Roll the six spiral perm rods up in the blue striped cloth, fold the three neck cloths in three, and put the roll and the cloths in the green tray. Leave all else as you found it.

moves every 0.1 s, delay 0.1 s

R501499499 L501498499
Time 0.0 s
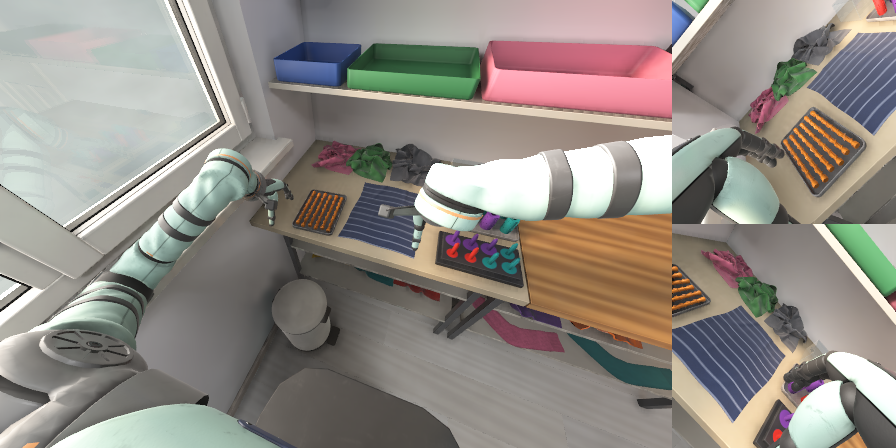C549 R541597325500600500534500594080t513490603i518589604m503590605e596527272 L462609354500600500466500406080t513510603i518411604m503411605e400598293 E519543

E493489
E475464
R500498498 E453433
E437410
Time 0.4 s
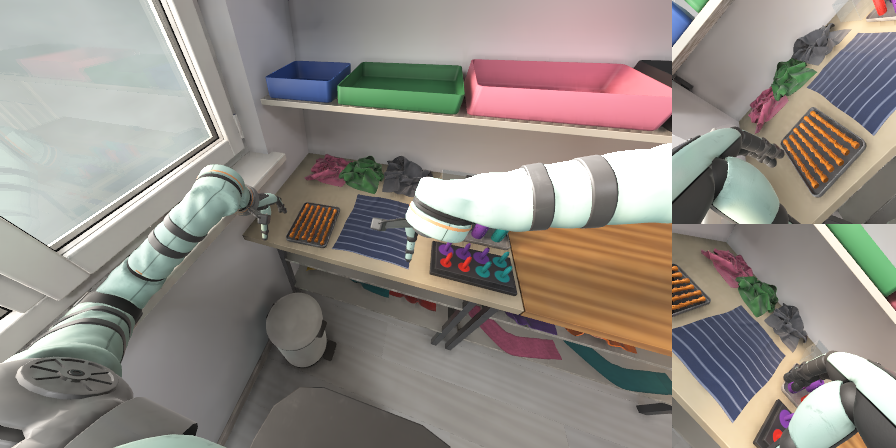C545 R536599327500600500529500596080t513490603i518589604m503590605e594529277 L455611351500600500471500404080t513510603i518411604m503411605e397600287 E516538

E435407
E448426
hold
hold
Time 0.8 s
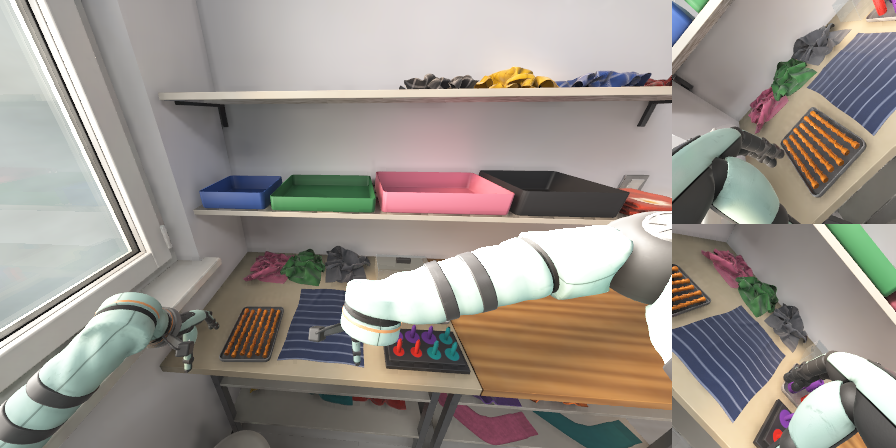C524 R510606331500600500503500600080t513490603i518589604m503590605e579536298 L426618334500600500497500400080t513510603i518411604m503411605e385608257 E502517

hold
hold
hold
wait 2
B502499500
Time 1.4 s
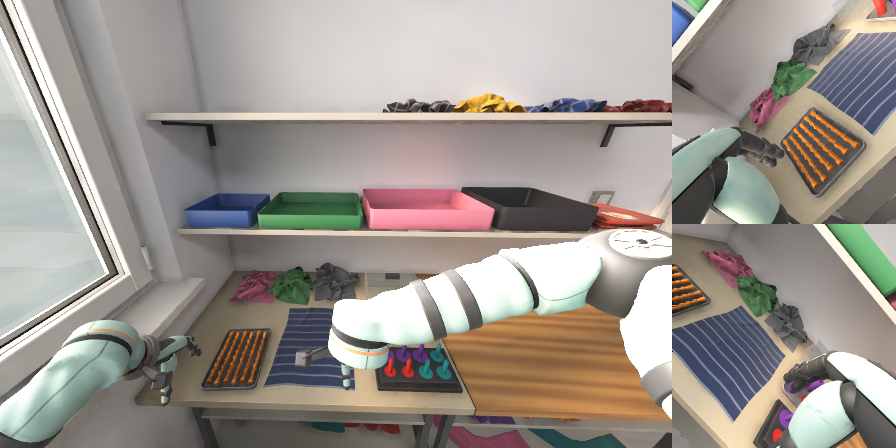C522 R507607331500600500501500600080t513490603i518589604m503590605e577537300 L423619332500600500499500400080t513510603i518411604m503411605e385608254 E500515

B510497500
B522493500
B534489500
B544485500
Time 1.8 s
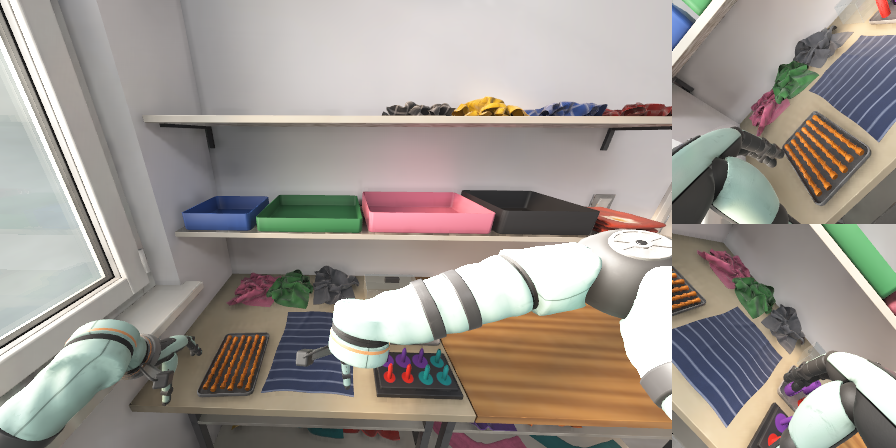C521 R507607332501600500500500600080t513490603i518589604m503590605e577538301 L423619333500600501499501400080t513510603i518411604m503411605e385609255 E500515

B551483500
B556482500
L500498498 B558481500
B557481500
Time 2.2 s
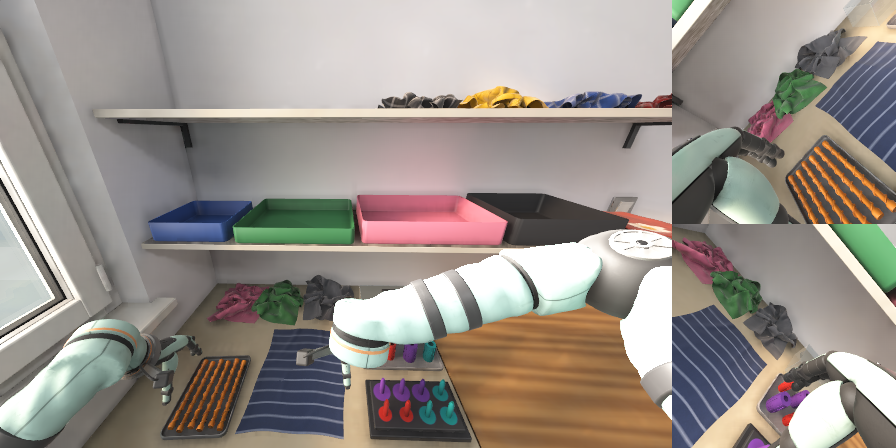C522 R507608331500600500501500600080t513490603i518589604m503590605e577537300 L423619332500600500499500400080t513510603i518411604m503411605e385608254 E500515

B554482500
B548484499
B539487499
B529491500
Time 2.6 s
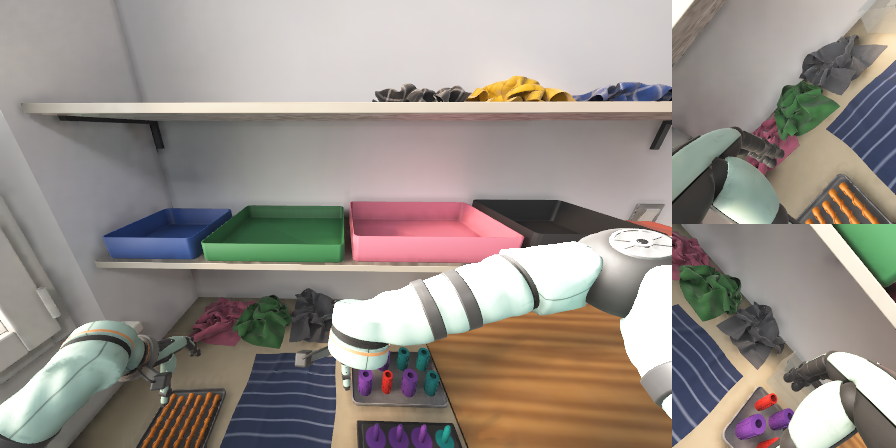C522 R507608330500600499501501600080t513490603i518589604m503590605e575537296 L422619331500600499500499400080t513510603i518411604m503411605e383608250 E500515

B518494500
hold
hold
B500500500
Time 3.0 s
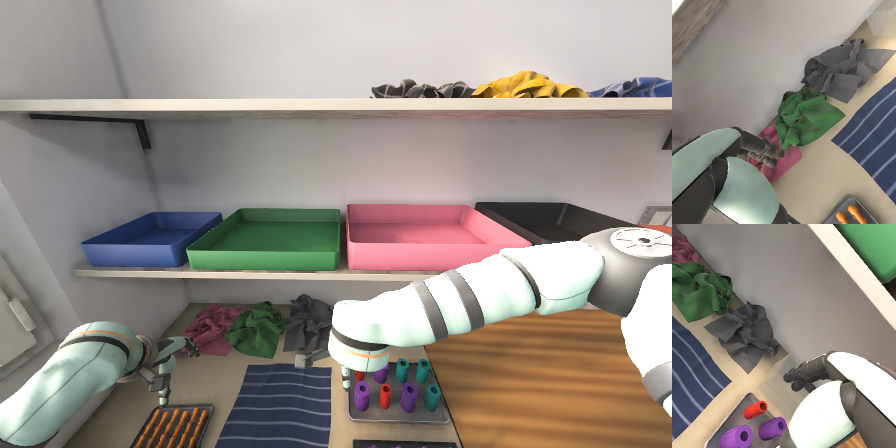C522 R507607330500600500501500600080t513490603i518589604m503590605e576536298 L422619330500600500500500400080t513510603i518411604m503411605e384608252 E500515

E507512
E522538
E541571
E556598
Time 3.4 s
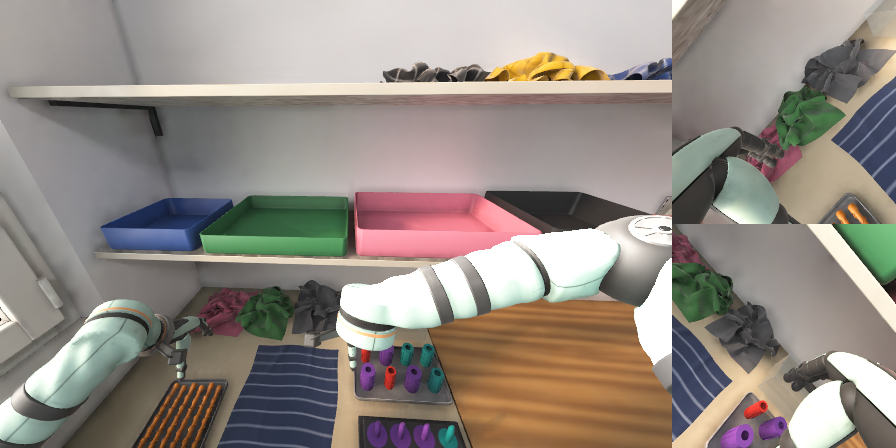C527 R512606331500600500506500600080t513490603i518589604m503590605e580535296 L428617336500600500494500400080t513510603i518411604m503411605e386606260 E503520

E562608
E556598
E540569
hold
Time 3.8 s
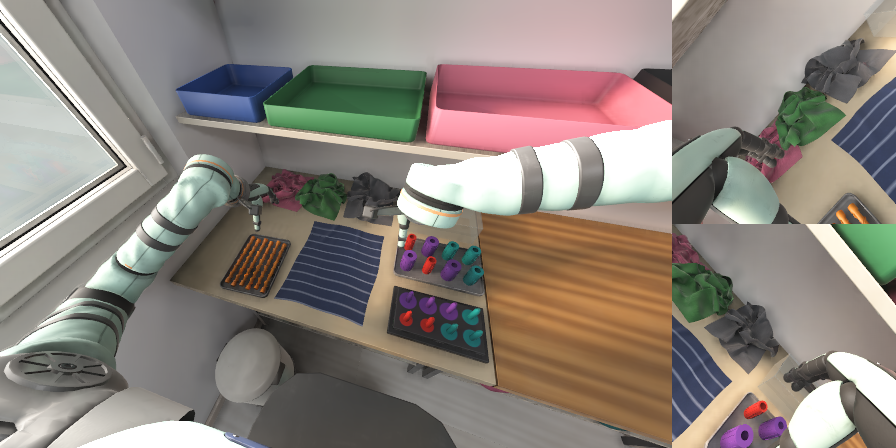C552 R537597327500600500530500595080t513490603i518589604m503590605e595526276 L457608353500600500470500405080t513510603i518411604m503411605e398598289 E517545

hold
hold
hold
hold
hold
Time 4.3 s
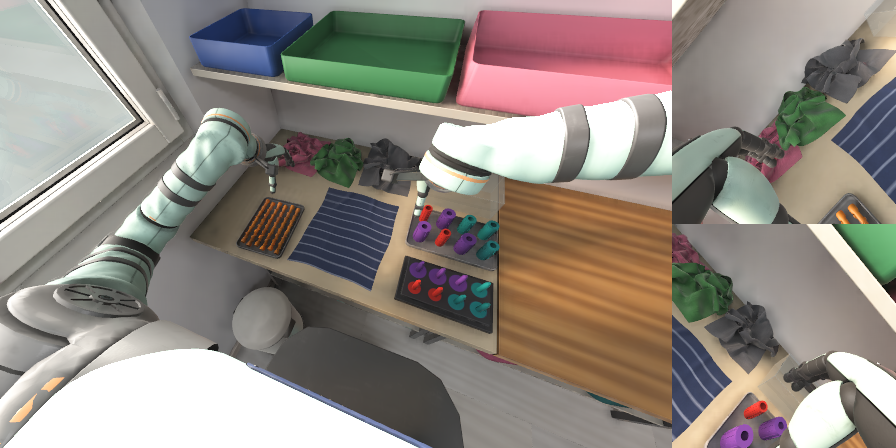C556 R542595326500600500535500594080t513490603i518589604m503590605e597525272 L463607355500600500465500406080t513510603i518411604m503411605e401596295 E520550

L500499498500499500500
L500503497500493500500t500494501i500506501m500506500
L500507495500487500500t500489501i500511501m500512500
L499509494500484500500t500489501i500512501m500512500
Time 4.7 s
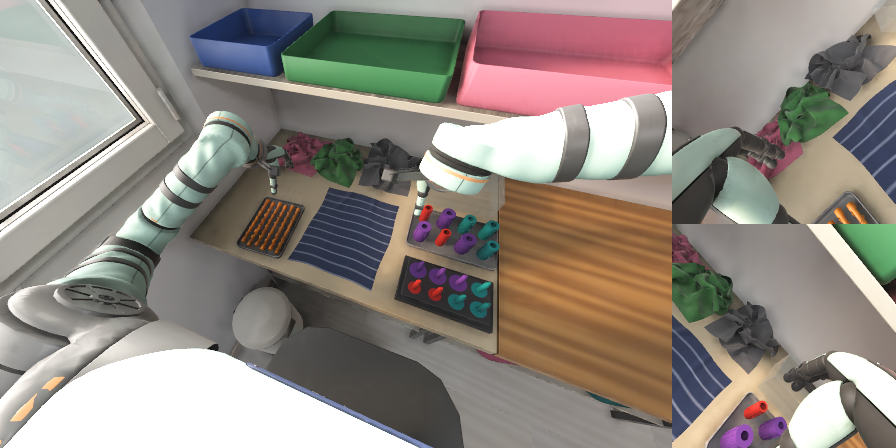C556 R542595326500600500535500594080t513490603i518589604m503590605e597525272 L463608355500600500472500404080t513507604i518415605m503414605e401596295 E520550

L499510495500484500500t500488500i500511500m500512500
L499510495500484501500t500489500i500511500m500512500
L499510494500484501500t500488500i500511500m500512500
L499510494501484500500t500488500i500511500m500512500e510511498
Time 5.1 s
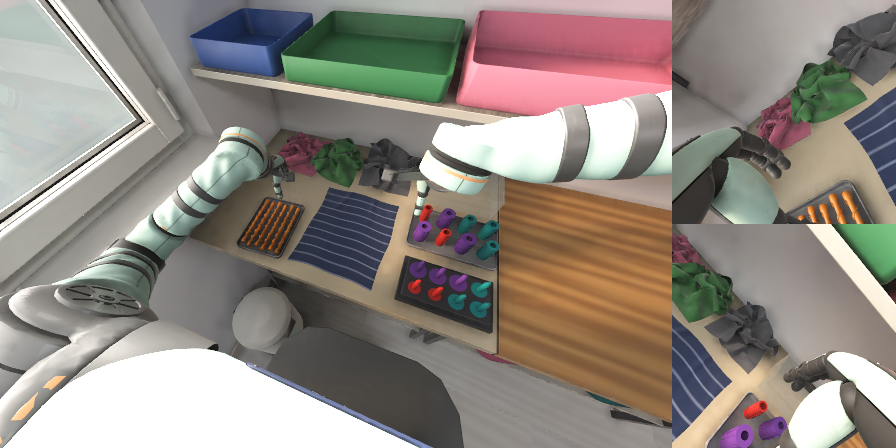C556 R542595326500600500535500594080t513490603i518589604m503590605e597525272 L462613353500600500496500400051t513493605i518430606m504429605e402599294 E520550

L499510495501484500500t500489500i500512500m500512500e512513497
L499510494500484500500t500490500i500512500m500512500
L499510494500484501500t500491500i500506500m500505500
L499510495500484501500t500496500i500504500m500504500
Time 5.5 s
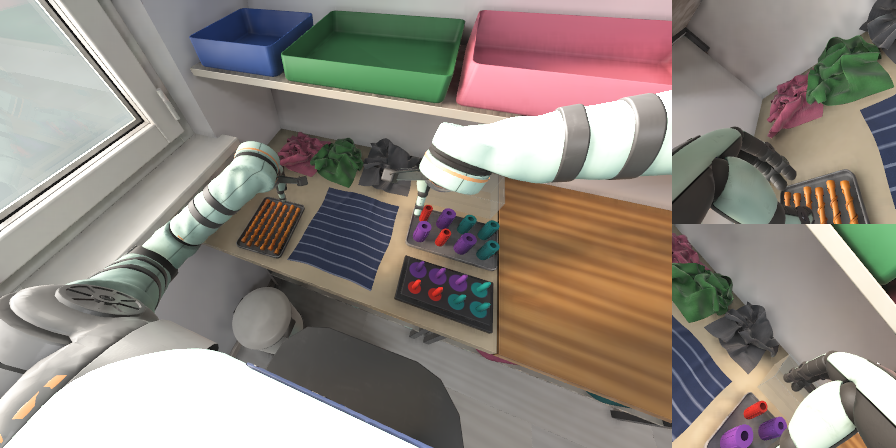C556 R542595326500600500535500594080t513490603i518589604m503590605e597525272 L461619351500600500521500402024t513480605i518444606m504444606e407604293 E520550

L500510495500484500500m500501500
L500510494500484500500t500495498i500506498m500504499
L499510494500484500500t500498500i500501500m500501500
L498510494500484500500
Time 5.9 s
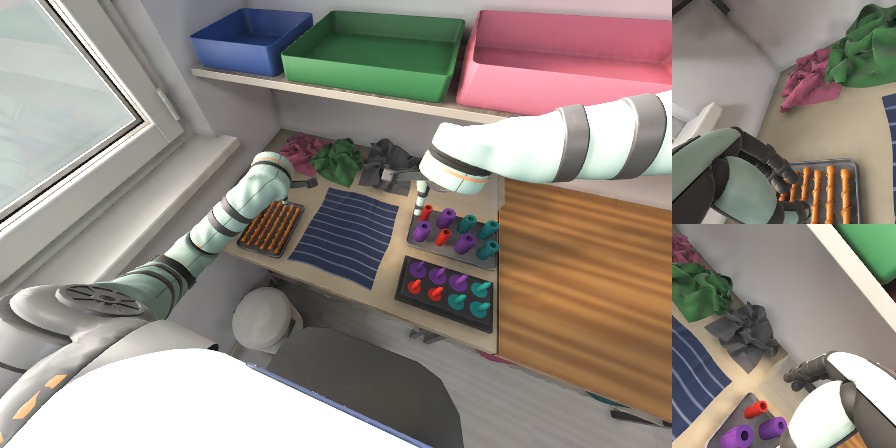C556 R542595326500600500535500594080t513490603i518589604m503590605e597525272 L461624349500600500544500410015t513475604i518448605m504447605e413610290 E520550

L499509495500484501500
L500510495500484501500i500499500
L499510494500484500500e533518485
L499510494500484500500e535516483
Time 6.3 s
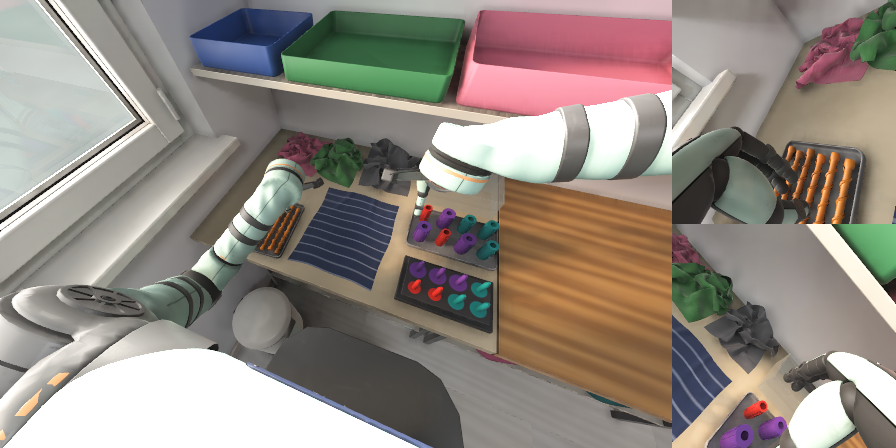C556 R542595326500600500535500594080t513490603i518589604m503590605e597525272 L460629347500600500565500424016t513475605i518446606m504447605e425618285 E520550

L499510495500484501500e534513485
L499510495500484501500e530509487
L499510494501484501500e527507489
L499510494501484501500e525505491
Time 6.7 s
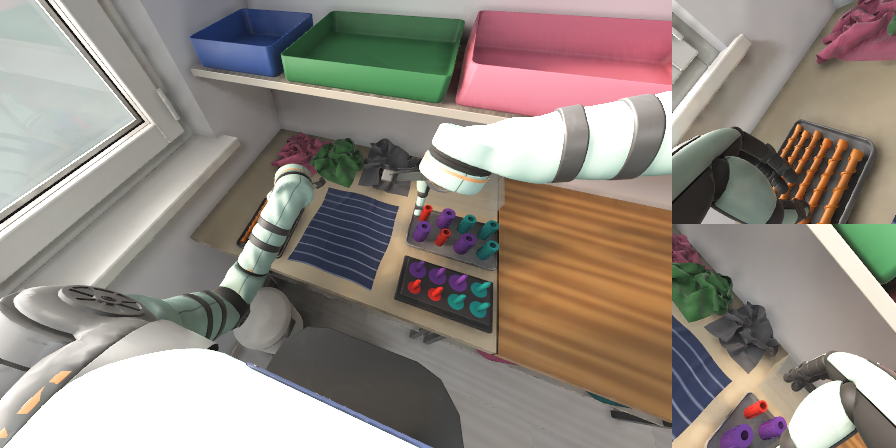C556 R542595326500600500535500594080t513490603i518589604m503590605e597525273 L459634346500600499581499442016t513475605i518446605m504446605e439624278 E520550

L498510495500484500500e524503492
L499510495500484500500e524501493
L499509495500485500500e521500494
L499505496500491501500e513500497
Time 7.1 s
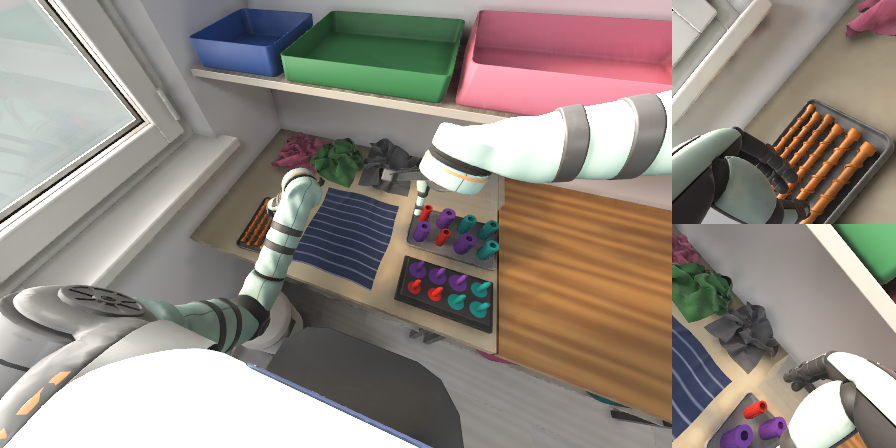C556 R542595326500600500535500594080t513490603i518589604m503590605e597525272 L459639344500600500593500464016t513475605i518446605m504446605e450626274 E520550

hold
hold
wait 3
L500497499
hold
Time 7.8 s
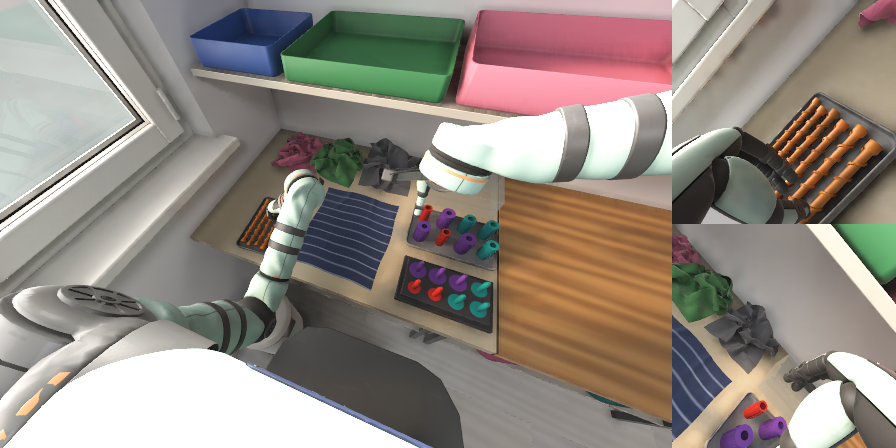C556 R542595326500600500535500594080t513490603i518589604m503590605e597525272 L459640343500600500595500468016t513475605i518446605m504446605e453626273 E520550

hold
hold
L499504499
L499509500
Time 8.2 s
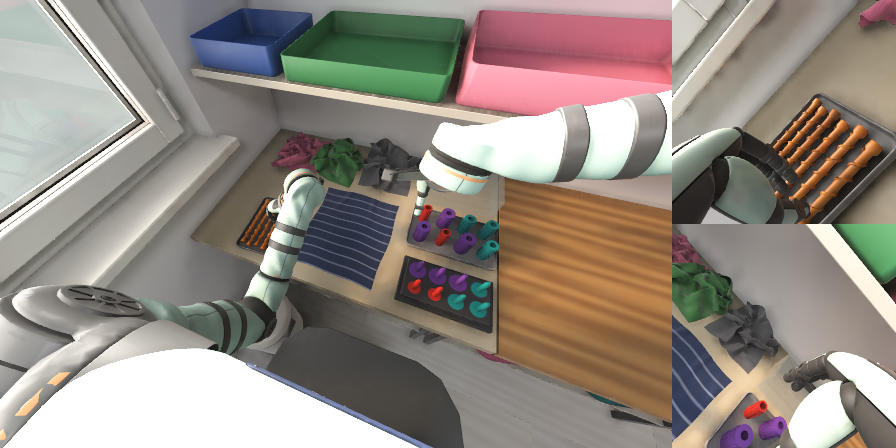C556 R542595326500600500535500594080t513490603i518589604m503590605e597525272 L459640343500600500595500468016t513475605i518446605m504446605e454626273 E520550

L499510500
L499510500e496501498
L498511500
L499510499
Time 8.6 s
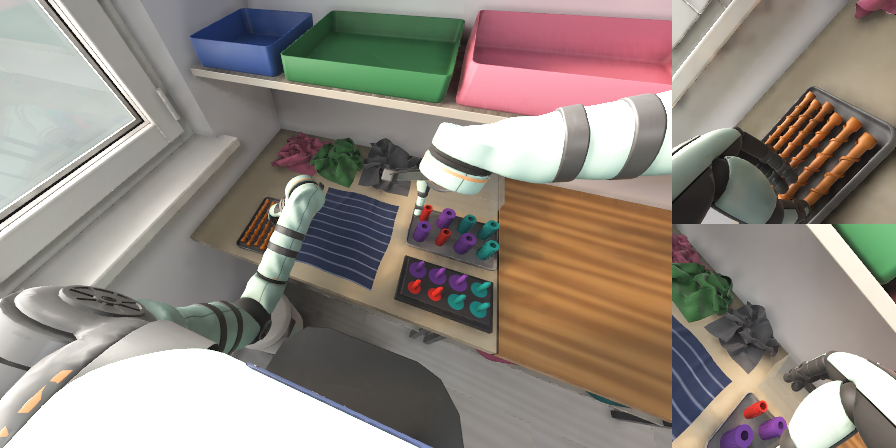C556 R542595326500600500535500594080t513490603i518589604m503590605e597525272 L458646343499600499595500468016t513475605i518446605m504446605e451626272 E520550

L499505499
hold
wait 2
L500499500t500498500i500501500
L499500500t500494498i500504499m500502499
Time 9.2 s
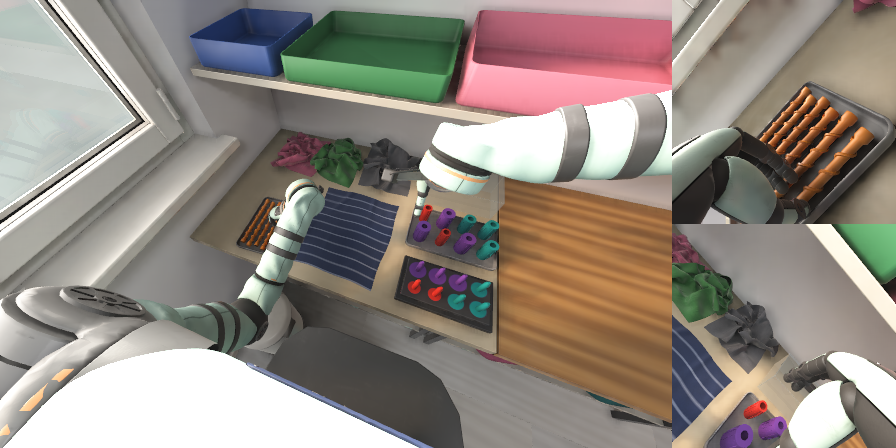C556 R542595326500600500535500594080t513490603i518589604m503590605e597525272 L458648344500600500595500468016t513475605i518446605m504447605e449626272 E520550

L498501500t501488497i500507498m500504499
L498501501t502485495i499510497m500505498
L498501500i499507498
L499502499t499508502i500496501m500498501
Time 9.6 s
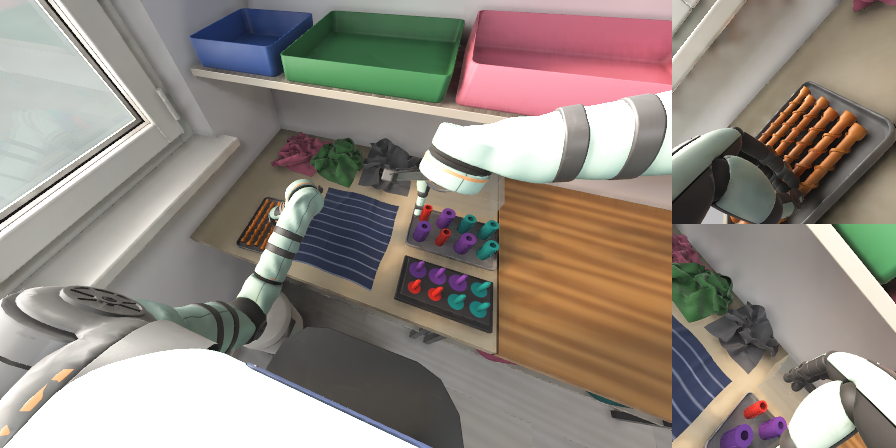C556 R542595326500600500535500594080t513490603i518589604m503590605e597525273 L457649344499600500595500468001t513465602i517453604m504451604e448626272 E520550

L500503499t499510503i501495502m500497502
L500504499t499512503i501494502
L499505500m500496502
L499505500i500499500m500496502
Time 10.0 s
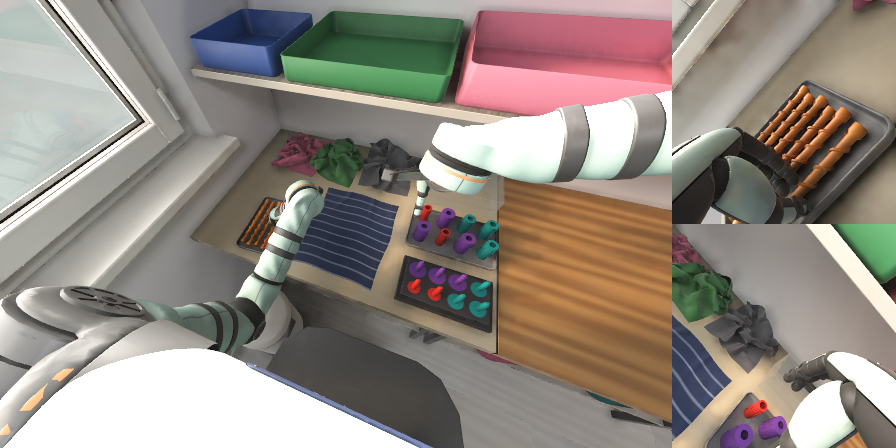C556 R542595326500600500535500594080t513490603i518589604m503590605e597525273 L457650344499600500595501468012t512474605i518448606m504450605e448626272 E520550

L500505499500500499500
Li500501500
Lt500503501m499496502
Lt500502501
L500504499m499495502
L499501499500499498500
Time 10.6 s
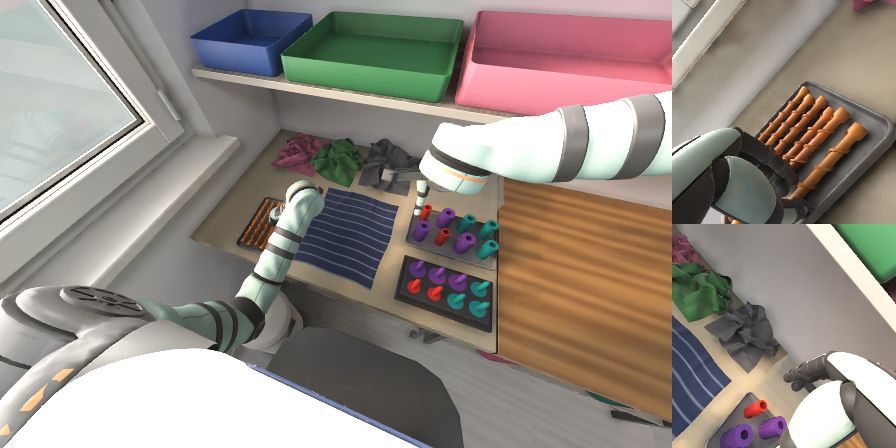C556 R542595326500600500535500594080t513490603i518589604m503590605e597525273 L457650345499600500595501468013t512474605i518448606m503450605e447626273 E520550

L498498499500498498500m500495502
L497498499t501502500
L497499500t501501500
L498500500t500498500m500499501
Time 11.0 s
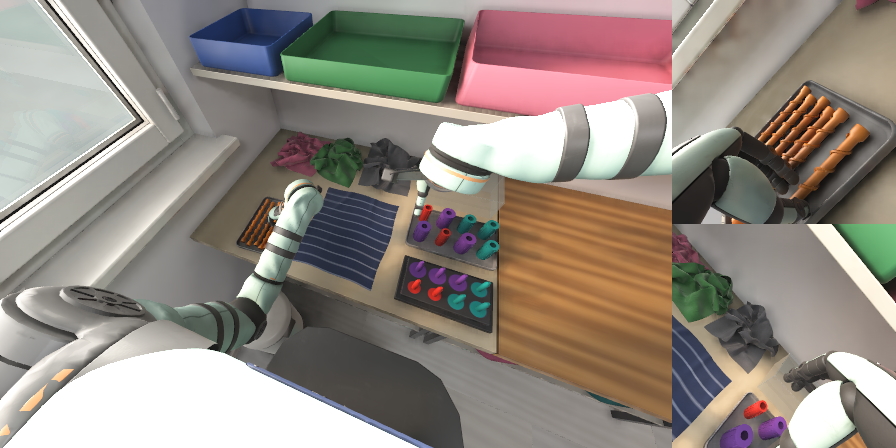C556 R542595326500600500535500594080t513490603i518589604m503590605e597525272 L456649344500600500595500470016t513475605i518448606m503446606e448626272 E520550

L499501499t500497499
L499502499m500499500
Lm500500499
L500503499
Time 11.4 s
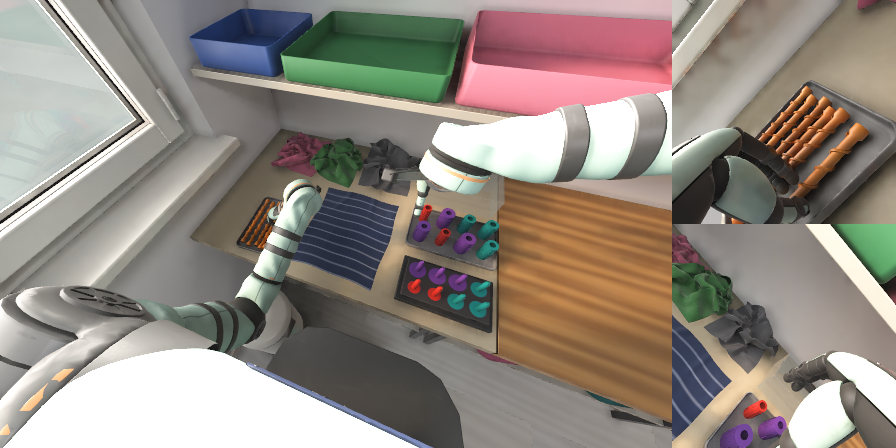C556 R542595326500600500535500594080t513490603i518589604m503590605e597525273 L456649345500600500595500470013t513473605i518448606m503447606e448626272 E520550

Lm500501500
hold
hold
hold
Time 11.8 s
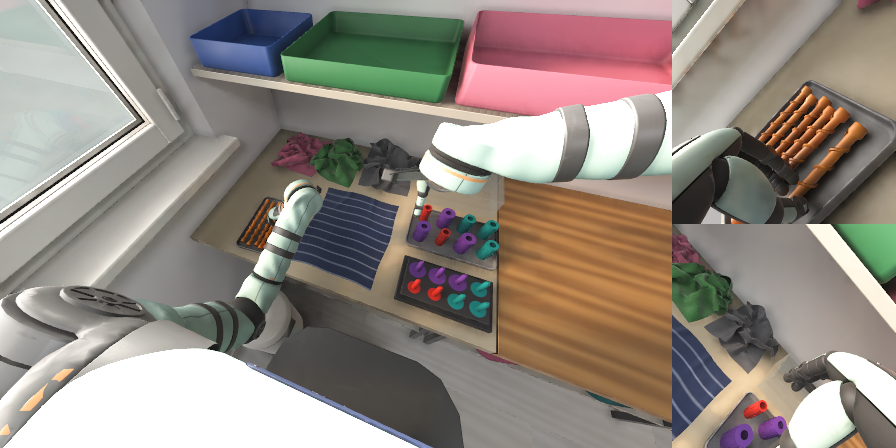C556 R542595326500600500535500594080t513490603i518589604m503590605e597525273 L456650345499600500595501470011t513473604i518448606m503449605e448626272 E520550

hold
Lm500497501
L499501500m500497502
L499499500
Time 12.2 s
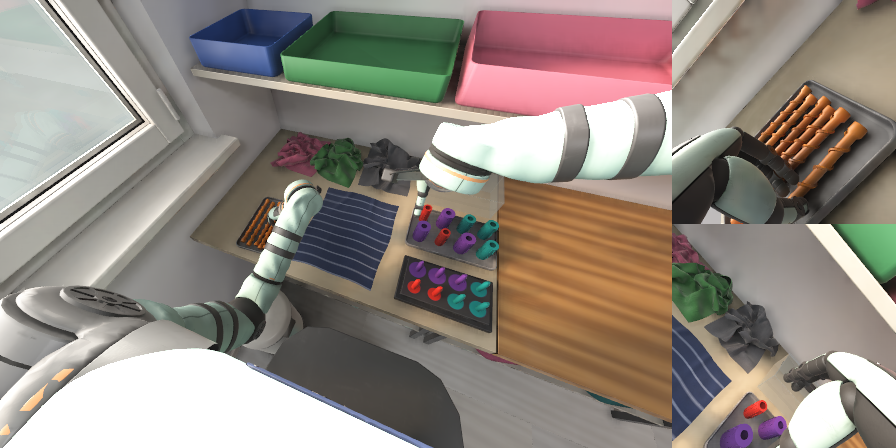C556 R542595326500600500535500594080t513490603i518589604m503590605e597525273 L456650345500600500595500470011t513473604i518448606m503450605e448626272 E520550

L499499499m500497502
L499499499m500497501
hold
Lm500498500
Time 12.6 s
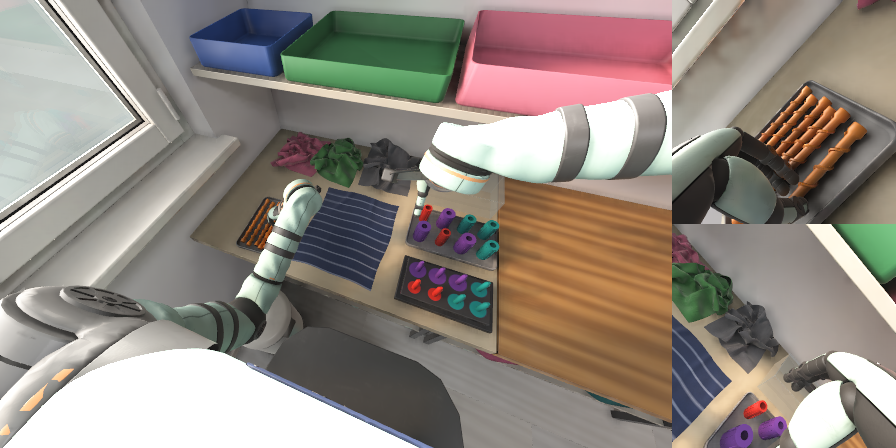C556 R542595326500600500535500594080t513490603i518589604m503590605e597525273 L456649345500600500595500470012t513473604i518448606m503448606e448626272 E520550

Lt500497500i500506499m500506499
Lt500496500m500507499
Lt500496500
Lt500498499i500501499m500501499
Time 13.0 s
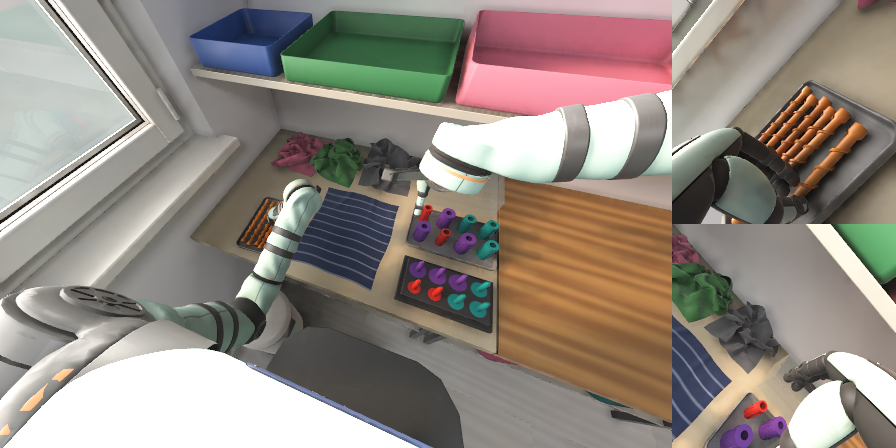C556 R542595326500600500535500594080t513490603i518589604m503590605e597525273 L456649345500600500595500470009t513472605i518451606m503451606e448626272 E520550

Lt500493498i499503499m500501499
Lt500492498i499504499
Lm500502499
hold
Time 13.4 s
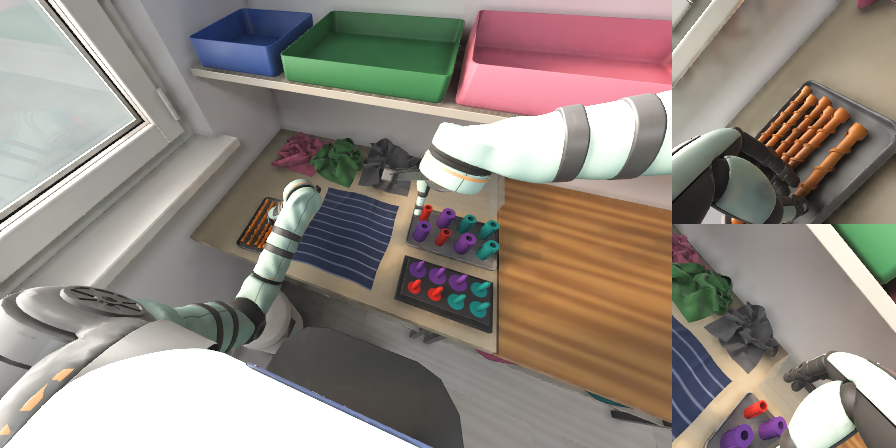C556 R542595326500600500535500594080t513490603i518589604m503590605e597525273 L456649345500600500595500470008t513472605i517451605m503451605e448626272 E520550

Lt501493498i500505498
hold
hold
hold
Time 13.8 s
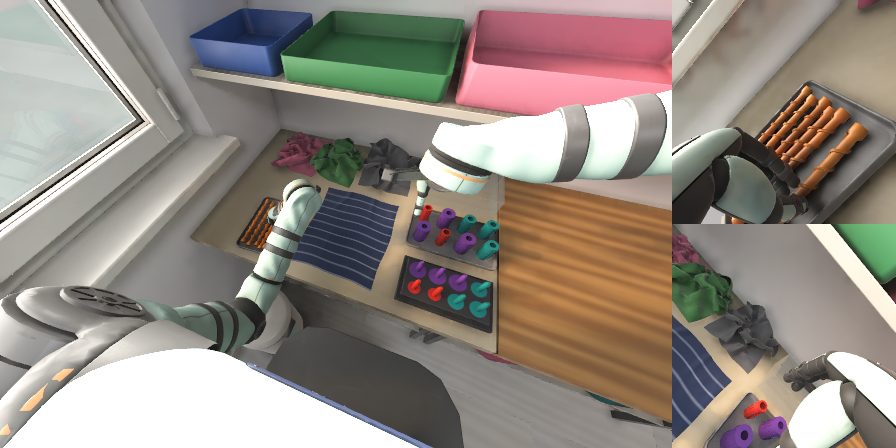C556 R542595326500600500535500594080t513490603i518589604m503590605e597525273 L456649345500600500595500470007t513472605i518452605m503451605e448626272 E520550

L500495499
L500492499
L500490499m500502499
L500488499i500502500
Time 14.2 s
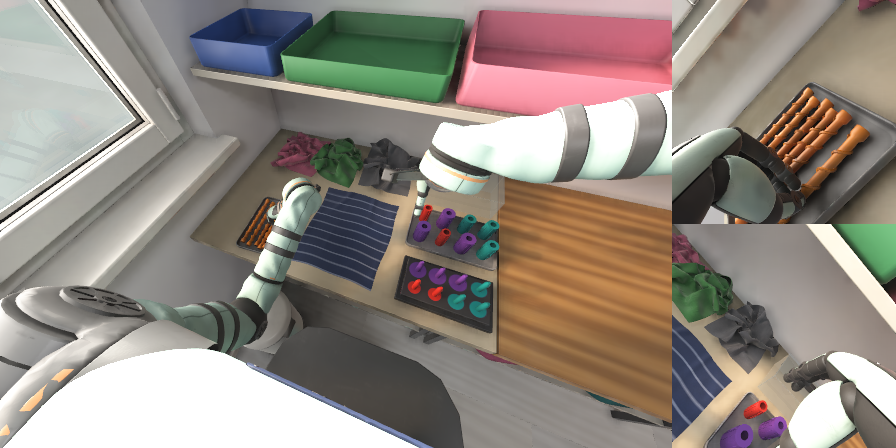C556 R542595326500600500535500594080t513490603i518589604m503590605e597525272 L456648344500600500595500470000t514467603i517455604m503453605e449626272 E520550

L501484499t500497499m500502500
L503481499t499503501i500498501m500500501
L502487498t499500501i500502501m500503501
Lm500504501
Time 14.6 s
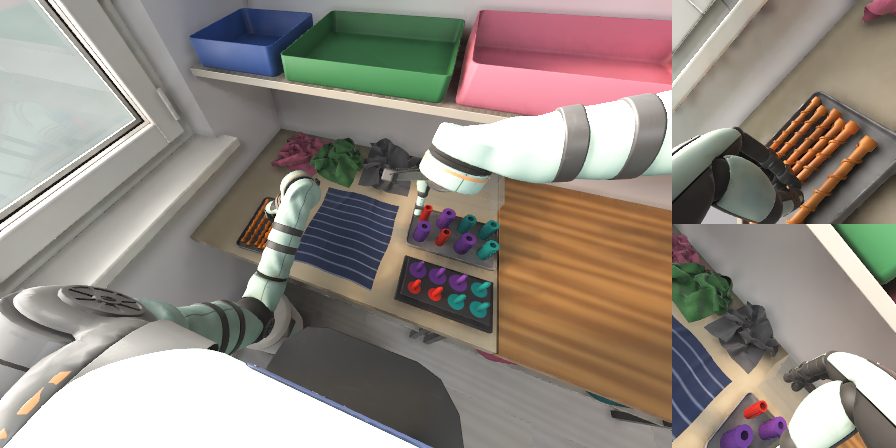C556 R542595326500600500535500594080t513490603i518589604m503590605e597525272 L457642344500600500595500470000t513466603i518455605m503454605e453626272 E520550

L500498499t500498501i500504500
Lt500497501
Lt500499499m500501499
Lt501494498i500506498m500503499
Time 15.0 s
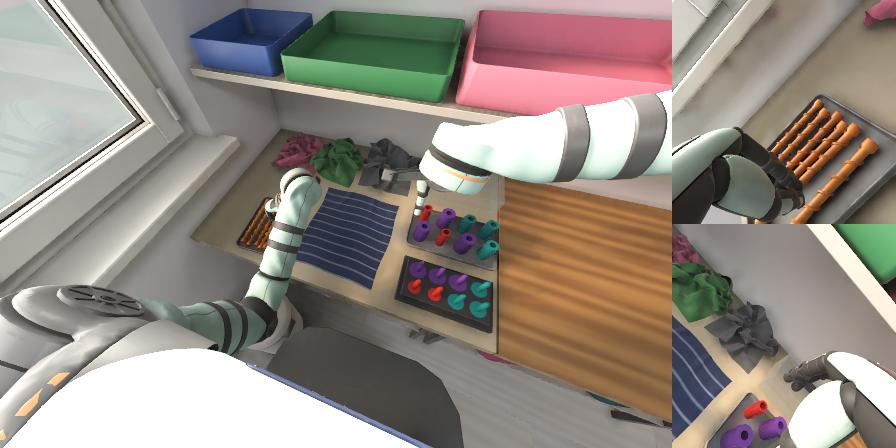C556 R542595326500600500535500594080t513490603i518589604m503590605e597525272 L457641344500600500595500470000t513466605i518457606m503458606e454626272 E520550

Lt500496498i500504498m500502499
Li500503499
Lt500502501i500494502m501503497
Lt500516503i499478504m501509485
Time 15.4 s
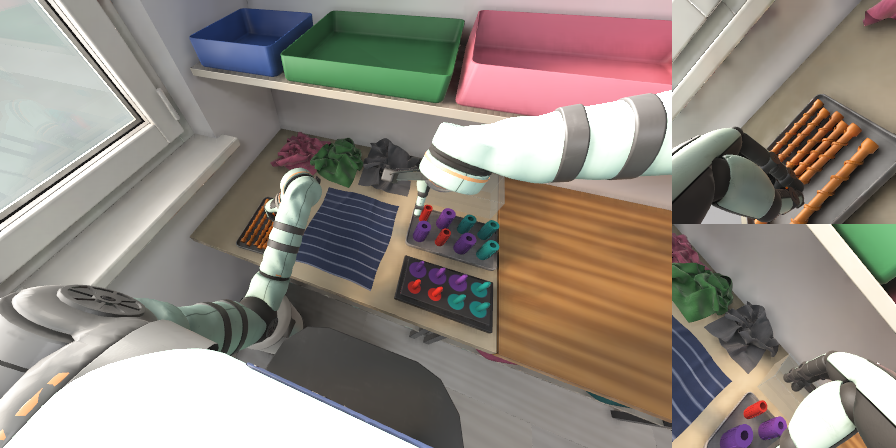C556 R542595326500600500535500594080t513490603i518589604m503590605e597525272 L457641344500600500595500470000t512465604i518458605m503459605e454626272 E520550

Lt499534501i497465501m502509470
Lt499537499i498462497m501502464
Lt501529497i496473496
Lt501518497i497483496
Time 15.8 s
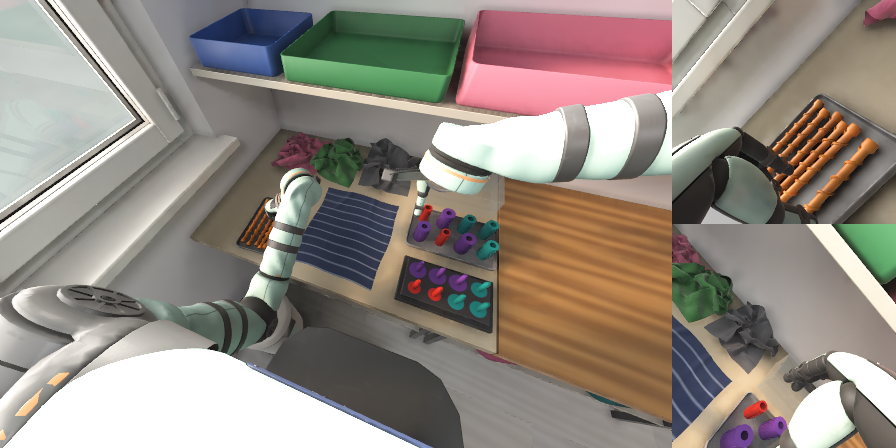C556 R542595326500600500535500594080t513490603i518589604m503590605e597525272 L457641344500600500595500470040t512498606i516423607m505468570e454626272 E520550

Li497491497
Lm500498498
hold
L500499499t500493501i500503501
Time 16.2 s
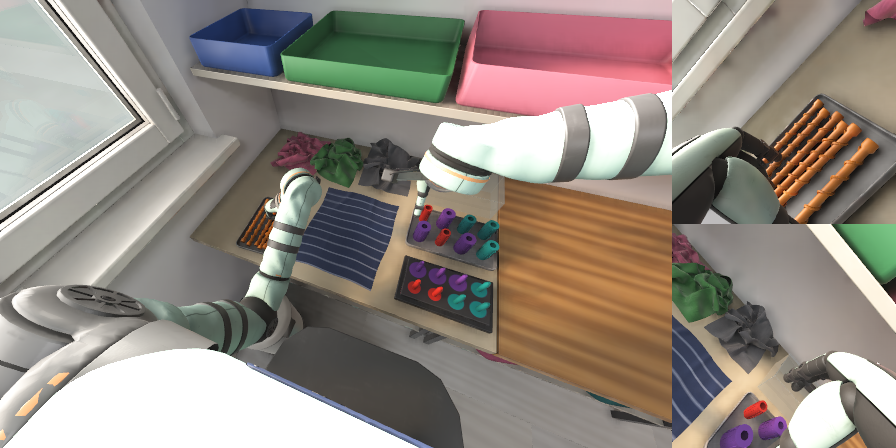C556 R542595326500600500535500594080t513490603i518589604m503590605e597525272 L457641344500600500595500470060t513510603i513411604m505464564e454626272 E520550

L499503499t500490498i500509500m500500499
L499506499t500486493i500511496
L499503499t500487488i500511491
L499500499t500489488i500511487
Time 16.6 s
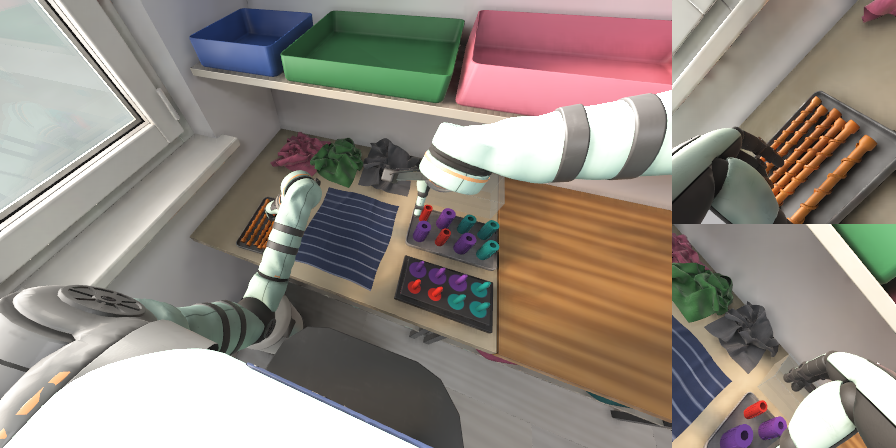C556 R542595326500600500535500594080t513490603i518589604m503590605e597525272 L456643344500600500595500470038t513495598i513424601m505464562e453626272 E520550

Lt500489493i500510491
Lt501490497i501510495
Lt501490499i501510499
Lt501492499i501508499
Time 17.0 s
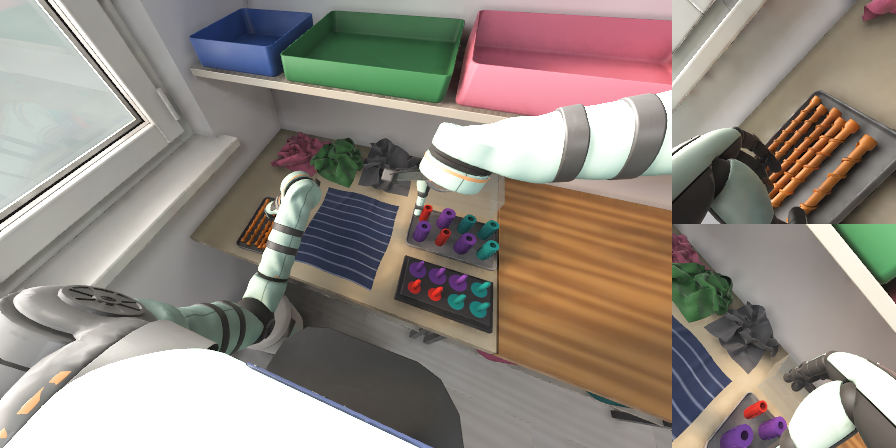C556 R542595326500600500535500594080t513490603i518589604m503590605e597525272 L456643344500600500595500470022t514484591i513435592m505464562e453626272 E520550

Lt500500499i500501499m500500499
Lt499505500i500502500m500499500
Lt500502500i501504500
Lt500498500m500500501
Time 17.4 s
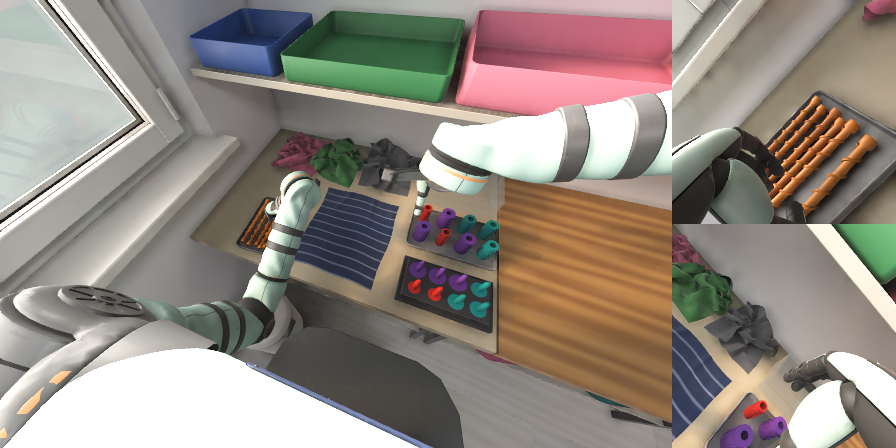C556 R542595326500600500535500594080t513490603i518589604m503590605e597525272 L456643344500600500595500470018t514483591i514440591m505463562e453626272 E520550

Li500503500
Lt501495500
Lt500499500i500502500m500500499
Lt500497499i500504499m500500497
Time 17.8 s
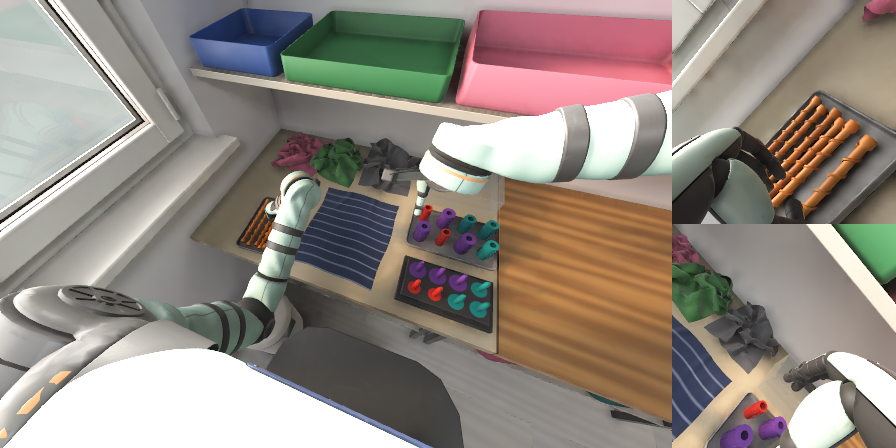C556 R542595326500600500535500594080t513490603i518589604m503590605e597525272 L456643344500600500595500470012t514478591i514444591m505463563e453626272 E520550

L500500499t500501500i500501500m500500499
L498505499t500498499i500501499
L497511499500499500500t500499500i499498500m500500502
L497514499500498500500
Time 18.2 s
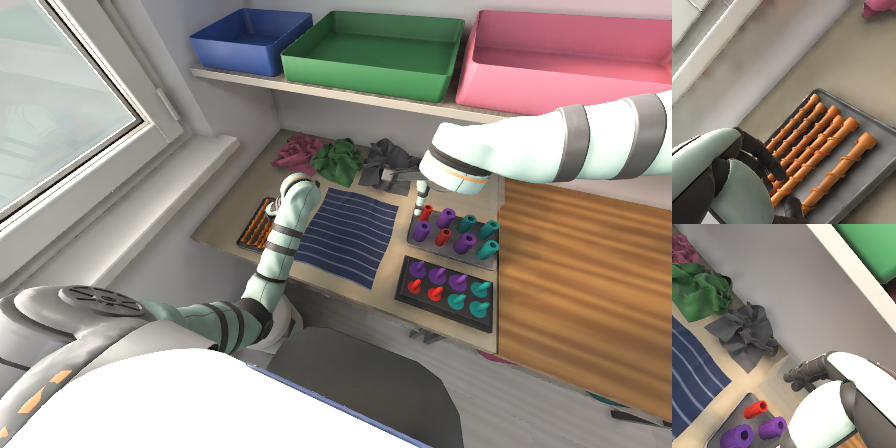C556 R542595326500600500535500594080t513490603i518589604m503590605e597525272 L456645344500600500595500470010t514477590i515446591m505464561e452626272 E520550

L496513499
L497508499i500499501
L499504499
L501503499
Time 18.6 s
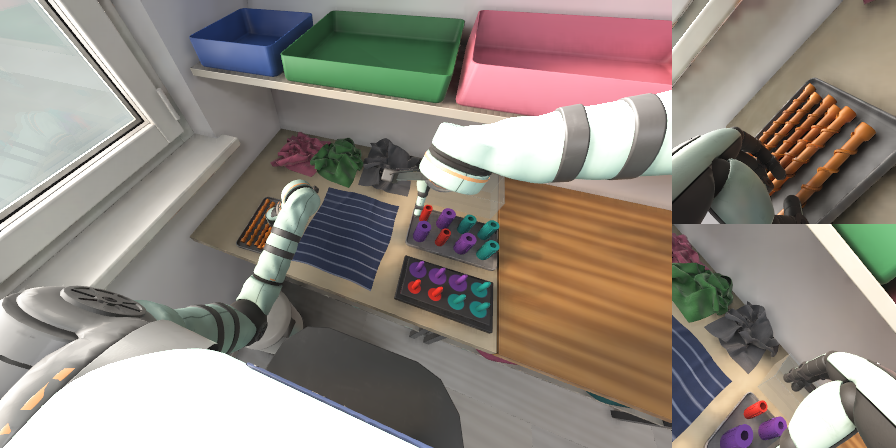C556 R542595326500600500535500594080t513490603i518589604m503590605e597525272 L455650344500600500596500472010t514477590i514444592m505463562e448627271 E520550

L501503499
L500502499
L500502499
hold
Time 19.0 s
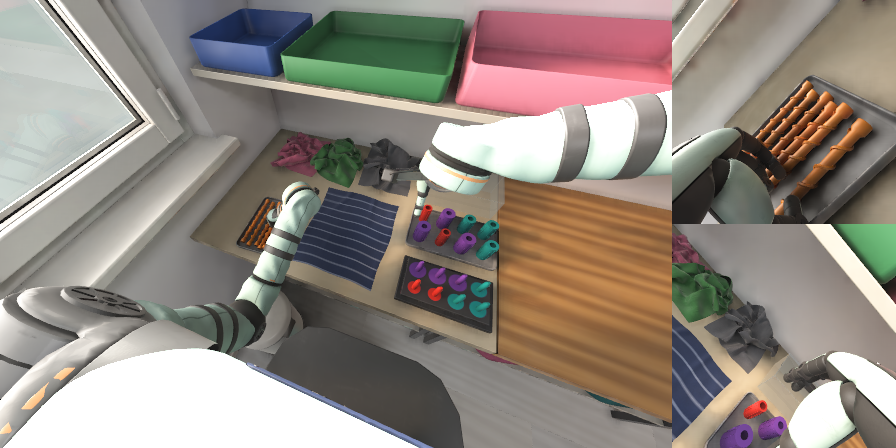C556 R542595326500600500535500594080t513490603i518589604m503590605e597525273 L455652344500600500596500472010t514477590i515445591m505463562e448627271 E520550

hold
hold
Li499498501
Lt501497500i500502501
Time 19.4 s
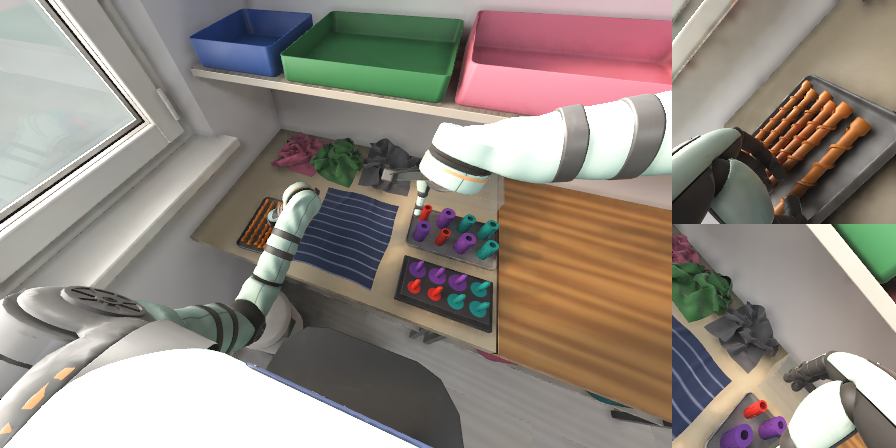C556 R542595326500600500535500594080t513490603i518589604m503590605e597525273 L455652344500600500596500472009t514477590i515446591m505463562e448627271 E520550

Lt500495500i500503501
Li500503501
Lt500497500i500504501
Li500504501
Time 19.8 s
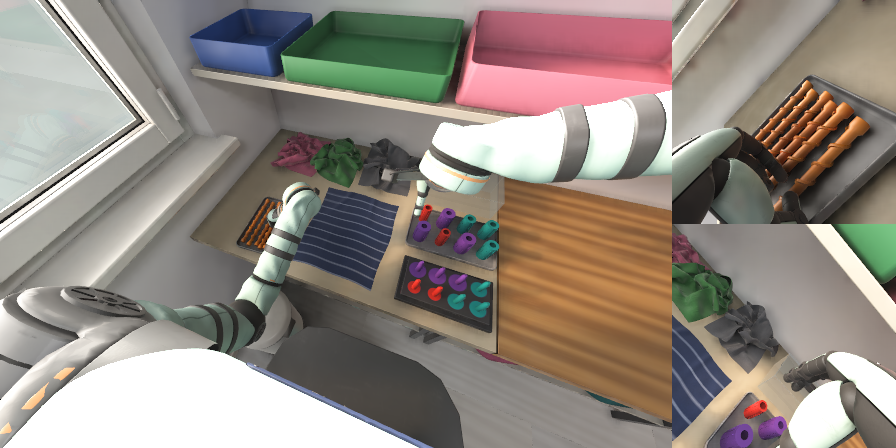C556 R542595326500600500535500594080t513490603i518589604m503590605e597525273 L455652344500600500596500472003t514472590i515449591m505463562e448627271 E520550

Lt500499500i500504501
Lt500498500i500504500
Lt500497500i500504500
Lt500500499i500501500
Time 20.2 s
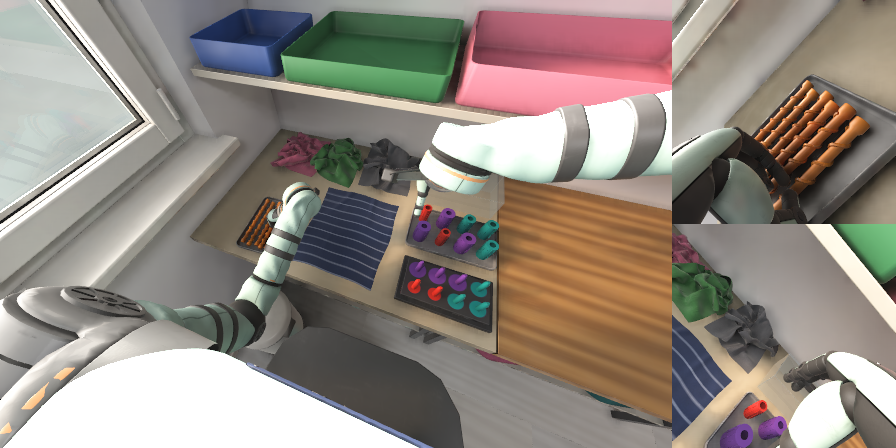C556 R542595326500600500535500594080t513490603i518589604m503590605e597525273 L455652344500600500596500472000t514471591i516453591m505463562e448627271 E520550

Lt501498498i501502498m500500498
L500502500500500500500t501497498m500500497
Lt501496499i501503500
Li500502501m500500497
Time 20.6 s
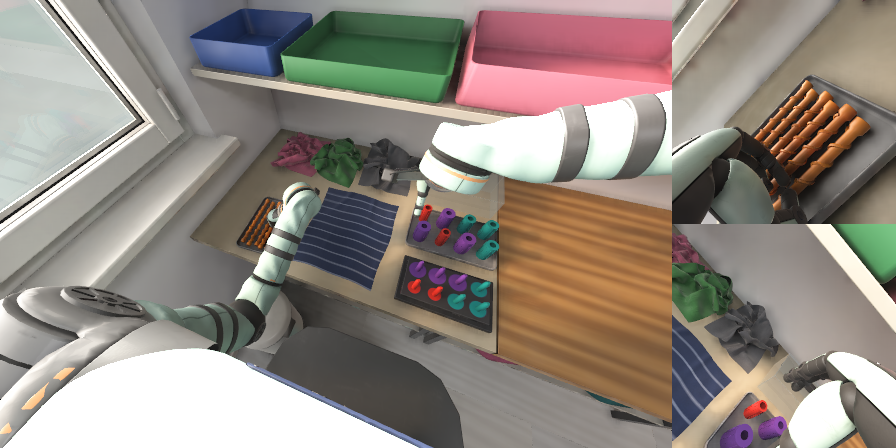C556 R542595326500600500535500594080t513490603i518589604m503590605e597525273 L455652345499600500596501472000t515471589i516454590m505463560e448627271 E520550

Lm500500497
hold
Li500502500m500500497
hold
L499501499
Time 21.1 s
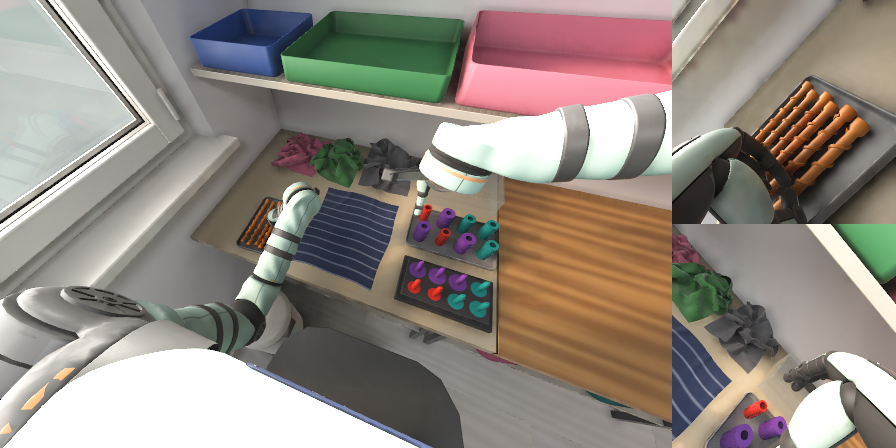C556 R542595326500600500535500594080t513490603i518589604m503590605e597525273 L455652345500600500596501472000t515471590i516454590m505463556e448627271 E520550

L499497499m500499498
L499494499
L500491499t500497499i500503499e501499503
L501489499
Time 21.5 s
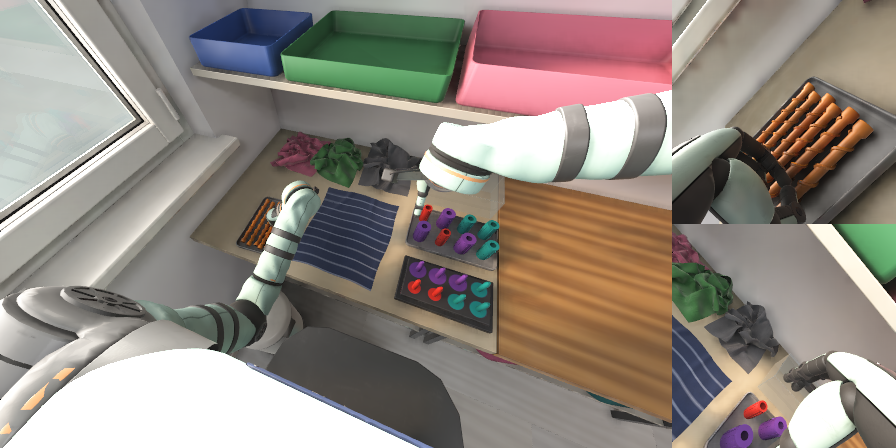C556 R542595326500600500535500594080t513490603i518589604m503590605e597525272 L455650344500600500596500472000t515468589i516456590m505462554e448626271 E520550

L500488499t500499501i500501501m500501509
L500489499t500497501i500501501
L500490499t500497501i500501501
L500491499t500496501
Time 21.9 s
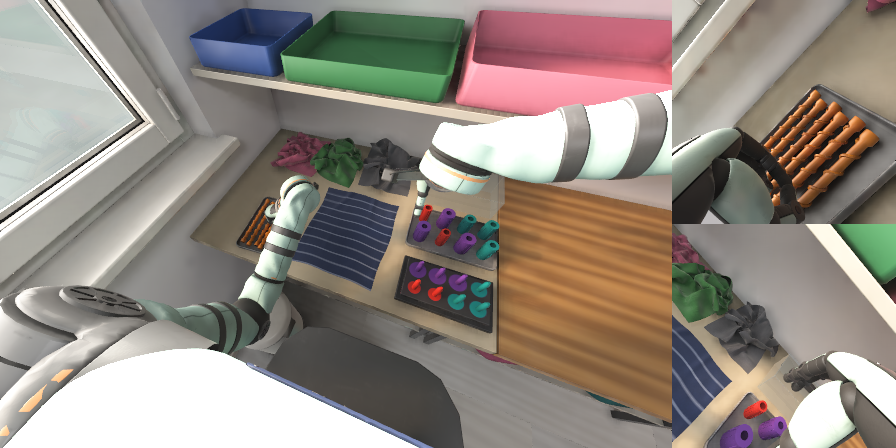C556 R542595326500600500535500594080t513490603i518589604m503590605e597525273 L455646344500600500596500472000t515467590i516457592m505464561e450626272 E520550

L500494499t500500499i500502499
L500497499t500498499i501503498m500500498
Li501504498m500500497
hold
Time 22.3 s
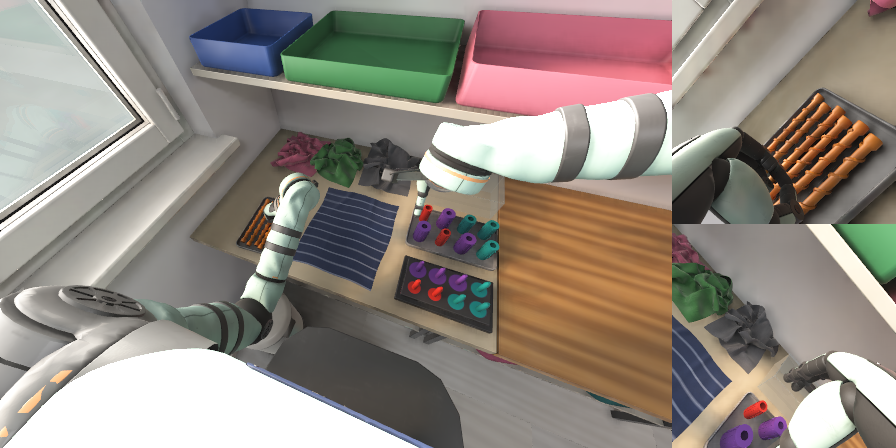C556 R542595326500600500535500594080t513490603i518589604m503590605e597525272 L455644344500600500596500472000t515466590i516457592m505464562e451626272 E520550

Lt500499501i500500501m500501500
Lt501506508i498488511m499500513
Lt499525514i499470515m498488532
Lt499537512i501461511m498462542
Lt498534505i501468502m499452531
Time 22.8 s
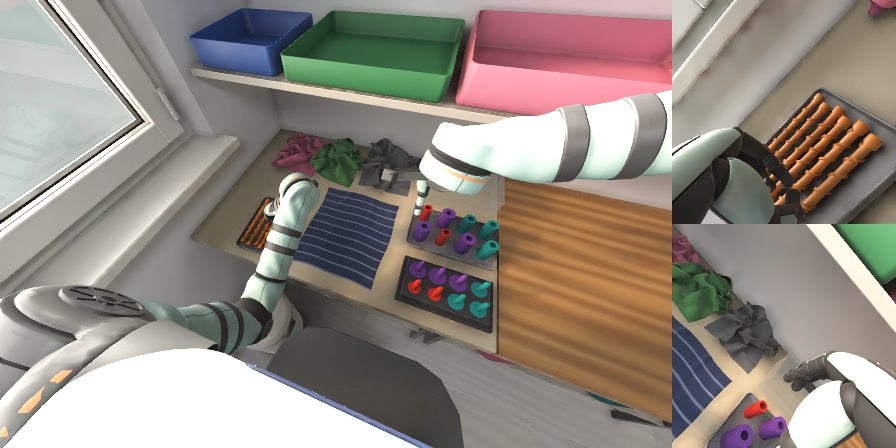C556 R542595326500600500535500594080t513490603i518589604m503590605e597525272 L455644344500600500596500472006t515474599i515445603m505464574e452626272 E520550

Lt499523500i503483498
Lt499511498i502492498m500481502
Lt499506499m500489500
hold
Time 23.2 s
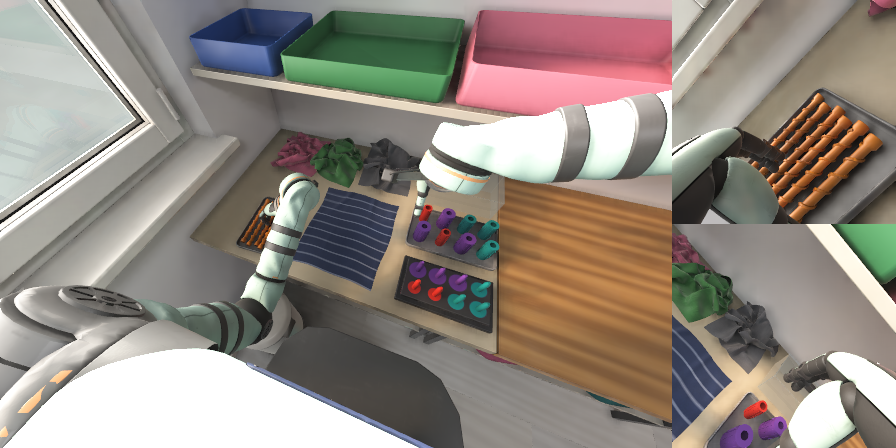C556 R542595326500600500535500594080t513490603i518589604m503590605e597525272 L455644344500600500596500472080t513509604i518413605m503416606e451626272 E520550

hold
L501500498500502500500t500499500i500501500m500500499
L501502498500503500500t500494502i500507501m500506500
L501501498500502500500t500488501i500512500m500511499
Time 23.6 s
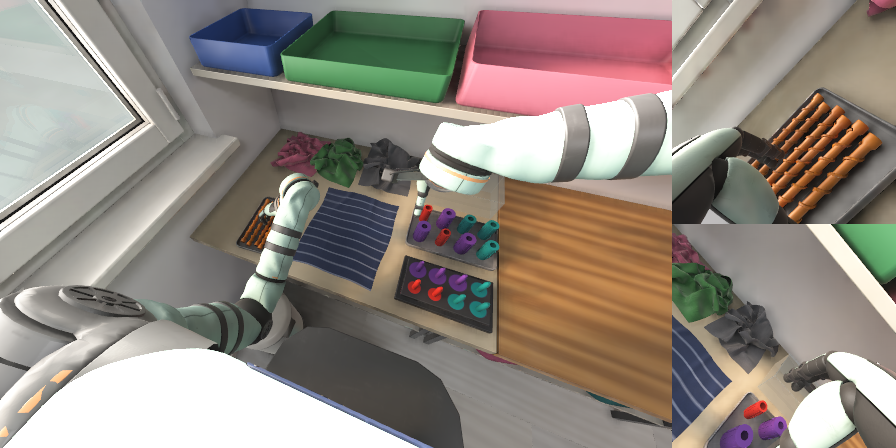C556 R542595326500600500535500594080t513490603i518589604m503590605e597525272 L455645344500600500596500471080t512510603i518412605m503411606e451626271 E520550

L500499499500501500500t500485501m500512500
L500499499m500512500
Lt500491499i500506499m500512500
Lt500489500i500511500m500512500
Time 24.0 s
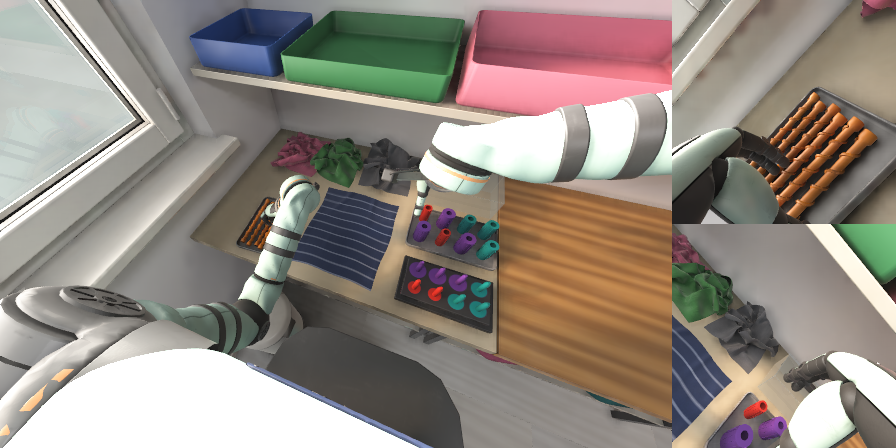C556 R542595326500600500535500594080t513490603i518589604m503590605e597525272 L455645344500600500595500469057t513495605i518425605m503426605e450626271 E520550

Lt500488500i500513500m500512500
Lt500489500i500512500m500512500
Lt500490500i500512500m500511500
Lt500492500i500504500m500505500
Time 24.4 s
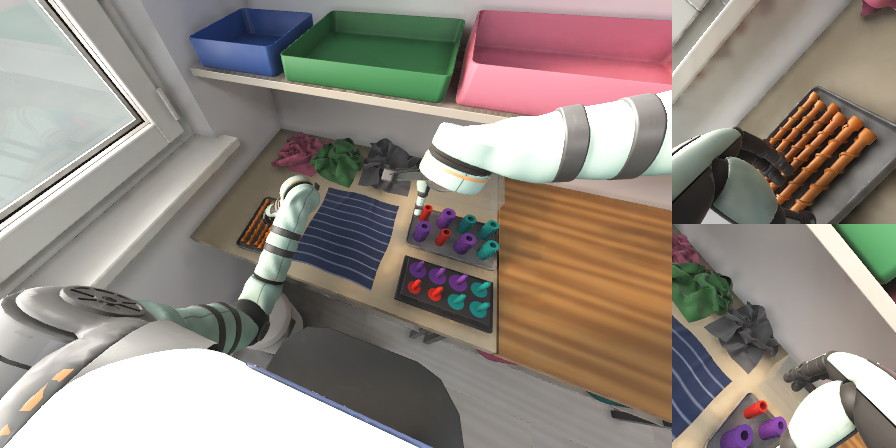C556 R542595326500600500535500594080t513490603i518589604m503590605e597525272 L455645344500600500595500469032t512484605i518438605m503439605e450626271 E520550

Lt500497500i500505500m500504500
Lt500500499i500501500m500501500
Lt501497499i500504500m500502500
Lt500498500i500502500m500501500
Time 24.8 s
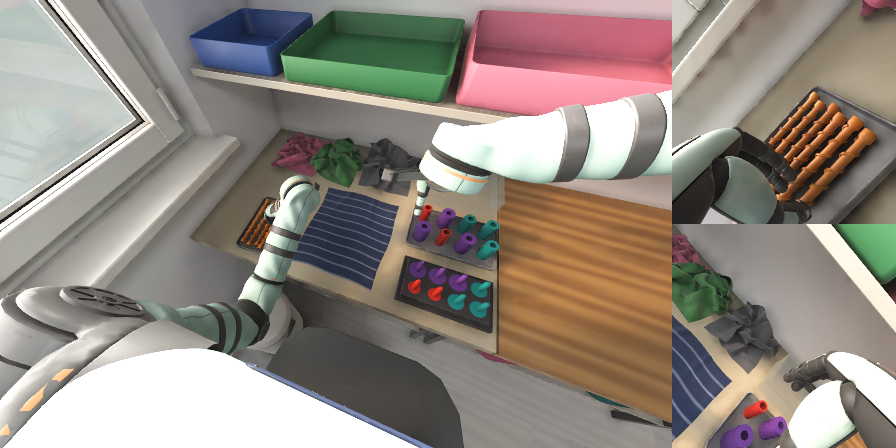C556 R542595326500600500535500594080t513490603i518589604m503590605e597525272 L455645344500600500595500469020t512477605i518445605m503445605e450626271 E520550

L499502499t500497499i500502499m500501499
L499505499t500500501i501500500m500501500
L500507499t500498500i500502500m500501500
L500506499t500496500i500503500m500502500
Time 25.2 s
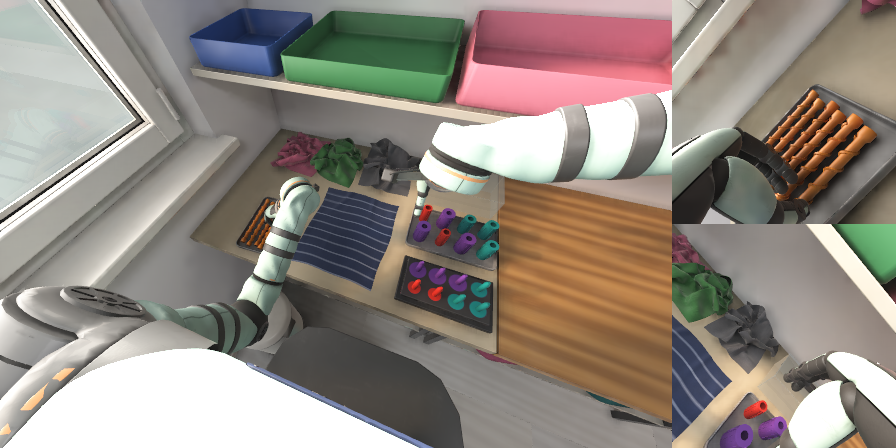C556 R542595326500600500535500594080t513490603i518589604m503590605e597525272 L455647344500600500595500469015t513475604i518447605m503447605e449627271 E520550

L499503500t500498499i500501500m500499500
L498501500t500503500i500496500m500495500
L497500501t500507500i500493500m500492501
L496500501i500492501m500492502
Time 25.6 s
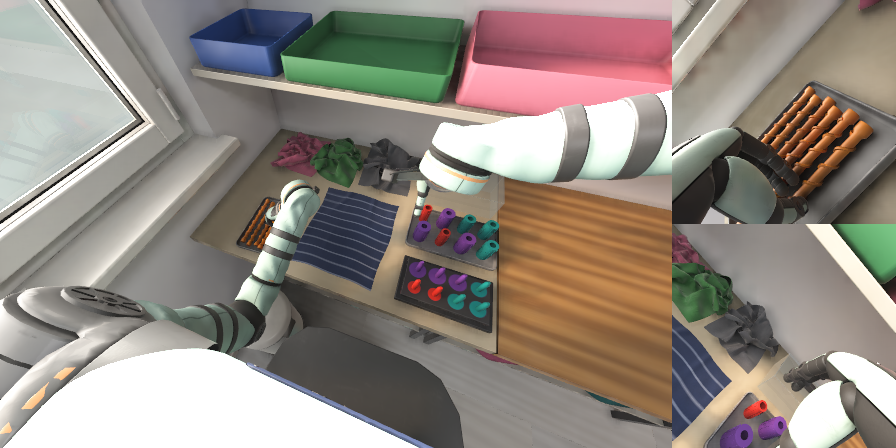C556 R542595326500600500535500594080t513490603i518589604m503590605e597525273 L455649344500600500595501469012t513473604i518448605m504449604e448627271 E520550

L495500501i500493501m500493502
L496500500m500494501
L498501500i500498500
L499502500i500501500
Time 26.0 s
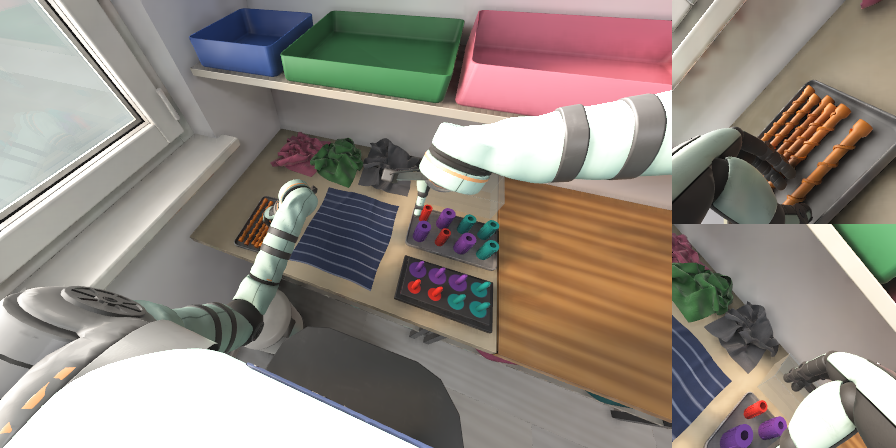C556 R542595326500600500535500594080t513490603i518589604m503590605e597525272 L453649345499600500595501469026t513479604i518440606m503441605e447627271 E520550

L500503499
L500504499
Lm500497502
hold
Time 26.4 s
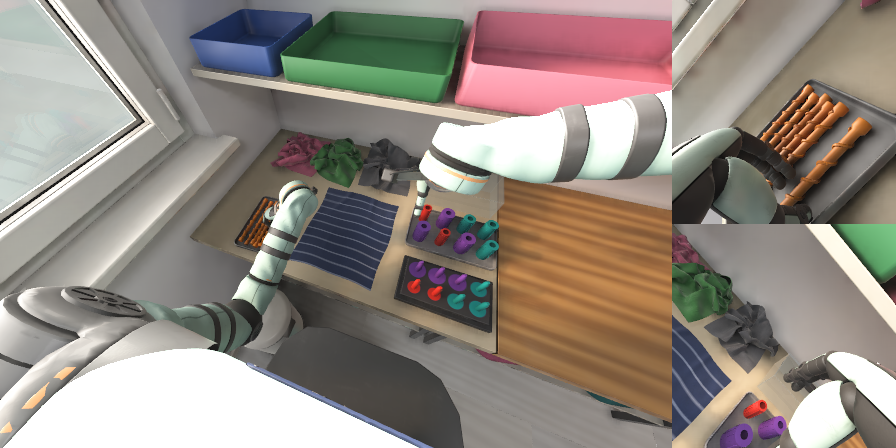C556 R542595326500600500535500594080t513490603i518589604m503590605e596525273 L453650345499600500595501469026t513480604i518441606m504442604e446627272 E520550

hold
L499502499t500496501i500506500m500503501
L499501499m500504501
Lt500496500i500507499m500505500
Lt500495500i500507500m500505500
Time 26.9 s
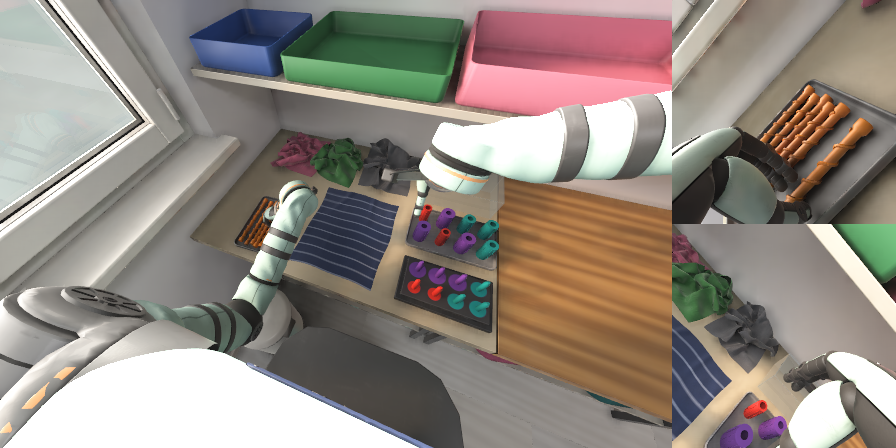C556 R542595326500600500535500594080t513490603i518589604m503590605e597525273 L453650345499600500595501469018t513477605i518446606m504446605e446627272 E520550

Lt500495500i500506500m500504501
Li500505500m500503501
Lt500498499i500502499m500499500
Lt500494498i500504498m500499499
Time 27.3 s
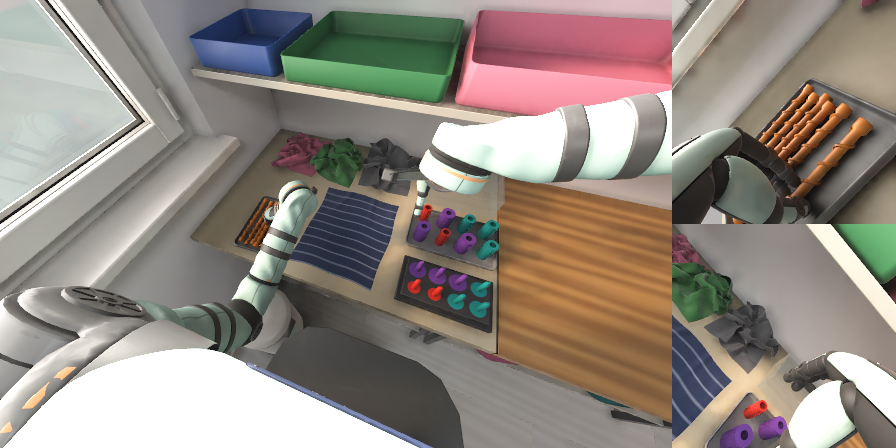C556 R542595326500600500535500594080t513490603i518589604m503590605e597525273 L453650345499600500595501469011t513474605i518451606m504451605e446627271 E520550

Lt501492497i499504498m500501499
Li499505499
hold
Lm500502499
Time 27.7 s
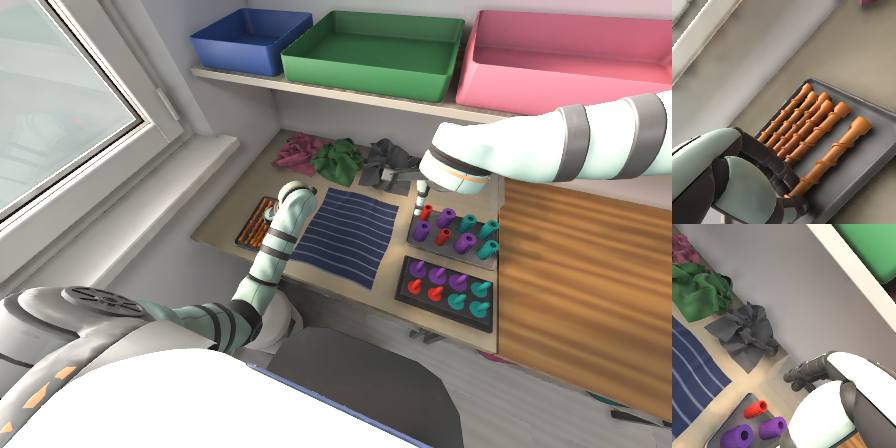C556 R542595326500600500535500594080t513490603i518589604m503590605e597525273 L453650345500600500595500469010t513473604i517451606m504450605e446627271 E520550

Lt500494499i500506498
hold
L500498499
L500495499
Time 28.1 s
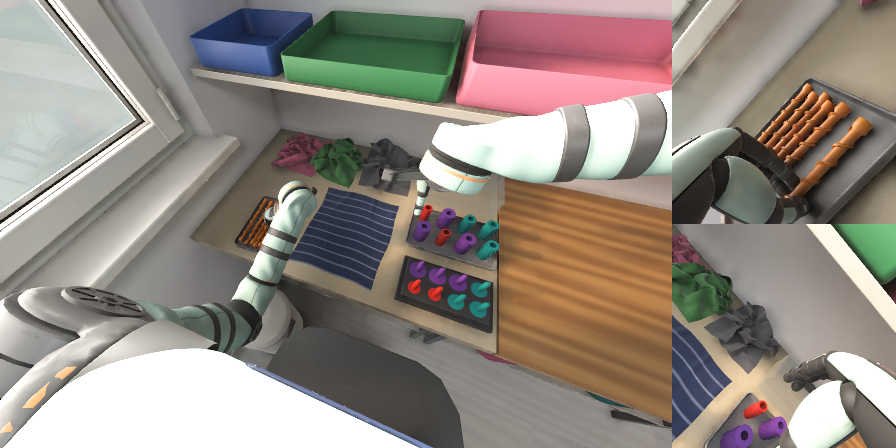C556 R542595326500600500535500594080t513490603i518589604m503590605e597525272 L453650345500600500595500469010t513473605i518452606m504451605e446627271 E520550

L500491499
L500490500
L500490500
L502489498
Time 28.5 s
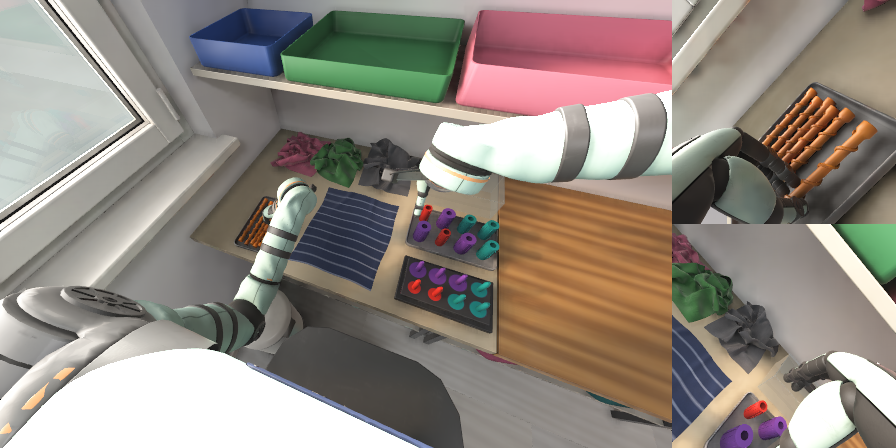C556 R542595326500600500535500594080t513490603i518589604m503590605e597525272 L453647345500600500595500469010t512474605i518452606m504451605e448626271 E520550

L504488497
L504489498e506499503
L504490498e504499503
L502493498
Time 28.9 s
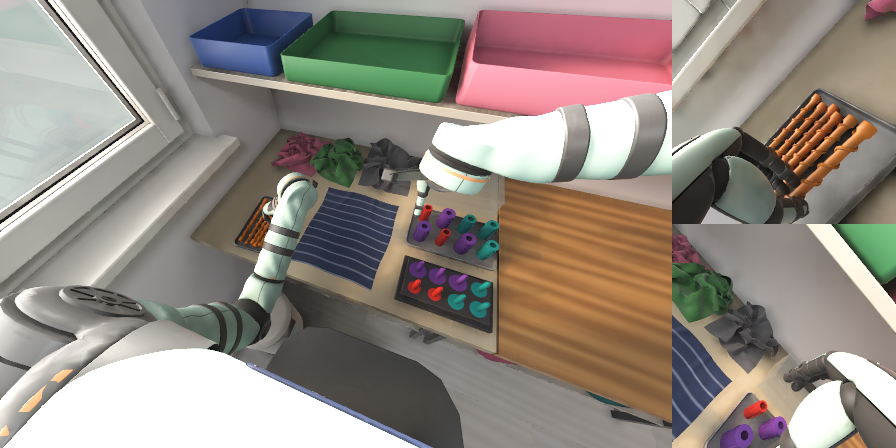C556 R542595326500600500535500594080t513490603i518589604m503590605e597525272 L454643344500600500595500469010t512474605i518452606m504451605e450626272 E520550

hold
Lt502493498i500504498
hold
L502498499500501500500
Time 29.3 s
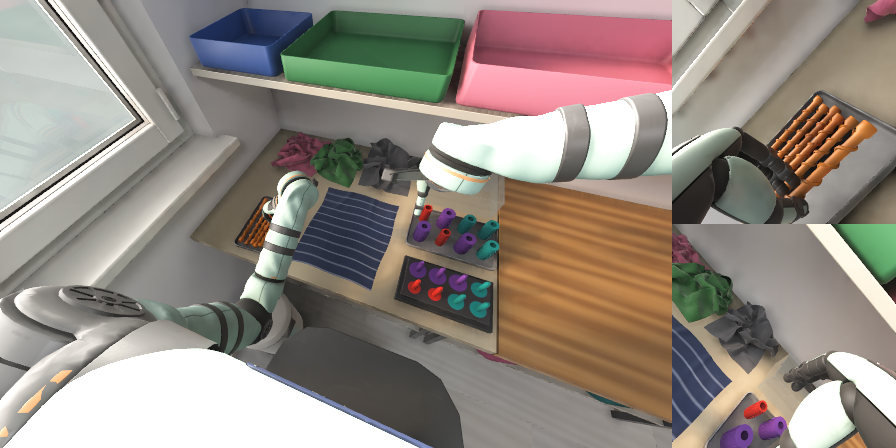C556 R542595326500600500535500594080t513490603i518589604m503590605e597525272 L455642344500600500595500469010t513473605i518452605m504451605e451626272 E520550

L508499497500508500500
L514499495500515500500
L515499493500517500500
L516499493500518499500
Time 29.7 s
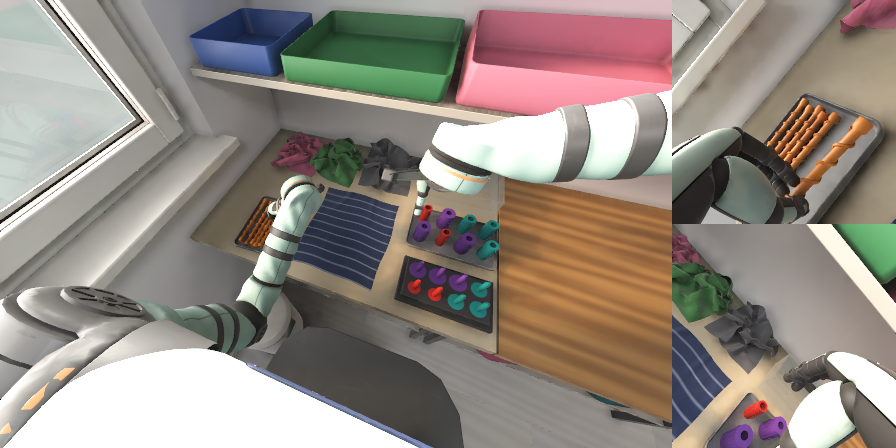C556 R542595326500600500535500594080t513490603i518589604m503590605e597525272 L459642343499600500589501455010t513473604i518451605m504451605e449627271 E520550

L516500493500518499500
L517500494500518500500e479499503
L517500494500518500500e479497505
L516499493500518499500e481497505
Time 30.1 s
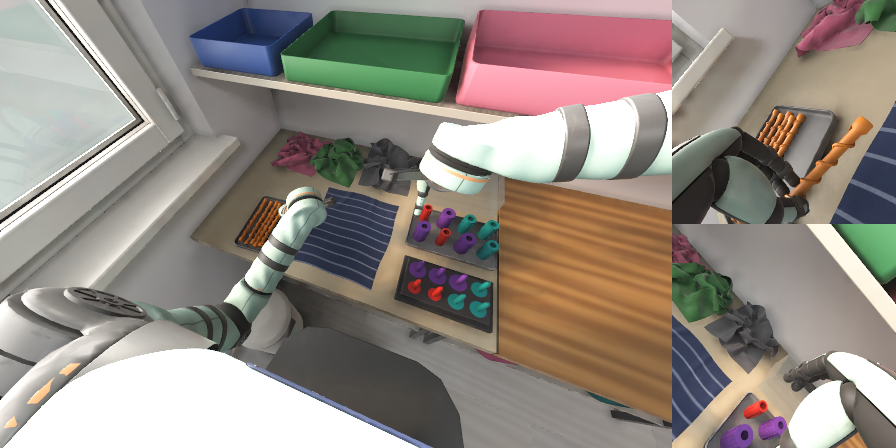C556 R542595326500600500535500594080t513490603i518589604m503590605e597525273 L466643340499600500573501432010t513473604i518451605m504451605e441627270 E520550

L516499493500518499500e481496506
L517499494500518499500e482495508
L517499494500517499500e483493510
L516499494500517500500
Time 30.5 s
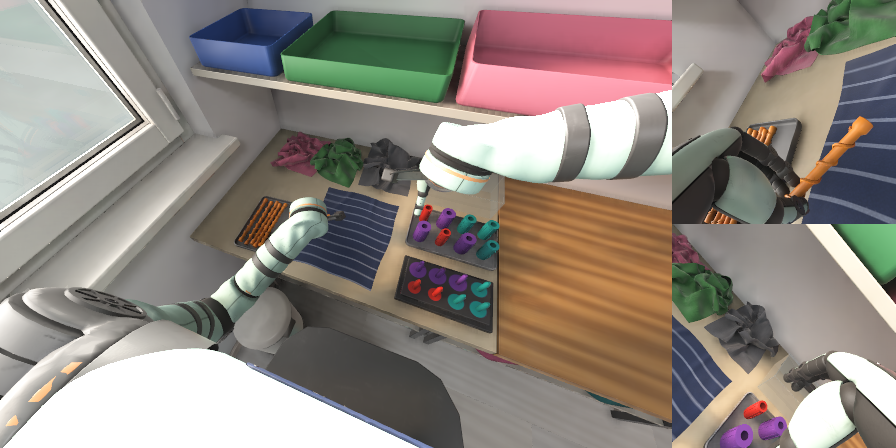C556 R542595326500600500535500594080t513490603i518589604m503590605e597525273 L474643338500600500552500415010t513473604i518451605m504451605e432625272 E520550

L516499494500518500500
L517499493499518499500
L517499493499518499500
L516499494500518500500e486489515
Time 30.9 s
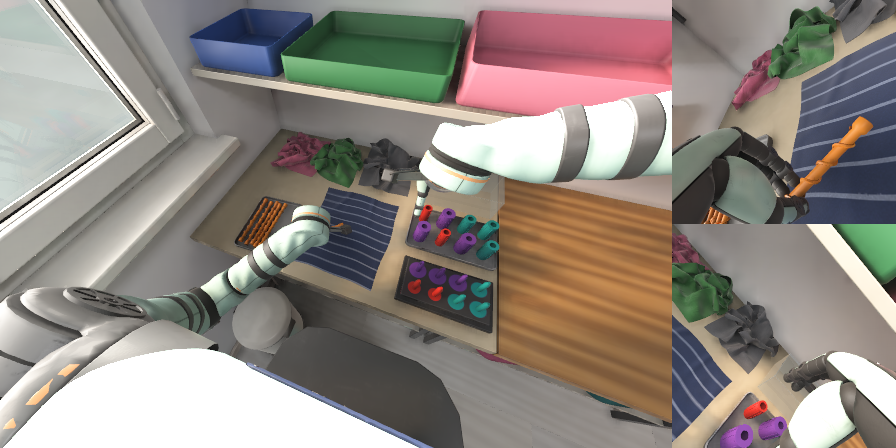C556 R542595326500600500535500594080t513490603i518589604m503590605e597525273 L482644334500600500524500403010t513473604i518451605m504451605e425622278 E520550

L516499494500518500500e486488517
L516500493500518499500
L517499493500518499500
L517499494500518500500
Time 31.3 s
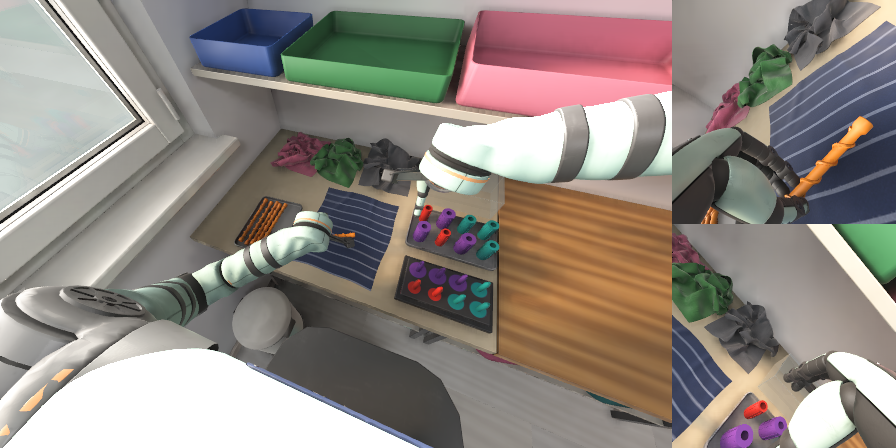C556 R542595326500600500535500594080t513490603i518589604m503590605e597525273 L488644332500600500500500400010t513473604i518451605m504451605e420618283 E520550

L516499494500517500500
L516499494500517499500
L517499493500518499500
L515499494500517500500e497489515
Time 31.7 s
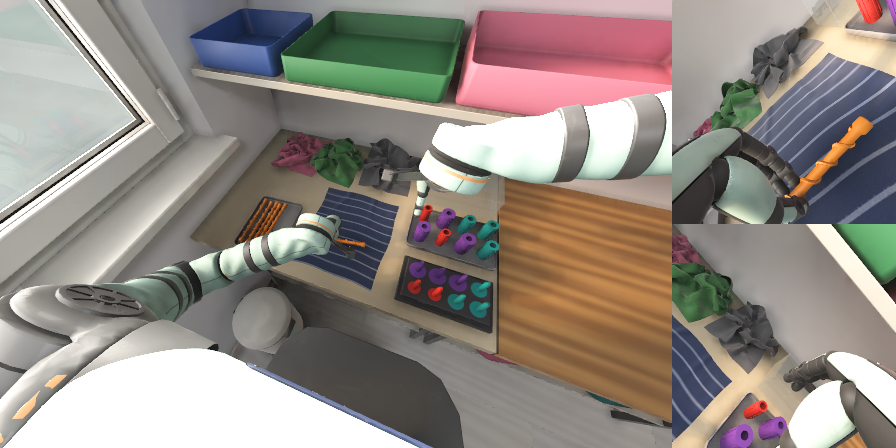C556 R542595326500600500535500594080t513490603i518589604m503590605e597525273 L496644330500600501473500404010t513473604i518451605m504451605e418614288 E520550

L509498496500510500500
L503499498
L501498499499501499500
hold
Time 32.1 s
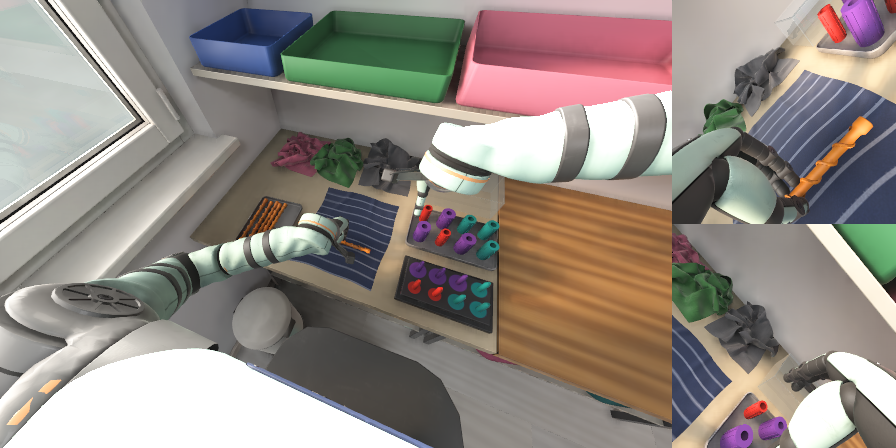C556 R542595326500600500535500594080t513490603i518589604m503590605e597525272 L499645328500600500461500408010t513473604i518451605m504451605e418611291 E520550

hold
L500503500
L499508501
L499509502
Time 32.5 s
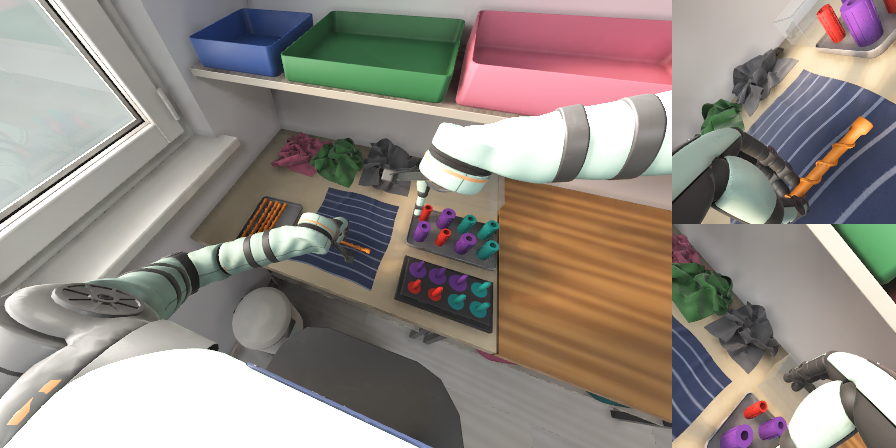C556 R542595326500600500535500594080t513490603i518589604m503590605e597525272 L499646329500600500461500408010t513473604i518451605m504451605e417611292 E520550

L499508501
L500507500t500493498i499504499m500503499
L500505499
L500502499
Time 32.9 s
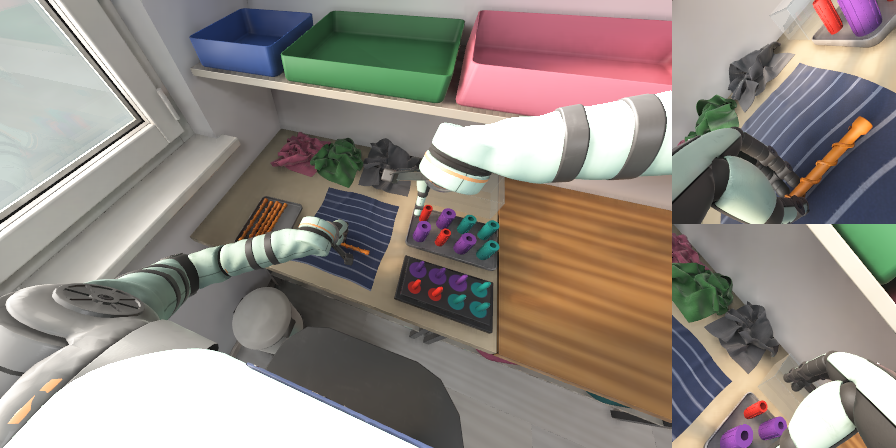C556 R542595326500600500535500594080t513490603i518589604m503590605e597525272 L499650330500600500461500408009t513473604i518451605m503451605e417612291 E520550

hold
hold
Lt500495499i500504499m500502499
Lt500498500i500501500m500501500
L500499499t500501500i500499500m500499500
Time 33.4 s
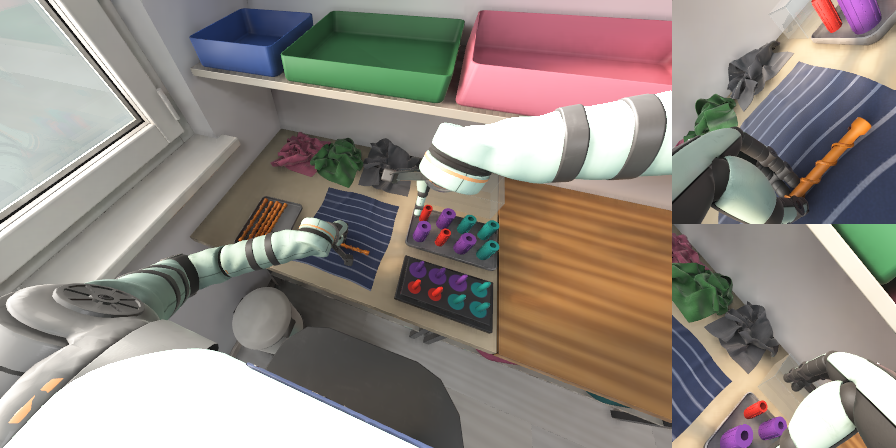C556 R542595326500600500535500594080t513490603i518589604m503590605e597525272 L499650330500600500461500408010t513473605i517451606m503451605e417612290 E520550

Lt500501500i500498500m500498500
Lt500502500i500498500m500498500
Li500498500m500498500
Li500498500
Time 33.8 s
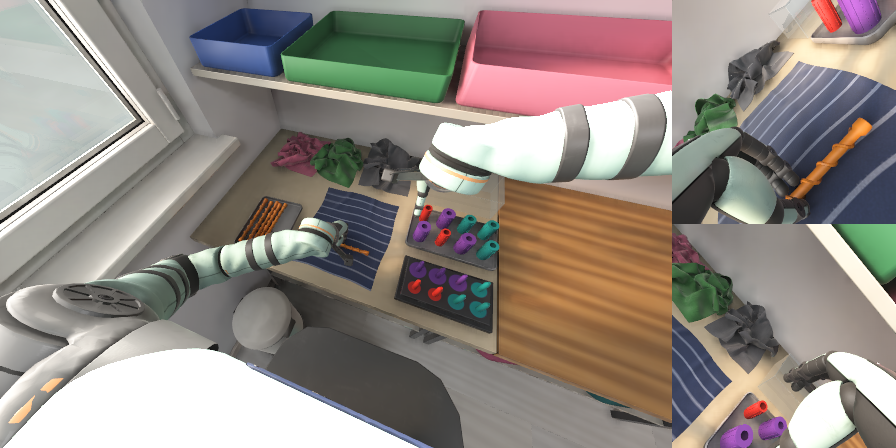C556 R542595326500600500535500594080t513490603i518589604m503590605e597525272 L499651330500600500461500408014t513475605i518449606m503449605e417612290 E520550

Lt500500499i500498500m500498500
L500497499t500499500
L500490499
L500483499
L500479499
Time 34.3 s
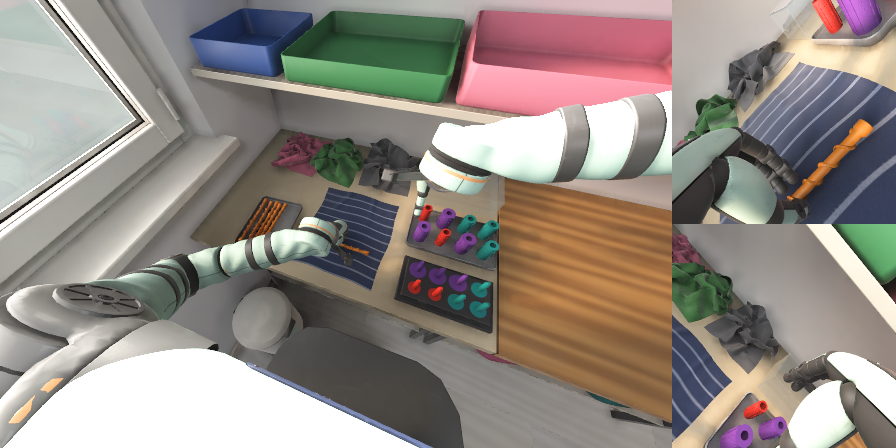C556 R542595326500600500535500594080t513490603i518589604m503590605e597525272 L499649329500600500461500408016t513475605i518447606m503447605e417612291 E520550

L500480500
L501487500
hold
hold
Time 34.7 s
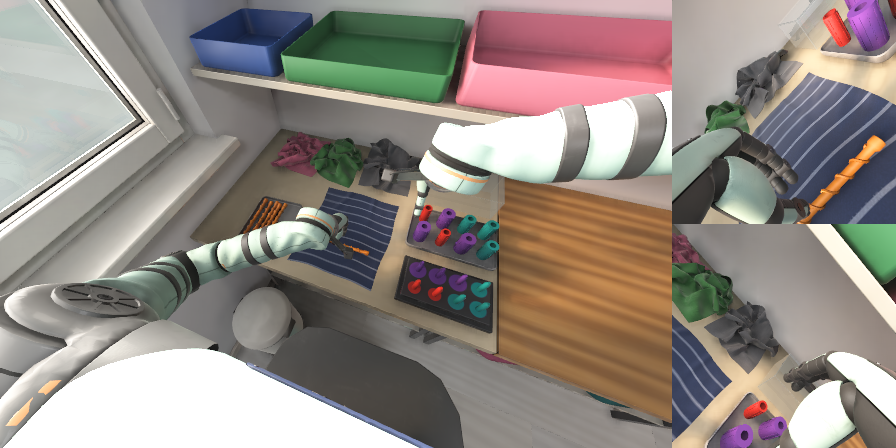C556 R542595326500600500535500594080t513490603i518589604m503590605e597525273 L499642330500600500461500408015t513475605i518447606m503447605e417611292 E520550

hold
L492499501500492500500t500505500i500495500m500495501e499501498
L484499504500485500500t500510500i500490500m500490501
L481499505501482500500m500491500
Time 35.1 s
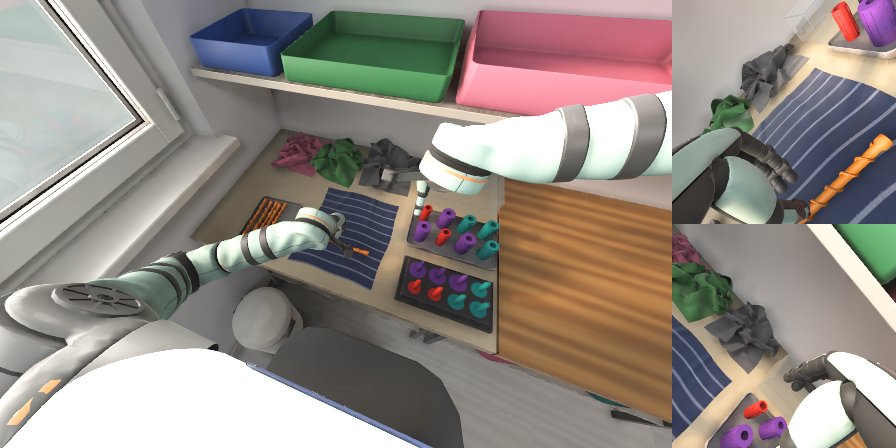C556 R542595326500600500535500594080t513490603i518589604m503590605e597525272 L496642330500600499469500405020t513477605i518444606m503444605e417611292 E520550

L481499505501482501500
L482499506500483501500
L482499506500483500500m500499500
L482499505500482500500
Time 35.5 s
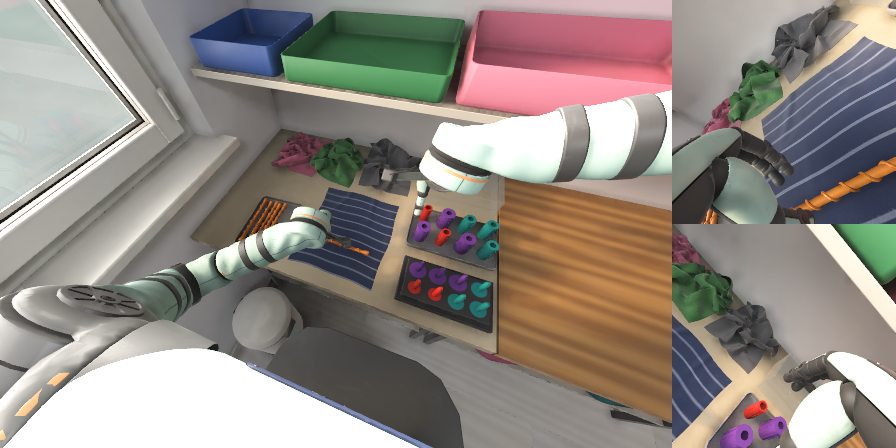C556 R542595326500600500535500594080t513490603i518589604m503590605e597525273 L488642333500600500494500400035t513484605i518437606m503437605e418615287 E520550

L482500505500482501500e506508490
L482499505501482501500e507507492
L482499505501482500500
L482499505500483500500
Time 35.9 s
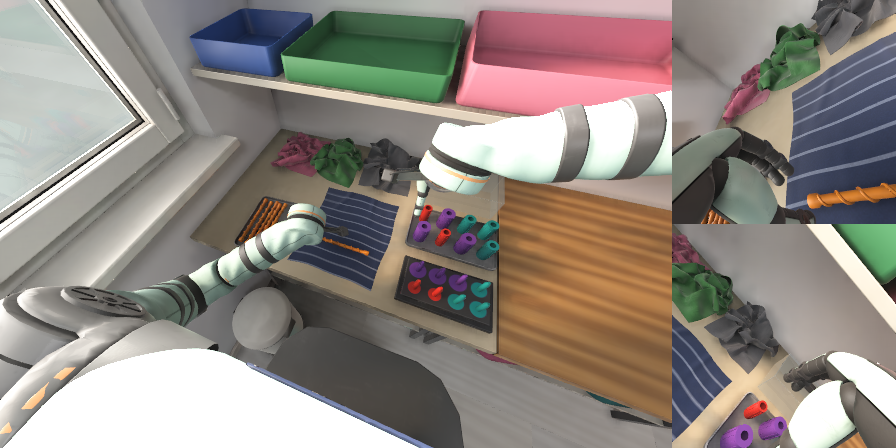C556 R542595326500600500535500594080t513490603i518589604m503590605e597525272 L480642336500600500522500402035t513485605i518437606m503437605e420618282 E520550

L482499506500483501500
L482499506500482501500
L482499505500482501500
L482499505501483501500e512505494
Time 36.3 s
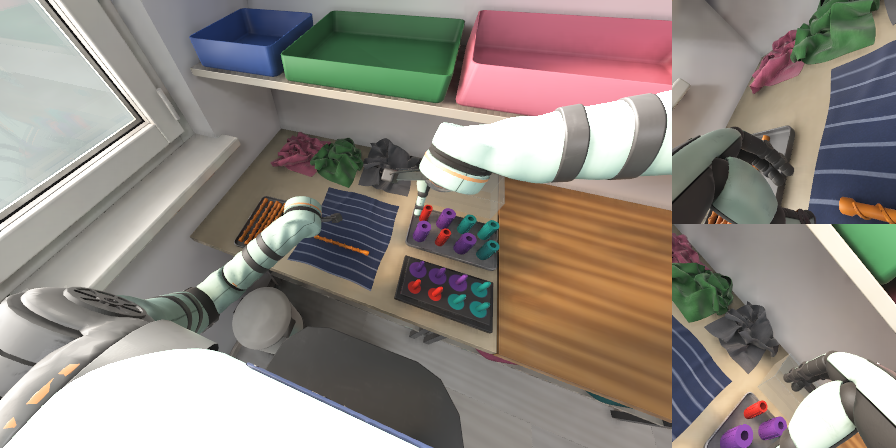C556 R542595326500600500535500594080t513490603i518589604m503590605e597525272 L472643339500600499547499412035t513485605i518437606m503437605e425622277 E520550

L482499505501483500500e511504496
L482499505500482500500e514505496
L481499506500482501500
L482498506501483501500
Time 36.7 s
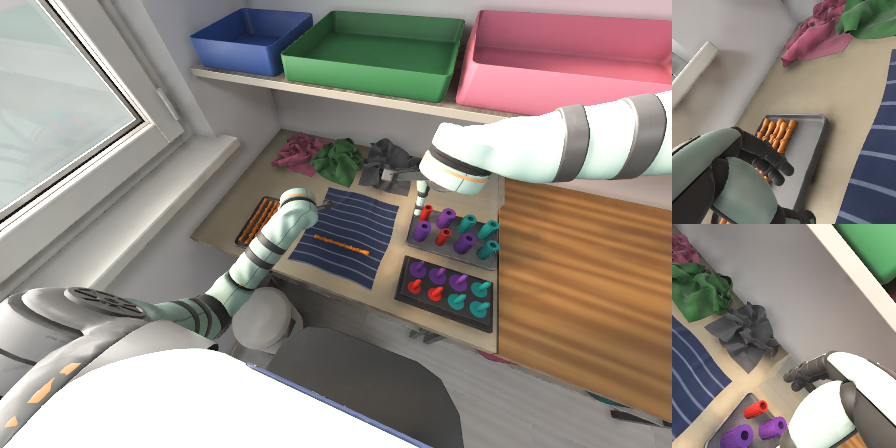C556 R542595326500600500535500594080t513490603i518589604m503590605e597525273 L464643342501600500569499428035t513485605i518437606m503437605e431624274 E520550

L482498505501483501500
L482499505500482500500
L482499505500482500500
L482499506500483501500
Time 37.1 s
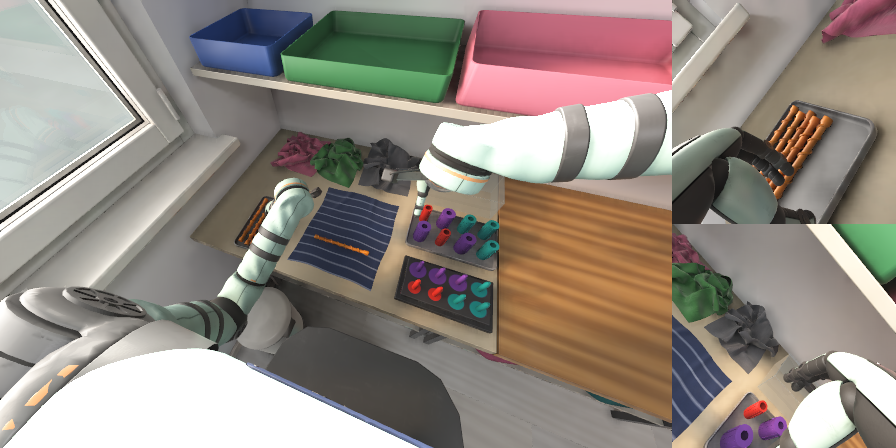C556 R542595326500600500535500594080t513490603i518589604m503590605e597525273 L454643345501600500588499452035t513485605i518437606m503437605e440626273 E520550

L483500505500484501500
L490503502501490501500e502499505
L497506500
L499508499500500500500
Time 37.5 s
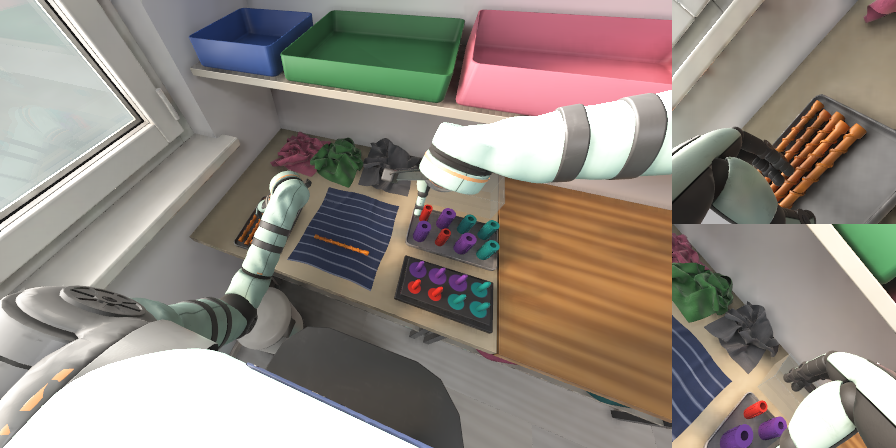C556 R542595326500600500535500594080t513490603i518589604m503590605e597525272 L450645347500600500594500466035t513485605i518437606m503437605e442626274 E520550

L500508498t500499500i500502500
L502506498m500502500
L504504498t500497500i500504500m500503500
L504503498t500496499i500503499m500501500
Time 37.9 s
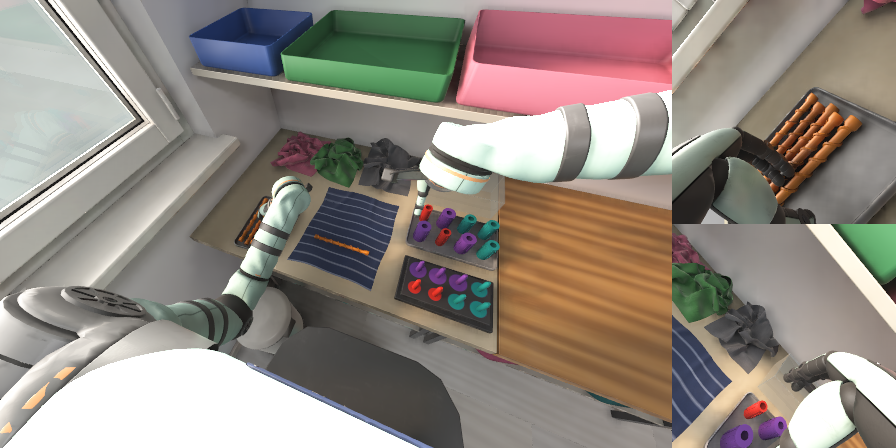C556 R542595326500600500535500594080t513490603i518589604m503590605e597525272 L450648347500600500594500466033t513484605i518438606m503437605e441626274 E520550

L503502499t500492499i500506499m500502500
L502502499t501491498i500506498m500502499
L501501498t501492498i500505499m500503499
L500501498t501493498i500505499m500503499
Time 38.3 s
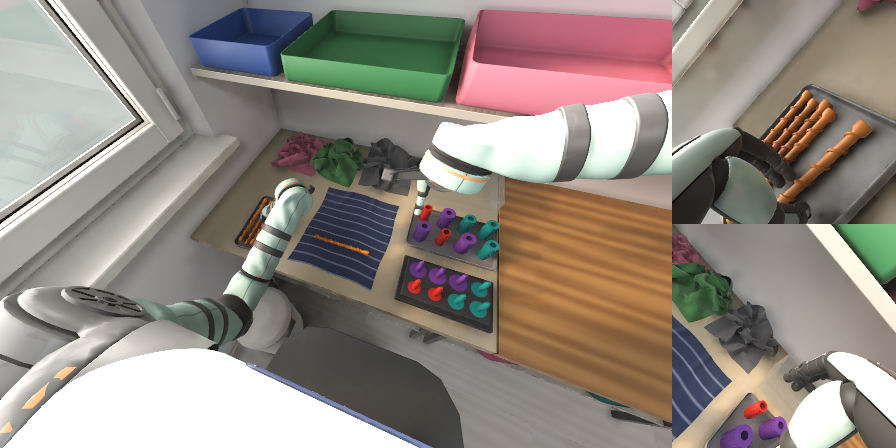C556 R542595326500600500535500594080t513490603i518589604m503590605e597525273 L451650346500600500594500465020t513476603i518445604m503440604e441626274 E520550

Lt500494499m500502500
Lt500494499i500504499m500502500
Lt499508503i500495502m500499502
Lt499511503i500493502
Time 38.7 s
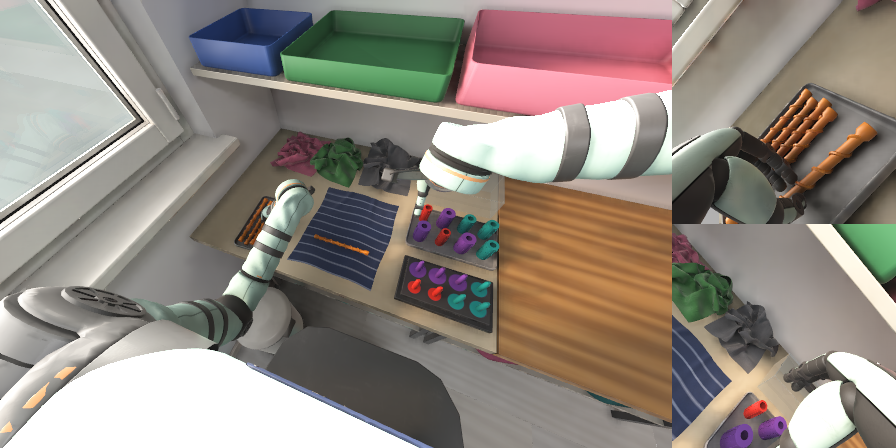C556 R542595326500600500535500594080t513490603i518589604m503590605e597525273 L451650346500600500594500465011t514470602i518448604m504445603e441626273 E520550

Lt499512502m500497502
Lt500499500i500502500m500500501
Lt500493500i500506500m500504501
hold
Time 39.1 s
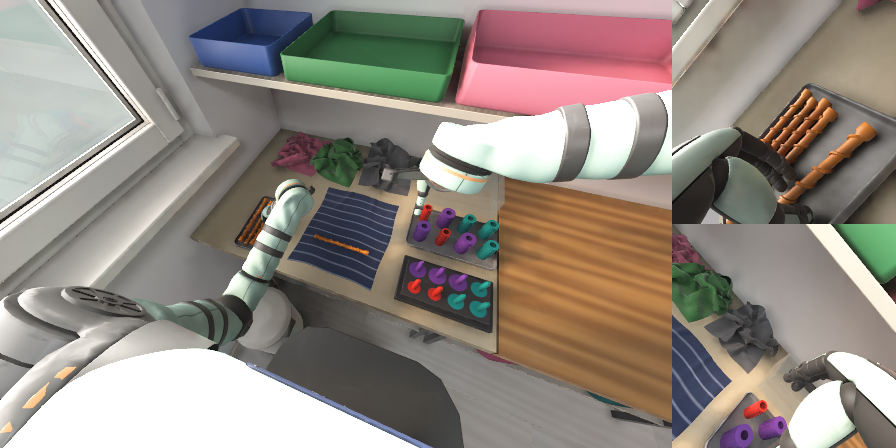C556 R542595326500600500535500594080t513490603i518589604m503590605e597525273 L451650346500600500594500465022t513479605i518443606m504445605e441626274 E520550

Lt500494500i500506500m500505500
Lt500494500i500506500m500506500
Lt500499500i500506500m500501500
Lt500497499m500502499
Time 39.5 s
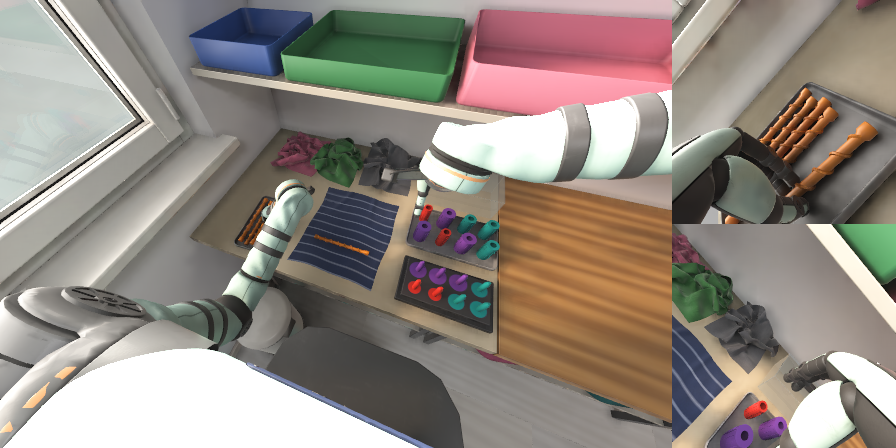C556 R542595326500600500535500594080t513490603i518589604m503590605e597525272 L451650346500600500594500465011t513473605i518450606m504449606e441626273 E520550

Lt501493497i500504498m500503498
Lt501489497i500504498
Lm500503499
Li500505498
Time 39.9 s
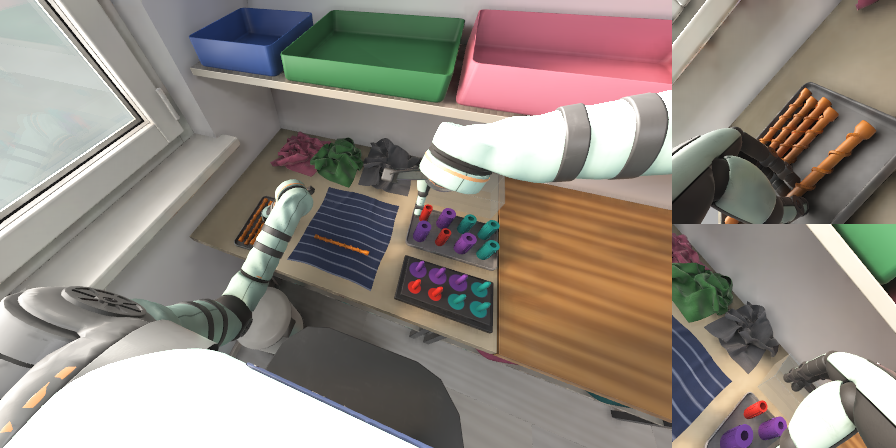C556 R542595326500600500535500594080t513490603i518589604m503590605e597525272 L451650346500600500594500465009t513472605i518451606m503450606e441626273 E520550

Lt500492498
hold
hold
L500495499
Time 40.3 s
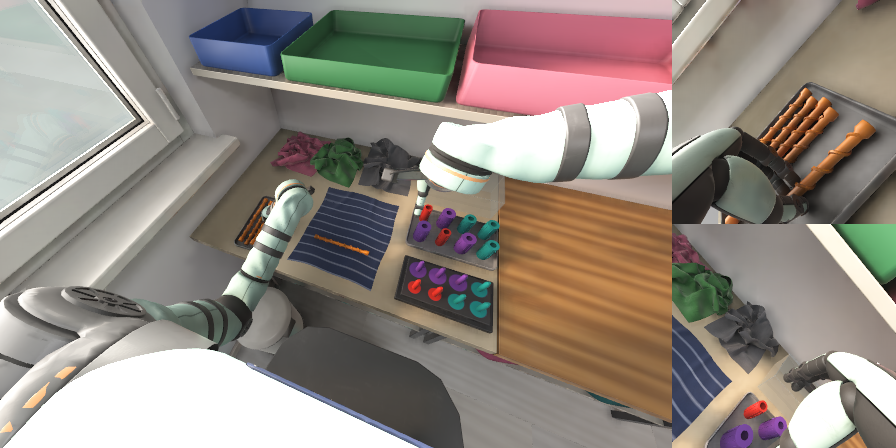C556 R542595326500600500535500594080t513490603i518589604m503590605e597525272 L451650346500600500594500465009t513472605i518451606m503450606e441626273 E520550

L500491499
L500489499
L501489499
L503489499
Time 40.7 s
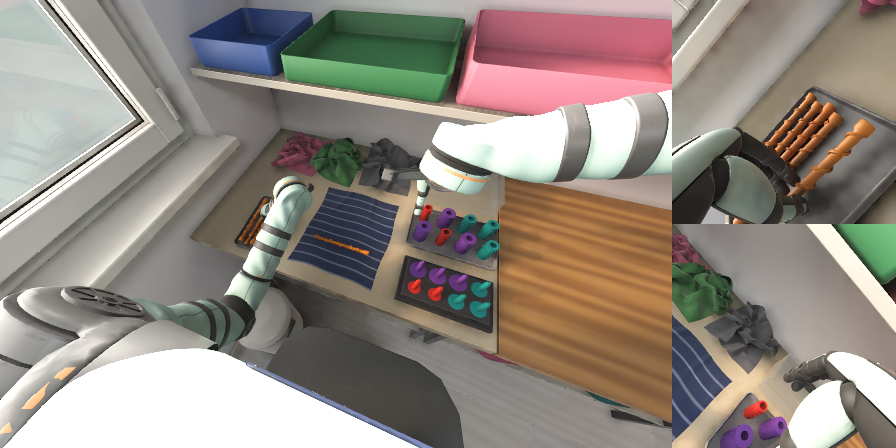C556 R542595326500600500535500594080t513490603i518589604m503590605e597525272 L451646346500600500594500465009t513472605i518451606m503449606e443626273 E520550

L504489498
L504488497
L505489497500501500500
L511493497500507500500e496499502
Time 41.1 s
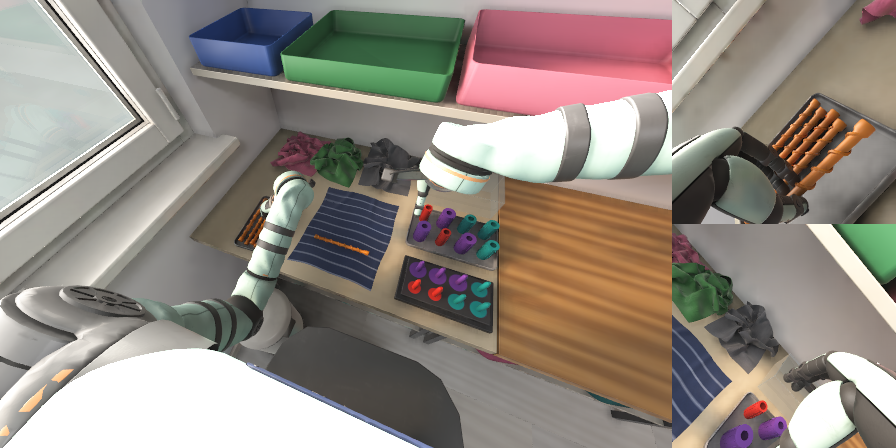C556 R542595326500600500535500594080t513490603i518589604m503590605e597525272 L453642345500600500594500465009t513472605i518451606m503449606e446626273 E520550

L517497497500514500500e486499501
L519499496500518500500
L520500495500518500500
L520500495500518500500
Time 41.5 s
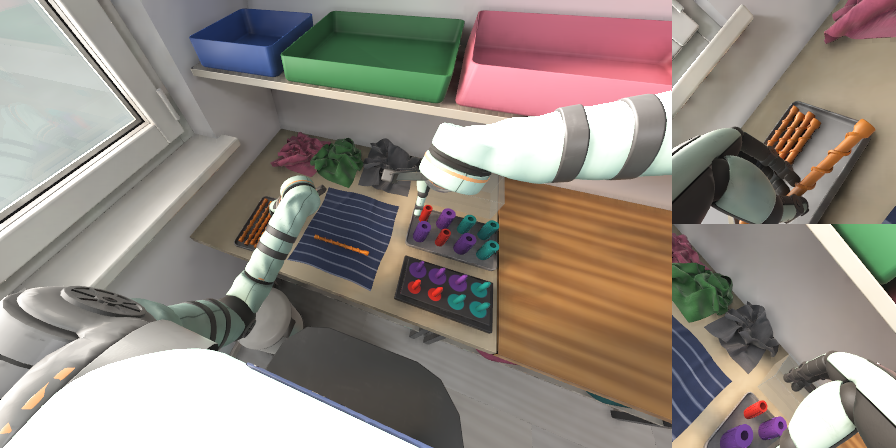C556 R542595326500600500535500594080t513490603i518589604m503590605e597525273 L460642344500600500584500446009t513472605i518451606m503449606e443626273 E520550

L520499496500518500500
L520499496500518499500
L520499495500518499500e480494510
L519500495500518499500
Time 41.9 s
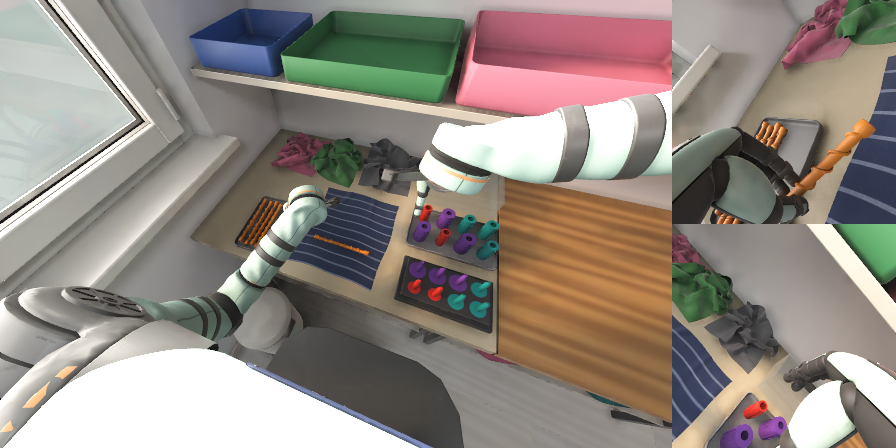C556 R542595326500600500535500594080t513490603i518589604m503590605e597525273 L469643343500600500567500425009t513472605i518451606m503449606e436625275 E520550

L519499496500519499500
L520499496500518499500
L520499496500518500500
L520499496500518500500
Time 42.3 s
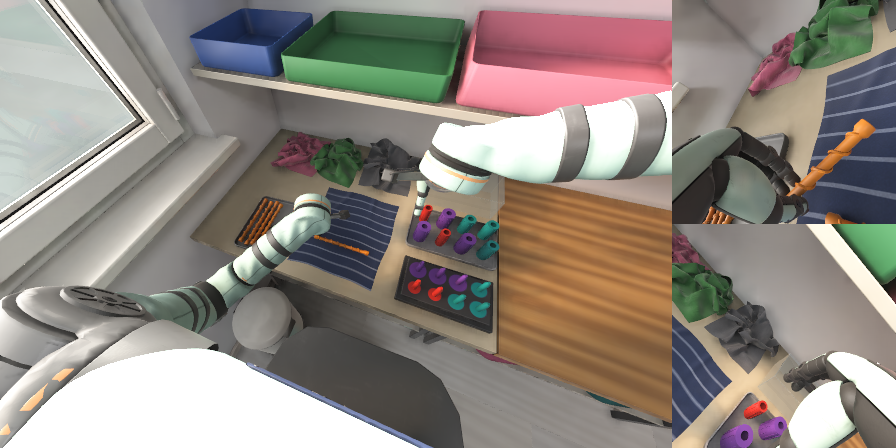C556 R542595326500600500535500594080t513490603i518589604m503590605e597525272 L478643341500600500543501410009t513472605i518451606m503449606e429622280 E520550

L520499495500518499500e488489516
L520499495499518499500e489488517
L519499495499518500500
L519499496500518499500
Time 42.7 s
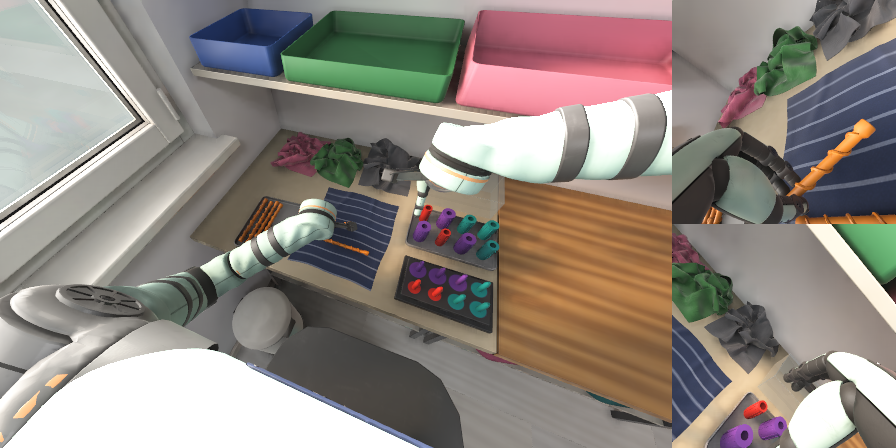C556 R542595326500600500535500594080t513490603i518589604m503590605e597525272 L487643339499600500517500401009t513472605i518451606m503449606e424618286 E520550

L520499496500518499500
L520499496500518499500
L520499496500518500500
L519499495500518500500
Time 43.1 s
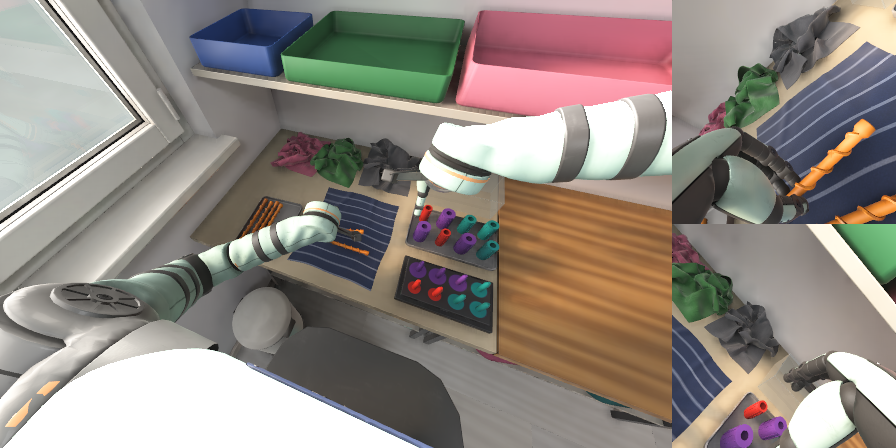C556 R542595326500600500535500594080t513490603i518589604m503590605e597525272 L495644338500600500489500401009t513472605i518451606m503449606e422614291 E520550

L518498496500517499500e499489514
L511498497500510499500e499492510
hold
L501499499500501500500
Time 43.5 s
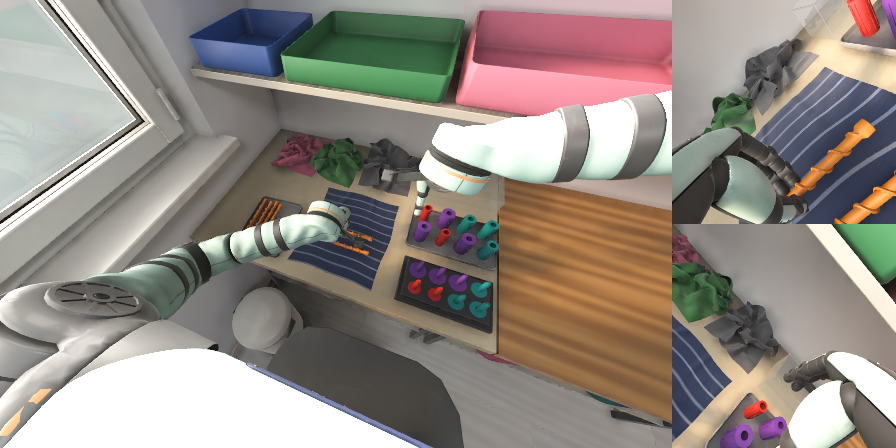C556 R542595326500600500535500594080t513490603i518589604m503590605e597525272 L501644336500600500470500404009t513472605i518451606m503449606e422610296 E520550

hold
L500498499
L500499499
L500503499
L500507499
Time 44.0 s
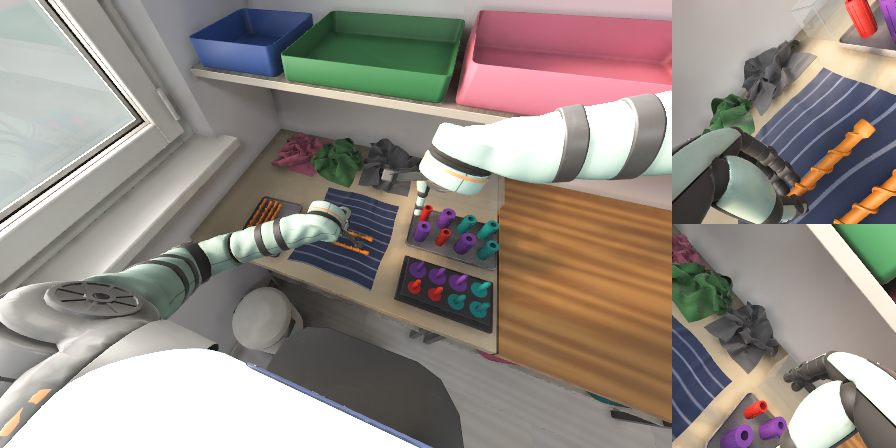C556 R542595326500600500535500594080t513490603i518589604m503590605e597525272 L501644336500600500470500405009t513472605i518451606m503449606e422610296 E520550

L500509499500501499500
L499509499t501491497i499505498m500504498
L499507499
L500505499
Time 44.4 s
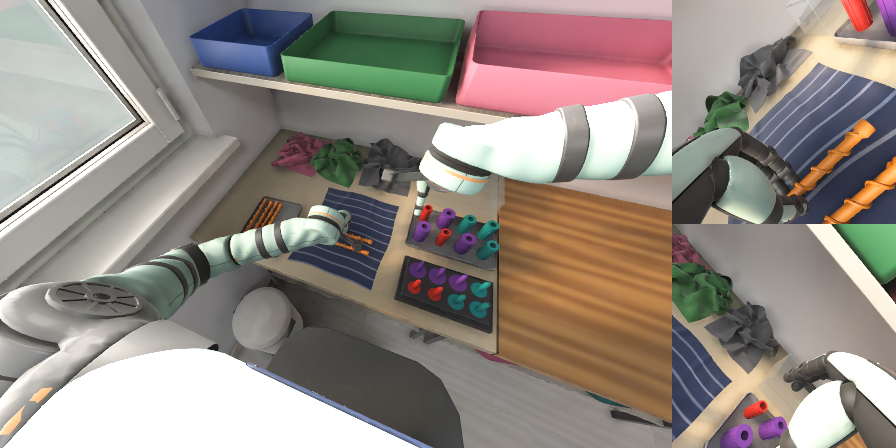C556 R542595326500600500535500594080t513490603i518589604m503590605e597525272 L501648336500600500469500405009t513472605i518451605m503450606e421610295 E520550

hold
L500500499
L500499499
hold
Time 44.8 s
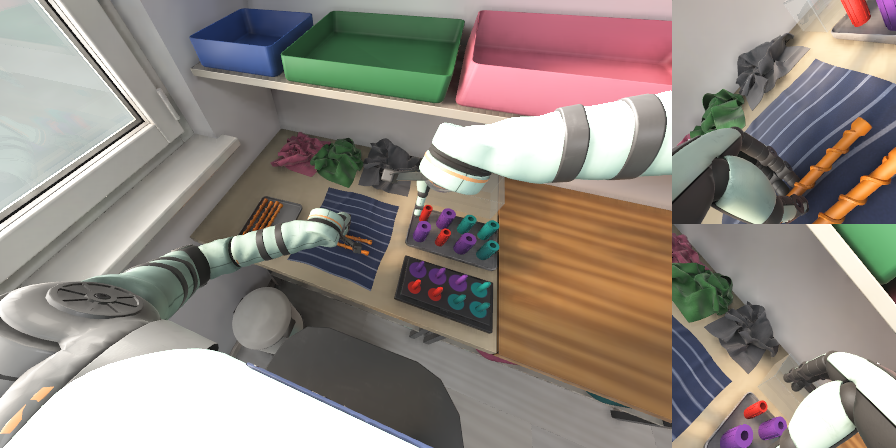C556 R542595326500600500535500594080t513490603i518589604m503590605e597525272 L501650336501600500469500405009t513472605i518451605m503450605e421611295 E520550

Lt500494498i500504499m500503499
L501498500t500498500i500501500m500501500
Lt500501500i500499500m500499500
L500498500t500501500i500499500m500499500
L500497500t500502500i500498500m500498500
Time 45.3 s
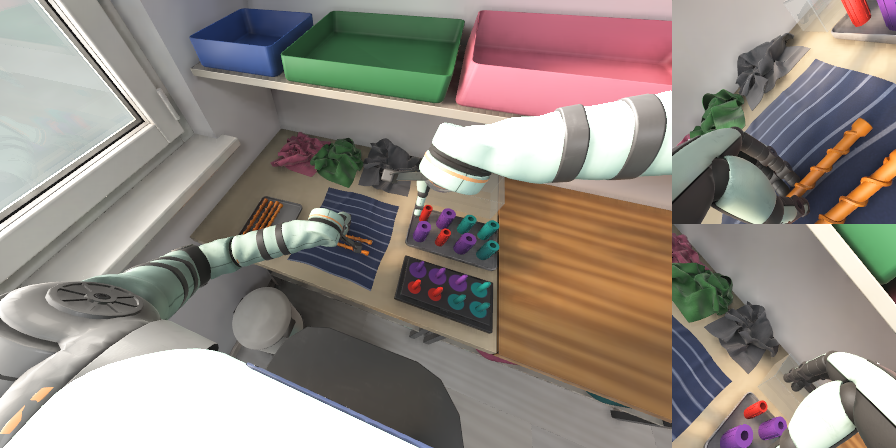C556 R542595326500600500535500594080t513490603i518589604m503590605e597525272 L502650337500600500469500405012t513474605i518450606m503449606e422611295 E520550

L500491499i500498500m500498500
L500484499
L500482499
L500482499i500499500
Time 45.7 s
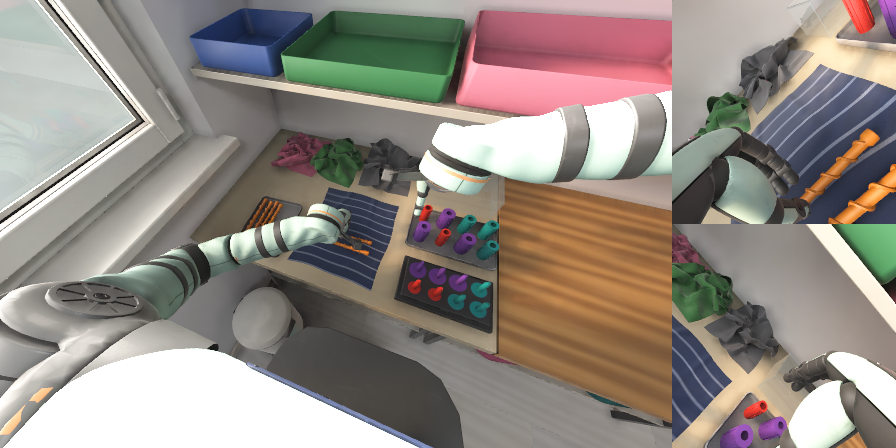C556 R542595326500600500535500594080t513490603i518589604m503590605e597525272 L501645337501600500469500405015t513475605i518448606m503447606e422610296 E520550

L500488499
Lt500499500
hold
hold
L491499501500492501500t500504500i500496500m500495500
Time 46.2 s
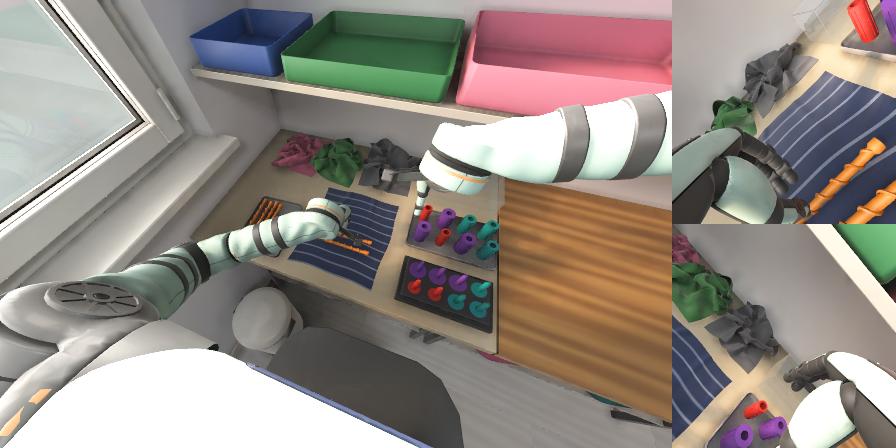C556 R542595326500600500535500594080t513490603i518589604m503590605e597525272 L501642337501600500469500405015t513475605i518447606m503447606e422610296 E520550

L481499502500485500500t500510500i500490500m500490500e497505493
L477499502500482500500t500510500m500490500e496506491
L477499503500481500500e499507489
L477499503500481500500
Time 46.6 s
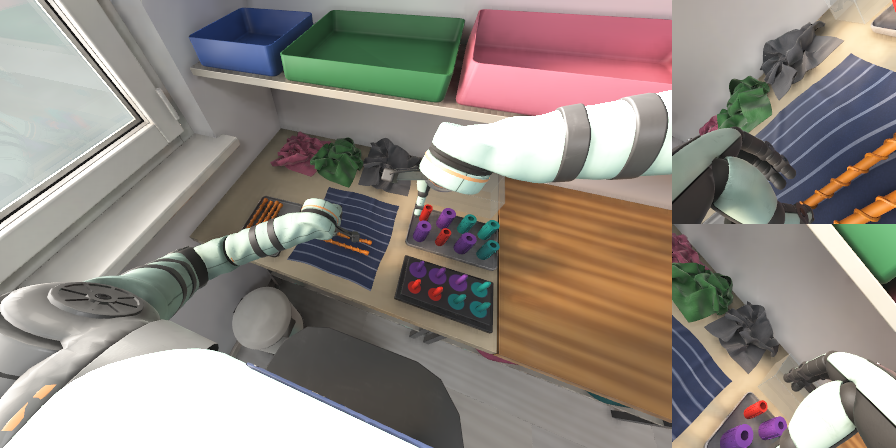C556 R542595326500600500535500594080t513490603i518589604m503590605e597525272 L495642338500600500487500401030t513482605i518439606m503439606e420611293 E520550

L478499503500482501500
L478499503500482501500
L478499503500482501500
L477499503501482501500
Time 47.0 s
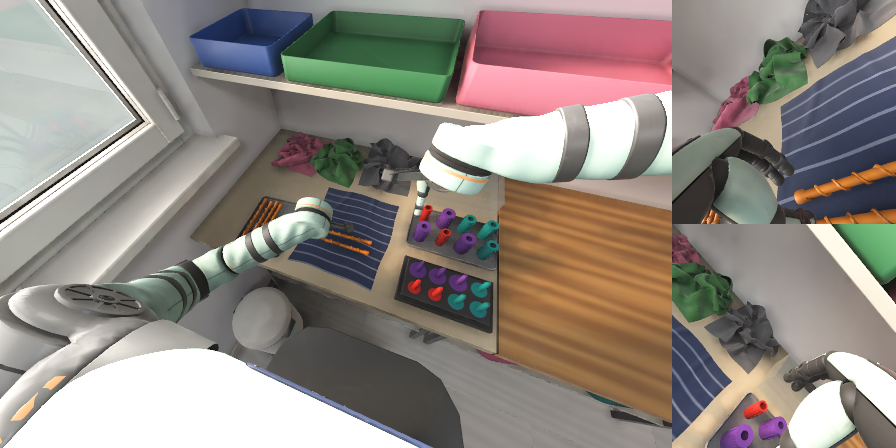C556 R542595326500600500535500594080t513490603i518589604m503590605e597525272 L485643340501600500515499401035t513485605i518437606m503436606e421615288 E520550

L477499503501482501500
L478499502500481500500e507508490
L478499502500481500500
L478499503500482501500
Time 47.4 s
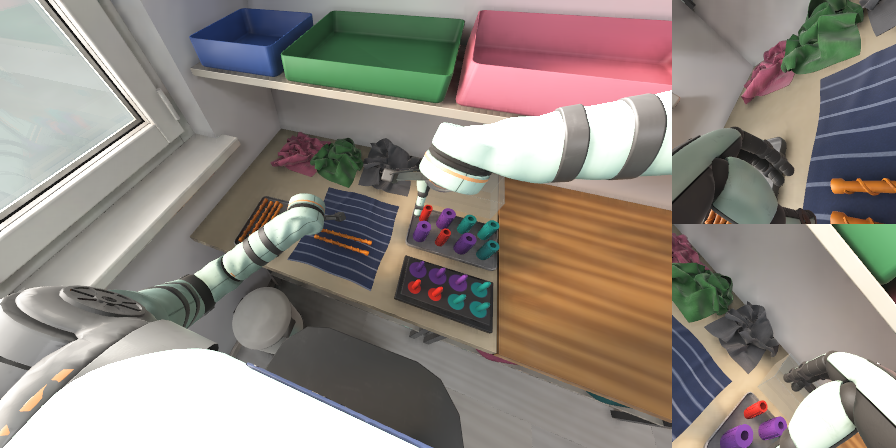C556 R542595326500600500535500594080t513490603i518589604m503590605e597525273 L475643342501600500542499409035t513485605i518437606m503436606e423619282 E520550

L478499503500482501500
L478499503500482501500
L478499503501482501500
L478499503501482501500
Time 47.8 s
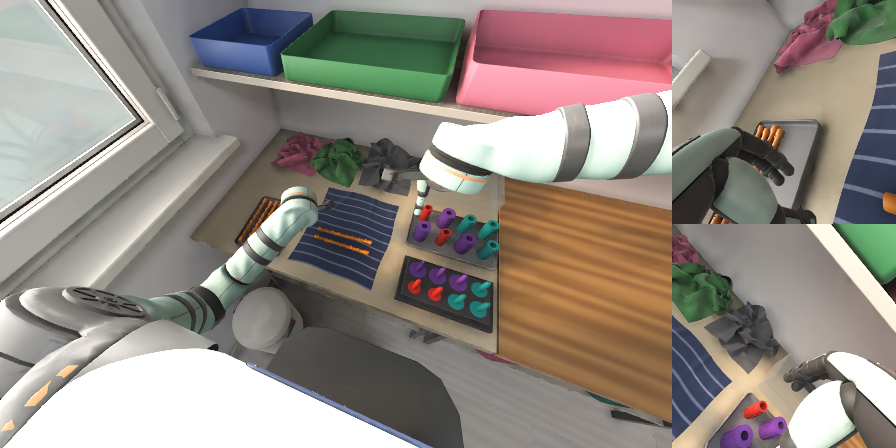C556 R542595326500600500535500594080t513490603i518589604m503590605e597525272 L465643343500600499565499424035t513485605i518437606m503436606e428623277 E520550

L478498503500482500500
L478498503500482500500
L478499503501481501500
L478499503501481501500
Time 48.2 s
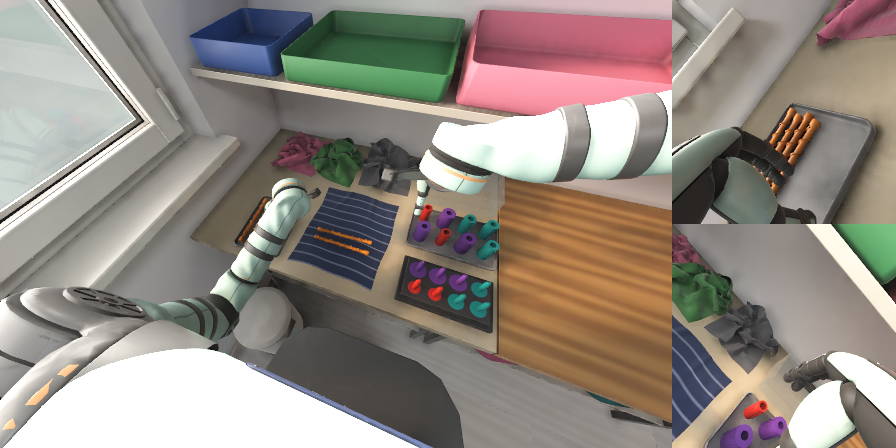C556 R542595326500600500535500594080t513490603i518589604m503590605e597525272 L453643345501600500586499448035t513485605i518437606m503436606e437625274 E520550

L479499503500483501500
L487503501500490501500
L496507500
L500508499
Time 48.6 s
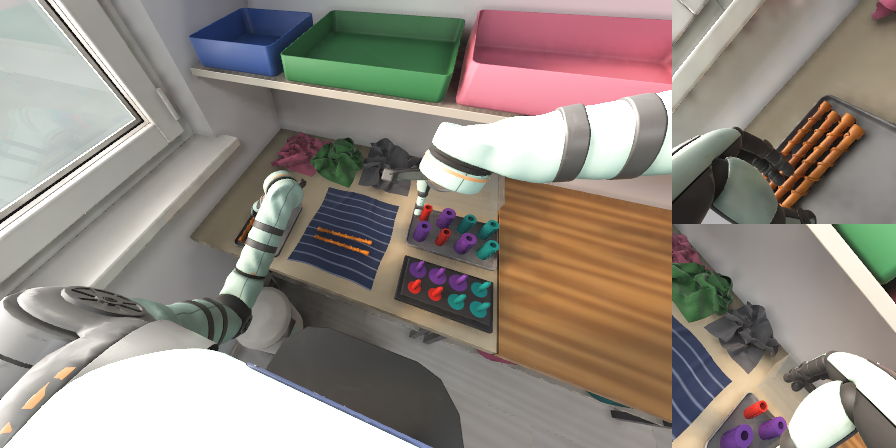C556 R542595326500600500535500594080t513490603i518589604m503590605e597525272 L446645347500600500594500466035t513485605i518437606m503436606e439626274 E520550

L500508499t500498500i500502500m500502500
L502506498
L504503498t500497500i500503500m500503500
L504502498t500495499i500503499m500501499
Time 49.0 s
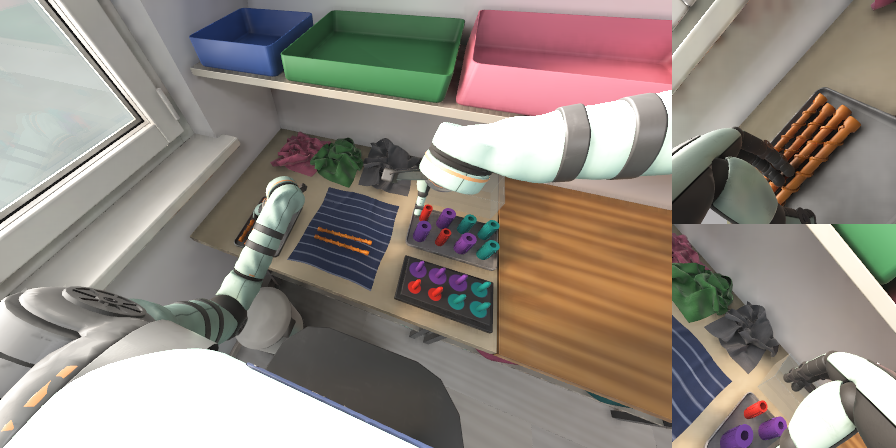C556 R542595326500600500535500594080t513490603i518589604m503590605e597525272 L447648347500600500594500466033t513483605i518438606m503437606e438626273 E520550

L503503498t500492498i500505499m500502499
L502504498
L502504499
hold
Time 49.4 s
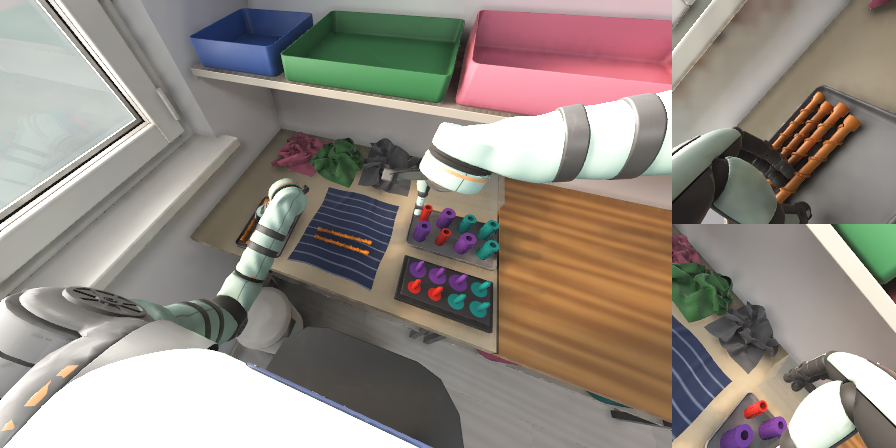C556 R542595326500600500535500594080t513490603i518589604m503590605e597525273 L447649346499600500594501466024t513477603i518440605m503439604e438626273 E520550

L502503499t500499500
hold
hold
Lt500501500
Lt500501500
Lt500500501
Lt500499500
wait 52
L501499499
L501495499
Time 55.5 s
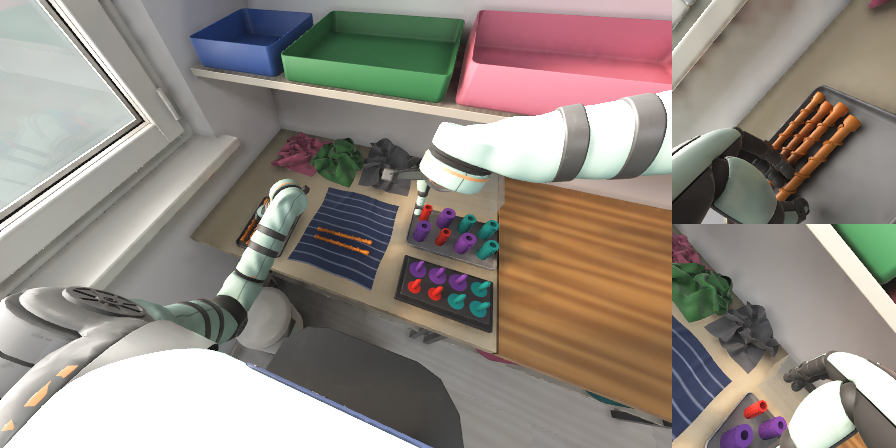C556 R542595326500600500535500594080t513490603i518589604m503590605e597525273 L448649347499600501594501466022t513474603i518441605m503440604e438626274 E520550

L501492499t500499500i500504500m500502500
L501490499
L502489498t500498500m500502500
L503488497t499503502i500500501m500501501
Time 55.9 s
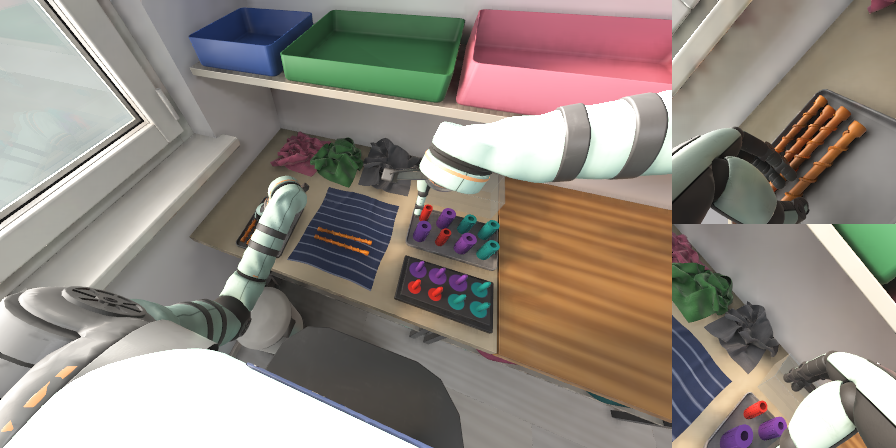C556 R542595326500600500535500594080t513490603i518589604m503590605e597525272 L448647346500600500594500466018t513474603i518444605m503441604e440626273 E520550

L504488497t499500502i500503501m500504501
L506489497500501500500t499499501
L512493497500508500500t500495500i500506500m500505500
L518497495500515500500t500494500i500507500m500506500e487499500
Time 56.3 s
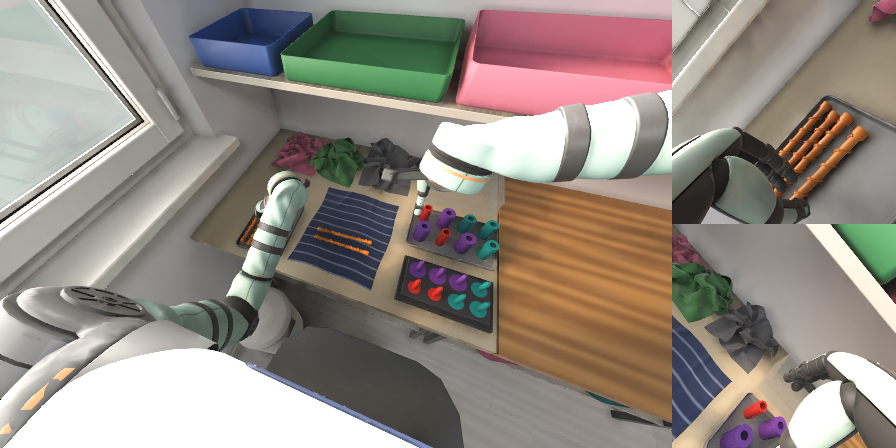C556 R542595326500600500535500594080t513490603i518589604m503590605e597525272 L450642345500600500593500464015t512474605i518447606m503445605e444626273 E520550

L520499494500518500500t500494500i500507500m500505500
L521500494500519500500t500495500i500507500m500505500
L521500494500519500500t500494500i500506500m500506500
L521499495500519499500m500506500
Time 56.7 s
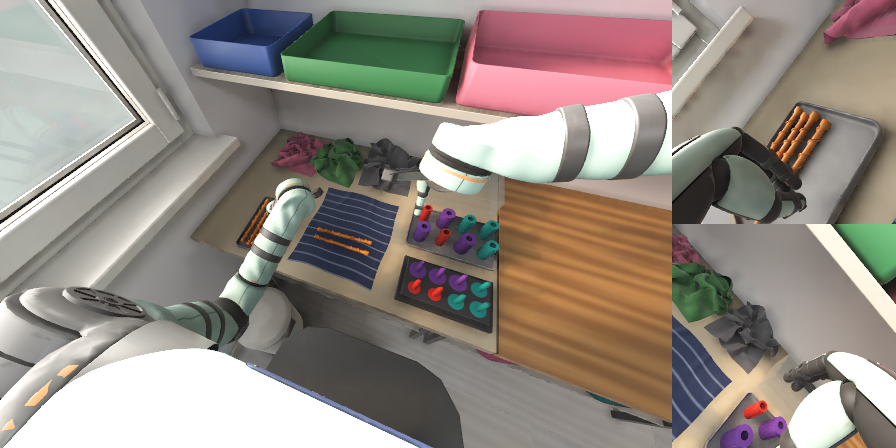C556 R542595326500600500535500594080t513490603i518589604m503590605e597525273 L458642344499600500582501443003t513468605i518454606m503450606e438626272 E520550

L520499495500519499500m500506499e481495508
L520499494500519500500t500495498i500504499m500501499e481493510
L521499494499519500500t501492497i499506498m500501499e483492511
L521499495499519499500t501495498i499504499
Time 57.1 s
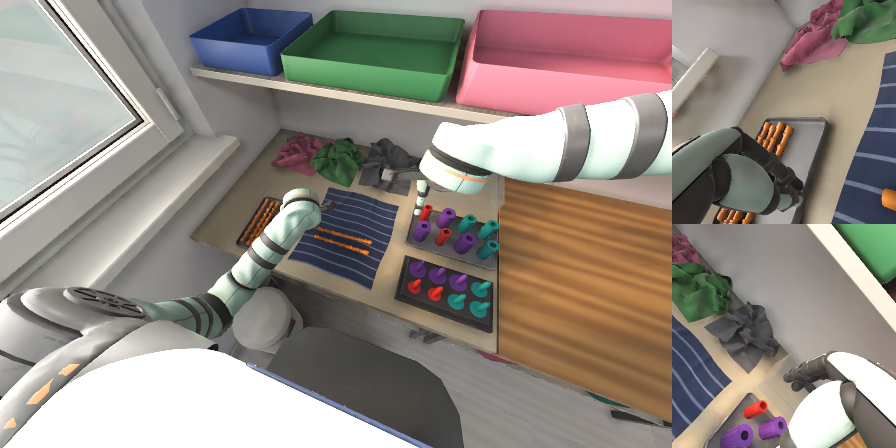C556 R542595326500600500535500594080t513490603i518589604m503590605e597525272 L467642341499600501562501422000t512465605i518456606m503457605e430624275 E520550

L521499495500519499500t501495499i499504499
L520499495500518499500t501495499
L520499495500518499500
L521499495500519499500t501496499
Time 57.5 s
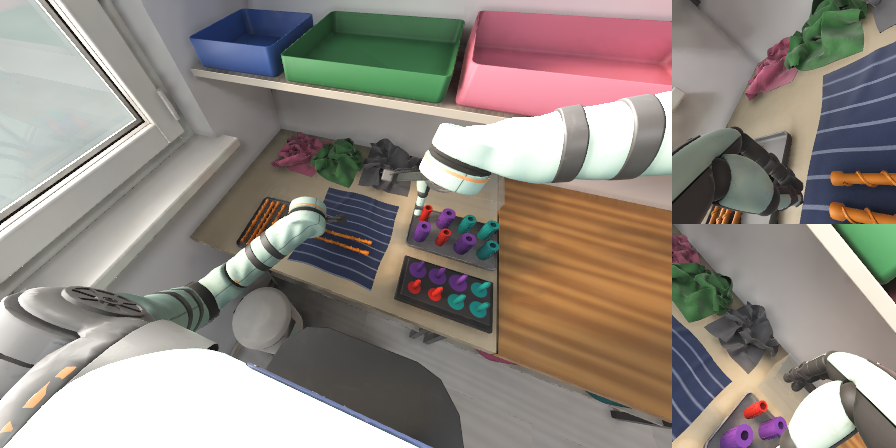C556 R542595326500600500535500594080t513490603i518589604m503590605e597525273 L477643339500600500538500407000t512464605i518457606m503456605e425621280 E520550

L521498494500519500500e490488517
L520498494500519500500
L521499495500519499500
L521499495500519499500
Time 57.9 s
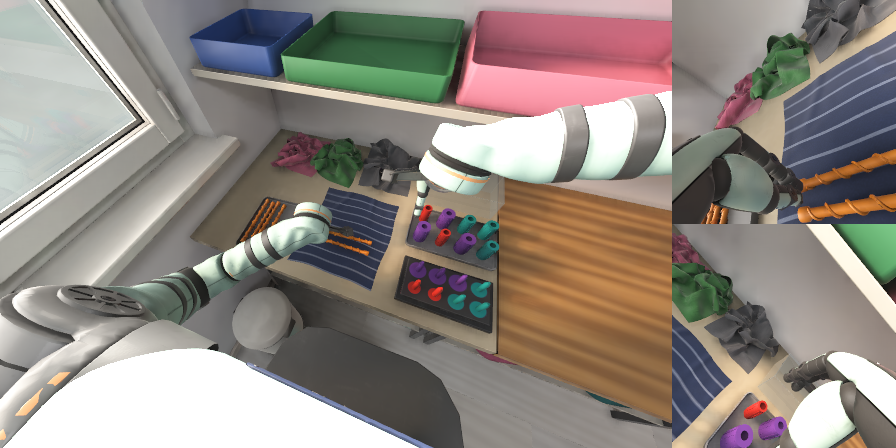C556 R542595326500600500535500594080t513490603i518589604m503590605e597525273 L486643337499600500510500400000t512464605i518457606m503456605e420616286 E520550

L521499495500518499500i500503499
L521498494500518499500
L520499494499519500500t501497498
L519499495500518500500
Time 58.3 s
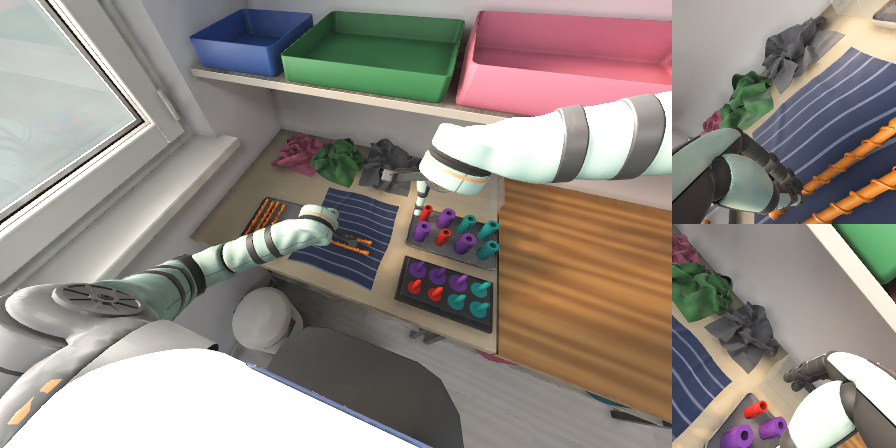C556 R542595326500600500535500594080t513490603i518589604m503590605e597525273 L496643335500600500478500402000t512464605i518457606m503456605e420611293 E520550

L512498497500511499500t501496498
L504498498i500504499
hold
L500498499500500500500
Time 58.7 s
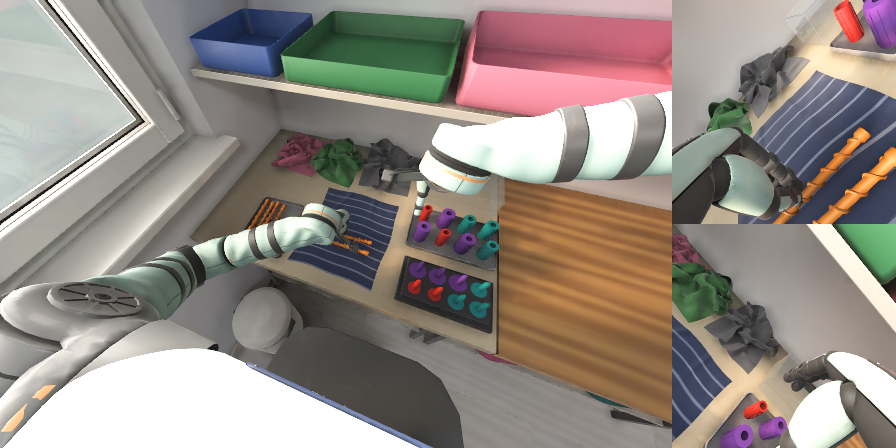C556 R542595326500600500535500594080t513490603i518589604m503590605e597525272 L500643334500600500465500406000t512464604i519457606m503456605e420610295 E520550

L498498500500499500500i499503499
L491499501500492500500t501501500i500498500m500496501e499501498
L483499503500485500500t500511501i501489501m500489501
L479499504500481500500t500518500i501482501m500486500
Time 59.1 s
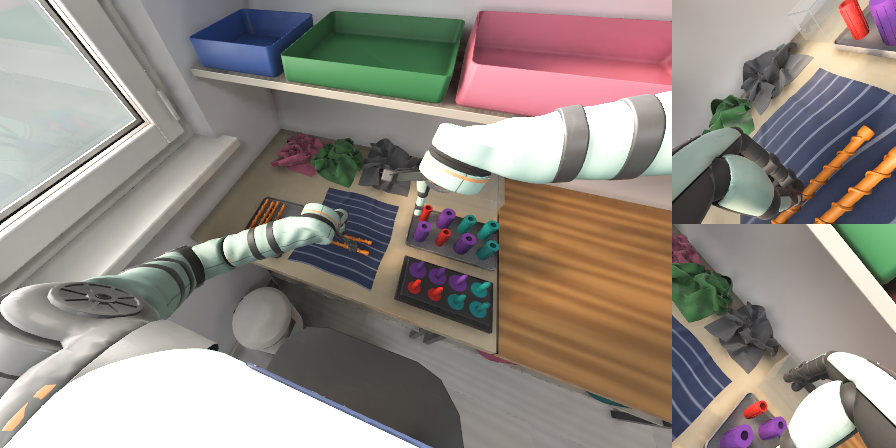C556 R542595326500600500535500594080t513490603i518589604m503590605e597525272 L497643334500600500473500404000t512465604i518457606m503454605e419611293 E520550

L478498504500481500500i500482501m500487500
L478498504500481501500i499486499
L479499504500481501500t501504500i499495498
L479499504501481501500
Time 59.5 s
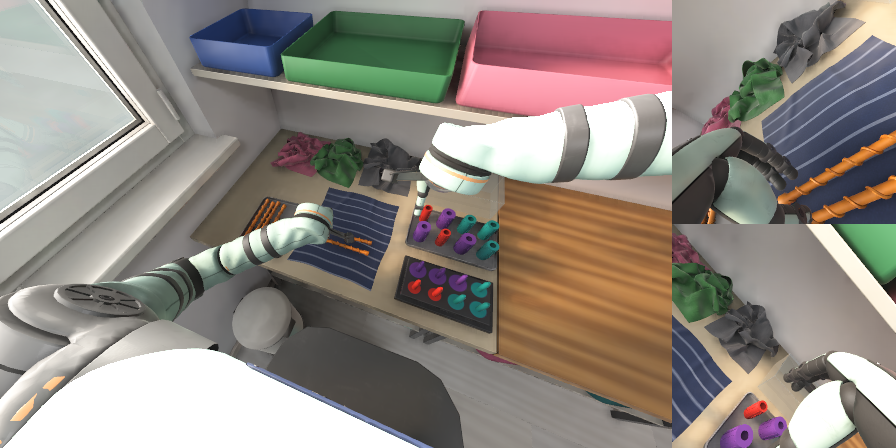C556 R542595326500600500535500594080t513490603i518589604m503590605e597525273 L489643337501600499498499400027t512481604i519440607m503441605e419614289 E520550

L478499504501481501500e504508490
L478499504500481501500
L479499504500481500500
L479498504500482500500
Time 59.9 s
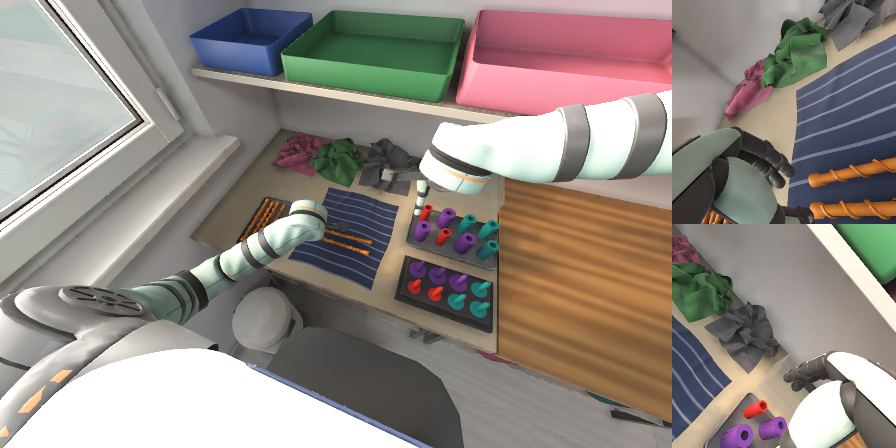C556 R542595326500600500535500594080t513490603i518589604m503590605e597525272 L479643339500600500526500404030t513482605i518439605m503439605e421618283 E520550

L479498504500482501500
L479499504501481501500
L478499504501481501500e512506492
L478498504500481501500e512505494
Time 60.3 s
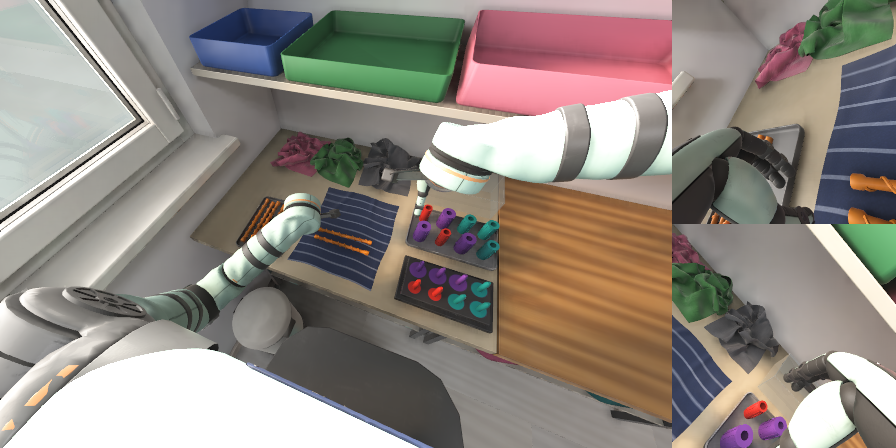C556 R542595326500600500535500594080t513490603i518589604m503590605e597525272 L470643341501600500552500415030t513482605i518439605m503439605e425622277 E520550

L479499504500481501500
L479499504500482500500
L479498504500482500500
L479498504501481501500
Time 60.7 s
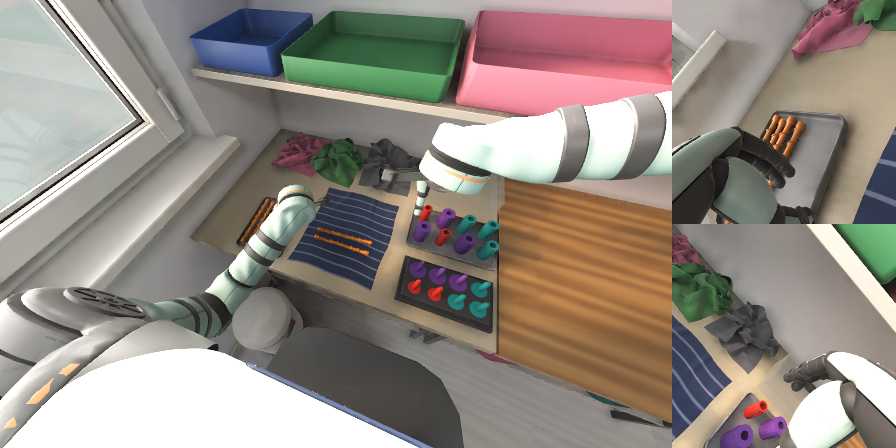C556 R542595326500600500535500594080t513490603i518589604m503590605e597525273 L459643344501600499577499436030t513482605i518439605m503439605e433625274 E520550

L479499504501481501500e522503498
L479498504500482501500
L481499504500483501500
L488503502501489501500
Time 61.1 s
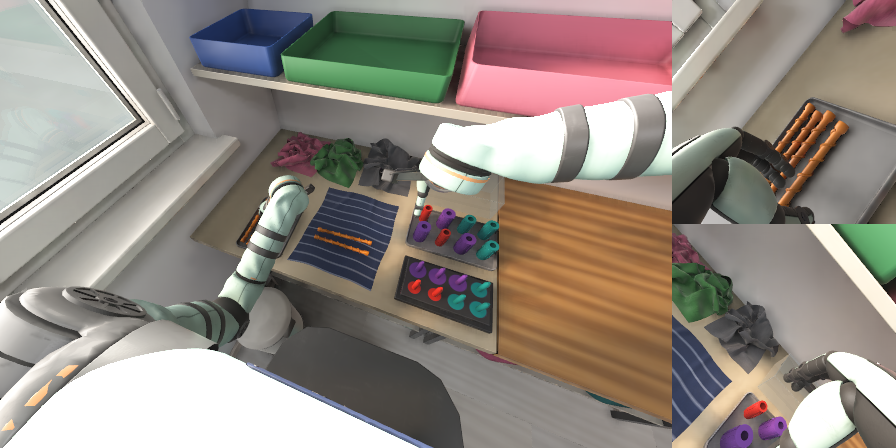C556 R542595326500600500535500594080t513490603i518589604m503590605e597525273 L450643346500600499592499460030t513482605i518439605m503439605e442626273 E520550

L496506500
L500507500
L500507499500500500500
L500505499
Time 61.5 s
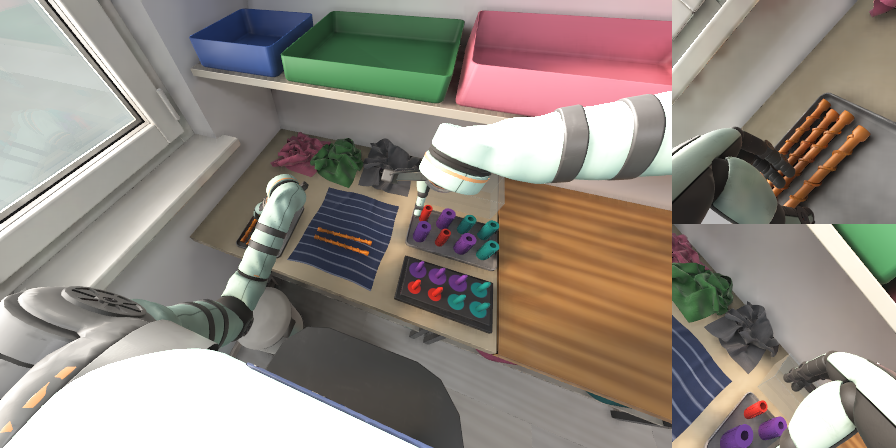C556 R542595326500600500535500594080t513490603i518589604m503590605e597525273 L448647347500600500594500466030t513482605i518439605m503439605e440626273 E520550

L500503499
L501501499
L501501499
L502500499
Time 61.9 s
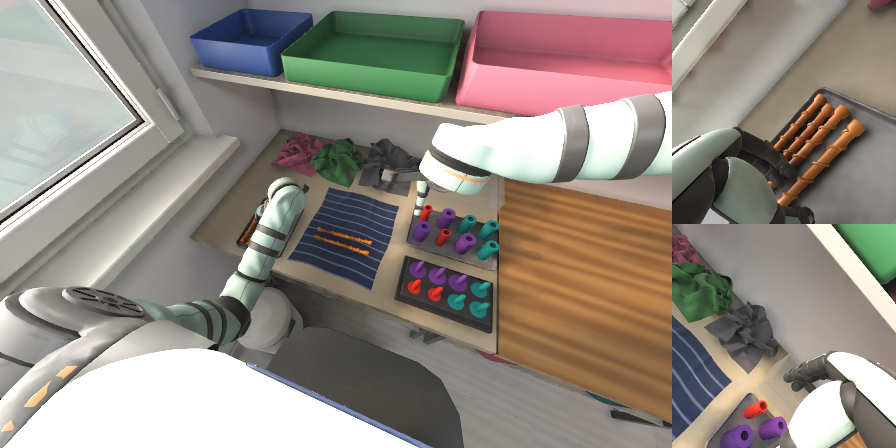C556 R542595326500600500535500594080t513490603i518589604m503590605e597525273 L448649347500600500594500466030t513482605i518439605m503439605e440626273 E520550

L504499498
L505498497
L505498497
L505498497
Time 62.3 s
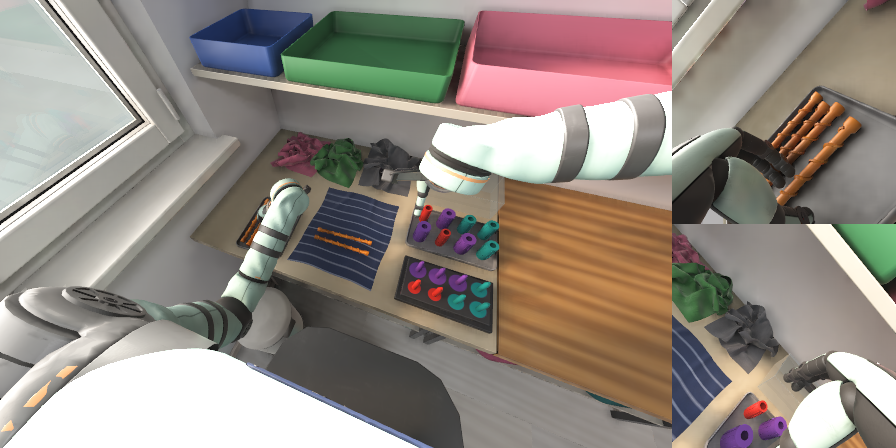C556 R542595326500600500535500594080t513490603i518589604m503590605e597525273 L449649346500600500594500466030t513482605i518439605m503439605e441626272 E520550

L504498498
L501499499
L498499500
L498500500
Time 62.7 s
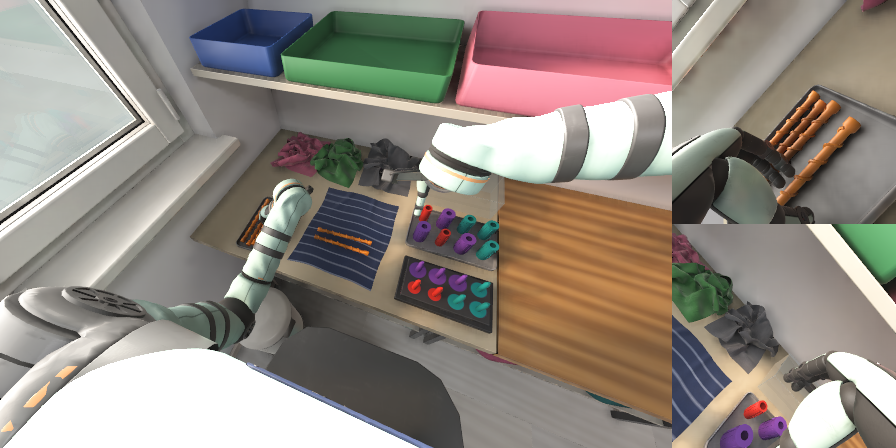C556 R542595326500600500535500594080t513490603i518589604m503590605e597525273 L450649346500600500594500466030t513482605i518439605m503439605e442626272 E520550

L499501499
L499502499
L500501499
L500500499
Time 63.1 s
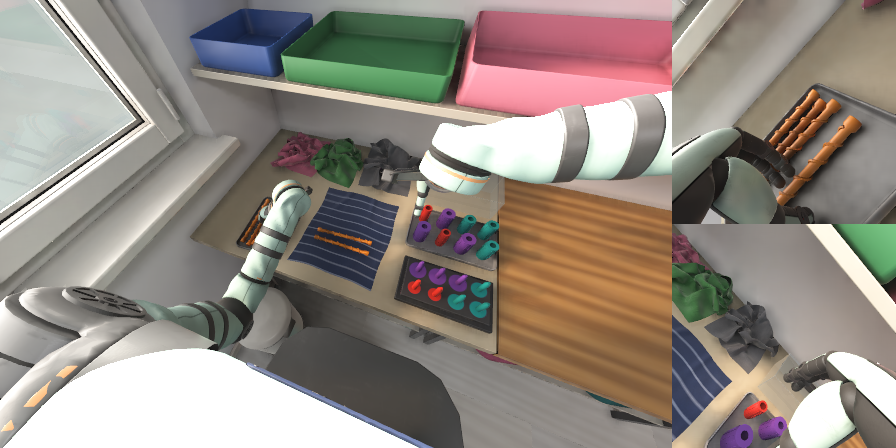C556 R542595326500600500535500594080t513490603i518589604m503590605e597525273 L450650346500600500594500466030t513482605i518439605m503439605e441626272 E520550

hold
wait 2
Lt500494500i500505500m500505500
hold
Li500505500m500505500
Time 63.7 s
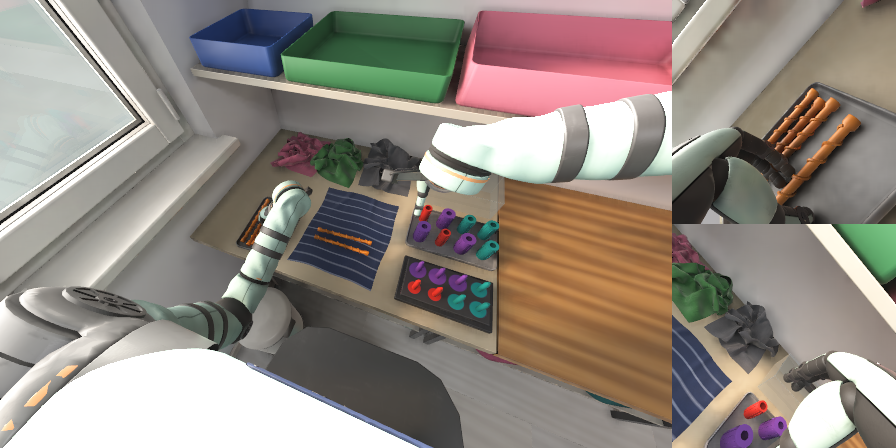C556 R542595326500600500535500594080t513490603i518589604m503590605e597525273 L450650346500600500594500466028t513481605i518440605m503440605e441626272 E520550

Lt500495500i500505500m500505500
Lt500496500i500505500m500505500
Lt500496500i500505500m500505500
Lt500495500i500506500m500505500
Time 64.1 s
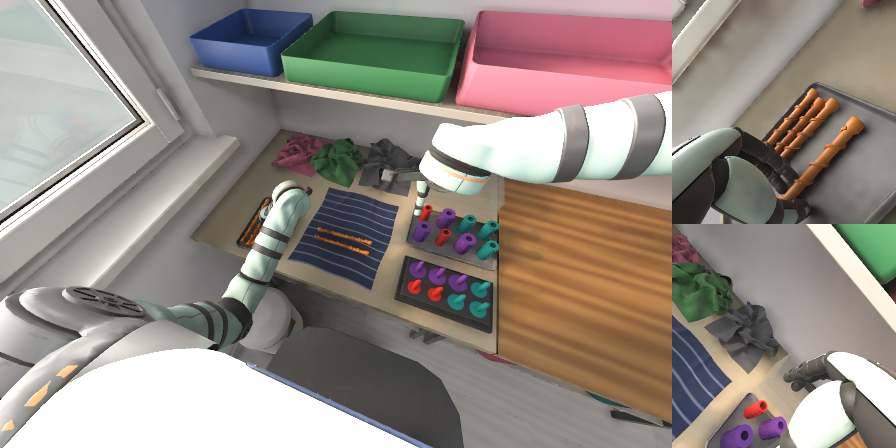C556 R542595326500600500535500594080t513490603i518589604m503590605e597525273 L450650346500600500594500466015t513474605i518447605m503447605e441626272 E520550

Lt500495500i500506500m500506500
Lt500498499i500502499m501501499
Lt500494497i499503498m501501498
Lt501492497i499504498m501501498
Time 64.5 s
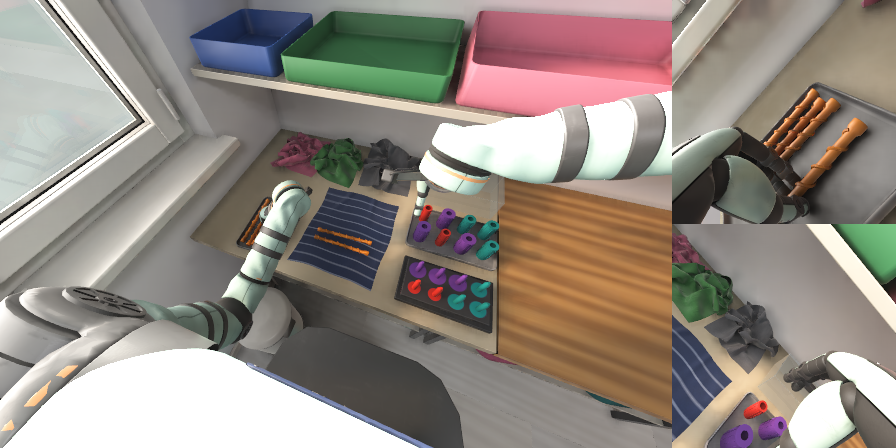C556 R542595326500600500535500594080t513490603i518589604m503590605e597525273 L450650346500600500594500466010t513473605i518450606m503451606e441626272 E520550

Lt501491498m500503499
Lt501493498
hold
hold
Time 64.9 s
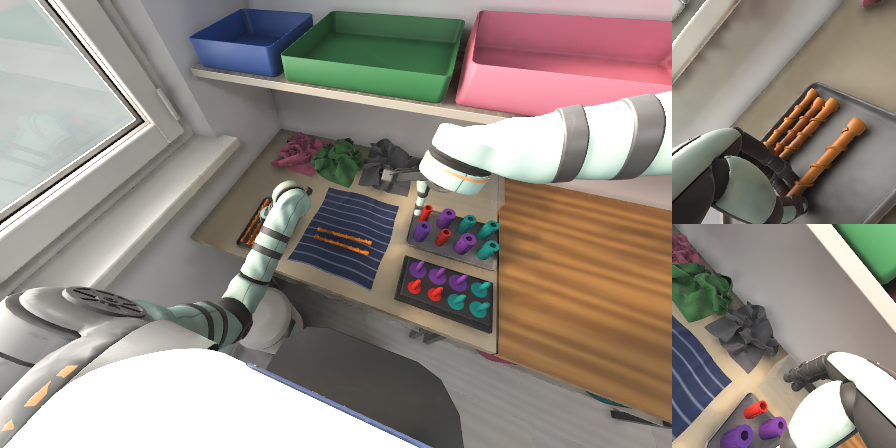C556 R542595326500600500535500594080t513490603i518589604m503590605e597525273 L450650346500600500594500466009t513472604i518450605m504450605e441626272 E520550

hold
L501494499e499500503
L500491499
L500490499
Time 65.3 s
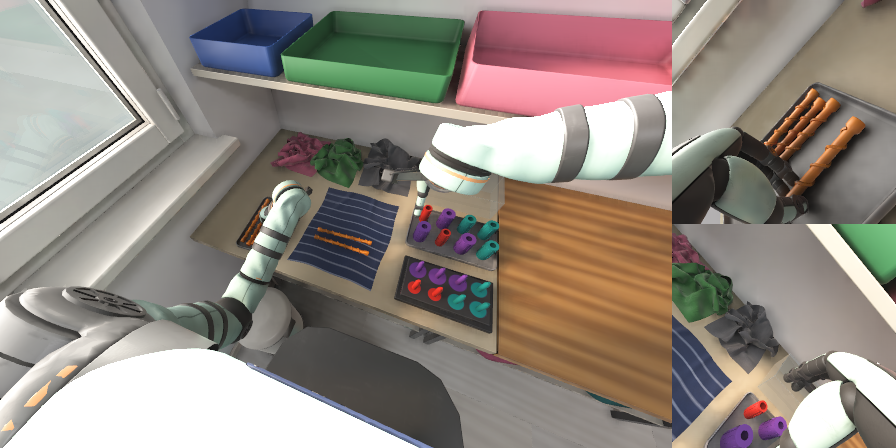C556 R542595326500600500535500594080t513490603i518589604m503590605e597525272 L450649346500600500594500466009t513472604i518450605m503450605e441626273 E520550

L501489499
L502488498
L503488497
L504488498
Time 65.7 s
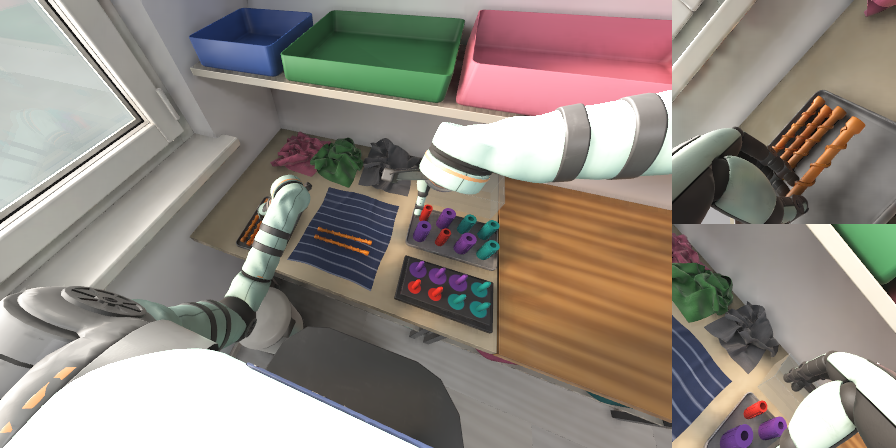C556 R542595326500600500535500594080t513490603i518589604m503590605e597525272 L450645346500600500594500466009t513472604i518450605m503450605e443626273 E520550

L505489498500501500500
L510493497500508500500
L516497495500515500500
L518499495500517500500e482499500
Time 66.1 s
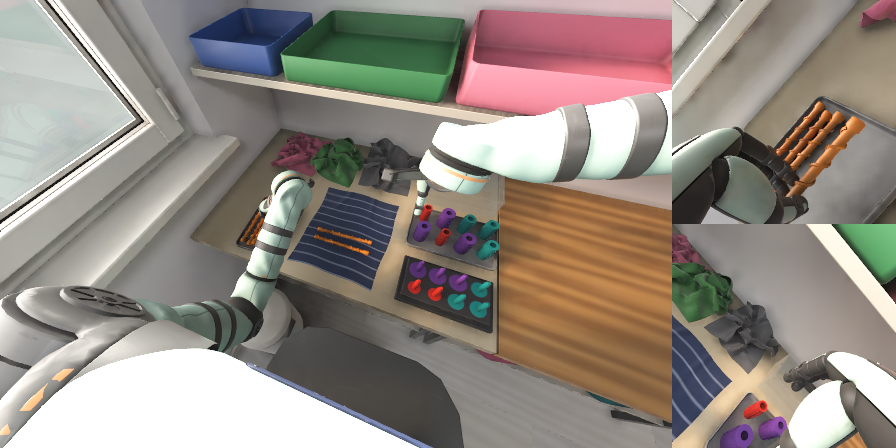C556 R542595326500600500535500594080t513490603i518589604m503590605e597525272 L453642345500600500592500461009t513472604i518450605m503450605e446626272 E520550

L519499495500517500500
L518500495500518500500
L518499495500518500500
L518499495500518499500
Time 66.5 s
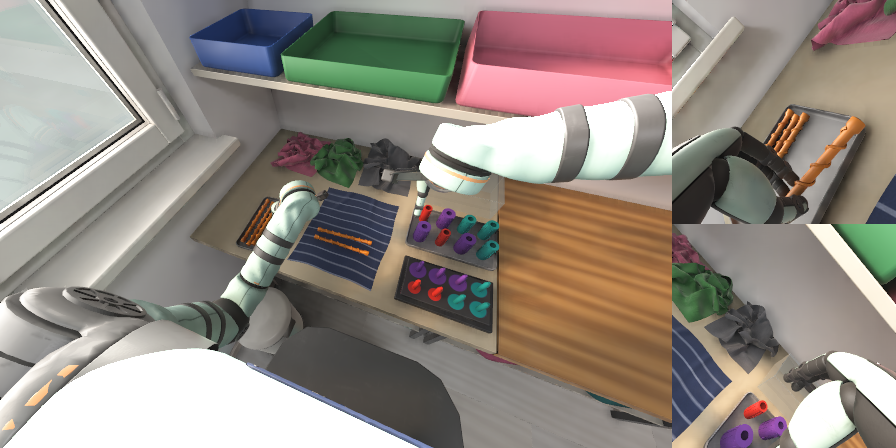C556 R542595326500600500535500594080t513490603i518589604m503590605e597525273 L461642343499600500579501438009t513472604i518450605m503450605e438626272 E520550

L518499495500518499500e481495508
L518499495500517500500e482494510
L518499495500517500500
L518499495499518499500
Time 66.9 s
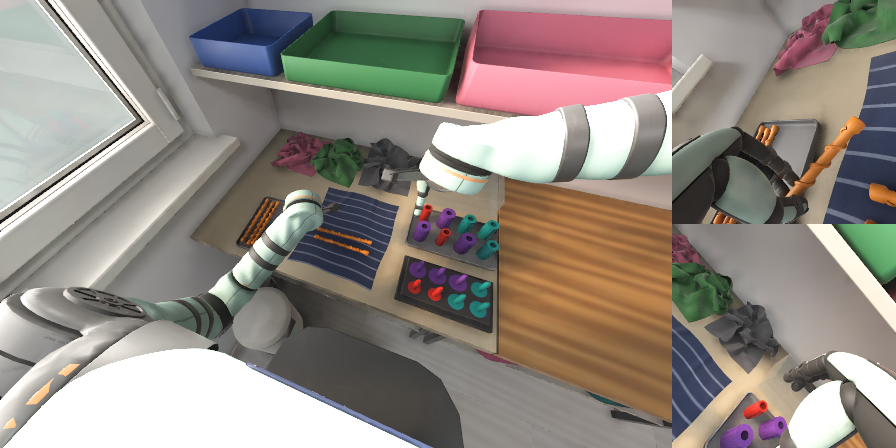C556 R542595326500600500535500594080t513490603i518589604m503590605e597525273 L469642341499600501559501419009t513472604i518450605m503450605e431624275 E520550

L518498495499518499500
L519498495500518499500
L518499495500518499500e486489515
L518499495500517500500e487488516
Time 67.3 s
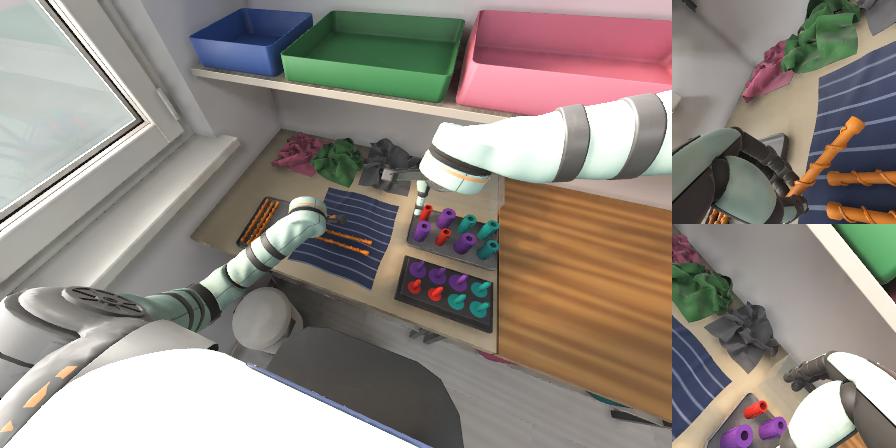C556 R542595326500600500535500594080t513490603i518589604m503590605e597525273 L478643339500600500532500405009t513472604i518450605m503450605e423620281 E520550

L518499495500517500500t499493499e490489515
L518499495500518499500
L518498495500518499500
L518498495500518500500
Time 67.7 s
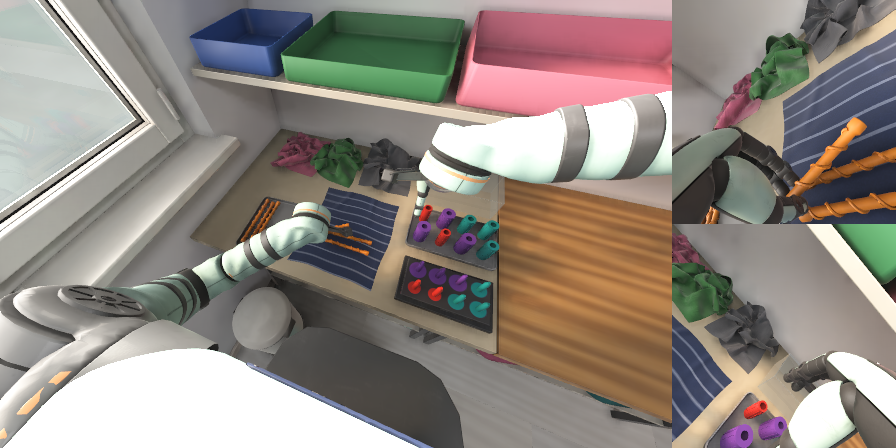C556 R542595326500600500535500594080t513490603i518589604m503590605e597525273 L485643337500600500509500400009t512472605i518450605m503450605e420616285 E520550

L519499495500518500500
L519499495500517499500
L518499496500517499500
L518499495499518500500
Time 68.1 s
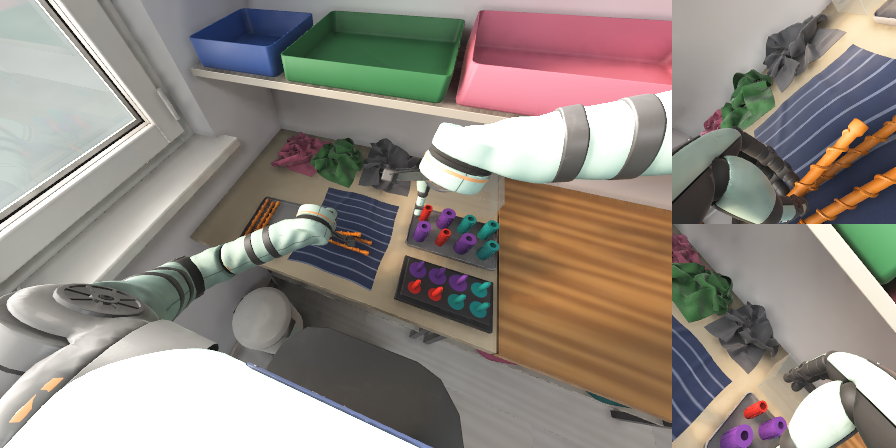C556 R542595326500600500535500594080t513490603i518589604m503590605e597525272 L494643335500600501482500402009t512472605i518450605m503450605e419613290 E520550

L517498495500517500500
L510498497500510499500
L503498498t501493498
Le499497503
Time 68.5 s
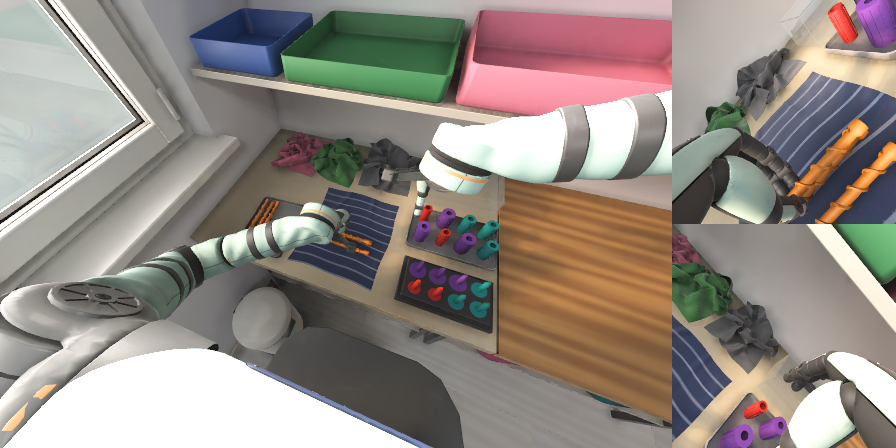C556 R542595326500600500535500594080t513490603i518589604m503590605e597525272 L500643334500600500460500408009t512472605i518450605m503450605e419610294 E520550

hold
hold
L501503499
L501508497
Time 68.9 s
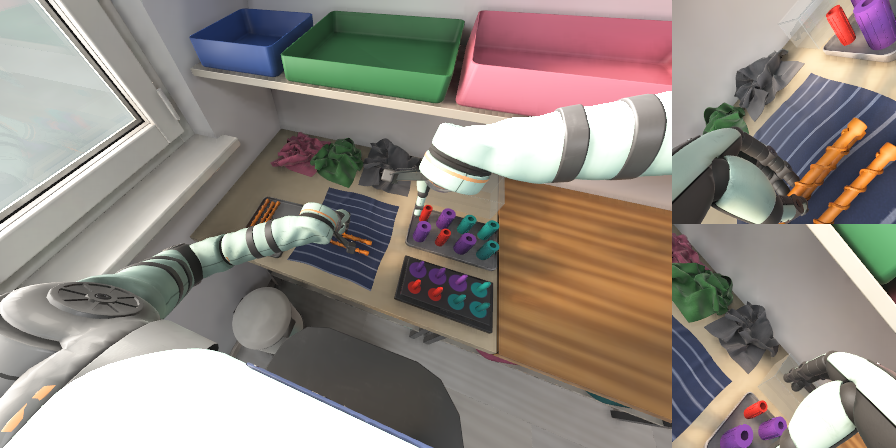C556 R542595326500600500535500594080t513490603i518589604m503590605e597525272 L500644334500600500460500408009t513472605i518450605m503450605e419609295 E520550

L501508497500499500500
L500506498
hold
L500500499
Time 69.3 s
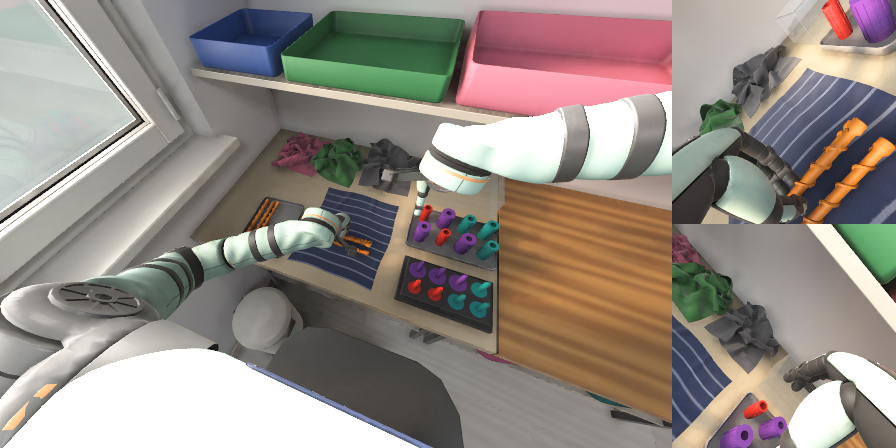C556 R542595326500600500535500594080t513490603i518589604m503590605e597525272 L500647333500600500461500408009t513472605i518450605m503450605e419610294 E520550

hold
hold
Lt501494498i500503499m500502499
Lt500498500i500501500m500501500
Lt500501500i500499500m500499500
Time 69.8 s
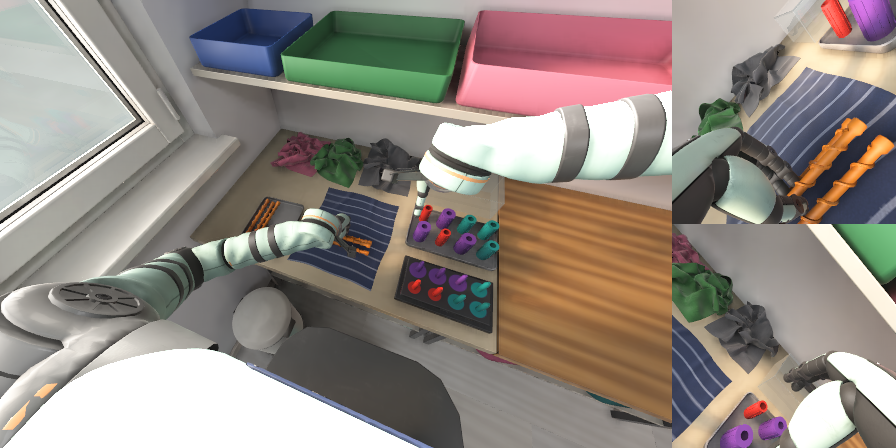C556 R542595326500600500535500594080t513490603i518589604m503590605e597525272 L500647333500600500461500408010t513472605i518450605m503450605e419610294 E520550

Lt500501500i500499500
Lt500502500i500498500m500498500
Lt500502500i500497500m500497500
Li500498500
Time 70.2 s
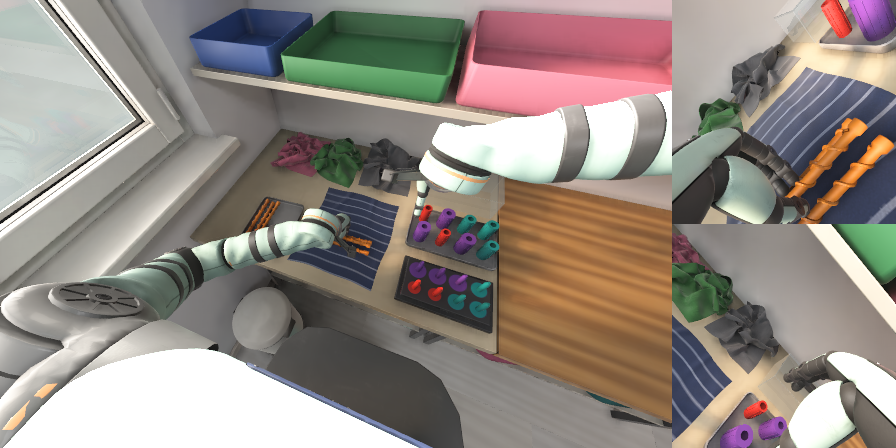C556 R542595326500600500535500594080t513490603i518589604m503590605e597525272 L500647333500600500461500408013t513474605i518448606m503449606e419610294 E520550

Lm500499500
hold
Lt500499500
L500497499
L500493499
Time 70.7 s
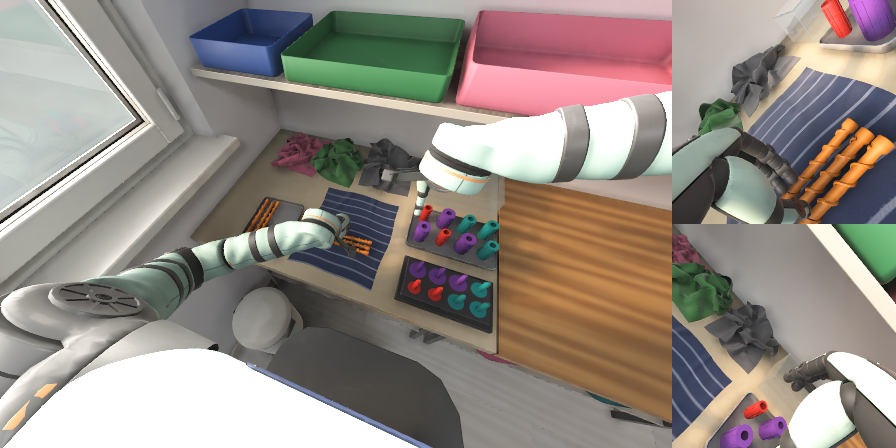C556 R542595326500600500535500594080t513490603i518589604m503590605e597525272 L500647333500600500461500408016t513475605i518446606m503447606e419610294 E520550

L500488499
L500486499
L500487499
L500492499
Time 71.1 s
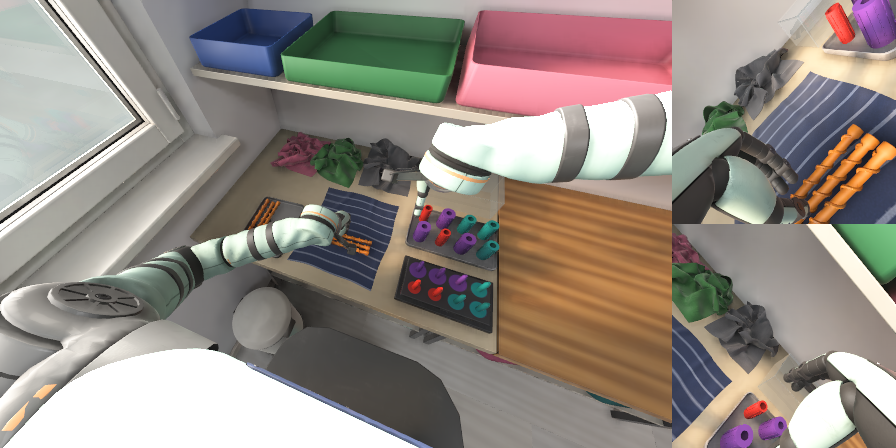C556 R542595326500600500535500594080t513490603i518589604m503590605e597525272 L500644333500600500461500408015t513475605i518446606m503447606e419610294 E520550

hold
L501498499
hold
L499499499500499500500t500501500i500499500m500499500
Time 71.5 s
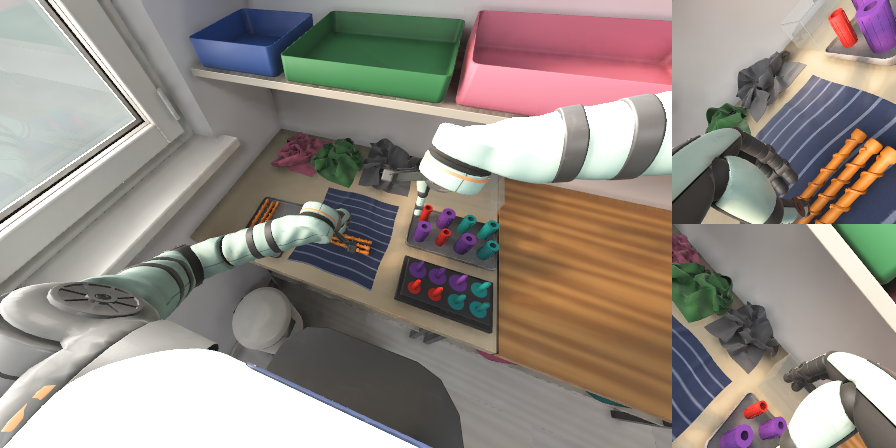C556 R542595326500600500535500594080t513490603i518589604m503590605e597525272 L500642333500600500461500408015t513475605i518446606m503447606e419610295 E520550

L490499501500493500500t500507500i500494500m500493500
L482499504500486500500i500493500
L479499505500483500500
L478499505500482500500e498506491
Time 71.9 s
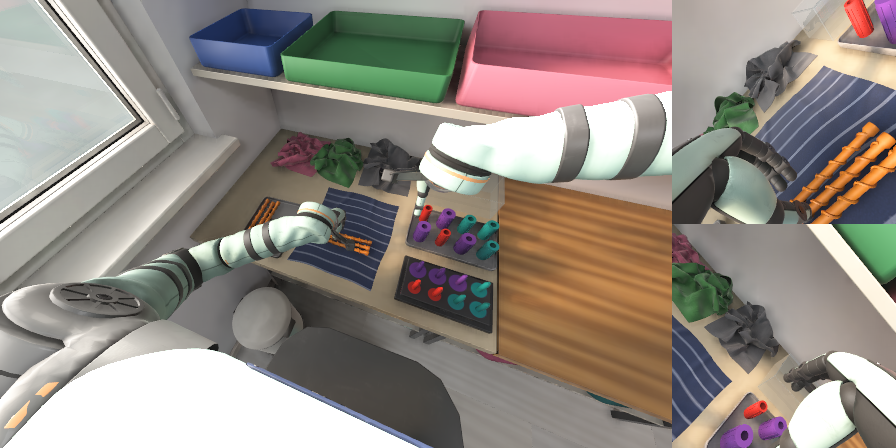C556 R542595326500600500535500594080t513490603i518589604m503590605e597525272 L496642334500600500471500404025t513479605i518442606m503442606e418611293 E520550

L479499505501482501500e499505492
L479499505501482501500
L479499505500482500500
L478499505500482500500
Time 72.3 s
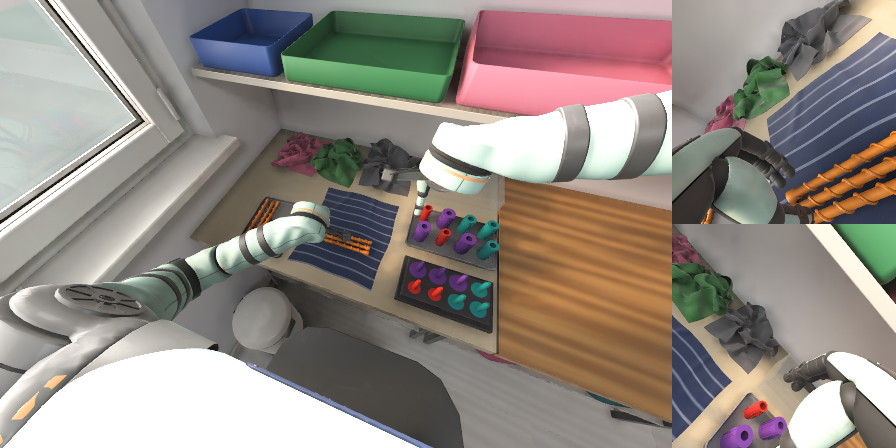C556 R542595326500600500535500594080t513490603i518589604m503590605e597525272 L487642337500600500498500400029t512481605i518439606m503440606e417613288 E520550

L478499505500482501500
L479499505500482501500
L479499505501483501500
L479500505501483501500e506506493
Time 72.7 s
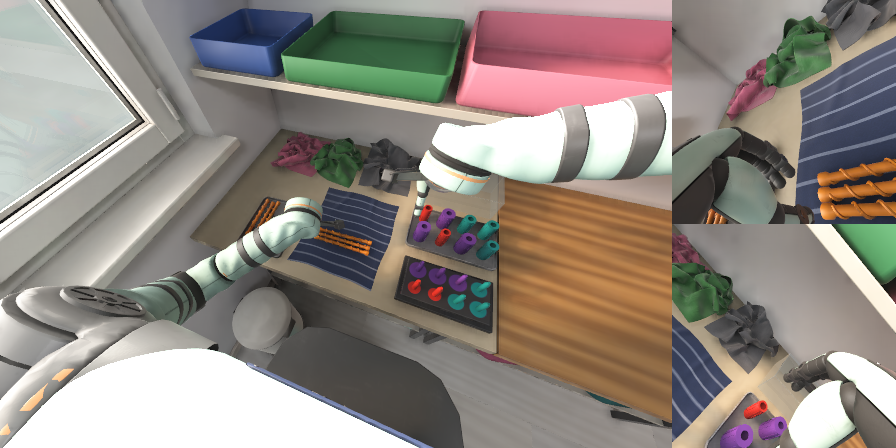C556 R542595326500600500535500594080t513490603i518589604m503590605e597525273 L477642340501600499526499403029t512481605i518439606m503440606e419617283 E520550

L479499505500482501500e508506494
L479499506500482500500
L479499505500482500500
L479499505500482501500
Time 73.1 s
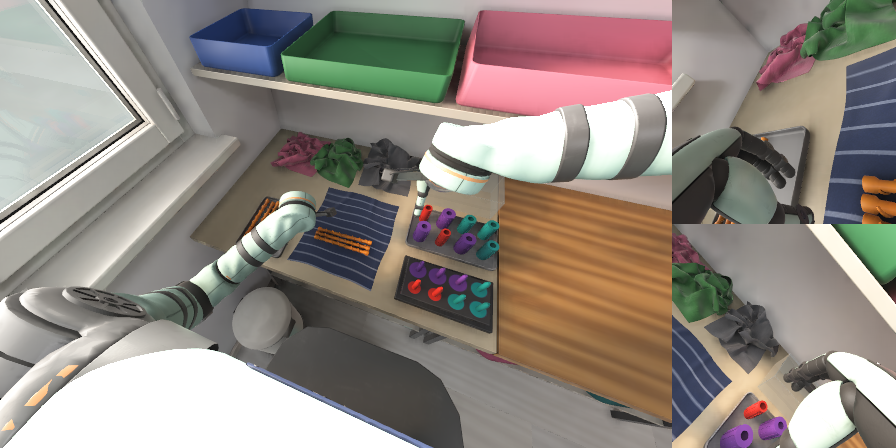C556 R542595326500600500535500594080t513490603i518589604m503590605e597525272 L468643343501600500550499414029t512481605i518439606m503440606e422620279 E520550

L479499505501483501500
L479499505501483501500
L479499505500482501500
L479499505500482500500e513503501
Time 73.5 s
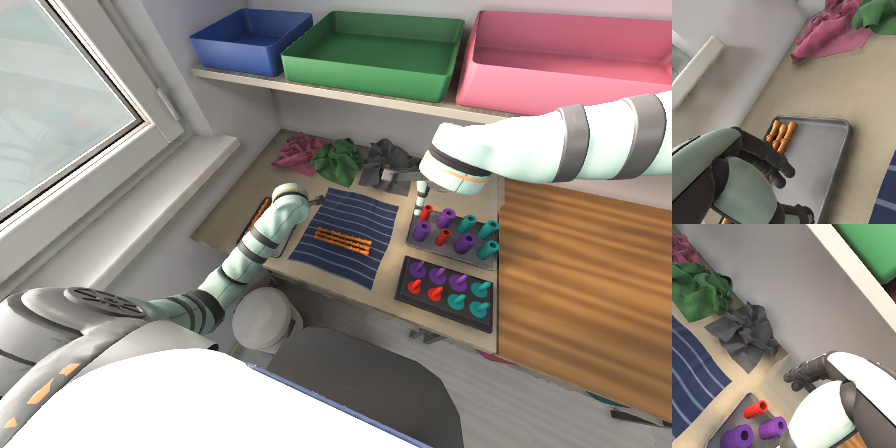C556 R542595326500600500535500594080t513490603i518589604m503590605e597525273 L457643346500600500574500433029t512481605i518439606m503440606e430624275 E520550

L479499505500483500500
L479498505501483501500
L479498505501482501500e520502502
L480500504500483501500
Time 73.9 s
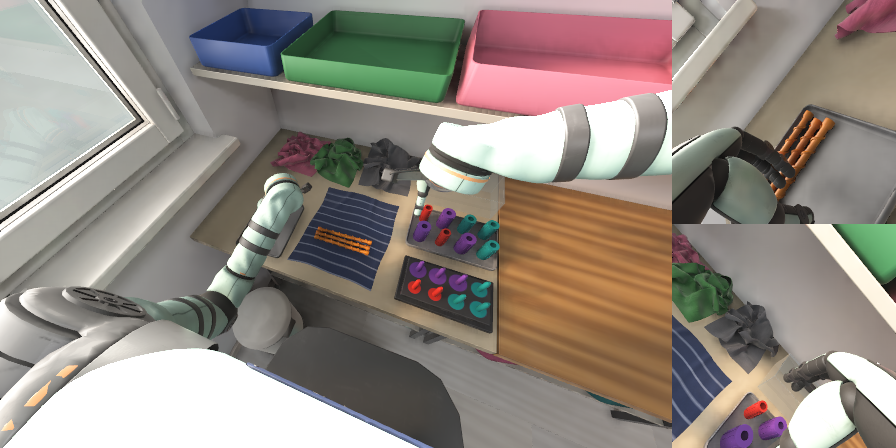C556 R542595326500600500535500594080t513490603i518589604m503590605e597525272 L449643348500600500588500452029t512481605i518439606m503440606e434624275 E520550

L488502502500490501500
L497504500
L500506499
L500506499
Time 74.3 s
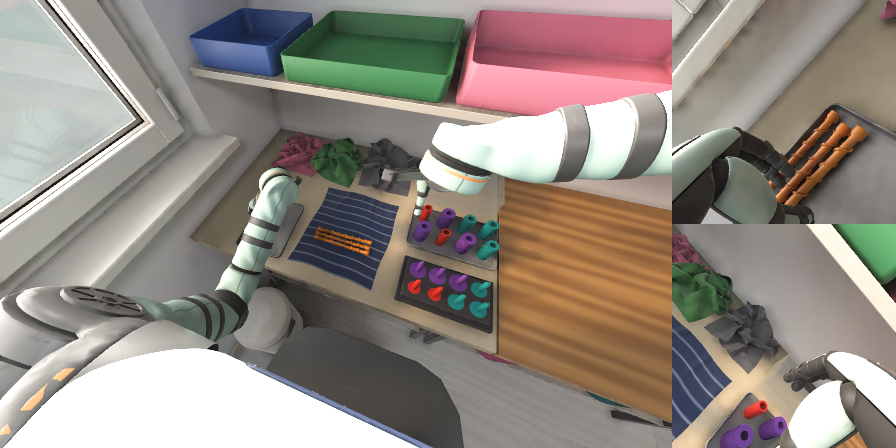C556 R542595326500600500535500594080t513490603i518589604m503590605e597525272 L443645349500600500594500467029t512481605i518439606m503440606e438625276 E520550

L500503499
L500501499
L500501499
L501501499
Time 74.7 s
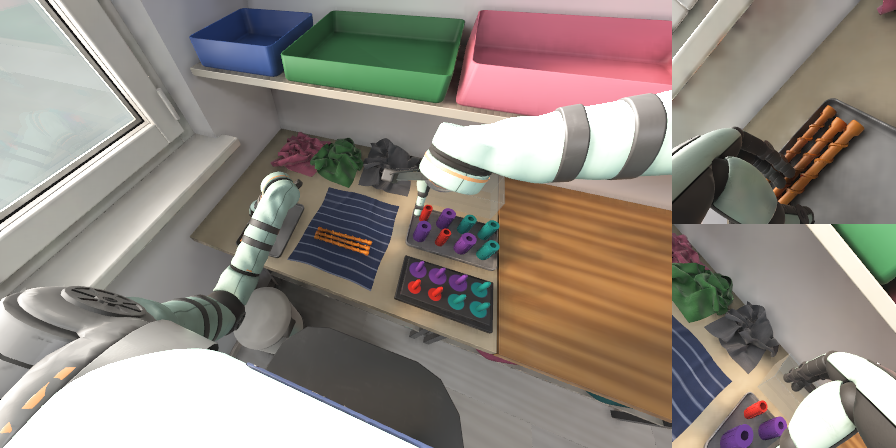C556 R542595326500600500535500594080t513490603i518589604m503590605e597525272 L443647350500600500594500466029t512481605i518439606m503440606e437625276 E520550

L502500499
L504499498
L505498497
L506498497
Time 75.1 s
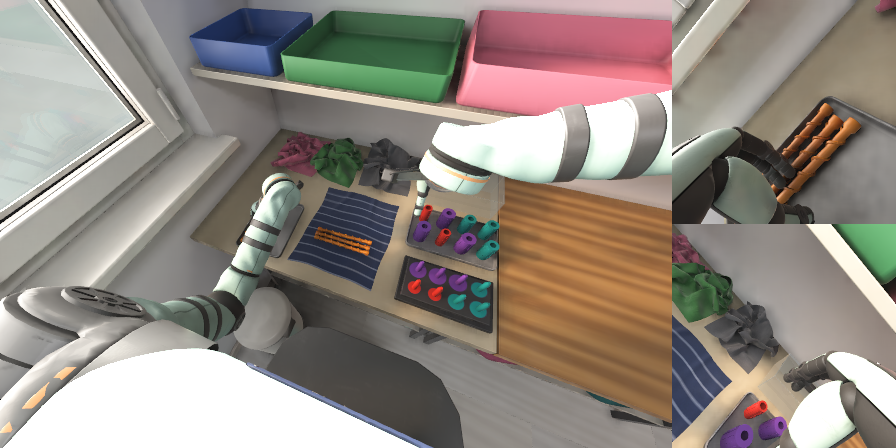C556 R542595326500600500535500594080t513490603i518589604m503590605e597525272 L444648349499600500594500466029t512481605i518439606m503440606e437625275 E520550

L506499497
L505499497
L505498497
L504498498
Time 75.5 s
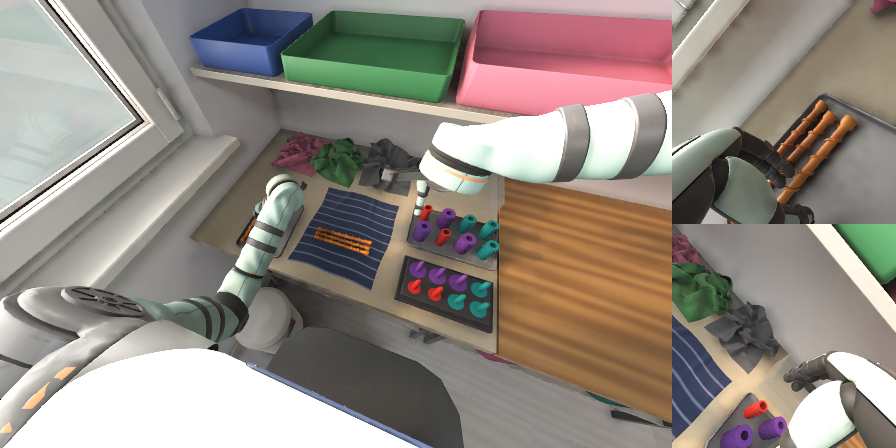C556 R542595326500600500535500594080t513490603i518589604m503590605e597525272 L446648348500600500594500466029t512481605i518439606m503440606e439625275 E520550

L501498499
L498499500
L498501500
L499503499
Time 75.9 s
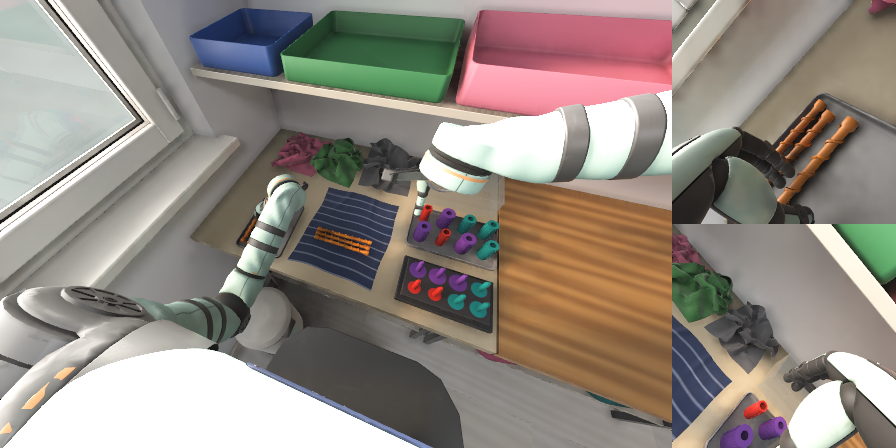C556 R542595326500600500535500594080t513490603i518589604m503590605e597525272 L447648348500600500594500466029t512481605i518439606m503440606e439625275 E520550

L500504499
L500503499
L500501499
hold
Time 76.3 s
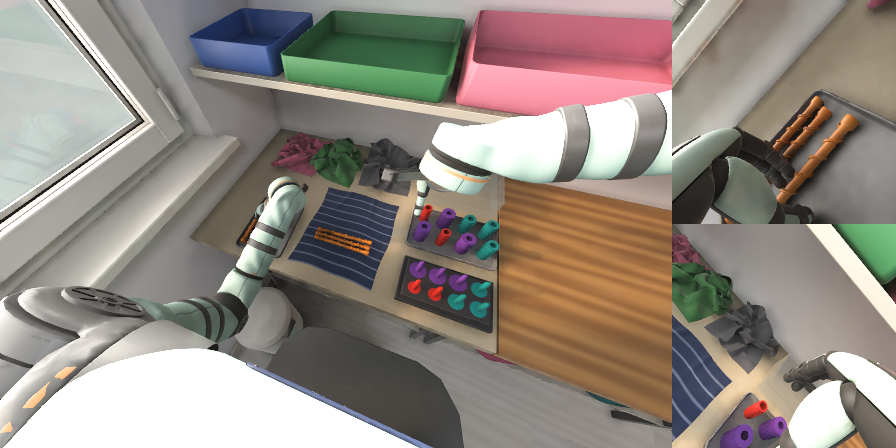C556 R542595326500600500535500594080t513490603i518589604m503590605e597525272 L447650348499600500594500466029t512481605i518439606m503440606e438625274 E520550

hold
Lt500493500i500504500m500504500
Lt500491500i500506500m500506500
Li500506500
Lt500492499i500506499m500506499
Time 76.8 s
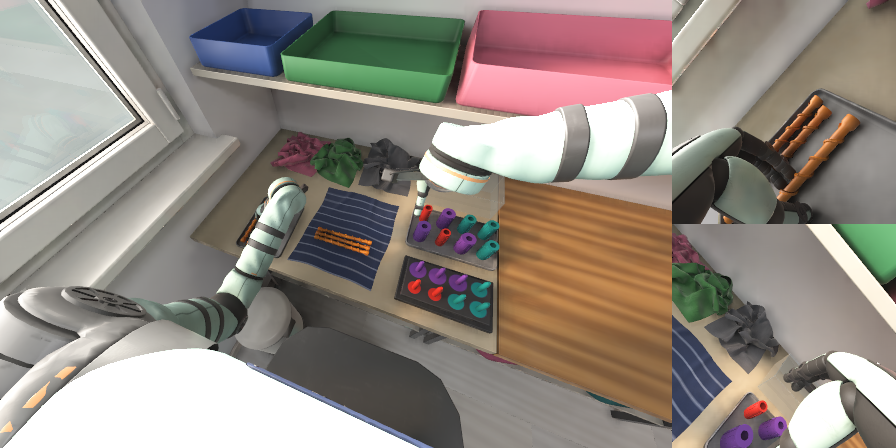C556 R542595326500600500535500594080t513490603i518589604m503590605e597525272 L447650348500600500594500466021t513477605i518442606m503443606e438625274 E520550

Lt500493499i500506499m500506499
Li500506500m500506500
Lt500498499i500501500m501500500
Lt501494498i500502499m500500499
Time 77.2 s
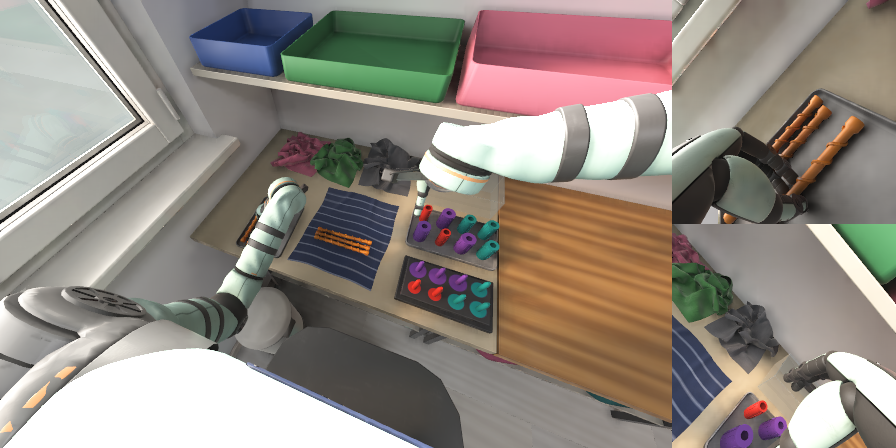C556 R542595326500600500535500594080t513490603i518589604m503590605e597525272 L447650348500600500594500466010t513471605i518448606m503448606e438625274 E520550

L500499499t501492497i500503498m500501498
Lt501492498i500504499m500503499
hold
hold
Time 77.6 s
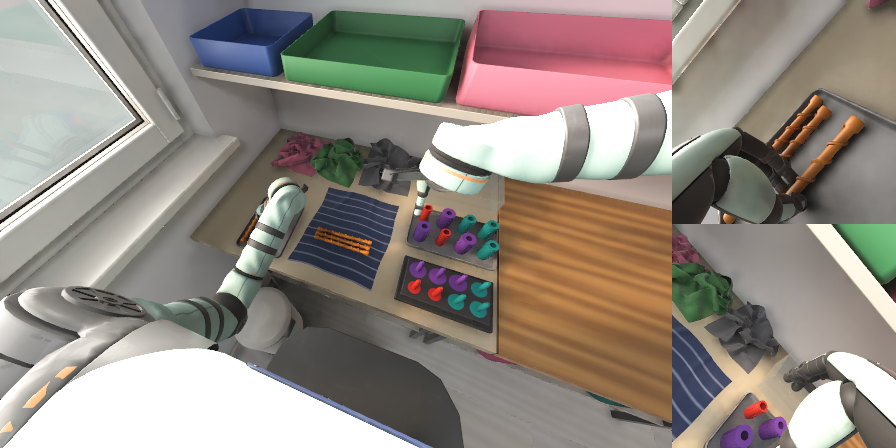C556 R542595326500600500535500594080t513490603i518589604m503590605e597525272 L447650348500600500594500466010t513470604i518447605m503448605e438625274 E520550

L500495499
L500491499
L500489499
L501489499
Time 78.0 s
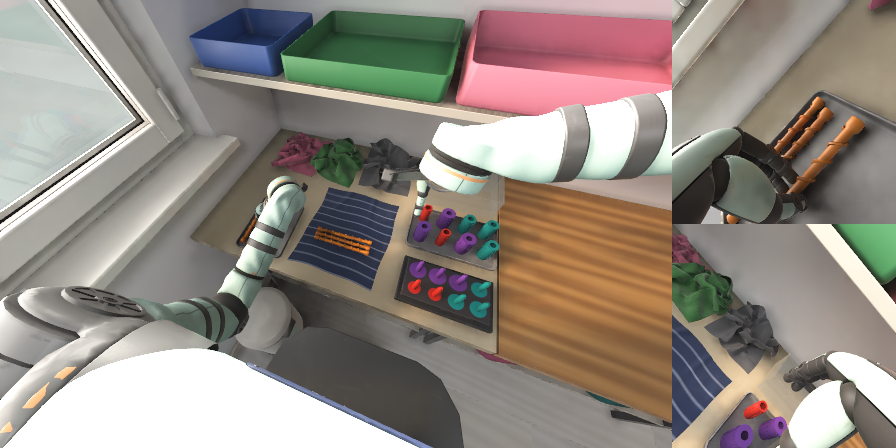C556 R542595326500600500535500594080t513490603i518589604m503590605e597525272 L446649348500600500594500466009t513470605i518448606m504448605e439625274 E520550

L503488498
L504488498e506499503
L504488498
L505489497500501500500
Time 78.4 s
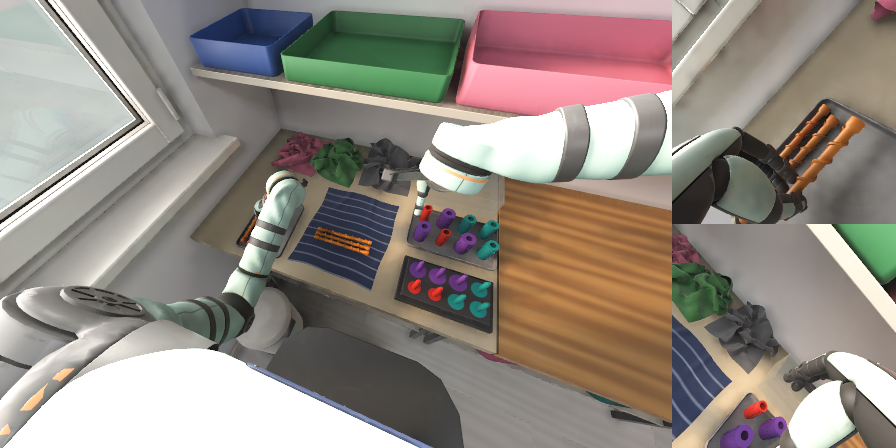C556 R542595326500600500535500594080t513490603i518589604m503590605e597525272 L447644348500600500594500466009t513470605i518448606m504448605e442625275 E520550

L511493496500507500500
L517497494500514500500
L519499493500517500500
L519499493500518500500
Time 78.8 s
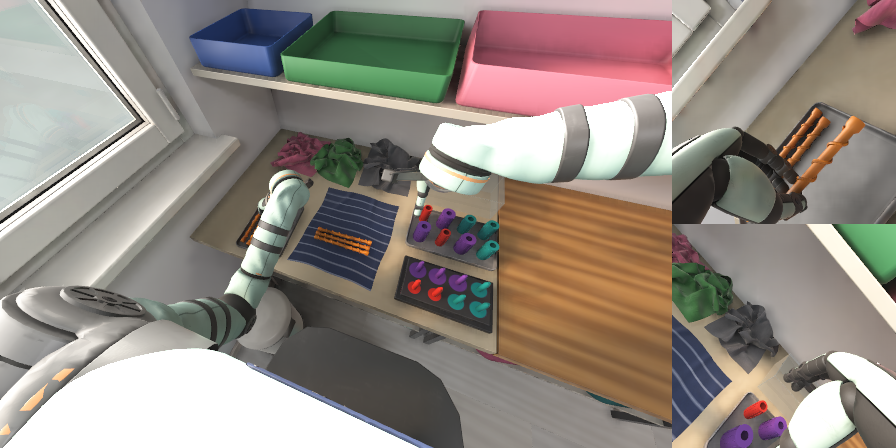C556 R542595326500600500535500594080t513490603i518589604m503590605e597525272 L452642347500600500590500456009t513470605i518448606m504448605e442626274 E520550

L519499493500518500500e481498502
L519499493500517499500e481497504
L519498494500517499500
L519498493500518500500
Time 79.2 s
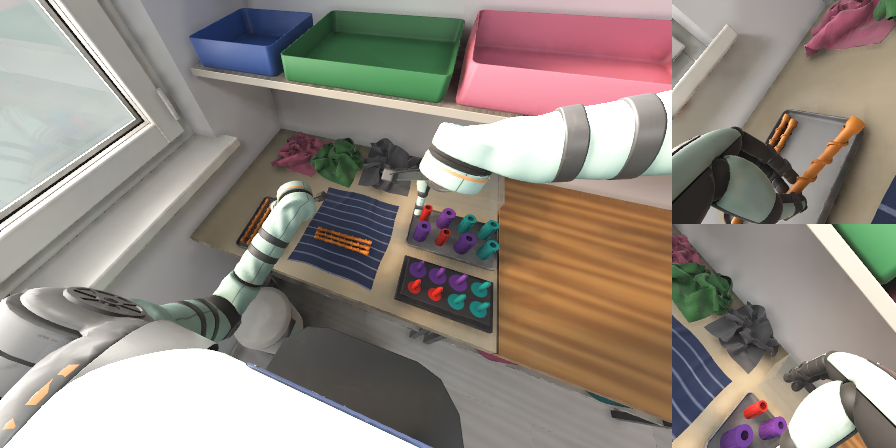C556 R542595326500600500535500594080t513490603i518589604m503590605e597525272 L461642344500600500575501434009t513470605i518448606m504448605e434625274 E520550

L519499493500518500500
L520499493499517499500
L520499493499517499500e486492510
L519498494500518499500
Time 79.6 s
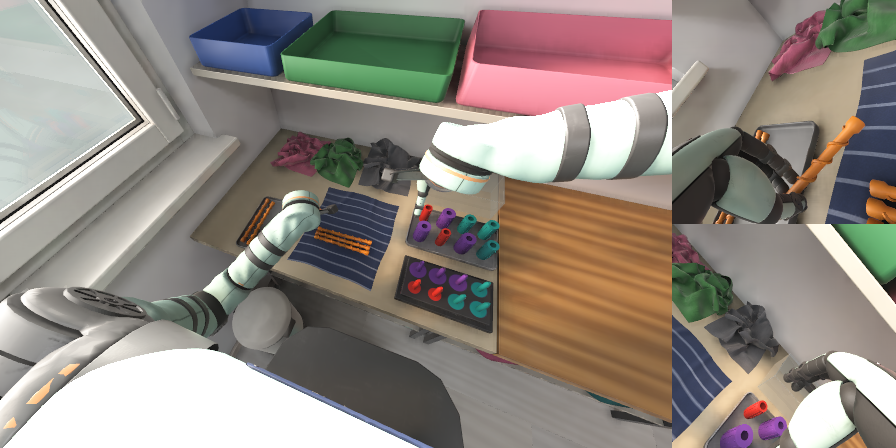C556 R542595326500600500535500594080t513490603i518589604m503590605e597525272 L469642341499600500555500416009t513470605i518448606m504448605e428623276 E520550

L519498494500518499500
L519499493500517500500
L519499493500517500500t500494498i499505498
L519498493500518499500
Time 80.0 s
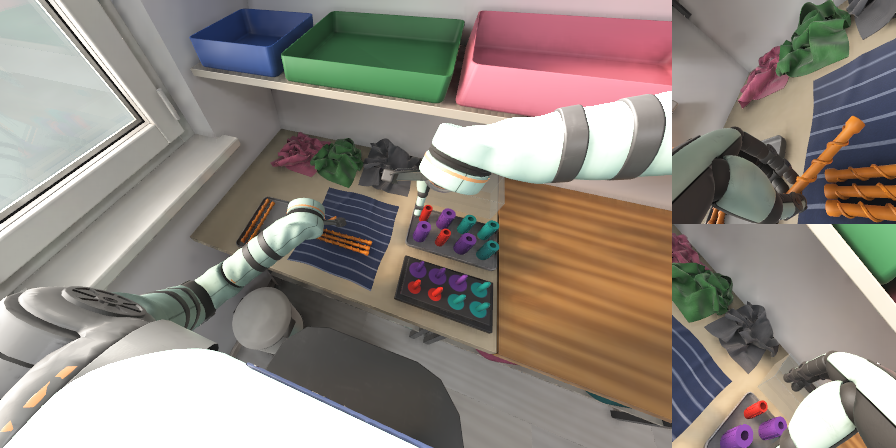C556 R542595326500600500535500594080t513490603i518589604m503590605e597525273 L478643339499600500530500405009t513470605i518448606m504448605e423620280 E520550

L519498493500518499500e490489515
L519499493500517499500
L519499494500517500500
L520498494500518500500
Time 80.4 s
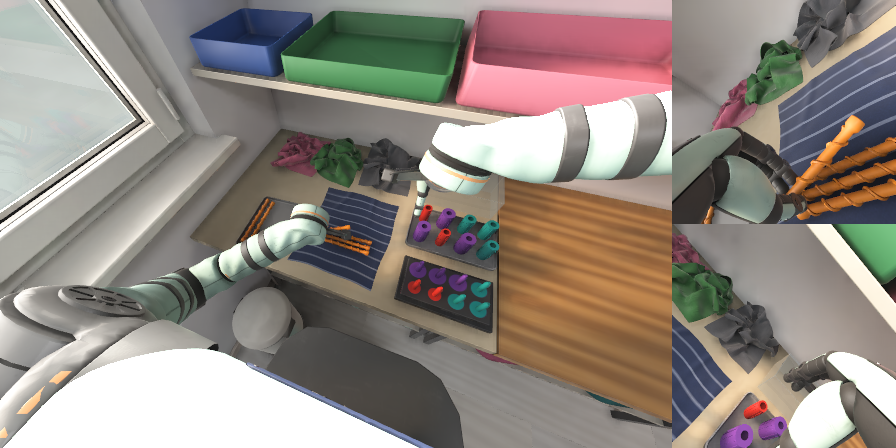C556 R542595326500600500535500594080t513490603i518589604m503590605e597525272 L487643335500600500501500400009t513470605i517448605m504448605e419615287 E520550

L520498493500518499500
L519498493499518499500
L519498493500517500500
L518499493500516500500e500491513
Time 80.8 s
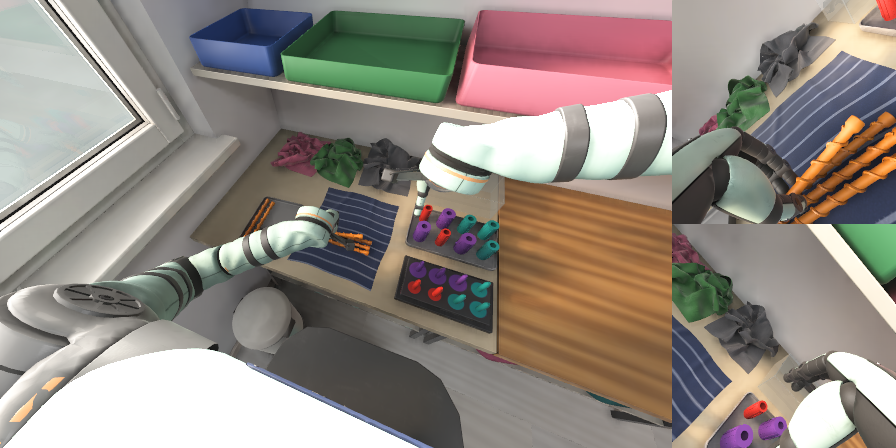C556 R542595326500600500535500594080t513490603i518589604m503590605e597525272 L495643333500600500477500403009t513470605i517448605m504448605e418613290 E520550

L511499496500510499500
hold
hold
L500498499500500500500
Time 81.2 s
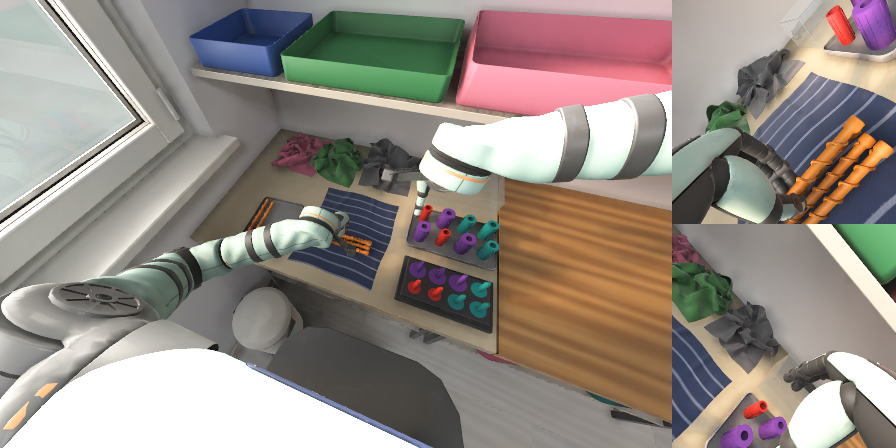C556 R542595326500600500535500594080t513490603i518589604m503590605e597525272 L500643332500600500462500407009t513470605i517448605m504448605e418610294 E520550

L500499498
L500503497500501500500
L499508496
L499508497500501500500
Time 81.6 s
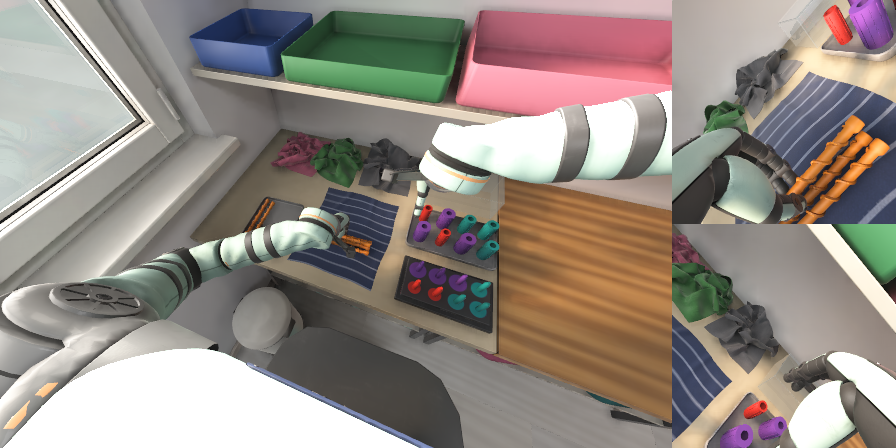C556 R542595326500600500535500594080t513490603i518589604m503590605e597525272 L500644331500600500461500408009t513470605i517448605m504448605e418610293 E520550

L500506499
L500503499
hold
hold
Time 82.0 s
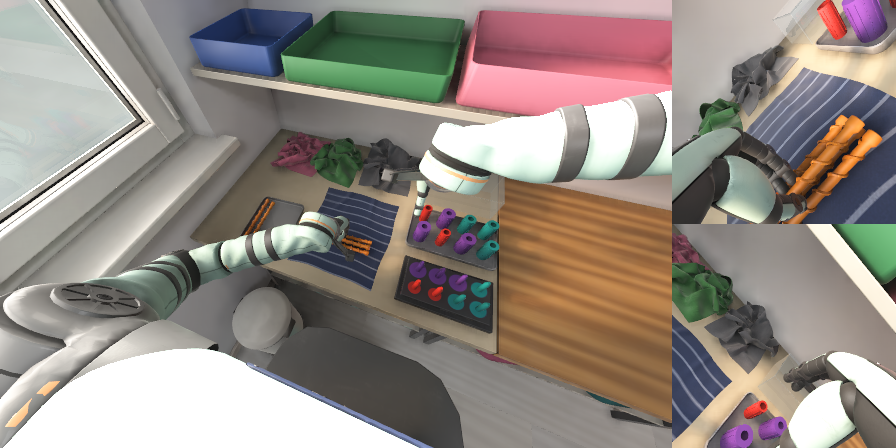C556 R542595326500600500535500594080t513490603i518589604m503590605e597525272 L499647331500600500461500408009t513470605i517448605m504448605e417611292 E520550

Lt501495499i500503500
Lt500498500i500501500m500501500
Lt500501500i500499500m500499500
Lt500501500m500498500
Lt500502500i500498500m500498500
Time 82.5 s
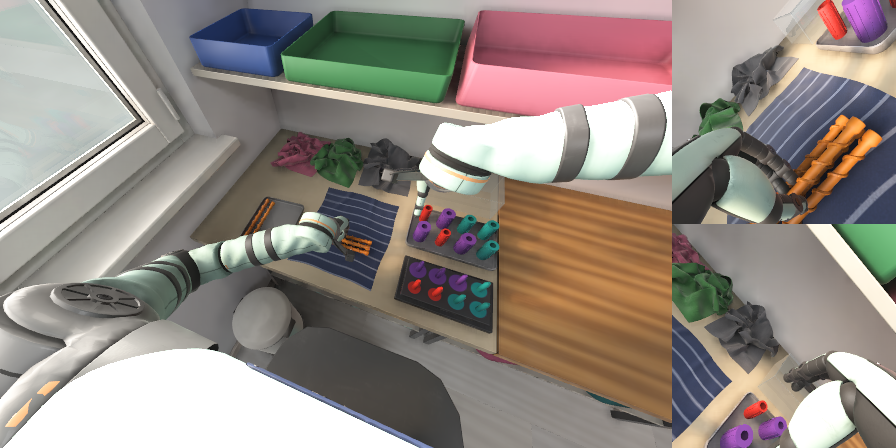C556 R542595326500600500535500594080t513490603i518589604m503590605e597525272 L499647331500600500461500408011t513471605i518447605m504448606e417611292 E520550

hold
hold
Lt500502500i500501500m500501500
hold
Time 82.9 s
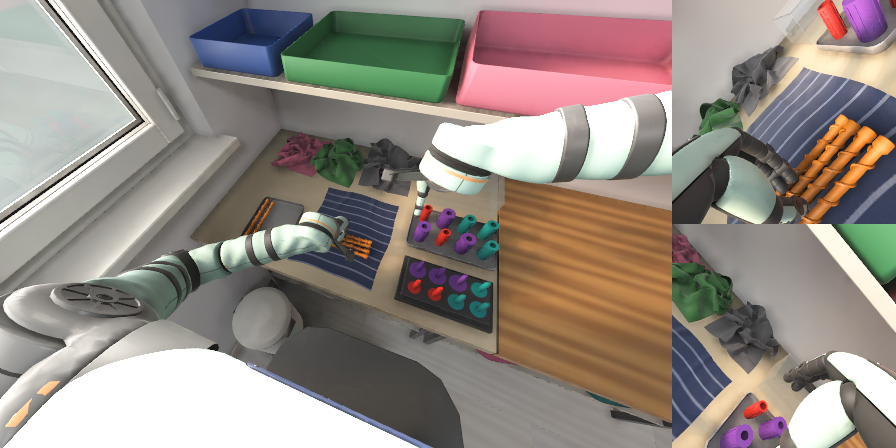C556 R542595326500600500535500594080t513490603i518589604m503590605e597525272 L499647331500600500461500408015t512473605i518446605m504446606e417611292 E520550

hold
L500498499
L500493499
L500488499
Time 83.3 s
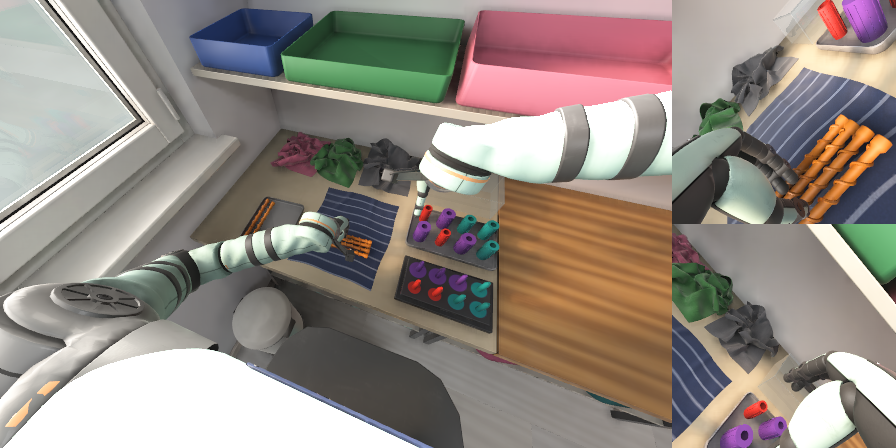C556 R542595326500600500535500594080t513490603i518589604m503590605e597525272 L499647331500600500461500408015t512475605i517447605m504447606e417611292 E520550

L500487499
L500487499
L501491499
hold
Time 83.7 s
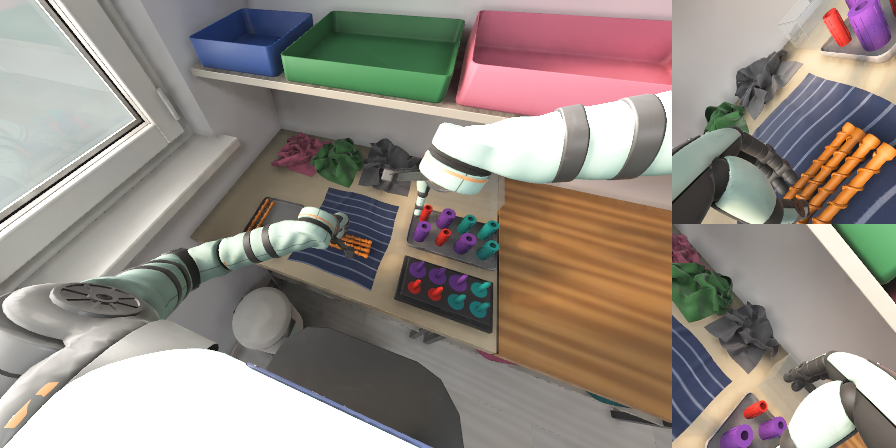C556 R542595326500600500535500594080t513490603i518589604m503590605e597525272 L499642331500600500461500408015t512475605i517447605m504447606e418610293 E520550

hold
hold
L490499502500492500500t500504500i500496500m500495500
L480499505500485500500t500507500i500493500m500492500
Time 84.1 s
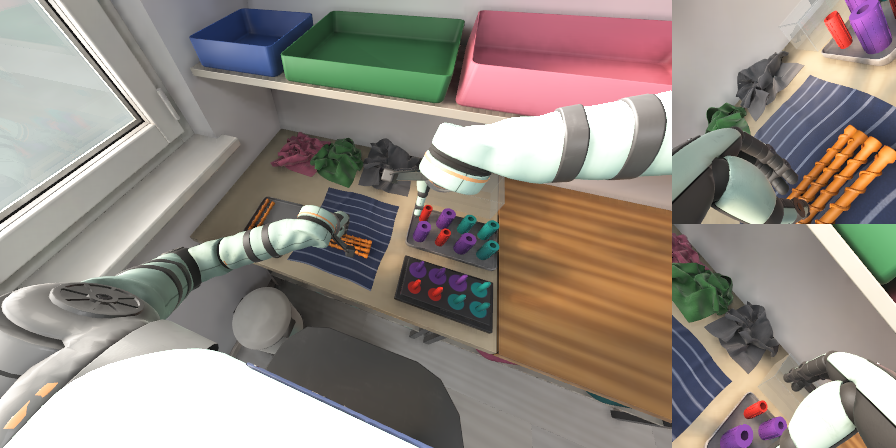C556 R542595326500600500535500594080t513490603i518589604m503590605e597525272 L498642331500600500465500406016t512475605i518446605m504446606e417611293 E520550

L477499506500482500500i500493500
L477499506500482500500e497505491
L477499506500482501500e498505491
L477499506500482501500e500506490
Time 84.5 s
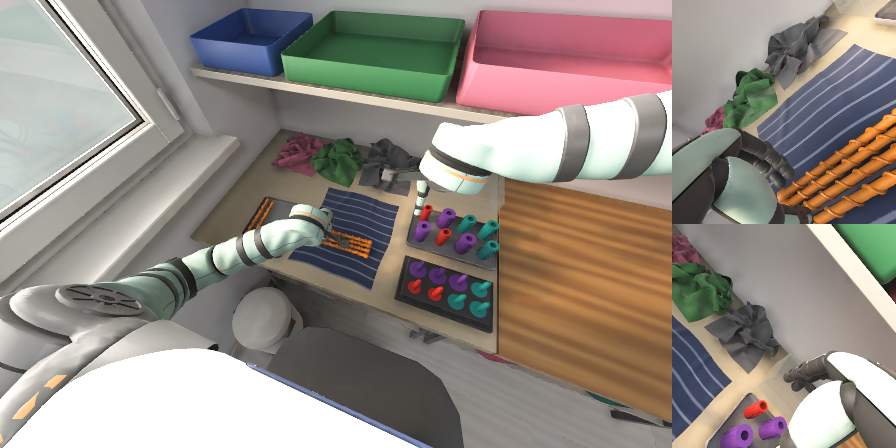C556 R542595326500600500535500594080t513490603i518589604m503590605e597525273 L489642334501600500488500401029t512481605i518440605m504439606e416612289 E520550

L477499506501482501500e501506489
L477500506501482501500e502507489
L477500506500482500500e503508490
L477500506500482500500e504508490
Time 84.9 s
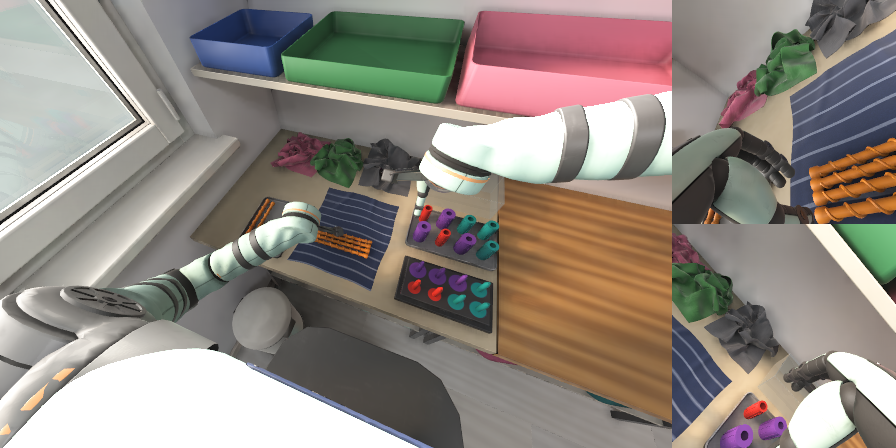C556 R542595326500600500535500594080t513490603i518589604m503590605e597525273 L479642337500600500516500401030t512481605i518439605m504439606e416615284 E520550

L478499506500482501500e506507491
L477499506500482501500
L478499506501482501500
L478499506501482501500
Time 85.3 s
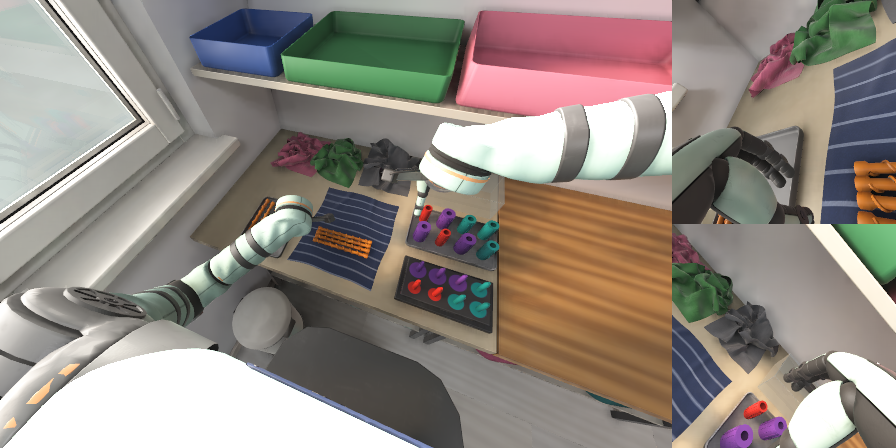C556 R542595326500600500535500594080t513490603i518589604m503590605e597525273 L467642341500600500545500411030t512481605i518439605m504439606e419619278 E520550

L477499506500482500500
L477499506500482500500
L477499506500482501500e511505497
L477499506501482501500e510504499
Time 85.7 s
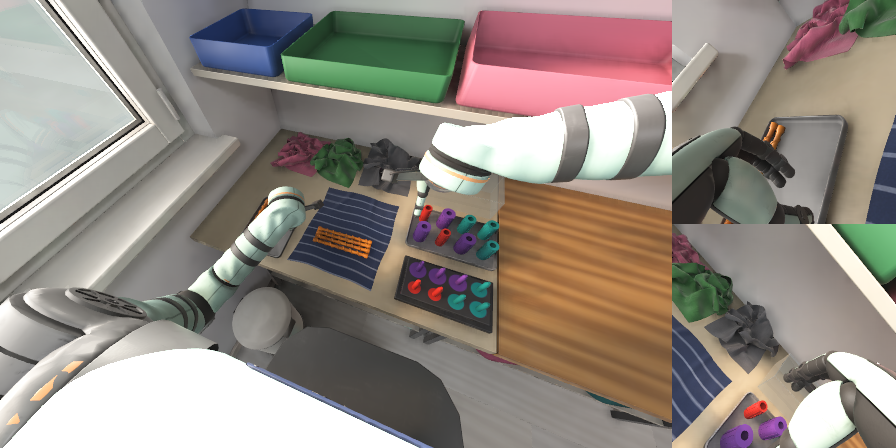C556 R542595326500600500535500594080t513490603i518589604m503590605e597525273 L458643344501600500565499424030t512481605i518439605m504439606e422622275 E520550

L477499506501482501500e512504500
L478499506500482501500e514504501
L478499506500482500500
L478499506500482500500
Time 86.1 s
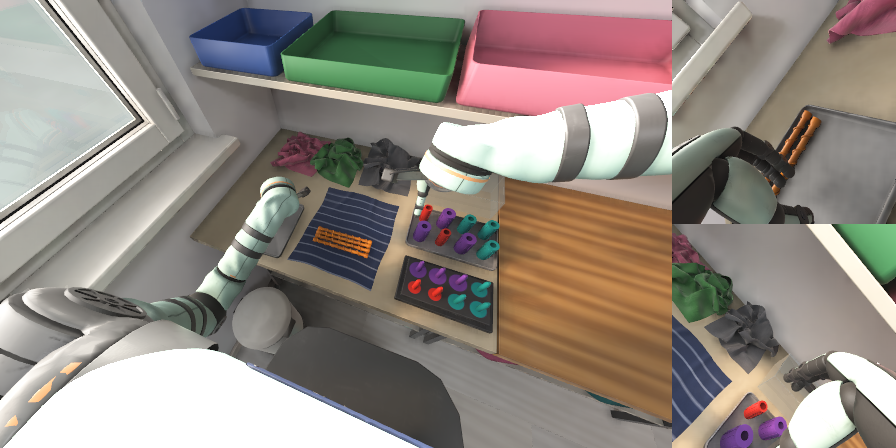C556 R542595326500600500535500594080t513490603i518589604m503590605e597525272 L448643347500600500584500445030t512481605i518439605m504439606e427623275 E520550

L477499506500483501500
L479499506501484501500e516501505
L487503503501490501500
L496507500
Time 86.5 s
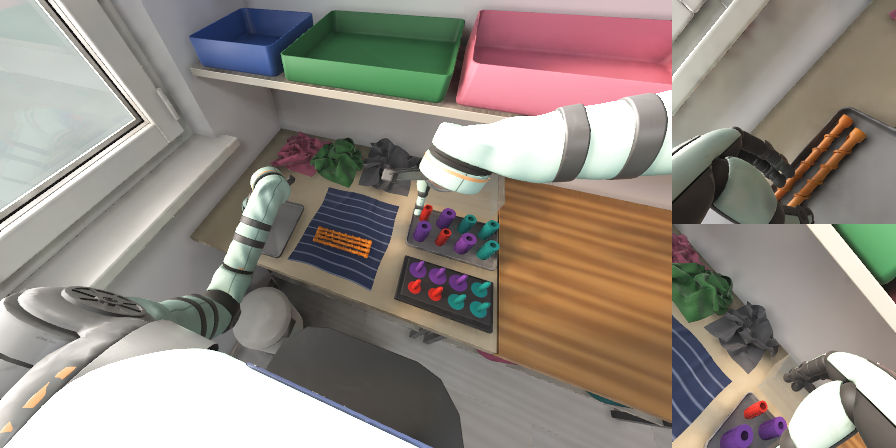C556 R542595326500600500535500594080t513490603i518589604m503590605e597525272 L438644350500600500595500468030t512481605i518439605m504439606e435624276 E520550

L500508499
L500507498500500500500
L500505499
L501502499
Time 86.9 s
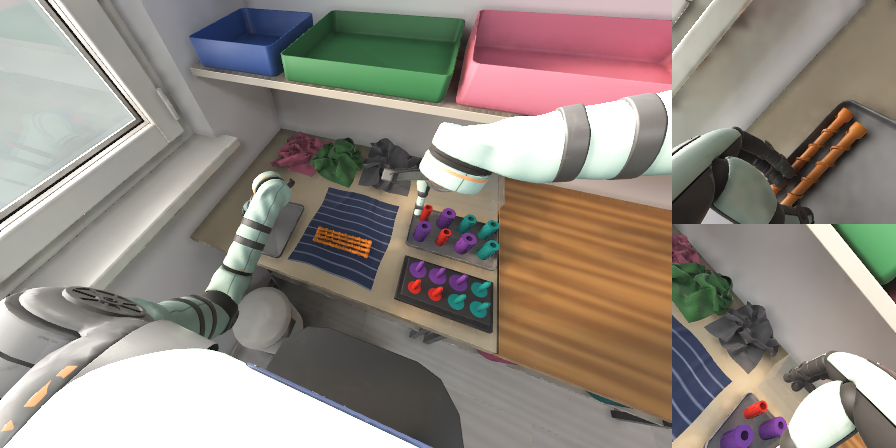C556 R542595326500600500535500594080t513490603i518589604m503590605e597525272 L438648350500600500595500469030t512481605i518439605m504439606e433624276 E520550

L501501499
L501501499
L502500498
L504499497
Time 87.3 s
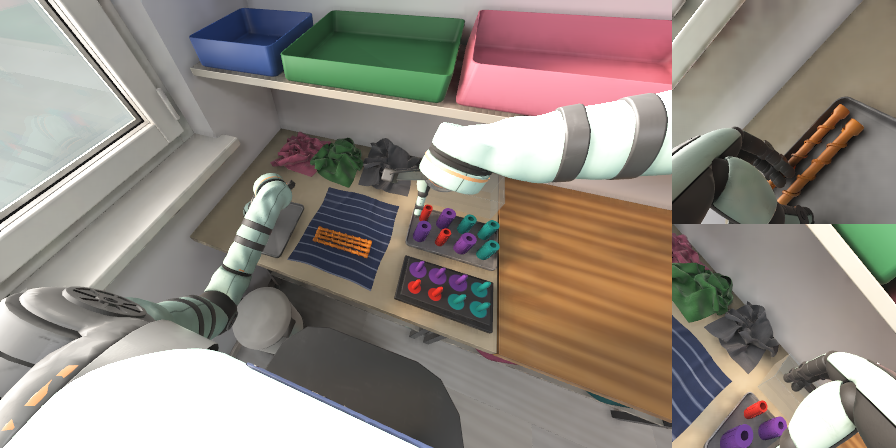C556 R542595326500600500535500594080t513490603i518589604m503590605e597525272 L438649350500600500595500469030t512481605i518439605m504439606e433624275 E520550

L506498497
L506498498
L505498498
L505498497
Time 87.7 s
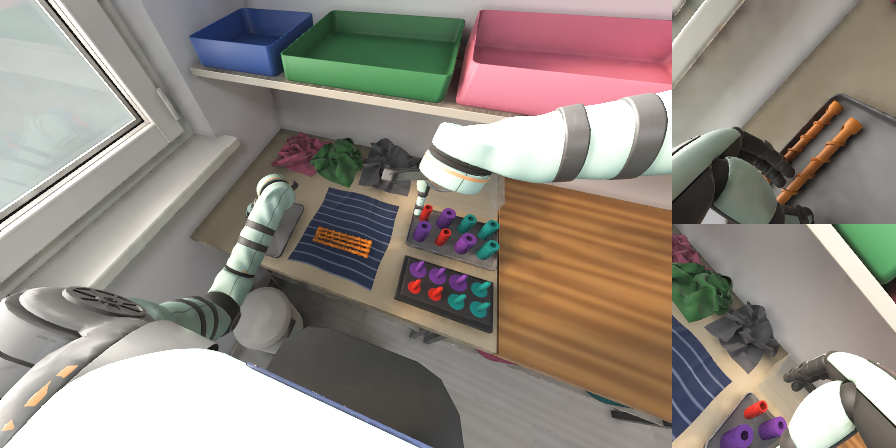C556 R542595326500600500535500594080t513490603i518589604m503590605e597525272 L440649349500600500595500468030t512481605i518439605m504439606e434625275 E520550

L502498498
L498498500
L497500500
L499501499
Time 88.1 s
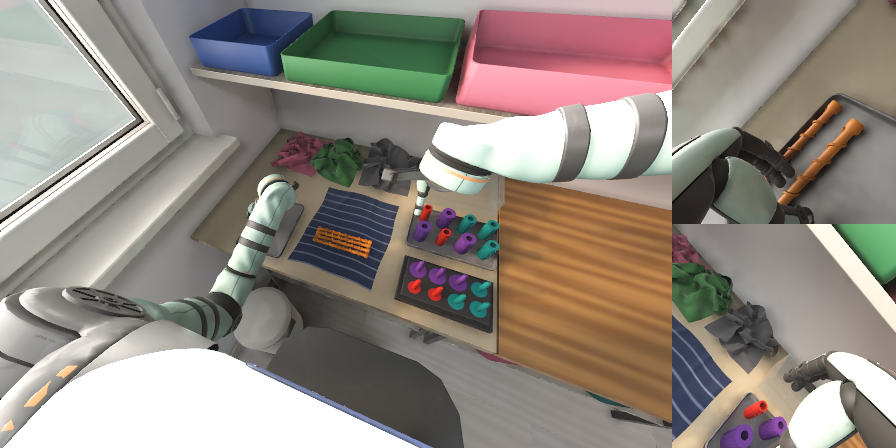C556 R542595326500600500535500594080t513490603i518589604m503590605e597525272 L441649349500600500595500468030t512481605i518439605m504439606e435625275 E520550

L500502499
L500501499
L500500499
hold
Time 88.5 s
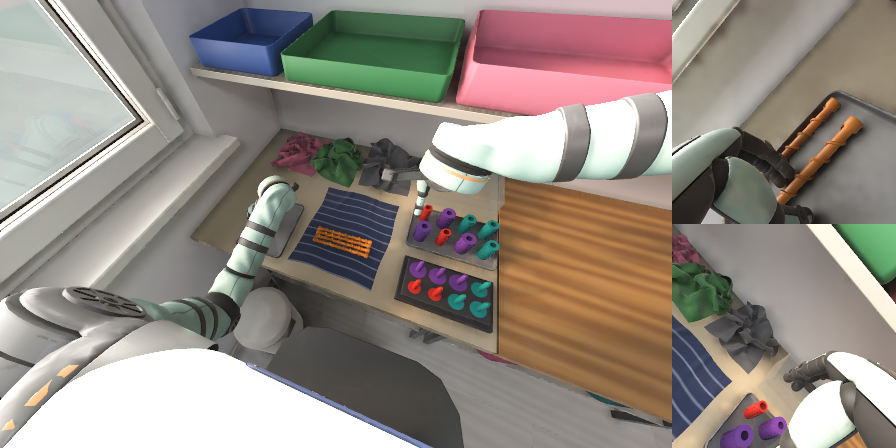C556 R542595326500600500535500594080t513490603i518589604m503590605e597525272 L440650349500600500595500468030t512481605i518439605m504439606e434625275 E520550

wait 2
Lt501492500i500505500m500506500
hold
Lt500492500i500505500m500506500
Lt500493500i500506500m500506500
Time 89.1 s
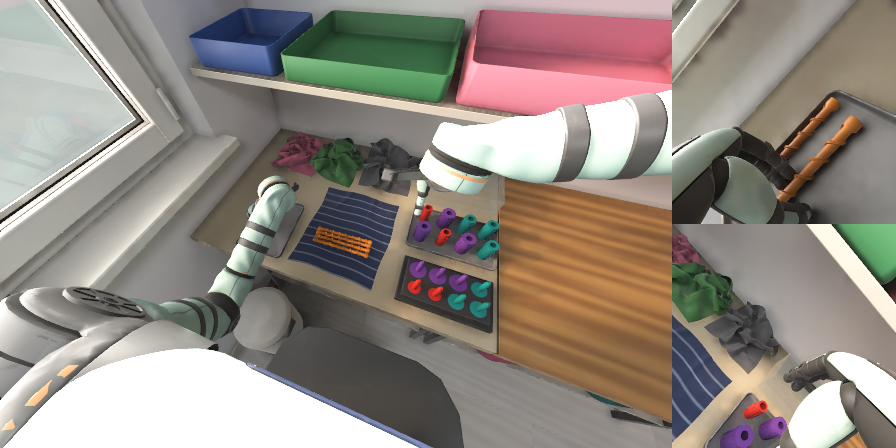C556 R542595326500600500535500594080t513490603i518589604m503590605e597525272 L440650349500600500595500468021t513477605i518443605m504443606e434625275 E520550

Lt500494500i500505500m500506500
Lt500494500i500506500m500506500
Lt500498499m500501499
Lt500493498i500503499m500502499
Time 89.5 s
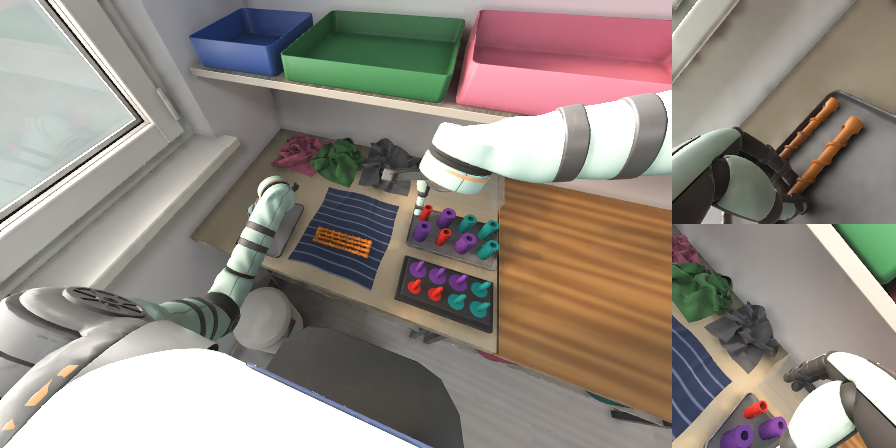C556 R542595326500600500535500594080t513490603i518589604m503590605e597525272 L440650349500600500595500468010t513471606i518448606m504449606e434625275 E520550

Lt501490496i500504498m500503498
hold
Li500506498m500504498
hold
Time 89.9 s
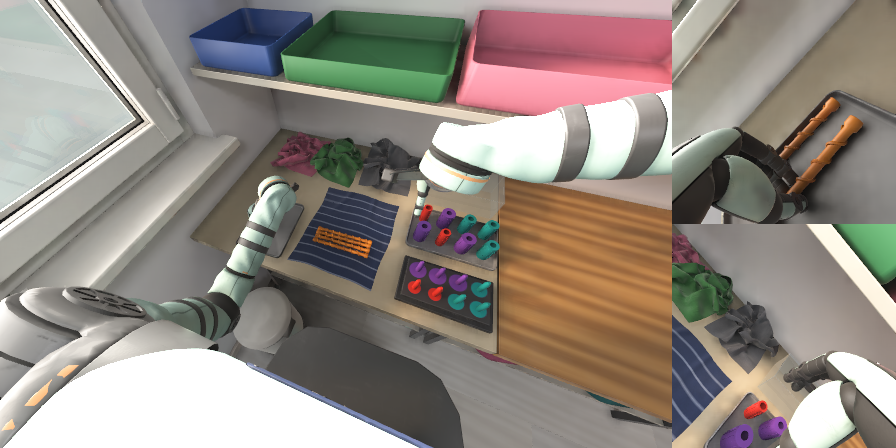C556 R542595326500600500535500594080t513490603i518589604m503590605e597525272 L440650349500600500595500468009t513470605i518448605m503449606e434625274 E520550

hold
hold
L501494499
L501491499
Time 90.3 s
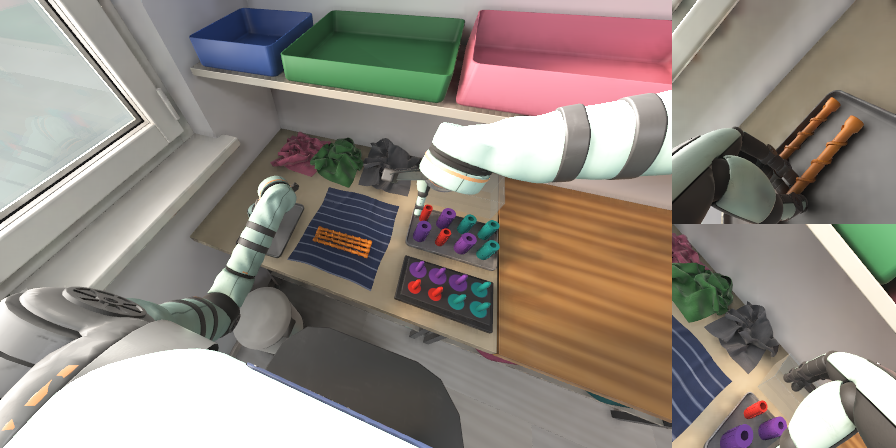C556 R542595326500600500535500594080t513490603i518589604m503590605e597525272 L440650349500600500595500468009t513470605i518449605m503449605e434625275 E520550

L500489499
L500489499
L502489498
L504489497
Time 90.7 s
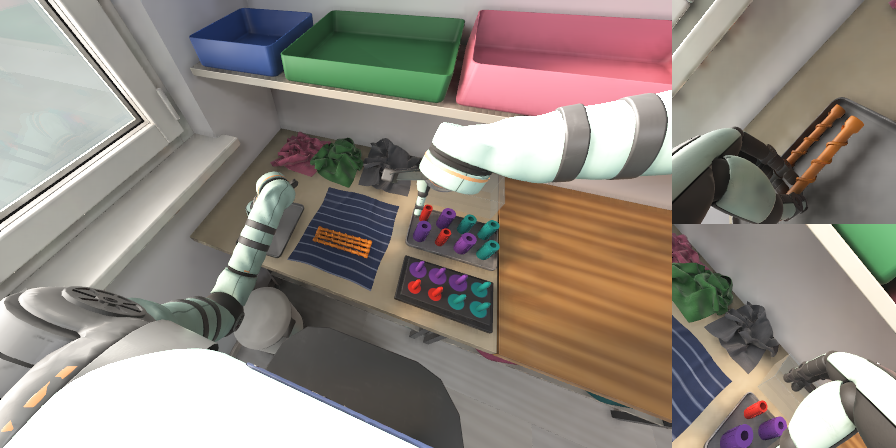C556 R542595326500600500535500594080t513490603i518589604m503590605e597525272 L441646349500600500595500468009t513470605i518449605m503449605e436625275 E520550

L505488497
L505489498500501500500
L512492497500507500500
L519496495500514500500
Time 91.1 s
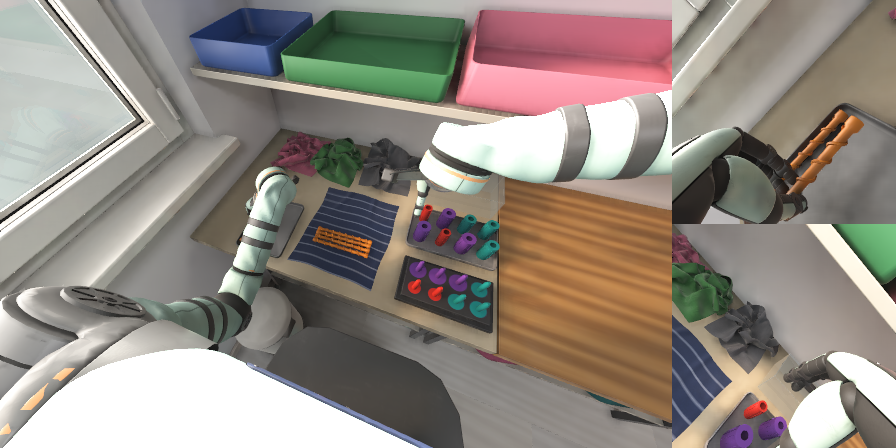C556 R542595326500600500535500594080t513490603i518589604m503590605e597525272 L442642348500600500595500468009t513470605i518449605m503449605e440625275 E520550

L521499493500517500500
L522499493500518500500
L522499493500518500500
L522499493500518500500
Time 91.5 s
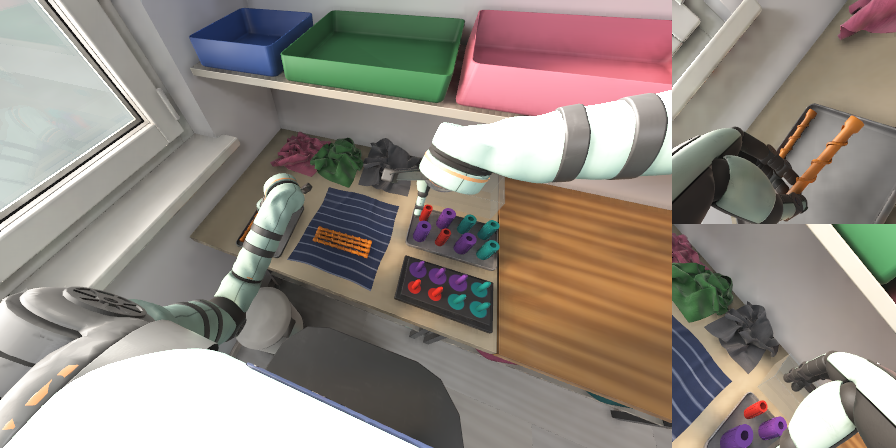C556 R542595326500600500535500594080t513490603i518589604m503590605e597525272 L451642346500600500584500446009t513470605i518449605m503449605e437626273 E520550

L521499493500518499500
L522499494500518499500
L522499494500517499500e485494506
L521498494500517500500e484494508
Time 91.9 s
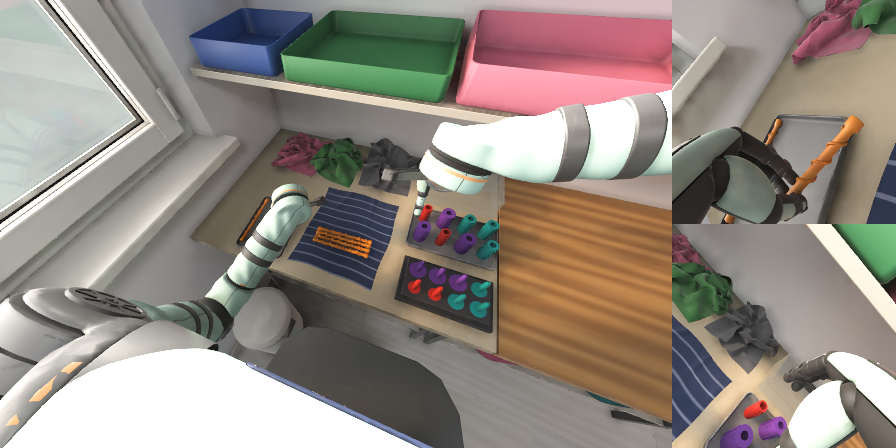C556 R542595326500600500535500594080t513490603i518589604m503590605e597525272 L462642343500600500564500423009t513470605i518449605m503449605e429624273 E520550

L521498494500518500500
L522498494500518499500
L522499493500518499500
L522499493500518499500
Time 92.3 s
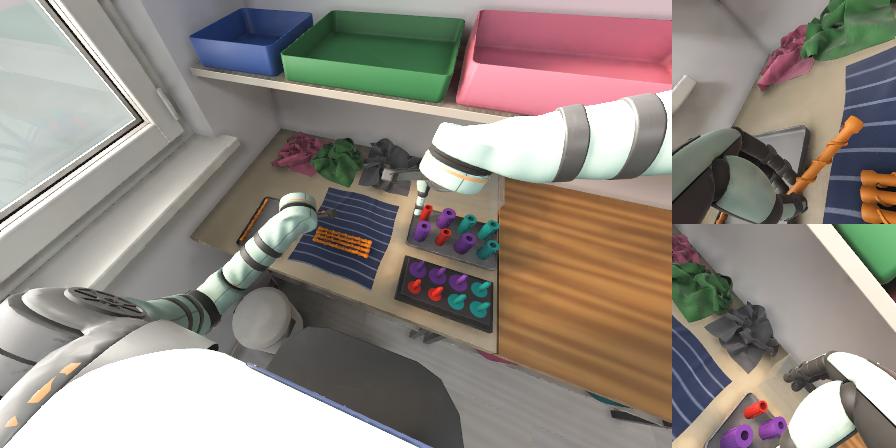C556 R542595326500600500535500594080t513490603i518589604m503590605e597525272 L470642341499600500544501410009t513470605i518449605m503449605e425622276 E520550

L521498493500517499500e490491513
L521498494500517500500
L522499494500518500500
L522499493499518499500
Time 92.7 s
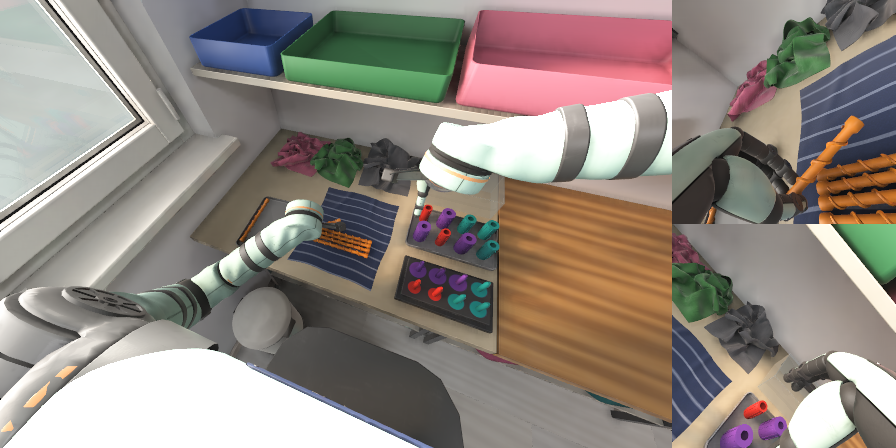C556 R542595326500600500535500594080t513490603i518589604m503590605e597525273 L481642338499600501515501401009t513470605i518449605m503449605e421618282 E520550

L522498493499518499500
L521498494500518500500
L521498494500518500500
L522499493500517499500e499490515
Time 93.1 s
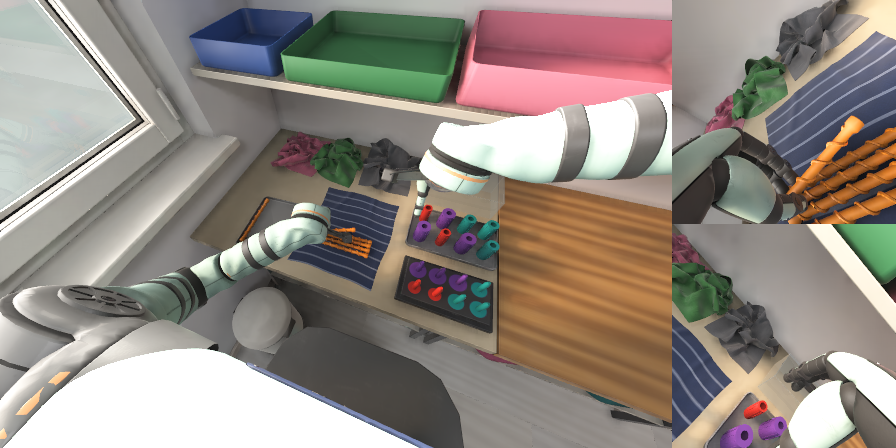C556 R542595326500600500535500594080t513490603i518589604m503590605e597525272 L491643335499600500488500401009t513470605i518449605m503449605e420615287 E520550

L522499494500517499500
L520498494500517499500
L512498496500510500500
L504498498500503500500
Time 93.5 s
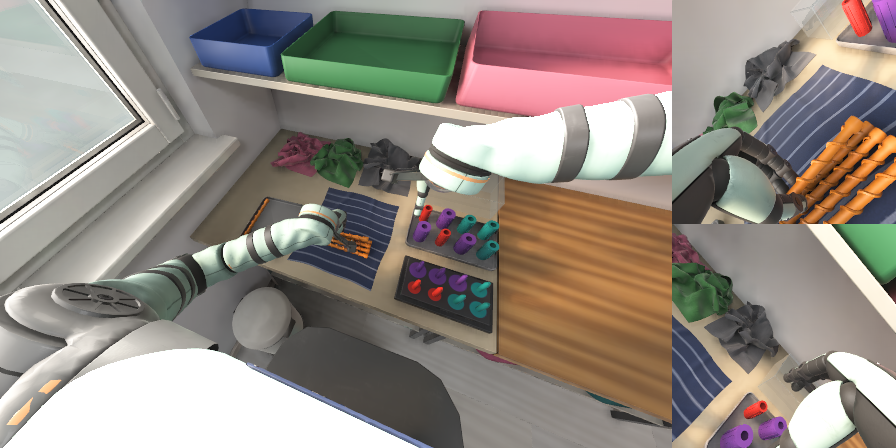C556 R542595326500600500535500594080t513490603i518589604m503590605e597525272 L500643333500600500464500407009t513470605i518449605m503449605e420612292 E520550

hold
L500499499500500499500
hold
hold
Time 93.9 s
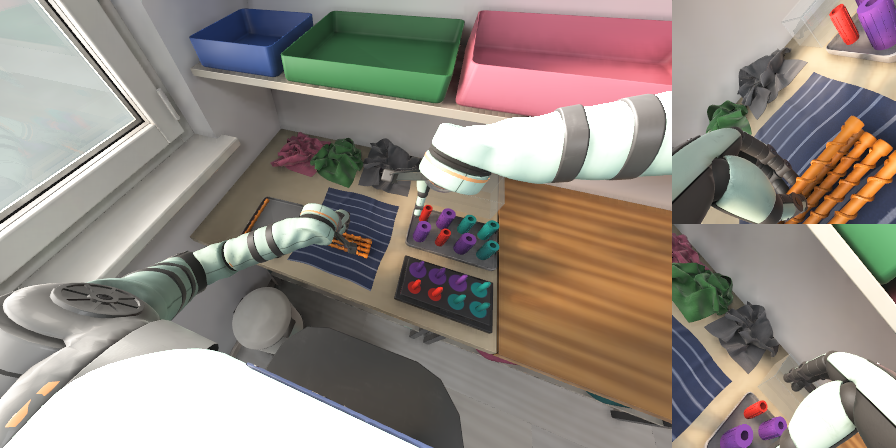C556 R542595326500600500535500594080t513490603i518589604m503590605e597525272 L500643333500600500463500407009t513470605i518449605m503449605e420612292 E520550

L500505497500502500500
L500510496500504500500
L500509497
L500506498
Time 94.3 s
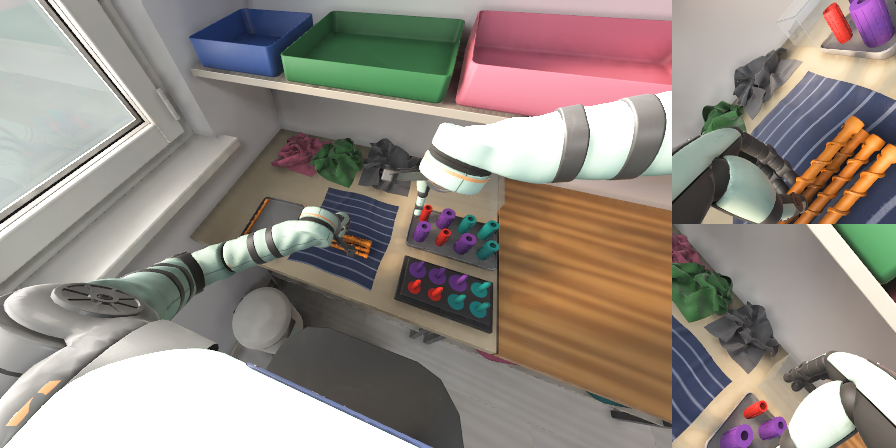C556 R542595326500600500535500594080t513490603i518589604m503590605e597525272 L500645332500600500460500408009t513470605i518449605m503449605e419612292 E520550

L500503499
hold
hold
hold
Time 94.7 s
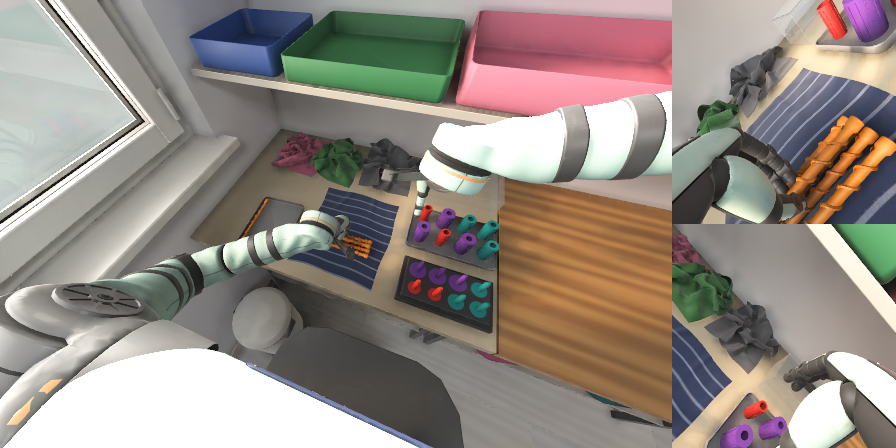C556 R542595326500600500535500594080t513490603i518589604m503590605e597525272 L500648332500600500460500409009t513470605i518449605m503449605e419612291 E520550

Lt500496499i500503499m500502500
Lt499500500i500501500m500501500
Lt500501500i500499500m500499500
Lt500501500i500498500m500498500
Lt500501500i500497500m500497500
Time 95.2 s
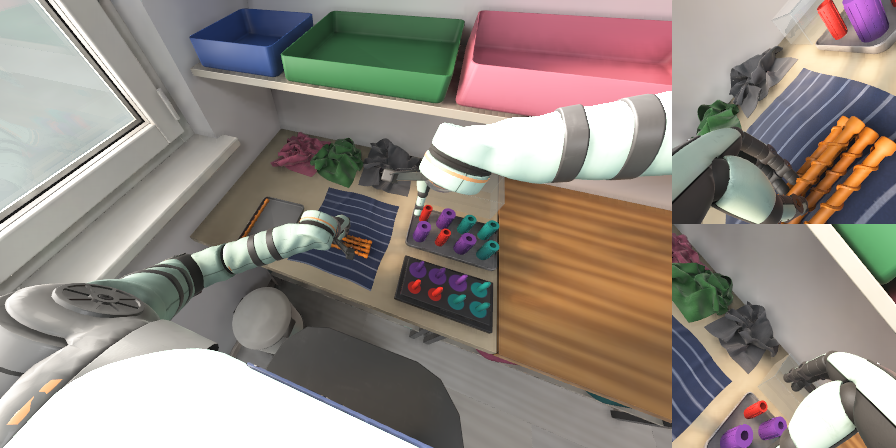C556 R542595326500600500535500594080t513490603i518589604m503590605e597525272 L500648332500600500460500409011t513472605i518448606m503449606e419612291 E520550

Li500498500
Lt500502500i500499500m500500499
Li500501500
Lm500501500
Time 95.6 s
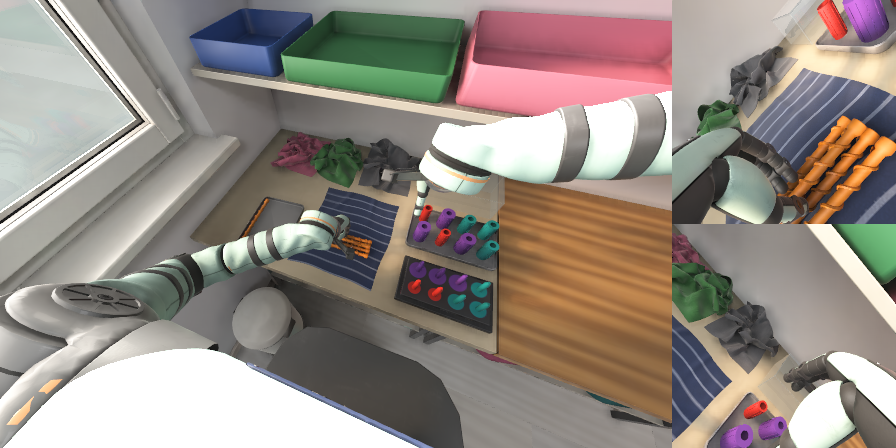C556 R542595326500600500535500594080t513490603i518589604m503590605e597525272 L500648332500600500460500409015t513474605i518446605m503446605e419612291 E520550

hold
L500496499
L500490499
L500487499
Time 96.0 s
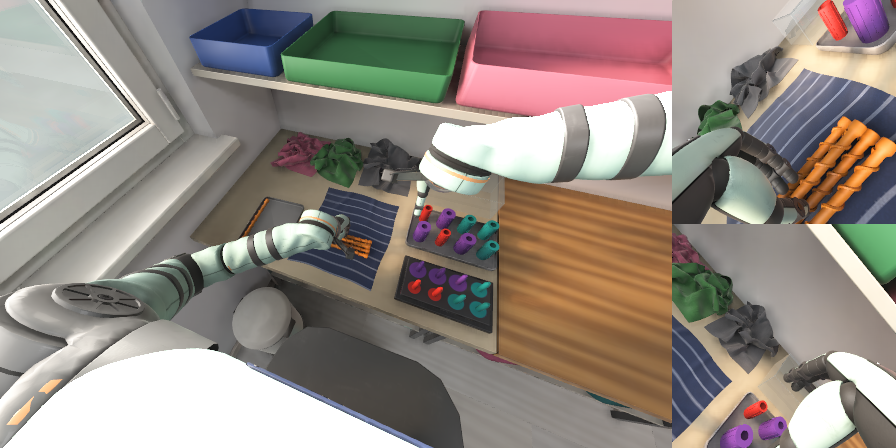C556 R542595326500600500535500594080t513490603i518589604m503590605e597525272 L500646332500600500460500409015t512474605i518447605m503447605e419612291 E520550

L500486499
L500489499
L500494499
hold
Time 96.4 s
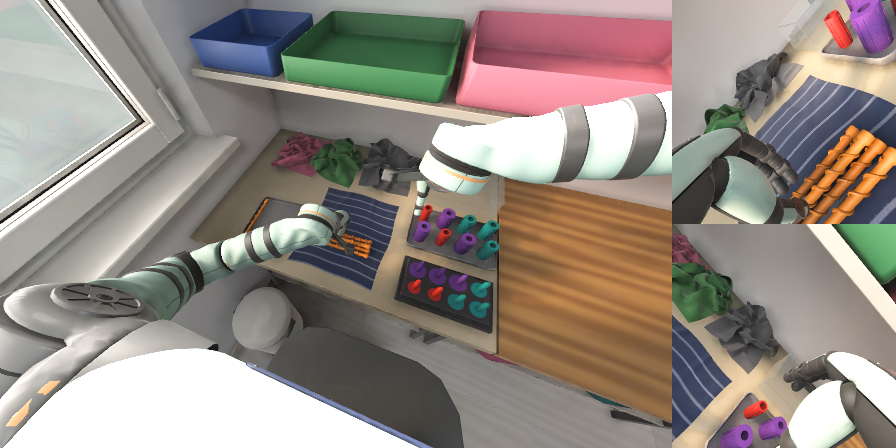C556 R542595326500600500535500594080t513490603i518589604m503590605e597525272 L500642332500600500460500408015t512474605i518447605m503447605e419612292 E520550

hold
hold
L489499502500492500500t500505500i500496500m500495500
L479499505500485500500t500508500i500493500m500492500
L475499507500482500500e494503491
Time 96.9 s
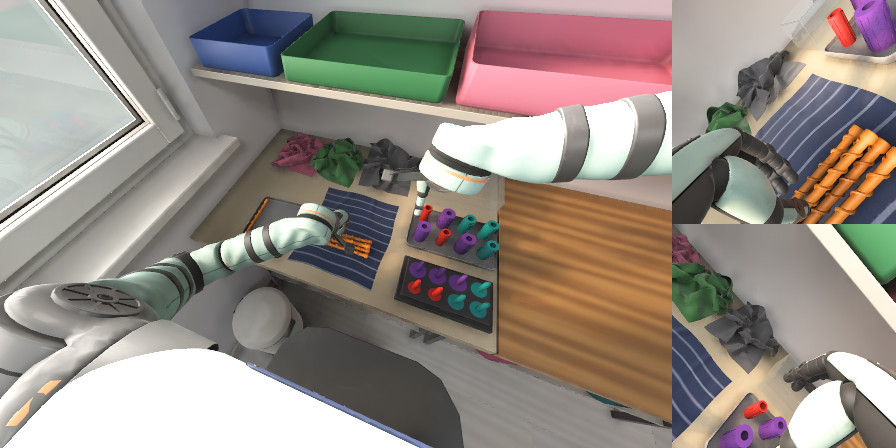C556 R542595326500600500535500594080t513490603i518589604m503590605e597525272 L498642333500600500464500407017t512475605i518446605m503446605e418612291 E520550

L475499507500482501500
L475499506500482501500
L475499506500482500500
L475499506500482500500
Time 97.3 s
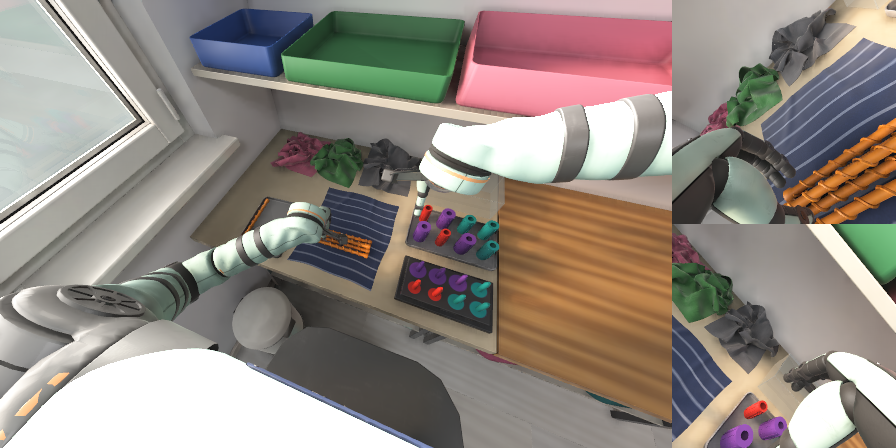C556 R542595326500600500535500594080t513490603i518589604m503590605e597525273 L487642336500600500490500400030t512482605i518440605m503439606e416614286 E520550

L475499507501482501500
L475499507501482501500e502506492
L476499506500482501500e503505493
L476499507500482501500
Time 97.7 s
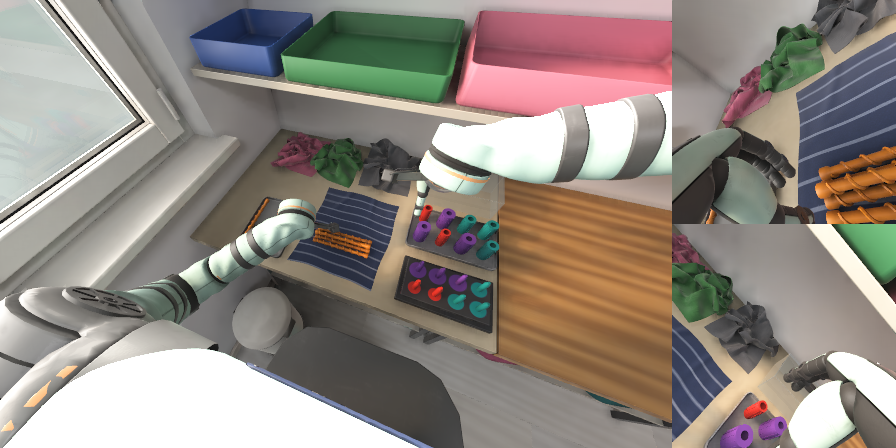C556 R542595326500600500535500594080t513490603i518589604m503590605e597525273 L476642340501600500518500402030t512482605i518440606m503439606e416617281 E520550

L475499507500482500500
L475499506500482500500
L476499506501482501500
L476499507501482501500e509505497
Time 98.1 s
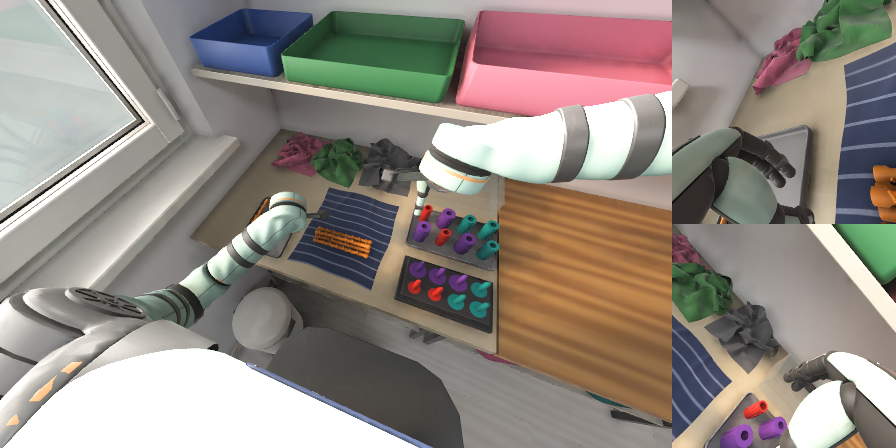C556 R542595326500600500535500594080t513490603i518589604m503590605e597525273 L465643343501600499544499410030t512482605i518440606m503439606e418619277 E520550

L475499507500482501500e509504498
L476499506500482501500e511504499
L476499506500482501500e511504499
L475498507501482500500e512504501
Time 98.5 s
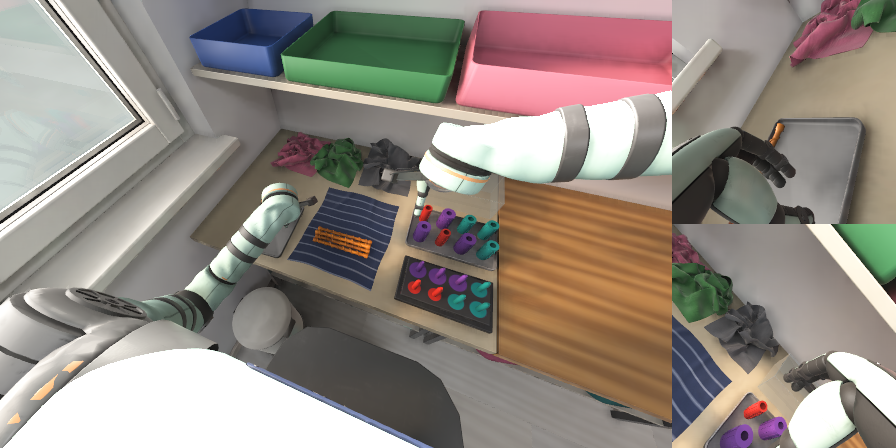C556 R542595326500600500535500594080t513490603i518589604m503590605e597525272 L454643346500600500567499426030t512482605i518440606m503439606e422622275 E520550

L475498507501482500500e511503502
L476499506500482501500e512502504
L476499506500482501500e512500506
L475499507500482501500e511500508
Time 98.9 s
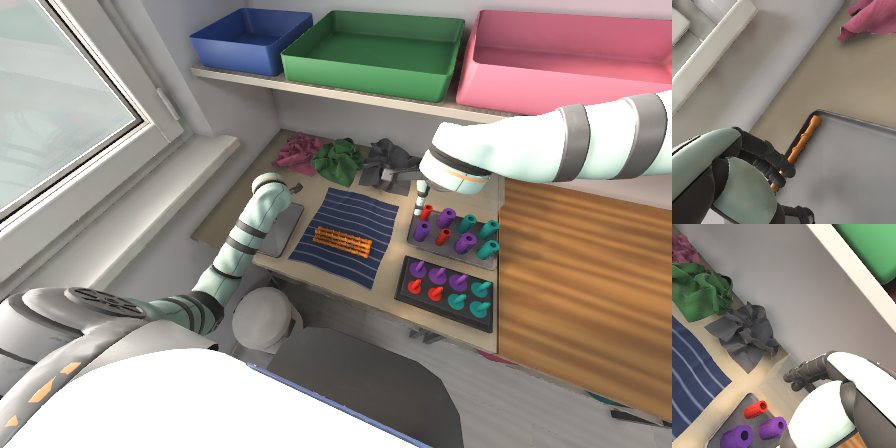C556 R542595326500600500535500594080t513490603i518589604m503590605e597525272 L443643350501600500585499447030t512482605i518440606m503439606e427623276 E520550

L477499506501483501500e509499509
L486501503501490501500
L496504500500497500500
L500505499
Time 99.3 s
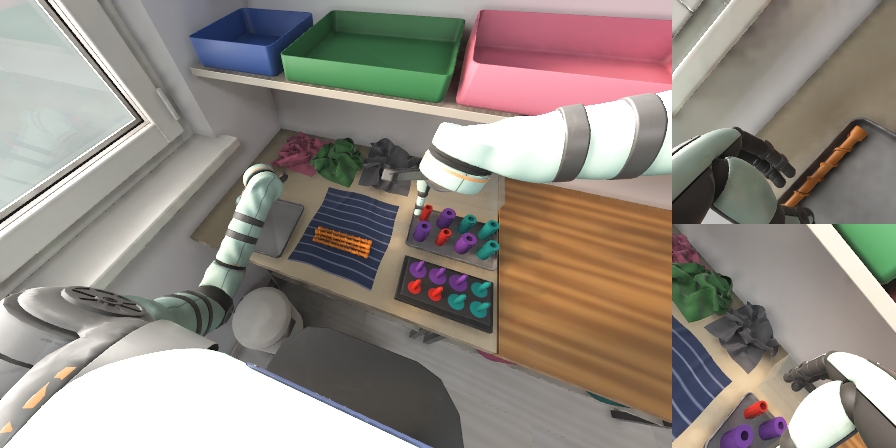C556 R542595326500600500535500594080t513490603i518589604m503590605e597525272 L434644353500600500595500467030t512482605i518440606m503439606e430623278 E520550

L501505499
L500504499
L500502499
L500501499
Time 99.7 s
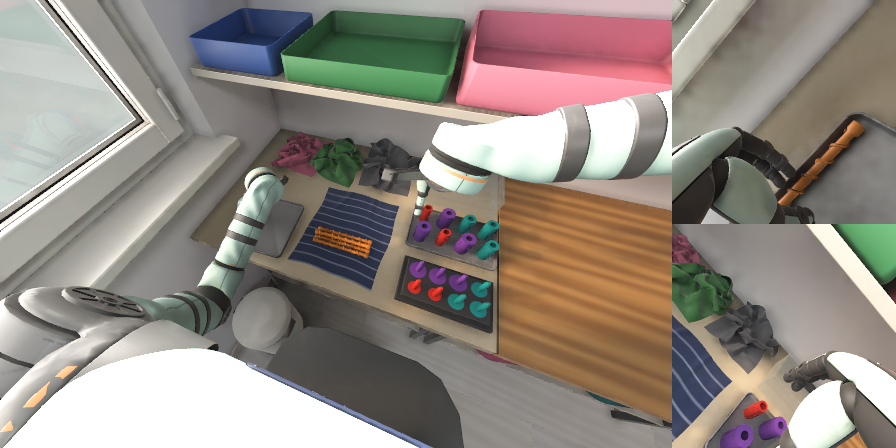C556 R542595326500600500535500594080t513490603i518589604m503590605e597525272 L434647353500600500595500468030t512482605i518440606m503439606e429623278 E520550

L501501498
L503500498
L505498498
L505498497
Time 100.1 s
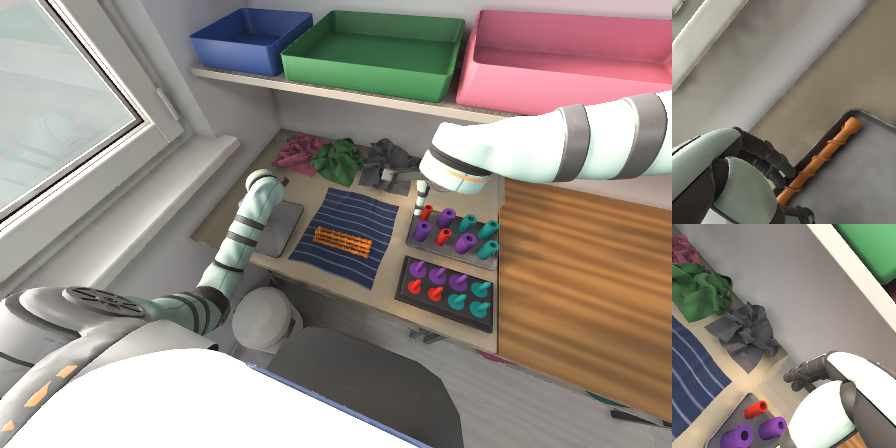C556 R542595326500600500535500594080t513490603i518589604m503590605e597525272 L434648352500600500595500467030t512482605i518440606m503439606e430623277 E520550

L505498497
L505498497
L506498497
L506499497
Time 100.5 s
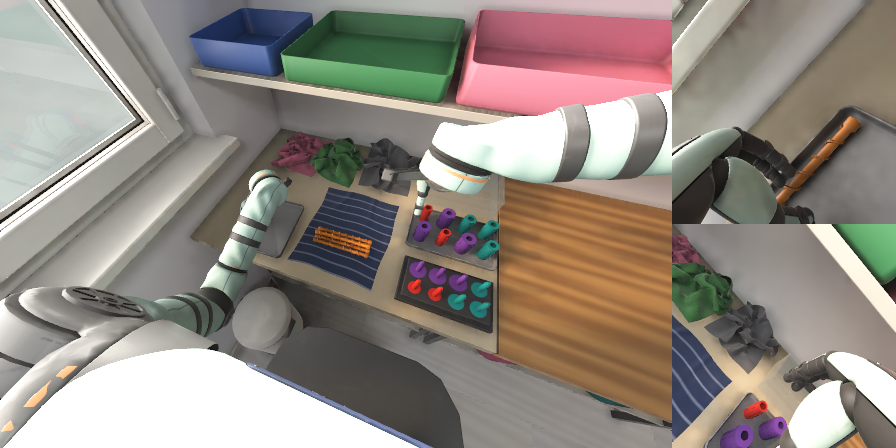C556 R542595326500600500535500594080t513490603i518589604m503590605e597525272 L436648352500600500595500467030t512482605i518440606m503439606e431623277 E520550

L505499498
L501498499
L498499500
L498500499
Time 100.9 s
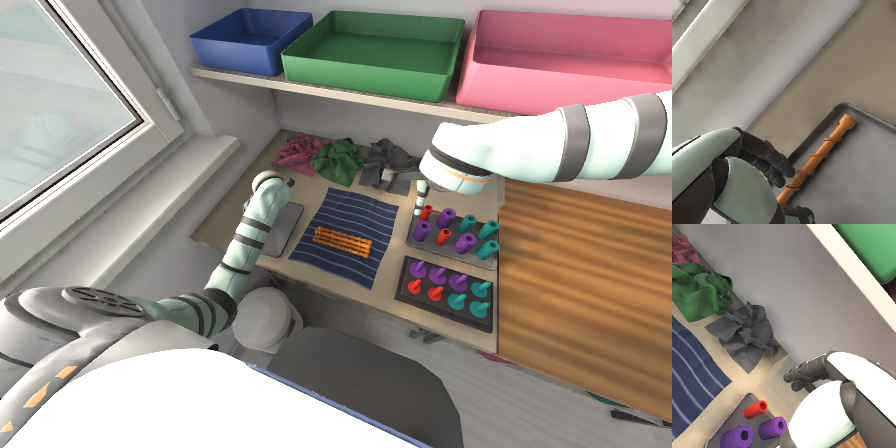C556 R542595326500600500535500594080t513490603i518589604m503590605e597525272 L438648351500600500595500467030t512482605i518439606m503439605e432624276 E520550

L499501499
L500502499
L500502499
L500502499
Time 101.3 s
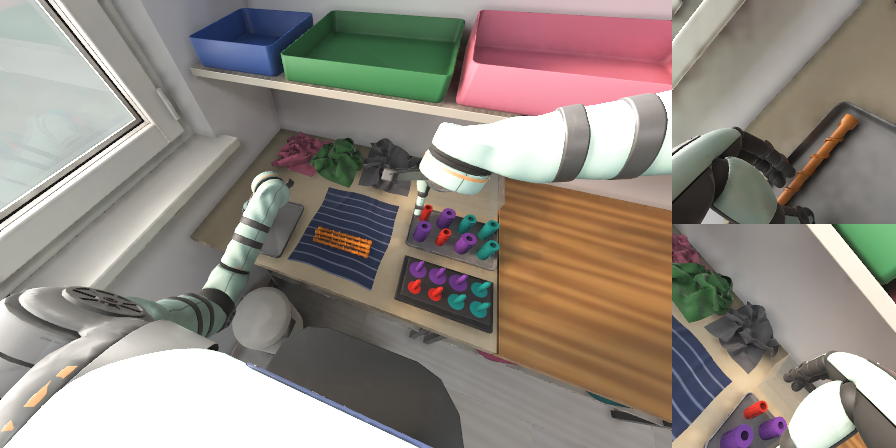C556 R542595326500600500535500594080t513490603i518589604m503590605e597525272 L437649351500600500595500468030t512482605i518439606m503439605e431624276 E520550

L500502499
hold
hold
hold
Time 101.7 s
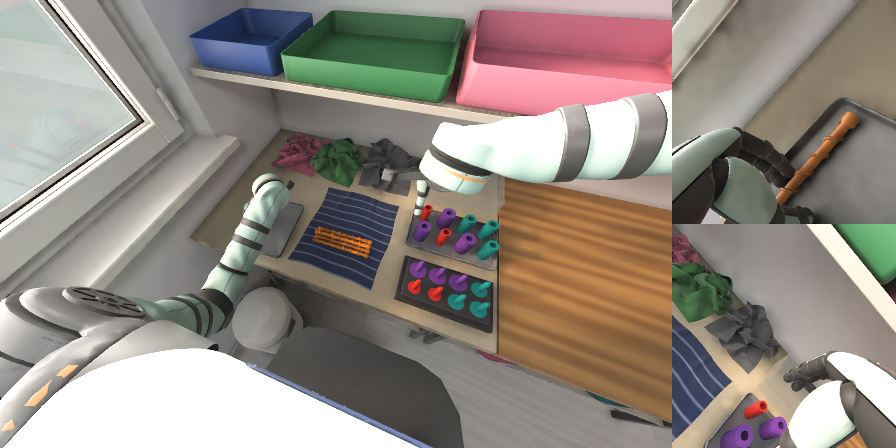C556 R542595326500600500535500594080t513490603i518589604m503590605e597525272 L437650351500600500595500467030t512482605i518439606m503439605e431624276 E520550

hold
Lt500494500i500503500m500503500
Lt500492500i500506500m500506500
hold
Lt500493500i500506500m500506500
Lt500494500i500506500m500506500
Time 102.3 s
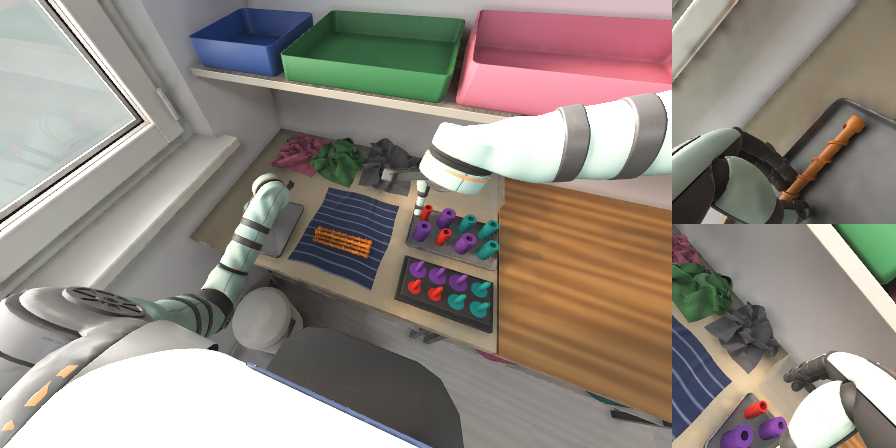C556 R542595326500600500535500594080t513490603i518589604m503590605e597525272 L437650351500600500595500467018t512475605i518445606m503444606e431624276 E520550

Lt500494500i500506500m500506500
Lt500494500i500506500m500506500
Lt500496498i499503499m500501499
Lt501491497i499504498m500502498
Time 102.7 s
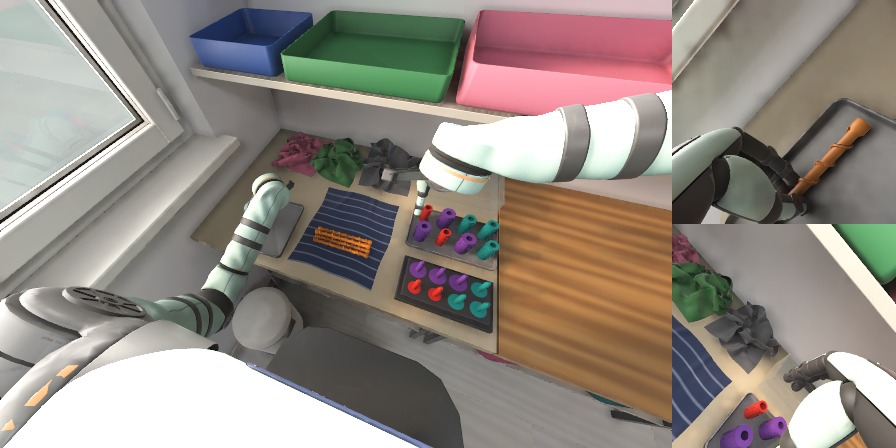C556 R542595326500600500535500594080t513490603i518589604m503590605e597525272 L437650351500600500595500467010t512472606i518449606m503449606e431624276 E520550

Li499504498
Lt501490497i500506498m500504499
hold
hold
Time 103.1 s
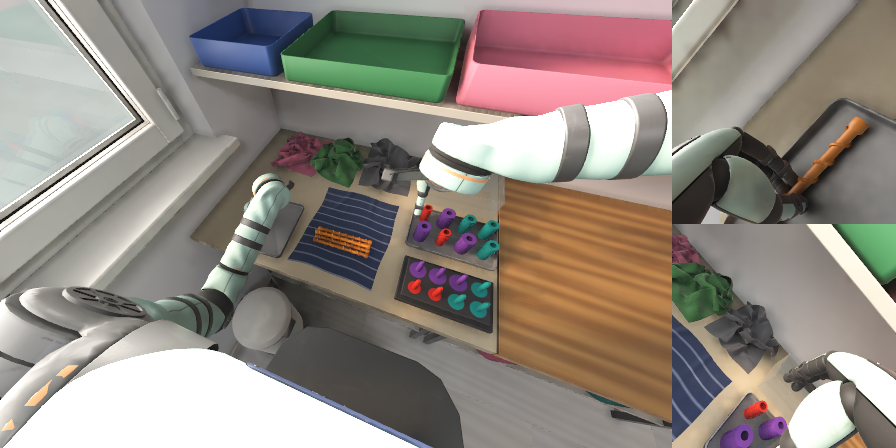C556 R542595326500600500535500594080t513490603i518589604m503590605e597525272 L437650351500600500595500467009t513471605i518449606m503449606e431624276 E520550

hold
L501494499e499499503
L500491499
L500489499
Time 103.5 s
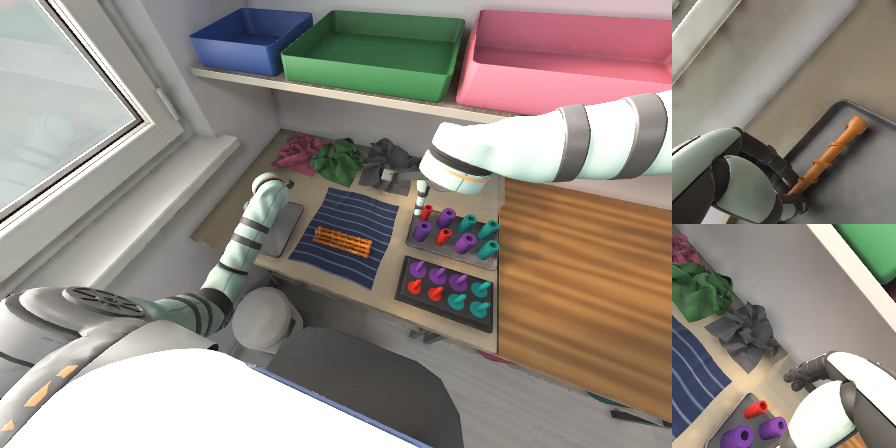C556 R542595326500600500535500594080t513490603i518589604m503590605e597525272 L437649351500600500595500467009t513471605i518449606m503449606e431623276 E520550

L501489499
L502488498
L503488498
L505487497
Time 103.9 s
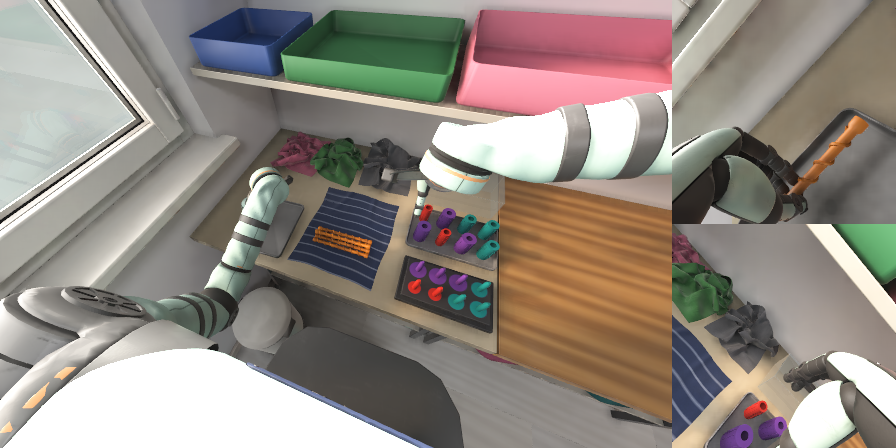C556 R542595326500600500535500594080t513490603i518589604m503590605e597525272 L437645351500600500595500467009t513471605i518449606m503449606e433624277 E520550

L506487497500501500500
L513492496498507500500e511501499
L520497495496514499500
L523498495496517498500
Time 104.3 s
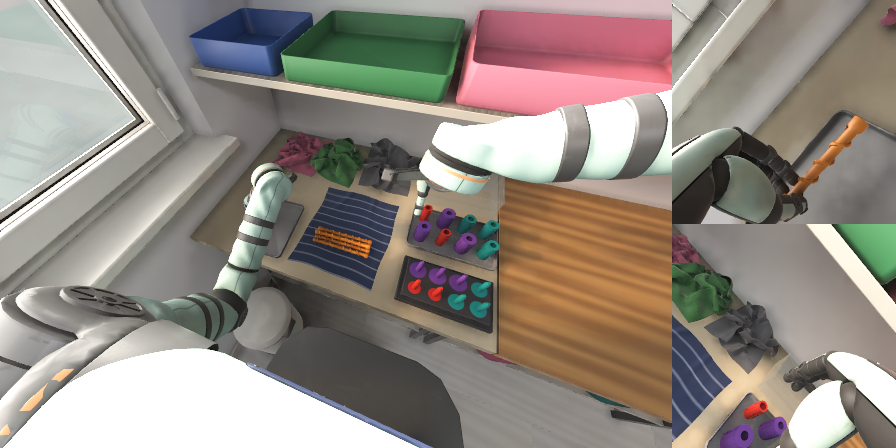C556 R542595326500600500535500594080t513490603i518589604m503590605e597525272 L442641350501600498592498460009t513471605i518449606m503449606e438625277 E520550

L523499495495517498500
L524499495495517497500
L524498495495518497500
L524498494495518497500
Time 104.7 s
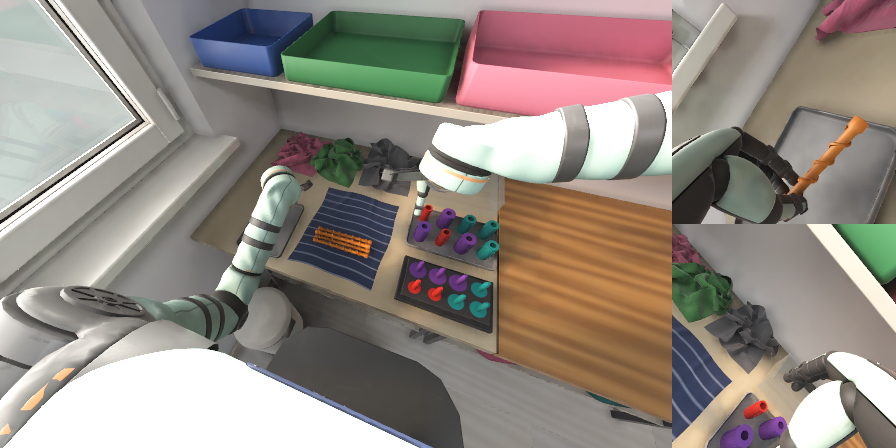C556 R542595326500600500535500594080t513490603i518589604m503590605e597525272 L452641348502599490578492438009t513471605i518449606m503449606e438625276 E520550

L524498494495517497500e497498505
L524499495495517498500e496498506
L523499495495517498500
L523498495495517497500
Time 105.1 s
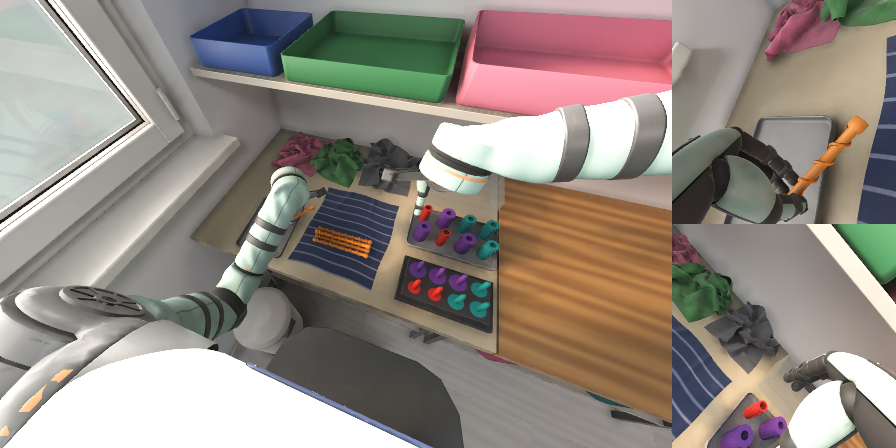C556 R542595326500600500535500594080t513490603i518589604m503590605e597525272 L463641345501598482559484421009t513471605i518449606m503449606e438624277 E520550

L524498495496518497500
L524499495496517497500
L524499494495517497500
L524498494495517497500e501496510
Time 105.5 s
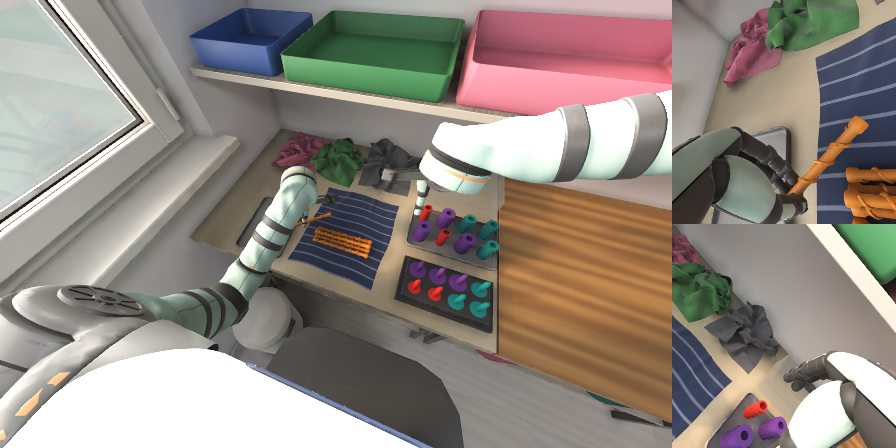C556 R542595326500600500535500594080t513490603i518589604m503590605e597525272 L473641343499597475535477409009t513471605i518449606m503449606e438623279 E520550

L524498495495517498500e500494512
L523499495495517498500e498493514
L524498495495518497500e499493514
L524498494495518497500
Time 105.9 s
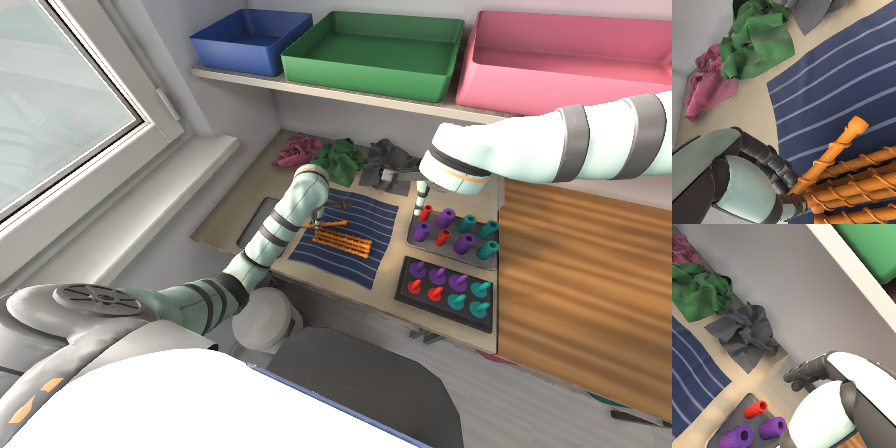C556 R542595326500600500535500594080t513490603i518589604m503590605e597525272 L484642341494595468510469406009t513471605i518449606m503449606e439621284 E520550

L524498494495517497500
L524499494495517497500
L524498495496517497500
L524498495495517497500
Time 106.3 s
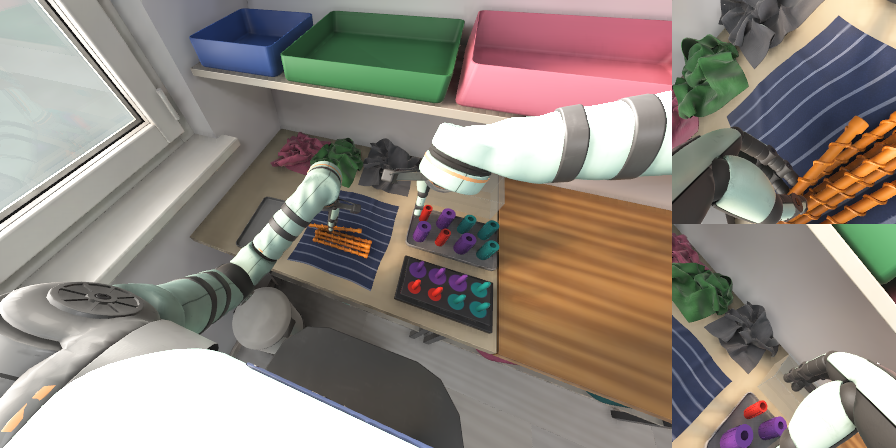C556 R542595326500600500535500594080t513490603i518589604m503590605e597525272 L494642338489592463483462409009t513471605i518449606m503449606e441619289 E520550

L522498495495516497500
L514498496498510498500
hold
hold
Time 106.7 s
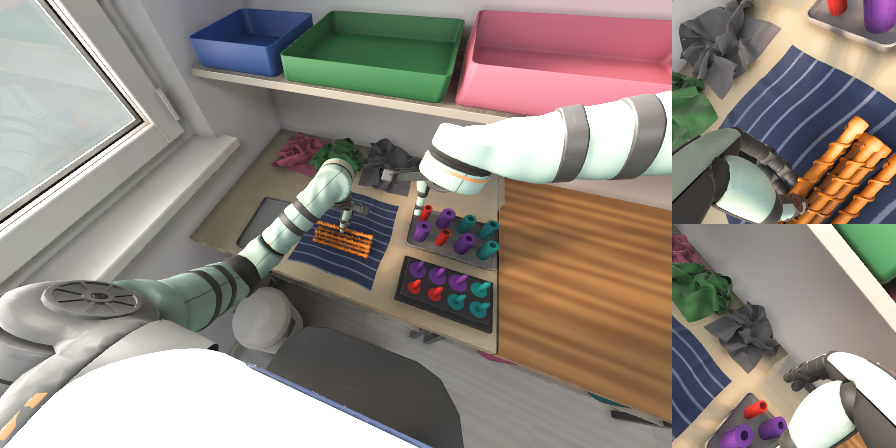C556 R542595326500600500535500594080t513490603i518589604m503590605e596525272 L502642337484591461465458416009t513471605i518449606m503449606e445617292 E520550

hold
L499502499500499500500
L500506499t500491498m501504498
L500507499500499500500
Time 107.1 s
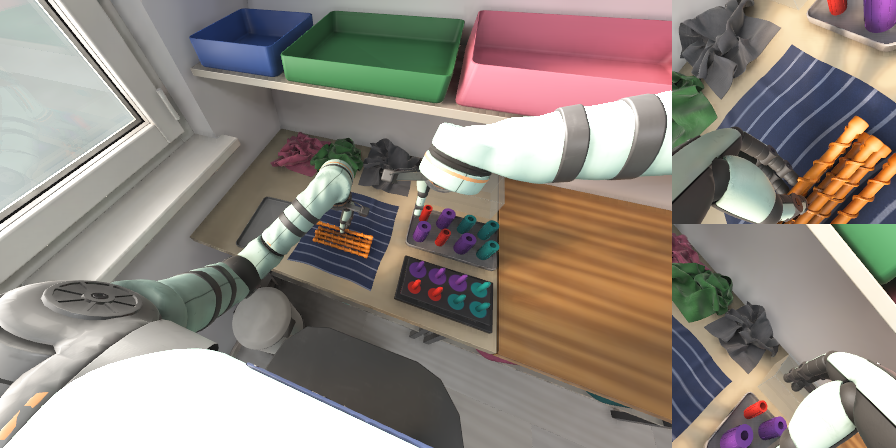C556 R542595326500600500535500594080t513490603i518589604m503590605e597525272 L502643337484591461466458416009t513471605i518449606m503449606e445617292 E520550

L499507499
L499505499
L500503499
L500502499
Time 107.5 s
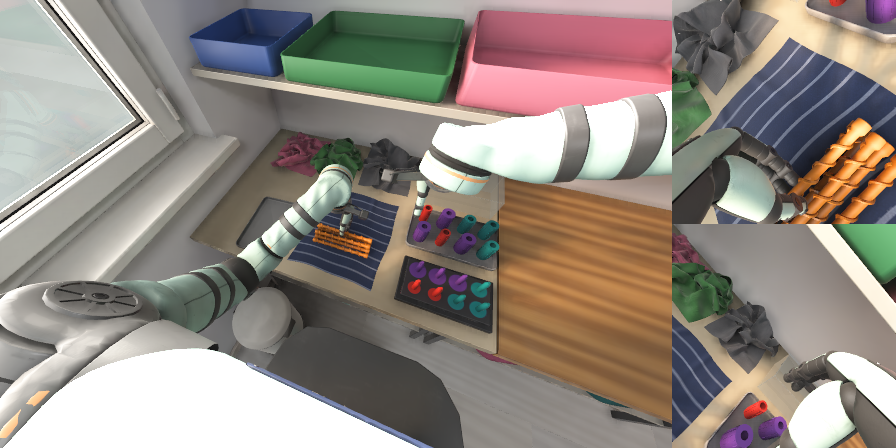C556 R542595326500600500535500594080t513490603i518589604m503590605e597525272 L501646337485591461466458416009t512471605i518450606m504449606e444618291 E520550

L500501499
hold
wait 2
Lt500495498i500503499m500502499
L500499500t500499500i500501500m500501500
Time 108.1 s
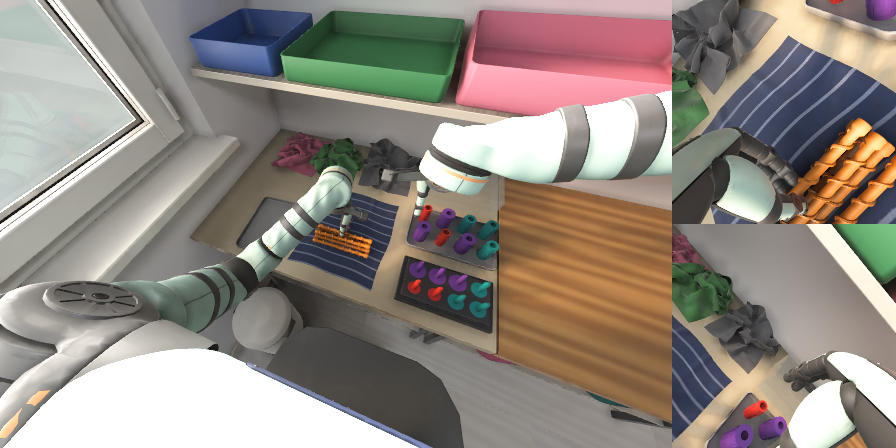C556 R542595326500600500535500594080t513490603i518589604m503590605e597525272 L502647337485591461466458416009t512471605i518450606m504449606e444618291 E520550

Lt500501500i500499500m500499500
L500497500t500501500i500498500m500498500
L500490499t500502500i500497500m500497500
L500484499t500503500i500497500m500497500
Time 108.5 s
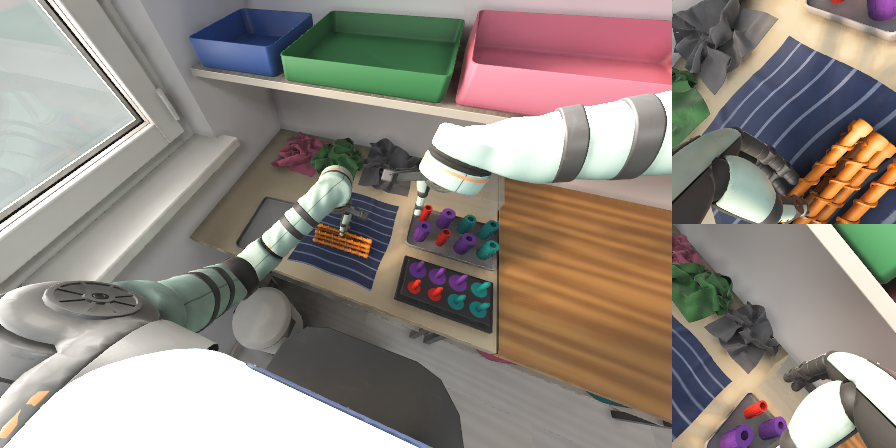C556 R542595326500600500535500594080t513490603i518589604m503590605e597525272 L502646337485591461466458416013t512473606i518448606m504448606e444618291 E520550

L500482500i500498500m500498500
L501482500i500501500m500501500
L500488499t501500499
L500495499t501499499
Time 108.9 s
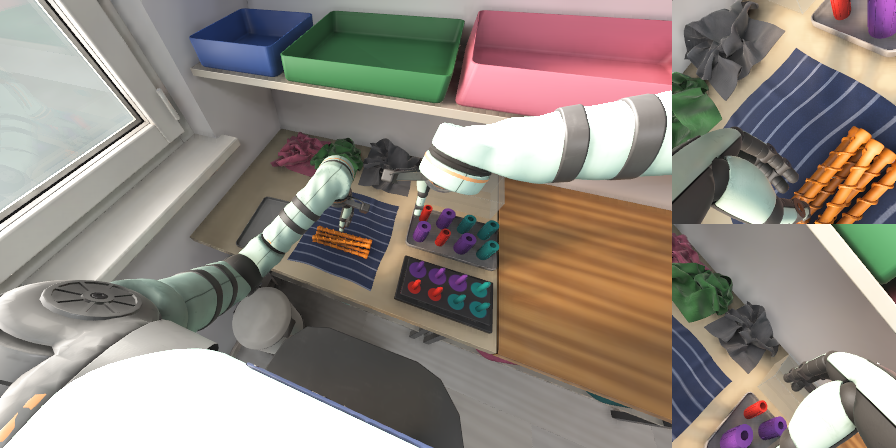C556 R542595326500600500535500594080t513490603i518589604m503590605e597525272 L502639337485591461466458416017t512476606i518446606m504446606e446617293 E520550

hold
Lt500499500i499500500
R498500498t500502501i500498501m500497500 L498498498t500502500i499498500m500498500
R491511491500501500500t500508501i500492501m500492500 L490496495503500499500t500504500i500495500m500495500
R482523484t500511501i500489501m500488500 L482493492506499498500
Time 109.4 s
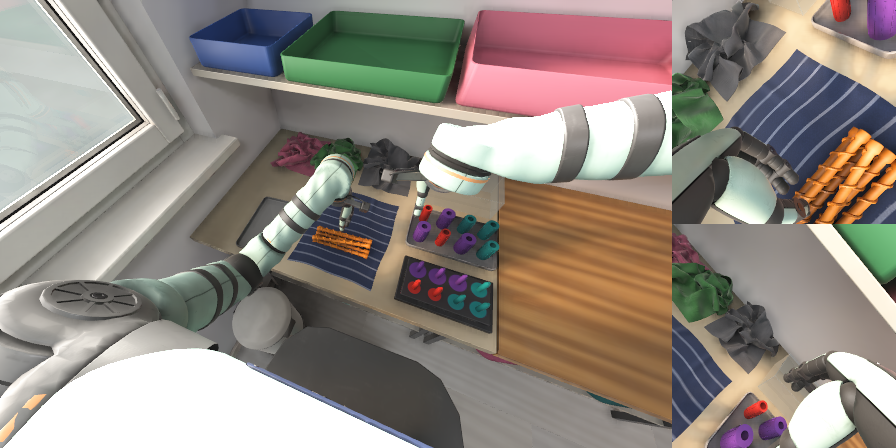C556 R542595326500600500535500594080t513490603i518589604m503589605e596525273 L501639337485591461466458416015t513475605i518447606m504447606e446617293 E520550

R477528482500501500500t500512500i500488500m500488500 L479492491507499498500
R477529481500502500500t500512500i500489500m500488500 L478493490506499498500
R478529481500502500500t500512500i500489500m500488500 L479493490506499497500
R478528482501502500500t500514500i500488500m500488500e475514514 L479493491507499497500
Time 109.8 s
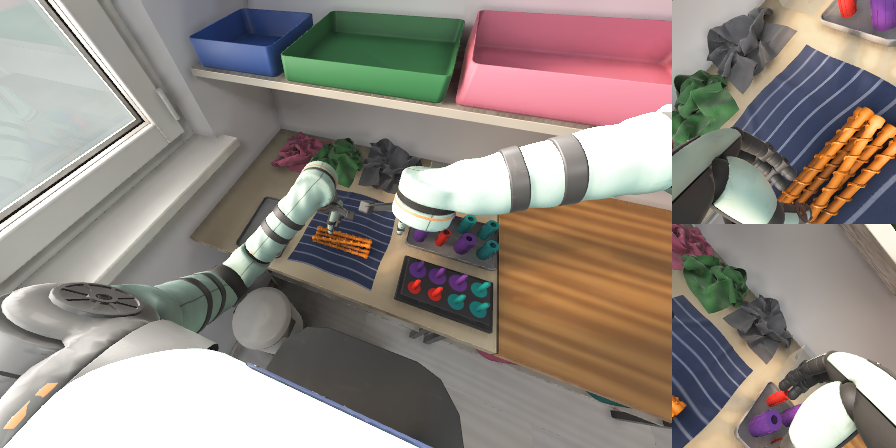C556 R532609318500600500537500593055t513505604i518573605m503573605e587533280 L492636334489595471466469411023t513478605i518443606m504442606e434620285 E520550

R478528482t500513500i500489500m500488500e469508513 L479493491507500498500
R479528482500502500500t500501500i500499500m500499500e465505512 L480494490506500498500
R483527484t500507499i500495499m500497499e466506510 L482501489506499498500
R487526488500501500500t500502500i500495500m500496500e472508507 L484508488506499498500
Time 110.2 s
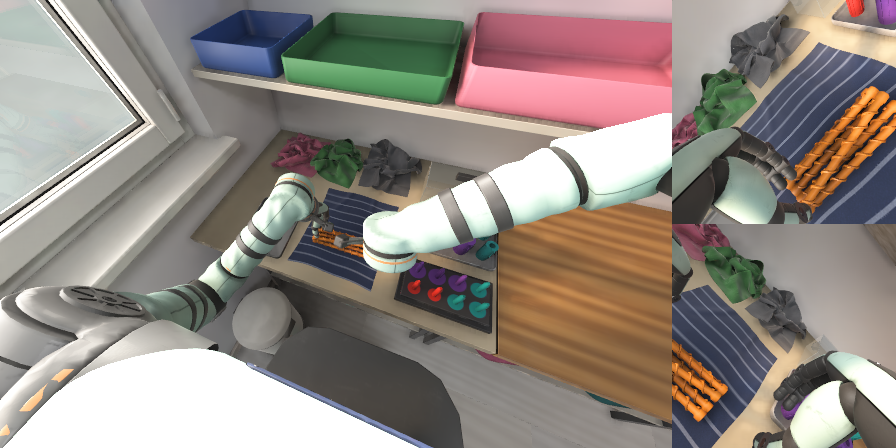C556 R523621312500600500540500592033t513517605i518562606m503562605e575535285 L484635331492598480466478409023t513478605i518443606m504442606e426621280 E520550

R490525490t500504500m500495500e474509505 L486511488506500498500
R491525490500501501500t500499500i500499500m500500501e477512504 L486511487507500498500
R490526489t501509498i500495498m500498499e481520504 L486512486507500498500
R490525490500501500500t500501500i500499500m500498500e485523503 L486511487506500498500
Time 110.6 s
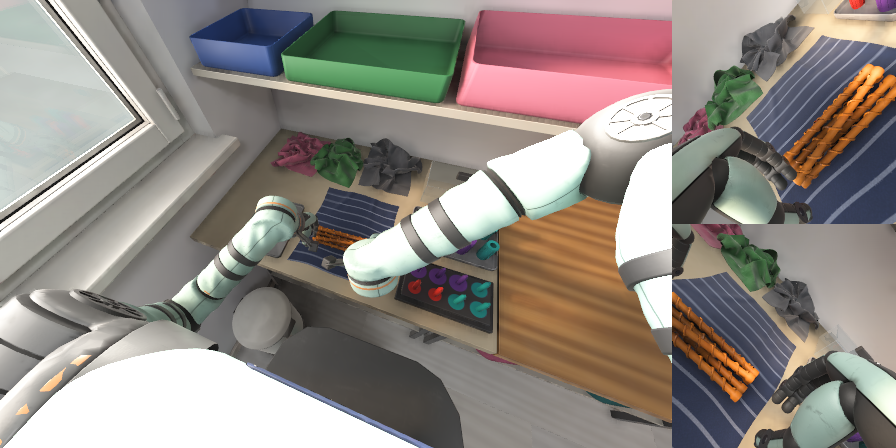C556 R518632307500600500541500591026t513519604i518558605m503559605e563539288 L477639326496599489466489407023t513478605i518443606m504442606e415621269 E520550

R490525491500502500500t500504499i500497499m500497499 L486511488506500498500
R491523490t500509498i500493499m500496499 L486511488506500498500
R495513493t500498500i500502500m500500501 L492506492504500498500
R498503497t500496501i500504501m500501501 L498501496
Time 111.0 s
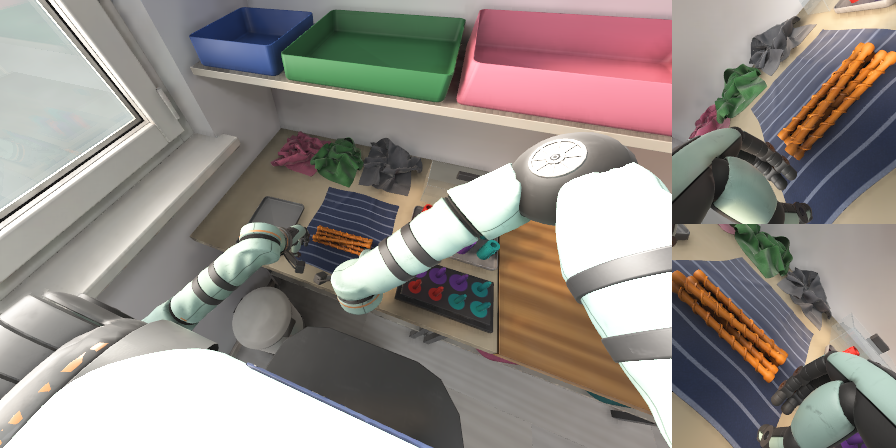C556 R513645303500600500543500590014t513527603i518552604m504556604e556550288 L471645321500600499466499406023t513478605i518443606m504442606e404617256 E520550

hold
hold
hold
L500498499
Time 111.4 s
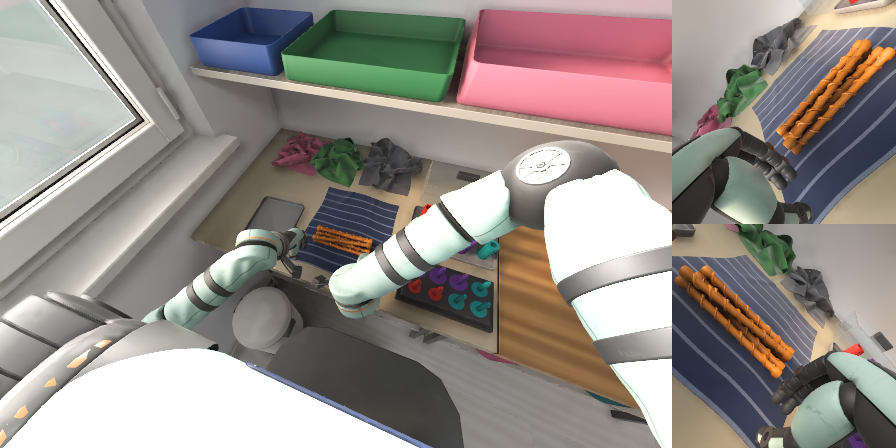C556 R513645303500600500543500590023t513521604i518558605m503558606e556550288 L471645321500600500466500406023t513478605i518443606m504442606e404617256 E520550

R501497498
hold
hold
hold
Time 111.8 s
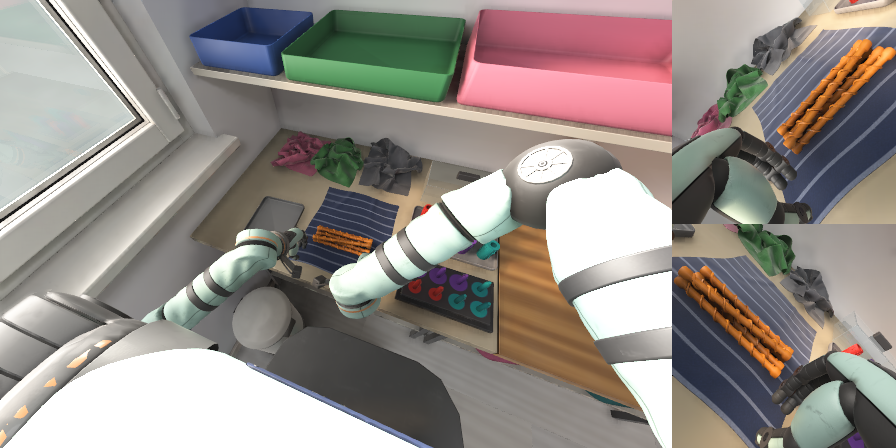C556 R513645302500600500543500590024t513521604i518558605m503558606e556550289 L471645321500600500466500406023t513478605i518443606m504442606e404617256 E520550

R500503499 L500503499
R500508499 L500507499
R501510499 L501509499
R501509500 L501508500
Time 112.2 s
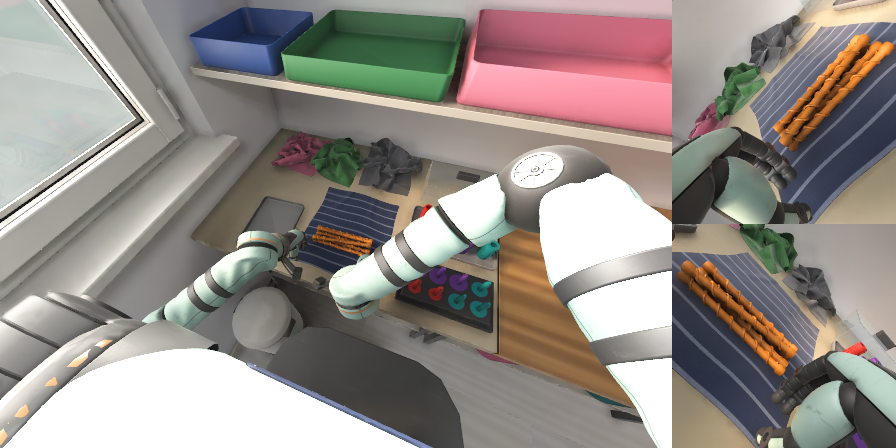C556 R513647302500600500543500590024t513521604i518558605m503558606e555551288 L470647321500600500466500406023t513478605i518443606m504442606e404617256 E520550

R501506500 L501506499
R500503499 L501503499
R500502498 L500502499
R501502499 L500502499
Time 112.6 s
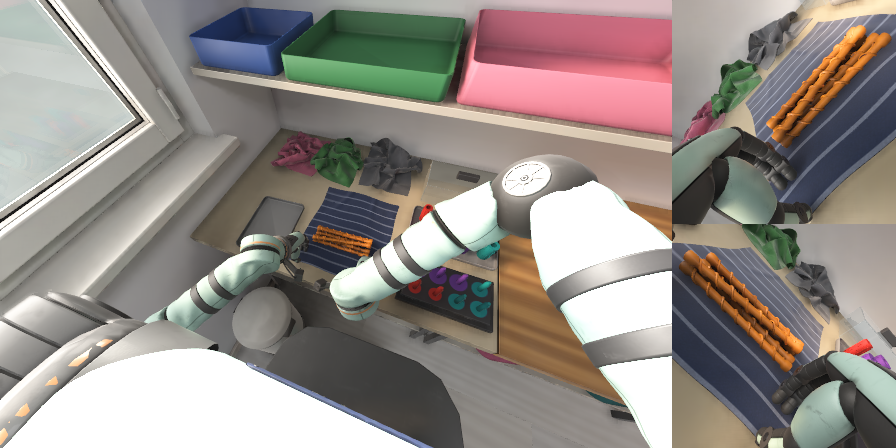C556 R513650303500600500543500590024t513521604i518558605m503558606e555554288 L471650321500600500466500406023t513478605i518443606m504442606e404617255 E520550

R501501499
hold
Lm499500500
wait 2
R500500499 L501500499
L501501499i499500499m500500499
Li499499499
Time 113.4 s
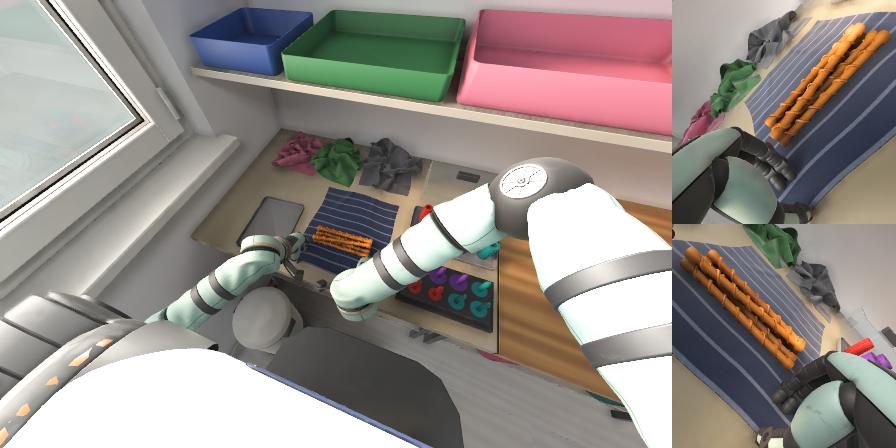C556 R513651303500600500543500590024t513521604i518558605m503558605e555555288 L471651321500600500466500406023t513479605i518443606m503442605e404617255 E520550

R501500499
Lt500501500
Li500500501m500500501
Rt500502500i500498500m500498500 Lt500499500m500502501
R501500500t500509498i500495499m500497499 L500500500t501495499i501501500m500501500
Rt501518495i500489497m500494498 Lt502484496i500508498m501504499
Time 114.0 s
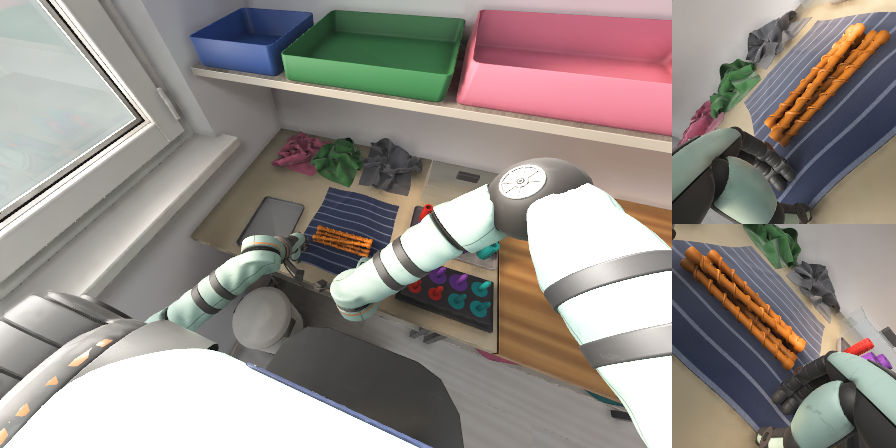C556 R513651303500600500543500590022t513522604i518557605m504557605e554555288 L471651321500600500466500406022t512478604i517443605m503443605e404618255 E520550

R501500500t502525491i499484495m500492497 L501500500t503475491i500514495m501507497
Rm500493498 L501500500t502477490i500514495m500508497
R501499501i499491497m500494499 L501499501t501485493i500510496m500506498
Rt502512495i500489496m500496499 Lt501489495m500504499
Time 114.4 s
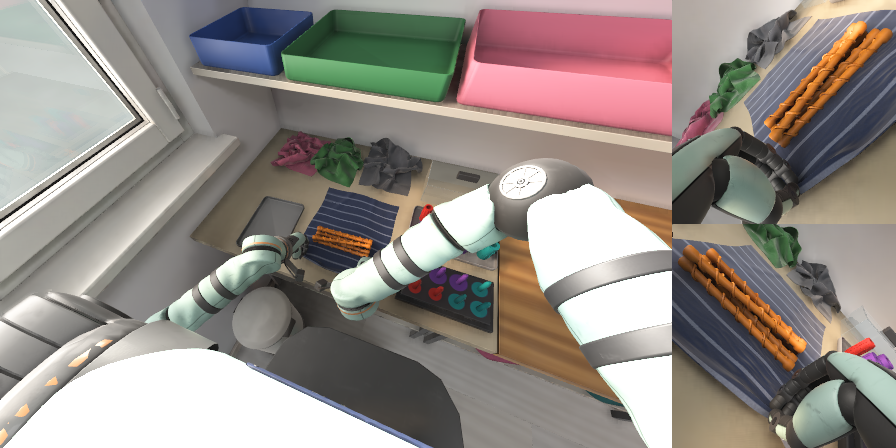C556 R513652303500600500543500590000t513539600i517549603m504549602e555555288 L471652322500600500466500406000t514460599i518451603m504450602e404618255 E520550

R501499500t503512495i500488496m500496499 L501499500t501490496i499510497m500503500
R502499500t503513494i500487495m500496499 L501499501t501489496i499511497m500503500
R502499501t503513494i499486495m500495499 Lt501489495i499512496m500503500
Lt501487494i499513495m500504499
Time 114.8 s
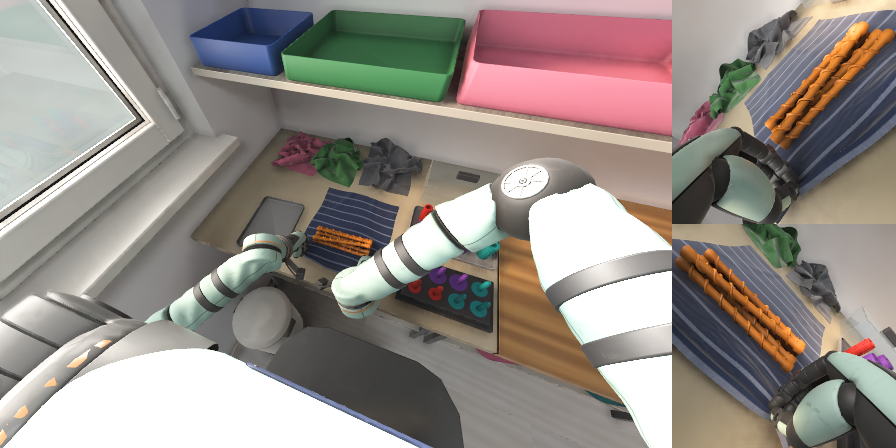C556 R514652304500600500543500590000t513540600i518548604m503547603e555555288 L471652323500600500466500406000t514459600i518451604m504453603e404618256 E520550

R501500501t503514493i499486494m501495498 L501500501m500505499
Rt503515493i500485494m501495498 Lt502486493i500514494
hold
Rm500494498
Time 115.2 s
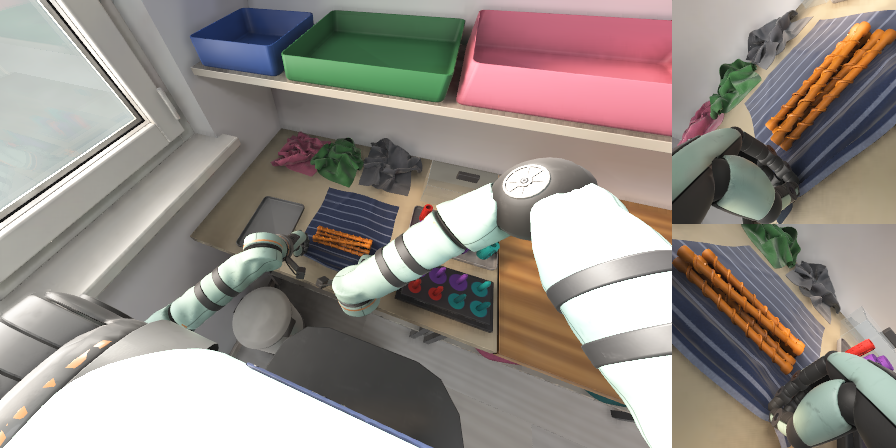C556 R514651305500600500543500590000t513540601i519547605m504545603e556555289 L471652323500600500466500406000t515459601i519451604m503456603e405618257 E520550

Rt502516492 Lt501485492i498514494m500503498
Ri497486493m500494498
Rt502517492
Ri497486493 Li498515494m501503499
Ri497485493
Rt503517491
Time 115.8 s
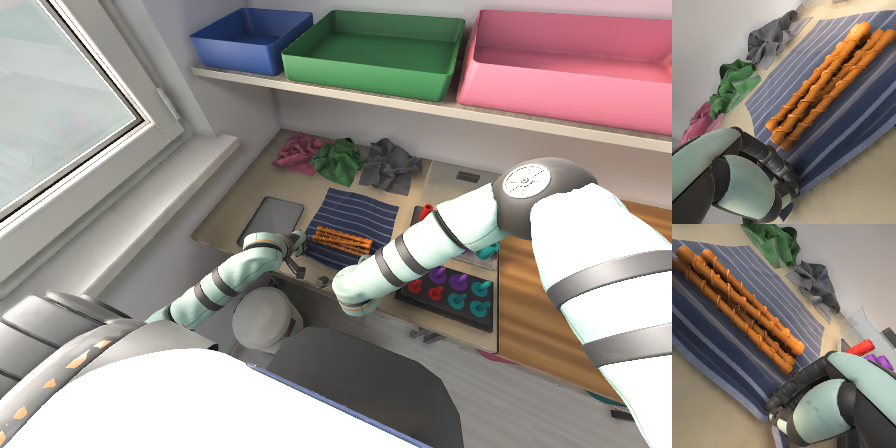C556 R514651305500600500543500590000t513540602i519546604m503544604e556555289 L471651323500600500466500406000t514459601i517451604m503456602e405618257 E520550

Rm501494497 Lt502488494
Rt502513493i496493497m500494497
R500499499t502508495m500496498
R500500499t502508496 Lm500502499
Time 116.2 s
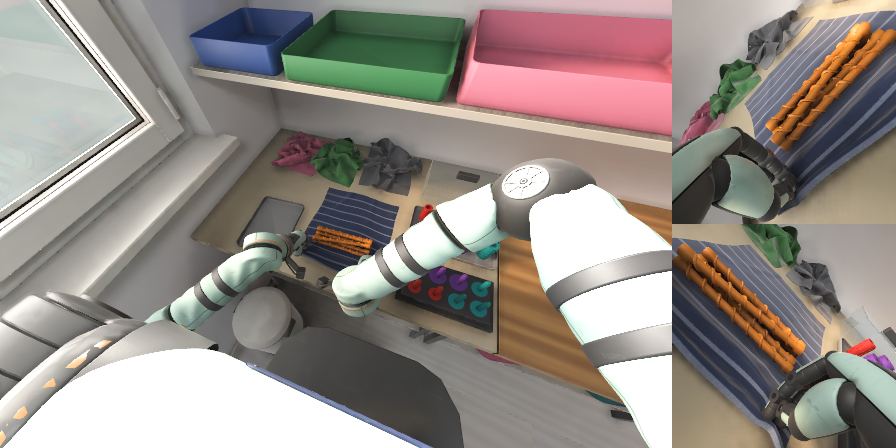C556 R514652305500600500543500590000t514549598i520537601m504542603e555555288 L471651323500600500466500406000t513456600i515453604m504458602e405618256 E520550

Ri498493497 Lt503487493i501515494
Ri498492496
Rt503508495
Ri497494497m501496499 Li501515493m500503499
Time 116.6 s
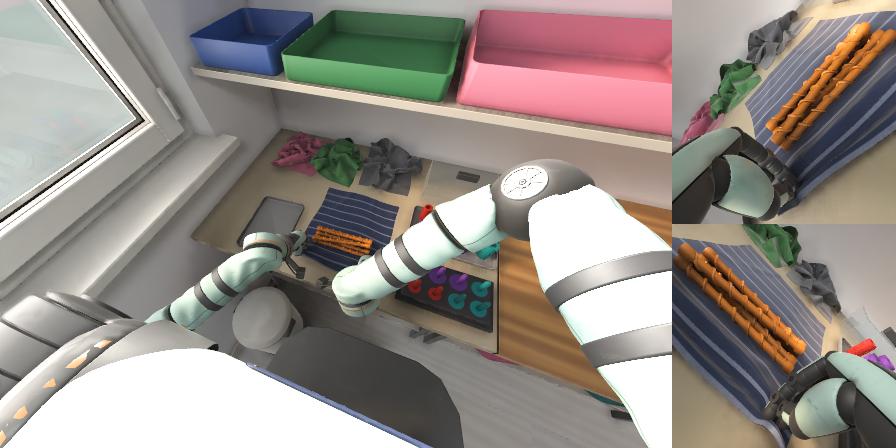C556 R514652305500600500543500590000t513549598i519537602m503541602e555556289 L471651323500600500466500406000t513456600i515452605m504458602e405618257 E520550

Rt503508495i498493496
hold
hold
Ri497495497
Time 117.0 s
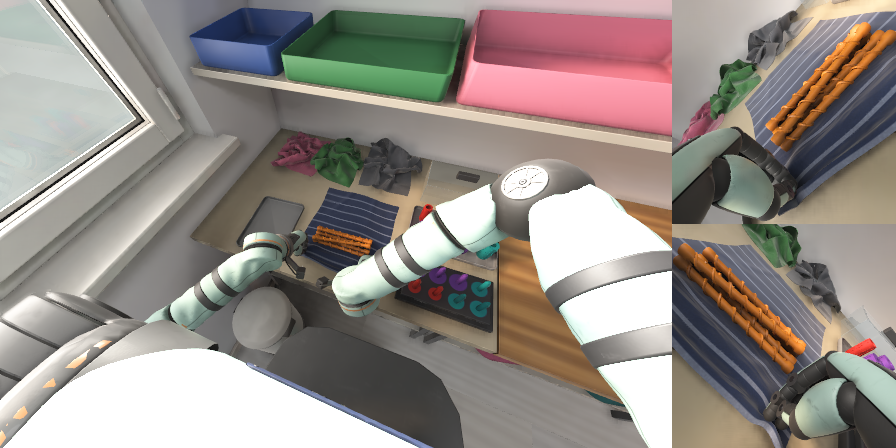C556 R514652305500600500543500590000t514549598i519536601m504540603e555556289 L471651323500600500466500406000t513456600i514452604m504458602e404618257 E520550

Ri497496498
R500499499 L500500500
R500496500i498494497 L500497500
R501493500i499493496 L500494500
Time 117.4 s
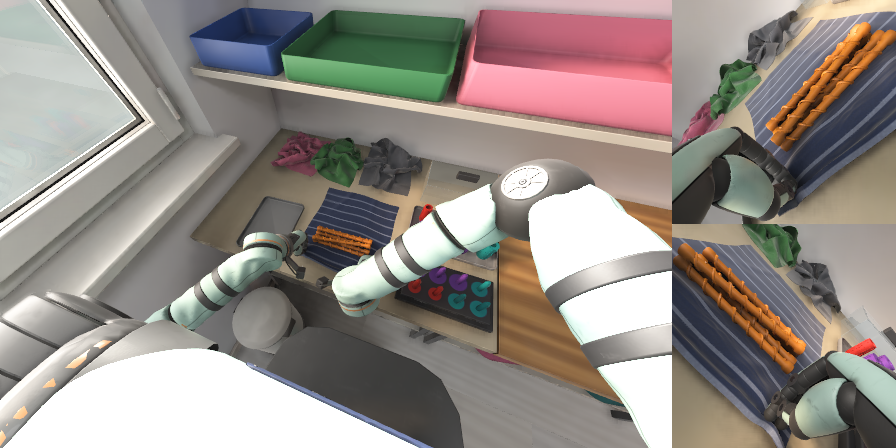C556 R514652305500600500543500590000t512549598i518537602m504540603e555556288 L471651323500600500466500406000t513456600i514452604m504458602e405618257 E520550

R501492500 L501492500
R501492500m500497498 L501491500
R501492501 L502491500t500509505i504501501m500498503
R501492501 L501492500t500507505i504503501m500500503
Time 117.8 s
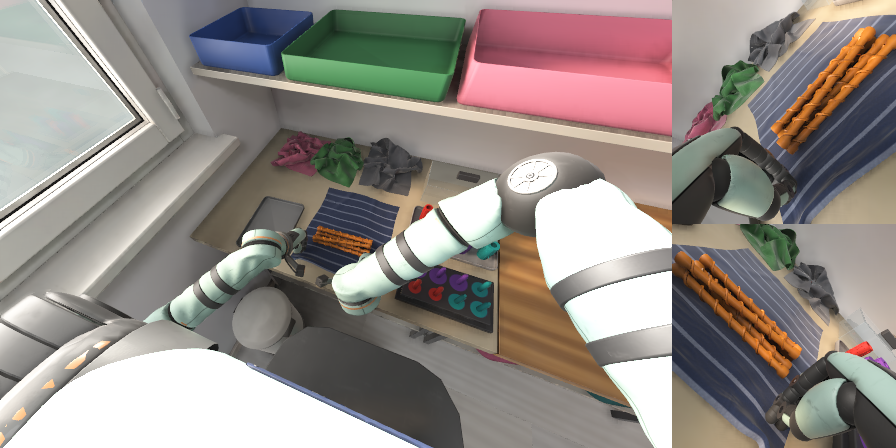C556 R514649305500600500543500590000t512548598i517536601m504539603e556553288 L471649323500600500466500406000t513456600i514452605m504458602e405618257 E520550

Li503504500
R501498499t502502500i501499499m500501501 Li501507499
Rt501494504i502505501m500504503 Lt500499499i500506498m500501499
Rt500487507i502509502m499506504 Lt500498499m500501499
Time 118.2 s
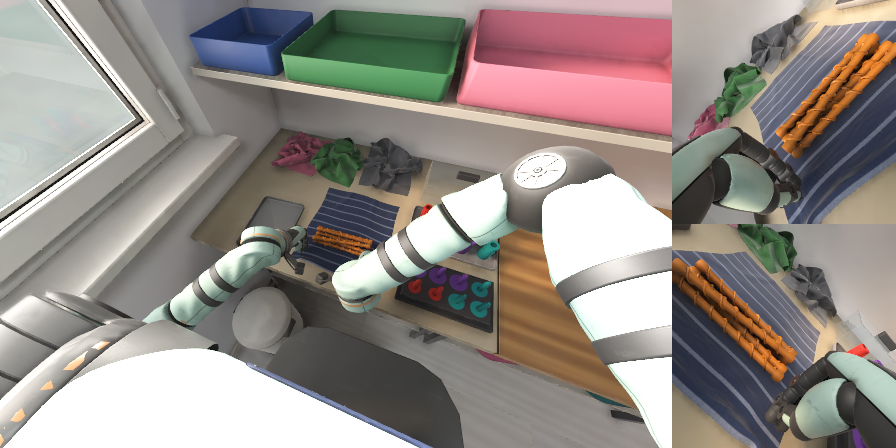C556 R514648305500600500543500590000t512548598i517536601m504538601e556552288 L471647324500600500466500406000t513462604i518453606m504458605e405618258 E520550

Lt500497499
Rt499487505i501506502 Li499504499m500501500
Rt499488505i502505503m500502502 L500497498500503500500t499500500i499502500m500498501
Rt498488504i502504503 L500494497500507500500t499511501i500493500m500489501
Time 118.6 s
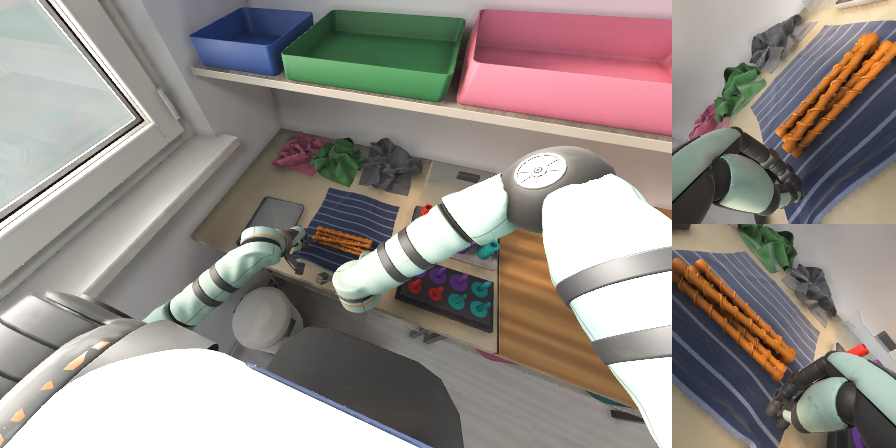C556 R514648305500600500543500590000t512549600i518540601m503541604e556552288 L471647324500600500466500406000t513461604i518454606m504459605e405618258 E520550

L500493496500511500500t499523501i501483500m500478501
Ri502503502m500502501 L500492496500512500500t500524500i500480499m500476500
Rm500502501 L501494497500513500500t500519499
L501497498500516500500t500510499i499492499
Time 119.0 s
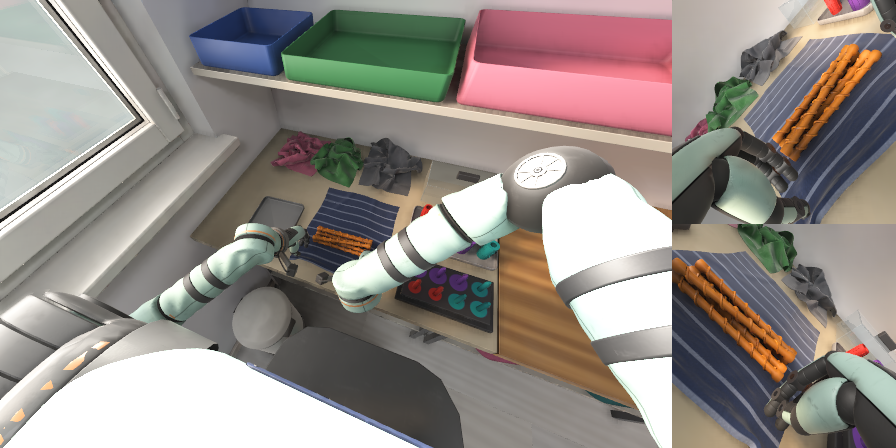C556 R514648305500600500543500590000t512548600i520541603m503540604e556552288 L471645323500600500453500412026t513479605i519440606m503440606e400614261 E520550

Rt497489503 L500499498500518500500t500505500
L500500498500518500500
Rt496490503i502503501 L501500499500518500500
L501500499500518500500
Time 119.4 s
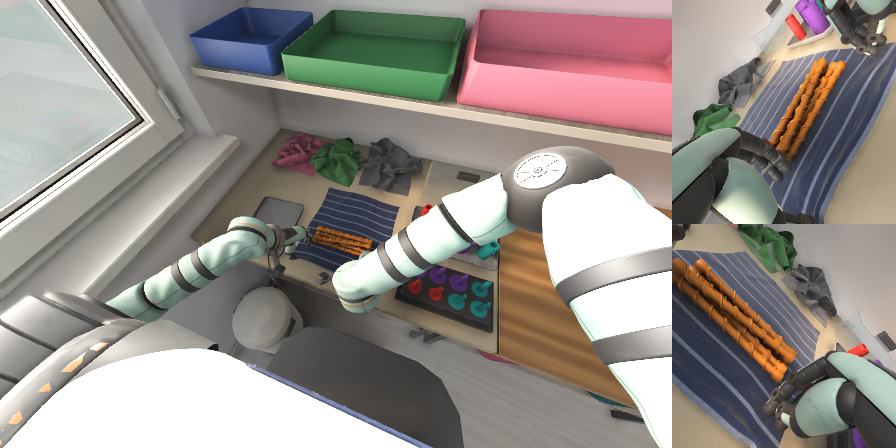C556 R514648305500600500543500590000t512547600i520541603m503540604e556552288 L471645322500600500432500427044t513489604i518432605m503432605e394607266 E520550

L501500498500518499500
Ri501502501 L500500498500518499500
Ri501502501 L500499499500518500500
Rt496491503 L500500499500518500500
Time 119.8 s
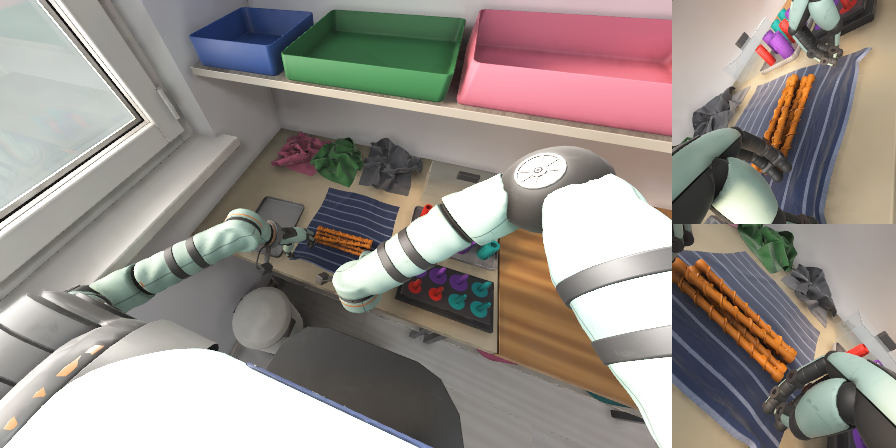C556 R514648305500600500543500590000t513546600i522542604m503540604e556552288 L471646322500600500414500449044t513489605i518432605m503432605e389600272 E520550

L501499499500518500500
Ri500501501 L501499499500518500500
L500500499500518500500
L500500498500519500500
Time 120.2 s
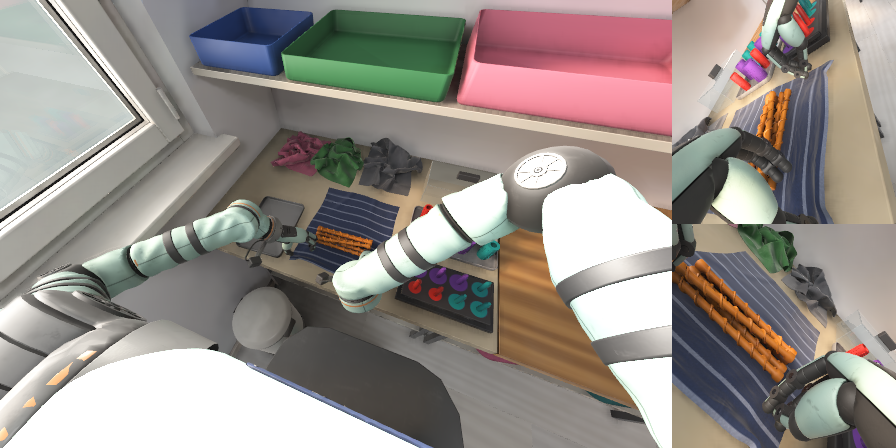C556 R514648305500600500543500590000t513545600i522543604m503539604e556552288 L471646322500600500403500474044t513489605i518432605m503432605e388594279 E520550

L501499498500519500500
L501499499500518500500e506499511
L500500499500518500500
L500500498500518500500
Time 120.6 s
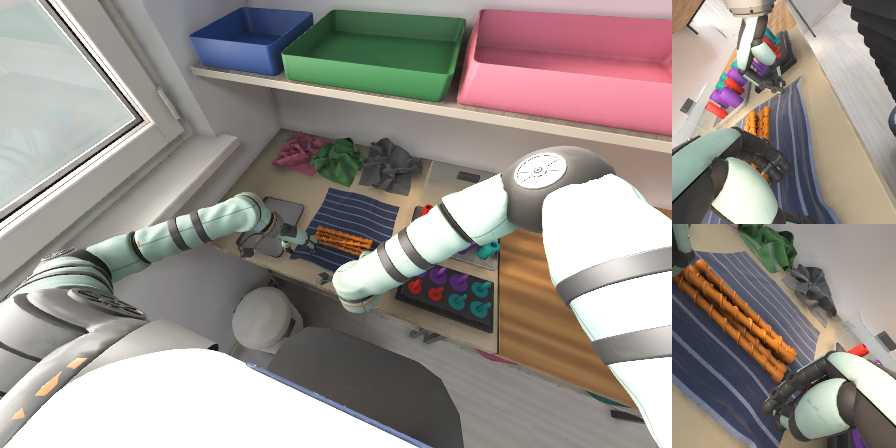C556 R514648305500600500543500590000t513545600i522543605m503539604e556552288 L471647322500600500400500502044t513489605i518432605m503432605e389591284 E520550

L501500498500518500500
L501500498500518500500
L500499499500514500500
hold
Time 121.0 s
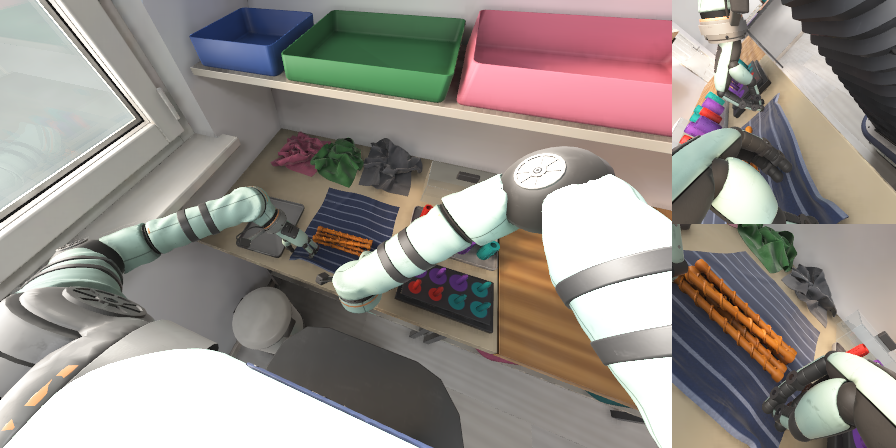C556 R514648305500600500543500590000t513545600i522543605m503539604e556552288 L471648321501600500404501529044t513489605i518432605m503432605e392591289 E520550

L501499499500502501500
Rm499503502
hold
L500501499
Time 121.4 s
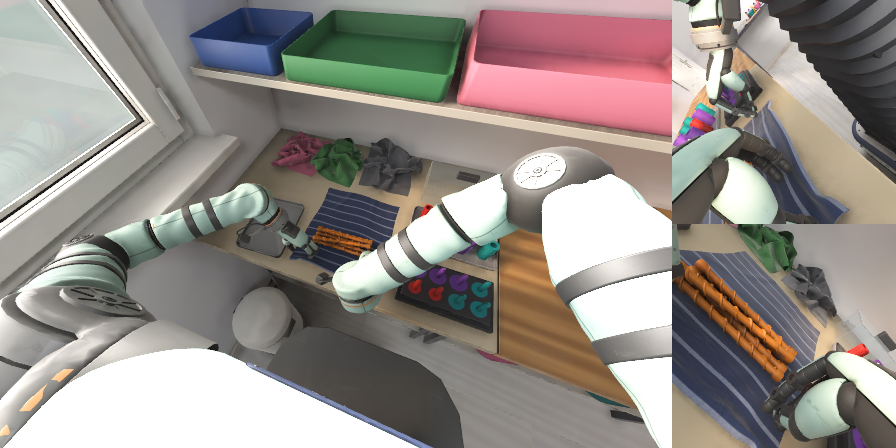C556 R514648305500600500543500590000t513545600i522543605m503539604e556552288 L471648321500600500407500536044t513489605i518432605m503432605e393591290 E520550

Ri500501500 L500505499
L500507498
L500505498
Rm500503501 L500502499
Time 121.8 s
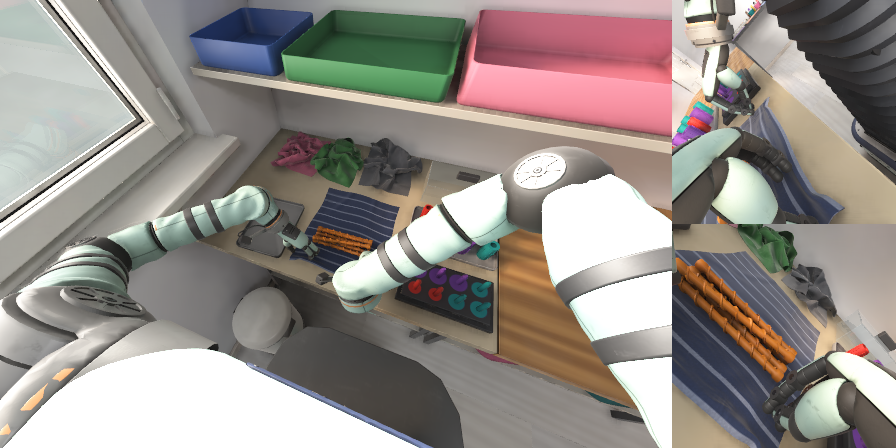C556 R514648305500600500543500590000t512544600i521543604m503539604e556552288 L471650321500600500406500535044t513489605i518432605m503432605e393592290 E520550

L501502499
L501501499
hold
hold
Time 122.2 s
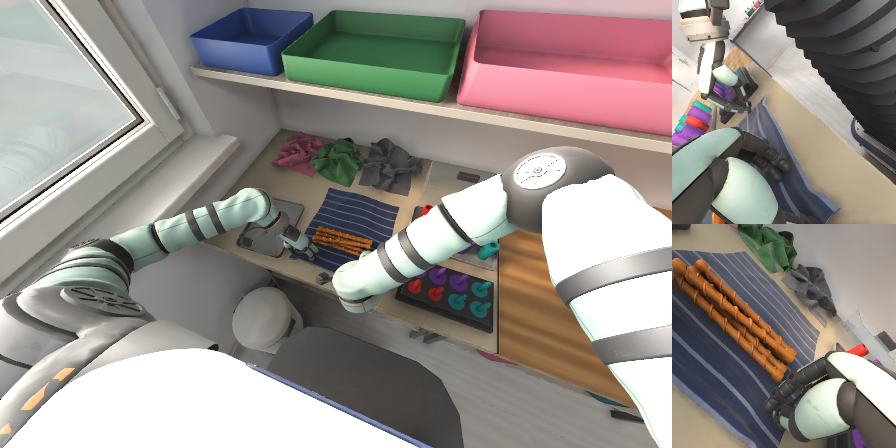C556 R514648305500600500543500590000t512544600i521543604m503539604e556552288 L471651321500600500406500535044t513490605i518432605m503433605e394593290 E520550

L501500499t500497500i500501500m500501500
L502500498t500492499i500504500m500502500
L503500498t500488499i500507500m500503500
L503500498t501488498i500507499m500504499
L503500498t501490498i500507499m500504499
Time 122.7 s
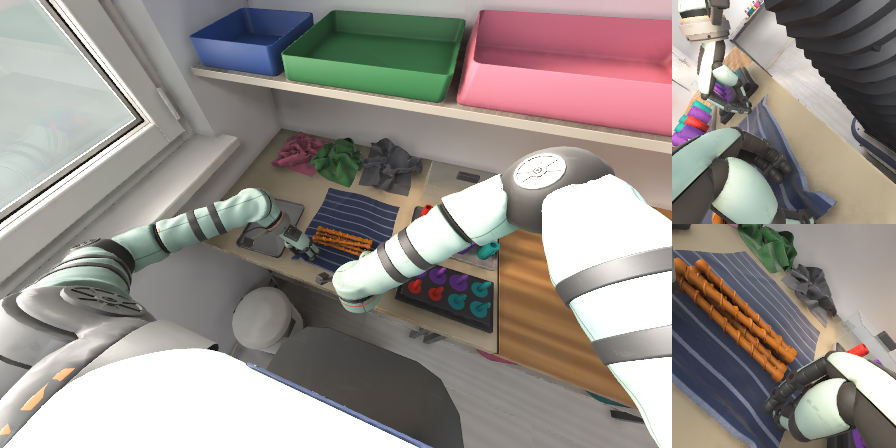C556 R514648305500600500543500590000t512544600i521543604m503539604e556552288 L472651321500600500406500535033t513482604i518436605m504435605e394593290 E520550

Lt501493499i500506500m500505500
L502499498i500505500
L502499498t500496500i500504500m500503500
L503500498t500496499i500504499m500504499
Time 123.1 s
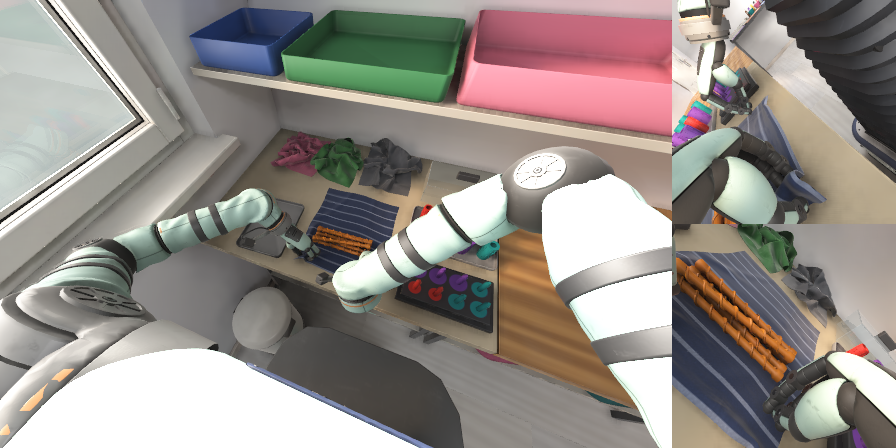C556 R514648305500600500543500590000t512544600i521543604m503539604e556552288 L473651321500600500406500535019t514474603i518443605m504440605e394594290 E520550

L503499498t500496499i500504499
L502499498t500496500i500504500m500503500
L502499498
L502499498t500498500m500502500
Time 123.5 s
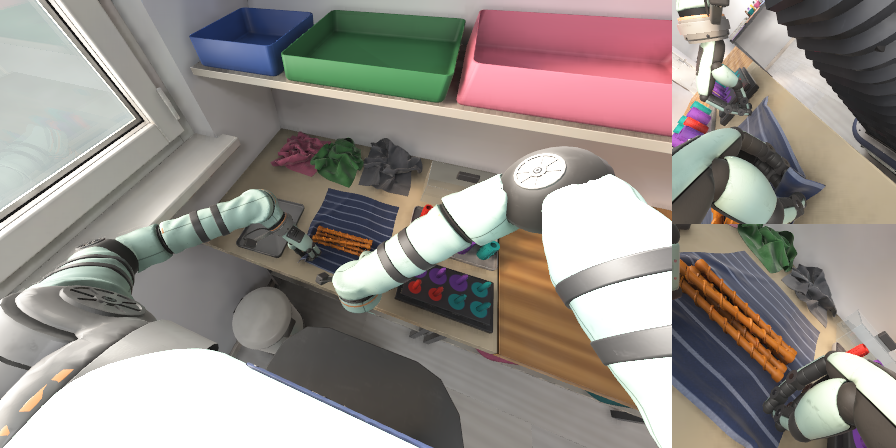C556 R514648305500600500543500590000t512544600i521543604m503539604e556552288 L474652320500600500406500535011t514469602i518447604m504444604e395594290 E520550

L502499498t500497499i500503499m500503500
Lt500497499m500503500
L501499499i500502500
Lt500498500i500502500m500502500
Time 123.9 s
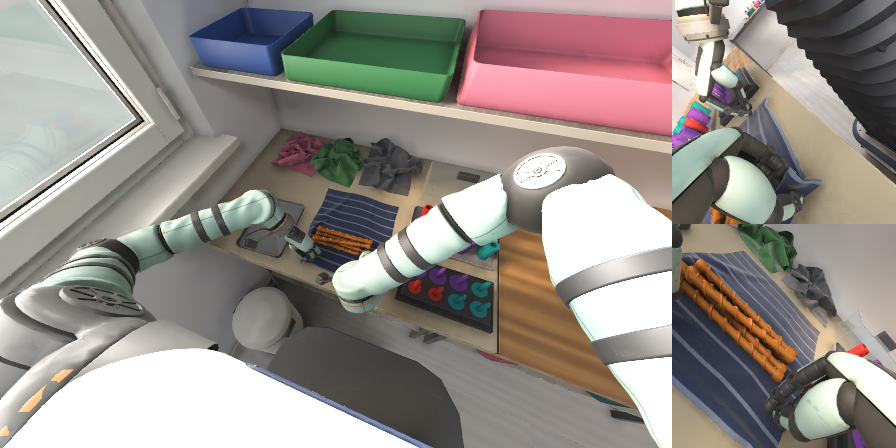C556 R514648305500600500543500590000t512544600i521543604m503539604e556552288 L474652320500600500406500535005t514466602i518451603m504447604e395594290 E520550

hold
hold
Lt499501501
Li500500501
Lm500501500
Lt500499500i500501500
Lm500502500
Lt500498499i500502499
hold
Li500501500
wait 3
L501496500
L500494501
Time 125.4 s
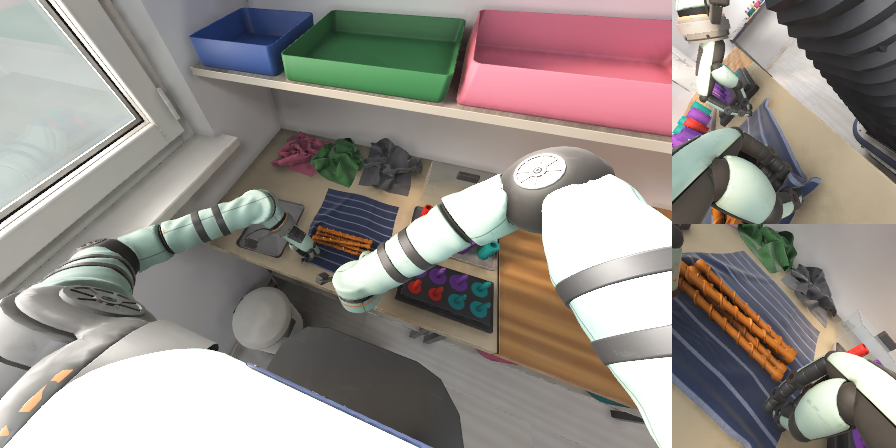C556 R514648305500600500543500590000t512544600i521543604m503539604e556552288 L474652320500600500406500535001t513466602i518452604m504450604e395594290 E520550

L500493501t500499500
L501493501
L501492501
L501493501
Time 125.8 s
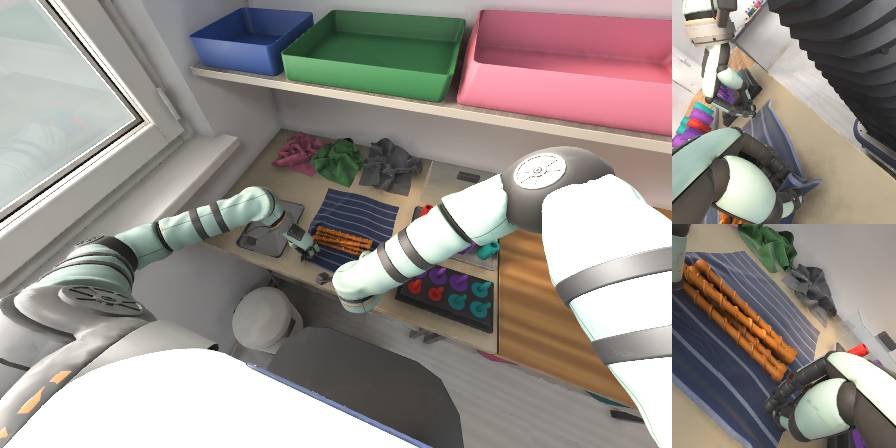C556 R514648305500600500543500590000t512544600i521543604m503539604e556552288 L474649321500600500406500535001t513465602i518452604m504451604e395593291 E520550

L500495500i500502500m500501500
Lt500498500
hold
Lm500501500
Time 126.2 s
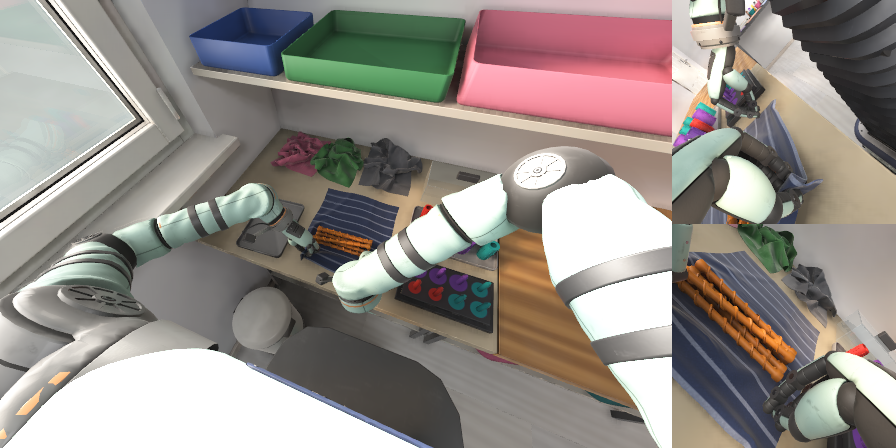C556 R514648305500600500543500590000t512544600i521543604m503539604e556552288 L474648322500600500406500535001t513465603i518453605m504451604e395592292 E520550

Lt500497499i500502499
Li500503499
Lm500501500
L502499498
hold
Lm500501500
L500498499
hold
R503491500t496490503i500503501m499505502
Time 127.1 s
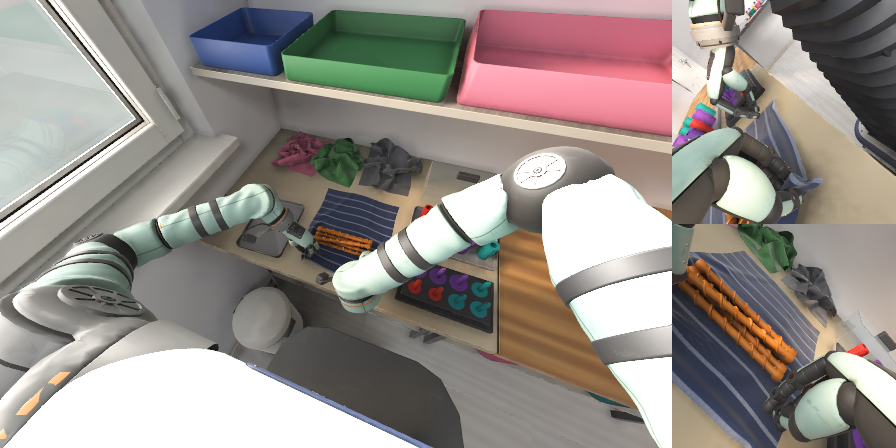C556 R514648305500600500543500590000t512544600i521543604m503539604e556552288 L475648321500600500406500535000t513465603i518453605m504452605e395592292 E520550

R507478501t496480504i501511502m498514503
R510470502t496468504i501522502m499524503
R511468503t497468502i500522500m499524501
R516469505500499500500t500480500i499516499m501516499
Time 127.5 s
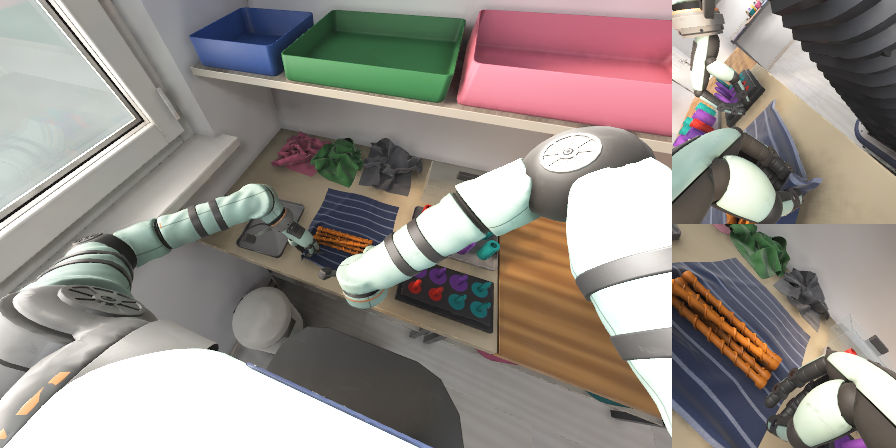C556 R517640306500600500543500590011t510529604i522553606m502552606e560545288 L475648321500600500406500535000t513465603i518453605m504452605e395592292 E520550

R526473510500498500500t501491500i498507499
R534476513500497500500t502497500i498502500
R537476514500496500500t502500500i498500500m501501500
R537476514500496500500i498500500
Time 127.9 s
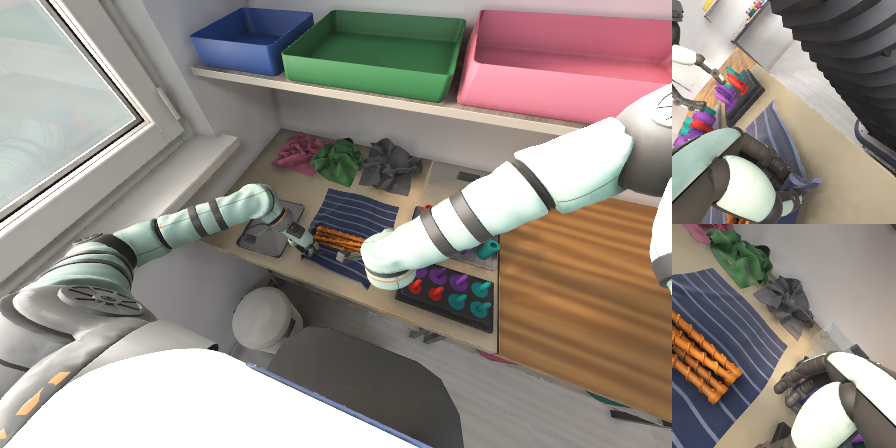C556 R527628310500600500540500592046t510509604i521568605m502567606e572533285 L475648321500600500406500535000t513465603i518453605m504452605e395592292 E520550

R536476514500497500500t501501500
R527481511500497500500
R513490505t501501500
hold
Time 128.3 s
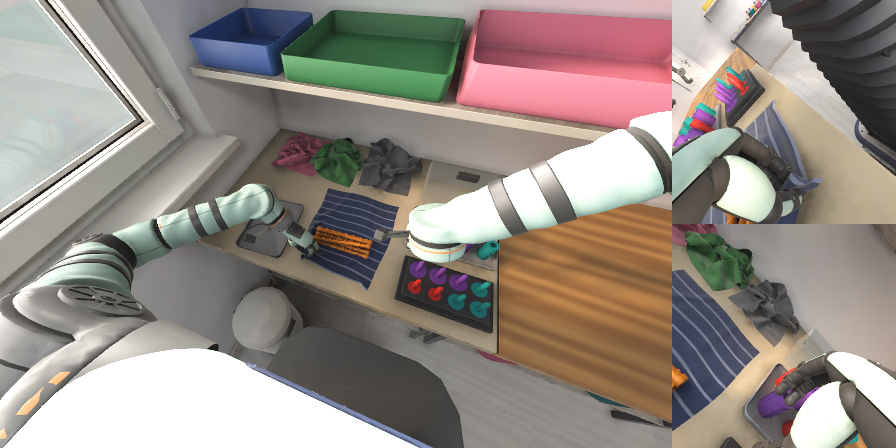C556 R541619316499600500535500594045t511510604i519568605m503567606e586525278 L474648321500600500406500535000t513465603i518453605m504452605e394592292 E520550

R500499499i499499500
hold
hold
hold
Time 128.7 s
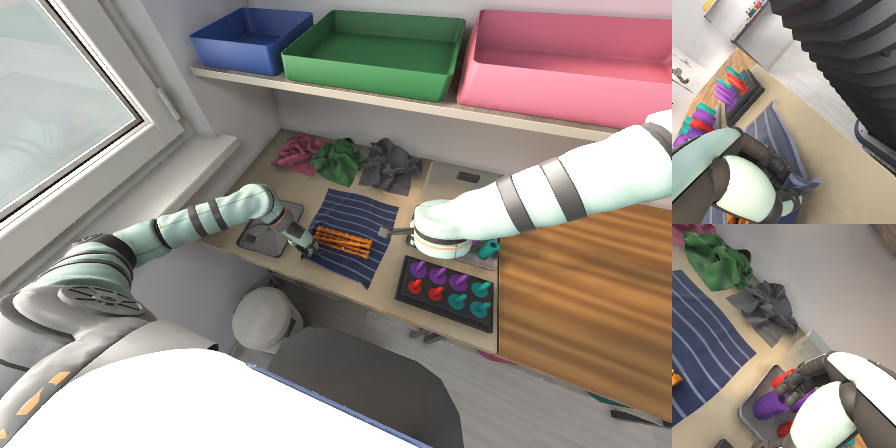C556 R542619317500600500535500594044t512511604i518567605m503567606e587524278 L474648321500600500406500535000t513465603i518453605m504452605e395592292 E520550

R501499498
R499501496499501501500
R496504493496503504500
R493506489493505507500
R490508484490506510500e506508500
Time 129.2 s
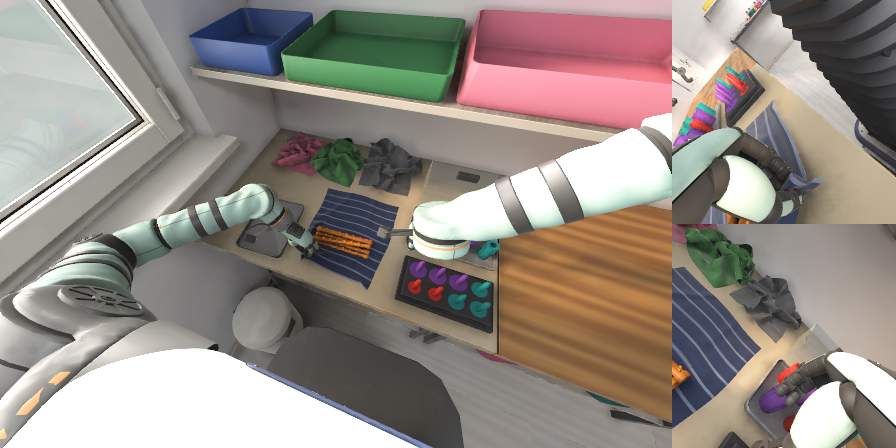C556 R540621314494600494538508592044t512511604i518567606m503567606e588526278 L474648321500600500406500535000t513465603i518453605m504452605e395592292 E520550

R486510480487508513500e507509500
R481510476485510516500e508512500
R475508473482513520500e508515500
R470504472480515523500e510516499
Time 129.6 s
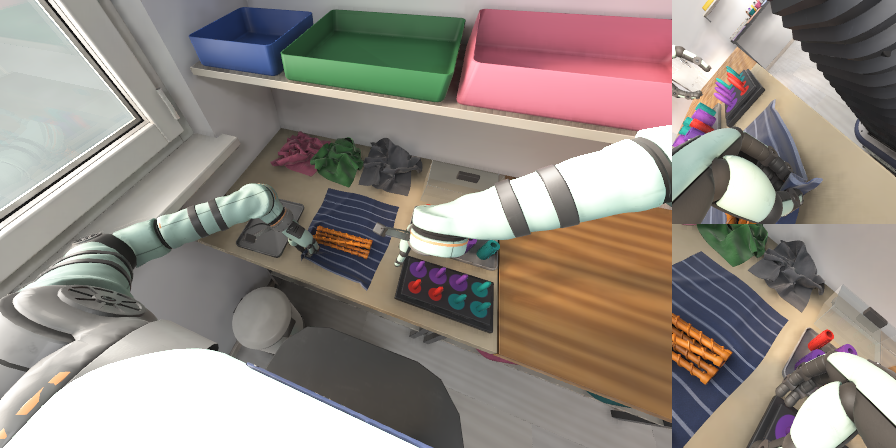C556 R533625305473594478545533583044t512511604i518567606m503567606e590530278 L474648321500600500406500535000t513465603i518453605m504452605e394592292 E520550

R465499472478518525500e510517499
R460493474476521528500e511519498
R457485478474524531500e512521497
R457476486473527533500e512522496
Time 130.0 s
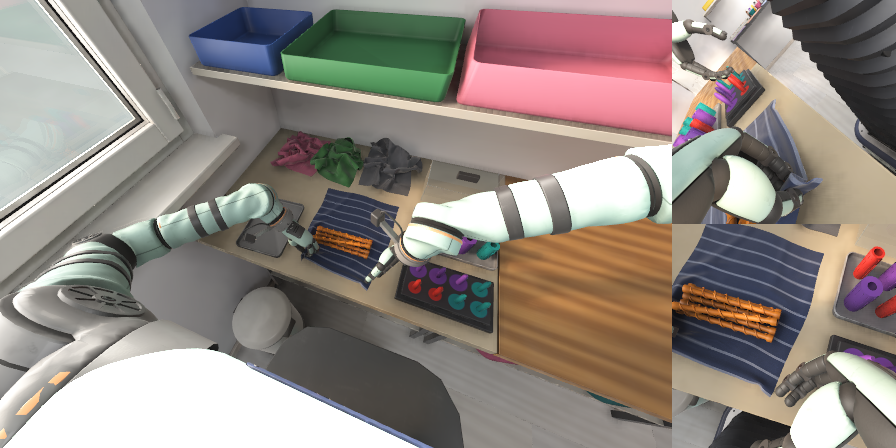C556 R515623293432564465544574551044t512511604i518567606m503567606e593537278 L474648321500600500406500535000t513465603i518453605m504452605e394592292 E520550

R458469495472531534500e513525495
R463463507471534534500e515527493
R472459520470537534500e516528491
R482459532469540534500e515529490
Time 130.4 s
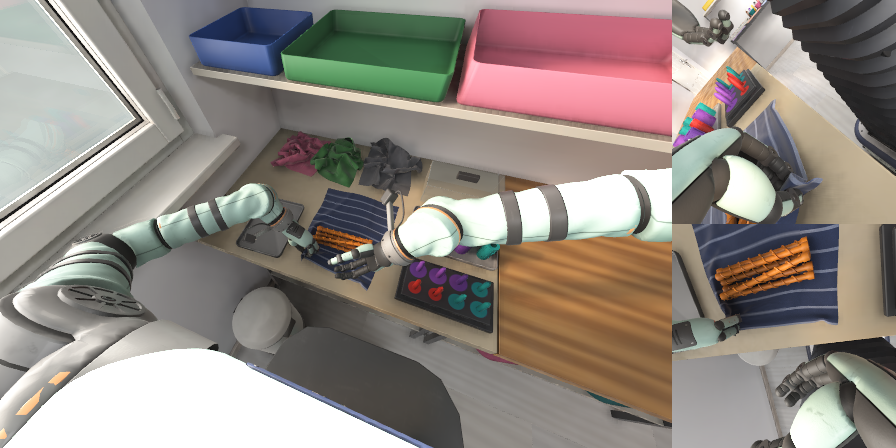C556 R496607295401510491510599498044t512511604i518567606m503567606e598546276 L474648321500600500406500535000t513465603i518453605m504452605e394592292 E520550

R495464542468542532500e514529489
R509472549466543530500e513529488
R520482550463544528500
R528495547461543525500
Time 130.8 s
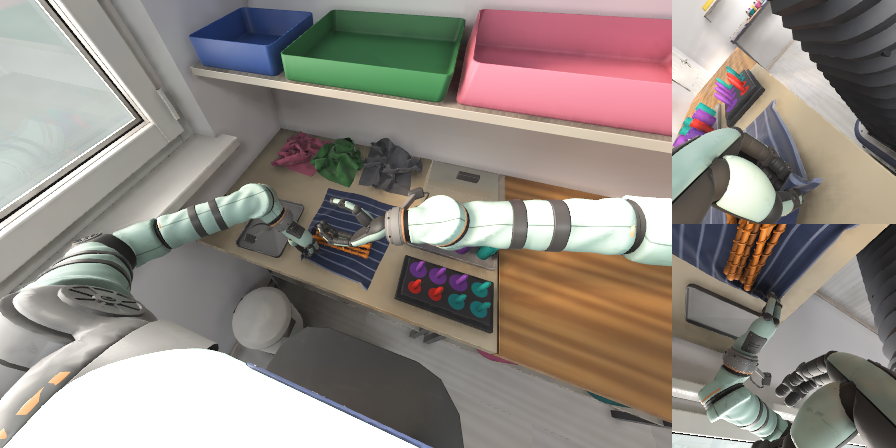C556 R496593317420478556453580463044t512511604i518567606m503567606e604556272 L474648321500600500406500535000t513465603i518453605m504452605e394592292 E520550

R533507539459541523500
R533516529457538521500e506520490
R532524518456535518500e504519491
R530531507456532516500e503518492
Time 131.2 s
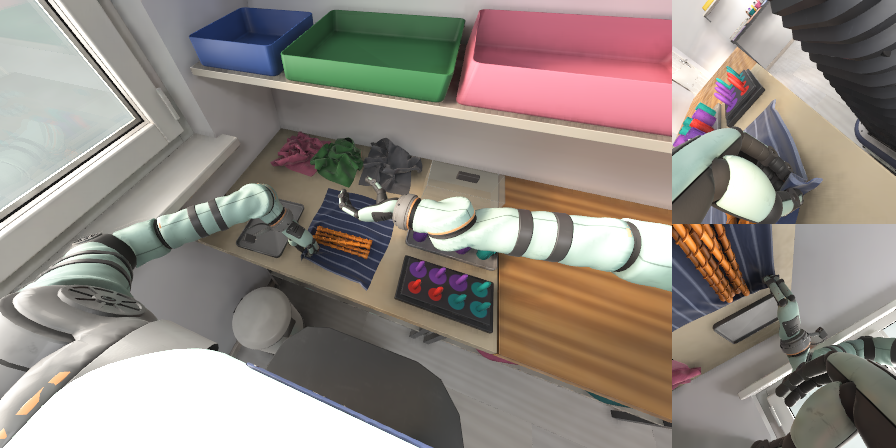C556 R512599334471511595411533469044t512511604i518567606m503567606e607566268 L474648321500600500406500535000t513465603i518453605m504452605e394592292 E520550

R527534497458530514500e503516492
R523533488459526512500e502514493
R518530480460523511500e502512493
R514527475463520510500e502511493
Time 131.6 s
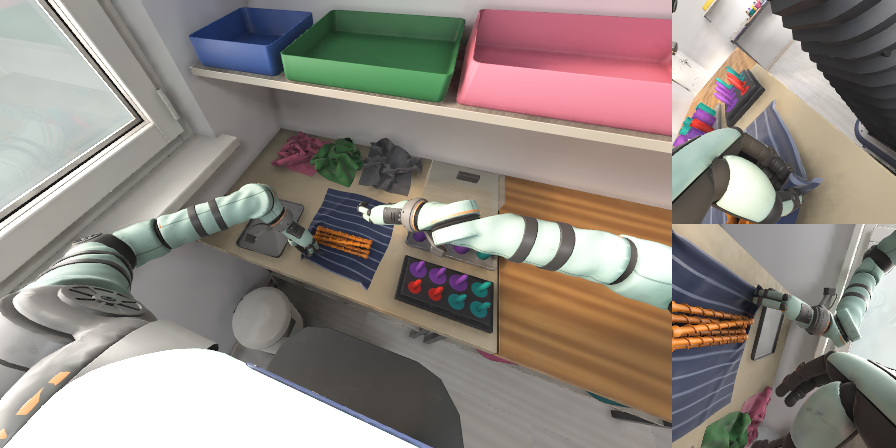C556 R524615331501565576400502500044t512511604i518567606m503567606e608573264 L474648321500600500406500535000t513465603i518453605m504452605e394592292 E520550

R510523472466516508500e502510494
R506518470468513507500e501509495
R504512471472511506500e500507495
R502508474476508504500e500506496
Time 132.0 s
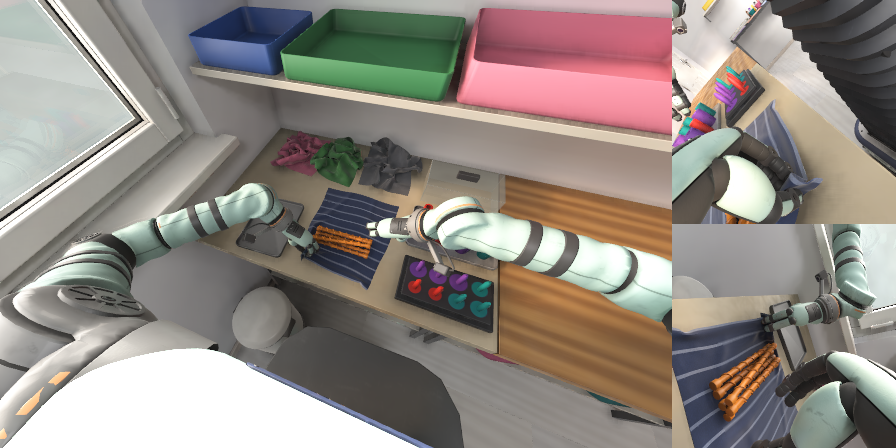C556 R527626318505594534403496524044t512511604i518567606m503567606e609577261 L474648321500600500406500535000t513465603i518453605m504452605e394592292 E520550

R501505477479506504500e500505497
R500503480483505503500e500505498
R500501485488503502500e500503498
R500500490493502502500e500502499
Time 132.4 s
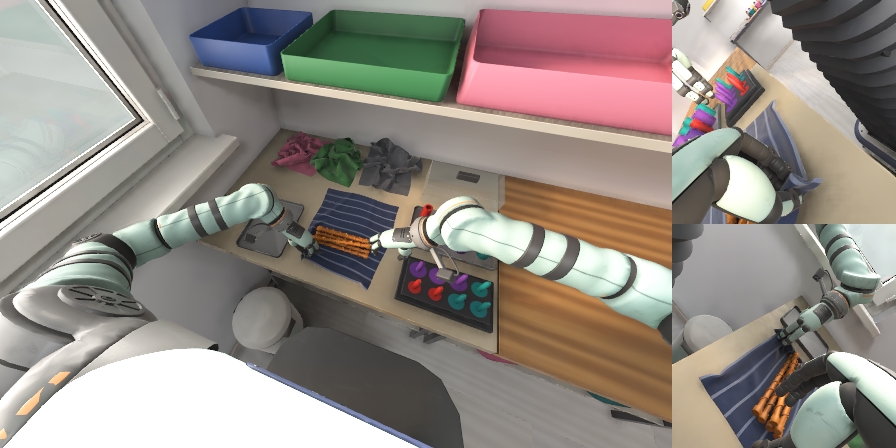C556 R528629307501600503406500534044t512511604i518567606m503567606e610580259 L474648321500600500406500535000t513465603i518453605m504452605e394592292 E520550

R500499495496501501500e500501499
hold
hold
hold
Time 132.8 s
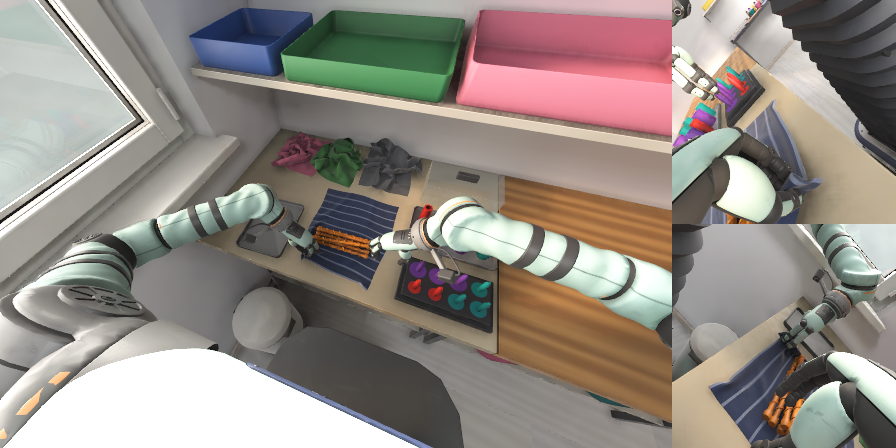C556 R528629306500600500406500535044t512511604i518567606m503567606e610581258 L474648321500600500406500535000t513465603i518453605m504452605e394592292 E520550

hold
hold
R501497499
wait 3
R492507497
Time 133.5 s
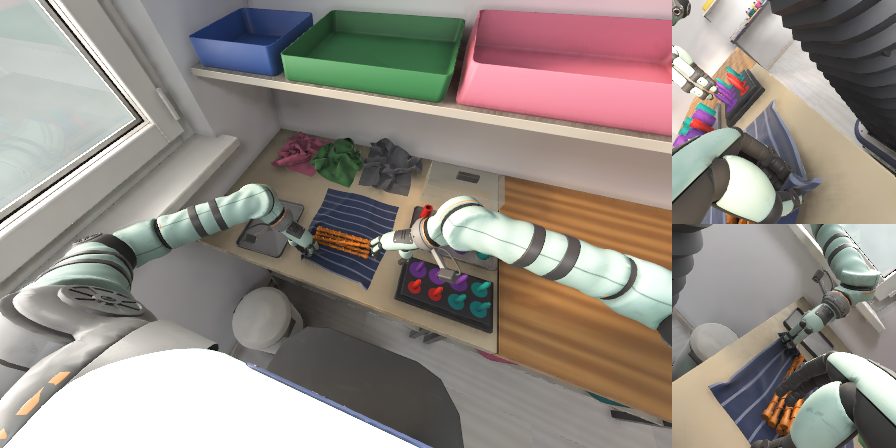C556 R528629306500600500406500535044t512511604i518567606m503567606e610580258 L474648321500600500406500535000t513465603i518453605m504452605e394592292 E520550

R485516496
R482519496
R482519497501500500500
R483519496
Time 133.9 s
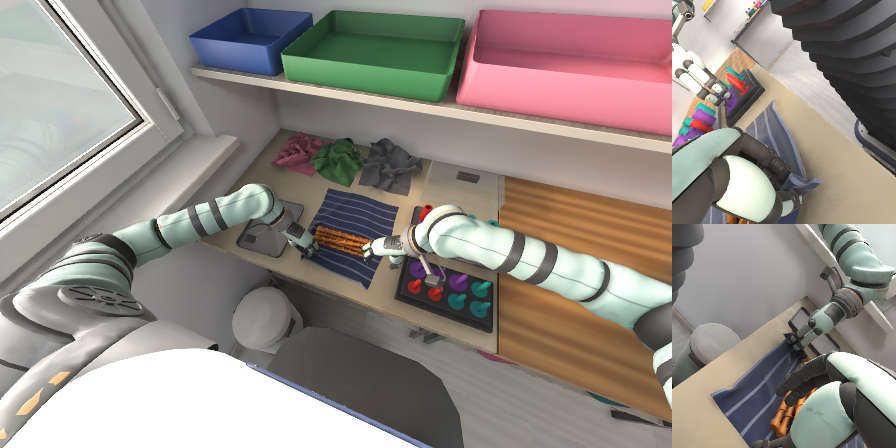C556 R522635305500600499406500535044t512511604i518567606m503567606e606585260 L474648321500600500406500535000t513465603i518453605m504452605e394592292 E520550

R483519496
R482519496
R484517496
R491510498
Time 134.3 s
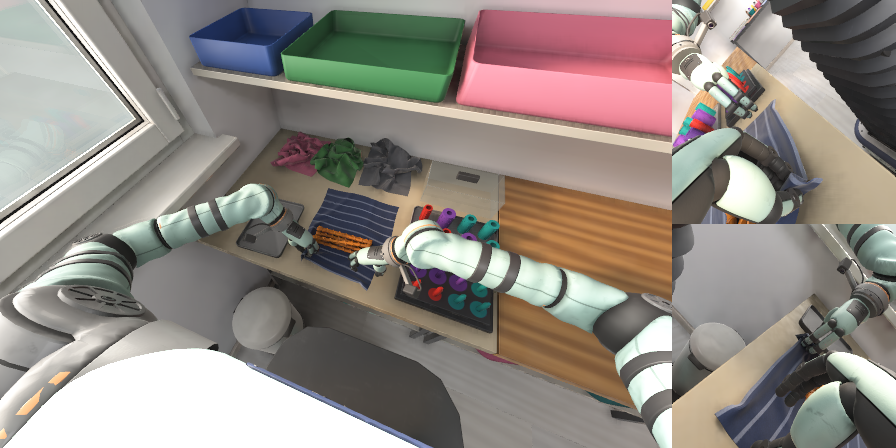C556 R514644304500600500406500535044t512511604i518567606m503567606e599592261 L474648321500600500406500535000t513465603i518453605m504452605e394592292 E520550

hold
R500499498
hold
hold
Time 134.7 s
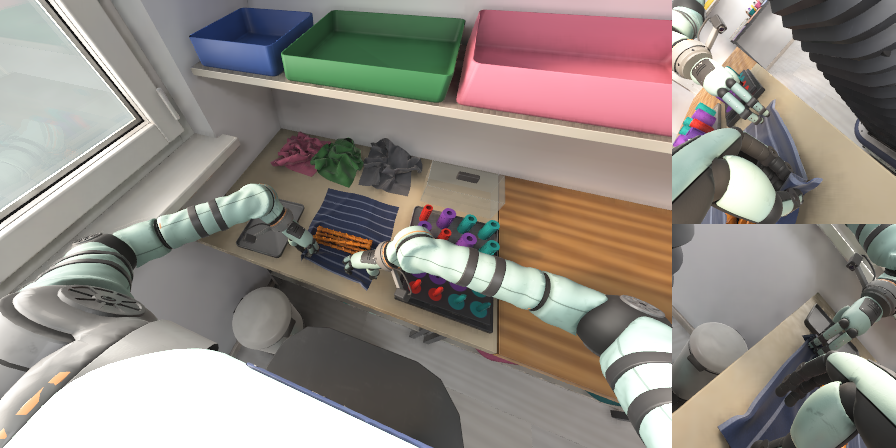C556 R512647304500600500406500535044t512511604i518567606m503567606e597594261 L474648321500600500406500535000t513465603i518453605m504452605e395592292 E520550

R500501499t501502501i500498500m500498500
R499505499t501505500i500497499m500498499
R498506498t501502500i500499500
R498505498
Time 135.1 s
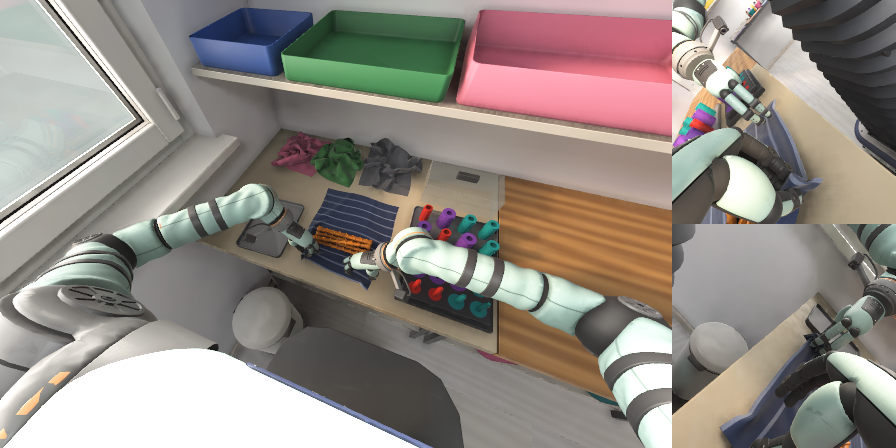C556 R512648304500600500406500535041t512512605i518566605m503566605e596595260 L474648321500600500406500535000t513465603i518453605m504452605e395592292 E520550

R500504499t500499500
R501503499
R500502499m500500501
R500502499
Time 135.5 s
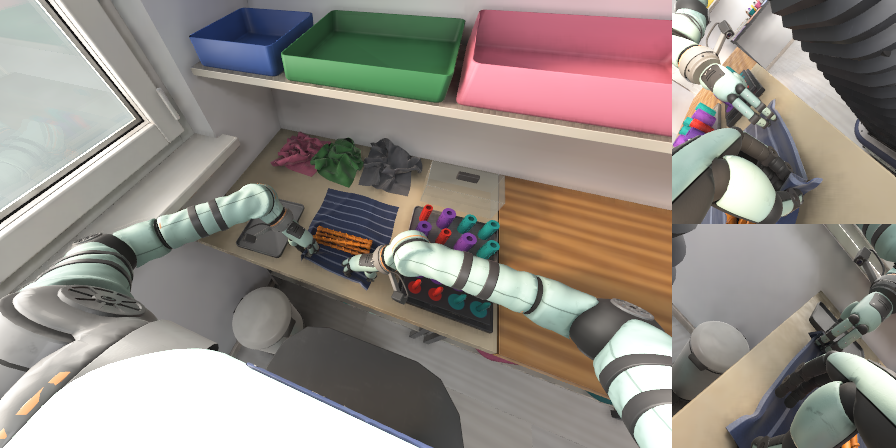C556 R511651304500600500406500535040t513513604i518566605m503565605e595596260 L474648321500600500406500535000t513465603i518453605m504452605e395592292 E520550

hold
hold
R500501499t500502500i500498500m500499500
R499501499t500506499i500496499m500498499
R498500500t501509499i500494499m500497499
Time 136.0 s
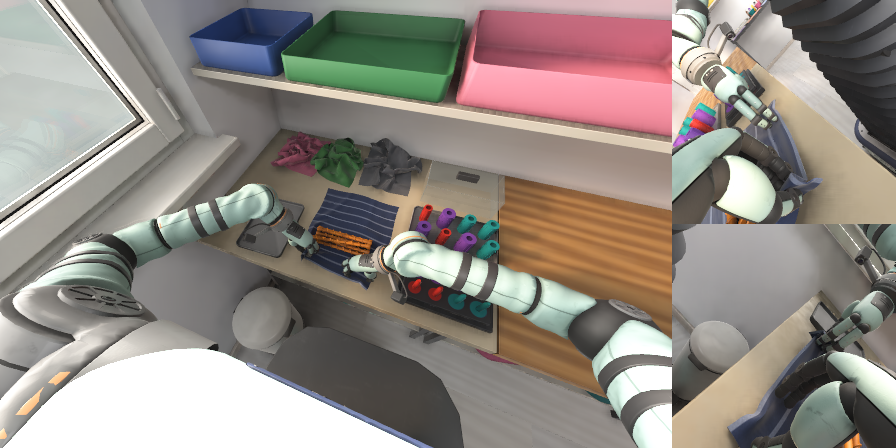C556 R511651304500600500406500535039t513513604i518565605m503565605e595597260 L474648322500600500406500535000t513465603i518453605m504452605e395592292 E520550

R498500500
R498500500t500506500i500496500m500497500
R498500500t500505500i500496500m500497500
R498500500m500497500
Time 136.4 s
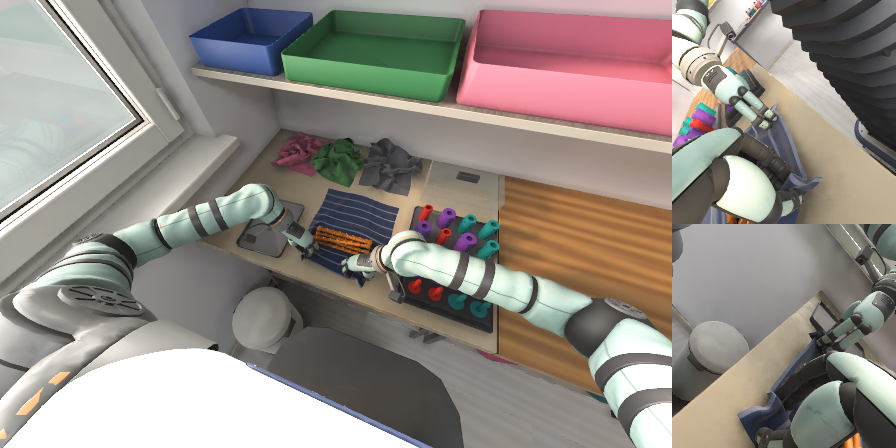C556 R510652304500600500406500535027t513521604i518560604m503562604e594597261 L474648321500600500406500535000t513465603i518453605m504452605e395592292 E520550

R498500500t500504499i500497500m500497500
Rt500504499i500497500m500497500
R498500500i500497500m500497500
R498500500t500503500
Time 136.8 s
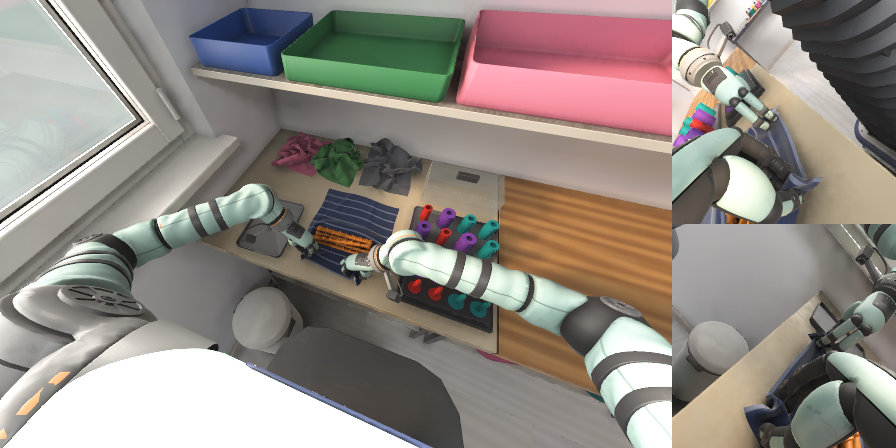C556 R509652305500600500406500535019t513525603i518556604m503558604e593597261 L474648321500600500406500535000t513465603i518453605m504452605e395592292 E520550

R498500499i500498500m500498500
R498499500t500502500
R498499500t500503500i500499500m500498500
Ri500499500m500498500
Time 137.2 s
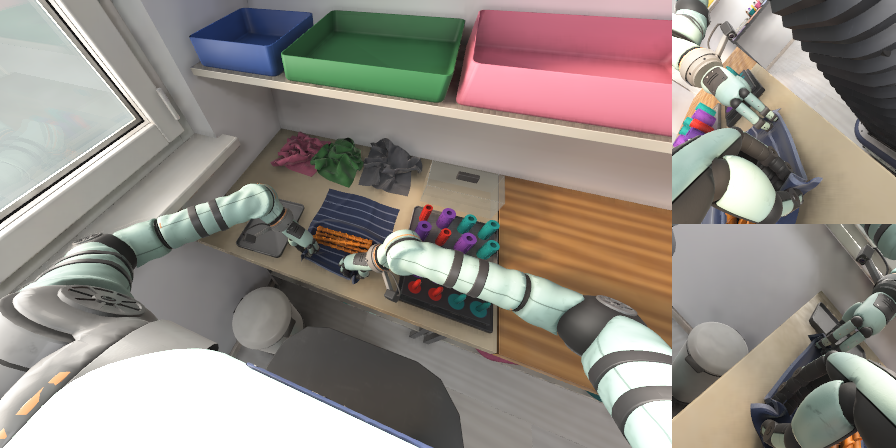C556 R508652305500600500406500535013t513528603i518552604m503555604e592597262 L474648321500600500406500535000t513465603i518453605m504452605e395592292 E520550

Ri500499500
Rt500502499i500498500m500498500
Rt500502499m500498500
Ri500498500
hold
Rt500501500m500499500
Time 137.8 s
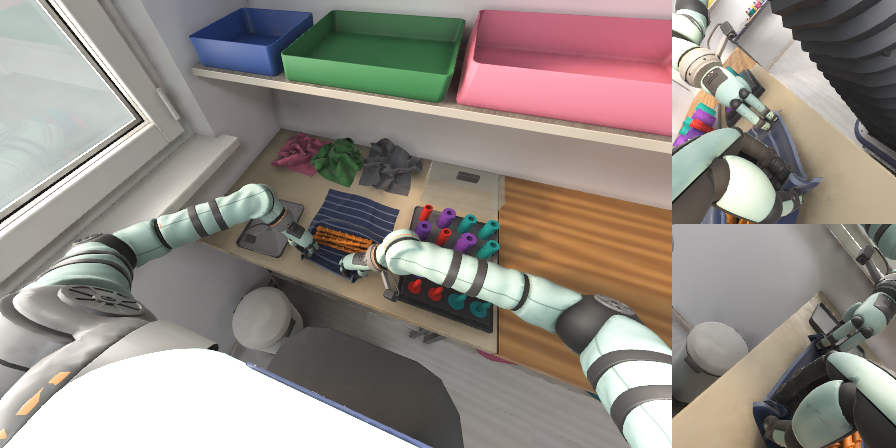C556 R507652305500600500406500535006t513532602i517550604m503551604e592597262 L474648321500600500406500535000t513465603i518453605m504452605e395592292 E520550

Ri500499500
Rt500501500
Rt500501500m500499500
Ri500498500
Rt500501500
R501497500t500502500m500499500
R502495500
R502493500i500498499m500499500
R502492501t500502500m500499500
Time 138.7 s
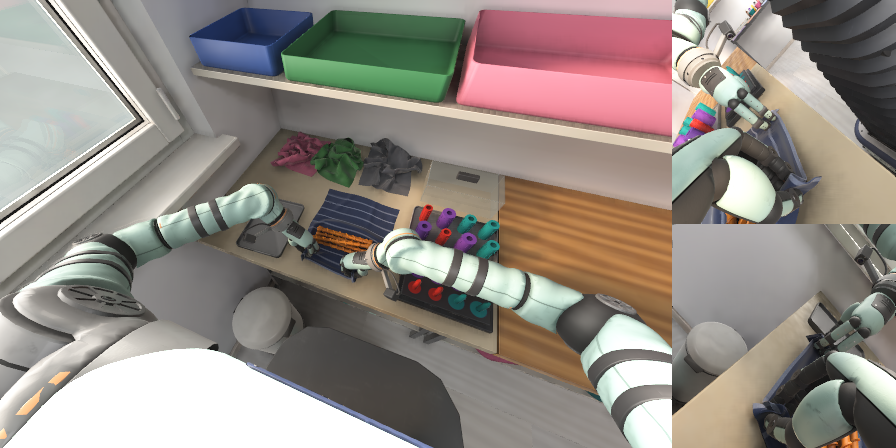C556 R508651305500600500406500535003t513534602i518548604m503550604e592597262 L474648321500600500406500535000t513465603i518453605m504452605e395592292 E520550

R502492501
R502493500m500499500
Ri500498500
R501498499i500497500m500499500
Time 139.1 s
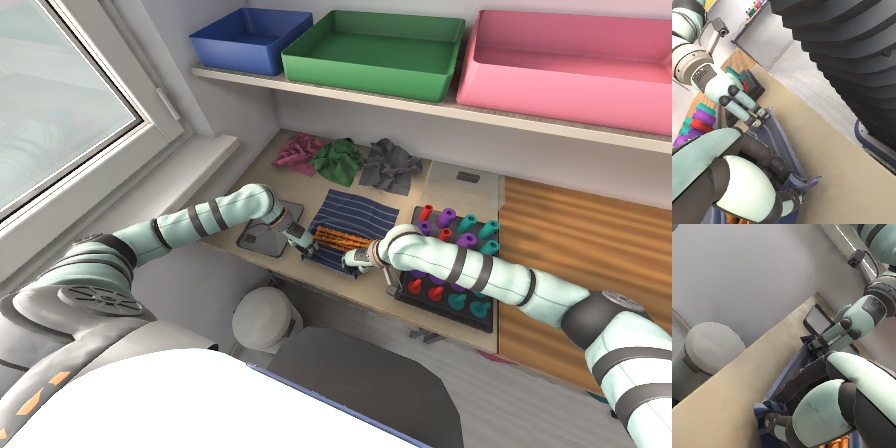C556 R508648306500600500406500535001t513534603i518548604m504549604e593595263 L474648321500600500406500535000t513465603i518453605m504452605e395592292 E520550

Rt500502500
Rm500499500
R501498499i500496499m500498500 L501498499
R502495501498500500500t500503499 L502495501498499501500
R502491504497500501500 L502491503497499501500
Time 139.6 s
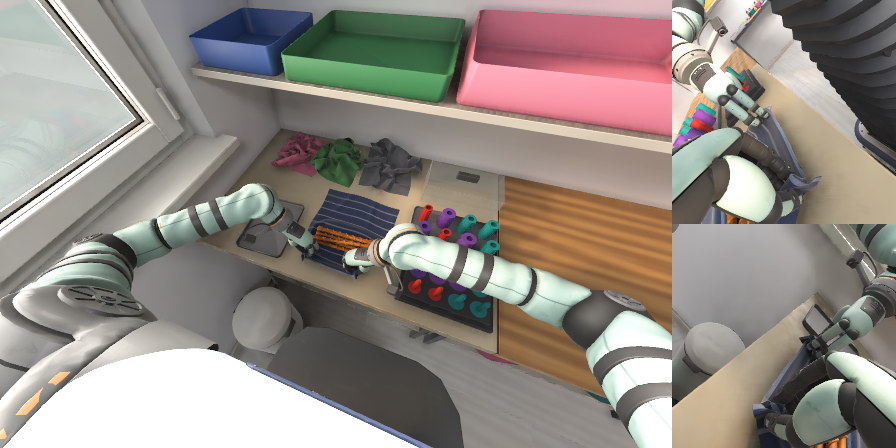C556 R509647307500600499406500535000t513535603i518547605m504547604e593594263 L475647322500600499406500535000t513465603i518453605m504452605e395592293 E520550

R503489506496500502500t500504499i499496499m500499500 L502490505496500502500
R503489505496500502500 L502490504496500502500
R503489505496500501500m500499500 L503490504496500502500
R503489505496500501500i500495499m500498500 L503490504495500502500
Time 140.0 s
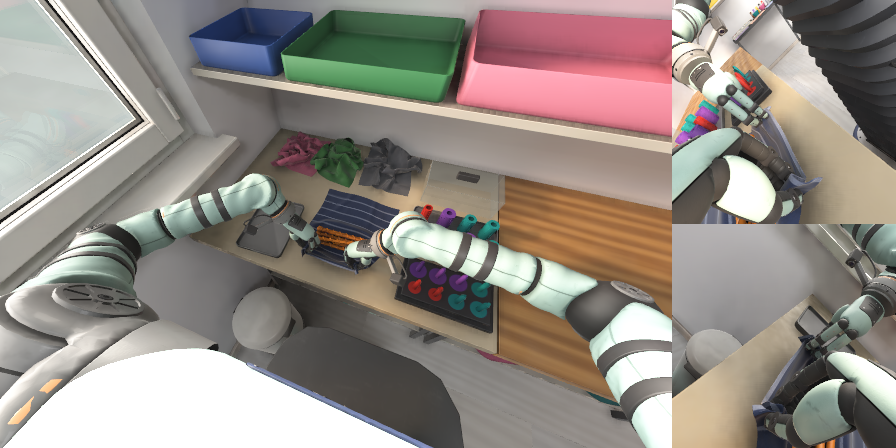C556 R510643309498600493406500535000t513535603i517547605m504546605e593591266 L476644324497600493406500535000t513465603i518453605m504452605e397590297 E520550

R503491507495500502500i500495498 L503492506495500502500
R504492509494500502500t501505498 L503493507495500502500
R504492510494500502500i500495498m500498499 L503493508495500502500
R504492510495500502500 L504493508495500502500
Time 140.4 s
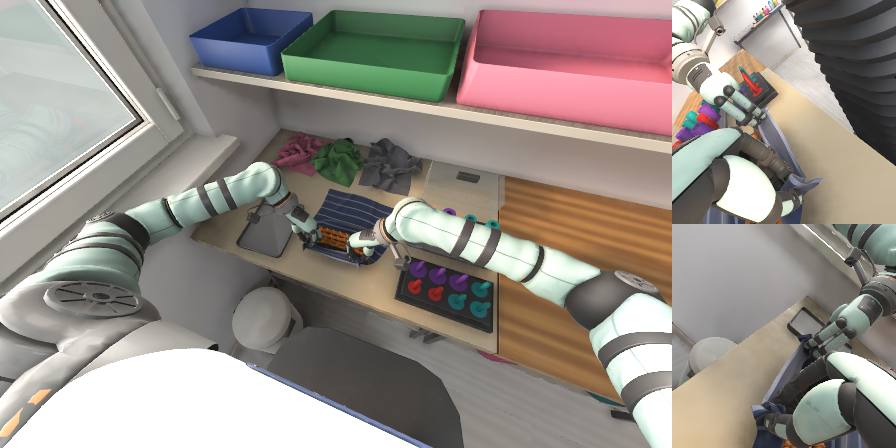C556 R511640313495599484406501535000t513535603i518547605m503545605e592588268 L477641327494599484406500535000t513465603i518453605m504452605e401588302 E520550

R504492509495500502500 L504493508494500502500
R505493509495500502500 L504493508494500502500
R505496510495500502500 L504496508495500502500
R505499511494500502500 L504498509495500502500
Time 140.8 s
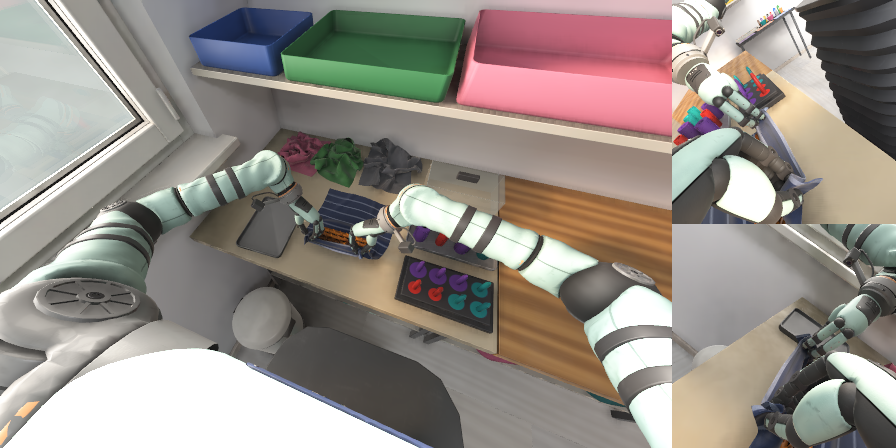C556 R513638317492597476406500535000t513535603i518547605m503545605e590586271 L478639330491597476406500535000t513465603i518453605m504452605e405587306 E520550

R505500511494500502500 L504499510495500502500
R505500511495500502500 L504500509495500503500
R505500510495500502500 L504500509495500503500
R505500510495500502500 L504500509495500502500
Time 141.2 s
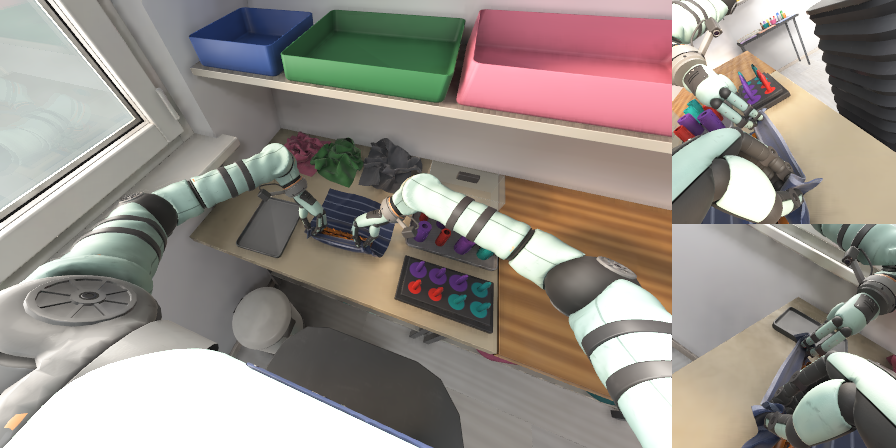C556 R514638322489594469406500535000t513535603i518547605m503545604e586586272 L480639334488594469406500535000t513465603i518453605m504452605e410587310 E520550

R504501509495500502500 L504500508495500502500
R504503507496500502500 L503501506496500502500
R503503506497500501500 L503501505497500501500
R503503506496500501500 L503501505496500501500
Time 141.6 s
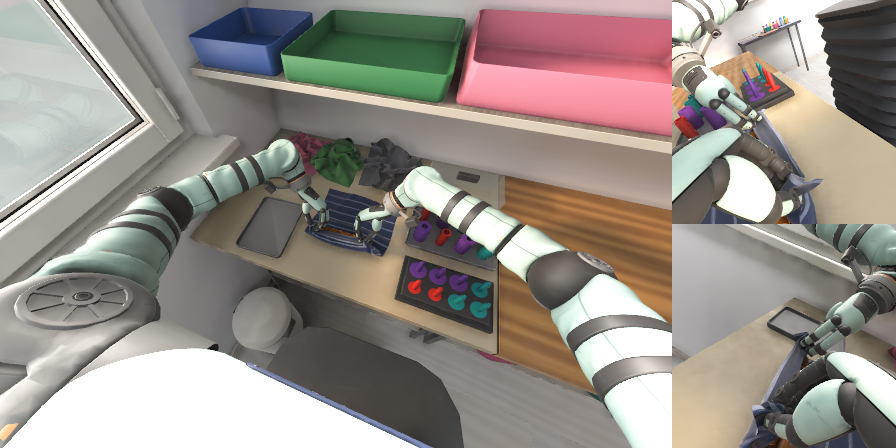C556 R516640326486591462406500534000t513535603i518547605m503545604e581586274 L481640338486591462406500535000t513465603i518453605m504452605e417587313 E520550

R503503507496500502500 L503502505496500502500
R503503507496500502500 L503502506496500502500
R504503507496500501500 L503502506496500502500
R503502506497501501500 L503501505497500502500
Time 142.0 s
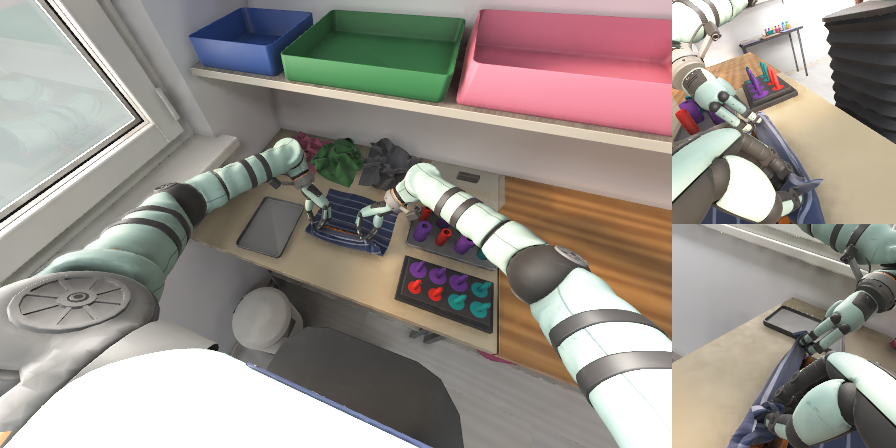C556 R517642330483588455406500534000t513535603i518547605m503545604e572586278 L482642341483588455406500535000t513465603i518453605m504452605e424587316 E520550

R502500502 L502500502
R501499499500500500500
L500498499500500500500
hold
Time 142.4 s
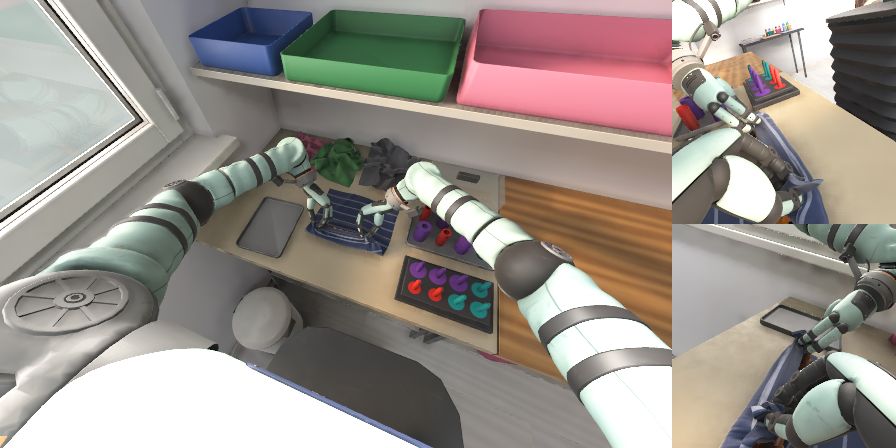C556 R517642331482587454406500535000t513535603i518547605m503545604e569585278 L482642342482587453406499535000t513465603i518453605m504452605e426587317 E520550

hold
hold
hold
R501498497
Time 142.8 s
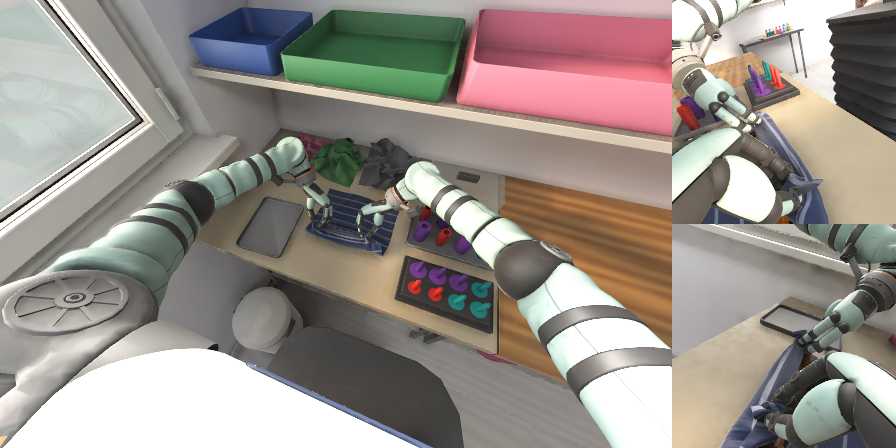C556 R517642331483587454406500535000t513535603i518547605m503545604e569585278 L482642342482587453406500535000t513465603i518453605m504452605e427587317 E520550

hold
R501498497499500500500
hold
hold
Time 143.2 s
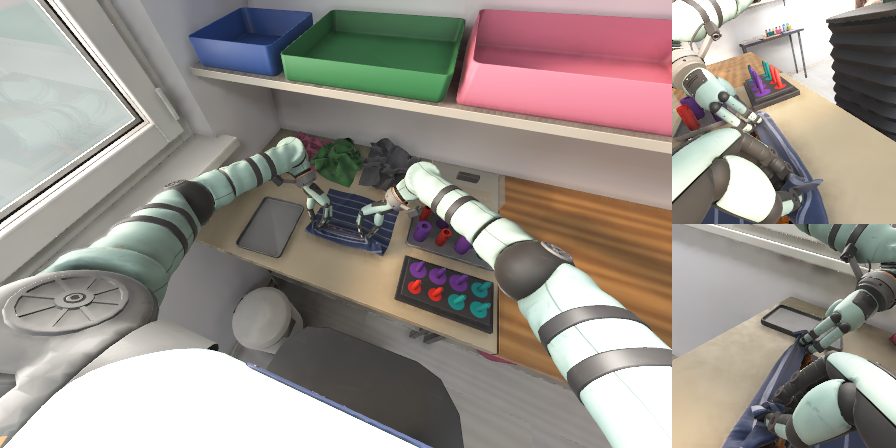C556 R517642330483587453406500535000t513535603i518547605m503545604e569585278 L482642342482587453406500535000t513465603i518453605m504452605e427587317 E520550

hold
hold
R501497498e503501501
Re508504502 L501497498
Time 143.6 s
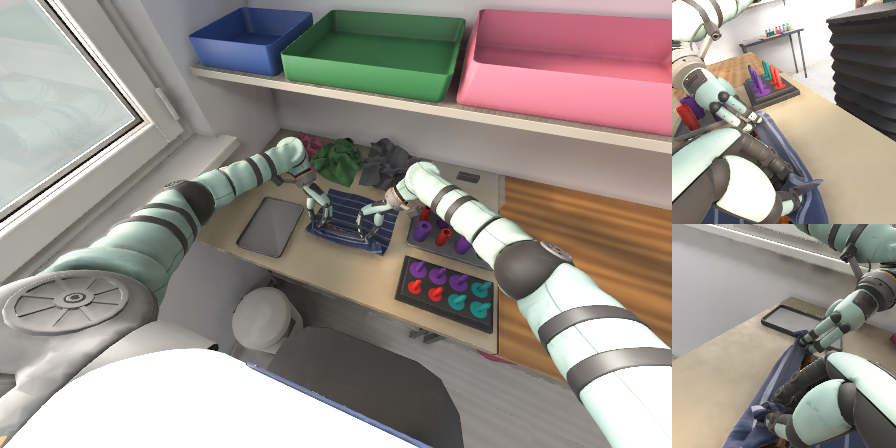C556 R517642330483587453406500535000t513535603i518547605m503545604e569585278 L482642342482587453406500535000t513465603i518453605m504452605e427587317 E520550

R501497498e511507503 L501497499e496507503
Re513510503 Le495508504
R501497499501500500500e515512504 L500497499e493509506
Re516514505 Le491510507
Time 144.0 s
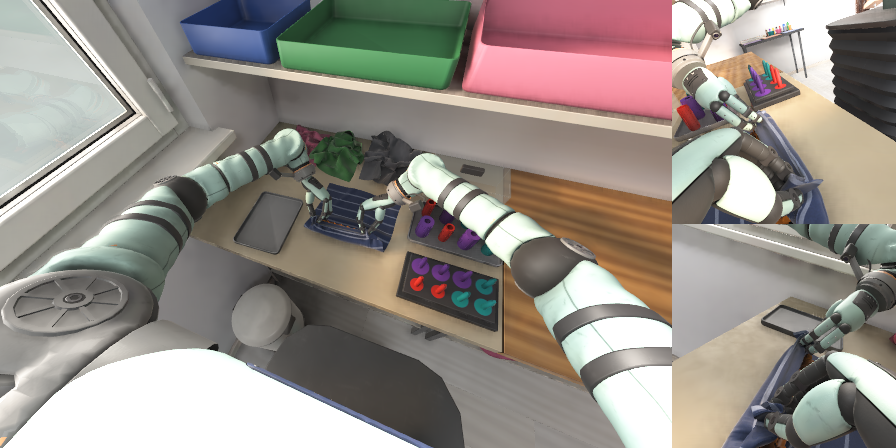C558 R516637328483587453406500535000t513535603i518547605m503545604e574583277 L481637339482587453406500534000t513465603i518453605m504452605e423584315 E520550

Re516515506 Le491512507
Re515515507 Le492512508
Re514515508 Le492512508
Re513514508 Le493512508
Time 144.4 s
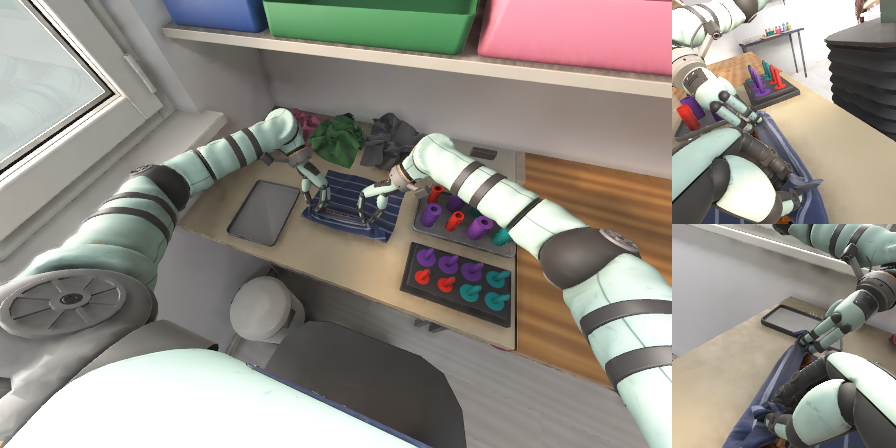C560 R514626323483587454406500535000t513535603i518547605m503545604e580579274 L479626334482587454406499534000t513465603i518453605m504452605e416578313 E520550

R501498498e511513508 L500498498e495511507
Re508511507 Le496509507
Re506510506 Le498508506
R501499499e503507505 L501499499e500507505
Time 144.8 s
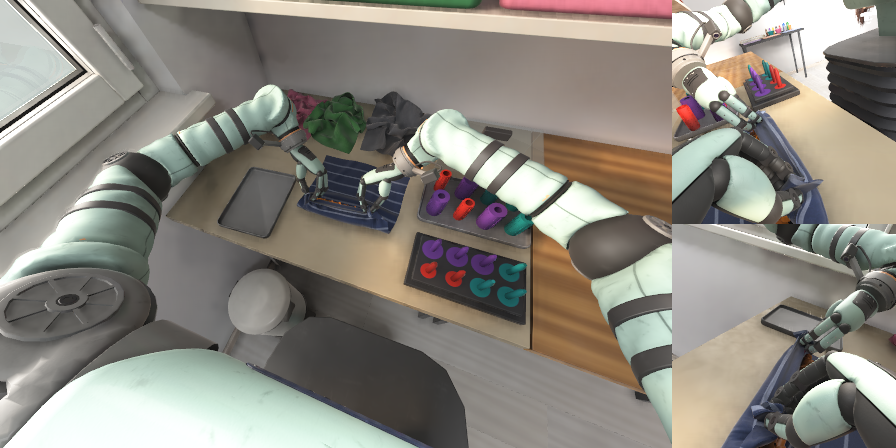C562 R512616317483587454406500534000t513535603i518547605m503545604e584575272 L477616328483587453406500534000t513465603i518453605m504452605e410573310 E520550

Re501505504 L500500499e501505504
hold
hold
hold
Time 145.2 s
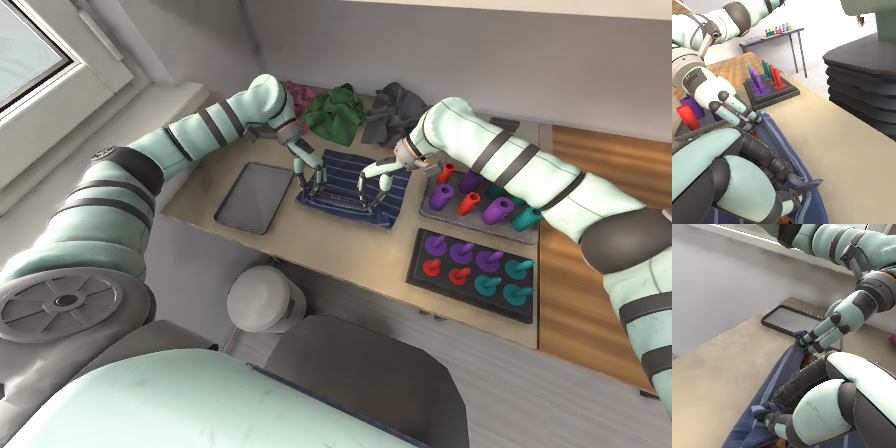C563 R512613316483587454406500534000t513535603i518547605m503545604e585574271 L476614327483587453406500534000t513465603i518453605m504452605e409572309 E520550

hold
hold
hold
R501500500494500502500 L501499502495500502500
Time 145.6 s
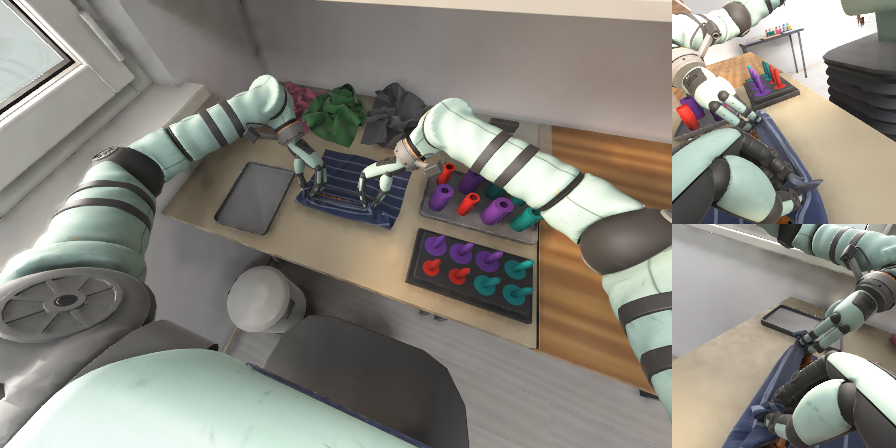C563 R512614316483587454406500534000t513535603i518547605m503545604e585574271 L476614327483587453406500534000t513465603i518453605m504452605e409572309 E520550

R502501501489500504500 L502500504490500503500
R502501503488500505500 L503500505488500504500
R503501502489500504500 L503500505489500504500e525516505
R502500500493500502500 L501500502494501503500e518519500
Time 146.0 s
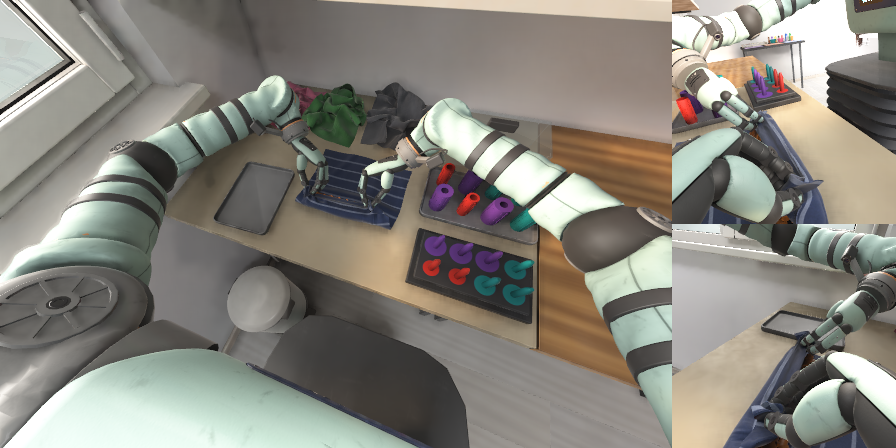C563 R512614317478578441406500534000t513535603i518547605m503545604e581575273 L477614329479578441406500534000t513465603i518453605m504452605e414572312 E520550

L500500499498500501500
L500499498500500500500
hold
hold
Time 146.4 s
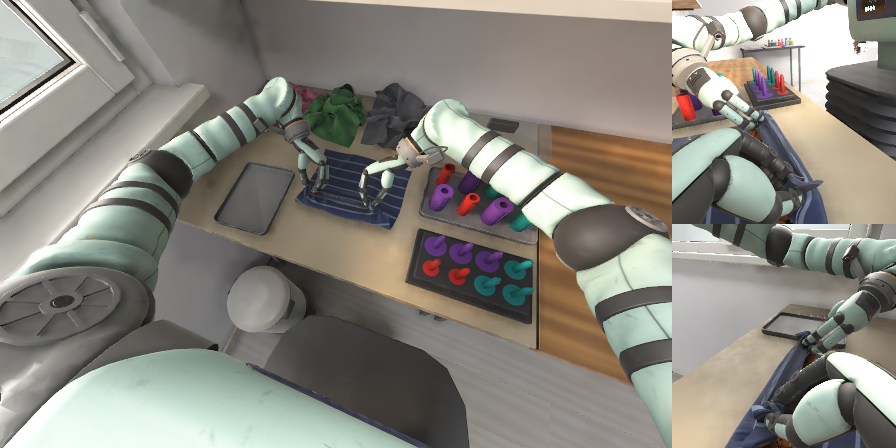C563 R512614317478575438406500534000t513535603i518547605m503545604e578575274 L477614330478575438406500534000t513465603i518452605m504452605e418577312 E520550

hold
R501500499
hold
hold
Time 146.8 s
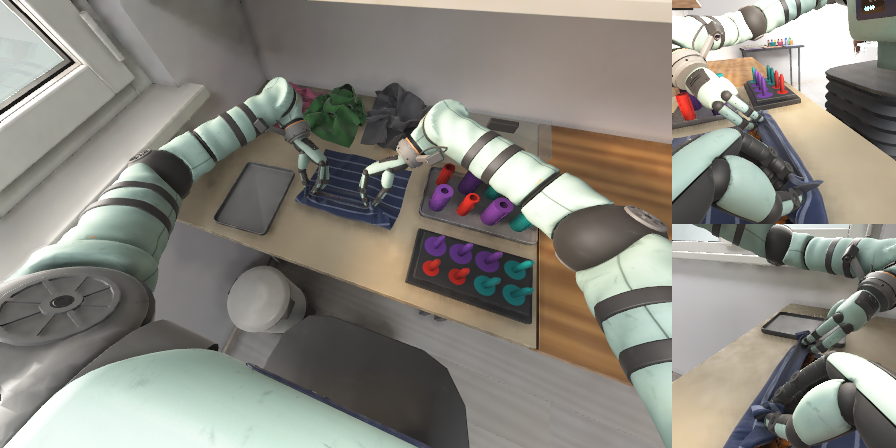C563 R512615317478575438406500534000t513535603i518547605m503545604e578575274 L477615330478575438406500534000t513465603i518452605m504452605e418577312 E520550

hold
R502499499t500504499m500499500 L500498499t500498500
R503499499t500499500i500499499m500502500 L499498500t500502501i499500500m500499500e505504500
R503498499t500490501i500507500m500509500 L498498501t500512502i500492501m500492501e505505500
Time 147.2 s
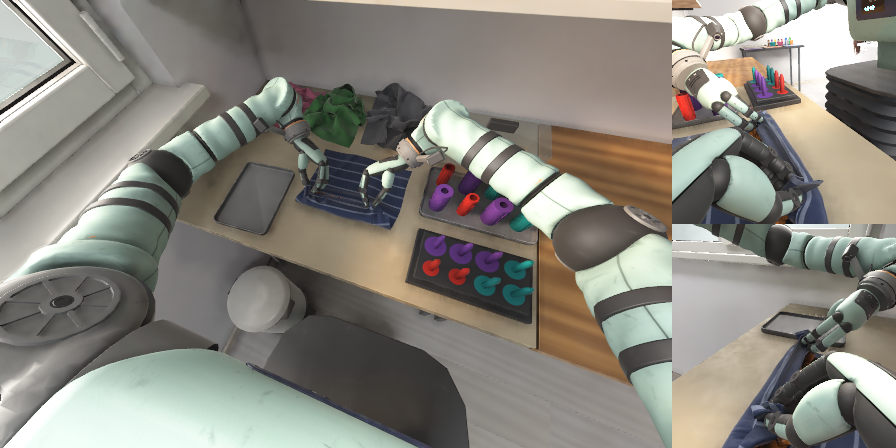C563 R513615317477575438406500534000t513535603i518547605m503545605e578575274 L477614330478575438406500534000t513465603i518452605m504452605e418577312 E520550

Rt500486501i500510500m500512500 Lt500514501i500490500m500491500e504504500
R502498498t500487501i500510501m500510501 L499498499m500492500
R503497498501500500500t500493501 L499497500501500500500i500496500m500496500e504504500
R502494499505500499500t500498500i500502500 L500494500505500498500e500504498
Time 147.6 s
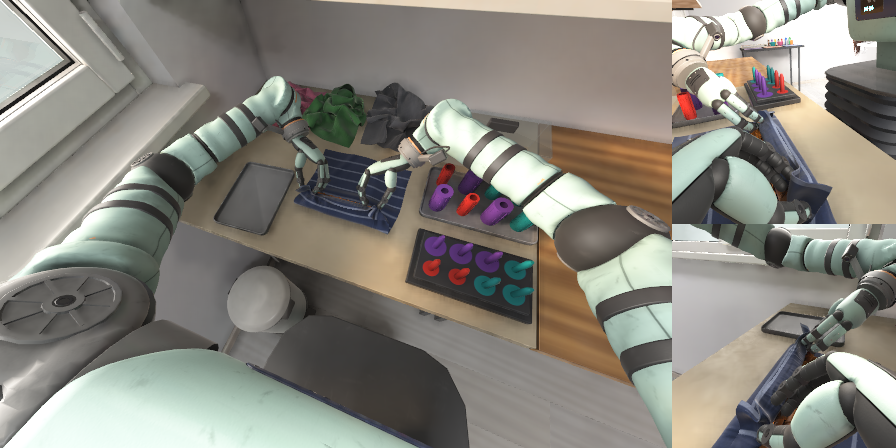C563 R514615317478575438406500534022t513522604i518557605m503556605e579575273 L476614330478576438406500534022t513478604i518443605m504443605e418578311 E520550

R502490500509500497500 L501491500509500497500e496502497
R502488500512500496500e509497498 L500488501511500496500
R502489500512500496500 L500488501512500496500
R502489501511500496500 L500489501511500496500
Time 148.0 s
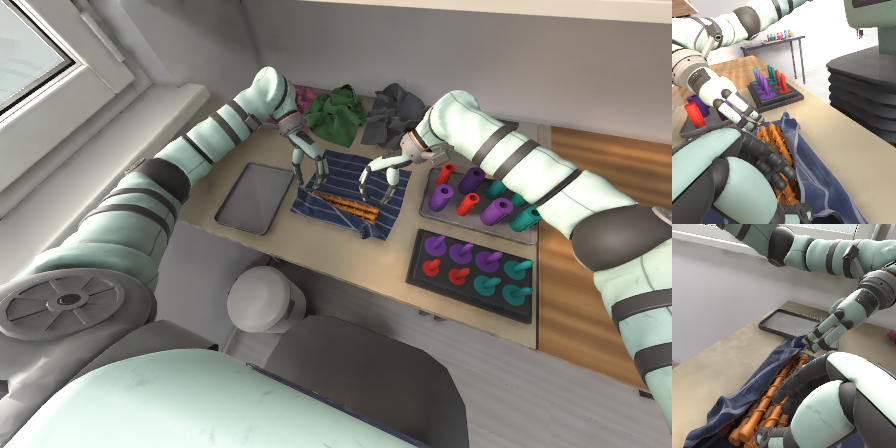C563 R514612318481584449406500534023t513521604i518558605m503557605e583574273 L476611332482584449406500534024t513479604i518442605m504442605e416579310 E520550

R502489501511500496500 L501490501510500496500
R501493500507500498500 L501493500507500498500
L500497499
hold
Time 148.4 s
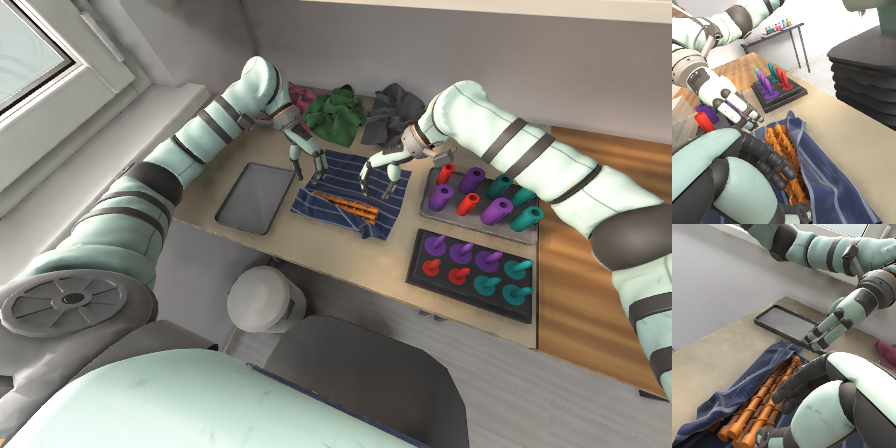C563 R515609320485591460406500534023t513521604i518558605m503557605e586572272 L476608333485591460406500534024t513479604i518442605m504442605e412579308 E520550

hold
hold
hold
R497499492506500498500 L501496500504500498500t500502500i500498500m500498500
R493499487512500495500 L501495501509500497500t500508500i500492500m500492500
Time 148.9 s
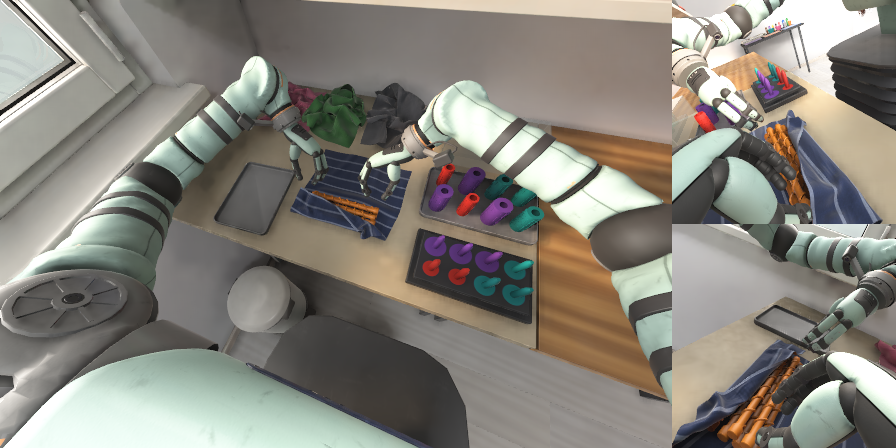C563 R515609319486591461406500534023t513521604i518558605m503557605e587572271 L476608333486591461406500534024t513479604i518442605m504442605e412580308 E520550

R492498485513500495500 L500495500511500496500
R492498484513500495500 L500495500511500496500
R492499485514500495500 L501495501511500496500
R492499486514500496500 L501495501511500496500
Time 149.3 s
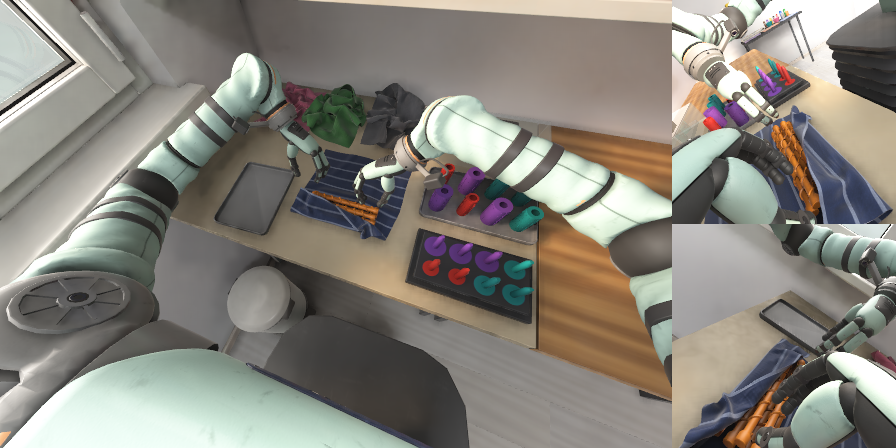C563 R512609314492597478406501534023t513521604i518558605m503557605e591572269 L476607334491596474406500534038t513486604i518435605m504435605e410581306 E520550

R491500485513500496500 L501495501510500496500
R491500485513500495500 L501495501510499497500
R493501486512500496500 L501497503507494498500e500510494
R495504486510500497500 L502498504504489499500
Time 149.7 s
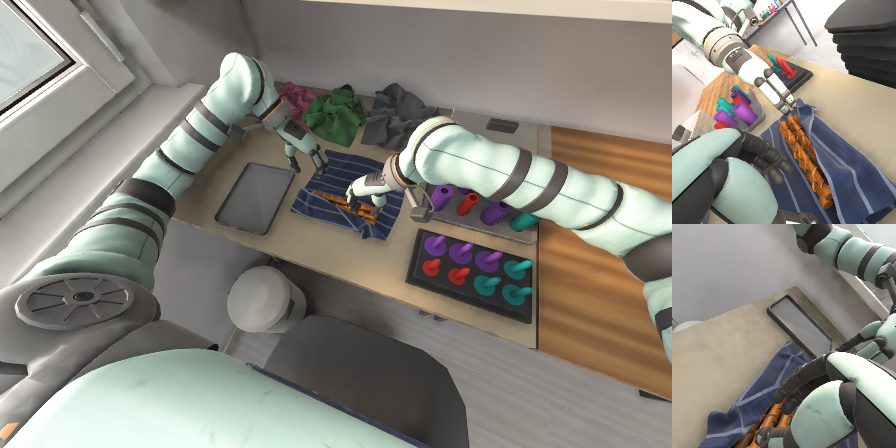C563 R508610309500600498406500534023t513521604i518558605m503557605e594572268 L477606336496599490406500534040t513487604i518434605m504435605e407584303 E520550

R496506487509500497500 L502499505503486500500
R496506487509499496500 L502498505503486500500
R496506487510499496500 L502498505503486500500
R496506487510500497500 L502498505503486499500
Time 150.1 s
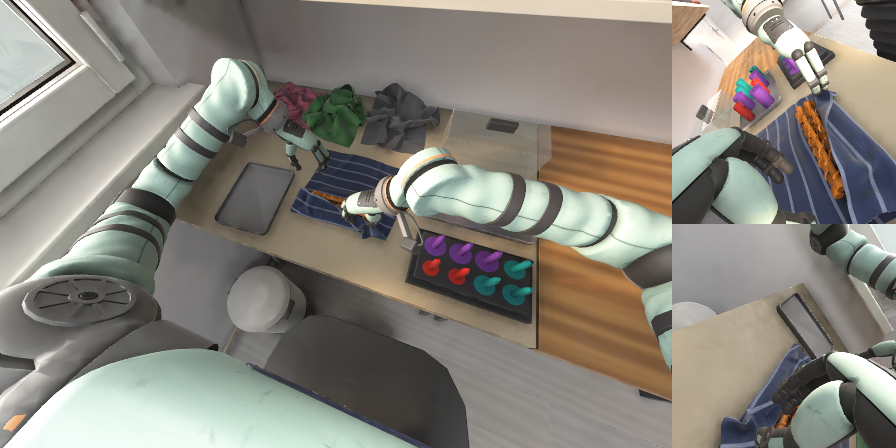C563 R506612304505599513406500534023t513521604i518558605m503557605e594574267 L478606339499600495401500515040t513487604i518434605m504434605e406587300 E520550

R496506487509500497500 L502499505503486499500
R496506488509500497500 L503498505503486500500
R498506493506500498500 L502498505502488500500e502506498
R500507497 L502498504501490500500
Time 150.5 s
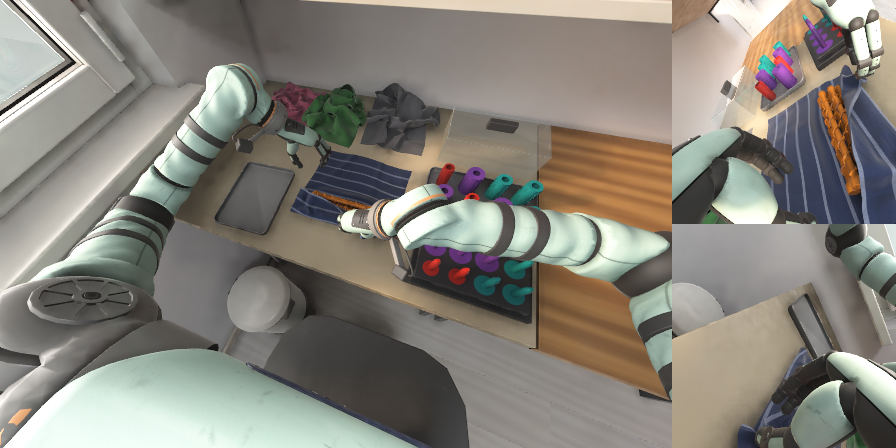C563 R504616300510595529406500534023t513521604i518558605m503557605e593580265 L479606342500600499400500491040t513487604i518434605m504434605e405589298 E520550

R500508499 L502499504501490500500
R501507500 L503498505501491500500
R502503502 L503499505500490500500
R503498506 L503500505500488500500
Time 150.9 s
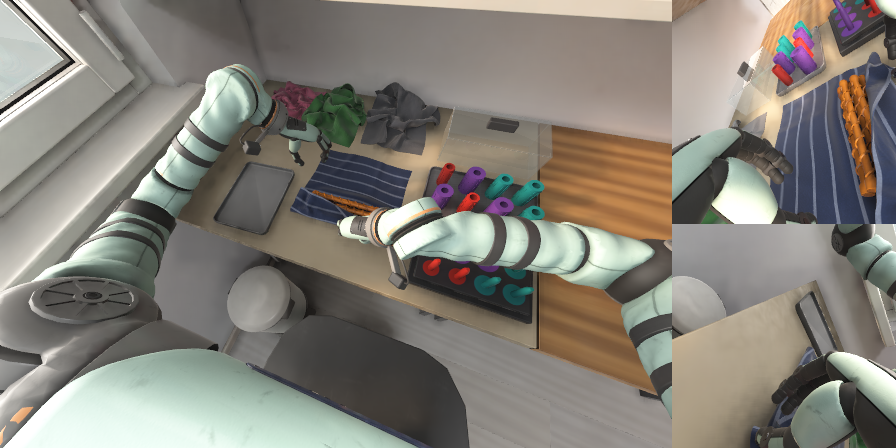C563 R504619300511595529406500534023t513521604i518558605m503557605e593581264 L479606345501600500403500477040t513487604i518434605m504434605e405590298 E520550

R503496507 L503500505500488500500
R503496507 L502500506500488500500
R503496507 L502500506500488500500
R504496507 L503500506501488500500e507505501
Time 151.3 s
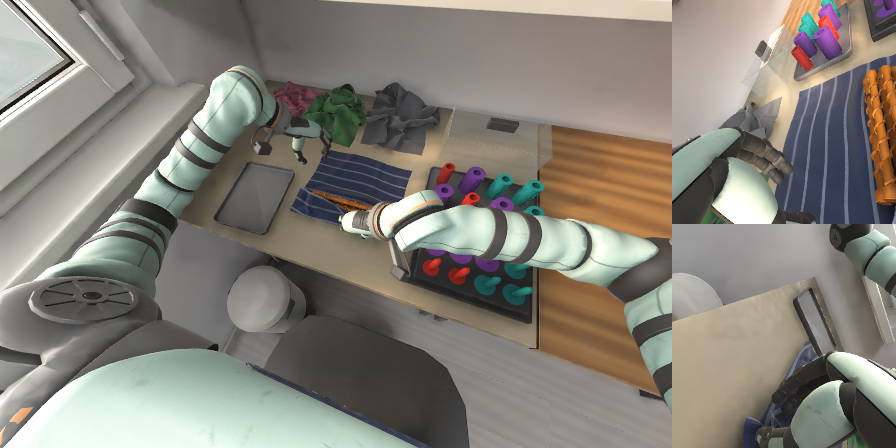C563 R505619303511595529406500534023t513521604i518558605m503557605e593580264 L480606347501600499408500461040t513487604i518434605m504434605e406590298 E520550

R504496507498500501500 L503500506501488500500
R504494508495500502500 L503500506500488500500
R504493509494500502500 L503500506500488500500
R503494509494500502500 L502501506500488501500
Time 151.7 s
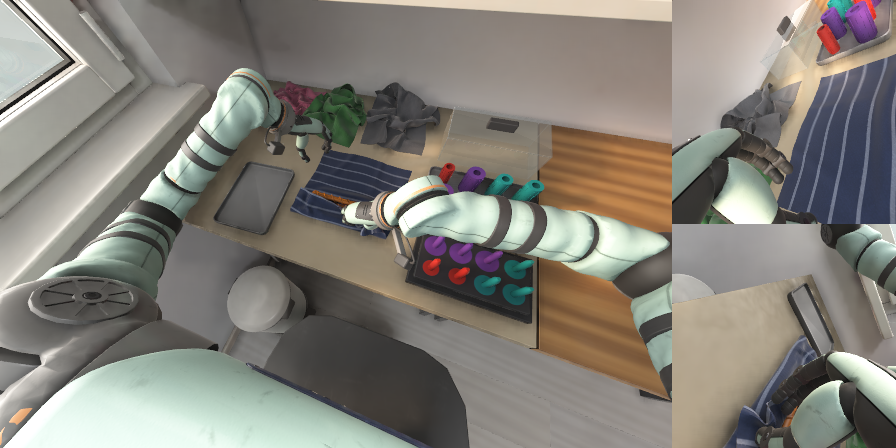C563 R507617307509597524406500534023t513521604i518558605m503557605e594576266 L481607351501600500418500443040t513487604i518434605m504434605e408591298 E520550

R504494509495500502500 L502501506500488501500
R504494509495500502500 L503500506501488500500
R505495510494500502500 L503500506501486500500
R505497511493500502500 L503501506501483500500
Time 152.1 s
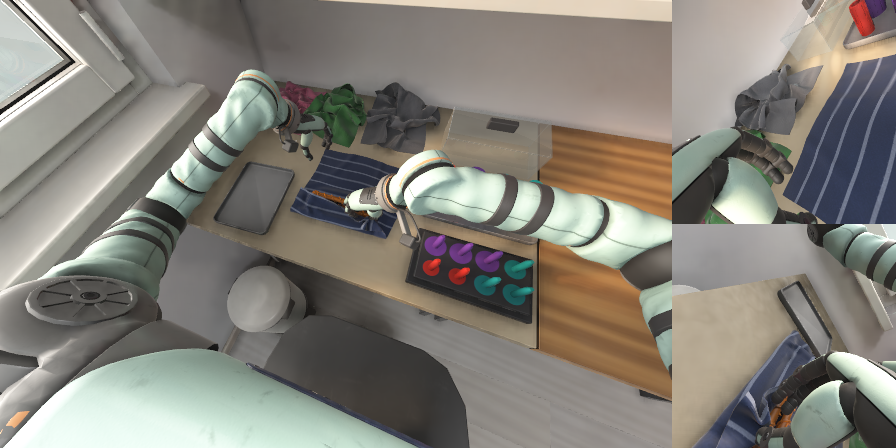C563 R508615311506598517406500534023t513521604i518558605m503557605e594574267 L482608354500600500428500430040t513487604i518434605m504434605e409592299 E520550

R505498512493500503500 L503502506500482500500e511506502
R505497512493500503500 L502502505500483500500e513506502
R505497512493500503500 L502502505500483500500
R505497512494500502500 L503502506501484500500
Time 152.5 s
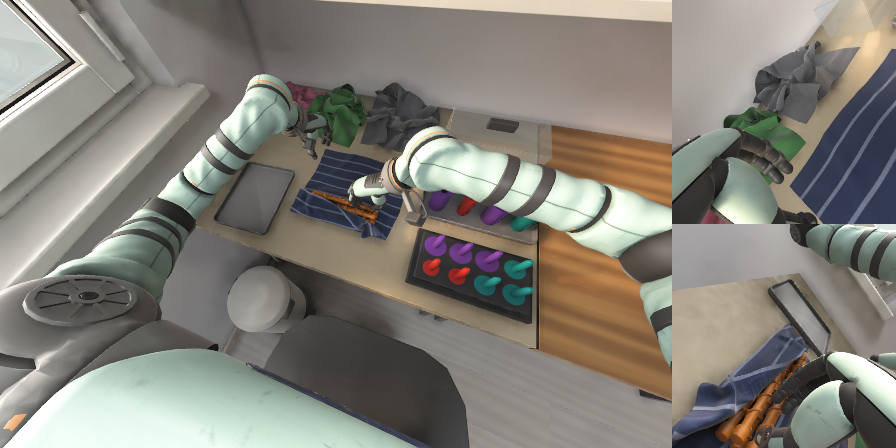C563 R510615317502600504406500534023t513521604i518558605m503557605e592572269 L483610357501600500451500413040t513487604i518434605m504434605e414594300 E520550

R505493509496500501500 L503503506501490501500
R505488506 L503503506
R505487504 L503504507
R504487503 L503503506500500500500
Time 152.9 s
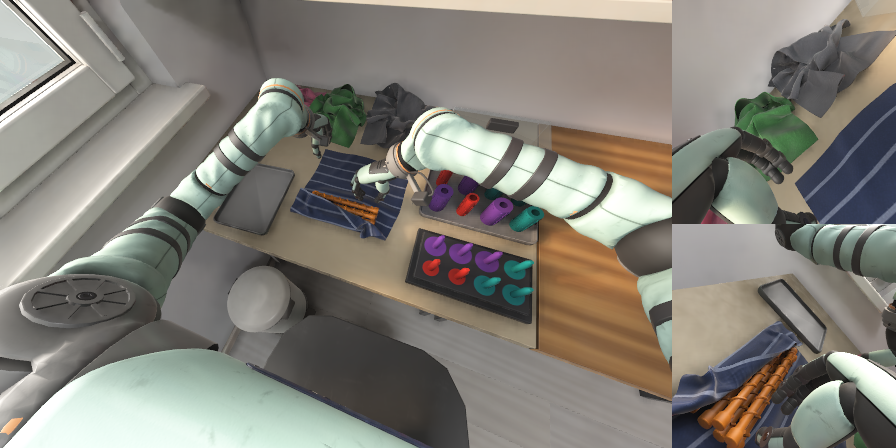C563 R512612321500600499406501534023t513521604i518558605m503557605e591569270 L485612360500600500463500407040t513487604i518434605m504434605e417595301 E520550

R503491502 L502501503
hold
hold
hold
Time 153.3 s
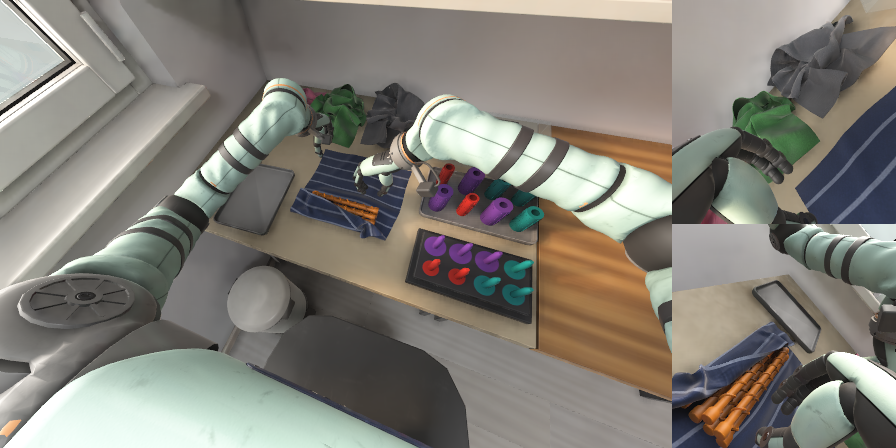C563 R513609322500600499406501534023t513521604i518558605m503557605e592568270 L485613362500600500463500407040t513487604i518434605m504434605e418595301 E520550

R497500489505501499500
R493501479510501497500
R492501474511500496500
R492500474511500497500
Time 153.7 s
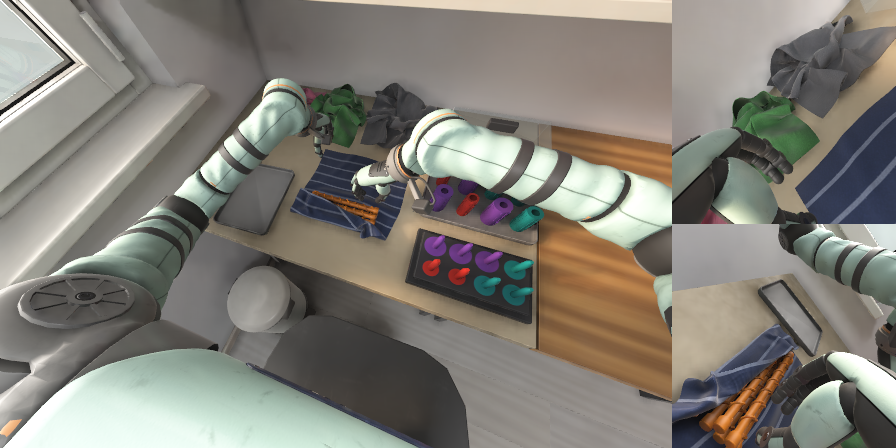C563 R511610317504600509406500535023t513521604i518558605m503557605e594568269 L485613362500600500463500407040t513487604i518434605m504434605e418595301 E520550

R493501475511500497500
R493502477510500496500
R495504483508500497500
R497507490505500499500
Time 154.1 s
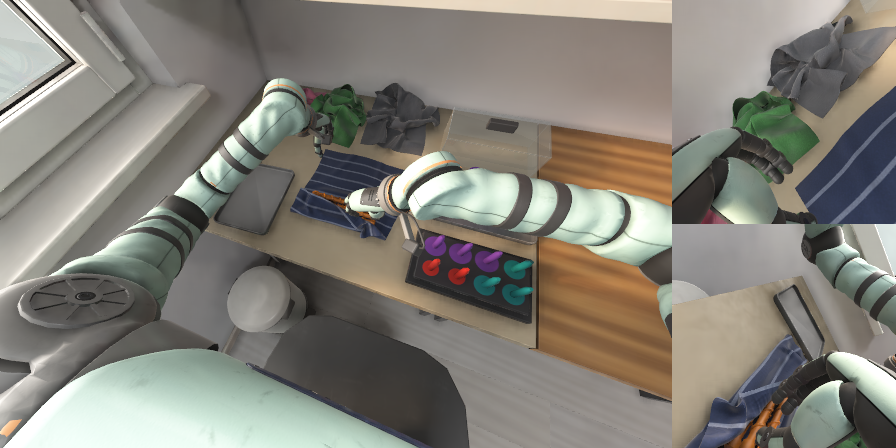C563 R508611307509597525406500535023t513521604i518558605m503557605e595571267 L485613362500600500463500407040t513487604i518434605m504434605e418595302 E520550

R498508494503500499500
R499508494503500499500
R499508496
R500507498
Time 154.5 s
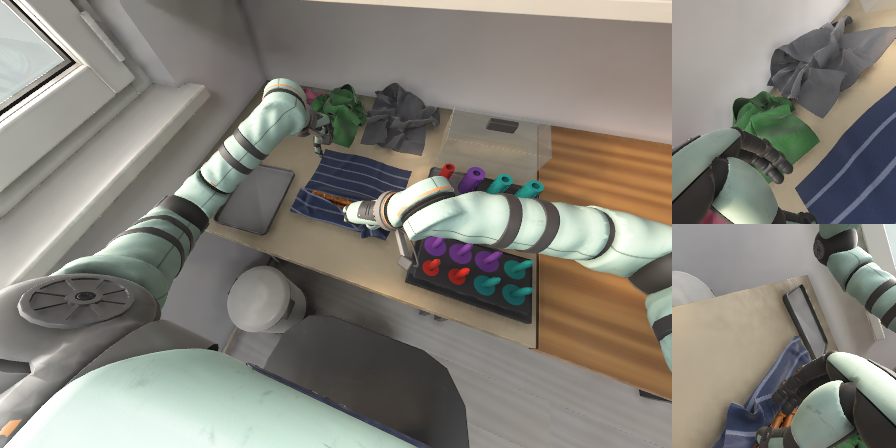C563 R507616305510595530406499535023t513521604i518558605m503557605e595576265 L485613362500600500463500407040t513487604i518434605m504434605e418595301 E520550

R500506499
R500506499
hold
hold
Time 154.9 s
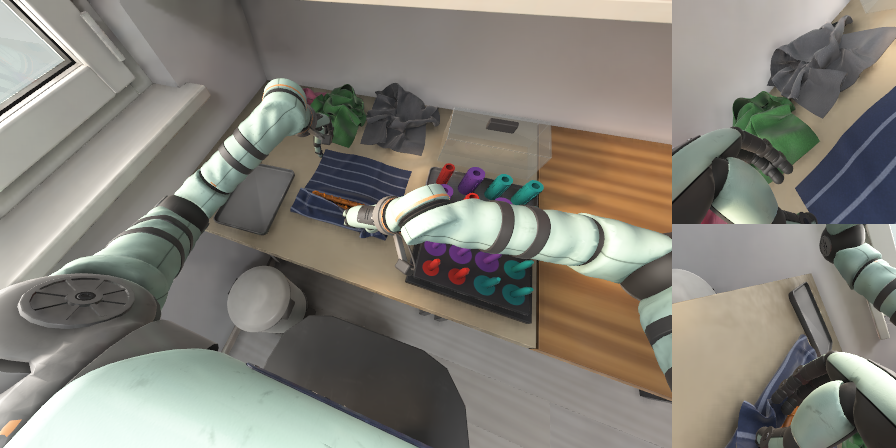C563 R507619305510595530406499535023t513521604i518558605m503557605e595577265 L485613362500600500463500407040t513487604i518434605m504434605e418595301 E520550

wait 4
R500498499
hold
hold
Rt500503500i500498500m500497500
Ri500499500m500499500
Rt500507499i500496499m500497499
Rt499500500i500499500m500499500
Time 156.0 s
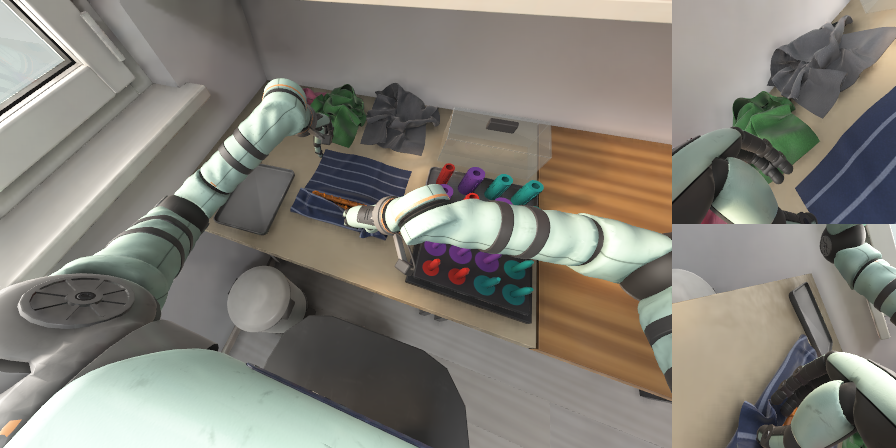C563 R507618305510595530406499535020t513524604i518557605m503556605e595578265 L485613362500600500463500407040t513487604i518434605m504434605e418595302 E520550

Rt500503499i500498499m500498499
Rt500499500i500500501m500499500
Rt500501500i499500500
Rt500504499i500498500m500499500
Rt500500501i500498500
Rt500499500i501500500m500500501
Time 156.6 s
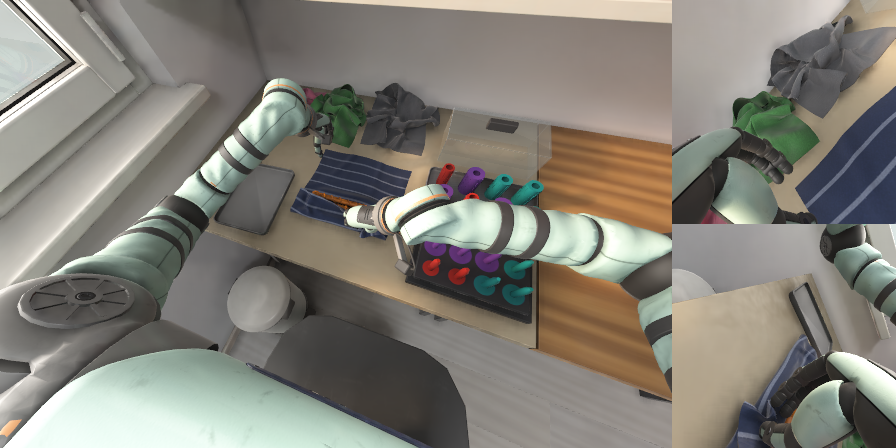C563 R507618305510595530406499535013t513527604i518553605m503553605e595578265 L485613362500600500463500407040t513487604i518434605m504434605e418595302 E520550

Rt500502500i500498500m500499500
Rt500499500i500499500
Rt500503499i499498499
Rt500507498i499496499m500498499
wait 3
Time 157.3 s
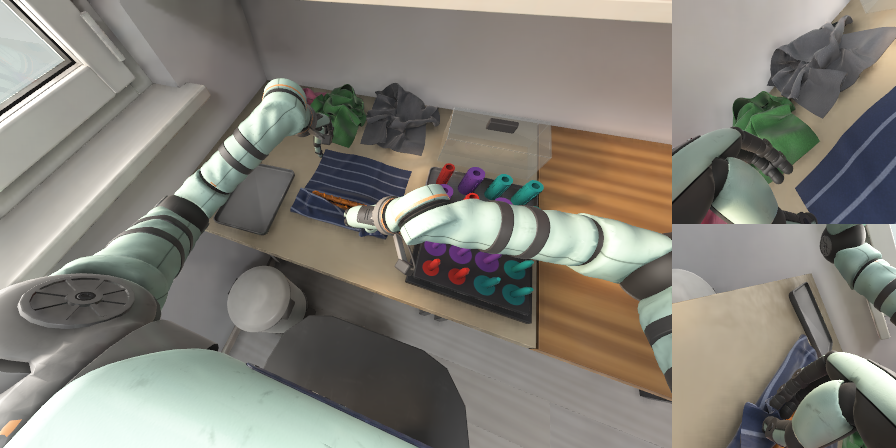C563 R507618305510595530406499535006t513532603i517550604m503551604e595578265 L485613362500600500463500407040t513487604i518434605m504434605e418595302 E520550

Rm500499500
Ri500498500
hold
Rm500499500
Rt501502500
Ri500498499m500499500
hold
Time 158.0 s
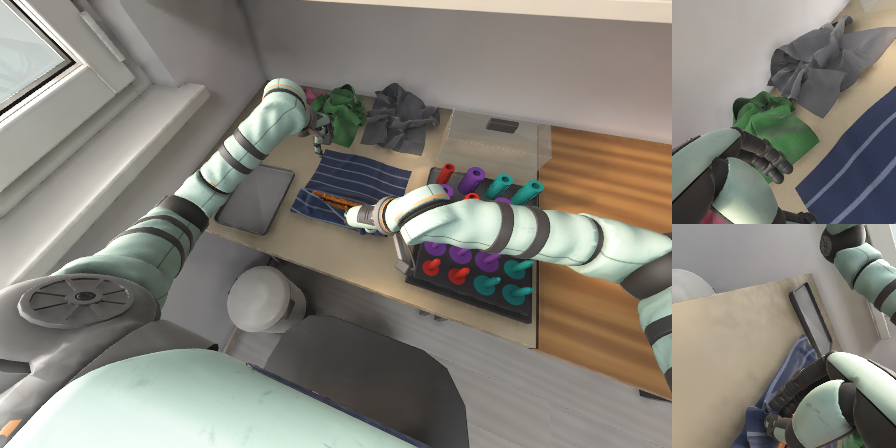C563 R507618305510595530406499535003t513534602i517548605m503550604e595578265 L485613362500600500463500407040t513487604i518434605m504434605e418595302 E520550

Rt500502500m500499500
hold
Ri500498500m500499500
R501495500497500501500
R503491502493500502500m500499500
R503490503491500503500t500503499i500497499m500499500
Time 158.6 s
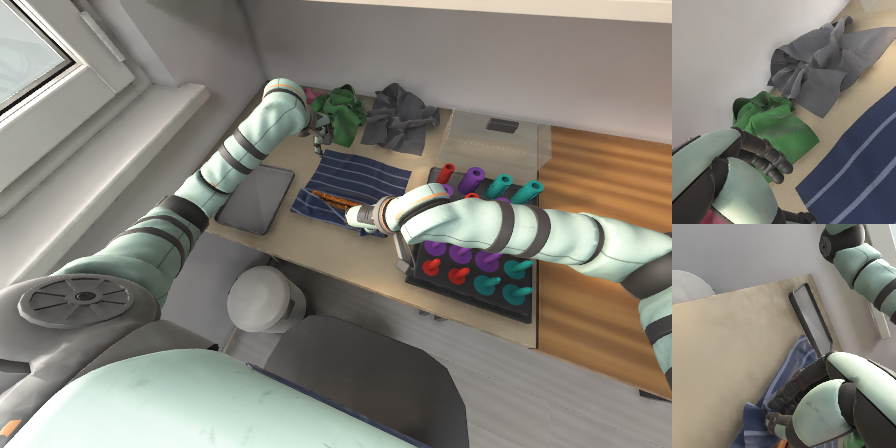C563 R507618305510596528406499535001t513535603i517548604m503549604e595577265 L485613362500600500463500407040t513487604i518434605m504434605e418595302 E520550

R503489503491500504500
R503489502491500504500m500499500
R504490503490500503500
R505493506488500504500
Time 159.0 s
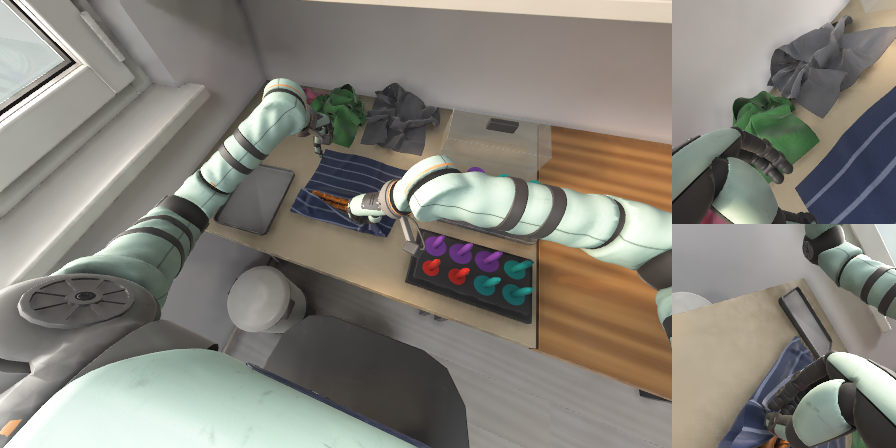C563 R508614306505599514406499535000t513535603i517547604m503548604e596572266 L485613362500600500463500407040t513487604i518434605m504434605e418595301 E520550

R507495509486500505500
R508497511485500506500
R508497512485500506500
R508497511484500505500
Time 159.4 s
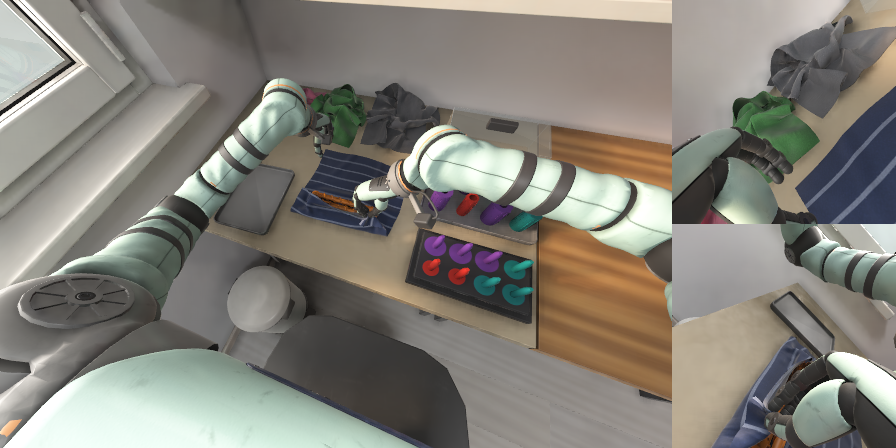C563 R511612310497600494406500535000t513535603i517547604m503547604e596569267 L485613362500600500463500407040t513487604i518434605m504434605e418595301 E520550

R508498511484500505500
R507500510485500506500
R506502509485500506500
R506504509485500505500
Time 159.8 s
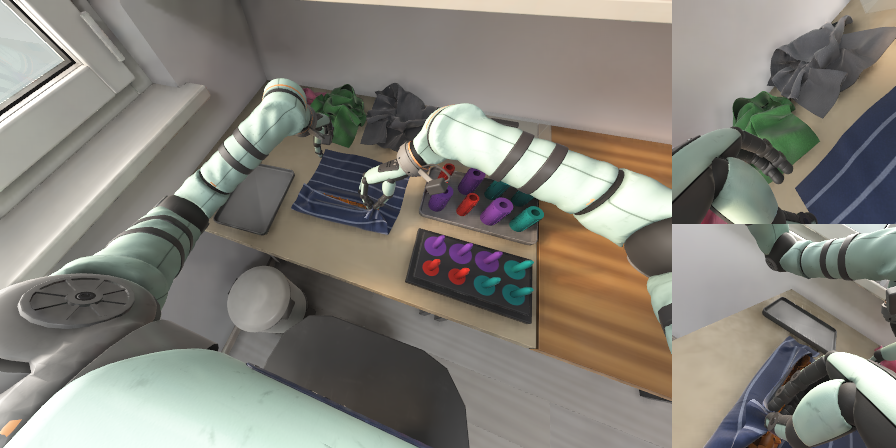C563 R514612314489595470406500535000t513535603i517547604m503547604e592570269 L485613362500600500463500407040t513487604i518434605m504434605e418595301 E520550

R506505509486500505500
R506505509486500505500
R506504509486500505500
R504502505491500503500
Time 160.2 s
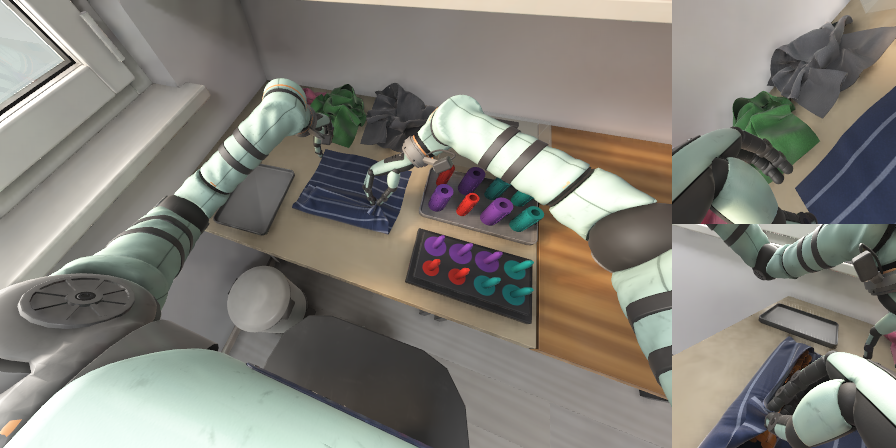C563 R516615319480583447406500534000t513535603i517547604m503547604e582573273 L485613362500600500463500407040t513487604i518434605m504434605e418595301 E520550

hold
R501498498499500500500
R501498498
hold
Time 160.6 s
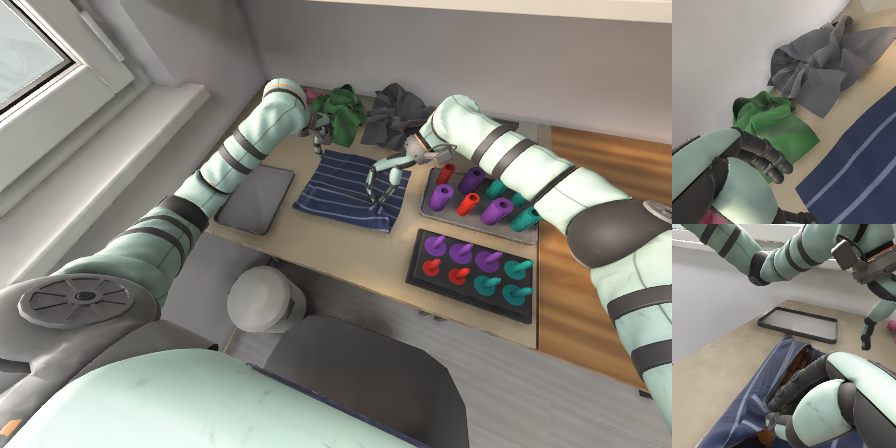C563 R517615320479579442406500534000t513535603i517547604m503547604e580573274 L485613362500600500463500407040t513487604i518434605m504434605e418595301 E520550

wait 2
R502499499
R502499500t500501500i500499500e496506500
R502499500t500493501i500505501m500506501e495506500
R502499501t500486502i500510501m500511501
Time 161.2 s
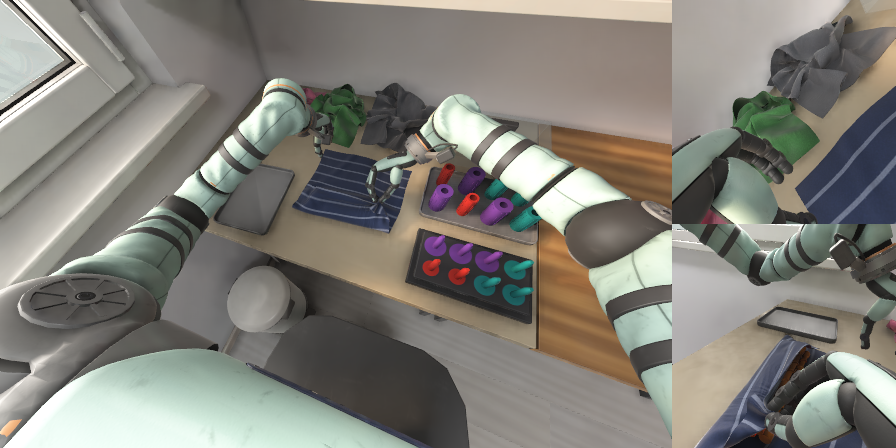C563 R517615320479579442406500534000t513535603i517547604m503547604e580574274 L485613362500600500463500407040t513487604i518434605m504434605e418595301 E520550

R503498501t500486502i500511501
R502497500502500500500t500491501
R503493501508500498500
R504488503514500495500m500501500
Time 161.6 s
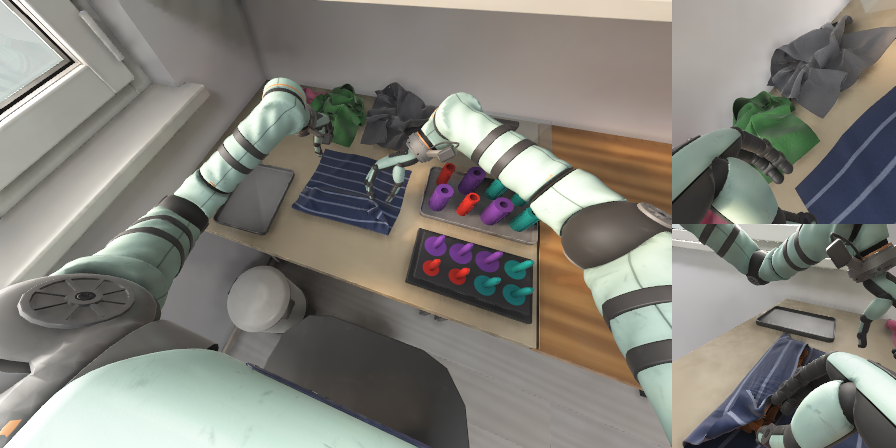C563 R518615321479579443406500534023t513522605i517558606m503558605e580574274 L485613362500600500463500407040t513487604i518434605m504434605e418595301 E520550

R505486504517500494500
R504486504516500494500
R503491502510500497500
R501496500
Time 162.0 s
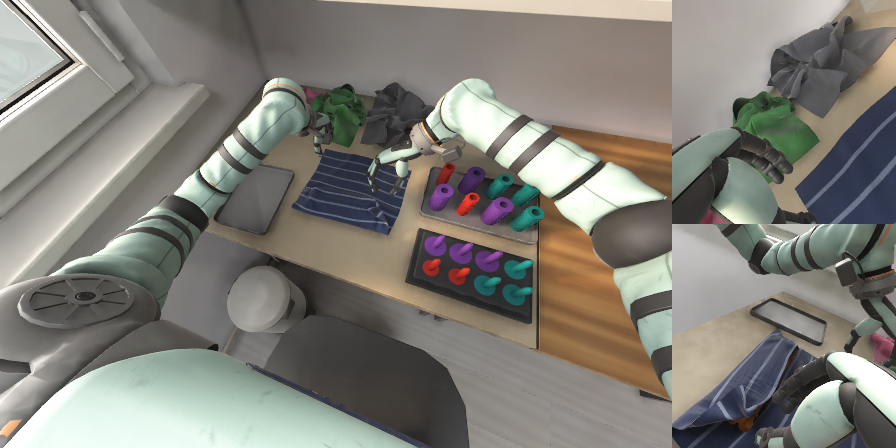C563 R520610324486592463406500534025t513521605i517559606m503558605e587570272 L485613362500600500463500407040t513487604i518434605m504434605e418595301 E520550

hold
R500499499500500500500
R501499499501502499500t500498500i500501500m500502500
R502498501502507498500t500492500i500507500m500507500 L501498499
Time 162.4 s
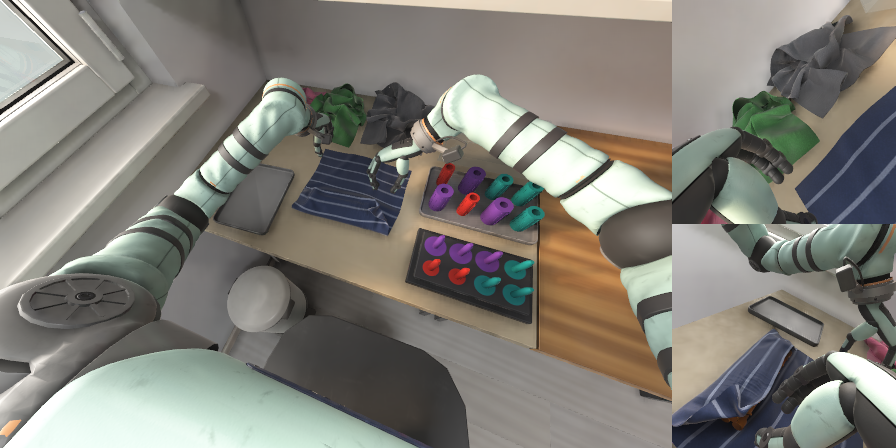C563 R520610324487593465406500534025t513521605i517559606m503558605e587570272 L485613362500600500463500407040t513487604i518434605m504434605e418595301 E520550

R504498504503512497500t500493500 L501499499
R505498505504515496500 L501500499
R505498505505516495500 L501500499500499500500
R505498505505516495500
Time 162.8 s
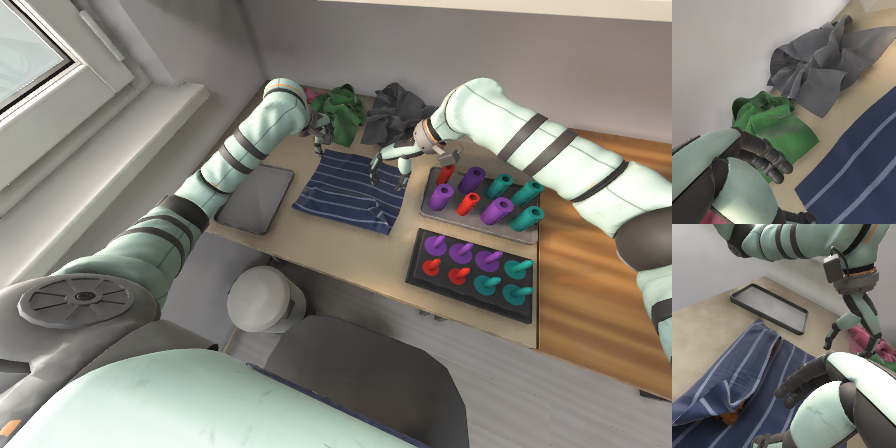C563 R521610326486595471413502549038t513514605i517565606m503565605e591569270 L485614362500600500463500407040t513487604i518434605m504434605e418595301 E520550

R505498505504515495500 L501499500
R504498505504515495500
R504498506504516495500e505488500 L500500500500499500500
R504498506505515495500 L500500499
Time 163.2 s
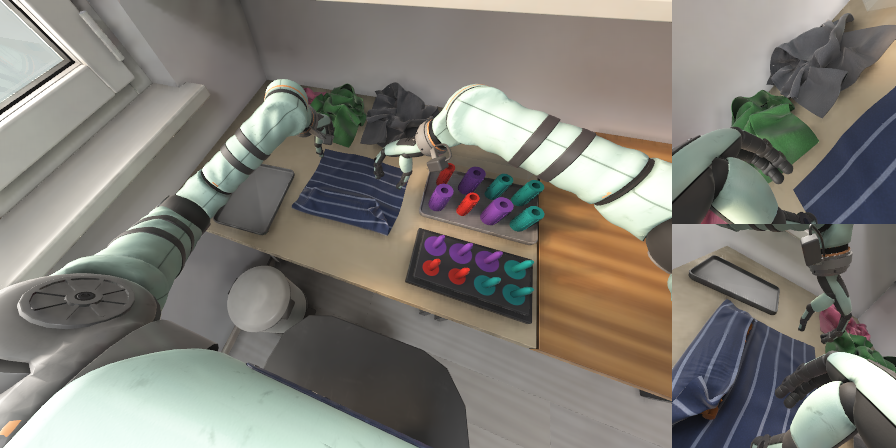C563 R524610330488597481427505568039t513514605i517566606m503565605e595565269 L485614362500600500463500407040t513487604i518434605m504434605e419595301 E520550

R504498505505515495500 L501500499
R504498505504515495500
R504498505504515495500 L501499500501499500500
R504498505505516495500
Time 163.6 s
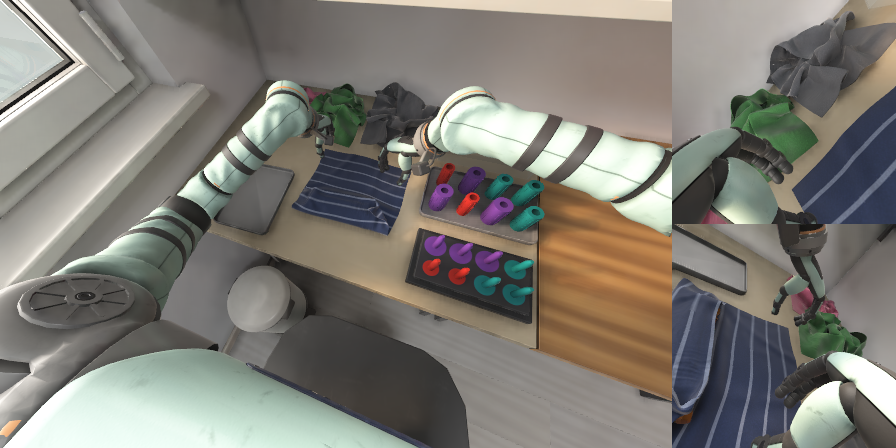C563 R526610333493599490448505585039t513514605i517566606m503565605e597560269 L486615363500600500464500407040t513487604i518434605m504434605e419595301 E520550

R504498505505516496500 L500500499
R504498506505515496500 L500500499
R504498506504515495500 L501499499500499500500
R503501505502517497500 L501499499
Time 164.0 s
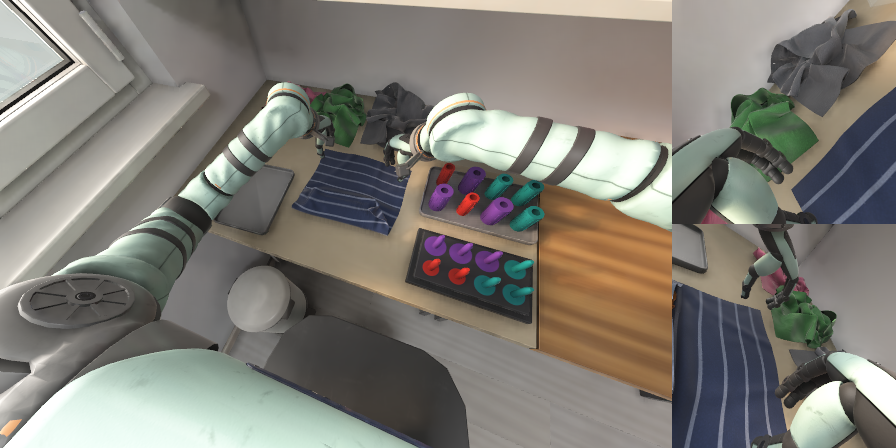C563 R527610336497600498467501594039t513514605i517566606m503565605e596559270 L486615363500600500465500406040t513487604i518434605m504434605e419596301 E520550

R503505505501518499500 L500500499
R504506505501518500500 L500501499
R504506504500518500500 L500501499
R504507504500517500500 L500500499
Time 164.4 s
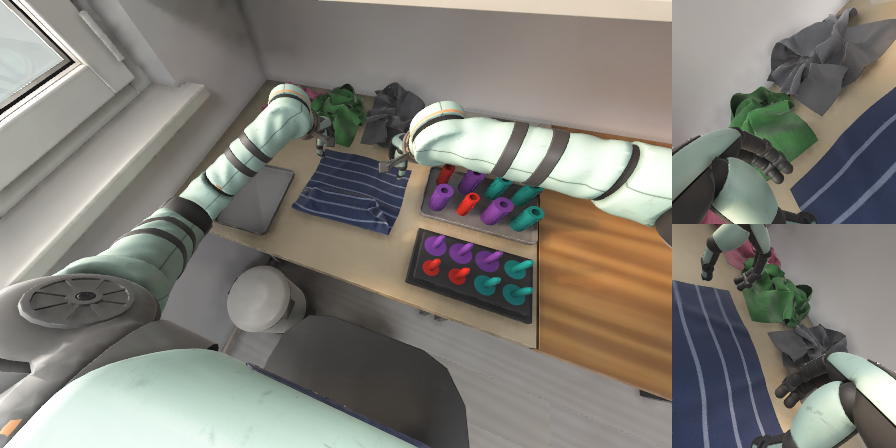C563 R529612339500600500493500600039t513514605i517566606m503565605e592559272 L486616363500600500466500406040t513487604i518434605m504434605e419596301 E520550

R504506505500517500500 L500500499
R503506504500518500500 L501500499
R504506504501518499500 L501501499
R504506505501518499500
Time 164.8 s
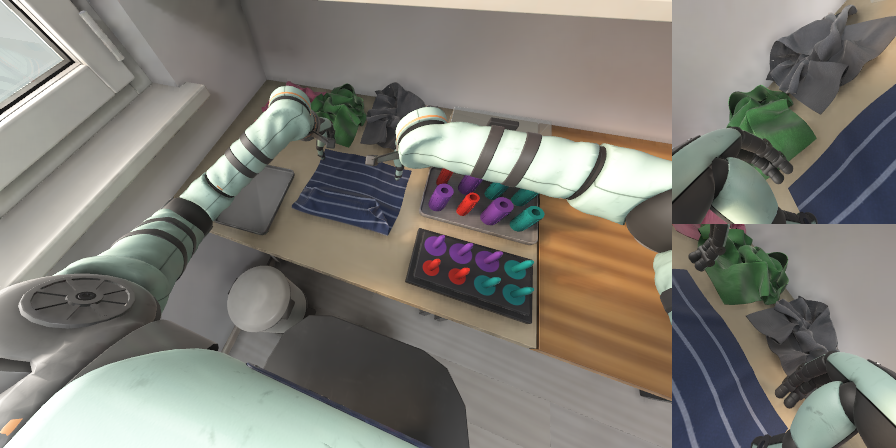C563 R531615341500600499520501598039t513514605i517566606m503565605e587561275 L486617363500600500466500406040t513487604i518434605m504434605e419596301 E520550

R503506504500516500500 L500500498
R502503502500510500500
hold
L501498499
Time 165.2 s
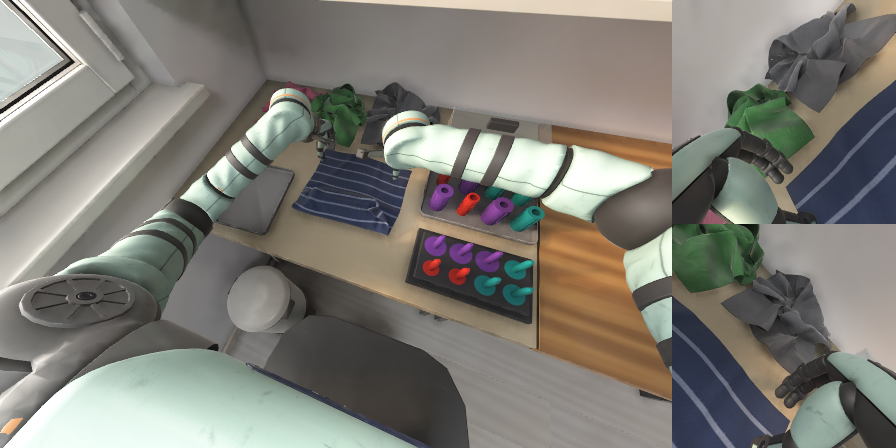C563 R532618344500600500541500591039t513514605i517566606m503565605e581562276 L486618363500600500466500406040t513487604i518434605m504434605e419597300 E520550

hold
L501499499
R501501498 L502502499
R502505497 L503505500
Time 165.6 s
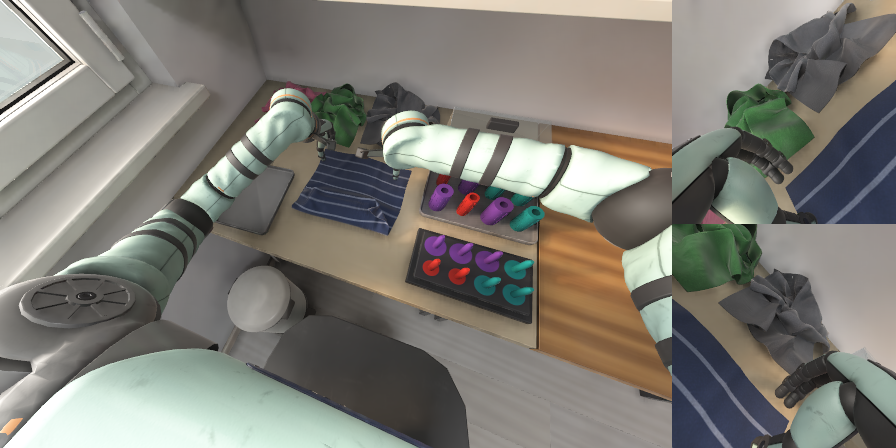C563 R532618344500600500541500591039t513514605i517566606m503565605e581562277 L486618363500600500466500406040t513487604i518434605m504434605e420597300 E520550

R502506496 L503506500
R502505496 L503505500
R502504498 L502504499
R501503499e498500500 L501503499
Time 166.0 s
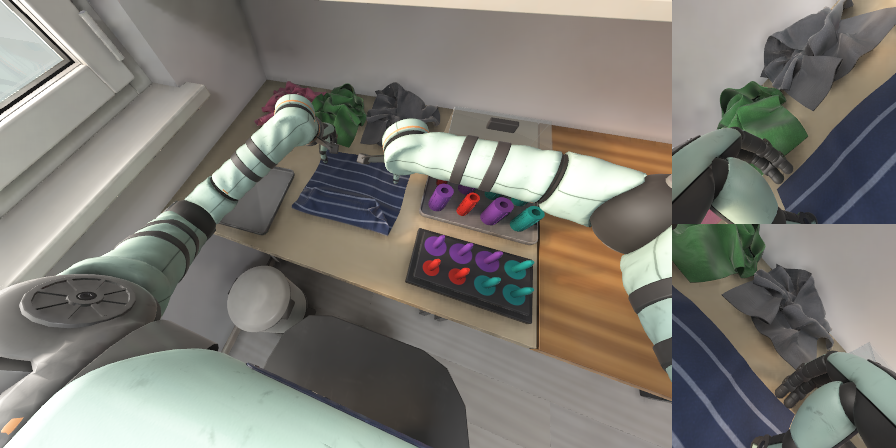C563 R533621343500600500541500591039t513514605i517566606m503565605e582564276 L487621364500600500466500406040t513487604i518434605m504434605e421598300 E520550

R500503499 L500502499
R500502498 L500502499
hold
hold
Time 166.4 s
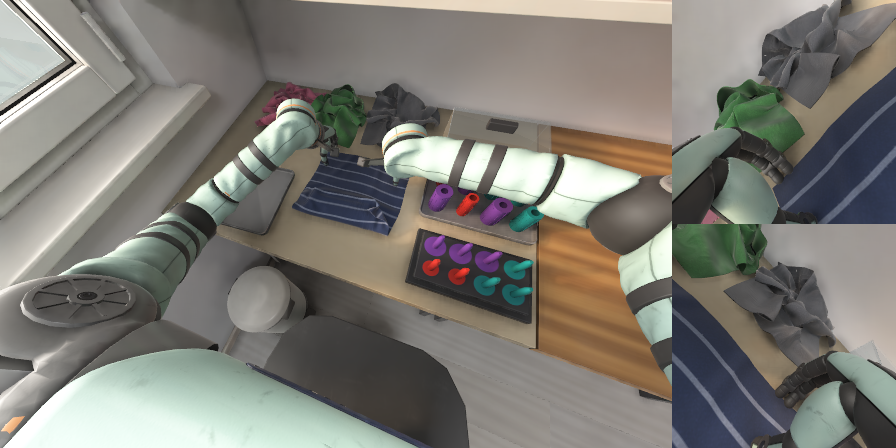C563 R533623343500600500541500591039t513514605i517566606m503565605e581565276 L487623364500600500466501406040t513487604i518435605m504435605e421598300 E520550

hold
R500500498t500501500i500497500m500498500 L500500498t500498500i500501500
R499500497t500503500i500496500m500497500 L500500496t500494500i500504500m500501500
R499500496t500505500i500497500m500499500 L499500496t500491499i500506499m500502500
R499500496t500509499i500495499m500498500 L499500496m500503500
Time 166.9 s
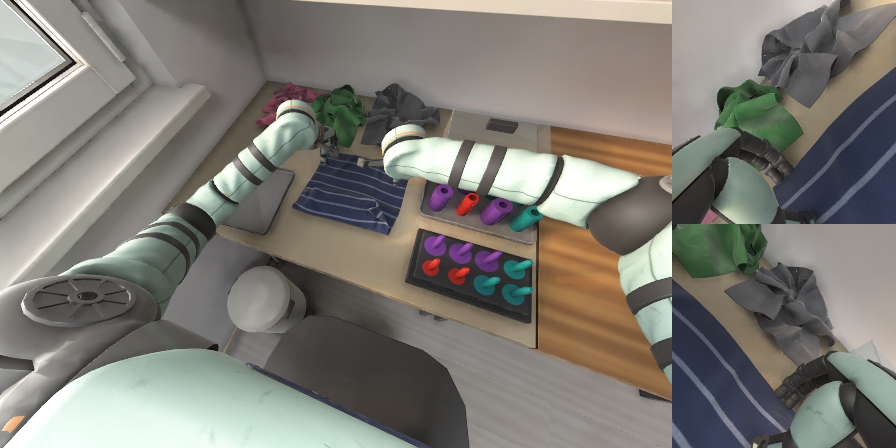C563 R532623343500600500541500591035t513516605i517564606m503563605e582565276 L487623363500600500466501406034t513483604i518437605m504435605e420599299 E520550

R499500496t501510498i500494499m500498499 L499500497t501493499i500504499m500503500
Ri500494499m500497499 L499499497i500503500m500503500
R500499497t500506499m500497500 L499499497t500496500i500503500m500503500
R499499496i500497500 L499499496t500497500i500503500
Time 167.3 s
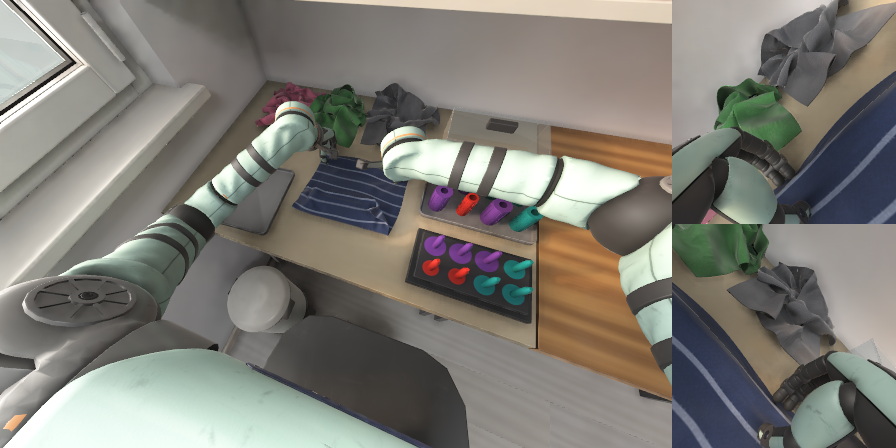C563 R532623341500600500541500591021t514525603i517559605m504561604e582565276 L487623362500600500466501406023t513476603i518442604m504439604e420599299 E520550

R499499496i500497500m500498500 Lt500497500i500503500m500503500
R499499496t500503500i500497500m500497500 L500499496t500497500i500503500
R499499496i500497500 L499499496i500503500m500503501
R499499496t500503500i500497500m500498500 L499499496t500497500i500503500
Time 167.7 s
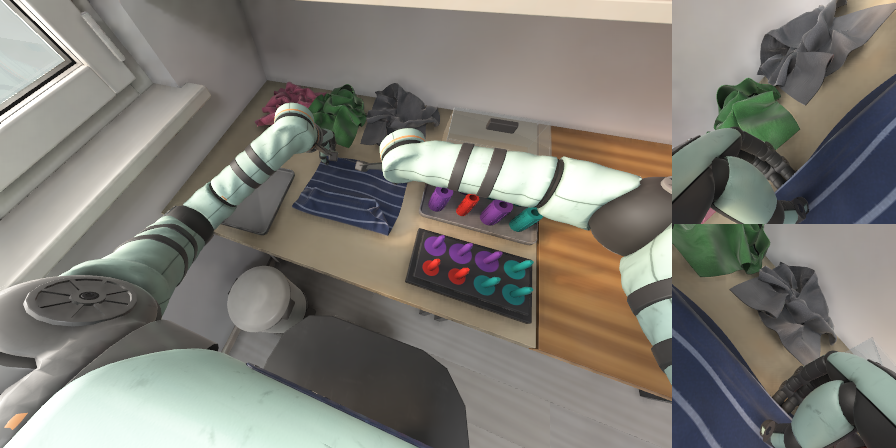C563 R531623340500600500541500591016t513528603i517556605m504558605e582565276 L486623361500600500466501406017t513473603i518445604m504442604e419599298 E520550

Rm500498500 L499499497m500503500
R500499497t500503500i500497500m500497500 L500499497t500497500i500503500
Rt500503499i500497499 Lt500497499m500503500
R500499498m500498500 L500499498i500503499
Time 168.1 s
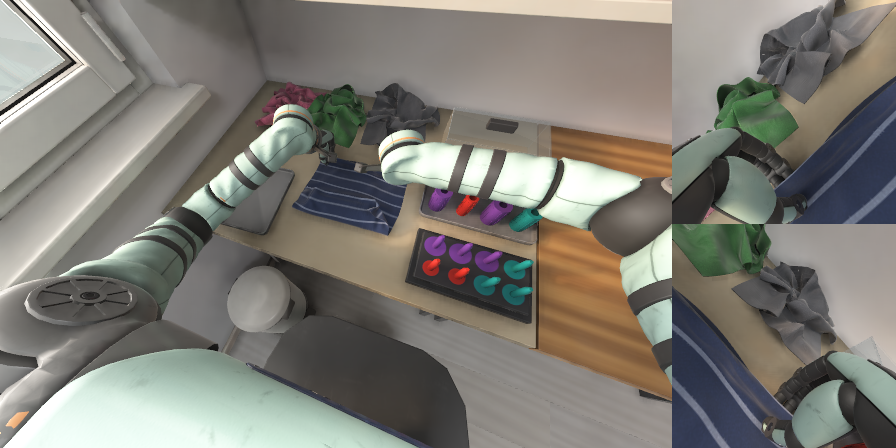C563 R531623340500600500541500591010t513531603i517553605m504555604e582565276 L486623360500600500466500406011t513470603i518448605m504445604e418599298 E520550

Rt500502500i500498500m500498500 Lt500498499m500502500
Rt500501500 Lt500498500i500502500
Rt500501500i500499500
Rt500502500i500498500m500498500 Lm500501500
Lt500499500i500502500
Lt500499500m500502501
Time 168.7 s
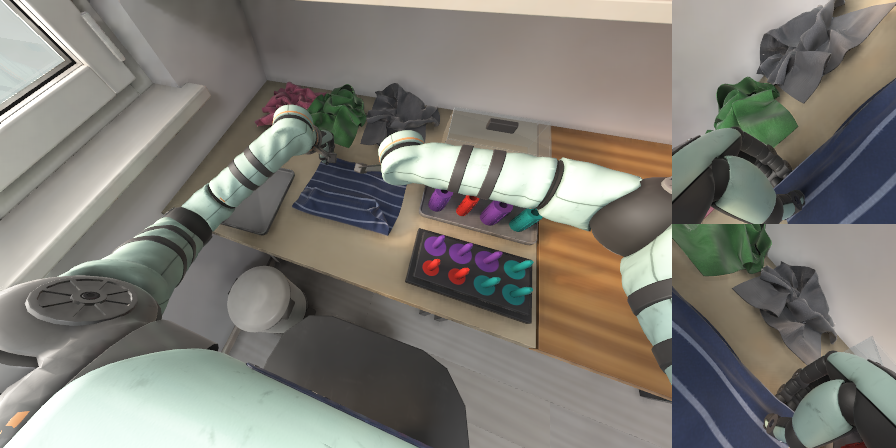C563 R531623339500600500541500591004t514534603i517550604m504552604e582565276 L486623360500600500466500406005t514467603i518451604m504448604e418599297 E520550

Rt500502500i500498500m500499500 Lt500498500
Rm500498500 Li500502499
Rt500502499i500498499 Lt500498500m500501500
Rt500502499i500498499m500498500 Lm500501500
Rt500503499 Lt500498499i500502500
Lm500501500
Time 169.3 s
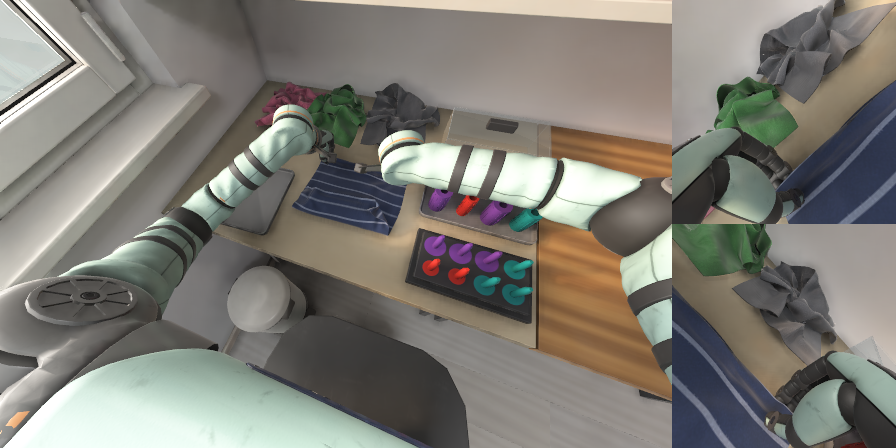C563 R531623339500600500541500591000t514536603i517548604m504549604e582565276 L486623360500600500466500406001t514466603i518453604m504450604e418599298 E520550

hold
hold
R500495498 L500495498
R500491496 L499491496
R500489496 L499488495
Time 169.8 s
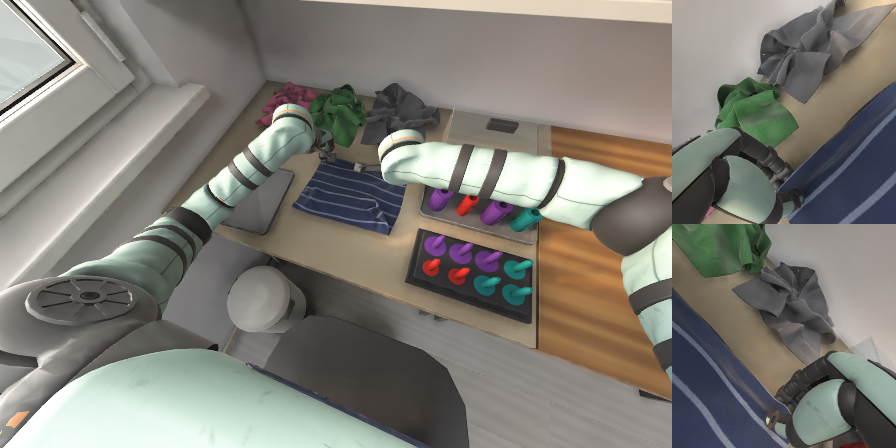C563 R531622339500600500541500591000t514536603i517548604m504549604e582565276 L486622360500600500466500406001t514466603i518453604m504451604e418599297 E520550

R500489496 L499488495
R499489495 L499488496
R499490496 L499489496
R500494497
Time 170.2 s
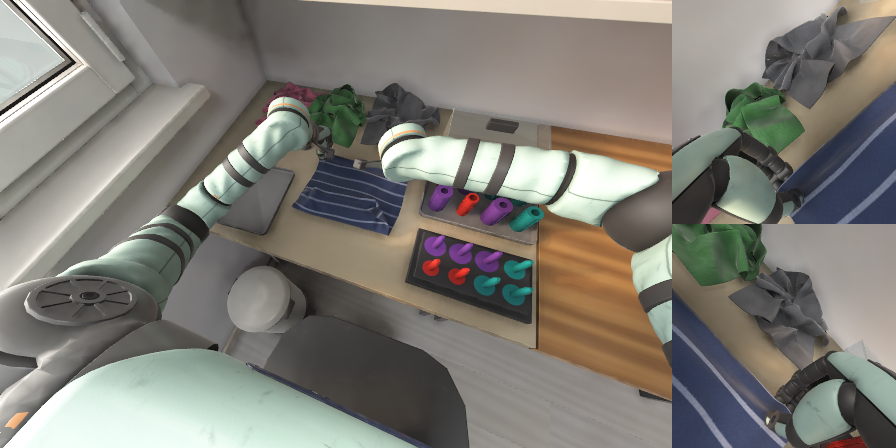C563 R530618338500600500541500591000t514536603i517548604m504549604e583562276 L485618358500600500466500406001t514466602i518453604m504451604e417598298 E520550

L500496498
hold
hold
hold
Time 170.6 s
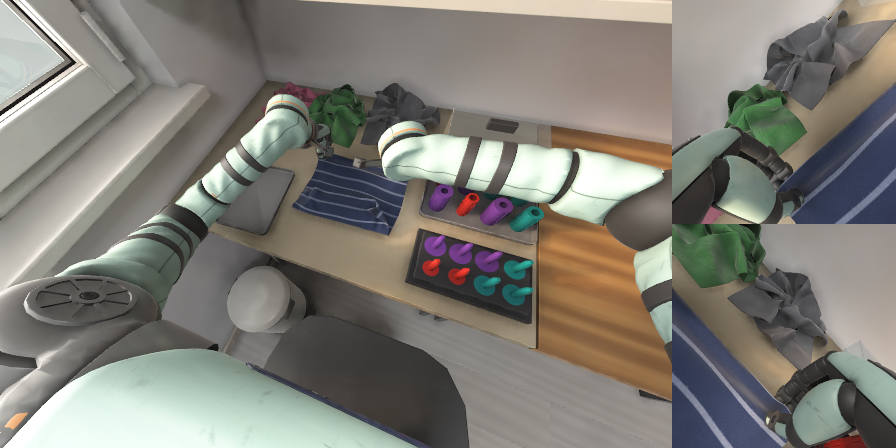C563 R530618337500600500541500591000t514536603i517548604m504549604e584562276 L485617358500600500466500406001t514466602i518453604m504451604e417598298 E520550

hold
hold
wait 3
R498497492 L498497492
R495496484 L495496484
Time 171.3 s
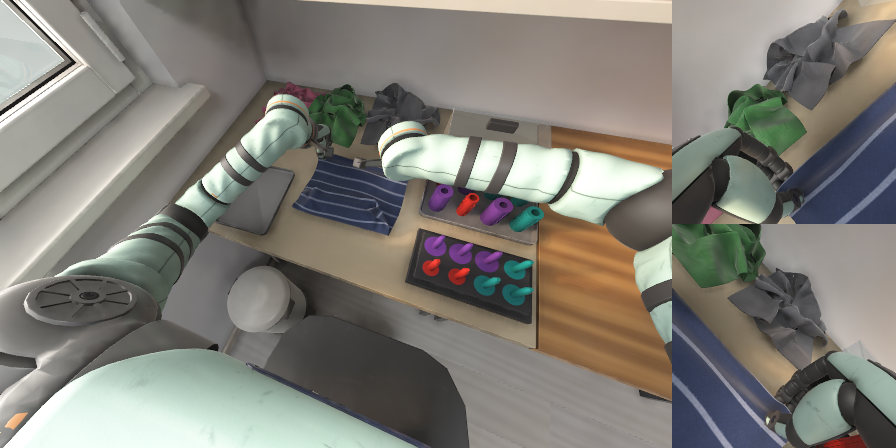C563 R530618337500600500541500591000t514536603i517548604m504549604e584562276 L485617357500600500466500406001t514466602i518453604m504451604e416598298 E520550

R494496481 L493495481
R494496483 L494496482
R497497490 L497497489
R499498496 L499498496
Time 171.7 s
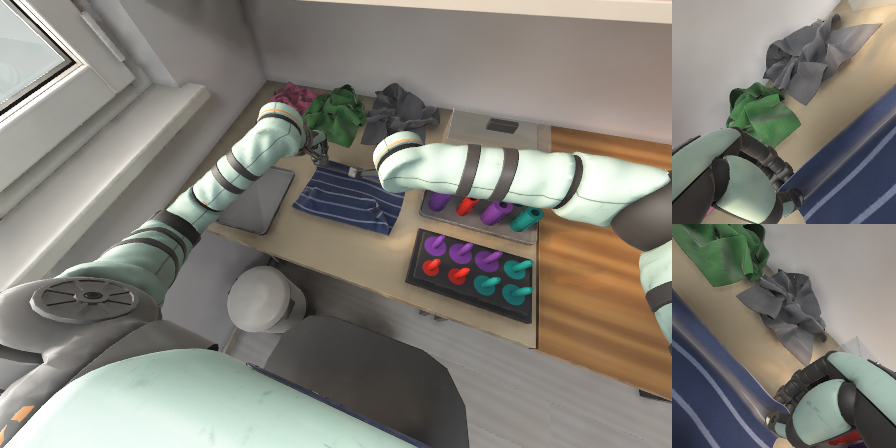C563 R528617331500600500541500591000t514536603i517548604m504549604e584561276 L482616351501600501466501406001t514466602i518453604m504451604e413598295 E520550

hold
hold
hold
R501497498
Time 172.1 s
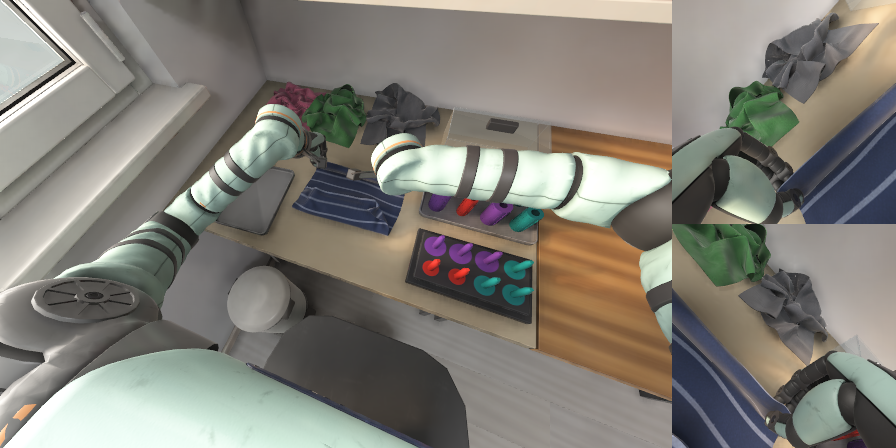C563 R527616330500600500541500591000t514536603i517548604m504549604e584561276 L482616350500600500466500406001t514466602i518453604m504451604e412598295 E520550

R501491498e499497497 L501491499e500491502
R500482499e497493493 L501481499e498478501
R500475498501500500500e496490489 L500474498501500500500e497468499
R500473497e495490488 L499472497e497466499
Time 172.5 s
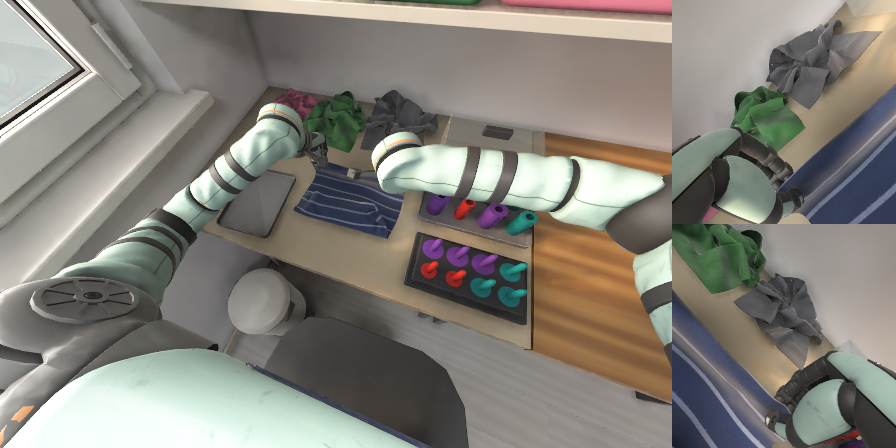C562 R528616332500600500541500591000t514536603i517548604m504549604e585564276 L483615352500600501466501406001t514466602i518453604m504451604e413598298 E520550

R501475498e494492488 L500474498e499469499
R501479499e494495488 L501478500e501472498
R501484500e492498487 L501484500e501475496
Re491505487 L501492499499500500500e501481495
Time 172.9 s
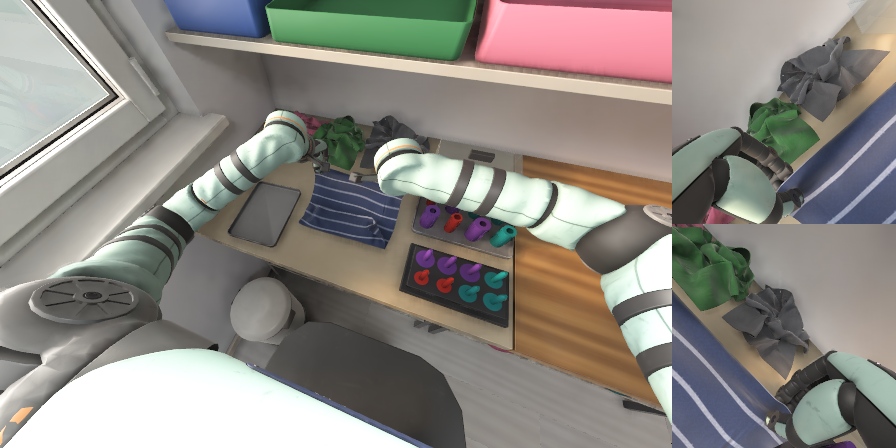C559 R531617339500600500541500591000t514536603i517548604m504549604e585572278 L486617359500600501465501406001t514466602i518453604m504451604e414596304 E520550

R501499499500500500500e494511492 L501498498
Re497508497
hold
hold
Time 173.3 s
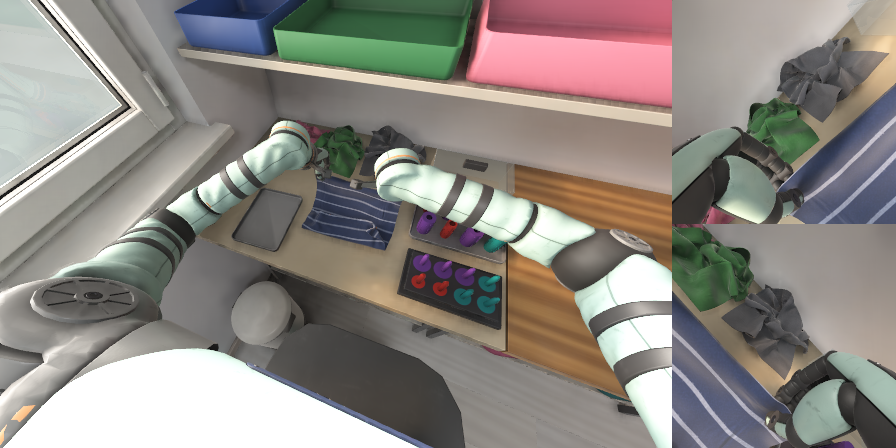C558 R532621341500600500542500591000t514536603i517548604m504549604e584578276 L487621361501600500465500406001t514466602i518453604m504451604e415596305 E520550

hold
L500497498
hold
hold
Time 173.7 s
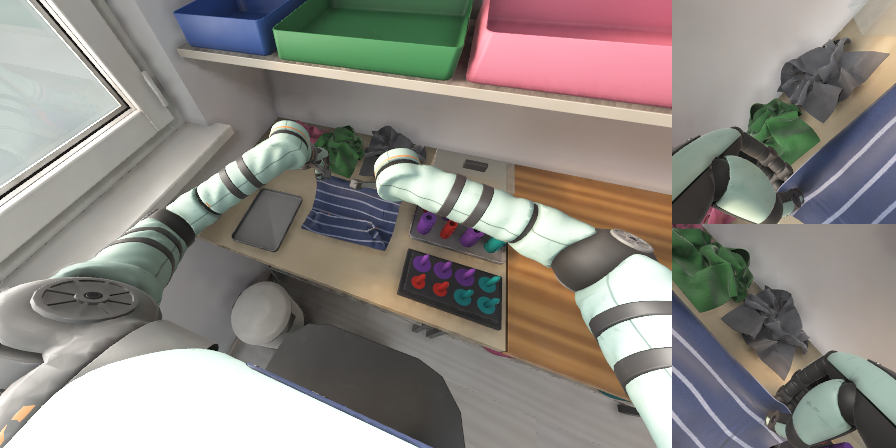C558 R532621341500600500542500591000t514536603i517548604m504549604e584578276 L487620361501600500465500406001t514466602i518453604m504451604e415596305 E520550

hold
R498495493 L498493493
R496492488 L495488486
R496490486 L494487483
R496490486 L494487483
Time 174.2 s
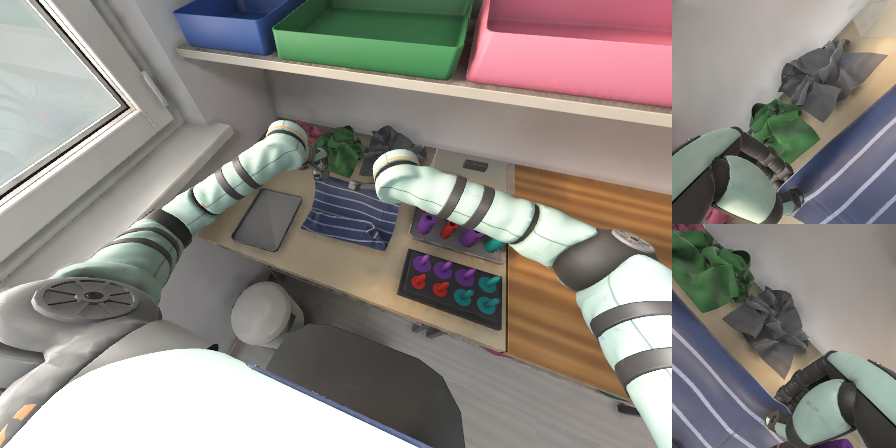C558 R531620338500600500541500591000t514536603i517548604m504549604e584578275 L485618358501600500465500406001t514466602i518453604m504451604e413595304 E520550

R496491487 L494487484
R496491487 L494488484
R495494485 L494492482
R494498483 L493496480
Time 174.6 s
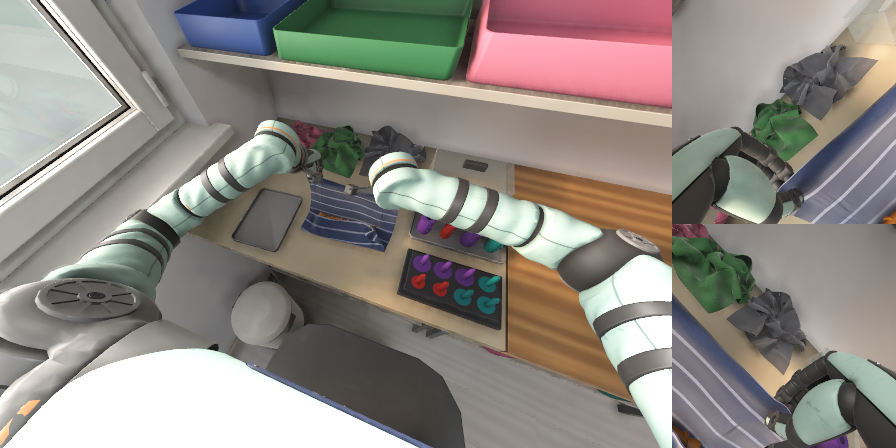C558 R529616333500600500542500591000t514536603i517548604m504549604e585578276 L483614352501600500465501406001t514466602i518453604m504451604e408593303 E520550

R494499481 L493498479
R494499481 L493498480
R494499482 L494498480
R494500482 L494500480
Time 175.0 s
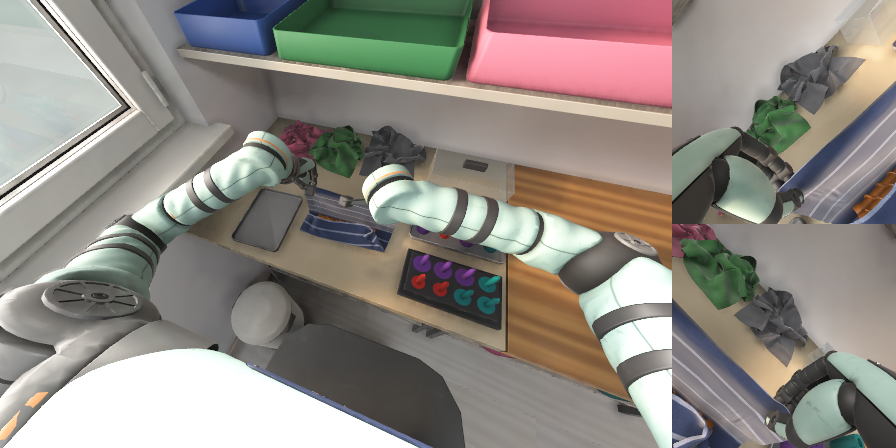C558 R526616326500600501542499591000t514536603i517548604m504549604e585579275 L479613343501600500465501406001t514466602i518453604m504451604e403593299 E520550

R495502483500499500500 L494502481501500500500
R495505485501498500500 L494505482
R495506485502498500500 L494507483502500500500
R495506485502498499500 L494507483
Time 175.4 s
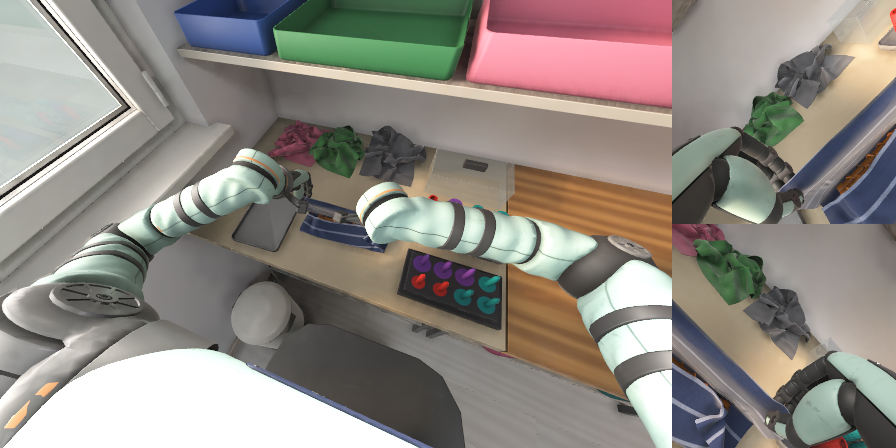C558 R523618319500600501540499592000t514536603i517548604m504549604e585581274 L476615335501600501465502406001t514466602i518453604m504451604e399593294 E520550

R496506485502497499500 L494507482502500500500
R496506486502497500500 L494508483502500500500
R496507488 L496509486502500500500
R497509490501499499500 L497511490
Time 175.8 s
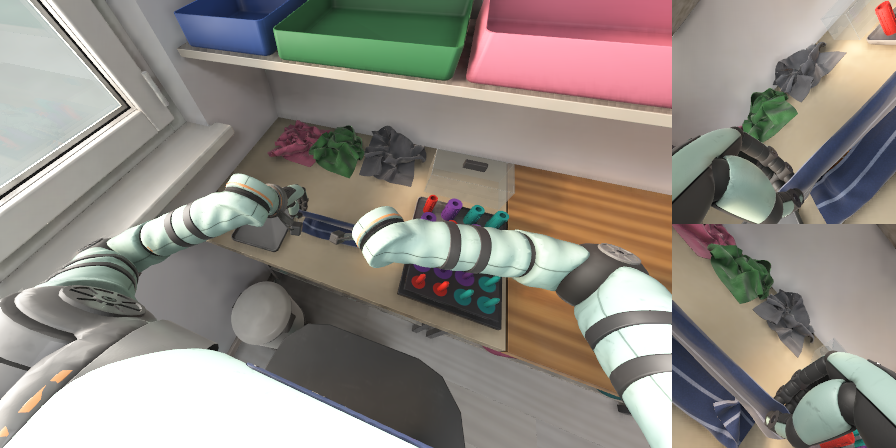C558 R521621313501600505536495593000t514536603i517548604m504549604e585584273 L474619328501600505465505406001t514466602i518453604m504451604e395595287 E520550

R498510491502499499500 L497512491501500499500
R497510492 L497511491
R497510492501499500500 L497511490502500500500
R498509492501499499500 L498511491502500500500
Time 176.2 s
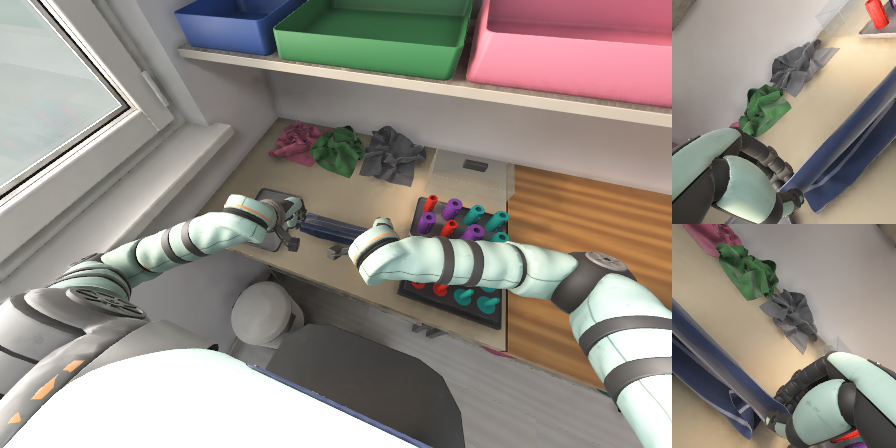C558 R520626310502600507535493593000t514536603i517548604m504549604e584587271 L472624325502600506466507406001t514466602i518453604m504451604e392597281 E520550

R499509493e499503499 L498511493
R499509496501500500500e500502500 L499511495
R500509497 L500511496
R500508497 L500511497
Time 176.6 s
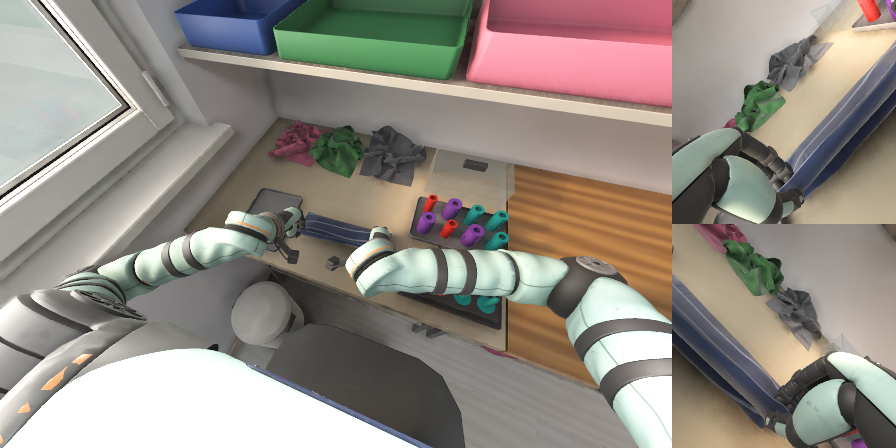C558 R519631308503600508534492594000t514536603i517548604m504549604e583589271 L471630322502600508465508407001t514466602i518453604m504451604e391599276 E520550

R500508497 L499510497
R500508497 L499509496
R500504497 L500505497
R500500498
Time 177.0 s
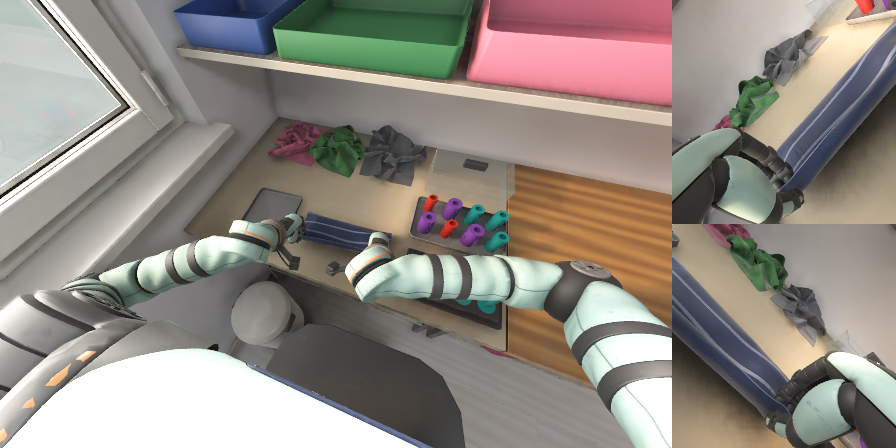C558 R518635307503600508534492593000t514536603i517548604m504549604e583591269 L471635321502600508465508407001t514466602i518453604m504451604e390600273 E520550

hold
hold
hold
hold
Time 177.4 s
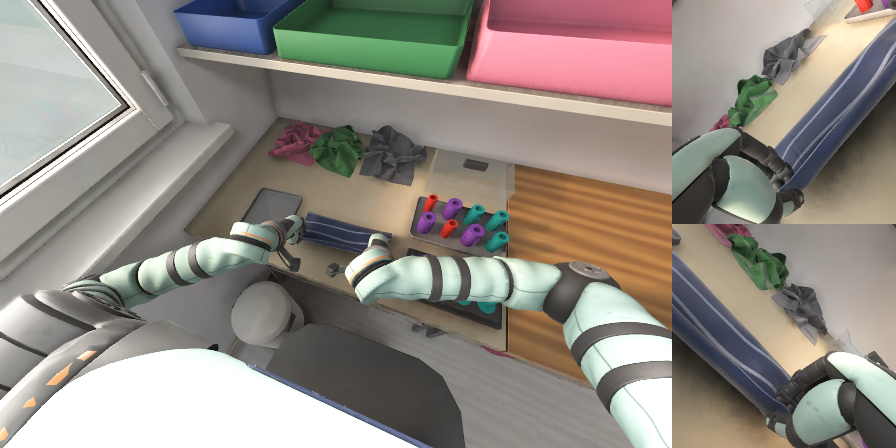C558 R518636307503600508534492594000t514536603i517548604m504549604e583591269 L471636321502600508465508407001t514466602i518453604m504451604e390600273 E520550

R501503499 L500503499
R501507499499500500500 L500507499499500500500
R500508498 L500508498
R500508499499500501500 L500507498499501500500
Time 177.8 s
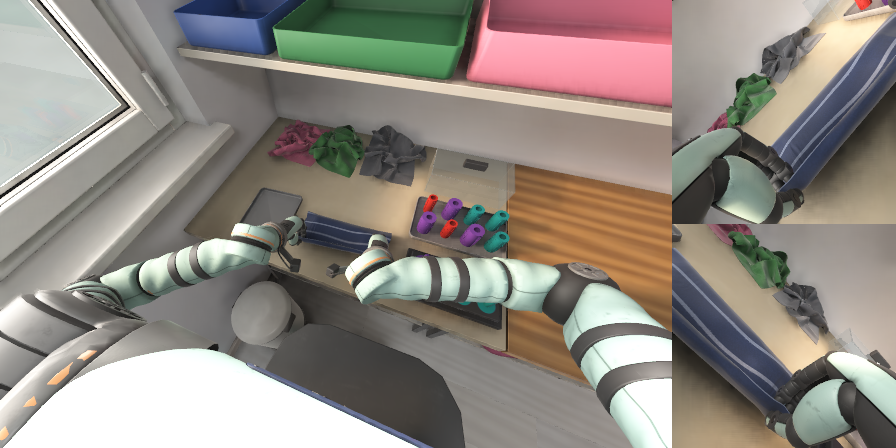C558 R518637307503600507534492594000t514536603i517548604m504549604e583592269 L470637321502600507466508406001t514466602i518453604m504451604e390601273 E520550

R501508499499500501500 L500507498
R501507498499500501500 L500507498499500500500
L500504499
R500500499
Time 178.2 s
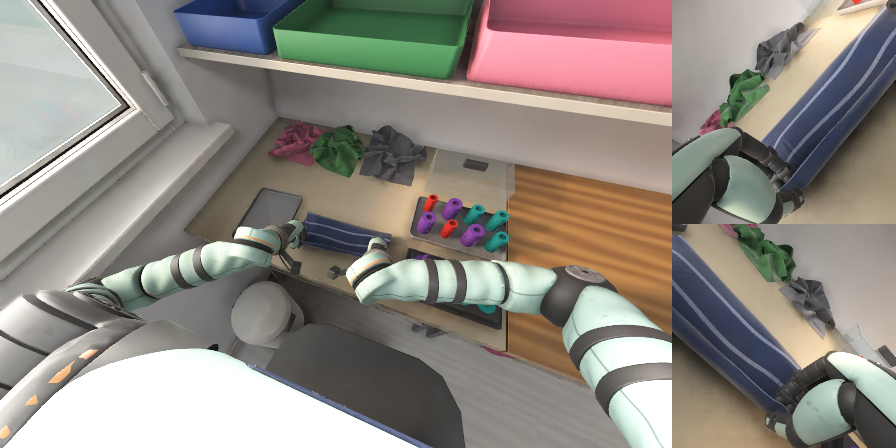C558 R518641306502600506535494594000t514536603i517548604m504549604e583593268 L470641320502600506465506407001t514466602i518453604m504451604e390601272 E520550

hold
hold
hold
R500499497 L500498497
R500499496t500499500i500499500m500501500 L500498496t499500500i499500500m500499500
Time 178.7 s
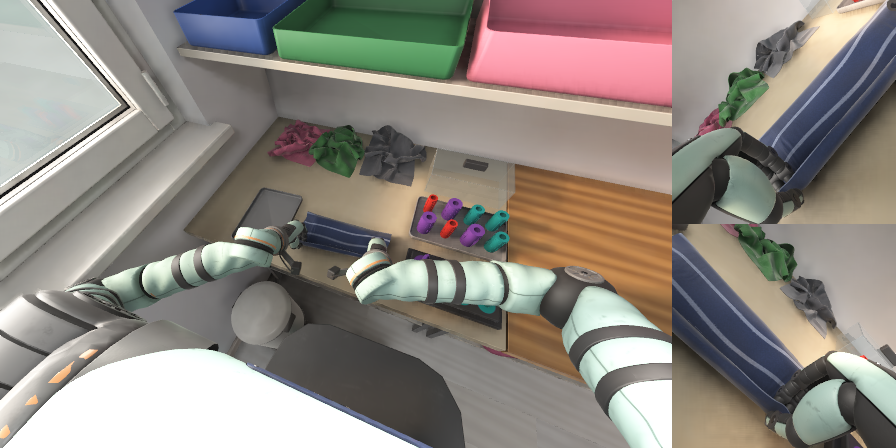C558 R518642306501600506535494594000t514536603i517548604m504549604e583593268 L470642320503600506465506407001t514466602i518453604m504451604e390601271 E520550

R500497495t499491502i500506501m500506501 L499498495t499508502i500493501m500494501
R499496495t499486502i500509501m500509501 L499497495t499513502i500490501m500491501
R499496495t499487502e498499502 L499496495i500491501
R499496495t500495500i500502500m500501500e498498502 L500495495t500504500i500497500m500499500
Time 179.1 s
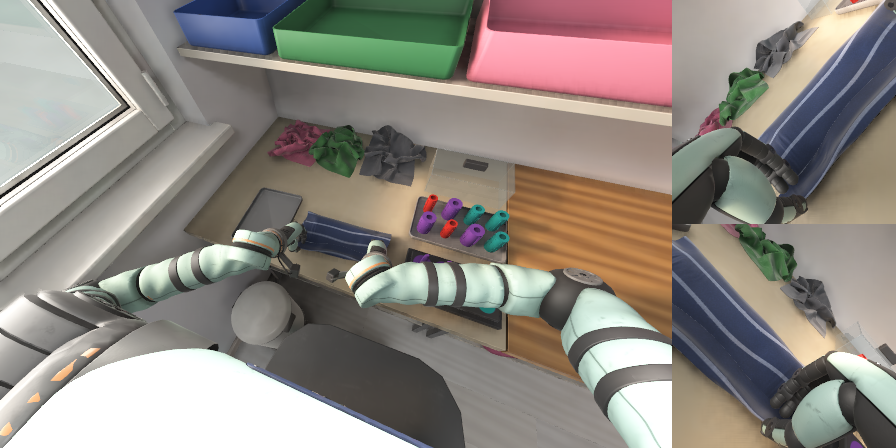C558 R518641305501600505535494594015t513527604i517554605m504555605e583594268 L470641319503600506465506407016t513474604i518446605m504445605e390601270 E520550

R499492498t500494500i500504500m500504500 L501492499t500506500i500495500m500496500
R500488502t500490500i500509500m500509500 L503488503t500510500i500490500m500491500
R500486504t500485500i500514500m500514500 L505486504500500501500t500515500i500486500m500486500
R500486505 L505486504
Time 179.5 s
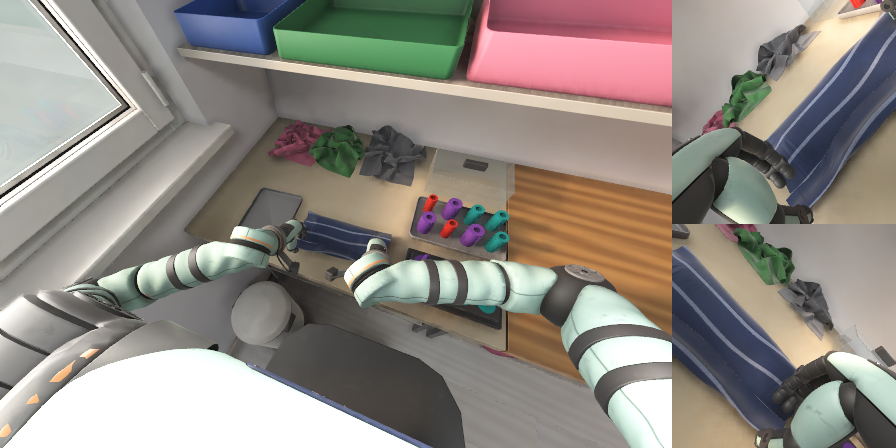C558 R517638305501600506535494594031t513518605i517562605m504562605e583592269 L470638319502600506465506407032t512483604i518438605m504438605e390600271 E520550

R500486505 L505486505
R499487505499500500500t501500500i500499500m500499500 L505486505499500500500t500501500i500501500m499500500
R500489508498500502500t500496500i500504500m500503500 L507489507497500499500t500504500i500496500m500496500
R500492512496500505500t500491500i500509500m500509500 L509492511494500498500t500509500i500490500m500491500
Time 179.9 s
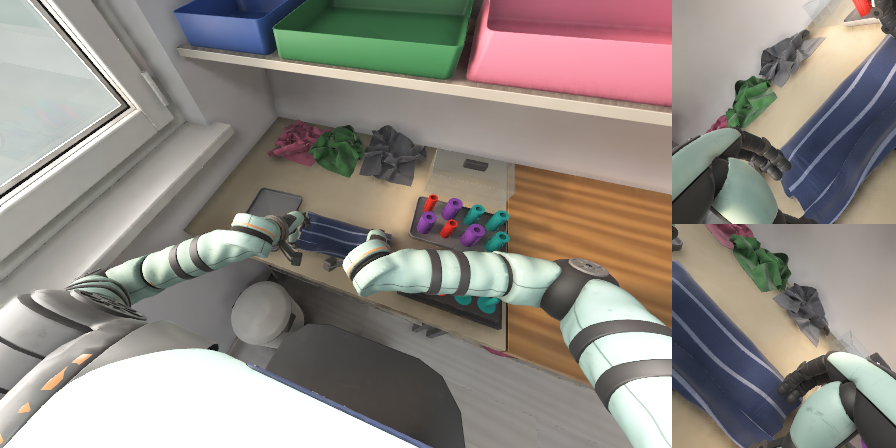C558 R517632309500600504535496594047t513509605i517569605m504569605e582590271 L473632322502600503465504406049t512492604i518431605m503430605e393601277 E520550

R500494514495500506500t500485500i500515500m500515500 L510494513492501498500t500515500i500485500m500485500
R501494514495499506500t500483499i500513500m500517500 L510494513492501499500t500516499i500485499m500484500
R501494513496499507500i500508500 L510493512493500499500i500490499
R500494513496500507500i500506499 L510493512493500498500i500495499
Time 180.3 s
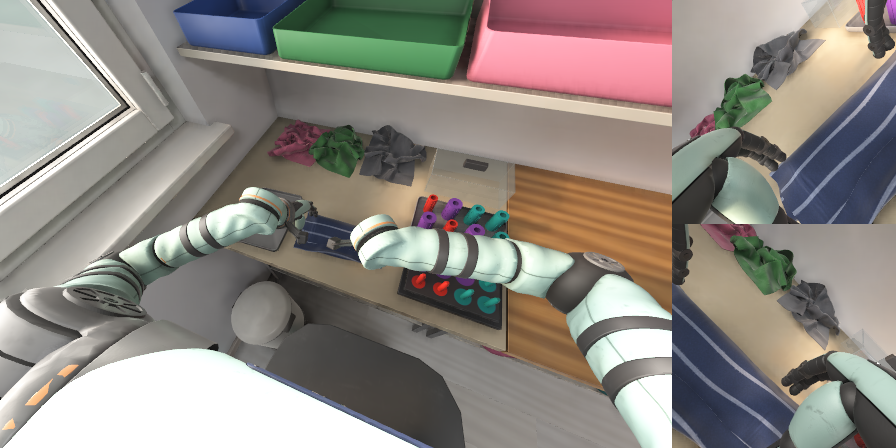C558 R517631314492600497534506594080t513493604i517585605m504586606e584587271 L477631327504600493464495407080t512507604i518414605m503414606e396600284 E520550

R500494513495500506500 L510494512492501498500
R500494514495499506500 L510494513492501498500
R500494514495499506500 L510494513493501498500
R500494512496500506500 L510494511493500499500
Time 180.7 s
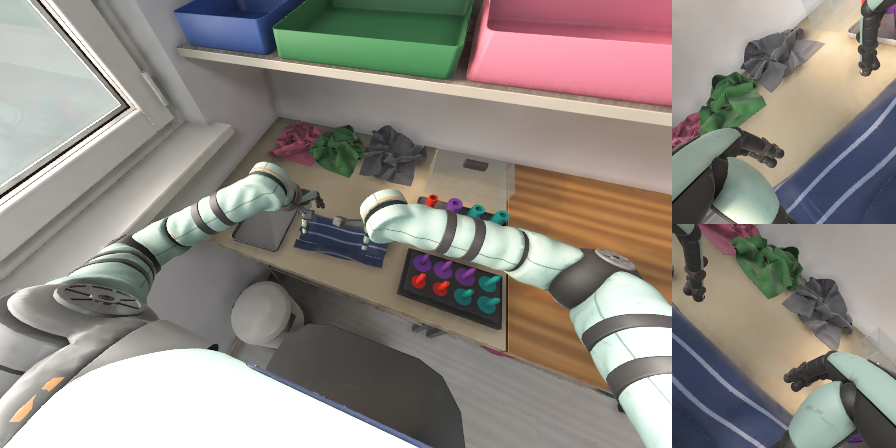C558 R516629320483598489532516593080t513489603i517589604m504589605e585585272 L481629333507598481463484408080t512510603i518411604m503411605e401598292 E520550

R500496507498500504500 L506495506
hold
R501498498
hold
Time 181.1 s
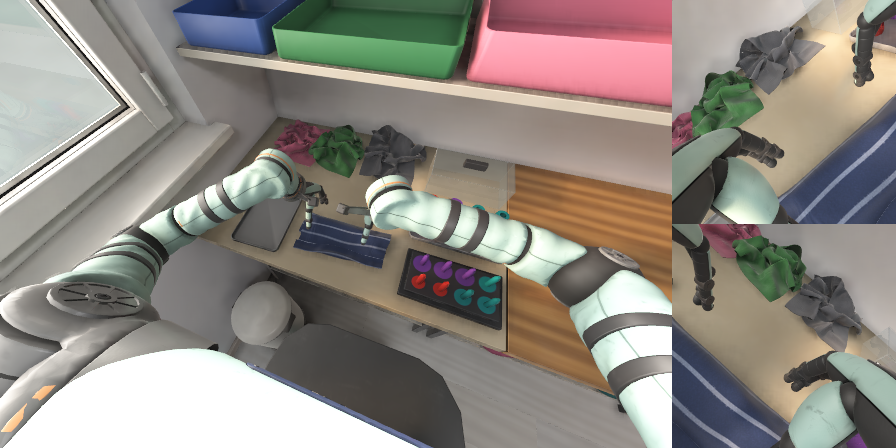C558 R516628323478597486531521593080t513489603i517589604m504589605e584585272 L483628335507597476463480409080t512510603i518411604m503411605e404597296 E520550

R501499499501500500500 L501499499501500499500
R501500499506501498500 L501500500506499497500
R501501499513502495500 L500501500512498496500
R501501499516502494500e499504498 L499501499515498495500
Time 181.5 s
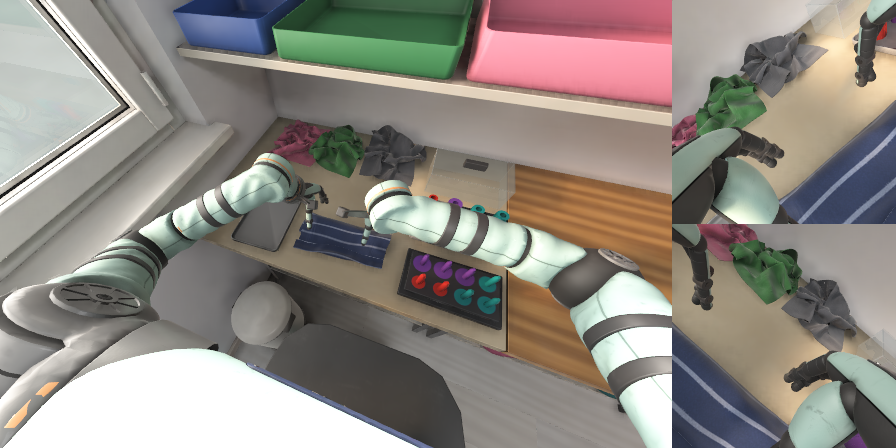C558 R516628323481598492533514594080t513489603i517589604m504589605e585585272 L483628336510598482464487408080t512510603i518411604m503411605e403598294 E520550

R501501499515503495500 L500502499516498495500
R502502499515503495500 L500502500516497494500
R501502499515502494500 L500502500515497494500
R501502499516502494500 L500502500515497495500
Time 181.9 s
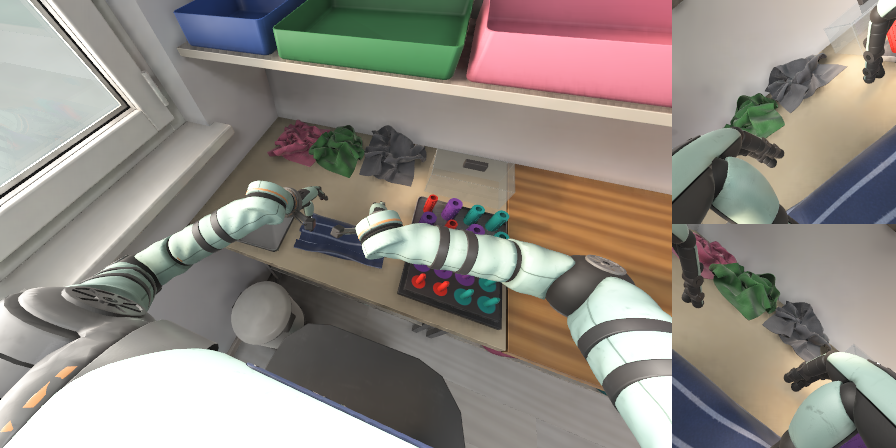C558 R517630324491598519536486592080t513489603i517589604m504589605e584589270 L483630337520598508468514406080t512510603i518411604m503411605e400605281 E520550

R501503499516503495500 L500503500516497495500
R502503499515503495500e494508497 L501503500516498494500
R501503499514502495500 L500503500515498495500
R500505498509501497500 L500505498509498497500
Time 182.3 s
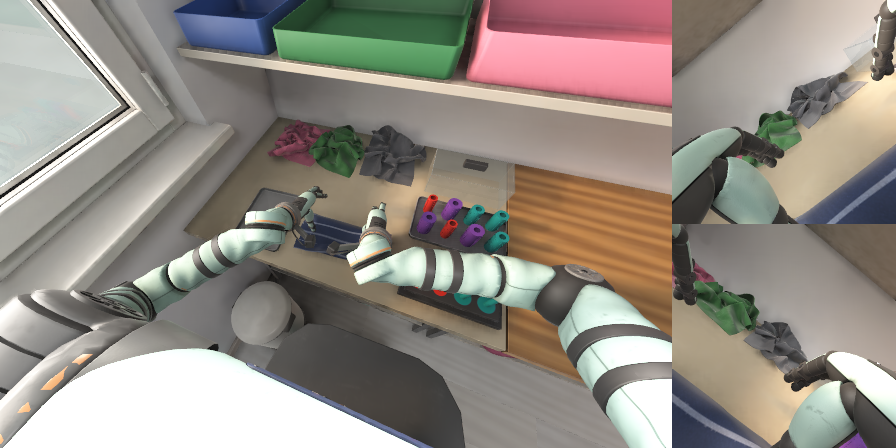C558 R518631325499592538538465586080t513489603i517589604m504589605e582592269 L483631338527592528472535410080t512510603i518411604m503411605e399609273 E520550

R500508497 L500508497
R500510497 L500510497501500500500
R500510497500500500500 L499510497
R499507495 L499507495
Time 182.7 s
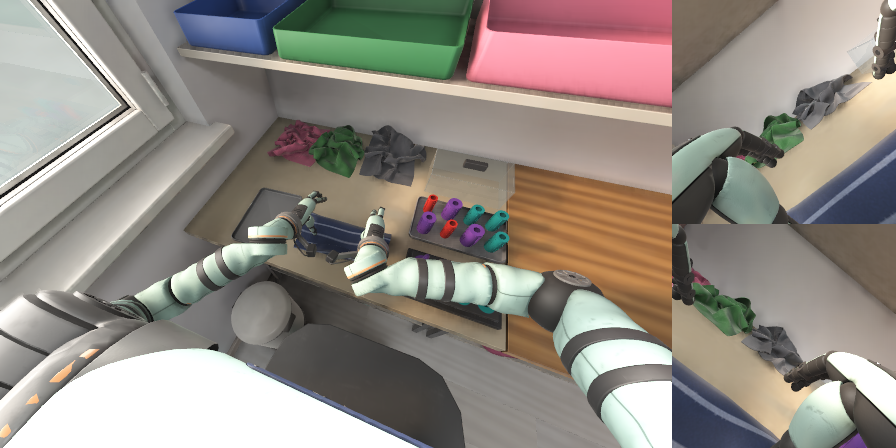C558 R517635325500590543538460584080t513489603i517589604m504589605e580595268 L483635338528590533474540412080t512510603i518411604m503411605e400612267 E520550

R498504493e498501499 L499504493
R498502492e498501500 L498502493
R499502493 L498502492
R498502492 L497501491
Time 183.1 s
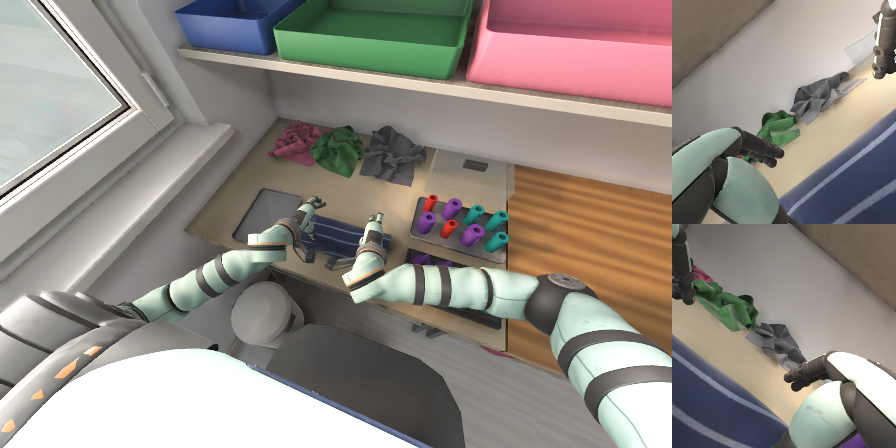C558 R517638322501590543537460584080t513489603i517589604m504589605e580596267 L482638335528590533474540412080t512510603i518411604m503411605e399612264 E520550

R498499492 L497499490
R498498492 L497499488
R498499491 L497498488
R498499491 L497498488
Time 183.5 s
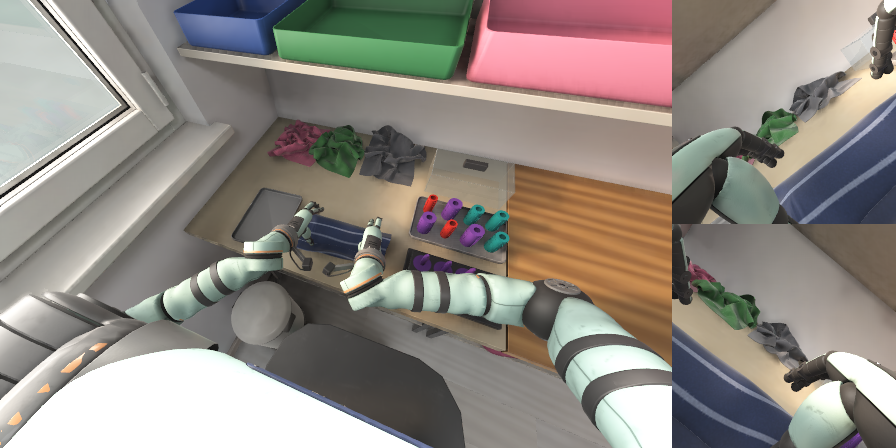C558 R515638319500590543538460584080t513489603i517589604m504589605e579599265 L480638331528590533474540412080t512510603i518411604m503411605e398612259 E520550

R498499492 L496499489
R498499492 L496499489e494496493
R498497492 L497497489
R498490494 L499490493
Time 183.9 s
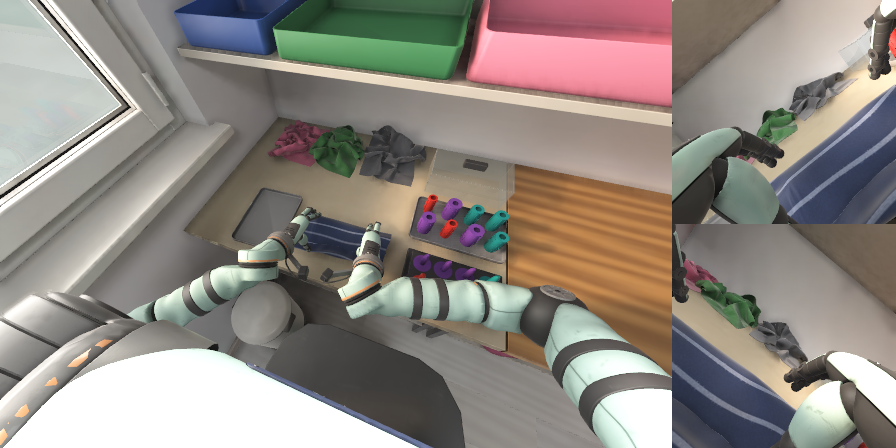C558 R514638316501590543537460584080t513489603i517589604m504589605e579601264 L479638326528590533474540412080t512510603i518411604m503411605e396611255 E520550

R500484498499500500500e501497503 L501484499499500501500
R503488506494499502500e505489508 L504488508494501502500
R505495514489498504500e508484511 L507495516489502504500
R506499517486498505500e509481512 L509498519486502505500
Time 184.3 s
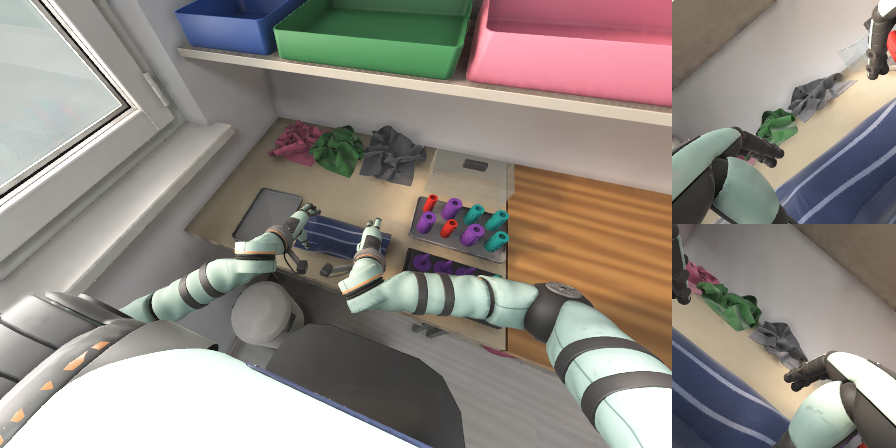C558 R515634318497594535537469587080t513489603i517589604m504589605e581598266 L480634329525593525472532410080t512510603i518411604m503411605e396610264 E520550

R505499516486498505500e508481511 L509499519486503505500
R505498515486498505500 L509498519486503505500
R505498514487498505500 L508498517487502505500
R503498508492498504500 L505498510492501503500
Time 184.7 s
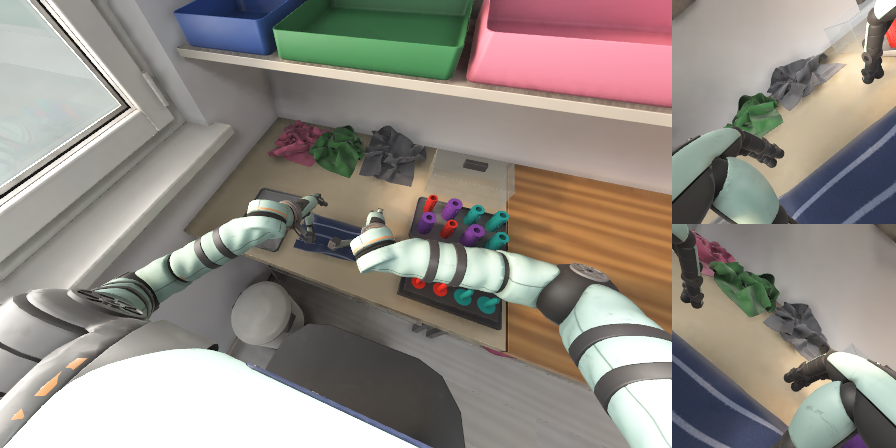C558 R516635324490598516536488592080t513489603i517589604m504589605e583592269 L483635336519598506467512406080t512510603i518411604m503411605e400608277 E520550

hold
hold
L500498498500500500500
hold
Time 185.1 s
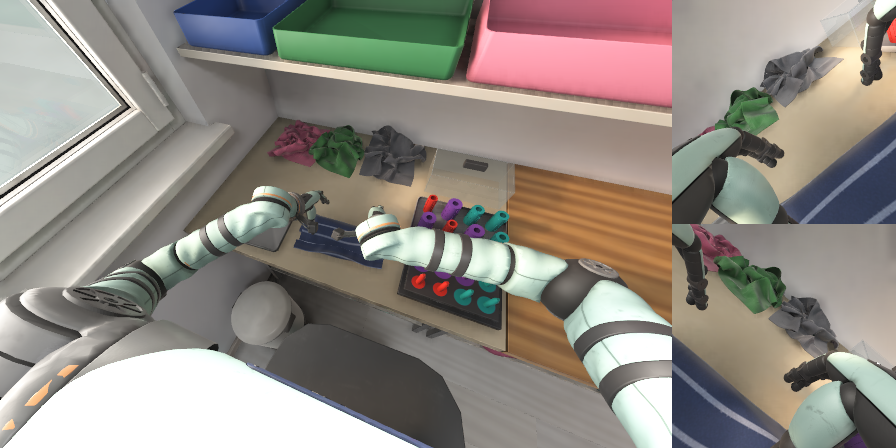C558 R517634325488599512535493593080t513489603i517589604m504589605e584590270 L484635337518598501466507406080t512510603i518411604m503411605e402607282 E520550

hold
R501500499499500500500t500507501i500497501m500498500 L501500499499500501500t500498501i500503501m500503500
R501501499498500501500i500495501m500495500 L501501498498501501500t500496501i500505501m500505500
R500501499498500501500 L501501498497501501500t500496501
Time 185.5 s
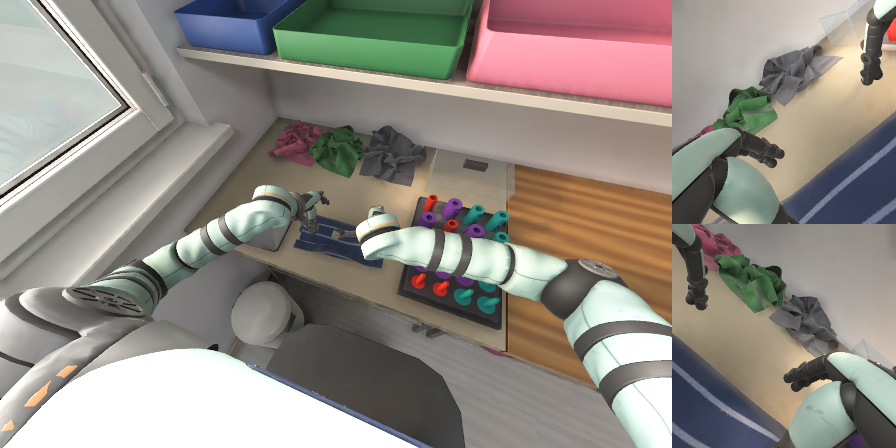C558 R517635325487599511535494593080t513493604i517588605m504588605e584590270 L484635337517599500466506406080t512510603i518412605m503412605e402606283 E520550

R500502499498500501500i500496500m500495500 L500501498497500501500m500501500
R501502499497500501500 L500501498498500501500t500494502i500503501m500501500
R501502498497499501500 L501501498498501501500t500499500i500501500m500502500
R500503498 L501503499i500502500m500501500
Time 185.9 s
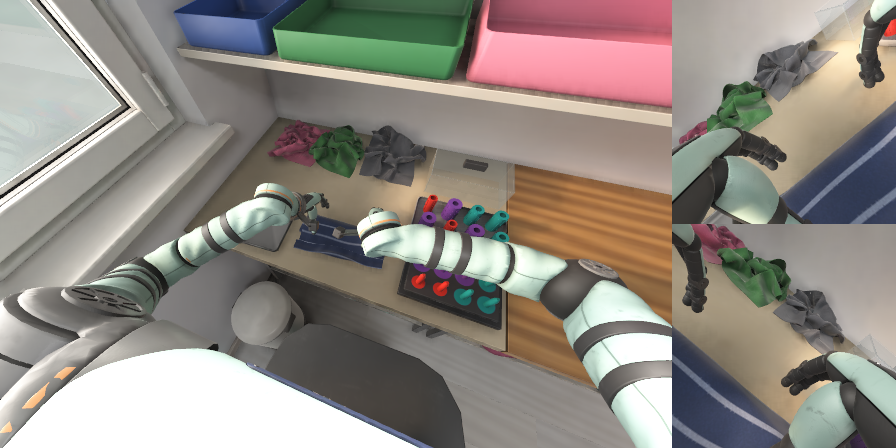C558 R517636325486599506535499594073t513496604i517582605m504583605e584590270 L484636337515599496465501406076t512505605i518417606m503415605e403606284 E520550

R500505499 L500505499499500501500t500497501i500503500m500502500
R500506499 L500506499t501500500i500499500m500501500
R501507499 L501506499t500496501i500502500m500502500
R501507499 L501506499t500502499i500499500m500501500
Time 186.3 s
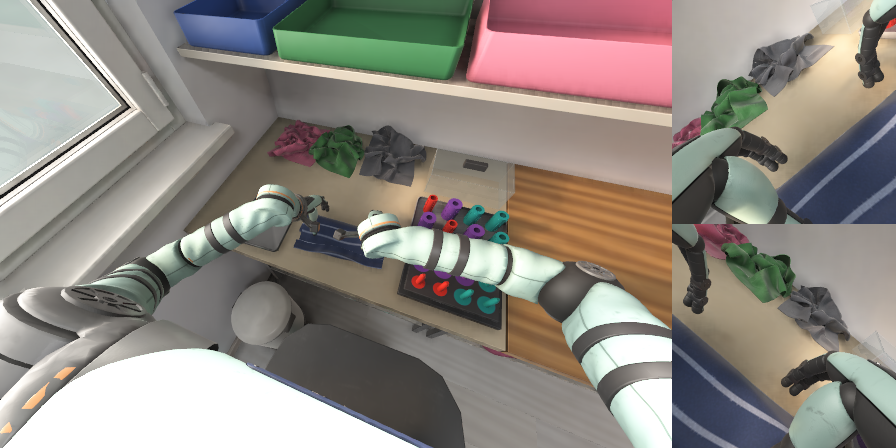C558 R517640325486599506535500594073t513496604i517582605m504583605e583591269 L484640337514599494465500406072t513503605i518418606m504417605e404607283 E520550

R500506498 L500507499t499500500i500501500m500501500
R500506498 L500507498t500502499i500498500m500499500
R501506499e499499501 L501505498
L501503499
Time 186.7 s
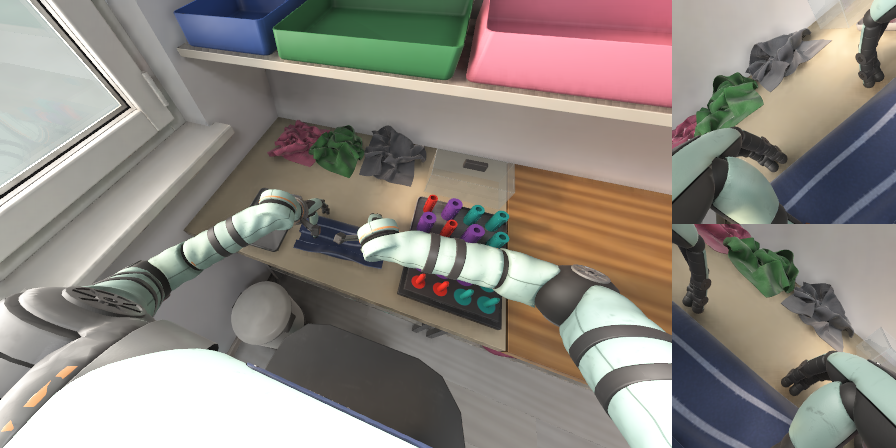C558 R517643325486599506535500594073t513496604i517582605m504583605e583592269 L484643337514599494465500406073t513504605i518418606m504418605e404607282 E520550

hold
hold
hold
hold
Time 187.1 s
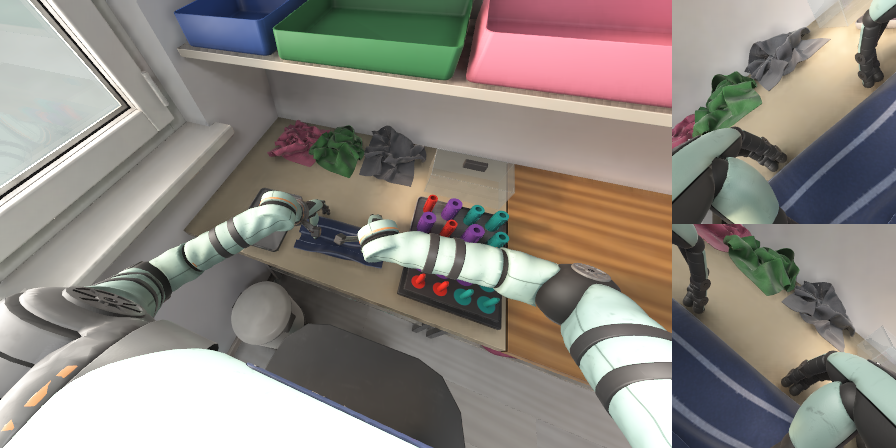C558 R517644325485599506535500594073t513496604i517582605m504583605e583592269 L484644337514599494465500406074t513504604i518417606m504417605e404608282 E520550

Rt500503501i500498500m500499500 Lt500497500m500502500
Rt500509500i500492500m500493500 Lt500492500i500506500m500507500
Rt500513500i500488500m500488500 Lt500487500i500511500m500512500
Rt500512500i500488500m500488500 Lt500488500m500512500
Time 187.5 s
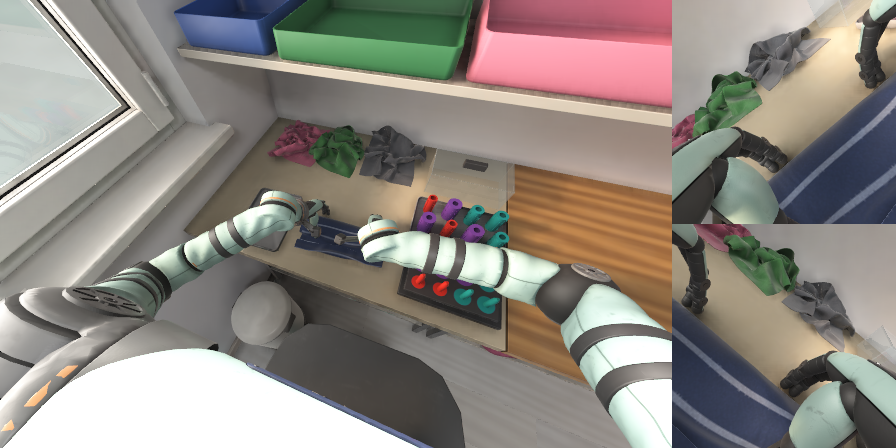C558 R517644325485599506535500594059t513503605i517575605m504576605e583592269 L484644337514599494465500406062t513498604i517423606m504423605e404608282 E520550

Rt499505500i500495500m500489500 Lt500489500i500509499m500512500
Rt499501500i500495500m500495500 Lt500495500i500504500m500505500
Rt500501500i500495500m500495500 Lt500499500i500504500m500505500
Ri500498500m500499500 Li500505500m500504500
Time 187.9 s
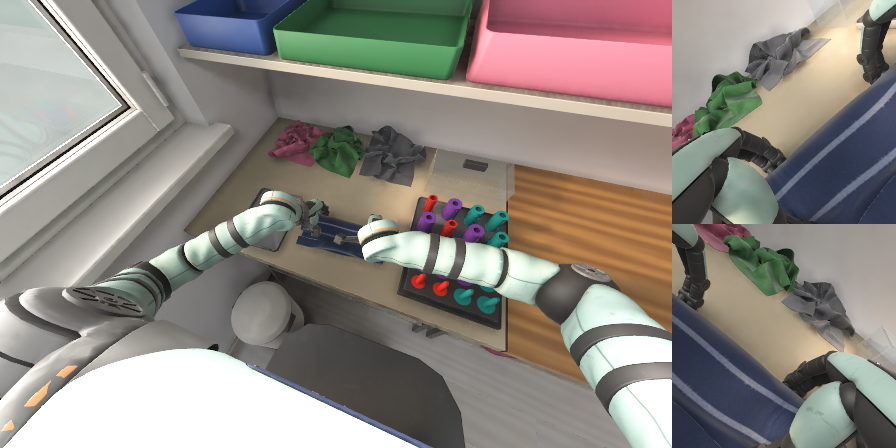C558 R517643325485599506535500594051t513505604i517570605m504568606e583592269 L484643337514599494465500406051t513494604i518429605m504430605e404608282 E520550

Rt500506500i500498500m500498499
Rt500508500i500497500 Lt500497500i500501500m500501500
Lt500492500i500502500m500501500
Ri500496500m500498500 Lt500492500i500502500m500501500
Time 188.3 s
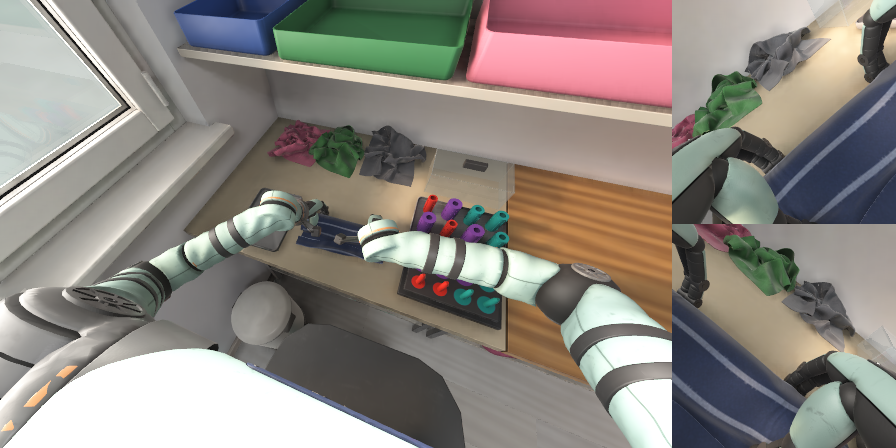C558 R517643325485599506535500594047t513508604i517569605m504566605e583592269 L484643337514599494465500406048t513494604i518432605m504433605e404608282 E520550

Rt500506500i500496500m500498500 Lt500493500i500503500m500502500
Ri500496500m500497500 Lt500494500i500504500m500503500
Rt500505500i500497500m500497500 Lt500495500i500504500m500503500
Ri500497500m500497500 Lt500495499i500504499m500504499
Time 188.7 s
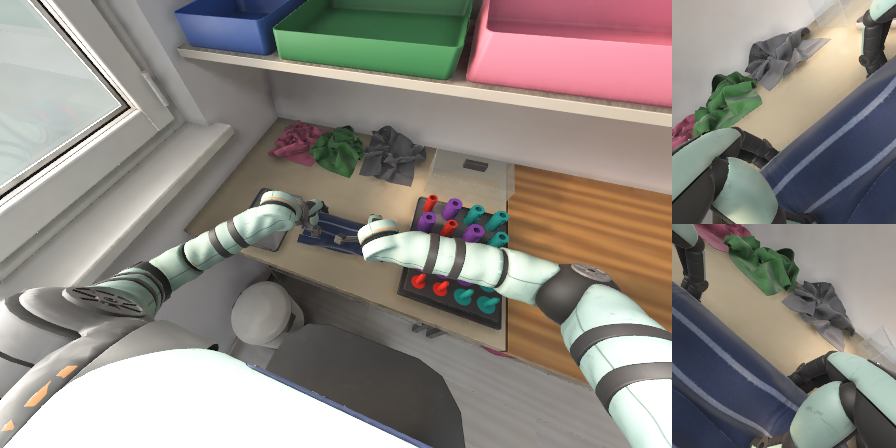C558 R517644325485599506535500594038t513513605i517565605m504564605e583592269 L484643337514599494465500406039t513487605i518435605m504435605e404608282 E520550

Rm500497500 Lt500497500
Li500502500m500503500
Rm500498500
Ri500499500 Lt500499500
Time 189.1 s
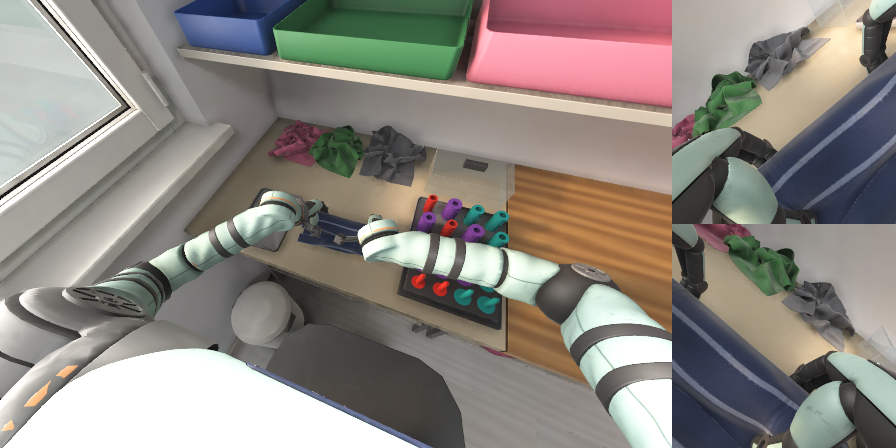C558 R517643325485599506535500594035t513514605i517563605m504561605e583592269 L484644337514599494465500406034t513485605i517438605m504438605e404608282 E520550

Rt500501500 Lm500501500
Li500501500m500501500
hold
Rm500499500
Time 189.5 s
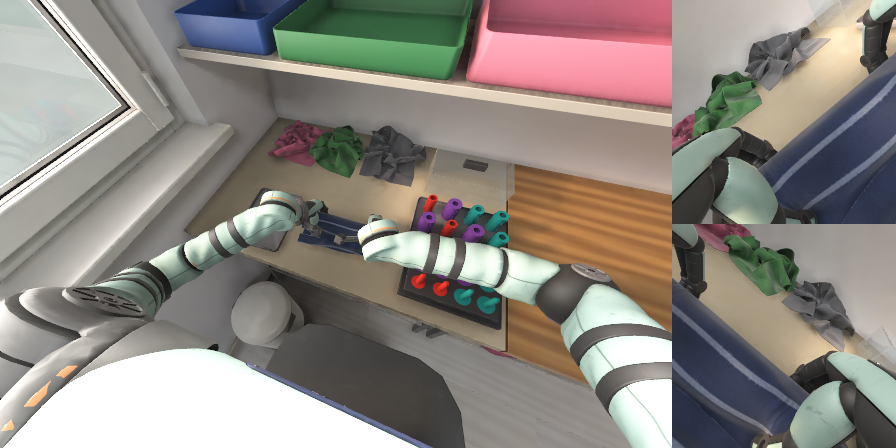C558 R517643325485599506535500594034t513514605i517562605m504560605e583592269 L484644337514599494465500406033t513485605i517438605m504439605e404608282 E520550

Lm500501500
hold
hold
hold
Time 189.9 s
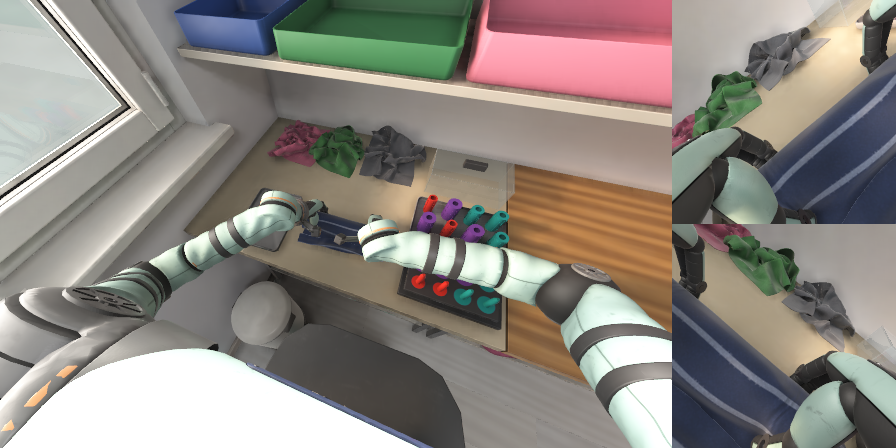C558 R517643325485599506535500594034t513514605i517562605m504560605e583592269 L484644337514599494465500406033t513485605i517438605m504440605e404608282 E520550

hold
hold
hold
hold
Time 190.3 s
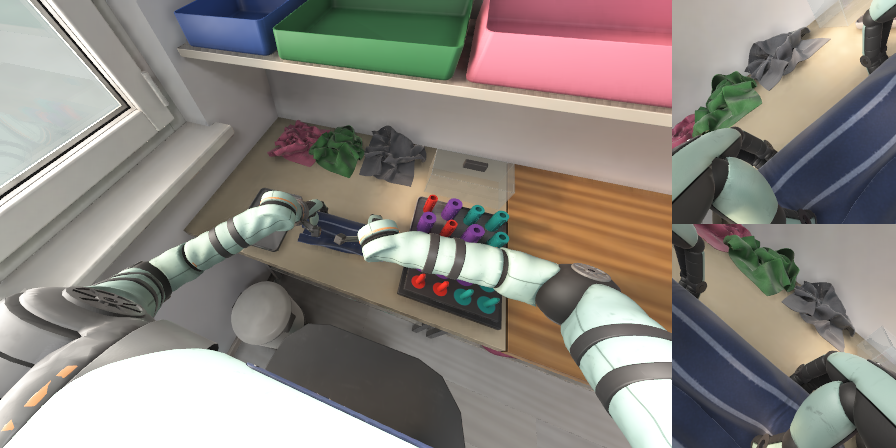C558 R517644325485599506535500594034t513514605i517562605m504560605e583592269 L484644337514599494465500406033t513485605i517438605m504440605e404608282 E520550

hold
hold
hold
hold
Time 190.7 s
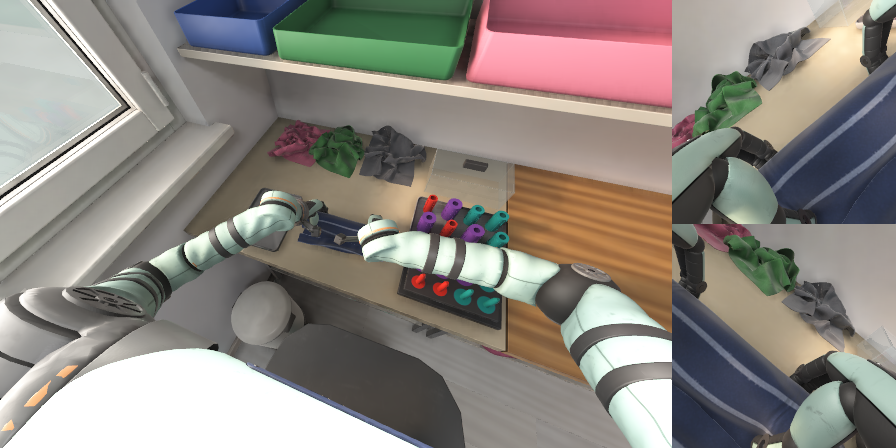C558 R517644325485599506535500594034t513514605i517562605m504560605e583592269 L484644337514599494465500406033t513485605i517438605m504440605e404608282 E520550

hold
hold
R500496499 L500495499
R500493499 L500492499
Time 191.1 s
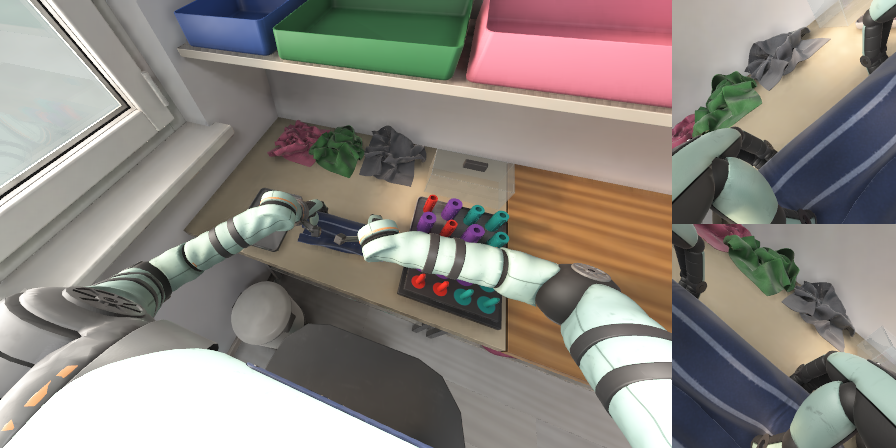C558 R517643325486599506535500594034t513514605i517562605m504560605e583592269 L484643337514599494465500406033t513485605i517438605m504440605e404608282 E520550

R501492499 L501492499
R501492499m500499500 L501492499
R501491499 L501491499i500501500
R500490499 L500490498
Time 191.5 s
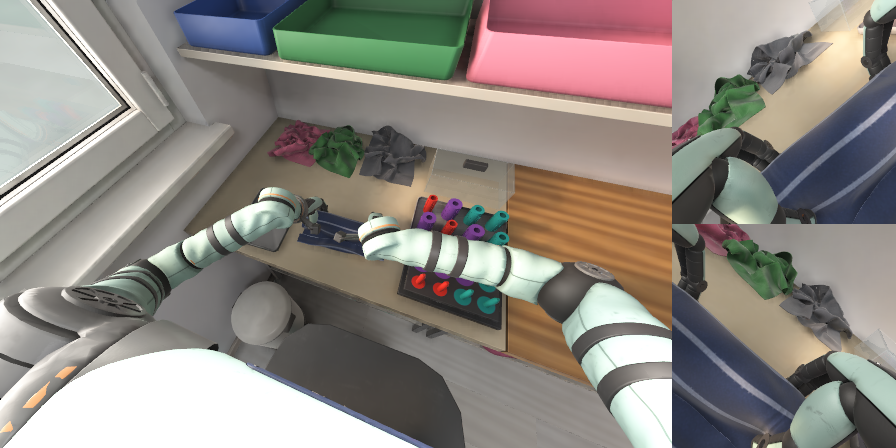C558 R517641325485599506535500594033t513515605i517562605m504560605e583591269 L484640337514599494465500406032t513484604i517439605m504440605e404607283 E520550

R500487499i500499500 L500487498
R500483499 L500484499m500501500
R501482499t500501500 L500482500
R501482499m500499500 L501481499t499501500i500497500m500496500
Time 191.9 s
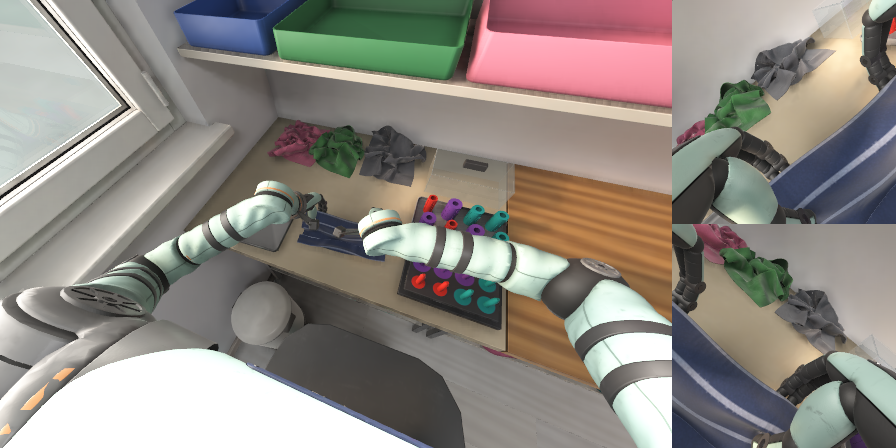C558 R517634325485599506535500594032t513515605i517561605m504559605e584589270 L483634337514599494465500406031t513484604i517439605m504441605e403605285 E520550

R500482499t499500500i501503500m500505500 L501481498t499503500i500495500m500494500
R500481499t500498500i501505500m500507500 L501481499
R500481499i500504500e501490506 L500481499
R500483498t500498500 L500483499t500501500
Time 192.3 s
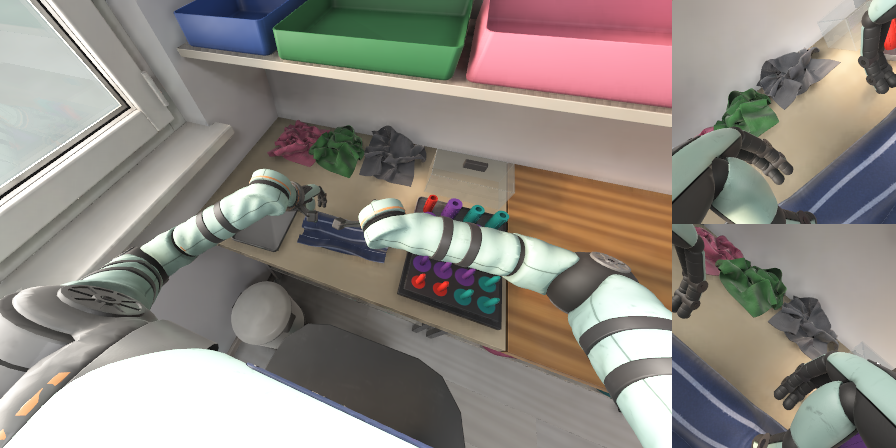C558 R517627325485599506535500594037t513515605i518564605m504564605e584587271 L484627337514599494465500406039t513486604i517435605m504435605e403603288 E520550

R501489498 L501489499
hold
hold
R500499499
hold
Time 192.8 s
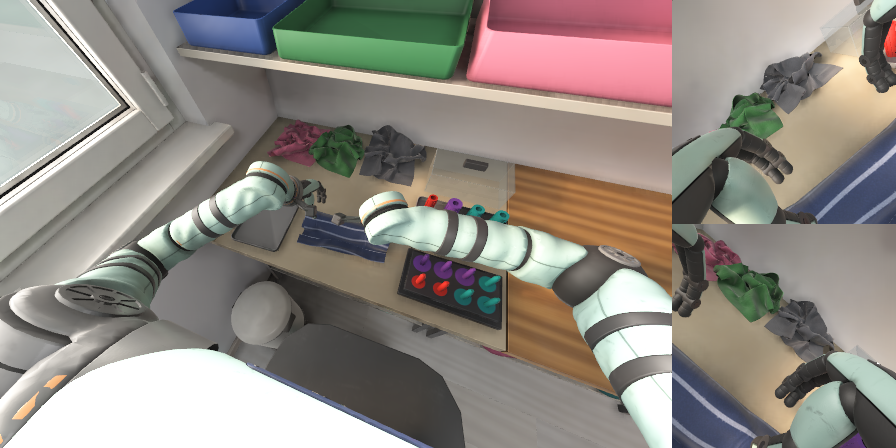C558 R517624325485599506535500594039t513513605i517565605m504566605e585584273 L484624337514599494465500406040t513487604i517435605m504435605e403601290 E520550

hold
hold
R501501499t500494500i500506500m500505500 L501502499t500506500i500494500m500494500
R501505500t500488500i500512500m500511500 L501505500t500512500i500488500m500488500
R501507501t500487500i500513500m500513500 L501506501t500513500i500487500m500487500
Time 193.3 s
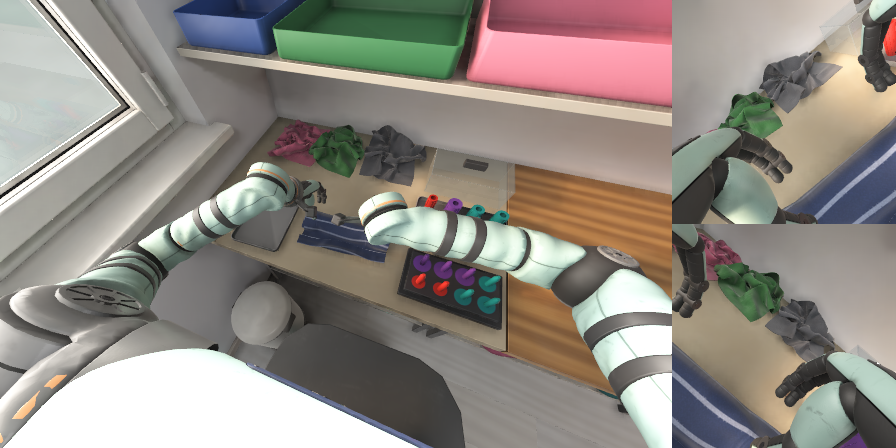C558 R517625325485599506535500594045t513511605i517568605m504568605e585584273 L484625337514599494465500406045t513489605i517431605m504432605e403602290 E520550

R501506501 L501506500
R500506500 L501506500
R500506500 L501506501
R501506500t500499500 L501506500
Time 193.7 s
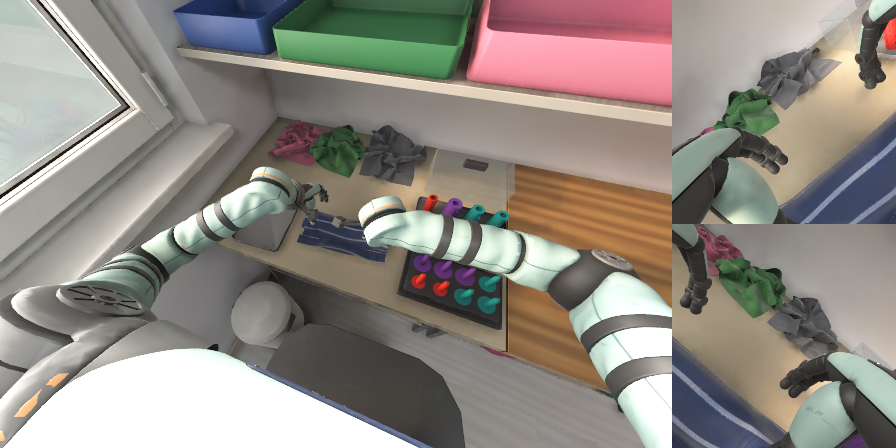C558 R517628325486599506535500594067t513500605i517579605m504580605e584586272 L484628338514599494465500406067t513500605i518421605m504421605e403603288 E520550

R501506500 L501506500
R501507500 L501506501
R501507500 L501507501
R501506501 L501506500
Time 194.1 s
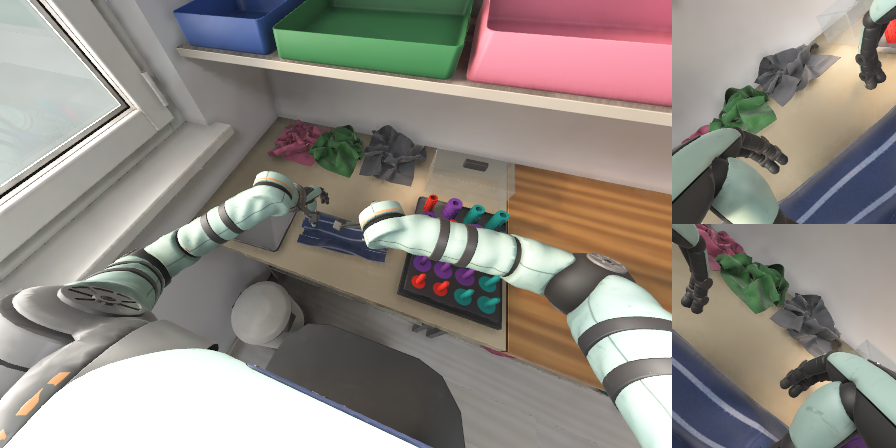C558 R517632326486599506535500594067t513499605i517579605m504580605e584587271 L484632338514599494465500406068t512501604i518421605m504421605e404604287 E520550

R501506501 L501506500
R500507500 L500507499
R500508499 L500508499
R501508498 L500508499
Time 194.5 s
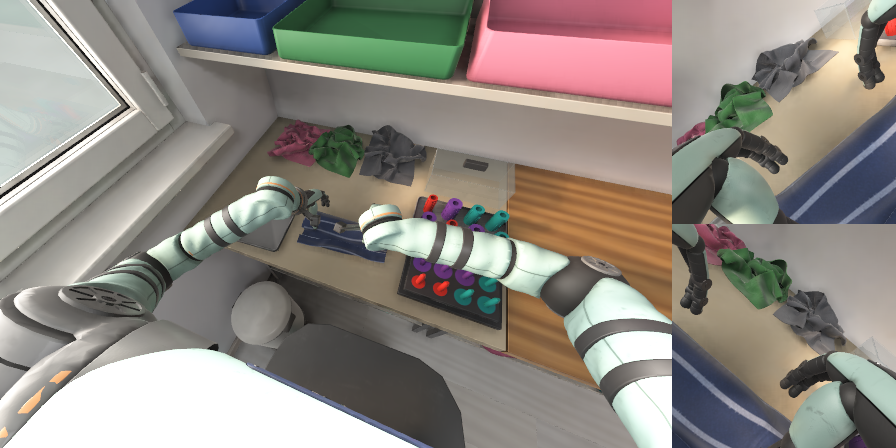C558 R517636327486599506535500594067t513499605i517579605m504580605e583589270 L484636339514599494465500406068t512501604i518421605m504421605e404605286 E520550

R501508498 L501508499
R501508499 L501508499
R501508499e498500500 L500508499
R500508499 L500508499
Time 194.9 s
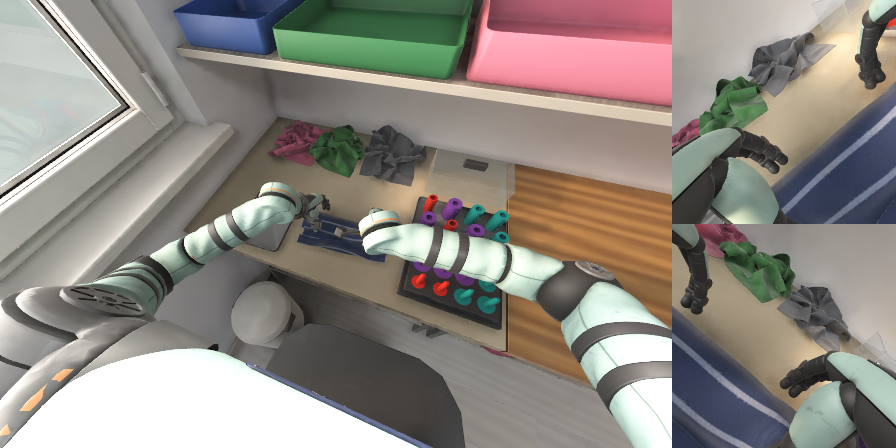C558 R517640327485599506535500594067t513499605i517579605m504580605e583591270 L484640339514599494465500406068t512501604i518421605m504421605e404607285 E520550

R500508499 L501508498
L501504499
L500500499
hold
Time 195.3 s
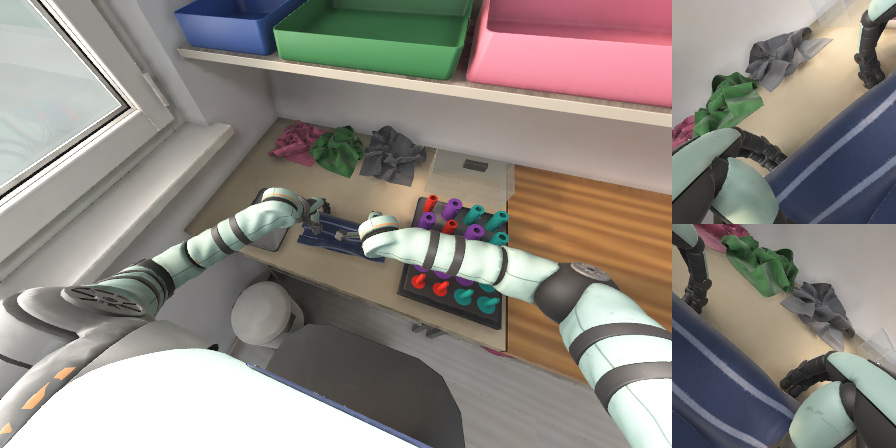C558 R517643327486599506535500594068t513499605i517579605m504580605e582591269 L484643339514599494465500406068t512501604i518421605m504421605e405608283 E520550

hold
Rt500502500i500498500m500497500 Lt500497500i500503500m500503500
R500499499m500499500 L501498499t500496500i500502500m500501500
Rt500505500i500497500m500498500 Lt500494500i500504500m500502500
Rt500499500i501500500 Lt500498500i500501500
Rt500503500i500497500m500497500 Lt500498500i500502500m500503500
Rt500501500i500498500 Lt500497500i500502500m500501500
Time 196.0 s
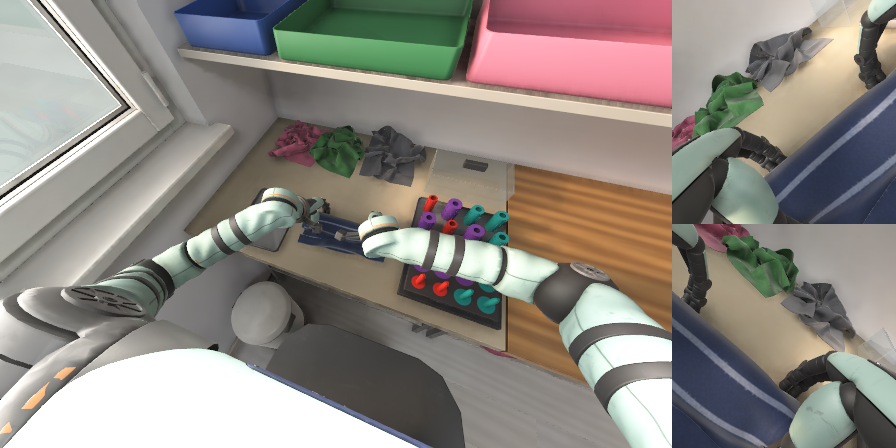C558 R517643327485599506535500594062t513502605i518577605m504578605e582591269 L484643339514599494465500406060t513496604i517424605m504423605e405608283 E520550

Rt500501500i500499500m500499500 Lt500494500i500504500m500502500
Rt500505500i500497500m500498500 Lt500499500i500501500m500501500
Rt499500500i500499500m499500500 Li500501500m500502500
Rt500503500i500497500m500498500
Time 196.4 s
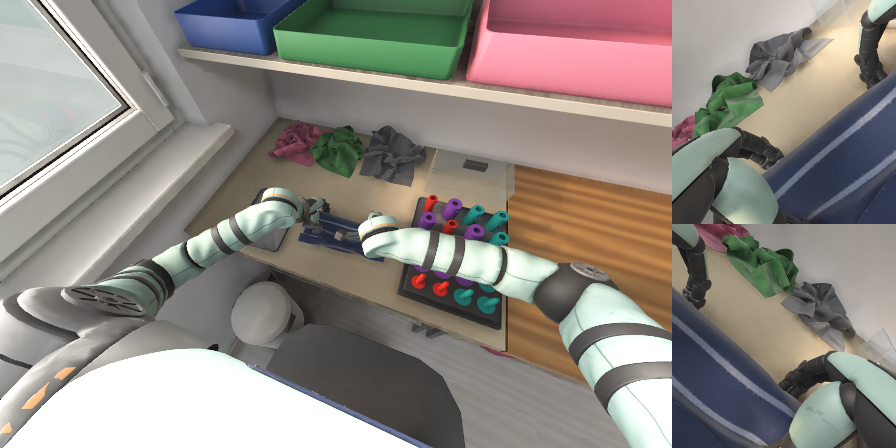C558 R517643327485599506535500594057t513504605i518574605m504575605e582591269 L484643339514599494465500406055t513493604i517427605m504425605e405608283 E520550

Rt500501500m500498500 Lt500499500i500502500m500503500
Rt500501500i500499500m500499500 Lt500497500m500501500
Rt500505500i500496500m500498500 Lt500494500i500504500m500501500
Rt500499500i500499500m500499500 Lt500494500m500501500
Rt500503500i500497500m500498500 Lt500494500i500504500m500502500
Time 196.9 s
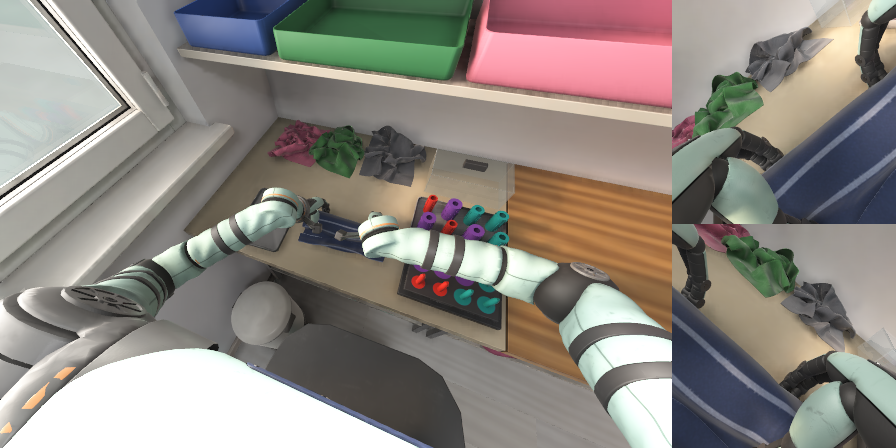C558 R517643327485599506535500594054t513506605i518572605m503574605e582591269 L484643339514599494465500406052t513492604i517429605m504427605e405608283 E520550

Rt500501500i500501500 Lm500503500
Rt500503500i500498500 Lt500498500
Rt500505500i500496500m500498500 Lm500502500
Li500501500m500502500
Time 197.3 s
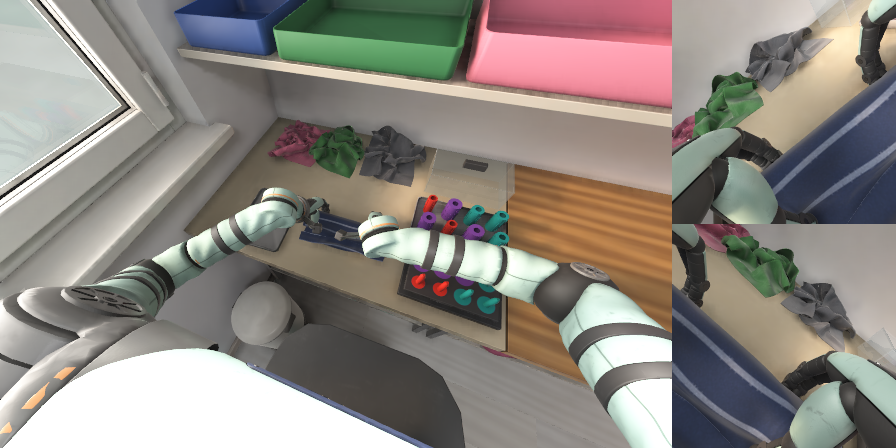C558 R517643327485599506535500594051t513507605i518570605m503572605e582591269 L484643339514599494465500406044t513487605i517432605m504429605e405608283 E520550

Rt500504500i500496500m500497500
Rt500504500i500496500m500497500 Li500502500m500503500
Rt500504500i500496500m500497500 Lt500498500m500501500
Rt500504500i500496500m500497500 Lt500494500i500504500m500502500
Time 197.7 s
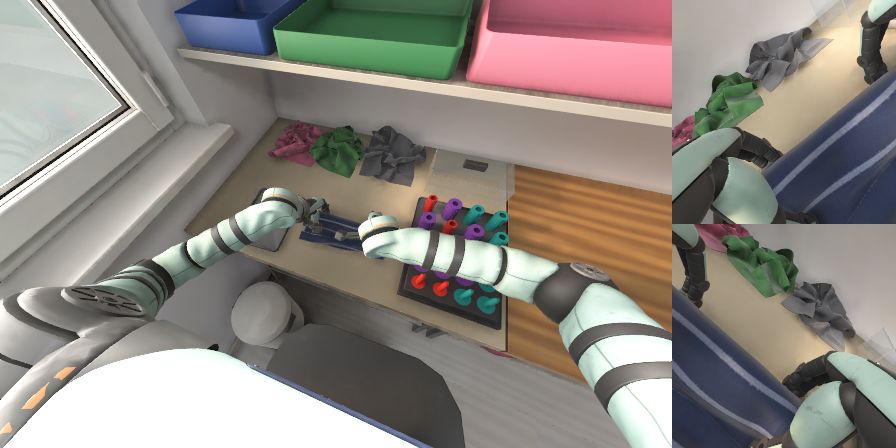C558 R517643327486599506535500594043t513511605i518566605m503569605e582591269 L484643339514599494465500406042t513487605i517433605m504432605e405608283 E520550

Rt500505499
Ri500495499m500497500 Lt500494499
Rt500505499 Li500505500m500502500
Ri500495499
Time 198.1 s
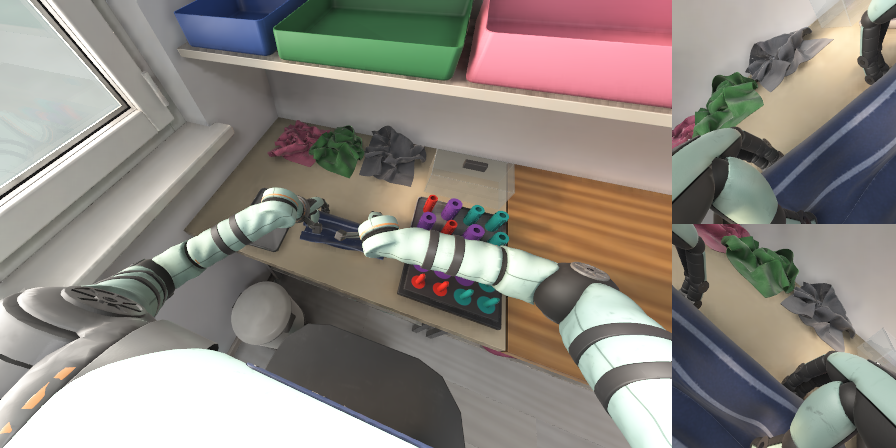C558 R517643327485599506535500594040t513513605i518565606m504566605e582591269 L484643339514599494465500406040t513486605i517433606m504433605e405608283 E520550

Rt500506500m500498500
hold
Ri500495500 Li500504499
Ri500495500 Lt500494499i500504499m500502499
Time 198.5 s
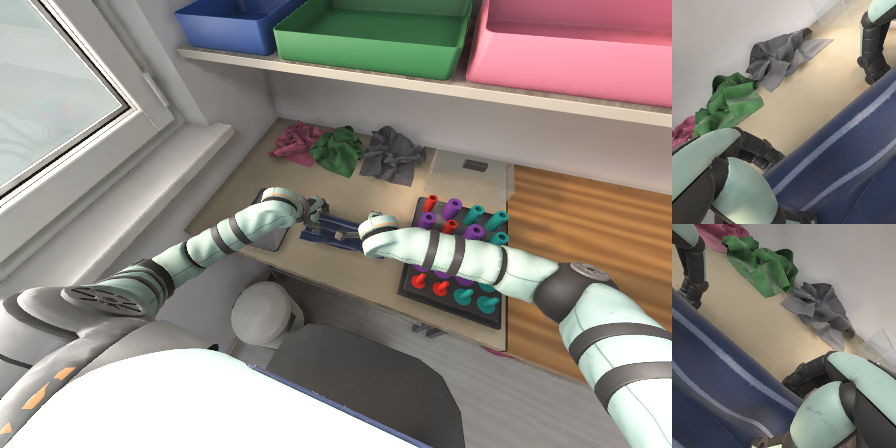C558 R517643327485599506535500594039t513513605i518564605m504564605e582591270 L484643339514599494465500406038t513485604i517435606m504434605e405608284 E520550

Rt500505499i500495499m500498499 Li500503499
Rt500505499i500495499m500497499
Lt500497500i500502500m500501500
Li500502500
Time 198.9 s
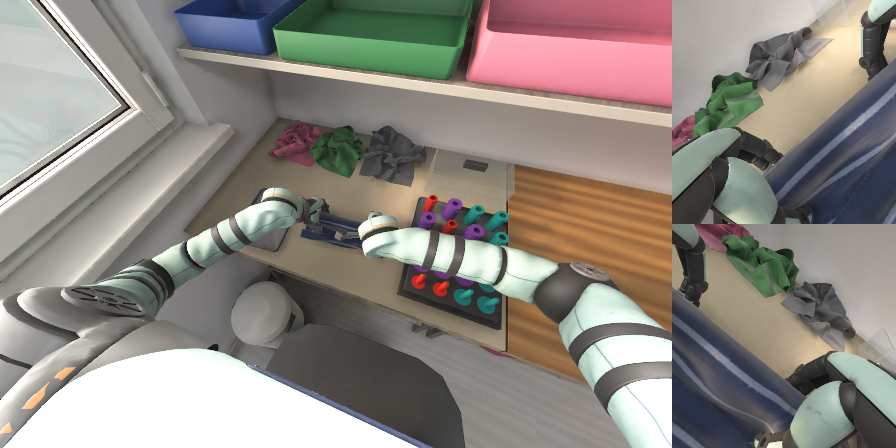C558 R517643327485599506535500594030t513518604i518559605m504562605e582591269 L484643339514599494465500406031t513481603i517438605m504435605e405608283 E520550

Rt500503500i500498500m500499500 Lt500498500m500501500
Lt500497500i500502500m500502500
Rt500503500m500499500
Rt500503500i500497500m500498501 Li500502500
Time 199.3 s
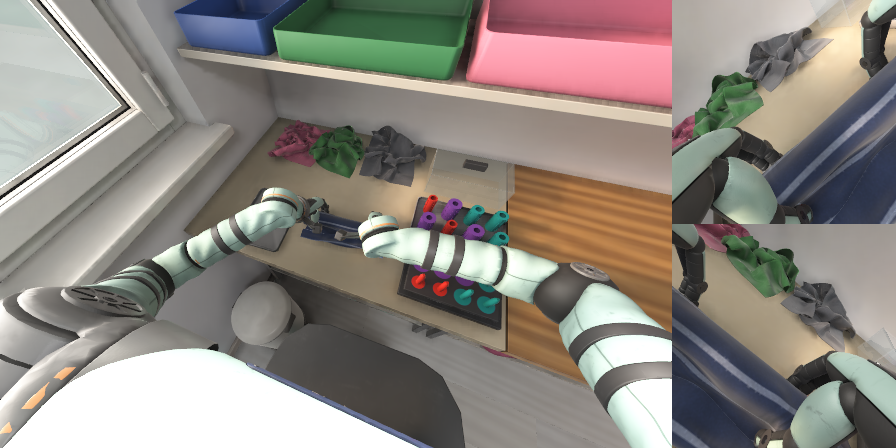C558 R517643327485599506535500594027t513519604i518558605m504561604e582591269 L484643339514599494465500406029t513480604i517439605m504437605e405608283 E520550

Lt500497500i500503500m500501500
Rt500504499i500496500m500498500
Rt500505499 Lt500496499m500501500
Ri500496499m500498499 Li500503499m500501500
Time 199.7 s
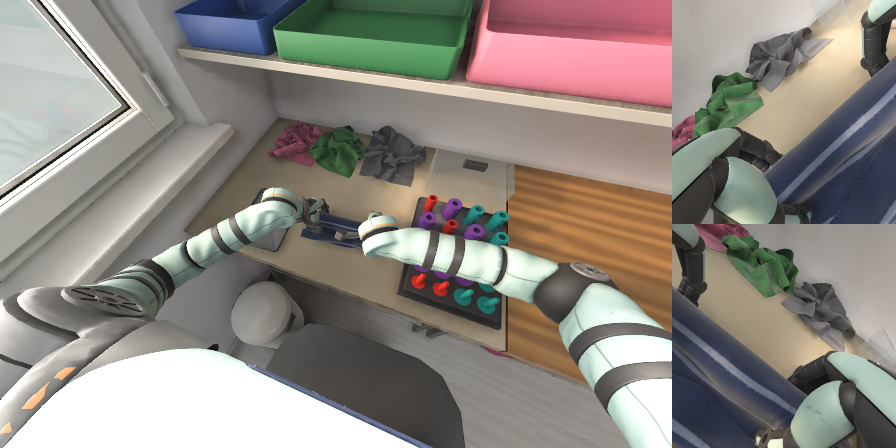C558 R517643327485599506535500594025t513520604i518557605m504559605e582591269 L484643339514599494465500406028t513479604i517439605m504438605e405608283 E520550

hold
Rm500499500 Lm500501500
Li500503500
hold
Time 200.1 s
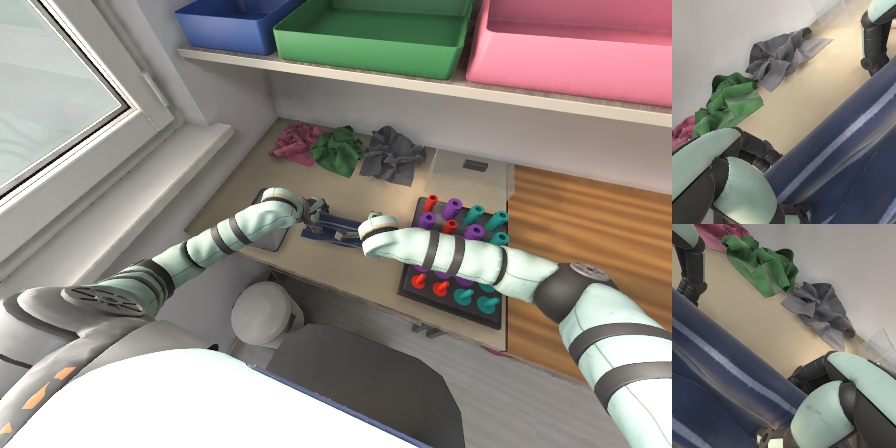C558 R517643327485599506535500594023t513521604i518556605m504557604e582591269 L484643339514599494465500406027t513479604i518440605m504439605e405608283 E520550

hold
hold
hold
hold
R501496499 L500496499
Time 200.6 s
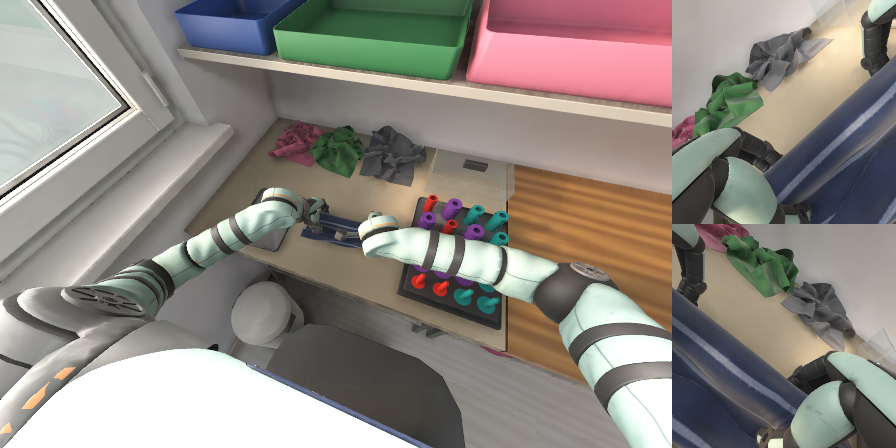C558 R517643327485599506535500594023t513521604i518556605m504557605e582591269 L484643339514599494465500406026t513479604i518440605m504439605e405608283 E520550

R501493499 L500493499
R500491499 L501491499
R500491499i499497500m500499500 L501491499m500501500
R501491499 L500491499t500498500
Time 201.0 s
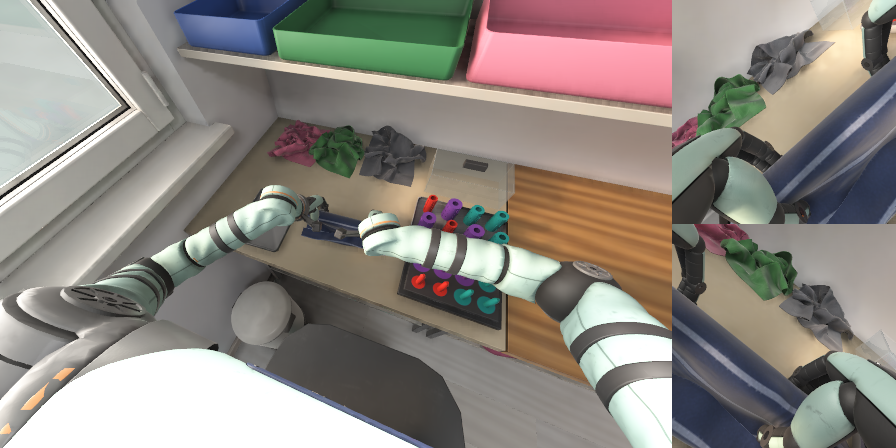C558 R517641327485599506535500594020t513523604i518554605m504557605e583591269 L484641339514599494465500406023t513476603i518442605m504439605e405607284 E520550

R501492498t500502500i500498500 L500492499i500502500
Rt500503500i500497499m500499500
R501497499 L501497499t500498500m500501500
Rt500502500i500498500 Li500502499
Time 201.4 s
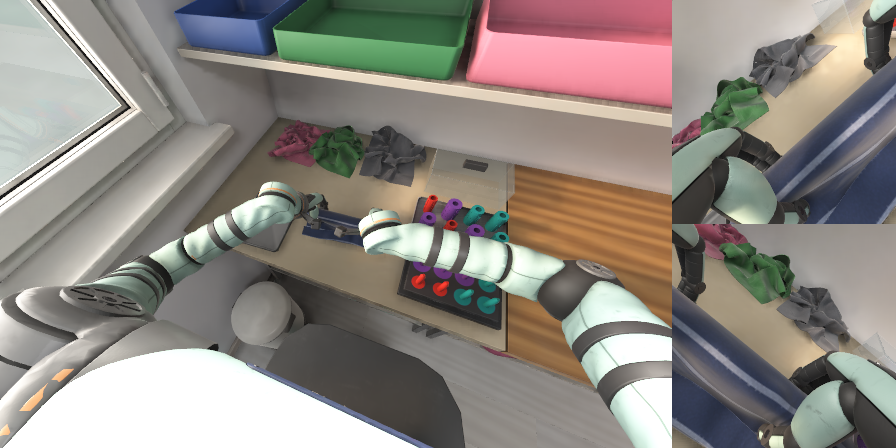C558 R517639327485599506535500594018t513524604i518553605m504556605e583590270 L484639339514599494465500406022t513476603i518442605m504440605e404607285 E520550

Rt500501500 Lm500501500
Rt499500500i500499500 Lt500497500
Lt500498500i500502500
hold
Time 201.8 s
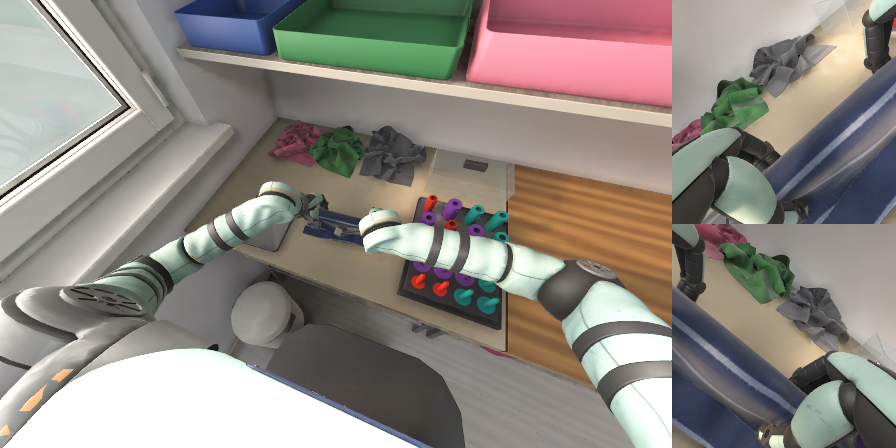C558 R517639327485599506535500594018t513524604i518554605m504556605e583590270 L484639339514599494465500406020t513475604i518443605m504441605e405607285 E520550

Lm500501500
Lt500498499i500503499
Rt500499500
Lm500501500
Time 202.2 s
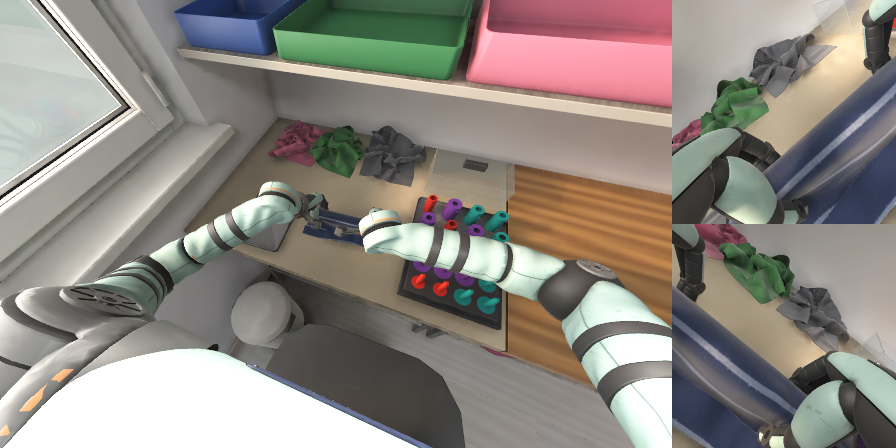C558 R517639327485599506535500594018t513523604i518553605m504556605e583590270 L484639339514599494465500406020t513475604i518443605m504442605e405607285 E520550

hold
hold
Rt500501500
hold
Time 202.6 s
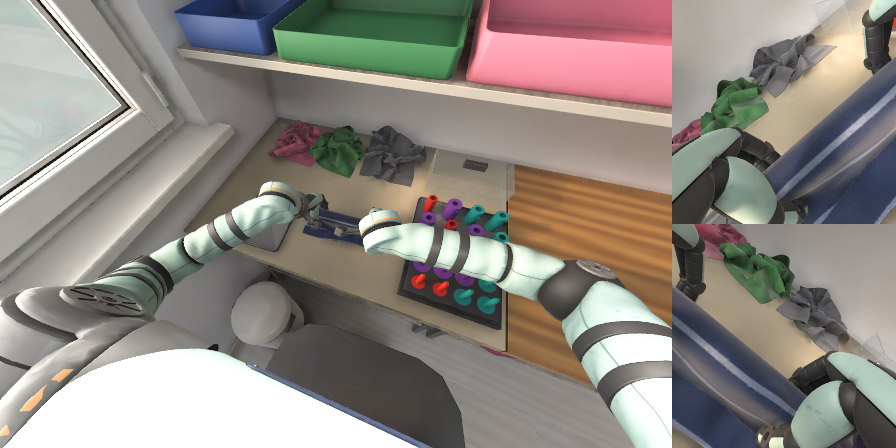C558 R517639327485599506535500594020t513522604i518553605m504556605e583590270 L484639339514599494465500406019t513475603i518444605m504442605e405607285 E520550

hold
hold
hold
hold
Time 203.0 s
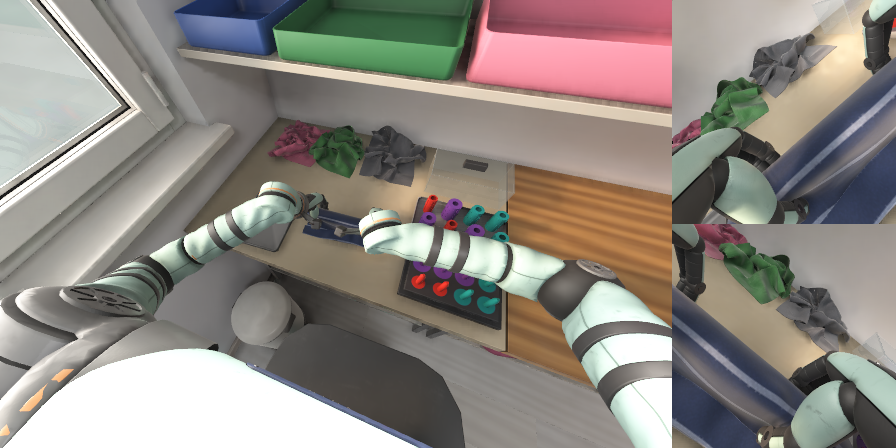C558 R517639327485599506535500594019t513522604i518553605m504556605e583590270 L484639339514599494465500406019t513475603i518444605m504442605e405607285 E520550

Li500502500
hold
hold
hold
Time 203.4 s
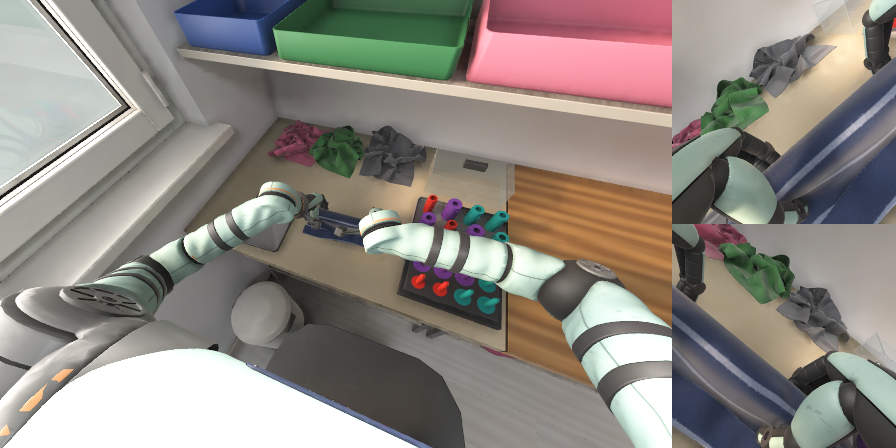C558 R517639327485599506535500594019t513522604i518553605m504556605e583590270 L484639339514599494465500406019t513475603i518443605m504442605e405607285 E520550

R500491499t500502500 L500490499
R500483499t500505499i500497499m500499500 L500483499
R501480499 L500480499
R501480498e502491505 L501480499
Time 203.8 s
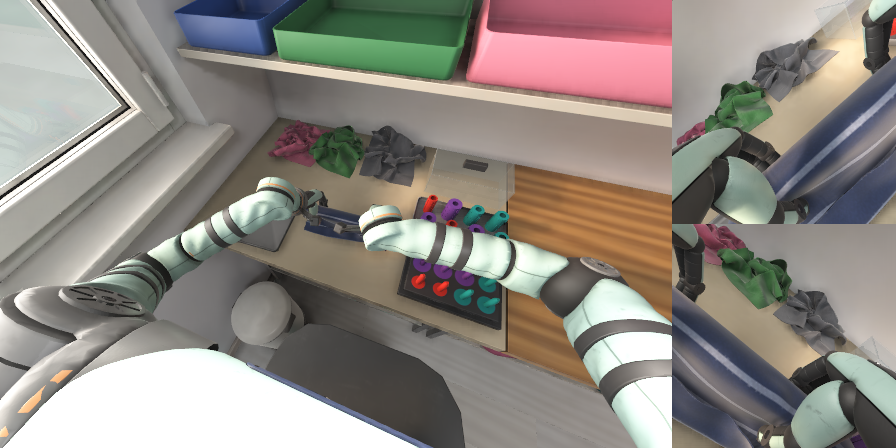C558 R517635327485599506535500594017t513524604i518553605m504555605e583589270 L484635339514599494465500406019t513475603i518443605m504442605e404606286 E520550

R500480499m500499500e502490506 L501480499
R500480499e501491505 L500480499
R500481499 L500480499
R500481498 L500481499
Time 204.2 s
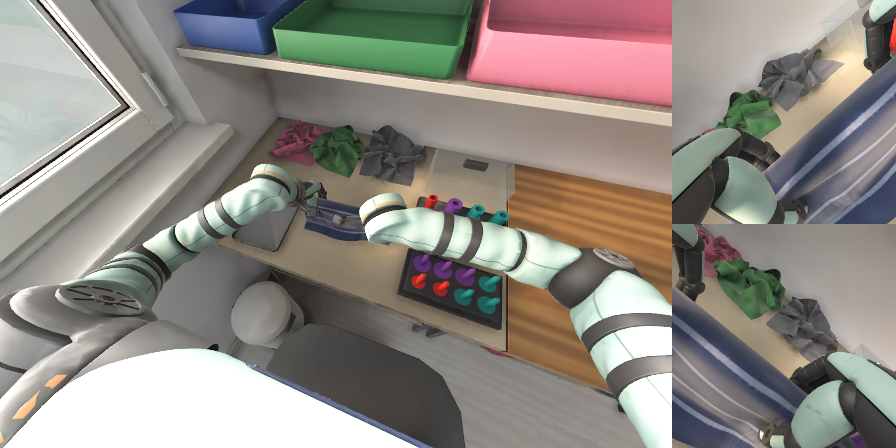C558 R517626327485599506535500594016t513525604i518553605m504554605e584584273 L484625339514599494465500406019t513475603i518443605m504442605e404602290 E520550

R501481498 L501481498
R501482499 L501481499
R501487499 L501488499
L500495499
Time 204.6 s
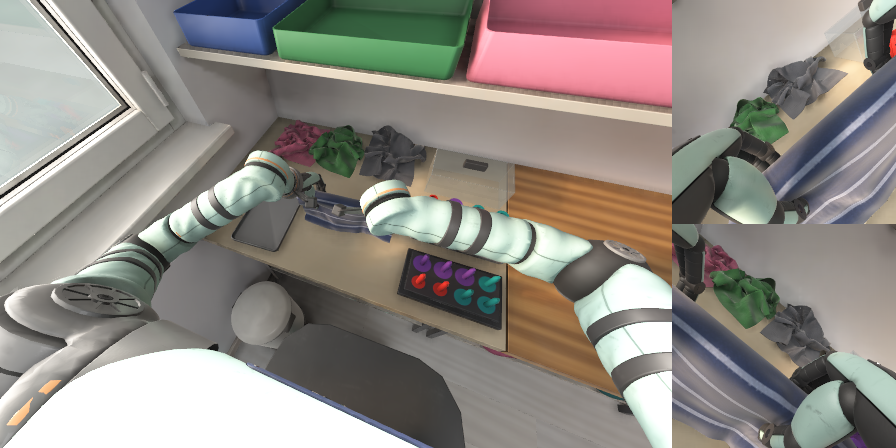C558 R517619327485599506535500594016t513525604i518553605m504554605e585582274 L484619339514599495465500406019t513475603i518443605m504442605e404599293 E520550

hold
hold
hold
hold
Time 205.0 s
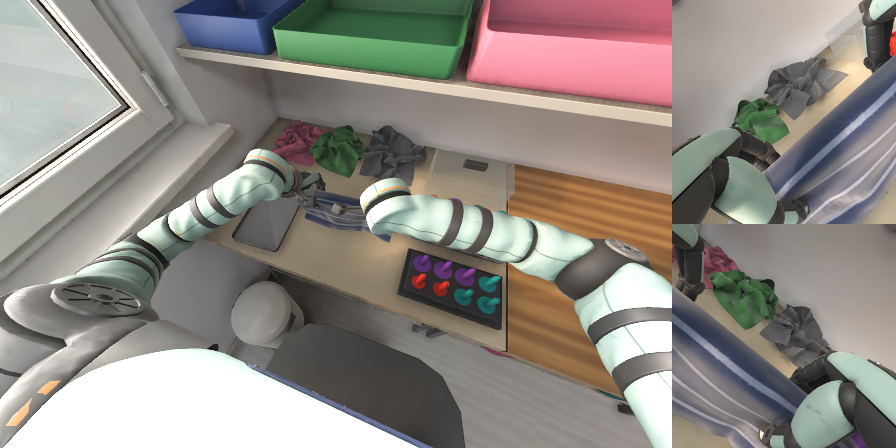C558 R517619327486599506535500594016t513525604i518553605m504554605e585582274 L484619339514599494465500406019t513475603i518443605m504442605e404599293 E520550

hold
hold
hold
hold
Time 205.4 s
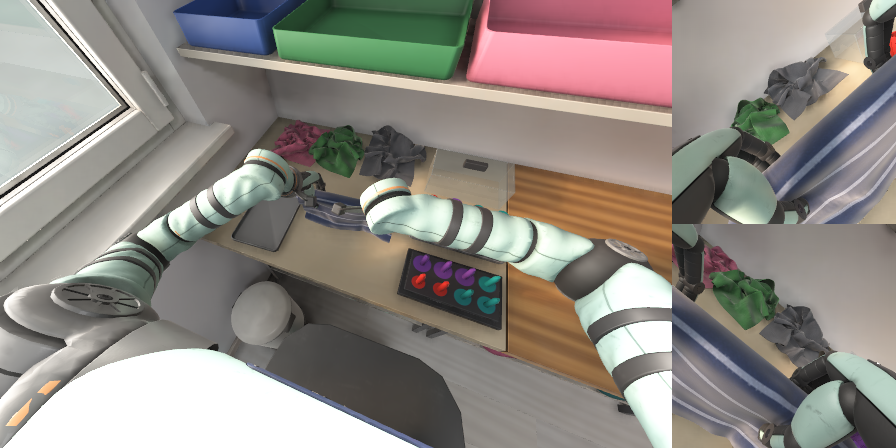C558 R517619327486599506535500594016t513525604i518553605m504554605e585582274 L484619339514599494465500406019t513475603i518443605m504442605e404599293 E520550

hold
hold
hold
hold
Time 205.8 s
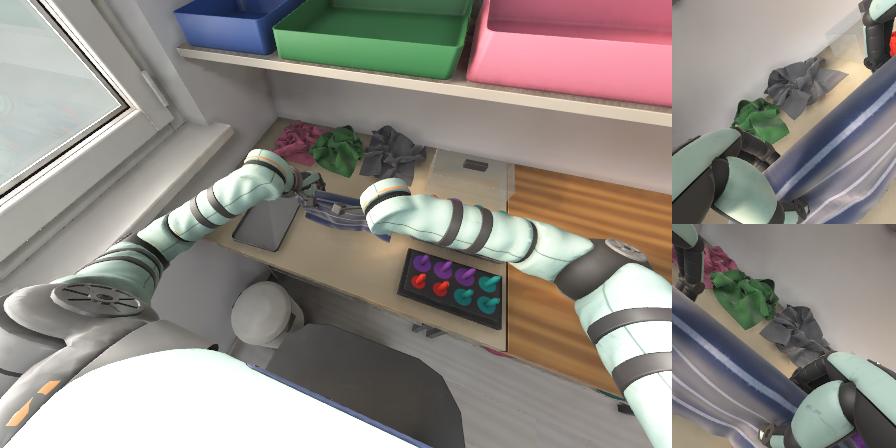C558 R517619327486599506535500594016t513525604i518553605m504554605e585582274 L484619339514599494465500406019t513475603i518443605m504442605e404599293 E520550

hold
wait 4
R501483499502501499500 L502482499503500499500
R502467499504501498500 L503466499505499498500
R503461499505501498500 L503461499505499498500
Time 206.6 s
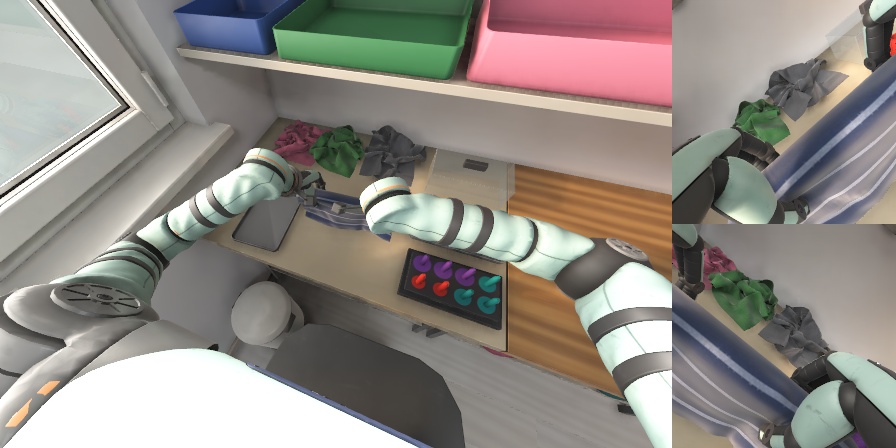C558 R517616327486599507535498594016t513525604i518553605m504554605e585580274 L484616339515599496465502406019t513475603i518443605m504443605e404598294 E520550

R503461499506501498500i500497500 L503461499505499498500
R503461499506501498500e502478507 L503462499506499498500
R503462498505501498500t501503499e502476507 L503462499506499498500
R503461498505501498500t501504499 L503461499505499498500
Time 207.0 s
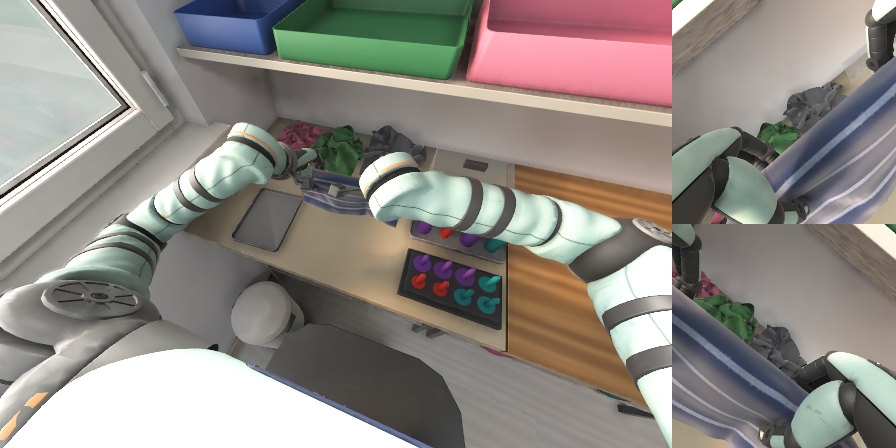C558 R519598327490598516537489592016t513525604i518553605m504554605e586569278 L486598339519598506467512406019t513475603i518443605m504443605e404589302 E520550

R503461499505501498500i499496499 L503461499505499498500
R503460499505501498500 L503459498506499498500e505478517
R503458498505501498500 L503458498506499498500e506476516
R503457497506501498500 L503457498505499498500e506473516
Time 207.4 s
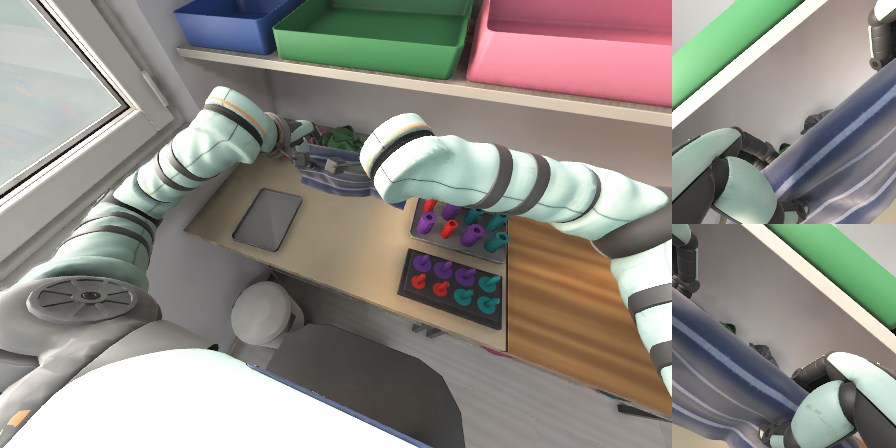C558 R520583327493597523537482591015t513525604i518553605m504554605e586561280 L487583339521597513469519407019t513475603i518444605m504443605e405581308 E520550

R502456497506501498500 L503456498505499498500e505471514
R502457497505500498500 L503457497506499498500e505470513
R503457498505501498500 L503456497506500498500e506470511
R503458498506501498500 L503457498505500498500t500498500e506471510
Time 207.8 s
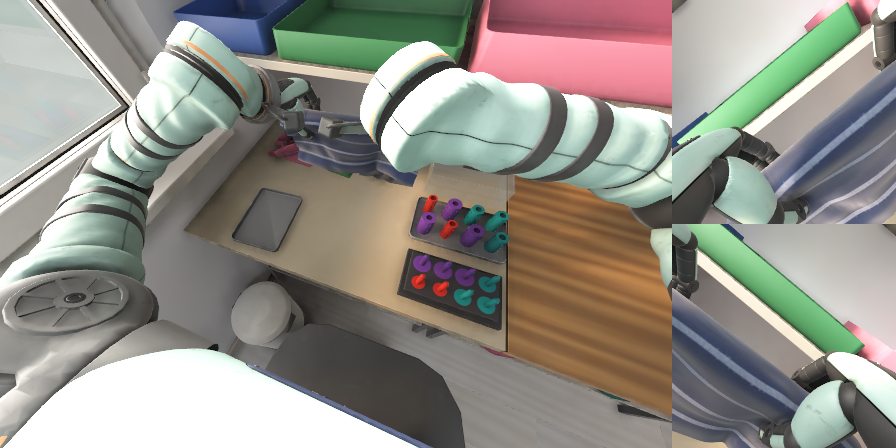C558 R521563327496595532538472588015t513525604i517552605m504554605e585544281 L488563339524594522471529409019t513474603i518444605m504443605e408565315 E520550

R503456498506501498500e501461494 L503457498505499498500e507472509
R503457497505501498500e501461492 L503458498506499498500e508473507
R502456497506501499500 L502456498506499498500e508471505
R502457497506501498500 L503457497506499498500e509473505
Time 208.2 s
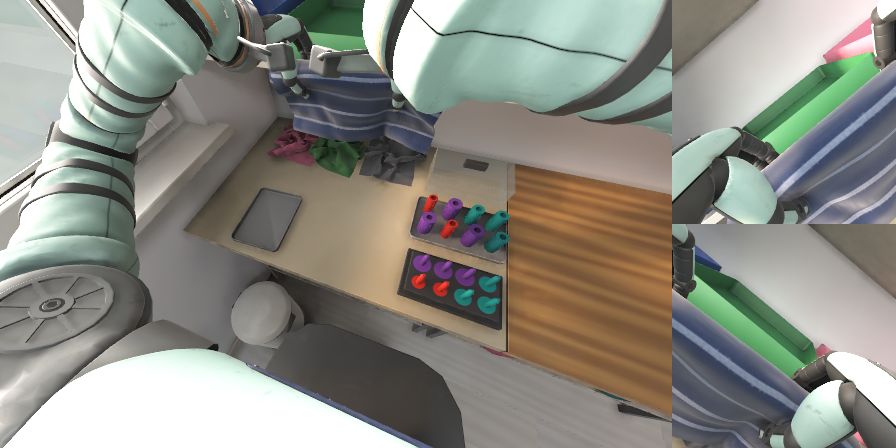C558 R522546327499592538538465585015t513525604i517552605m504554605e585530279 L489546339526592529473536411019t513474604i518444605m504443605e410554317 E520550

R503458498505501498500 L503457497506499498500e510476505
R503457498506501498500 L503457498506499498500i500503500e512476504
R503460498506501498500e500474489 L503460498505499498500
R502475497e501479490 L502475498t500497500
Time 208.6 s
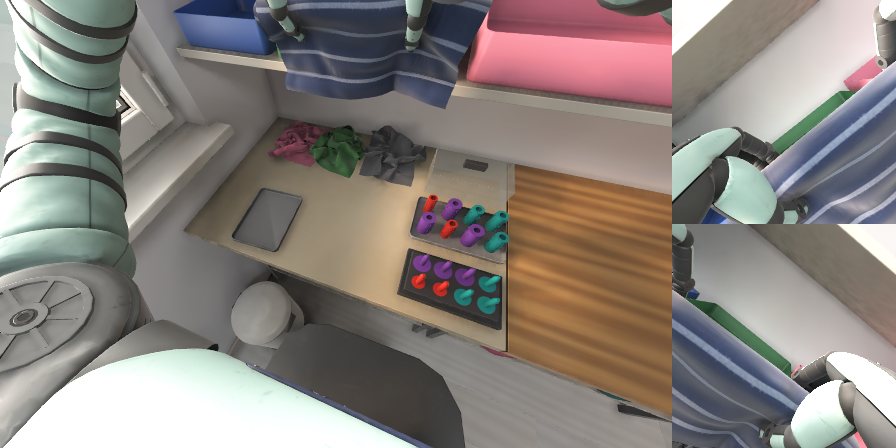C558 R523528327503589546538457582015t513525604i517552605m504554605e584520276 L490528339528589537476544414019t513474604i518444605m504442605e413542319 E520550

R501490497t500503500 L501490498m500501500
L501498498501500500500
Rm500499500 Lt500496499
Li500504499m500501500
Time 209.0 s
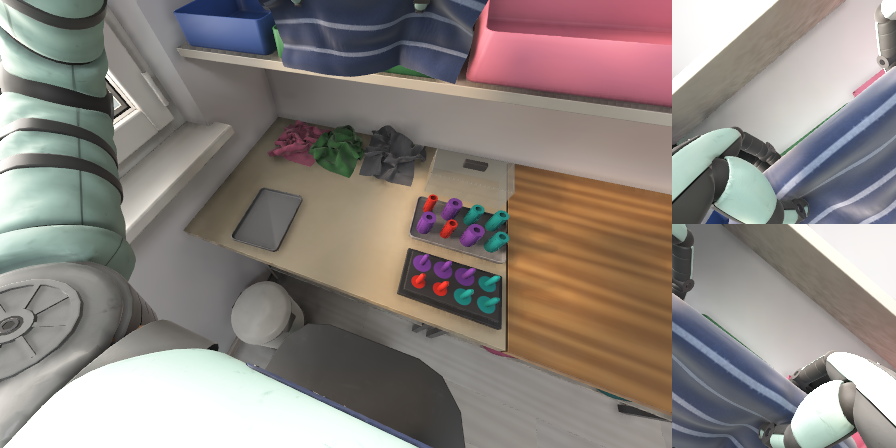C558 R523522327504587548538454580015t513525604i517552605m504554605e583514274 L490522339529587539476546415019t513475604i518444605m504443605e415538320 E520550

hold
R501499497t500504499
Ri500496499m500499500
hold
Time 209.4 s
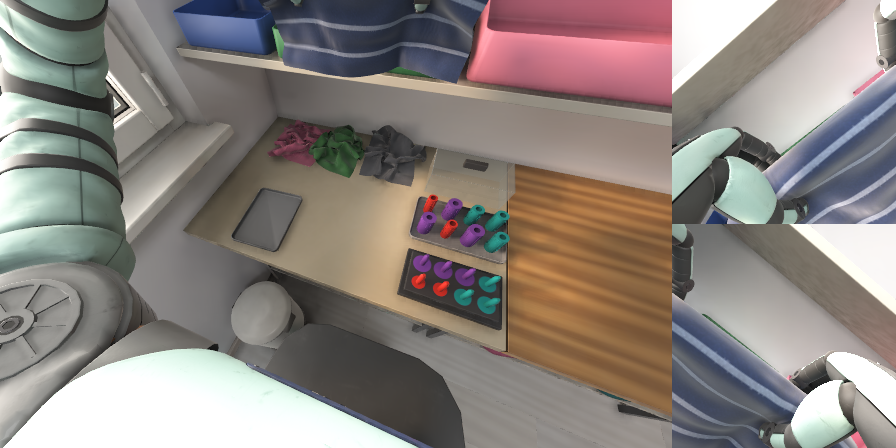C558 R523522327504587549538454580014t513526604i517552605m504553605e584514273 L490522339529587539476546415018t513474604i518444605m504443605e415538320 E520550

L501498498
hold
hold
hold
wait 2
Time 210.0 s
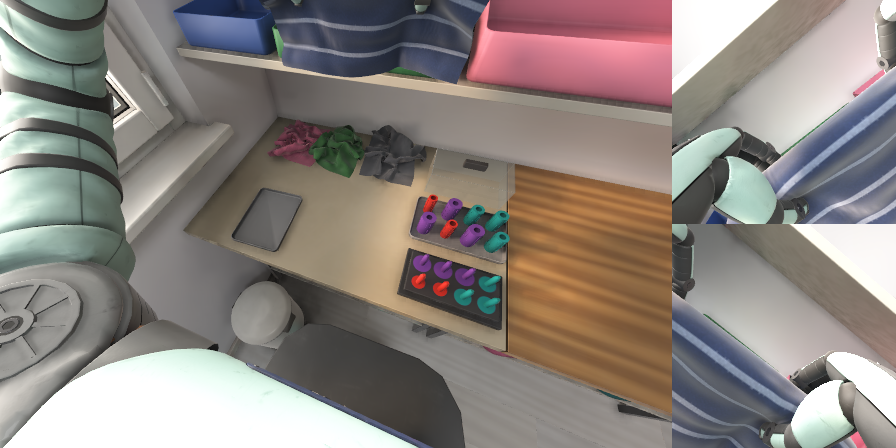C558 R523522327504587548538454580014t513526604i517552605m504553605e584514273 L490522339529587539476546415018t513474604i518444605m504443605e415538319 E520550

B501500500
B503501500
B504502500
B505502500
B506502500
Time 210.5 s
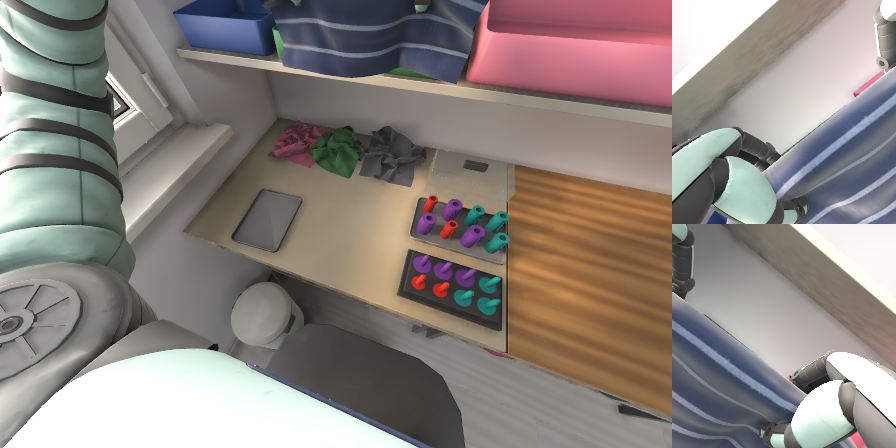C558 R523522327504587549538454580014t513526604i517552605m504553605e583514274 L490522339529587539476547415018t513474604i518444605m504443605e415538320 E520550

B507502500
R501498497 B508503500
B509503500
B510503500
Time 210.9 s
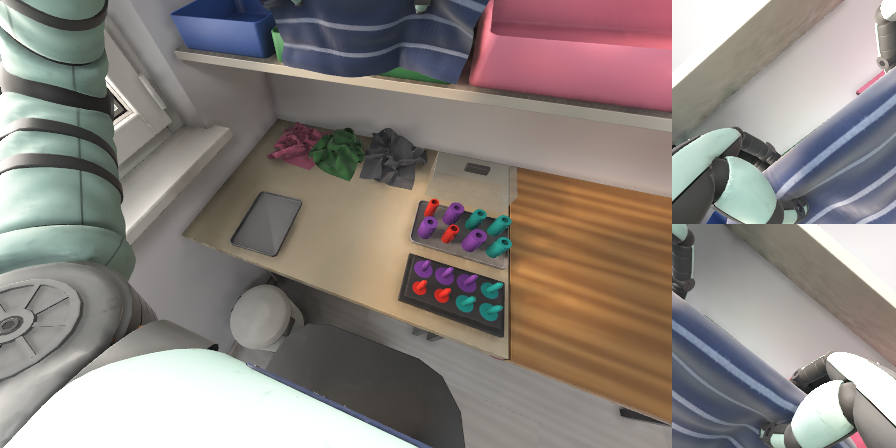C558 R523522327504587549538454580014t513526604i517552605m504553605e584514274 L490522339529587539476546415018t513474604i518444605m504443605e415538320 E520550

B510504500
B510504500
B509503500
B509503500
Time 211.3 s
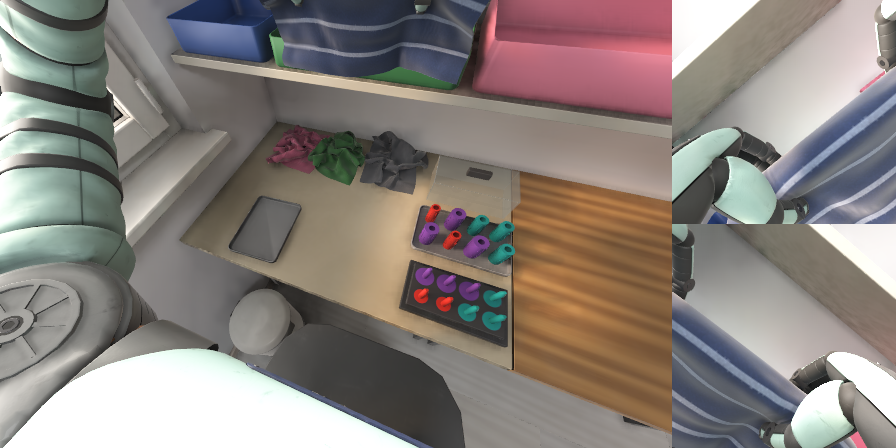C558 R523522327504587548538454580014t513526604i517552605m504553605e584514273 L490522339529587539476546415018t513474604i518444605m504443605e415538319 E520550

B508503500
B508503500
B507502500
B505502500
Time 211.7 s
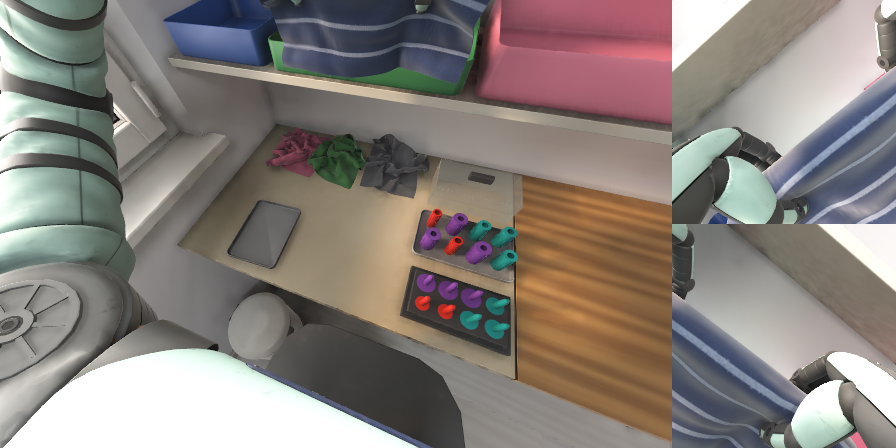C558 R523522327504587549538454580014t513526604i517552605m504553605e584514273 L490522339529587539476546415018t513474604i518444605m504443605e415538320 E520550

B504501500
hold
B501500500
hold
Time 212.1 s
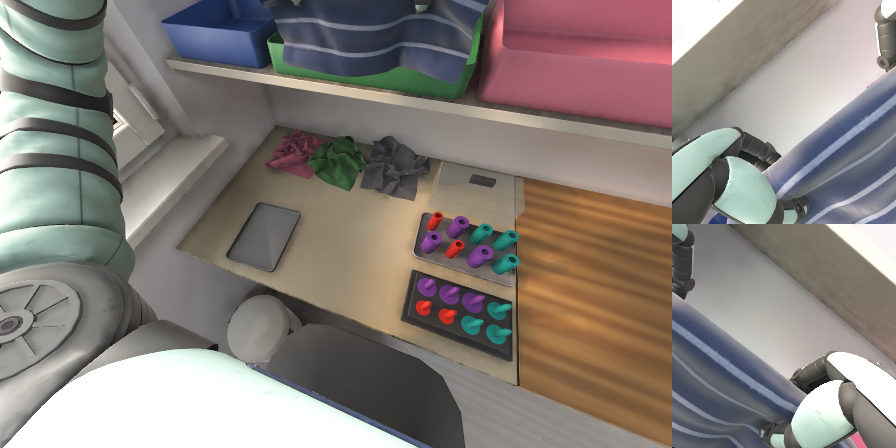C558 R523522327504587548538454580014t513526604i517552605m504553605e584514273 L490522339529587539476546415018t513474604i518444605m504443605e415538319 E520550

B501501500
hold
hold
hold
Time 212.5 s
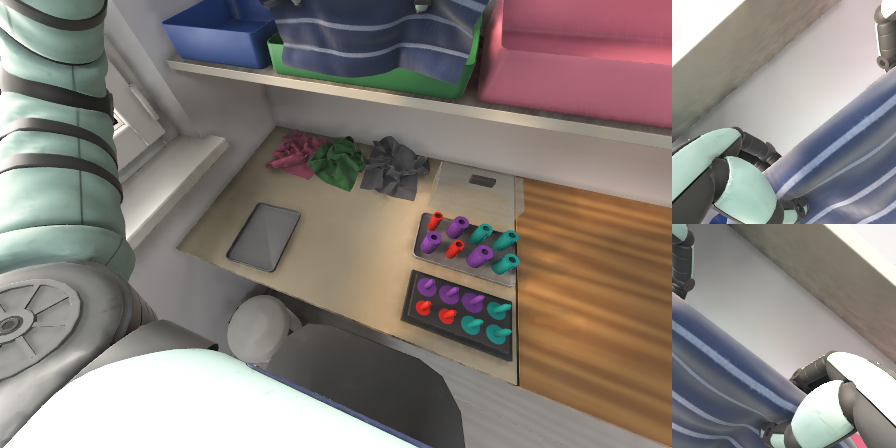C558 R523522327504587548538454580014t513526604i517552605m504553605e584514273 L490522339529587539476546415018t513474604i518444605m504443605e415538319 E520550

hold
hold
hold
hold
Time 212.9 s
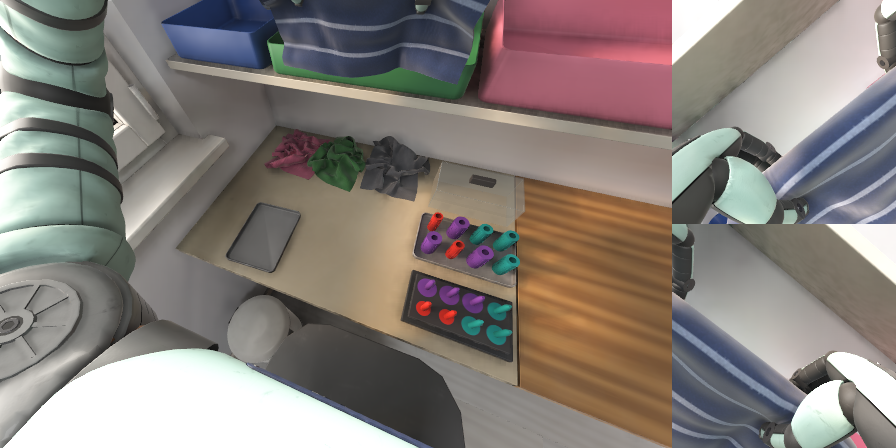C558 R523522327504587549538454580014t513526604i517552605m504553605e584514273 L490522339529587539476546415018t513474604i518444605m504443605e415538320 E520550

E497494
E489472
E479444
E472423
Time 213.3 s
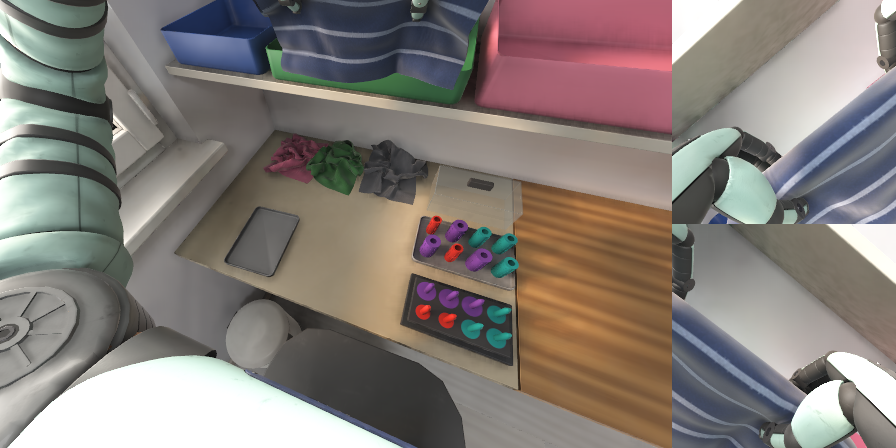C556 R522523327503587548537454581014t513526604i517552605m504553605e583515274 L489522339529587540478546414018t513474604i518444605m504443605e414539318 E519548

E472423
E480445
hold
hold
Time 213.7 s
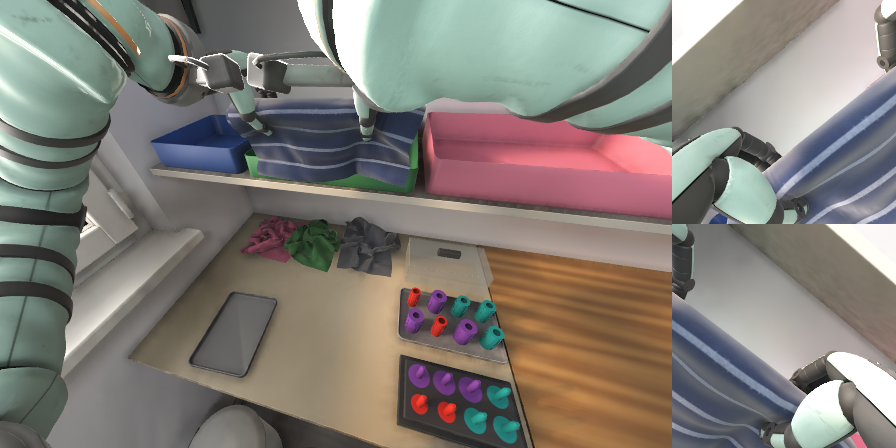C539 R511529326498587549528454584014t513526604i517552605m504553605e577520281 L477528334524587543487546412018t513474604i518444605m504443605e404545305 E513530

hold
hold
hold
hold
R503498512 L503498512
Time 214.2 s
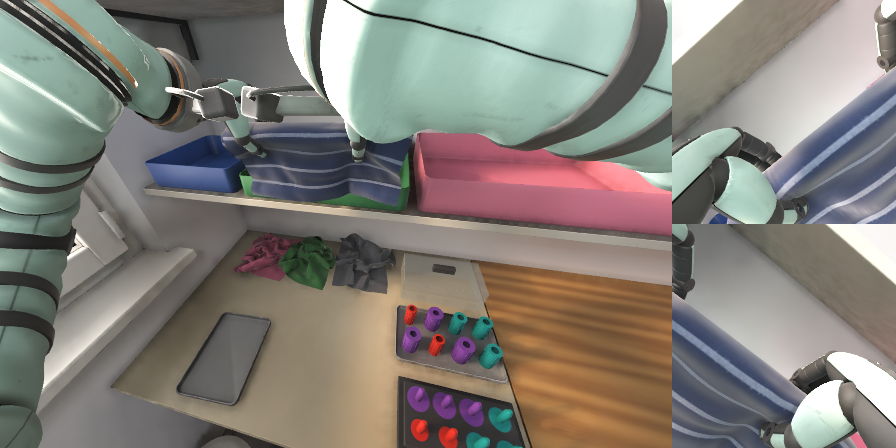C537 R509529326497587549526454585014t513526604i517552605m504553605e577521281 L475529334523587543489546412018t513474604i518444605m504443605e403545304 E512528

R506497527 L506497527
R507498533 L507498533e521520515
R507498533 L507498533
R507498531 L507497531
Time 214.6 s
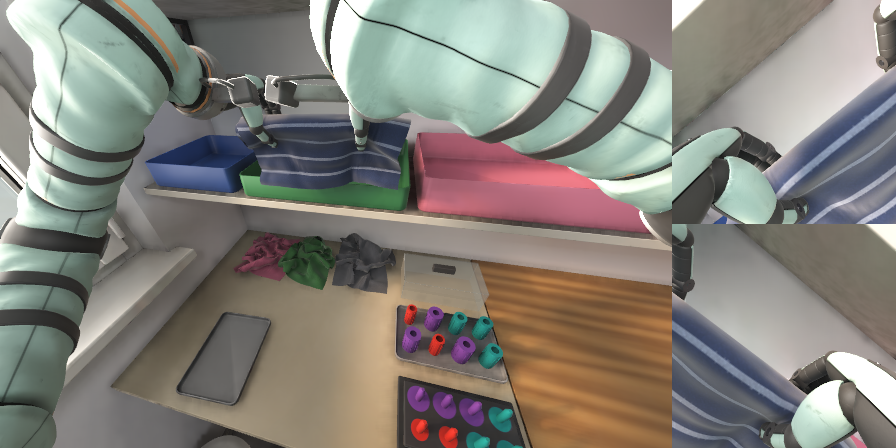C537 R512529339497588548527455585014t513526604i517551605m504553605e575529285 L477529347523588542488546412017t513474604i518444605m504443605e411552308 E512528

R506496529 L506496529
R506496529 L506496529
R506498529 L506498529e521512508
R506503527502499500500 L506503527
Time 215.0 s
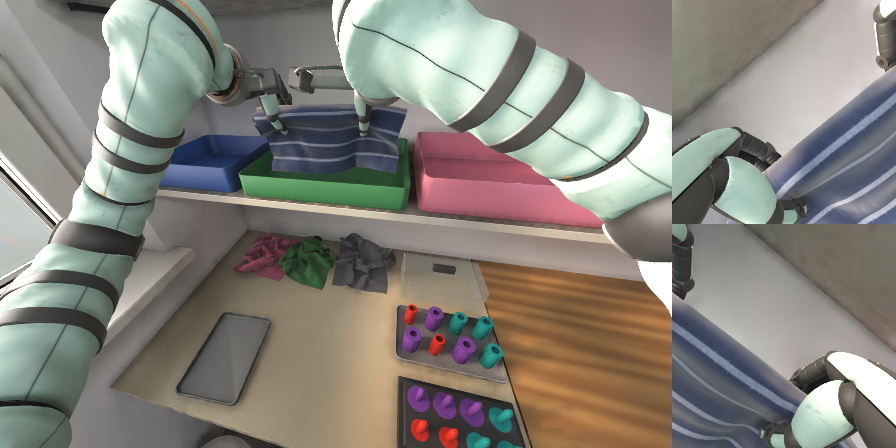C537 R514528352497588548526455585014t513526604i518551605m504553605e573532287 L480528359523588542488546412017t513474604i518444605m504443605e416555311 E512528

R506507523 L506507523502500500500
R506509520502500500500 L506509520
R505509519 L505509519502500499500
R505509519502500500500 L505509519502500499500
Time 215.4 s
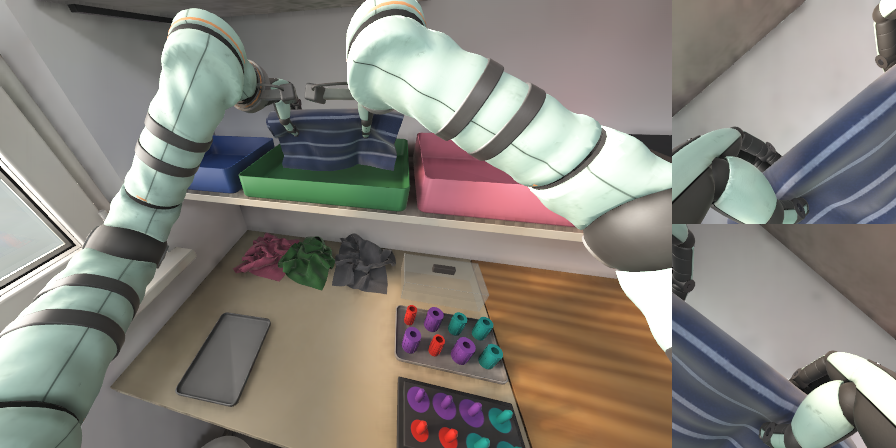C537 R516532363497587549526453584014t513526604i518551605m504553605e571536288 L482532370523587543488547412017t513474604i518444605m504443605e422560313 E512528

R505510520502500500500 L505509520502499500500
R506510520502500500500 L506510520502499500500
R506509520 L506509520
R506506521 L506506521
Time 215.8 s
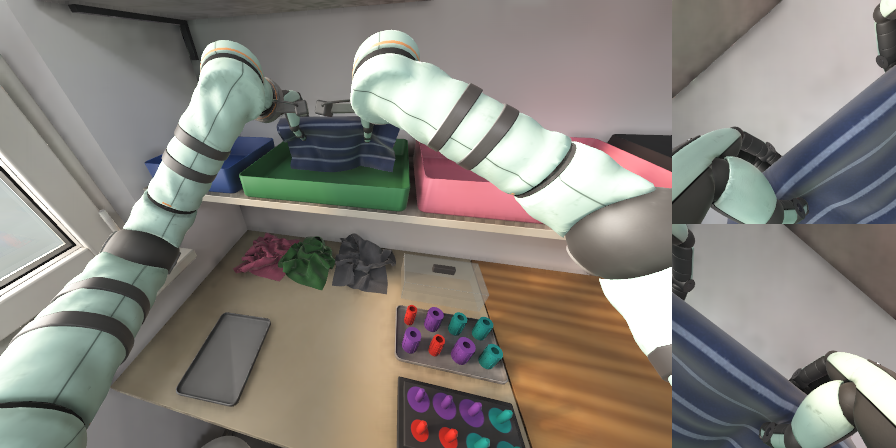C537 R518537373497586551526451583014t513526604i518551605m504553605e570539289 L484537380524586545489549413017t513474604i518444605m504443605e425563314 E512528

R506503522 L506503522
R506501522 L506501523501500500500
R506501523 L506501523
R506501523 L506501523
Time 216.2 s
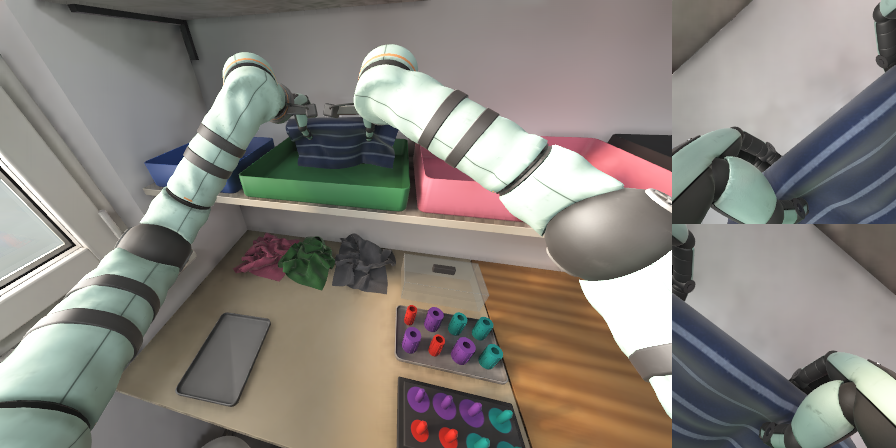C537 R520540383498586551526451583013t513526604i518551605m504553605e565540290 L486540391524586545489549413017t513474604i518444605m504443605e430563315 E512528

R505502523 L506501523
R505501523 L506501523
R505501520 L506500520
R504500510 L503499511
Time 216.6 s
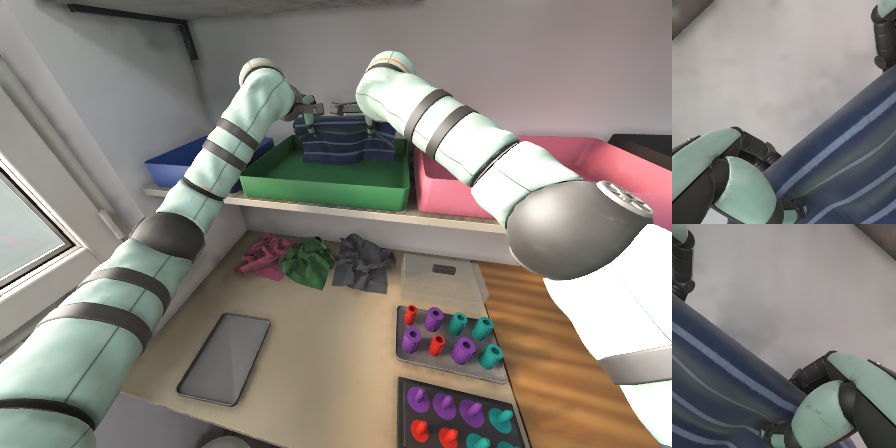C537 R523541395497586551526451584013t512526604i517551605m504553605e553538289 L489541402523586545489549413017t512474604i518444605m504443605e436559316 E512528

hold
L501497498
R502498496
L502498498
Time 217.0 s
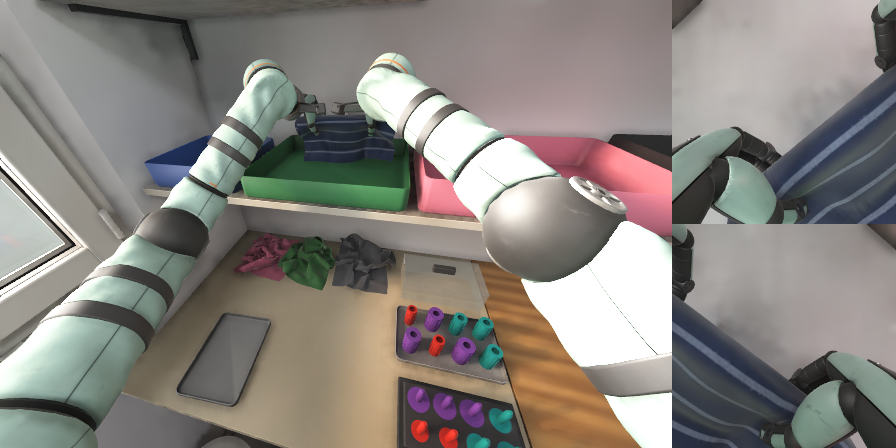C537 R523541397497586551526451583013t512526604i518551605m504553605e546536288 L489541404524586546489549414017t513474604i518444605m504443605e438558316 E512528

hold
hold
hold
hold
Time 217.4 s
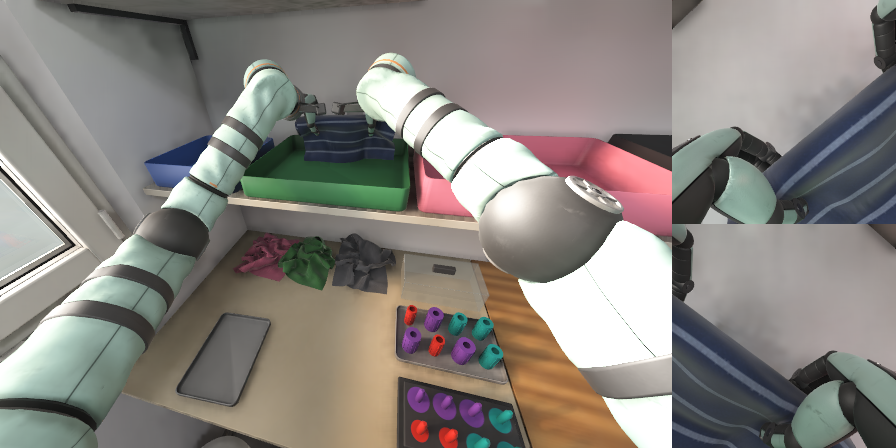C537 R523541397497586551526451583013t512526604i517551605m504553605e545536288 L489541404524586546489549414017t512474604i518444605m504443605e438558316 E512528

hold
hold
hold
R502501495 L501500498
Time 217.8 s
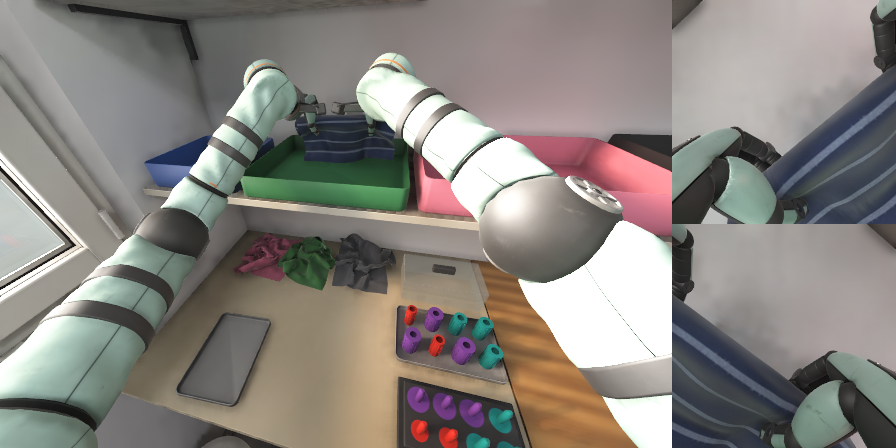C537 R523541397497586551526451583013t512526604i517551605m504553605e545536288 L489541404524586546489549414017t512474604i518444605m504443605e438558316 E512528

R502503495501501500500 L501502498
R502504495 L501503497
R501504495 L500503497
R501503495 L500502498
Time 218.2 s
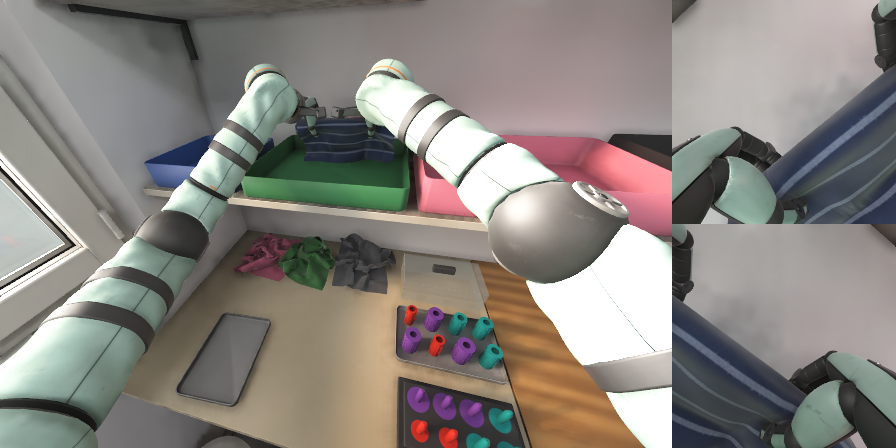C537 R523543397498585552526450583013t512526604i517551605m504553605e548537289 L489543404524586546489549414017t512474604i518444605m504443605e438559316 E512528

R501503495 L500502497
R501503493 L500502495
R501502492 L500502494
R501502491 L500501493
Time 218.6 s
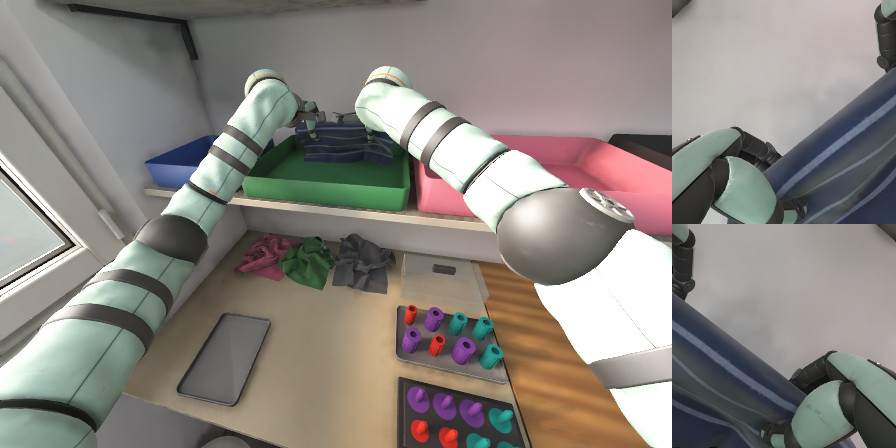C537 R523545396498585552526450583013t512526604i518551605m504553605e552540289 L489545403524586546489549414017t512474604i518444605m504443605e437561316 E512528

R500502491 L500501492
R500502491 L499501492
R500501491 L499502492i499503499
R500502492499499501500 L499502492
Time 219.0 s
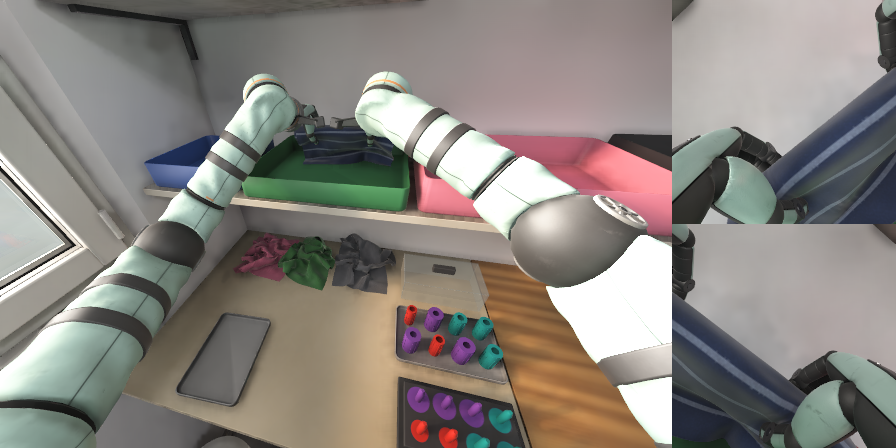C537 R522546393498585552527450582013t513526604i518551605m504553605e557542290 L488546401524586546489549414017t513474604i518444605m504443605e435563315 E512528

R500503492 L499502492499501500500
R500503491499500501500 L499503492498501500500
R500503491498500500500 L499502492
R500503491498500500500e504500500 L499502492499500501500
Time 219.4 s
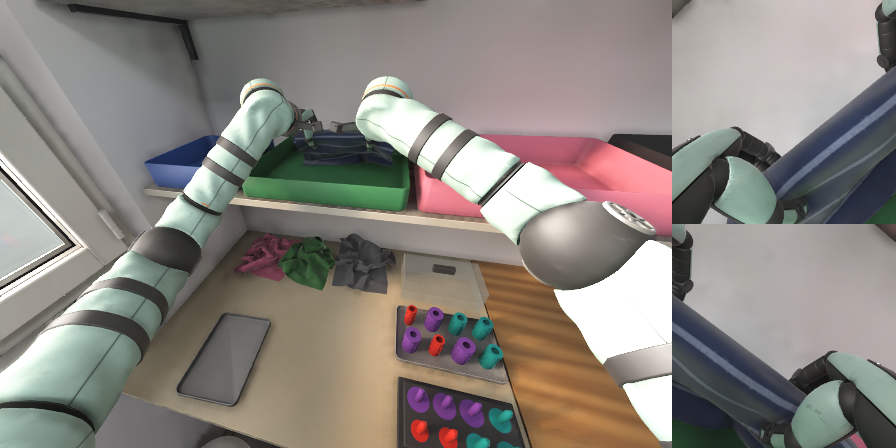C537 R522548390497586551526452583013t513526604i518551605m504553605e560544290 L488548398524586544489548413017t513474604i518444605m504443605e433565315 E512528

R500503491 L500503492498500501500
R501501494499500501500
hold
L500498498
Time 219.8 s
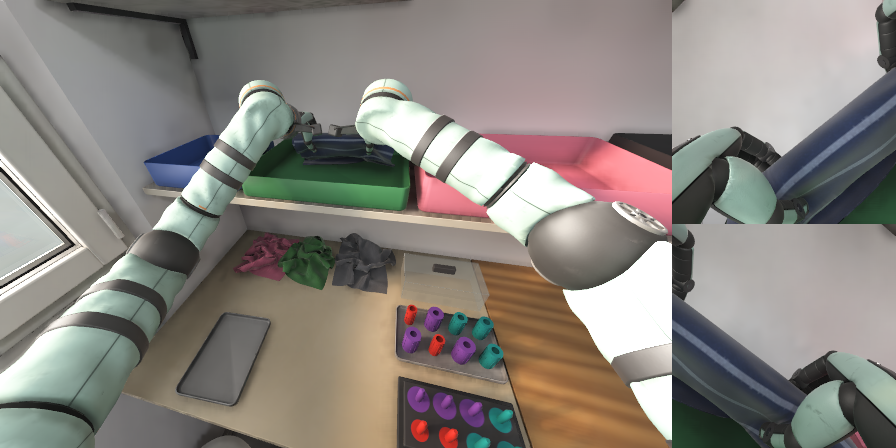C537 R521550388496587549527453584013t513526604i518551605m504553605e563544290 L487549396523587543488546412017t513474604i518444605m504443605e432566315 E512528

hold
hold
R501494500 L501494501501500500500
R502490503501500499500 L502490504502500499500
R502489505502500499500 L502489504
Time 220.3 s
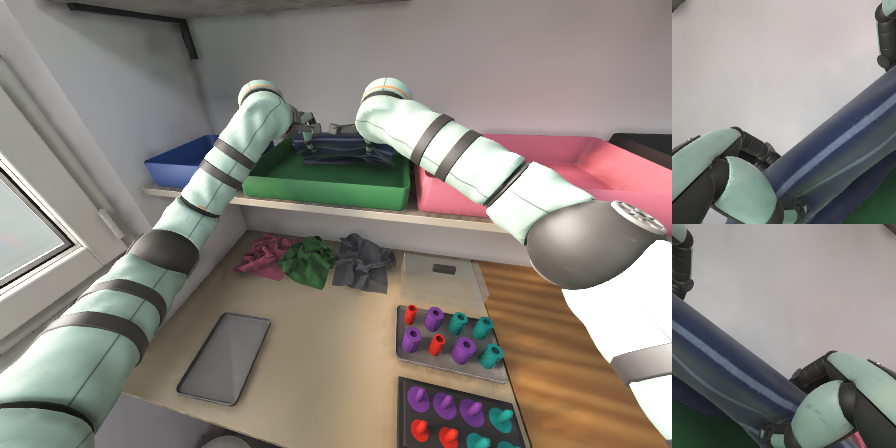C537 R521549388496587549527454584013t513526604i518551605m504553605e562543290 L487549396523587543488547412017t513474604i518444605m504443605e432566315 E512528

R502489505 L502489504501499500500
R502489505502500500500 L502489505502499500500
R502489505 L502490505502500499500
R502491505 L502491505
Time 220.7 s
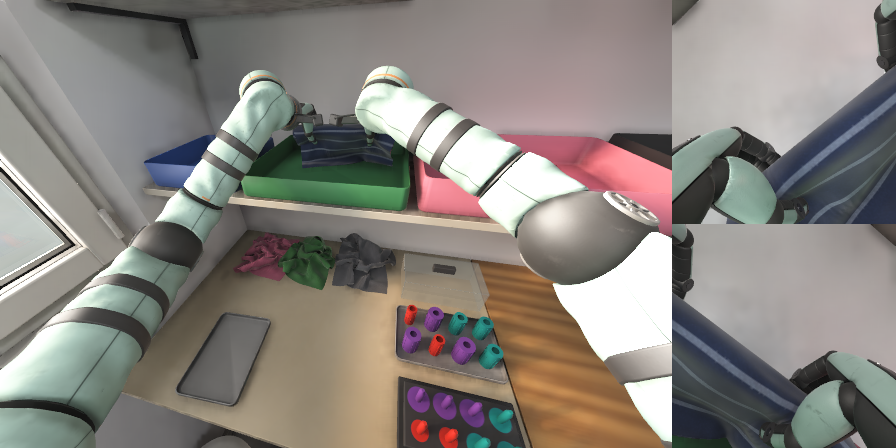C537 R522544392497586551526451583013t512526604i518551605m504553605e556540290 L488545400524586545489549413017t513474604i517444605m504443605e435562315 E512528

R502494505 L502493506501500500500
R502495506 L502495507
R503496505 L503495506
R503496501 L502496503
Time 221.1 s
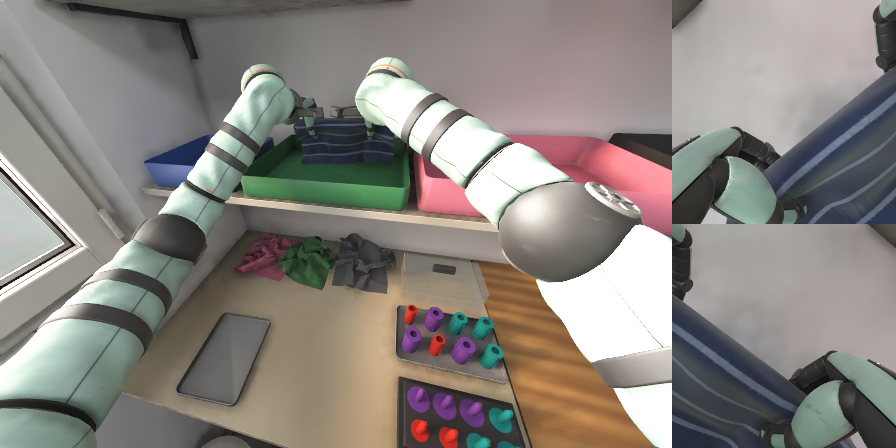C537 R523543396497586551526451583013t512526604i518551605m504553605e550538289 L488543403524585546489550414017t513474604i517444605m504443605e437560316 E512528

hold
hold
hold
hold
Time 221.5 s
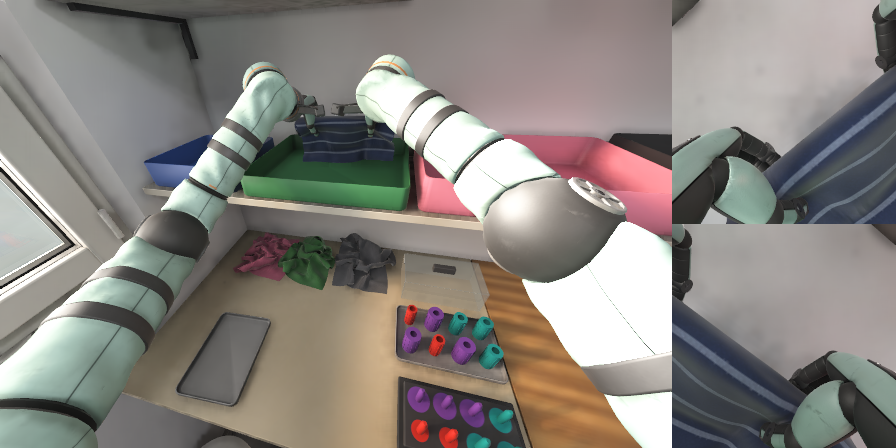C537 R523542397497586551526451583013t512526604i518551605m504553605e546536288 L489542404524585546489550414017t513474604i517444605m504443605e438559316 E512528

R501499496
hold
hold
hold
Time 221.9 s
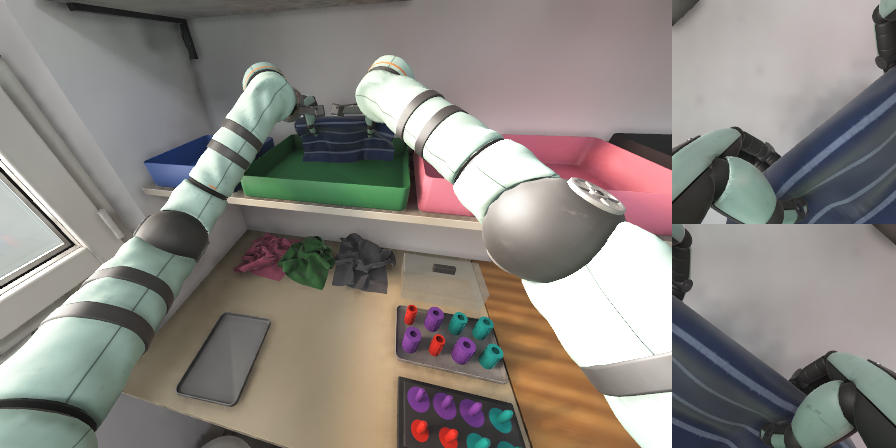C537 R523542397497586551526451583013t512526604i518551605m504553605e546536288 L489542404524585546489550414017t513474604i517444605m504443605e438559316 E512528

R501499494 L501498495
R501499492 L500499493
R501499491 L500499493
R501500491 L500499493
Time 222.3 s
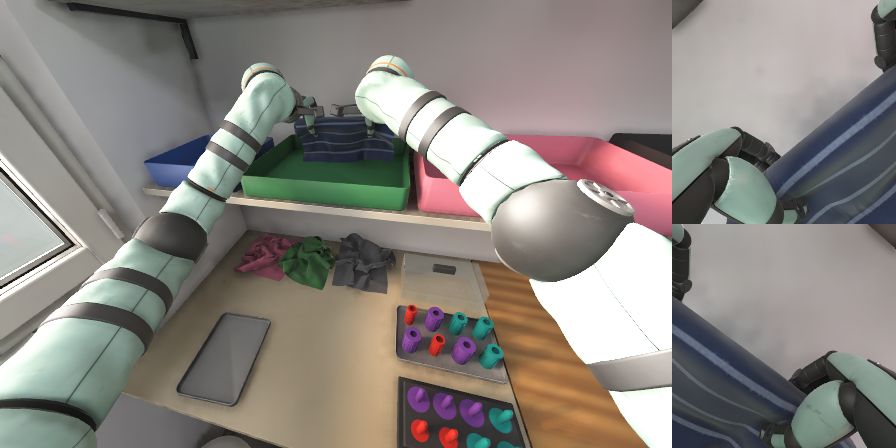C537 R523542396497586552526451583013t512526604i518551605m504553605e549537289 L489542403524585546489550414017t513474604i517444605m504443605e437560316 E512528

R500500491 L500499493
R500499491 L500498492
R500499491 L499498492
R500499491 L499499493
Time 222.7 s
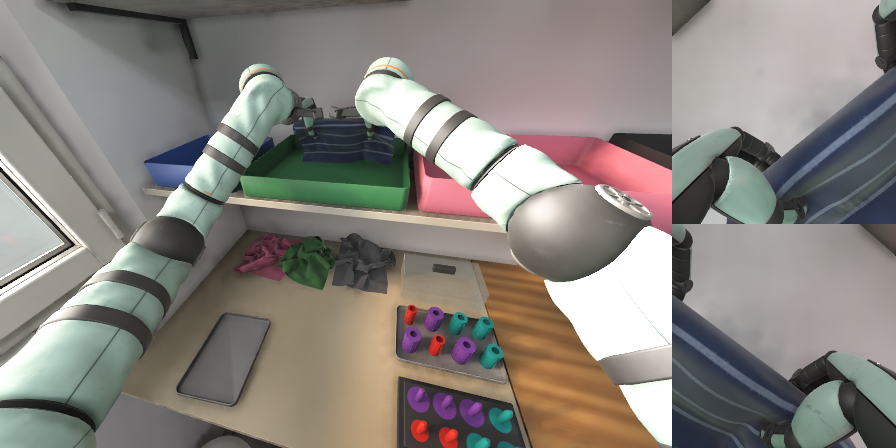C537 R522542393497586552526451583013t512526604i517551605m504553605e554539289 L488543400524585546489550414017t512474604i517444605m504443605e435561316 E512528

R500499492 L499499493
R500499492 L500499493
R500500492 L500500493
R501501492 L500500493
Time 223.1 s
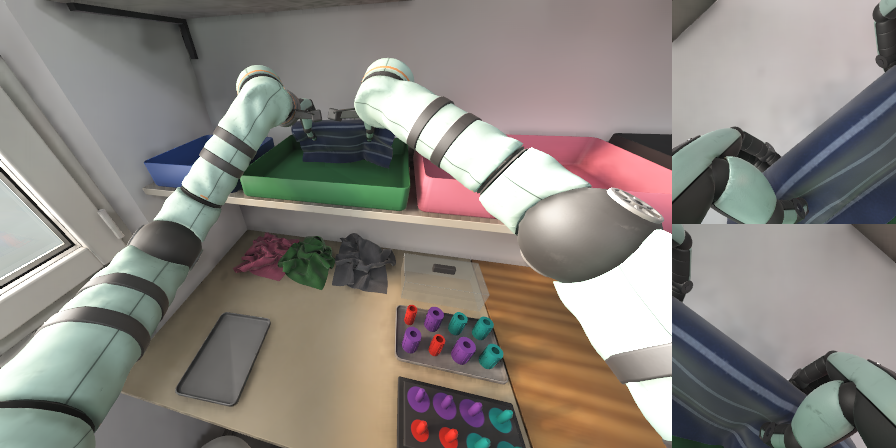C537 R522543391497586552526451583013t512526604i518551605m504553605e558540290 L488543398524585546489550414017t512474604i517444605m504443605e434563315 E512528

R500501493 L500500493
R500500493 L500500493
R500500493 L499500493
R500501493 L500500493
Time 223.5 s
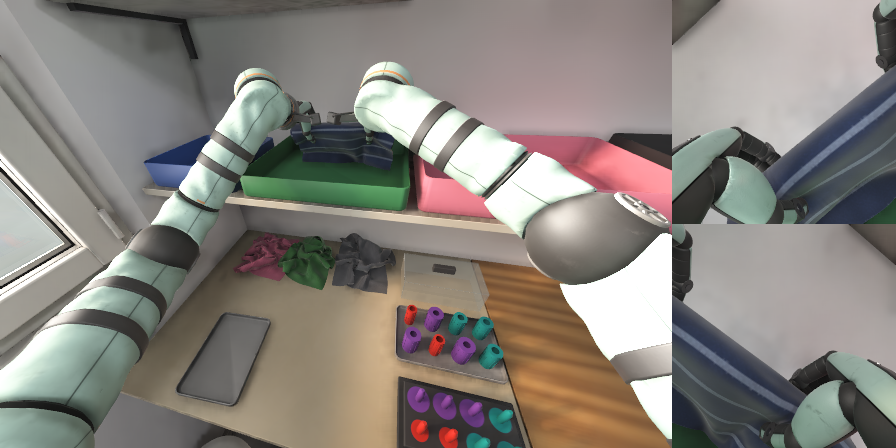C537 R521544388497586552526451583013t512526604i518551605m504553605e560541290 L487544396524585546489550414017t512474604i517444605m504443605e432564315 E512528

R500501492 L500500493
R500500493 L500500494
R501499495 L500500496
R501499497 L500499497
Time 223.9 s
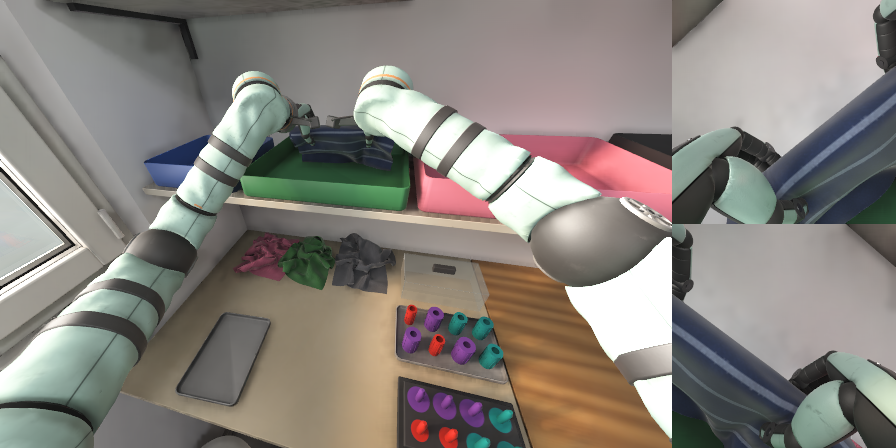C537 R521545386497586552526451583013t512526604i518551605m504553605e563543290 L487545394524585546489550414017t512474604i517444605m504443605e431566315 E512528

hold
hold
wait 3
L500497498
hold
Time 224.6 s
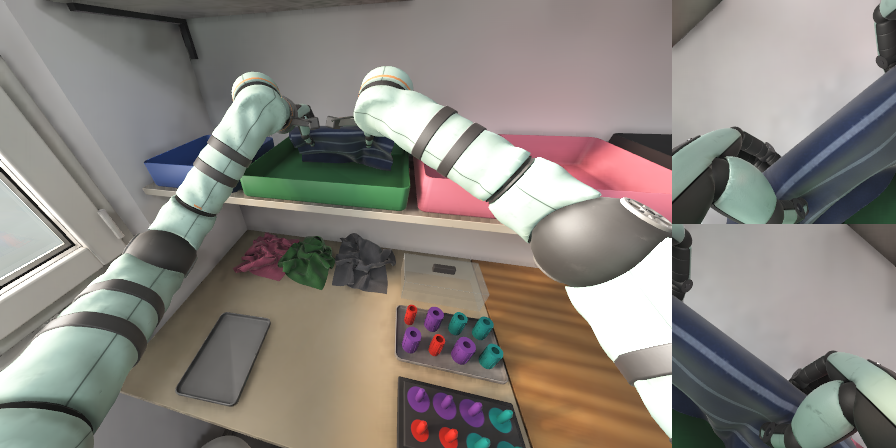C537 R521545386497586551526451583013t512526604i518551605m504553605e563543290 L487545394524585546489550414017t513474604i517444605m504443605e431566314 E512528

hold
hold
R501501496 L500501497
R500504494 L500504495
R500505493e506502499 L500504494
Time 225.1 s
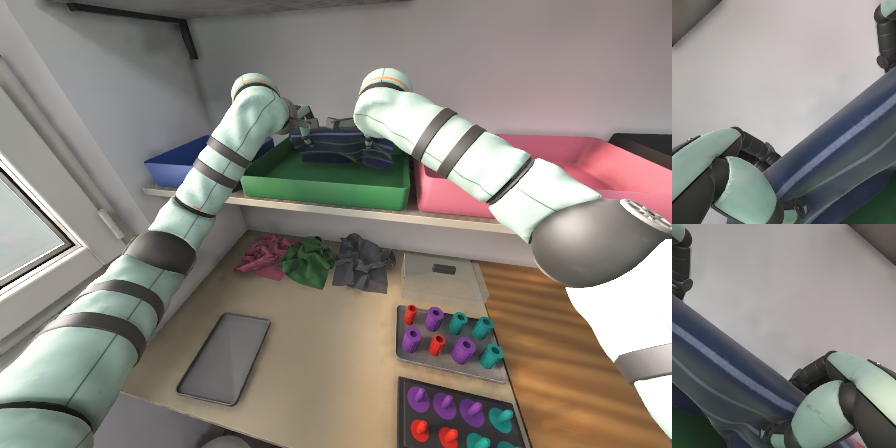C537 R521546386497586552526451583013t513526604i518551605m504553605e563543290 L486546393524585546489550414017t513474604i518444605m504443605e430566314 E512528

R500505493 L500504493
R500504493 L500505493499500500500
R500504493498499500500 L500504494498500500500
R501504494 L500504494498500501500
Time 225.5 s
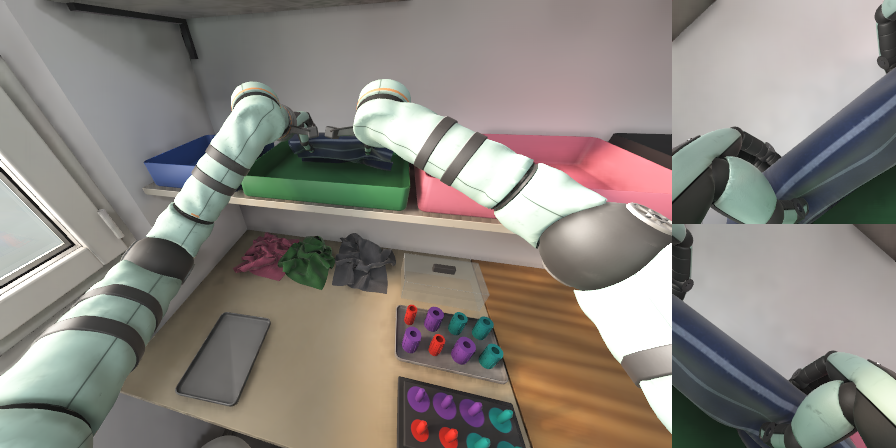C537 R520549384497586551526451583013t513526604i518551605m504553605e566544290 L486548391524586546489549413017t513474604i518444605m504443605e429569314 E512528

R501504494498500500500 L500504494498501501500
R500504494497500501500 L499504495497501500500
R500504494 L499503495
R501502495499499500500 L500501496499500501500
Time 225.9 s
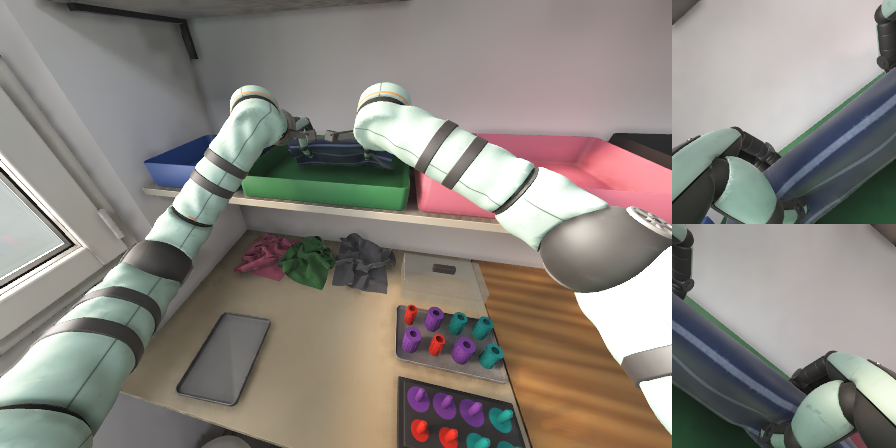C537 R520551382496588548526454585013t513526604i518551605m504553605e567545290 L485551389524587542488546412017t513474604i518444605m504443605e428570313 E512528

R501499497 L501499497
hold
hold
R500500497498500501500 L500501497498500500500
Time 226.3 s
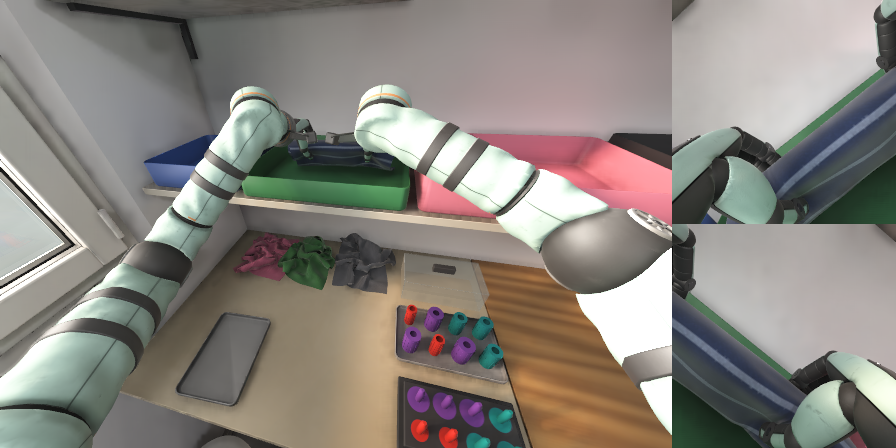C537 R520552381496588547525455586013t513526604i518551605m504553605e567546290 L485552389523588542488545412017t513474604i518444605m504443605e427570313 E512528

R500503496497500501500 L500503496497500500500
R500504495497500501500 L500504495497501501500
R501504495497499501500 L500504495497501501500
R501505495496499501500 L500504496496501501500
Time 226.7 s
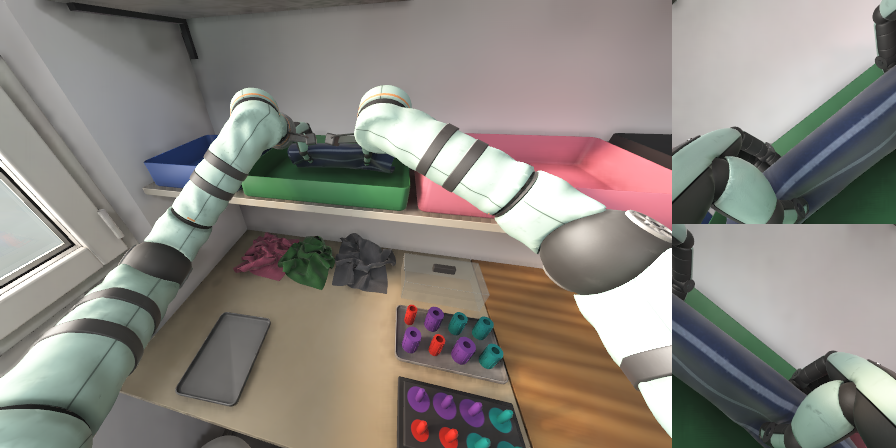C537 R519554380495590544526459587013t513526604i518551605m504553605e567546290 L485554388523590538487541410017t513474604i517444605m504443605e427571313 E512528

R501505496496500501500 L501504497496501501500
R501504497496500501500 L501504497496500501500
R501504497496499501500 L500503497496500501500
L500501498
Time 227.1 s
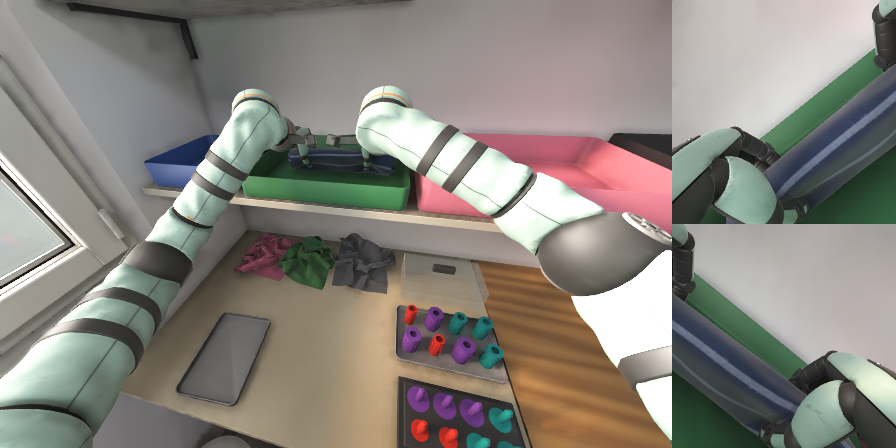C537 R519556379493592538525464590014t513526604i518552605m504553605e567547291 L485557387522592532486536408017t513474604i517444605m504443605e428571313 E512528

R501500498499500500500
hold
L501498498
R501498498499499500500 L501499498499500500500
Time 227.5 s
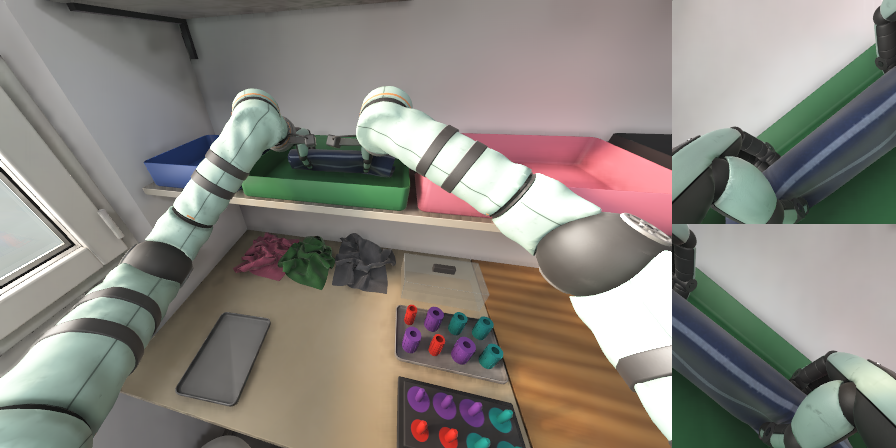C537 R519557379493593537525466591014t513526604i518552605m504553605e567547290 L485557387522593531486534407017t513474604i517445605m504443605e428570313 E512528

R501501498495499501500 L501501498494501501500
R501504498491499502500 L501503498490502502500
R501503498493499502500 L501503498493502502500
R500502498497499501500
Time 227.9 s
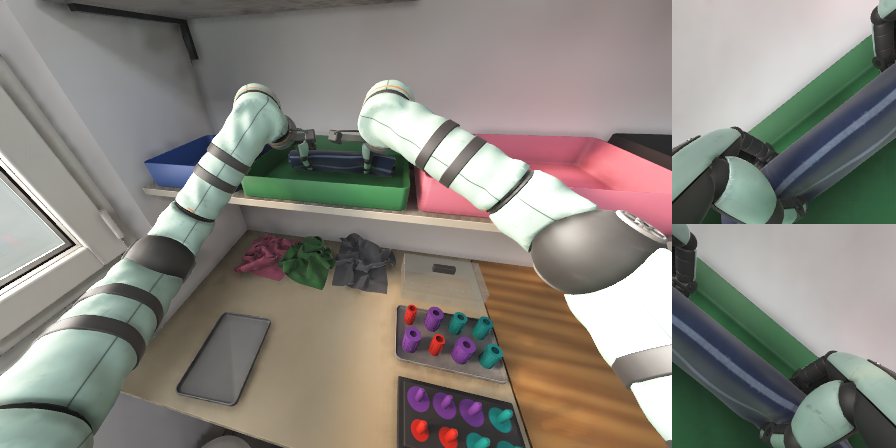C537 R519558379491595529524474593014t513526604i518552605m504554605e565547291 L485558387521595522483525405015t513472603i517445605m504443605e429568314 E512528

hold
hold
hold
Rt500501500i500499500m499500500 Lt500501500i500501500
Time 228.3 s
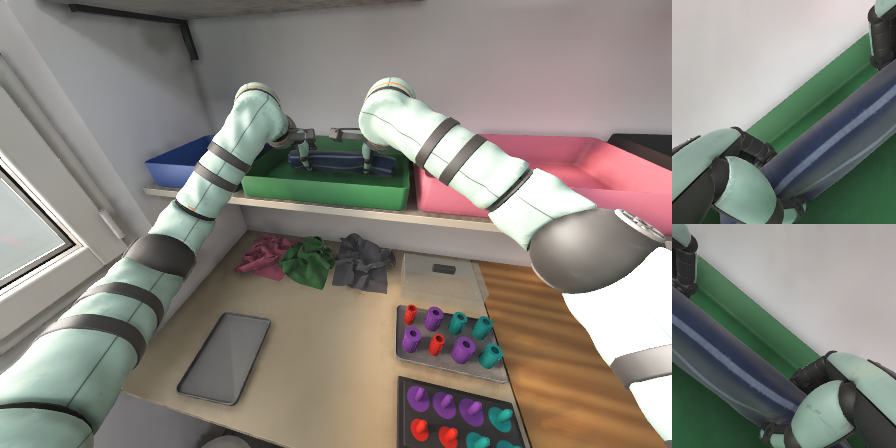C537 R519558379490596527524476594014t513526604i518552605m504554605e564546291 L485559387520596521483524405015t513472603i517445605m504443605e430568315 E512528

R501501499t500497500i500504500m500503500 Lt500505501i500498500m500499500
Rt500494500i500506500m500505500 Lt500508501i500496500m500498500
Ri500506500 L500498499
Ri500505500
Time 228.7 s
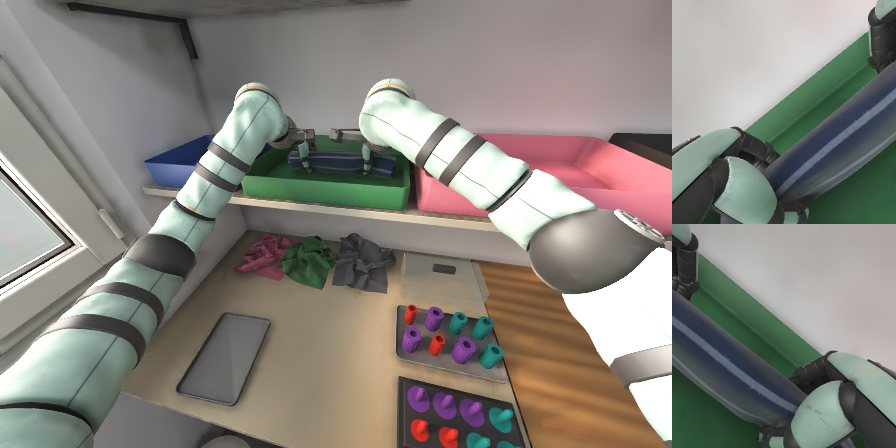C537 R519559379490596527524476594024t513521604i518557605m503558605e564546290 L485559386520596521483524405023t513478604i517442605m504442605e430568314 E512528

Rt500497500m500502500 Lt500505500i500497500m500497500
Rt500497501i500503500m500502500 Lt500505500
Rm500502500 Lt500505500
Ri500501500
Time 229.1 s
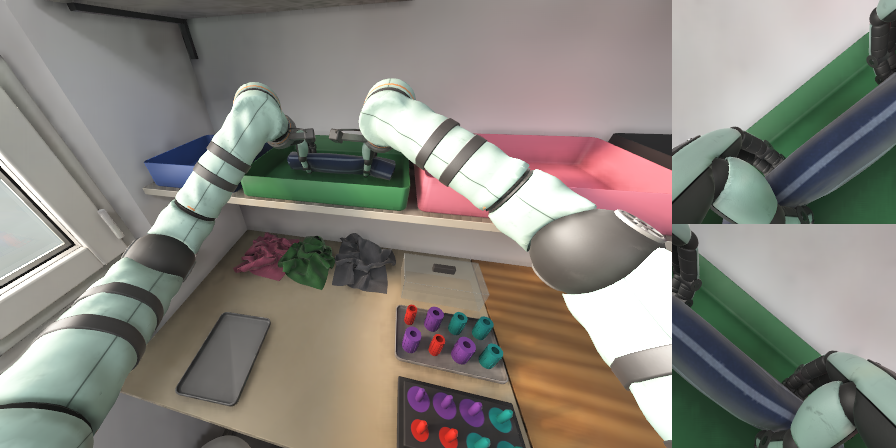C537 R519559379490596527524476594030t513518604i518561605m503560605e564546291 L485559386520596521483524405030t513482604i517439605m504439605e429568314 E512528

Rt500497500i500502500m500503500 Lt500505500i500497500m500497500
Rt500496500 L501498498t500505500
R501498498 Lt500505501
Rt500496500
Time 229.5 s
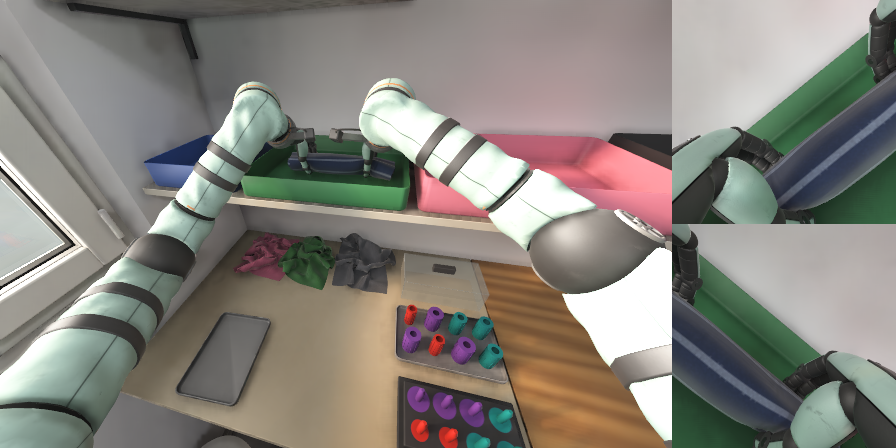C537 R519559379490596527524476594033t513517604i518563605m503563605e564546291 L485558386520596521483524405036t513485604i518437605m504437605e430568314 E512528

Rt500495500i500502500m500502500 Lt500505500i500498500m500498500
Rt500495500i500503500 Lt500506500
Rm500502500 L501498499
Ri500501500
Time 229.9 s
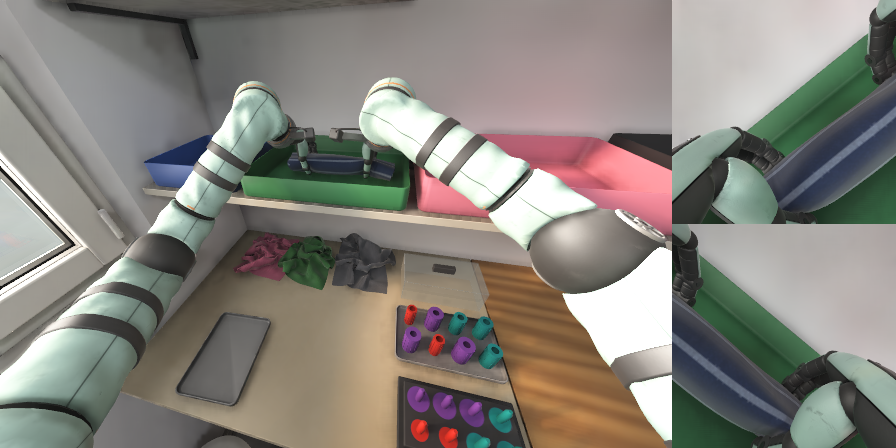C537 R519558379490596527524476594039t513513604i518565605m503565605e564546291 L485558386520596521483524405040t513488604i518435605m504435605e430568314 E512528

Rt500495500i500502500m500503500 Lt500505500i500497500m500497500
R500498498t500494500i500502500
hold
hold
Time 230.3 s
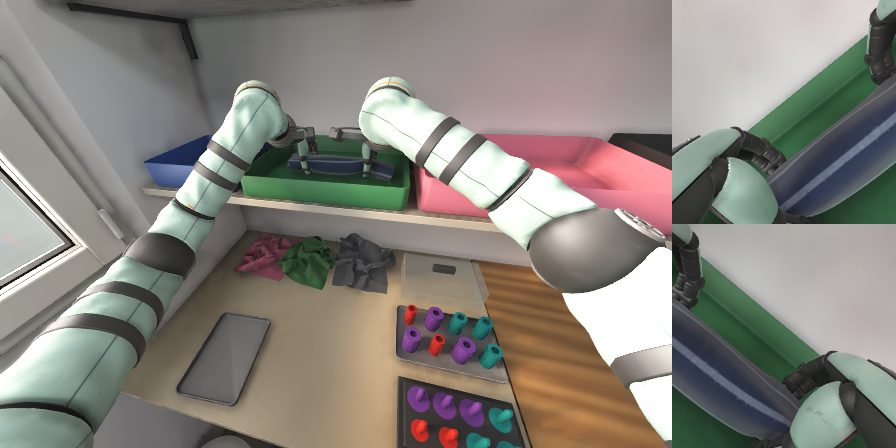C537 R519558379490596527524476594045t513509604i518567605m503568605e564546291 L485558387520596521483524405045t513491604i518432605m504432605e430567314 E512528

Rt500495500i500503500m500502500 Lt500505500i500498500m500498500
hold
Rt500495500i500503500m500503500 Lt500506500i500497500m500497500
R501499498t500494499i500503500m500503500 L501498498t500507500i500497500m500497500
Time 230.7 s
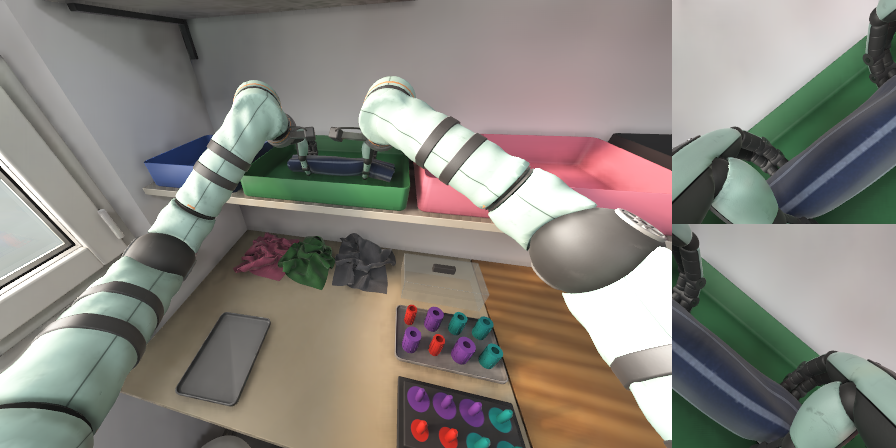C537 R519558379490596527524476594050t513507604i518570605m503569605e564546291 L485558387520596521483524405049t513492604i518431605m504431605e430567314 E512528

hold
Lt500505500
Rt500495500i500503500m500503500 Lt500506499i500497500m500497500
R501498498
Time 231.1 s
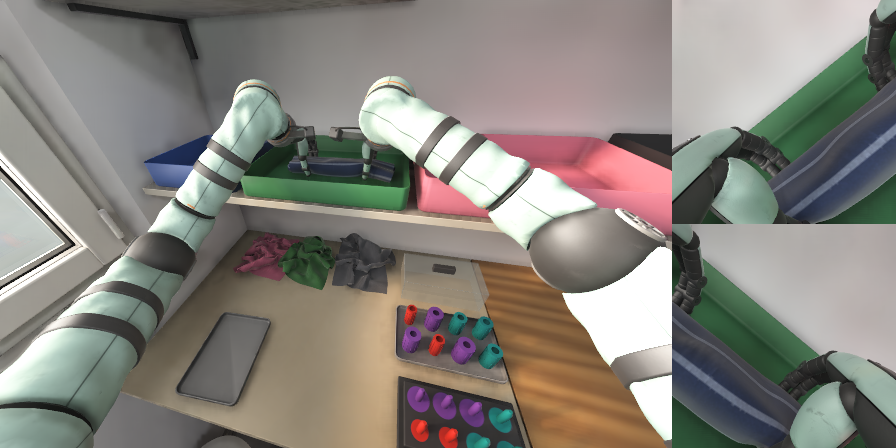C537 R519558379490596527524476594055t513504604i518572605m503572605e564546291 L485558386520596521483524405055t513496605i518428605m504428605e430567314 E512528

Rt500495500i500503500m500503500 Lt500506499i500496500m500496500
Rt500495500i500503500m500503500 L500498499t500506500
hold
Lt499504500
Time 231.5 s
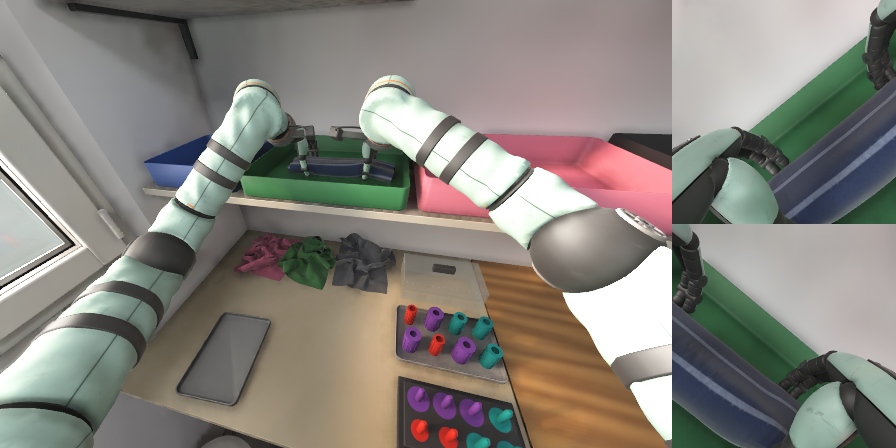C537 R519558379490596527524476594063t513500604i518576605m503576605e564546291 L485558387520596521483524405064t513501604i518424605m504424605e430567314 E512528

Lt499502500
Rt499499500 Lt499500500
Lt499499500
Rt499500500
Rt499500500 Lt499498500
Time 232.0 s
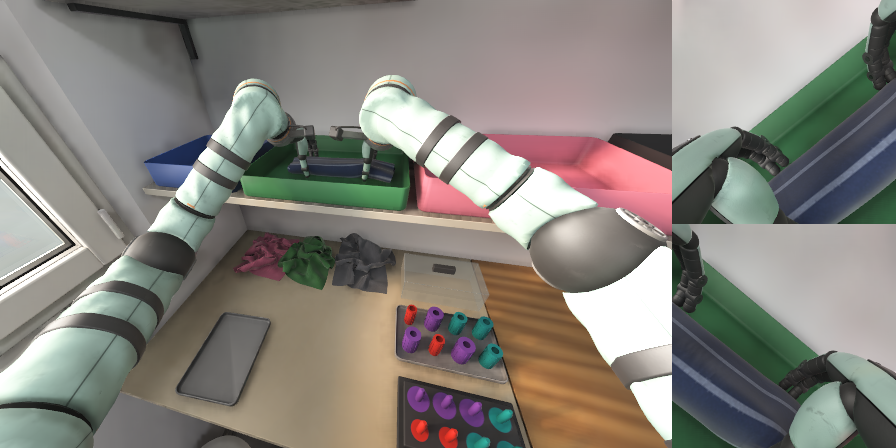C537 R519558379490596527524476594064t513499604i518577605m503576605e564546291 L485558387520596521483524405066t513502604i518424605m504424605e430567314 E512528

R501499499t499501500 Lt499497500
R501498501501500500500 L501498501501499500500
R502497504502500499500t499502500 L502497503502499499500t500497500
R502497504503501499500 L503496504502500499500
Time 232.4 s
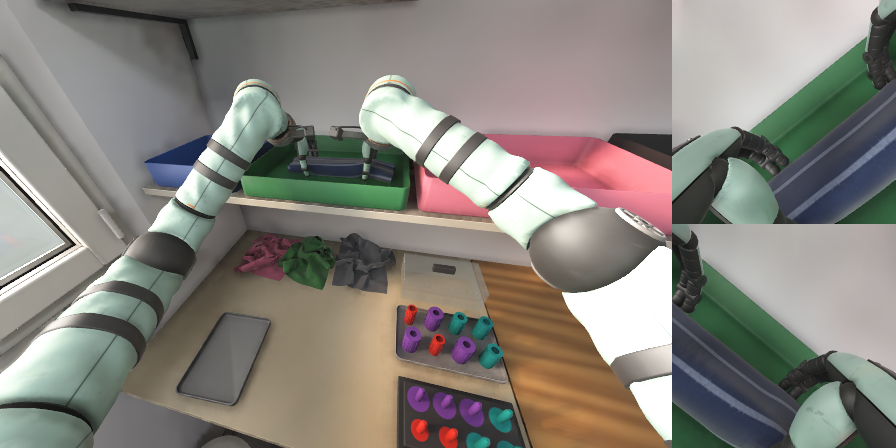C537 R519558380491596528524475594064t512500604i518577605m503576605e563545291 L485557387520596522484525405063t512500604i518424605m504424605e430567315 E512528

R502496503t500502500 L502496504502500500500
R501495502502500500500 L502495502503500500500
R501494501503500500500 L501494501503500499500
R502494501503500500500 L501494501503499499500
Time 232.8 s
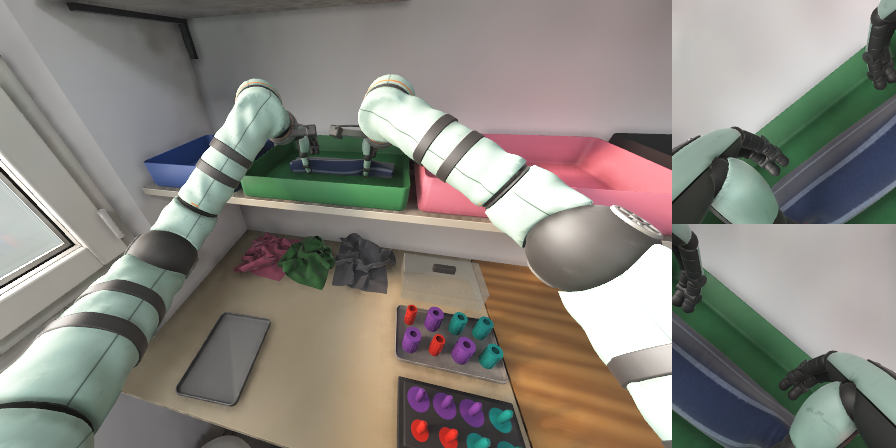C537 R520556382492595531524472593062t512502604i518577605m503576605e562545291 L486556389521595525484528405062t512498604i518424605m504424605e431566314 E512528

R502494501502500500500 L501494501
R502494501502501499500 L502494501502500500500
R501494500503501499500 L502493501503500500500
R501492499503500500500 L501492500503499499500
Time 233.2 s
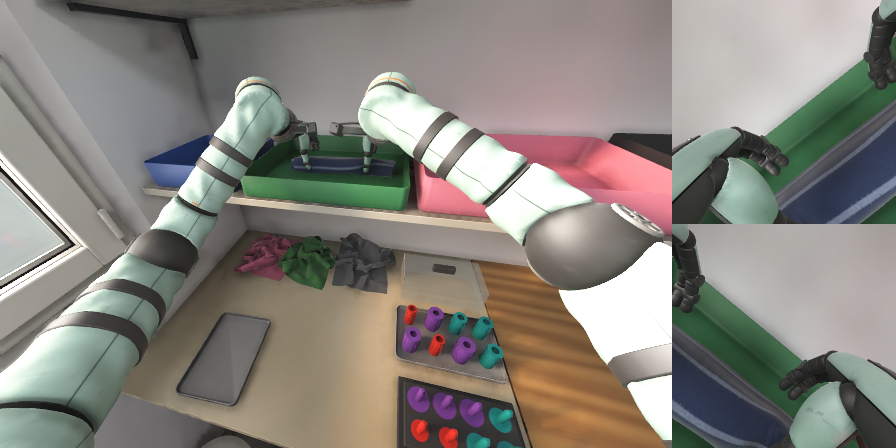C537 R520555383492594533525469592062t512502604i518577605m503576605e562544290 L486554391522594527485531406062t512498604i518424605m504424605e431566315 E512528

R501490499503500500500 L501490499503499499500
R501489499504501499500 L501489499503500500500
R501489498504501499500 L501488499504500500500
R501488497504500499500 L500487497504499499500
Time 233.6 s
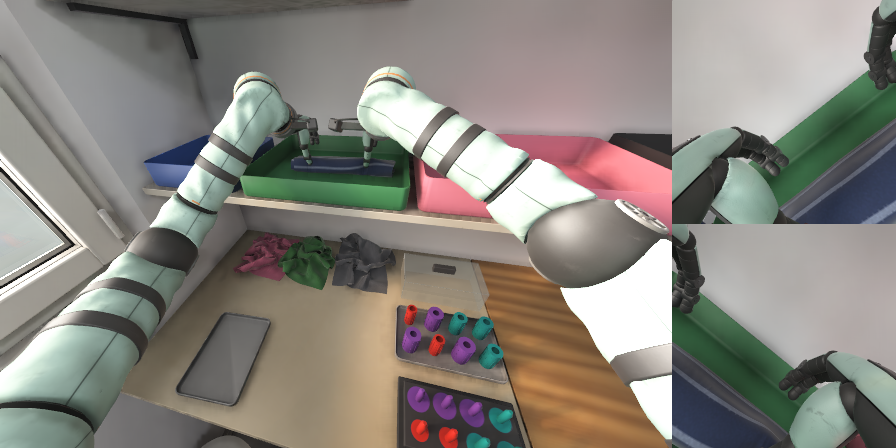C537 R520550384494592539525464590062t512502604i518577605m503576605e562543290 L486550391522592532486536408062t512498604i518424605m504424605e431565315 E512528

R501487496504500499500 L500486496504499499500
R501486495504501499500 L500486495505499499500
R500486495504501500500 L501486495505499499500
R500491496503501500500 L501491497
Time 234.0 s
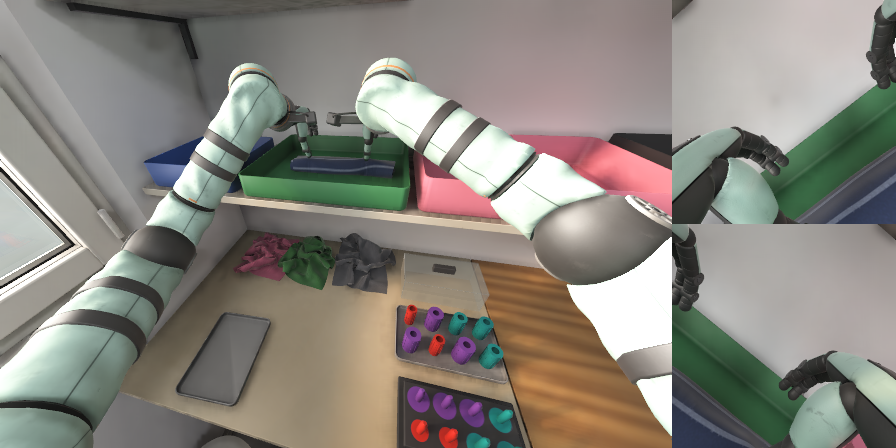C537 R520545383496590544525458587062t512502604i518577605m503576605e563541290 L486545391523589539488542410062t512498604i518424605m504424605e431564315 E512528

L501496498
hold
hold
hold
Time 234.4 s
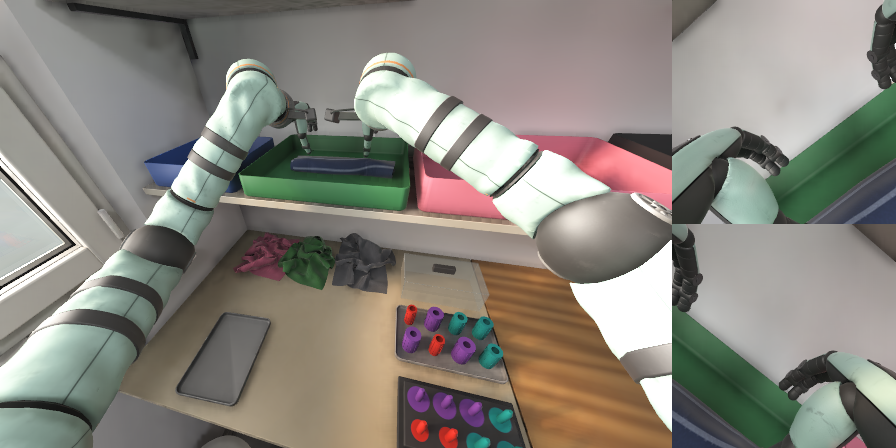C537 R520544383496589546526457586062t512502604i518577605m503576605e563541290 L486544390523589540488543411062t512498604i518424605m504424605e431564315 E512528

R498492484t500504500i500497500m500497500 L498492484t500496500i500505500m500503500
R495486470t500509500i500491500m500491500e515496498 L495486470t500491500i500507500m500509500e487499497
R494484463t500503500i500498500m500499500 L494484464t500494500i500507500m500507500
R494485462t501507500i500496500m500498500 L493485463t500495500i500506500m500505500
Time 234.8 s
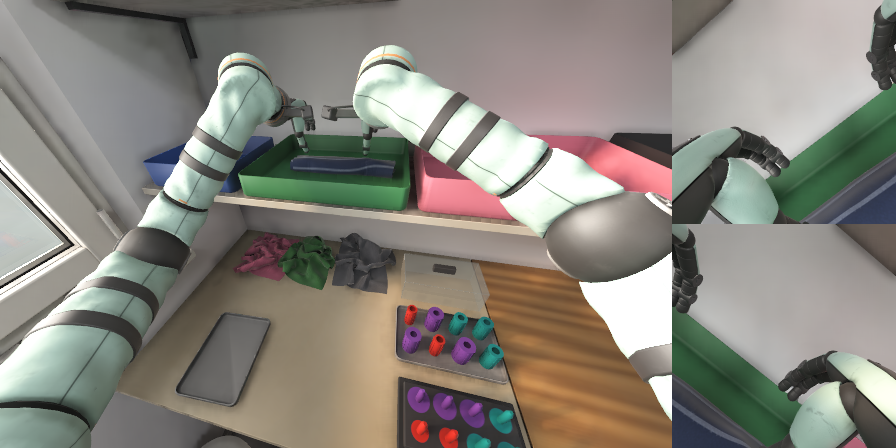C537 R519541377496589546526456586055t512505604i518573605m503573605e567540289 L484541384523588540488544411055t512495604i518428605m504427605e428563314 E512528

R497491462498498498500t500504500i500496500m500496500 L495491462499503503500t500495500i500504500m500504500
R499496461496496496500t500505500m500495500 L497496461498505505500t500498500i500501500m500501500
R500498459495495495500t500503500i500496500m500495500 L498498460497505506500t500494500i500504500m500502500
R500499458495495496500m500499500 L497498459497505506500t500501500i500500501m499500500
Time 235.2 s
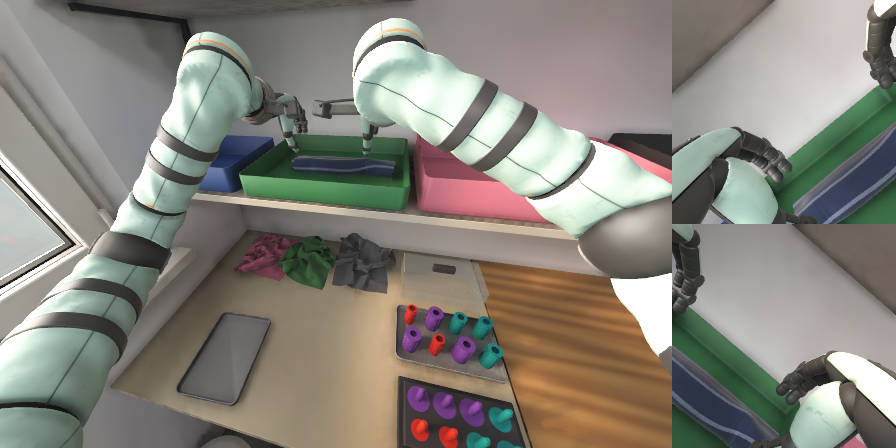C537 R517538361497590544522457588045t513511604i518568605m503569605e573539288 L482538369522589539483543411043t513489604i518433605m504433605e421562313 E512528

R500498457495495496500t500507500i500496500m500498500e514490494 L497498458497505506500t500496500i500503500m500502500
R500498457495495495500t500501500i500499500m500499500e513487493 L497498458497505506500t501500500i500499500m500501500
R500498458495495495500t500505500i500496500m500497500 L497497458497505507500t500499500
R500500459494496496500t500498500i500501500m500499500 L498500459497505506500t500501500i500499500
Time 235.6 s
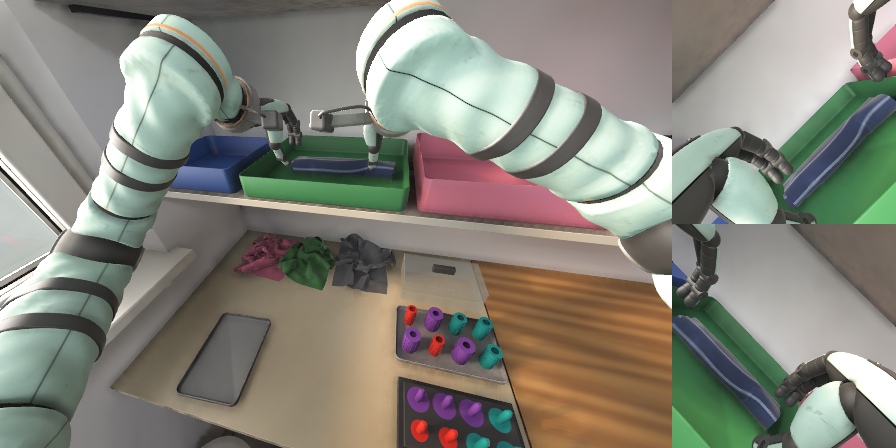C537 R516538343500592539512461591037t513515604i518565605m503566605e580536286 L480538352516592535474538412039t513486604i518435605m504434605e413558310 E512528

R503509464494497497500t500498500 L501509465496503504500e489490494
R505518469493499499500t500497500 L503517470494501503500
R507522472493500500500 L504522473493500503500
R507524474493500500500 L504524474494500502500
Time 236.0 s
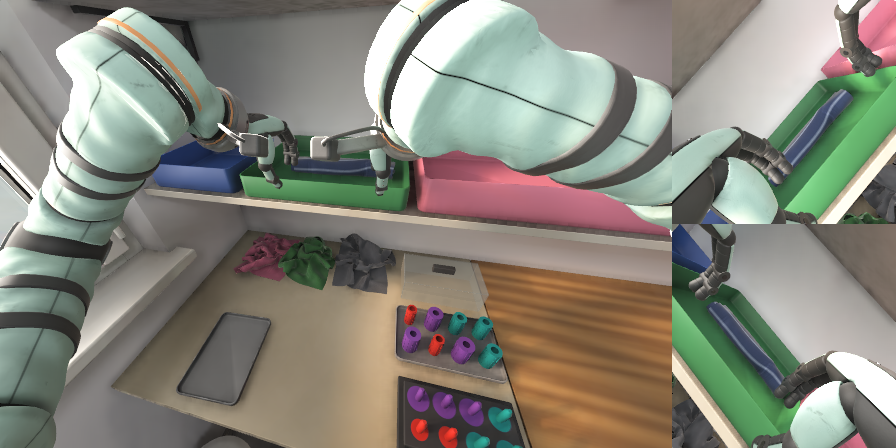C537 R517542328503595532507468595038t513514604i518565605m503565605e585531283 L480542337511595530467532411040t513487604i518434605m504434605e407552307 E512528

R506534482493500501500e510514500 L505533482494500502500e497512499
R505544492493500501500e508528505 L506543492494500502500e501526502
R505549498494500500500e507534506 L507549498494500502500e502533502
R505550499494500500500e507535505 L506550498494500502500e502535500
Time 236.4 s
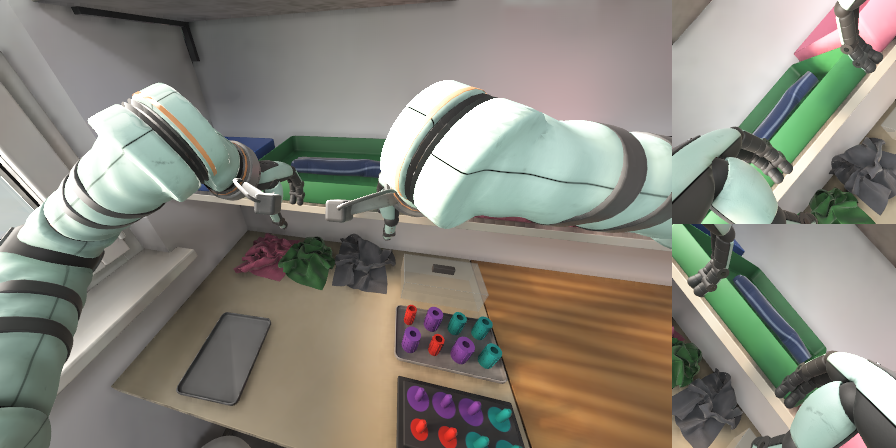C537 R520561321502598522507478597039t513513604i518565605m503565605e591540283 L482561329508598521467522408040t513487604i518434605m504434605e405559306 E512528

R505549498494500500500e506536503 L506549497494500502500e503537498
R505549496494500500500e506538501 L506548496495500502500e504538496
R505549495494500501500e506539499 L506548496495500502500e504539494
R505549497494500501500e505541497 L506549497495500502500e505540492
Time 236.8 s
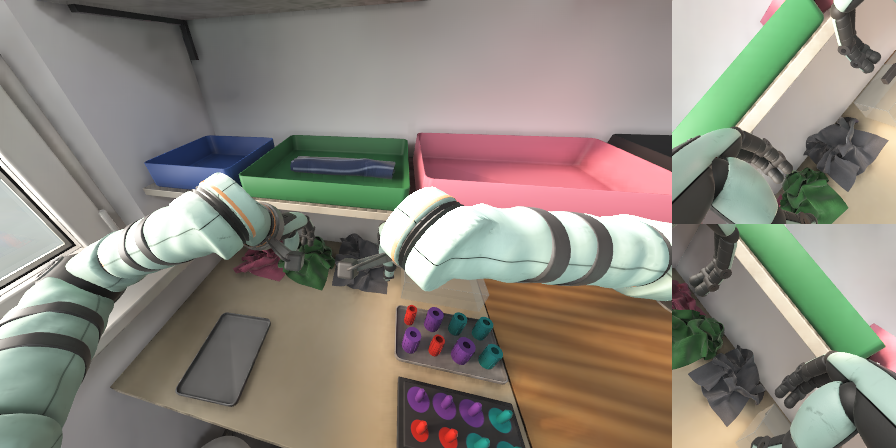C537 R521581320502599514507486599039t513513604i518565605m503565605e593552283 L484581328505599513466514407040t513487604i518434605m504434605e406571305 E512528

R505547503495500500500 L506547502495500502500e506540490
R505545508496500500500 L506545507496500502500e507539488
R505544510497500500500 L507544510497500501500
R505543510497500501500 L507543510497500501500
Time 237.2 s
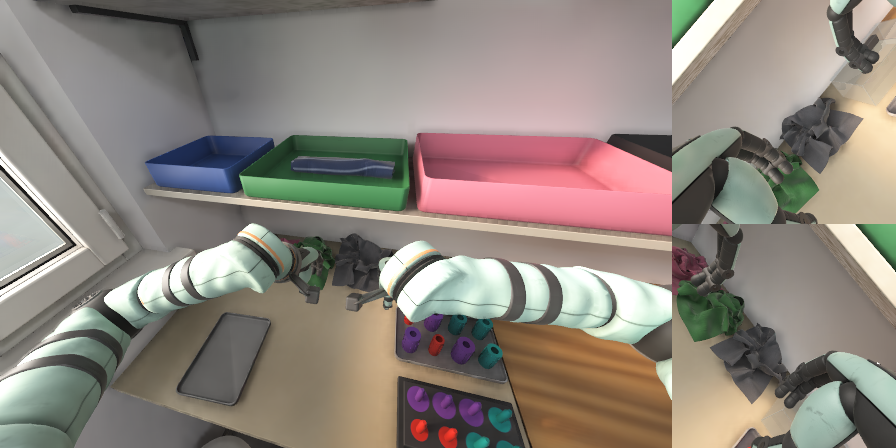C537 R524605322501600505507495600039t513513604i518565605m503565605e595573281 L486605330502600505466505406040t513487604i518434605m504434605e409592299 E512528

R505543510497500501500 L506542509497500501500
R505542512497500500500 L506542511497500501500
R506534522498500500500 L508535522
R508526534 L510526534
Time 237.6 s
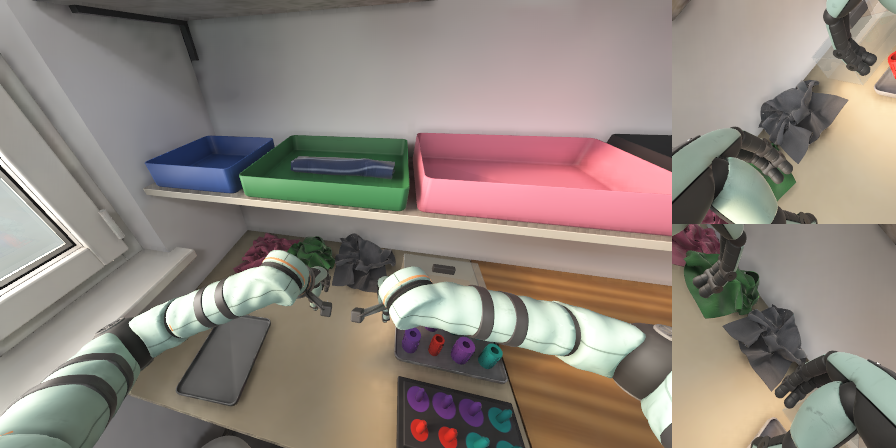C537 R525622326500600500507500600039t513513604i518565605m503565605e594582278 L489622334500600500466500406040t513487604i518434605m504434605e411600295 E512528

R509523539 L511522539
R510522540 L511522540
R509522540 L511522540
R509521539 L511520539
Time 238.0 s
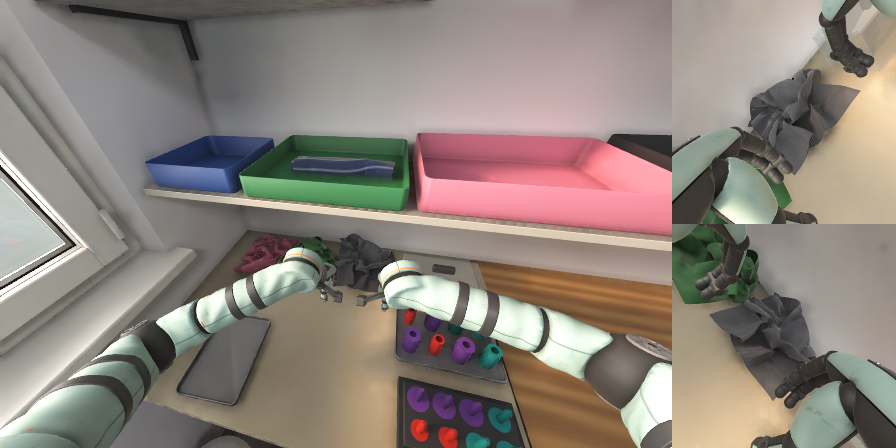C537 R529634342501600499507501600039t513513604i518565605m503565605e590587278 L493634350500600499466499406040t513487604i518434605m504434605e419603297 E512528

R508517535 L509516535
R506511528 L507510528
R504504516 L503504516
L501498505
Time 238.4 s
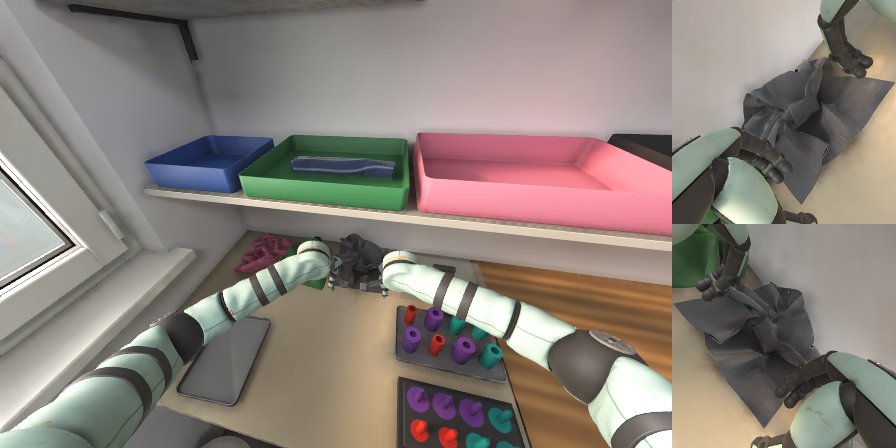C537 R533643357500600499507501600039t513513604i518565605m503565605e582588280 L497643365500600499466499406040t513487604i518434605m504434605e428602300 E512528

L501496500
hold
hold
hold
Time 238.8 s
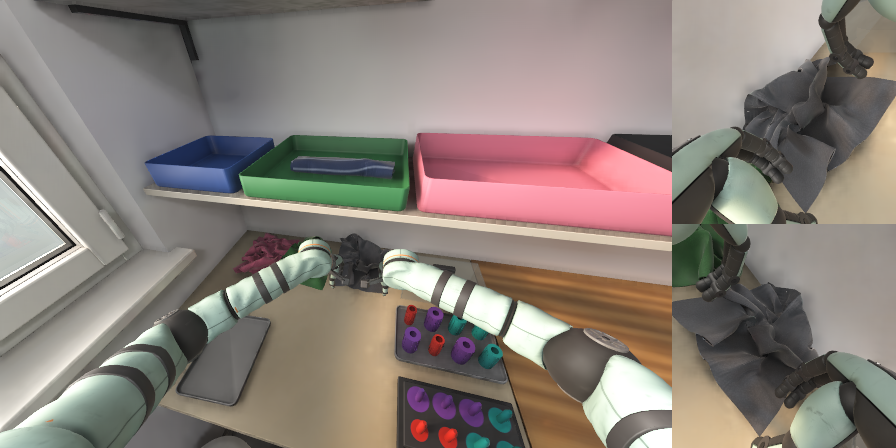C537 R533643359500600500507500600039t513513604i518565605m503565605e582588281 L498643367501600500466500406040t513487604i518434605m504434605e429602301 E512528

R499498500 L500498500
R499497500 L500498500
L500498500
R500498499
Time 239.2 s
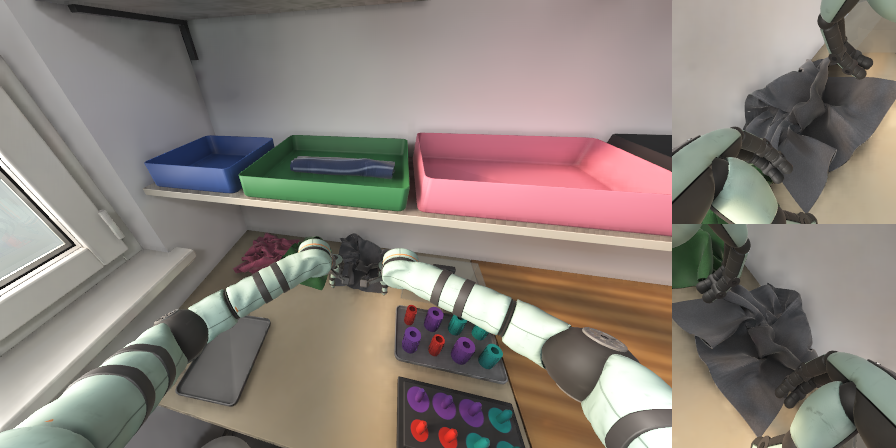C537 R533643359500600500507500600039t513513604i518565605m503565605e582588281 L498643367501600500466500406040t513487604i518434605m504434605e429602301 E512528

L500498499
hold
E500507
E500527
E500549
E500557
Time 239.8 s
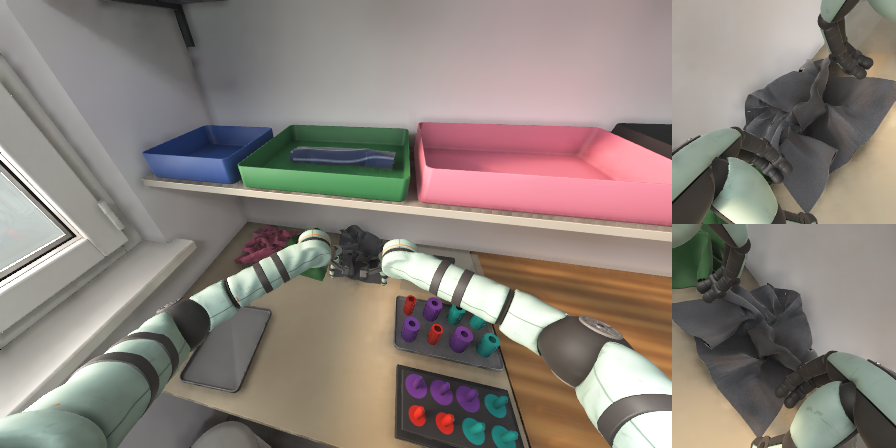C540 R533642360500600500507500600039t513513604i518565605m503565605e581587281 L498642367501600500466500406040t513487604i518434605m504434605e429600301 E512532

E500543
hold
hold
hold
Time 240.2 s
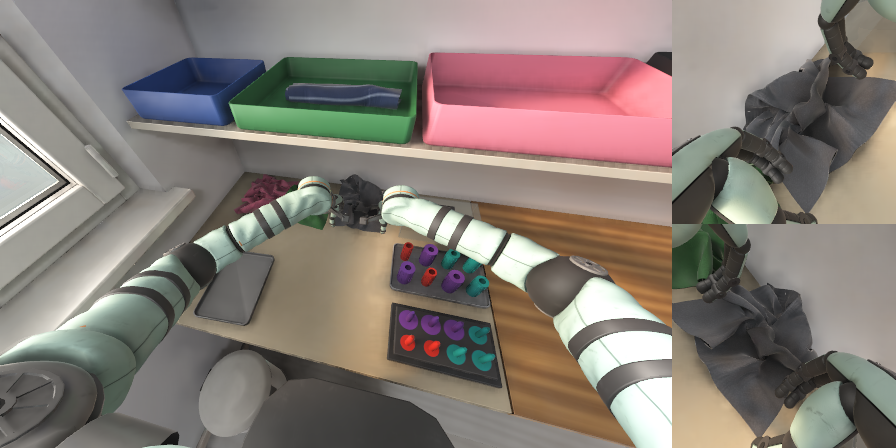C550 R533638361500600500507500600039t513513604i518565605m503565605e582583282 L498638369501600500466500406040t513487604i518434605m504434605e429597303 E512542

hold
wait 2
R501503506 L501503506
R502508514 L503507513
R503509516 L504509516
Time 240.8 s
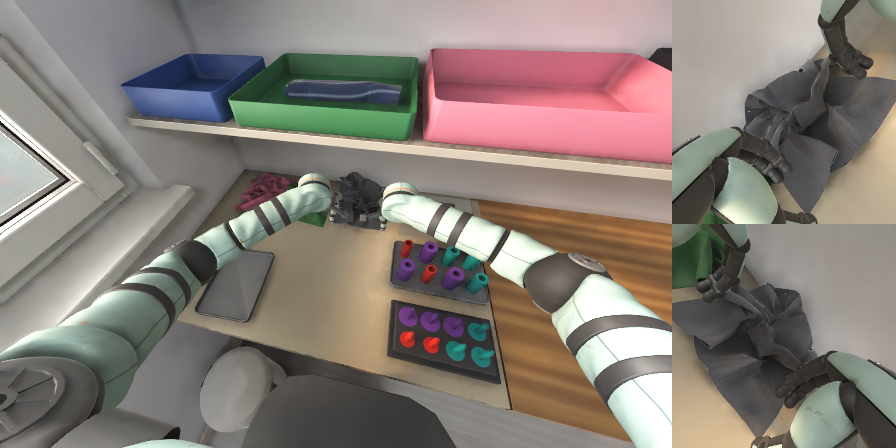C550 R533639363500600500507500600039t513513604i518565605m503565605e579583284 L498639371501600500466500406040t513487604i518434605m504434605e432596304 E512542

R503509515 L504510516
R502509510 L503509510
R501509503 L501509503
R500507499 L501507499
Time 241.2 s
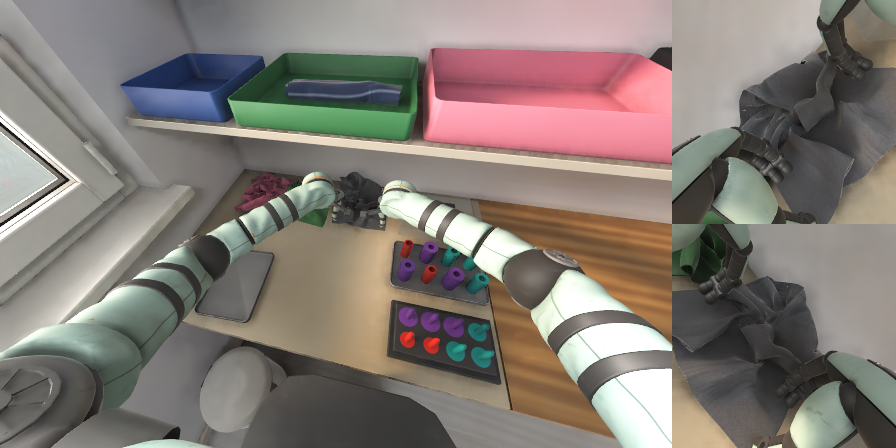C551 R534644369500600500507500600039t513513604i518565605m503565605e574583284 L500644376501600500466500406040t513487604i518434605m504434605e436595304 E512542

R500504499 L501504499
L500501499
R500500498
Rm500501500
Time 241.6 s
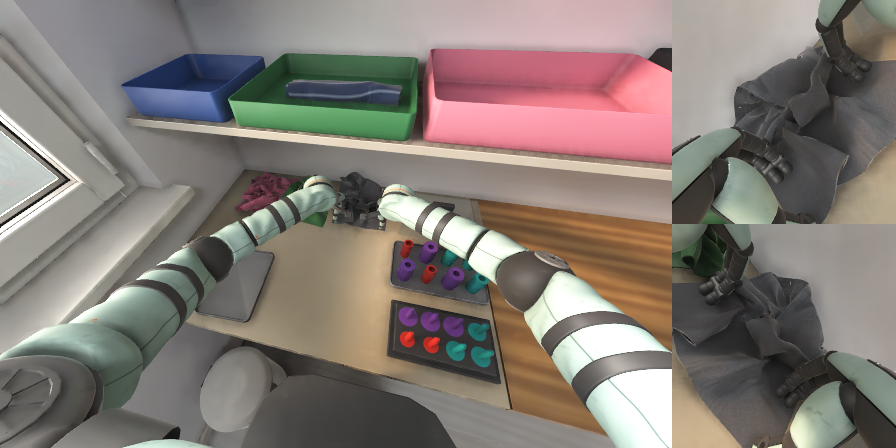C550 R534646369500600500507500600039t513513604i518565605m503565605e572585285 L500646377501600500466501406040t513487604i518434605m504434605e437596304 E512542

hold
Rt500502500i500498500m500498500 L500500499t500498500i500502500m500502500
R500500500t500504500i500497500m500499500 L500500500t500496500m500501500
R501500501t501508499i500495499m500498500 L501500501t500492499i500505500m500502500
R501500501t501509499i500495499m500498500 L501500502t500491499i500505500m500502500
R500500502t500508499i500495499m500497500 L501500502t501492499i500505499m500503500
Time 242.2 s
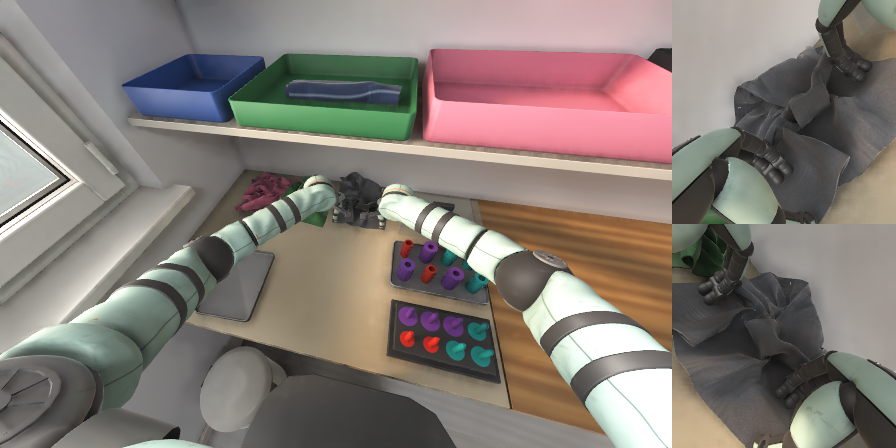C550 R534646370500600500507500600035t513516604i518563605m503564605e571585285 L500646377501600500466500406036t513485604i518436605m504436605e438596305 E512542

R500499502i500496500m500497500 L501500501t501494499i500504499m500503500
R501499501t500504500i500497500m500498500 L501500501t500495500i500504500m500503500
R501499501t500504500i500497500m500498500 L501499501t500496500i500503500
R500499501i500497500m500498500 L501499501t500497500i500503500m500502500
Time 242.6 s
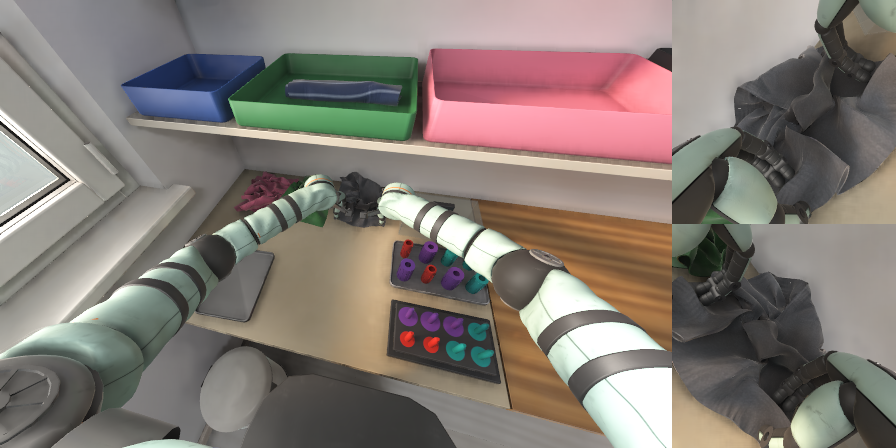C550 R534646371500600500507500600023t513524603i518558605m503560604e570584285 L501646378501600500466501406023t513477603i518442604m504440604e439595305 E512542

R500499501t500504499i500497500m500497500 L501499501t500496499i500503499m500502500
R501499501i500497500 L501499501m500502500
R501499502t500503499m500498500 L501499502i500502500m500502500
R500499501i500498500m500498500 L501499502t500498500
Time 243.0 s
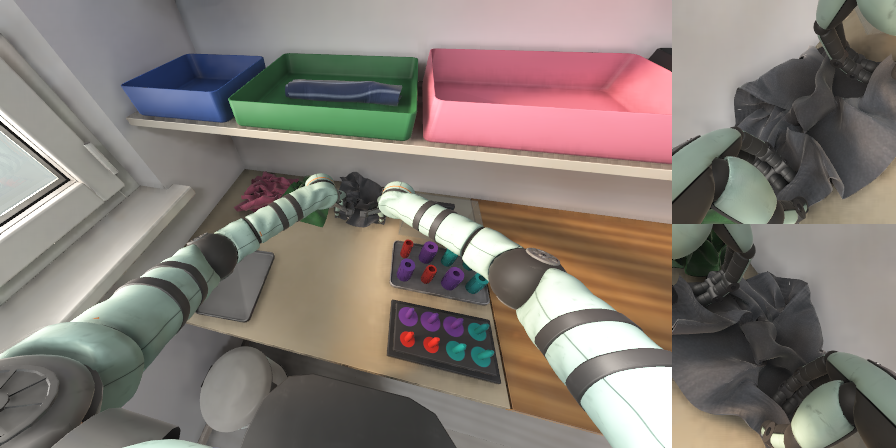C550 R534646372500600500507500600015t513528603i518554604m503557604e569584286 L501646379501600500466500406016t513473603i518445604m504443604e440595305 E512542

R500499501t500502500 L501499501i500502500
R501499501t500502500i500499500 L501499501t500498500m500501501
Rt500502500i500499500m500499500 Lt500498500i500501500
Rt500502500 Li500501500
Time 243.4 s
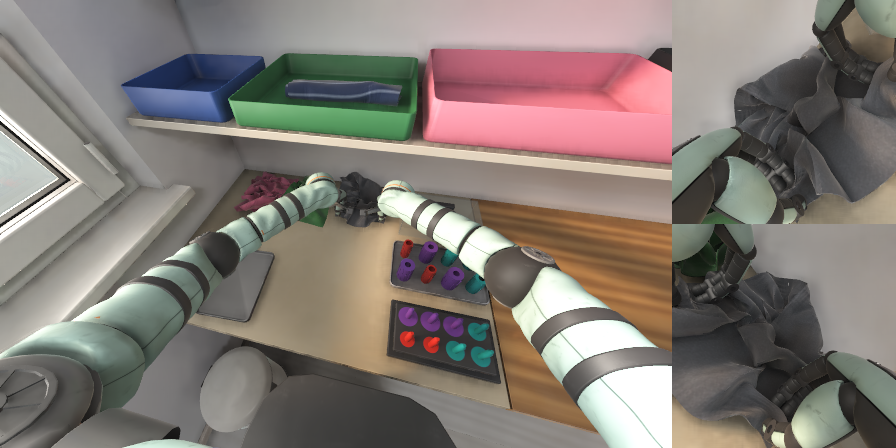C550 R534647373500600500507500600011t513529603i518551604m503554604e567583286 L501646380501600500466501406012t513471603i518448604m504445604e441594306 E512542

Rt500502500m500499500 L500499499t500498500i500502500m500501500
Ri500499500 Lt500498500
Rt500502500m500498501 Lt500498500i500502500m500501500
Lt500498499i500502500m500502500
Rt500502500i500499500m500498500 Lt500497499
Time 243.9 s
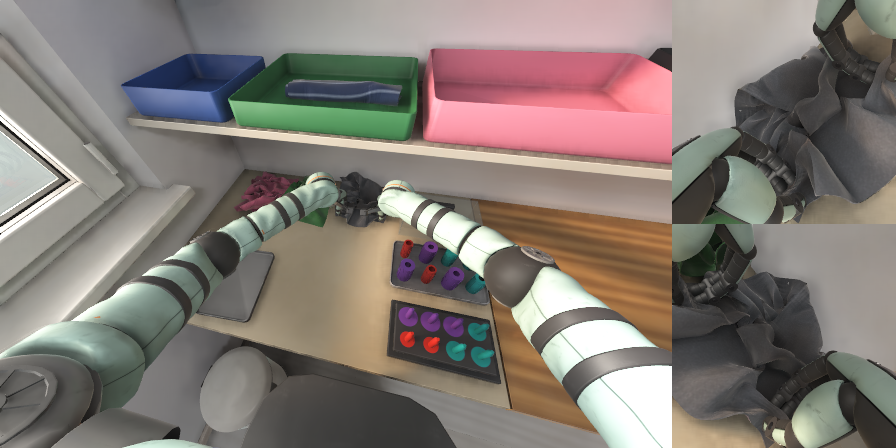C550 R534646373500600500507500600007t513531603i518550604m503553604e567583286 L501646381501600500466501406008t513469603i518450604m504447604e441594306 E512542

Rt500502500i500498500 Li500502500
Rt500502500m500499500
Rt500502499i500498500m500499500 Lm500501500
Rt500503499i500498500m500498500 Lt500499500
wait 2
R500498498m500499500 Lt500499500i500501499m500501500
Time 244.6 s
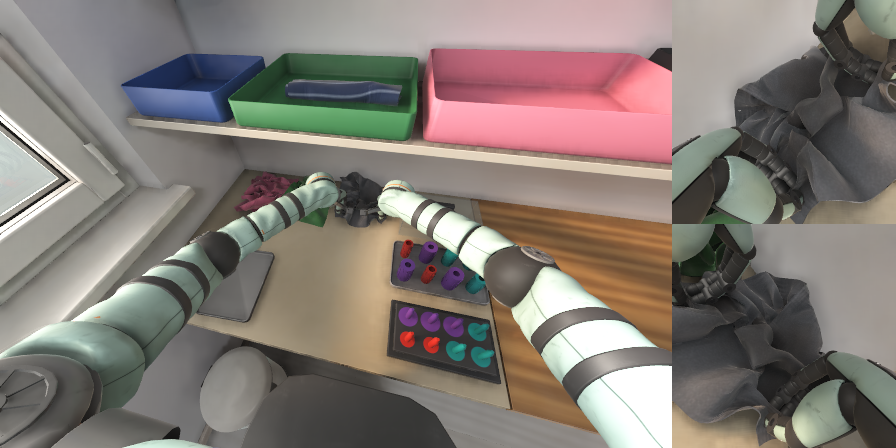C550 R534646373500600500507500600002t514534602i518548604m503550604e567583286 L501646381501600500466501406004t514467602i518451604m504449604e441594306 E512542

R500496498i500498499 L500496499
R500494499m500499500 L500494499i500501500
R500493499t500502500 L500492499t500499500
R500492497 L500492498
R500490495e505495502 L499490496t500499500i500501500
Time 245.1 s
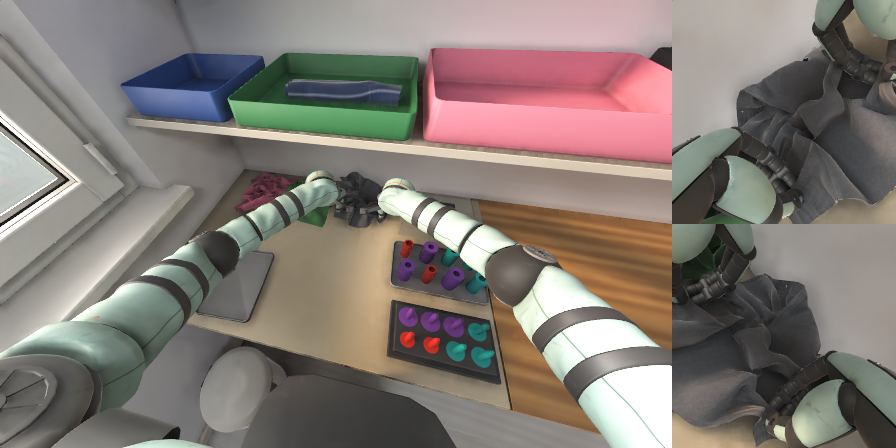C551 R534645373500600500507500600001t514534603i518547604m503549604e568583286 L501645380501600500466500406002t514466602i518452604m504450604e440594306 E512542

R500489494i500498500m500499500 L498489494
R499488493t500502499 L497488493t500499500m500501501
R499488492t500503499 L497488493i500502500
R499488492i500497499m500499500 L497489494t500498500m500501500
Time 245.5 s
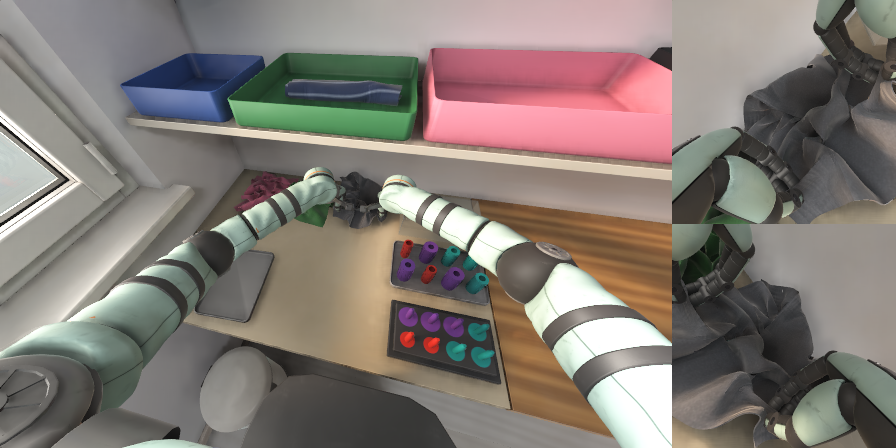C551 R534641371500600500507500600001t513534603i518547604m503549604e572581286 L500641379501600500466501406002t514466602i518453604m504450604e437594306 E512542

R500489493 L498489494m500502499
R499489493 L498488493t500497499i500502499
R499489493 L497489494i500503499
Rm500499499 L498493496t500497499
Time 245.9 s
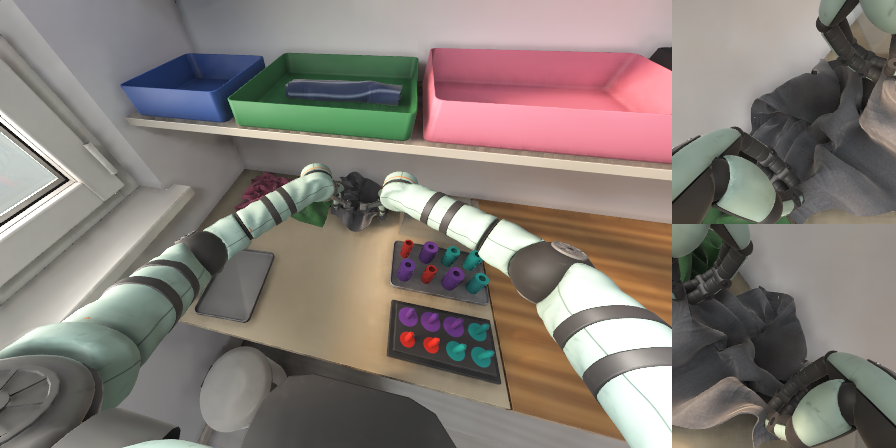C551 R533637369500600500507500600001t513534603i518547604m503548605e576580286 L499637376501600501466501406001t514466603i518453605m504451604e434594305 E512542

R500497498
hold
Rm500499500
hold
hold
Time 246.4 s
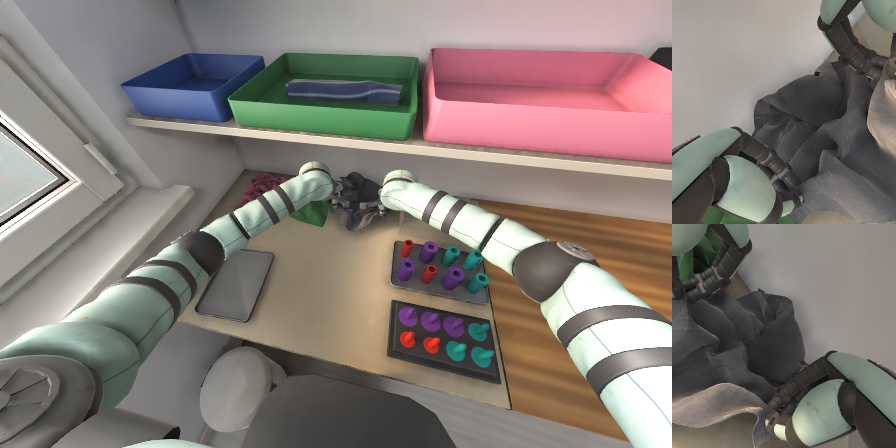C551 R533635368500600500507500600001t513534603i518547604m503548604e576580285 L499635376501600500466500406001t514466603i518453605m504451604e433593305 E512542

hold
R498492489501501500500 L496492490501500500500
R496487481503502500500 L491487482502499500500
R495484478503502500500 L489485479503498499500e478502494
R494484478503501500500 L489485479503498499500
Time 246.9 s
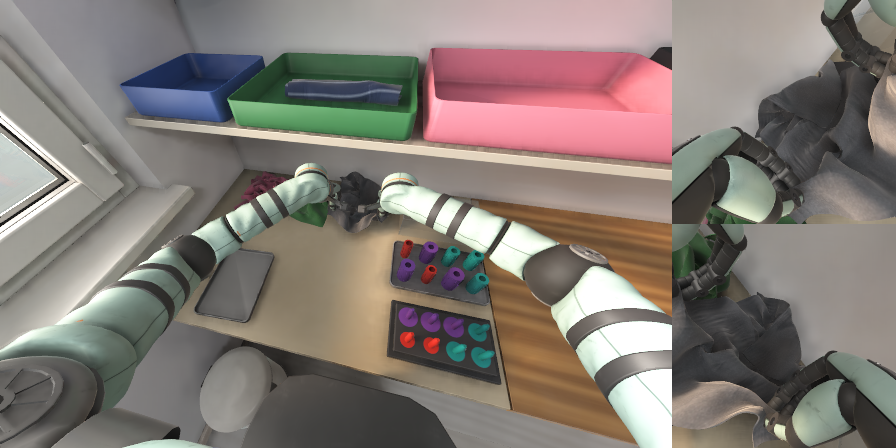C551 R532632363500600503509497600001t513534603i518547604m503548604e580580284 L496632371501600503467503406001t514466603i518453605m504451604e429594304 E512542

R494486478502501499500e511498497 L489486479502498499500
R494486478502502500500e509497498 L489485480502499499500
R495486479502502500500 L489485480502499499500
R495485479503502499500 L489485480503498499500
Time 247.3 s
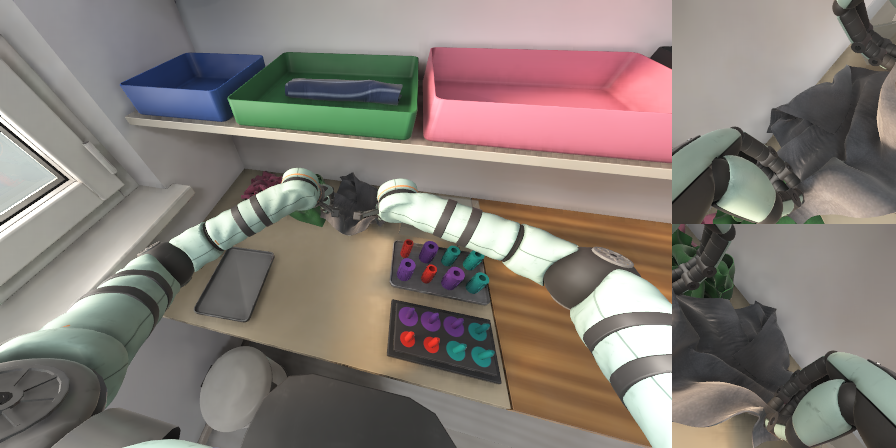C551 R529626354501600507511493599001t513534603i518547604m503548604e586579282 L491626363503600507469507405001t514466603i518453605m504451604e420595301 E512542

R494483479504502499500 L488483480504497499500
R492481479505502499500 L487482481504497499500
R491481480505503499500 L487481481505497499500
R492481480505503499500 L487480481505497499500
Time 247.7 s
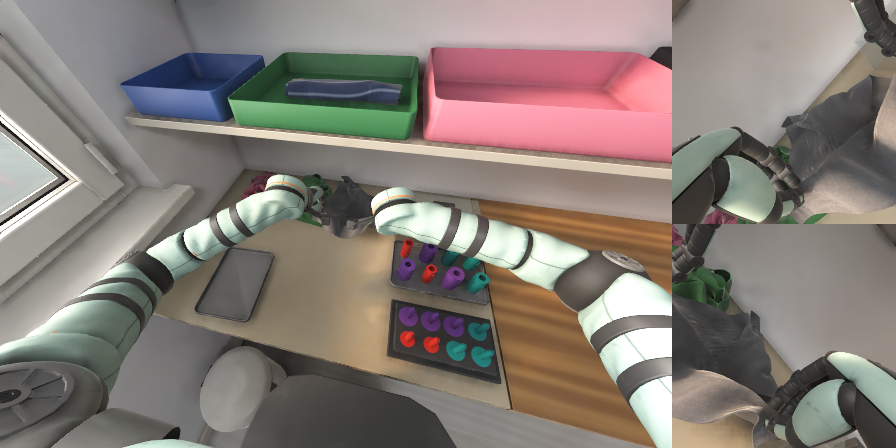C551 R526618345503599515515485598001t513534603i518547604m503548604e588580281 L485618354504599515474515405001t514466603i518453605m504451604e410596296 E512542

R492481480505503499500 L487481481505498499500
R492481480505503499500 L486481481505498499500
R491481480505503499500e495499502 L486481481505497499500
R492480480505503499500 L487480482505497499500
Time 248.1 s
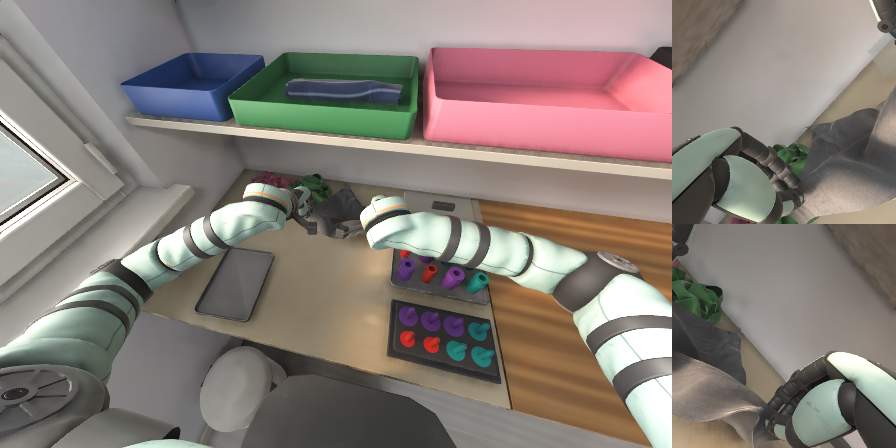C551 R523611338505598522519478596001t513534603i518547604m503548604e587581282 L479611347506597522477522405001t514466603i518453605m504451604e405595292 E512542

R494475484504502499500 L490475486504498500500
R496470489503500499500 L493469491503499500500
R497467492502500500500 L494467493502500500500
R497466493502500500500e495486507 L494467493502500500500
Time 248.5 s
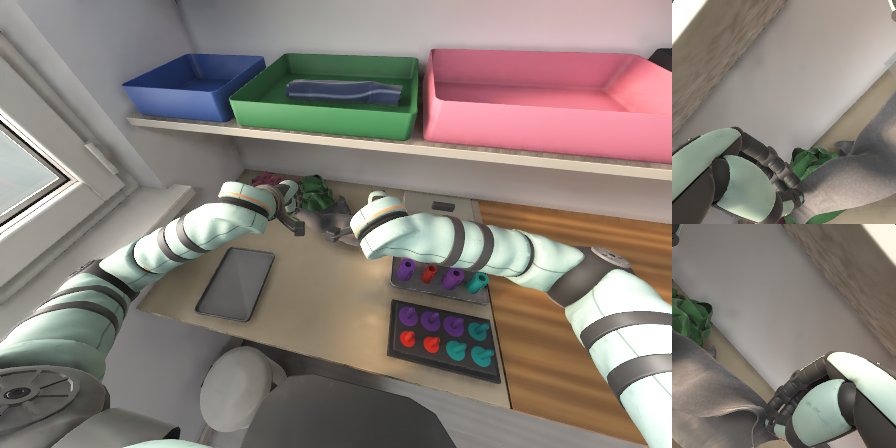C550 R520600332506596527520472594001t513534603i518547604m503548604e585579283 L475600342506596528480528406001t514466603i518453605m504451604e400592291 E512542

R497467492502500499500e495484508 L493467493502500500500
R497469492502500499500 L494469493502500499500
R498480494 L497480495
R500492497
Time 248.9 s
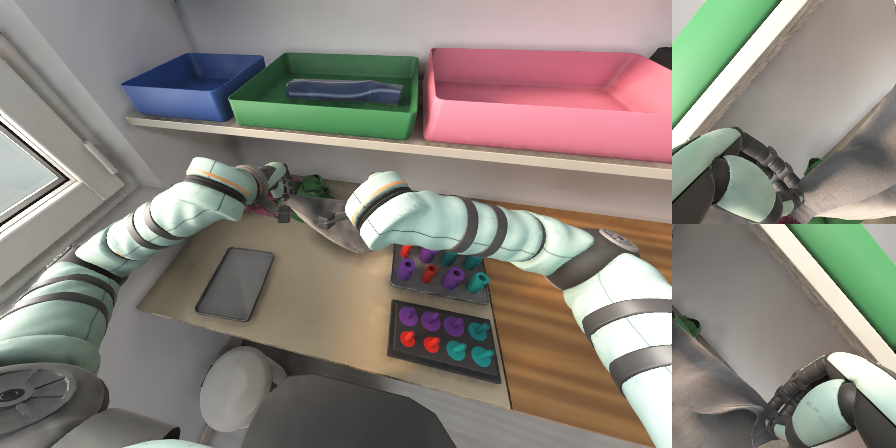C551 R518586330506595530520469593001t513534603i518547604m503548604e583573286 L472587340507595530480531407001t514466603i518453605m504451604e398585294 E512542

L501498499
hold
hold
hold
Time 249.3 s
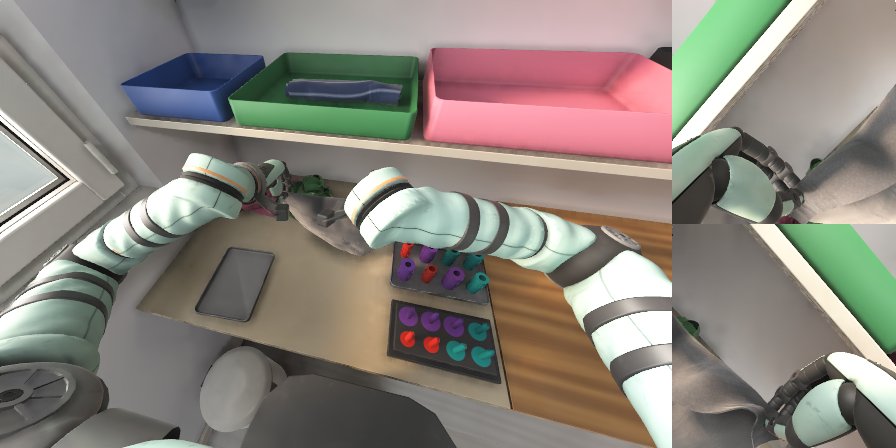C551 R518586329507595530520469593001t513534603i518547604m503548604e582572287 L472586340507595530480531407001t514466603i518453605m504451604e398584294 E512542

R501499497 L500498498
L501498497
hold
hold
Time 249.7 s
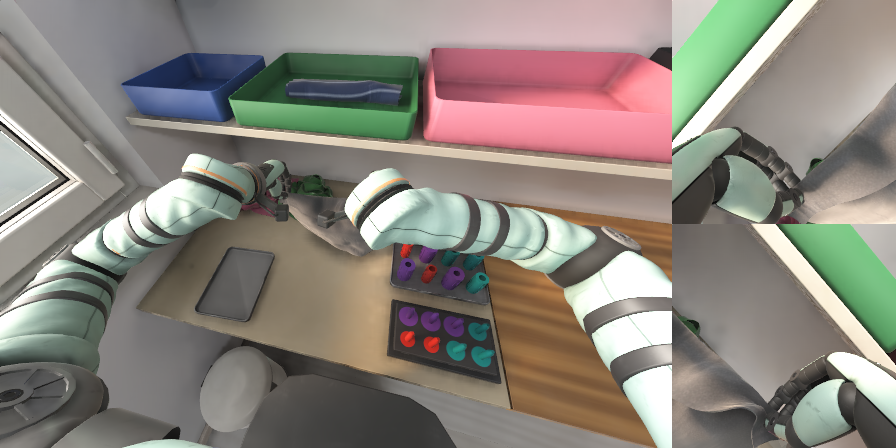C551 R519586329507595530520469593001t513534603i518547604m503548604e582572287 L472586339507595530480531407001t514466603i518453605m504451604e398584294 E512542

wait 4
L501498499
R501498500 L501498501 B498500500
R502498503 L502498504 B495500500
R502498505 L502498506 B492500500
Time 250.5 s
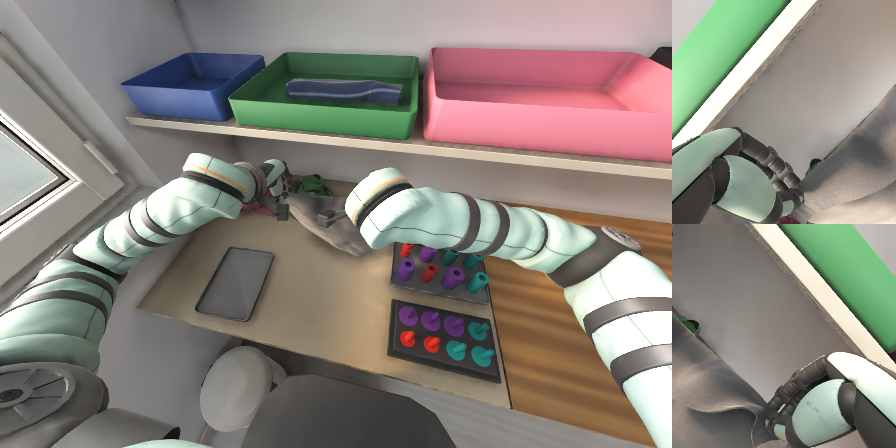C551 R519586330507595530520470593001t513534603i518547604m503548604e582572286 L472586340507595530480531407001t514466603i518453605m504451604e398584294 E512542

R503498507 L502498507 B490500500
R503498509 L503498509 B488500500
R503498511 L504498512 B487500500
R504498513 L504498513 B486500500
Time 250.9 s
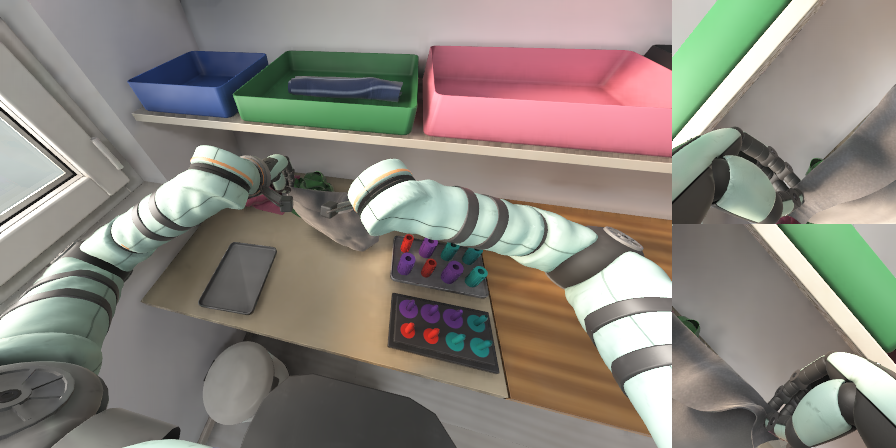C551 R520586335507595530520470593001t513534603i518547604m503548604e583572286 L473586346507595530480531407001t514466603i518453605m504451604e400584296 E512542

R504498513 L504498513 B485500500
R504498511501500500500 L503498512 B486500500
R503498510 L503498510 B487500499
R503499509 L503498509 B489500499
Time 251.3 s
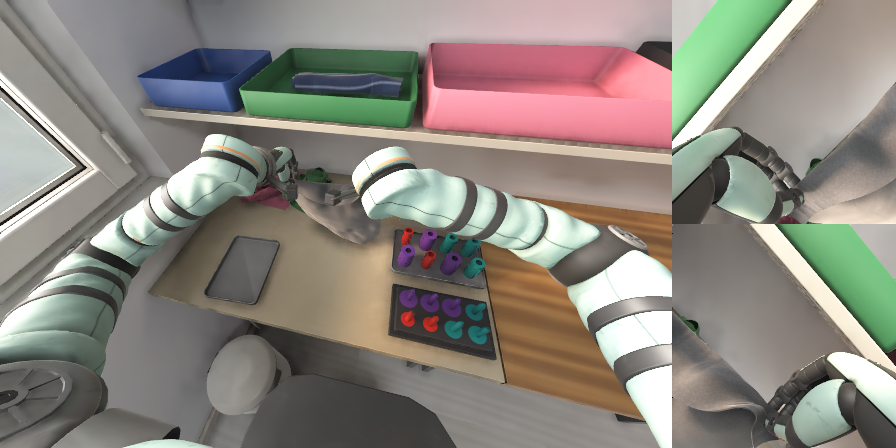C550 R521586340507595530520469593001t513534603i518547604m503548604e584571287 L475586351507595530480531407001t514466603i518453605m504451604e402584298 E512542

R502499507 L503499507 B491500500
R502499505 L502499505 B494500500
R501499502
L501498500
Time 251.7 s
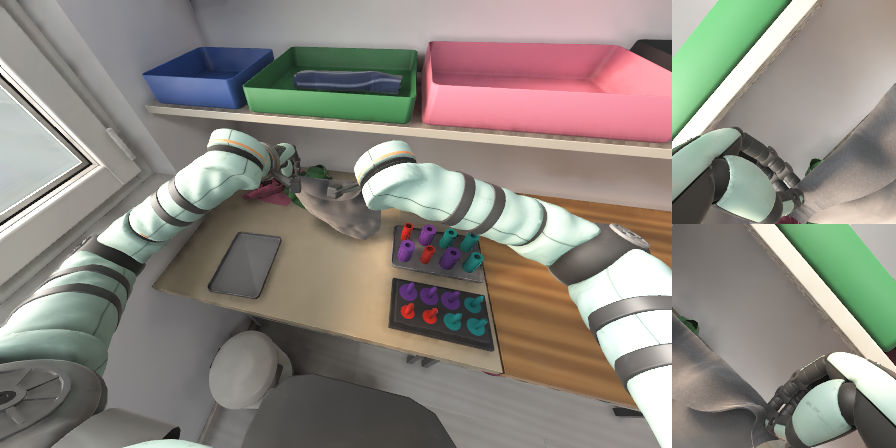C550 R522586344507595530520469593001t513534603i518547604m503548604e584571287 L475586354507595530480531407001t514466603i518453605m504451604e404585299 E512542

hold
R501498499
hold
hold
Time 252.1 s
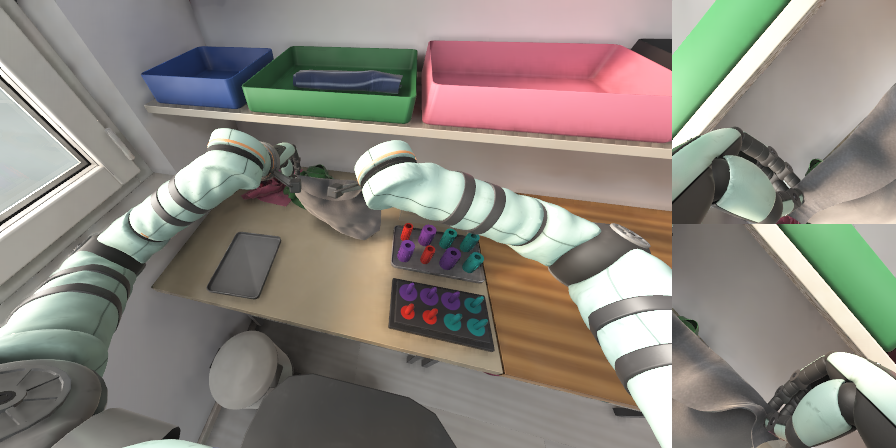C551 R522586344507595530520469593001t513534603i518547604m503548604e583571286 L475586354507595530480531407001t514466603i518453605m504451604e404584298 E512542

hold
hold
hold
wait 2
R500487497 L499487498
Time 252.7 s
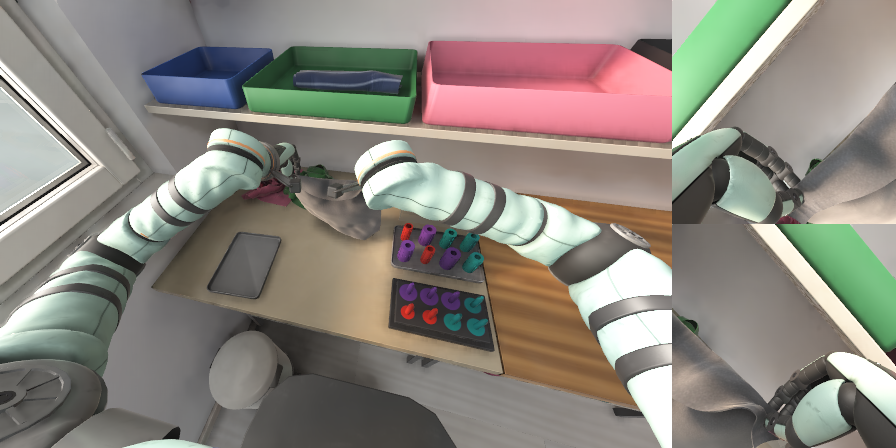C551 R522586344507595530520469593001t513534603i518547604m503548604e583571286 L475586354507595530480531407001t514466603i518453605m504451604e404584298 E512542

R500477497 L498476497
R500473497 L498472497
R500473497 L498473497
R499472497 L498473498
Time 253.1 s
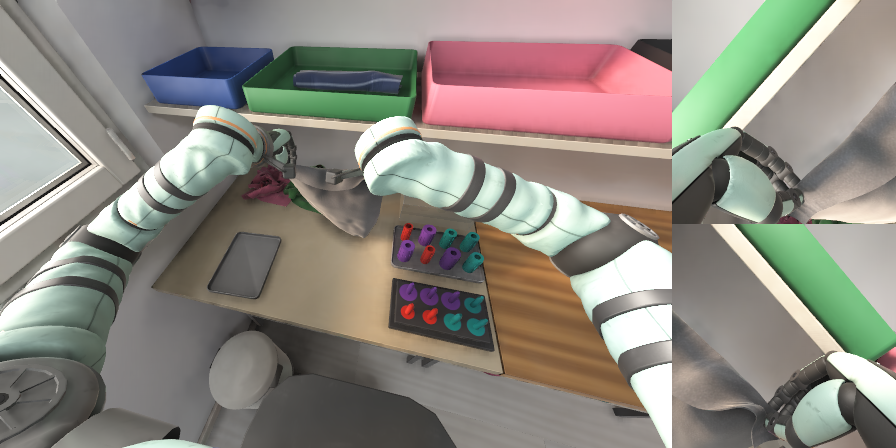C551 R522577343507595530520469593001t513534603i518547604m503548604e583567288 L474577353507595530480531407001t514466603i518453605m504451604e404580301 E512542

R499473497 L497473498500500501500
R500474497 L497473497
R500475497 L498474497
R500484497 L500483498
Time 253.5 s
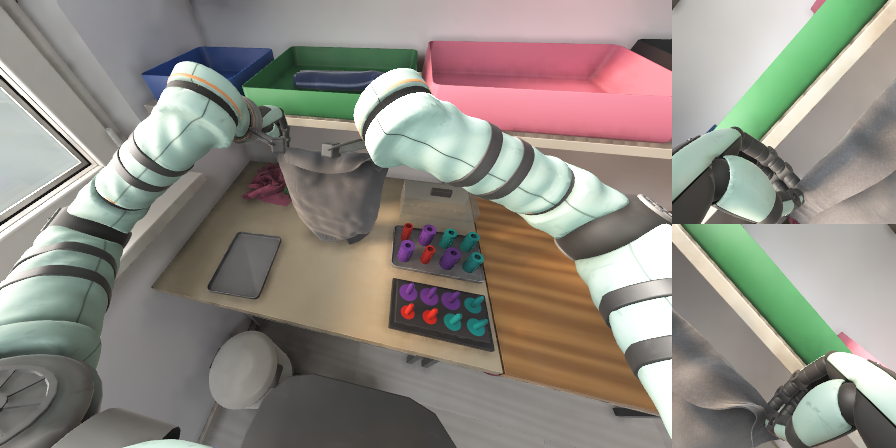C551 R521565342507595530520469593001t513534603i518547604m503548604e581558290 L473565353506595530480531407001t514466603i518453605m504451604e403569304 E512542

R501494498
hold
hold
hold
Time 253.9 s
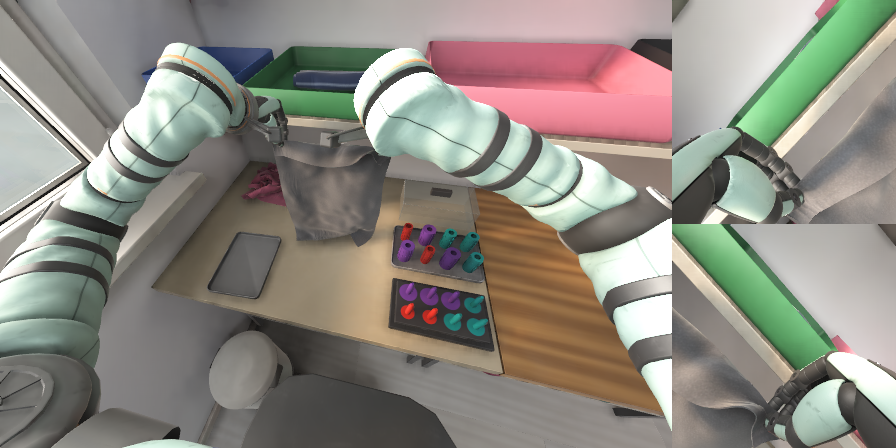C551 R521564342507595530520469593001t513534603i518547604m503548604e580557290 L473564353506595530480531407001t514466603i518453605m504451604e403568304 E512542

hold
hold
hold
hold
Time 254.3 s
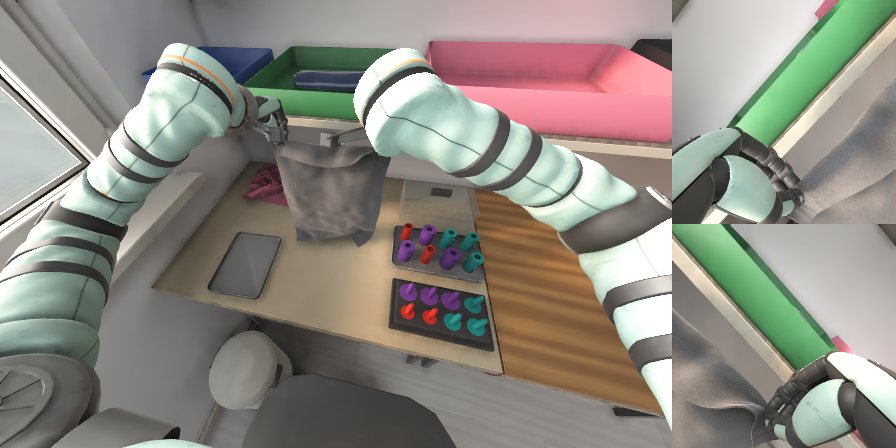C551 R521564342507595530520469593001t513534603i518547604m503548604e580557290 L473564353506595530480531407001t514466603i518453605m504451604e403569304 E512542

hold
hold
hold
hold
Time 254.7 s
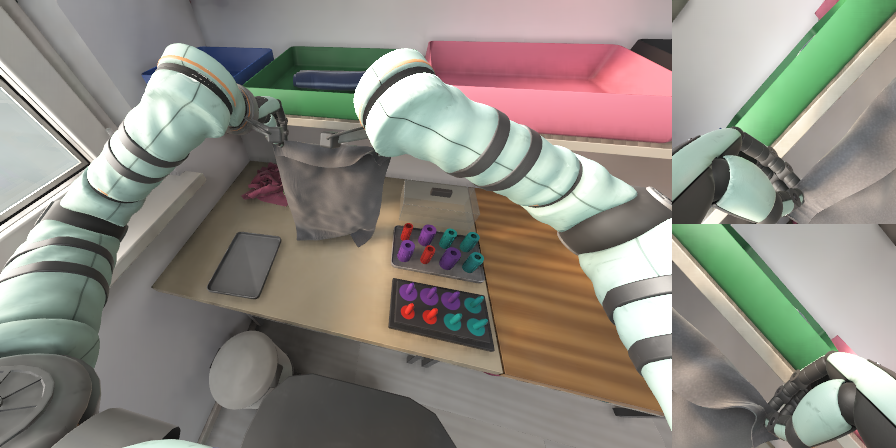C551 R521564342507595530520469593001t513534603i518547604m503548604e580558290 L473564353506595530480531407001t514466603i518453605m504451604e403569304 E512542

hold
hold
hold
hold
hold
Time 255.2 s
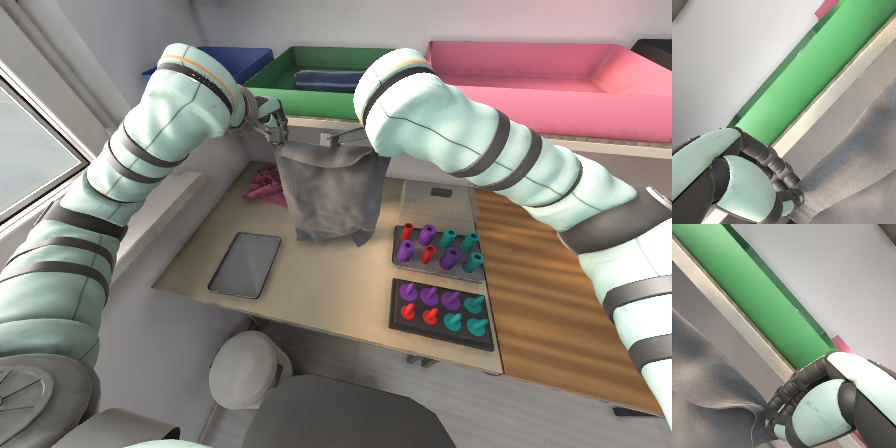C551 R521564342507595530520469593001t513534603i518547604m503548604e580558290 L473564353506595530480531407001t514466603i518453605m504451604e403569304 E512542

hold
hold
hold
R502487500501500500500 L501487500501500500500
R502476503502500500500 L501475503503500499500
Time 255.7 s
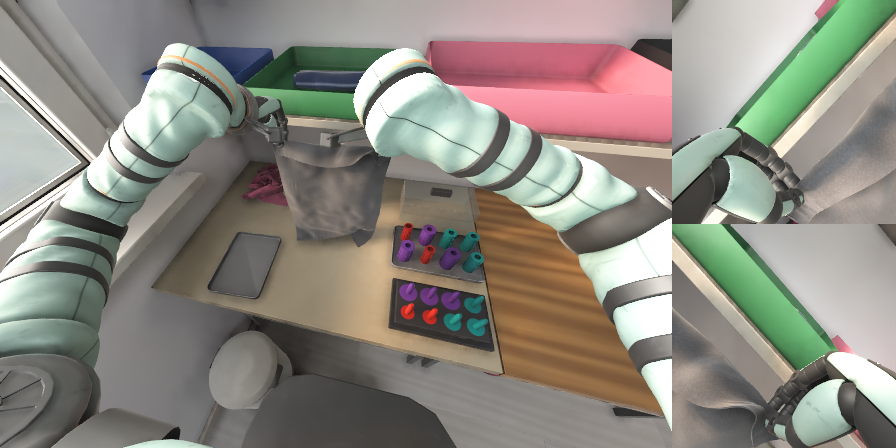C551 R521563342507595530520469593001t513534603i518547604m503548604e580557290 L473563353506595530480531407001t514466603i518453605m504451604e403568304 E512542

R503472503503500500500 L501471504503500499500e508490507
R503472503504500500500 L501472504503500500500
R503472503504500499500 L501472504504500500500
R502473503503500499500 L501474503
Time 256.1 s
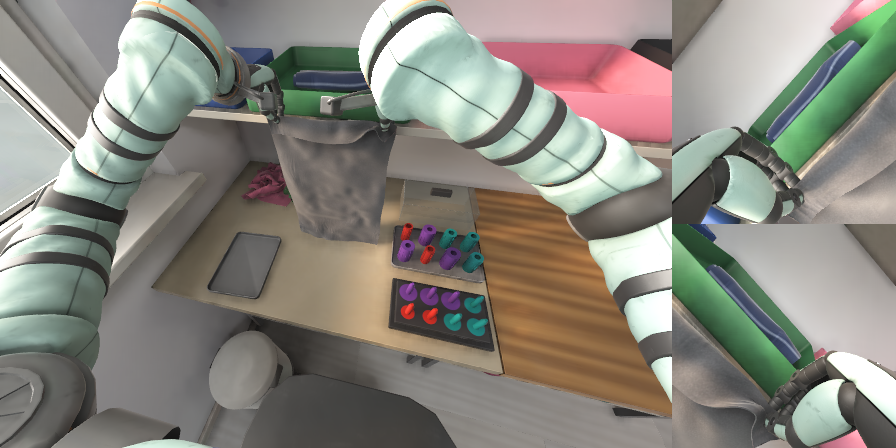C551 R522550345507593535520464591001t513534603i518547604m503548604e579550290 L473550356507593535480536409001t514466603i518453605m504451604e406562307 E512542

R502483501 L501483501502500499500
hold
hold
hold
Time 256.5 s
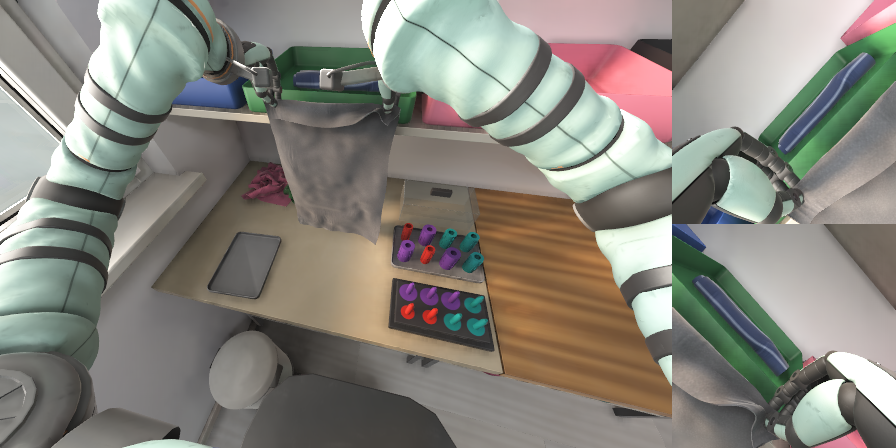C551 R522546346508593536519463591001t513534603i518547604m503548604e579547290 L473546357508593537480538409001t514466603i518453605m504451604e407559308 E512542

hold
hold
hold
hold
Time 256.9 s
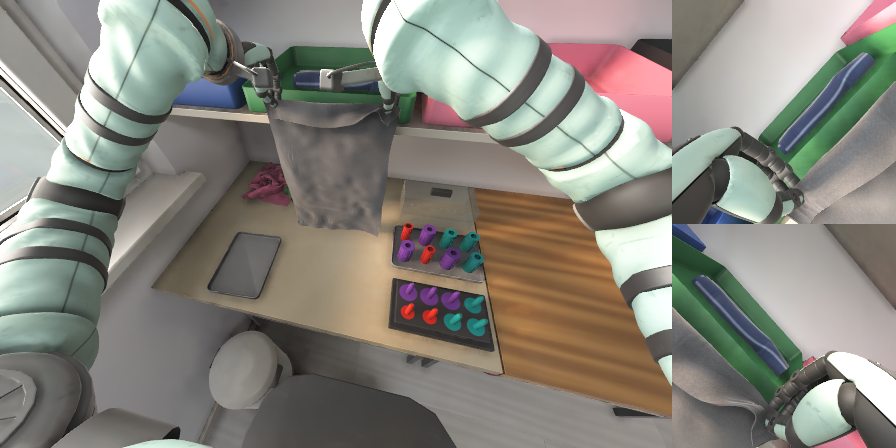C551 R522546346508593536519463591001t513534603i518547604m503548604e579547290 L473546357508593537480538409001t514466603i518453605m504451604e407560308 E512542

hold
hold
hold
hold
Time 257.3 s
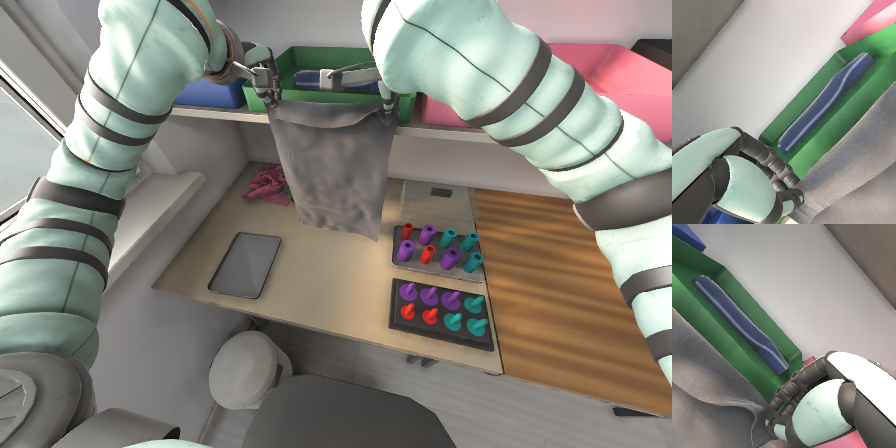C551 R522546346508593536519463591001t513534603i518547604m503548604e579547290 L473546357508593537480538409001t514466603i518453605m504451604e407560308 E512542

hold
hold
hold
hold
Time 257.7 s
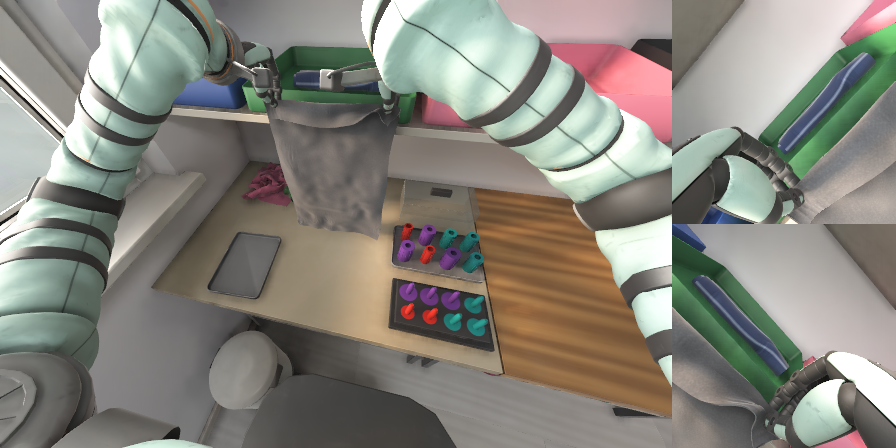C551 R522546346508593536519463591001t513534603i518547604m503548604e579547290 L473546357508593537480538409001t514466603i518453605m504451604e407560308 E512542

hold
hold
hold
hold
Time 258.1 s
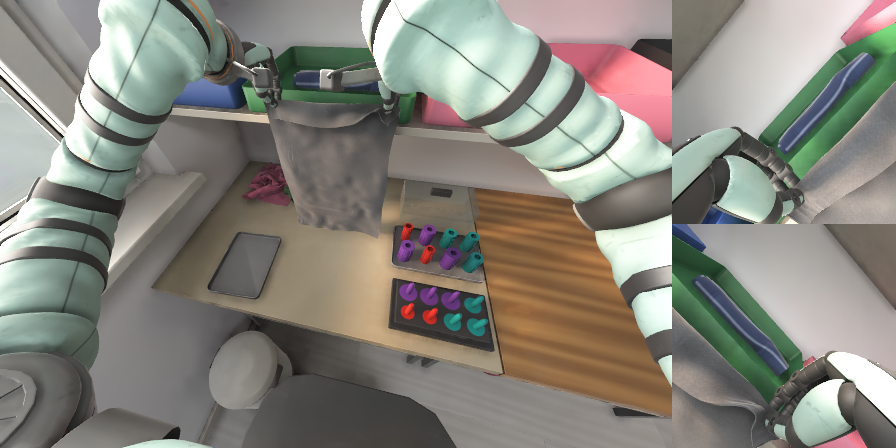C551 R522546346508593536519463591001t513534603i518547604m503548604e579547290 L473546357508593537480538409001t514466603i518453605m504451604e407560308 E512542

hold
hold
hold
hold
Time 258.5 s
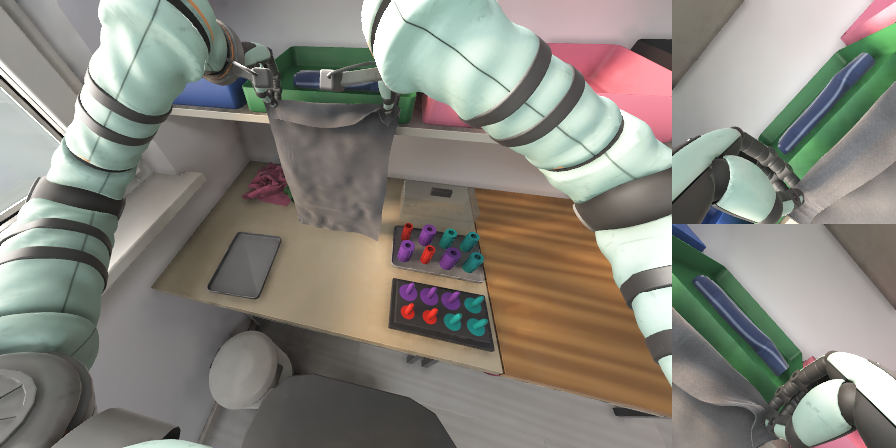C551 R522546346508593536519463591001t513534603i518547604m503548604e579547290 L473546357508593537480538409001t514466603i518453605m504451604e407560308 E512542

hold
hold
hold
hold
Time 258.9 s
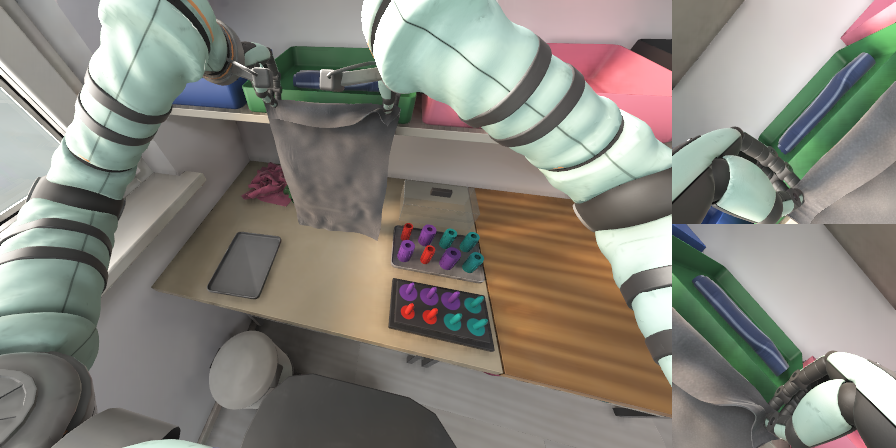C551 R522546346508593536519463591001t513534603i518547604m503548604e579547290 L473546357508593537480538409001t514466603i518453605m504451604e407560308 E512542

hold
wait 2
R501504499 L501504499499500501500
R501510499498500501500 L501510499498500501500
R501512499 L501512499498500500500
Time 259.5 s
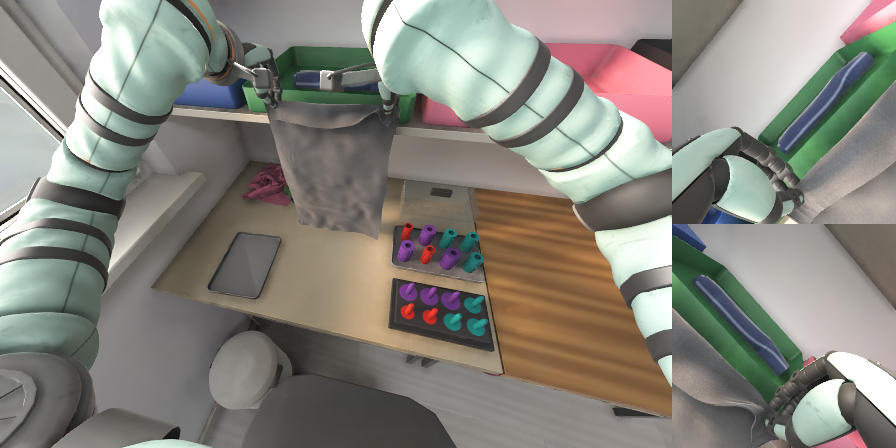C551 R522547346508593536519463591001t513534603i518547604m503548604e579548290 L473547357508593536480537409001t514466603i518453605m504451604e407560308 E512542

R500511498498500500500 L501511499498500500500
R500509495497500500500 L500508495497500501500
R500507492497500501500 L499506492497500501500
R499505490497500501500 L499504490497500501500
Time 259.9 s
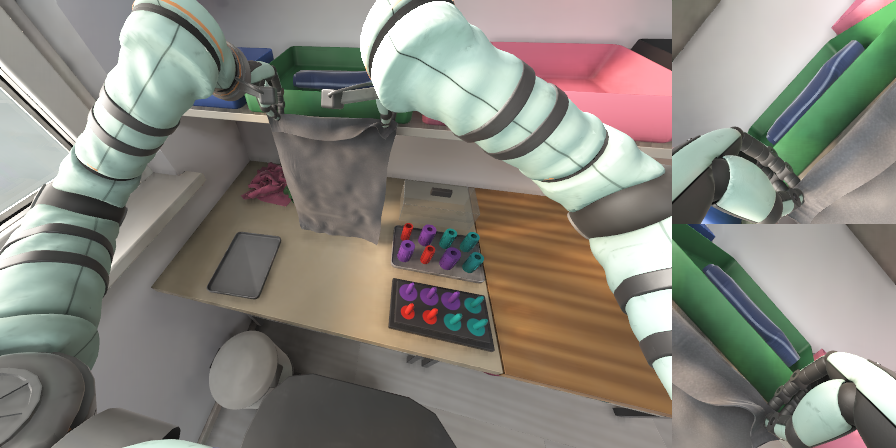C551 R522553345507594532520467592001t513534603i518547604m503548604e580551290 L473553356507594532480533408001t514466603i518453605m504451604e405562307 E512542

R499505490496500501500 L500505490496500501500
R499505489496500501500 L499506490496500501500e499502499
R499507489496500501500 L498506489496500501500
R499507488495500501500 L499507488496500501500
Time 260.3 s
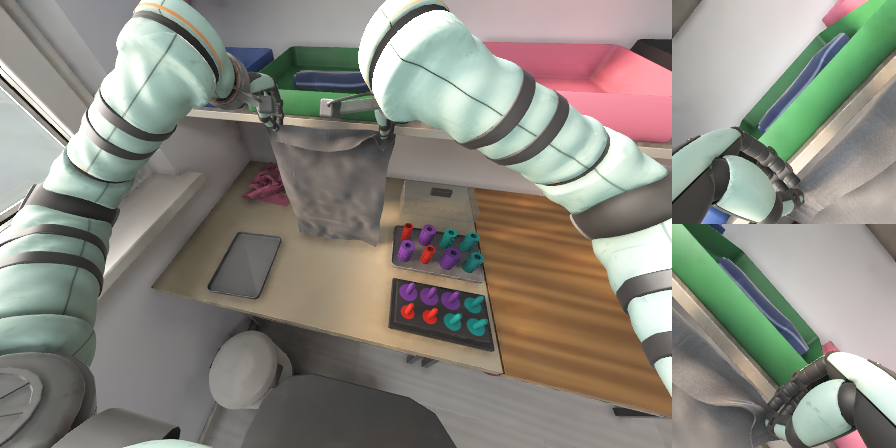C551 R521556342506596528520472594001t513534603i518547604m503548604e580551290 L472556352506596528480528406001t514466603i518453605m504451604e404562306 E512542

R499507487495500501500 L499507488495500501500
R498508487495500501500 L499508488495500501500
R498510488495500501500 L498510488495500501500
R498511488496500501500e505493498 L498511487495500501500
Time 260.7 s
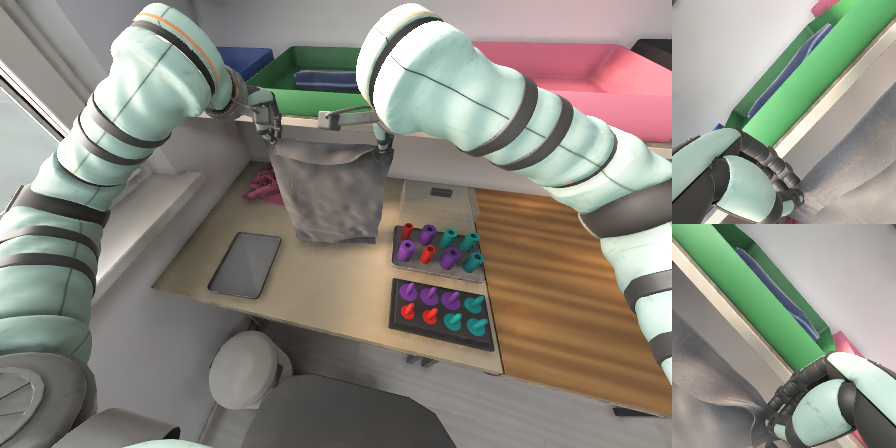C551 R520560337505598521520479596001t513534603i518547604m503548604e581550290 L471560348505598521479521405001t514466603i518453605m504451604e401561305 E512542

R499511488496500501500 L499510488496500501500
R499510487495500501500 L499510488496500501500
R499509488495500501500 L499510488496500501500
R500505493 L499505492497500501500
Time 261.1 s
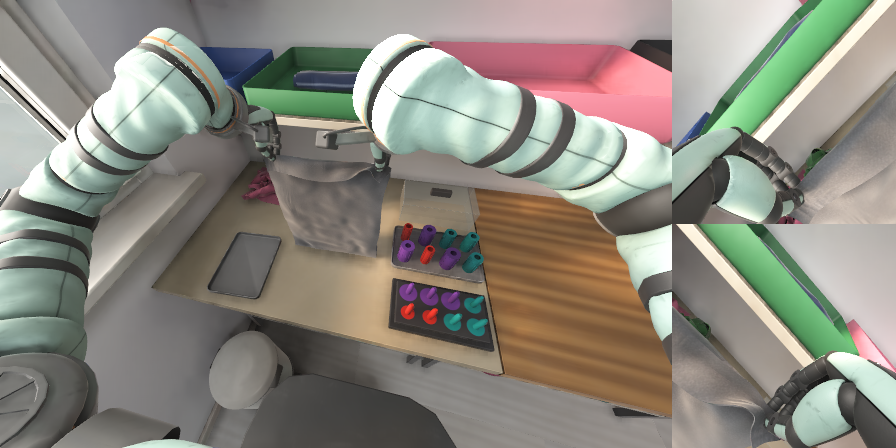C551 R519566332503599514521485597001t513534603i518547604m503548604e583547289 L470566343503599515479515403001t514466603i518453605m504451604e399561303 E512542

hold
hold
hold
hold
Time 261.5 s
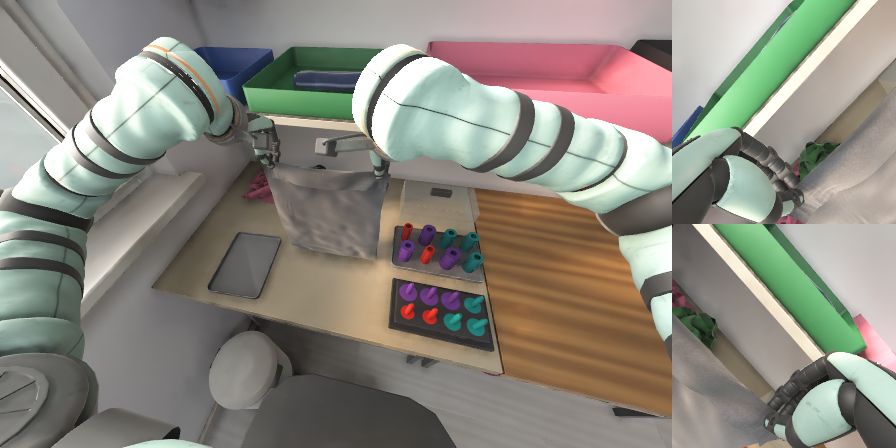C551 R519568330503599512521488597001t513534603i518547604m503548604e584547289 L469568341502599512479512403001t514466603i518453605m504451604e398560302 E512542

hold
hold
hold
hold
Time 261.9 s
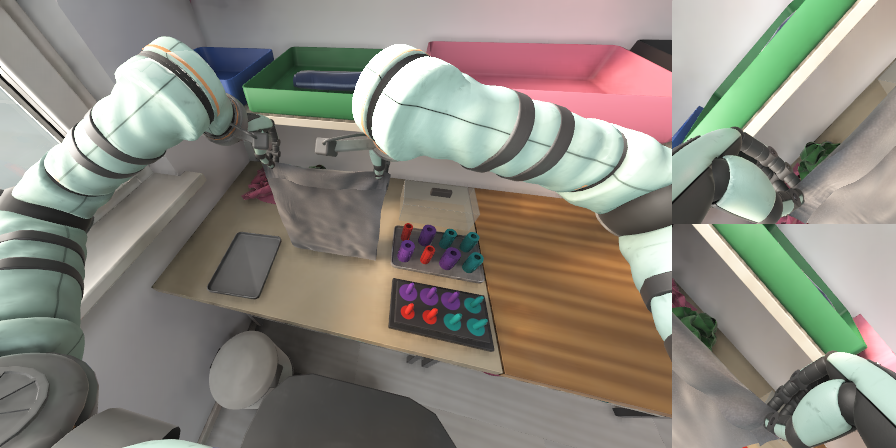C551 R519568330503599512521488597001t513534603i518547604m503548604e584547289 L469568341502599512479512403001t514466603i518453605m504451604e398560302 E512542

hold
hold
hold
hold
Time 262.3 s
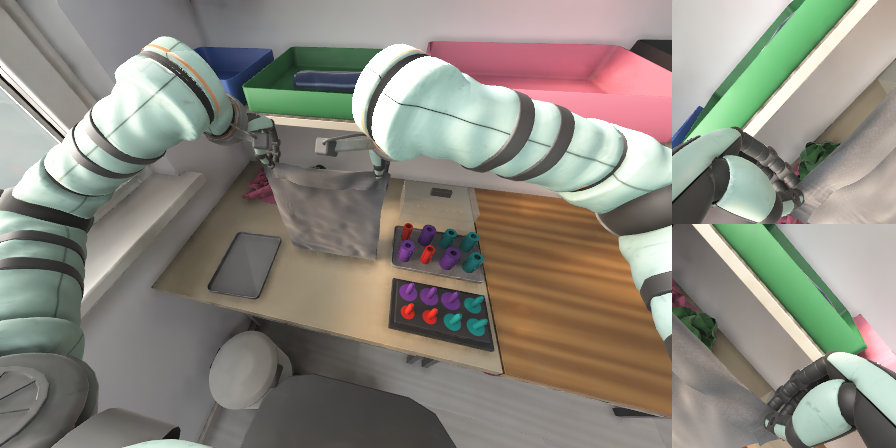C551 R519568330503599512521488597001t513534603i518547604m503548604e584547289 L469568341502599512479512403001t514466603i518453605m504451604e398560302 E512542

hold
hold
hold
hold
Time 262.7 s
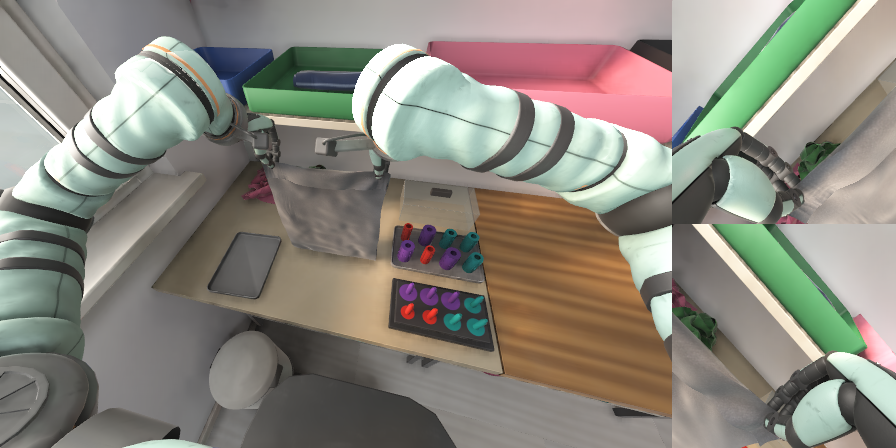C551 R519568330503599512521488597001t513534603i518547604m503548604e584547289 L469568341502599512479512403001t514466603i518453605m504451604e398560302 E512542

hold
hold
R499507491496500501500 L500507491497500501500
R497516483493500502500 L498516484493500501500e496505496
R497519480492500502500 L497518481492500501500e495505495
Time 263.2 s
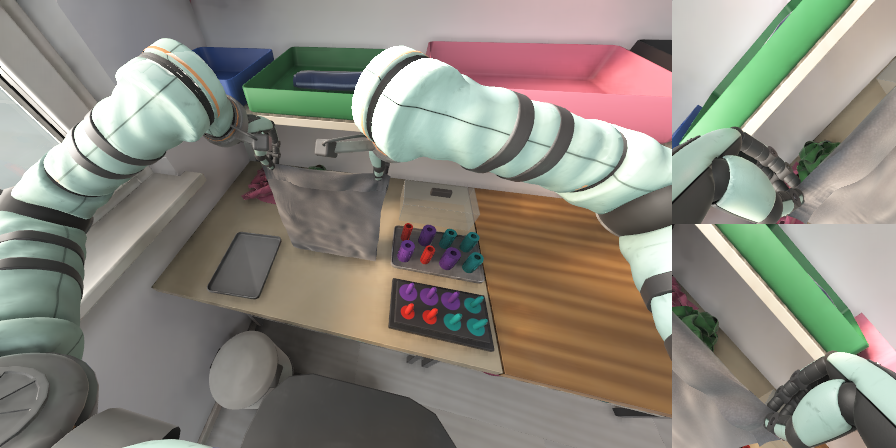C551 R519569329502600510521490597001t513534603i518547604m503548604e584547289 L469569340502599510479510403001t514466603i518453605m504451604e397560301 E512542

R497519481491500502500 L497518481491500502500e495503496
R497518481491500502500 L497518481491500502500
R497518481492500502500 L497519481491500502500
R497518481492500502500e500511500 L497519482492500502500
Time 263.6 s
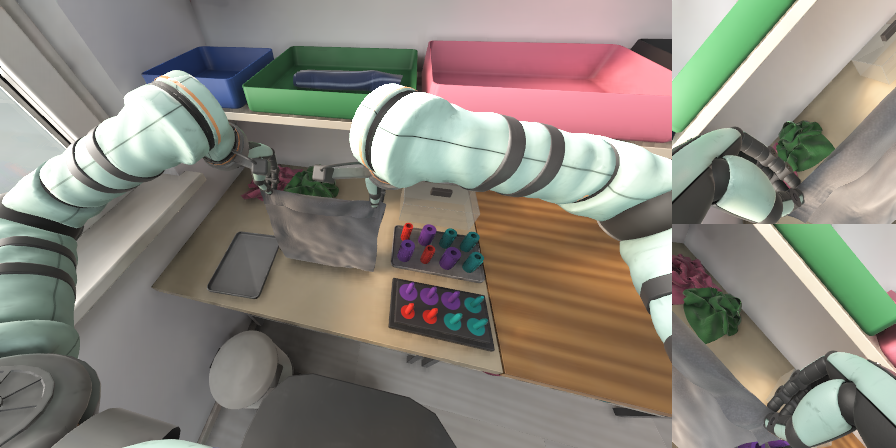C551 R517579320499600496521505598001t513534603i518547604m503548604e585549289 L467579330499600496479495402001t514466603i518453605m504451604e394561298 E512542

R498518483492500502500e500513500 L498518483493500502500
R499516492e499514500 L499515491
R501513501500500500500e499516499 L501512501
R502512505502500499500e500517499 L502512505501500500500
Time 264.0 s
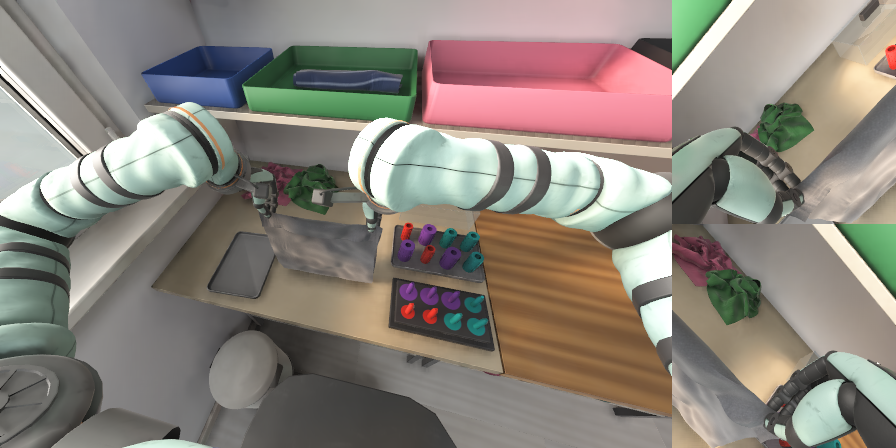C551 R515586315497599487521513597001t513534603i518547604m503548604e585553289 L466586325497599488479487403001t514466603i518453605m504451604e392563297 E512542

R503511506502500499500e500517499 L502512506503500499500
R503512508503500500500 L503512508504500499500
R503513511505500500500 L504512511504500499500
R504514512505500499500 L504513513505500499500
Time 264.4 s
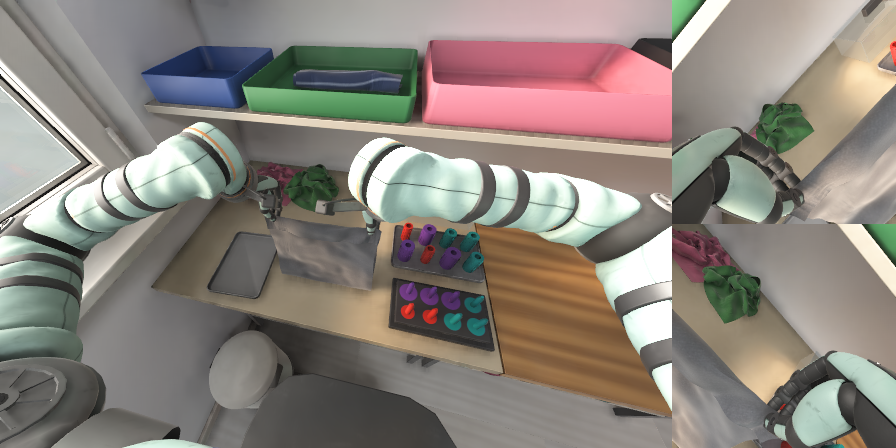C551 R516592318498599490521510597001t513534603i518547604m503548604e585560288 L467592329498600491479491403001t514466603i518453605m504451604e393570296 E512542

R504514513505500499500 L503513513505500500500
R504513513505500499500 L503513512505500500500e508525496
R503512511505500499500 L504513512505500499500
R502507506 L503507507
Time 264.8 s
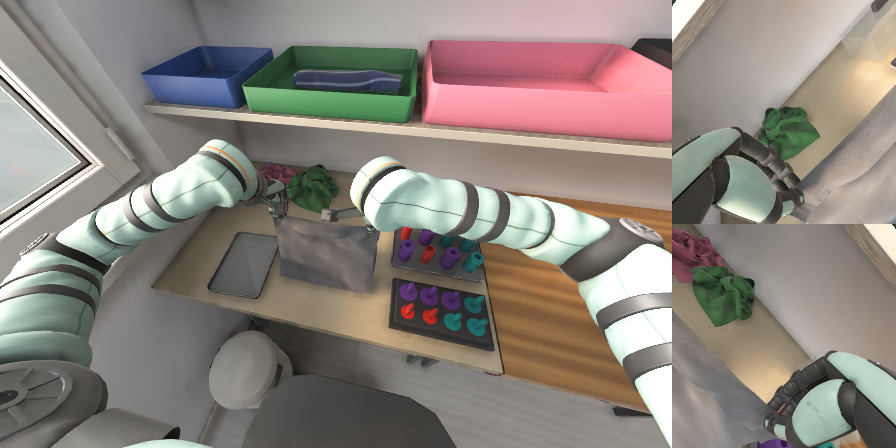C551 R518600325500600498521502598001t513534603i518547604m503548604e585571286 L468600336499600498479498402001t514466603i518453605m504451604e397582294 E512542

L501501501
hold
hold
hold
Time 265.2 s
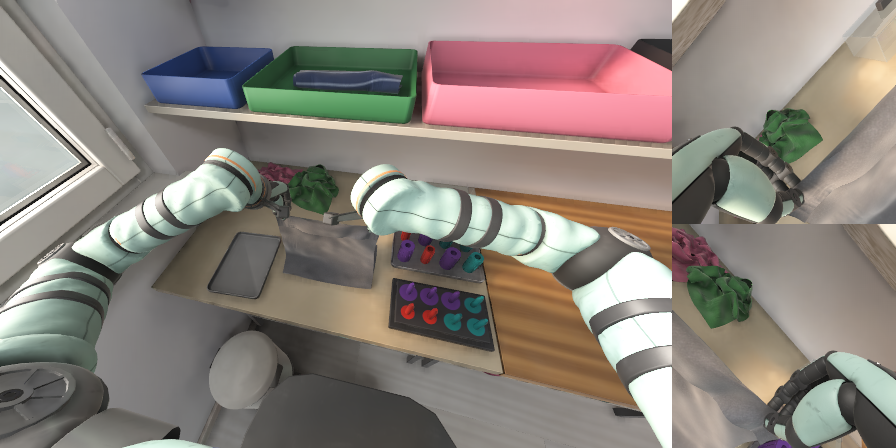C551 R518601326500600500521500598001t513534603i518547604m503548604e585572286 L469601337500600500479500402001t514466603i518453605m504451604e397583294 E512542

hold
hold
hold
hold
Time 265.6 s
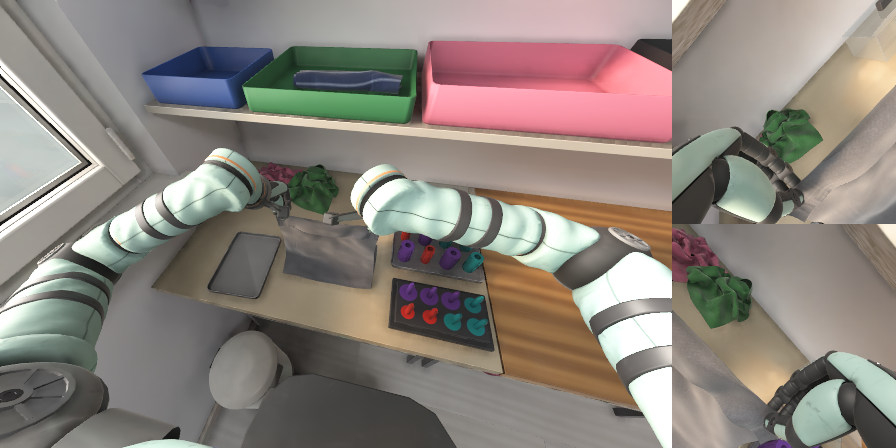C551 R518601326500600500521500598001t513534603i518547604m503548604e585572286 L469601337500600500479500402001t514466603i518453605m504451604e397583294 E512542

hold
hold
R501499499
hold
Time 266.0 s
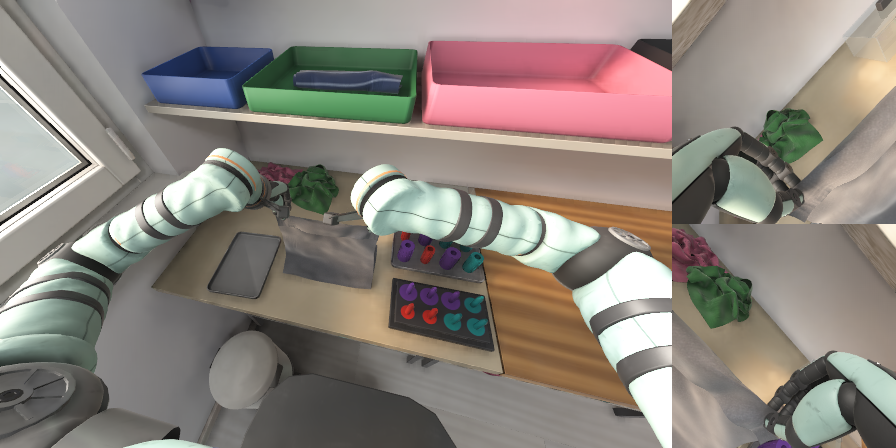C551 R518601326500600500521500598001t513534603i518547604m503548604e585572286 L469601337500600500479500402001t514466603i518453605m504451604e397583294 E512542

hold
hold
R502506506501500500500 L503506506501500500500
R504514514 L504514514
R505517517501500500500 L505518517501500500500
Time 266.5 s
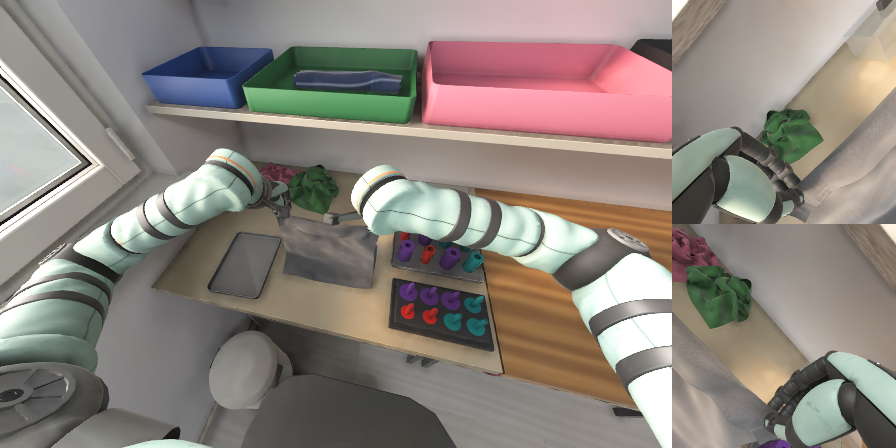C550 R518603328500600500521500598001t513534603i518547604m503548604e585573286 L469602339500600500479500402001t514466603i518453605m504451604e398584294 E512542

R505517517 L505518517502500500500
R505518517502500500500 L505517517
R505517517 L505516516502500499500
R505517516502500500500 L504517516
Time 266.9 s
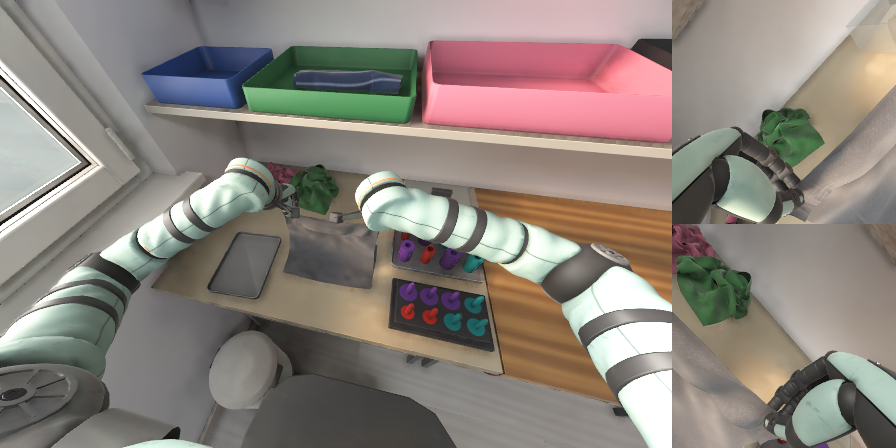C551 R520611336500600501521499598001t513534603i518547604m503548604e584579284 L471611347500600501479501402001t514466603i518453605m504451604e401591293 E512542

R504516514 L503517515
R502514506500500500500 L503514506
R500512497499500500500 L501511497499500500500
R499511492499500501500 L499510493
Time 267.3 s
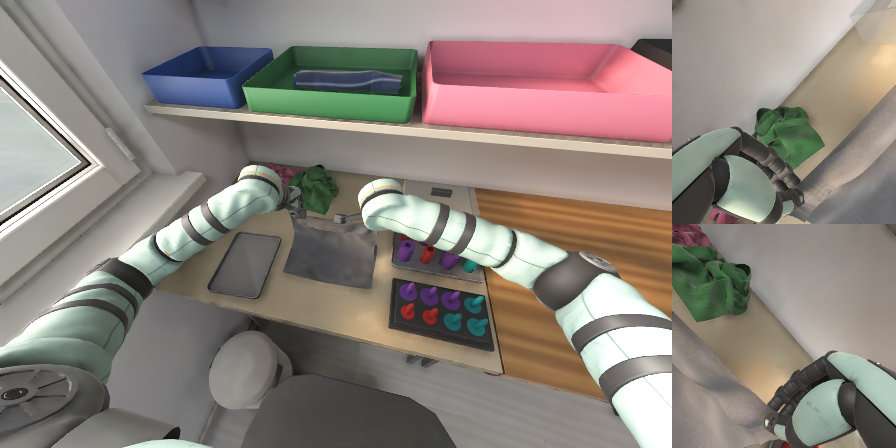C551 R522619342501600502521498598001t513534603i518547604m503548604e583583282 L472619352501600502479502402001t514466603i518453605m504451604e404595292 E512542

R499510491498500501500 L499510491498500501500
R499510491497501501500 L499510490497500501500
R499510490496501501500 L499510490496500501500
R499510489495500501500 L498510489496500501500
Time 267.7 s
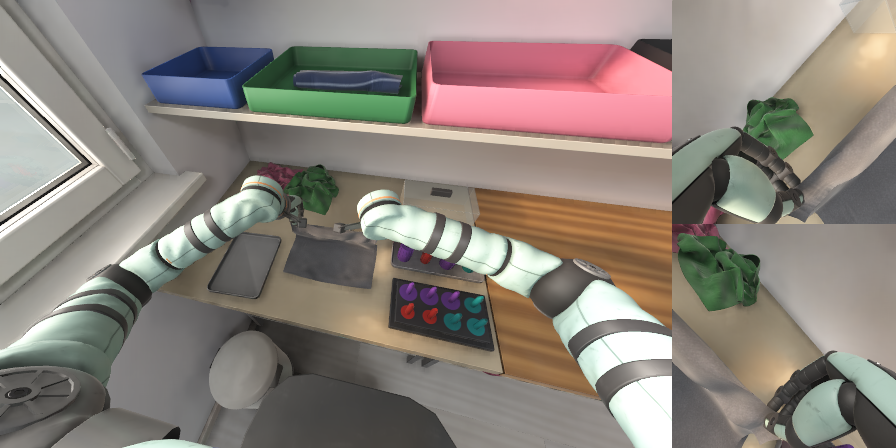C551 R521624339500600499521501598001t513534603i518547604m503548604e583585281 L472624349500600499479499402001t514466603i518453605m504451604e404597291 E512542

R498509488495499501500 L498509488495500501500
R498509488496500501500 L499509488495500501500
R498510488496500501500 L499509489496500501500
R498510489495500501500 L498510489496500501500
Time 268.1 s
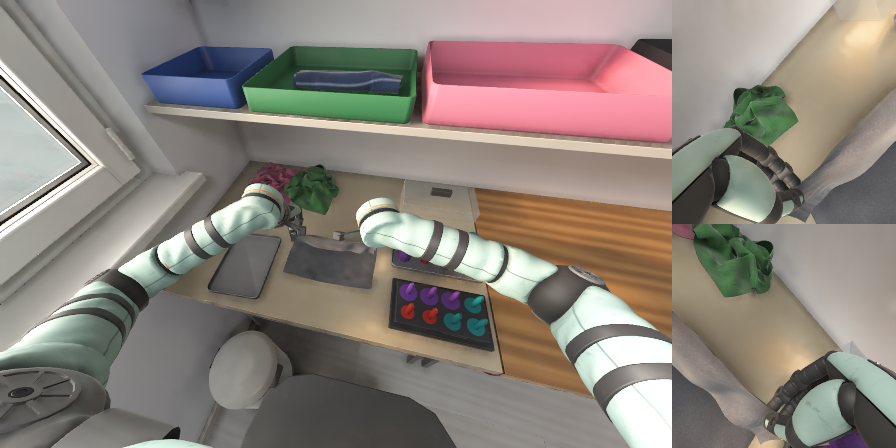C551 R520630333498600491521509597001t513534603i518547604m503548604e583589280 L471630344498600491479491403001t514466603i518453605m504451604e403598288 E512542

R499509490496500501500 L498509490496500501500
R500505493 L499504493497500501500
R500500497499500500500
hold
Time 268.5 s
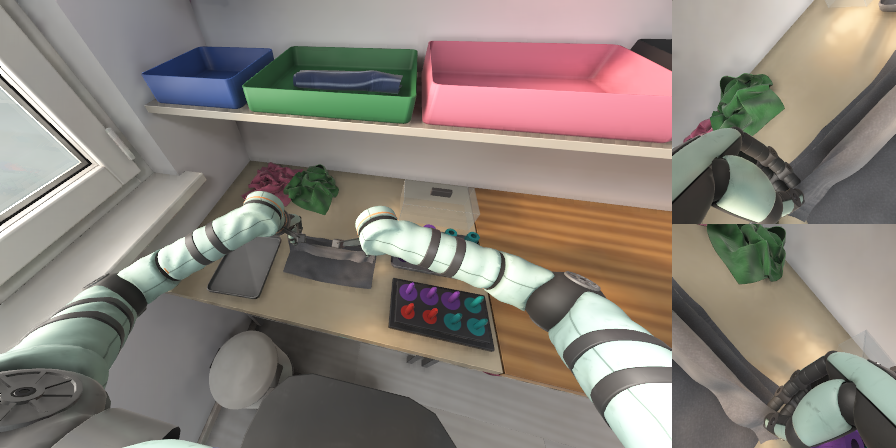C551 R519633330497599487521513597001t513534603i518547604m503548604e583590279 L470633341497599486479486403001t514466603i518453605m504451604e402599287 E512542

hold
hold
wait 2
R500502495498500501500 L501502496498500500500
R500505492495500501500 L500505492495500501500
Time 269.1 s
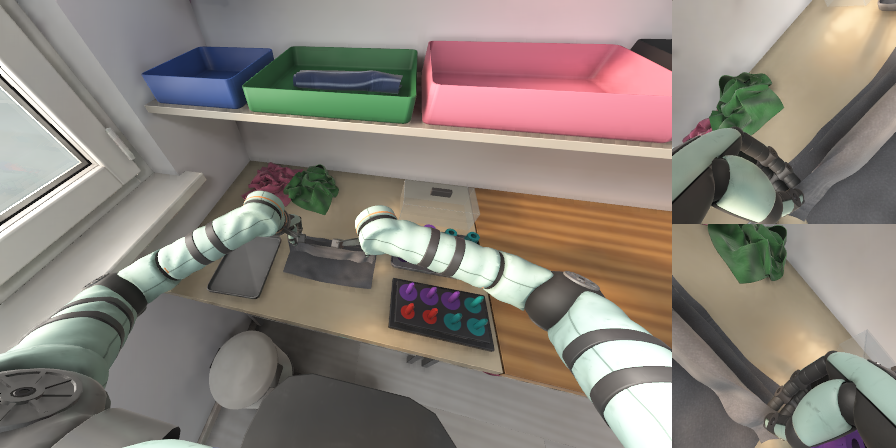C551 R519633330497599486521514597001t513534603i518547604m503548604e582590279 L470633341497599486479486403001t514466603i518453605m504451604e402599287 E512542

R500505491494500501500 L499505491494500502500
R499505491494500502500 L499505491494500501500
R499506491494500502500 L499506491494500501500
R500506492495500501500 L499506492495500501500
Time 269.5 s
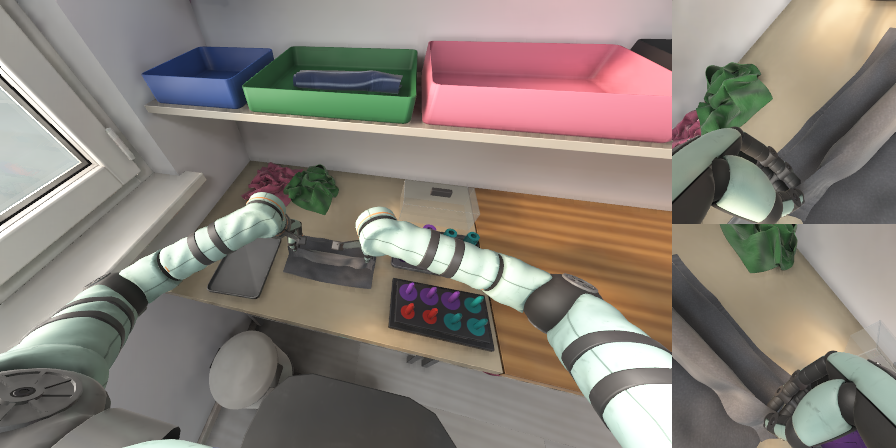C551 R518636327495597478521522595001t513534603i518547604m503548604e582591278 L469636337496597478479478405001t514466603i518453605m504451604e402599287 E512542

R500506495 L500505496
R501505499500500500500 L501505500501500500500
R501505501502500500500 L501505501502500500500
R501505502503500499500 L501505501502500500500
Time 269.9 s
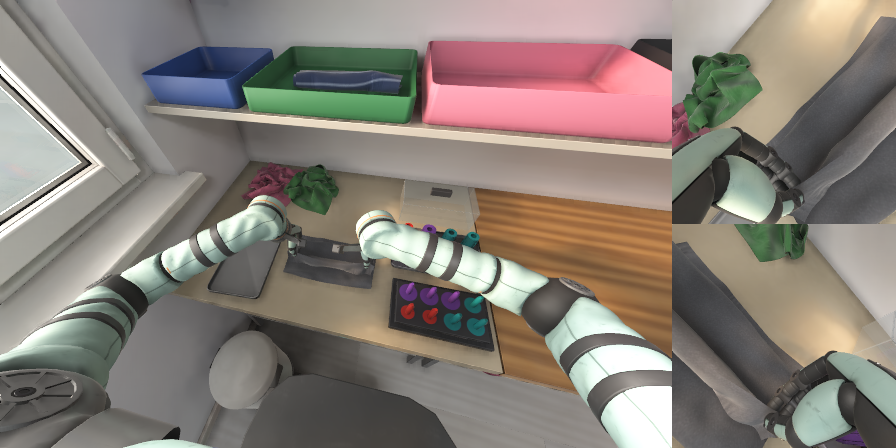C551 R518639325494596474520527594001t513534603i518547604m503548604e582593277 L469639336495597475480474406001t514466603i518453605m504451604e402599287 E512542

R501505503504500499500 L501505502503500500500
R501504503504500499500 L501504503505500499500
R501504503504500499500 L502503503505500499500
R502503503505500499500 L502503503505500499500
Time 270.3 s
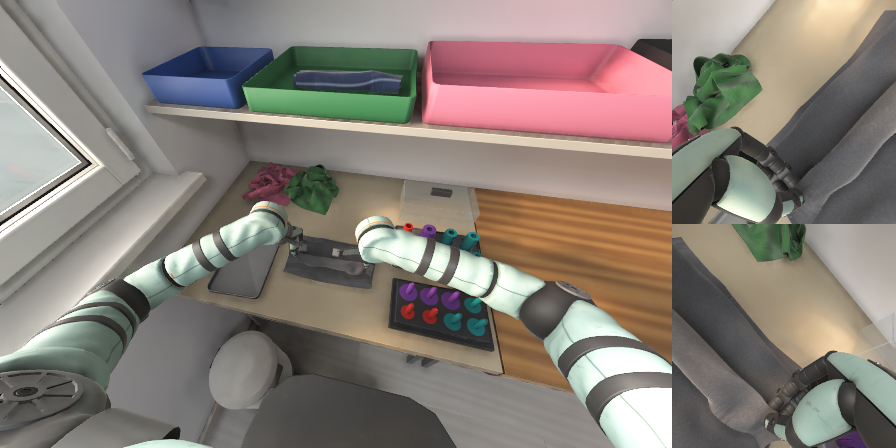C551 R519642327496598479521522595001t513534603i518547604m503548604e581594277 L469642337495598479479478405001t514466603i518453605m504451604e403601285 E512542

R501501501
hold
hold
R501499499 L500499499
hold
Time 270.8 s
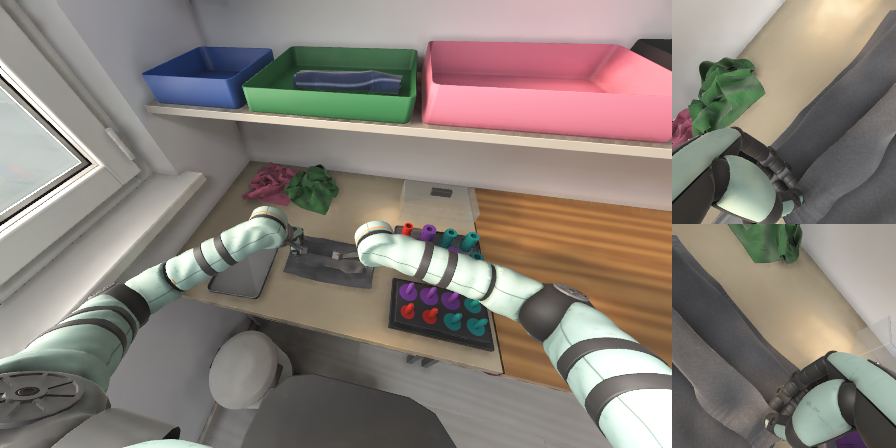C551 R519643328497598483521517596001t513534603i518547604m503548604e581595276 L470643339496599483479483404001t514466603i518453605m504451604e403602284 E512542

R501499498503500500500 L500499499503500500500
R500501497509500499500 L500501497509500498500
R500502496512500497500 L500502496512500497500
R500502496513500497500 L500502496513500497500
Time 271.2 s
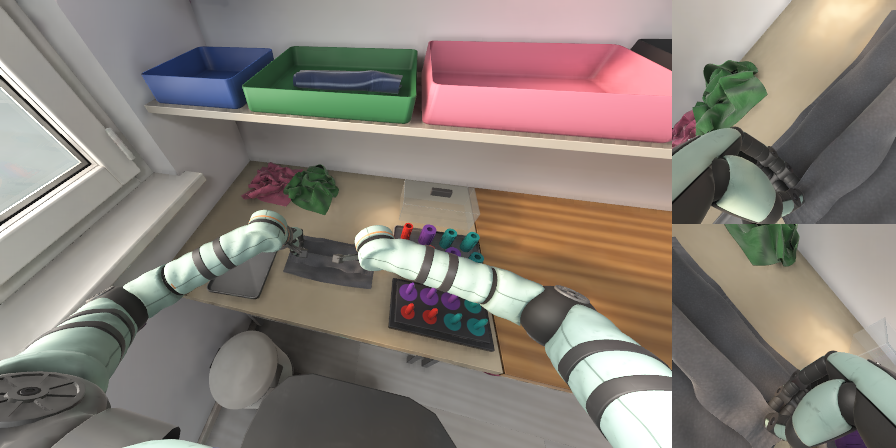C551 R519644328497599489521511597001t513534603i518547604m503548604e582596275 L469644338498599489479489403001t514466603i518453605m504451604e401603282 E512542

R500501496511500498500 L500501496511500498500i500502499m500501500
R500501496t500499500i499500500m500501500 L500500496t499501500i499500500m500500501
R500500497t499494501i500504501m500503501 L500499497t499506501i500496501m500497501
R500499497t499493502i500505501m500504501 L500499497t499508502i500495501
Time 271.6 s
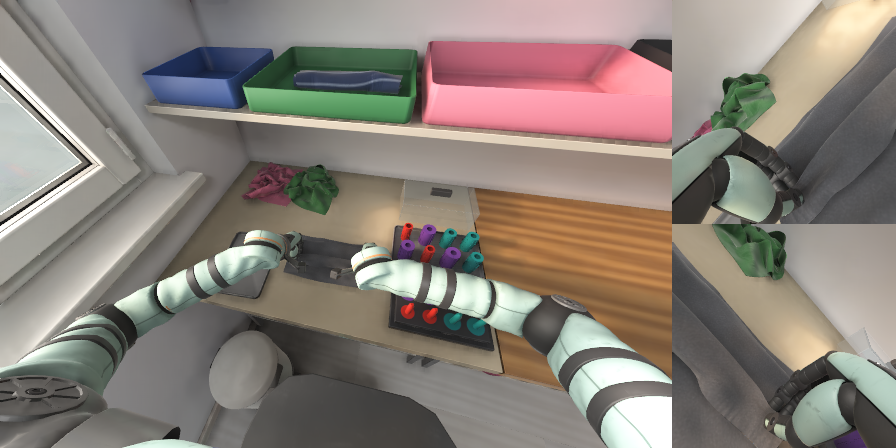C550 R519645327501600503521497598001t513534603i518547604m503548604e583599273 L469645338501600503479503402002t513466603i517453605m504451605e399606276 E512542

R500498497t499491502i500507501m500505501 L500499497t500509501i500494500m500495500
R500498496m500504500 L500498497i500496500
R500499496t500494500i500504500m500504500 L500498496t500506500i500496500m500495500
R500499496t500495500i500503500m500503500 L500498496i500497500
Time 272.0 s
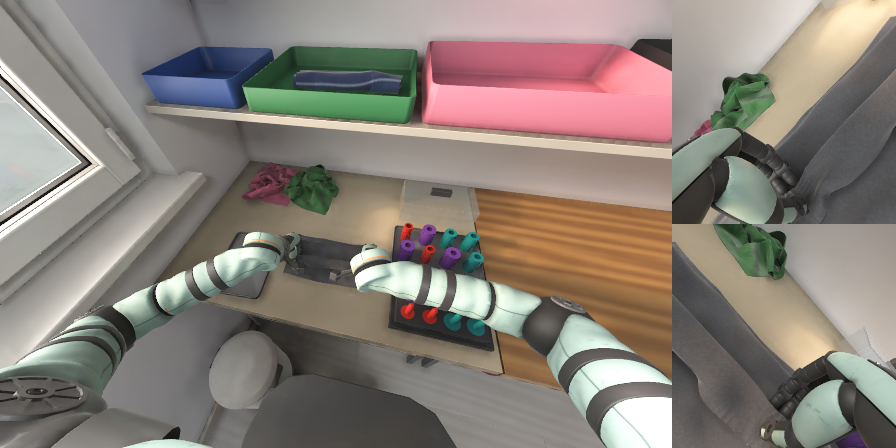C551 R518645326501600503521497598014t512526605i518553605m503553605e583599273 L469645337501600503479503402014t513474604i517447605m504447605e399606275 E512542

Rt501495499i500503500m500503500 L500498497t500505500i500495500m500496500
R500498497t501494500i500503500m500503500 L500499497
R500498496t501494500i500504500m500504500 L500499496t500504500i500495500m500496500
R500499496t500495500i500504500m500504500 L500498496
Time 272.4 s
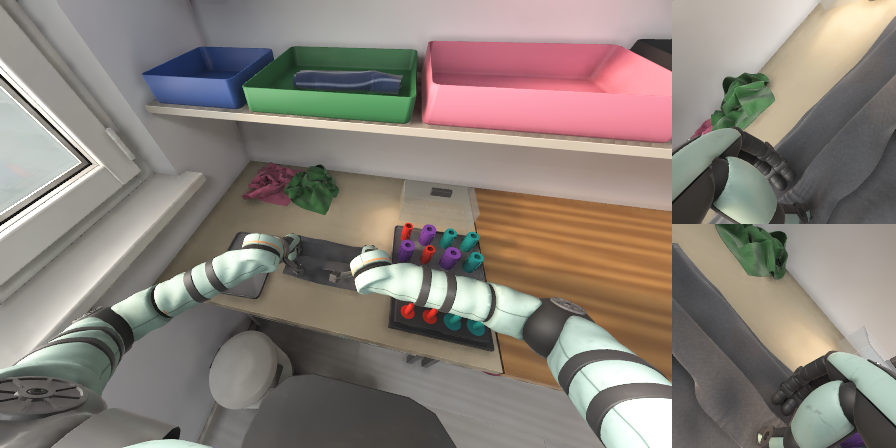C551 R518645325501600503521497598023t513521604i518557605m503557605e583600272 L469645336501600503479503402024t513479604i518442605m504442605e398606275 E512542

R500499496i500505500m500505500 L500498497t500505500i500496500m500495500
L500498497
R500499497t500496500i500504500m500505500 L500498496t500505500i500496500m500496500
R500499496t500497500m500503500 L500499496m500497500
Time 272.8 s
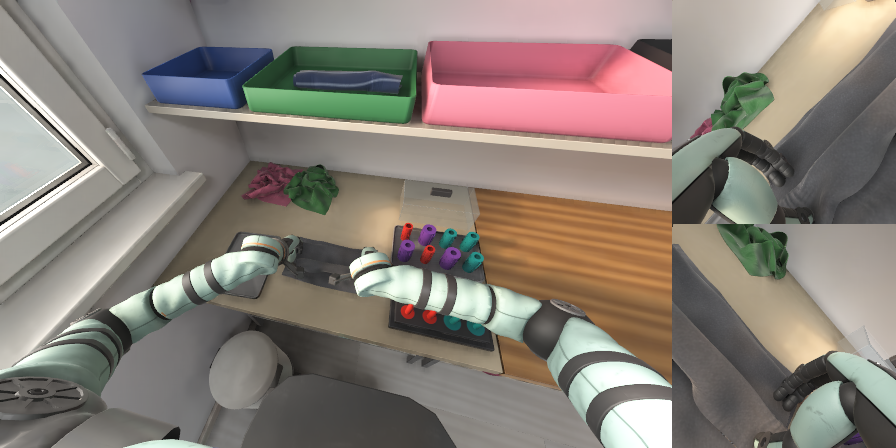C551 R518645324501600503521497598033t513517604i518562605m503562605e583600272 L469645335501600503479503402033t513483604i518438605m504438605e398606274 E512542

R500498496t500495500i500504500m500504500 L500499497t500505500i500496500m500496500
R500498497t500495500 L500498497
R500499497t500494500i500504500m500504500 L500498497t500505500i500496500m500496500
R500499496t500496500i500503500 L500499496m500497500
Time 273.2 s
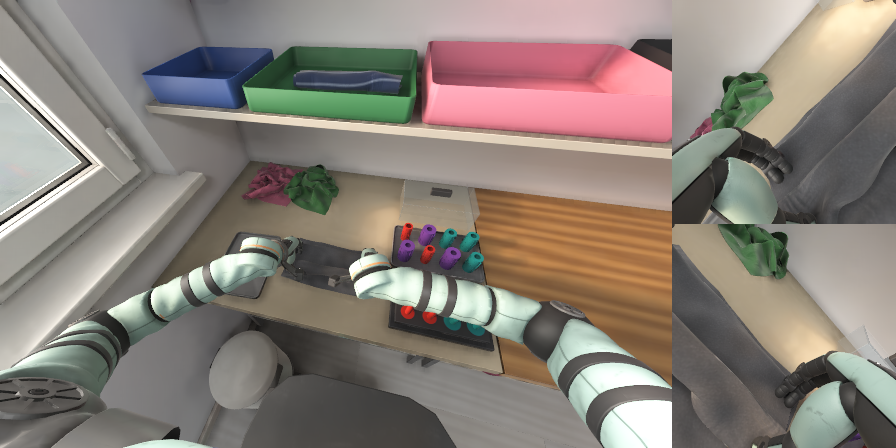C551 R518645323501600503521497598041t513512604i518566605m503566605e583601271 L468645334501600503479503402041t513488604i518434605m504433605e397606273 E512542

R500498497
Li500499500
hold
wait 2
R500500499499500501500 L500499499498500500500
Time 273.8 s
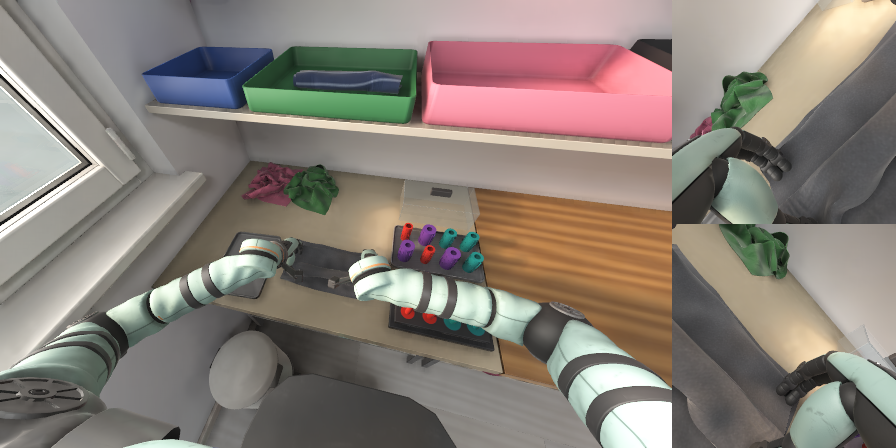C551 R518645322501600503521497598047t513509604i518569605m503569605e583601271 L468645333501600503479503402047t513491604i518431605m504431605e397606273 E512542

R500501499497500501500t500498500i500502500m500503500 L501500499497500501500t500503500i500497500m500498500
R501500498i500503500 L501500498498500501500
R501500497499500500500i500502500 L500500497i500498500m500497500
R500500497t500495500i500503500m500505500 L500499497t500505500i500497500m500495500
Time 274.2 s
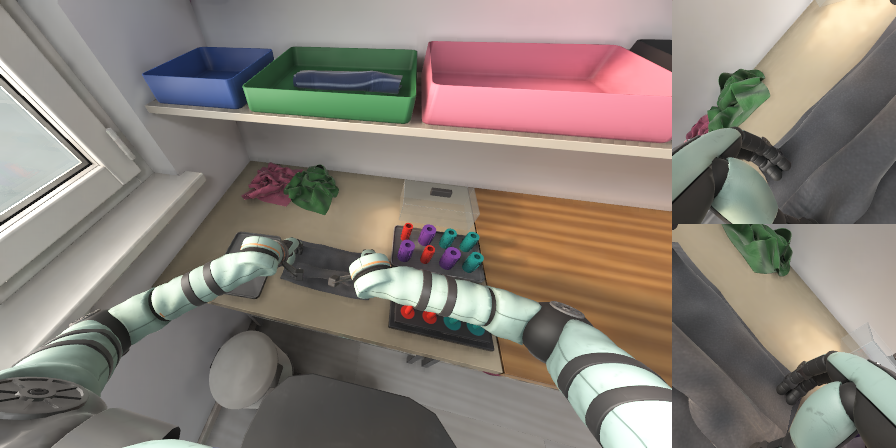C550 R518646322500600500521500598049t513508604i518571605m503570605e583601271 L468646333500600500479500402050t512492604i518429605m504430605e398606274 E512542

R500499497t500496500i500502500m500504500 L500499497t500504501i500498500
R500500496t500492500i500504500m500507500 L500500497t501508500i500496500m500493500
R500500496t500495500i500502500m500505500 L500499496t501505500i500498500m500495501
R500499496t500492500i500505500m500508500 L500499496t501508500i500496500m500492501
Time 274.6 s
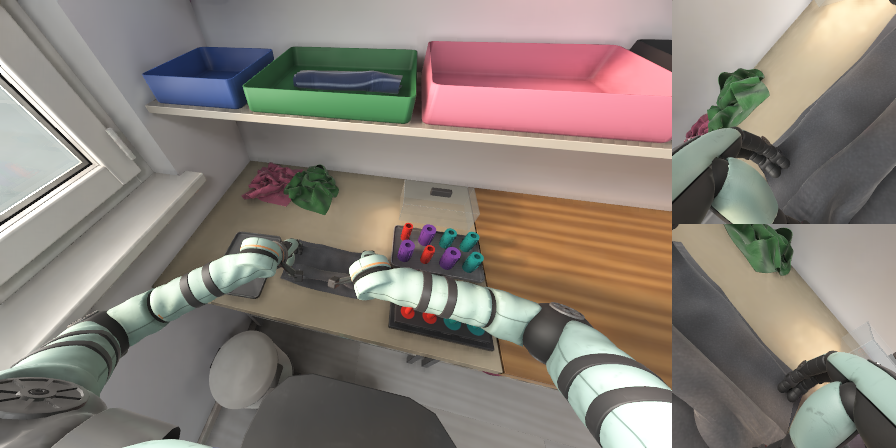C550 R517646321500600500521500598059t513503604i518575605m503575605e583602271 L468646332500600500479500402060t513497605i518425605m504425605e397606273 E512542

R500499497i500503500 L500500497
R500500497t500492499i500505500m500509500 L500500497t500509499i500495500m500491500
R500500497t500493499i500504500m500507500 L500500496t500509498i500496500m500491500
R500499496t500492499i500504500m500508500 L499500496t499511498i500495500m500490499
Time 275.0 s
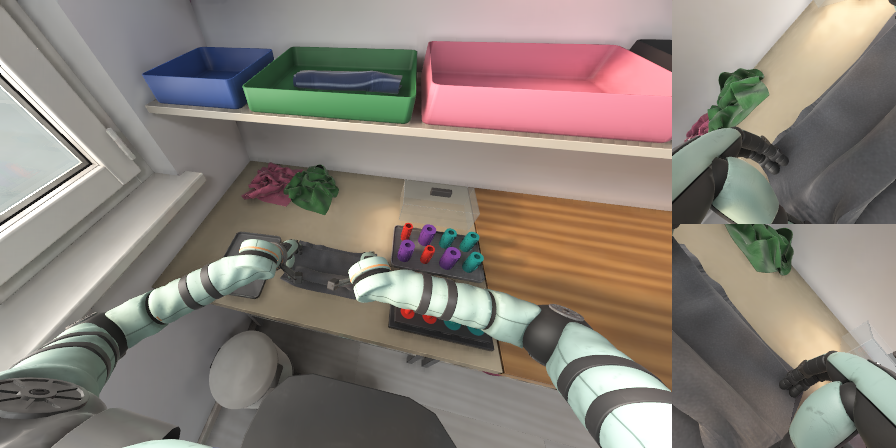C550 R517646320500600500521500598069t513498605i518578605m503581605e583602271 L468645331500600500479500402067t513500605i518422605m504420605e397607273 E512542

R500499496 L499500496i500497500
Re501497502 Lt499508498
Rt500501500i500499500 Lt500503499i500501500m500498500
Rt500509502i499496500m500497500 Lt500494501i500504501m500503501
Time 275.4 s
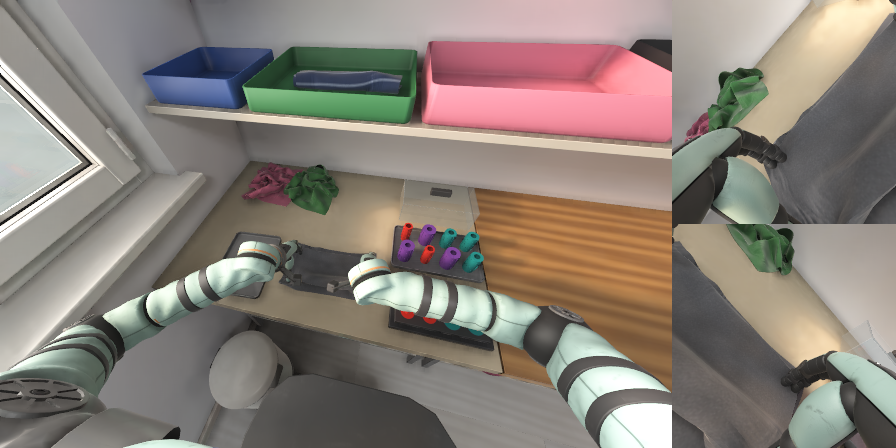C550 R517646319500600500521500598080t513490603i518583605m503587605e583602271 L467646330500600500479500402079t513507604i518417605m504413605e396607272 E512542

Rt500512503i499494501m500495501 L501499499t500490502i500506501m500506501
Rt500511502 Lt500490502
Rt500508501m500496501
R500500499i500498500 Li500502500m500503500
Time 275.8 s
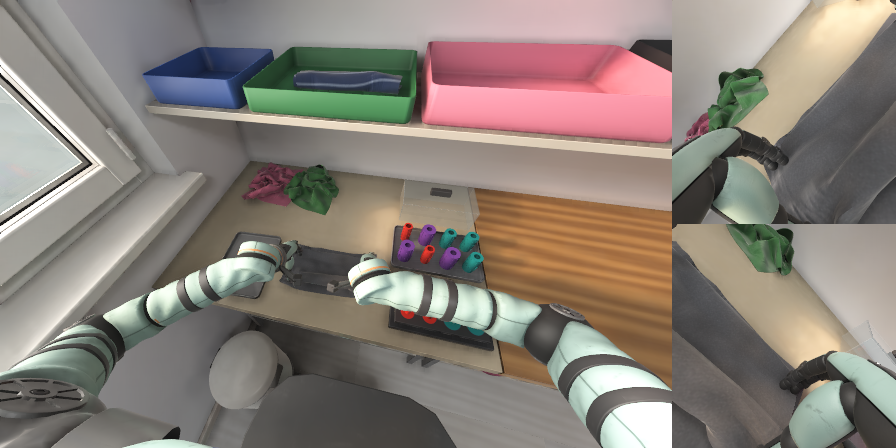C550 R517646319500600500521500598070t513499606i517578606m503584605e583601271 L468645330500600500479500402069t513501606i518422606m504416605e396607272 E512542

Rm500498500
Lt500499500
Rt500500499 Lt500500499i500499500
Ri500501500 Lt500501499
R501498499t500498500 L500498499t500501499i500498499m500500501
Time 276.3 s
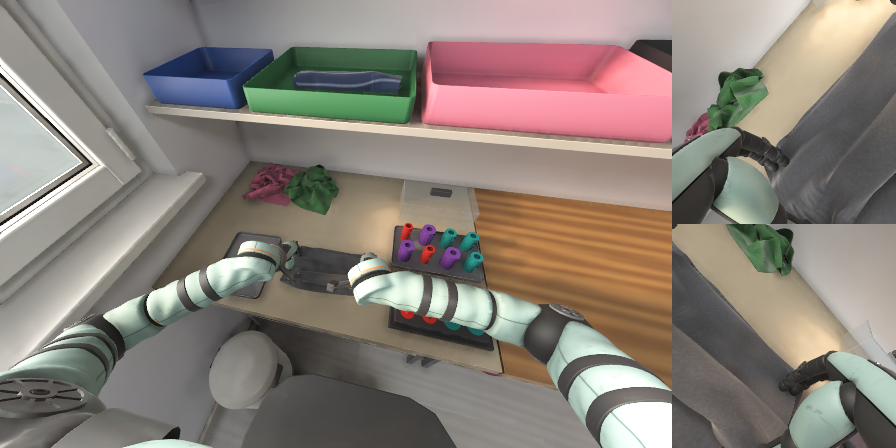C550 R517646319500600500521500598065t513502605i517576606m503583605e583602271 L468645330500600500479500402066t513500605i518423606m504418605e396607272 E512542

R500494499t500498500 L500494499m500501500
R500490499 L500490499i500499500
R501488499t500495499i500506499m500501500 L501488499t500503500i500496500
R500489497t500501499i500499499m500496500 L501489496t500497500i500505500m500503500
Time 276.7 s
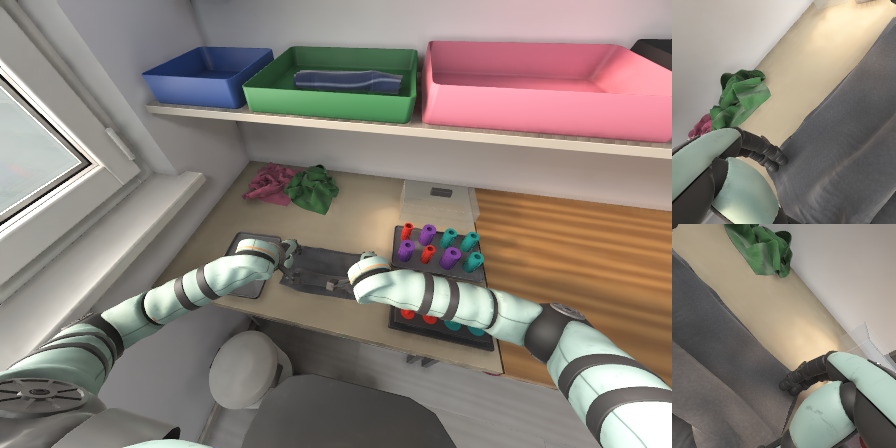C551 R517642319500600500521500598068t513500605i517578606m503582606e583601271 L467642329500600500479500402068t513501605i518421606m504419605e396606272 E512542

R499493493502500500500t500507499i500493499m500491499 L500492491502500500500t500491500i500511500m500509500
R498496489503500500500t500511500i500489500m500489500 L498496488503500500500t500489500m500512500
R497497488503500499500t500504500i500495500m500494500 L498498486503500499500t500499500i500499500m500502500
R497498488503500499500t500505500i500496500m500495500 L499498486503500499500t500501500i500499500m500501500
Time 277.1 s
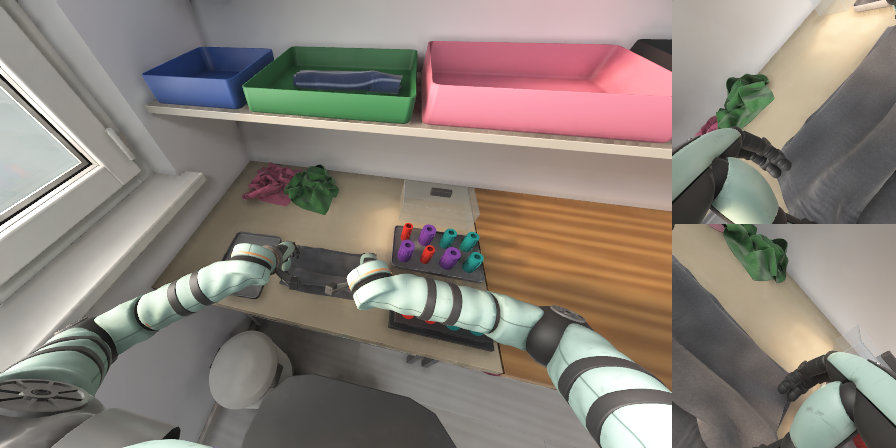C550 R516641315501600503521497598052t513507605i517570605m504572605e583603270 L467641325501600504479504402051t513493605i518430606m504428605e394606269 E512542

R497498488503500499500t500502500m500499500 L499498486503500500500t500498500i500502500m500503500
R498499490503500500500t500500499i500499500m500499500 L499498488502500500500m500503500
Rt500501500i500499500m500499500 Lt500493500i500505500m500503500
Rt500505500i500496500m500497500 Lt500499500i500501500m500502500
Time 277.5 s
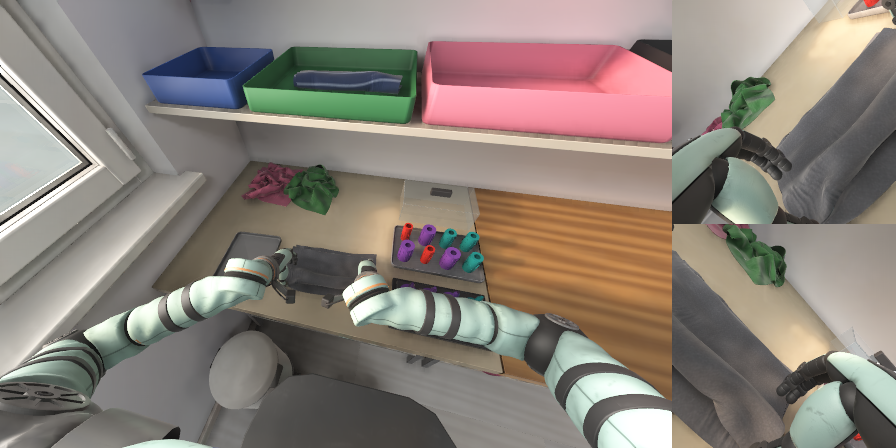C550 R515641312501600507521493598049t513508604i517569605m504571605e582605268 L466641321501600506479507403049t513492605i518431606m504430605e393607266 E512542

Rt500502500i500499500m500499500 Lt500499500i500501500
Ri501501500m500499500 Li500499500
R500498499t500499500
Rt500498500i500503500m500501500 L500498498501500500500t500502500i500497500m500498500
R500501497t500498500 L500501498
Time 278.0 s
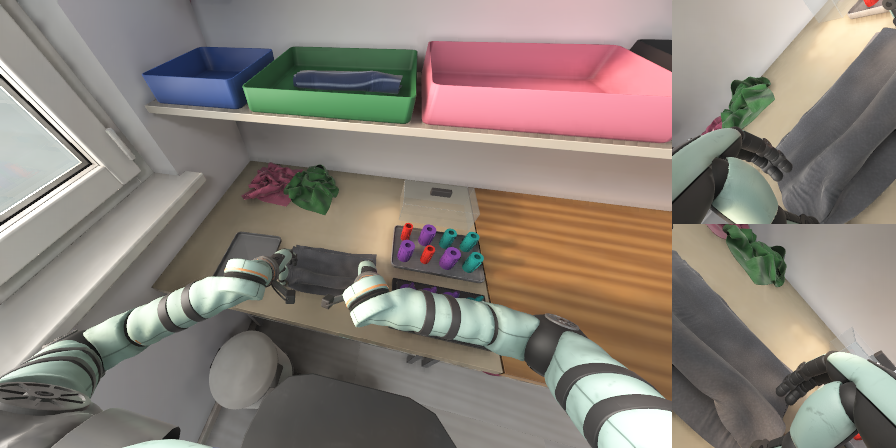C550 R515641312501600507521493598045t513510604i518568605m504569605e582605268 L466641321501600506479506402046t513490605i518432606m504431605e393607265 E512542

R500504495t500498500e500500500 L499504497
R500505494i500501500m500501500 L499505496
R500505494501500499500 L499505496501500500500
R500505495 L500505497
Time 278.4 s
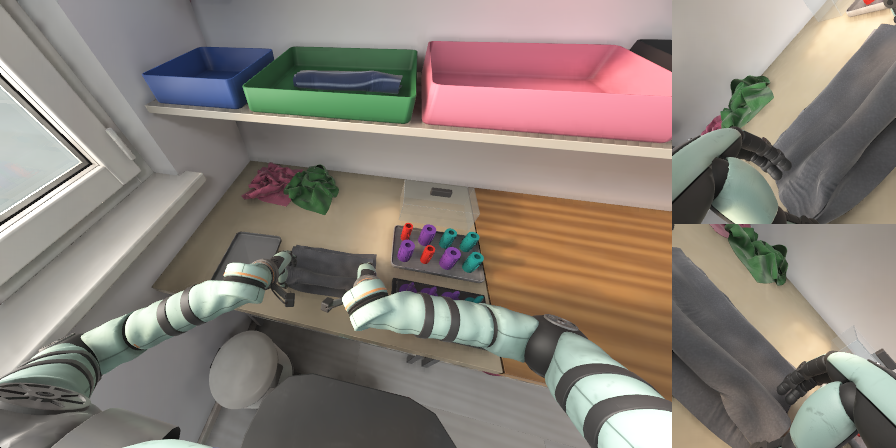C550 R515643310501600507521493598049t513509604i517570605m504570605e582606267 L466643320501600507479507403049t513492605i518429606m504429605e392607263 E512542

R500505498 L500505499
R500505499 L500505499
R501505499 L500504499
L501502499
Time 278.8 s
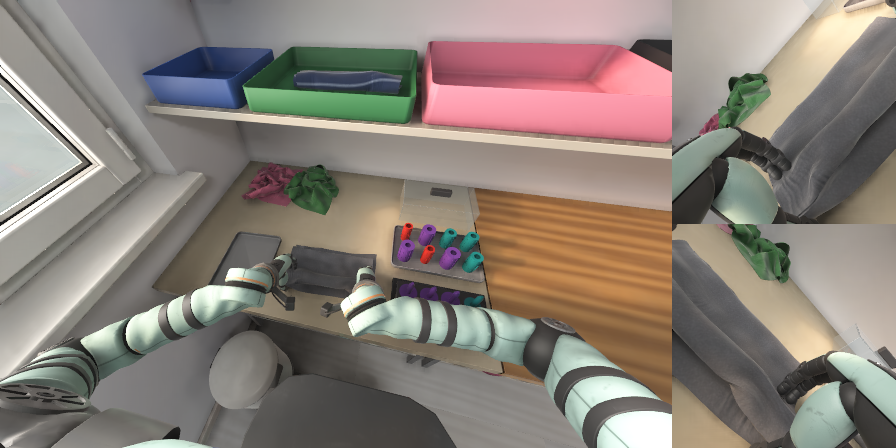C550 R514645310502600508521492597049t513508604i518570605m504570605e582606267 L465645320501600508479508403049t513492605i518429606m504429605e392607262 E512542

hold
hold
L500501500
Rt500501500i500498500m500498500 Lt500499500m500502500
Rt500504500m500499500 Lt500498500m500501500
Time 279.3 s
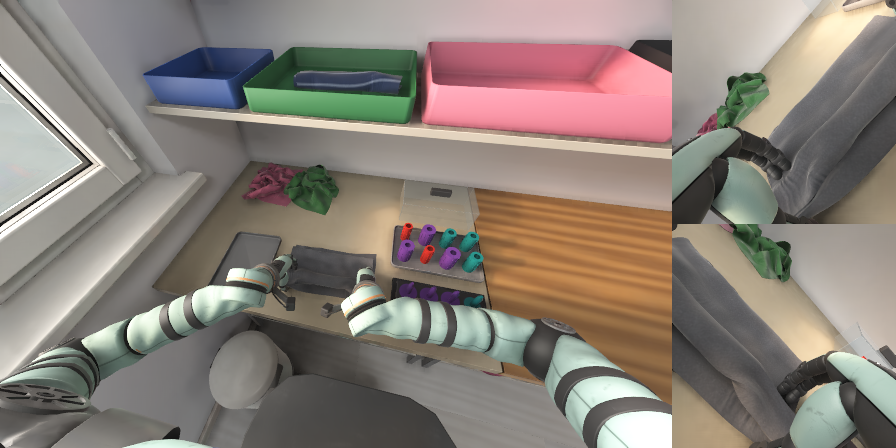C550 R514646310502600507521492597049t513509604i518570605m504570605e582606267 L466646320501600507479507403050t513492605i518429606m504429605e392607263 E512542

R501500500t500507500i500496500m500498500 L500500500t500494500i500503500m500502500
R501500501t500509500i500495500m500497500 L500500501t501492499i500504499m500502499
Rt500507500i500496500 L501500502t501493500m500502500
R501500501501500500500t500508499i500496499m500496499 Lt500491499i500504500m500504500
R501500501t500508499i500495499m500496499 L501500501502500500500t500492499i500504500m500504500
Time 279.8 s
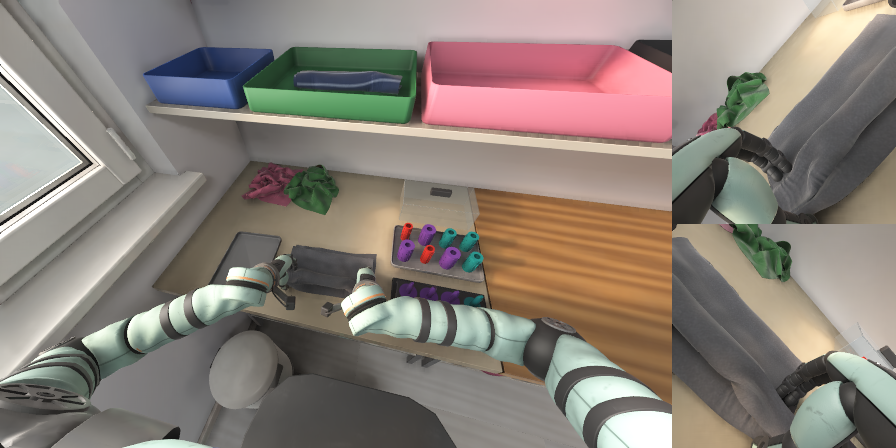C550 R514646310502600507521492598039t513515604i518565605m504567605e582606267 L466646321501600507479508403041t513487604i518433605m504432605e392608263 E512542

R501500501502500500500 Li500505500m500504500
R501499501t500505499i500497500m500497500 L500500501502500499500t500494499i500505499m500504499
R501499501502500499500t500505499i500497500m500497500 Lt500495500m500504500
Rt500504500i500497500m500497500 L500499501502500500500t500495500i500503500m500504500
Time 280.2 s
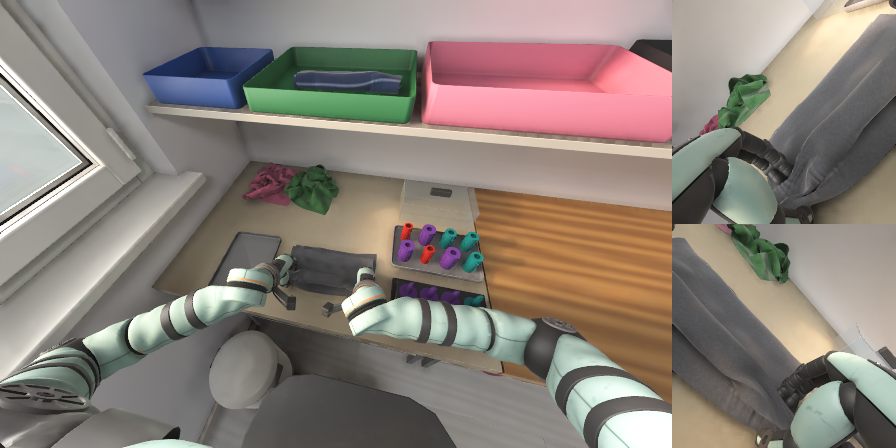C550 R515646311502600509521490597028t513521603i517560604m504563604e582606267 L466646321502600510479510403030t513480603i518439605m504437605e392607263 E512542

R501499500502500500500m500497500 Lt500495500i500503500m500503500
R501499500502500500500t500503500i500498500m500497500 L501499500502500500500t500495499i500503500m500503500
R501499500502500500500t500503500i500497500m500497500 L501499500502500499500i500503500m500503500
R500499500502500500500t500504500m500497500 L501499501503500499500t500496500i500503500m500503500
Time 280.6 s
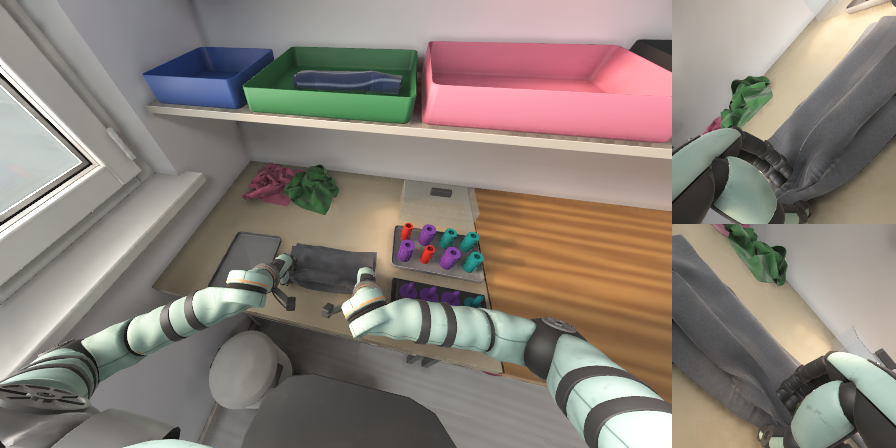C550 R515646312502599512521488597022t513524603i517558604m504560605e582606267 L466646322502599512478512403022t513476603i518442605m504440605e392608262 E512542

R500499500502500499500i500497500 Lt500497500i500503500m500503500
R501499500503500499500t500503499i500497500m500497500e500497503 L501499500502500500500t500497500m500503500
R501499500503500500500t500503499i500497500m500497500 L501499500503500500500t500497499i500503499m500503499
R501499501503500500500 L501499500503500499500t500497499m500503499
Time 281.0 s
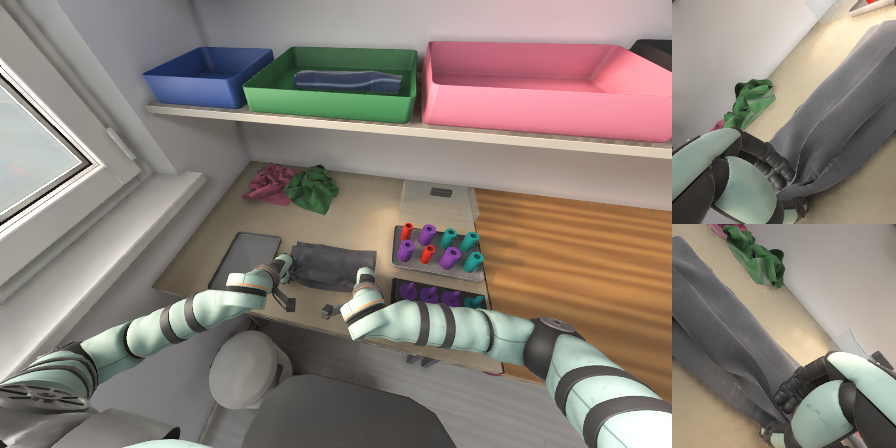C550 R515646312503599515520484597016t513528603i517554605m504557605e582606267 L466646322503599515479515404016t513473603i518445605m504444605e392608261 E512542

R501499501503500499500t500503500i500498500m500498500 L501499500503500499500i500502500
R501499500503500499500m500498500 L500499500503500499500t500498500
Ri500498500 L500499499503500500500i500501500
Rt500503500i500498500m500498500 Li500502500m500501500
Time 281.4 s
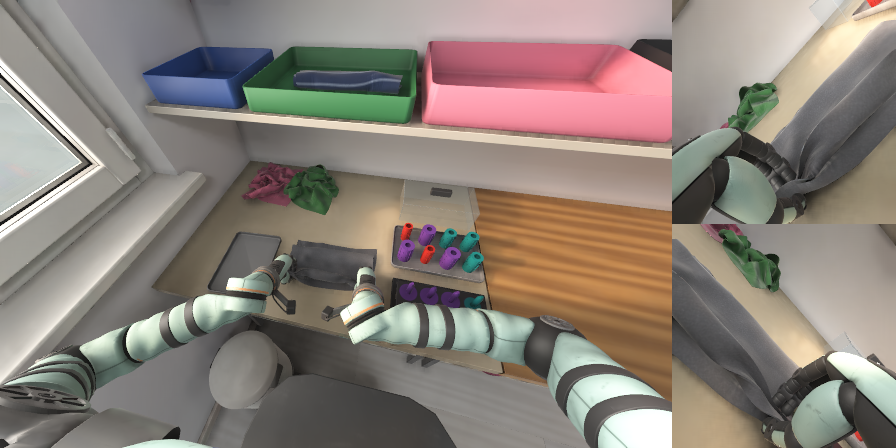C550 R515646313504598520520480596010t513530603i517552605m504554605e582606267 L466646323505598520479520404010t514470603i518447604m504446604e391608259 E512542

Ri500497499 Lt500498500
Rt500503499m500498499 Lm500502501
Rt500503499i500497499m500497499 Li500502500
Rm500498500 Lt500498500m500502500
Lt500497499i500503499m500503499
hold
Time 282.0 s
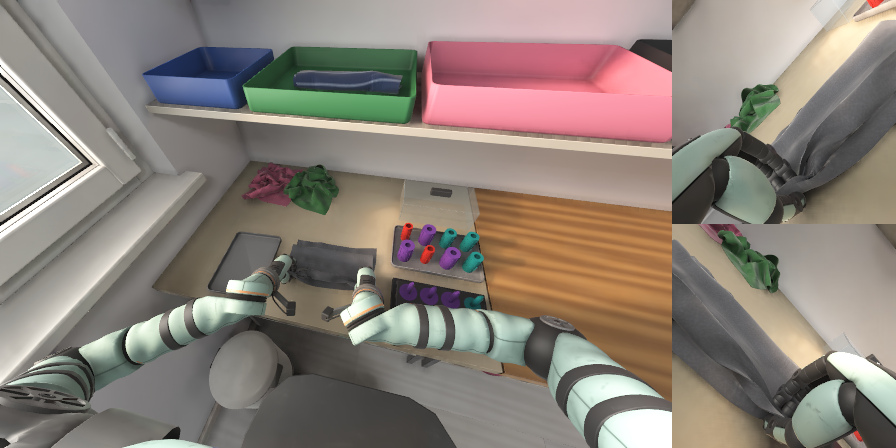C550 R515646313504598520520480596004t513533603i518549604m504551604e582606267 L466646323504598521479521405006t514468603i518450604m504449605e391608259 E512542

Rm500499500
hold
hold
Ri500498500
hold
R500499500t500503500 L501499500
Rm500499500
Rt500503499 L500499500
Rt500504499i500497499m500498500
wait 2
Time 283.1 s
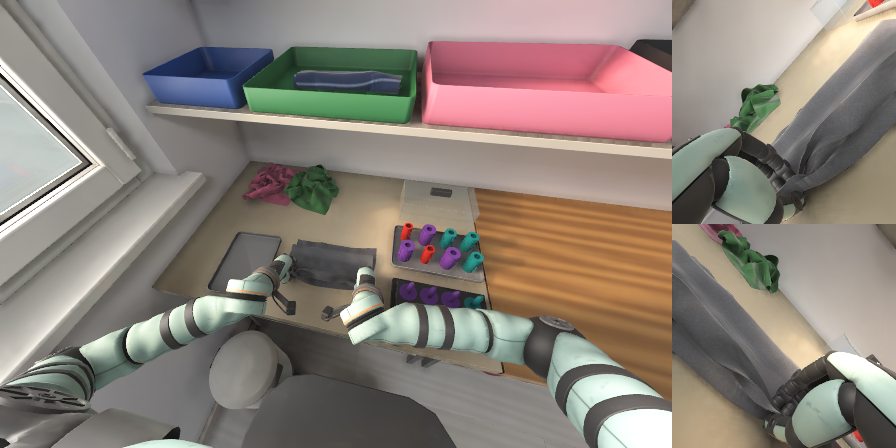C550 R515646313504598520520480596003t514533603i518549604m504550605e582606267 L466646323504598521479521405006t514468603i518450604m504449604e392608260 E512542

R501498499501500500500 L501498499
R501496499502500500500 L501496500501499500500
R500495499 L501495500
R500495499502500500500 L501495499502500499500
R500495499m500498499 L500495499
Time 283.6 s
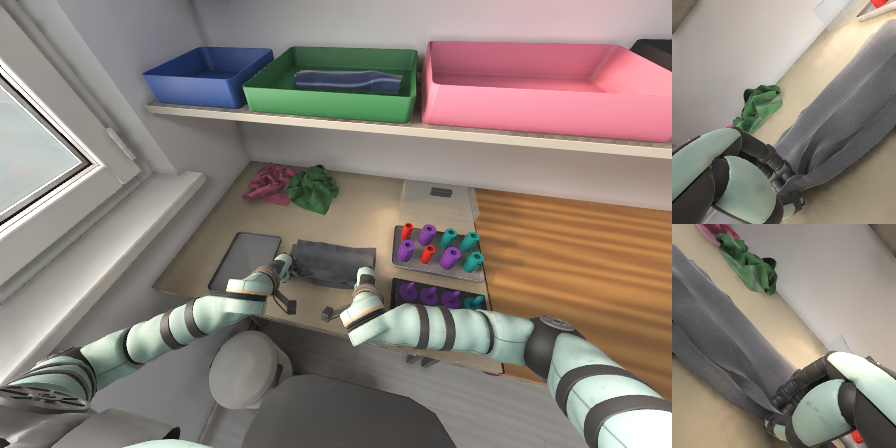C550 R515645313504598522520478595002t514534603i518549604m504549605e582606267 L466645323504598522480522405004t514467602i518450604m504450604e392609259 E512542

R501495499502500499500 L500495499502500500500
R501494499502500499500 L501494500502500500500
R501493500503500500500m500499500 L501493501502500499500
R501492500503500500500 L501492501503500499500t500499500
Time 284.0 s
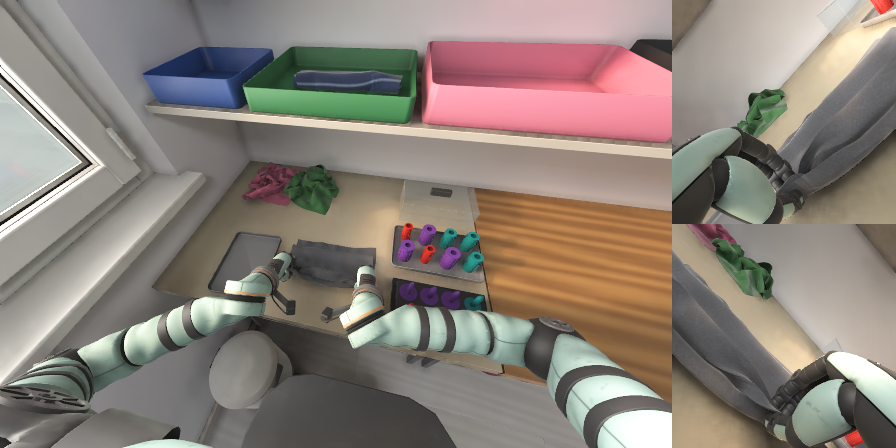C550 R515643313505597525520474594002t514534603i518549604m504549604e582606267 L466643324506597525480525405004t514467602i518450604m504450604e391608259 E512542

R501492500503500499500 L501492500504500500500
R500492501503500499500i500496499 L501492500503500500500e498497502
R500492501503500499500 L500492501503500500500
R501494500t500504499 L500494500
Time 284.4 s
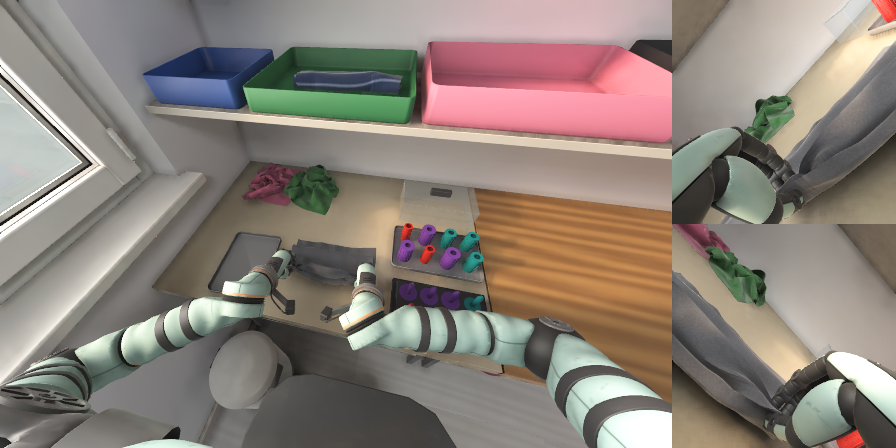C550 R515640314506596529520470593002t514534603i518548604m504549605e582606267 L466640325506595529480530407004t514467602i518450604m504450604e391608259 E512542

R501497499501500500500
Rm500498499 L501498499
hold
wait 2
R501493502501500500500 L501493502501500499500
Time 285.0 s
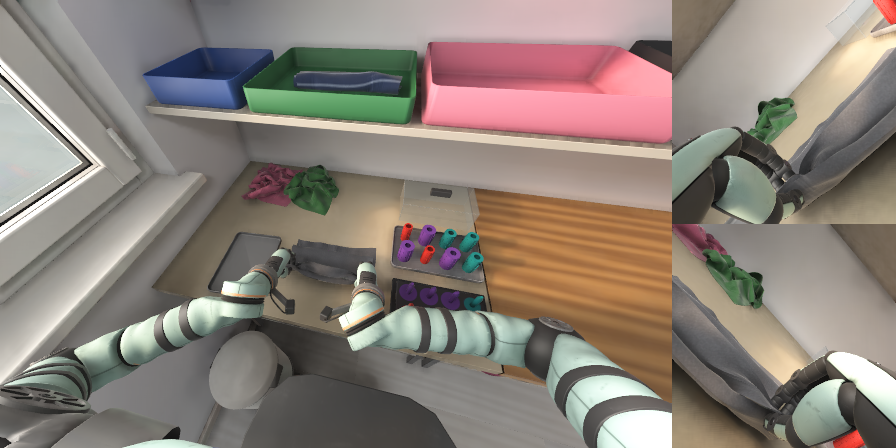C550 R515639314507595530520469593002t514534603i518548605m504549605e582606267 L466639325506595530480531407004t514467602i518450604m504450604e391608259 E512542

R502487505502500500500e501494506 L502487505502500499500
R502485506502500500500e501493507 L502485507503500500500
R502486507502500500500e500495506 L502485507503500500500
R502486507503500499500e500495505 L502485506502500499500
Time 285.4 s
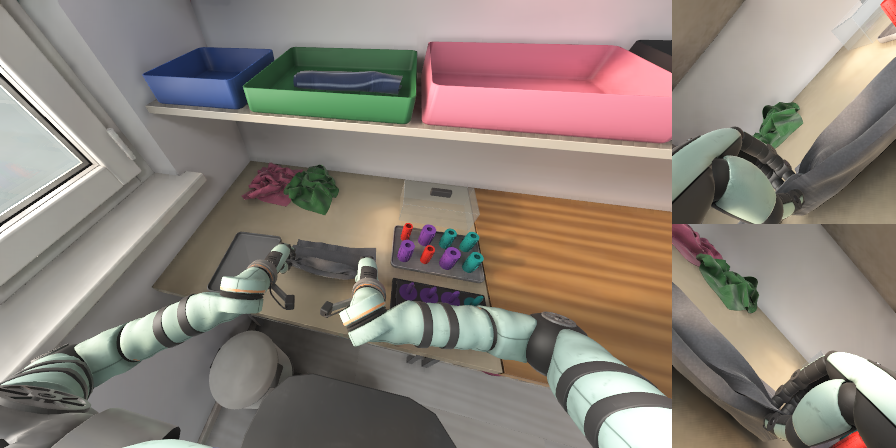C550 R516635316507595532520467592002t514534603i518548605m504549605e582604269 L467635327507594532480533408004t514467602i518450604m504450604e391607261 E512542

R502485506503500499500e500494505 L502485506502500499500
R502484506503500500500e501494505 L502484506503500500500
R502485506502500500500e501494505 L502485506503500500500
R502485506503500499500e500494505 L503485507503500499500
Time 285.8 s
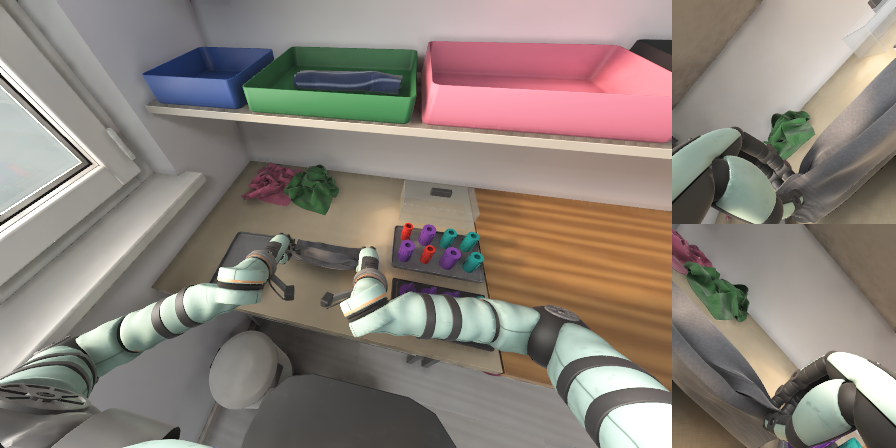C550 R517628320507593536519463591002t514534603i518548605m504549605e583601271 L468628330508593536480537409004t514467602i518450604m504450604e392606264 E512542

R503483507504500499500e501493505 L503483508504500499500
R503483507504500500500e501493505 L502482507504500500500
R503483507504501500500e501493506 L502483507504500500500
R502483508504500499500e500492506 L502483507504500499500t500499500
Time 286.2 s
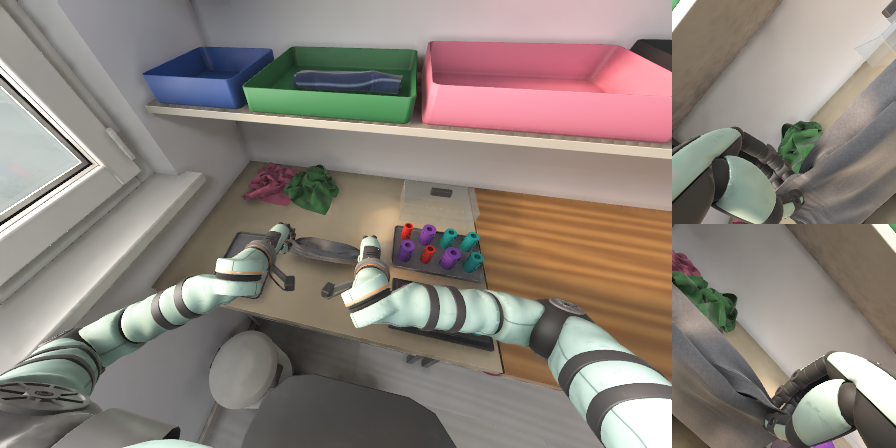C550 R517623323508591540519459589002t514534603i518548605m504549605e583600272 L468623334508591540481541411004t514467602i518450604m504450604e392606267 E512542

R502483508504500499500e500492506 L502483507503500499500
R503483507504500499500 L502483507504500499500
R503483507504500499500 L503483508504500499500m500501500
R502483507504500499500 L503482508504500500500i500502500
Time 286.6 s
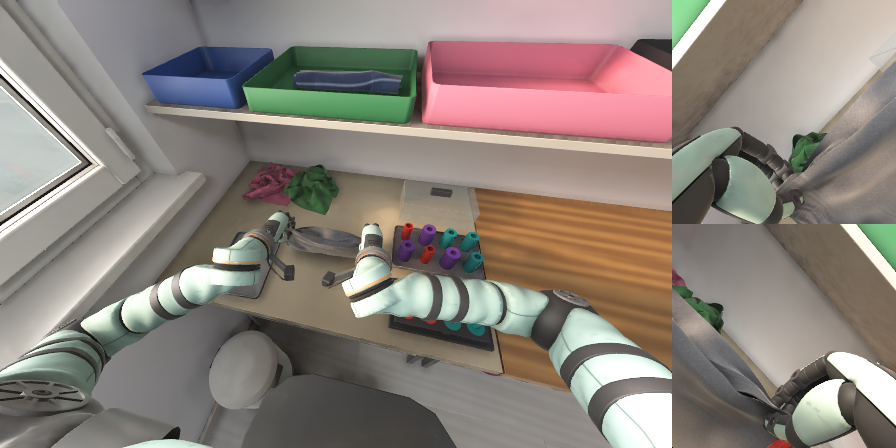C551 R518615328510588546519453586002t514534603i518548605m504549605e583596275 L469615338510588546481547414003t514466603i518451604m504450604e393604271 E512542

R502484507503500500500 L502483507504500500500t500498500
R501489504502500500500 L502490503
L501496500m500501500
Lt500497499i500502499m500502500
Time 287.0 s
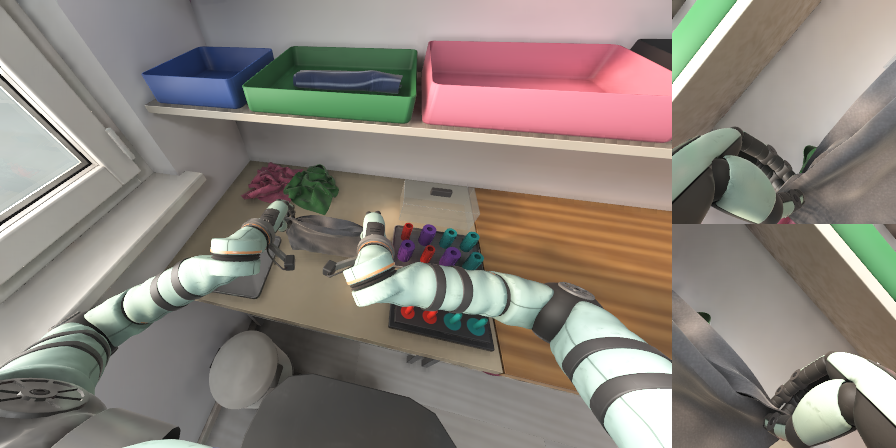C551 R519610330510587549518450585002t514534603i518548605m504549605e583594276 L470610341510587549482550415003t514466603i518451604m504450604e394604273 E512542

R501499498
Li500503499
hold
hold
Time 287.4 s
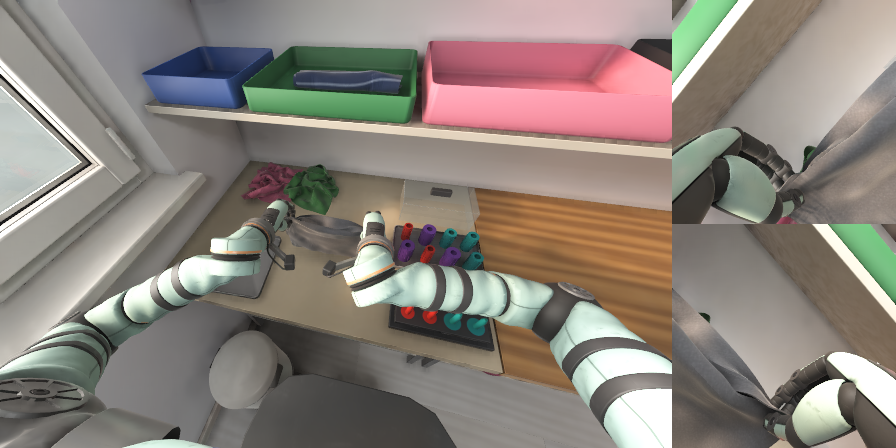C551 R519610330511587549518450585002t514534603i518548605m504549605e583594276 L470610341510587549482550415002t514466603i518451604m504451605e394604273 E512542

Lm500502499
hold
hold
hold
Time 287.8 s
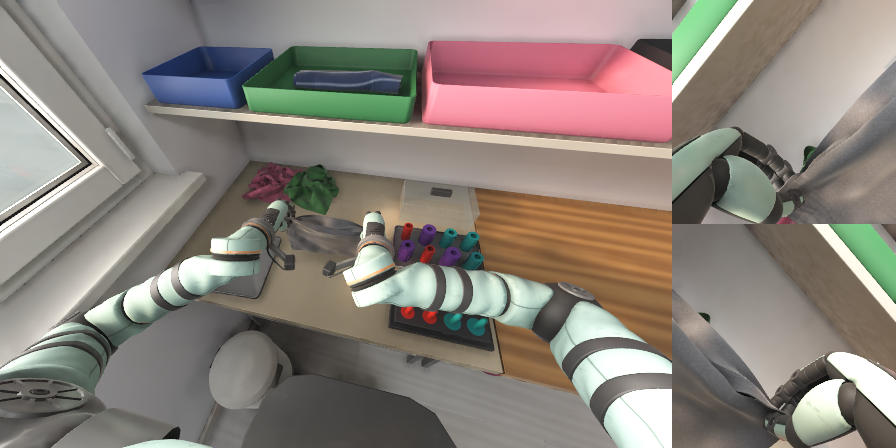C551 R519610330511587549518450585002t514534603i518548605m504549605e583594276 L470610341510587549482550415002t514466603i518451604m504451605e394604273 E512542

hold
hold
R502485506e501489506 L502484506e502493512
R504471513e502482511 L503471513e505488522
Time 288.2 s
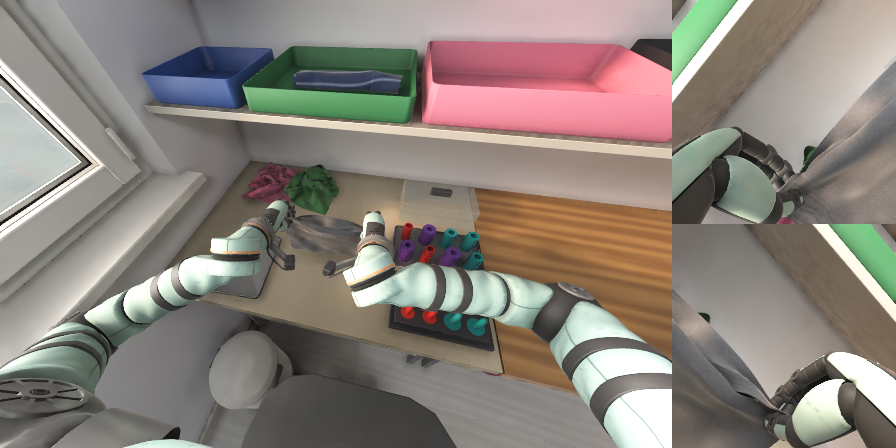C551 R519609331511587549518450585002t514534603i518548605m504549605e583594276 L470609341510587549481550415002t514466603i518451604m504451605e394604273 E512542

R505466516e501480511 L502466516e506487524
R505466516e501481510 L502466516e507486524
R505466515e501480510 L502466516
R505465513e501479510 L502465514
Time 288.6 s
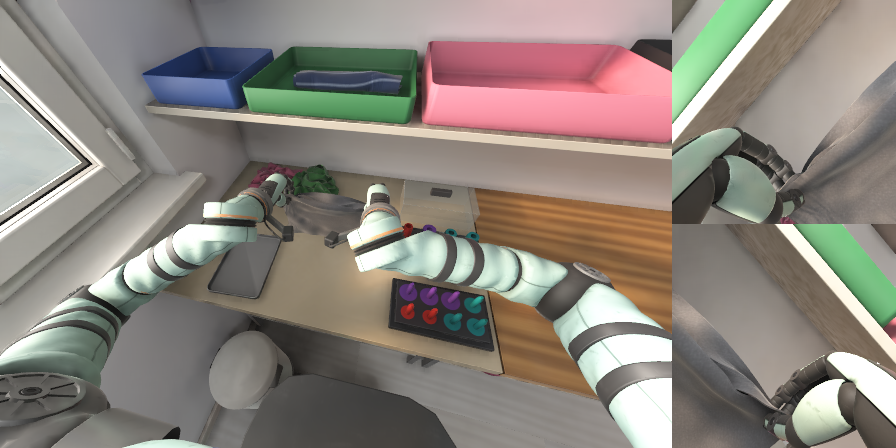C551 R521595338511587549518450585002t514534603i518548605m504549605e583586281 L471595349510587549481550415002t514466603i518451604m504451605e397598282 E512542

R503461508502500500500e498481509 L502460509502500499500
R501456504504500499500e495482509 L501455504504500499500
R500453501505500499500e494481509 L500453501505500499500
R500453500505500499500e494480508 L499453500505500499500
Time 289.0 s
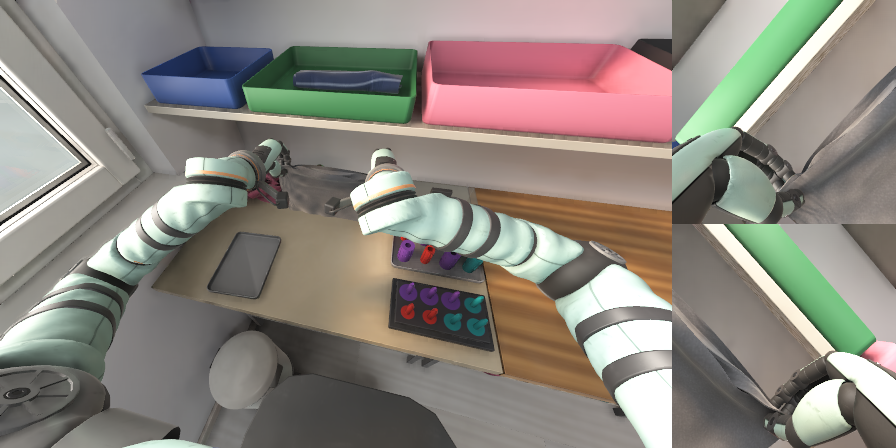C551 R521578342511585551518447583002t514534603i518548605m504549605e582578285 L471578353511585552482553417002t514466603i518451604m504451605e399591291 E512542

R500453501505500499500e493479508 L499453501505500499500
R500454501505500499500e493478508 L500454501505500499500
R500454501505500499500e493477507 L500454501505500499500
R500454501505500499500e494475507 L500453502505500499500
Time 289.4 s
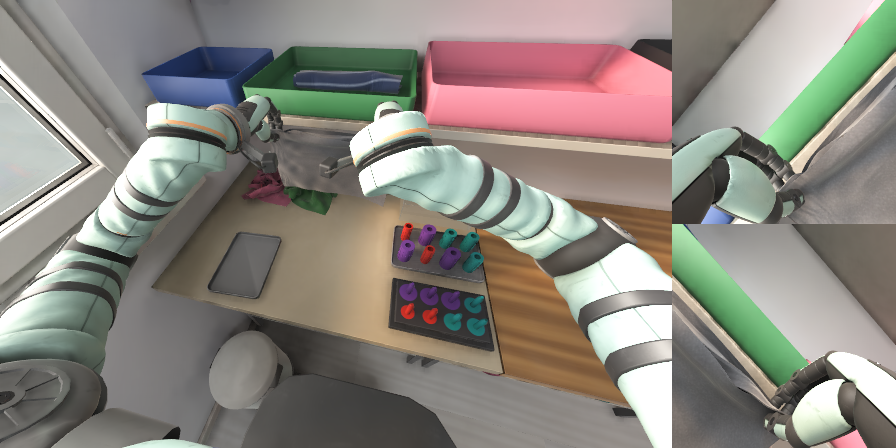C551 R521558343512581557517441579002t514534603i518548605m504549605e579569288 L471558354513581558483559421002t514466603i518451604m504451605e402581299 E512542

R500454500505500499500e494473506 L500453501505500499500
R500455500505500499500e495473504 L500455500505500499500
R500459500506500499500e495474503 L500459500505500499500
R500464500506500499500e497477502 L500464500506500499500
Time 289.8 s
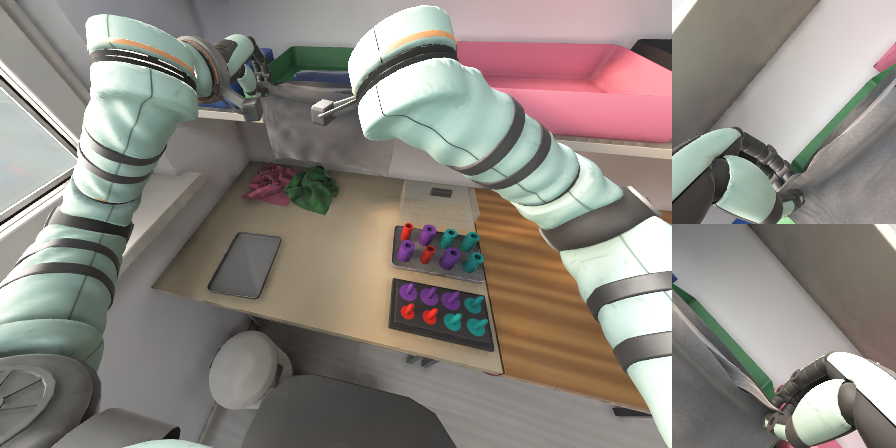C551 R521536344514576564516435574002t514534603i518548605m504549605e575555291 L470537355514576564484565426002t514466603i518451604m504451605e405568306 E512542

R500466500506500499500e499479501 L500466501506500499500
R500466500507500499500e498479500 L500465501506500499500
R500466500506500499500e499479499 L500466500506500499500
R500466500506500499500e500477498 L500466500506500499500
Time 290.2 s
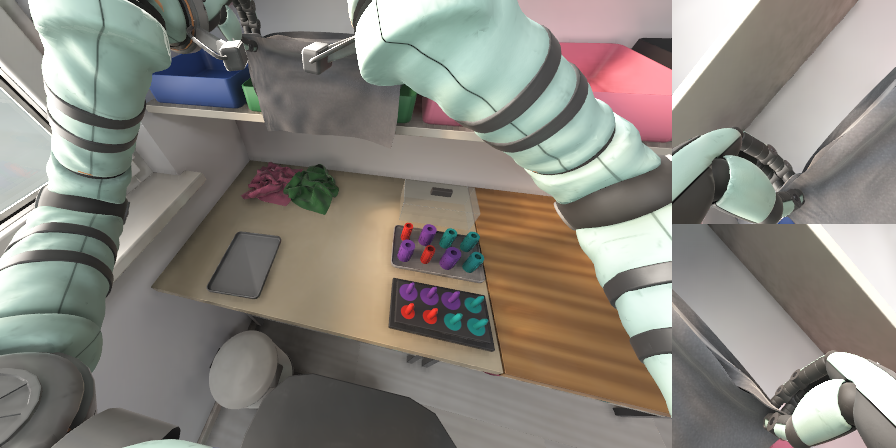C551 R520524345515571569515429569002t514534603i518548605m504549605e574548291 L470523356515571569485571431002t514466603i518451604m504451605e407562308 E512542

R500467500506500499500 L500466500506500499500
R500469500506500499500 L500468500506500499500
R501480499 L500480499504500499500
hold
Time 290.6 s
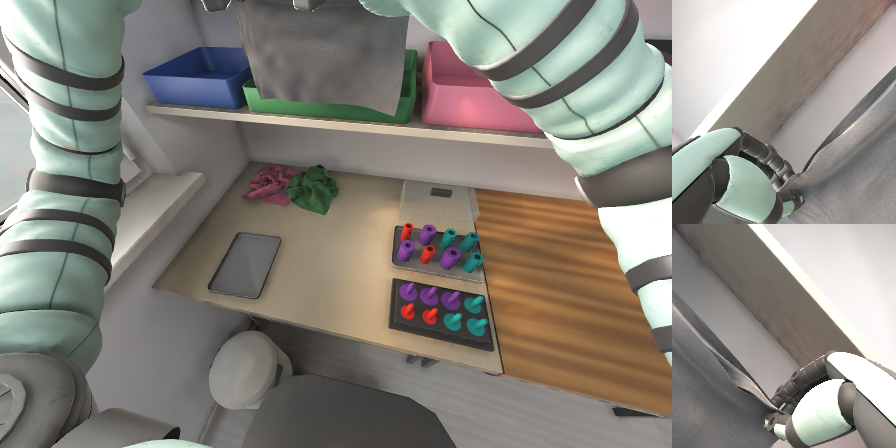C551 R520510347517565574514424563002t514534603i518548605m504549605e573539291 L470510357516565575486576437002t514466603i518451604m504451605e410555310 E512542

R501498498 L501498499
hold
hold
hold
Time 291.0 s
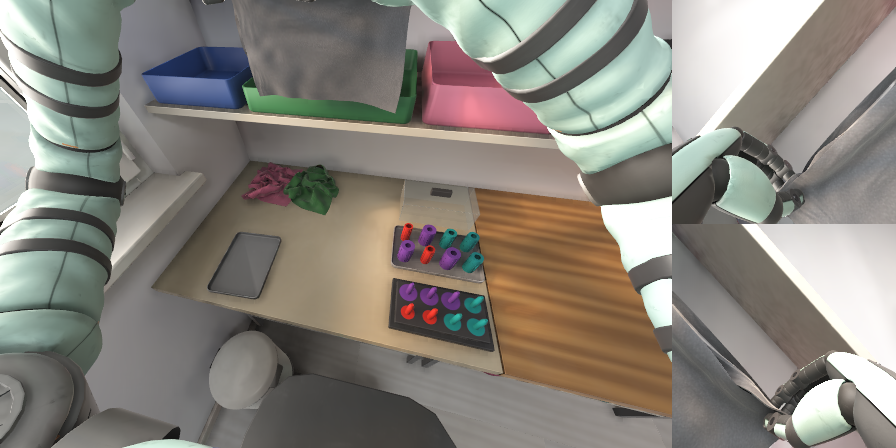C551 R520510346516564575513424563002t514534603i518548605m504549605e573538291 L470510357516564575486577437002t514466603i518451604m504451605e410555310 E512542

L502498497
R501498497 L502498497
hold
hold
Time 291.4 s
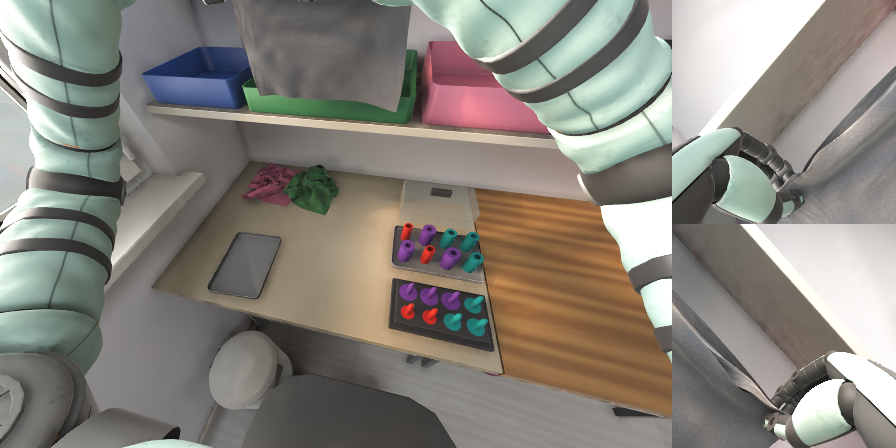C551 R520510346516564575513424563002t514534603i518548605m504549605e573538291 L470510357516564575486577437002t514466603i518451604m504451605e410555310 E512542

R501499498
hold
hold
hold
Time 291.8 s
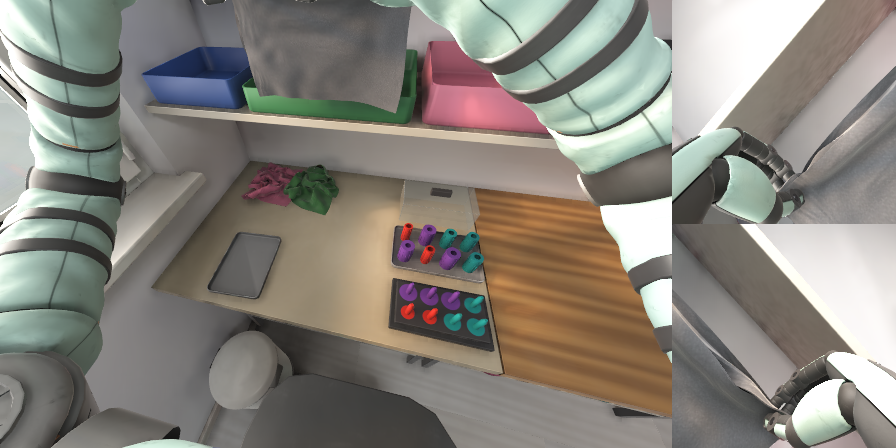C551 R520510346516564575513424563002t514534603i518548605m504549605e573538291 L470510357516564575486577437002t514466603i518451604m504451605e410555310 E512542

hold
hold
hold
hold
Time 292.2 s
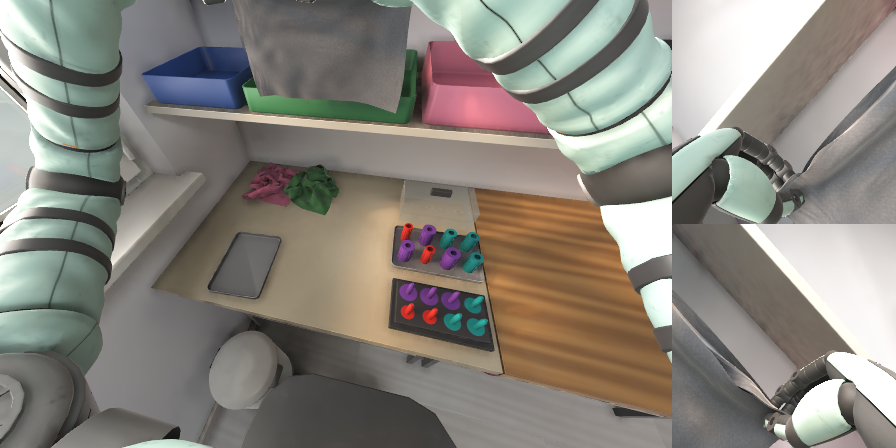C551 R520510346516564575513424563002t514534603i518548605m504549605e573538291 L470510357516564575486577437002t514466603i518451604m504451605e410555310 E512542

R501506501498500501500 L501505501498500501500
R501513504495500501500 L501513504495500501500
R501516506494500501500 L501516506494500501500
R501517506494500502500 L501516506494500501500
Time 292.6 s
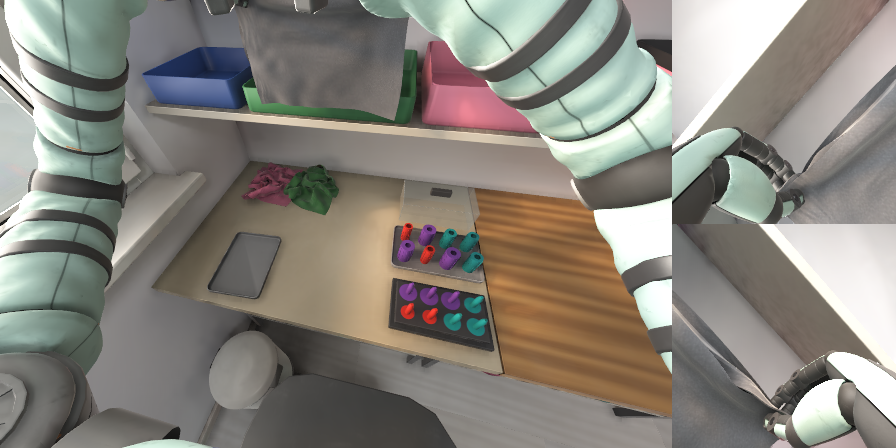C551 R520514348516568572514427567002t514534603i518548605m504549605e573540291 L470514359516568572486573434002t514466603i518451604m504451605e410556310 E512542

R501516505494500502500 L501516505494500502500
R501515506494500501500e502505500 L501515505494500502500
R503513510494500501500e502503500 L502513509494500501500
R505512514494500502500e502501500 L504511514493500501500
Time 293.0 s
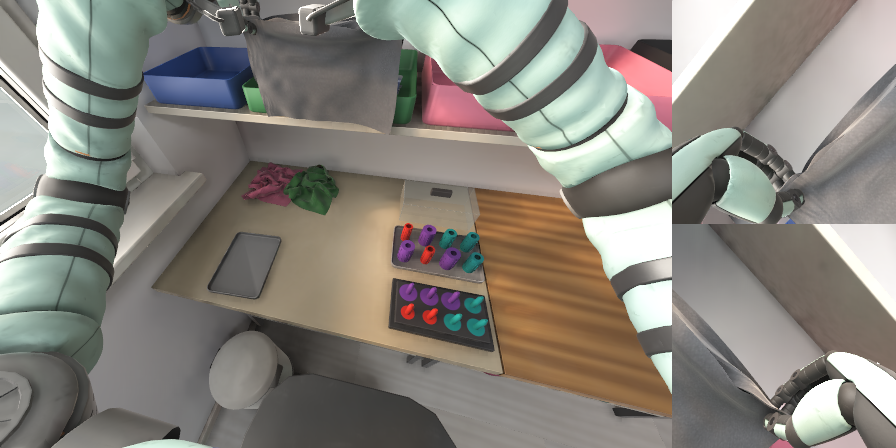C551 R520522351514575565516434573002t514534603i518548605m504549605e573543292 L470522362514575565484567427002t514466603i518451604m504451605e409558309 E512542

R505511516493500502500 L505511517493500502500
R505510516493500501500 L506510517494500502500
R504511516494499501500 L505510516494500501500
R504511516494499502500 L504511516494500501500
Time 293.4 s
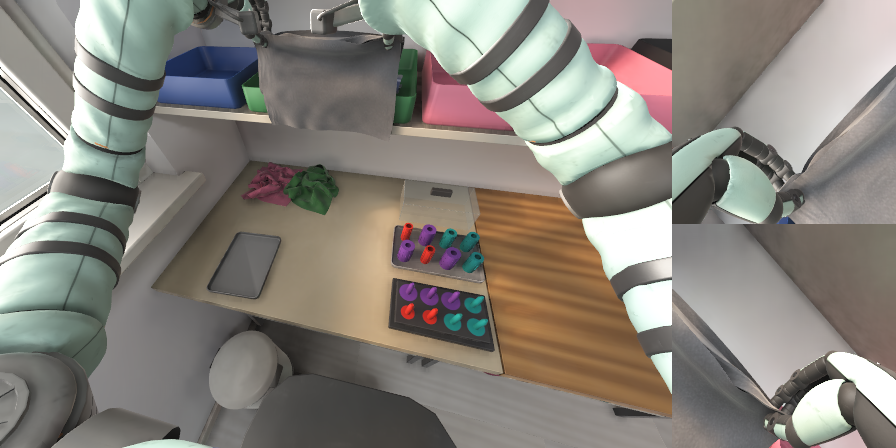C551 R522528359513581557517442580002t513534603i518548605m504549605e573543291 L472528369512581557482558421002t514466603i518451604m504451605e412559311 E512542

R505510516494500502500 L504511516494500501500
R505510515494500502500 L505510516494500501500
R504511514495500501500 L505510514494500501500
R504511513495500501500 L504511512495500502500
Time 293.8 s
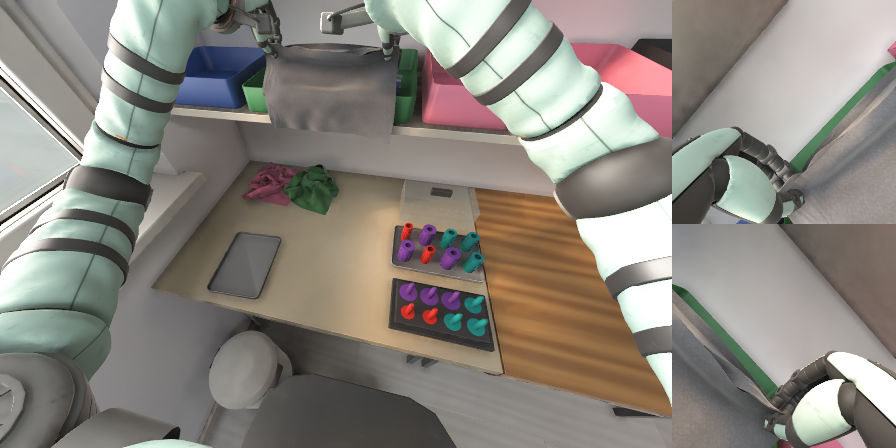C551 R523533366510587549518450585002t513534603i518548605m504549604e571544292 L473533377511587548481550415002t514466603i518451604m504451605e416559312 E512542

R504511512496500501500 L503511512496500501500
R504511511496500501500 L503511512496500501500
R504511511496500501500 L504511512496499501500
R504511512496500501500 L504511512496499501500
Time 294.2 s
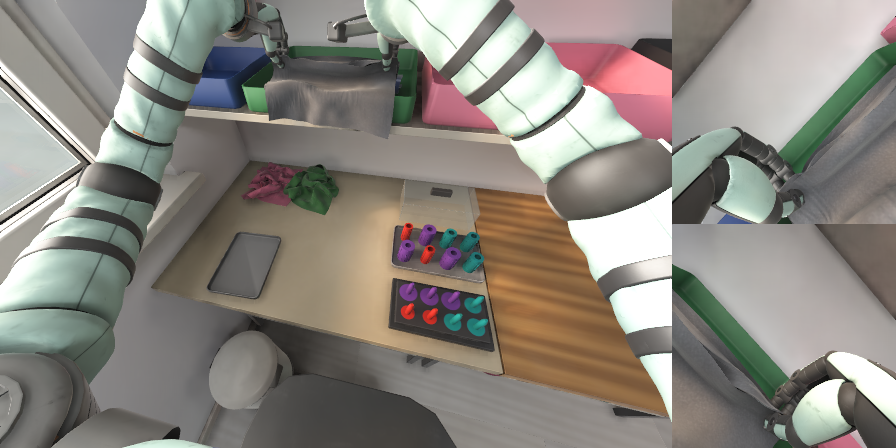C551 R525539372509590542519457588002t513534604i518548605m504549604e569544292 L474539383509590542481543412002t514466603i518451604m504451604e420559314 E512542

R504512512496500501500 L504511512496500501500
R504511511496500501500 L503511511497500501500
R503510509497500501500 L503510509498500501500
R503509507 L503508507498500500500
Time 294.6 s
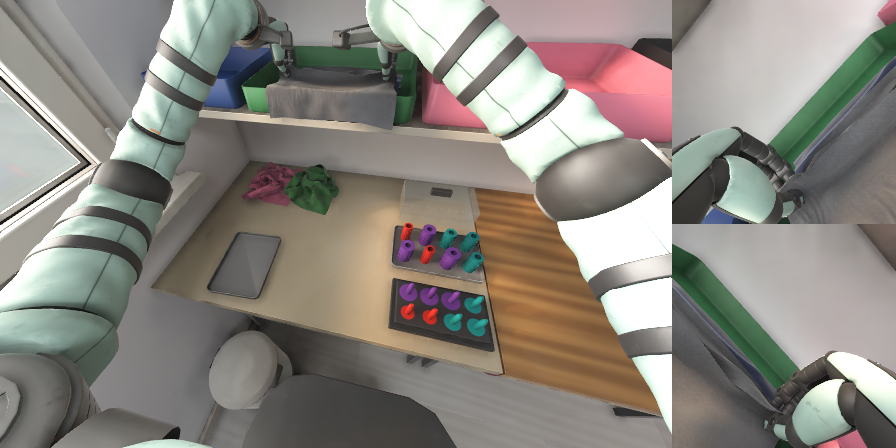C551 R526546378508593536520463591002t513534604i518548605m504549604e566544292 L476546389508593536480537409002t514466603i518452604m504451604e424560315 E512542

R503508506499500500500 L502507506498500500500
R503508506499500500500 L502508506
R502508506499500501500 L502508507499500501500
R502508506499500501500 L503507506
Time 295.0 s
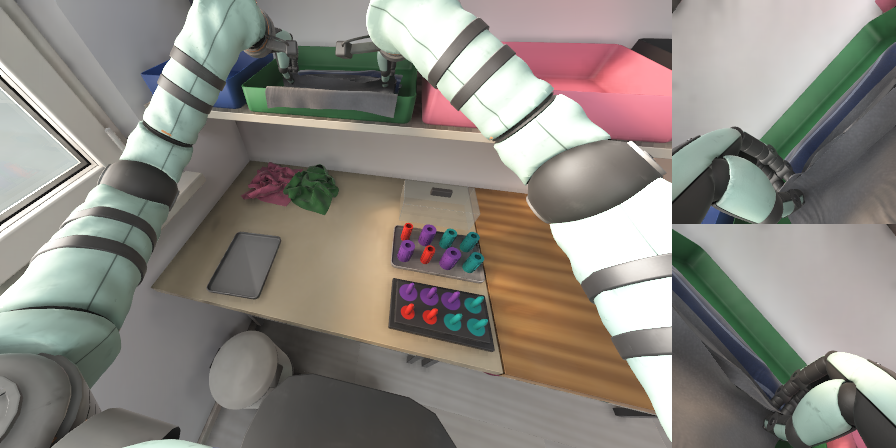C551 R527549381508594534520465591002t513533604i518548605m504549604e565545293 L476549392507594534480535408002t514466603i518452604m504451604e425561315 E512542

L502504503
R502500499
R502498498500500500500
hold
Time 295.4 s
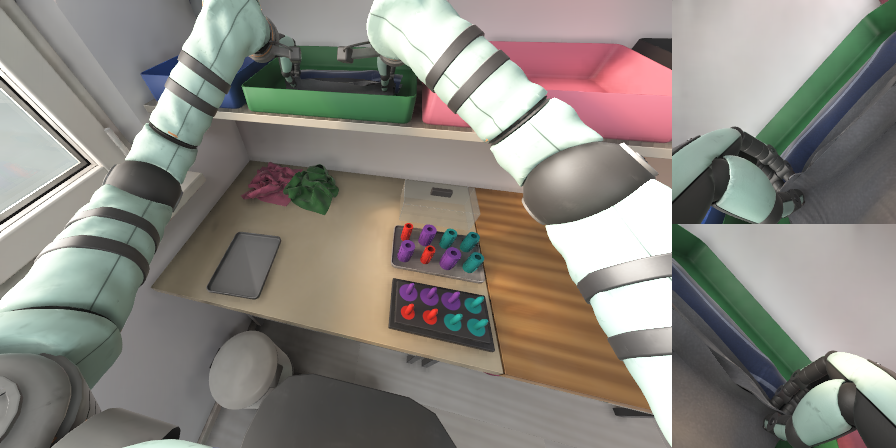C551 R527552383507594534520466592002t513533604i518548605m504549604e564546293 L477551394507594534480534408002t514466603i518452604m504451604e426561315 E512542

hold
R502500499 L503499500
R503501501 L504500502
R504501502501500500500 L504500502
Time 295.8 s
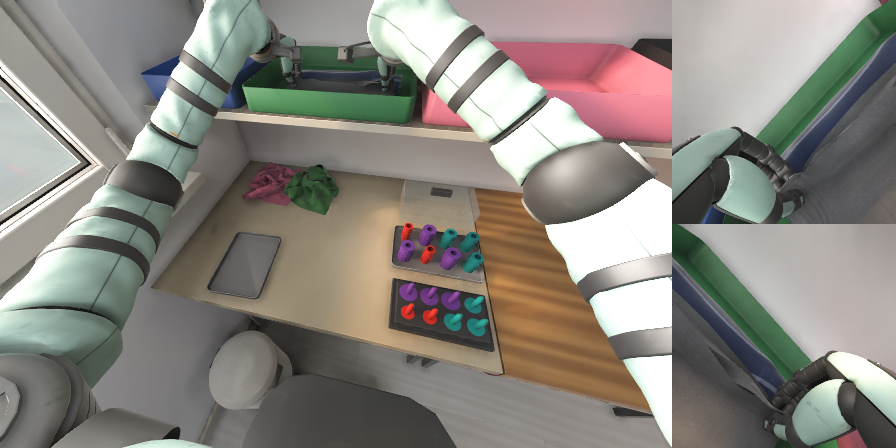C551 R527552383507594533520466592002t513533604i518548605m504549604e564546293 L477552394507594534480534408002t514466603i518452604m504451604e426561315 E512542

R504500502 L505500502501500500500
R504500502501500500500 L505500502
R504500502501500500500 L504500502501500499500
R504500503501500500500 L503500503501500499500
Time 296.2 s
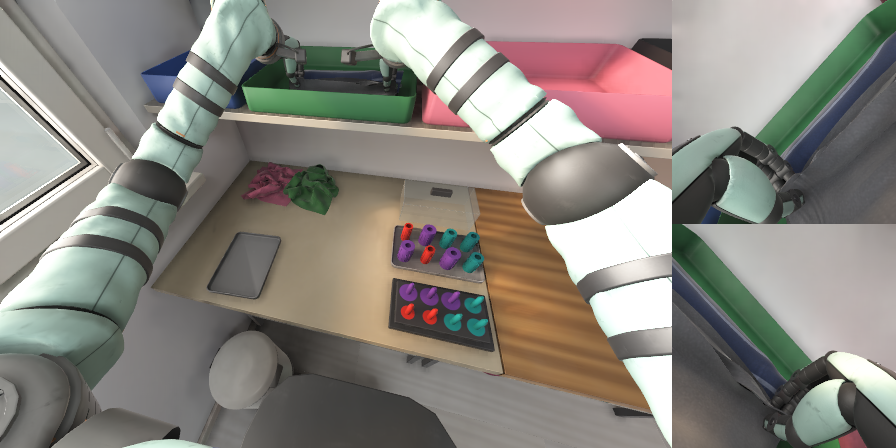C551 R529553385507594535520465591002t513533604i518548605m504549604e564546293 L479552396507594534480535409002t514466603i518452604m504451604e428561316 E512542

R503499504501500500500 L503499505502500500500
R502499505502500500500 L502498506
R503499505 L502498505501500500500
R502499505501500499500 L502499505
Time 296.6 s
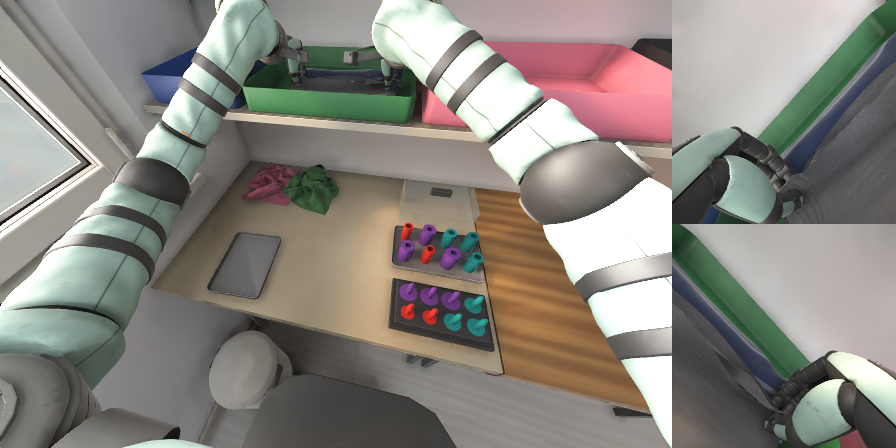C551 R530553388507593536520463591002t513534604i518548605m504549604e563545293 L480553399508593536480537409002t514466603i518452604m504451604e429561316 E512542

R502499505 L502499506502500500500
R503498505502500500500 L502498506
R503498505 L502499505501500499500
L502499502
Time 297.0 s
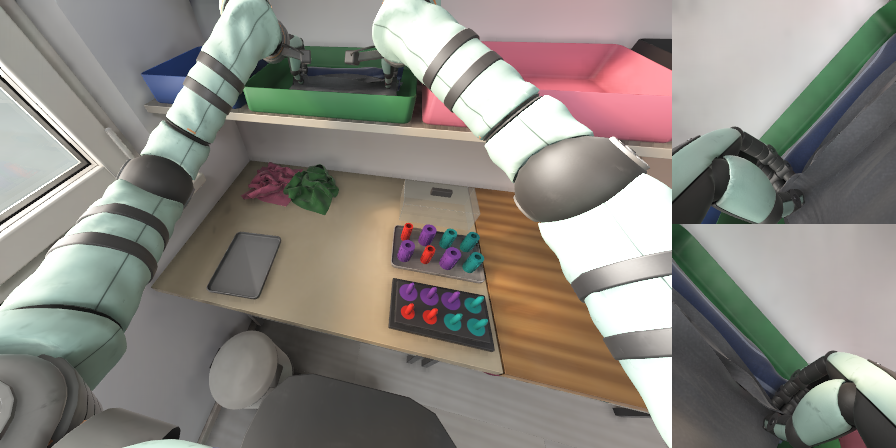C551 R530553391508592538520461590002t513534604i518548605m504549604e561544293 L480553402508592538480538410002t514466603i518452604m504451604e431560316 E512542

R501499499 L501498499501500500500
L501498498
hold
hold
R502499501501500500500 L501499501
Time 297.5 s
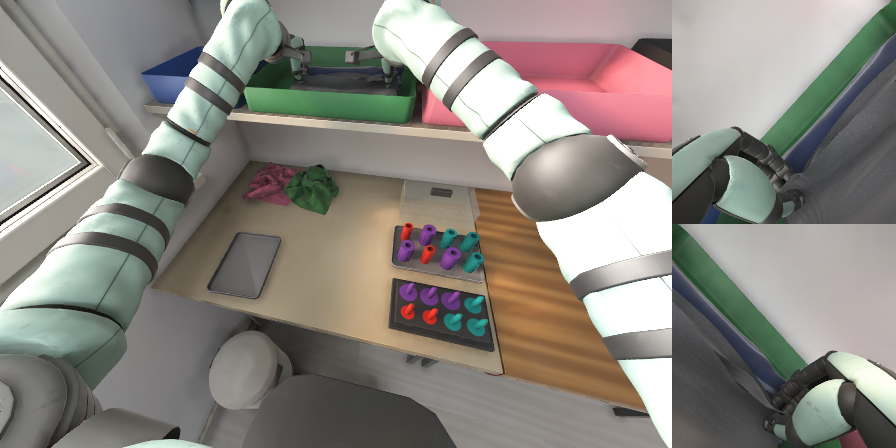C551 R531553392508592538520461590002t513534604i518548605m504549604e560544293 L480553403508592538480539410002t514466603i518452604m504451604e431560316 E512542

R502499503502500500500 L502499504501500500500
R502499504502500499500 L502498505502500500500
R502499504 L502498505502500500500
R502499504502500500500 L502499505502500499500
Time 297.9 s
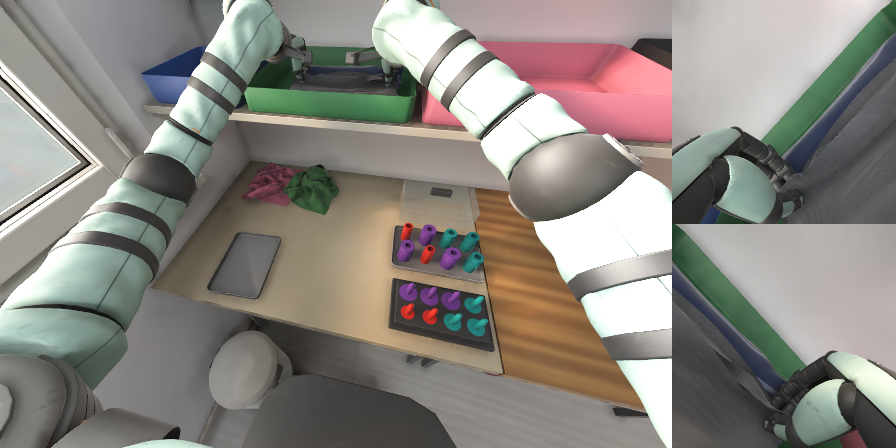C551 R531553394509591540519459589002t513534604i518548605m504549604e558543293 L481553405508591539480540411002t514466603i518452604m504451604e432560317 E512542

R503499504502500500500 L503499505502500499500
R503499504502500500500 L503499505502500500500
R502499503502500500500 L502499504502500500500
R502499501 L501499502
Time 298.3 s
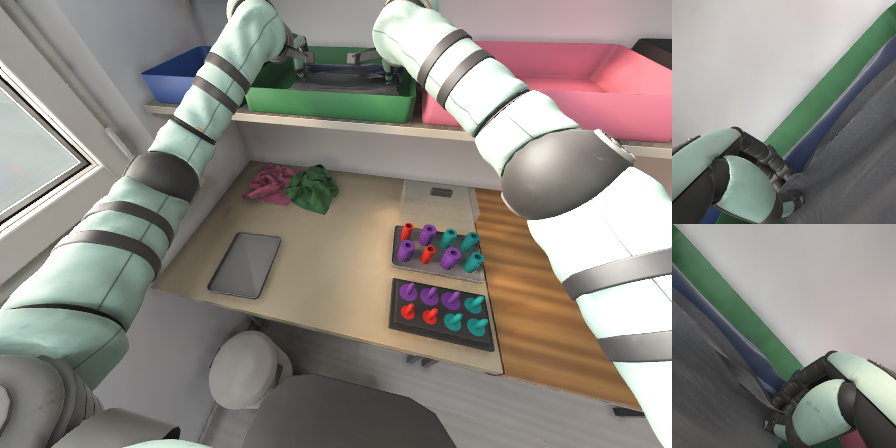C551 R532553397509590542519457588002t513534604i518548605m504549604e555542293 L482553408509590542481543412002t514466603i518452604m504451604e434559317 E512542

hold
hold
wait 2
R501498498m500499500 L501498499i499502500m500501500
Rt500499500i499500500m500501500 Lt499502500i499499500m500499500
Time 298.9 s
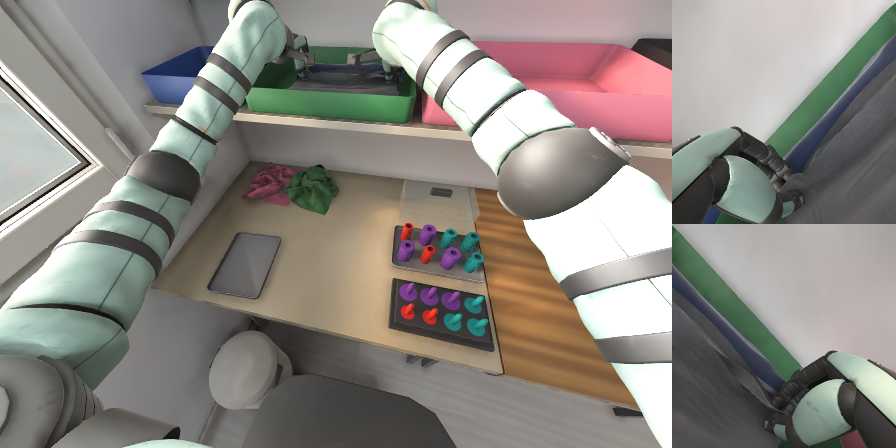C551 R532553398509590543519456588002t513534604i518548605m504549604e554541292 L482553409509590543481544412002t514466603i518451604m504451604e434559317 E512542

R501498498t499494501i500504501m500503501 L501498499501500500500t499506502i500497501m500497501
R501498498501500500500t499493501 L501498500t499508502i500496501m500496501
R501498498t499490501i500507501m500506501 L501497500t499510502i500494501m500495501
R502499498t500496500i500503500m500502500 Li500498500m500498500
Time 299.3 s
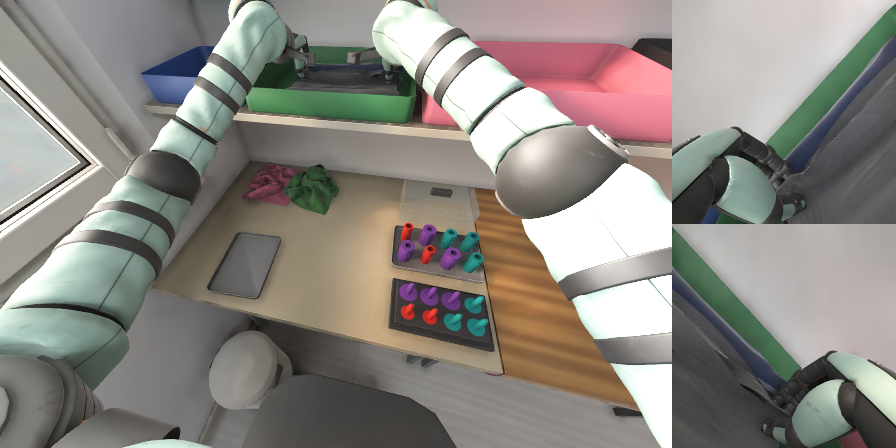C551 R532553398509590543519456588008t513530604i518551605m504551605e554541292 L482553409509590543481544412009t513471604i518449605m504449605e434559317 E512542

R502498498t500493500i500505500m500505500 L501497499501500500500t500510500i500495500m500495500
R501498498501500500500t500497500i500501500m500501500 Lt500506500i500499500m500499500
Rt500492500i500505500m500506500 L501498499t500509499i500495500m500495500
R502499498t500495500i500502500m500502500 Lt500506500i500498500m500498500
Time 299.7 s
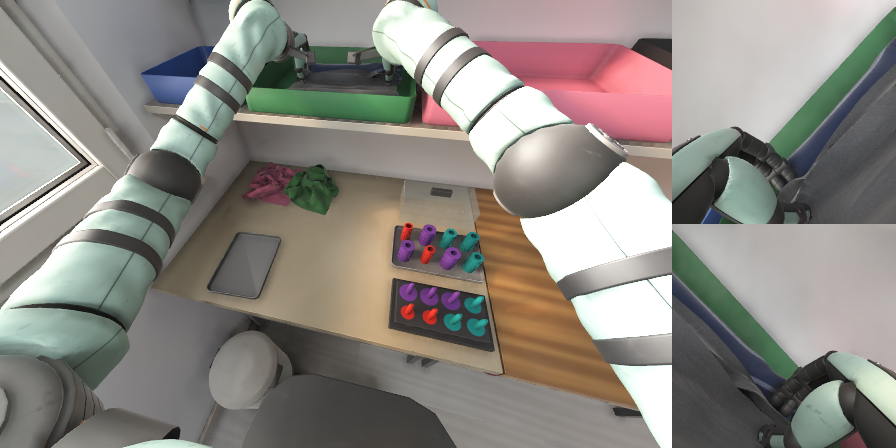C551 R532552399509589544519455587020t512523604i518555605m504556606e553541292 L482552409510589544481545413022t512479605i518444605m504444606e435559317 E512542

R502498498t500491500i500506500m500506500 L501498499501500500500t500510499i500494500m500494500
R501498498501500499500t500494500i500503500m500502500 L501498500t501508500i500497500m500497500
R501498498t500490500i500506500m500505500 Lt501510500i500495500m500495500
hold
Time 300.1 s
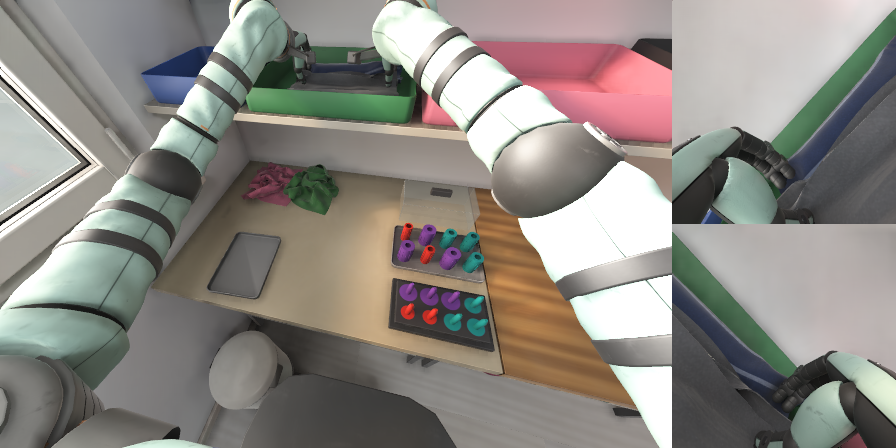C551 R532552400510589544519455587030t513517604i518560605m504560606e552540292 L482552410509589545481546413032t513484604i518440605m504439606e435559317 E512542

Rt500492500 L501499499t500508500i500497500
hold
hold
Lt500505501
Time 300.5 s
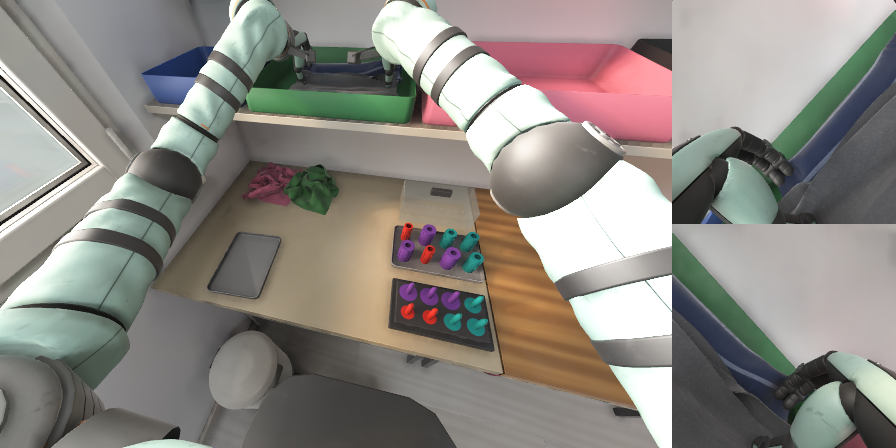C551 R532552400510589545519454587037t513513604i518564605m504563606e551540292 L482552410510589545481546413038t513488603i518436605m504436606e435558317 E512542

Lt500504501
Rt500496501
R501497497 L501497498t500503501
R501494497 L501494498501500500500
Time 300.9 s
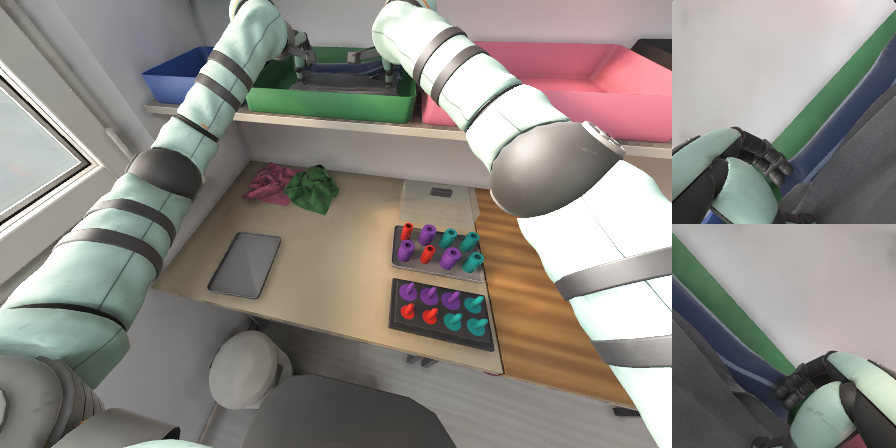C551 R532552400510589545519454587038t513513604i518564605m504564606e551540292 L482552410509589545481546413038t513487604i518436605m504436606e435558317 E512542

R501492496501500500500t500498501 L500492498t500502501
R501491495t500501500 L500491497t500499501
R501491495t500504500 L501490496t500496500
R501491494 L501490495
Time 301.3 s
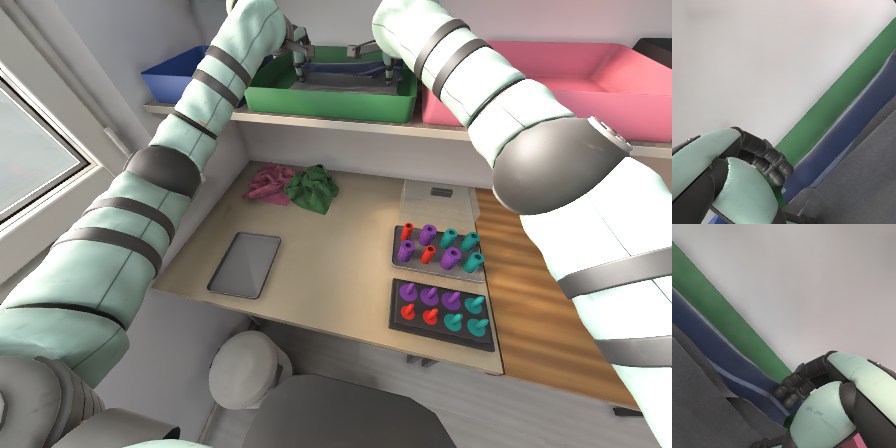C551 R532549399510589545519454587041t513510605i518564605m504564606e551539292 L482549410510589545481546413041t513490605i518436605m504436606e435557317 E512542

R500488492t500503500 L500487494t500497499
R500485490 L499484492
R500484489499500501500 L499483490499500500500t500499500
R500484489498500501500 L500484490498500500500
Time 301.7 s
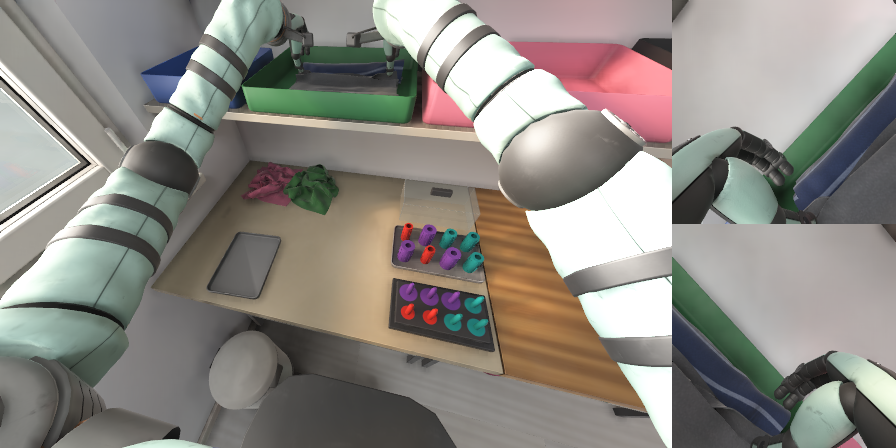C551 R532544398510589545519454587037t513514605i518564605m504564606e553537291 L482544408510589545481546413037t513486605i518436605m504436606e435555317 E512542

R500483489 L500483491
R500484487498500500500 L499483489498500500500
R498486480495500501500 L497486481495500501500
R496488471493500502500e514497500 L495488472493500502500
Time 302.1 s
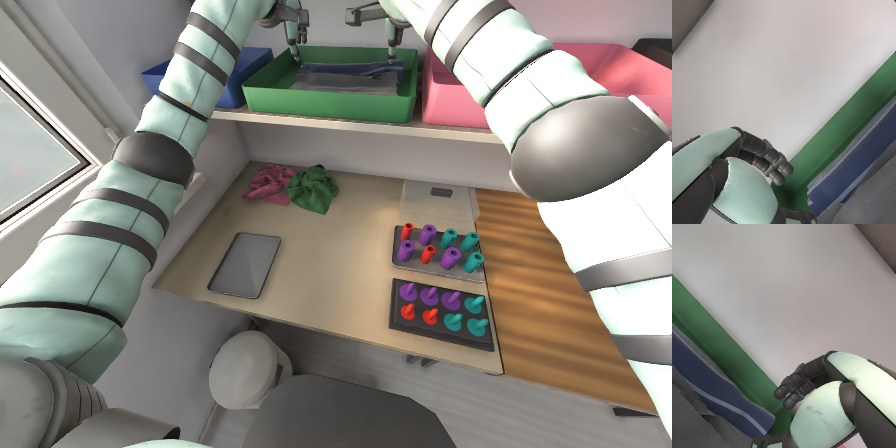C551 R531538394509590543519456588037t513514605i518564605m504564606e554534291 L481538404510590543481544412037t513486605i518436605m504436606e435551317 E512542

R495489467492500502500e514498500 L494488468492500502500
R495490466492500502500e511498500 L495488467492500502500
R494490467491500502500 L495489468491500502500
R495490470492500501500 L495489470492500502500
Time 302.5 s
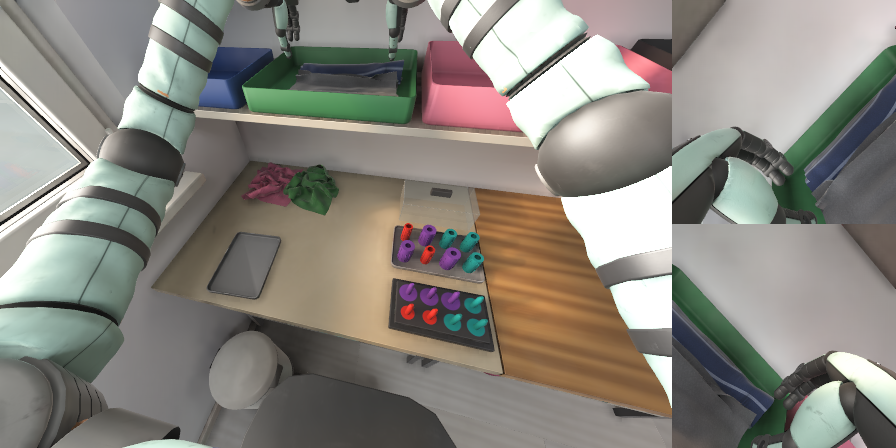C551 R528533381507594533520466592037t513514605i518564605m504564606e560534291 L478534392507594533480534408037t513486605i518436605m504436606e432550317 E512542

R497493480495500501500 L497492481495500501500
L499496493
R501499498499500500500
hold
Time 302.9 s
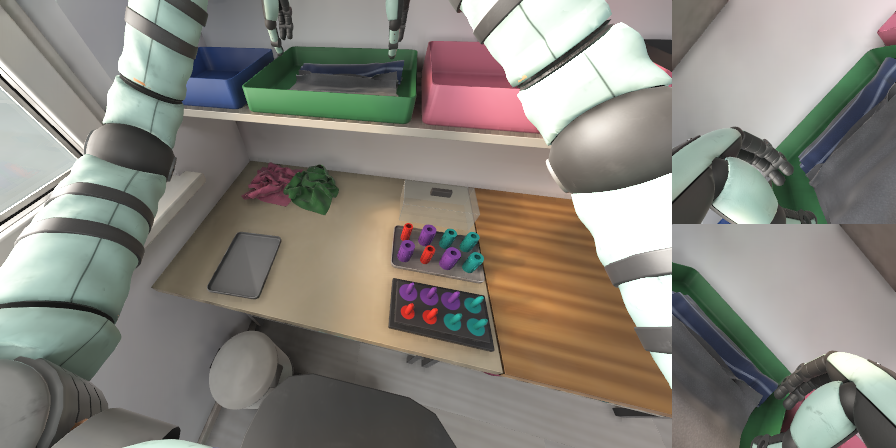C551 R527531373505596526521474594037t513514605i518564605m504564606e562533291 L476531384506596526480527406037t513486605i518436605m504436606e431548317 E512542

L501499498
hold
R500499488i500501500m500501500 L499499488m500499500
R499500472501500500500 L496500473501500500500
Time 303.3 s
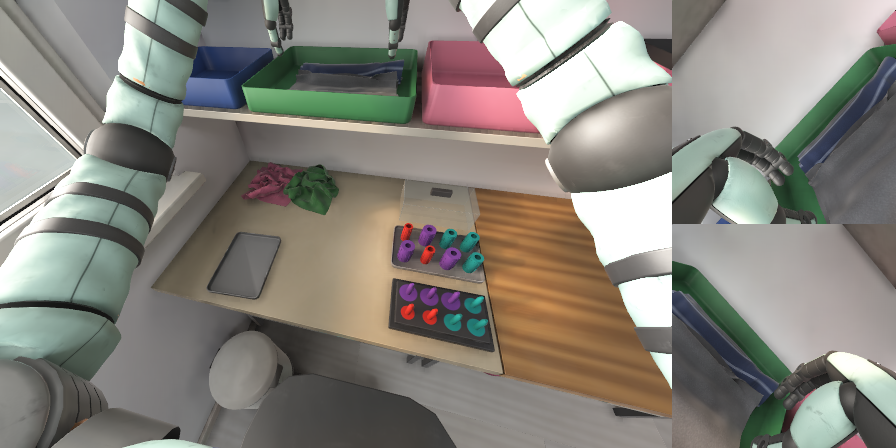C551 R526531373506597525521474594037t513514605i518564605m504564606e562533291 L476531384506596526479526406037t513486605i518436605m504436606e430548317 E512542

R500501460502500500500 L494501462502500500500
R500501456502500499500 L493501458502500500500
R500502457502500499500 L494501458502500499500
R499502458 L493501459
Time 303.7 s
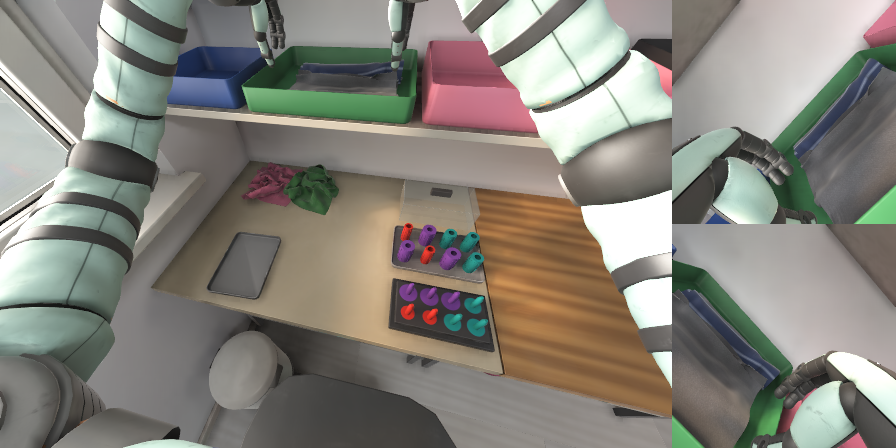C551 R525532357506596529520470593038t513514605i518565605m504565606e572541291 L473532368506595529480530407037t513486605i518436605m504435606e418552313 E512542

R501508462500500500500 L494507464
R505519470498500500500e525499494 L496518472498500501500
R508526476496500501500e527497492 L498526478496500501500
R509528478495501501500e523504493 L499528480496500501500
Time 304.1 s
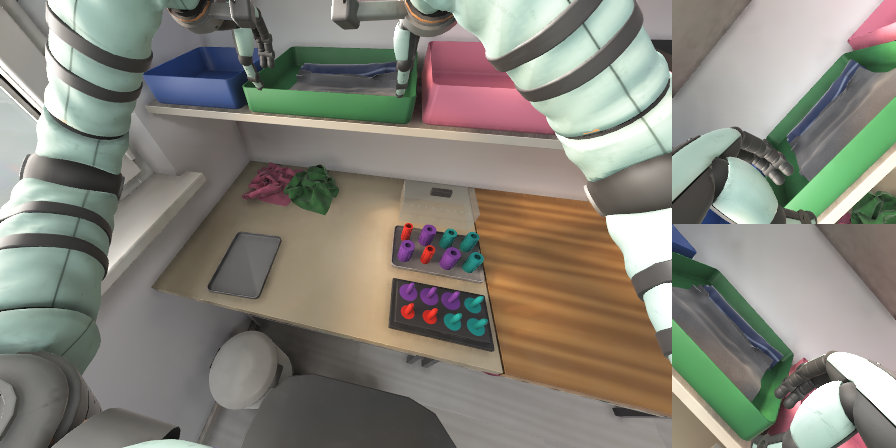C551 R526537344506595530520470593038t513514605i518565605m504565606e580541290 L471537356506595530480530407037t513486605i518436605m504435606e410552310 E512542

R511531481495501501500 L500532484495500501500
R514537487495500501500 L501539491495500501500e495526495
R516540491494500501500 L502544496495500501500e500534496
R517541493494500501500 L503547499494500501500e500535494
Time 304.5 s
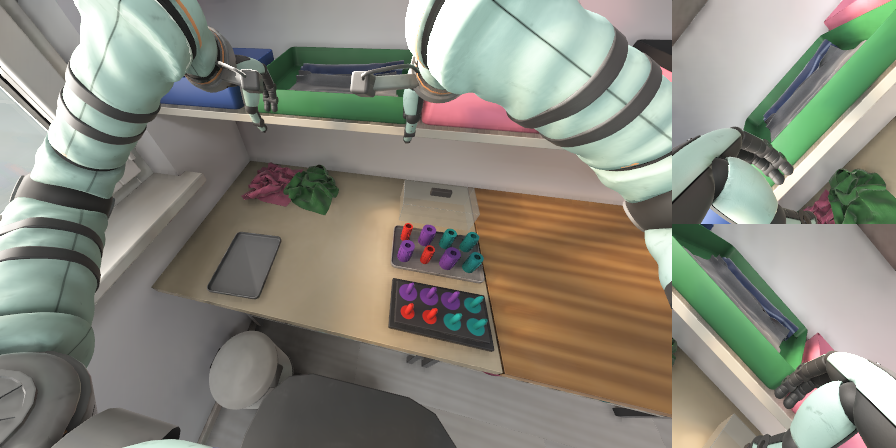C550 R531554336505597523521477595038t513514605i518565605m504565606e591549286 L470555349505597523480523405037t513486605i518436605m504435606e405564306 E512542

R517541494494500501500 L504547499494500501500e501533493
R517541493495500501500 L503546498495500501500e502533492
R516540492495500501500 L503546498495500501500e502533490
R517540493495500501500 L503546498495500501500e503533489
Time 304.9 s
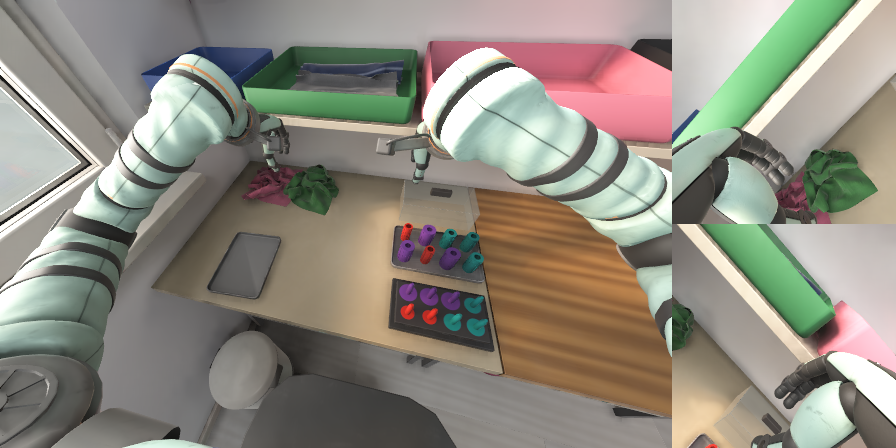C551 R537571333503599516521484596038t513514605i518565605m504565606e596560282 L471574349503599516479516403037t513486605i518436605m504435606e404574303 E512542

R518537493495500501500 L503545500496501501500e504532487
R520531493496500501500 L503544505497503501500e506532486
R522526493 L504543508498504501500
R522525492498500500500 L504544508498505501500
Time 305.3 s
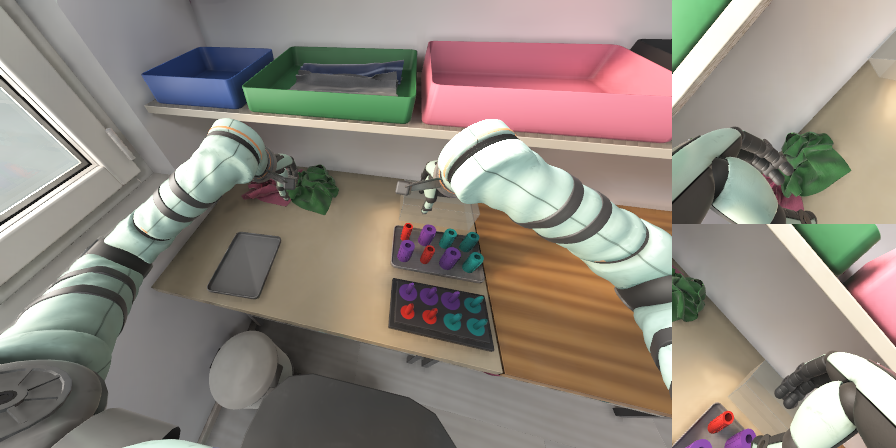C551 R545587331502600509521491597038t513514605i518565605m504565606e603574275 L472594350502600509477509403037t513486605i518436605m504435606e406588298 E512542

R522524492497500500500 L504544509498505501500
R522524493 L504544509498504501500
R519520494498501500500 L505538512499504500500
R513512495 L508528518500503500500
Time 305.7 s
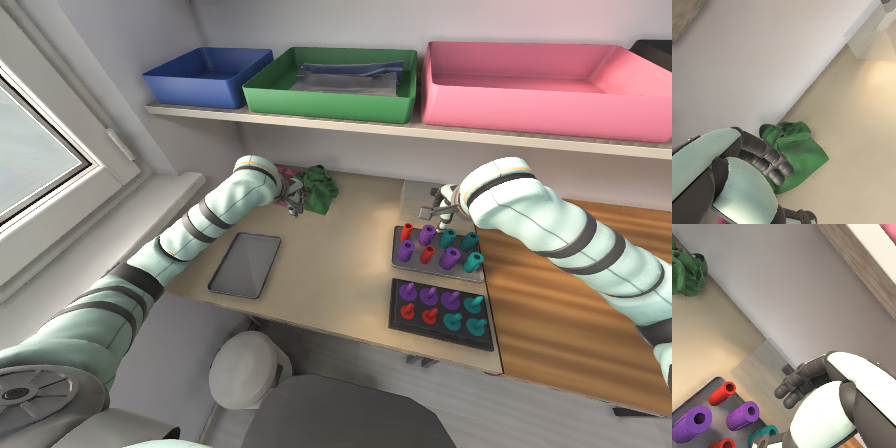C550 R555599328501600506521494598038t513514605i518565605m504565606e610582265 L474615354501600505470505405037t513486605i518436605m504435606e408598292 E512542

R509506497 L509521523500502500500
R508504498 L510519524500502500500
R508504498499500500500 L510519524500502500500
R508504497 L510519524500502500500
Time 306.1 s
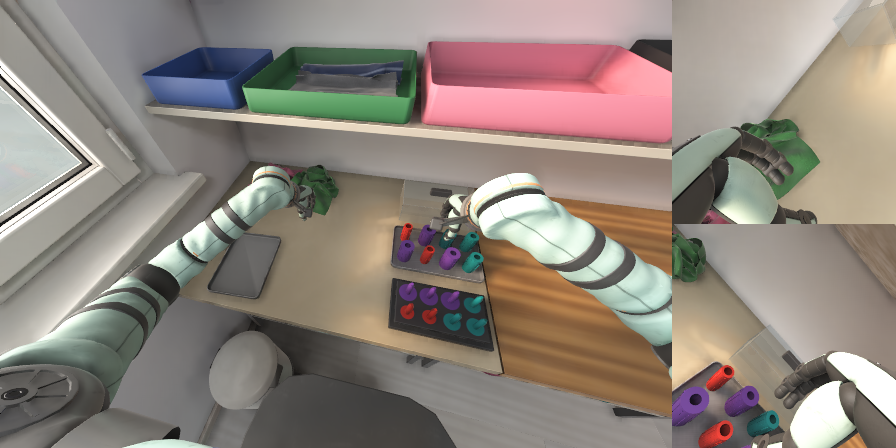C550 R560603327501600505521495598038t513514605i518565605m504565606e612584261 L478627364501600504466504406037t513486605i518436605m504435606e414601294 E512542

R508504497 L510518524500502500500
R508504497 L510518524500502500500
R506502497 L507513519501502499500
R503500498 L503504509501501499500
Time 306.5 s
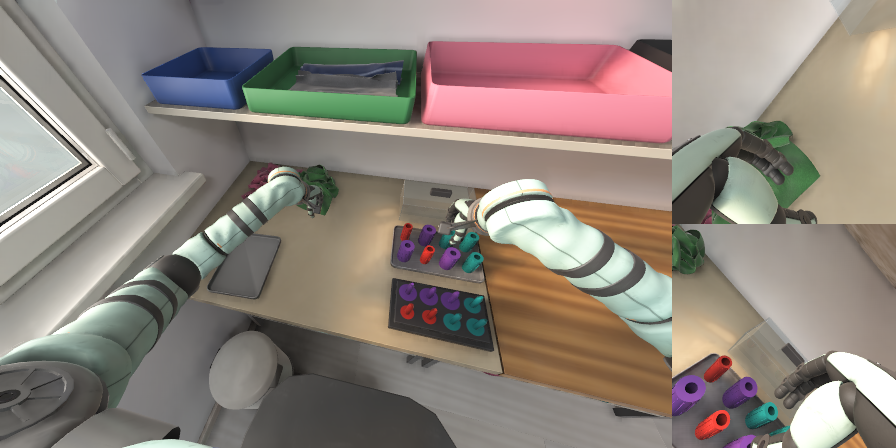C550 R563606326501600504521496598038t513514605i518565605m504565606e615585257 L482636374501600502463502407037t513486605i518436605m504435606e422600298 E512542

hold
hold
hold
hold
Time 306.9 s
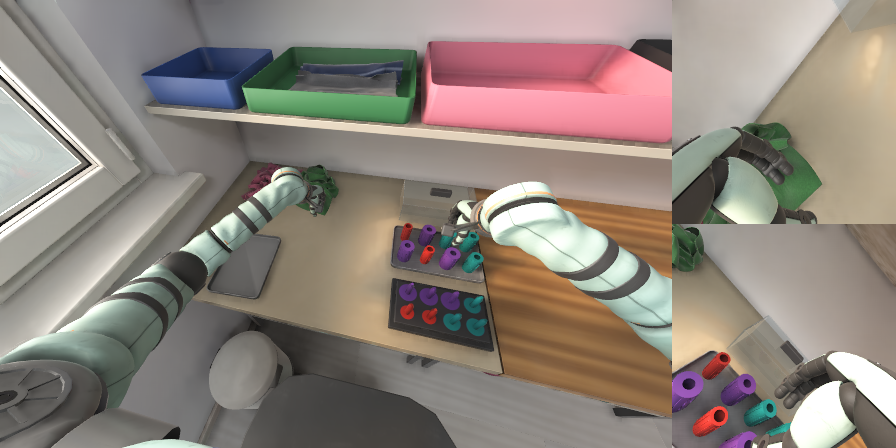C550 R564606325501600504521496598038t513514605i518565605m504565606e615585256 L483638377501600503462503408037t513486605i518436605m504435606e424600299 E512542

hold
R498498500 L499498501
R498498501
R499499500
hold
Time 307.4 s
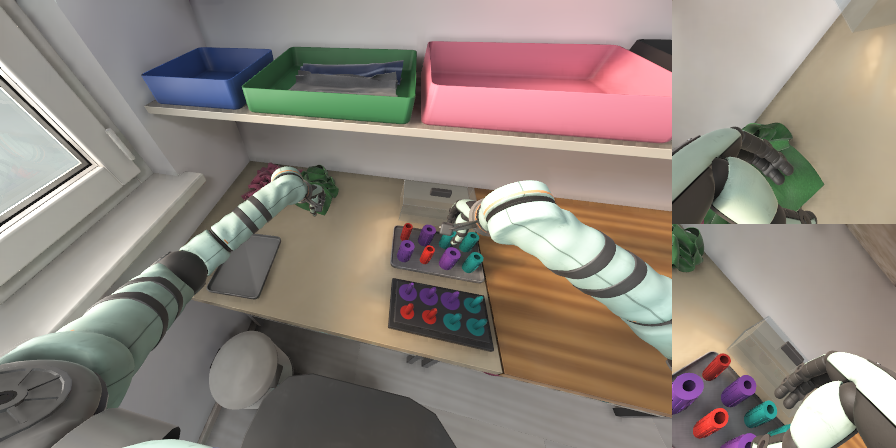C550 R564606326501600504521496598038t513514605i518565605m504565606e615585257 L483638377501600503462503408037t513486605i518436605m504435606e424600299 E512542

hold
L502503506
L504508513501500500500
L505510516
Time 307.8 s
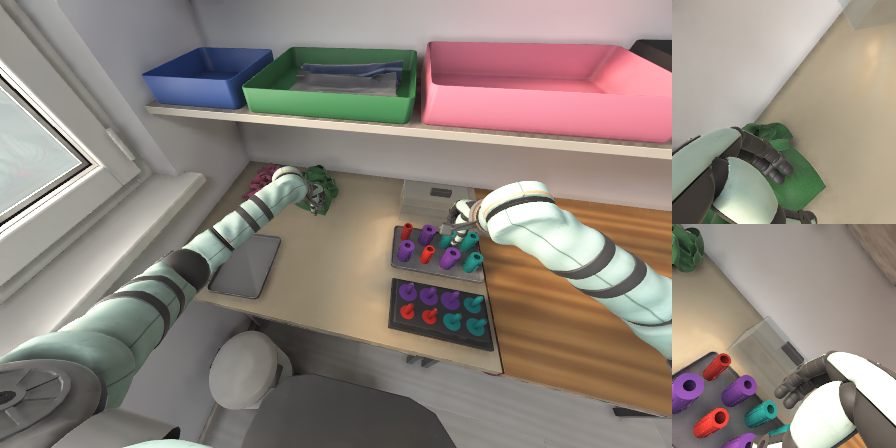C550 R564606326501600504521496598038t513514605i518565605m504565606e615585257 L484639380502600503462504408037t513486605i518436605m504435606e425600300 E512542

L505510514502500500500
L503509509
L502508503
L500506500
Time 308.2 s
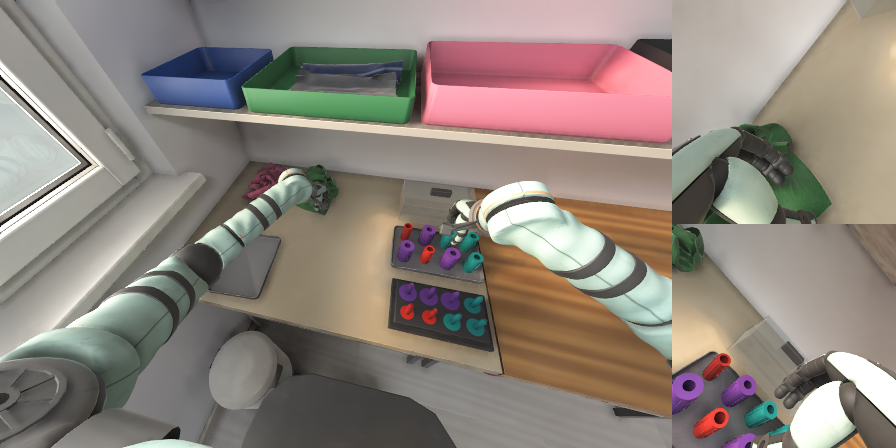C551 R564606326501600504521496598038t513514605i518565605m504565606e615585257 L485645385501600505462505408037t513486605i518436605m504435606e432599302 E512542

L499504499500500499500
L500502499
hold
Lt500501500
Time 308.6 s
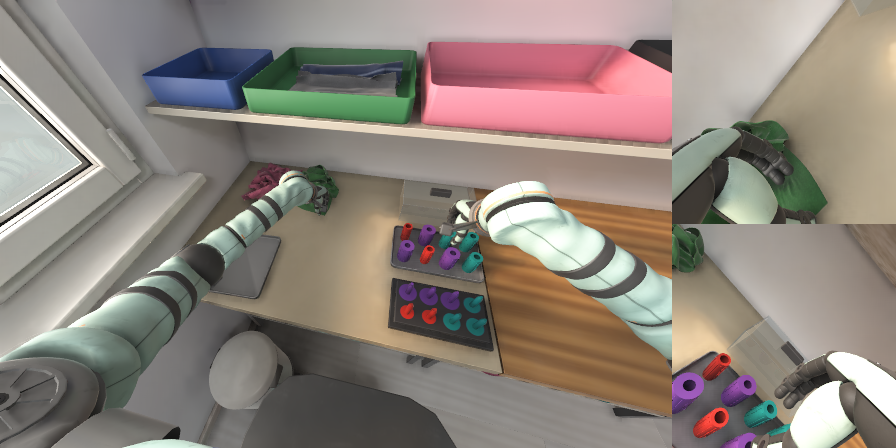C550 R564606326501600504521496598038t513514605i518565605m504565606e615585257 L486646386502600505462505408037t513486605i518436605m504435606e432599302 E512542

hold
Lt500499500m500501500
L499501498t500495499i500503499m500502499
Lt501490499i500506499m500504499
L499501498
L499500498501500500500
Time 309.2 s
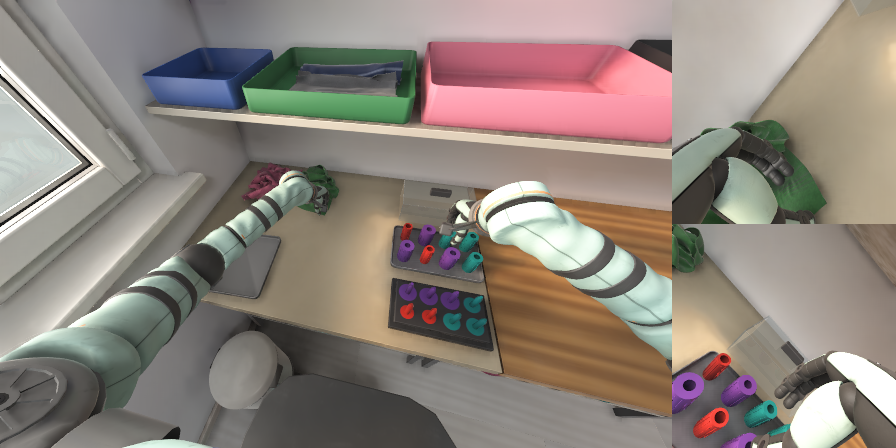C550 R564606326501600504521496598038t513514605i518565605m504565606e615585257 L486646385502600504462505408033t513484604i518439605m504437605e432599302 E512542

L499500498t500494499i500503500m500503500
L499500498501500500500t500495499i500503500
L499500498502500499500t500495499i500503500m500503500
Li500503500m500503500
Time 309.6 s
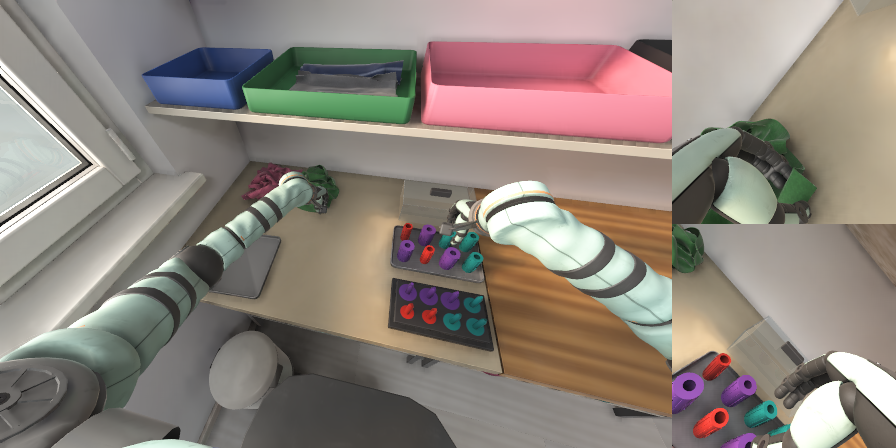C550 R564606326501600504521496598038t513514605i518565605m504565606e615585257 L485646385502600505462506408022t513476603i518443604m504441605e432599302 E512542

L499500498t500497500
L499499497502500499500t500497500i500502500m500502500
Lt500497500i500502500m500502500
L499499498502500499500t500497500i500502500m500502500
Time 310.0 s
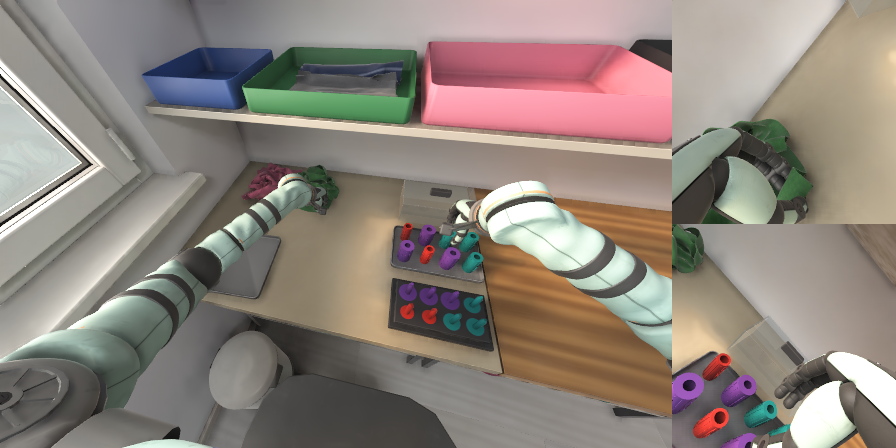C550 R564606326501600504521496598038t513514605i518565605m504565606e615585257 L485646384503600508462508408015t513473603i518446604m504444605e430600300 E512542

L499499498503500499500i500503500m500503500
Lt500497500
Li500503499m500503499
L500500498501500500500t500497499
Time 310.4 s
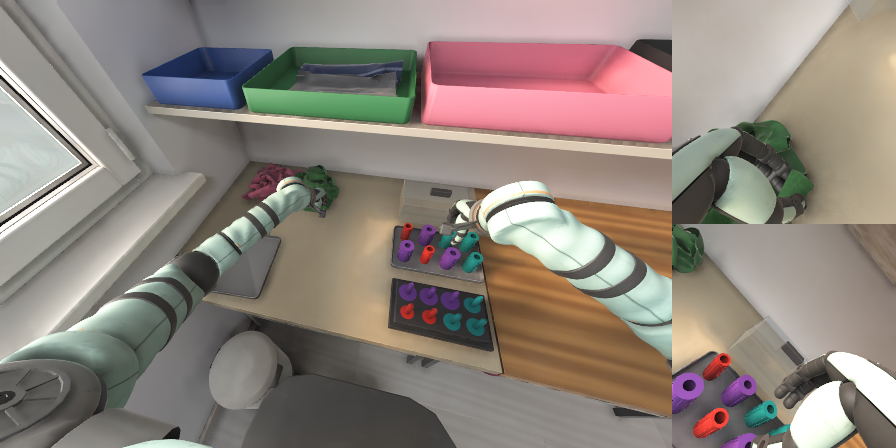C550 R564606326501600504521496598038t513514605i518565605m504565606e615585257 L485646384504599511462511408009t513470603i518449605m504446605e429601299 E512542

Li500502499m500502499
hold
Li500501500m500501500
hold
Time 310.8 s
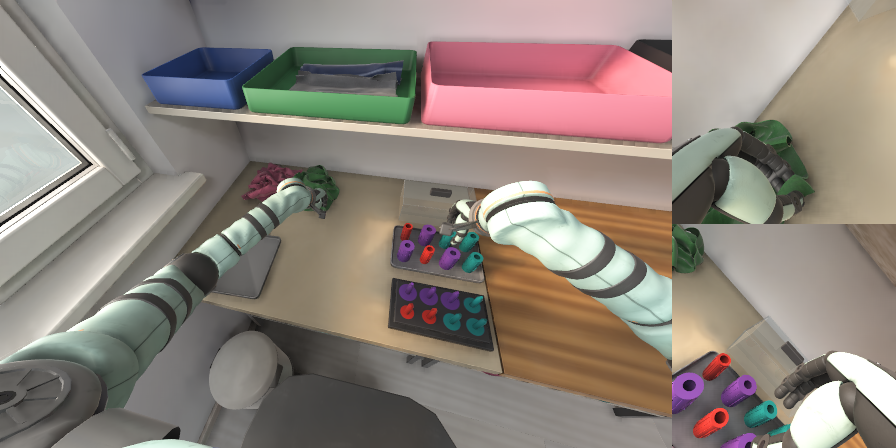C550 R564606326501600504521496598038t513514605i518565605m504565606e615585257 L485646384504599511462512408005t513467602i518451604m504448604e429602299 E512542

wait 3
L500496499
L501494499
L501493498
L501493497
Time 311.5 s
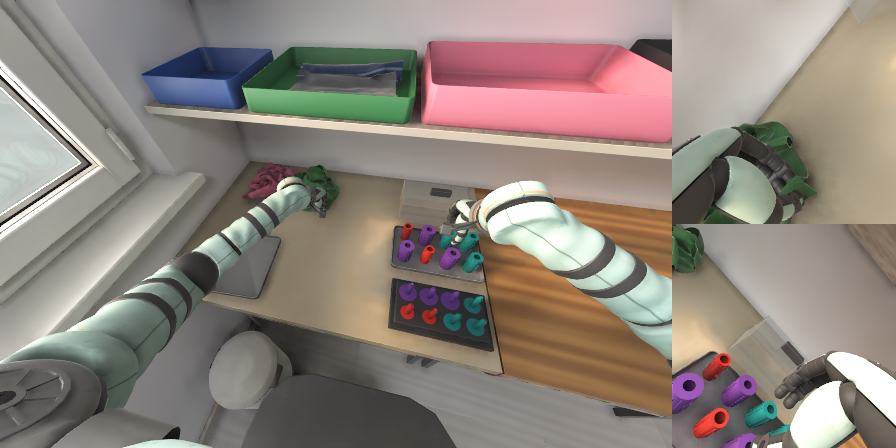C551 R564606326501600504521496598038t513514605i518565605m504565606e615585257 L485645384504599511462512408004t513467602i518451604m504449604e429602299 E512542

L501493498
L502492497
L507490492
L511488488
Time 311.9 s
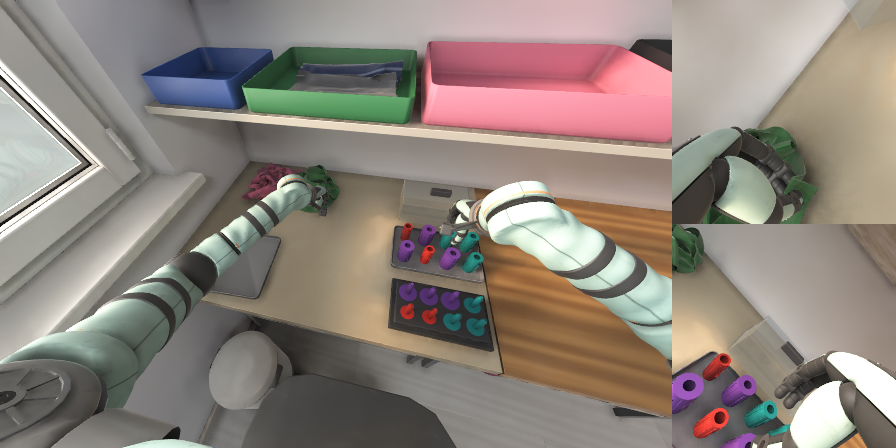C550 R564606326501600504521496598038t513514605i518565605m504565606e615585257 L486643383504599511462512408004t513467602i518451604m504449604e428601299 E512542

L513486486501500499500
L514485485
L514486485
L513486485
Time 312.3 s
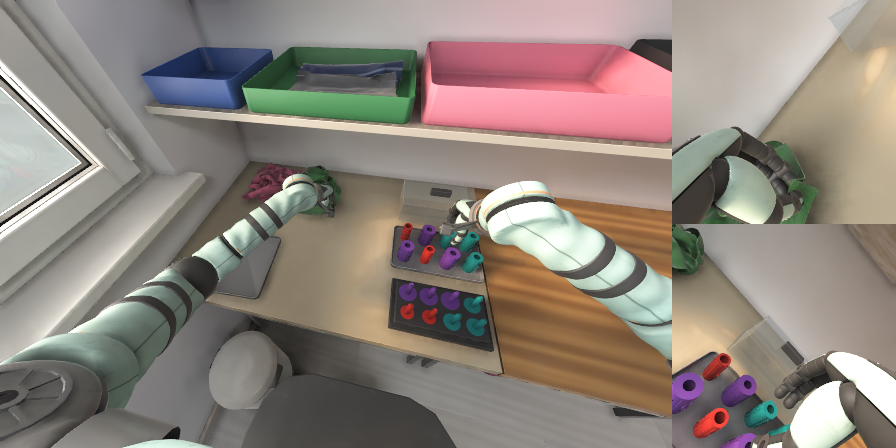C550 R564606326501600504521496598038t513514605i518565605m504565606e615585257 L492637377505599512462514408004t513467602i518451604m504449604e428603298 E512542

L514485485500499500500
L515484484500498500500
L515484484500498500500
L515484485500498500500
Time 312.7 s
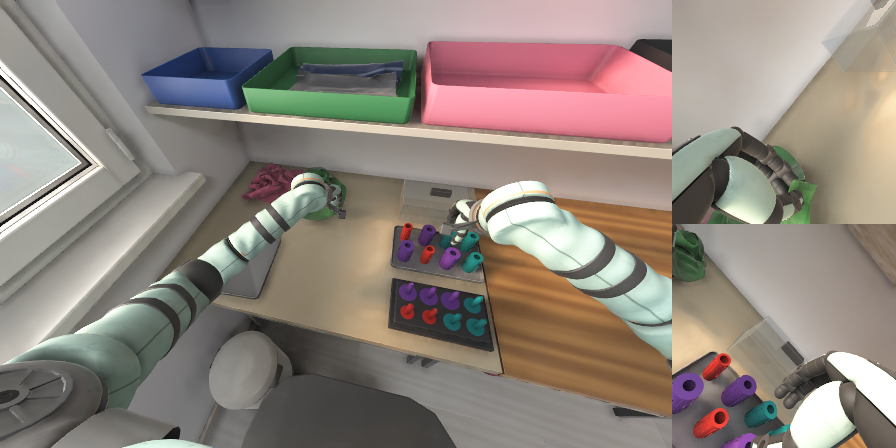C550 R564606326501600504521496598038t513514605i518565605m504565606e615585257 L498631370505599513464514408004t513467602i518451604m504449604e431605297 E512542

L516484485500498500500
L515484484500497500500
L515484484t499505502i500497501m500500501
L515484484500498500500t499502502i500500501m500503501
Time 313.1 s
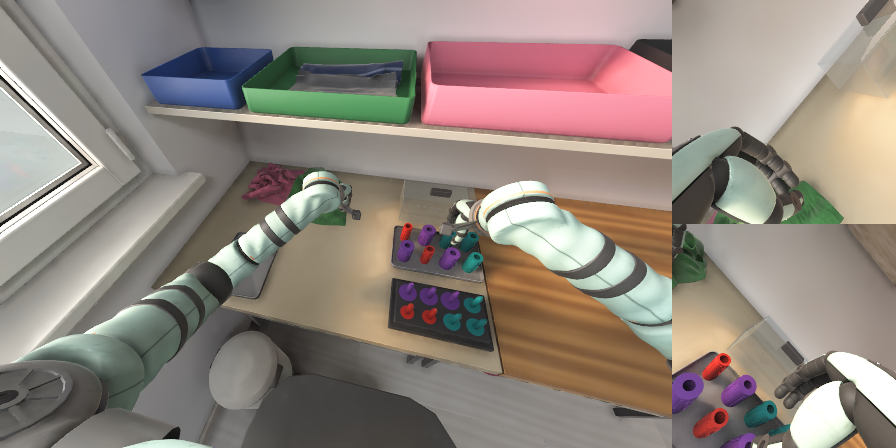C550 R564606326501600504521496598038t513514605i518565605m504565606e615585257 L505625364505599513468514406004t513467602i518451604m504449604e436606296 E512542

L515484485500498500500i500501501
L515484485500498500500t500498501i500502501m500504500
L513486486500497500500t500497500i500503500m500505500
L511488487500496500500t500497500i500504500
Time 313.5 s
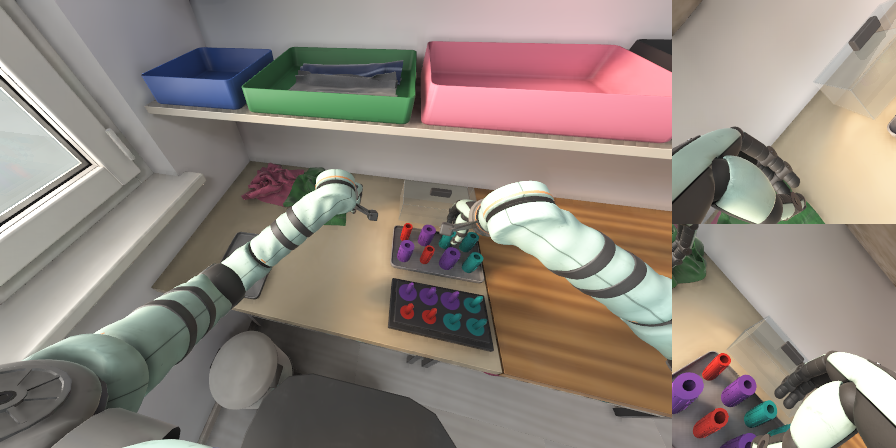C550 R564606326501600504521496598038t513514605i518565605m504565606e614585257 L512619357504599513471514405004t512469604i518451605m504452605e442607296 E512542

L506493492t500496500i500505500m500505500e508499502
R499498499 L502497496i500504500
L499498499t500497500i500504500
Lt501497499i500503499
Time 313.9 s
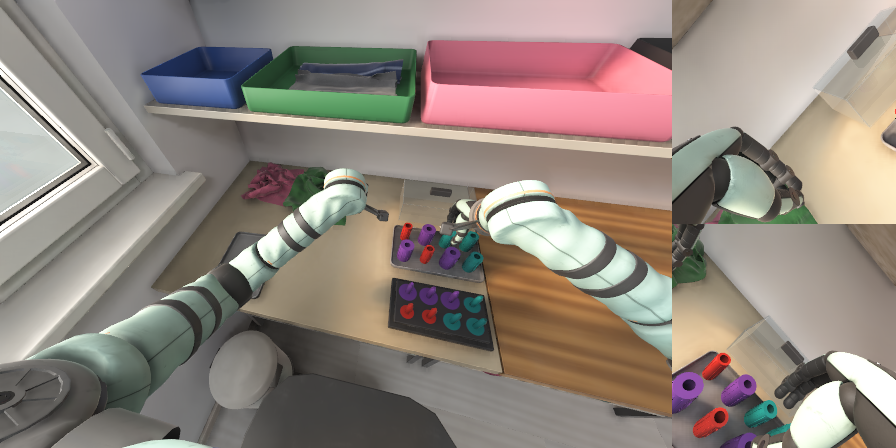C551 R564606326501600504521496598038t513514605i518565605m504565606e614585257 L514616355504599513474514405000t512466604i518456606m504457605e446607296 E512542

R495499501t500499500i500501500m500501500 L495498499t501496498
R482501508500499500500 L482497501499500500500t500504500i500495500m500493501
R470503515500498500500 L469495504t500516501i500486501m499481502
R464504518500497500500 L463494505499500500500t500521500i500482500m500479500
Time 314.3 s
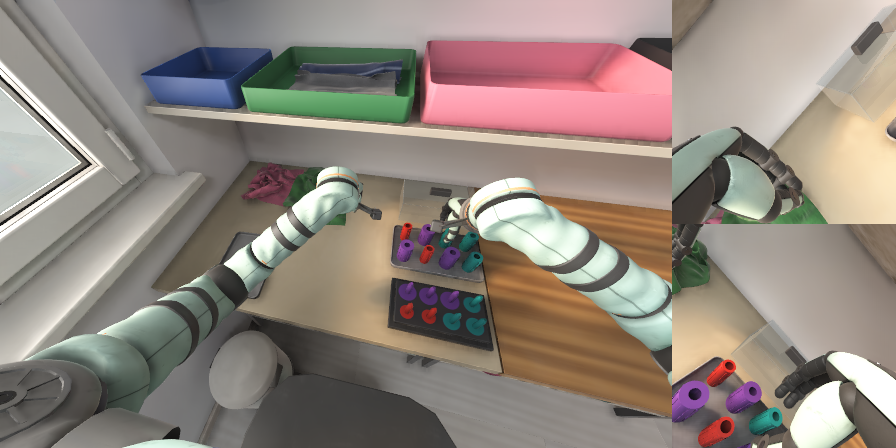C550 R558607329501600503520496598039t513514605i518565605m504565606e612586260 L509616356504599512474513404000t513467604i518454605m504454606e443607296 E512542

R464504518 L463494505498501501500t500518500i500482500m500486499
R465504517501498500500 L464494505i500489499m500492498
R467504517501497500500 L465494504498500501500
R467504517 L466494504e475495499
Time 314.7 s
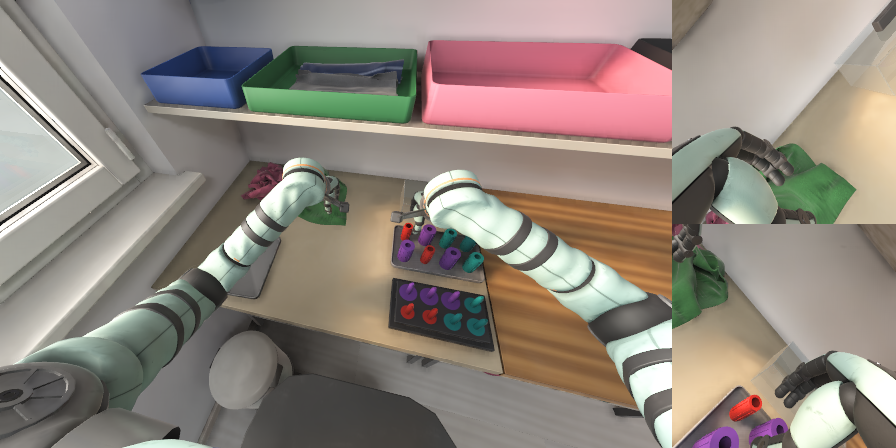C551 R544610337501600503517496598039t513513605i518566605m504565606e600588270 L494614358503599510472511404038t513486604i518435605m503436605e433608294 E512542

R467504517500498500500 L467494504499501500500m500499500
R468504518500498500500 L469496504499502500500
R470504520501498501500 L473496504499503501500
R471505520501498501500 L474496504499504501500
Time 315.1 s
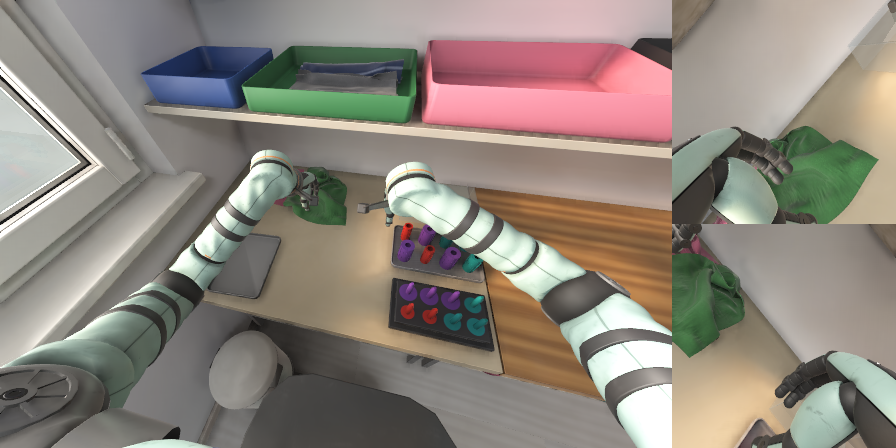C551 R530612345501600503514497599039t513513605i518566605m504565606e587587278 L480612360503600508470509405040t512487604i518435605m503435605e422606293 E512542

R472504519501498500500 L475496503499504500500
R471504519501498500500 L475496503499503500500
R471505519501498501500 L475496503499503501500
R472504519501498501500 L475496503499503501500
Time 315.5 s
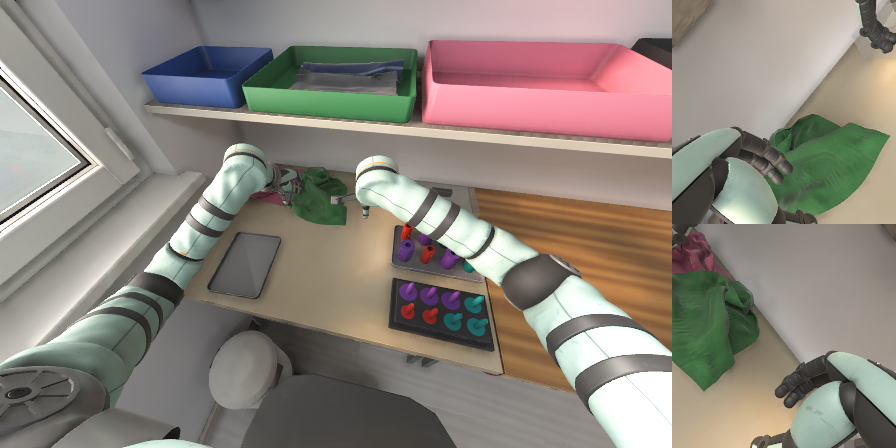C551 R517615355501600503511497599039t513513605i518566605m504565606e574585284 L469611362503600507465507407040t512487604i518434605m503435605e414603291 E512542

R472504519501498500500 L475496503499504501500
R472505519501498501500 L475496503499504501500
R476504517501498501500 L479496503500503500500
R487501509 L488497501
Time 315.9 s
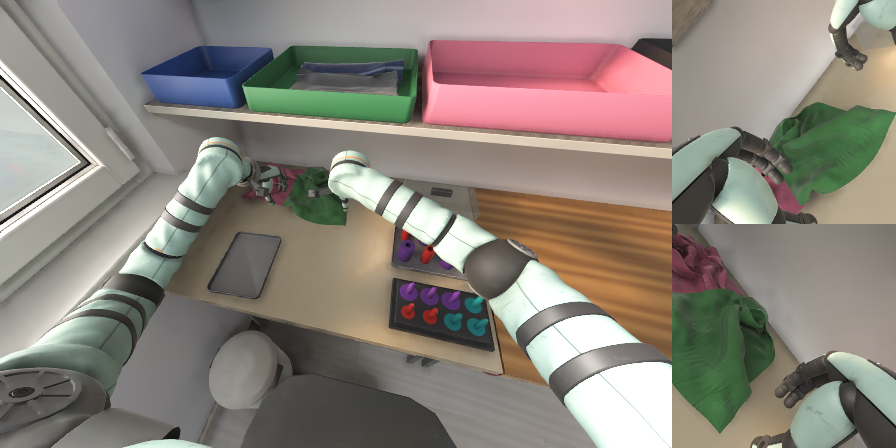C551 R503618364501600503508497600039t513513605i518566605m504565606e556579288 L457610364502600505459506409040t512487604i518434605m503435605e406600289 E512542

hold
R502498499
hold
hold
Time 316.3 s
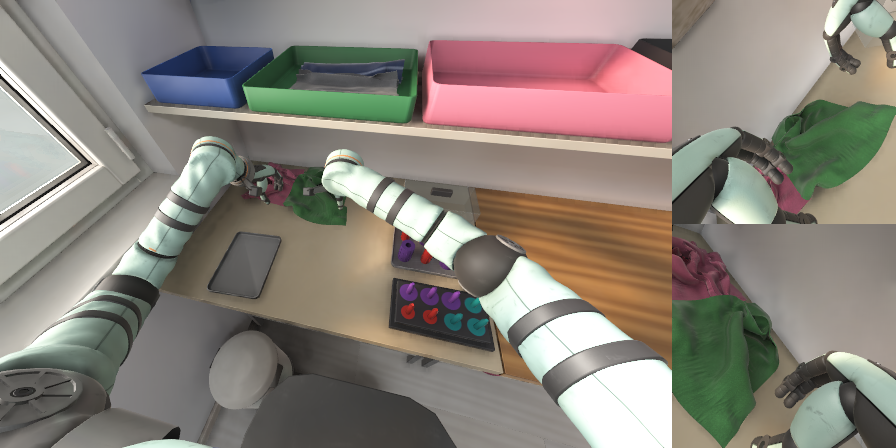C551 R502618365501600504507496600039t513513605i518566605m504565606e555579288 L456610364502600505459506409040t512487604i518434605m503435605e405600288 E512542

hold
hold
L500499498
hold
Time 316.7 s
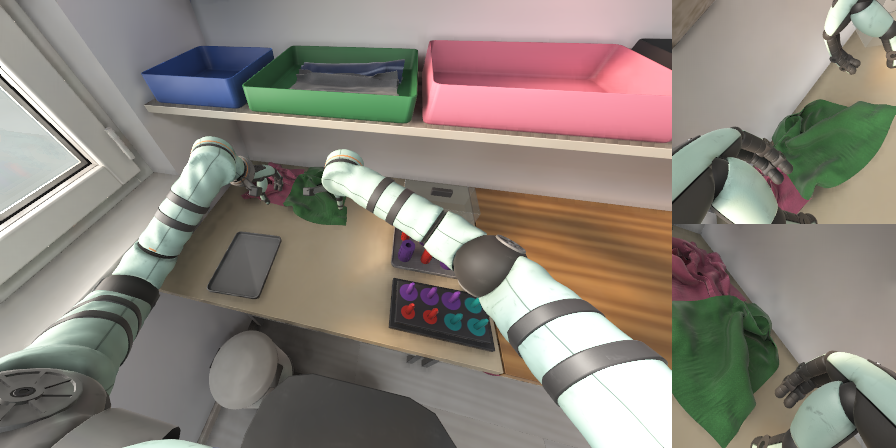C551 R502618365501600504507496600039t513513605i518566605m504565606e555579288 L456610364502600505459506409040t512487604i518434605m503435605e405600288 E512542

L501498499
hold
hold
R501503499e497506500 L501502499e497499502
R500511499e494523499 L501511499499500500500e488499504
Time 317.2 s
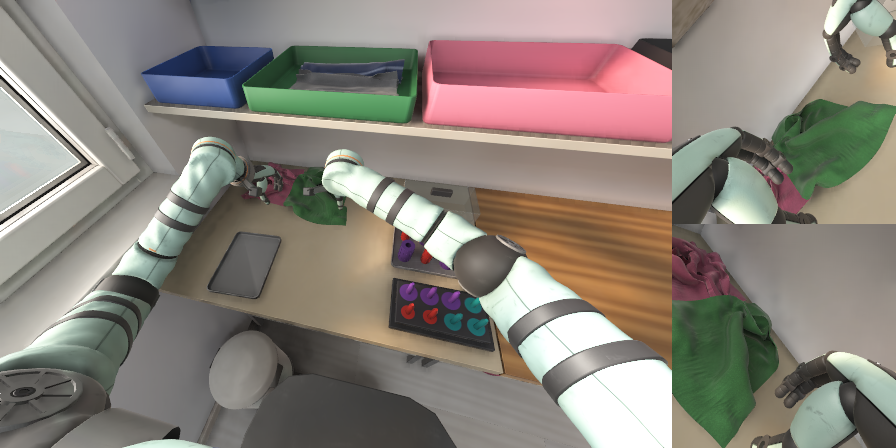C551 R502618365500600504507496600039t513513605i518566605m504565606e555579288 L456610364502600505459506409040t512487604i518434605m503435605e405600288 E512542

R500520499499500500500e492539498 L501520499e483502506
R501526500e491546498 L500525500e482505507
R501526500e491546497 L500525500e483506506
R501522498e491543497 L501521499500500500500e486506507
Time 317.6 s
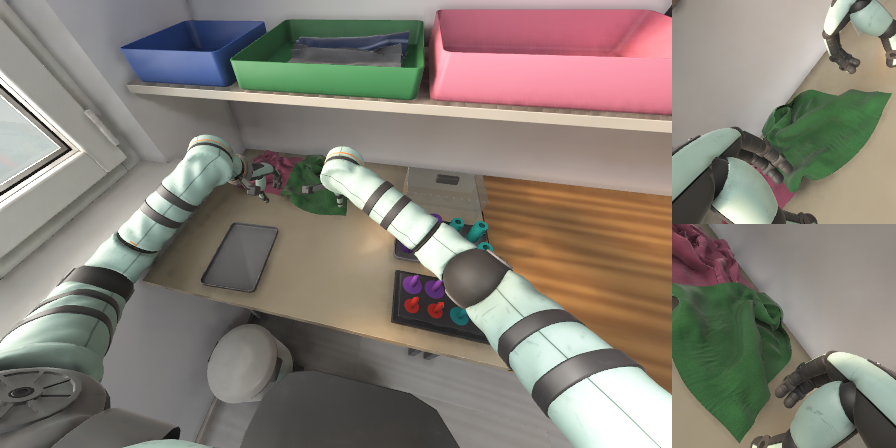C553 R501619360500600502507498600039t513513605i518566605m504565606e550587281 L454611358502600504459504409040t512487604i518434605m503435605e395590284 E512542

R501517497e490539498 L501516498e488505507
R501513498e487537497 L501513497e487502508
R500507498501500500500e483536497 L501508498e487498509
R500500498e482524495 L500500499501500500500e490491507
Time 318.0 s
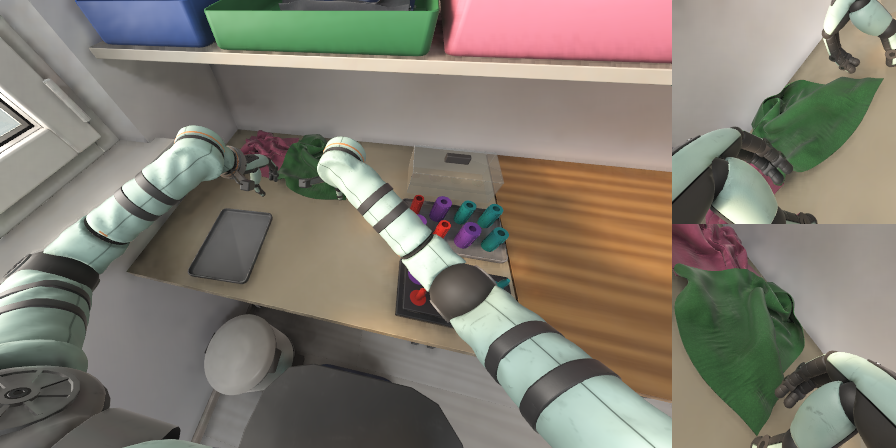C556 R499616354500600503507497600039t513513605i518566605m504565606e545591274 L453608352502600504460504409040t512487604i518434605m503435605e389581281 E512542

R501496499501500499500e489507496 Le495492502
R499503498500500500500e504497502 L499500499500500500500
Re508500504
hold
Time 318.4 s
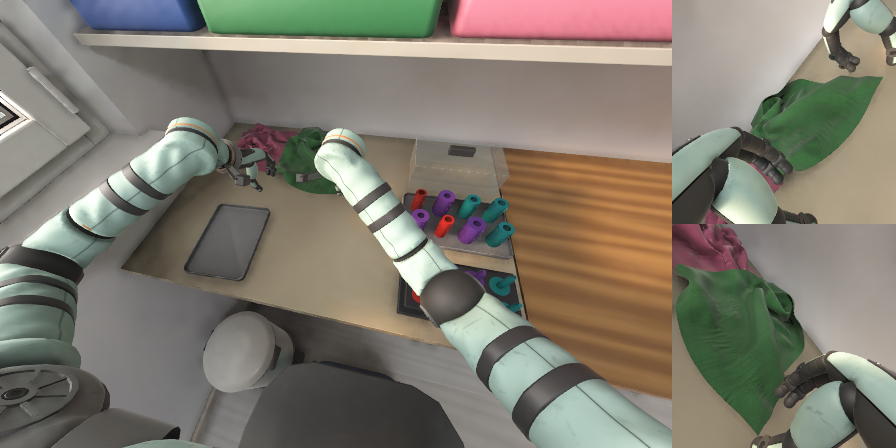C556 R499613352500600503507497600039t513513605i518566605m504565606e541594272 L452605351502600504460504409040t512487604i518434605m503435605e387577281 E512542

hold
hold
L505496503500497500500
L508492507500494500500
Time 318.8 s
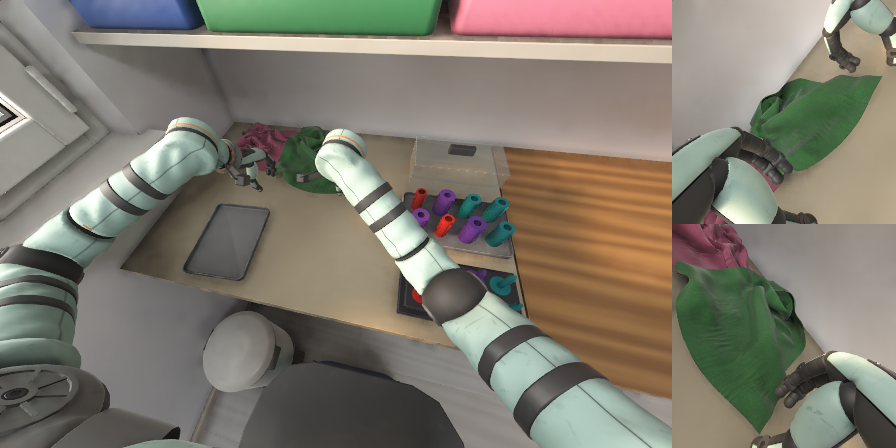C557 R499613352500600503507497600039t513513605i518566605m504565606e541594272 L452605351502600504460504408040t512487604i518434605m503435605e387578280 E512542

L510491509501492500500
L510491508501492500500
L510491508501493500500
L509491508500493500500
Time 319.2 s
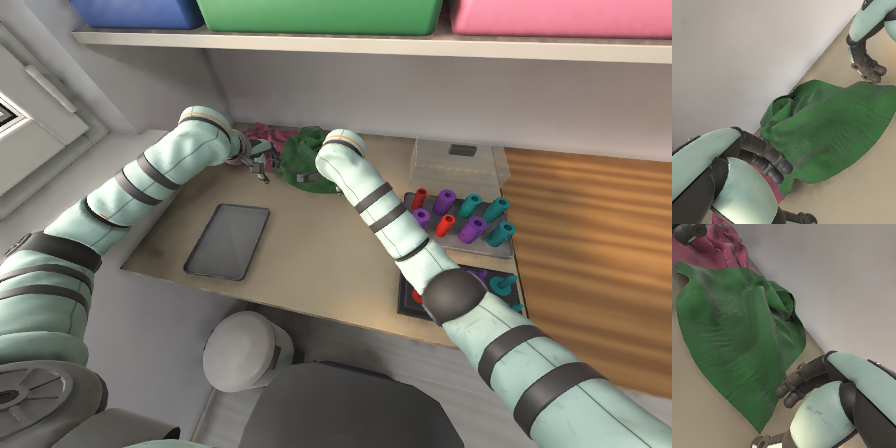C557 R499613352500600503507497600039t513513605i518566605m504565606e542594271 L457602355501600505471505404040t512487604i518434605m503435605e391577285 E512542

L506494505
L502497500501499500500
R500498499
hold
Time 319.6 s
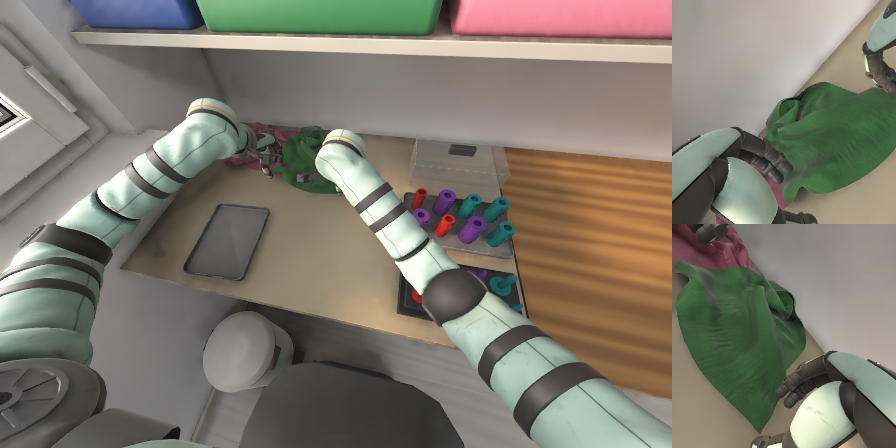C557 R499613352500600503507497600039t513513605i518566605m504565606e541594271 L458600357502600505476505403040t512487604i518434605m503435605e395577288 E512542

L501499499
Re513492509
Re525484517 L501498499
Re528477520
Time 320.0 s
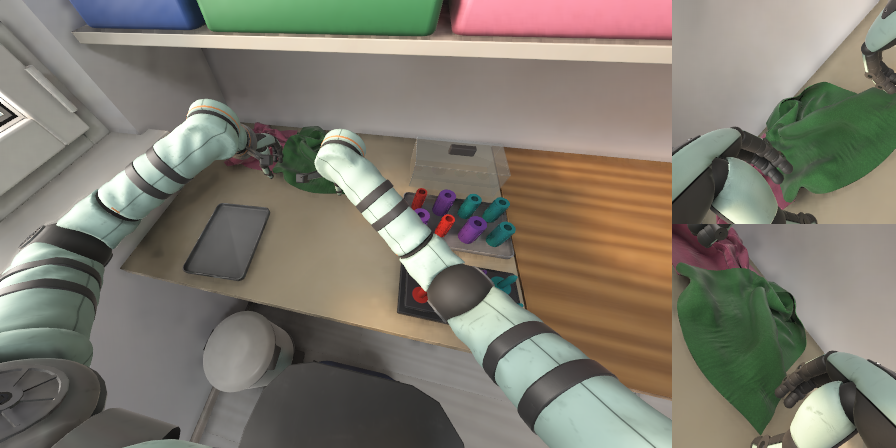C557 R499613352500600503507497600039t513513605i518566605m504565606e547591275 L459600357502600505476506403040t512487604i518434605m503435605e395577288 E512542

R501498499e526472519
Re523468518
Re520465517
Re516462515
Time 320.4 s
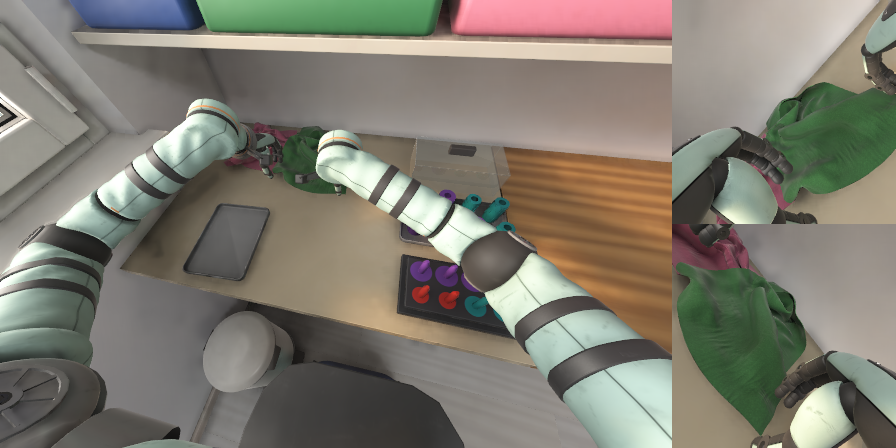C557 R498613352500600503507497600039t513513605i518566605m504565606e555582281 L458600357502600505476506403040t512487604i518434605m503435605e395577288 E512542

Re511459513
Re506466509
hold
R501498498
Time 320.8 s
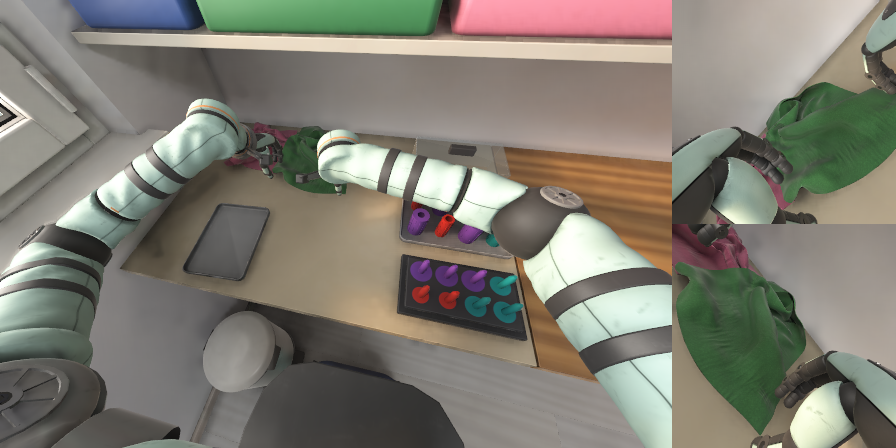C557 R499613352500600503507497600039t513513605i518566605m504565606e560566286 L458600357502600505476506403040t512487604i518434605m503435605e394577288 E512542

hold
hold
R500503507500501500500
R499508515
R499510517500502499500
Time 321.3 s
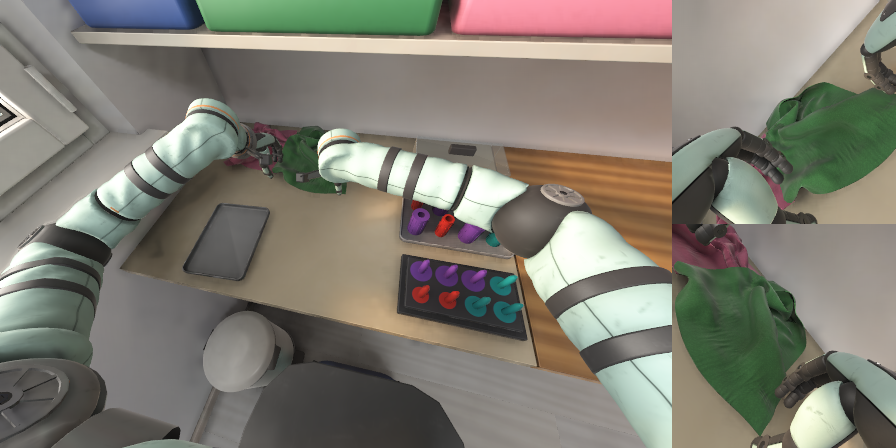C557 R498615354500600503508497600039t513513605i518566605m504565606e557566286 L458600357502600505476506403040t512487604i518434605m503435605e394577288 E512542

R499510516501502499500
R500508510501501500500
R501505503
R501503500
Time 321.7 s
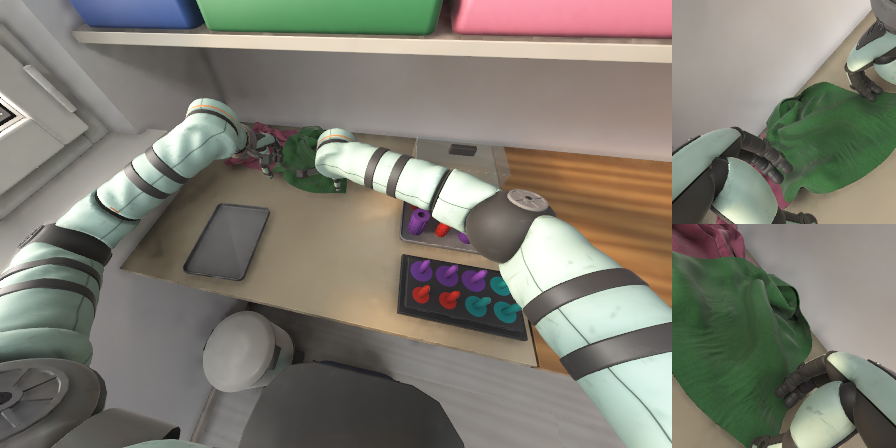C557 R498619360501600503510497599039t513513605i518566605m504565606e551567285 L458600357502600505476506403040t512487604i518434605m503435605e395577288 E512542

R501504500
R501504500
R501503499
hold
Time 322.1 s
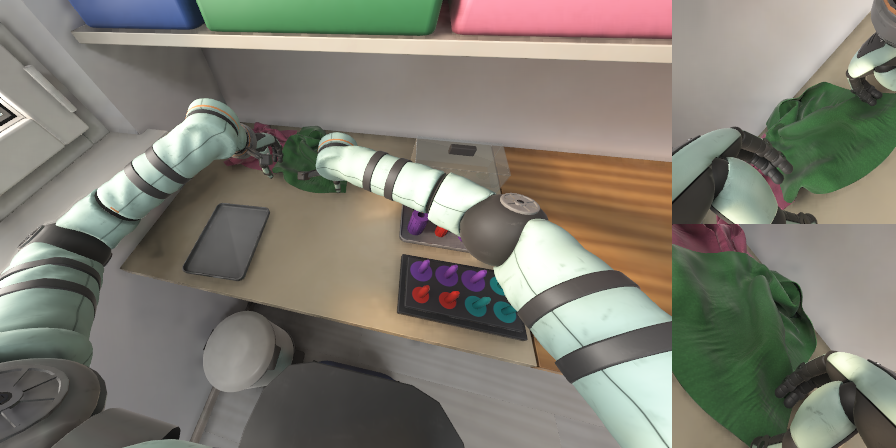C557 R498621361501600503510497599040t513513605i518566605m504565606e550568285 L458600357502600505476506403040t512487604i518434605m503435605e395577288 E512542

R501501498
hold
Rt500499500
Rt500501500m500499500
Rt500505499i500497499m500498499
Rt501509499i500494499m500496499
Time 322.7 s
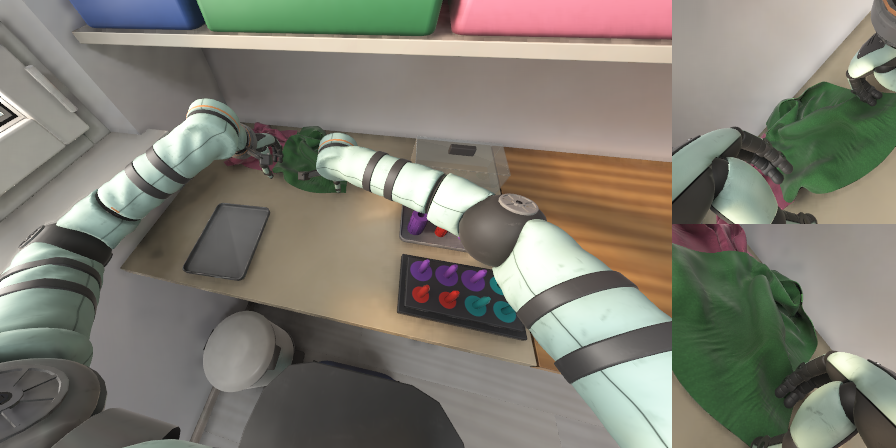C557 R498621361501600503510497599038t513514604i518565605m504565605e550568285 L458600357502600505476506403040t512487604i518434605m503435605e395577289 E512542

R501501499
Rt501507499i500496500m500497500
Rt500506499i500497500m500497500
Ri500497500
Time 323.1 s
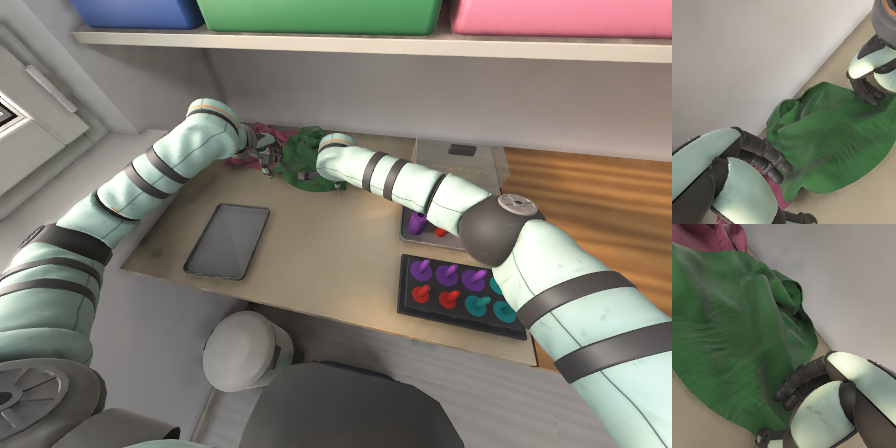C557 R498622361501600503510497599026t513521603i518560605m504561605e550568285 L458600357502600505476506403040t512487604i518434605m503435605e395577289 E512542

Rt500504500m500498500
Rt500503500i500497500m500497500
hold
Rt500503500i500497500m500497500
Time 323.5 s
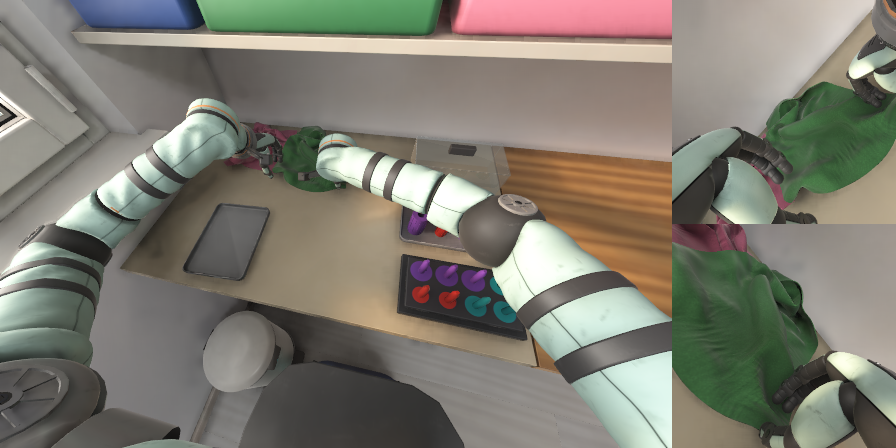C557 R498622361501600503510497599019t513526603i518556604m504558605e550568285 L458600357502600505476506403040t512487604i518434605m503435605e395577289 E512542

Ri500497500
R501500498501500500500t500503500m500498500
Ri500498500m500498500
Rt500503500i500498500m500497500
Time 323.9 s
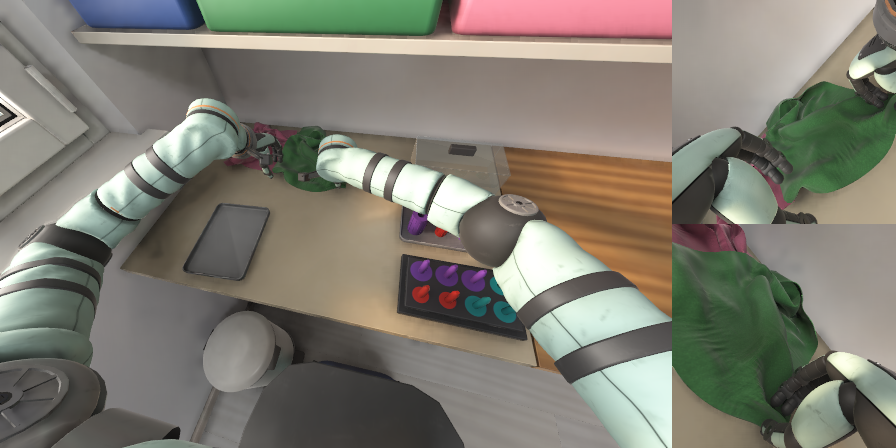C557 R498622361501600504510496599013t513529603i518554604m504556604e550568285 L458600357502600505476506403040t512487604i518434605m503435605e395577289 E512542

Ri500498500
Ri500497500m500498500
R501500498501500500500t500502500m500498500
Ri500497500m500498500
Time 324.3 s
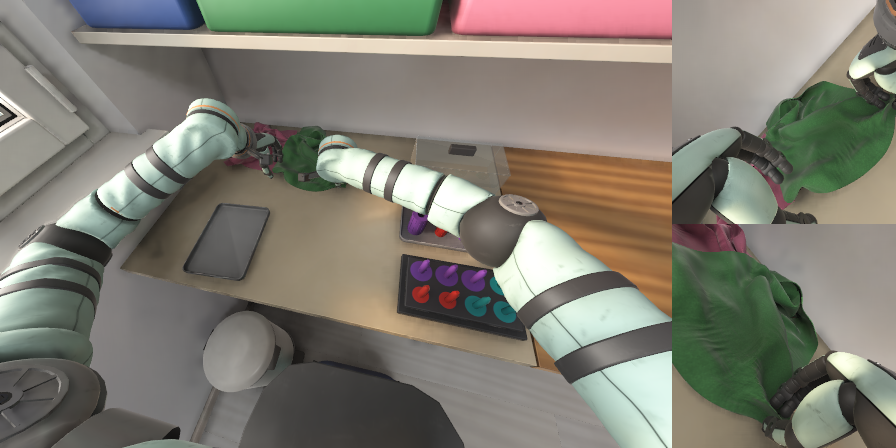C557 R498622361501600504510496599008t513531603i518551605m504553604e550568285 L458600357502600505476506403040t512487604i518434605m503435605e395577289 E512542

Rt500502499i500498499m500498500
Rt500502499i500497499m500498500
Rt500502500m500498500
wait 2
Rt500502500m500499500
Ri500498500
Rt500502499m500498500
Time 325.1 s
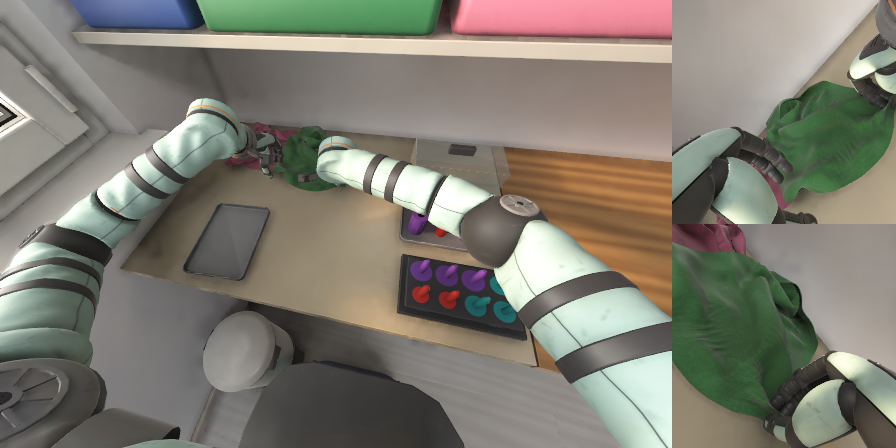C557 R498622361501600505510495599003t514534603i518549604m504550604e551568285 L458600357502600505476506403040t512487604i518434605m503435605e395577289 E512542

R501499498
R501498498t500503499i500497499
R501496498
R501494498
R502493498
R503493496
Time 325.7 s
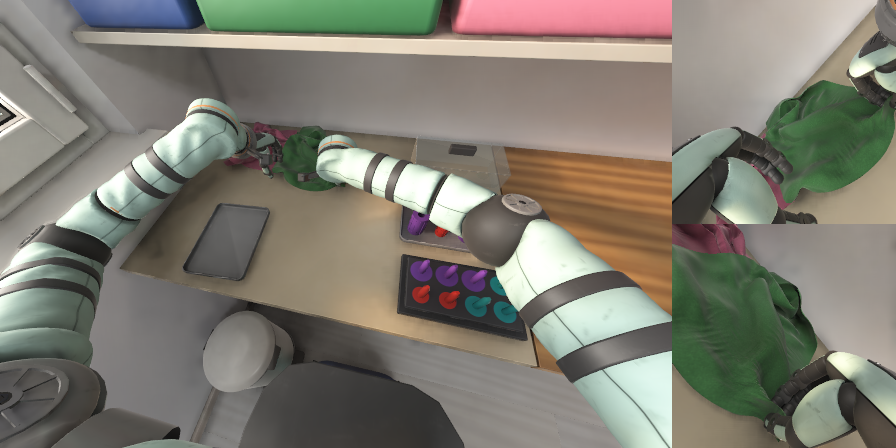C557 R498621361501600505510495599001t514534603i518548604m504549605e551568285 L458600357502600505476506403040t512487604i518434605m503435605e395577288 E512542

R505493494m500499500
R506493494501500500500e508496501
R506493495e508495501
R505493494m500498499
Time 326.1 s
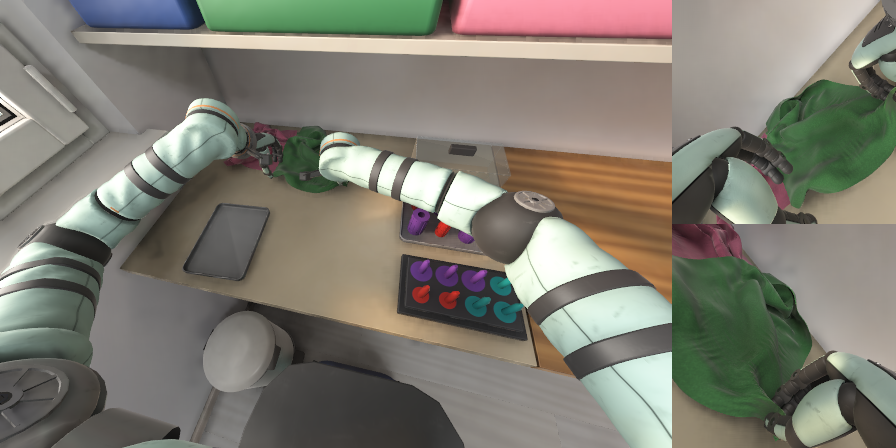C557 R500619360501600506510494599001t514534603i518548604m504549605e555567286 L458600357502600505476506403040t512487604i518434605m503435605e394577288 E512542

R506493494
R509494492501501500500
R513496489
R514496488500501500500
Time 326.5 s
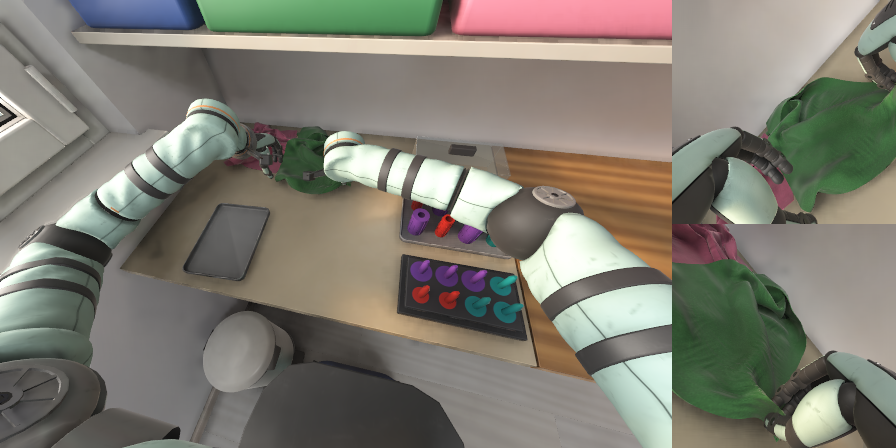C557 R502616357501600507510493599001t514534603i518548604m504548604e560566286 L458600357502600505476506403040t512487604i518434605m503435605e395577288 E512542

R514496488
R514496488500501500500
R515496488
R515496488500501500500
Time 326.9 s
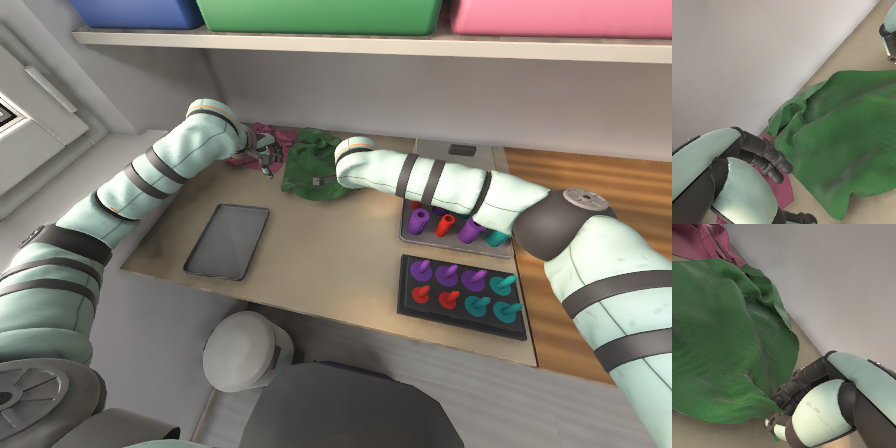C557 R508615353501600507512493599001t514534603i518548604m504548604e568566285 L458600357502600505476506403040t512487604i518434605m503435605e394577288 E512542

R514496488500501500500
R514496488500501500500
R514496488500501500500
R514496489500501499500
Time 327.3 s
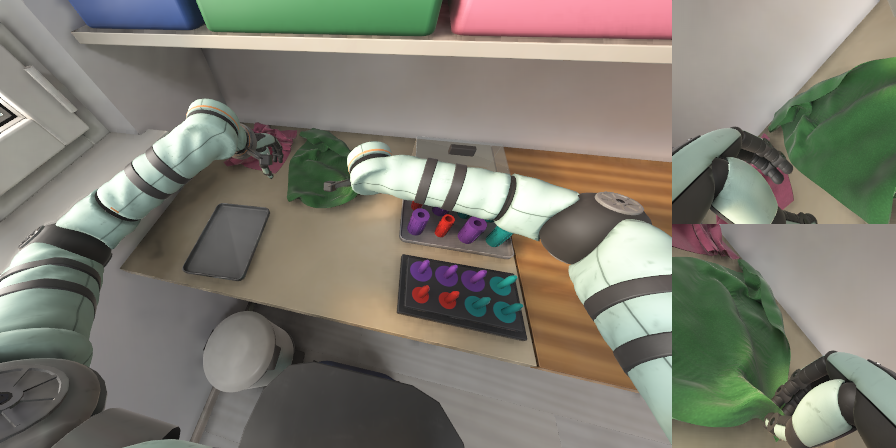C557 R514614348501600508513492599001t513534603i518548604m504548604e576567283 L458600357502600505476506403040t512487604i518434605m503435605e394577288 E512542

R514496489e514497497
R514497488500501500500e514497496
R513497489e513498496
R509497493500501500500
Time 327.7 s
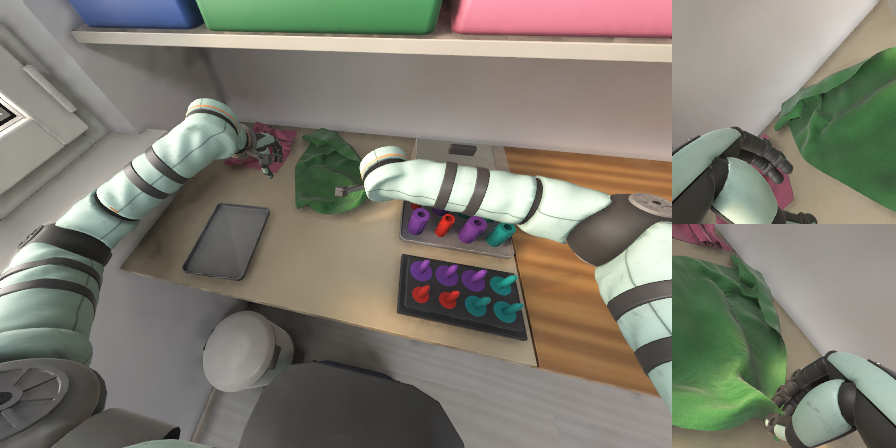C557 R520613343501600508514492599001t513534603i518548604m504548604e583566282 L458600357502600505476506403040t512487604i518434605m503435605e394577288 E512542

hold
hold
hold
hold
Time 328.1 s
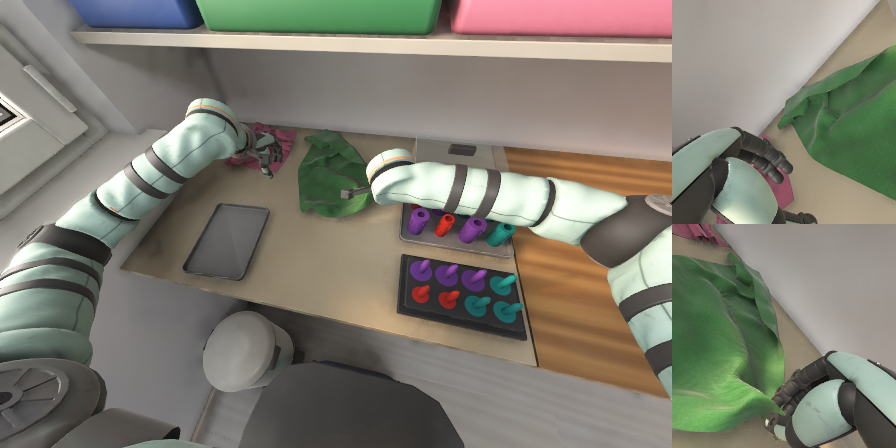C557 R522613342502600508515492598001t513534603i518548604m504548604e585565281 L458600357502600505476506403040t512487604i518434605m503435605e394577288 E512542

hold
R500490495501500500500
R499483492502501500500
R499480491
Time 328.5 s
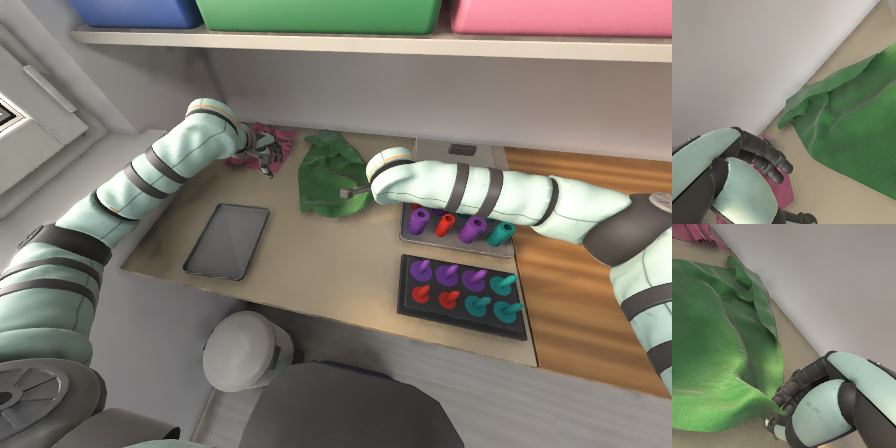C557 R522610341502600509515491598001t513534603i518548604m504548604e585564281 L458600357502600505476506403040t512487604i518434605m503435605e394577288 E512542

R499480491501501500500
R499480491502500499500
R499480491502500499500
R499480491502501500500
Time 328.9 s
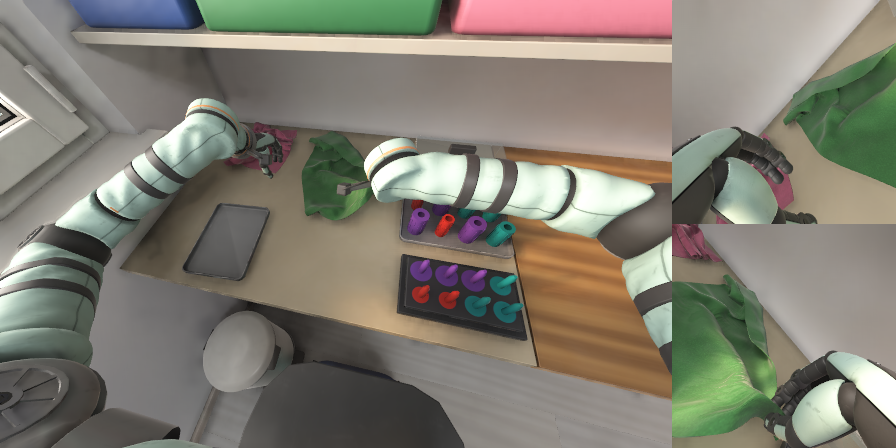C557 R521603337502599512516488598001t513534603i518548604m504548604e586561281 L458600357502600505476506403040t512487604i518434605m503435605e394577288 E512542

R499480491
R499480492501501500500
R500479494
R500479495
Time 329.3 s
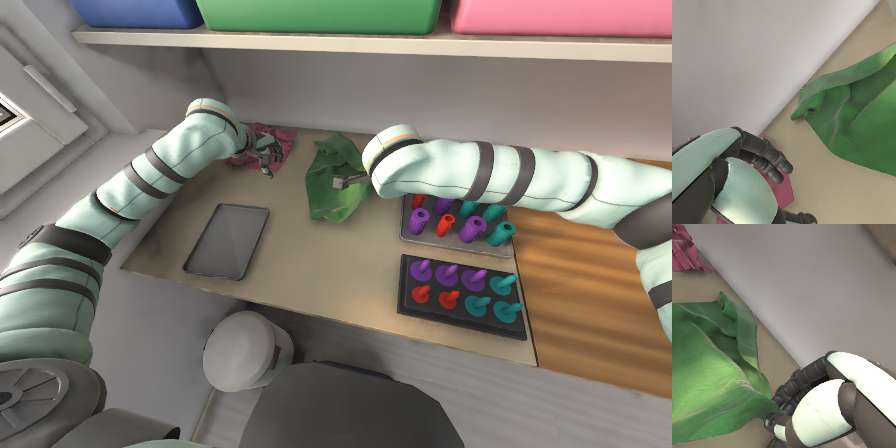C557 R520594334503599514517486597001t513534603i518548604m504548604e587556282 L458600357502600505476506403040t512487604i518434605m503435605e394577288 E512542

R500479496501501500500
R500480496
R500479495501501499500
R500479495
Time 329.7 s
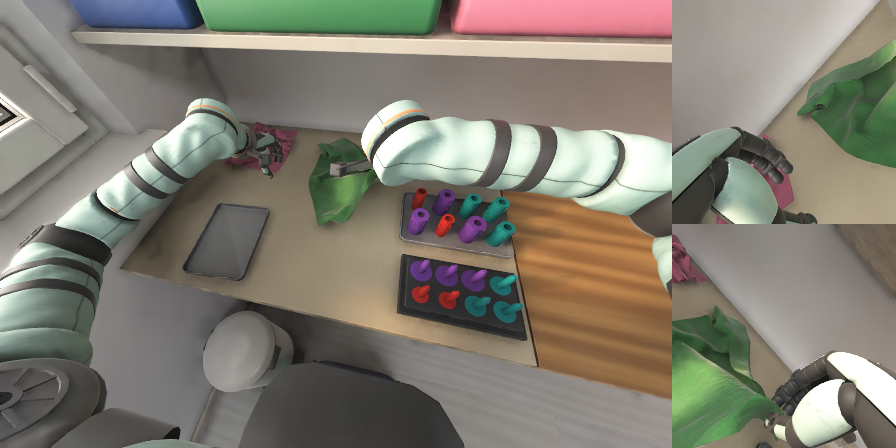C557 R520586333503599515518485597001t513534603i518548604m504548604e587550282 L458600357502600505476506403040t512487604i518434605m503435605e394577288 E512542

R500479495501501500500
R500479495
R500481496501501500500
R500487497
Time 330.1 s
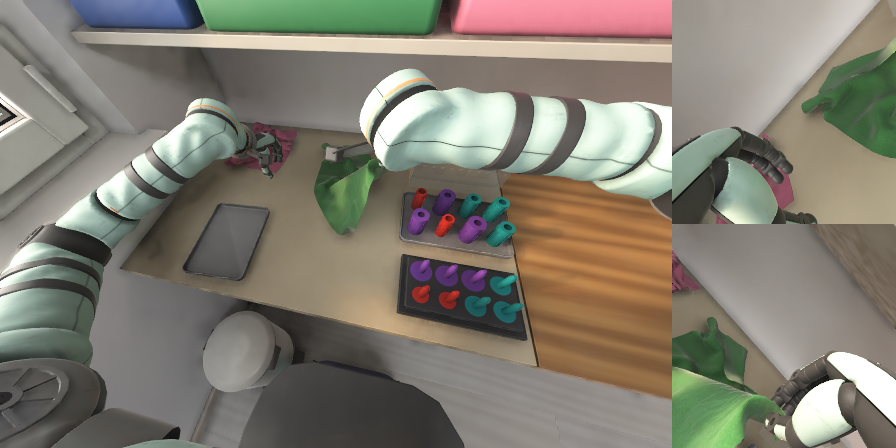C557 R520577331503599516520484597001t513534603i518548604m504548604e586544282 L458600357502600505476506403040t512487604i518434605m503435605e394577288 E512542

Rm500499500
hold
hold
hold
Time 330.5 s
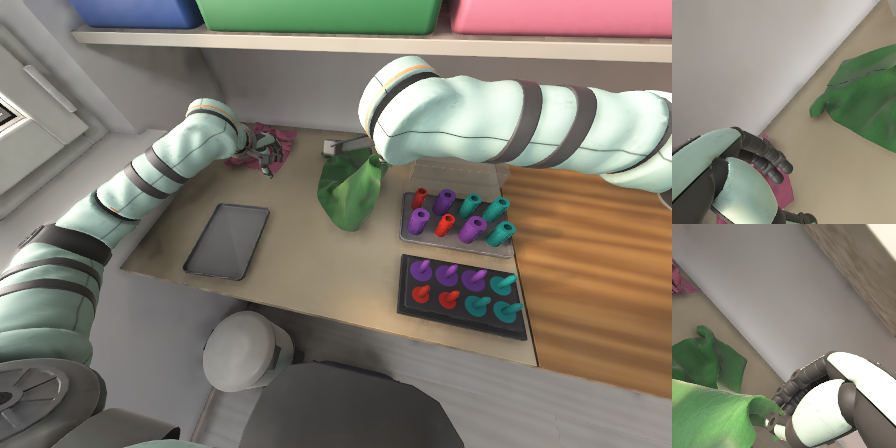C557 R520575331504599516520483597001t513534603i518548604m504548605e586542282 L458600357502600505476506403040t512487604i518434605m503435605e394577288 E512542

hold
R501498498
hold
hold
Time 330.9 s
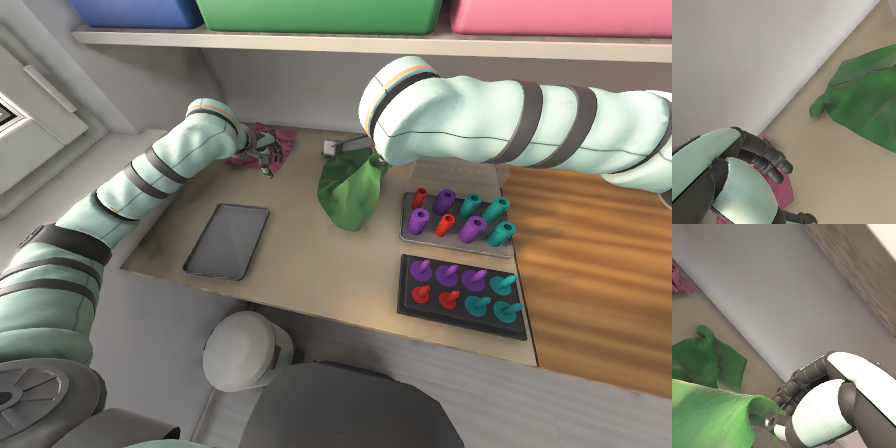C557 R520575331504599516520483597001t513534603i518548604m504548605e586542282 L458600357502600505476506403040t512487604i518434605m503435605e394577288 E512542

hold
hold
hold
R501493498501500500500e500491498 L501493498e501493501
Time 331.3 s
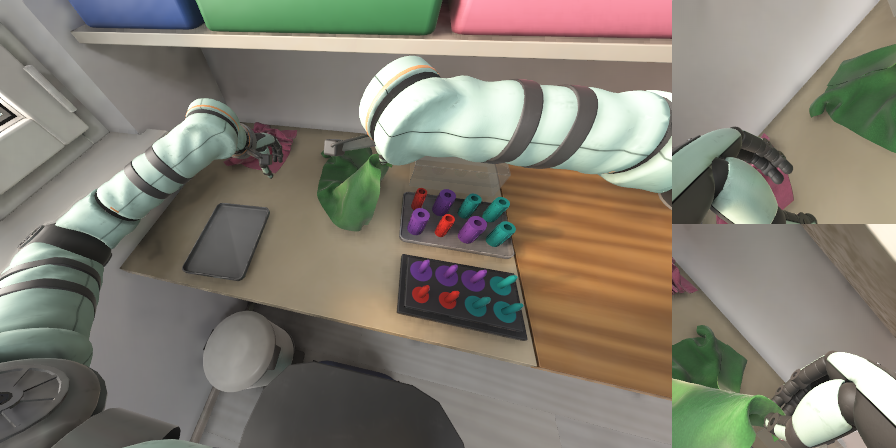C557 R520575331504599516520483597001t513534603i518548604m504548605e586542282 L458600357502600505476506403040t512487604i518434605m503435605e394577288 E512542

R501484497e499477494 L501484498e500480499
R500476496e498469490 L500475498501500500500e501471497
R500471496e497468489 L500470497e502468497
R501472498e497471490 L500472498e503470498
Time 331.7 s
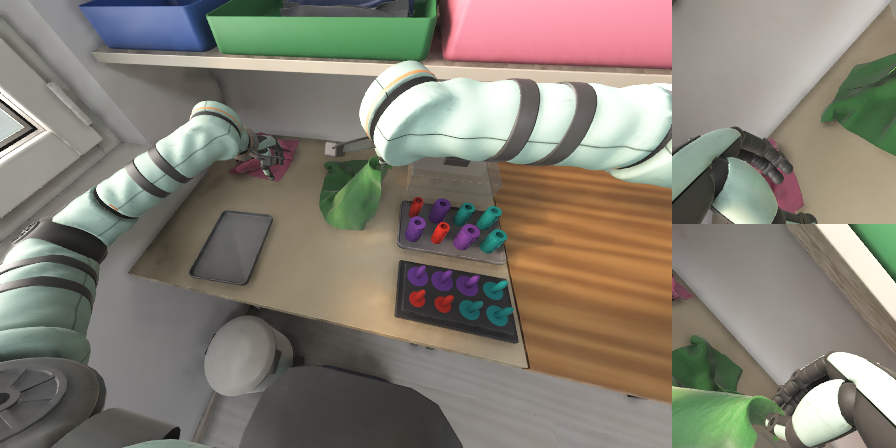C555 R521575334504598517520482596001t513534603i518548604m504548605e587540283 L459600361502600506476506403040t512487604i518434605m503435605e395576292 E512542

R502478500500500500500e498477492 L501477500e504475498
R502482501e498481493 L501482500e505479497
R501484500e497483493 L501484500e505480497
R501486499e497485494 L501485499e505480497
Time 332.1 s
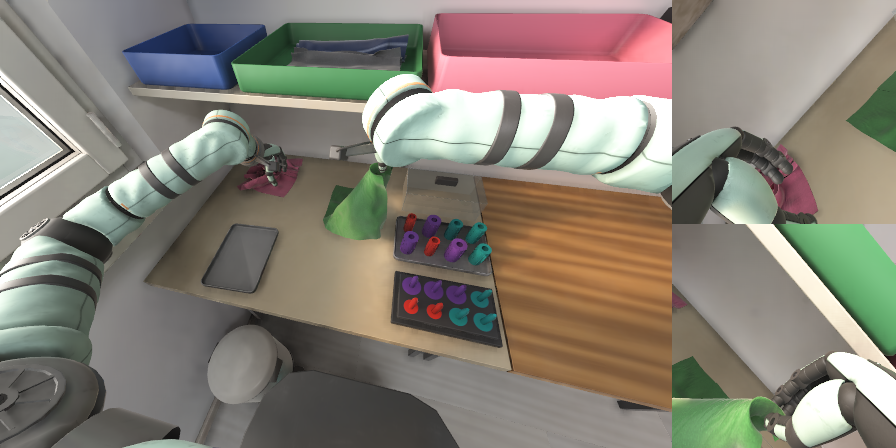C552 R523577341504598517520482596001t513534603i518548604m504548605e587539286 L461602367502600506475506403040t512487604i518434605m503435605e397576297 E512542

R500492499e498491495 L501492499499500500500e505485497
L501498499
hold
R502500500499500500500
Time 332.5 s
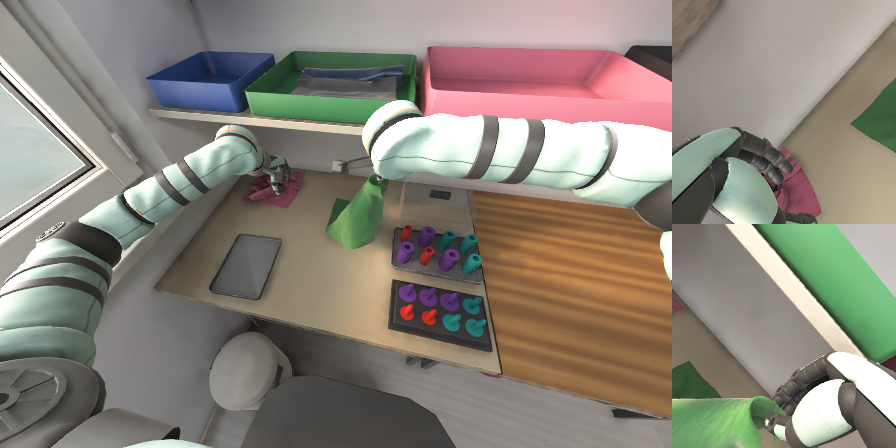C550 R523582345504598517520482596001t513534603i518548604m504548605e587542288 L462607371502600505475505403040t512487604i518434605m503435605e399576300 E512542

hold
hold
hold
hold
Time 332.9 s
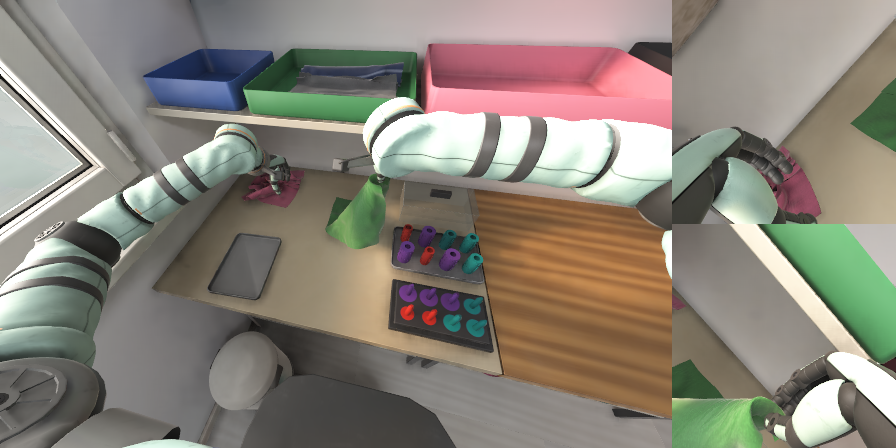C550 R524582345504599516520483596001t513534603i518548604m504548605e587541287 L462607371502600505475505403040t512487604i518434605m503435605e399576299 E512542

hold
hold
hold
hold
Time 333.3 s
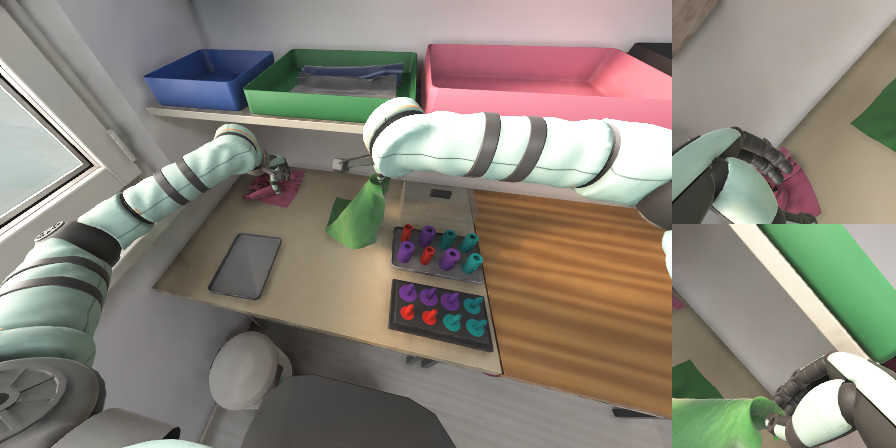C550 R524582345504599516520483596001t513534603i518548604m504548605e587541287 L462607371502600505475505403040t512487604i518434605m503435605e399576299 E512542

hold
hold
hold
hold
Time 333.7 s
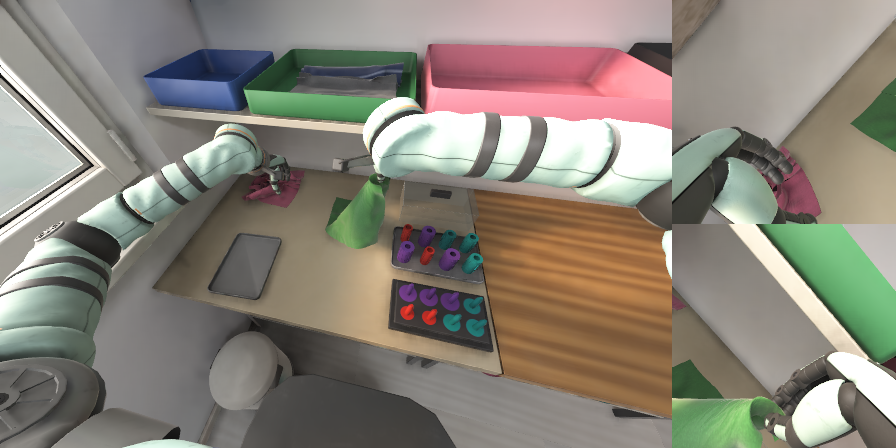C550 R524581345504599516520483596001t513534603i518548604m504548605e587541287 L462606371502600505475505403040t512487604i518434605m503435605e399576299 E512542

hold
hold
hold
hold
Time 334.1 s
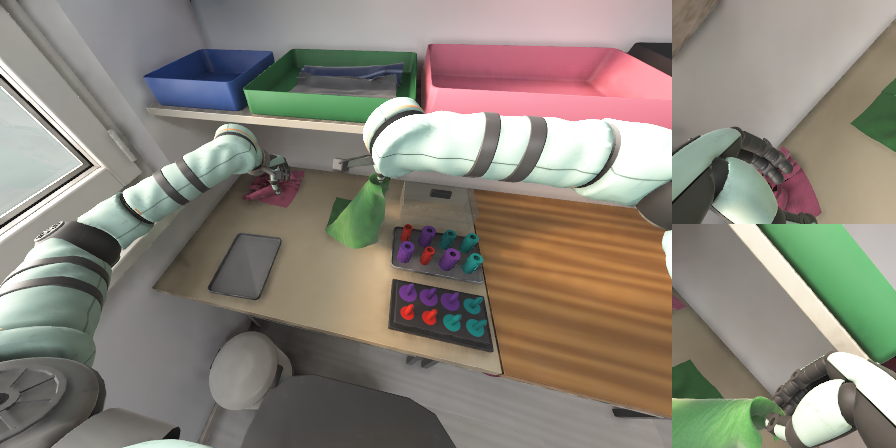C550 R524581345504599516520483596001t513534603i518548604m504548605e587541287 L462606371502600505475505403040t512487604i518434605m503435605e399576299 E512542

hold
hold
hold
hold
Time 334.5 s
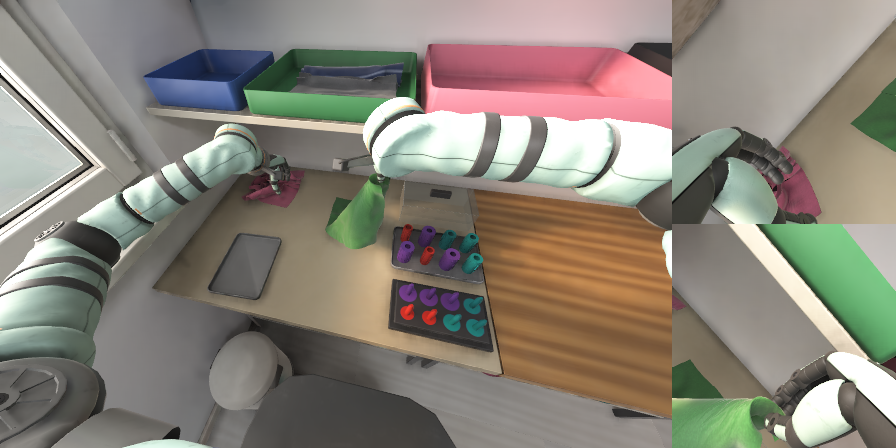C550 R524581345504599516520483596001t513534603i518548604m504548605e587541287 L462606371502600505475505403040t512487604i518434605m503435605e399576299 E512542

hold
hold
hold
hold
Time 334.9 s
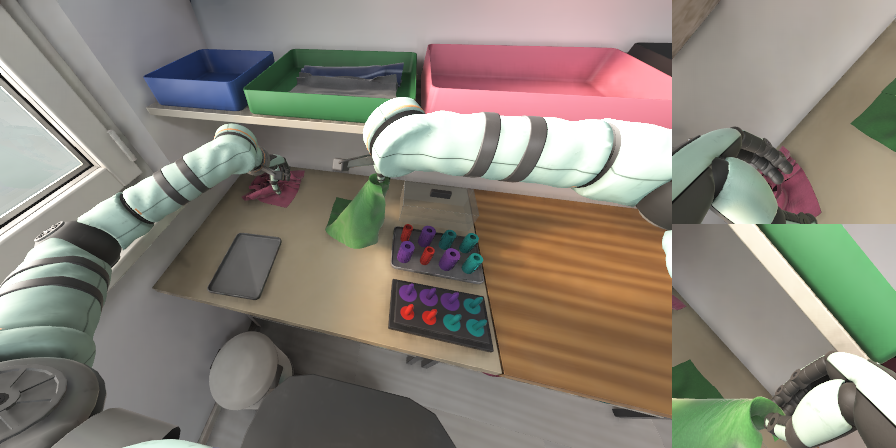C550 R524581345504599516520483596001t513534603i518548604m504548605e587541287 L462606371502600505475505403040t512487604i518434605m503435605e399576299 E512542

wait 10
L510508503500499500500
L520518508499499501500
L523521510498499501500
L523521510
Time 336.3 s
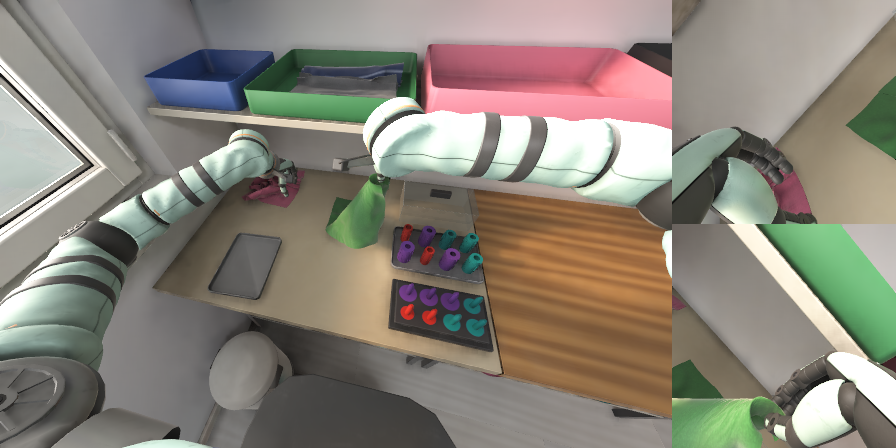C550 R524581345504599516520483596001t513534603i518548604m504548605e587541287 L467612374501600503476503403040t512487604i518434605m503435605e403579301 E512542

L523521510499499500500
L523520510499498501500
R500498498 L523520510
L522520510500499500500
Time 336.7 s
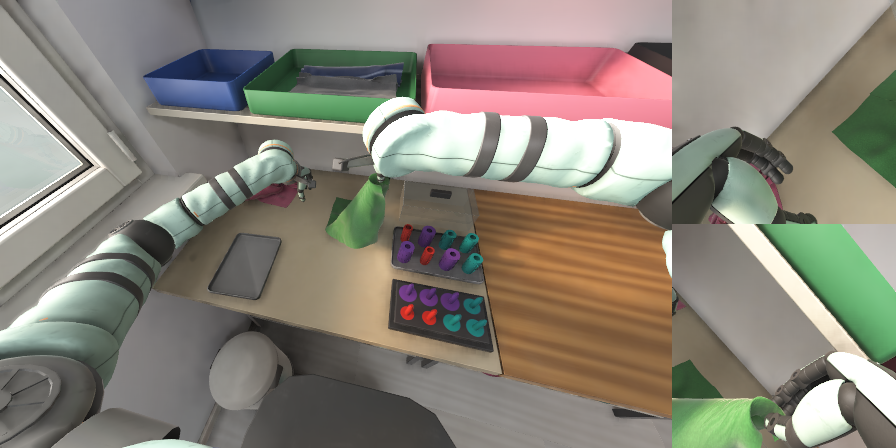C550 R523581345504599516520483596001t513534603i518548604m504548605e587541287 L478623379500600501478501402040t512487604i518434605m503435605e418585306 E512542

L522518510500499500500
L522515511
L522513511
L521514511
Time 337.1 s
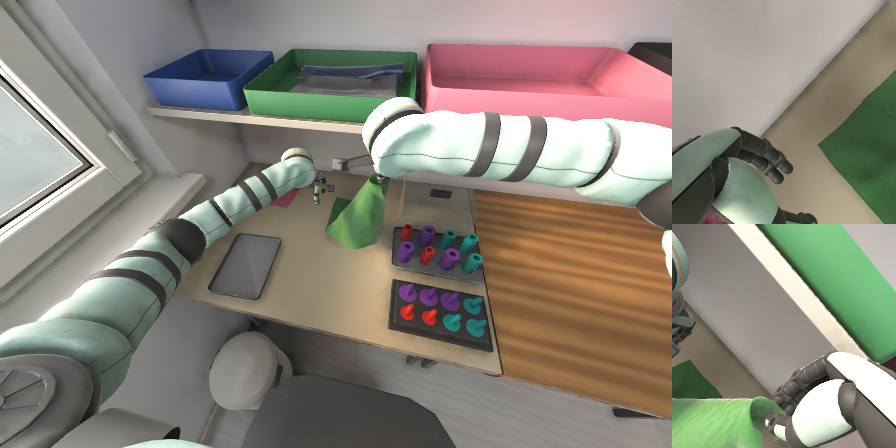C550 R523581345504599516520483596001t513534603i518548604m504548605e587541287 L486630384500600500479500402040t512487604i518434605m503435605e427587308 E512542

L521513512
L522513512
L522513511
L519512510
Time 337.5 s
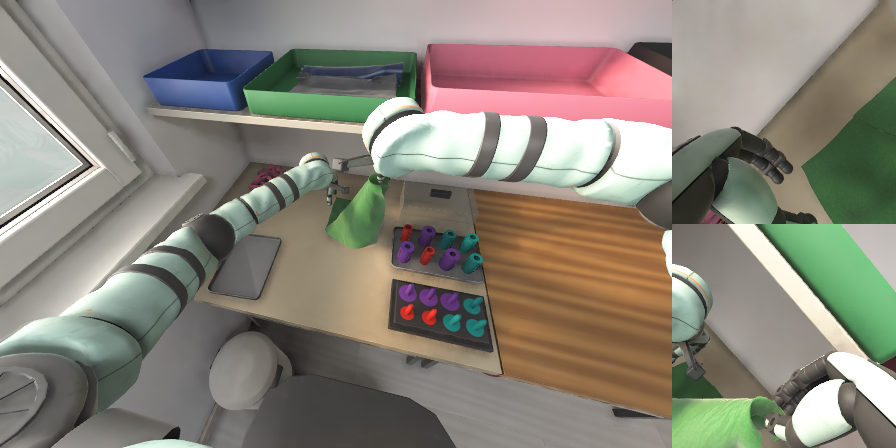C550 R523581345504599516520483596001t513534603i518548604m504548605e587541287 L497638390500600500479500402040t512487604i518434605m503435605e444586310 E512542

L512506506
hold
hold
L498498498500500500500
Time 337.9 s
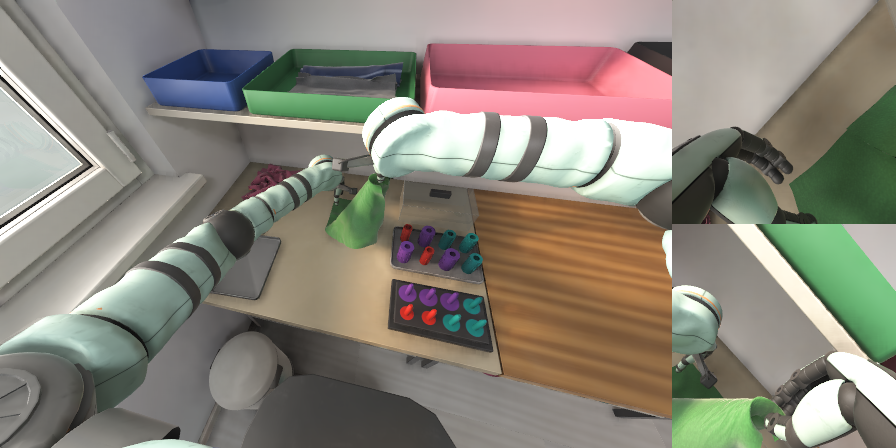C550 R523581345504599516520483596001t513534603i518548604m504548605e587541287 L500640392500600500479500402040t512487604i518434605m503435605e450585311 E512542

hold
L500498498
hold
hold
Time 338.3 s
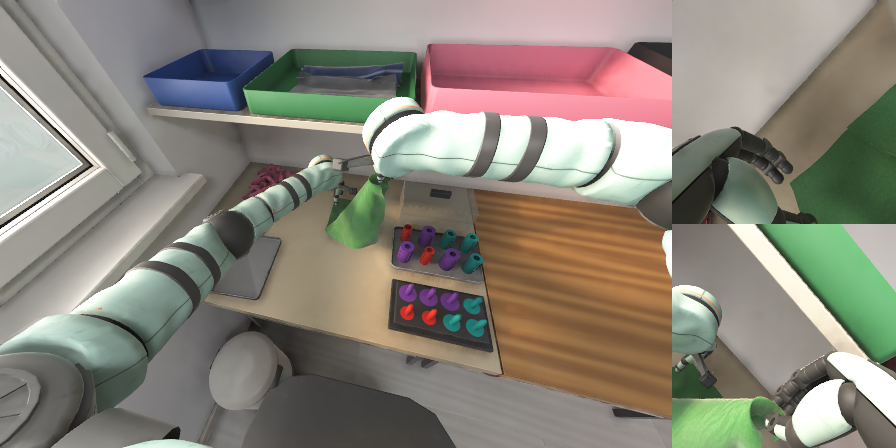C550 R523581345504599516520483596001t513534603i518548604m504548605e587541287 L500640392500600500479500402040t512487604i518434605m503435605e450585311 E512542

L501503500
L502508501
L503509502
L503508502
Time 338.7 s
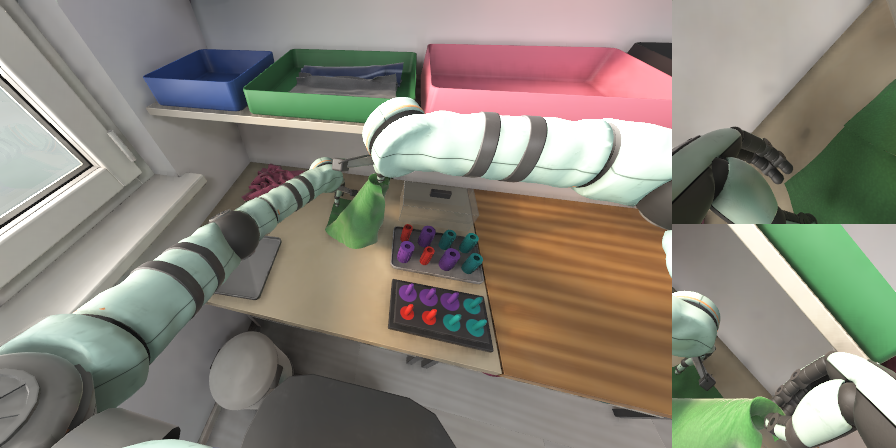C550 R523581345504599516520483596001t513534603i518548604m504548605e587541287 L501644393500600500479500402040t512487604i518434605m503435605e454585310 E512542

L502506499
L500503498
L499502498
L499501497
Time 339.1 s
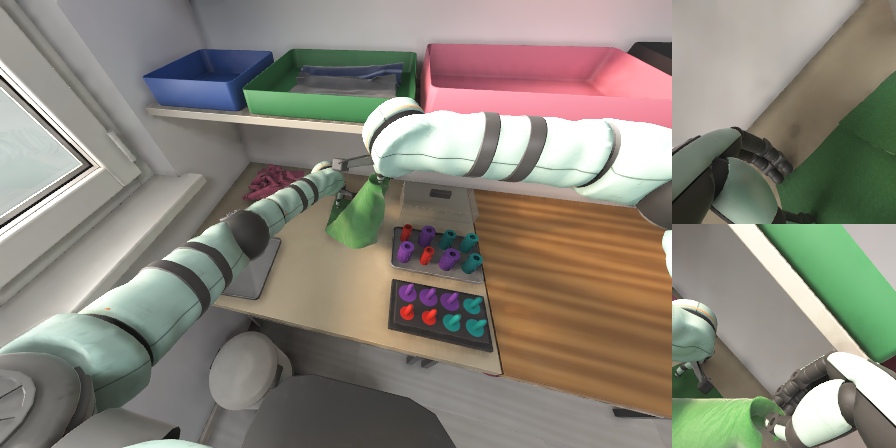C550 R523581345504599516520483596001t513534603i518548604m504548605e587541287 L501647394500600500479500402040t512487604i518434605m503435605e457584310 E512542

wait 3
Lm500500501
hold
Lt500498500i500501500
L499500496t500493500i500504500m500502500
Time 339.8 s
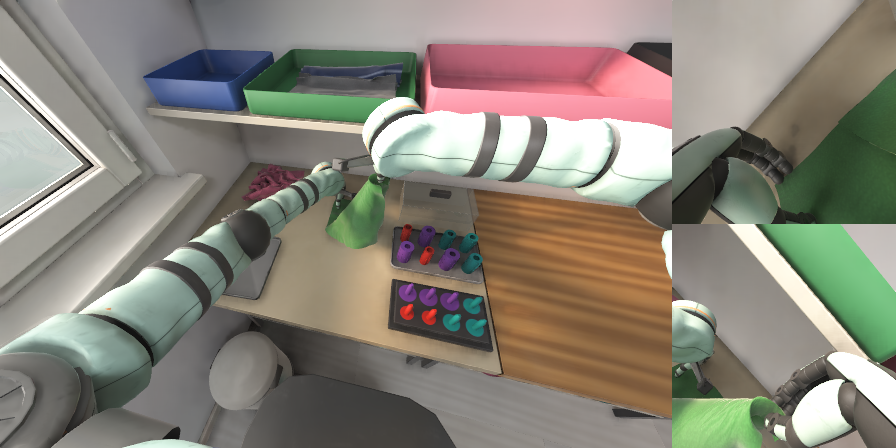C550 R523581345504599516520483596001t513534603i518548604m504548605e587541287 L501647394500600500479500402040t513487604i518435605m503435605e458584310 E512542

L499500495t501491499i500506500
L499500494t501491499m500503500
L498500495t501493499i500505500m500504500
L498499495t500495499i500504499
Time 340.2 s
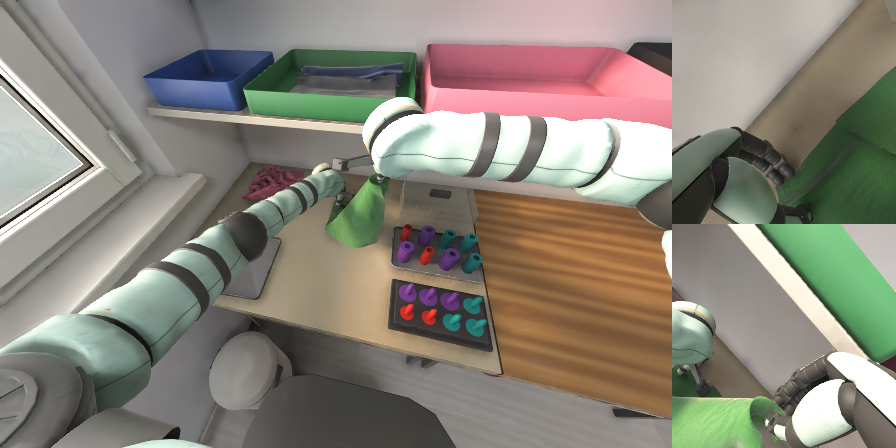C550 R523581345504599516520483596001t513534603i518548604m504548605e587541287 L501647393500600501479501402028t513479604i518440605m503437605e456585310 E512542

L499499495t500496499i500504499m500504499
L499499495t500496500i500503500m500503500
L498499495t500497500
L499499495i500502500m500502500
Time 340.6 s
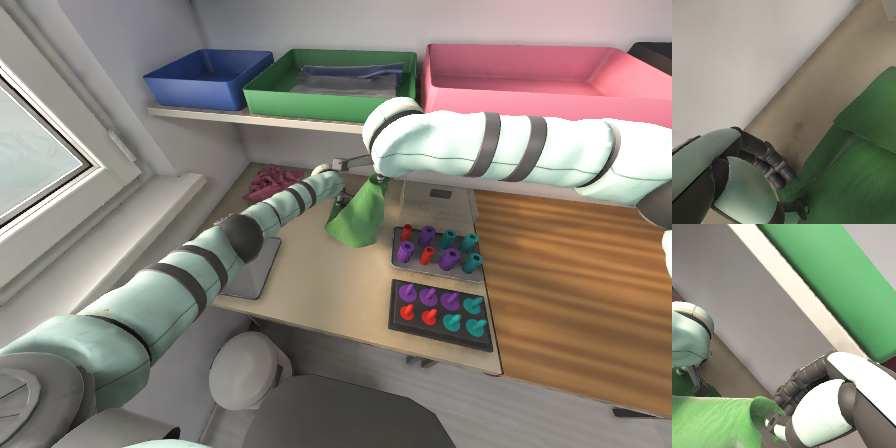C550 R523581345504599516520483596001t513534603i518548604m504548605e587541287 L501647392500600501479501402018t514473603i518444605m503442605e453587309 E512542

L499499495t500497500i500503500m500503500
L499499495
L499499495t500497500i500503500m500502500
L499499495t500497499i500503499m500502500
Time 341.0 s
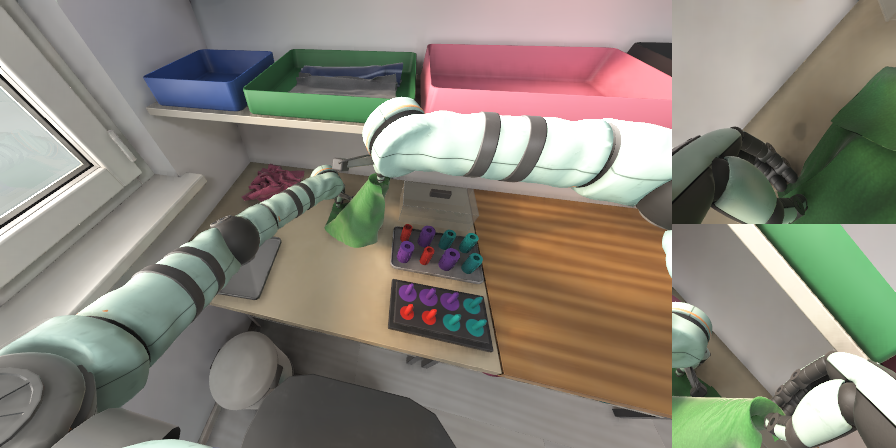C550 R523581345504599516520483596001t513534603i518548604m504548605e587541287 L501647391500600501479501402013t514471603i518447605m504444604e452587309 E512542

L499499495i500503499m500503500
hold
hold
Li500501500
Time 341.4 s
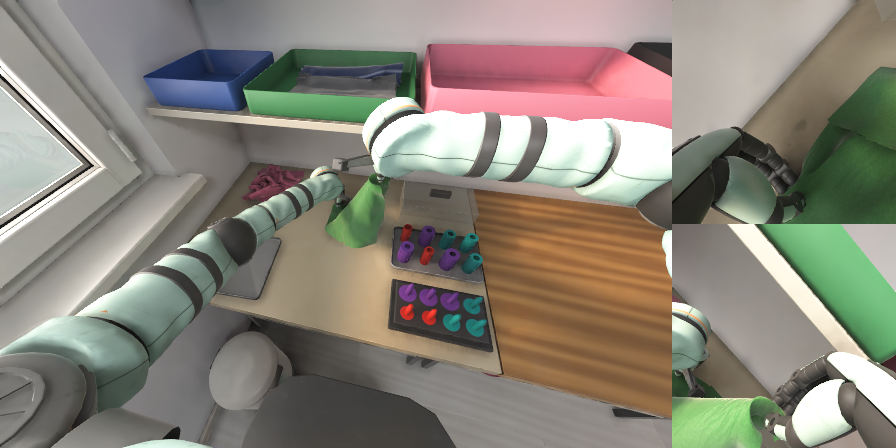C550 R523581345504599516520483596001t513534603i518548604m504548605e587541287 L500647390500600500479500402008t514469602i518450604m504447604e450588309 E512542

Lt500499500
hold
Lt500498500i500501500
Lm500501500
hold
Li500502500
Lt500498500m500501500
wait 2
L500498498t500497499i500502499m500502500
L500497498
L499496498
L499495498
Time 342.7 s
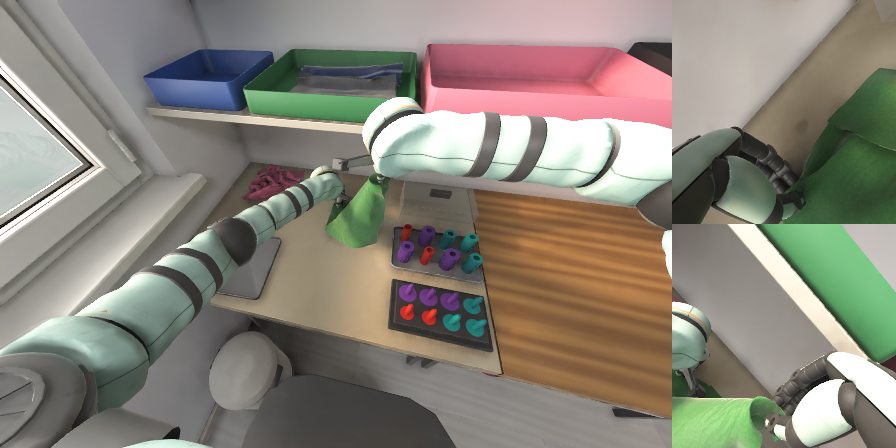C550 R523581345504599516520483596001t513534603i518548604m504548605e587541287 L501647390500600500479500402004t514467603i518451604m504450604e450588309 E512542

L500494498
R500498498 L500494497
R500499495500500501500 L497493496
R500499492499500501500 L494493495
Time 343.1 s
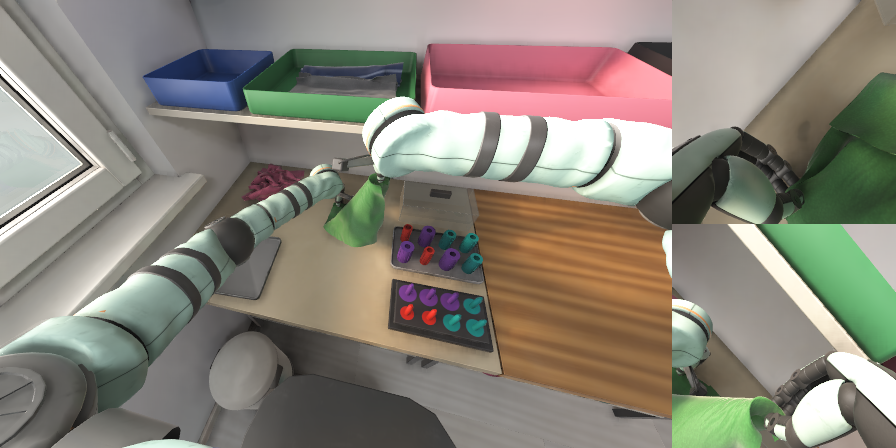C550 R523581345504599516520483596001t513534603i518548604m504548605e587541287 L500645389500600500479500402003t514466602i518452604m504450604e449588309 E512542

R500499491 L492493494i500501500
R500498490499500500500 L493493494
R500499490499500501500 L493493494
R500499491498501501500 L493493494
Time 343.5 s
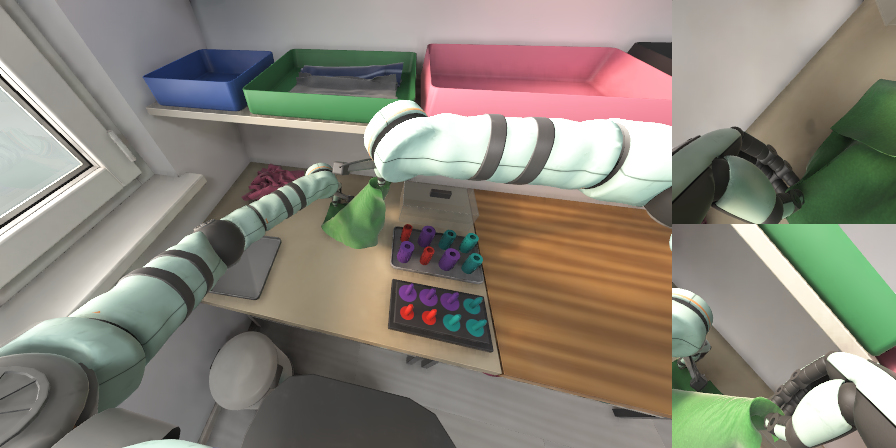C550 R523581341503599515521484597001t513534603i518548604m504548605e588540286 L498643388500600500479500402003t514466602i518452604m504450604e444589309 E512542

R500500489 L490495492e486500500
R500501486497500500500 L489497489
R500501485496500501500 L488498488
R500501485497500501500 L488498488
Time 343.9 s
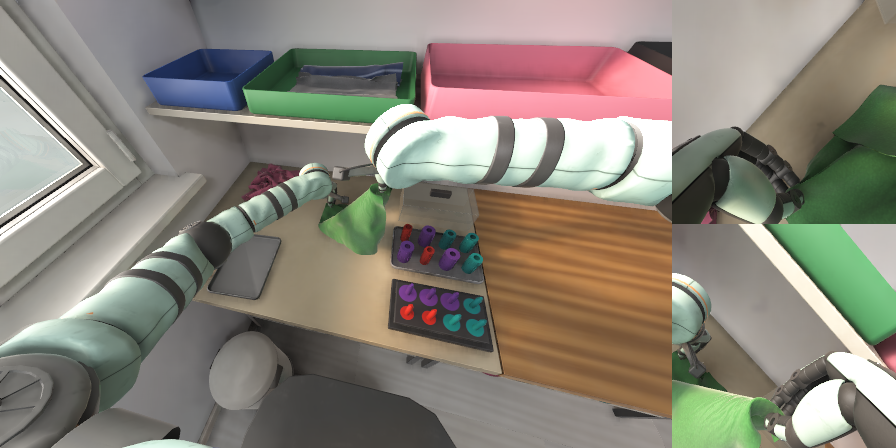C550 R523582337502599512521488597001t513534603i518548604m504548605e589539286 L494641384500600501479501402003t514466602i518452604m504450604e436590308 E512542

R500502485497500500500 L489498489
R500501485496500500500 L489498489
R500501485496500501500 L488498489
R500502485497500501500 L488499488
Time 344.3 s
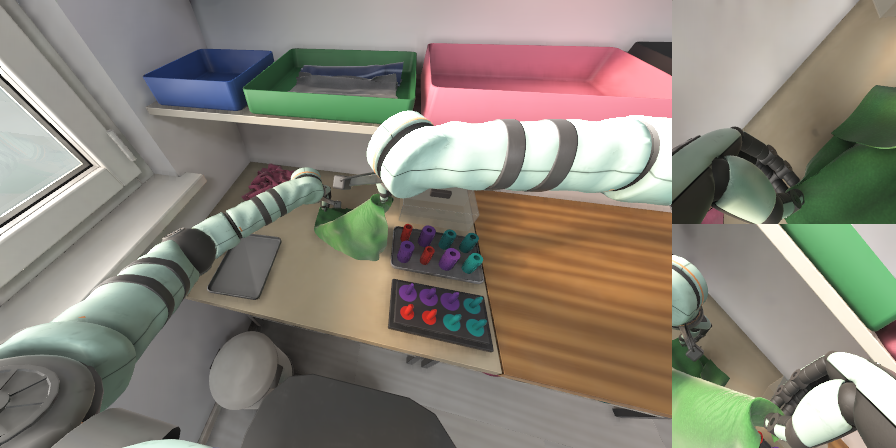C550 R523583331501600507521493597001t513534603i518548604m504548605e590538285 L488641380500600501479501402003t514466602i518452604m504450604e429592306 E512542

R501502485497500501500 L488498488
R501502485496500501500 L489498488
R500501485496500500500 L489498488
R500501485497500500500 L489498489
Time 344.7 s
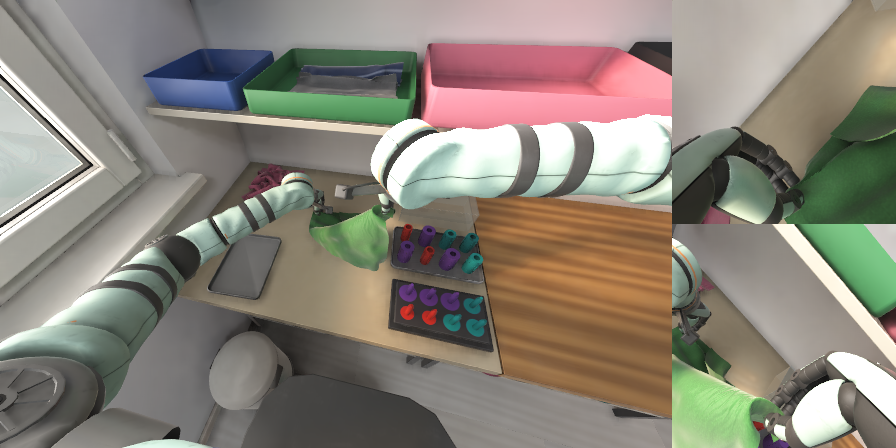C550 R523585324500600502521498598001t513534603i518548604m504548605e592537284 L483641375500600501479501402003t514466602i518452604m504450604e422593303 E512542

R500502486497500501500 L489499489
R500502486497500501500 L488498489
R500501485497500501500 L488498488
R501501485496500501500 L489498489
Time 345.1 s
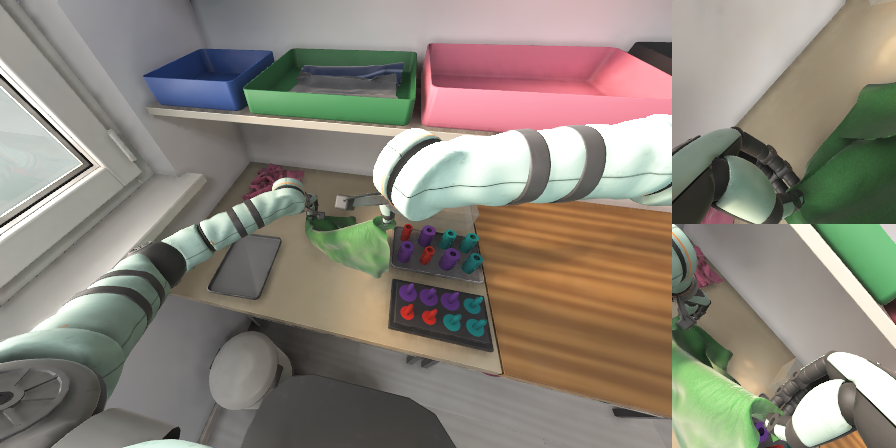C550 R523586318499600498521503598001t513534603i518548604m504548605e592535284 L478641371500600501479500402003t514466602i518452604m504450604e415594300 E512542

R501502485496500501500 L489498489
R500502486497500500500 L490498489
R500500491498500500500 L493499493
L498498497
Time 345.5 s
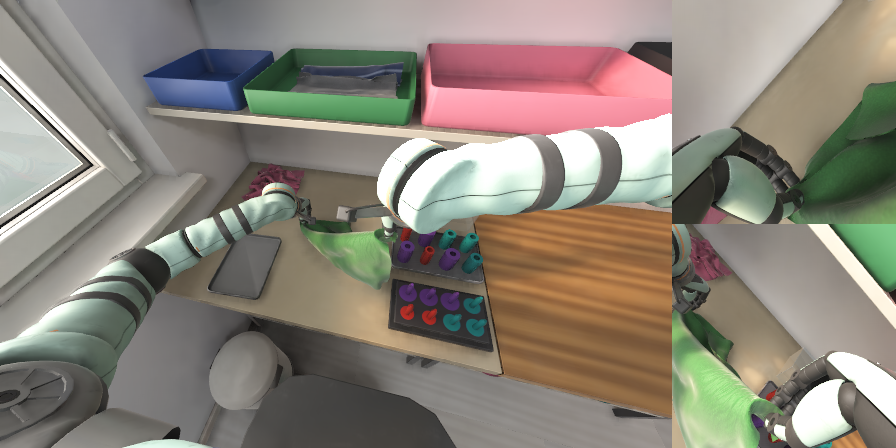C550 R523588312498600493521508597001t513534603i518548604m504548605e593534283 L473641366500600501479501402003t514466602i518452604m504450604e409594297 E512542

hold
hold
hold
hold
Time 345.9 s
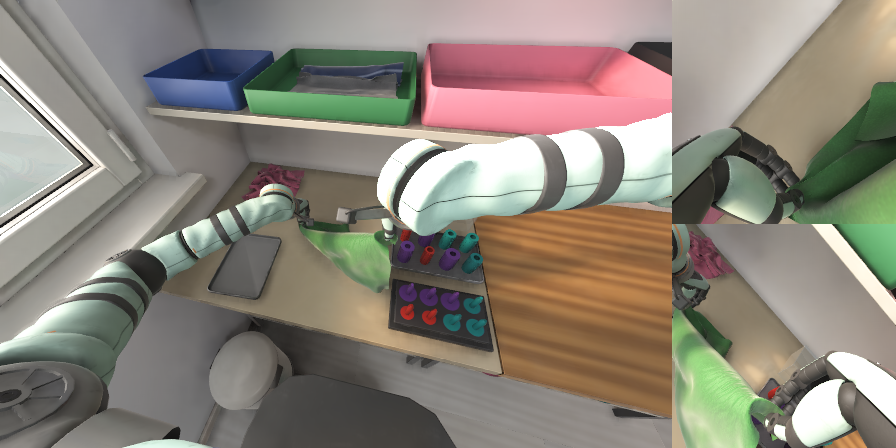C550 R523588312498600492521509597001t513534603i518548604m504548605e593534283 L472641366500600500479500402003t514466602i518452604m504450604e409594296 E512542

hold
hold
hold
hold
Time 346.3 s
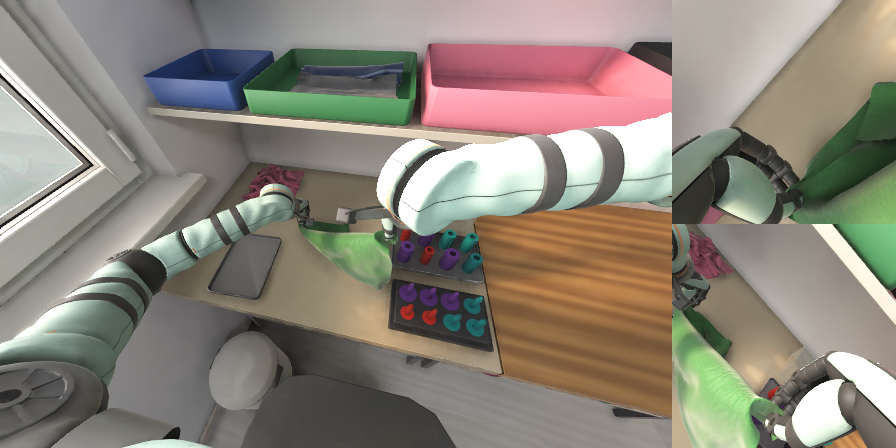C550 R523588312498600492521509597001t513534603i518548604m504548605e593534283 L472641366500600500479500402003t514466602i518452604m504450604e409594296 E512542

hold
hold
hold
hold
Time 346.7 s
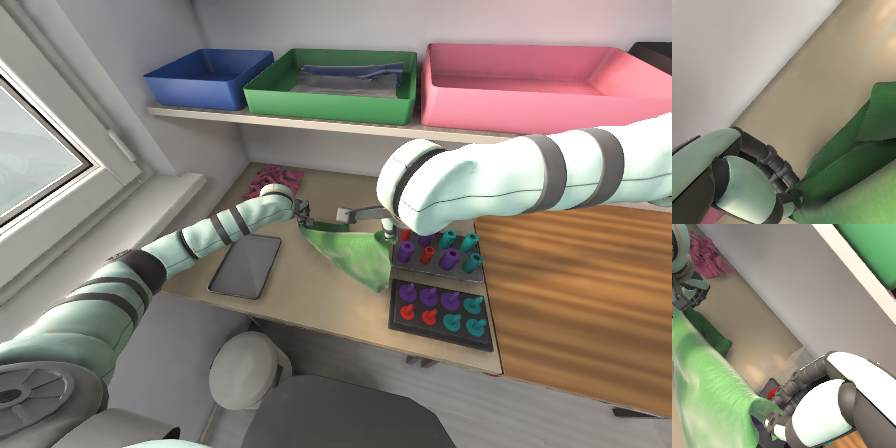C550 R523588312498600492521509597001t513534603i518548604m504548605e593534283 L472641366500600500479500402003t514466602i518452604m504450604e409594296 E512542

hold
hold
hold
hold
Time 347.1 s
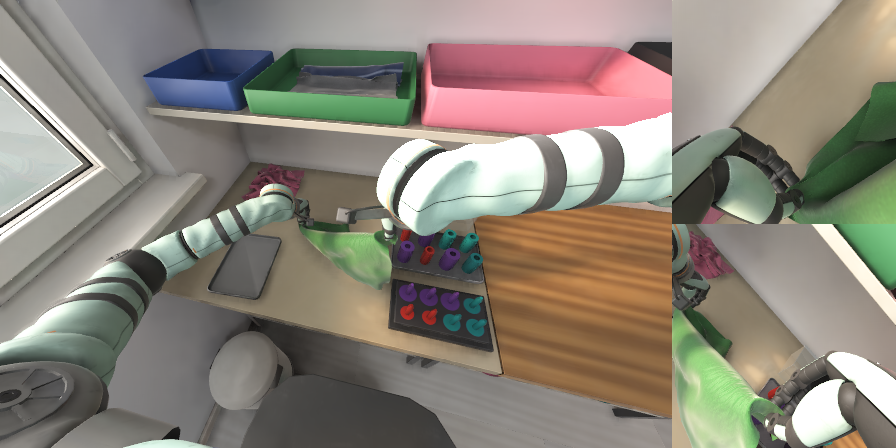C550 R523588312498600492521509597001t513534603i518548604m504548605e593534283 L472641366500600500479500402003t514466602i518452604m504450604e409594296 E512542

hold
hold
hold
hold
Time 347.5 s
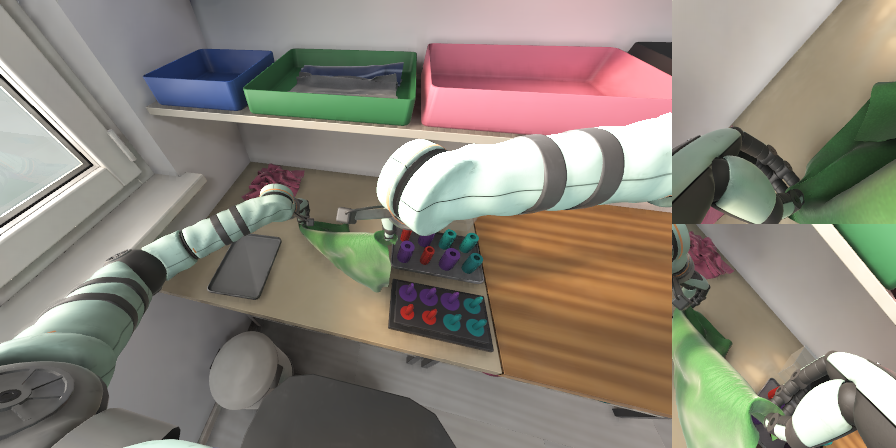C550 R523588312498600492521509597001t513534603i518548604m504548605e593534283 L472641366500600500479500402003t514466602i518452604m504450604e409594296 E512542

hold
R503491505502500500500 L500496498
R505482512505500499500e503499498 L500494496
R505479514506500499500 L500493495
R506479514505500499500 L499493496
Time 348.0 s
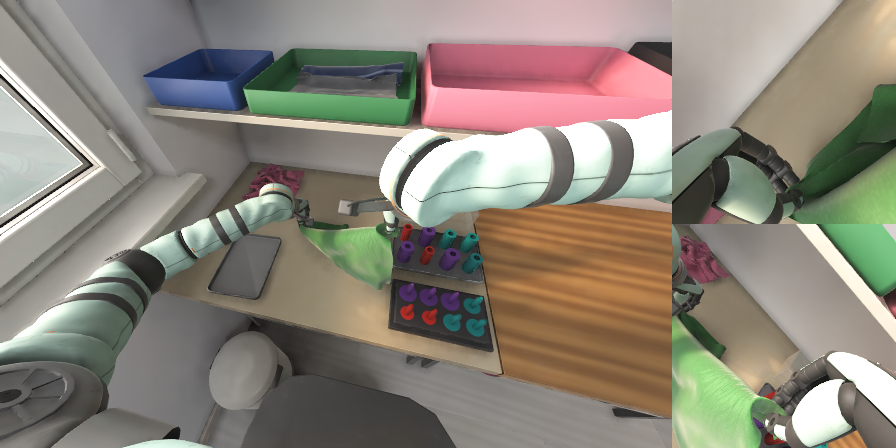C550 R524584315498600495521505598001t513534603i518548604m504548605e594533282 L472640365500600500479500402003t514466602i518452604m504450604e408594296 E512542

R506479514505500499500 L499493496
R506480515505500499500 L500493495
R505480515505500499500 L500493495
R505479514505500499500 L500493496
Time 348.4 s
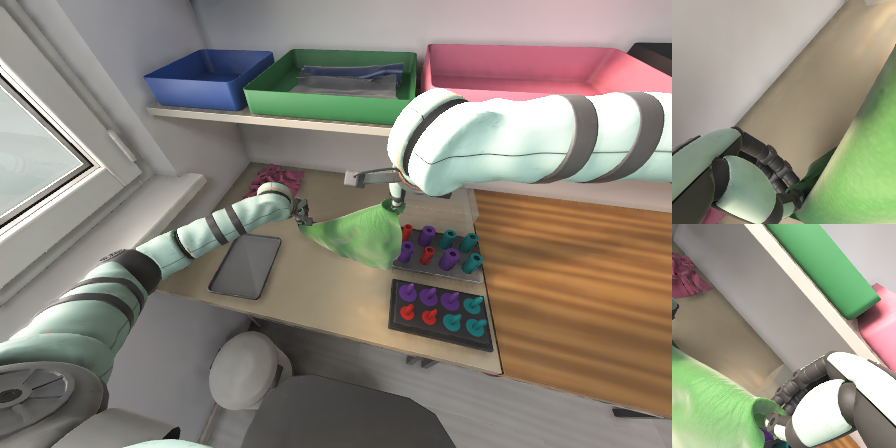C550 R526576322500600502521498598001t513534603i518548604m504548605e595531281 L472638364500600500479500402003t514466602i518452604m504450604e407593296 E512542

R506479514506500499500 L500493496
R506480514506500499500 L499493496
R505480512505500499500 L499490496501500500500
R504480510505500499500t500503499 L500487496502500500500
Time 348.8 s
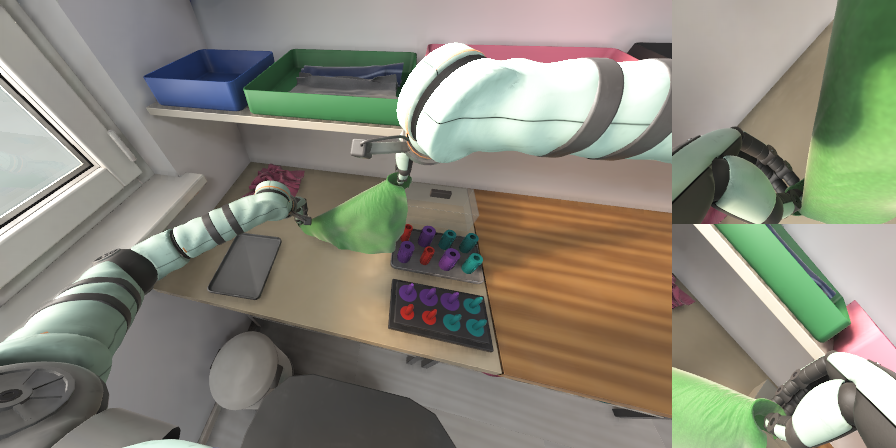C550 R529567329501599510521490597001t513534603i518548604m504548605e595528280 L472636363500600500479500402002t514466602i518452604m504450604e406592296 E512542

R504480509506500499500 L500487496502500499500
R504480508506500499500 L500487496502500499500
R504480509506500499500 L500486497502500500500e496493502
R504480509506500498500 L500486497502500500500
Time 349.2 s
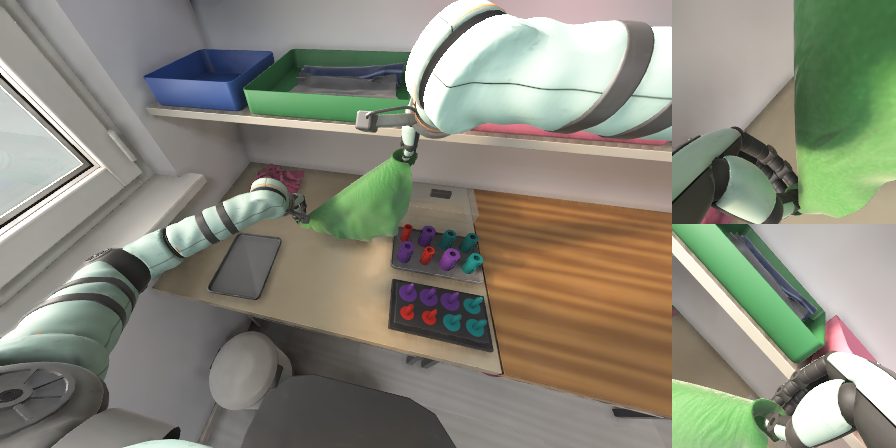C550 R530559334503598518521482596001t513534603i518548604m504548605e595526279 L471631361501600503479503402002t514466602i518452604m504450604e404591295 E512542

R504480509506500499500 L500487496502500500500
R503480509506500499500e499501501 L500486496503500500500
R504480509506500499500e498502502 L500486497503500499500
R504481508505500499500 L500488497
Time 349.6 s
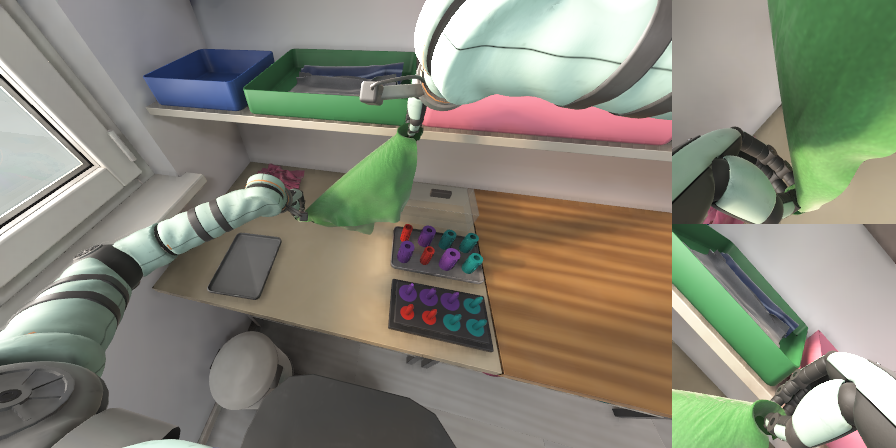C550 R532551339505596526520474594001t513534603i518548604m504548605e595524279 L471625360501600507479507402002t514466602i518452604m504450604e402588296 E512542

R502488504503500499500 L500492497501500500500
hold
R501498499501500500500
hold
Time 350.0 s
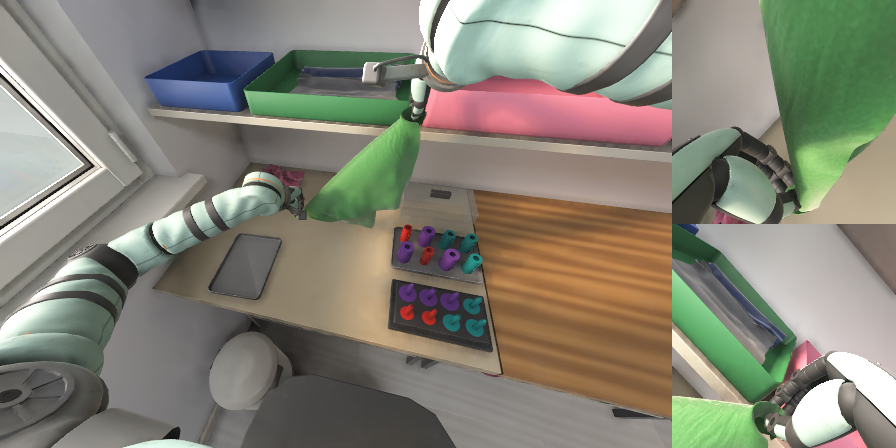C550 R533547342506595530520469593001t513534603i518548604m504548605e594524279 L471622360502600509479509403002t514466602i518452604m504450604e401587296 E512542

hold
hold
hold
hold
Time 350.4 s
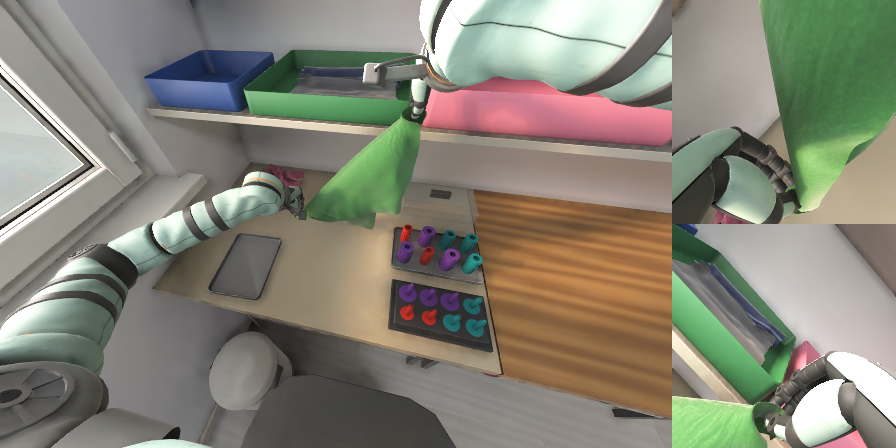C550 R533546342506595531520469593001t513534603i518548604m504548605e594524279 L471622360502600509479509403002t514466602i518452604m504450604e401587296 E512542

hold
hold
hold
hold
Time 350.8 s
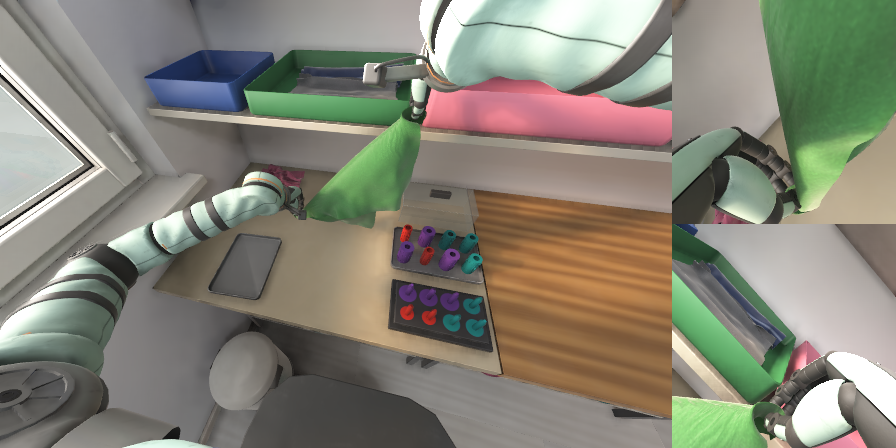C550 R533546342506595531520469593001t513534603i518548604m504548605e594524279 L471622360502600509479509403002t514466602i518452604m504450604e401587296 E512542

hold
hold
hold
hold
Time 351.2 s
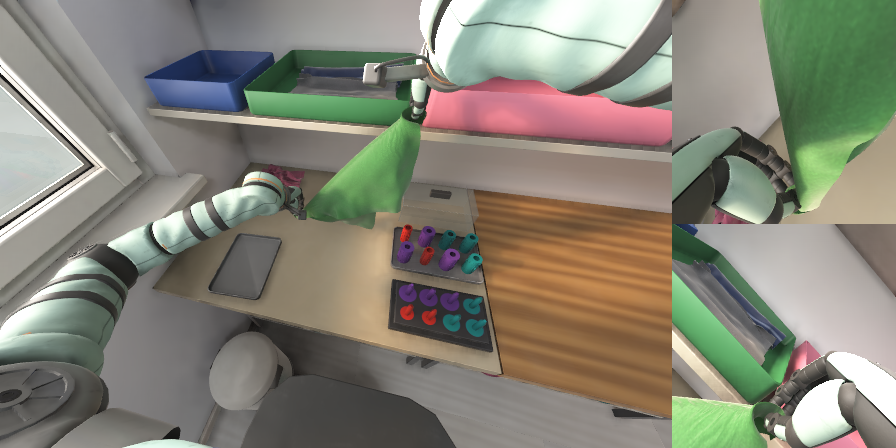C550 R533546342506595531520469593001t513534603i518548604m504548605e594524279 L471622360502600509479509403002t514466602i518452604m504450604e401587296 E512542

R500504497499500500500 L500504499
R500509496498500501500 L500510499499500500500
R500511496498500501500 L501512499498500500500
R500511497498500500500 L501512499
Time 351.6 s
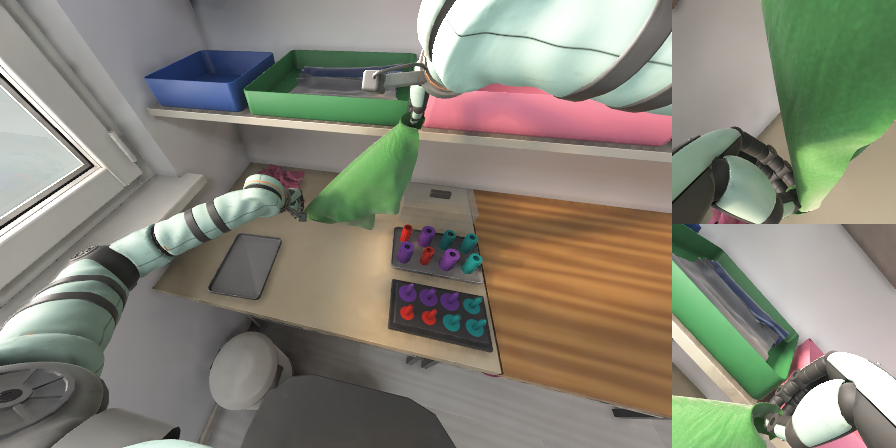C550 R533549342506595529520470593001t513534603i518548604m504548605e595525279 L471625360502600508480508402002t514466602i518452604m504450604e401588295 E512542

R500511497498500500500 L501512499499500501500
R500511495498500501500 L500511499499500501500
R500510493497500501500 L500510499499500500500
R499510491497500501500 L499510499498500500500
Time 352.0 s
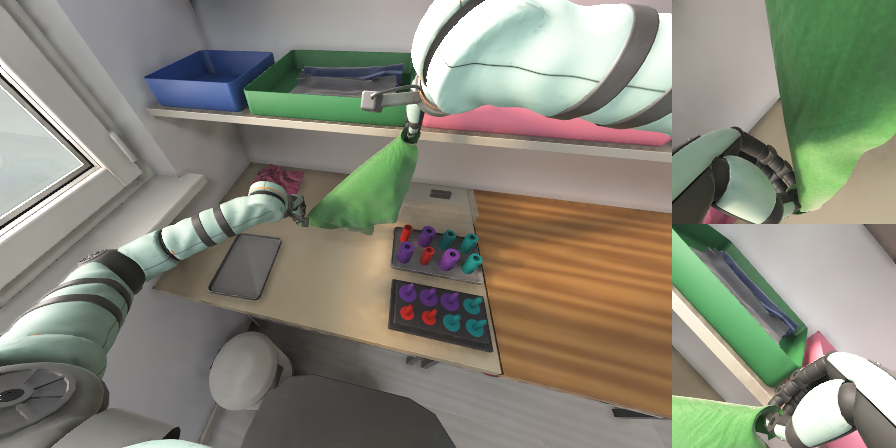C550 R532555340505596526520473594001t513535603i518547604m504548605e595527280 L471631360501600506479506402002t514466602i518452604m504450604e403590294 E512542

R498510489497500501500 L499510499
R497510489496500501500 L500509499499500500500
R498509490496500500500 L499509500499500501500
R498509489497500500500 L499509500498500501500
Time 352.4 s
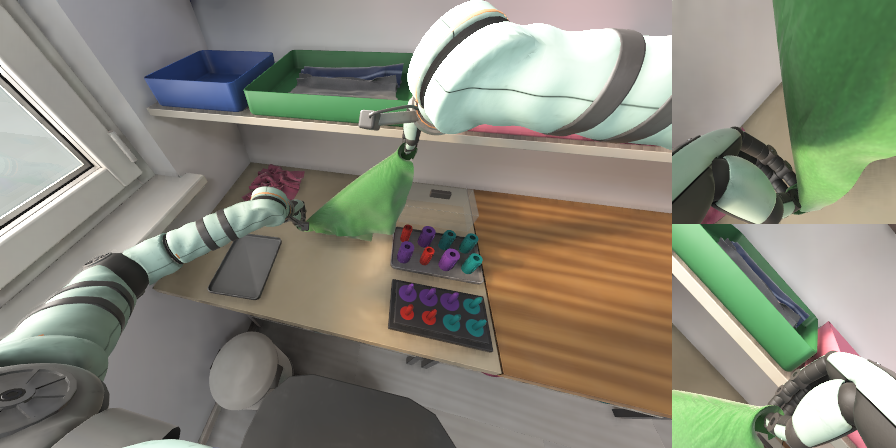C550 R531560337504598521521478595001t513535603i518547604m504548605e596528280 L471636360501600503479503402002t514466602i518452604m504450604e403592294 E512542

R497510489497500501500 L499509499
R497510489496500501500 L500508499499500500500
R497511488496500501500 L500505499
R496513487496500501500 L499502498
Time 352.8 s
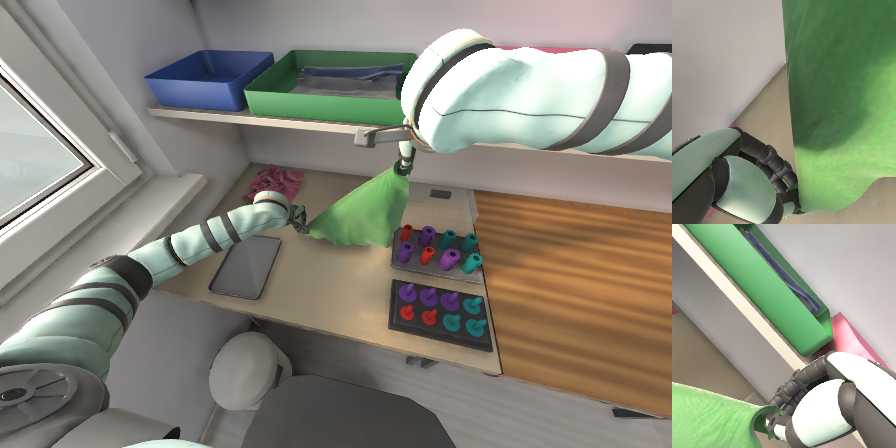C550 R530565332503599516521483596001t513535603i518547604m504548605e595529280 L470641360500600501479501402002t514466602i518452604m504450604e404594294 E512542

R495515485495500501500 L500501498
R495514485495500501500 L500501498
R495514486495500501500 L500501498
R495515486495500501500 L500500498
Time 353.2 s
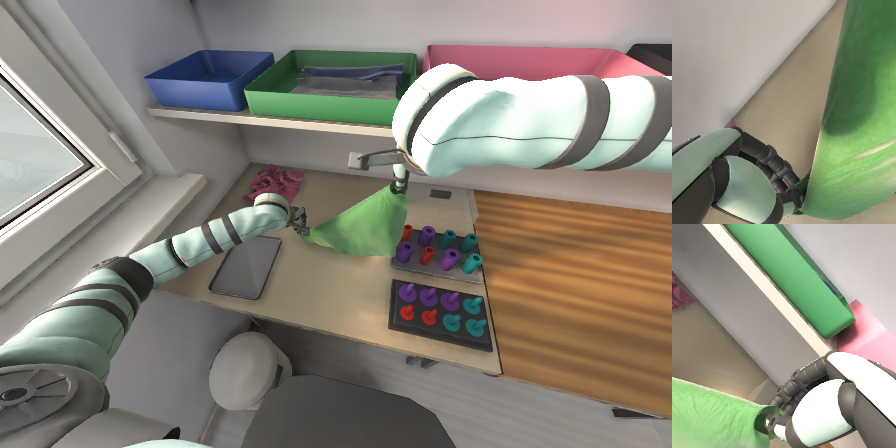C550 R528572326502600510521490597000t513535603i518547604m504548605e595530281 L470642360500600501479501402002t514466602i518452604m504450604e404594293 E512542

R495515485495500501500i499498500 L500501498
R495514485495500501500 L499501498
R495514486494500501500 L499500498
R495515486495500501500i500497499e497512505 L500500498
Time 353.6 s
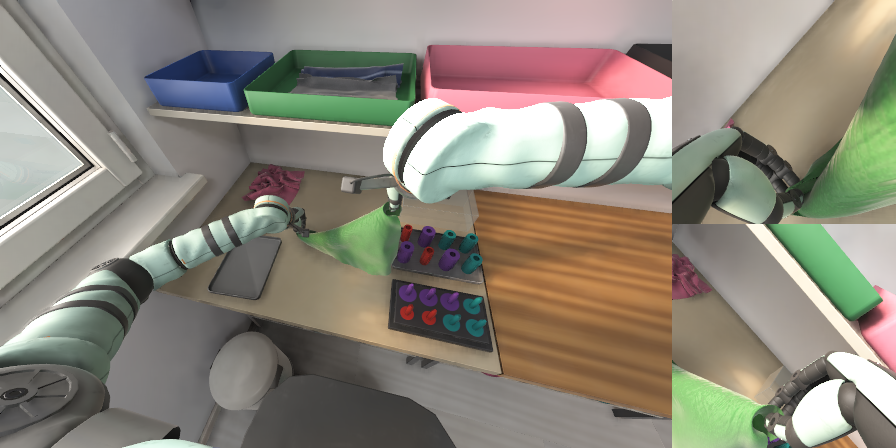C550 R525579320500600502521498598000t513535603i517547604m504548605e594531282 L470643360500600501479501402002t514466602i518452604m504450604e404595293 E512542

R494516487496500501500e497512505
R494516489496500501500
R493516489496500501500
R493517488496500501500 L500499499
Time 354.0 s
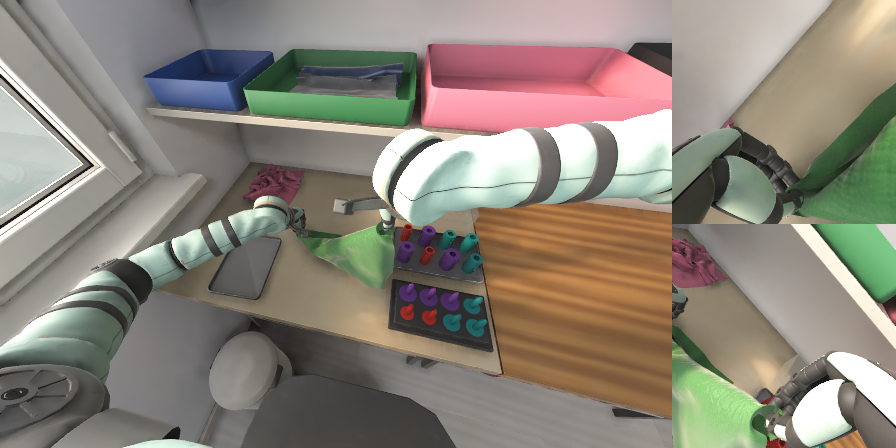C550 R522586315499600495521505598000t513534603i518547604m504548605e592535284 L470643359500600501479501402002t514466602i518452604m504450604e404595292 E512542

R493516489497500501500
R494517490497500501500
R494517489497500501500
R494516490497500501500
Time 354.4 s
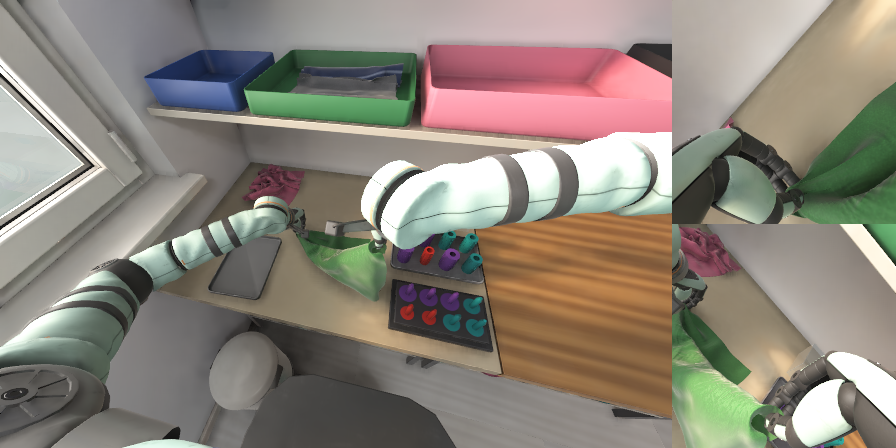C550 R519595311498599490521510597000t513534603i518547604m504548605e589538286 L470644360500600501479501402002t514466602i518452604m504450604e404595292 E512542

R496509493
hold
hold
hold
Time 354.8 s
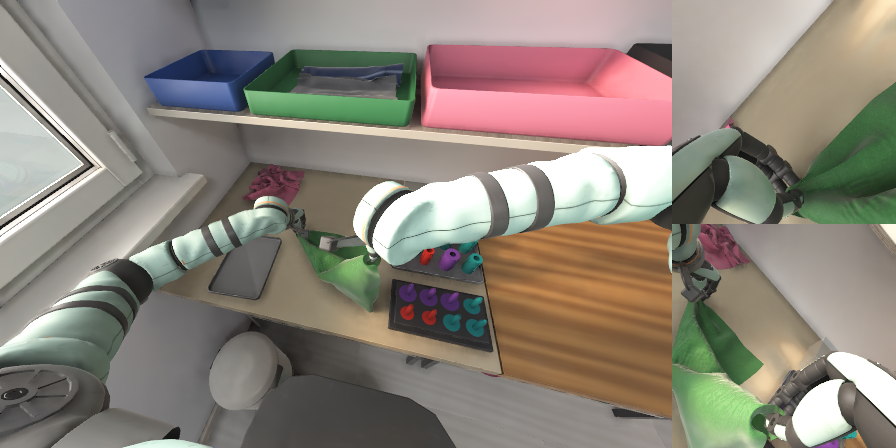C550 R517599308497599487521513597000t513534603i518547604m504548605e587541287 L470644360500600501479501402002t514466602i518452604m504450604e404595292 E512542

hold
hold
hold
hold
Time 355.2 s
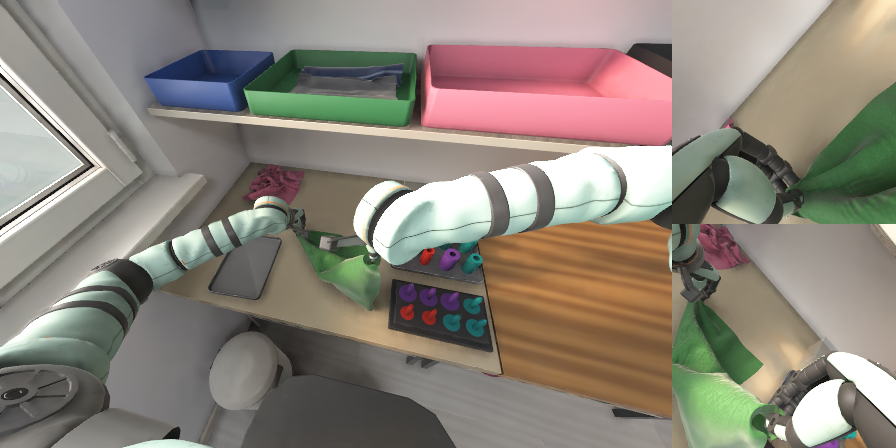C550 R517599308497599487521513597000t513534603i518547604m504548605e587541287 L470644360500600501479501402002t514466602i518452604m504450604e404595292 E512542

hold
hold
hold
hold
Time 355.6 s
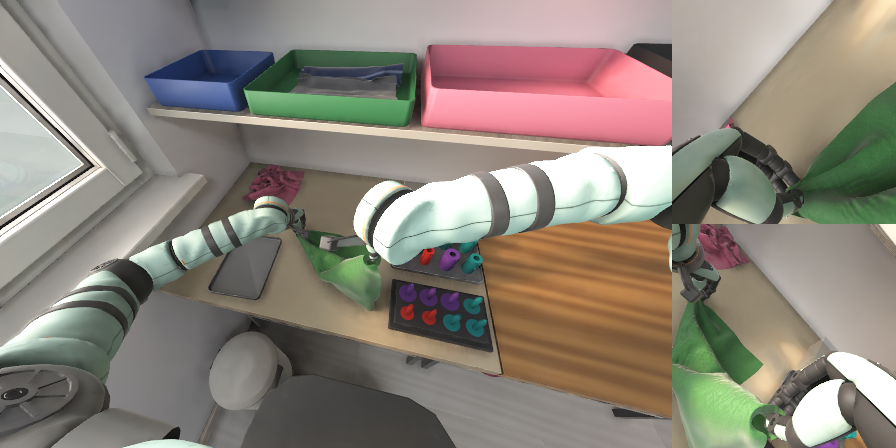C550 R517599308497599487521513597000t513534603i518547604m504548605e587541287 L470644360500600501479501402002t514466602i518452604m504450604e404595292 E512542

hold
hold
hold
R498512497
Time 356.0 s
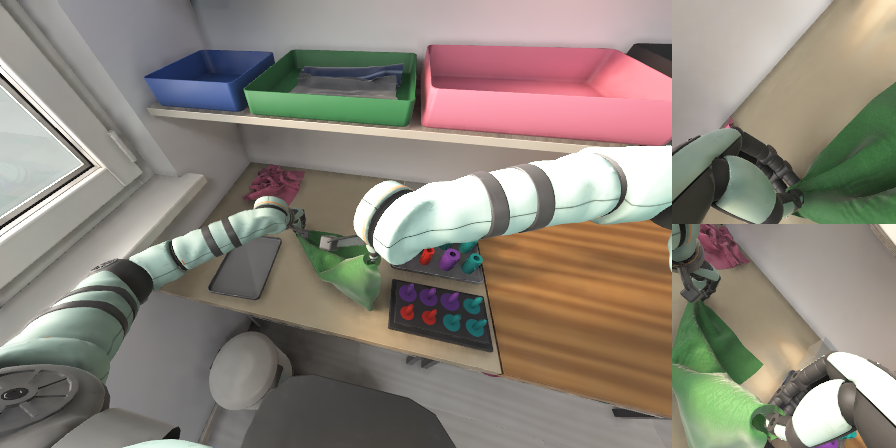C550 R517599308497599487521513597000t513534603i518547604m504548605e587541287 L470644360500600501479501402002t514466602i518452604m504450604e404595292 E512542

R496525496e495524505
R495529495e495528504
R495529495
R495528494
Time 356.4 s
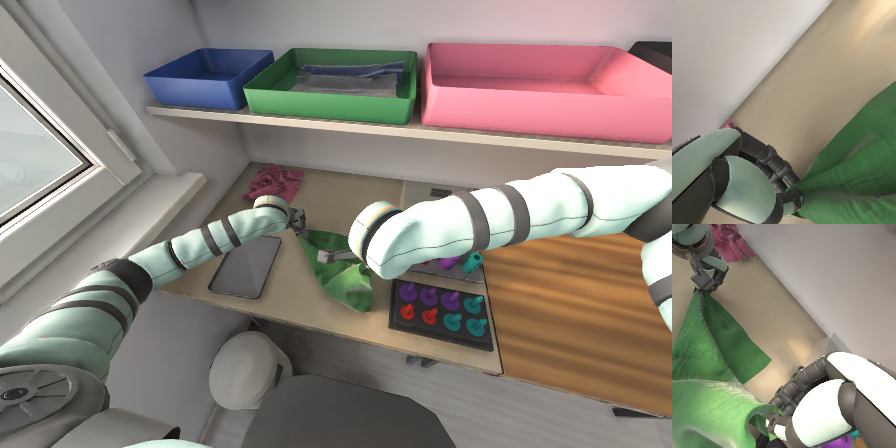C550 R515608307497599487521513597000t513534603i518547604m504548605e585548288 L469643359500600501479501402002t514466602i518452604m504450604e404595292 E512542

R496528494
R498524496
R499520497501500500500
R499518497
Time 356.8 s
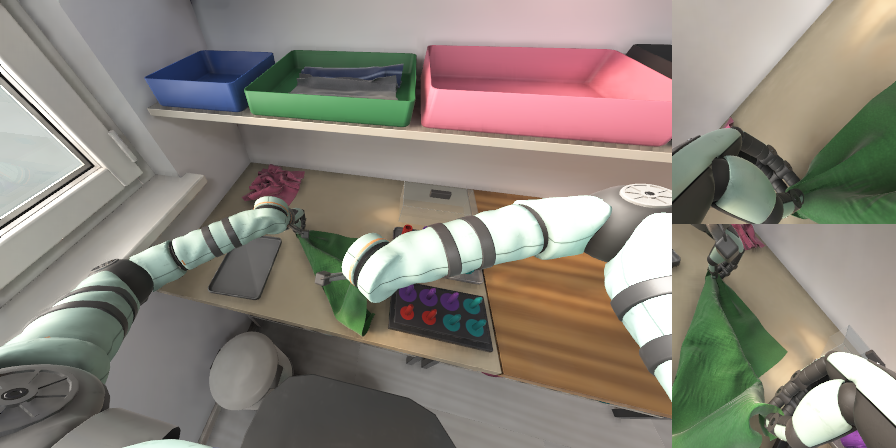C550 R513621306497599487521513597000t513534603i518547604m504548605e583558289 L470644360500600501479501402002t514466602i518452604m504450604e404595293 E512542

R499517497501500500500
R500517497502500500500
R500517497
R500518497501500500500
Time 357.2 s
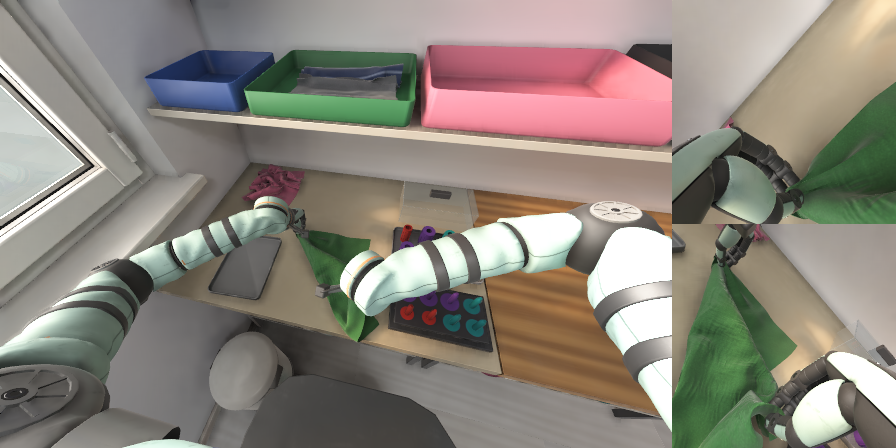C550 R513629305497599489521512597000t513534603i518547604m504548605e582564289 L470644360500600501479501402002t514466602i518452604m504450604e404595292 E512542

R500517497501500500500i500498499
R500509498t500497500i500503500m500504500
Rt500487502i500512501m500512501
Rt500480502i500517501m500516501
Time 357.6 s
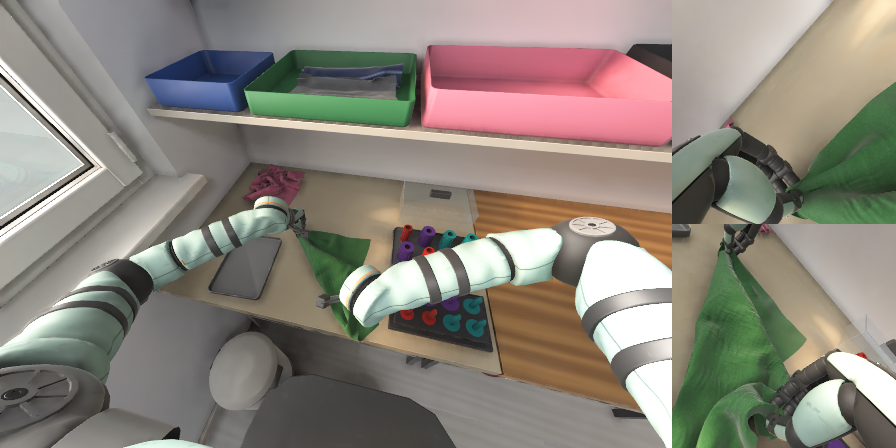C550 R513636304497599490521511597003t513533603i518548604m504549605e580570288 L470644360500600501479501402002t514466602i518452604m504450604e404595292 E512542

R501499499t500482502i500515501m500514501
R501499499m500508500
Rt500495500
hold
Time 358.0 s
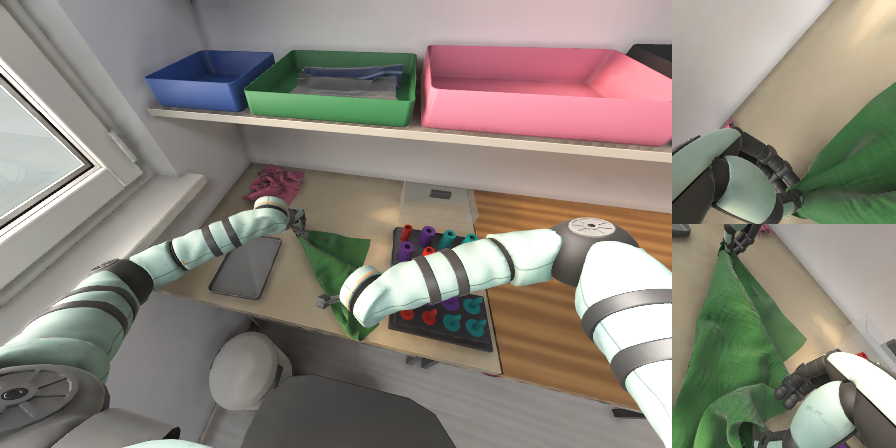C550 R513636304497599490521511597038t513514605i518565605m504565606e581570288 L470644360500600501479501402002t514466602i518452604m504450604e404595293 E512542

hold
hold
hold
hold
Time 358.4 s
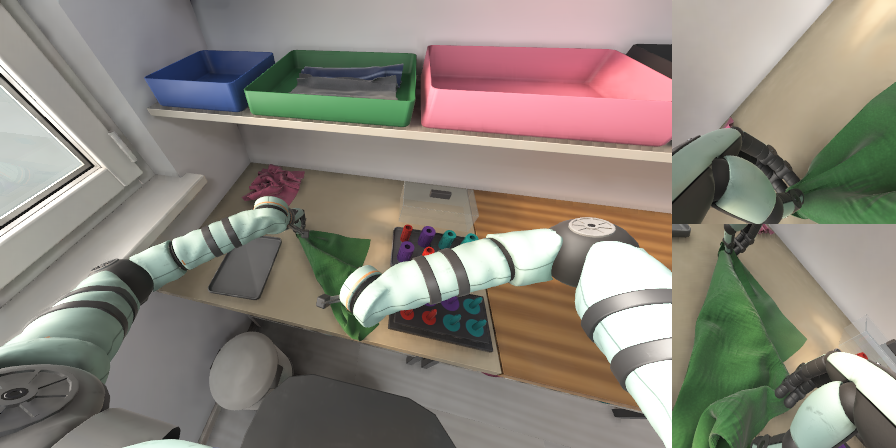C550 R513636304497599490521510597039t513514605i518565606m504565605e581570288 L470644360500600501479501402002t514466602i518452604m504450604e404595293 E512542

R500497499
R501490500
R501482501
R501479502
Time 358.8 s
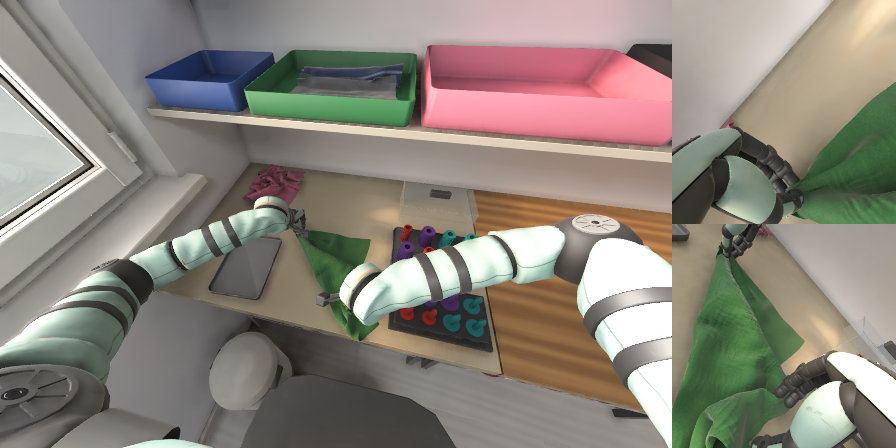C550 R513634305497599490521510597039t513513605i518565606m504566605e581568288 L470644360500600501479501402002t514466602i518452604m504450604e404595292 E512542

R501479503
R501479502
R502480504501500500500
R503489517502500499500
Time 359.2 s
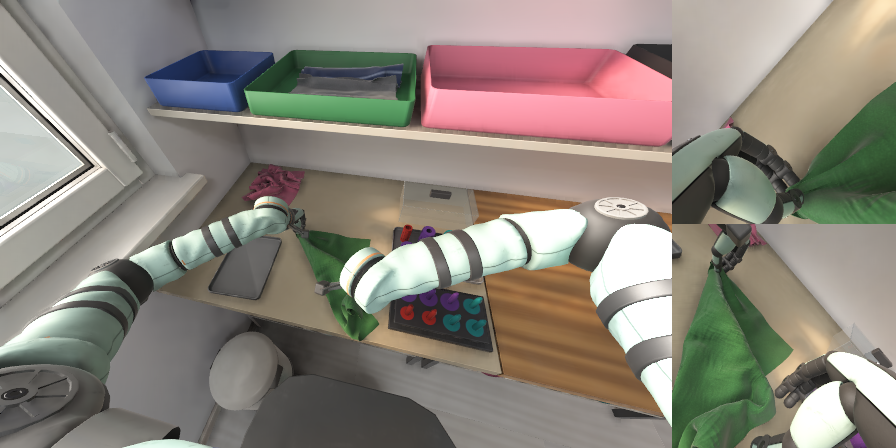C550 R513625306497599490521510597039t513513605i518565606m504566605e582562289 L470644360500600501479501402002t514466602i518452604m504450604e404595292 E512542

R504499531504500499500
R505504537504500499500
R506505539505500499500
R505505538505500500500
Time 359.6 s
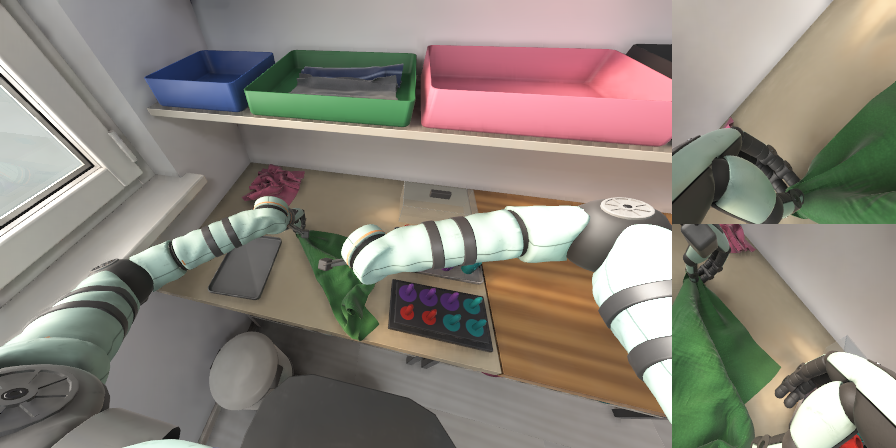C550 R515625322499600496521504598039t513513605i518565606m504566605e582563289 L470644360500600501479501402002t514466602i518452604m504450604e404595292 E512542

R505505536505500500500
R505510530
R504515523502500500500
R503518520
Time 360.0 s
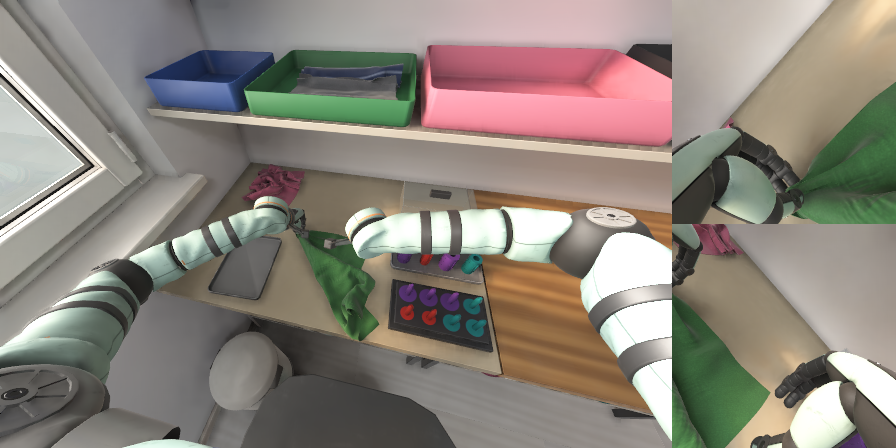C550 R517629335500600499522501598039t513513605i518565606m504566605e581566289 L470644360500600501479501402002t514466602i518452604m504450604e404595292 E512542

R503518520
R503518519
R504516518
R502510510
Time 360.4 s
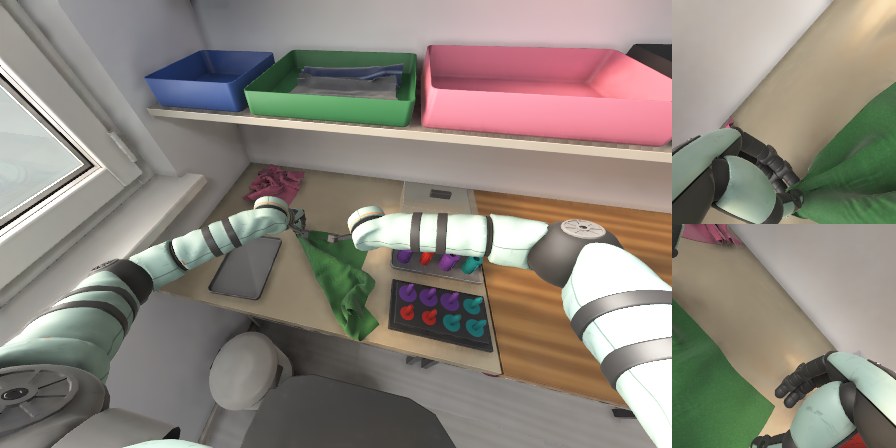C550 R518637344500600500522500598039t513513605i518565606m504566605e578571288 L470644360500600501479501402002t514466602i518452604m504450604e404595292 E512542

hold
R501499499
hold
R501499499
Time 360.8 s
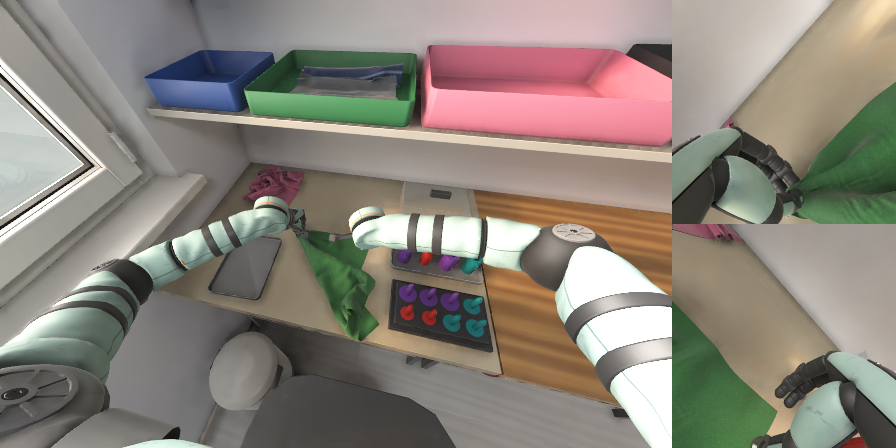C550 R518639346500600500521500598039t513513605i518565606m504566605e577573288 L470644360500600501479501402002t514466602i518452604m504450604e404595292 E512542

R500504500
R500509501
R501512502
R501512502
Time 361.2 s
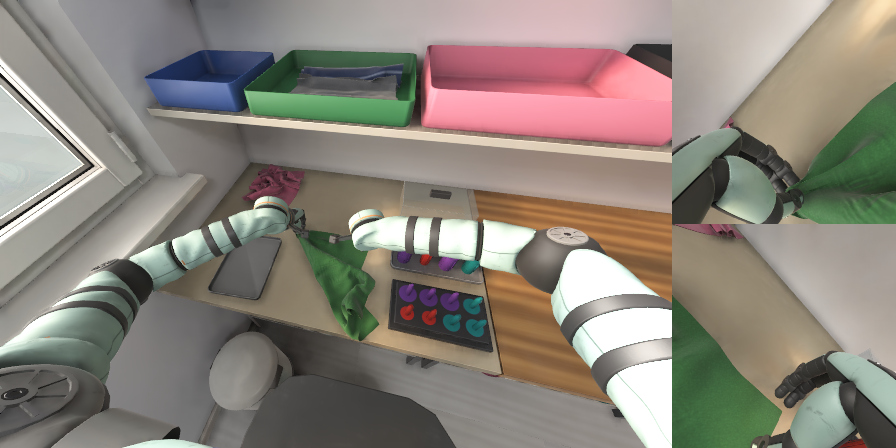C550 R518643347500600500521500598039t513513605i518565606m504566605e575575288 L470644360500600501479501402002t514466602i518452604m504450604e404595292 E512542

R501508501
R501504499
R500503499
R500503499
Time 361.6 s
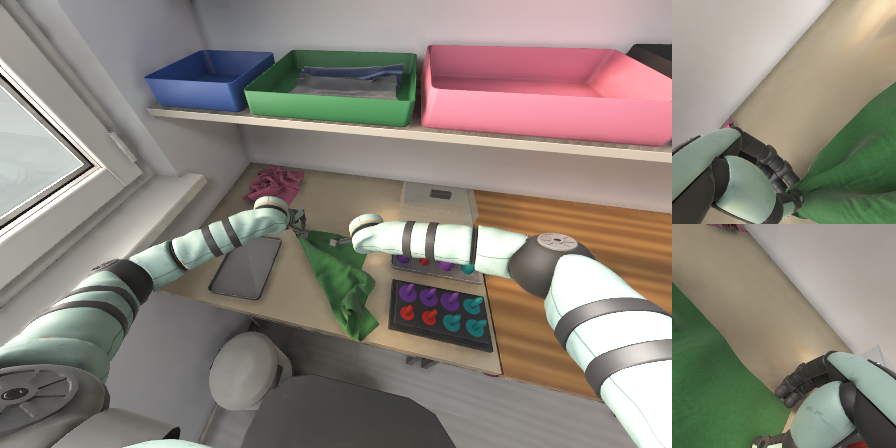C550 R518647348500600500521500598039t513513605i518565606m504566605e574577287 L470644360500600501479501402002t514466602i518452604m504450604e404595292 E512542

hold
hold
R501500498t500502500i500499500
R501500497t500504500i500497500m500497500
R500500496i500498500m500499500
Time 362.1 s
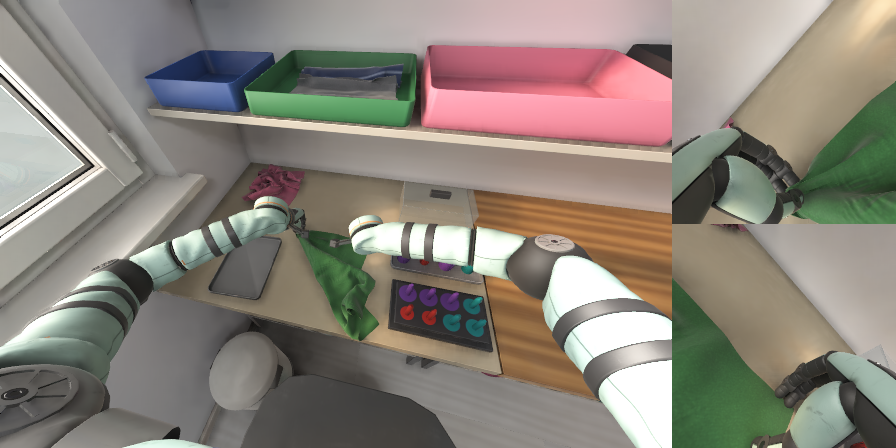C550 R518647348500600500521500598039t513514605i518565606m504566605e574578287 L470644360500600501479501402002t514466602i518452604m504450604e404595293 E512542

R500500496t500508499i500495499m500497499
R500500496t500509498i500494499m500497499
R500500496
R501499496t500506499i500496500m500497500
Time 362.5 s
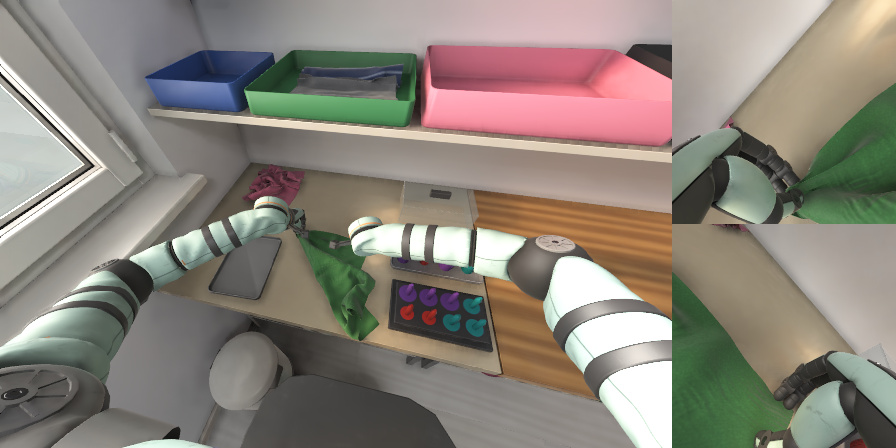C550 R518647346499600500521500598026t513522604i518560605m504562604e574578287 L470644360500600501479501402002t514466602i518452604m504450604e404595293 E512542

R501499496
R500499496t500503500i500497500m500498500
R500499496t500503500m500498500
R500499496t500503500i500497500m500497500
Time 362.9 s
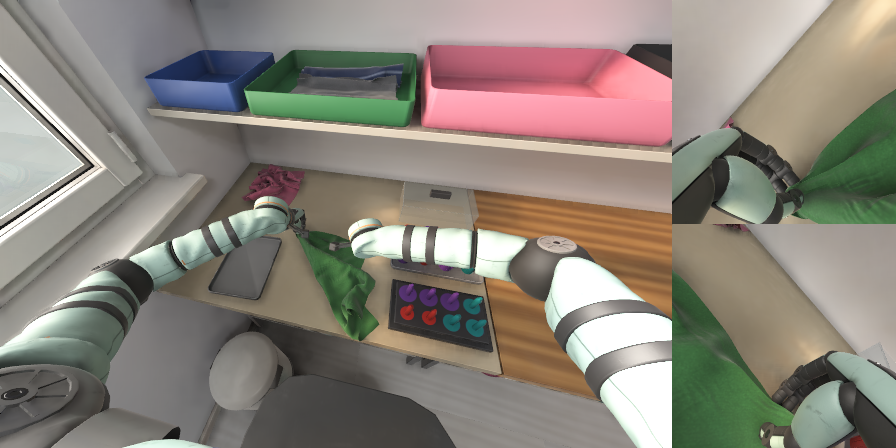C550 R518647345500600500521500598020t513526603i518557605m504560604e575578287 L470644360500600501479501402002t514466602i518452604m504450604e404595292 E512542

R500499496
R500499496t500503499i500497499m500497500
R500499496i500497499
Rt500502500m500498500
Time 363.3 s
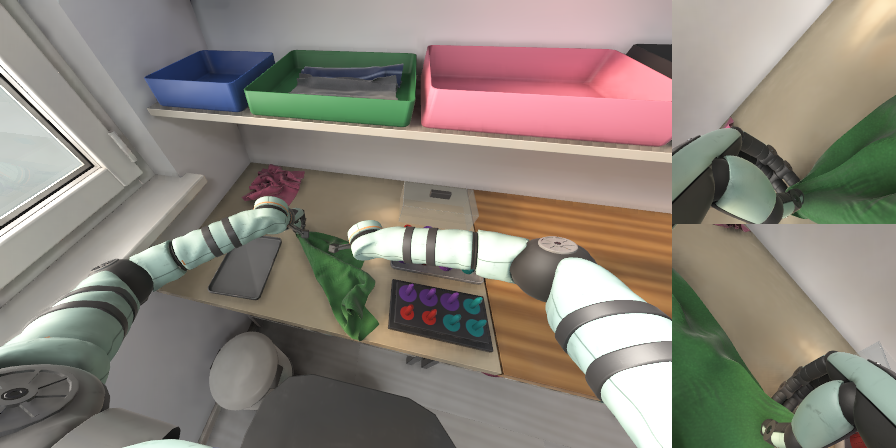C550 R518647344499600500522500598014t513529603i518554605m504557604e575578287 L470644360500600501479501402002t514466602i518452604m504450604e404595292 E512542

hold
Rt500501500
Rt500502500i500498500m500499500
hold
Rm500499500
Rt500502500i500498500m500499500
Rm500498500
hold
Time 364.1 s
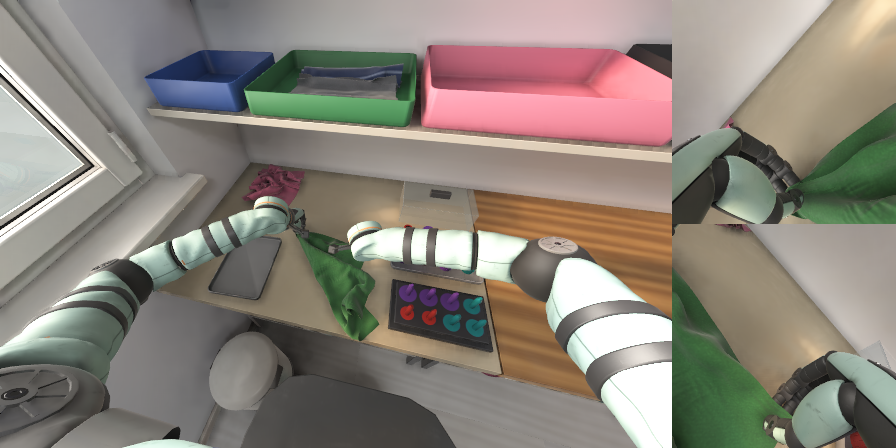C550 R517647344500600500521500598006t513533603i518550604m504553604e575578287 L470644360500600501479501402002t514466602i518452604m504450604e404595292 E512542

Rt500502499i500498500m500498500
hold
hold
R501497499t500501500m500499500 L501497498
R501495499
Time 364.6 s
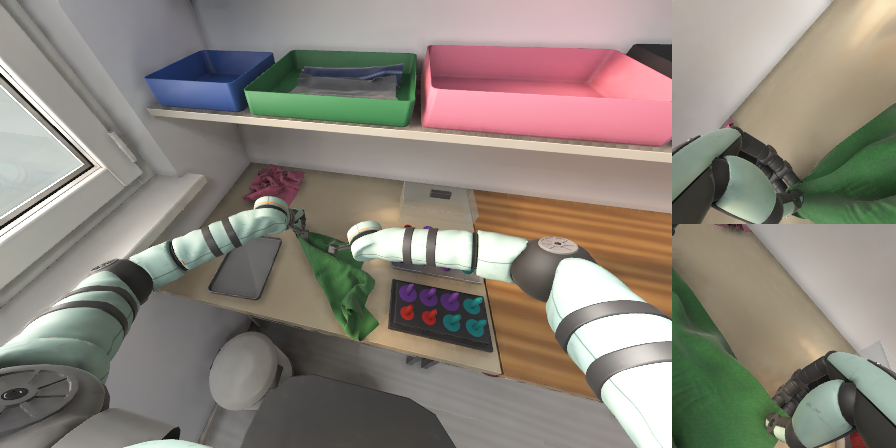C550 R517647344500600500521500598003t513534602i518549604m504551604e575578287 L470644360500600501479501402002t514466602i518452604m504450604e404595292 E512542

R500494499i500499500 L500496498
R500494499t500501500i500499500m500499500 L500496498
R501495499i500498500 L500496498
R501494499t500502500 L501496498
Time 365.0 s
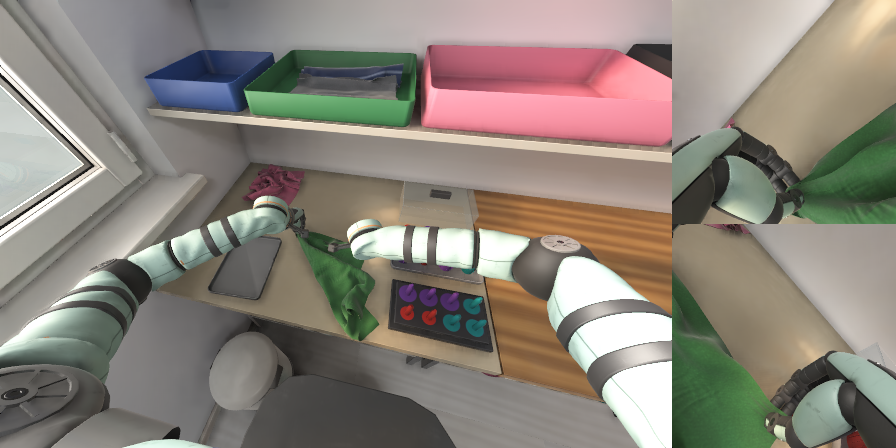C550 R517646344500600500521500598002t513535602i518548604m504550604e576578287 L469643359500600501479501402002t514466602i518452604m504450604e404595292 E512542

R502491499m500499500 L501493497
R502488499501500500500i500498499e503492503 L501490496
R502487498t500503499m500499500 L501489496501500500500
R502487499501500500500i500497499m500499500 L501489496
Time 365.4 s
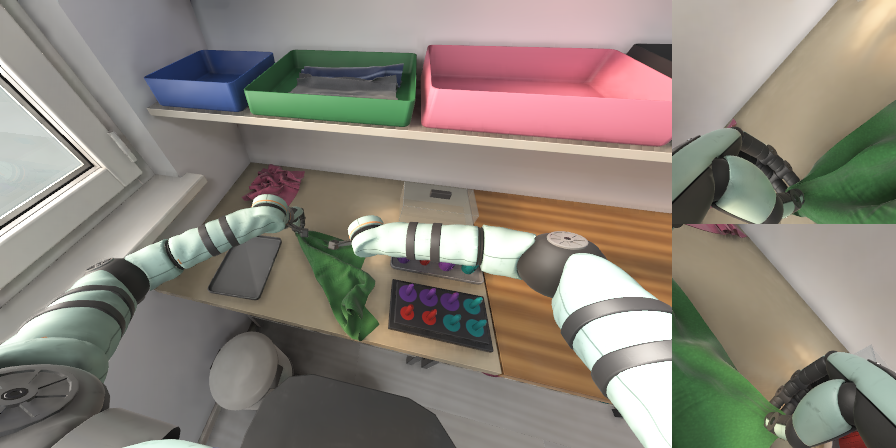C550 R518642344499600501521499598001t513535603i518548605m504550604e577575287 L470641358500600501479501402002t514466602i518452604m504450604e403594292 E512542

R502486499501500500500 L501488495501500500500
R502486499501500499500 L501488495
R502487499 L501489495501501500500
R502487499501500500500m500499500 L501489496
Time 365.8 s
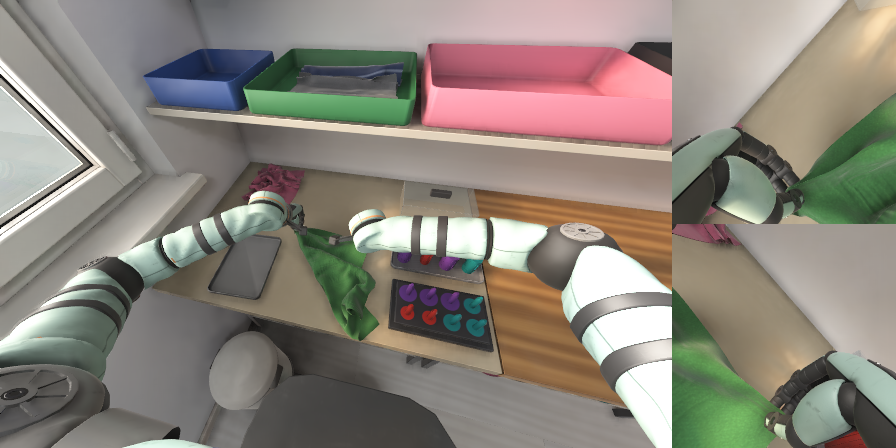C550 R518636344500600502521498598001t514535603i518548604m504549604e579571288 L470635356500600502479502402002t514466602i518452604m504450604e401592292 E512542

R502487499 L501489496501500500500
R502486499501500500500 L501488495
R502480497 L501481494
R502474494 L501474494
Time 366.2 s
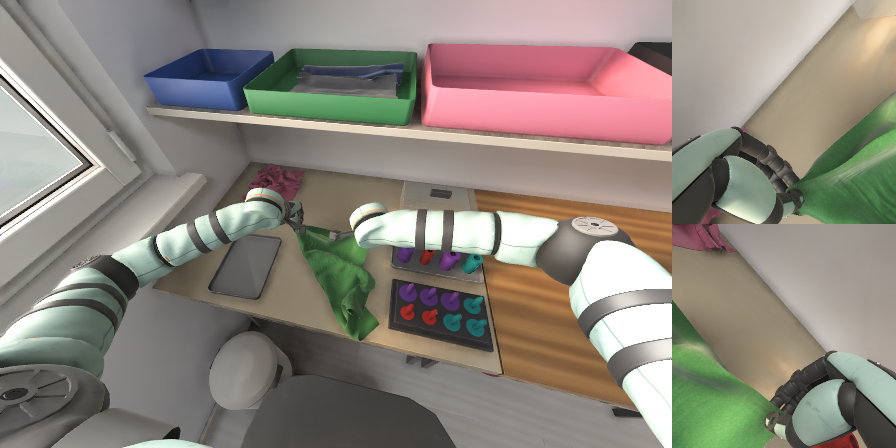C550 R519631343500600504521496598000t514535603i518547604m504549604e581568288 L470631355500600503479503402002t514466602i518452604m504450604e400590292 E512542

R502471493e505482502 L501471493
R501471493e504481502 L501471493
R501471494 L501471493
R501471494 L501471493
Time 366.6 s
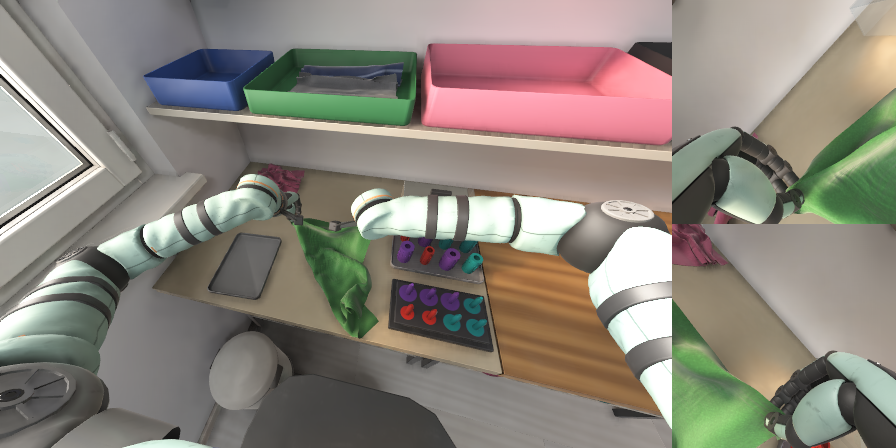C550 R519620341500600504521496598000t514535603i518547604m504548604e583562289 L470620353500600504479504402002t514466602i518452604m504450604e399586294 E512542

R501471493 L502471493
R502471493 L501470493
R502471493 L501471493
R501471493 L501471493
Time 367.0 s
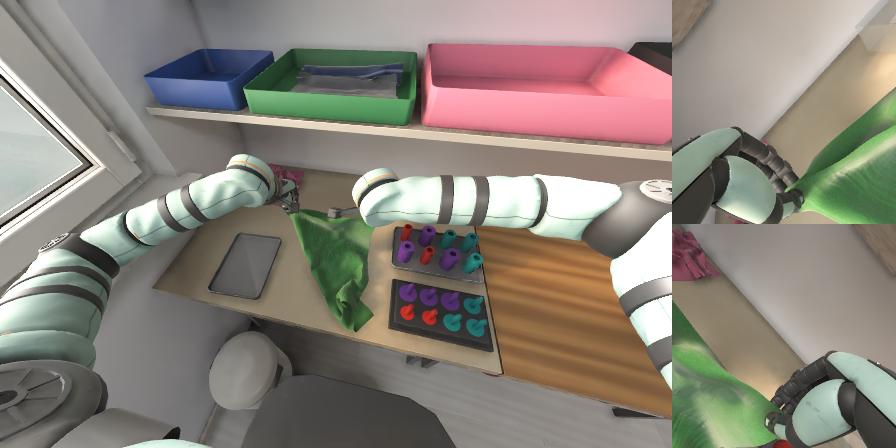C550 R520608339500600504521496598000t514535603i518548604m504548604e585554289 L470608350500600504479504402002t514466602i518452604m504450604e397579296 E512542

R501472493 L501471493
R502471494 L501471493
R501471493 L502471493
R502471493 L501470493
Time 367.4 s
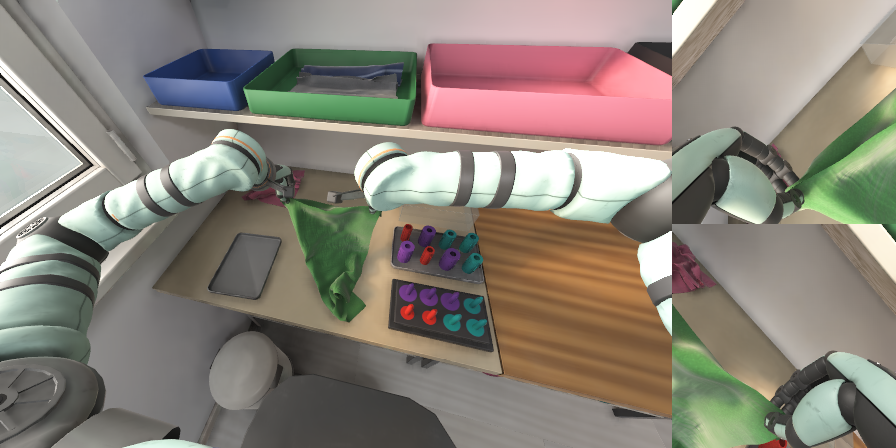C550 R520594336500600504521496598000t514535603i518548604m504548604e586544288 L470595347500600504479504402002t514466602i518452604m504450604e397570299 E512542

R501470491499500500500 L500470491499500500500
R500469489498500500500 L500469489498500500500
R500469488497500501500 L500469488497500500500
R500469488497500501500 L500469488497500501500
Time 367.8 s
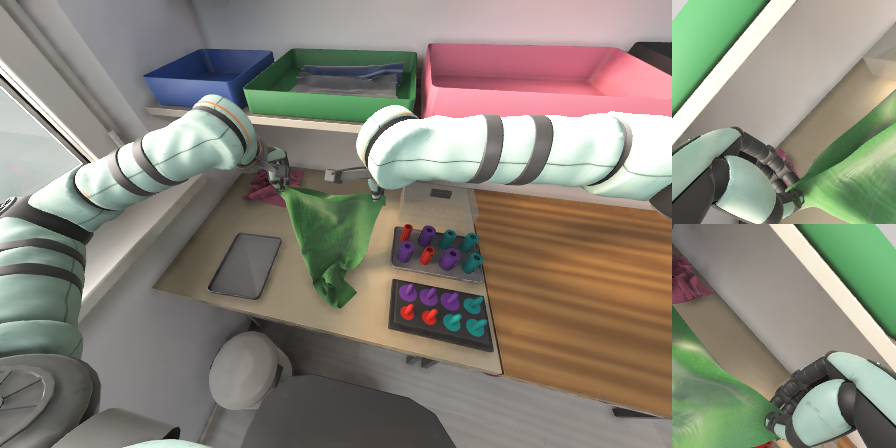C550 R520583333500600503521497598000t514535603i518548604m504548604e587537287 L470584344500600502479502402002t514466602i518452604m504450604e396562300 E512542

R499469488497500500500 L500469489497500501500
R500469488497500500500 L500469489
R500469489498500501500 L500469488498500500500
R500469489498500501500 L500468488497500501500
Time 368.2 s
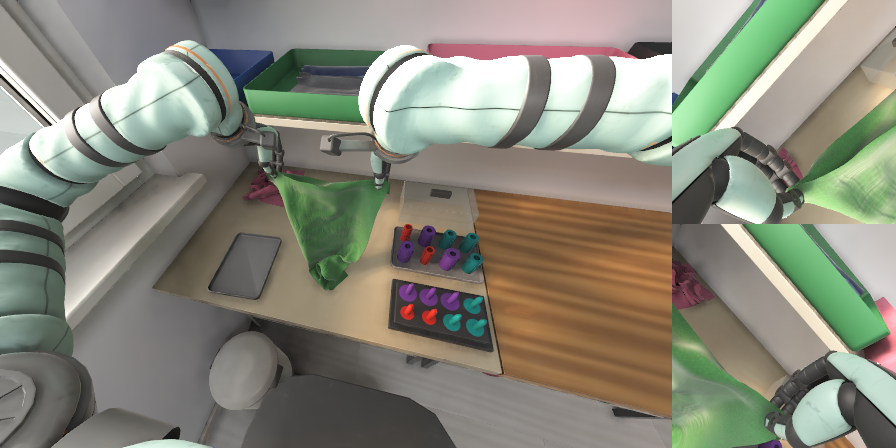C550 R519570328499600498521502598000t514535603i518548604m504548604e587527284 L470571339500600499479499402002t514466602i518452604m504450604e396551301 E512542

R500469488497500500500 L499469488497500501500
R500469488497500500500 L500469488497500501500
R499470488497500501500 L500469489497500501500e504480500
R500470488497500501500e498491496 L500469489e505482500
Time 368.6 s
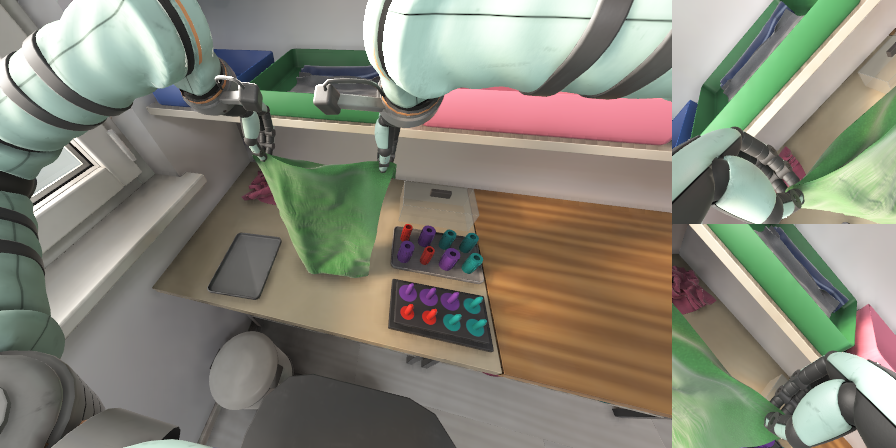C550 R519557324499600494521506598000t514535603i518547604m504548604e586517280 L469558334498600494479494402002t514466602i518452604m504450604e397540300 E512542

R500469488e497485492 L500469488498500500500e505480500
R500472489498500500500e497481490 L500471489497500500500e505482498
R500481493 L500481492
hold
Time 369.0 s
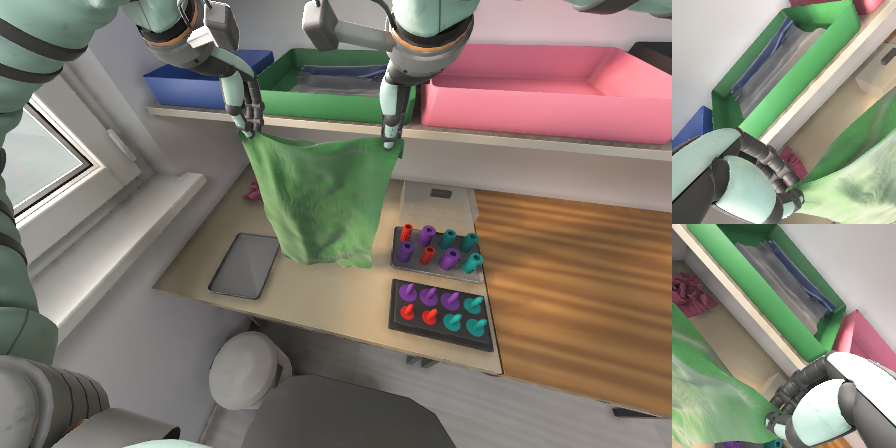C550 R518545319498600491521509597000t514535603i518547604m504548604e585510276 L469545330498600491479490403002t514466602i518452604m504450604e398531299 E512542

R501499499
hold
hold
R501498498
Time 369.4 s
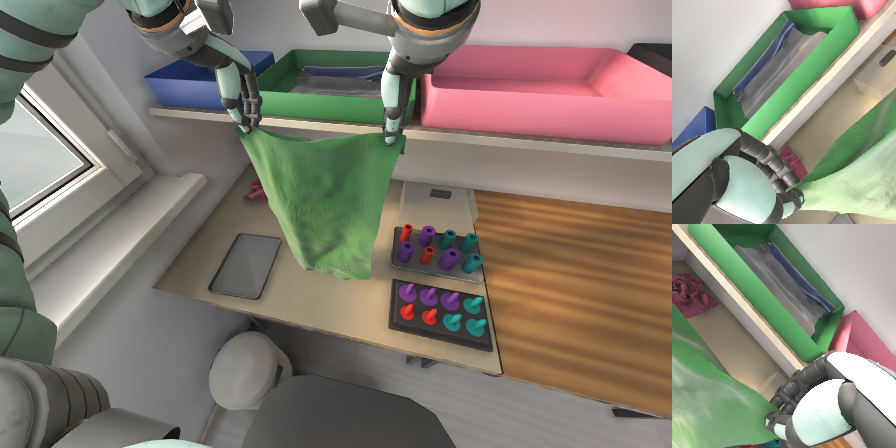C550 R518544319498600490521510597000t514535603i518547604m504548604e585509276 L469544330498599490479490403002t514466602i518452604m504450604e399530299 E512542

hold
R501498498
L501498498
hold
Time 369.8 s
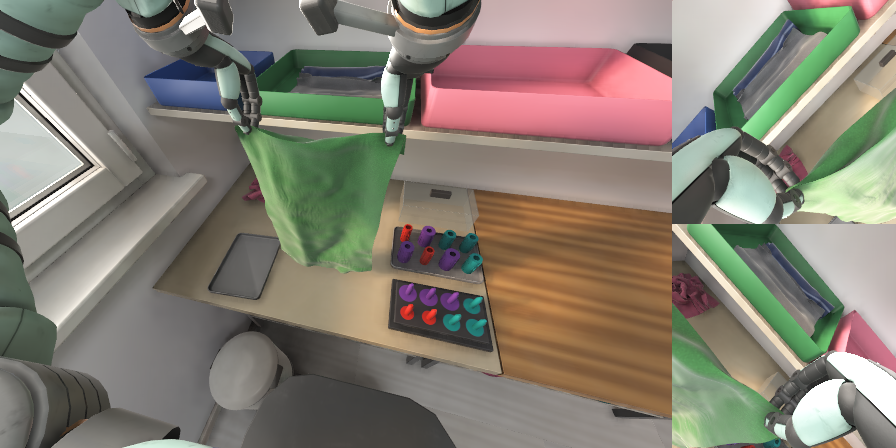C550 R518544319498600490521510597000t514535603i518547604m504548604e585509276 L469544329498599490479490403002t514466602i518452604m504450604e399530299 E512542

hold
R501498498
hold
hold
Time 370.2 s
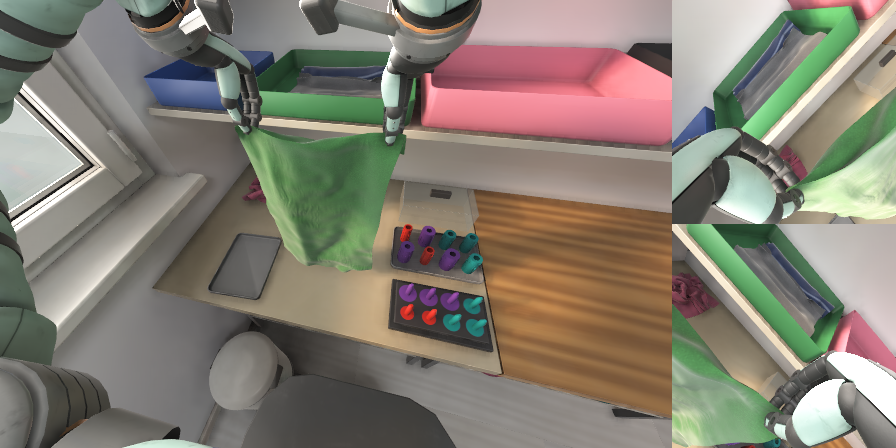C550 R519544319498600490521510597000t514535603i518547604m504548604e585509276 L469544329498599490479490403002t514466602i518452604m504450604e399530299 E512542

hold
hold
hold
hold
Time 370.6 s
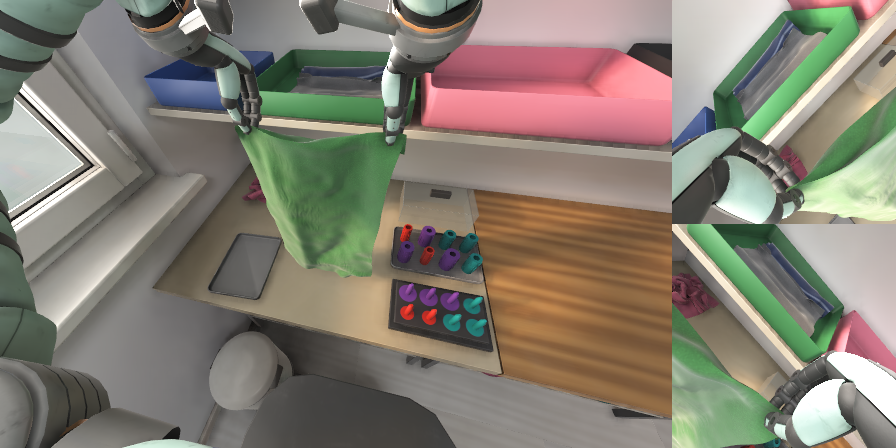C550 R519543319498600490521510597000t514535603i518547604m504548604e585509276 L469544329498599490479490403002t514466602i518452604m504450604e399530299 E512542

hold
hold
hold
hold
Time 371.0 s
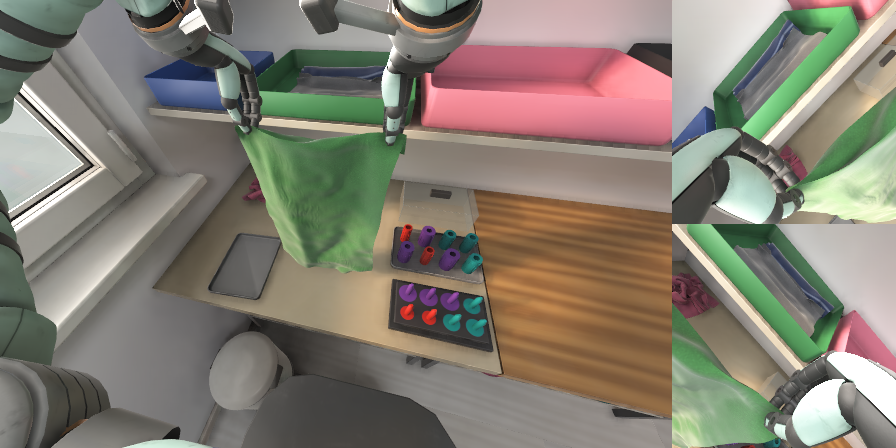C550 R519543319498600490521510597000t514535603i518547604m504548604e585509276 L469544329498599490479490403002t514466602i518452604m504450604e399530299 E512542

hold
hold
hold
hold
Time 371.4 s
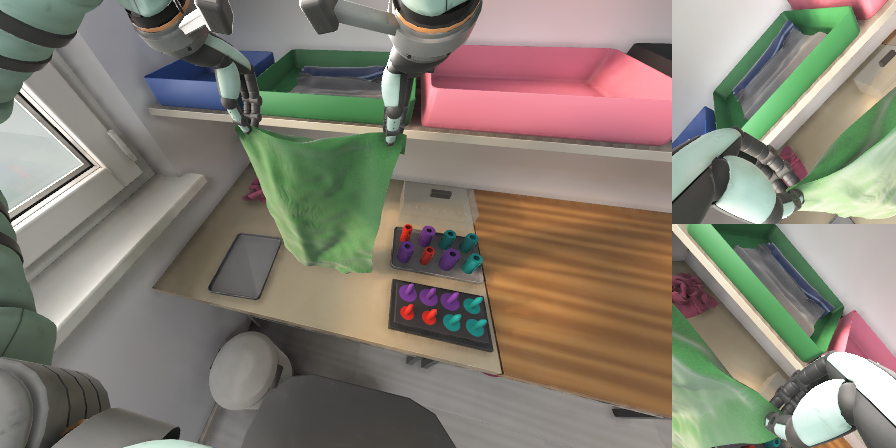C550 R519543319498600490521510597000t514535603i518547604m504548604e585509276 L469544329498599490479490403002t514466602i518452604m504450604e399530299 E512542

hold
hold
hold
hold
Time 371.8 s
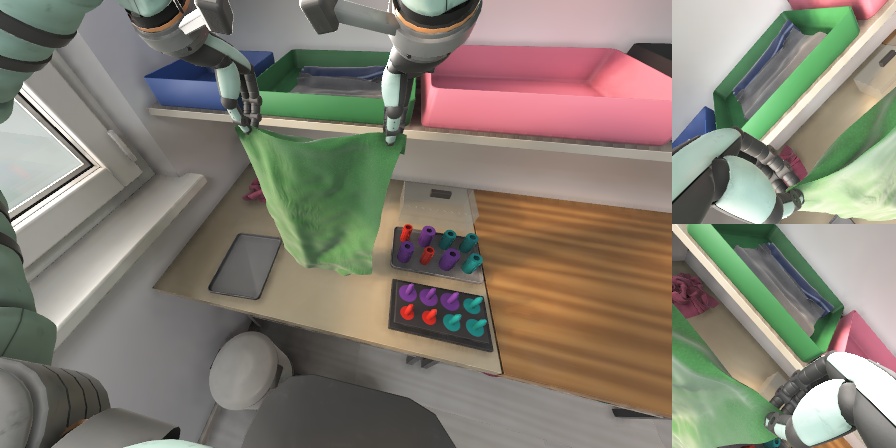C550 R519543319498600490521510597000t514535603i518547604m504548604e585509276 L469544329498599490479490403002t514466602i518452604m504450604e399530299 E512542

hold
hold
hold
hold
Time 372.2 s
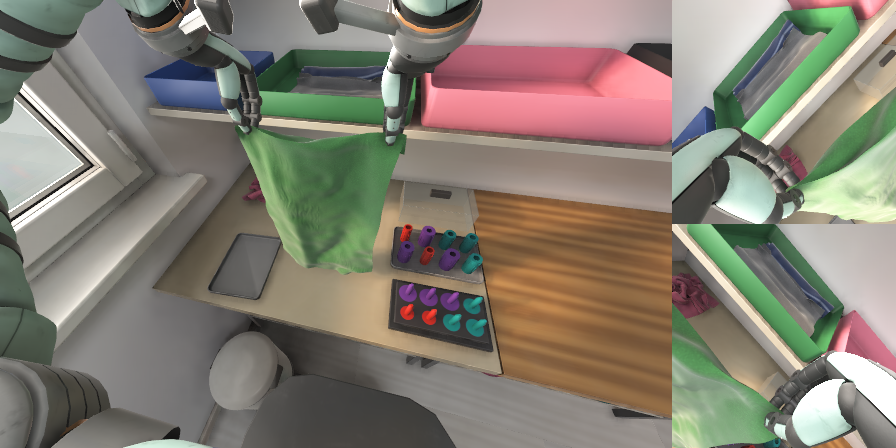C550 R519543319498600490521510597000t514535603i518547604m504548604e585509276 L469544329498599490479490403002t514466602i518452604m504450604e399530299 E512542

hold
hold
hold
hold
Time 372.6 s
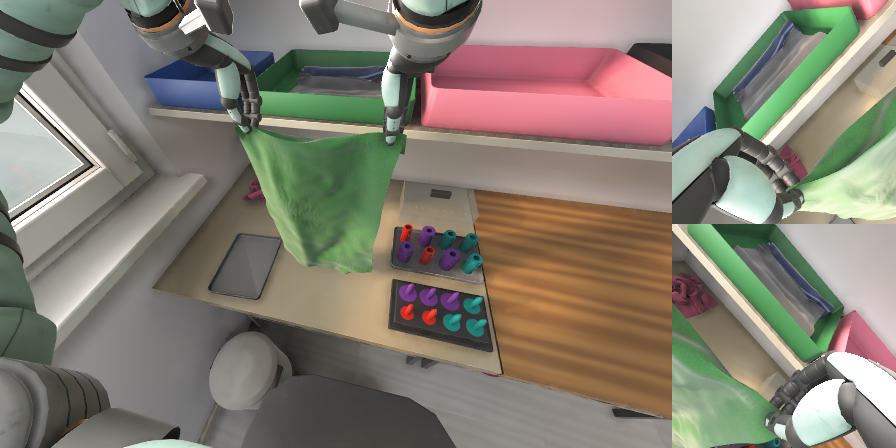C550 R519543319498600490521510597000t514535603i518547604m504548604e585509276 L469544329498599490479490403002t514466602i518452604m504450604e399530299 E512542

hold
R501502495499500501500 L500502495499500501500
R500506490497500501500 L498505491498500501500
R500507488497500501500 L497506489497500501500
R500507489497500500500 L497507489497500501500
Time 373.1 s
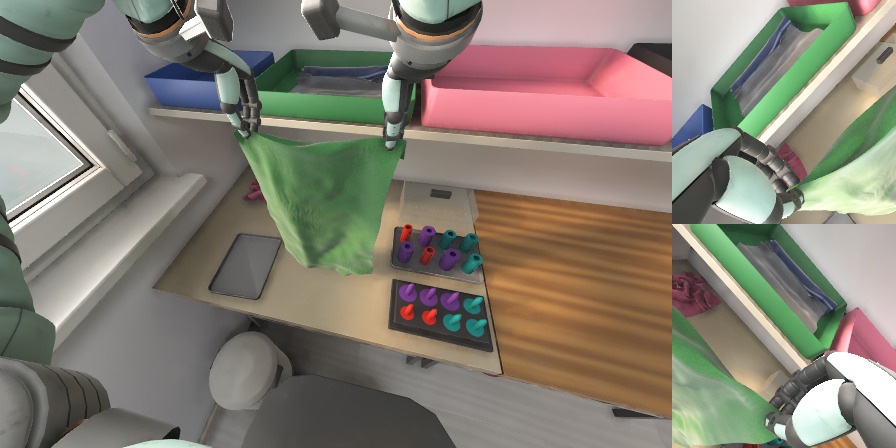C550 R518545317497599488521512597000t514535603i518547604m504548604e585509275 L468545328497599489479488403002t514466602i518452604m504450604e398530298 E512542

R500507489497500500500 L497507490497500501500
R500507490497500501500 L498506491497500500500
R501506495 L500505496
R501505501501500500500 L501505501501500500500
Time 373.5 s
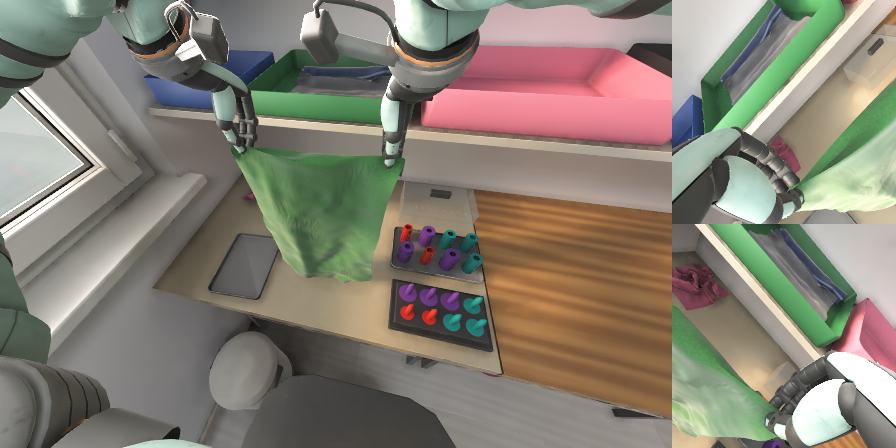C550 R518549313496599484521516596000t514535603i518547604m504548604e587509275 L467549324497599484479484404002t514466602i518452604m504450604e396530297 E512542

R502504504 L502505503
R502504503501500500500 L502504503501500500500
R502504503502500500500 L502504503502500500500
R502505503 L502504503
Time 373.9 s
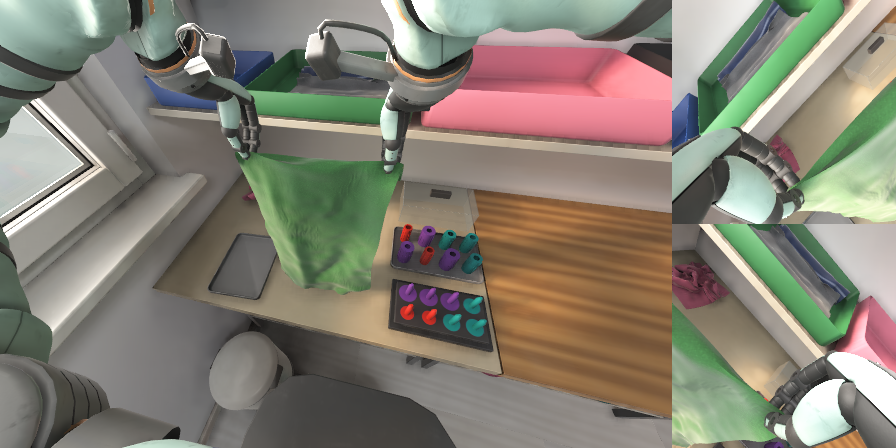C550 R518551314496599485521515597000t514535603i518547604m504548604e587511276 L467552325497599485479485403002t514466602i518452604m504450604e395532297 E512542

R502505505502500499500 L502504505503500499500
R502505507503500499500 L502505507503500499500
R502504508504500499500 L502505508503500499500
R503504508504500499500e503511505 L502504508504500500500
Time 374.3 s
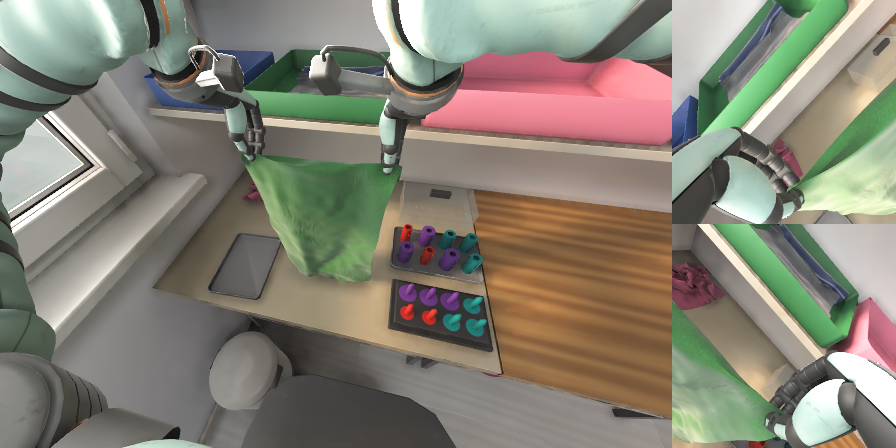C550 R519554317497599488521512597000t514535603i518547604m504548604e587513278 L468554328498599489479488403002t514466602i518452604m504450604e395535298 E512542

R503505508504500500500 L503504507504500500500
R503505507504500500500 L503505507504500499500
R503505507504500499500 L503504508504500499500e503512505
R503505508504500499500 L503505508504500499500e504514506
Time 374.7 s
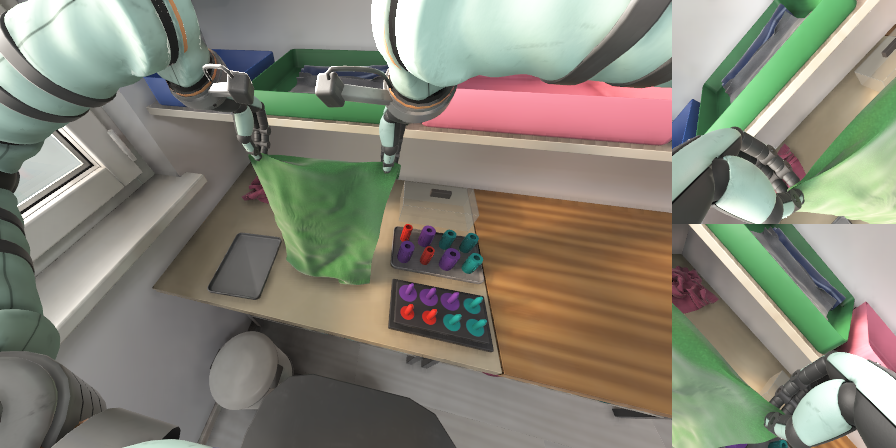C550 R520557321498600494521506597000t514535603i518547604m504548604e588517279 L468557332499600494479494402002t514466602i518452604m504450604e396538299 E512542

R503507509504500499500 L503507508504500499500
R503509509504500499500 L503509509504500499500
R503510508505500499500 L503510509504500499500
R503510508505500500500 L502509509505500500500
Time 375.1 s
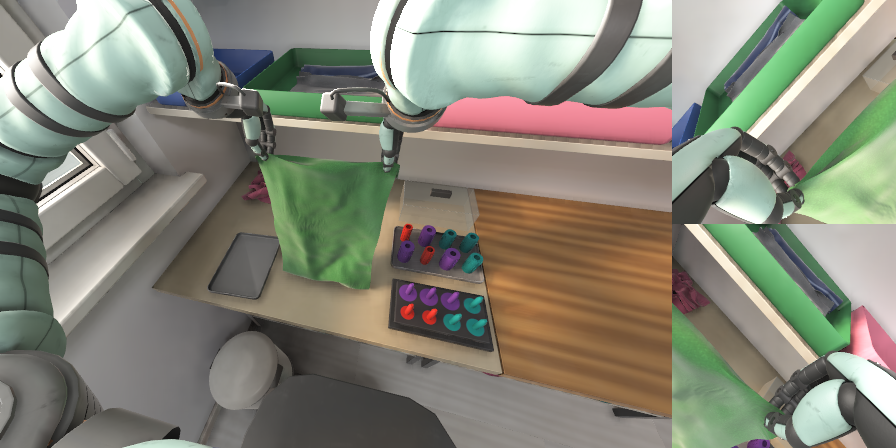C550 R521560326500600500521500598000t514535603i518547604m504548604e588520281 L469560337500600500479500402002t514466602i518452604m504450604e396544301 E512542

R503510509505500500500 L503509508505500499500
R503509509504500499500 L503509508505500499500
L502505505
R501500500501500500500
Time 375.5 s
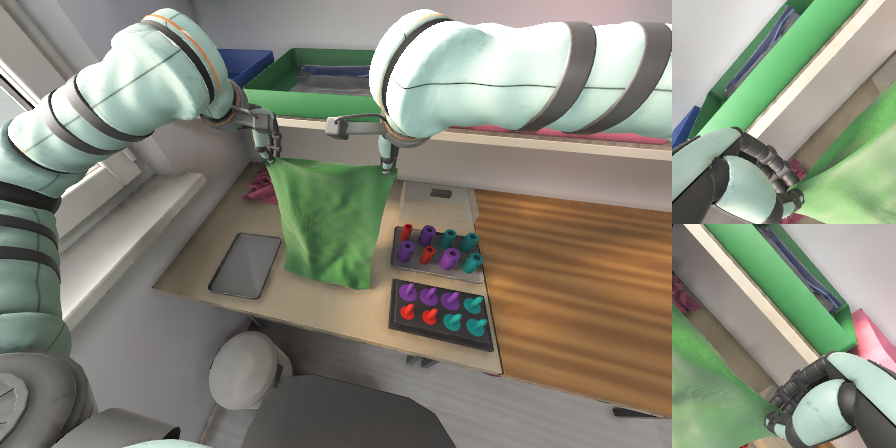C550 R522565330501600506521494598000t514535603i518548604m504548604e588525282 L470565341501600507479507402002t514466602i518452604m504450604e396549301 E512542

hold
hold
hold
hold
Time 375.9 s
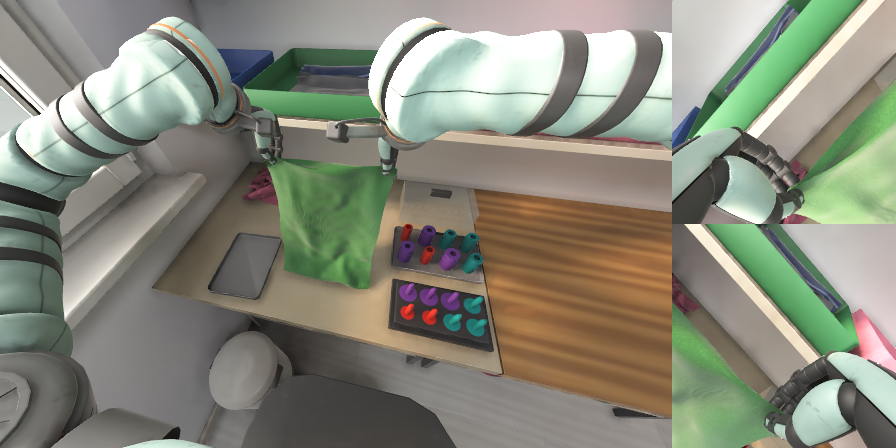C550 R522566331501600507521493597000t514535603i518548604m504548604e588525282 L471566342501600507479507402002t514466602i518452604m504450604e397550302 E512542

hold
hold
hold
hold
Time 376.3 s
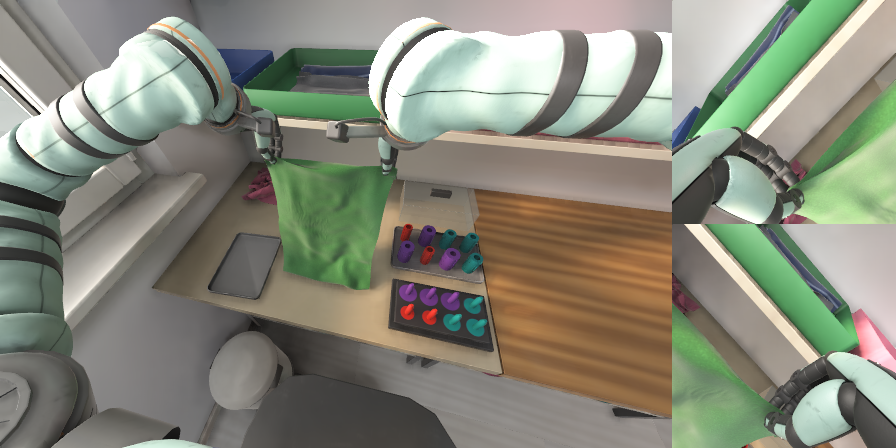C550 R522566331501600507521493597000t514535603i518548604m504548604e589525282 L471566342501600507479507402002t514466602i518452604m504450604e397550301 E512542

hold
hold
hold
hold
R502498504503500499500 L502498504503500499500
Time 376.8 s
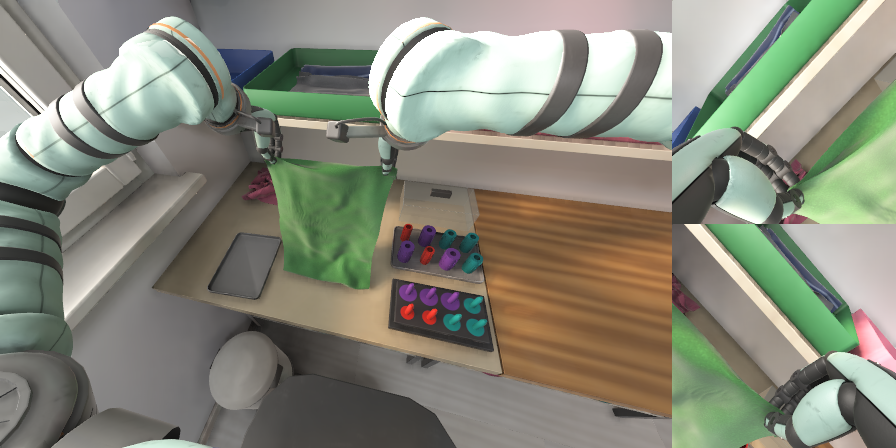C550 R522566331501600507521493597000t514535603i518548604m504548604e589525282 L471566342501600507479507402002t514466602i518452604m504450604e397550302 E512542

R503498509506500499500 L503498509505500499500
R503499511506500499500 L503499511506500499500
R503499512506500499500 L503499511507500499500
R503499511507500499500 L503499511507500499500e505515503
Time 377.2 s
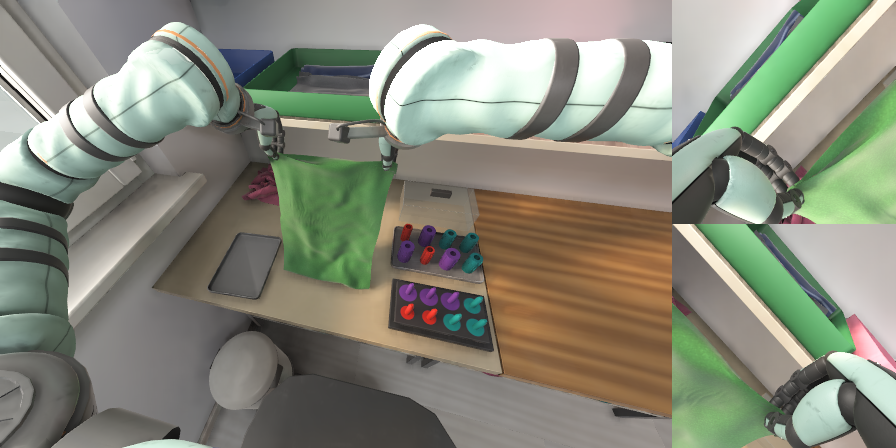C550 R523565335502599513521487597000t514535603i518548604m504548604e588526283 L471566346503599513479513403002t514466602i518452604m504450604e397553302 E512542

R503499510507500499500 L503499511507500499500
R504499510507500498500 L503498510507500499500
R504499511507500498500 L503498511506500499500
R503498511507500499500 L504499511506500498500
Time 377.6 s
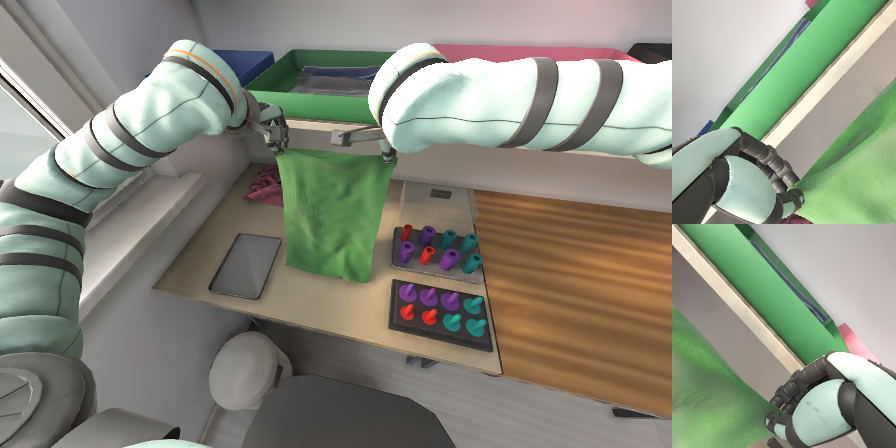C550 R524566340505597523521477595000t514535603i518548604m504548604e589529284 L472566352504597523480523405002t514466602i518452604m504450604e399558303 E512542

R503499510506500499500 L503499510506500498500
R503499506 L502498505504500499500
L501498500502500500500
R501498498501500500500
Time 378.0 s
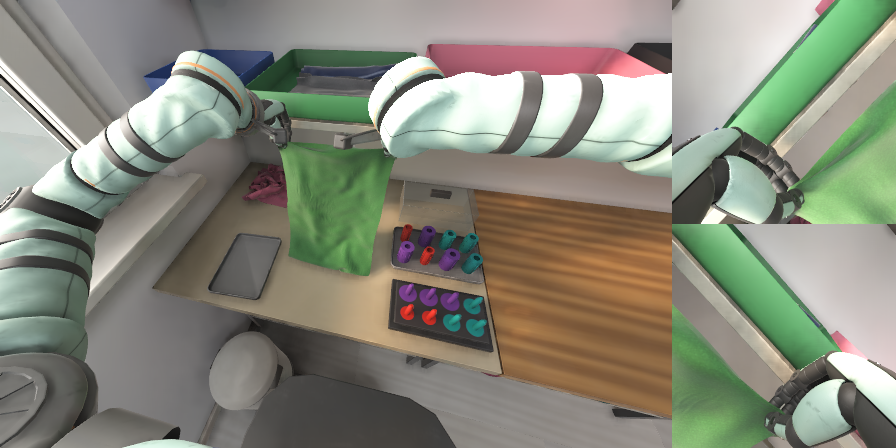C550 R525566345506595530520469593000t514535603i518548604m504548604e589531284 L474566356507595530480531407002t514466602i518452604m504450604e400561303 E512542

L501498498
hold
hold
hold
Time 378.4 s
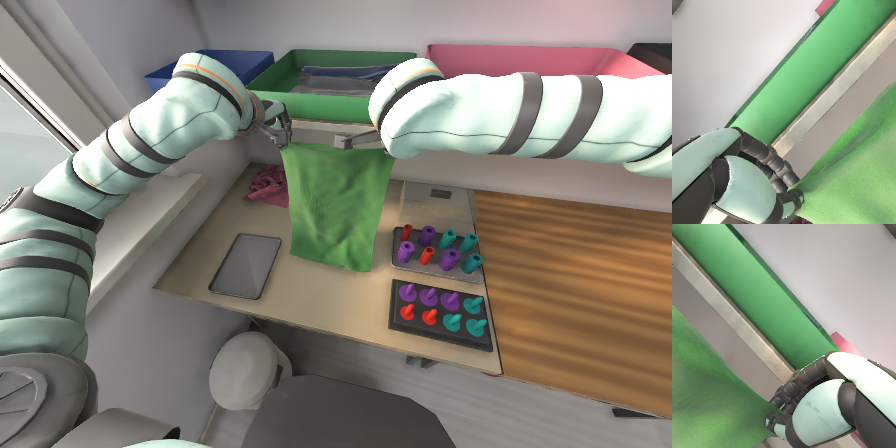C550 R525566345507595531520468593000t514535603i518548604m504548604e589531285 L474566356506595531480531407002t514466602i518452604m504450604e400561304 E512542

hold
hold
hold
hold
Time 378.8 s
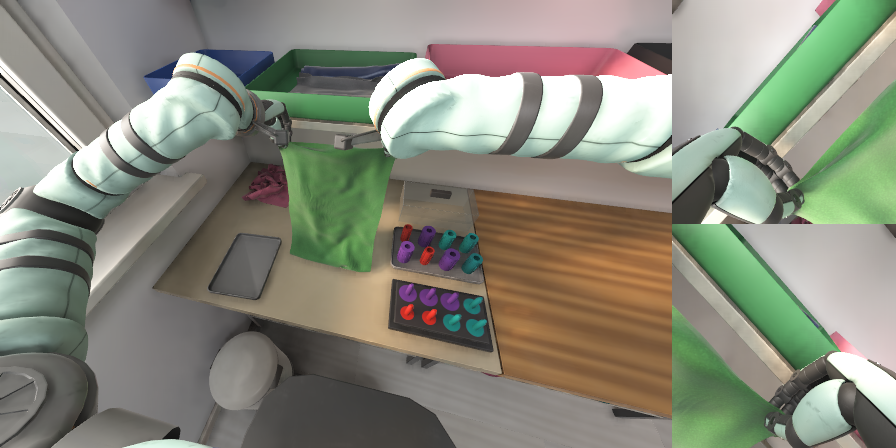C550 R525566345506595531520469593000t514535603i518548604m504548604e589531284 L474566356506595531480531407002t514466602i518452604m504450604e400561304 E512542

hold
hold
hold
hold
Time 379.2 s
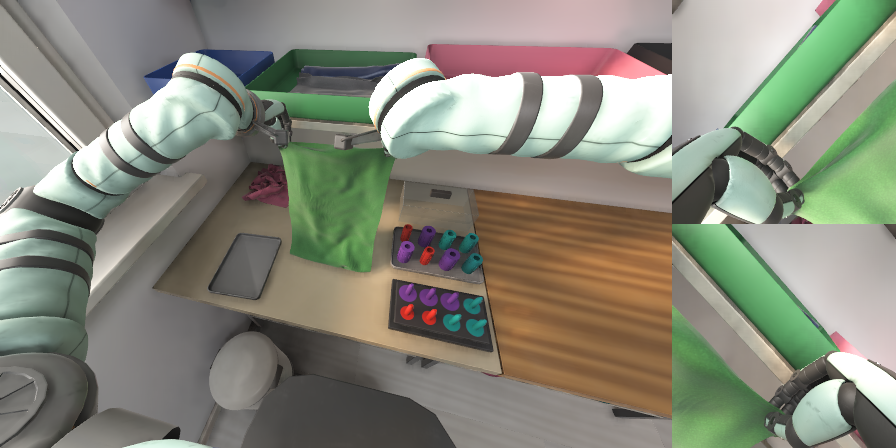C550 R525566345506595531520469593000t514535603i518548604m504548604e589531284 L474566356506595531480531407002t514466602i518452604m504450604e400561304 E512542

R500501498506500499500 L501501499506500499500
R500504498511500498500 L501504498511500498500
R501505498513500497500 L500504498513500497500
R501505498514500497500 L500504498514500497500
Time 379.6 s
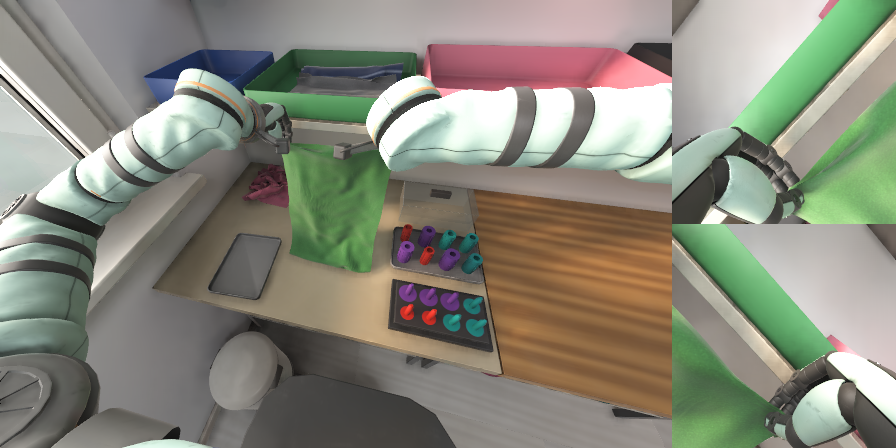C550 R525567346509591541519459589000t514535603i518548604m504548604e589533285 L474567357509591540481541411002t514466602i518452604m504450604e398566301 E512542

R500505498514500498500 L501505498514500497500
R500505498513500498500 L501506498513500497500
R500509498510500498500 L501508498510500498500
R501512499506500499500 L501512499507500499500
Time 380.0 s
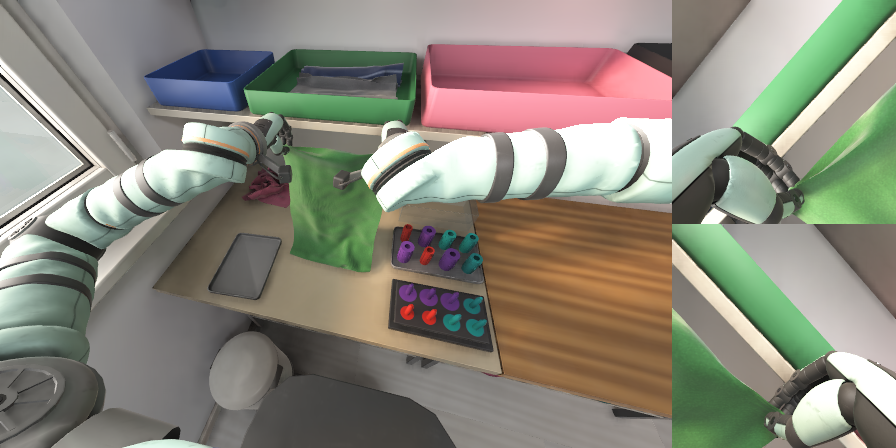C550 R525569346512582556518443580000t514535603i518548604m504548604e589537286 L474570357512582556483557420002t514466602i518452604m504450604e396572298 E512542

R501514500505500499500 L501514499505500499500
R501514500505500499500 L501514500504500499500
R501514499504500499500 L501514500504500499500
R501514500504500499500 L501514500504500499500
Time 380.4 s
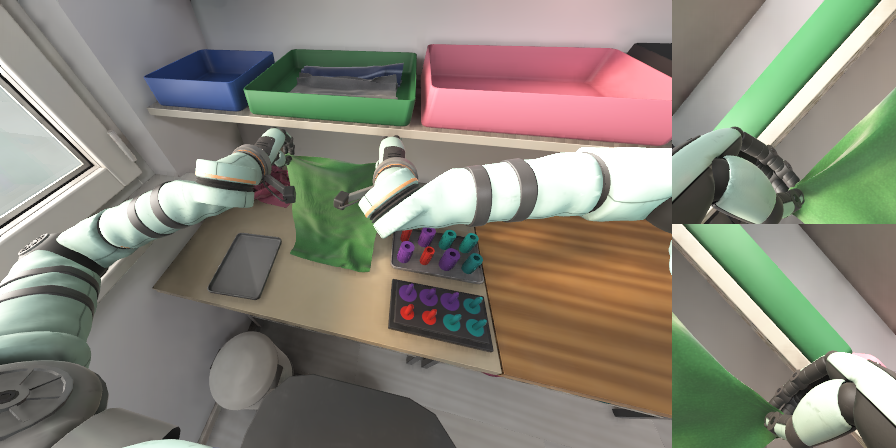C550 R525576347513576563516436575000t513535603i518548604m504548604e588543287 L474576358514577563484564425002t514466602i518452604m504450604e395579294 E512542

R502513503 L502512503503500500500
R503511506 L502511506
R503510508 L502510508
R502510507 L503510507499500500500
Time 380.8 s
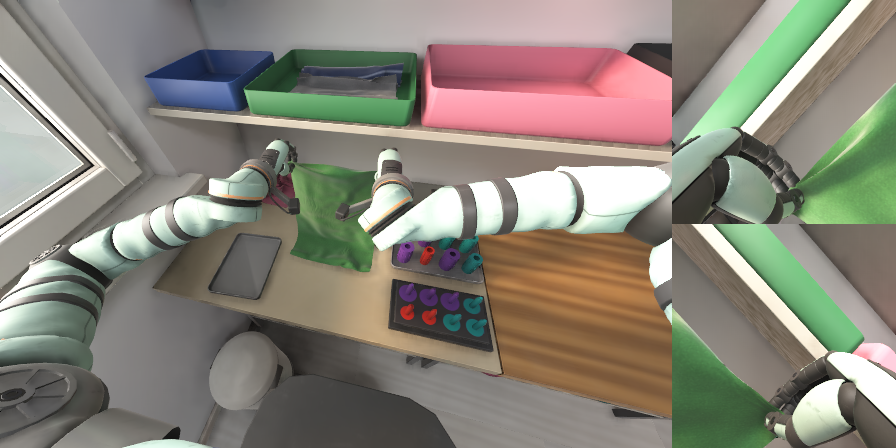C550 R526582349514574566516433572000t513535603i518548604m504548604e588547288 L474582360514574566484567428002t514466602i518452604m504450604e395583293 E512542

R501509501496500501500 L501509502496500501500
R500508495493500502500e500498500 L500507496493500501500
R500507492492500502500e500496500 L499507492492500502500
R499508491491500502500 L499508490491500502500
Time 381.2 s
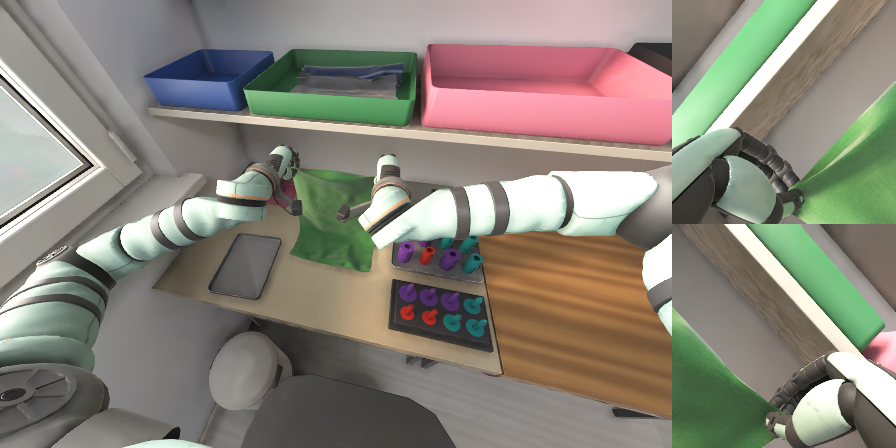C550 R526587349513579561517438577000t513535603i518548604m504548604e587548288 L475587360513579560484562423002t514466602i518452604m504450604e395584293 E512542

R498511487488500502500 L499511487489500502500
R497514482486500503500 L498513483487500503500e498494501
R497516480486500503500 L496515480486500503500
R497516480486500503500 L496516480485500503500
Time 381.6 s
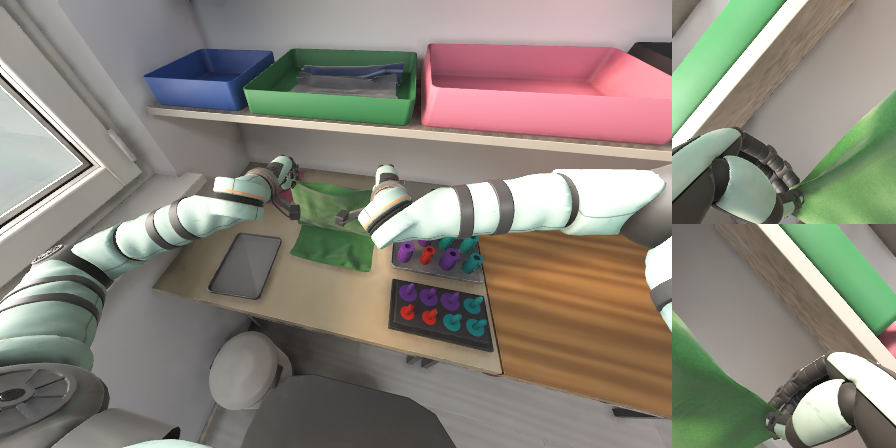C550 R525593344510588547519452586000t513535603i518548604m504548604e588549288 L474593355510587548482549415002t514466602i518452604m504450604e395582293 E512542

R497516480486500503500 L497516480485500503500
R497515482487500503500 L497514482487500503500
R498509488491500502500 L499508488492500502500
L500502495497500501500
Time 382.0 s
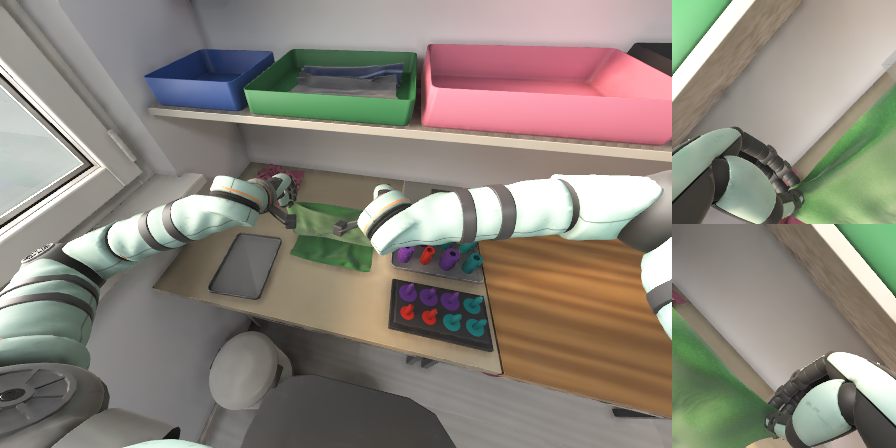C550 R523601335506596529520471593000t513535603i518547604m504548604e588551288 L471601347506596529480529407002t514466602i518452604m504450604e393581292 E512542

hold
hold
hold
hold
L501498500
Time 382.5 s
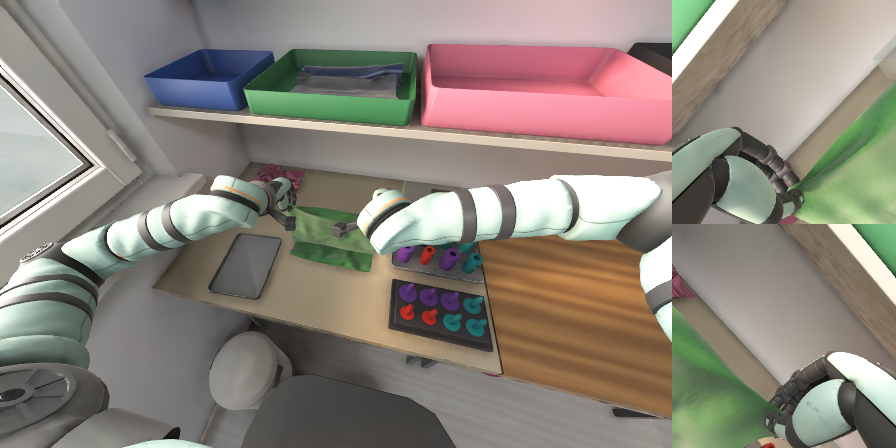C550 R523601334505597526521474594000t513535603i518547604m504548604e588551288 L471602346506596526480527406002t514466602i518452604m504450604e393581292 E512542

R501499500
hold
hold
hold
R500505493497500501500 L500505494496500501500
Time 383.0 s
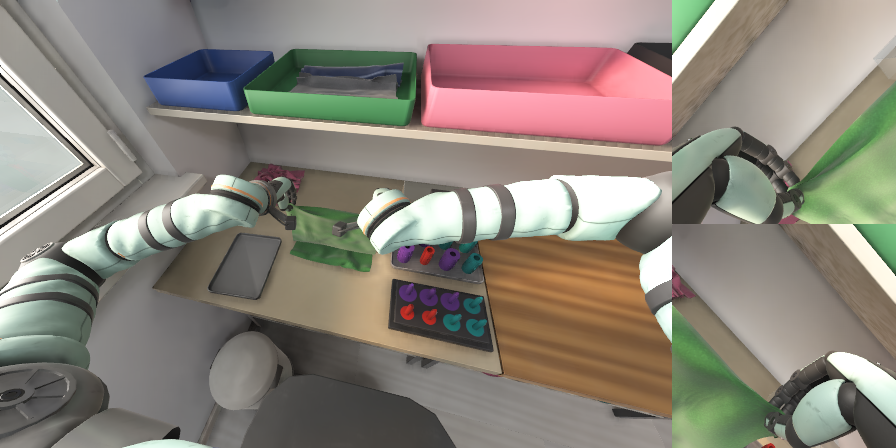C550 R523602335505597526521474594000t513535603i518547604m504548604e588551287 L471602346506596526480527406002t514466602i518452604m504450604e394581292 E512542

R499511488493500501500 L499511489493500502500
R498514487492500502500 L498514487492500502500
R498514487492500502500 L498514486492500502500
R499514487492500502500 L499514486492500502500
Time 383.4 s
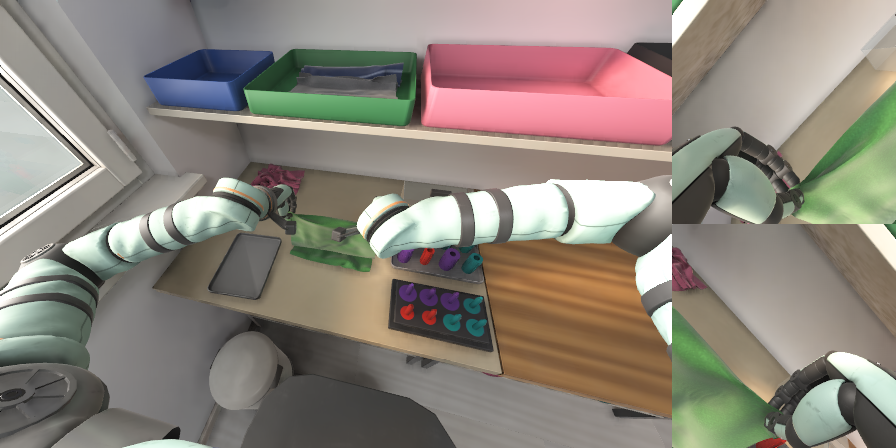C550 R522606331503598518521482596000t513535603i518547604m504548604e588553288 L471606342504598518479518404002t514466602i518452604m504450604e393581292 E512542

R499514487492500502500 L499513487492500501500
R498514486493500501500 L498513487492500501500
R498514485493500501500e498504501 L498514486493500502500
R498513485494500501500 L498514485494500502500
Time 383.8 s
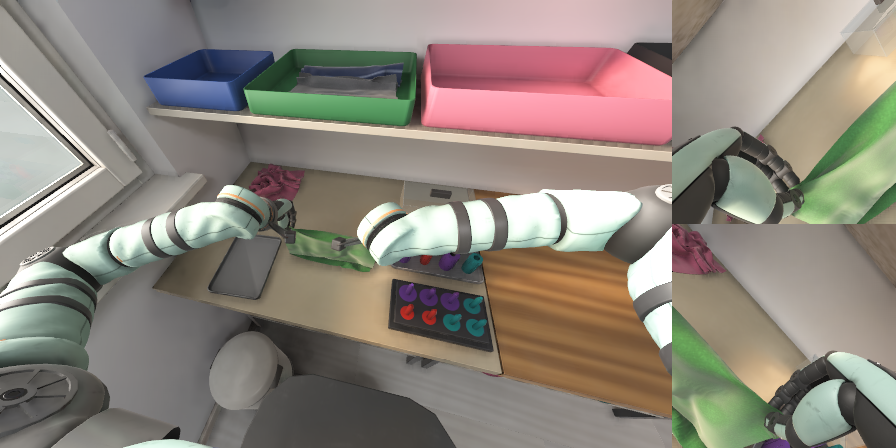C550 R521613325501600506521494597000t513535603i518547604m504548604e588556287 L469613336501600506479506402002t514466602i518452604m504450604e393582291 E512542

R498513486494500501500 L498513486494500501500
R498513486494500502500 L498512486494500501500
R498513487495500502500 L498513487495500501500
R499512493498500500500 L499511494499500501500
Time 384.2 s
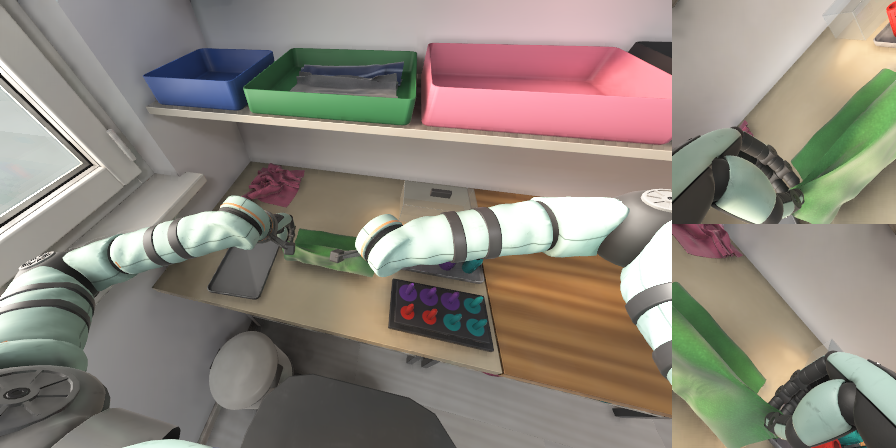C550 R520619319499600497521503598000t513535603i518547604m504548604e588558287 L468619330499600496479496402002t514466602i518452604m504450604e392583289 E512542

R501510501502500499500 L501509501502500500500
R502509504504500499500 L502509504504500499500
R502508504505500500500 L502509505505500499500
R502508506506500499500 L502508506505500499500
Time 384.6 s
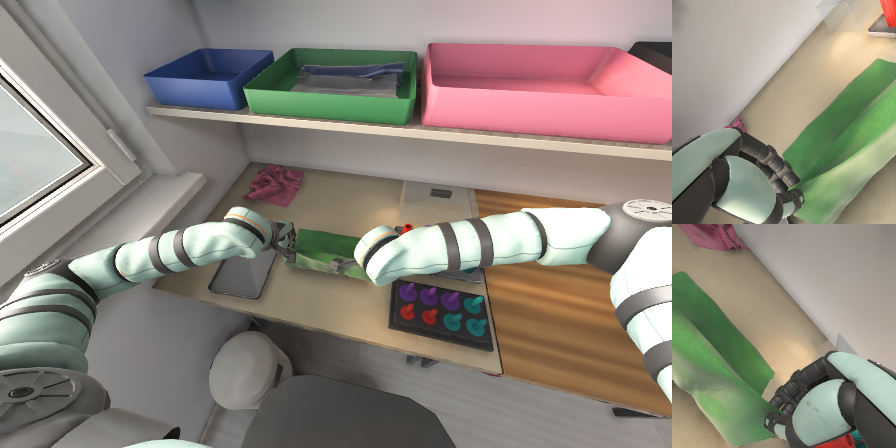C550 R520625319500600499521501598000t513535603i518547604m504548604e587563287 L468625330500600499479499402002t514466602i518452604m504450604e392588286 E512542

R503508508506500499500 L503507507506500499500
R503508509506500499500 L503507509506500499500
R503508510506500499500 L503508509506500499500
R503508509506500499500 L502508509506500499500
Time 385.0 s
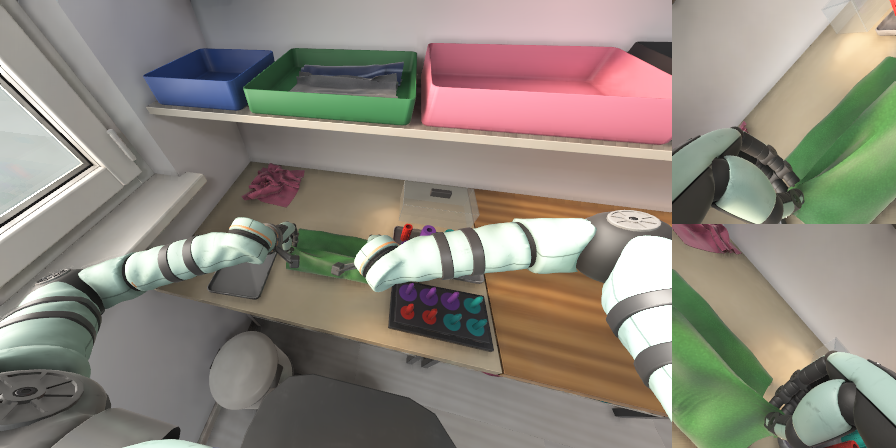C550 R521629323501600507521493597000t513535603i518547604m504548604e586567287 L469629334501600507479507402002t514466602i518452604m504450604e393592284 E512542

R502508508505500499500 L502508509506500499500
R502507509506500499500 L503508509506500498500
R503507508506500499500 L503507508505500498500
R502504504 L502503504503500499500
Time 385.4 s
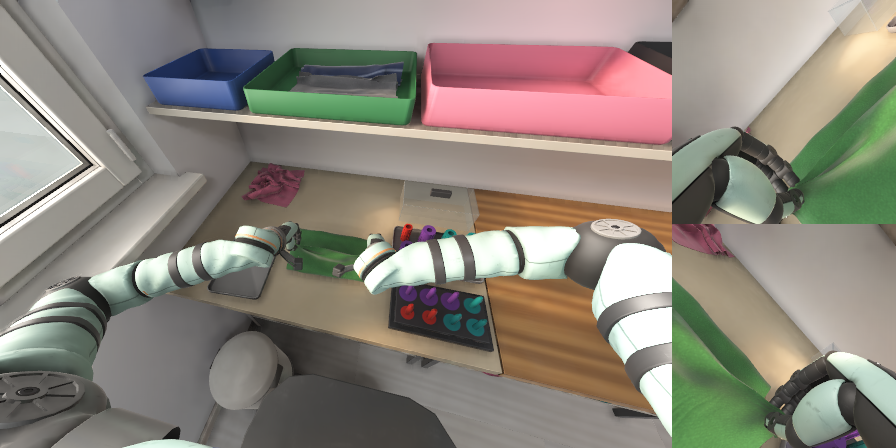C550 R521633327503599514521485597000t513535603i518547604m504548604e585569286 L470633339503599514479515403002t514466602i518452604m504450604e394594283 E512542

R501500501 L501499501502500500500
hold
hold
hold
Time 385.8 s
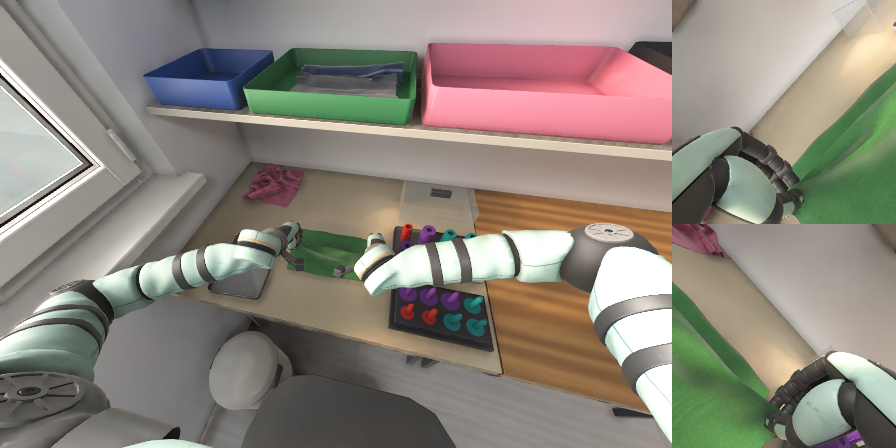C550 R522634329503598517521483596000t513535603i518547604m504548604e585571286 L470634340504598517479518404002t514466602i518452604m504450604e394595283 E512542

hold
R501501504504500499500 L501501504504500499500
R501503510508500498500 L501504510508500499500
R500504512509500498500 L501505512509500499500
R501505513509500499500 L501504512509500498500
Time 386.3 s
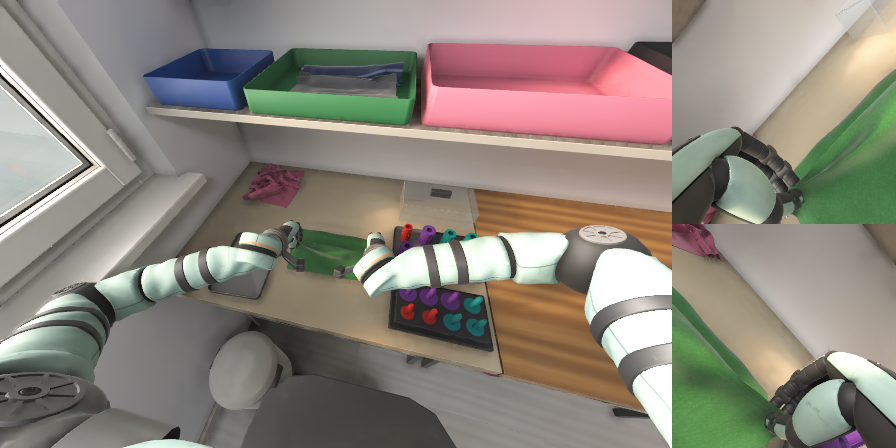C550 R522635332505597523521477595000t513535603i518547604m504548604e584572286 L470635343505597523480523405002t514466602i518452604m504450604e394597282 E512542

R501505512510500499500 L501504512509500498500
R500504511509500498500e492505500 L501505512509500498500
R501505508e493501501 L501505508505500499500
R501505505500500500500 L501504505500500500500
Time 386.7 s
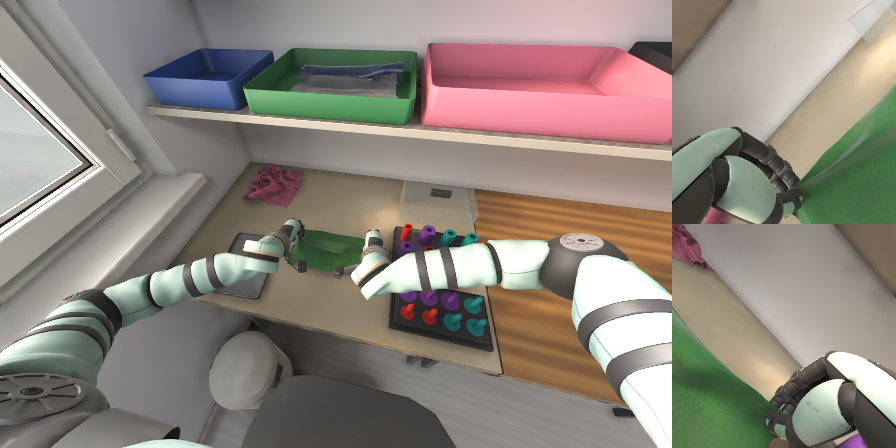C550 R522638338508593535520464591000t513535603i518547604m504548604e581576286 L471638349508593535480536409002t514466602i518452604m504450604e396600280 E512542

R502505503498500501500 L501504504
R502505503498500501500 L502505503498500500500
R502505501495500501500 L501505501495500501500
R501504499492500502500 L501504499492500502500
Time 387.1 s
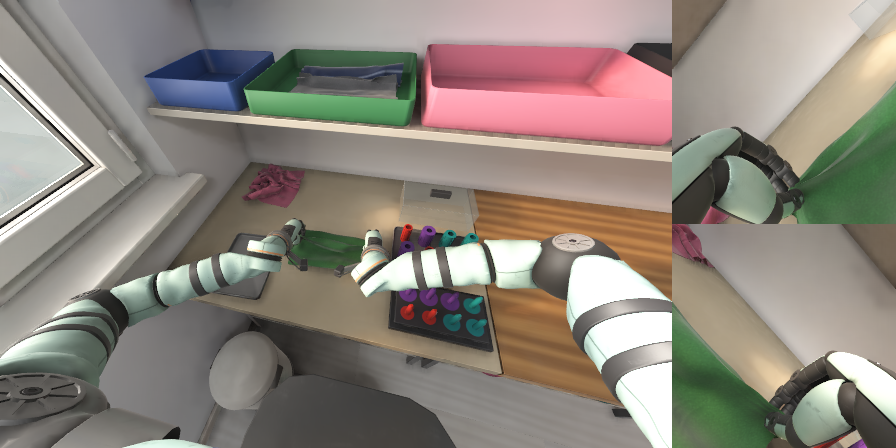C550 R523641340507594534520465592000t513535603i518547604m504548604e580576286 L471641351508594534480535408002t514466602i518452604m504450604e397600281 E512542

R500504498491500502500 L500504498491500502500e503492512
R500503499492500502500 L500503498492500502500
R500501499 L500501499495500501500
R501499498498499501500 L501499499
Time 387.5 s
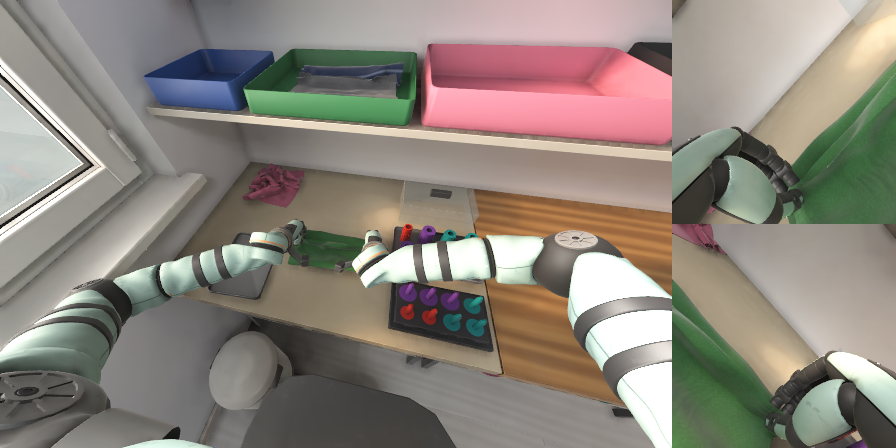C550 R522644340505597522521477595000t513535603i518547604m504548604e580575287 L471644351505597523480523405002t514466602i518452604m504450604e398598285 E512542

hold
R500498499500500500500
R500499499
hold
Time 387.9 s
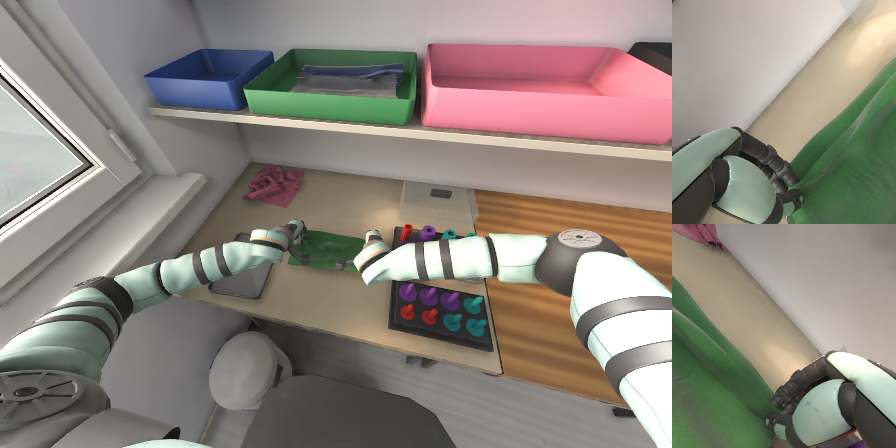C550 R522644340504598521521479596000t513535603i518547604m504548604e581574287 L471644351505598521480522404002t514466602i518452604m504450604e398597285 E512542

hold
R500498496 L500498496
R500498494 L499498494
R500499493 L499499493
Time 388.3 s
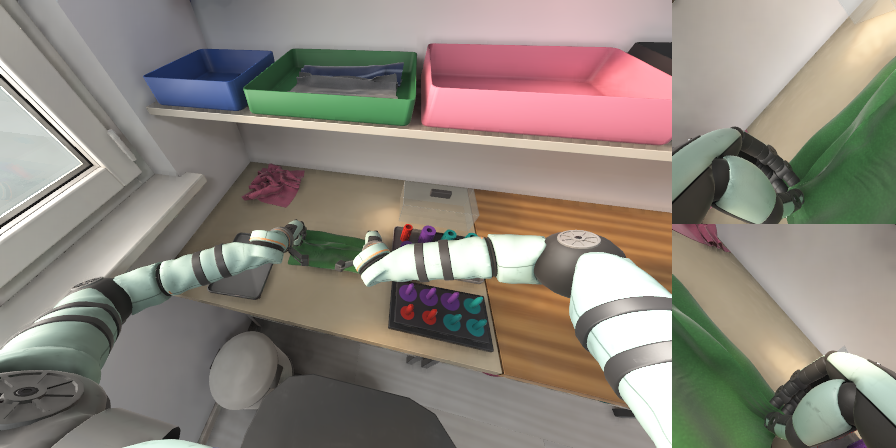C550 R522644339504598521521479596000t513535603i518547604m504548604e581575286 L471644350505598521480522404002t514466602i518452604m504450604e398597284 E512542

R499499493e498499501 L499499493t500499500
R499499493 L499499493
R499499494 L499499493
R500499496 Li500502500m500501500
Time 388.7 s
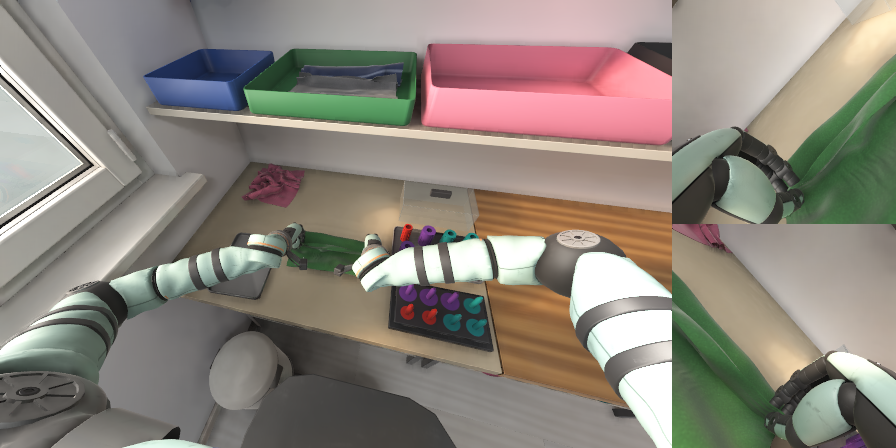C550 R522644336504598521521479596000t513535603i518547604m504548604e581575287 L470644347505598521480522404002t514466602i518452604m504450604e397598283 E512542

L501498498
Lt500498500
hold
Lm500501500
Lt500497499i499503499
R501502499501500500500 L501502499m500501500
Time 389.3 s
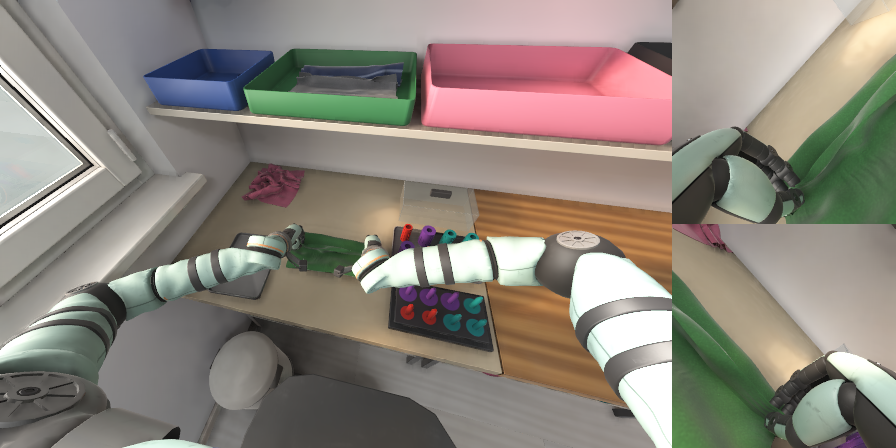C550 R521644336504598521521479596000t513535603i518547604m504548604e581575286 L470644347505598521480522404001t514466603i518452604m504451604e396598283 E512542

R501505499 L501505500501500500500
R501503500501500500500t500501500i499498500 L501503501t500499500i500502500
R501501501t500495501i500502500m500502500 L500500501t499504501i500498501m500498501
R501500502499500500500t500492502i500504501m500503501 L501499502498500501500t499507502i500496501m500497501
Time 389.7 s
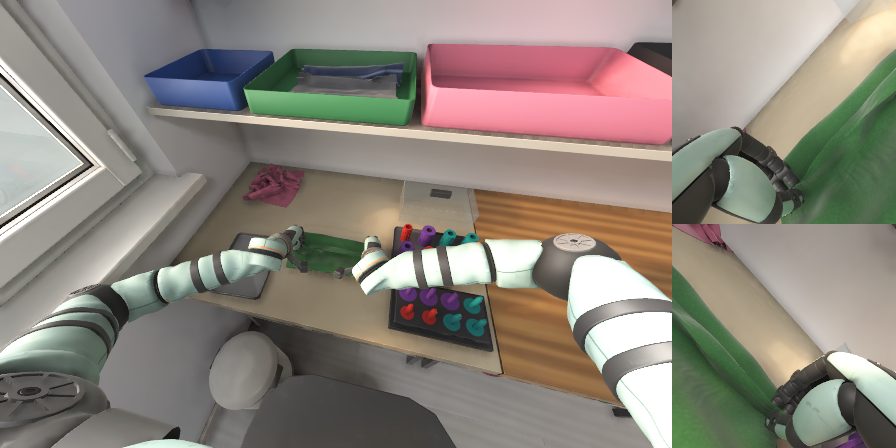C550 R522646336504598522521478595000t513535603i518547605m504548604e580576286 L471646347505597522480522405001t513466603i517452604m504452604e397599282 E512542

R501499502497500501500t500491502i500505501m500504501 L501499502497500501500t499508502i500495501m500496501
R501498502496500501500t500490502i500505501m500504501 L501498502497500501500t499510501i500495500m500496500
R501498502496500501500t500491501i500503500 L501499502497500501500i500498500m500498500
R501499502497500500500t500489501i500503500m500503500 L501499501497500501500t500511501i500497500m500496500
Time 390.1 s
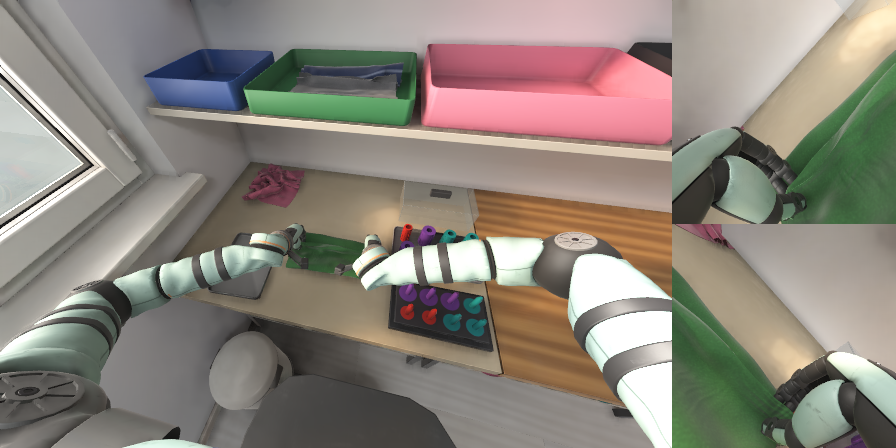C550 R522646338503598517521482596012t513528604i518553606m504553605e580575287 L471646349504598518479518404012t513472604i517447605m504448605e398598285 E512542

R501500502498500500500i500501500m500501500 L501499501497500500500m500498500
R501499501498500501500t500490500i500504500m500504500 L501499502498500500500t500512500i500496500m500496500
R502500501i500503500m500503500 L501500502498500501500i500498500
R501500501499500500500t500490500i500505500m500505500 L501500501t500511500i500496500m500496500
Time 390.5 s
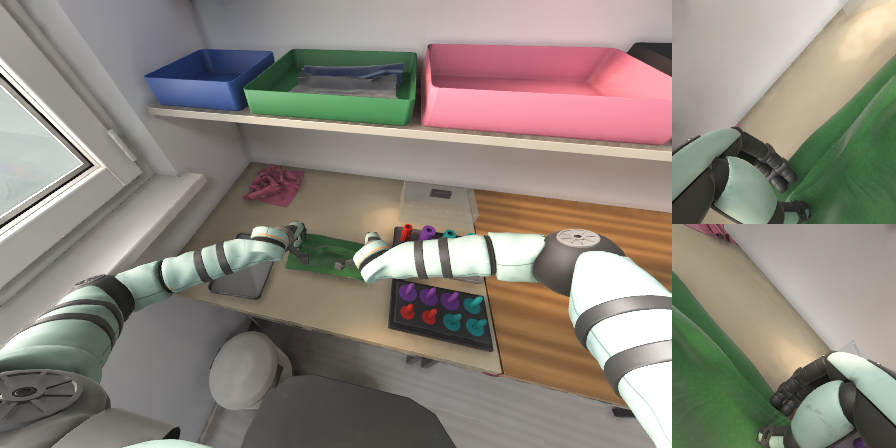C550 R522646339502599514521486597020t513522604i518555606m504555605e580574287 L471646350503599514479515403021t513478604i517444605m504445605e399597286 E512542

R501500501498500500500i500503500 L501499501499500500500t500509500m500496500
R501500501t499491500i500504500m500504500 L501500501499500500500t500510500i500496500m500496500
R501500501499500500500t499492500i500503500m500503500 L501500502499500500500i500496500m500496500
R501500501t499492500i500504500m500504500 Lt500508501i500496500m500496500
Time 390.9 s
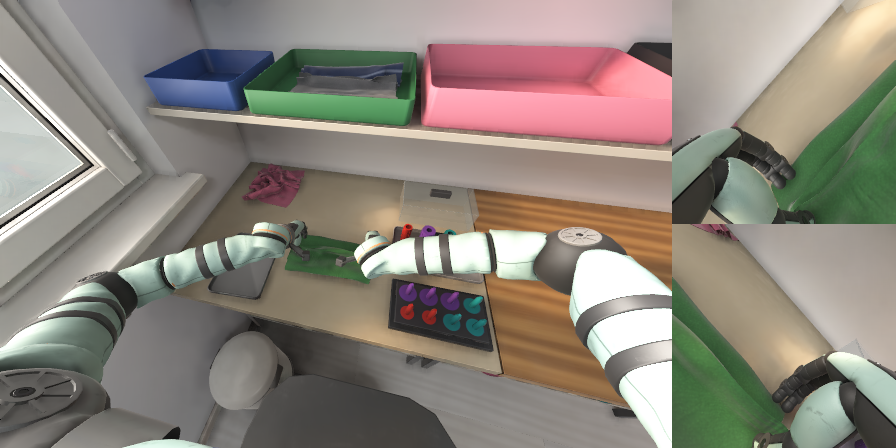C550 R522646340502599512521488597033t513514604i518560606m504561605e580573287 L471646351503599512479512403034t512486603i517440605m503440605e400596288 E512542

R501500502t500493500i500504500m500504500 L501500501499500501500t501508501i500495500m500496500
R501500502499500500500t500493500i500504500m500504500 L501500501i500494500m500496500
R501500501t500494500i500503500m500503500 L501500501t501507500i500493500m500496500
R501500501t500494500i500503500m500503500 L501500502500500500500t500507500i501492500m500495500
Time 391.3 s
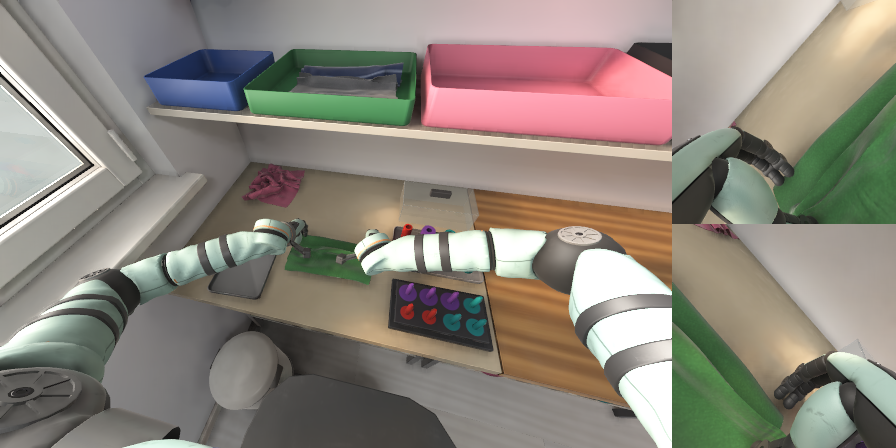C550 R522646341502599510521490597042t512510604i518564606m504565606e580573288 L471646352502599510479510403040t513490604i517438605m503436605e400596289 E512542

R501499502500500501500t500494500i500504500m500503500 L501500502499500500500t500507500i501491500m500494501
R501499502m500503500 L501500502t500506500i500496500m500496500
R501500501500500500500 L501500501i500499500m500498500
Rt501499501 Lt500502500i500501500
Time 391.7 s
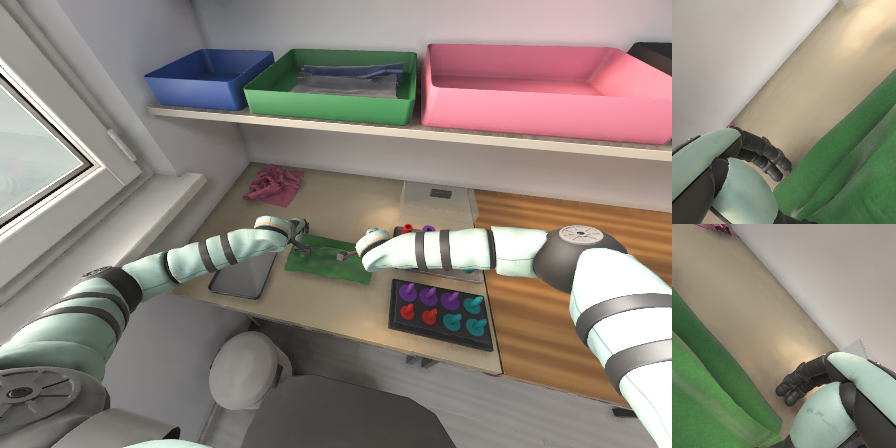C550 R523646342501600509521491597051t512504604i518569606m504569606e580573287 L471646353502600509479509403053t513495604i518429605m503430605e401596289 E512542

Rt501500501 Lt500501500
Rt501501501 Lt500499500
Rt501502501
R501499500t501502500 L500499499500500500500t500498500
R501494500498500500500t501503500 L500494500498500501500
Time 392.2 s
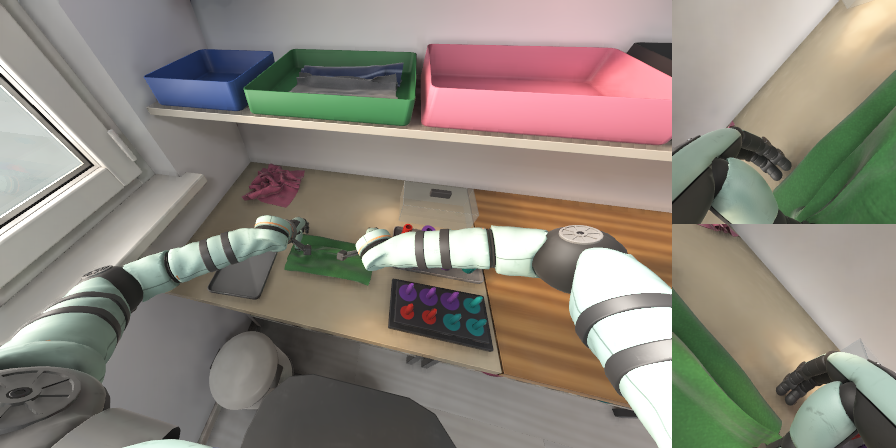C550 R523646342501600508521491597051t513505605i518569606m504569605e580573288 L472646353502600509479509403052t513495604i518430605m503430605e401596290 E512542

R500490499495500501500t500500499i500497500m500497500e500489503 L500490500495500501500t500497500i500501500m500501500
R499491495496500501500t500504500i500495500m500496500 L501491496496500501500t500496500i500503500
R498495492497500501500t500504500i500496500m500496500 L500495493497500501500t500491500i500505500m500503500
R498497490t500505500 L499497491t500497500i500501500m500501500
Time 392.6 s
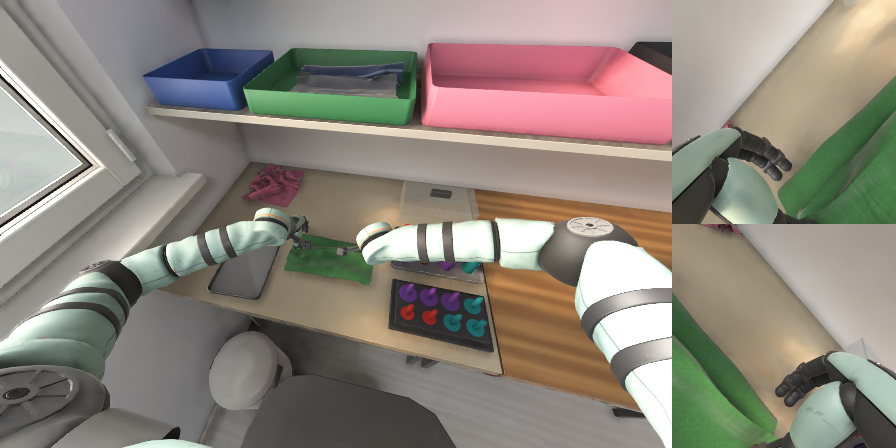C550 R522643340500600502521498598044t513509605i518565606m504566606e580569288 L471643351500600502479502402046t513490604i518433605m503431605e401593291 E512542

R498498490498500500500t500505500 L499498492498500500500i500499500
R498499491498500500500t500502500i500498500m500499500 L499499492497500500500t500502500
R497500492498500501500t500505499i500496499m500498499 L499499493
R499503494t500501500i500499500m500499500 L500502496499500501500
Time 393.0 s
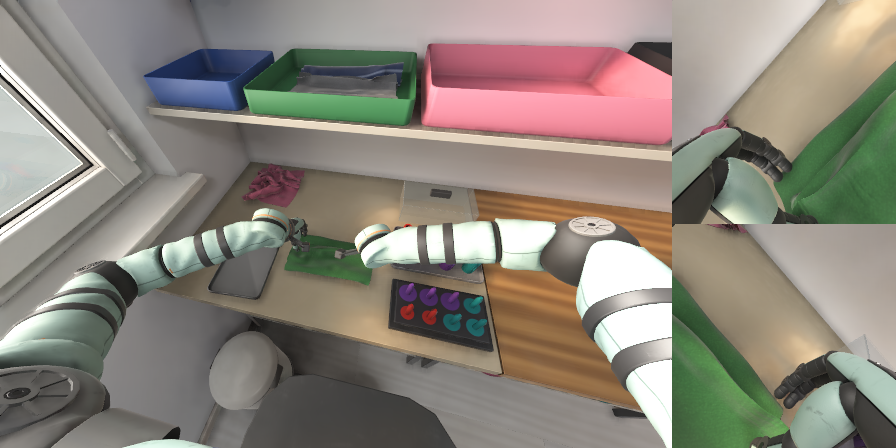C550 R521643337500600500521500598039t513513605i518564606m504565605e581569288 L471643348500600499479499402045t513489604i518432605m503432605e400593290 E512542

R500505497i500501500m500501500 L501505498
R501507499m500501500 L501507499
R501507499 L500506499
R500503498500500500500i500501500 L500503499
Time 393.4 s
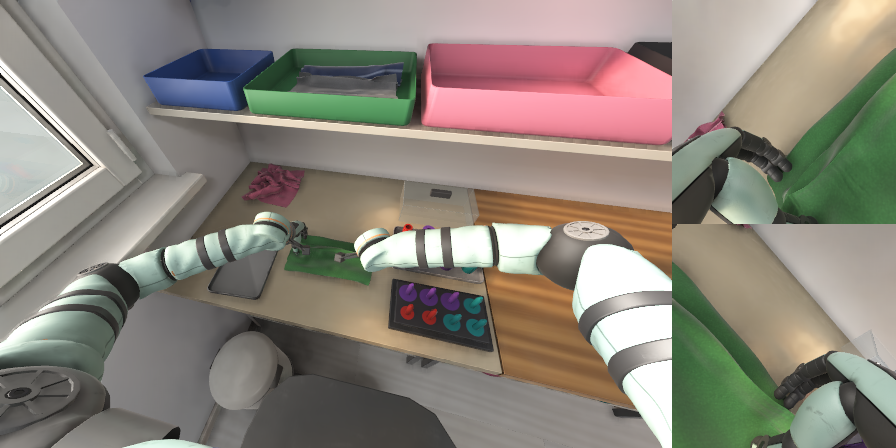C550 R521646336499600499521501598038t513513605i518564605m504565605e580572288 L470646348499600499479499402045t513490604i518432605m503432605e400594290 E512542

Rt500501500
hold
R501500500t499500500
Rt499498500i500502500m500502500 Lt500503500i499497500m500497500
R501500499t499497500i500503500m500503500 L500501498
R500500498t499496500i500504500m500503500 L500501497i500496500m500496500
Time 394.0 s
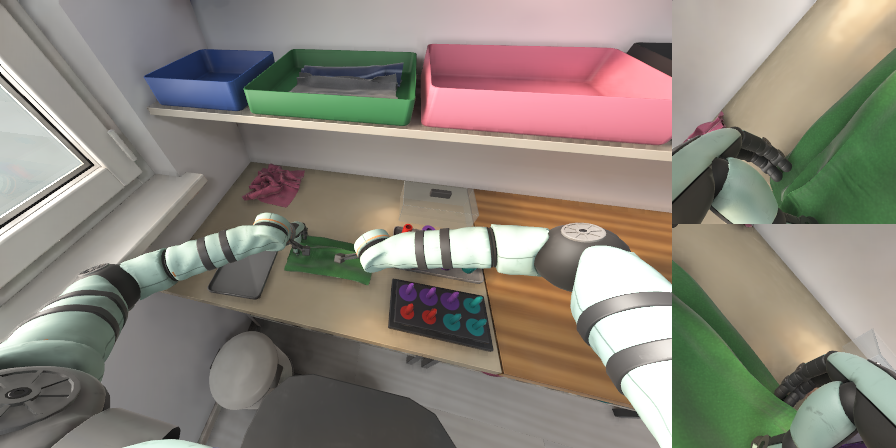C550 R521646336499600499521501598039t513514604i518565605m504565605e580572288 L471646348499600499479499402046t513490604i518431605m503431605e400595290 E512542

R500500497t500494500i500505500m500505500 L500500497t500506500i500494500m500494500
R500500496 L500500497t500506501i500495501m500496501
R500500496t500491500i500506500m500506500 L500501496t500510501i500493500m500493501
R500500496 L499500496t500508500i500498500m500495501
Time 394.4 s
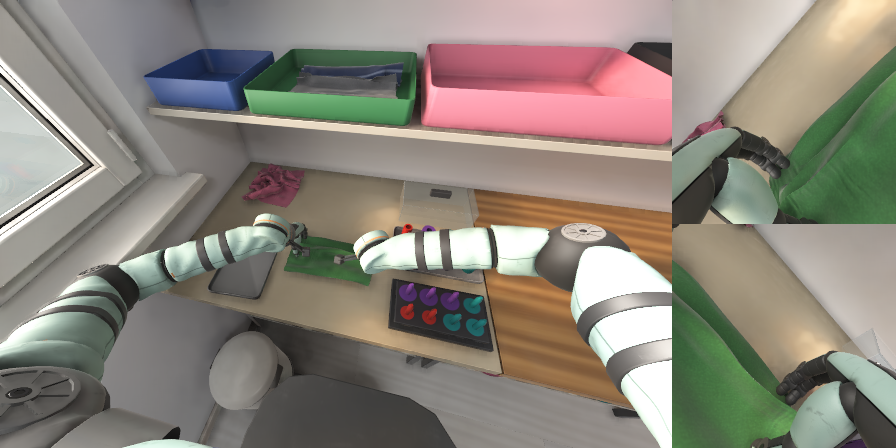C550 R520646335499600499521501598047t512511604i518570605m504570605e580572288 L470646347499600499479499402055t512493605i517425606m503427605e400595289 E512542

Rt500489499i499507499m499507500 L499501496t500511499i500497499m500492500
R500500497i500503500 L499501497t500511499i500496500m500491500
R500500497t500491499i500502500m500504500 L499501497t501511498m500490499
R500499497t500492499i500502500 L500501497t501508498m500490499
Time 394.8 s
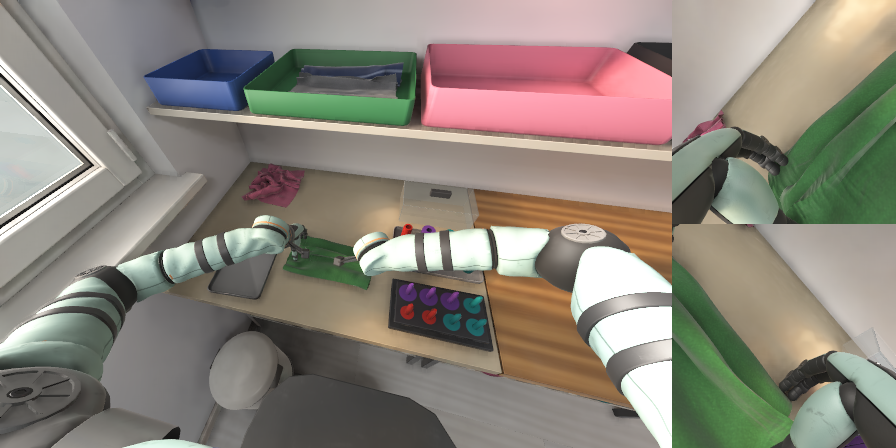C550 R520647334499600499521501598061t513502604i518576605m503576605e580572288 L470646346499600499479499402069t512503604i518421605m504422605e400595289 E512542

R500499497t500493500i500502500 L500500497t501506499i500498500m500491500
R500499497 L500500497t500499501m500493500
Rt500498500 Lt500495501
Rt499501500 Lt500494501m500498500
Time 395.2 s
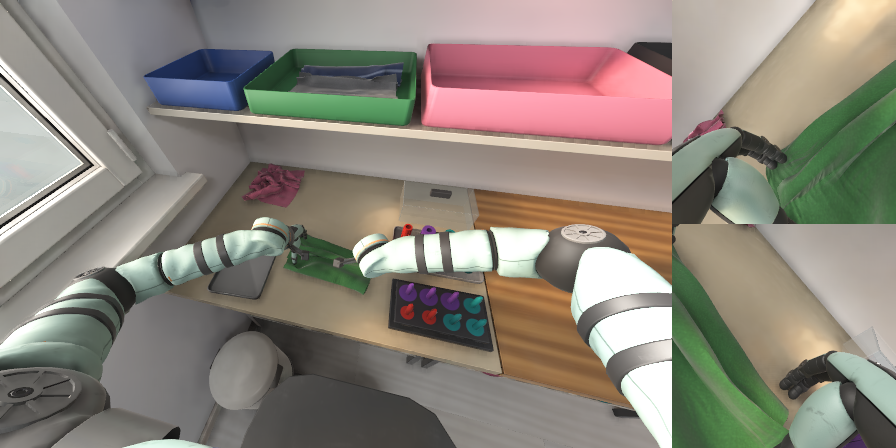C550 R520647333499600499521501598070t514495604i518578605m503577605e580572288 L470647345499600499479499402079t513507604i518418605m504413605e399595288 E512542

R501499499t499502500 Lt500492502i500504501m500503501
Rt499503501 Lt500490502i500507501m500506501
Rt499504501 L500500499
Rt498504501
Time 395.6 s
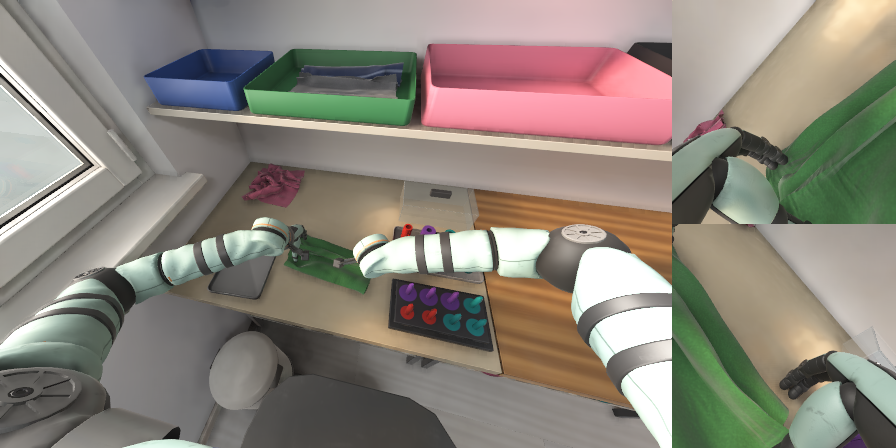C550 R520647333499600499521501598068t514496604i518578605m503577605e580573288 L470646345499600499479499402068t513500606i518421606m504416605e399595288 E512542

Rt498504500
Rt498504500
Rt499504500 Lt499499500
Li500501500
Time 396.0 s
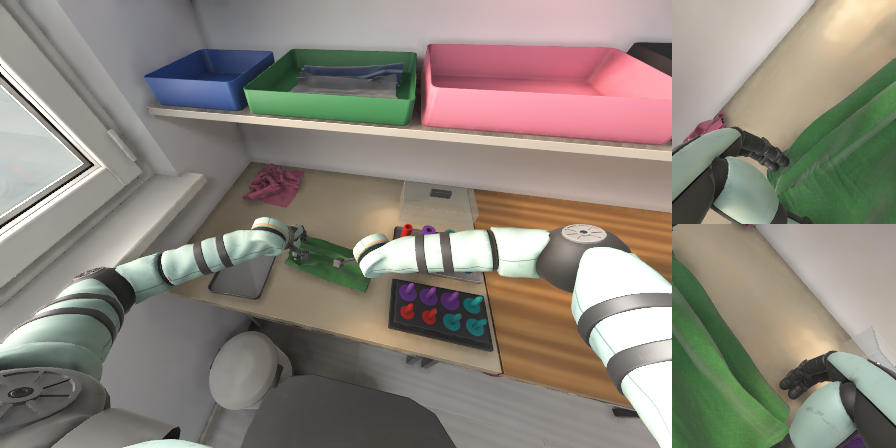C550 R520647333499600499521501598065t513500604i518578605m503577605e580572288 L470646345499600499479499402064t513497606i517423606m504418605e399595288 E512542

Rt499503500 Lt499500500
Lt499501499i500500499
R500499499 L500500499
R500496499 L500497499t500501499i500499500e499496503
R500493499 L500494499i500500501m499502500
R501492499 L501492500
R501492499t501504500i500496500m500496500 L501492501t500498500i500502500m500502500
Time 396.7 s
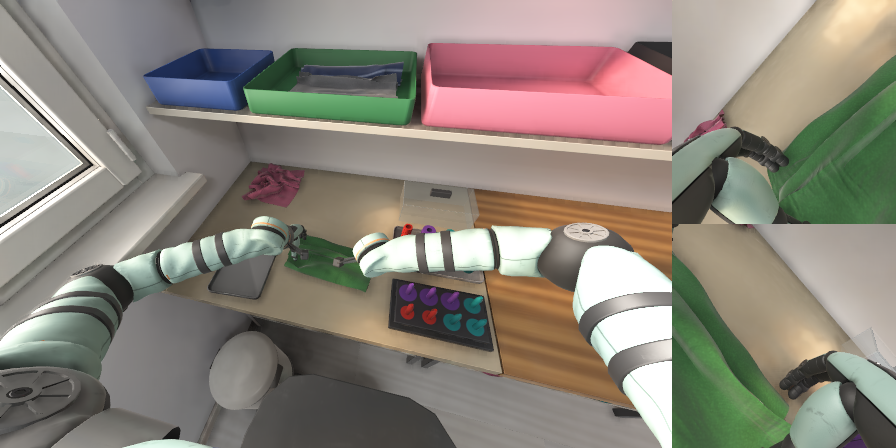C550 R520645333499600499521501598062t512502604i518578605m503577605e581572287 L470645345499600499479499402065t513498605i518423606m504419605e399593289 E512542

R499494501t501506500i500490500m500491500 L502494506t500494500i500504499m500503500
R498497503i500489500m500489500 L503496512t500497500i500501499m500505500
R497498504t500505500i500495500m500495500 L503497515t500497500i500502500m500505500
R497498504t500505500i500496500m500496500e494497502 L503498513i500502500m500505500
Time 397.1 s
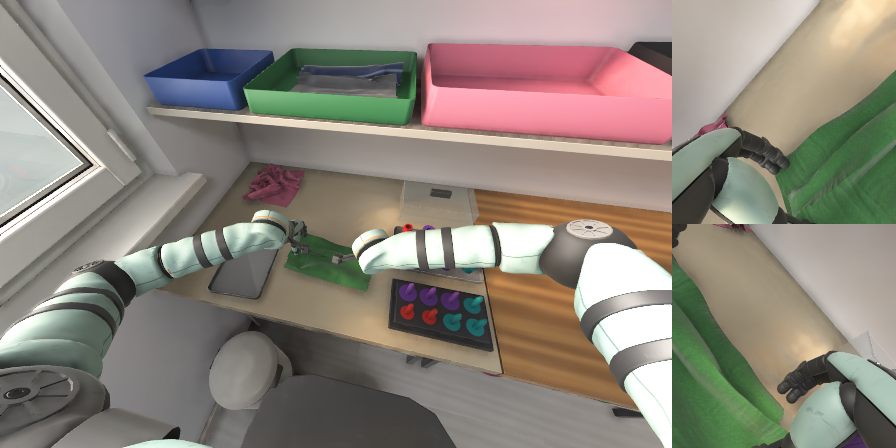C550 R519643334499600499521501598050t512507604i518569605m503570605e580571288 L470644348499600499479499402058t513494605i517426605m503422605e400593291 E512542

Rt500505500 L502498507t500501500i500501500m500501500
Rt500503500i500497500 Lt500496500i500503500m500501500
Rt501507500i500494500m500497500 Lt500499500i500501500m500502500
Rt500501500i500499500m500499500 Lm500501500
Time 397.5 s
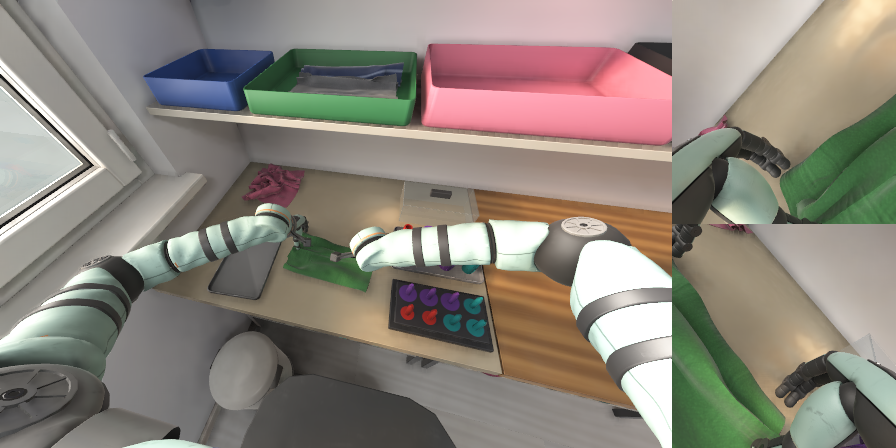C550 R519643335499600499521501598040t512512604i518565605m503566605e579570288 L471644352499600499479498402053t513493605i517428606m503426605e402592292 E512542

Ri500501500 Lt500502500
Rt500497500i500504500m500502500 L501499500t500501500m500501500
R501500500 L501499502t500502500i500498500m500499500
R501501501 L501499504t500503500i500496500m500498500
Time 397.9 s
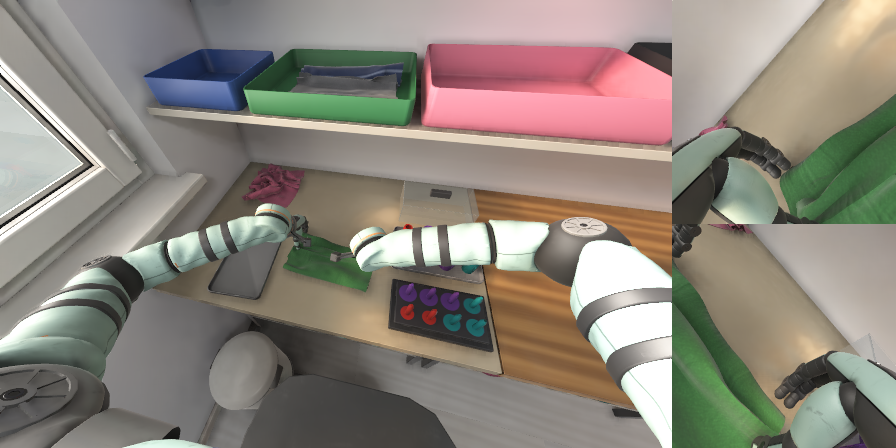C550 R519643335499600499521501598039t513513604i518565605m503565605e579570288 L471644352499600499479499402053t513493605i517429606m503427605e402593292 E512542

R501501501499500500500 L502500505t500504500i500495500m500496500
R501501501 L502500504500500499500
R501502500 L501502502
R501504499 L501504500t500502500
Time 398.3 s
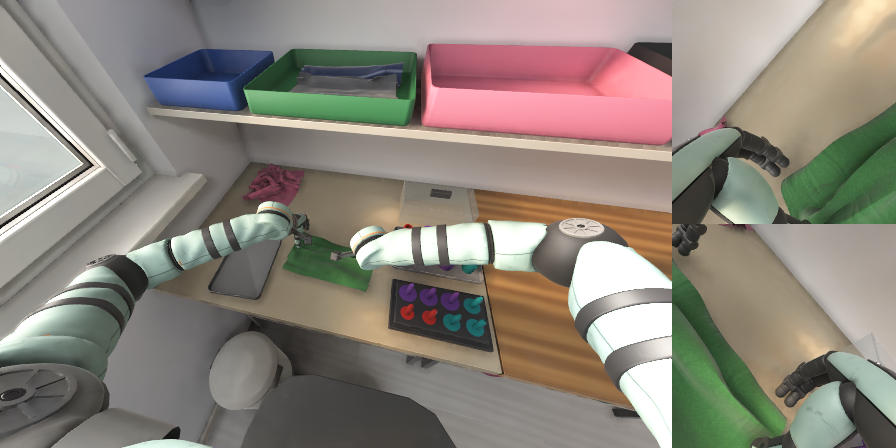C550 R519645336499600498521502598041t513512604i518566605m503567605e578571288 L472644355500600498479498402061t513497605i517424606m503424605e403593293 E512542

R500505499 L501506499t500502499
R500505499 L500505499t500501499
L500502499
Lt499500500
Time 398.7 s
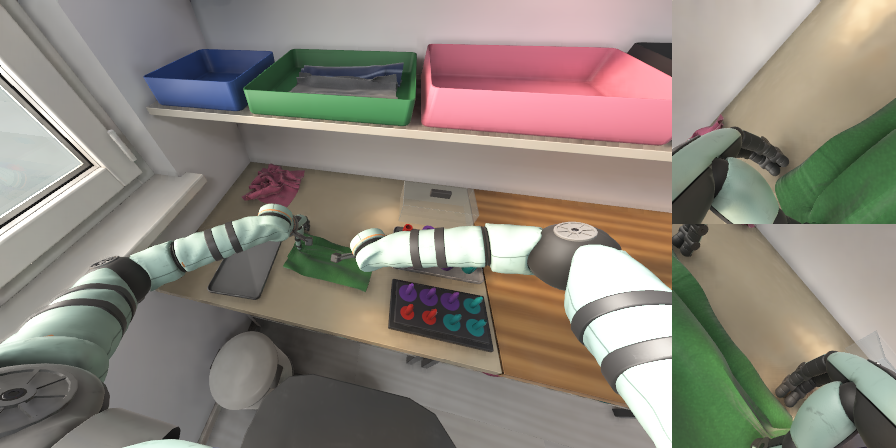C550 R519647336499600498521502598041t512512604i518566605m503567605e578572288 L472647355500600498479498402062t513499604i517424606m503423605e404594293 E512542

hold
hold
R501502499 L500502500t499497500i500502500m500502500
Lt500494501i500501500m500501500
L501502500t500489500i500504500m500503500
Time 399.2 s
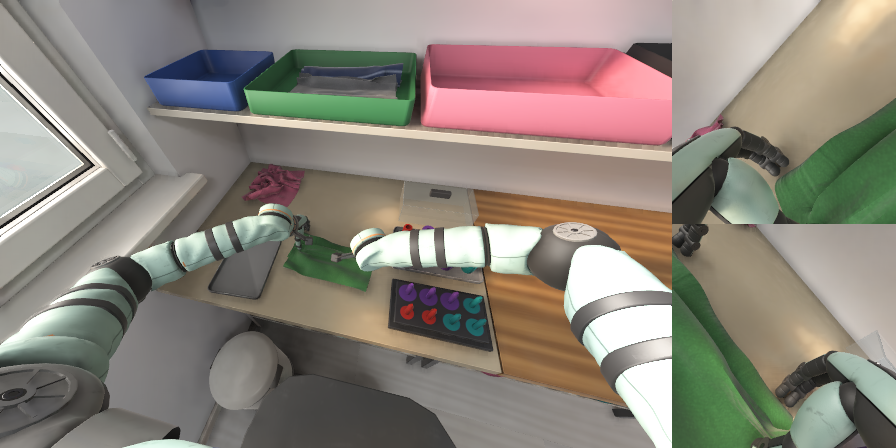C550 R519647337499600498521502598041t513512604i518566605m503567605e578572289 L472647356500600498479498402062t513499604i517424606m503424605e404594294 E512542

Rt500499501 L501502501t500491500i500503500m500502500
Lt500490500i500503500m500503500
L500502501i500503500m500503500
Rt500498500 L500502502t500490500i500504500m500504500
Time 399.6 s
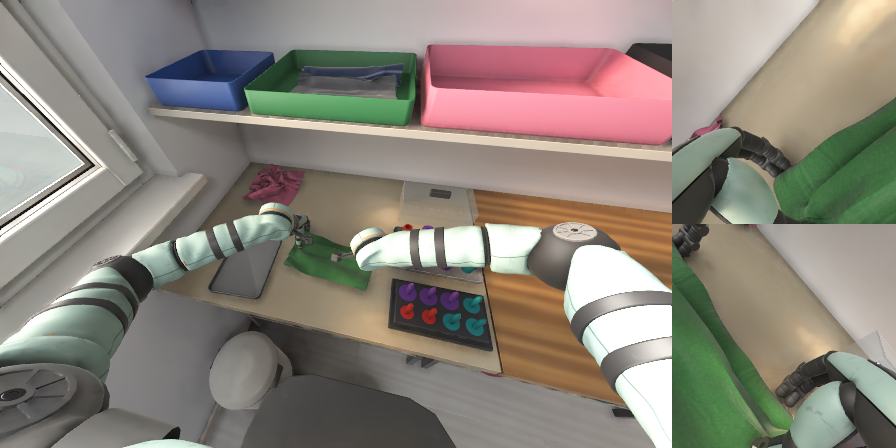C550 R519647337499600498521503598041t513513605i518566605m503567605e578572289 L472647356500600498479498402055t513494604i517428606m503426605e404594294 E512542

L501502502t500490500i500504500m500504500
Lt500490500i500504500m500503500
Rt500501500i500498500m500498500 L501503501t501490500i500504500m500504500
R501503500t500504500m500499500
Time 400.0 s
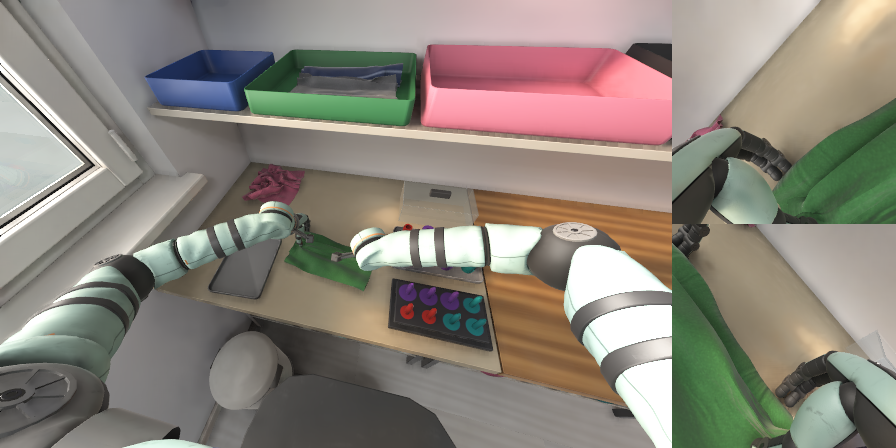C550 R519647337499600498521503598041t513512604i518566605m503567605e578572289 L472647357500600498479498402046t512490604i517432606m503430605e405594295 E512542

Rt500502500m500498500 L500503501t501490499i500503499m500503499
R501503501m500499500 L500503502t501491499i500503499m500503499
Rt500507500i500497500m500498500 Lt500491499i500503500m500503500
R501502501t500505500i500496500m500496500 L500503502i500503500m500503500
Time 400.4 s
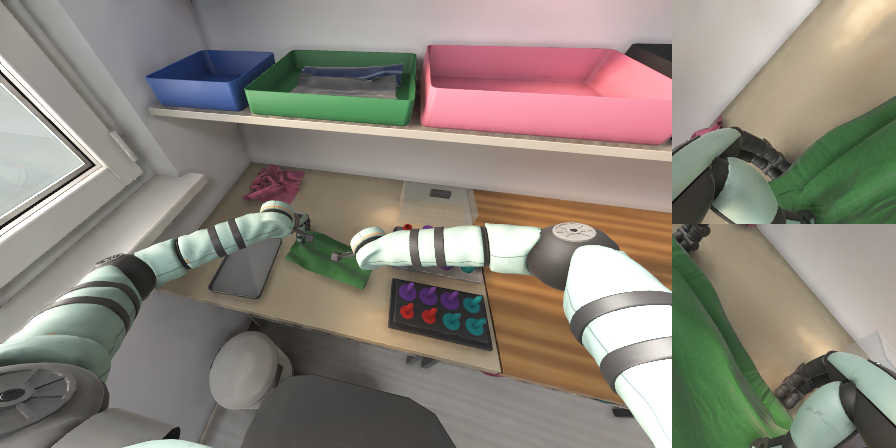C550 R519647337499600497521503598040t513512604i518565605m503565605e578572289 L472647358500600498479498402036t513484604i517436605m503434604e405594295 E512542

R501502501i500495500m500495500 Lt500493500i500503500
R502503502t500505500i500496500m500495500 L500503501i500503500m500503500
Ri500495500m500495500 L500503501t500494500i500503500
R501503501t500502500 L500503502t500494499m500503500
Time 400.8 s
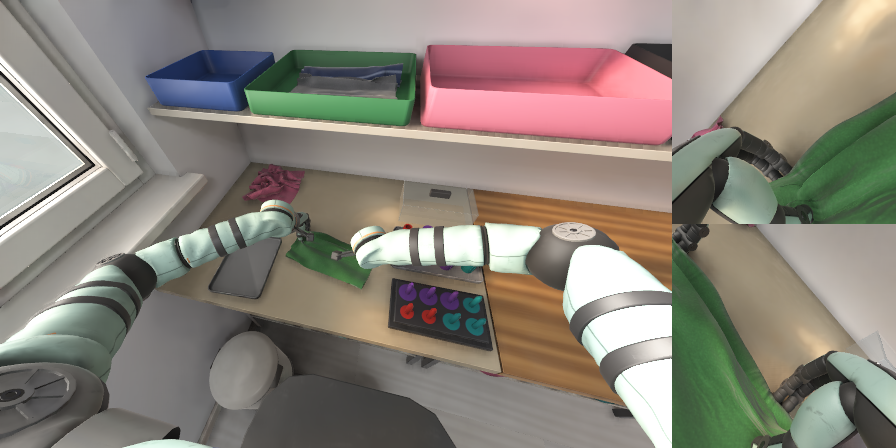C550 R519647338499600497521503598032t513514605i518559605m504559605e578572289 L472647358500600498479498402029t513480604i517439605m504438604e406594295 E512542

R501503502t500505500m500499500 Lt500494499i500503499m500503500
R502503502t501510499i500496499m500498500 L501503501t500494499m500503500
R502503502t501511499i500496499 L500503502i500503499
Rt501511498i500496499m500498499 L500502502t500495500i500502500
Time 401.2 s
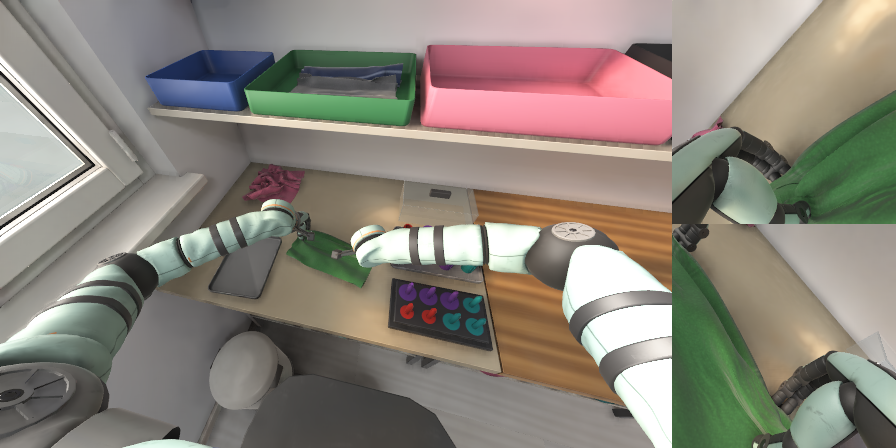C550 R519647339499600497521503598026t513517605i518555605m504556605e578572289 L473647359500600498479498402023t513477603i517442604m504441605e406594296 E512542

R502503501t500509498i500496499m500498499 Lm500501500
R502503501m500498500 L500503501m500502500
R502502501 L500503501t500496499i500502500
R501502501t500503500 L500503501t500496499m500502500
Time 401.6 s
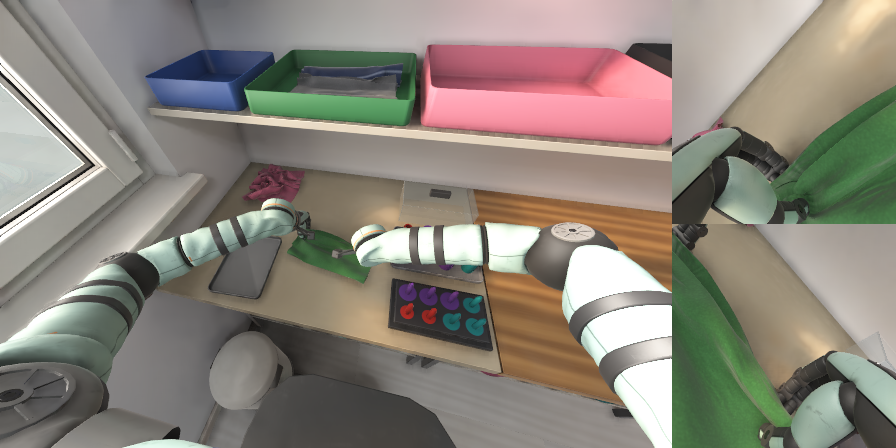C550 R519647339499600498521502598015t513525603i518552604m504554604e577573289 L473647360500600498479498402019t513475603i517443604m504442605e406594296 E512542

Ri500498500m500498500 Lt500496499i500502500m500502500
Rt500503500 Li500502500
Ri500497500 Lt500496500
Rt500504500m500498500 Lm500501500
Ri500497500 Li500502500m500502500
Rm500498500 Lt500496500
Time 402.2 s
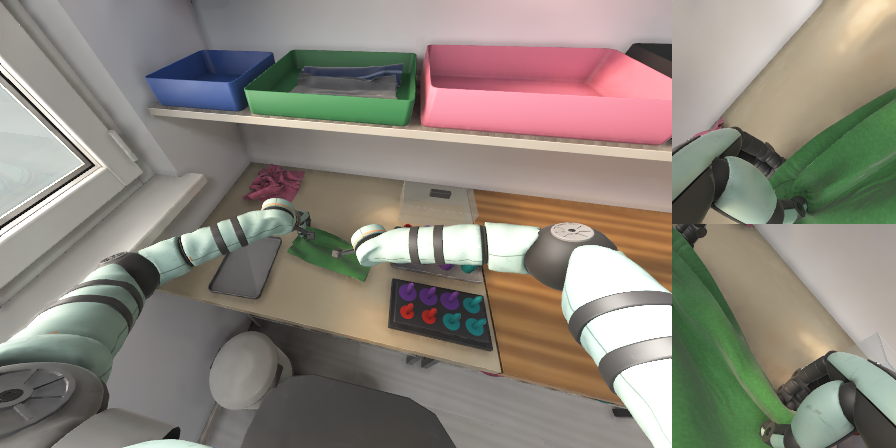C550 R519647340499600498521502598011t513527603i518550604m504552605e577573289 L473647360500600498479499402015t513472603i517445605m504444605e407594296 E512542

Rt500504499i500497499m500498499 Lt500496499i500503499
Ri500496499m500498499 Lt500495499m500502500
hold
Rt500503500 Li500502500
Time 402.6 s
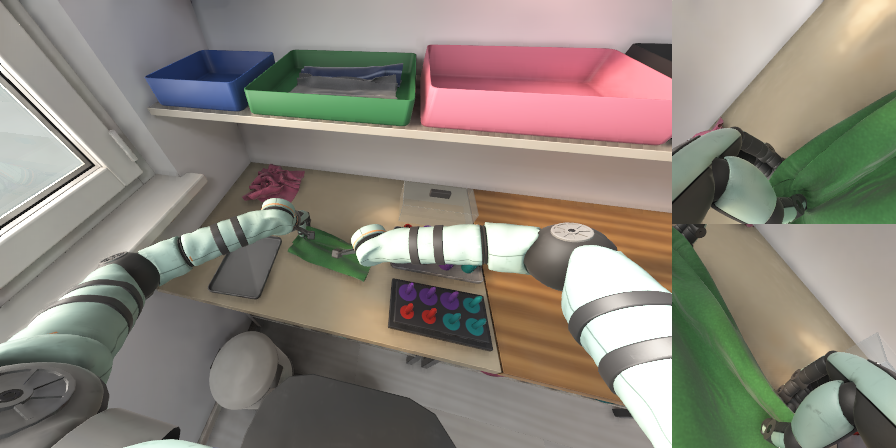C550 R519647340499600498521502598007t514529603i518548604m504550604e577573289 L473647360500600498479499402012t513471603i517447604m504446605e407594296 E512542

Rm500499500
Rt500504500m500498500 Lt500495499i500503500m500502500
R501501499t500505499i500496499 L500502500i500504499m500502499
Rm500498500 L500501500t500494499
Rt500505499m500497500 Lm500502499
R502500499i499496499 L500500499
Ri499495499m500497499 Li500504499
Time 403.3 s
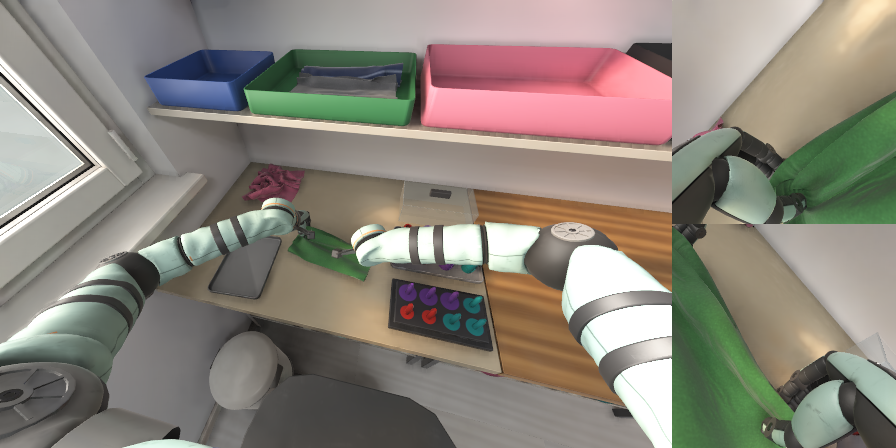C550 R519647339499600498521502598005t514530603i518547605m504548605e578572289 L473647360500600498479499402009t513470603i518448604m504448604e407594296 E512542

R501500499t500506499 Lt500495498m500502500
R501499499i500495498m500497499 L500499499
R501499499t500507498i500495498
R501499499i500494498m500497499 L500498499
hold
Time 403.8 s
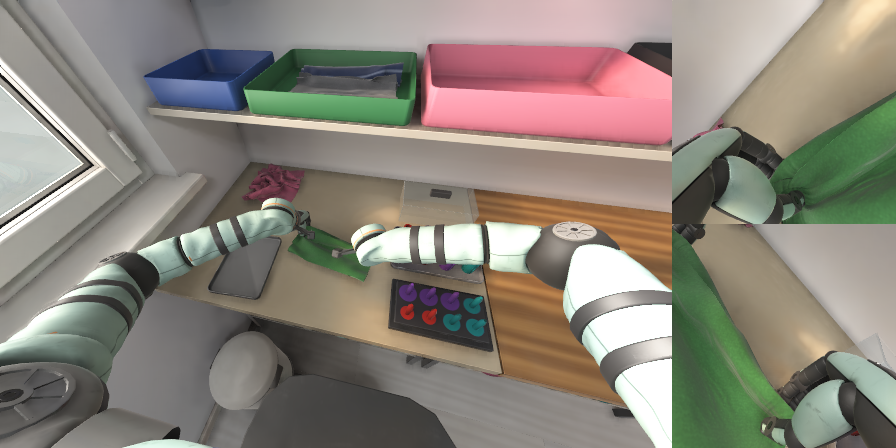C550 R519646339499600498521502598004t514530604i518546605m504547605e578572288 L473646359500600498479499402006t514467603i518448604m504449604e406594295 E512542

Rt500507498
R501498499m500497499 L500498499
R501497499 L500496499
R501496499 L500495499
R501495499t500507498 L500495499
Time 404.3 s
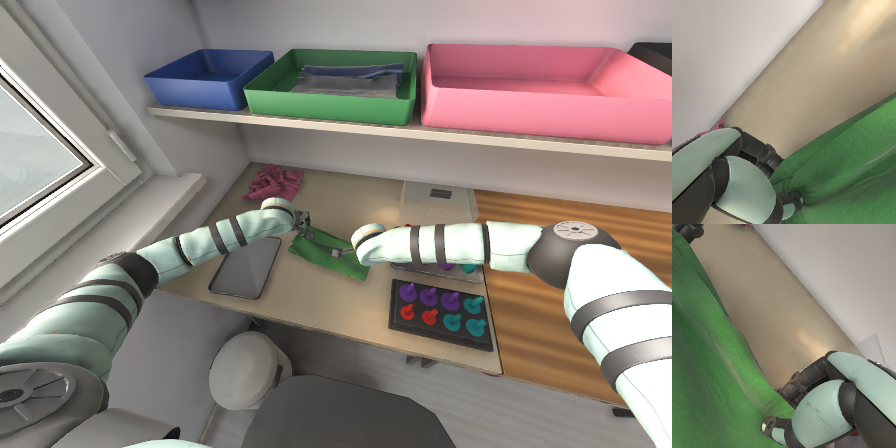C550 R519646339499600498521502598003t514530604i518545605m503546605e578572288 L473646359500600498479499402005t514467602i518449604m504449604e406593295 E512542

R500495499 L501495498
R500495499 L501494498
R500495499t500507498
hold
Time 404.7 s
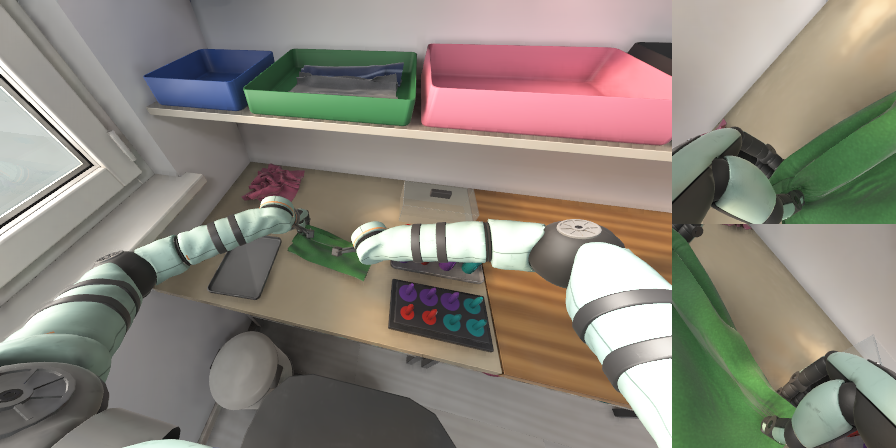C550 R519645339499600498521502598002t514531604i518545605m503546605e578571288 L473644359500600499479499402005t513467602i518449604m504449604e406593295 E512542

hold
R501499499
hold
R501498499501500499500 L500497498
R501495499502500499500 L500495497502501500500
R501494500503500500500 L499494496503501500500
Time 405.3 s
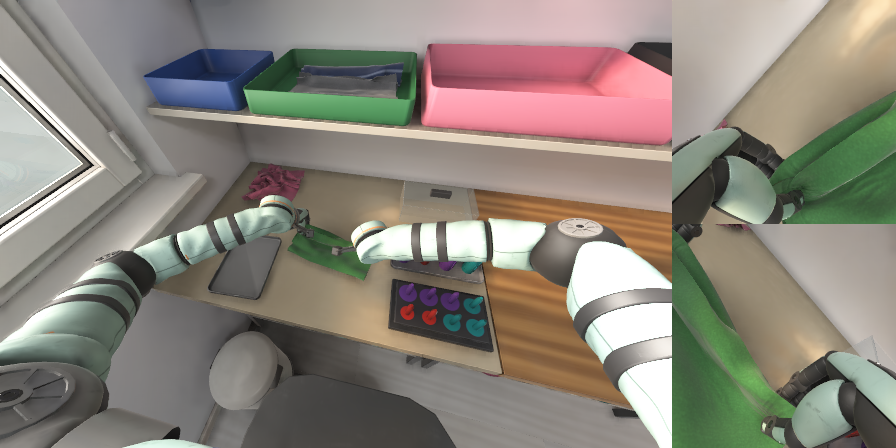C550 R519644339500600498521502598002t514531604i518545605m503546605e578571288 L473644359500600499479499402005t513467602i518449604m504449604e405593295 E512542

R501494500503500500500 L499493495503500499500
R501494500503500499500 L499493495503500499500
R501493500503500499500i499494498 L499494496503500500500
R501493500503500499500 L499493496503500500500
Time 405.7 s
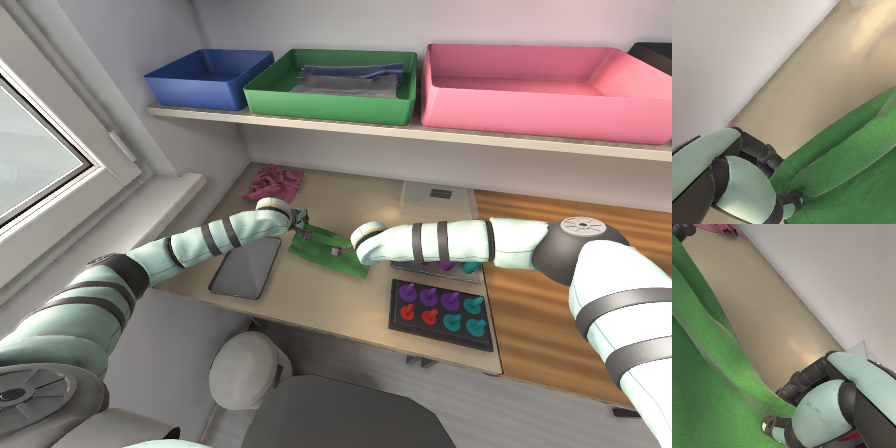C550 R520642340501600503521497598002t514531604i518545605m503546605e579570289 L472642357501600503478503402005t513467602i518449604m504449604e403592293 E512542

R501491501504500500500m500497499 L499491495504500499500
R501490501504500500500e500494501 L499489495504500499500
R501489501504500499500t500508498 L499489495504500499500
R501489501504500499500 L499489495504500500500
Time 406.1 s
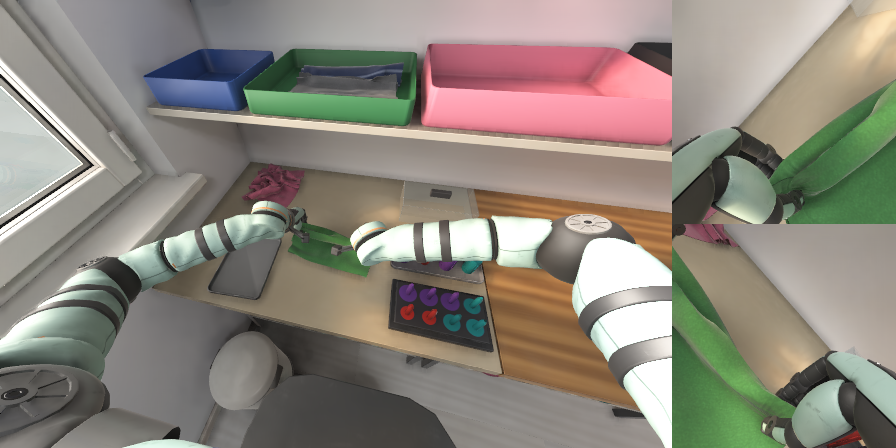C550 R520638341502600509521491597002t514530604i517545605m503546605e579567289 L471638356503600509479510403005t513467602i518449604m504449604e400592291 E512542

R501489501504500499500 L500490494503500500500
R501492501 L500492496502500499500
R501496500i500493498m500497499 L500495498
L500497499501500500500
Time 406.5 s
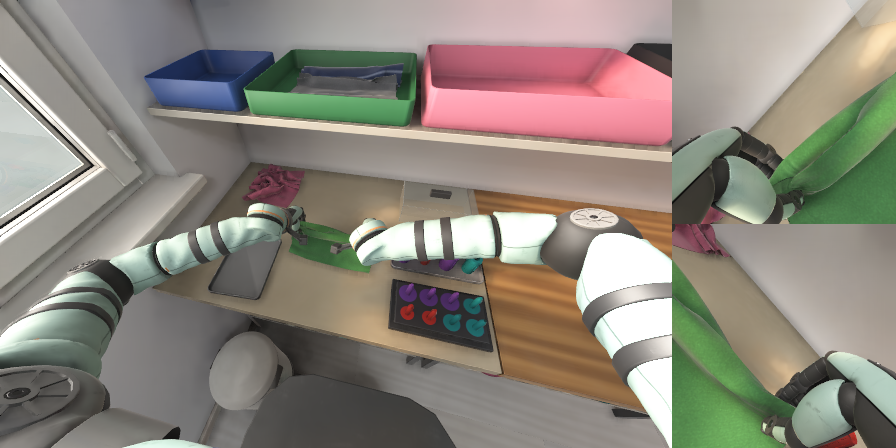C550 R520635342503599513521487597002t514531604i517546605m503546605e579566289 L471635355503599513479514403005t513467602i518449604m504449604e399592290 E512542

Rt500508497 L501498499
Rt500509497m501496498
R501496498501500500500 L501496498
R501491499502500500500 L500491498502500500500e498496502
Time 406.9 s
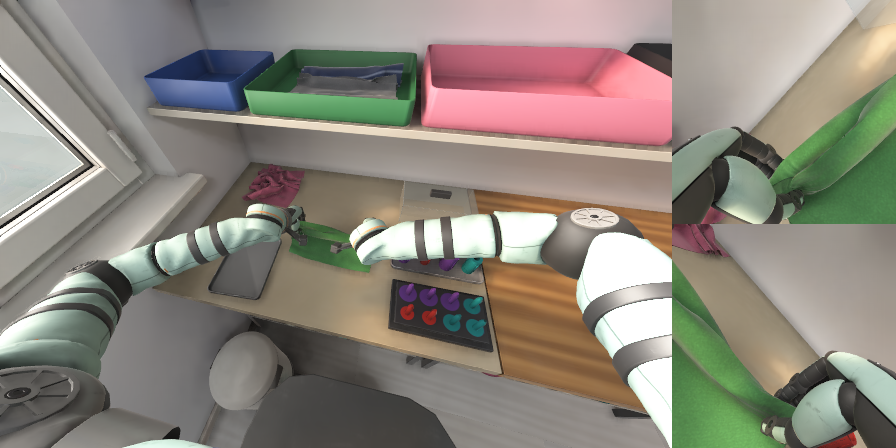C550 R520635342503599513521486597002t514530604i518545605m503545605e580566289 L471635355504599514479514403005t513467602i518449604m504449604e399592290 E512542

R501488499503500500500 L500488498503500500500e497495502
R501487499503500499500 L500487497503500499500
R500487499503500499500 L500487497503500499500
R500487499503500499500 L500487497503500500500
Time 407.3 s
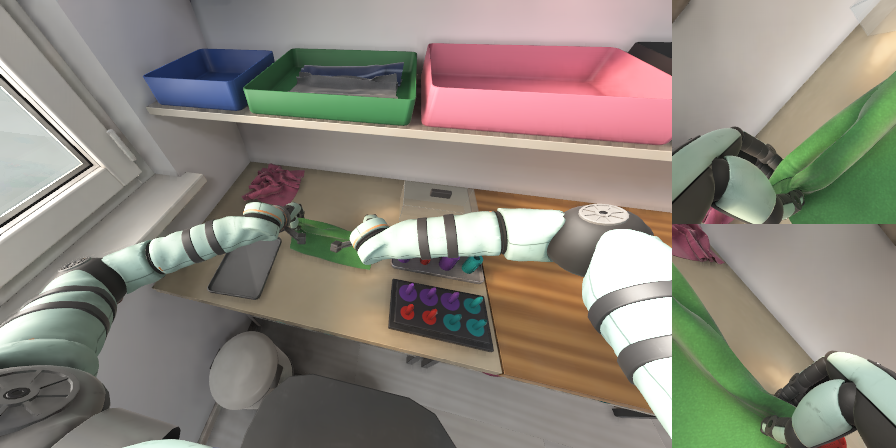C550 R520631342504599517521483596002t514530604i518545605m504545605e580564289 L471631354504598517479518404005t513467602i518449604m504449604e397590290 E512542

R501487499503500500500 L501487498503500500500
R501487499503500500500 L501487498503500499500
R501485499504500499500 L500485497503500499500
R500481498505500499500e500489501 L500481497505500499500
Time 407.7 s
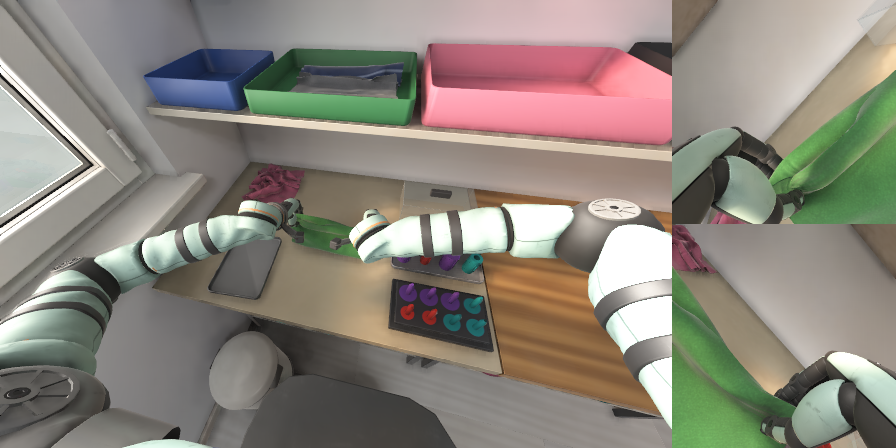C550 R520626342504598521521479595002t514530604i518545605m504545605e581562289 L471626354505598522479522405005t513467602i518449604m504449604e396589290 E512542

R500478498506500499500 L500478497506500499500
R501478497506501499500 L500477497506500499500
R501478497506501499500 L501477497506500499500
R500478497506500498500 L501478497506500499500
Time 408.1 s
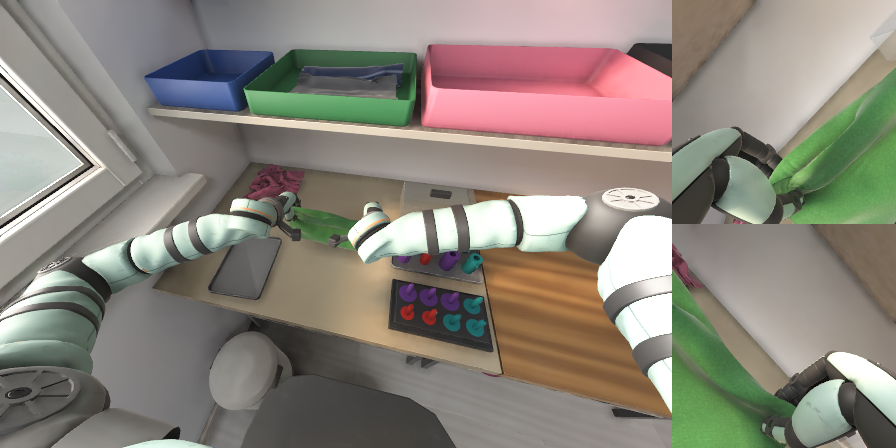C550 R520617342506595529521470593002t514530604i518545606m504545605e582558290 L471617353507595529479530407005t513467602i518449604m504449604e394587289 E512542

R500478498506500498500 L500478497506500499500
R500477498506500499500e500489501 L500477497507500499500e497494501
R501482498505500499500 L500482497505500499500e498495501
R501491498 L501491498e500498501
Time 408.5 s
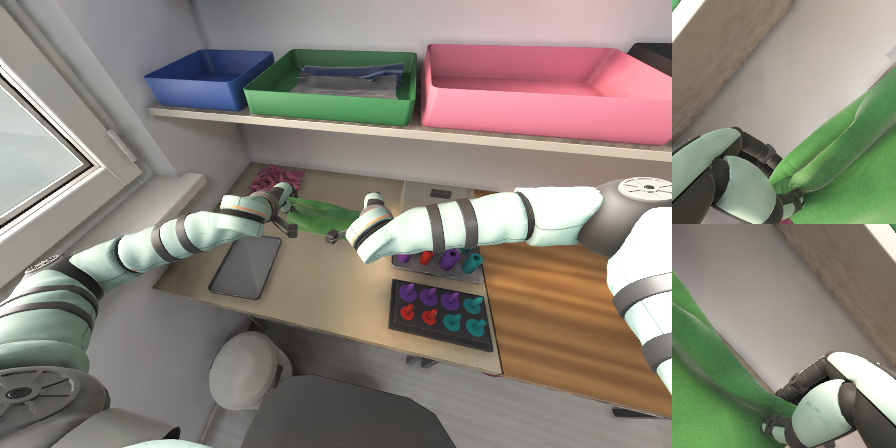C550 R520607342508592538520461590002t514531604i518545606m504545605e582553290 L470607353509592539480540410005t513467602i518449604m504449604e392584289 E512542

Le501500501
hold
hold
hold
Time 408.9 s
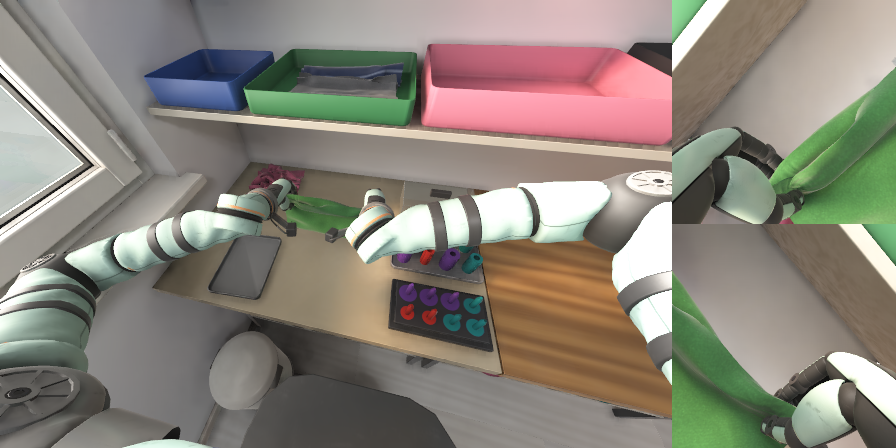C550 R520606342509592539520460589002t514531604i518545606m504545605e582553290 L471606353509591539480540411005t513467602i518449604m504449604e392584289 E512542

hold
hold
hold
hold
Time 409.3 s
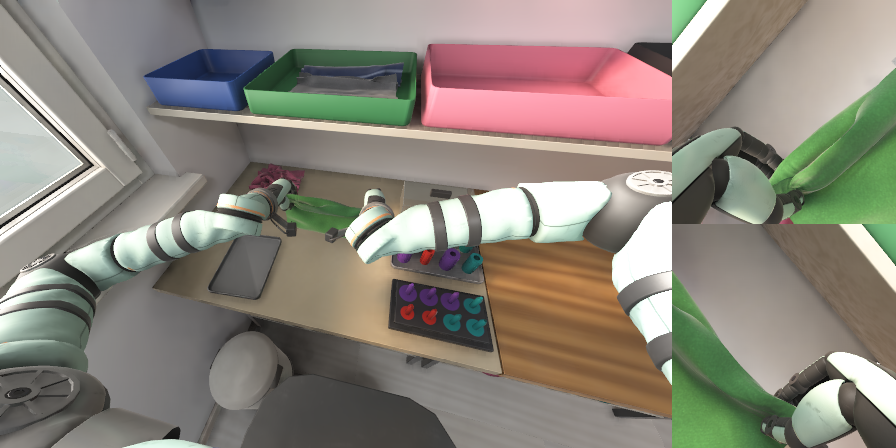C550 R520606342509592539520460589002t514531604i518545606m504545605e582553290 L471606353509591539480540411005t513467602i518449604m504449604e392584289 E512542

hold
hold
R500488499502500500500 L500488499503500500500
R500478498504500499500 L500477499504500499500
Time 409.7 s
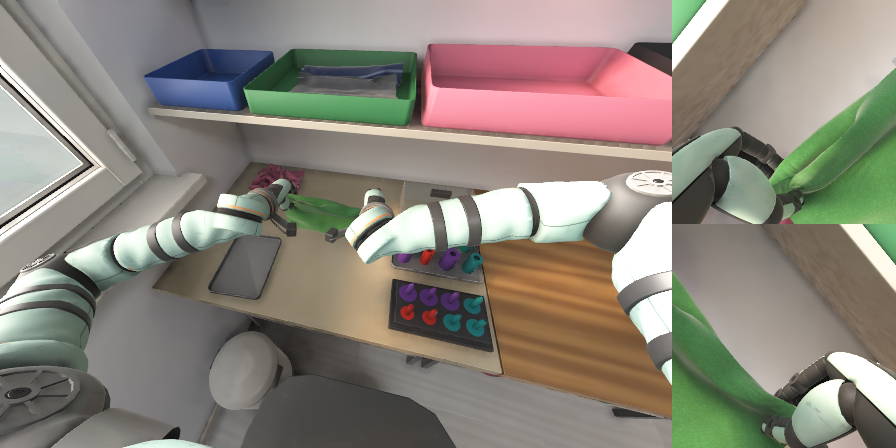C550 R520606342509592539520460589002t514531604i518545606m504545605e582553290 L471606353509591539480540411005t513467602i518449604m504449604e392584289 E512542

R500474498505500499500 L500473498504499499500
R500474498505500499500 L500474498505499499500
R500474498505500499500e500486499 L500475498505500499500e498489503
R500473499505500499500 L500473499505500499500
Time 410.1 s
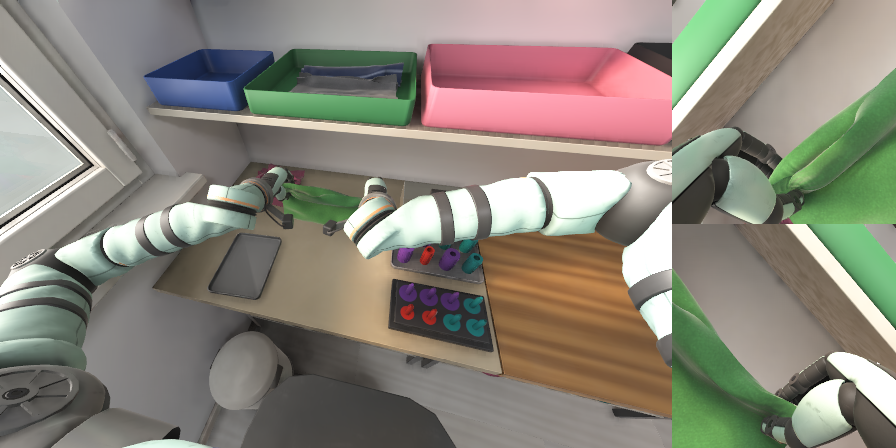C550 R520596342510589545519454587002t514531604i518545606m504545605e583549290 L470596353510589545482547413005t513467602i518449604m504449604e391581290 E512542

R500470499504500499500 L500470499504500499500
R501467499504500499500 L500467499504500500500
R501465499504500500500 L501464499504500500500
R501465499504500500500e500481497 L501465499504500499500
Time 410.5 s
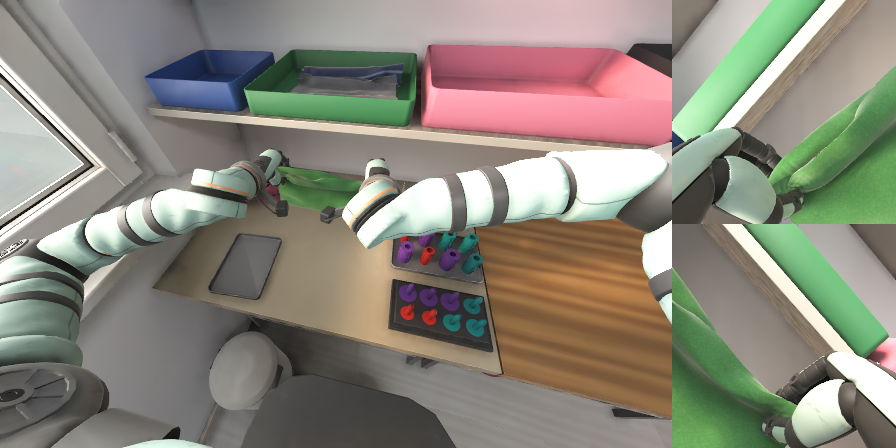C550 R520584342511585551518448584002t514531604i518545606m504545605e583542289 L470584353511585551482552417005t513467602i518449604m504449604e391576292 E512542

R501465499504500499500e501479496 L501465499504500499500
R501464499504500499500 L501464499504500499500
R501465499503500499500 L501464499504500499500
R501466499503500499500 L501465499503500500500
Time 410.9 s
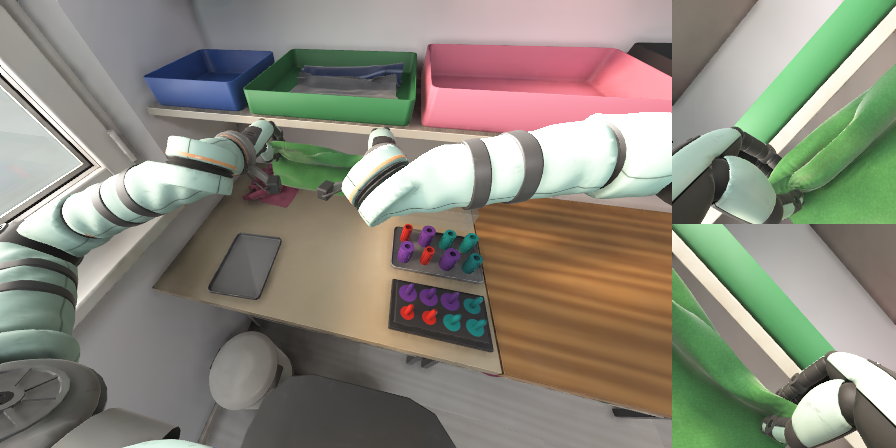C550 R520567342512582556517443580002t514531604i518545606m504545605e584531287 L470566353513582556483558420005t513467602i518449604m504449604e392568295 E512542

R501465499504500499500 L501465500503500500500
R501465499504500500500 L501465500504500499500
R501469500503500500500 L501469499e502484505
R501473500502500500500i499493497 L501473500502500500500
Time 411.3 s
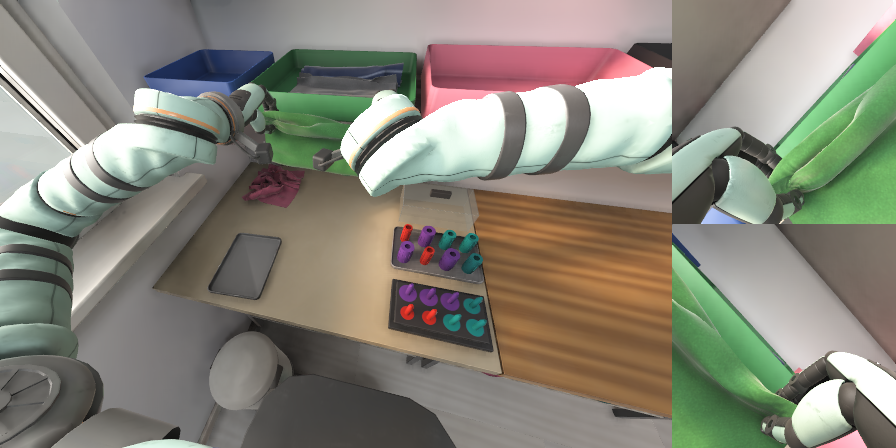C550 R520554343513579559517439578002t514531604i518545606m504545605e584526285 L470554354513579560483561423005t513467602i518449604m504449604e393562298 E512542

R501474500502500500500 L501474501502500500500
R502475501 L501474501
R501475501501500500500e498487495 L502474500501500499500
R501475500502500499500e499488495 L502474500502500499500
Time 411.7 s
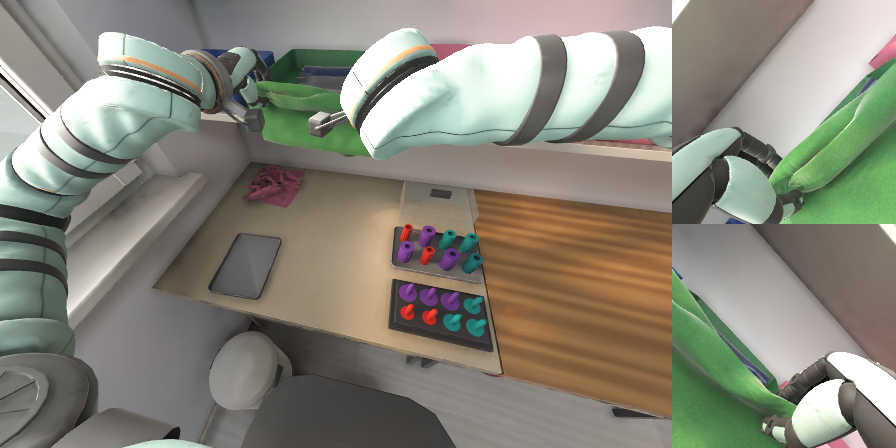C550 R520542344513578561517437576002t514531604i517545605m504545605e584522283 L470542355513578561484563424005t513467602i518449604m504449604e394556300 E512542

R501474500 L501475500
R502476501501500500500 L501476501
R503482506 L503481506
R504488511500500501500 L504488511
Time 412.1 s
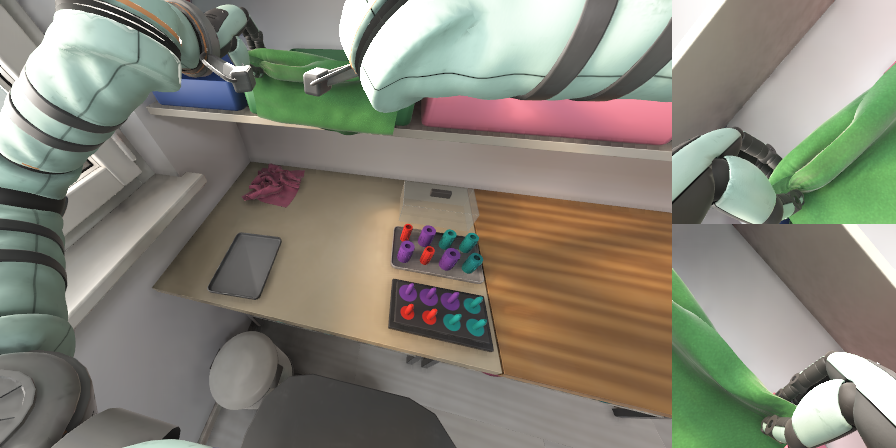C550 R520532345514577562516436575002t514531604i517545605m504545605e583516281 L470532356514577562484564425005t513467602i518449604m504449604e397551302 E512542

R504491513499500501500 L504491513499500501500
R503491513499500500500 L504491513
R503491512499500500500 L504490512499500500500
R504492511499500500500 L503491512499500500500
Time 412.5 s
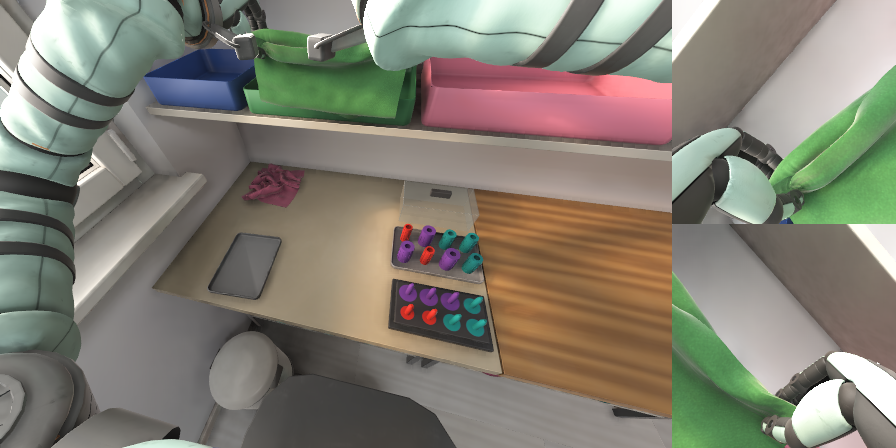C550 R521528351513578561517437576002t514531604i517545605m504545605e582517281 L472528361513578561483563424005t513467602i518449604m504449604e401549305 E512542

R504496512498500501500 L504496512498500501500
R504501512497500501500 L504501512497500501500
R504504513496500501500 L504503512497500500500
R504504513496500501500 L504504513497500501500
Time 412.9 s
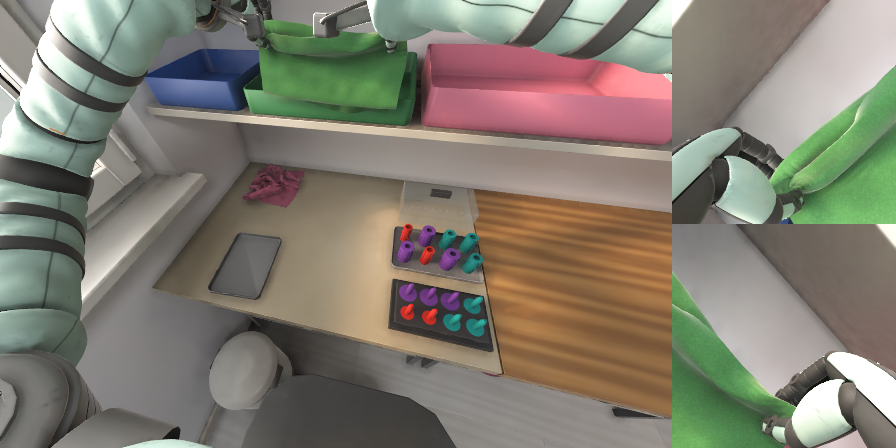C550 R523527357513580558517441579002t514531604i517545605m504545605e581518282 L473527368513580558483560421005t513467602i518449604m504449604e405548307 E512542

R504504512497500501500 L504504513496500501500
R504503512497500501500 L504504512496500501500
R504503512497500501500 L504503512497500501500
R503504511497499501500 L504503511497500501500
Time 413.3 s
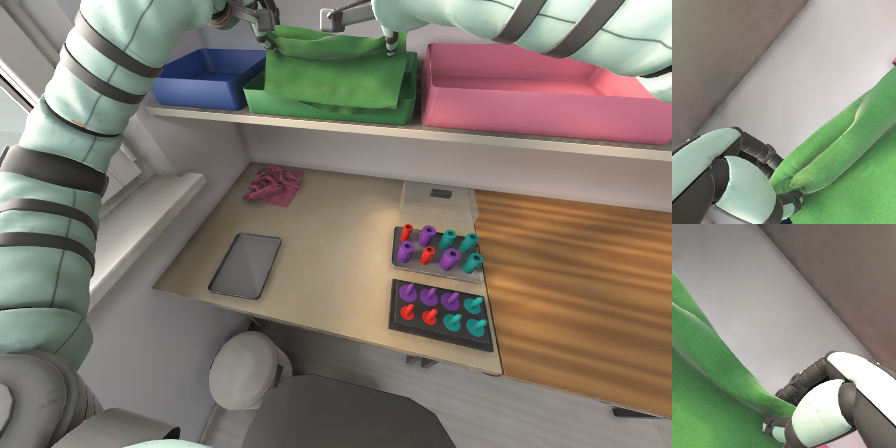C550 R524530363512584552518446582002t514531604i517545605m504545605e579521284 L475530374511584553482554418005t513467602i518449604m504449604e410549310 E512542

R503502506 L502501506
hold
R501498498500500500500
hold
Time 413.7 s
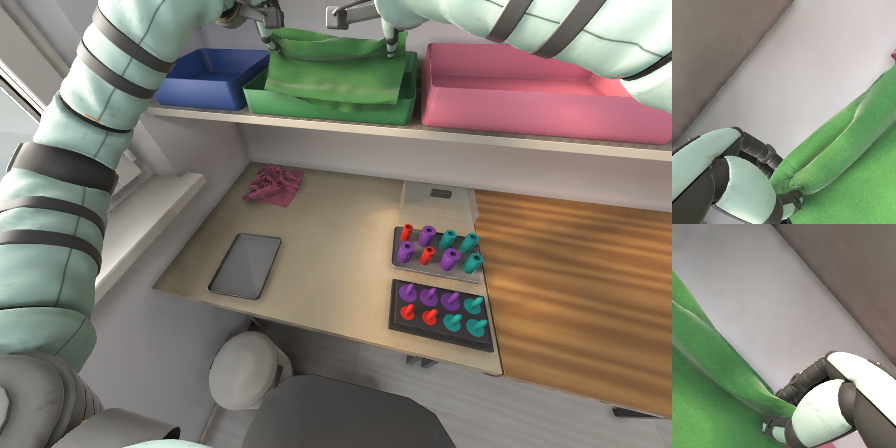C550 R525531366511586551518448584002t514531604i517545605m504545605e578521285 L475531377511586551482552416005t513467602i518449604m504449604e411549310 E512542

hold
hold
R502503502499500501500 L502504502498500500500
R502508505497500501500 L503508505497500500500
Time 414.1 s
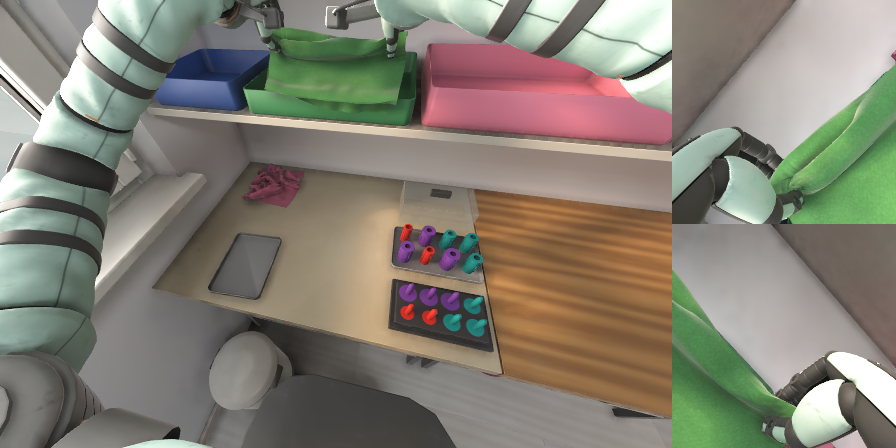C550 R525531366511586550518448584002t514531604i517545605m504545605e578521285 L475531377511585551482552416005t513467602i518449604m504449604e411549311 E512542

R502510506497500500500 L503509507497500501500
R503510506497500500500 L502509506497500501500
R503510506497500501500 L502509506498500500500
R502509505497500501500 L503509505498500500500
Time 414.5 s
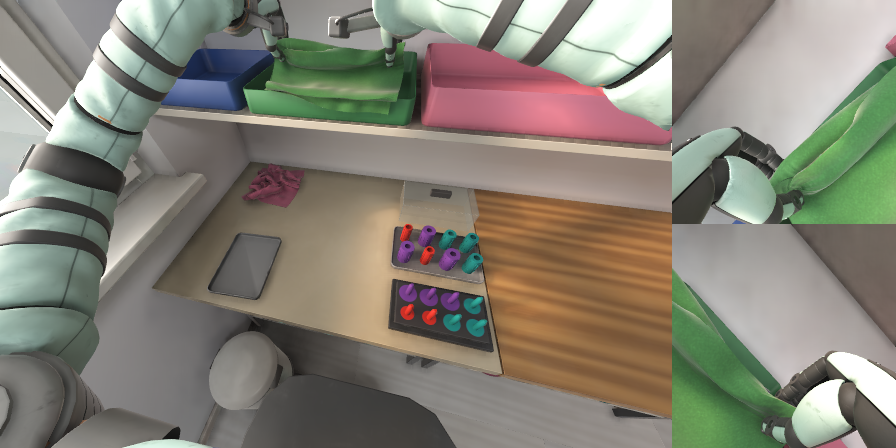C550 R526536370510588546518453586002t514531604i517545605m504545605e577524286 L476536380510588546482547414005t513467602i518449604m504449604e413551311 E512542

R502508505497500501500 L502509505497500501500
R502508505497500501500 L502508505496500501500
R502509505497500501500 L503508505496500501500
R503509505497500501500 L503508505497500501500
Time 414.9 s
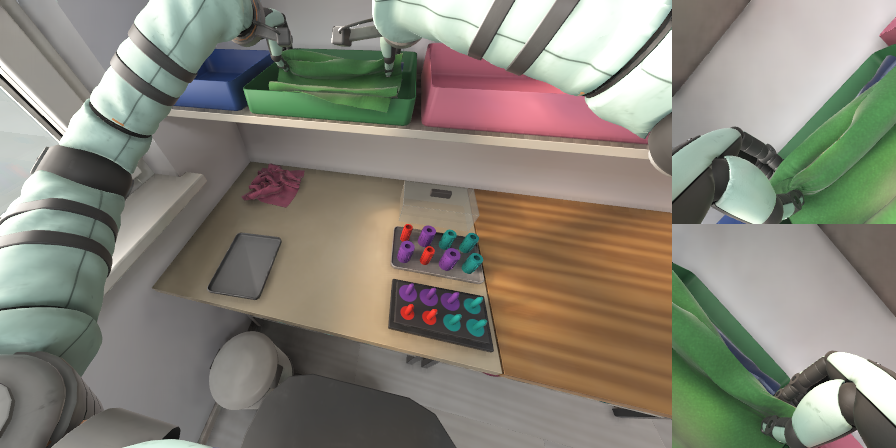C550 R526540372509590542519457588002t514531604i517545605m504545605e576526287 L476540383510590542481543412005t513467602i518449604m504449604e414551312 E512542

R503508505497500501500 L502508505497500501500
R502507504497500501500 L502507504497500501500
R502504502498500500500 L501503502
hold
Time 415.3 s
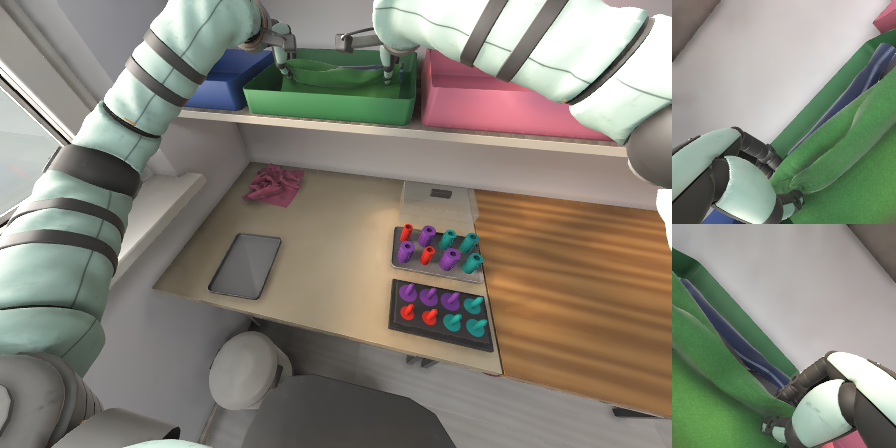C550 R527545375508593537520462591002t514531604i517545605m504545605e574529288 L477545386508592537480538410005t513467602i518449604m504449604e417552313 E512542

L501498498500500500500
L501498498
hold
hold
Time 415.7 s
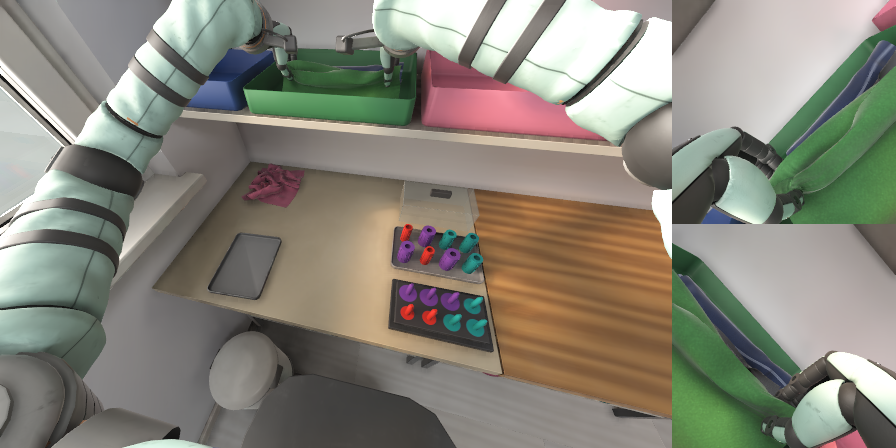C550 R527545375508593537519462591002t514531604i517545605m504545605e574529288 L477545386508593537480538410005t513467602i518449604m504449604e417552313 E512542

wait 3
R501499502 L502499503
R503501507 L503501507
R503502509 L503502509
R503502509 L503501509
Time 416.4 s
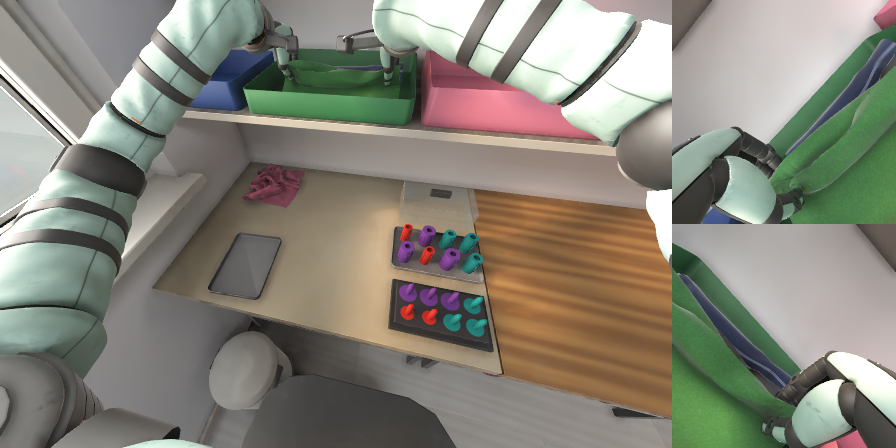C550 R527546378508593537520463591002t514531604i517545605m504545605e572530289 L478546389508593537480538410005t513467602i518449604m504449604e419553314 E512542

R503501509 L503500509
R503501508 L503501508
R503501508 L503501508
R503500508 L503501509
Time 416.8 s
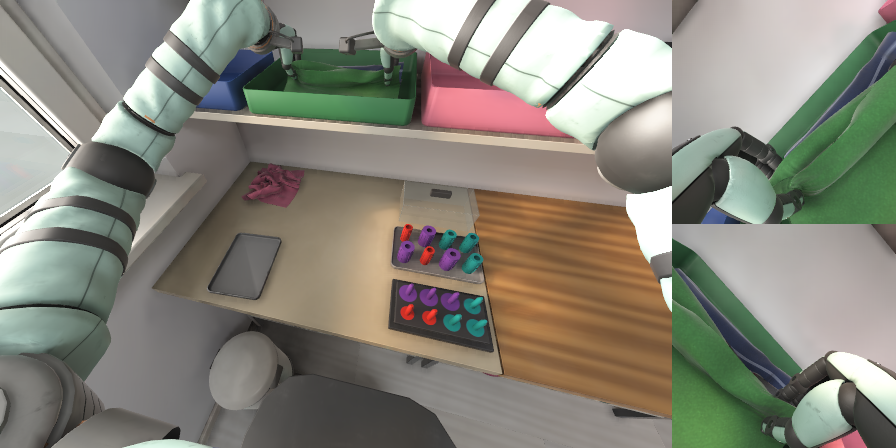C550 R528547382508593536519463591002t514531604i517545605m504545605e569531290 L479547393508593537480538409005t513467602i518449604m504449604e422553315 E512542

R503501508 L503501508501500500500
R503501507501500500500 L503501507
R503501507502500500500 L502500507502500500500
R502500507503500499500 L502500507503500500500
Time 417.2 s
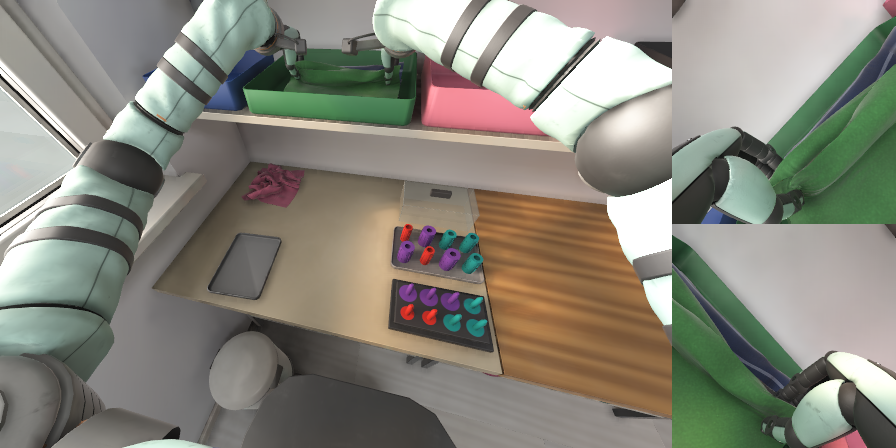C550 R529548386508593537520462591002t514531604i517545605m504545605e567532290 L480548397508592537480538410005t513467602i518449604m504449604e424553315 E512542

R503500506 L503500507502500499500
R503501506502500500500 L503500507502500499500
R502501507502500500500 L502501507502500500500
R503501506502500500500 L502501506502500500500
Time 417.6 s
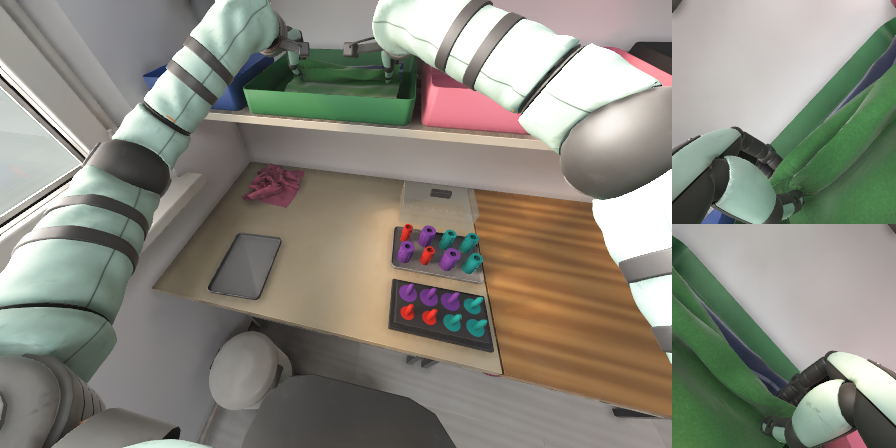C550 R530549391509591540519459589002t514531604i517545605m504545605e563533291 L480549402509591540481541411005t513467602i518449604m504449604e426553316 E512542

L502499503
R501499499
R501498498
hold
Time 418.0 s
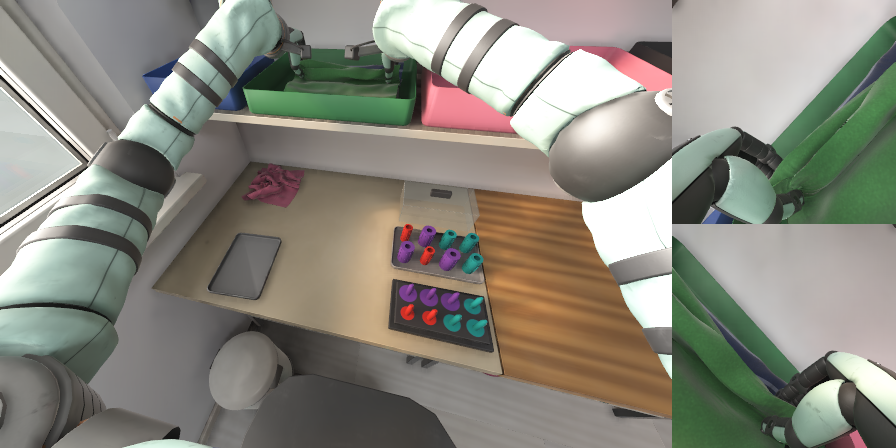C550 R530550392509591541519458589002t514531604i517545605m504545605e562534291 L481550403509591541481542412005t513467602i518449604m504449604e427553316 E512542

hold
hold
R501499497
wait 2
R501500497 L501500499
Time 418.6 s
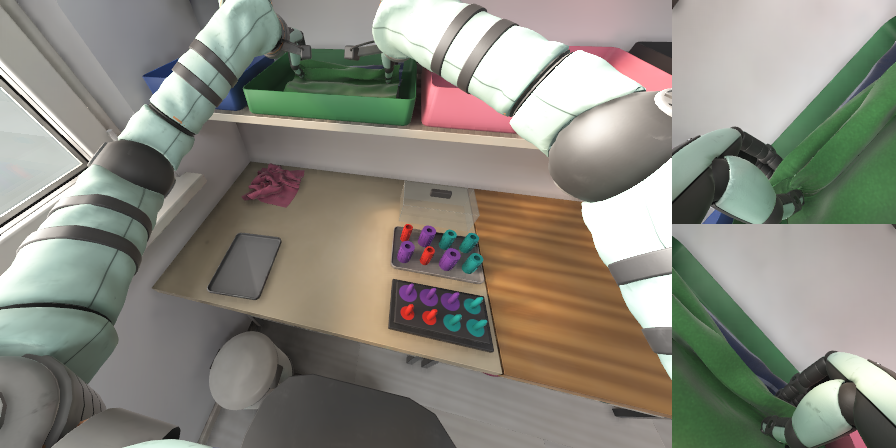C550 R530550392509591541519458589002t514531604i517545605m504545605e562534291 L481549403509591541481542412005t513467602i518449604m504449604e427554316 E512542

R501501498 L501501499
R501500500t500506498i500496498m500499499 L501500500t500498500
R502499500t499502500i500501500m500502500 L501498500i500502500
R501498499t499494500i500509500m500509500 L501498500t500500501i500501500m500499500
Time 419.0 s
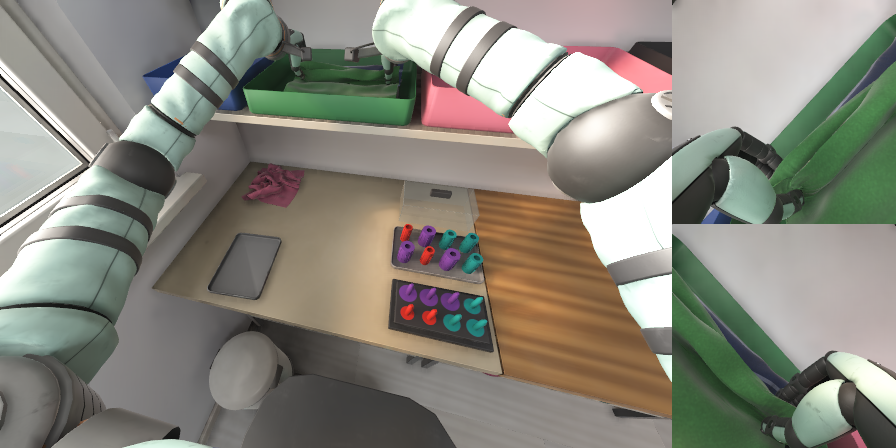C550 R530550393509591541519458589002t514531604i518546605m504546605e562534291 L481550404509591541481542412005t513467603i518449604m504449604e427554316 E512542

R502498500t499497500i500505500m500504500 L502497500t500506501i500498500m500497500
R502498500t499492500i500509500m500508500 L502497500t499511502i500494501m500494501
R501498499t500497500i500503500m500502500 L501498501t499508501i500496501m500497501
R501498499t500493500i500507500m500507500 L501498501t500509501i500493501m500494501
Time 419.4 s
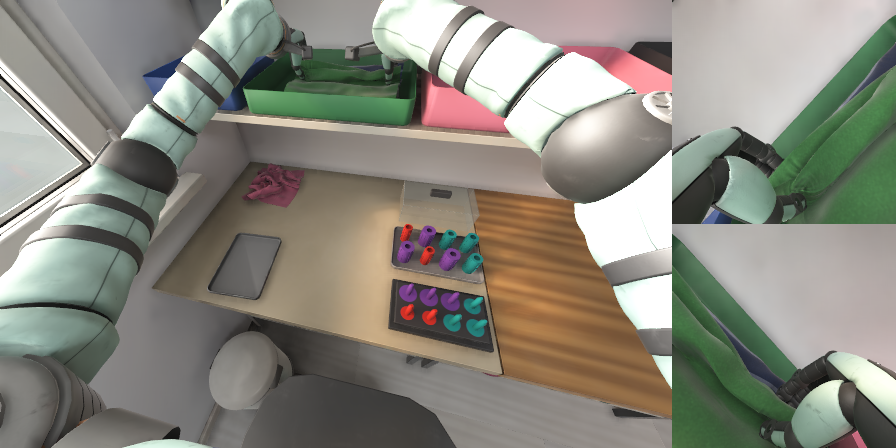C550 R531550394509591541519458589013t513527604i518552605m504552605e561534291 L481550405509591541481542412012t513472604i518447605m504446605e428553316 E512542

R502498500t500498500i500502500m500502500 L501497500t500503500i500498500m500498500
R502498500t500493500i500507500m500507500 L501497500t500507500i500494500m500494500
R501498500t500498500i500502500m500502500 L502498500t500502500i500499500m500499500
R501497499t500493500i500506500m500507500 L502498500t500506500i500494500m500494500
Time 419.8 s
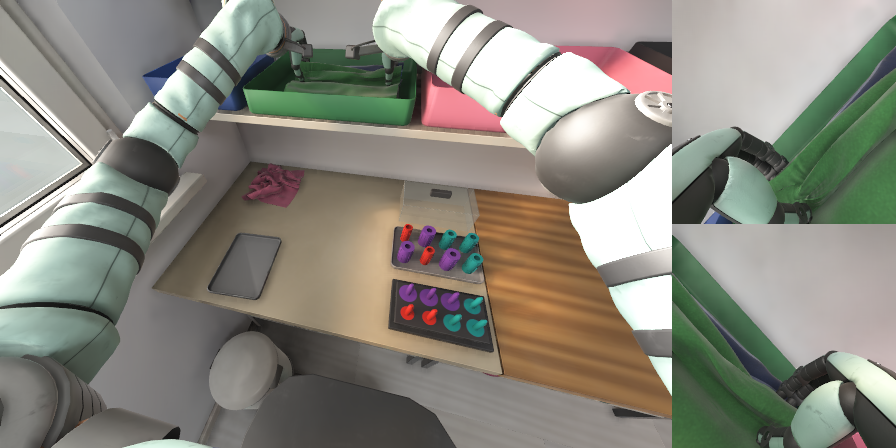C550 R531550395509591541519458589023t513522604i518558605m504557605e559534291 L481550406509591541481542412025t513479605i518442605m504442605e429553316 E512542

R502497499t500494500i500505500 L501497500t500505500i500495500
R502496499i500504500 L501495500
R502494499 L502493500
R501492499 L502491500
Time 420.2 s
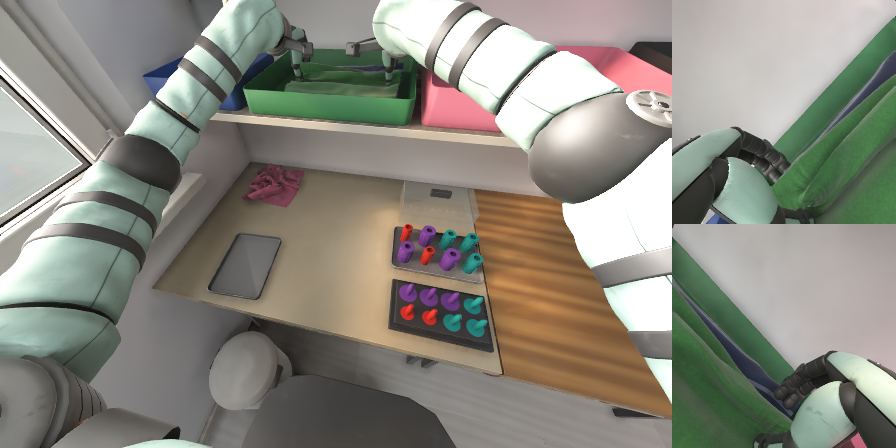C550 R531549396509591541519458589036t513515604i518564605m504564605e557534291 L481549407509591541481542412036t512485605i518436605m504436605e430552317 E512542

R501491499 L501491500
R502491499 L500491500
R502492498 L501491499
R501491496499501500500 L501490497499500500500
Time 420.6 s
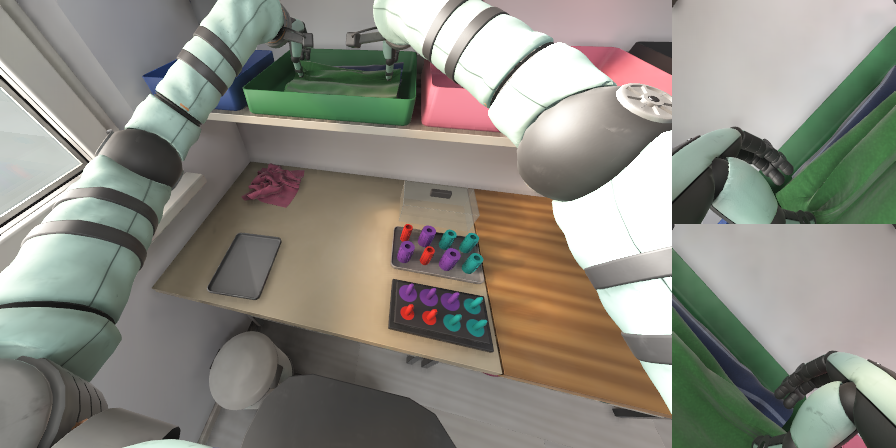C550 R531546397509591541519458589037t512514604i518564605m504564605e553532291 L482546408509591541481542411037t512486605i518435605m504436605e432550317 E512542

R501489494 L500488495498500500500
R500488492498500500500 L500488494498500501500
R501488492498500501500 L500487494498500501500
R500488492498500501500 L500488494
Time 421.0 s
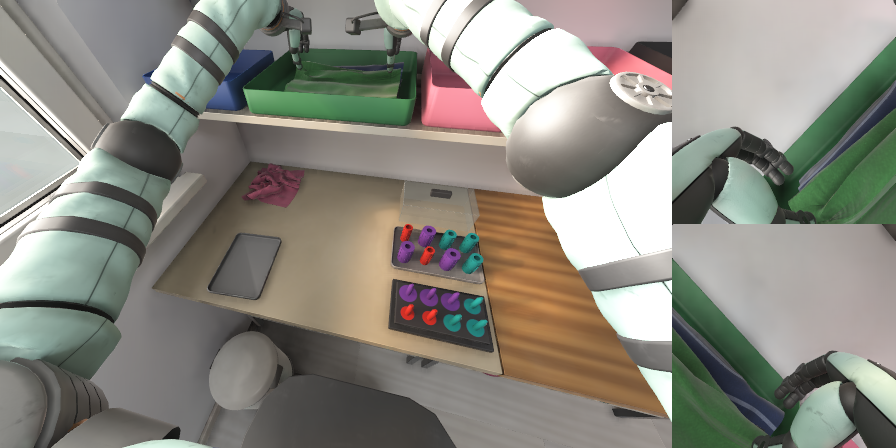C550 R531542396509592539520460590037t512514604i518564605m504564605e548530290 L482542406509592539480540411037t512486605i518435605m504436605e433547317 E512542

R501490492498500500500e475494493 L500489495498500500500
R501494492e483497495 L500492496
hold
hold
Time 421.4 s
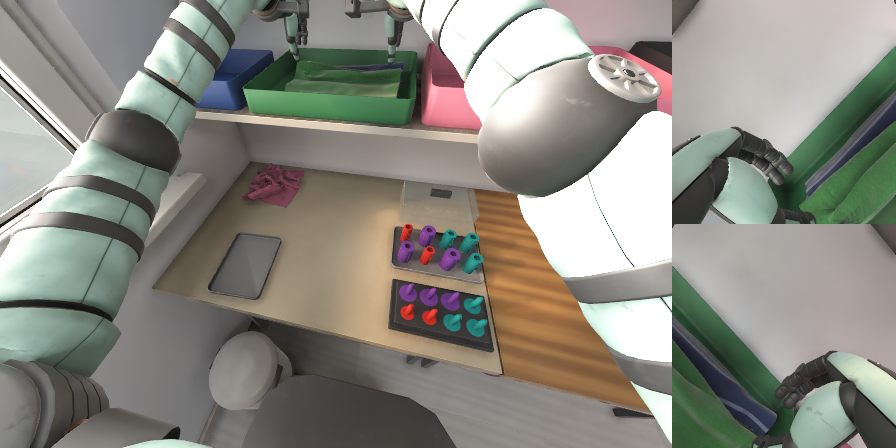C550 R531538394508593536520463591037t512514604i518564605m504564605e540527287 L481538405509593537480538409037t512486605i518435605m504436605e434544317 E512542

hold
hold
hold
L500498497
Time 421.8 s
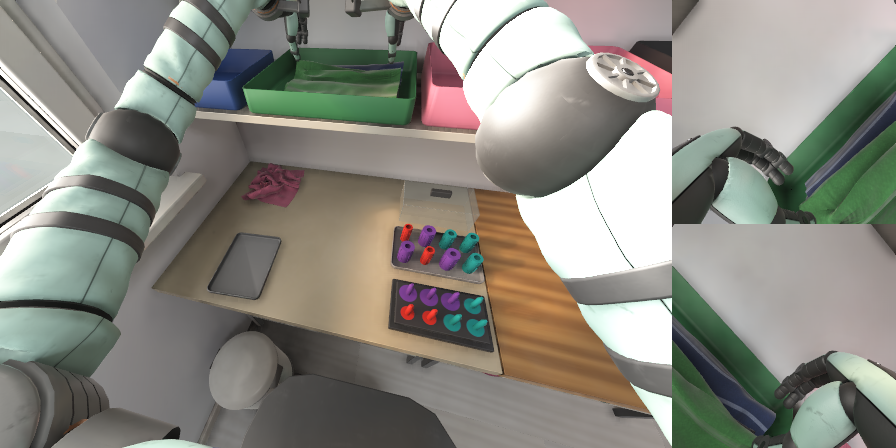C550 R531538394508593536520463591037t512514604i518564605m504564605e540527287 L481538405509593537480538409037t512486605i518435605m504436605e434544317 E512542

hold
hold
hold
R499500493499500501500t500503500i500497500m500497500e522503506 L501499493499500501500t500496500i500503500m500503500
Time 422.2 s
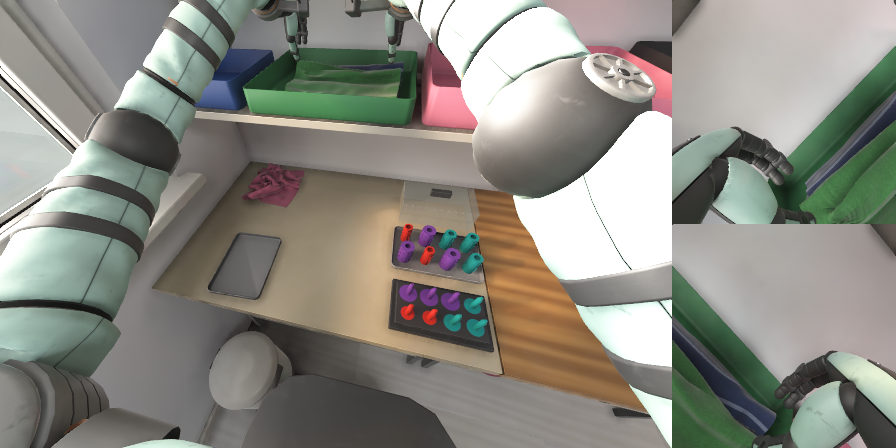C550 R531538394508593536520463591037t512514604i518564605m504564605e539527287 L481538405509593537480538409037t512486605i518435605m504436605e434544317 E512542

R497501488497500501500t500509500i500491500m500492500e537502508 L501500488497500501500t500494500i500509500m500509500
R499502484497499501500t500502500i500498500m500499500 L501500487497500501500t500494500i500511500m500505500
R499502484497499501500t500506499i500496499m500498499 L501500486497500501500t500495500i500506500m500506500
R497500486496500501500t500502500i500496500m500496500 L501500486496500501500t500496500i500504500m500505500
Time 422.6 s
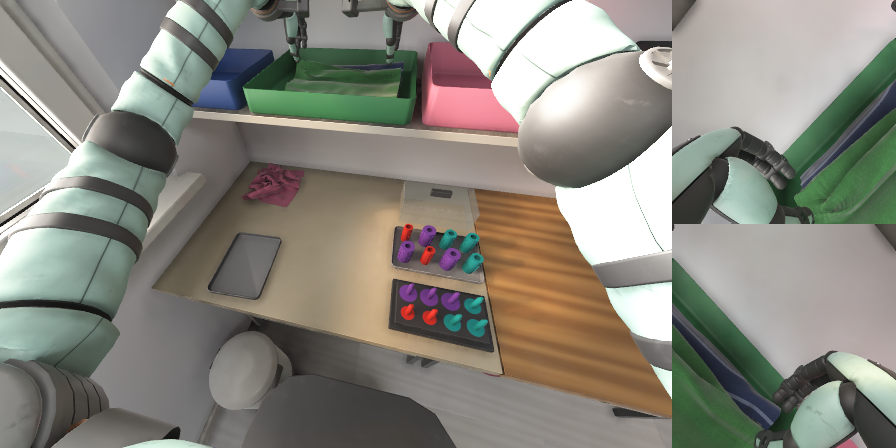C550 R529539391507594534520466592027t513519604i518559606m504559605e552527289 L481539401508594534480535408026t512481605i518443606m504442606e432545317 E512542

R496500486496500501500t500503500i500495500m500495500 L500500487496500501500t500496500m500504500
R495500486497500501500t500502500i500496500 L500500487497500501500i500503499m500501499
R497501487497500501500t500503500i500495500m500495500 L501501487497500501500t501493498i500506498m500502499
R499504489497500501500i500495500m500495500 L501503489497500501500t500496500i500505500m500505500
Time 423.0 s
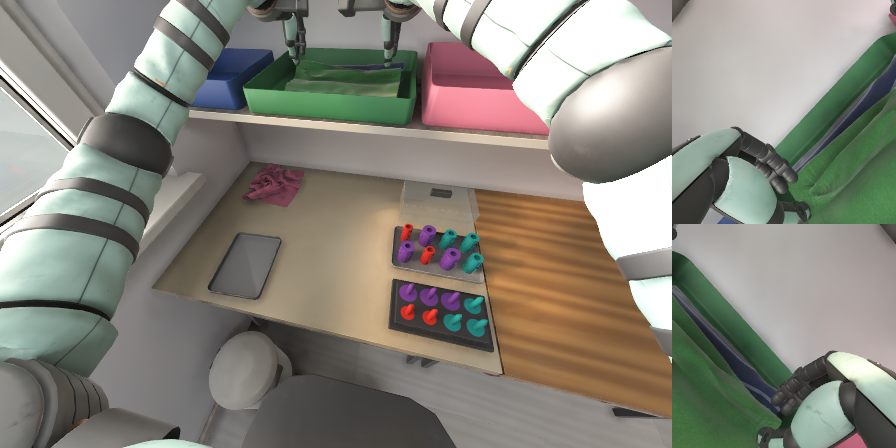C550 R527540385506596528520471594020t513522604i518554605m504556605e558526289 L481540395506596529479529407017t513476605i518447605m504446605e430545317 E512542

R499506490t500503500i500495500m500495500 L501505491t500496500m500504500
R498506491t500503501i500496500m500495500 L501507492i500502501m500504501
R498507492t500503500i500497500 L500507492499500500500t500496500m500503500
R498507492499500501500t500504500 L500506492t500497499i500503499m500501499
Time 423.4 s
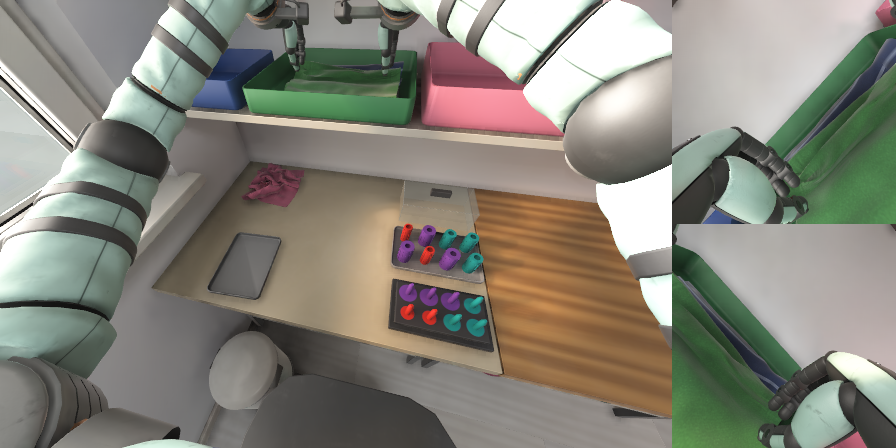C550 R526542382506596527520473594012t513525604i518549605m504550605e560527290 L481542392505596527479527406008t513472604i518451605m504450605e428547316 E512542

R499506492t500505500 L501506492499500500500t500499500i500501500m500501500
R499507494t500501500 L501506494t500499500i500502500m500501500
R500507496t500504499i500497499m500498499 L501507496t500495499i500504499m500503500
R501507497t500502500i501500500m500499500 L500507497t500499500i500499500m500501500
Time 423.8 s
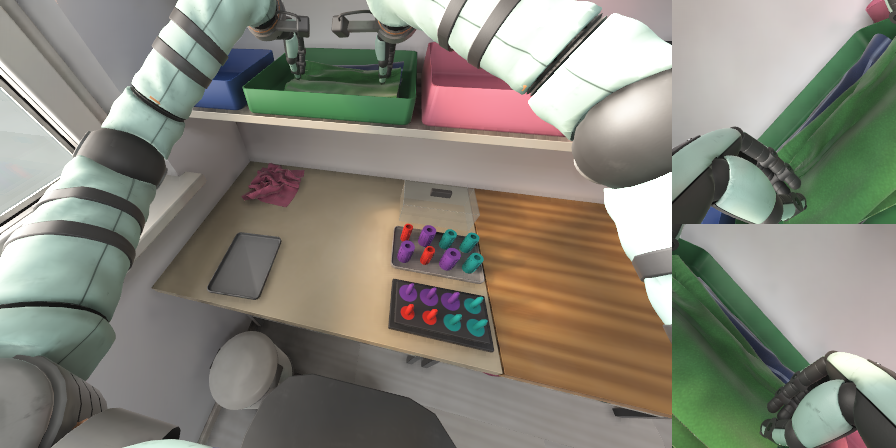C550 R525546380505596526521474594006t513529604i518548605m504548605e564529290 L481546390505597526479526406004t513470604i518453605m504452605e426549316 E512542

R501506497t500503499i500498499 L500506498
R501503498t500506498i500496498m500499499 L501503498m500499500
R501500498t500500501i500501500m500501500
Rt500499501m500501500
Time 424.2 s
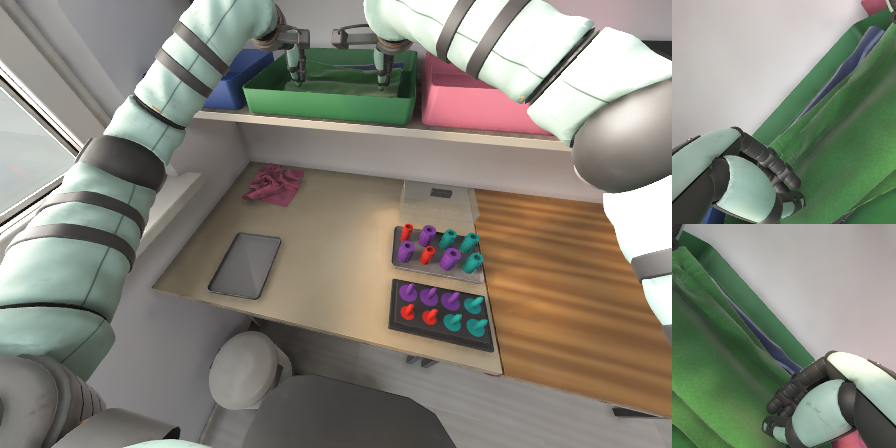C550 R525549380505597526521474594001t513532603i518545604m504547605e565531290 L481549390505597525479526406003t513468604i518453605m504453605e425551316 E512542

hold
Rt500499500 L501498499
R502499502 L501499502
R503500505 L502500505
R503500507 L503500507
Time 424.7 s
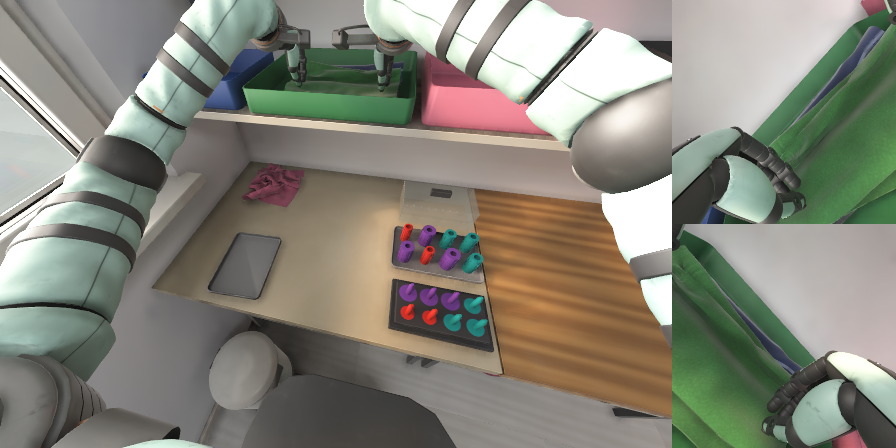C550 R525549381505597526521474594003t513531604i518547605m504548605e564531290 L481549390505597525479526406003t513468604i518452605m504453605e425551316 E512542

R502501506 L503500507
R501502503 L502501504
R501503500 L501503500
R501504499 L501504498
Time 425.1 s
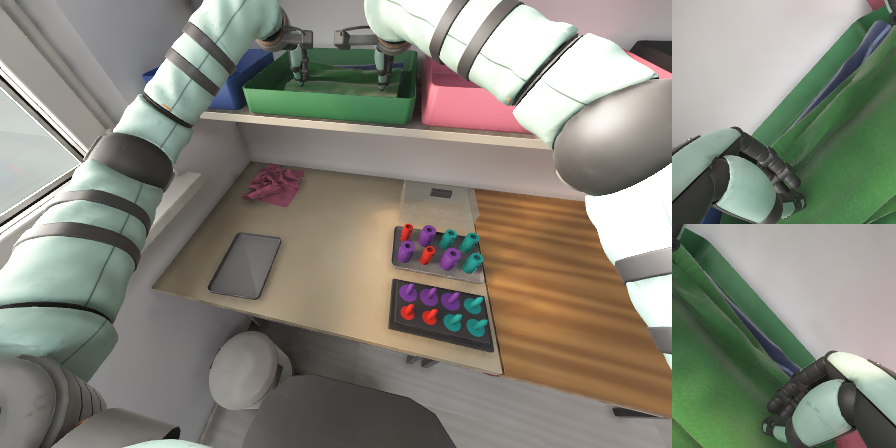C551 R526550384505597525521474594004t513531604i518547605m504548605e561532291 L482550394505597525479526406003t513468604i518452605m504453605e428551316 E512542

R501504498 L501504499
R501504498 L501504499
R502504499 L501504499
hold
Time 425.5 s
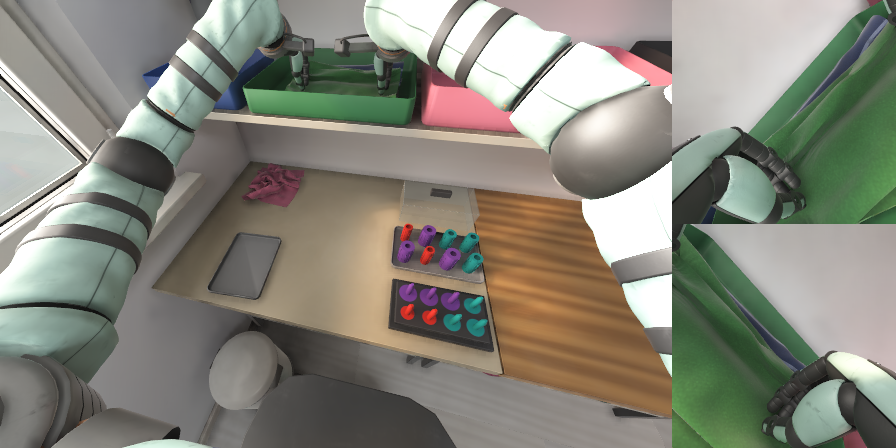C550 R526553384505597526521474594004t513531604i518547605m504548605e562533291 L482553394505597525479526406003t513468604i518452605m504453605e427553316 E512542

Lm500499501
hold
Rm499500501
R501500498 Li500501500
R500500496 L500500497
R500500495 L499500495m499498501
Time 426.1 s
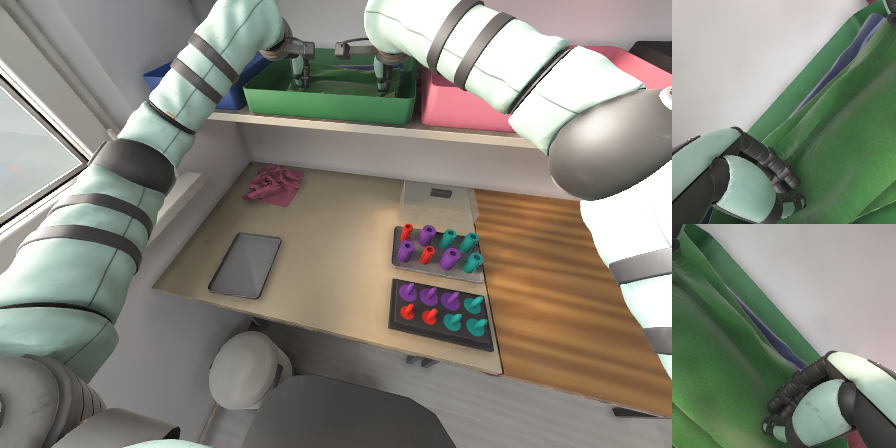C550 R526554384505597526521474594003t513532604i518547605m503548605e562533291 L482553394505597526479526406003t513468604i518452605m504453605e427553316 E512542

R500500493 L499500494
R500500492t499499501 L500500493
R500499492t499498501 L499499492
R500499491m501499500 L499499492
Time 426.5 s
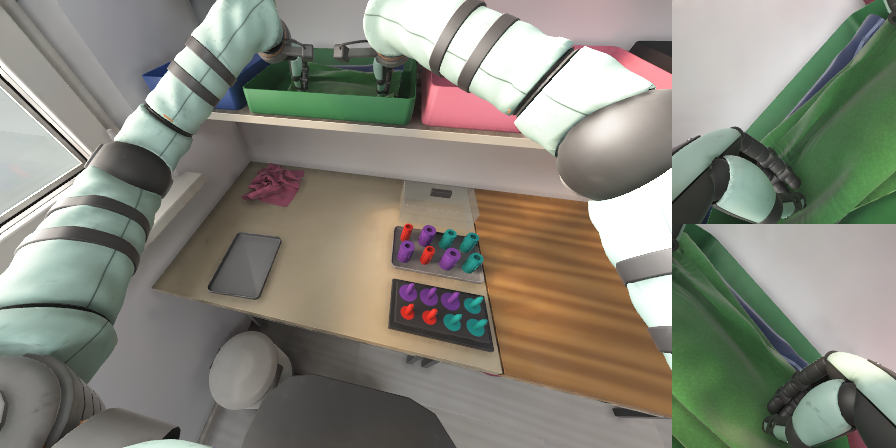C550 R525554382505596526521474594003t513532604i518547605m503548606e564533291 L481554392505597526479526406003t513468604i518453605m503452605e426554316 E512542

R500500491 L499498492
R500500492 L500498491i500499500m501500500
R499499492 L500498491
R499499491 L499498492m501501500
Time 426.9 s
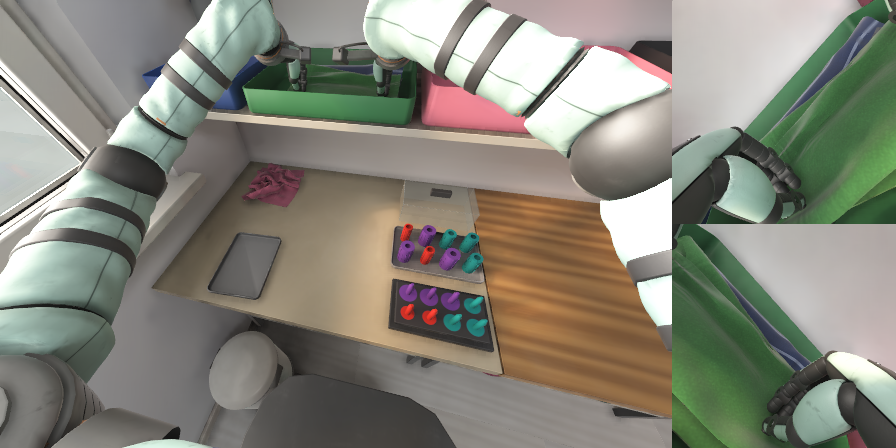C550 R525554379505596526521474594003t513531605i518547605m504548606e567533291 L481554389505597526479526406004t513468604i518453605m503451606e423555315 E512542

R500499491t500498500m500500499 L499498492
R500498492 L499498492
hold
Rt500499500
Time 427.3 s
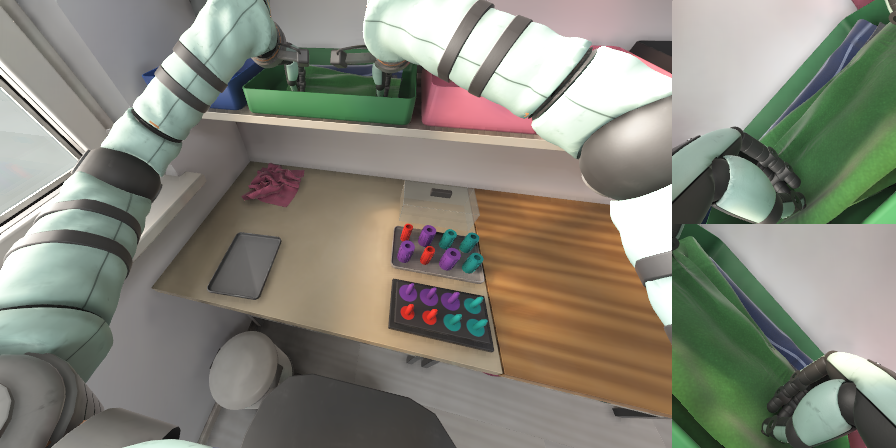C550 R524554376505596526521474594004t512530605i518547605m504547605e569533290 L480554386505597526479526406004t513468604i518452605m504452606e421555314 E512542

R501499498
Rt500501500
hold
R500498498
R500494498 L501494498
R501489498 L501489498
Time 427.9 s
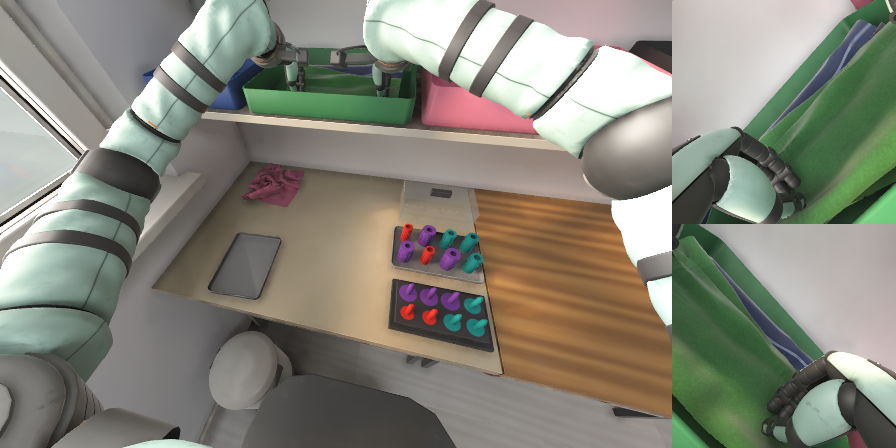C550 R524554376505597526521474594004t512531605i518547605m504547605e569533290 L480554386505597525479526406004t513468604i518452605m504452606e421555314 E512542

R501488498 L501487499
R501487499t500497500i500504501m500503501 L501487499t500504501i500497500m500497500
R502482498t500491500i500509501m500509501 L500482498t500509501i500492500m500491500
R503477496t500486500i500514500m500514500 L499477497t500514500i500486500m500486499
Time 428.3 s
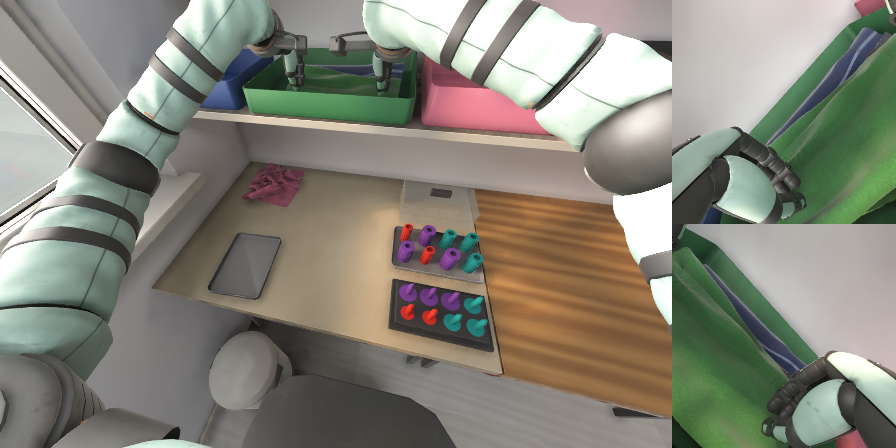C550 R524550376505597525521474594005t512530605i518548605m504548605e568531290 L480549386505597525479526406005t513469604i518452605m504452606e422552315 E512542

R503475495t500485500i500515500m500515500 L499475496t500515500i500485500m500485500
R502475495 L498475496
R502475495 L498475496
R502477496 L499476496t500503500
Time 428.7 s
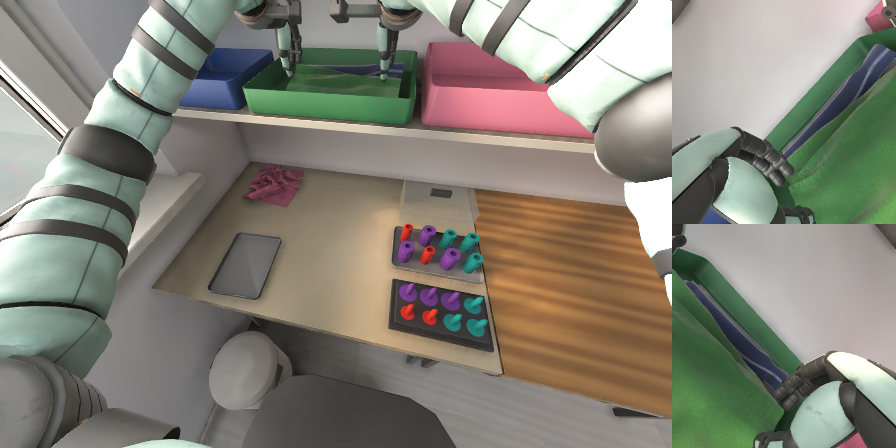C550 R525540375505597526521474594035t512515605i518564606m504564605e566526289 L479540385505597525479526406035t513484605i518436605m504436606e424546315 E512542

R502486497 L500485497
hold
R501498498 L501498499
hold
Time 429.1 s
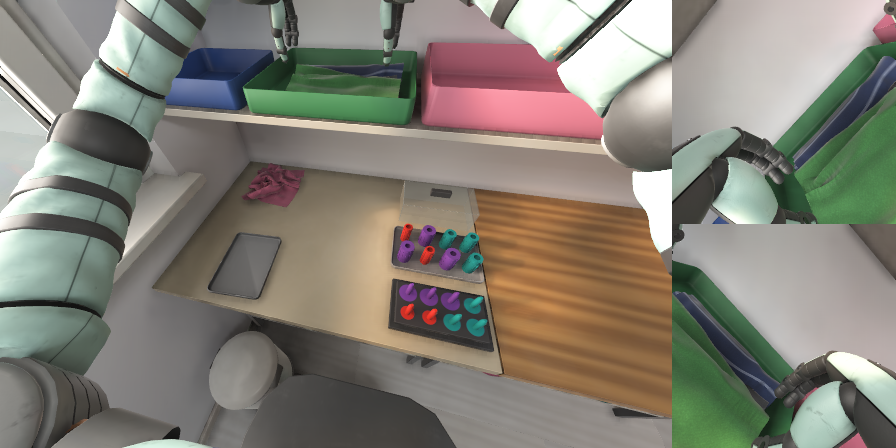C550 R525534375505597526521474594039t512513605i518566606m504565605e565523288 L478534385505597525479526406040t513487605i518434605m504434606e425543315 E512542

R501498496 L500498495
R501498482502500499500 L497498482502500500500
R501499468503500499500 L494498469504500499500
R501498461504500499500 L492498463504500499500
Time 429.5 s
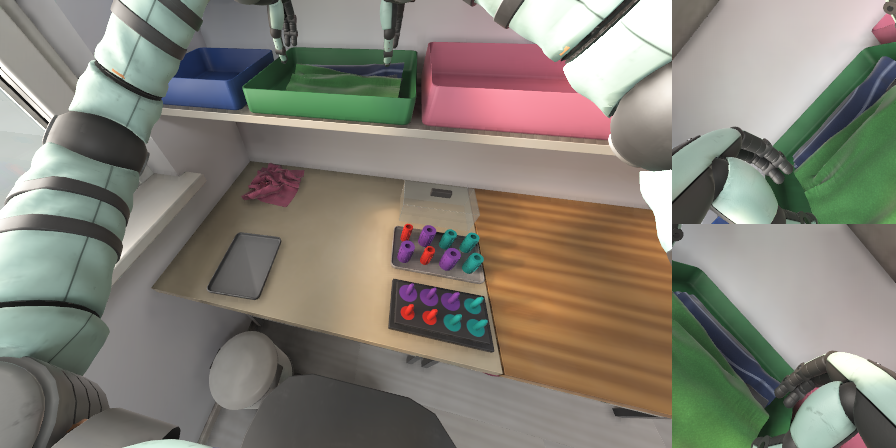C551 R525534372505596527521473594039t512513605i518566606m504565605e568523287 L478534382505596527479527406040t513487605i518434605m504434606e423543314 E512542

R501498460504500499500 L492498462504500499500
R501499461504500499500 L492498462504500499500
R501501462503500499500 L492500464504500499500
R504508466503500499500 L493508469503500499500
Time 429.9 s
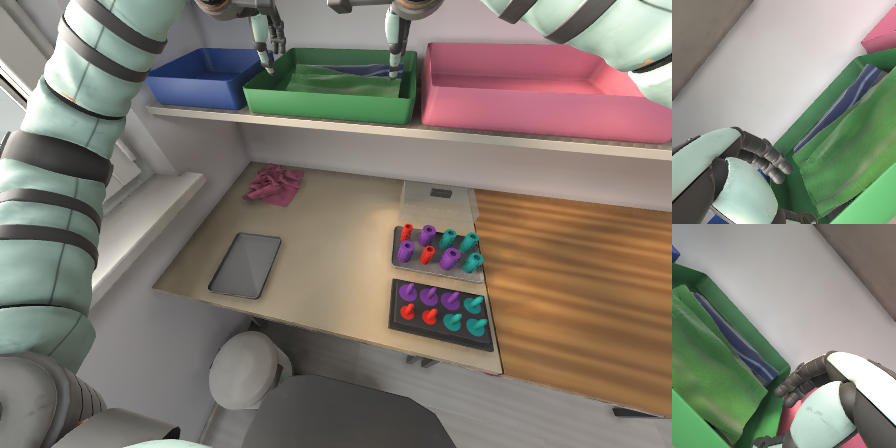C550 R525534356507594534520466592040t512513605i518566606m504565605e580522284 L474533367507594534480535408040t513487605i518434605m504434606e411545310 E512542

R508516470503500499500 L494516473502500500500
R510520472502500499500 L495520475502500500500
R511522474502500499500 L495521477502500499500
R513529481 L496530485
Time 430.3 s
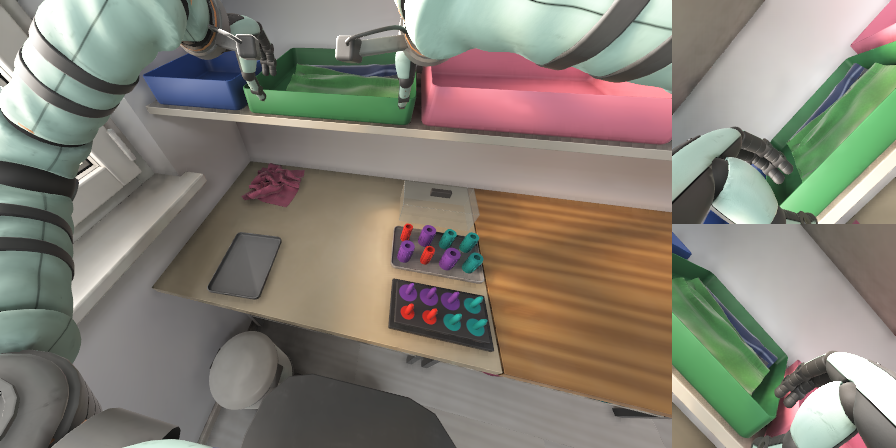C550 R527540343508592539519461590040t512513605i518566606m504565605e589522281 L471540355508592539480539410040t513487605i518434605m504434606e400547304 E512542

R515536489499500500500 L498540493500500500500
R517540493 L499545498
R517540494498501501500 L500546499
R517540493 L500545498
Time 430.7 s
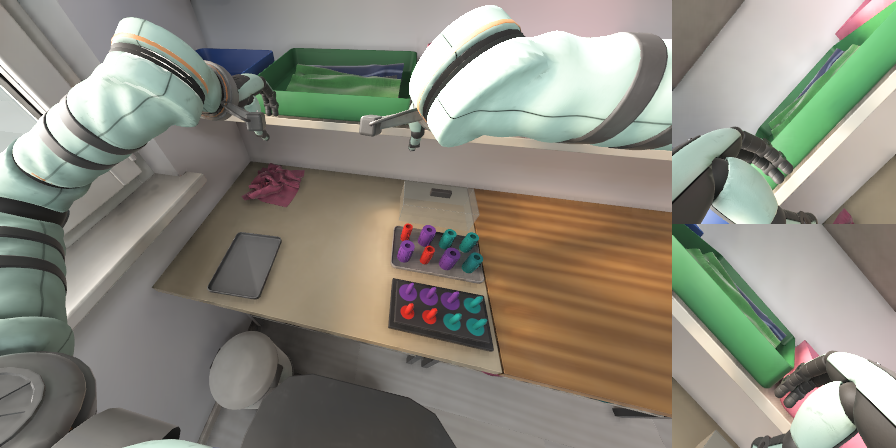C550 R533555338509592539519460590040t512513605i518566606m504565605e598529279 L469556352509591540481541411040t513487605i518434605m504434606e394556300 E512542

R517539492498500500500 L499544498
R517539492 L499545498
R516538493498500500500 L499545499t500496500i500503500m500504500
R514532494498500500500 L496539506498500501500t500494500i500505500m500506500
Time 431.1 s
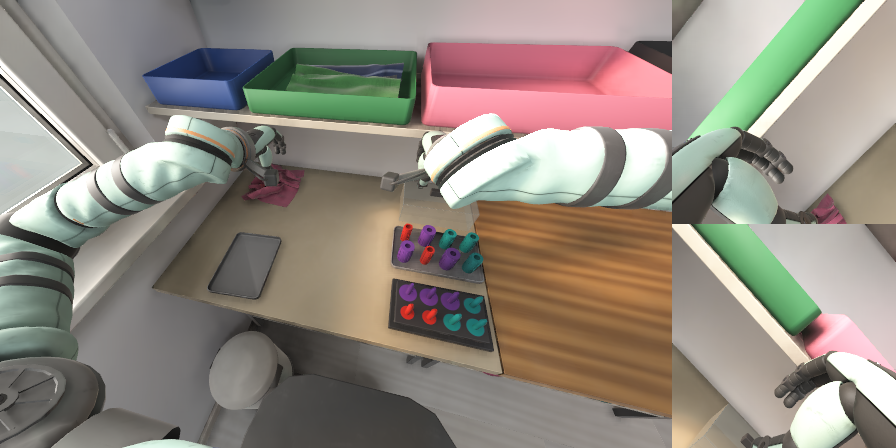C550 R541573335508592537519462590040t512513605i518566606m504565605e605539277 L469577351509591540481541411040t513487605i518434605m504434606e391568295 E512542

R512524495497500501500 L493534513496500501500i500505500
R511521495496500501500 L492532516496500501500i500502500m500501500
R511521495496500501500 L493532517496500501500t500493499i500504499m500503499
R511521495497500500500 L493532517496500501500t500499500i500501500m500501500
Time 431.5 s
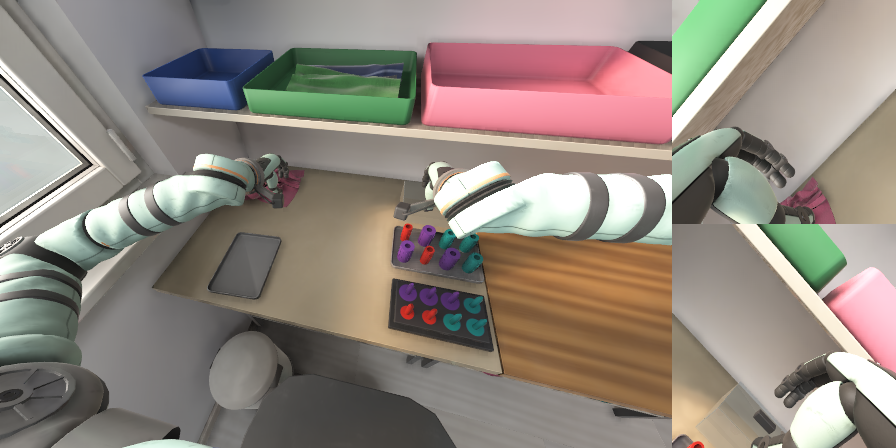C550 R546586333507594533520466592040t512513605i518566606m504565605e610546274 L466594356507593535480536409029t513482605i518439605m504440606e390576291 E512542

R511521494497500500500 L492532517496499501500
R511521494497500501500 L492532517496499501500
R511520495497500501500 L493531518496500501500
R509516496497500501500 L492527521495500501500t500501500
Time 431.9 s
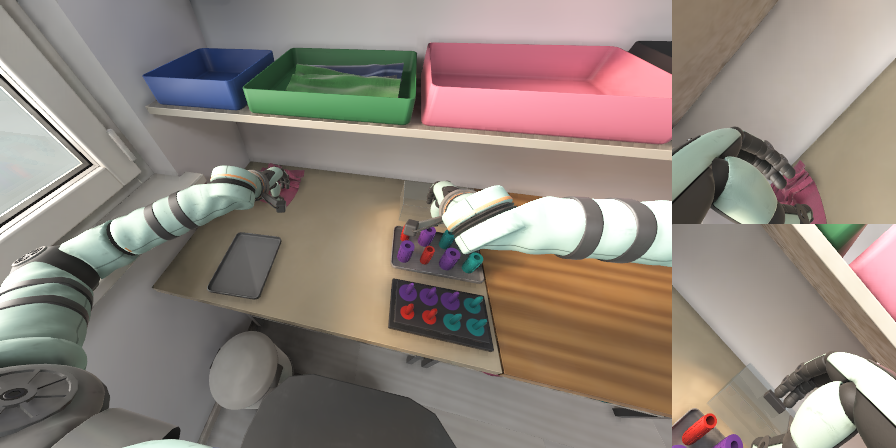C550 R551596331507596528520471594040t512513605i518566606m504565605e613552270 L463609364506595529480530407027t513480605i518440605m504441606e392582290 E512542

R506513497497500501500 L490522525495500501500
R505511497498500500500e502502497 L490520527495500501500
R506511497498500500500 L490520528495500501500
R506511497498500500500 L490520528495500501500
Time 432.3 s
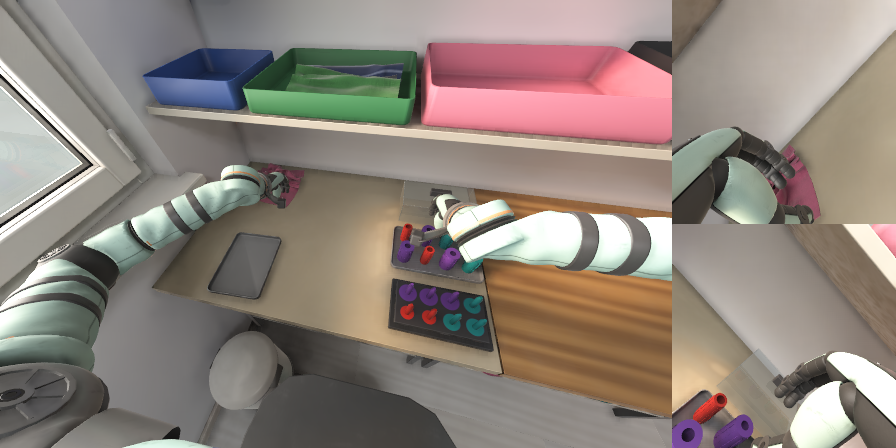C550 R554603329506597524520475595040t512513605i518566606m504565605e615555268 L459621375504598521479522405028t513481605i518440605m504441606e396584294 E512542

R506512496498500501500 L490520528495500501500
R506511497498500501500 L490519528495500501500
R505510497498500501500 L491518527495500501500
R503507497 L494514522496500501500
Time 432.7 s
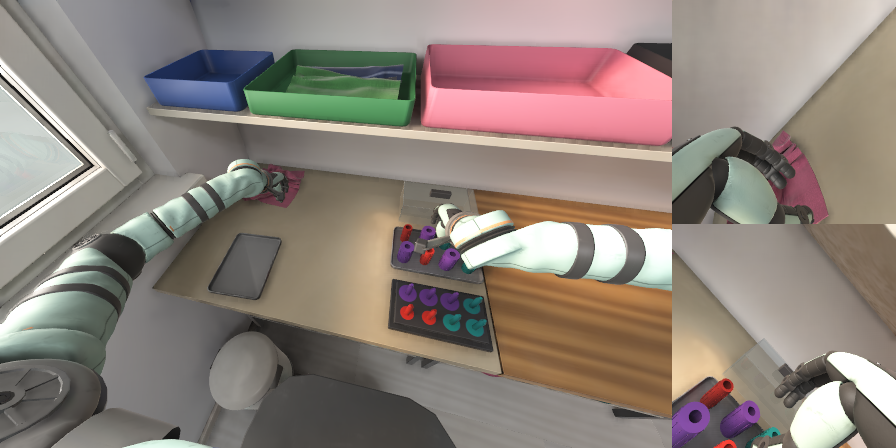C550 R556609329505598521520478595040t512513605i518566606m504565605e617557266 L454631388503599513479513403028t513481605i518440605m504441606e405585300 E512542

R502503498 L498510516497500501500
R502502499 L500508514497500501500
R502502498 L499508514497500501500
R502502498 L499508514497500501500
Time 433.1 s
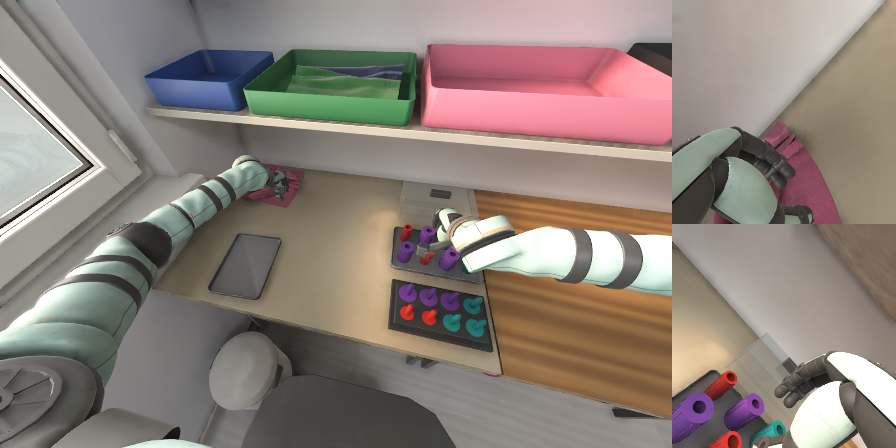C550 R557612328504598520520479596040t512513605i518566606m504565605e617559265 L452638397502600506479506403028t513481605i518440605m504441606e415584305 E512542

R502502499 L499507513498499501500
R502501499 L500503507499499501500
hold
hold
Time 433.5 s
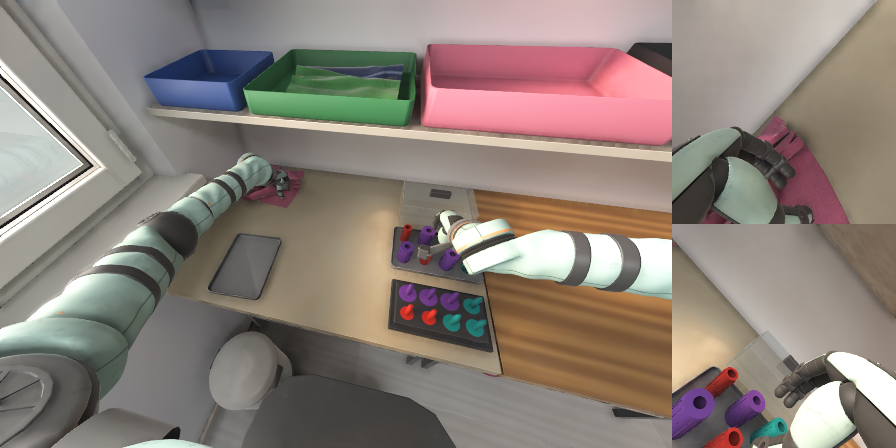C550 R558613328504598520520479596040t512513605i518566606m504565605e618559264 L452642402501600502479502402028t513481605i518440605m504441606e425583309 E512542

hold
hold
L500498499
R499499500
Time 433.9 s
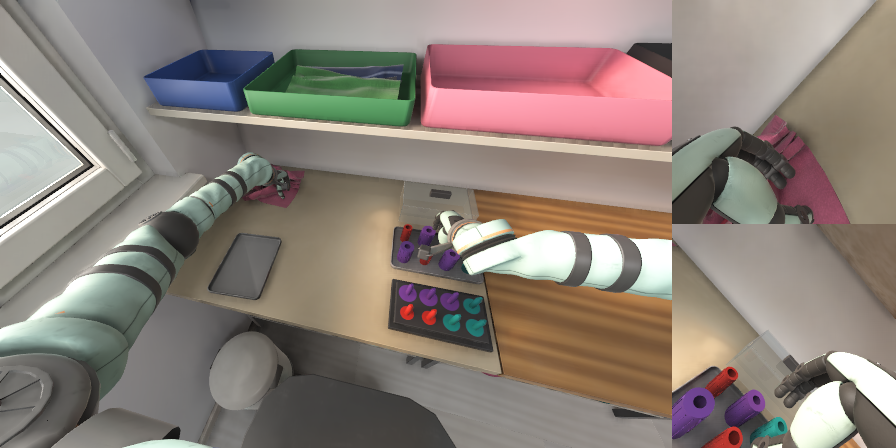C550 R558613328504598520520479596040t512513605i518566606m504565605e618559264 L452642402500600502479502402028t513481605i518440605m504441606e425583309 E512542

R499498500
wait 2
R500499499
hold
L500500498
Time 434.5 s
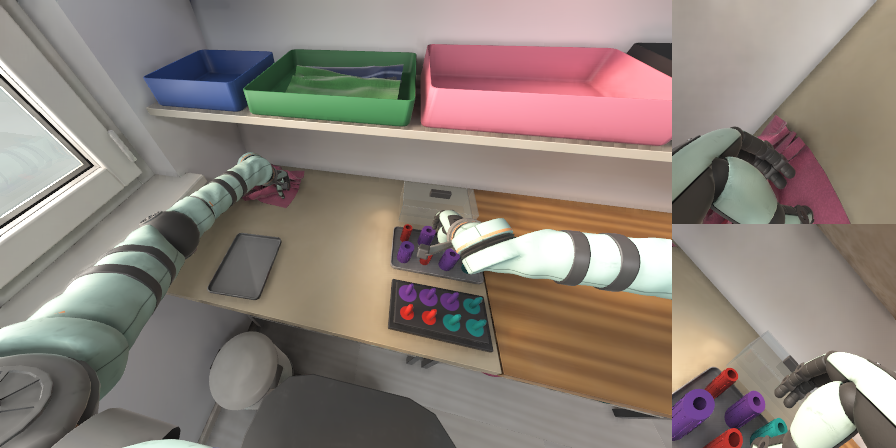C550 R558613328504598520520479596040t512513605i518566606m504565605e618559265 L452641402500600502479502402028t513481605i518440605m504441606e425583309 E512542

L500504499
L500506499
L500507499
L500506499
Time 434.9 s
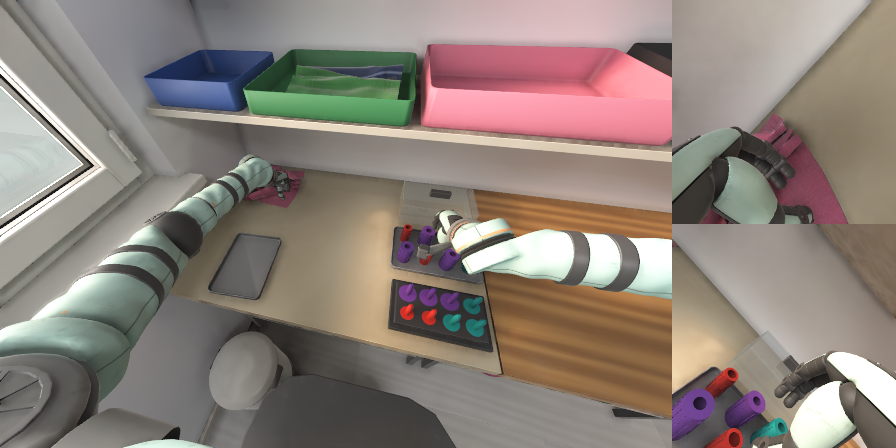C550 R558613328504598520520479596040t512513605i518566606m504565605e618559265 L452644403500600502479502402028t513481605i518440605m504441606e427584310 E512542

L500504498
L500502498
L500502498
L500501498
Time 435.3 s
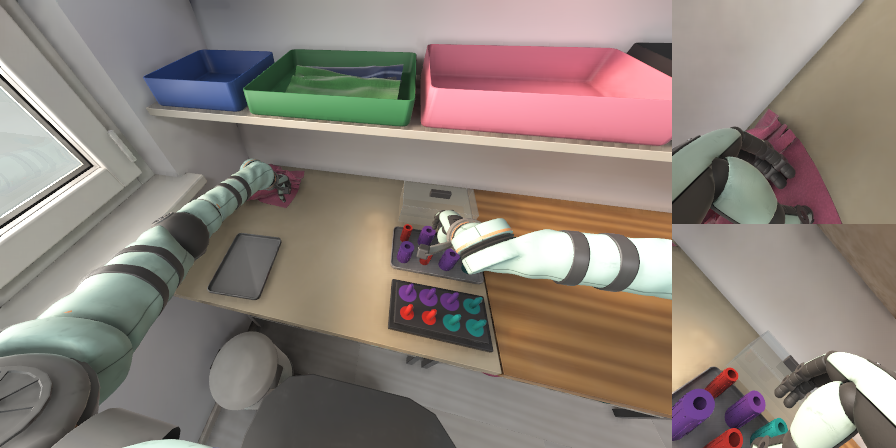C550 R558613328504598520520479596040t512513605i518566606m504565605e618559264 L452647403500600502479503402028t513481605i518440605m504441606e429584310 E512542

hold
hold
L501501497
L503501495
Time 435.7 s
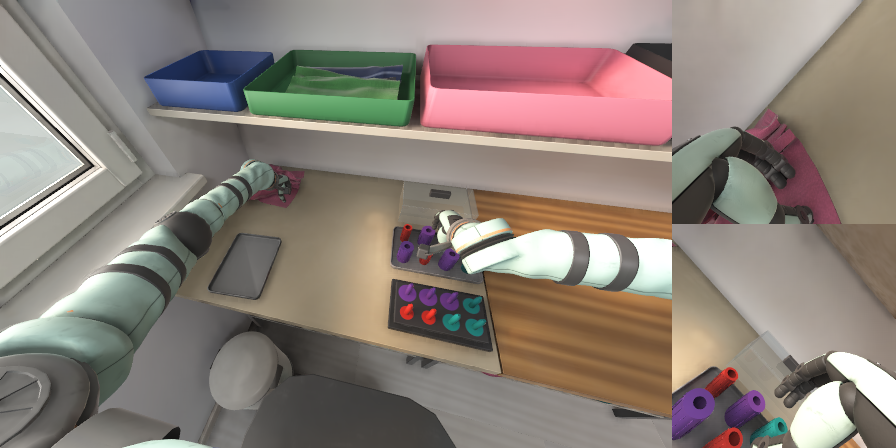C550 R558613328504598520520479596040t512513605i518566606m504565605e617559265 L452647403500600502479502402028t513481605i518440605m504441606e430584310 E512542

L504501495
L504501495
L507501492
L510501490t502502500
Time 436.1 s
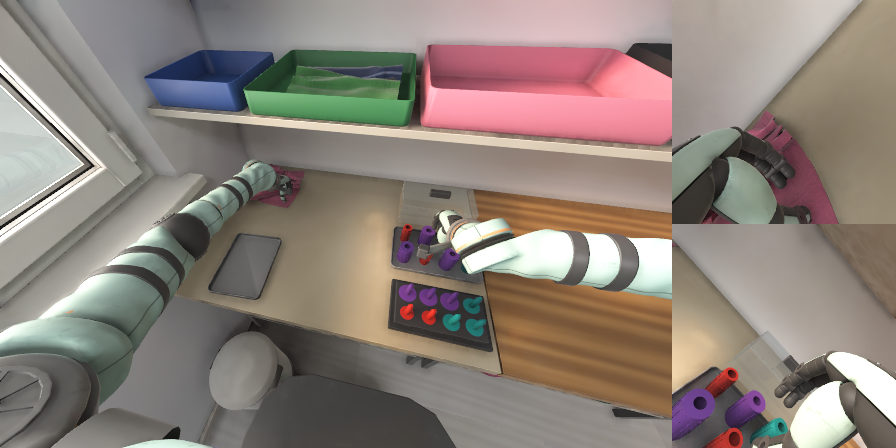C550 R558613328504598520520479596040t512513605i518566606m504565605e618559265 L453647402500600502479502402027t511480604i518440605m504441606e429585310 E512542

L511501490500500500500
L512501489t503503501
L512500489t503503501
L512500489
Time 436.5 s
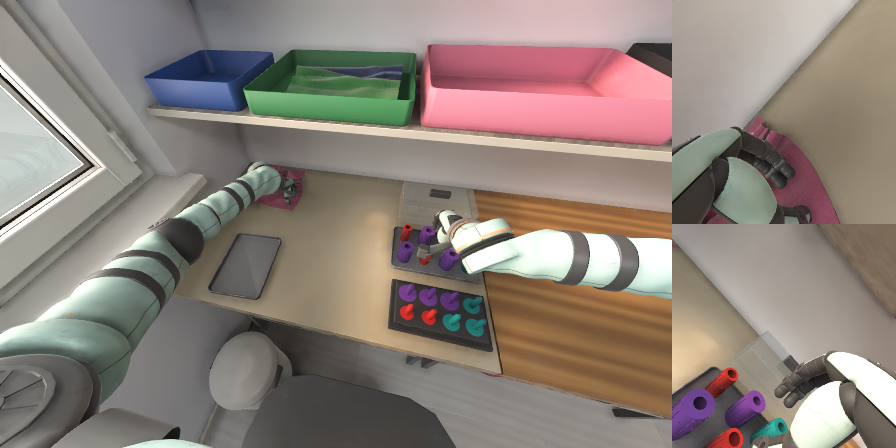C550 R558613328504598520520479596040t512513605i518566606m504565605e618559265 L458647399500600502479502402027t512480604i518440605m504441606e426587308 E512542

L512501489
L512501489
L512501490
L512501490
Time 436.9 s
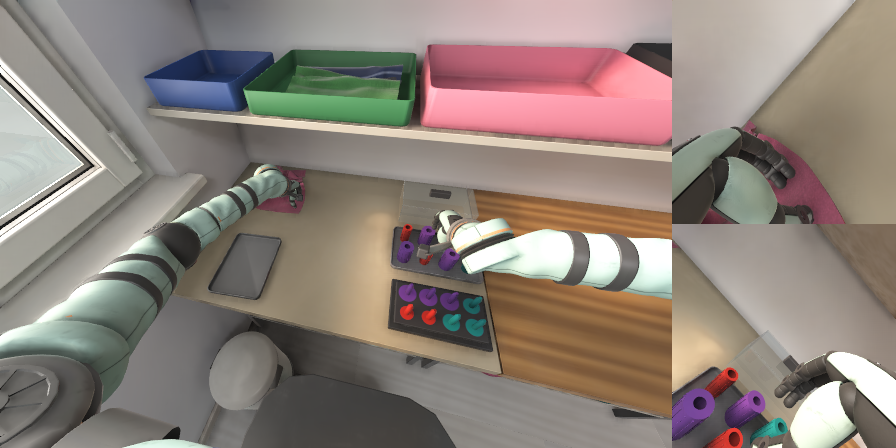C550 R558613328504598520520479596040t512513605i518566606m504565605e618559265 L464647394500600502479502402028t513481604i518440605m504441606e424589307 E512542

L512501489t502503501
L512501489e499502500
L512501490
L512501490
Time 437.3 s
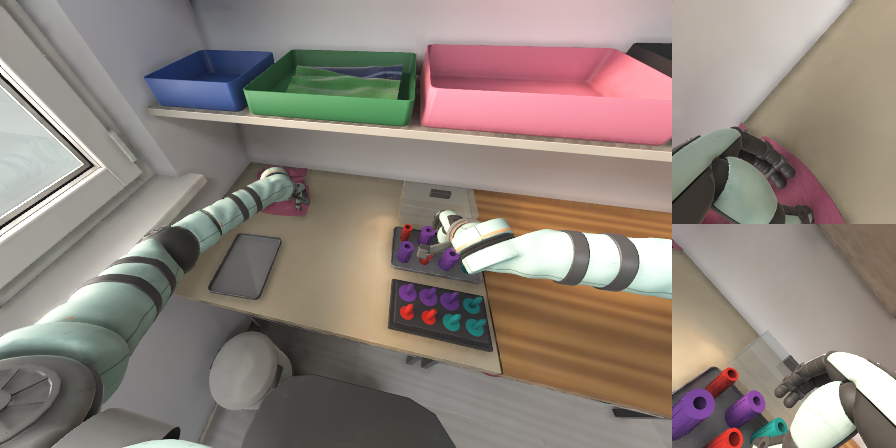C550 R558613328504598520520479596040t512513605i518566606m504565605e618559265 L469646391500600502479502402028t513481605i518440605m504441606e423589306 E512542

L512501489t502502500
L511501490
L507501493
Lt501501500
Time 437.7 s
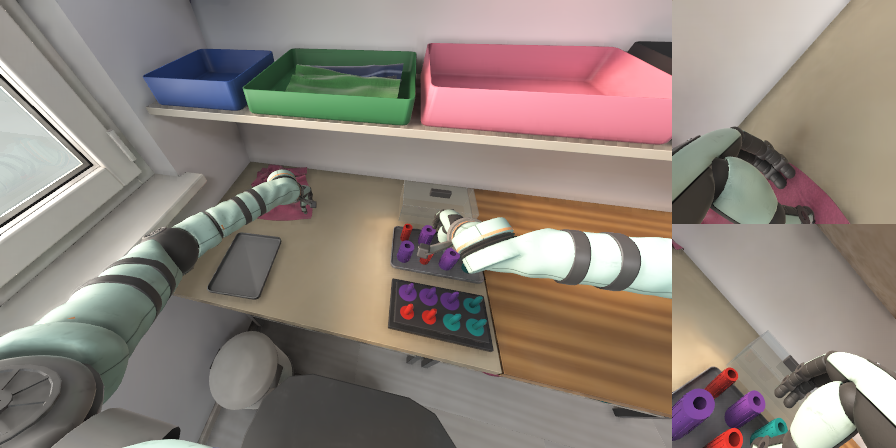C550 R558613328504598520520479596040t512513605i518566606m504565605e618559265 L473646387500600502479502402029t513482605i518440605m504441606e423590305 E512542

hold
hold
L504501498
L508501498
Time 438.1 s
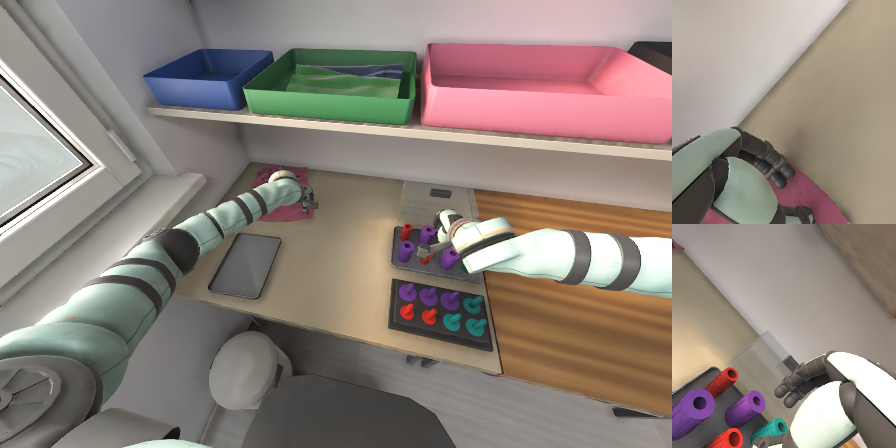C550 R558613328504598520520479596040t512513605i518566606m504565605e618559265 L474646387500600502479502402029t513482604i518440605m504441606e423590306 E512542

L509501498t501500500
L509501499
L511501498
L514501497m499500499
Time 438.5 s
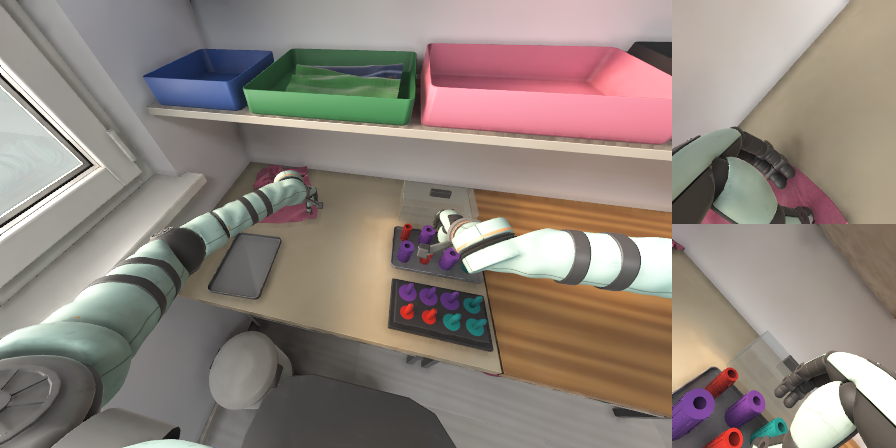C550 R558613328504598520520479596040t512513605i518566606m504565605e618559265 L478647386500600502479502402029t513482604i518440605m504441606e426591306 E512542

L515501497
L515501497
L515501496t501500500m500499500
L515501496
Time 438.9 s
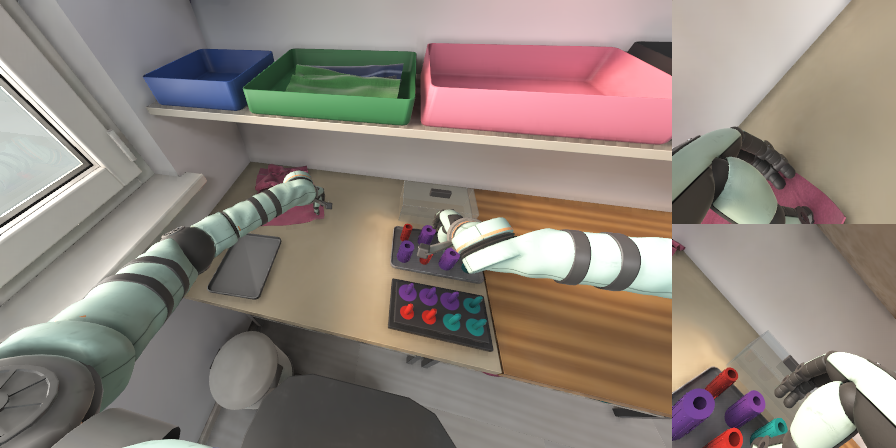C550 R558613328504598520520479596040t512513605i518566606m504565605e618559265 L484647386500600502479502402028t513482604i518440605m503441605e430591307 E512542

L515501496t501500501
L514500497t501500501
L515500497t501498500i500502500
L515501496t501493499i500506499m500503500
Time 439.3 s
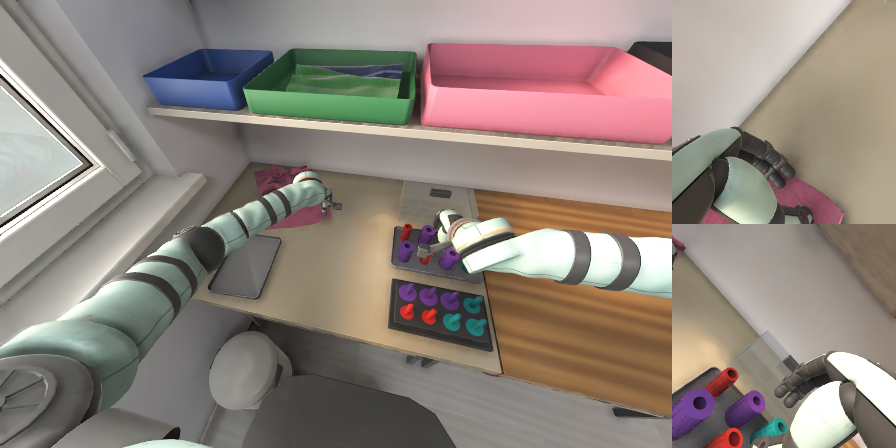C550 R558613328504598520520479596040t512513605i518566606m504565605e618559265 L490646385500600502479502402028t512481605i518440605m503440605e434592307 E512542

L515501496t501500500i499500500m500500501
L514500497i500498500
L515500497t501505500m500499500
L514500497t501505501
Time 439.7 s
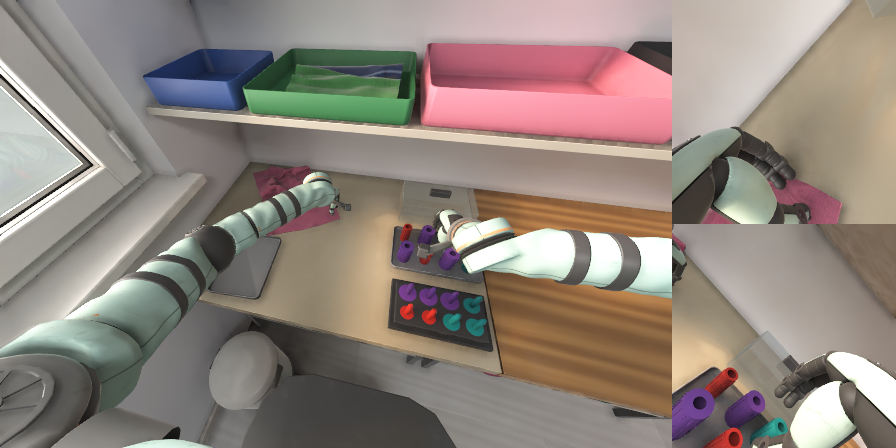C550 R558613328504598520520479596040t512513605i518566606m504565605e618559265 L498647384500600502479502402025t512479604i518441605m503441605e440592308 E512542

L509500497
Lt502503501
hold
hold
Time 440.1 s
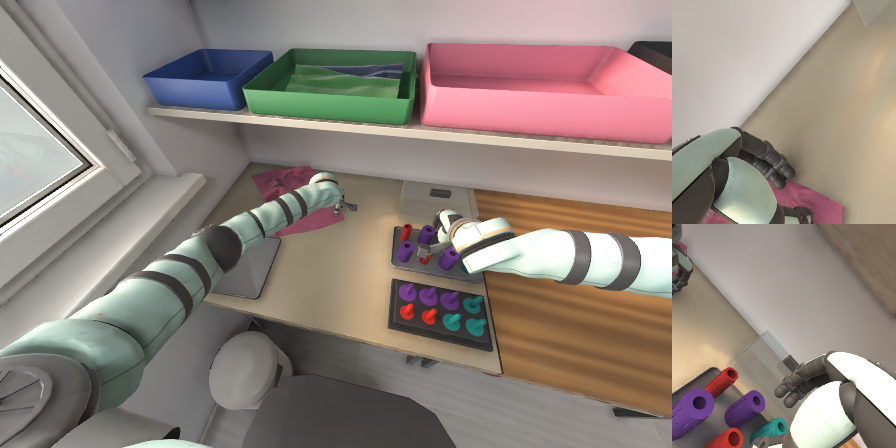C550 R558613328504598520520479596040t512513605i518566606m504565605e617559265 L500646384500600502479502402028t512481605i518440605m503441605e442592308 E512542

Lt502502500
hold
Lt502502500
L503501499
L506501499
L507501499t503500500
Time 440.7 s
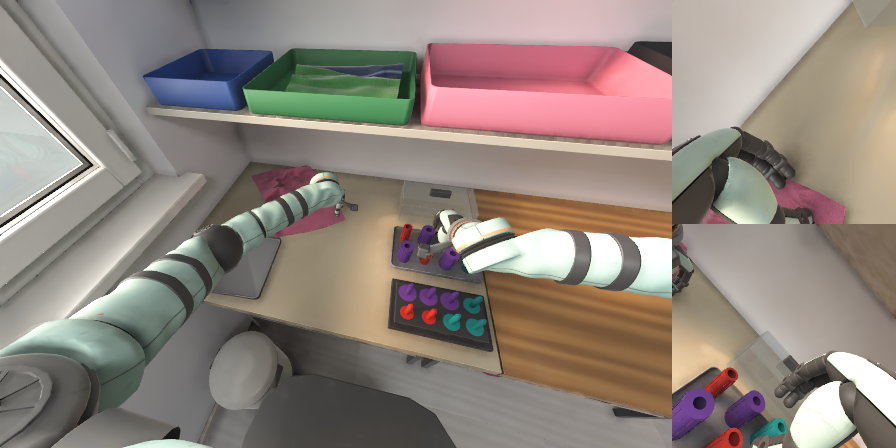C550 R558613328504598520520479596040t512513605i518566606m504565605e618559265 L501647384500600502479502402029t512483604i518440605m503441605e443592308 E512542

L507501499
L509500499t503499501
L511500498
L512501497
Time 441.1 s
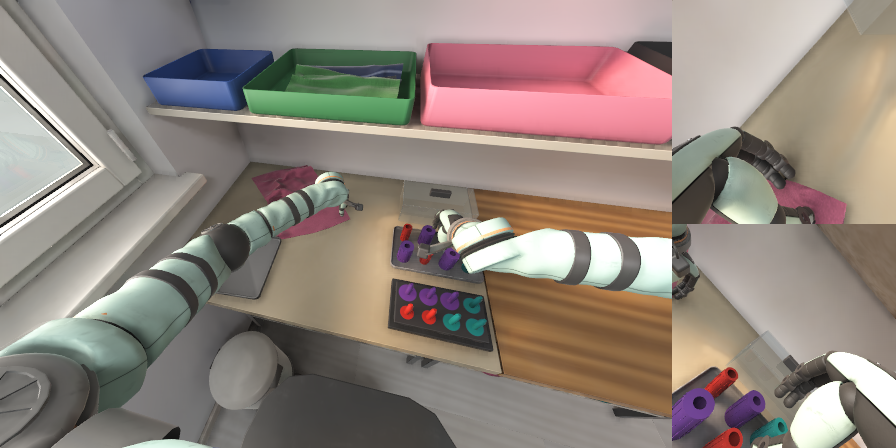C550 R558613328504598520520479596040t512513605i518566606m504565605e617559265 L505646384500600502479502402029t513482605i518440605m503441605e447591308 E512542

L512501498t501499500
L513501498
L512501498
L512501497
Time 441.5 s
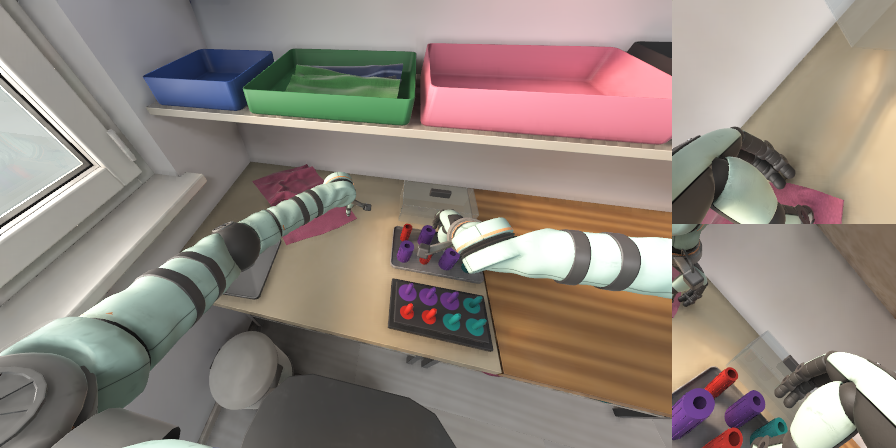C550 R558613328504598520520479596040t512513605i518566606m504565605e617559265 L510646383500600502479502402028t513481605i518440605m503441605e452590308 E512542

L512501497
L512501497
L511501497
L511501496
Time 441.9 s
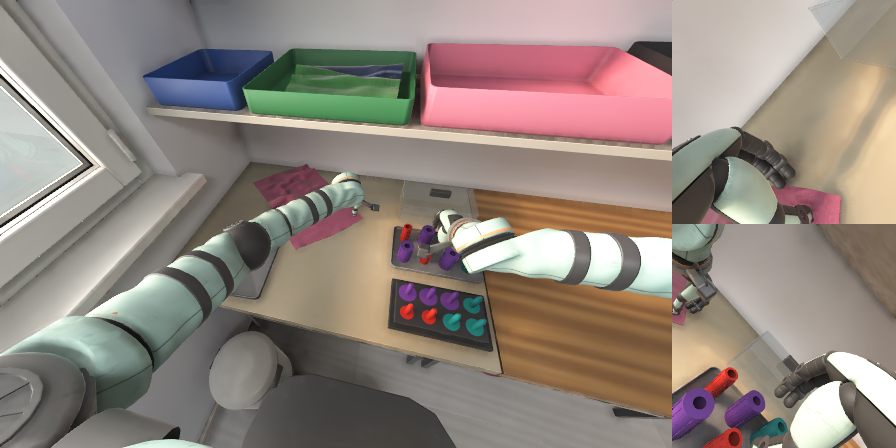C550 R558613328504598520520479596040t512513605i518566606m504565605e617559265 L515647383500600502479502402027t513480604i518440605m503441605e457589308 E512542

L510501494t502501500
L509501493
L508501493t502502500
L508500493t502503501
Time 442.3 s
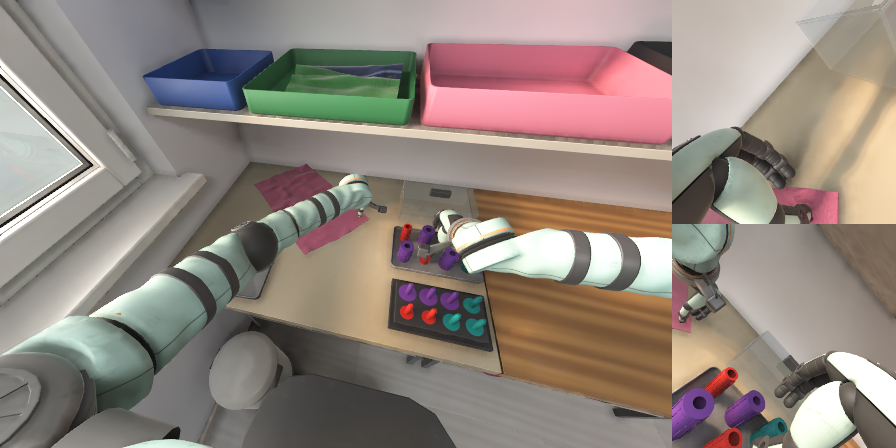C550 R558613328504598520520479596040t512513605i518566606m504565605e617559265 L520647381500600502479502402027t513480604i518440605m503440605e461589307 E512542

L508500494
L505500496e506496500
L501501497t501502501
hold
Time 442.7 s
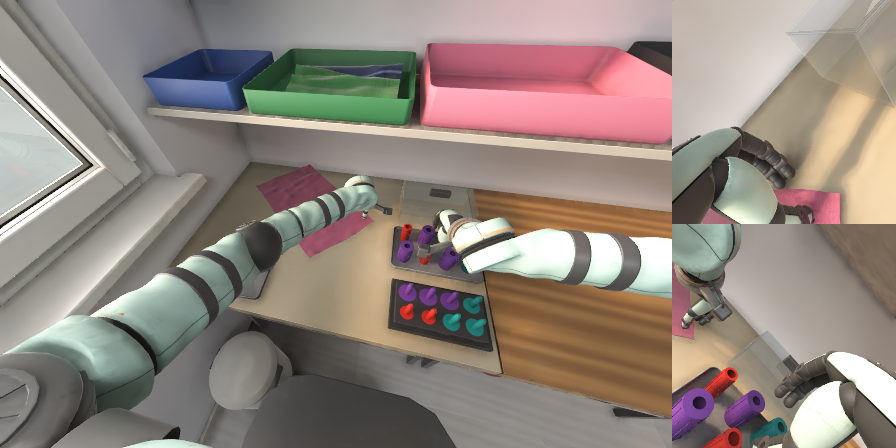C550 R558613328504598520520479596040t512513605i518566606m504565605e617559265 L522647380500600502479502402028t513481605i518440605m503441605e462588307 E512542

hold
L499501496
L500501494
L500501493t501503500
L500501492
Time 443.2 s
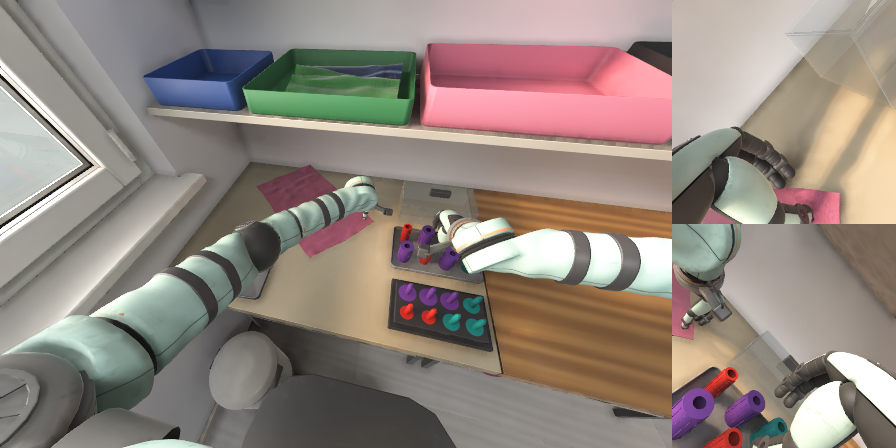C550 R558613328504598520520479596040t512513605i518566606m504565605e617559265 L523646379500600502479502402027t513480605i518440605m503441605e462589307 E512542

L500501489
L499501486t500504500
L498501485
L498501485
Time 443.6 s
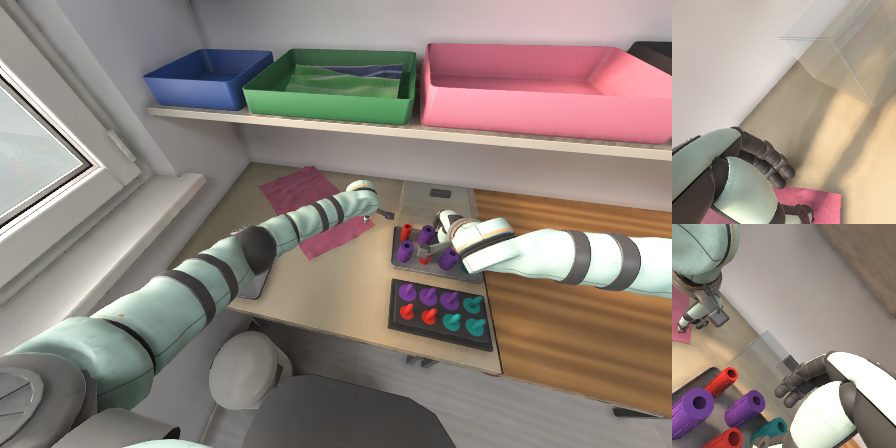C550 R558613328504598520520479596040t512513605i518566606m504565605e617559265 L523647375500600502479502402027t513480604i518440605m503441605e459591306 E512542

L498501484
L498501484
L498500484
L498500484
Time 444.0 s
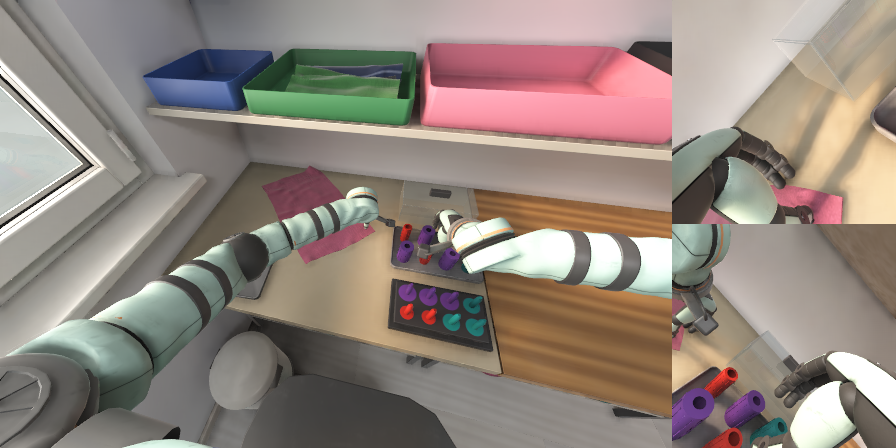C550 R558613328504598520520479596040t512513605i518566606m504565605e617559265 L523647368500600502479502402028t513481604i518440605m503441605e453596304 E512542

L498500485
L498500485
L498500484
L498500484t500502501
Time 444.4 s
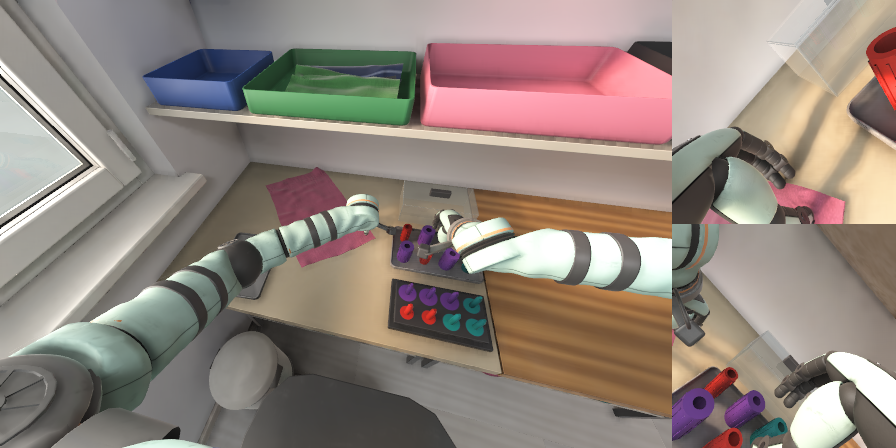C550 R558613328504598520520479596040t512513605i518566606m504565605e617559265 L522647362500600502479502402029t513482604i518440605m503441605e451598303 E512542

L499500485e495503498
L499500485
L498501485
L498501486t500502500
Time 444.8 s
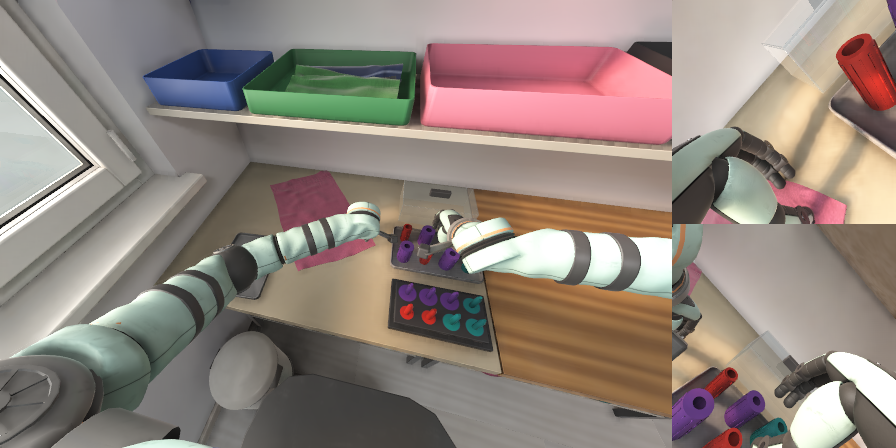C550 R558613328504598520520479596040t512513605i518566606m504565605e617559265 L522647356500600502479502402028t513482605i518440605m503441605e448600302 E512542

L499501490t500502500
hold
hold
hold
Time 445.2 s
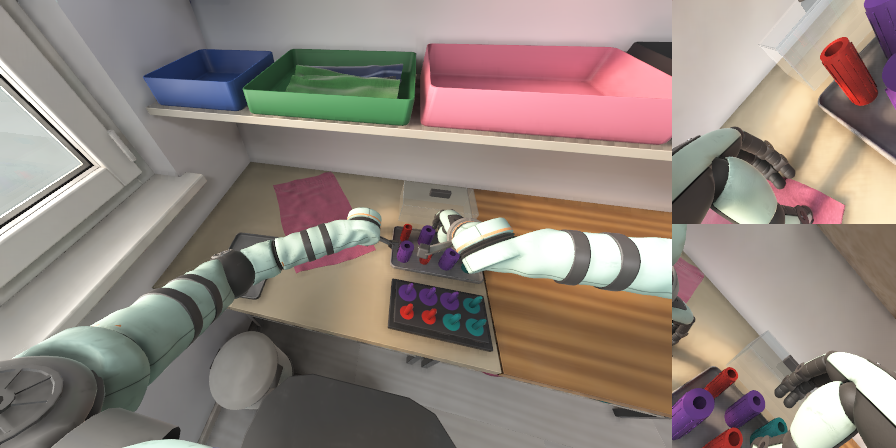C550 R558613328504598520520479596040t512513605i518566606m504565605e617559265 L522647353500600502479502402028t512481604i518440605m503441605e447602301 E512542

L497495499
R498498500 L496490499500499500500
L497487499t500501500
R497499500t500501500i500499500m500499500 L495486498500498500500t500502500i500497500m500497500
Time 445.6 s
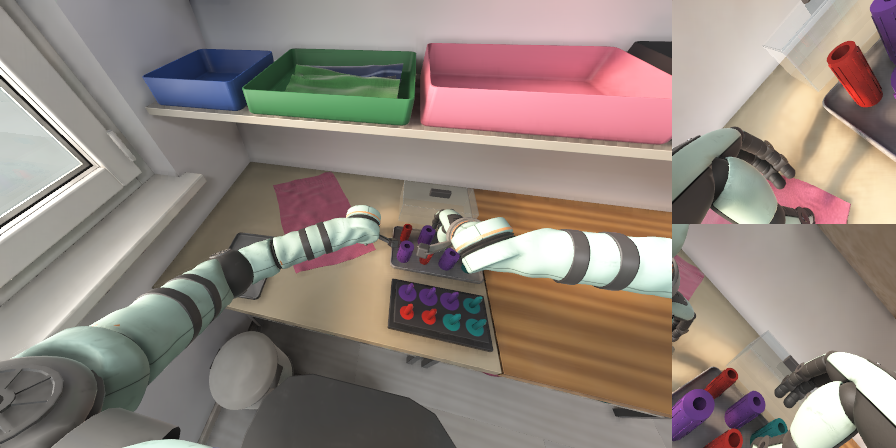C550 R558613328504598520520479596040t512513605i518566606m504565605e617559265 L521644352500600502480502402030t513483605i518440605m503441605e446602301 E512542

R491502504499497500500 L485489494500495500500t500503500i500495500m500495500
R484504508498493500500 L475493491500493500500
R480505509498491500500 L469494490500492500500
R479505509498491500500 L468494489500491500500e478507492
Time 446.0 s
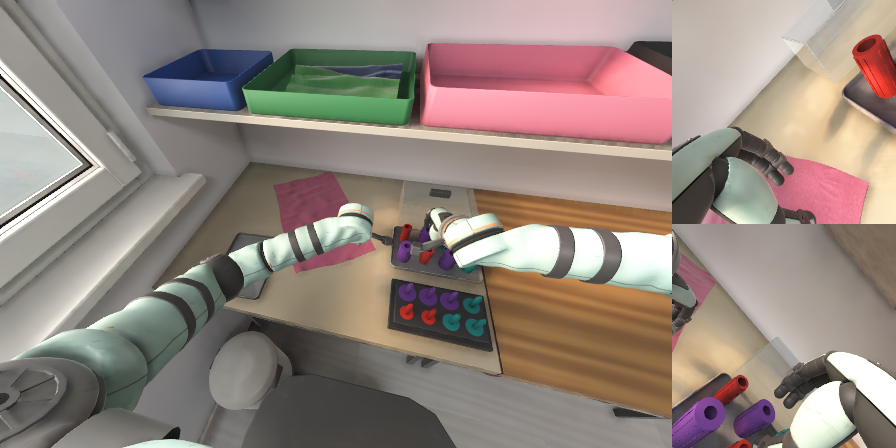C550 R552615331503598518512482598038t512514605i518565606m504565605e614561268 L512640350500600502489502401037t513485605i518436605m503436605e439605298 E512542

R480505509498492500500 L468495489500491500500
R481505509498492500500e488501512 L469495489500492501500
R481505509498491500500e488500511 L470495489500492501500
R481507510498491500500 L470495489500491500500
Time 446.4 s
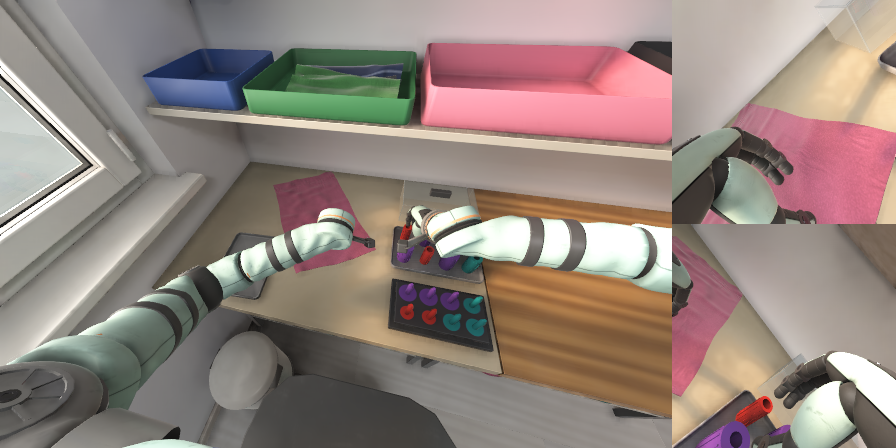C550 R545618335501599515501485599038t512514605i518565606m504565605e610561272 L500638346500600502500502400037t513486605i518435605m503436605e432607295 E512542

R479513511497491500500 L470497488500491500500
R476521512496491500500 L471501487500491501500
R475524513496491500500 L472502487500492501500
R475524514496491500500 L473502487500492500500e484505486
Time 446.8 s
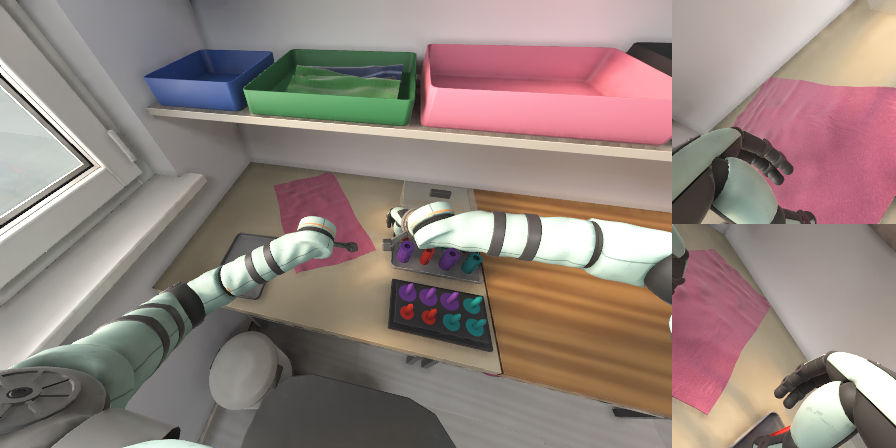C550 R535626341500600510487490599038t512514605i518565606m504565605e603565278 L487639341500600503514503401037t513486605i518435605m503436605e424611288 E512542

R475524514496491499500 L473503487499491500500e484505486
R477522513496492499500 L474502487499492501500
R483516508498494500500 L483502491500495501500
R491510504 L491503495500497501500
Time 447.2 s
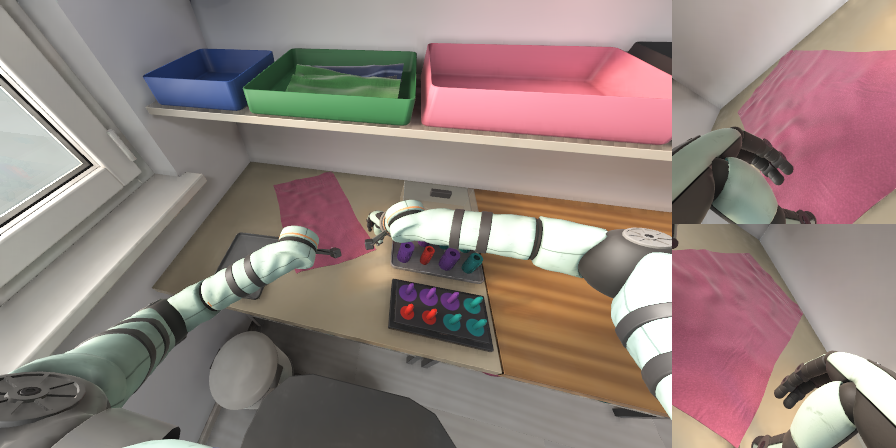C550 R525636347500600503475497597038t512514605i518565606m504565605e592570283 L476640336499600502525502403037t513486605i518435605m503436605e417614281 E512542

R495508502500498500500 L496503496500498500500
R496508501 L497503496500498500500
R495508501499499500500 L497503497
R495508501 L497503497500499500500
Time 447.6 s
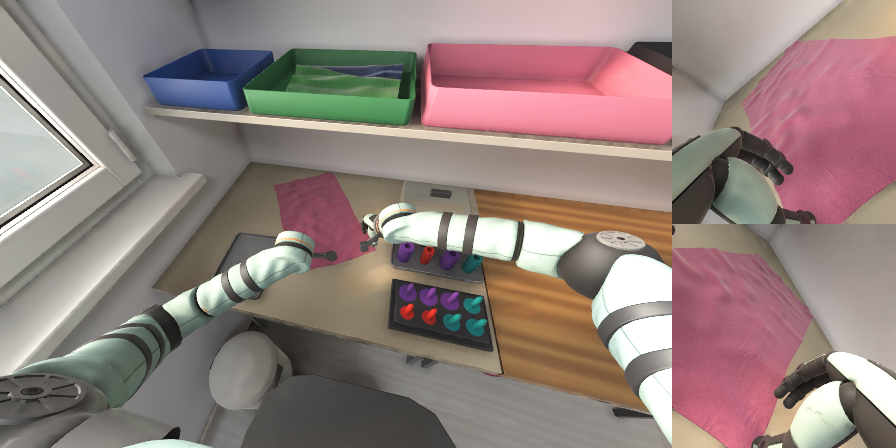C550 R522640348500600502472498596038t512514605i518565606m504565605e588573285 L474642334499600502528502404037t513486605i518435605m503436605e415615279 E512542

R497504501500499500500 L498501498
hold
hold
hold
hold
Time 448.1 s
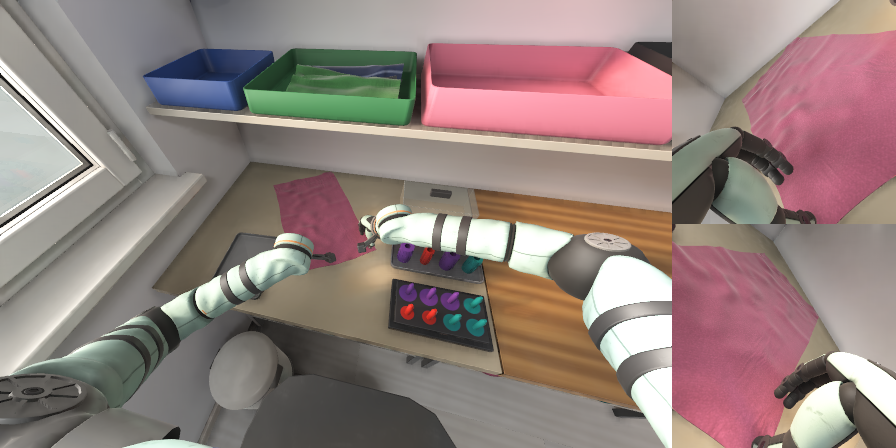C550 R521642349500600502471498596038t512514605i518565606m504565605e585574285 L473643334499600502529502404037t513486605i518435605m503436605e414615278 E512542

hold
L500499500
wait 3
R500501498 L499501499
R500504498 L499503499
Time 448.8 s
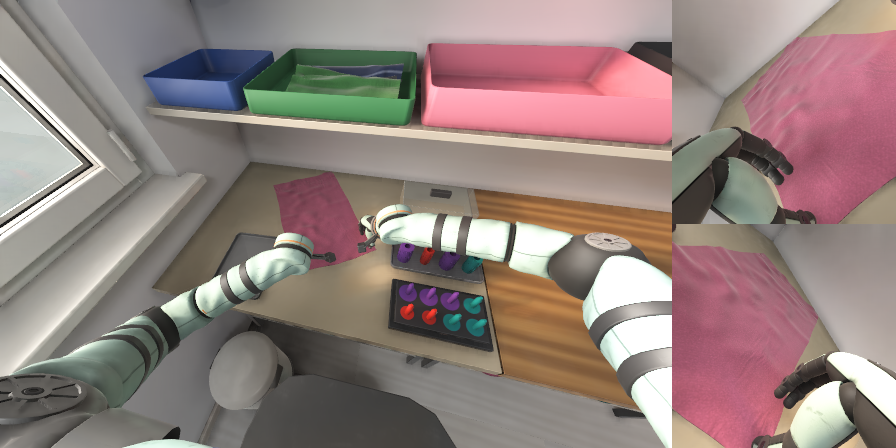C550 R521643349500600502471498596038t512514605i518565606m504565605e585575285 L473643334499600502529502404037t513486605i518435605m503436605e414615278 E512542

R500505499 L499504499
R500505499 L499504499
R500504499 L499503499
R501503499 L500502499
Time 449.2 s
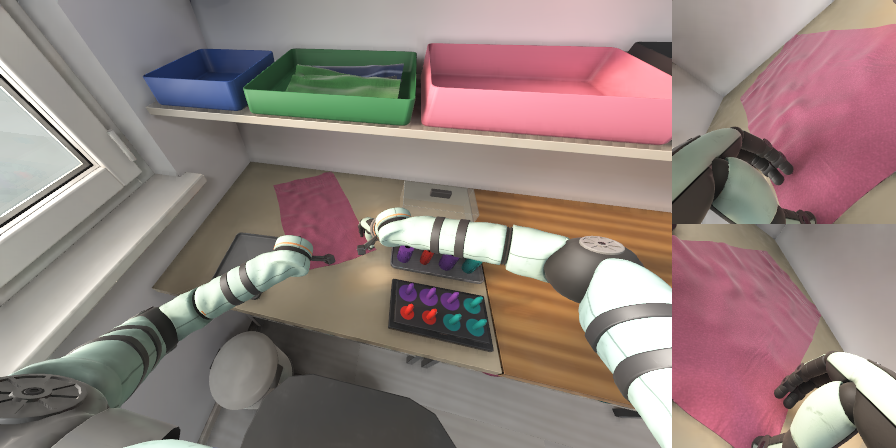C550 R521645349500600502471498596038t512514605i518565606m504565605e585576285 L472645334499600502529502404037t513486605i518435605m503436605e413614277 E512542

R501503499 L500502499
R500502499 L500502499
L500501499
hold
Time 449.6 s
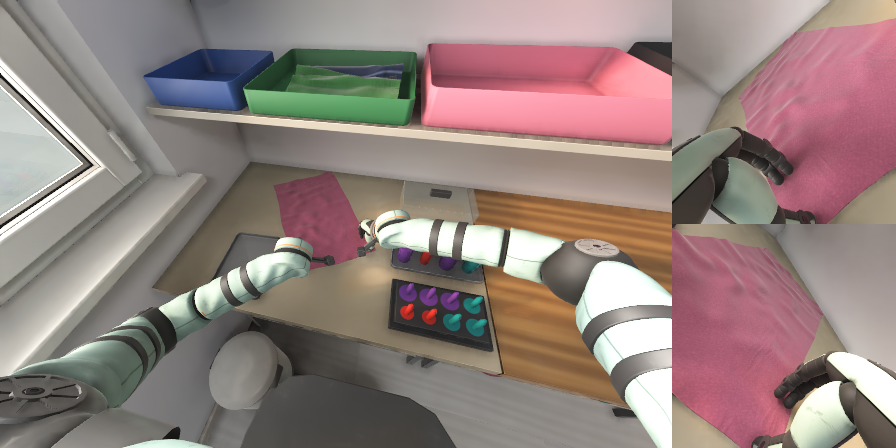C550 R521647349500600502471498596038t512514605i518565606m504565605e584577285 L472647335499600502529502404037t513486605i518435605m503436605e413614278 E512542

R500500499t501500500 Lt500501500
hold
Rt501502500i500498500m500498500 Lt500499500i500502500m500502500
R500500498t501504499i500496499 L501500498t500495500m500501500
R501500497t501509499i499494499m500497499e500498500 Lt501490499i500505500m500502500
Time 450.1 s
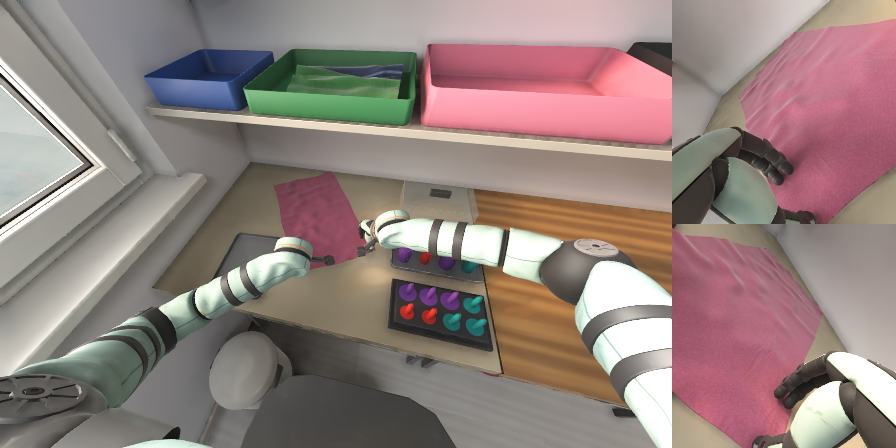C550 R521647349500600502471498596036t512514604i518564606m504564605e584577285 L472647335500600502529502404036t512485604i518436605m503436605e413614278 E512542

R501500497t501509499i499494499m500497499 L501500497m500502500
R501500497 L501501497t501492498i500505499m500503499
R501500497t500505500i500497500m500497500 L501500497t500494499i500504499m500503499
R501500497t500504500i500497500m500497500 L501500497m500503500
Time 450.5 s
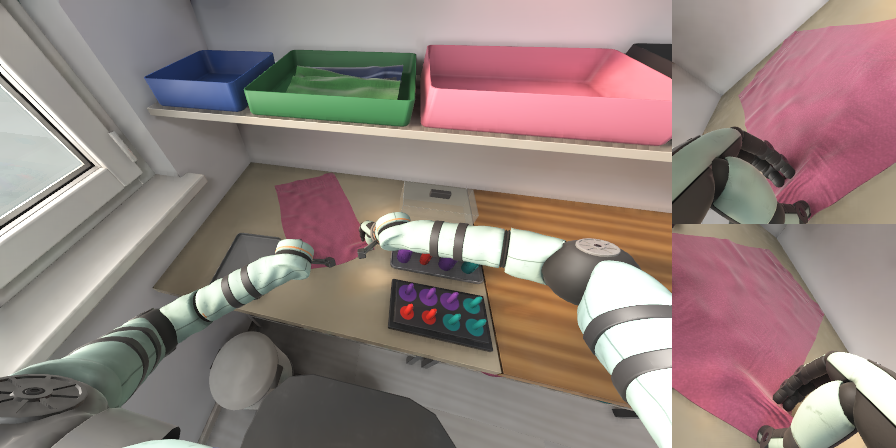C550 R521647348500600502471498596023t513523603i517558605m504561604e585577285 L473647334499600502529502404023t513476603i518441605m503439604e413615277 E512542

R501500497i500497500m500497500 Li500502500
R501500497t500504500i500496500m500497500 L501499497t500498500i500502500m500502500
R501500497t500503499m500497500 L501500497t500497500i500502500m500502500
R502500497t500503499i500497499m500497500 L501500497i500502500m500502500
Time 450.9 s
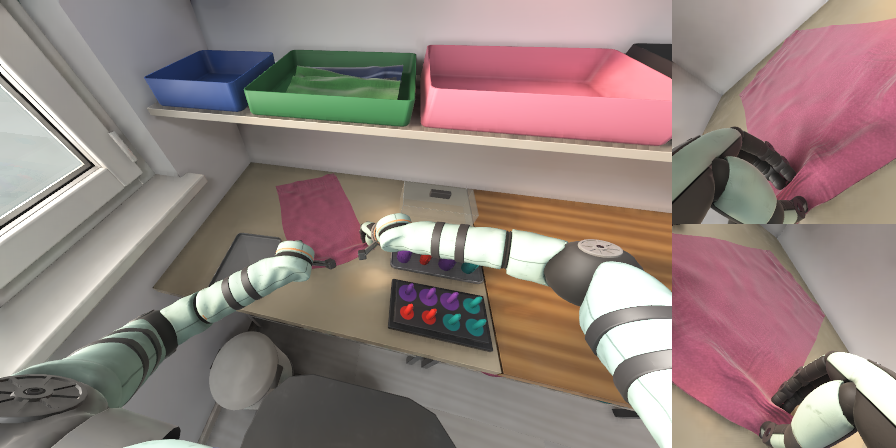C550 R521647347500600502471498596016t513527603i517554605m504557605e585577284 L473647333499600502529502404017t513472603i518444604m503442604e413615277 E512542

R502500497t500503499i500497499m500497500 L501499497t500498500i500502500m500502500
R501500497 L501500497t500498500i500502500m500502500
R501499497 L501500497i500502500m500502500
R501499496t500501500i500499500m500499500 L501499497t500499500i500502500m500502500
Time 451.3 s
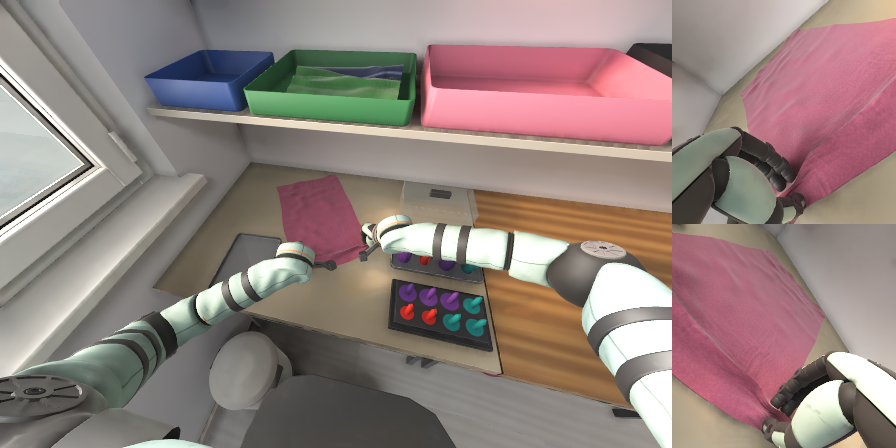C550 R522647346500600502471498596010t513530602i517551604m504554604e586577284 L473647332499600502529502404011t513469603i518446604m503444604e413616276 E512542

Ri500499500 Lt500499500i500502500m500502500
Rt500501500 Lt500499500i500502500m500502500
Rt500502500i500499500m500499500
Ri500499500 Lt500498500i500502500m500502500
Ri500498500m500498500
Li500502499
Rt500502500 Lt500498499i500503499m500502500
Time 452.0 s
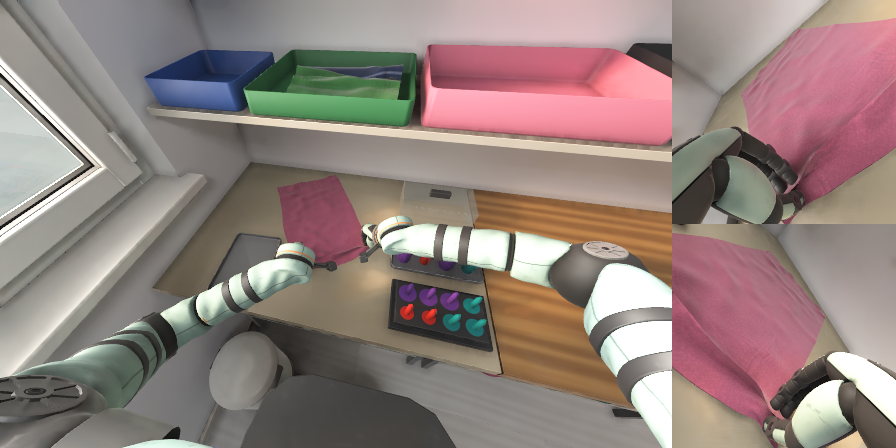C550 R522647346500600502471498596006t513532603i517549604m504552604e587577284 L473647332499600502529502404006t513467603i518449604m503447604e414616276 E512542

Ri500498500m500498500
hold
Rt500502500 Lt500498500
Rt500503499i500497499m500498500
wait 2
Lm500502500
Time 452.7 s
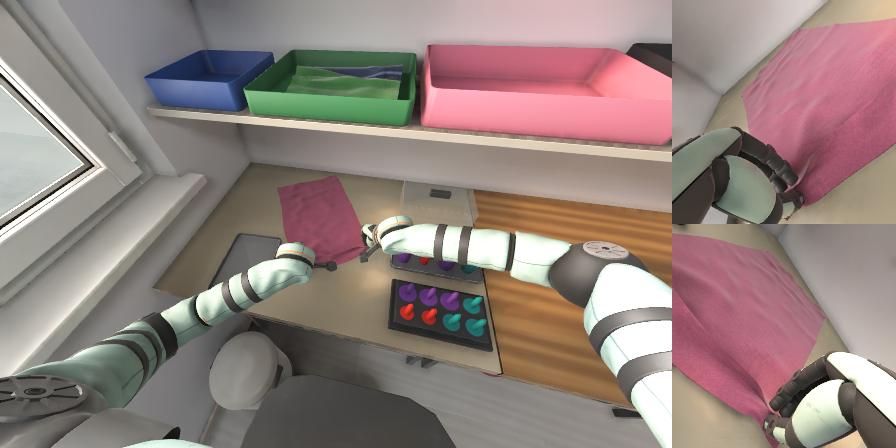C550 R522647346500600502471498596003t513533603i517548604m504549604e587577284 L473647332499600502529502404004t514466603i518451604m503449605e414616276 E512542

R500498499 L500499499
L500498499
Lt500498500i500502500
R500497499 L501498499
L501497499t500497499
L500497499i500503499m500502499
R501498499 Lt500497499
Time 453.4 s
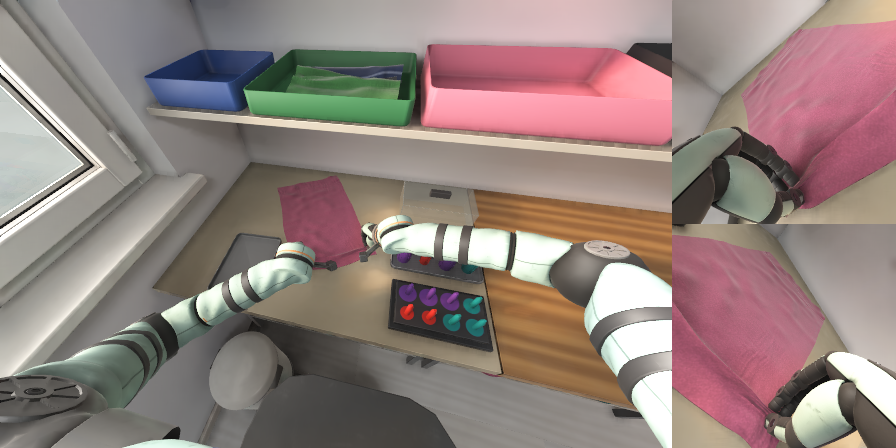C550 R522647346500600502471498596001t513534602i517547604m504549604e587577284 L473647331499600502529502404002t514465603i518451604m503449605e414616276 E512542

hold
R500497499 L500497499
R500495499 L500496499e500499504
R500494499 L500495499e501499504
R500494499 L500494499e502499503
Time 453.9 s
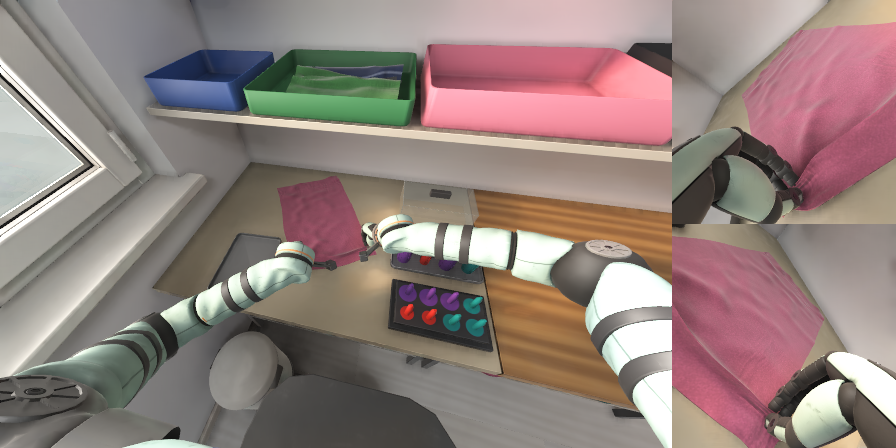C550 R522646346500600502471498596001t513534602i517547604m504549604e587576284 L473646331499600502529502404001t514465603i518452604m503450604e414616276 E512542

R500494499 L501493499
R500494499 L501493499
R501495499
L500497499
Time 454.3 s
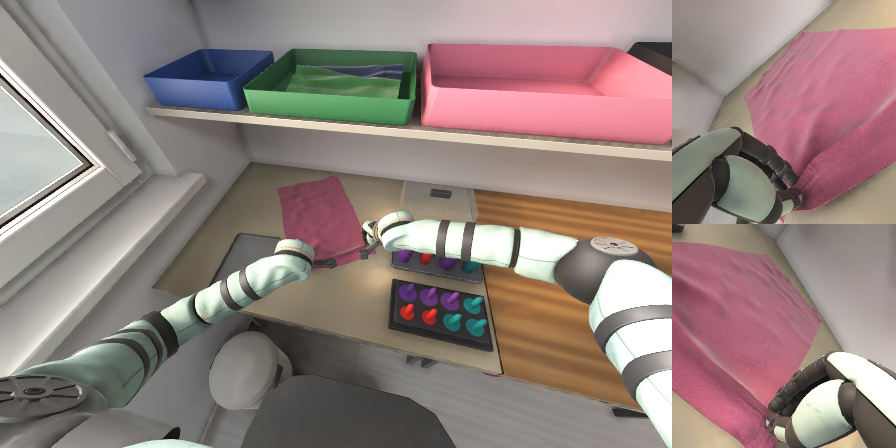C550 R522644346500600502471498596001t513534602i517547604m504549604e588575284 L473644331499600502529502404001t514465603i518452604m503450604e414616276 E512542

R500498499 L500498499
hold
hold
hold
R500498499 L500501499502500501500
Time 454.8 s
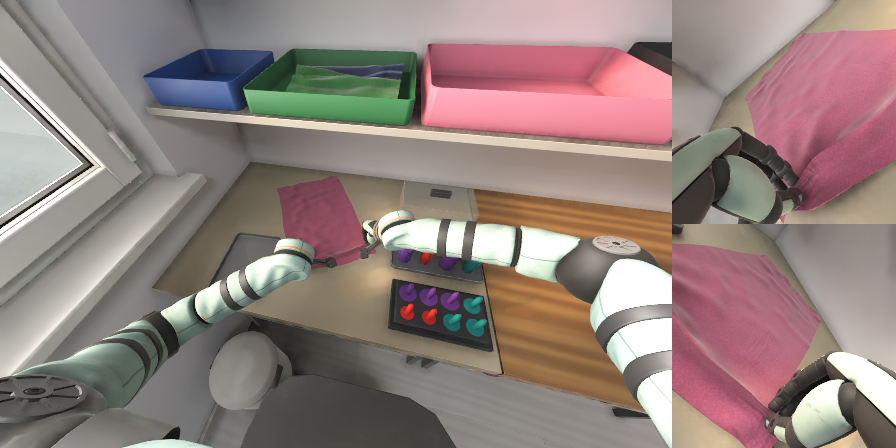C550 R522643346500600502471498596001t513534602i517547604m504549604e588575284 L473643331499600502529502404001t514465603i518452604m503450604e414616276 E512542

R500497499t500497501i500502501m500502500 L500503499504500501500
R500497499t500492502i500506502m500504501 L501503499505500501500
R500497499t500491502i501506501 L501503499505500501500
R500497499 L500504498504500502500
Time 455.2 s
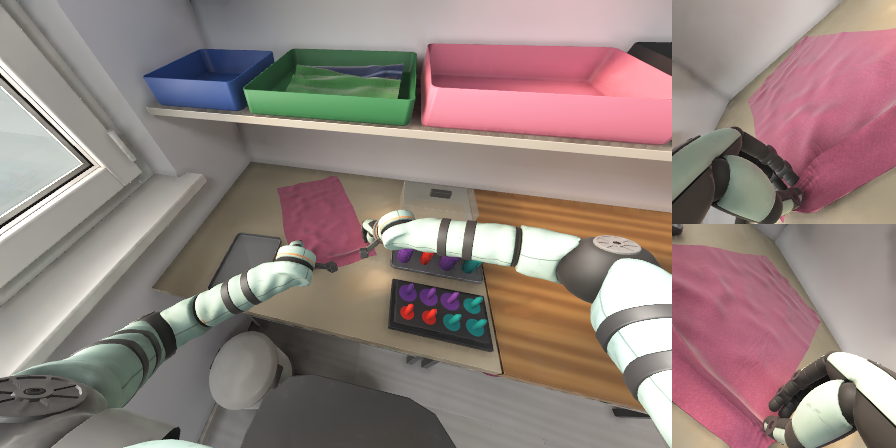C550 R522643346500600502471498596011t513528604i517551605m504552605e588574284 L473645331498600508529509405001t514465603i518452604m503450604e413616276 E512542

R500497499t500496501i500503500m500502500 L500504499504500502500
Rt500497500i500503500m500503500 L500502501t499500500i500501500m500501500
R499498500t500497500i500503500 L499499502t499506501i500498501m500498501
R498499500t500497500i500503500m500503500 L498499503t499509502i500496501m500497501
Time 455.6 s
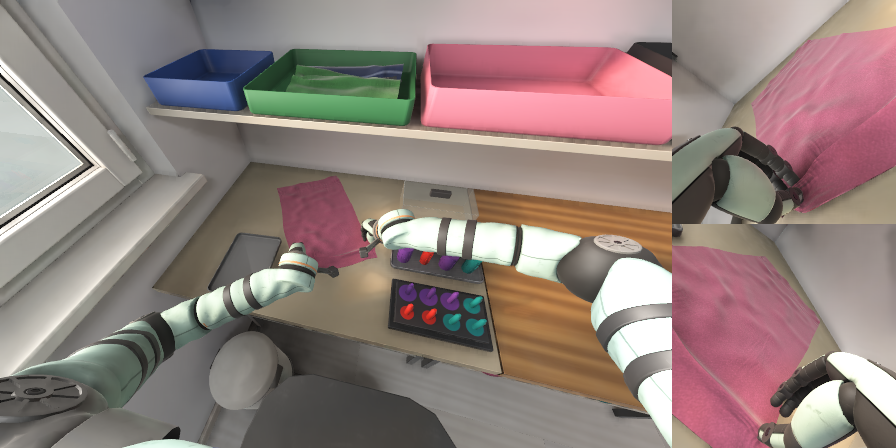C550 R522642346500600502471498596018t513524604i518555605m504555605e588574284 L473646332496599512528513405001t514465603i518451604m503450604e413616276 E512542

R498499500t500497500i500503500m500503500 L498499503499500500500t499510502i500496501m500496501
Rt500496500i500503500m500504500 L499498502t500509501i500495500m500495500
R499498499t500497500 L500498502i500497500m500498500
R499498499t500496500i500503500m500503500 L500499502500500499500t500511500i500495500m500495500
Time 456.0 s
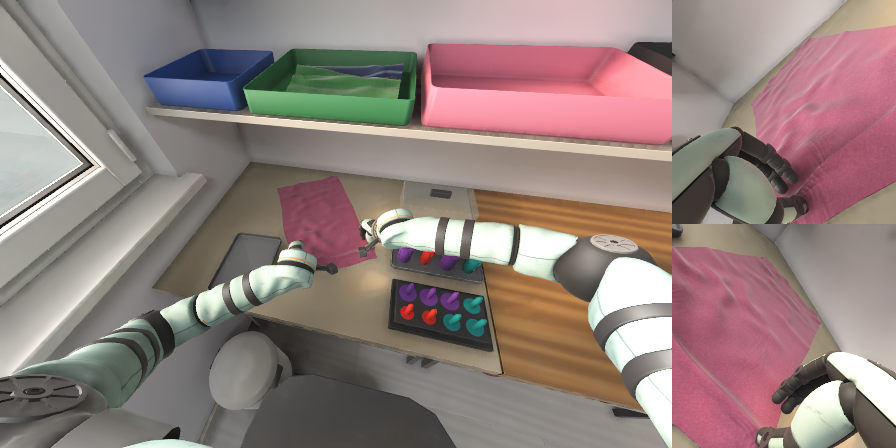C550 R521643346500600502471498596026t513520604i518558605m504559605e587574284 L473646334496599511529512405016t513475604i518446605m503445605e413615276 E512542

R499498500i500503500 L499499502t500508500i500497500m500498500
Rt500496500i500504500m500503500 L499499502499500500500t500511500i500494500m500494500
R499499500 L499499502i500497500m500497500
Rt500496500i500504500m500504500 L499499502t500511500i500494500m500494500
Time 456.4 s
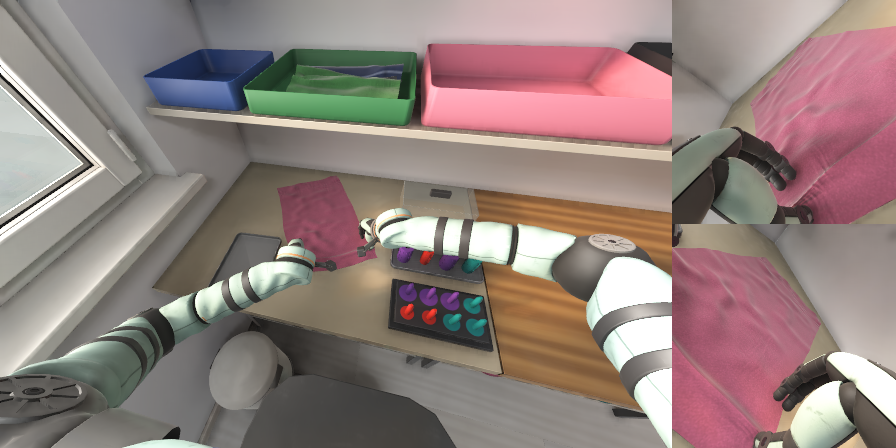C550 R520643346500600502471498596033t513516604i518562605m504562605e586574285 L472646335497599510529510405030t513483604i518441605m503440605e412614277 E512542

R498498499 L499499502i500496500
R498498499t500496500i500504500m500504500 L500499501500500500500t500510500i500494500m500495500
Ri500502500 L500499501
R499499499t500496500i500503500m500504500 L499499502499500500500t500508500i500495500m500495500
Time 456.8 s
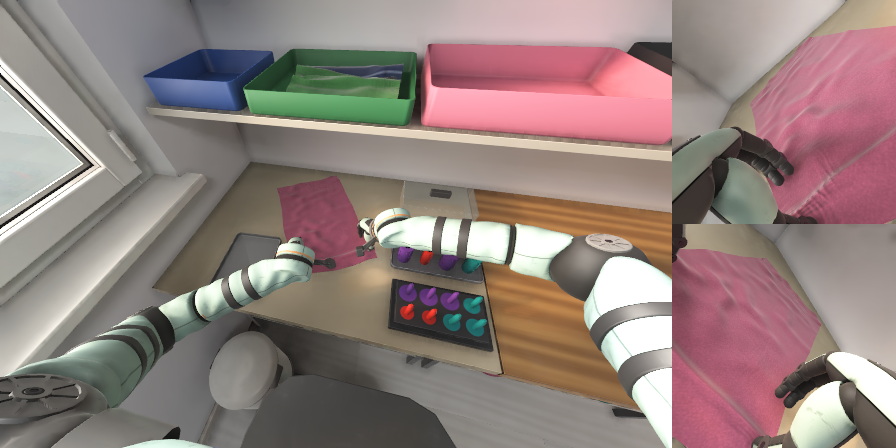C550 R520642347500600502471498596040t512513604i518566605m504566605e586574285 L472646336497600509529510405043t513491604i518436605m503436605e412614278 E512542

R499499500 L499499502
R499500500 L500500501499500499500t500503500e499496505
R499502499 L500500500498500499500t500500501
R500503499500499500500 L500500499497500499500t501499501
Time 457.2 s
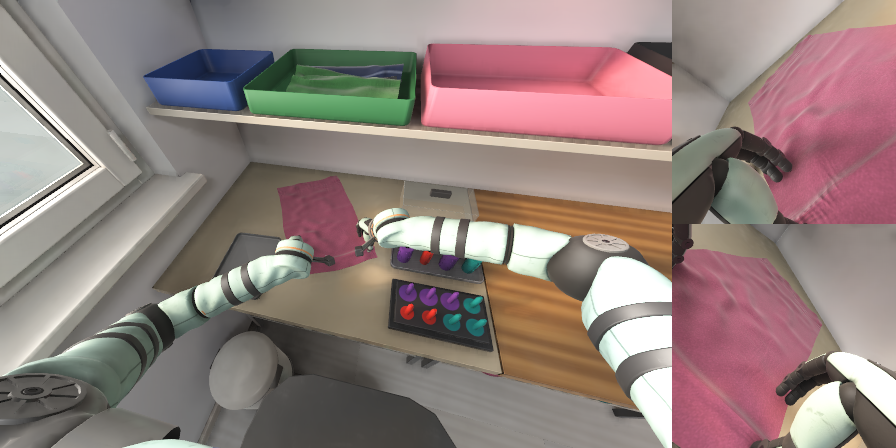C550 R519643347500600502471498596046t512510604i518568605m504569605e585575285 L472646337498600507529508405052t512496604i518432605m503432605e412613279 E512542

R501503499 L500500499497500499500t501498501
R501503499 L500500500497500499500t501497500
R500503499500499501500 L500500500t500497500
R500503499 L500500499499500500500t500496500
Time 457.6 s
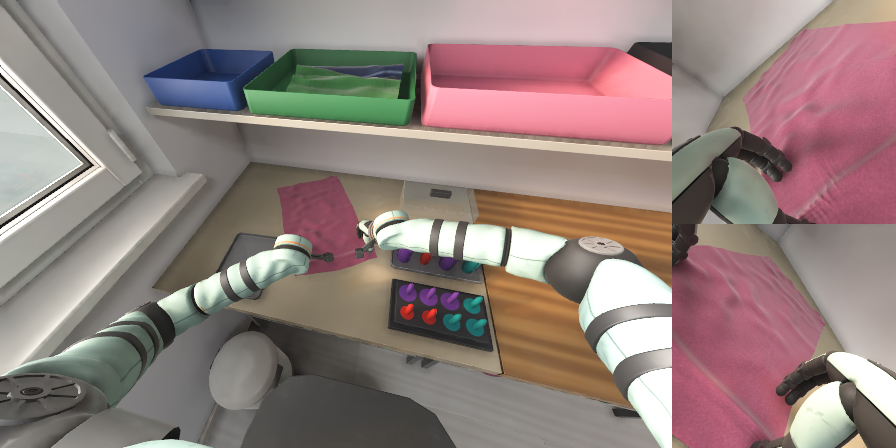C550 R519645347499600502469498595046t512510604i518568605m504569605e585576285 L472647337499600502529502404050t513494605i518432605m503431605e412613280 E512542

R501503499 Lt500499500i500501500
R501503499 Lt500495500i500504500m500502500
R500502499 Lt500491500i499506500m500503500
Lm500504500
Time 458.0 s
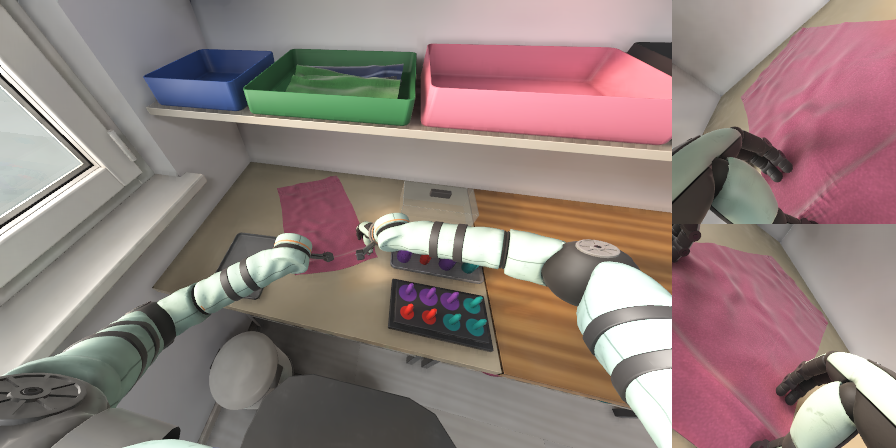C550 R519647347499600502469498595046t512510604i518568605m504569605e585577284 L472647337499600501529501404044t513491605i518435605m503433605e412613280 E512542

R500501499 Li500504500m500504500
Li500503500m500504500
hold
Li500502500m500503500
hold
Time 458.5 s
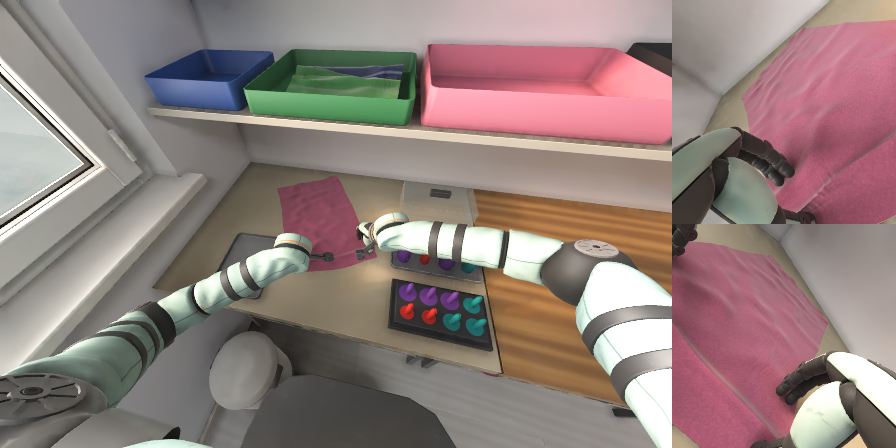C550 R519647347499600501469498595046t512510604i518568605m504569605e585577285 L472647337499600501529501404034t513486605i518440605m503439605e412613280 E512542

Rt501501501
Rt501503500i500498500m500498500 L500500500i500501500m500501500
Rt501504500m500499500 Li501500500
R501501498t501508500i500495500m500498500 L501501499t500498500i500498500m500499500
R501501497t501511499i500494500m500497500 L501501498t500496500m500499500
Rt501511499 L501501497t501497500i499500500m500501500
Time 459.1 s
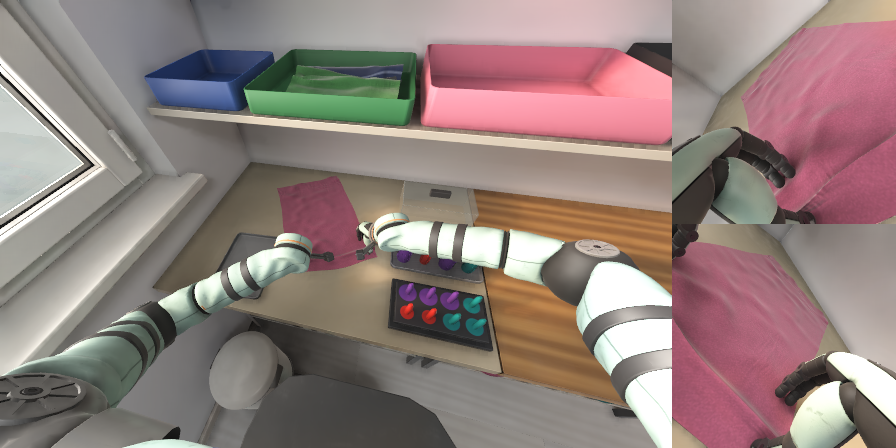C550 R519647347499600501469499595040t513513604i518565605m504568605e585577285 L472647337499600501529501404033t512485605i518440605m503439605e412613280 E512542

R501502498t501509499i500495500m500496500 Li500501500m500501500
R501501497t500507499i500495499m500495499 L500501498t501494499i500504499m500503499
R501501497t500506499i500495499m500495499 L500501498t501490498i500507499m500504499
R501501498t500505499m500496499 L501501498
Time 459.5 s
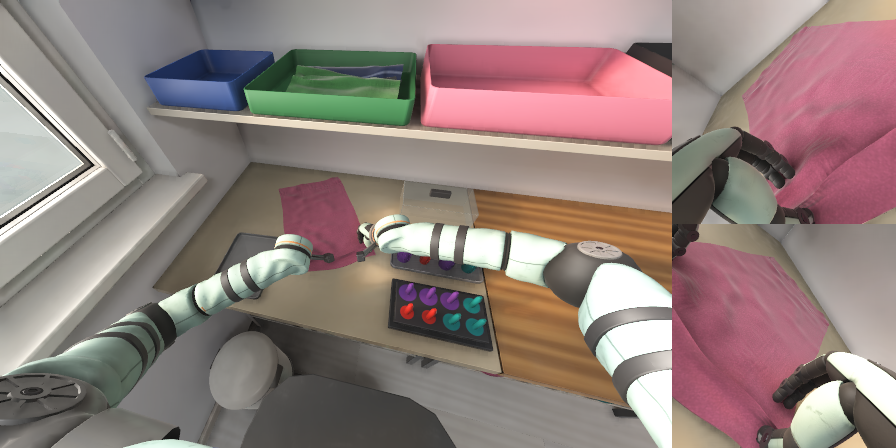C550 R520647346499600502469498595025t513523603i518558605m504563605e585578284 L472647336499600501529501404028t513482604i518442605m503440605e412613280 E512542

R501500498i500497500m500497500 L501501498t501493499
R501500497t500503500m500497500 L501500497t501495499i500503499m500502500
R501500497i500498500 Li500503500m500502500
R501500497t500503500i500497500m500497500 L501500497t500497500m500502500
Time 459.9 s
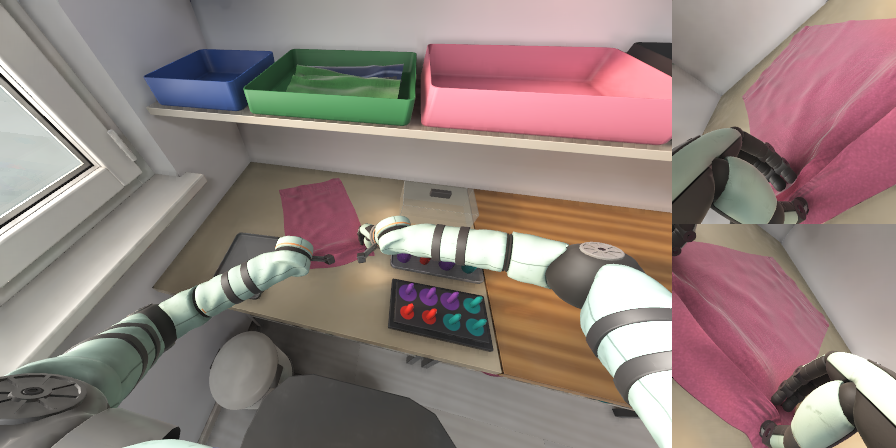C550 R520647345499600502469498595017t514527603i518555604m504559604e586578284 L472647335499600501529502404014t513473602i517448604m503444604e413614279 E512542

R501500497t500503500m500497500 Lt500498500i500502500m500502500
R501500496i500497500m500497500 L501500497t500498500i500502500m500502500
Rt500503500m500497500 L501500497t500498500i500503500m500502500
R501500497i500497499m500497500 L501499497t500498500m500502500
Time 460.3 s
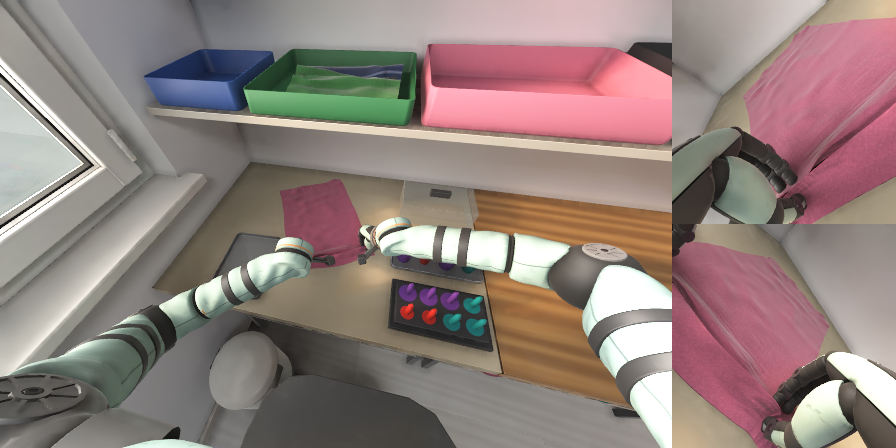C550 R520647344499600502469498595011t514531602i518552604m504557604e587578283 L472647335499600502529502404009t514470602i517450604m503447604e413614278 E512542

R501500496m500497500 L501500497t500498500
Rt499502499i500497499m500497500 L501500497t500497499i500502499m500502500
R501500498 Li500503499m500502500
R501500498
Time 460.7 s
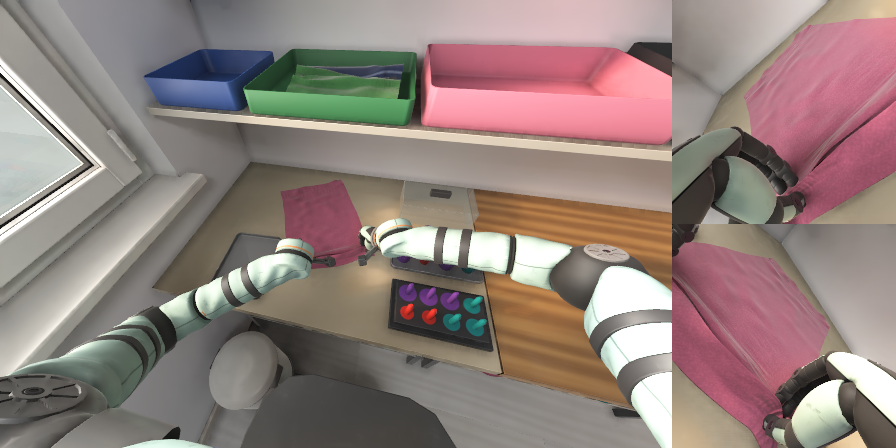C550 R520647343499600502469498595006t514533602i518549603m504554604e587578283 L473647334499600502529502404006t514468602i517451604m503449604e413614278 E512542

Rt500501500 Lt500498500
hold
Rm500499500 Lm500501500
Rt500502500
Lt500497499m500502500
Ri500499500m500498500
hold
Ri500498500 Li500503500
Rt500502499m500498500
hold
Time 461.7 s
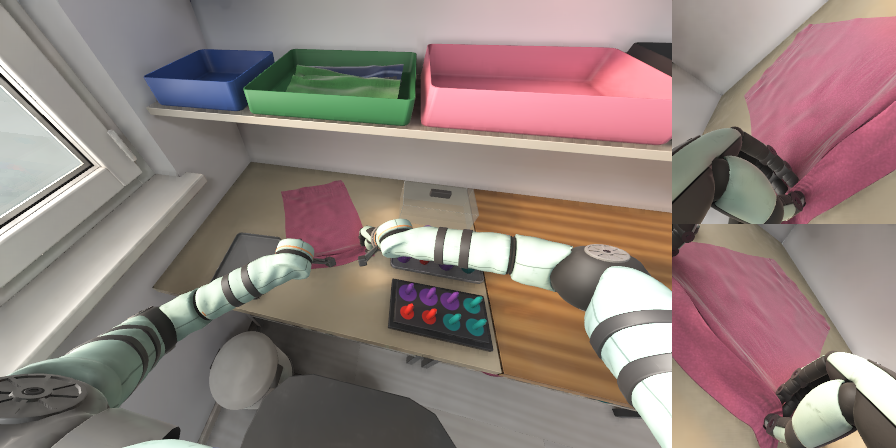C550 R520647343499600502469498595004t514533602i518548604m504552604e588578283 L473647334499600502529502404005t514468603i517452604m503450604e413614278 E512542

R501499499t500503499 L500499499t500496499i500503499m500502500
Ri499498500
R501498499 L500498499i500503499
hold
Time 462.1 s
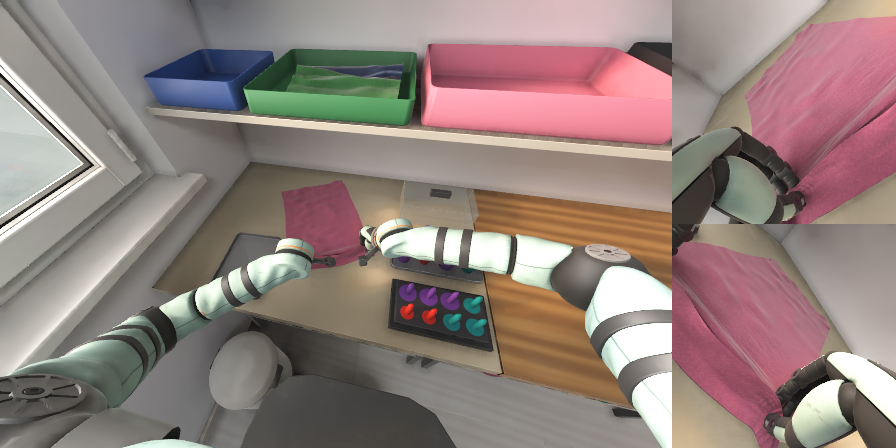C550 R520647343499600502469498595003t514534602i518548604m504551604e588578283 L473647334499600502529502404004t514468603i518453604m503451604e413614278 E512542

R500497499m500498500 L500498499i500503499
L500497499m500502499
R500497499e498496502 Lt500496499
Rt500503500i500498500 L500498499
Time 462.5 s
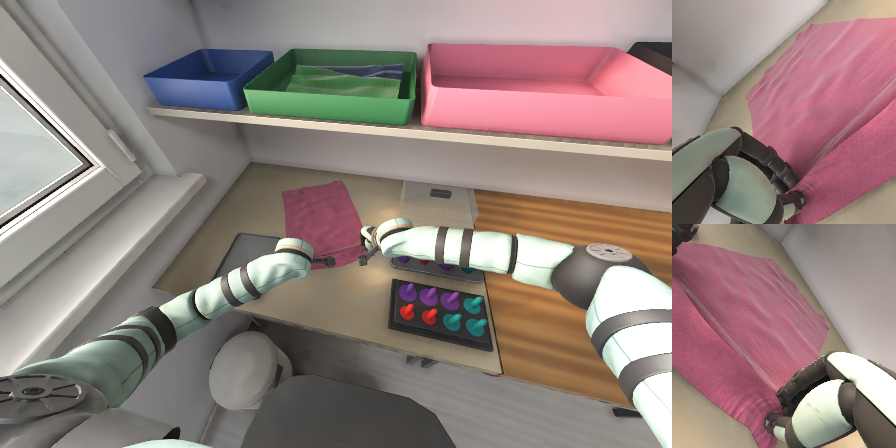C550 R520647343499600502469498595002t513534602i517548604m504550604e588578283 L473646334499600502529502404003t514468603i518453604m503451605e413614278 E512542

Ri500497499 L500498499i500503499
R500498499 L500497499
R500496499t500504499i500496499m500498500 L500496499
R500494499 L500495499
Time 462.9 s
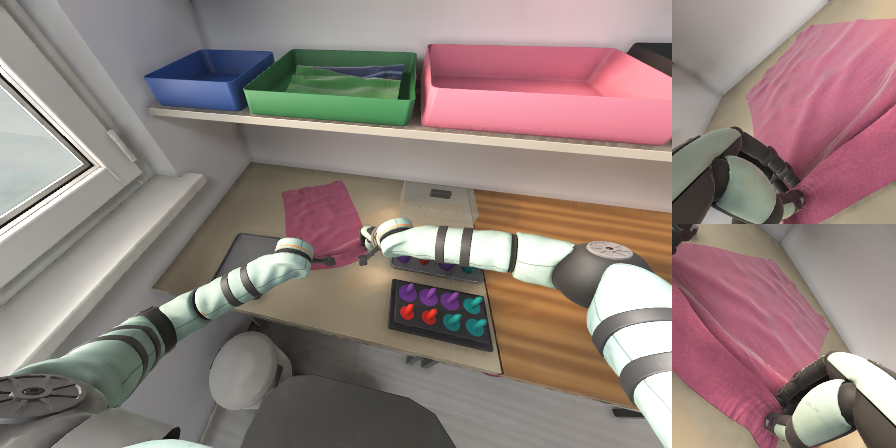C550 R520646343499600502469498595001t513535603i517548604m504550604e588577283 L473646334499600502529502404002t514467603i518454604m503451604e413614278 E512542

R501493499 L500494499
R501494499t500504499 L501493499
R500494499i500495499 L501493499
R500495499t500505498 L500495499
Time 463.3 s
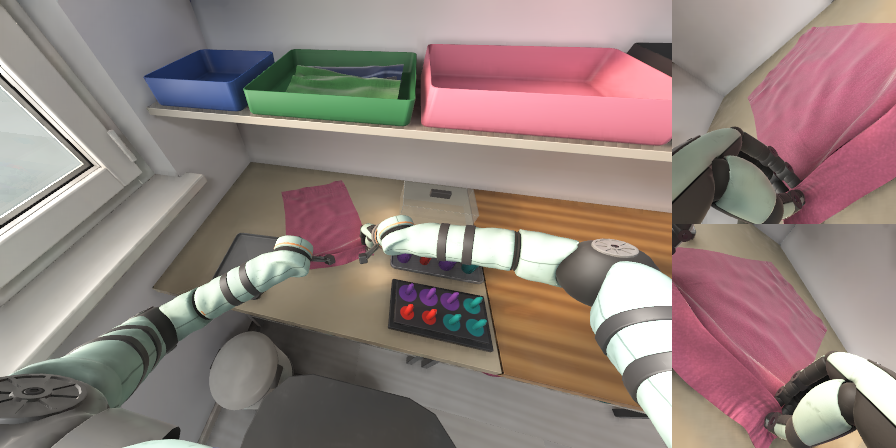C550 R521644343499600502469498595001t513535603i517548605m504548604e588576283 L473644334499600502529502404002t514467603i518454604m503451604e413614278 E512542

Ri500495498m500498499 L500497499
Ri500495498
Rt500506498
hold
R500497498500501500500 L500497499
R500494498500502500500 L500495499
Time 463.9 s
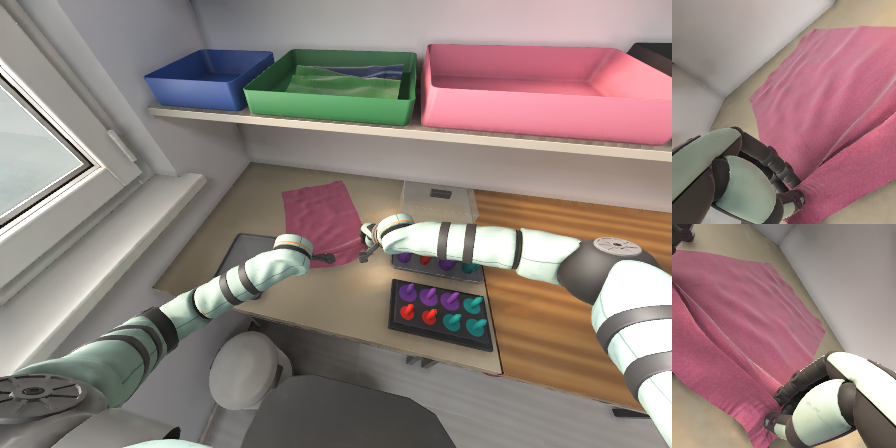C550 R520644343499600502469498595000t514535603i518547605m504548604e588575284 L473643334499600502529502404002t514467603i518454604m503451604e414615278 E512542

R501492498500502500500 L500493499500501500500
R501492498500502500500 L499492500500502500500
R501492499500502500500 L499492500
R500492499501502500500 L499492500501501500500e497496505
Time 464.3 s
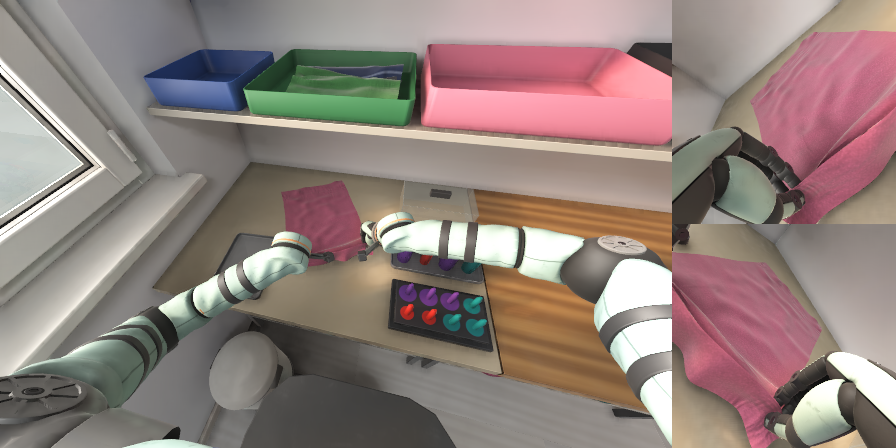C550 R521641343499600501472498596000t514535603i518547605m504548604e589574284 L472641334499600502527502404002t514467603i518454604m503451604e413614278 E512542

R500491498501503500500 L499491500501502500500m501502500
R501488497500504500500 L499488501500504500500
R501485496500505500500 L499485503500505500500
R500485496501505500500 L499485503501505500500t500496499
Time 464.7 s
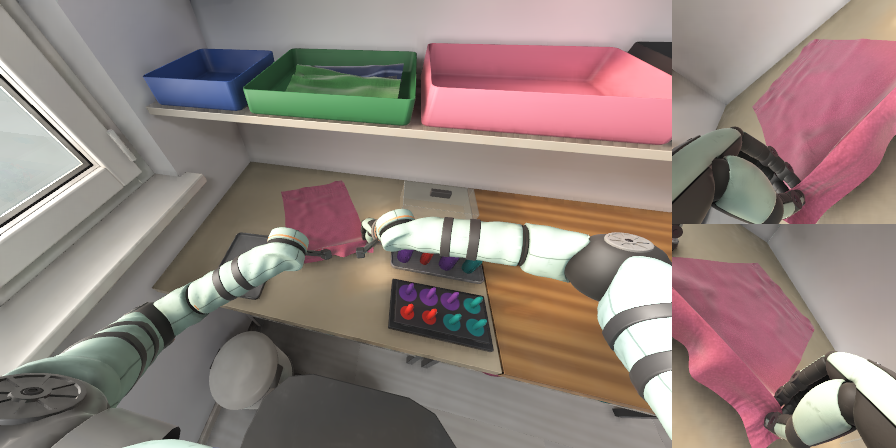C550 R521637342499600502477498597000t514535603i518547605m504548604e590572284 L472637335500600502523502403001t514467603i518454604m504452605e411612280 E512542

R500485496501505500500 L499485503501505500500
R500485496501505500500 L499485503501505501500
R500485496500505500500 L499485503501505501500i499503499
R501485496500505500500 L499485503500505500500m500502499
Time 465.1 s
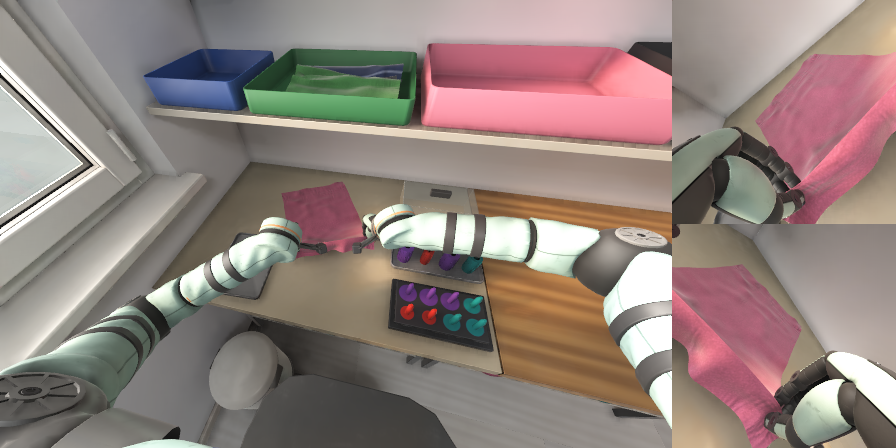C550 R520631341499600503485496599000t514535603i518547605m504548604e590569284 L471631337499600504515504401001t514467603i518454604m504452605e409609283 E512542

R501487497501504500500 L499487502500504500500
L499492501
R500497499500501500500 L500496500500501500500
Lt500496499
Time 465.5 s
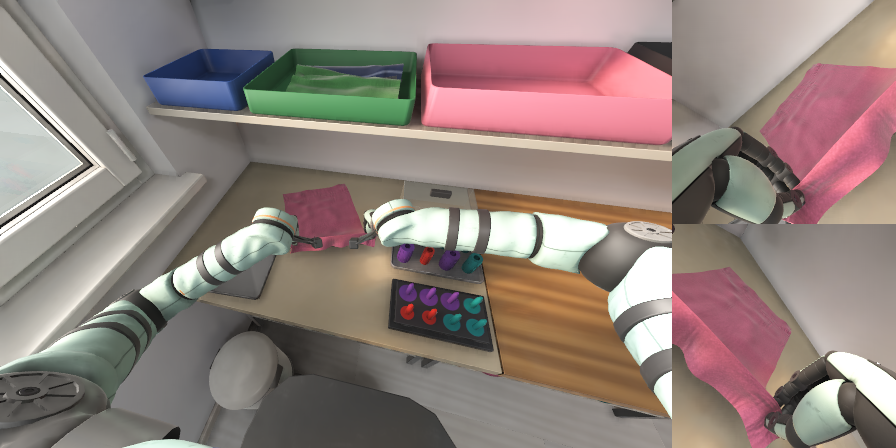C550 R521627340499600504490496599000t513535603i518547605m504548604e590568285 L471627338499600504511504401001t514467603i517454604m504452605e409607284 E512542

hold
hold
Li500504499
R500496498 L500496499501501500500
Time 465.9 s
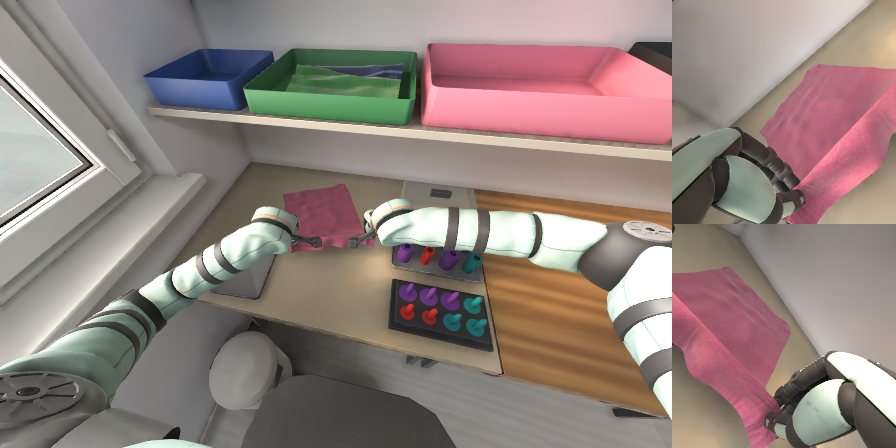C550 R521627340499600504490496599000t513535603i518547605m504548604e590568285 L471627338499600503510503401001t514467603i517454604m504452605e408607284 E512542

R500490497500503500500e498492502 L500491501501503500500
R499485496501505500500 L500486503501504500500t500495499
R499484496501505500500 L499483504501505500500
R499484497501505500500 L499484504501505500500m500502500
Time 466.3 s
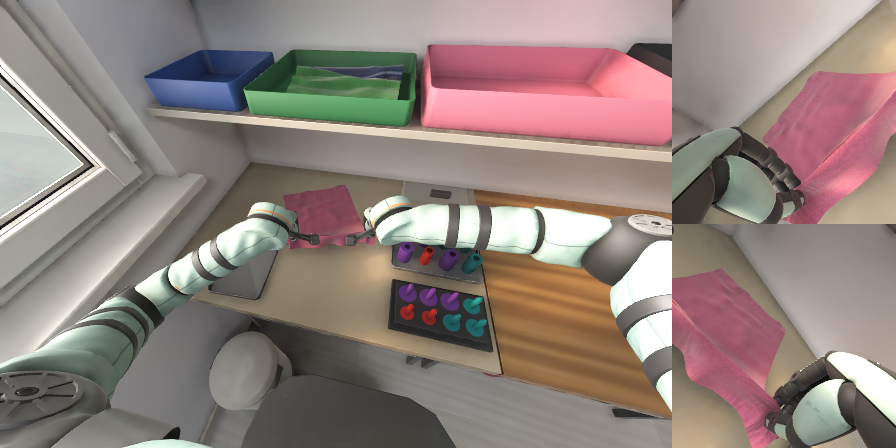C550 R520623340499600505495495600000t513535603i518547605m504548604e590566285 L471623339500600505505505400001t514467603i517454604m504453604e408606285 E512542

R499484497501505500500 L500484504501505500500t500495498i500504499
R499484496501505500500 L500483504501505500500i500505499m500503499
R499484496501505500500 L499483504501505500500t500494498
R499484496501505500500 L499484504501505500500
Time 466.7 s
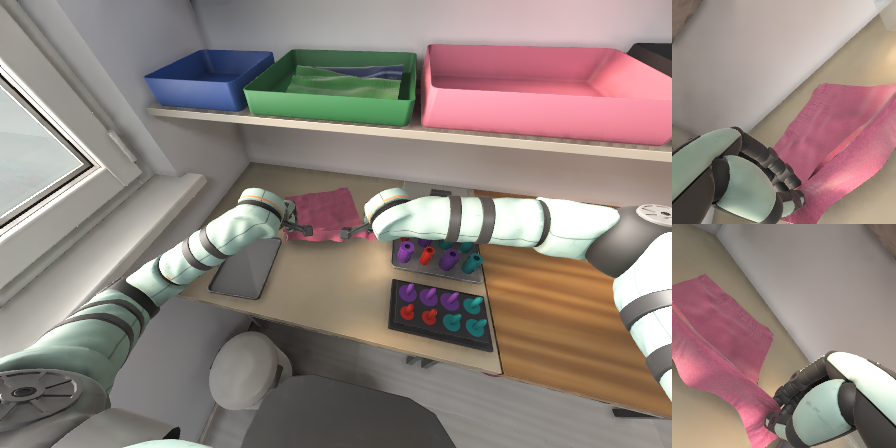C550 R520616338500600506503494600000t513535603i518547605m504548604e589561287 L470616342500600506497506400000t514467603i518455605m504454604e405601288 E512542

R499484496501505500500 L500484504501505500500
R499483496501505500500 L500483504501504500500
R499481497501504499500 L499481503501504500500i499505498
R500480498501503499500 L500479502502504500500
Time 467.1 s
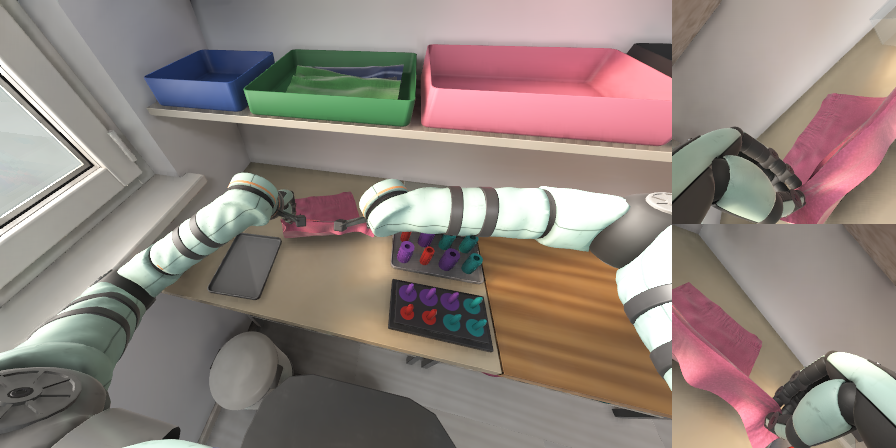C550 R519610337500600508510492599000t513535603i518547605m504548604e588558287 L470610344501600507491507401000t514467604i518455605m504454604e405598290 E512542

R500479498502503500500 L500479501502503500500
R500479498502503500500 L500479502502503500500
R499479498502503500500 L500479502502503499500
R499479498502503500500 L500479502502503499500
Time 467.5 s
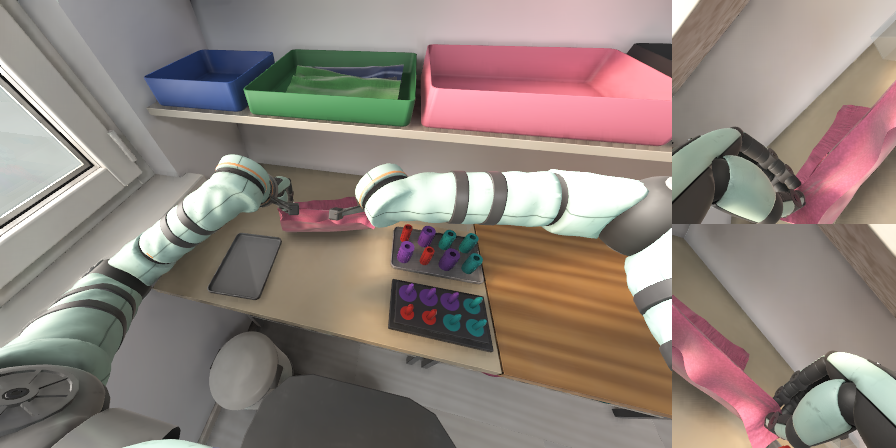C550 R519601337501599510514490598000t513535603i518547605m504548604e587553288 L470601345501599510486510402000t513467604i517455605m504454604e404594293 E512542

R500480498502503499500 L500479502502503500500
R500480498502504499500 L500480501502503500500
R499480497502504500500 L501479501502503500500
R499482497 L500482501502503500500
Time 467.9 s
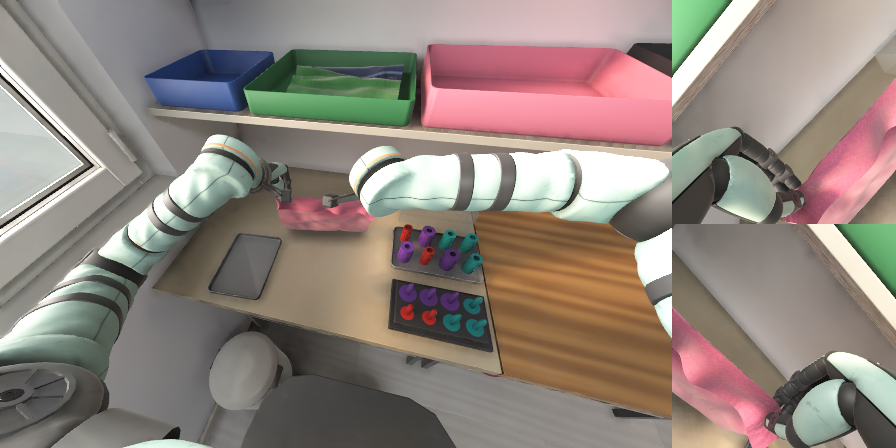C550 R518593337503599513519487597000t513535603i518547605m504548604e585547289 L470593347503599513481513403000t513467604i517455605m504454604e403589295 E512542

R500489498501501500500 L500489500
R501496499 L501496499
hold
L501499499
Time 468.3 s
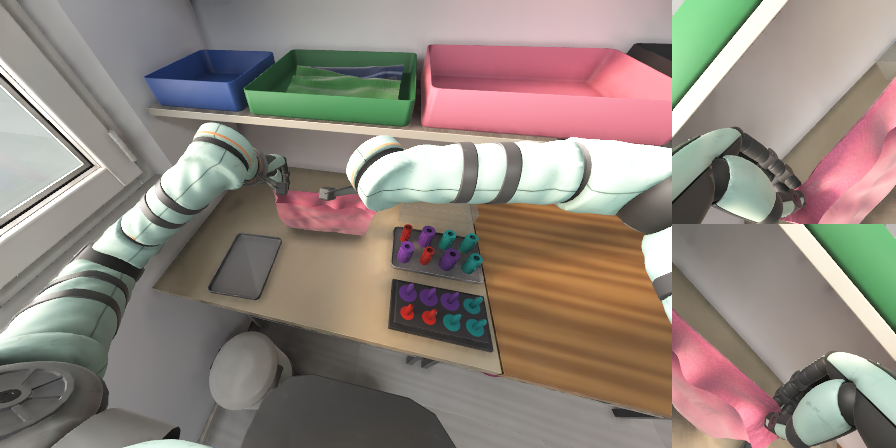C550 R518590337503599514521486597000t513535603i518547605m504548604e584544289 L469590347503599514479514403000t513467604i517455605m504454604e403587297 E512542

hold
hold
R501498498
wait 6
R501492498 L501492499
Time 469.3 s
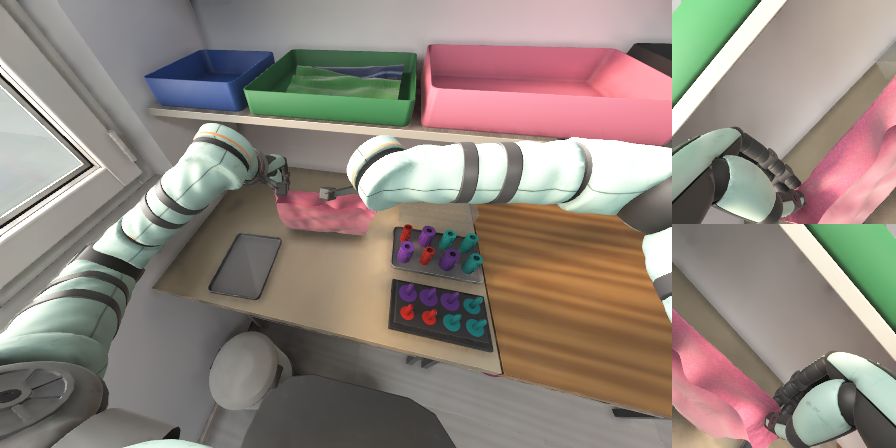C550 R518590337503599514521486597000t513535603i518547605m504548604e585544289 L469590347503599514479514403000t513467604i517455605m504454604e403587297 E512542

R501486498501500500500 L501485499501500500500
R501483498502500500500 L501482499502500500500
R501483499 L500483498502500500500
R501484499501500499500 L500483499
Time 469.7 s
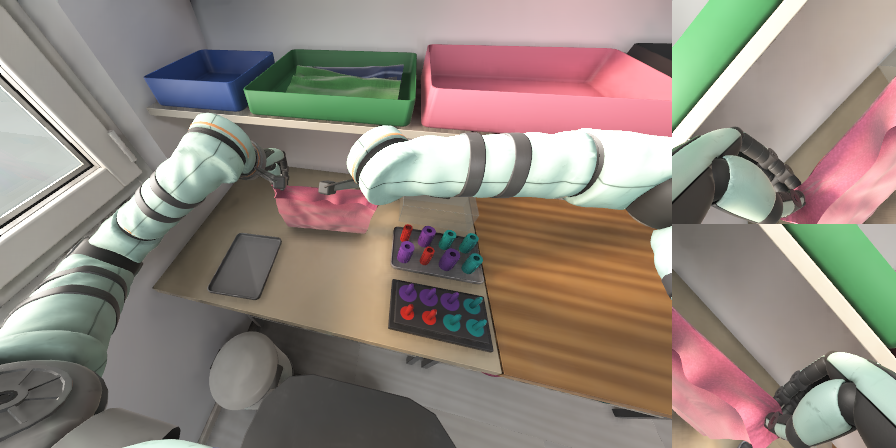C550 R518584337503599516521484596000t513535603i518547605m504548604e585540288 L470584347503599516479516404000t513467604i517455605m504454604e402583299 E512542

R501484499502500499500 L501483499501500499500
R501483499 L501483499502500499500
R501483499502500500500 L500483499502500500500
R501483498 L501483498502500500500
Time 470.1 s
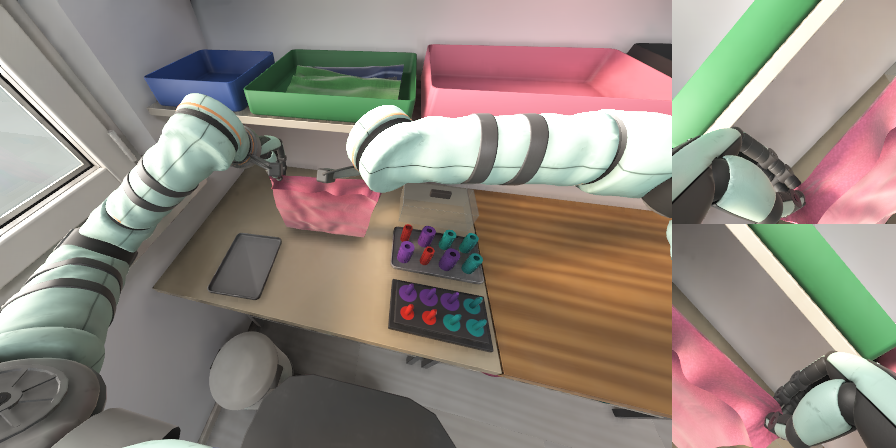C550 R518579337504598517521482596000t513535603i518547605m504548604e585537287 L470579348504598518479518404000t513467604i517455605m504454604e402579300 E512542

R500484498502500500500 L501483498
R500484499 L501483499502500500500
R501485499501500500500 L500485499e503495505
R501489499 L501490499
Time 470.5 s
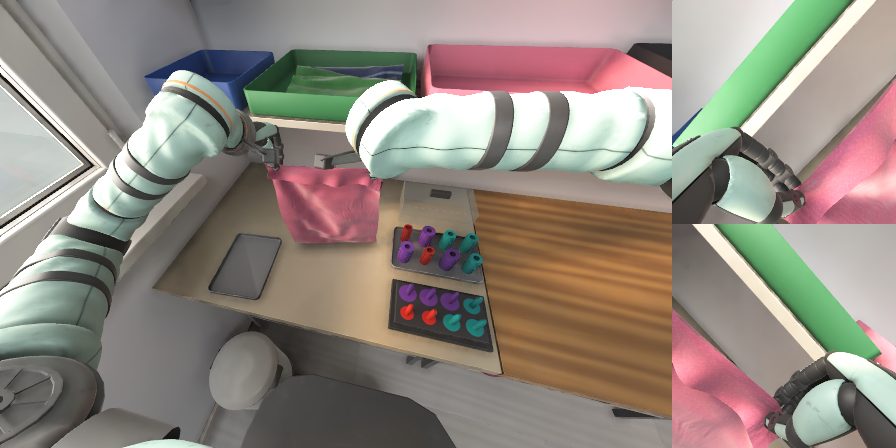C550 R518572337504598520521480596000t513535603i518547605m504548604e584533287 L470572348504598520479520404000t513467604i517455605m504454604e402574302 E512542

hold
hold
R501499498
hold
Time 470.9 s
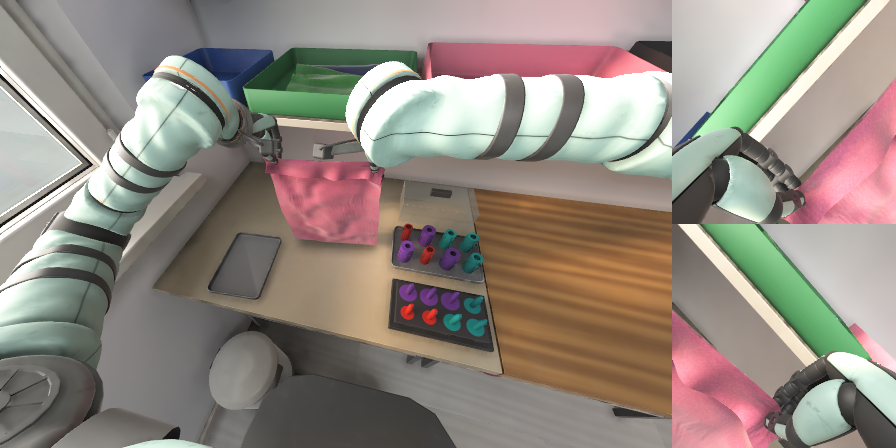C550 R518569337504598520520479596000t513535603i518547605m504548604e584531286 L470569348504598520479521404000t513467604i517455605m504454604e403573303 E512542

hold
L501498498
hold
L501498498
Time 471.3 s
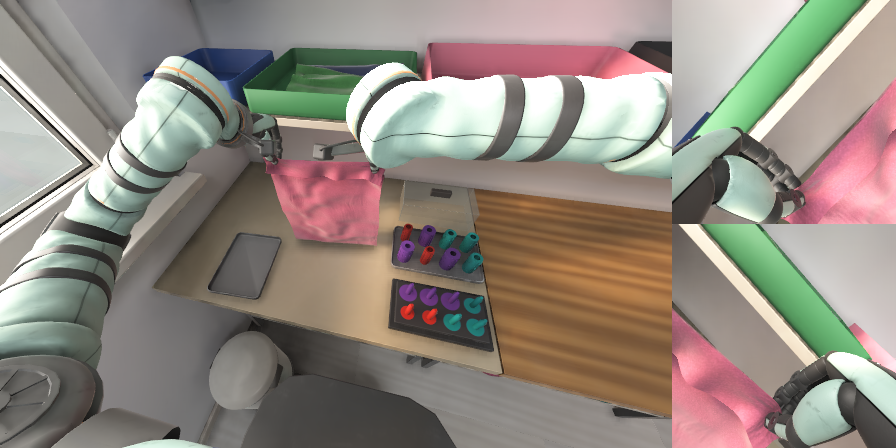C550 R518569337504598520520479596000t513535603i518547605m504548604e584531286 L470569347504598520479521404000t513467604i517455605m504454604e403573303 E512542

hold
hold
hold
hold
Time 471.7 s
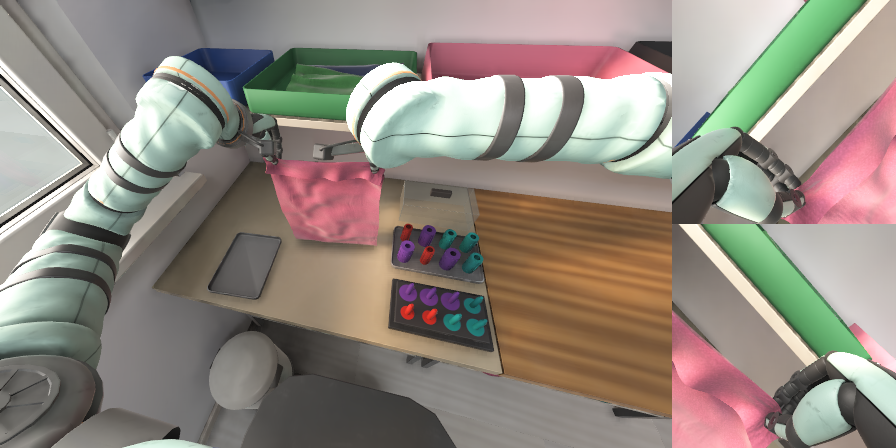C550 R518569337504598520520479596000t513535603i518547605m504548604e584531286 L470569347504598520479521404000t513467604i517455605m504454604e403572303 E512542

hold
hold
hold
hold
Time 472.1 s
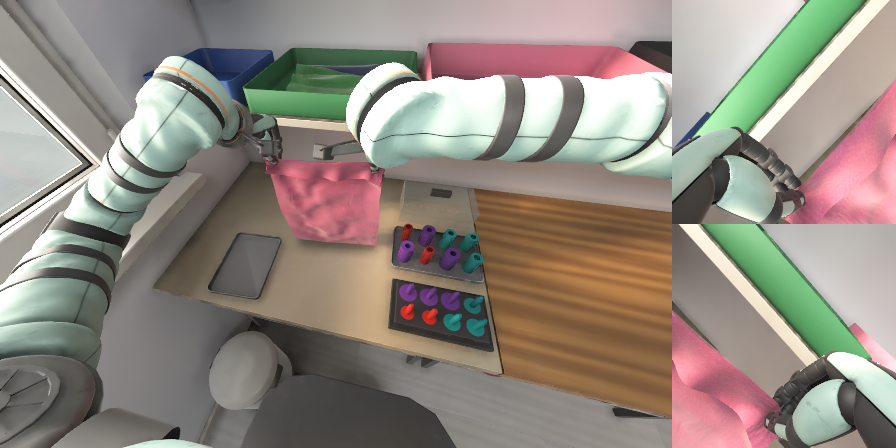C550 R518569337504598520520479596000t513535603i518547605m504548604e584531286 L470569347504598520479521404000t513467604i517455605m504454604e403572303 E512542

hold
hold
hold
R500503495498500500500 L500503495498500500500
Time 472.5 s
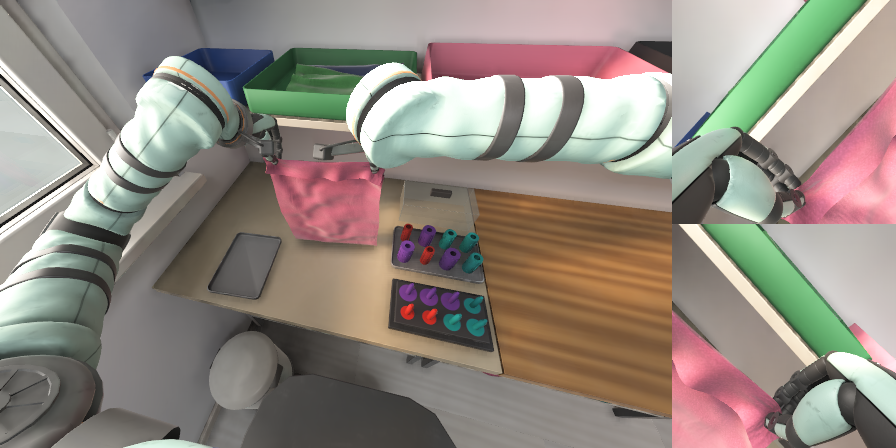C550 R518569337504598520520479596000t513535603i518547605m504548604e584531286 L470569347504598520479521404000t513467604i517455605m504454604e403572303 E512542

R499508491496500501500 L499508491496500501500
R499510490495500501500 L499509490495500501500
R499510490495500501500 L499509490495500501500
R499509490495500501500 L499509490495500501500
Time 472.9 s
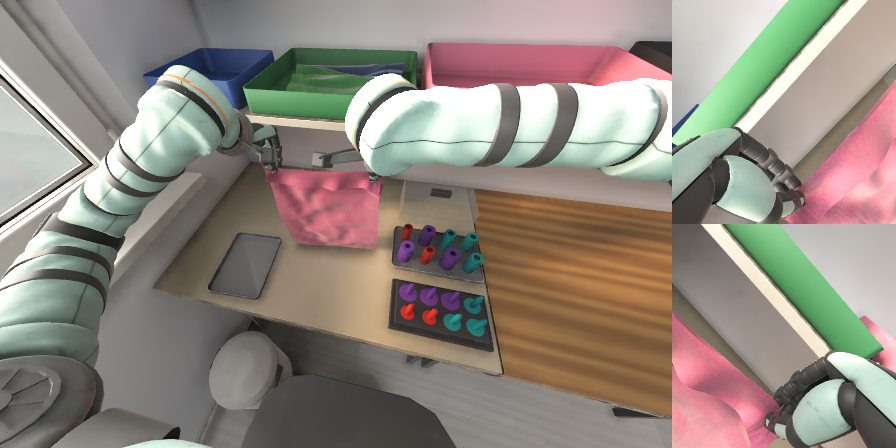C550 R517573334503599515521485597000t513535603i518547605m504548604e584532286 L469573344503599515479515403000t513467604i517455605m504454604e401572302 E512542

R499509490495500501500 L499509490495500501500
R499509491495500501500 L499509490495500501500
R499509491496500501500 L499509491496500501500
R499509491496500501500 L499509491496500501500
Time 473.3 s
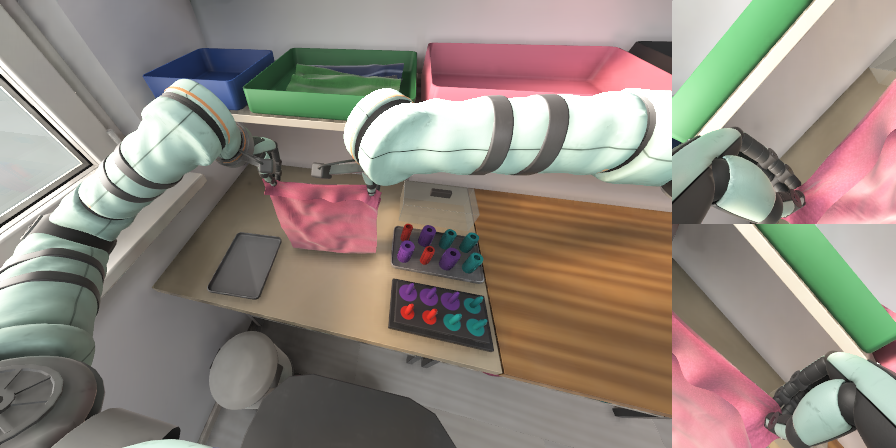C550 R516579329501600507521493598000t513535603i518547605m504548604e584533287 L468579340501600507479507402000t513467604i517455605m504454604e398572300 E512542

R500509491496500501500 L499509491496500501500e500505498
R500509491496500501500 L499508491496500501500e500506498
R499509492497500501500 L500508492496500501500
R500508496498500501500 L501508496
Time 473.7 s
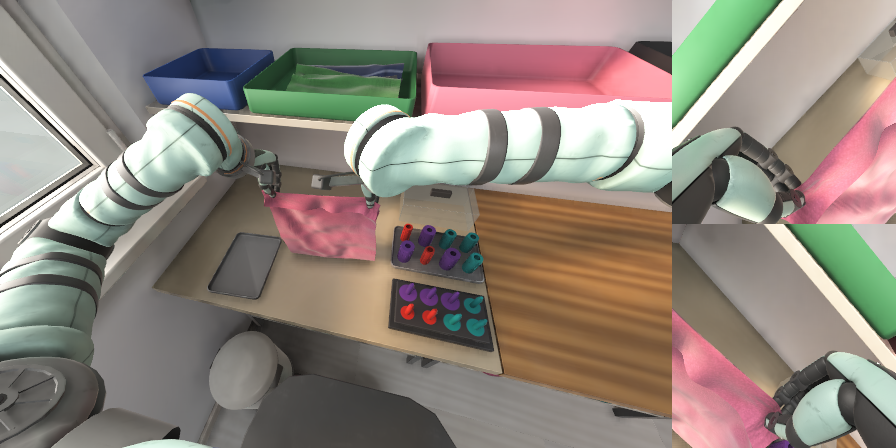C550 R516583326500600501521499598000t513535603i518547605m504548604e585535287 L467583337500600501479502402000t513467604i517455605m504454604e398573299 E512542

R501507500 L501507501
R502507502 L501506503
R502507503 L502506503
R502507503 L502506503
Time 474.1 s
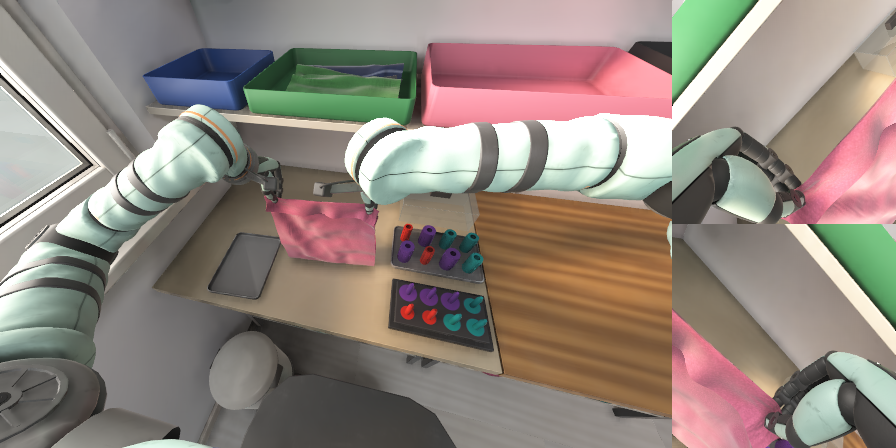C550 R516587327500600500521500598000t513535603i518547605m504548604e585538288 L467587337500600500479500402000t513467604i517455605m504454604e398576298 E512542

R502507503 L502507503
R502508506501500500500 L502508505501500500500
R503510509 L502509508
R503510510502500500500 L503511510501500500500
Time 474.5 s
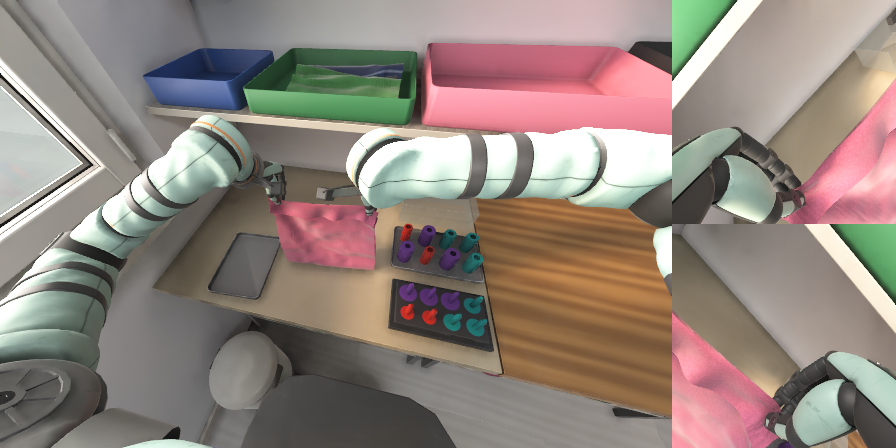C550 R517591330500600501521499598000t513535603i518547605m504548604e585541288 L468591340500600501479501402000t513467604i517455605m504454604e399580298 E512542

R503511510 L503511510502500500500e510519497
R503510509 L503510510
R503510509501500500500 L503510509502500499500
R503511509502500499500 L503511509
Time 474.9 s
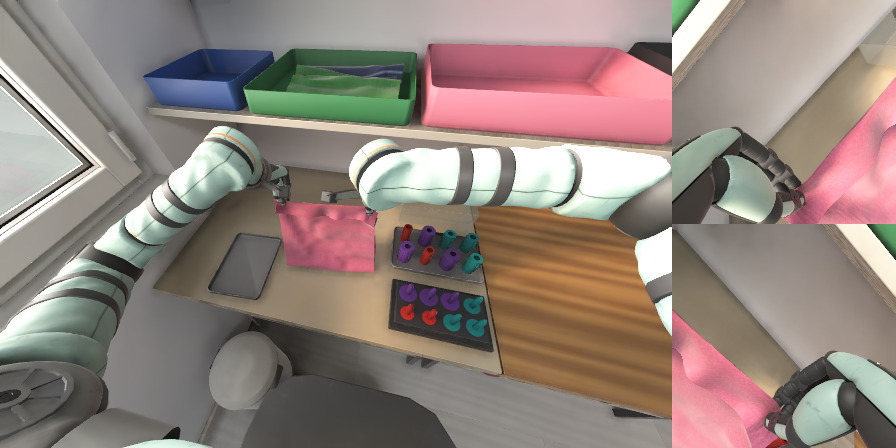C550 R518596335500600502521498598000t513535603i518547605m504548604e585546289 L469596345500600502479502402000t513467604i517455605m504454604e402587297 E512542

R503511510 L503511510
R503510510502500500500 L503509510502500500500
R503509509 L503509509
R503509508 L503509508
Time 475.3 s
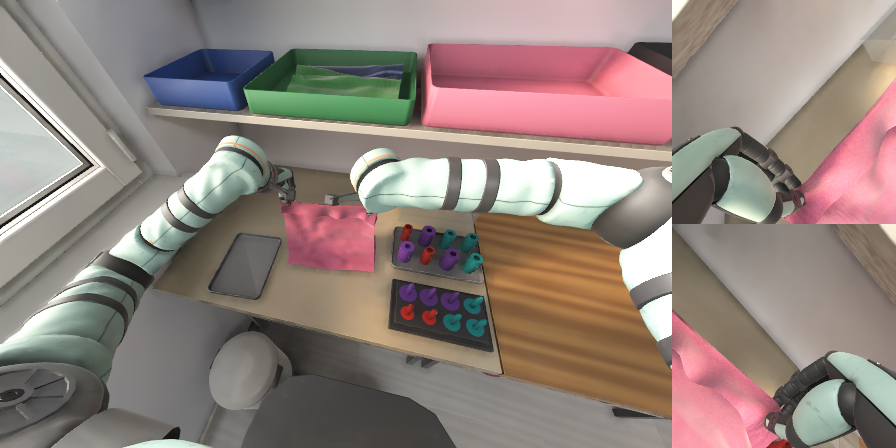C550 R519602340501600504521496598000t513535603i518547605m504548604e584551289 L470602350501600504479504402000t513467604i517455605m504454604e405591295 E512542

R503508508502500500500 L503508508501500500500
R503509509 L503508508502500500500
R503509509 L503508508
R503508508501500500500 L503508509502500500500
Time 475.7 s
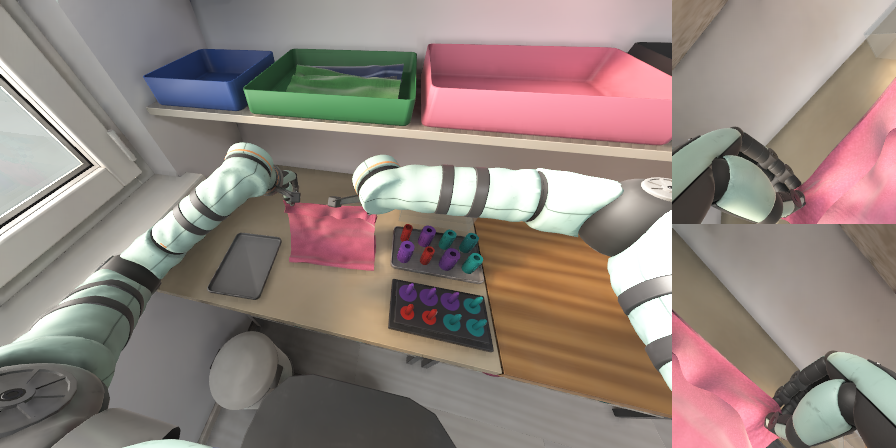C550 R520606344501600505521494598000t513535603i518547605m504548604e584555289 L471606354501600506479506402000t513467604i517455605m504454604e407594295 E512542

R502508508502500500500 L503509509
R502509509502500500500 L502509508
R503509509 L502508508502500499500
R503509508502500500500 L503508509
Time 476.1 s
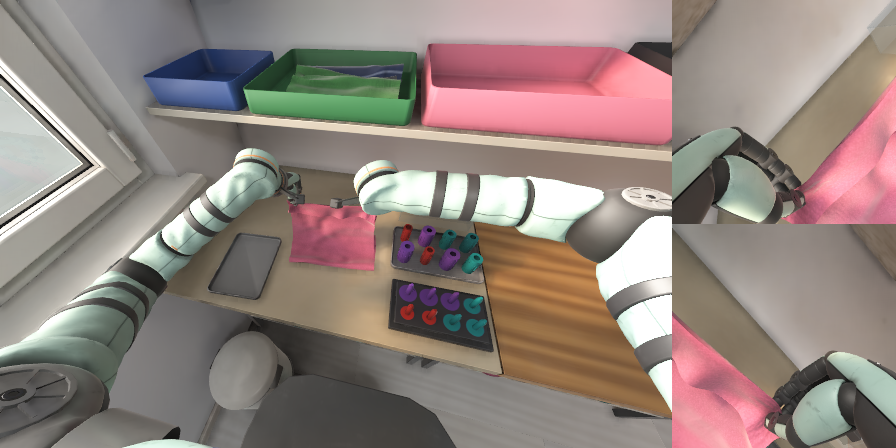C550 R521611349501600507521493598000t513535603i518547605m504548604e582558289 L472611359501600507479507403000t513467604i517455605m504454604e409596295 E512542

R503508507 L503508508
R502504504 L502504504501500500500
R501500501
hold
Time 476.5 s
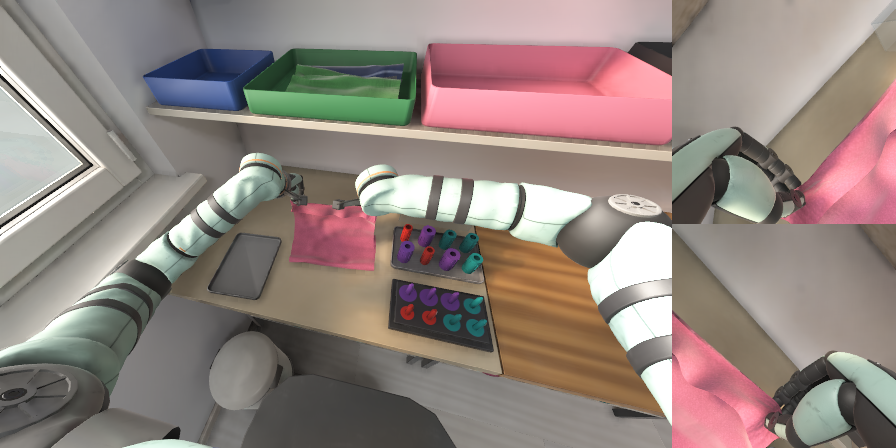C550 R521614352501600509521491597000t513535603i518547605m504548604e582561289 L473614362502600509479509403000t513467604i517455605m504454604e410597294 E512542

hold
hold
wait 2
R501499499 L500499500
R501501503 L501501501500499500500
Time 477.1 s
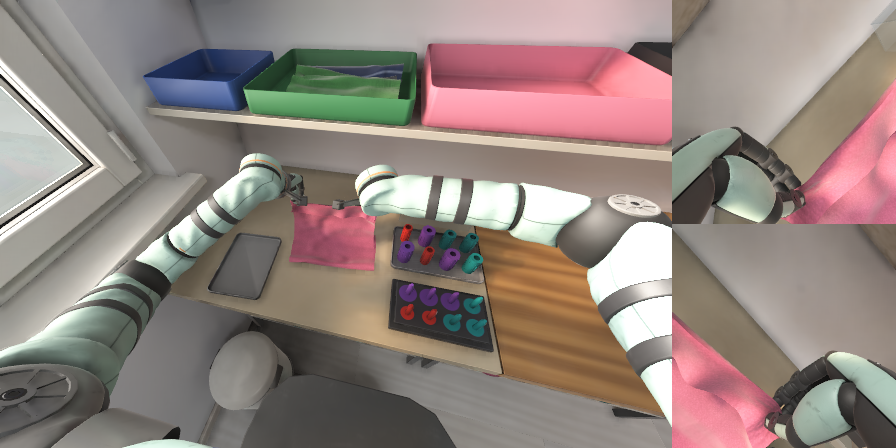C550 R521614352501600509521491597000t513535603i518547605m504548604e582561289 L473614362502600509479509403000t513467604i517455605m504454604e410598294 E512542

R502504506500499500500 L501504503499498500500
R502505508499498500500 L501505504
R502505509499498500500 L502505505499498501500
R502505508499498500500 L502504505
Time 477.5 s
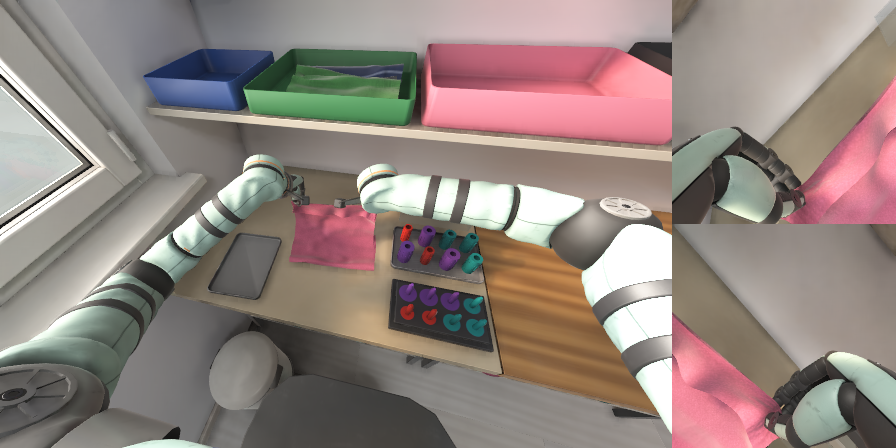C550 R522616355501600508519492598000t513535603i518547605m504548604e581562289 L473617364502600508481508402000t513467604i517455605m504454604e411598295 E512542

R502505508500498500500 L501504504500498500500
R502505508500498500500 L501505504500498500500
R502505508499498501500 L501505504499498500500
R502505508499498501500 L501505504
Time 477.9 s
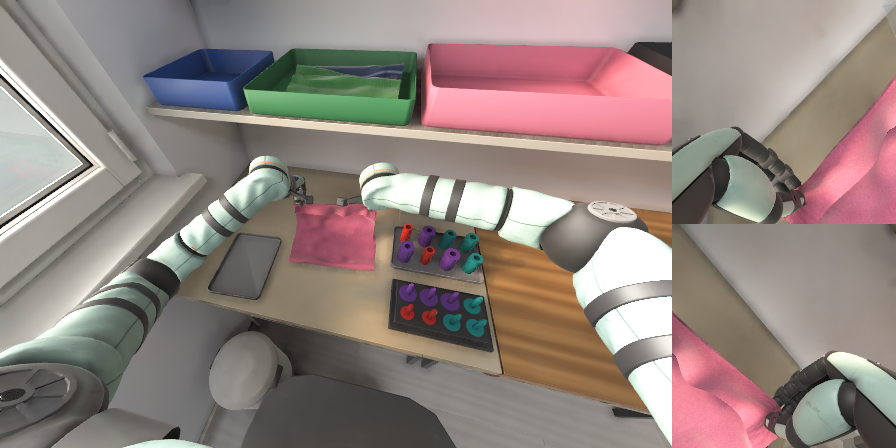C550 R523620360501600506516494599000t513535603i518547605m504548604e578564290 L474620367501600506484506401000t513467604i517455605m504454604e414599296 E512542

R502505507 L501505503499498500500
R501506502498499500500 L501506500497499501500
R499507496495499501500 L499508496496500501500
R499508494495500501500 L499509494495500501500
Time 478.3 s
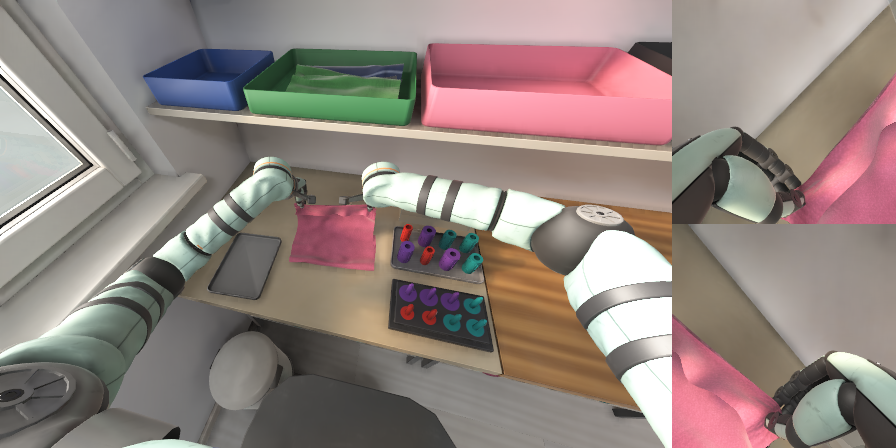C550 R523623361500600502514498599000t513535603i518547605m504548604e577566290 L473624367500600502486502401000t513467604i517455605m504454604e415599296 E512542

R499508493495500501500 L499509493495500501500
R499507492495500501500 L499507492495500501500
R498506491496500501500 L498506490495500500500
R498506490496500500500 L498506490496500500500
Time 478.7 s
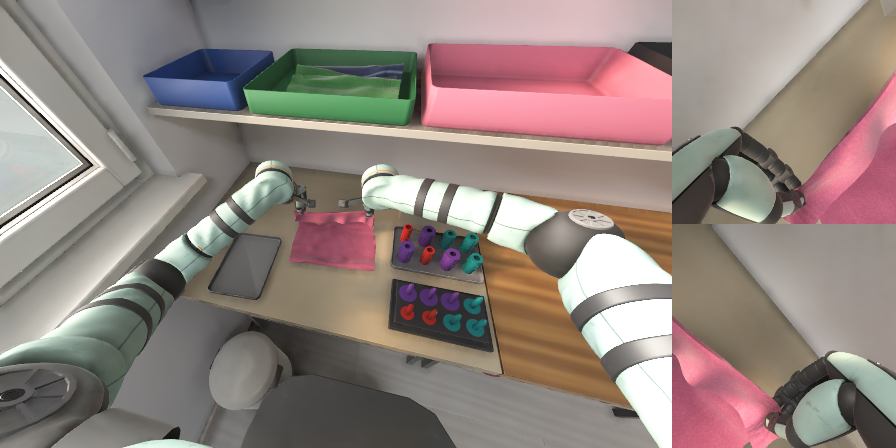C550 R522627358499600495514505599000t513535603i518547605m504548604e576567290 L473627364499600495486495401000t513467604i517455605m504454604e415600295 E512542

R499506489496500500500 L498505490496500501500
R499505489496500501500 L498505489496500501500
R499505489496500501500 L499506489496500501500
R498506489496500500500 L499506490496500501500
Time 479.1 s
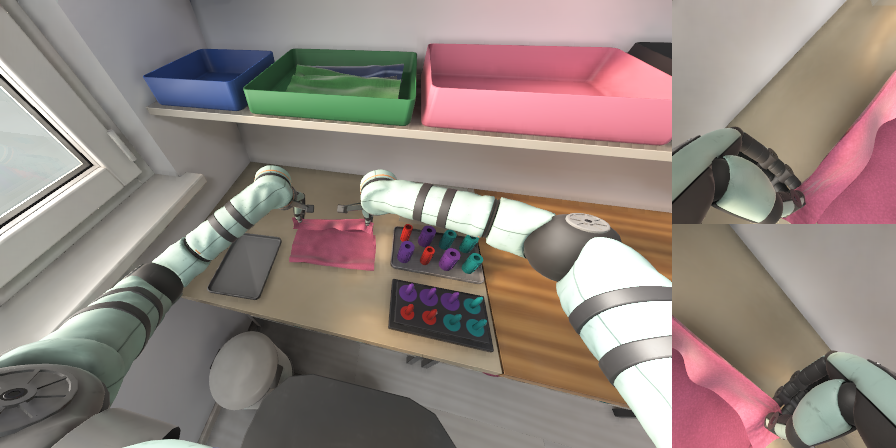C550 R521630354498599489514511598000t513535603i518547605m504548604e576569289 L471631360498599489486489402000t513467604i517455605m504454604e414601294 E512542

R498506489496500500500 L499506490496500500500
R498505489496500501500 L498505489496500500500
R499503489496500501500 L498503489496500501500
R499503489496500501500 L498503489496500501500
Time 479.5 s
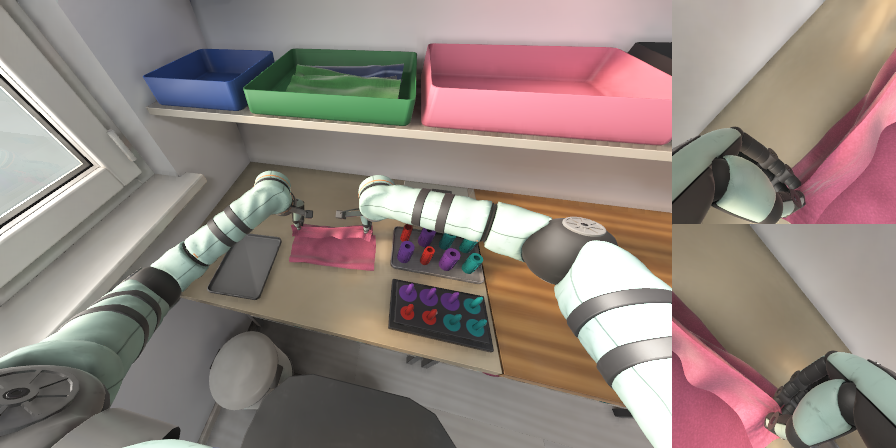C550 R520633349497598482514518597000t513535603i518547605m504548604e576571289 L471634355497598482486482403000t513467604i517455605m504454604e413602292 E512542

R499504489496500501500 L498504490496500501500
R498504489496500501500 L499504490496500501500
R498503489496500500500e498499501 L499503490496500501500
R499503489496500500500 L499503489496500500500
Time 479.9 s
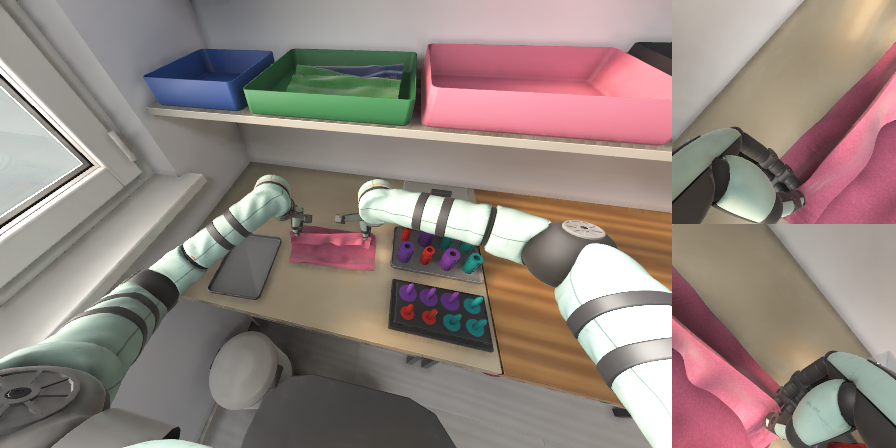C550 R519636345496597477514523596000t513535603i518547605m504548604e577572288 L470636351496597477486477404000t513467604i517455605m504454604e412603291 E512542

R499503489496500501500 L498503490496500500500
R499501493 L499501494
hold
hold
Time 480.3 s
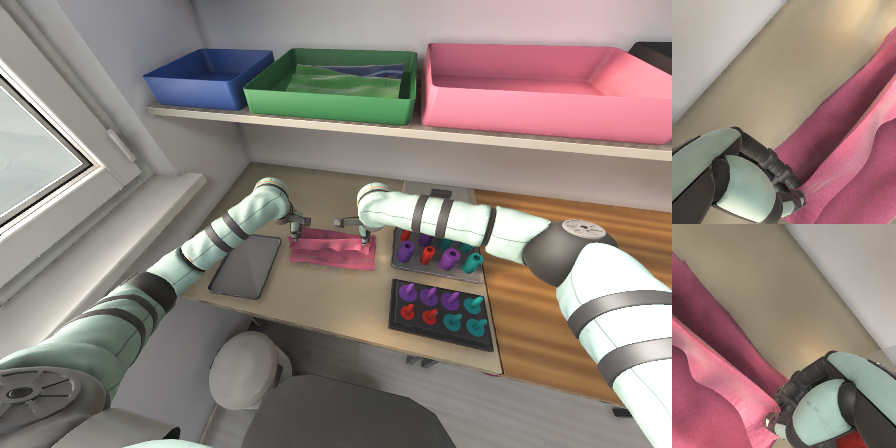C550 R518637342496596473513527595000t513535603i518547605m504548604e577571288 L469638348496596473486473405000t513467604i517455605m504454604e411603290 E512542

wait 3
R500500494499500500500 L500499496499500501500
R500501490498500500500 L500500493498500501500
R500501490497500500500 L499501492497500500500
R500500490497500500500 L499501492497500500500
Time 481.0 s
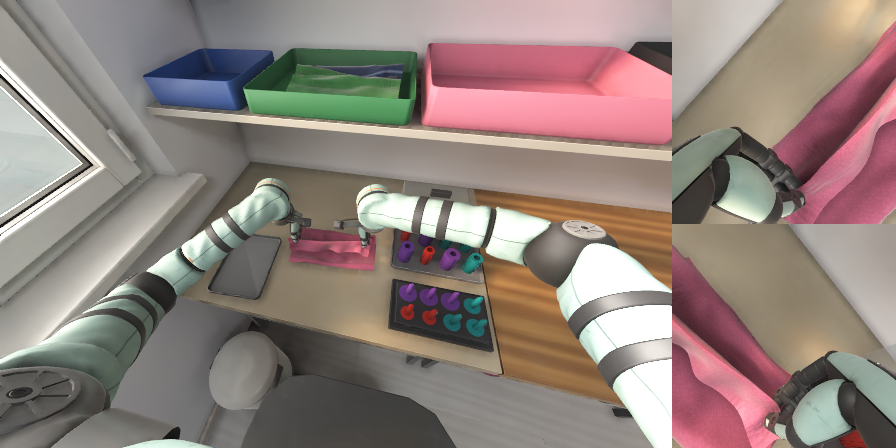C550 R518637340496596472513529595000t513535603i518547605m504548604e577572288 L469638347495596471486471405000t513467604i517455605m504454604e411603290 E512542

R499500489497500501500 L500500493497500501500
R499501490497500501500 L500500493497500501500
R500502494 L500501496
R500503497 L501502498
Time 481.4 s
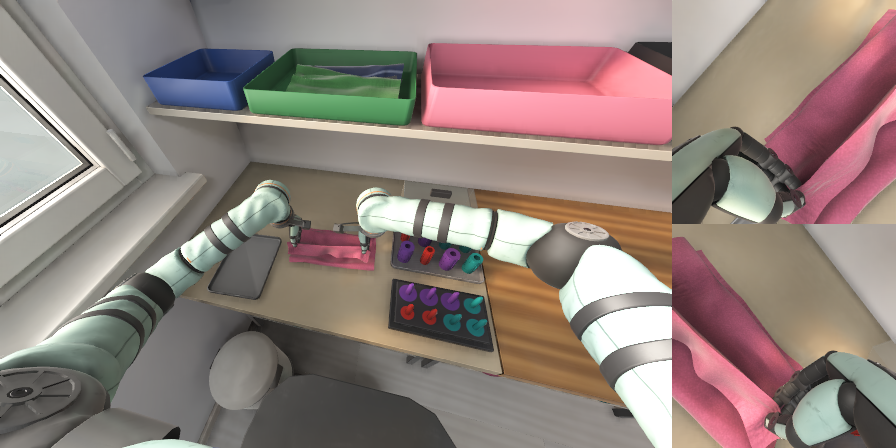C550 R517638336495594467513533593000t513535603i518547605m504548604e578572288 L468639344495594467487467407000t513467604i517455605m504454604e411603290 E512542

R500504499 L501503500501500500500
R501504500501500500500 L500503500
R501504500 L500503500501500500500
R501504499502500500500 L501503499501500499500
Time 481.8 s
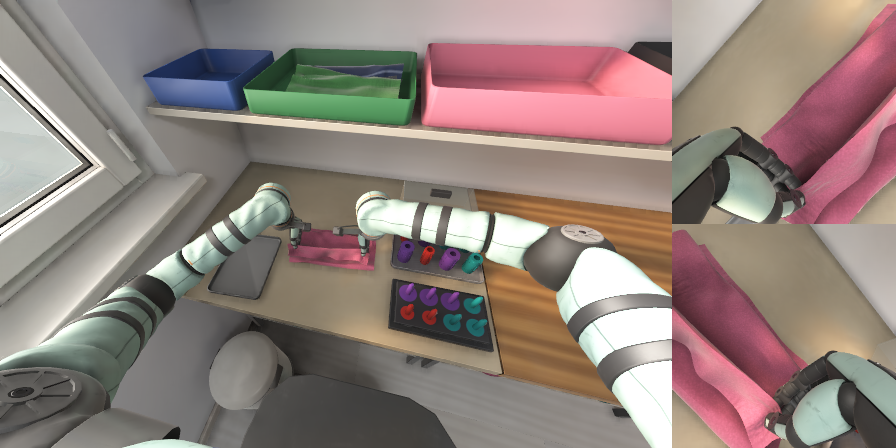C550 R517641336495594467513533593000t513535603i518547605m504548604e578573288 L468641344495594467487467407000t513467604i517455605m504454604e411604289 E512542

R501504499503500499500 L501503499503500499500
R501503499505500499500 L500503499505500500500
R501503499506500500500 L500503499506500500500
R501503499505500500500 L501503499506500499500
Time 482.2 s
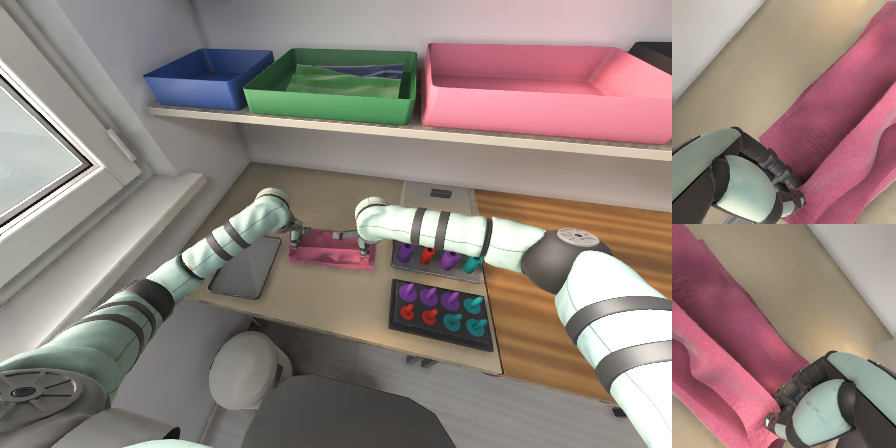C550 R517643336496596471513529595000t513535603i518547605m504548604e578575287 L468643344496596471486471405000t513467604i517455605m504454604e410605287 E512542

R500502499503500500500
R500500499
hold
hold
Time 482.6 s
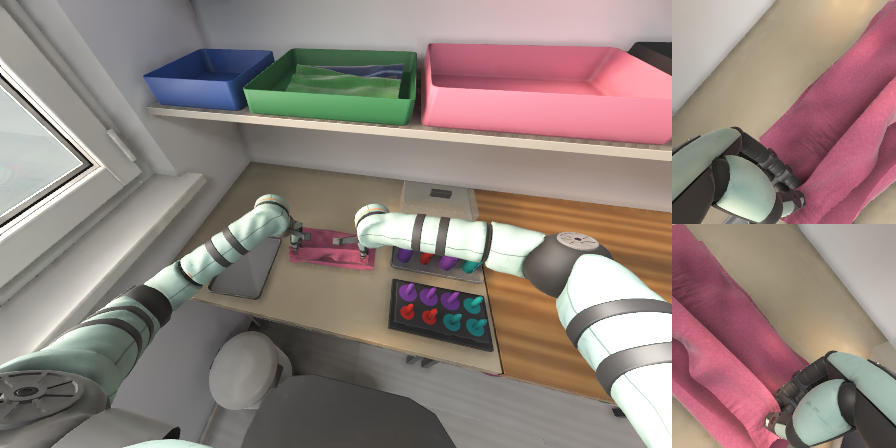C550 R517644336496597476513524596000t513535603i518547605m504548604e578576287 L468644345496597476486476404000t513467604i517455605m504454604e410606285 E512542

hold
R501500500 L501500500
R502501502 L502501500
R502501502 L502501500
R502500502 L502500500
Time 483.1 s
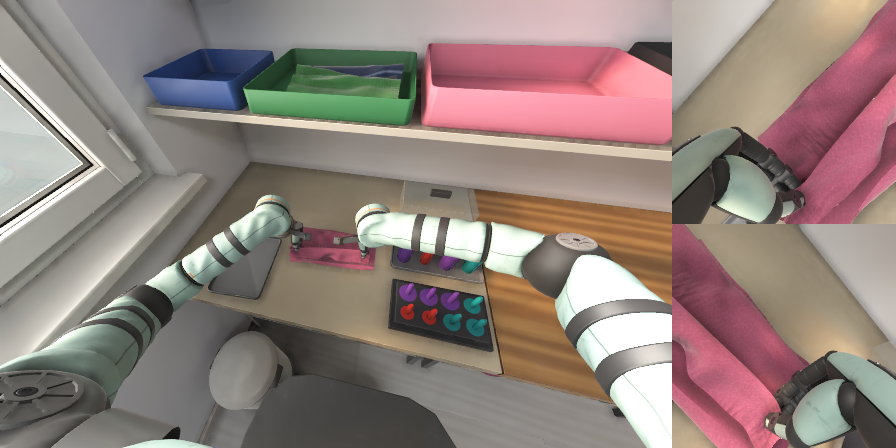C550 R518645337496597476514524596000t513535603i518547605m504548604e578576287 L469645345497597476486476404000t513467604i517455605m504454604e410607286 E512542

R502501502501500499500 L502500499
R502501502 L502500499501500500500i500505498
R501500499501500500500t500503499i499496499m500499500 L501500498502500500500t500496499i500503499m499500500
R500498496503500500500t500496501i500501500m500502501 L501499496503500500500t500501500i500498500m500497501
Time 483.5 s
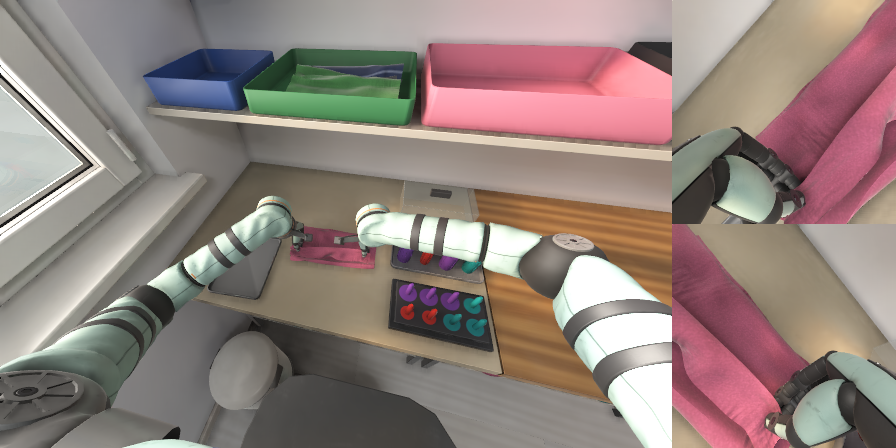C550 R518646338497597477514524596000t513535603i518547605m504548604e578577287 L469646345497597477486477404000t513467604i517455605m504455604e411607286 E512542

R500498495504500500500t500492501i500504500m500504501 L500498495503500500500t499506500i500493500m500494501
R500498496504500500500t500492501 L500498495503500499500t499505501i500495501m500496501
R501498496503500499500t500492501i500506500m500505500 L500498496504500499500t499508501i501491501m500492501
R500498495503500499500t500496500i500503500m500503500 L500499496504500500500t500504501m500494501
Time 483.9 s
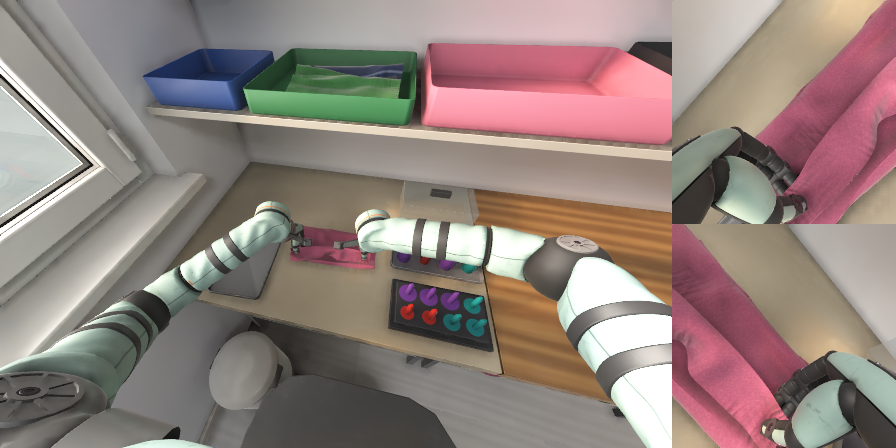C550 R518646337497598482514518597010t513528604i518551605m504551605e579577286 L469646344497598482486481403009t513472604i517450605m504450605e409608283 E512542

R500499496504500500500t500495500i500505500m500505500 L500499496503500500500t500506500i501490500m500491500
R500499496503500500500t500497500i500503500m500503500 L500499496503500499500t500501500i500494500m500495500
R500499496503500500500t500495500i500505500m500505500 L500499496503500499500t500505500i500491500m500491500
R500499496503500500500t500497500 L500499496503500500500t500503500m500494500
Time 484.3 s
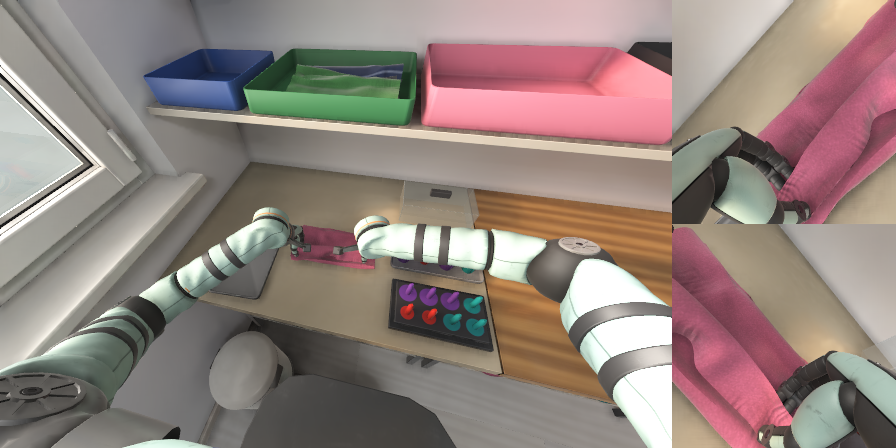C550 R518646336498599487514514598020t513523604i518555605m504556605e580578286 L469646343498599487486487402021t512477605i518442605m504443605e407609281 E512542

R500499496504500499500t500495500i500505500m500506500 L500499496504500500500t500506500i500491499m500492500
R500499496503500499500t500497500i500503500m499504500 L500499496504500500500t500504500i500494499
R500499496502500500500t500494500i500505500m499507500 L500500496t500505500i500493499m500493500
R501499496m499505501 L500499496t500505500i500498501m500494500
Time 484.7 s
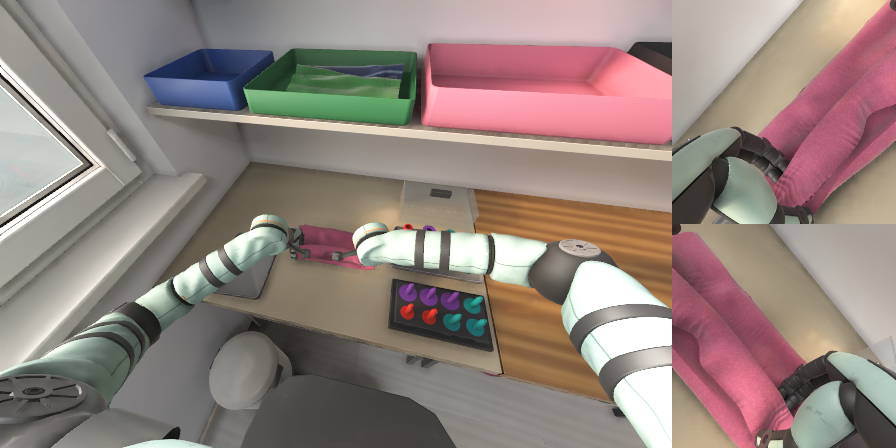C550 R518646335499600491514509599028t513520604i518560605m503561605e581578285 L469646342499600492486492401035t512482605i518434604m504435605e406610279 E512542

R501498496t500491501i500505501m500508501 Lt500505500m500494500
R500498497t500496500i500503500 L500499497t500505500m500495501
R500499497t500495500i500505500m500508500 L500499497t500504500i500499501m500495501
R500499497t500499500i500502500m500505500 L500499496t501504500i500498500m499495501
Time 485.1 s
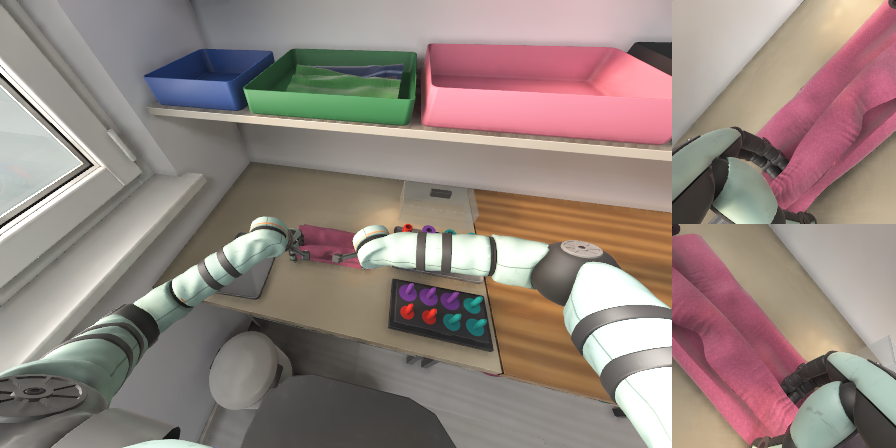C550 R518646334498600492514508599041t512512604i518565605m503568605e581579285 L469646341498600492486492401044t512487605i518431605m504430605e406610278 E512542

R500499497t500496500i500505500m501507500 L500499496t501504500i500497500m499494500
R500499497 L500499497
R500499497 Lt500502500m500497500
Lm500499501
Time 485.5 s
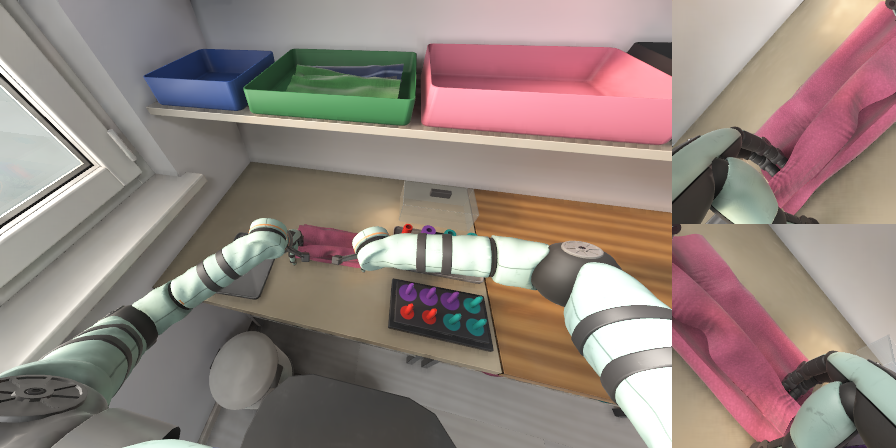C550 R517646333499600492514508599050t512509604i518570605m504573605e582579285 L469646340499600492486492401052t513491605i518428606m503425605e405610277 E512542

Rm500501500 Li499500500m500501501
hold
Rm500500501 Li500501500m500502501
Rm500499501 Lm500502500
R501499500499500500500t500502500i500497500m500498500 L500500499498500500500t500498500i500502500
R501498502493500501500m500495500 L501499501493500501500t500499500i501500500
R501497504487500502500t500503500i500498500m500499500 L501497504487500502500t500495500i500503500m500502500
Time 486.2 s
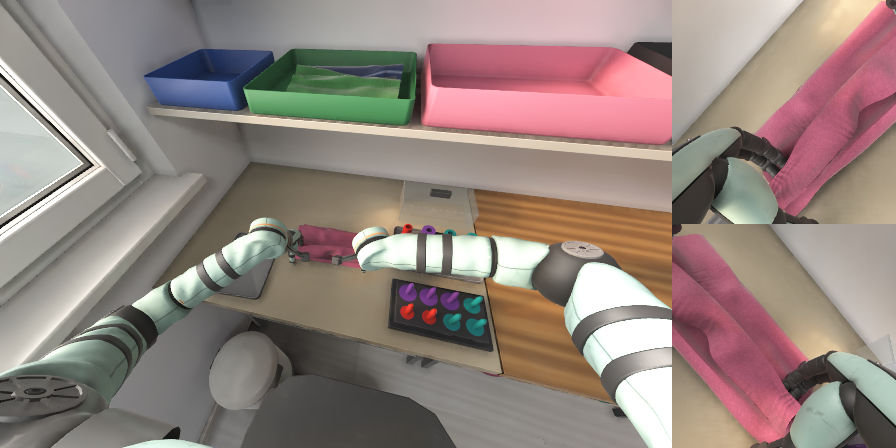C550 R518646333499600492514509599051t512508604i518570605m504573605e582579285 L469645340499600491486491401051t513492605i518429605m503427605e405610278 E512542

R501497505484500502500t501507500i500496500m500498500 L501497505484500502500t500499500i500502500
R501497505484500502500t500504500i500495500m500496500 L502498505483500502500t500496500i500505500m500505500
R501498505484500502500t500504500m500495500 L501498505483500502500t500496500i500505500
R501498505485500502500t500504500i500495500m500496501 L501499505485500502500i500505500m500504501
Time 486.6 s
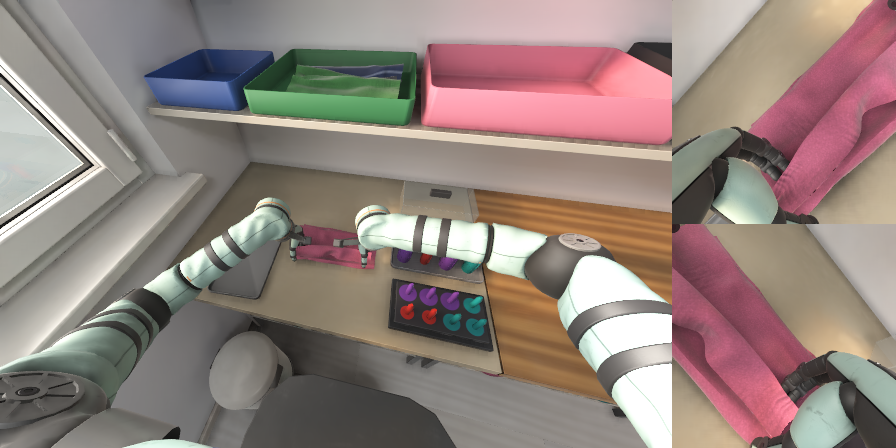C550 R518645334496595470514530594041t513514604i518566605m504569605e579576287 L469644341496596471487470405045t513489605i518432605m503431605e410607286 E512542

R501498503491500502500i500497500m500496501 L501499504490500502500t500496500i500505500m500504501
R501499501497500501500t500504500i500496500m500496501 L501500502t500496500i500505500m500504501
R501500501t500504500m500495500 L501501500t500496500i500505500m500505500
R501500501t500502500m500499500 L501500500t500495500i500505500m500505500
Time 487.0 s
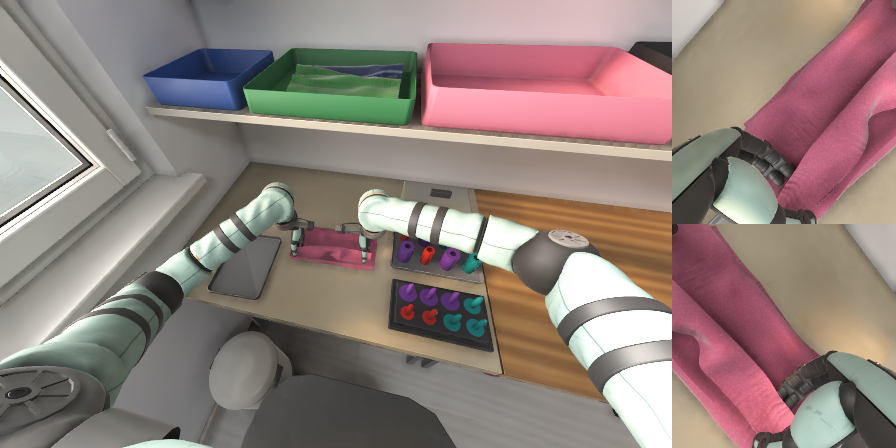C550 R518644335494590457513544589031t513517604i518561605m504562605e575576287 L469644343493590457487456411033t513484605i518439605m503438605e414604291 E512542

R501500501t500506499i500496499m500498499 L501500501t500495500i500504500m500504500
R501500501t500503500i500496500m500496500 L501500502t500495499i500505500m500504500
R501500501t500504500i500496500 L501500502t500495499m500504500
R501500501i500497501m500497501 L501500502t499495500i500504500m500504501
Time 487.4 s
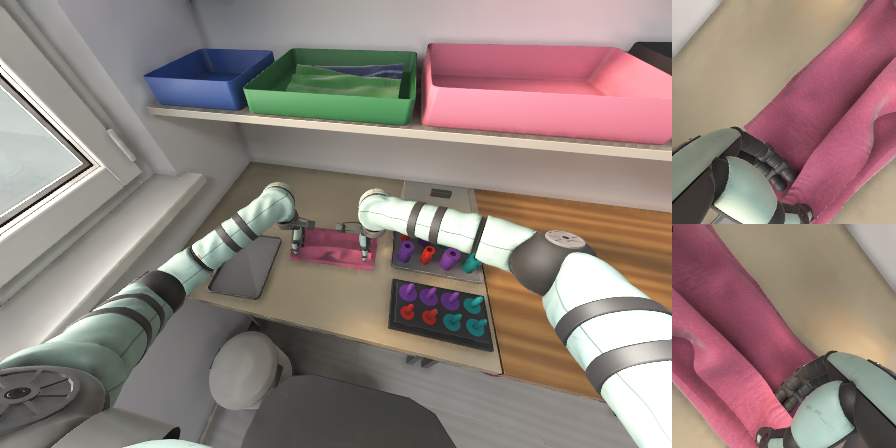C550 R518645337494590457513544589021t513522604i518556605m504557605e574576288 L469645344493590457487456411020t513478604i517446605m503445605e415604292 E512542

R501500501t500503500i500496500m500496500 L500500501i500503500m500504500
R501500501t499503500m500496500 L500500501t500497500m500503500
Rm499500500 Lt500499500m500501500
R501499499501500500500t500506499i500496499m500499500 L501499499502500500500t501495499i500503499m500501500
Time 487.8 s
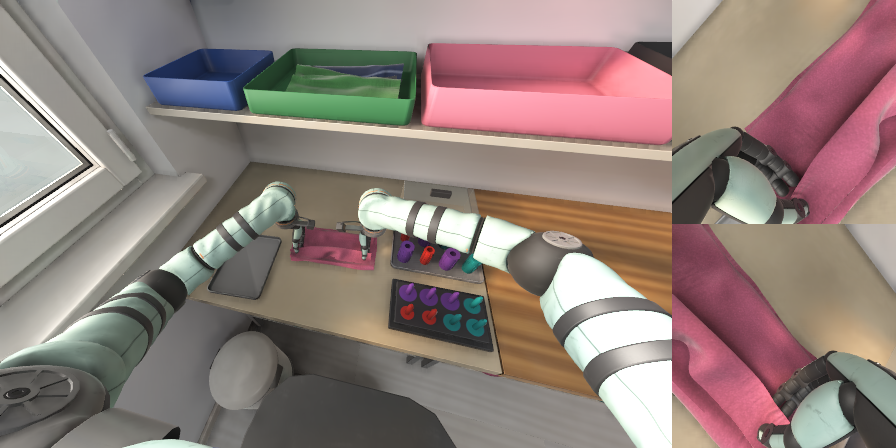C550 R518645338494590457513543589015t513525604i518552605m504553605e574577288 L469645345493590457488456411011t513474604i517450605m503450605e415604292 E512542

R501499497508500499500t500499500i500501500m500501500e505497500 L501499497508500499500t500499500i500499500m500499501
R501499496515500498500t501503499i500498499m500499500 L500499496514500498500t500496499i500502500m500501500e491511482
R500499495518500498500t500499501i500502501m500500501 L500499495518500497500t500500501i500498501m500499501
R500500495518500498500t500502500i500499500m500501501 L500500495518500497500t500497499i500501500m500501500
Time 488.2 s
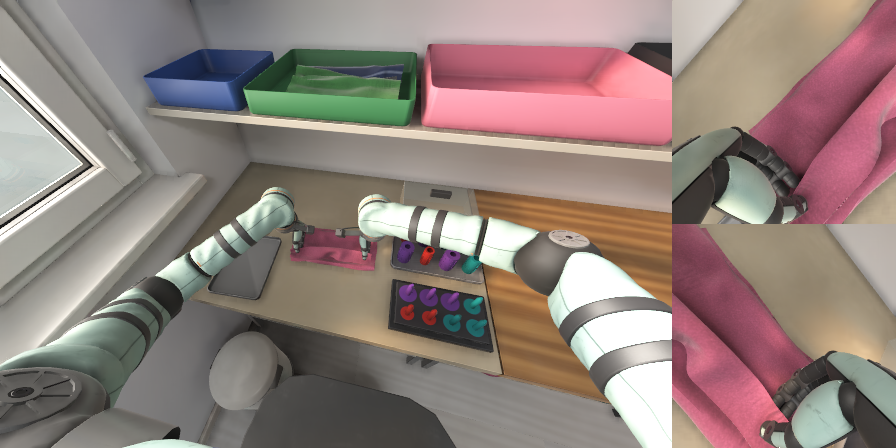C550 R518646337495594468513533594011t513527604i518550605m504552604e576576287 L469646345495594467487467407008t513471604i517451605m503451605e413606288 E512542

R500500496517500498500t500505499i500497500m500499500 L500500496517500498500t500501501i500498501m500499501
R500501496516500498500t500499500i500501500m500500501 L500500497517500498500t500501500
R500501497515500498500 L500500497516500498500i501497501m500498501
R500500497513500498500 L500501497513500498500
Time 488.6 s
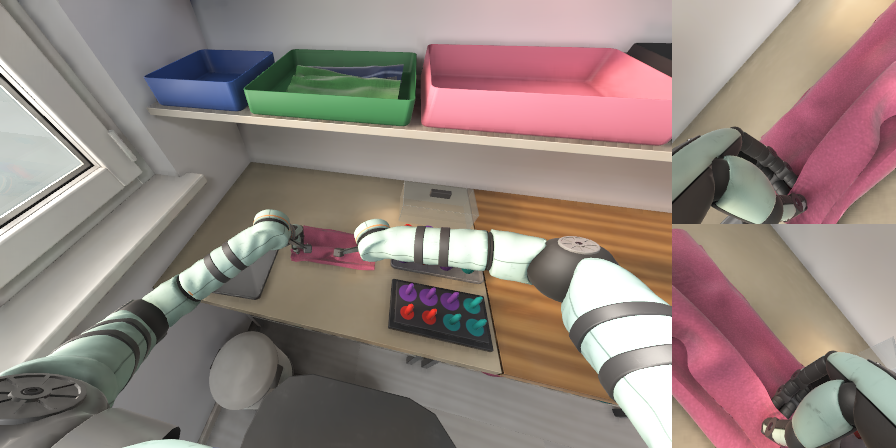C550 R518646337499600493514507599007t513530604i518549605m504551605e580578286 L469646344499600493486493401007t513471604i517451605m503451605e408611279 E512542

R500500498508501499500m500501500 L500500498508500499500m500498500
hold
hold
Rt500498501 Li499501499
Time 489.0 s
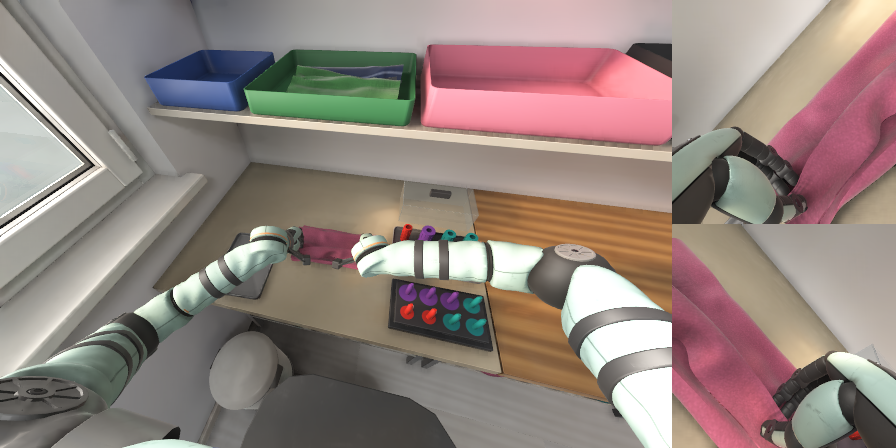C550 R518647337500600506515494599011t512528604i518551605m504551605e581580285 L469646344500600506486506401009t513471604i518449606m503449605e406612275 E512542

Rt500496501i500502500m500502500 Lt500503500i499499499m500498500
R501500500499500500500 L500501500499500500500t500504501
R501501501498500500500t501494501i500503500m500503500 L501501501498500500500t500506501i500496500m500497500
R501501502497500500500t501493500i500503500m500503500 L501501502498500500500t500506501
R501501502497500500500t501492500 L501501502498500500500t500508501i500497501m500496501
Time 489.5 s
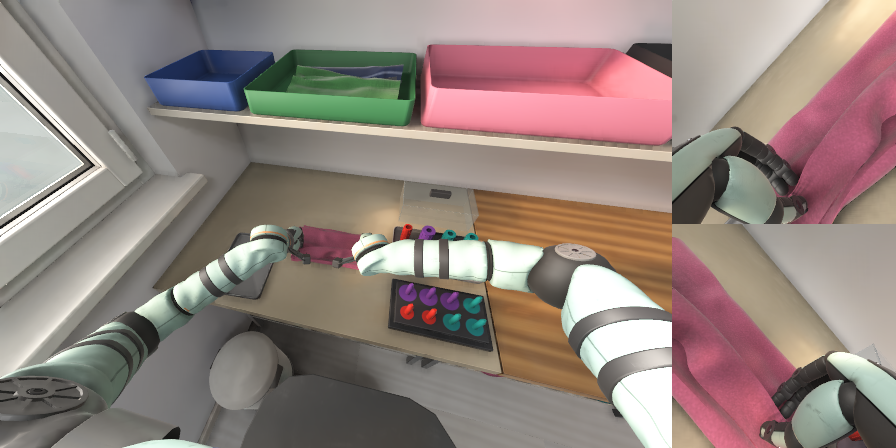C550 R518647338500600505515495599014t512527604i518553605m504553605e581580285 L469646345501600504486504401012t513472604i517448605m503448605e406612276 E512542

R501501502t500491500i500503500m500503500 L500501502t500508501i500497501m500496501
R501500502t500491501i500503501m500505501 L500501502t500508500i500497500m500495500
Rt500490501i500504500m500506501 L500501501t500509500i500496500m500494500
R500500501t500490501i500505500m500507501e498497502 L501501501
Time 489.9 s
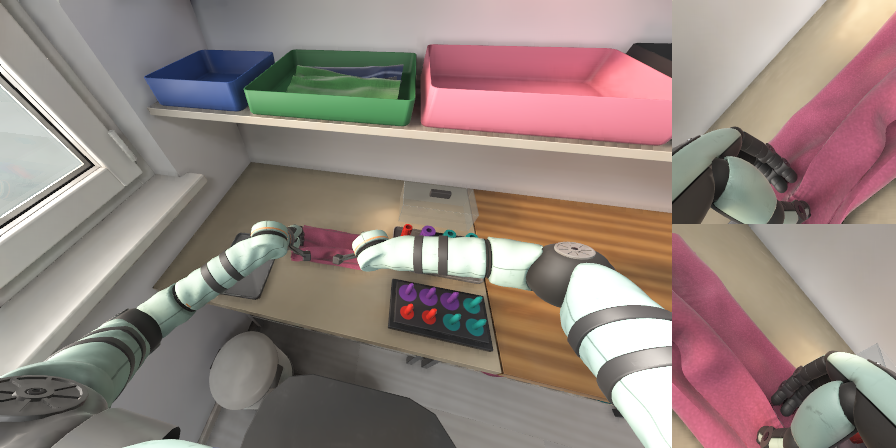C550 R519647339500600502515498599023t513521604i518557605m504557605e580579285 L470646346501600503486503401021t513478604i517444605m503444605e407611277 E512542

R500500501t500490501i500505500m500507501 L501501501t500510501i500495500m500494501
R501501501t500491500m500507500 L501501501t500510501i500494500m500494501
R501501501t501491500i500502500m500506500 L500501501t501510501i501493500m500494501
R501501501t501491500i500503500m500507500 L500501501t501511500m500494500
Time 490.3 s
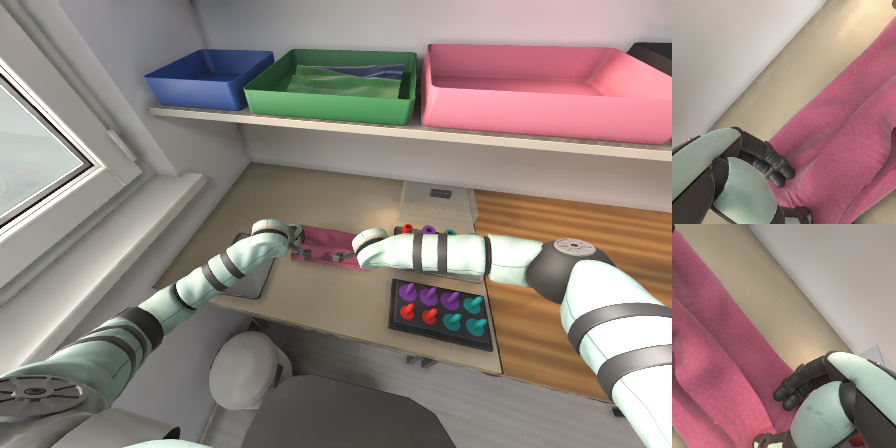C550 R519646340500600503515497599034t513515604i518562605m504562605e580578286 L470646347501600503486503401030t512482604i517440605m503439605e407611277 E512542

L501501501t501511500i500497500m500494500
R500500501t500492500i500504500m500506500 L501501501t501511500i500498500m500494500
R501500501 L500501501t501509500m500495500
R501501501 L500501501i500499500
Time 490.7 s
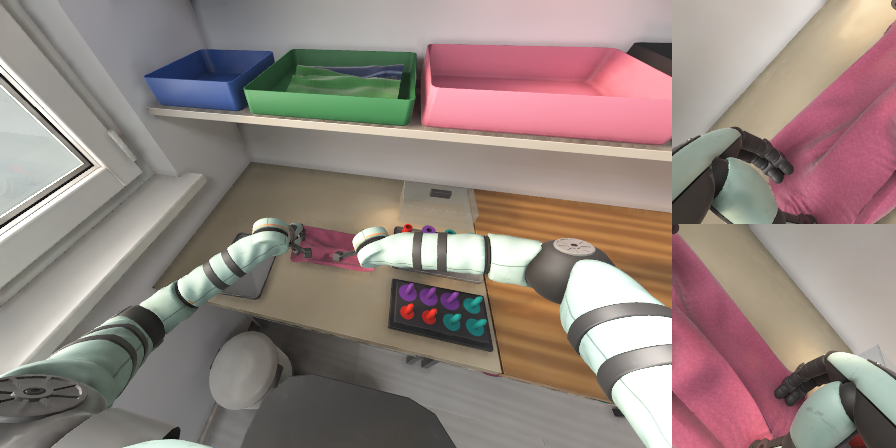C550 R519646340500600502515498599044t513510604i518565605m504569605e580578286 L470646348501600503486503401042t513489604i518435605m503433605e407611278 E512542

Rt500499500i500499500 Lt500502500i500501500
Rt500507500i500496500m500498500 L501501499t500493500i500503500m500502500
Rt500513500i500493500m500496500 Lt500488499i500506499m500504499
Rt500513499i500494499 Lt500488499
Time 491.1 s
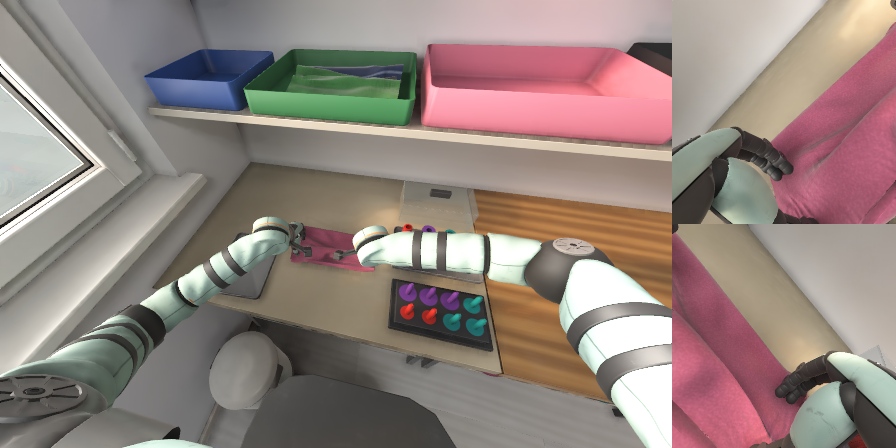C550 R519646341500600502515498599047t513508604i518565605m504570605e579578286 L470646348501600502486502401045t513491604i518436605m503431605e408611278 E512542

Rt501511499i500495499m500496500 Lt500490499i500505499m500504499
Rm500496500 Lt500495500m500503500
Rt500503500 Lt500499501i500501501m500502501
Rt500501500
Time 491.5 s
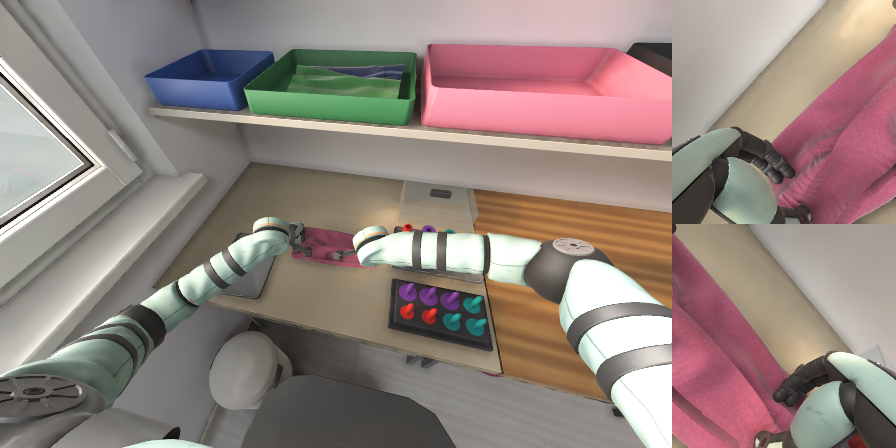C550 R519647341500600502515498599031t513518604i518559604m504566605e579578286 L470646348501600502486503401029t513480603i518442604m503436604e408611278 E512542

Rt500500501 Lm500501501
Rt500499500 Lm500502500
R500498499i500500501 L500498499t500501500
R501494499t500499500 L500494498i500501500m500502500
R501489498m500499500 L500490498500501500500
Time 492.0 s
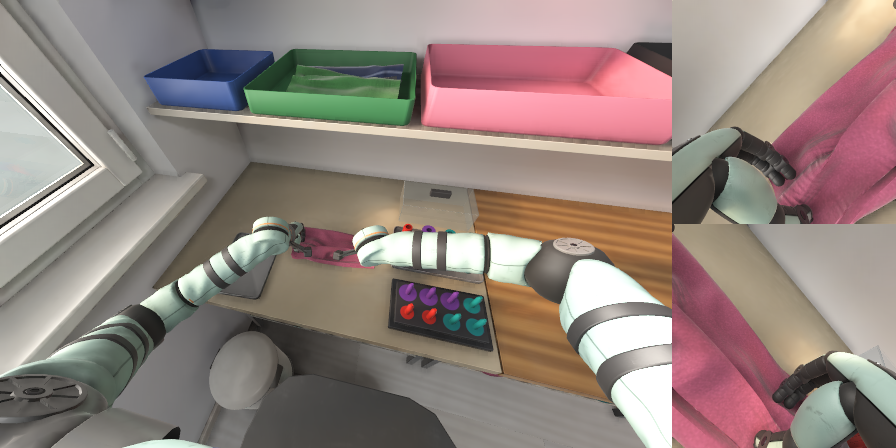C550 R519646341500600502515498599031t513518604i518559605m504564605e579578286 L470646348501600502486502401028t513480604i518442605m503438605e408611278 E512542

R501487498501501500500 L501488498501501500500
R500487497t500494500i500508500m500503500 L501487498t500503500i500495500m500499500
R501488498501501500500 L501487497501501500500t500506500i500492500m500496500
R500490496t500496500i500506500m500502500 L501490496
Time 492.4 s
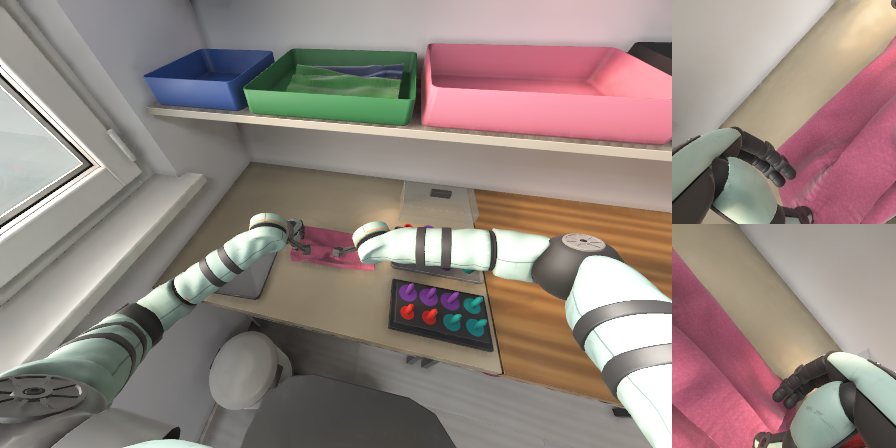C550 R519641340500600503516497599035t513515604i518562606m504565605e581576286 L470641347501600503485503401030t513482604i518440605m503438605e407610278 E512542

R499495492 L500495493
R499498489 L499498490
R499498488 L500498490
R498498488 L500498490
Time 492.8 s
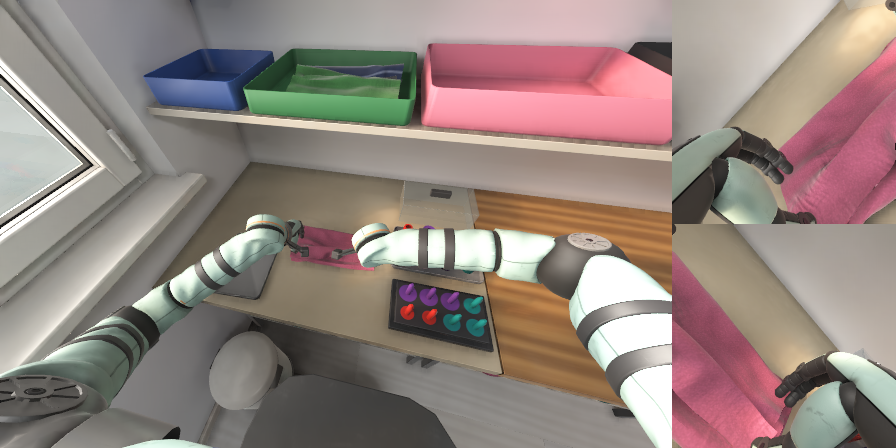C550 R518639336500600504516496599040t513513604i518566605m504566605e582576286 L470640344501600504484504401039t513487604i518435605m503435605e406611277 E512542

R498499489 L500498489
R499499491 L499498492
L500498496
hold
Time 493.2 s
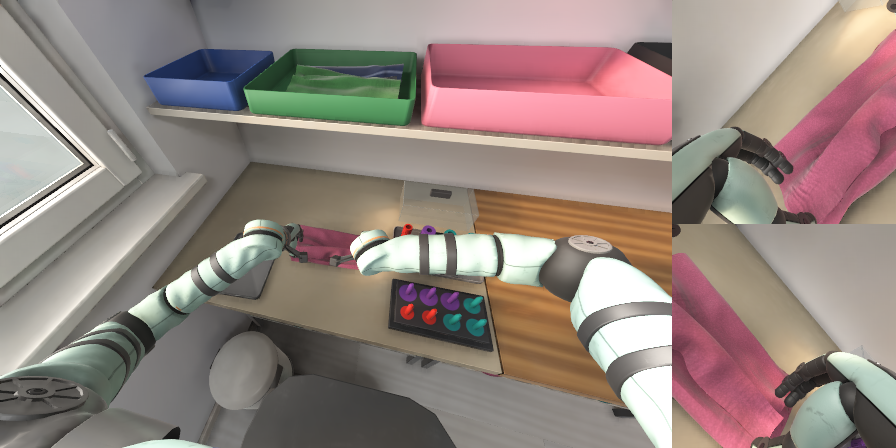C550 R518639333500600504516496599041t513513604i518566605m504566605e583576286 L469639341501600504484504401039t513487604i518435605m503435605e405611275 E512542

hold
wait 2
R499503497501500500500t500499500i500501500e497500501 L500504497501500500500t500501500i500499500m500499500
R498507496502500499500 L500508495
R498509496 L500509495502500500500
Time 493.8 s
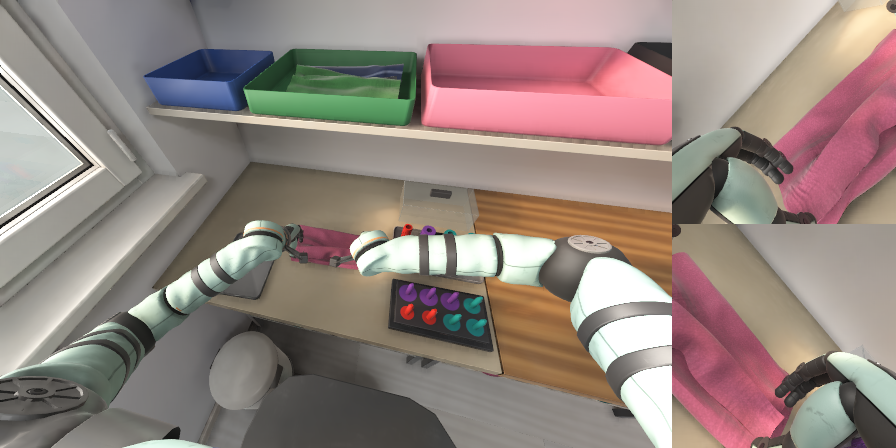C550 R517640333500600504516496599041t513513604i518566605m504566605e582576286 L469640341501600504484504401040t513487604i518434605m503434605e404611274 E512542

R498509496501500500500 L501509496
R499507497501500500500 L501507497
R501505498 L501504499
R501503499 L500503499
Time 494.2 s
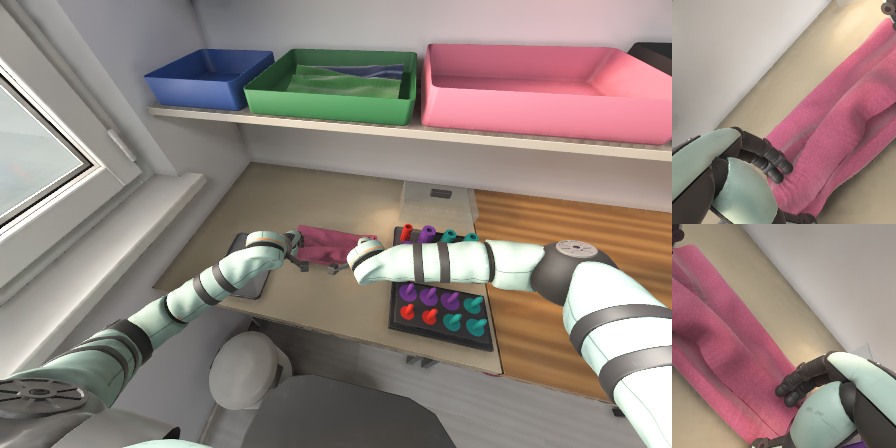C550 R516645332501600506516494599042t513512604i518567605m504566605e581579285 L469645339501600506484506401041t512487604i518434605m503434605e404613272 E512542

R501503499 L500503499
R500503499 L500503499
R500502499 L501502499
L501502499
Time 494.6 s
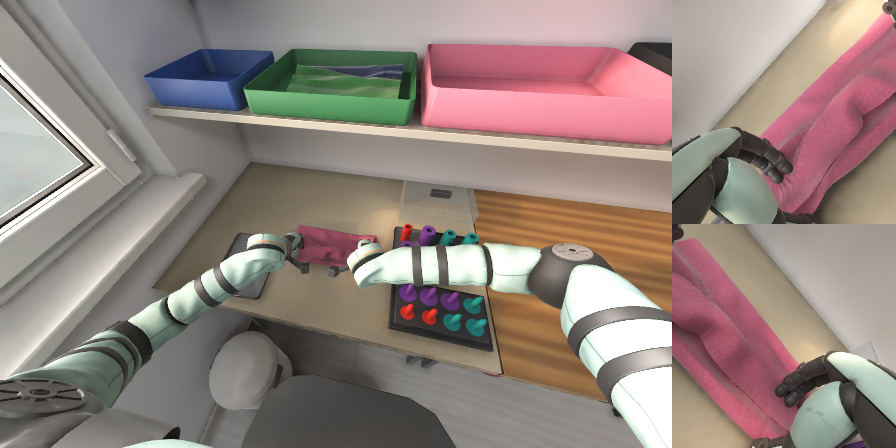C550 R517647332501600506516494599042t513512604i518567605m504566605e580580285 L469647340501600506484506401041t512487604i518434605m503434605e404613271 E512542

R500501499m500501501 Lt501501501
hold
hold
R501501500t500502500i500498500m500500501 L500502500t501498500i500501500
R501501501t500507500i500496500m500498500 L500501501t501494500i500504500m500502500
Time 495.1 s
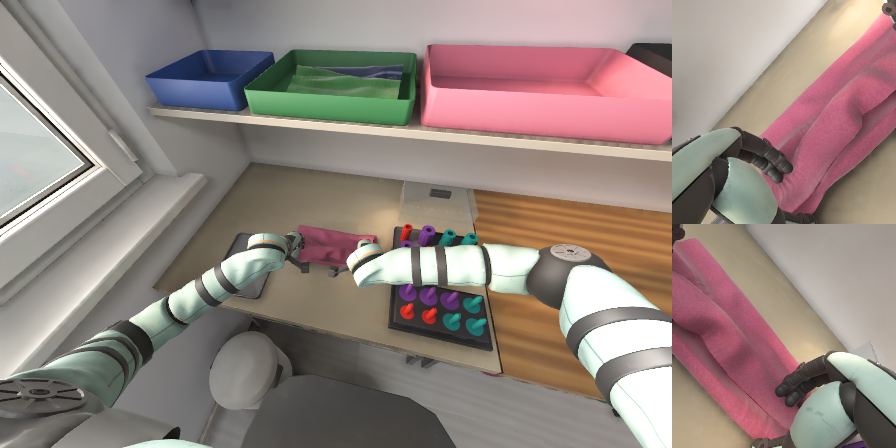C550 R517647333501600507516493598042t513512604i518567605m503567605e580581285 L470647340501600506484506401041t512487604i518434605m503434605e404613272 E512542

Rt501510499i500494499m500497499 L501501502501500500500t501490499i500507500m500503500
R501501501500500500500t501510499i500493499m500497500 L501501502t501489499
R501500502t500508499i500494499m500497500 L501501502t501490498i500505499m500503499
Ri500495499m500497500 L501501502501500500500t501492499i499505499m500504500
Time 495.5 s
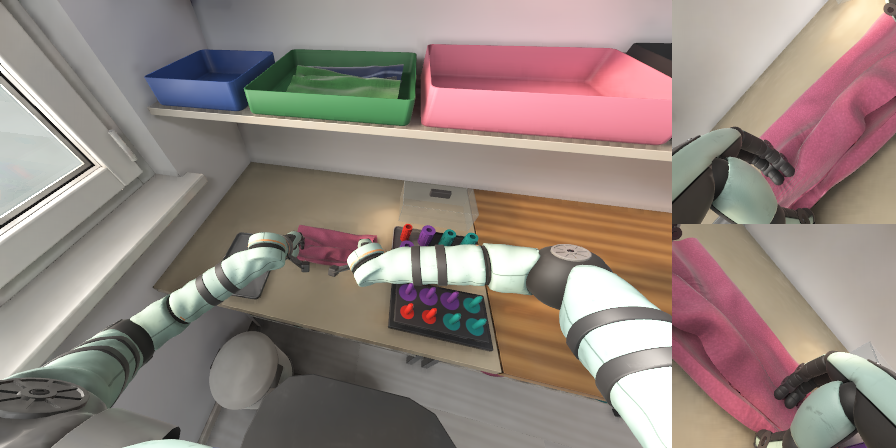C550 R517647333502600507516493598030t513520604i518562605m504564604e580580285 L470647341501600506484506401031t513481604i518439605m503436605e405613272 E512542

R500500500500500500500t500504500i500495500m500497501 Li499505499m500504500
R500500501501500500500t500504500m500497501 L500500501501500500500t500496500
R501500501i500496500 L500500501501500500500t500496499i500504499m500503500
R501500500501500501500t500504499i500495499m500497500 L501500501501500500500i500504499
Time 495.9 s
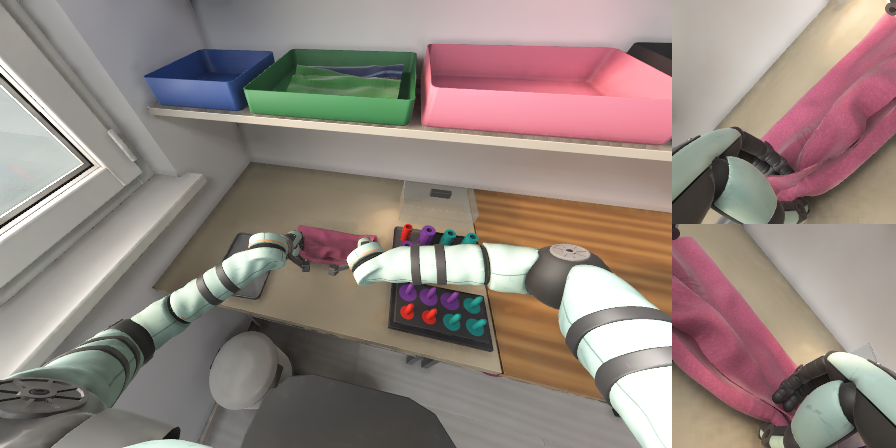C550 R517647334502600508516492598020t513526603i518557605m504559604e580580285 L470647342501600507484508402019t514474603i517444604m503441604e405613272 E512542

R500500501501500500500t500504499m500497500 L501500501501500500500t500497500i500503500m500502501
R500500501501500500500i500496499m500497500 L501500501501500500500t500498500
R501500500501500500500 L500500501502500500500t500497500i500502500m500501501
R501500500501500500500t500502500i500497500m500498500 L500500501t500497499i500503500m500502500
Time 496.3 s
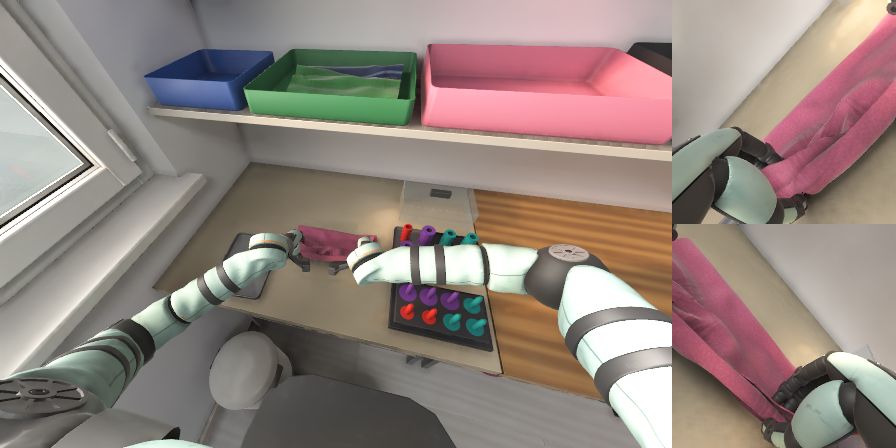C550 R517647335502600510516490598012t513530602i518553604m504556604e580581285 L470647342501600509484509402013t514471603i517447604m503445604e405613272 E512542

R501500501502500500500t500502500 L501500501502500500500t500497499
R501500501502500500500 L501500501t499497499i500503500
R501500501502500500500t500503500i499498500m500499501 L501500501502500499500m500501500
R501500501t500503499m500499500 Lt499497500
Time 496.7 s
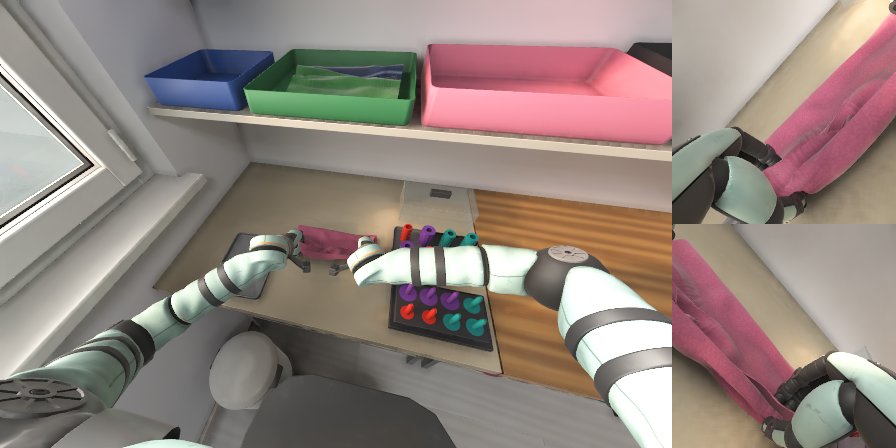C550 R517647336502599512516488598009t513530603i518551604m504554604e580581285 L470647343501599512484512402009t514469602i517449604m503447604e405613272 E512542

R501500501501500500500i500497499m500498500 L500500500501500500500i500502499
R501500500t500504499 Lt500496499m500501500
L501500500i500503499m500502500
hold
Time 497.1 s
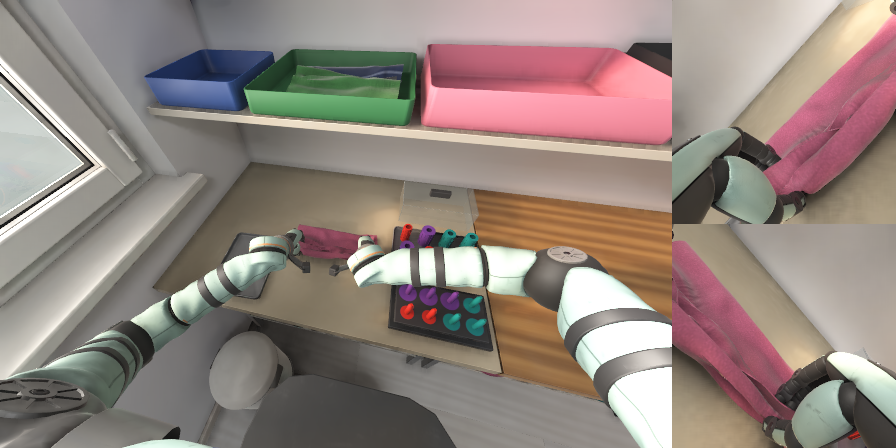C550 R517647336502599514516486598007t513531603i518550604m504552604e580581285 L470647344502599514484514402007t514468603i517450604m503447604e405613272 E512542

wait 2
Rm500498500
Ri499497500
hold
Rt500504499
Ri500497499m500498500
Rt500505499
Ri500497499
R501500499 L500499499
R501499499i500496499m500498500 L500498499e499498503
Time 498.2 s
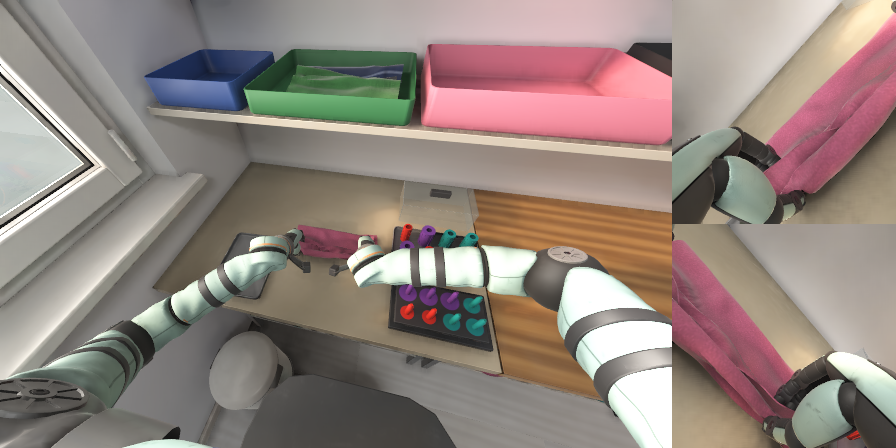C550 R517647336502599514516486598006t513532603i517549604m504551604e580581285 L470647344502599514484514402005t514468602i517451604m503448604e405613272 E512542

Le499498503
R501499499t500505498m500497499 L501498500
R501498499t500506498i500496499 L501497499
R501498499 L500497499
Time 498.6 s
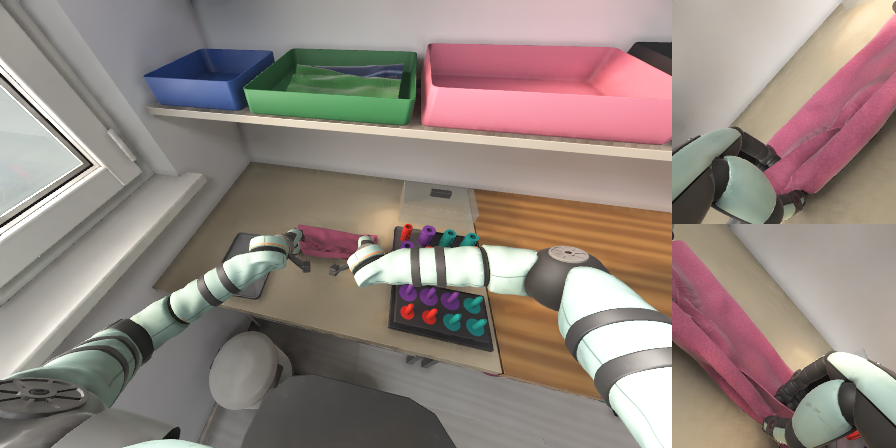C550 R517646336502599514516486598005t513532603i518549605m503550605e580581285 L470647344502599514484514402005t514468602i517451604m503449604e404613272 E512542

R501497499 L500497499
hold
R500498499
R500498499 L501498499
R500496499 L500496499
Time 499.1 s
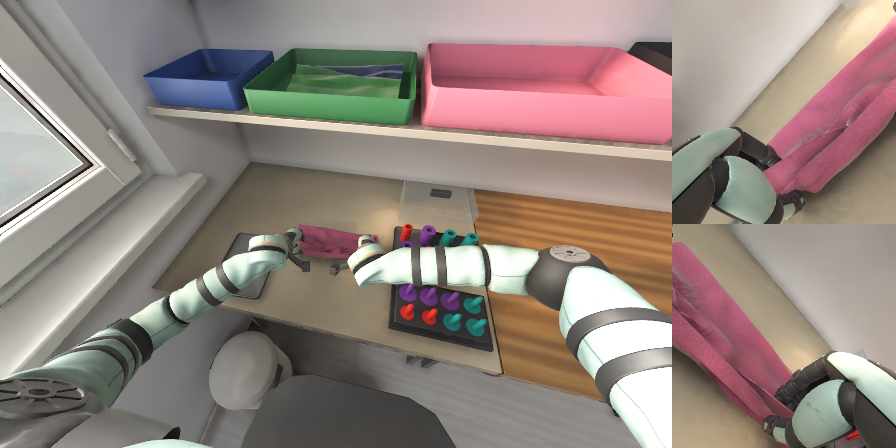C550 R517646336502599514516486598004t513532603i518548605m503550604e580581285 L470646344502599514484514402005t514467602i517451604m503449604e404613272 E512542

R501495499 L500494499
R501494499 L500494499
R500494499i500496499 L501494499
R500494499e499495502 L501494499
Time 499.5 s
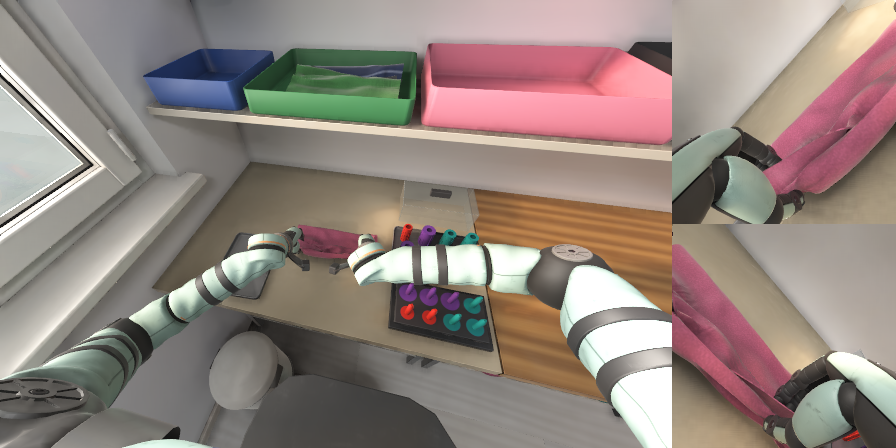C550 R517644336502599514516486598004t513532603i518548605m503550604e581580285 L470645344502599514484514402004t514467602i517451604m503449604e404612272 E512542

R501494499 L501494499
L500495499
hold
hold
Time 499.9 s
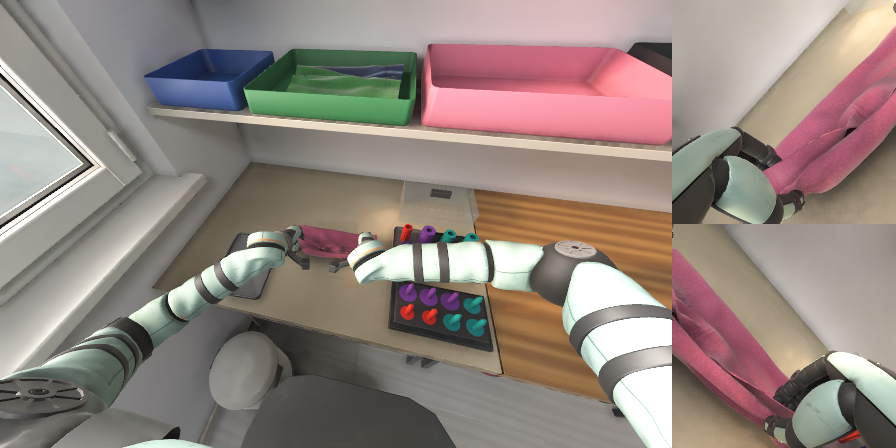C550 R517643336502599514516486598004t512532603i518548605m503550604e581579285 L470643344502599514484514402004t514467602i517451604m503449604e404612273 E512542

Rm500498500
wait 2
Rt501506498
R500497499m500498499 L501497499
R500494499501501500500 L501494500501500500500
R501492500502501499500 L501492501502500500500
R501491500 L500491501502501500500
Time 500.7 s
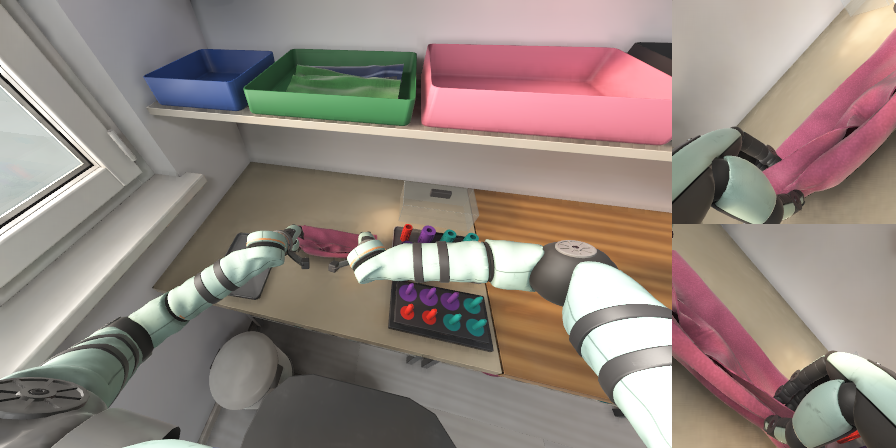C550 R517642336502599515516485597003t512533603i518548605m503549605e581578285 L470642344502599515484515402004t514467602i517451604m503449604e404612273 E512542

R501491500502501500500 L500491501
R501492500 L501491501501501499500
R501491500502501500500 L501490501502501499500
R501488501503501499500 L501488502503501500500
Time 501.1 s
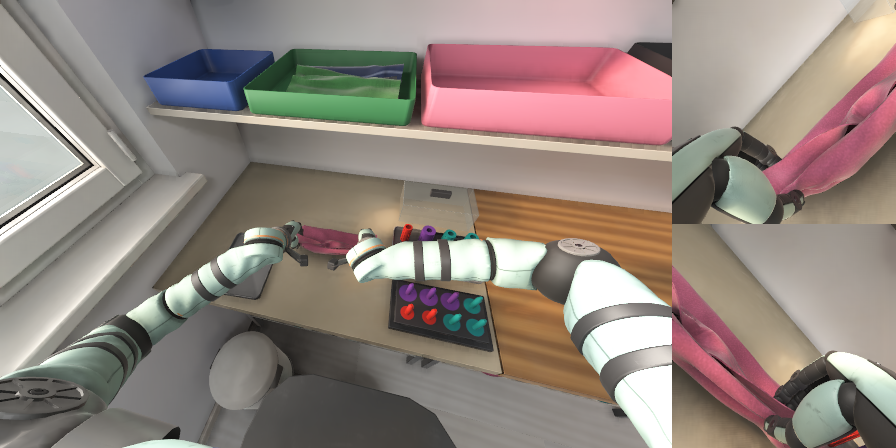C550 R517639337503599517517483597003t512533603i518548605m503549605e581578286 L470639345503599516483516403004t514467602i517451604m503449604e404611274 E512542

R501486501503501499500 L501486503504501500500
R501486501503501499500 L501486503504501499500
R501486501504501500500e500493502 L501486503504501499500
R501486501504501500500 L501486503503501499500
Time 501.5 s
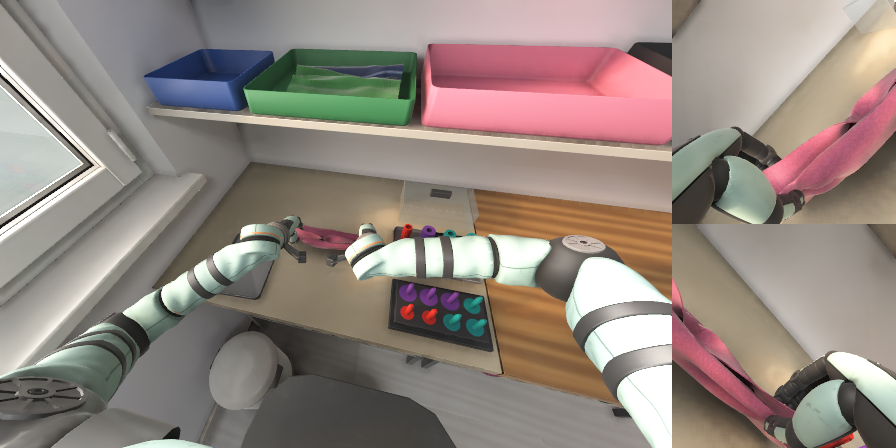C550 R518634338505598521519479596003t512533603i518548605m503549604e581576286 L470634347504598521481522404004t514467602i517451604m503449604e403610274 E512542

R501486501503501499500 L501486502503501500500
R501486501503501499500 L501486502504501500500
R501489501503501500500 L501488502
R500494500 Le498496504
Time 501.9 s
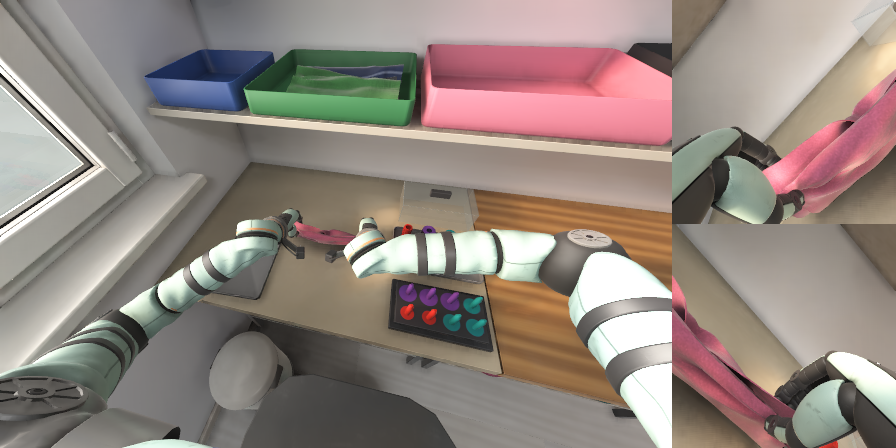C550 R518628339506596526520474594002t512533603i518548605m503549604e581574287 L471629348505596526480527406004t514467602i517451604m503449604e402609276 E512542

hold
hold
hold
hold
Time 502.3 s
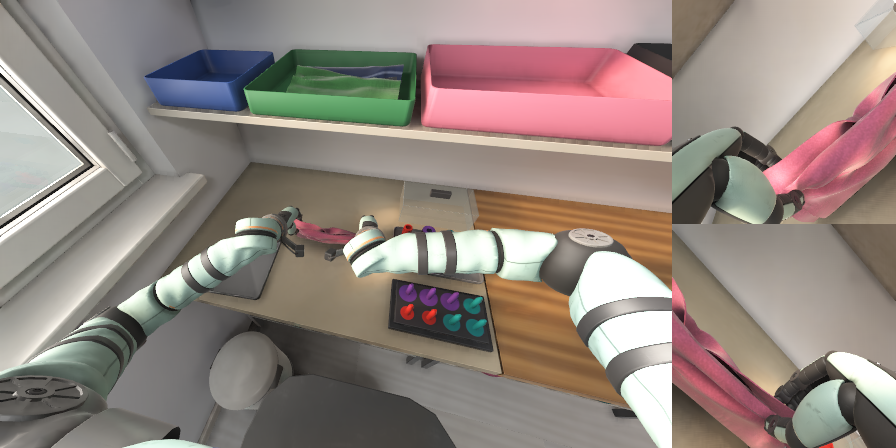C550 R518627339506596527520472594002t512533603i518548605m503549604e581574287 L471627349505596527480527406004t514467602i517451604m503449604e402608276 E512542

hold
hold
R501492499502500499500 L500492500502500500500
R501486499503500499500 L500486501503500499500
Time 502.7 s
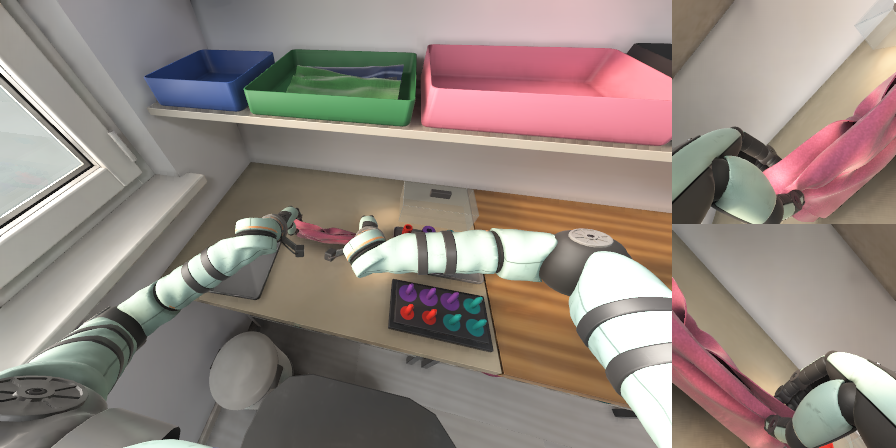C550 R518627339506596527520472594002t512533603i518548605m503549604e581574287 L471627349505596527480528406004t514467602i517451604m503449604e402608276 E512542

R501484500503500499500 L500484501504500499500
R501485500504500499500 L501484500504500499500
R501485500504500500500e501493502 L501484500503500499500
R501485500503500500500e501492502 L501485501503500500500
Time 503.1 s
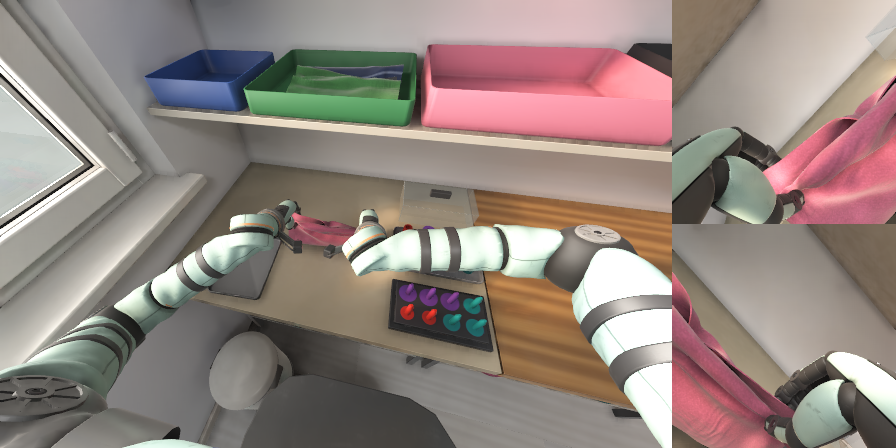C550 R518621340507594532520467592002t512533603i518548605m503549604e582572287 L471621350507594532480533408004t514467602i517451604m503449604e401607277 E512542

R501484500503500499500e500494502 L500485501504500500500
R501483499504500499500e500494502 L500483500504500499500
R500479499504500499500e501492502 L500478500504500499500
R500473500504500499500e501490502 L501473500504500499500
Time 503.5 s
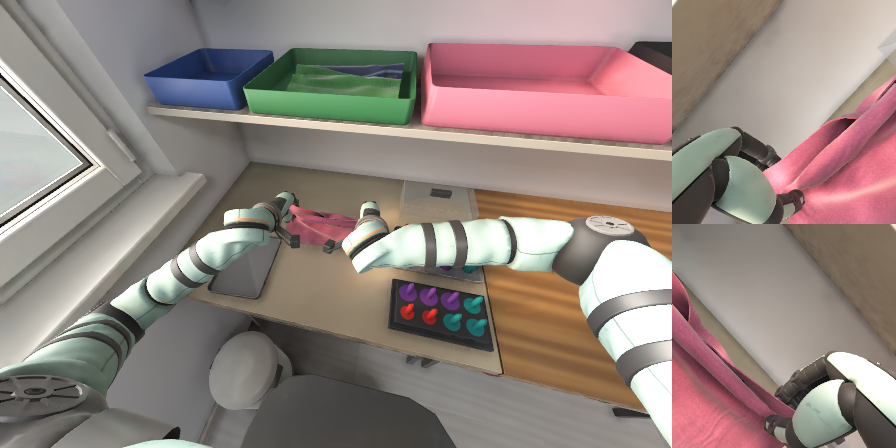C550 R518612340508592538519461590002t512533603i518548605m503549604e582568288 L471612350508592538481539410004t514467602i517451604m503449604e401606279 E512542

R501471500505500499500e501488501 L501470500505500499500
R501471499505500499500e501488501 L501470500505500500500
R501470499505501499500e501488502 L501471500504500500500
R501471499504501499500e501489502 L501471500504500499500
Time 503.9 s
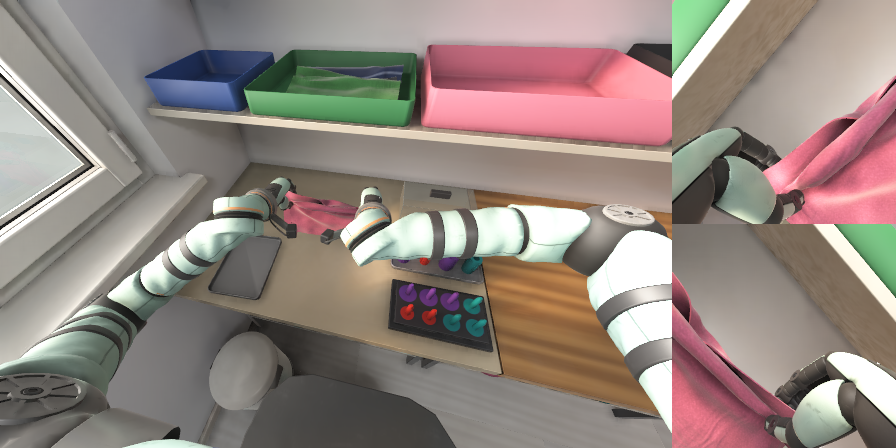C550 R518602341510589544519455588002t512533603i518548605m503549604e583564289 L471602351509590543481544412004t514467602i517451604m503449604e401604281 E512542

R500470500504500499500e501488501 L500470500505500499500
R500472500504500499500e501488501 L500472500505500499500t500498500
R501483499503500500500e501492501 L501482499
hold
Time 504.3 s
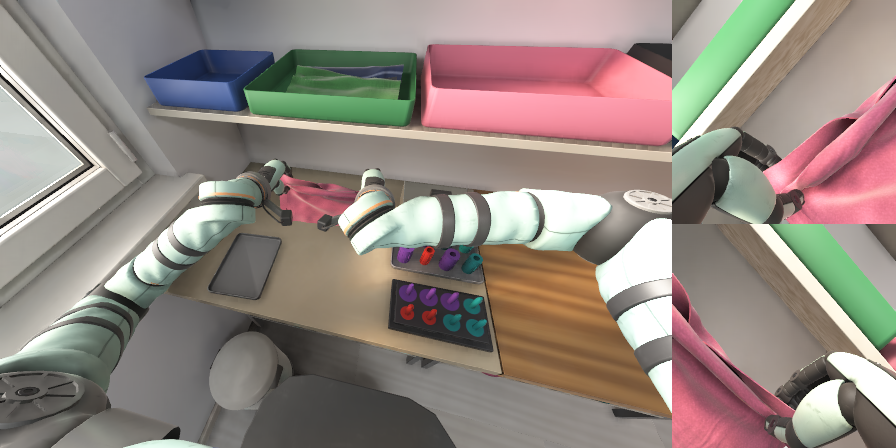C550 R518590341511587549518450585002t512533603i518548605m503549604e583558289 L471590352510587549482550415004t514467602i517451604m503449604e402600286 E512542

R501498499 Lt500497499i500502500m500501500
hold
hold
Li500503499m500501500
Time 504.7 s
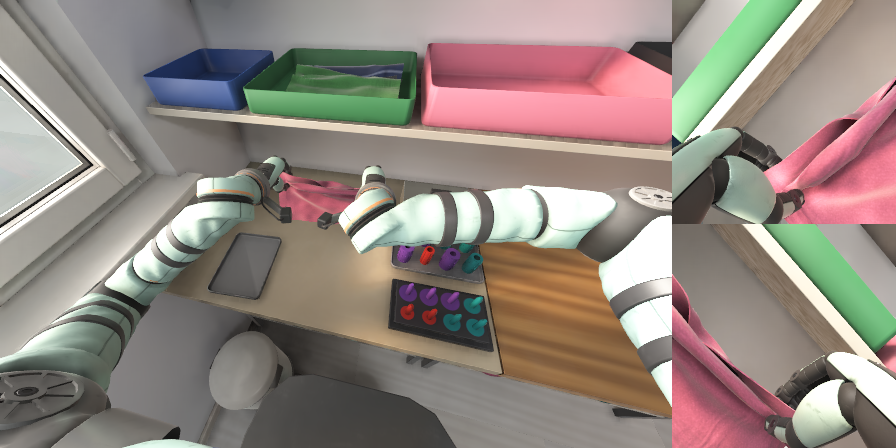C550 R518589341511587549518450585002t512533603i518548605m503549604e583558289 L471590352510587549482550415003t514466602i517451604m503449604e402600286 E512542

hold
hold
Lm500501500
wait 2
R501484499502500499500 L501484499502500500500
R501469499503500499500 L501469500503500499500
R501464499504500499500 L501464500504500499500
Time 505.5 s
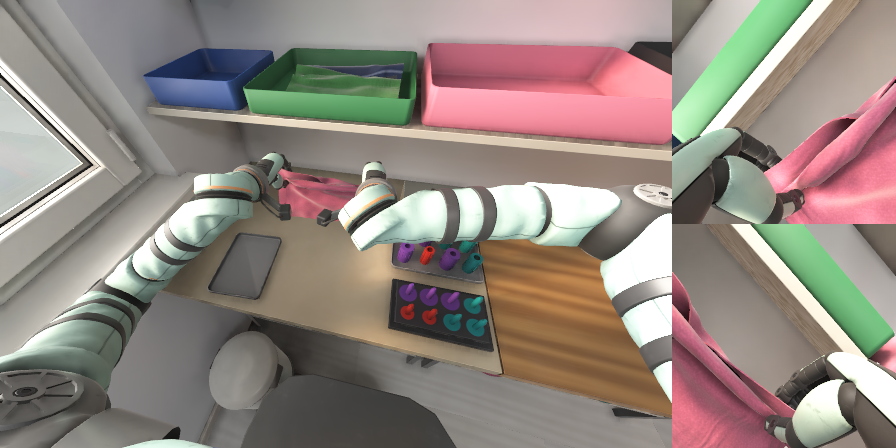C550 R518585342511586550518448584002t512533603i518548605m503549604e583557289 L471585352510586550482551416003t514467602i517451604m503450604e403599287 E512542

R501465499504500499500e500482500 L501464499504500499500e503484515
R501465500504500499500e500480500 L501464499504500499500
R501465500504500500500e500481499 L501464500504500500500
R501465499504500500500 L501465500504500500500
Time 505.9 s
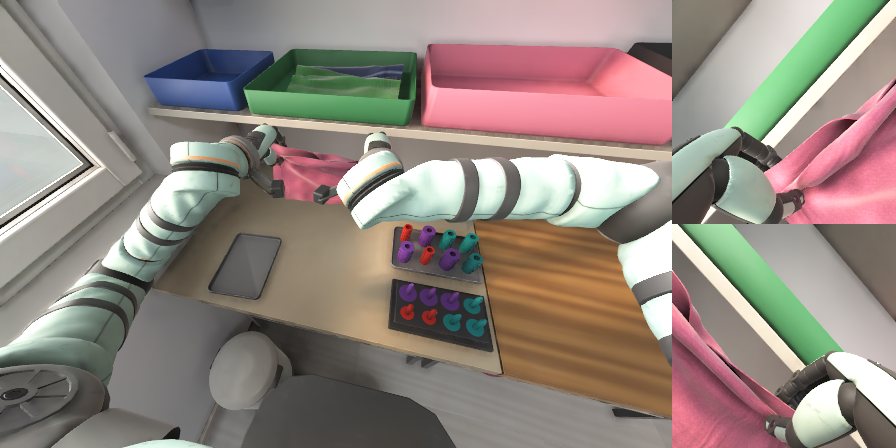C550 R518570342512583555517444581002t512533603i518548605m503549604e583549289 L471570353512583555483556419003t514467602i517451604m503450604e404593294 E512542

R501465499504500499500 L501464499504500499500
R501465499504500499500 L501465499504500499500
R501466499503500499500 L501465500503500499500
R501469500503500500500 L501469500503500500500
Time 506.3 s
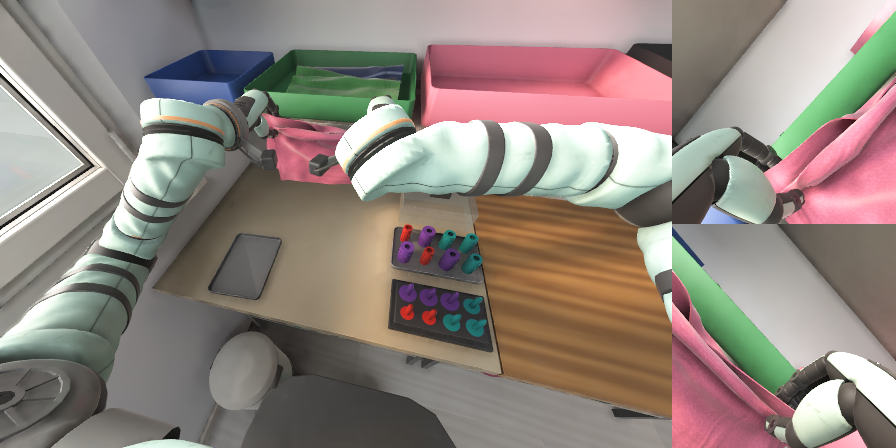C550 R518555343513579559517439578002t512533603i518548605m503549604e583542289 L471556353512579559484561422003t514466602i517451604m503450604e407586300 E512542

R501473501502500500500 L501473500502500500500
R501474501 L501474501
R501474500502500500500e499484497 L501474500501500500500
R501475500e499485497 L501474500502500500500
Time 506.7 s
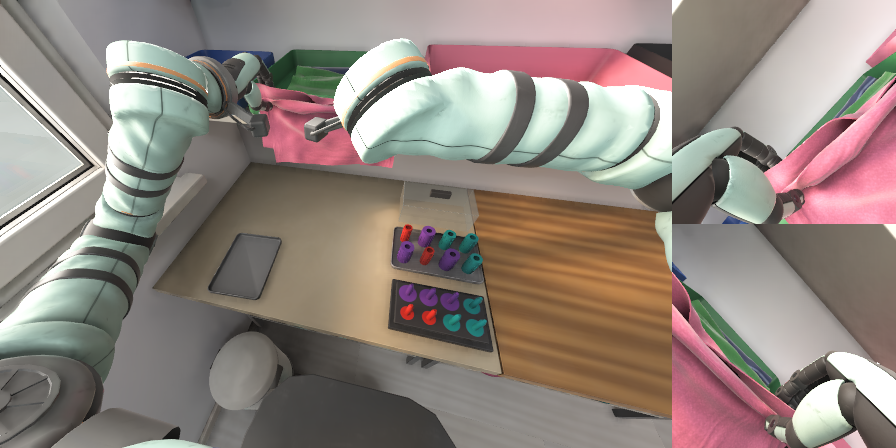C550 R519544344513578561516437576002t512533603i518548605m503549604e582536288 L471544354513578561484562423003t514466602i517451604m503450604e410578305 E512542

R501475500 L502474500
R502474500501500500500 L502474501502500499500
R502475501502500500500 L502475501
R502481505501500500500 L502481505
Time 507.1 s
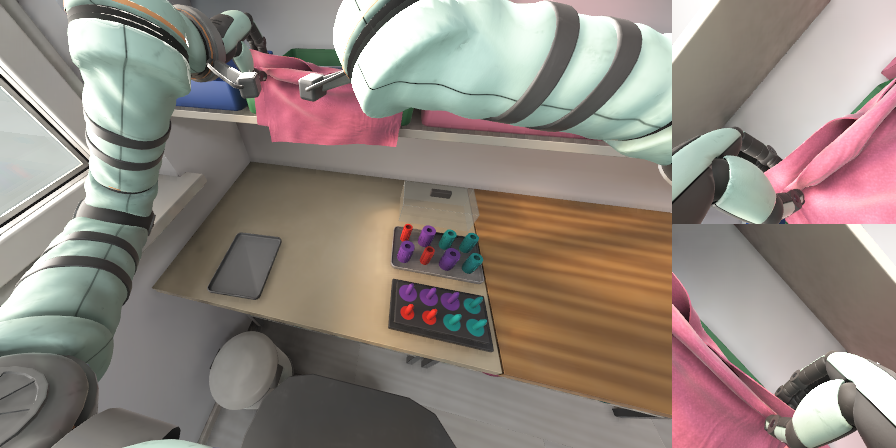C550 R519532345513577563516436575002t512533603i518548605m503549604e581528286 L471532355513577563484564425003t514466602i517451604m503450604e413568310 E512542

R503486510499500500500 L503486510499500501500
R504488513 L504488513
R504488513499500500500 L504488513499500500500
R504488512 L504488512499500500500
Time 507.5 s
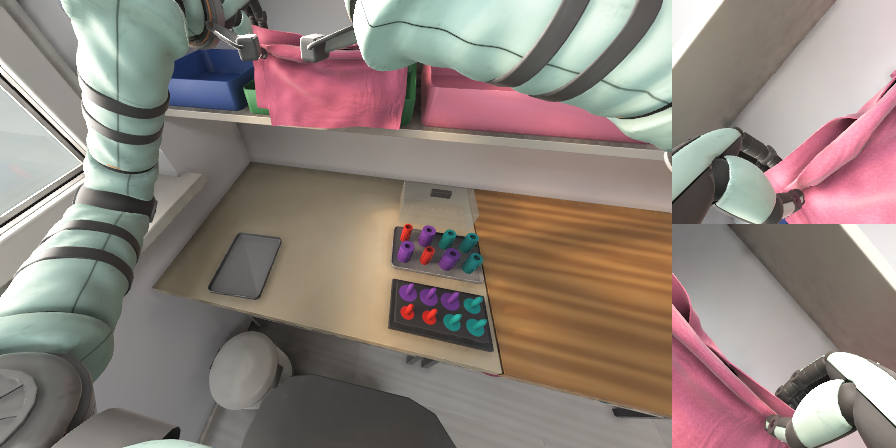C550 R520527350514578561516437576002t512533603i518548605m503549604e580527286 L472527360513578562484563424003t514466602i517451604m503450604e415565311 E512542

R504489512499500501500 L504488512
R504493512498500501500 L504492512499500500500
R504497513498500500500 L504497513497500500500
R504499514498500500500 L503499513497500501500
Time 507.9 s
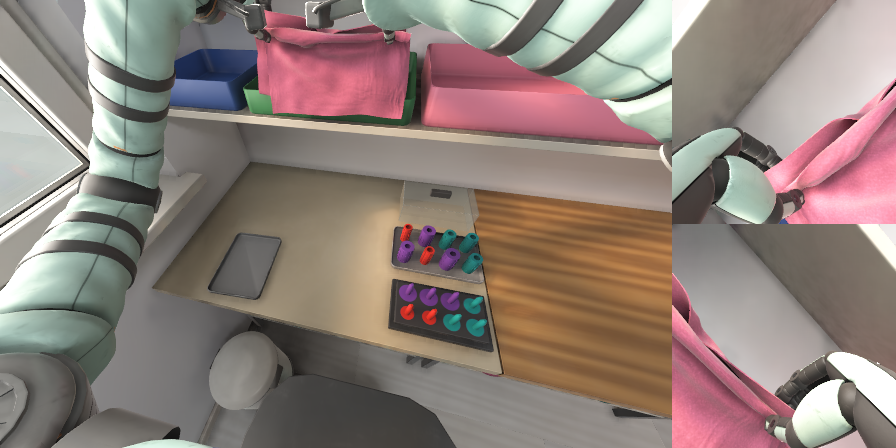C550 R521524356513580559517439578002t512533603i518548605m503549604e579526287 L474524367513580559484561422003t514466602i517451604m503450604e419561313 E512542

R504500514497500501500 L503499513498500501500
R504499513497499501500 L504499513498500501500
R504499512498499501500 L504499513497500501500
R504501510498500501500 L504500510
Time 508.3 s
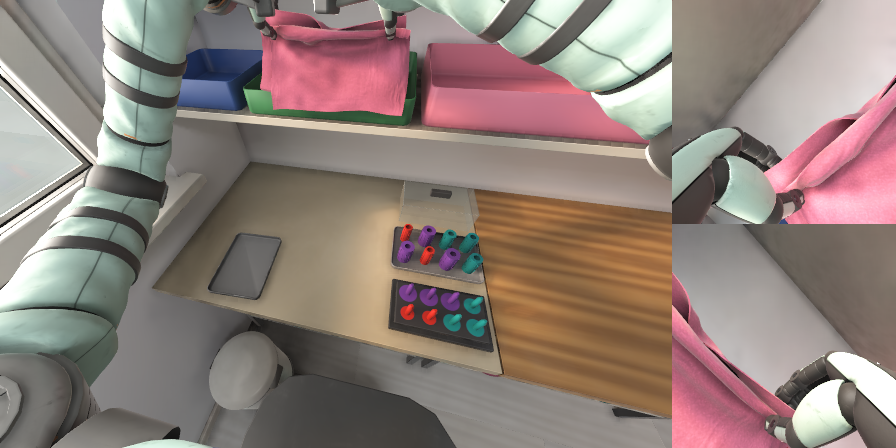C550 R523524363512582555517443581002t512533603i518548605m503549604e577527287 L475525373511582556483557419003t514466602i517451604m503450604e422559314 E512542

R503503508 L503502508498500500500
R502503508498500500500 L502504508498500500500
R503503508498500500500 L503504508498500500500
R503503508498500501500 L503503508498500501500
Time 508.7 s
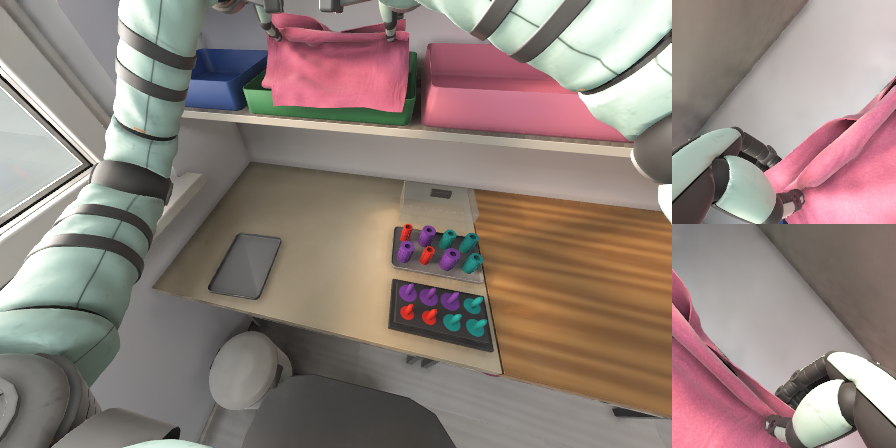C550 R524526367512584553518446582002t512533603i518548605m503549604e575528288 L476527378511584552482554417003t514467602i517451604m503450604e424558315 E512542

R503504508498500501500 L503503508498500501500
R503506507498500501500 L503505507
R503507506498500501500 L502507506498500500500
R502508505498500500500 L502508506
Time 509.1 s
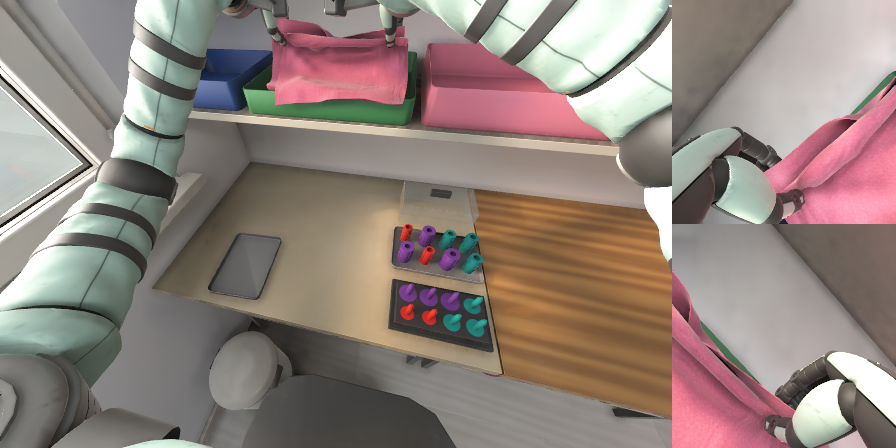C550 R525529371511586550518449584002t512533603i518548605m503549604e573529289 L477530382510586550482551416003t514467602i517451604m503450604e425558316 E512542

R502508505498500500500 L502508506498500501500
R502508506498500501500 L502508506498500501500
R503507506 L503507505498500500500
R502504502499500500500 L502503502
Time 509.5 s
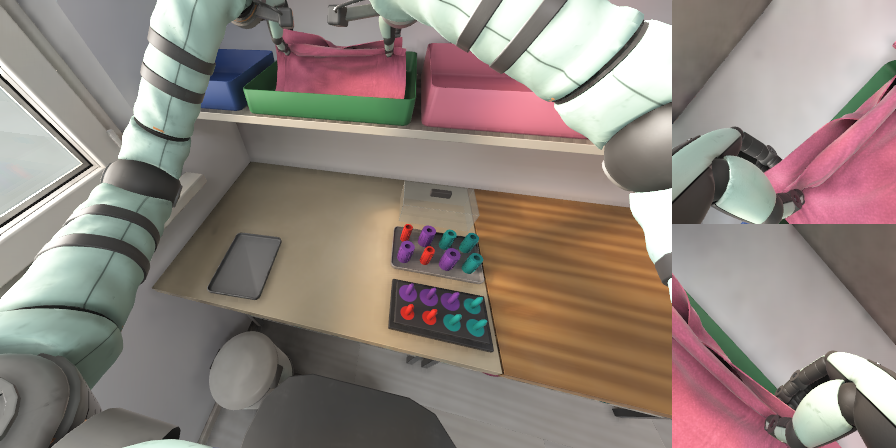C550 R525534374510588547519452586002t512533603i518548605m503549604e572531289 L478534385510588547482548414003t514467602i517451604m503450604e426560316 E512542

R501501499
hold
hold
hold
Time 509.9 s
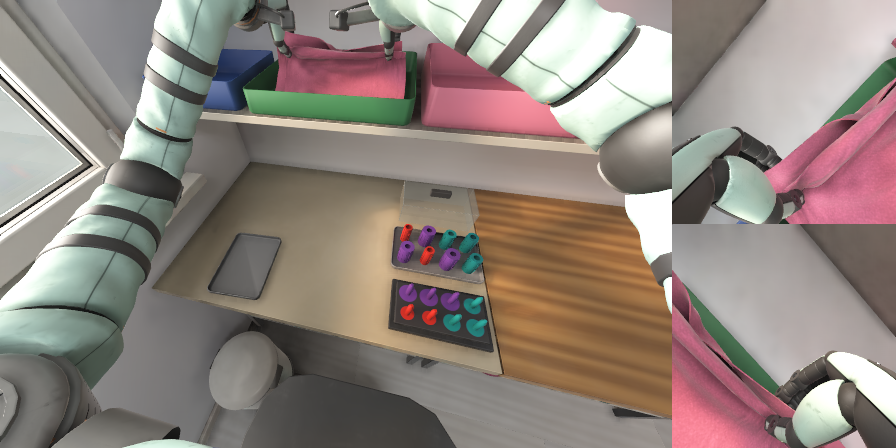C550 R525535375510588546519453586002t512533603i518548605m503549604e572532290 L478535385510588546482547414003t514467602i517452604m503450604e427560316 E512542

hold
R501501502499500500500 L502502502499500501500
R502504505498500501500 L502505505498500501500
R503506506498500501500 L502506506498500500500
R503506506498500500500 L503506507498500500500
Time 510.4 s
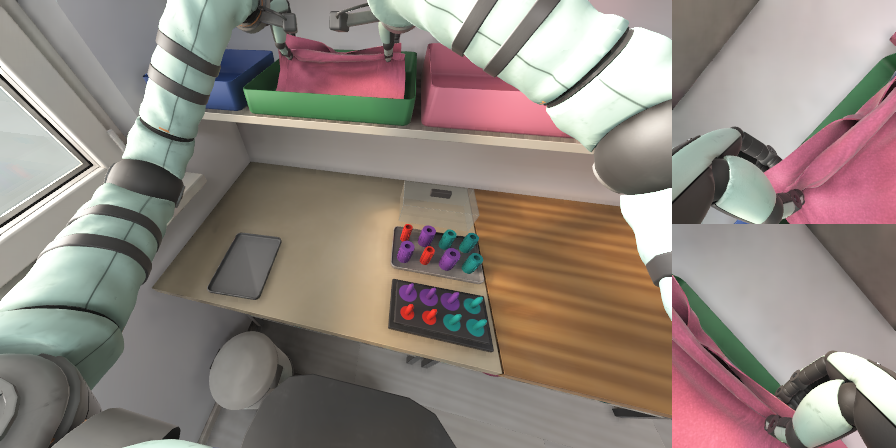C550 R526536377510589545519454587002t512533603i518548605m503549604e571532290 L478536387509589545481546413003t514467602i517452604m503450604e428560316 E512542

R503506506498500500500 L503505506498500501500
R502506506498500501500 L502505506498500501500
R502506506 L502506506498500500500
R503505506498500501500 L502506506498500500500
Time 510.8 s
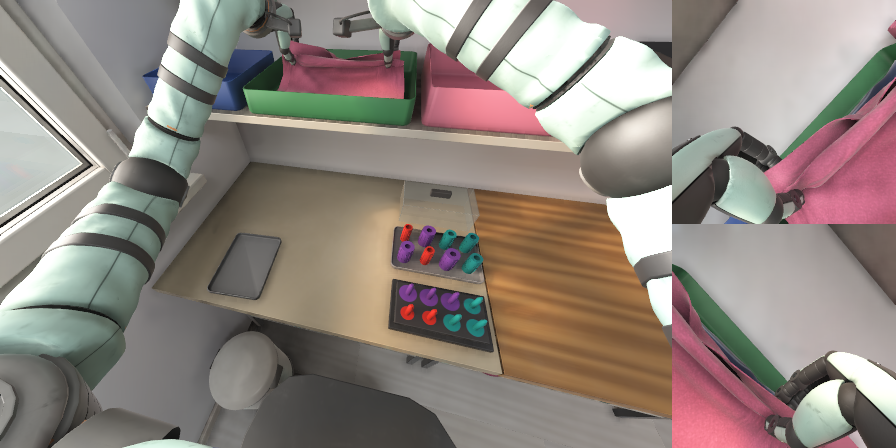C550 R526540380509591541519458589002t512533603i518548605m503549604e568533291 L479540391508591541481542411003t514467602i517452604m503450604e430560316 E512542

R503505505 L502504505498500501500
R502504504499500500500 L502503505
R502503504499500500500 L502502504499500500500
R502502504498500500500 L502502504498500500500
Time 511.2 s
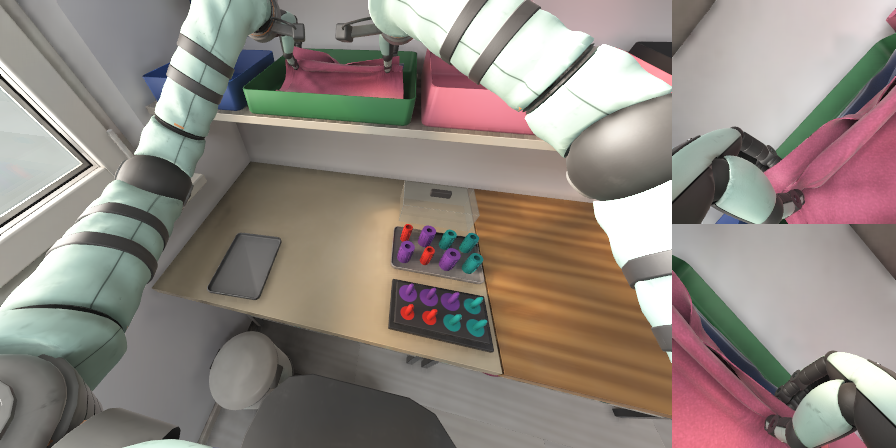C550 R527542383509592539519460590002t512533603i518548605m503549604e567534291 L480542394508592539481540410003t514467602i517452604m503450604e431560317 E512542

R502502504 L502502504
R502503504499500501500 L502503505499500501500
R503503504499500501500 L502503505498500501500
R503503504498500501500 L503503504
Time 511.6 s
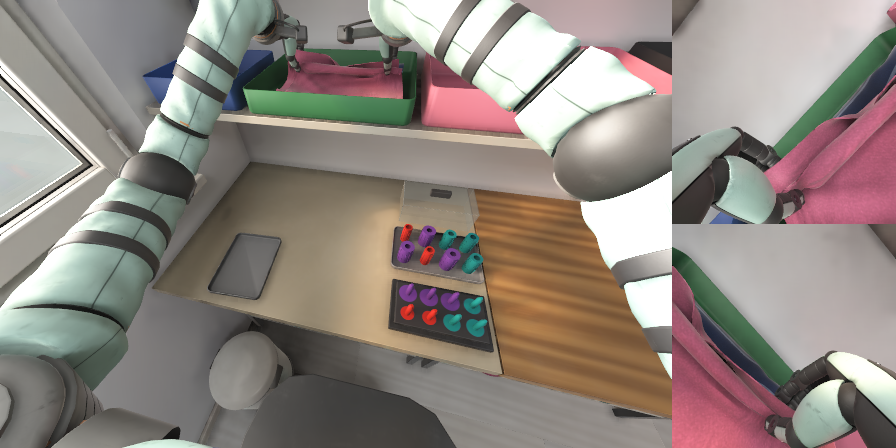C550 R528544386508593537519462591002t512533603i518548605m503549604e564534291 L480544396507593537480537409003t514467602i517452604m503450604e433559317 E512542

R502503504 L503503504499500500500
R502502504498500500500 L502502504498500500500
R502502504498500500500 L501502504498500501500
R501503504498500501500 L501502504498500501500
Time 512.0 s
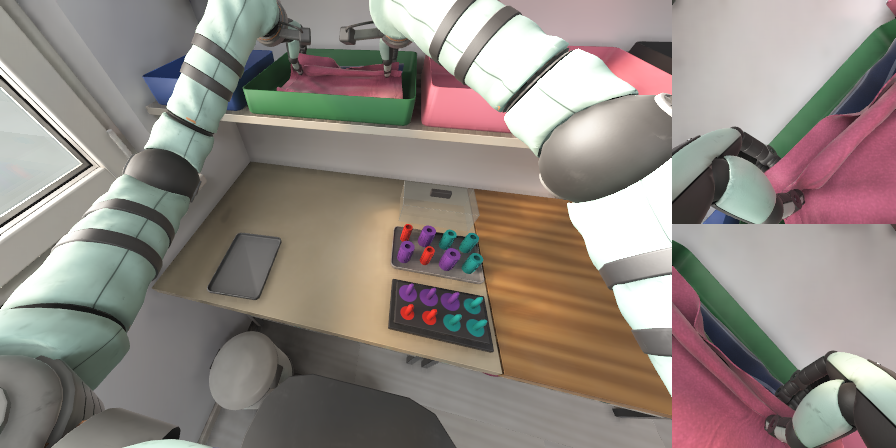C550 R528546388508594534520465592002t512533603i518548605m503549604e560534291 L481546399507594534480535408003t514467602i517452604m503450604e435558317 E512542

hold
L502499499
R502498497
L501498498
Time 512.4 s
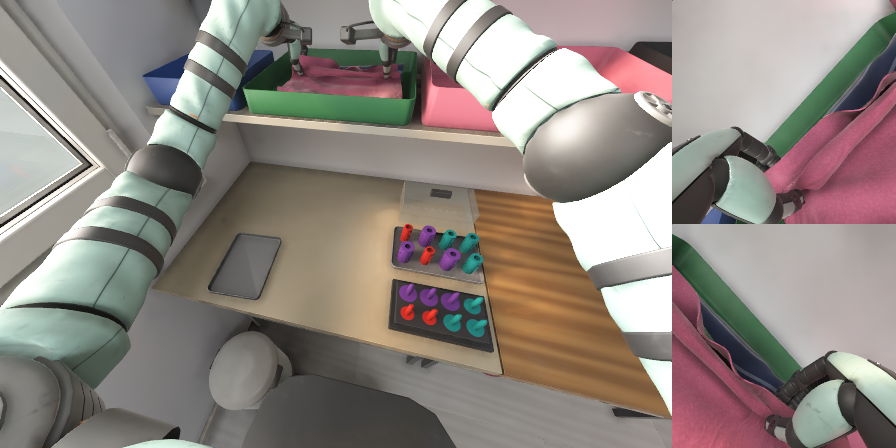C550 R528547390507595532520467592002t512533603i518548605m503549604e557534291 L481548400506595532480533408003t514467602i517452604m503450604e436557317 E512542

hold
hold
R501499497
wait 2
R502499499 L501498501
R503499502 L502498504
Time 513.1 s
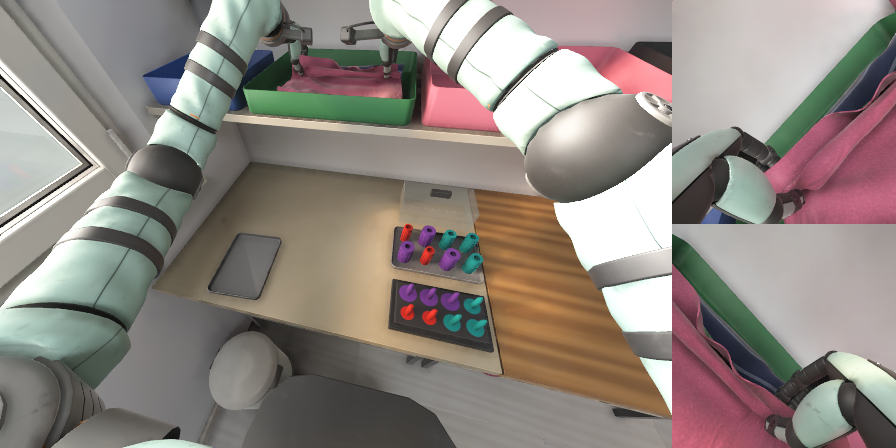C550 R528547390507594532520467592002t512533603i518548605m503549604e557534291 L481548400506595532480533408003t514467602i517452604m503450604e436557318 E512542

R502498502501500499500t501502500i499498499m501500500 L502498503501500500500t499499500i500501500
R501498500503500499500t501497501i500502500m500503501 L501498501503500499500t499505502i500497501m500497501
R501498499504500500500t501491502i500507501m500506501 L501497500504500499500t499509502i500494501m500495501
R502498499504500500500t500493501i500505501m500504501 L501497500503500499500m500496501
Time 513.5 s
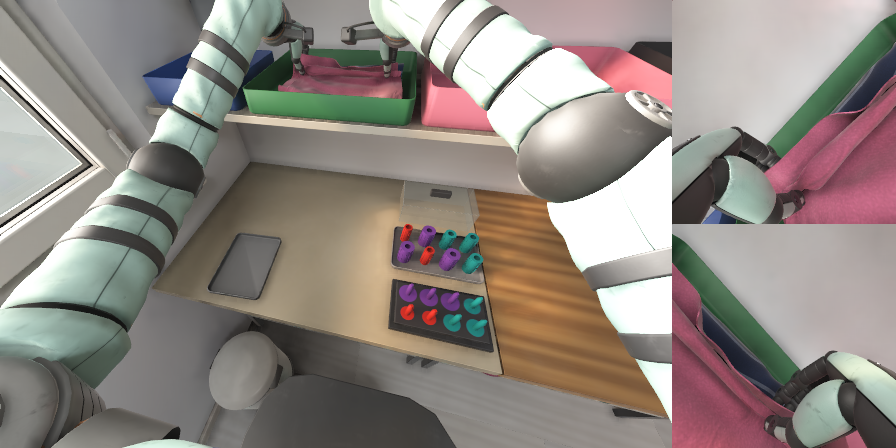C550 R529547392508594534520465591005t513532604i518549605m504550605e556534291 L482547403507594534480535408007t513469604i517450605m503449605e437557317 E512542

R502497499503500499500t500491500i500507500m500506500 L502497500503500500500t500508500i500494500m500495500
R502497499503500499500t500497500i500502500m500501500 L502497499504500500500t500503500i500498500m500499500
R501497499503500499500t500494500i500506500m500506500 L501497499504500499500t500506500i500495500m500495500
R501497499503500500500t500497500i500503500m500502500 L500497500503500499500t500503500i500498500m500498500
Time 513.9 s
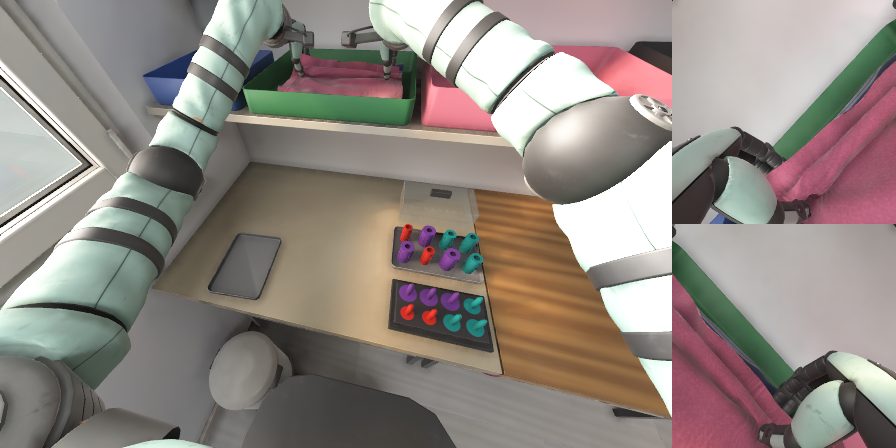C550 R529547393509592538519461590019t513524604i518555605m504555605e557535291 L482547403508592539480539410020t513477604i517444605m503444605e436557317 E512542

R501497499504500500500t500494500i500506500m500506500 L501497500503500499500t500506500i500494500m500494500
R502498499504500499500t500498500i500502500m500502500 L502497500503500500500t500502500i500498500m500498500
R502498499503500499500t500494500i500505500m500506500 L502496500503500500500t500506500i500495500m500495500
R502497499503500500500t500497500i500502500m500502500 L501496500503500499500t500503500i500498500m500498500
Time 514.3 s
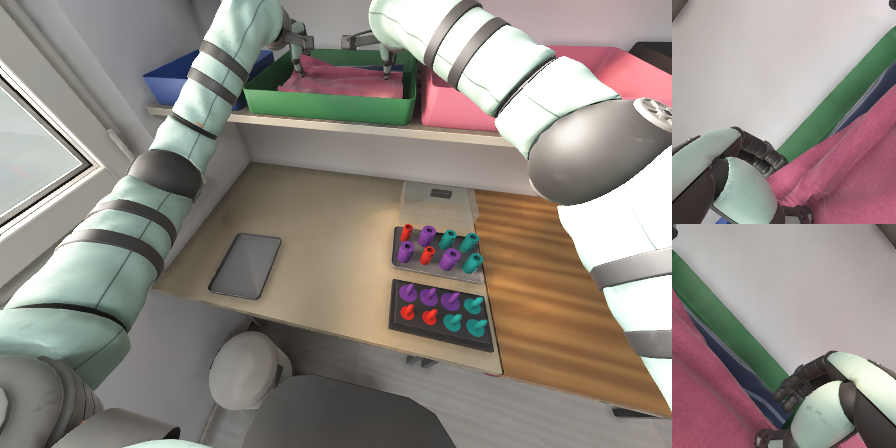C550 R530546394510589544519455587028t513519604i518560605m504560605e559536292 L482546404509590543481544412029t513482604i518439605m503439605e435559317 E512542

R501496499503500500500t500493500i500506500m500506500 L500497499504500499500t500506500i500494500m500494500
R501497499503500499500t500495500 L501497499504500499500i500496500m500496500
hold
R501498497501500500500
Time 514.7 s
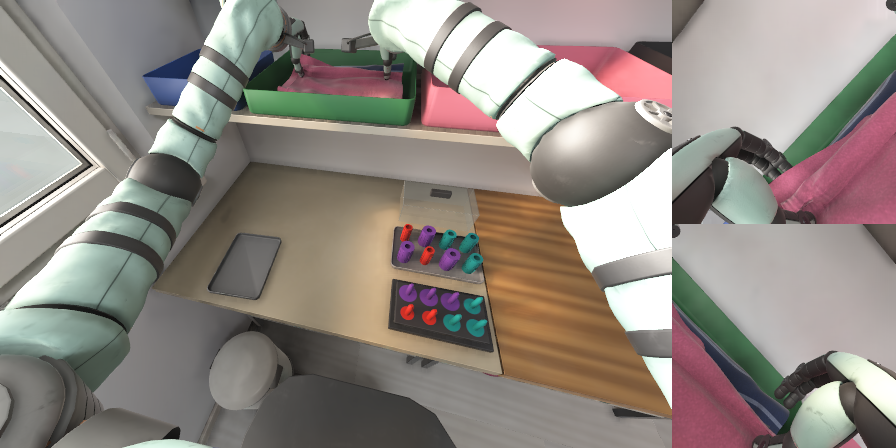C550 R530545395511588547518452586040t512513604i518566605m504566605e560536292 L482545405510587548482549415040t513487604i518434605m503434605e434560317 E512542

hold
hold
R501496498 L501495500
R501493498501500500500 L501492502501500500500
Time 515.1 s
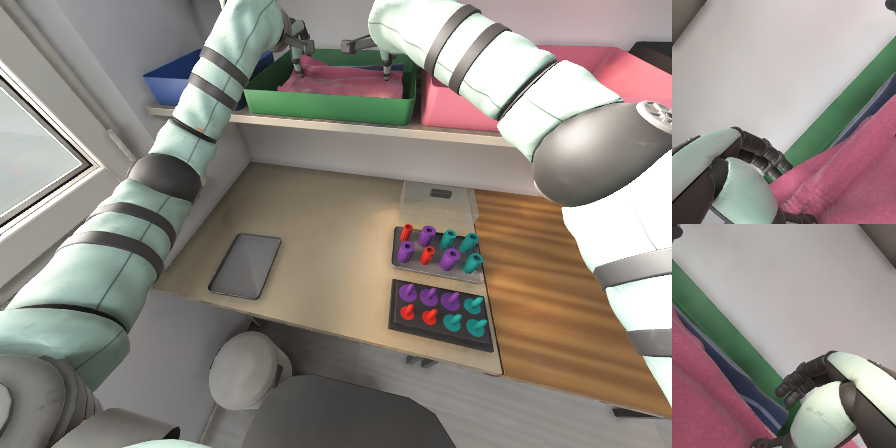C550 R530545394511587548519451585042t512512604i518567605m504567605e560536292 L482545405510587548482549415041t513488604i518434605m503434605e434560317 E512542

R501491498 L501491502
R502491498501500500500 L501491501501500500500
R501490496 L501489499
R501488495 L501487496
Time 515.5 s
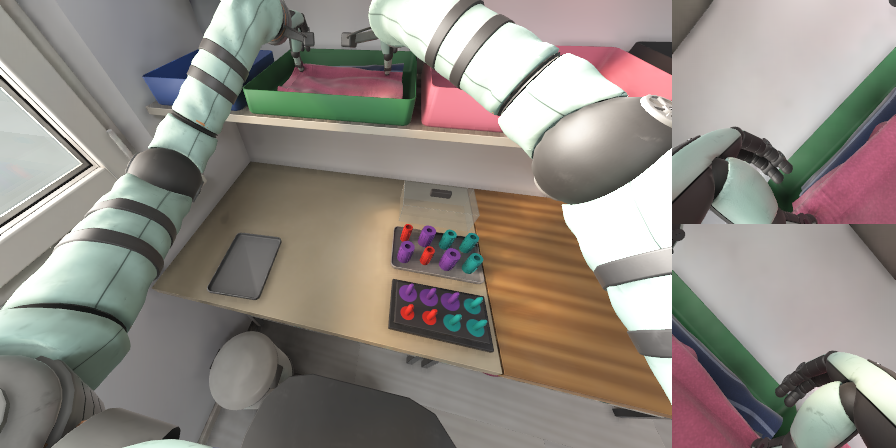C550 R530542395511587548518450585042t512512604i518567605m504567605e559535291 L482542407510587548482550415041t513488604i518434605m503434605e436557317 E512542

R501487494 L501486495
R500487494e496490498 L500486495499500500500
R500487494499500500500e494491497 L500486495
R500488492498500501500e496494498 L500486493499500501500
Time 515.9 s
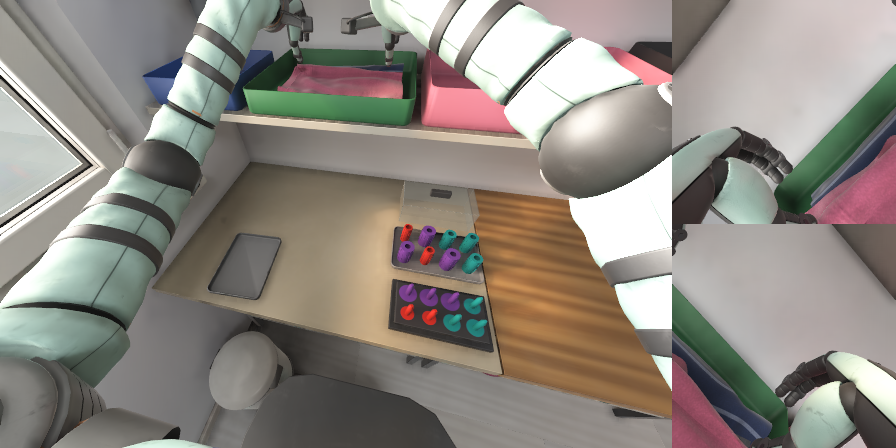C550 R529538394511587549518450585042t512512604i518567605m504567605e559532291 L482538406510587548482549415041t513488604i518434605m503434605e437554318 E512542

R498491485495500501500 L498489485496500502500
R497492477492500501500 L496493476492500502500
R496492474491500502500 L495493472491500502500
R496493473491500502500 L495494471490500502500
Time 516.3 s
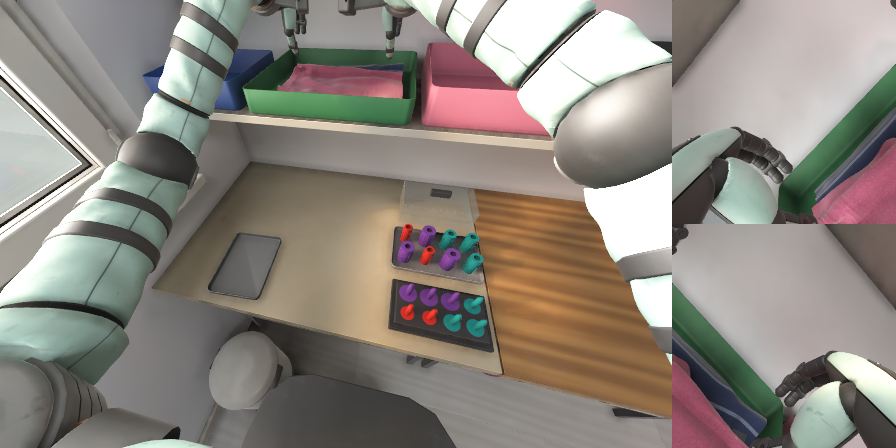C550 R528533386509591541519458589042t512512604i518567605m504567605e561528290 L481533398508591541481542411041t513488604i518434605m503434605e436552317 E512542

R496494473490500502500 L495494471490500502500
R497494476490500502500 L496494473490500502500
R498496484 L498496483
R500498493498500501500
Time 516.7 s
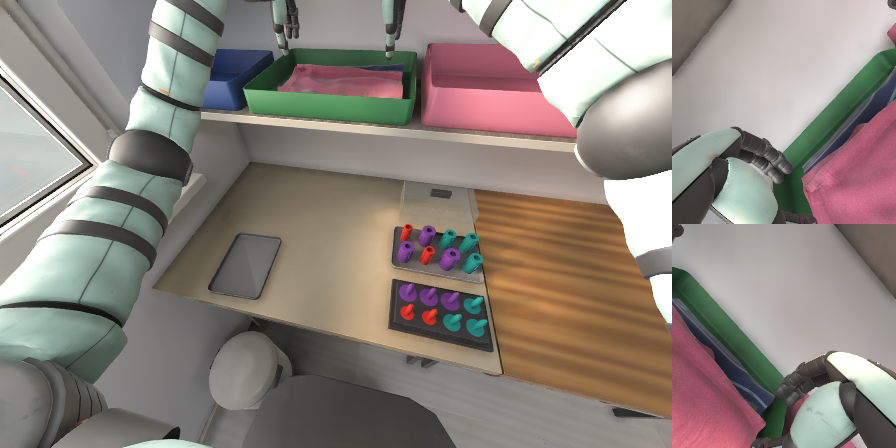C550 R526531376506596528520471594042t512512604i518567605m504567605e563526289 L478532387506596528480529406041t513488604i518434605m503434605e435550318 E512542

R501499498 L500498498499500501500
hold
L501498498
R501498495t500497500i500503500m500502500 L500499495t500502500i500497500m500498500
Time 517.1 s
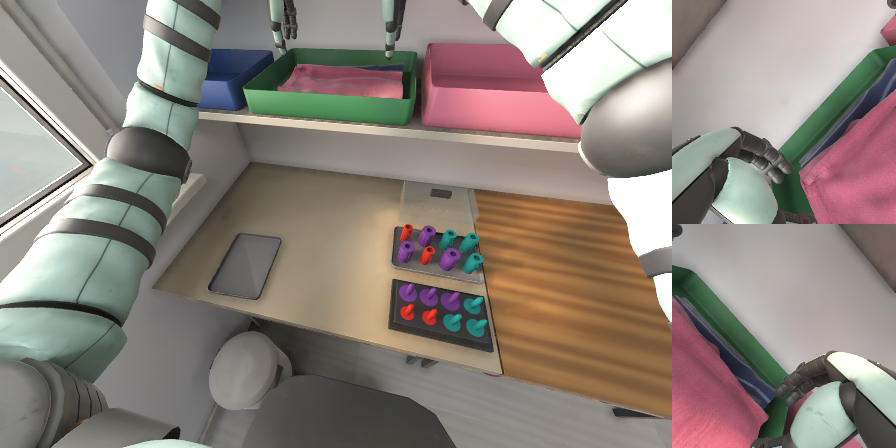C550 R526532376506596527520472594042t512512604i518567605m504567605e563526289 L478532387505596527480528406041t513488604i518434605m503434605e435549317 E512542

R502498483502500500500t500492500i500508500m500508500 L497499484502500499500t500508500i500492500m500492500
R503499469504500499500t500487500i500513500m500513500 L493498471504500499500t500513500i500487500m500487500
R504499462504500499500t500483500i500516500m500517500e534504495 L491498465504500499500t500517500i500484500m500483500
R505498461504500499500t500484499i500514499m500516500e529500494 L490498464504500499500t500516499i500487500m500484500
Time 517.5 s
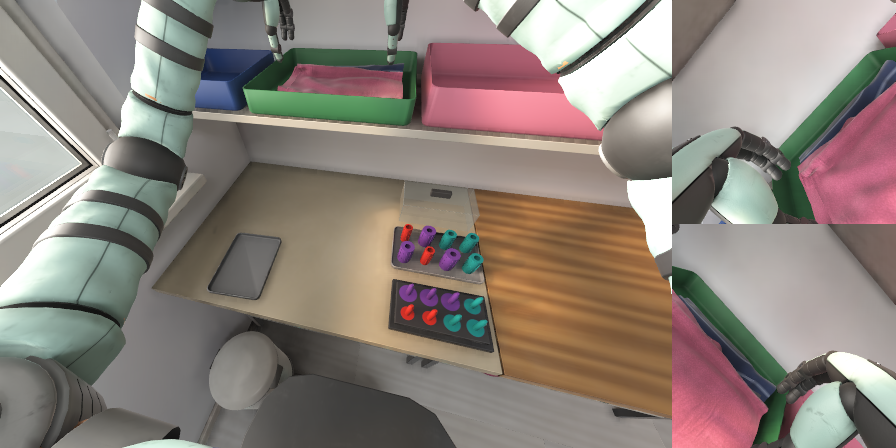C550 R526532369507595530520469593056t512505604i518574606m504574606e570527288 L476532381506595530480531407055t512494604i518426605m503427605e431553317 E512542

R504499462504500499500i500509499e526500493 L490499464504500499500i500492499
R504500463504500499500i500504499e522498493 L490499466504500499500i500495499
R507502467503501499500 L491501471503500500500
R511503472502500500500 L492503476502500500500
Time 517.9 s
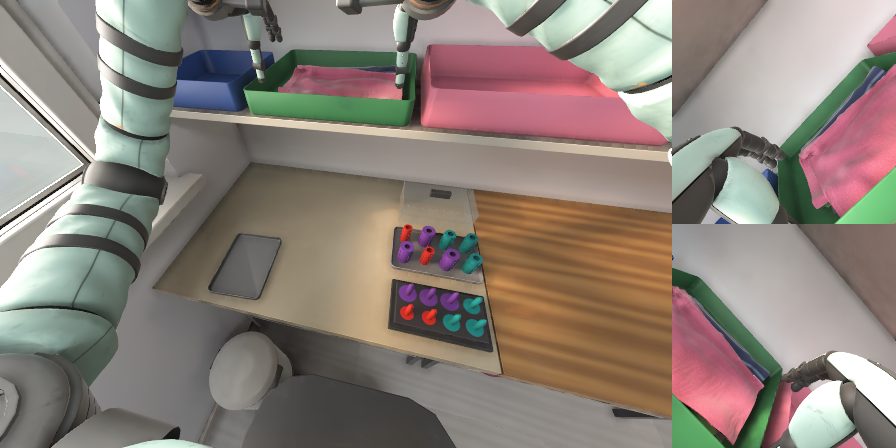C550 R528532352508592538519461590080t512490603i518588604m504589606e585526285 L471532365508592538481539410080t512510603i518412604m503411606e419559314 E512542

R512503474502500500500 L492503478503500499500
R512504474502500499500 L492503478503500499500
R512504474503500499500 L492503478503500500500
R512503474503501499500 L492503478503500500500
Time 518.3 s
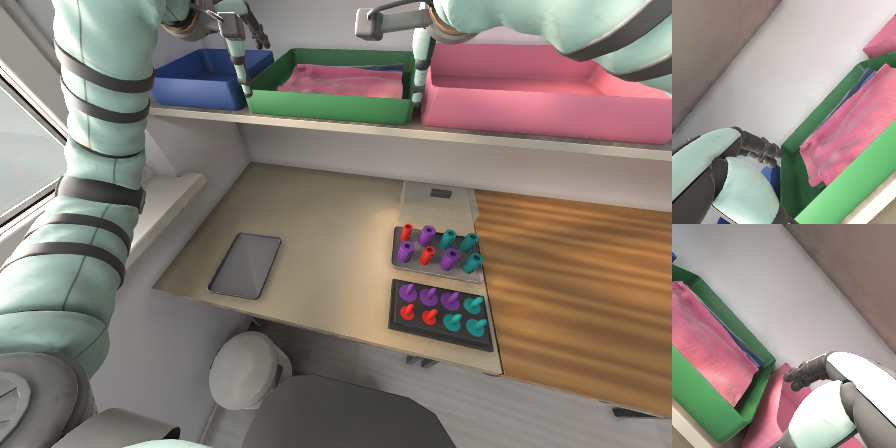C550 R532534341509590542518457588080t512490603i518589604m504590606e594526280 L467534356509590542481543412080t512510603i518411604m503411605e410560310 E512542

R512503474503501499500 L492503478502500499500
R510503476502500500500 L492503480502500499500e488506492
R507502484501500500500 L496501488e494505496
L499500496e499502499
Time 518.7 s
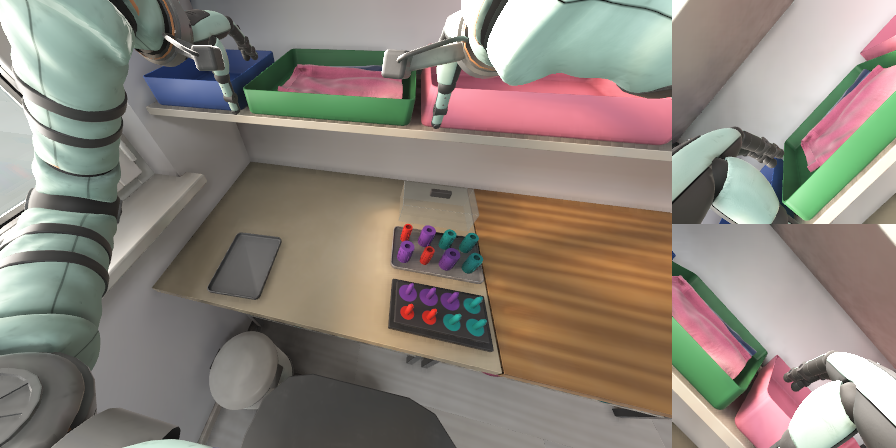C550 R537536333510588546519453586080t512489603i518589604m504590606e599525276 L464536348510588546482547414080t512510603i518411604m503411605e405562307 E512542

L500499499
hold
hold
L501498498
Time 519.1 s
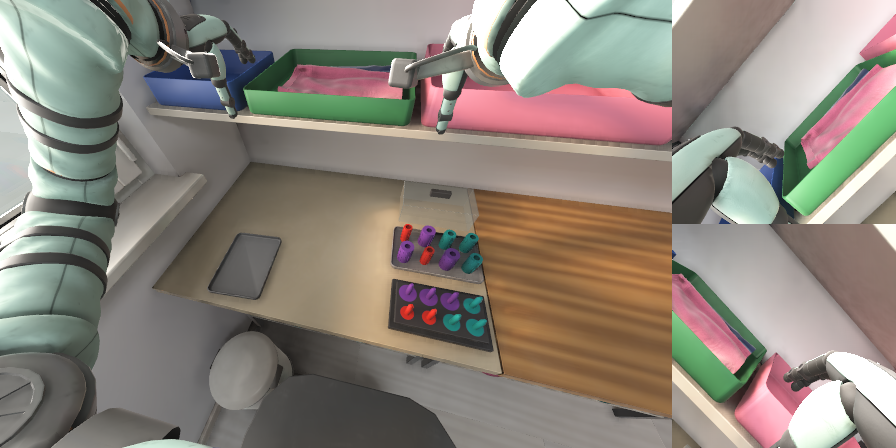C550 R537536331510588546519453586080t512489603i518589604m504590606e600524275 L464536348510588546481547414080t512510603i518411604m503411605e404562306 E512542

R500498498
R500498499
R500498499
hold
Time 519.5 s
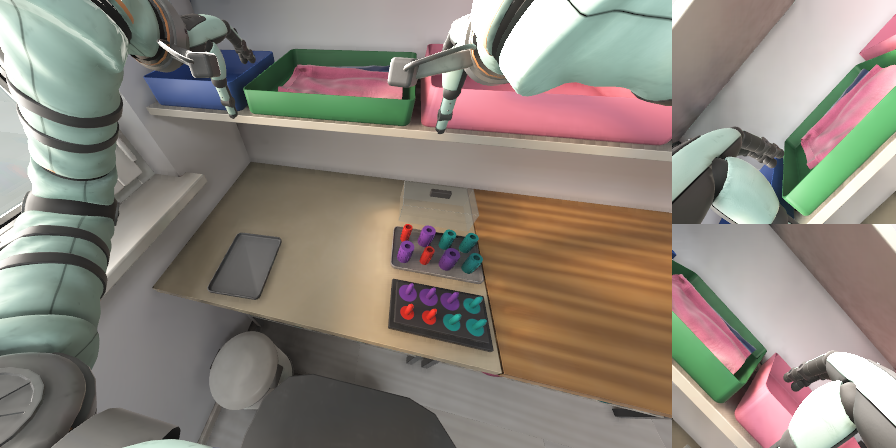C550 R537536331510588546519453586080t512489603i518589604m504590606e600524276 L464536348510588546481547414080t512510603i518411604m503411605e404562307 E512542

hold
hold
hold
hold
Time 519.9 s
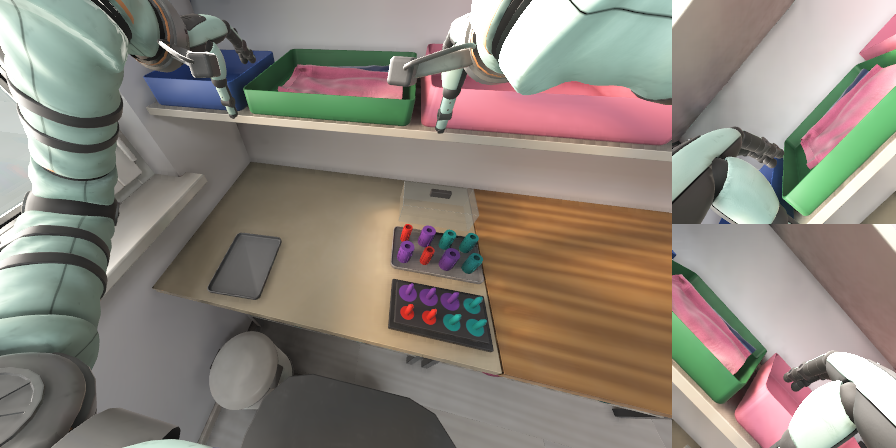C550 R537536331510588546519453586080t512489603i518589604m504590606e600524275 L464536348510588546481547414080t512510603i518411604m503411605e404562307 E512542

hold
hold
hold
hold
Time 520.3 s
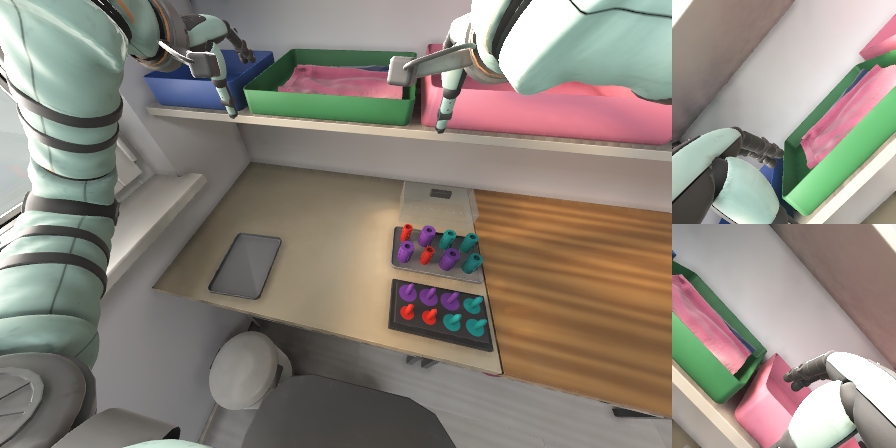C550 R537536331510588546519453586080t512489603i518589604m504590606e600524275 L464536348510588546481547414080t512510603i518411604m503411605e404562307 E512542

done
